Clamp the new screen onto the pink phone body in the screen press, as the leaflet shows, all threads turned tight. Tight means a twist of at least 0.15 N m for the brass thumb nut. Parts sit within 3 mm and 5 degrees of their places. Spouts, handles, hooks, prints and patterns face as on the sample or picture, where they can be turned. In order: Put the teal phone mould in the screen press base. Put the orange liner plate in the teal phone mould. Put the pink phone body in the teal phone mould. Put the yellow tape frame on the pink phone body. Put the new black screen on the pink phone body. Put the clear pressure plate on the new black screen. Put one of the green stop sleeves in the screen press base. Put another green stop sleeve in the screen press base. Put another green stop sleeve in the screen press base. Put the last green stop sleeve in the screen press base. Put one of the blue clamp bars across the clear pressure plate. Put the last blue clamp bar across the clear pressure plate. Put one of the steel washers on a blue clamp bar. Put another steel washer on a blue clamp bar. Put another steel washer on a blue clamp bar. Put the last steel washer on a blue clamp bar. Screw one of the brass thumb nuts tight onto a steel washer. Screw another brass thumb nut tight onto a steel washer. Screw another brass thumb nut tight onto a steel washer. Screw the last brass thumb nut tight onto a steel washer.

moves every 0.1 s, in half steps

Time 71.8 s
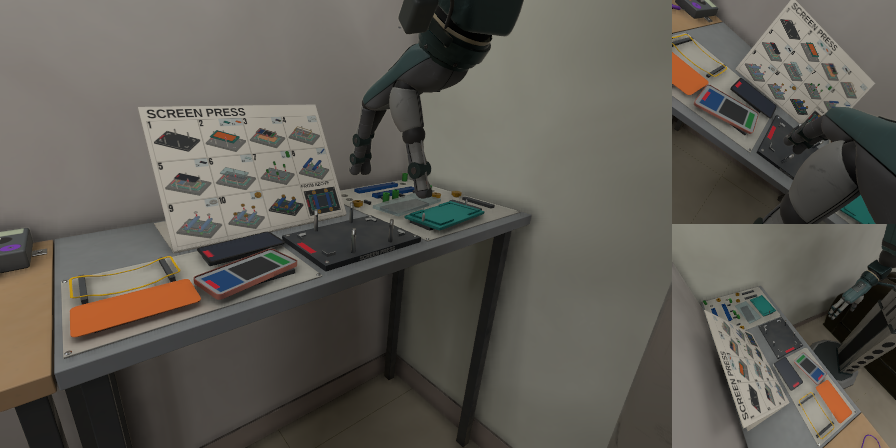C521 R516526353499600500450500587096t515488623i521606624m504606625e513395366

hold
R500504500
R500518500e500518500
R500534500e500534500
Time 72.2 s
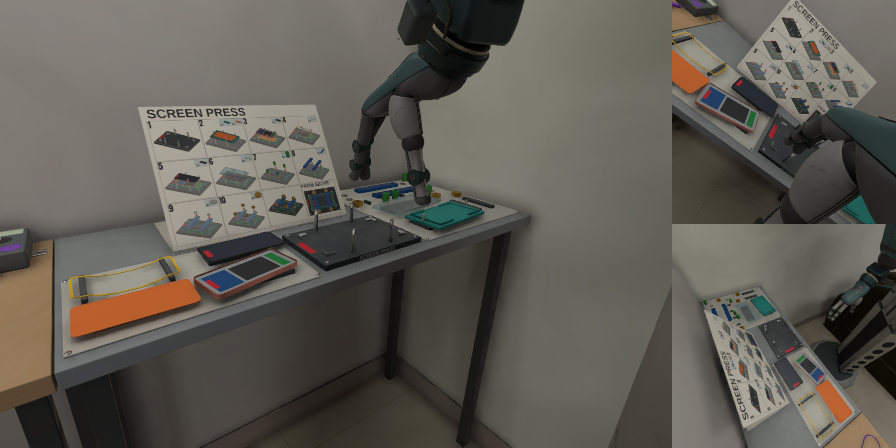C521 R516529353499600500450500587096t515488623i521606624m504606625e513397366

R500546500e499546502
R500548500e499550502
R500546500e499548502
R500540500e500540500
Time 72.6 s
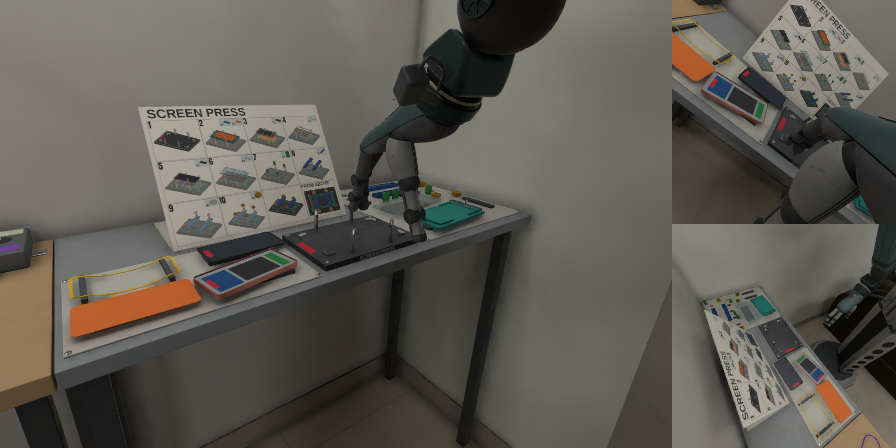C521 R516539353499600500450500587096t515488623i521606624m504606625e513408366

R500538500e500540500
R500536500e500536500
R500534500e501534498
R502524501e504522495
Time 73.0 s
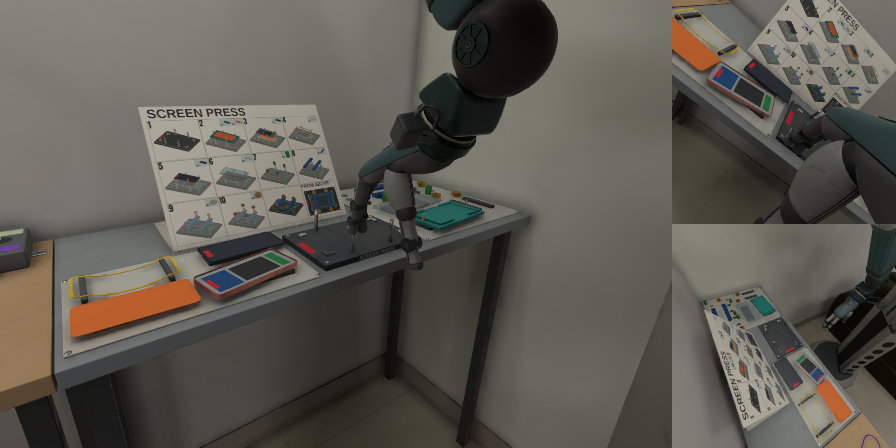C521 R516547353499600500450500587096t515488623i521606624m504606625e513416366

R502510501
hold
hold
hold
hold
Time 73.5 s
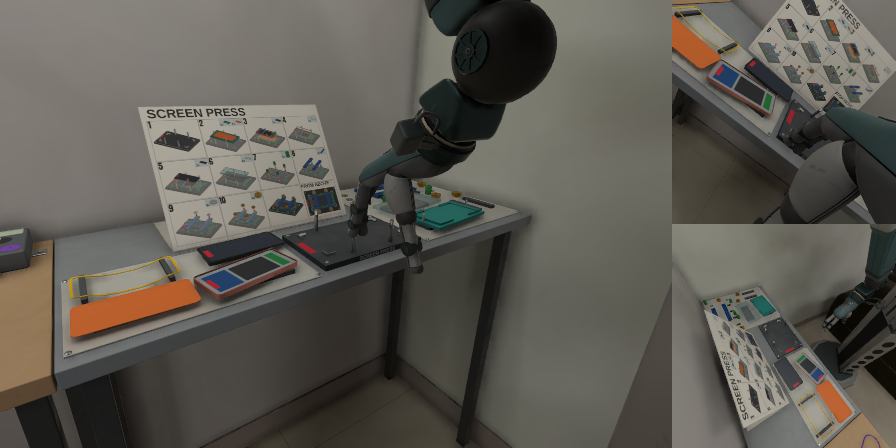C521 R516547353499600500450500587096t515488623i521606624m504606625e513417366

hold
Rt500496499i500505498m500502499
Rt500488495i500514493m500509495
Rt499482489i500520487m500516490
Rt501481486i500519485m500516488
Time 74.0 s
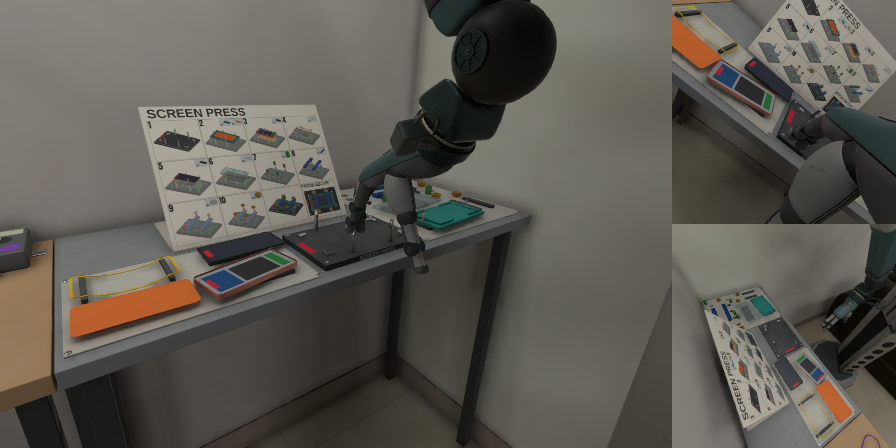C521 R516547353499600500450500587096t515477618i521618619m504615620e513417366

Rt504486488i500513489m500515488
Rt501493493i500506493m500510492
Rt499497497
hold
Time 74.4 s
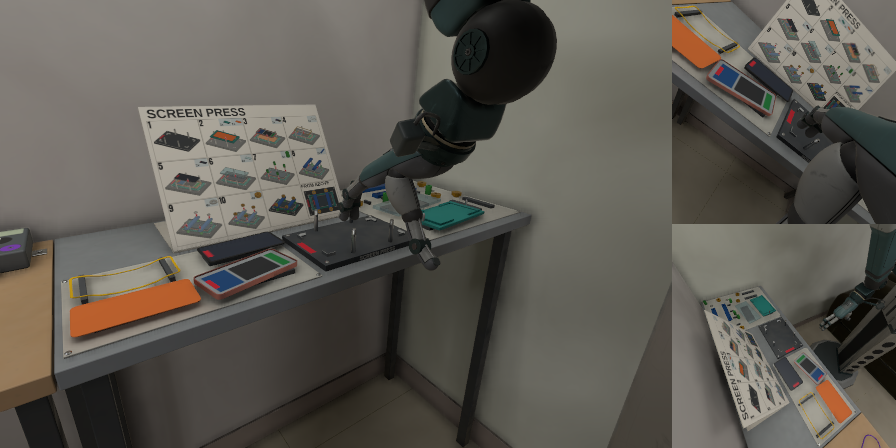C521 R516547353499600500450500587096t516464607i521629607m504630609e513417366

R495500502500498500500t499504504i500492507m500492506
R475500511500492500500t500512509i500488510m500488510
R453500523501486498500t500512509i500488510m500488510
R428500525503476497500t500510507i500487509m500488509
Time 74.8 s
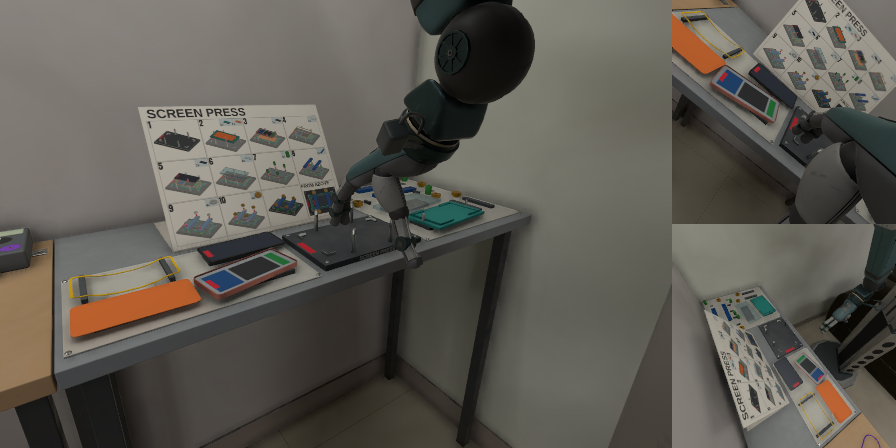C521 R513547354500600500447500585096t516471613i521621615m504622616e510414363

R410500515503470497500t500506504i500487508m500487508
R405498502504466495500t500504502i500493504m500494503
R409498488506466496500t500504502i500494503m500494503
R417500474505466498500t500505502
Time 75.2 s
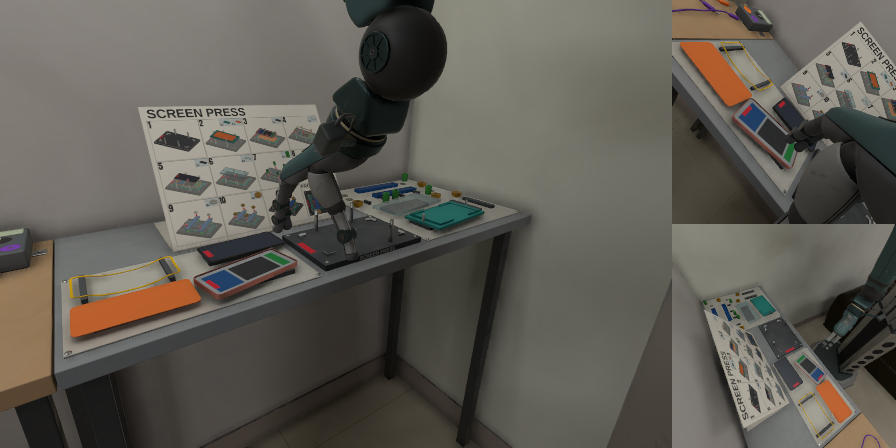C521 R492547357503600504426499568096t516480619i521608623m504609624e500409352

R422502463506466496500t500508504
R426502454506464496500t500505501i500492502m500496500
R431504448505466498500t500501501i500499500m500499500
R436506441507466499500t500505502i500498501m500498501
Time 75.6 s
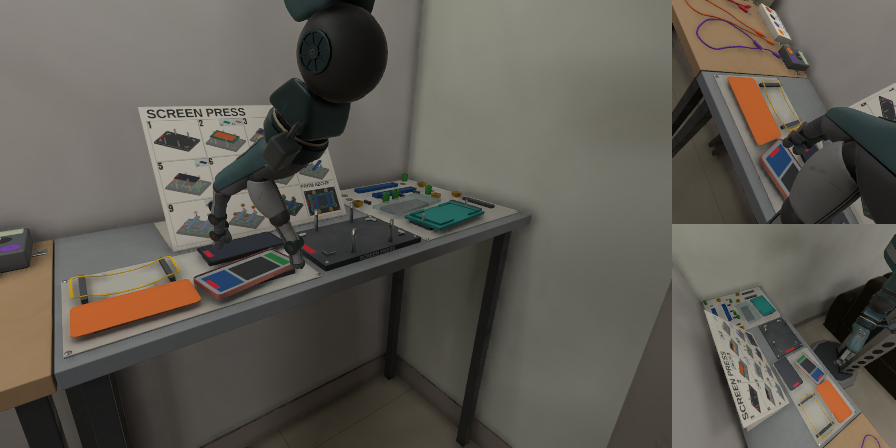C521 R478548349504599509413499549096t516487621i521602625m504605625e490408341

R443506436507466499500t500516504i500492502m500495501
R446506430505466498500t500501501i500502500m500501500
R449508427505466498500
R453508424507466499500i500507498
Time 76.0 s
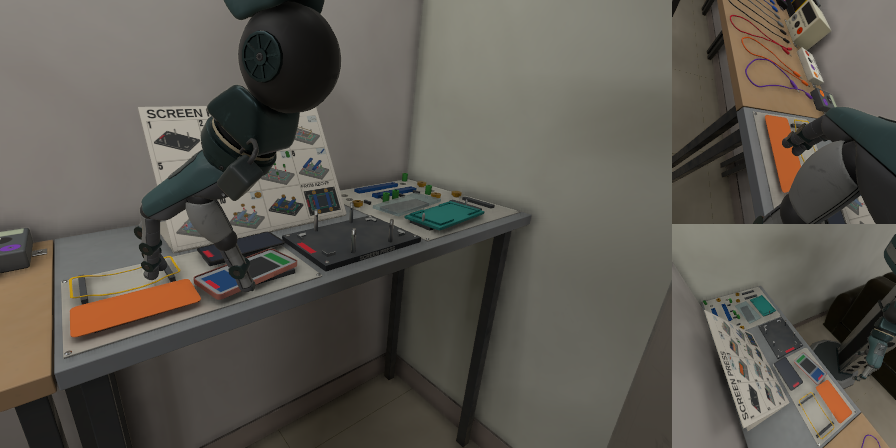C521 R464550334503599516402499521096t515490624i521603625m504605626e482410328

R456508426507466499500
R465508436504472500500
R474504451503480499500
R485502474
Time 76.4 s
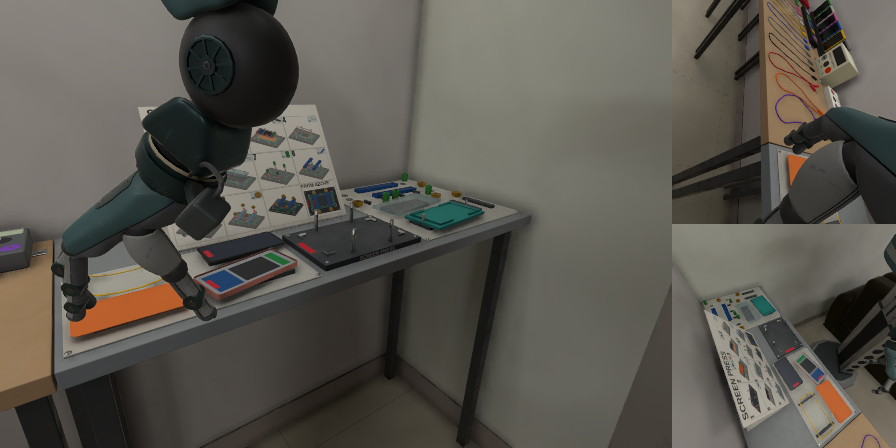C521 R456551321500598520400500501096t515488623i521606624m504606626e478411316

hold
R499500497499500502500
hold
hold
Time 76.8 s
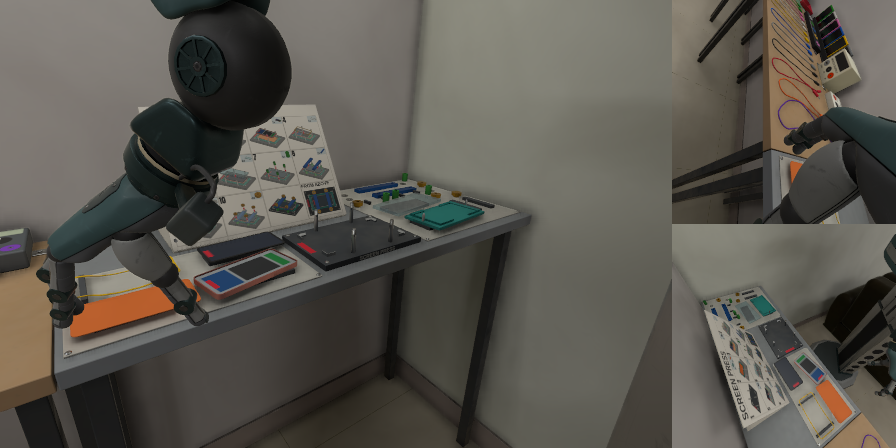C521 R455551320499598520400499499096t515488623i521606624m504606626e477411315

B501500498
B506500488
R502500501 B515500472
R502500505 B524499454
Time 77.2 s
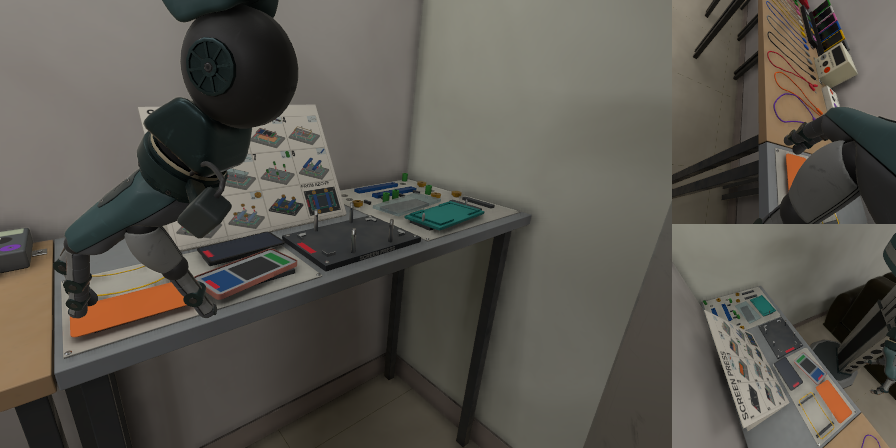C521 R457551326500598521400499503096t515488623i521606624m504606626e479411321

B530498442
B532498438
R503498499500500500500 B531498442
B526499451
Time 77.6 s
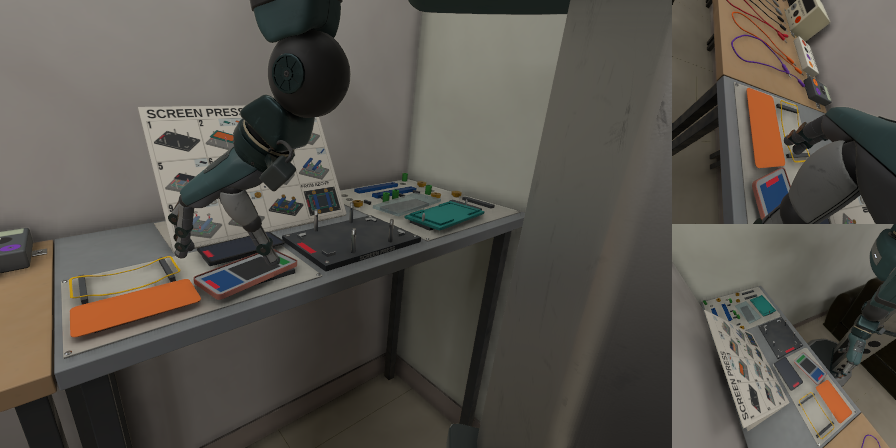C521 R470551357504598520402499521096t515488623i521606624m504606626e490411347

R501500498 B518499466
R499500497 B509500483
B506500491
R497498497 B512500485
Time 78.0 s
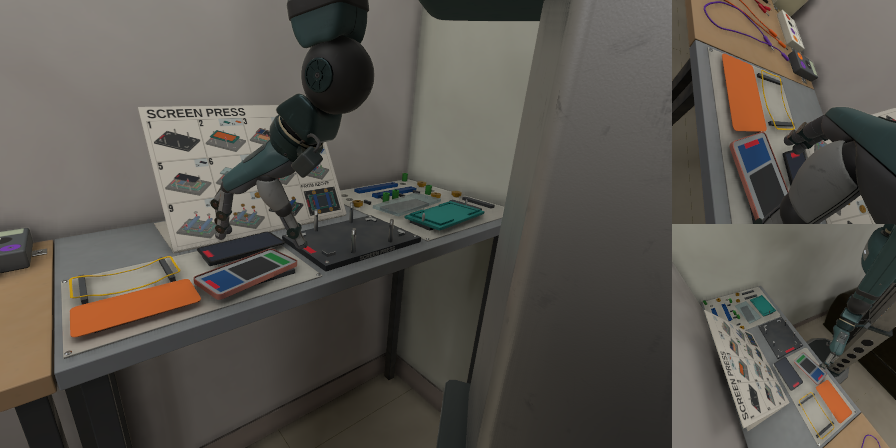C521 R476551367505598519404499528096t515488623i521606624m504606626e495411357

R501500503 B524499470
B535498456
B544498446
B550497439
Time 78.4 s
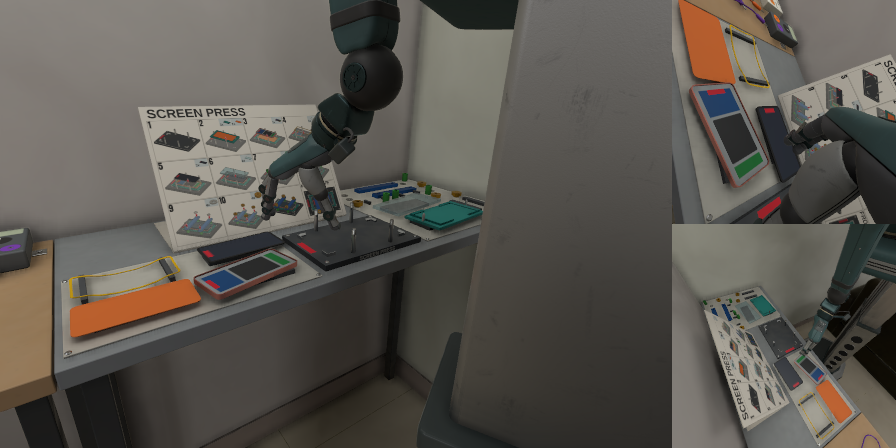C521 R490551390508598519408499540096t515488623i521606624m504606626e508411377

R501500498 B555496431
B558496427
B559496428
B557496429
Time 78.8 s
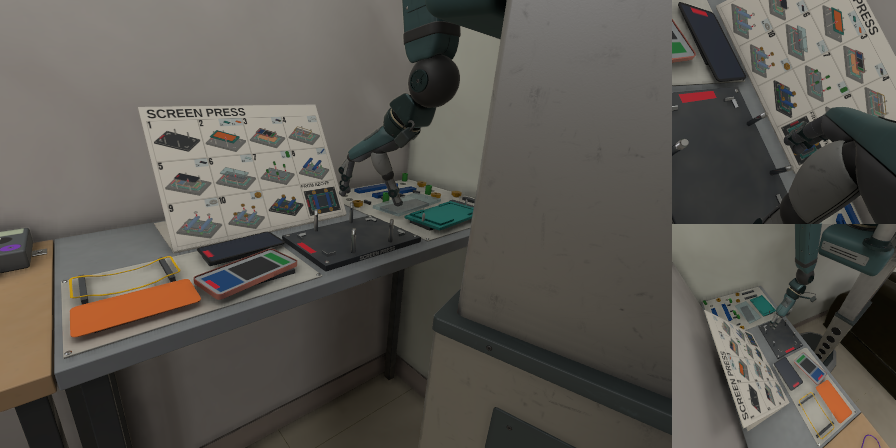C521 R523551425511598517419500559096t515488623i521606624m504606626e538411408

B554496433
R501498498 B548497441
B540498451
B531498462
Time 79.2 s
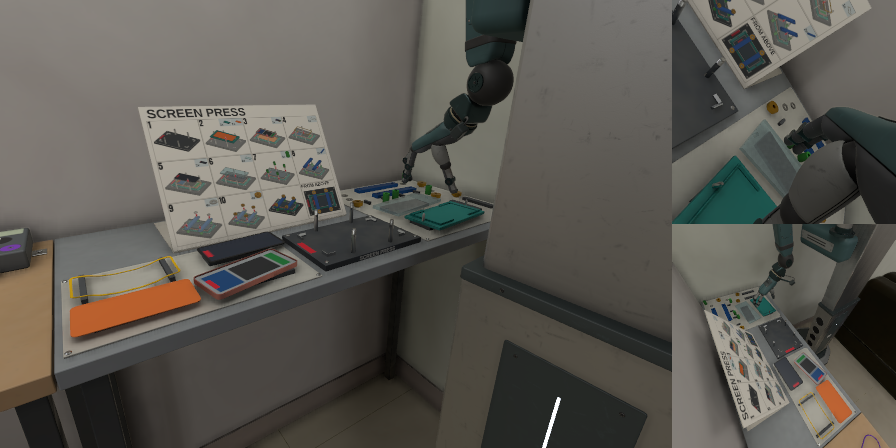C521 R556551449514598514431499573096t515488623i521606624m504606626e567411429

B521499474
B510499488
R496500498
hold
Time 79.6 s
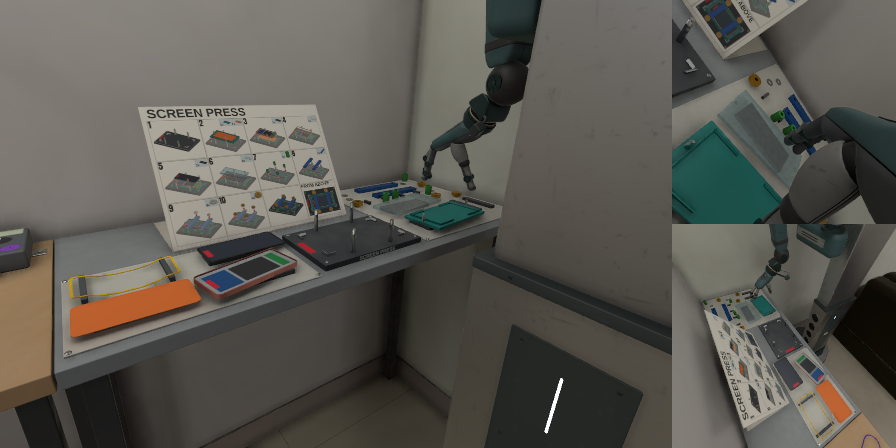C521 R565551454515598513435499576096t515488623i521606624m504606626e575411434

hold
hold
hold
hold
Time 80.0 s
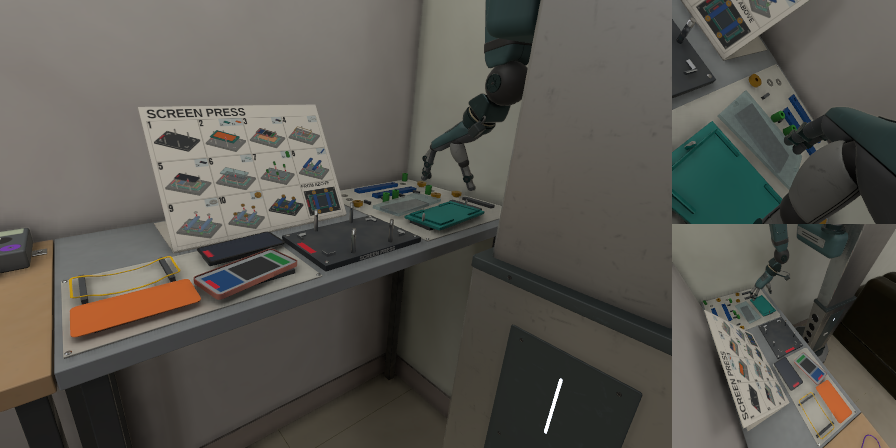C521 R565551454515598514435499576096t515488623i521606624m504606626e576411434

hold
hold
R504524502 B500500500
R505548502
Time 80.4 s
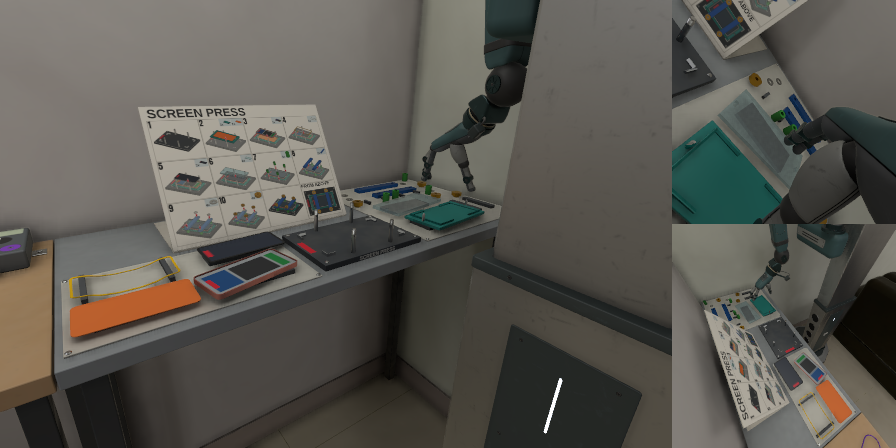C521 R566553454515598514435499576096t515488623i521606624m504606626e575413435

R507556503500502500500
R507552503
R504532500
hold
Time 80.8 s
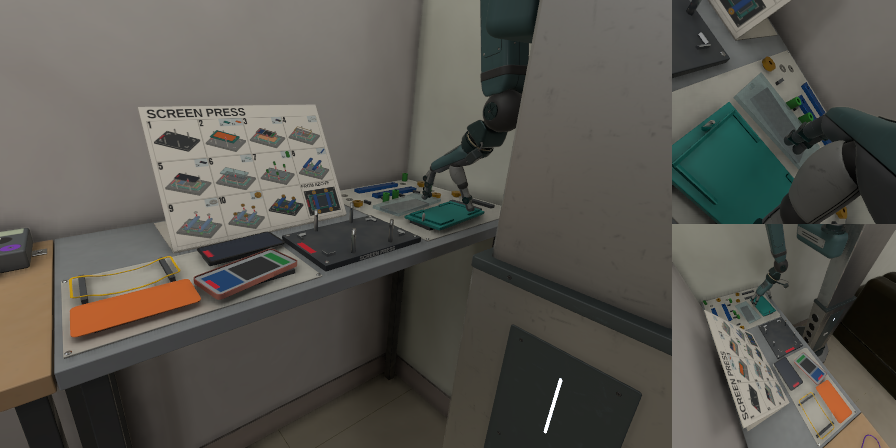C521 R567564454515598513436500577096t515488623i521606624m504606626e575424438

R500500500
hold
R500502500
R500516500
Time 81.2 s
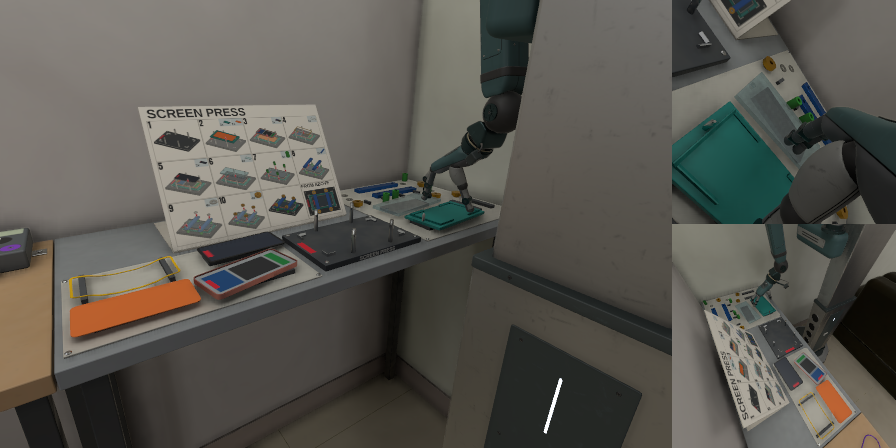C521 R567564454515598513436500577096t515488623i521606624m504606626e575424438

R500532500
R502536501
R502530501
R500516500502500501500
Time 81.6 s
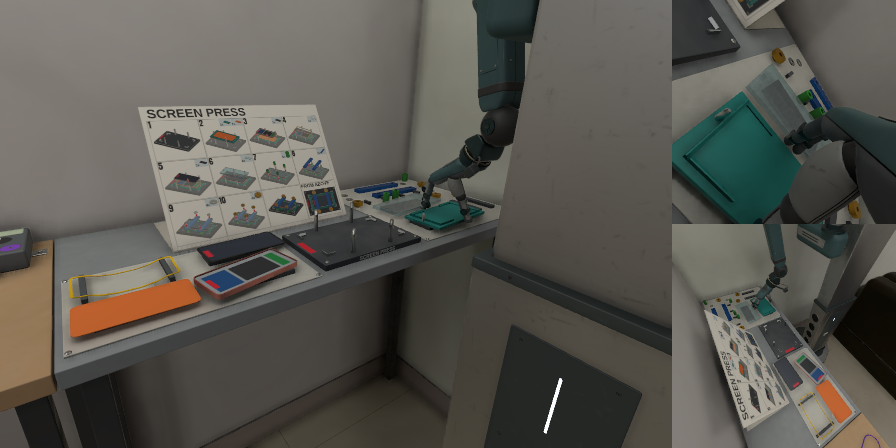C521 R567571455516598514436500577096t515488623i521606624m504606626e575431439

hold
hold
hold
Rt500510501i500490501m500490499
Rt500504501i500497501m500499500
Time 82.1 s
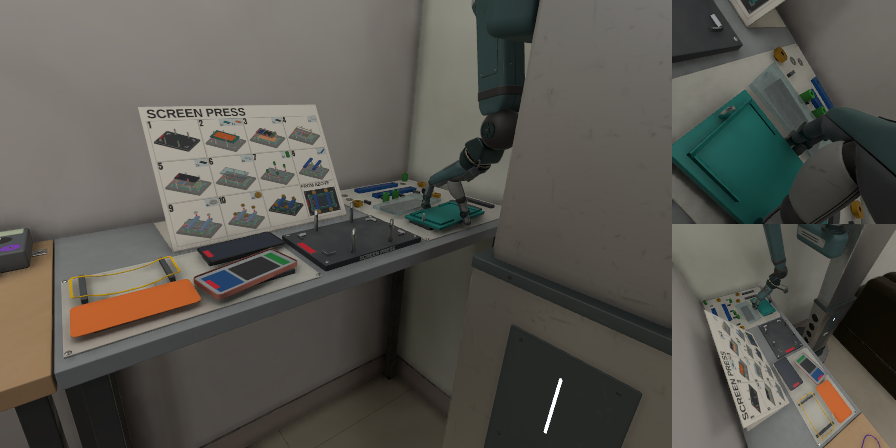C521 R567571455515598514436499577096t515491624i521601625m504601625e575432439

Rt500501500i500501500m500497500
Rt500506502i500497501
Rt500510502i500492502m500496500
Rt500512502i500492501m500496500
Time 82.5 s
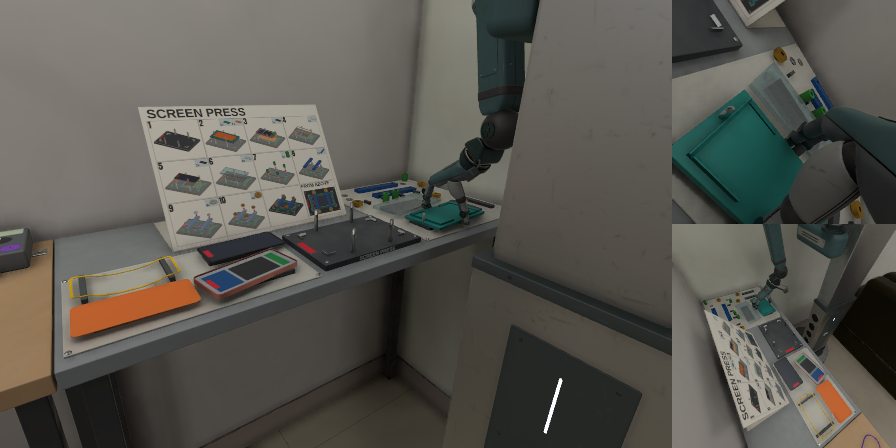C521 R567571455515598514436499577095t515492624i521602625m504602625e575432439

hold
Ri500494501
R500490500
R500470500t500510502m500496501
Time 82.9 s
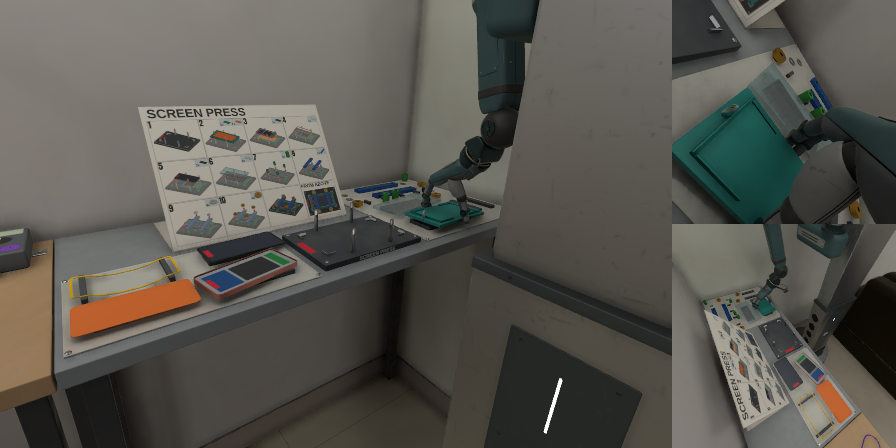C521 R567570455515598514436499577094t516493624i521602625m504602625e575431439

R505448509500502500500
R515428526500506500500
R522434540500510500500
R526460549500512500500
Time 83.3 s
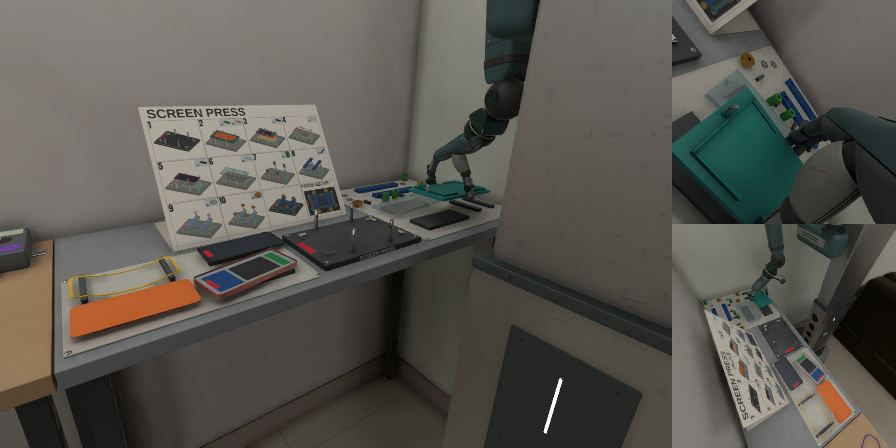C521 R570557461516598514440499580094t516493624i521602625m504602626e579418438

R523482541500508500500
R513494521500504500500
hold
hold
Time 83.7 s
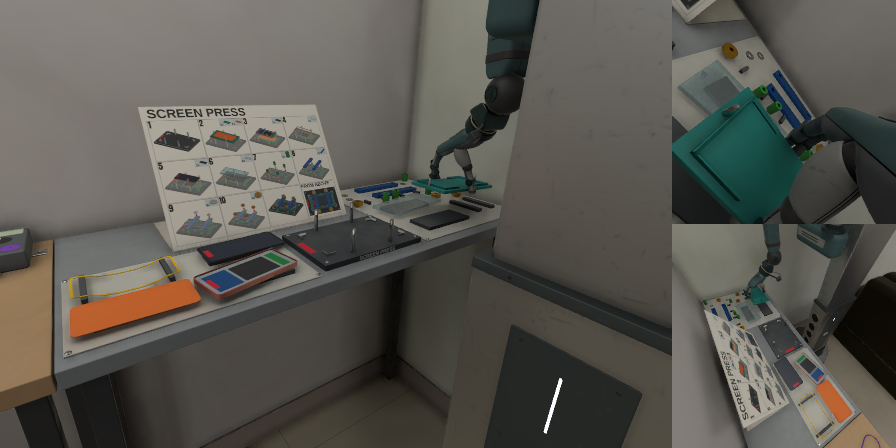C521 R572556465516598513443499582094t516493624i521602625m504602626e583416438

hold
hold
B497500500
B490500500
B479500500
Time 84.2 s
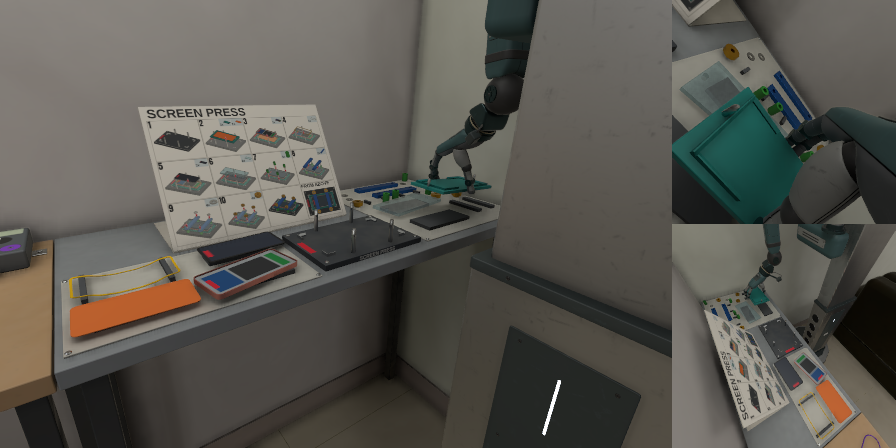C521 R571556464516598513443499582094t516493624i521602625m504602626e581416437

B467500499
B456500498
B448500497
B442500498
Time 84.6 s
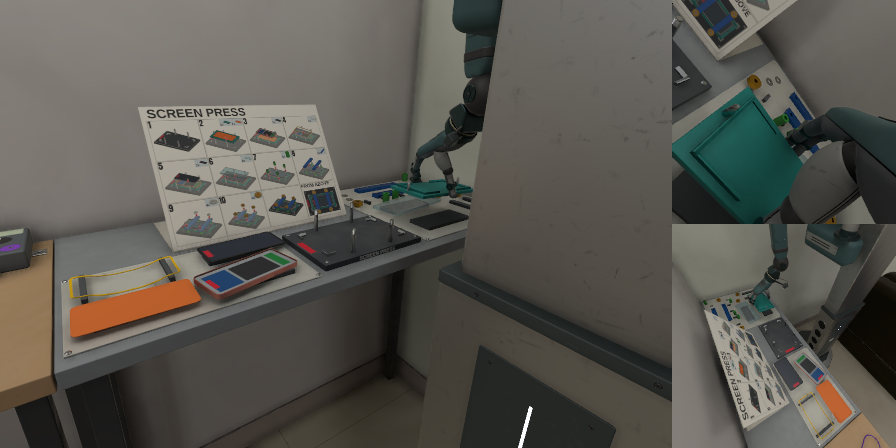C521 R556556453516598513442499582094t516493624i521602625m504602626e566416427

B438501498
B435501499
B435500501
R500498500 B436500502
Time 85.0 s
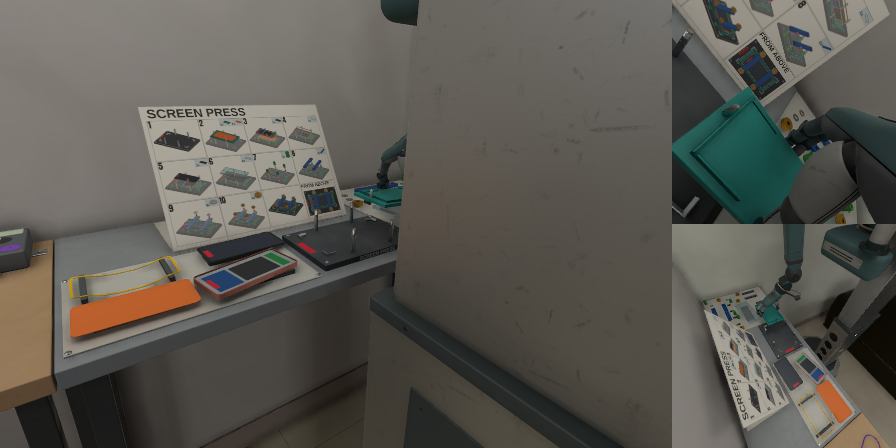C521 R534556437516598513443499582094t516493624i521602625m504602626e544416411

B440500500
B445500500
B453500501
B462500500
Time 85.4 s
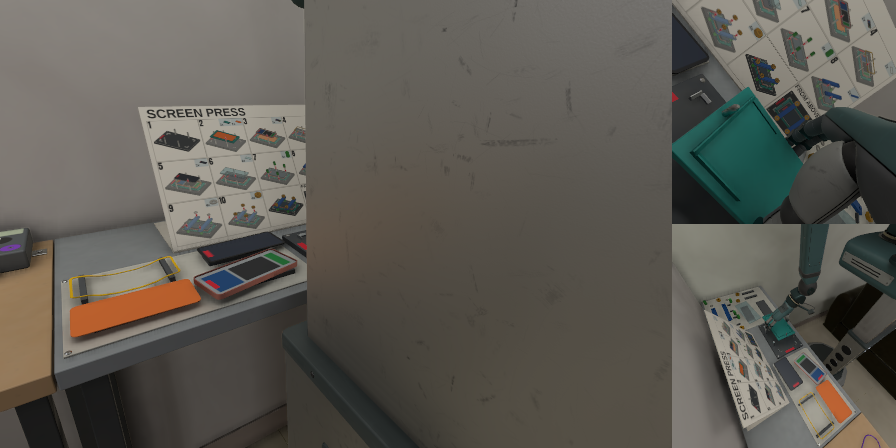C521 R514556423517598513443499582094t516493624i521602625m504602626e524416397

B472500500
B484500500
hold
hold
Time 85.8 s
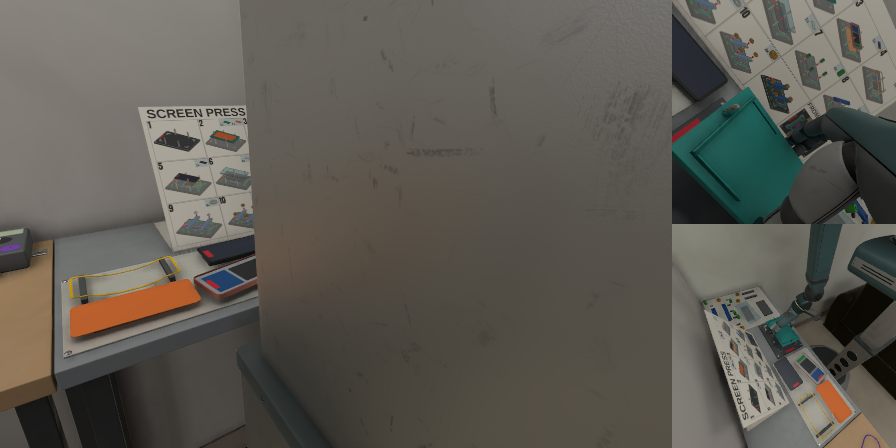C521 R507556418517598513443499582094t516493624i521602625m504602626e518416392

hold
hold
hold
hold
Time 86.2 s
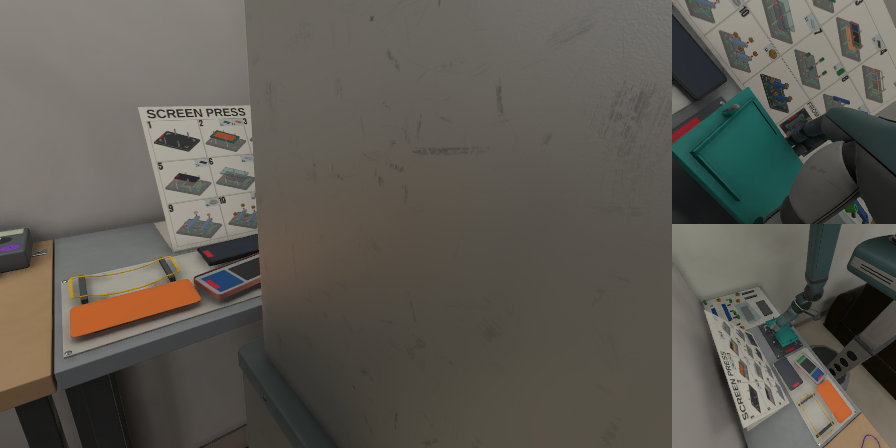C521 R507556418516598513443499582094t516493624i521602625m504602626e518416392

hold
R509522504503500499500
R516544507505500498500
R515550506505500498500
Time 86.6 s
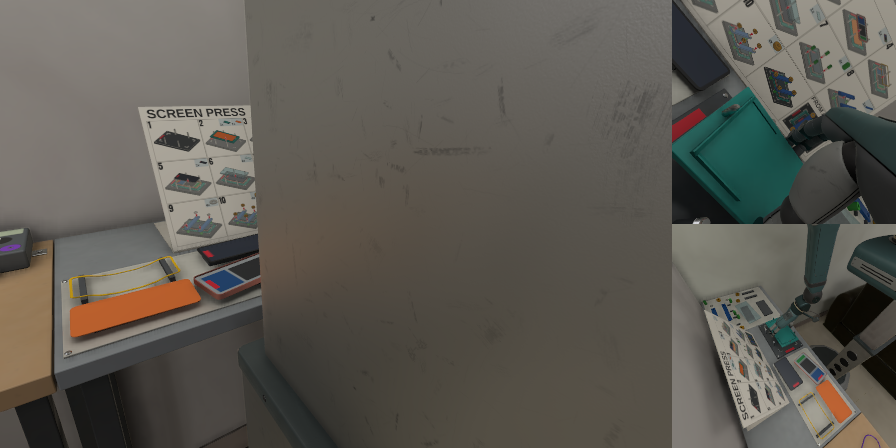C521 R509560419517597515443498582094t516493624i521602625m504602626e519421394

R509544504
R504534500
R503524499
R502512501
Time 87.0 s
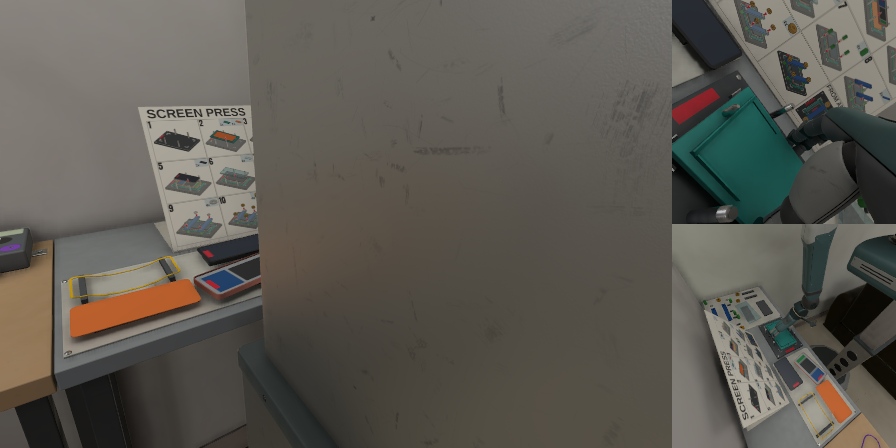C521 R510568420518597516443497582094t516493624i521602625m504602626e519429396

R500504500
hold
hold
Rt500507501i500495501m500497500
Rt500502501i500498501m500499500
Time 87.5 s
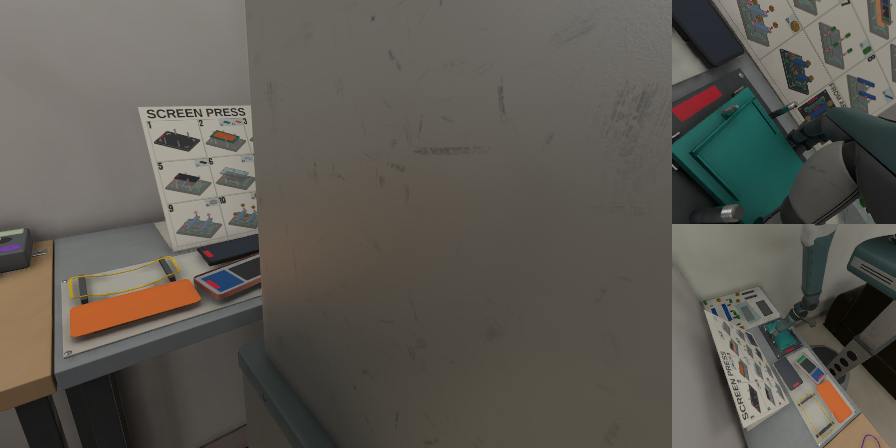C521 R510569420518597516443497582094t516492624i521602625m504602626e519430396

Rt500499500i500501500m500501500
Rt500498500i500503500m500504500
Rt500496499i500505499m500506499
Rt500495498i500505498
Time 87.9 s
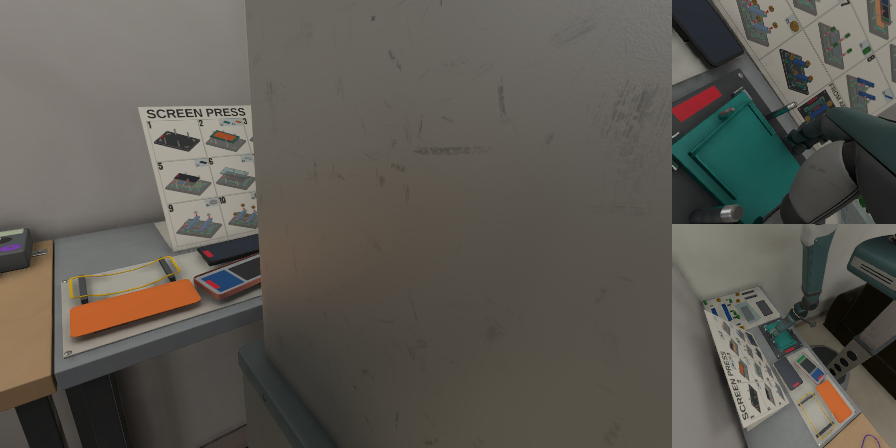C521 R510569420518597516443497582096t516490624i521605625m504604626e519430396

hold
Ri500501500
Rt500501500
hold
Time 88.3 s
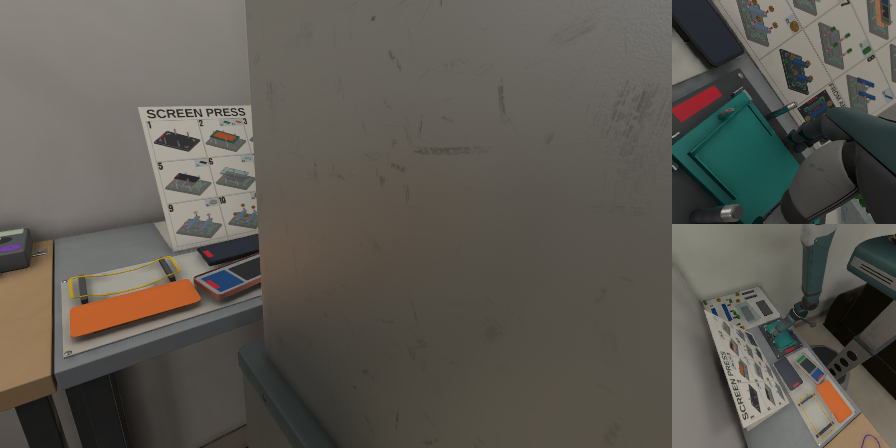C521 R510569420518597516443497582096t516486622i521606624m504608625e519430396

R500498500
R500490500
R500480500
R500476500
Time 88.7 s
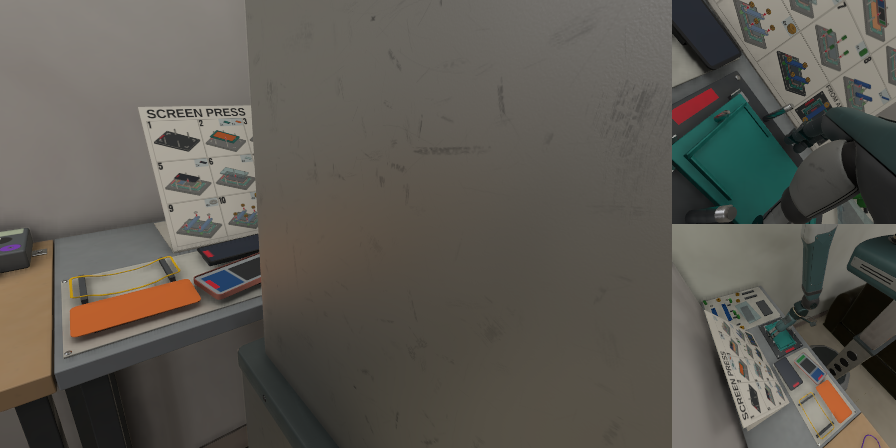C521 R510567420518597516443497582096t516487622i521607624m504608625e519428395

R500476500
R502484501
hold
R500500500
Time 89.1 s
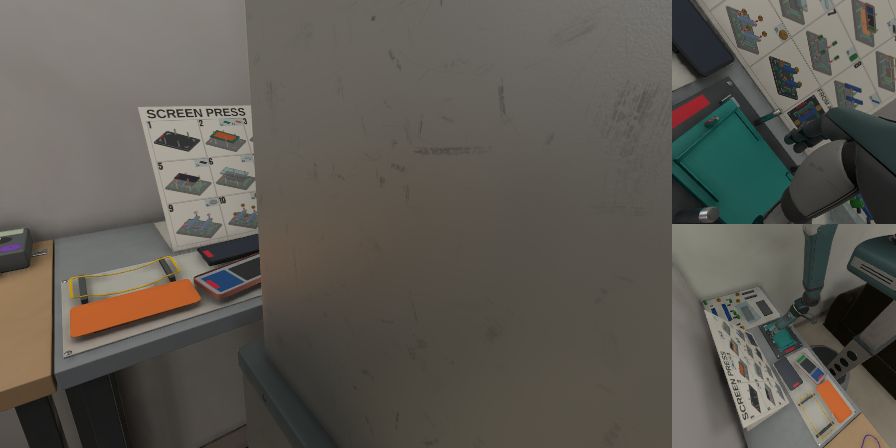C521 R510564420518597516443497582096t515487622i521607624m504608625e519424395

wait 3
Ri500499500
Rt500501501m500499501
hold
hold
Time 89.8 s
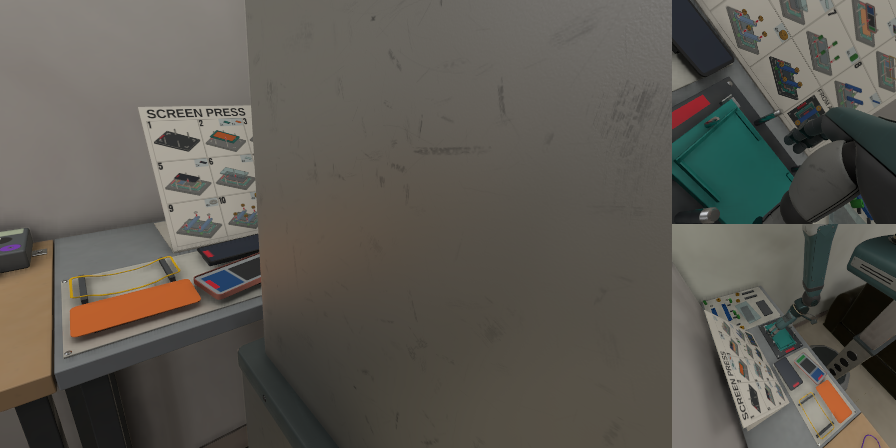C521 R510564420518597516443497582096t515488623i521606624m504607625e519425395

Rm500499500
hold
hold
R497480497t500505501i500492502m500495500
R490458489499500502500i500490502
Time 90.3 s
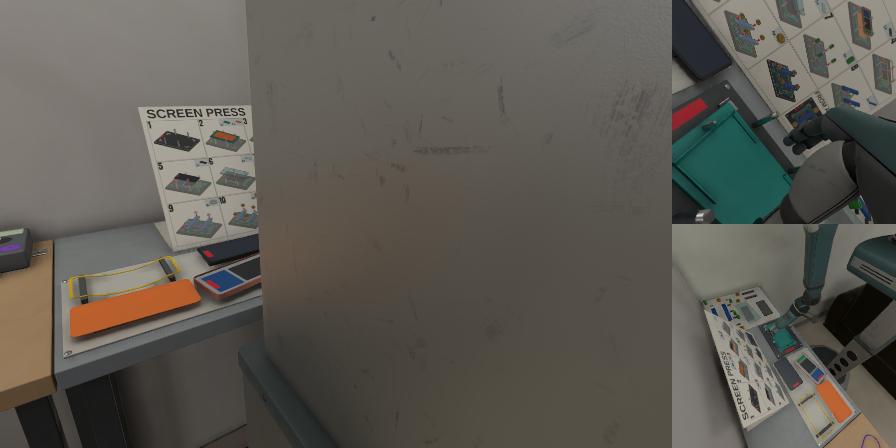C521 R510561420517597516443497582096t515490624i521602625m504604625e519423394

R474452469497502507500t500507501m500495500
R456458450493502512500t500505500i500497500m500495500
R444472438490500513500m500495500
R440488434489500515500t500505501i500498500m500499500
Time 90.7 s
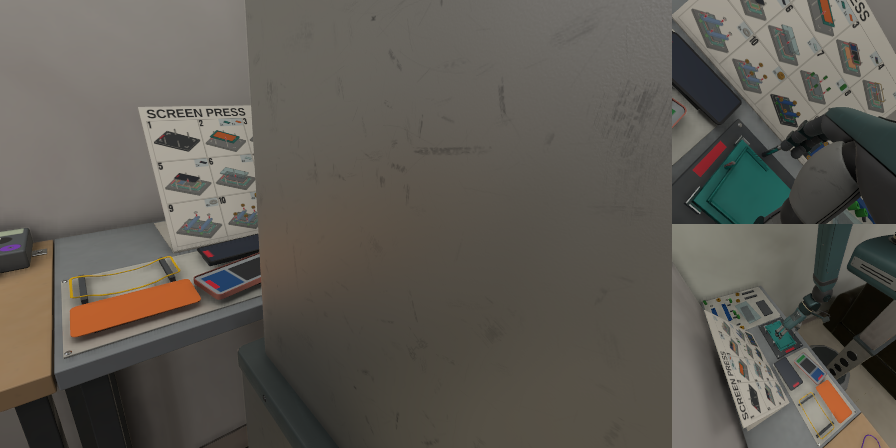C521 R500553408509599510443497582085t516497624i521596625m504598625e513414389

R438498433487500514500t499501500i500501500m500498500
R439504436487500514500i500501500m500499500
R451510448491500511500
R466514463492500508500t500499500
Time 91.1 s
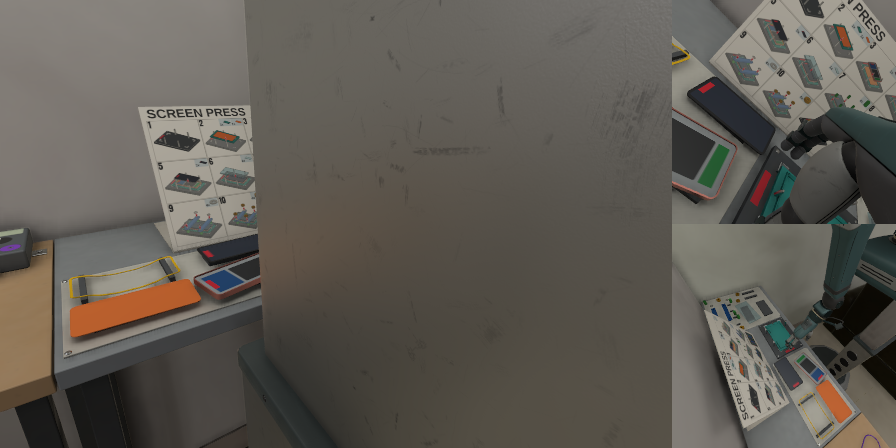C521 R488555396500600503444498583084t515498624i521597625m504597625e502415384

R482510481
hold
hold
hold
B497500500
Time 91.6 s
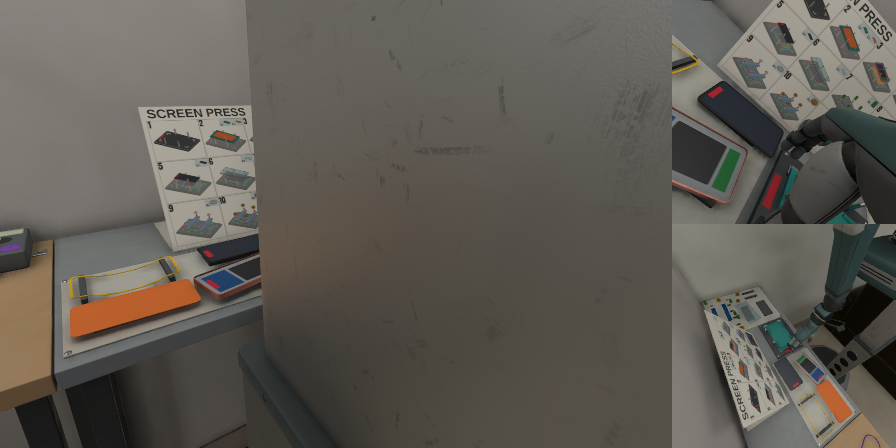C521 R487555395499600501444499583085t515497624i521597625m504597625e499416383

B488500500
R499500497 B476500499
B463500499
B453500499
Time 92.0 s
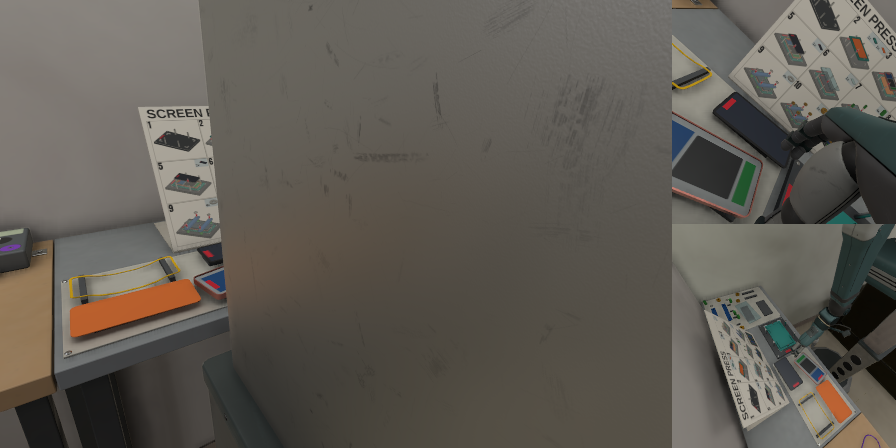C521 R479556389499600501444499583085t515497624i521597625m504597625e492416377

B445500500
B440500500
B437500499
B437500499
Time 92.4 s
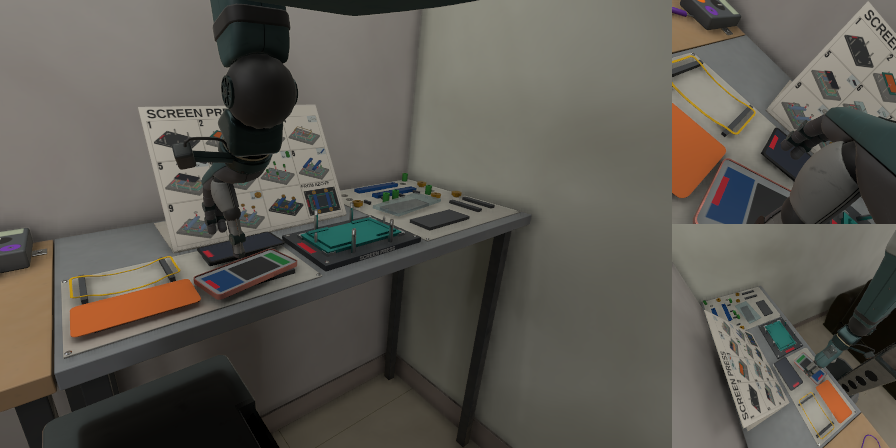C521 R458556374499600501444499583085t515497624i521597625m504597625e471416362

B440500500
B445500500
B454500500
B465500500
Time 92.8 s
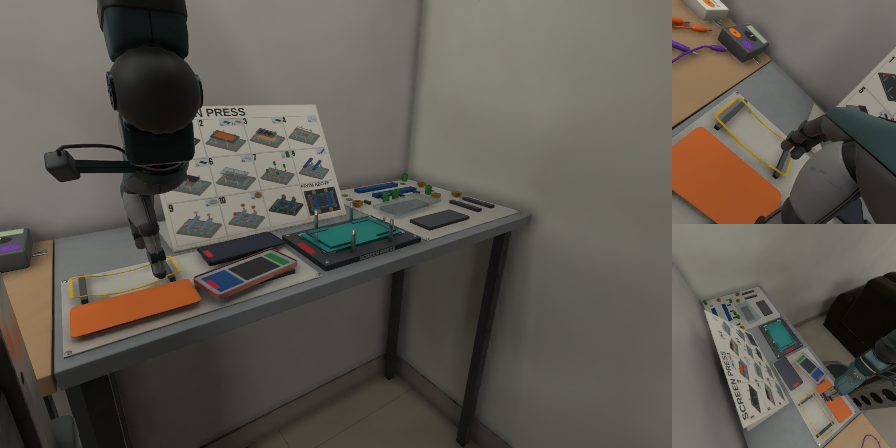C521 R439556360499600501444499583085t515497624i521597625m504597625e451416348

B477500500
B489500500
hold
hold
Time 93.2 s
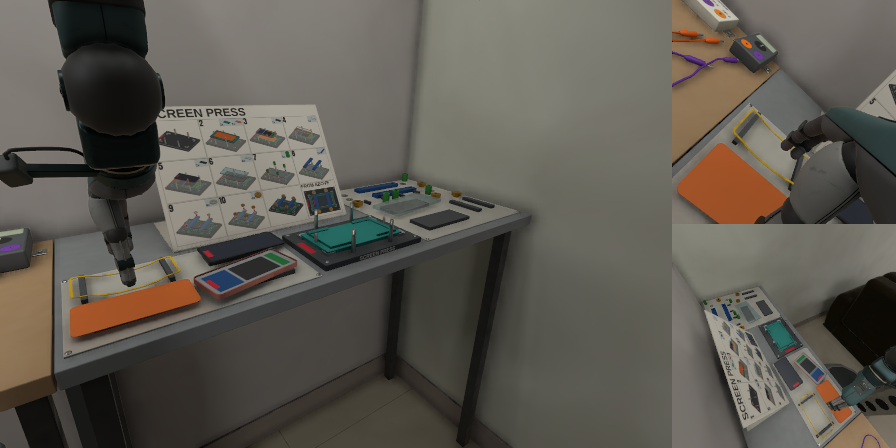C521 R434556356499600501444499583085t515497624i521597625m504597625e446416345

hold
hold
hold
hold
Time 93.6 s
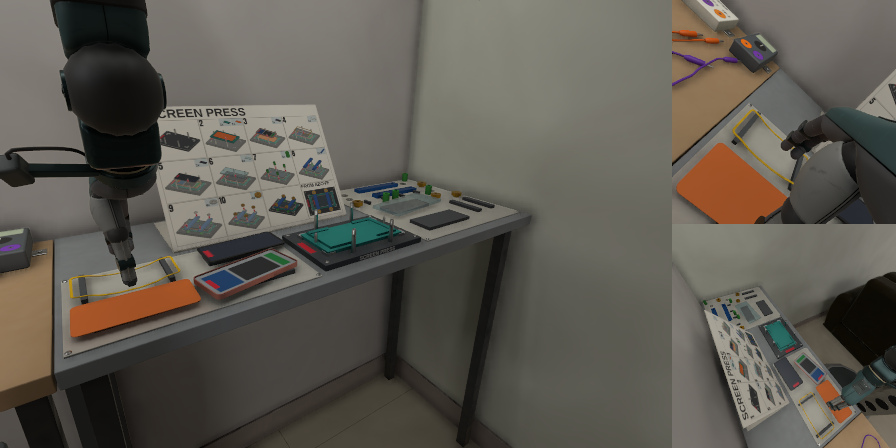C521 R434556356499600501444499583085t515497624i521597625m504597625e446416345

hold
R502522501
R502544501
R504558502
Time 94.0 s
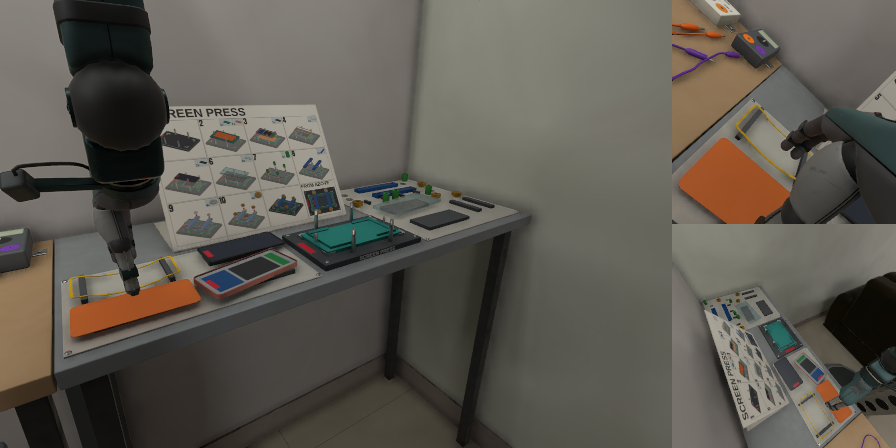C521 R434560356499600501444499583085t515497624i521597625m504597625e446421346

R504562502
R502550501
R500534500
R500518500
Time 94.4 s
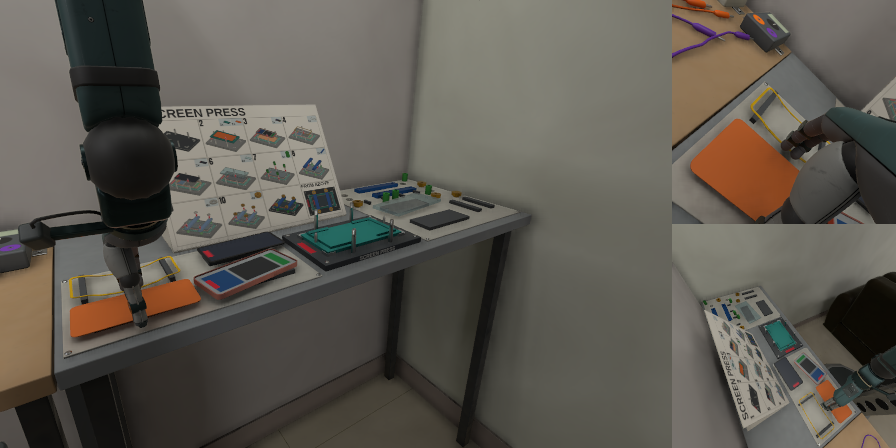C521 R434570357499600501444499583085t515497624i521597625m504597625e445432348

hold
hold
Rt500505500i500495500m500495500
hold
Rt500505500i500495500m500495500
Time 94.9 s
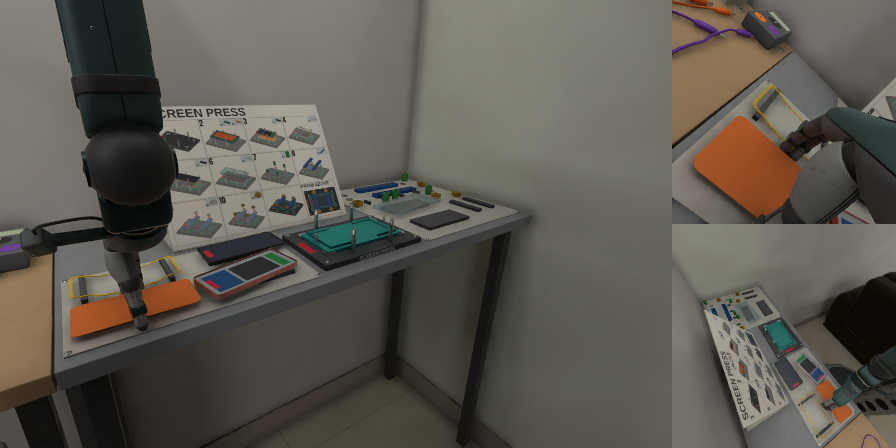C521 R434572357499600501444499583078t515500624i521593625m504593625e445433348

Rt500505500i500495500m500495500
Rt500502500i500499500m500499500
Rt500506500i500497500m500499500
hold
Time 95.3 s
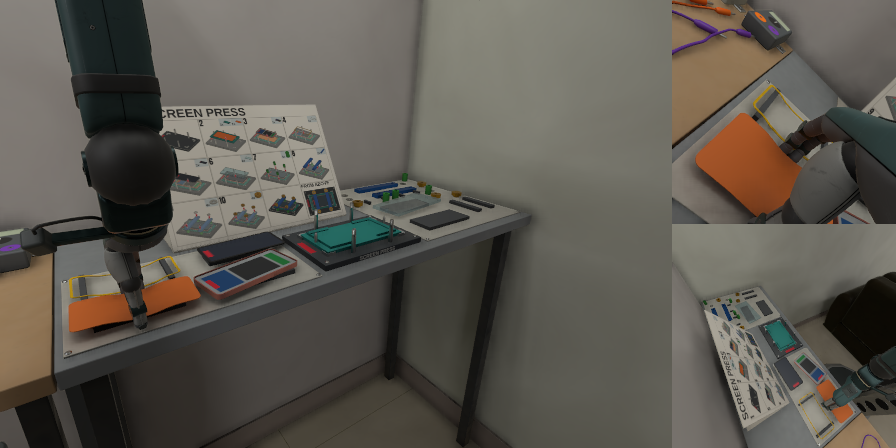C521 R434572357499600501444499583072t515503624i521590625m504590625e445433348

Rt500506500i500496500m500498500
R500496500t500505500i500496500m500497500
R500482500t501505500i500496500m500496500
R500464500
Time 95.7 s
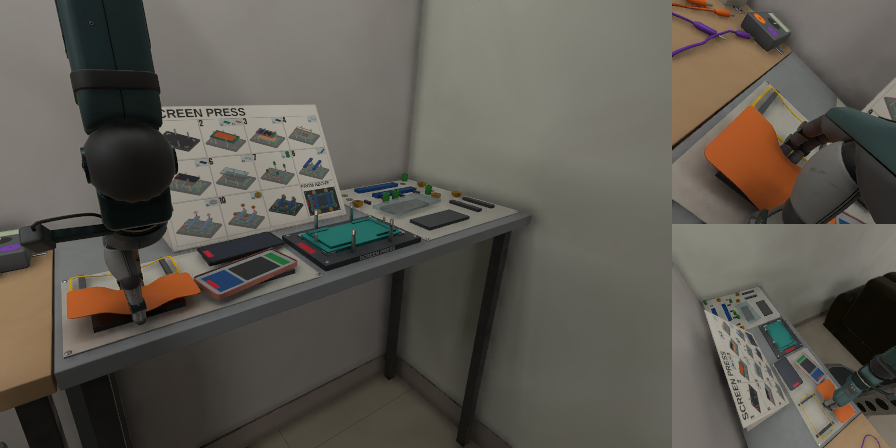C521 R434570357499600501444499583064t515508624i521586625m504587625e445431348

R493442506t500502500i500497500m500497500
R485428513
R477442523500498500500m500498500
R473466527
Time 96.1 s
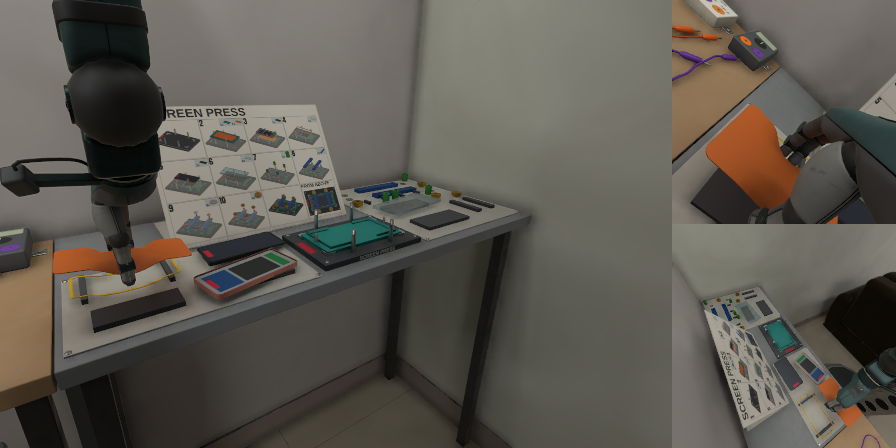C521 R431557360499600501444498583060t515509624i521584625m504585625e446418345

R480484520
hold
hold
hold
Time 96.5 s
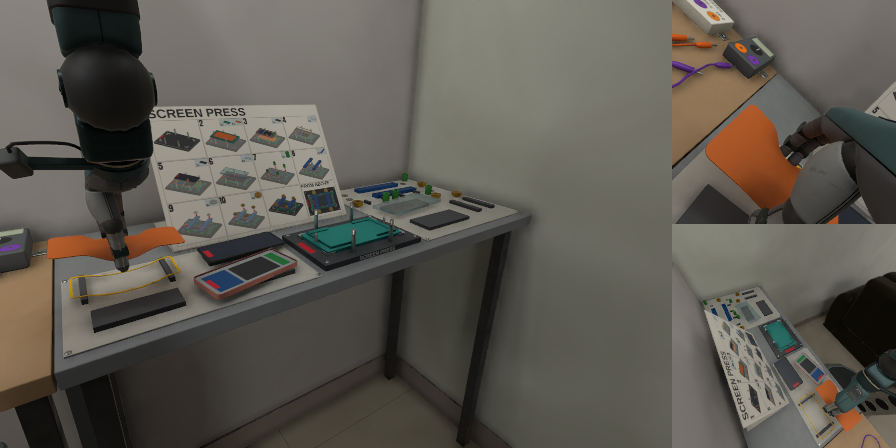C521 R429555362499600501443499582060t515509624i521584625m504584625e446415344

hold
hold
B505500500
B514500500
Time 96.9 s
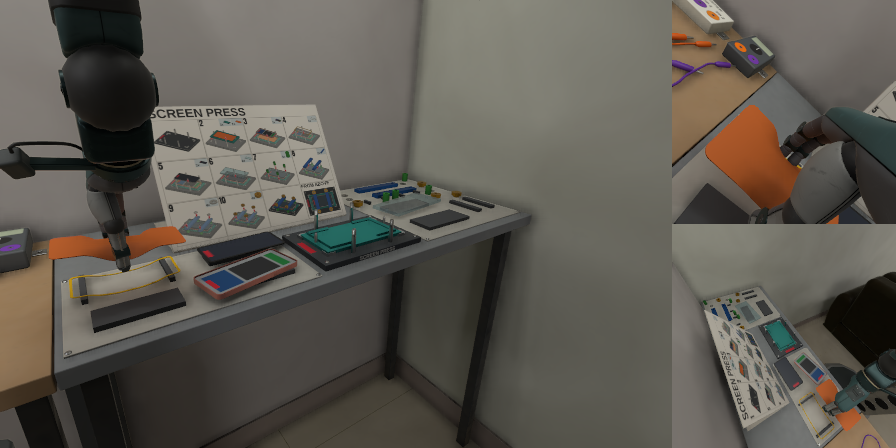C521 R430555363499600501443498582060t515509624i521584625m504584625e447415344

B524500499
B533500499
B542500499
B550500499
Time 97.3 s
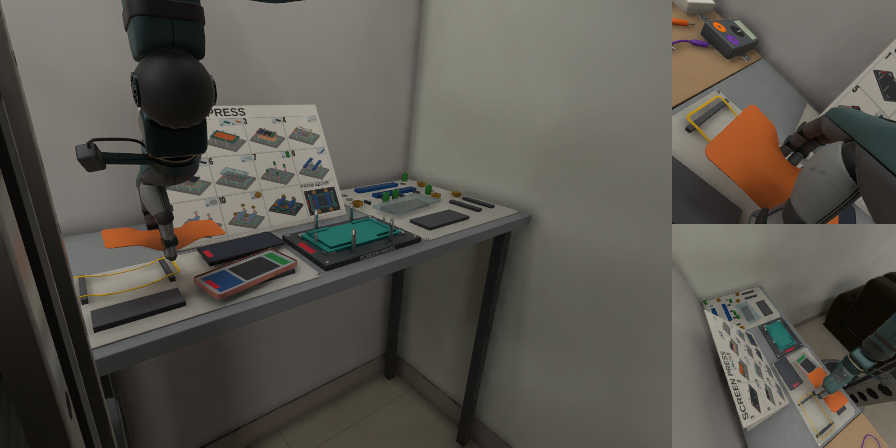C521 R443555372499600501443499582060t515509624i521584625m504584625e458415353

B556500499
B561500498
B565500498
B567500498
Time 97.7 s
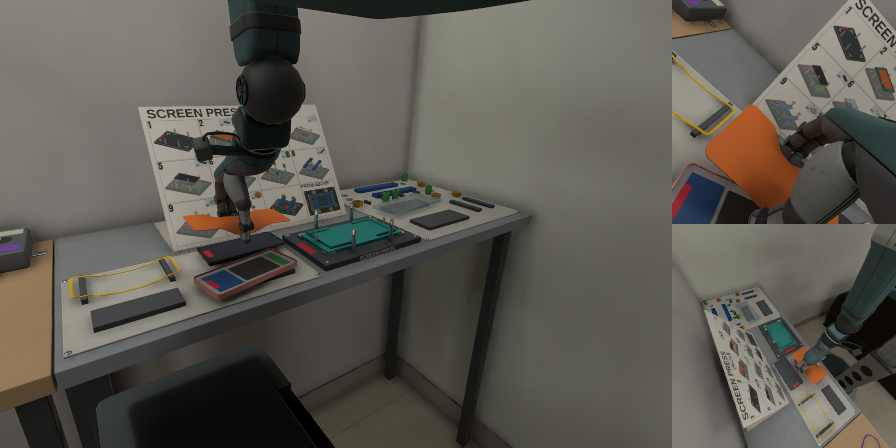C521 R466555388499600501444499583060t515509624i521584625m504584625e480415368

B568500498
B568500498
B566500498
B562500499
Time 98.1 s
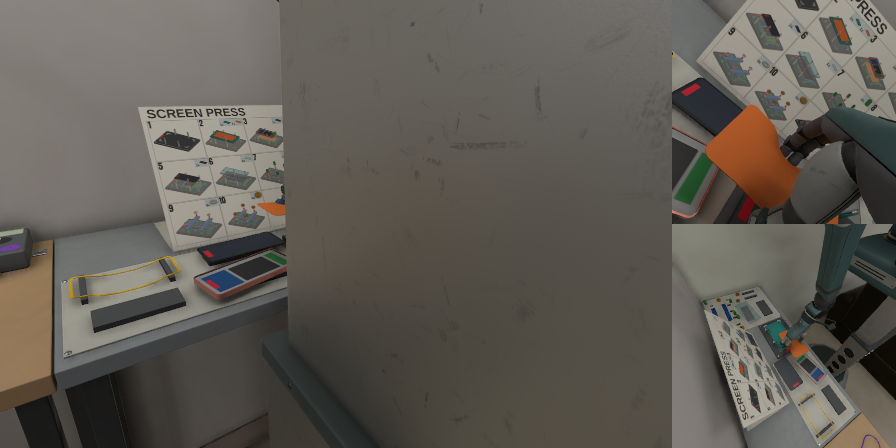C521 R490555405499600501444499583060t515509624i521584625m504584625e504415385

B557500499
B551500499
B544500498
B535500499
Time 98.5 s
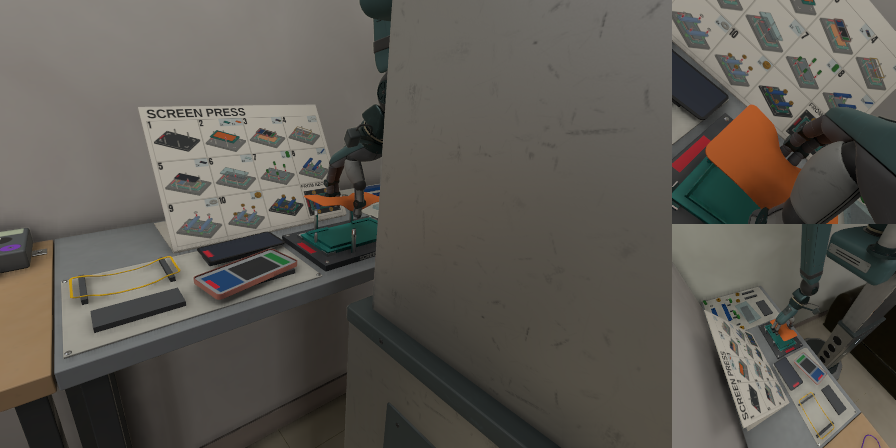C521 R508555418499600501445499583060t515509624i521584625m504584625e523415398

B526500499
B517500500
hold
hold
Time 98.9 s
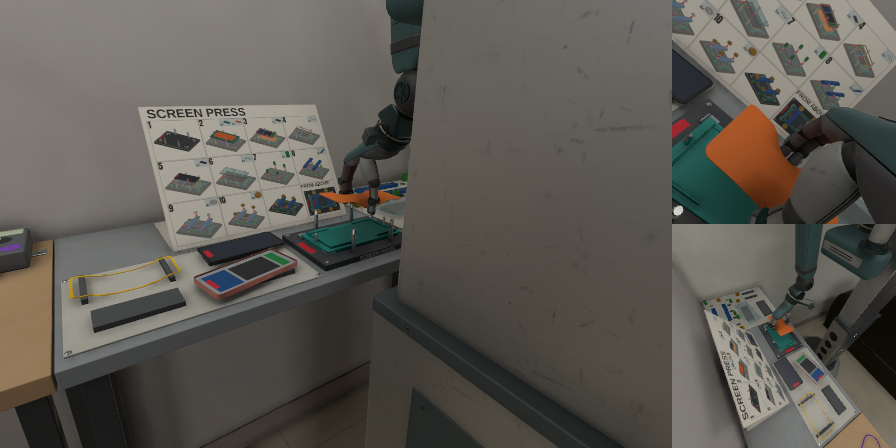C521 R513555421499600501445499583060t515509624i521584625m504584625e530415403

hold
hold
hold
R492522499500498500500
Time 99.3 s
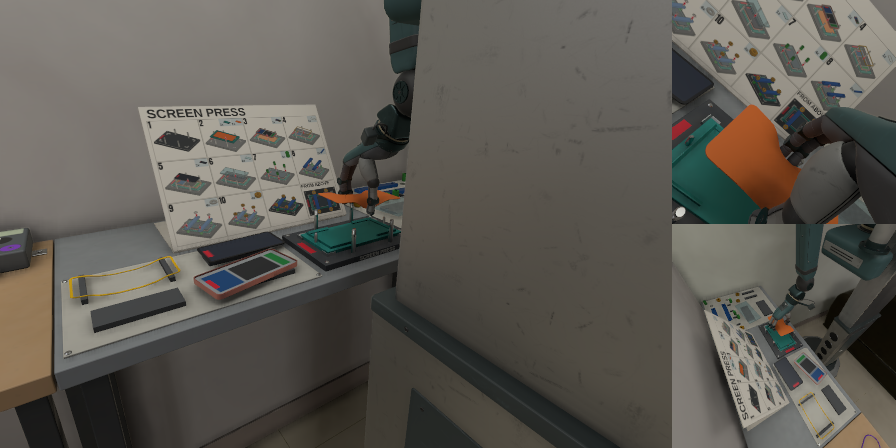C521 R513555421499600501445499583060t515509624i521584625m504584625e530415403

R482542496500496500500
R484546497
R492538499
R498530499
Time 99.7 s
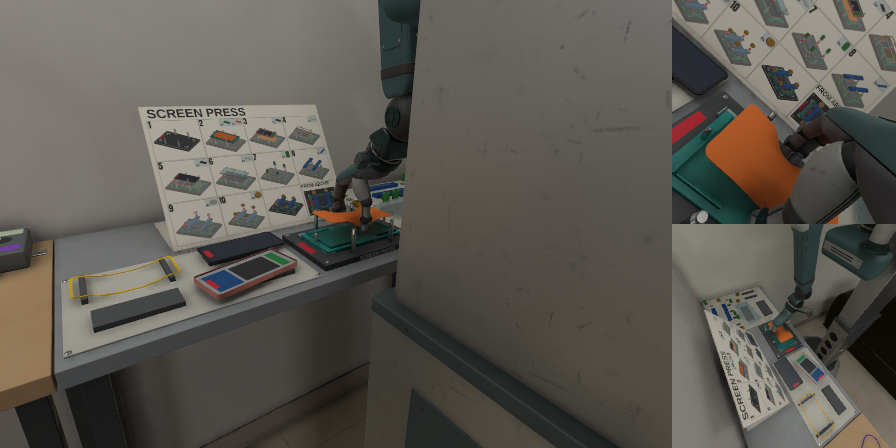C521 R510565421499600501443499582060t515510624i521584625m504584625e527424403

R500524500500500500500
R500514500
hold
hold
R501500498
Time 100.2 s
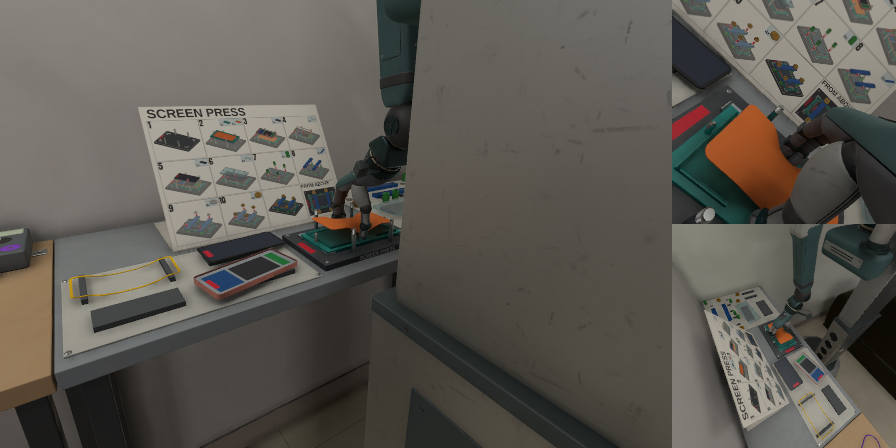C521 R510568421499600501443499582060t515509624i521584625m504584625e526427404

Rt500501500
Rt500499500i500501500m500501500
Rt500496500i500504500m500504500
Rt500494500i500506500m500506500
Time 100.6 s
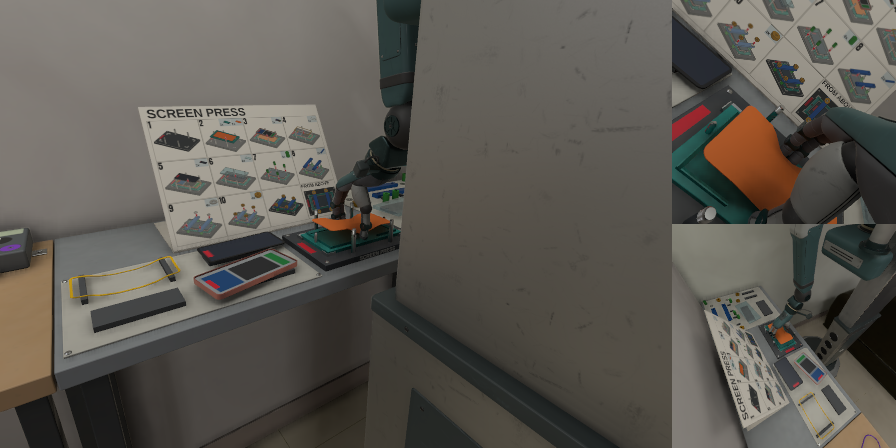C521 R510568420499600501443499582063t515508624i521585625m504586625e526427404

Rt500487500i500511500m500511500
Rt500487500m500510500
Rm500508500
Rt500499500m500502500
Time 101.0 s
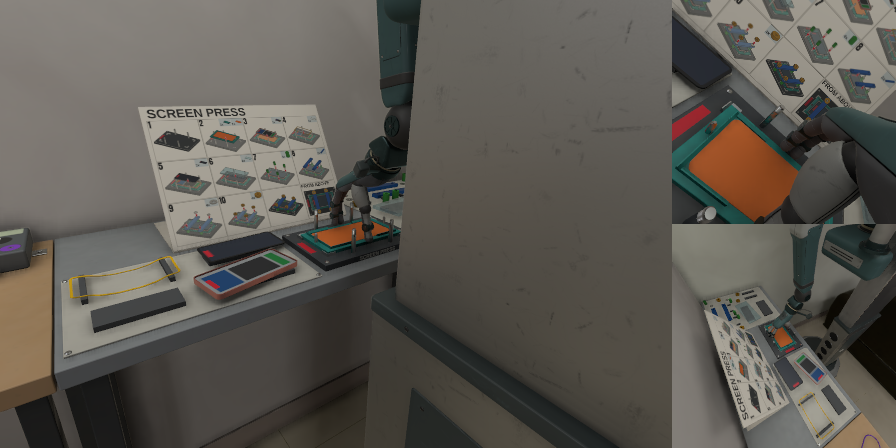C521 R510568420499600501443499582086t515496624i521596625m504597626e526428404

Rt500503500m500499500
hold
Rt500502500
hold
R500496500
R500482500
R499464497
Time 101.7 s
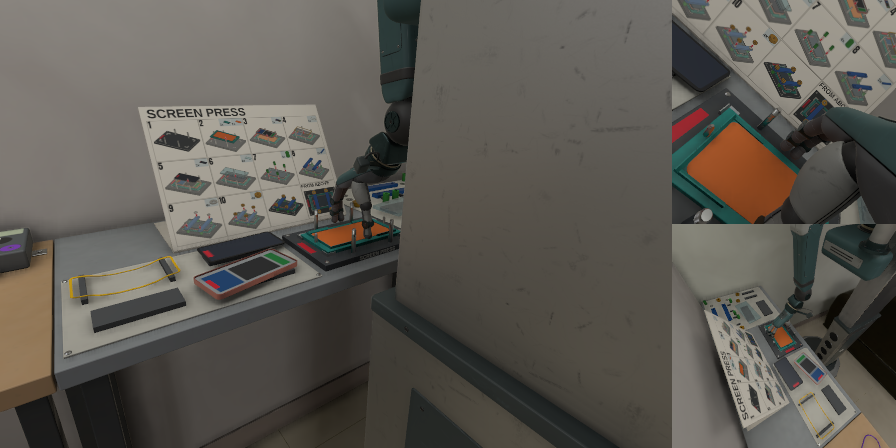C521 R510565421499600501443499582085t515497624i521596625m504597626e527426404

R491442485500496500500
R480432467500490500500
R463450444498482499500
R453478429499478497500
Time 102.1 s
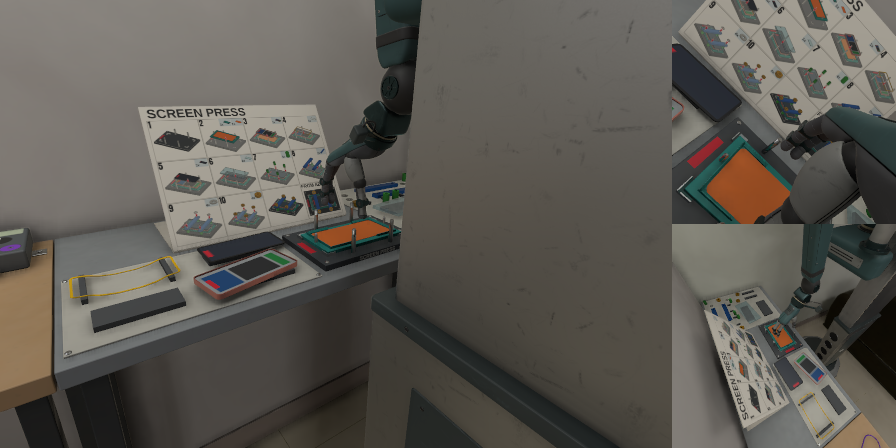C521 R504554412499600500435499576085t515497624i521596625m504597626e524414398

R458502436498480499500
R470514454500486500500
R485512476500492500500
hold
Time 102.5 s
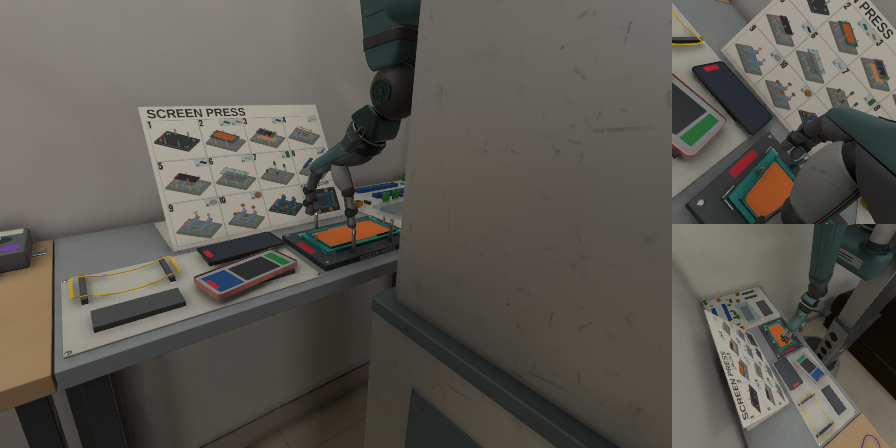C521 R499555404500600500428500570085t515497624i521596625m504597626e517415392

hold
R498500499
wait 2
B496500500
B485500502
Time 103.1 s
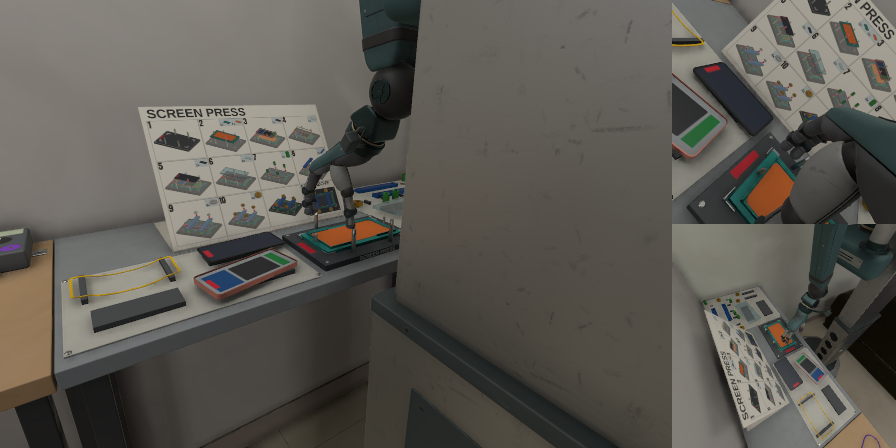C521 R499556403500600500428500570085t515497624i521596625m504597626e516415391

B469500504
B456500506
B448500508
B447499508
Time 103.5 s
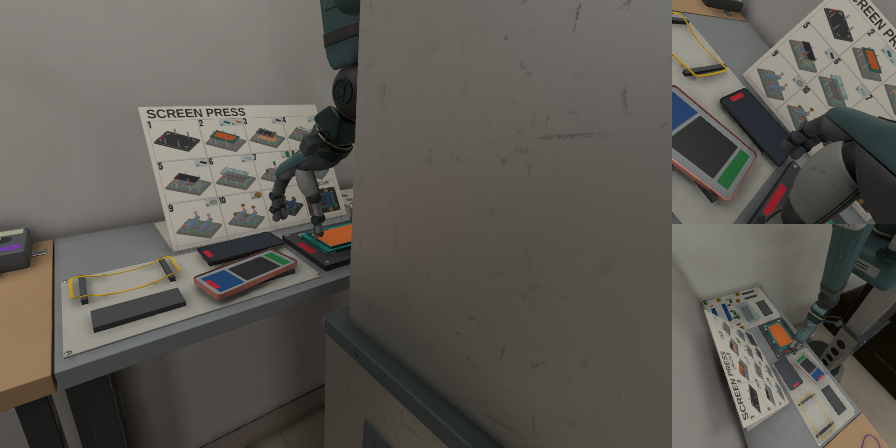C521 R483556392500600500427500569085t515497624i521596625m504597626e501415381

B451500507
B460500504
B474500503
hold
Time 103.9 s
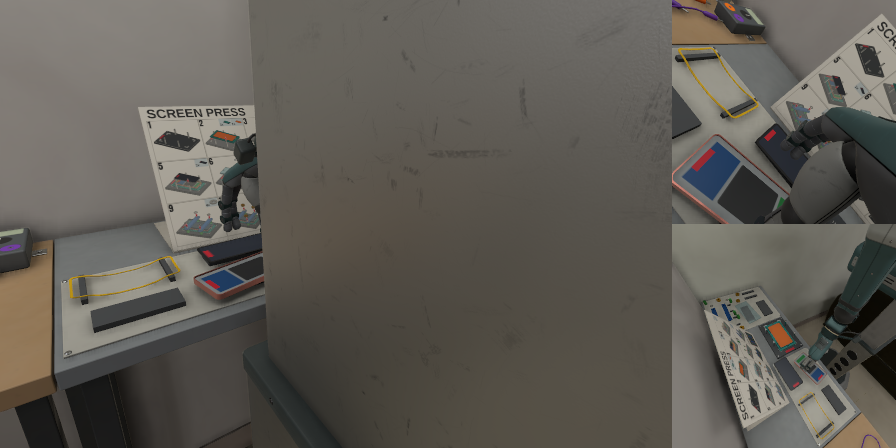C521 R467556381500600500426500568085t515497624i521596625m504597626e486415370

hold
hold
hold
hold
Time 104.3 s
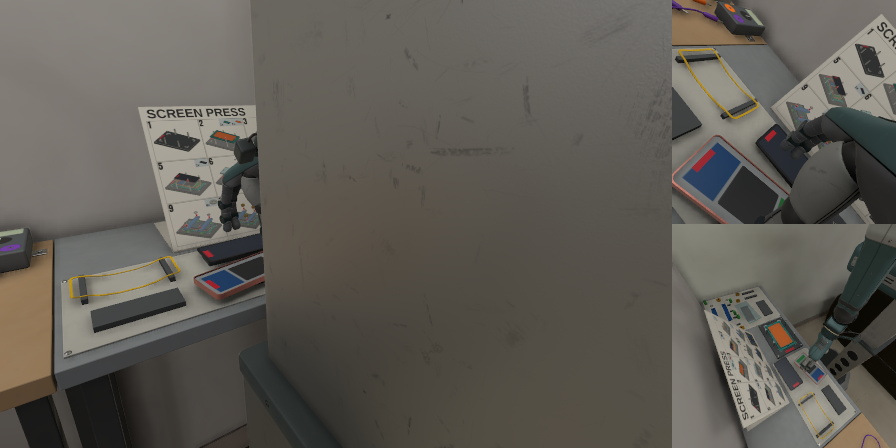C521 R468555381500600500426500568085t515497624i521596625m504597626e486415370

hold
hold
R499520497
R496542494500498500500
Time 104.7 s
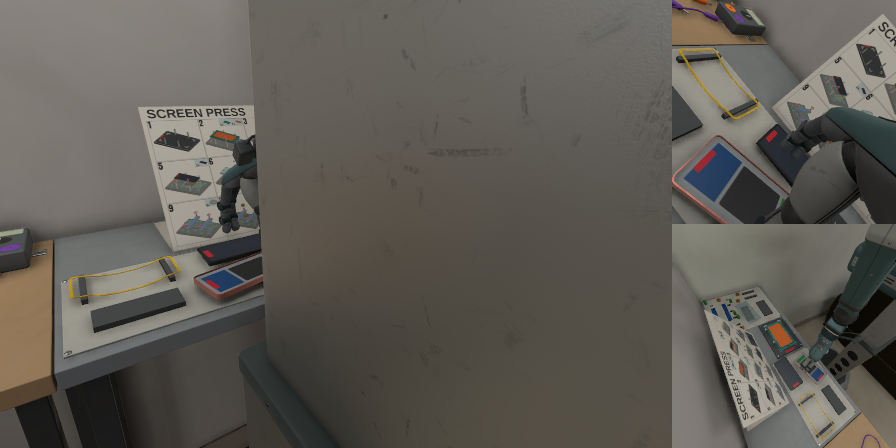C521 R468557381500600500426500568085t515497624i521596625m504597626e485417370

R495554496
R496558498
R501548498
R501532498
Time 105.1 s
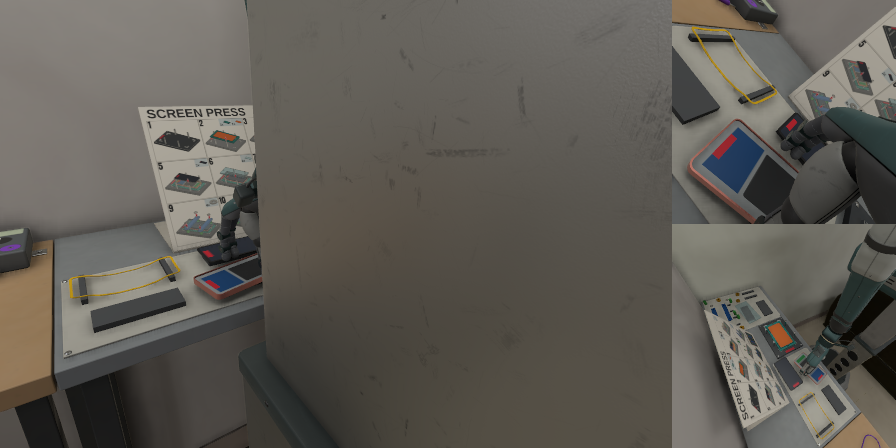C521 R467569380500600500426500567085t515497624i521596625m504597626e483429371

R500514500
R500504500
hold
hold
Rt500505500i500495500m500495500
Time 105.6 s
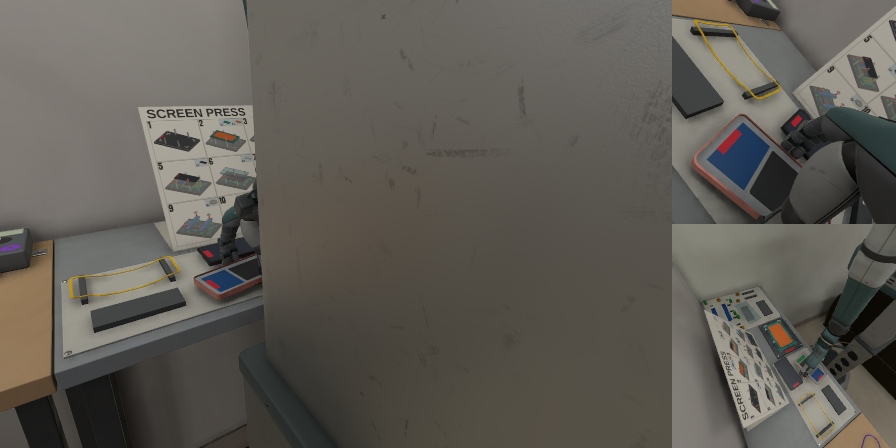C521 R467571380500600500426500567085t515497624i521596625m504597626e483431371

Rm500490500
Rt500504500i500495500m500495500
Rt500504500i500495500m500495500
Rt500504500m500501500
Rt500503500i500499500m500499499
Rt500507500i500497500m500498499
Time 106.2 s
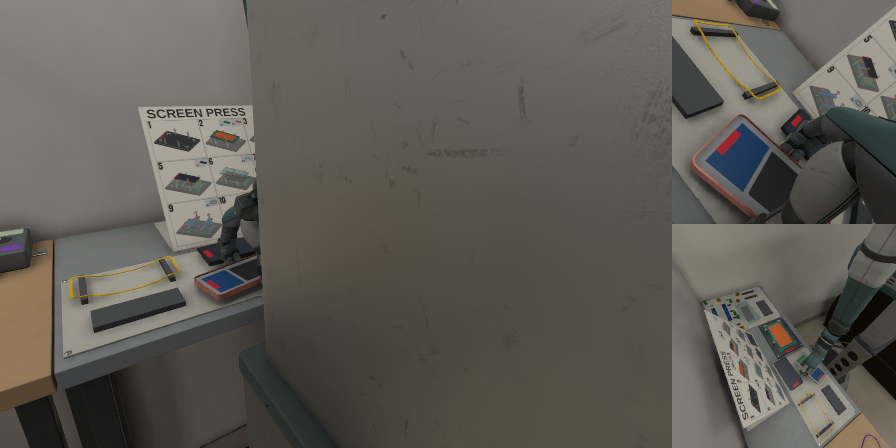C521 R467571380500600500426500567072t515503624i521590625m504590625e483431371

Rt500510501i500494501m500496500
hold
Rt500511500i500492500m500495500
R500498500
R500484500
R503466503t501511500
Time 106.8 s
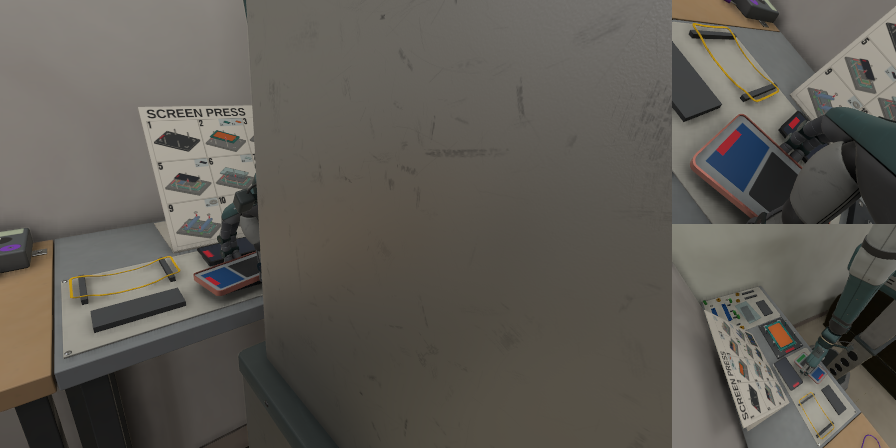C521 R467569380500600500426500567071t515503624i522589625m504589625e483429371

R511448516500504500500
R521436531500510500500
R534446552500518500500
R543464567500522500500
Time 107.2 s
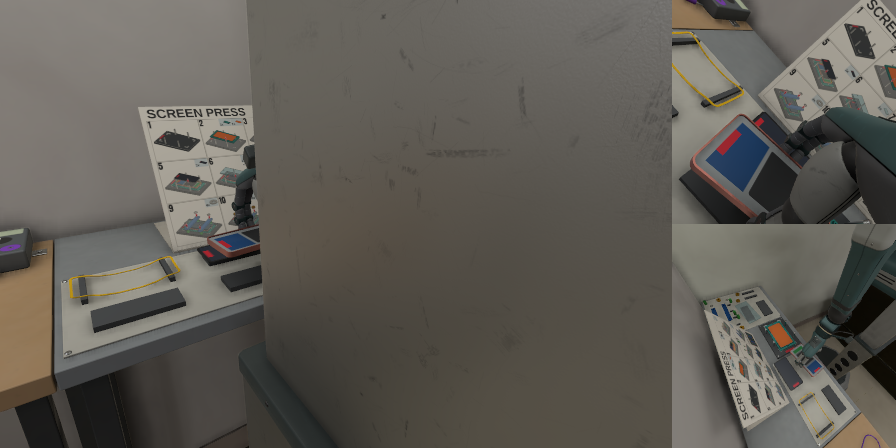C521 R472557389499600500433500574071t515503624i522589625m504589625e489418374

R542480564500520500500
R534492552501514498500
R519498530501508498500
hold
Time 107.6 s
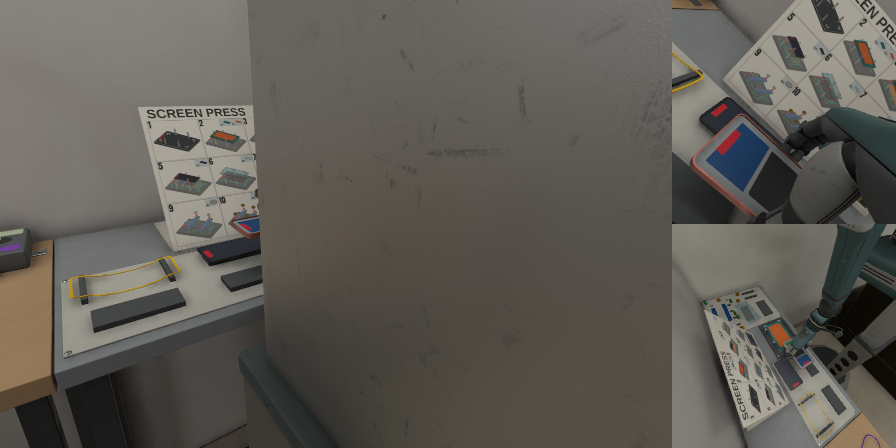C521 R478555398500600500439500580071t515503624i522589625m504589625e497415379

hold
hold
B504500500
B516500499
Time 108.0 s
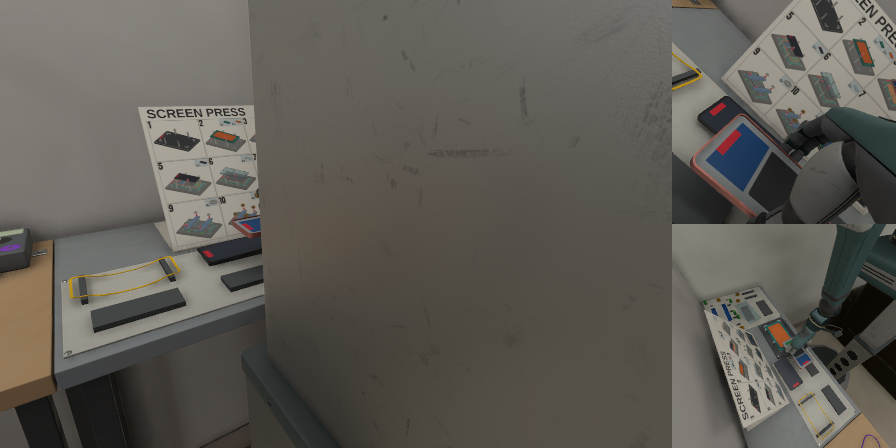C521 R479555398500600500440500580071t515503624i522589625m504589625e497415380

B531500497
B544500495
B552500494
B553500495
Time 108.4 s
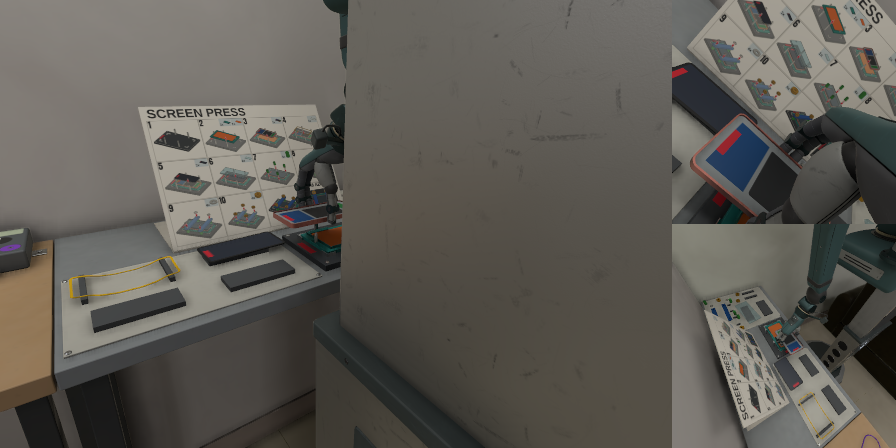C521 R496556411500600500440500580071t515503624i522589625m504589625e512415391

B548500495
B537500496
B522500497
hold
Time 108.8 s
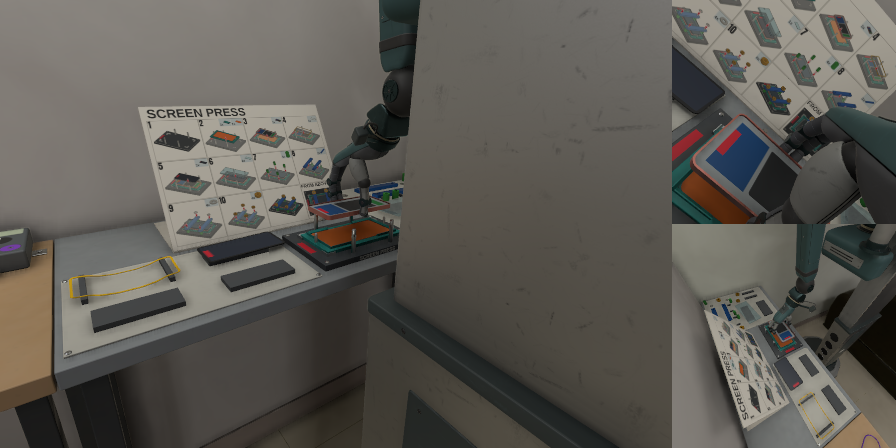C521 R509556420500600500441500581071t515503624i522589625m504589625e526415401

R497498497
hold
hold
hold
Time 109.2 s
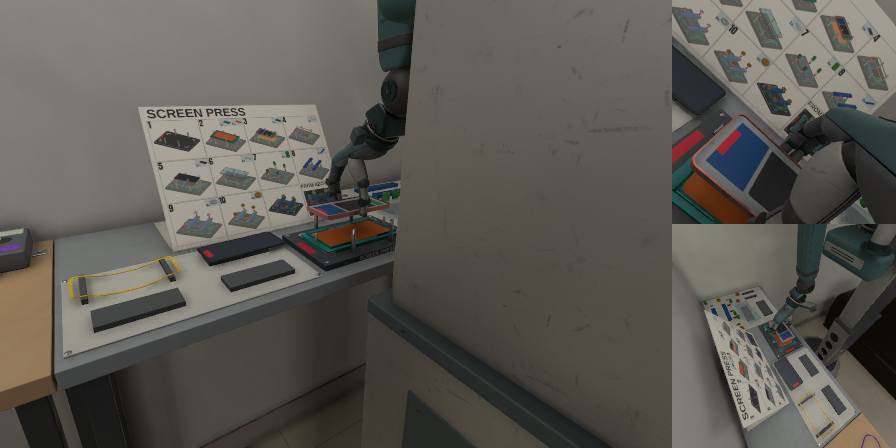C521 R508555419500600500441500581071t515503624i522589625m504589625e526415400

hold
hold
R507520505
R512540512501500498500
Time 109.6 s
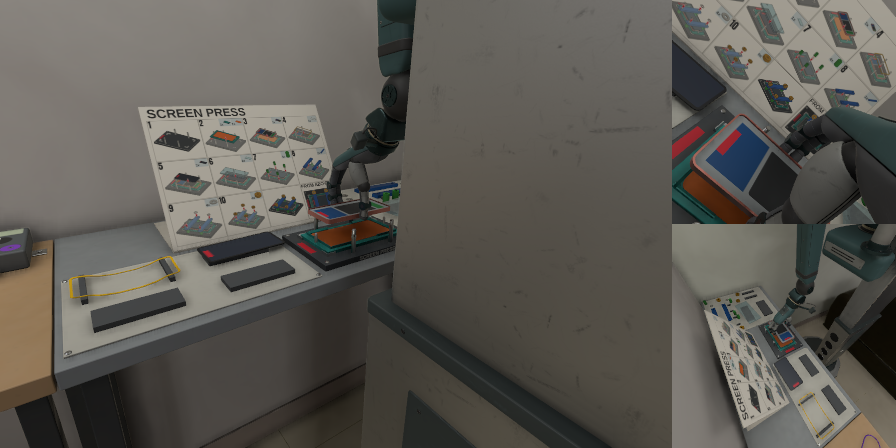C521 R509559420501600500441500581071t515503624i522589625m504589625e526416401

R509544510501500498500
R505538504
R502530501
R502524501
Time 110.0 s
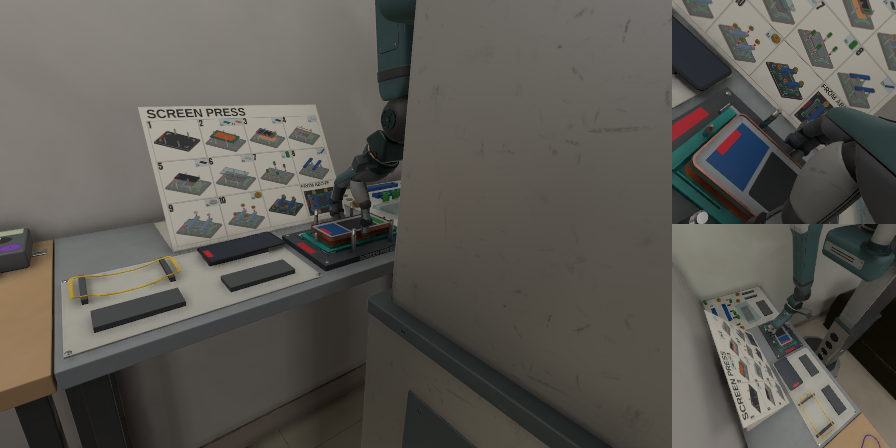C521 R510566421501600501442500581071t515503624i522589625m504589625e526425404

hold
hold
R501500498
hold
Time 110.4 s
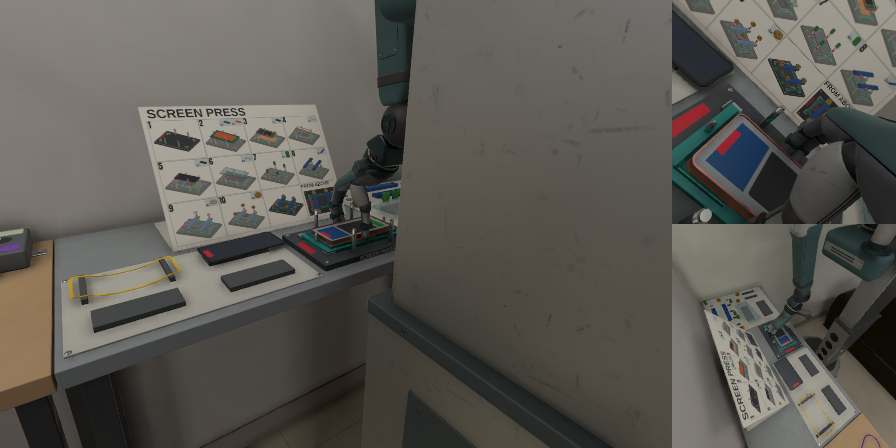C521 R510568421501600501442500581071t515503624i522589625m504589625e526427404

Rt500509500i499495500m500497500
Rt500503500i500498500m500499500
Rt500499500i500501500m500501500
Rt500497500i500503500m500503500
Rt500495500i500505500m500506500
Rt500494500i500507500m500508500
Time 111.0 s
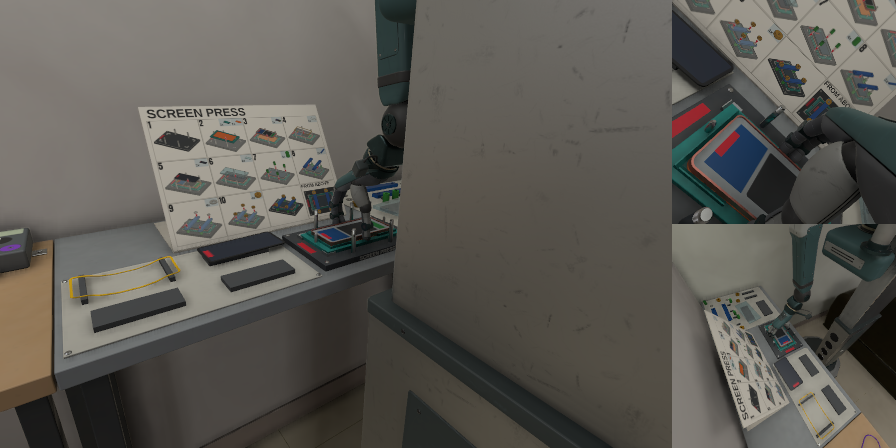C521 R510568421501600501442500581078t515499624i521592625m504592625e526427404

Rt500497500i500505500
Rm500503500
R500498500t500501500m499500500
R500490500m500499500
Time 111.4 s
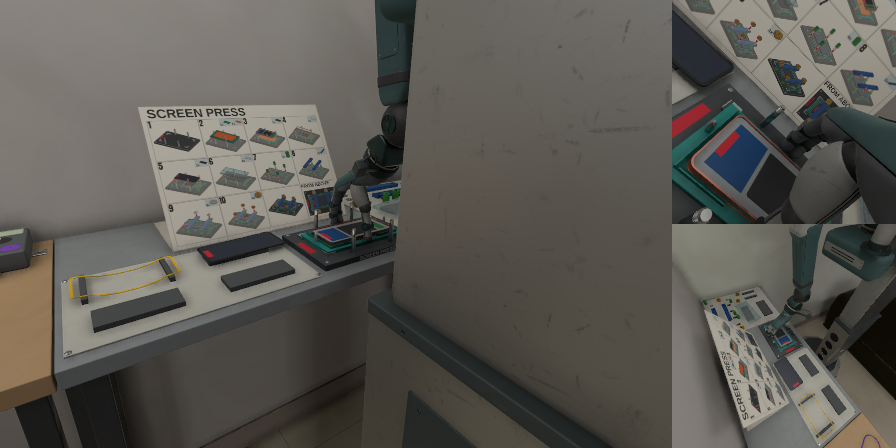C521 R510568421501600501442500581086t515496624i521597625m504598625e526427404

R500480500
R500474500
R500476500
R500484500
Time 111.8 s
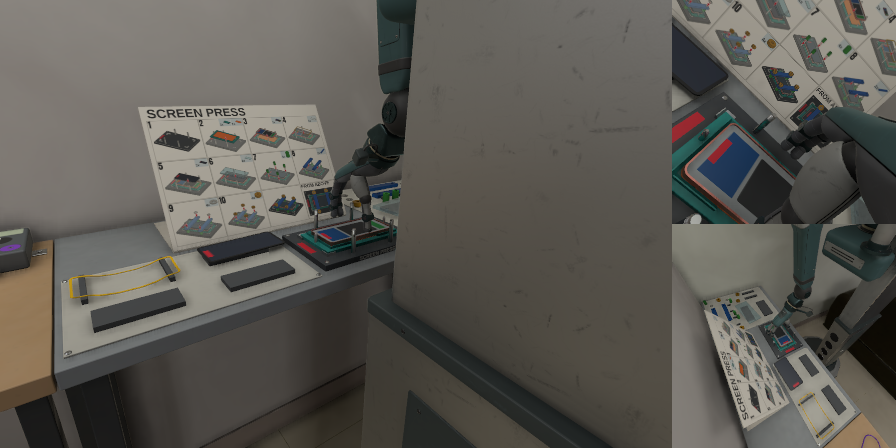C521 R510563421501600501442500581085t515497624i521597625m504597625e526422403

hold
hold
hold
Rm500499500
Rt500498500i498503500m500486498
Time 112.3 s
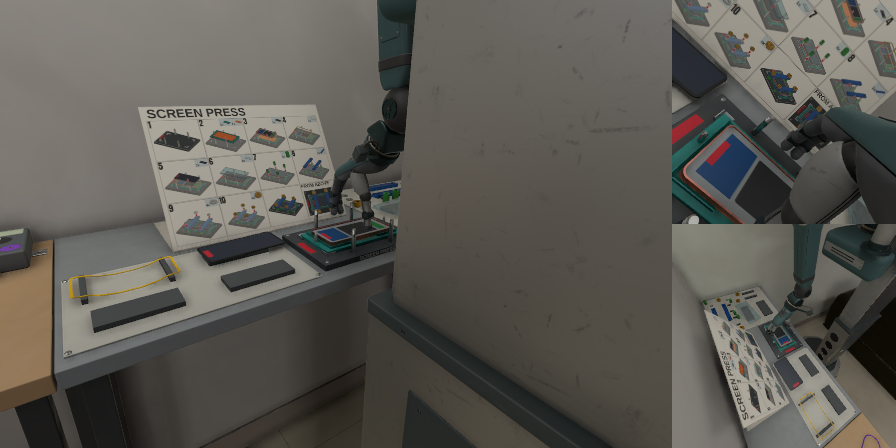C521 R510562421501600501442500581085t515497624i521597625m504596625e527421403

Rt500495500i496506500m500460482
Rt500492499i495507499m501454464
Rt500493499i496505499m502465454
hold
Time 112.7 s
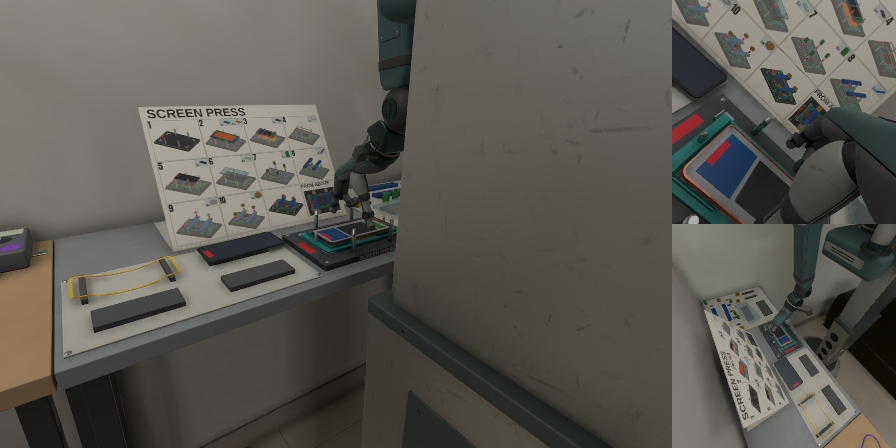C521 R510562421501600501442500581072t515489623i516604624m505548590e527421403

Rm501496485
Rm500499495
hold
Rm500500499
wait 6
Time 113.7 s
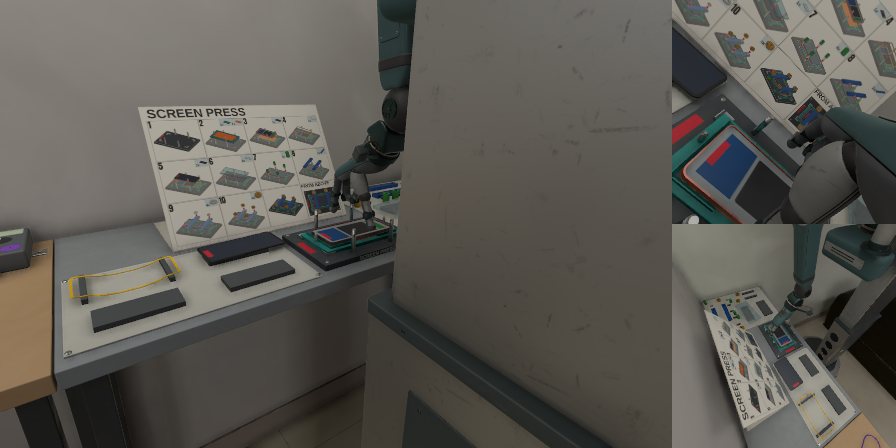C521 R510562421501600501442500581072t515488623i516605624m506543574e527421403

R477496503498500504500t500511502i499491502
R449490506498500505500t500516500i499483498
R422484509494500508500t500515499
R404482510493500510500t500510494i500488490
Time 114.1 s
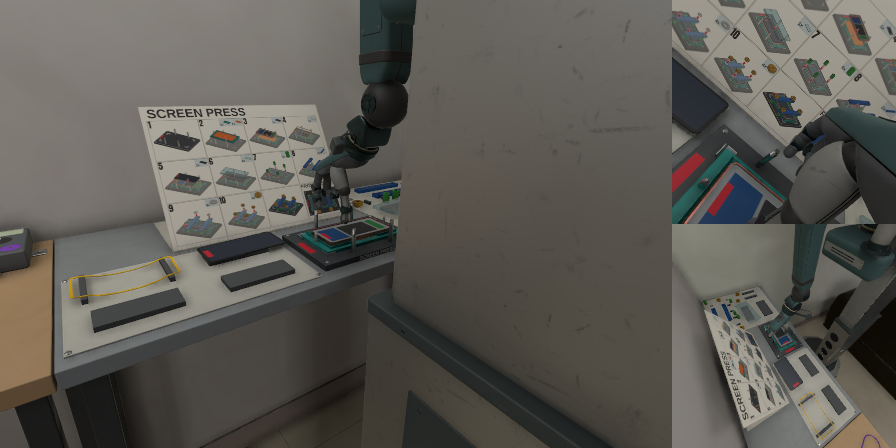C521 R497560423497600498442500581047t515504623i515588622m506543574e523420400

R397482509493500510500t500511487i501488484
R397480509493502510500t501511485i502489487
R414482508493502510500t501512488i502490493
R437488505495502507500t501512494i501491498
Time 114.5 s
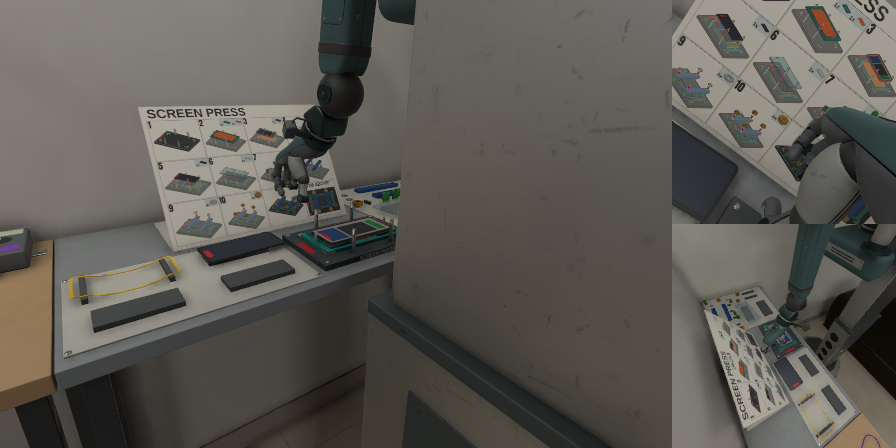C521 R477556425490599493442500582025t516518608i517573608m506543574e516418394

R464494502i501488500
Rt501510499i500495500
Ri501495500
hold
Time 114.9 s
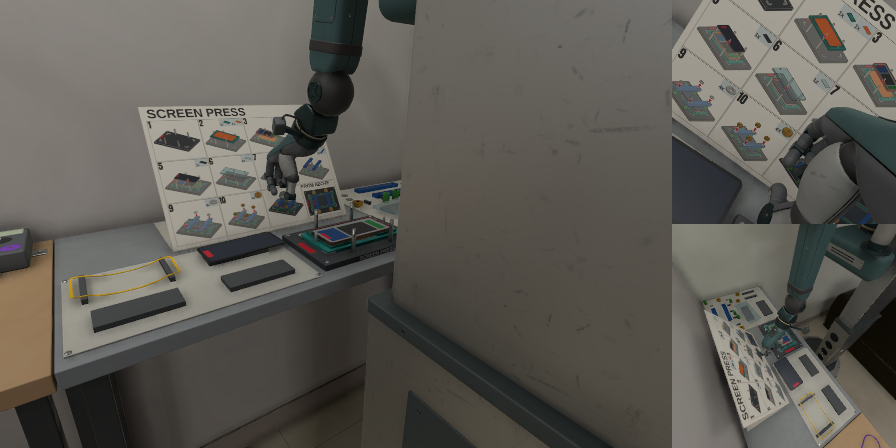C521 R474556425489599492442500582010t517529606i518565608m506543574e515419392

Rt500496500
Rt500499500i500498500
Rt500502500 B494500499
B483500499
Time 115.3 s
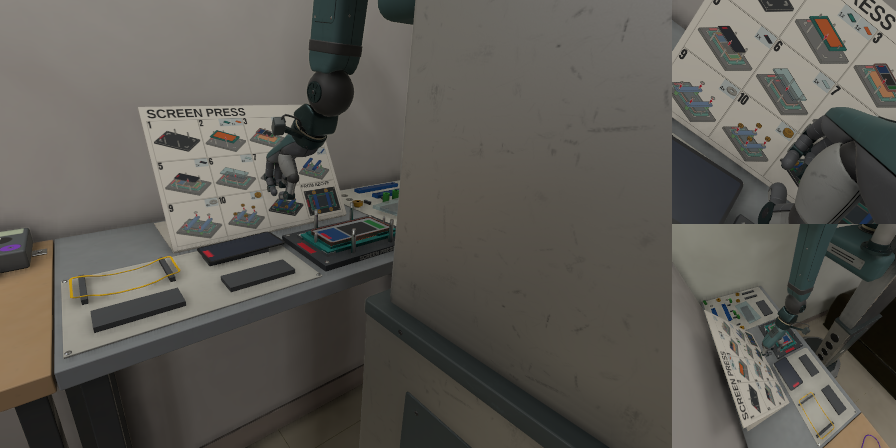C521 R473556424489599492443500582009t517529606i518563608m506543574e514419392

Rt500501499i500498499 B471500500
Rt500502498i500496498m500500498 B461500500
Rt500501500i500501500m500500501 B452500500
Ri500501501m500500501 B444500500
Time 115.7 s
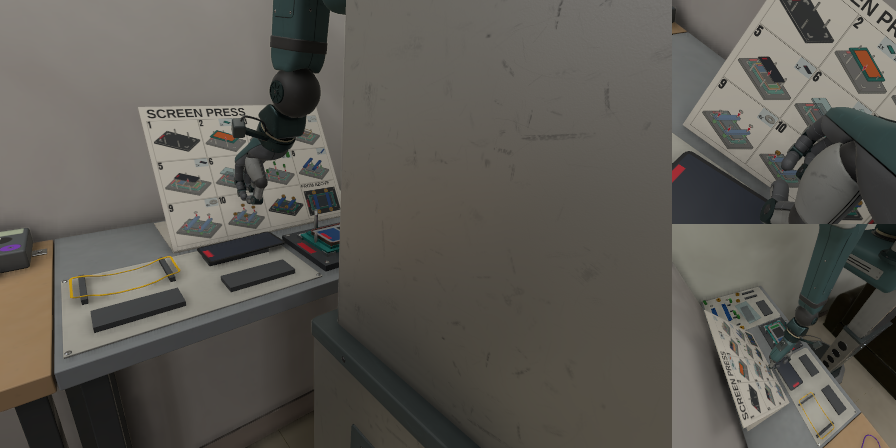C521 R458556414489599492443500582006t517531606i518562607m506543574e501419383

B439500500
B436500499
B435500499
B436500499
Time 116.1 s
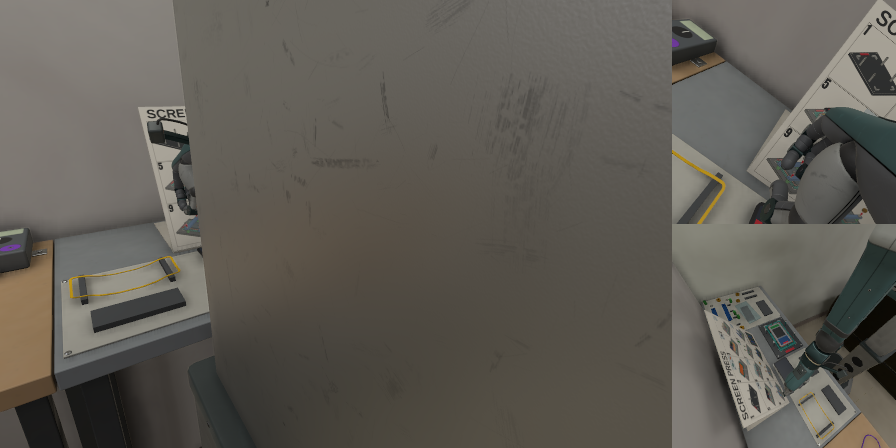C521 R435556398489599492443500582007t517531606i518562608m506543574e479419367

B440500499
B446500499
B453500499
B462500499
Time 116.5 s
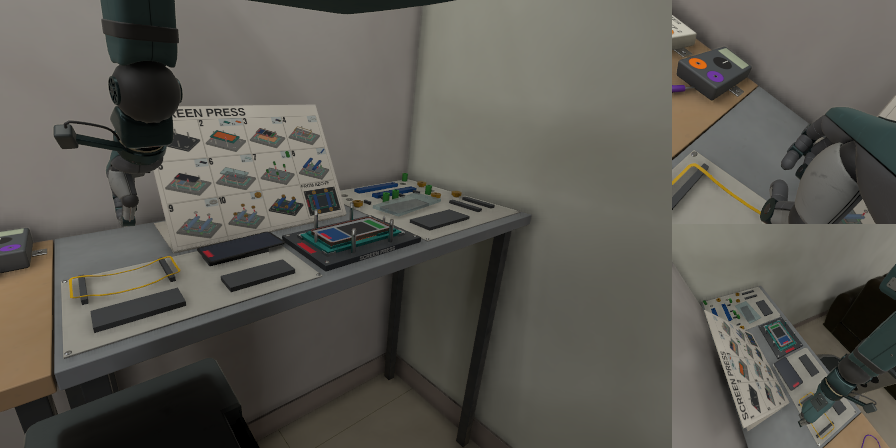C521 R417556385489599492443500582007t517531606i518562608m506543574e459419353

B473500499
B484500500
hold
hold
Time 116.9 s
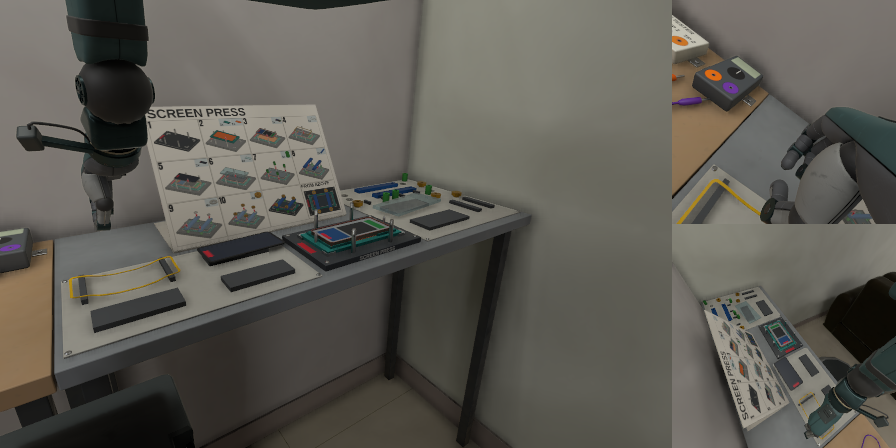C521 R412556382489599492443500582007t517531606i518562608m506543574e453419349

hold
hold
hold
R499520497
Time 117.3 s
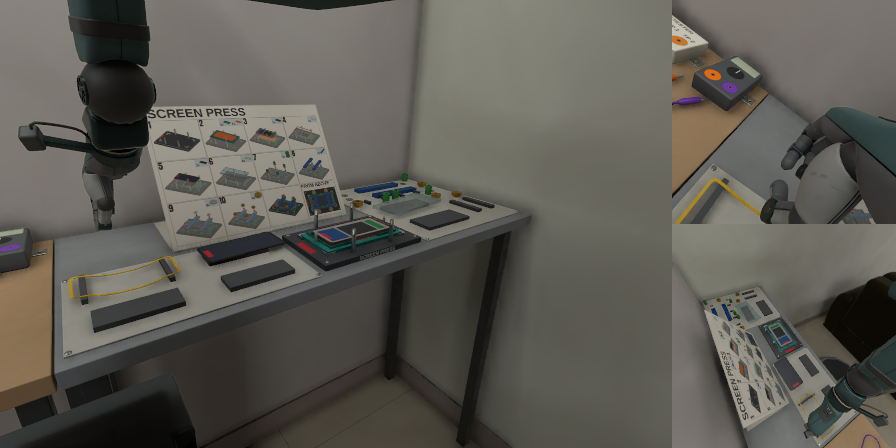C521 R412556382489599492443500582007t517531606i518562608m506543574e453419349

R499542497
R496560494500498500500
R492568492
R495564496
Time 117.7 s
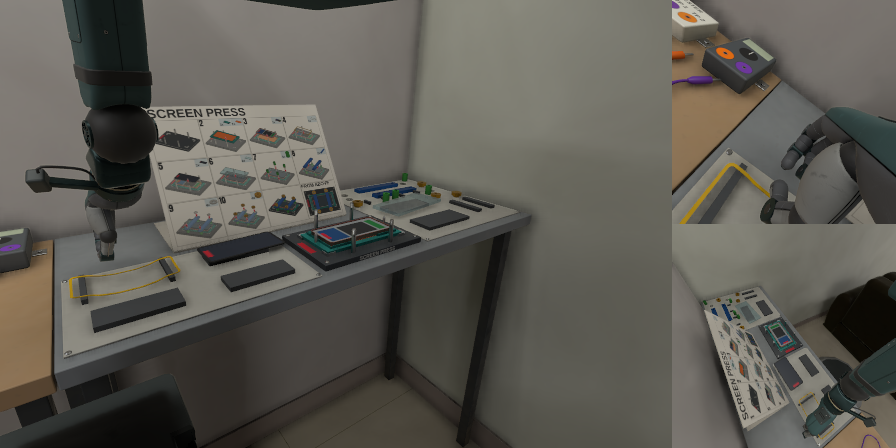C521 R411568381489599492442501582007t517531606i518562608m506543574e451430350

R499552497
R501536498
R501524498
R500510500
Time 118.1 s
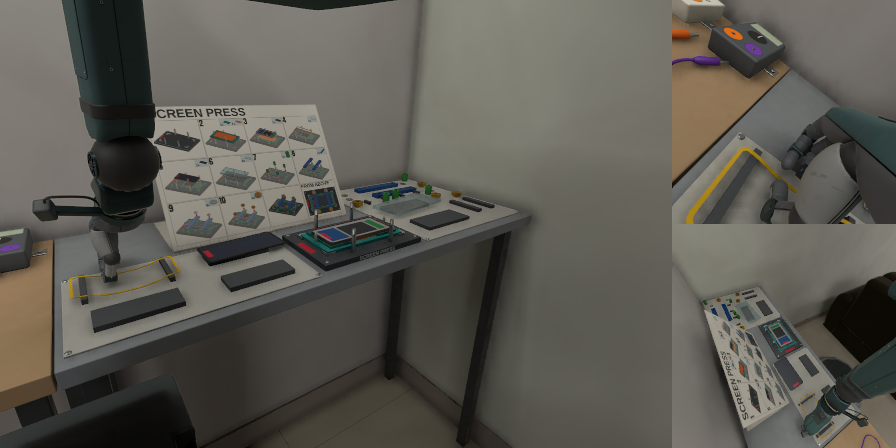C521 R411577380489599492442500582006t517531606i518562608m506543574e450439350

hold
hold
Rt500505500i500495500
hold
Ri500495500
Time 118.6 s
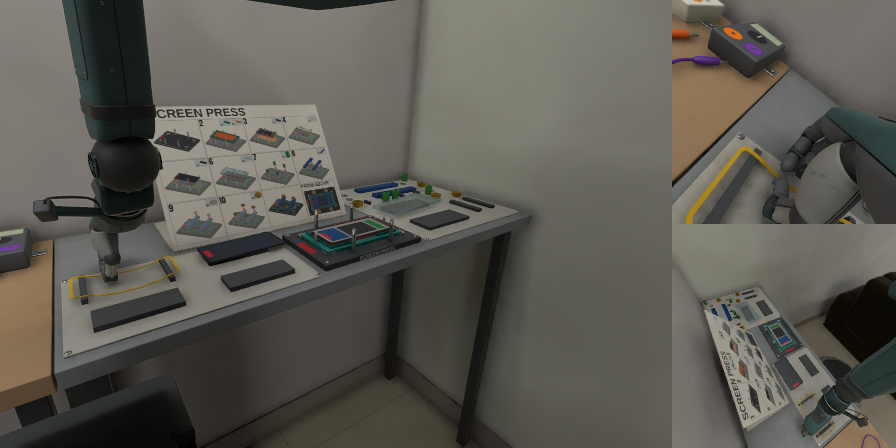C521 R411576381489599492442500582001t517535606i518559608m506543574e450439350

Ri500495500
Ri500495500
Rt500496500i500495500
Rt500497500i500497500
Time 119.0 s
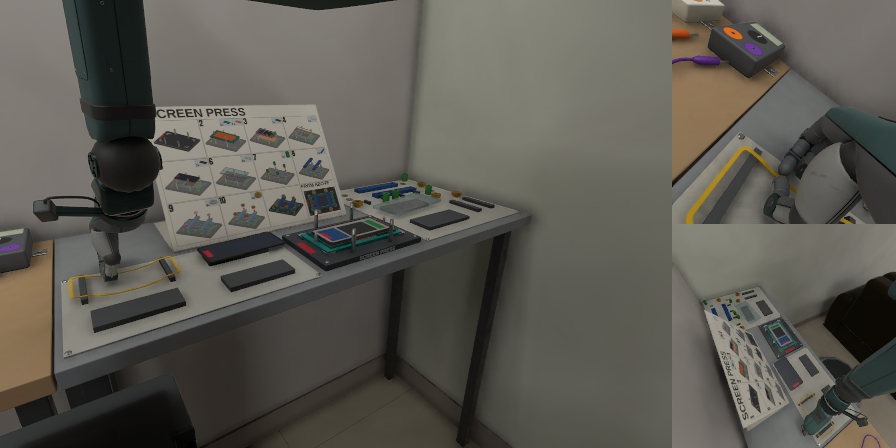C521 R411576380489599492442500582000t517535606i519554608m506543574e450439350

Rt500501499i500498499m500500499
Rt501504498i501498498m500500497
Rt501504499
Ri500498499m500500497
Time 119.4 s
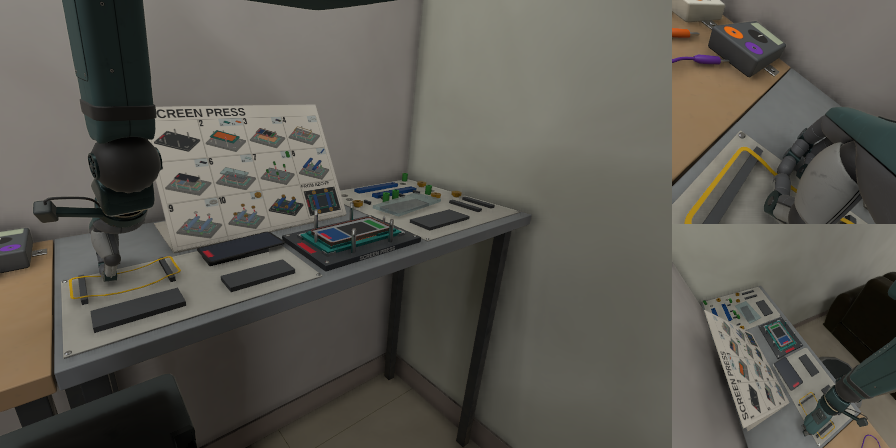C521 R411577380489599492442500582000t518538605i520552606m506543572e450439350

Ri500499500m500500497
R500500500m500500497
hold
hold
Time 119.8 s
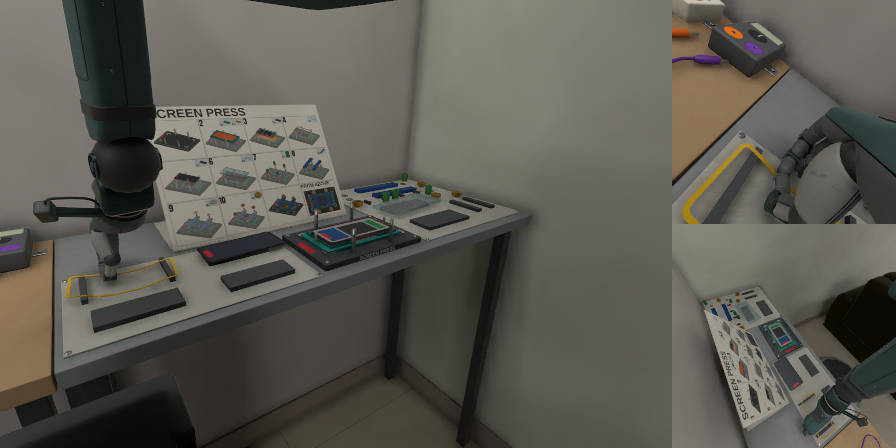C521 R411577380489599492442500582000t518538605i520552607m506543569e450439350

R500488500
R500474500
R500460500i500499500
R500448500
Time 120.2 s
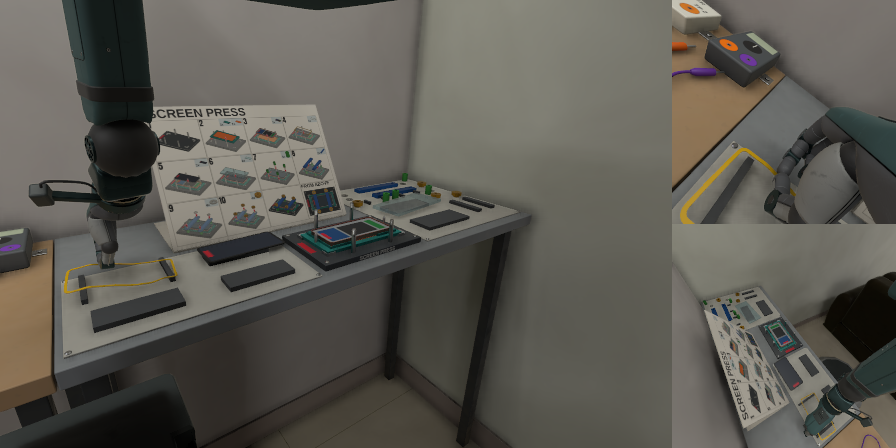C521 R411572380489599492442500582000t518538605i520552607m506543568e450434350

R500440500
R500436500t500501500
R501434498
R504434495
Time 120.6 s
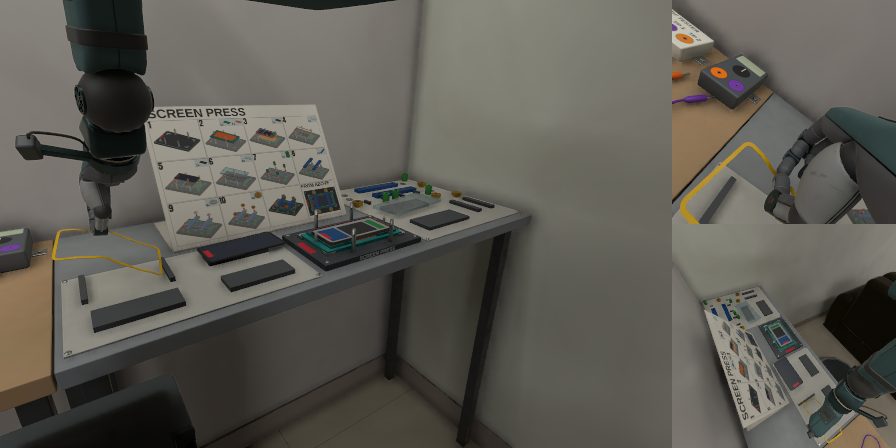C521 R411556380489599492442500582000t518538606i519551607m506543568e452421349

R512436492
R523442488
R534452482500502500500m500500501
R543460477500504500500
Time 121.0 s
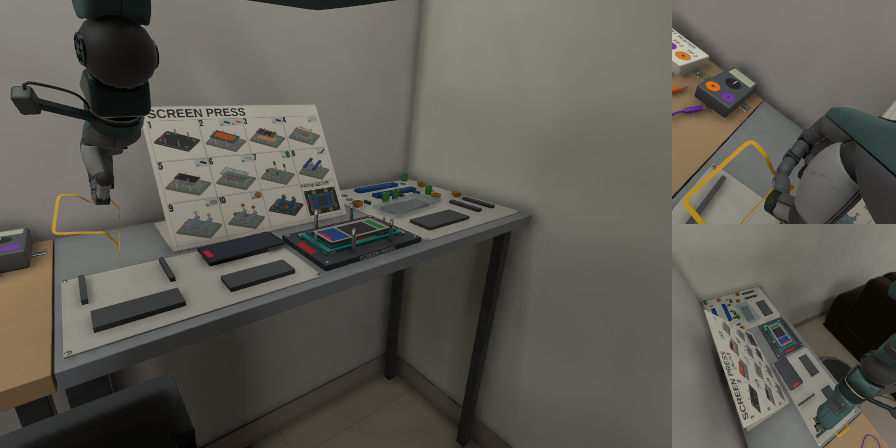C521 R417544377488599492443500582000t518538606i519551607m506543569e455408346

R550474472
R552486471500504500500
R545494476500504500500
R534498482
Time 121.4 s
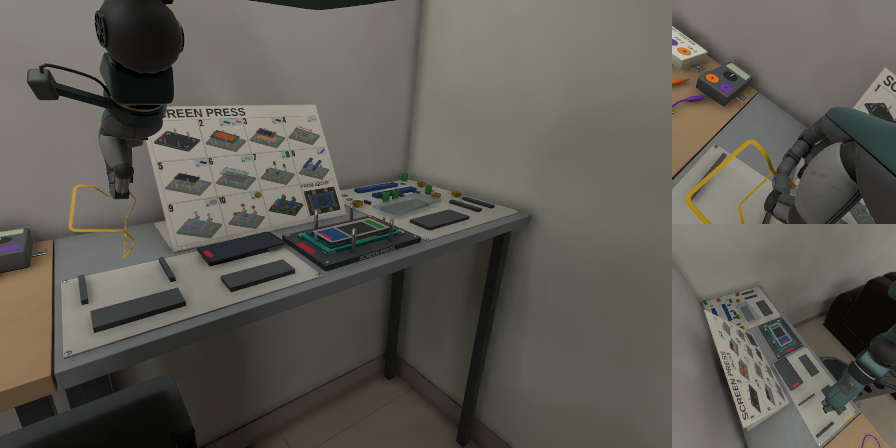C521 R427541372488599493446499584000t518538606i519551607m506543569e459402346

R518500488
R506500496
hold
hold
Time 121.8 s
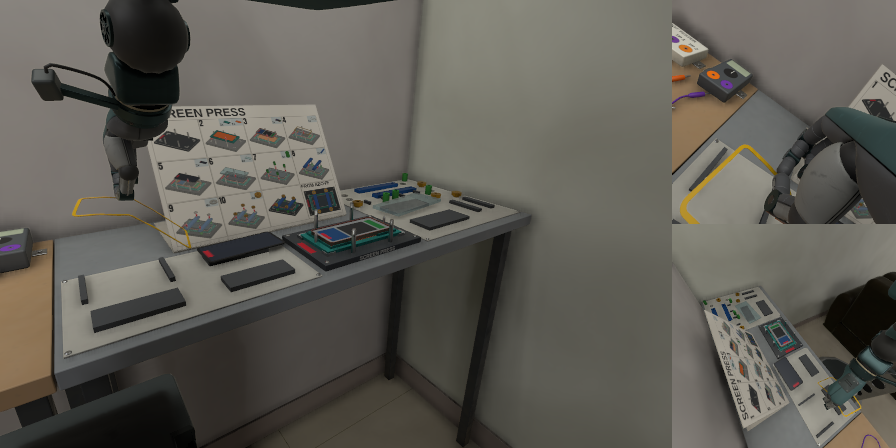C521 R429541371488599493446500584000t518538606i519551607m506543569e459402346

B502500500
B509500500
B520500500
B530500500
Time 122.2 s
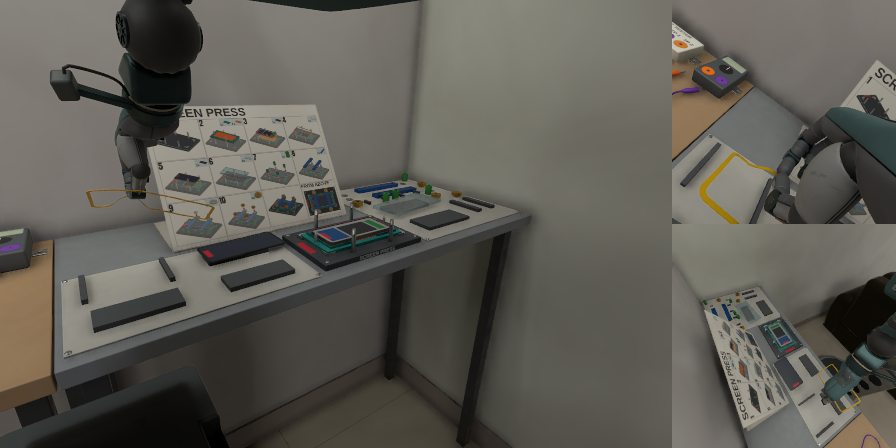C521 R433541374489599493446500584000t518538606i519551607m506543569e463402349

B539500500
B547500501
B554500501
B560500501
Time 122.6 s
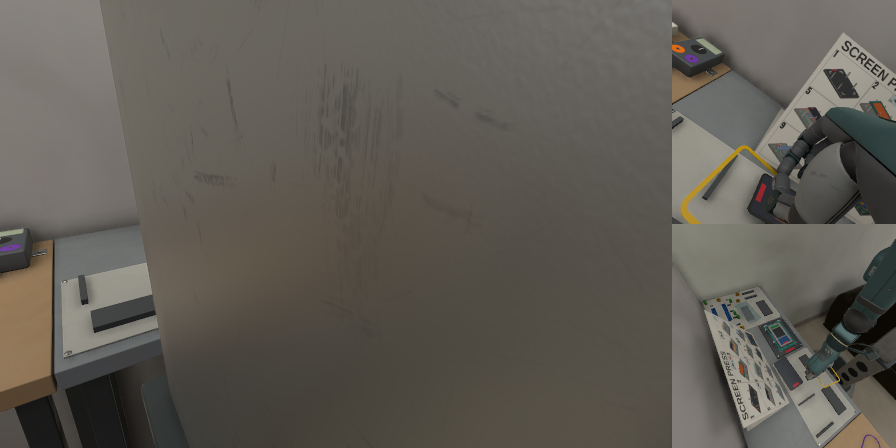C521 R451541386489599493445500584000t518538606i519551607m506543569e479402360

B564500500
B566500500
B567500500
B567500501
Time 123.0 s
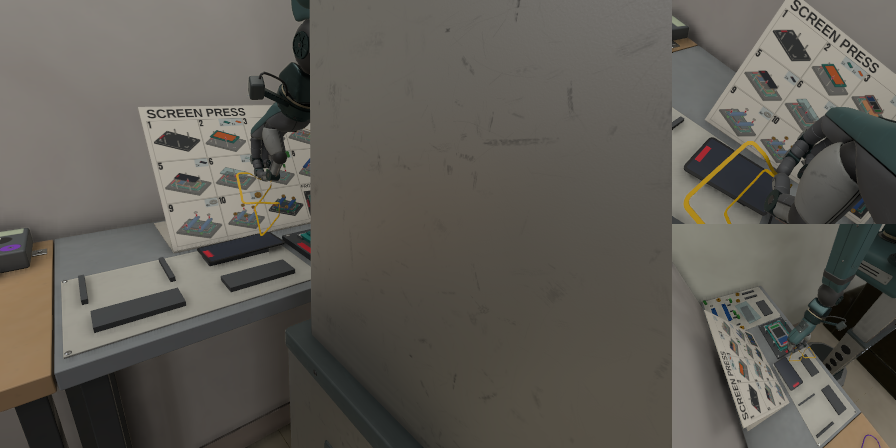C521 R475541403488599493445500584000t518538606i519551607m506543569e502402376

B564500501
B560500500
B555500500
B548500500
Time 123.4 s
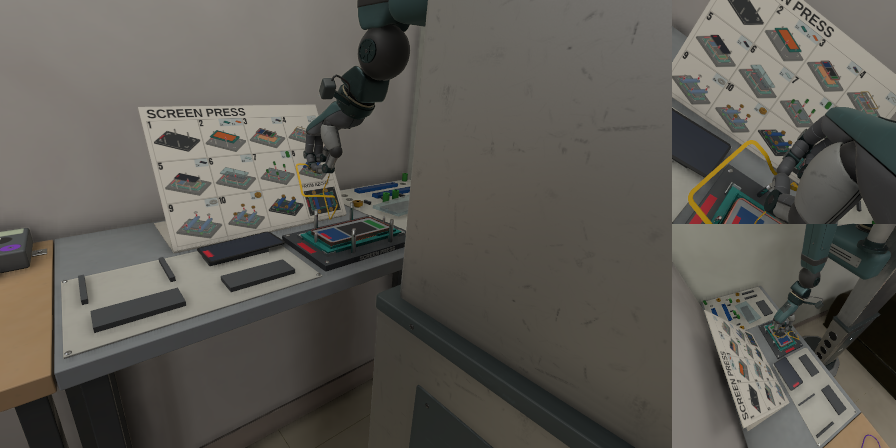C521 R496541417488599493445500584000t518538606i519551607m506543569e524402391

B539500500
B530500500
B521500500
B511500500
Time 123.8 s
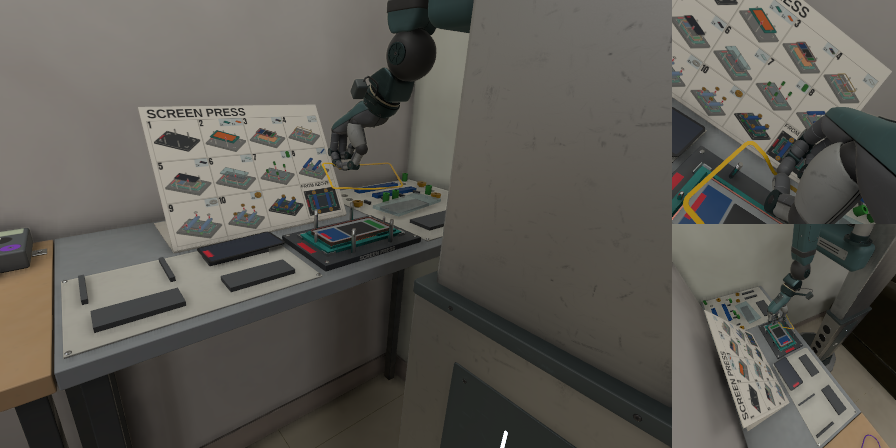C521 R506541424488599493445500584000t518538606i519551607m506543569e536402399

hold
hold
hold
hold
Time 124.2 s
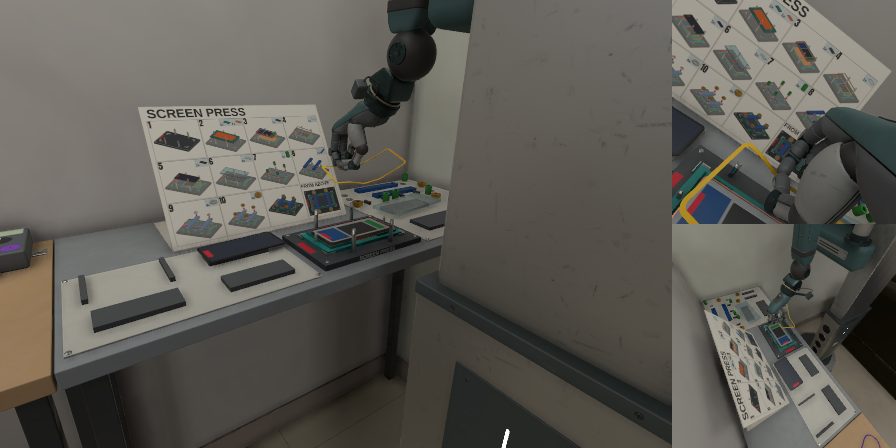C521 R505541424489599493445500584000t518538606i519551607m506543569e536402400

hold
hold
hold
Rm500500501
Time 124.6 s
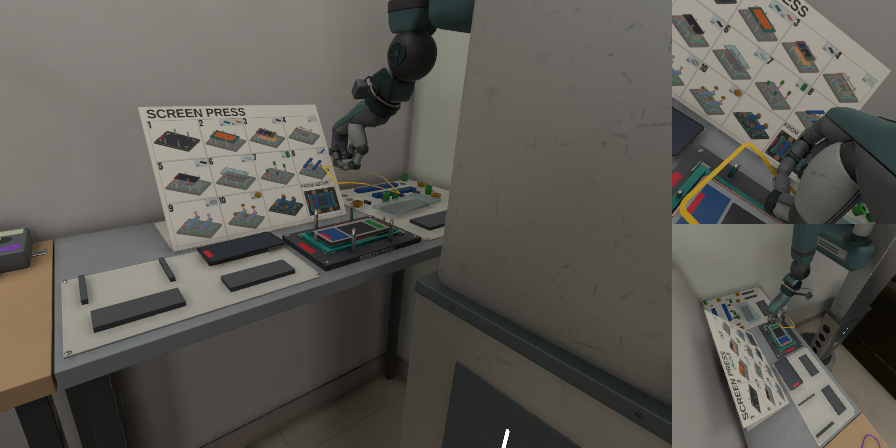C521 R506541424488599493445500584000t518538606i519551607m506543569e536402400

hold
R502500501m500500502
R502500501500502500500
hold
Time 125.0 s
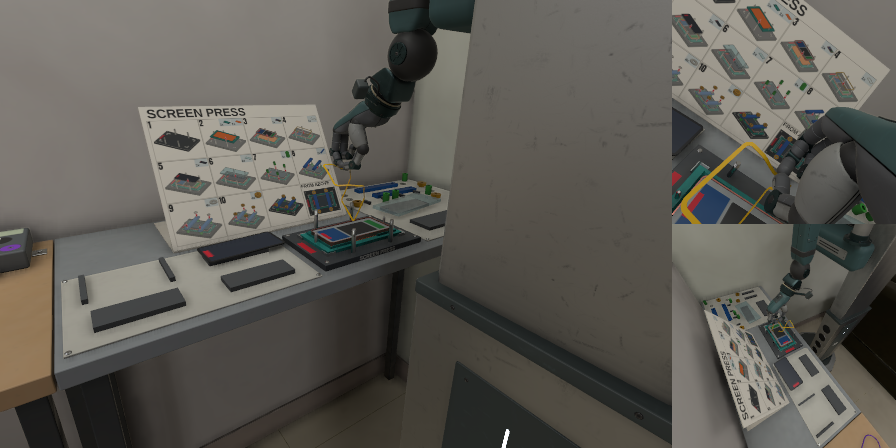C521 R506541425488599493446500584000t518538606i519551607m506543571e536402400

R504500500i500500501
hold
R502500501
R502498501m500500501
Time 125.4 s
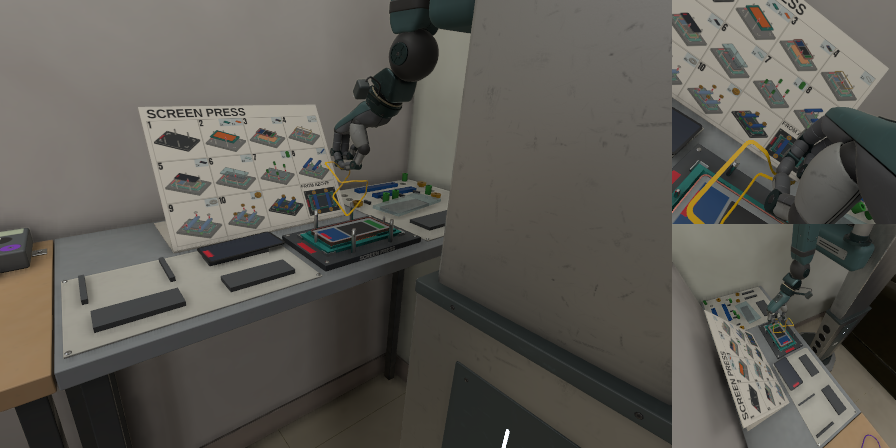C521 R506541425488599493446500584000t518538606i519552608m506543571e537402400

Ri500499499
R502500501500502500500
R504500502
hold
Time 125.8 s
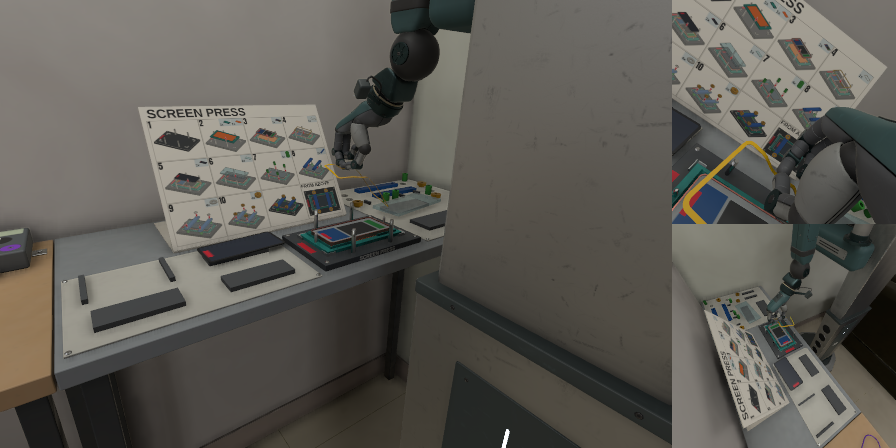C521 R507541425488599493447500585000t518538606i519552608m506543572e537402400

R502500501
R502500501
hold
R502500501500502500500
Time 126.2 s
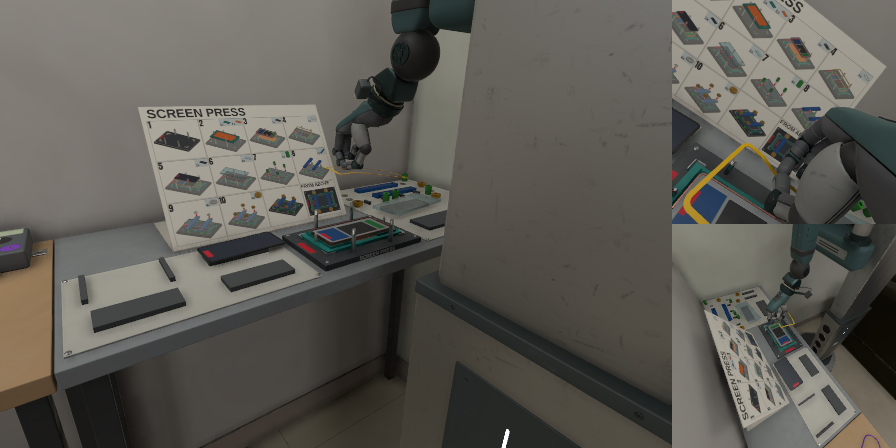C521 R507541425488599493447500585000t518538606i519552608m506543572e537402401

hold
hold
hold
R501512498
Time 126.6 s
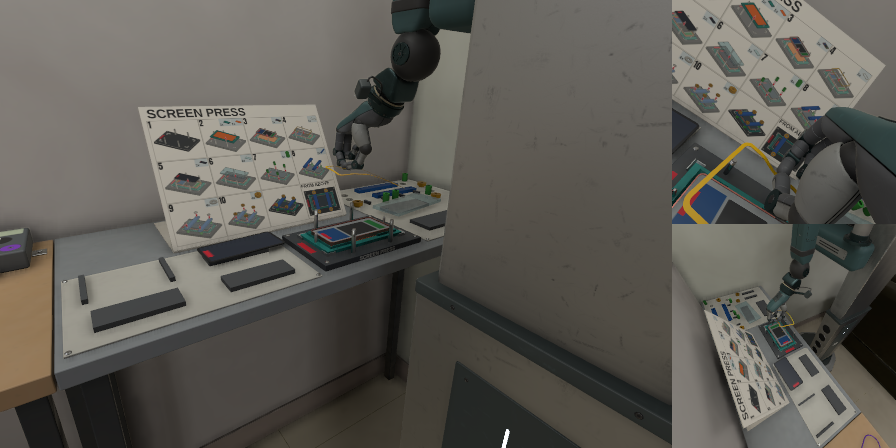C521 R507542425488599493447500585000t518538606i519552608m506543572e537402401

R503526499
R500532500
R500532500500500500500
R500530496
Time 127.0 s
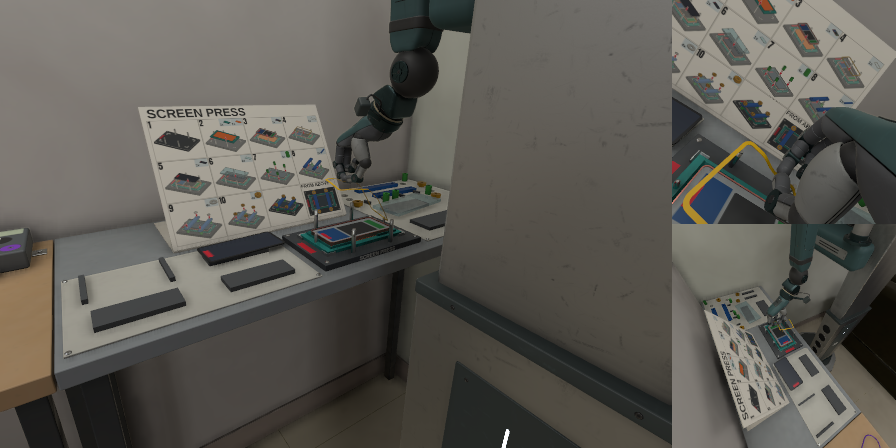C521 R508549425488599493447500585000t518538606i519552608m506543572e535408403

R496530494500498500500
R493530490
R491528490500496500500
R489528491500496500500
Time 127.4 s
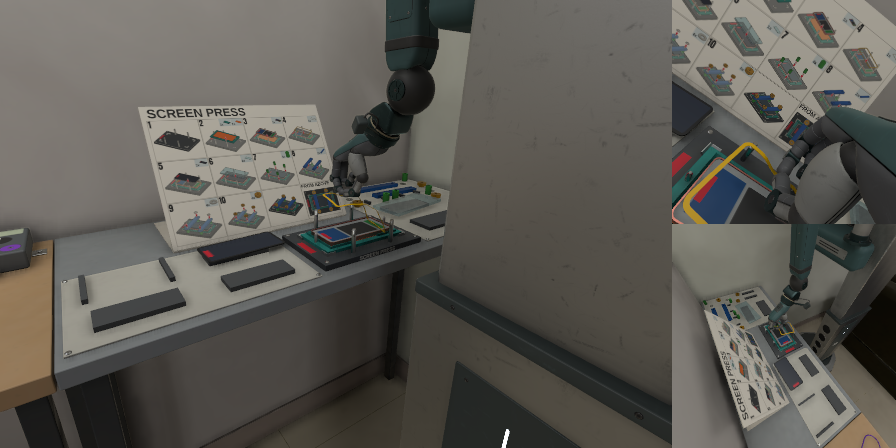C521 R506555423488599492445500584000t518538606i519552608m506543572e533414404

R485528494500496500500
R486528498
R487528499500498500500
R488528503
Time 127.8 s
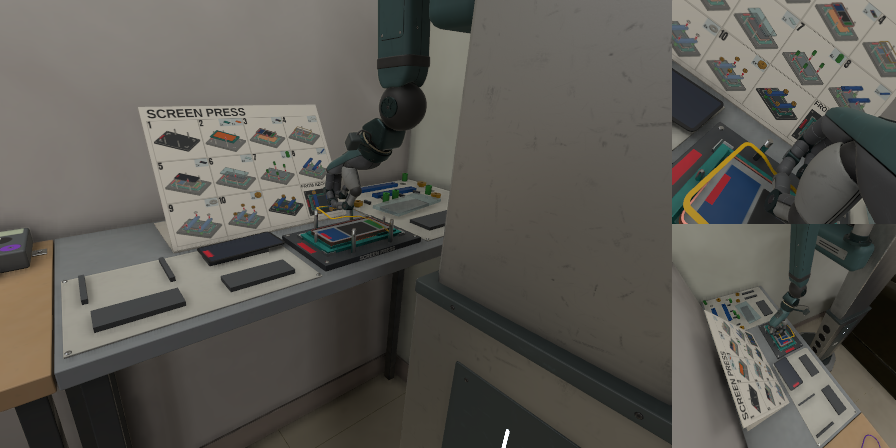C521 R503561423489599492444500583000t518538606i519552608m506543572e530421404

R491530505
R493530506
R492528508
R493524506
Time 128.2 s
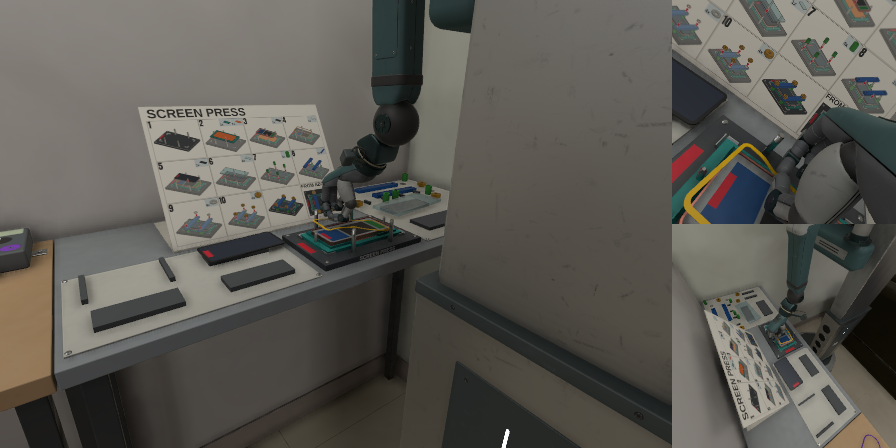C521 R501568424489599492444500583000t518538606i519552608m506543572e529427404

R496518505
hold
R500502500
hold
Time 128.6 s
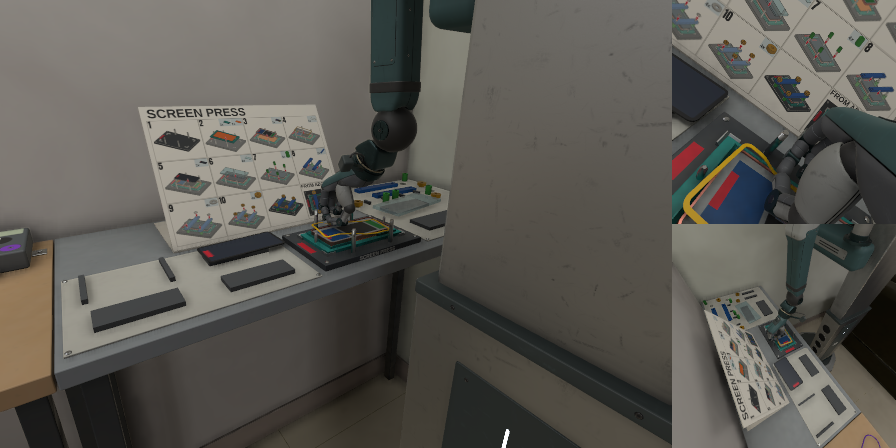C521 R501570425489599492444500583000t518538606i519552608m506543572e529430405

hold
hold
hold
Rt500499500i500501500
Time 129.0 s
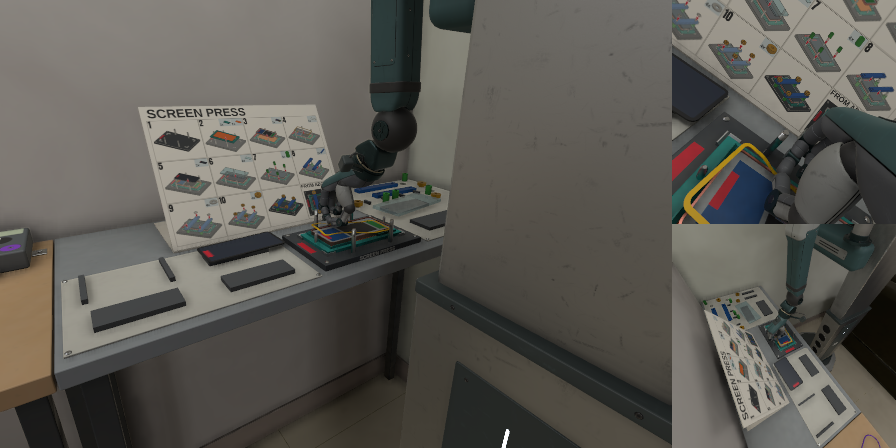C521 R501570425488599492444500583000t518538606i519552608m506543572e529430405

Rt500496500i500503500
Rt500495500i499508500
Rt500497500m500500501
Rt500499501m500500502
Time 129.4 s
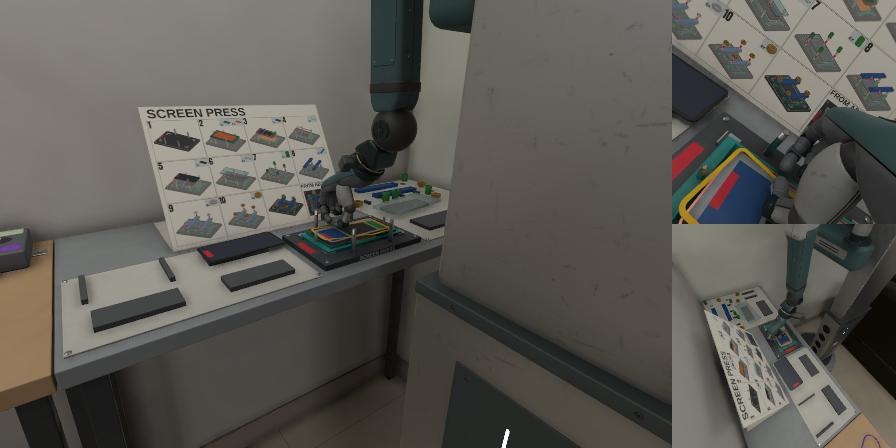C521 R501570425488599492444500583002t518534605i519558608m506543572e529430405

hold
hold
hold
R504478502
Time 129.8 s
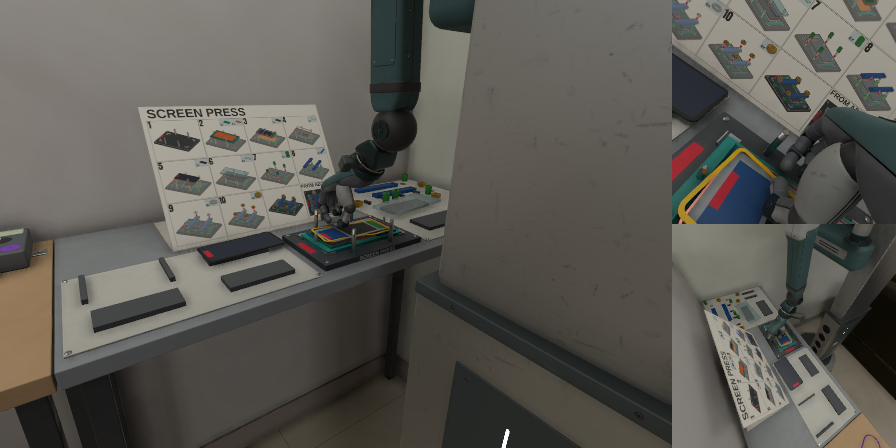C521 R501569425489599492444500583002t518534606i518560608m506543574e529430405

R505456502
R502446501
R497450497
R497470497
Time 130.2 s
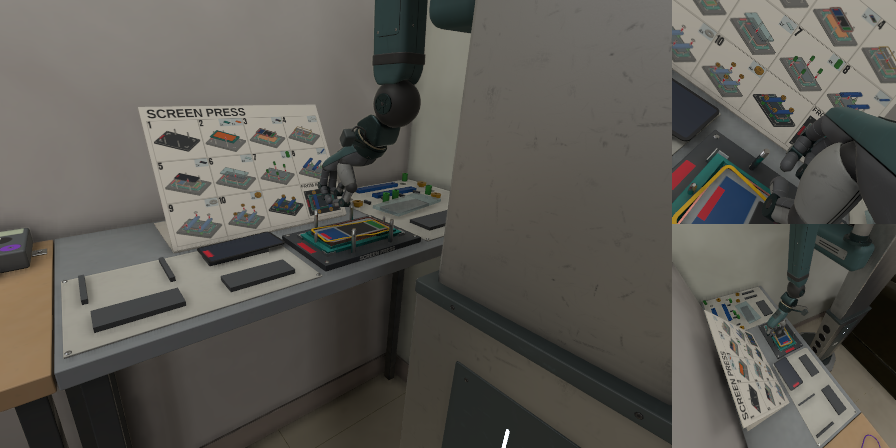C521 R501558425488599492444500583002t518534606i518560608m506543574e530420403

R498490499
hold
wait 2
Rt500496504i499505506m500500504
Rt500484514i497519515m499504521
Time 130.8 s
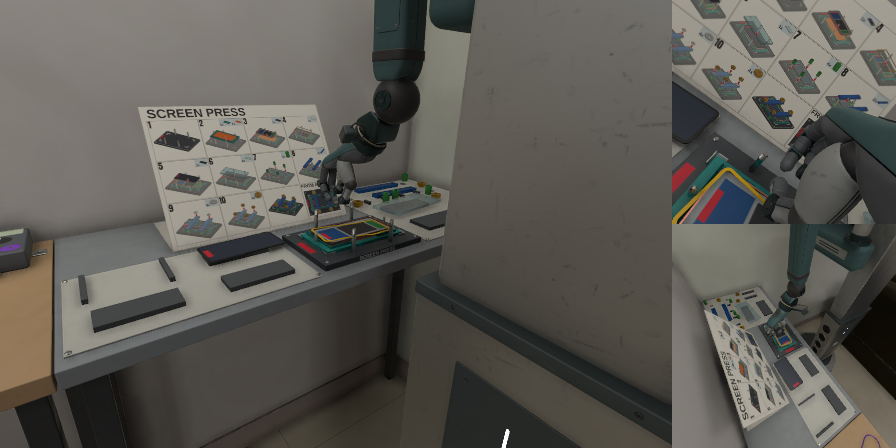C521 R501558425488599492444500583004t518533607i518561609m506543575e530419403

Rt501467518i499534517m497526543
Rt499464512i504537509m498549544
Rt498472503i505523501m499557527
Rt497484498i504512498m501534508
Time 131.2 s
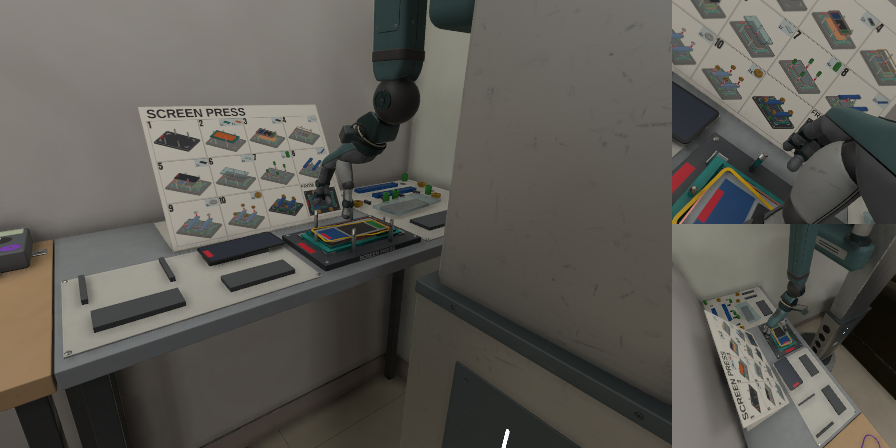C521 R501558425488599492444500583074t518499625i519599626m504577622e530419403

Rm500519501
Rt499496499m500508500
hold
hold
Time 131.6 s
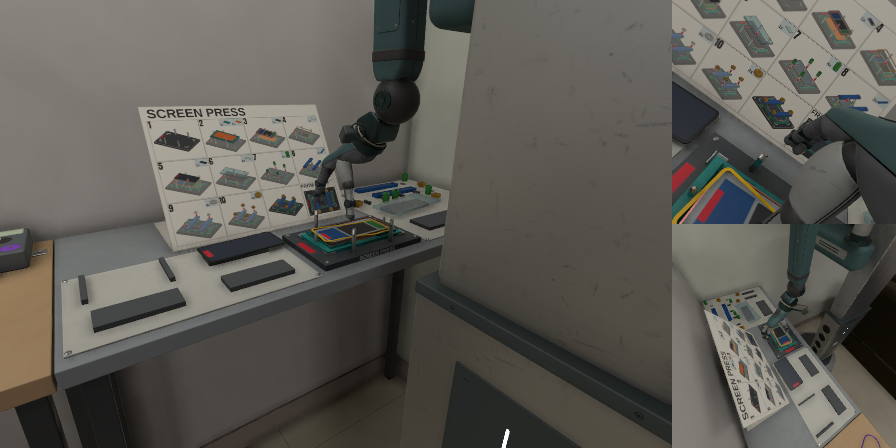C521 R501558425488599492444500583096t515488623i521606624m504605626e530419403

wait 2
Ri499500500m500493500
Ri498500500m500467494
Ri496499500m501445473
Ri496499500m502450457
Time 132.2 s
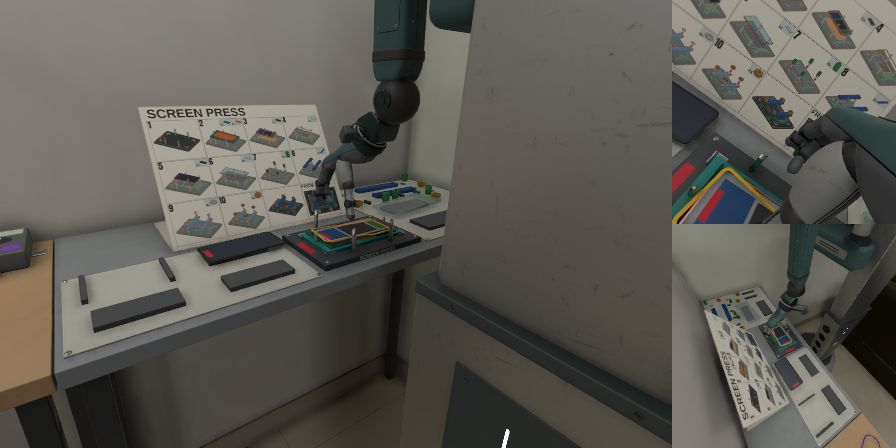C521 R501558425488599492444500583086t515488623i519606624m505571617e530419403

Ri497500500m501472461
hold
Ri499500500
Rm500500494
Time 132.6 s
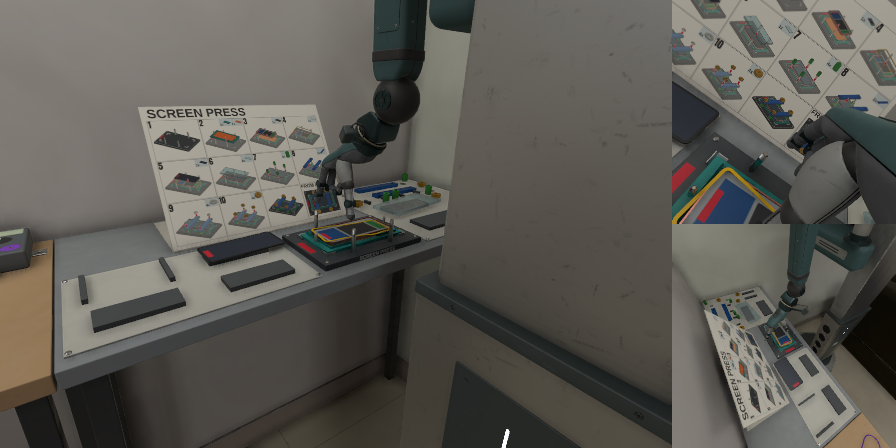C521 R501558425488599492444500583072t515488623i516605624m506543579e530419403

hold
hold
hold
hold
R519498502501500498500t500504501i500498501
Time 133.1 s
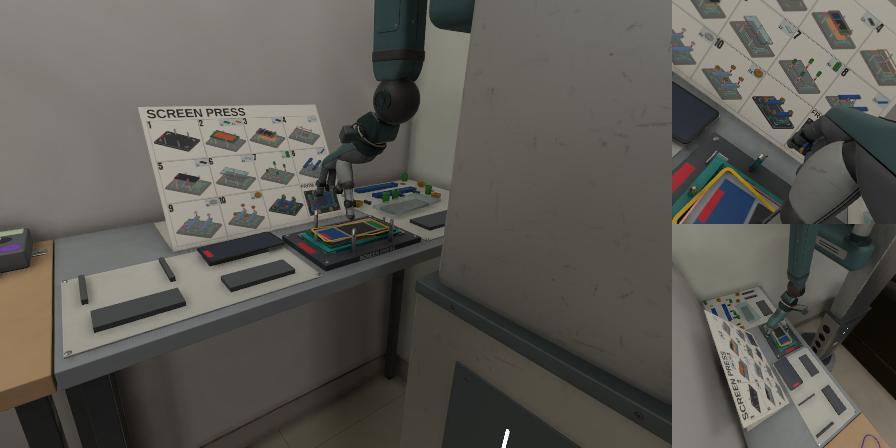C521 R501558425488599492444500583072t516488623i516605624m506544574e530419403

R541498505503502497500t500516501i500489502
R565500511504504495500t500517498i500489501
R581500514505506493500t500514495i500487497
R589498515506508492500t500511489i500489492
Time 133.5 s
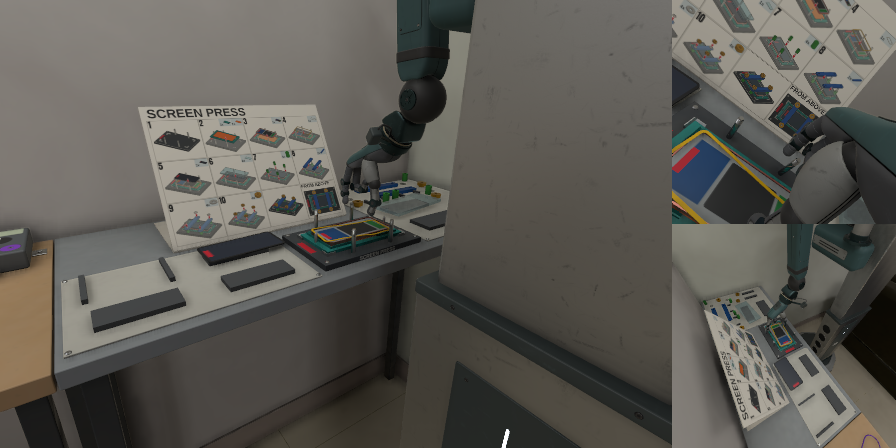C521 R516558427493600496447500585045t516507620i516590624m506544574e536418408

R592500514504508491500t500511485i500486483
R592500514504510491500t501512488i501489486
R588500515506510492500t501512493i501490491
R573500513503508493500t501509497i501490497
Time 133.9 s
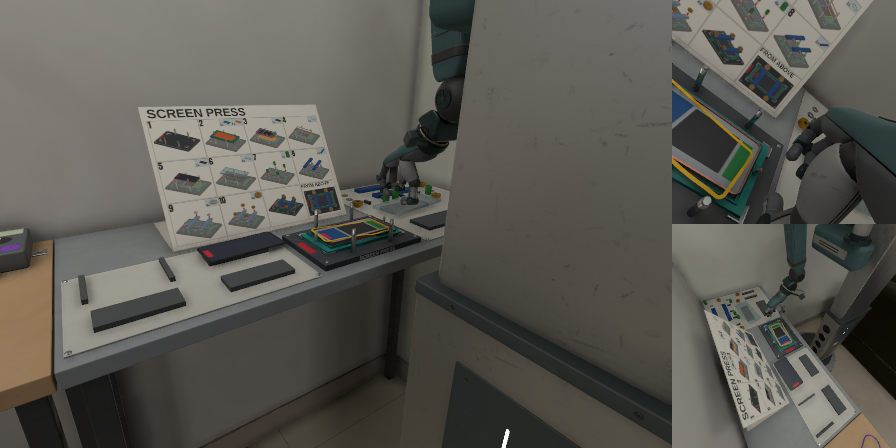C521 R535558430498600499453500588023t517522607i517574608m506544574e546418415

R552500510502506495500t501512499i501488499
R528498506502504496500t500507500i501489500
R512500503i500495500
Rt500502500i500499500
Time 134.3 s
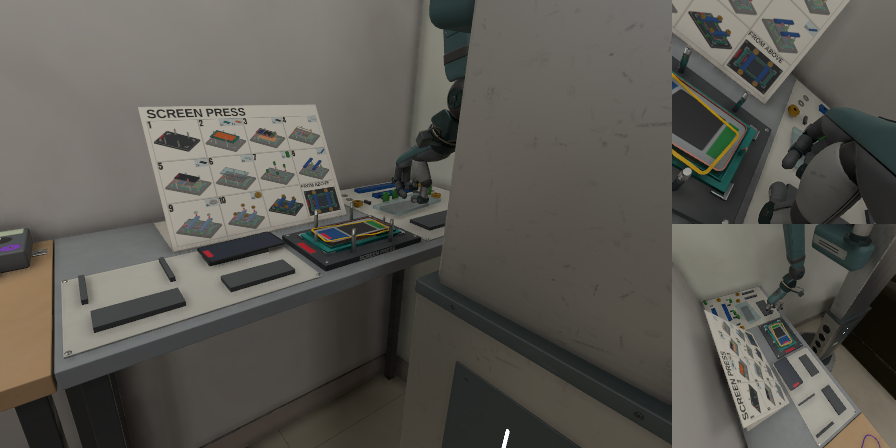C521 R540558431500600500455500589009t517530607i518564608m506544574e551418418

Rt500494499i500499499
Rt500500499i500498500
Rt500499500i500499500 B499500500
Rm500500499 B491500500
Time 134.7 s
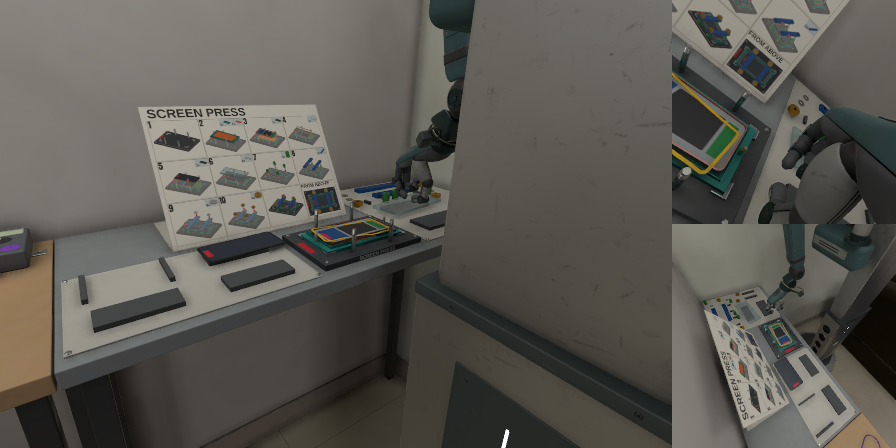C521 R540558431500600500455500589010t517529606i518563608m506544574e551418418

Rt500503500i500498500m501500500 B477500500
Rt500500499i500499500 B462500500
Ri500499500m500500499 B451500500
Rt501500500m499500500 B446500500
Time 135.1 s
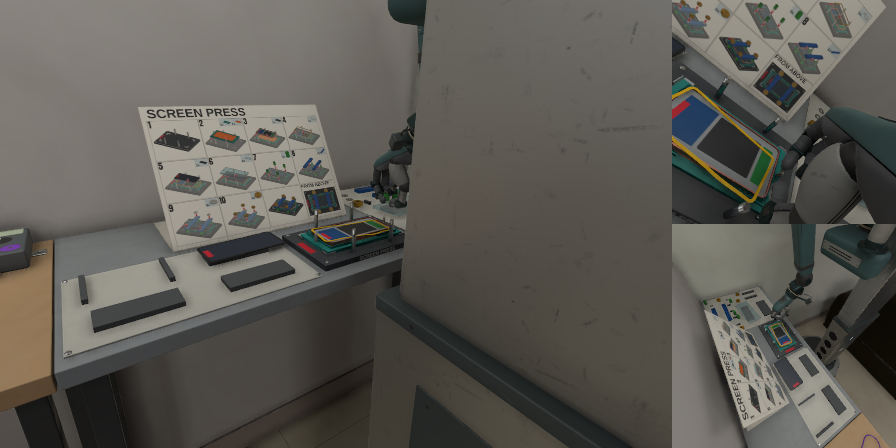C521 R525558421500600500455500589009t517529606i518562608m506544573e539418409

B447500500
Rm500500499 B453500500
Ri500499500 B464500501
Rm500500501 B479500501
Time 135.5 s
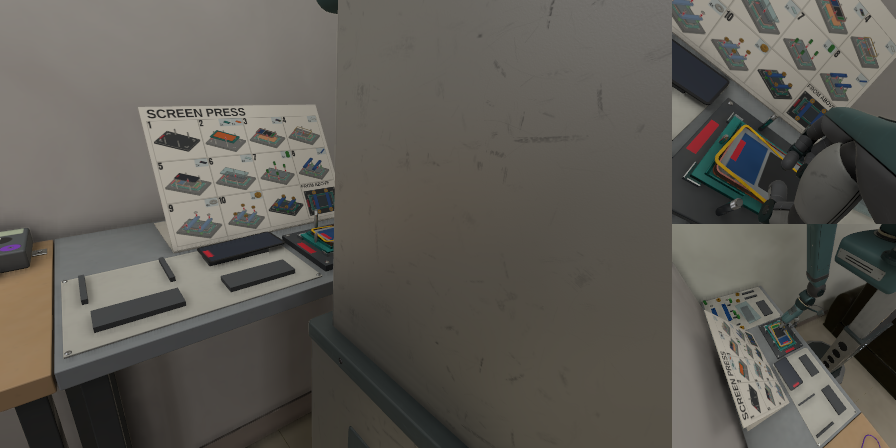C521 R510558410501600500454500589008t518530606i518562608m506544572e522418398

Rt499501500m500500501
R504500502t499502500m500500502
Rt500502500
Rt500501500
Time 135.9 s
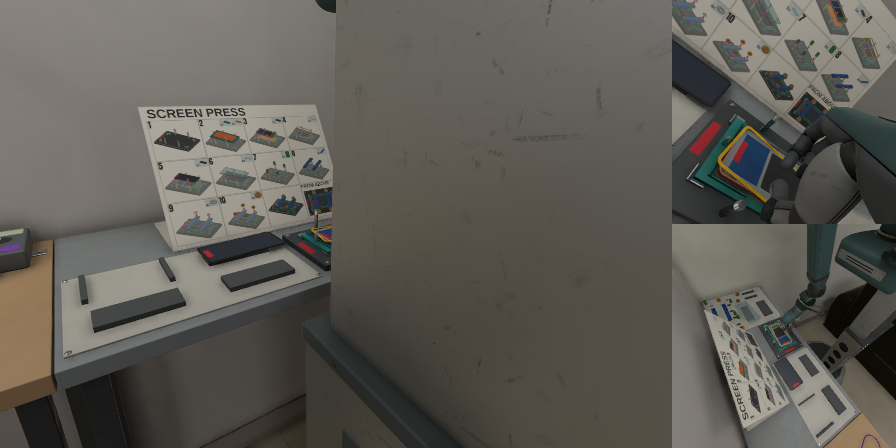C521 R510558410500600500454500589006t518532606i518562608m506543574e521418397

hold
hold
hold
R502520501
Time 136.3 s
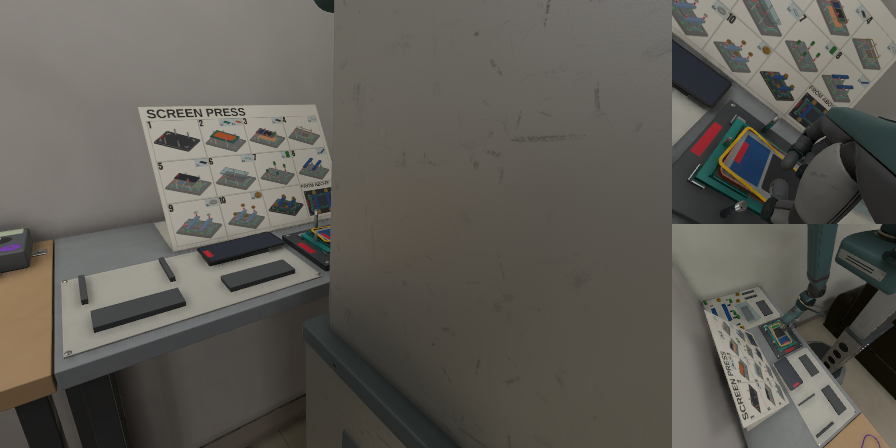C521 R510558410500600500454500589005t518532606i518562608m506543574e521418397

R500540500
R502550501
R502548501
R502534501
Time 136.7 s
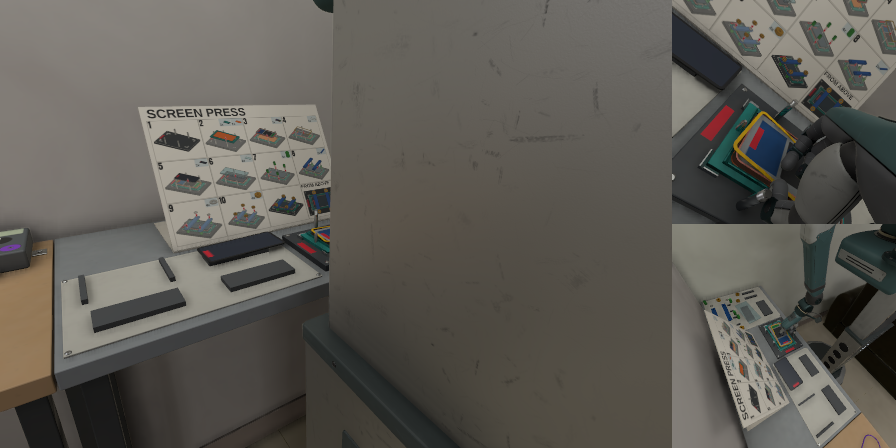C521 R510569410500600500455500589005t518532606i518562608m506543574e520428399

R500520500
R500510500
hold
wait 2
Rt500504500i501495500
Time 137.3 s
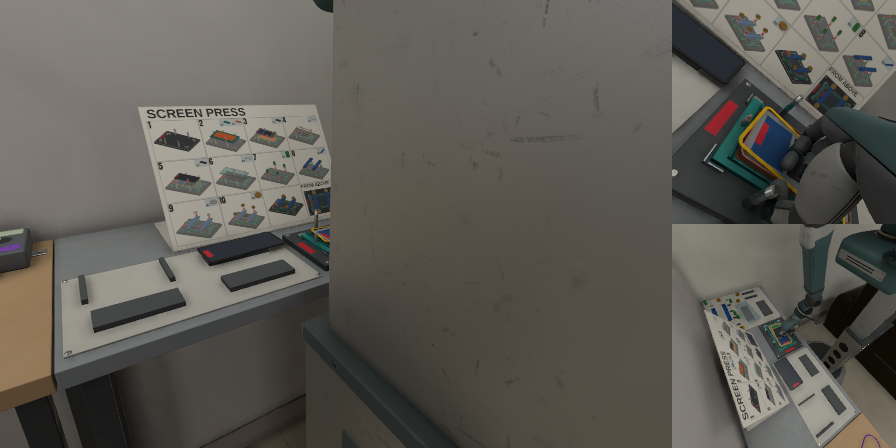C521 R510570410500600500455500589005t518532606i518562608m506543574e520431399

hold
Rt500504500i501495500
Ri500495500
Rt500502500i500495500
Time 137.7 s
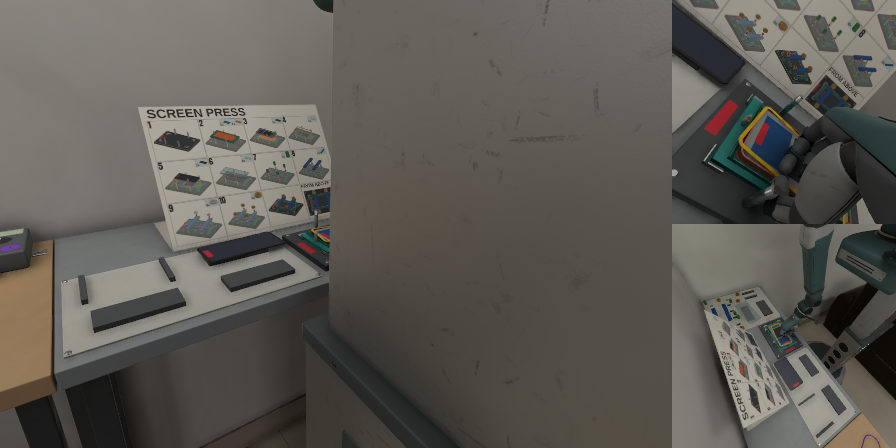C521 R510570410500600500455500589000t518536606i519556608m506543574e520431399

Rt500497500i500499500
Rt500500499i500497498m500500499
Rt500503500i500497499m500501500
Rm500501500
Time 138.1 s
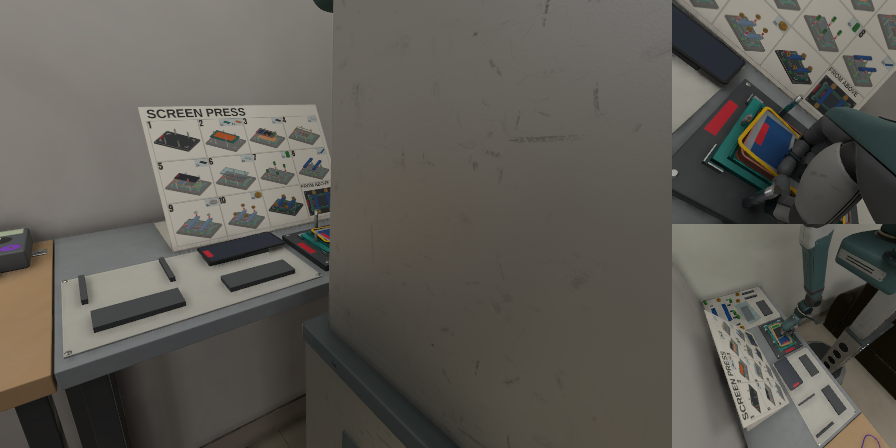C521 R510570410500600500455500589000t518537606i519552607m506543574e520431399

Rt500504500m500500501
Rt500500499
Rt501502498i501497498m500500498
Rm500500497
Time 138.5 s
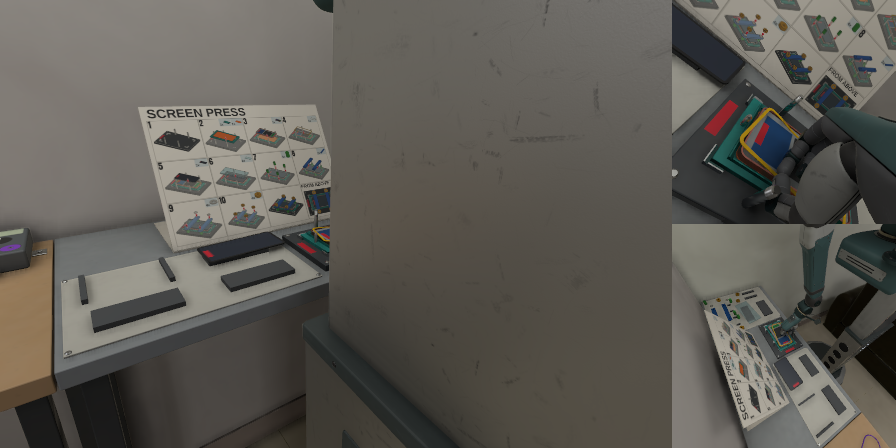C521 R510570410500600500455500589000t518538606i519551608m506544573e520431399

R500494500t500503499m500500497
R500482500t500501500i500499500m500500497
R500470500m500500497
R500458500500502500500i500498499
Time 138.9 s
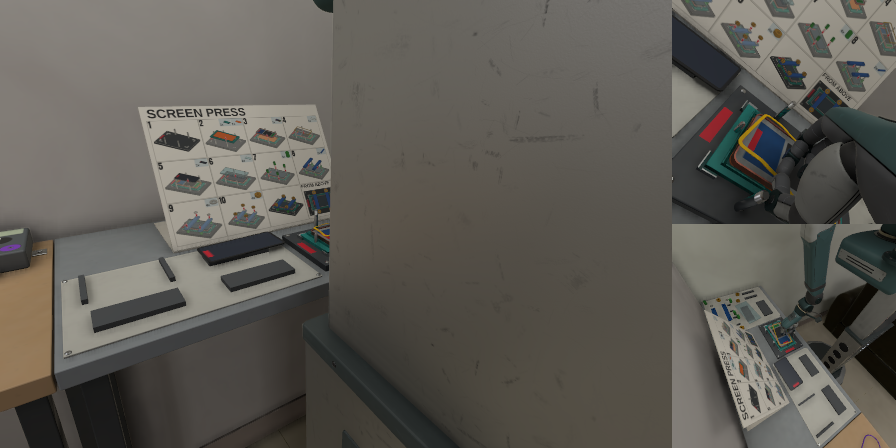C521 R510566410500600500455500589000t518538606i519551608m506544569e520427399

R500448500
R498440499500500500500
R495438498
R490440498500498500500
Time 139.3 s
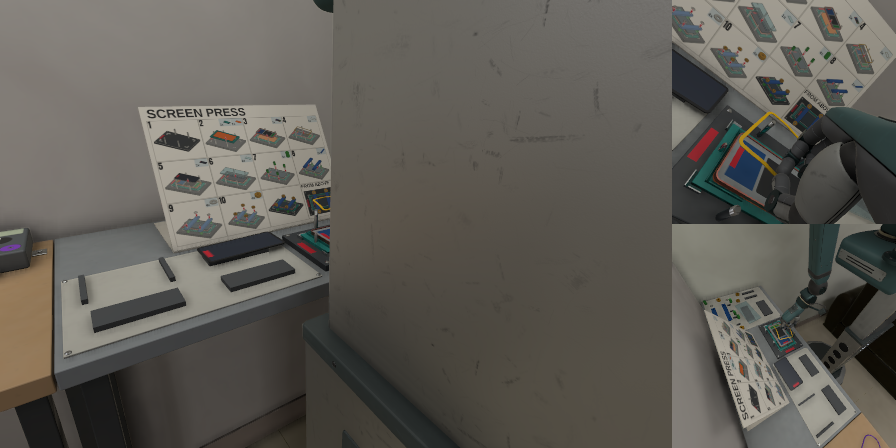C521 R509553410500600500455500589000t518538606i519551608m506544569e521414396

R482444496500494500500
R469450495500492500500
R463464495500490500500
R464480493500490500500
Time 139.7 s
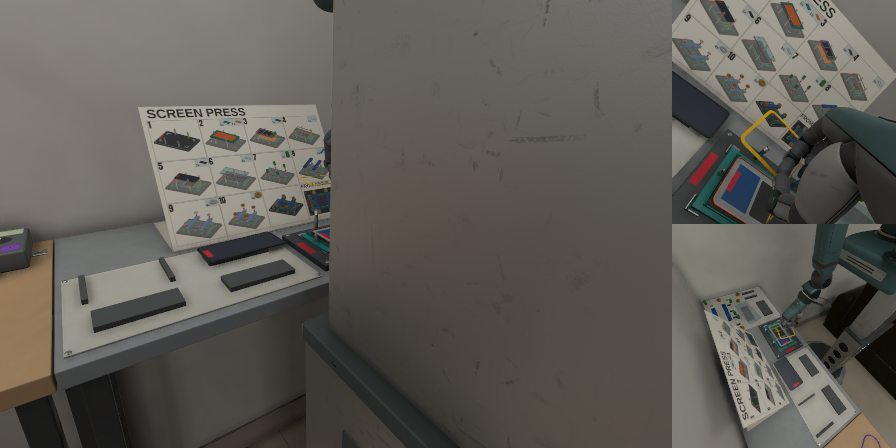C521 R503543409500600500449500586000t518538606i519551608m506544569e520403390

R472492494
hold
R496500498500500500500
hold
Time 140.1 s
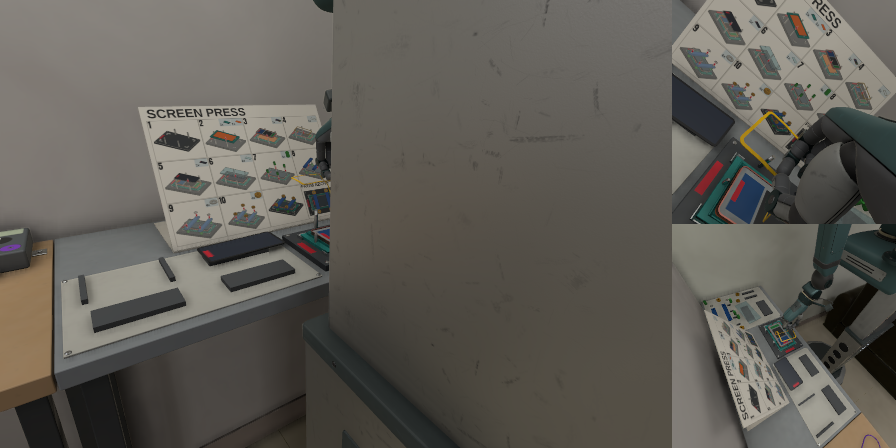C521 R500543409500600500447500585000t518538606i519551608m506544569e518402388

R500500500500500500500
B505500500
B517500500
B531500500
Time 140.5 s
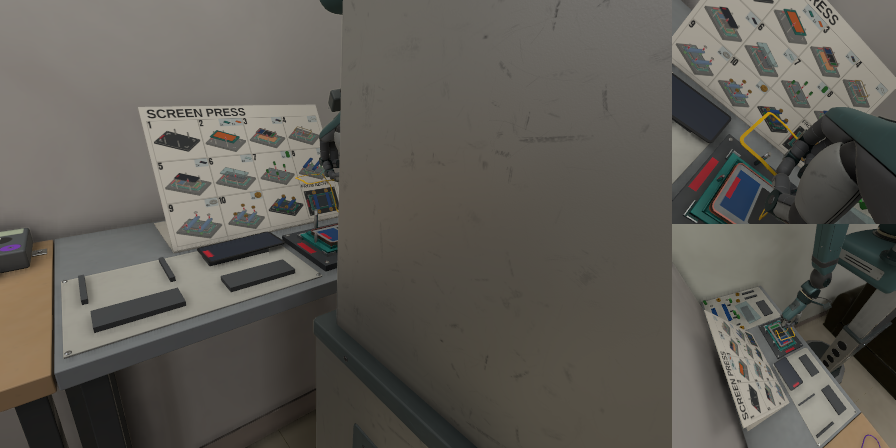C521 R504543411500600500447500585000t518538606i519551608m506544569e520402390

R505500502 B539500500
B536500500
B522500500
hold
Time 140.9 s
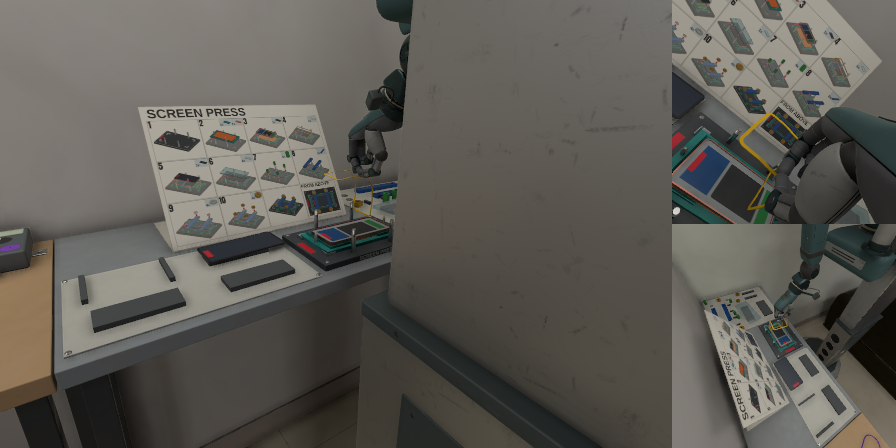C521 R515543419499600500448500585000t518538606i519551608m506544569e532402398

hold
hold
hold
hold
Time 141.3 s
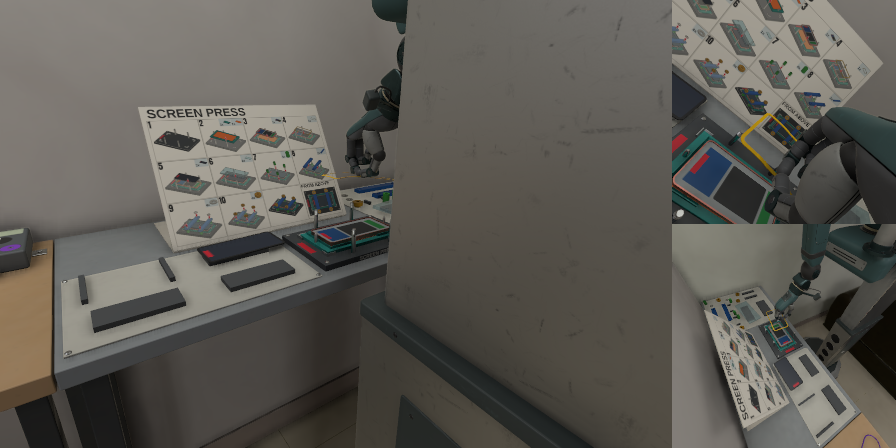C521 R514543418499600500447500585000t518538606i519551608m506544569e532402398

hold
hold
Ri500499499
R504500502m500500501
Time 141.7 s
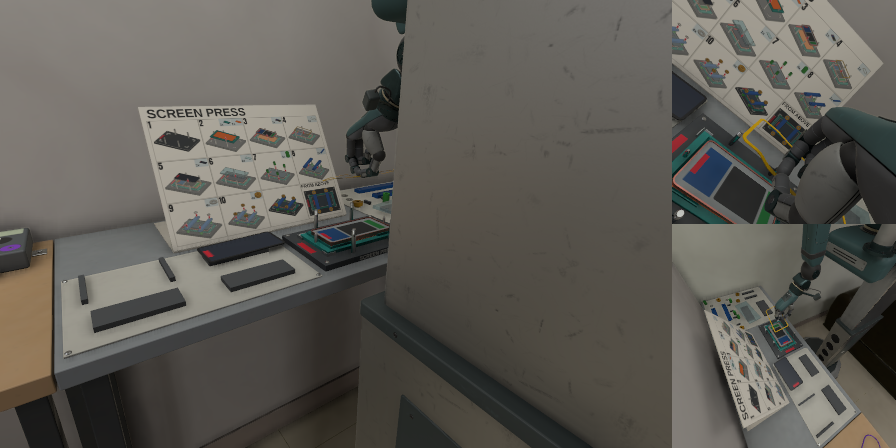C521 R514543418500600500447500585000t518538606i519551608m506544569e532402398

hold
Rm500500502
hold
hold
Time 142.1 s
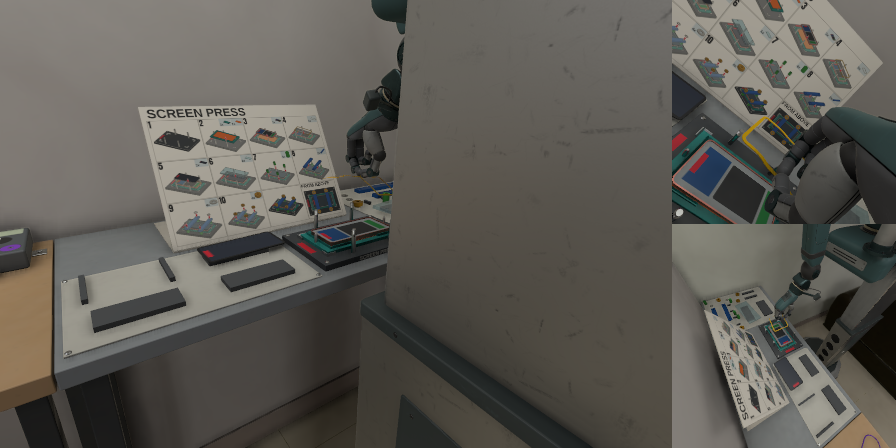C521 R514543418500600500448500585000t518538606i519551608m507543571e532402398

Ri500499500m500500501
hold
hold
hold
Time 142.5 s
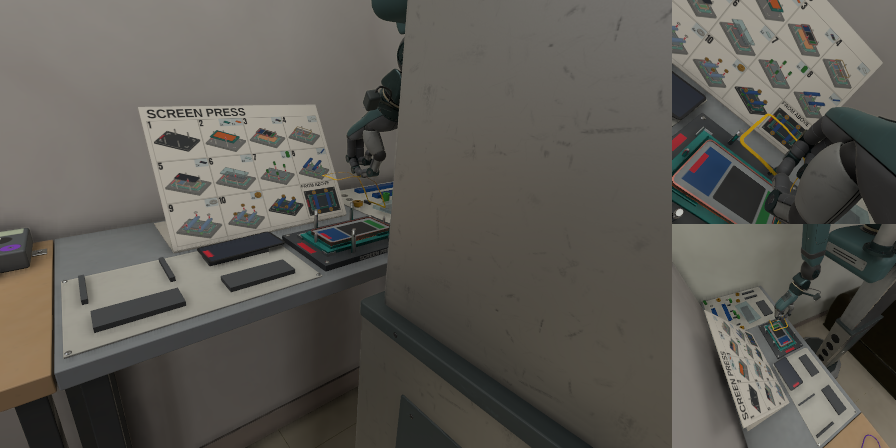C521 R514543418500600500448500585000t518538606i519551608m507543571e532402398

hold
Rm500500501
hold
hold
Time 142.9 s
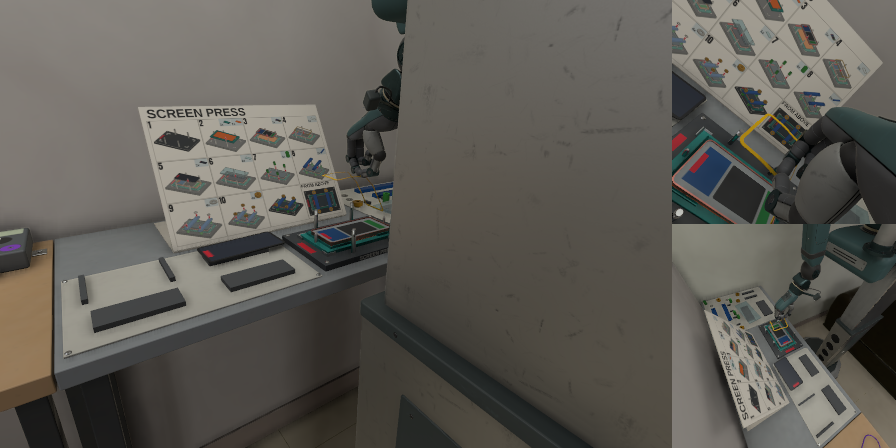C521 R514543418500600500448500585000t518538606i519551608m507543572e532402398

hold
hold
R498498499
R498498499500498500500
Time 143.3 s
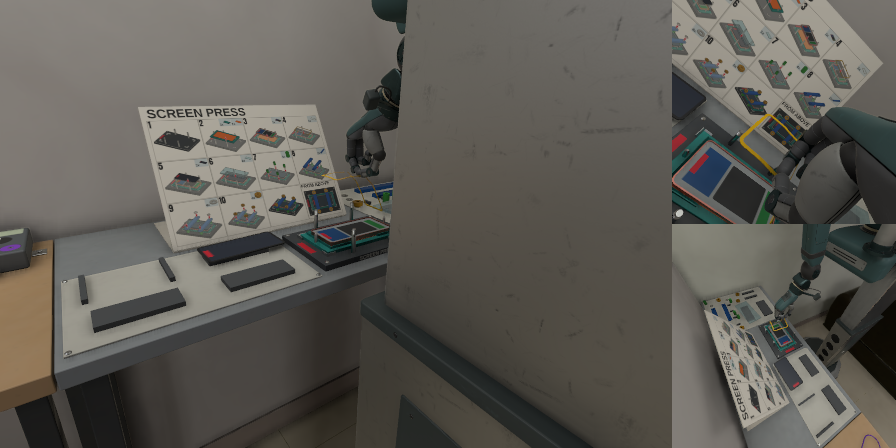C521 R514543418500600500447500585000t518538606i519551608m507543572e532402398

R500500500
hold
R500500500500500500500
hold
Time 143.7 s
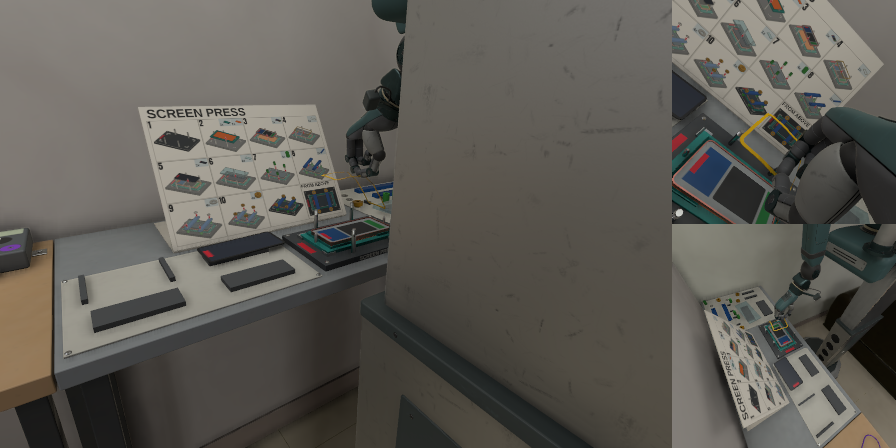C521 R514543418500600500447500585000t518538606i519551608m507543572e532402398

hold
R501512498
R501524498
R500530500
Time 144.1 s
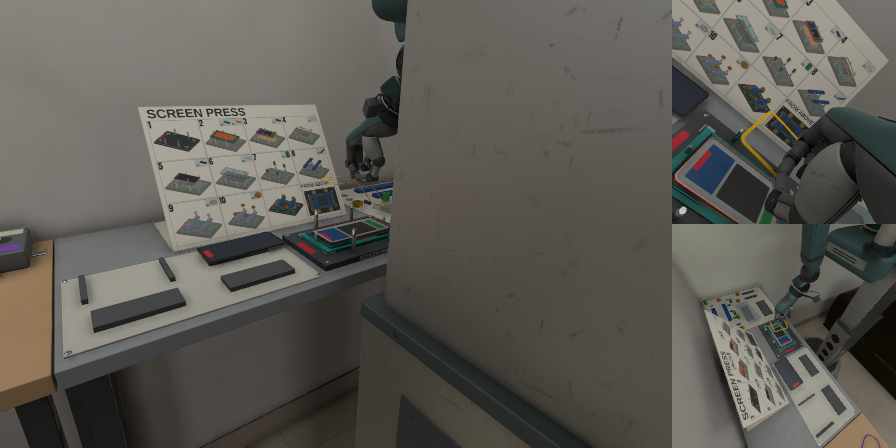C521 R514546418500600500447500585000t518538606i519551608m507543572e531405399

R500530500
R500530500
R496530498500498500500
R490528498
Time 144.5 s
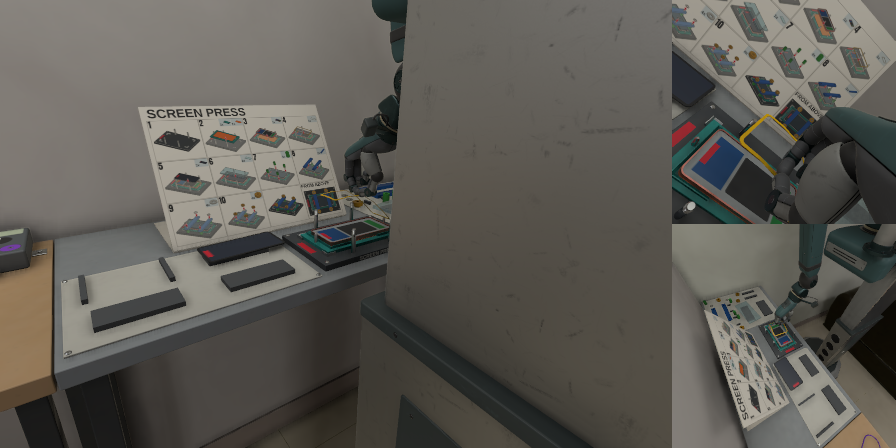C521 R513553418500600500446500584000t518538606i519551608m507543572e529412401

R488526497500496500500
R488526493500496500500
R490526489500496500500
R493526486
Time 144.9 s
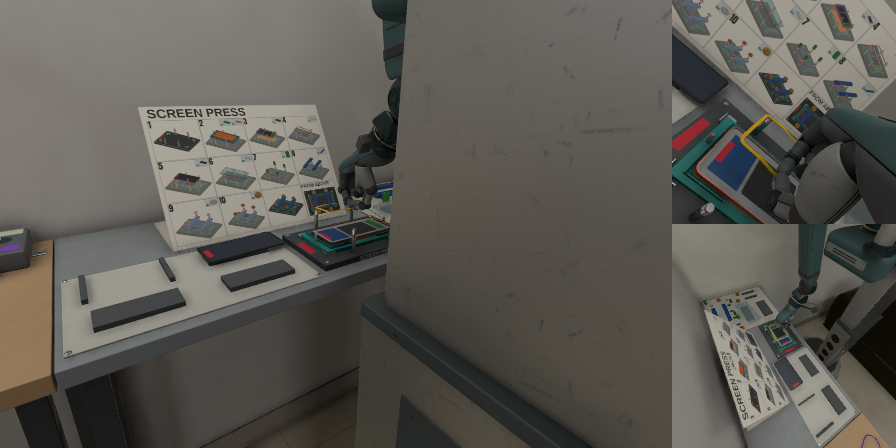C521 R511559417500600500444500583000t518538606i519551608m507543572e526417401

R498528486500498500500
R499528487500498500500
R501528487500498500500
R503526488
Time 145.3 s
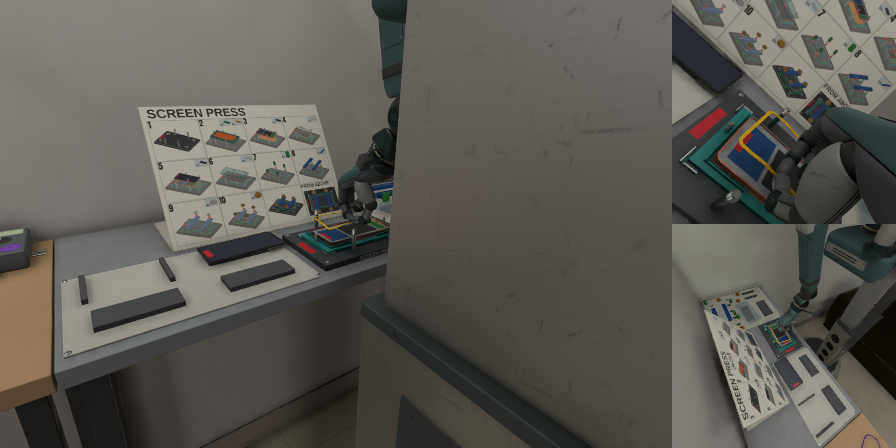C521 R511565414500600500443500582000t518538606i519551608m507543572e524424402

R505526489
R504522491
R502516495
R502510496
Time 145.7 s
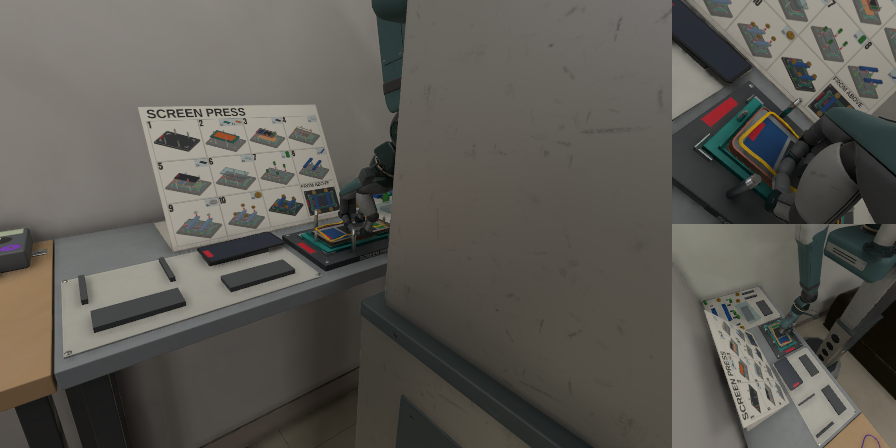C521 R512569412500600500443500582000t518538606i519551608m507543572e523429402

hold
hold
hold
Rt500500499
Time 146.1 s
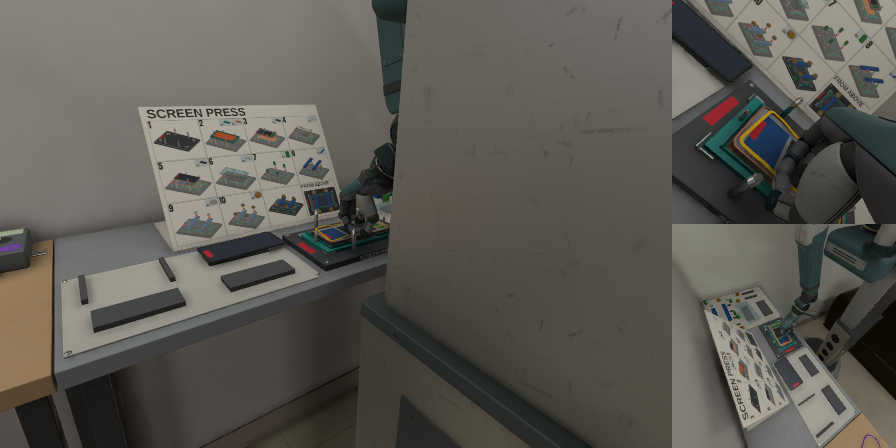C521 R512570412500600500443500582000t518538606i519551608m507543572e523430402

Rt501500500i500499500
Rt500498500i500502500
Rt500496500i499505500
Rt500494500i499509500
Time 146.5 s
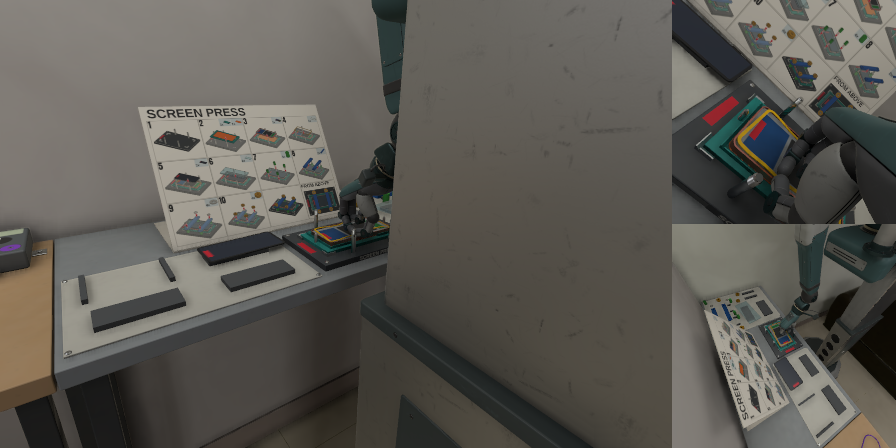C521 R512570412500600500443500582000t518536606i519554608m507543572e523430402

Rt500497500m500500501
Rm500500502
hold
hold
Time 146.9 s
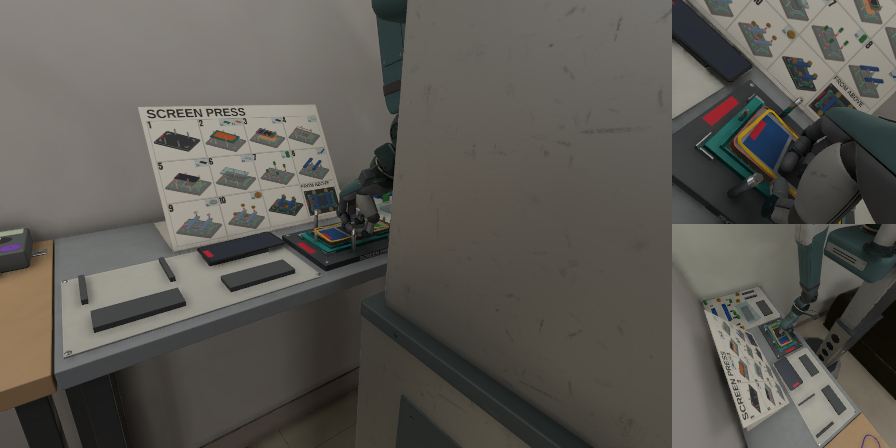C521 R512570412500600500443500582003t518534606i518560608m507543574e523430402

hold
R502486501
R505472502
R505458504
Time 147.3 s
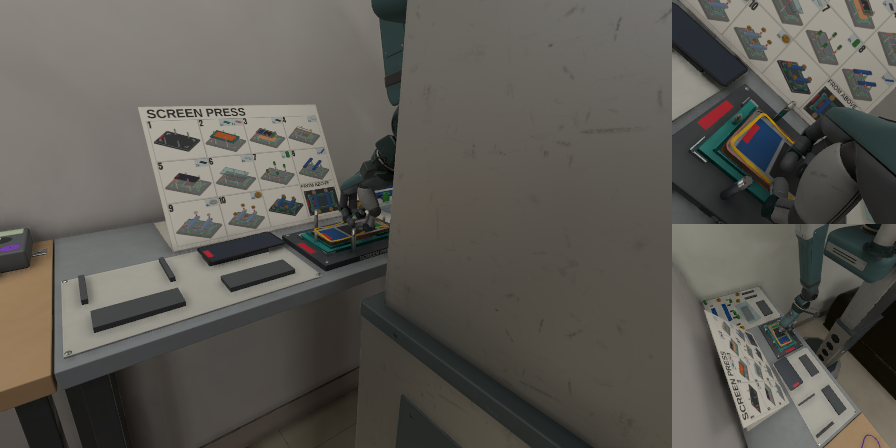C521 R513566412500600500443500582003t518534606i518560608m507543574e524427402

R502452501500502500500
R498456499500500500500
R495468496500498500500
R495484496
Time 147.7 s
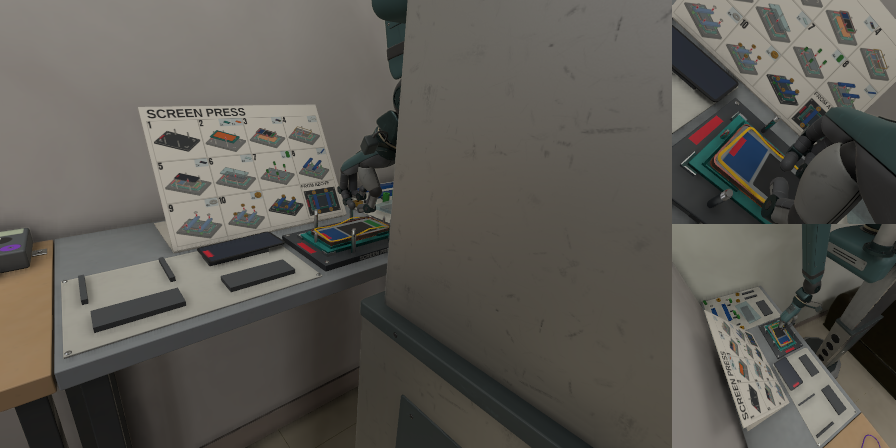C521 R512557412500600500443500582004t518534606i518560608m507543574e525418401

hold
hold
hold
R516500507500504500500t500499500i500501499
R532502516500510500500
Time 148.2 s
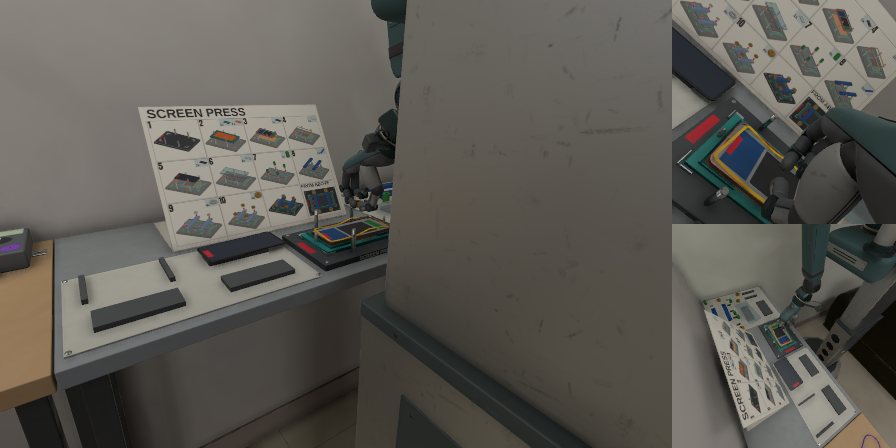C521 R513557413500600500444500583004t518533606i518561608m507543574e526417401

R539504520500512500500i500501500
R536504518500512500500
R524502511
hold
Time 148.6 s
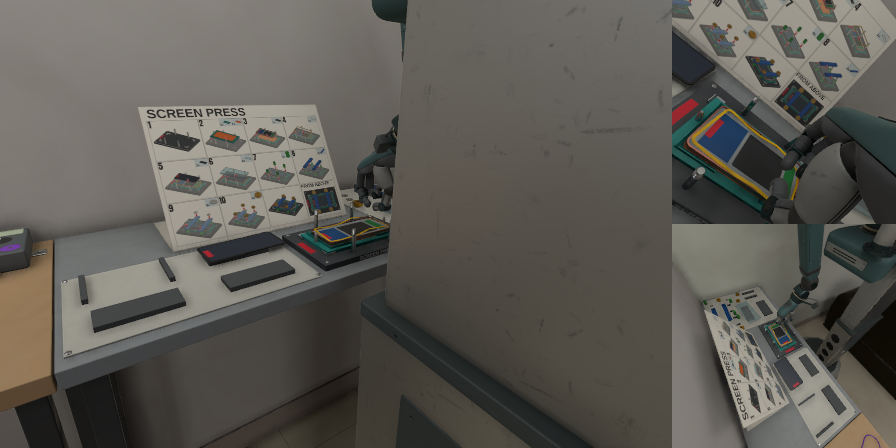C521 R520558416500600500450500587005t518533606i518562608m507543574e531418404

hold
hold
R504520506500502500500
R509540510500504500500
R509548510
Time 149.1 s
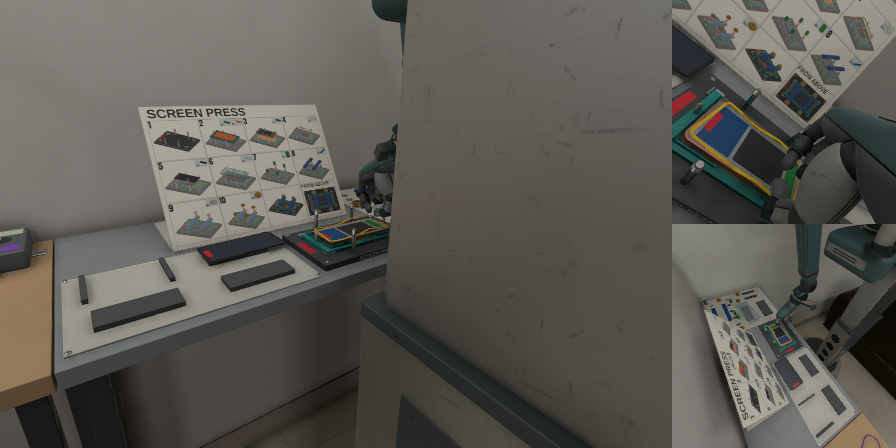C521 R521562417500600500451500587005t518533606i518562608m507543574e531422406

R508546508502502501500
R505536502
R502522501
R500508500500500500500
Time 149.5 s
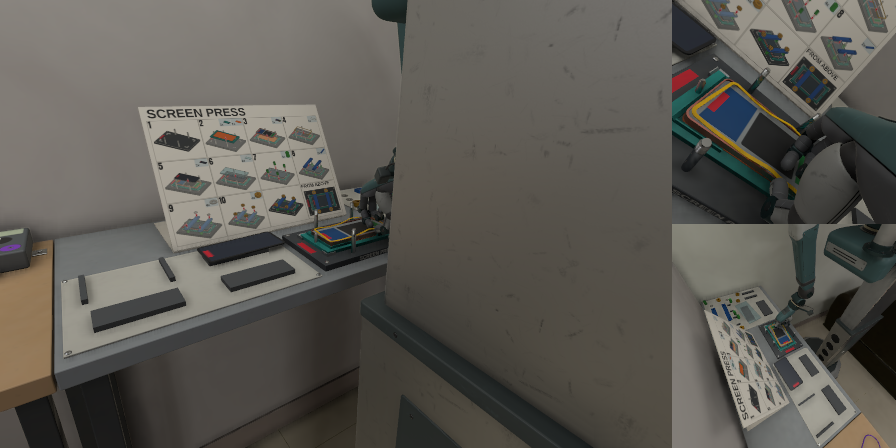C521 R522570418500600501452499588005t518533606i518562608m507543574e532431408

hold
hold
R500500500
Rt499505500i500495500
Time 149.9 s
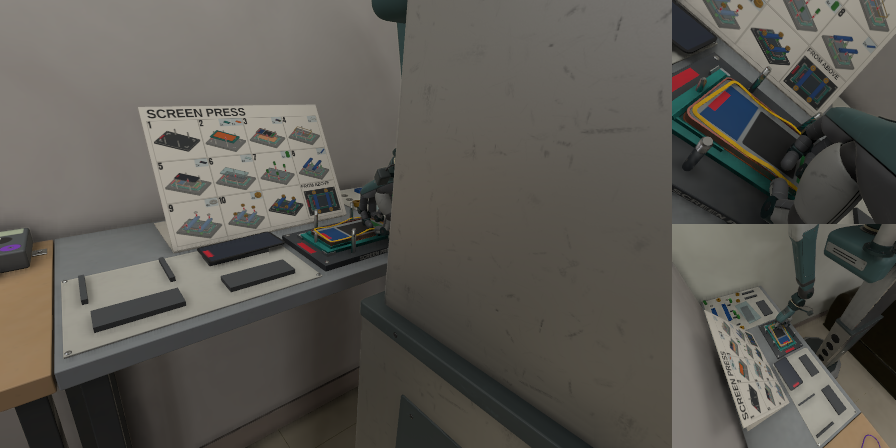C521 R522570418500600500452500588005t518533606i518562608m507543574e532431408

hold
Rt500504500i501495500
Ri501495500
Ri500495500
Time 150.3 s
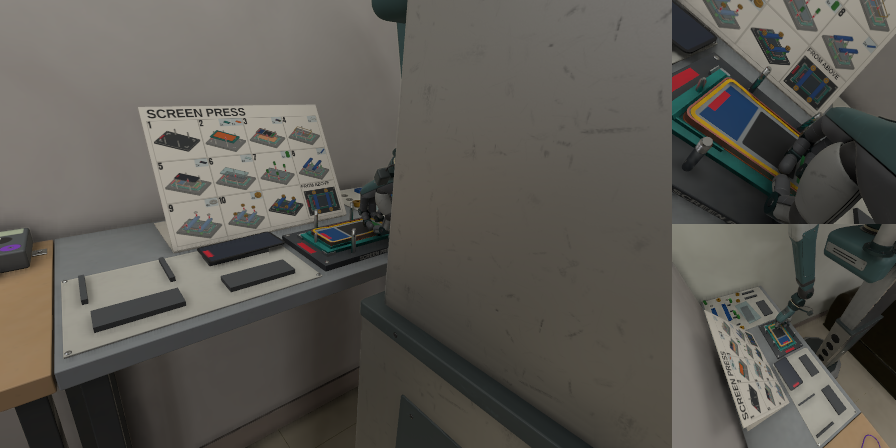C521 R522570418500600500452500588000t518538606i519556608m507543574e532431408

Rt500501500i500495499
Rt500502500i500500499
Rt500504500
Rt500504500i500502500
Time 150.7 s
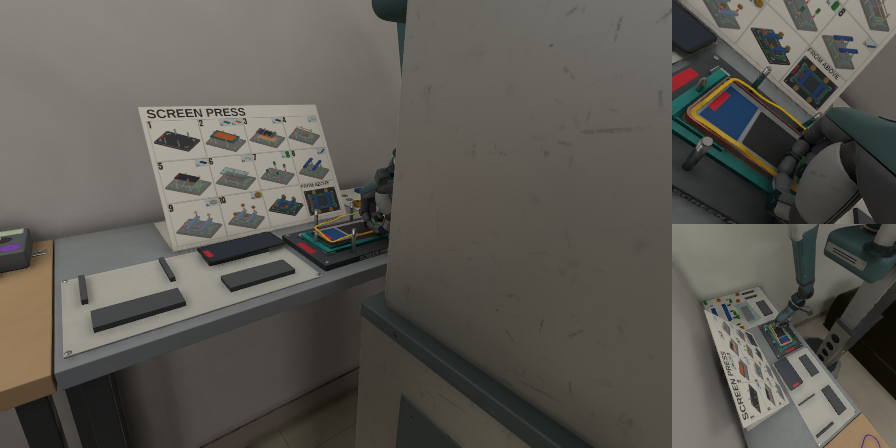C521 R522570418500600500452500588000t518539606i519554607m507543574e532431408

Rt500500499i500498499
Rt501501498i501496499m500500497
Rt500500498
Rt500501499i500498500m500500497
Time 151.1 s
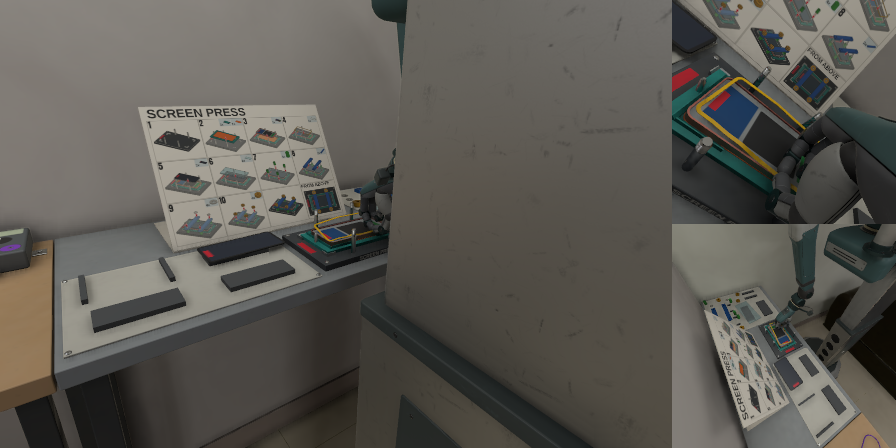C521 R522570418500600500452500588000t518539606i520552607m507543572e532431408

Rm500500497
Rt500503499
R500498500t500502499m500500498
R500488500
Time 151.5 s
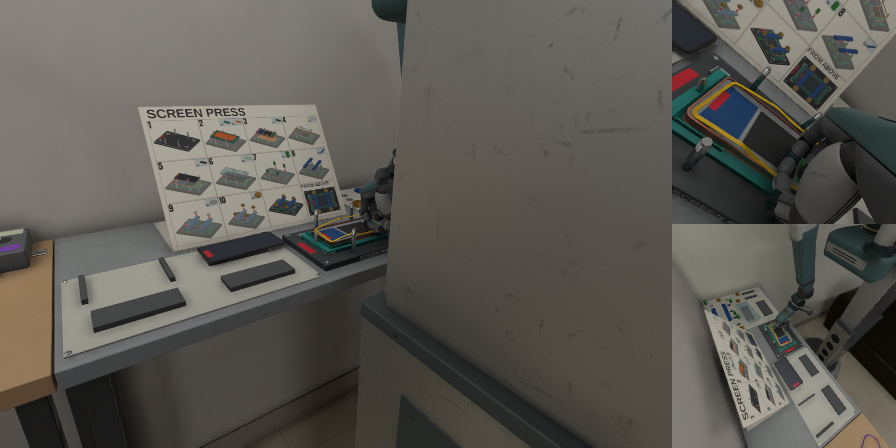C521 R522570418500600500452500588000t518539606i519552607m507544569e532431408

R501476498
R501462498
R500450500
R499442502
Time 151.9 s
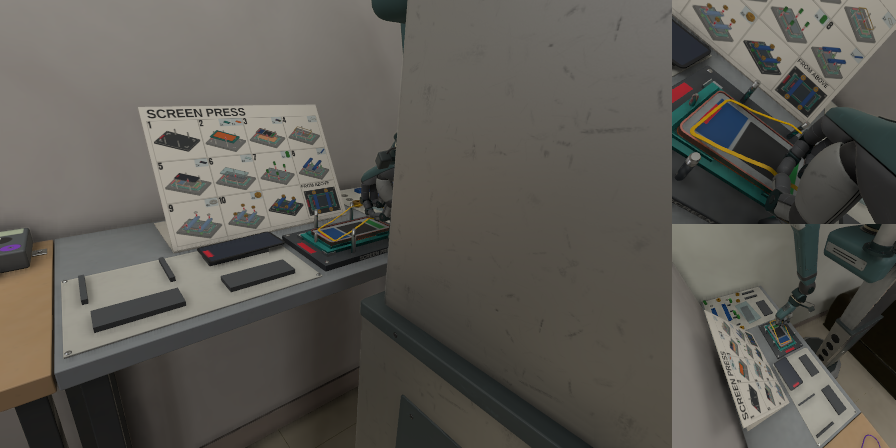C521 R522562418500600500452500588000t518539606i519552607m507543568e532423407

R496438500
R491438496500496500500
R482440492500494500500
R470446489500492500500
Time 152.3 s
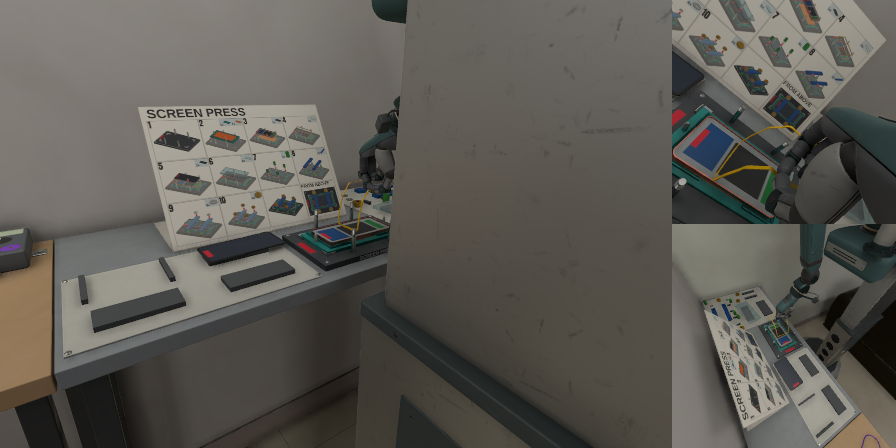C521 R520549418500600501450499587000t518539606i519552607m507543568e533409402

R460456482498488499500
R450468480500486500500m500500501
R446480478500484500500
R453490482498486499500
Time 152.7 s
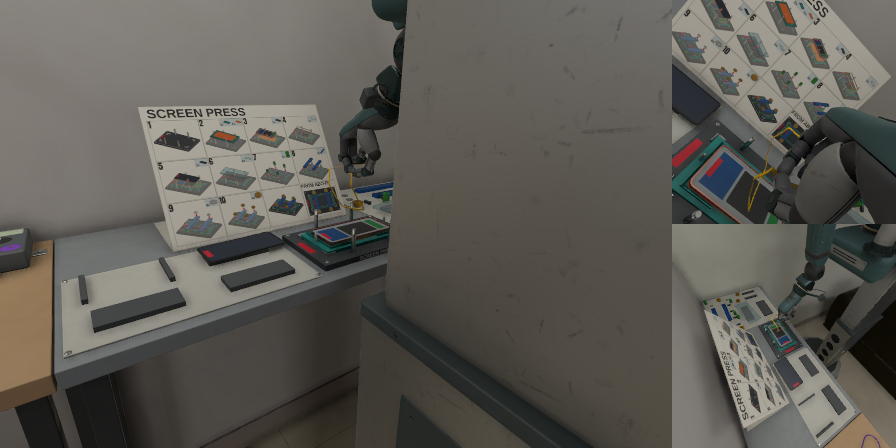C521 R510542414500600500442500581000t518539606i519552607m507543569e528401394

R463496486500490500500
R478500490
hold
hold
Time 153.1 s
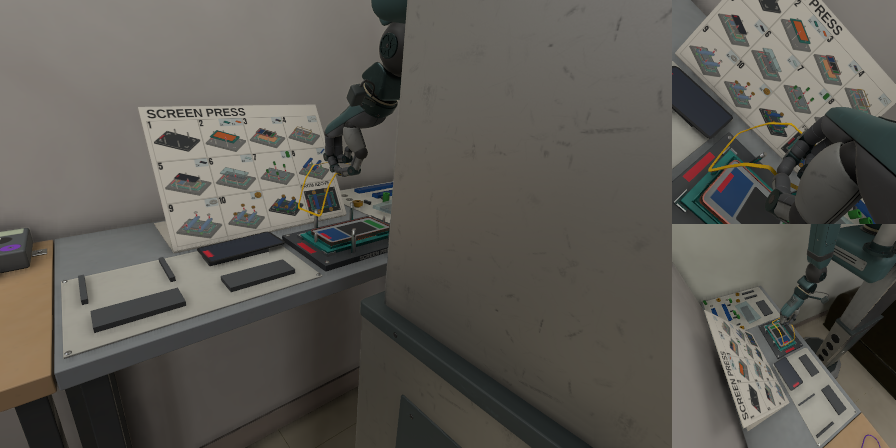C521 R505541412500600500438500578000t518539606i519552607m507543569e525400392

R500500500500500500500
B501500500
B509500500
B522500500
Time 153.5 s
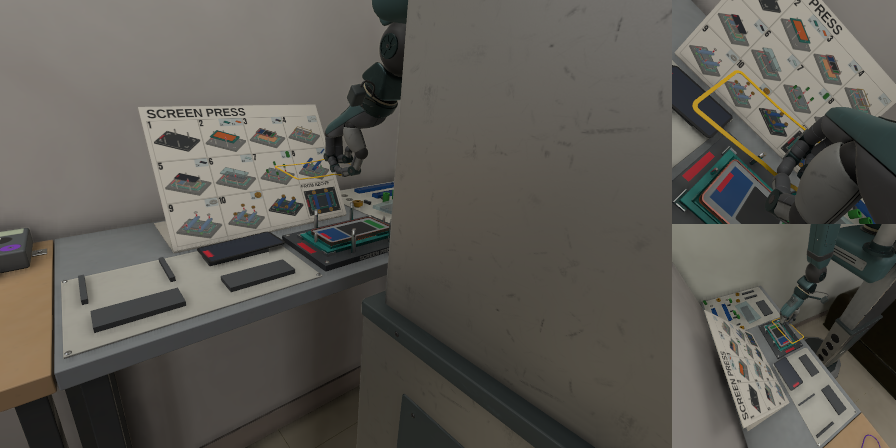C521 R505541412500600500438500578000t518539606i519552607m507543569e526400393

B530500500
B527500500
B514500500
hold
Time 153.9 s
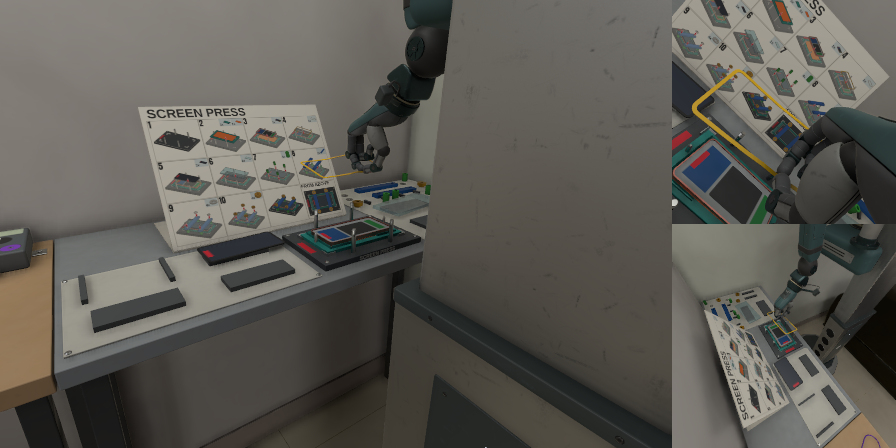C521 R515541419500600500438500578000t518539606i519552607m507543569e535400399

hold
hold
hold
hold
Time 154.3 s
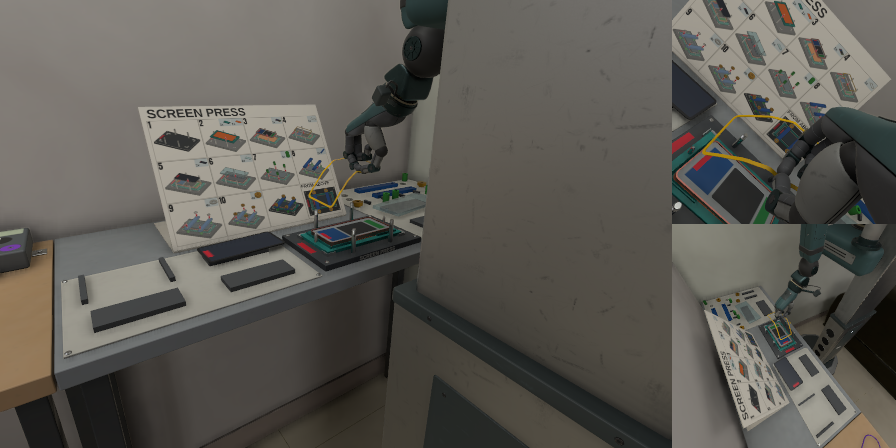C521 R514541419500600500438500578000t518539606i519552607m507543569e535400399

hold
R500500500
hold
Rt500501500
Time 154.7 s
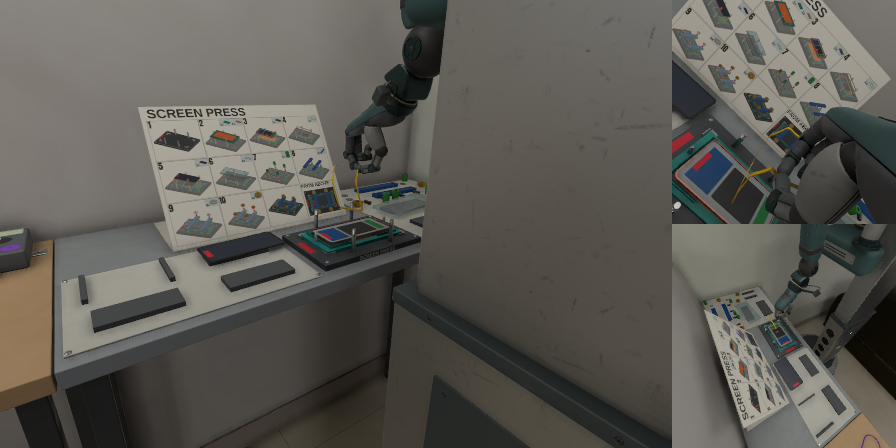C521 R514541419500600500438500578000t518539606i519552607m507543569e535400399

Rm499500501
hold
Rm500500502
hold
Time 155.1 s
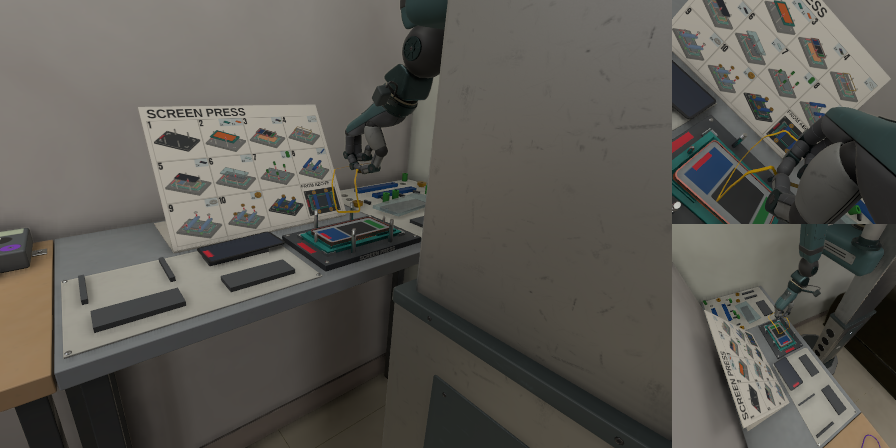C521 R514541419500600500438500578000t518539607i519552608m506543570e535400399

hold
hold
hold
R501498498
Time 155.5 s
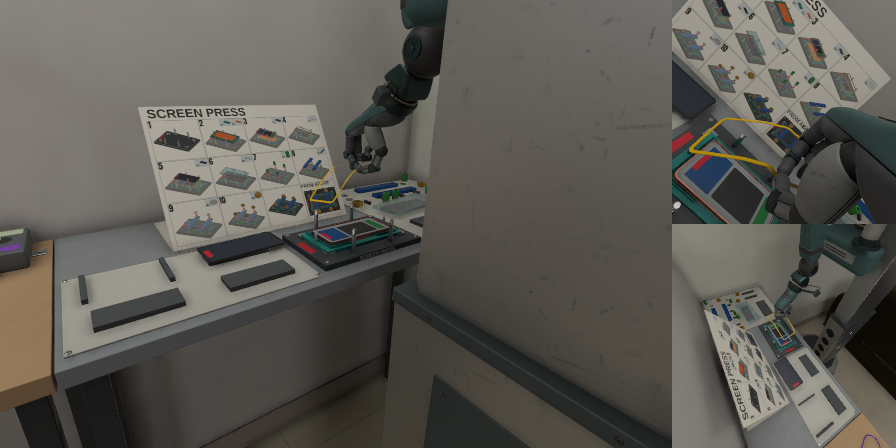C521 R514541419500600500438500578000t518539607i519552608m507543571e535400399

hold
Rm500500501
hold
hold
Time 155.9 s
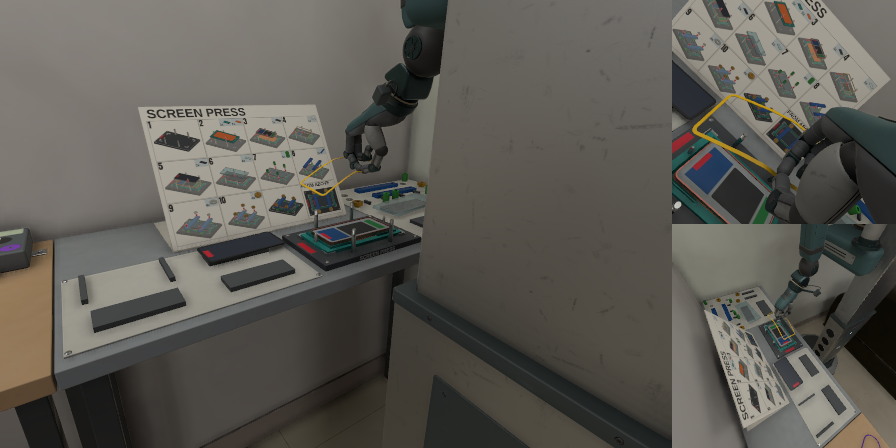C521 R514541418500600500438500578000t518539607i519552608m507543572e535400399

R498500499
hold
hold
hold
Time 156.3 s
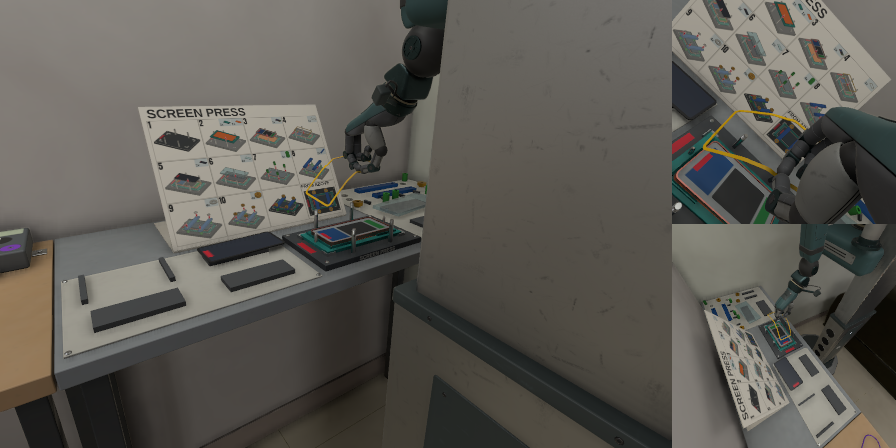C521 R514541418500600500438500578000t518539607i519552608m507543572e535400398

hold
hold
R506510492
R511520485
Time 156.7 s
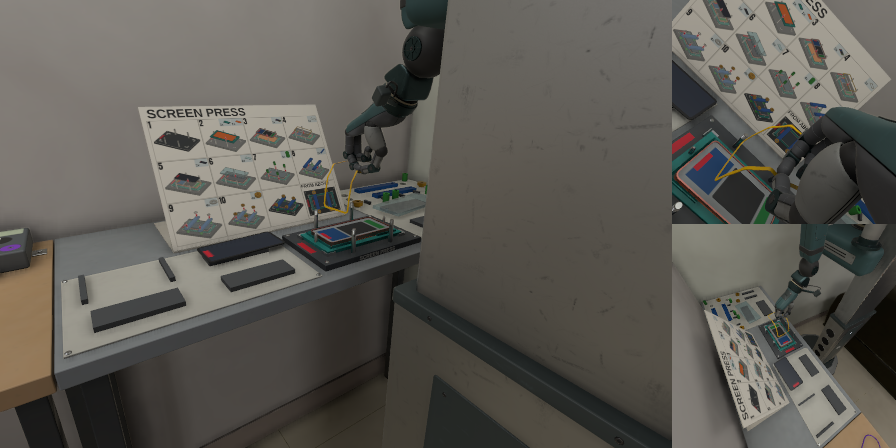C521 R515542418500600500438500578000t518539607i519552608m507543572e534401399

R510526487
R507530490
R503532497
R504532502
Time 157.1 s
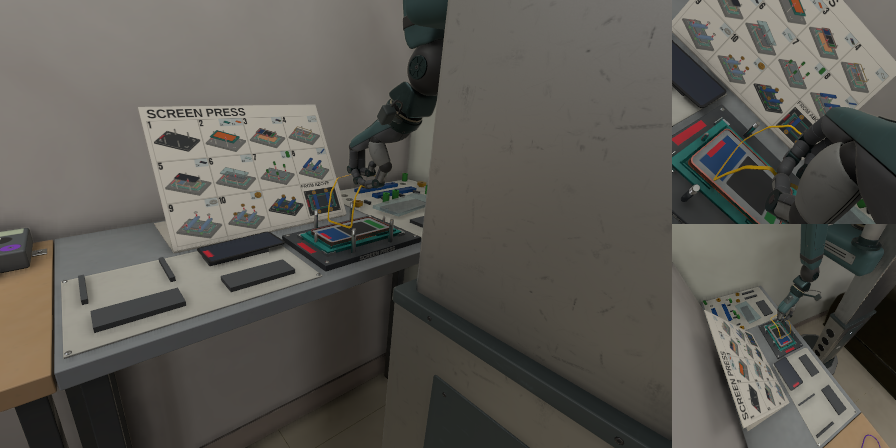C521 R516548416500600500438500578000t518539607i519552608m507543572e532408401

R506530507500502500500
R509528510500504500500
R510528511500504500500
R513528510500504500500
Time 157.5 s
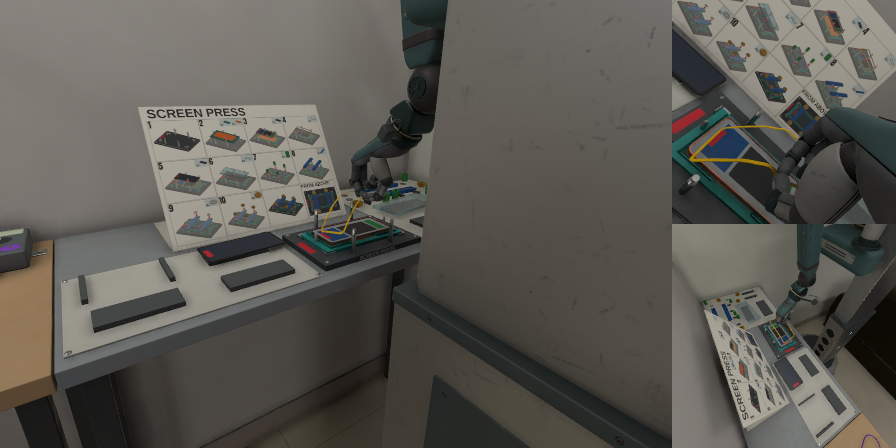C521 R518555418500600500440500580000t518539607i519552608m507543572e532415404

R512530507500504500500
R511530505500504500500
R509530504
R508530501500502500500
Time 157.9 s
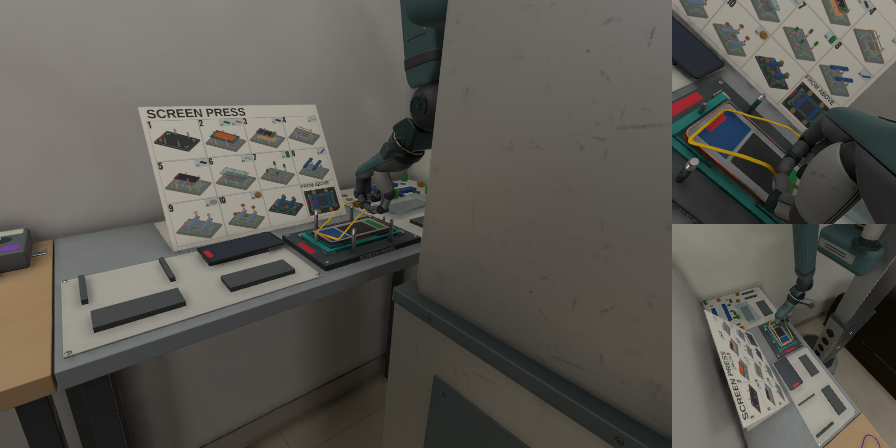C521 R520562419500600500442500581000t518539607i519552608m507543572e533421407

R506532501
R504532500
R504526500
R503518497
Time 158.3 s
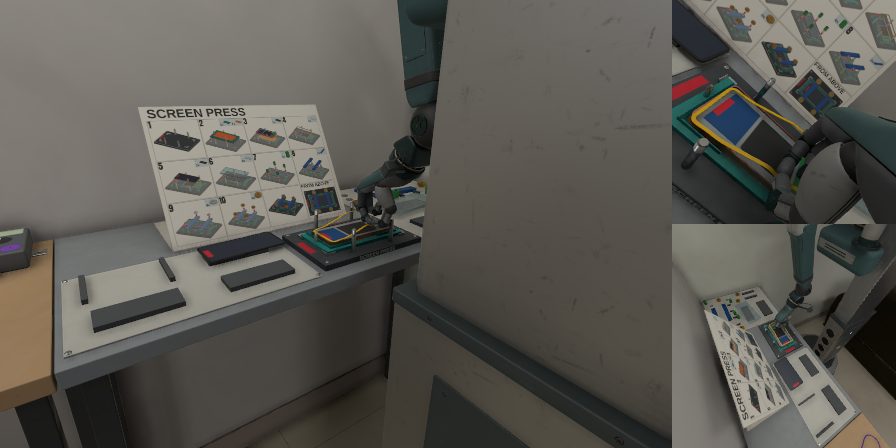C521 R521568419500600500442500582000t518539607i519552608m507543572e533428409

R503510499
hold
R500500500
hold
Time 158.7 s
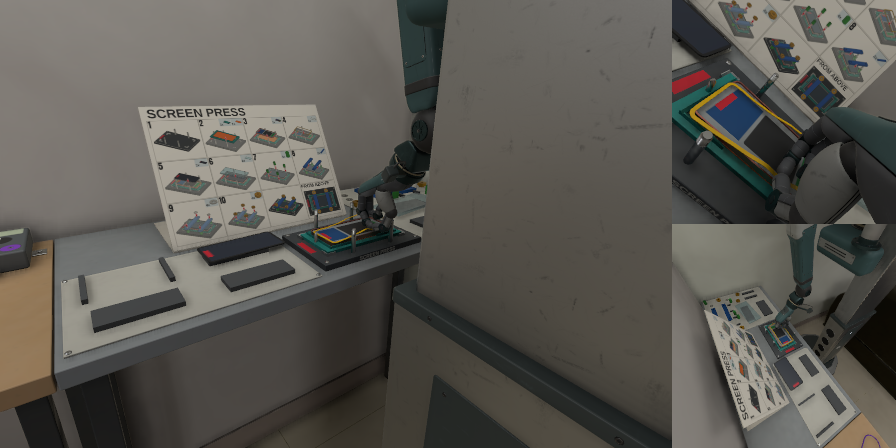C521 R521569419500600500442500582000t518539607i519552608m507543572e533430409

Ri500501500m499500501
Ri500502500
Rt500494500i499507500m500500502
Rt500495500i499507500
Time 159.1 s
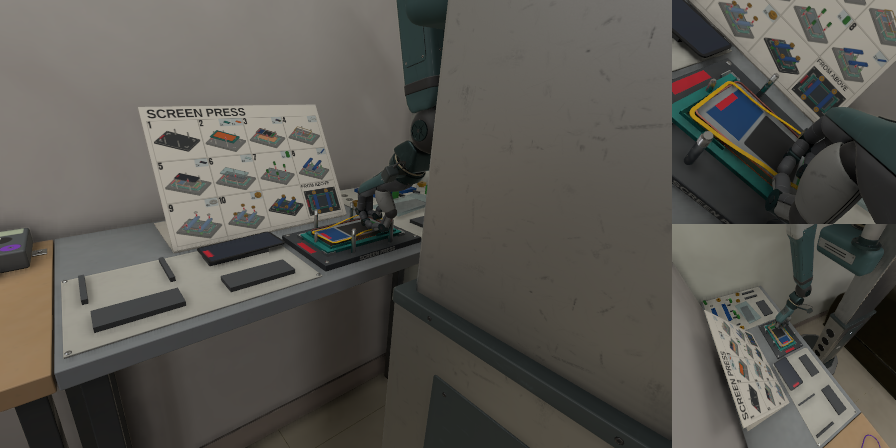C521 R521569419500600500442500582000t518538606i519554608m506543573e532430409

hold
hold
hold
hold
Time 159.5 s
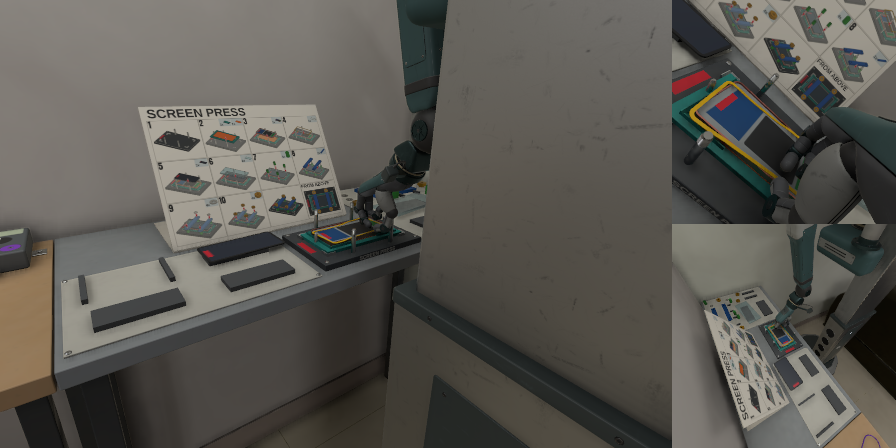C521 R521569419500600500442500582003t518534607i518560608m507543574e532430409

hold
R499488497
R497474497
R495458498
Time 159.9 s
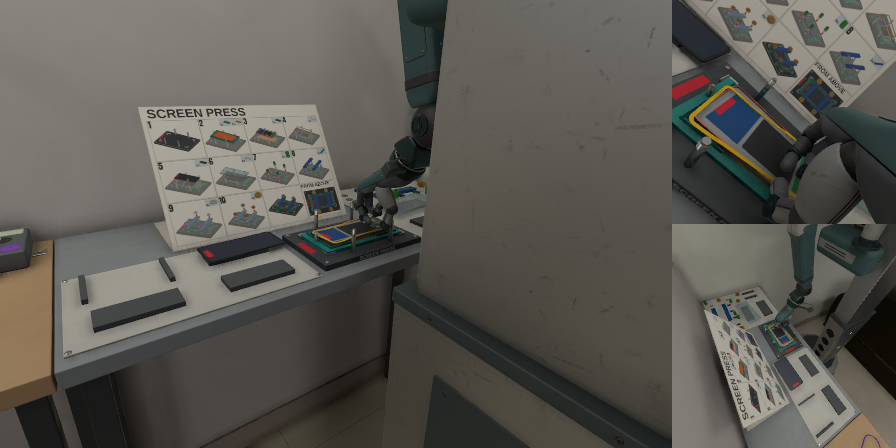C521 R521567418500600500442500581003t518534607i518560608m507543574e532427408

R496450498
R502456501
R505468502
R505484502
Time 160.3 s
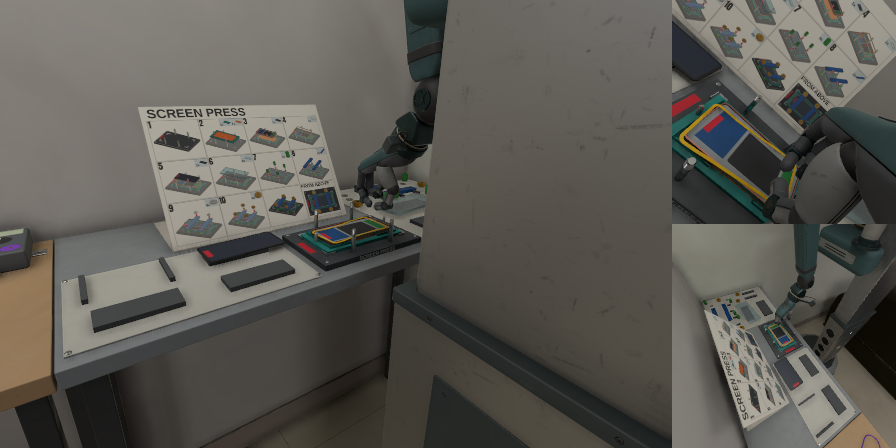C521 R521558418500600500442500581003t518534607i518560608m507543574e534417407

hold
hold
hold
R483500484500494500500t500498500i500502500
R465502469500488500500
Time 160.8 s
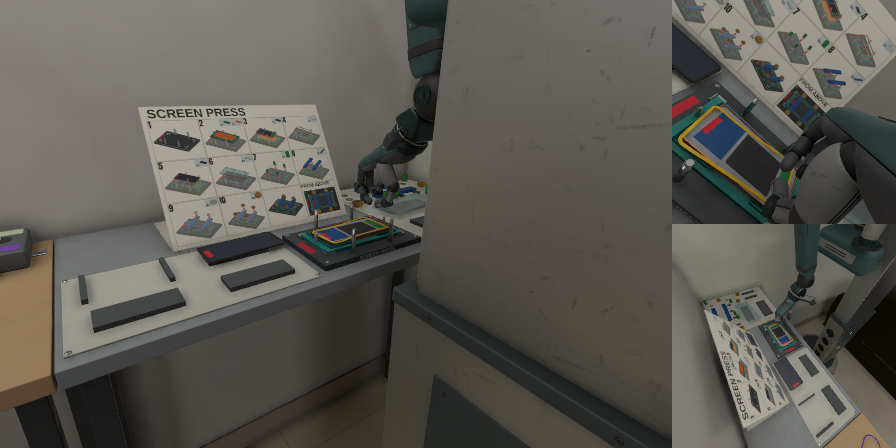C521 R520557418500600500441500581003t518534607i518560608m507543574e533417406

R459504464500486500500
R461504465500486500500
R475502478
hold
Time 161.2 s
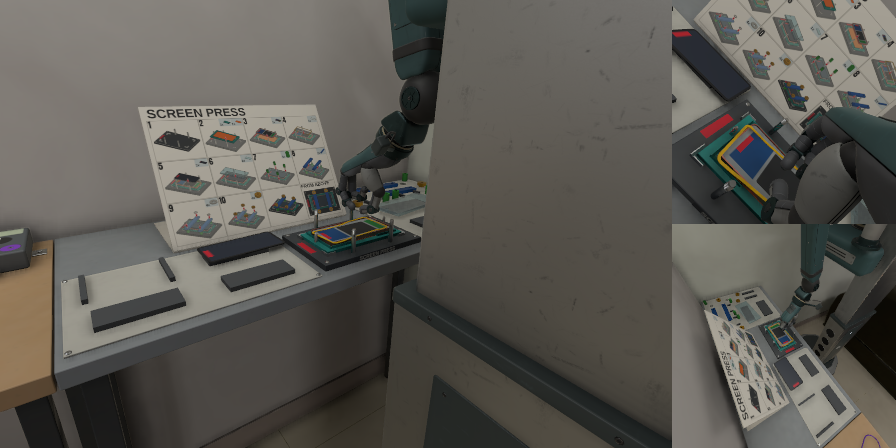C521 R512558411500600500434500575005t517532607i518562608m507543574e527418401

R499500497500500500500
hold
R502502501
R514516513500506500500
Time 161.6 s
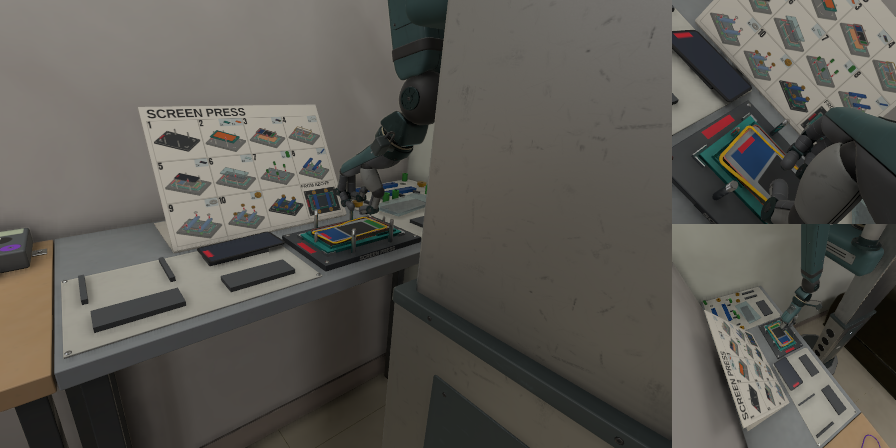C521 R512558411500600500433500575005t517532607i518562608m507543574e526418401

R529532524500512500500
R534544528500512500500
R531550525502510501500
R520540515502506501500
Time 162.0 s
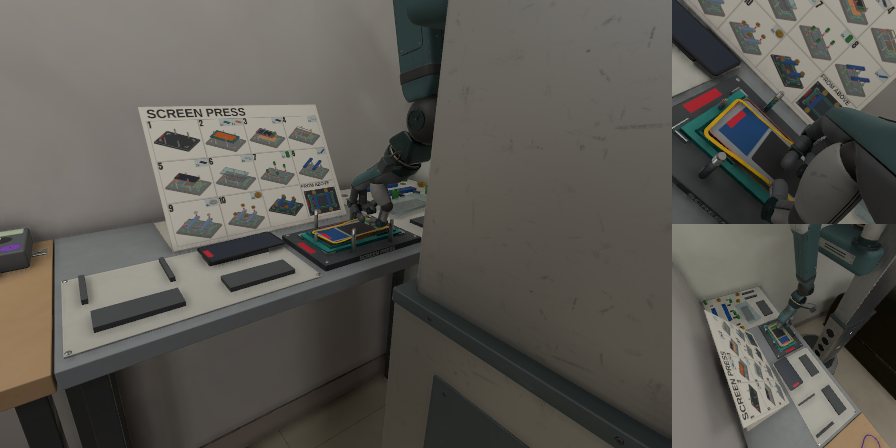C521 R518567416500600500440500580005t517532607i518562608m507543574e530427407

R508524506
R502510501
hold
hold
Rt500505500i500495500
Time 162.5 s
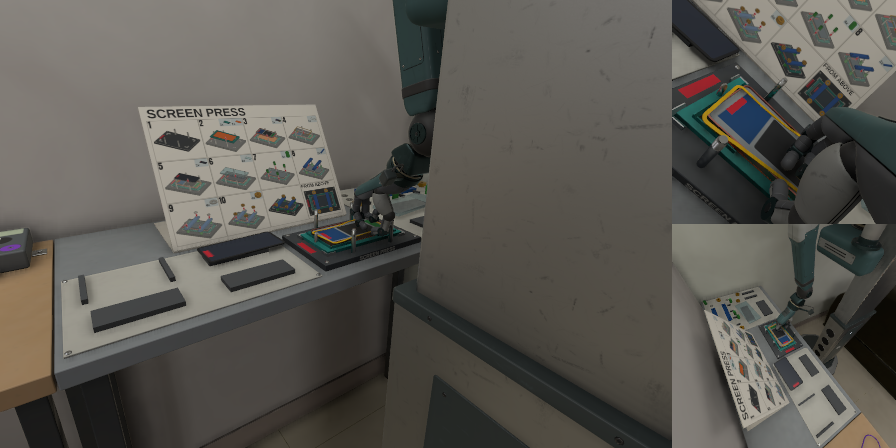C521 R519570417500600500441500580005t517532607i518562608m507543574e531431408

hold
Ri500495500
Ri501495500
Ri501495500
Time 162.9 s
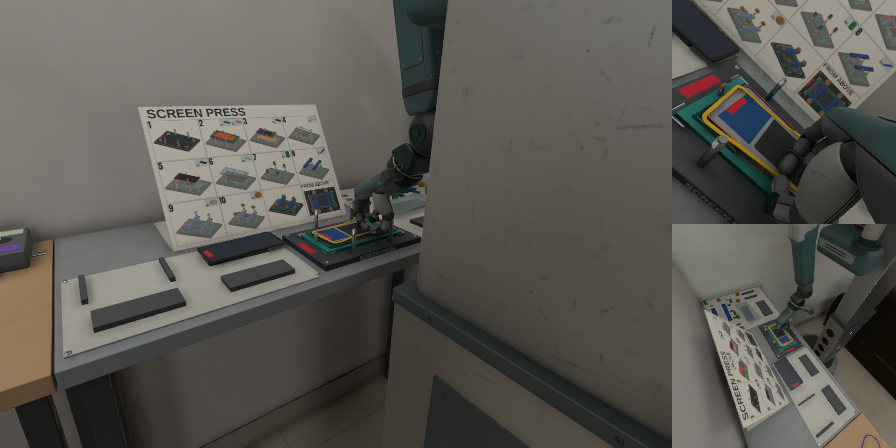C521 R519570417500600500441500580000t518537607i519556608m507543574e531431408

Rt500501500i501495500
Rt500502500
Rt500504500
Rt500501499i500498499
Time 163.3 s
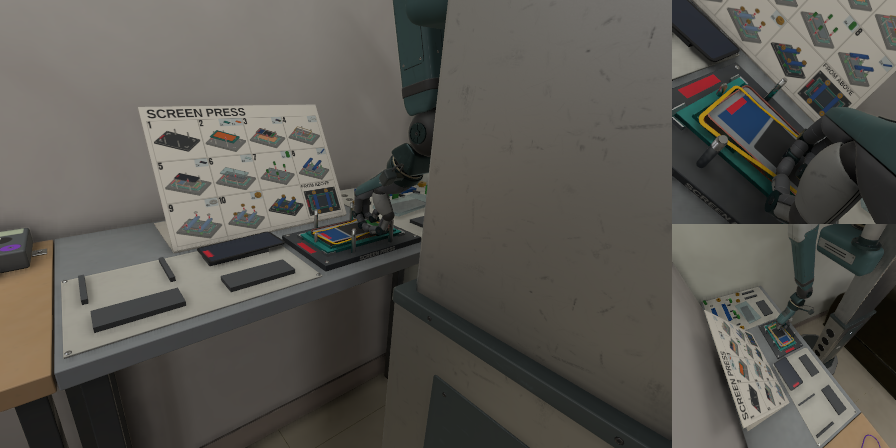C521 R519570417500600500441500580000t517538607i519552608m507543574e531431408

Rt500503498i500496498m500500498
Rm500500497
Rt501504498m500500497
Rm500500497
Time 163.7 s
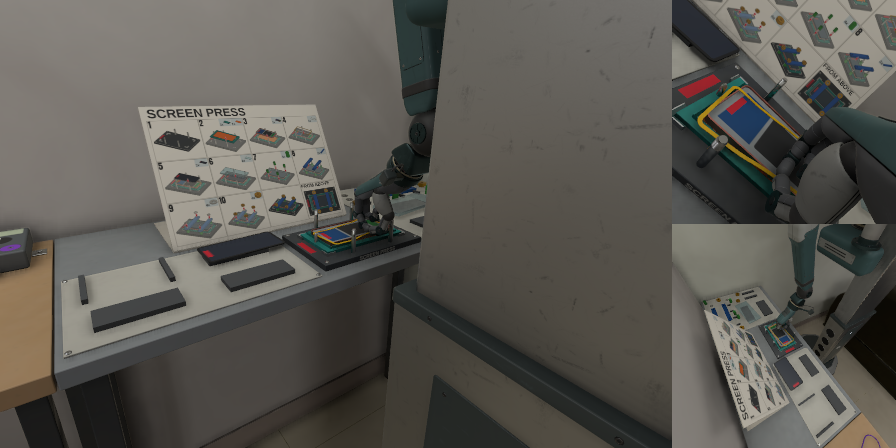C521 R519570417500600500441500580000t517538607i519551608m507543571e531431408

Ri501496497m500500497
Rm500500497
hold
R500490500t501503498i501497498m500501498
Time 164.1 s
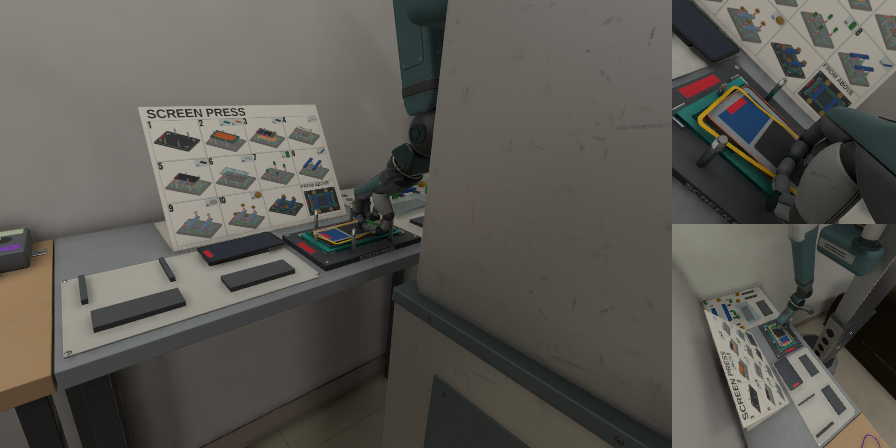C521 R519570417500600500440500580000t517538607i519551608m507543568e531431408

R500478500
R501466498
R500456500t500502499m500500501
R500448500
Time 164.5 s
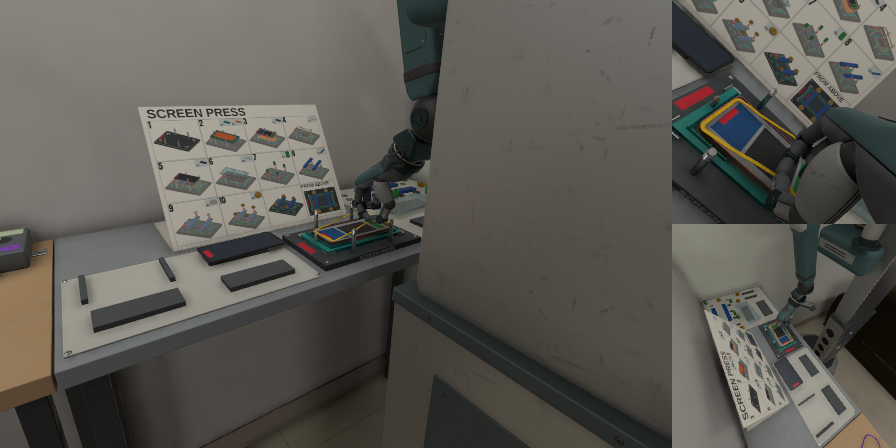C521 R519563417500600500441500580000t518538606i520551608m507544567e531424407

R500444500i500498499
R496442500
R493442501500498500500m500500501
R487444501500496500500
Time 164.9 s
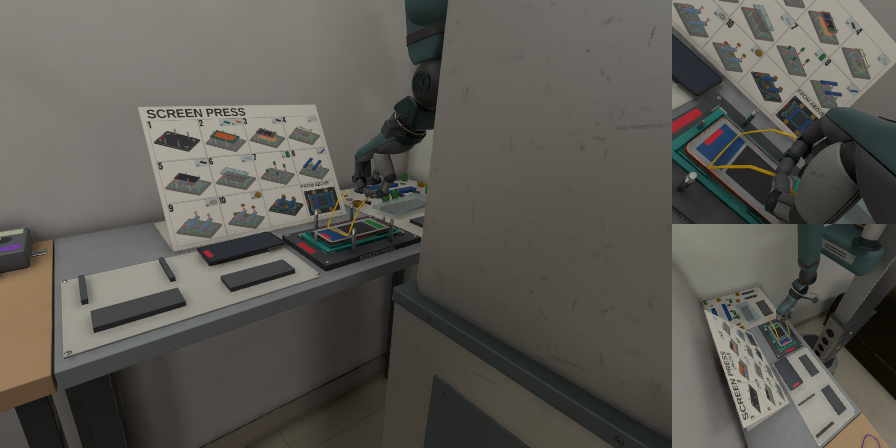C521 R519551417500600500440499580000t518538606i520551608m507544568e533411404

R480450500498496499500
R475466502498496499500
R473482501500494500500
R482494501
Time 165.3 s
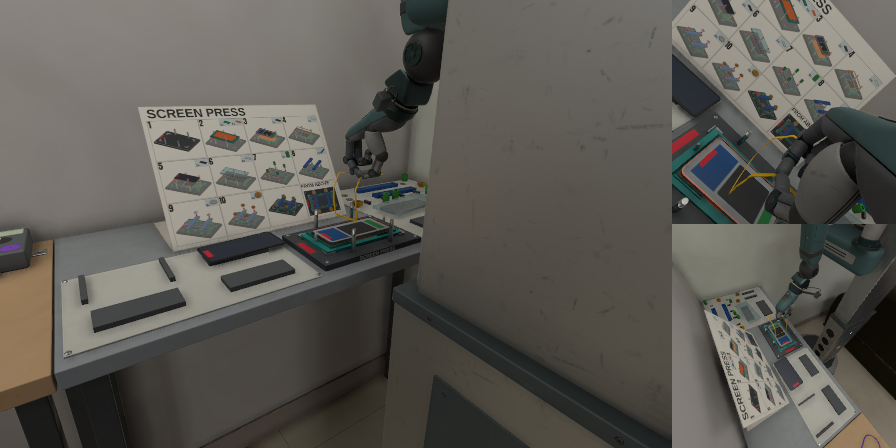C521 R514543417500600500437500578000t518538606i520551608m507544568e533402399

hold
hold
hold
Rm500500501
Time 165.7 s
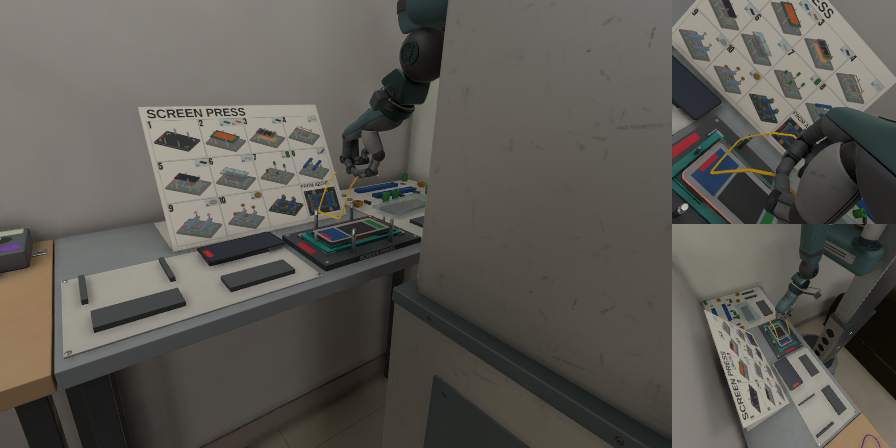C521 R513543417500600500437500577000t518538606i520551608m507544568e533402399

Rt500501500
Rm500500501
Rm500500501
Ri500499499m500499502
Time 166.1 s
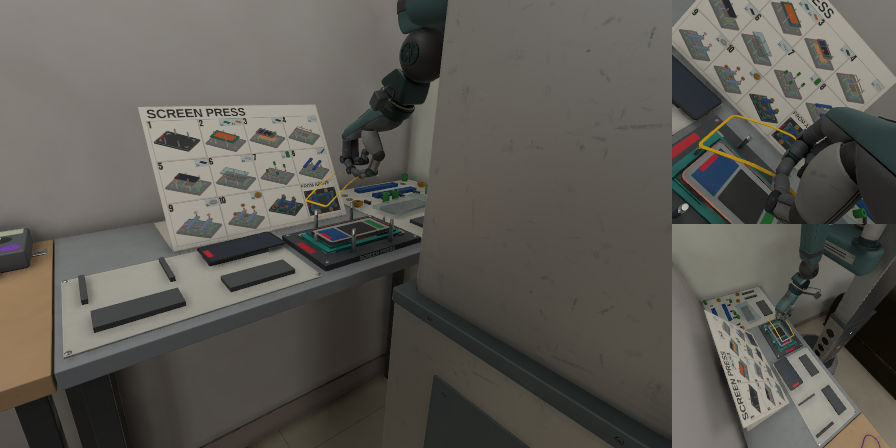C521 R513543417500600500437500577000t518538607i520551608m507544570e533402399

hold
hold
hold
hold
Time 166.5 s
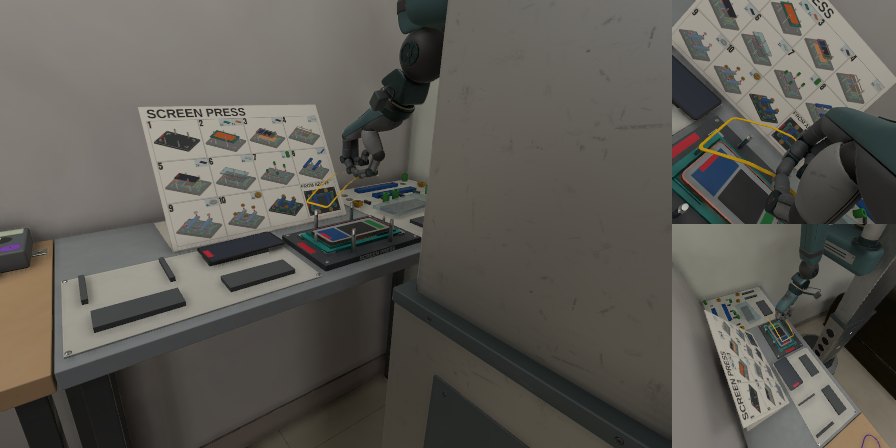C521 R513543417500600500437500577000t518538607i519551608m507543571e533402399

hold
hold
hold
Rm500500501
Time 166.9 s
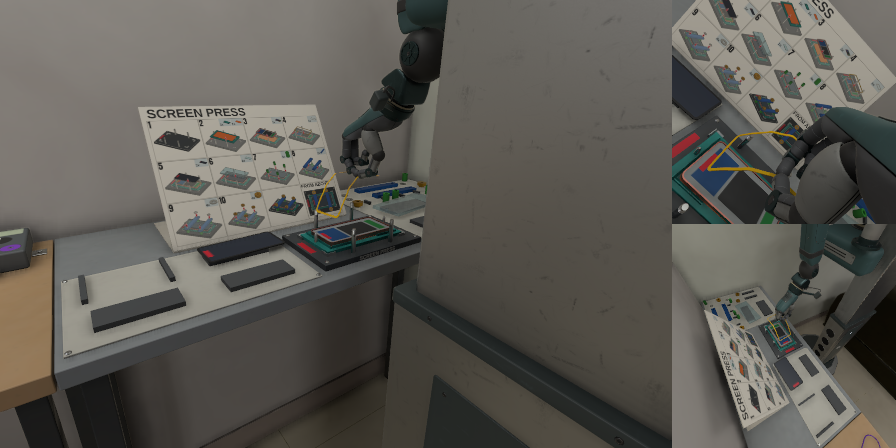C521 R513543417500600500437500577000t518538607i519551608m507543571e533402399

hold
hold
hold
hold
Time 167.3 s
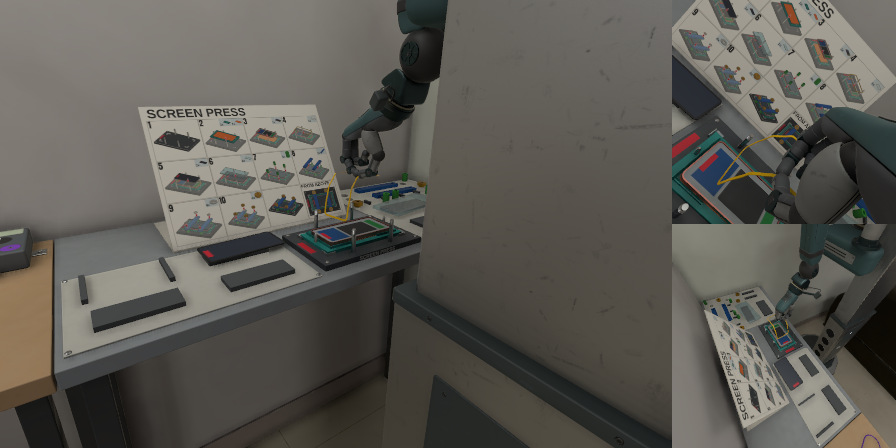C521 R513543417500600500437500577000t518538607i519551608m507543572e533402399

hold
hold
hold
hold
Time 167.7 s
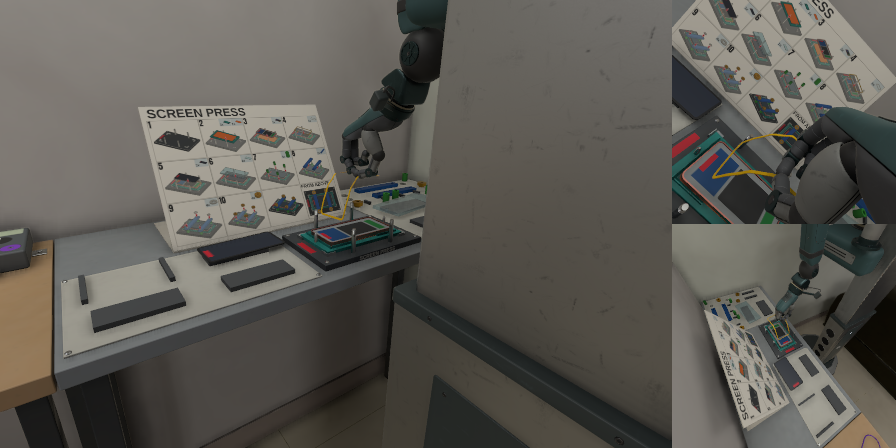C521 R513543417500600500437500577000t518538607i519551608m507543572e533402399

R504510495
R507522490
R506528492
R502530495
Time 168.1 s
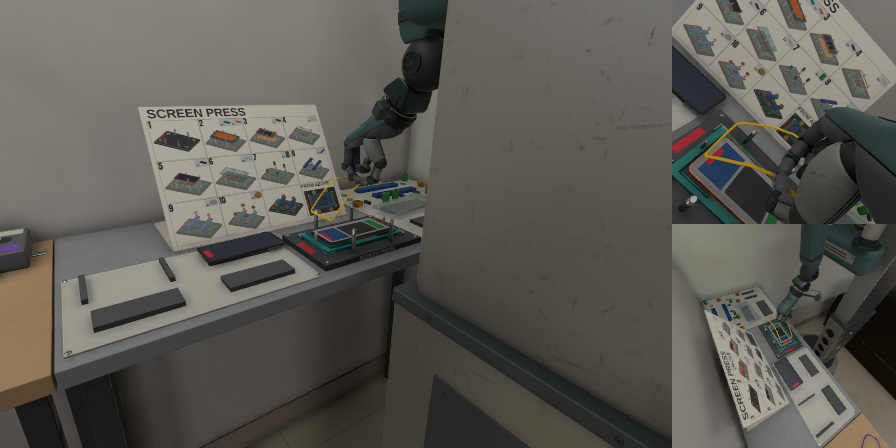C521 R514547416500600500437500577000t518538607i519551608m507543572e532406400

R503530499
R503528503
R505528509500502500500
R506526511500504500500
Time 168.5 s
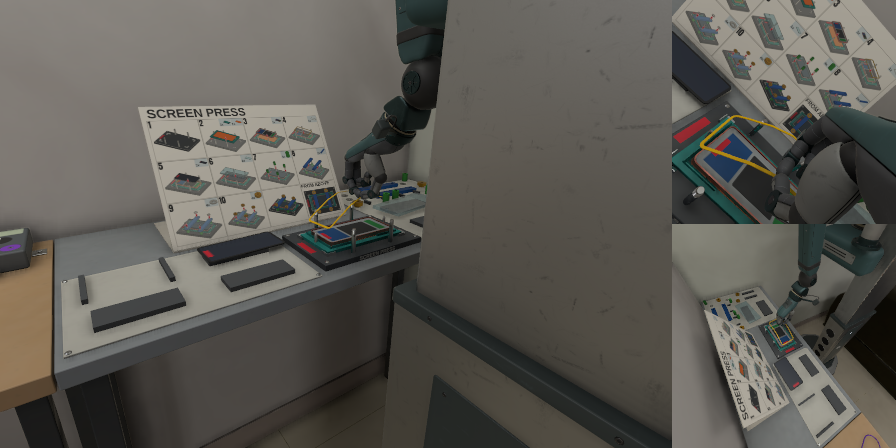C521 R514553417500600500437500578000t518538607i519551608m507543572e531413402

R509526510500504500500
R511526509500504500500
R513526506500504500500
R513528501
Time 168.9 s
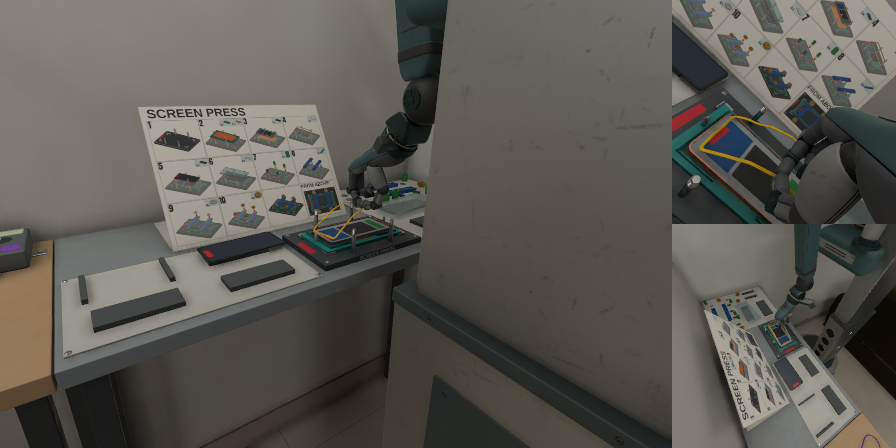C521 R517559419500600500440500580000t518538607i519551608m507543572e531419405

R511528500500502500500
R510528498500502500500
R508528497
R506528496
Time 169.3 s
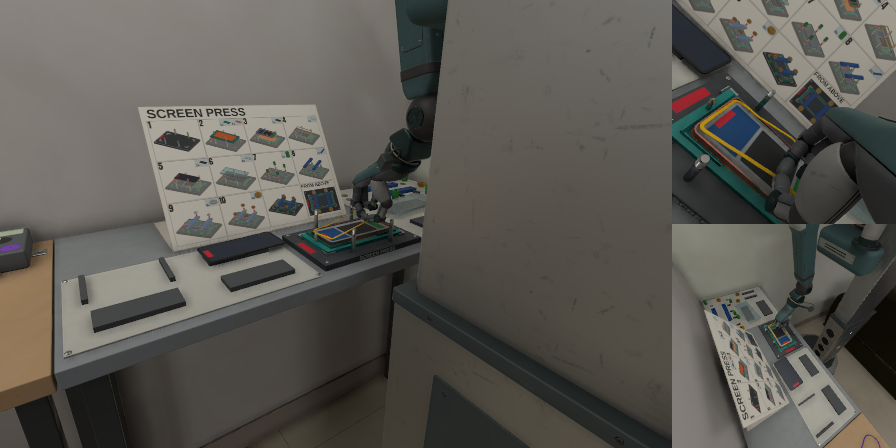C521 R518566418500600500441500581000t518538607i519551608m507543572e531425407

R506524496
R503516497
R503508497
R501502498
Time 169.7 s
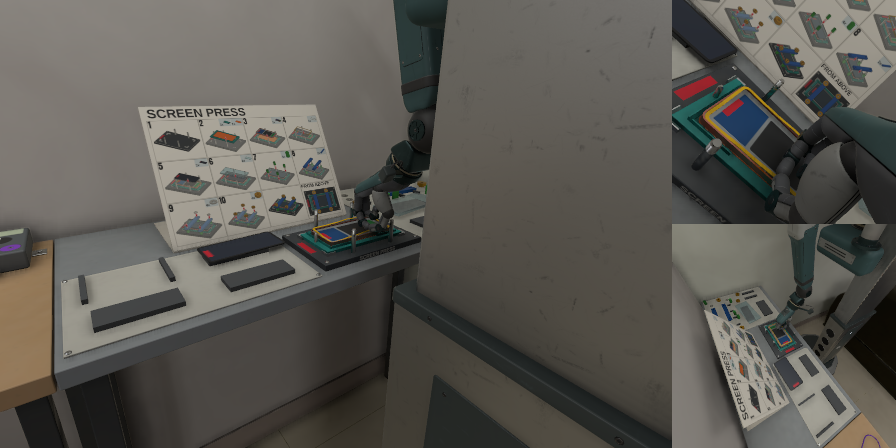C521 R519569418500600500441500581000t518538607i519551608m507543572e531430408

hold
R500500500
hold
Rt500501500i500499500
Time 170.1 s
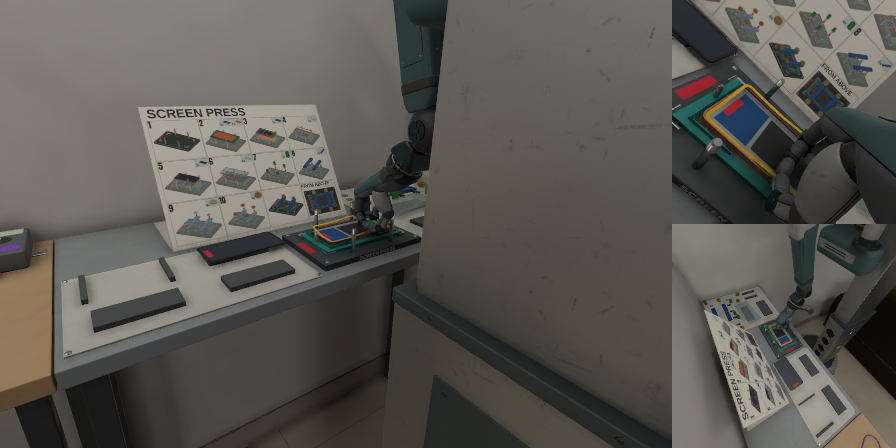C521 R519569418500600500441500581000t518538607i519551608m507543572e531430408

Rt500499500i500501500
Rt500496500i500503500
Rt500494500i499507500
Rt500497500i499508500m500500501
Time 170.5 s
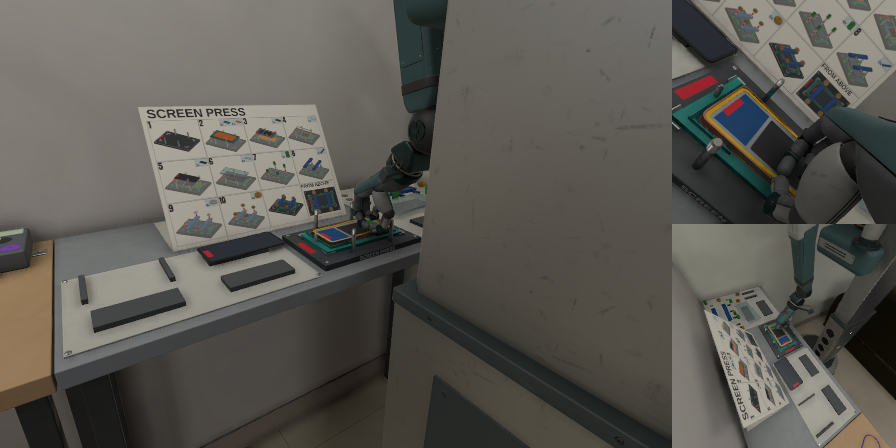C521 R519569418500600500441500581000t518535607i519554608m507543572e531430408

Rm500500502
hold
hold
hold
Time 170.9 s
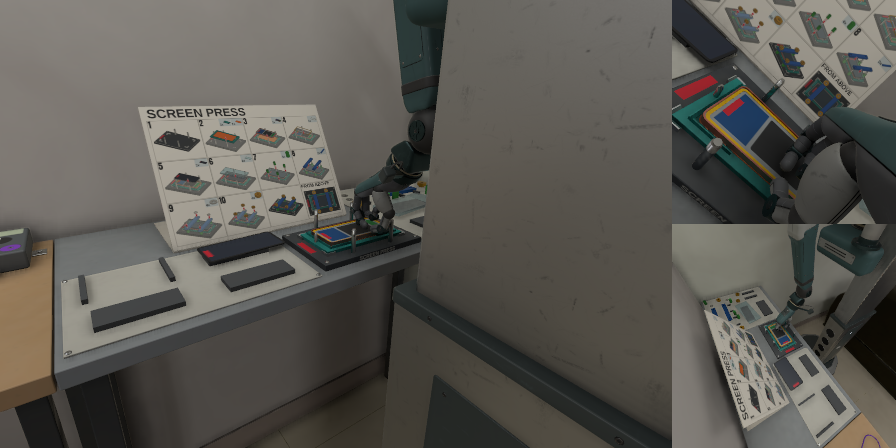C521 R519569418500600500441500581003t518534607i518560608m507543574e531430408

R499488497
R497474497
R496458498500498500500
R496450498
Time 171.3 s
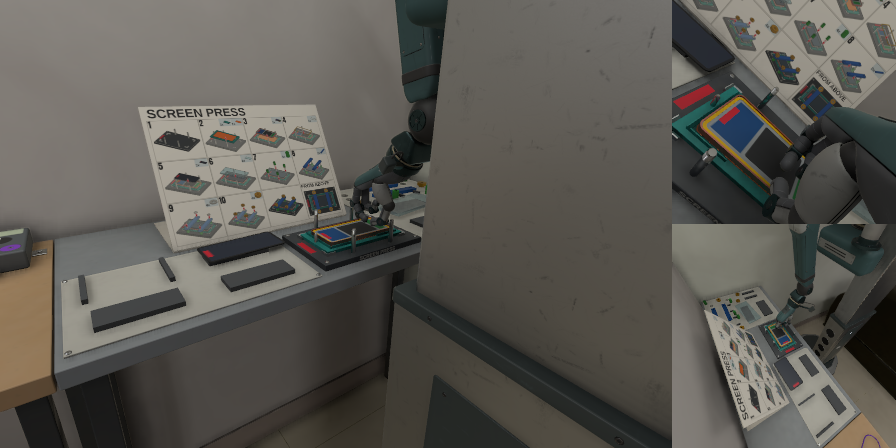C521 R519564417500600500440500580003t518534607i518560608m507543574e531424407

R502456501500500500500
R505468502500502500500
R504484502
hold
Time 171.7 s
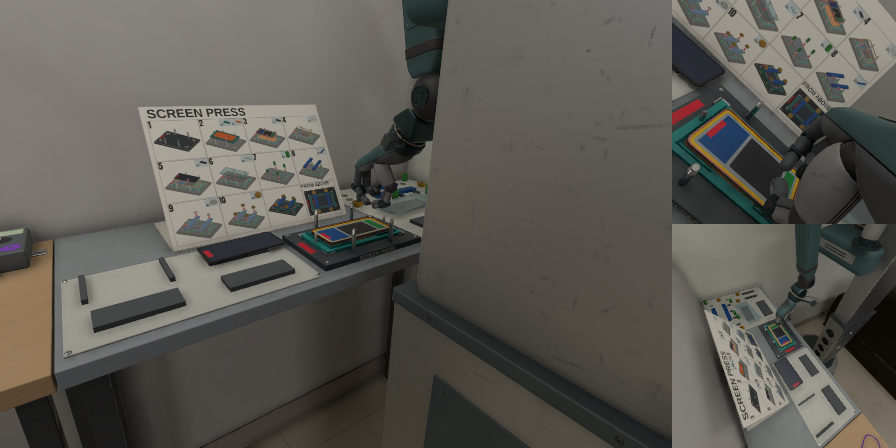C521 R519557418500600500441500581003t518534607i518560608m507543574e533417406

hold
hold
Rt500496504i499505506m499500504
Rt500485514i498518516m498504521
Rt501471517i499534516m497525542
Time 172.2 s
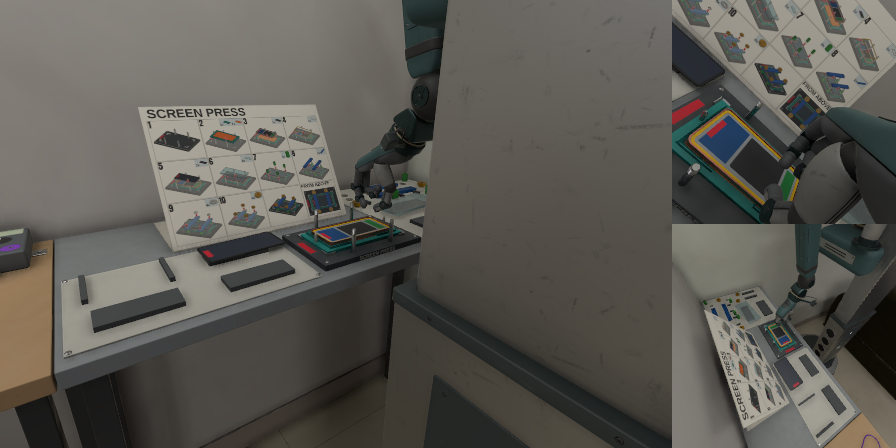C521 R519557418500600500441500581019t518525617i517573621m505544588e533417406

Rt499464512i501536509m499549544
Rt499469503m499557528
Rt497482499i504510499m500535510
Rt498492498i503505499m500520500
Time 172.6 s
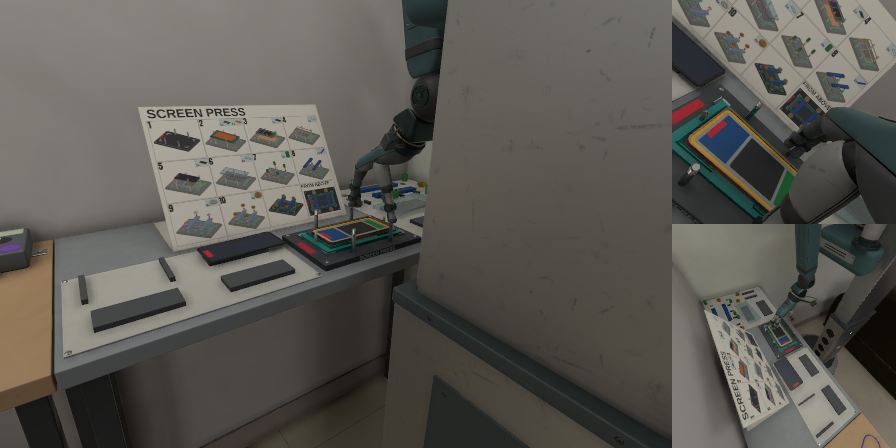C521 R519557418500600500441500581096t516490624i519603625m504599626e533417406

hold
Rm500505499
R499498502t500509501i500495501m500494500
R491498511i500488501m500489500
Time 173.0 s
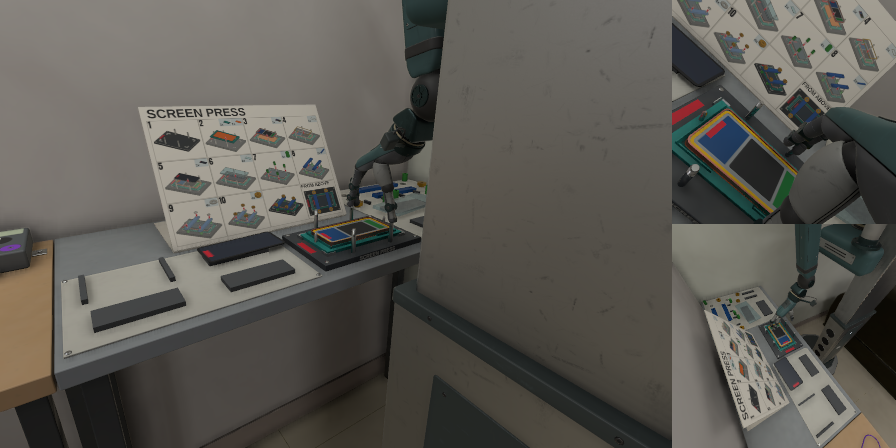C521 R519557418500600500441500581095t515493624i521602625m504602625e533417406

R476498524t500508501i500493501m500495500
R461496539502498501500t500504500i500495500m500495500
R450494550i501500500m500499500
R445494555500498500500t500502500
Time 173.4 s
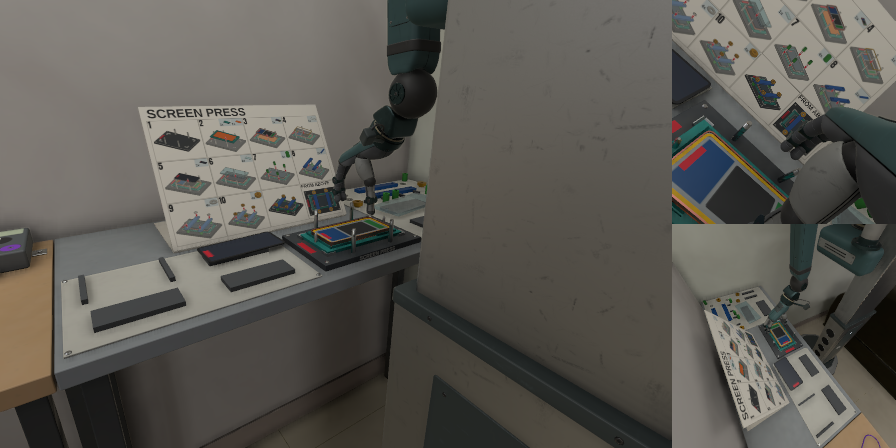C521 R510556427500600500440500580082t516499624i521596625m504596625e532416405

R446494553500498500500t499500500i500499500m500498500
R456496544502498501500
R469498530
R485498515
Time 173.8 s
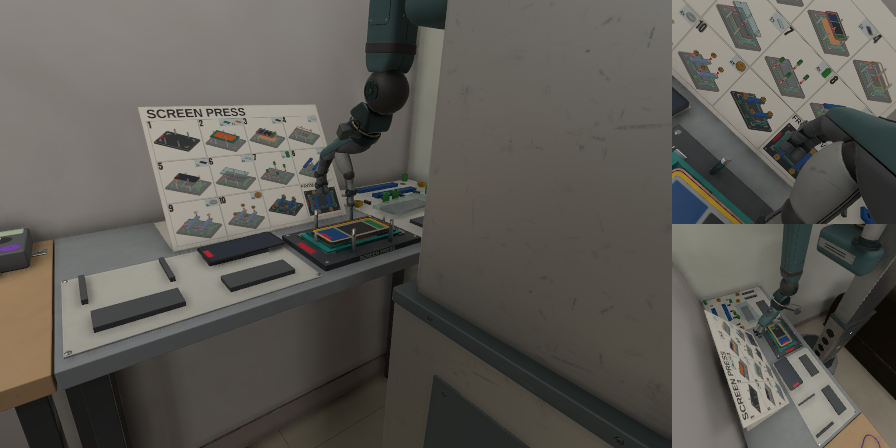C521 R501556436499600501439499579081t515499624i521595625m504595625e531416404

hold
R500498500
hold
B499500500
B493500500
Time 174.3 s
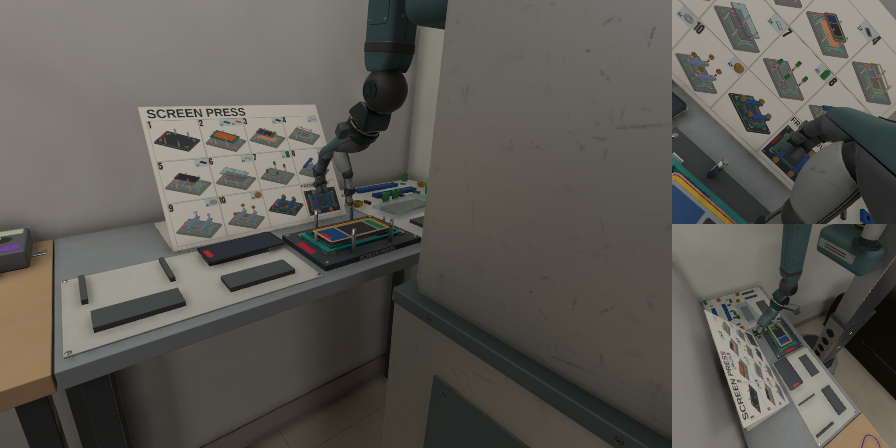C521 R501555436499600501439499579081t515499624i521595625m504595625e531416404

B480500500
B466500500
B454500500
B446500500
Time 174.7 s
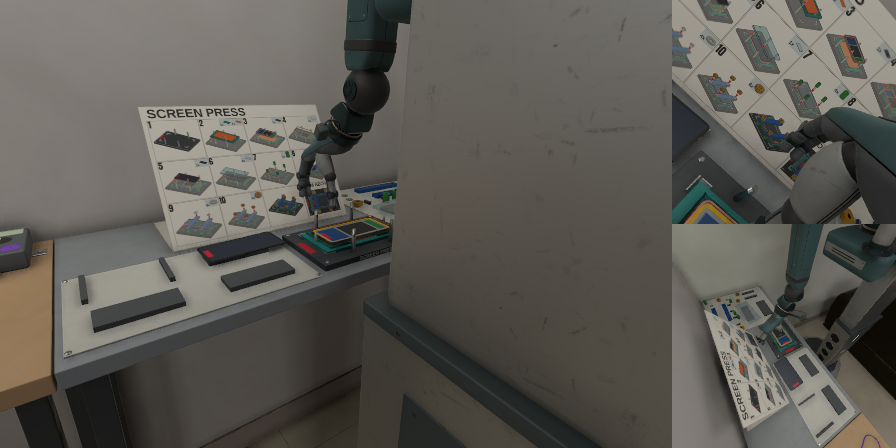C521 R490555428499600501439499579081t515499624i521595625m504595625e520416396

B441500500
B440500500
B443500500
B448500500
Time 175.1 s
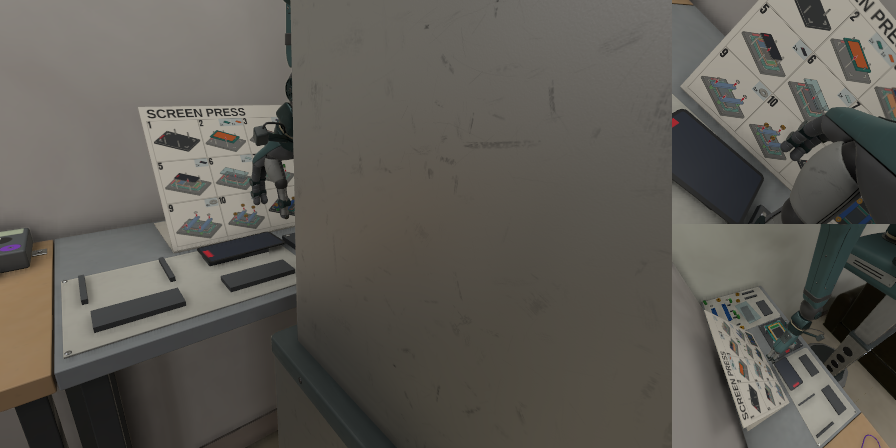C521 R469555413499600501439499579081t515499624i521595625m504595625e499416382

B457500500
B469500500
B483500500
hold
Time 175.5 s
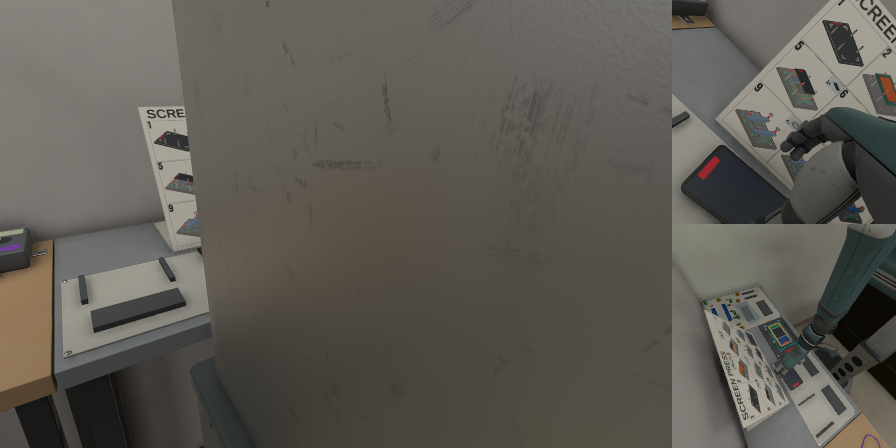C521 R457555405499600501439499579081t515499624i521595625m504595625e487416373

hold
hold
hold
hold
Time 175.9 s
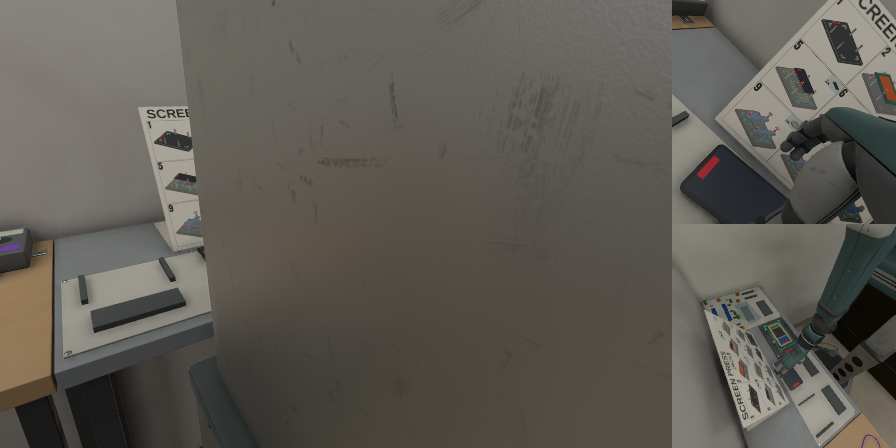C521 R458555405499600501439499579081t515499624i521595625m504595625e487416373

hold
hold
R504522502
R504544502
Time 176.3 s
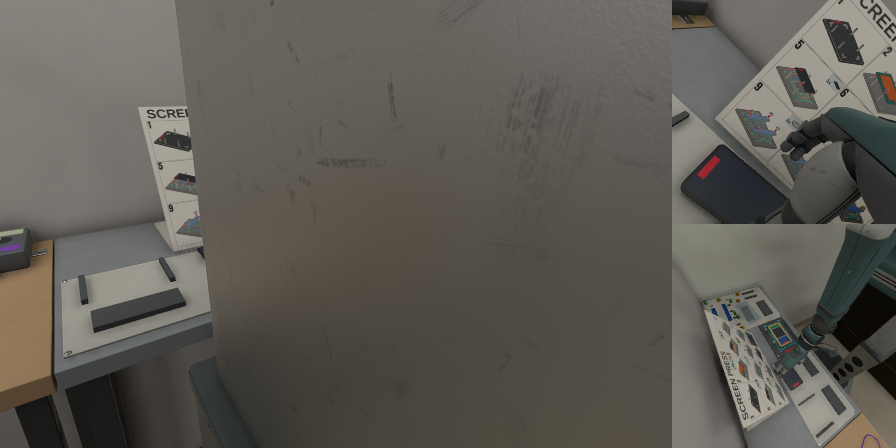C521 R458557405499600501439499579081t515499624i521595625m504595625e487418374

R505558504
R505562504500502500500
R504552502
R503534499
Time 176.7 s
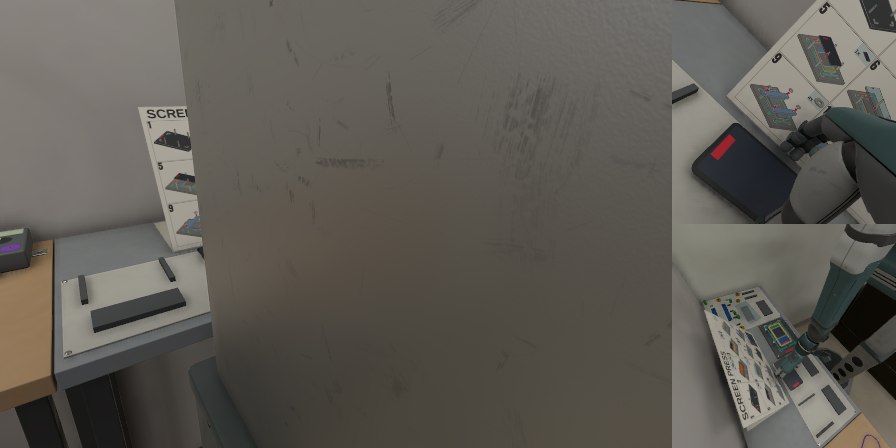C521 R458570406499600500439499580081t515499624i521595625m504594625e486430376

R501516498
hold
R500500500
hold
Rt500506500i500495500m500495500
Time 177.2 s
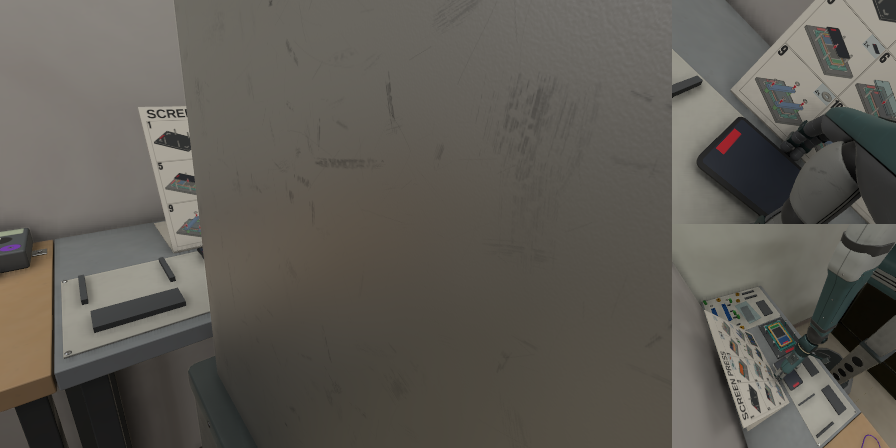C521 R459572406499600501439499580081t515499624i521594625m504594625e486432377

hold
Ri500496500m500495500
Rt500505500i500495500m500495500
Rt500502500i500499500m500499500
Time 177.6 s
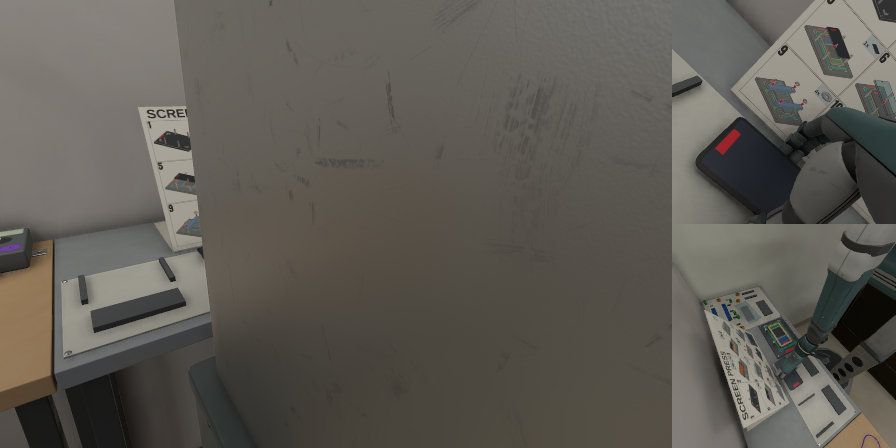C521 R459572406499600501439499580068t515506624i521588625m504589625e486432377

Rt500506500i500497500m500499500
Rt500509500i500496500m500498500
hold
R500496500t501509500i500494500m500496500
R500484500
R503468499
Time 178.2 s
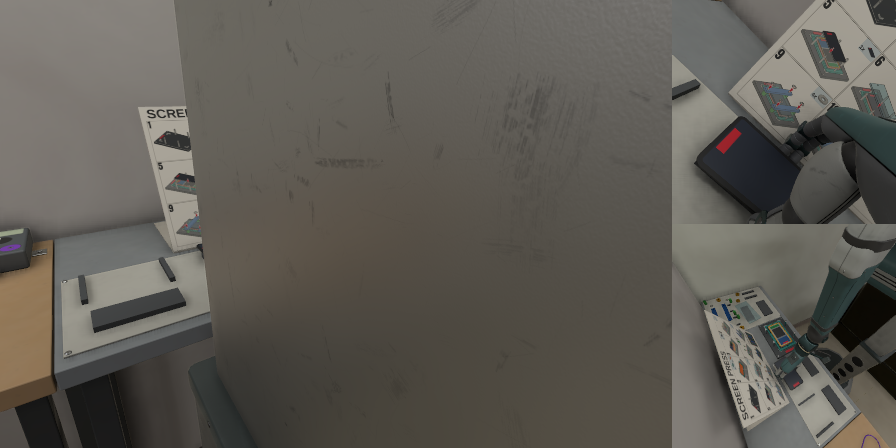C521 R459569406499600501439499580067t515506624i521588625m504588625e486430376

R513448490
R524436480500502500500
R543444467500504500500
R558460458500506500500
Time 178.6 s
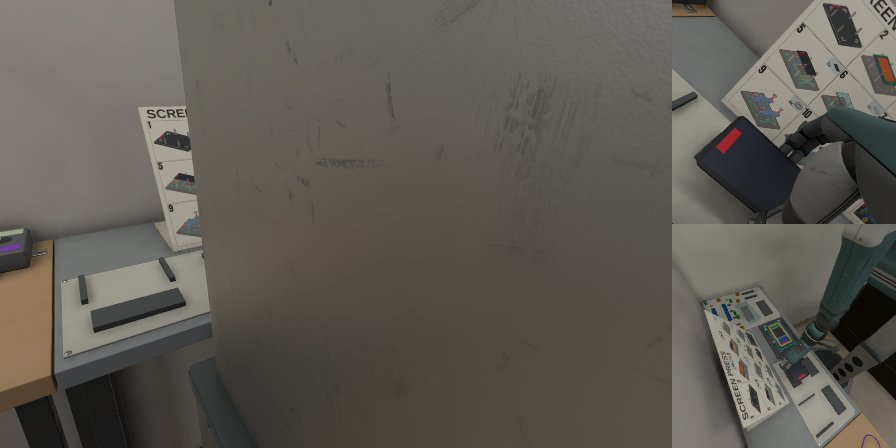C521 R464558402499600501441499580067t515506624i521588625m504588625e489418375

R555476459
R543490467500504500500
R526498481
hold
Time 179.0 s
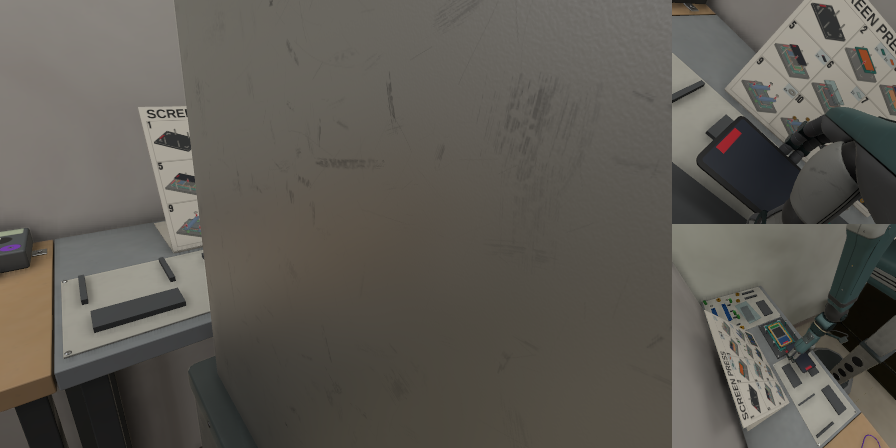C521 R473555395499600501443498582067t515506624i521588625m504588625e491415376

hold
hold
B504500500
R500500500 B514500500
B529500500
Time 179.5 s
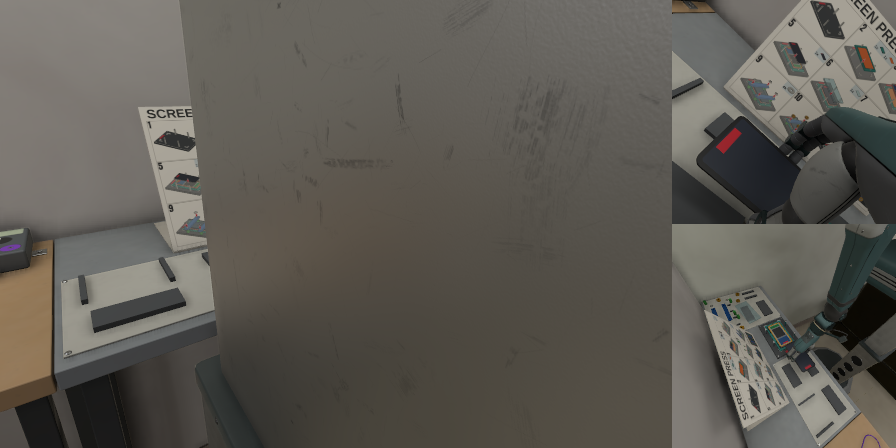C521 R475555396499600501443499582067t515506624i521588625m504588625e493415377

B543500501
B552500501
B557500501
B557500501
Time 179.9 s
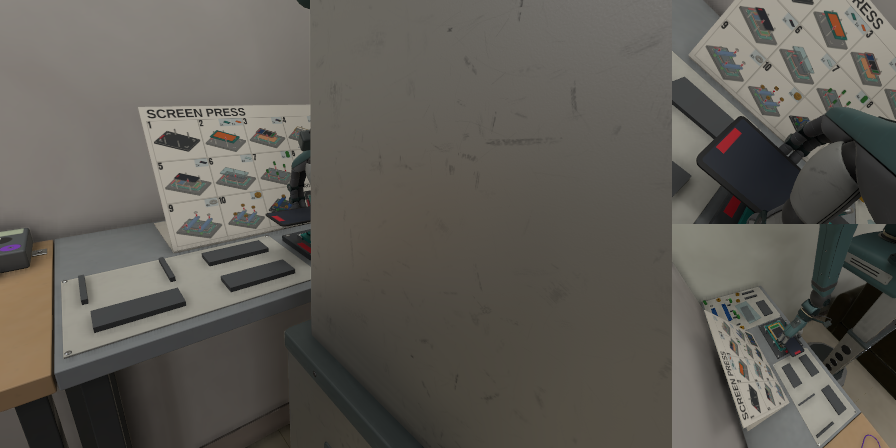C521 R490555407499600501443499582067t515506624i521588625m504588625e511415390

B552500501
Rt499509500 B543500501
B531500500
B516500500
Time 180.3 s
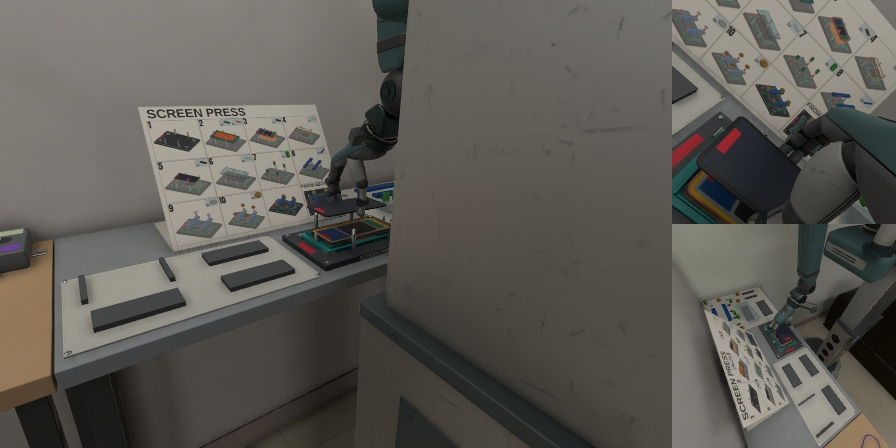C521 R509555420499600501443499582067t515506624i521588625m504588626e526415401

hold
hold
hold
hold
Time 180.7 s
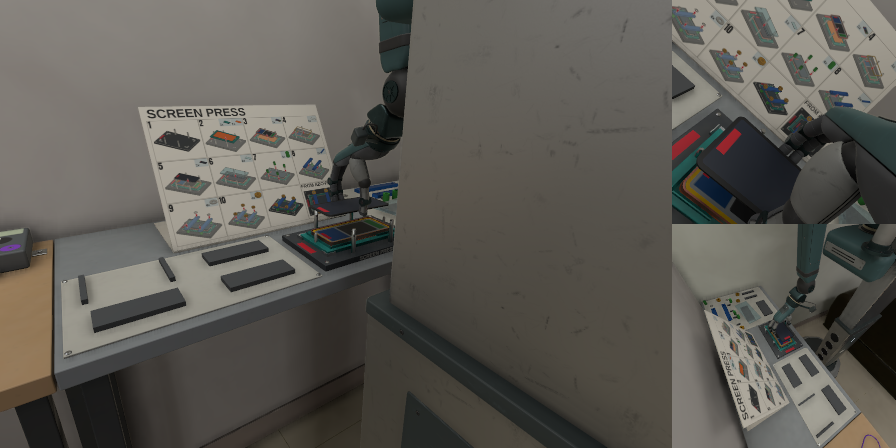C521 R509555420499600501443499582067t514506624i521588625m504588626e527415401

hold
hold
R500502500
R504520502
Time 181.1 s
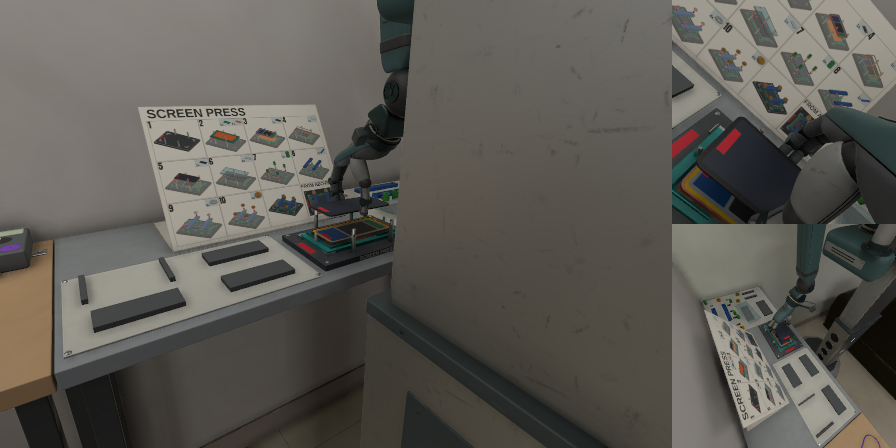C521 R509556420499600501443499582067t514506624i521588625m504588626e527415401

R507536503500502500500
R505538504t501509500
R504534502
R503528499
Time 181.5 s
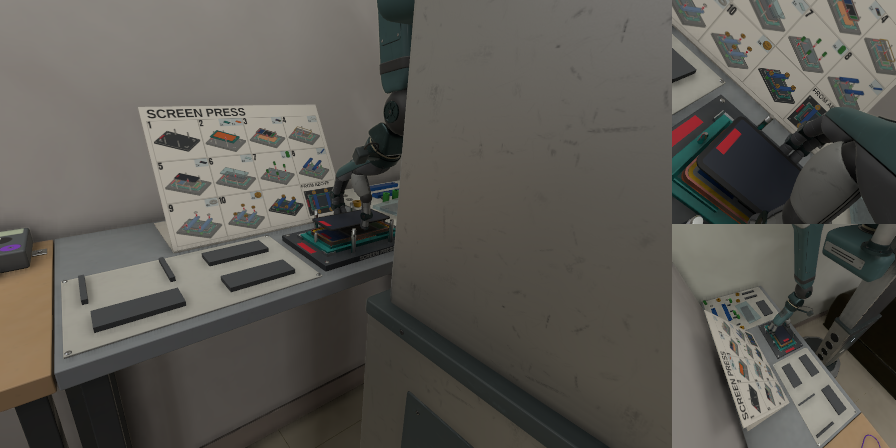C521 R510563421499600501443499582067t515506624i521588625m504588626e526423403

R503522499
R500512500502500501500
hold
hold
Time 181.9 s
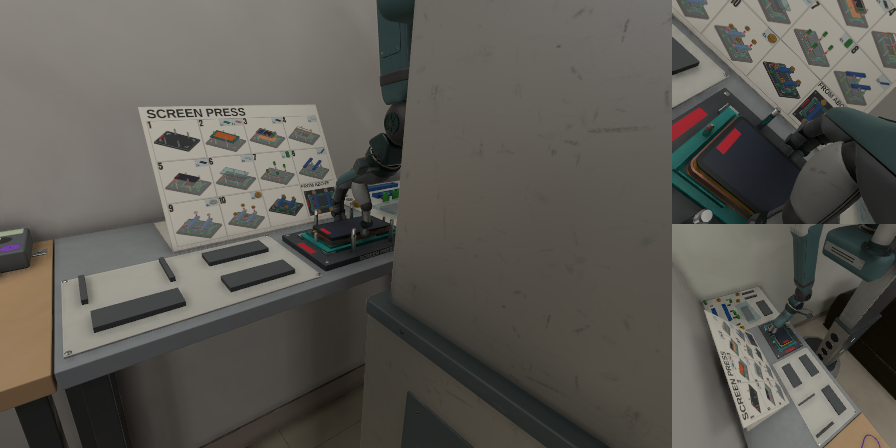C521 R510566421499600502443498582067t515506624i521588625m504588625e526426404

Rt501507500i500496500
Rt500502500i500499500m500499500
R500500500t500499500i500501500m500501500
Rt500497500i500503500m500504500
Rt500496500i500504500m500504500
Rt500497500
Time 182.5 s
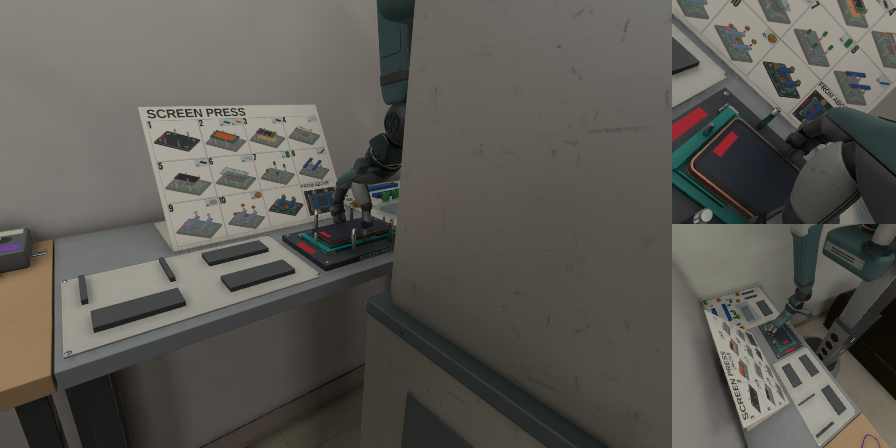C521 R510566421499600502443498582072t515504624i521590625m504591625e526426404

Rm500501500
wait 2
R500498500
hold
R500498500
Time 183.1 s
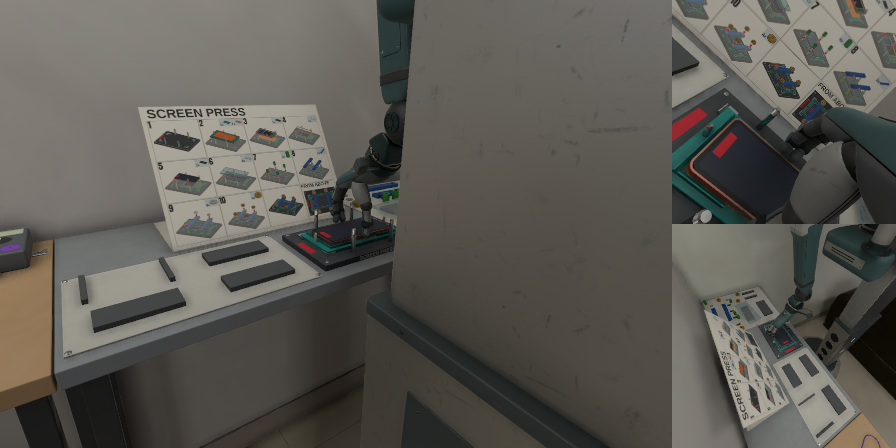C521 R510566421499600502443498582076t515501624i521592625m504592625e526426404

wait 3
Rt500506500i500494500m500495500
hold
Rm500495500
Rt500504500m500499500
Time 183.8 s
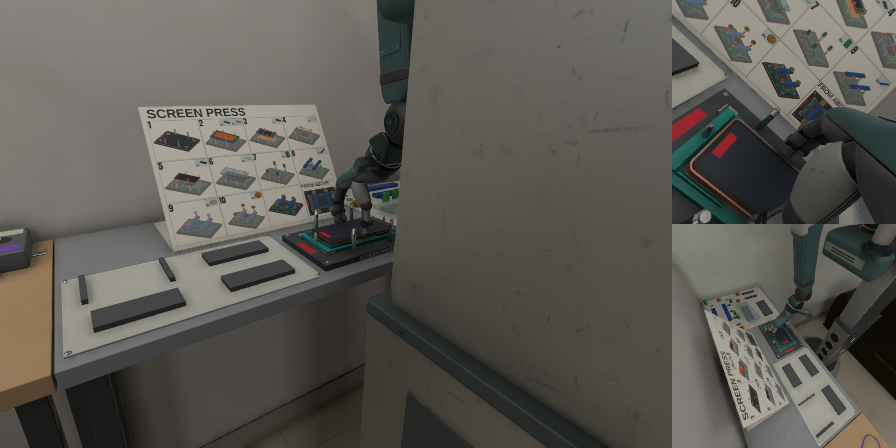C521 R510566421499600502443498582065t515507624i521587625m504588626e526426404

Rt500504500i500498500
R502500501t501505500i500497500m500499499
hold
R499500497m500498500
R497500497500498500500i500498500
hold
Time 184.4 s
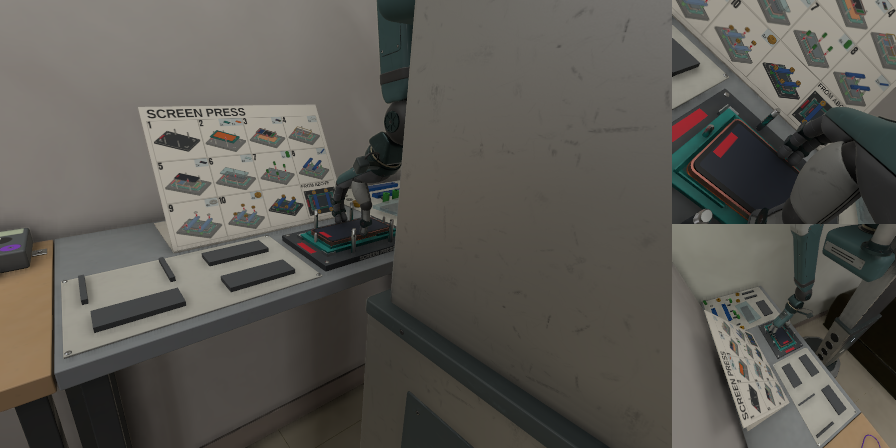C521 R510566420499600502443498582061t515509624i521584625m504586625e526426404

R500502500500500500500i500499500
R502502501t500501500
Rm500498500
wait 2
Ri500501500m500499500
Rt500497500i500503500m500502500
Rt500494500i500507500m500505500
Rt500493500i500507500m500505500
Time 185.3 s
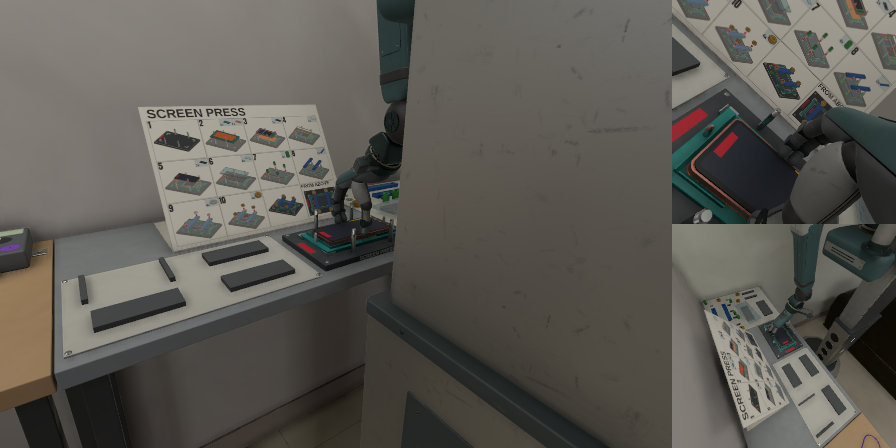C521 R510566421499600502443498582065t515507624i521587625m504588625e526426404

Rt500494500i500505500m500504500
Rt500497500
hold
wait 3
R501478503t500494500i500507500m500507500
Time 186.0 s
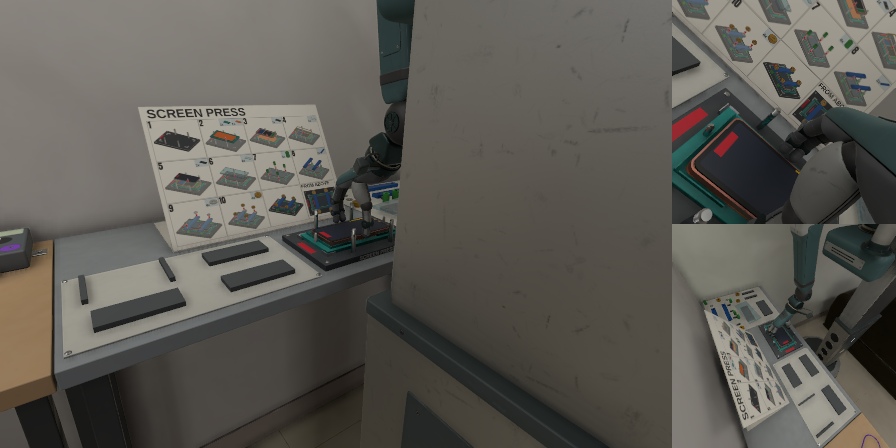C521 R510566421499600502443498582075t515502624i521591625m504591625e526426404

R501458512501500498500
R504456541505496493500t500495500
R504464574508490486500
R506474595509488484500
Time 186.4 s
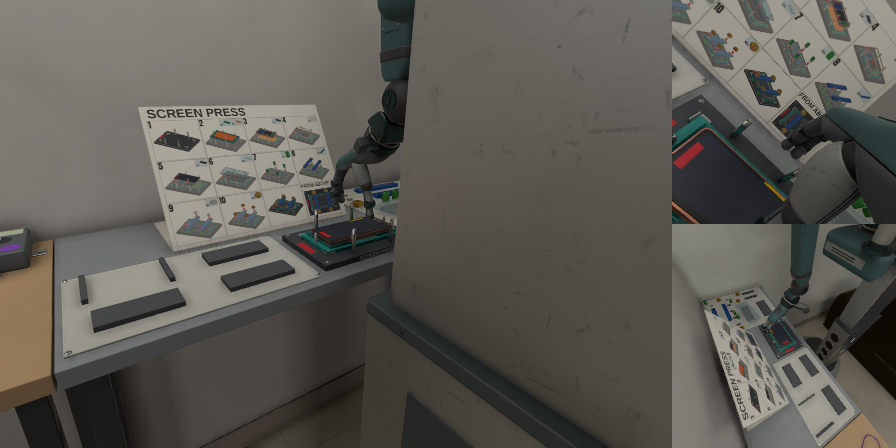C521 R511558430504600505440498580088t515495624i521598625m504598625e530417404

R508486600510488483500
R507494588509488484500
R505496568507490488500
R505498537505494493500
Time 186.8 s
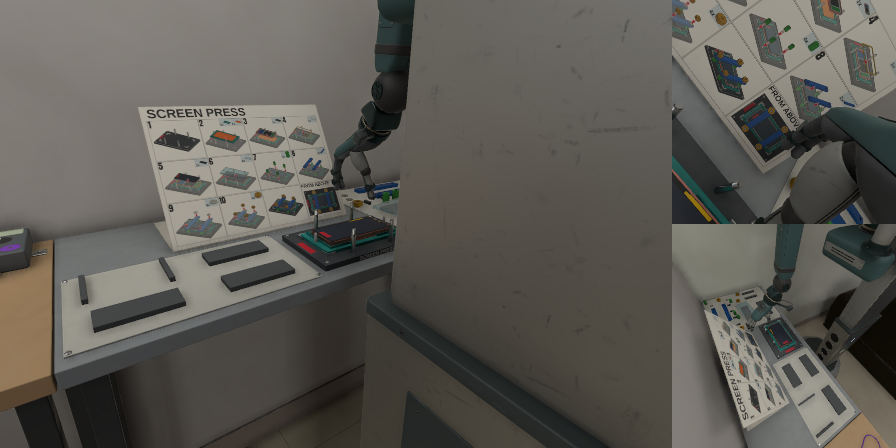C521 R512556449514598512433501574088t515495624i521598625m504598625e535417407

hold
R502500501
hold
B501500500
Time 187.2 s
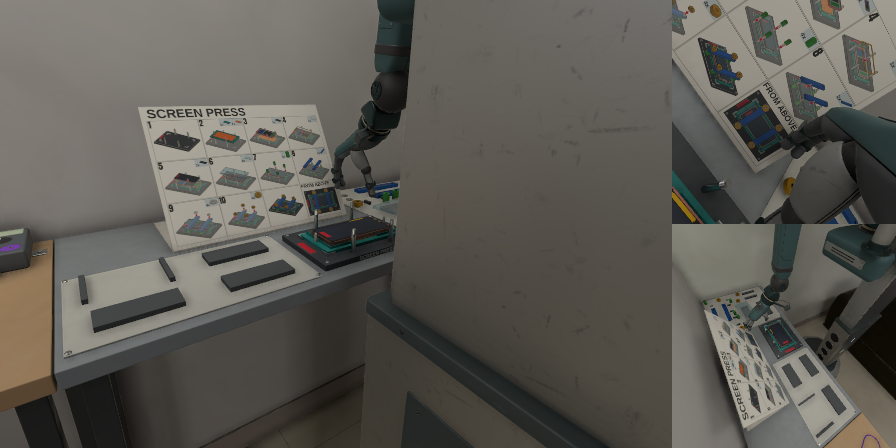C521 R513555450515598513433500574088t515495624i521598625m504598625e536417407

B508500500
B521500500
B535500500
B547500500
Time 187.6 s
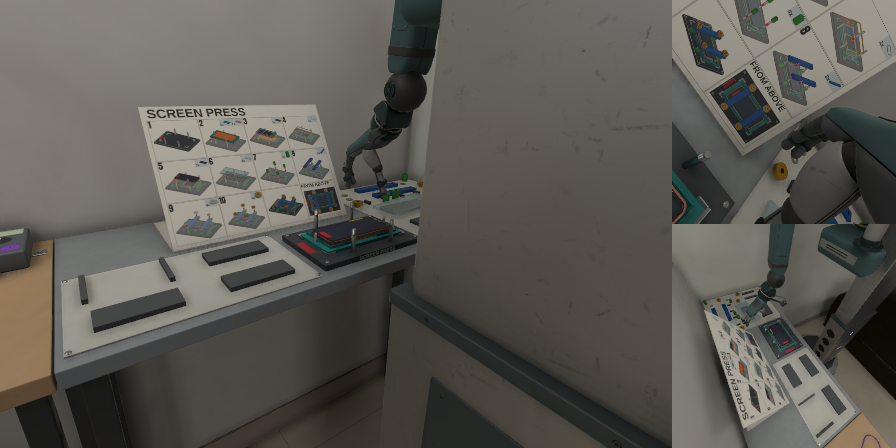C521 R519555455515598514433500574088t515495624i521598625m504598625e543417412

R502500501 B555500500
B558500500
B557500500
B552500500
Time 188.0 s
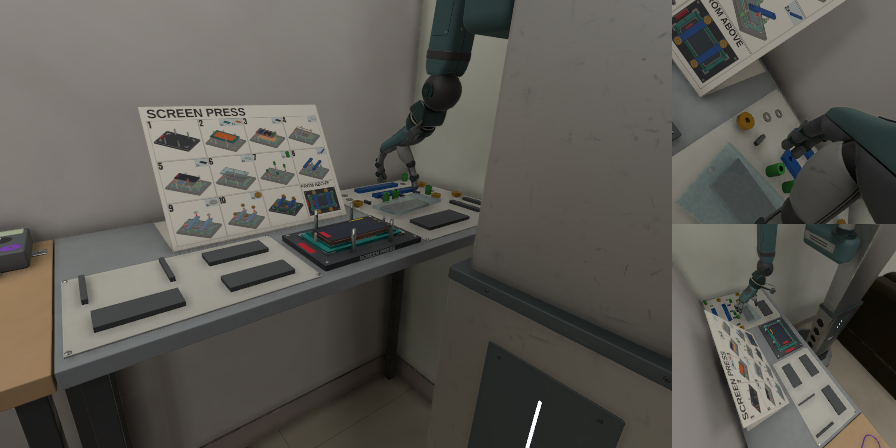C521 R542555471515598513433500574088t515495624i521598625m504598625e563417426

B543500500
B530500499
B515500499
hold
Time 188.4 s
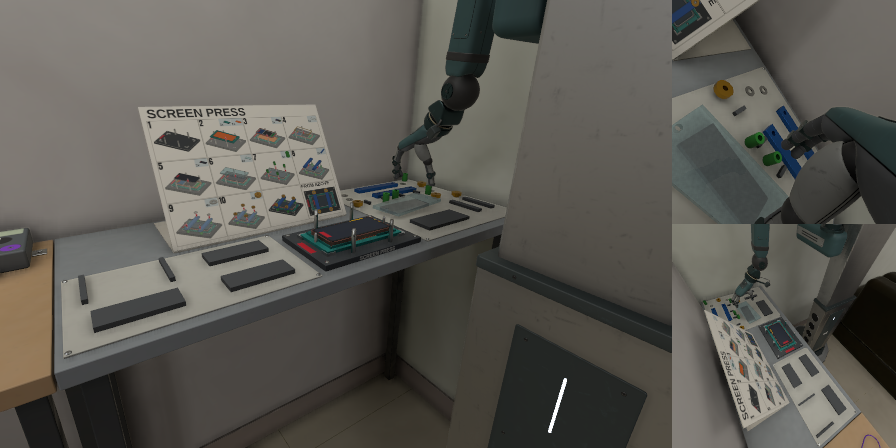C521 R551556477515598513433500574088t515495624i521598625m504598625e574417434

hold
hold
hold
hold
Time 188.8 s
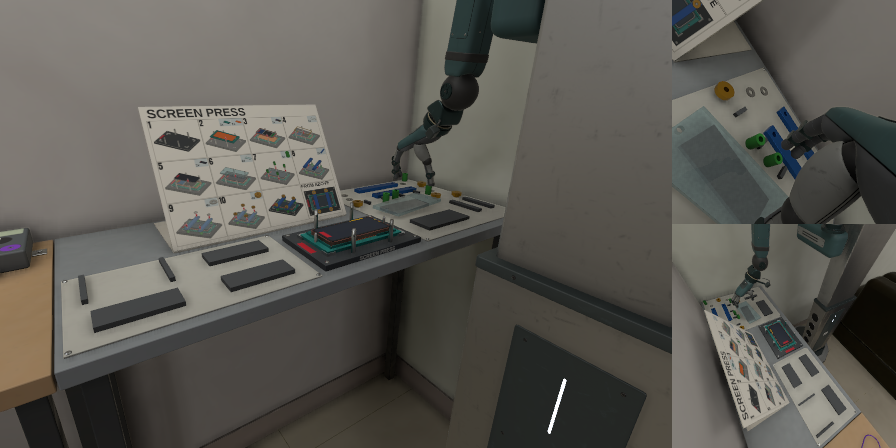C521 R551555477515598513433500574088t515495624i521598625m504598625e574417434

hold
R498502499
R500520500
R501540498
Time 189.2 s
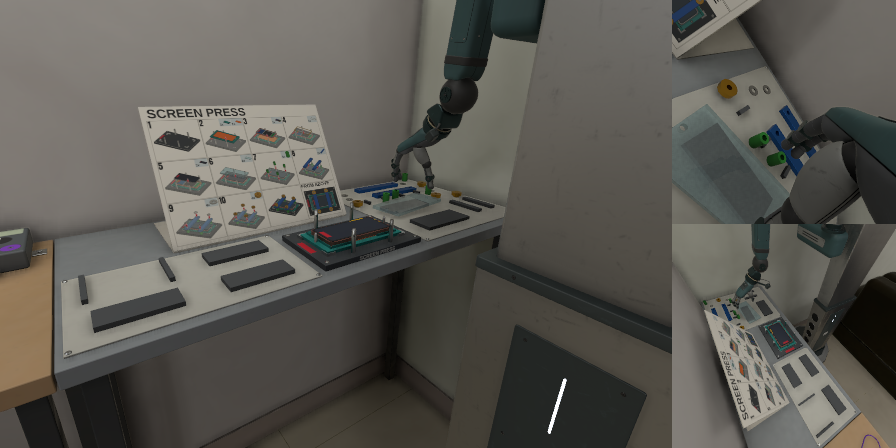C521 R551559477515598513433500574088t515495624i521598625m504598625e574419435

R498554499
R498558499
R499548497
R501532498
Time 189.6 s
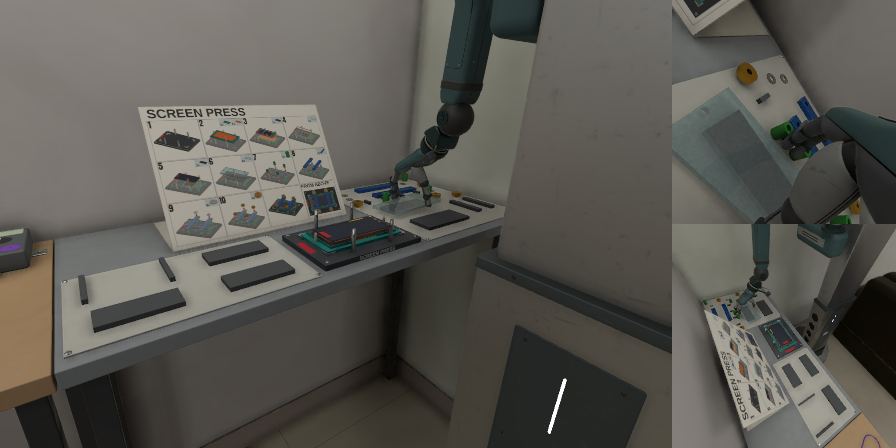C521 R551570477515598513433501574088t515495624i521598625m504598625e573430436

R501516498
hold
hold
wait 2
Rt500506500i500495500m500495500
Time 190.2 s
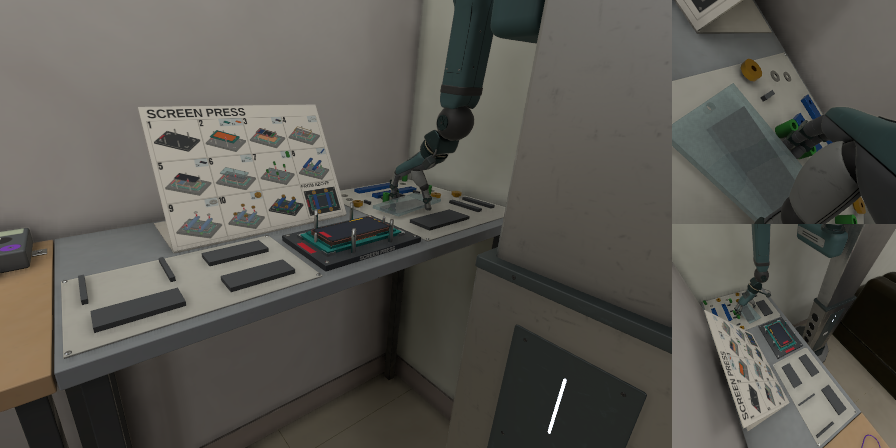C521 R551571477515598513433500574088t515495624i521598625m504598625e572432437

hold
Rt500506500i500495500m500495500
R500500500t500501500i500499500m500499500
Rt500505501i500497501m500499500
Rt500510501i500495501m500498500
Rt500511501i500494501m500497500
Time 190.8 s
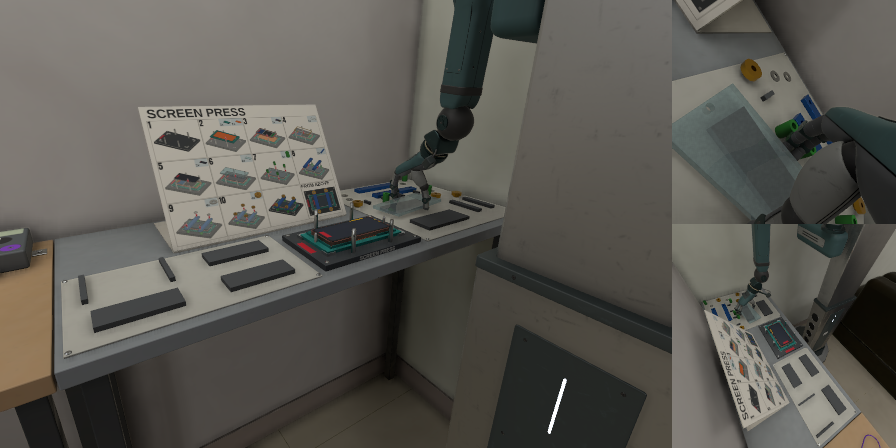C521 R551571477515598513433500574078t515501625i521593626m504594625e572432437

Rt500511501i500493501m500496500
R500490500i500493500
R503472499
R516452494500502500500
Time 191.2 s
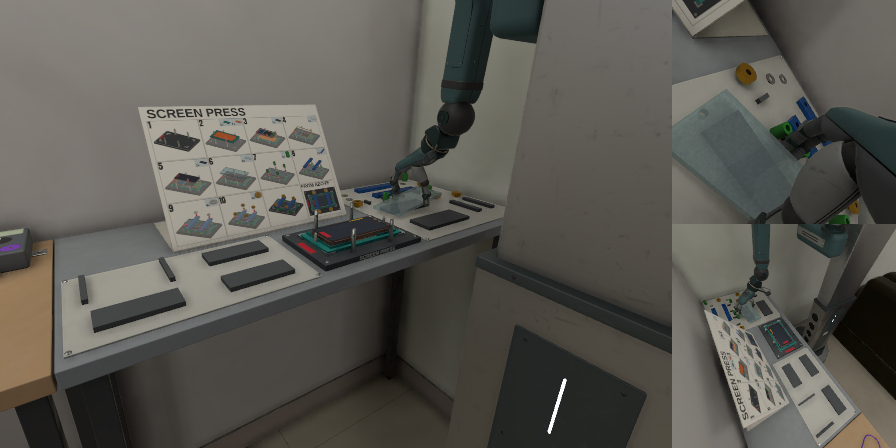C521 R551567477515598513433500574077t515502625i521593625m504594625e573429436

R539434482500506500500
R561438470500510500500
R582458462500514500500
R584476463500516500500
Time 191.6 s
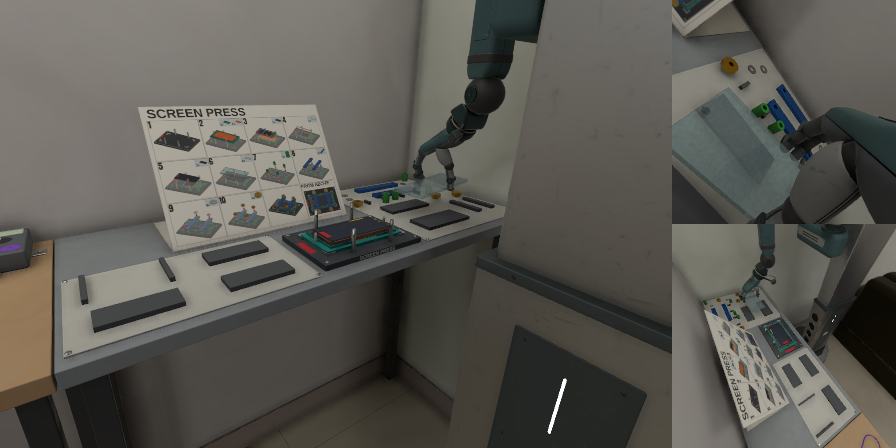C521 R565556470516598512439500579077t515502625i521593625m504594625e579417436

R575488468500514500500
R551496479498510499500
R524500491
hold
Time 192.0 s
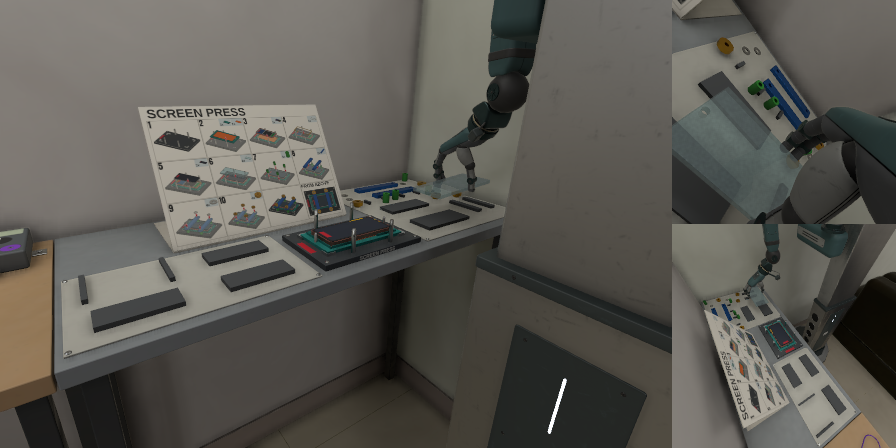C521 R574555466517598511444500583077t515502625i521593625m504594625e585415438

hold
hold
B497500500
B490500500
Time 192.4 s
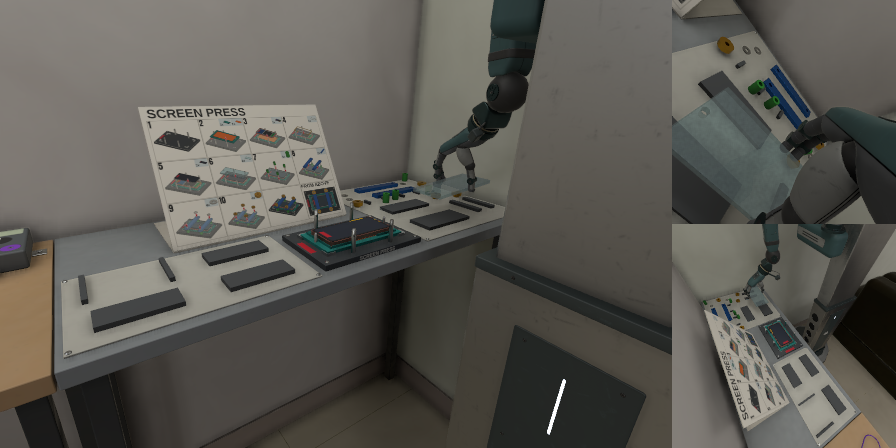C521 R574555466517598511444501583077t515502625i521593625m504594625e585415438

B479500500
B468500500
R497496497 B459500500
B451500500
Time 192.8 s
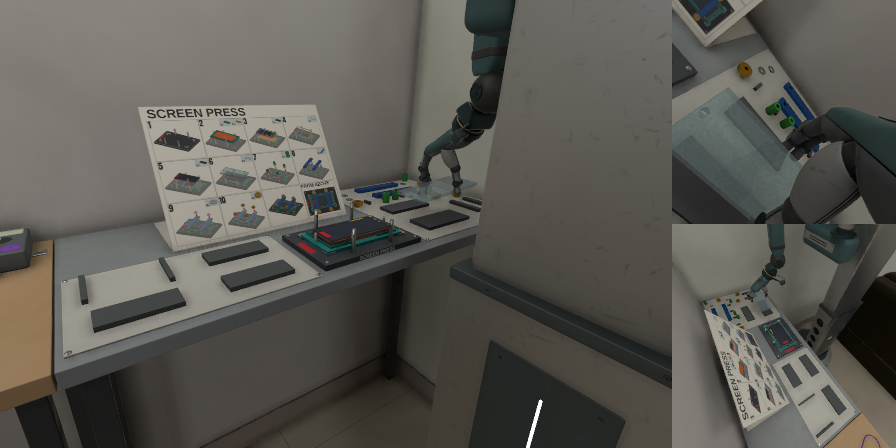C521 R561555457517598511444501583077t515502625i521593625m504594625e574415430

B444500500
B438500501
B435500501
B434500500
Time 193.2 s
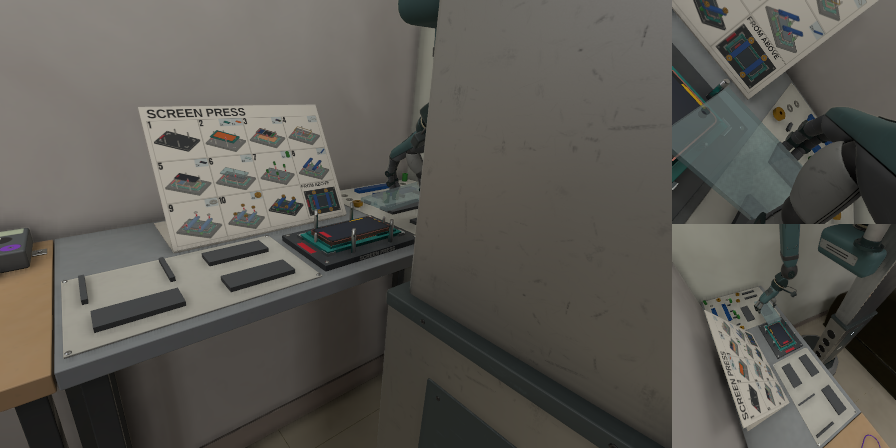C521 R539555441517598511444501583077t515502625i521593625m504594625e553415415

B434500500
B437500500
B441500500
B447500500
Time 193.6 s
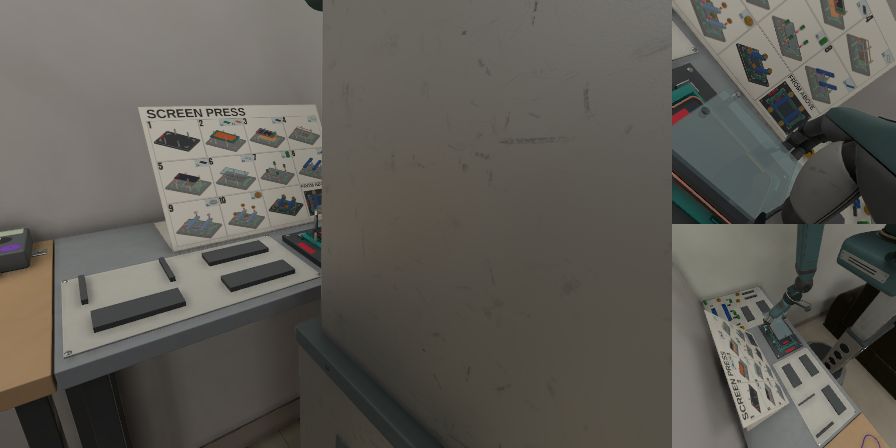C521 R517555426517598511444501583077t515502625i521593625m504594625e530415399

B454500501
B464500501
Rt501510500i499493501 B474500500
B484500500
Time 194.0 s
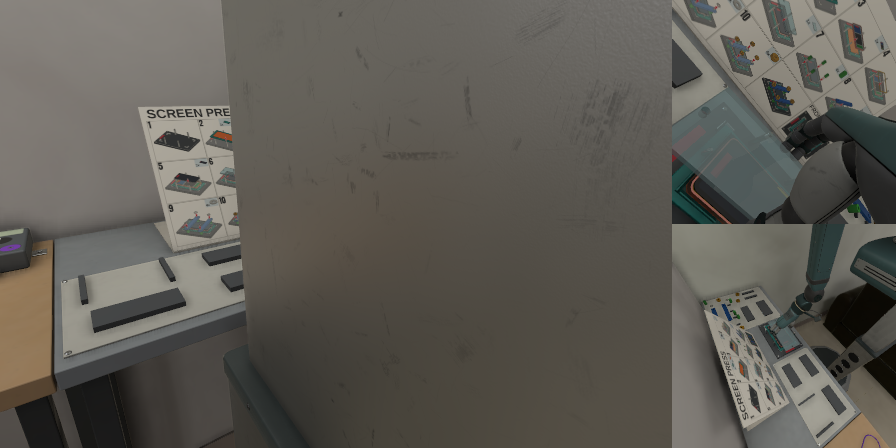C521 R505555418517598511444501583077t515502625i521593625m504594625e516415390

hold
hold
hold
hold
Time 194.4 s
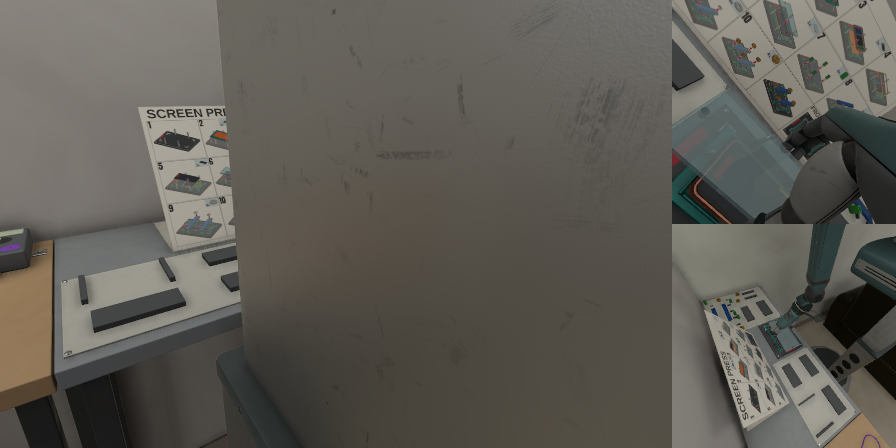C521 R505555417517598511444501583077t516502624i521593626m504594625e515415389

hold
R514506508501502498500
R529514519499504497500
R533522524497504497500
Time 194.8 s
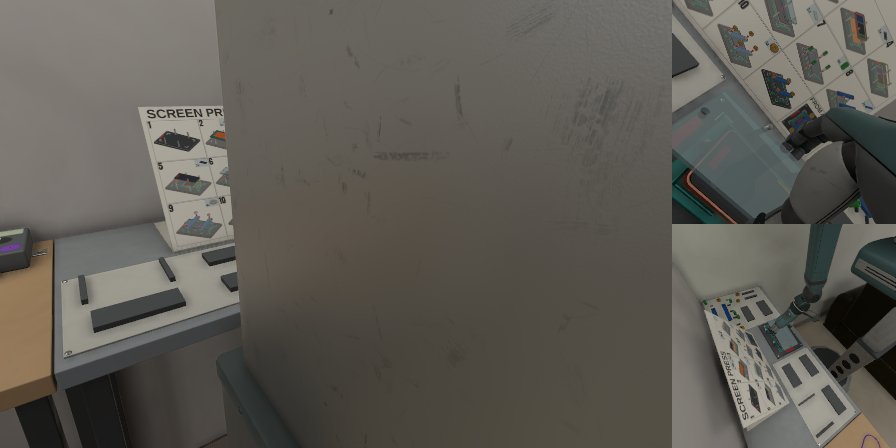C521 R508558420519598510446502584077t516501624i521593626m504594625e517416390

R532528523500504496500
R521526512
R509522504
R502520501
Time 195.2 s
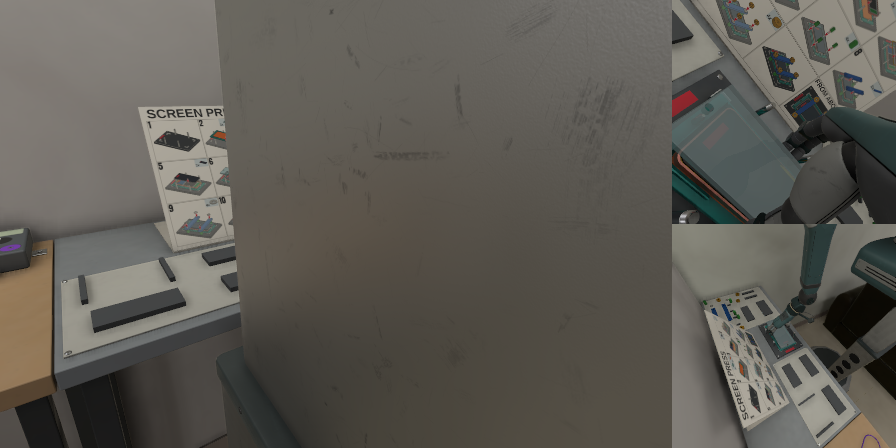C521 R512563422520597510447503585077t516501624i521593626m504594625e520422393

R500516500t499510500
R501508498
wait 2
R503504499
R503502499
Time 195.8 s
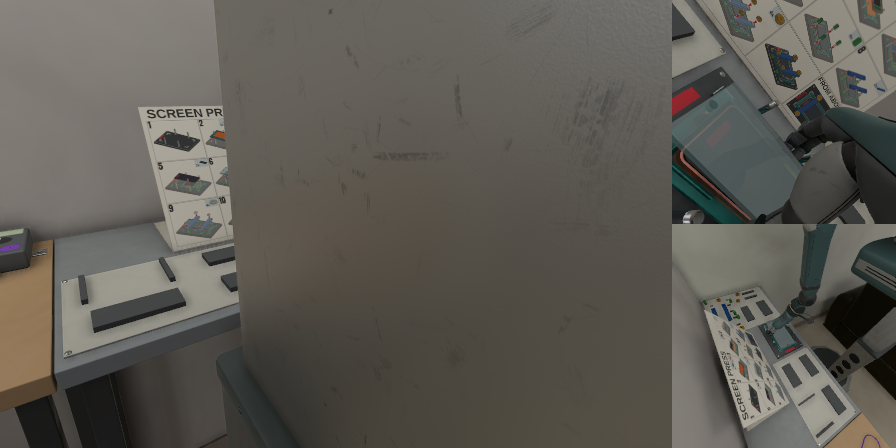C521 R512565422520597510447502585077t515502624i521593626m504594625e520424393

R503502499500502500500
R504506500
hold
hold
R503500499500498500500
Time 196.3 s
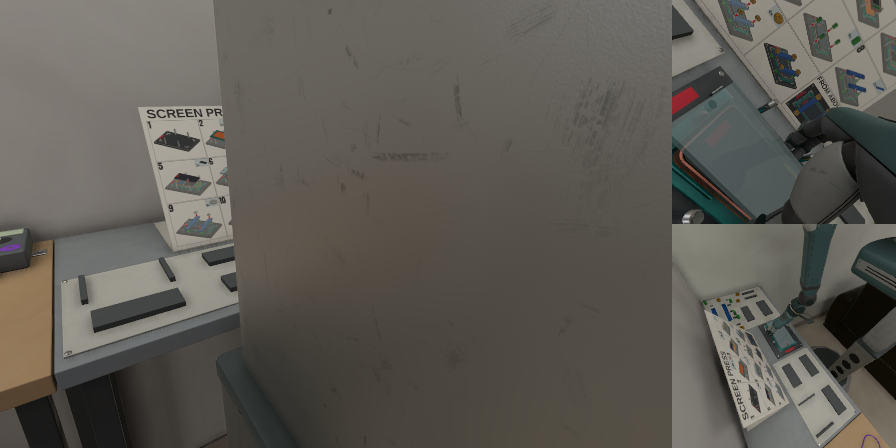C521 R512565422520597510447502585077t515502624i521593626m504594625e520424393

R500496500503498499500
R500498500503496497500
R502498501503494497500
R500498500503496497500
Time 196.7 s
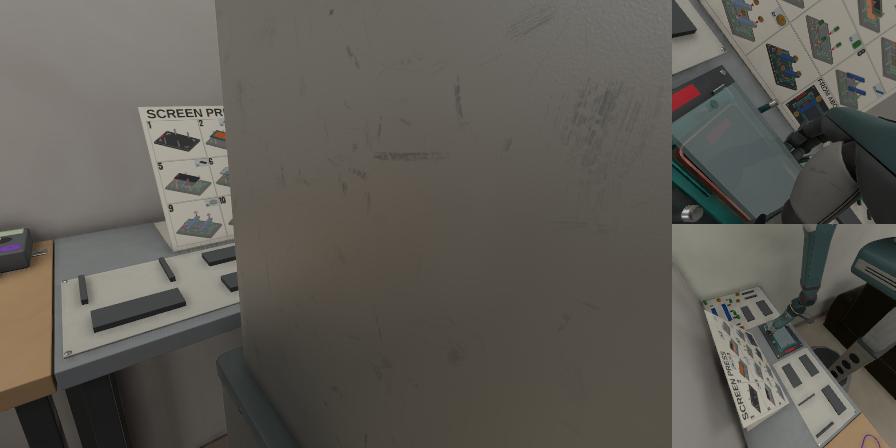C521 R512564423521597513445501584077t515502624i521593626m504594625e520424393

R501498498503496497500
hold
hold
R500502500
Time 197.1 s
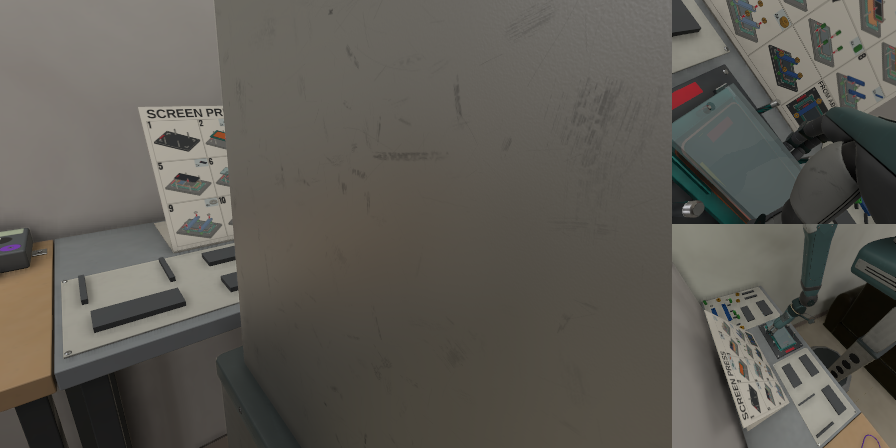C521 R512564422522596514443501582077t515502624i521593626m504594625e520424393

R499504502
R499506502
R498506499
R498504499
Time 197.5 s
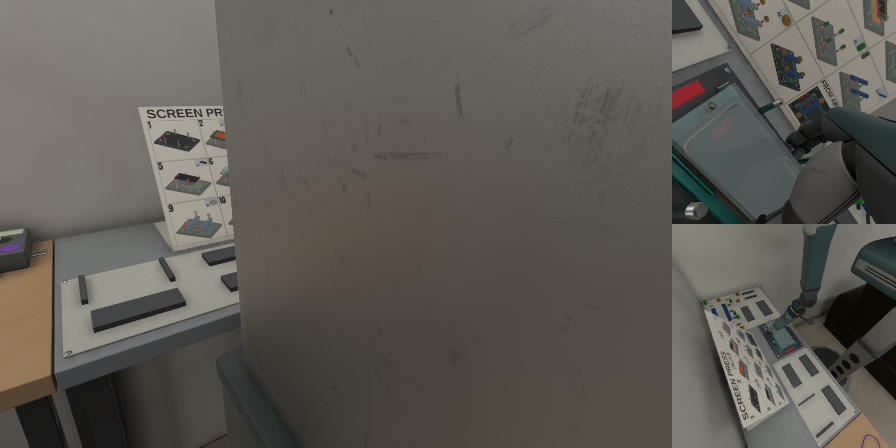C521 R512566423522596514443501582077t515501624i521593626m504594625e520426393

hold
hold
hold
R500500500500500500500t500508501i501496500m500498500
Rt500503500i500499500m500499500
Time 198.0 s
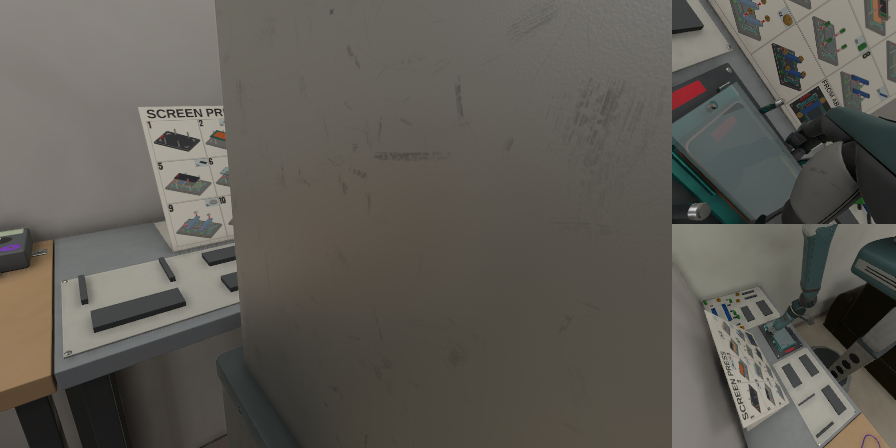C521 R512566422522596514443501582077t515501624i521593626m504593625e520426393

Rt500499500i500501500m500501500
Rt500497500i499503500m500503500
Rt500495500i500505500m500506500
Rt500493500i500506500
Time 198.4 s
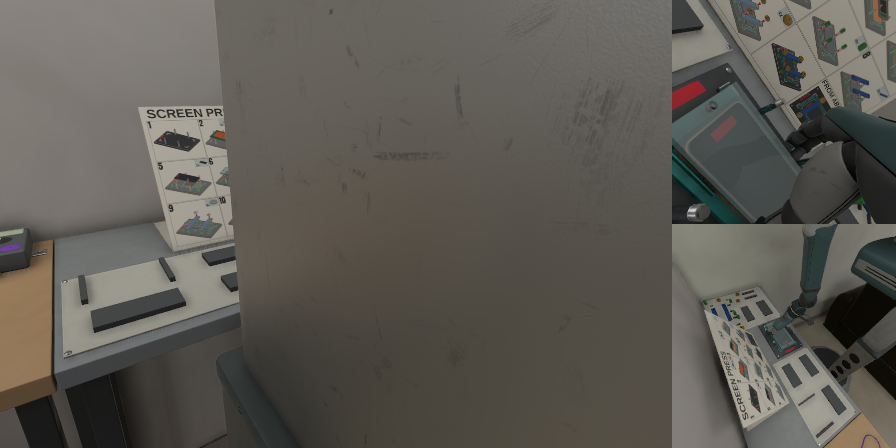C521 R512566423522596514443501582084t515497624i520596626m504597625e520426393

R500500500t500496500i500503500
Rt500499500i500501500
R500498500
R501490498
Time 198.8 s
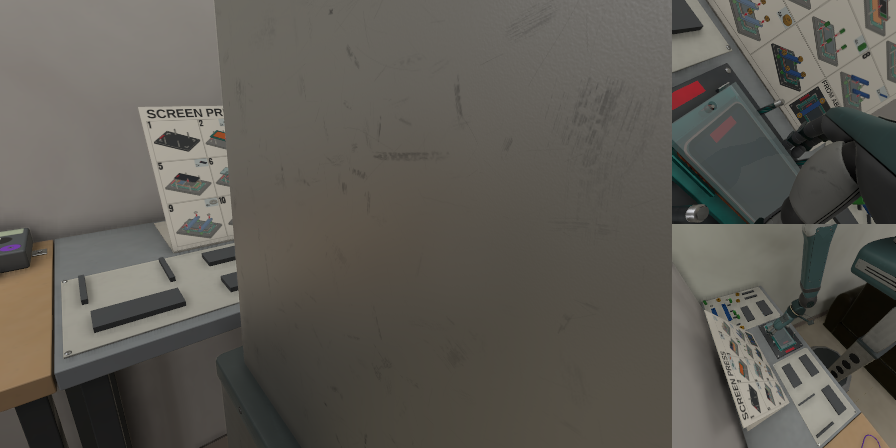C521 R512566423522596514443501582091t515494624i521599626m504600625e520426393

R501480498
R500474500
R500476500
R500486500
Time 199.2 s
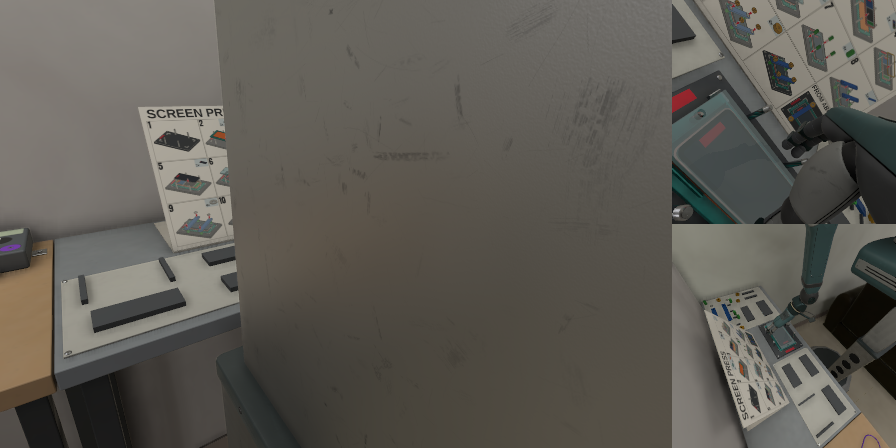C521 R512561423522596514443501582091t515494624i521599626m504600625e520421392

hold
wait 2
Rm500499500
Rt500499500i499502499m500486498
Rt500497500i497504499m501458483
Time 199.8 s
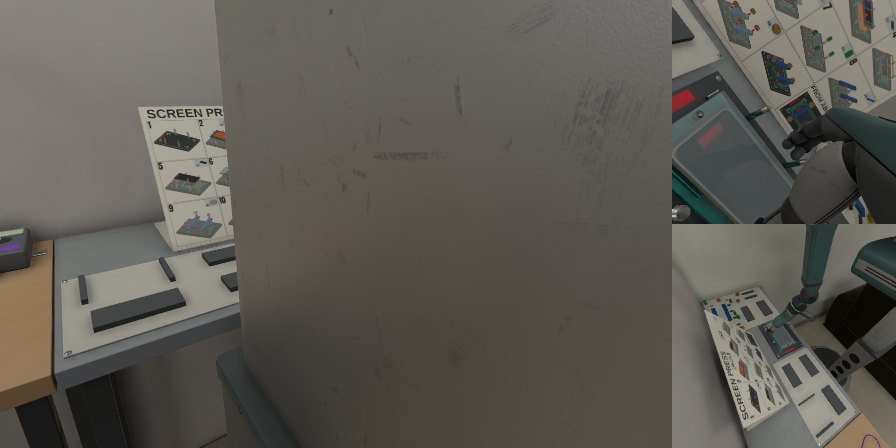C521 R512561423522596514443501582088t515493624i520600625m504590624e520421392

Rt500495499i495505498m502449461
Rt500496499i496504499m502464455
Rm502485467
hold
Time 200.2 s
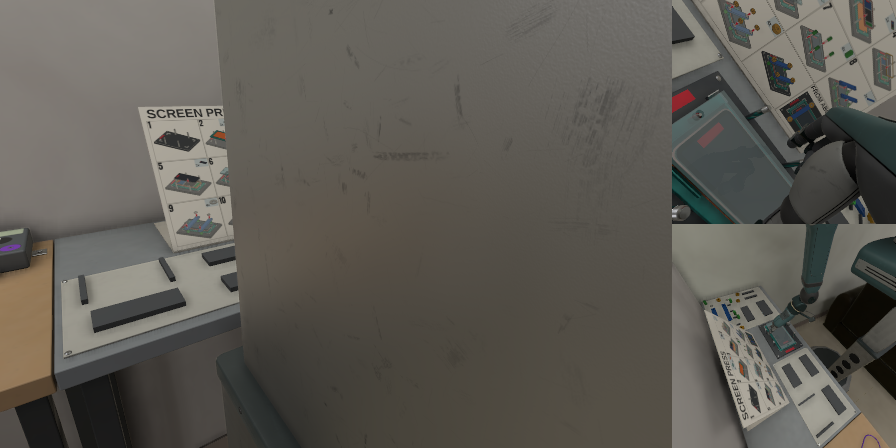C521 R512561423522596514443501582072t515489623i516606624m506544577e520421392

Rm500499495
hold
R510490498499504502500t500516501i499489501
R525472493499510502500
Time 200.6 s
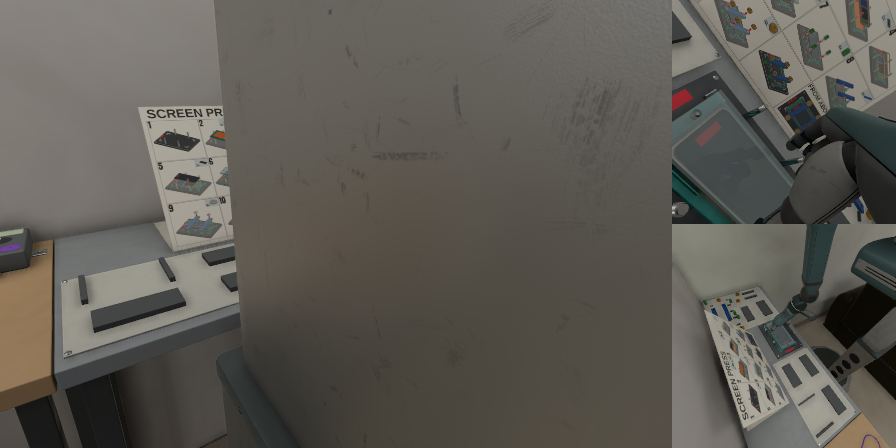C521 R513560422522597514444501583066t515492624i515602625m506544574e521420392

R545464487498518505500t500514501i500487501
R567470482499528508500t500512500i500487500
R581480479498534510500t500513500i500487500
R586490479496536509500t500513500i500488500
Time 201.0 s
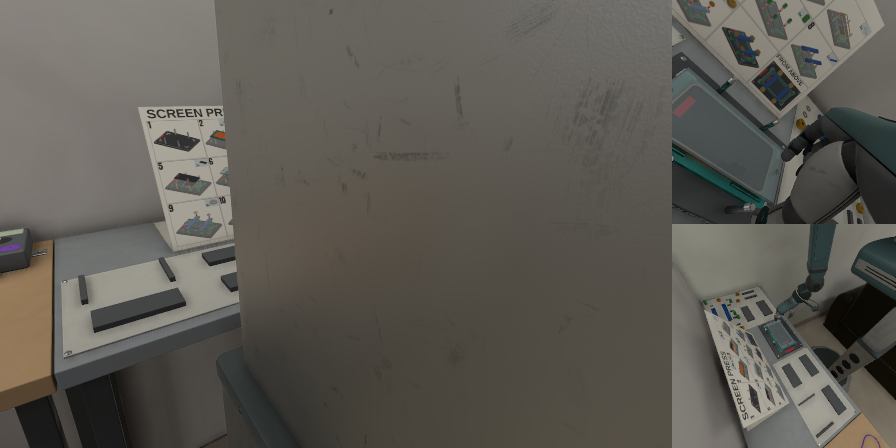C521 R528553418517598508464499593035t515513625i515583625m506544574e530414392

R586494479496536509500t500511500i500488500
R585496476498536510500t500509500i500488500
R582498477499536508500t500500499i500497500
R582500477499536508500t501505499i501493499m500500498
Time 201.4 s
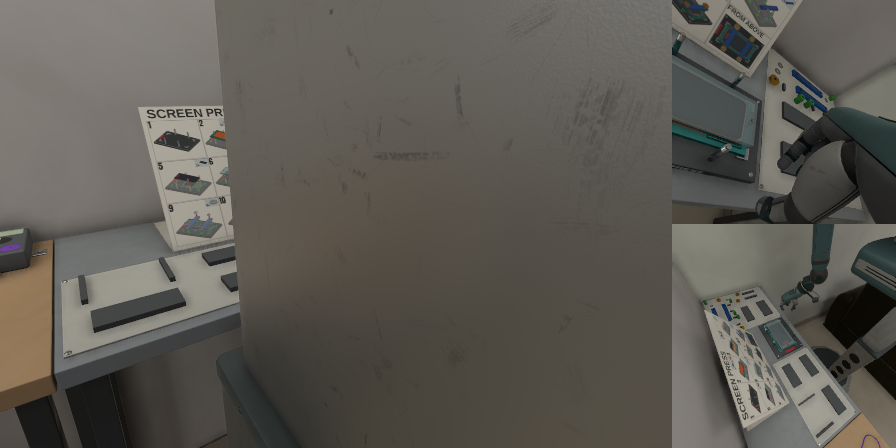C521 R545553413511599502491499600022t515521624i515572625m506544574e544413393

R581502479500536509500t500499500i500499500m500500501
R580502478500536509500t500504500i500495500m500500499
R580502477499536508500t500502500i500500501m500500501
R580504477500536509500t500503500i500497500
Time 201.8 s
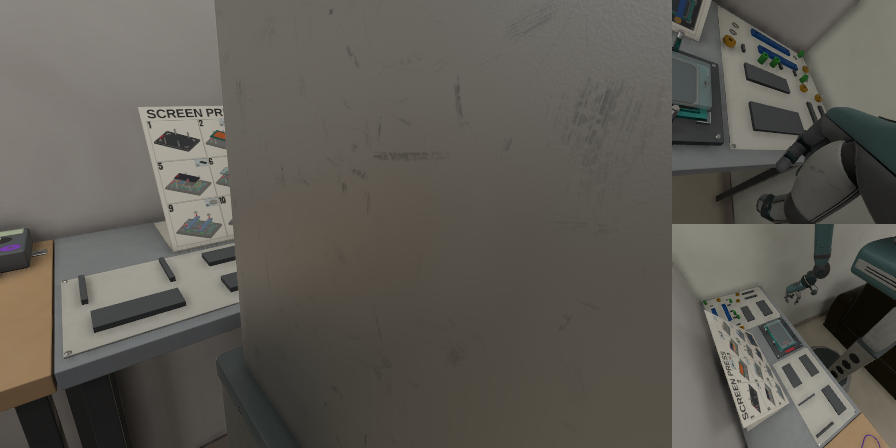C521 R561553408504600500518500598017t515524624i515569626m506543574e559413391

R570508481501532507500t500501500i500501500
R557510486500524504500
R538510488501516503500t500499500
hold
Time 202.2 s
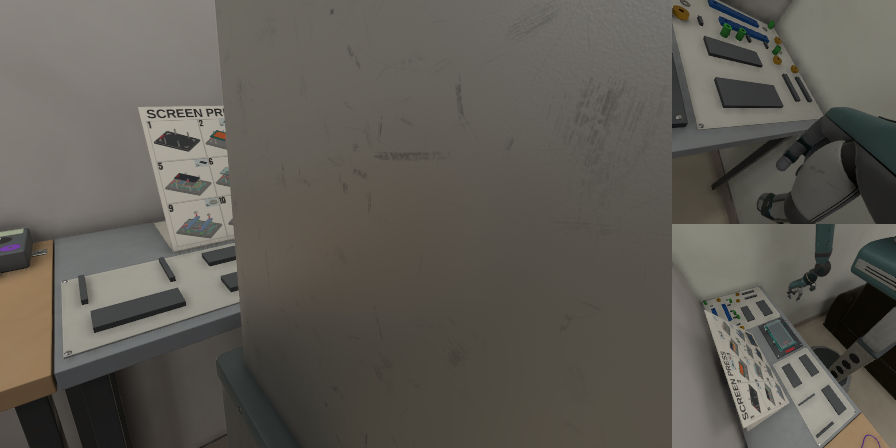C521 R571555405500600500534500594017t515524624i515570626m506543574e569415389

R505500498
hold
hold
B503500501
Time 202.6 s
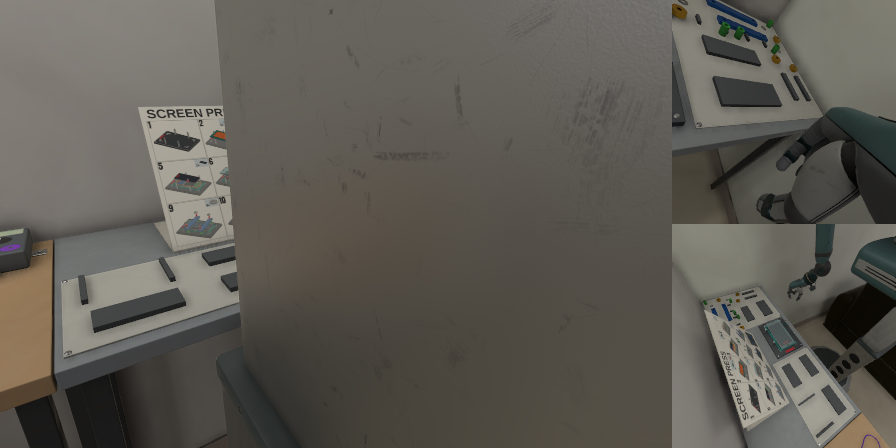C521 R571555405500600500534500594018t515524624i515570626m506543574e570415389

B511500504
B522500508
B533500513
B543501517
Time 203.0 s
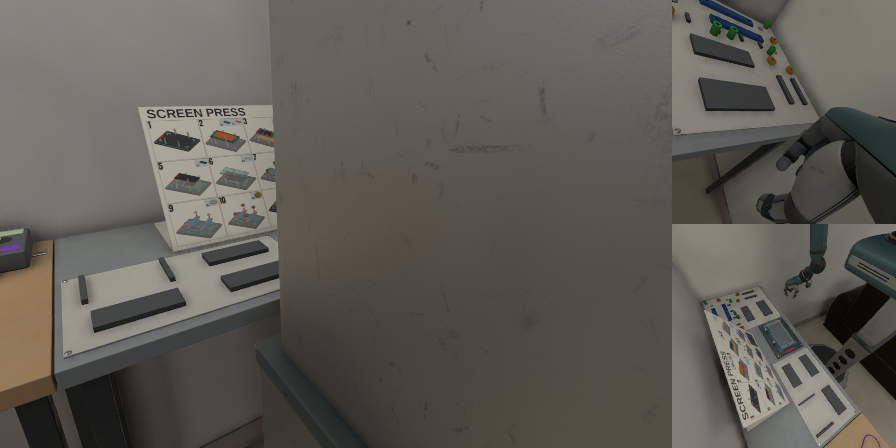C521 R578555413500600501531499595018t515524624i515570626m506543574e575415395

B552501520
B559501521
B563501522
B565501524
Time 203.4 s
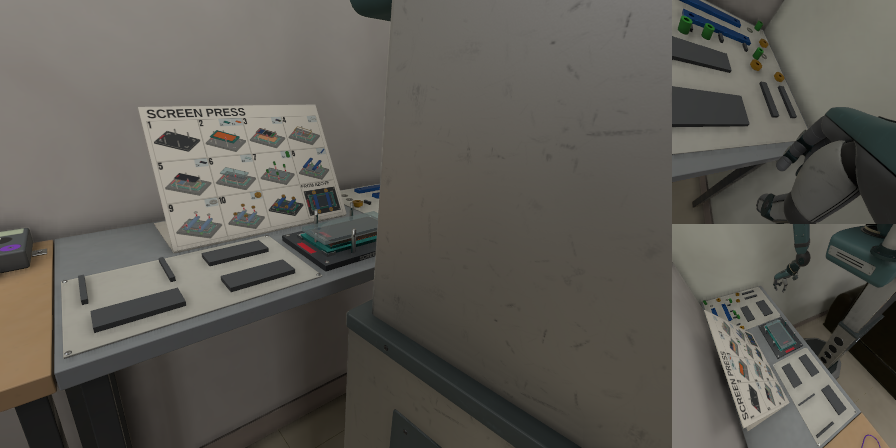C521 R591555432500600500525500597018t515524624i515570626m506543574e589415412

B565502524
R498500499 B563502524
B558501521
B552501517
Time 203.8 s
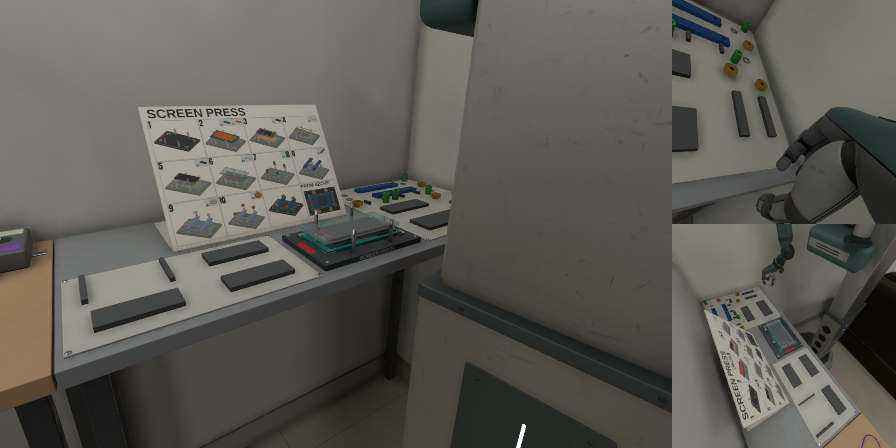C521 R603555452500600500518500598018t515524624i515570626m506543574e603416433

B544501516
B534501513
B523500508
B512500503
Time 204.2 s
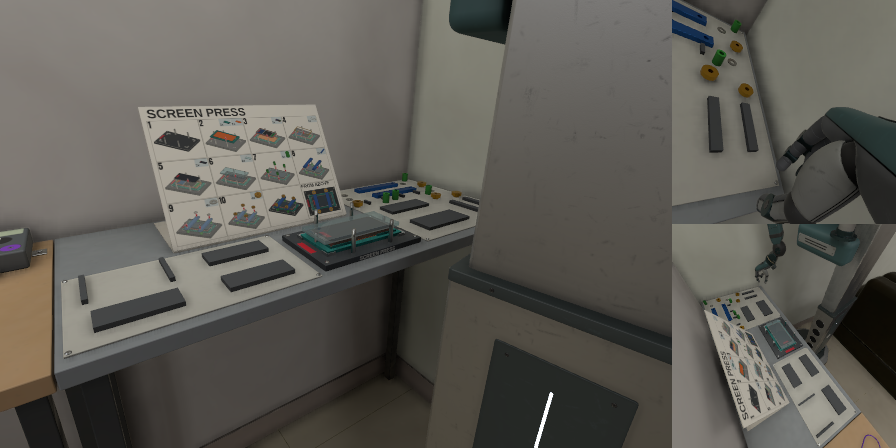C521 R609555462500600500515500599018t515524624i515570626m506543574e610416445

R499498497500500500500 B503500503
B500500509
B500500518
B500500527
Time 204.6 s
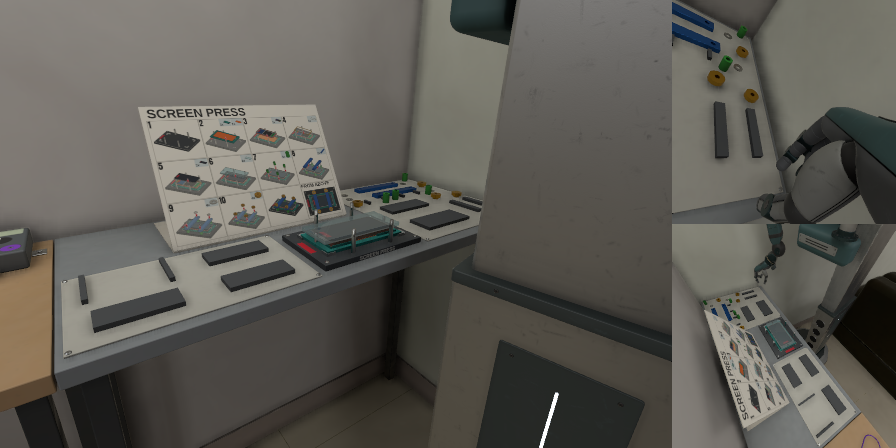C521 R605555463500600500511500599018t515524624i515570626m506543574e608415446

B500500535
B500500543
R498500499 B500500550
B500500557
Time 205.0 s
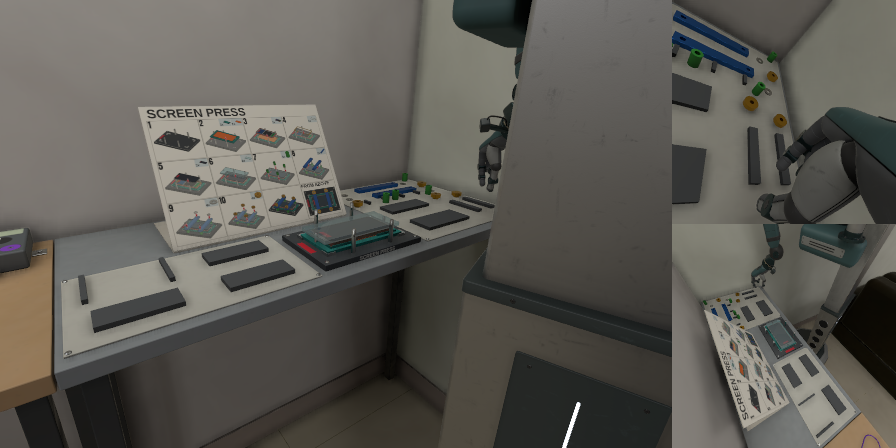C521 R590555464500600500497500600018t515524624i515570626m506543574e596415448

B500500563
B500500568
B500500572
B500500576
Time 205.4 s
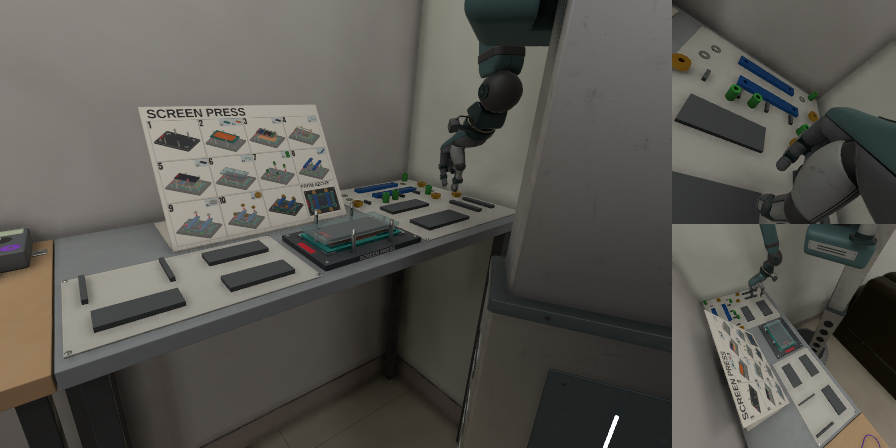C521 R567555462500600500476500597018t515524624i515570626m506543574e577416448

B500500578
B500500580
B500500581
B500500582
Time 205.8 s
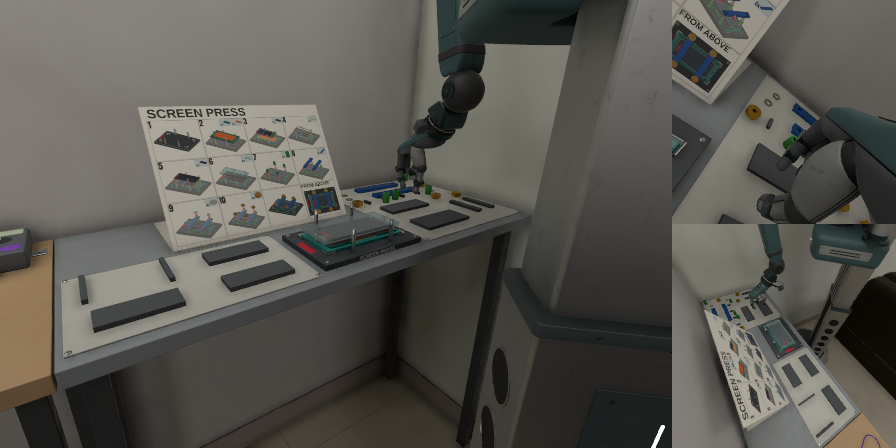C521 R541555454500600500454500589018t515524624i515570626m506543574e555416442

B500500581
B500500579
B500500576
B500500572
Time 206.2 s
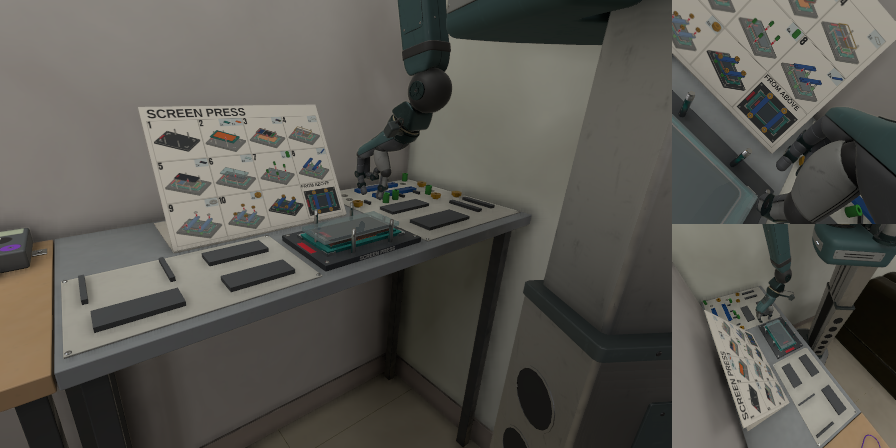C521 R519555440500600500434500575018t515524624i515570626m506543574e535415432

B500500568
B500500562
B501500556
B501500549
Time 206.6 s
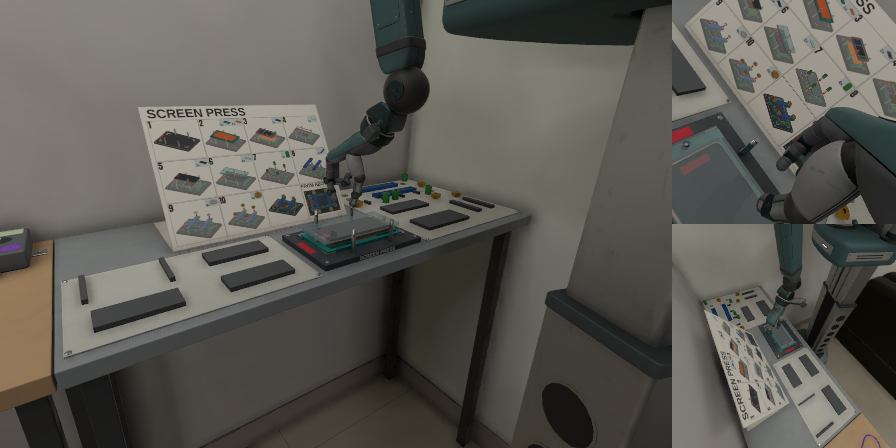C521 R504555426500600500421500562018t515524624i515570626m506543574e521416420

B500500542
B499500534
B500500526
B500500518
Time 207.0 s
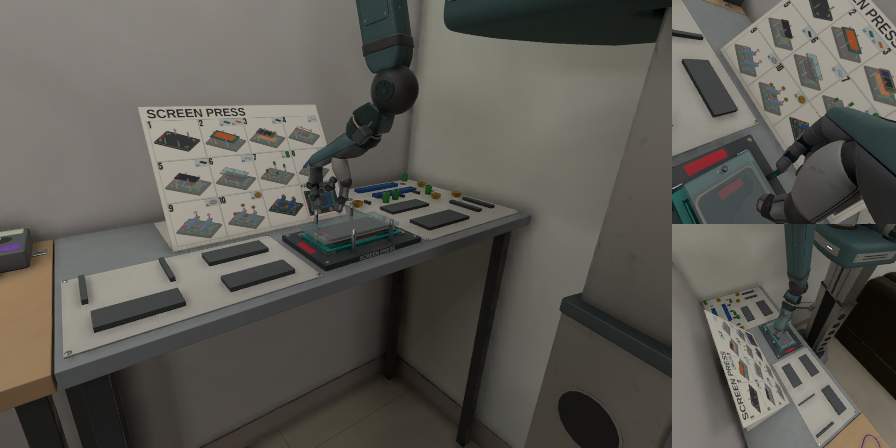C521 R498555418500600500416500554018t515524624i515570626m506543574e514416413

R501500503 B500500509
hold
hold
R513500521500508500500 B500500500
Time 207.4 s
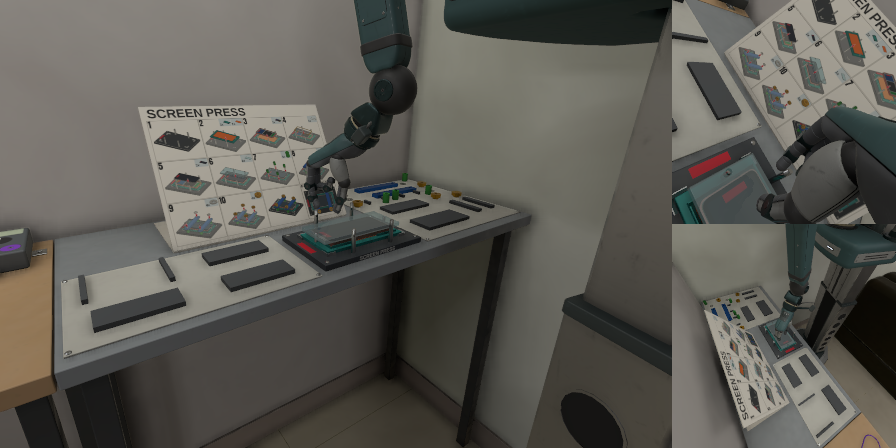C521 R498555417500600500415500553018t515524624i515570626m506543574e513415412

R525500546500516500500
R537500569500522500500
R548500585500526500500
R554500591500530500500
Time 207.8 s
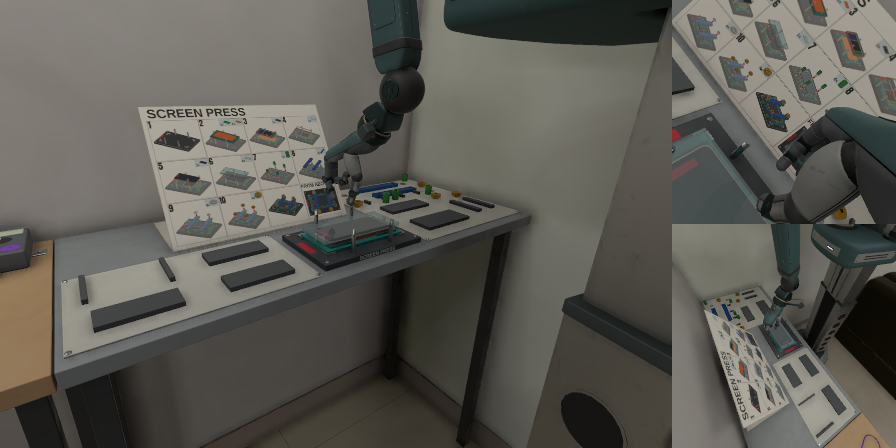C521 R506555433500600500427500568018t515524624i515570626m506543574e521415422

R555500594500530500500
R555500594500528500500
R556500595501526498500
R556500595501526498500
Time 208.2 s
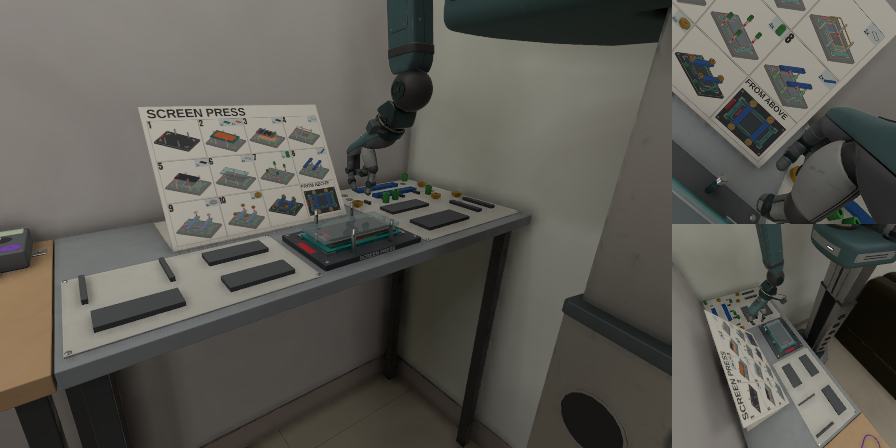C521 R517555453500600500442500582018t515524624i515570626m506543574e534415433

R556498595502526501500
R556500595502524501500
R556502595501522498500
R557504593501522498500
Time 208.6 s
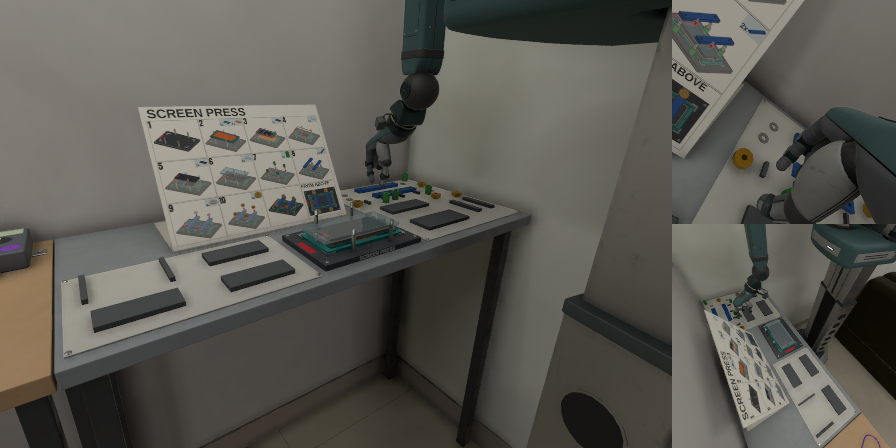C521 R529556473500600500458500591018t515524624i515570626m506543574e546415441

R553506589500520500500
R541512571500514500500
R530516546501508498500
R518512523503504499500
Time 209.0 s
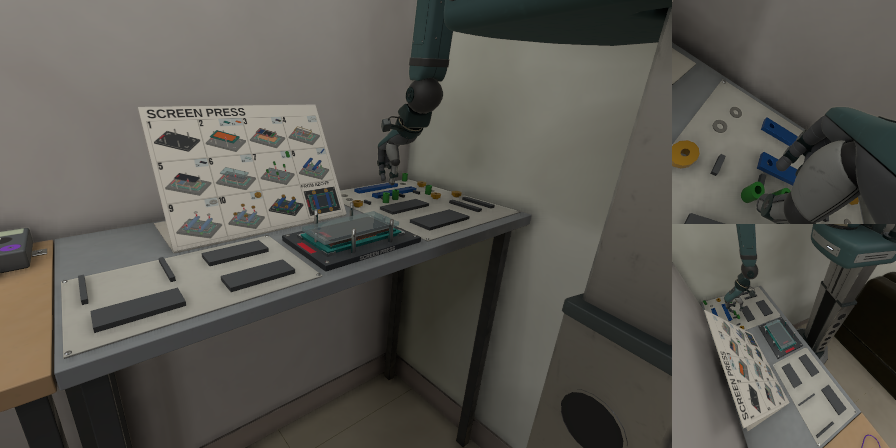C521 R537559486500600499467501594018t515524624i515570626m506543574e554419446

R508504508502502501500
hold
hold
R498516499
R496530498
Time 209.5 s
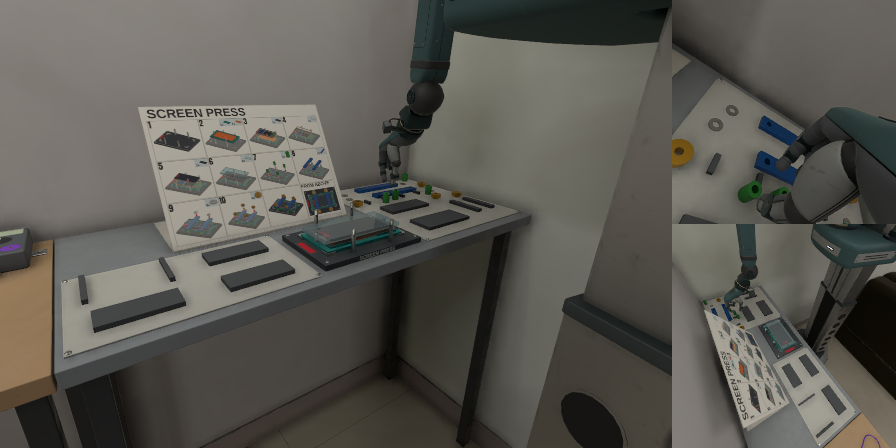C521 R537560487500600500467500595018t515524624i515570626m506543574e555421447

R497536497500498500500
R496534498
R498528499
R500520500
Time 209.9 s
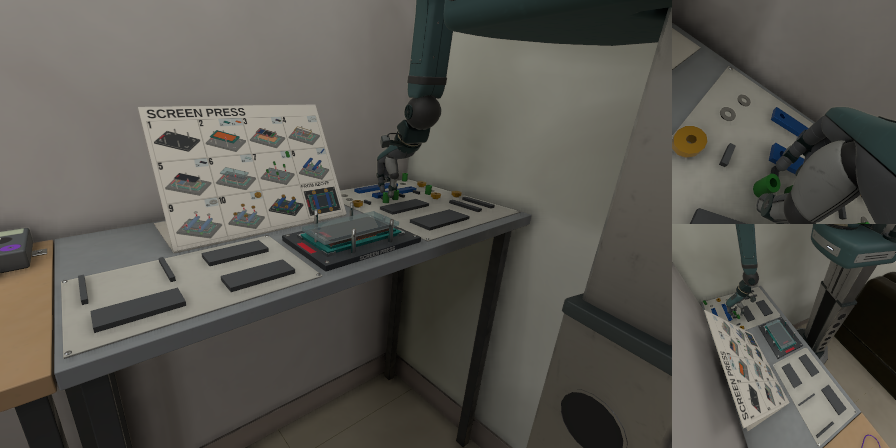C521 R536567487500600500467500594018t515524624i515570626m506543574e554428448

R501510498
hold
R500500500
hold
Rt500505500i500495500
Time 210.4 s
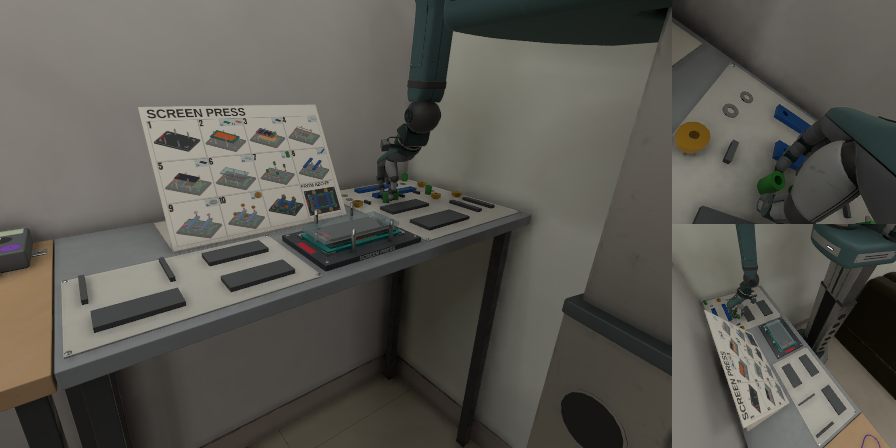C521 R536569486500600500467500594018t515524624i515570626m506543574e554429448

Rt500510500
Ri500494500
Rt500503500i500494500
Rt500502500i500494500
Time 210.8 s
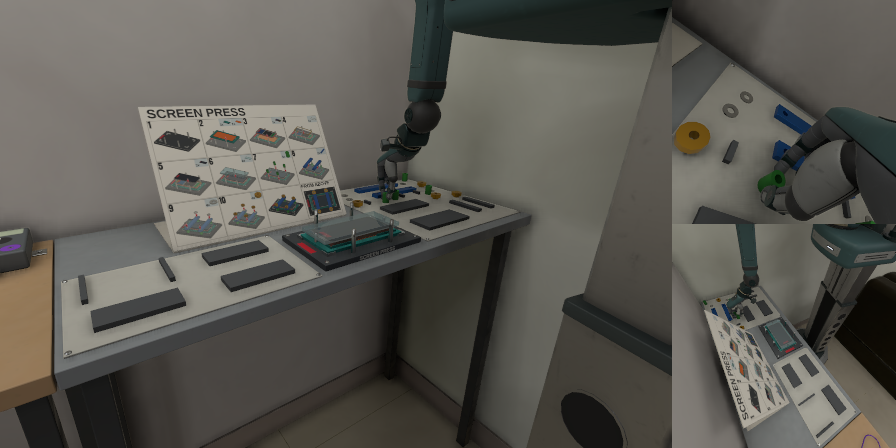C521 R536569486500600500467500594006t515532624i515563626m506543574e554429448

Rt500502499i500496498
Rt501507498i501494498m500500497
Rt501508498i501495498
Ri501494498m500500497
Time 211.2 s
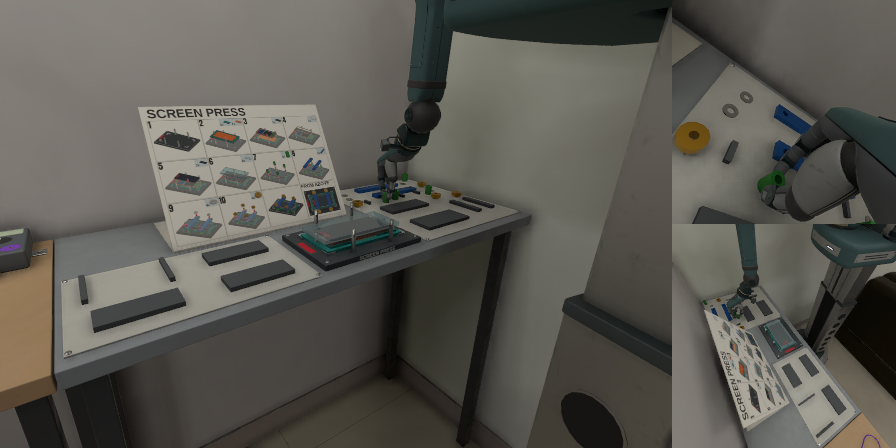C521 R536569486500600500467500594004t516533624i516561625m506544572e554429448

Rt500507498m500500497
R500496500m500500497
R500482500m500500497
R497464497
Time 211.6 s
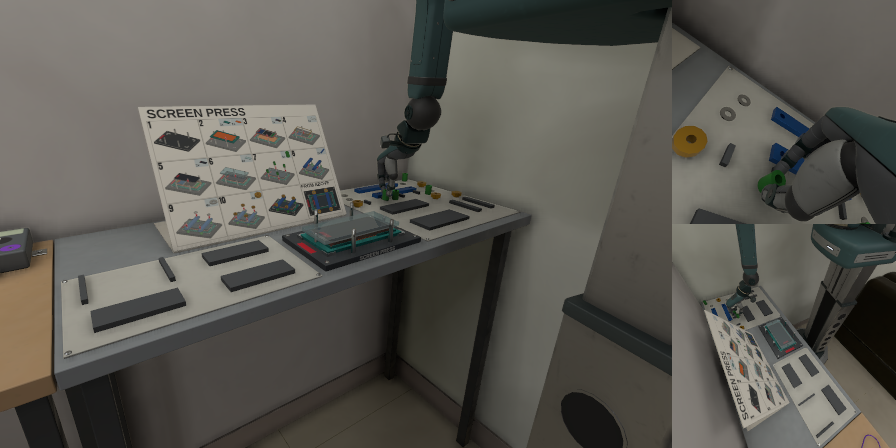C521 R536566486500600500467500594004t516534624i516561625m506544568e554427448

R487446479500496500500m500500497
R472434464500490500500
R458444446500486500500
R449460432498482499500m500500497
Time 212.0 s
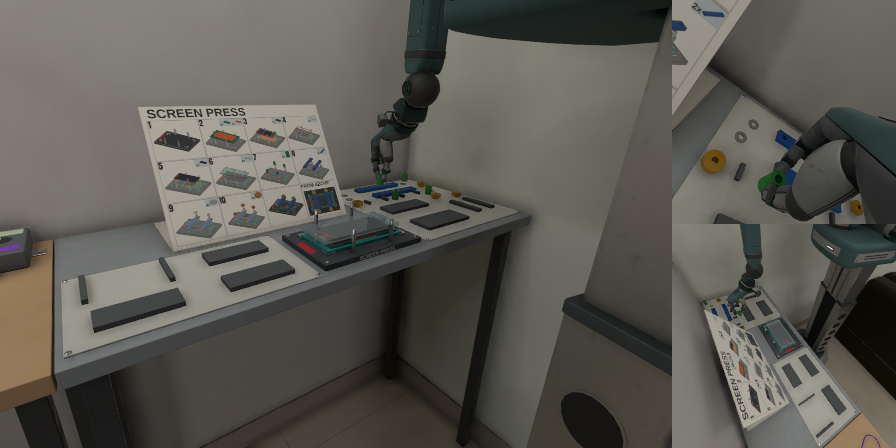C521 R531555479500600501461499592004t516534624i516562625m507544566e550415443

R444474425498480499500
R440484423500480500500
R439492420500478500500m500501499
R437498420500476500500
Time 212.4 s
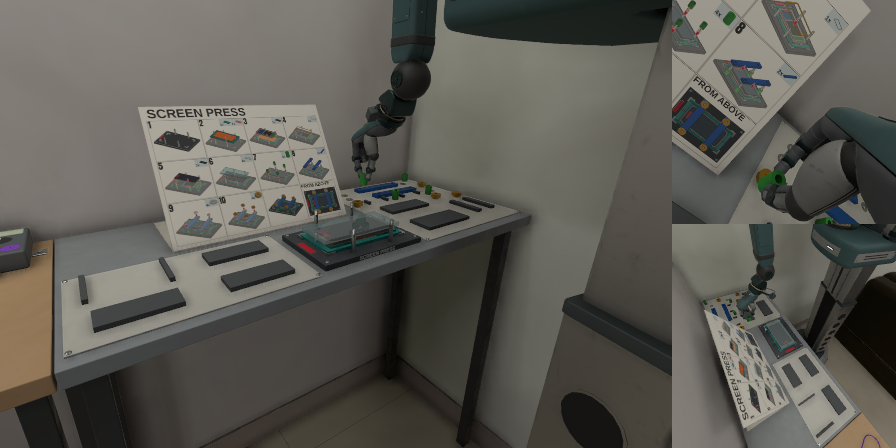C521 R517551461500600501444500583004t516534624i516562625m507544563e540410436

R437500420500476500500
R438500418497476501500
R438500418497476501500
R438502418500474500500
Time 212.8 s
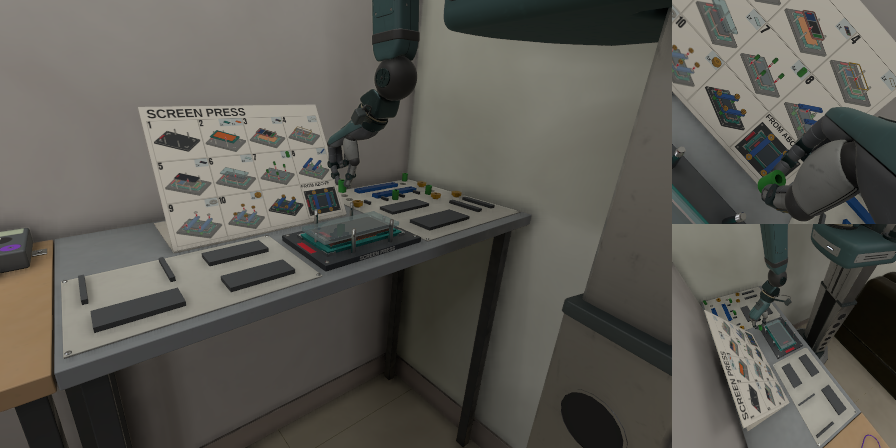C521 R504551443500600500430500572005t516534624i516562625m507545563e528410427

R439504420500474500500
R442504424499476502500
R453508438499482502500
R467512455500486500500
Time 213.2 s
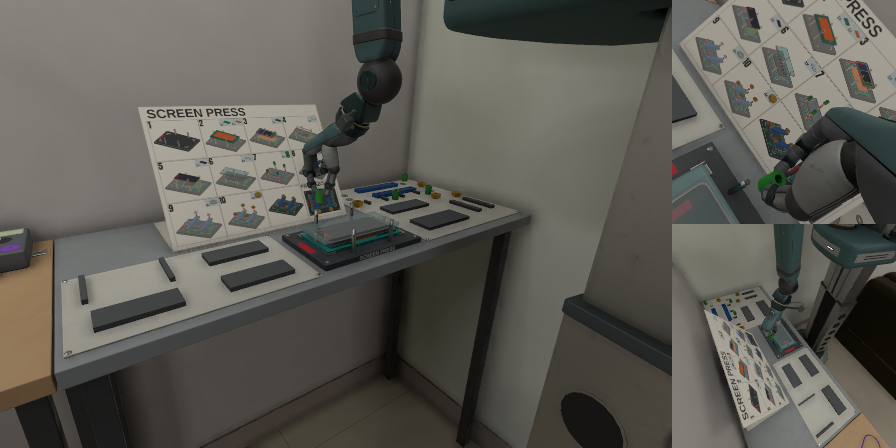C521 R494552429500600500419500559005t516534624i516562625m507545563e519411417

R482508477
hold
hold
R501500498500500500500
hold
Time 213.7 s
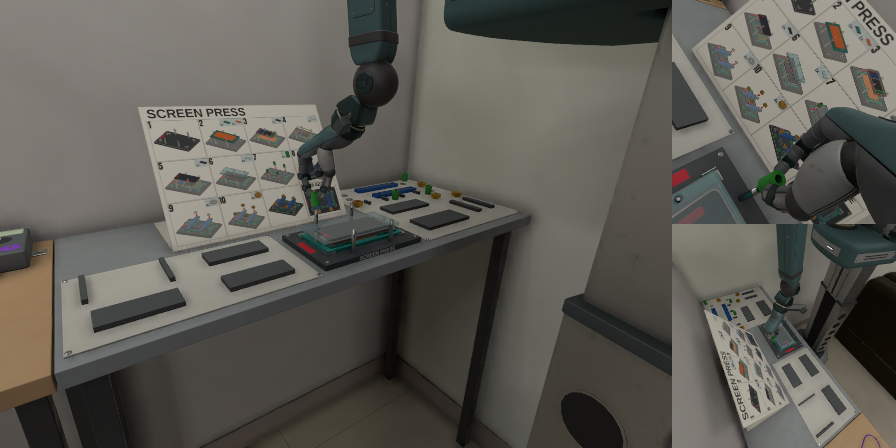C521 R492553427500600500418500557005t516534624i516562625m507545563e517412415

R500500500
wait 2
R503504499
R503508499
R501510498
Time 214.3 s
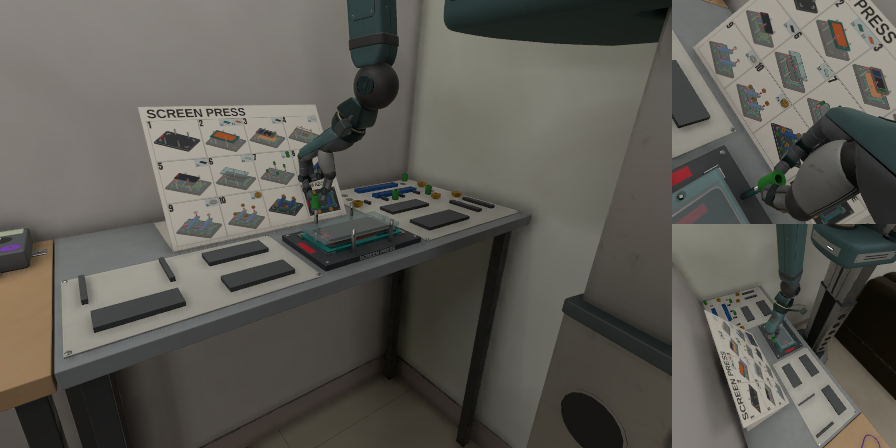C521 R492554427500600500418500557005t516534624i516562625m507545563e516413415

R500514500
R500520500
R500528500
R500534500
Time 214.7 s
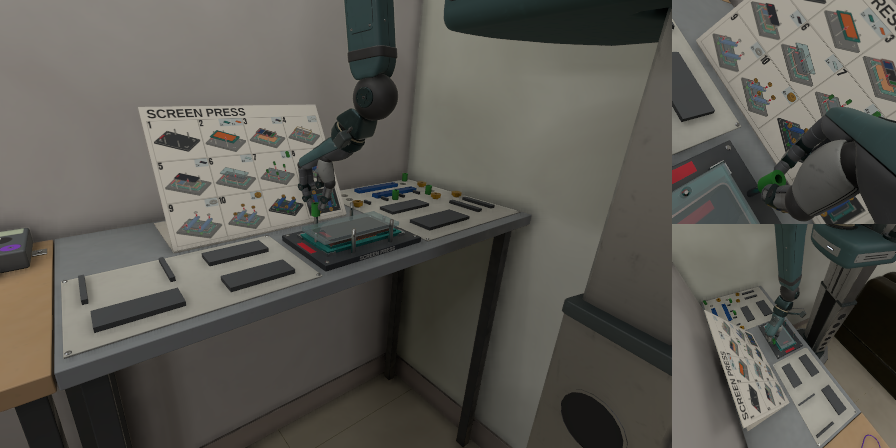C521 R492559427500600500418500557005t516534624i516562625m507545563e515418416

R501536498
R500522500
hold
hold
Rt500505499i501495499
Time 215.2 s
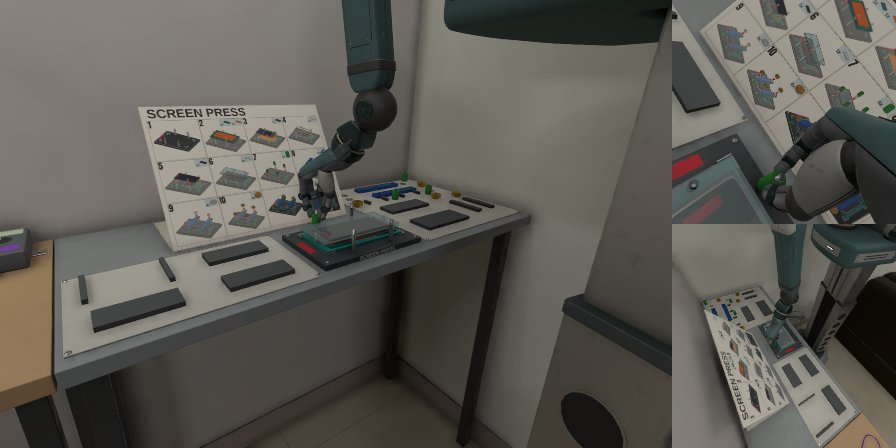C521 R492563427500600500418500557005t515534624i516562625m507545563e514423416

Rt500502500i500498500
Rt500499500i500501500
Rt500498500i500502500
hold
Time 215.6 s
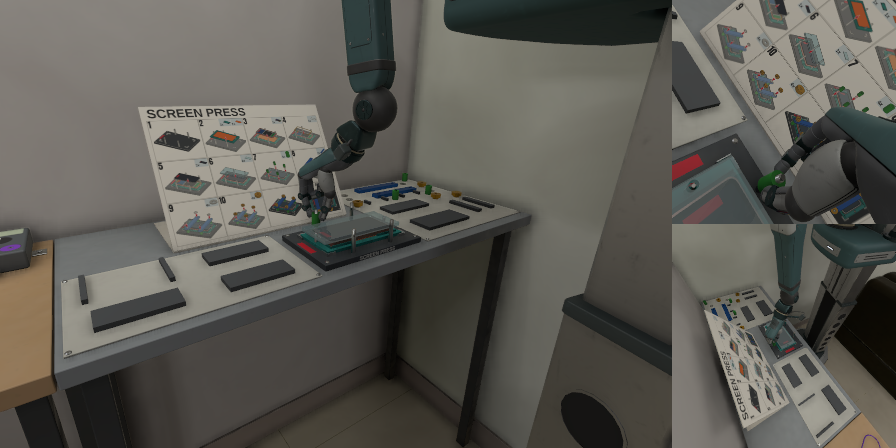C521 R492563427500600500418500557008t515532624i516564625m507545563e514423416

hold
R500496500t500499500m500500502
R500478500t500498500m500500504
R504462506500502500500t500497500m500499504
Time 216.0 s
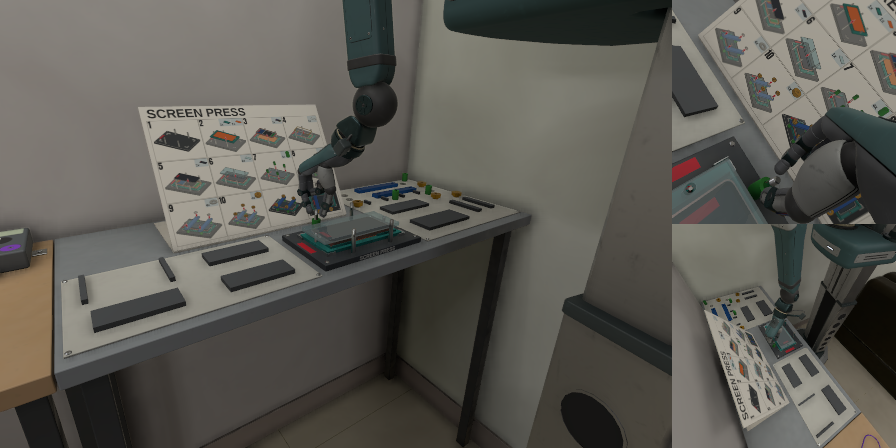C521 R492560427500600500418500558009t515531624i516564625m507545566e514421416

R527464534500512500500i500501500m500499507
R549478563500522500500m500500504
R561490580500526500500m500501504
R567494586500528500500m500500502
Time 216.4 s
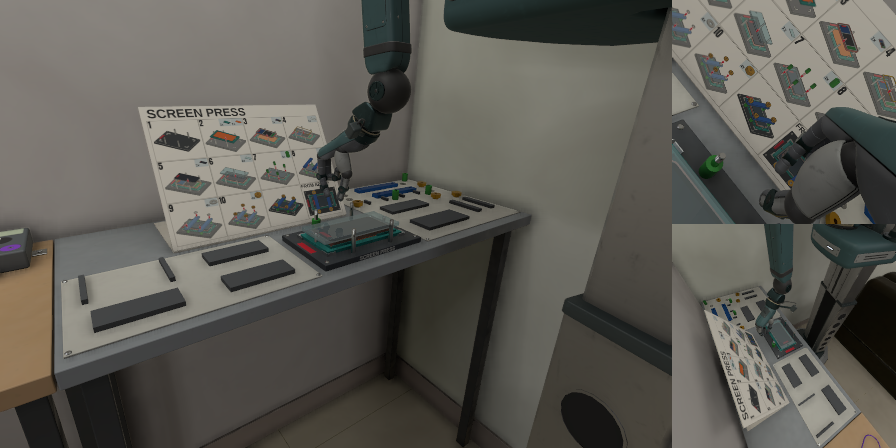C521 R503556441500600500429500570011t515529624i516565625m507544571e522415424

R569498587500528500500m499500502
R569498587500528500500m499500502
R569500587500528500500
R569500587500526500500m500500502
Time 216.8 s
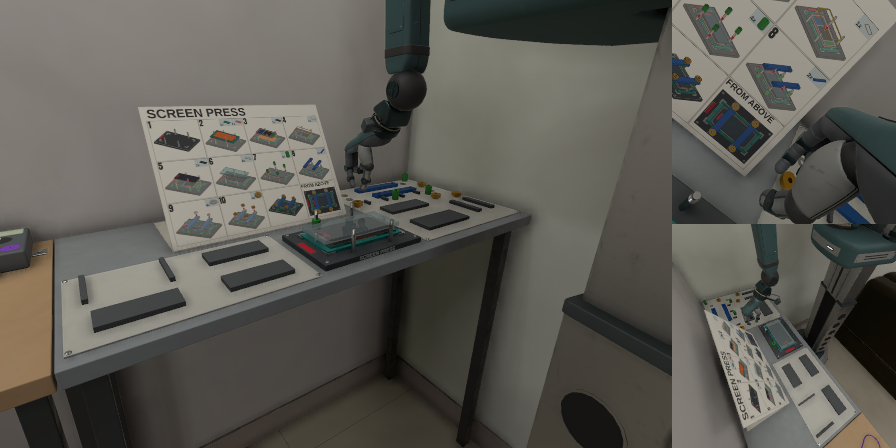C521 R517555459499600500445500584011t515529624i516566625m506544573e535415435

R569500587501524498500
R571500586501524498500
R571500586500524500500
R569502587500522500500
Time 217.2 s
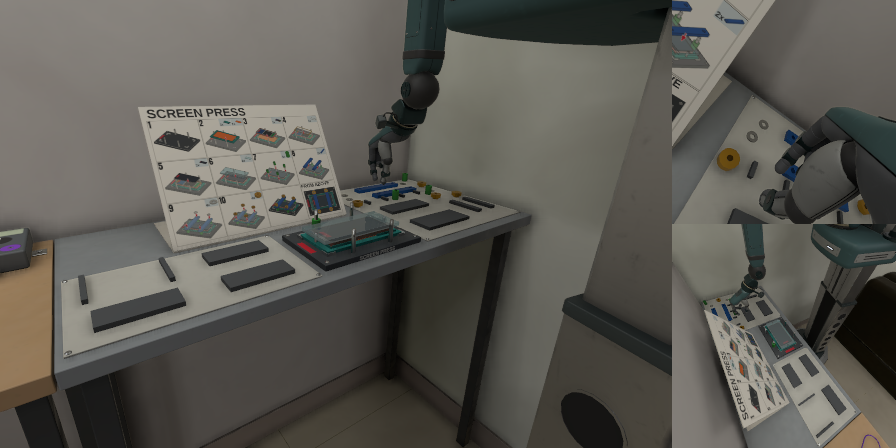C521 R531556478500600499461500592011t515529624i516566625m506544574e548415442

R569504587500522500500
R567506582502520501500
R555512564503514499500
R538516543501508498500
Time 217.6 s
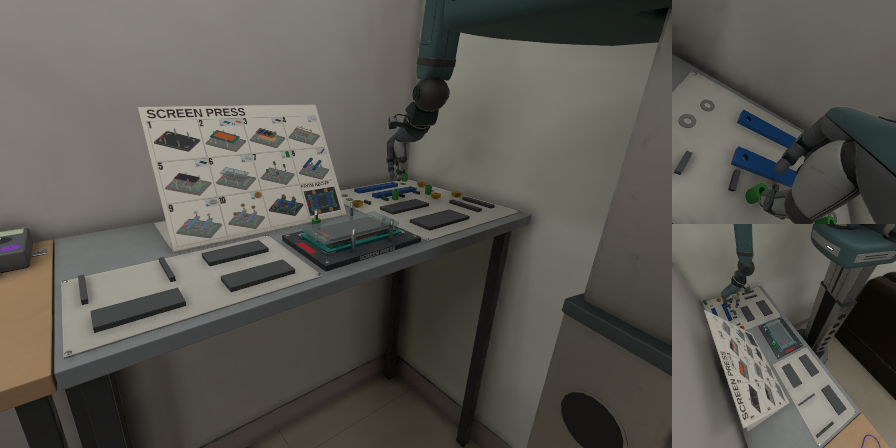C521 R543558493500600500473500596011t515529624i516566625m506544574e559419447

R519512521500504500500
hold
R504500500
R502500501500500500500
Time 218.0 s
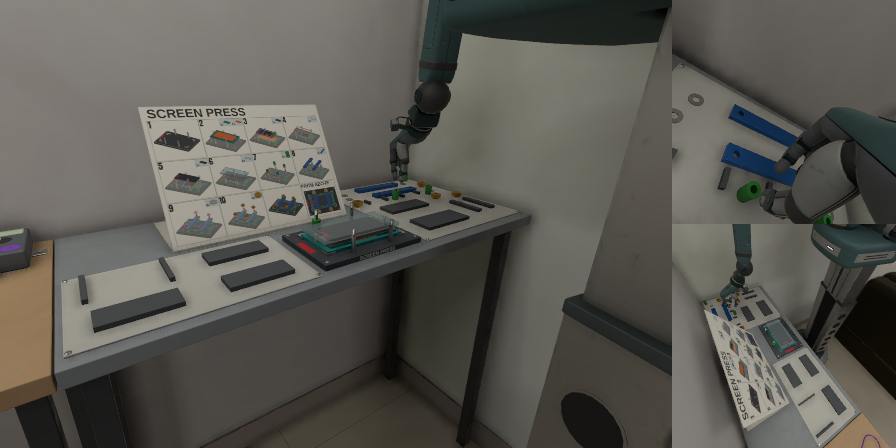C521 R545559495500600500475500597011t515529624i516566625m506544574e561420448

R502500501
R500502500t500495500i499504500
R497514497
R493528495
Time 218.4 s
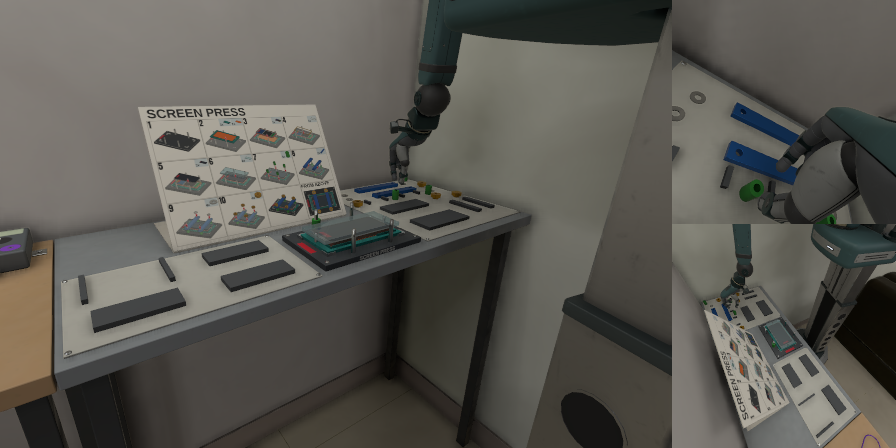C521 R545560495500600500475500597016t515525624i515568625m506544574e561422449

R495536498500498500500i500501500
R498536499
R500528500
R500520500
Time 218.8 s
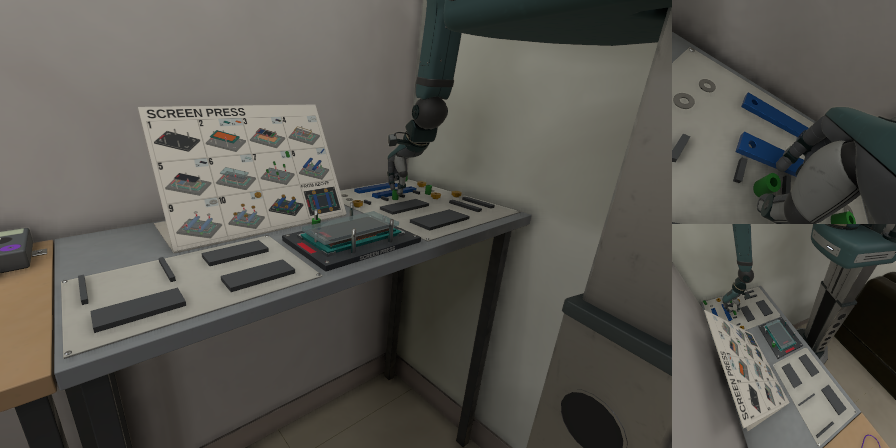C521 R544568494500600499474501597018t515524624i515569625m506544574e560428450

hold
R500502500
R500500500
hold
Rt500505501i500495500
Rt500510501
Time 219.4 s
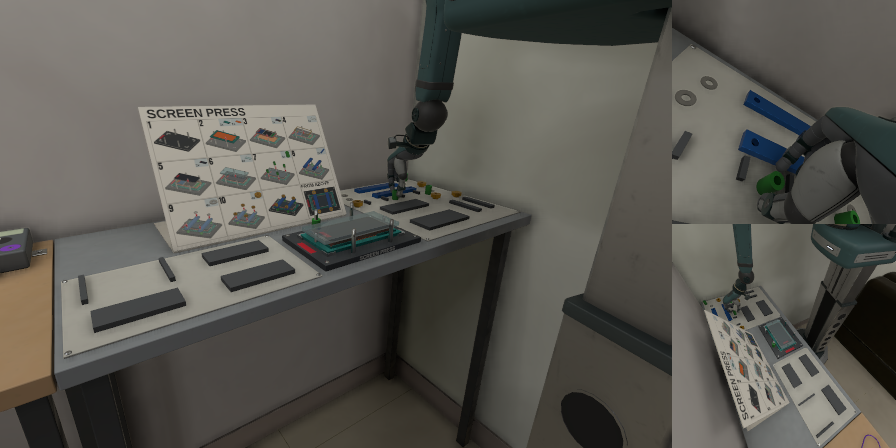C521 R544569494500600500474500597017t515525624i515568626m506544574e560430450

Rt500507500i500495500
R500500500t500506500i500495500
Rt500501500i500498500
Rt500505499i500495499m500500499
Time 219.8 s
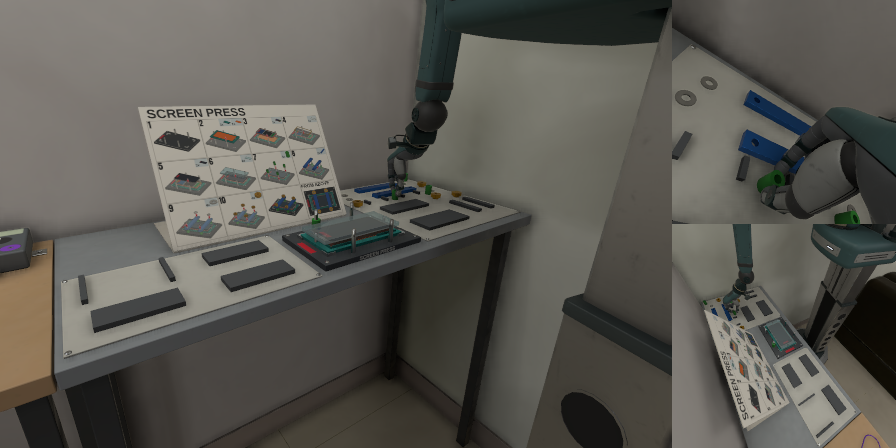C521 R544569494500600500474500597007t515532625i515563626m506544574e560430450

Rt501509497i501493497m500500497
hold
Rt500508498i501492498m500500497
Rm500500497
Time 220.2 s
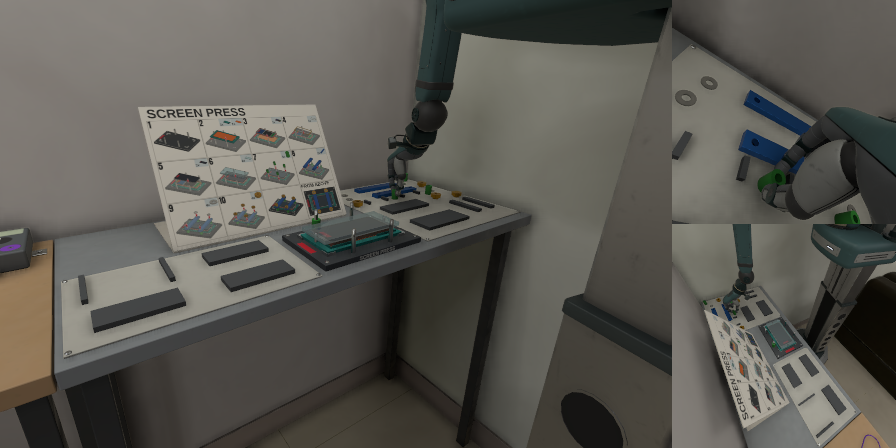C521 R544569494500600500474500596004t515534624i515562625m506544571e560430450

R500496500m500500497
R500482500m500500497
R497462497
R488444482500496500500m500500497
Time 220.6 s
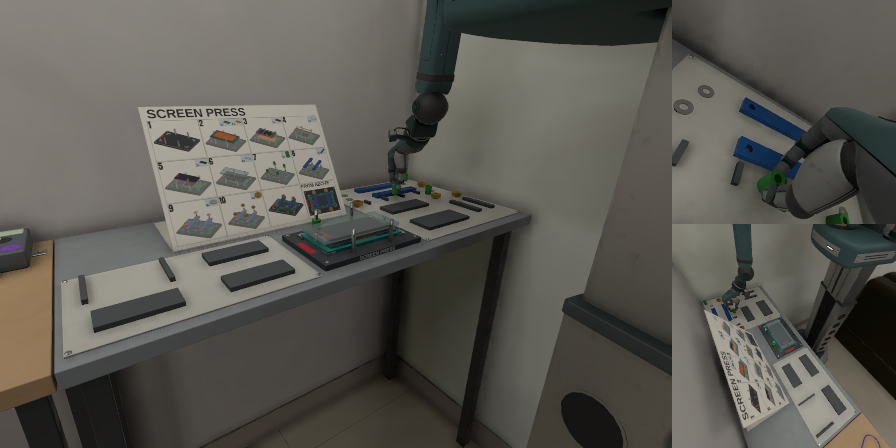C521 R543563494500600500473500596004t515534624i515562625m506544568e560426449

R478436462500492500500
R464444443500488500500m500500497
R455458428500486500500
R450474421500484500500m500500497
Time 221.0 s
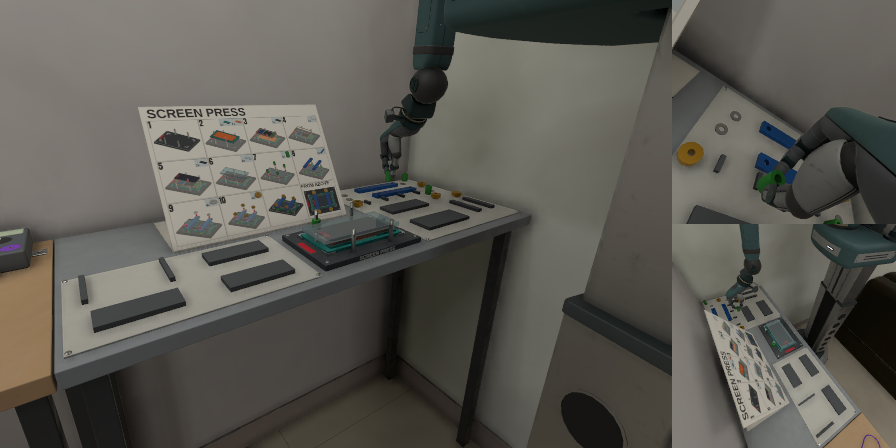C521 R535552480500600500464500593004t515534624i515562625m506544565e555413444

R449486418500482500500
R448494416498480499500
R446498415498478499500
R444500414500478500500
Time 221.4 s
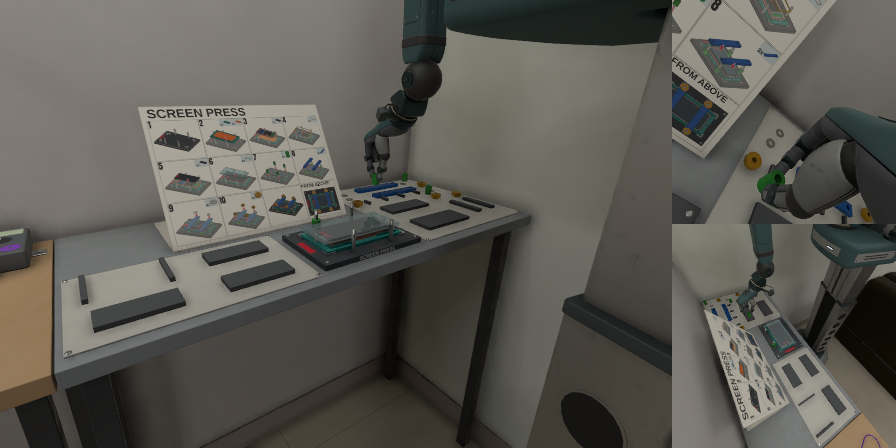C521 R525551462500600500450500587004t515534624i515562625m506544563e544410438

R444502414499478502500
R446504415499476502500
R449504418500476500500
R458508436500480500500
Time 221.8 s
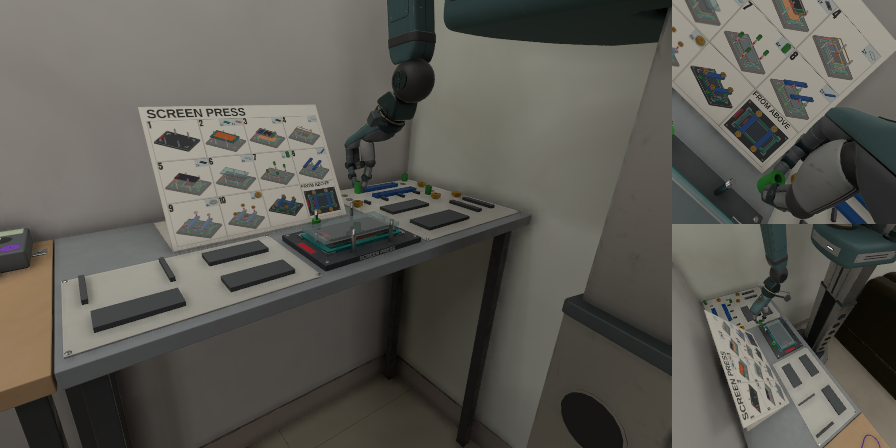C521 R514551445500600501436500577004t515534624i515562625m506544563e532411431

R472512455500488500500
R484510477497494501500
R492504492
hold
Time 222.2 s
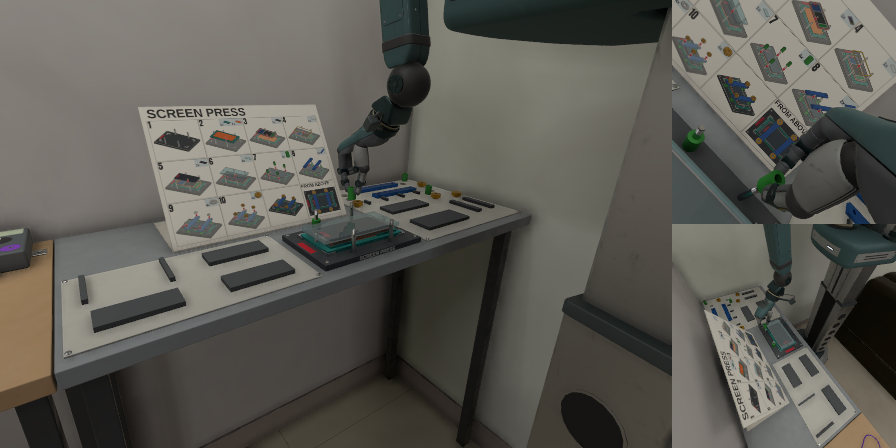C521 R511553441500600500433500574004t515534624i515562625m506544563e528413428

hold
hold
R501502498
R502506496500498500500
R502510496
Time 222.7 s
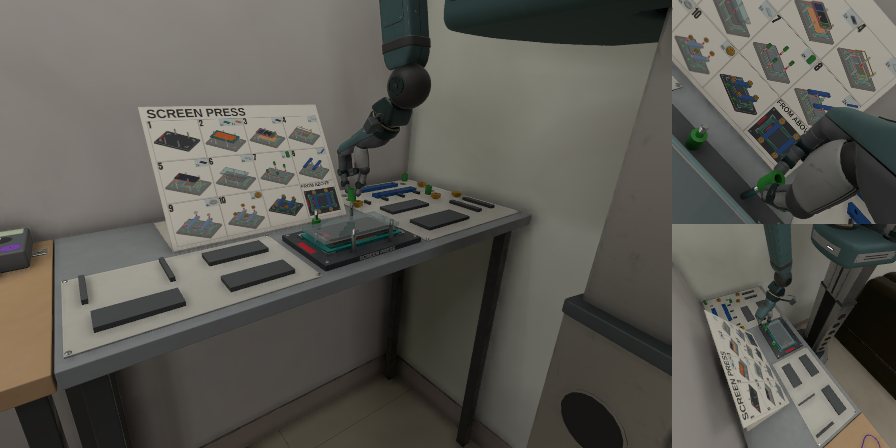C521 R511554440500600500432500574004t515534624i515562625m506544563e528413428

R500514500
R500520500
R500526500
R500532500
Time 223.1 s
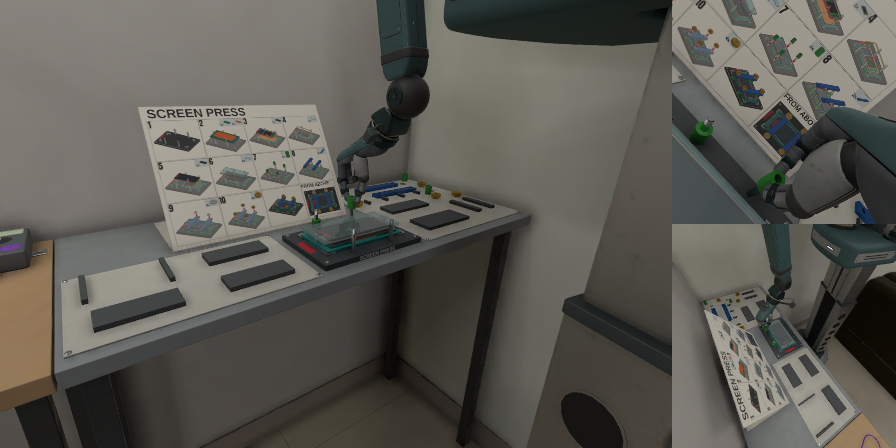C521 R511559440500600500432500574004t515534624i515562625m506544563e527418429

R500536500
R500524500
hold
hold
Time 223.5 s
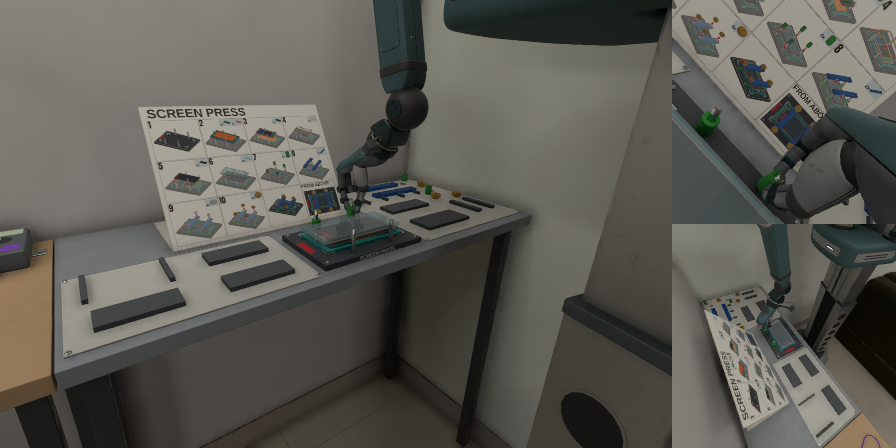C521 R511563440500600500432500574004t515534624i515562625m506544563e526423430

hold
Rt500504499i500496499
Rt501500500i500499500
Rt500498500i500502500
Rt500496500i500504500
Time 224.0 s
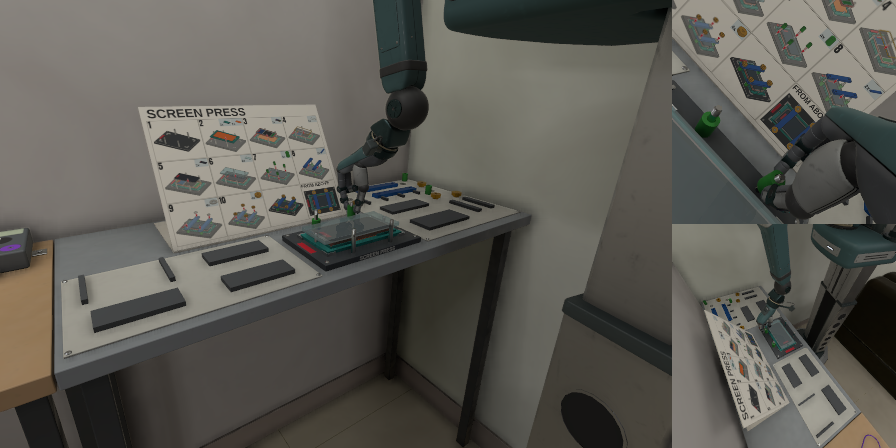C521 R511563440500600500432500574006t515533625i515563626m506544563e526423430

hold
Rt500497500i500502500m500500501
Ri500499500m500500504
Ri500499500m500500506
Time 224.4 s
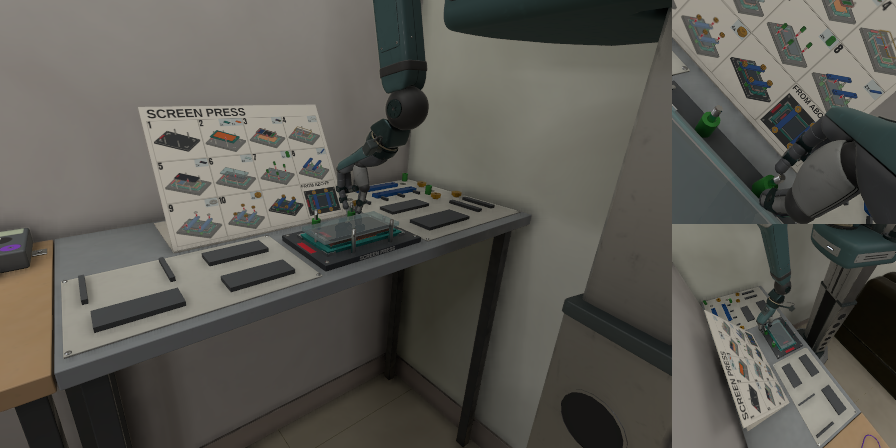C521 R511563440500600500432500574011t515529624i515566626m506544564e526423430

R500490500m500499504
R500470500m500498505
R513462515500506500500m500499504
R538470543500516500500m500499504
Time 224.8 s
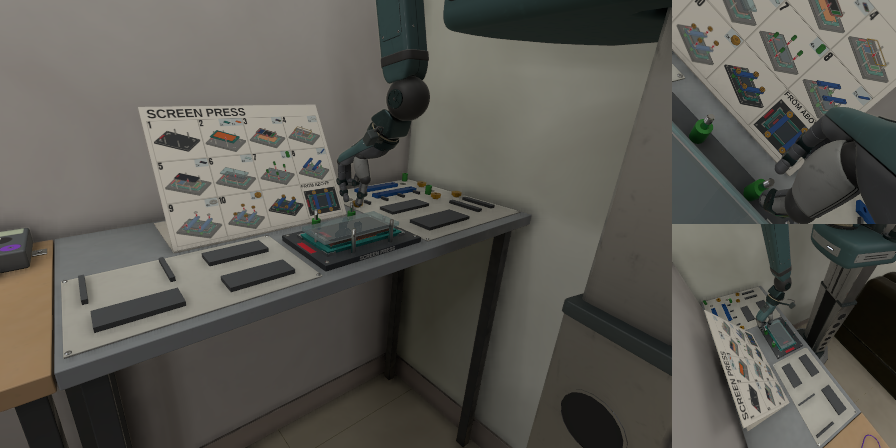C521 R511559440500600500433500574010t515529624i515565626m506543570e527418430

R557482564500524500500m500500502
R565490575500526500500m500501502
R566496577500526500500
R568500578501526498500
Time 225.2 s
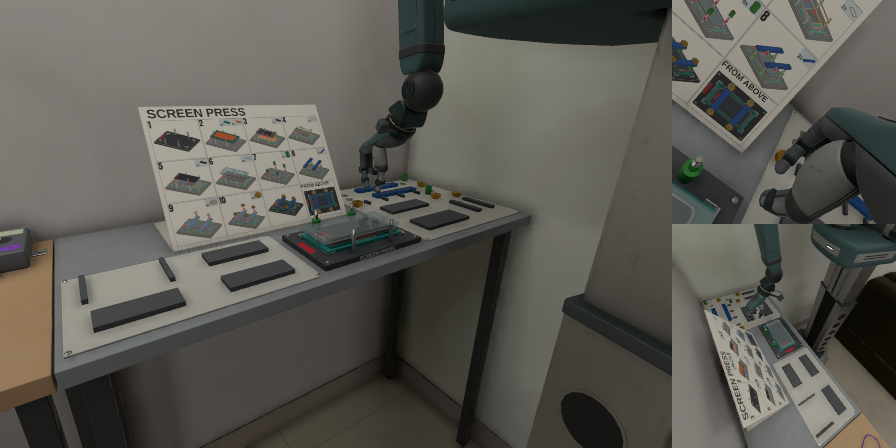C521 R525555456500600500449500586010t515529624i515565626m507543573e540415438

R570500579501526498500m500501501
R572500580500524500500
R572498580500524500500
R571498577500522500500
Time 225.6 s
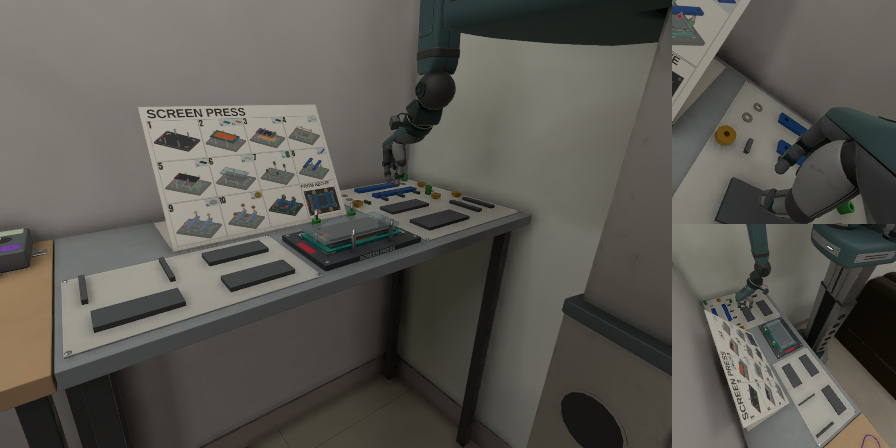C521 R539555473500600499466501594011t515529624i515565626m507544574e554415444

R571500577503520499500
R571500577503520499500
R570500579500520500500
R570502579500518500500
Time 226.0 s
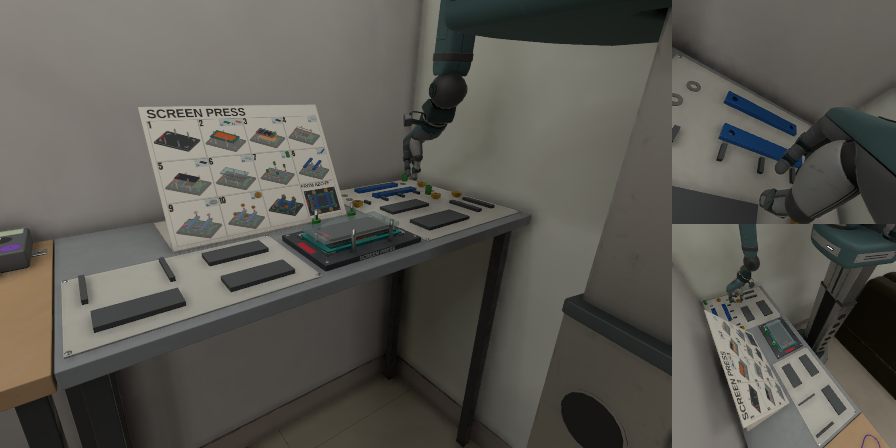C521 R554555490500600500481500598011t515529624i515565626m507544574e566416448

R571502577501516498500
R569504576500516500500
R561510564502514501500
R545516546503510499500
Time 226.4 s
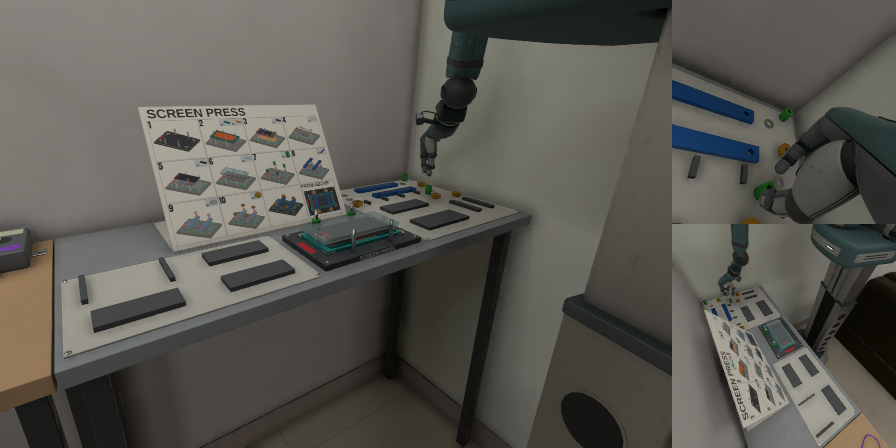C521 R568557506500600500493500600011t515529624i515565626m507544574e576420451

R525514527
R510506511500502500500
hold
R503500499
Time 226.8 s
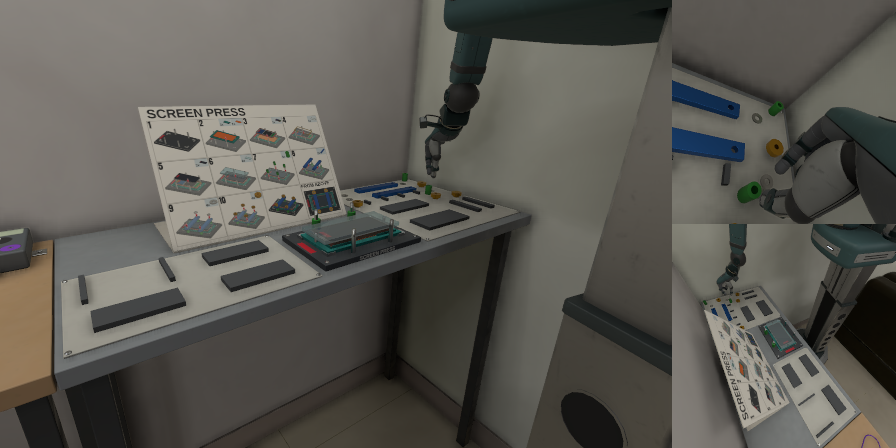C521 R571559510500600500495500600011t515529624i515565626m507544574e578423452

hold
hold
R498510499t501495500i500504500
R495518498
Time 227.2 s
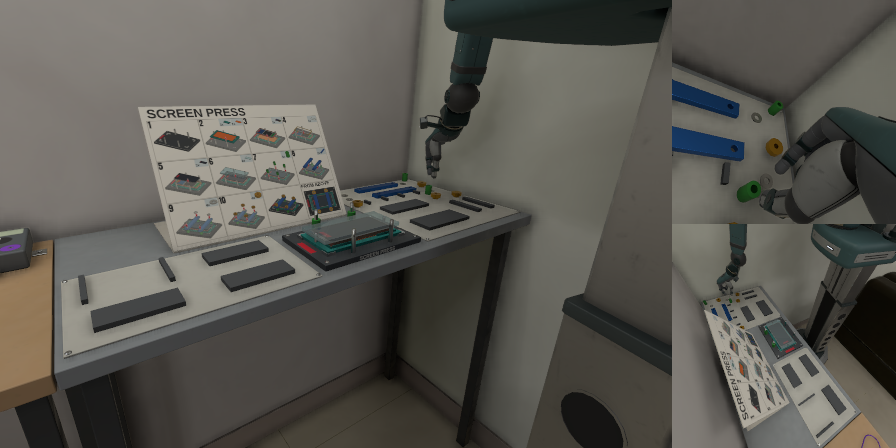C521 R571559510500600500495500600011t515529624i515565626m507544574e578424452

R495522498t500496500
R496524498500498500500
R498524499
R500522500
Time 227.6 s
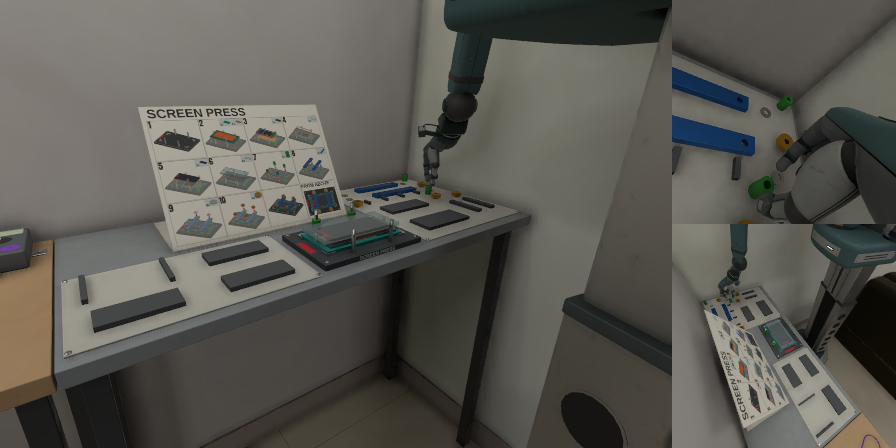C521 R570565509500600500494500600017t515524625i515569626m507544574e577428453

R500522500
R500520500
R500512500
R500504500
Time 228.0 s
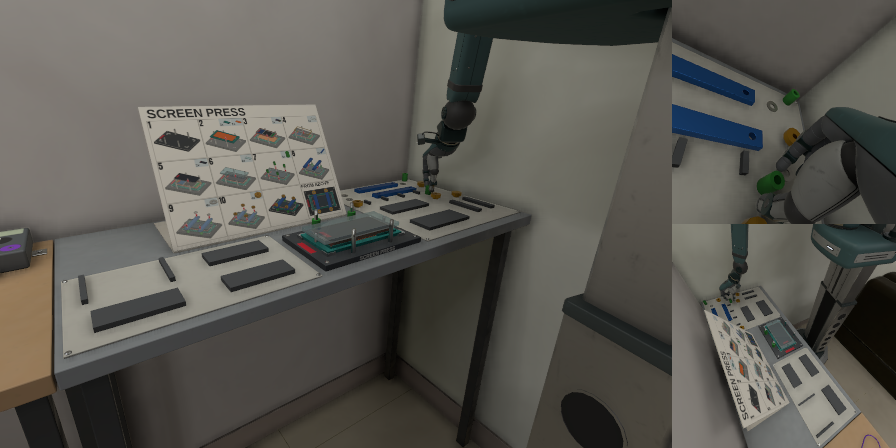C521 R570569509500600500494500600018t515524625i515569626m507544574e577432453

hold
hold
Rt500506500i500494500
hold
Rt500506500i500494500
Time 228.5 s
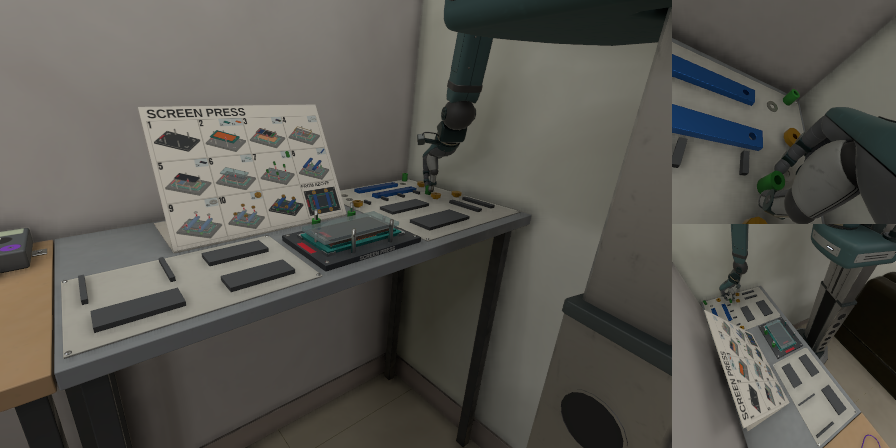C521 R570569509500600500494500600010t515529625i515564626m507544574e577432453

Rt500505500i500494500
Rt500504500i500496500
Rt500503499i501495499
Rt500507498i501492497m500500497
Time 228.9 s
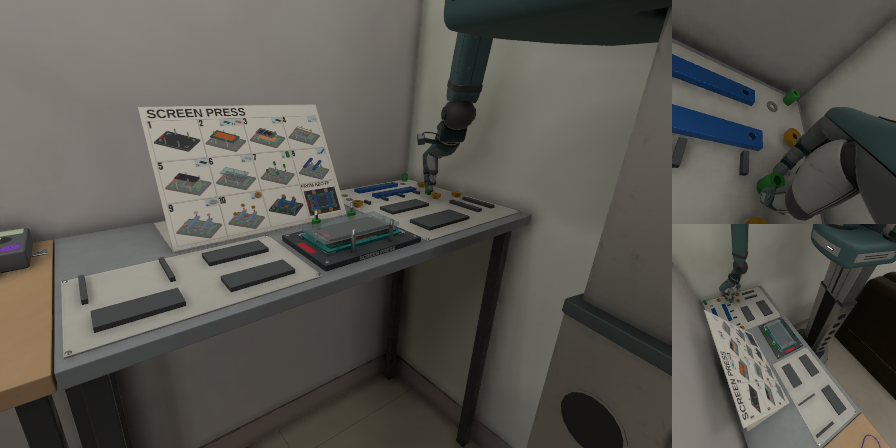C521 R570569509500600500494500600006t515531625i515561626m507544574e577432453

hold
Rm500500497
Rt500508498m500500497
R500496500m500500497
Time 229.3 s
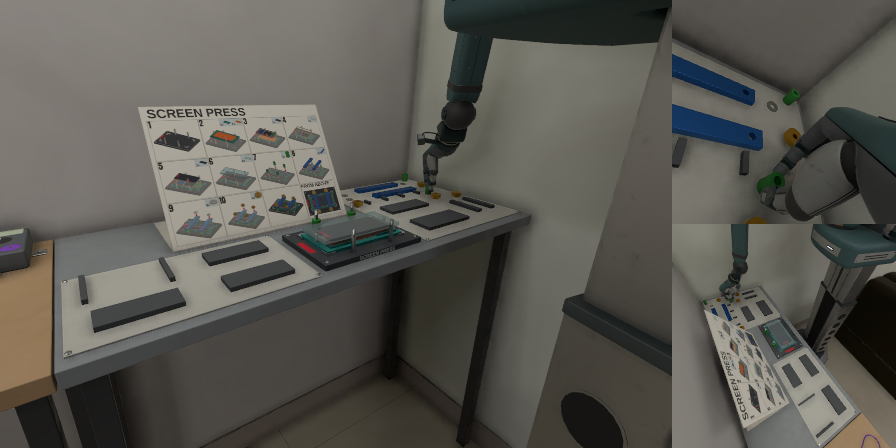C521 R570569509500600500494500600005t515532624i516560625m507544570e577432453

R500480500m500500497
R496460494t501507498m500500497
R486442476500496500500
R476432456500494500500i501493498m500500497
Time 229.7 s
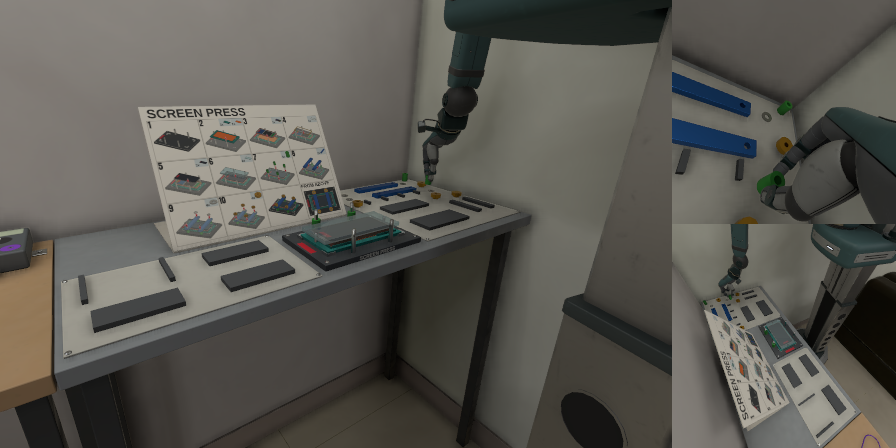C521 R568559506500600500492500600005t516532624i516560625m507544567e576424452

R466444434500492500500
R455462419500488500500t500507498m500500497
R449478412498486499500
R447488411498486499500
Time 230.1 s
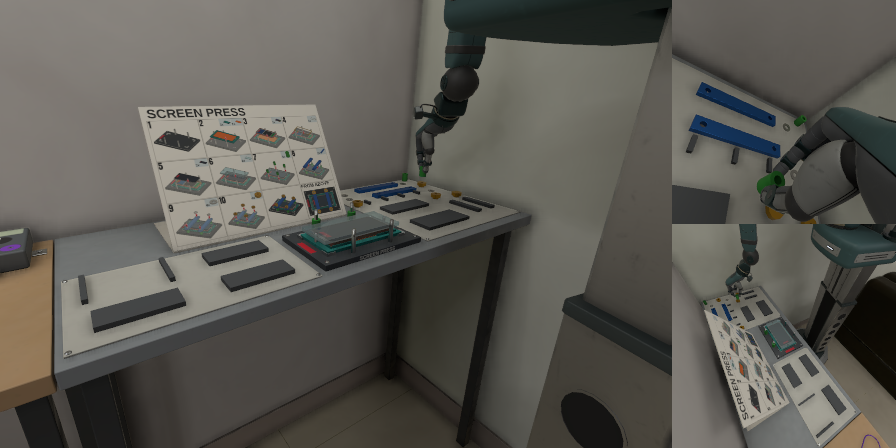C521 R560551491500600500485500599005t516532624i516560625m507544564e570412448

R447494411500484500500
R447498411500484500500
R446500409497482501500
R446500409498480499500
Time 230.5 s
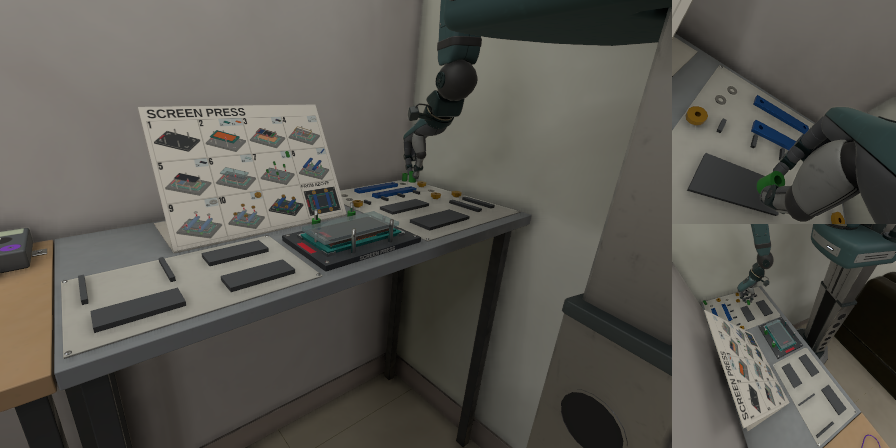C521 R548551469500600500471500596005t516532624i516560625m507544563e561410445

R446500409500478500500
R446502409499478502500
R446502409499476502500
R445500408500474500500
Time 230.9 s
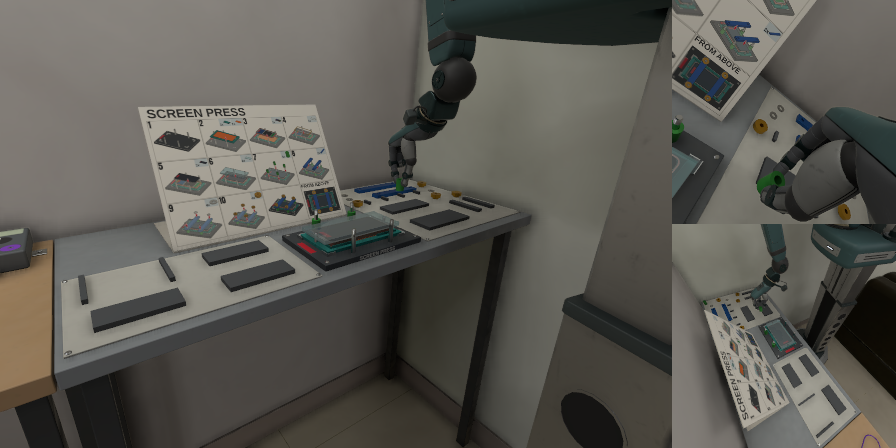C521 R537551449500600501454500589005t516532624i516560625m507544563e548411441

R445500408498472499500
R446500409498470499500
R447500407500468500500
R445500406499468502500
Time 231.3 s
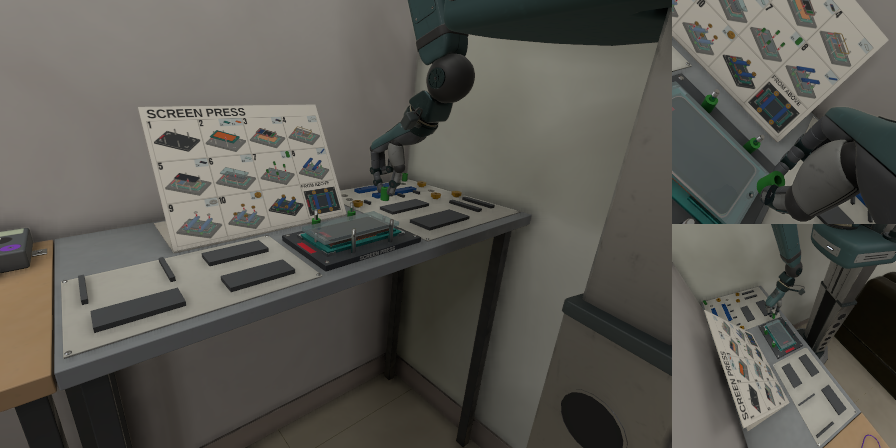C521 R526551429501600501435500576005t516532624i516560625m507544563e532414432

R446502409499466502500
R446502409499466502500
R448502409499464502500
R452504415500466500500
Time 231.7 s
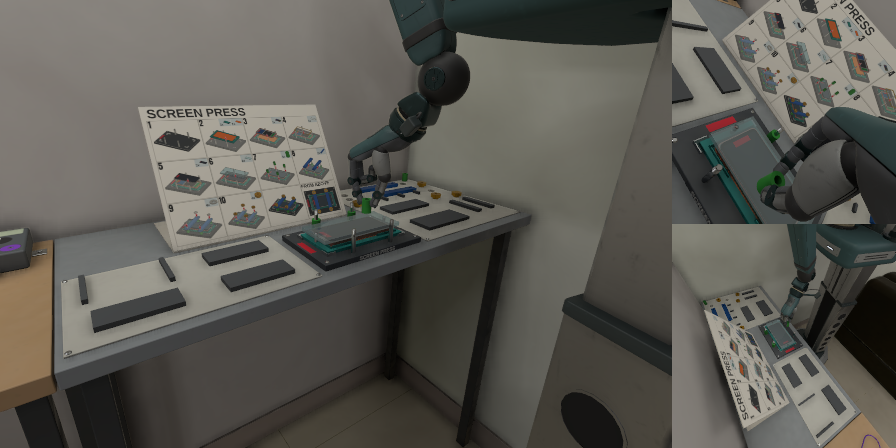C521 R515551410500600501417500556005t516532624i516560625m507544563e517416417

R462508433498474499500
R473512453497482501500
R485508474499490502500
hold
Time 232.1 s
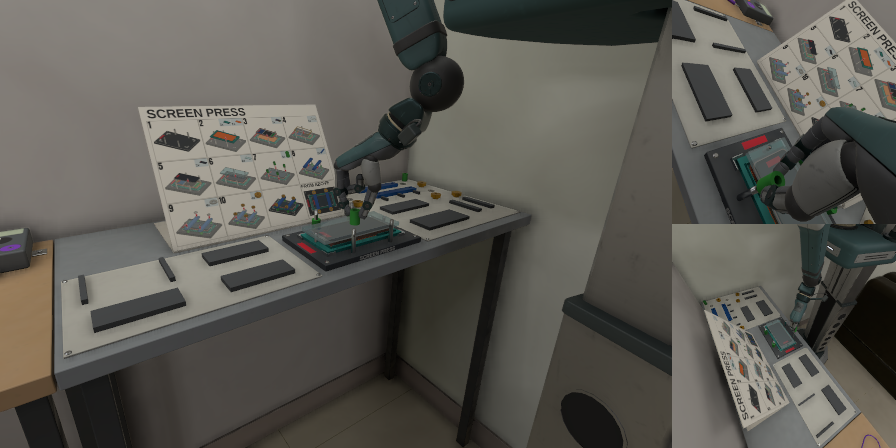C521 R510553402500600500411500546005t516532624i516560625m507544563e509418407

R499500497
hold
hold
R498504499
R499508497
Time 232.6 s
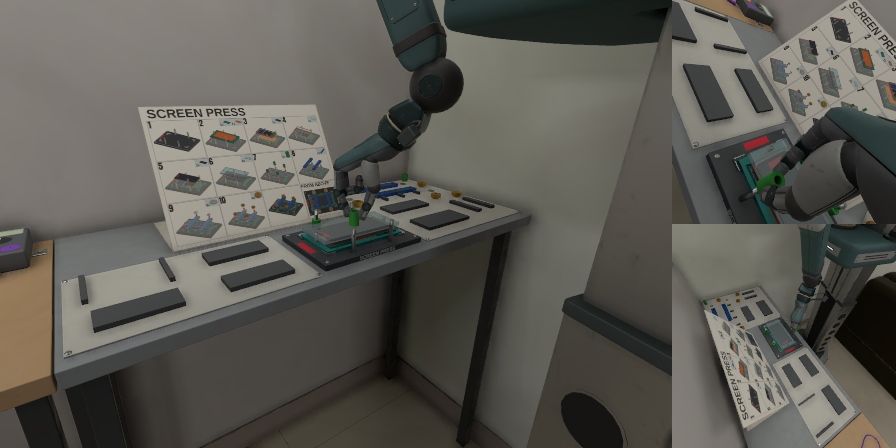C521 R510554401500600500411500546005t516532624i516560625m507544563e509418406

R501512498
R500514500
R499522502
R500528500
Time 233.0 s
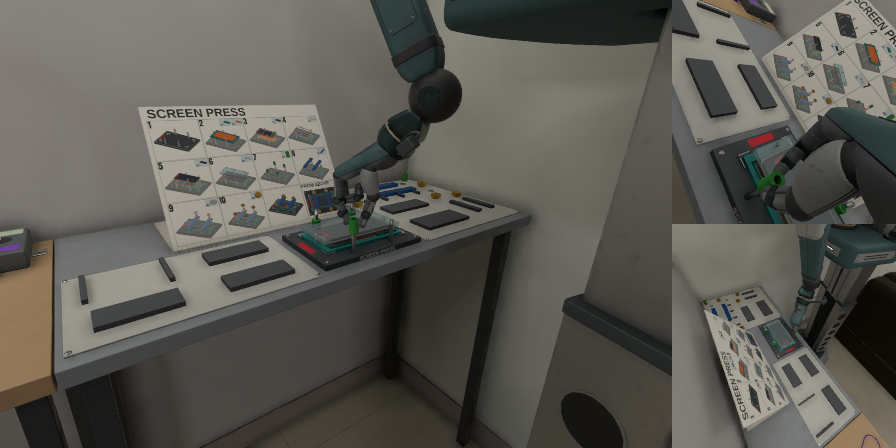C521 R510558401500600500411500546005t516532624i516560625m507544563e508422407

R502536501
R500538500
R500524500
hold
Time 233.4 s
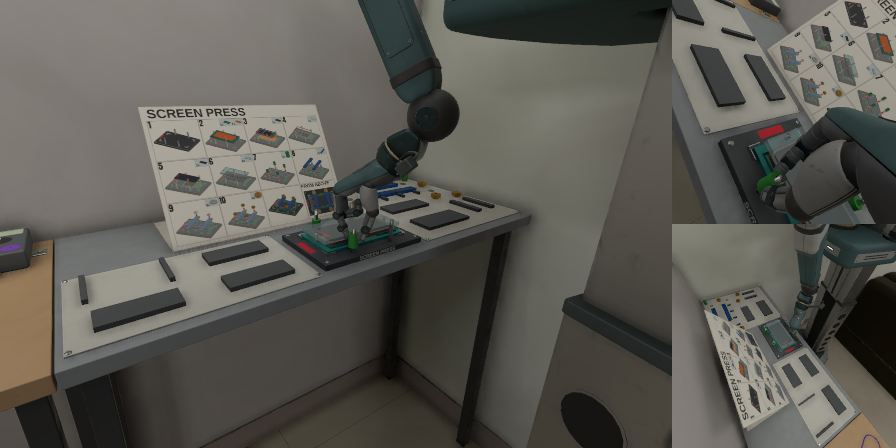C521 R510564401500600500411500546005t515532624i516560625m507544563e507430407

hold
hold
Rt500503499i500496499
Rt499500500i500499500
Rt500498500i500502500
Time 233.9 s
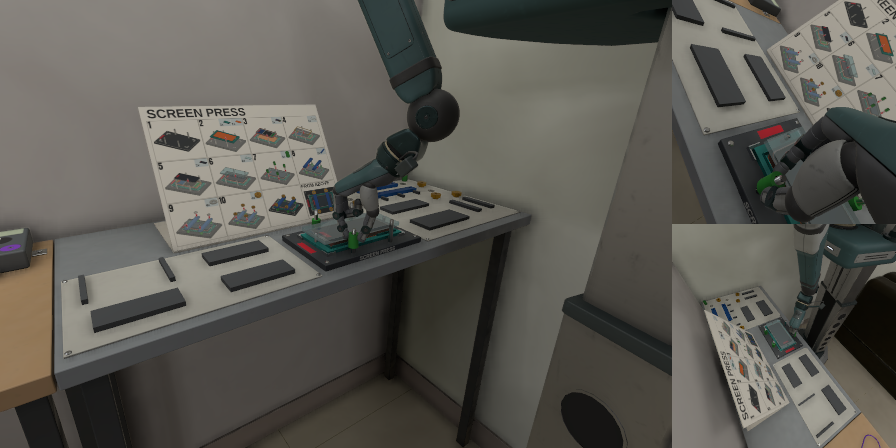C521 R510564401500600500411500546007t515531624i515561626m507544563e507430407

Rt500497500i500503500
hold
Ri500503500m500500501
Rm500499505
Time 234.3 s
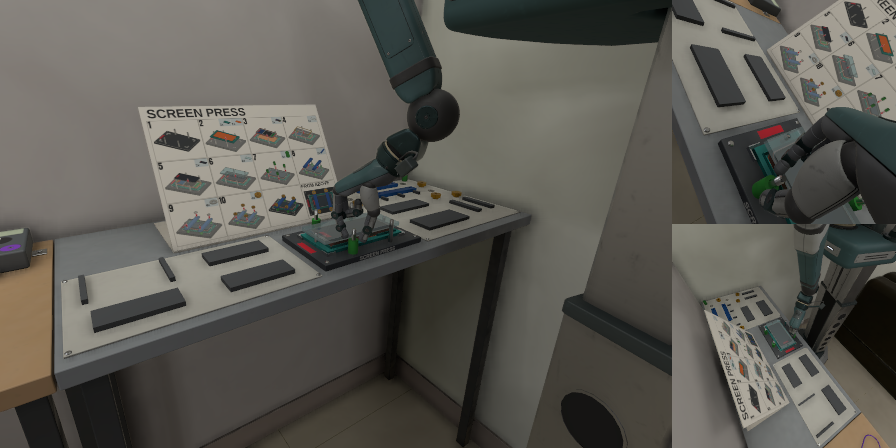C521 R510564401500600500411500546011t515529624i516564625m507544564e507430407

Rm500499504
R500488500m500498505
R500468500m499500506
R507460518500508500500
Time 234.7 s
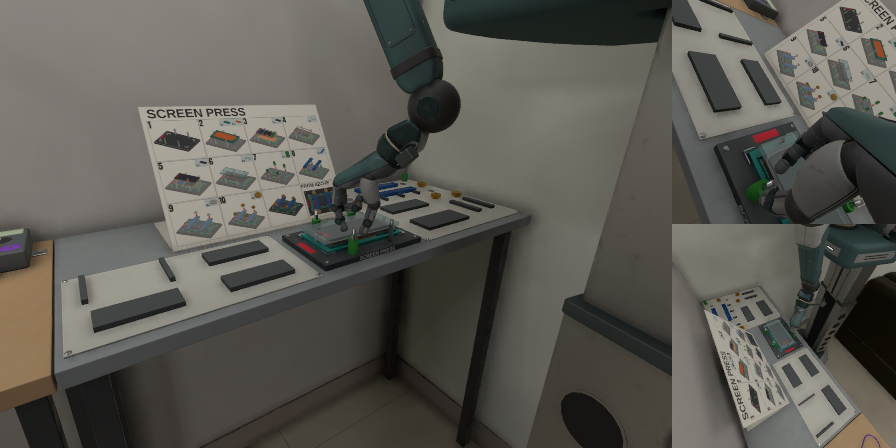C521 R510559402499600500411499546010t515529624i516565626m506542571e507426407

R519468550499520502500m500501504
R530480577501530503500
R534492592500534504500
R536496597500536504500
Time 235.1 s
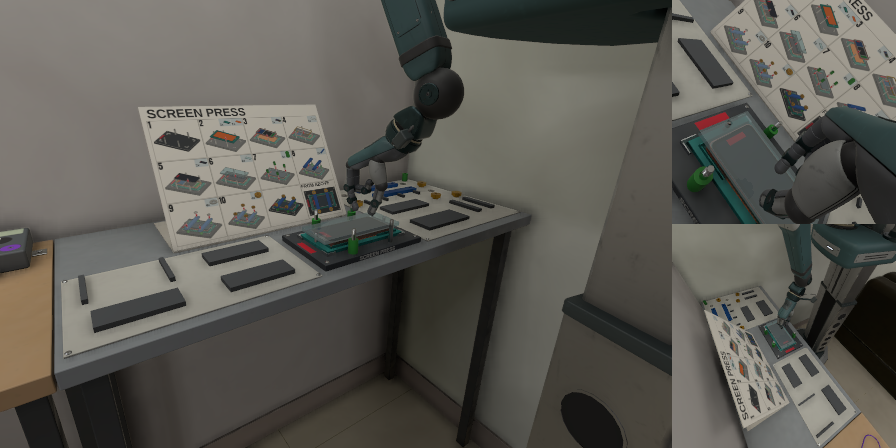C521 R516556418497600500424498565011t515529624i516565626m507543574e517421419

R539498600501536503500
R540498603503536503500
R542500604503534503500
R542500604503532503500
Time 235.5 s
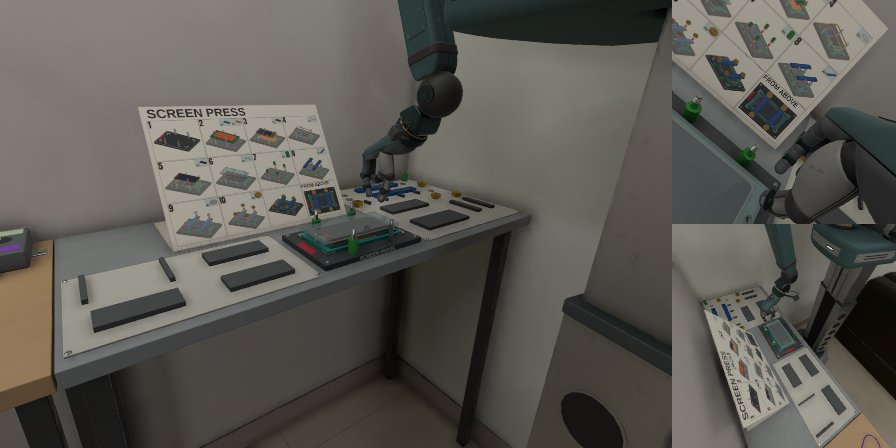C521 R524555440494600502444495583011t515529624i516565626m507543574e531419433

R540500603503530503500
R540500603503528503500
R542500604503526503500
R541498601504524502500
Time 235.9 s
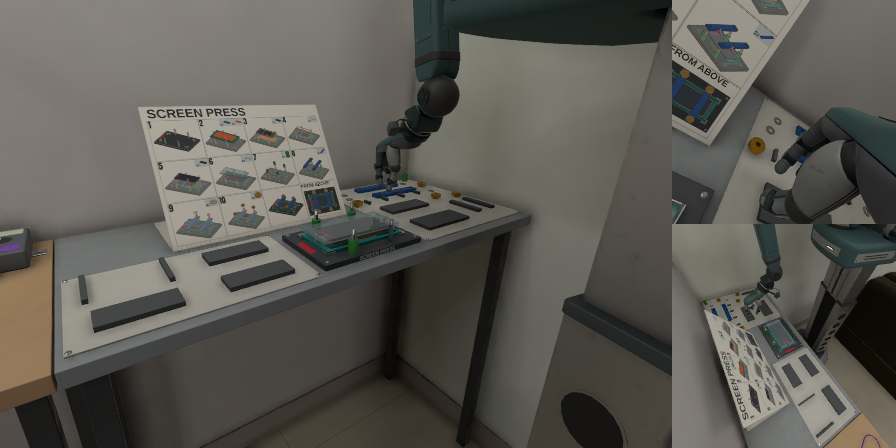C521 R532556463492600505463492592011t515529624i516565626m507543574e545418442

R541498601504522502500
R541500601504520502500
R541500601503520503500
R541500601503518503500
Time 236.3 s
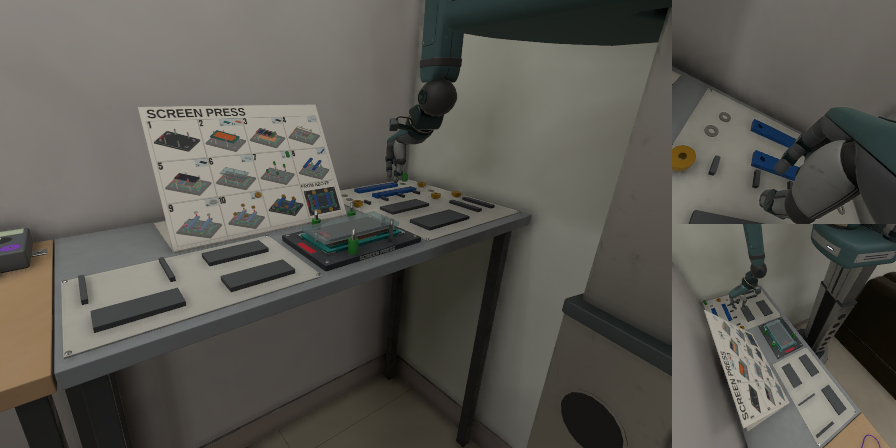C521 R540555485491599508477490597011t515529624i516565626m507543574e556418446

R541500601504516502500
R541500601505516502500
R540498598505516504500
R540498598503514503500
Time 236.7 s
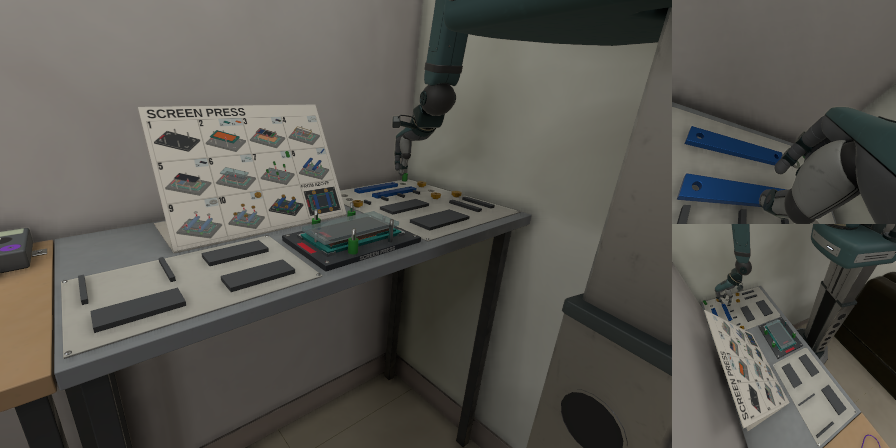C521 R548555507490599512489487599011t515529624i516565626m507543574e564422450

R541500601504514502500
R541502601504512502500
R539500600505512502500
R539502600505512502500
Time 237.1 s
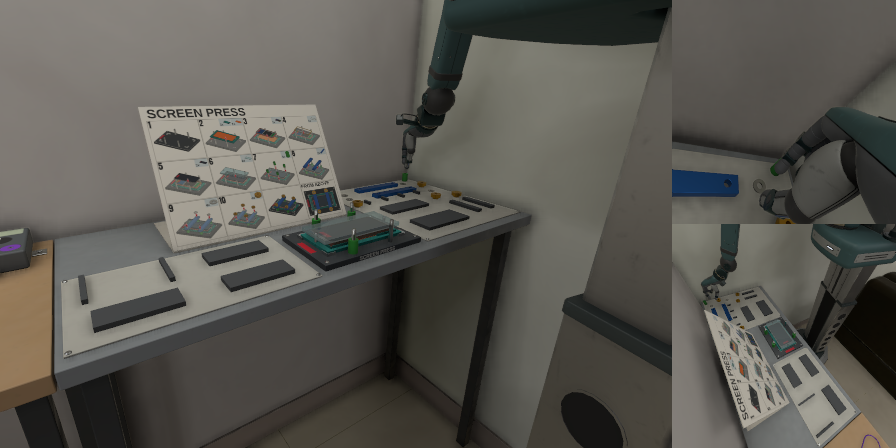C521 R556556529489598515499485599011t515529624i516565626m507543574e570429452

R540506598505510502500
R534512585504508502500
R523518561504506502500
R515518535
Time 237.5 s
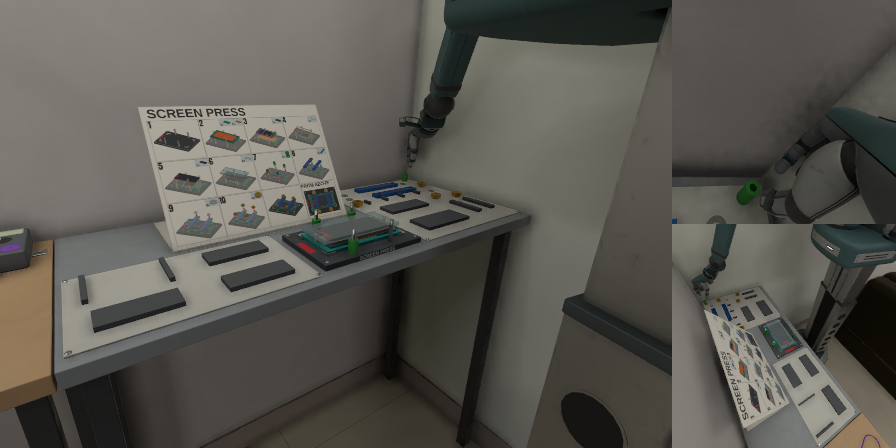C521 R562559545489598517505483598011t515529624i516565626m507543574e575442453

R507510514502502501500
hold
hold
R489512500500494496500t500498500i499502500
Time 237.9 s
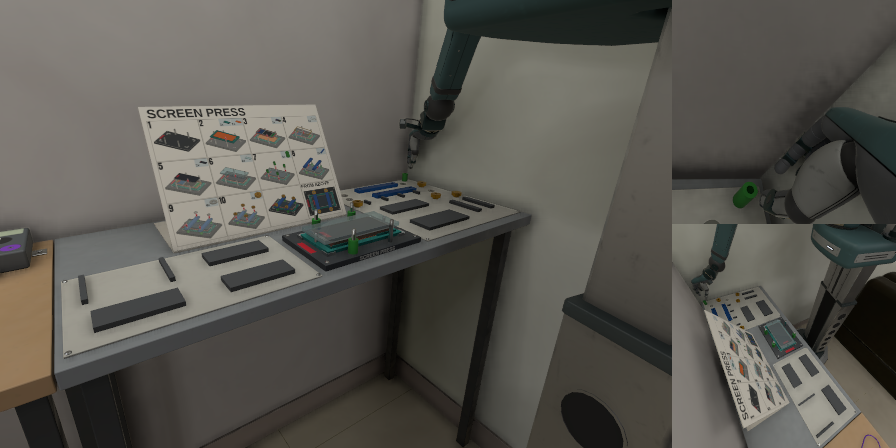C521 R563559546489598518505483598011t515529624i516565626m507543574e575445453

R480526500500488491500
R483536499501490492500i500502500
R492538499502494496500
R496530498
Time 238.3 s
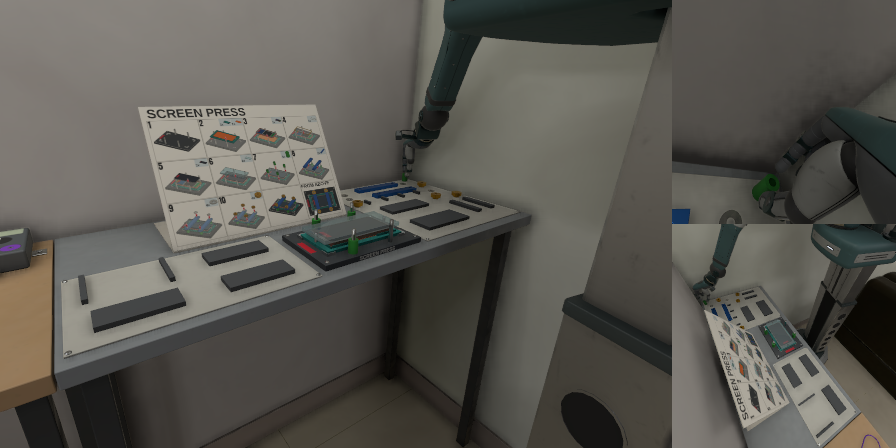C521 R560567546493598517498483598014t515527624i515567626m507543574e574452453

R498522499
R500512500500500500500
hold
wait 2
Rt501505500i500495500
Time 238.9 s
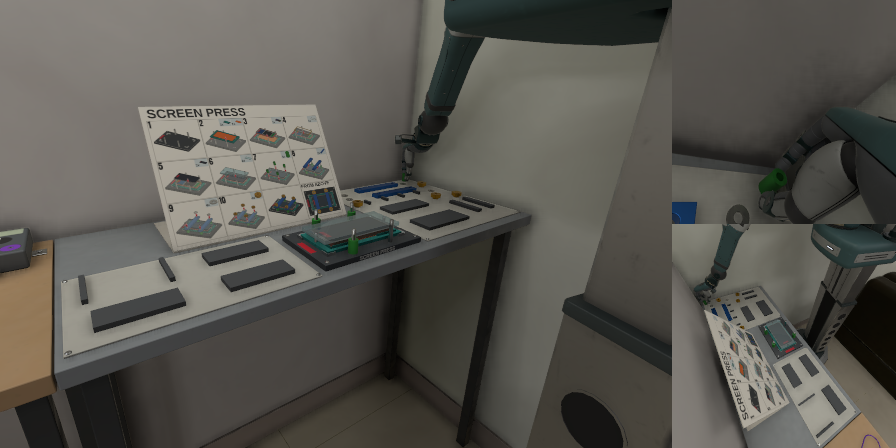C521 R560569546493598517498482598014t515527624i515567626m507543574e574456452

hold
Ri500494500
Rt500504500i500495500
Rt500501500i500497499
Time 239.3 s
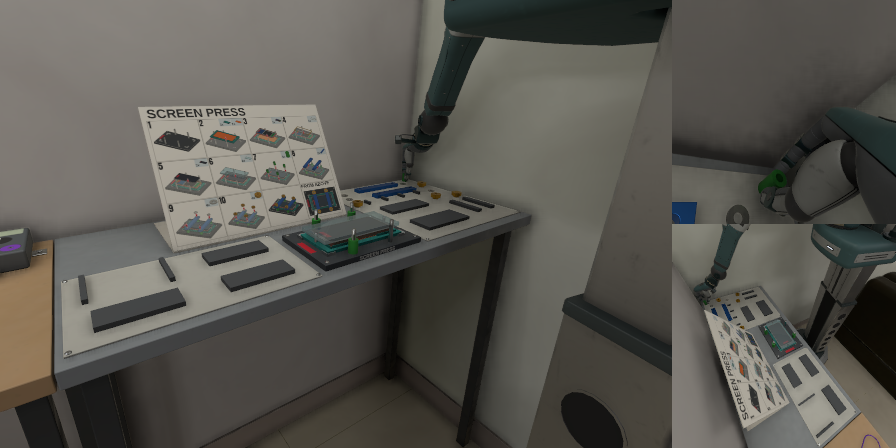C521 R560569546493598517498482598007t515531624i515562626m507543574e574456452

Rt500505499i501494498m500500498
Rt500507497i501493497m500500497
Ri501494498m500500497
Rt501508498i501493498m500500497
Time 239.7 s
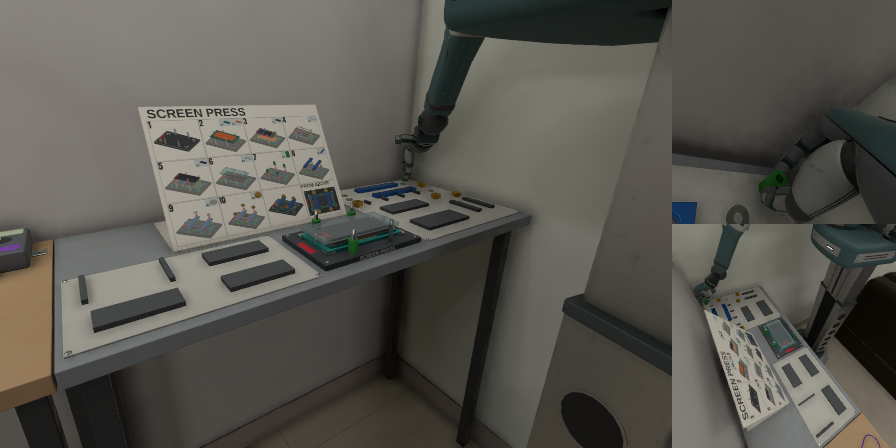C521 R560569546493598517498483598005t515532624i516560625m507543571e574456452

Rm500500497
Rm500500497
hold
Rm500500497
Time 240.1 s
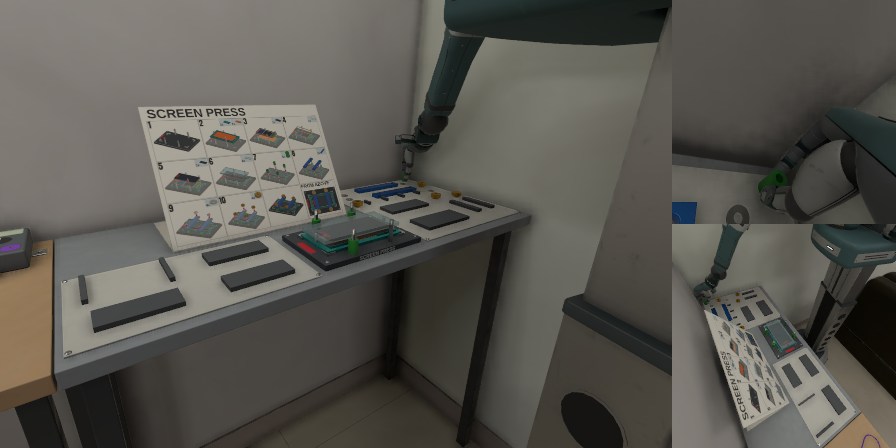C521 R560569546493598517498482598005t516532624i516560625m507544568e574456452

R500488500
R499470497t500507498m500500497
R496450485
R490436463500498500500m500501498
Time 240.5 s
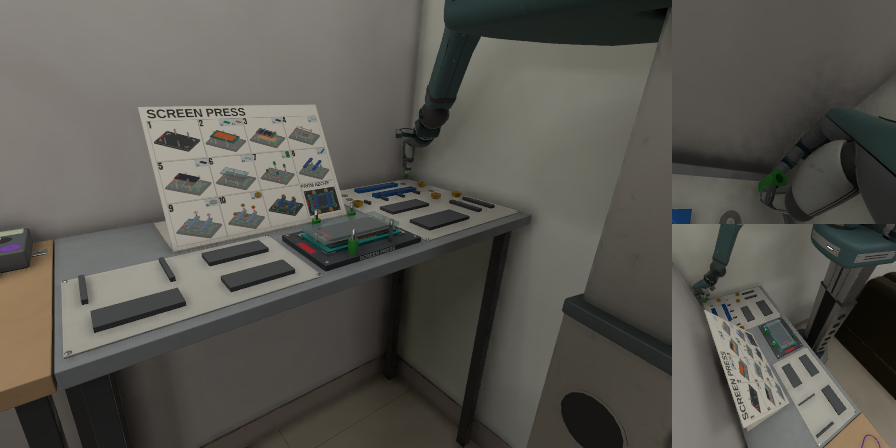C521 R559563545492598518498482598005t516532624i516561625m507544565e573448453

R485438439498496499500
R482452418498494499500
R477470404498494499500
R476484402496494500500
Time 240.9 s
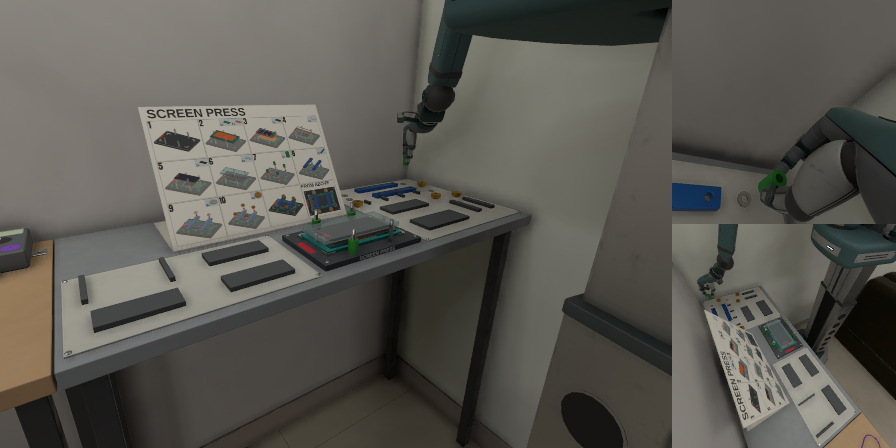C521 R556553528492598517494482598006t516532624i516561625m507545564e571428452

R474492401496492500500
R473498398498492499500
R475500397498492499500
R475500399498490499500
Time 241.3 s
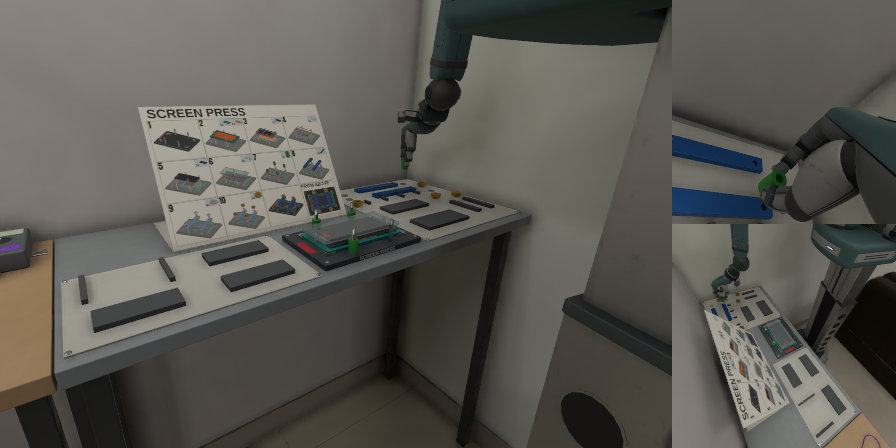C521 R551551509492598516489484598006t516532624i516561625m507545564e567419449

R475502399498490499500
R474500401497490501500
R473500398496490500500
R475500399496488498500
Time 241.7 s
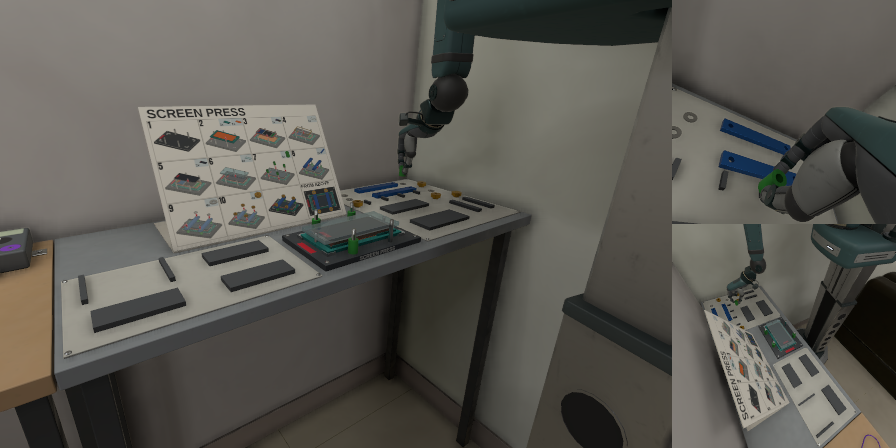C521 R546551484491599513481485597006t516532624i516561625m507545564e561416447

R474502401498486499500
R474502401498486499500
R475502399498484499500
R475500399498484499500
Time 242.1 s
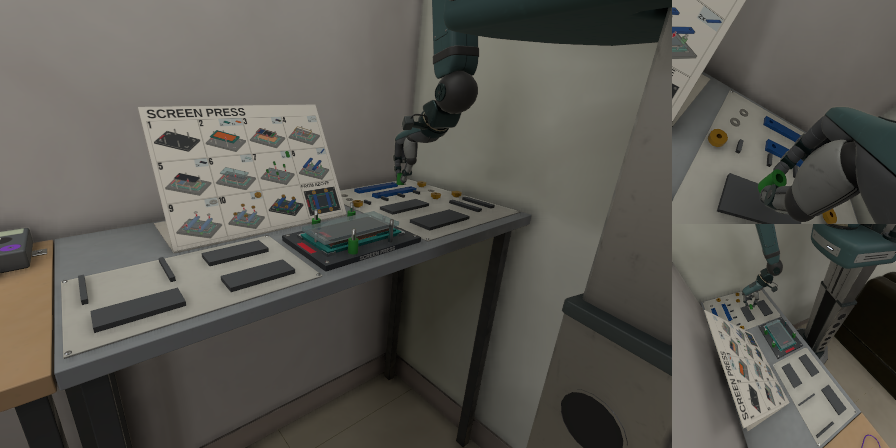C521 R541551463490599511470486594006t516532624i516561625m507545564e552417445

R475500399498482499500t499508498m500500499
R473500398498480499500
R472502400498478499500
R473502398498476499500
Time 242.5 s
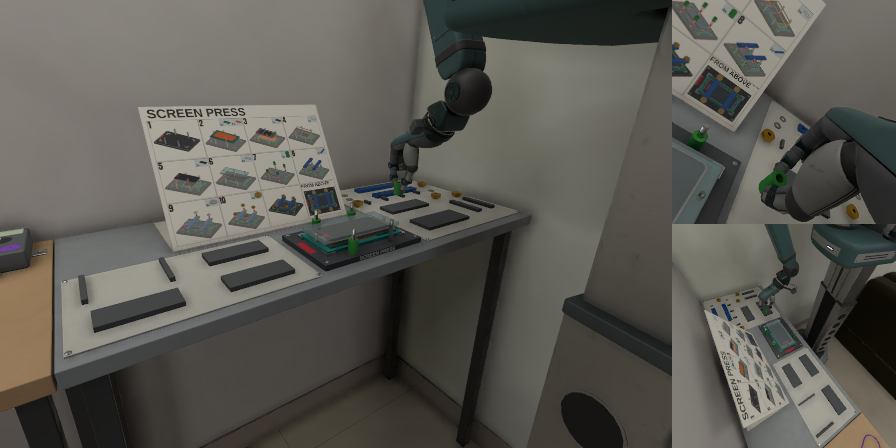C521 R535551441489599509456487589005t515532624i516561625m507545563e541421440

R475502399498474499500
R475504399498472499500
R477506413498474499500
R483512435500478500500
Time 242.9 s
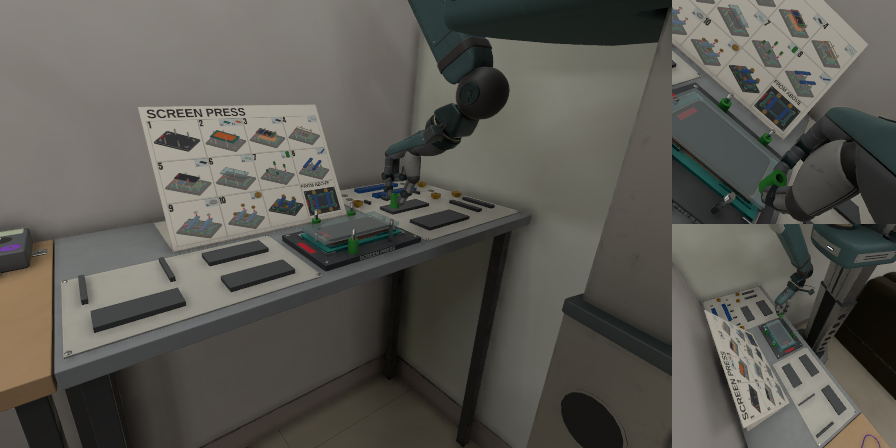C521 R531552420489599506439489578005t515532624i516561625m507545563e526428432

R489512460500486500500
R495506482
hold
hold
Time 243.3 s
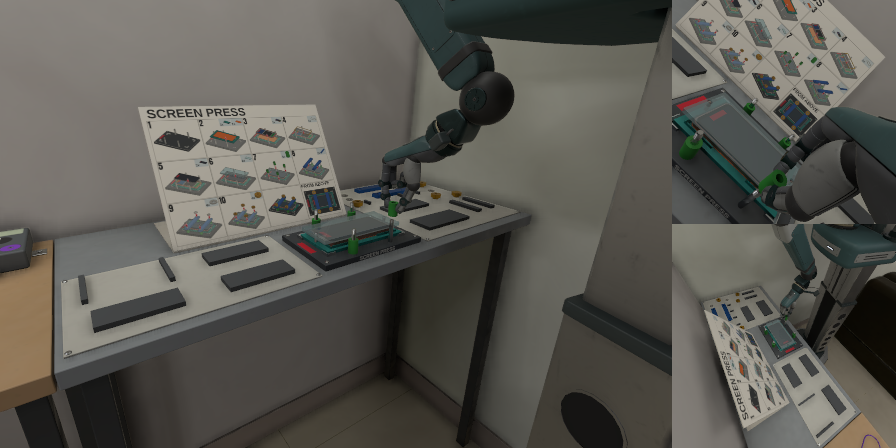C521 R529554415488599505434489574005t515532624i516561625m507545563e522432428

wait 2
R498502499500500500500
R498506499
R499512497
R500516500
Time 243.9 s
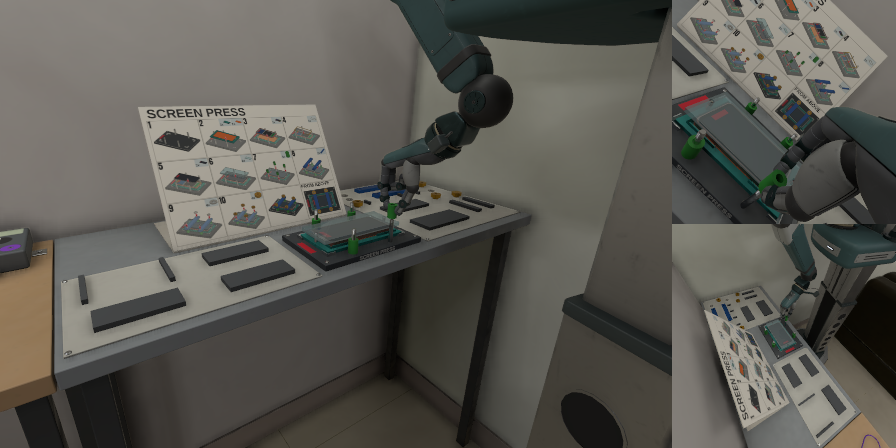C521 R529555414488599505434489574005t515532624i516561625m507545563e521433428

R500520500
R500526500
R500532500
R500534500
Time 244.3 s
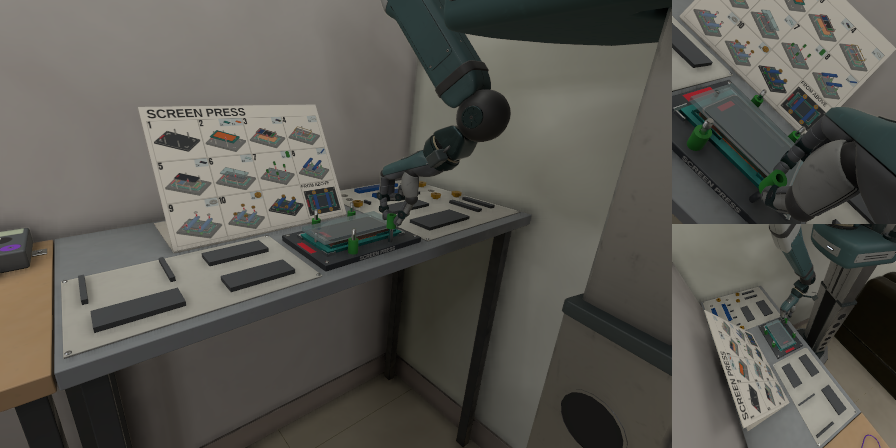C521 R529561414488599505434489574005t515532624i516561625m507545563e521439428

R500522500
R500508500
hold
hold
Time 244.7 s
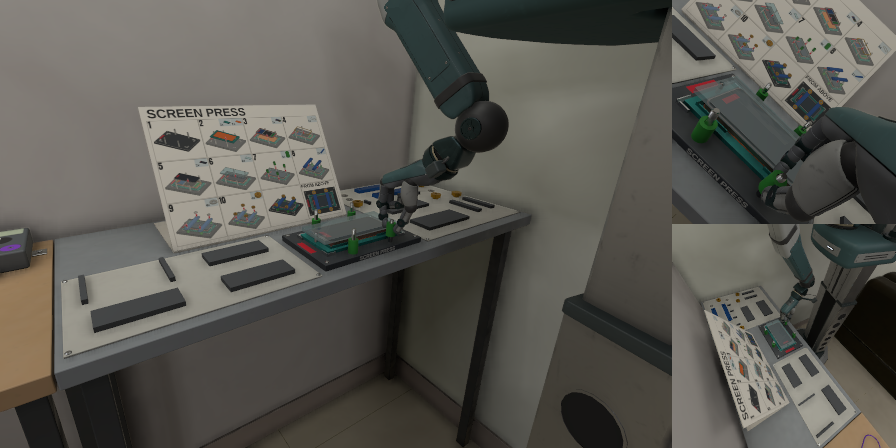C521 R529564414488599505434489574005t515532624i516561625m507545563e521442428

Rt501506499i501495499
Rt500502500i500498500
Rt500499500i500501500
Rt500497500i500503500
hold
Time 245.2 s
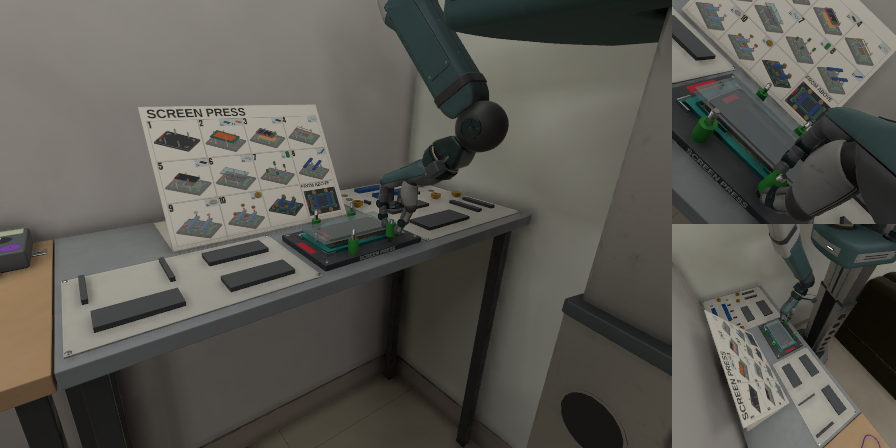C521 R529564414488599505434489574008t515531624i515563625m507545563e521442428

hold
Rm500499504
Rt500499500m500498507
R500496500m499499508
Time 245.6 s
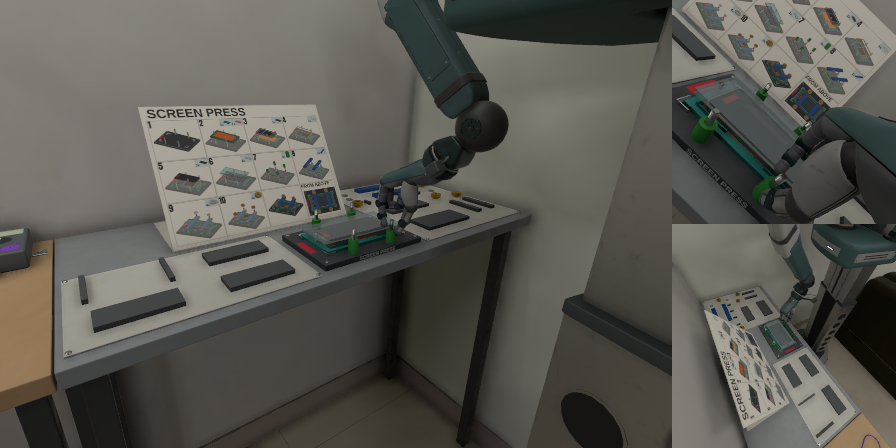C521 R529564414488599505434489574010t515529624i516564626m507543566e521442428

R500478500i500501500
R496458500500498500500m499501504
R474450504502488496500m500500502
R448454510504478491500m500500502
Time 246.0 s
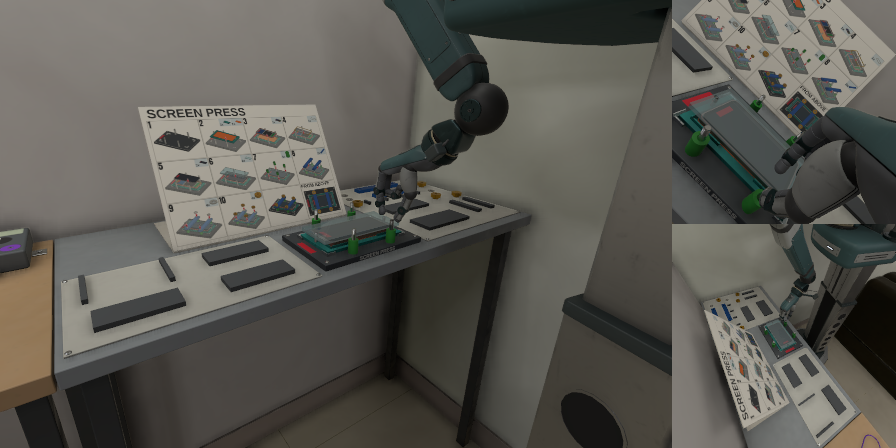C521 R528558415489599505433489573011t515529624i516565626m506543572e520433427

R428468514507470488500m500500502
R417482514508468486500
R413492514508466486500
R408498514508466486500
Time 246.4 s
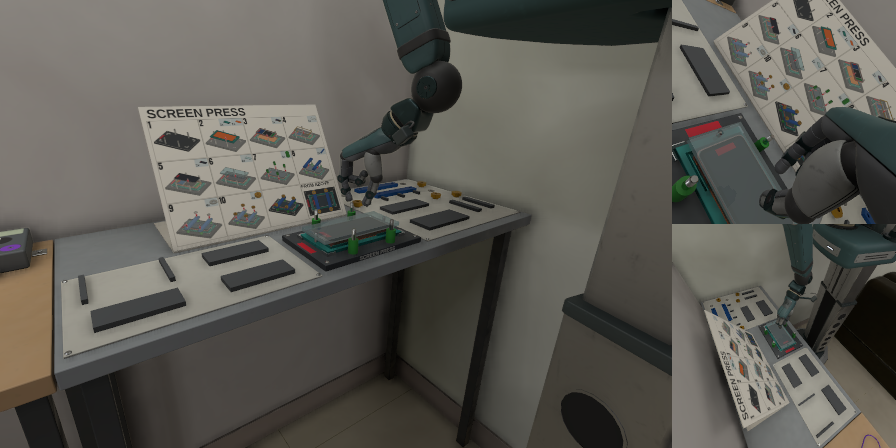C521 R510552418498600509415493553011t515529624i516566626m506543574e516417417

R407502513508468486500
R408504514510470487500
R424508513509474491500
R444512508506482492500
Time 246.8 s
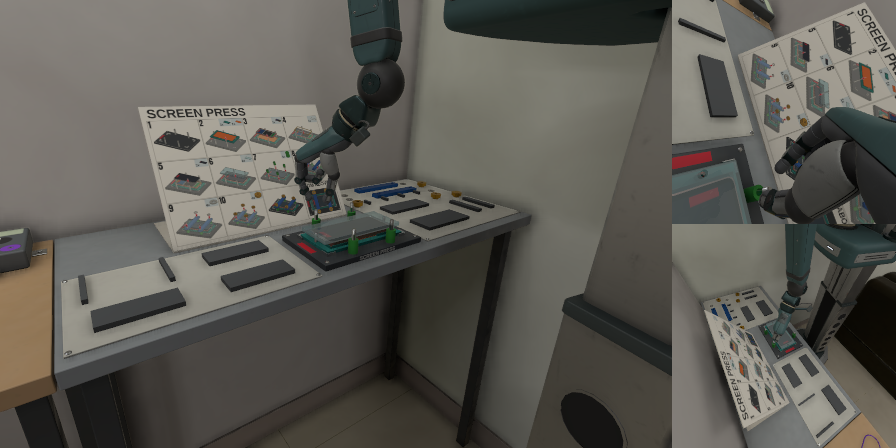C521 R491553422504599516405499532011t515529624i516566626m506543574e513413410

R471510502503490497500
hold
R498500499500500500500
hold
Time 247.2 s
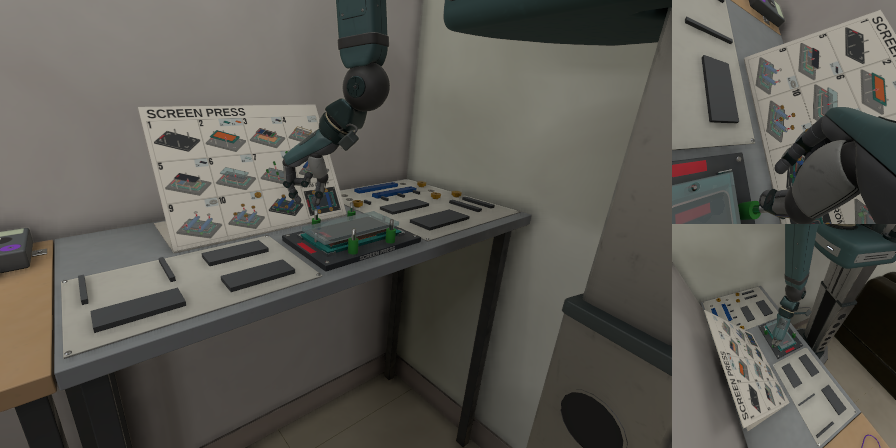C521 R488554422506598518404500528011t515529624i516566626m506543574e512414409

hold
hold
B500500495
B499500485
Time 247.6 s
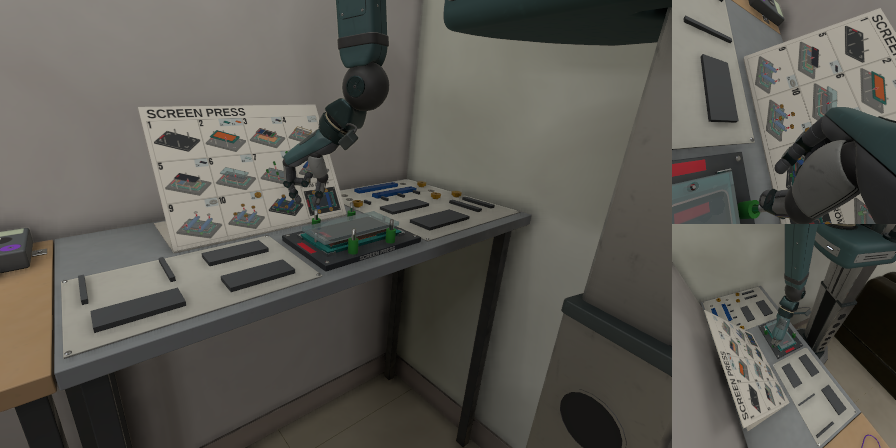C521 R488554423506598518404500529011t515529624i516566626m506543574e513413409

B499500473
R502500501 B498500463
B498500454
R502500501 B497500445
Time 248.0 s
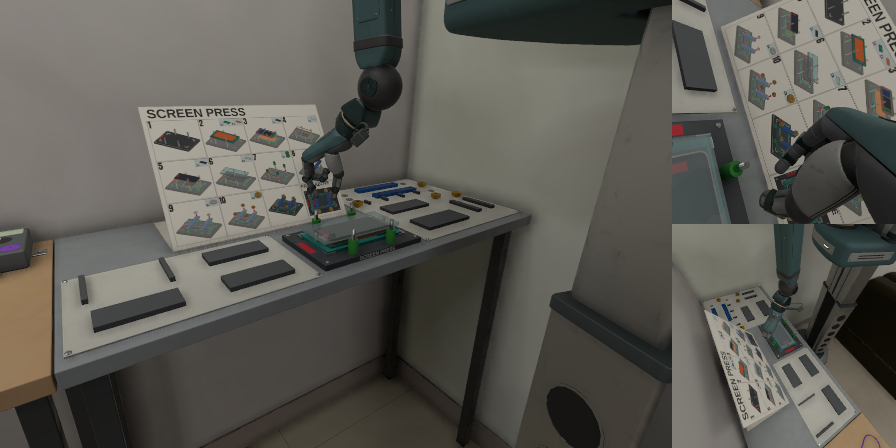C521 R498554434508598517408500540011t515529624i516566626m506543574e519414416

B497500438
B496500432
R502498501 B496500427
B496500423
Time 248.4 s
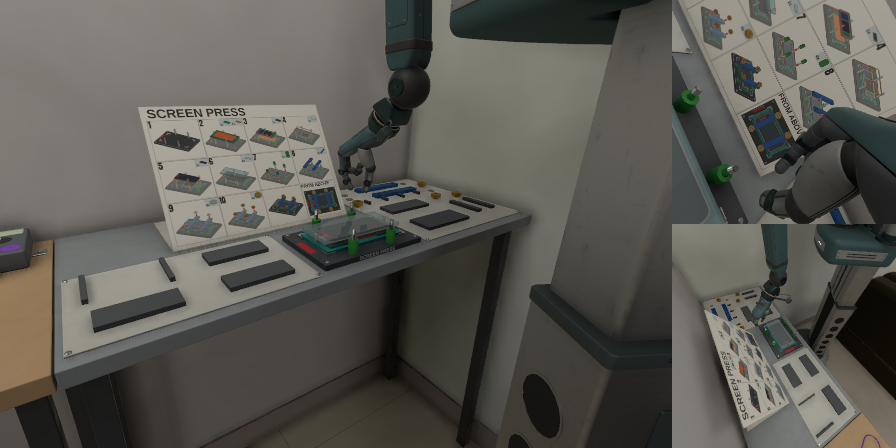C521 R517554450511598515419500559011t515529624i516566626m506543574e534413428

R502500501 B497500421
B496500421
B496500423
B496500425
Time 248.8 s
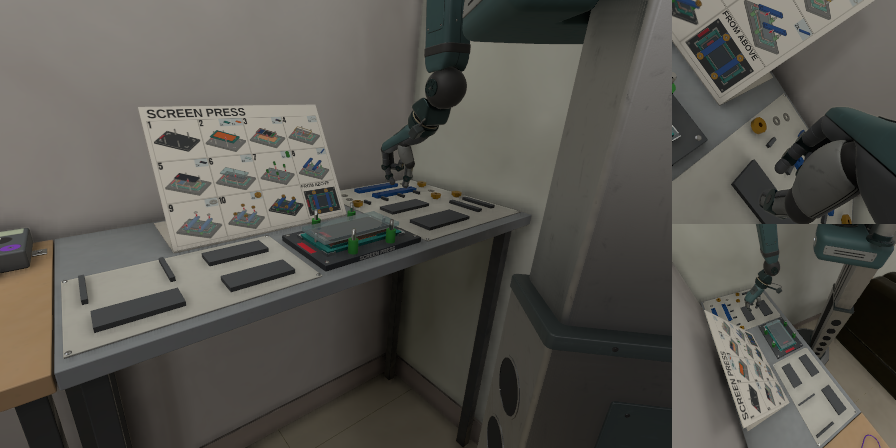C521 R542554462515598512435500576011t515529624i516566626m506543574e553413437

B497500429
B497500434
B497500441
B497500449
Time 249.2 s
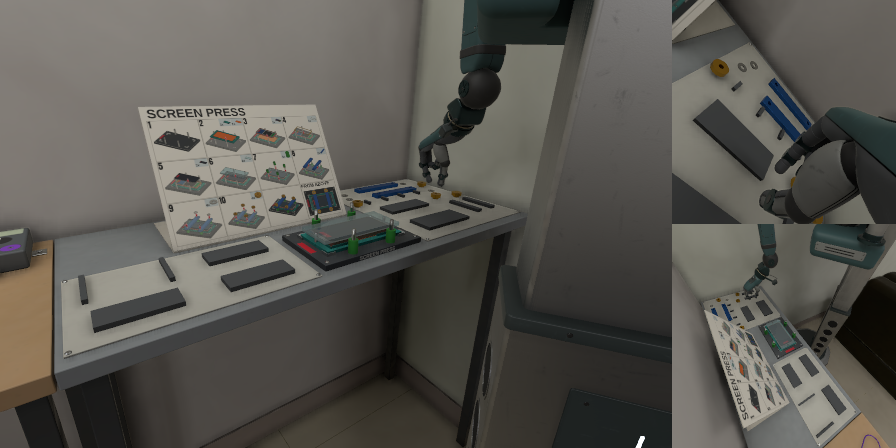C521 R564554468517598509451500587011t515529624i516566626m506543574e571413441

B498500458
R500500500 B498500468
R499500502 B499500479
R498500499 B499500489
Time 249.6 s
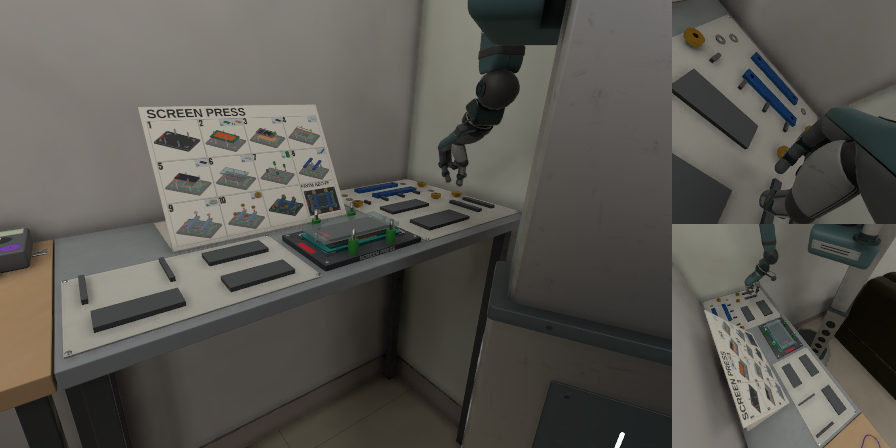C521 R574554469517598507459500591011t515529624i516566626m506543574e580413442

R498498499
hold
R500500500
hold
hold
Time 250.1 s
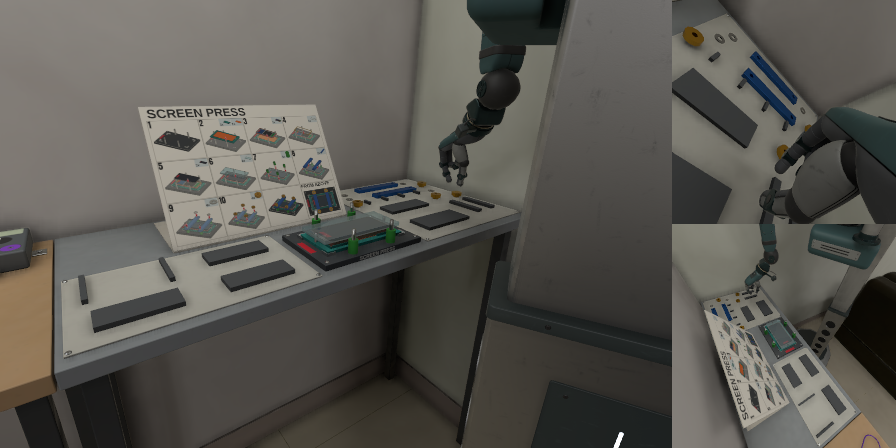C521 R574554469517598507459500591011t515529624i516566626m506543574e580413441

R497500503t501499500i500501500
R486500516500498500500t501493500i500506500
R472500534500494500500
R456500555500492500500t500495500
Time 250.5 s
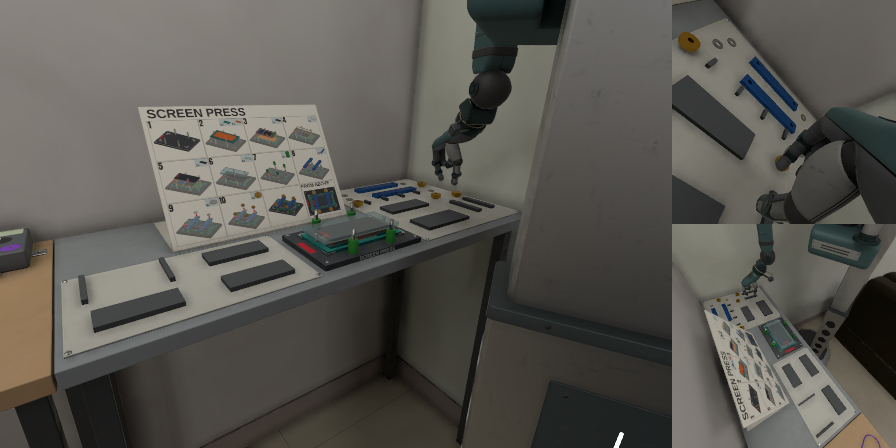C521 R570554474517598508456500590019t515523624i516571626m506543574e579414441

R443500569500490500500
R437500573500490500500
R435500574500490500500
R436498576500492500500
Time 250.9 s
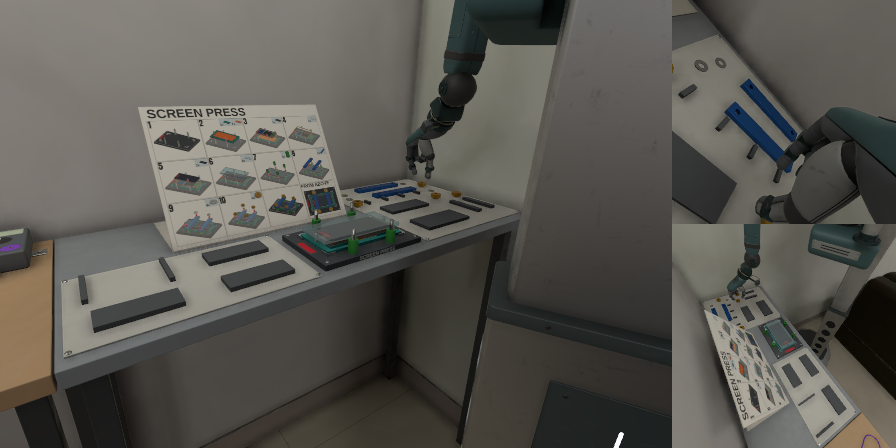C521 R557554491517598509450501587021t515522624i516571626m506543574e573416441

R436498575502492501500
R435500574502492501500
R435500574502492501500
R436500575502494501500
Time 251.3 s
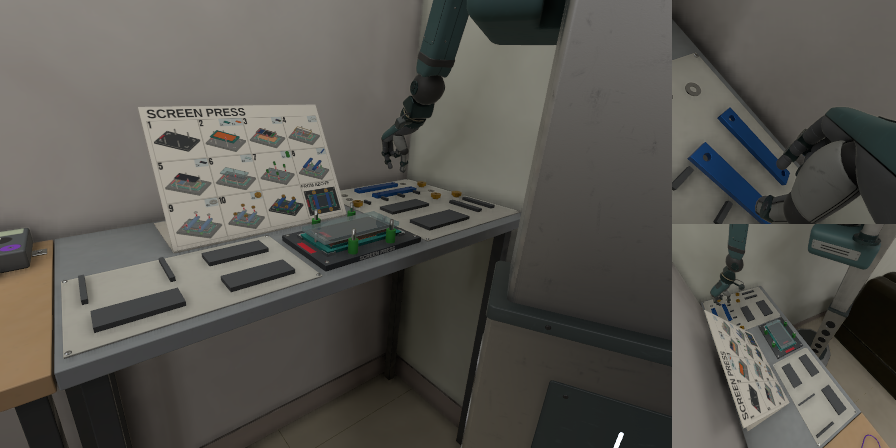C521 R544554505516598510446501584021t515522624i516571626m506543574e568423441

R440500572502494501500
R450498559
R462498542500496500500
R480498522
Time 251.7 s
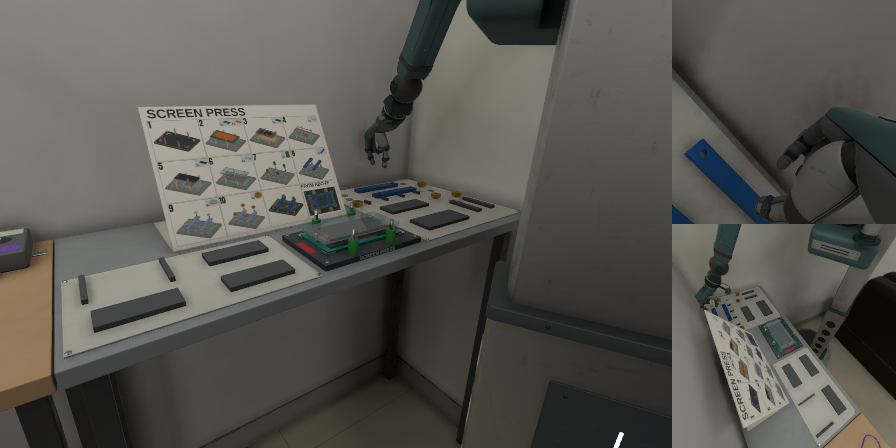C521 R533554519516598510442501582021t515522624i516571626m506543574e564432441

R493500506502500501500
hold
hold
R500516500
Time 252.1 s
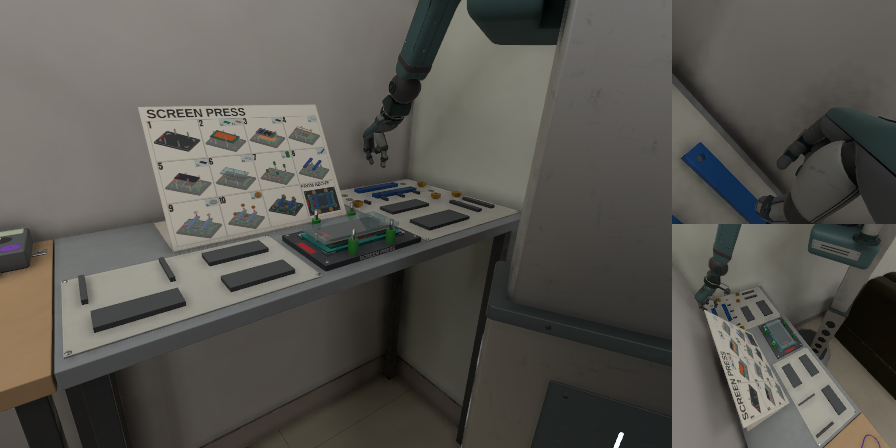C521 R532554519515598511442500582021t515522624i516571626m506543574e564433441

R502534501
R503548499
R503554499
R503550499502500501500
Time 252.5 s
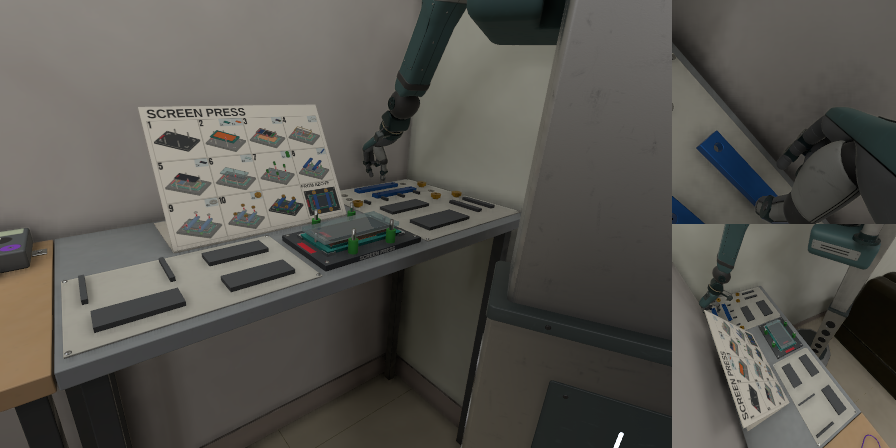C521 R533565519516598511443500582021t515522624i516571626m506543574e564442442

R501542498
R500532500
R500522500
R500510500
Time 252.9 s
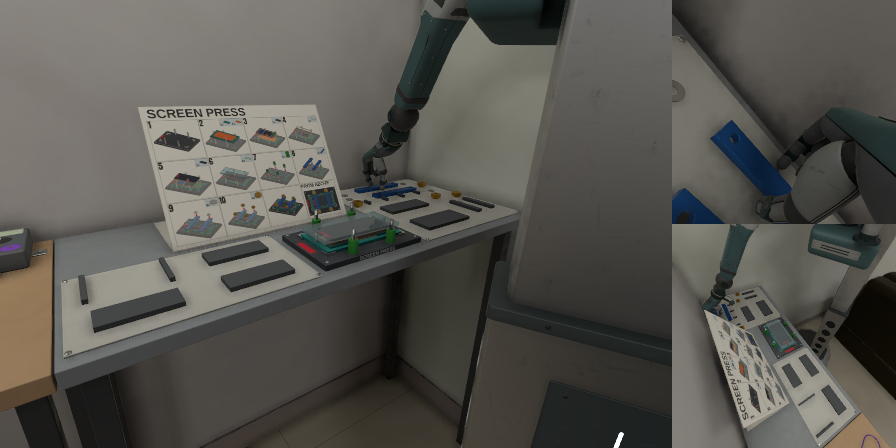C521 R533571519515598511443500582021t515522624i516571626m506543574e564449441

hold
Ri499501500
hold
Rt500507500i499494500
Rt500512500i500487500
Rt500510500i501490500
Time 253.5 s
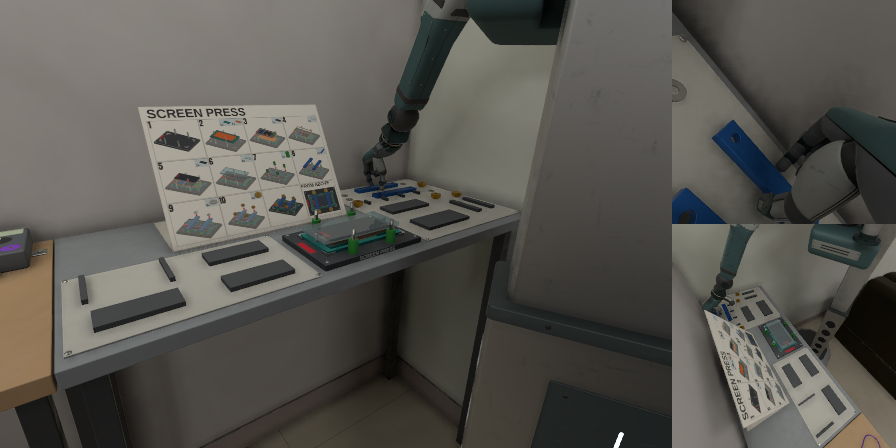C521 R533571519515598511442499582017t515524625i515569626m506543574e564450441

Rt501506499i501494499m500500499
Rt501508497i502492497m500500497
Rt501510497i501490497
Rt501511497i501489497m500500497
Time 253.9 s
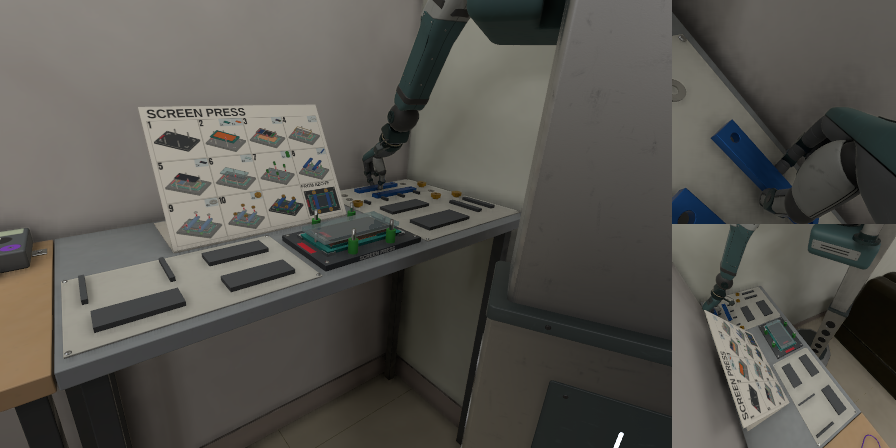C521 R533571519515598511443499582010t515529624i515564626m506543572e564450441

Rm500500497
R501498498m500500497
R505484489
R509470475m500500497
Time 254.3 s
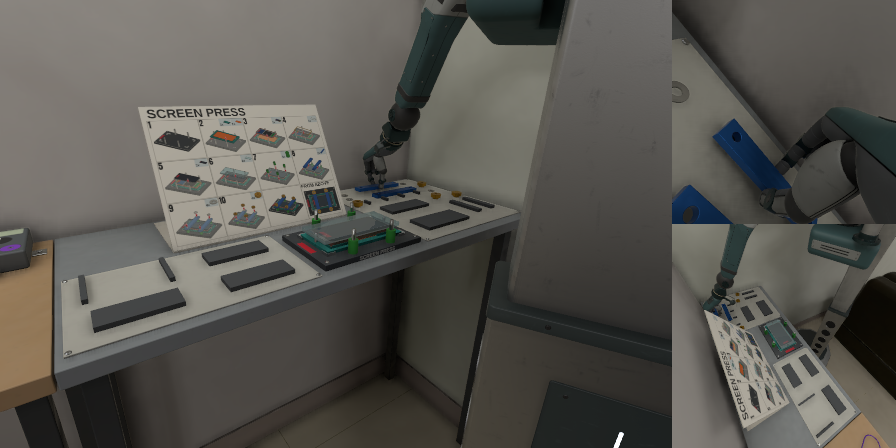C521 R533569518515598511442499582009t515529624i515564626m506544569e564447441

R517470446
R528480416m500500497
R534488399500498500500t501511497i502489497m500500497
R534494395m500500497
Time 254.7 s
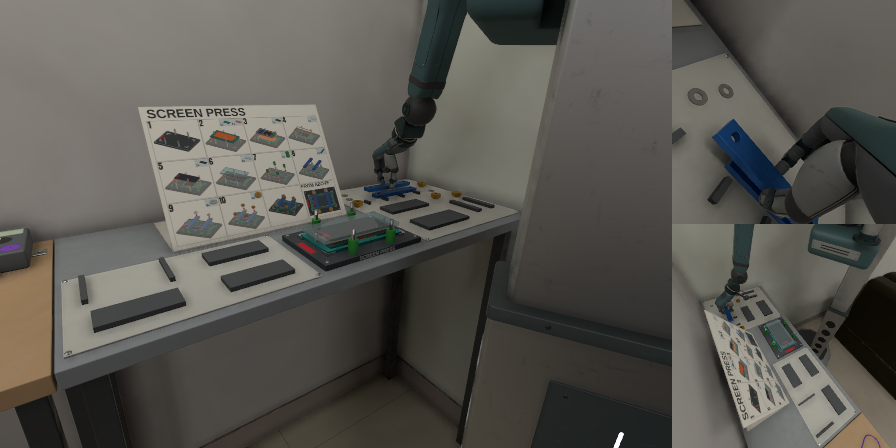C521 R539565499515598512442499581009t515529624i515564626m506544565e563433441

R534498395498498499500m500501498
R535498397
R535500397498498499500
R534500395
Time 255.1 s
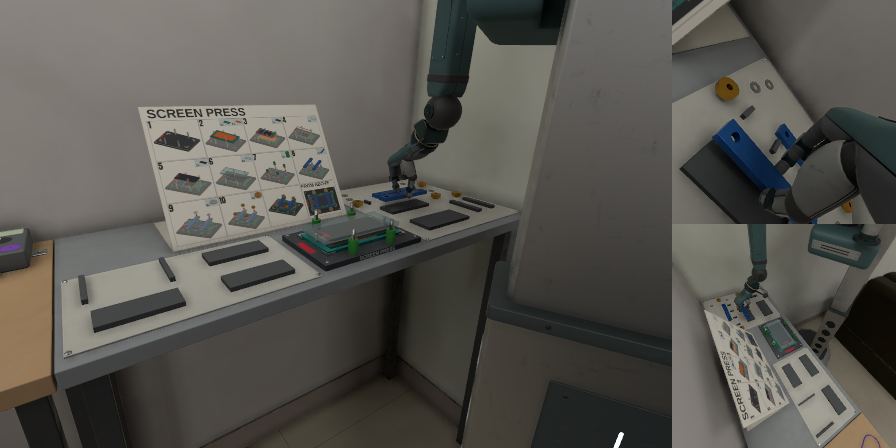C521 R547565476515598512441499581010t515530624i516564626m506545563e563426440

R533500396498498499500
R534504399
R532510409497500501500
R523516427496506505500
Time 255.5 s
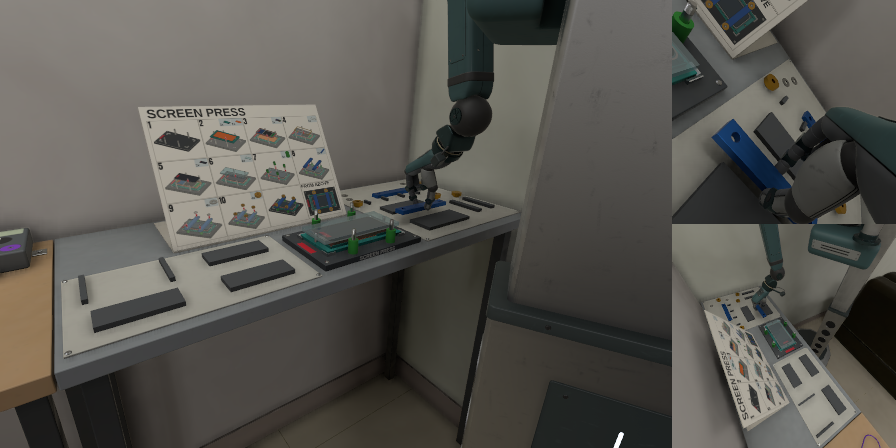C521 R553567455514598511441500581010t515530624i516564626m506545563e562426439

R511516465493516510500
R500510500489526515500
R496504518488530517500
R496502520489530519500
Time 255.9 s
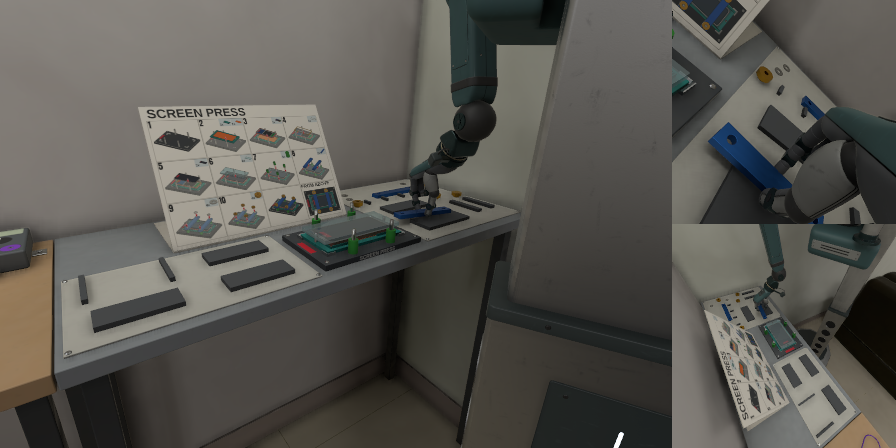C521 R553569455504600502457500590010t515530624i516564626m506545563e562429440

R497500516491532520500
R499500517494532519500
R501500518496530520500
R502500516496530520500
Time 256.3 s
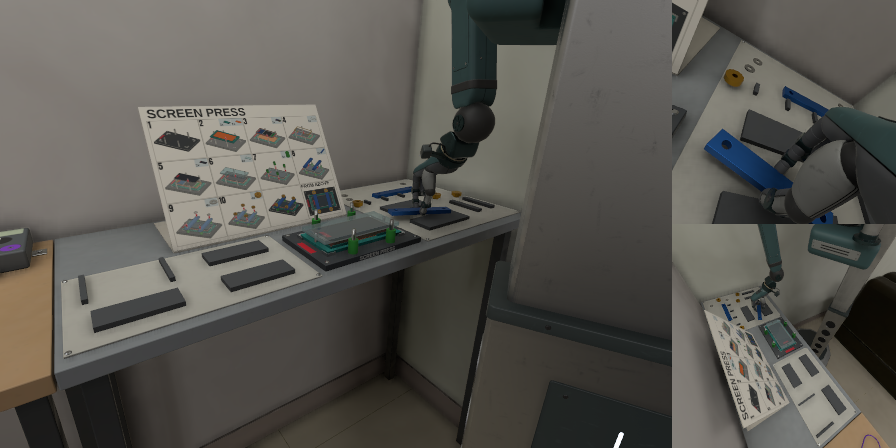C521 R552569458488599498480500598010t515530624i516564626m506545563e564429441

R502500516497530521500
R503500517499530522500
R505502513498530523500
R507502510500530524500
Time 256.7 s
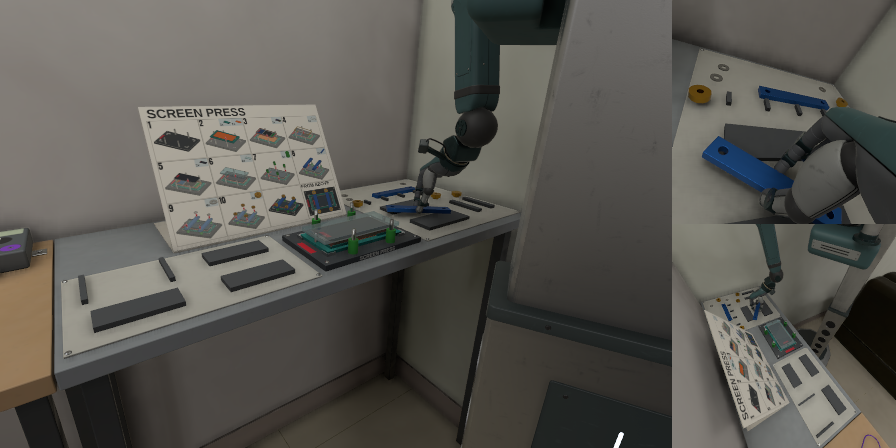C521 R552569462472596501503500600010t515530624i516564626m506545563e566432442

R509502509503530523500t501509498i501490497m500501499
R513502506503528523500t501506499i500493498
R514504504505528524500t501505499i500495498m500500501
R514504504507528525500i501495499m500499503
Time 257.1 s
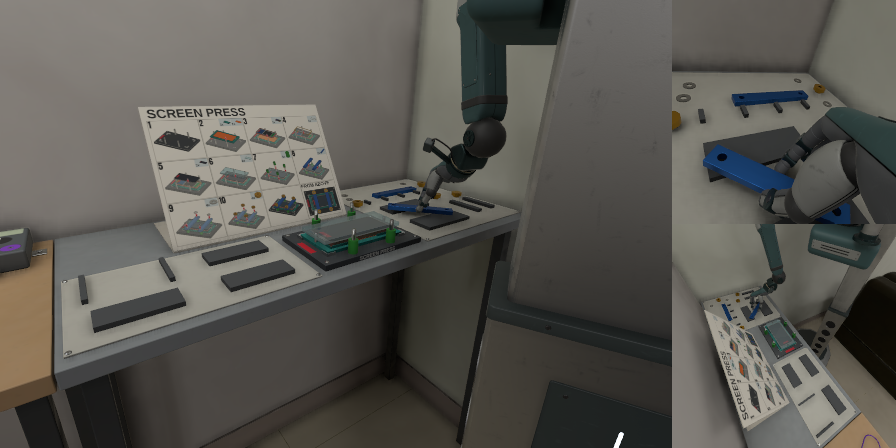C521 R554570463456589511524500597011t515529625i515564625m506545563e569437443

R514506502508526526500
R513506501510524526500m500499502
R513504501510524526500
R513506501511522529500t501507498i501493498m500500501
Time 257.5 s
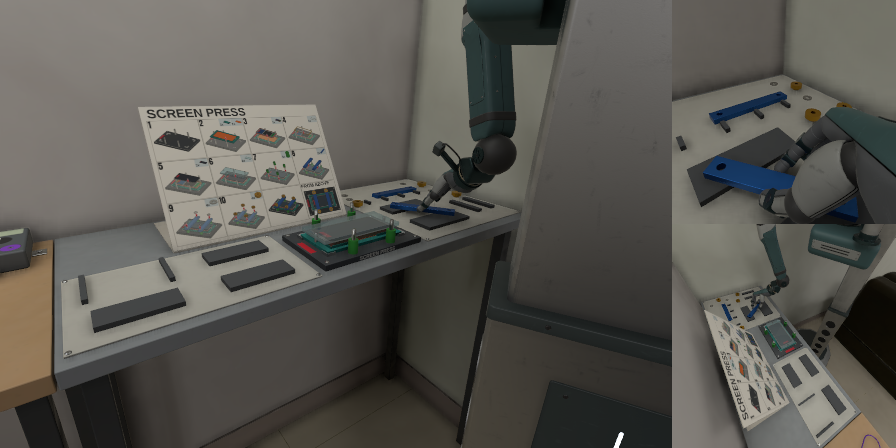C521 R556570464442577527541500591010t515529624i515564626m506544566e571445444

R513506501514520528500
R513506501516518529500t501509498i501492498m500501499
R508504501514514524500t501510498i501491498m500501498
R506504501510510517500t501511497i501490497m500501498
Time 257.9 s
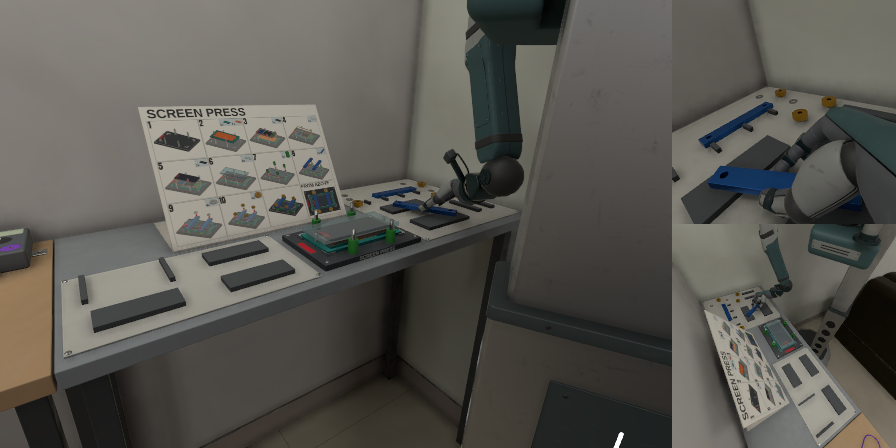C521 R558570465433562541552500585010t516529624i516564626m506545564e573455443

R504502500507506510500i501489497m500500498
R502500501503502503500
Rt501511497m500500499
R500500500t501508498i501492498
Rt501505499i501495499
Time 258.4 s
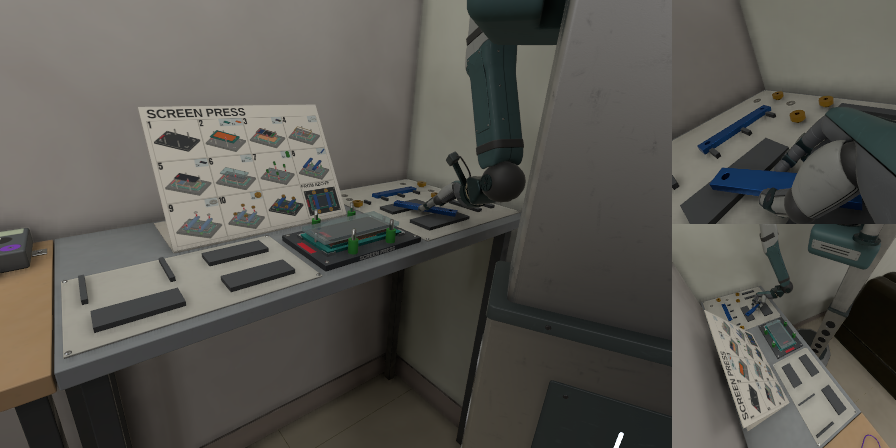C521 R558570465432559544554500584010t516529624i515564626m507545563e573458443

Rt500502500i500498500
Rt500499500i500501500
Rt500497500i500503500
Rt500495500i500505500
Rt500493500i500507500m500499505
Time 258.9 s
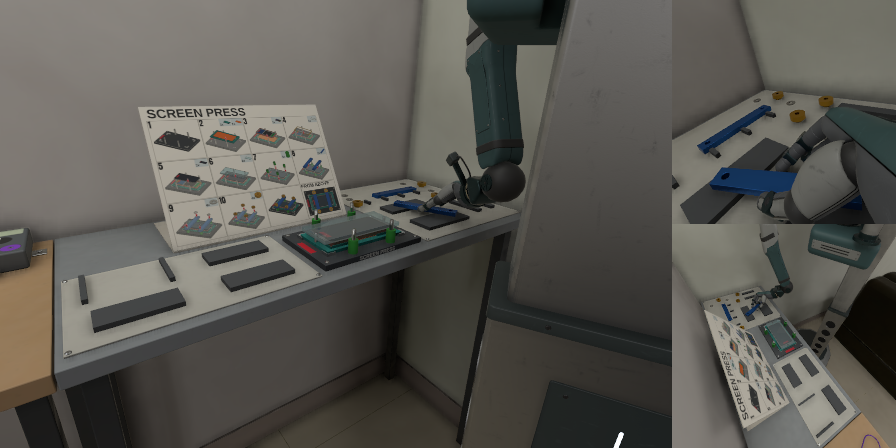C521 R558570465432559543554500584017t515525625i515568626m507545563e573458443

Rt500496500i500505500m500499506
Rm500500506
Rm500500506
Ri500499500m500500505
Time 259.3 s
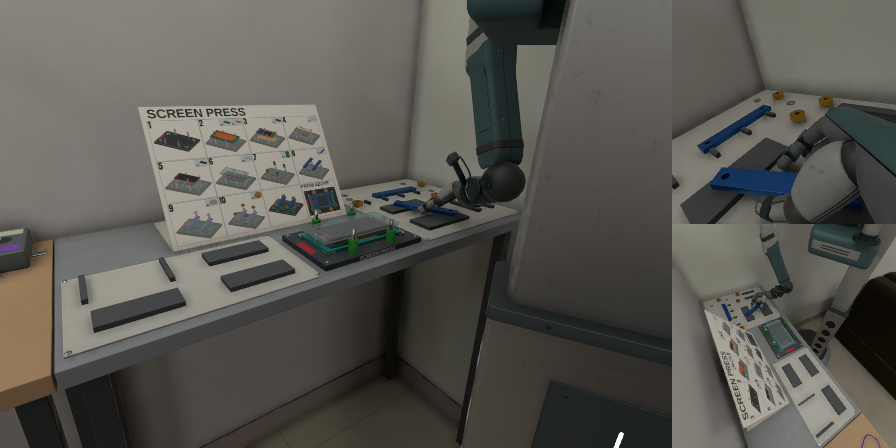C521 R558570465432559543554500584021t515522625i515572626m507544571e573458443

Rm500500502
R500500500497498497500m500500502
R499500502495496491500
R497500501492494488500
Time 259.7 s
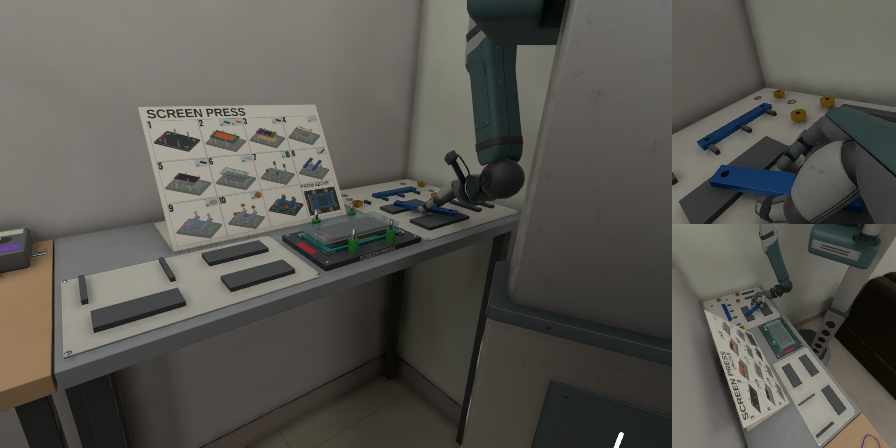C521 R558571465434563541552500585021t515522625i515571626m507544574e573456443

R497500501491492485500
R497500501493492486500
R498500499493494490500
R500500500
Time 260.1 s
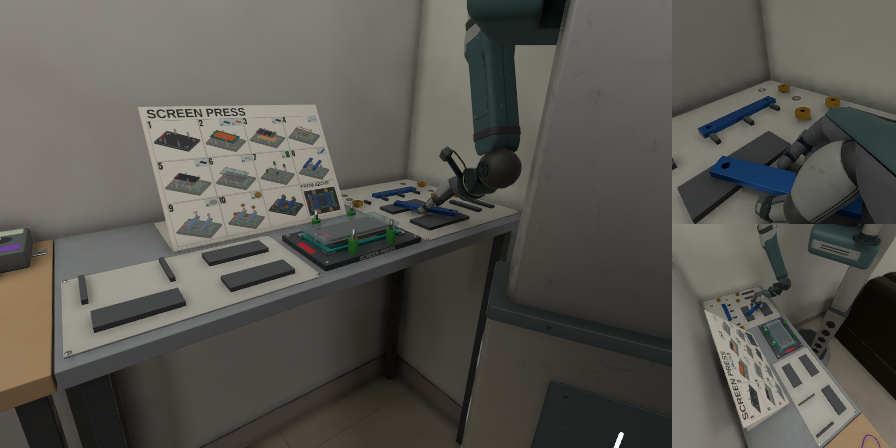C521 R558571465437570534548500588021t515522625i515571626m507544574e573452444

R500500500499498497500
hold
R500500500500500500500
Rt500506500i500492500
Rt500512500i501488500
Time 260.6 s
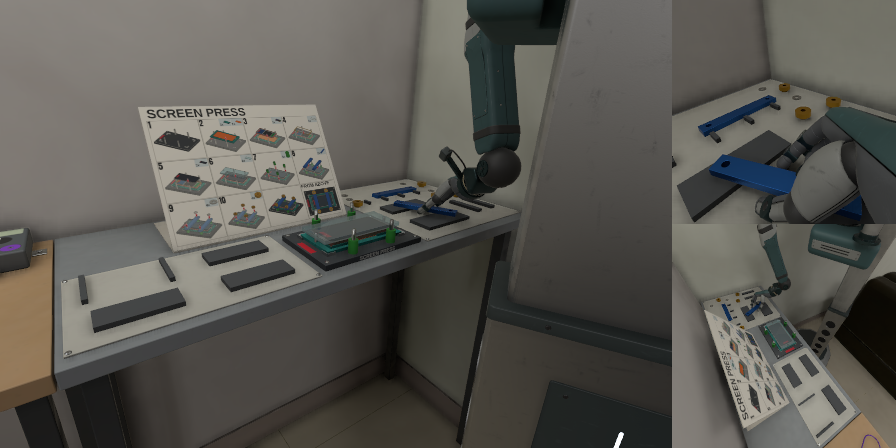C521 R558571465438571534547500588021t515522625i515571626m507544574e573451444

Rt500512500i500493500
Rt500500499i500497499
Rt500503498i501492497m500500499
Rt501508497i502487496m500500497
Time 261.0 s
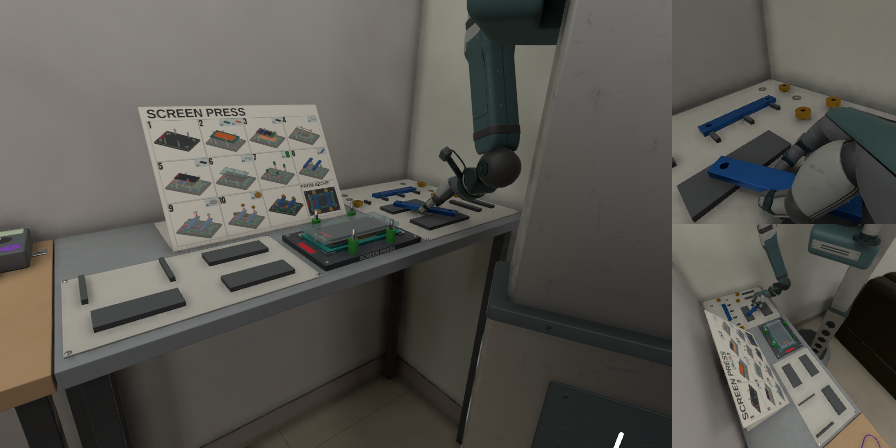C521 R558571465438571534547500588012t515527624i515563626m507544574e573451444

Rt501512497i502487496
Rm500500497
R500496500t501514496i502488496m500500497
R499484502m500500497
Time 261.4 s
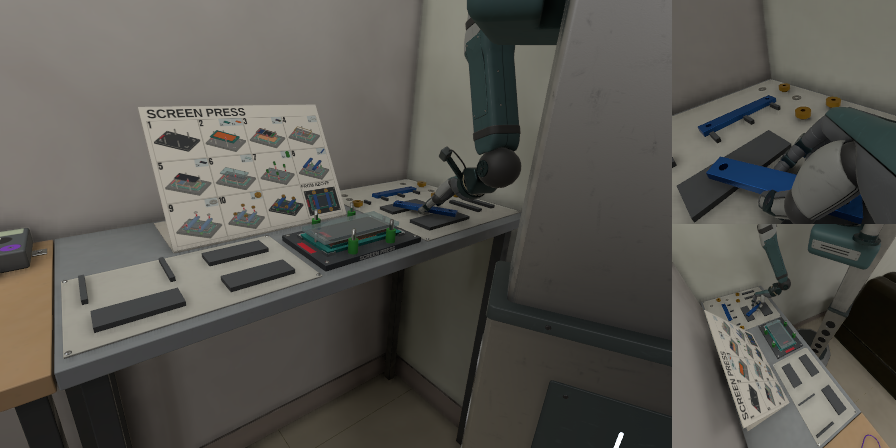C521 R558571465438571534547500588010t515528624i516562625m507544570e573451444

R498468504m500500497
R490452517
R479442532499498502500m500500497
R465450550501496503500
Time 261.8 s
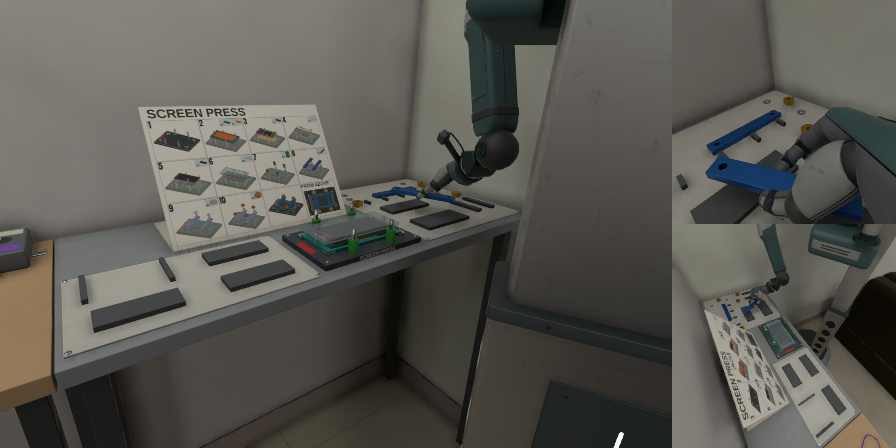C521 R556563468437570533547500588010t515528624i516562625m507544567e572441444

R456464564502494501500t502513497m500500497
R454478569501494503500
R454486569501496503500
R460492561501496503500m500501498
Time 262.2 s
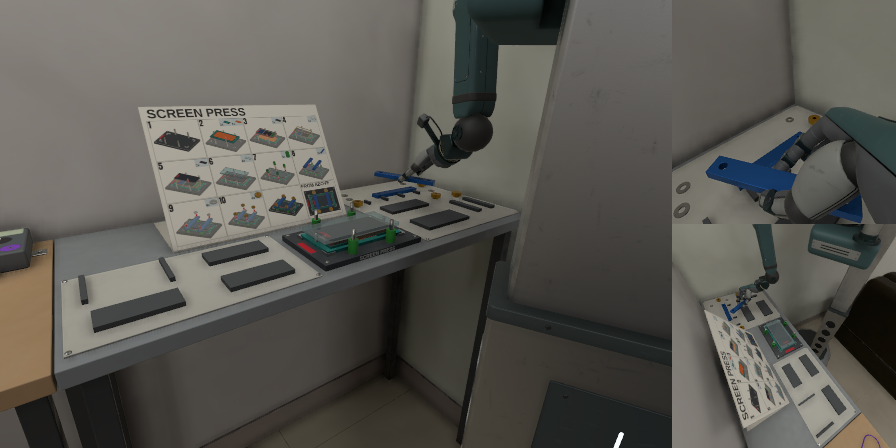C521 R547556482435569532544500590010t515528624i516562625m507544564e568434443

R469496545
R485498524
R497498507502500501500
hold
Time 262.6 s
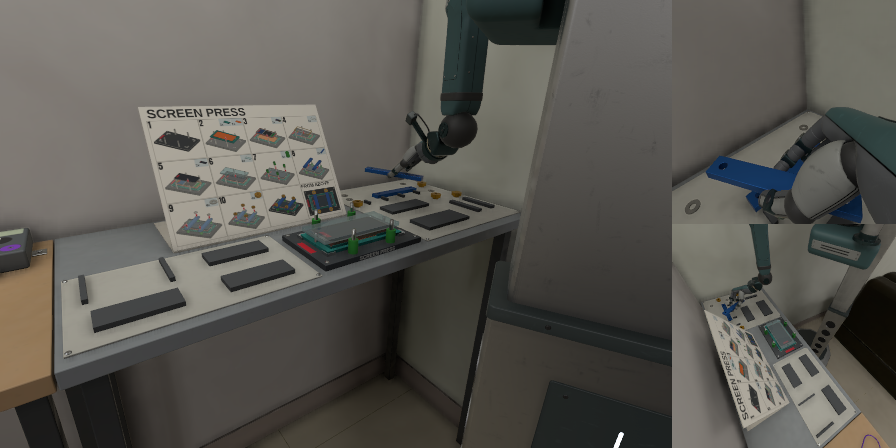C521 R541556490434569531543500590011t515528624i516562625m507545562e567434443

hold
hold
hold
B499500497
B495500488
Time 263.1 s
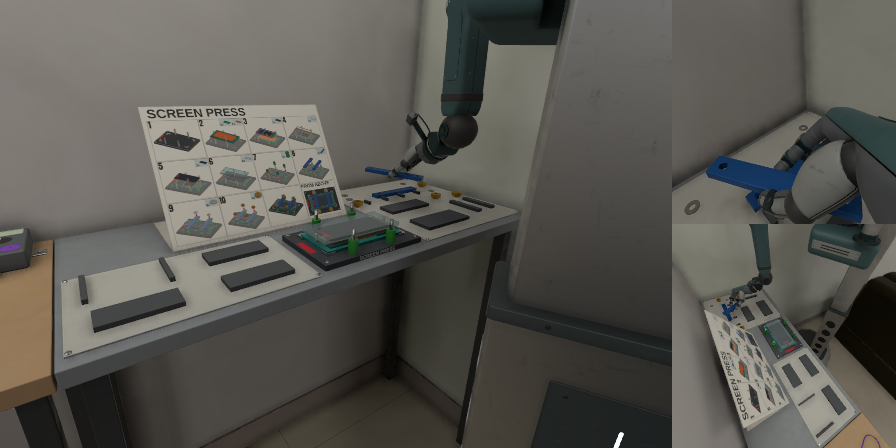C521 R541556490434568531543500590011t515528624i516562625m507545562e567434442

B489500475
R501498498 B484501461
B479501450
R502498501 B475501441
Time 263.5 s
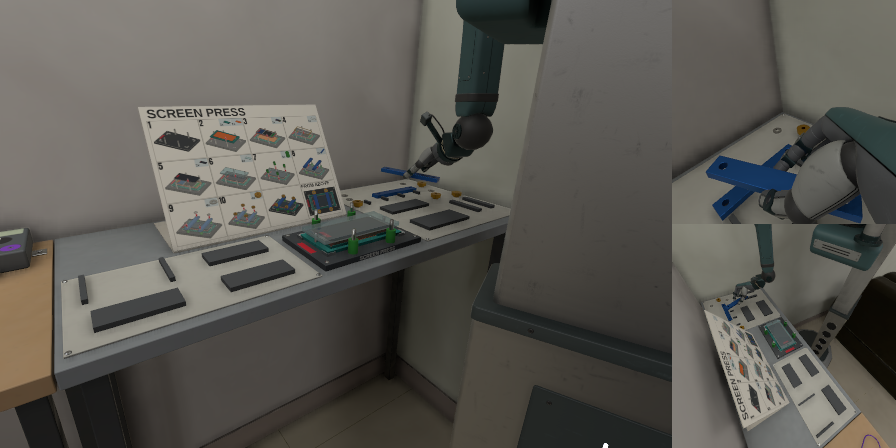C521 R554555488438568538552500585011t515528624i516562625m507545562e574434439

R502498501 B472502435
B470502428
B469502426
R501500498 B468502426
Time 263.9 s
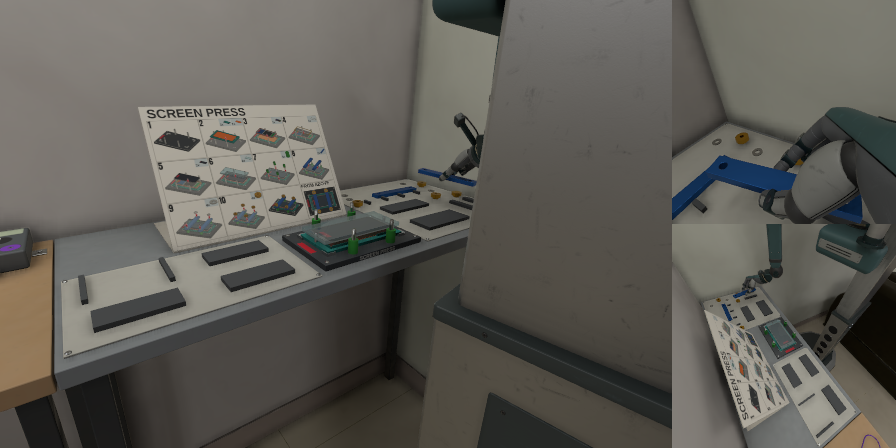C521 R578555482447568551569500572011t515528624i516562625m507545562e587434428

B469502427
B471502430
B473502437
B477502446
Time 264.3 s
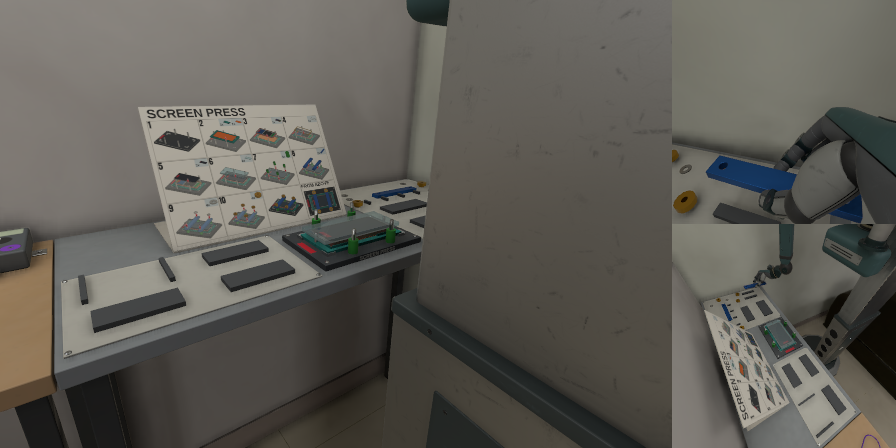C521 R599555470459568561583500556011t515528624i516562625m507545562e597434416

B481501457
R499500502 B486501469
R499500502 B492501481
B496501492
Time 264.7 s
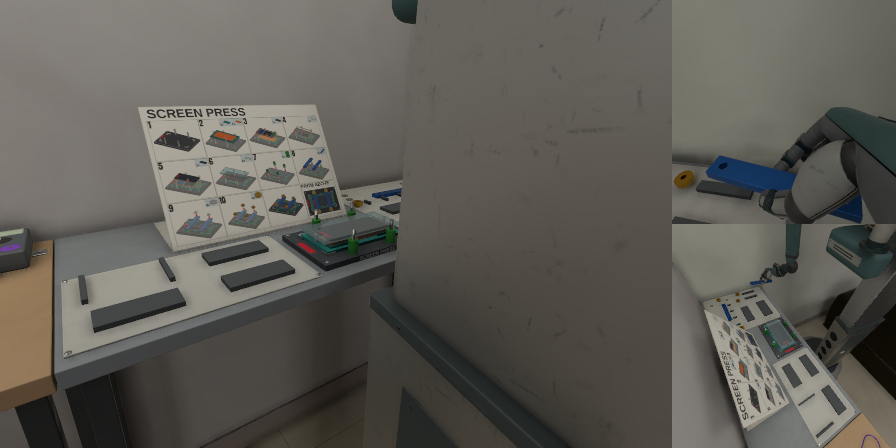C521 R608555462466568565588500547011t515528624i516562625m507545562e600434409

R500500500 B493501500
B483500505
Rt503513496 B471500508
B460500511
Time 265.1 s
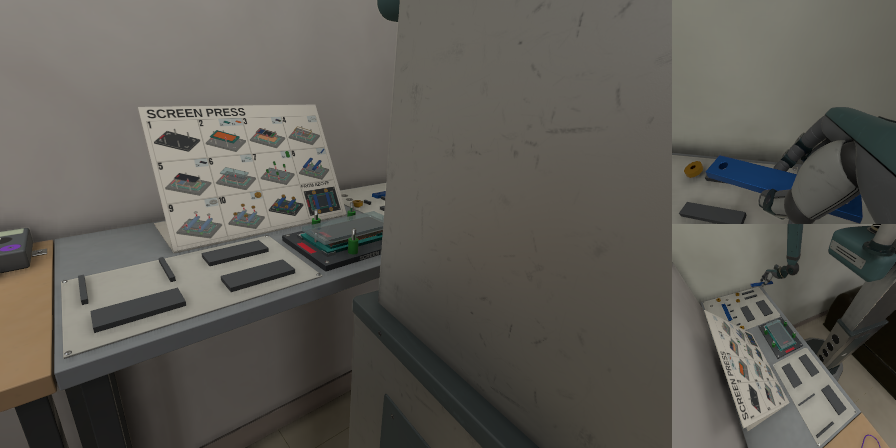C521 R601556460465568564588500548011t516528624i516562625m507545562e594434406

B452500514
B445499516
R500498500 B439499517
B435499516
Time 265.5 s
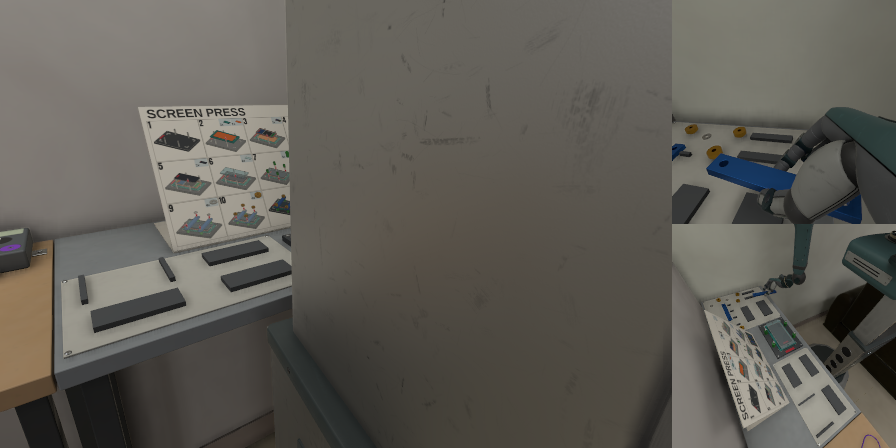C521 R574556450463568563586500551011t517528624i516562625m507545562e569434397

B434499516
B436499515
B439499515
B444499514
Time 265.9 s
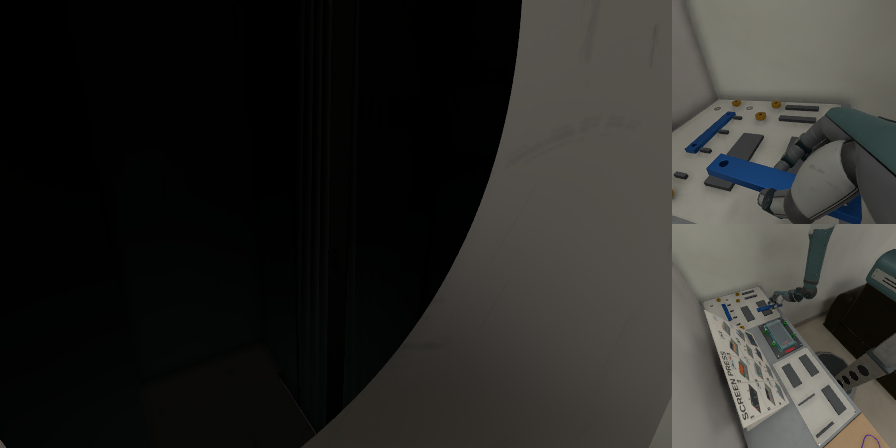C521 R543555437460568561583500555011t517528624i516562625m507545562e541434384

B451499511
B460500508
B470500506
B481500505
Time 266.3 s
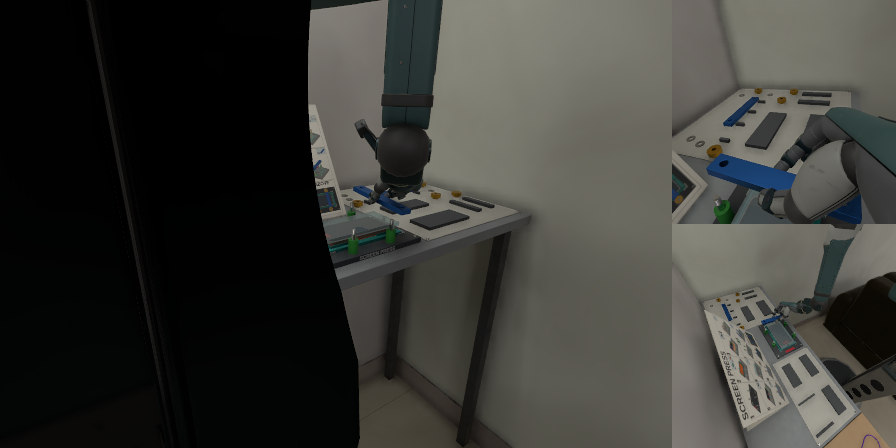C521 R525555429458568560582500557011t517528624i516562625m507545562e523434374

hold
hold
Rt500513497
hold
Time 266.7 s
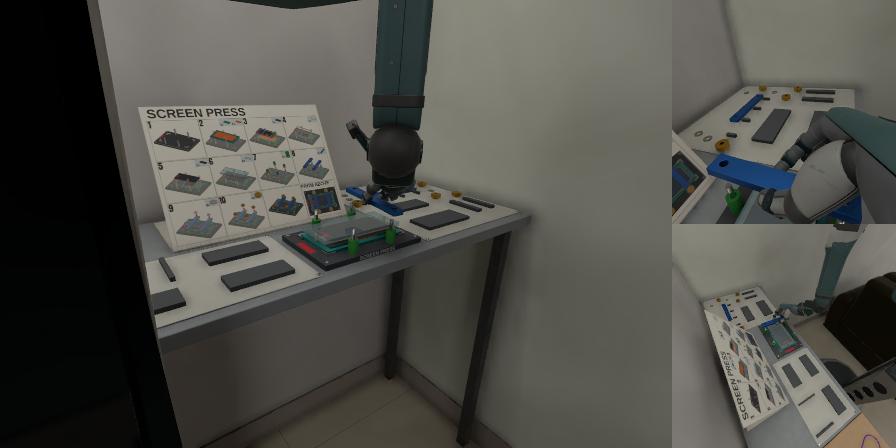C521 R522555428458568560581500558011t517528624i516562625m507545562e521434374

hold
hold
hold
R500504500497500501500
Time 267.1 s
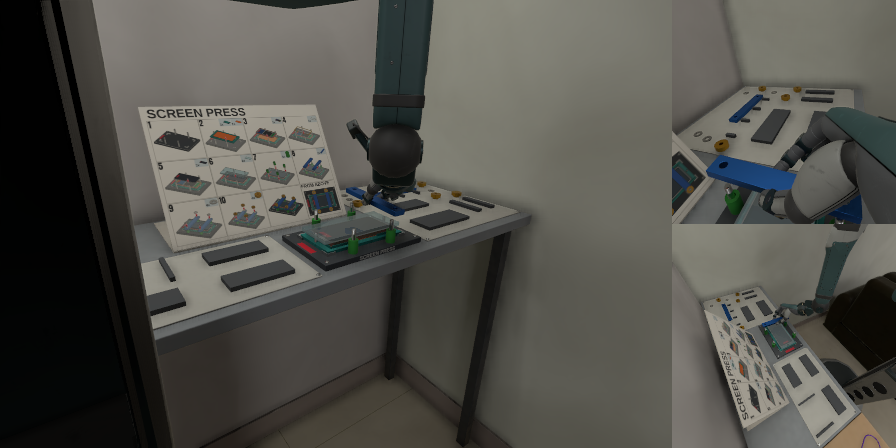C521 R522555428458568560582500558011t516528624i516562625m507545562e521434374

R496508498496500500500
R495512498496498500500
R496510500496500500500
R500506500496500500500
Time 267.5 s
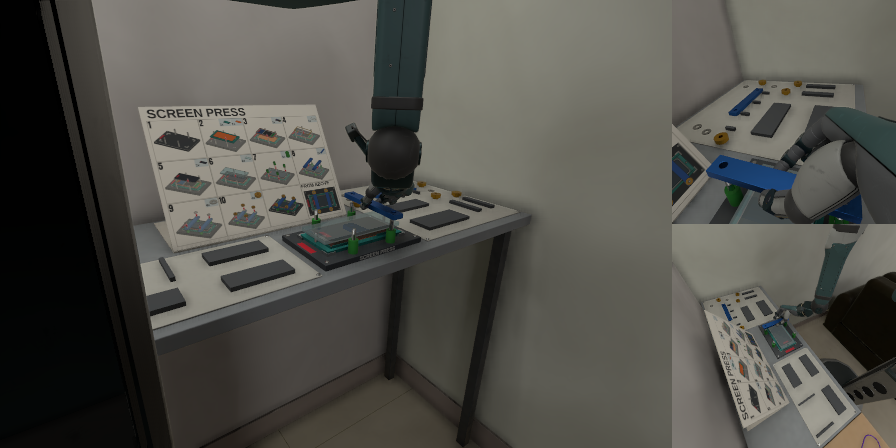C521 R521558427457570557581502558011t516528624i516562625m507545562e521435374

hold
hold
R498498499
hold
hold
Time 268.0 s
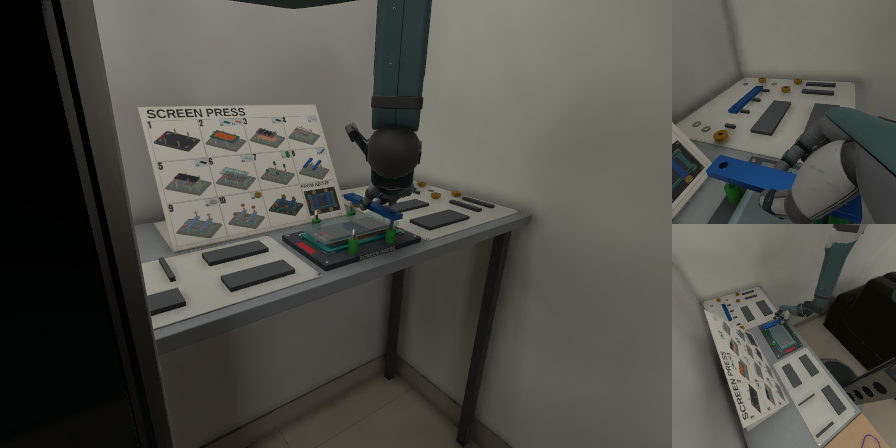C521 R521558427457571556581503558011t516528624i516562625m507545562e521435374

R500500500
R499502502
R499504502502500501500
R499506502
R500506500500500500500
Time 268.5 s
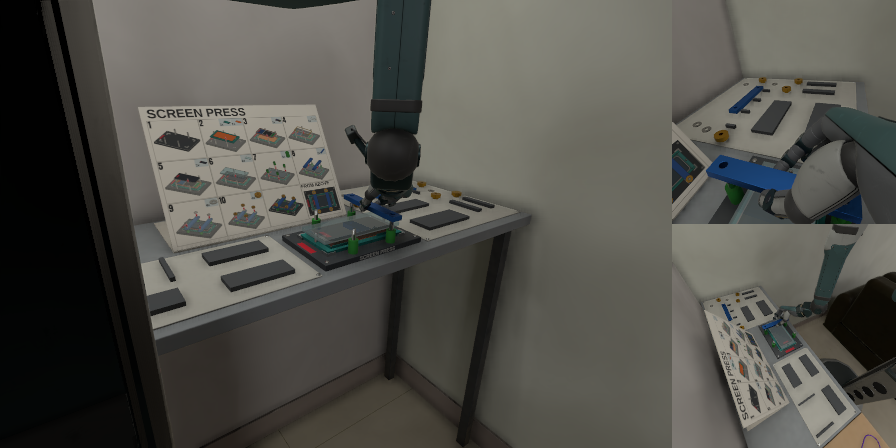C521 R521559428457570557581503558011t516528624i516562625m507545562e521436374

R499504497
R500504496
R502504496
R504502500
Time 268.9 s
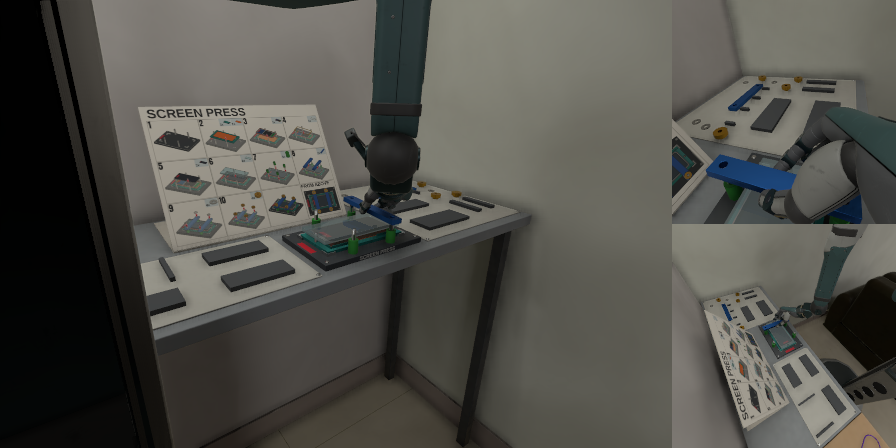C521 R521560427457570557581503558011t516528624i516562625m507545562e521437374

R504502502
R501502503
R499502502
hold
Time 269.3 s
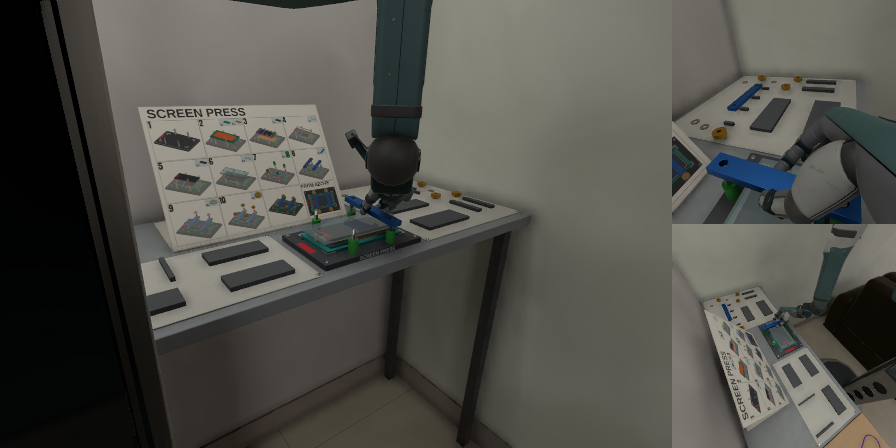C521 R521561428457570557581503558011t516528624i516562625m507545562e521437374

R499500497
hold
hold
hold
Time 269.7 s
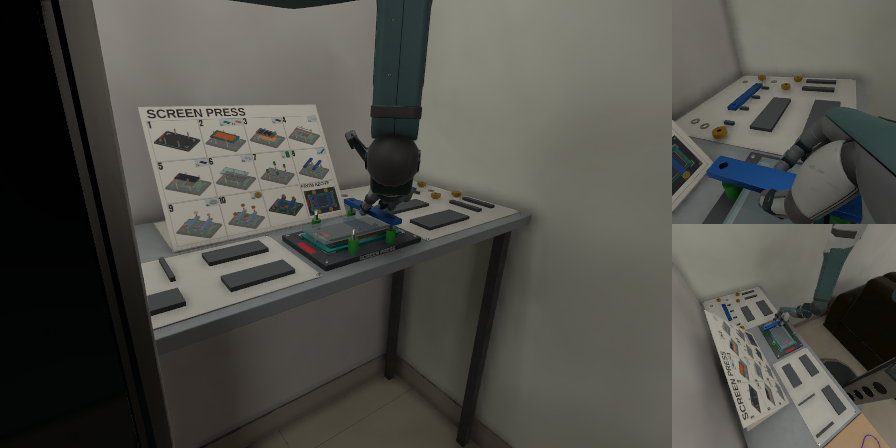C521 R521561427457570557581503558011t516528624i516562625m507545562e521437374

R500502500
R499506502
R497506501
R499504497
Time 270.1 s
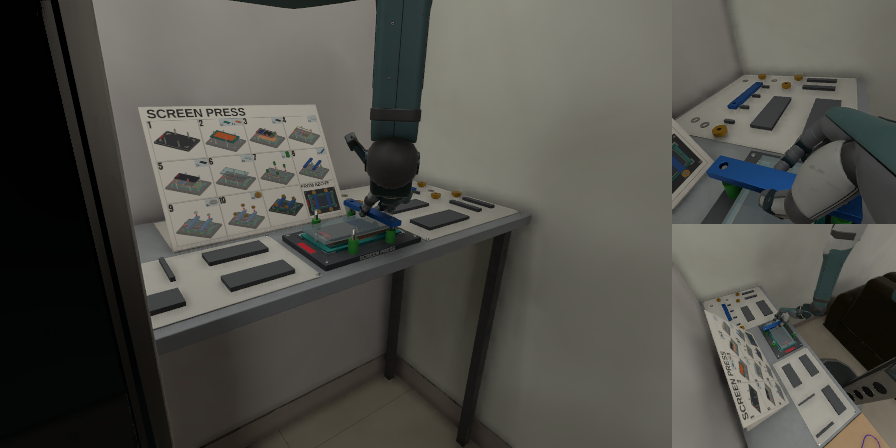C521 R521562428457570557581503558011t515528624i516562625m507545562e521438374

R500502496t502514496
R502504496
R503504499
R502504501
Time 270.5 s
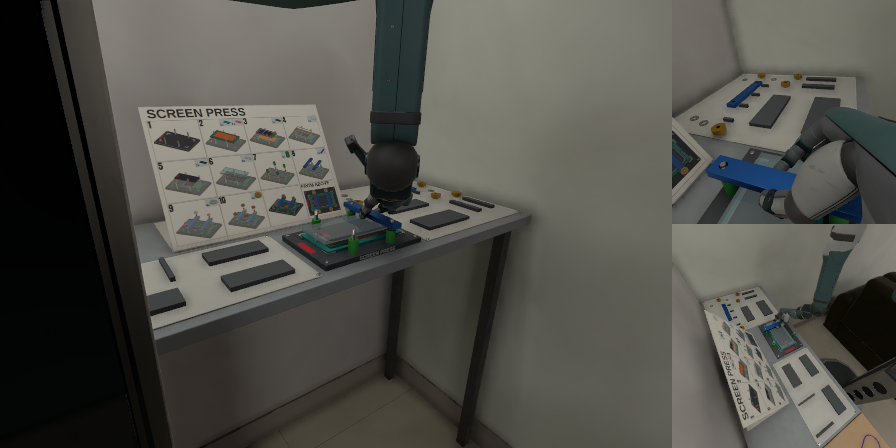C521 R521563427457570557581503558011t516528624i516562625m507545562e521439374

R501502503
R501502503
R500502500
R501500498
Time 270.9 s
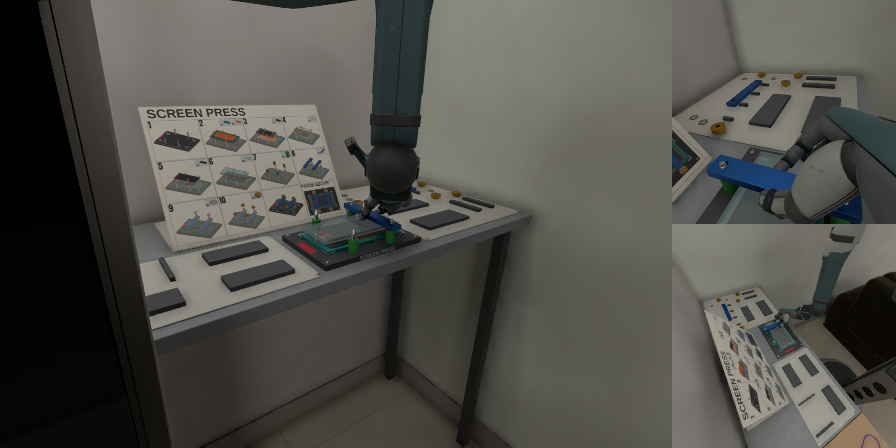C521 R521563427457570557581503558011t516528624i516562625m507545562e521440374

hold
hold
hold
Rt501507499i500494499
Rt500499500i500499500
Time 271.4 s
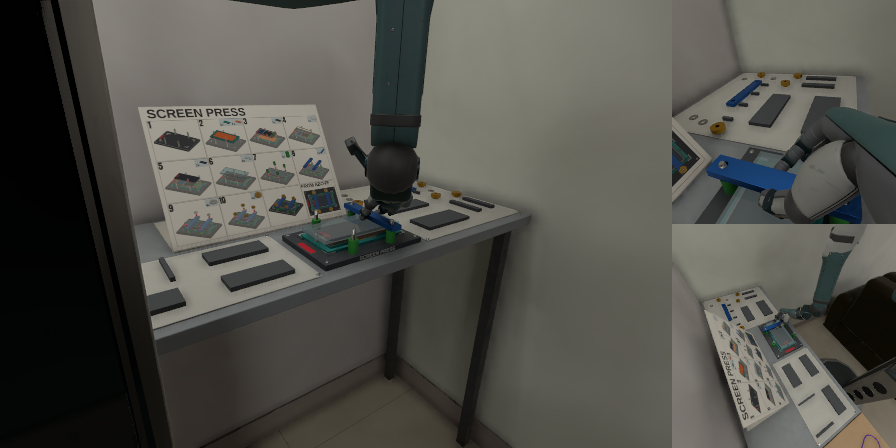C521 R521563427457570557581503558011t516528624i515563626m507545562e521440374

Rt500498500i500502500
R500500500t500496500i500504500
Rt500496500i500504500
Rt500497500i500504500m500500501
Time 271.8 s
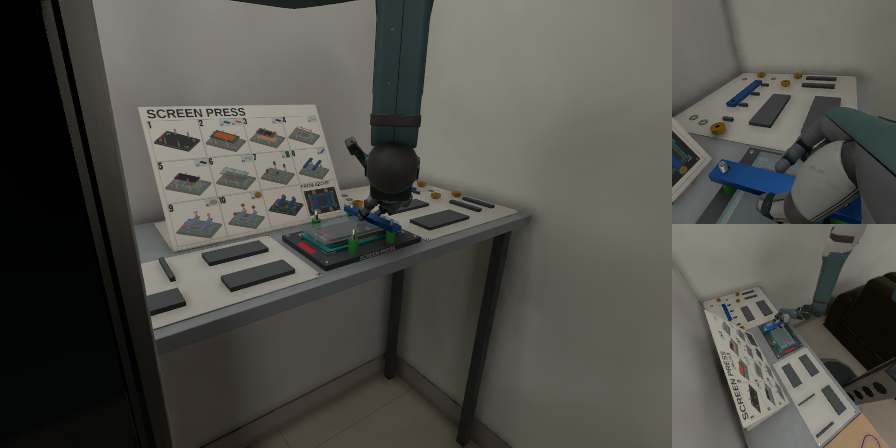C521 R521563427457570557581503558017t515524624i516567626m507545562e521440374

Rt500499500i500503500m500499503
Rt500501500
R500490500t500501500
R500474500
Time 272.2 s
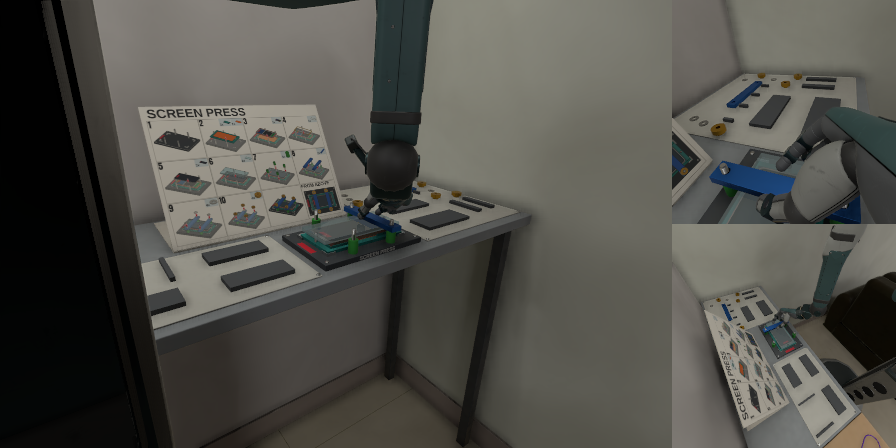C521 R521562427457570557581503558018t516524624i516569626m507544565e521439374

R500462500i500501500m500500503
R499460497m500500506
R498468499m499500506
R499484502m499500505
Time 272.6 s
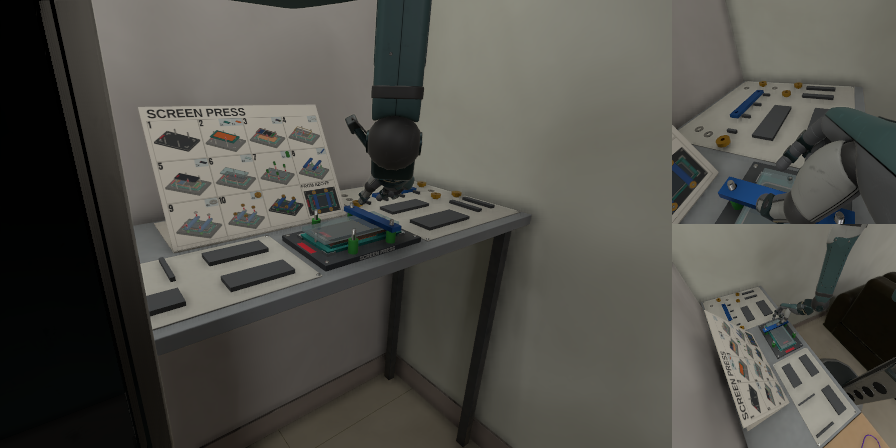C521 R521554427457570557581503558018t516524624i516570626m506544571e521432373

Rm500499503
R500500500m500500502
hold
R501500498m500500501 B503500501
Rm500500501 B511500501
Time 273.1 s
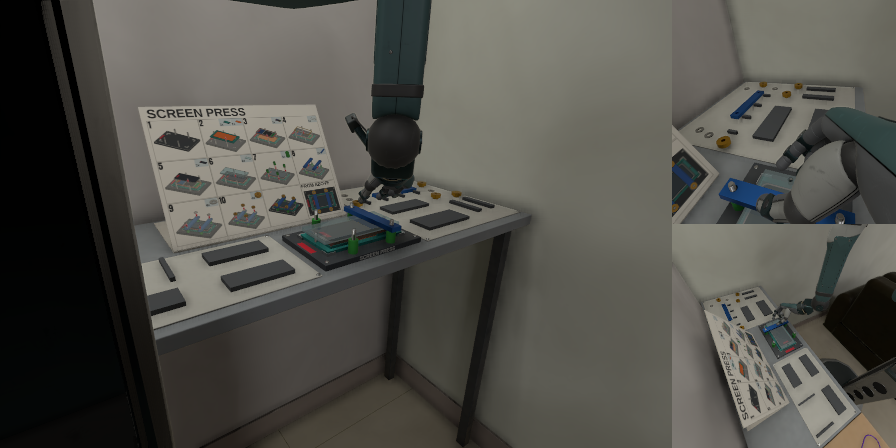C521 R521554427457570557581503558018t516524624i516570626m506543574e521431374

B523500500
B534500499
B545500499
B553500500
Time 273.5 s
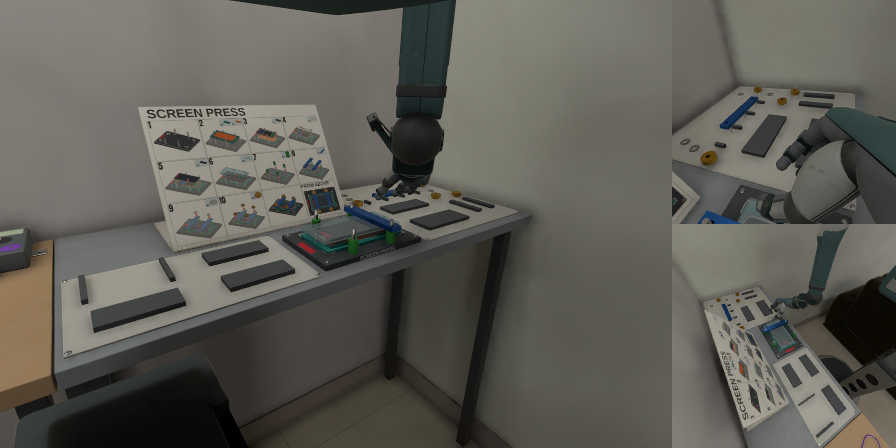C521 R532554435457570557581502559018t516524624i516570626m506543574e532431382

B559500500
B563500500
B565500500
B564500501
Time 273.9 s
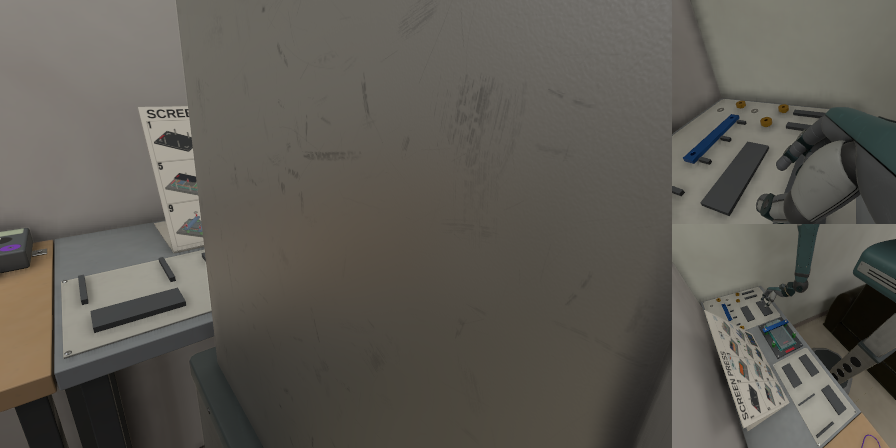C521 R551554449457570557581503559018t516524624i516570626m506543574e554431397

B561500501
B556500501
B549500500
B539500500
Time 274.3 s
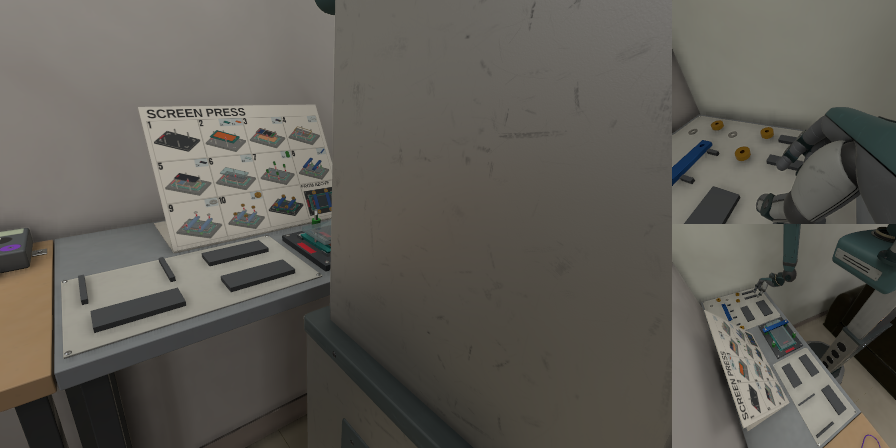C521 R575554465456570556581503559018t516524624i516570626m506543574e574431411

B529500500
B517500501
hold
B501500501
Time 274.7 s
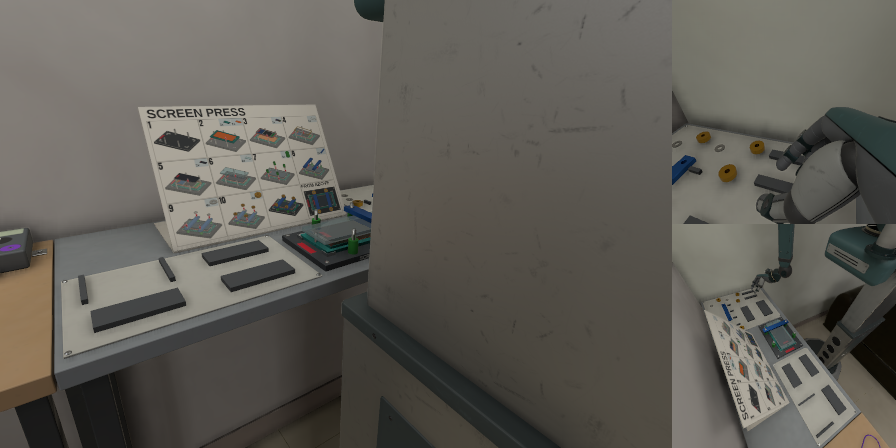C521 R582554470456570556581503559018t516524624i516570626m506543574e581431416

hold
B502500501
B504500500
B506500500
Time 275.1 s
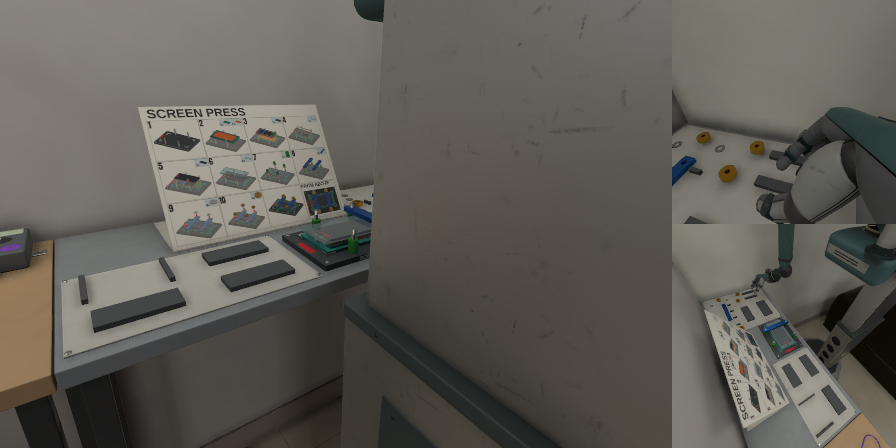C521 R582554470457570556581503559018t516524624i516570626m506543574e582431416

B506500500
B506500500
B507500500
B508500500
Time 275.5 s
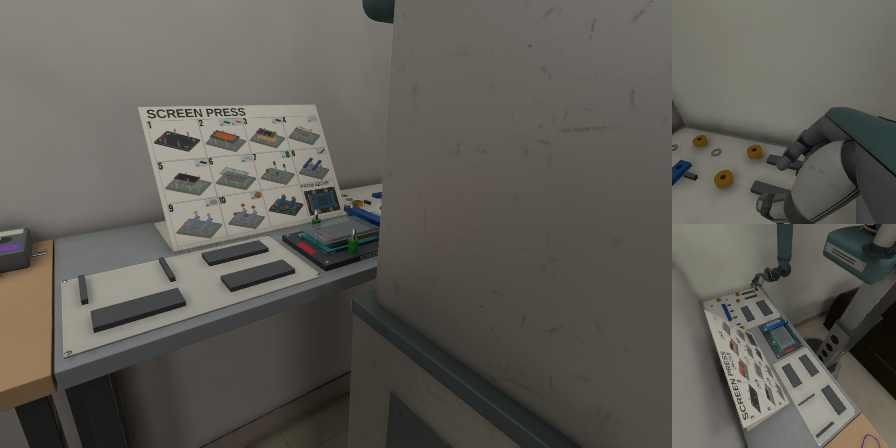C521 R584554472457570556581503559018t516524624i516570626m506543574e584431418

B509500500
B509500500
B510500500
B510500500
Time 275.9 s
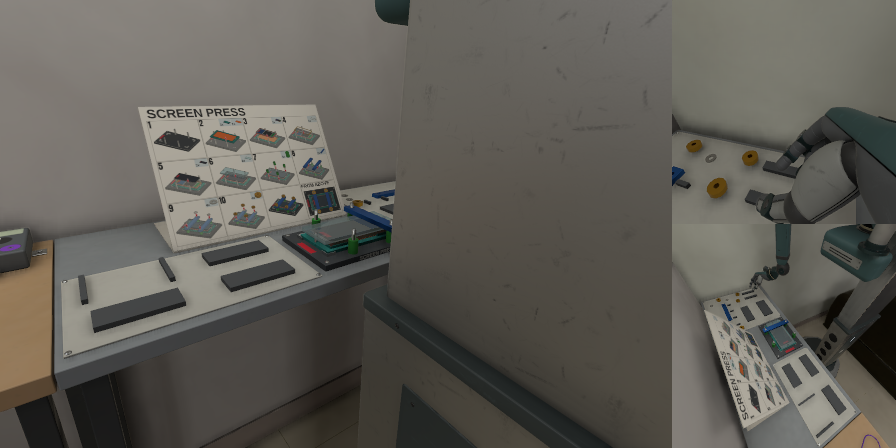C521 R587554474456570556581503559018t516524624i516570626m506543574e588431420

B510500500
B511500500
B511500500
B511500500
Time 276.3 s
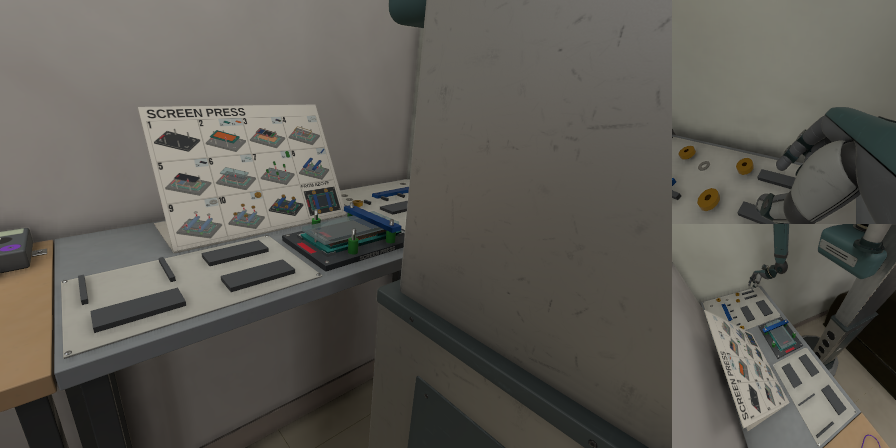C521 R591554477456570556581503559018t516524624i516570626m506543574e591431423

B510500500
B510500500
B510500500
B510500500
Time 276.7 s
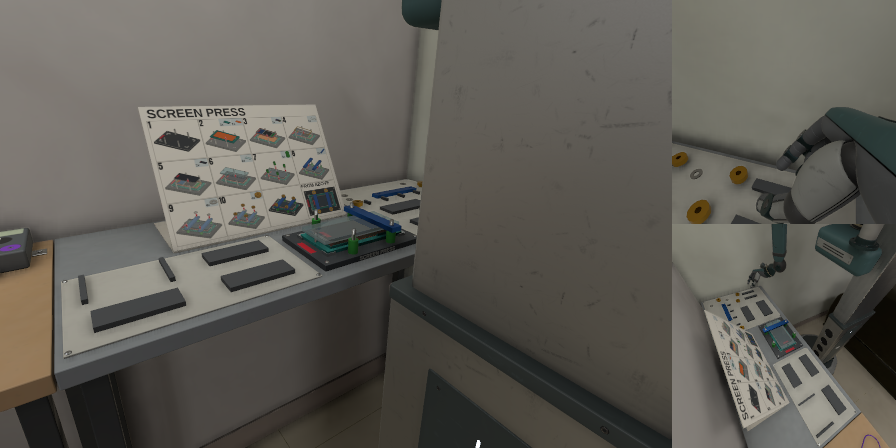C521 R595554479456570556581503559018t516524624i516570626m506543574e595431425

B509500500
B508500501
B508500501
B507500500
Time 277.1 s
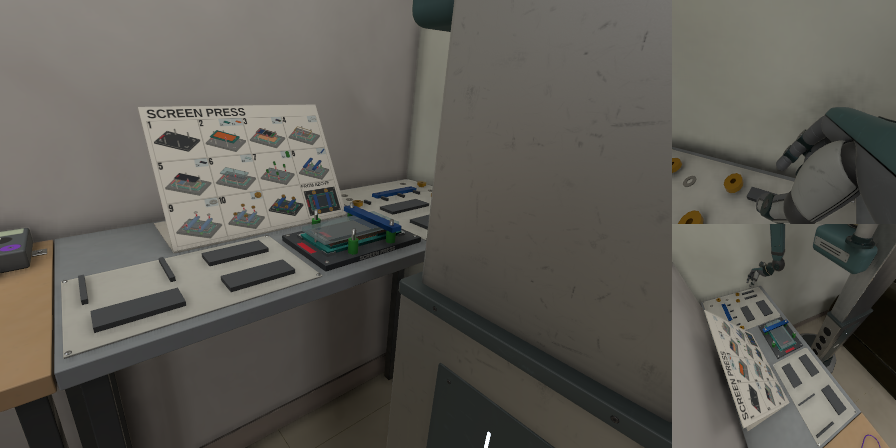C521 R598554481456570556581503559018t516524624i516570626m506543574e598431428

B506500500
B505500500
B504500500
B503500500
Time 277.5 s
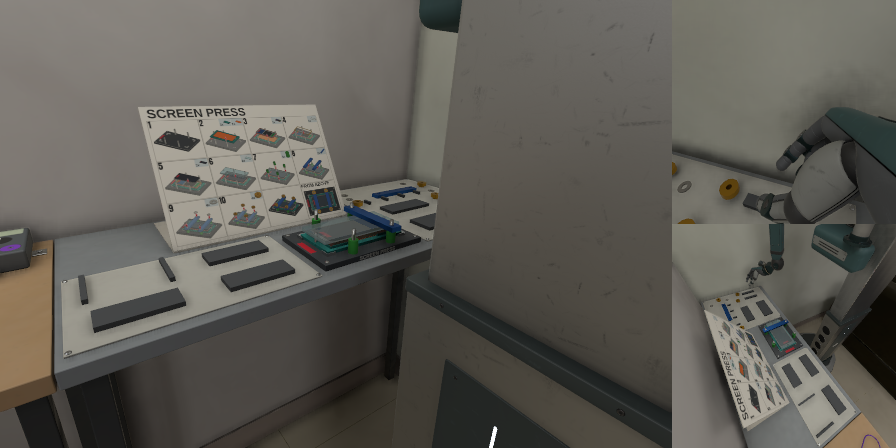C521 R600554483456570556581503559018t516524624i516570626m506543574e600431429

B503500500
hold
hold
hold
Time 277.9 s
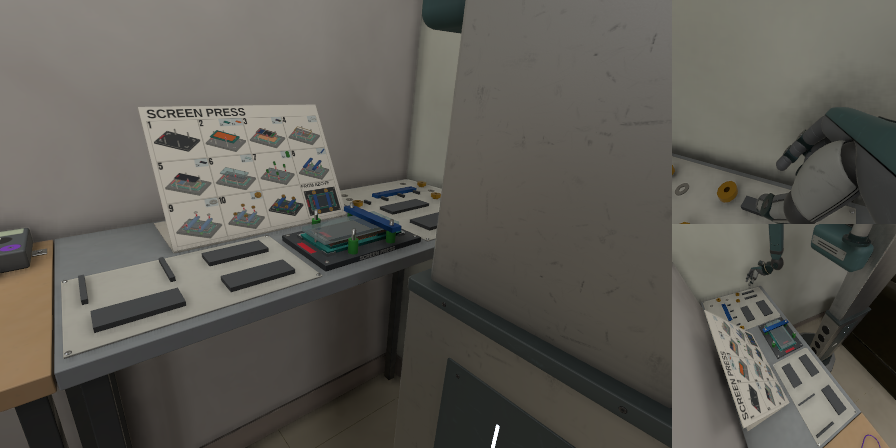C521 R601554483456570556581503559018t516524624i516570626m506543574e601431429

B501500500
B503500500
B504500500
B505500500
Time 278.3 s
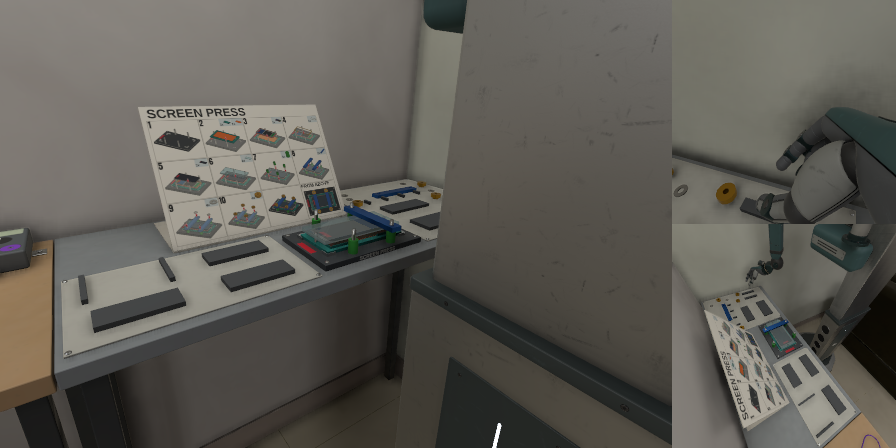C521 R601554484456570556581503559018t516524624i516570626m506543574e602431430

B505500500
B505500500
B504500500
B504500500
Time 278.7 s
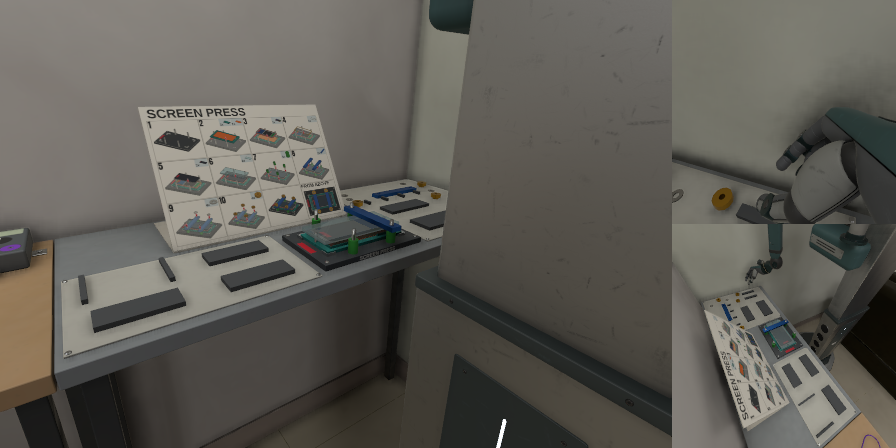C521 R603554485456570556581503559018t516524624i516570626m506543574e603431431

B504500500
B504500500
B503500500
hold
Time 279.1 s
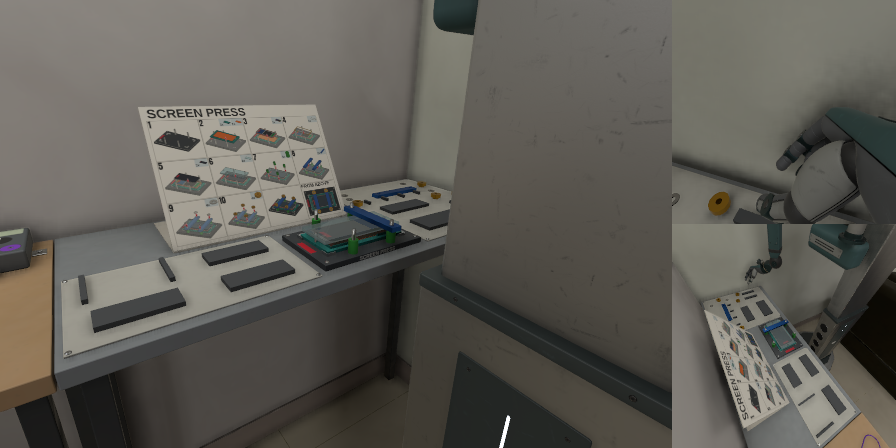C521 R604554486456570556581503559018t516524624i516570626m506543574e605431432

B501500500
Ri499500500
hold
hold
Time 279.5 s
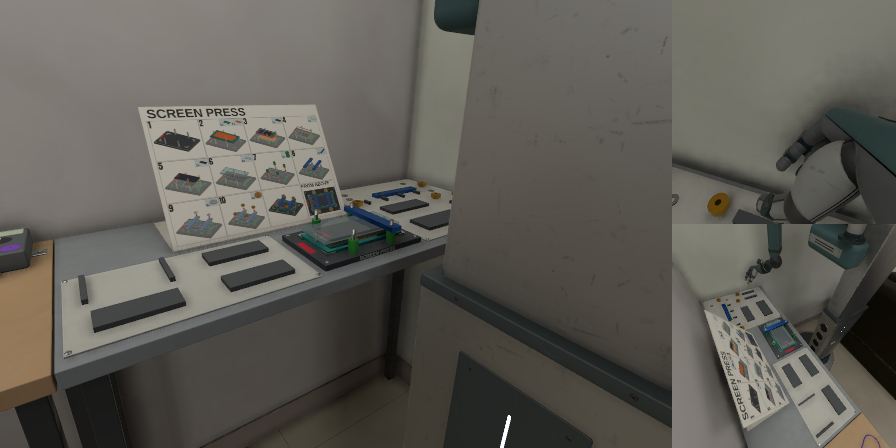C521 R605554486456570556581502559018t516524624i515569626m506543574e605431432

hold
hold
hold
hold
Ri500501499
hold
hold
Ri500503500
hold
Ri499504501
hold
R500500500i499504501
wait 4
R489500504498494495500t500498500i500504500
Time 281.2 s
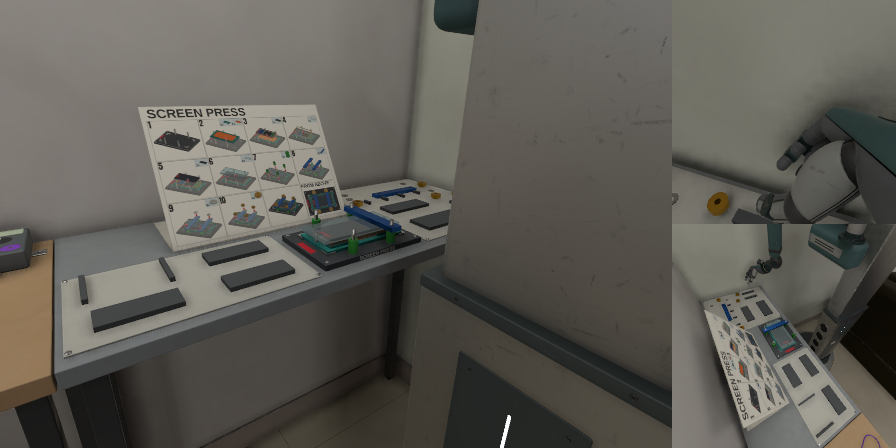C521 R605554486457570556581502559018t516524624i515571626m506543574e605431432

R474502508496486489500
R461504513492480483500i500501499
R452506514491474481500i500498500
R450506515492472479500i500498500
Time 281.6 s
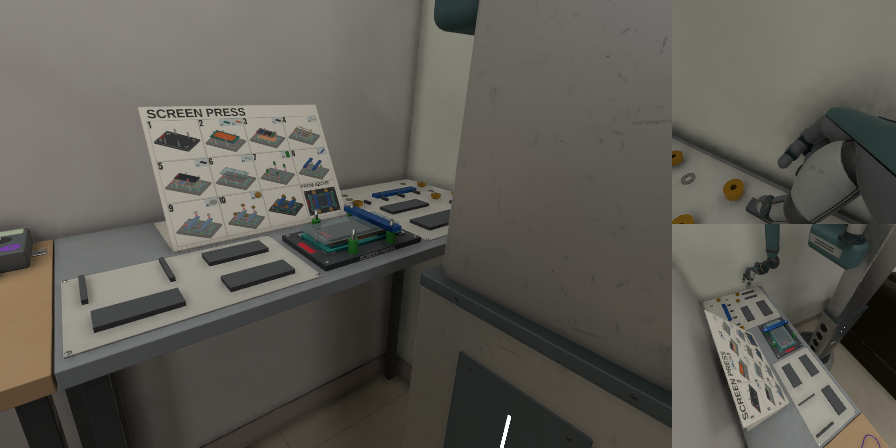C521 R597556488458578547571497570021t515522624i515573625m506543574e600430433

R449504517492472479500
R451504518492472479500
R449504517492472479500
R449504517492472479500
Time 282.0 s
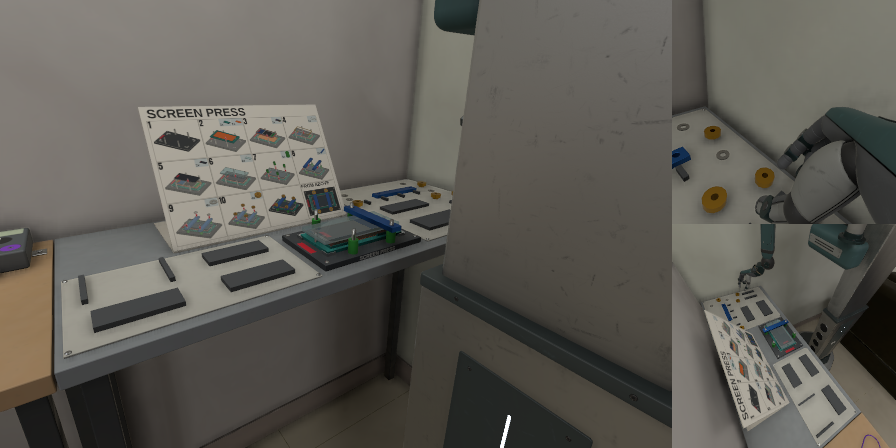C521 R587557491463587533554491584021t515522624i515572626m506543574e593429433

R450506515492472479500
R449506517494470480500
R447506516494470480500
R448506514496470481500
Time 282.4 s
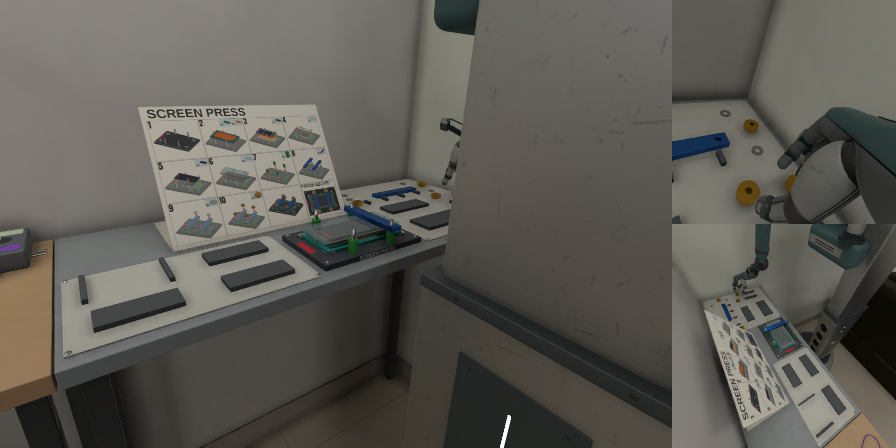C521 R576559494471594521532489594021t515522624i515572626m506543574e586429433

R450504515496470481500
R450504515496470481500
R448506514496470481500
R448508514496470481500
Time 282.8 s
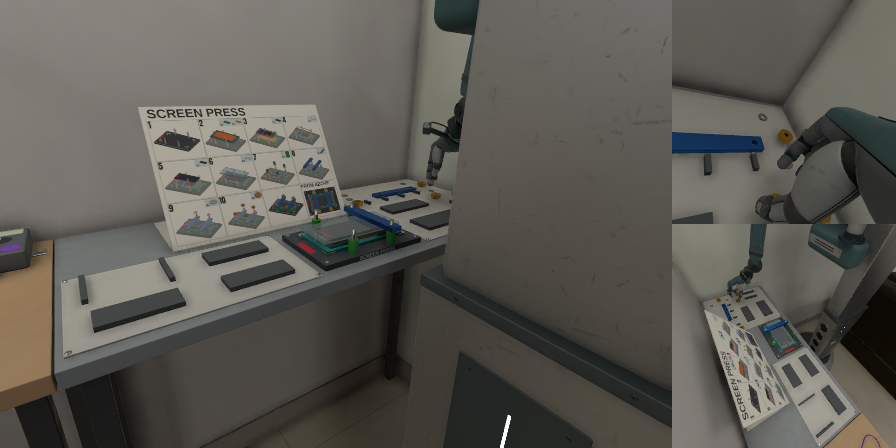C521 R566560497483598512508489599021t515522624i515572626m506543574e580430432

R448506514497470481500
R448506514497470481500
R448506514497470481500
R448506514497470481500
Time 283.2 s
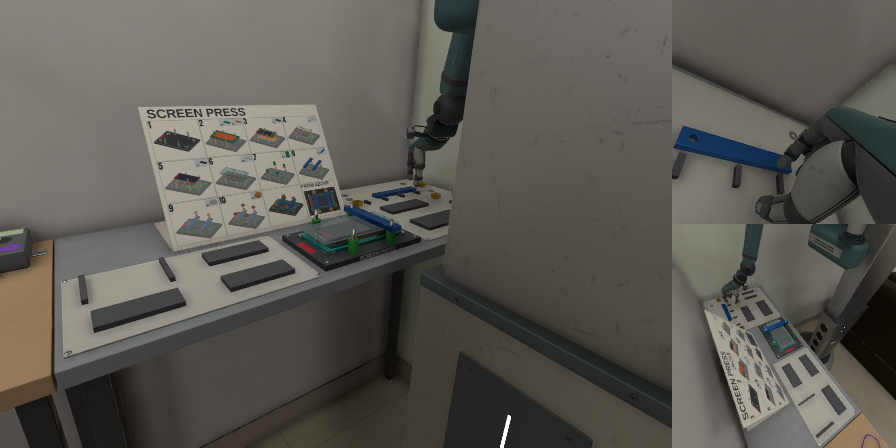C521 R555562500495600507484492598021t515522624i515572626m506543574e573432432

R448506514497470481500
R449508512499470482500
R449508512499470482500
R457506509500474485500
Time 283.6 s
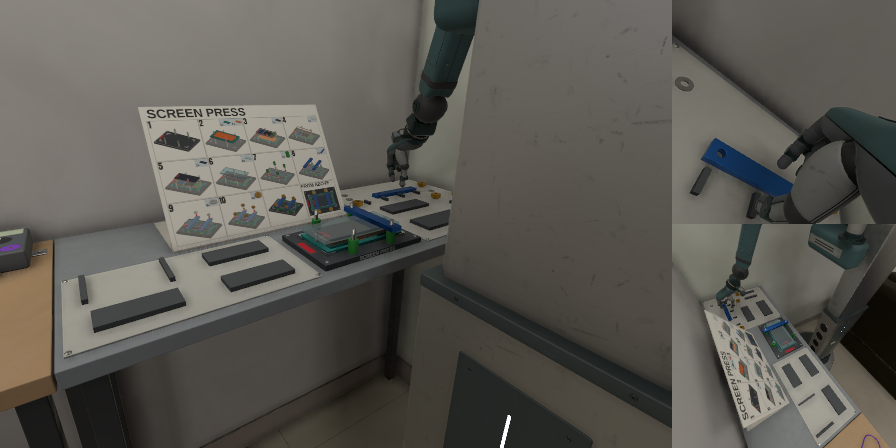C521 R545564503508600506461498592021t515522624i515572626m506543574e567437431

R468504508500482489500
R483500503500490496500
hold
R498500499500500500500
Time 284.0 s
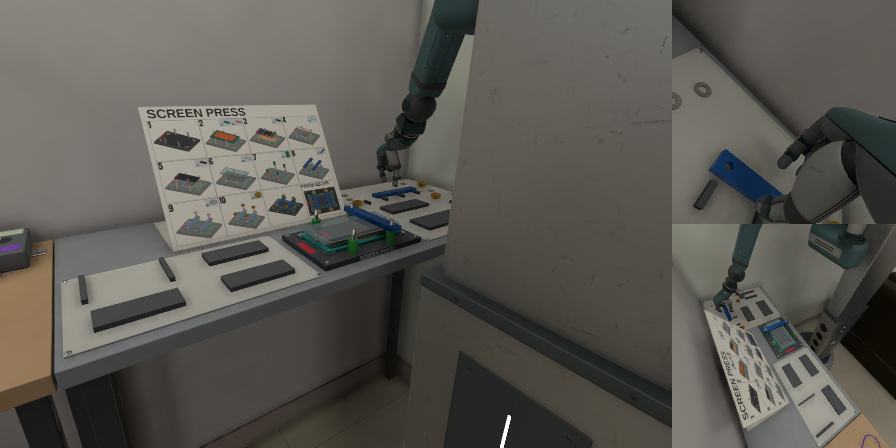C521 R541564504513599507453500588021t515522624i515572626m506543574e565439430

hold
R500504500
R501518498
R501532498
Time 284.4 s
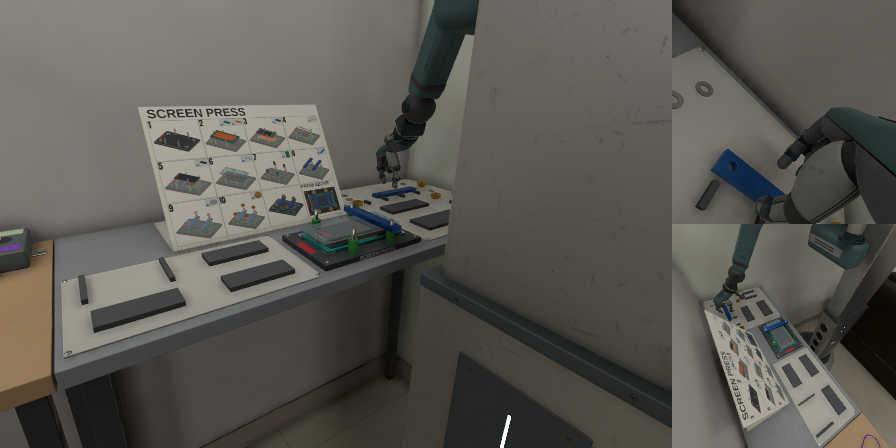C521 R540566504513599506453500588021t515522624i515572626m506543574e565440430

R500532500
R500526500
R501514498
hold
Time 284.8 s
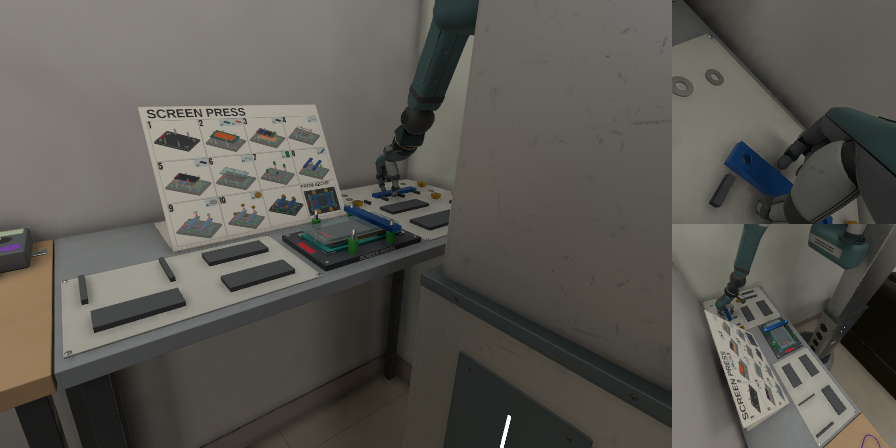C521 R540571504513599507453500588021t515522624i515572625m506543574e565446430

hold
hold
Rt500510500i500494500
hold
Rt500504500i500494500
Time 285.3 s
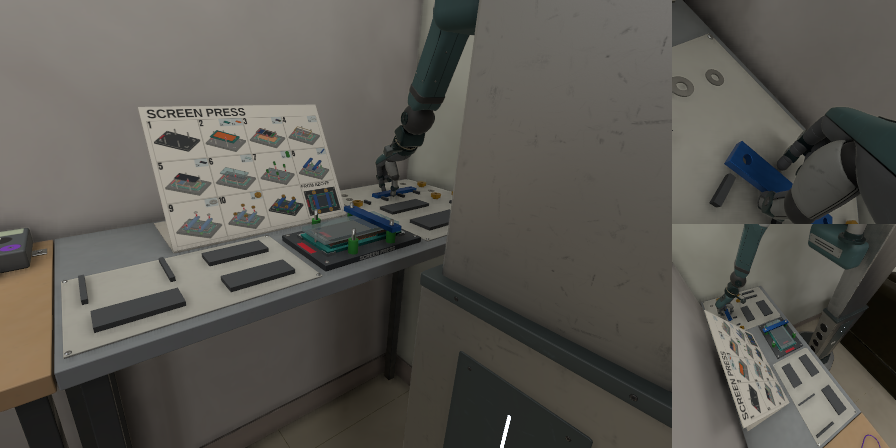C521 R540571504512599507453500588016t515526624i515571626m506543574e565446430

Rt499503500i500493500
Rt499499500i500495500
Rt500504499i501493498m500500499
Rm500500497
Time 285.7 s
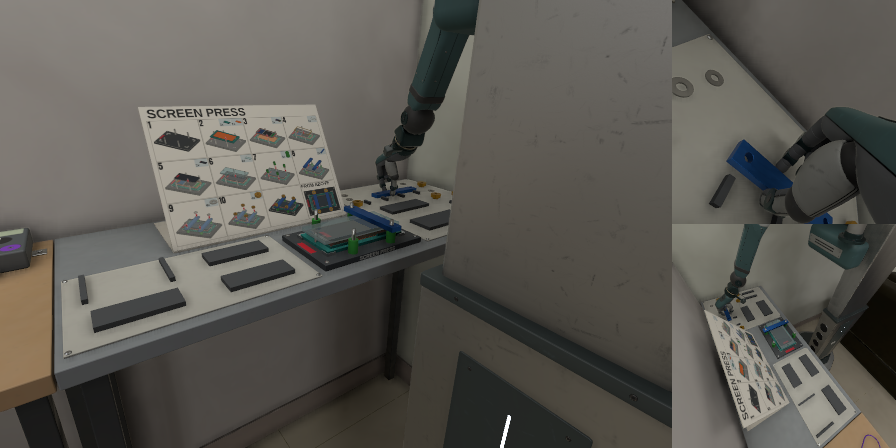C521 R540571504512599507453500588011t515530624i515567626m506543574e565446430

Rt501506499i501494499
R496502500499502502500m500500497
R483502499497508507500m500500497
R475502498495512511500
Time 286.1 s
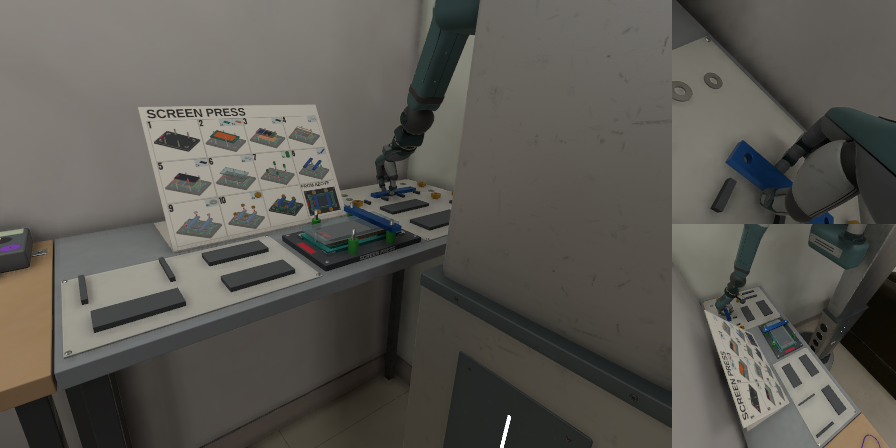C521 R539571504510599506456499590010t515530625i515566626m506544570e565446430

R470502498494514513500
R477502498496510509500
R487502499
R495502498499502502500
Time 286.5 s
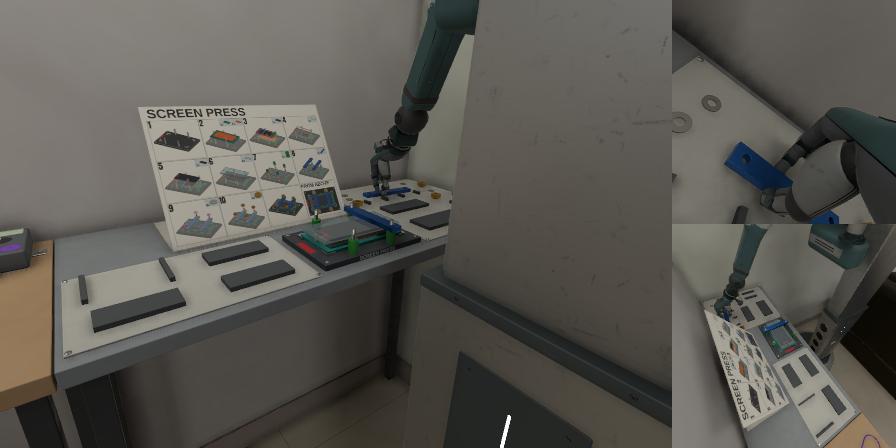C521 R535571504504600503462499592010t515530625i515566626m506544569e563447429

hold
R498502499
Rt500503499i500498499
Rt499500500i500501500
Rt500498500i500502500
Rt500496500i500504500
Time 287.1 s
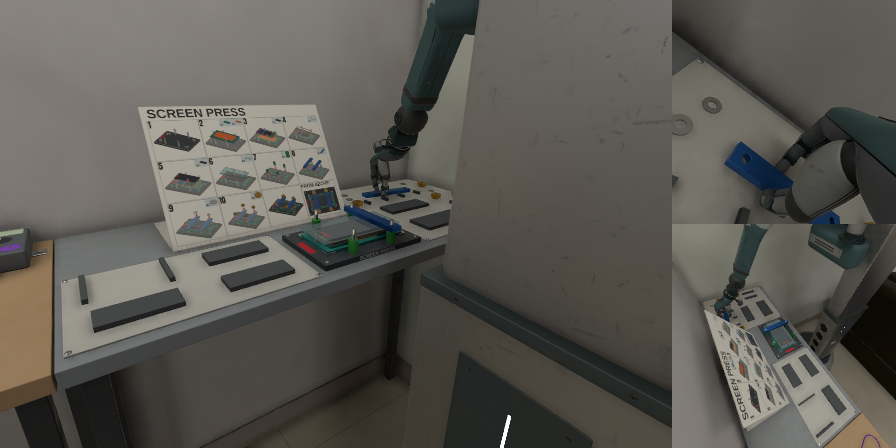C521 R534571504504600502462499593012t515529625i515567626m506544569e563447429

Rt500492500i500507500m500500501
Rt500492500i500507500m500500502
Rt501492500i500506500m500499503
R500502500m500499503
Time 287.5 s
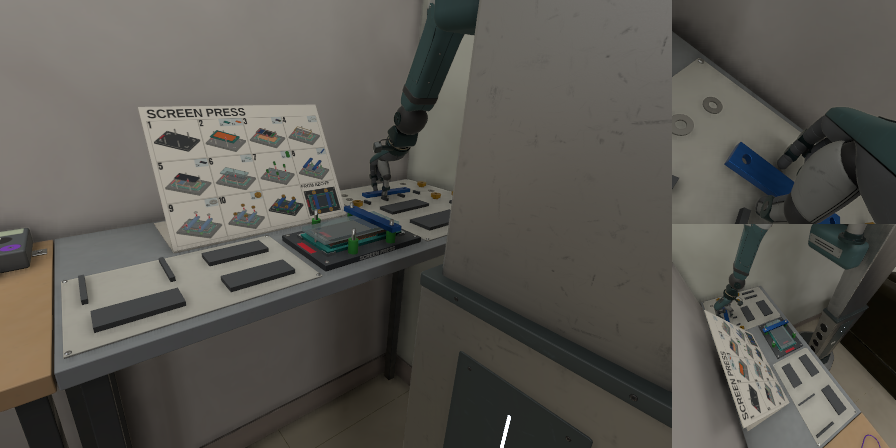C521 R534572504504600502462499593022t515521624i515573626m506543572e563447429

Rt501496500m500500503
hold
Rt500503500i500497500
Rt500506499i500496499m500501498
Rm500500497
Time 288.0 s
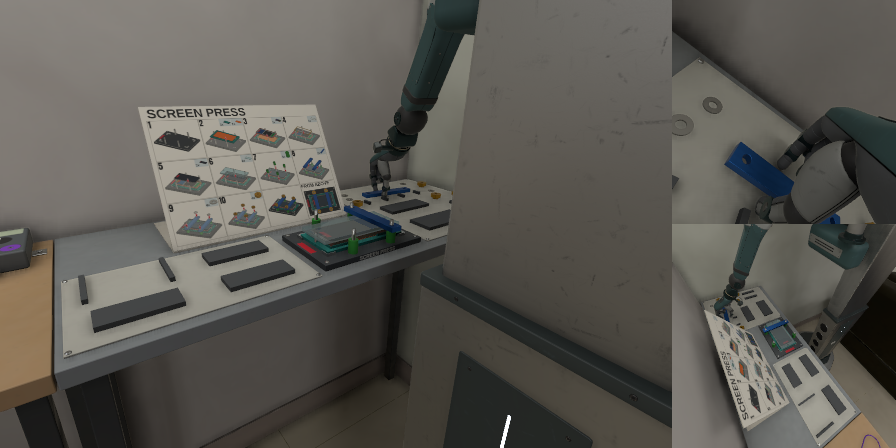C521 R534572504504600502462499593020t515522624i515571625m506544573e563447429

R505502502502496496500m500500497
R514500508503490493500t500503500m500500497
R519500511505488489500i500499500
R521500512506486487500m500500498
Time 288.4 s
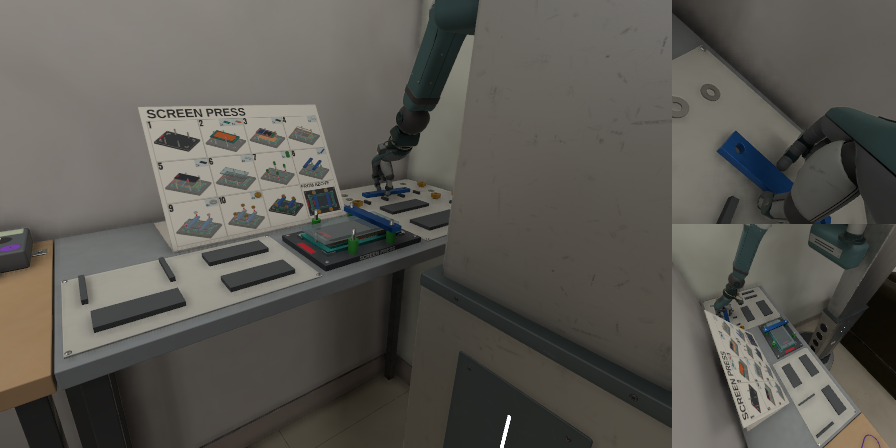C521 R537572505508600504457500590016t516526624i515569624m507544569e564448429

R516502509504488491500t499496501i500502501m500500505
Rt499495501
R504502502t498494501
Ri499502501
R502502501500500500500i499503500
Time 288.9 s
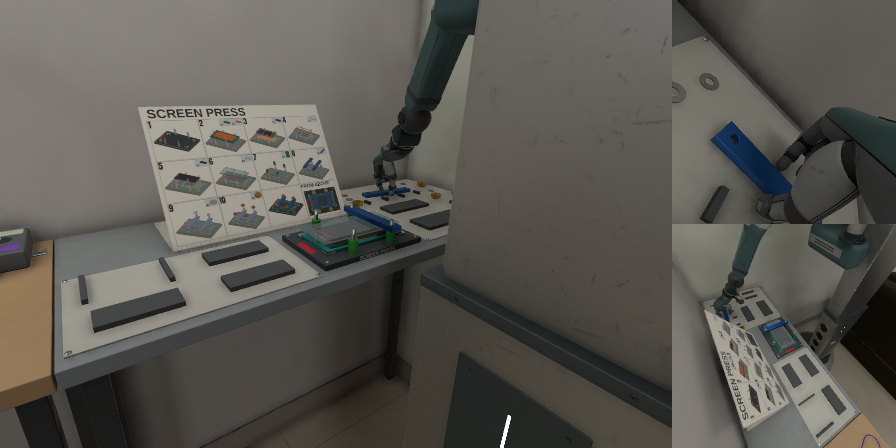C521 R539571507513599507453500588019t516523624i516570625m507544574e565448430

Rt499497500i499503500
R500500500
Ri500501500
hold
Rt500501500
Rt500502500
Ri500499500
hold
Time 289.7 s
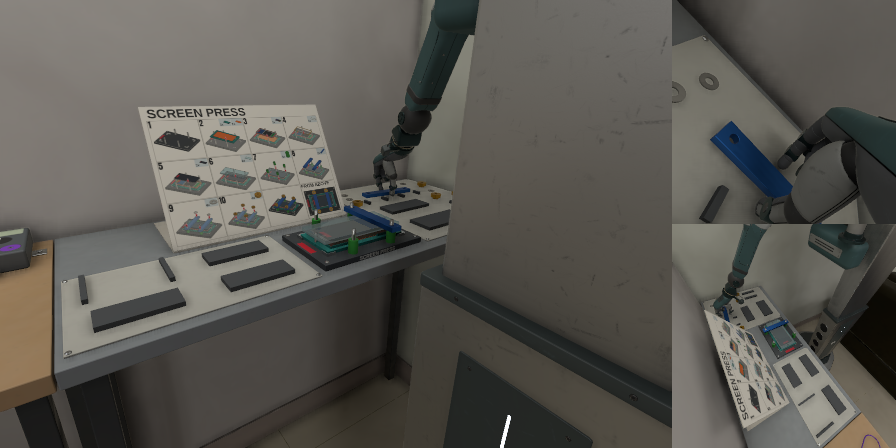C521 R539571507513599507453500588021t515521624i515572625m507544574e565448430

Rt501502500
hold
Rt500501500
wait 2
Rt500509500i500492500
Rt500512500i500488500
Rt500509500i500491500
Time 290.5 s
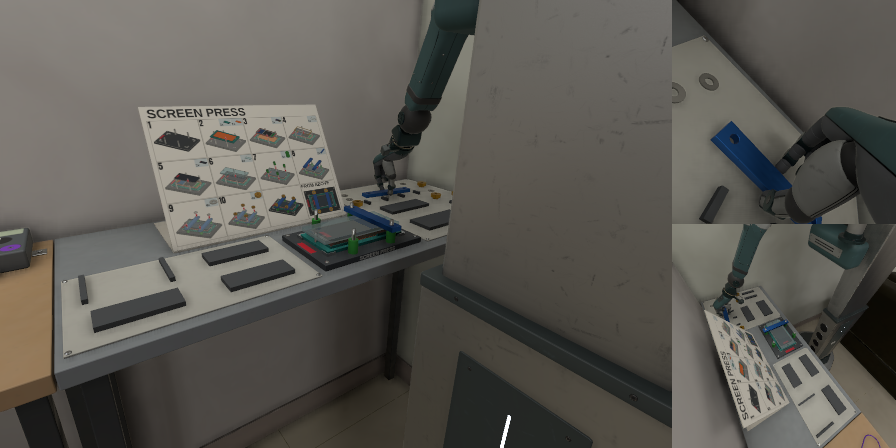C521 R539571507513599507453500588012t515528625i515566626m507544574e565448430

Rt501504499i501496499m500500499
Rt501507497i501493497m500500497
Rt501509497i501491497
Ri501492497m500500497
Rt501511497i501490497m500500497
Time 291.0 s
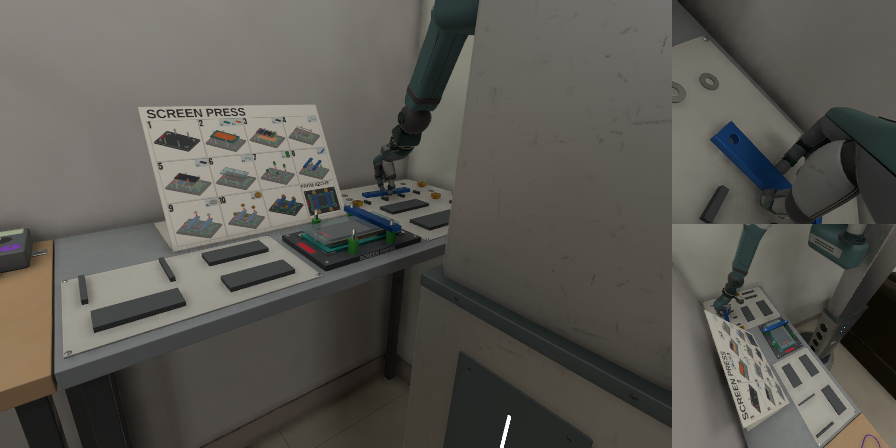C521 R539572507513599507453500588010t515529624i515564625m507544571e565448430

R502496496m500500497
R504482491m500500497
R507470475
R517472442m500500497
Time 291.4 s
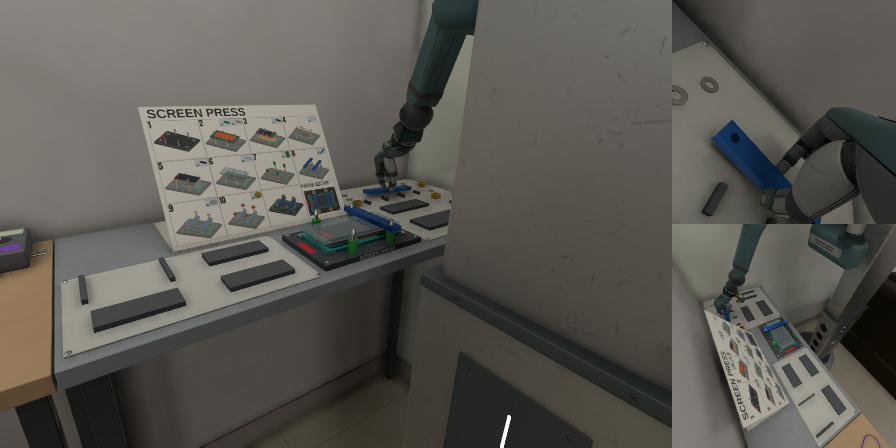C521 R540568504513599507453500588010t515530624i515564625m507544568e565442430

R524480416
R527488405m500500497
R527494400
R527498398m500501498
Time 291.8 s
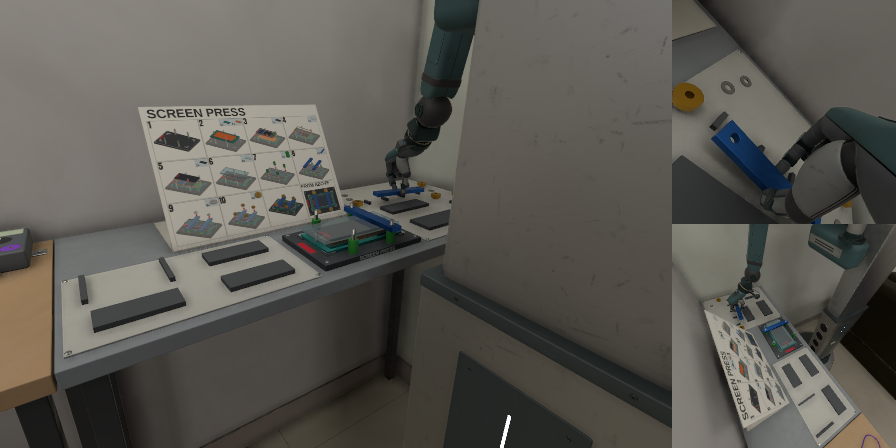C521 R544565487512599507452499588010t515530624i515564625m507544565e565430429

R529500399
R529502399500498500500
R527504405
R523510418497502501500
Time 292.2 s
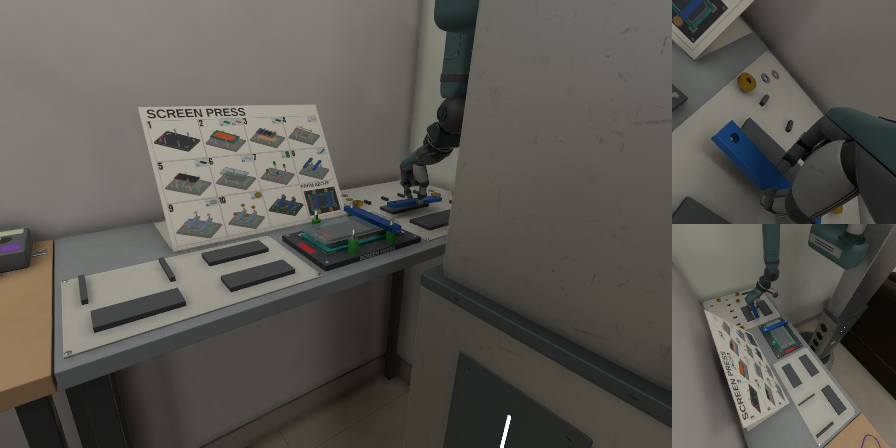C521 R551566463512599508452499588010t515530624i515564625m507545563e564426428

R519516438495508507500
R509516475493518512500
R500510504493526516500
R497504516492528518500
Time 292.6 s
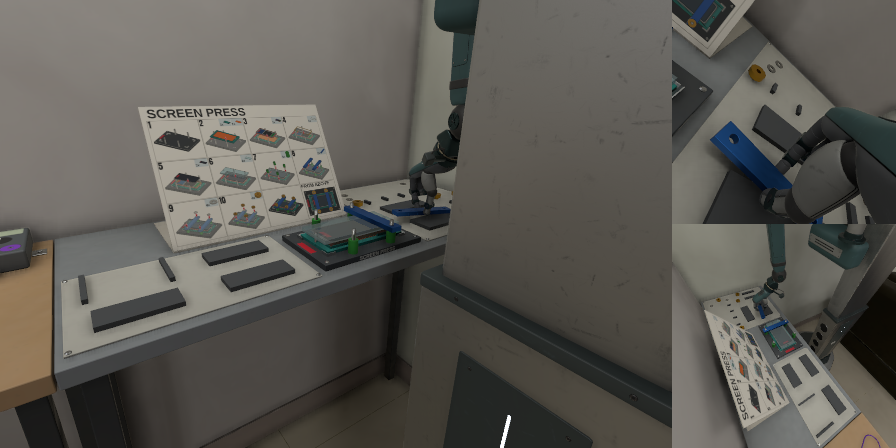C521 R553569456504600503463499593010t515530624i515564625m507545563e565428429

R499502517492530518500
R501500518494530519500
R502500516496530520500
R502500514497528521500
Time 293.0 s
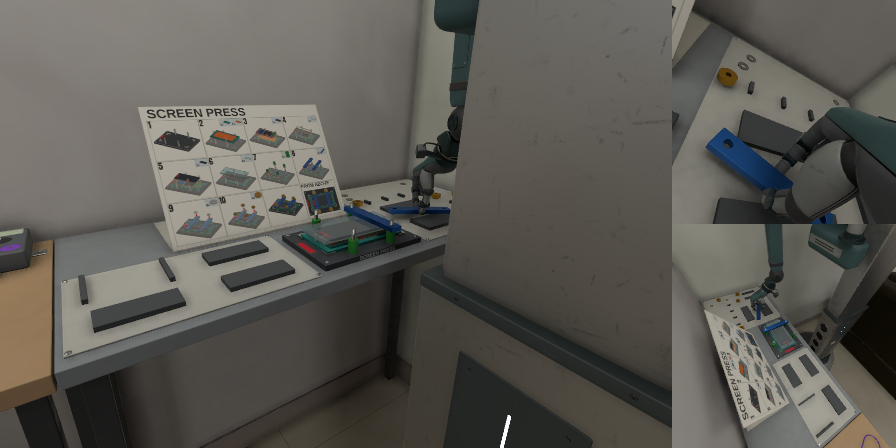C521 R552569459492600498482500598010t515530624i515564625m507545563e566429430

R502500514500528520500
R505500513500528520500
R509500510501528522500
R510502507503528523500
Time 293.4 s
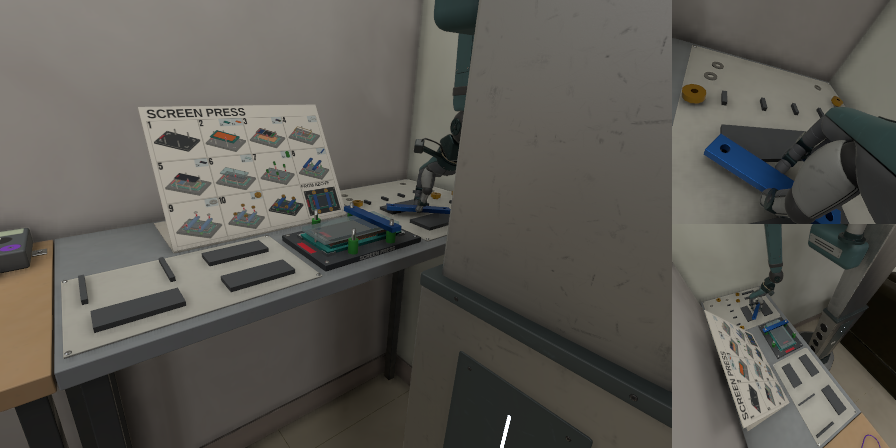C521 R552569462474597502506500600010t515530624i515564625m507545563e568431430

R511504505503528523500
R514504504504528521500
R514504502506526522500
R514504502507526523500
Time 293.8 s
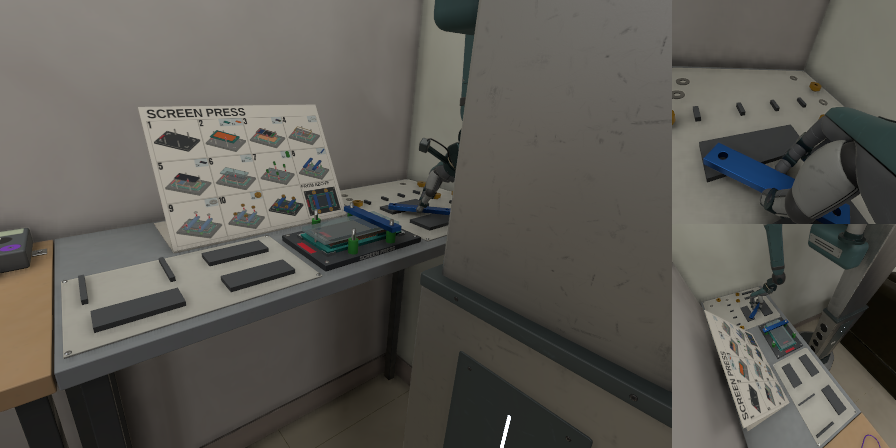C521 R554570463459591512527500596010t515530624i515564625m507545563e571435431

R514504504509526524500
R512504503511524525500
R511504500511522525500
R513504501513522525500
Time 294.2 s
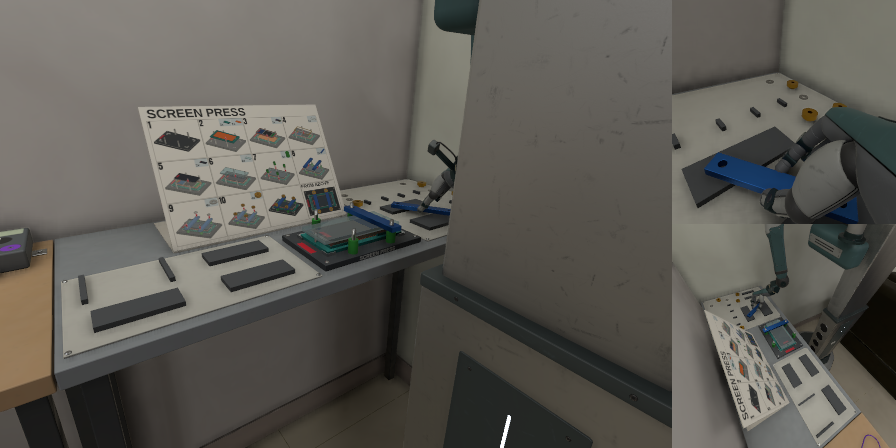C521 R556570464448582525542500591010t515530624i515564625m507545563e573442432

R512504503515520526500
R511506500515518526500
R511506500515516524500
R508504501513512519500
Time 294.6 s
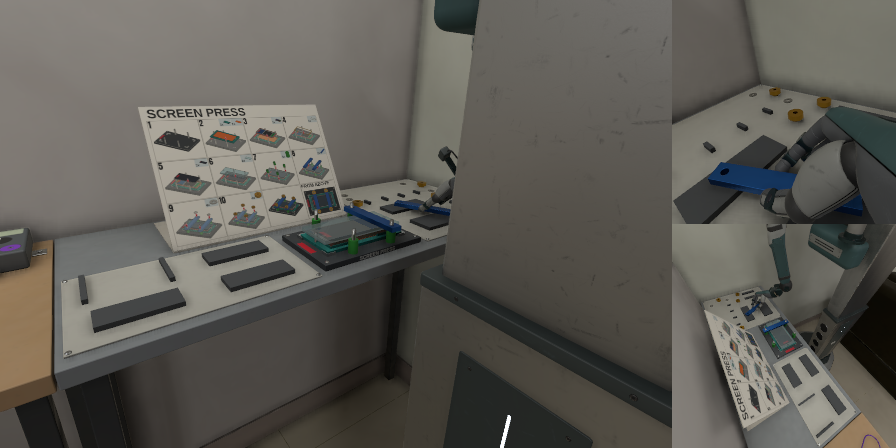C521 R558570466437565543556500583010t515530624i515564625m507545563e574451432

R504504500511508516500
hold
hold
R502500501500500500500t501510498i501491498m500500499
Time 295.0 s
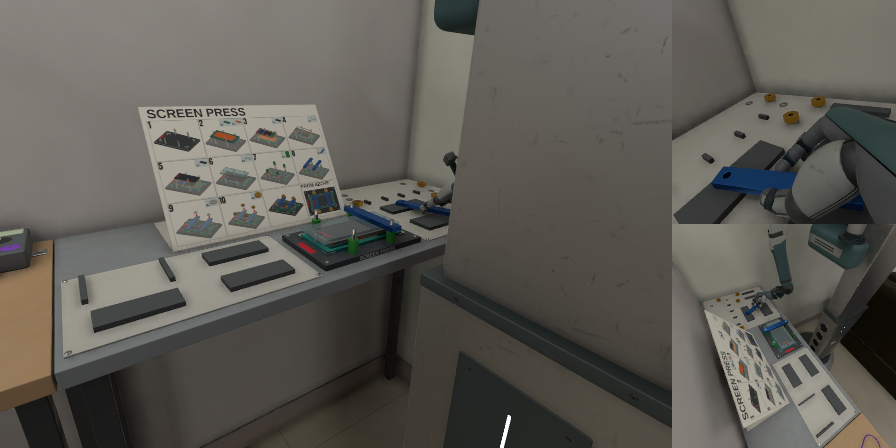C521 R559570466435559548559500581010t515530624i515564625m507545563e575455431

Rt501504499i501496499
Rt500499500i500501500m500500501
Rt500497500i500502500m500500501
Rt500496500i500504500
Rt500494500i500506500m500499503
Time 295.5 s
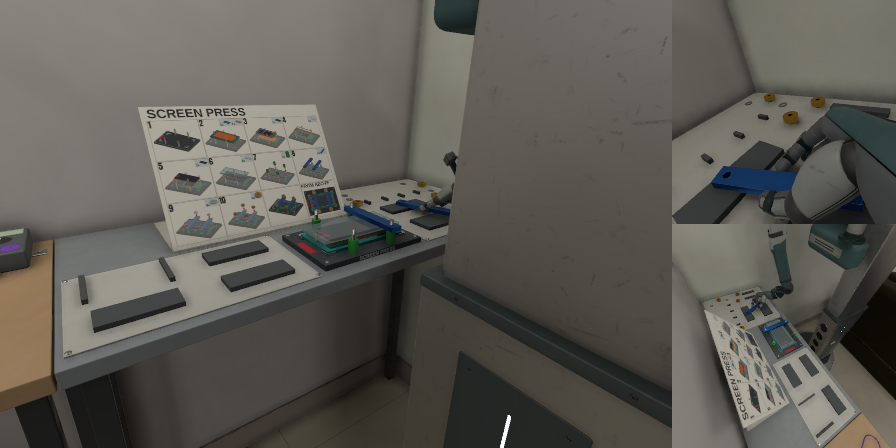C521 R559570466435559548559500580013t515527624i515566625m507545564e575455431

Ri500504500m500499507
Rm500499507
Rt500499500i500501500m499500506
R500500500499498497500m499500504
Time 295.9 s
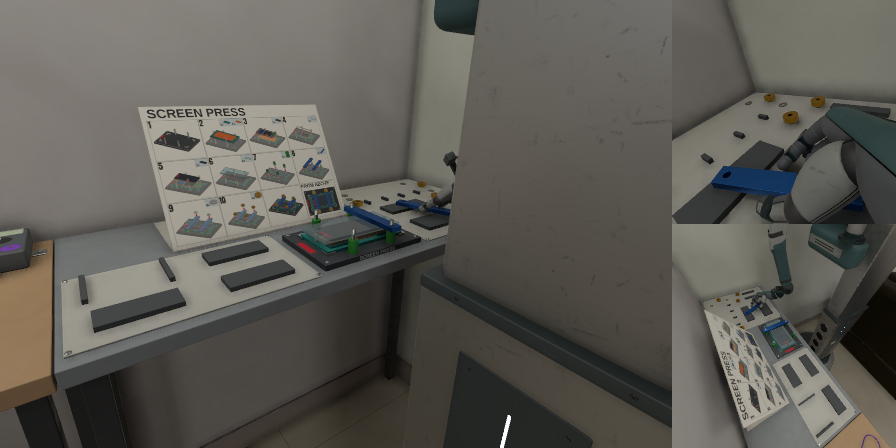C521 R559570466435559548559500581020t515522624i515571625m507544571e575455431

R498500499496496494500
R498500499491494490500m500500502
R498500499489492486500
R499500502490492487500
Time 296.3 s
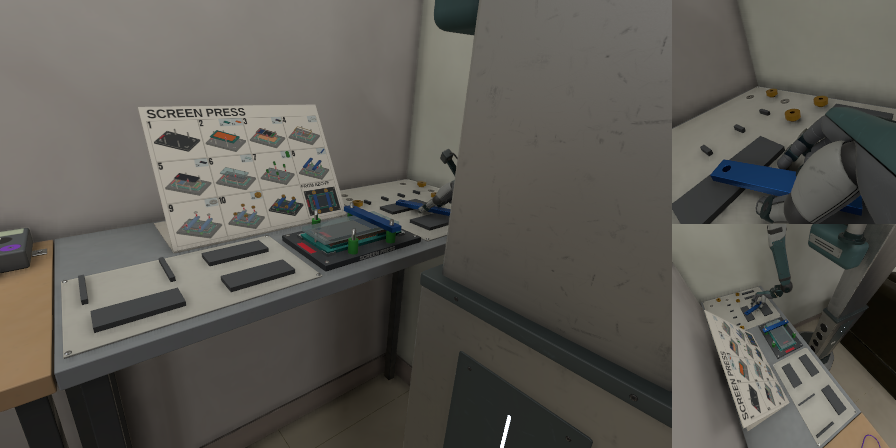C521 R559571466438566542556500583021t515522624i515572625m506543574e575452432

R499500502494494489500
R500498500496496494500
hold
hold
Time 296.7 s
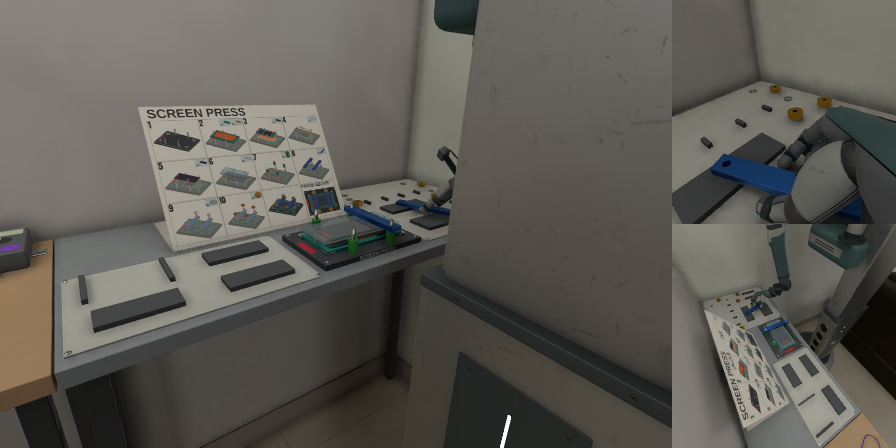C521 R559571466440570538554500584021t515522624i515572625m506543574e575449432

R500500500t500502500i500498500
Rt500512500i500489500
Ri500489500
Rt500505500i500494500
Rt501502499i501497499m500500499
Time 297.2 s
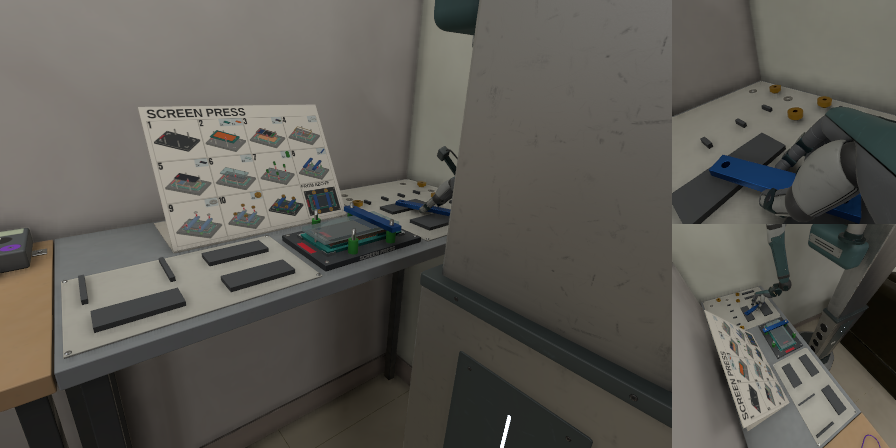C521 R559571466440570538554500584011t515529625i515565626m506543574e575449432

Rt501507497i502492497m500500497
Rt501511496i502489496
Ri501490497m500500497
Rt501513497i501489497m500500497
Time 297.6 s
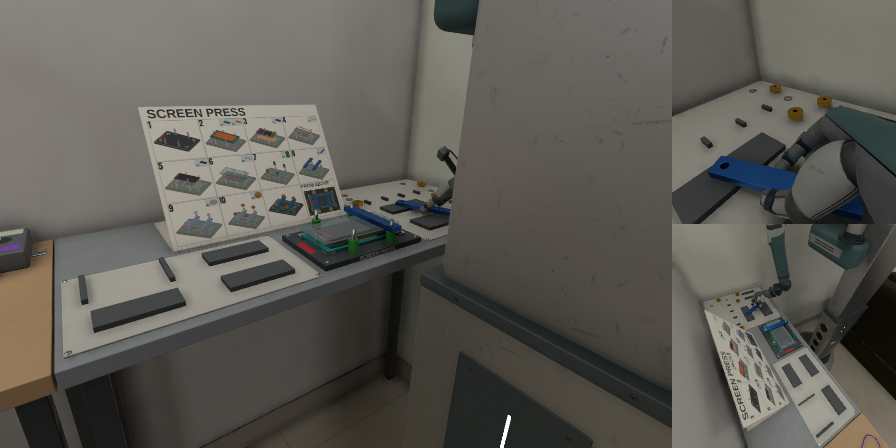C521 R559571466440570538554500584009t515529624i516564625m506544571e575449432

R500488500m500500497
R504470502m500500497
R517454505500504500500m500500497
R536444514502510501500
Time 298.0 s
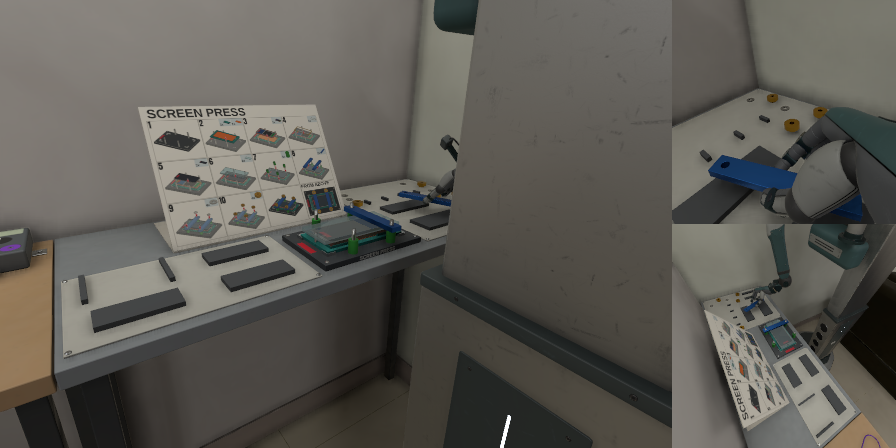C521 R560565466441571539555500584009t515530624i515564625m506544567e576443433

R556448522501514503500m500500497
R571460527501518503500
R580474531502520501500
R584486533502520501500m500501498
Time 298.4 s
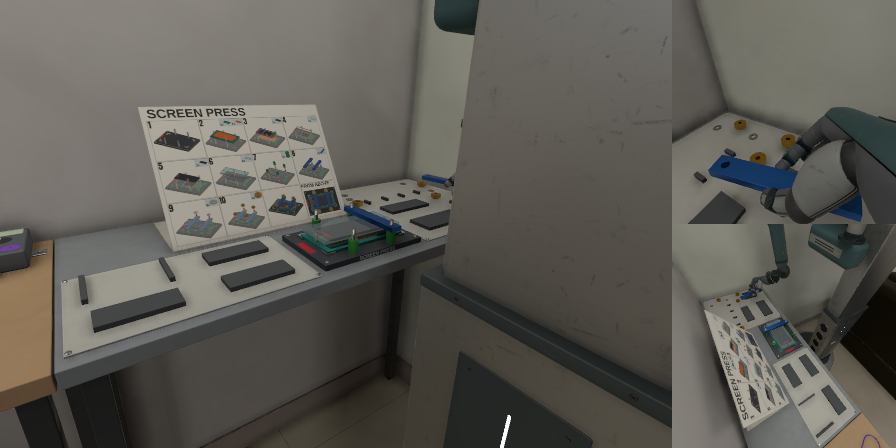C521 R577556473446569548567500575009t515530624i515564625m506544564e586435434

R584492533502520501500
R584496533502520501500
R573498528502518501500
R556498521502514501500
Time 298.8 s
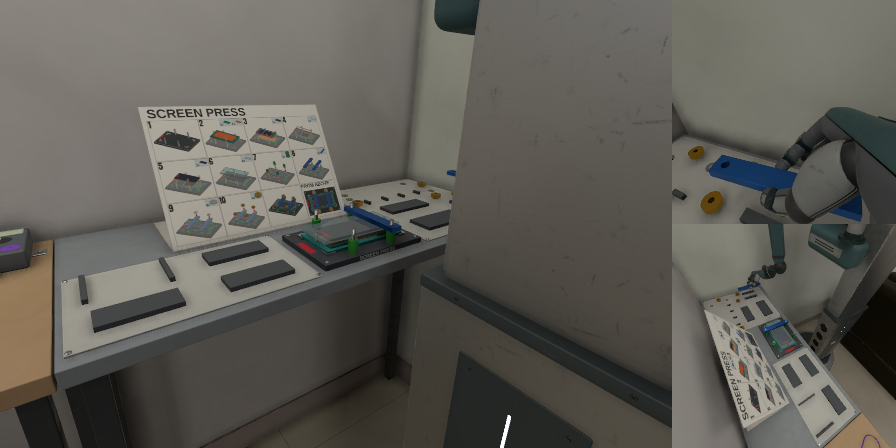C521 R593555480452568556576500565010t515530624i515564625m506545563e597434433

R536500512500508500500
hold
hold
hold
B499500500
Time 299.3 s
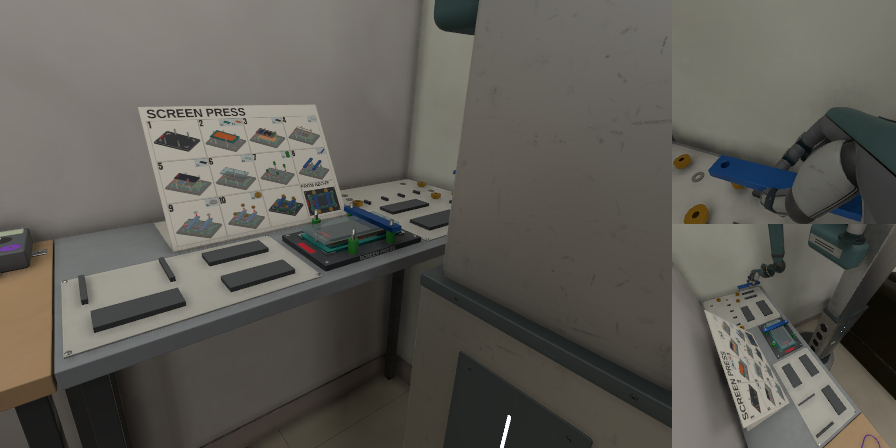C521 R596556481454568557577500563010t515530624i515564625m506545563e600434433

B494500500
B486500499
B477500499
B468500498
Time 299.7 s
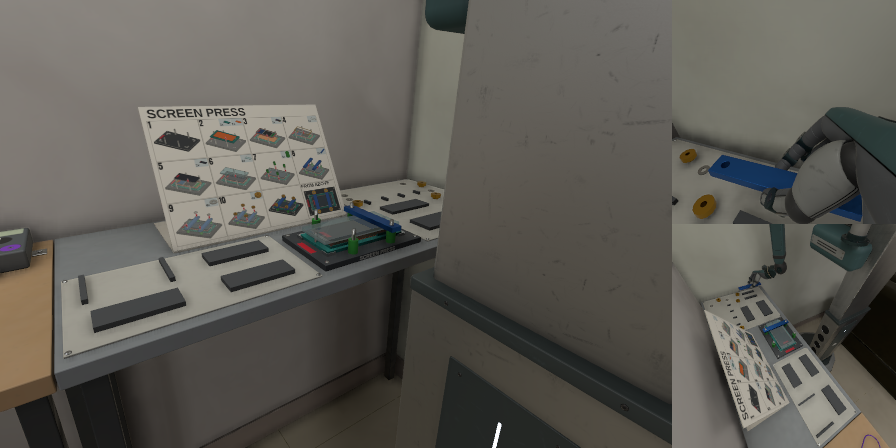C521 R593556479454568557577500563010t515530624i515564625m506545563e596434430

B459500498
B452500497
B447500497
B442500496
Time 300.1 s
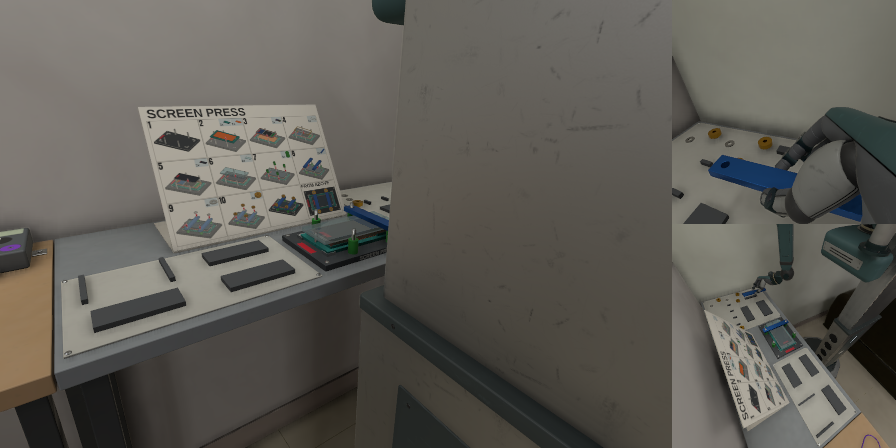C521 R576556466454568557578500563010t515530624i515564625m506545563e580434418

B437500496
B433500496
B431500496
R500498500 B430500496
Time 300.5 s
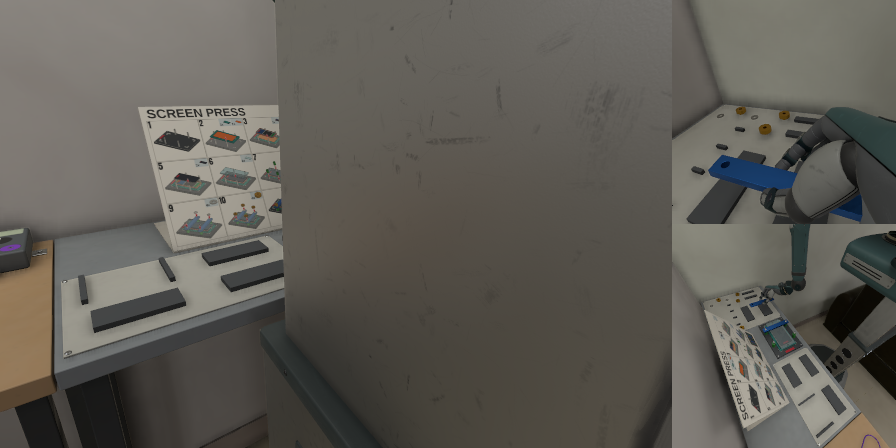C521 R554555450455568558579500562010t515530624i515564625m506545563e557434402

B431500496
B433501496
B435501496
B439500498
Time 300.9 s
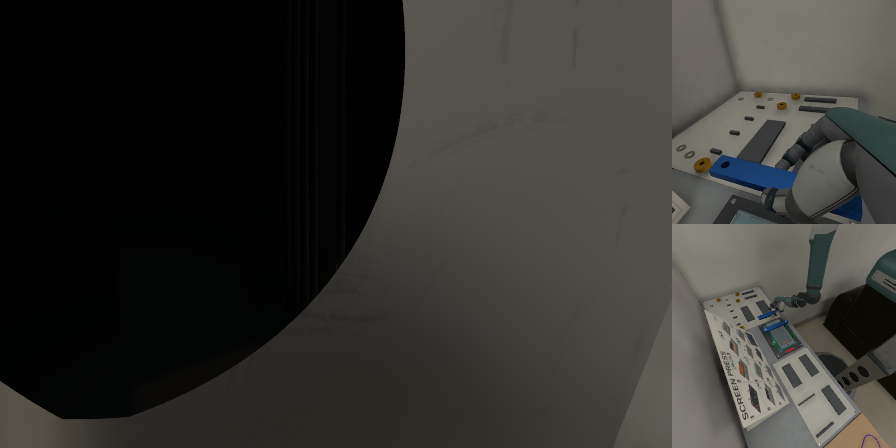C521 R534555435456568558579500561010t515530624i515564625m506545563e533434385

B444500499
B450500497
B456500497
Rt503512497 B464500498
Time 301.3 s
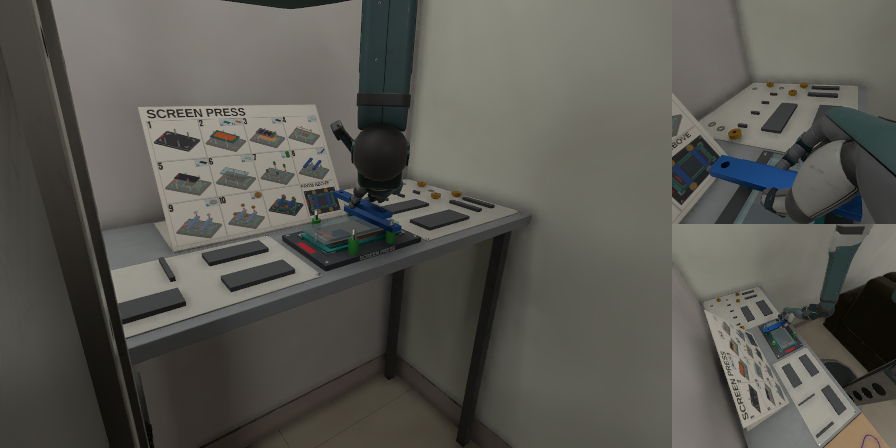C521 R513555421456568559580500560010t515530624i515564625m506545563e515434373

B472500498
B481500499
B490500500
hold
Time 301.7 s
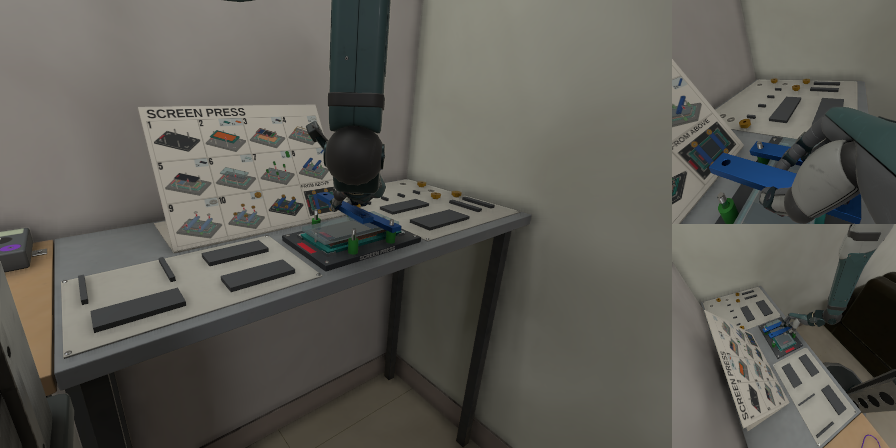C521 R506555416456568559580500560010t516530624i515564625m506545563e508434368

hold
hold
hold
hold
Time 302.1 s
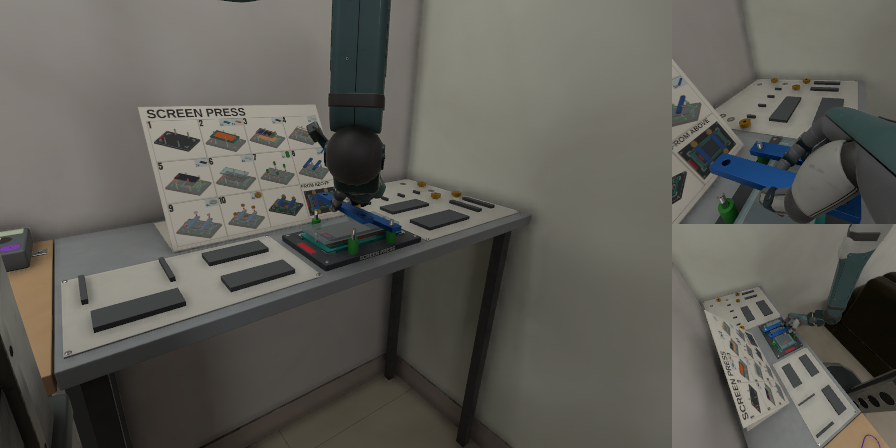C521 R506555416456568559580500560010t516530624i515564625m506545563e508434368

R495502496t501512497
R490504493502498501500
R488504493
R489504491
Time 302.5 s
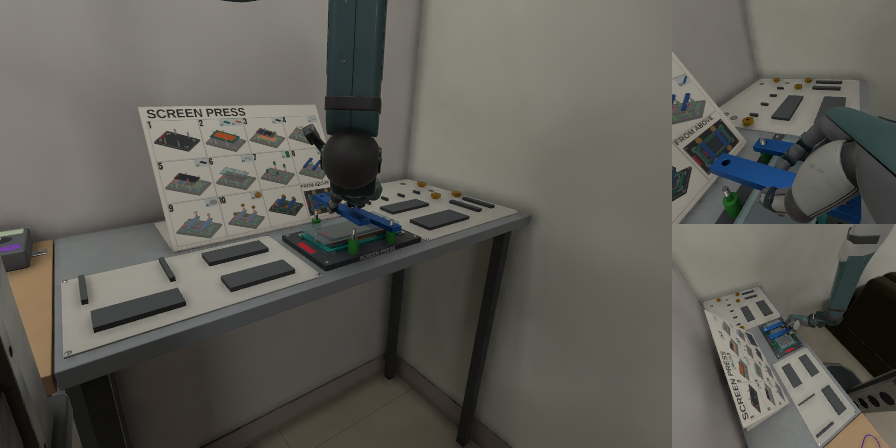C521 R504556415455567559579500561010t516530624i515564625m506545563e507435368

R487504490501498503500
R486504492
hold
hold
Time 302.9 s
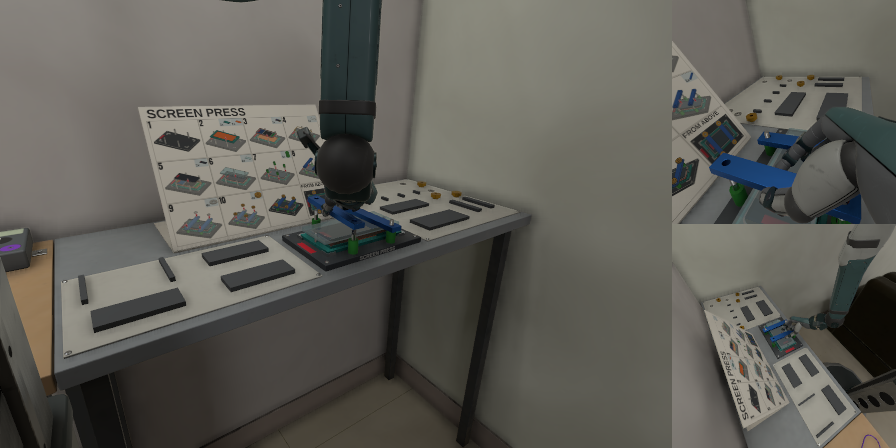C521 R502557414454567559579500561010t516530624i515564625m506545563e505436369

Rt500512496i502488496
hold
hold
R501500498
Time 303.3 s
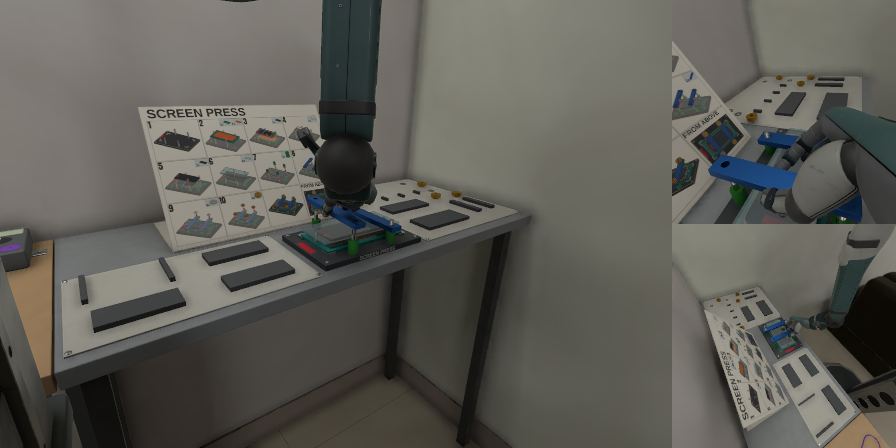C521 R502557414454567559579500561010t515530624i516564625m506545563e505436369

R501502498498500499500
R500506500
R499506502
R498504499
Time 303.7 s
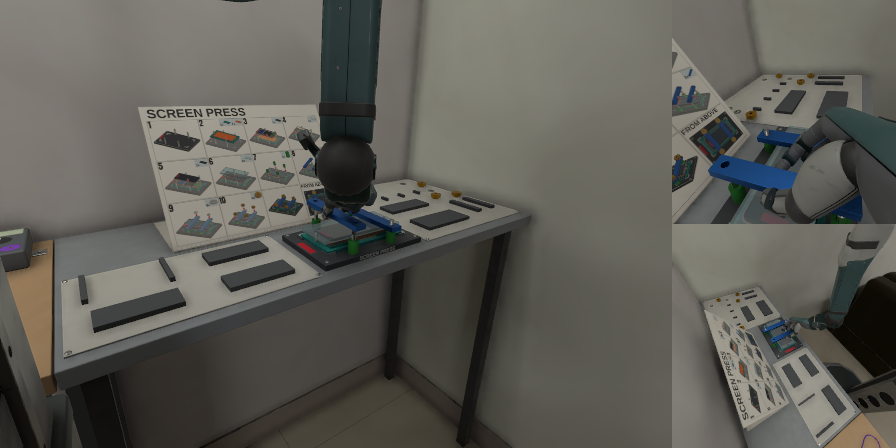C521 R502558414454567558579501562010t515530624i516564625m506545563e505437369

R498504499500500500500
R499504497
R502502496
R503502497
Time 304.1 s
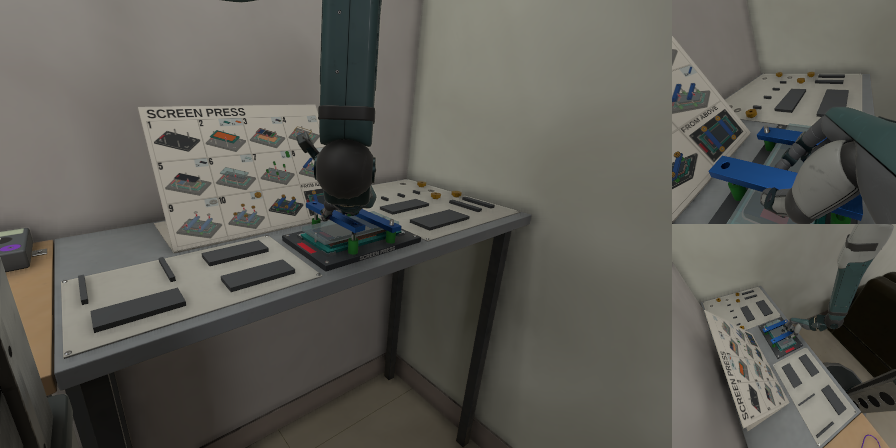C521 R502559413454567558579501562010t515530624i516564625m506545563e505438369

R504504500
R501504503
R498504504
R497504501
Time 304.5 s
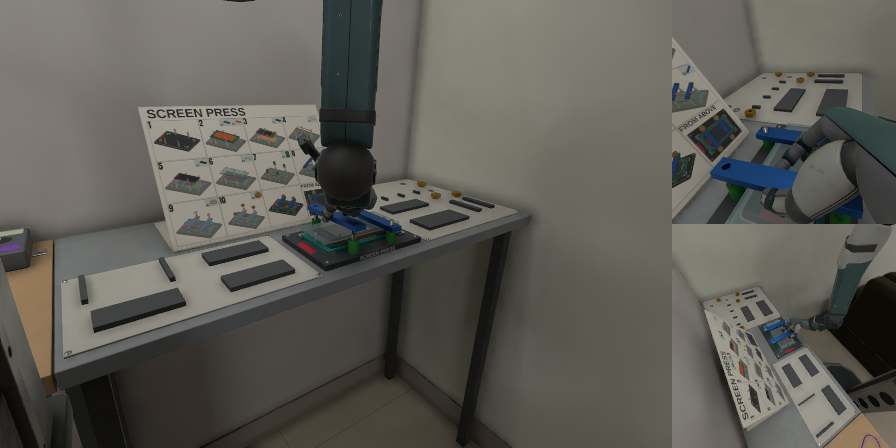C521 R502560414454567558579501562009t515530624i516564625m506545563e505439369

R498504499
R500502496
R500502496
R501502498
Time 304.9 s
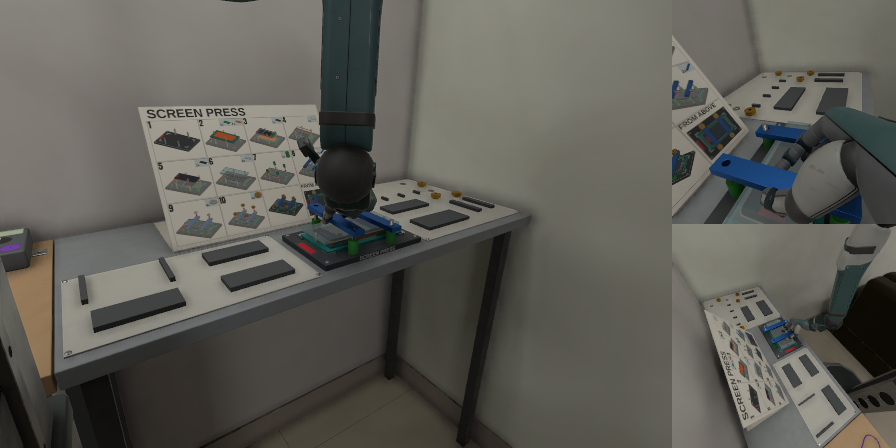C521 R502561414454567558579501562010t515530624i516564625m506545563e505439369

R503504499
hold
R500500500
R498498499
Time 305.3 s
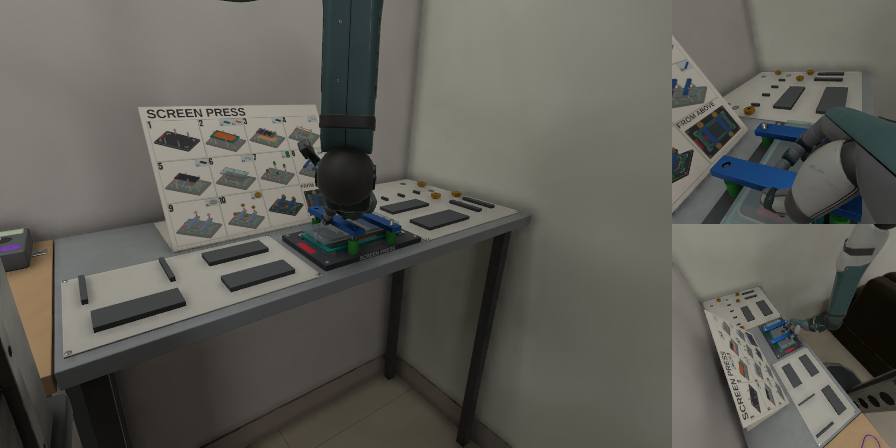C521 R502561414454567558579501562010t515530624i516564625m506545563e505440369

hold
hold
hold
R499502502
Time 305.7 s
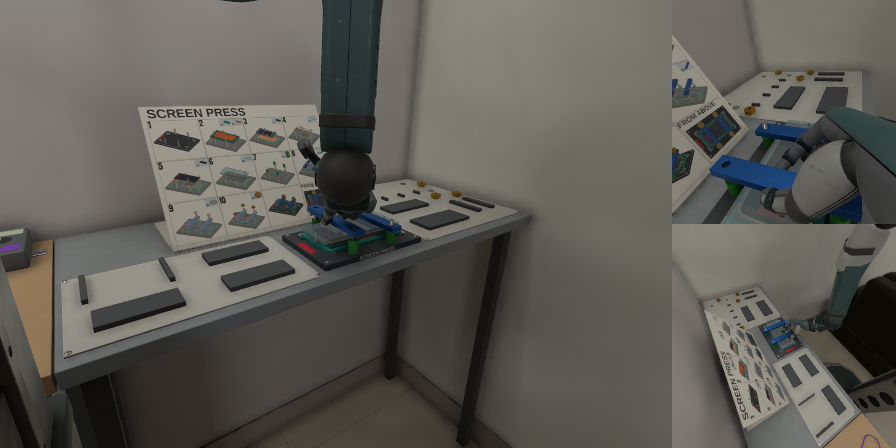C521 R502561414454567558579501562010t515530624i516564625m506545563e505440369

R499504502
R499504502
R498504499
R499504497
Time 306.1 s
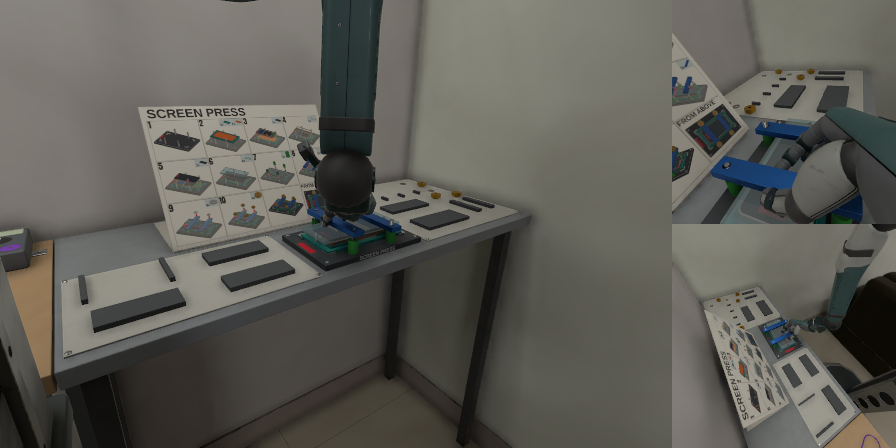C521 R502562414454567558579501562010t515530624i516564625m506545563e505441369

R502502496
R503502499
hold
R500502500
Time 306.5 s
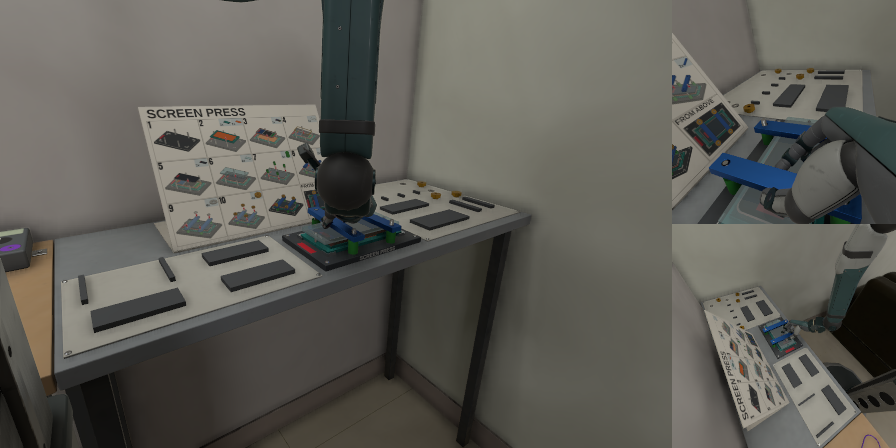C521 R502563414454567558579501562010t515530624i516564625m506545563e505442369

R500502500
R498502499
hold
hold
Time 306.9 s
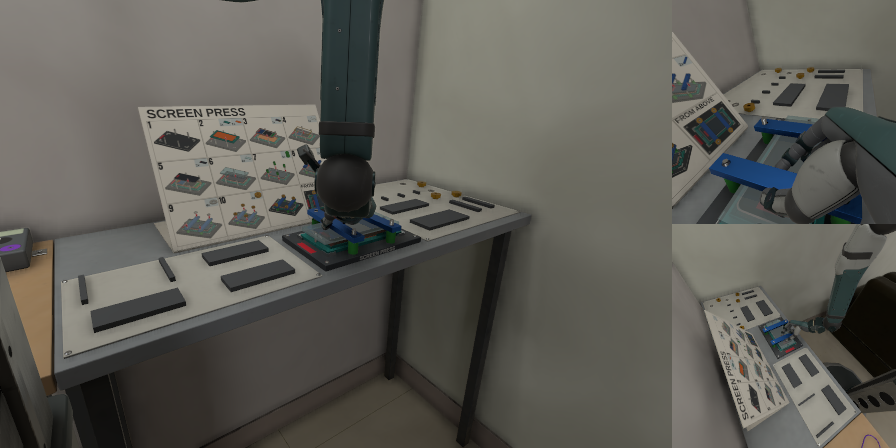C521 R502563414454567558579501562010t515530624i516564625m506545563e505442369

hold
Rt501506499i501494499
Rt501500500i500499500
Rt500498500i500502500
Rt500497500i500503500
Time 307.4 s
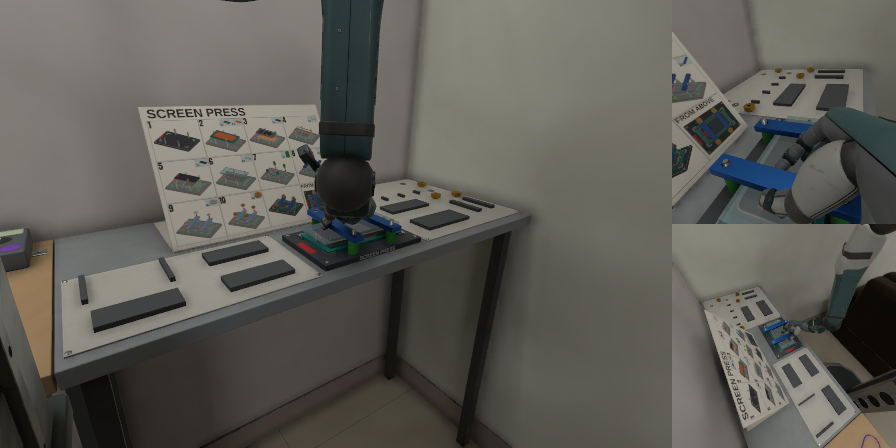C521 R502563414454567558579501562012t515528624i515566625m506545563e505442369

hold
hold
Rt500497500i500501500m500499505
Ri500501500m500498507
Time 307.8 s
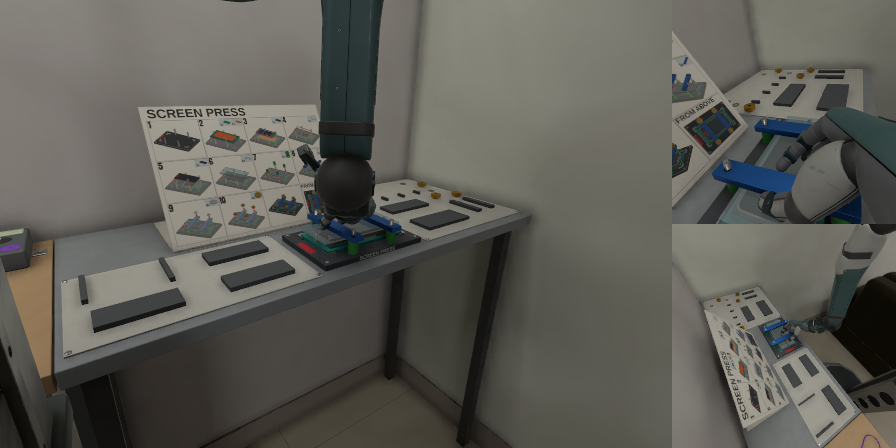C521 R502563414454567558579501562016t515526624i516568625m506544566e505442369

R500494500i500501500m500498508
R500484500m500500506
R501478498i500501500m500501504
R501476498
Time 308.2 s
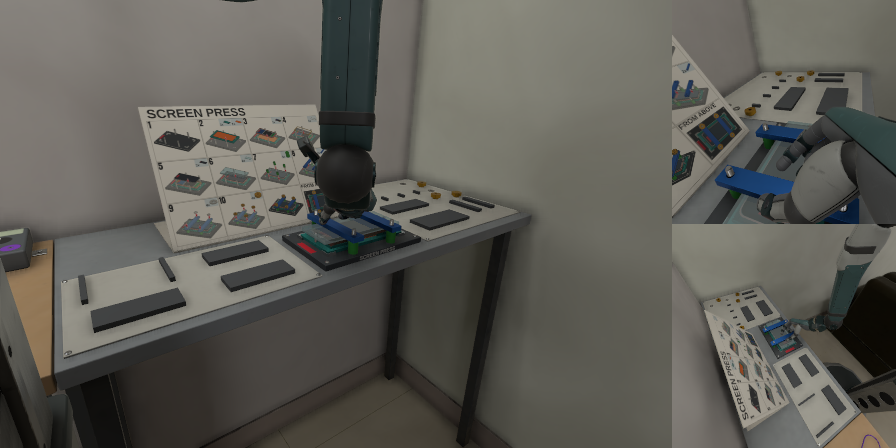C521 R502560414454567558579501562017t515524624i516569625m507543573e505439369

R500480500
Rm500500501
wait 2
Rt500498501i499502501
R500498500t500491502i499510502
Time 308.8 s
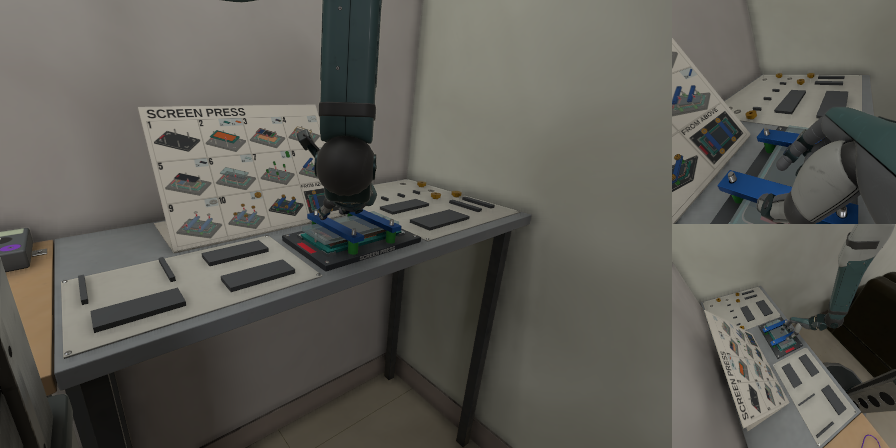C521 R502558414454567558579501562019t515524624i515571626m507543574e505437369

Rt500479502i499522501
Rt500471499i500528498
Rt500473497i501524497
Ri501514497
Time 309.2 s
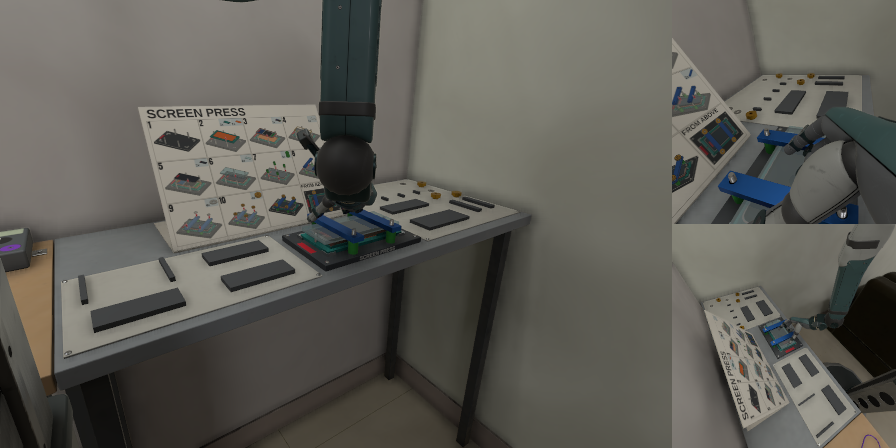C521 R502558414454567558579501562061t515496625i515600625m507543574e505437369

hold
hold
hold
hold
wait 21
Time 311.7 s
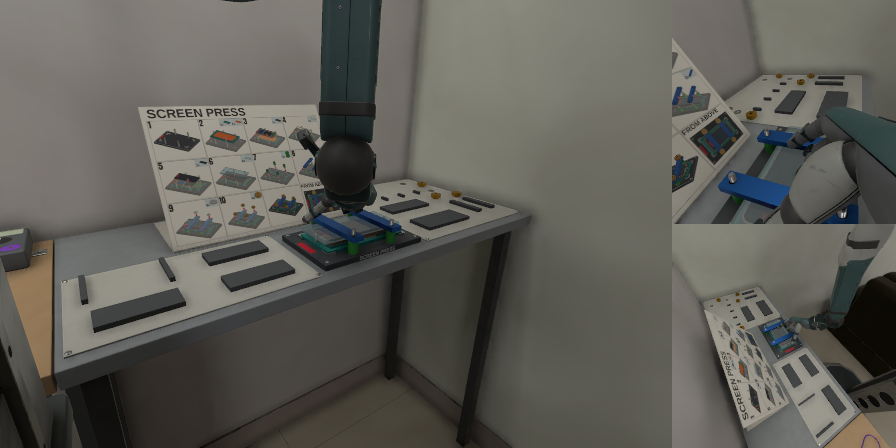C521 R502558414454567558579501562072t515488623i515605624m507543574e505437369

R506498481496498494500t500515501i500484500
R513496462492496488500t500516501i500483498
R520494441487492481500t500513499i500485495
R522494425482490477500t500509493i500486483
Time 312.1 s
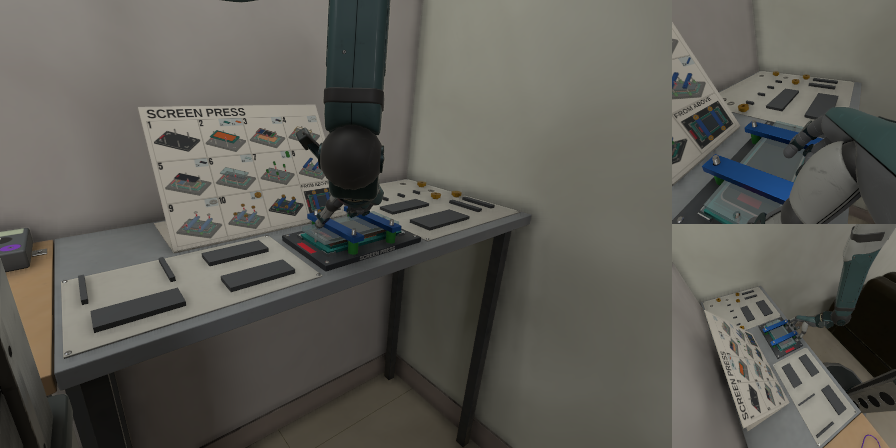C521 R504557406458574552576498564048t515503624i515588622m507543574e508434368

R526494417482488477500t501511486i501488486
R526494415480488476500t501510484i501491490
R527494414480488476500t501511488i501491497
R528494412479488478500t501511494i501494499
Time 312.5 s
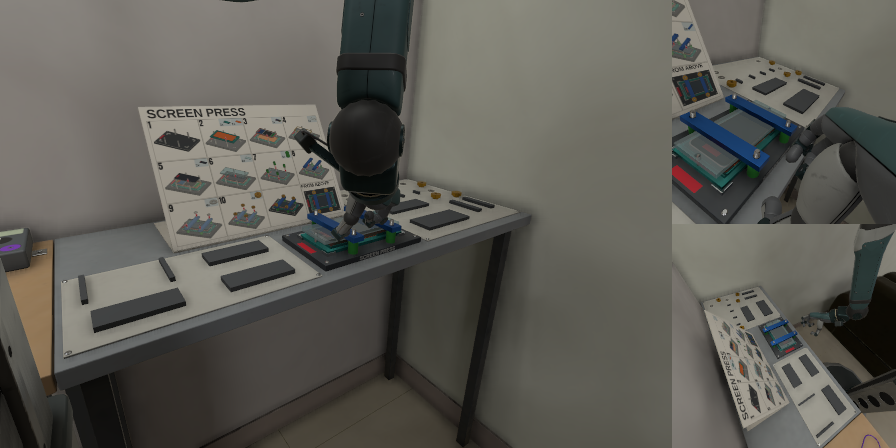C521 R511556384471589535569494572024t517518607i517571608m507543574e514428366

R526494411477488477500t501510498i501495500
R526496411477488479500t500503500i500497500
R528496412476488481500
R529496414478490481500t500499500i500499500
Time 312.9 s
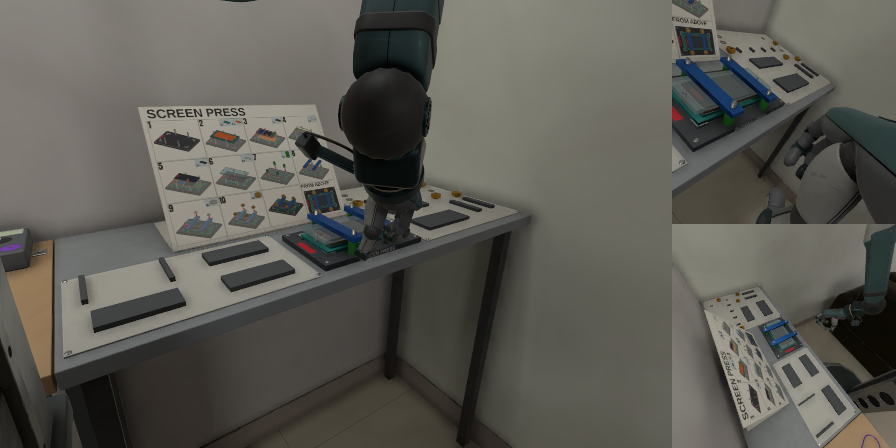C521 R518556364483597517561497579017t517524607i517568607m507543574e523425363

R523496429482492486500t500502500
R516498448486494492500t500500499i500498500
R510500472491498496500t500502499i501496499m500500498
R504500491t500501500i500499500m499500500
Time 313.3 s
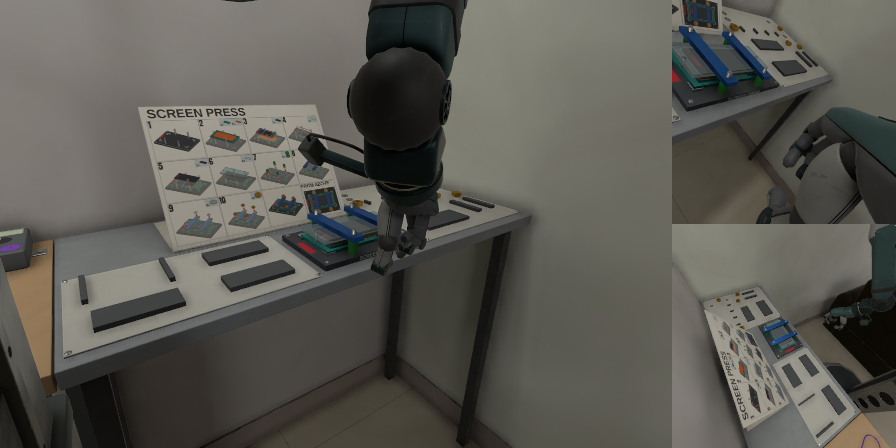C521 R521555354488599508558500581014t517525606i518565607m506543573e530425360

Rt500504499i500498499m500500499
Rt500501501i499502501m500500501
hold
B505500499
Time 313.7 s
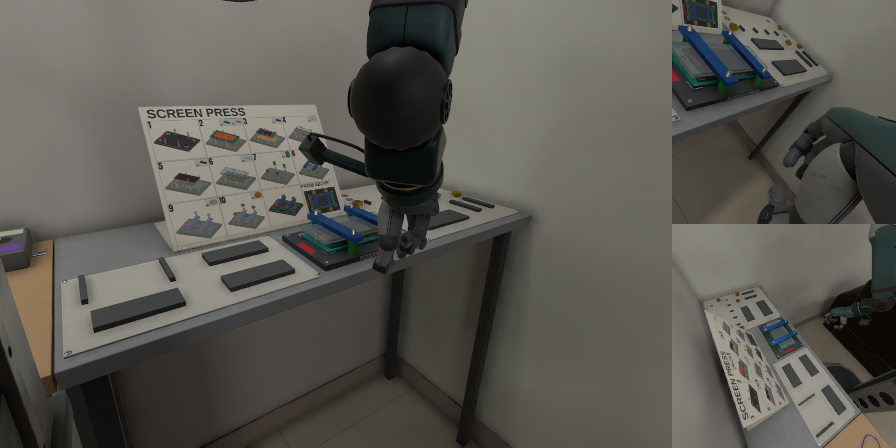C521 R521555354488599508558500581013t517527607i517566608m506543574e530424360

Ri500501500 B514500499
B525500498
B534500498
B543500497
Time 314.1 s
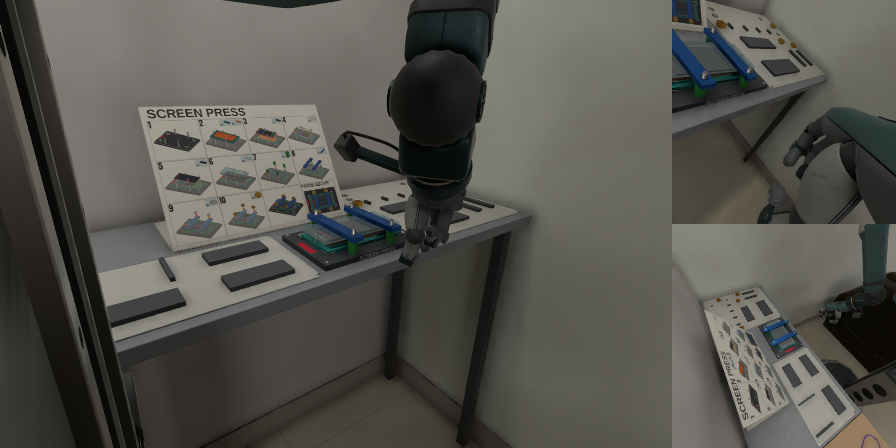C521 R532555360488599508559500581014t517527607i517567608m506543574e539424365

B550500496
B556500495
B561500495
B565500495
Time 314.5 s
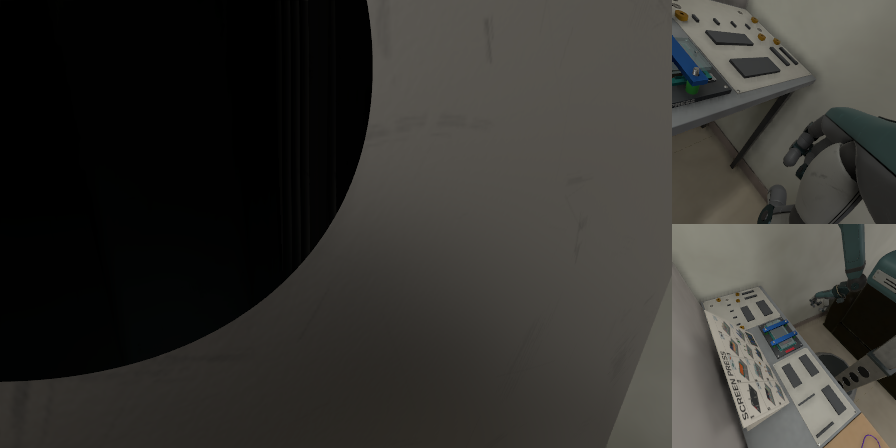C521 R554555373489599508560500580014t517527607i517567608m506543574e560424377

B567500495
B568500495
B567499495
B565499495
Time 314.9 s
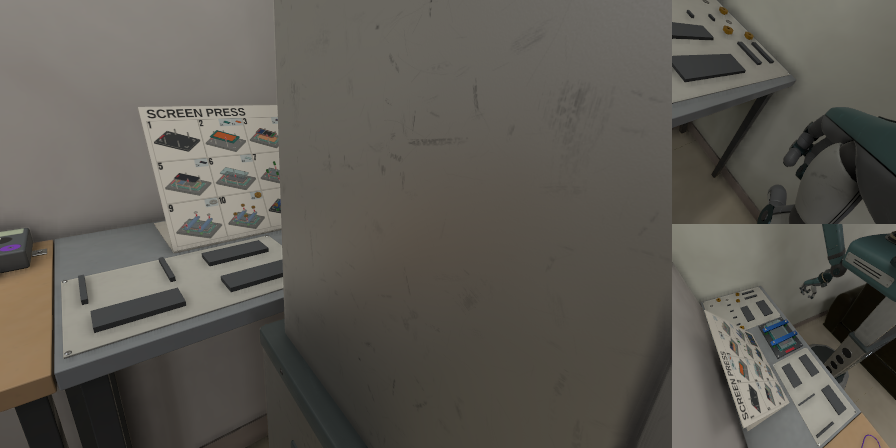C521 R578555386489599508561500579014t517527607i517567608m506543574e587424391

B560500497
B555500498
B548500496
B540500496
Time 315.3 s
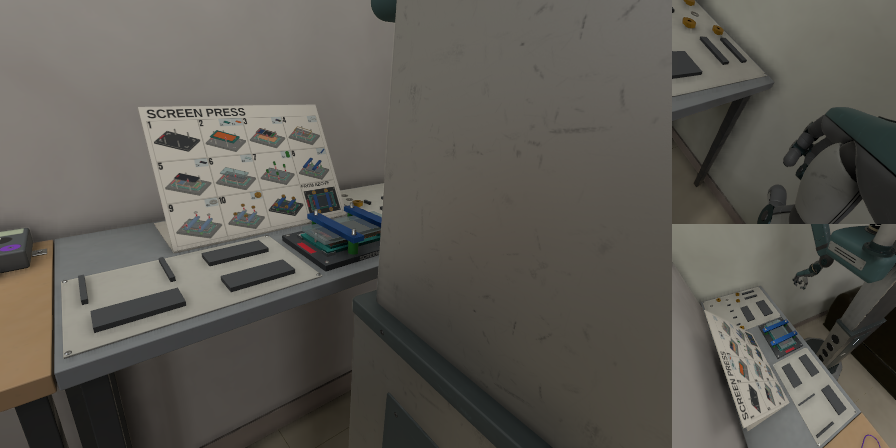C521 R602555399489599509562500579014t517527607i517567608m506543574e609424403

B531500497
B522500498
B513500499
hold
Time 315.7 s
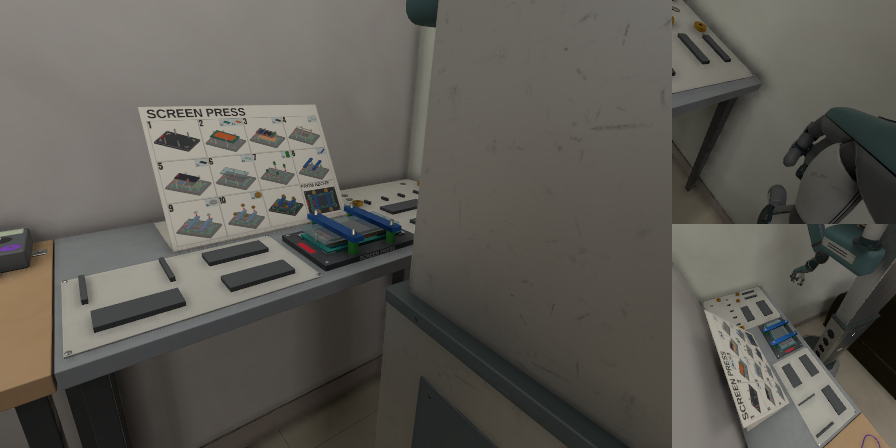C521 R609555403489599509562500578014t517527607i517567608m506543574e618424408

hold
B501500501
B502500501
B504500500
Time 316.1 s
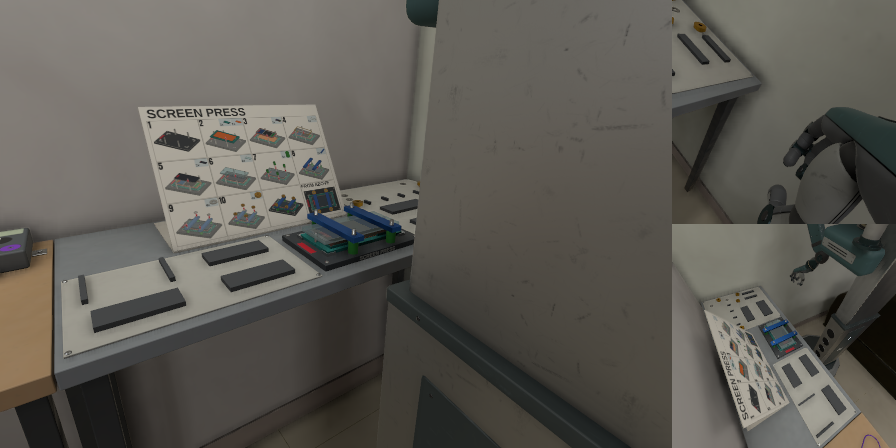C521 R610555403489599509562500578014t517527607i517567608m506543574e619424408

B505500499
B505500499
B506500500
B507500500
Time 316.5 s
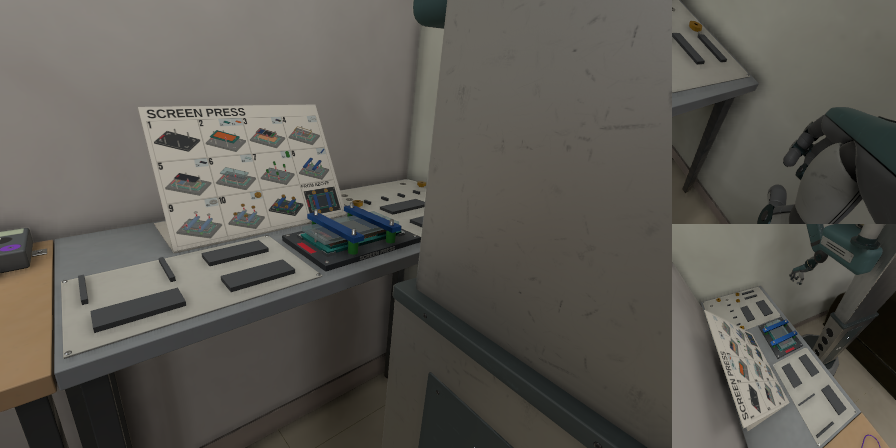C521 R612555404489599509562500578014t517527607i517567608m506543574e621424409

B508500500
B508500499
B509500499
B509500499
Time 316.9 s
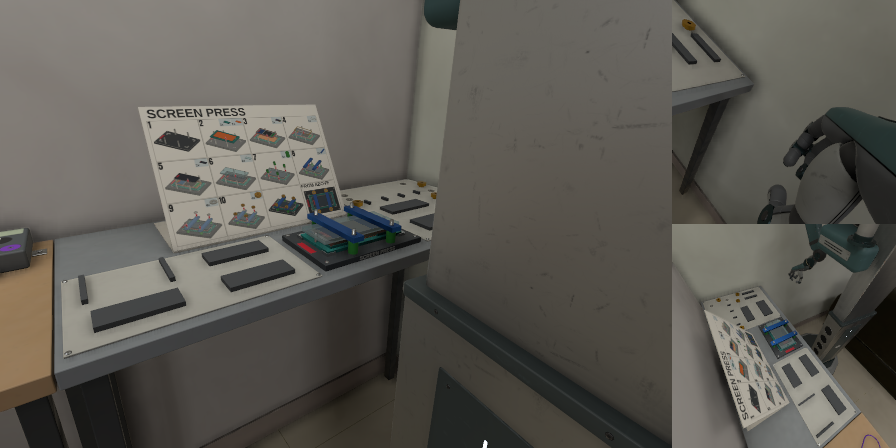C521 R615555406489599509563500578014t517527607i517567608m506543574e624424411

B509500499
B510500499
B511500499
B511500499
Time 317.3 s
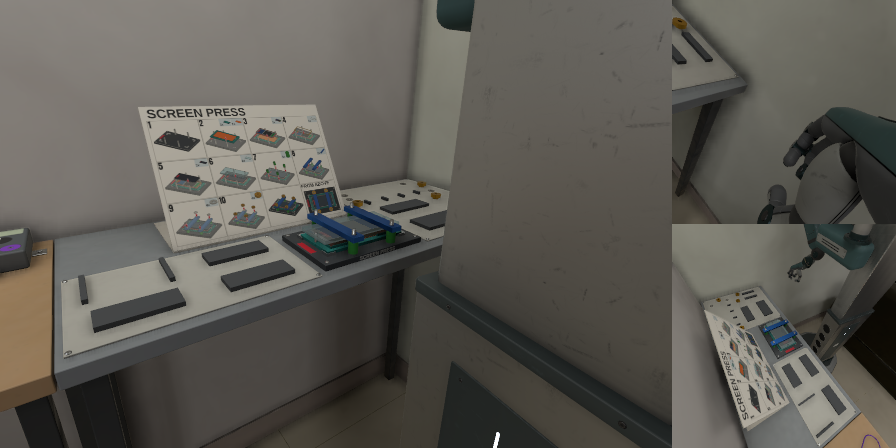C521 R619555408489599509563500578014t517527607i517567608m506543574e628424413

B510500499
B510500500
B511500500
B511500499
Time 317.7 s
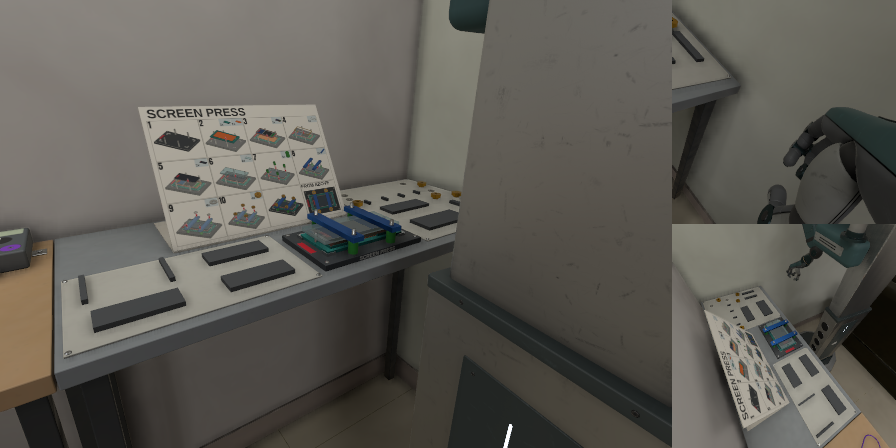C521 R623555410489599509563500578014t517527607i517567608m506543574e632424415

B510500499
B510500499
B510500499
B509500499
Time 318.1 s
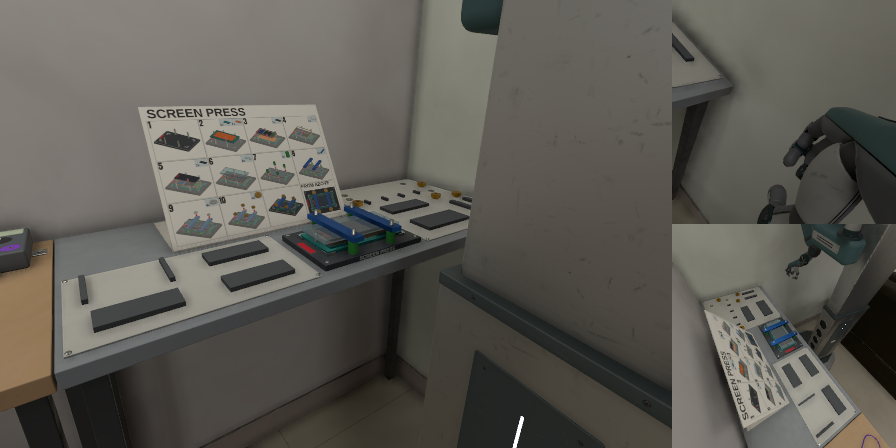C521 R628555412489599509563500578014t517527607i517567608m506543574e636424417

B509500500
B508500500
B508500500
B507500499
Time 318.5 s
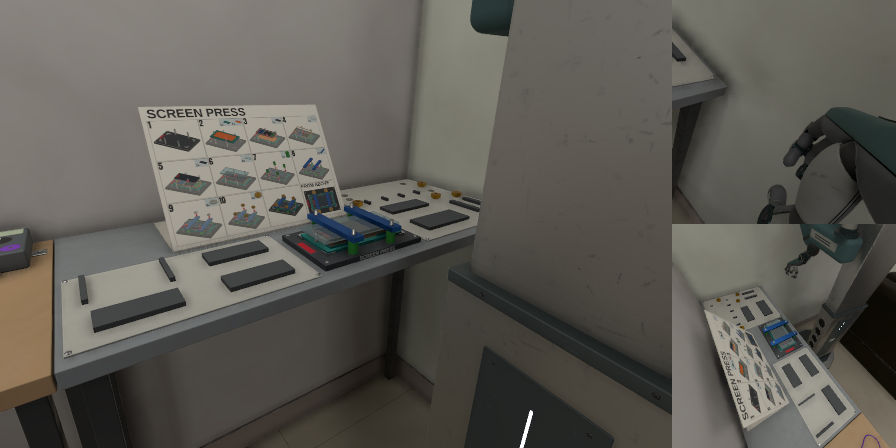C521 R631555414489599509563500578014t517527607i517567608m506543574e640424419

B506500499
B505500500
B504500500
B503500500
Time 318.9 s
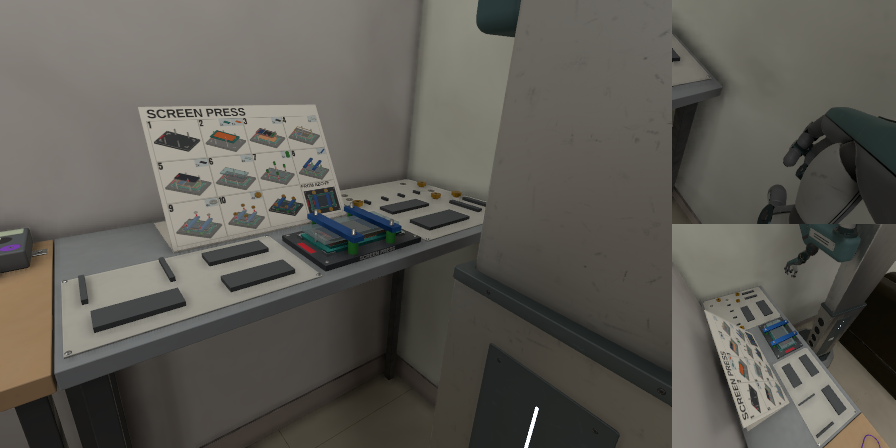C521 R632555415489599509563500577014t517527607i517567608m506543574e642424420

B503500500
hold
hold
hold
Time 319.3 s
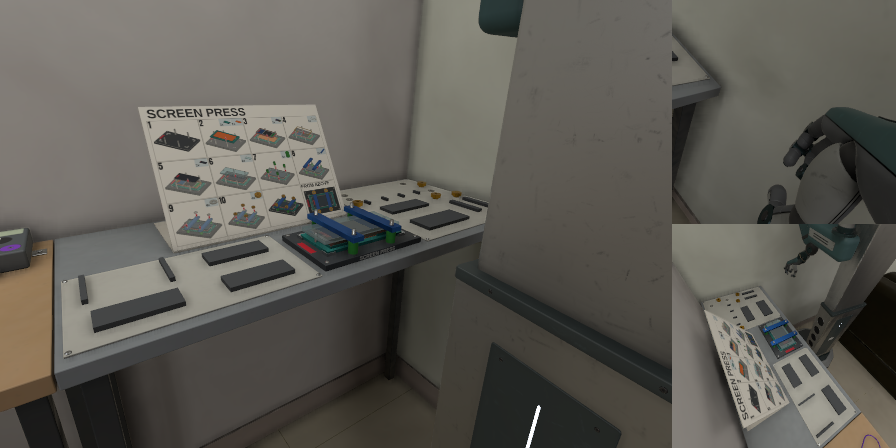C521 R633555415489599509563500577014t517527607i517567608m506543574e642424420

hold
hold
hold
hold
hold
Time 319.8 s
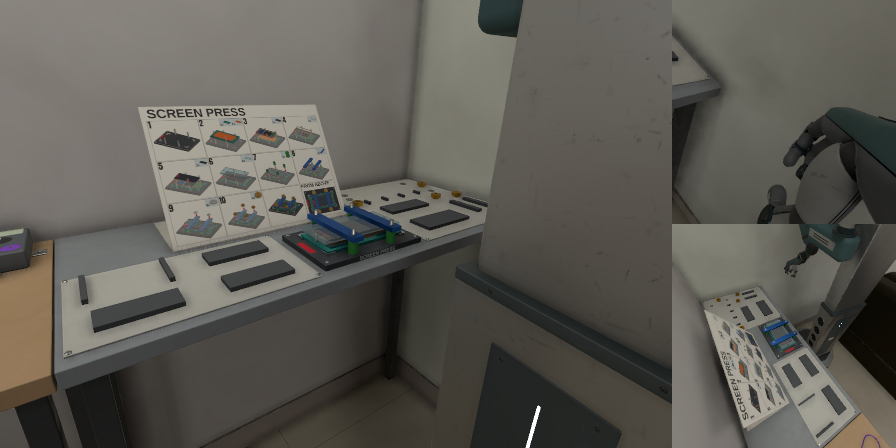C521 R633555415489599509563500577014t517527607i517567608m506543574e642424420

hold
hold
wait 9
B501500505
B502500516
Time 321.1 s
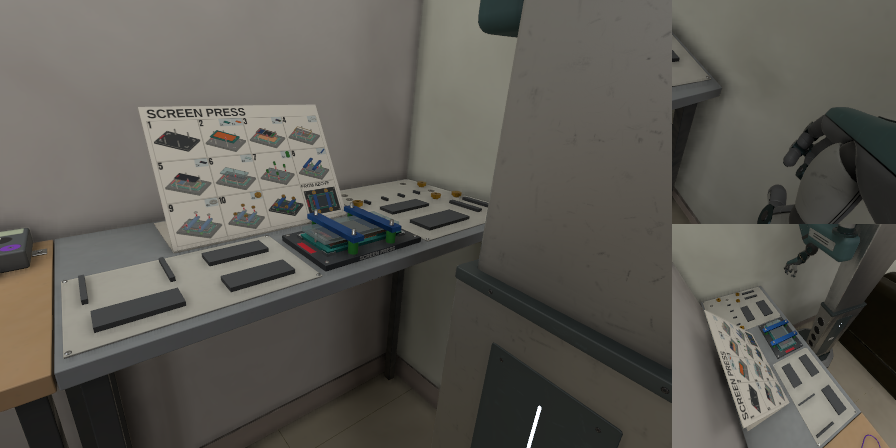C521 R633555416489599509563500578014t517527607i517567608m506543574e642424421

B503500530
B504500543
B505500553
B506500562
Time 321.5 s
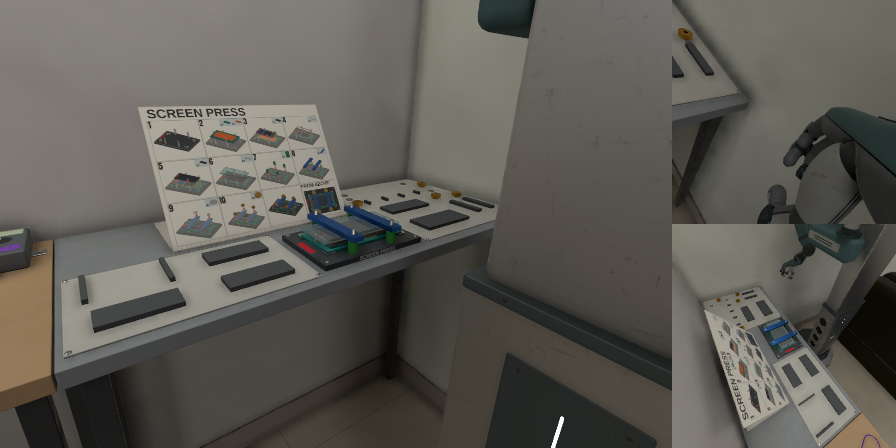C521 R625555421488599507553500585014t517527607i517567608m506543574e633424427

R497500501 B507500569
B507501574
B507501576
B507501574
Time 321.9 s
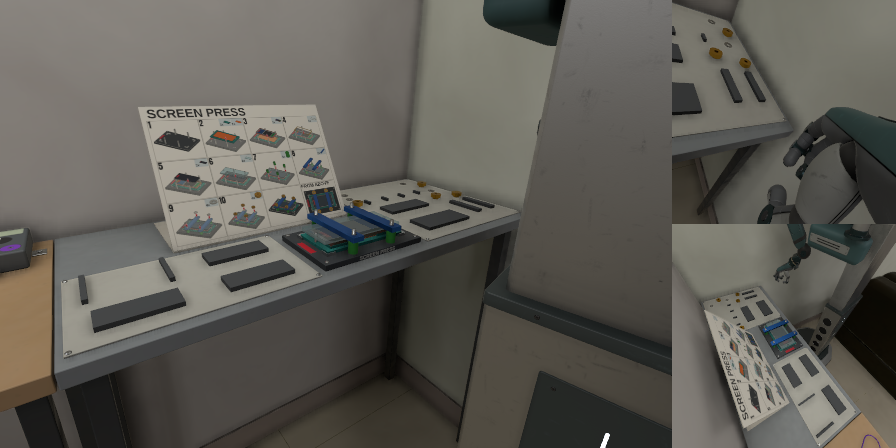C521 R606555429486599504531500595014t517527607i517567608m506543574e615424437

B507501571
B507501566
B506500558
B505500548
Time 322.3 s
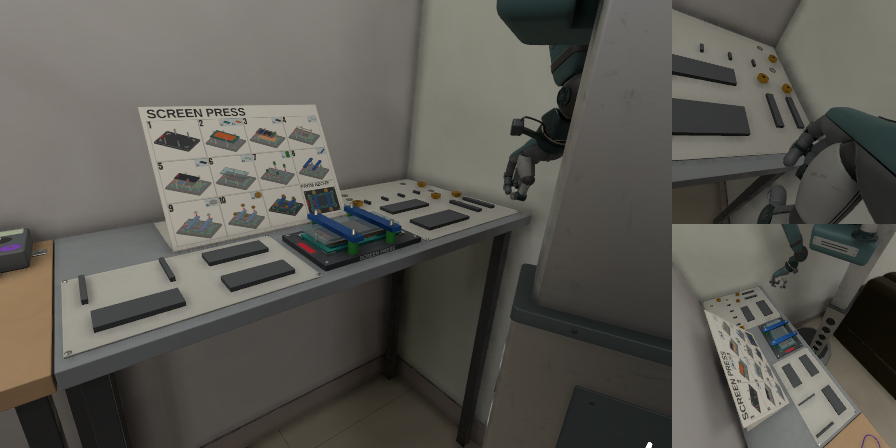C521 R591555433486599501512500599014t517527607i517567608m506543574e598424441

R503500499 B504500537
B502500525
B501500511
B500500507
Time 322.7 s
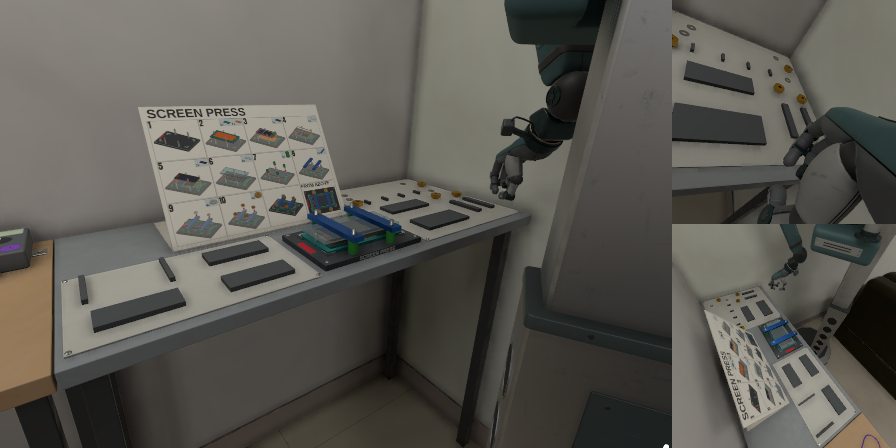C521 R586555433486599501506500600014t517527607i517567608m506543574e591425442

B500500514
B500500527
B500500540
B500500551
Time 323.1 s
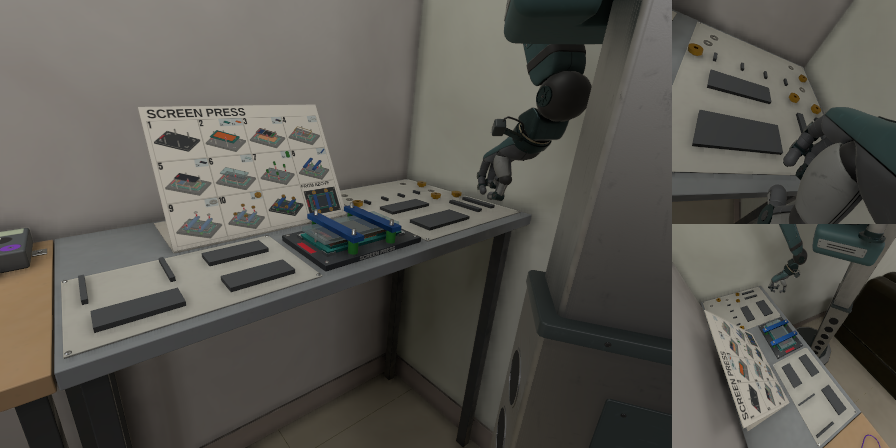C521 R578555432486599499496500600014t517527607i517567608m506543574e584425442

B500500559
B500500566
R498500499 B500500572
B500500575
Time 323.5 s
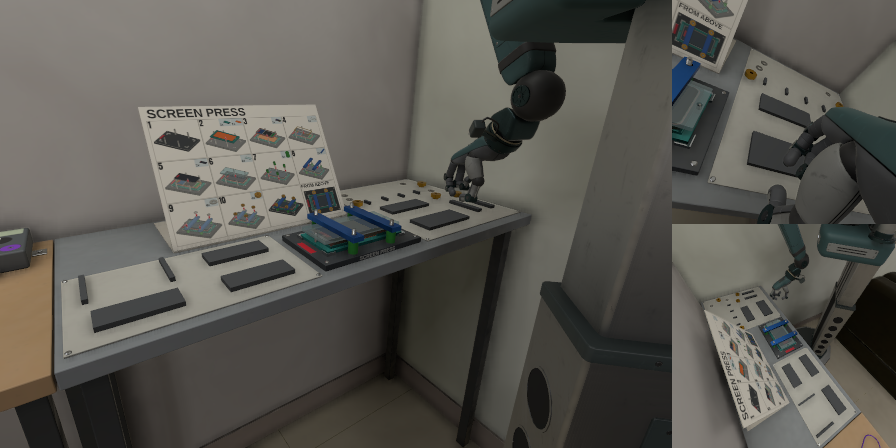C521 R561555426486599496476500597014t517527607i517567608m506543574e565425438

B500500576
B499500576
B499500573
R500498500 B500500568
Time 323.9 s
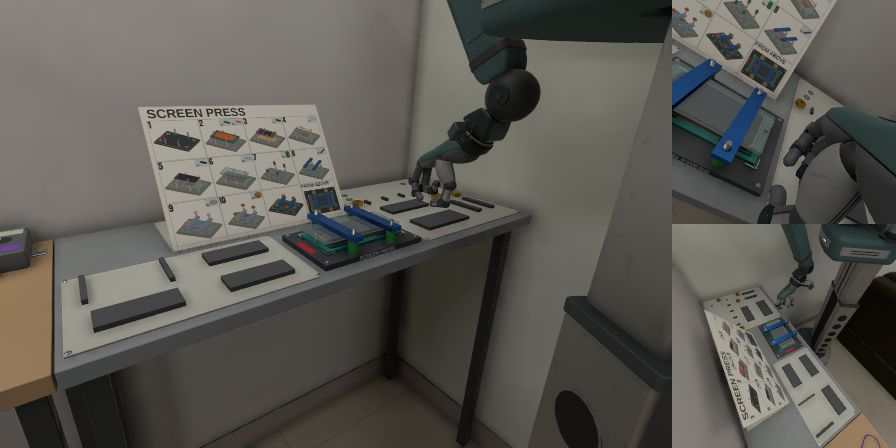C521 R544555416487599493454500589014t517527607i517567608m506543574e545425428

B500500561
B500500552
B500500542
B500500531
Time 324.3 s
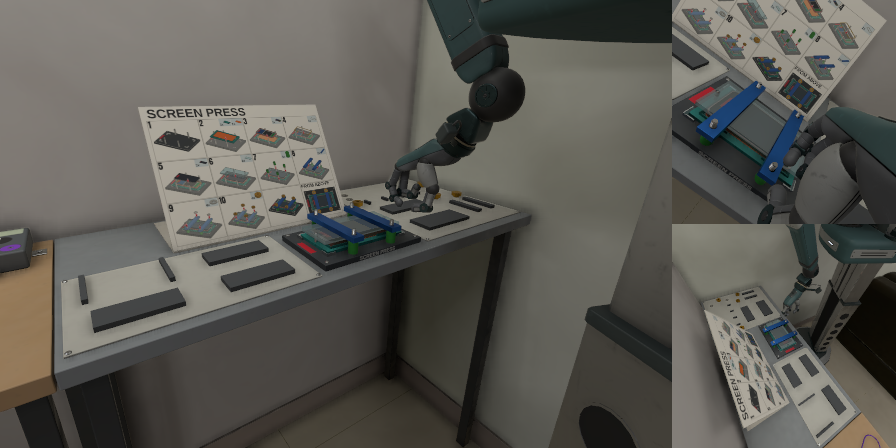C521 R534555408488599492443500582014t517527607i517567608m506543574e532424419

R502500501 B500500519
hold
hold
R500500504 B500500500
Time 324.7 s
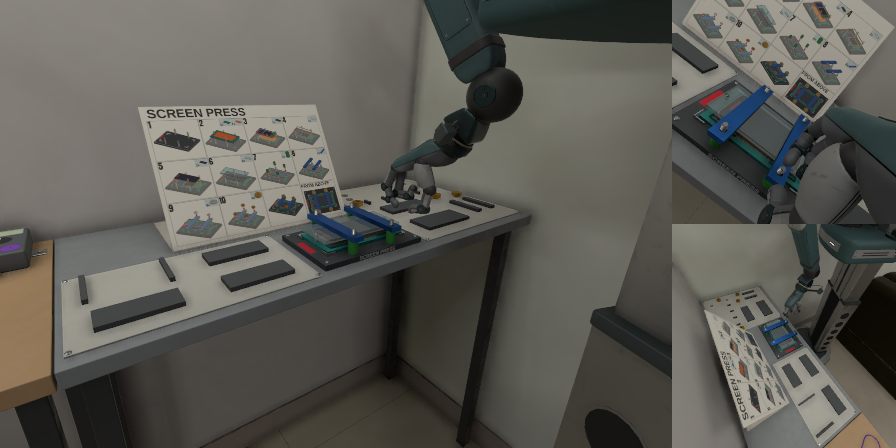C521 R532555406489599491440500580014t517527607i517567608m506543574e530424417

R494500524501502498500
R488500547503504497500
R481500573504504495500
R477500591505504493500
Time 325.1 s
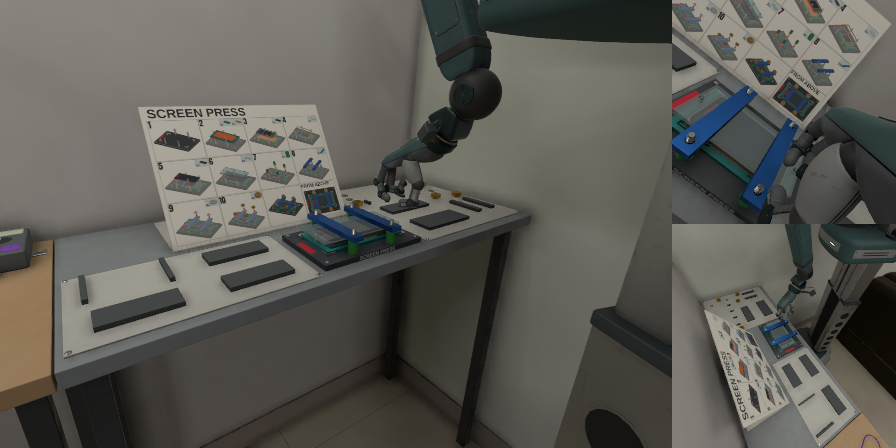C521 R529555419491599494442500581014t517527607i517567608m506543574e534421420

R475498601507504494500
R476498603507502494500
R476498603506500492500
R476498603505500493500
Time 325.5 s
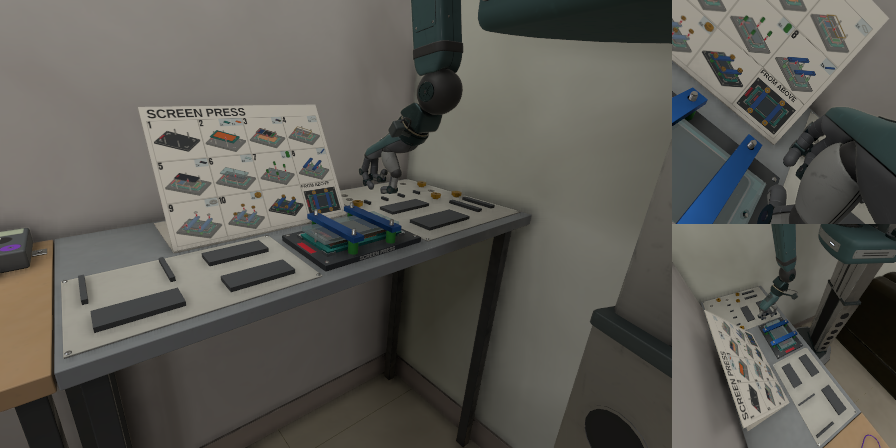C521 R523555441496600498443499582014t517527607i517567608m506543574e541415424

R476500603505500493500
R478500604505498493500
R477500601506496492500
R477500601507496494500
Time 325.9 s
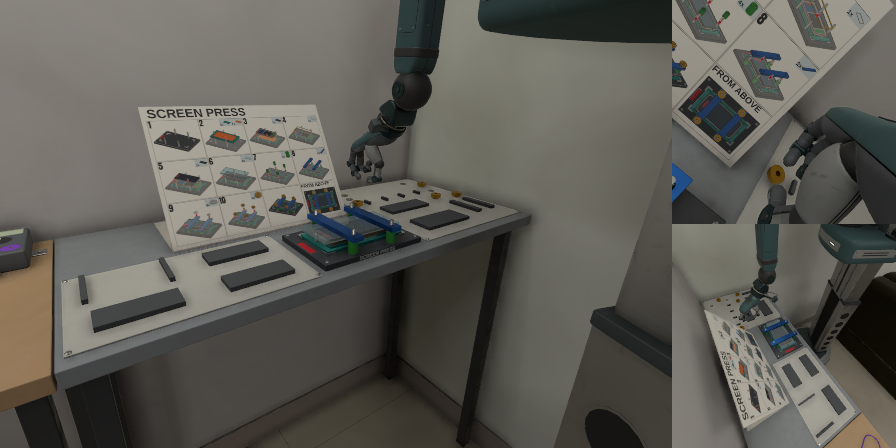C521 R518555463502600502441500581014t517527607i517567608m506543574e546416428

R477500601507496494500
R476502603505494493500
R475510601506494492500
R476518599505494493500
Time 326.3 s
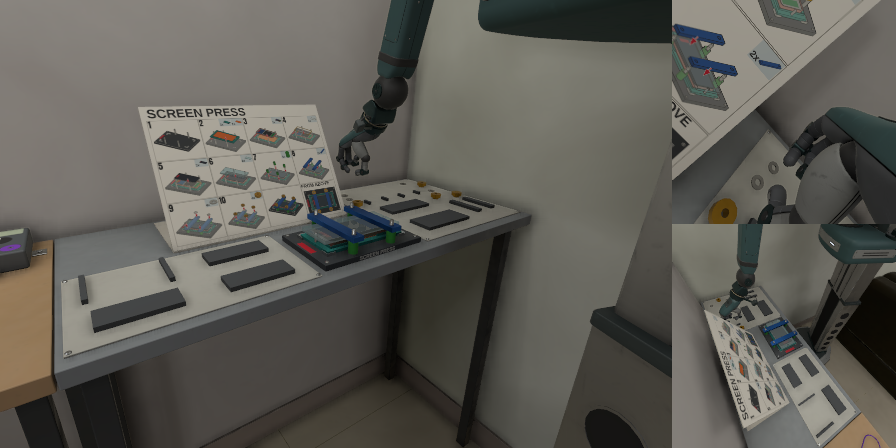C521 R513557486507600506438500579014t517527607i517567608m506543574e548422431

R478532593505494493500
R481546581504494495500
R488554552503496497500
R496552524
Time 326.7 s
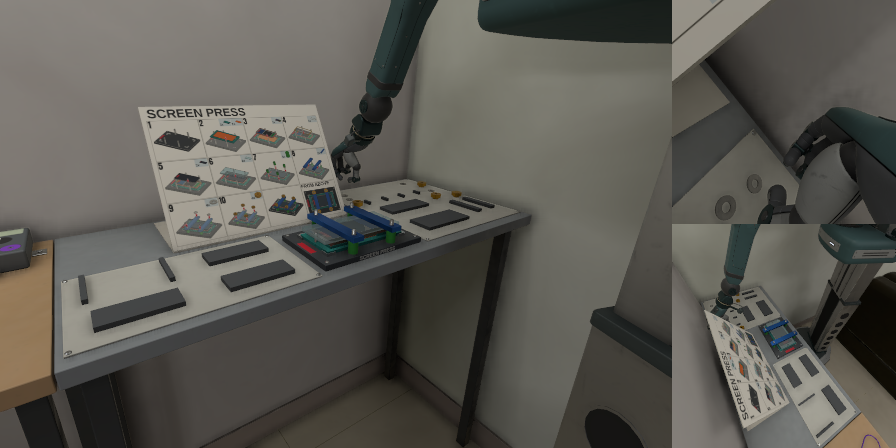C521 R509567501511599508436501577014t517527607i517567608m506543574e549439434

R499532506
R500512500502500501500
hold
hold
hold
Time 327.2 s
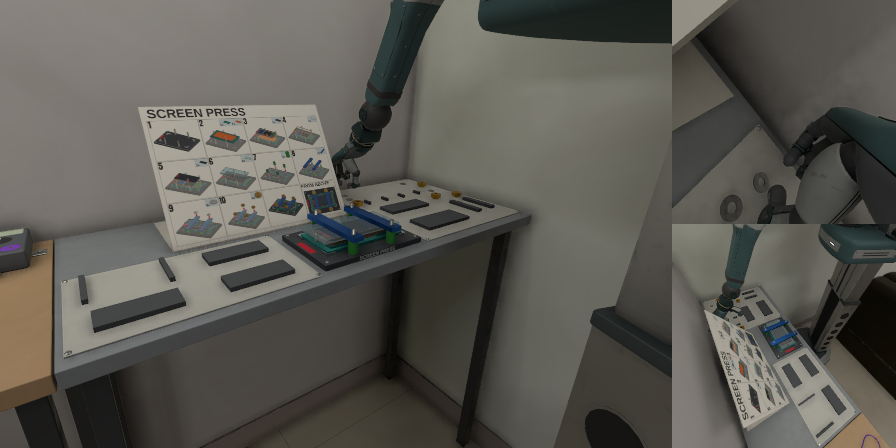C521 R509570501511599509436500576014t517527607i517567608m506543574e549444434

R500506500498508505500t501505500i501495500
R500512500493516510500
R503514499493520512500i501495500
R503514499493518512500i500495500
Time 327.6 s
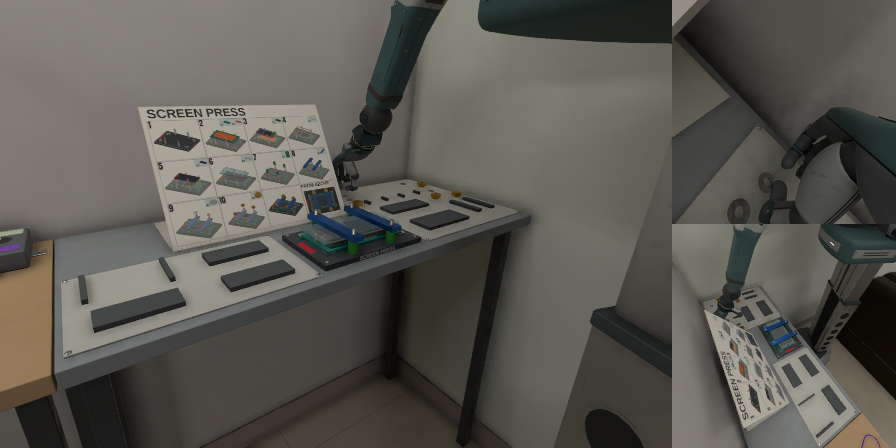C521 R509572501505600504443500582007t518531607i518562608m506543574e550446435

R500514500494514508500t500501500i500495500
R500514500495512507500t500502500i500495500
R501516498498508505500t500503500i501495500
R500514500t500504500i501495500
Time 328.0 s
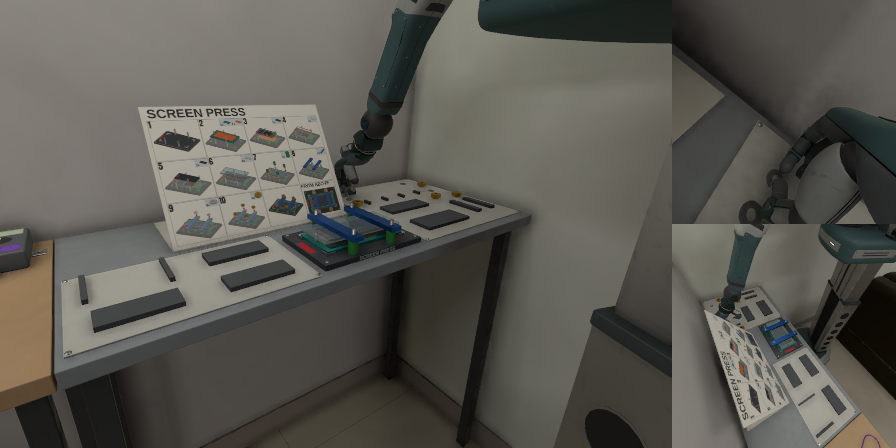C521 R509575500500600500451500587002t518533607i519557608m506543574e550449435

R500508500i501495500
R502502501t500503500i500496500
R506502507500502500500t500503500
R510502513t500503500
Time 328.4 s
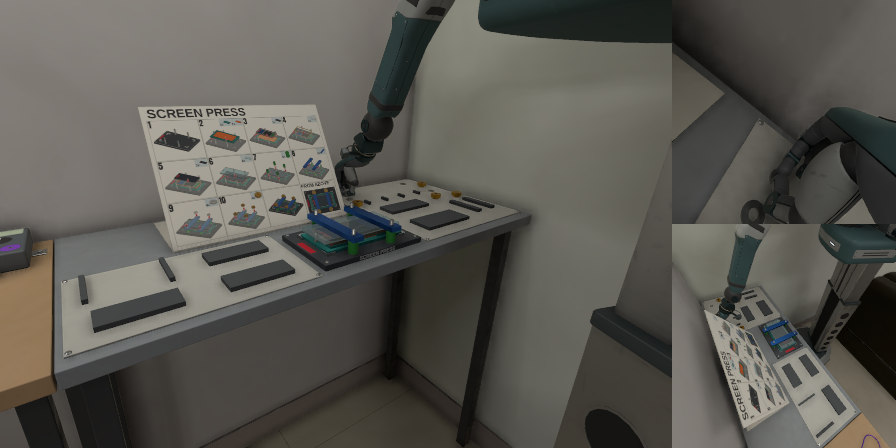C521 R509576501500600501452499587000t518537607i519551608m506543574e551450435

R509502509500502500500t500504500
Rt500505500
R502502501t500501499
Rt500502498i500497498m500500498
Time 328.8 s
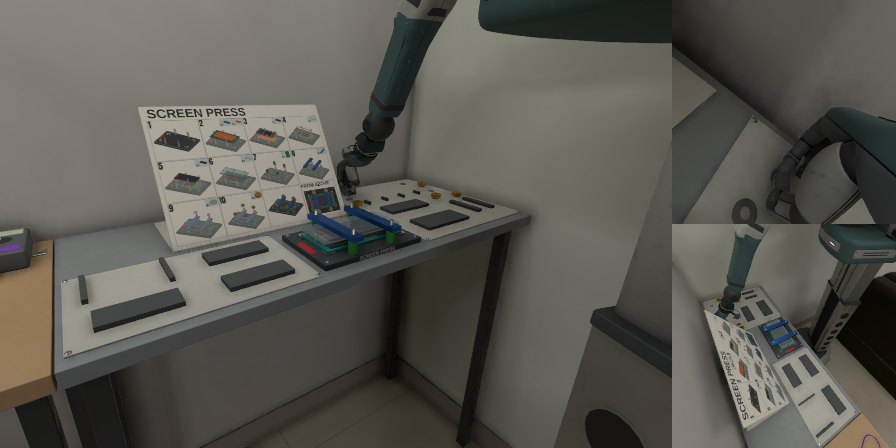C521 R510576502499600501453499588000t518540607i519552608m506543574e551450435

hold
R500494500t500498500i500502500
R501488498t500492501i499510501m500500501
R503488499504492495500t500489501i498515501m500500502
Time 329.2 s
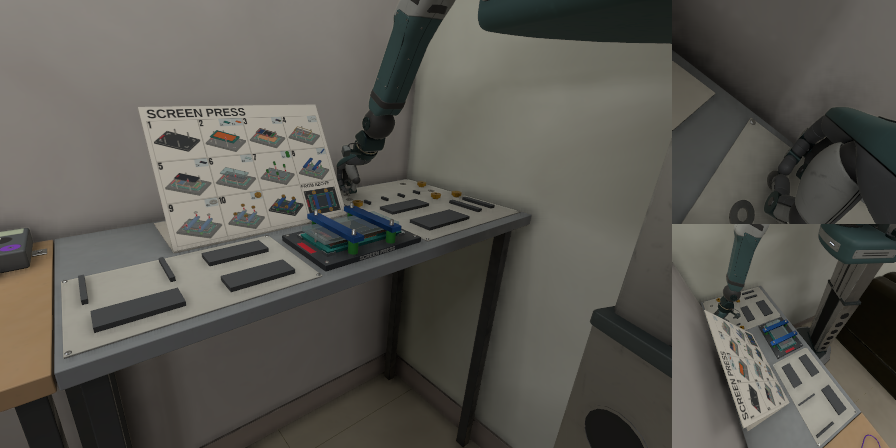C521 R510575502500600501453499588000t517537607i519554608m506543572e551449435

R507494499507482488500t500490500i498513500
R507496499508478486500
R507496499508480486500
R505498498504488491500
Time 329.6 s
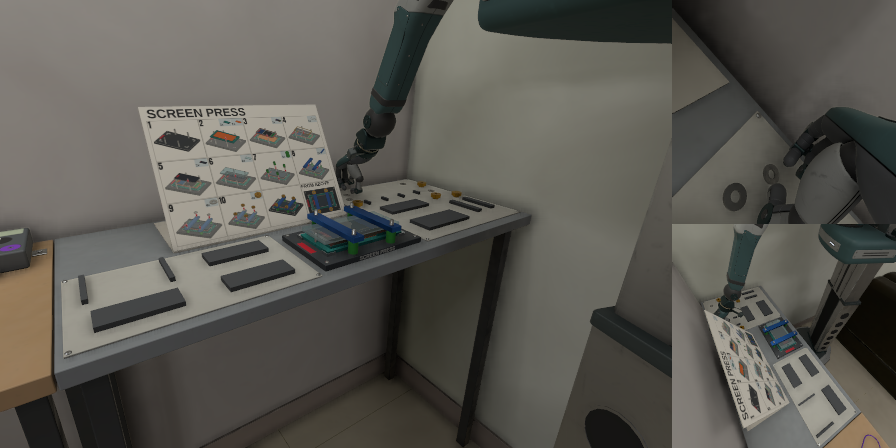C521 R512573502509599508440499580013t517527607i517567608m506543574e551447435

Rt500499500
R500500500500500500500
hold
hold
R496504500
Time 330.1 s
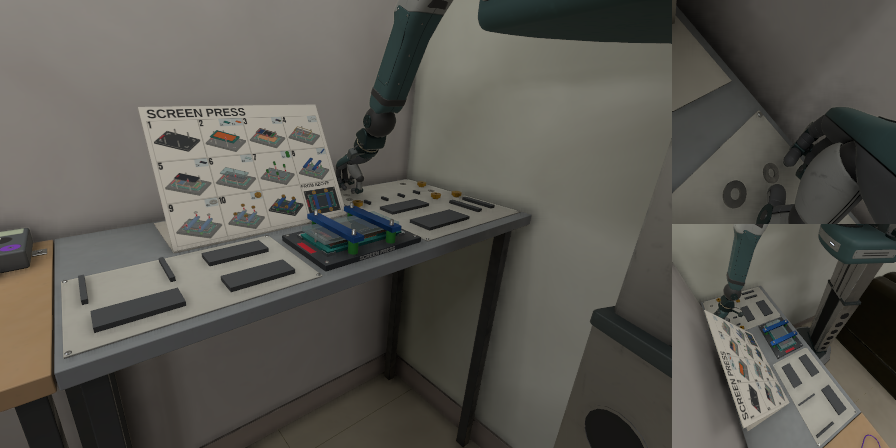C521 R512574502509599508439500579014t518527607i517567608m506543574e551447435

R492510503
R494514504
R497514501
hold
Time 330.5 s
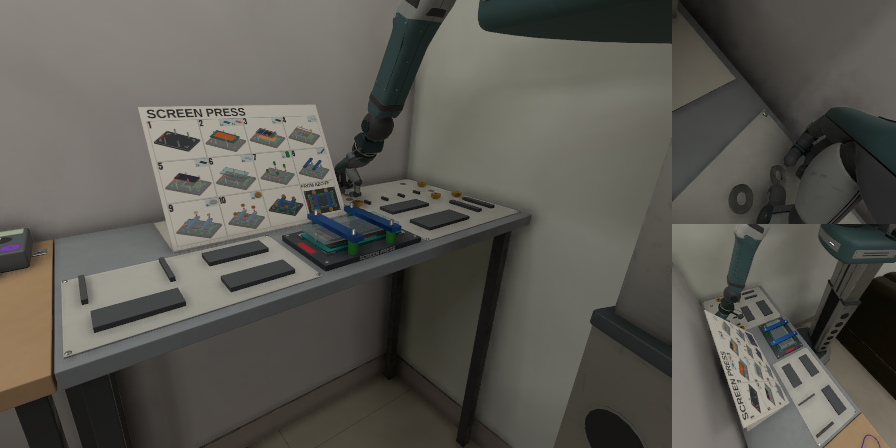C521 R511576502509599507439500579014t518527607i517567607m506543574e551451435

R500502500
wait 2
Rt500505500i500496501
hold
Ri500495501
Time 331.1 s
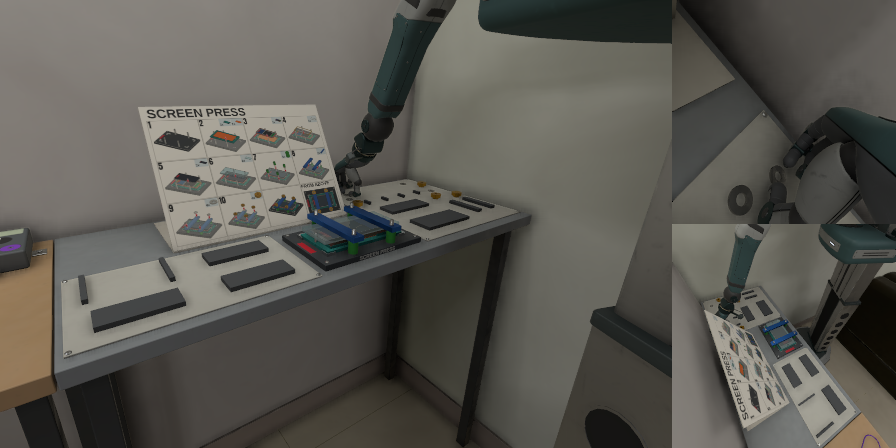C521 R511576503509599508439499579009t517530607i517565608m506543574e551451435

Rt500502500i501495500
hold
Rt500502500
Rt500500499i500499500
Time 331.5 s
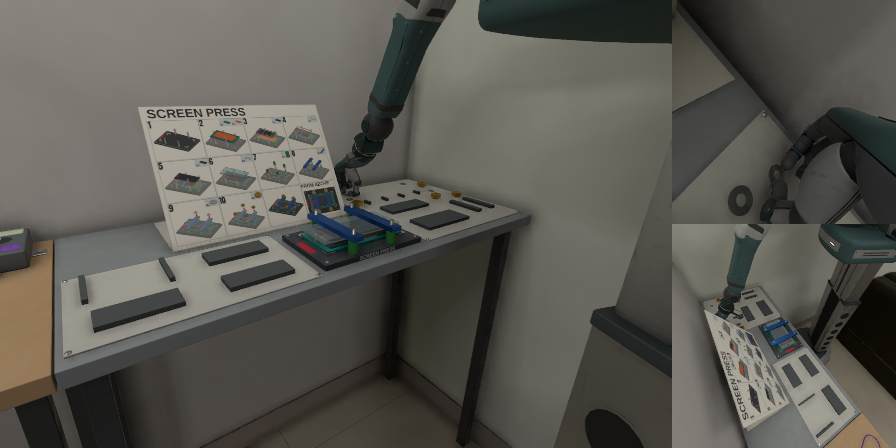C521 R511576503509599508439499579005t517532607i518561608m506543574e551451435

Ri500498499m500500499
Rt500501498i500497498m500500497
hold
Rt501503499i501496499m500500497
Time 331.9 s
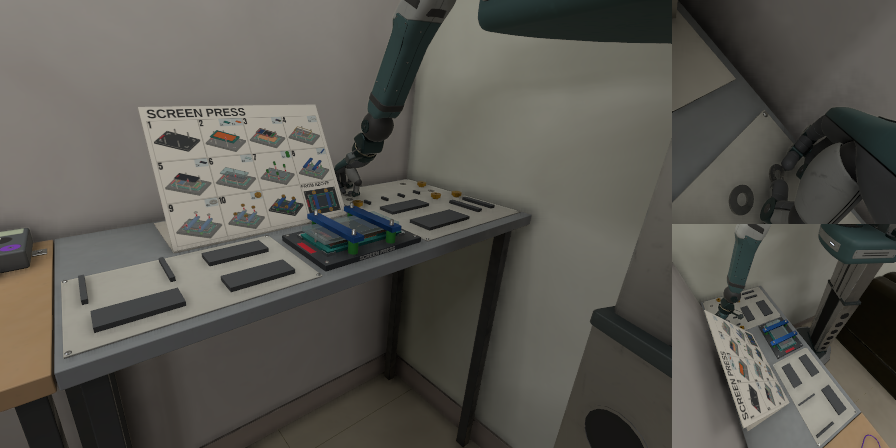C521 R511576503509599508439500579006t518532606i518561607m507543572e551451435

Rt500502499m500500497
Rm500500497
R501498498m500500497
R501482498
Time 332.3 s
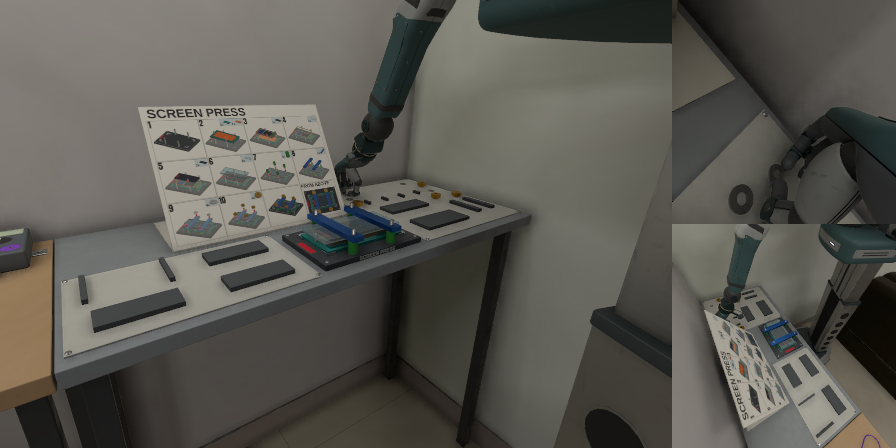C521 R511576502509599507439500579005t518532606i518561608m507544568e551450435

R501462498m500500497
R506440485
R515428467500498500500
R525438443
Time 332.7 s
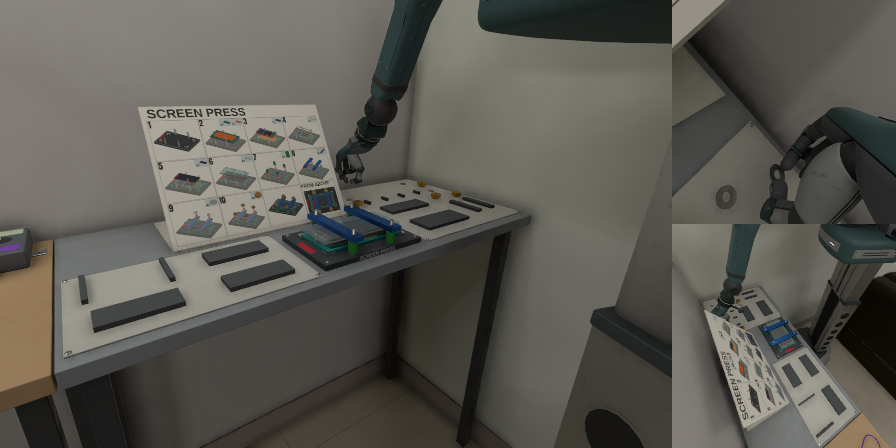C521 R513565499509599508439499579005t518532606i518561608m507544565e550436435

R534458423
R534478412498498499500
R531492406498496499500
R517500402498492499500
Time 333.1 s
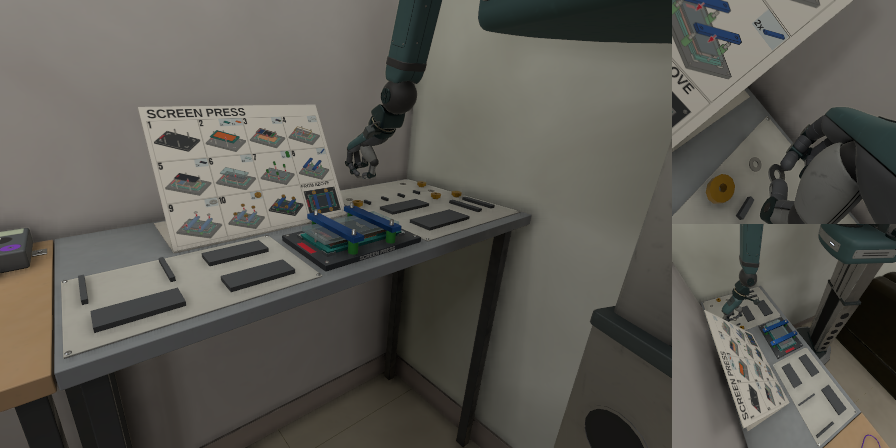C521 R520558481509599508437499578005t518532606i518561608m507544565e550422432

R500500402498488499500
R479500403500484500500
R465502406500482500500
R454502412498480499500
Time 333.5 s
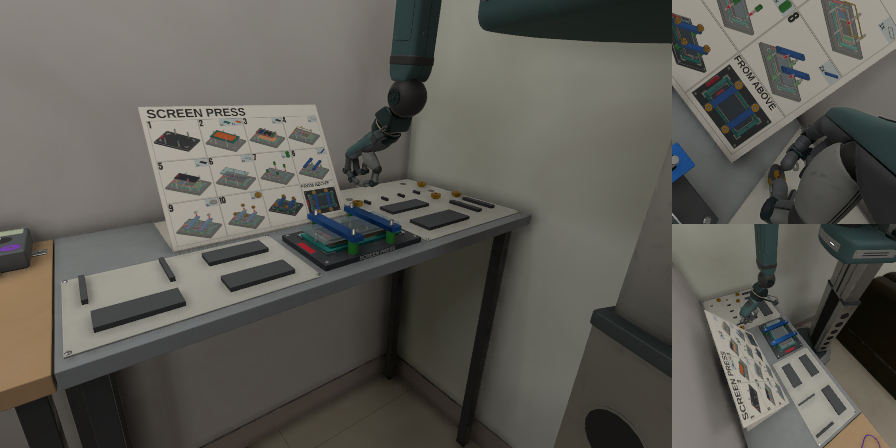C521 R517559460508599509429499570005t518532606i518561608m507544565e543419427

R443500416498478499500
R438500418498476499500
R435500419500476500500
R434502421500476500500
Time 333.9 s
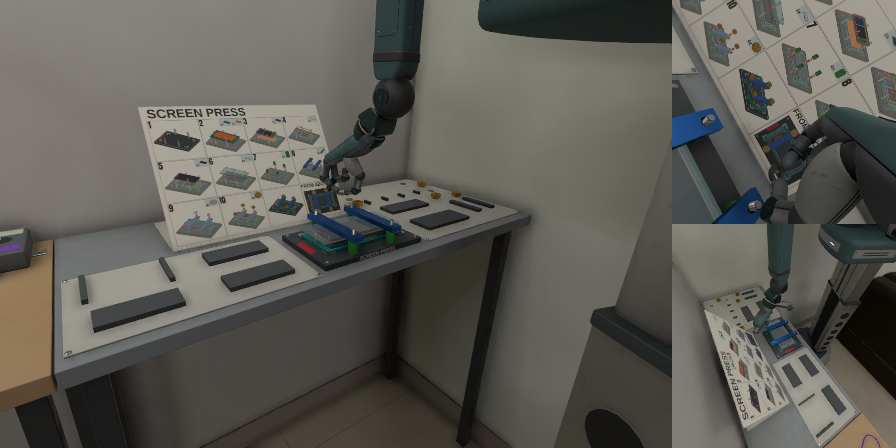C521 R504559442507599511418500557005t518532606i518561608m507544565e532418418

R437504424500478500500
R451510439500482500500
R467514457500488500500
R482510477
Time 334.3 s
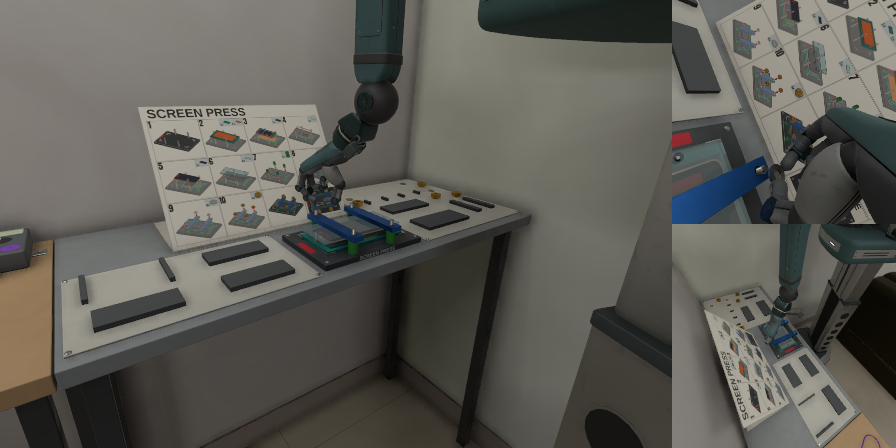C521 R494561430506599512411500545005t518532606i518561608m507544565e525420409

hold
R497500497500500500500
hold
R500498500500500500500
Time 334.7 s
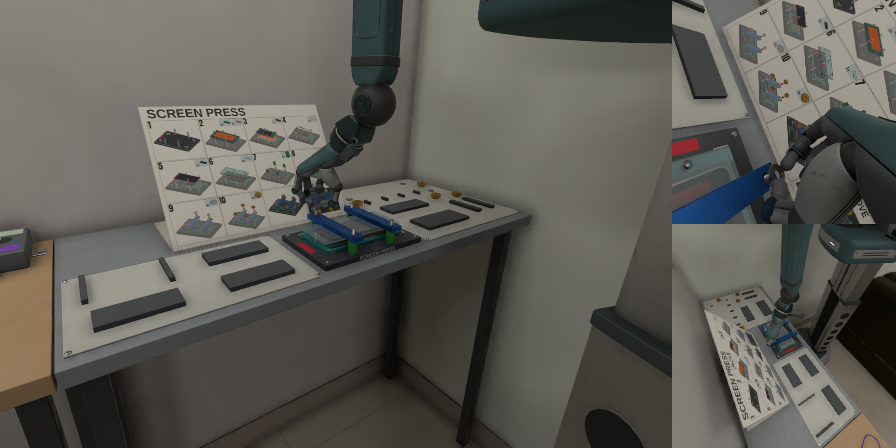C521 R493561428506599511410500544005t518532606i518561608m507544565e524421408

hold
hold
hold
R500506500
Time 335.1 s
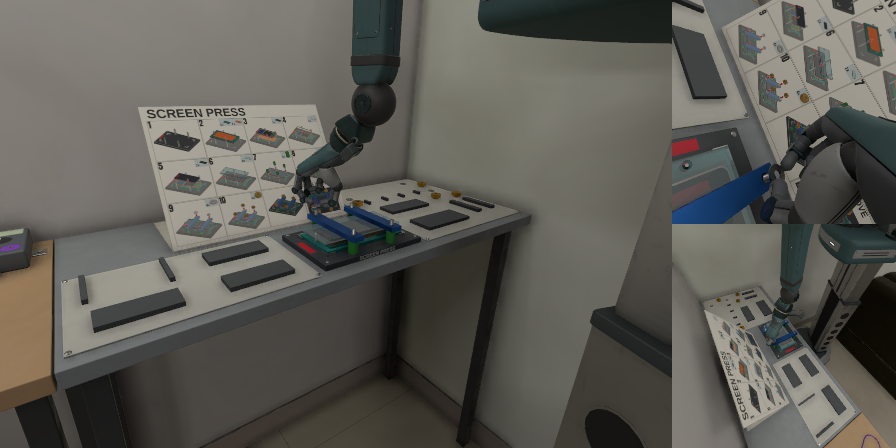C521 R493561429506599511410500544005t518532606i518561608m507544565e524420409

R500510500
R499508502
hold
R500502500
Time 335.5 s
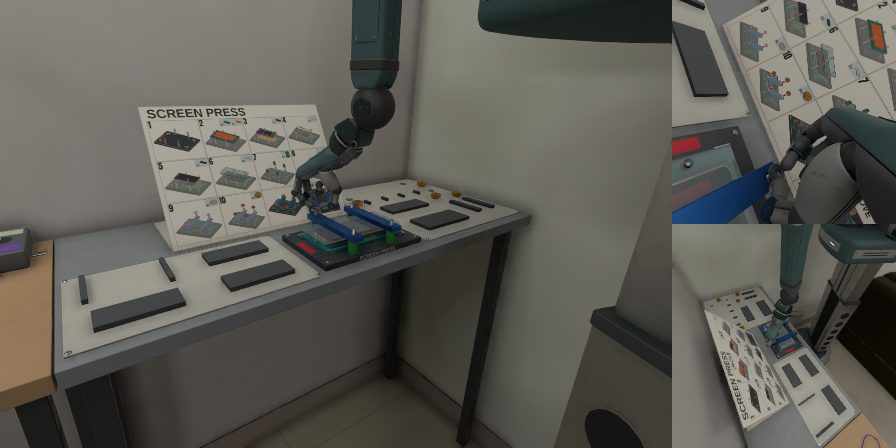C521 R493562429506599511410500544005t518532606i518561608m507544565e524422409

hold
R501500498
R501500498
hold
R502502501
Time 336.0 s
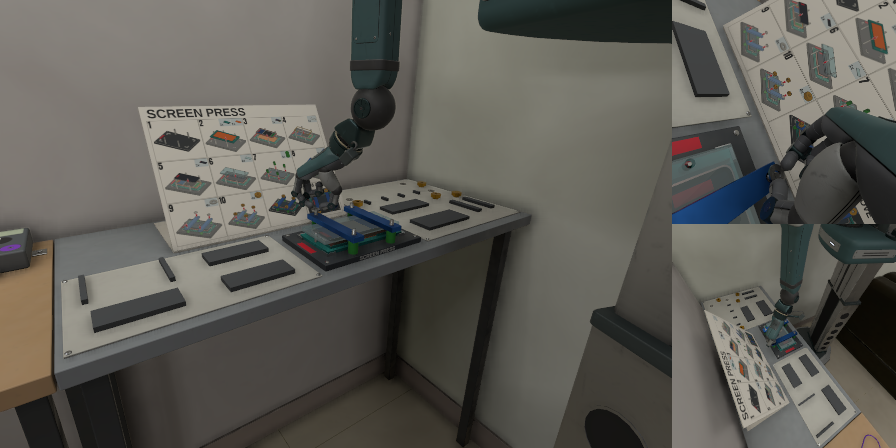C521 R493563429505599511410500544005t518532606i518561608m507544565e524422409

hold
R501502503
R500502500
R501504498
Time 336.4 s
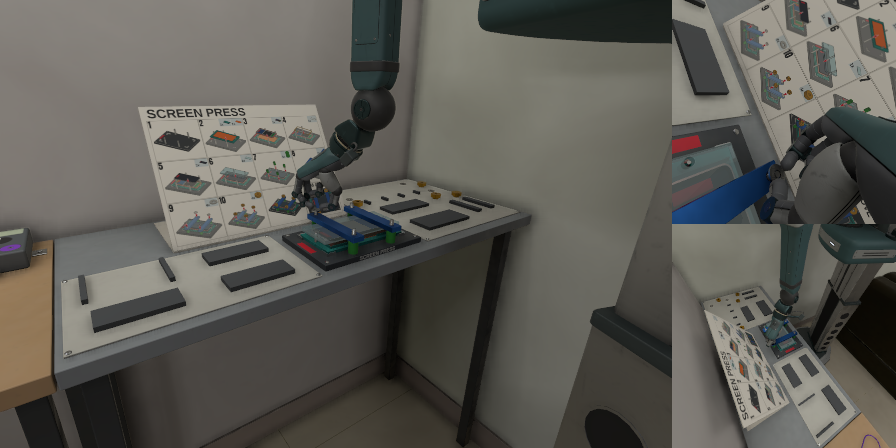C521 R493563429506599511410500544005t518532606i518561608m507544565e524423409

R501508498
R500510500
R500508500
R500502500
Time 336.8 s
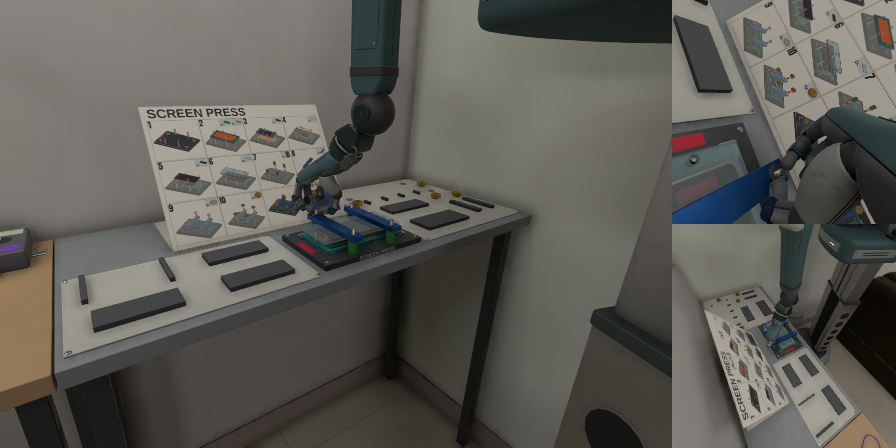C521 R493565429506599511410500544005t518532606i518561608m507544565e523424409

hold
hold
Rt500501500m500501499
Ri500499499m500501500
Rt500499500i500501500m500499500
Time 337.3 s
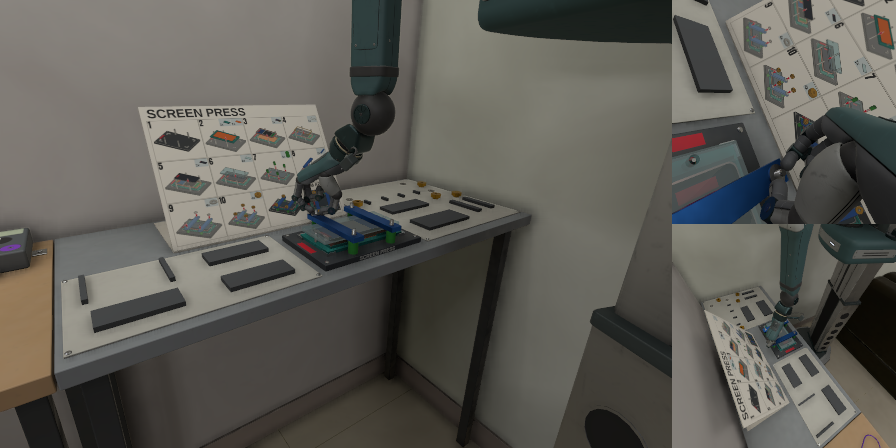C521 R493565429506599511410500544006t518532607i518561608m507544565e523424409

Rt500497500i500504500m500499501
Rt500495500i500506500
Ri499505500m500500504
Rm500500506
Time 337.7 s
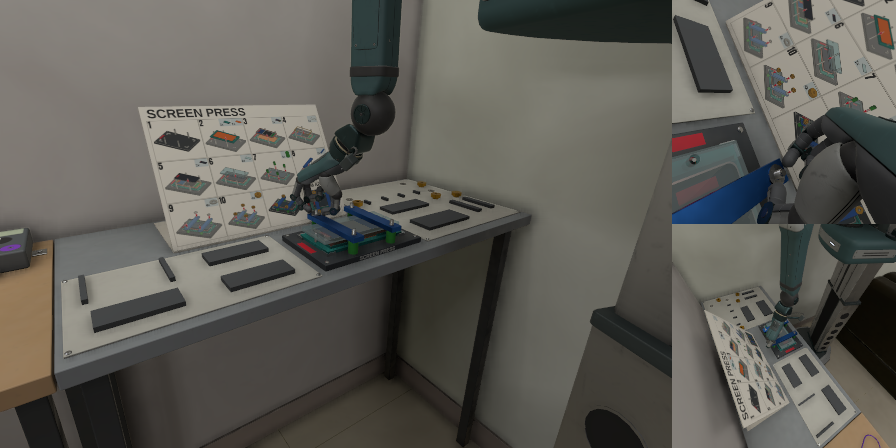C521 R493565429506599511410500544011t518528607i518565608m507543565e523424409

Rm500500506
R500498500m500500505
R505484504500502500500
R513472515500506500500
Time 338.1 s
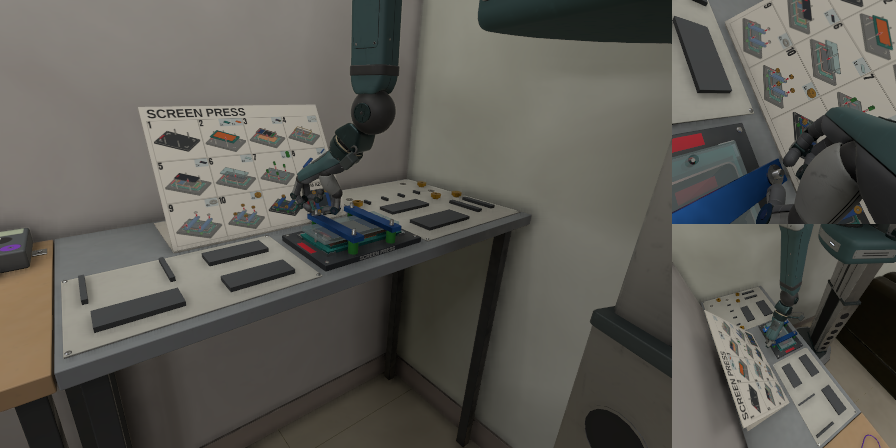C521 R493564429506599511411500545013t518527607i517567608m507543573e524423409

R532474541497514501500
R554486566497524501500
R564494578497528503500
R567498582497530501500m500501501
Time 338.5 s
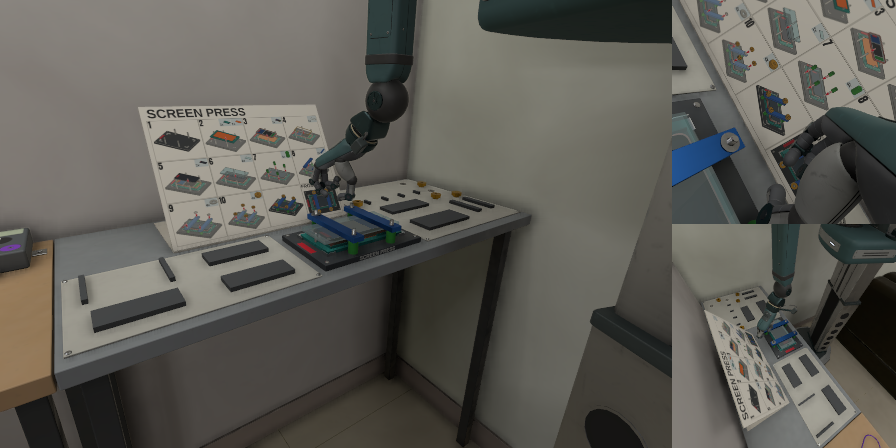C521 R503560441506599508419500558013t518527607i517567608m507543574e531419417

R568498585497530501500
R568498585499530502500
R567500586499528502500
R564502587499528502500
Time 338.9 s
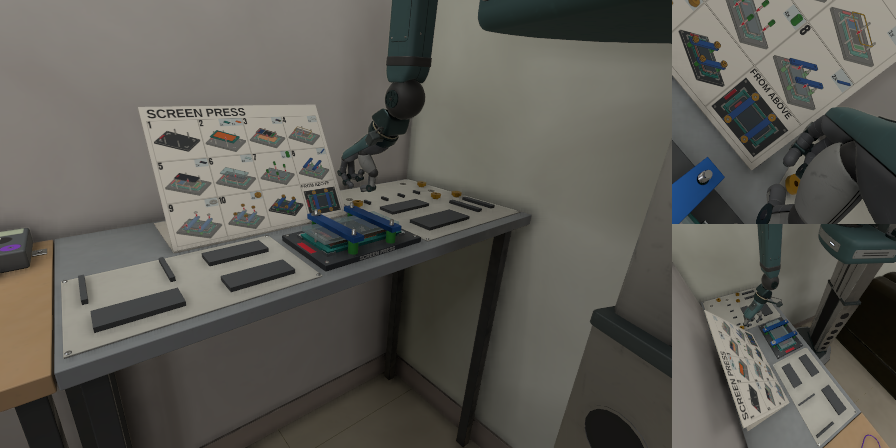C521 R517560459506600505433500575014t518527607i517567608m507544574e543420427

R561500590499526502500
R559500589499524502500
R558500591499524502500
R555498592499522502500
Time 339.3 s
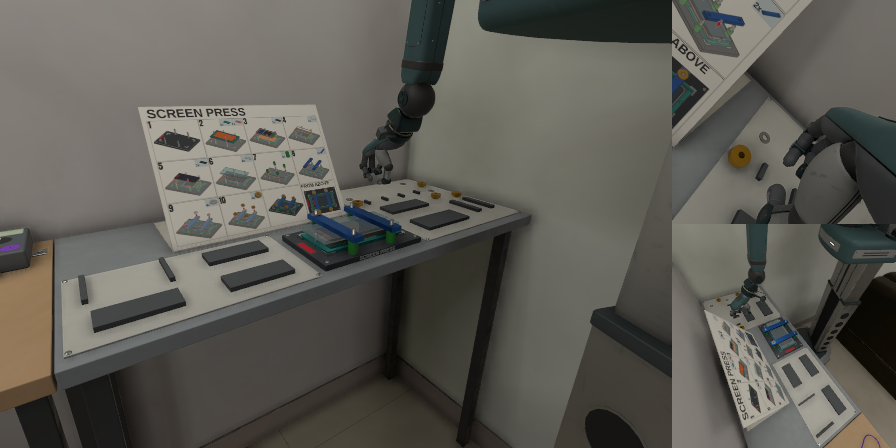C521 R527560475505600503447500585014t518527607i517567608m507544574e554422435

R555498592499522502500
R554500591499520502500
R551500593499518502500
R550500594501518503500
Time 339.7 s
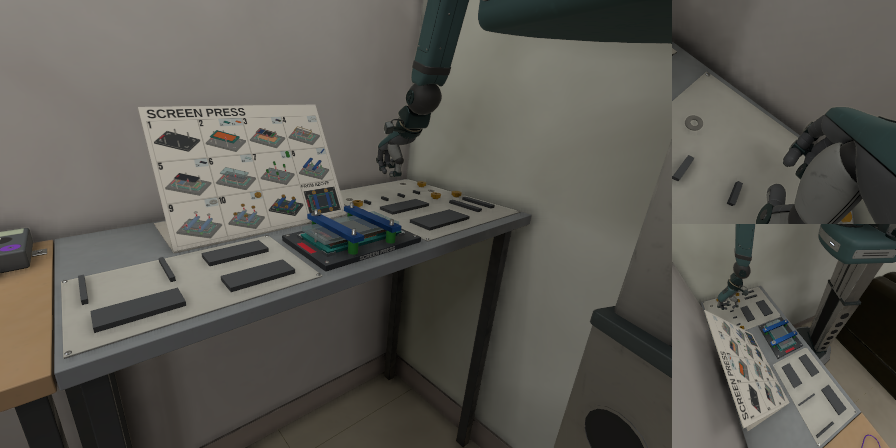C521 R540560498503600501463501593014t518527607i517567608m507544574e564426440

R548500594501516503500
R548500594501516503500
R548504594501516503500
R548510594499514502500
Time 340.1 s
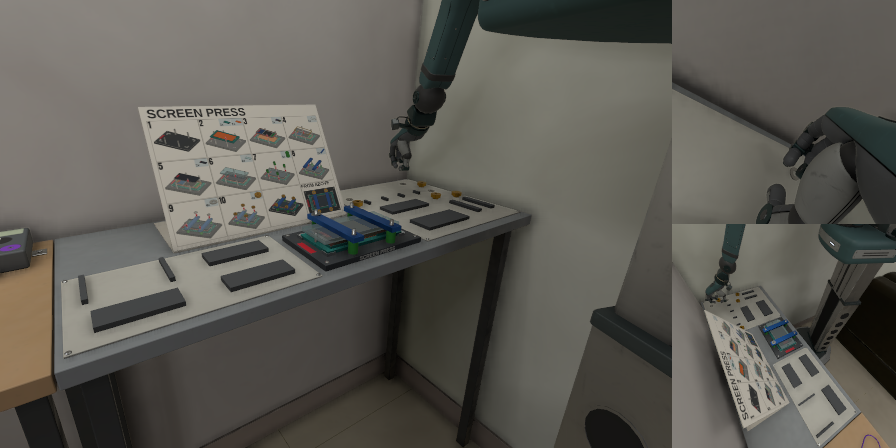C521 R550560519501600500475500597014t518527607i517567608m507544574e572435443

R545522590499514502500
R542532582501512503500
R530540557502508501500
R518542530502504501500
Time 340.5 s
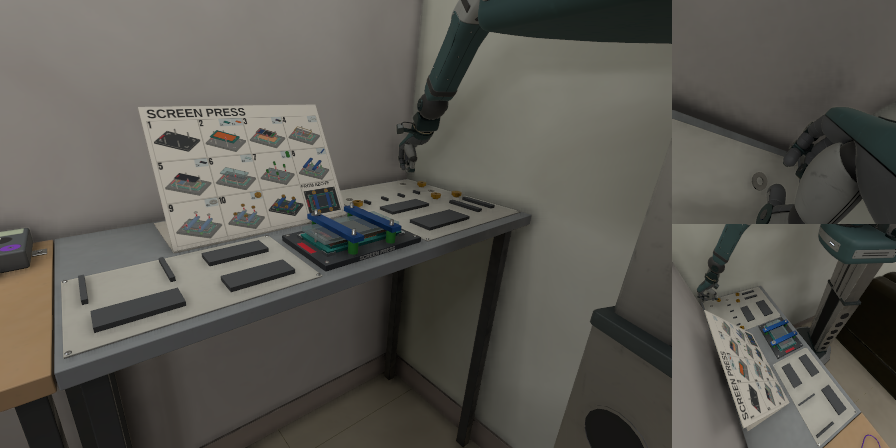C521 R558566535500600499483501599014t518527607i517567608m507544574e577455443

R506528511
R501510503
hold
hold
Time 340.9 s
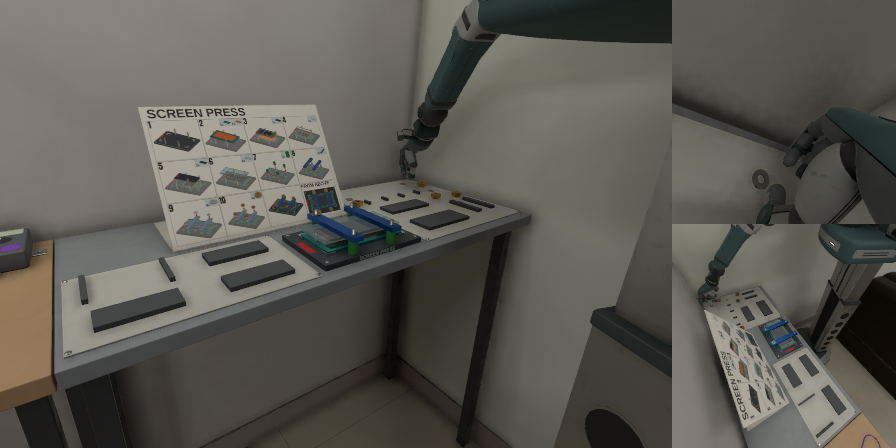C521 R559570537500600499484501599014t518527607i517567608m507544574e578461442

R492516499
R486530498502498501500
R490532498
R496524498
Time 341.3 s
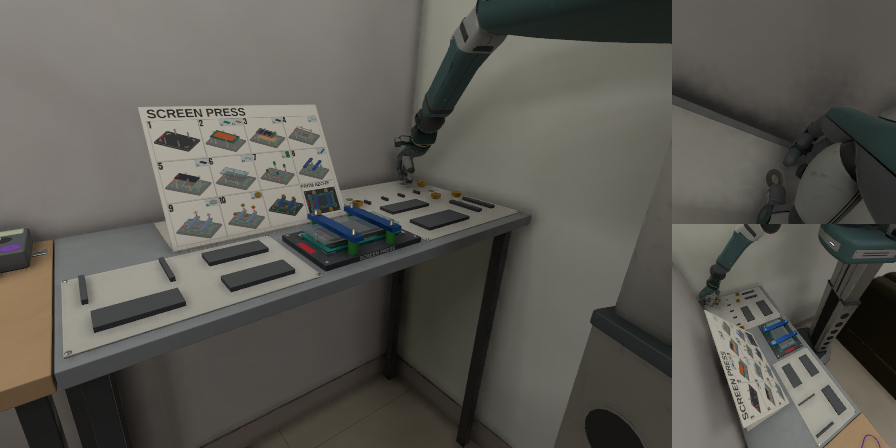C521 R557574537500600500483500599014t518527607i517567608m507544574e578468440

R501514498
hold
hold
Rt500505500i500495500
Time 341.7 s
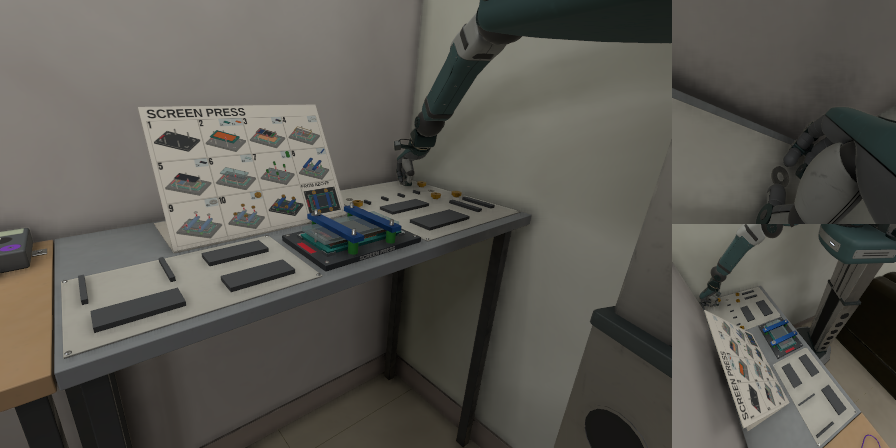C521 R557576537500600501483499599013t518527607i518567607m507544574e578471439

hold
hold
Ri501496500
R500502500t500502500
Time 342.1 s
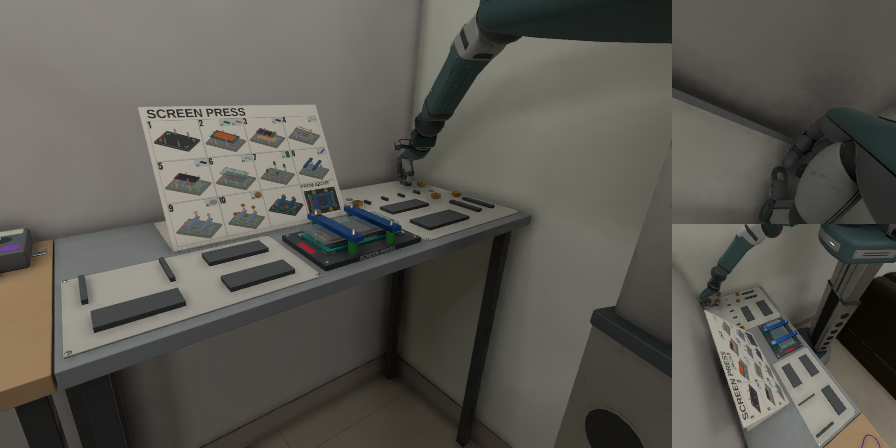C521 R557576537500600500483499599006t518531607i518561608m507544574e578471439

Rt500502500
Rt500500499i500499499m500500499
Rt500502498i500497498m500500497
hold
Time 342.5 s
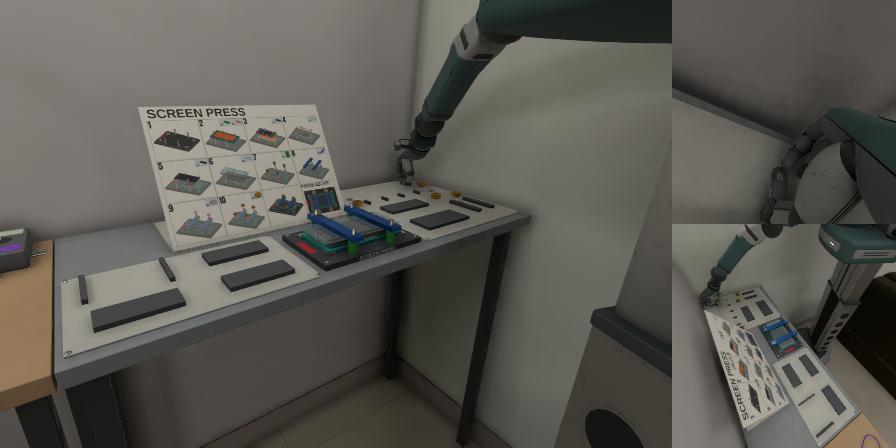C521 R557576537500600500483500599006t518531606i518561607m507544573e578471439

Rt500503499i500496499m500500497
R500502500m500500497
hold
Rm500500497
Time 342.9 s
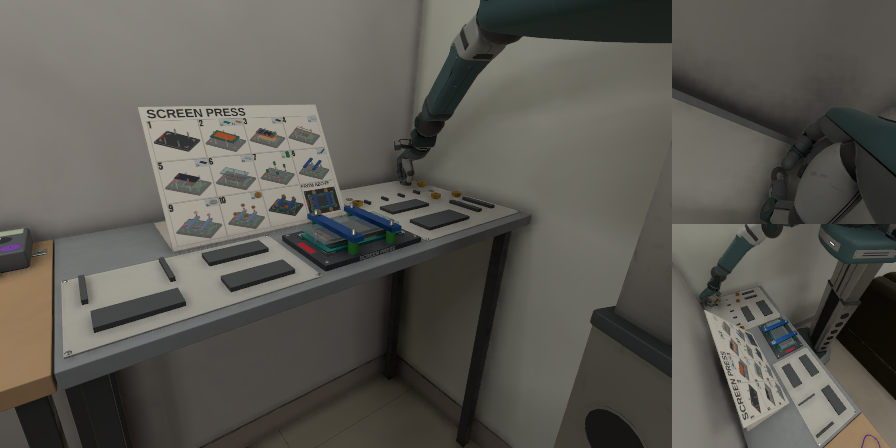C521 R557576537500600501483499599006t518531607i518561608m507544570e578471439

R500500500
R501482498m500500497
R496458494
R487436475500496500500m500500497
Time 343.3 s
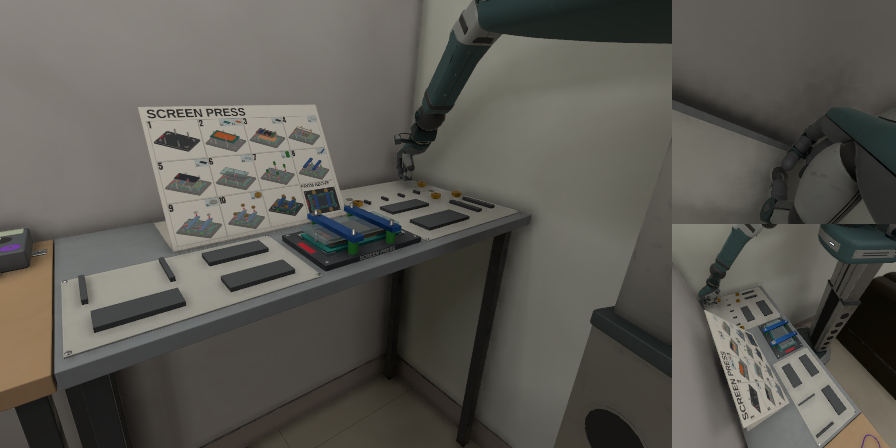C521 R557572536500600501483499599006t518531607i518561608m507544566e577463442

R477430448500494500500
R465442426500492500500
R458462412498490499500
R454478405498488499500
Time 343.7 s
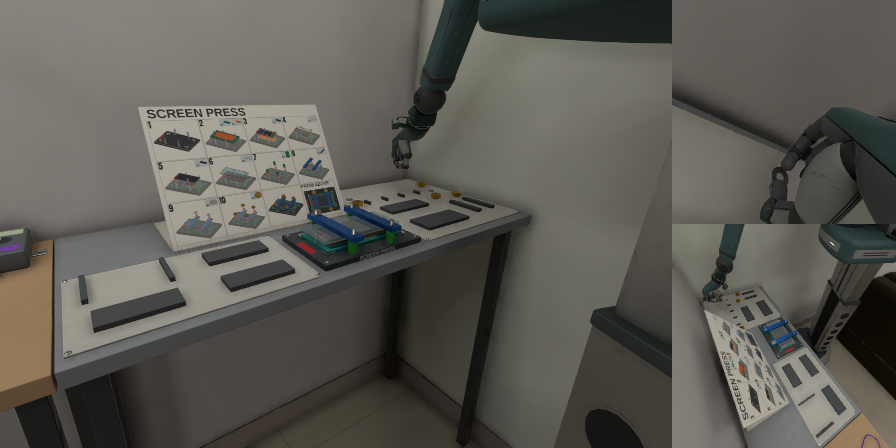C521 R549560519500600501476499597006t518531607i518561608m507544564e572437443

R451488404498488499500
R451496404498488499500
R452500402498486499500
R452500402498486499500
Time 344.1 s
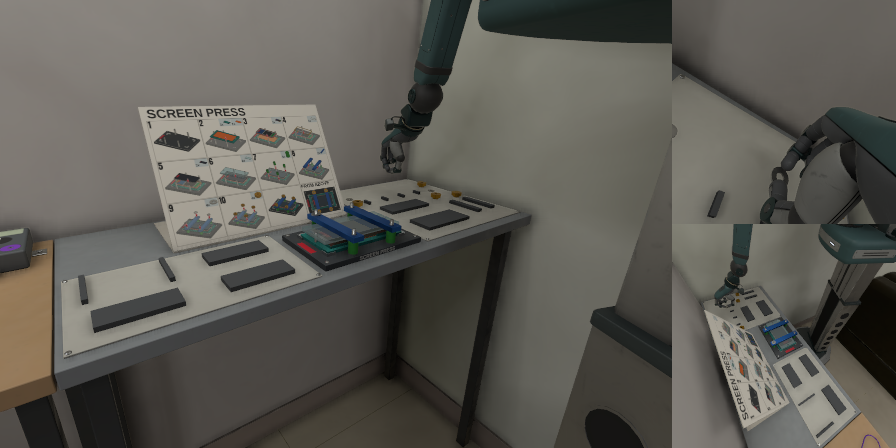C521 R539559498500600501466499594006t518531607i518561608m507544564e565426440

R449500403498484499500
R450500401498484499500
R452500402500484500500
R452500402500482500500
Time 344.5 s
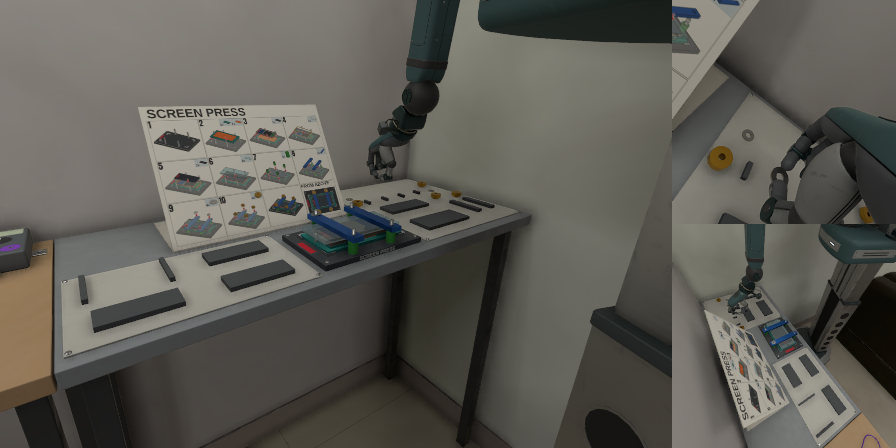C521 R529558477500600501455499589006t518531607i518561608m507544564e556421435

R450500401498480499500
R450502401498480499500
R450502401497480501500
R452502402499478502500
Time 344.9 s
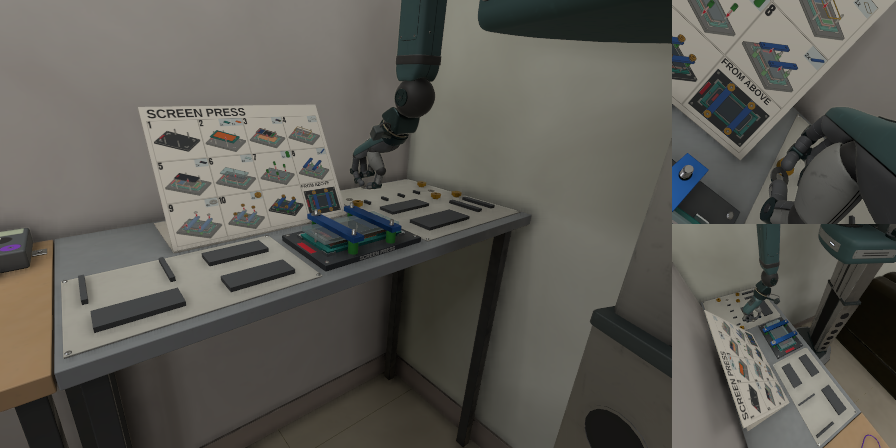C521 R519559455500600500442500581006t518531607i518561608m507544564e545419428

R454504407500478500500
R461510424498482499500
R471514446498488499500
R484508471499494502500
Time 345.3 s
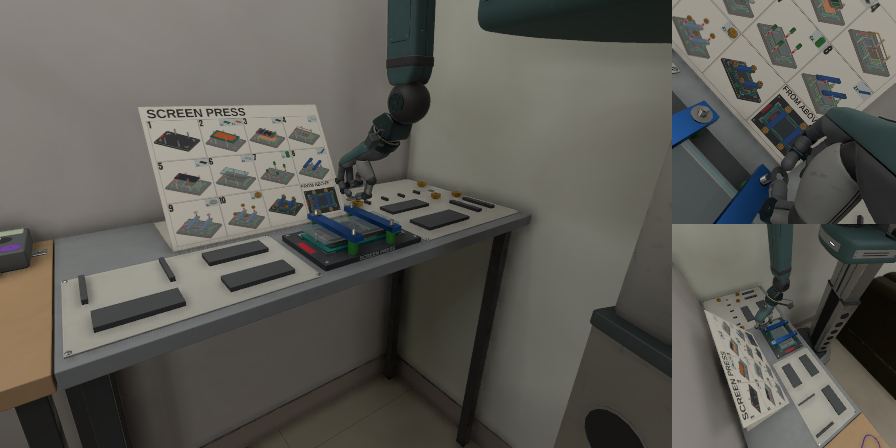C521 R512561441500600500432500573006t518531607i518561608m507544564e536420421

R494502489
hold
hold
hold
R498506499500498500500
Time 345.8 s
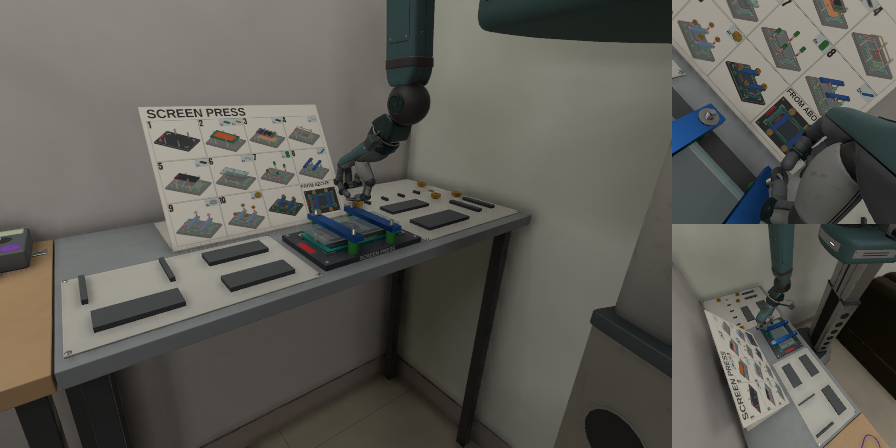C521 R511561441500600500432500573006t518531607i518561608m507544564e535420421

R498510499
R499508502
R500504504500500500500
R499502502
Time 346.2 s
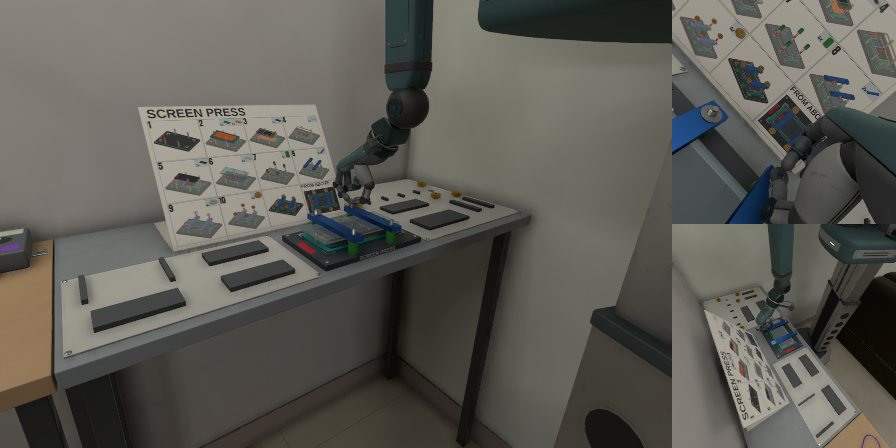C521 R511562441500600500432500573006t518531607i518561608m507544564e535422421

hold
R499500497
R502500496
R503500499
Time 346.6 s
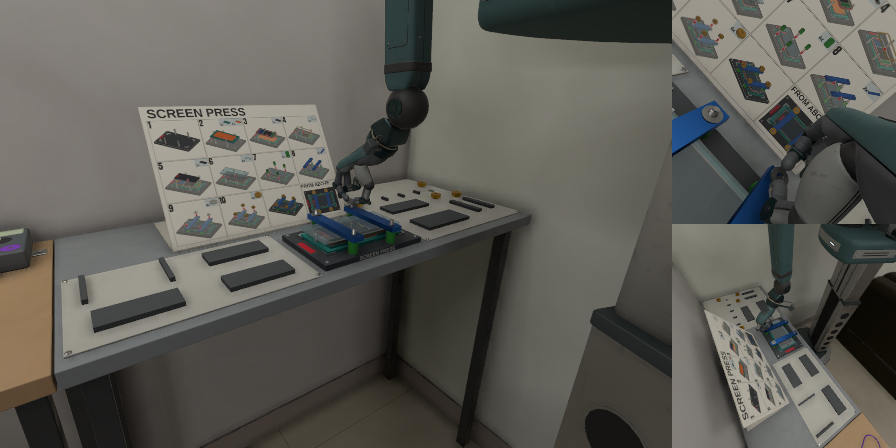C521 R511563440500600500432500573006t518531607i518561608m507544564e535422421

R504502502
R501502503
hold
R500502500
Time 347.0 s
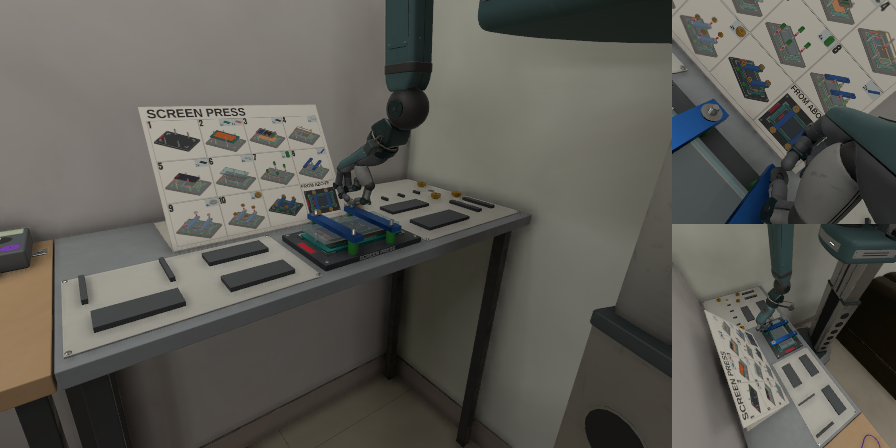C521 R511563441500600500432500573006t518531607i518561608m507544564e535422421

R500506500
R500508500
R500510500
hold
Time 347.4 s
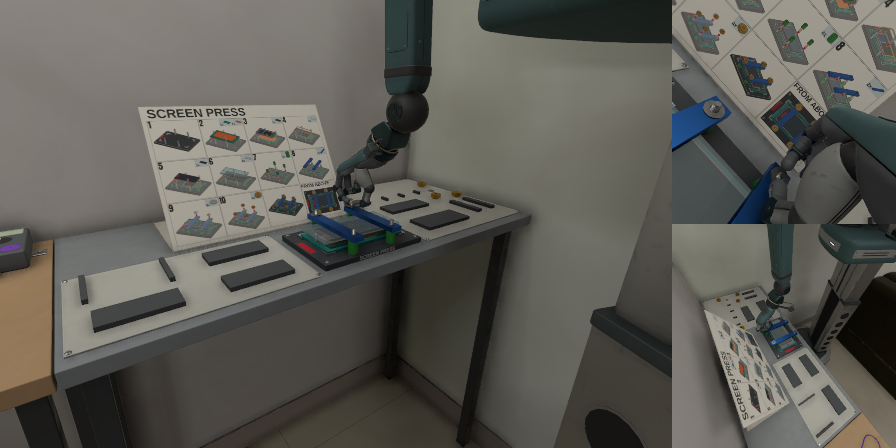C521 R511565441500600500432500573006t518531607i518561608m507544564e534424421

R500502500
hold
hold
Rt500502499i501497499
Rt500501500i500499500
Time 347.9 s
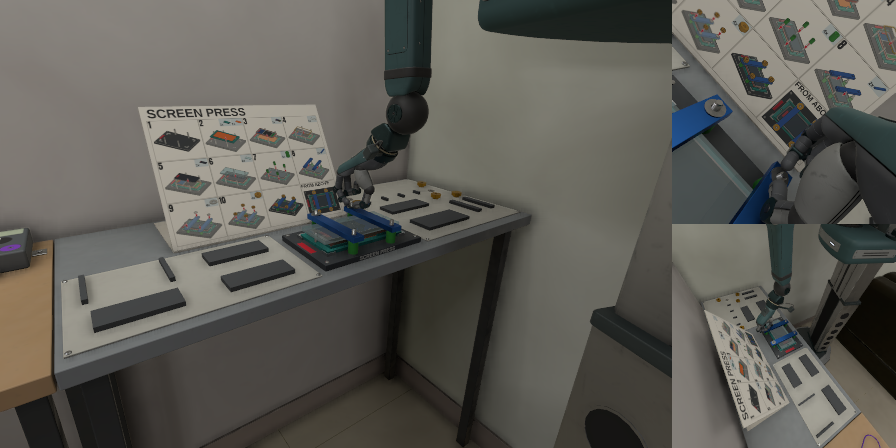C521 R511565441500600500432500573006t518531607i518561608m507544564e534424421

Rt500499500i500501500
Rt500496501i499504500
Rt500495501i500505500
Rt500497500i500505500m500499504
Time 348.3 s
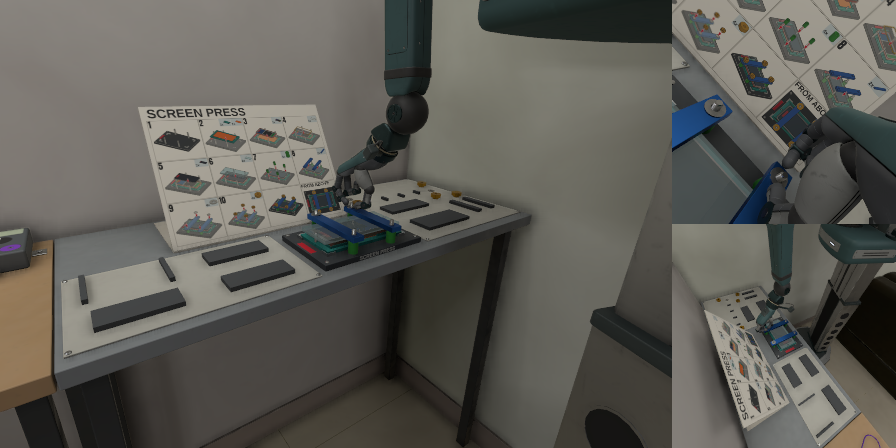C521 R511565441500600500432500573012t518527608i518565608m507544564e534424421

Rt500499499i500503500m500500506
Rm500500506
R500496500m500500506
R500480500
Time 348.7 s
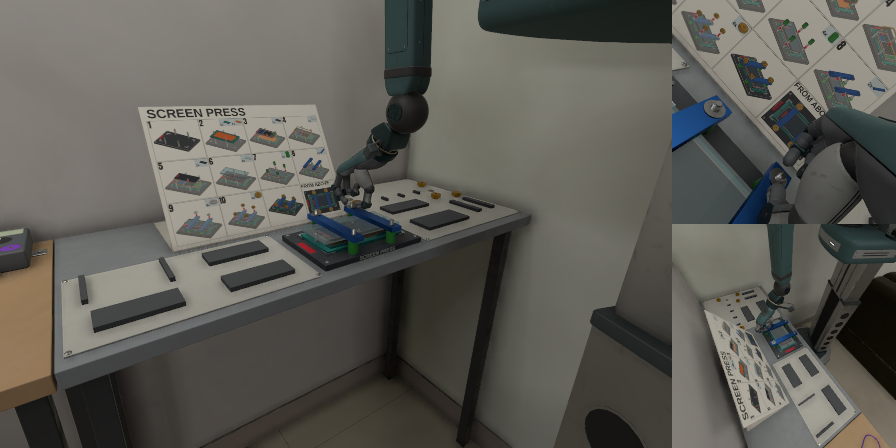C521 R511565441500600500432500573013t518527607i518567608m507543571e534424421

R502466510
R509464539502504496500
R516472573504506495500
R517486591504508495500
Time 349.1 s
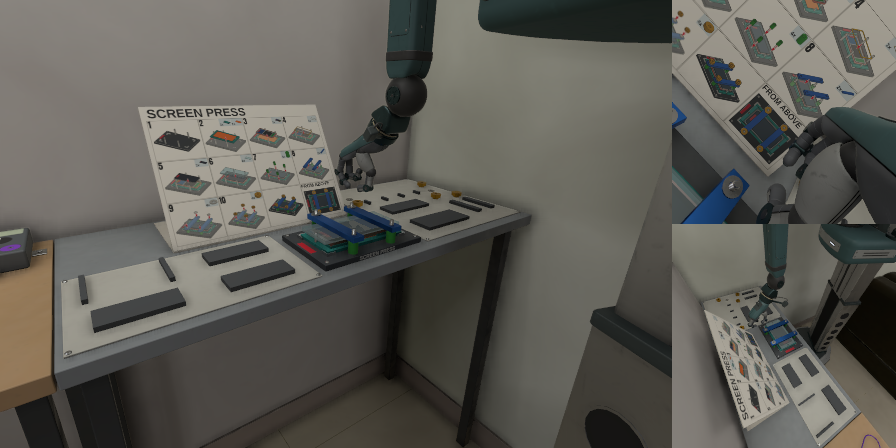C521 R513558449502600502433500575013t518527607i518567608m507543574e539417423

R516496597504508495500
R511498599505504493500
R506500601505504493500
R501502601504502495500
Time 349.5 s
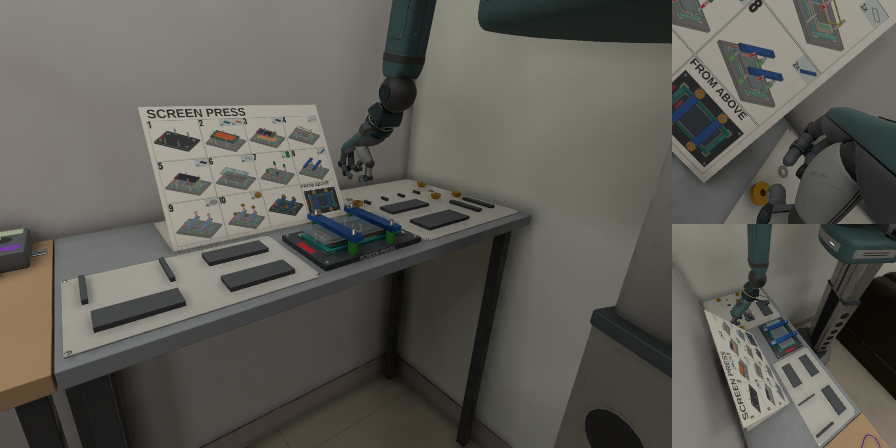C521 R515557473506600505437500578013t518527607i518567608m507543574e546419429

R496508599504502495500
R494528587504500495500
R496550573
R498556545503500499500
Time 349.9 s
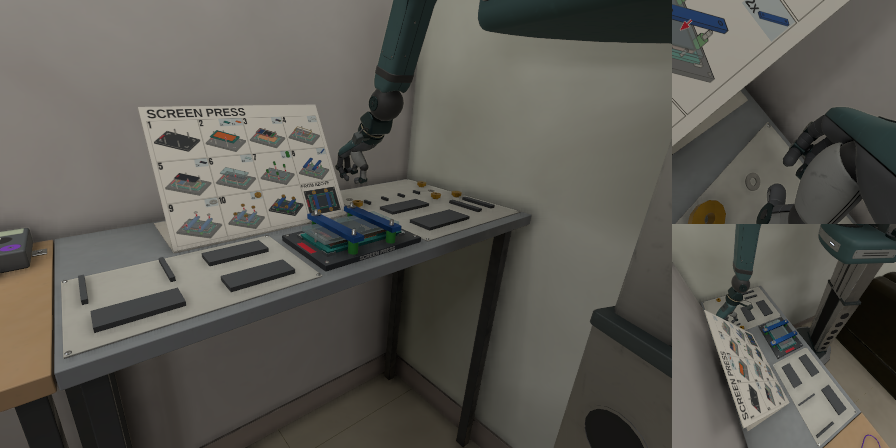C521 R514565491510599507437501578013t518527607i518567608m507543574e549431433

R501550518
R501530503
hold
hold
hold
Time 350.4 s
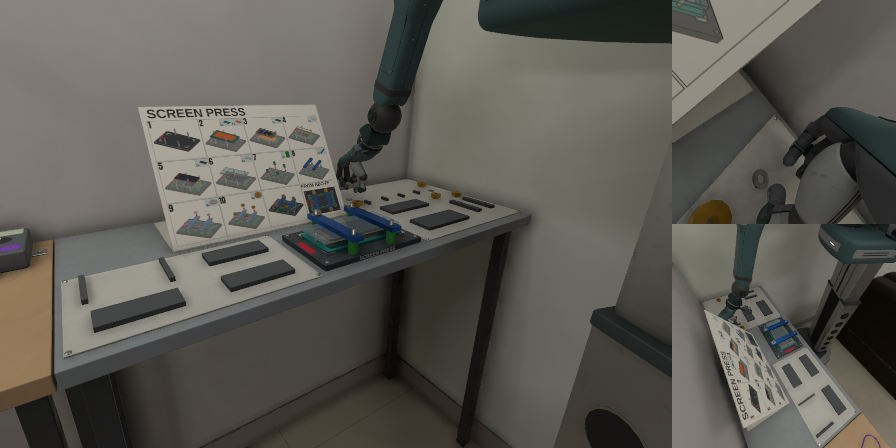C521 R514570492510599507437500578013t518527607i518567608m507543574e549438434

R499516497
R495530496500498500500
R497532497
R498524499
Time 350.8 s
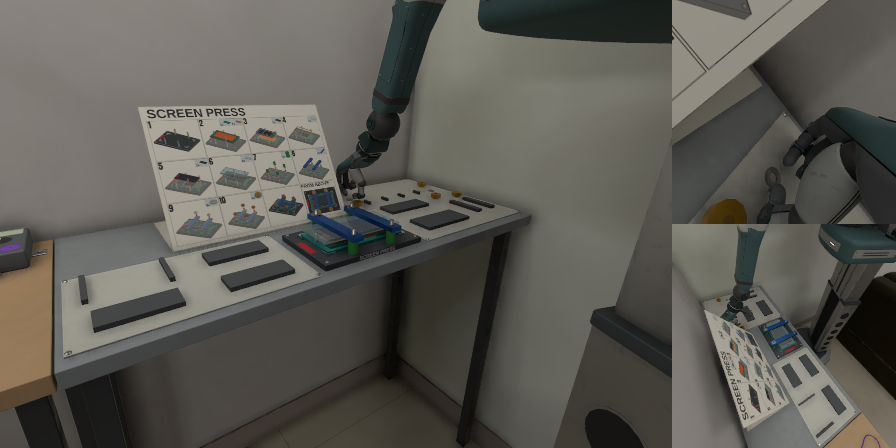C521 R513575491510599507437500577013t518527607i518567608m507543574e549443434

R500512500
hold
R501504498
hold
Rt500505500i500496501
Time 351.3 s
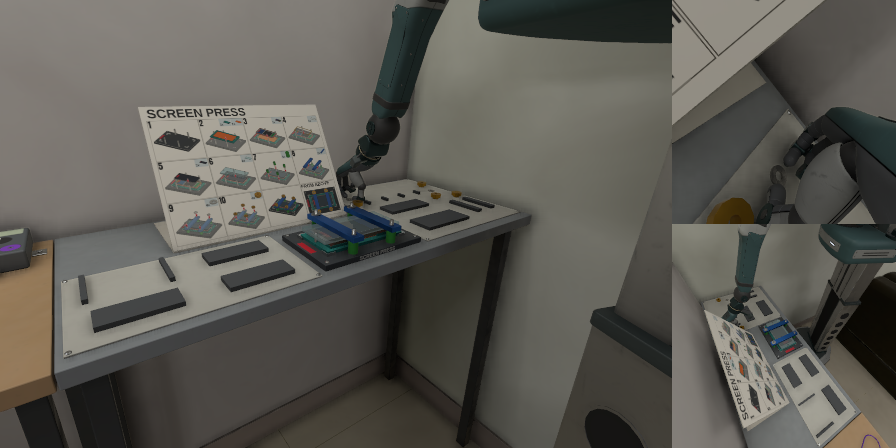C521 R513576492509599508437500577013t518527607i518566607m507543574e549445434

hold
Ri500496501
Rt500502500i501495500
hold
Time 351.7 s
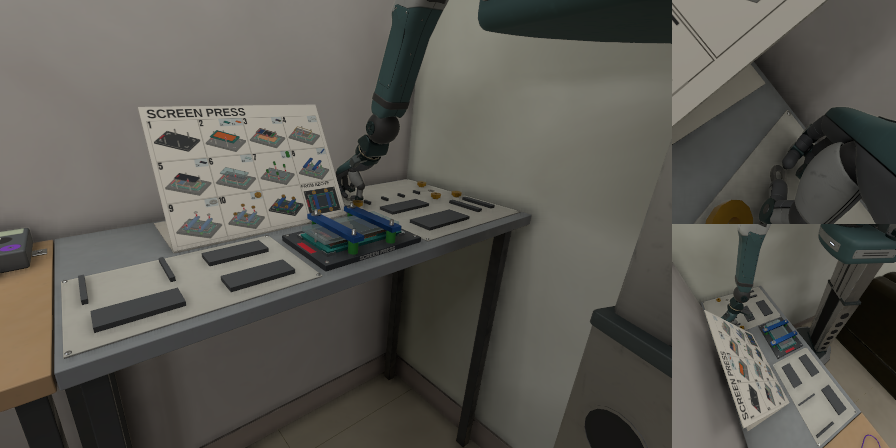C521 R513576492509599508437500577006t518532607i518563608m507543574e549445434

Rt500502500
Rt500499499i500499500
Rt500501498i500497499m500500498
Rm500500497
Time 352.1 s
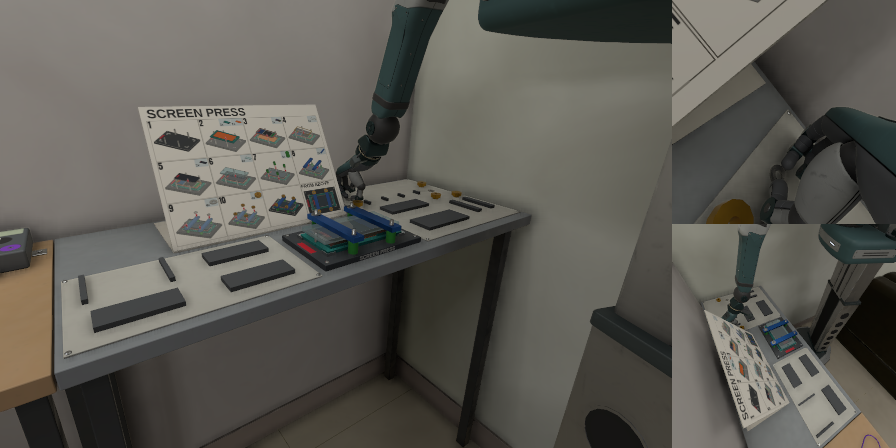C521 R513576492509599508437500577006t518532606i518561607m507543573e549445434

Rt500502499i500496499m500500497
Rm500500497
Rt500503499i501496499m500500497
Rm500500497
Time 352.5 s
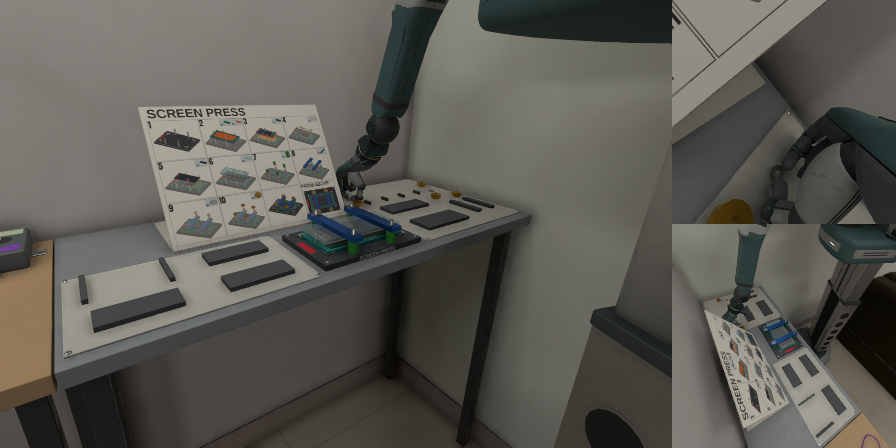C521 R513576492509599508437500577005t518532606i518561607m507543569e549445434

R503500497m500500497
R502480496
R502456496m500501498
R505434483
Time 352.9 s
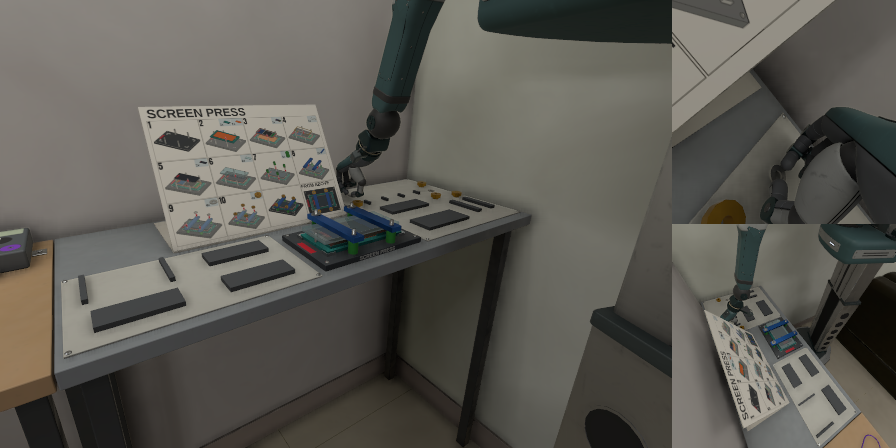C521 R513572491509599508437500577006t518532606i518561608m507544566e548440434

R515424461500498500500
R526438435
R534462414500496500500
R532484403498494499500
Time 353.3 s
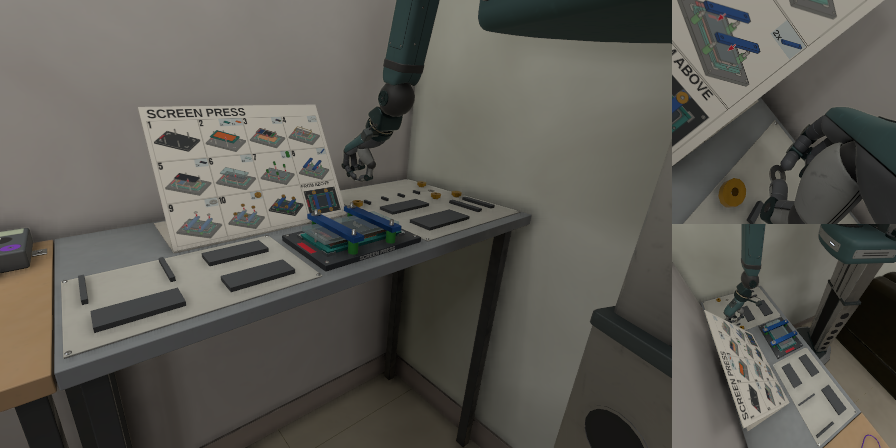C521 R518559478509599509435499576006t518532606i518561608m507544565e548422432

R526496398498492499500
R516500395498490499500
R506500393498488499500
R495500393500484500500
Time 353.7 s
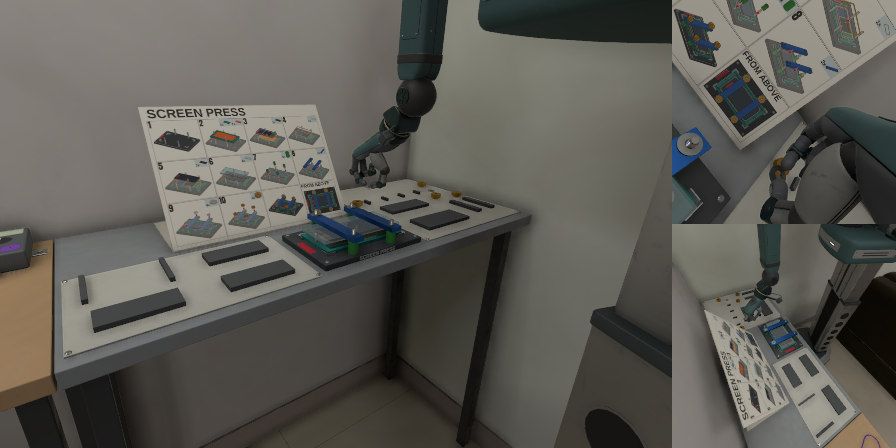C521 R522558455509599509430500571006t518532606i518561608m507544565e544418427

R489502392500482500500
R482502393498478499500
R476500395498476499500
R473502394498474499500
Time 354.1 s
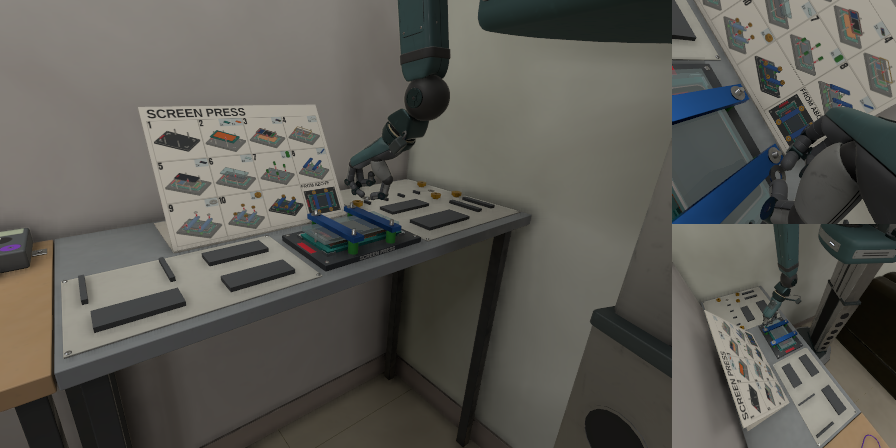C521 R519558433508599510419500559006t518532606i518561608m507544565e534418419

R471502393500474500500
R471502393499472502500
R473504398500472500500
R477510418498476499500
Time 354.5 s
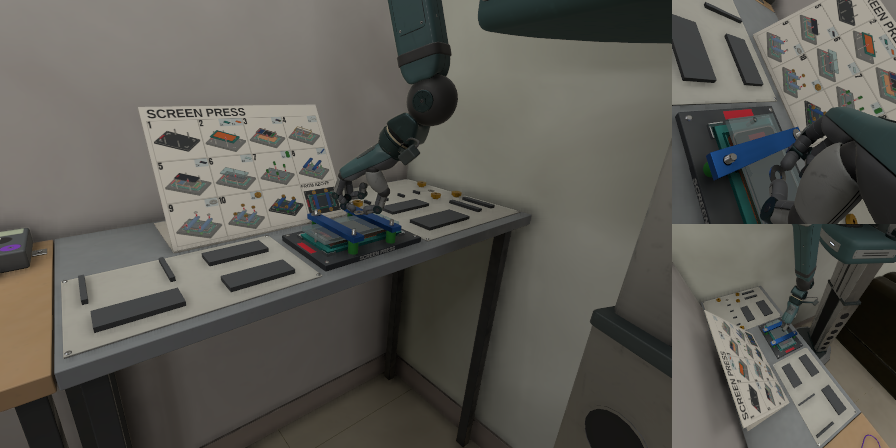C521 R513559411505599512409500541006t518532606i518561608m507544565e523420406

R484514443498484499500
R490508469499492502500
hold
hold
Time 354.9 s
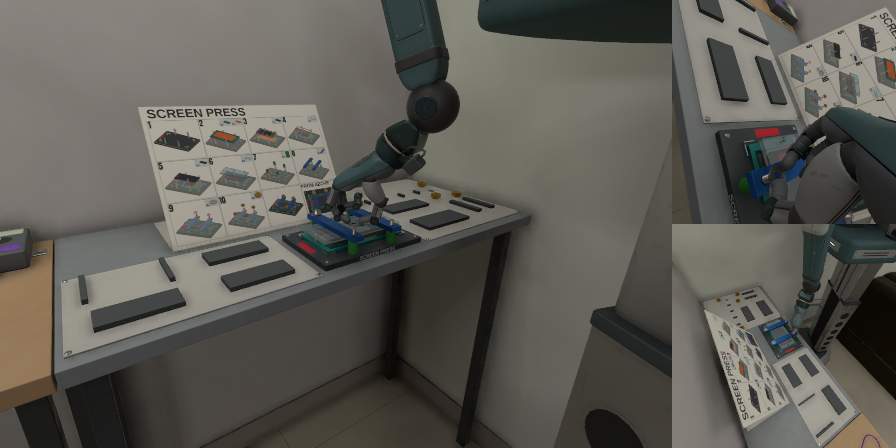C521 R511561403504599512406500534006t518532606i518561608m507544565e519422401

hold
hold
R500506500
R500510500
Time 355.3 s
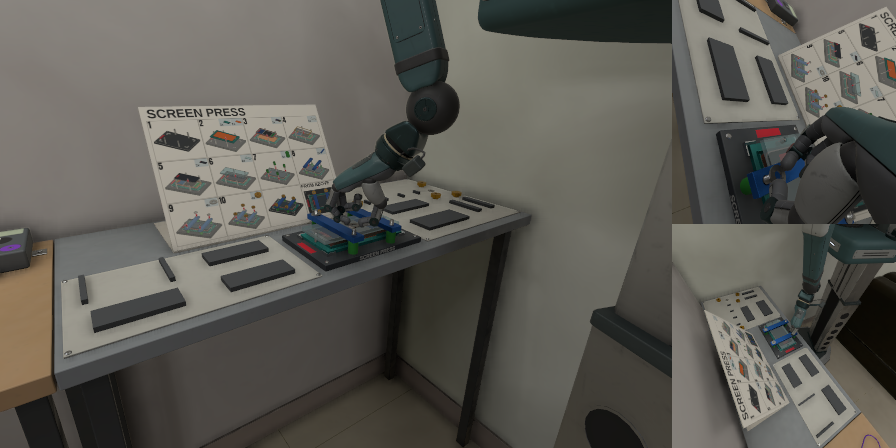C521 R510561403504599512406500534006t518532606i518561608m507544565e519423401

R500510500
hold
hold
R498500499
hold
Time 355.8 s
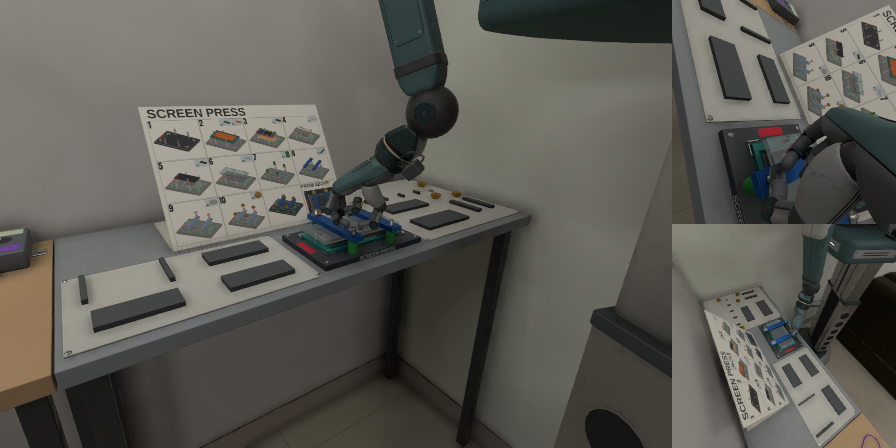C521 R510562403504599511406500534006t518532606i518561608m507544565e518424401

R501502498501498498500
hold
R502500501500500500500
hold
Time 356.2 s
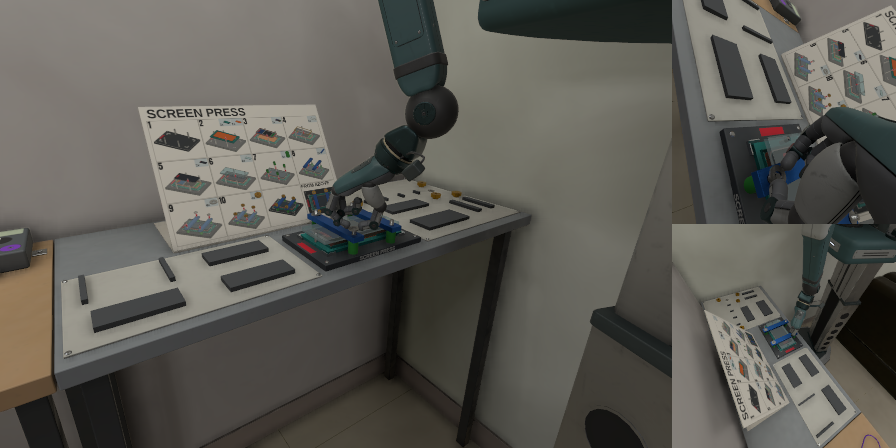C521 R510563403504599512406500533006t518532606i518561608m507544565e518424401

R501502503
R499504502
R500506500
R501508498
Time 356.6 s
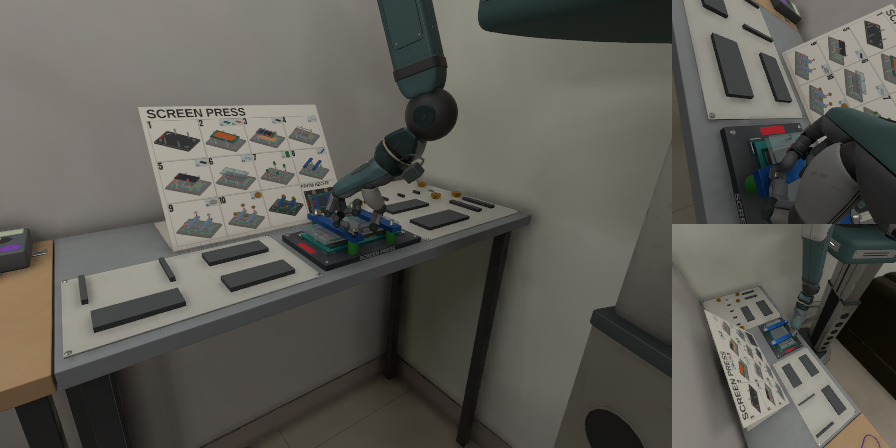C521 R510564403504599512406500533006t518532606i518561608m507544565e518425401

R501510498
hold
hold
hold
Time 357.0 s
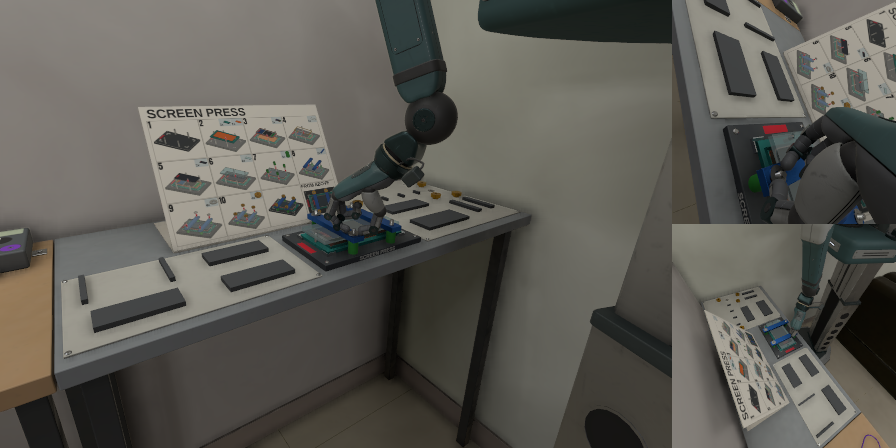C521 R510565403504599512406500533006t518532606i518561608m507544565e518426401

R500500500t500501499i500498499
Rt501500500i500499500
Rt500498500i500502500
Rt500495501i500505500
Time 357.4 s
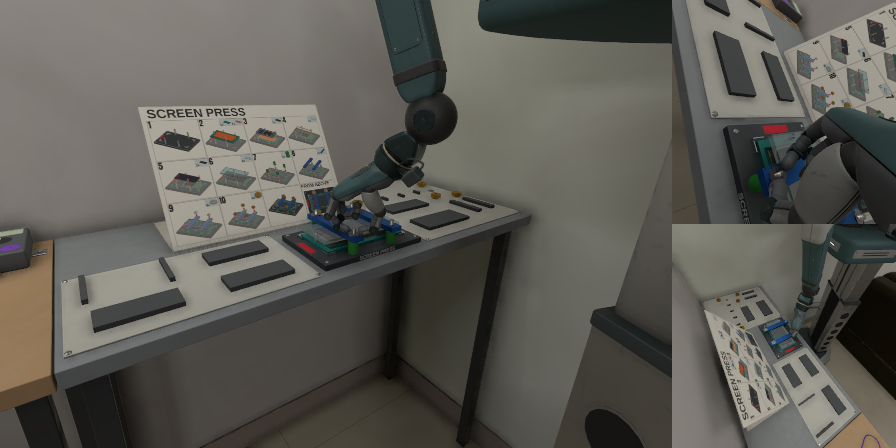C521 R510565403504599512406500533007t518531606i518562608m507544565e518427401

Rt499495500i499506500m500500501
Rm500499504
Rm500500506
Rm499500506
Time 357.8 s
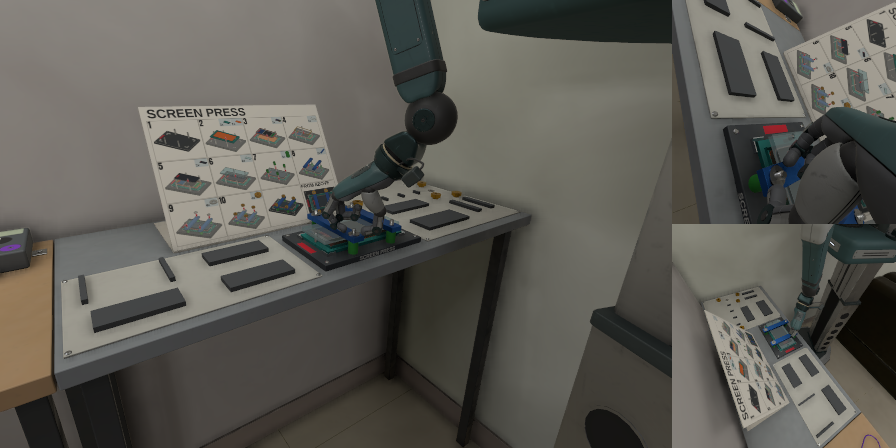C521 R510565403504599512406500533014t517527606i517567608m507544570e518427401

R501492503500502500500m499500505
R505476509500504500500
R515472524498512499500
R530482551497524501500
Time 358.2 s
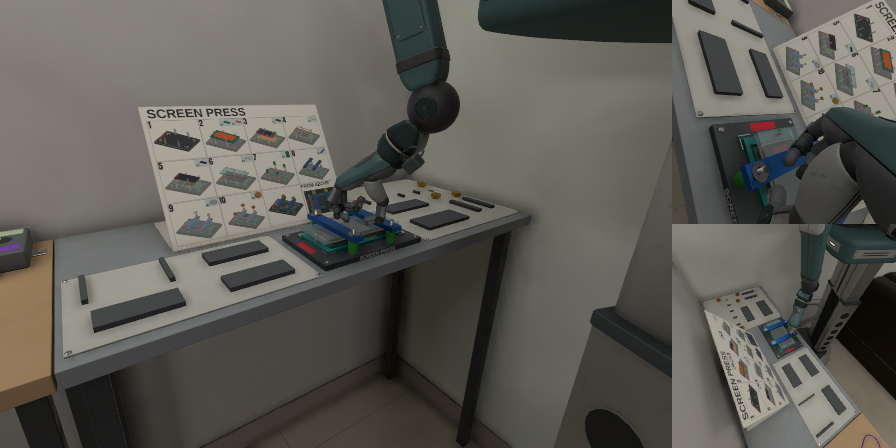C521 R513560406505599510408500539014t517527606i517567608m506544574e520422403

R541492571497532503500
R546496579497534503500
R546496579497534503500
R547498582497534503500
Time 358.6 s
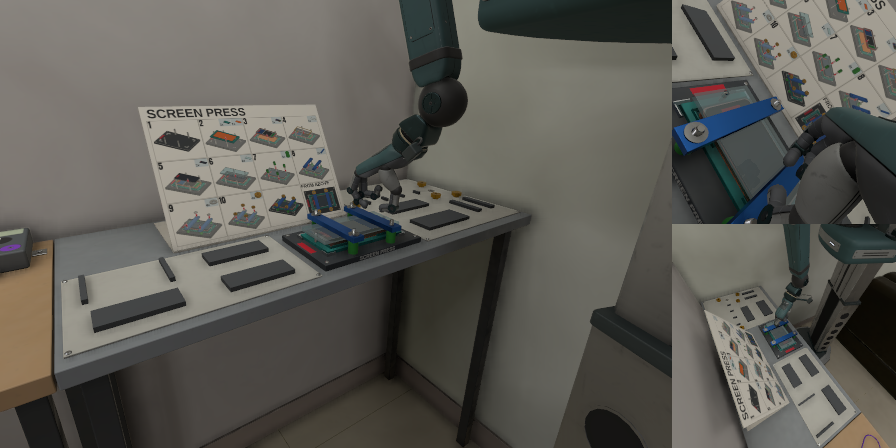C521 R522560423504600506421500562014t517527606i517567608m506544574e530421416

R550500584498536504500
R552500584498534504500
R553500589497534503500
R554498590497534503500
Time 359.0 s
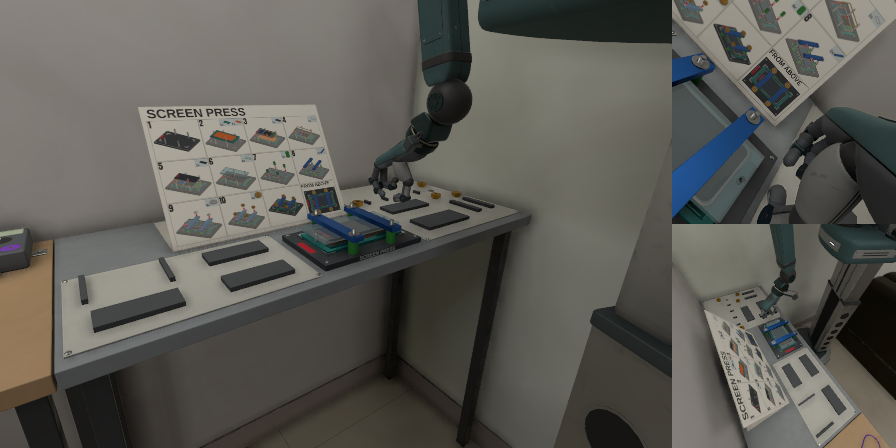C521 R532560441503600502440500580014t517527606i517567608m506544574e543420427

R556498590498534505500
R555500592499534506500
R555500592498532505500
R558500591498530504500
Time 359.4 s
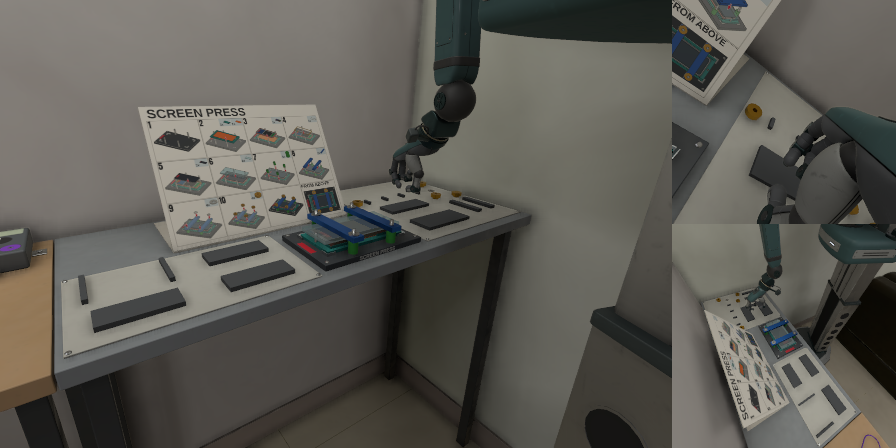C521 R544560461499600500462500592014t517527606i517567608m506544574e557419435

R558500591500528504500
R556500590499528506500
R557498589498526505500
R557498589498524504500
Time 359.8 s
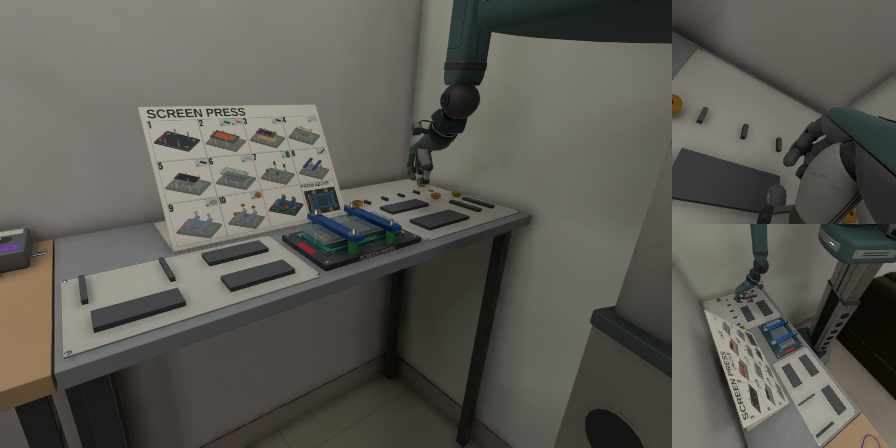C521 R555560480495600499482500598014t517527606i517567608m506544574e569420440

R557500589500524504500
R556502590499524506500
R554504590499522506500
R555506588500520504500
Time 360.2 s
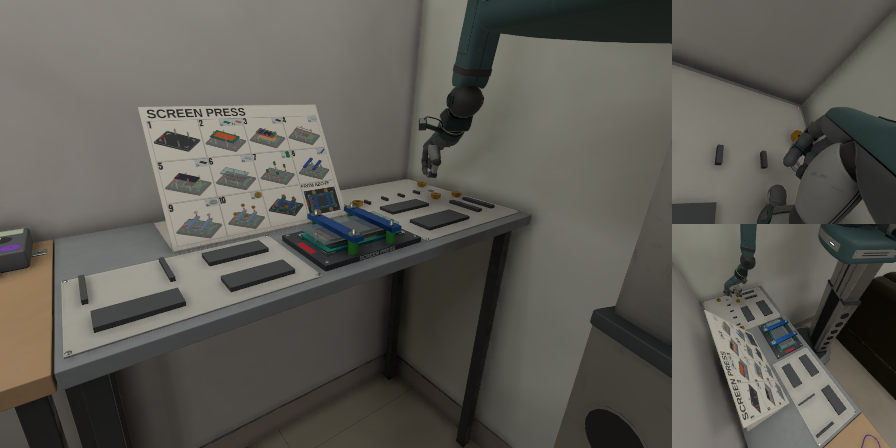C521 R566560500490600499499501600014t517527606i517567608m506544574e579424443

R556514586502520505500
R553524583502520505500
R543534567500516504500
R528542541
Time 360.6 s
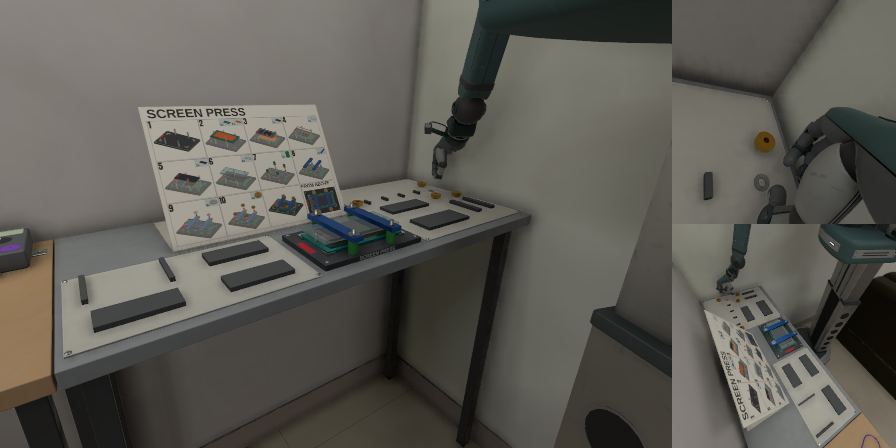C521 R575565515486599501511501599014t517527606i517567608m506544574e586435445

R513536519502504501500
hold
hold
R503500499
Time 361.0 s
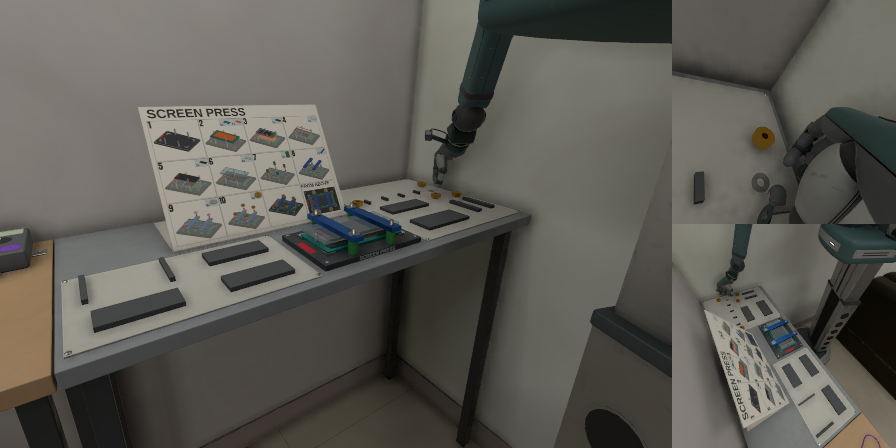C521 R577570517486599501513500599014t517527606i517567608m506544574e587441445

hold
hold
hold
R496506500500498500500t501505500i501495500
R491512500
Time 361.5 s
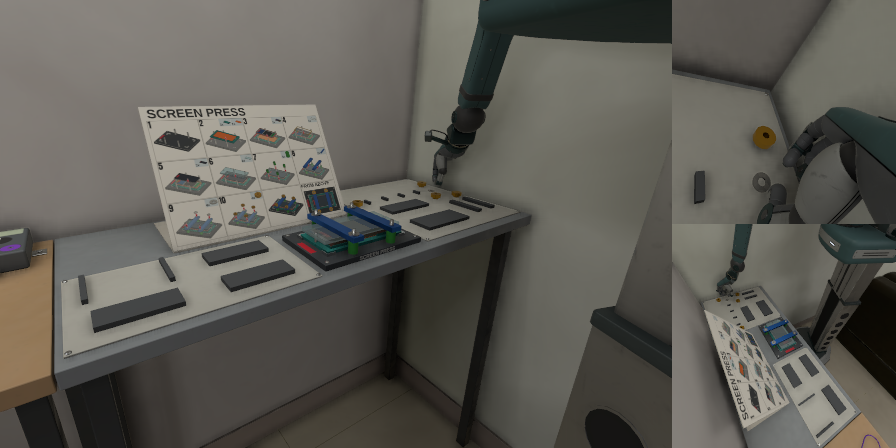C521 R577571517486599502512500599011t518529606i518565608m506544574e587441445

R489514500500498500500i500495500
R491514500t500502500i500495500
R491514500500498500500i501495500
R491514500t500502500i501494500
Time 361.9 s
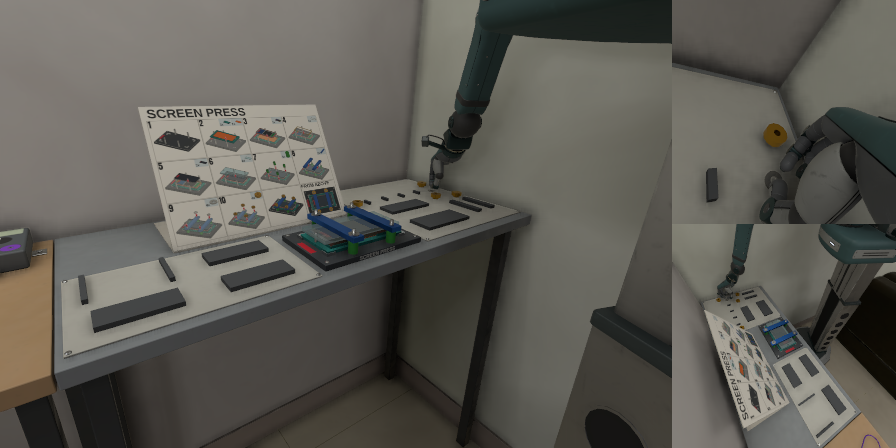C521 R575574517486599501511500599004t518532607i519559608m506544574e586445445

R495514502t500503500i501494500
R497516501t500503500i500494500
Rt500503500i500495499
R501504498t500503500
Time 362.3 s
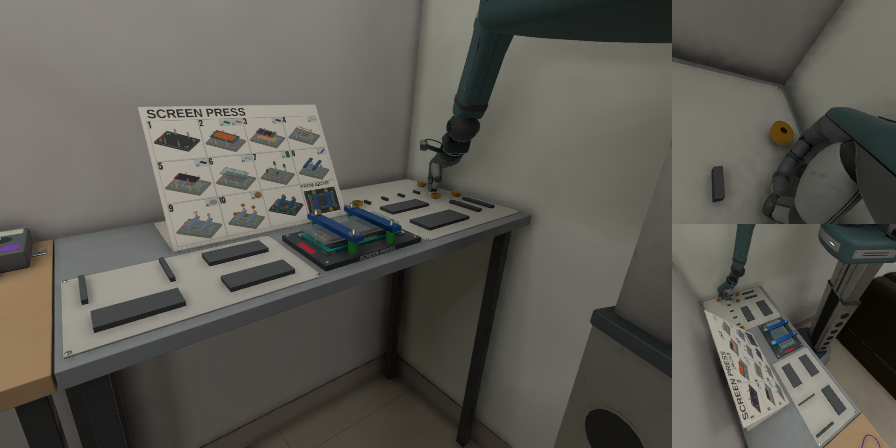C521 R574576518486599501511500599000t518535606i519553608m506544574e585447445

R505502493t500503500i500498500
R511502490t500503500
R513502490500502500500t499504500
R511502490
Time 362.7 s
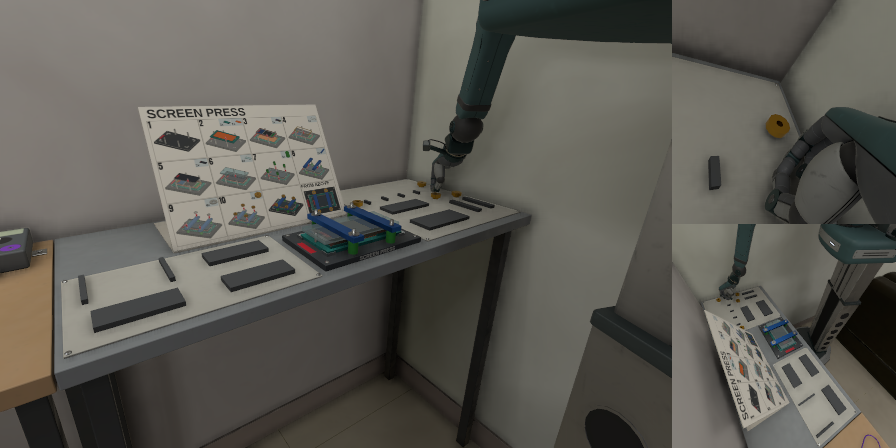C521 R576576516486599502512500599000t518539606i519552608m506543574e586447445

R508502492t500504500
Rt500501499i500498499
Ri501497499m500500498
Rm500500497
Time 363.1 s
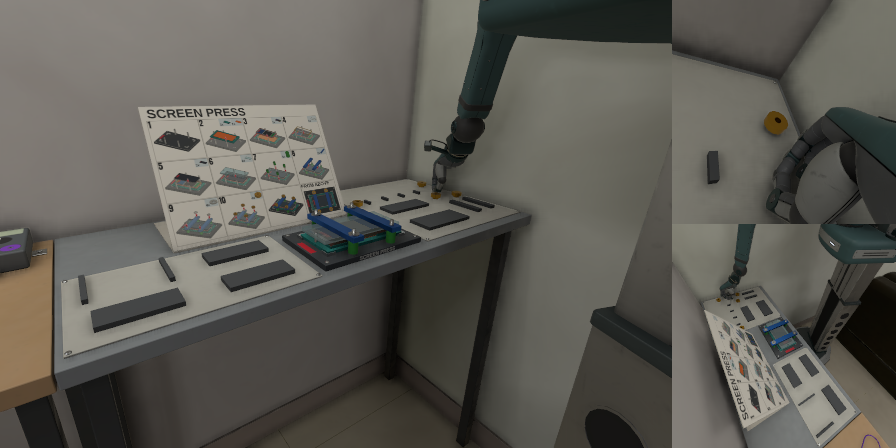C521 R577576515486599502512500599000t517540606i519551608m506543573e586446445

hold
R500496500t500498500i499502500m500500499
R500490500500498500500t500492501i499511500m500500502
R503488499499490493500t500490499i498515500
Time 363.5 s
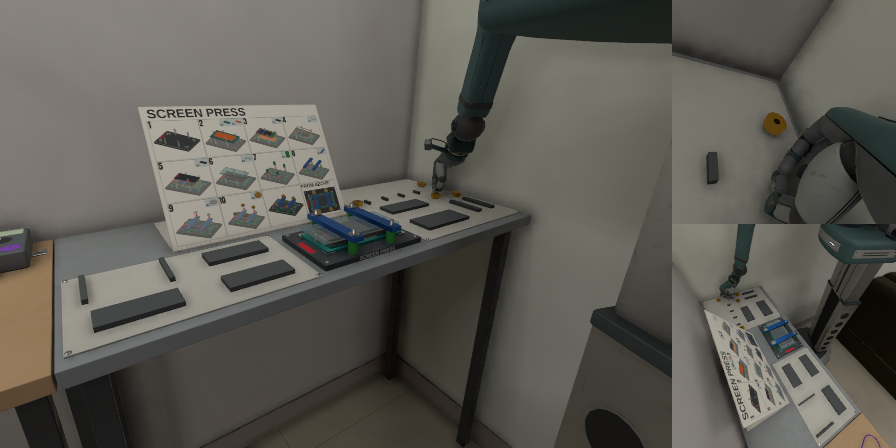C521 R577575515487599501511500599000t517535606i519557608m506543572e586445445

R508492497500482485500t500490500i498513500m500500502
R511494496501478483500m500500502
R509496495499478482500
R506498496499486488500
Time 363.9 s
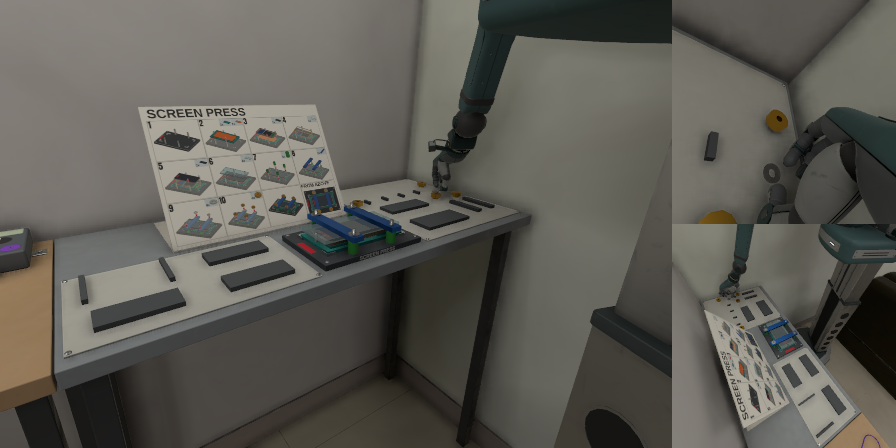C521 R579574514500600500495500600013t517527606i517567608m506543574e587443445

hold
hold
hold
R494504504500500500500
R488508508500498500500
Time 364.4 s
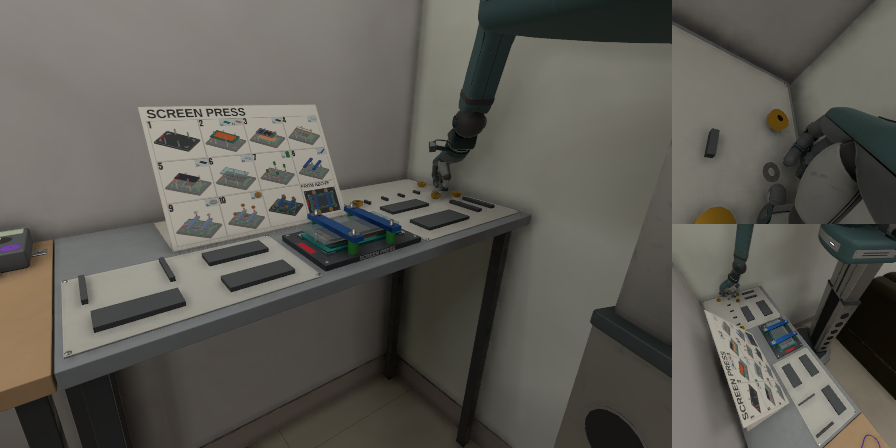C521 R579574514500600500494500600013t517527606i517567608m506543574e587443445

R489514504
R495516502
hold
hold
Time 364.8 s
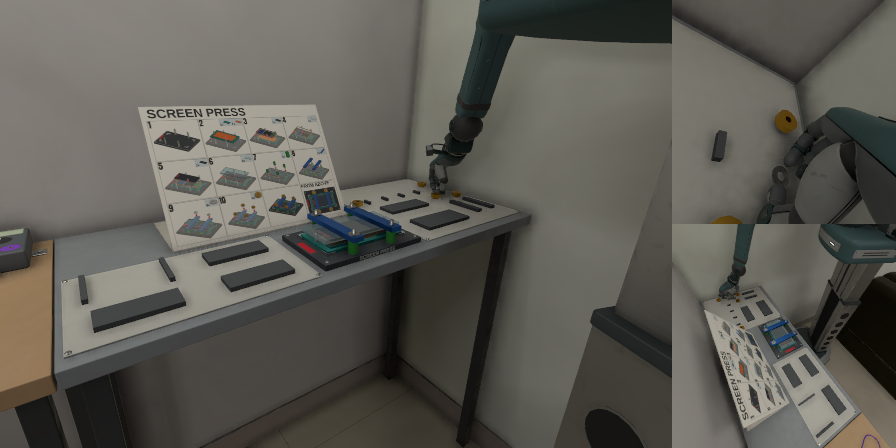C521 R578576515500600500493500600013t517527606i517566607m506543574e586446445

hold
Rt500505500i500496500
hold
Ri500496500
Rt500502500i500496500
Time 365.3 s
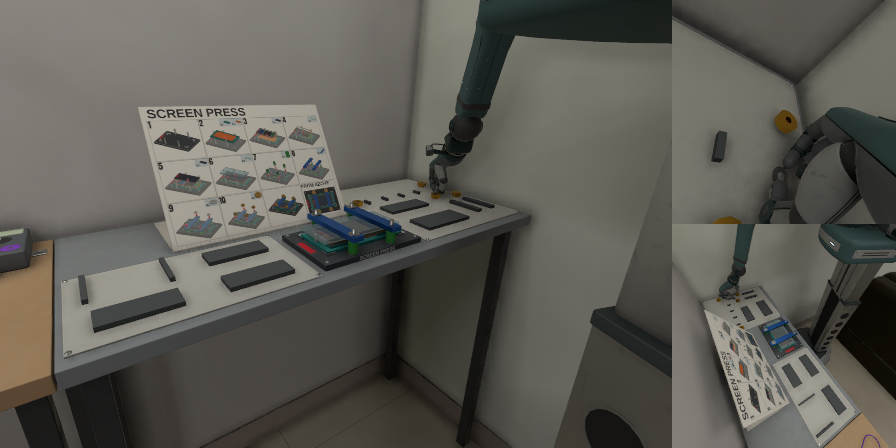C521 R578576515500600500493500600008t517531606i518564607m506543574e586446445

R501502498
Rt500498500i500500501
Rt500500499i500499499m500500499
Rt501502499i501496499m500500497
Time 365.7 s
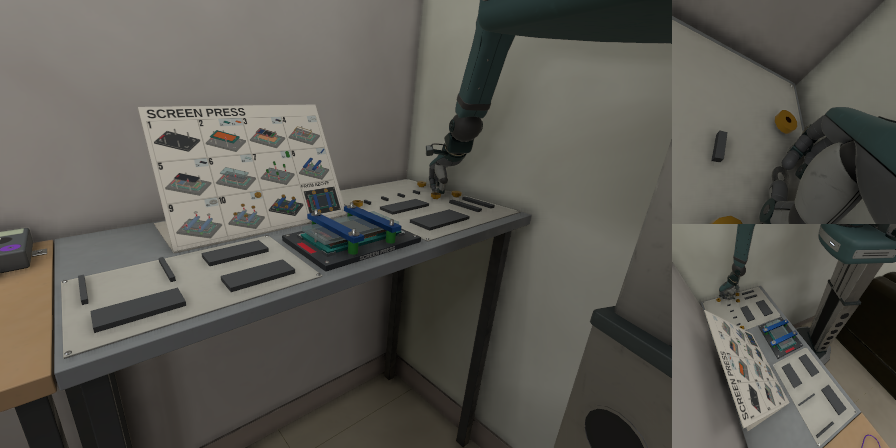C521 R578576515500600500493500600007t517531606i518562607m506543574e586446445

hold
Rm500500497
Rt500503499m500500497
Ri500496499m500500497
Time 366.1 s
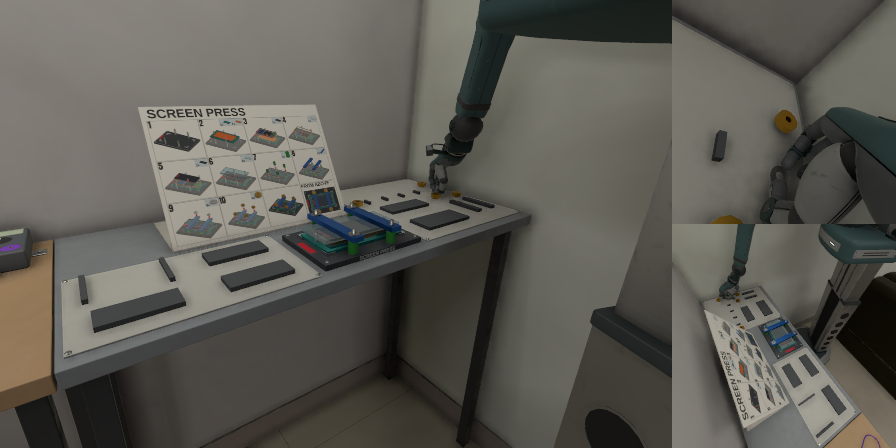C521 R578576515500600500494500600006t518532606i518561607m506543570e586446445

Rm500500497
R500492500m500500497
R499472497
R493450486500498500500m500501497
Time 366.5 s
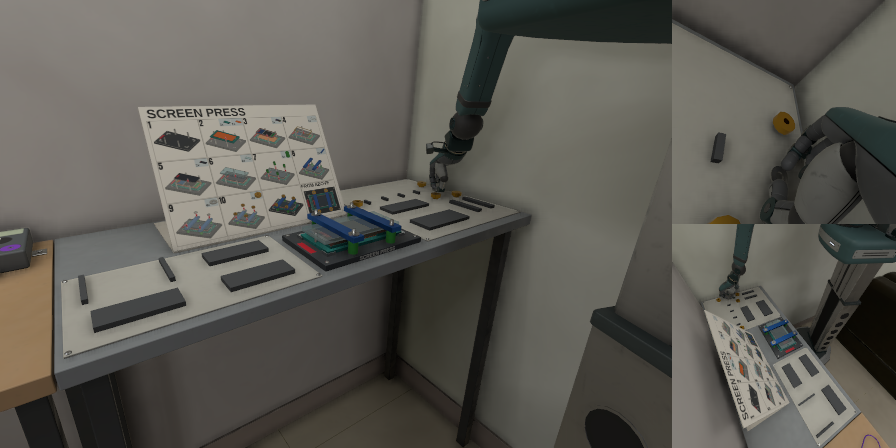C521 R577574515500600500493500600006t518532607i518561608m506544567e586443445

R484436467500496500500
R473436447500494500500i500497499m500501500
R464452427500492500500m500500501
R458470416500490500500i501496498
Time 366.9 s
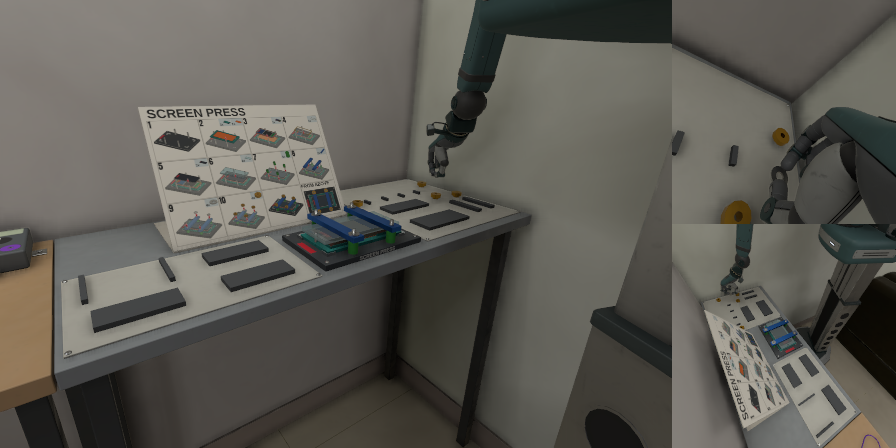C521 R572561504500600501489499599006t518532607i518561608m506545565e582427444

R455482410498488499500t500504498
R455490408498488499500m500500499
R455496408497488501500i501495498
R453500409499486502500
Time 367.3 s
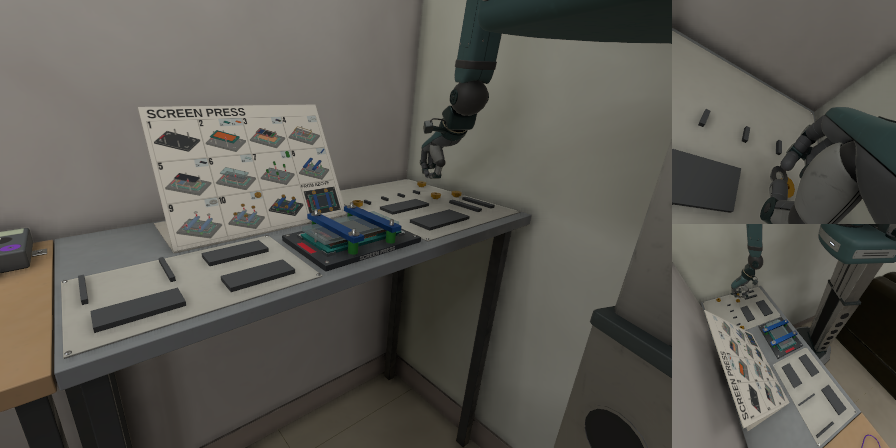C521 R563559484500600500480500598006t518532606i518561608m506544565e575419441

R454502407500484500500
R453500409500484500500
R453500409497484501500
R454500407497482501500
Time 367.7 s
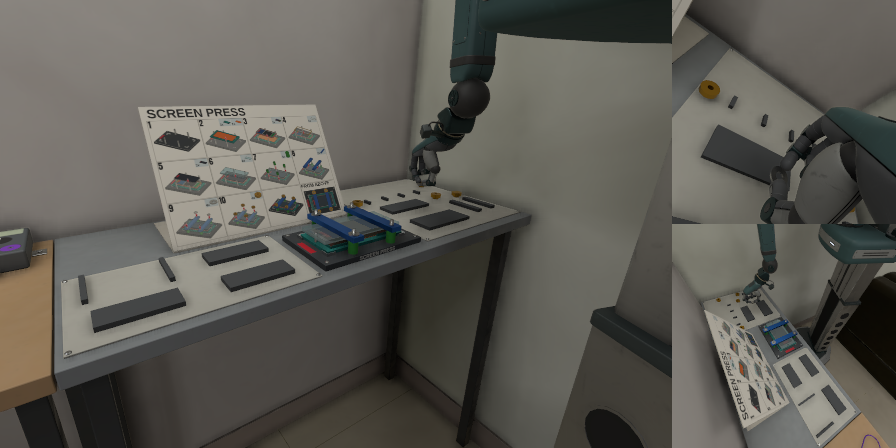C521 R555559467500600501470500595006t518532606i518561608m506544565e566418438

R452500406500480500500
R452502406500478500500
R452502406500476500500
R454500407500476500500
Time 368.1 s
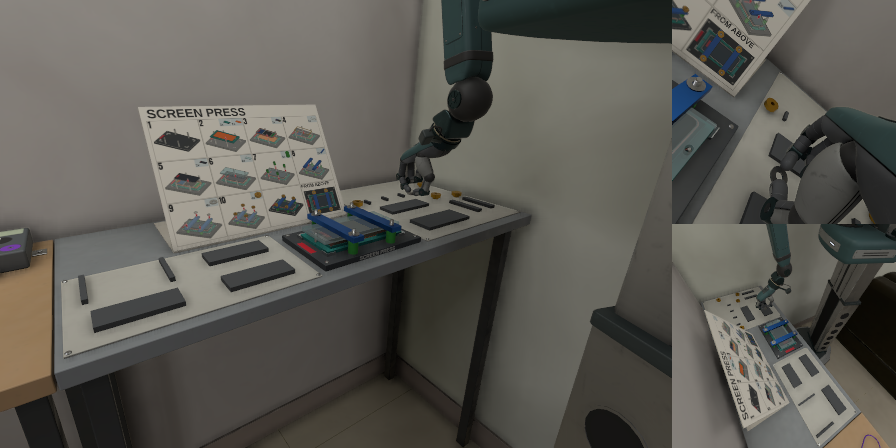C521 R544559444500600501453500588006t518532606i518561608m506544565e553419433

R454500407497474501500
R452502406497472501500
R454504407500470500500
R459508419500474500500
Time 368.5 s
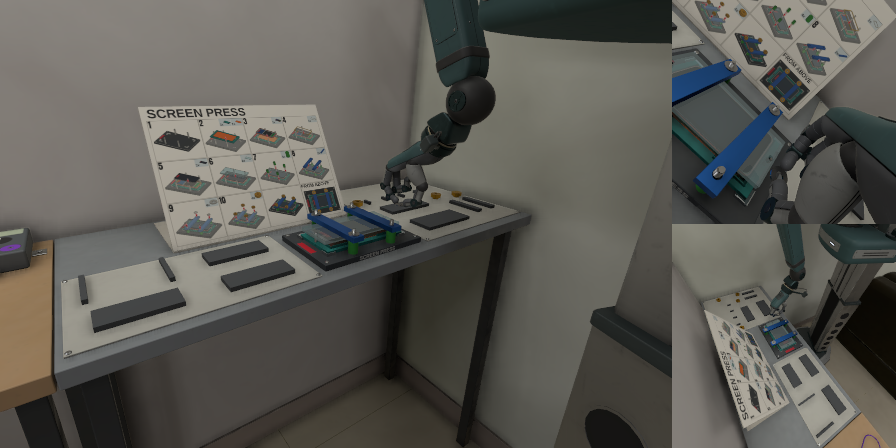C521 R535559427500600500438500579006t518532606i518561608m506544565e539422425

R468512438499480502500
R479512462499488502500
hold
hold
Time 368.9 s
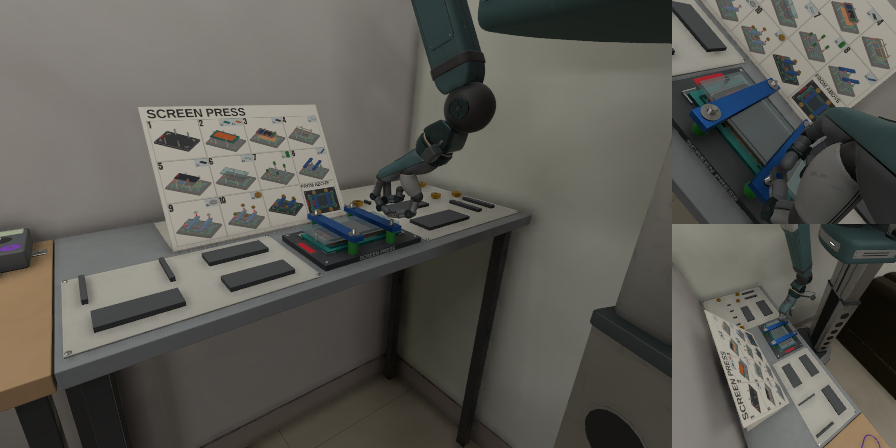C521 R530561415500600500428500570006t518532606i518561608m506544565e532425419

R499500497
hold
hold
hold
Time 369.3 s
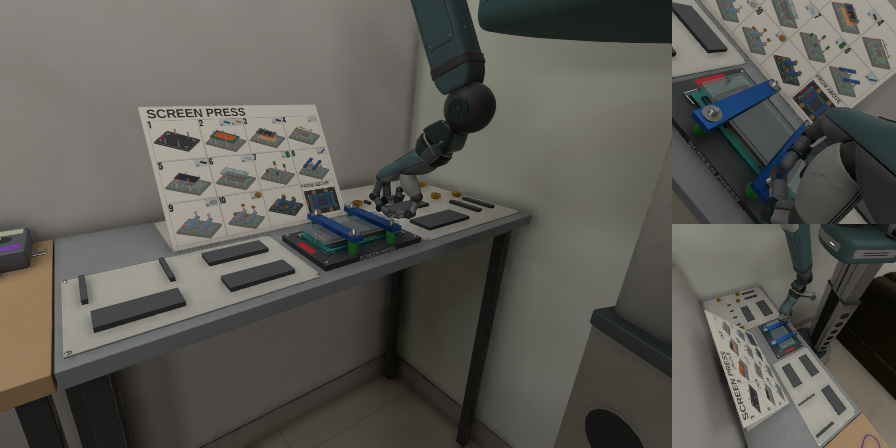C521 R529561415500600500428500570006t518532606i518561608m506544565e531426419

R500504500
R499508502
R501506503
R501502503
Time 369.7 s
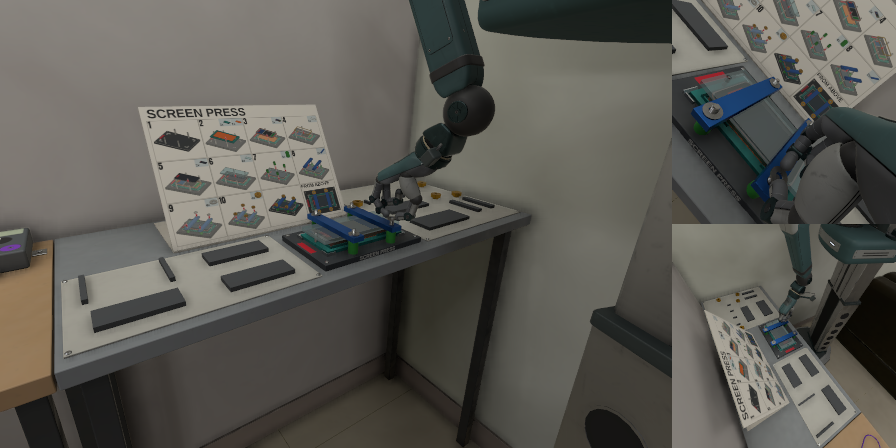C521 R530562415500600500429500570006t518532606i518561608m506544565e531427419

R500502500
hold
R499500497
R501500498
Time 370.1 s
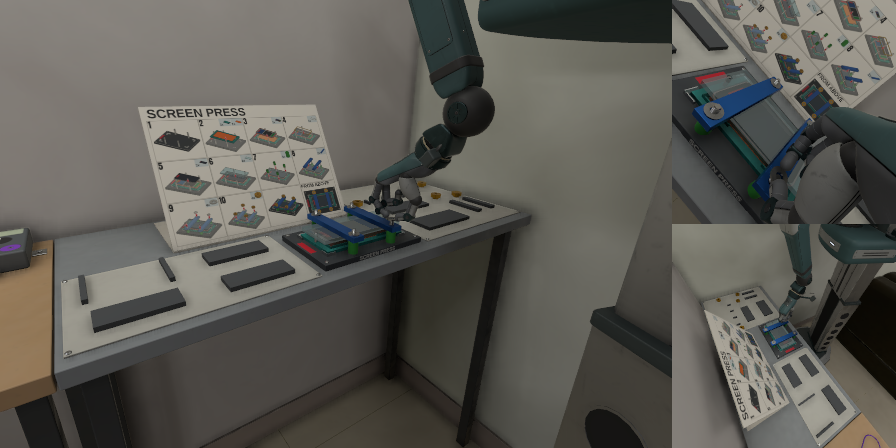C521 R529563415500600500428500570006t518532606i518561608m506544565e531427419

R503502499
hold
R501500503
hold
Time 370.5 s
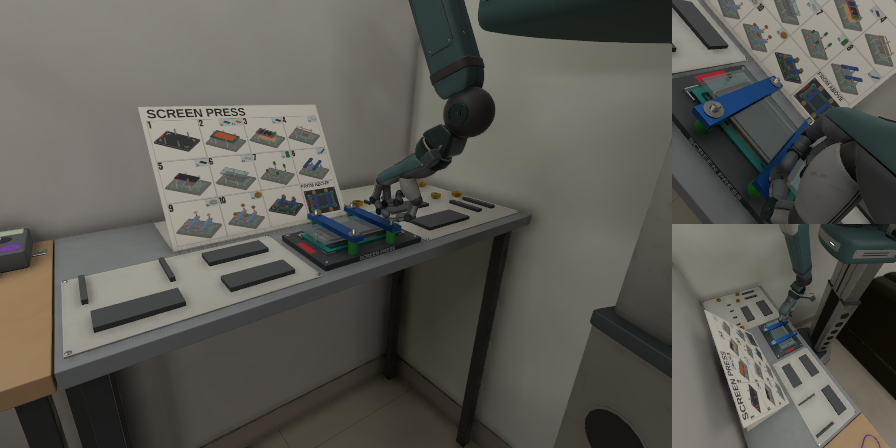C521 R530563415500600500429500570006t518532606i518561608m506544565e531427419

R500504500
R500506500
R500508500
R500510500
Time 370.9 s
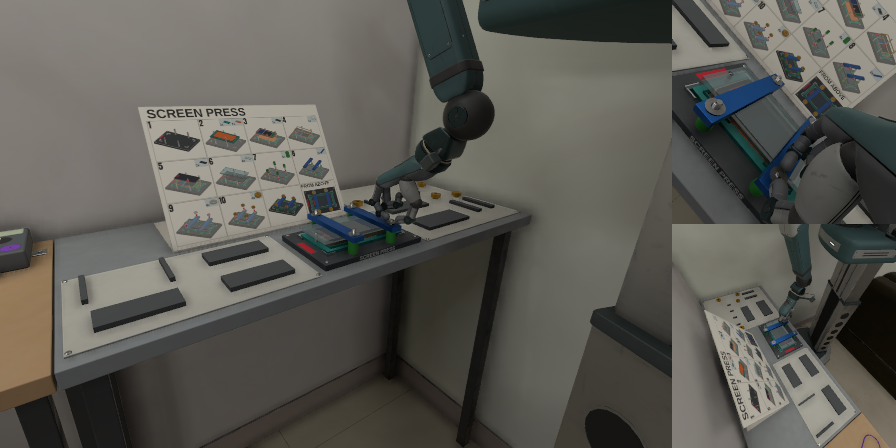C521 R530564415500600500429500570006t518532607i518561608m506544565e531428419

Rt501503499i501495497
R500502500
hold
hold
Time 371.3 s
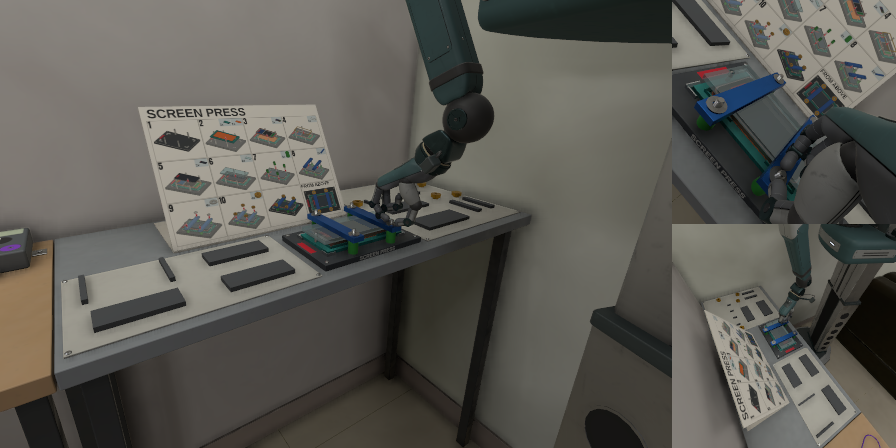C521 R530565415500600500429500570006t518531607i519560608m506544565e531430419

Rt500503499i500497498
Rt500501500i500499500
Rt500499500i500501500
Rt500496501i500504500
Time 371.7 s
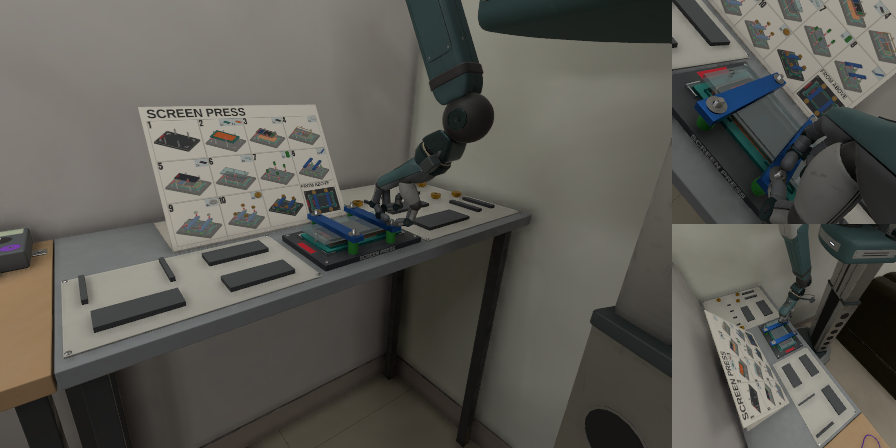C521 R530565415500600500429500570007t518531607i518561608m506544565e531430419

Rt500494501i500506500
Rt499497499i499505500m500499504
Rm500500506
Rm500500506
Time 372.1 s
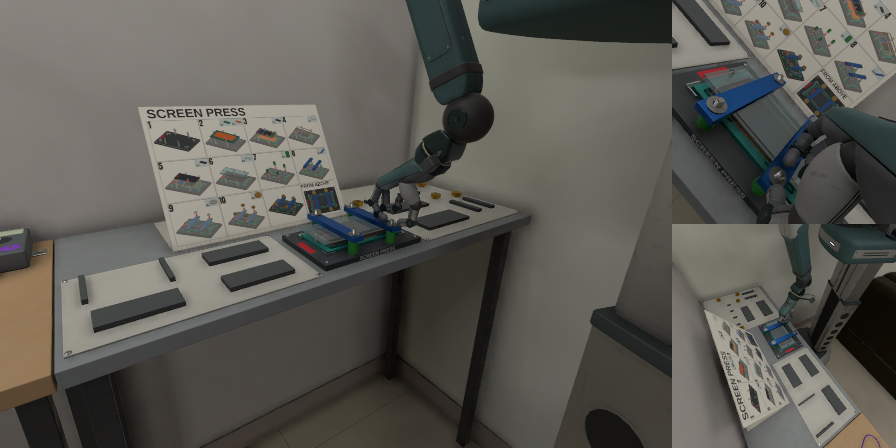C521 R530565415500600500429500570013t517527607i518566608m506544569e531430419

R500498500m500500505
R500488500m500500504
R500476500
R500472500
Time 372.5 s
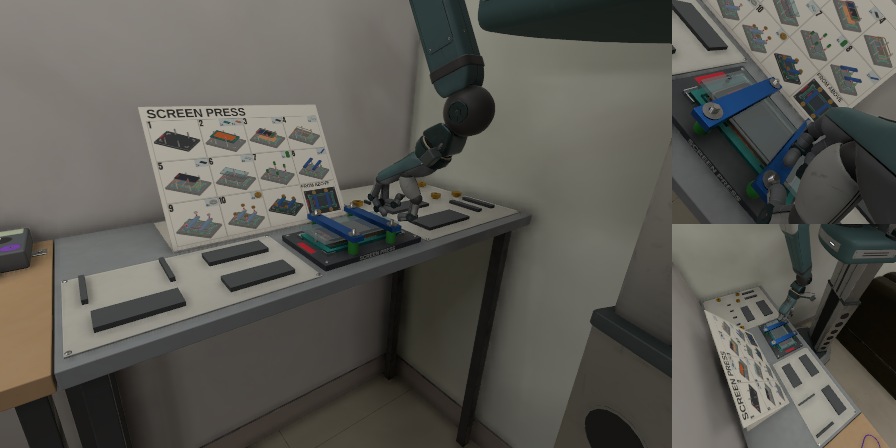C521 R530561415500600500428500570013t517527607i518567608m506544574e531427419

R500474500
R500484500
R500494500
hold
hold
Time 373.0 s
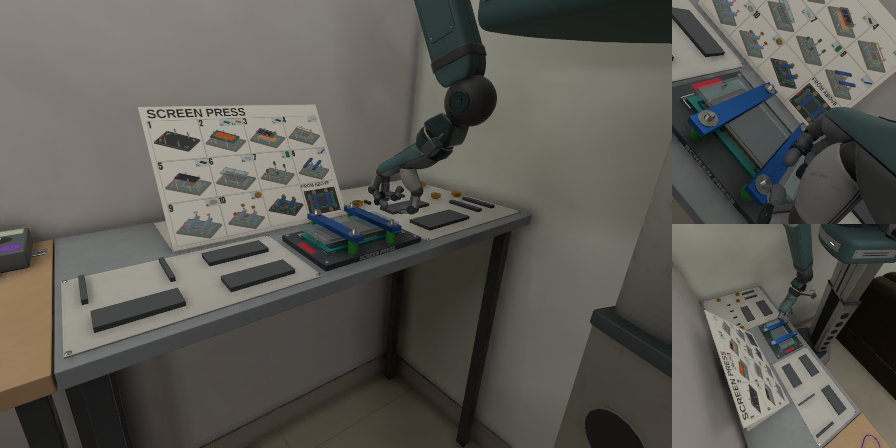C521 R529559415500600500428500570013t517527607i518567608m506544574e532423418

Rt500499501i499501502
Rt501494509i498509511
Rt501481517i497523517
Rt501471516i498531513
Rt499470508i500525505
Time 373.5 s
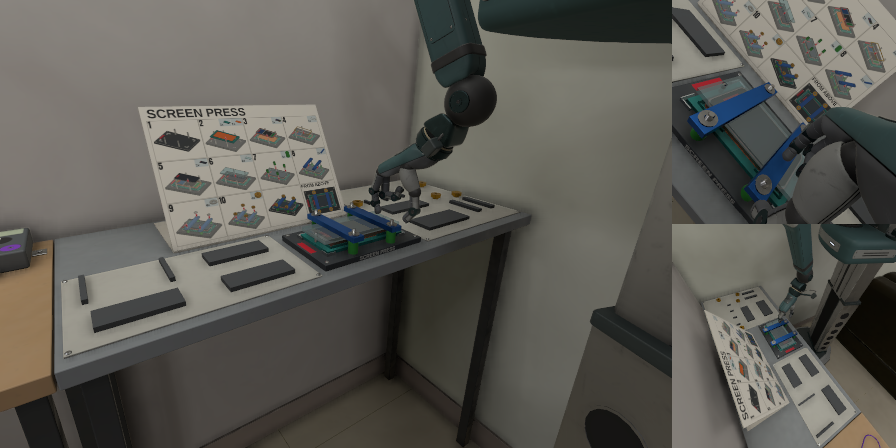C521 R529559415500600500428500570043t518509623i514590625m506544574e532423418

Rt498480501
Rt497489498i501506499
hold
hold
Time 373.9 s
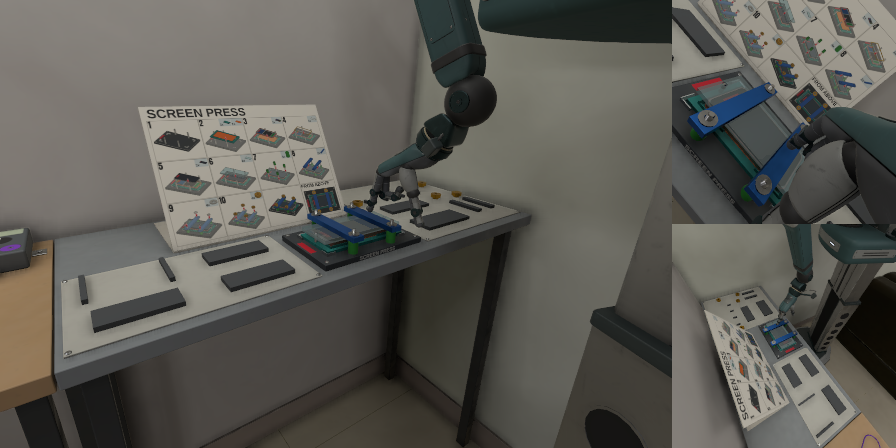C521 R529559415500600500428500570071t516489623i515604624m506544574e532423418

R497500521500504500500t499511501i500488501
R491500544500508500500t500516501i500487501
R487500569500512500500t500515501i500487500
R483500587500514500500t500511500i500490500
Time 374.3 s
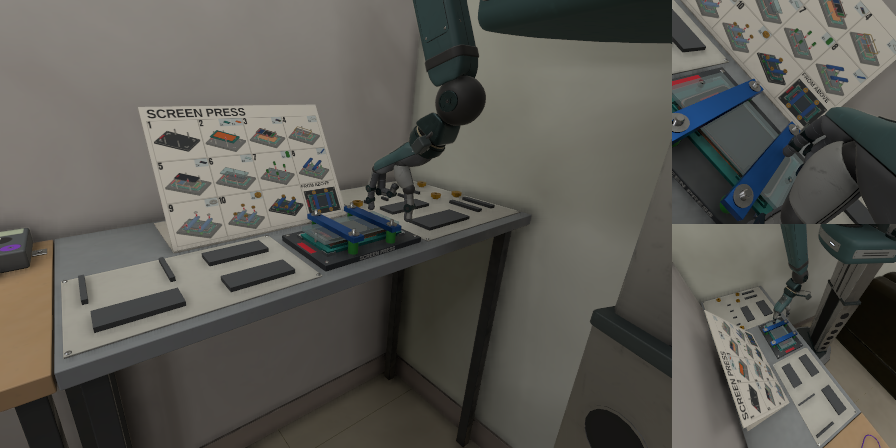C521 R528559424500600500432500574050t515502624i515590625m506544574e535421421

R483498593500514500500t500513500i500488500
R484498596500514500500t500513500i500488500
R483500598500512500500t500506500i500494500
R484500596500510500500t500503500i500497500m500500499
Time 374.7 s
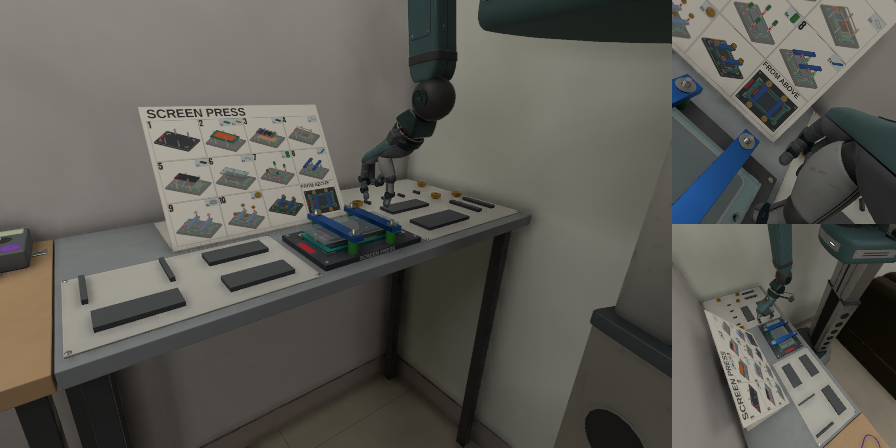C521 R523559445500600500440500580030t515515625i515577626m506544574e542418426

R486502596500510500500t500501500i500497500m500499500
R486504596500510500500t500503500
R485508594500508500500t500501500m500500501
R485512589502506501500t500505499i500494499m500500499
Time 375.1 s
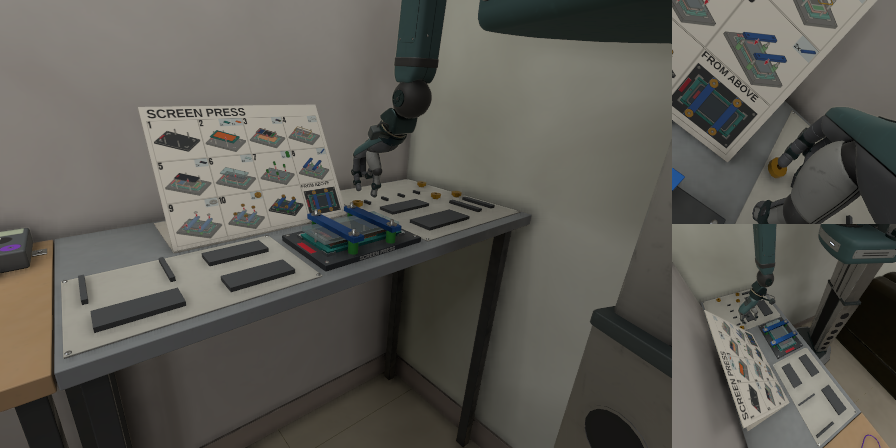C521 R520560463500600499446501584027t515517625i515575626m506543574e547420430

R489522565502504501500t500502500i500498500m500501500
R496526540i500501500
R499518517500502500500m500500501
hold
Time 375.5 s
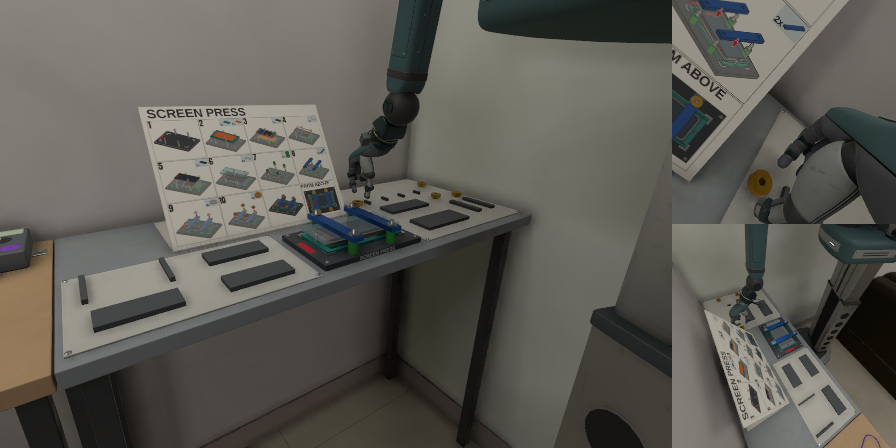C521 R518564475500600499449501586025t515519624i515574625m506544574e548427432

R502500501502500501500
hold
hold
R495516502
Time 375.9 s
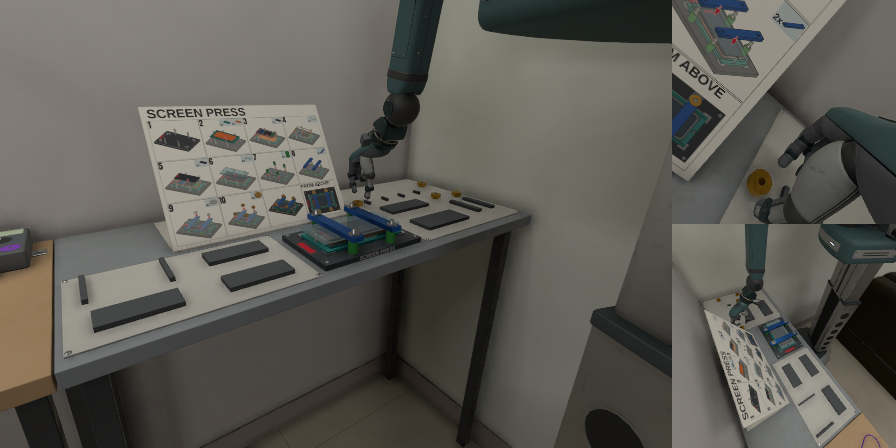C521 R518565475500600500449500586025t515519625i515574625m506543574e548427433

R489532504500498500500
R493534501
R497526501
R500514500
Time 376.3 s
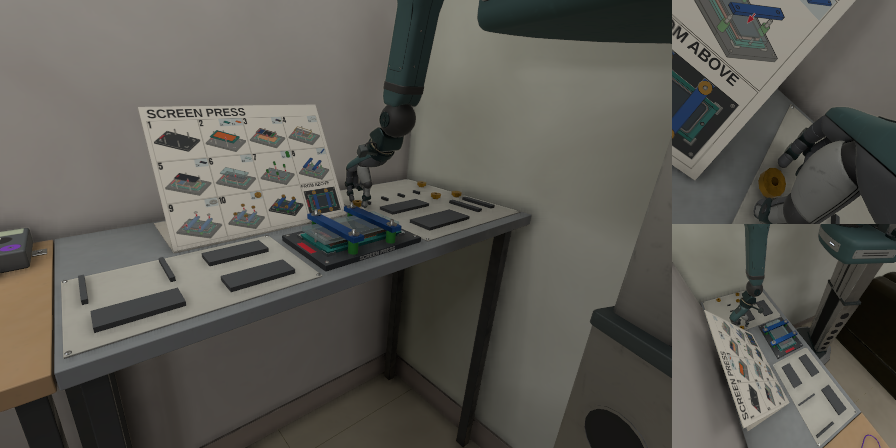C521 R517570476500600500448500585025t515519625i515575625m506543574e547433433

hold
hold
Rt500506500i500494500
Ri500490500
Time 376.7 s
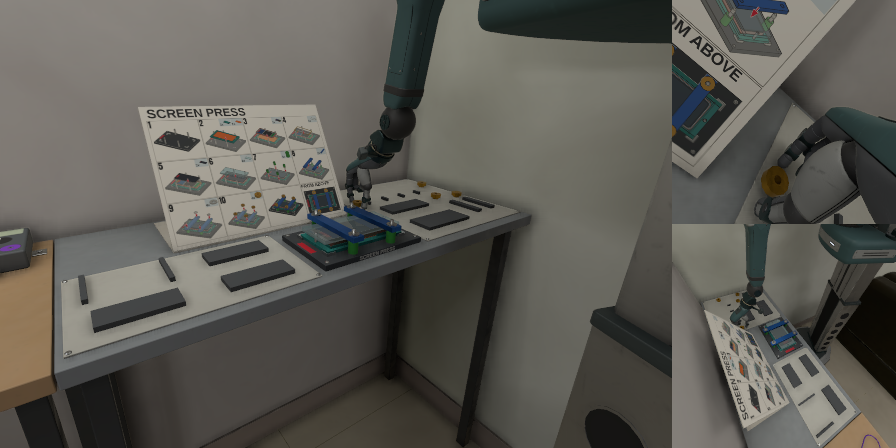C521 R517572476500600500448500585021t515522625i515572625m506543574e547434433

Rt500505500i500495500
Rt500505500i500495500
Rt500504500i500496500
Rt500502499i500497499
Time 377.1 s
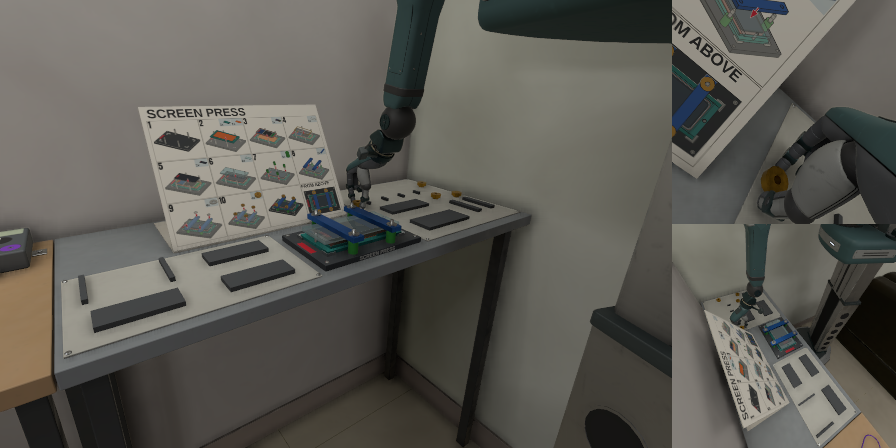C521 R517571476500600500448500585014t515526625i515567626m506543574e547434433

Rt500505498i501493498m500500498
Rt500507498i501492498m500500497
Rm500500497
Rm500500497
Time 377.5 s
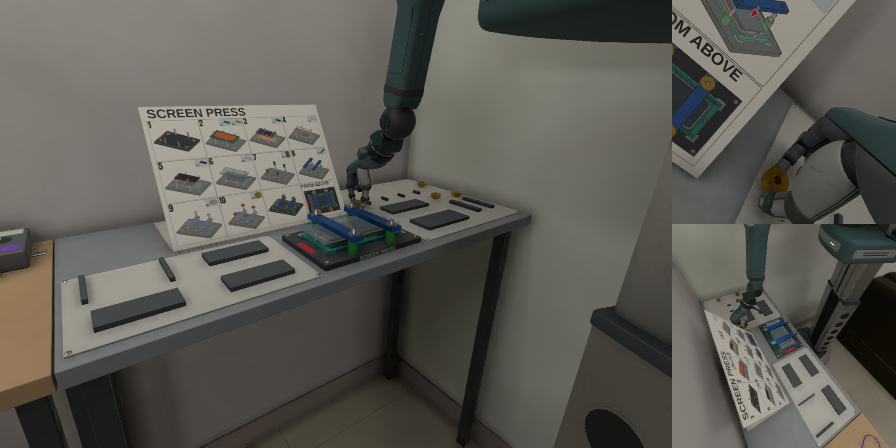C521 R517572476500600500448500585013t515527624i516565625m506544572e547434433

R500496500m500500497
R500478500t501508498m500500497
R498458495
R491436481500496500500m500500497
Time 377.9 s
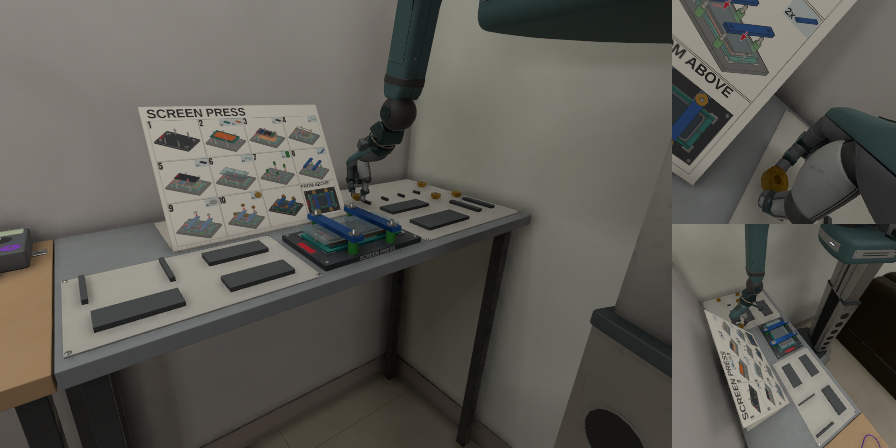C521 R516565475500600500447500585012t516527624i516565625m506544568e547430432

R481424463500492500500
R469432441500488500500t500507499i501493498m500500497
R460452421498484499500
R456472413498480499500m500500497
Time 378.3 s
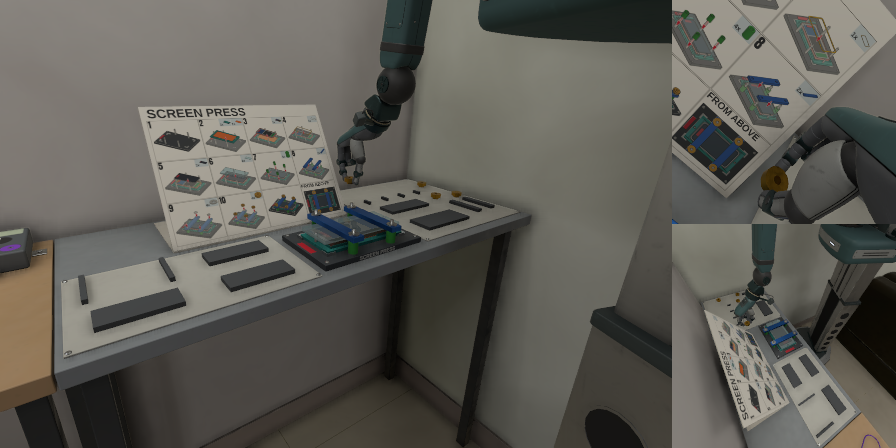C521 R511553464500600500440500580012t516527624i516565625m506544565e543415426

R452486406500478500500
R450494406500478500500
R451500404498478499500m500501499
R451506404498478499500
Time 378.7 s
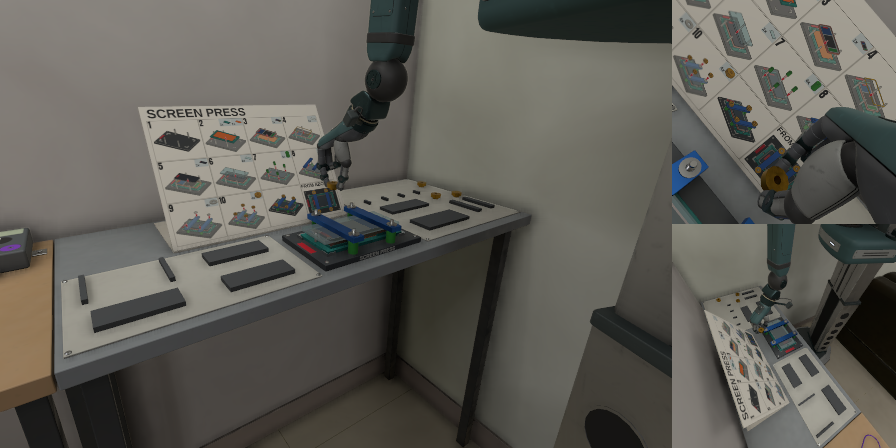C521 R499551441501600500426500568013t516527624i516565625m506544563e534412416

R451510408499478502500
R462520428499482502500
R475526452500488500500
R487516475
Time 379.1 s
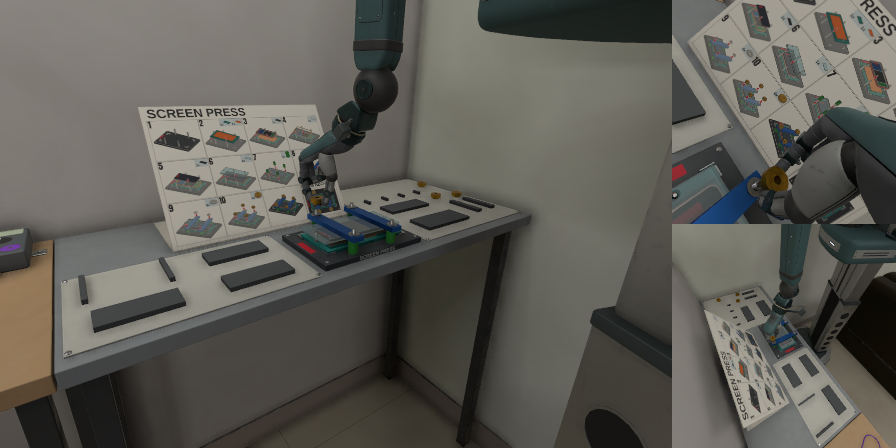C521 R493556428500600500419500559013t516527624i516565625m506545562e526415409

hold
hold
R500500500500500500500
R500500500
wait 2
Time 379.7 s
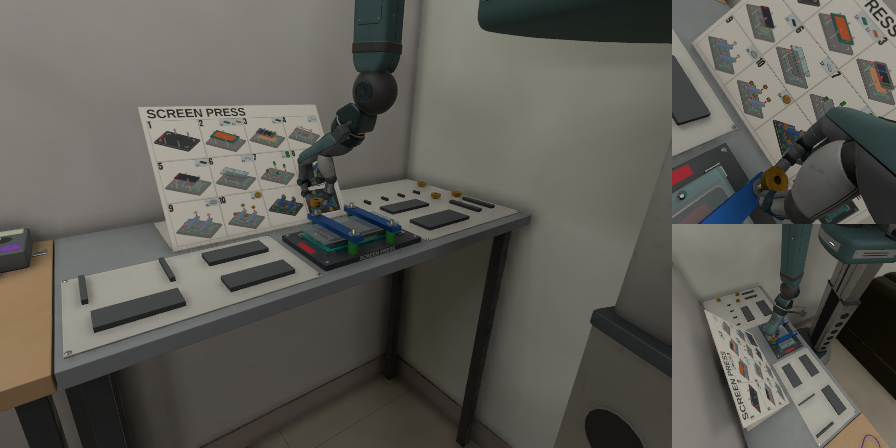C521 R492556427500600500419500559013t516527624i516565625m506545562e525416408

R500502500
R498506499
R498508499
R500508500
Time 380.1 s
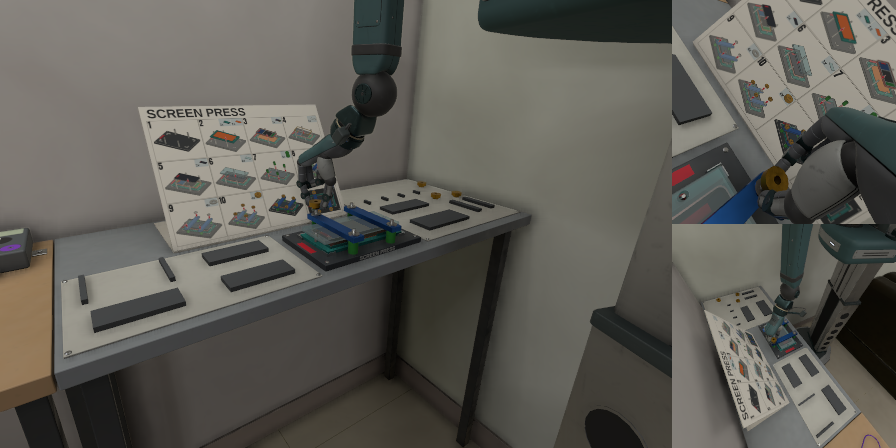C521 R492557427500600500419500558013t516527624i516565625m506545562e525417408

R500508500
R500508500
hold
hold
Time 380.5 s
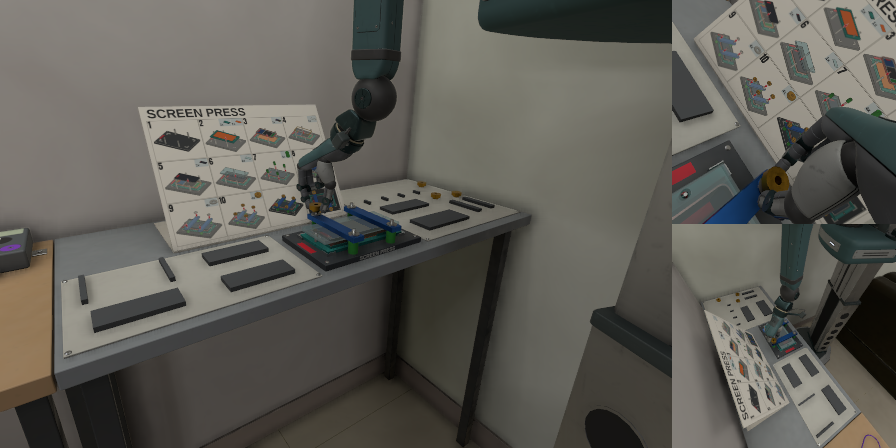C521 R492559427500600500419500558013t515527624i516565625m506545562e525418408

hold
Rt500506499i500495499
R501500498t500502500i500498500
R504498495t500499500i500501500
R507498494t500497500i500503500
R510498491t500494500i500504500
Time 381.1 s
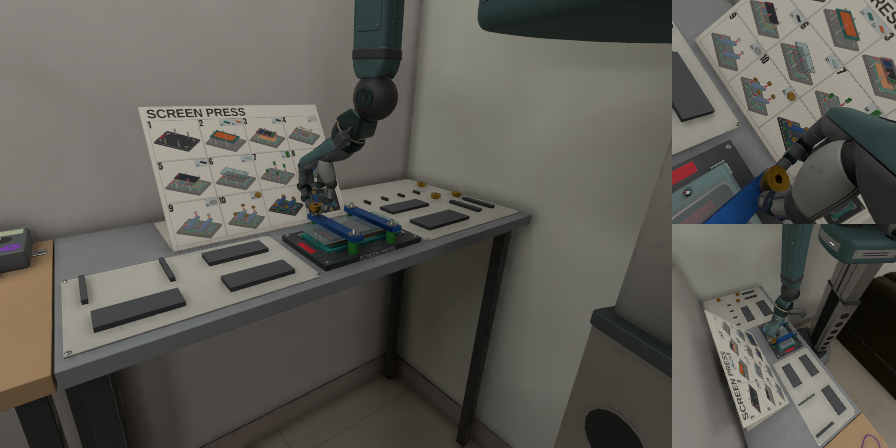C521 R493558427500600500419500558016t515526624i515569626m506545562e525418408

R513498490t500484500i501515500m500499505
R513498490t500482500i501520499m500498507
R512498492i501518498m500499509
R521498496500502500500i500507499
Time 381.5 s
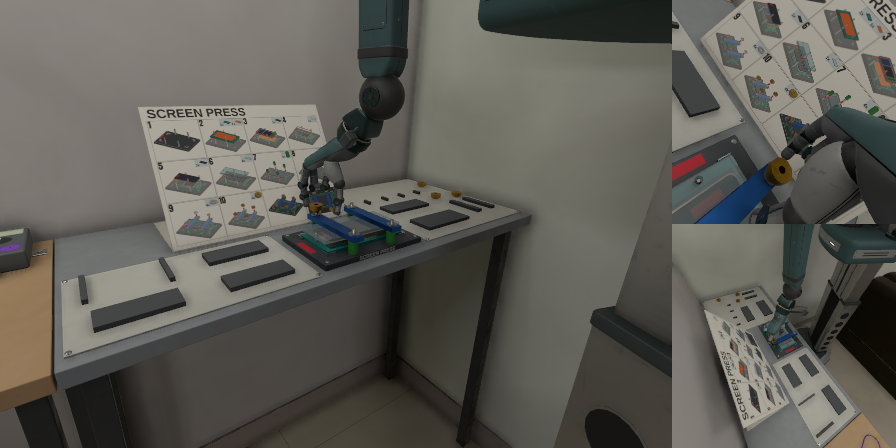C521 R495558425500600500419500558042t515509625i516589625m506543569e525417408

R533500499500504500500t500498500i500498500m500501504
R533500499500504500500
R530500496500504500500i500495501m500500502
R525502487i500493501
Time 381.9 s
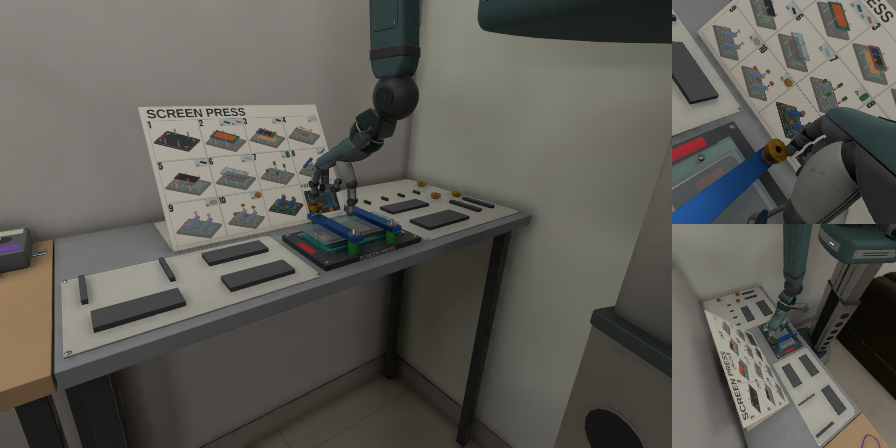C521 R502558425500600500421500561046t515507625i514592625m506544574e527417410

R519502478500498500500i501492501
R508500471500496500500i502492501
R498500471500494500500
R484502473501492498500
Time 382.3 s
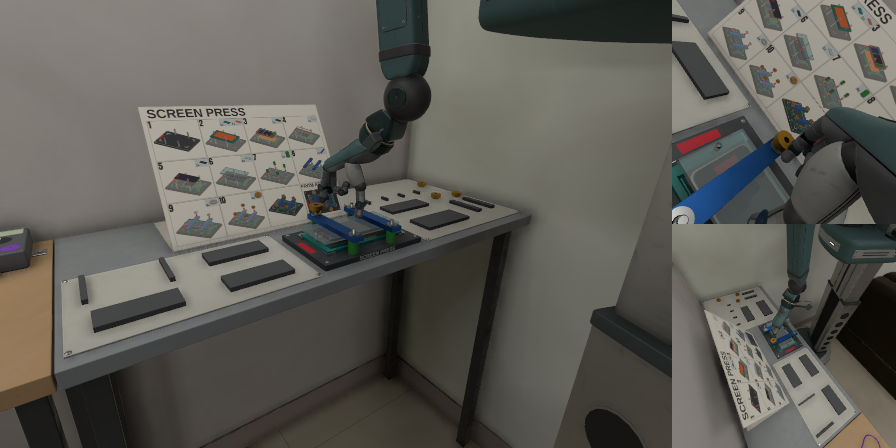C521 R504558420499600500420499560041t515507625i515582626m506543574e525417409

R477502479501490498500i501501500
R472500490i501503500
R469500501500496500500i501504500
R475500513500500500500i500505500
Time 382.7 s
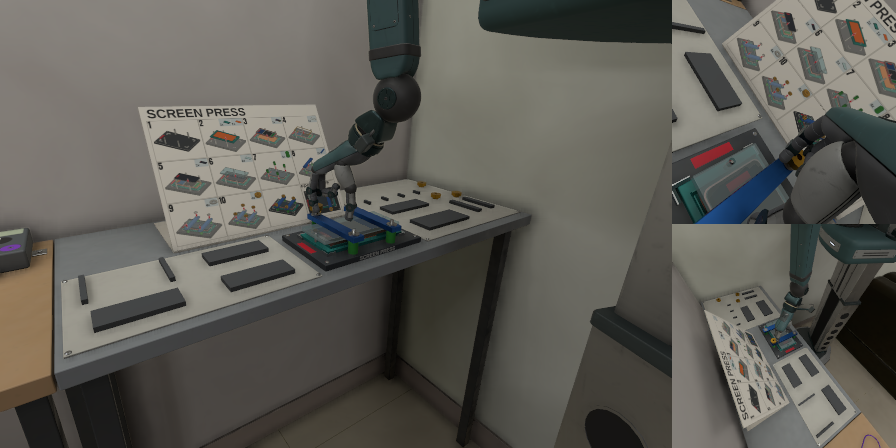C521 R499558418500600500417500555041t515507625i516582626m506543574e523417406

R483500523500504500500i499505500
R497500527500506500500i499505500
R508500526500506500500
R516500523500506500500i498500499
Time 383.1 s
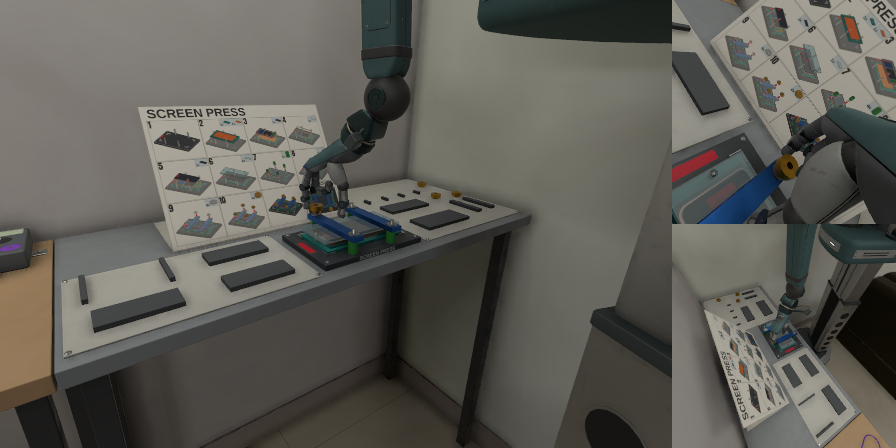C521 R497558422500600500418500558045t515507625i517591626m506543574e524417408

R521500516500506500500
R527500508500506500500i498495500
R530500500i499494500
R527500488i500492501
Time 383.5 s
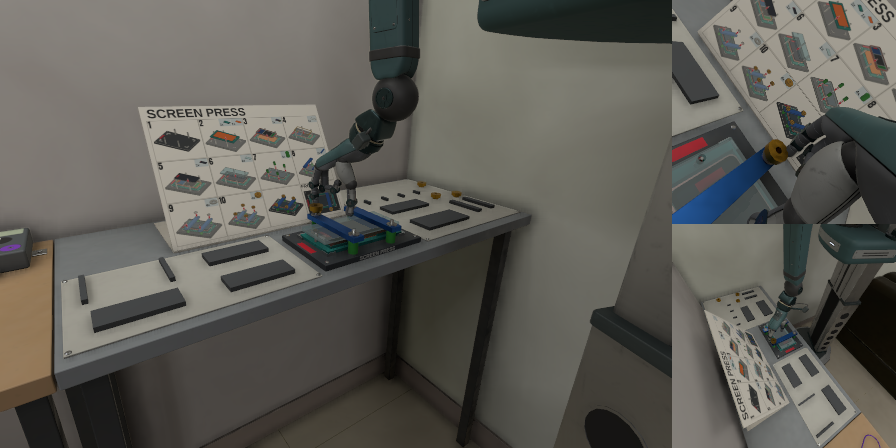C521 R501558425500600500421500561046t515507625i513592625m506543574e526417410

R520500478i501492501
R510500472498496499500i502493501
R498502471500494500500
R486502472500492500500
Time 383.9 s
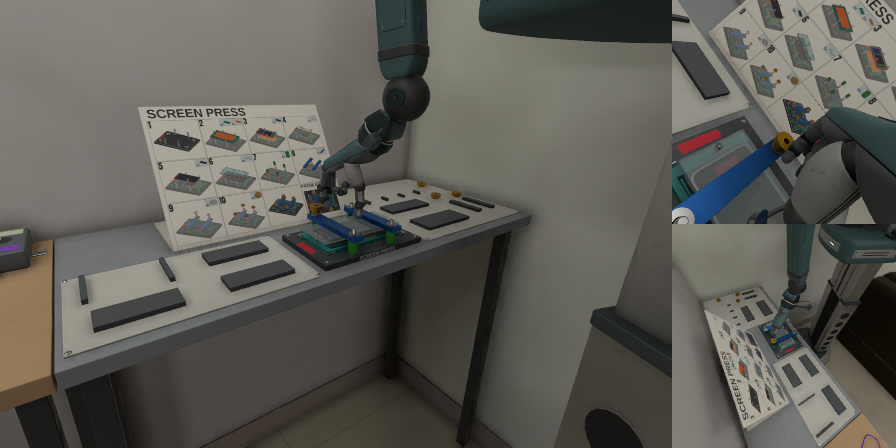C521 R504558420500600500420500559041t515507625i514582626m506543574e525418409

R479502478500492500500i502502500
R472500490500494500500i502503500
R471500502500496500500i501504500
R474500515i500506500
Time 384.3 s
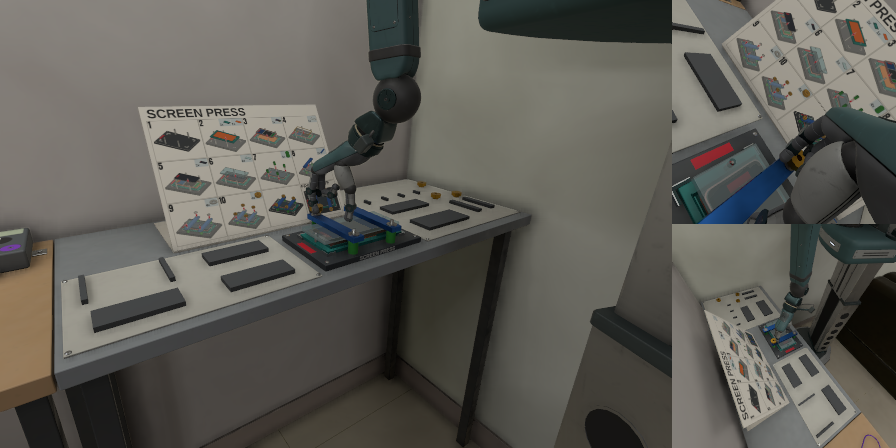C521 R499558417500600500417500556041t515507625i516583626m506543574e523418406

R483500523500502500500
R498500525500506500500i499505500
R508500526500506500500i498503499
R516500523500506500500
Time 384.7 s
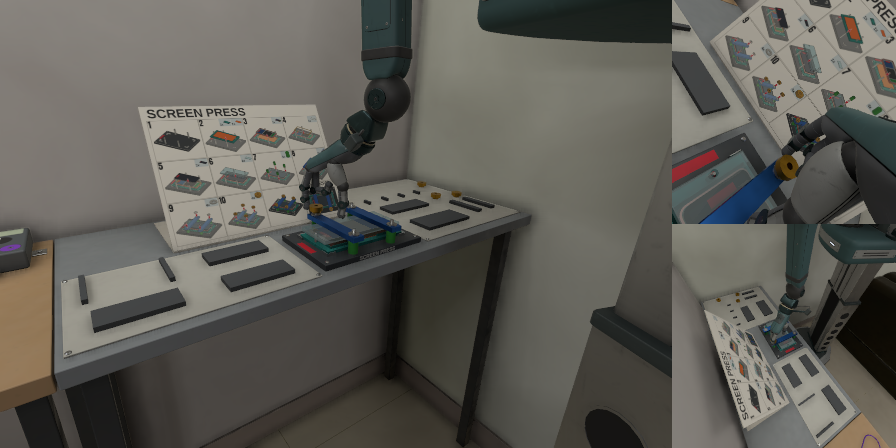C521 R496558422500600500418500557045t515507625i517590626m506543574e524418408

R523500517500506500500i498497500
R527500508500506500500
R529500500i500494501
R525500487i501493500
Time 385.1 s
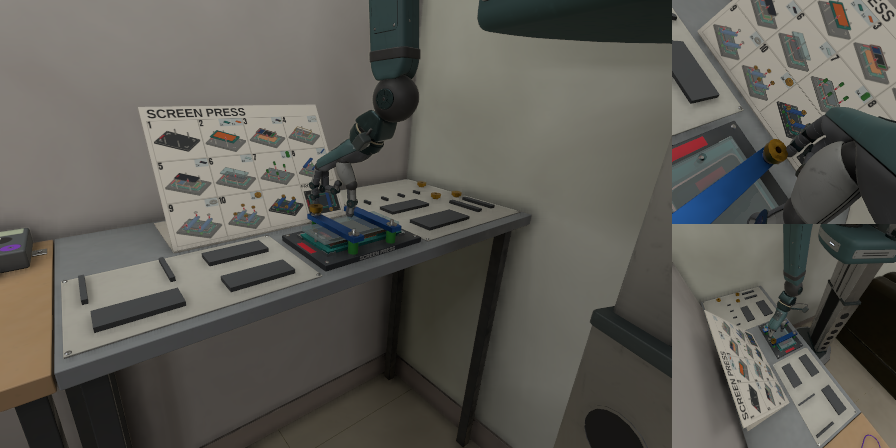C521 R501558425500600500421499561046t515507625i514592625m506543574e526418410

R520500478i501492500
R510500472498496499500i502493500
R498500471500494500500
R486502472500492500500i503499501
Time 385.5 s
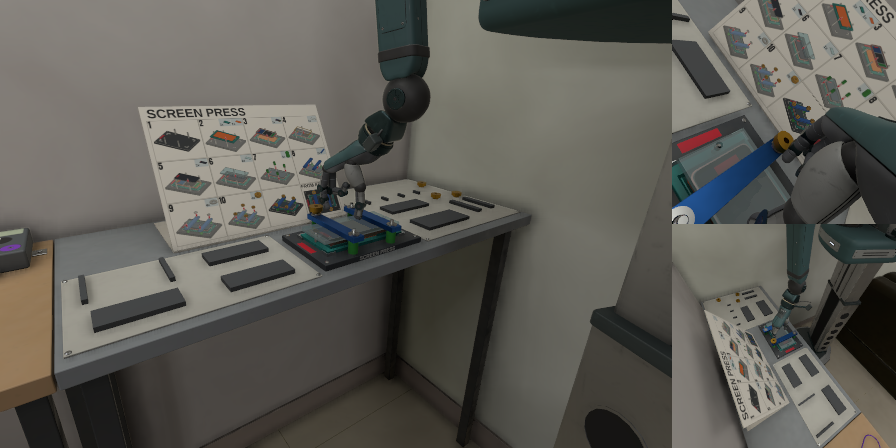C521 R504558420500600500420500559041t515507625i514582625m506543574e525418409

R477502479500492500500
R470500489500492500500i501503501
R469500501
R474500515i500505500
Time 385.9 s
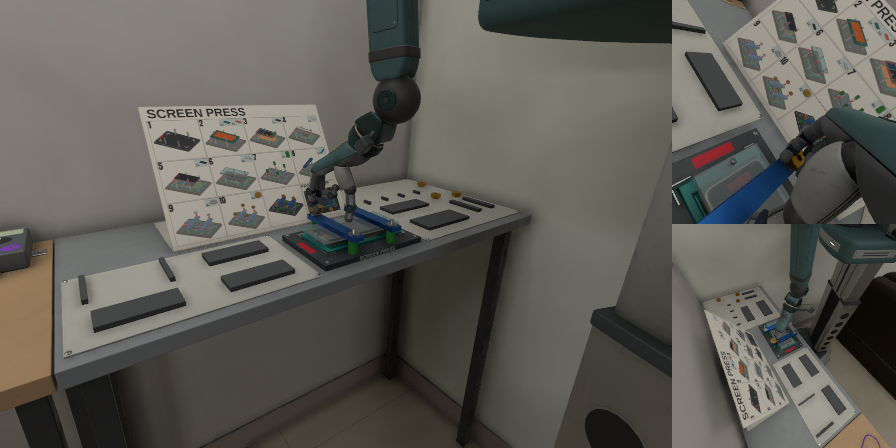C521 R499559417500600500417500555041t515507625i516583626m506543574e523418406

R485500524500502500500i500505500
R497500527500506500500
R508500526500506500500i498503500
R517500521500506500500i498500499
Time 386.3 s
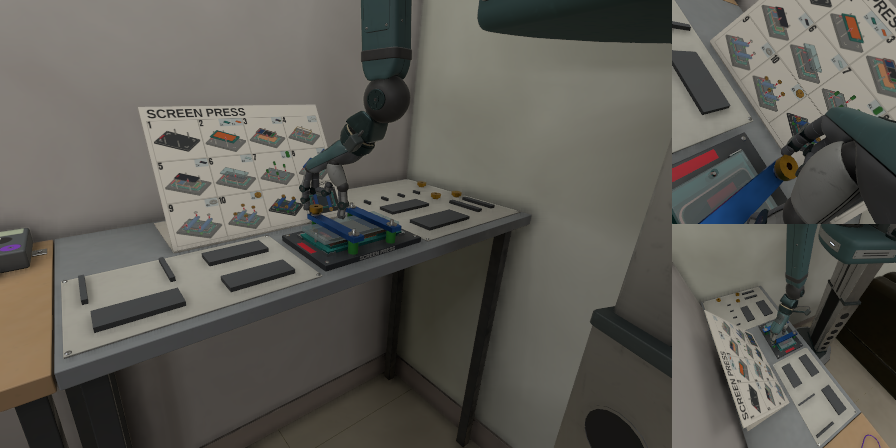C521 R497559422500600500418500557045t515507625i517590626m506543574e524418408

R521500516500508500500i498498499
R527500508i499495500
R530500502500504500500i499494500
R521500498i500493501
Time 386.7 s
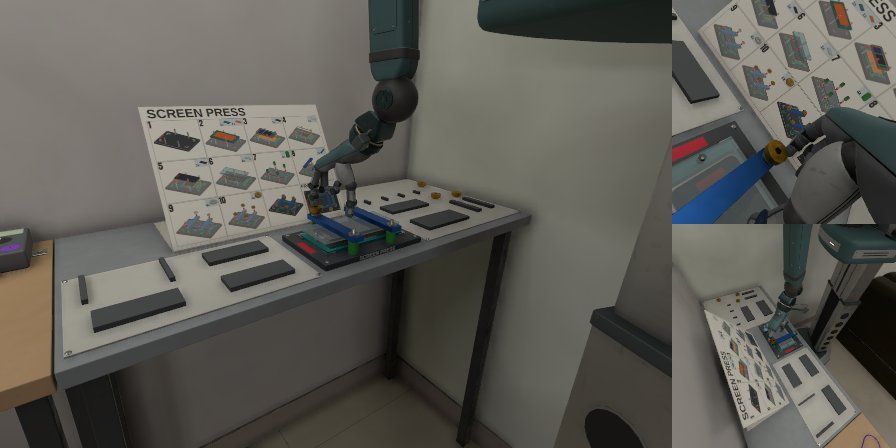C521 R501559425500600500421499561046t515507625i514592625m506543574e526418410

Ri501492501
hold
Ri502495500
hold
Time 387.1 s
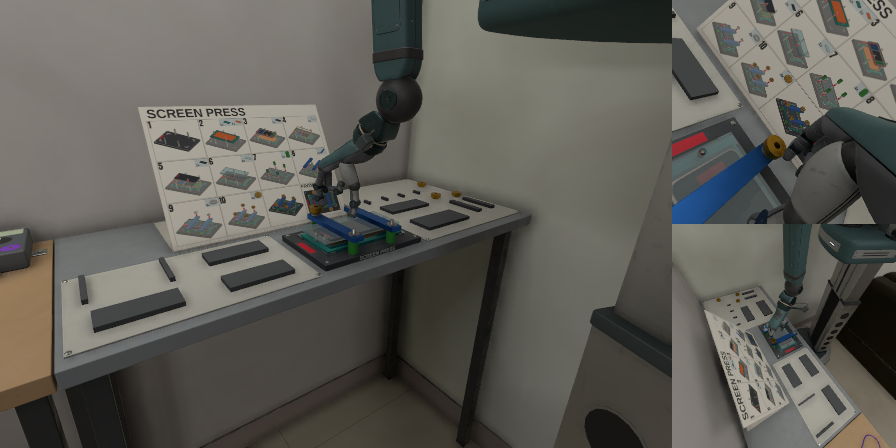C521 R502559425500600500421499561043t515507625i514586625m506543574e527418411

hold
Ri502498500
Ri502499500
R504500491
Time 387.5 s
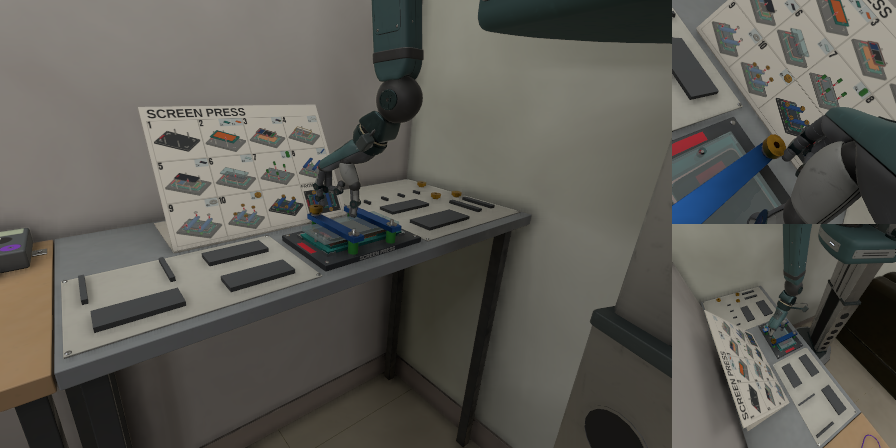C521 R502559425500600500421499561042t515507625i515585625m506543574e527418411

R510502483i502500501
R511502474498496499500
R503502469499494497500
R491502465500490500500i503500500
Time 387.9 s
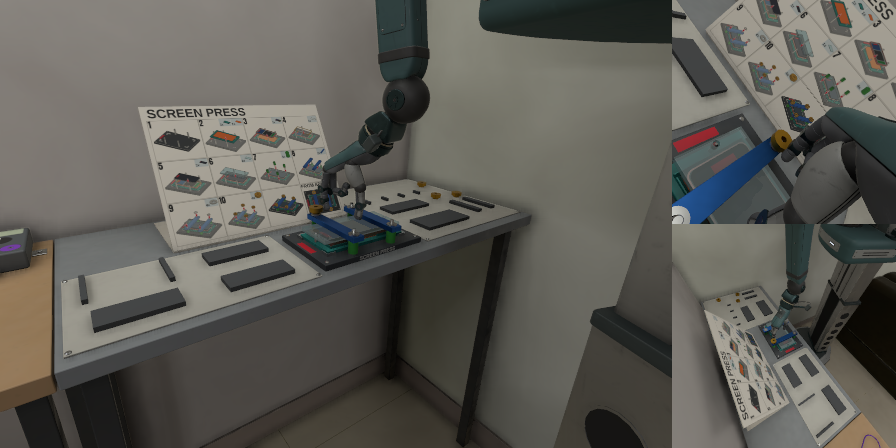C521 R505559421500600500420500560041t515507625i515583626m506543574e526418410

R483502460500488500500i502503500
R475502472500490500500i501504500
R465500495500494500500i499502500
R469500517
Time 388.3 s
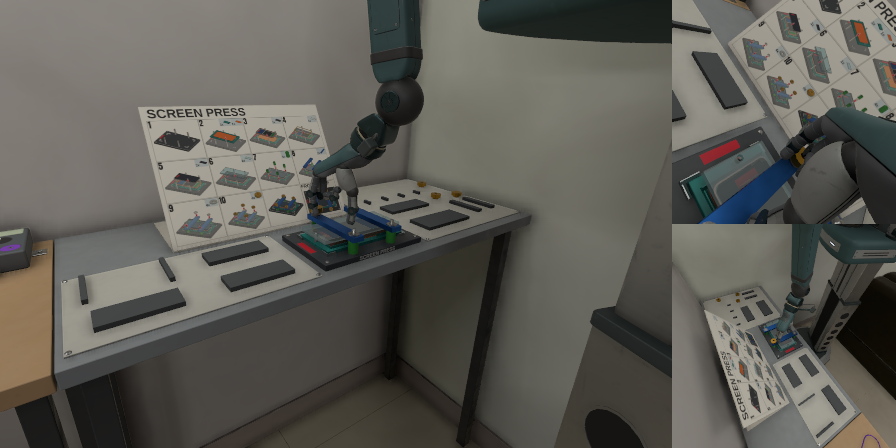C521 R499559416500600500416500555043t515507625i517586626m506543574e523419405

R483500529500504500500
R498500530500508500500i499500500
R509498524500506500500
R515500520500506500500
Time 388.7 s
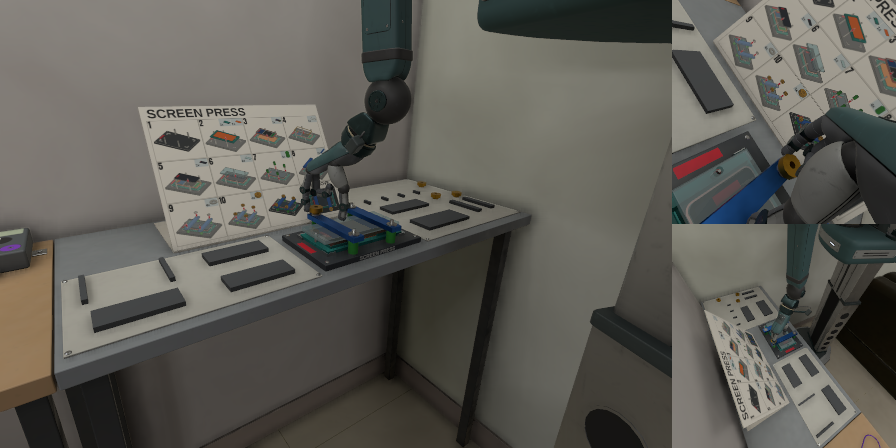C521 R497559421500600500418500557045t515507625i517591626m506543574e524418407

R518500519500506500500
R525500518500508500500i498492500
R533500515500508500500i498490500
R538500504500506500500i499490500
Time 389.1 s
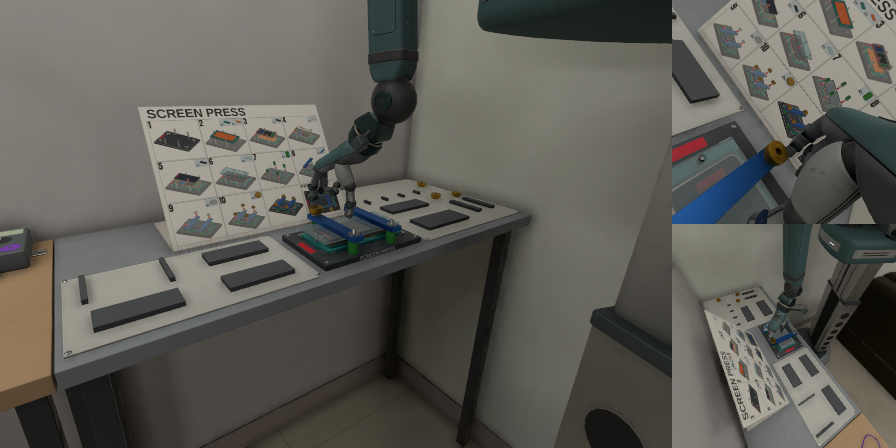C521 R501559425500600500421500561044t515507625i514589625m506543574e526419411

R538500484i500493500
R526500470500498500500i501499500
R509500460500492500500i501503500
R492500459500490500500i501504500
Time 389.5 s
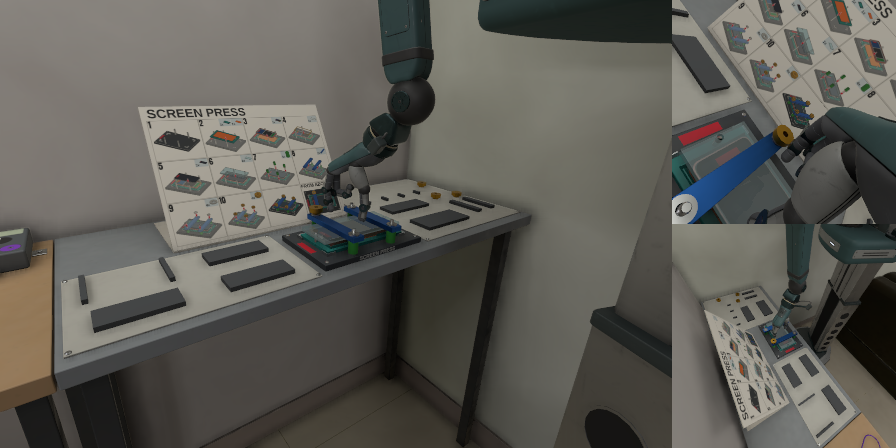C521 R506559419500600500420500560042t515507625i515584625m506543574e526419410

R473500466500488500500
R462500483498490499500
R457500503
R465500520
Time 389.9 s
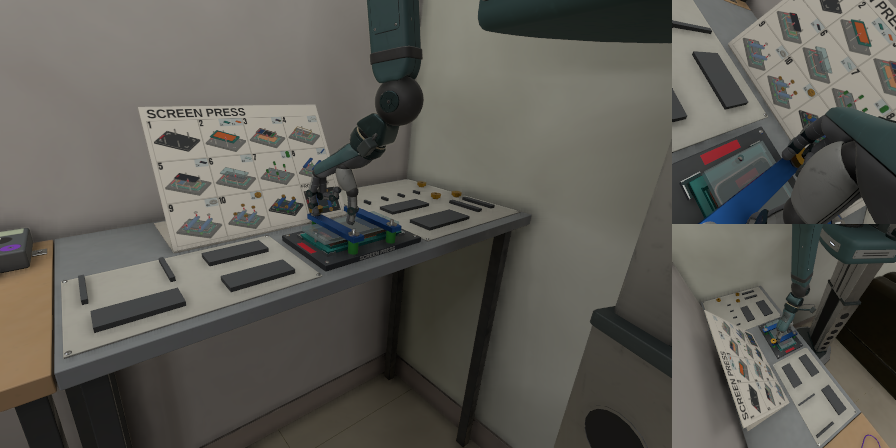C521 R499559416500600500416500555043t515507625i515586625m506543574e522419405

R480498530500504500500
R499498528500506500500
R517500516500506500500
R526500510500506500500i498500500
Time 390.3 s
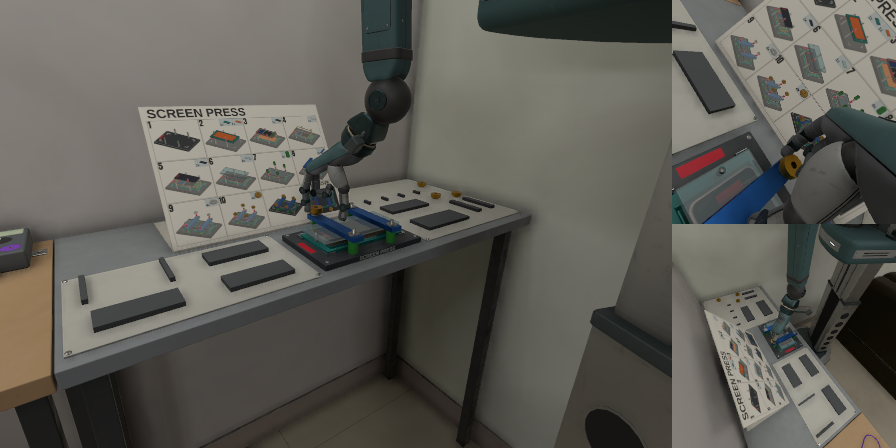C521 R497559420500600500418500557045t515507625i518590625m506543574e524418407

R530500511500506500500
R528500517500506500500i496493501
R525500522500508500500i494488501
R522500525501504498500i493484501
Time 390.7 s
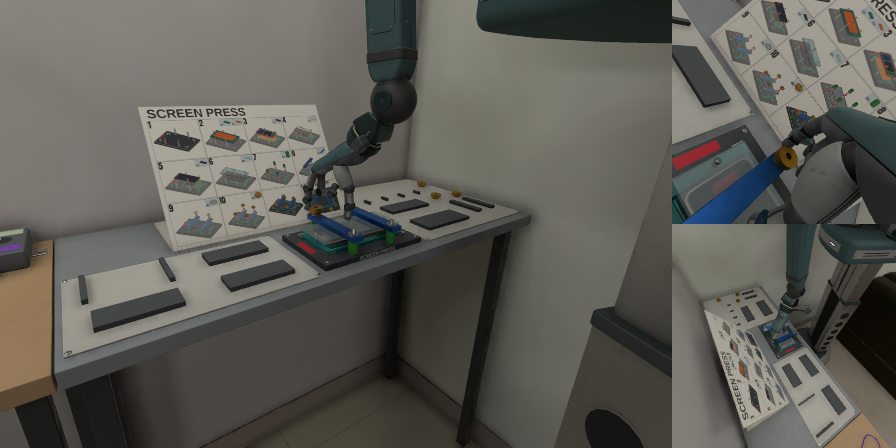C521 R499559422500600500419500559050t515507625i521599624m506543574e525418409

R517500525504498495500i493480501
R513500525510490493500i494478501
R503502523515480491500i498481500
R491502516517474490500
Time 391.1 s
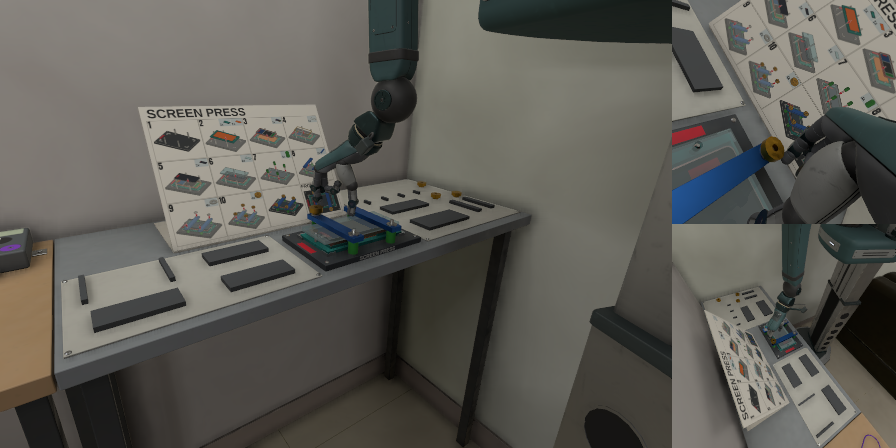C521 R501559427503600506416500554040t515507625i513581625m506543574e526419411

R481502504517472492500i501505500
R476502496518472493500i501509500
R475502491518470495500i502510500
R474502490518472495500
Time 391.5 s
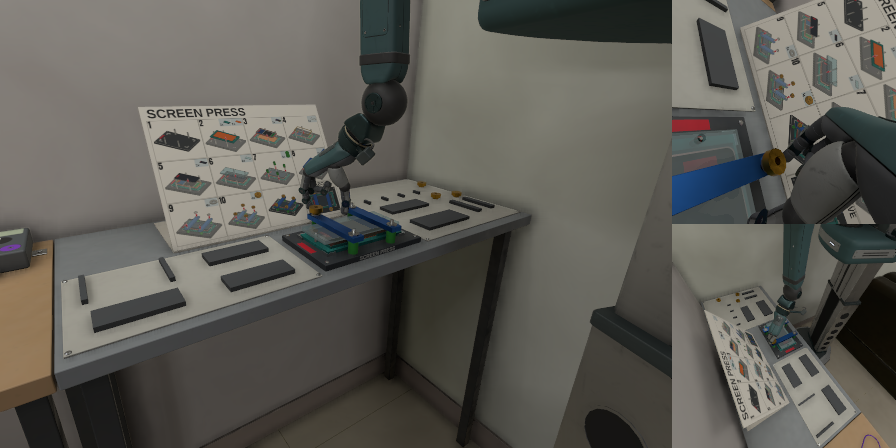C521 R496560428507597522405499532042t515507625i515585625m506543574e524420408

R475502493518472495500
R481502494513480495500
R491500496505490498500
hold
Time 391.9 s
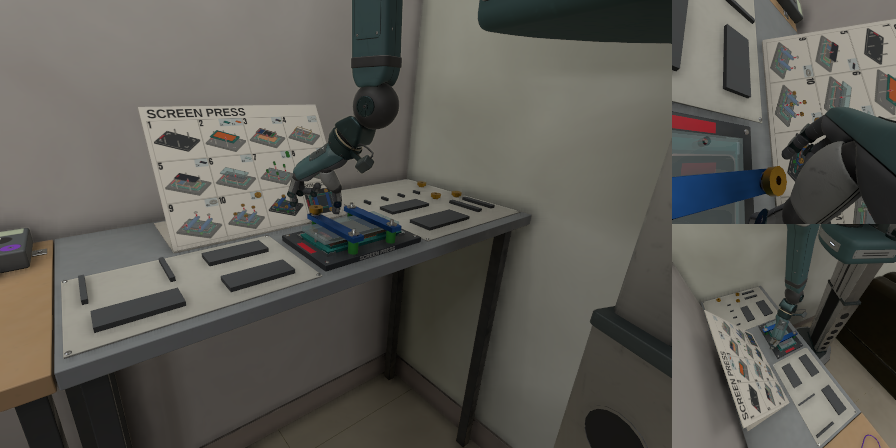C521 R492560427506595532402500517043t515507625i515587625m506543574e522421406

hold
hold
Rt500511500i500487500
hold
Rt500511500i500488500
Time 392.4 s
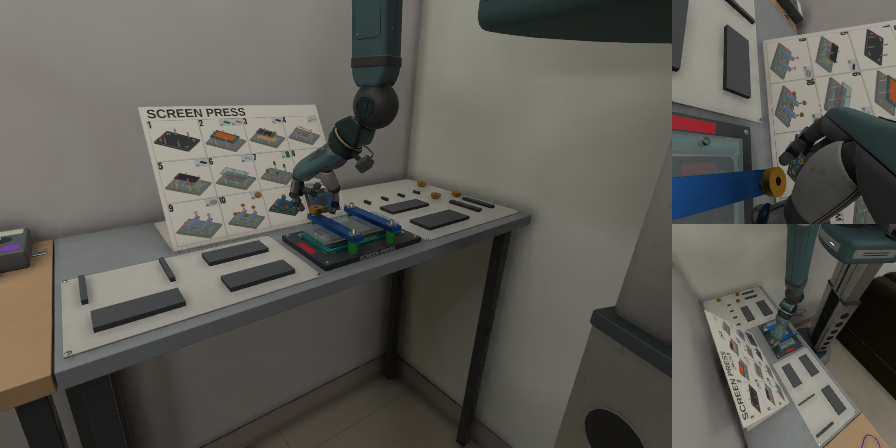C521 R492560427506595532402500517029t515516625i515576625m506543574e522421406

Rt500509500i500488500
Rt500509500i500489500
Rt500509500i500489500
Rt500511500i500495500
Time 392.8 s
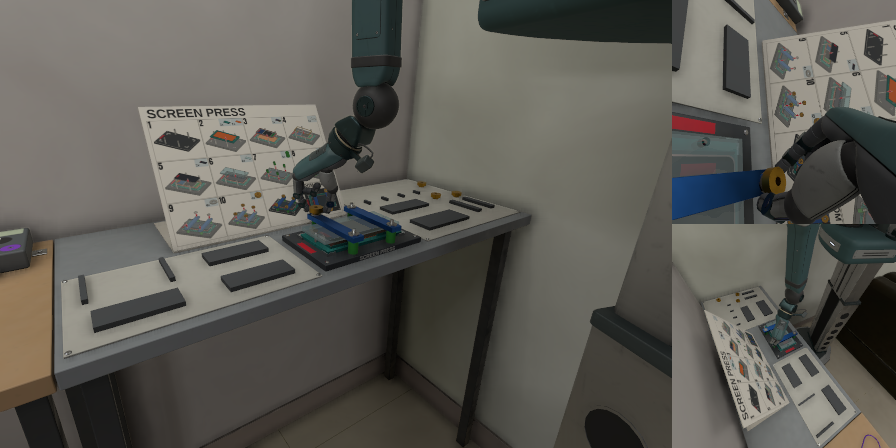C521 R492560427506595532402500517013t515526625i515565626m507543574e522421406

Rt500502499i500497499
Rt501511496i502487495m500500498
Rt502521492i504476490m500500497
Rt503526490i505472488m500500497
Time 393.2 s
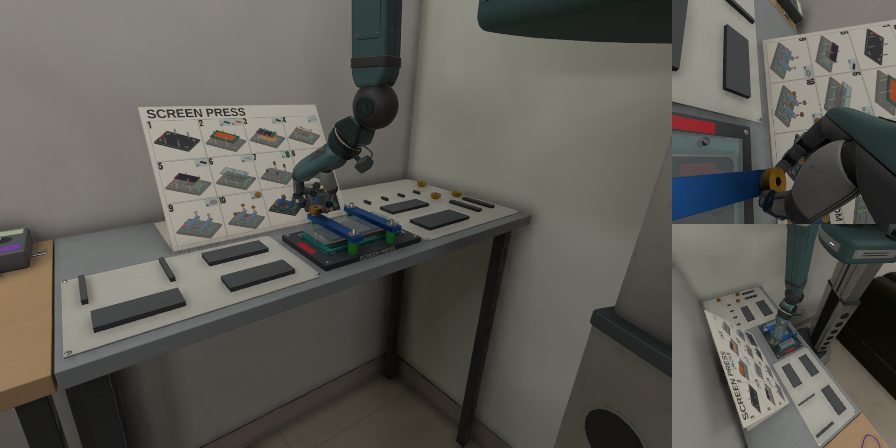C521 R492560427506595532402500517010t515528624i515563625m507543572e522421406

Ri505474489m500500497
R502498501497504501500t503527490i505472488m500500497
R502498501492510503500m500500497
R501498503485518504500m500500497
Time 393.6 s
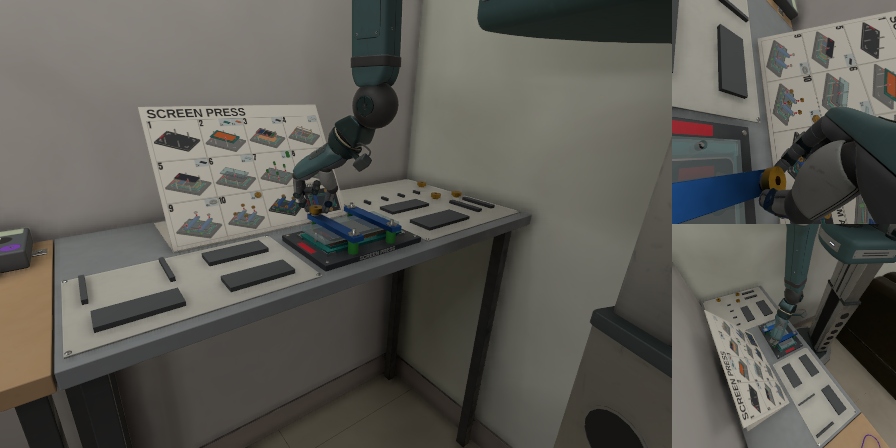C521 R492560427506596528403499523010t515529624i517564625m507544569e522421406

R501498503481524504500
R501500503480528506500m500500497
R503500503479530508500
R503498503481530509500t506527490m500500497
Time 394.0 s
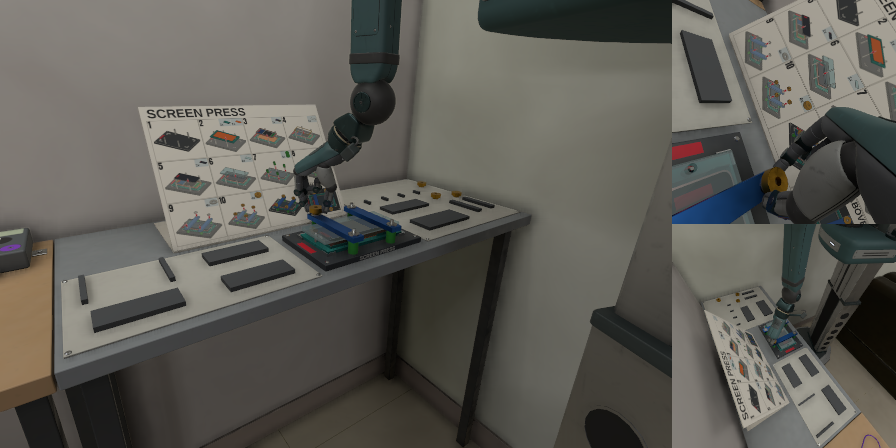C521 R492560427505599512410499543010t511529624i517563625m507544565e524420407

R505500504481530509500
R505500504483530510500
R505500504482530512500t510526490m500501499
R507500503484530512500
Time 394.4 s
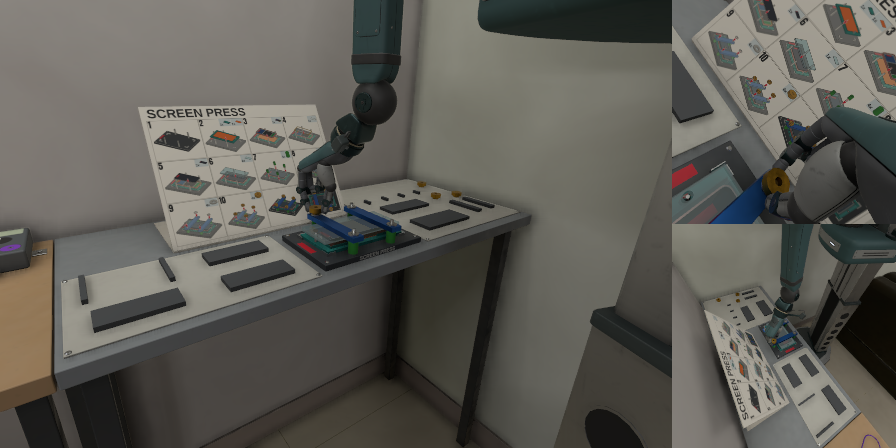C521 R492560427497600498422499562009t509529623i518563625m507544563e524420409

R507498503484530512500t513527490m500501499
R507500503485530515500
R507500503484532517500t514526490i502473488
R507500503486530518500
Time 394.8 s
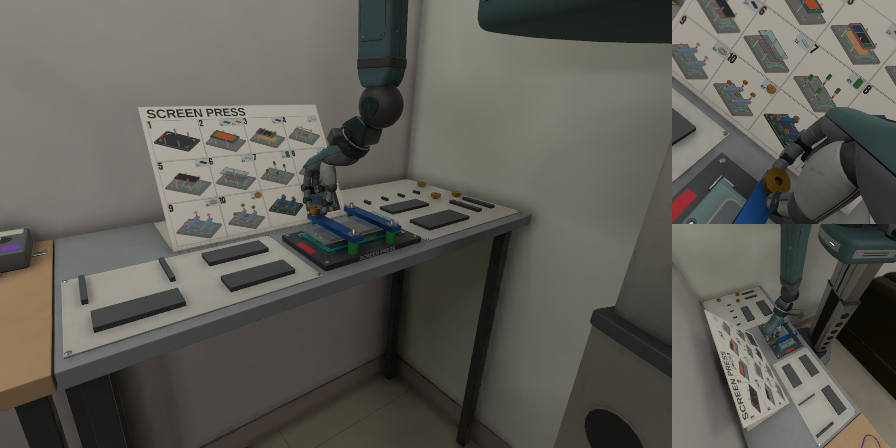C521 R492560427484598488438500578009t508530623i519563625m507545563e525421410

R509500504487530518500t516526490
R508500501487530520500
R508500501487528520500
R508500501489526519500t518526490
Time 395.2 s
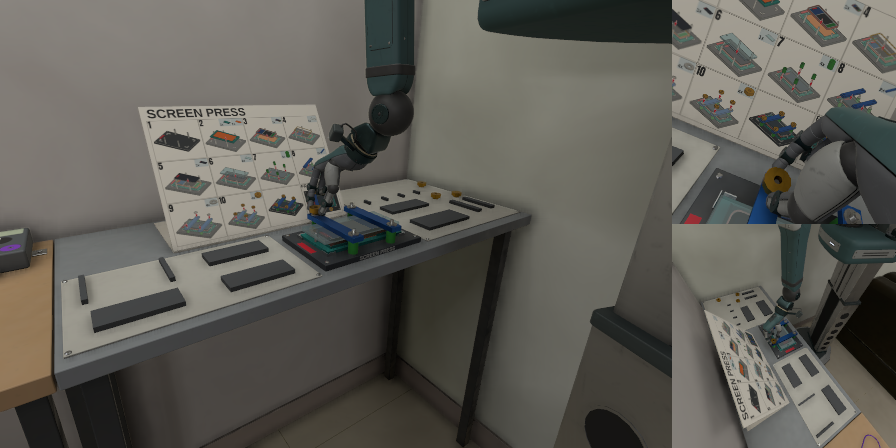C521 R492560427469594484453500588009t509531623i519564625m507545563e525424411

R508500501492522518500
R505500502494514513500
R505498502
Rt520525490i502471487
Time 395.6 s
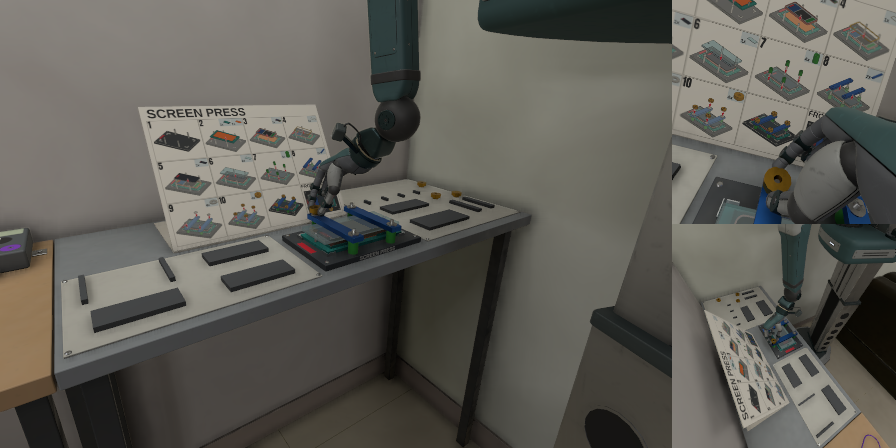C521 R492560427460590484462500593009t509531623i519564626m507545563e525426412

hold
hold
R503500499500500500500i505473489
hold
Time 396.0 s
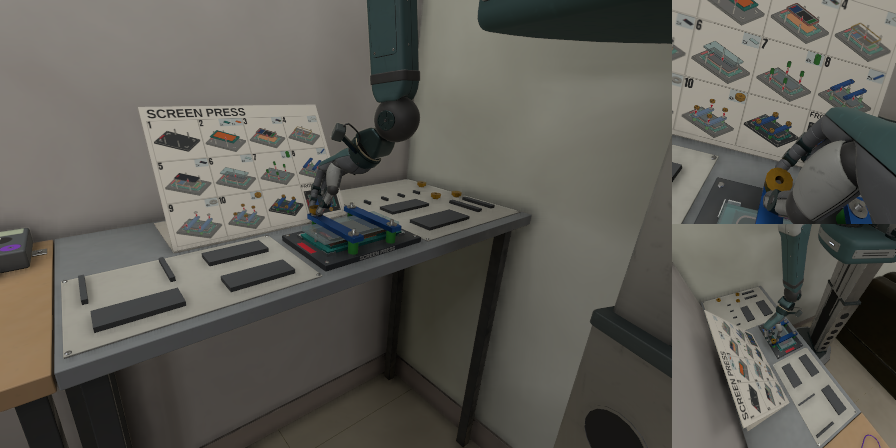C521 R492560427460590484462500592010t511530623i515565625m507545563e525426412

hold
Rt504520492i505472488
Rt491509497i505472488
Ri505473488
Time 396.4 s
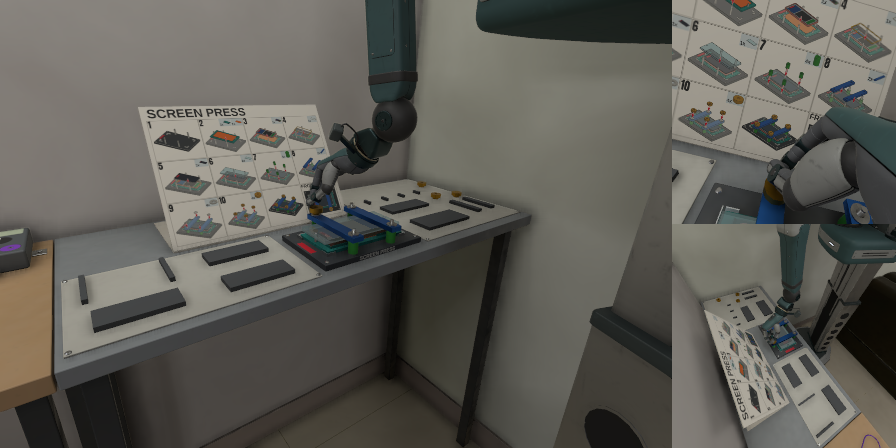C521 R491560428459590484463500593000t526553615i516558624m507545563e525426412

Rt493502501
Rt494502500i505473488
Rt494497502i504478491m500500501
Rt492484506i501494497m500499505
Rt491471508i500510500m499499510
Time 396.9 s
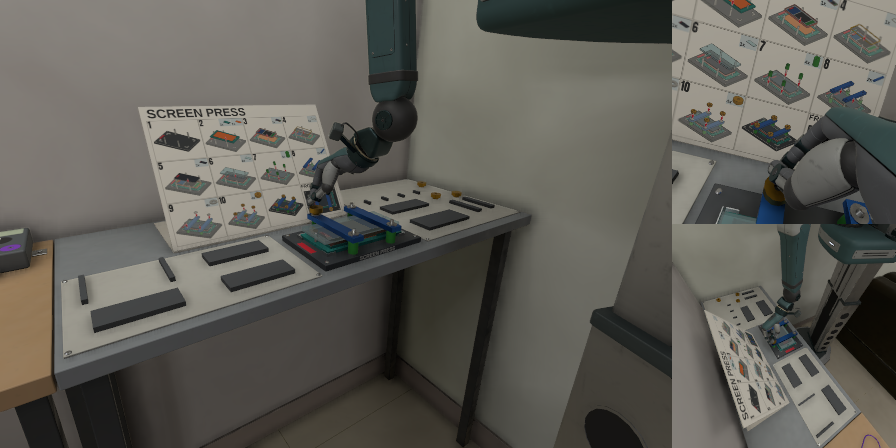C521 R491560428459590484463499593000t524554616i516559625m507544564e525426412

Rt491467509i500514501m500499506
Rt489463509i499514501m500500503
Rt489462507i499508500m500500502
Rt488462505i500501500m500500504
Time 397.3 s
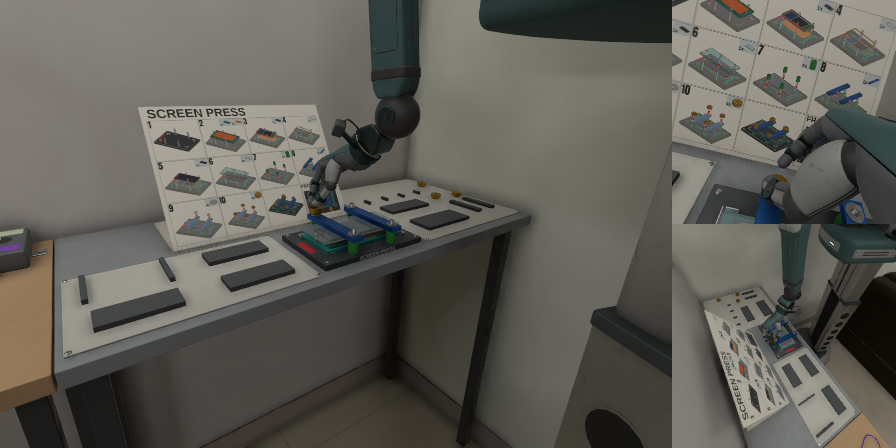C521 R492558428458590484463499593006t521538620i515574625m506543572e525425412

Rt487461504i500499500
Rt487459502
Rt486459502
Rt486458501
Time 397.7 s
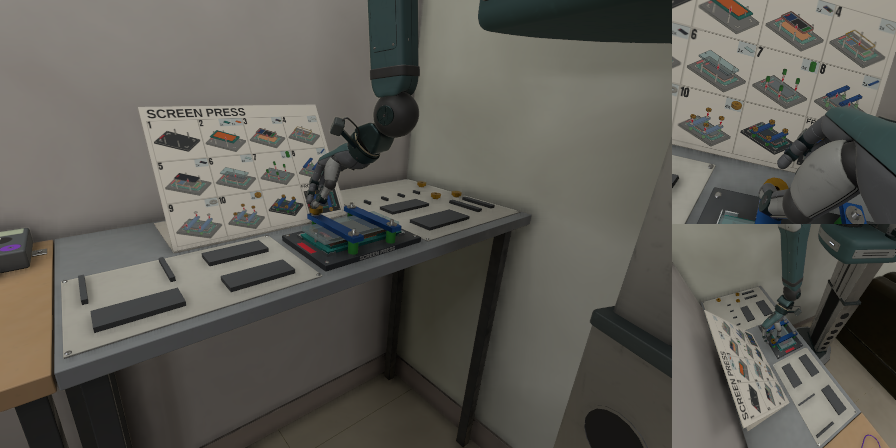C521 R492558427459590484463500593022t516522624i515573626m507543574e526424412

Rt486461500
Rt500502500
Rt507521502
Rt508523502
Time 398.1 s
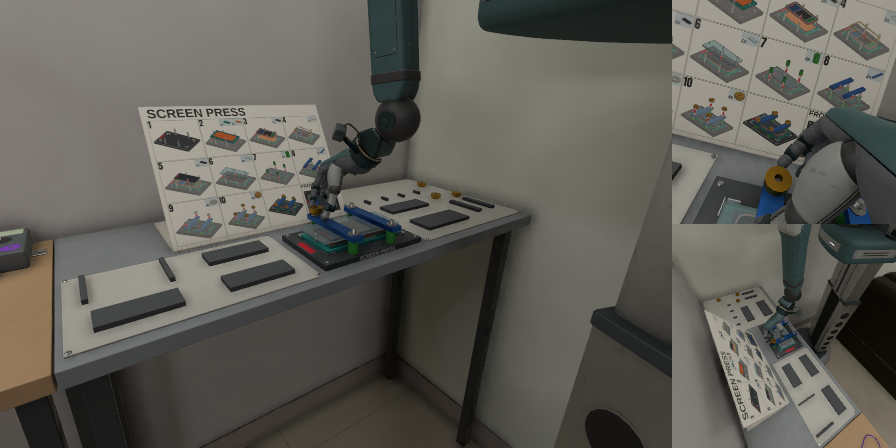C521 R493560427460590484462500593032t512512625i515573626m507543574e525426412

Rt505515500
hold
R501498503500502500500t501502500
R501498503
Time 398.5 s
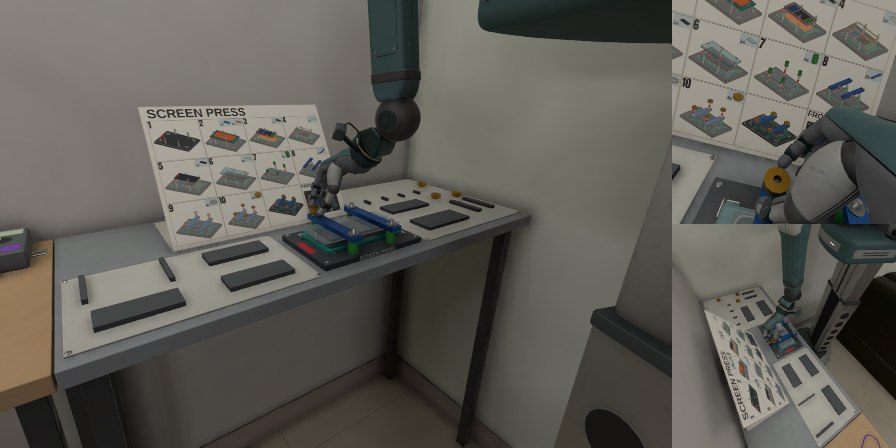C521 R493560427459590484463500593022t515521624i515573626m507543574e525426412

hold
R500500500500500500500
hold
R502496501t500498500i500501500
R509480509501502498500
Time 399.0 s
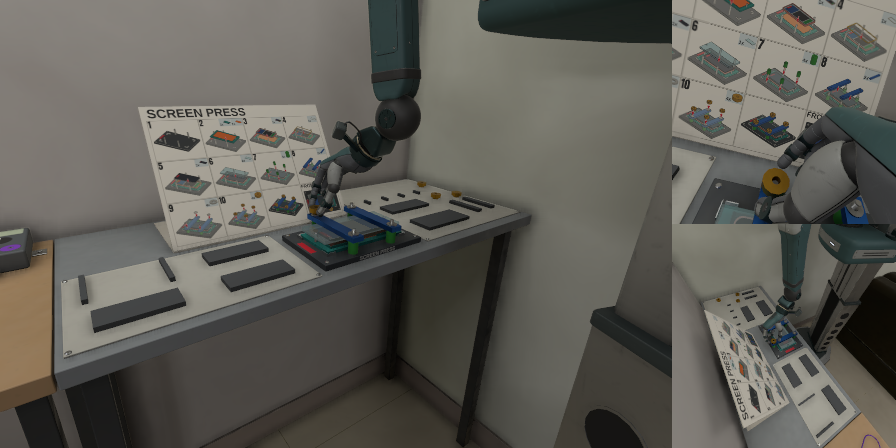C521 R493559427459590484463500593023t515520625i515573626m507543574e525425412

R523468521502504496500
R548474541505506493500
R569488557507508490500
R578494565507510488500
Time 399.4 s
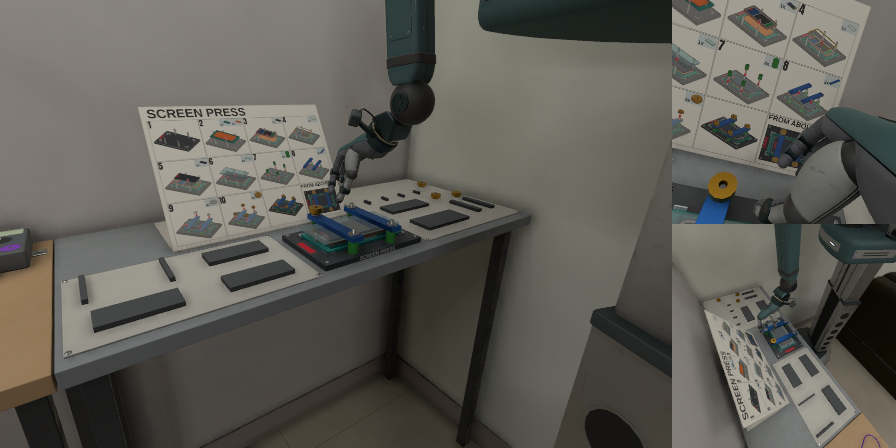C521 R504554437464593489468499595025t515519625i515574626m507543575e532420418

R581498569507512488500
R581498569506512487500
R581498569506512487500
R580498571506510487500
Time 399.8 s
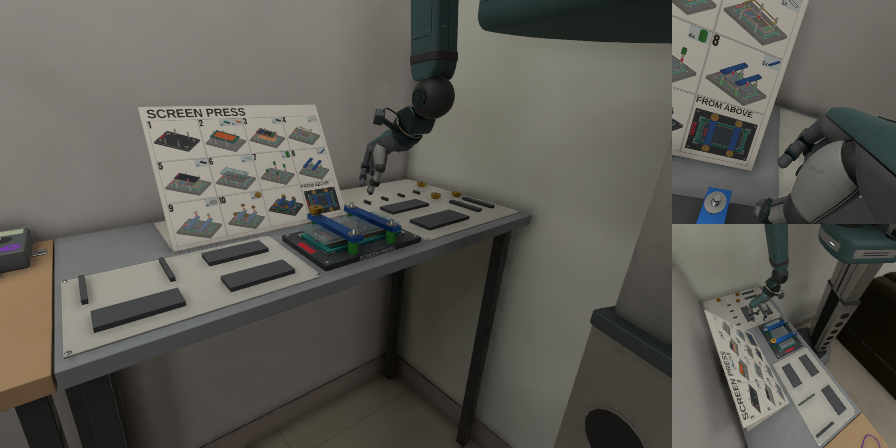C521 R522554452472596496476497597025t515519625i515574626m507543575e544417427

R581500569504510486500
R581500569502510486500
R583500570502510486500
R582500571503508488500
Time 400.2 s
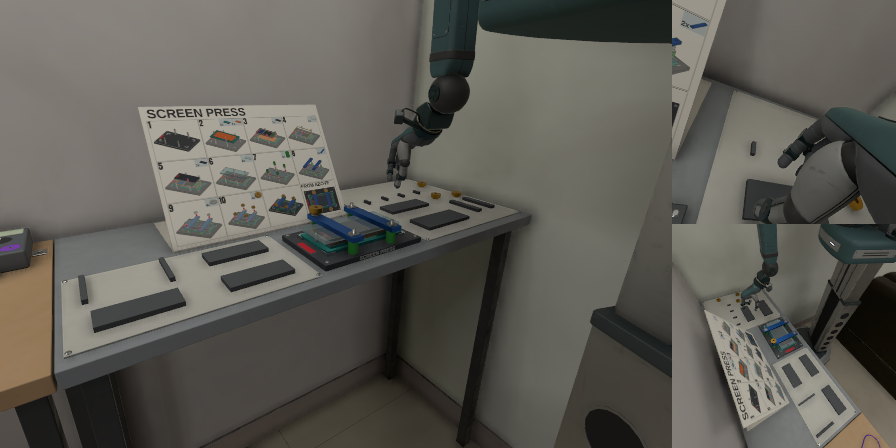C521 R539554467481598499483497598025t515519625i515574626m507543575e558416434

R581500569503508488500
R583500570501508487500
R583500570499506487500
R581504569499504487500
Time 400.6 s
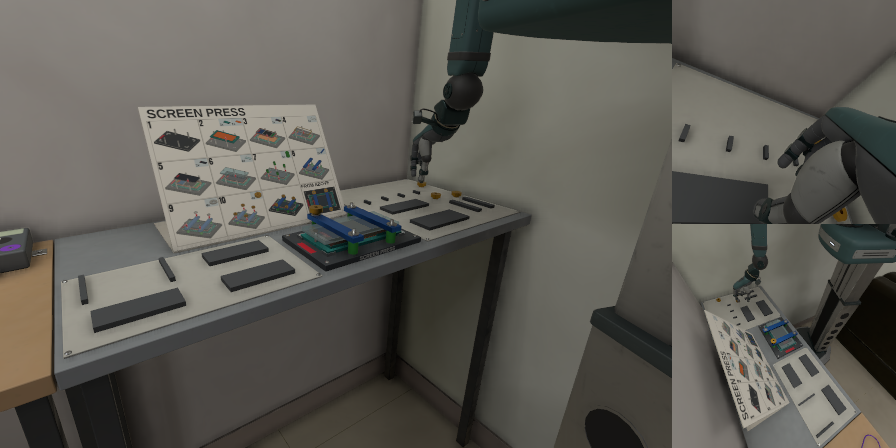C521 R557554482491600501488498599025t515519625i515574626m507543575e571416439

R581512569499504487500
R579522568500504489500
R571532558500502489500
R547540538
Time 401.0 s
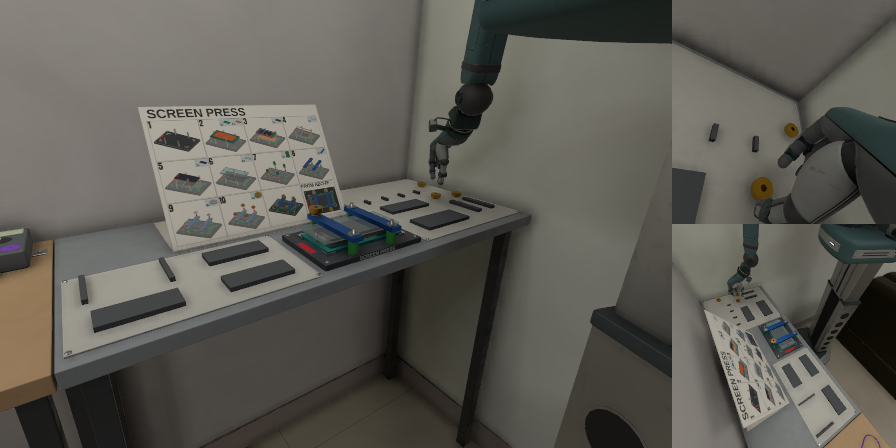C521 R572560495499600500490500599025t515519625i515574626m507543575e581422443

R524540519500500496500
R512524507
hold
hold
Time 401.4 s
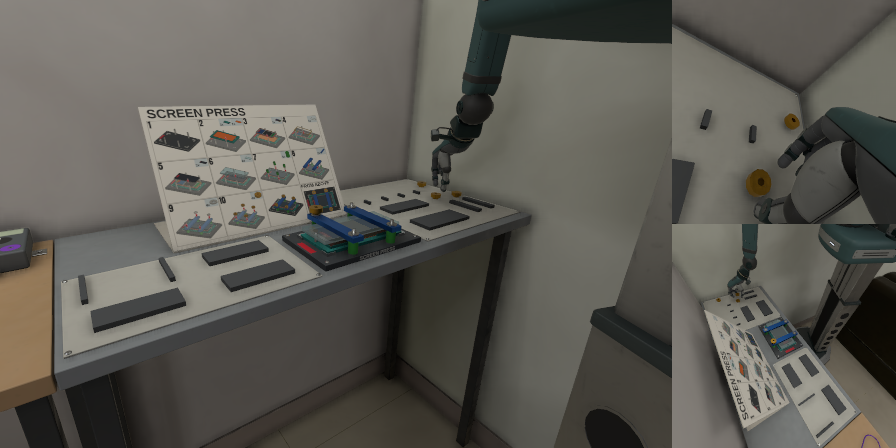C521 R574564497500600500490500599025t515519625i515574626m507543575e583427444

R501500498
hold
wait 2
R499500497
hold
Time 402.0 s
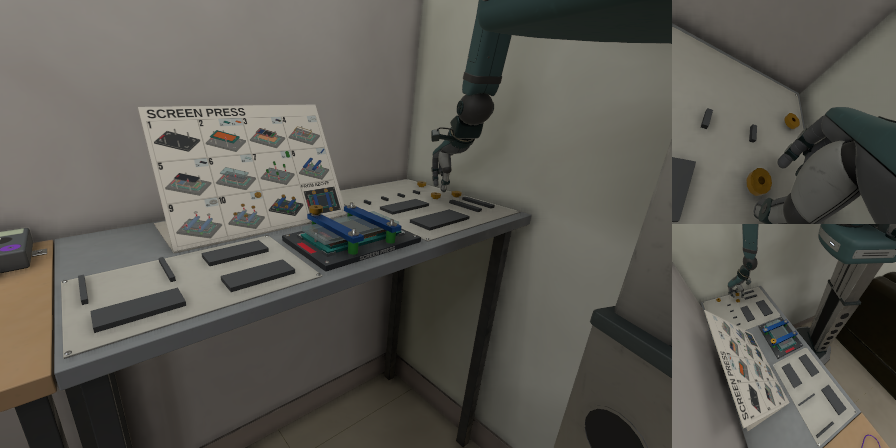C521 R574565496500600500490500599025t515519625i515574626m507543575e583427444

R500500500
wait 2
R497512503
R492528508
R492534508
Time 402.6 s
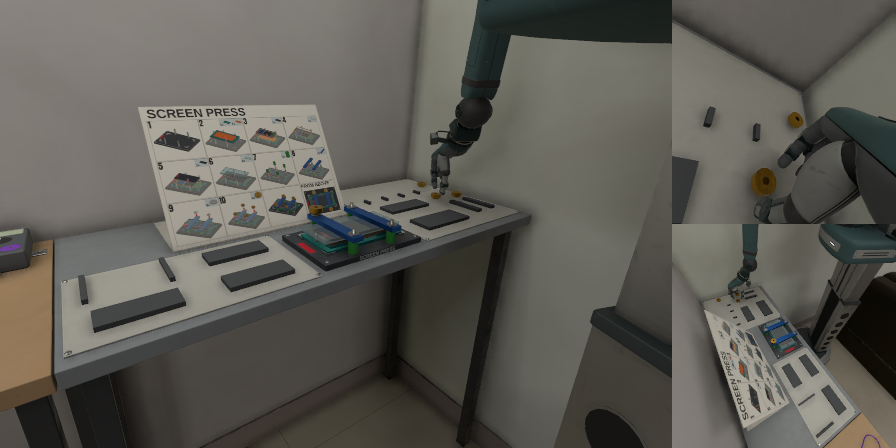C521 R573567497500600500490500599025t515519625i515574626m507543575e583430444

R497528503
R500518500
hold
hold
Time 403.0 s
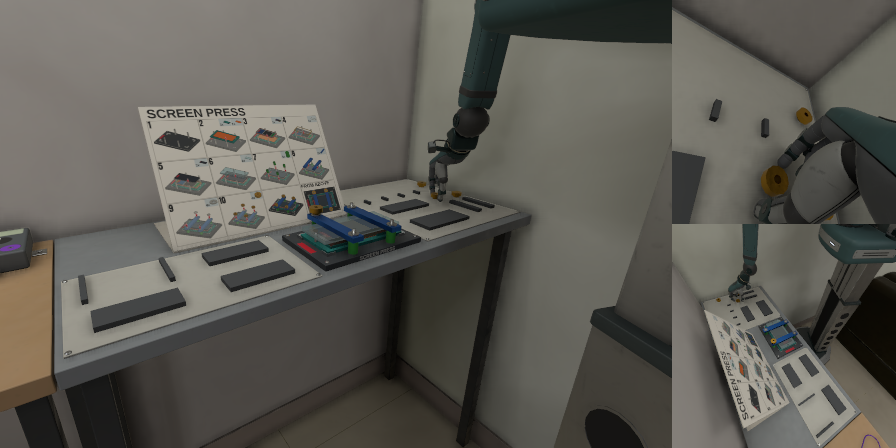C521 R573572498500600500490500599025t515519625i515574625m507543575e582435445

R500500500500500500500i500501500
Rt500503500i500498500
Rt500506500i500495500
hold
Rt500505500i500494500
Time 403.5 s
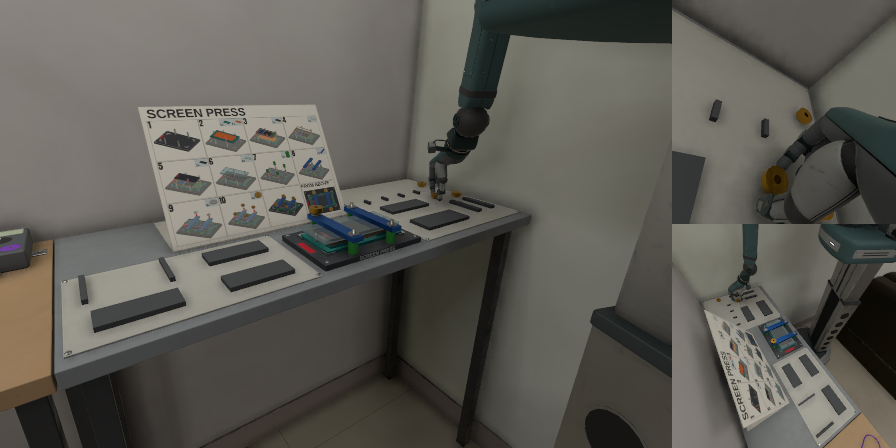C521 R573572498500600500490500599017t515524625i515570626m507543575e582434445

Rt500505500i500494500
Rt500501500i500498500
Rt500506499i500494499m500500498
Rt500509498i501491498m500500497
Ri501491498m500500497
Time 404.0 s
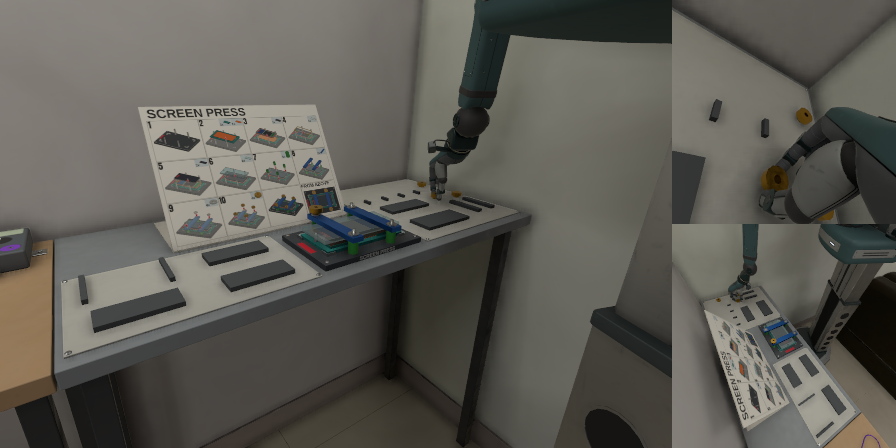C521 R573572498500600500490500599011t515529624i515566626m507543572e582434445

Ri501491498m500500497
Rt501508498m500500497
R500486500m500500497
R499464497i501492498m500500497
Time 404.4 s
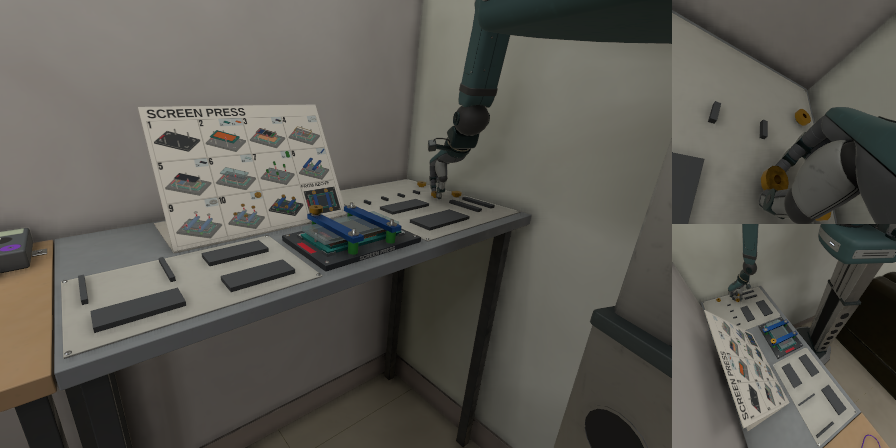C521 R573571498500600500489500599011t515529624i515565626m507544569e582433445

R483444484500496500500
R463432466500492500500t501507498m500500497
R444438449500486500500
R430456436500482500500m500500497
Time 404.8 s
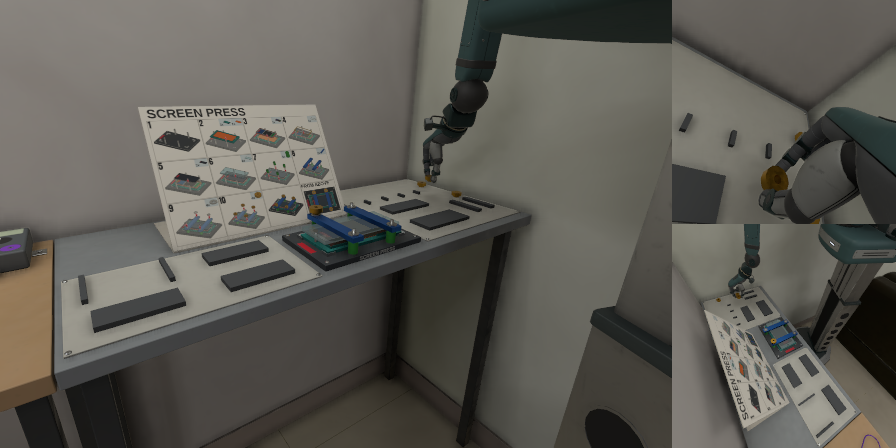C521 R564556489500600501482499598011t515528624i515565626m507544566e578420442

R422476428498480499500
R419488427498478499500
R417494426500478500500t500508498m500501499
R418498424499478502500
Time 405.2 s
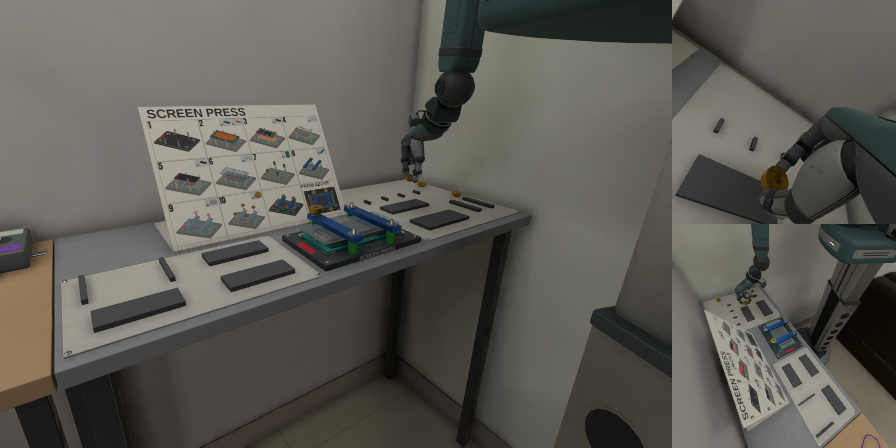C521 R547554473500600500466500594011t515528624i515565625m507544564e566414437

R418500424499476502500
R415500425500474500500
R415500425500474500500
R416500423497474501500
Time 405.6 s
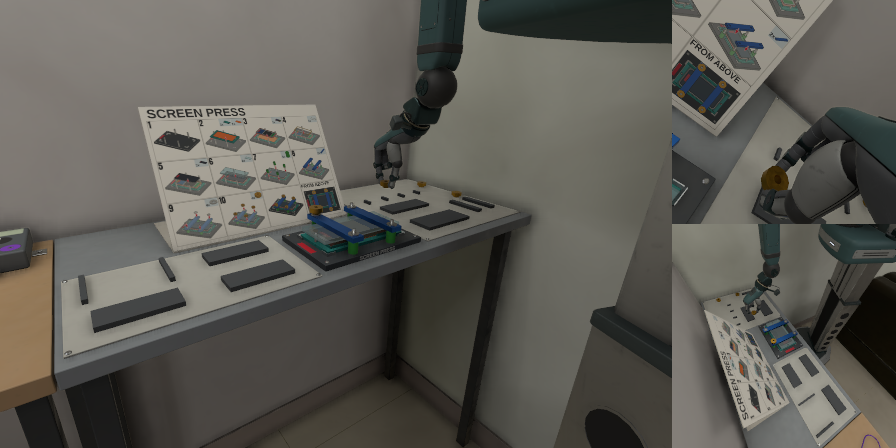C521 R532554459500600501450500587012t515528624i515565626m507545563e552413431

R418502424497474501500
R417504426500474500500
R430508436500476500500
R448512451500484500500
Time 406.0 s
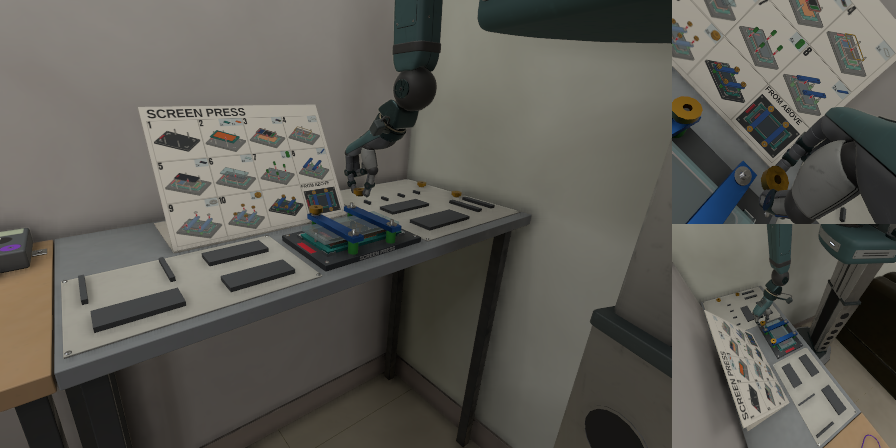C521 R515555444501600500435500576012t515528624i515565625m507545563e539414422

R469510471499490502500
R488504488
hold
hold
hold
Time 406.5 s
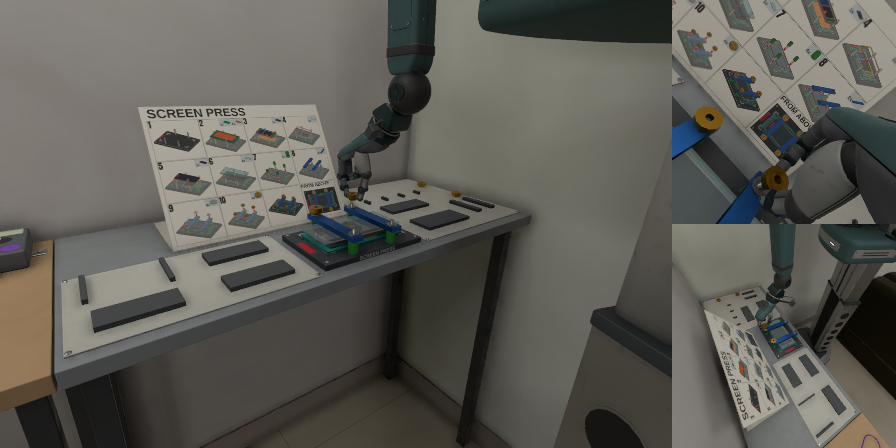C521 R511556440500600500432500573012t515528624i515565625m507545563e536416420

R498502499
R496504498
R498506499
R500508500
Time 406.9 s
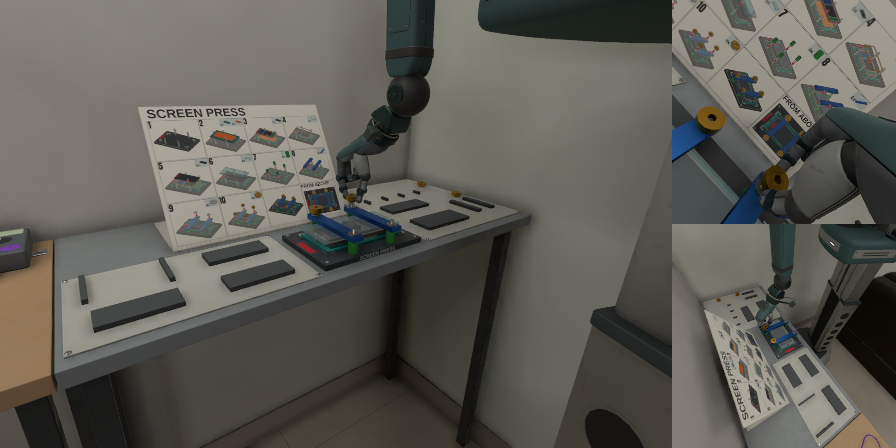C521 R511557440500600500432500573012t515528624i515565625m507545563e535416420

R500510500
R500508500
R500504500
R500502500
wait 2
Rt501506499i501494499
R501500498t500502500i500498500
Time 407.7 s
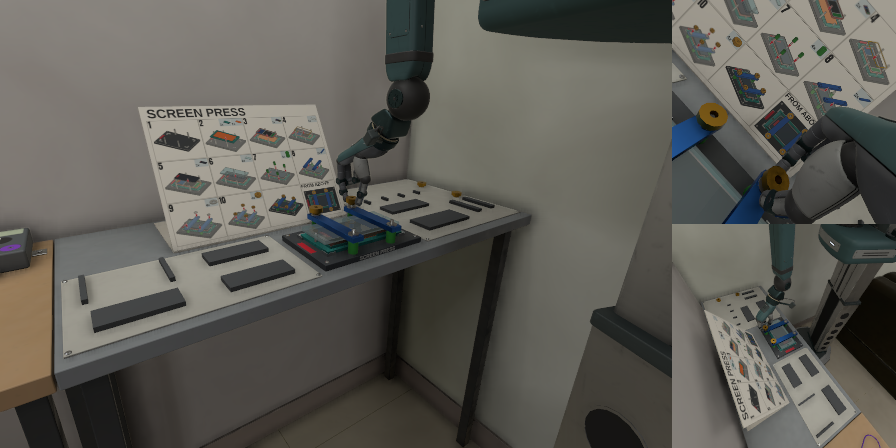C521 R511559440500600500432500573012t515528624i515565625m507545563e535418420

R504500495t500499500i500501500
R505498493t500497500i500503500
R509498491t500494500i500504500
R509498489t500484500i500515499m500499505
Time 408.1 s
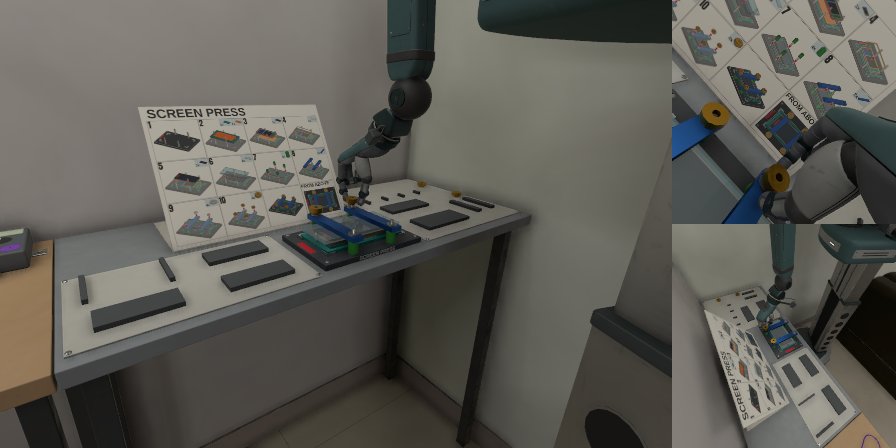C521 R512558439500600500432500573018t514525624i514571626m507545563e535418420

R509498489t500481500i501521498m500500506
R511498490i502519498m499500506
R521498492500502500500i501507500m499500506
R531500494500504500500i500498501
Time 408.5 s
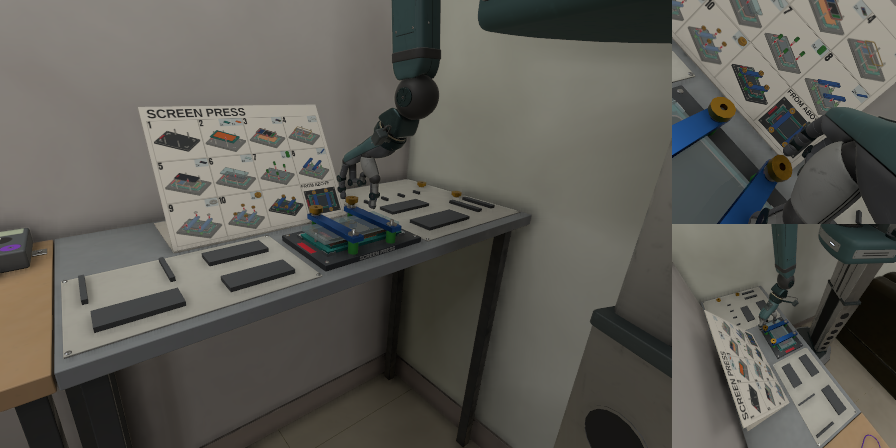C521 R515558437500600500432500573046t514508624i516592625m506544571e536417420

R531500494500506500500t501499500m500500503
R528500491i500495500m500500502
R521500481i500493500
R516502474500498500500i501493500
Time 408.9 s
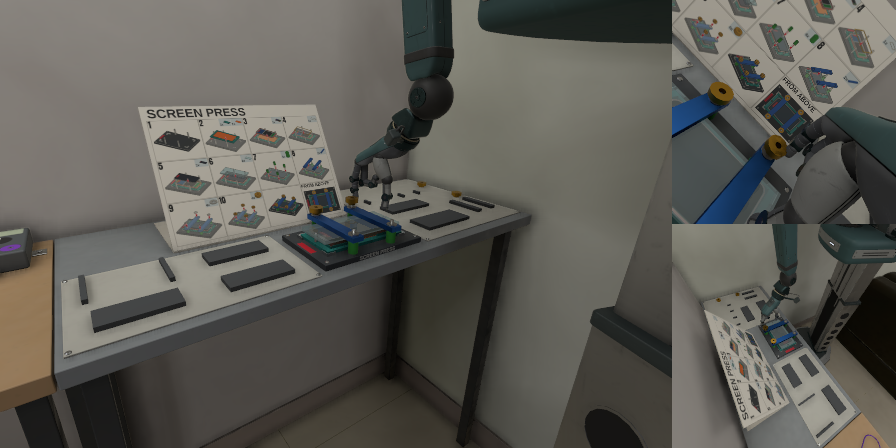C521 R521558435500600500434500575046t515506624i513590625m506544574e537418422

R504500471500496500500i502493501
R491500472500492500500
R477502477500490500500
R472502483500492500500i502501500
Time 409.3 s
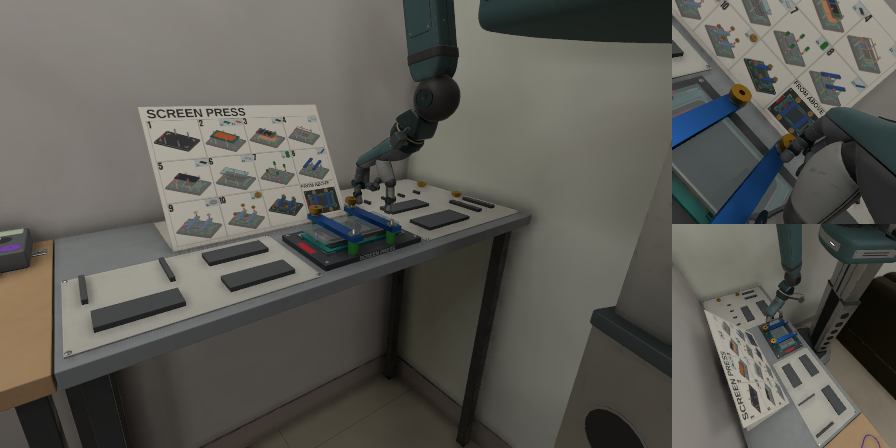C521 R521558430500600500432500573042t515506624i515582626m506544574e535418420

R471500496500494500500i501503500
R471500507500496500500i501504500
R477500518i500505500
R488500527500502500500i499505500
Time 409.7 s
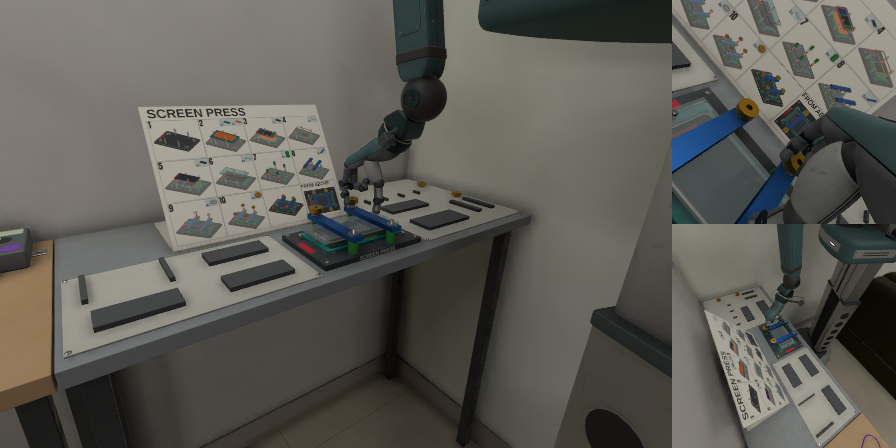C521 R514558431500600500429500570042t515507624i517584626m506544574e533418418

R501500527500506500500i499504500
R512500523500506500500i498503500
R521500518500508500500
R525500513500508500500i498497500
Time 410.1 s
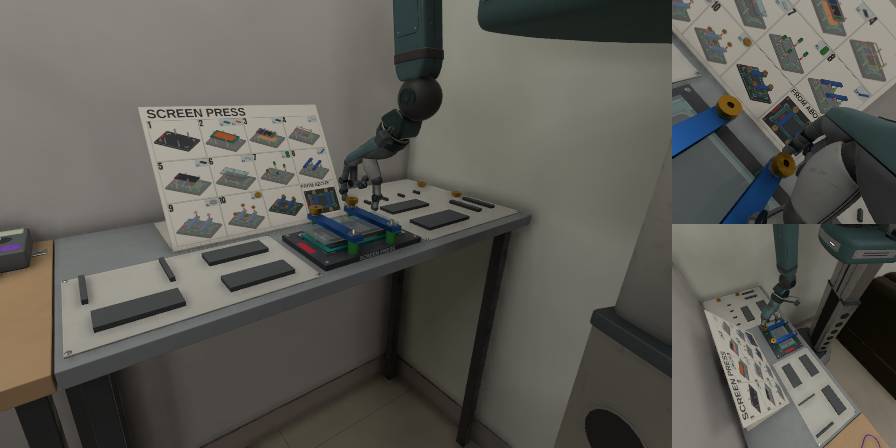C521 R515558436500600500432500573046t515507624i516592625m506544574e535418420

R527500503500506500500
R529500493i499494500
R525500483i500493500
R516500474i501493500
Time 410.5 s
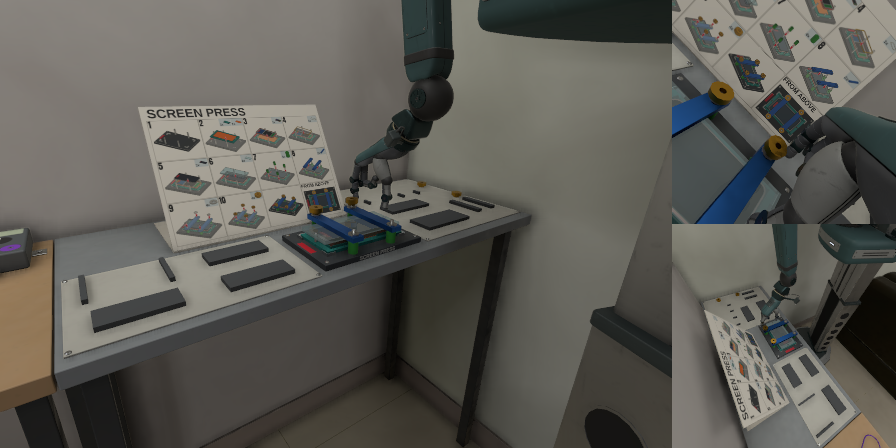C521 R521558435500600500434499575045t515506624i513590625m506544574e537418422

R504500471498496499500i502494500
R493502471500492500500i503496500
R482502477500490500500
R474502484500492500500i502502501
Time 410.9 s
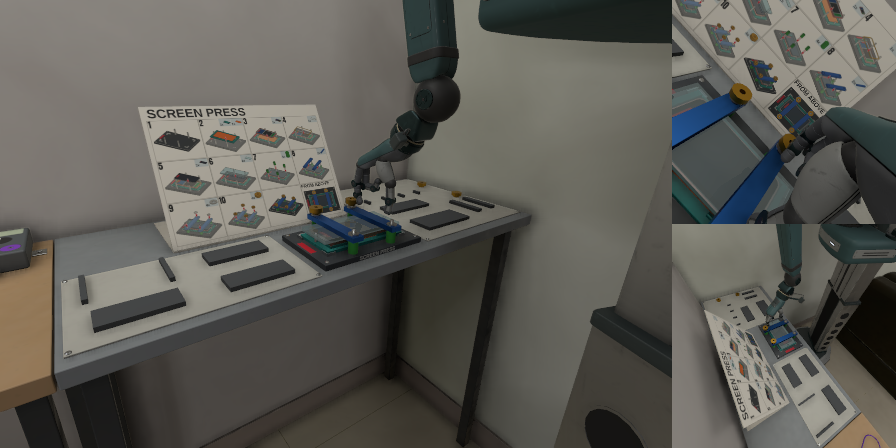C521 R520558430500600500431500572042t515506624i515582625m506544574e535419420

R469500495500494500500i501503501
R469500506500496500500i501504500
R477500518i500505500
R489500526500502500500i500505500
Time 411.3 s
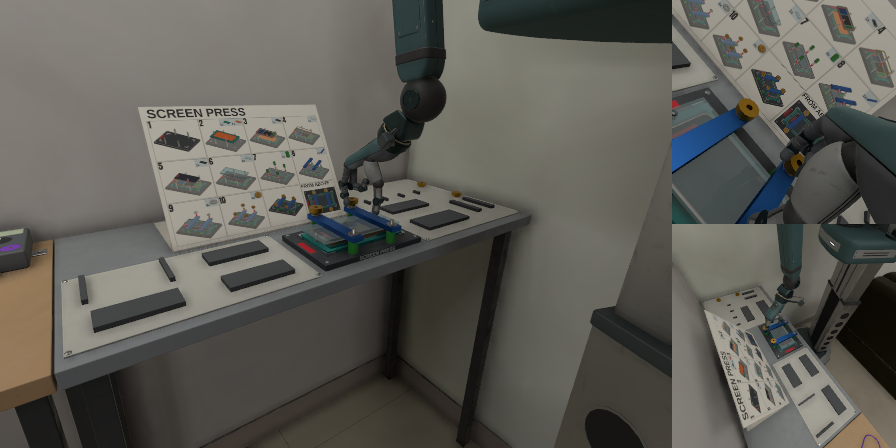C521 R514559431500600500429500570042t515507624i517584625m506544574e533418418

R501500527500506500500
R512500523500506500500i499503500
R521500518500508500500i498500500
R526500511500508500500
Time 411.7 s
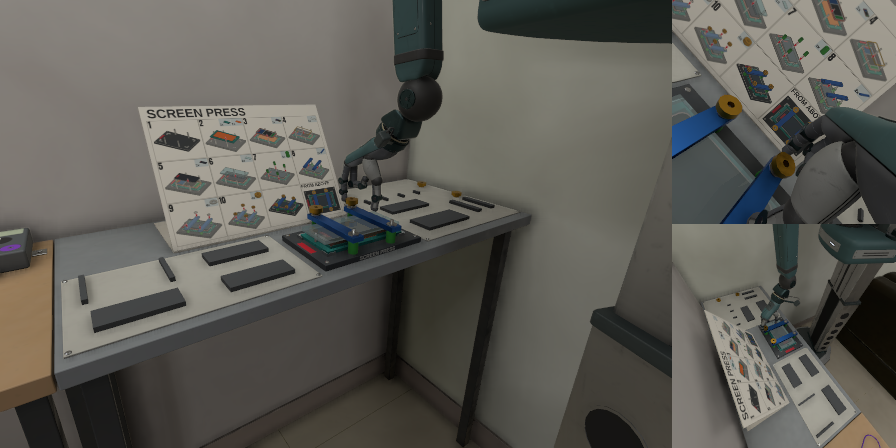C521 R515559436500600500432500573046t515507624i516591625m506544574e535418420

R527500503i498496500
R529500493500504500500i499494500
R525502483498502499500i500493500
R516502474498498499500i501493500
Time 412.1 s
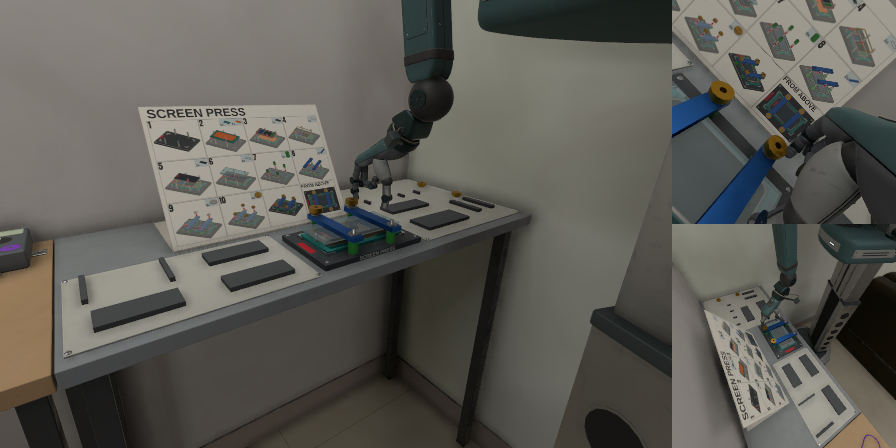C521 R521559435500600500434500575045t515506624i513590625m506544574e537418422

R504500471500494500500i502494500
R493500471500492500500i503496500
R480500476500492500500
R474502484500492500500i502502501
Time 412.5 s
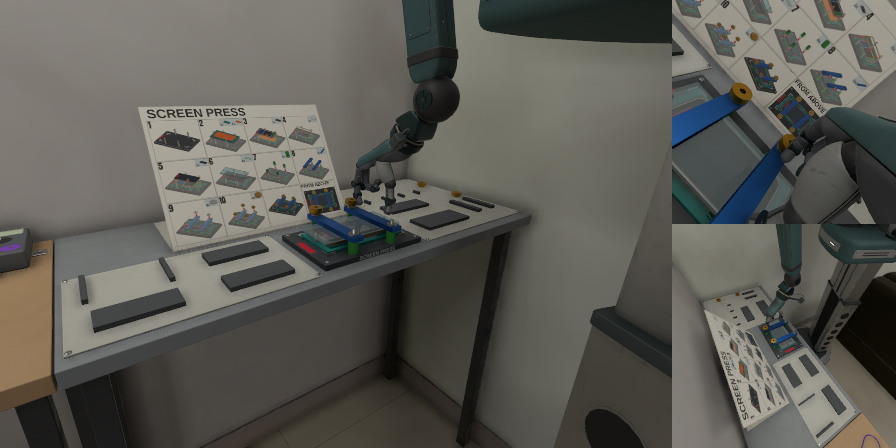C521 R520559430500600500431500573042t515506624i515582625m506544574e535419420

R469502495500492500500i501503501
R471500507i501504500
R479500519i500505500
R489500526500502500500i500505500
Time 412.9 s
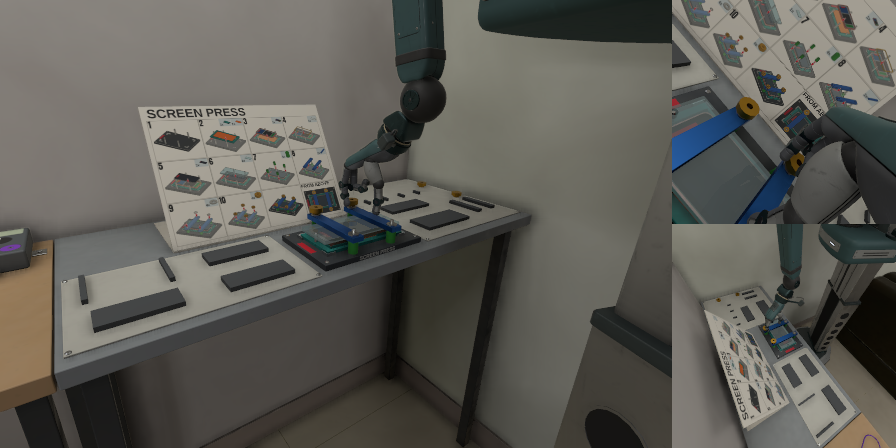C521 R514559431500600500429500570042t515507624i517584625m506544574e533418418

R501500527500506500500i499504500
R510500522500506500500i498503500
R511500514500504500500
Ri498498500
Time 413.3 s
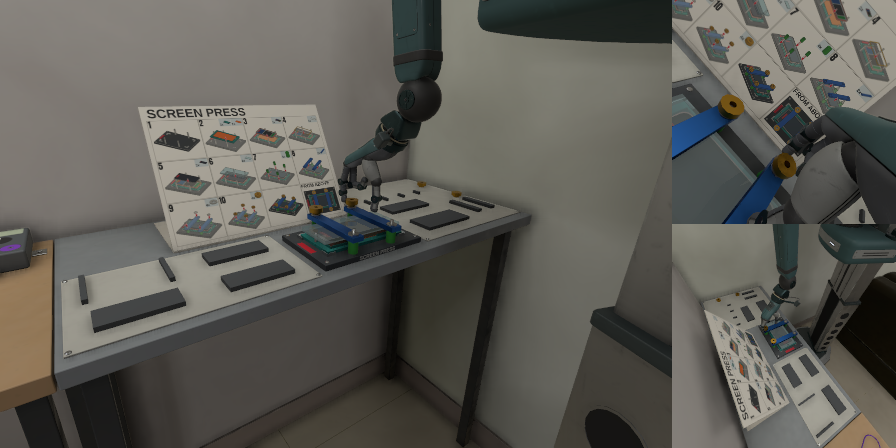C521 R515559435500600500431500572046t515507624i516591625m506544574e535418420

Ri498496500
Ri499495500
Ri499495500
Ri500494500
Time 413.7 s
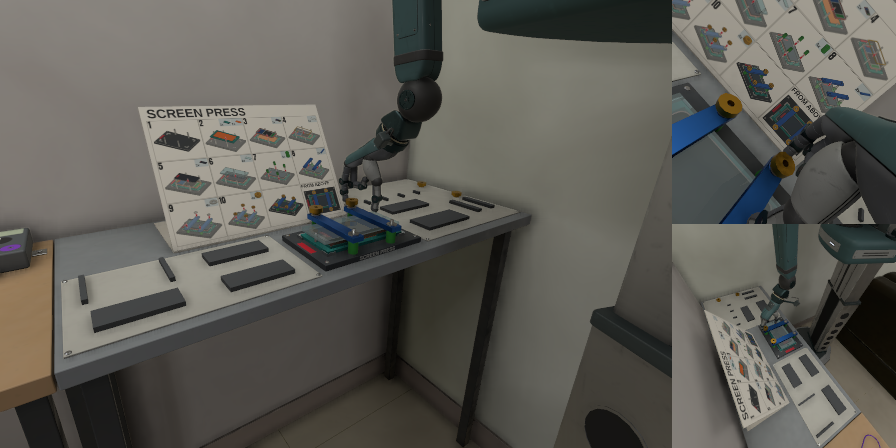C521 R515559436500600500431500572046t515506624i514590625m506544574e535418420

Ri500494500
Ri500493500
R509500500500502500500
R518500504500504500500i501492500
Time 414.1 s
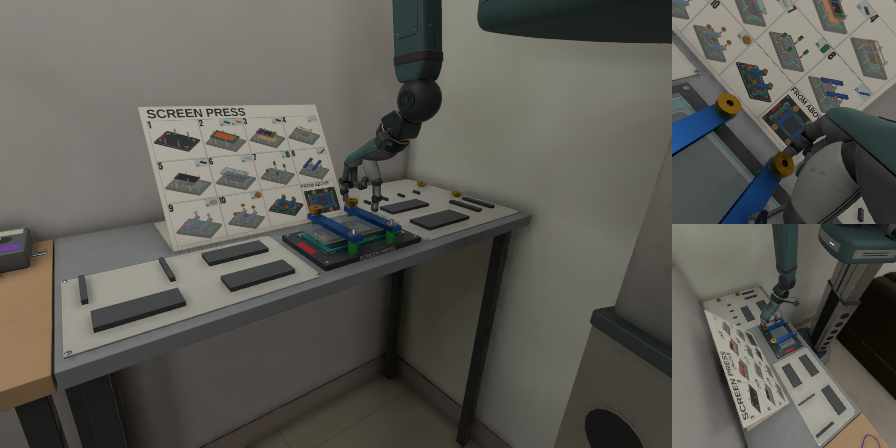C521 R515559436500600500431500573045t515506624i514590625m506544574e535418420

R525500502500506500500
R530500496498506499500i501491500
R526500485i501490500
R519500476500500500500i502490501
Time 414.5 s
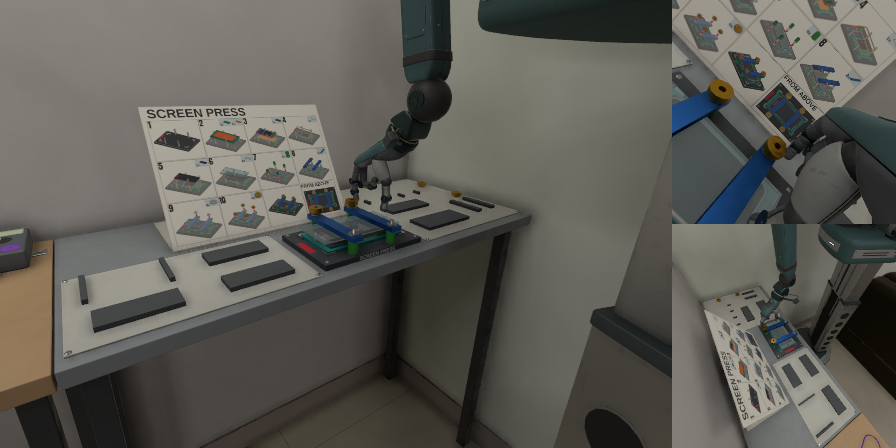C521 R520559436500600499434500575043t515506624i514586625m506544574e537418422

R508500471502496501500
R497500472500494500500i502498501
R489500471500492500500i501501500
R481500468500490500500i500505500
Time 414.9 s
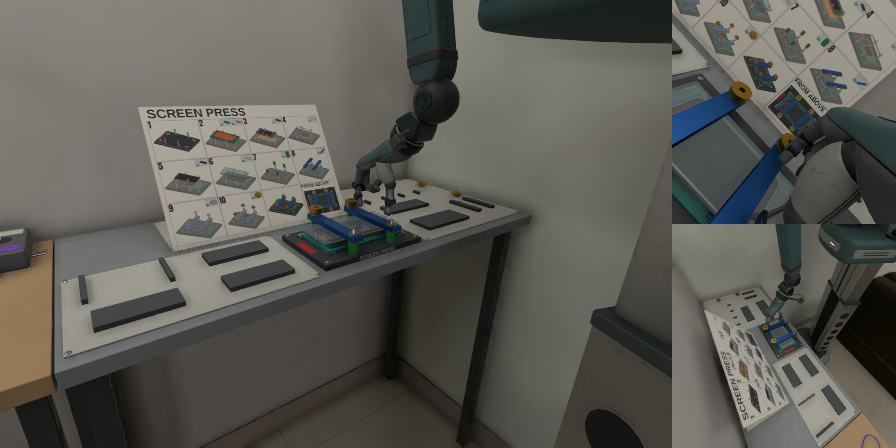C521 R521559430500600500432500573040t515506624i516580626m506544574e535419420

R472500479500490500500i499506500
R466500502500494500500i499505500
R472500523
R487500534500504500500
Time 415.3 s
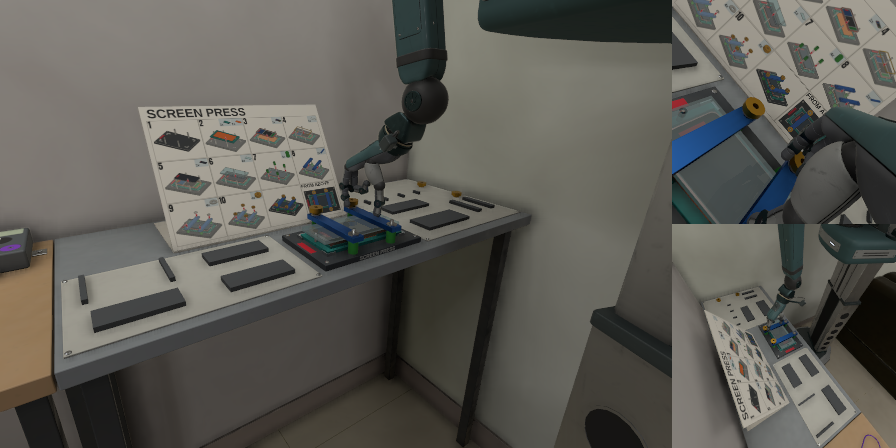C521 R515559429500600500428500569043t515507624i515586626m506544574e532419418

R504500530500508500500
R513500521500508500500i499501500
R521500518500506500500
R523500517500506500500i498495500
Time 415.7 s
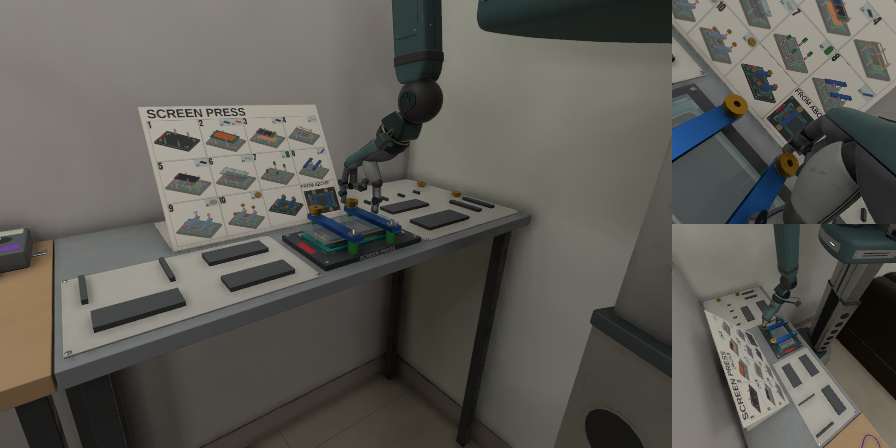C521 R515559434500600500431500572047t515506624i516594625m506544574e535419420

R527500514500508500500i498491500
R535500509500508500500i499489500
R537500495500506500500i500490500
R532500477i500493500
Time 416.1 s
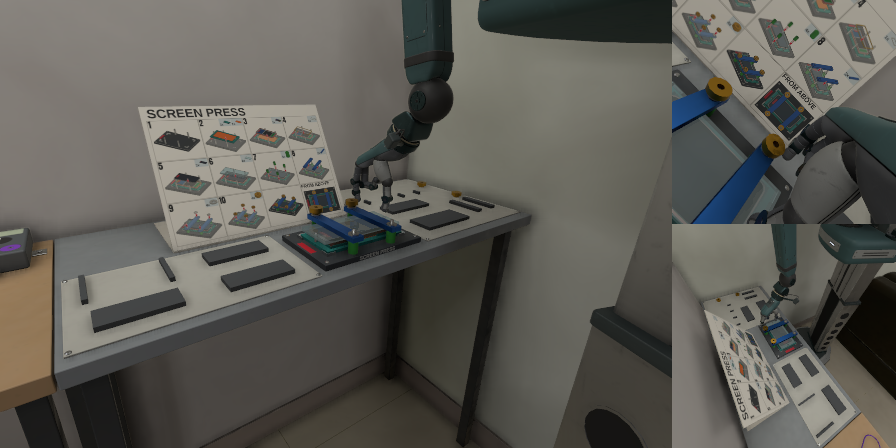C521 R521559437500600500435500576044t515506624i514586625m506544574e538419423

R520500465500498500500i500499500
R503500460500492500500i501503500
R484500462500490500500i501504500
R468500473498488499500
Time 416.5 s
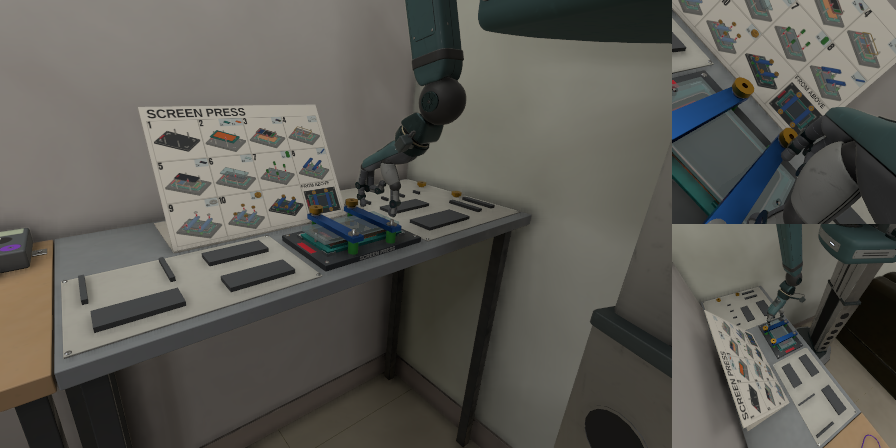C521 R522559428499600500432499573043t515506624i515585625m506544574e535420420

R461500489498490499500
R458500510500494500500
R467500525
R485500533500504500500
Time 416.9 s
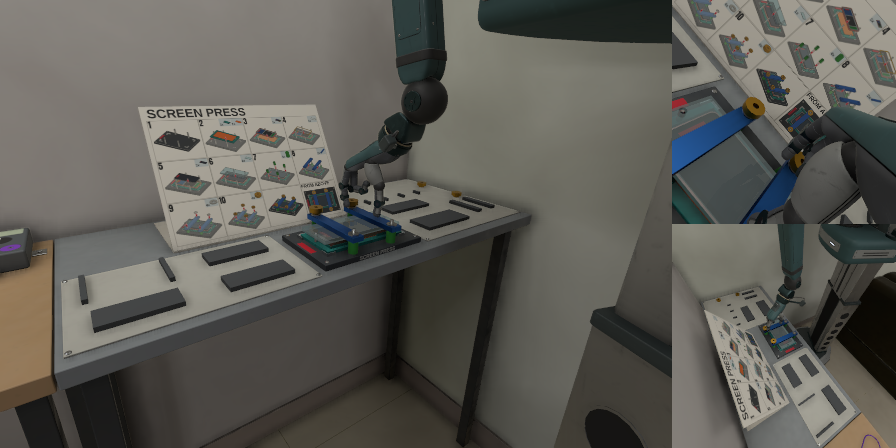C521 R514559429500600500428500569044t515507624i515586625m506544574e532419417

R505498528500506500500
R518498513500506500500
R529500504500506500500i498499500
R531500505500506500500
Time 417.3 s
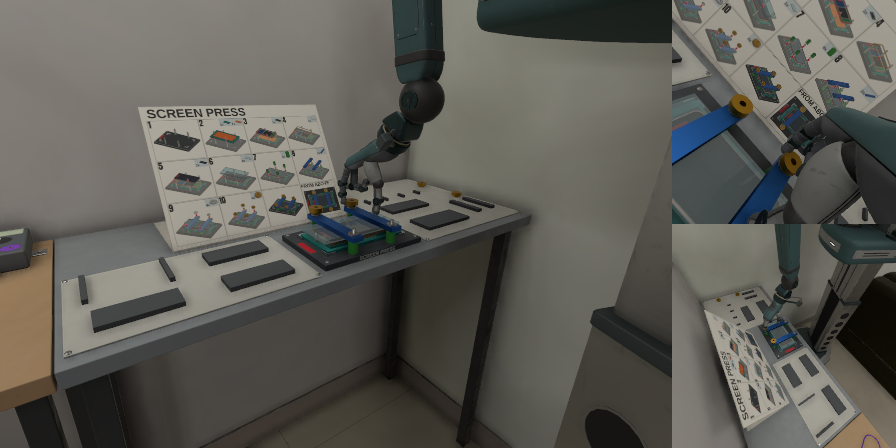C521 R515559432500600500430500571046t515507624i519592625m506544574e534419419

R528500510500508500500i494492501
R528500517500508500500i493487501
R526500520501504498500i493482501
R522500520504498495500i494478501
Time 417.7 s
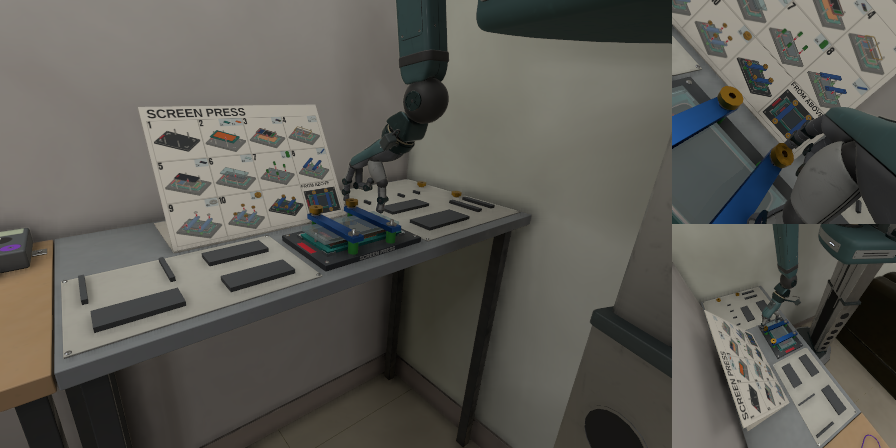C521 R518559435500600501432500573050t515506624i517599624m506544574e536419421

R513500519509490491500i496477501
R504500519512480488500i500483500
R493500516515474487500i501492500
R483502510516472489500i501504500
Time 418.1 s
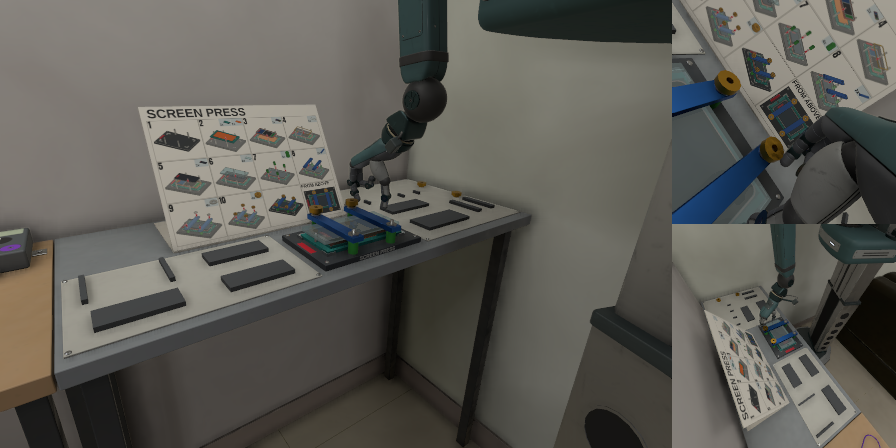C521 R519559439508599510423500563039t515506624i514576625m506544574e537419422

R475502502516470489500i501509500
R473502497515470491500i502511500
R474502495517472492500
R473502497517472492500i501502500
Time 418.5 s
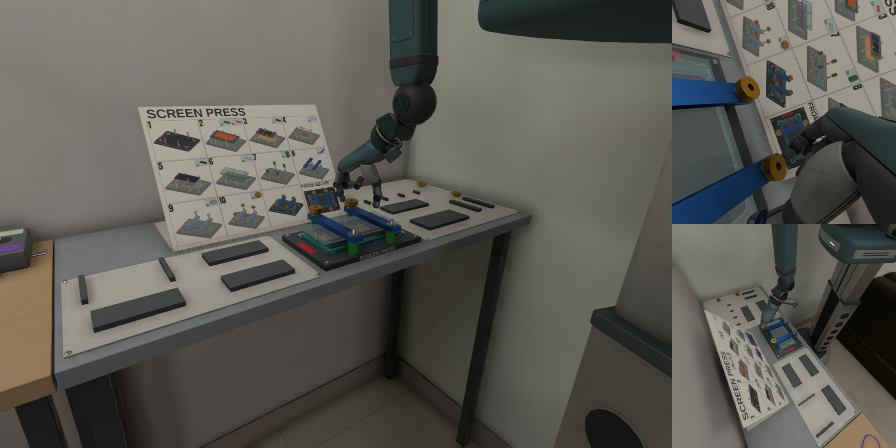C521 R514560440511596524411499545044t515507624i515587625m506544574e534420419

R479502497511478494500
hold
R496500498
R500500500500500500500
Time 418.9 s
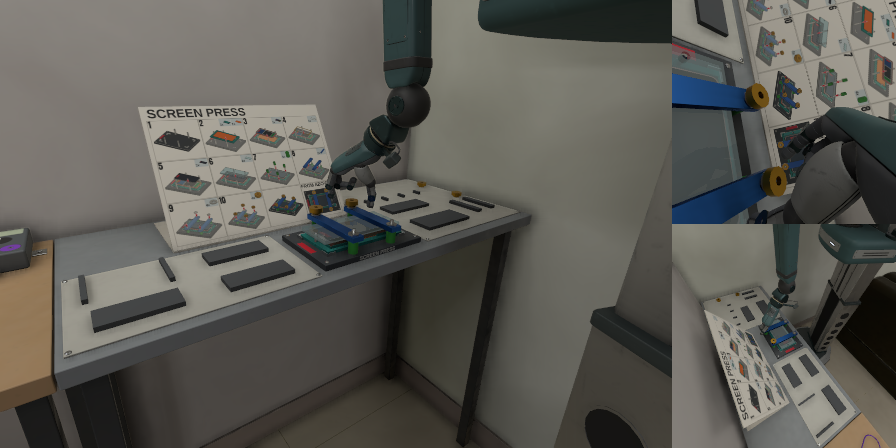C521 R511560440512595530407500536044t515506624i516587625m506544574e532421418

hold
hold
Rt500512500i500487500
hold
Rt500511500i500488500
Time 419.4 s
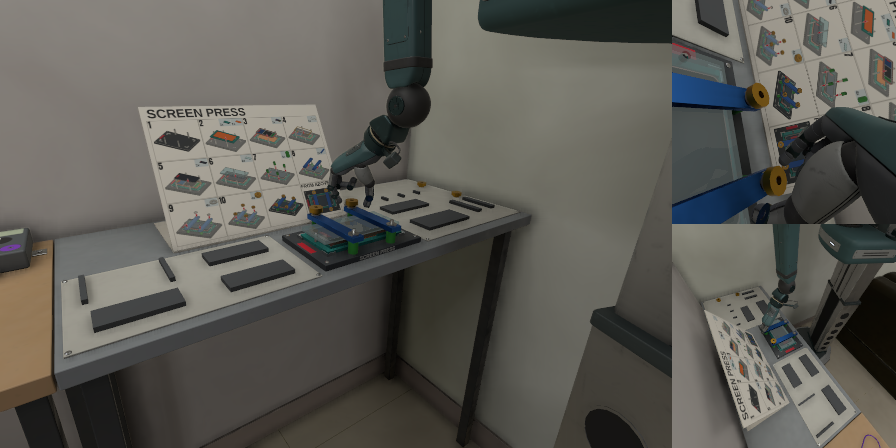C521 R511560440512595530407500536031t515515624i516577625m506544574e532421418

Rt500509500i500489500
Rt500508500i500489500
Rt500509500i500489500
Rt500510500i499500500
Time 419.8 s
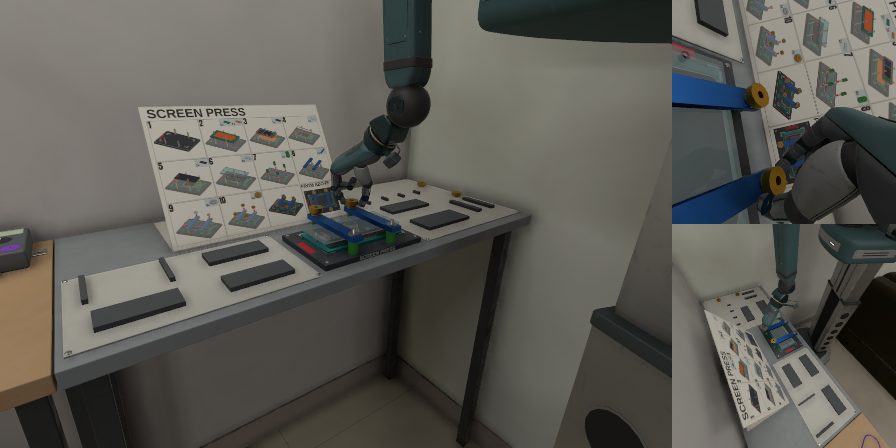C521 R511560440511595530407500536014t515526625i515566626m506544574e532421418

Rt500501499i500497499
Rt501510497i502486496m500500498
Rt502516494i504478492m500500497
R500500500497504501500t501509497i502486496m500500497
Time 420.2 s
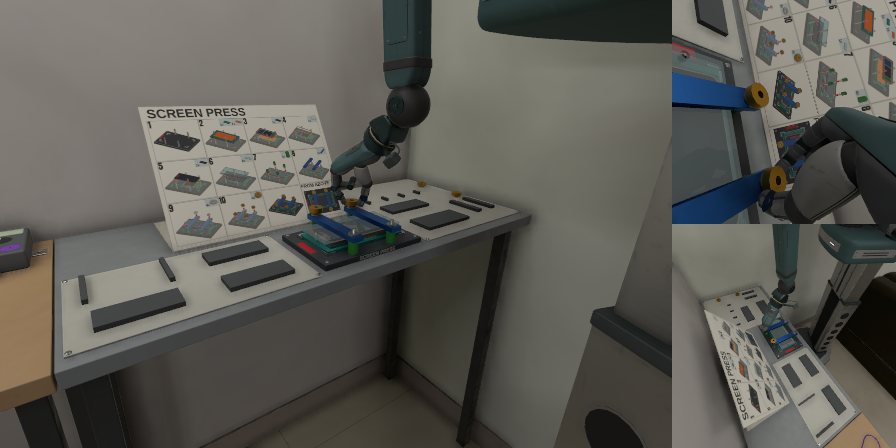C521 R511560440511595530407500536012t516528624i516565625m506544572e532421418

R500498500492510503500t501511497i502485495m500500497
R502498501486518507500t501515496i502483494m500500497
R504498502483526510500t501518495i503480493m500500497
R504498502482528512500t502521493i503478491m500500497
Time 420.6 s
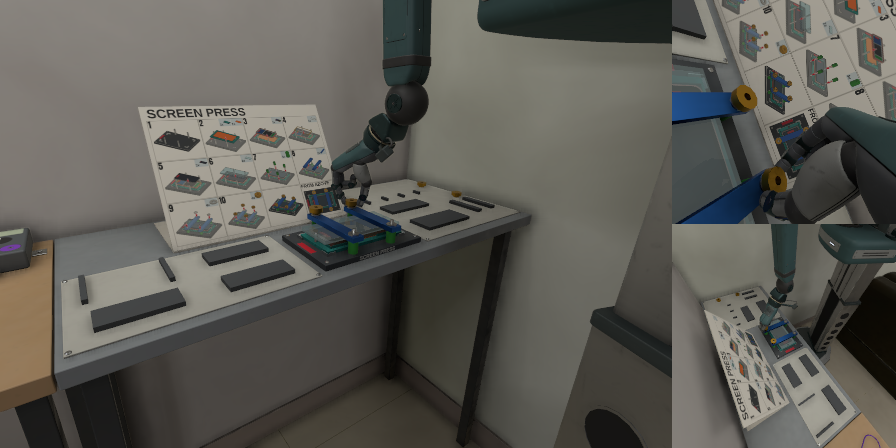C521 R511560440510597520412499548011t515528624i516564625m506544569e533420419

R503498503482530512500t503523492i503475490m500500497
R503498503482530512500t505524491i504474489m500500497
R505498504484530512500m500500497
R507498503483532514500m500500497
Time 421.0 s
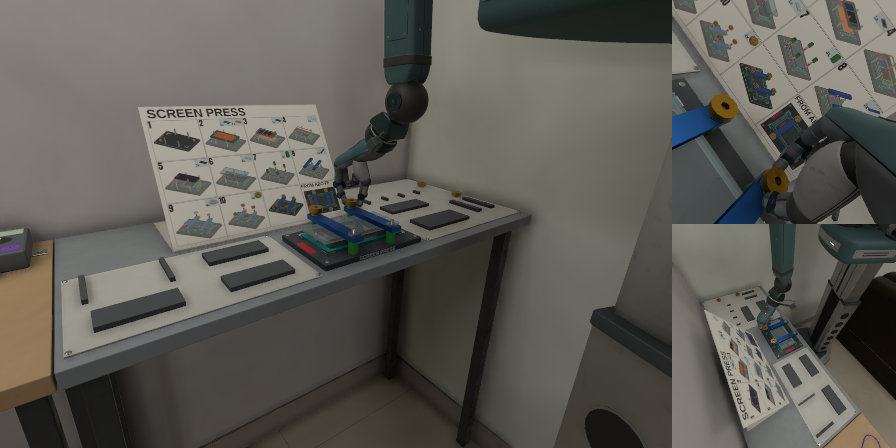C521 R511560440504600506425499566010t512529623i518563625m506544565e534419420

R505498502485532515500
R504500500486530516500
R506498501486530516500t510523492m500501499
R506498501486530518500
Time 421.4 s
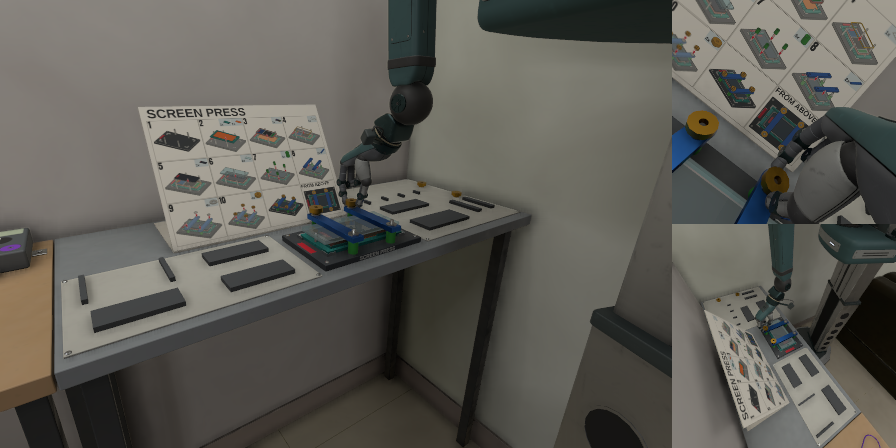C521 R511560440490599494444499583009t509530623i521563625m506545563e535420421

R506500501487530518500t513523492i500474489
R506498501489530519500
R509498500490530522500
R509500500490530522500t513524492i505475490
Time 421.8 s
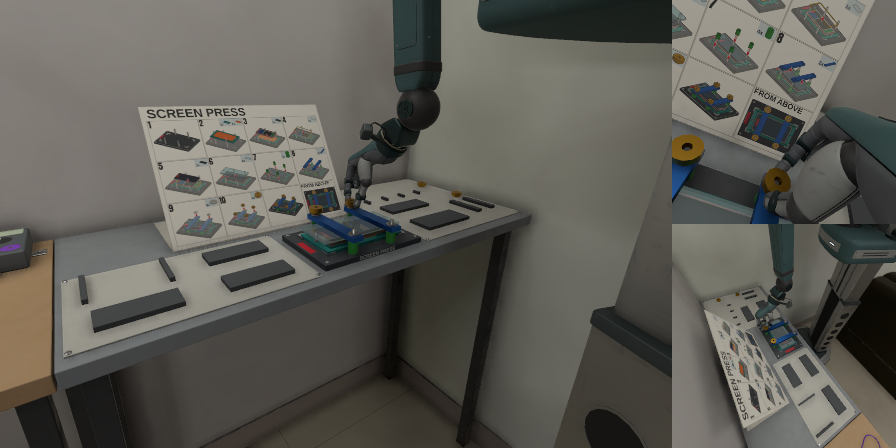C521 R511560440473596491464499593010t511529623i515564625m506545563e536422422

R509500500492530523500
R509500500493526521500
R504498500494520519500t512522492i499472487
R502498501496514514500i497471486
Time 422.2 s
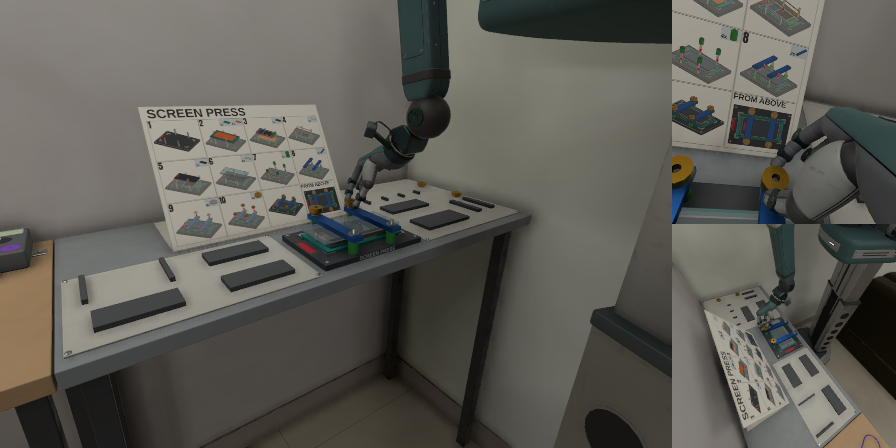C521 R512560440459591491480500598009t512531623i519565625m506545563e537426424

Rt513521492i499471487
R504498502501502503500t514523491i502474489
R504498500
hold
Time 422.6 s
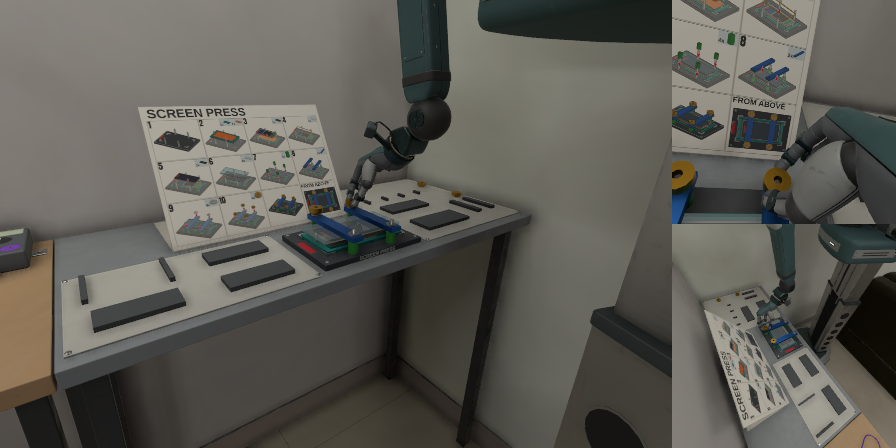C521 R511560440457590492481500598010t513530623i516565625m506545563e536427424

Rt507512497i501487496
Rt499500500i499500500
Rt499497500i499502500
Rt500495500i500503500
Rt502492500i500505499m500499503
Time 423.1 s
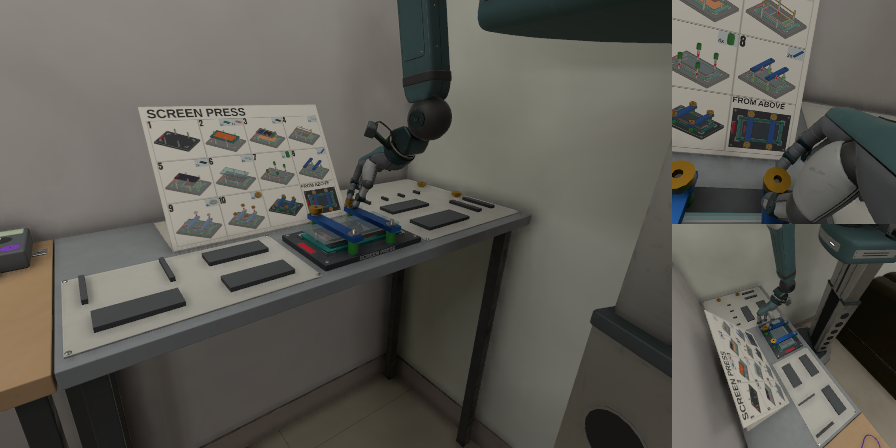C521 R511560440457590492481500598015t512527623i516568626m506545563e536426424

Rt502494501i500505500m500499507
Rt502497501m500498507
Ri500501500m500499507
Rm500500505
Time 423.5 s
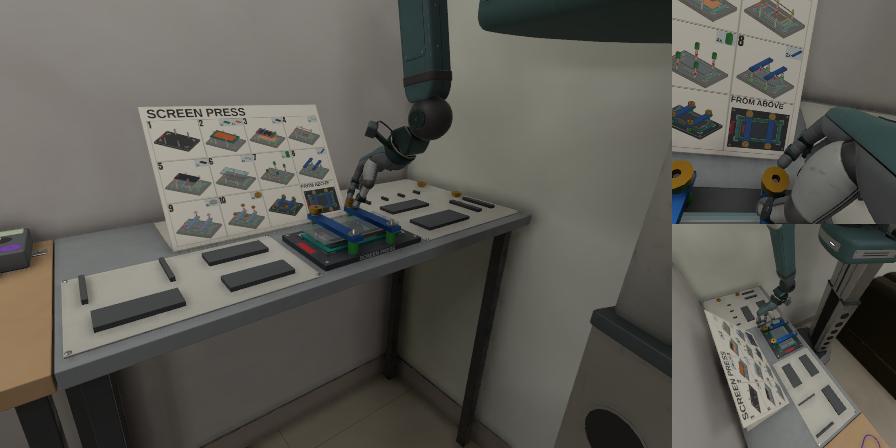C521 R512560440457590492482500598022t514521624i516573625m506543570e537426424

Rt501500500
hold
Rm500500501
hold
R503490503t500498500i499502500
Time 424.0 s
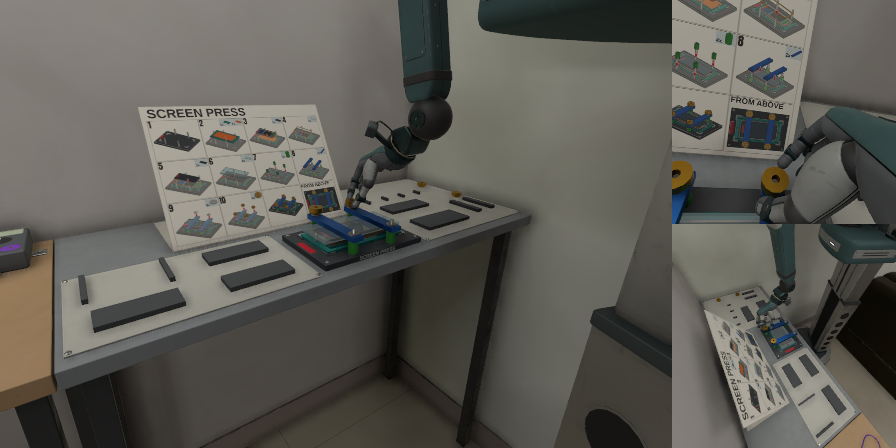C521 R512560440457590492482500598022t515521624i516572625m506543574e537426424

R509474510501502498500
R521470531502504496500
R539480559504508491500
R553490578503508488500
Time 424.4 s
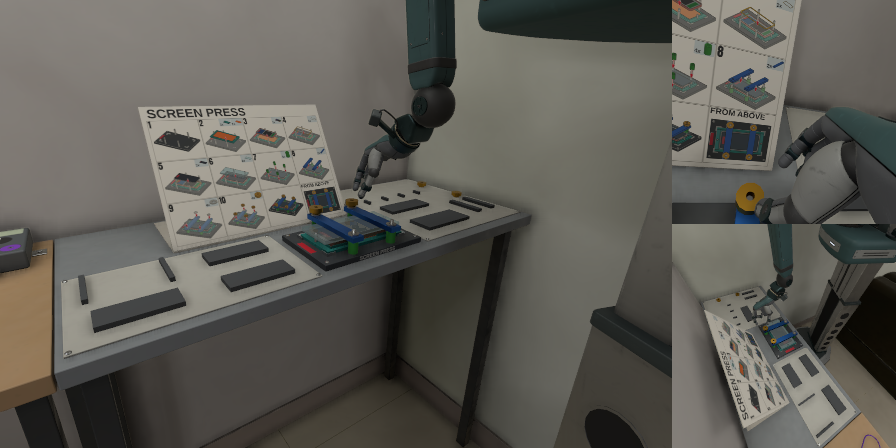C521 R516555447460591495485499599024t515520624i515574625m506543574e542421427

R558496587504508486500
R560498588504508486500
R560498588504508486500
R560498588504506486500
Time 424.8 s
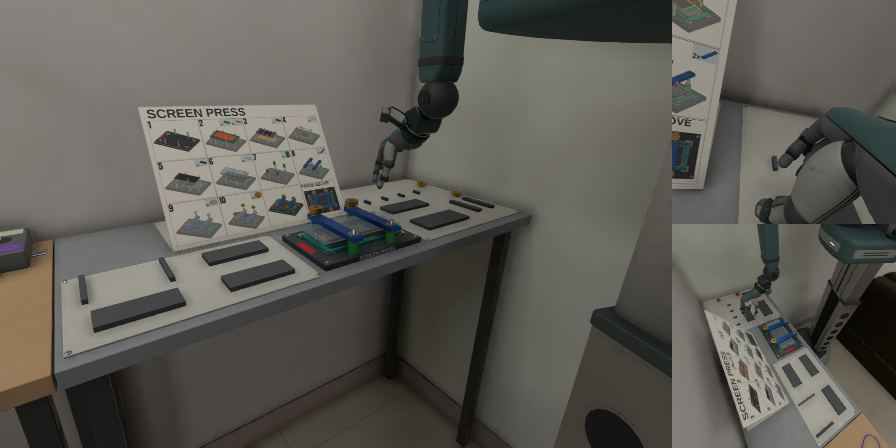C521 R529554466469595499491498600024t515520624i515574625m506543574e554418433

R560498588504504486500
R560498588502504486500
R560498588501504487500
R561500588501502487500
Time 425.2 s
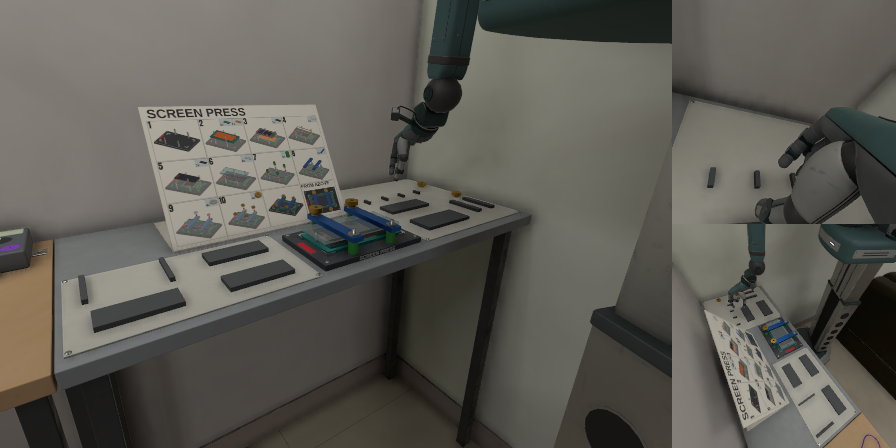C521 R541554485478598502494497600024t515520624i515574625m506543574e565418438

R561500588501502487500
R560498588501500487500
R560500586499500487500
R560504586499498487500
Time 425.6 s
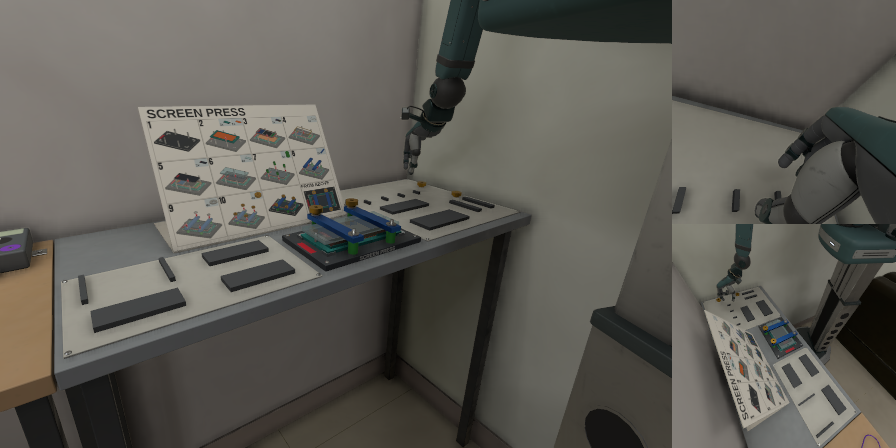C521 R554554504488599501494498600024t515520624i515574625m506543574e574422442

R560506588499498487500
R559514585499498488500
R556524582500496489500
R545534566500496491500
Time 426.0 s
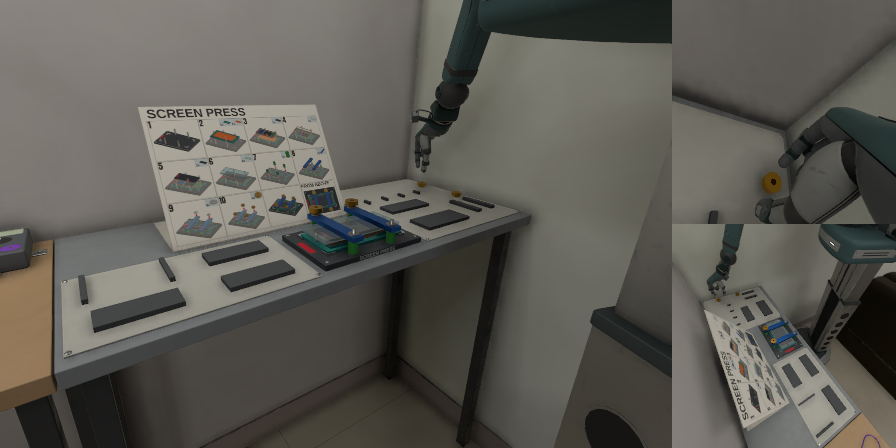C521 R565557521496600500492500600024t515520624i515574625m506543574e581433445

R528544541501498494500
R516536518
R505518504
hold
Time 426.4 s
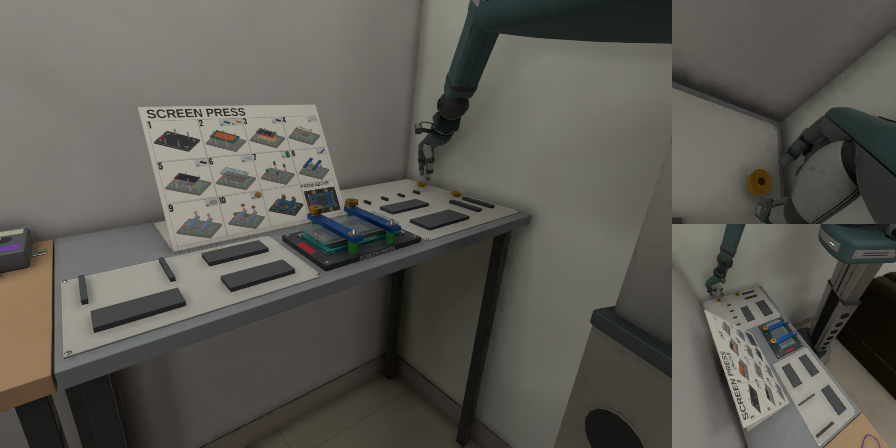C521 R571565528500600500490500600024t515520624i515574625m506543574e583443445

R500500500
hold
R497508501
R493524506500498500500
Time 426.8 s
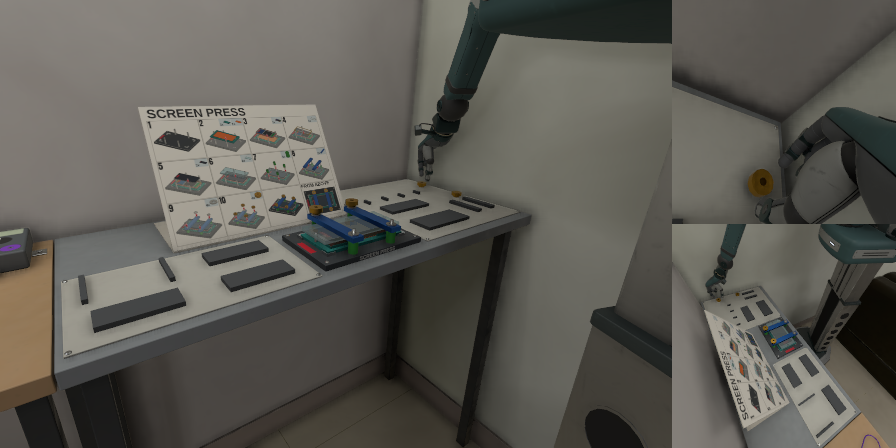C521 R571566529500600500490500600024t515520624i515574625m506543574e583444445

R492534508
R496530505
R500520500
hold
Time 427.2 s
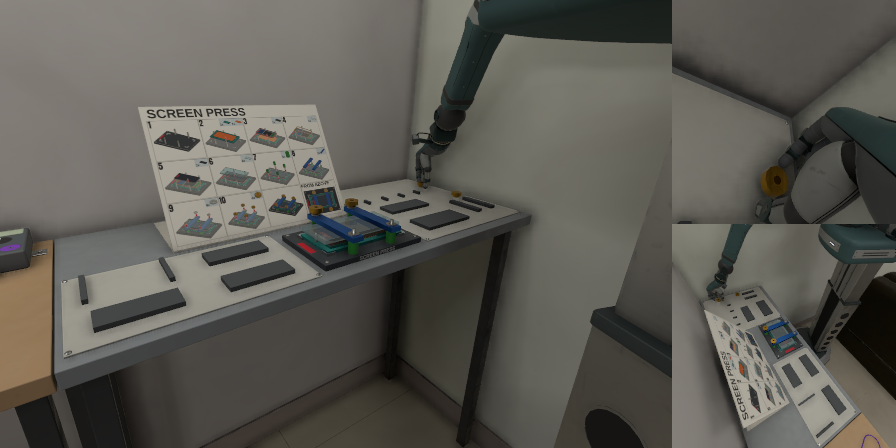C521 R570571529500600500490500599024t515520624i515574625m506543574e583452445

hold
hold
Rt500505500i500494500
Ri500490500
Ri500495500
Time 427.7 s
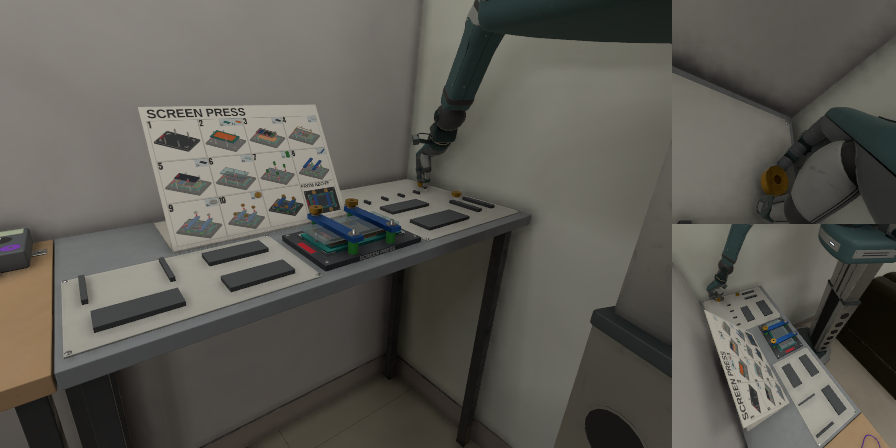C521 R570571529500600500490500599017t515524624i515568625m506543574e583452445

Rt500504500i500495500
Ri500497500
Rt500503500
Rt500501500i500499500
Rt501503500i501495499
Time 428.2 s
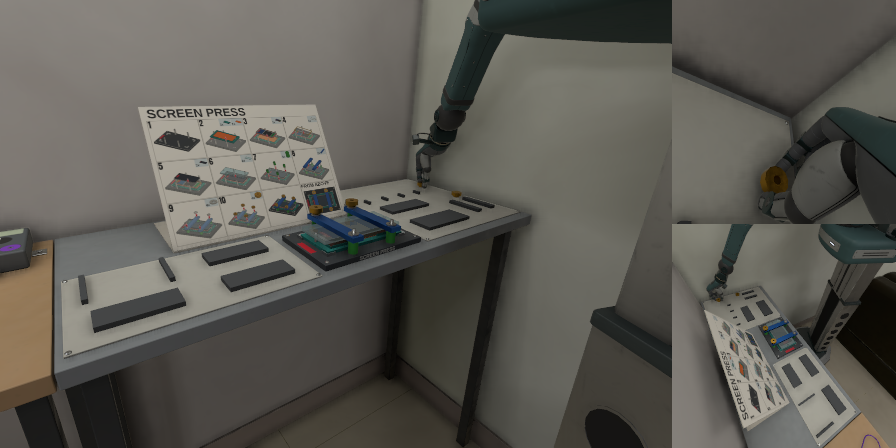C521 R570571529500600500490500599014t515526624i515567626m506543574e583452445

Rt501507499i502491498m500500497
Ri501491498
Rt500508498i501491498m500500497
Rm500500497
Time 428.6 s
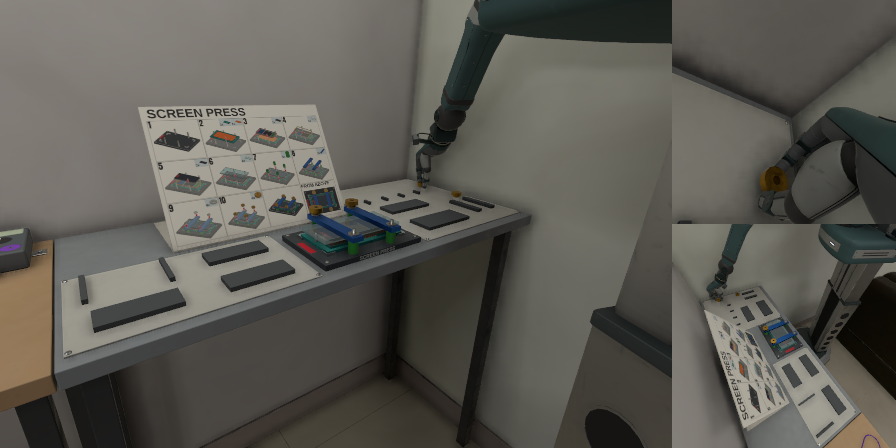C521 R570571529500600500490500599012t515527624i515565625m506543571e583452445

R500496500m500500497
R499480497m500500497
R496458494
R487438475500498500500m500500497
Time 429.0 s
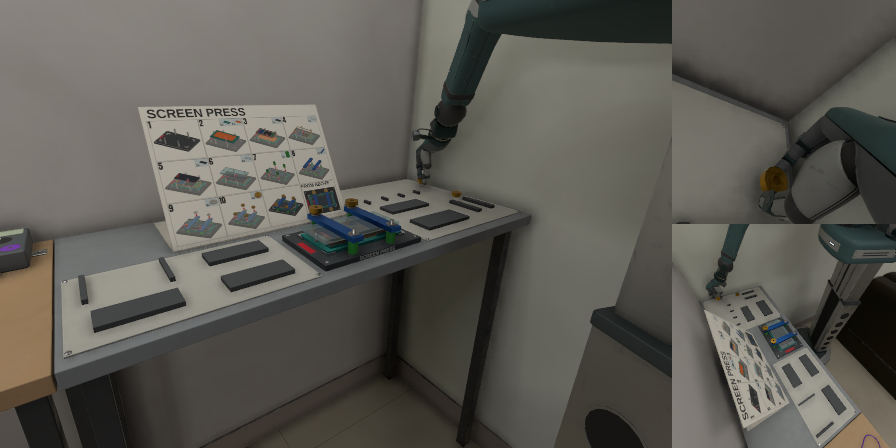C521 R570567529500600500490500599012t515527624i515564625m507543568e582446445

R478432451500494500500
R467442426500492500500m500500497
R458460412498490499500
R454478405498490499500
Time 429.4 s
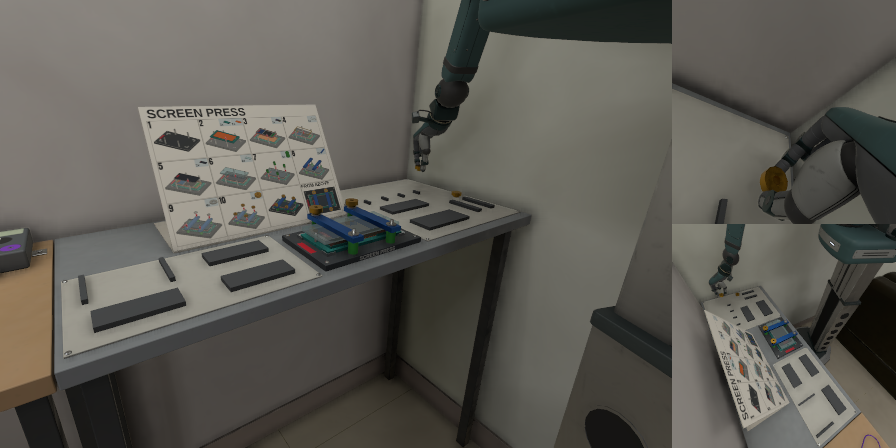C521 R563555514500600501484499599012t515527624i515565625m507543564e578426443

R455490404498488499500m500501499
R453496403498488499500
R452498402497488501500
R452500402498486499500
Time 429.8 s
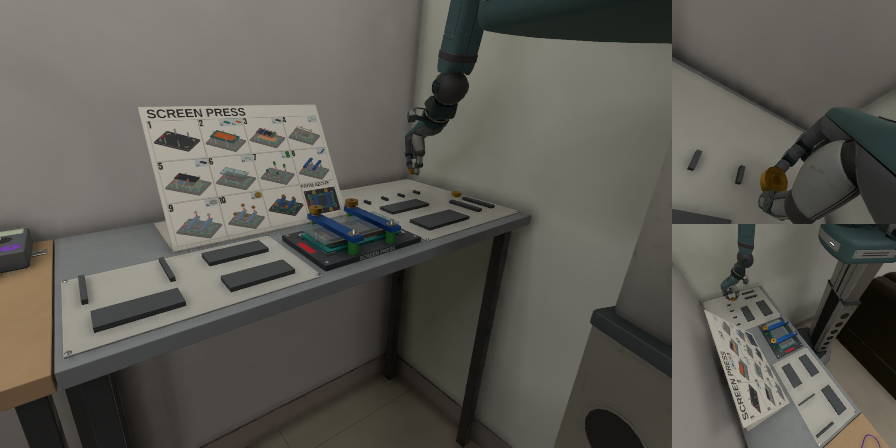C521 R553554493500600500475500597012t515527624i515565625m507544563e571417440

R452500402500484500500
R452500402500484500500
R452500402498484499500
R452500402498482499500
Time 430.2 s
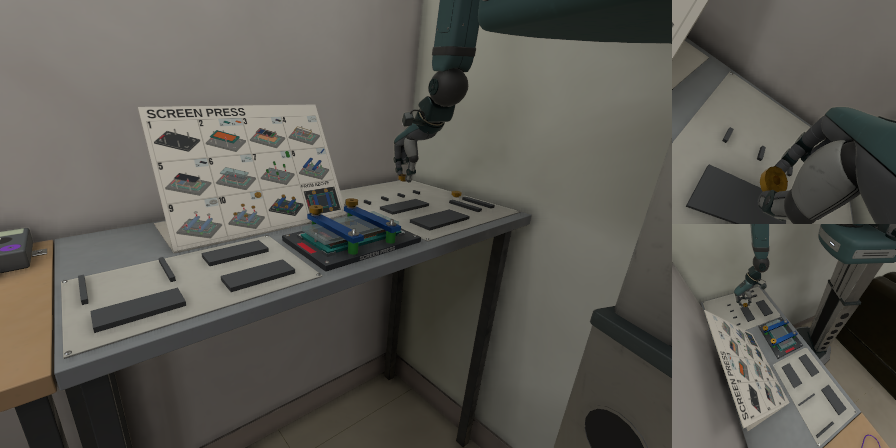C521 R544554472500600500463500593012t515527624i515565625m507544563e562414435

R452500402500480500500
R452500402500480500500
R452500402498478499500
R452500402498476499500
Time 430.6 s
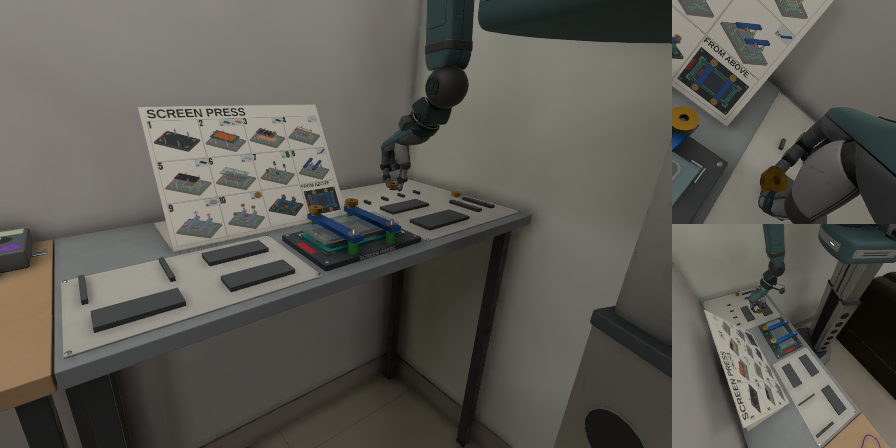C521 R534553451500600500449500586012t515527624i515565625m507544563e551413430

R452500402499476502500
R450500399499474502500
R450500399500472500500
R452500400500470500500
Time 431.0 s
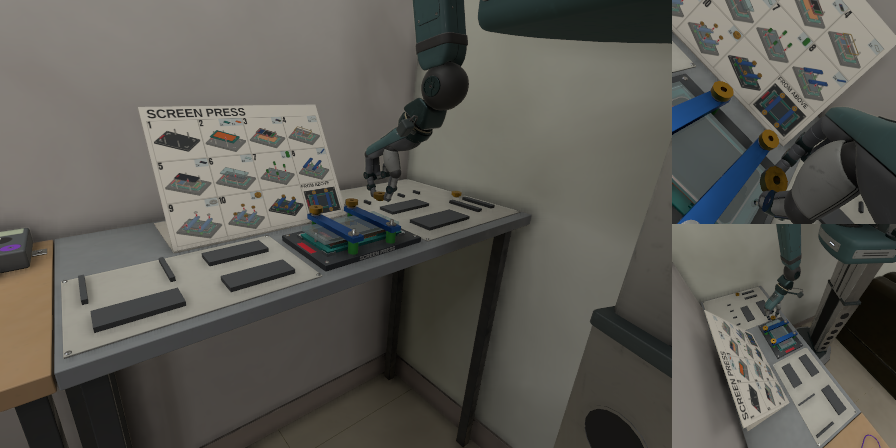C521 R524553430500600500433500574012t515527624i515565625m507544563e537414420

R452502402498470499500
R452502400498468499500
R453504403499468502500
R462510422499476502500
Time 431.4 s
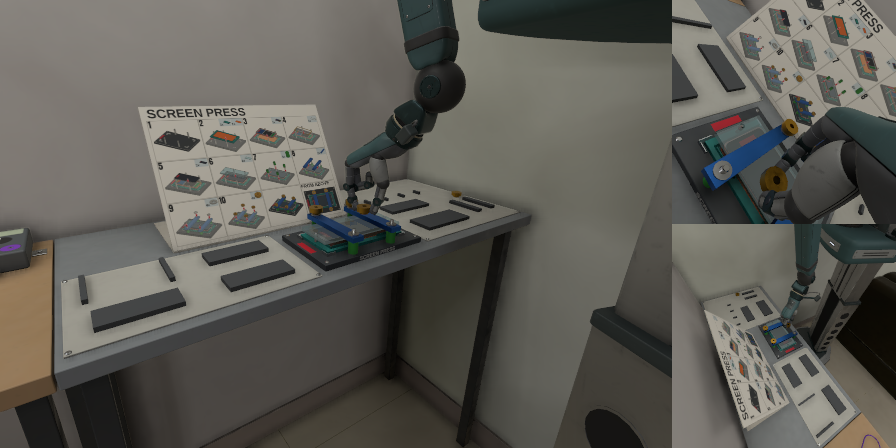C521 R514554409500600501417500556012t515527624i515565625m507544563e525415406

R474512445497484501500
R485508469500490500500
R494502489500496500500
hold
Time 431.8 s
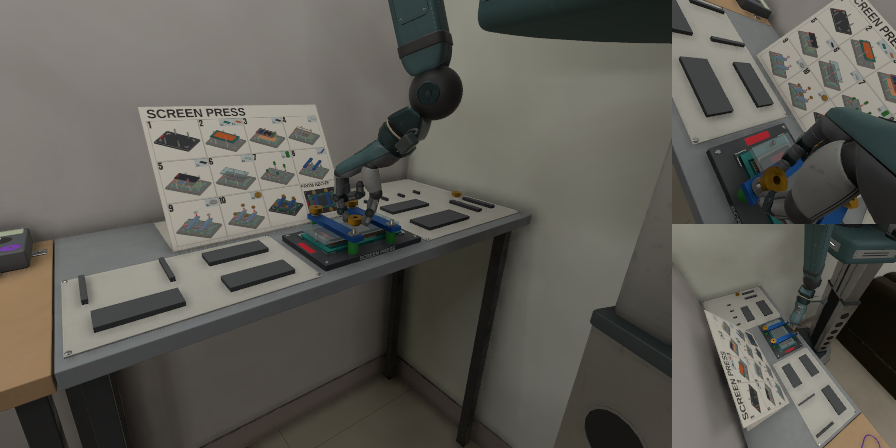C521 R510556402500600500413500549012t515527624i515564625m507544563e520417401

hold
hold
R500504500
R498508499
R498508499
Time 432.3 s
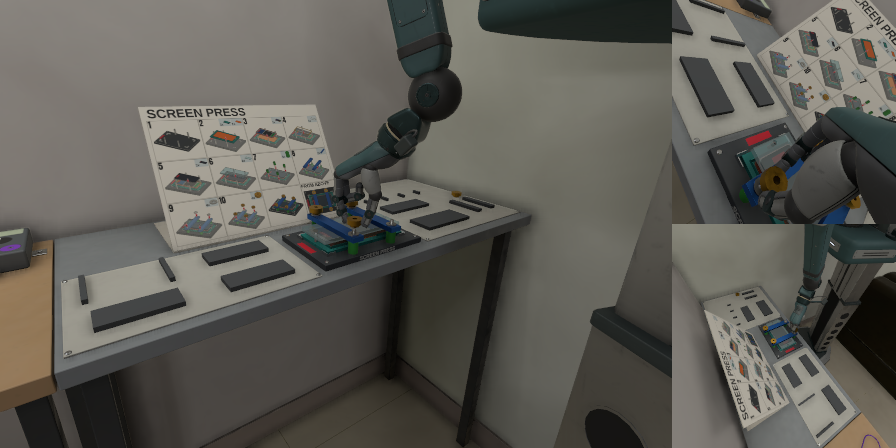C521 R510557402500600500413500549012t515527624i515565625m507544563e520418401

R500508500
R500508500
R500508500
R500506500
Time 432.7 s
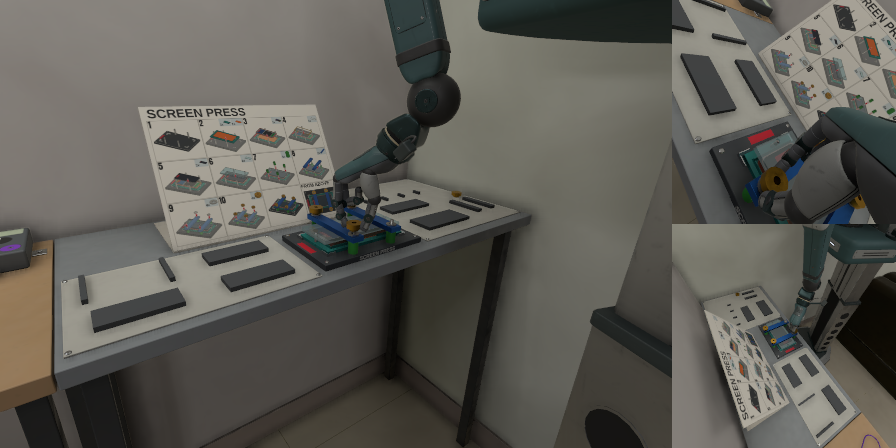C521 R510559402500600500413500549012t515527624i515564625m507544563e519420401

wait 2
Rt501504499i500496499
R501500498t500500501i500499500
R503500497t500498500i500502500
R509500495500500500500t500496500i500504500
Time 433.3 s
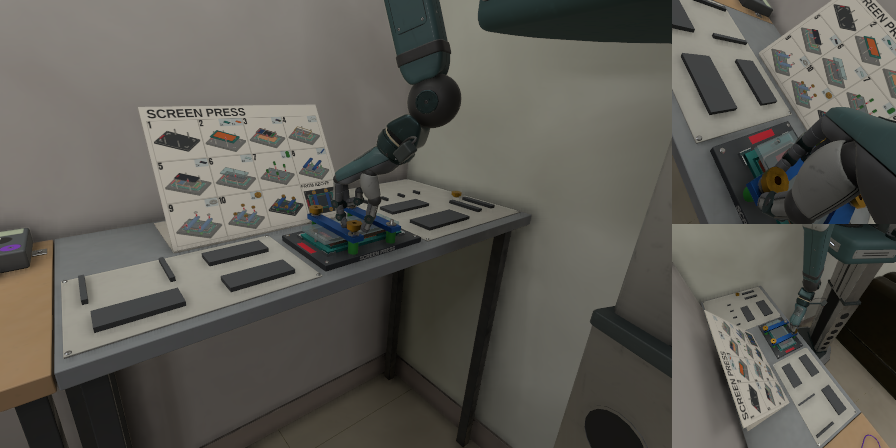C521 R510559401500600500413500549014t515526625i515566626m507544563e519420401

R512498492t500490500i500511500m500500502
R512498492t500481500i501523499m500500506
R512498492t500485500i501522498
R514498493i501512499m500500506
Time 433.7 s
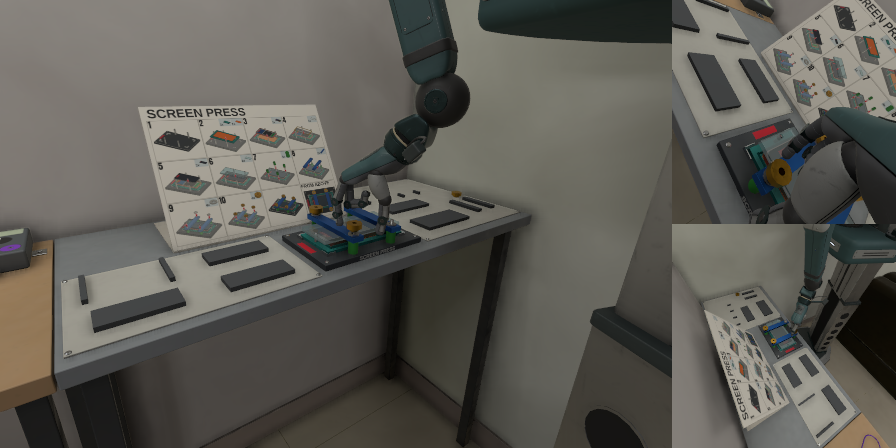C521 R513558400500600500413500549043t515509625i516590625m507544569e519421401

R522498499500502500500i500501500m500499505
R531500503500506500500i499496501m500499504
R531500503500506500500
R529500500500504500500i500496501
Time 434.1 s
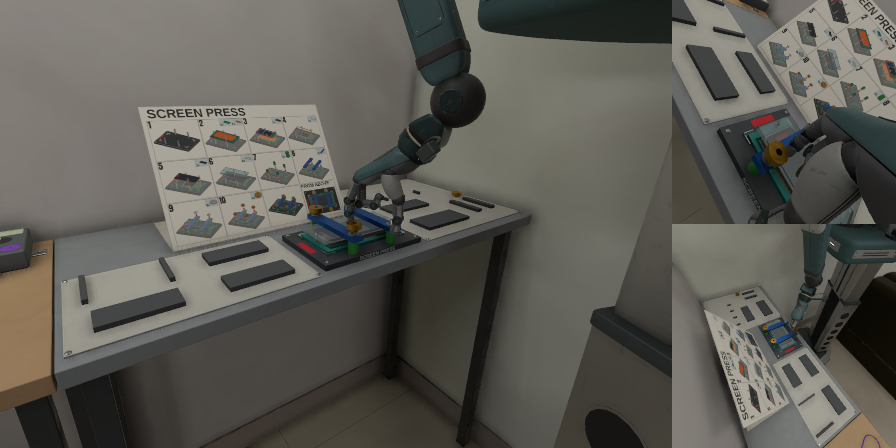C521 R519558400500600500415500552045t515507624i514592625m507543573e520422403

R526500490i500494500m500500501
R521500481500498500500i501493500
R514502473500494500500i502492501
R501502472500492500500i502496501
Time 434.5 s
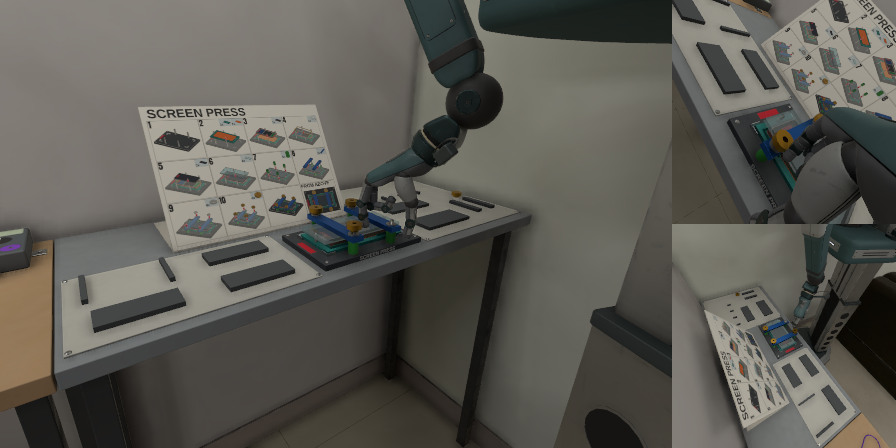C521 R523558396500600500414500551041t515507624i514584625m507543574e520425403

R488500473500490500500i504499501
R480500476500490500500i502502500
R473500488500492500500i501504500
R468500499500494500500i500505500
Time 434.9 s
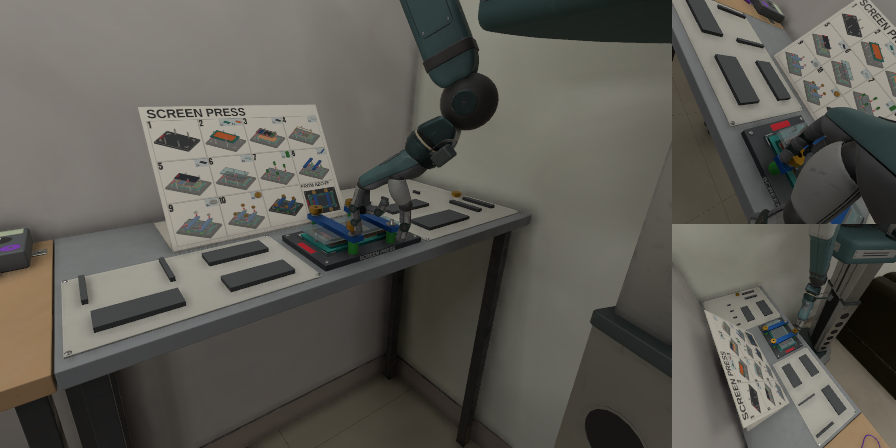C521 R519558393500600500411500545040t515507625i517582626m507543574e517424398

R471500511500498500500
R480500522500504500500i500505499
R493500525500506500500i499504499
R504500526500508500500i498503499
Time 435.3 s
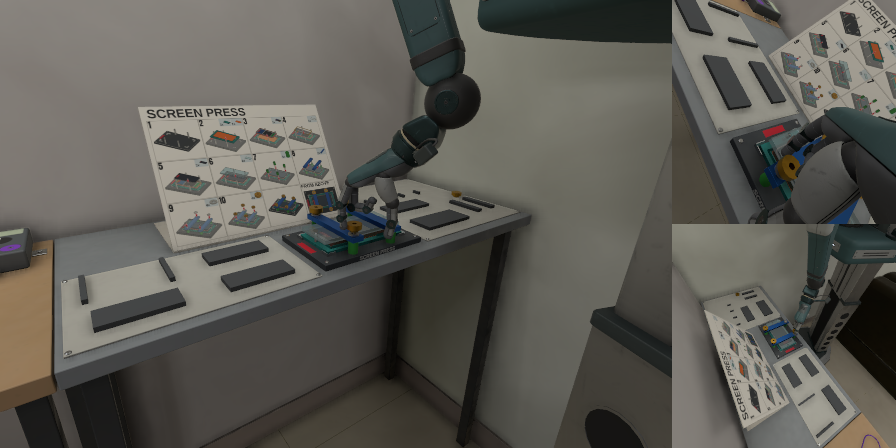C521 R515558397500600500412500547044t515507625i517590625m507543574e518422399

R514500524500508500500
R519500517500508500500i498498500
R524500511500508500500i499496500
R528500501500506500500i499495500
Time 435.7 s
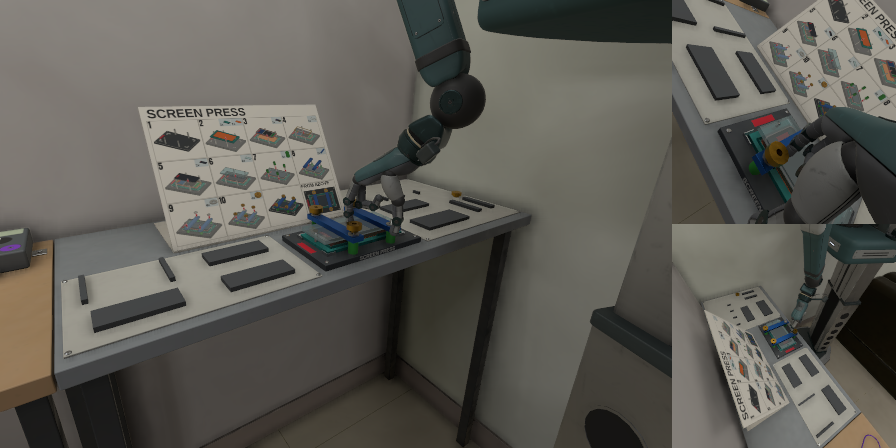C521 R519558400500600500415500552045t515507624i514592625m507543574e520422403

R526500492500502500500i500494501
R521500481500498500500i501493501
R513500475500494500500i502493501
R501502472500492500500i503495501
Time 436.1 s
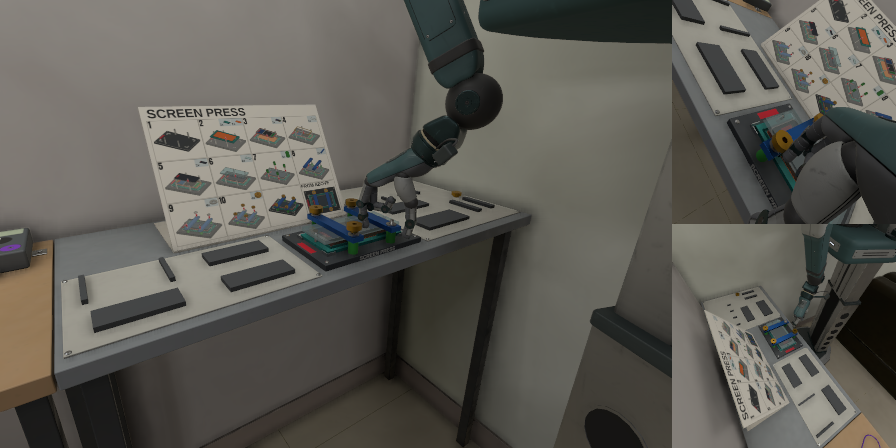C521 R523558396500600500414500551041t515507624i513583625m507543574e520425403

R488502473500490500500i503498501
R480502476500488500500i503502500
R473502486500490500500i502503500
R469500497i501505500
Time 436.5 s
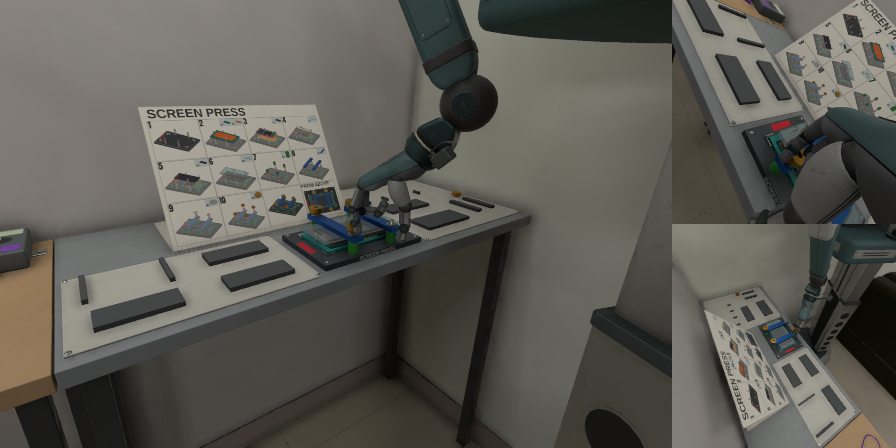C521 R519559393500600500411500545040t515507625i517582626m507543574e517425398

R473500512
R481500522500504500500i500505500
R493500525500506500500i499504499
R505500524500508500500i498503499
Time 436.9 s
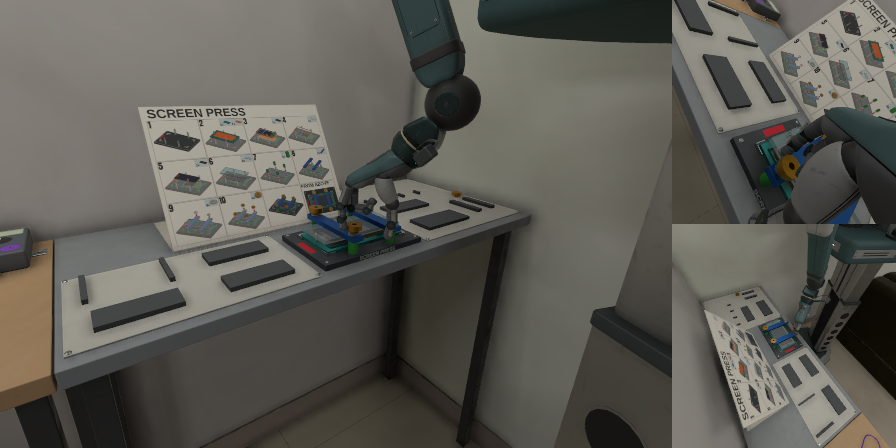C521 R515559397500600500412500547044t515507625i517590625m507543574e518423399

R513500521500508500500
R518500519500508500500i498498500
R526500511500508500500i498496500
R528500501i499495501
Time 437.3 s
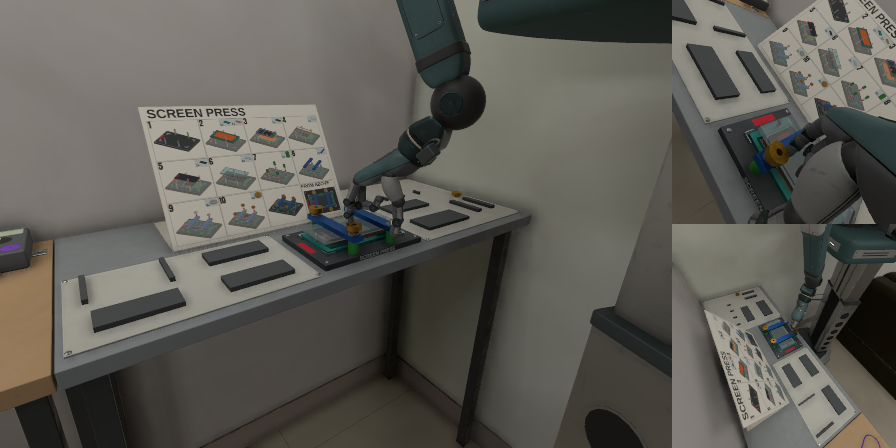C521 R519559400499600500415500552045t515507624i514592625m507543574e520423403

R526500492i500494501
R521500481i501493501
R513500475500494500500i502492501
R502500470501490498500
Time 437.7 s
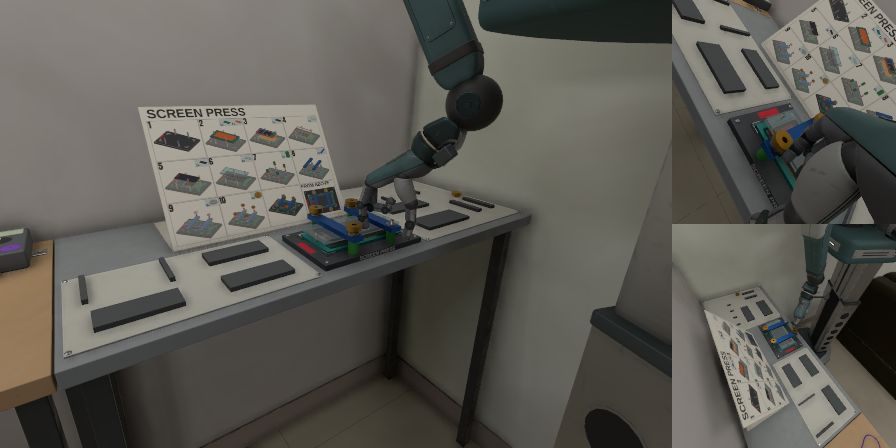C521 R523559396500600500414500551041t515507624i513583626m507543574e520425403

R488502473500490500500i503498500
R480502476500490500500i503501500
R473500488500492500500i502503500
R469500497500494500500i501504500
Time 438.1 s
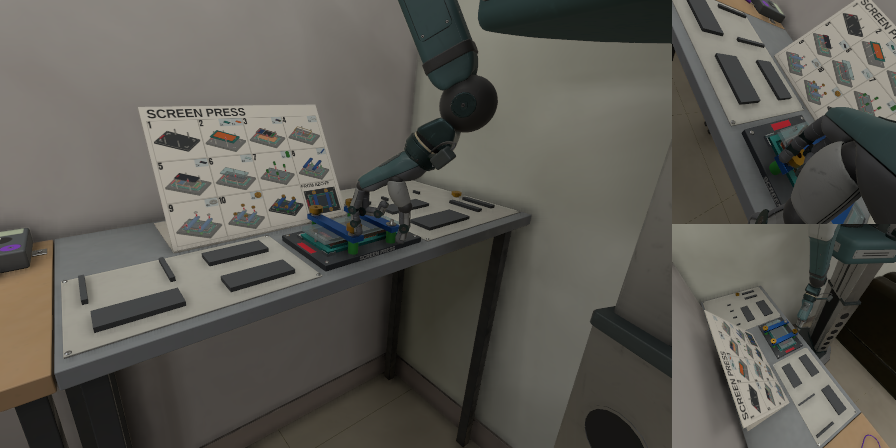C521 R519559393500600500411500545040t515507625i517581626m507543574e517425398

R473500512500498500500i500506500
R481500522500504500500i499505500
R493500525500508500500i499505500
R503500523500508500500
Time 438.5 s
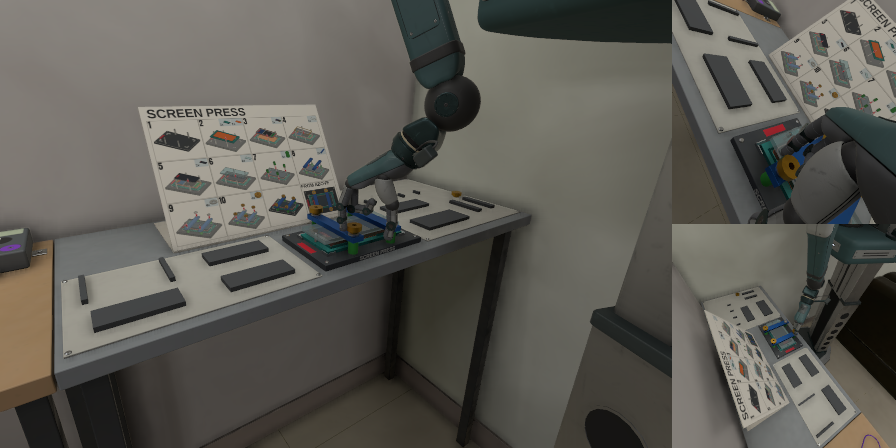C521 R515559397500600500412500547044t515507625i517590626m507543574e518423399

R506500516i498500499
Ri498497499
hold
Ri498496500
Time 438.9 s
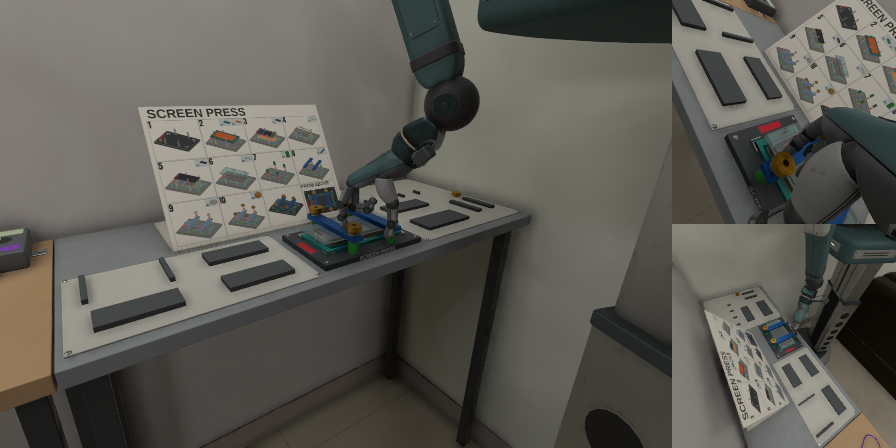C521 R515559398500600500413500549045t515507624i515591625m507543574e519423401

Ri499495501
Ri499494501
hold
Ri500493500
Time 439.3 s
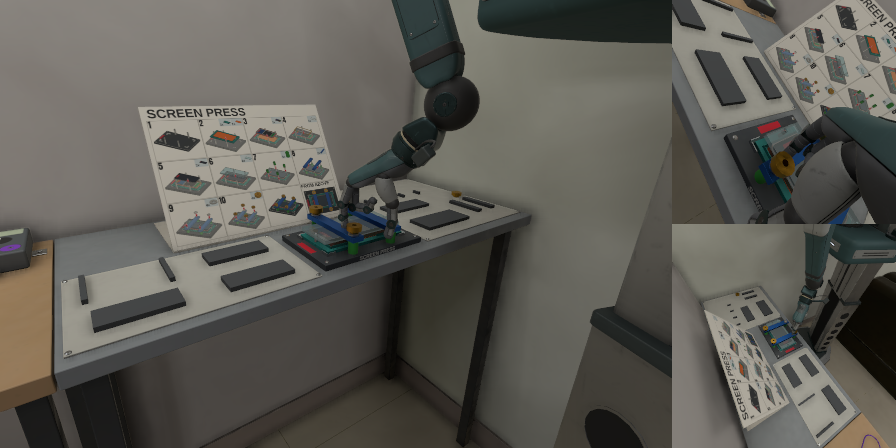C521 R515559398500600500413500549045t515507624i514590625m507543574e519423401

R507500503500502500500i501493500
R516498509500506500500i501493500
R524498511498508499500i501492500
R529500504498506499500
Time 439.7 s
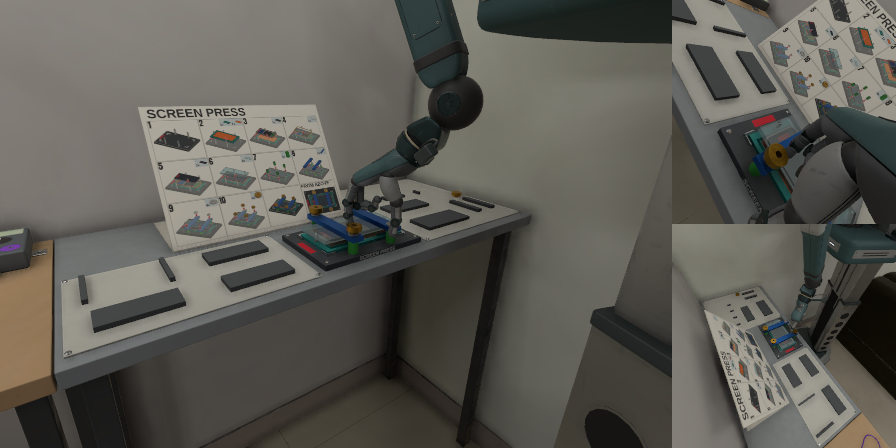C521 R518559400500600500414500552044t515507625i514589625m507543574e520423403

R529500493i501491501
R525500483
R524500471500496500500i503493501
R522500464500492500500i502499500
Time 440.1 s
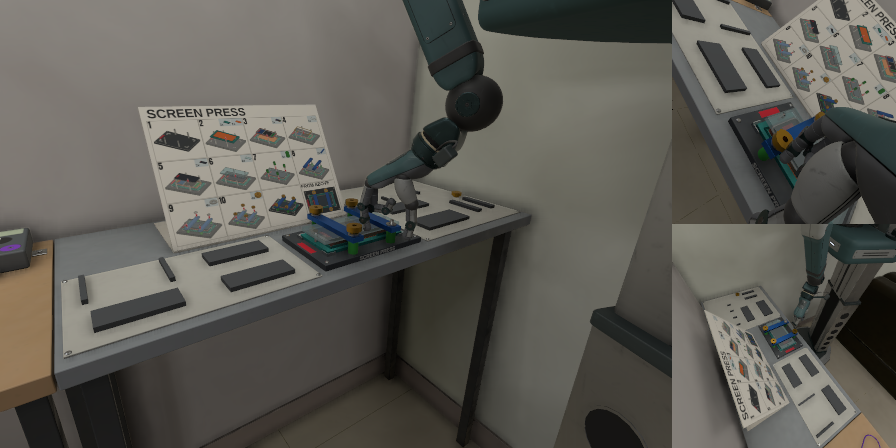C521 R524559396500600500414500551040t515507625i516580626m507543574e520425404

R507500464500488500500i500504500
R483500469500486500500i499506500
R466500483500488500500
R457500498
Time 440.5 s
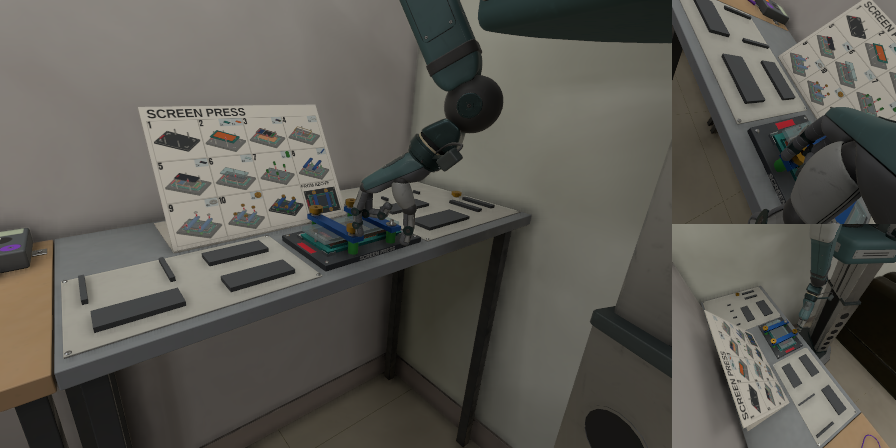C521 R520559391500600500410500544042t515507625i515586626m507543574e516426398

R465500515
R481500529500506500500
R495500531500510500500
R507500525500508500500
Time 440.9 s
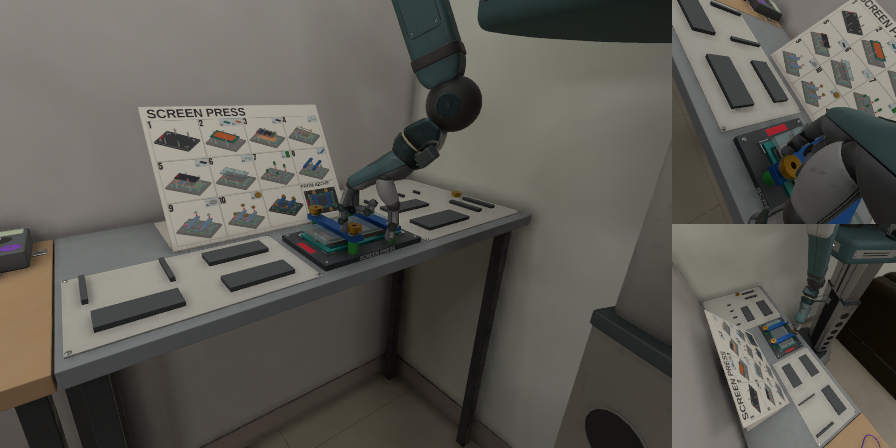C521 R515559396500600500412500547045t515507625i517590626m507543574e517423399

R514500522500508500500
R515500520500508500500i498494500
R522500519500508500500i498492500
R532500516500510500500i499491500
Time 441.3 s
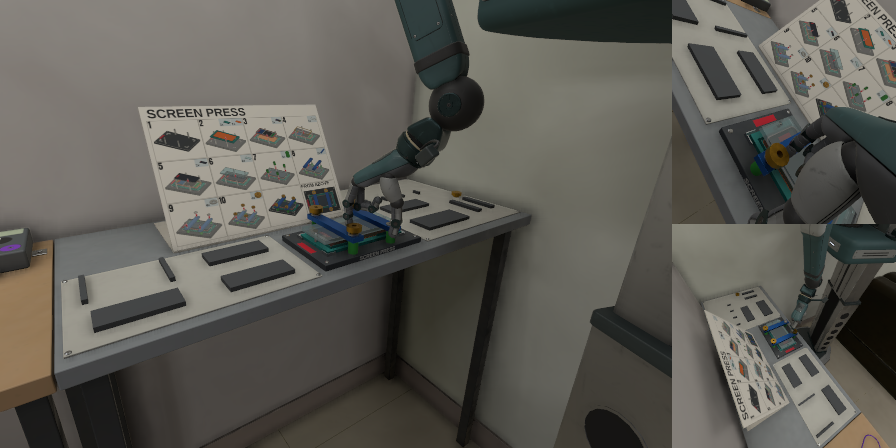C521 R519559400500600500415500552045t515507625i514590625m507543574e520423403

R538500504500508500500i500491500
R539500487
R528500471500496500500i501501500
R513500462500490500500i501503500
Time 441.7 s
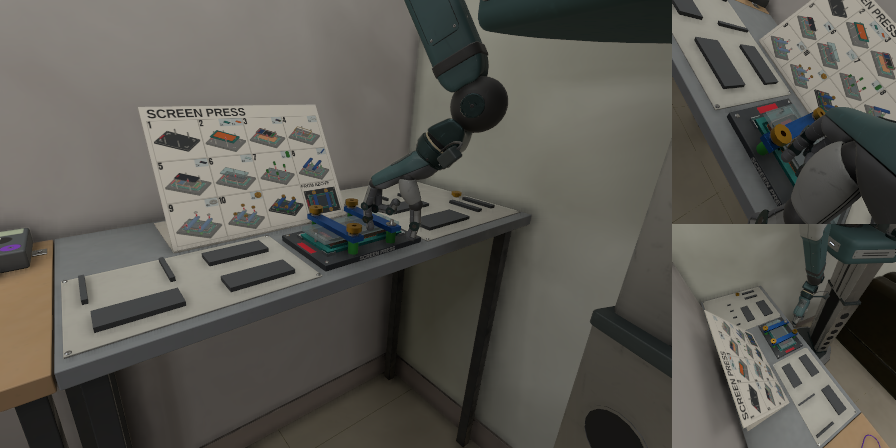C521 R525559396500600500415500552042t515507625i515584625m507543574e520427405

R493500462500486500500i501504500
R478500466500484500500
R465500480500488500500
R457500498498494499500
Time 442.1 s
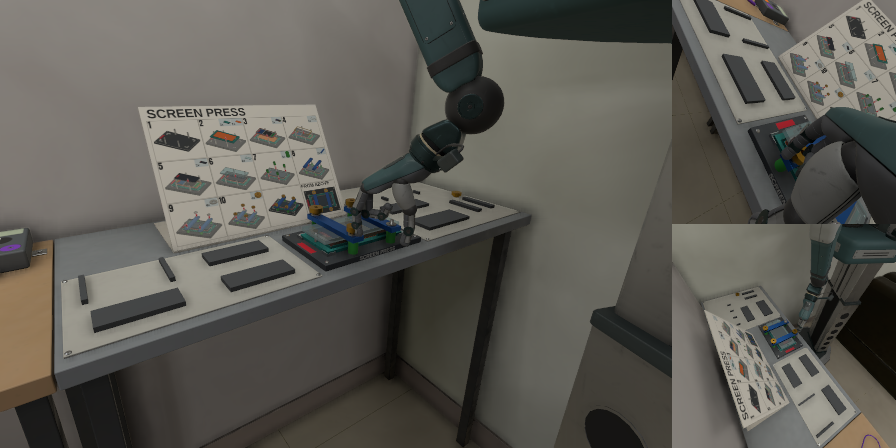C521 R520559391500600500410500544043t515507625i515587625m507543574e516426397

R462500516500500500500
R479500528500506500500
R497498527500508500500
R514498517500508500500
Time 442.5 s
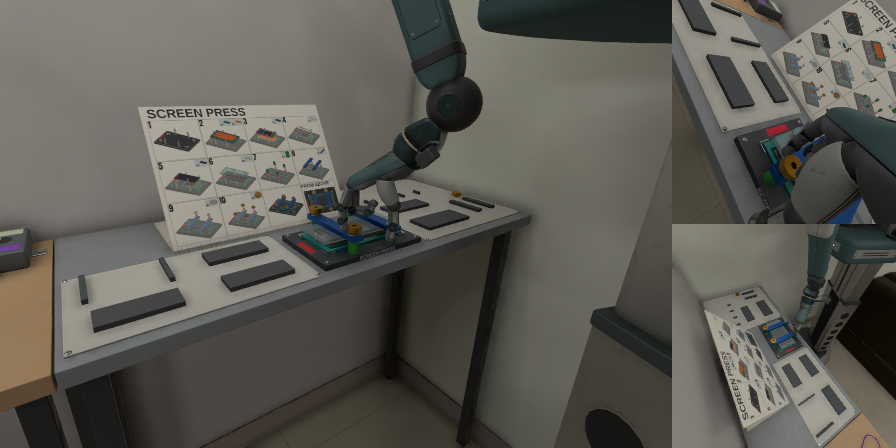C521 R516559396500600500412500547045t515507625i517591625m507543574e517423399

R526500511500506500500i498497500
R529500508500506500500
R526498511500506500500i497487501
R520498515498508499500i497482502
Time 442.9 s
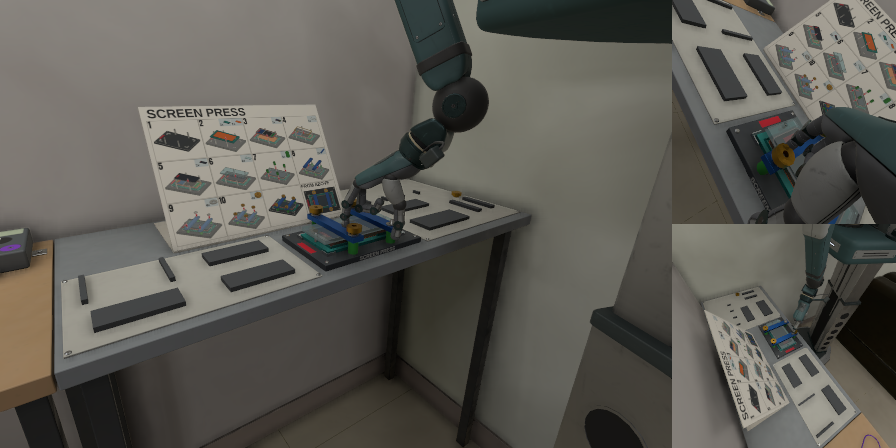C521 R519559398500600500414500550050t515507625i515600623m507543574e519424402

R513498515501502498500i498478502
R504500515506494496500i501479502
R497500516511486494500i502483501
R495500517517478492500
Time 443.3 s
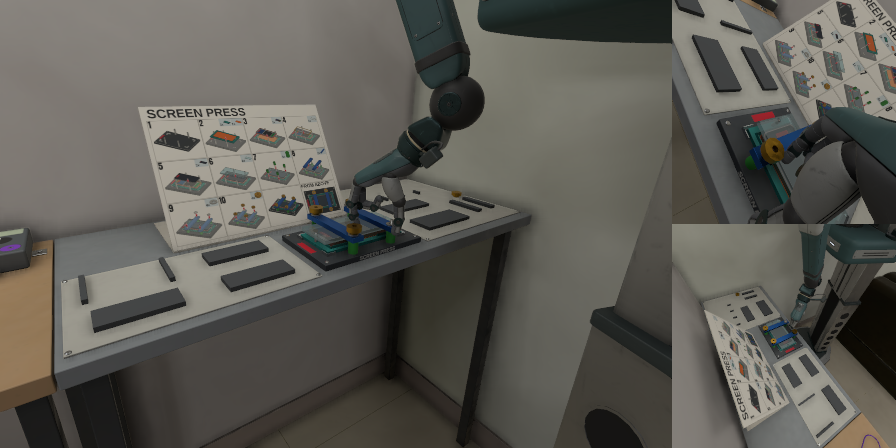C521 R519559402503600506411500545039t515507625i514579626m507543574e521423404

R489500510518472493500
R480502500518470493500i501500500
R475502491518468495500i501508500
R475502487518468495500i501510500
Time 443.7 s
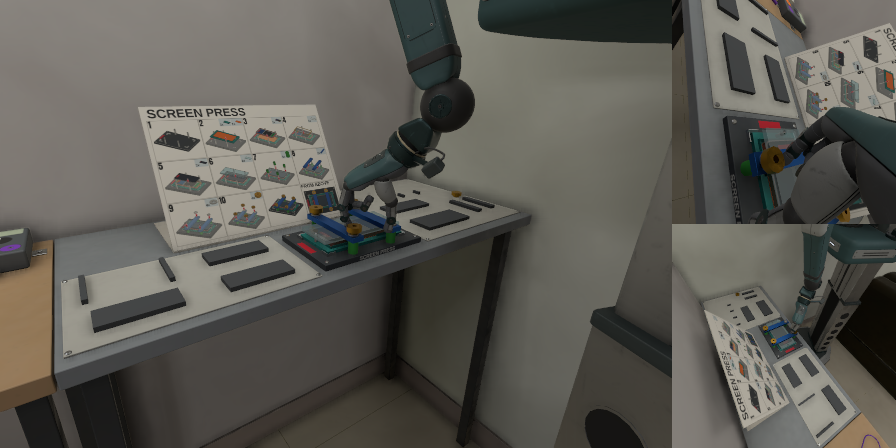C521 R515560403505598519404499526039t515507625i514579626m507543574e519423402

R475502487517470497500i501509499
R476502489519470497500
R482502492513478499500i500502500
hold
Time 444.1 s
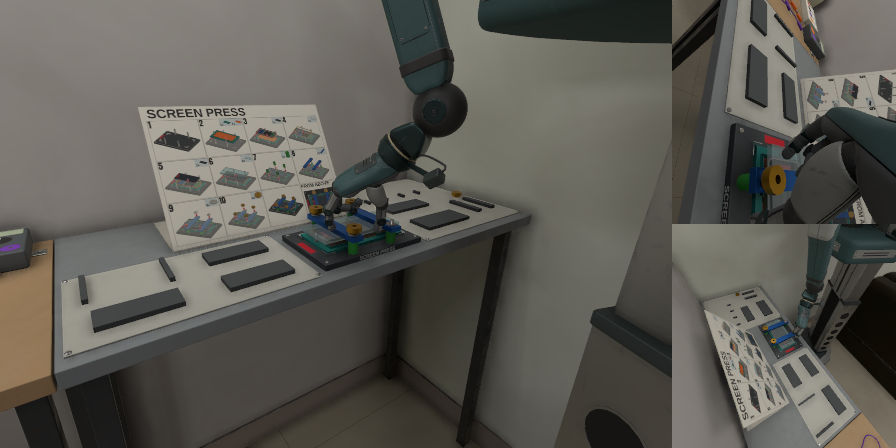C521 R510560401502595532400500506043t515507625i515587625m507543574e517424397

R499500497500498500500
hold
R500500500500500500500i500499500
Rt501511500i500489500
hold
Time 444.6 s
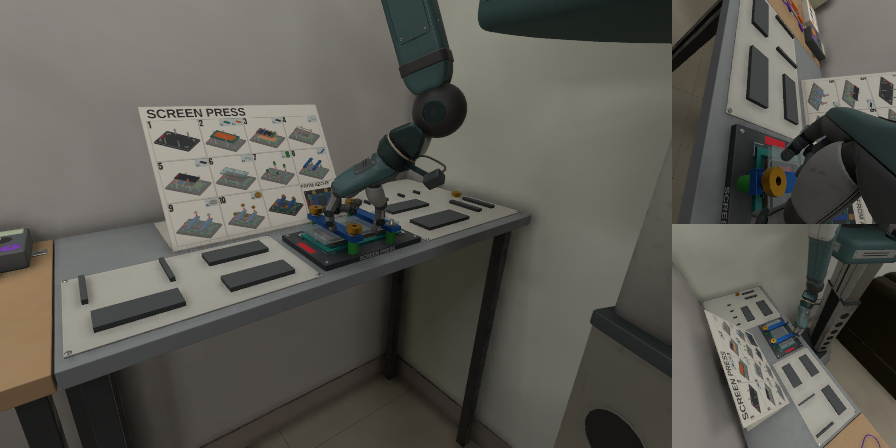C521 R510560401501595532400500505035t515512625i515581626m507543574e516424397

Rt500510500i500489500
Rt500509500i500488500
Rt500509500i500487500
Rt500509500i500487500
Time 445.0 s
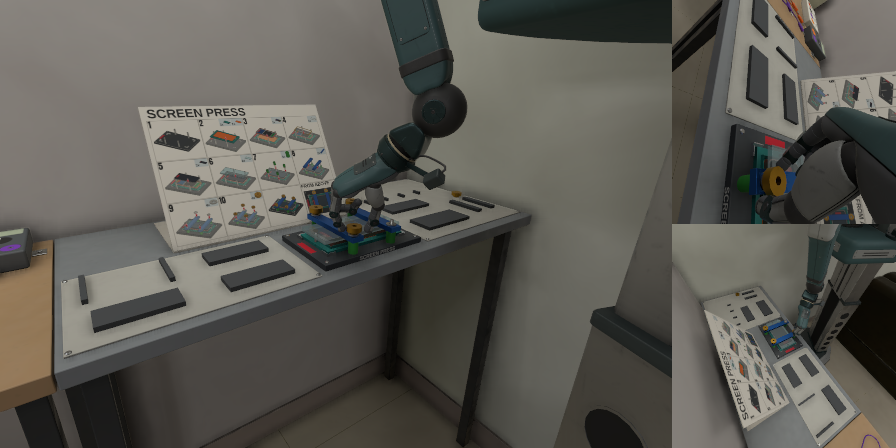C521 R510560401501595532400500505017t515524625i515567626m507543574e516424397

Rt500511500i500493500
Rt500501499i500495498
Rt501510497i502486495m500500498
Rt502520492i504475490m500500497
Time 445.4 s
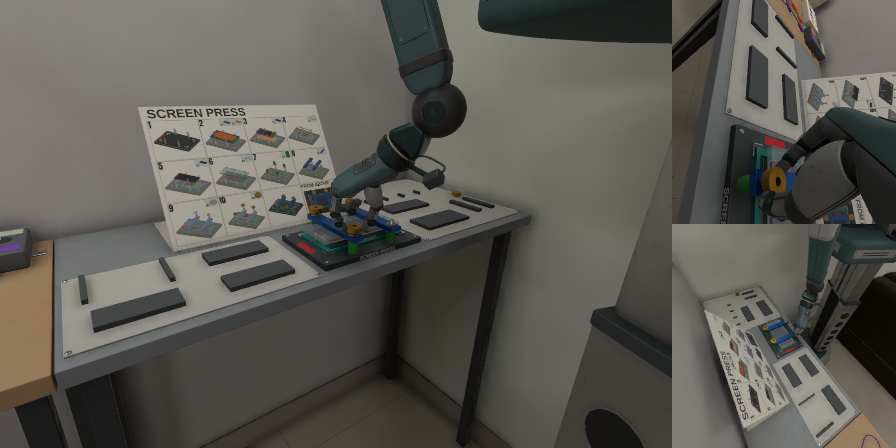C521 R510560401501595532400500505012t515527624i515564625m507543573e516424397

Rt503526490i505472488m500500497
Rm500500497
R502498501496504500500t503527490i505471487m500500497
R502498501491512500500m500500497
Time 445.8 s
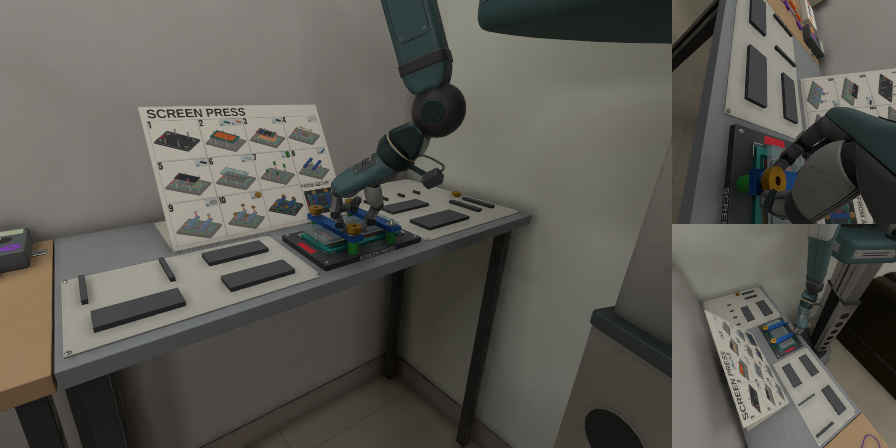C521 R510560401502595530400500508010t515528624i518563625m507543569e516424397

R501500503486520502500t504527490m500500497
R501500503481526504500
R501498503479530504500m500500497
R502498505479530504500
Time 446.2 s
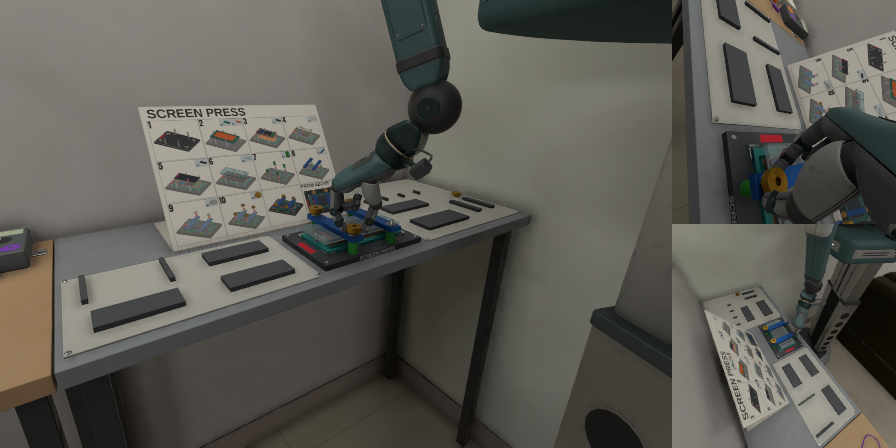C521 R510560401503599516404499527010t512528624i518563625m507543566e518423399

R502500505478532506500t508527490m500500497
R503500503480532506500
R503498503481530509500
R503500503481532509500t509527490m500501499
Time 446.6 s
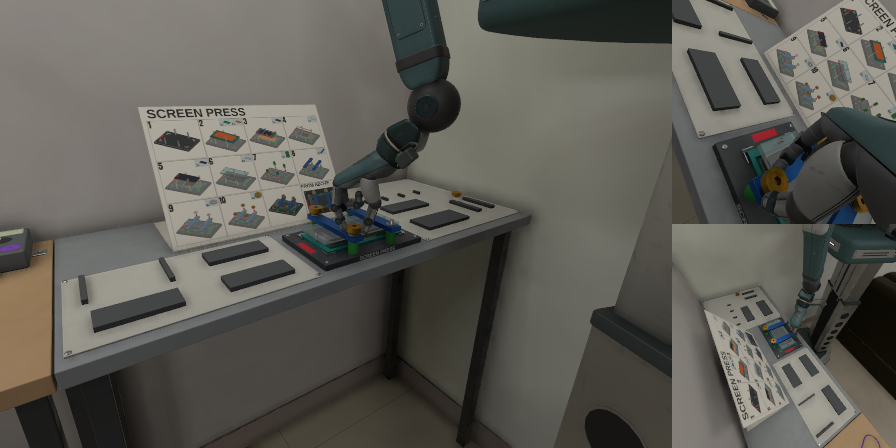C521 R510560402499600501413499548010t512528624i518563625m507543564e519422401

R505500504482532512500
R505498502484532512500
R505500502484532512500t511527490m500501499
R505500502483532514500
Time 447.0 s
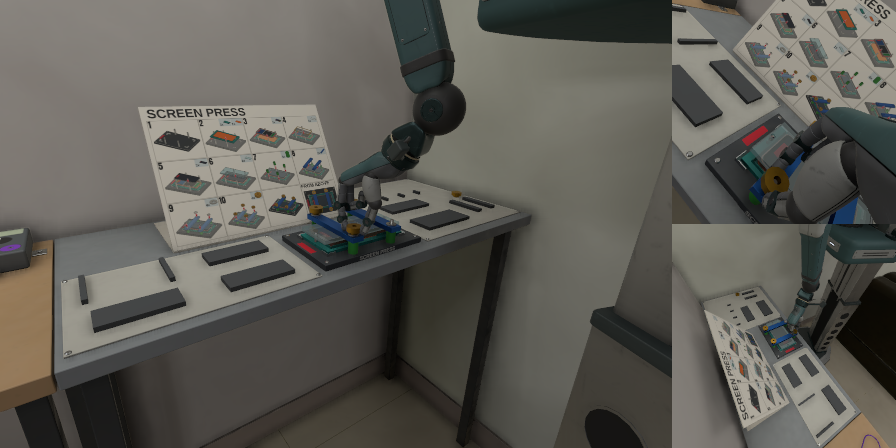C521 R510560402489599489426499567011t512528623i519563625m507545563e520424403

R505498502484530517500
R506500501484530517500t512527490
R506500501485530520500
R506498501485530520500t513527490
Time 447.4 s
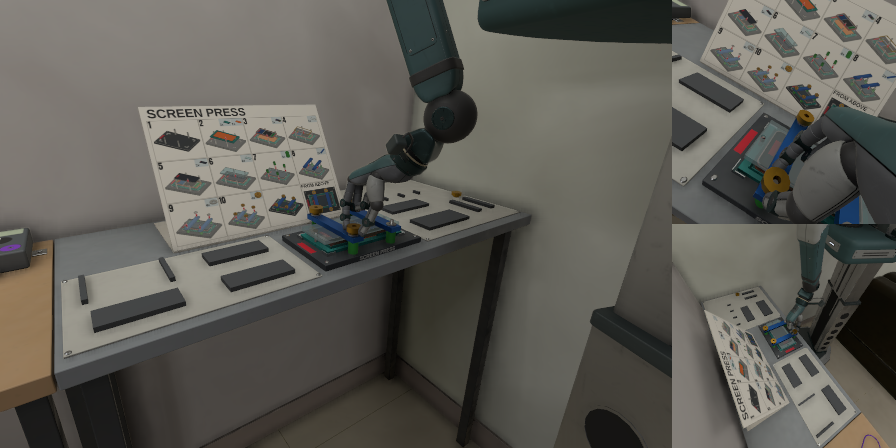C521 R511560402473594482443499582011t511529623i519564625m507545562e520428404

R506498501487526518500
R506500501490522517500t515527489
R504498502493514512500
hold
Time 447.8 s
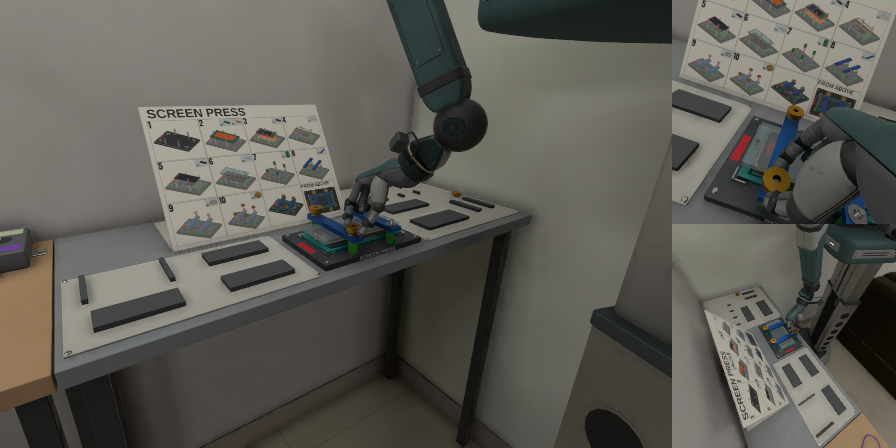C521 R511560402462590479454500589011t511529623i519564626m507545562e520432406

hold
R500500500500500500500t516527490i502470487
hold
hold
Rt506525490i505473488
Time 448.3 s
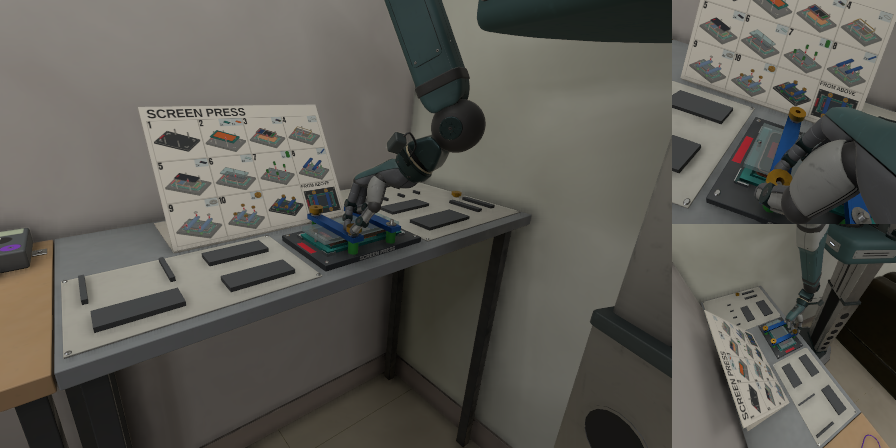C521 R510560401462590480453500588009t522530623i515563625m507545562e519432405

hold
Rt503524490i505473489
hold
Rt502513496i502486495
Rt501500500i499500500
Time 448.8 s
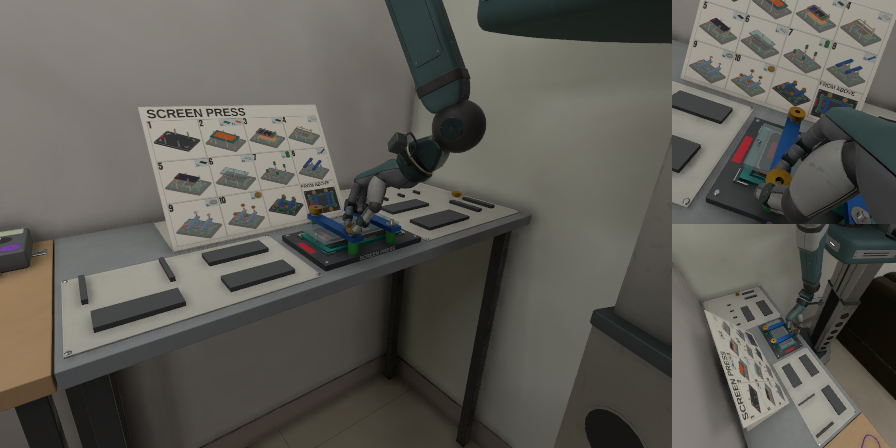C521 R510560401461590480453500588010t522530624i516564625m507545562e519432405

Rt500498500i499502500
Rt501496500i500503500
Rt498493500i500506499m500500502
Rt495493500i500506499m500499506
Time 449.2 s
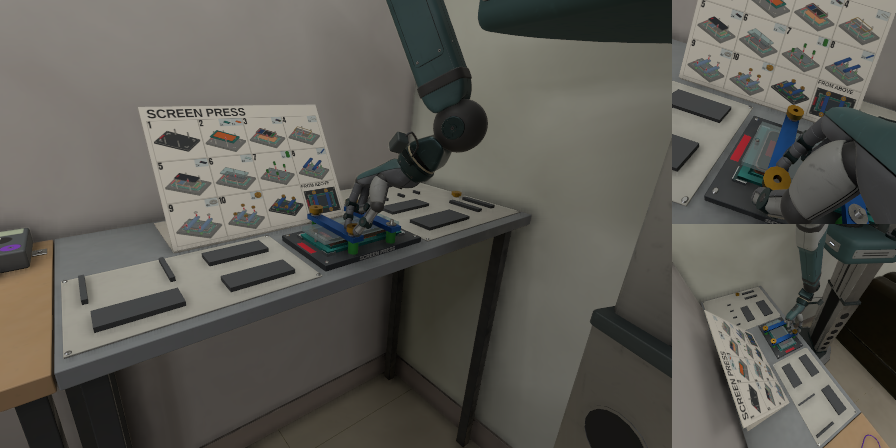C521 R511560401462590480454500589018t521524624i515570625m507545563e520432406

Rt494495501
Ri500502500m500500506
Ri500500501m499500506
Rt498500500
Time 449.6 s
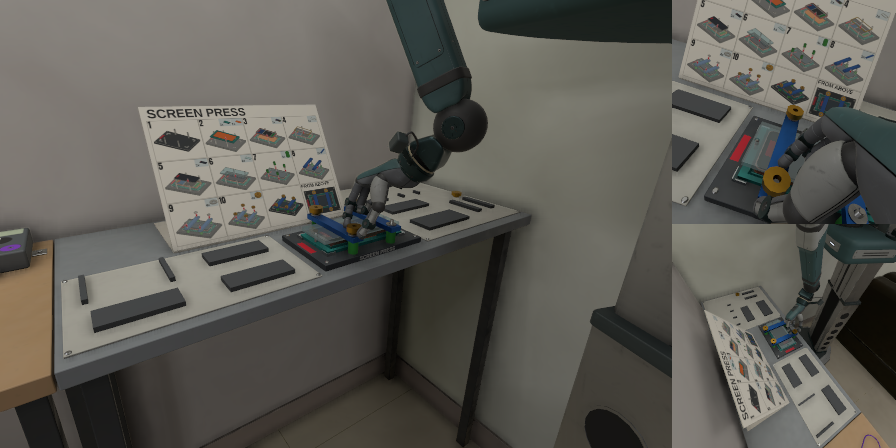C521 R511560402462590480454500589023t516521625i515573625m506544572e520432406

Ri500499500
Rm500500502
hold
R505490504500502500500
R510474511500504500500
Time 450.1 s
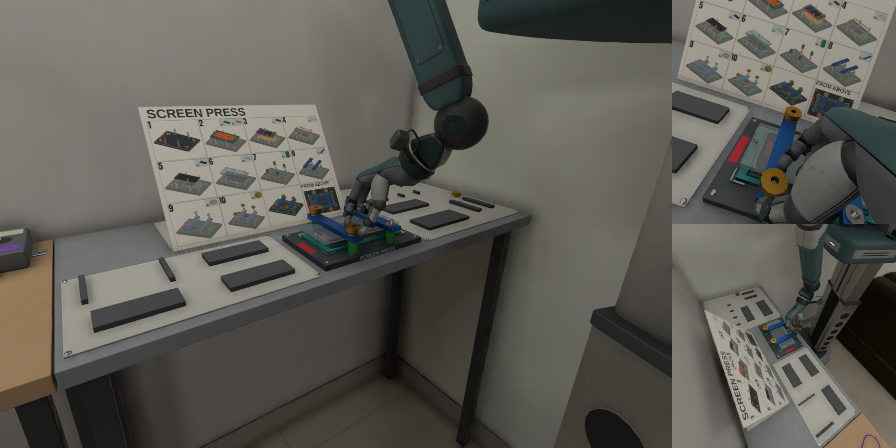C521 R511559402461590480455500589022t515521624i515572625m506544574e520431406

R525470528503508497500
R546480555505514493500
R559490574506520492500
R564494578506522492500
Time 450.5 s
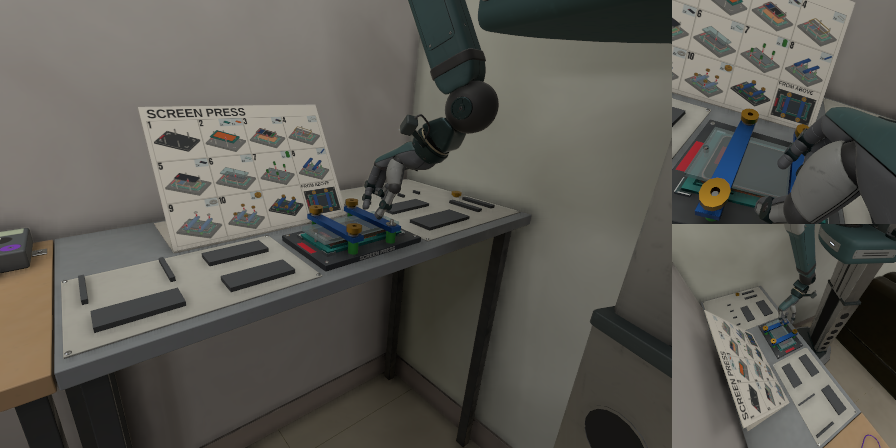C521 R521555415464592487465499594022t515521624i515572625m506544574e528426416

R566496579507520490500
R567498582507520490500
R567500582505520489500
R567500582505520489500
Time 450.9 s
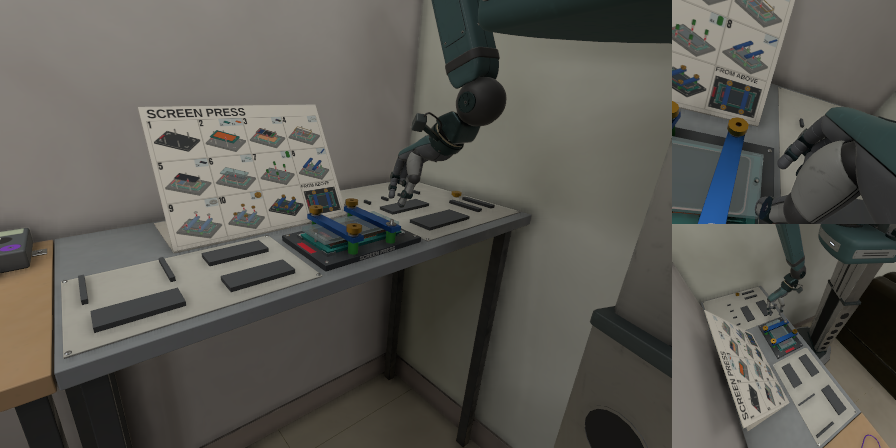C521 R535555432469595496479498598022t515521624i515572625m506544574e544423428

R567500582503518488500
R567500582503516488500
R567498582503516488500
R568498583502514490500
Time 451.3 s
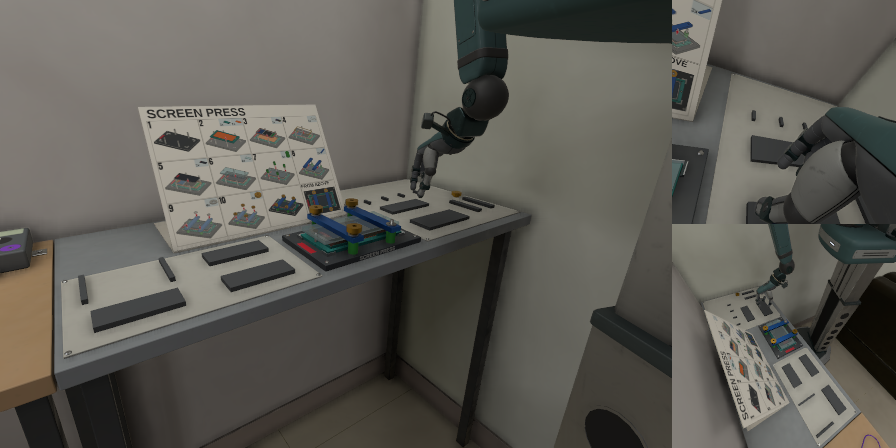C521 R549555450477597501491497600022t515521624i515572625m506544574e560419436

R568498583500512489500
R568500583500510489500
R567500582500508489500
R567498582500508489500
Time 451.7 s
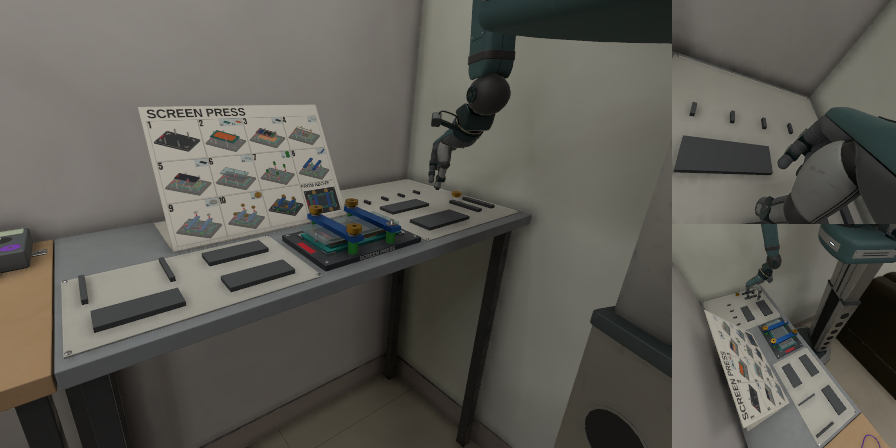C521 R563555468485599502499497600022t515521624i515572625m506544574e573416440

R569498581500506489500
R569500581499506488500
R567504582499504488500
R567506582499502488500
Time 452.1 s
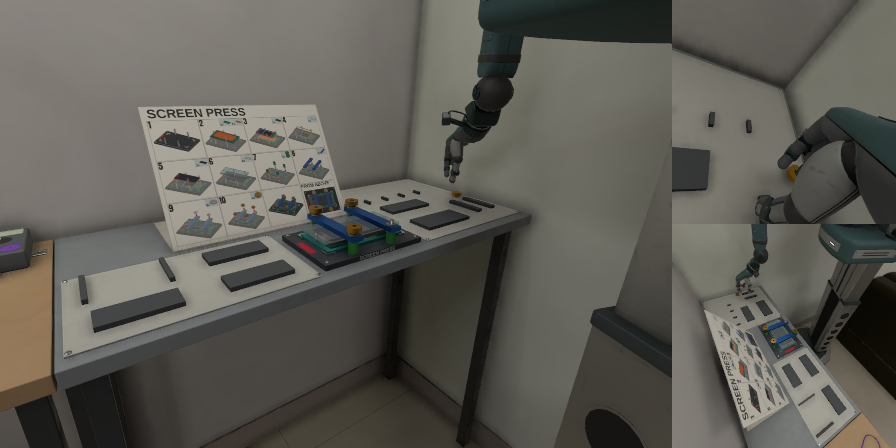C521 R576555484492600502502498600022t515521624i515572625m506544574e584416442

R566512579498502490500
R564522577500502491500
R551534562499500493500
R533542539500500496500
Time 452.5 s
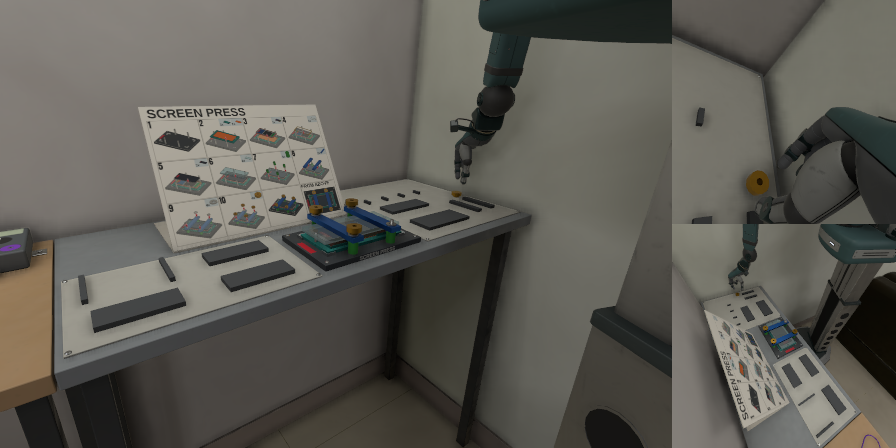C521 R590561501499600500503500600022t515521624i515572625m506544574e592423444

R517534516
R507516505
hold
hold
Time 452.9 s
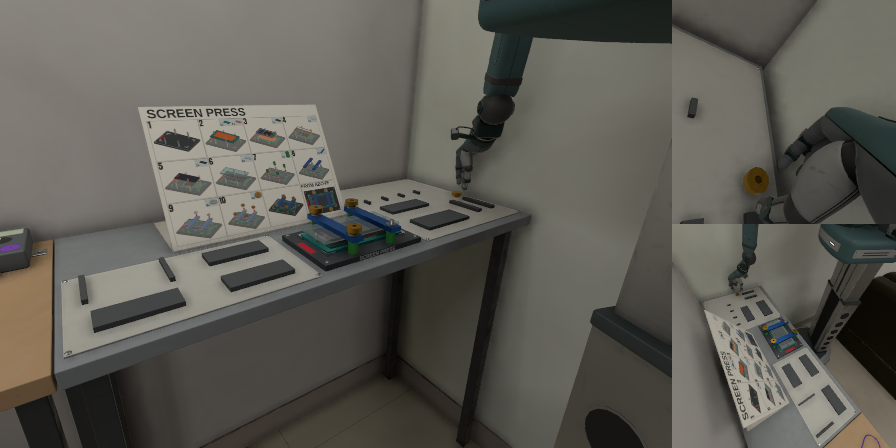C521 R591564502500600500503500600022t515521624i515572625m506544574e594429445

R492516503500498500500
R485532509500496500500
R488534508
R497526503
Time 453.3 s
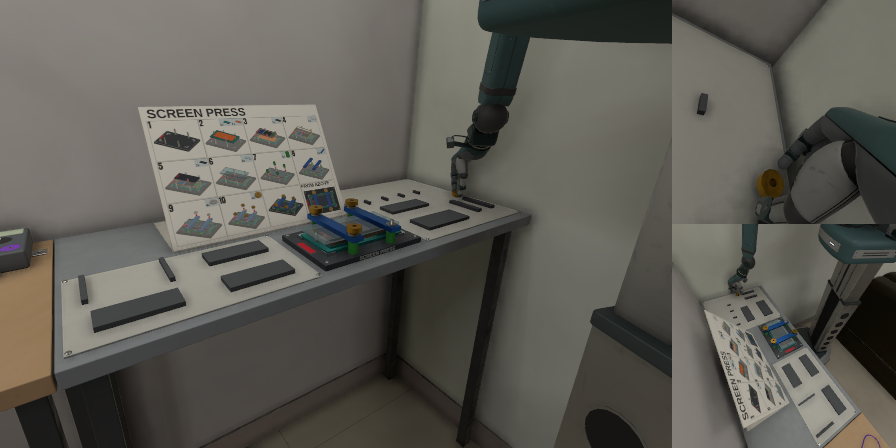C521 R589570503500600500501500600022t515521624i515572625m506544574e592434445

R501514498
hold
hold
hold
R500500500t500505500i500495500
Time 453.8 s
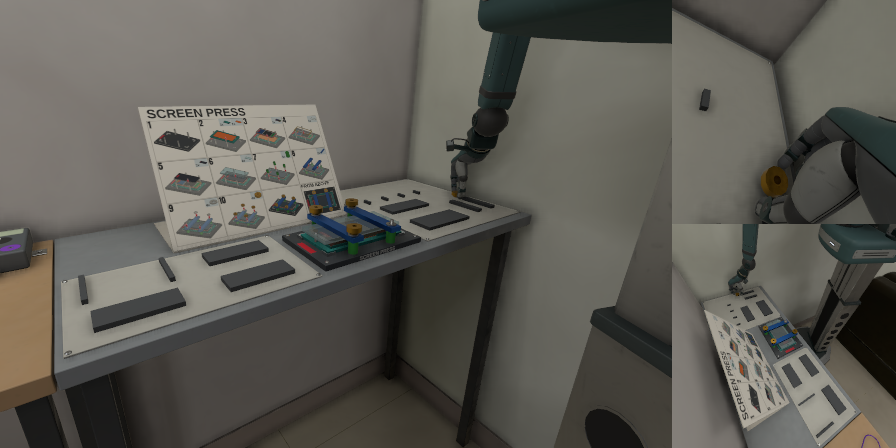C521 R589571503500600500501500600022t515521624i515572625m506544574e592436445

hold
Rt500505500
Rt500504500i500495500
Rt500501500i500498500
Rt501505499i501494499m500500498
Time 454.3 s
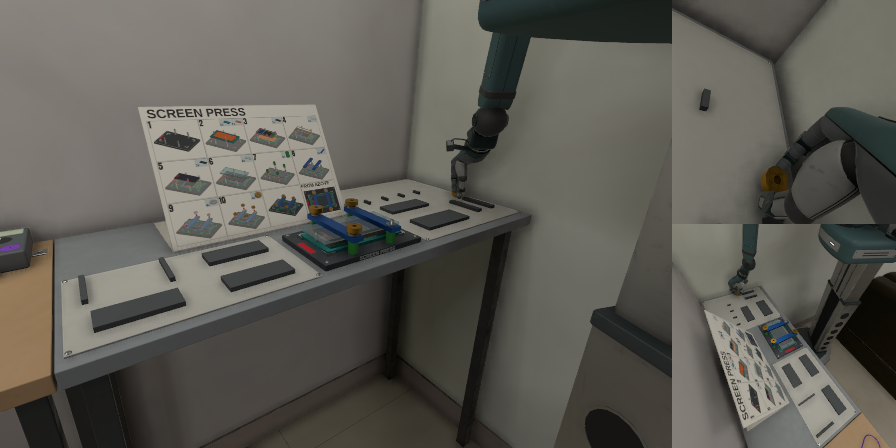C521 R589571503500600500501500600014t515527624i515567625m506544574e592436445

Rt501508498i501493498m500500497
Rm500500497
Ri500493498m500500497
Rm500500497
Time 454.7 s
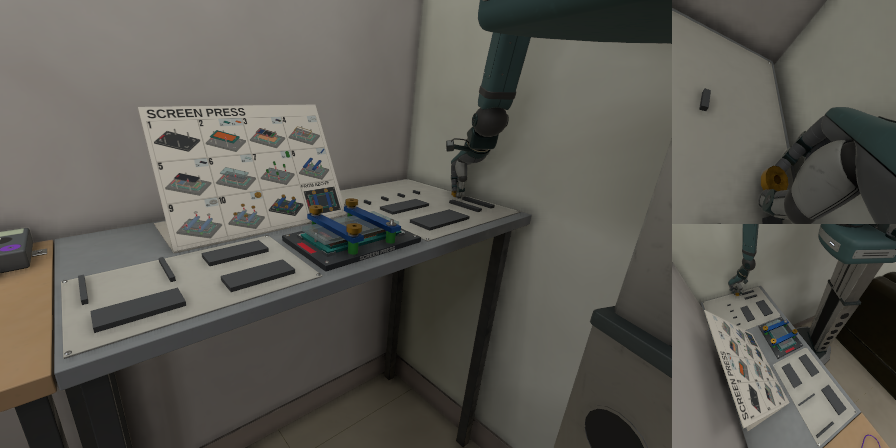C521 R589571503500600500501500600012t515528624i515565625m506544571e592436445

R500488500m500500497
R501466498m500500497
R491446485
R477432463500496500500m500500497
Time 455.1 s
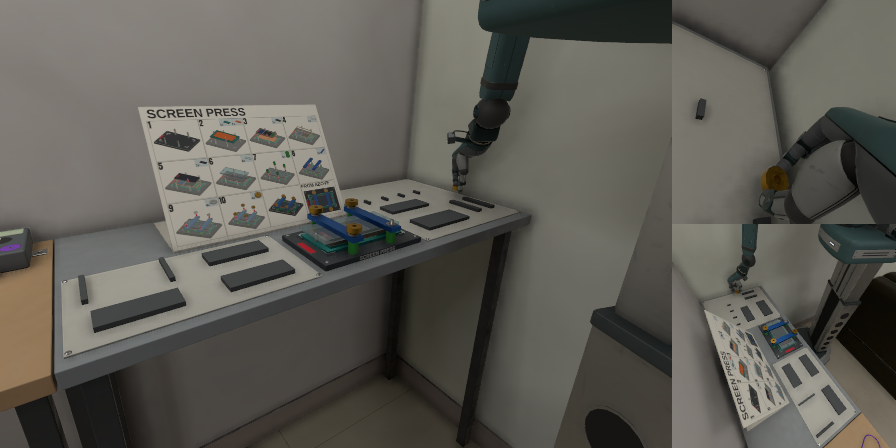C521 R589567503500600501501499600012t515528624i515565625m506544567e592429445

R460436443500492500500
R447452426500488500500t500507499m500500497
R441472417500486500500
R439484412498484499500
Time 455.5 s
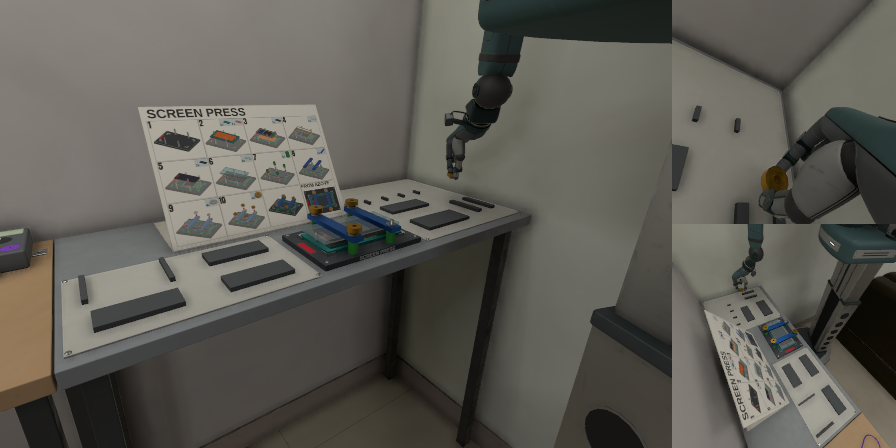C521 R580555489500600501494499600012t515528624i515565625m506544564e585415441

R437492411498484499500
R437498411500482500500
R437500411500480500500
R437500411497480501500
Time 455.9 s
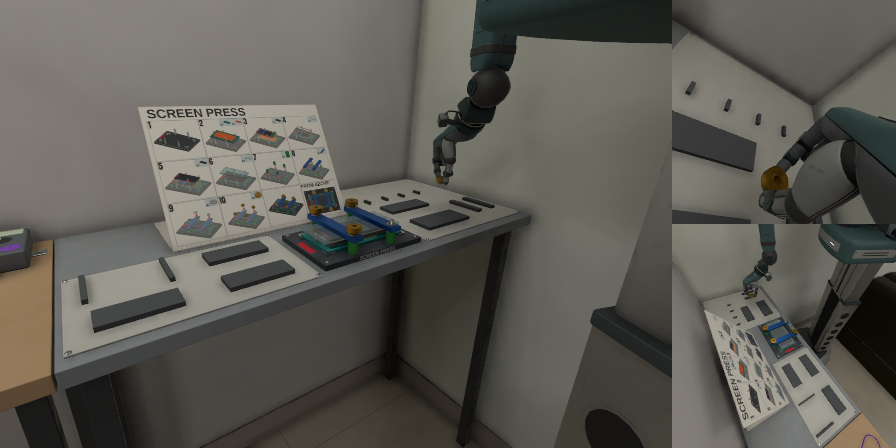C521 R565553467500600501479499598012t515528624i515565625m506544563e575413439

R435500410497478501500
R435500410500476500500
R437500411500474500500
R435500410497474501500
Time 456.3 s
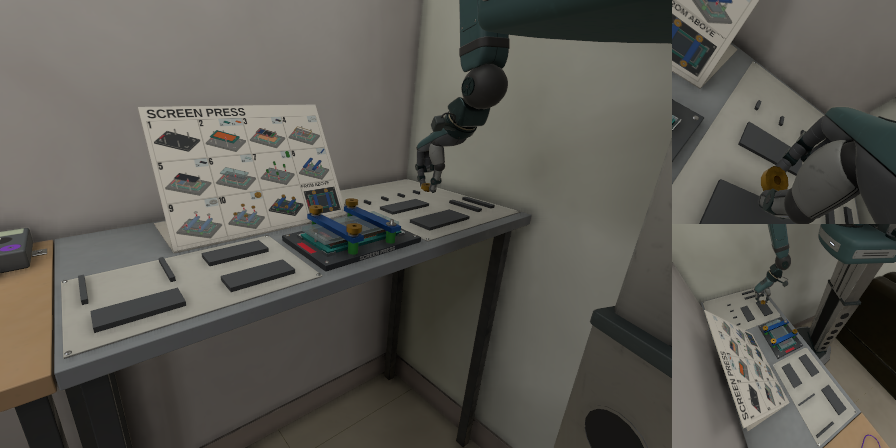C521 R552553448500600501462499593012t515528624i515565625m506544563e561414435

R435502410497472501500
R436502408500468500500
R436502408500466500500
R436502408499466502500
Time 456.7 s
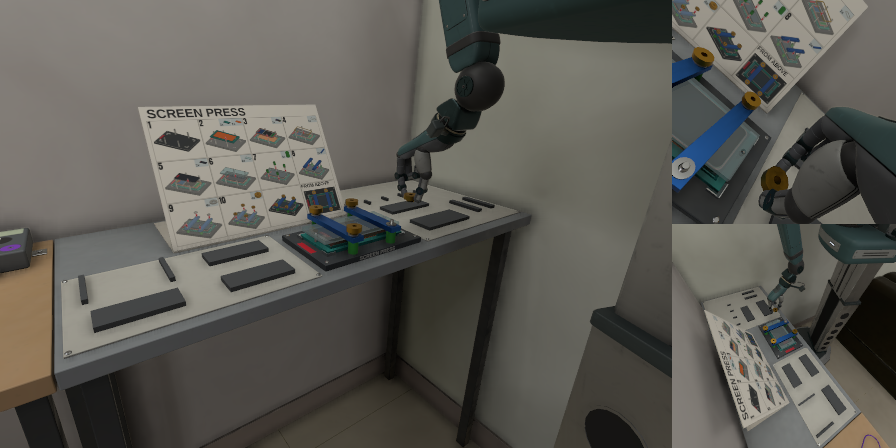C521 R539553429500600501442500581012t515528624i515565625m506544563e545416427

R443506420499470502500
R457512439499478502500
R473510462497486501500
R488504484
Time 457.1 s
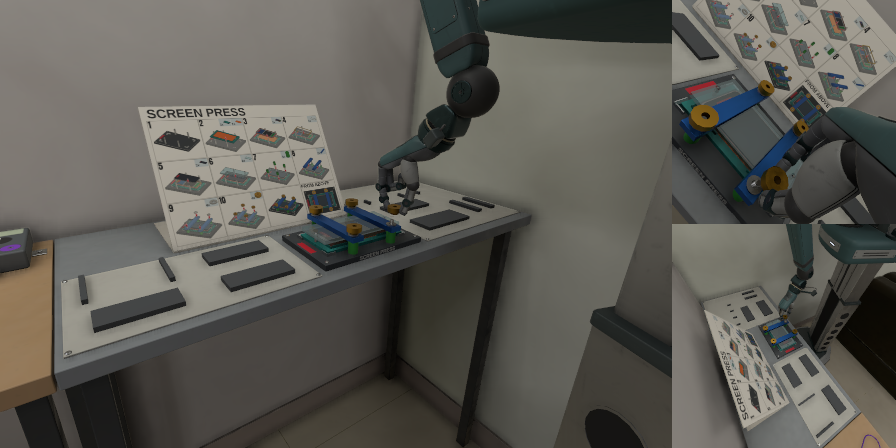C521 R530555416500600500429499571012t515528624i515565625m506544563e533419418

R496500494500498500500
R499500497
hold
hold
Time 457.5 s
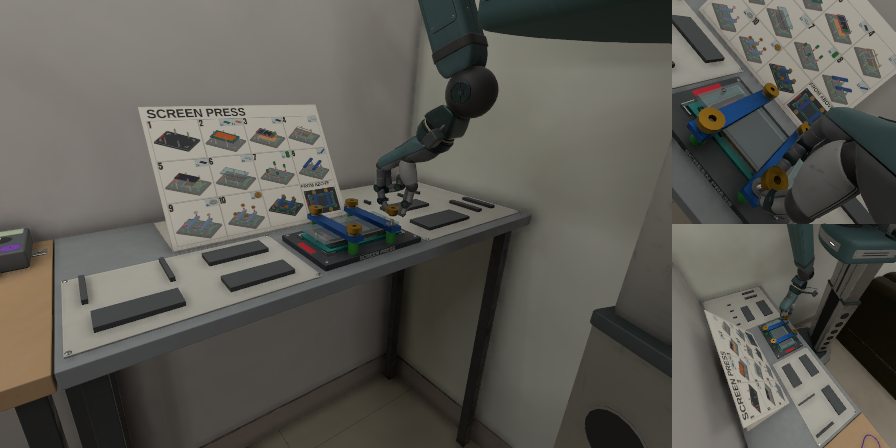C521 R529555415500600500428500569012t515528624i515565625m506544563e532419417

hold
R500504500
R499506497500500500500
R499508497
R500508500
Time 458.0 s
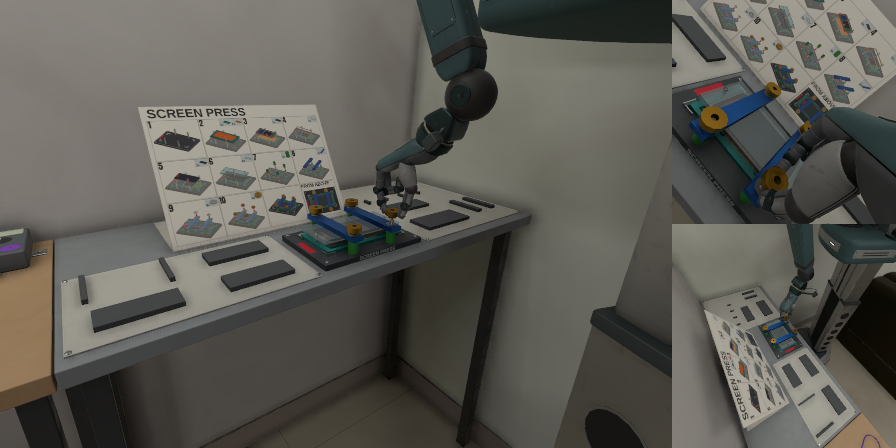C521 R529557414500600500428500569012t515528624i515565625m506544563e531421417

R500510500
R500508500
R500504500
hold
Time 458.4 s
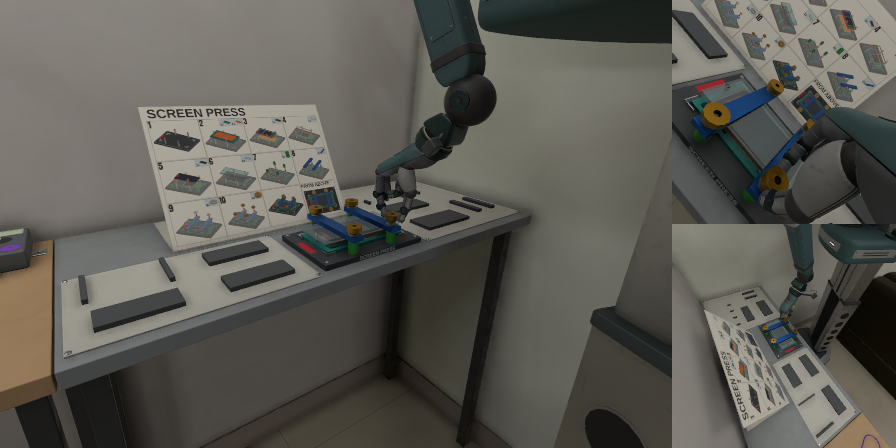C521 R529558415500600500428500569012t515528624i515565625m506544563e531423418

hold
Rt500505498i501495499m500501499
Rt500502500i500498500m500501500
R503500497t500499500i500501500m500499500
R507498494t500497500i500503500m500499501
R509498491t500494500i500504500
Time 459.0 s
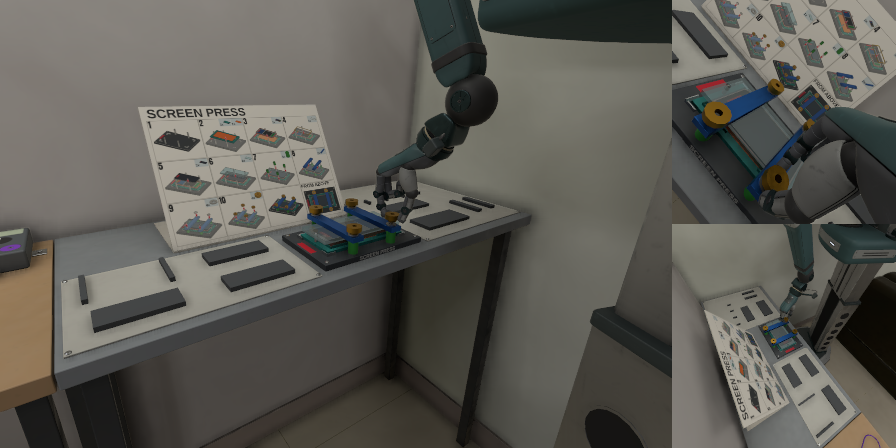C521 R529558414500600500428500569013t515528624i515568625m506544563e531423418

R509498489t500483500i500516500m500500505
R509498489t500481500i501521499m500500506
R511498490i501520498m500499507
R520500494500502500500i500505500m500500506
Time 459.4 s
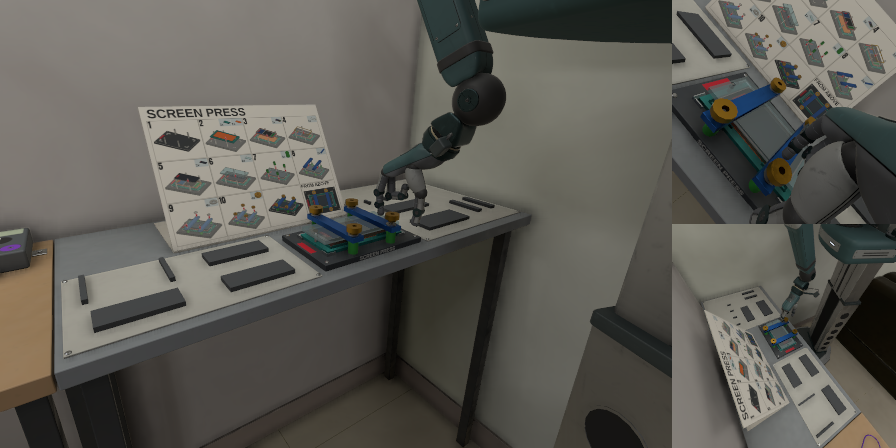C521 R532558412500600500428500569043t515509625i515590625m506543569e531424418

R530500496500506500500i500497501
R532500497500508500500m500501503
R530500491i500496500
R523500484i500494500m500500501
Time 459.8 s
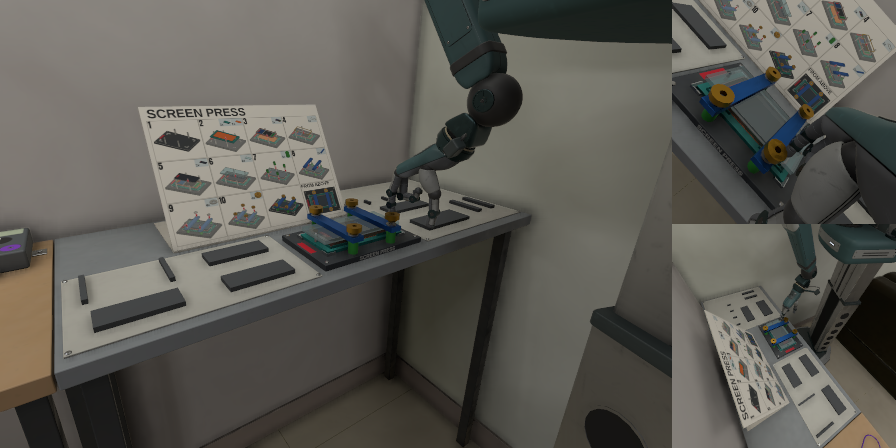C521 R538558411500600500431500572046t515506624i514591625m506544574e533426421

R515500476500498500500i501494500
R506500472500494500500i502494500
R495502472500490500500
R482502477500488500500i503499500
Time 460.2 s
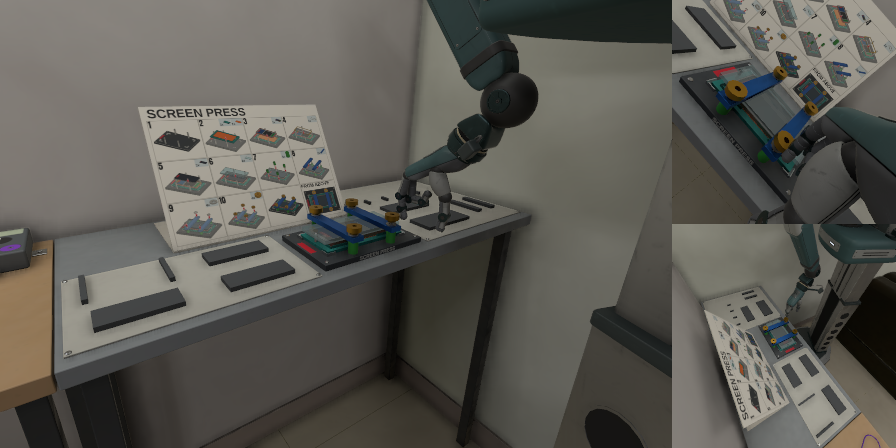C521 R540558406500600500429500570042t515506624i514583625m506544574e531429420

R475500482500488500500i502501501
R471500496500490500500i502503501
R471500507
R475500517i500505500
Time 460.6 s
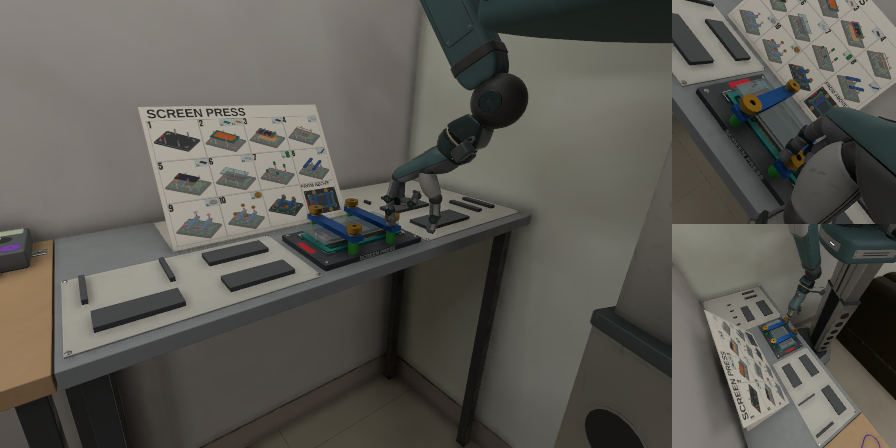C521 R535558404500600500424500565042t515506624i517582626m506544574e528427415

R487502525500504500500i499505500
R499500526500508500500
R509500524498508499500i498503499
R518500519500510500500i498499499
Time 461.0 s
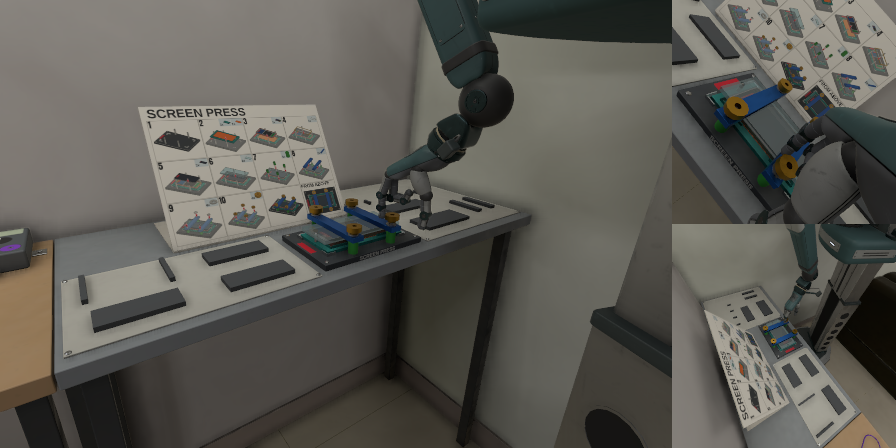C521 R533558409500600500427500568046t515507624i517591626m506544574e530425417

R523500512500510500500i498497499
R527500503500508500500i498496500
R528500495500506500500i499494500
R524500485i500493501
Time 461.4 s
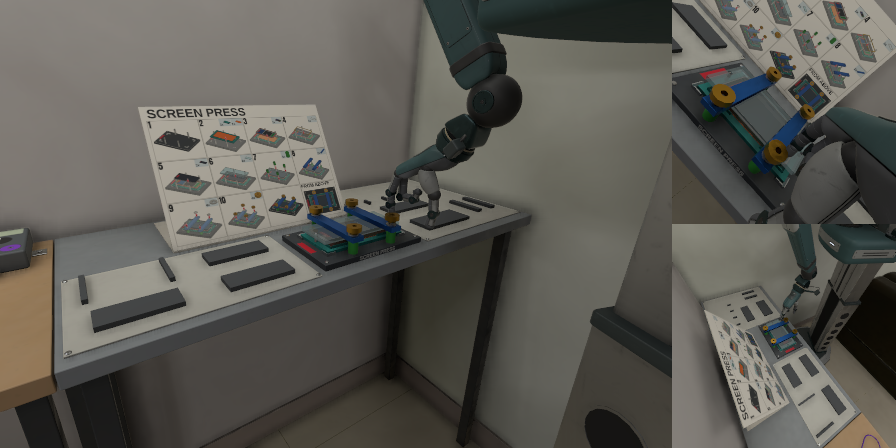C521 R537558411499600500431500572047t515506624i514592624m506544574e533427421

R517500477500498500500i501492501
R508502473501494498500
R497502472501490498500i502495501
R485502476500488500500i503499501
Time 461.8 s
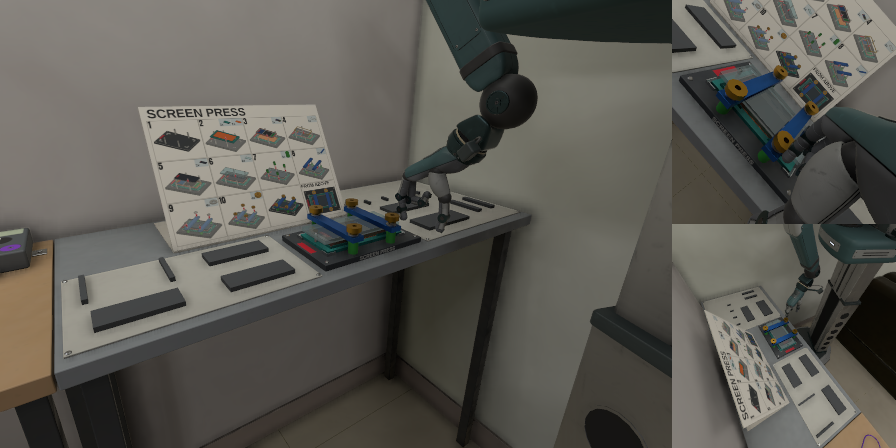C521 R540558406500600500429500570042t515506624i513582625m506544574e531429420

R475500482500488500500
R470500493500490500500i502503500
R469500506i501504500
R477500518i501505500
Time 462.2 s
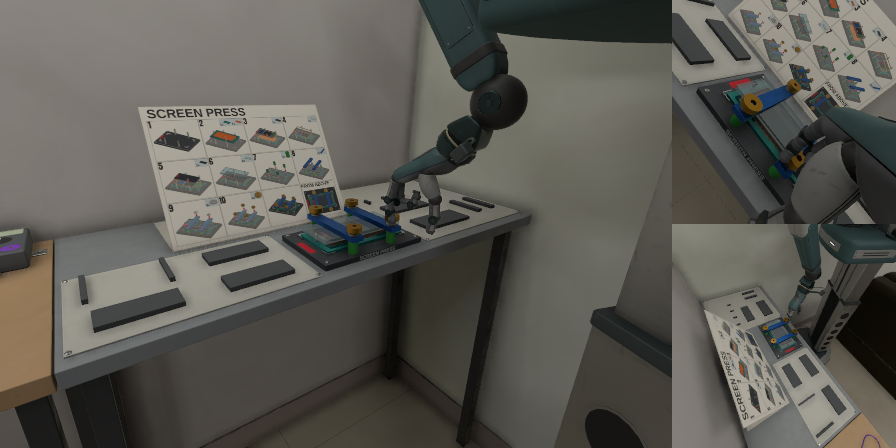C521 R534558404500600500424499565042t515506624i516583626m506544574e527428415

R487500525498504499500i500505499
R499500526500508500500
R512500523500510500500i498503499
R519500517500510500500
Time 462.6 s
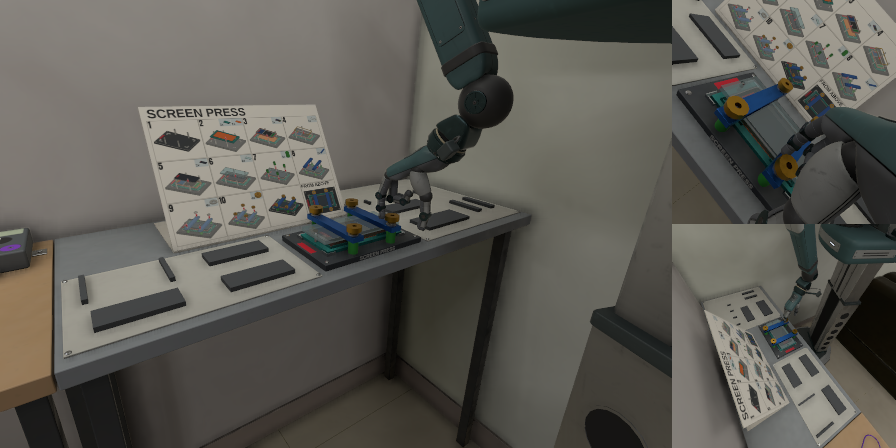C521 R533559409500600500427500568046t515507624i517591625m506544574e530426417

R523500512500508500500i497497500
R527500503500508500500
R528500495500506500500i499494501
R526502485i500493501
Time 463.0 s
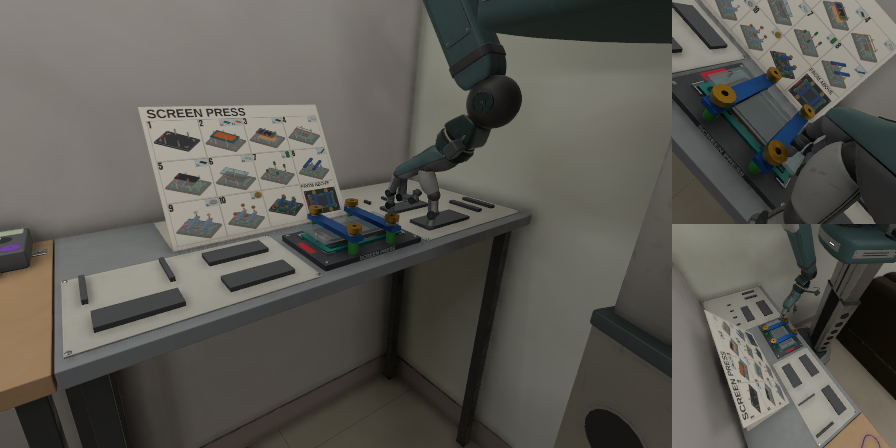C521 R538559411499600500431500572047t515506624i514592625m506544574e533427421

R519502476500498500500i501492501
R508500471498494499500i502493501
R495500472498490499500
R484502477500488500500i503499500
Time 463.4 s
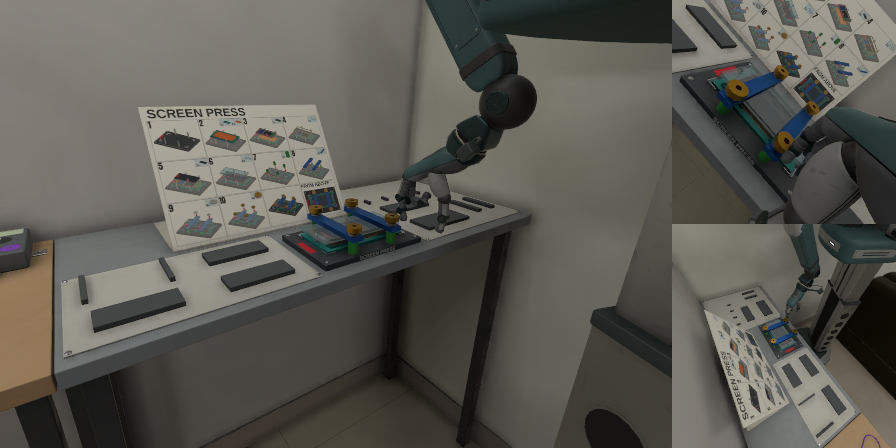C521 R540559406500600500429500570042t515506624i514582626m506544574e531430419

R477502483500488500500i502502500
R472500494500490500500i502503500
R472500505500494500500i501504500
R477500518500500500500i500506500
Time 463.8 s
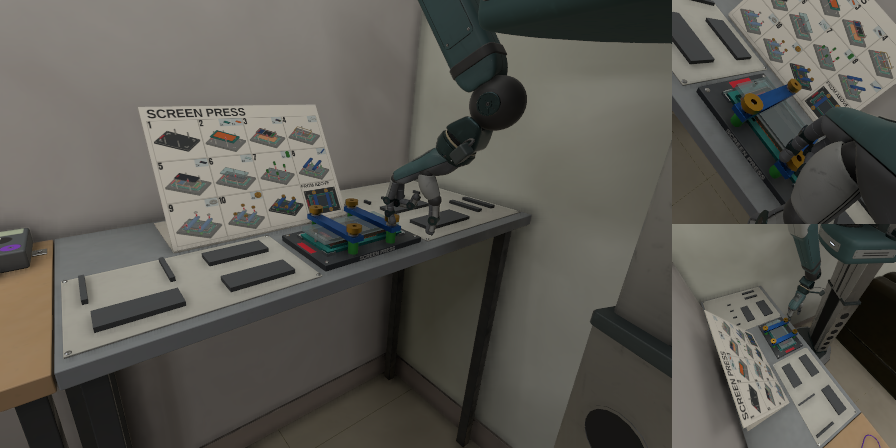C521 R534559404500600500424500565042t515507624i517583626m506544574e527428415

R487500525500504500500i499505500
R499500526500508500500i499505500
R510500522500508500500i498503500
R510500513500506500500i498500500
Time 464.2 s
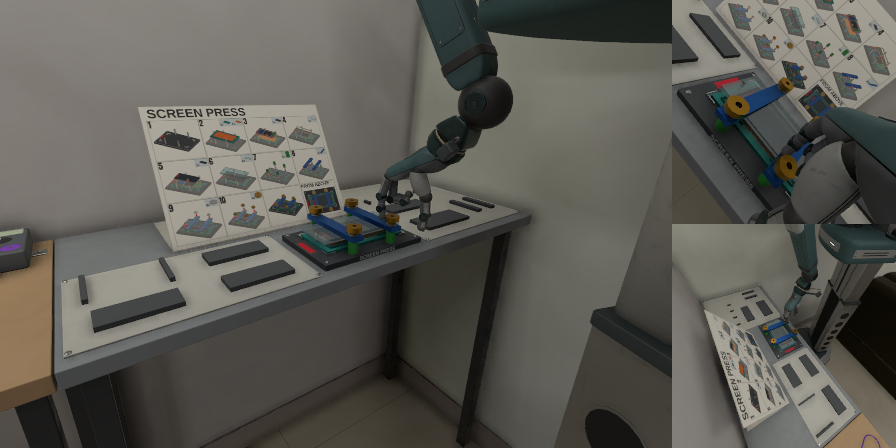C521 R533559409500600500427500568046t515507624i516591626m506544574e530426417

R507500505i498497500
hold
Ri499495500
Ri499495500
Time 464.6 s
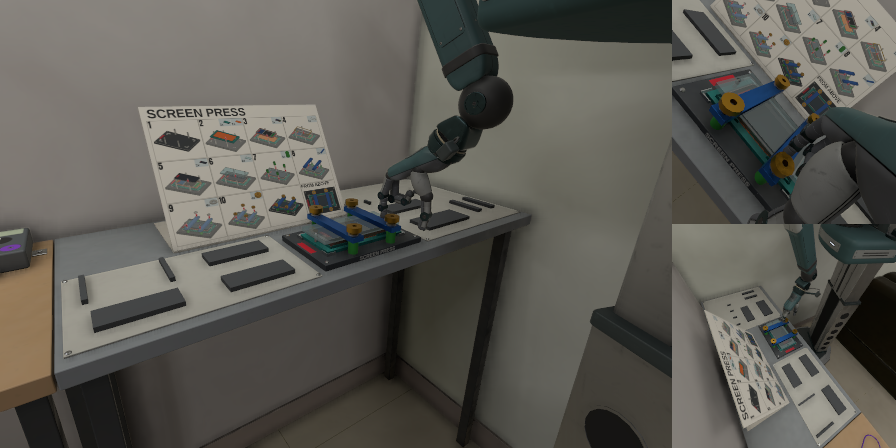C521 R533559410500600500427500569046t515506624i515591625m506544574e530426418

Ri500494500
Ri500493500
hold
R508500501500502500500i500493500
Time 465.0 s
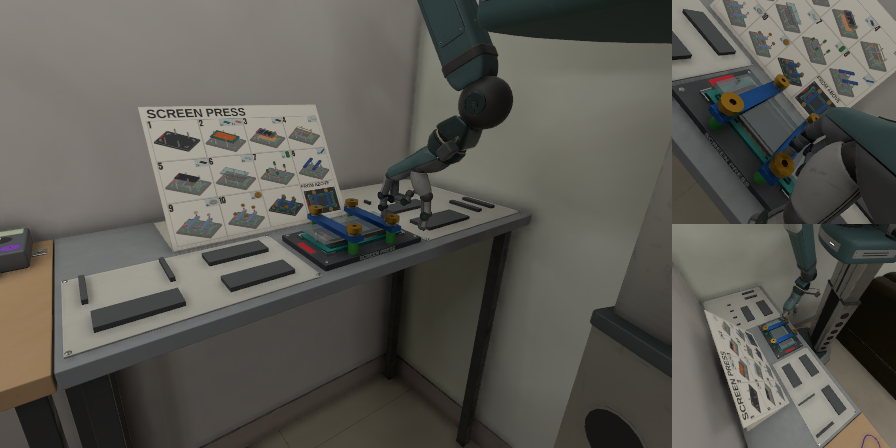C521 R533559410500600500427500569046t515506624i514590625m506544574e531426418

R515500505500506500500i500492500
R525500507500508500500i501492500
R533500504500510500500i501491500
R536500492500508500500
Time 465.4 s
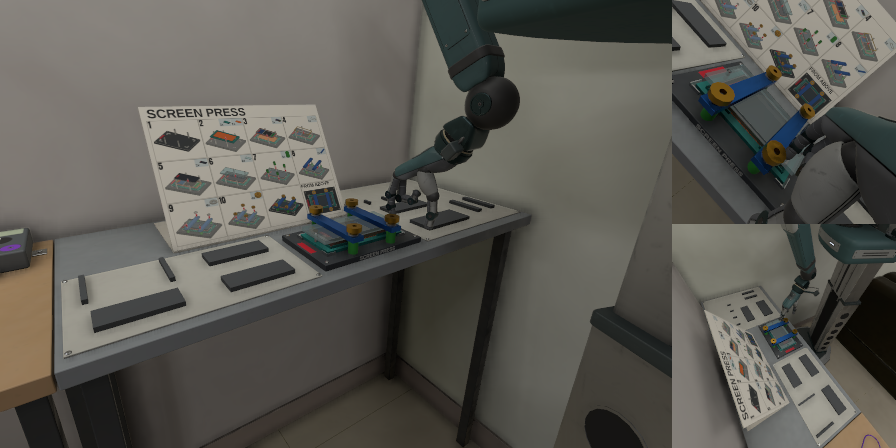C521 R538559412500600500431500573043t515506624i514585625m506544574e534427421

R534500478i501495500
R522500466500496500500i500501500
R504500460500490500500i500505500
R486500463500484500500
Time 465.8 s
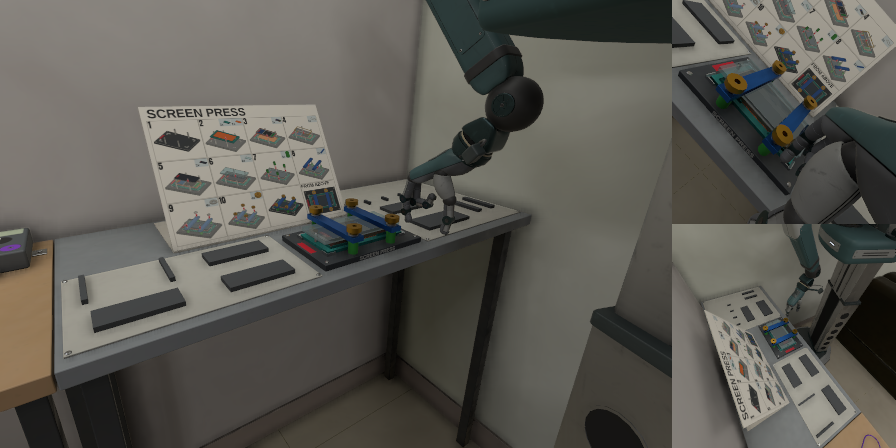C521 R542559406500600500431500572042t515506624i515582625m506544574e532432421

R471500472500482500500i500504500
R461500489498486499500
R458500510498492499500
R468500523500500500500
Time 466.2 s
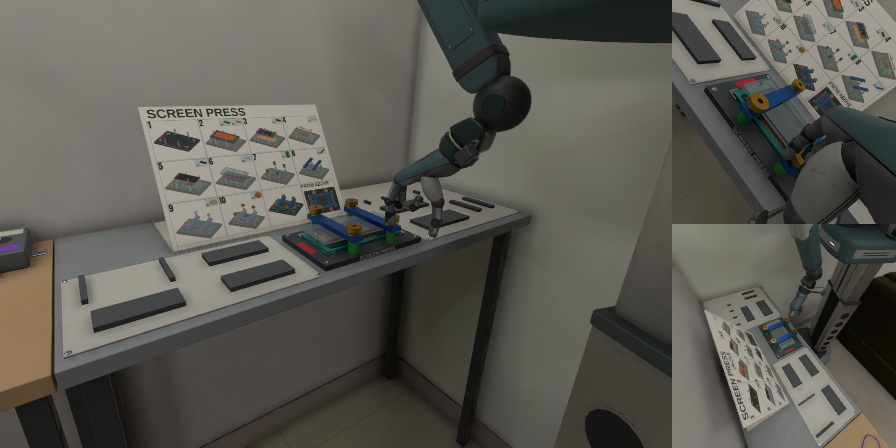C521 R536559402500600500423500564044t515507624i515587625m506544574e527429414

R486500531500506500500
R502500529500510500500
R512500523500510500500
R519500517500508500500i498497501
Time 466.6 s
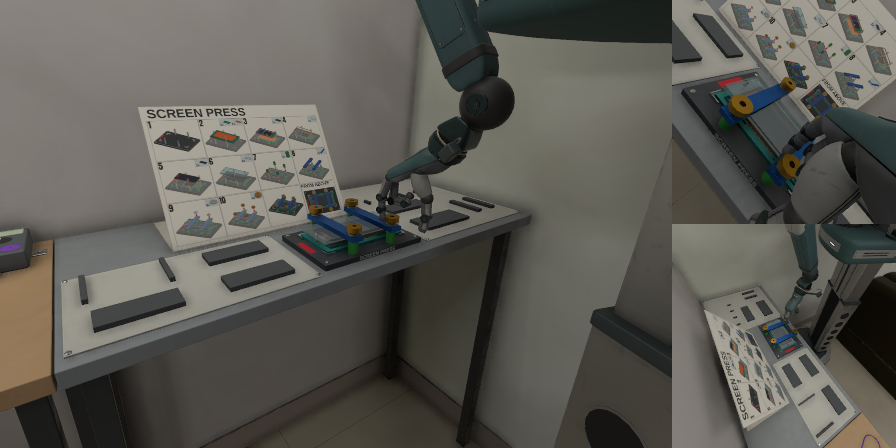C521 R533559408500600500426500567046t515507624i517591625m506544574e529427417

R520498515500508500500i498493501
R525500513500510500500i498491501
R533500510500512500500i499489501
R537500496500508500500i500489500
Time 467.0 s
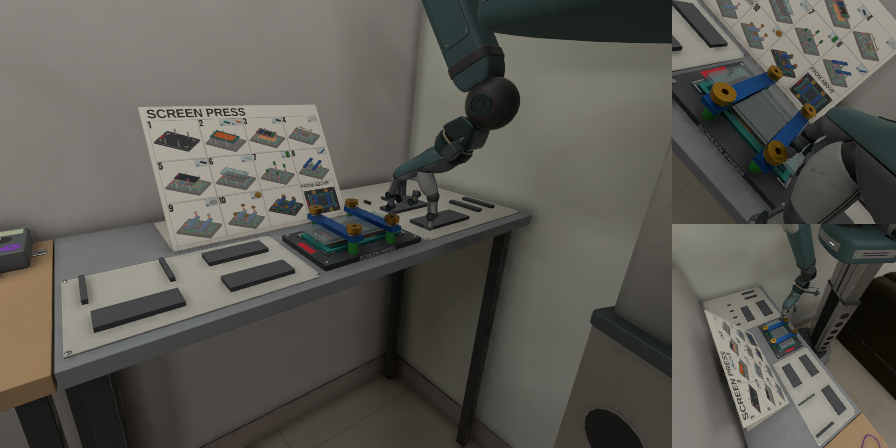C521 R538559411500600500431500573045t515506624i514588626m506544574e533427421

R533500480i501493500
R522500466500496500500i501501500
R505500459500490500500i501504500
R488500464500486500500
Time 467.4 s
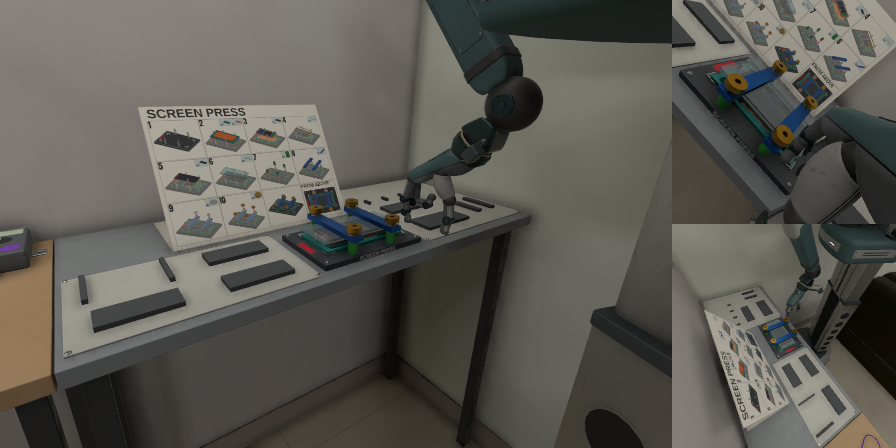C521 R542559405500600500430500571043t515506624i515584626m506544574e532432421

R470500474500484500500i500503500
R461500489500486500500
R459500508500492500500
R468500523
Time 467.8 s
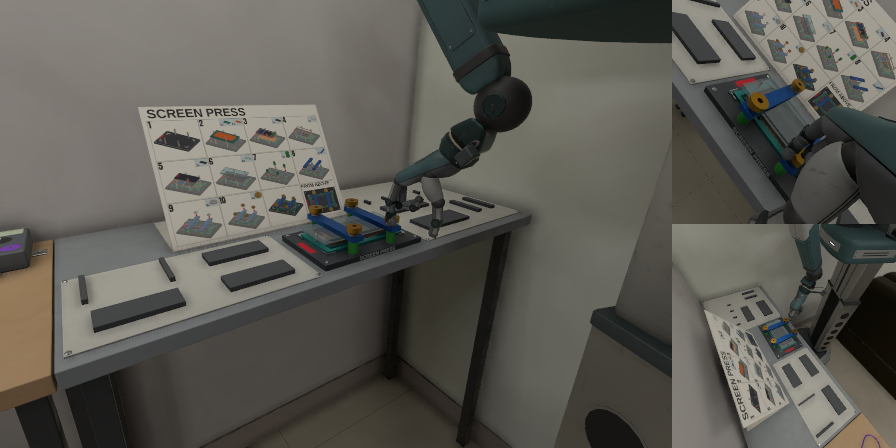C521 R535559403500600500423500564044t515506624i515587626m506544574e527429414

R484500532500506500500
R501500527500508500500
R518498513500508500500
R527498503500508500500
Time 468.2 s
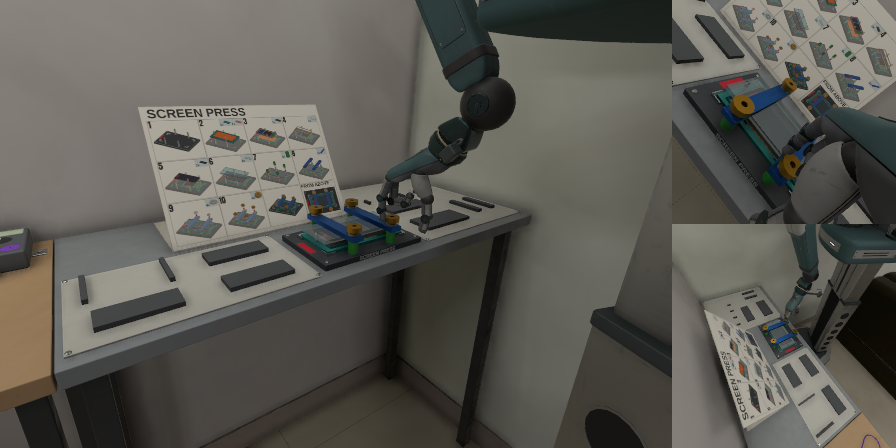C521 R533559408500600500426500567047t515507624i517593625m506544574e529427417

R530500502500508500500i498493500
R526500505498508499500i497487501
R523500508498508499500i497482501
R517498512501504498500i498478501
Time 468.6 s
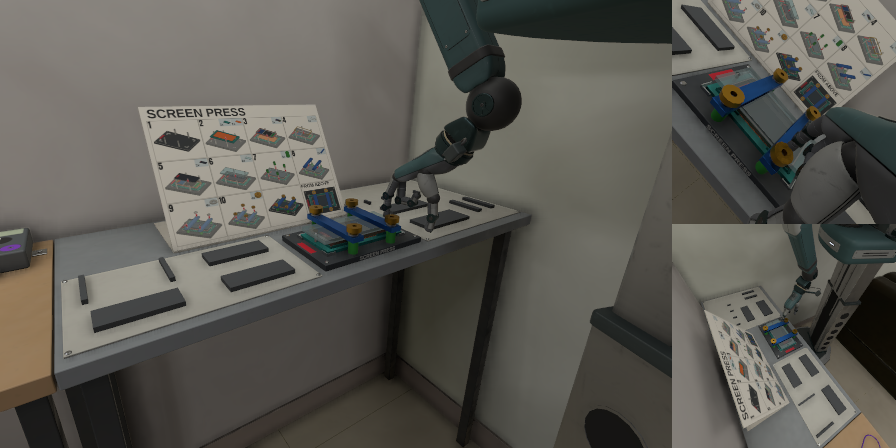C521 R537559410500600500430500571050t515506624i514599624m506544574e532428420

R510498513505496493500i501477501
R503500517510486491500i502482500
R499500517514478489500i503487500
R492500514516474488500i502495500
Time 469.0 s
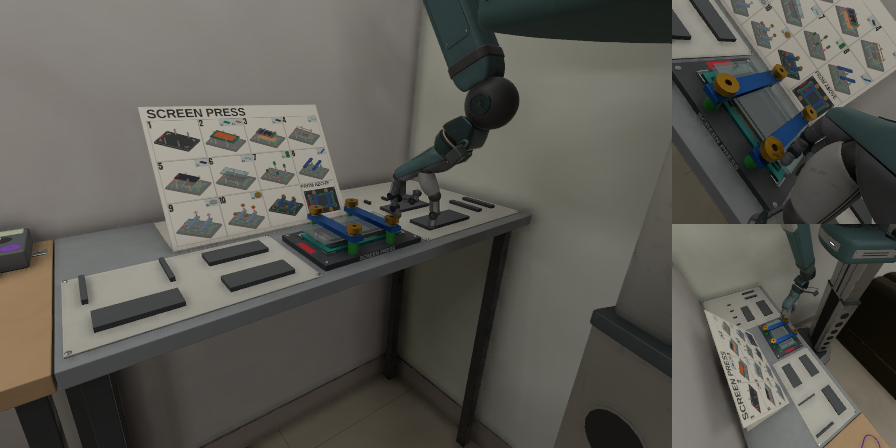C521 R538559413506600507423500564039t515506624i515576624m506544574e534426421

R482500507516470489500i501506501
R474502499517468492500i500511501
R469502495517468492500i501515501
R468504493517468492500i501512500
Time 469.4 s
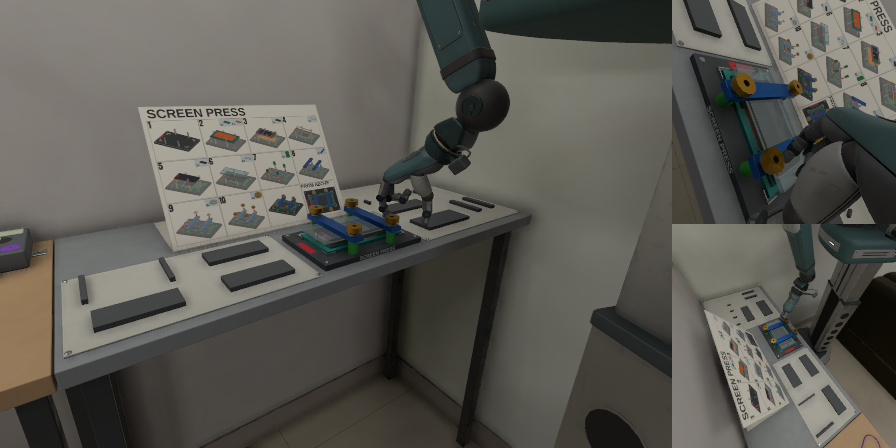C521 R533559415509597521411499545042t515507624i515584626m506544574e530426418

R472502494517468492500i500504500
R482502496512476492500i500499500
R490500498506488496500
hold
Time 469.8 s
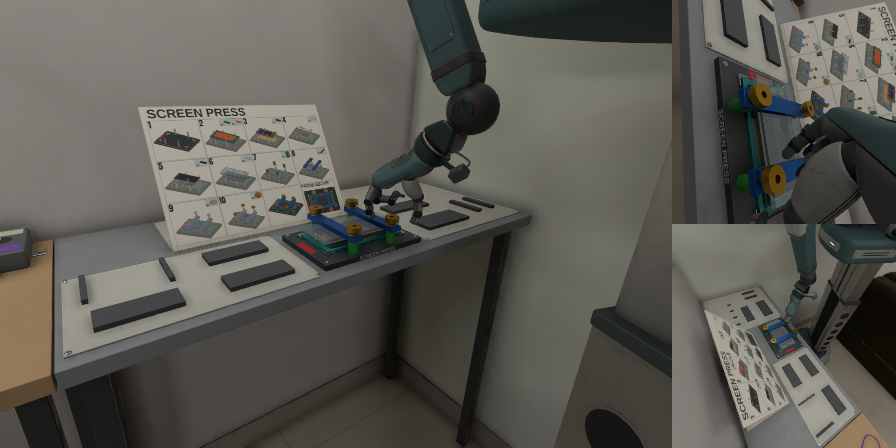C521 R529560414510595531404500529044t515506624i515587625m506544574e527427415

hold
hold
Rt501511500i500488500
hold
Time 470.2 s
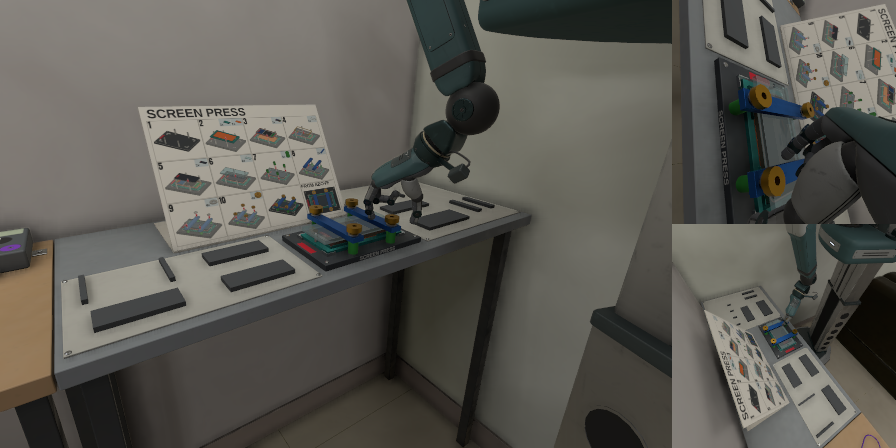C521 R529560414509595531404500529041t515508624i515584626m506544574e527427415

Rt500511500i500489500
Rt500509500i500488500
Rt500509500i500488500
Rt500509500i500488500
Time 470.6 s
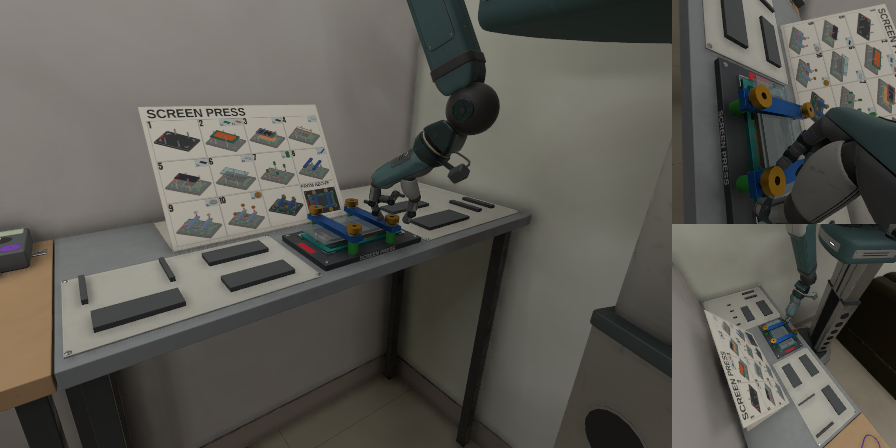C521 R529560414510595531404500529019t515522625i515568626m506544574e527427415

Rt500510500i500494500
Rt500501500i500496499
Rt501508497i502487495m500500498
Rt502519493i504476490m500500497
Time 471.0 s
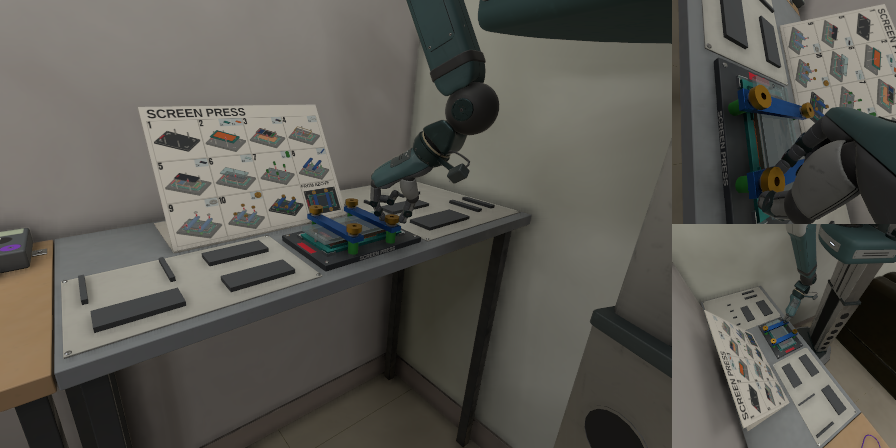C521 R529560414509595531404500529012t515527624i515564626m506544574e527427415

Rt502526490i505471487m500500497
Ri505473488m500500497
R503500499497504501500t503527491i505471488m500500497
R503500499492512503500m500500497
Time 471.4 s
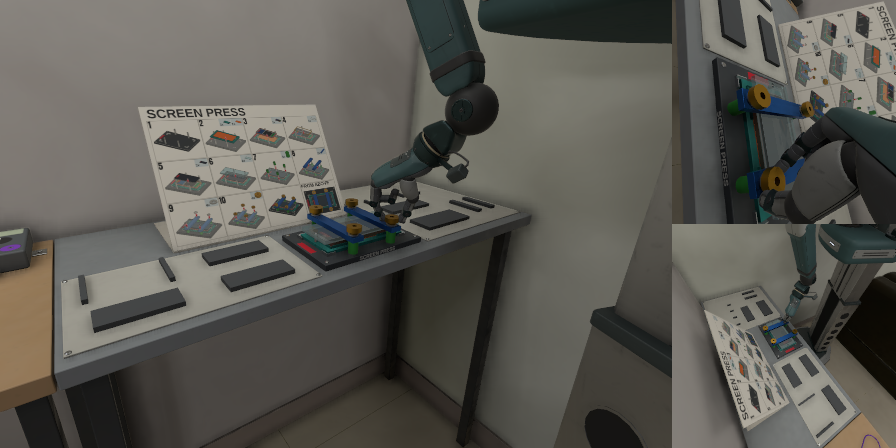C521 R529560415509595531405500530010t515528624i516563625m506544570e527427415

R504500502486520507500t503526490m500500497
R503500503482526507500
R503500503479530508500t504526490i505471487m500500497
R503500503480532511500
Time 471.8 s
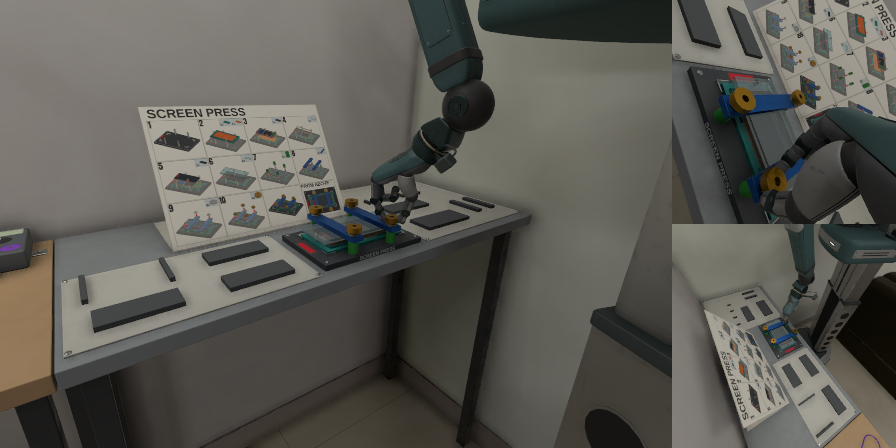C521 R529560415508599515413499549010t514528624i515563625m507544566e529425416

R505500502482532512500m500500497
R505500502482532512500
R505500502484532512500
R505500502485532513500t506526490m500501498
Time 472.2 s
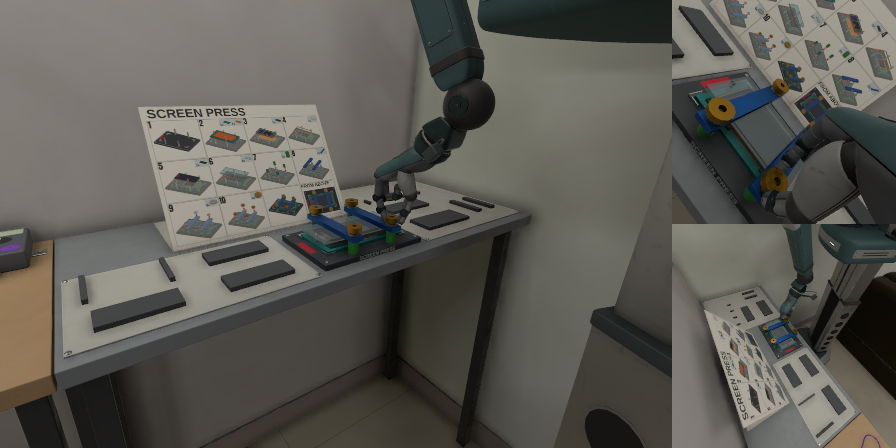C521 R529560415500600501427499568010t513528624i515563625m507544564e531424418

R506500501485532515500
R508500501485532515500
R508500501486532516500
R506500501487532518500
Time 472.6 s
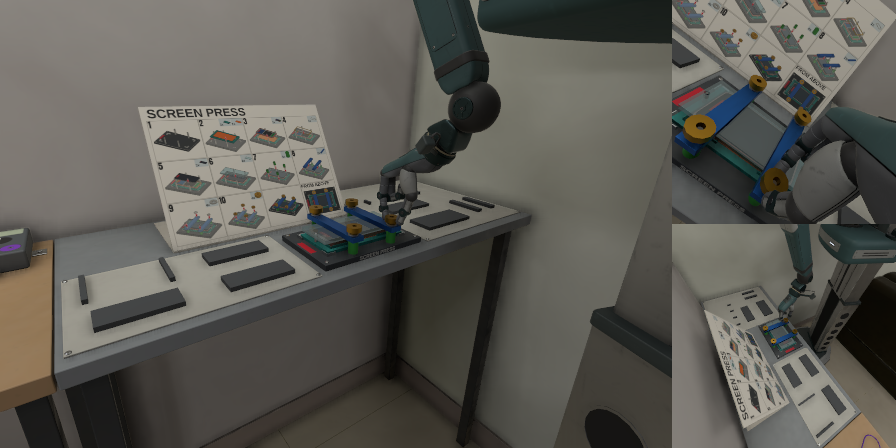C521 R529560415487599492445499583011t512528623i516563625m507545562e532426420

R507500499487532518500
R509500500489530519500t509526490
R509500500490530522500
R509500500490530522500
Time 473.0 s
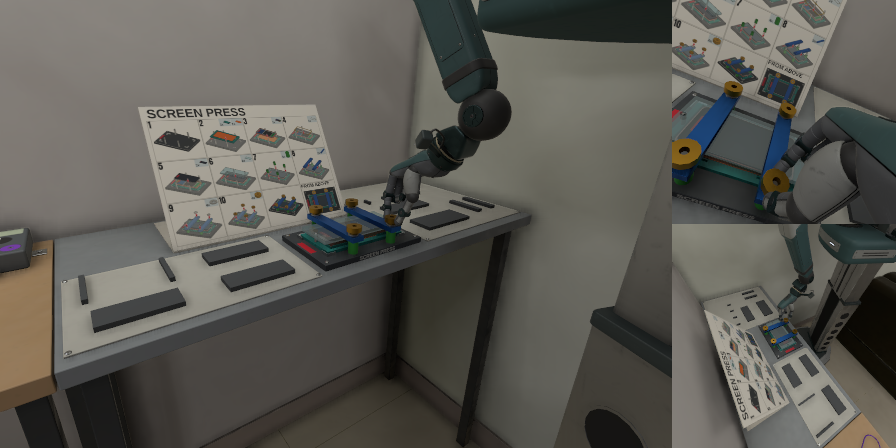C521 R529560415472595489462499593011t511529623i516563625m507545562e533430421

R510500498490526522500t510526491
R508500497494522519500
R507500499496516514500
Rt512526490
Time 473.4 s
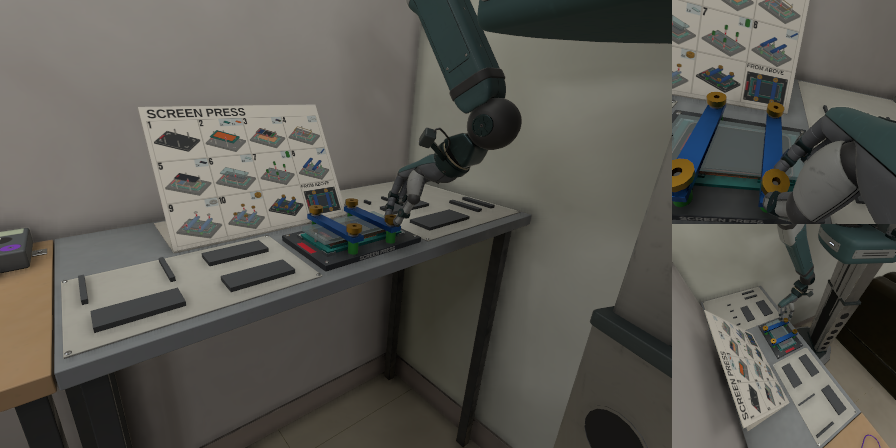C521 R529560415458590490477500597011t511529623i516563626m507545562e533436423

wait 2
R500500500500500500500
hold
Rt513526491
hold
Rt508516496i502482494
Rt501503499i500497499
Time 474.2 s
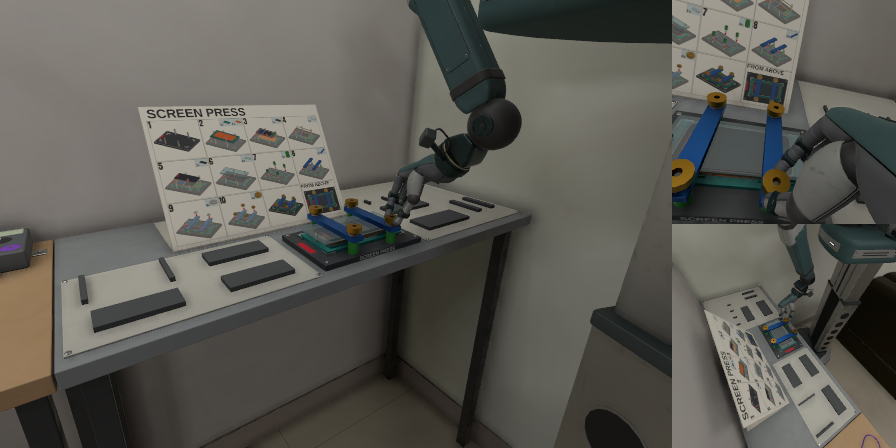C521 R529560415457590490477500597011t511528623i516563626m507545562e533436422

Rt500498500i500502500
Rt501496500i501503500
R502500501t502492500i501507499m500499502
Rt504492501i500508500m500499506
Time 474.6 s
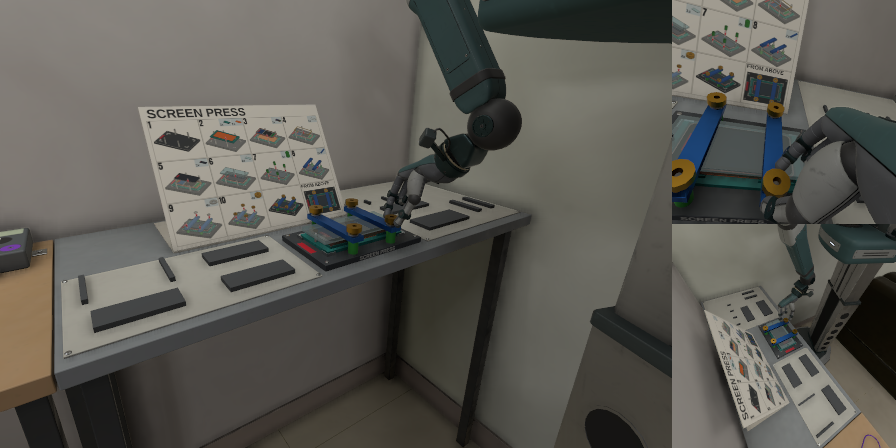C521 R529560415457590490478500597020t512522623i516569625m507544563e533436423

Rt503497501i499505500m500498507
Rm500499507
Rm500500506
Rt501501500i500499500
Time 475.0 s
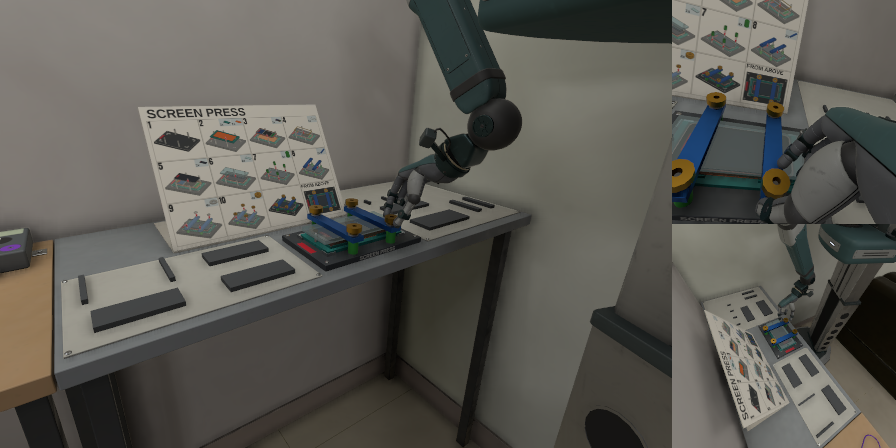C521 R529560415457590490478500598022t514521624i515573626m507543572e533436423

hold
Rm500500501
hold
R500490500
R503470499
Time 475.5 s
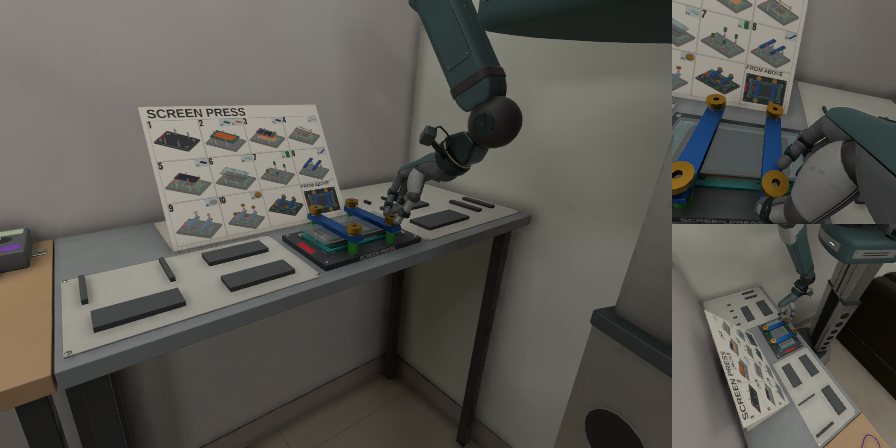C521 R529559415457590490478500598022t515521624i515572626m507543574e533435423

R503448499502498496500
R500432500504488491500
R496430500508480486500
R496446498510476483500
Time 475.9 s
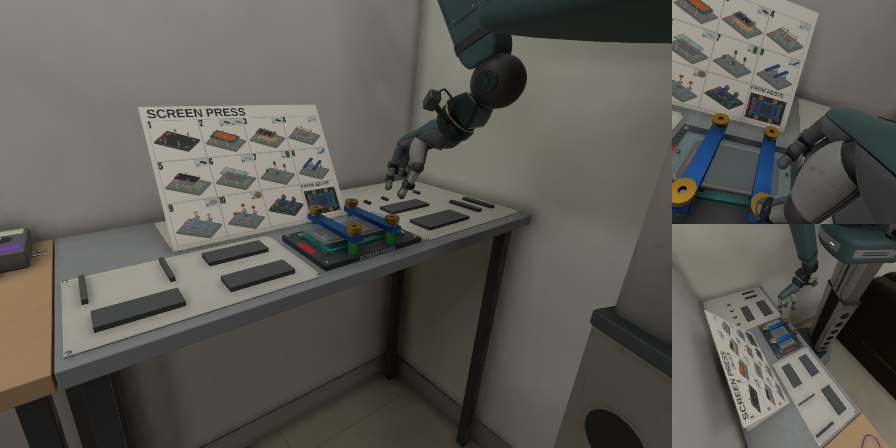C521 R530544415466593491468497595022t515521624i515572626m507543574e535419420

R496464498509474480500
R496476500509474480500
R496482500511472481500
R496488498511472481500
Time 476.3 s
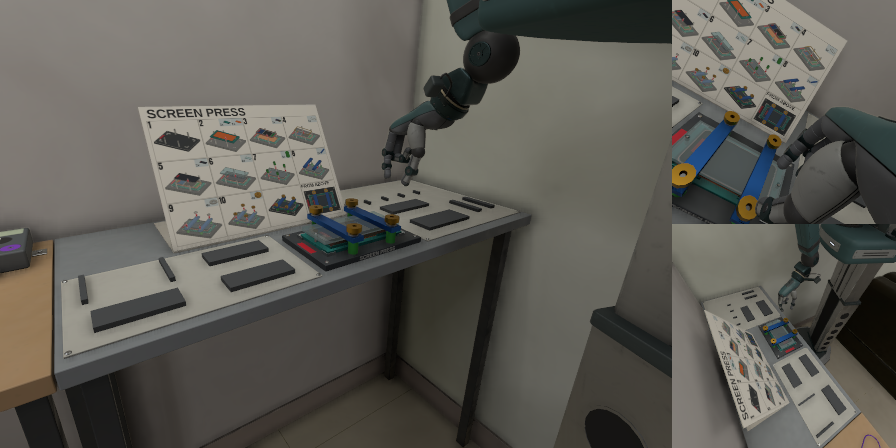C521 R530540415480598493451497587022t515521624i515572626m507543574e537407416

R496492498511472481500
R496494498510472483500
R496496498509474484500
R496498498506476485500
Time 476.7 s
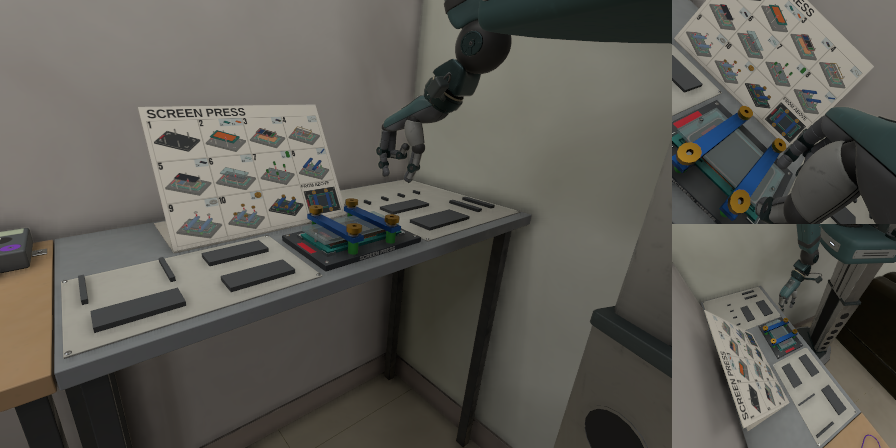C521 R530539415496600498432499574022t515521624i515572626m507543574e537402413

R496498498505482489500
R498498499502492495500
R500500500501498498500
hold
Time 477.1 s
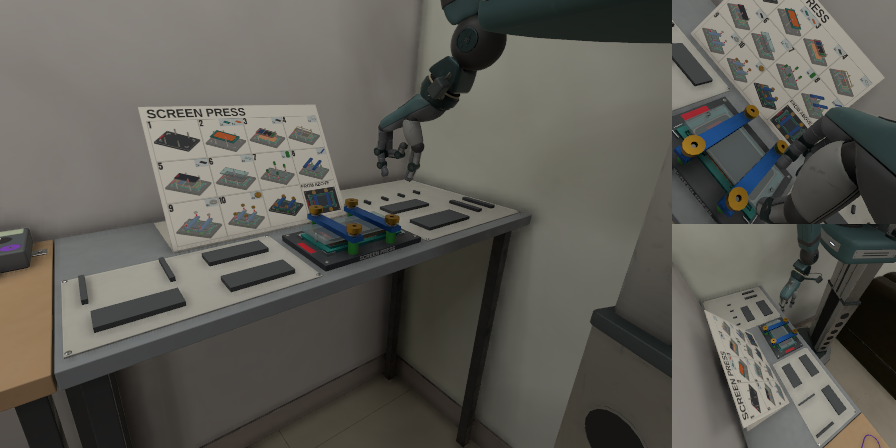C521 R529538415500600500428500569022t515521624i515572626m507543574e538400412

hold
hold
hold
hold
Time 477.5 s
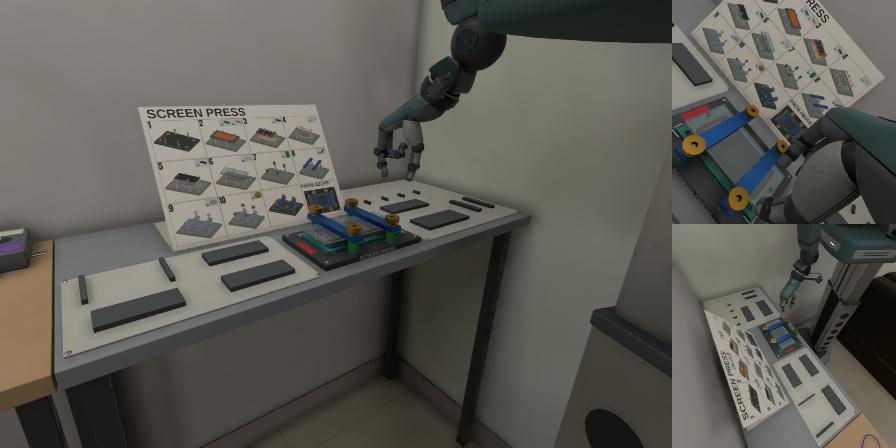C521 R529538415500600500428500569022t515521624i515572626m507543574e538400412

hold
hold
hold
hold
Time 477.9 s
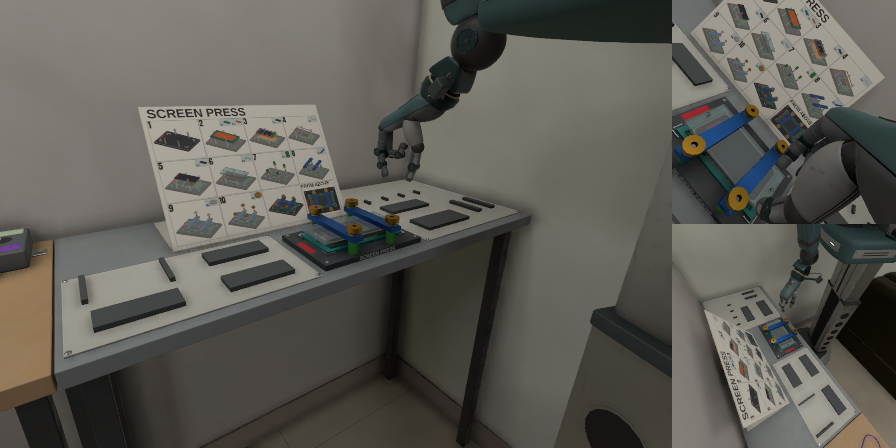C521 R529538415500600500428500569022t515521624i515572626m507543574e538400412

done
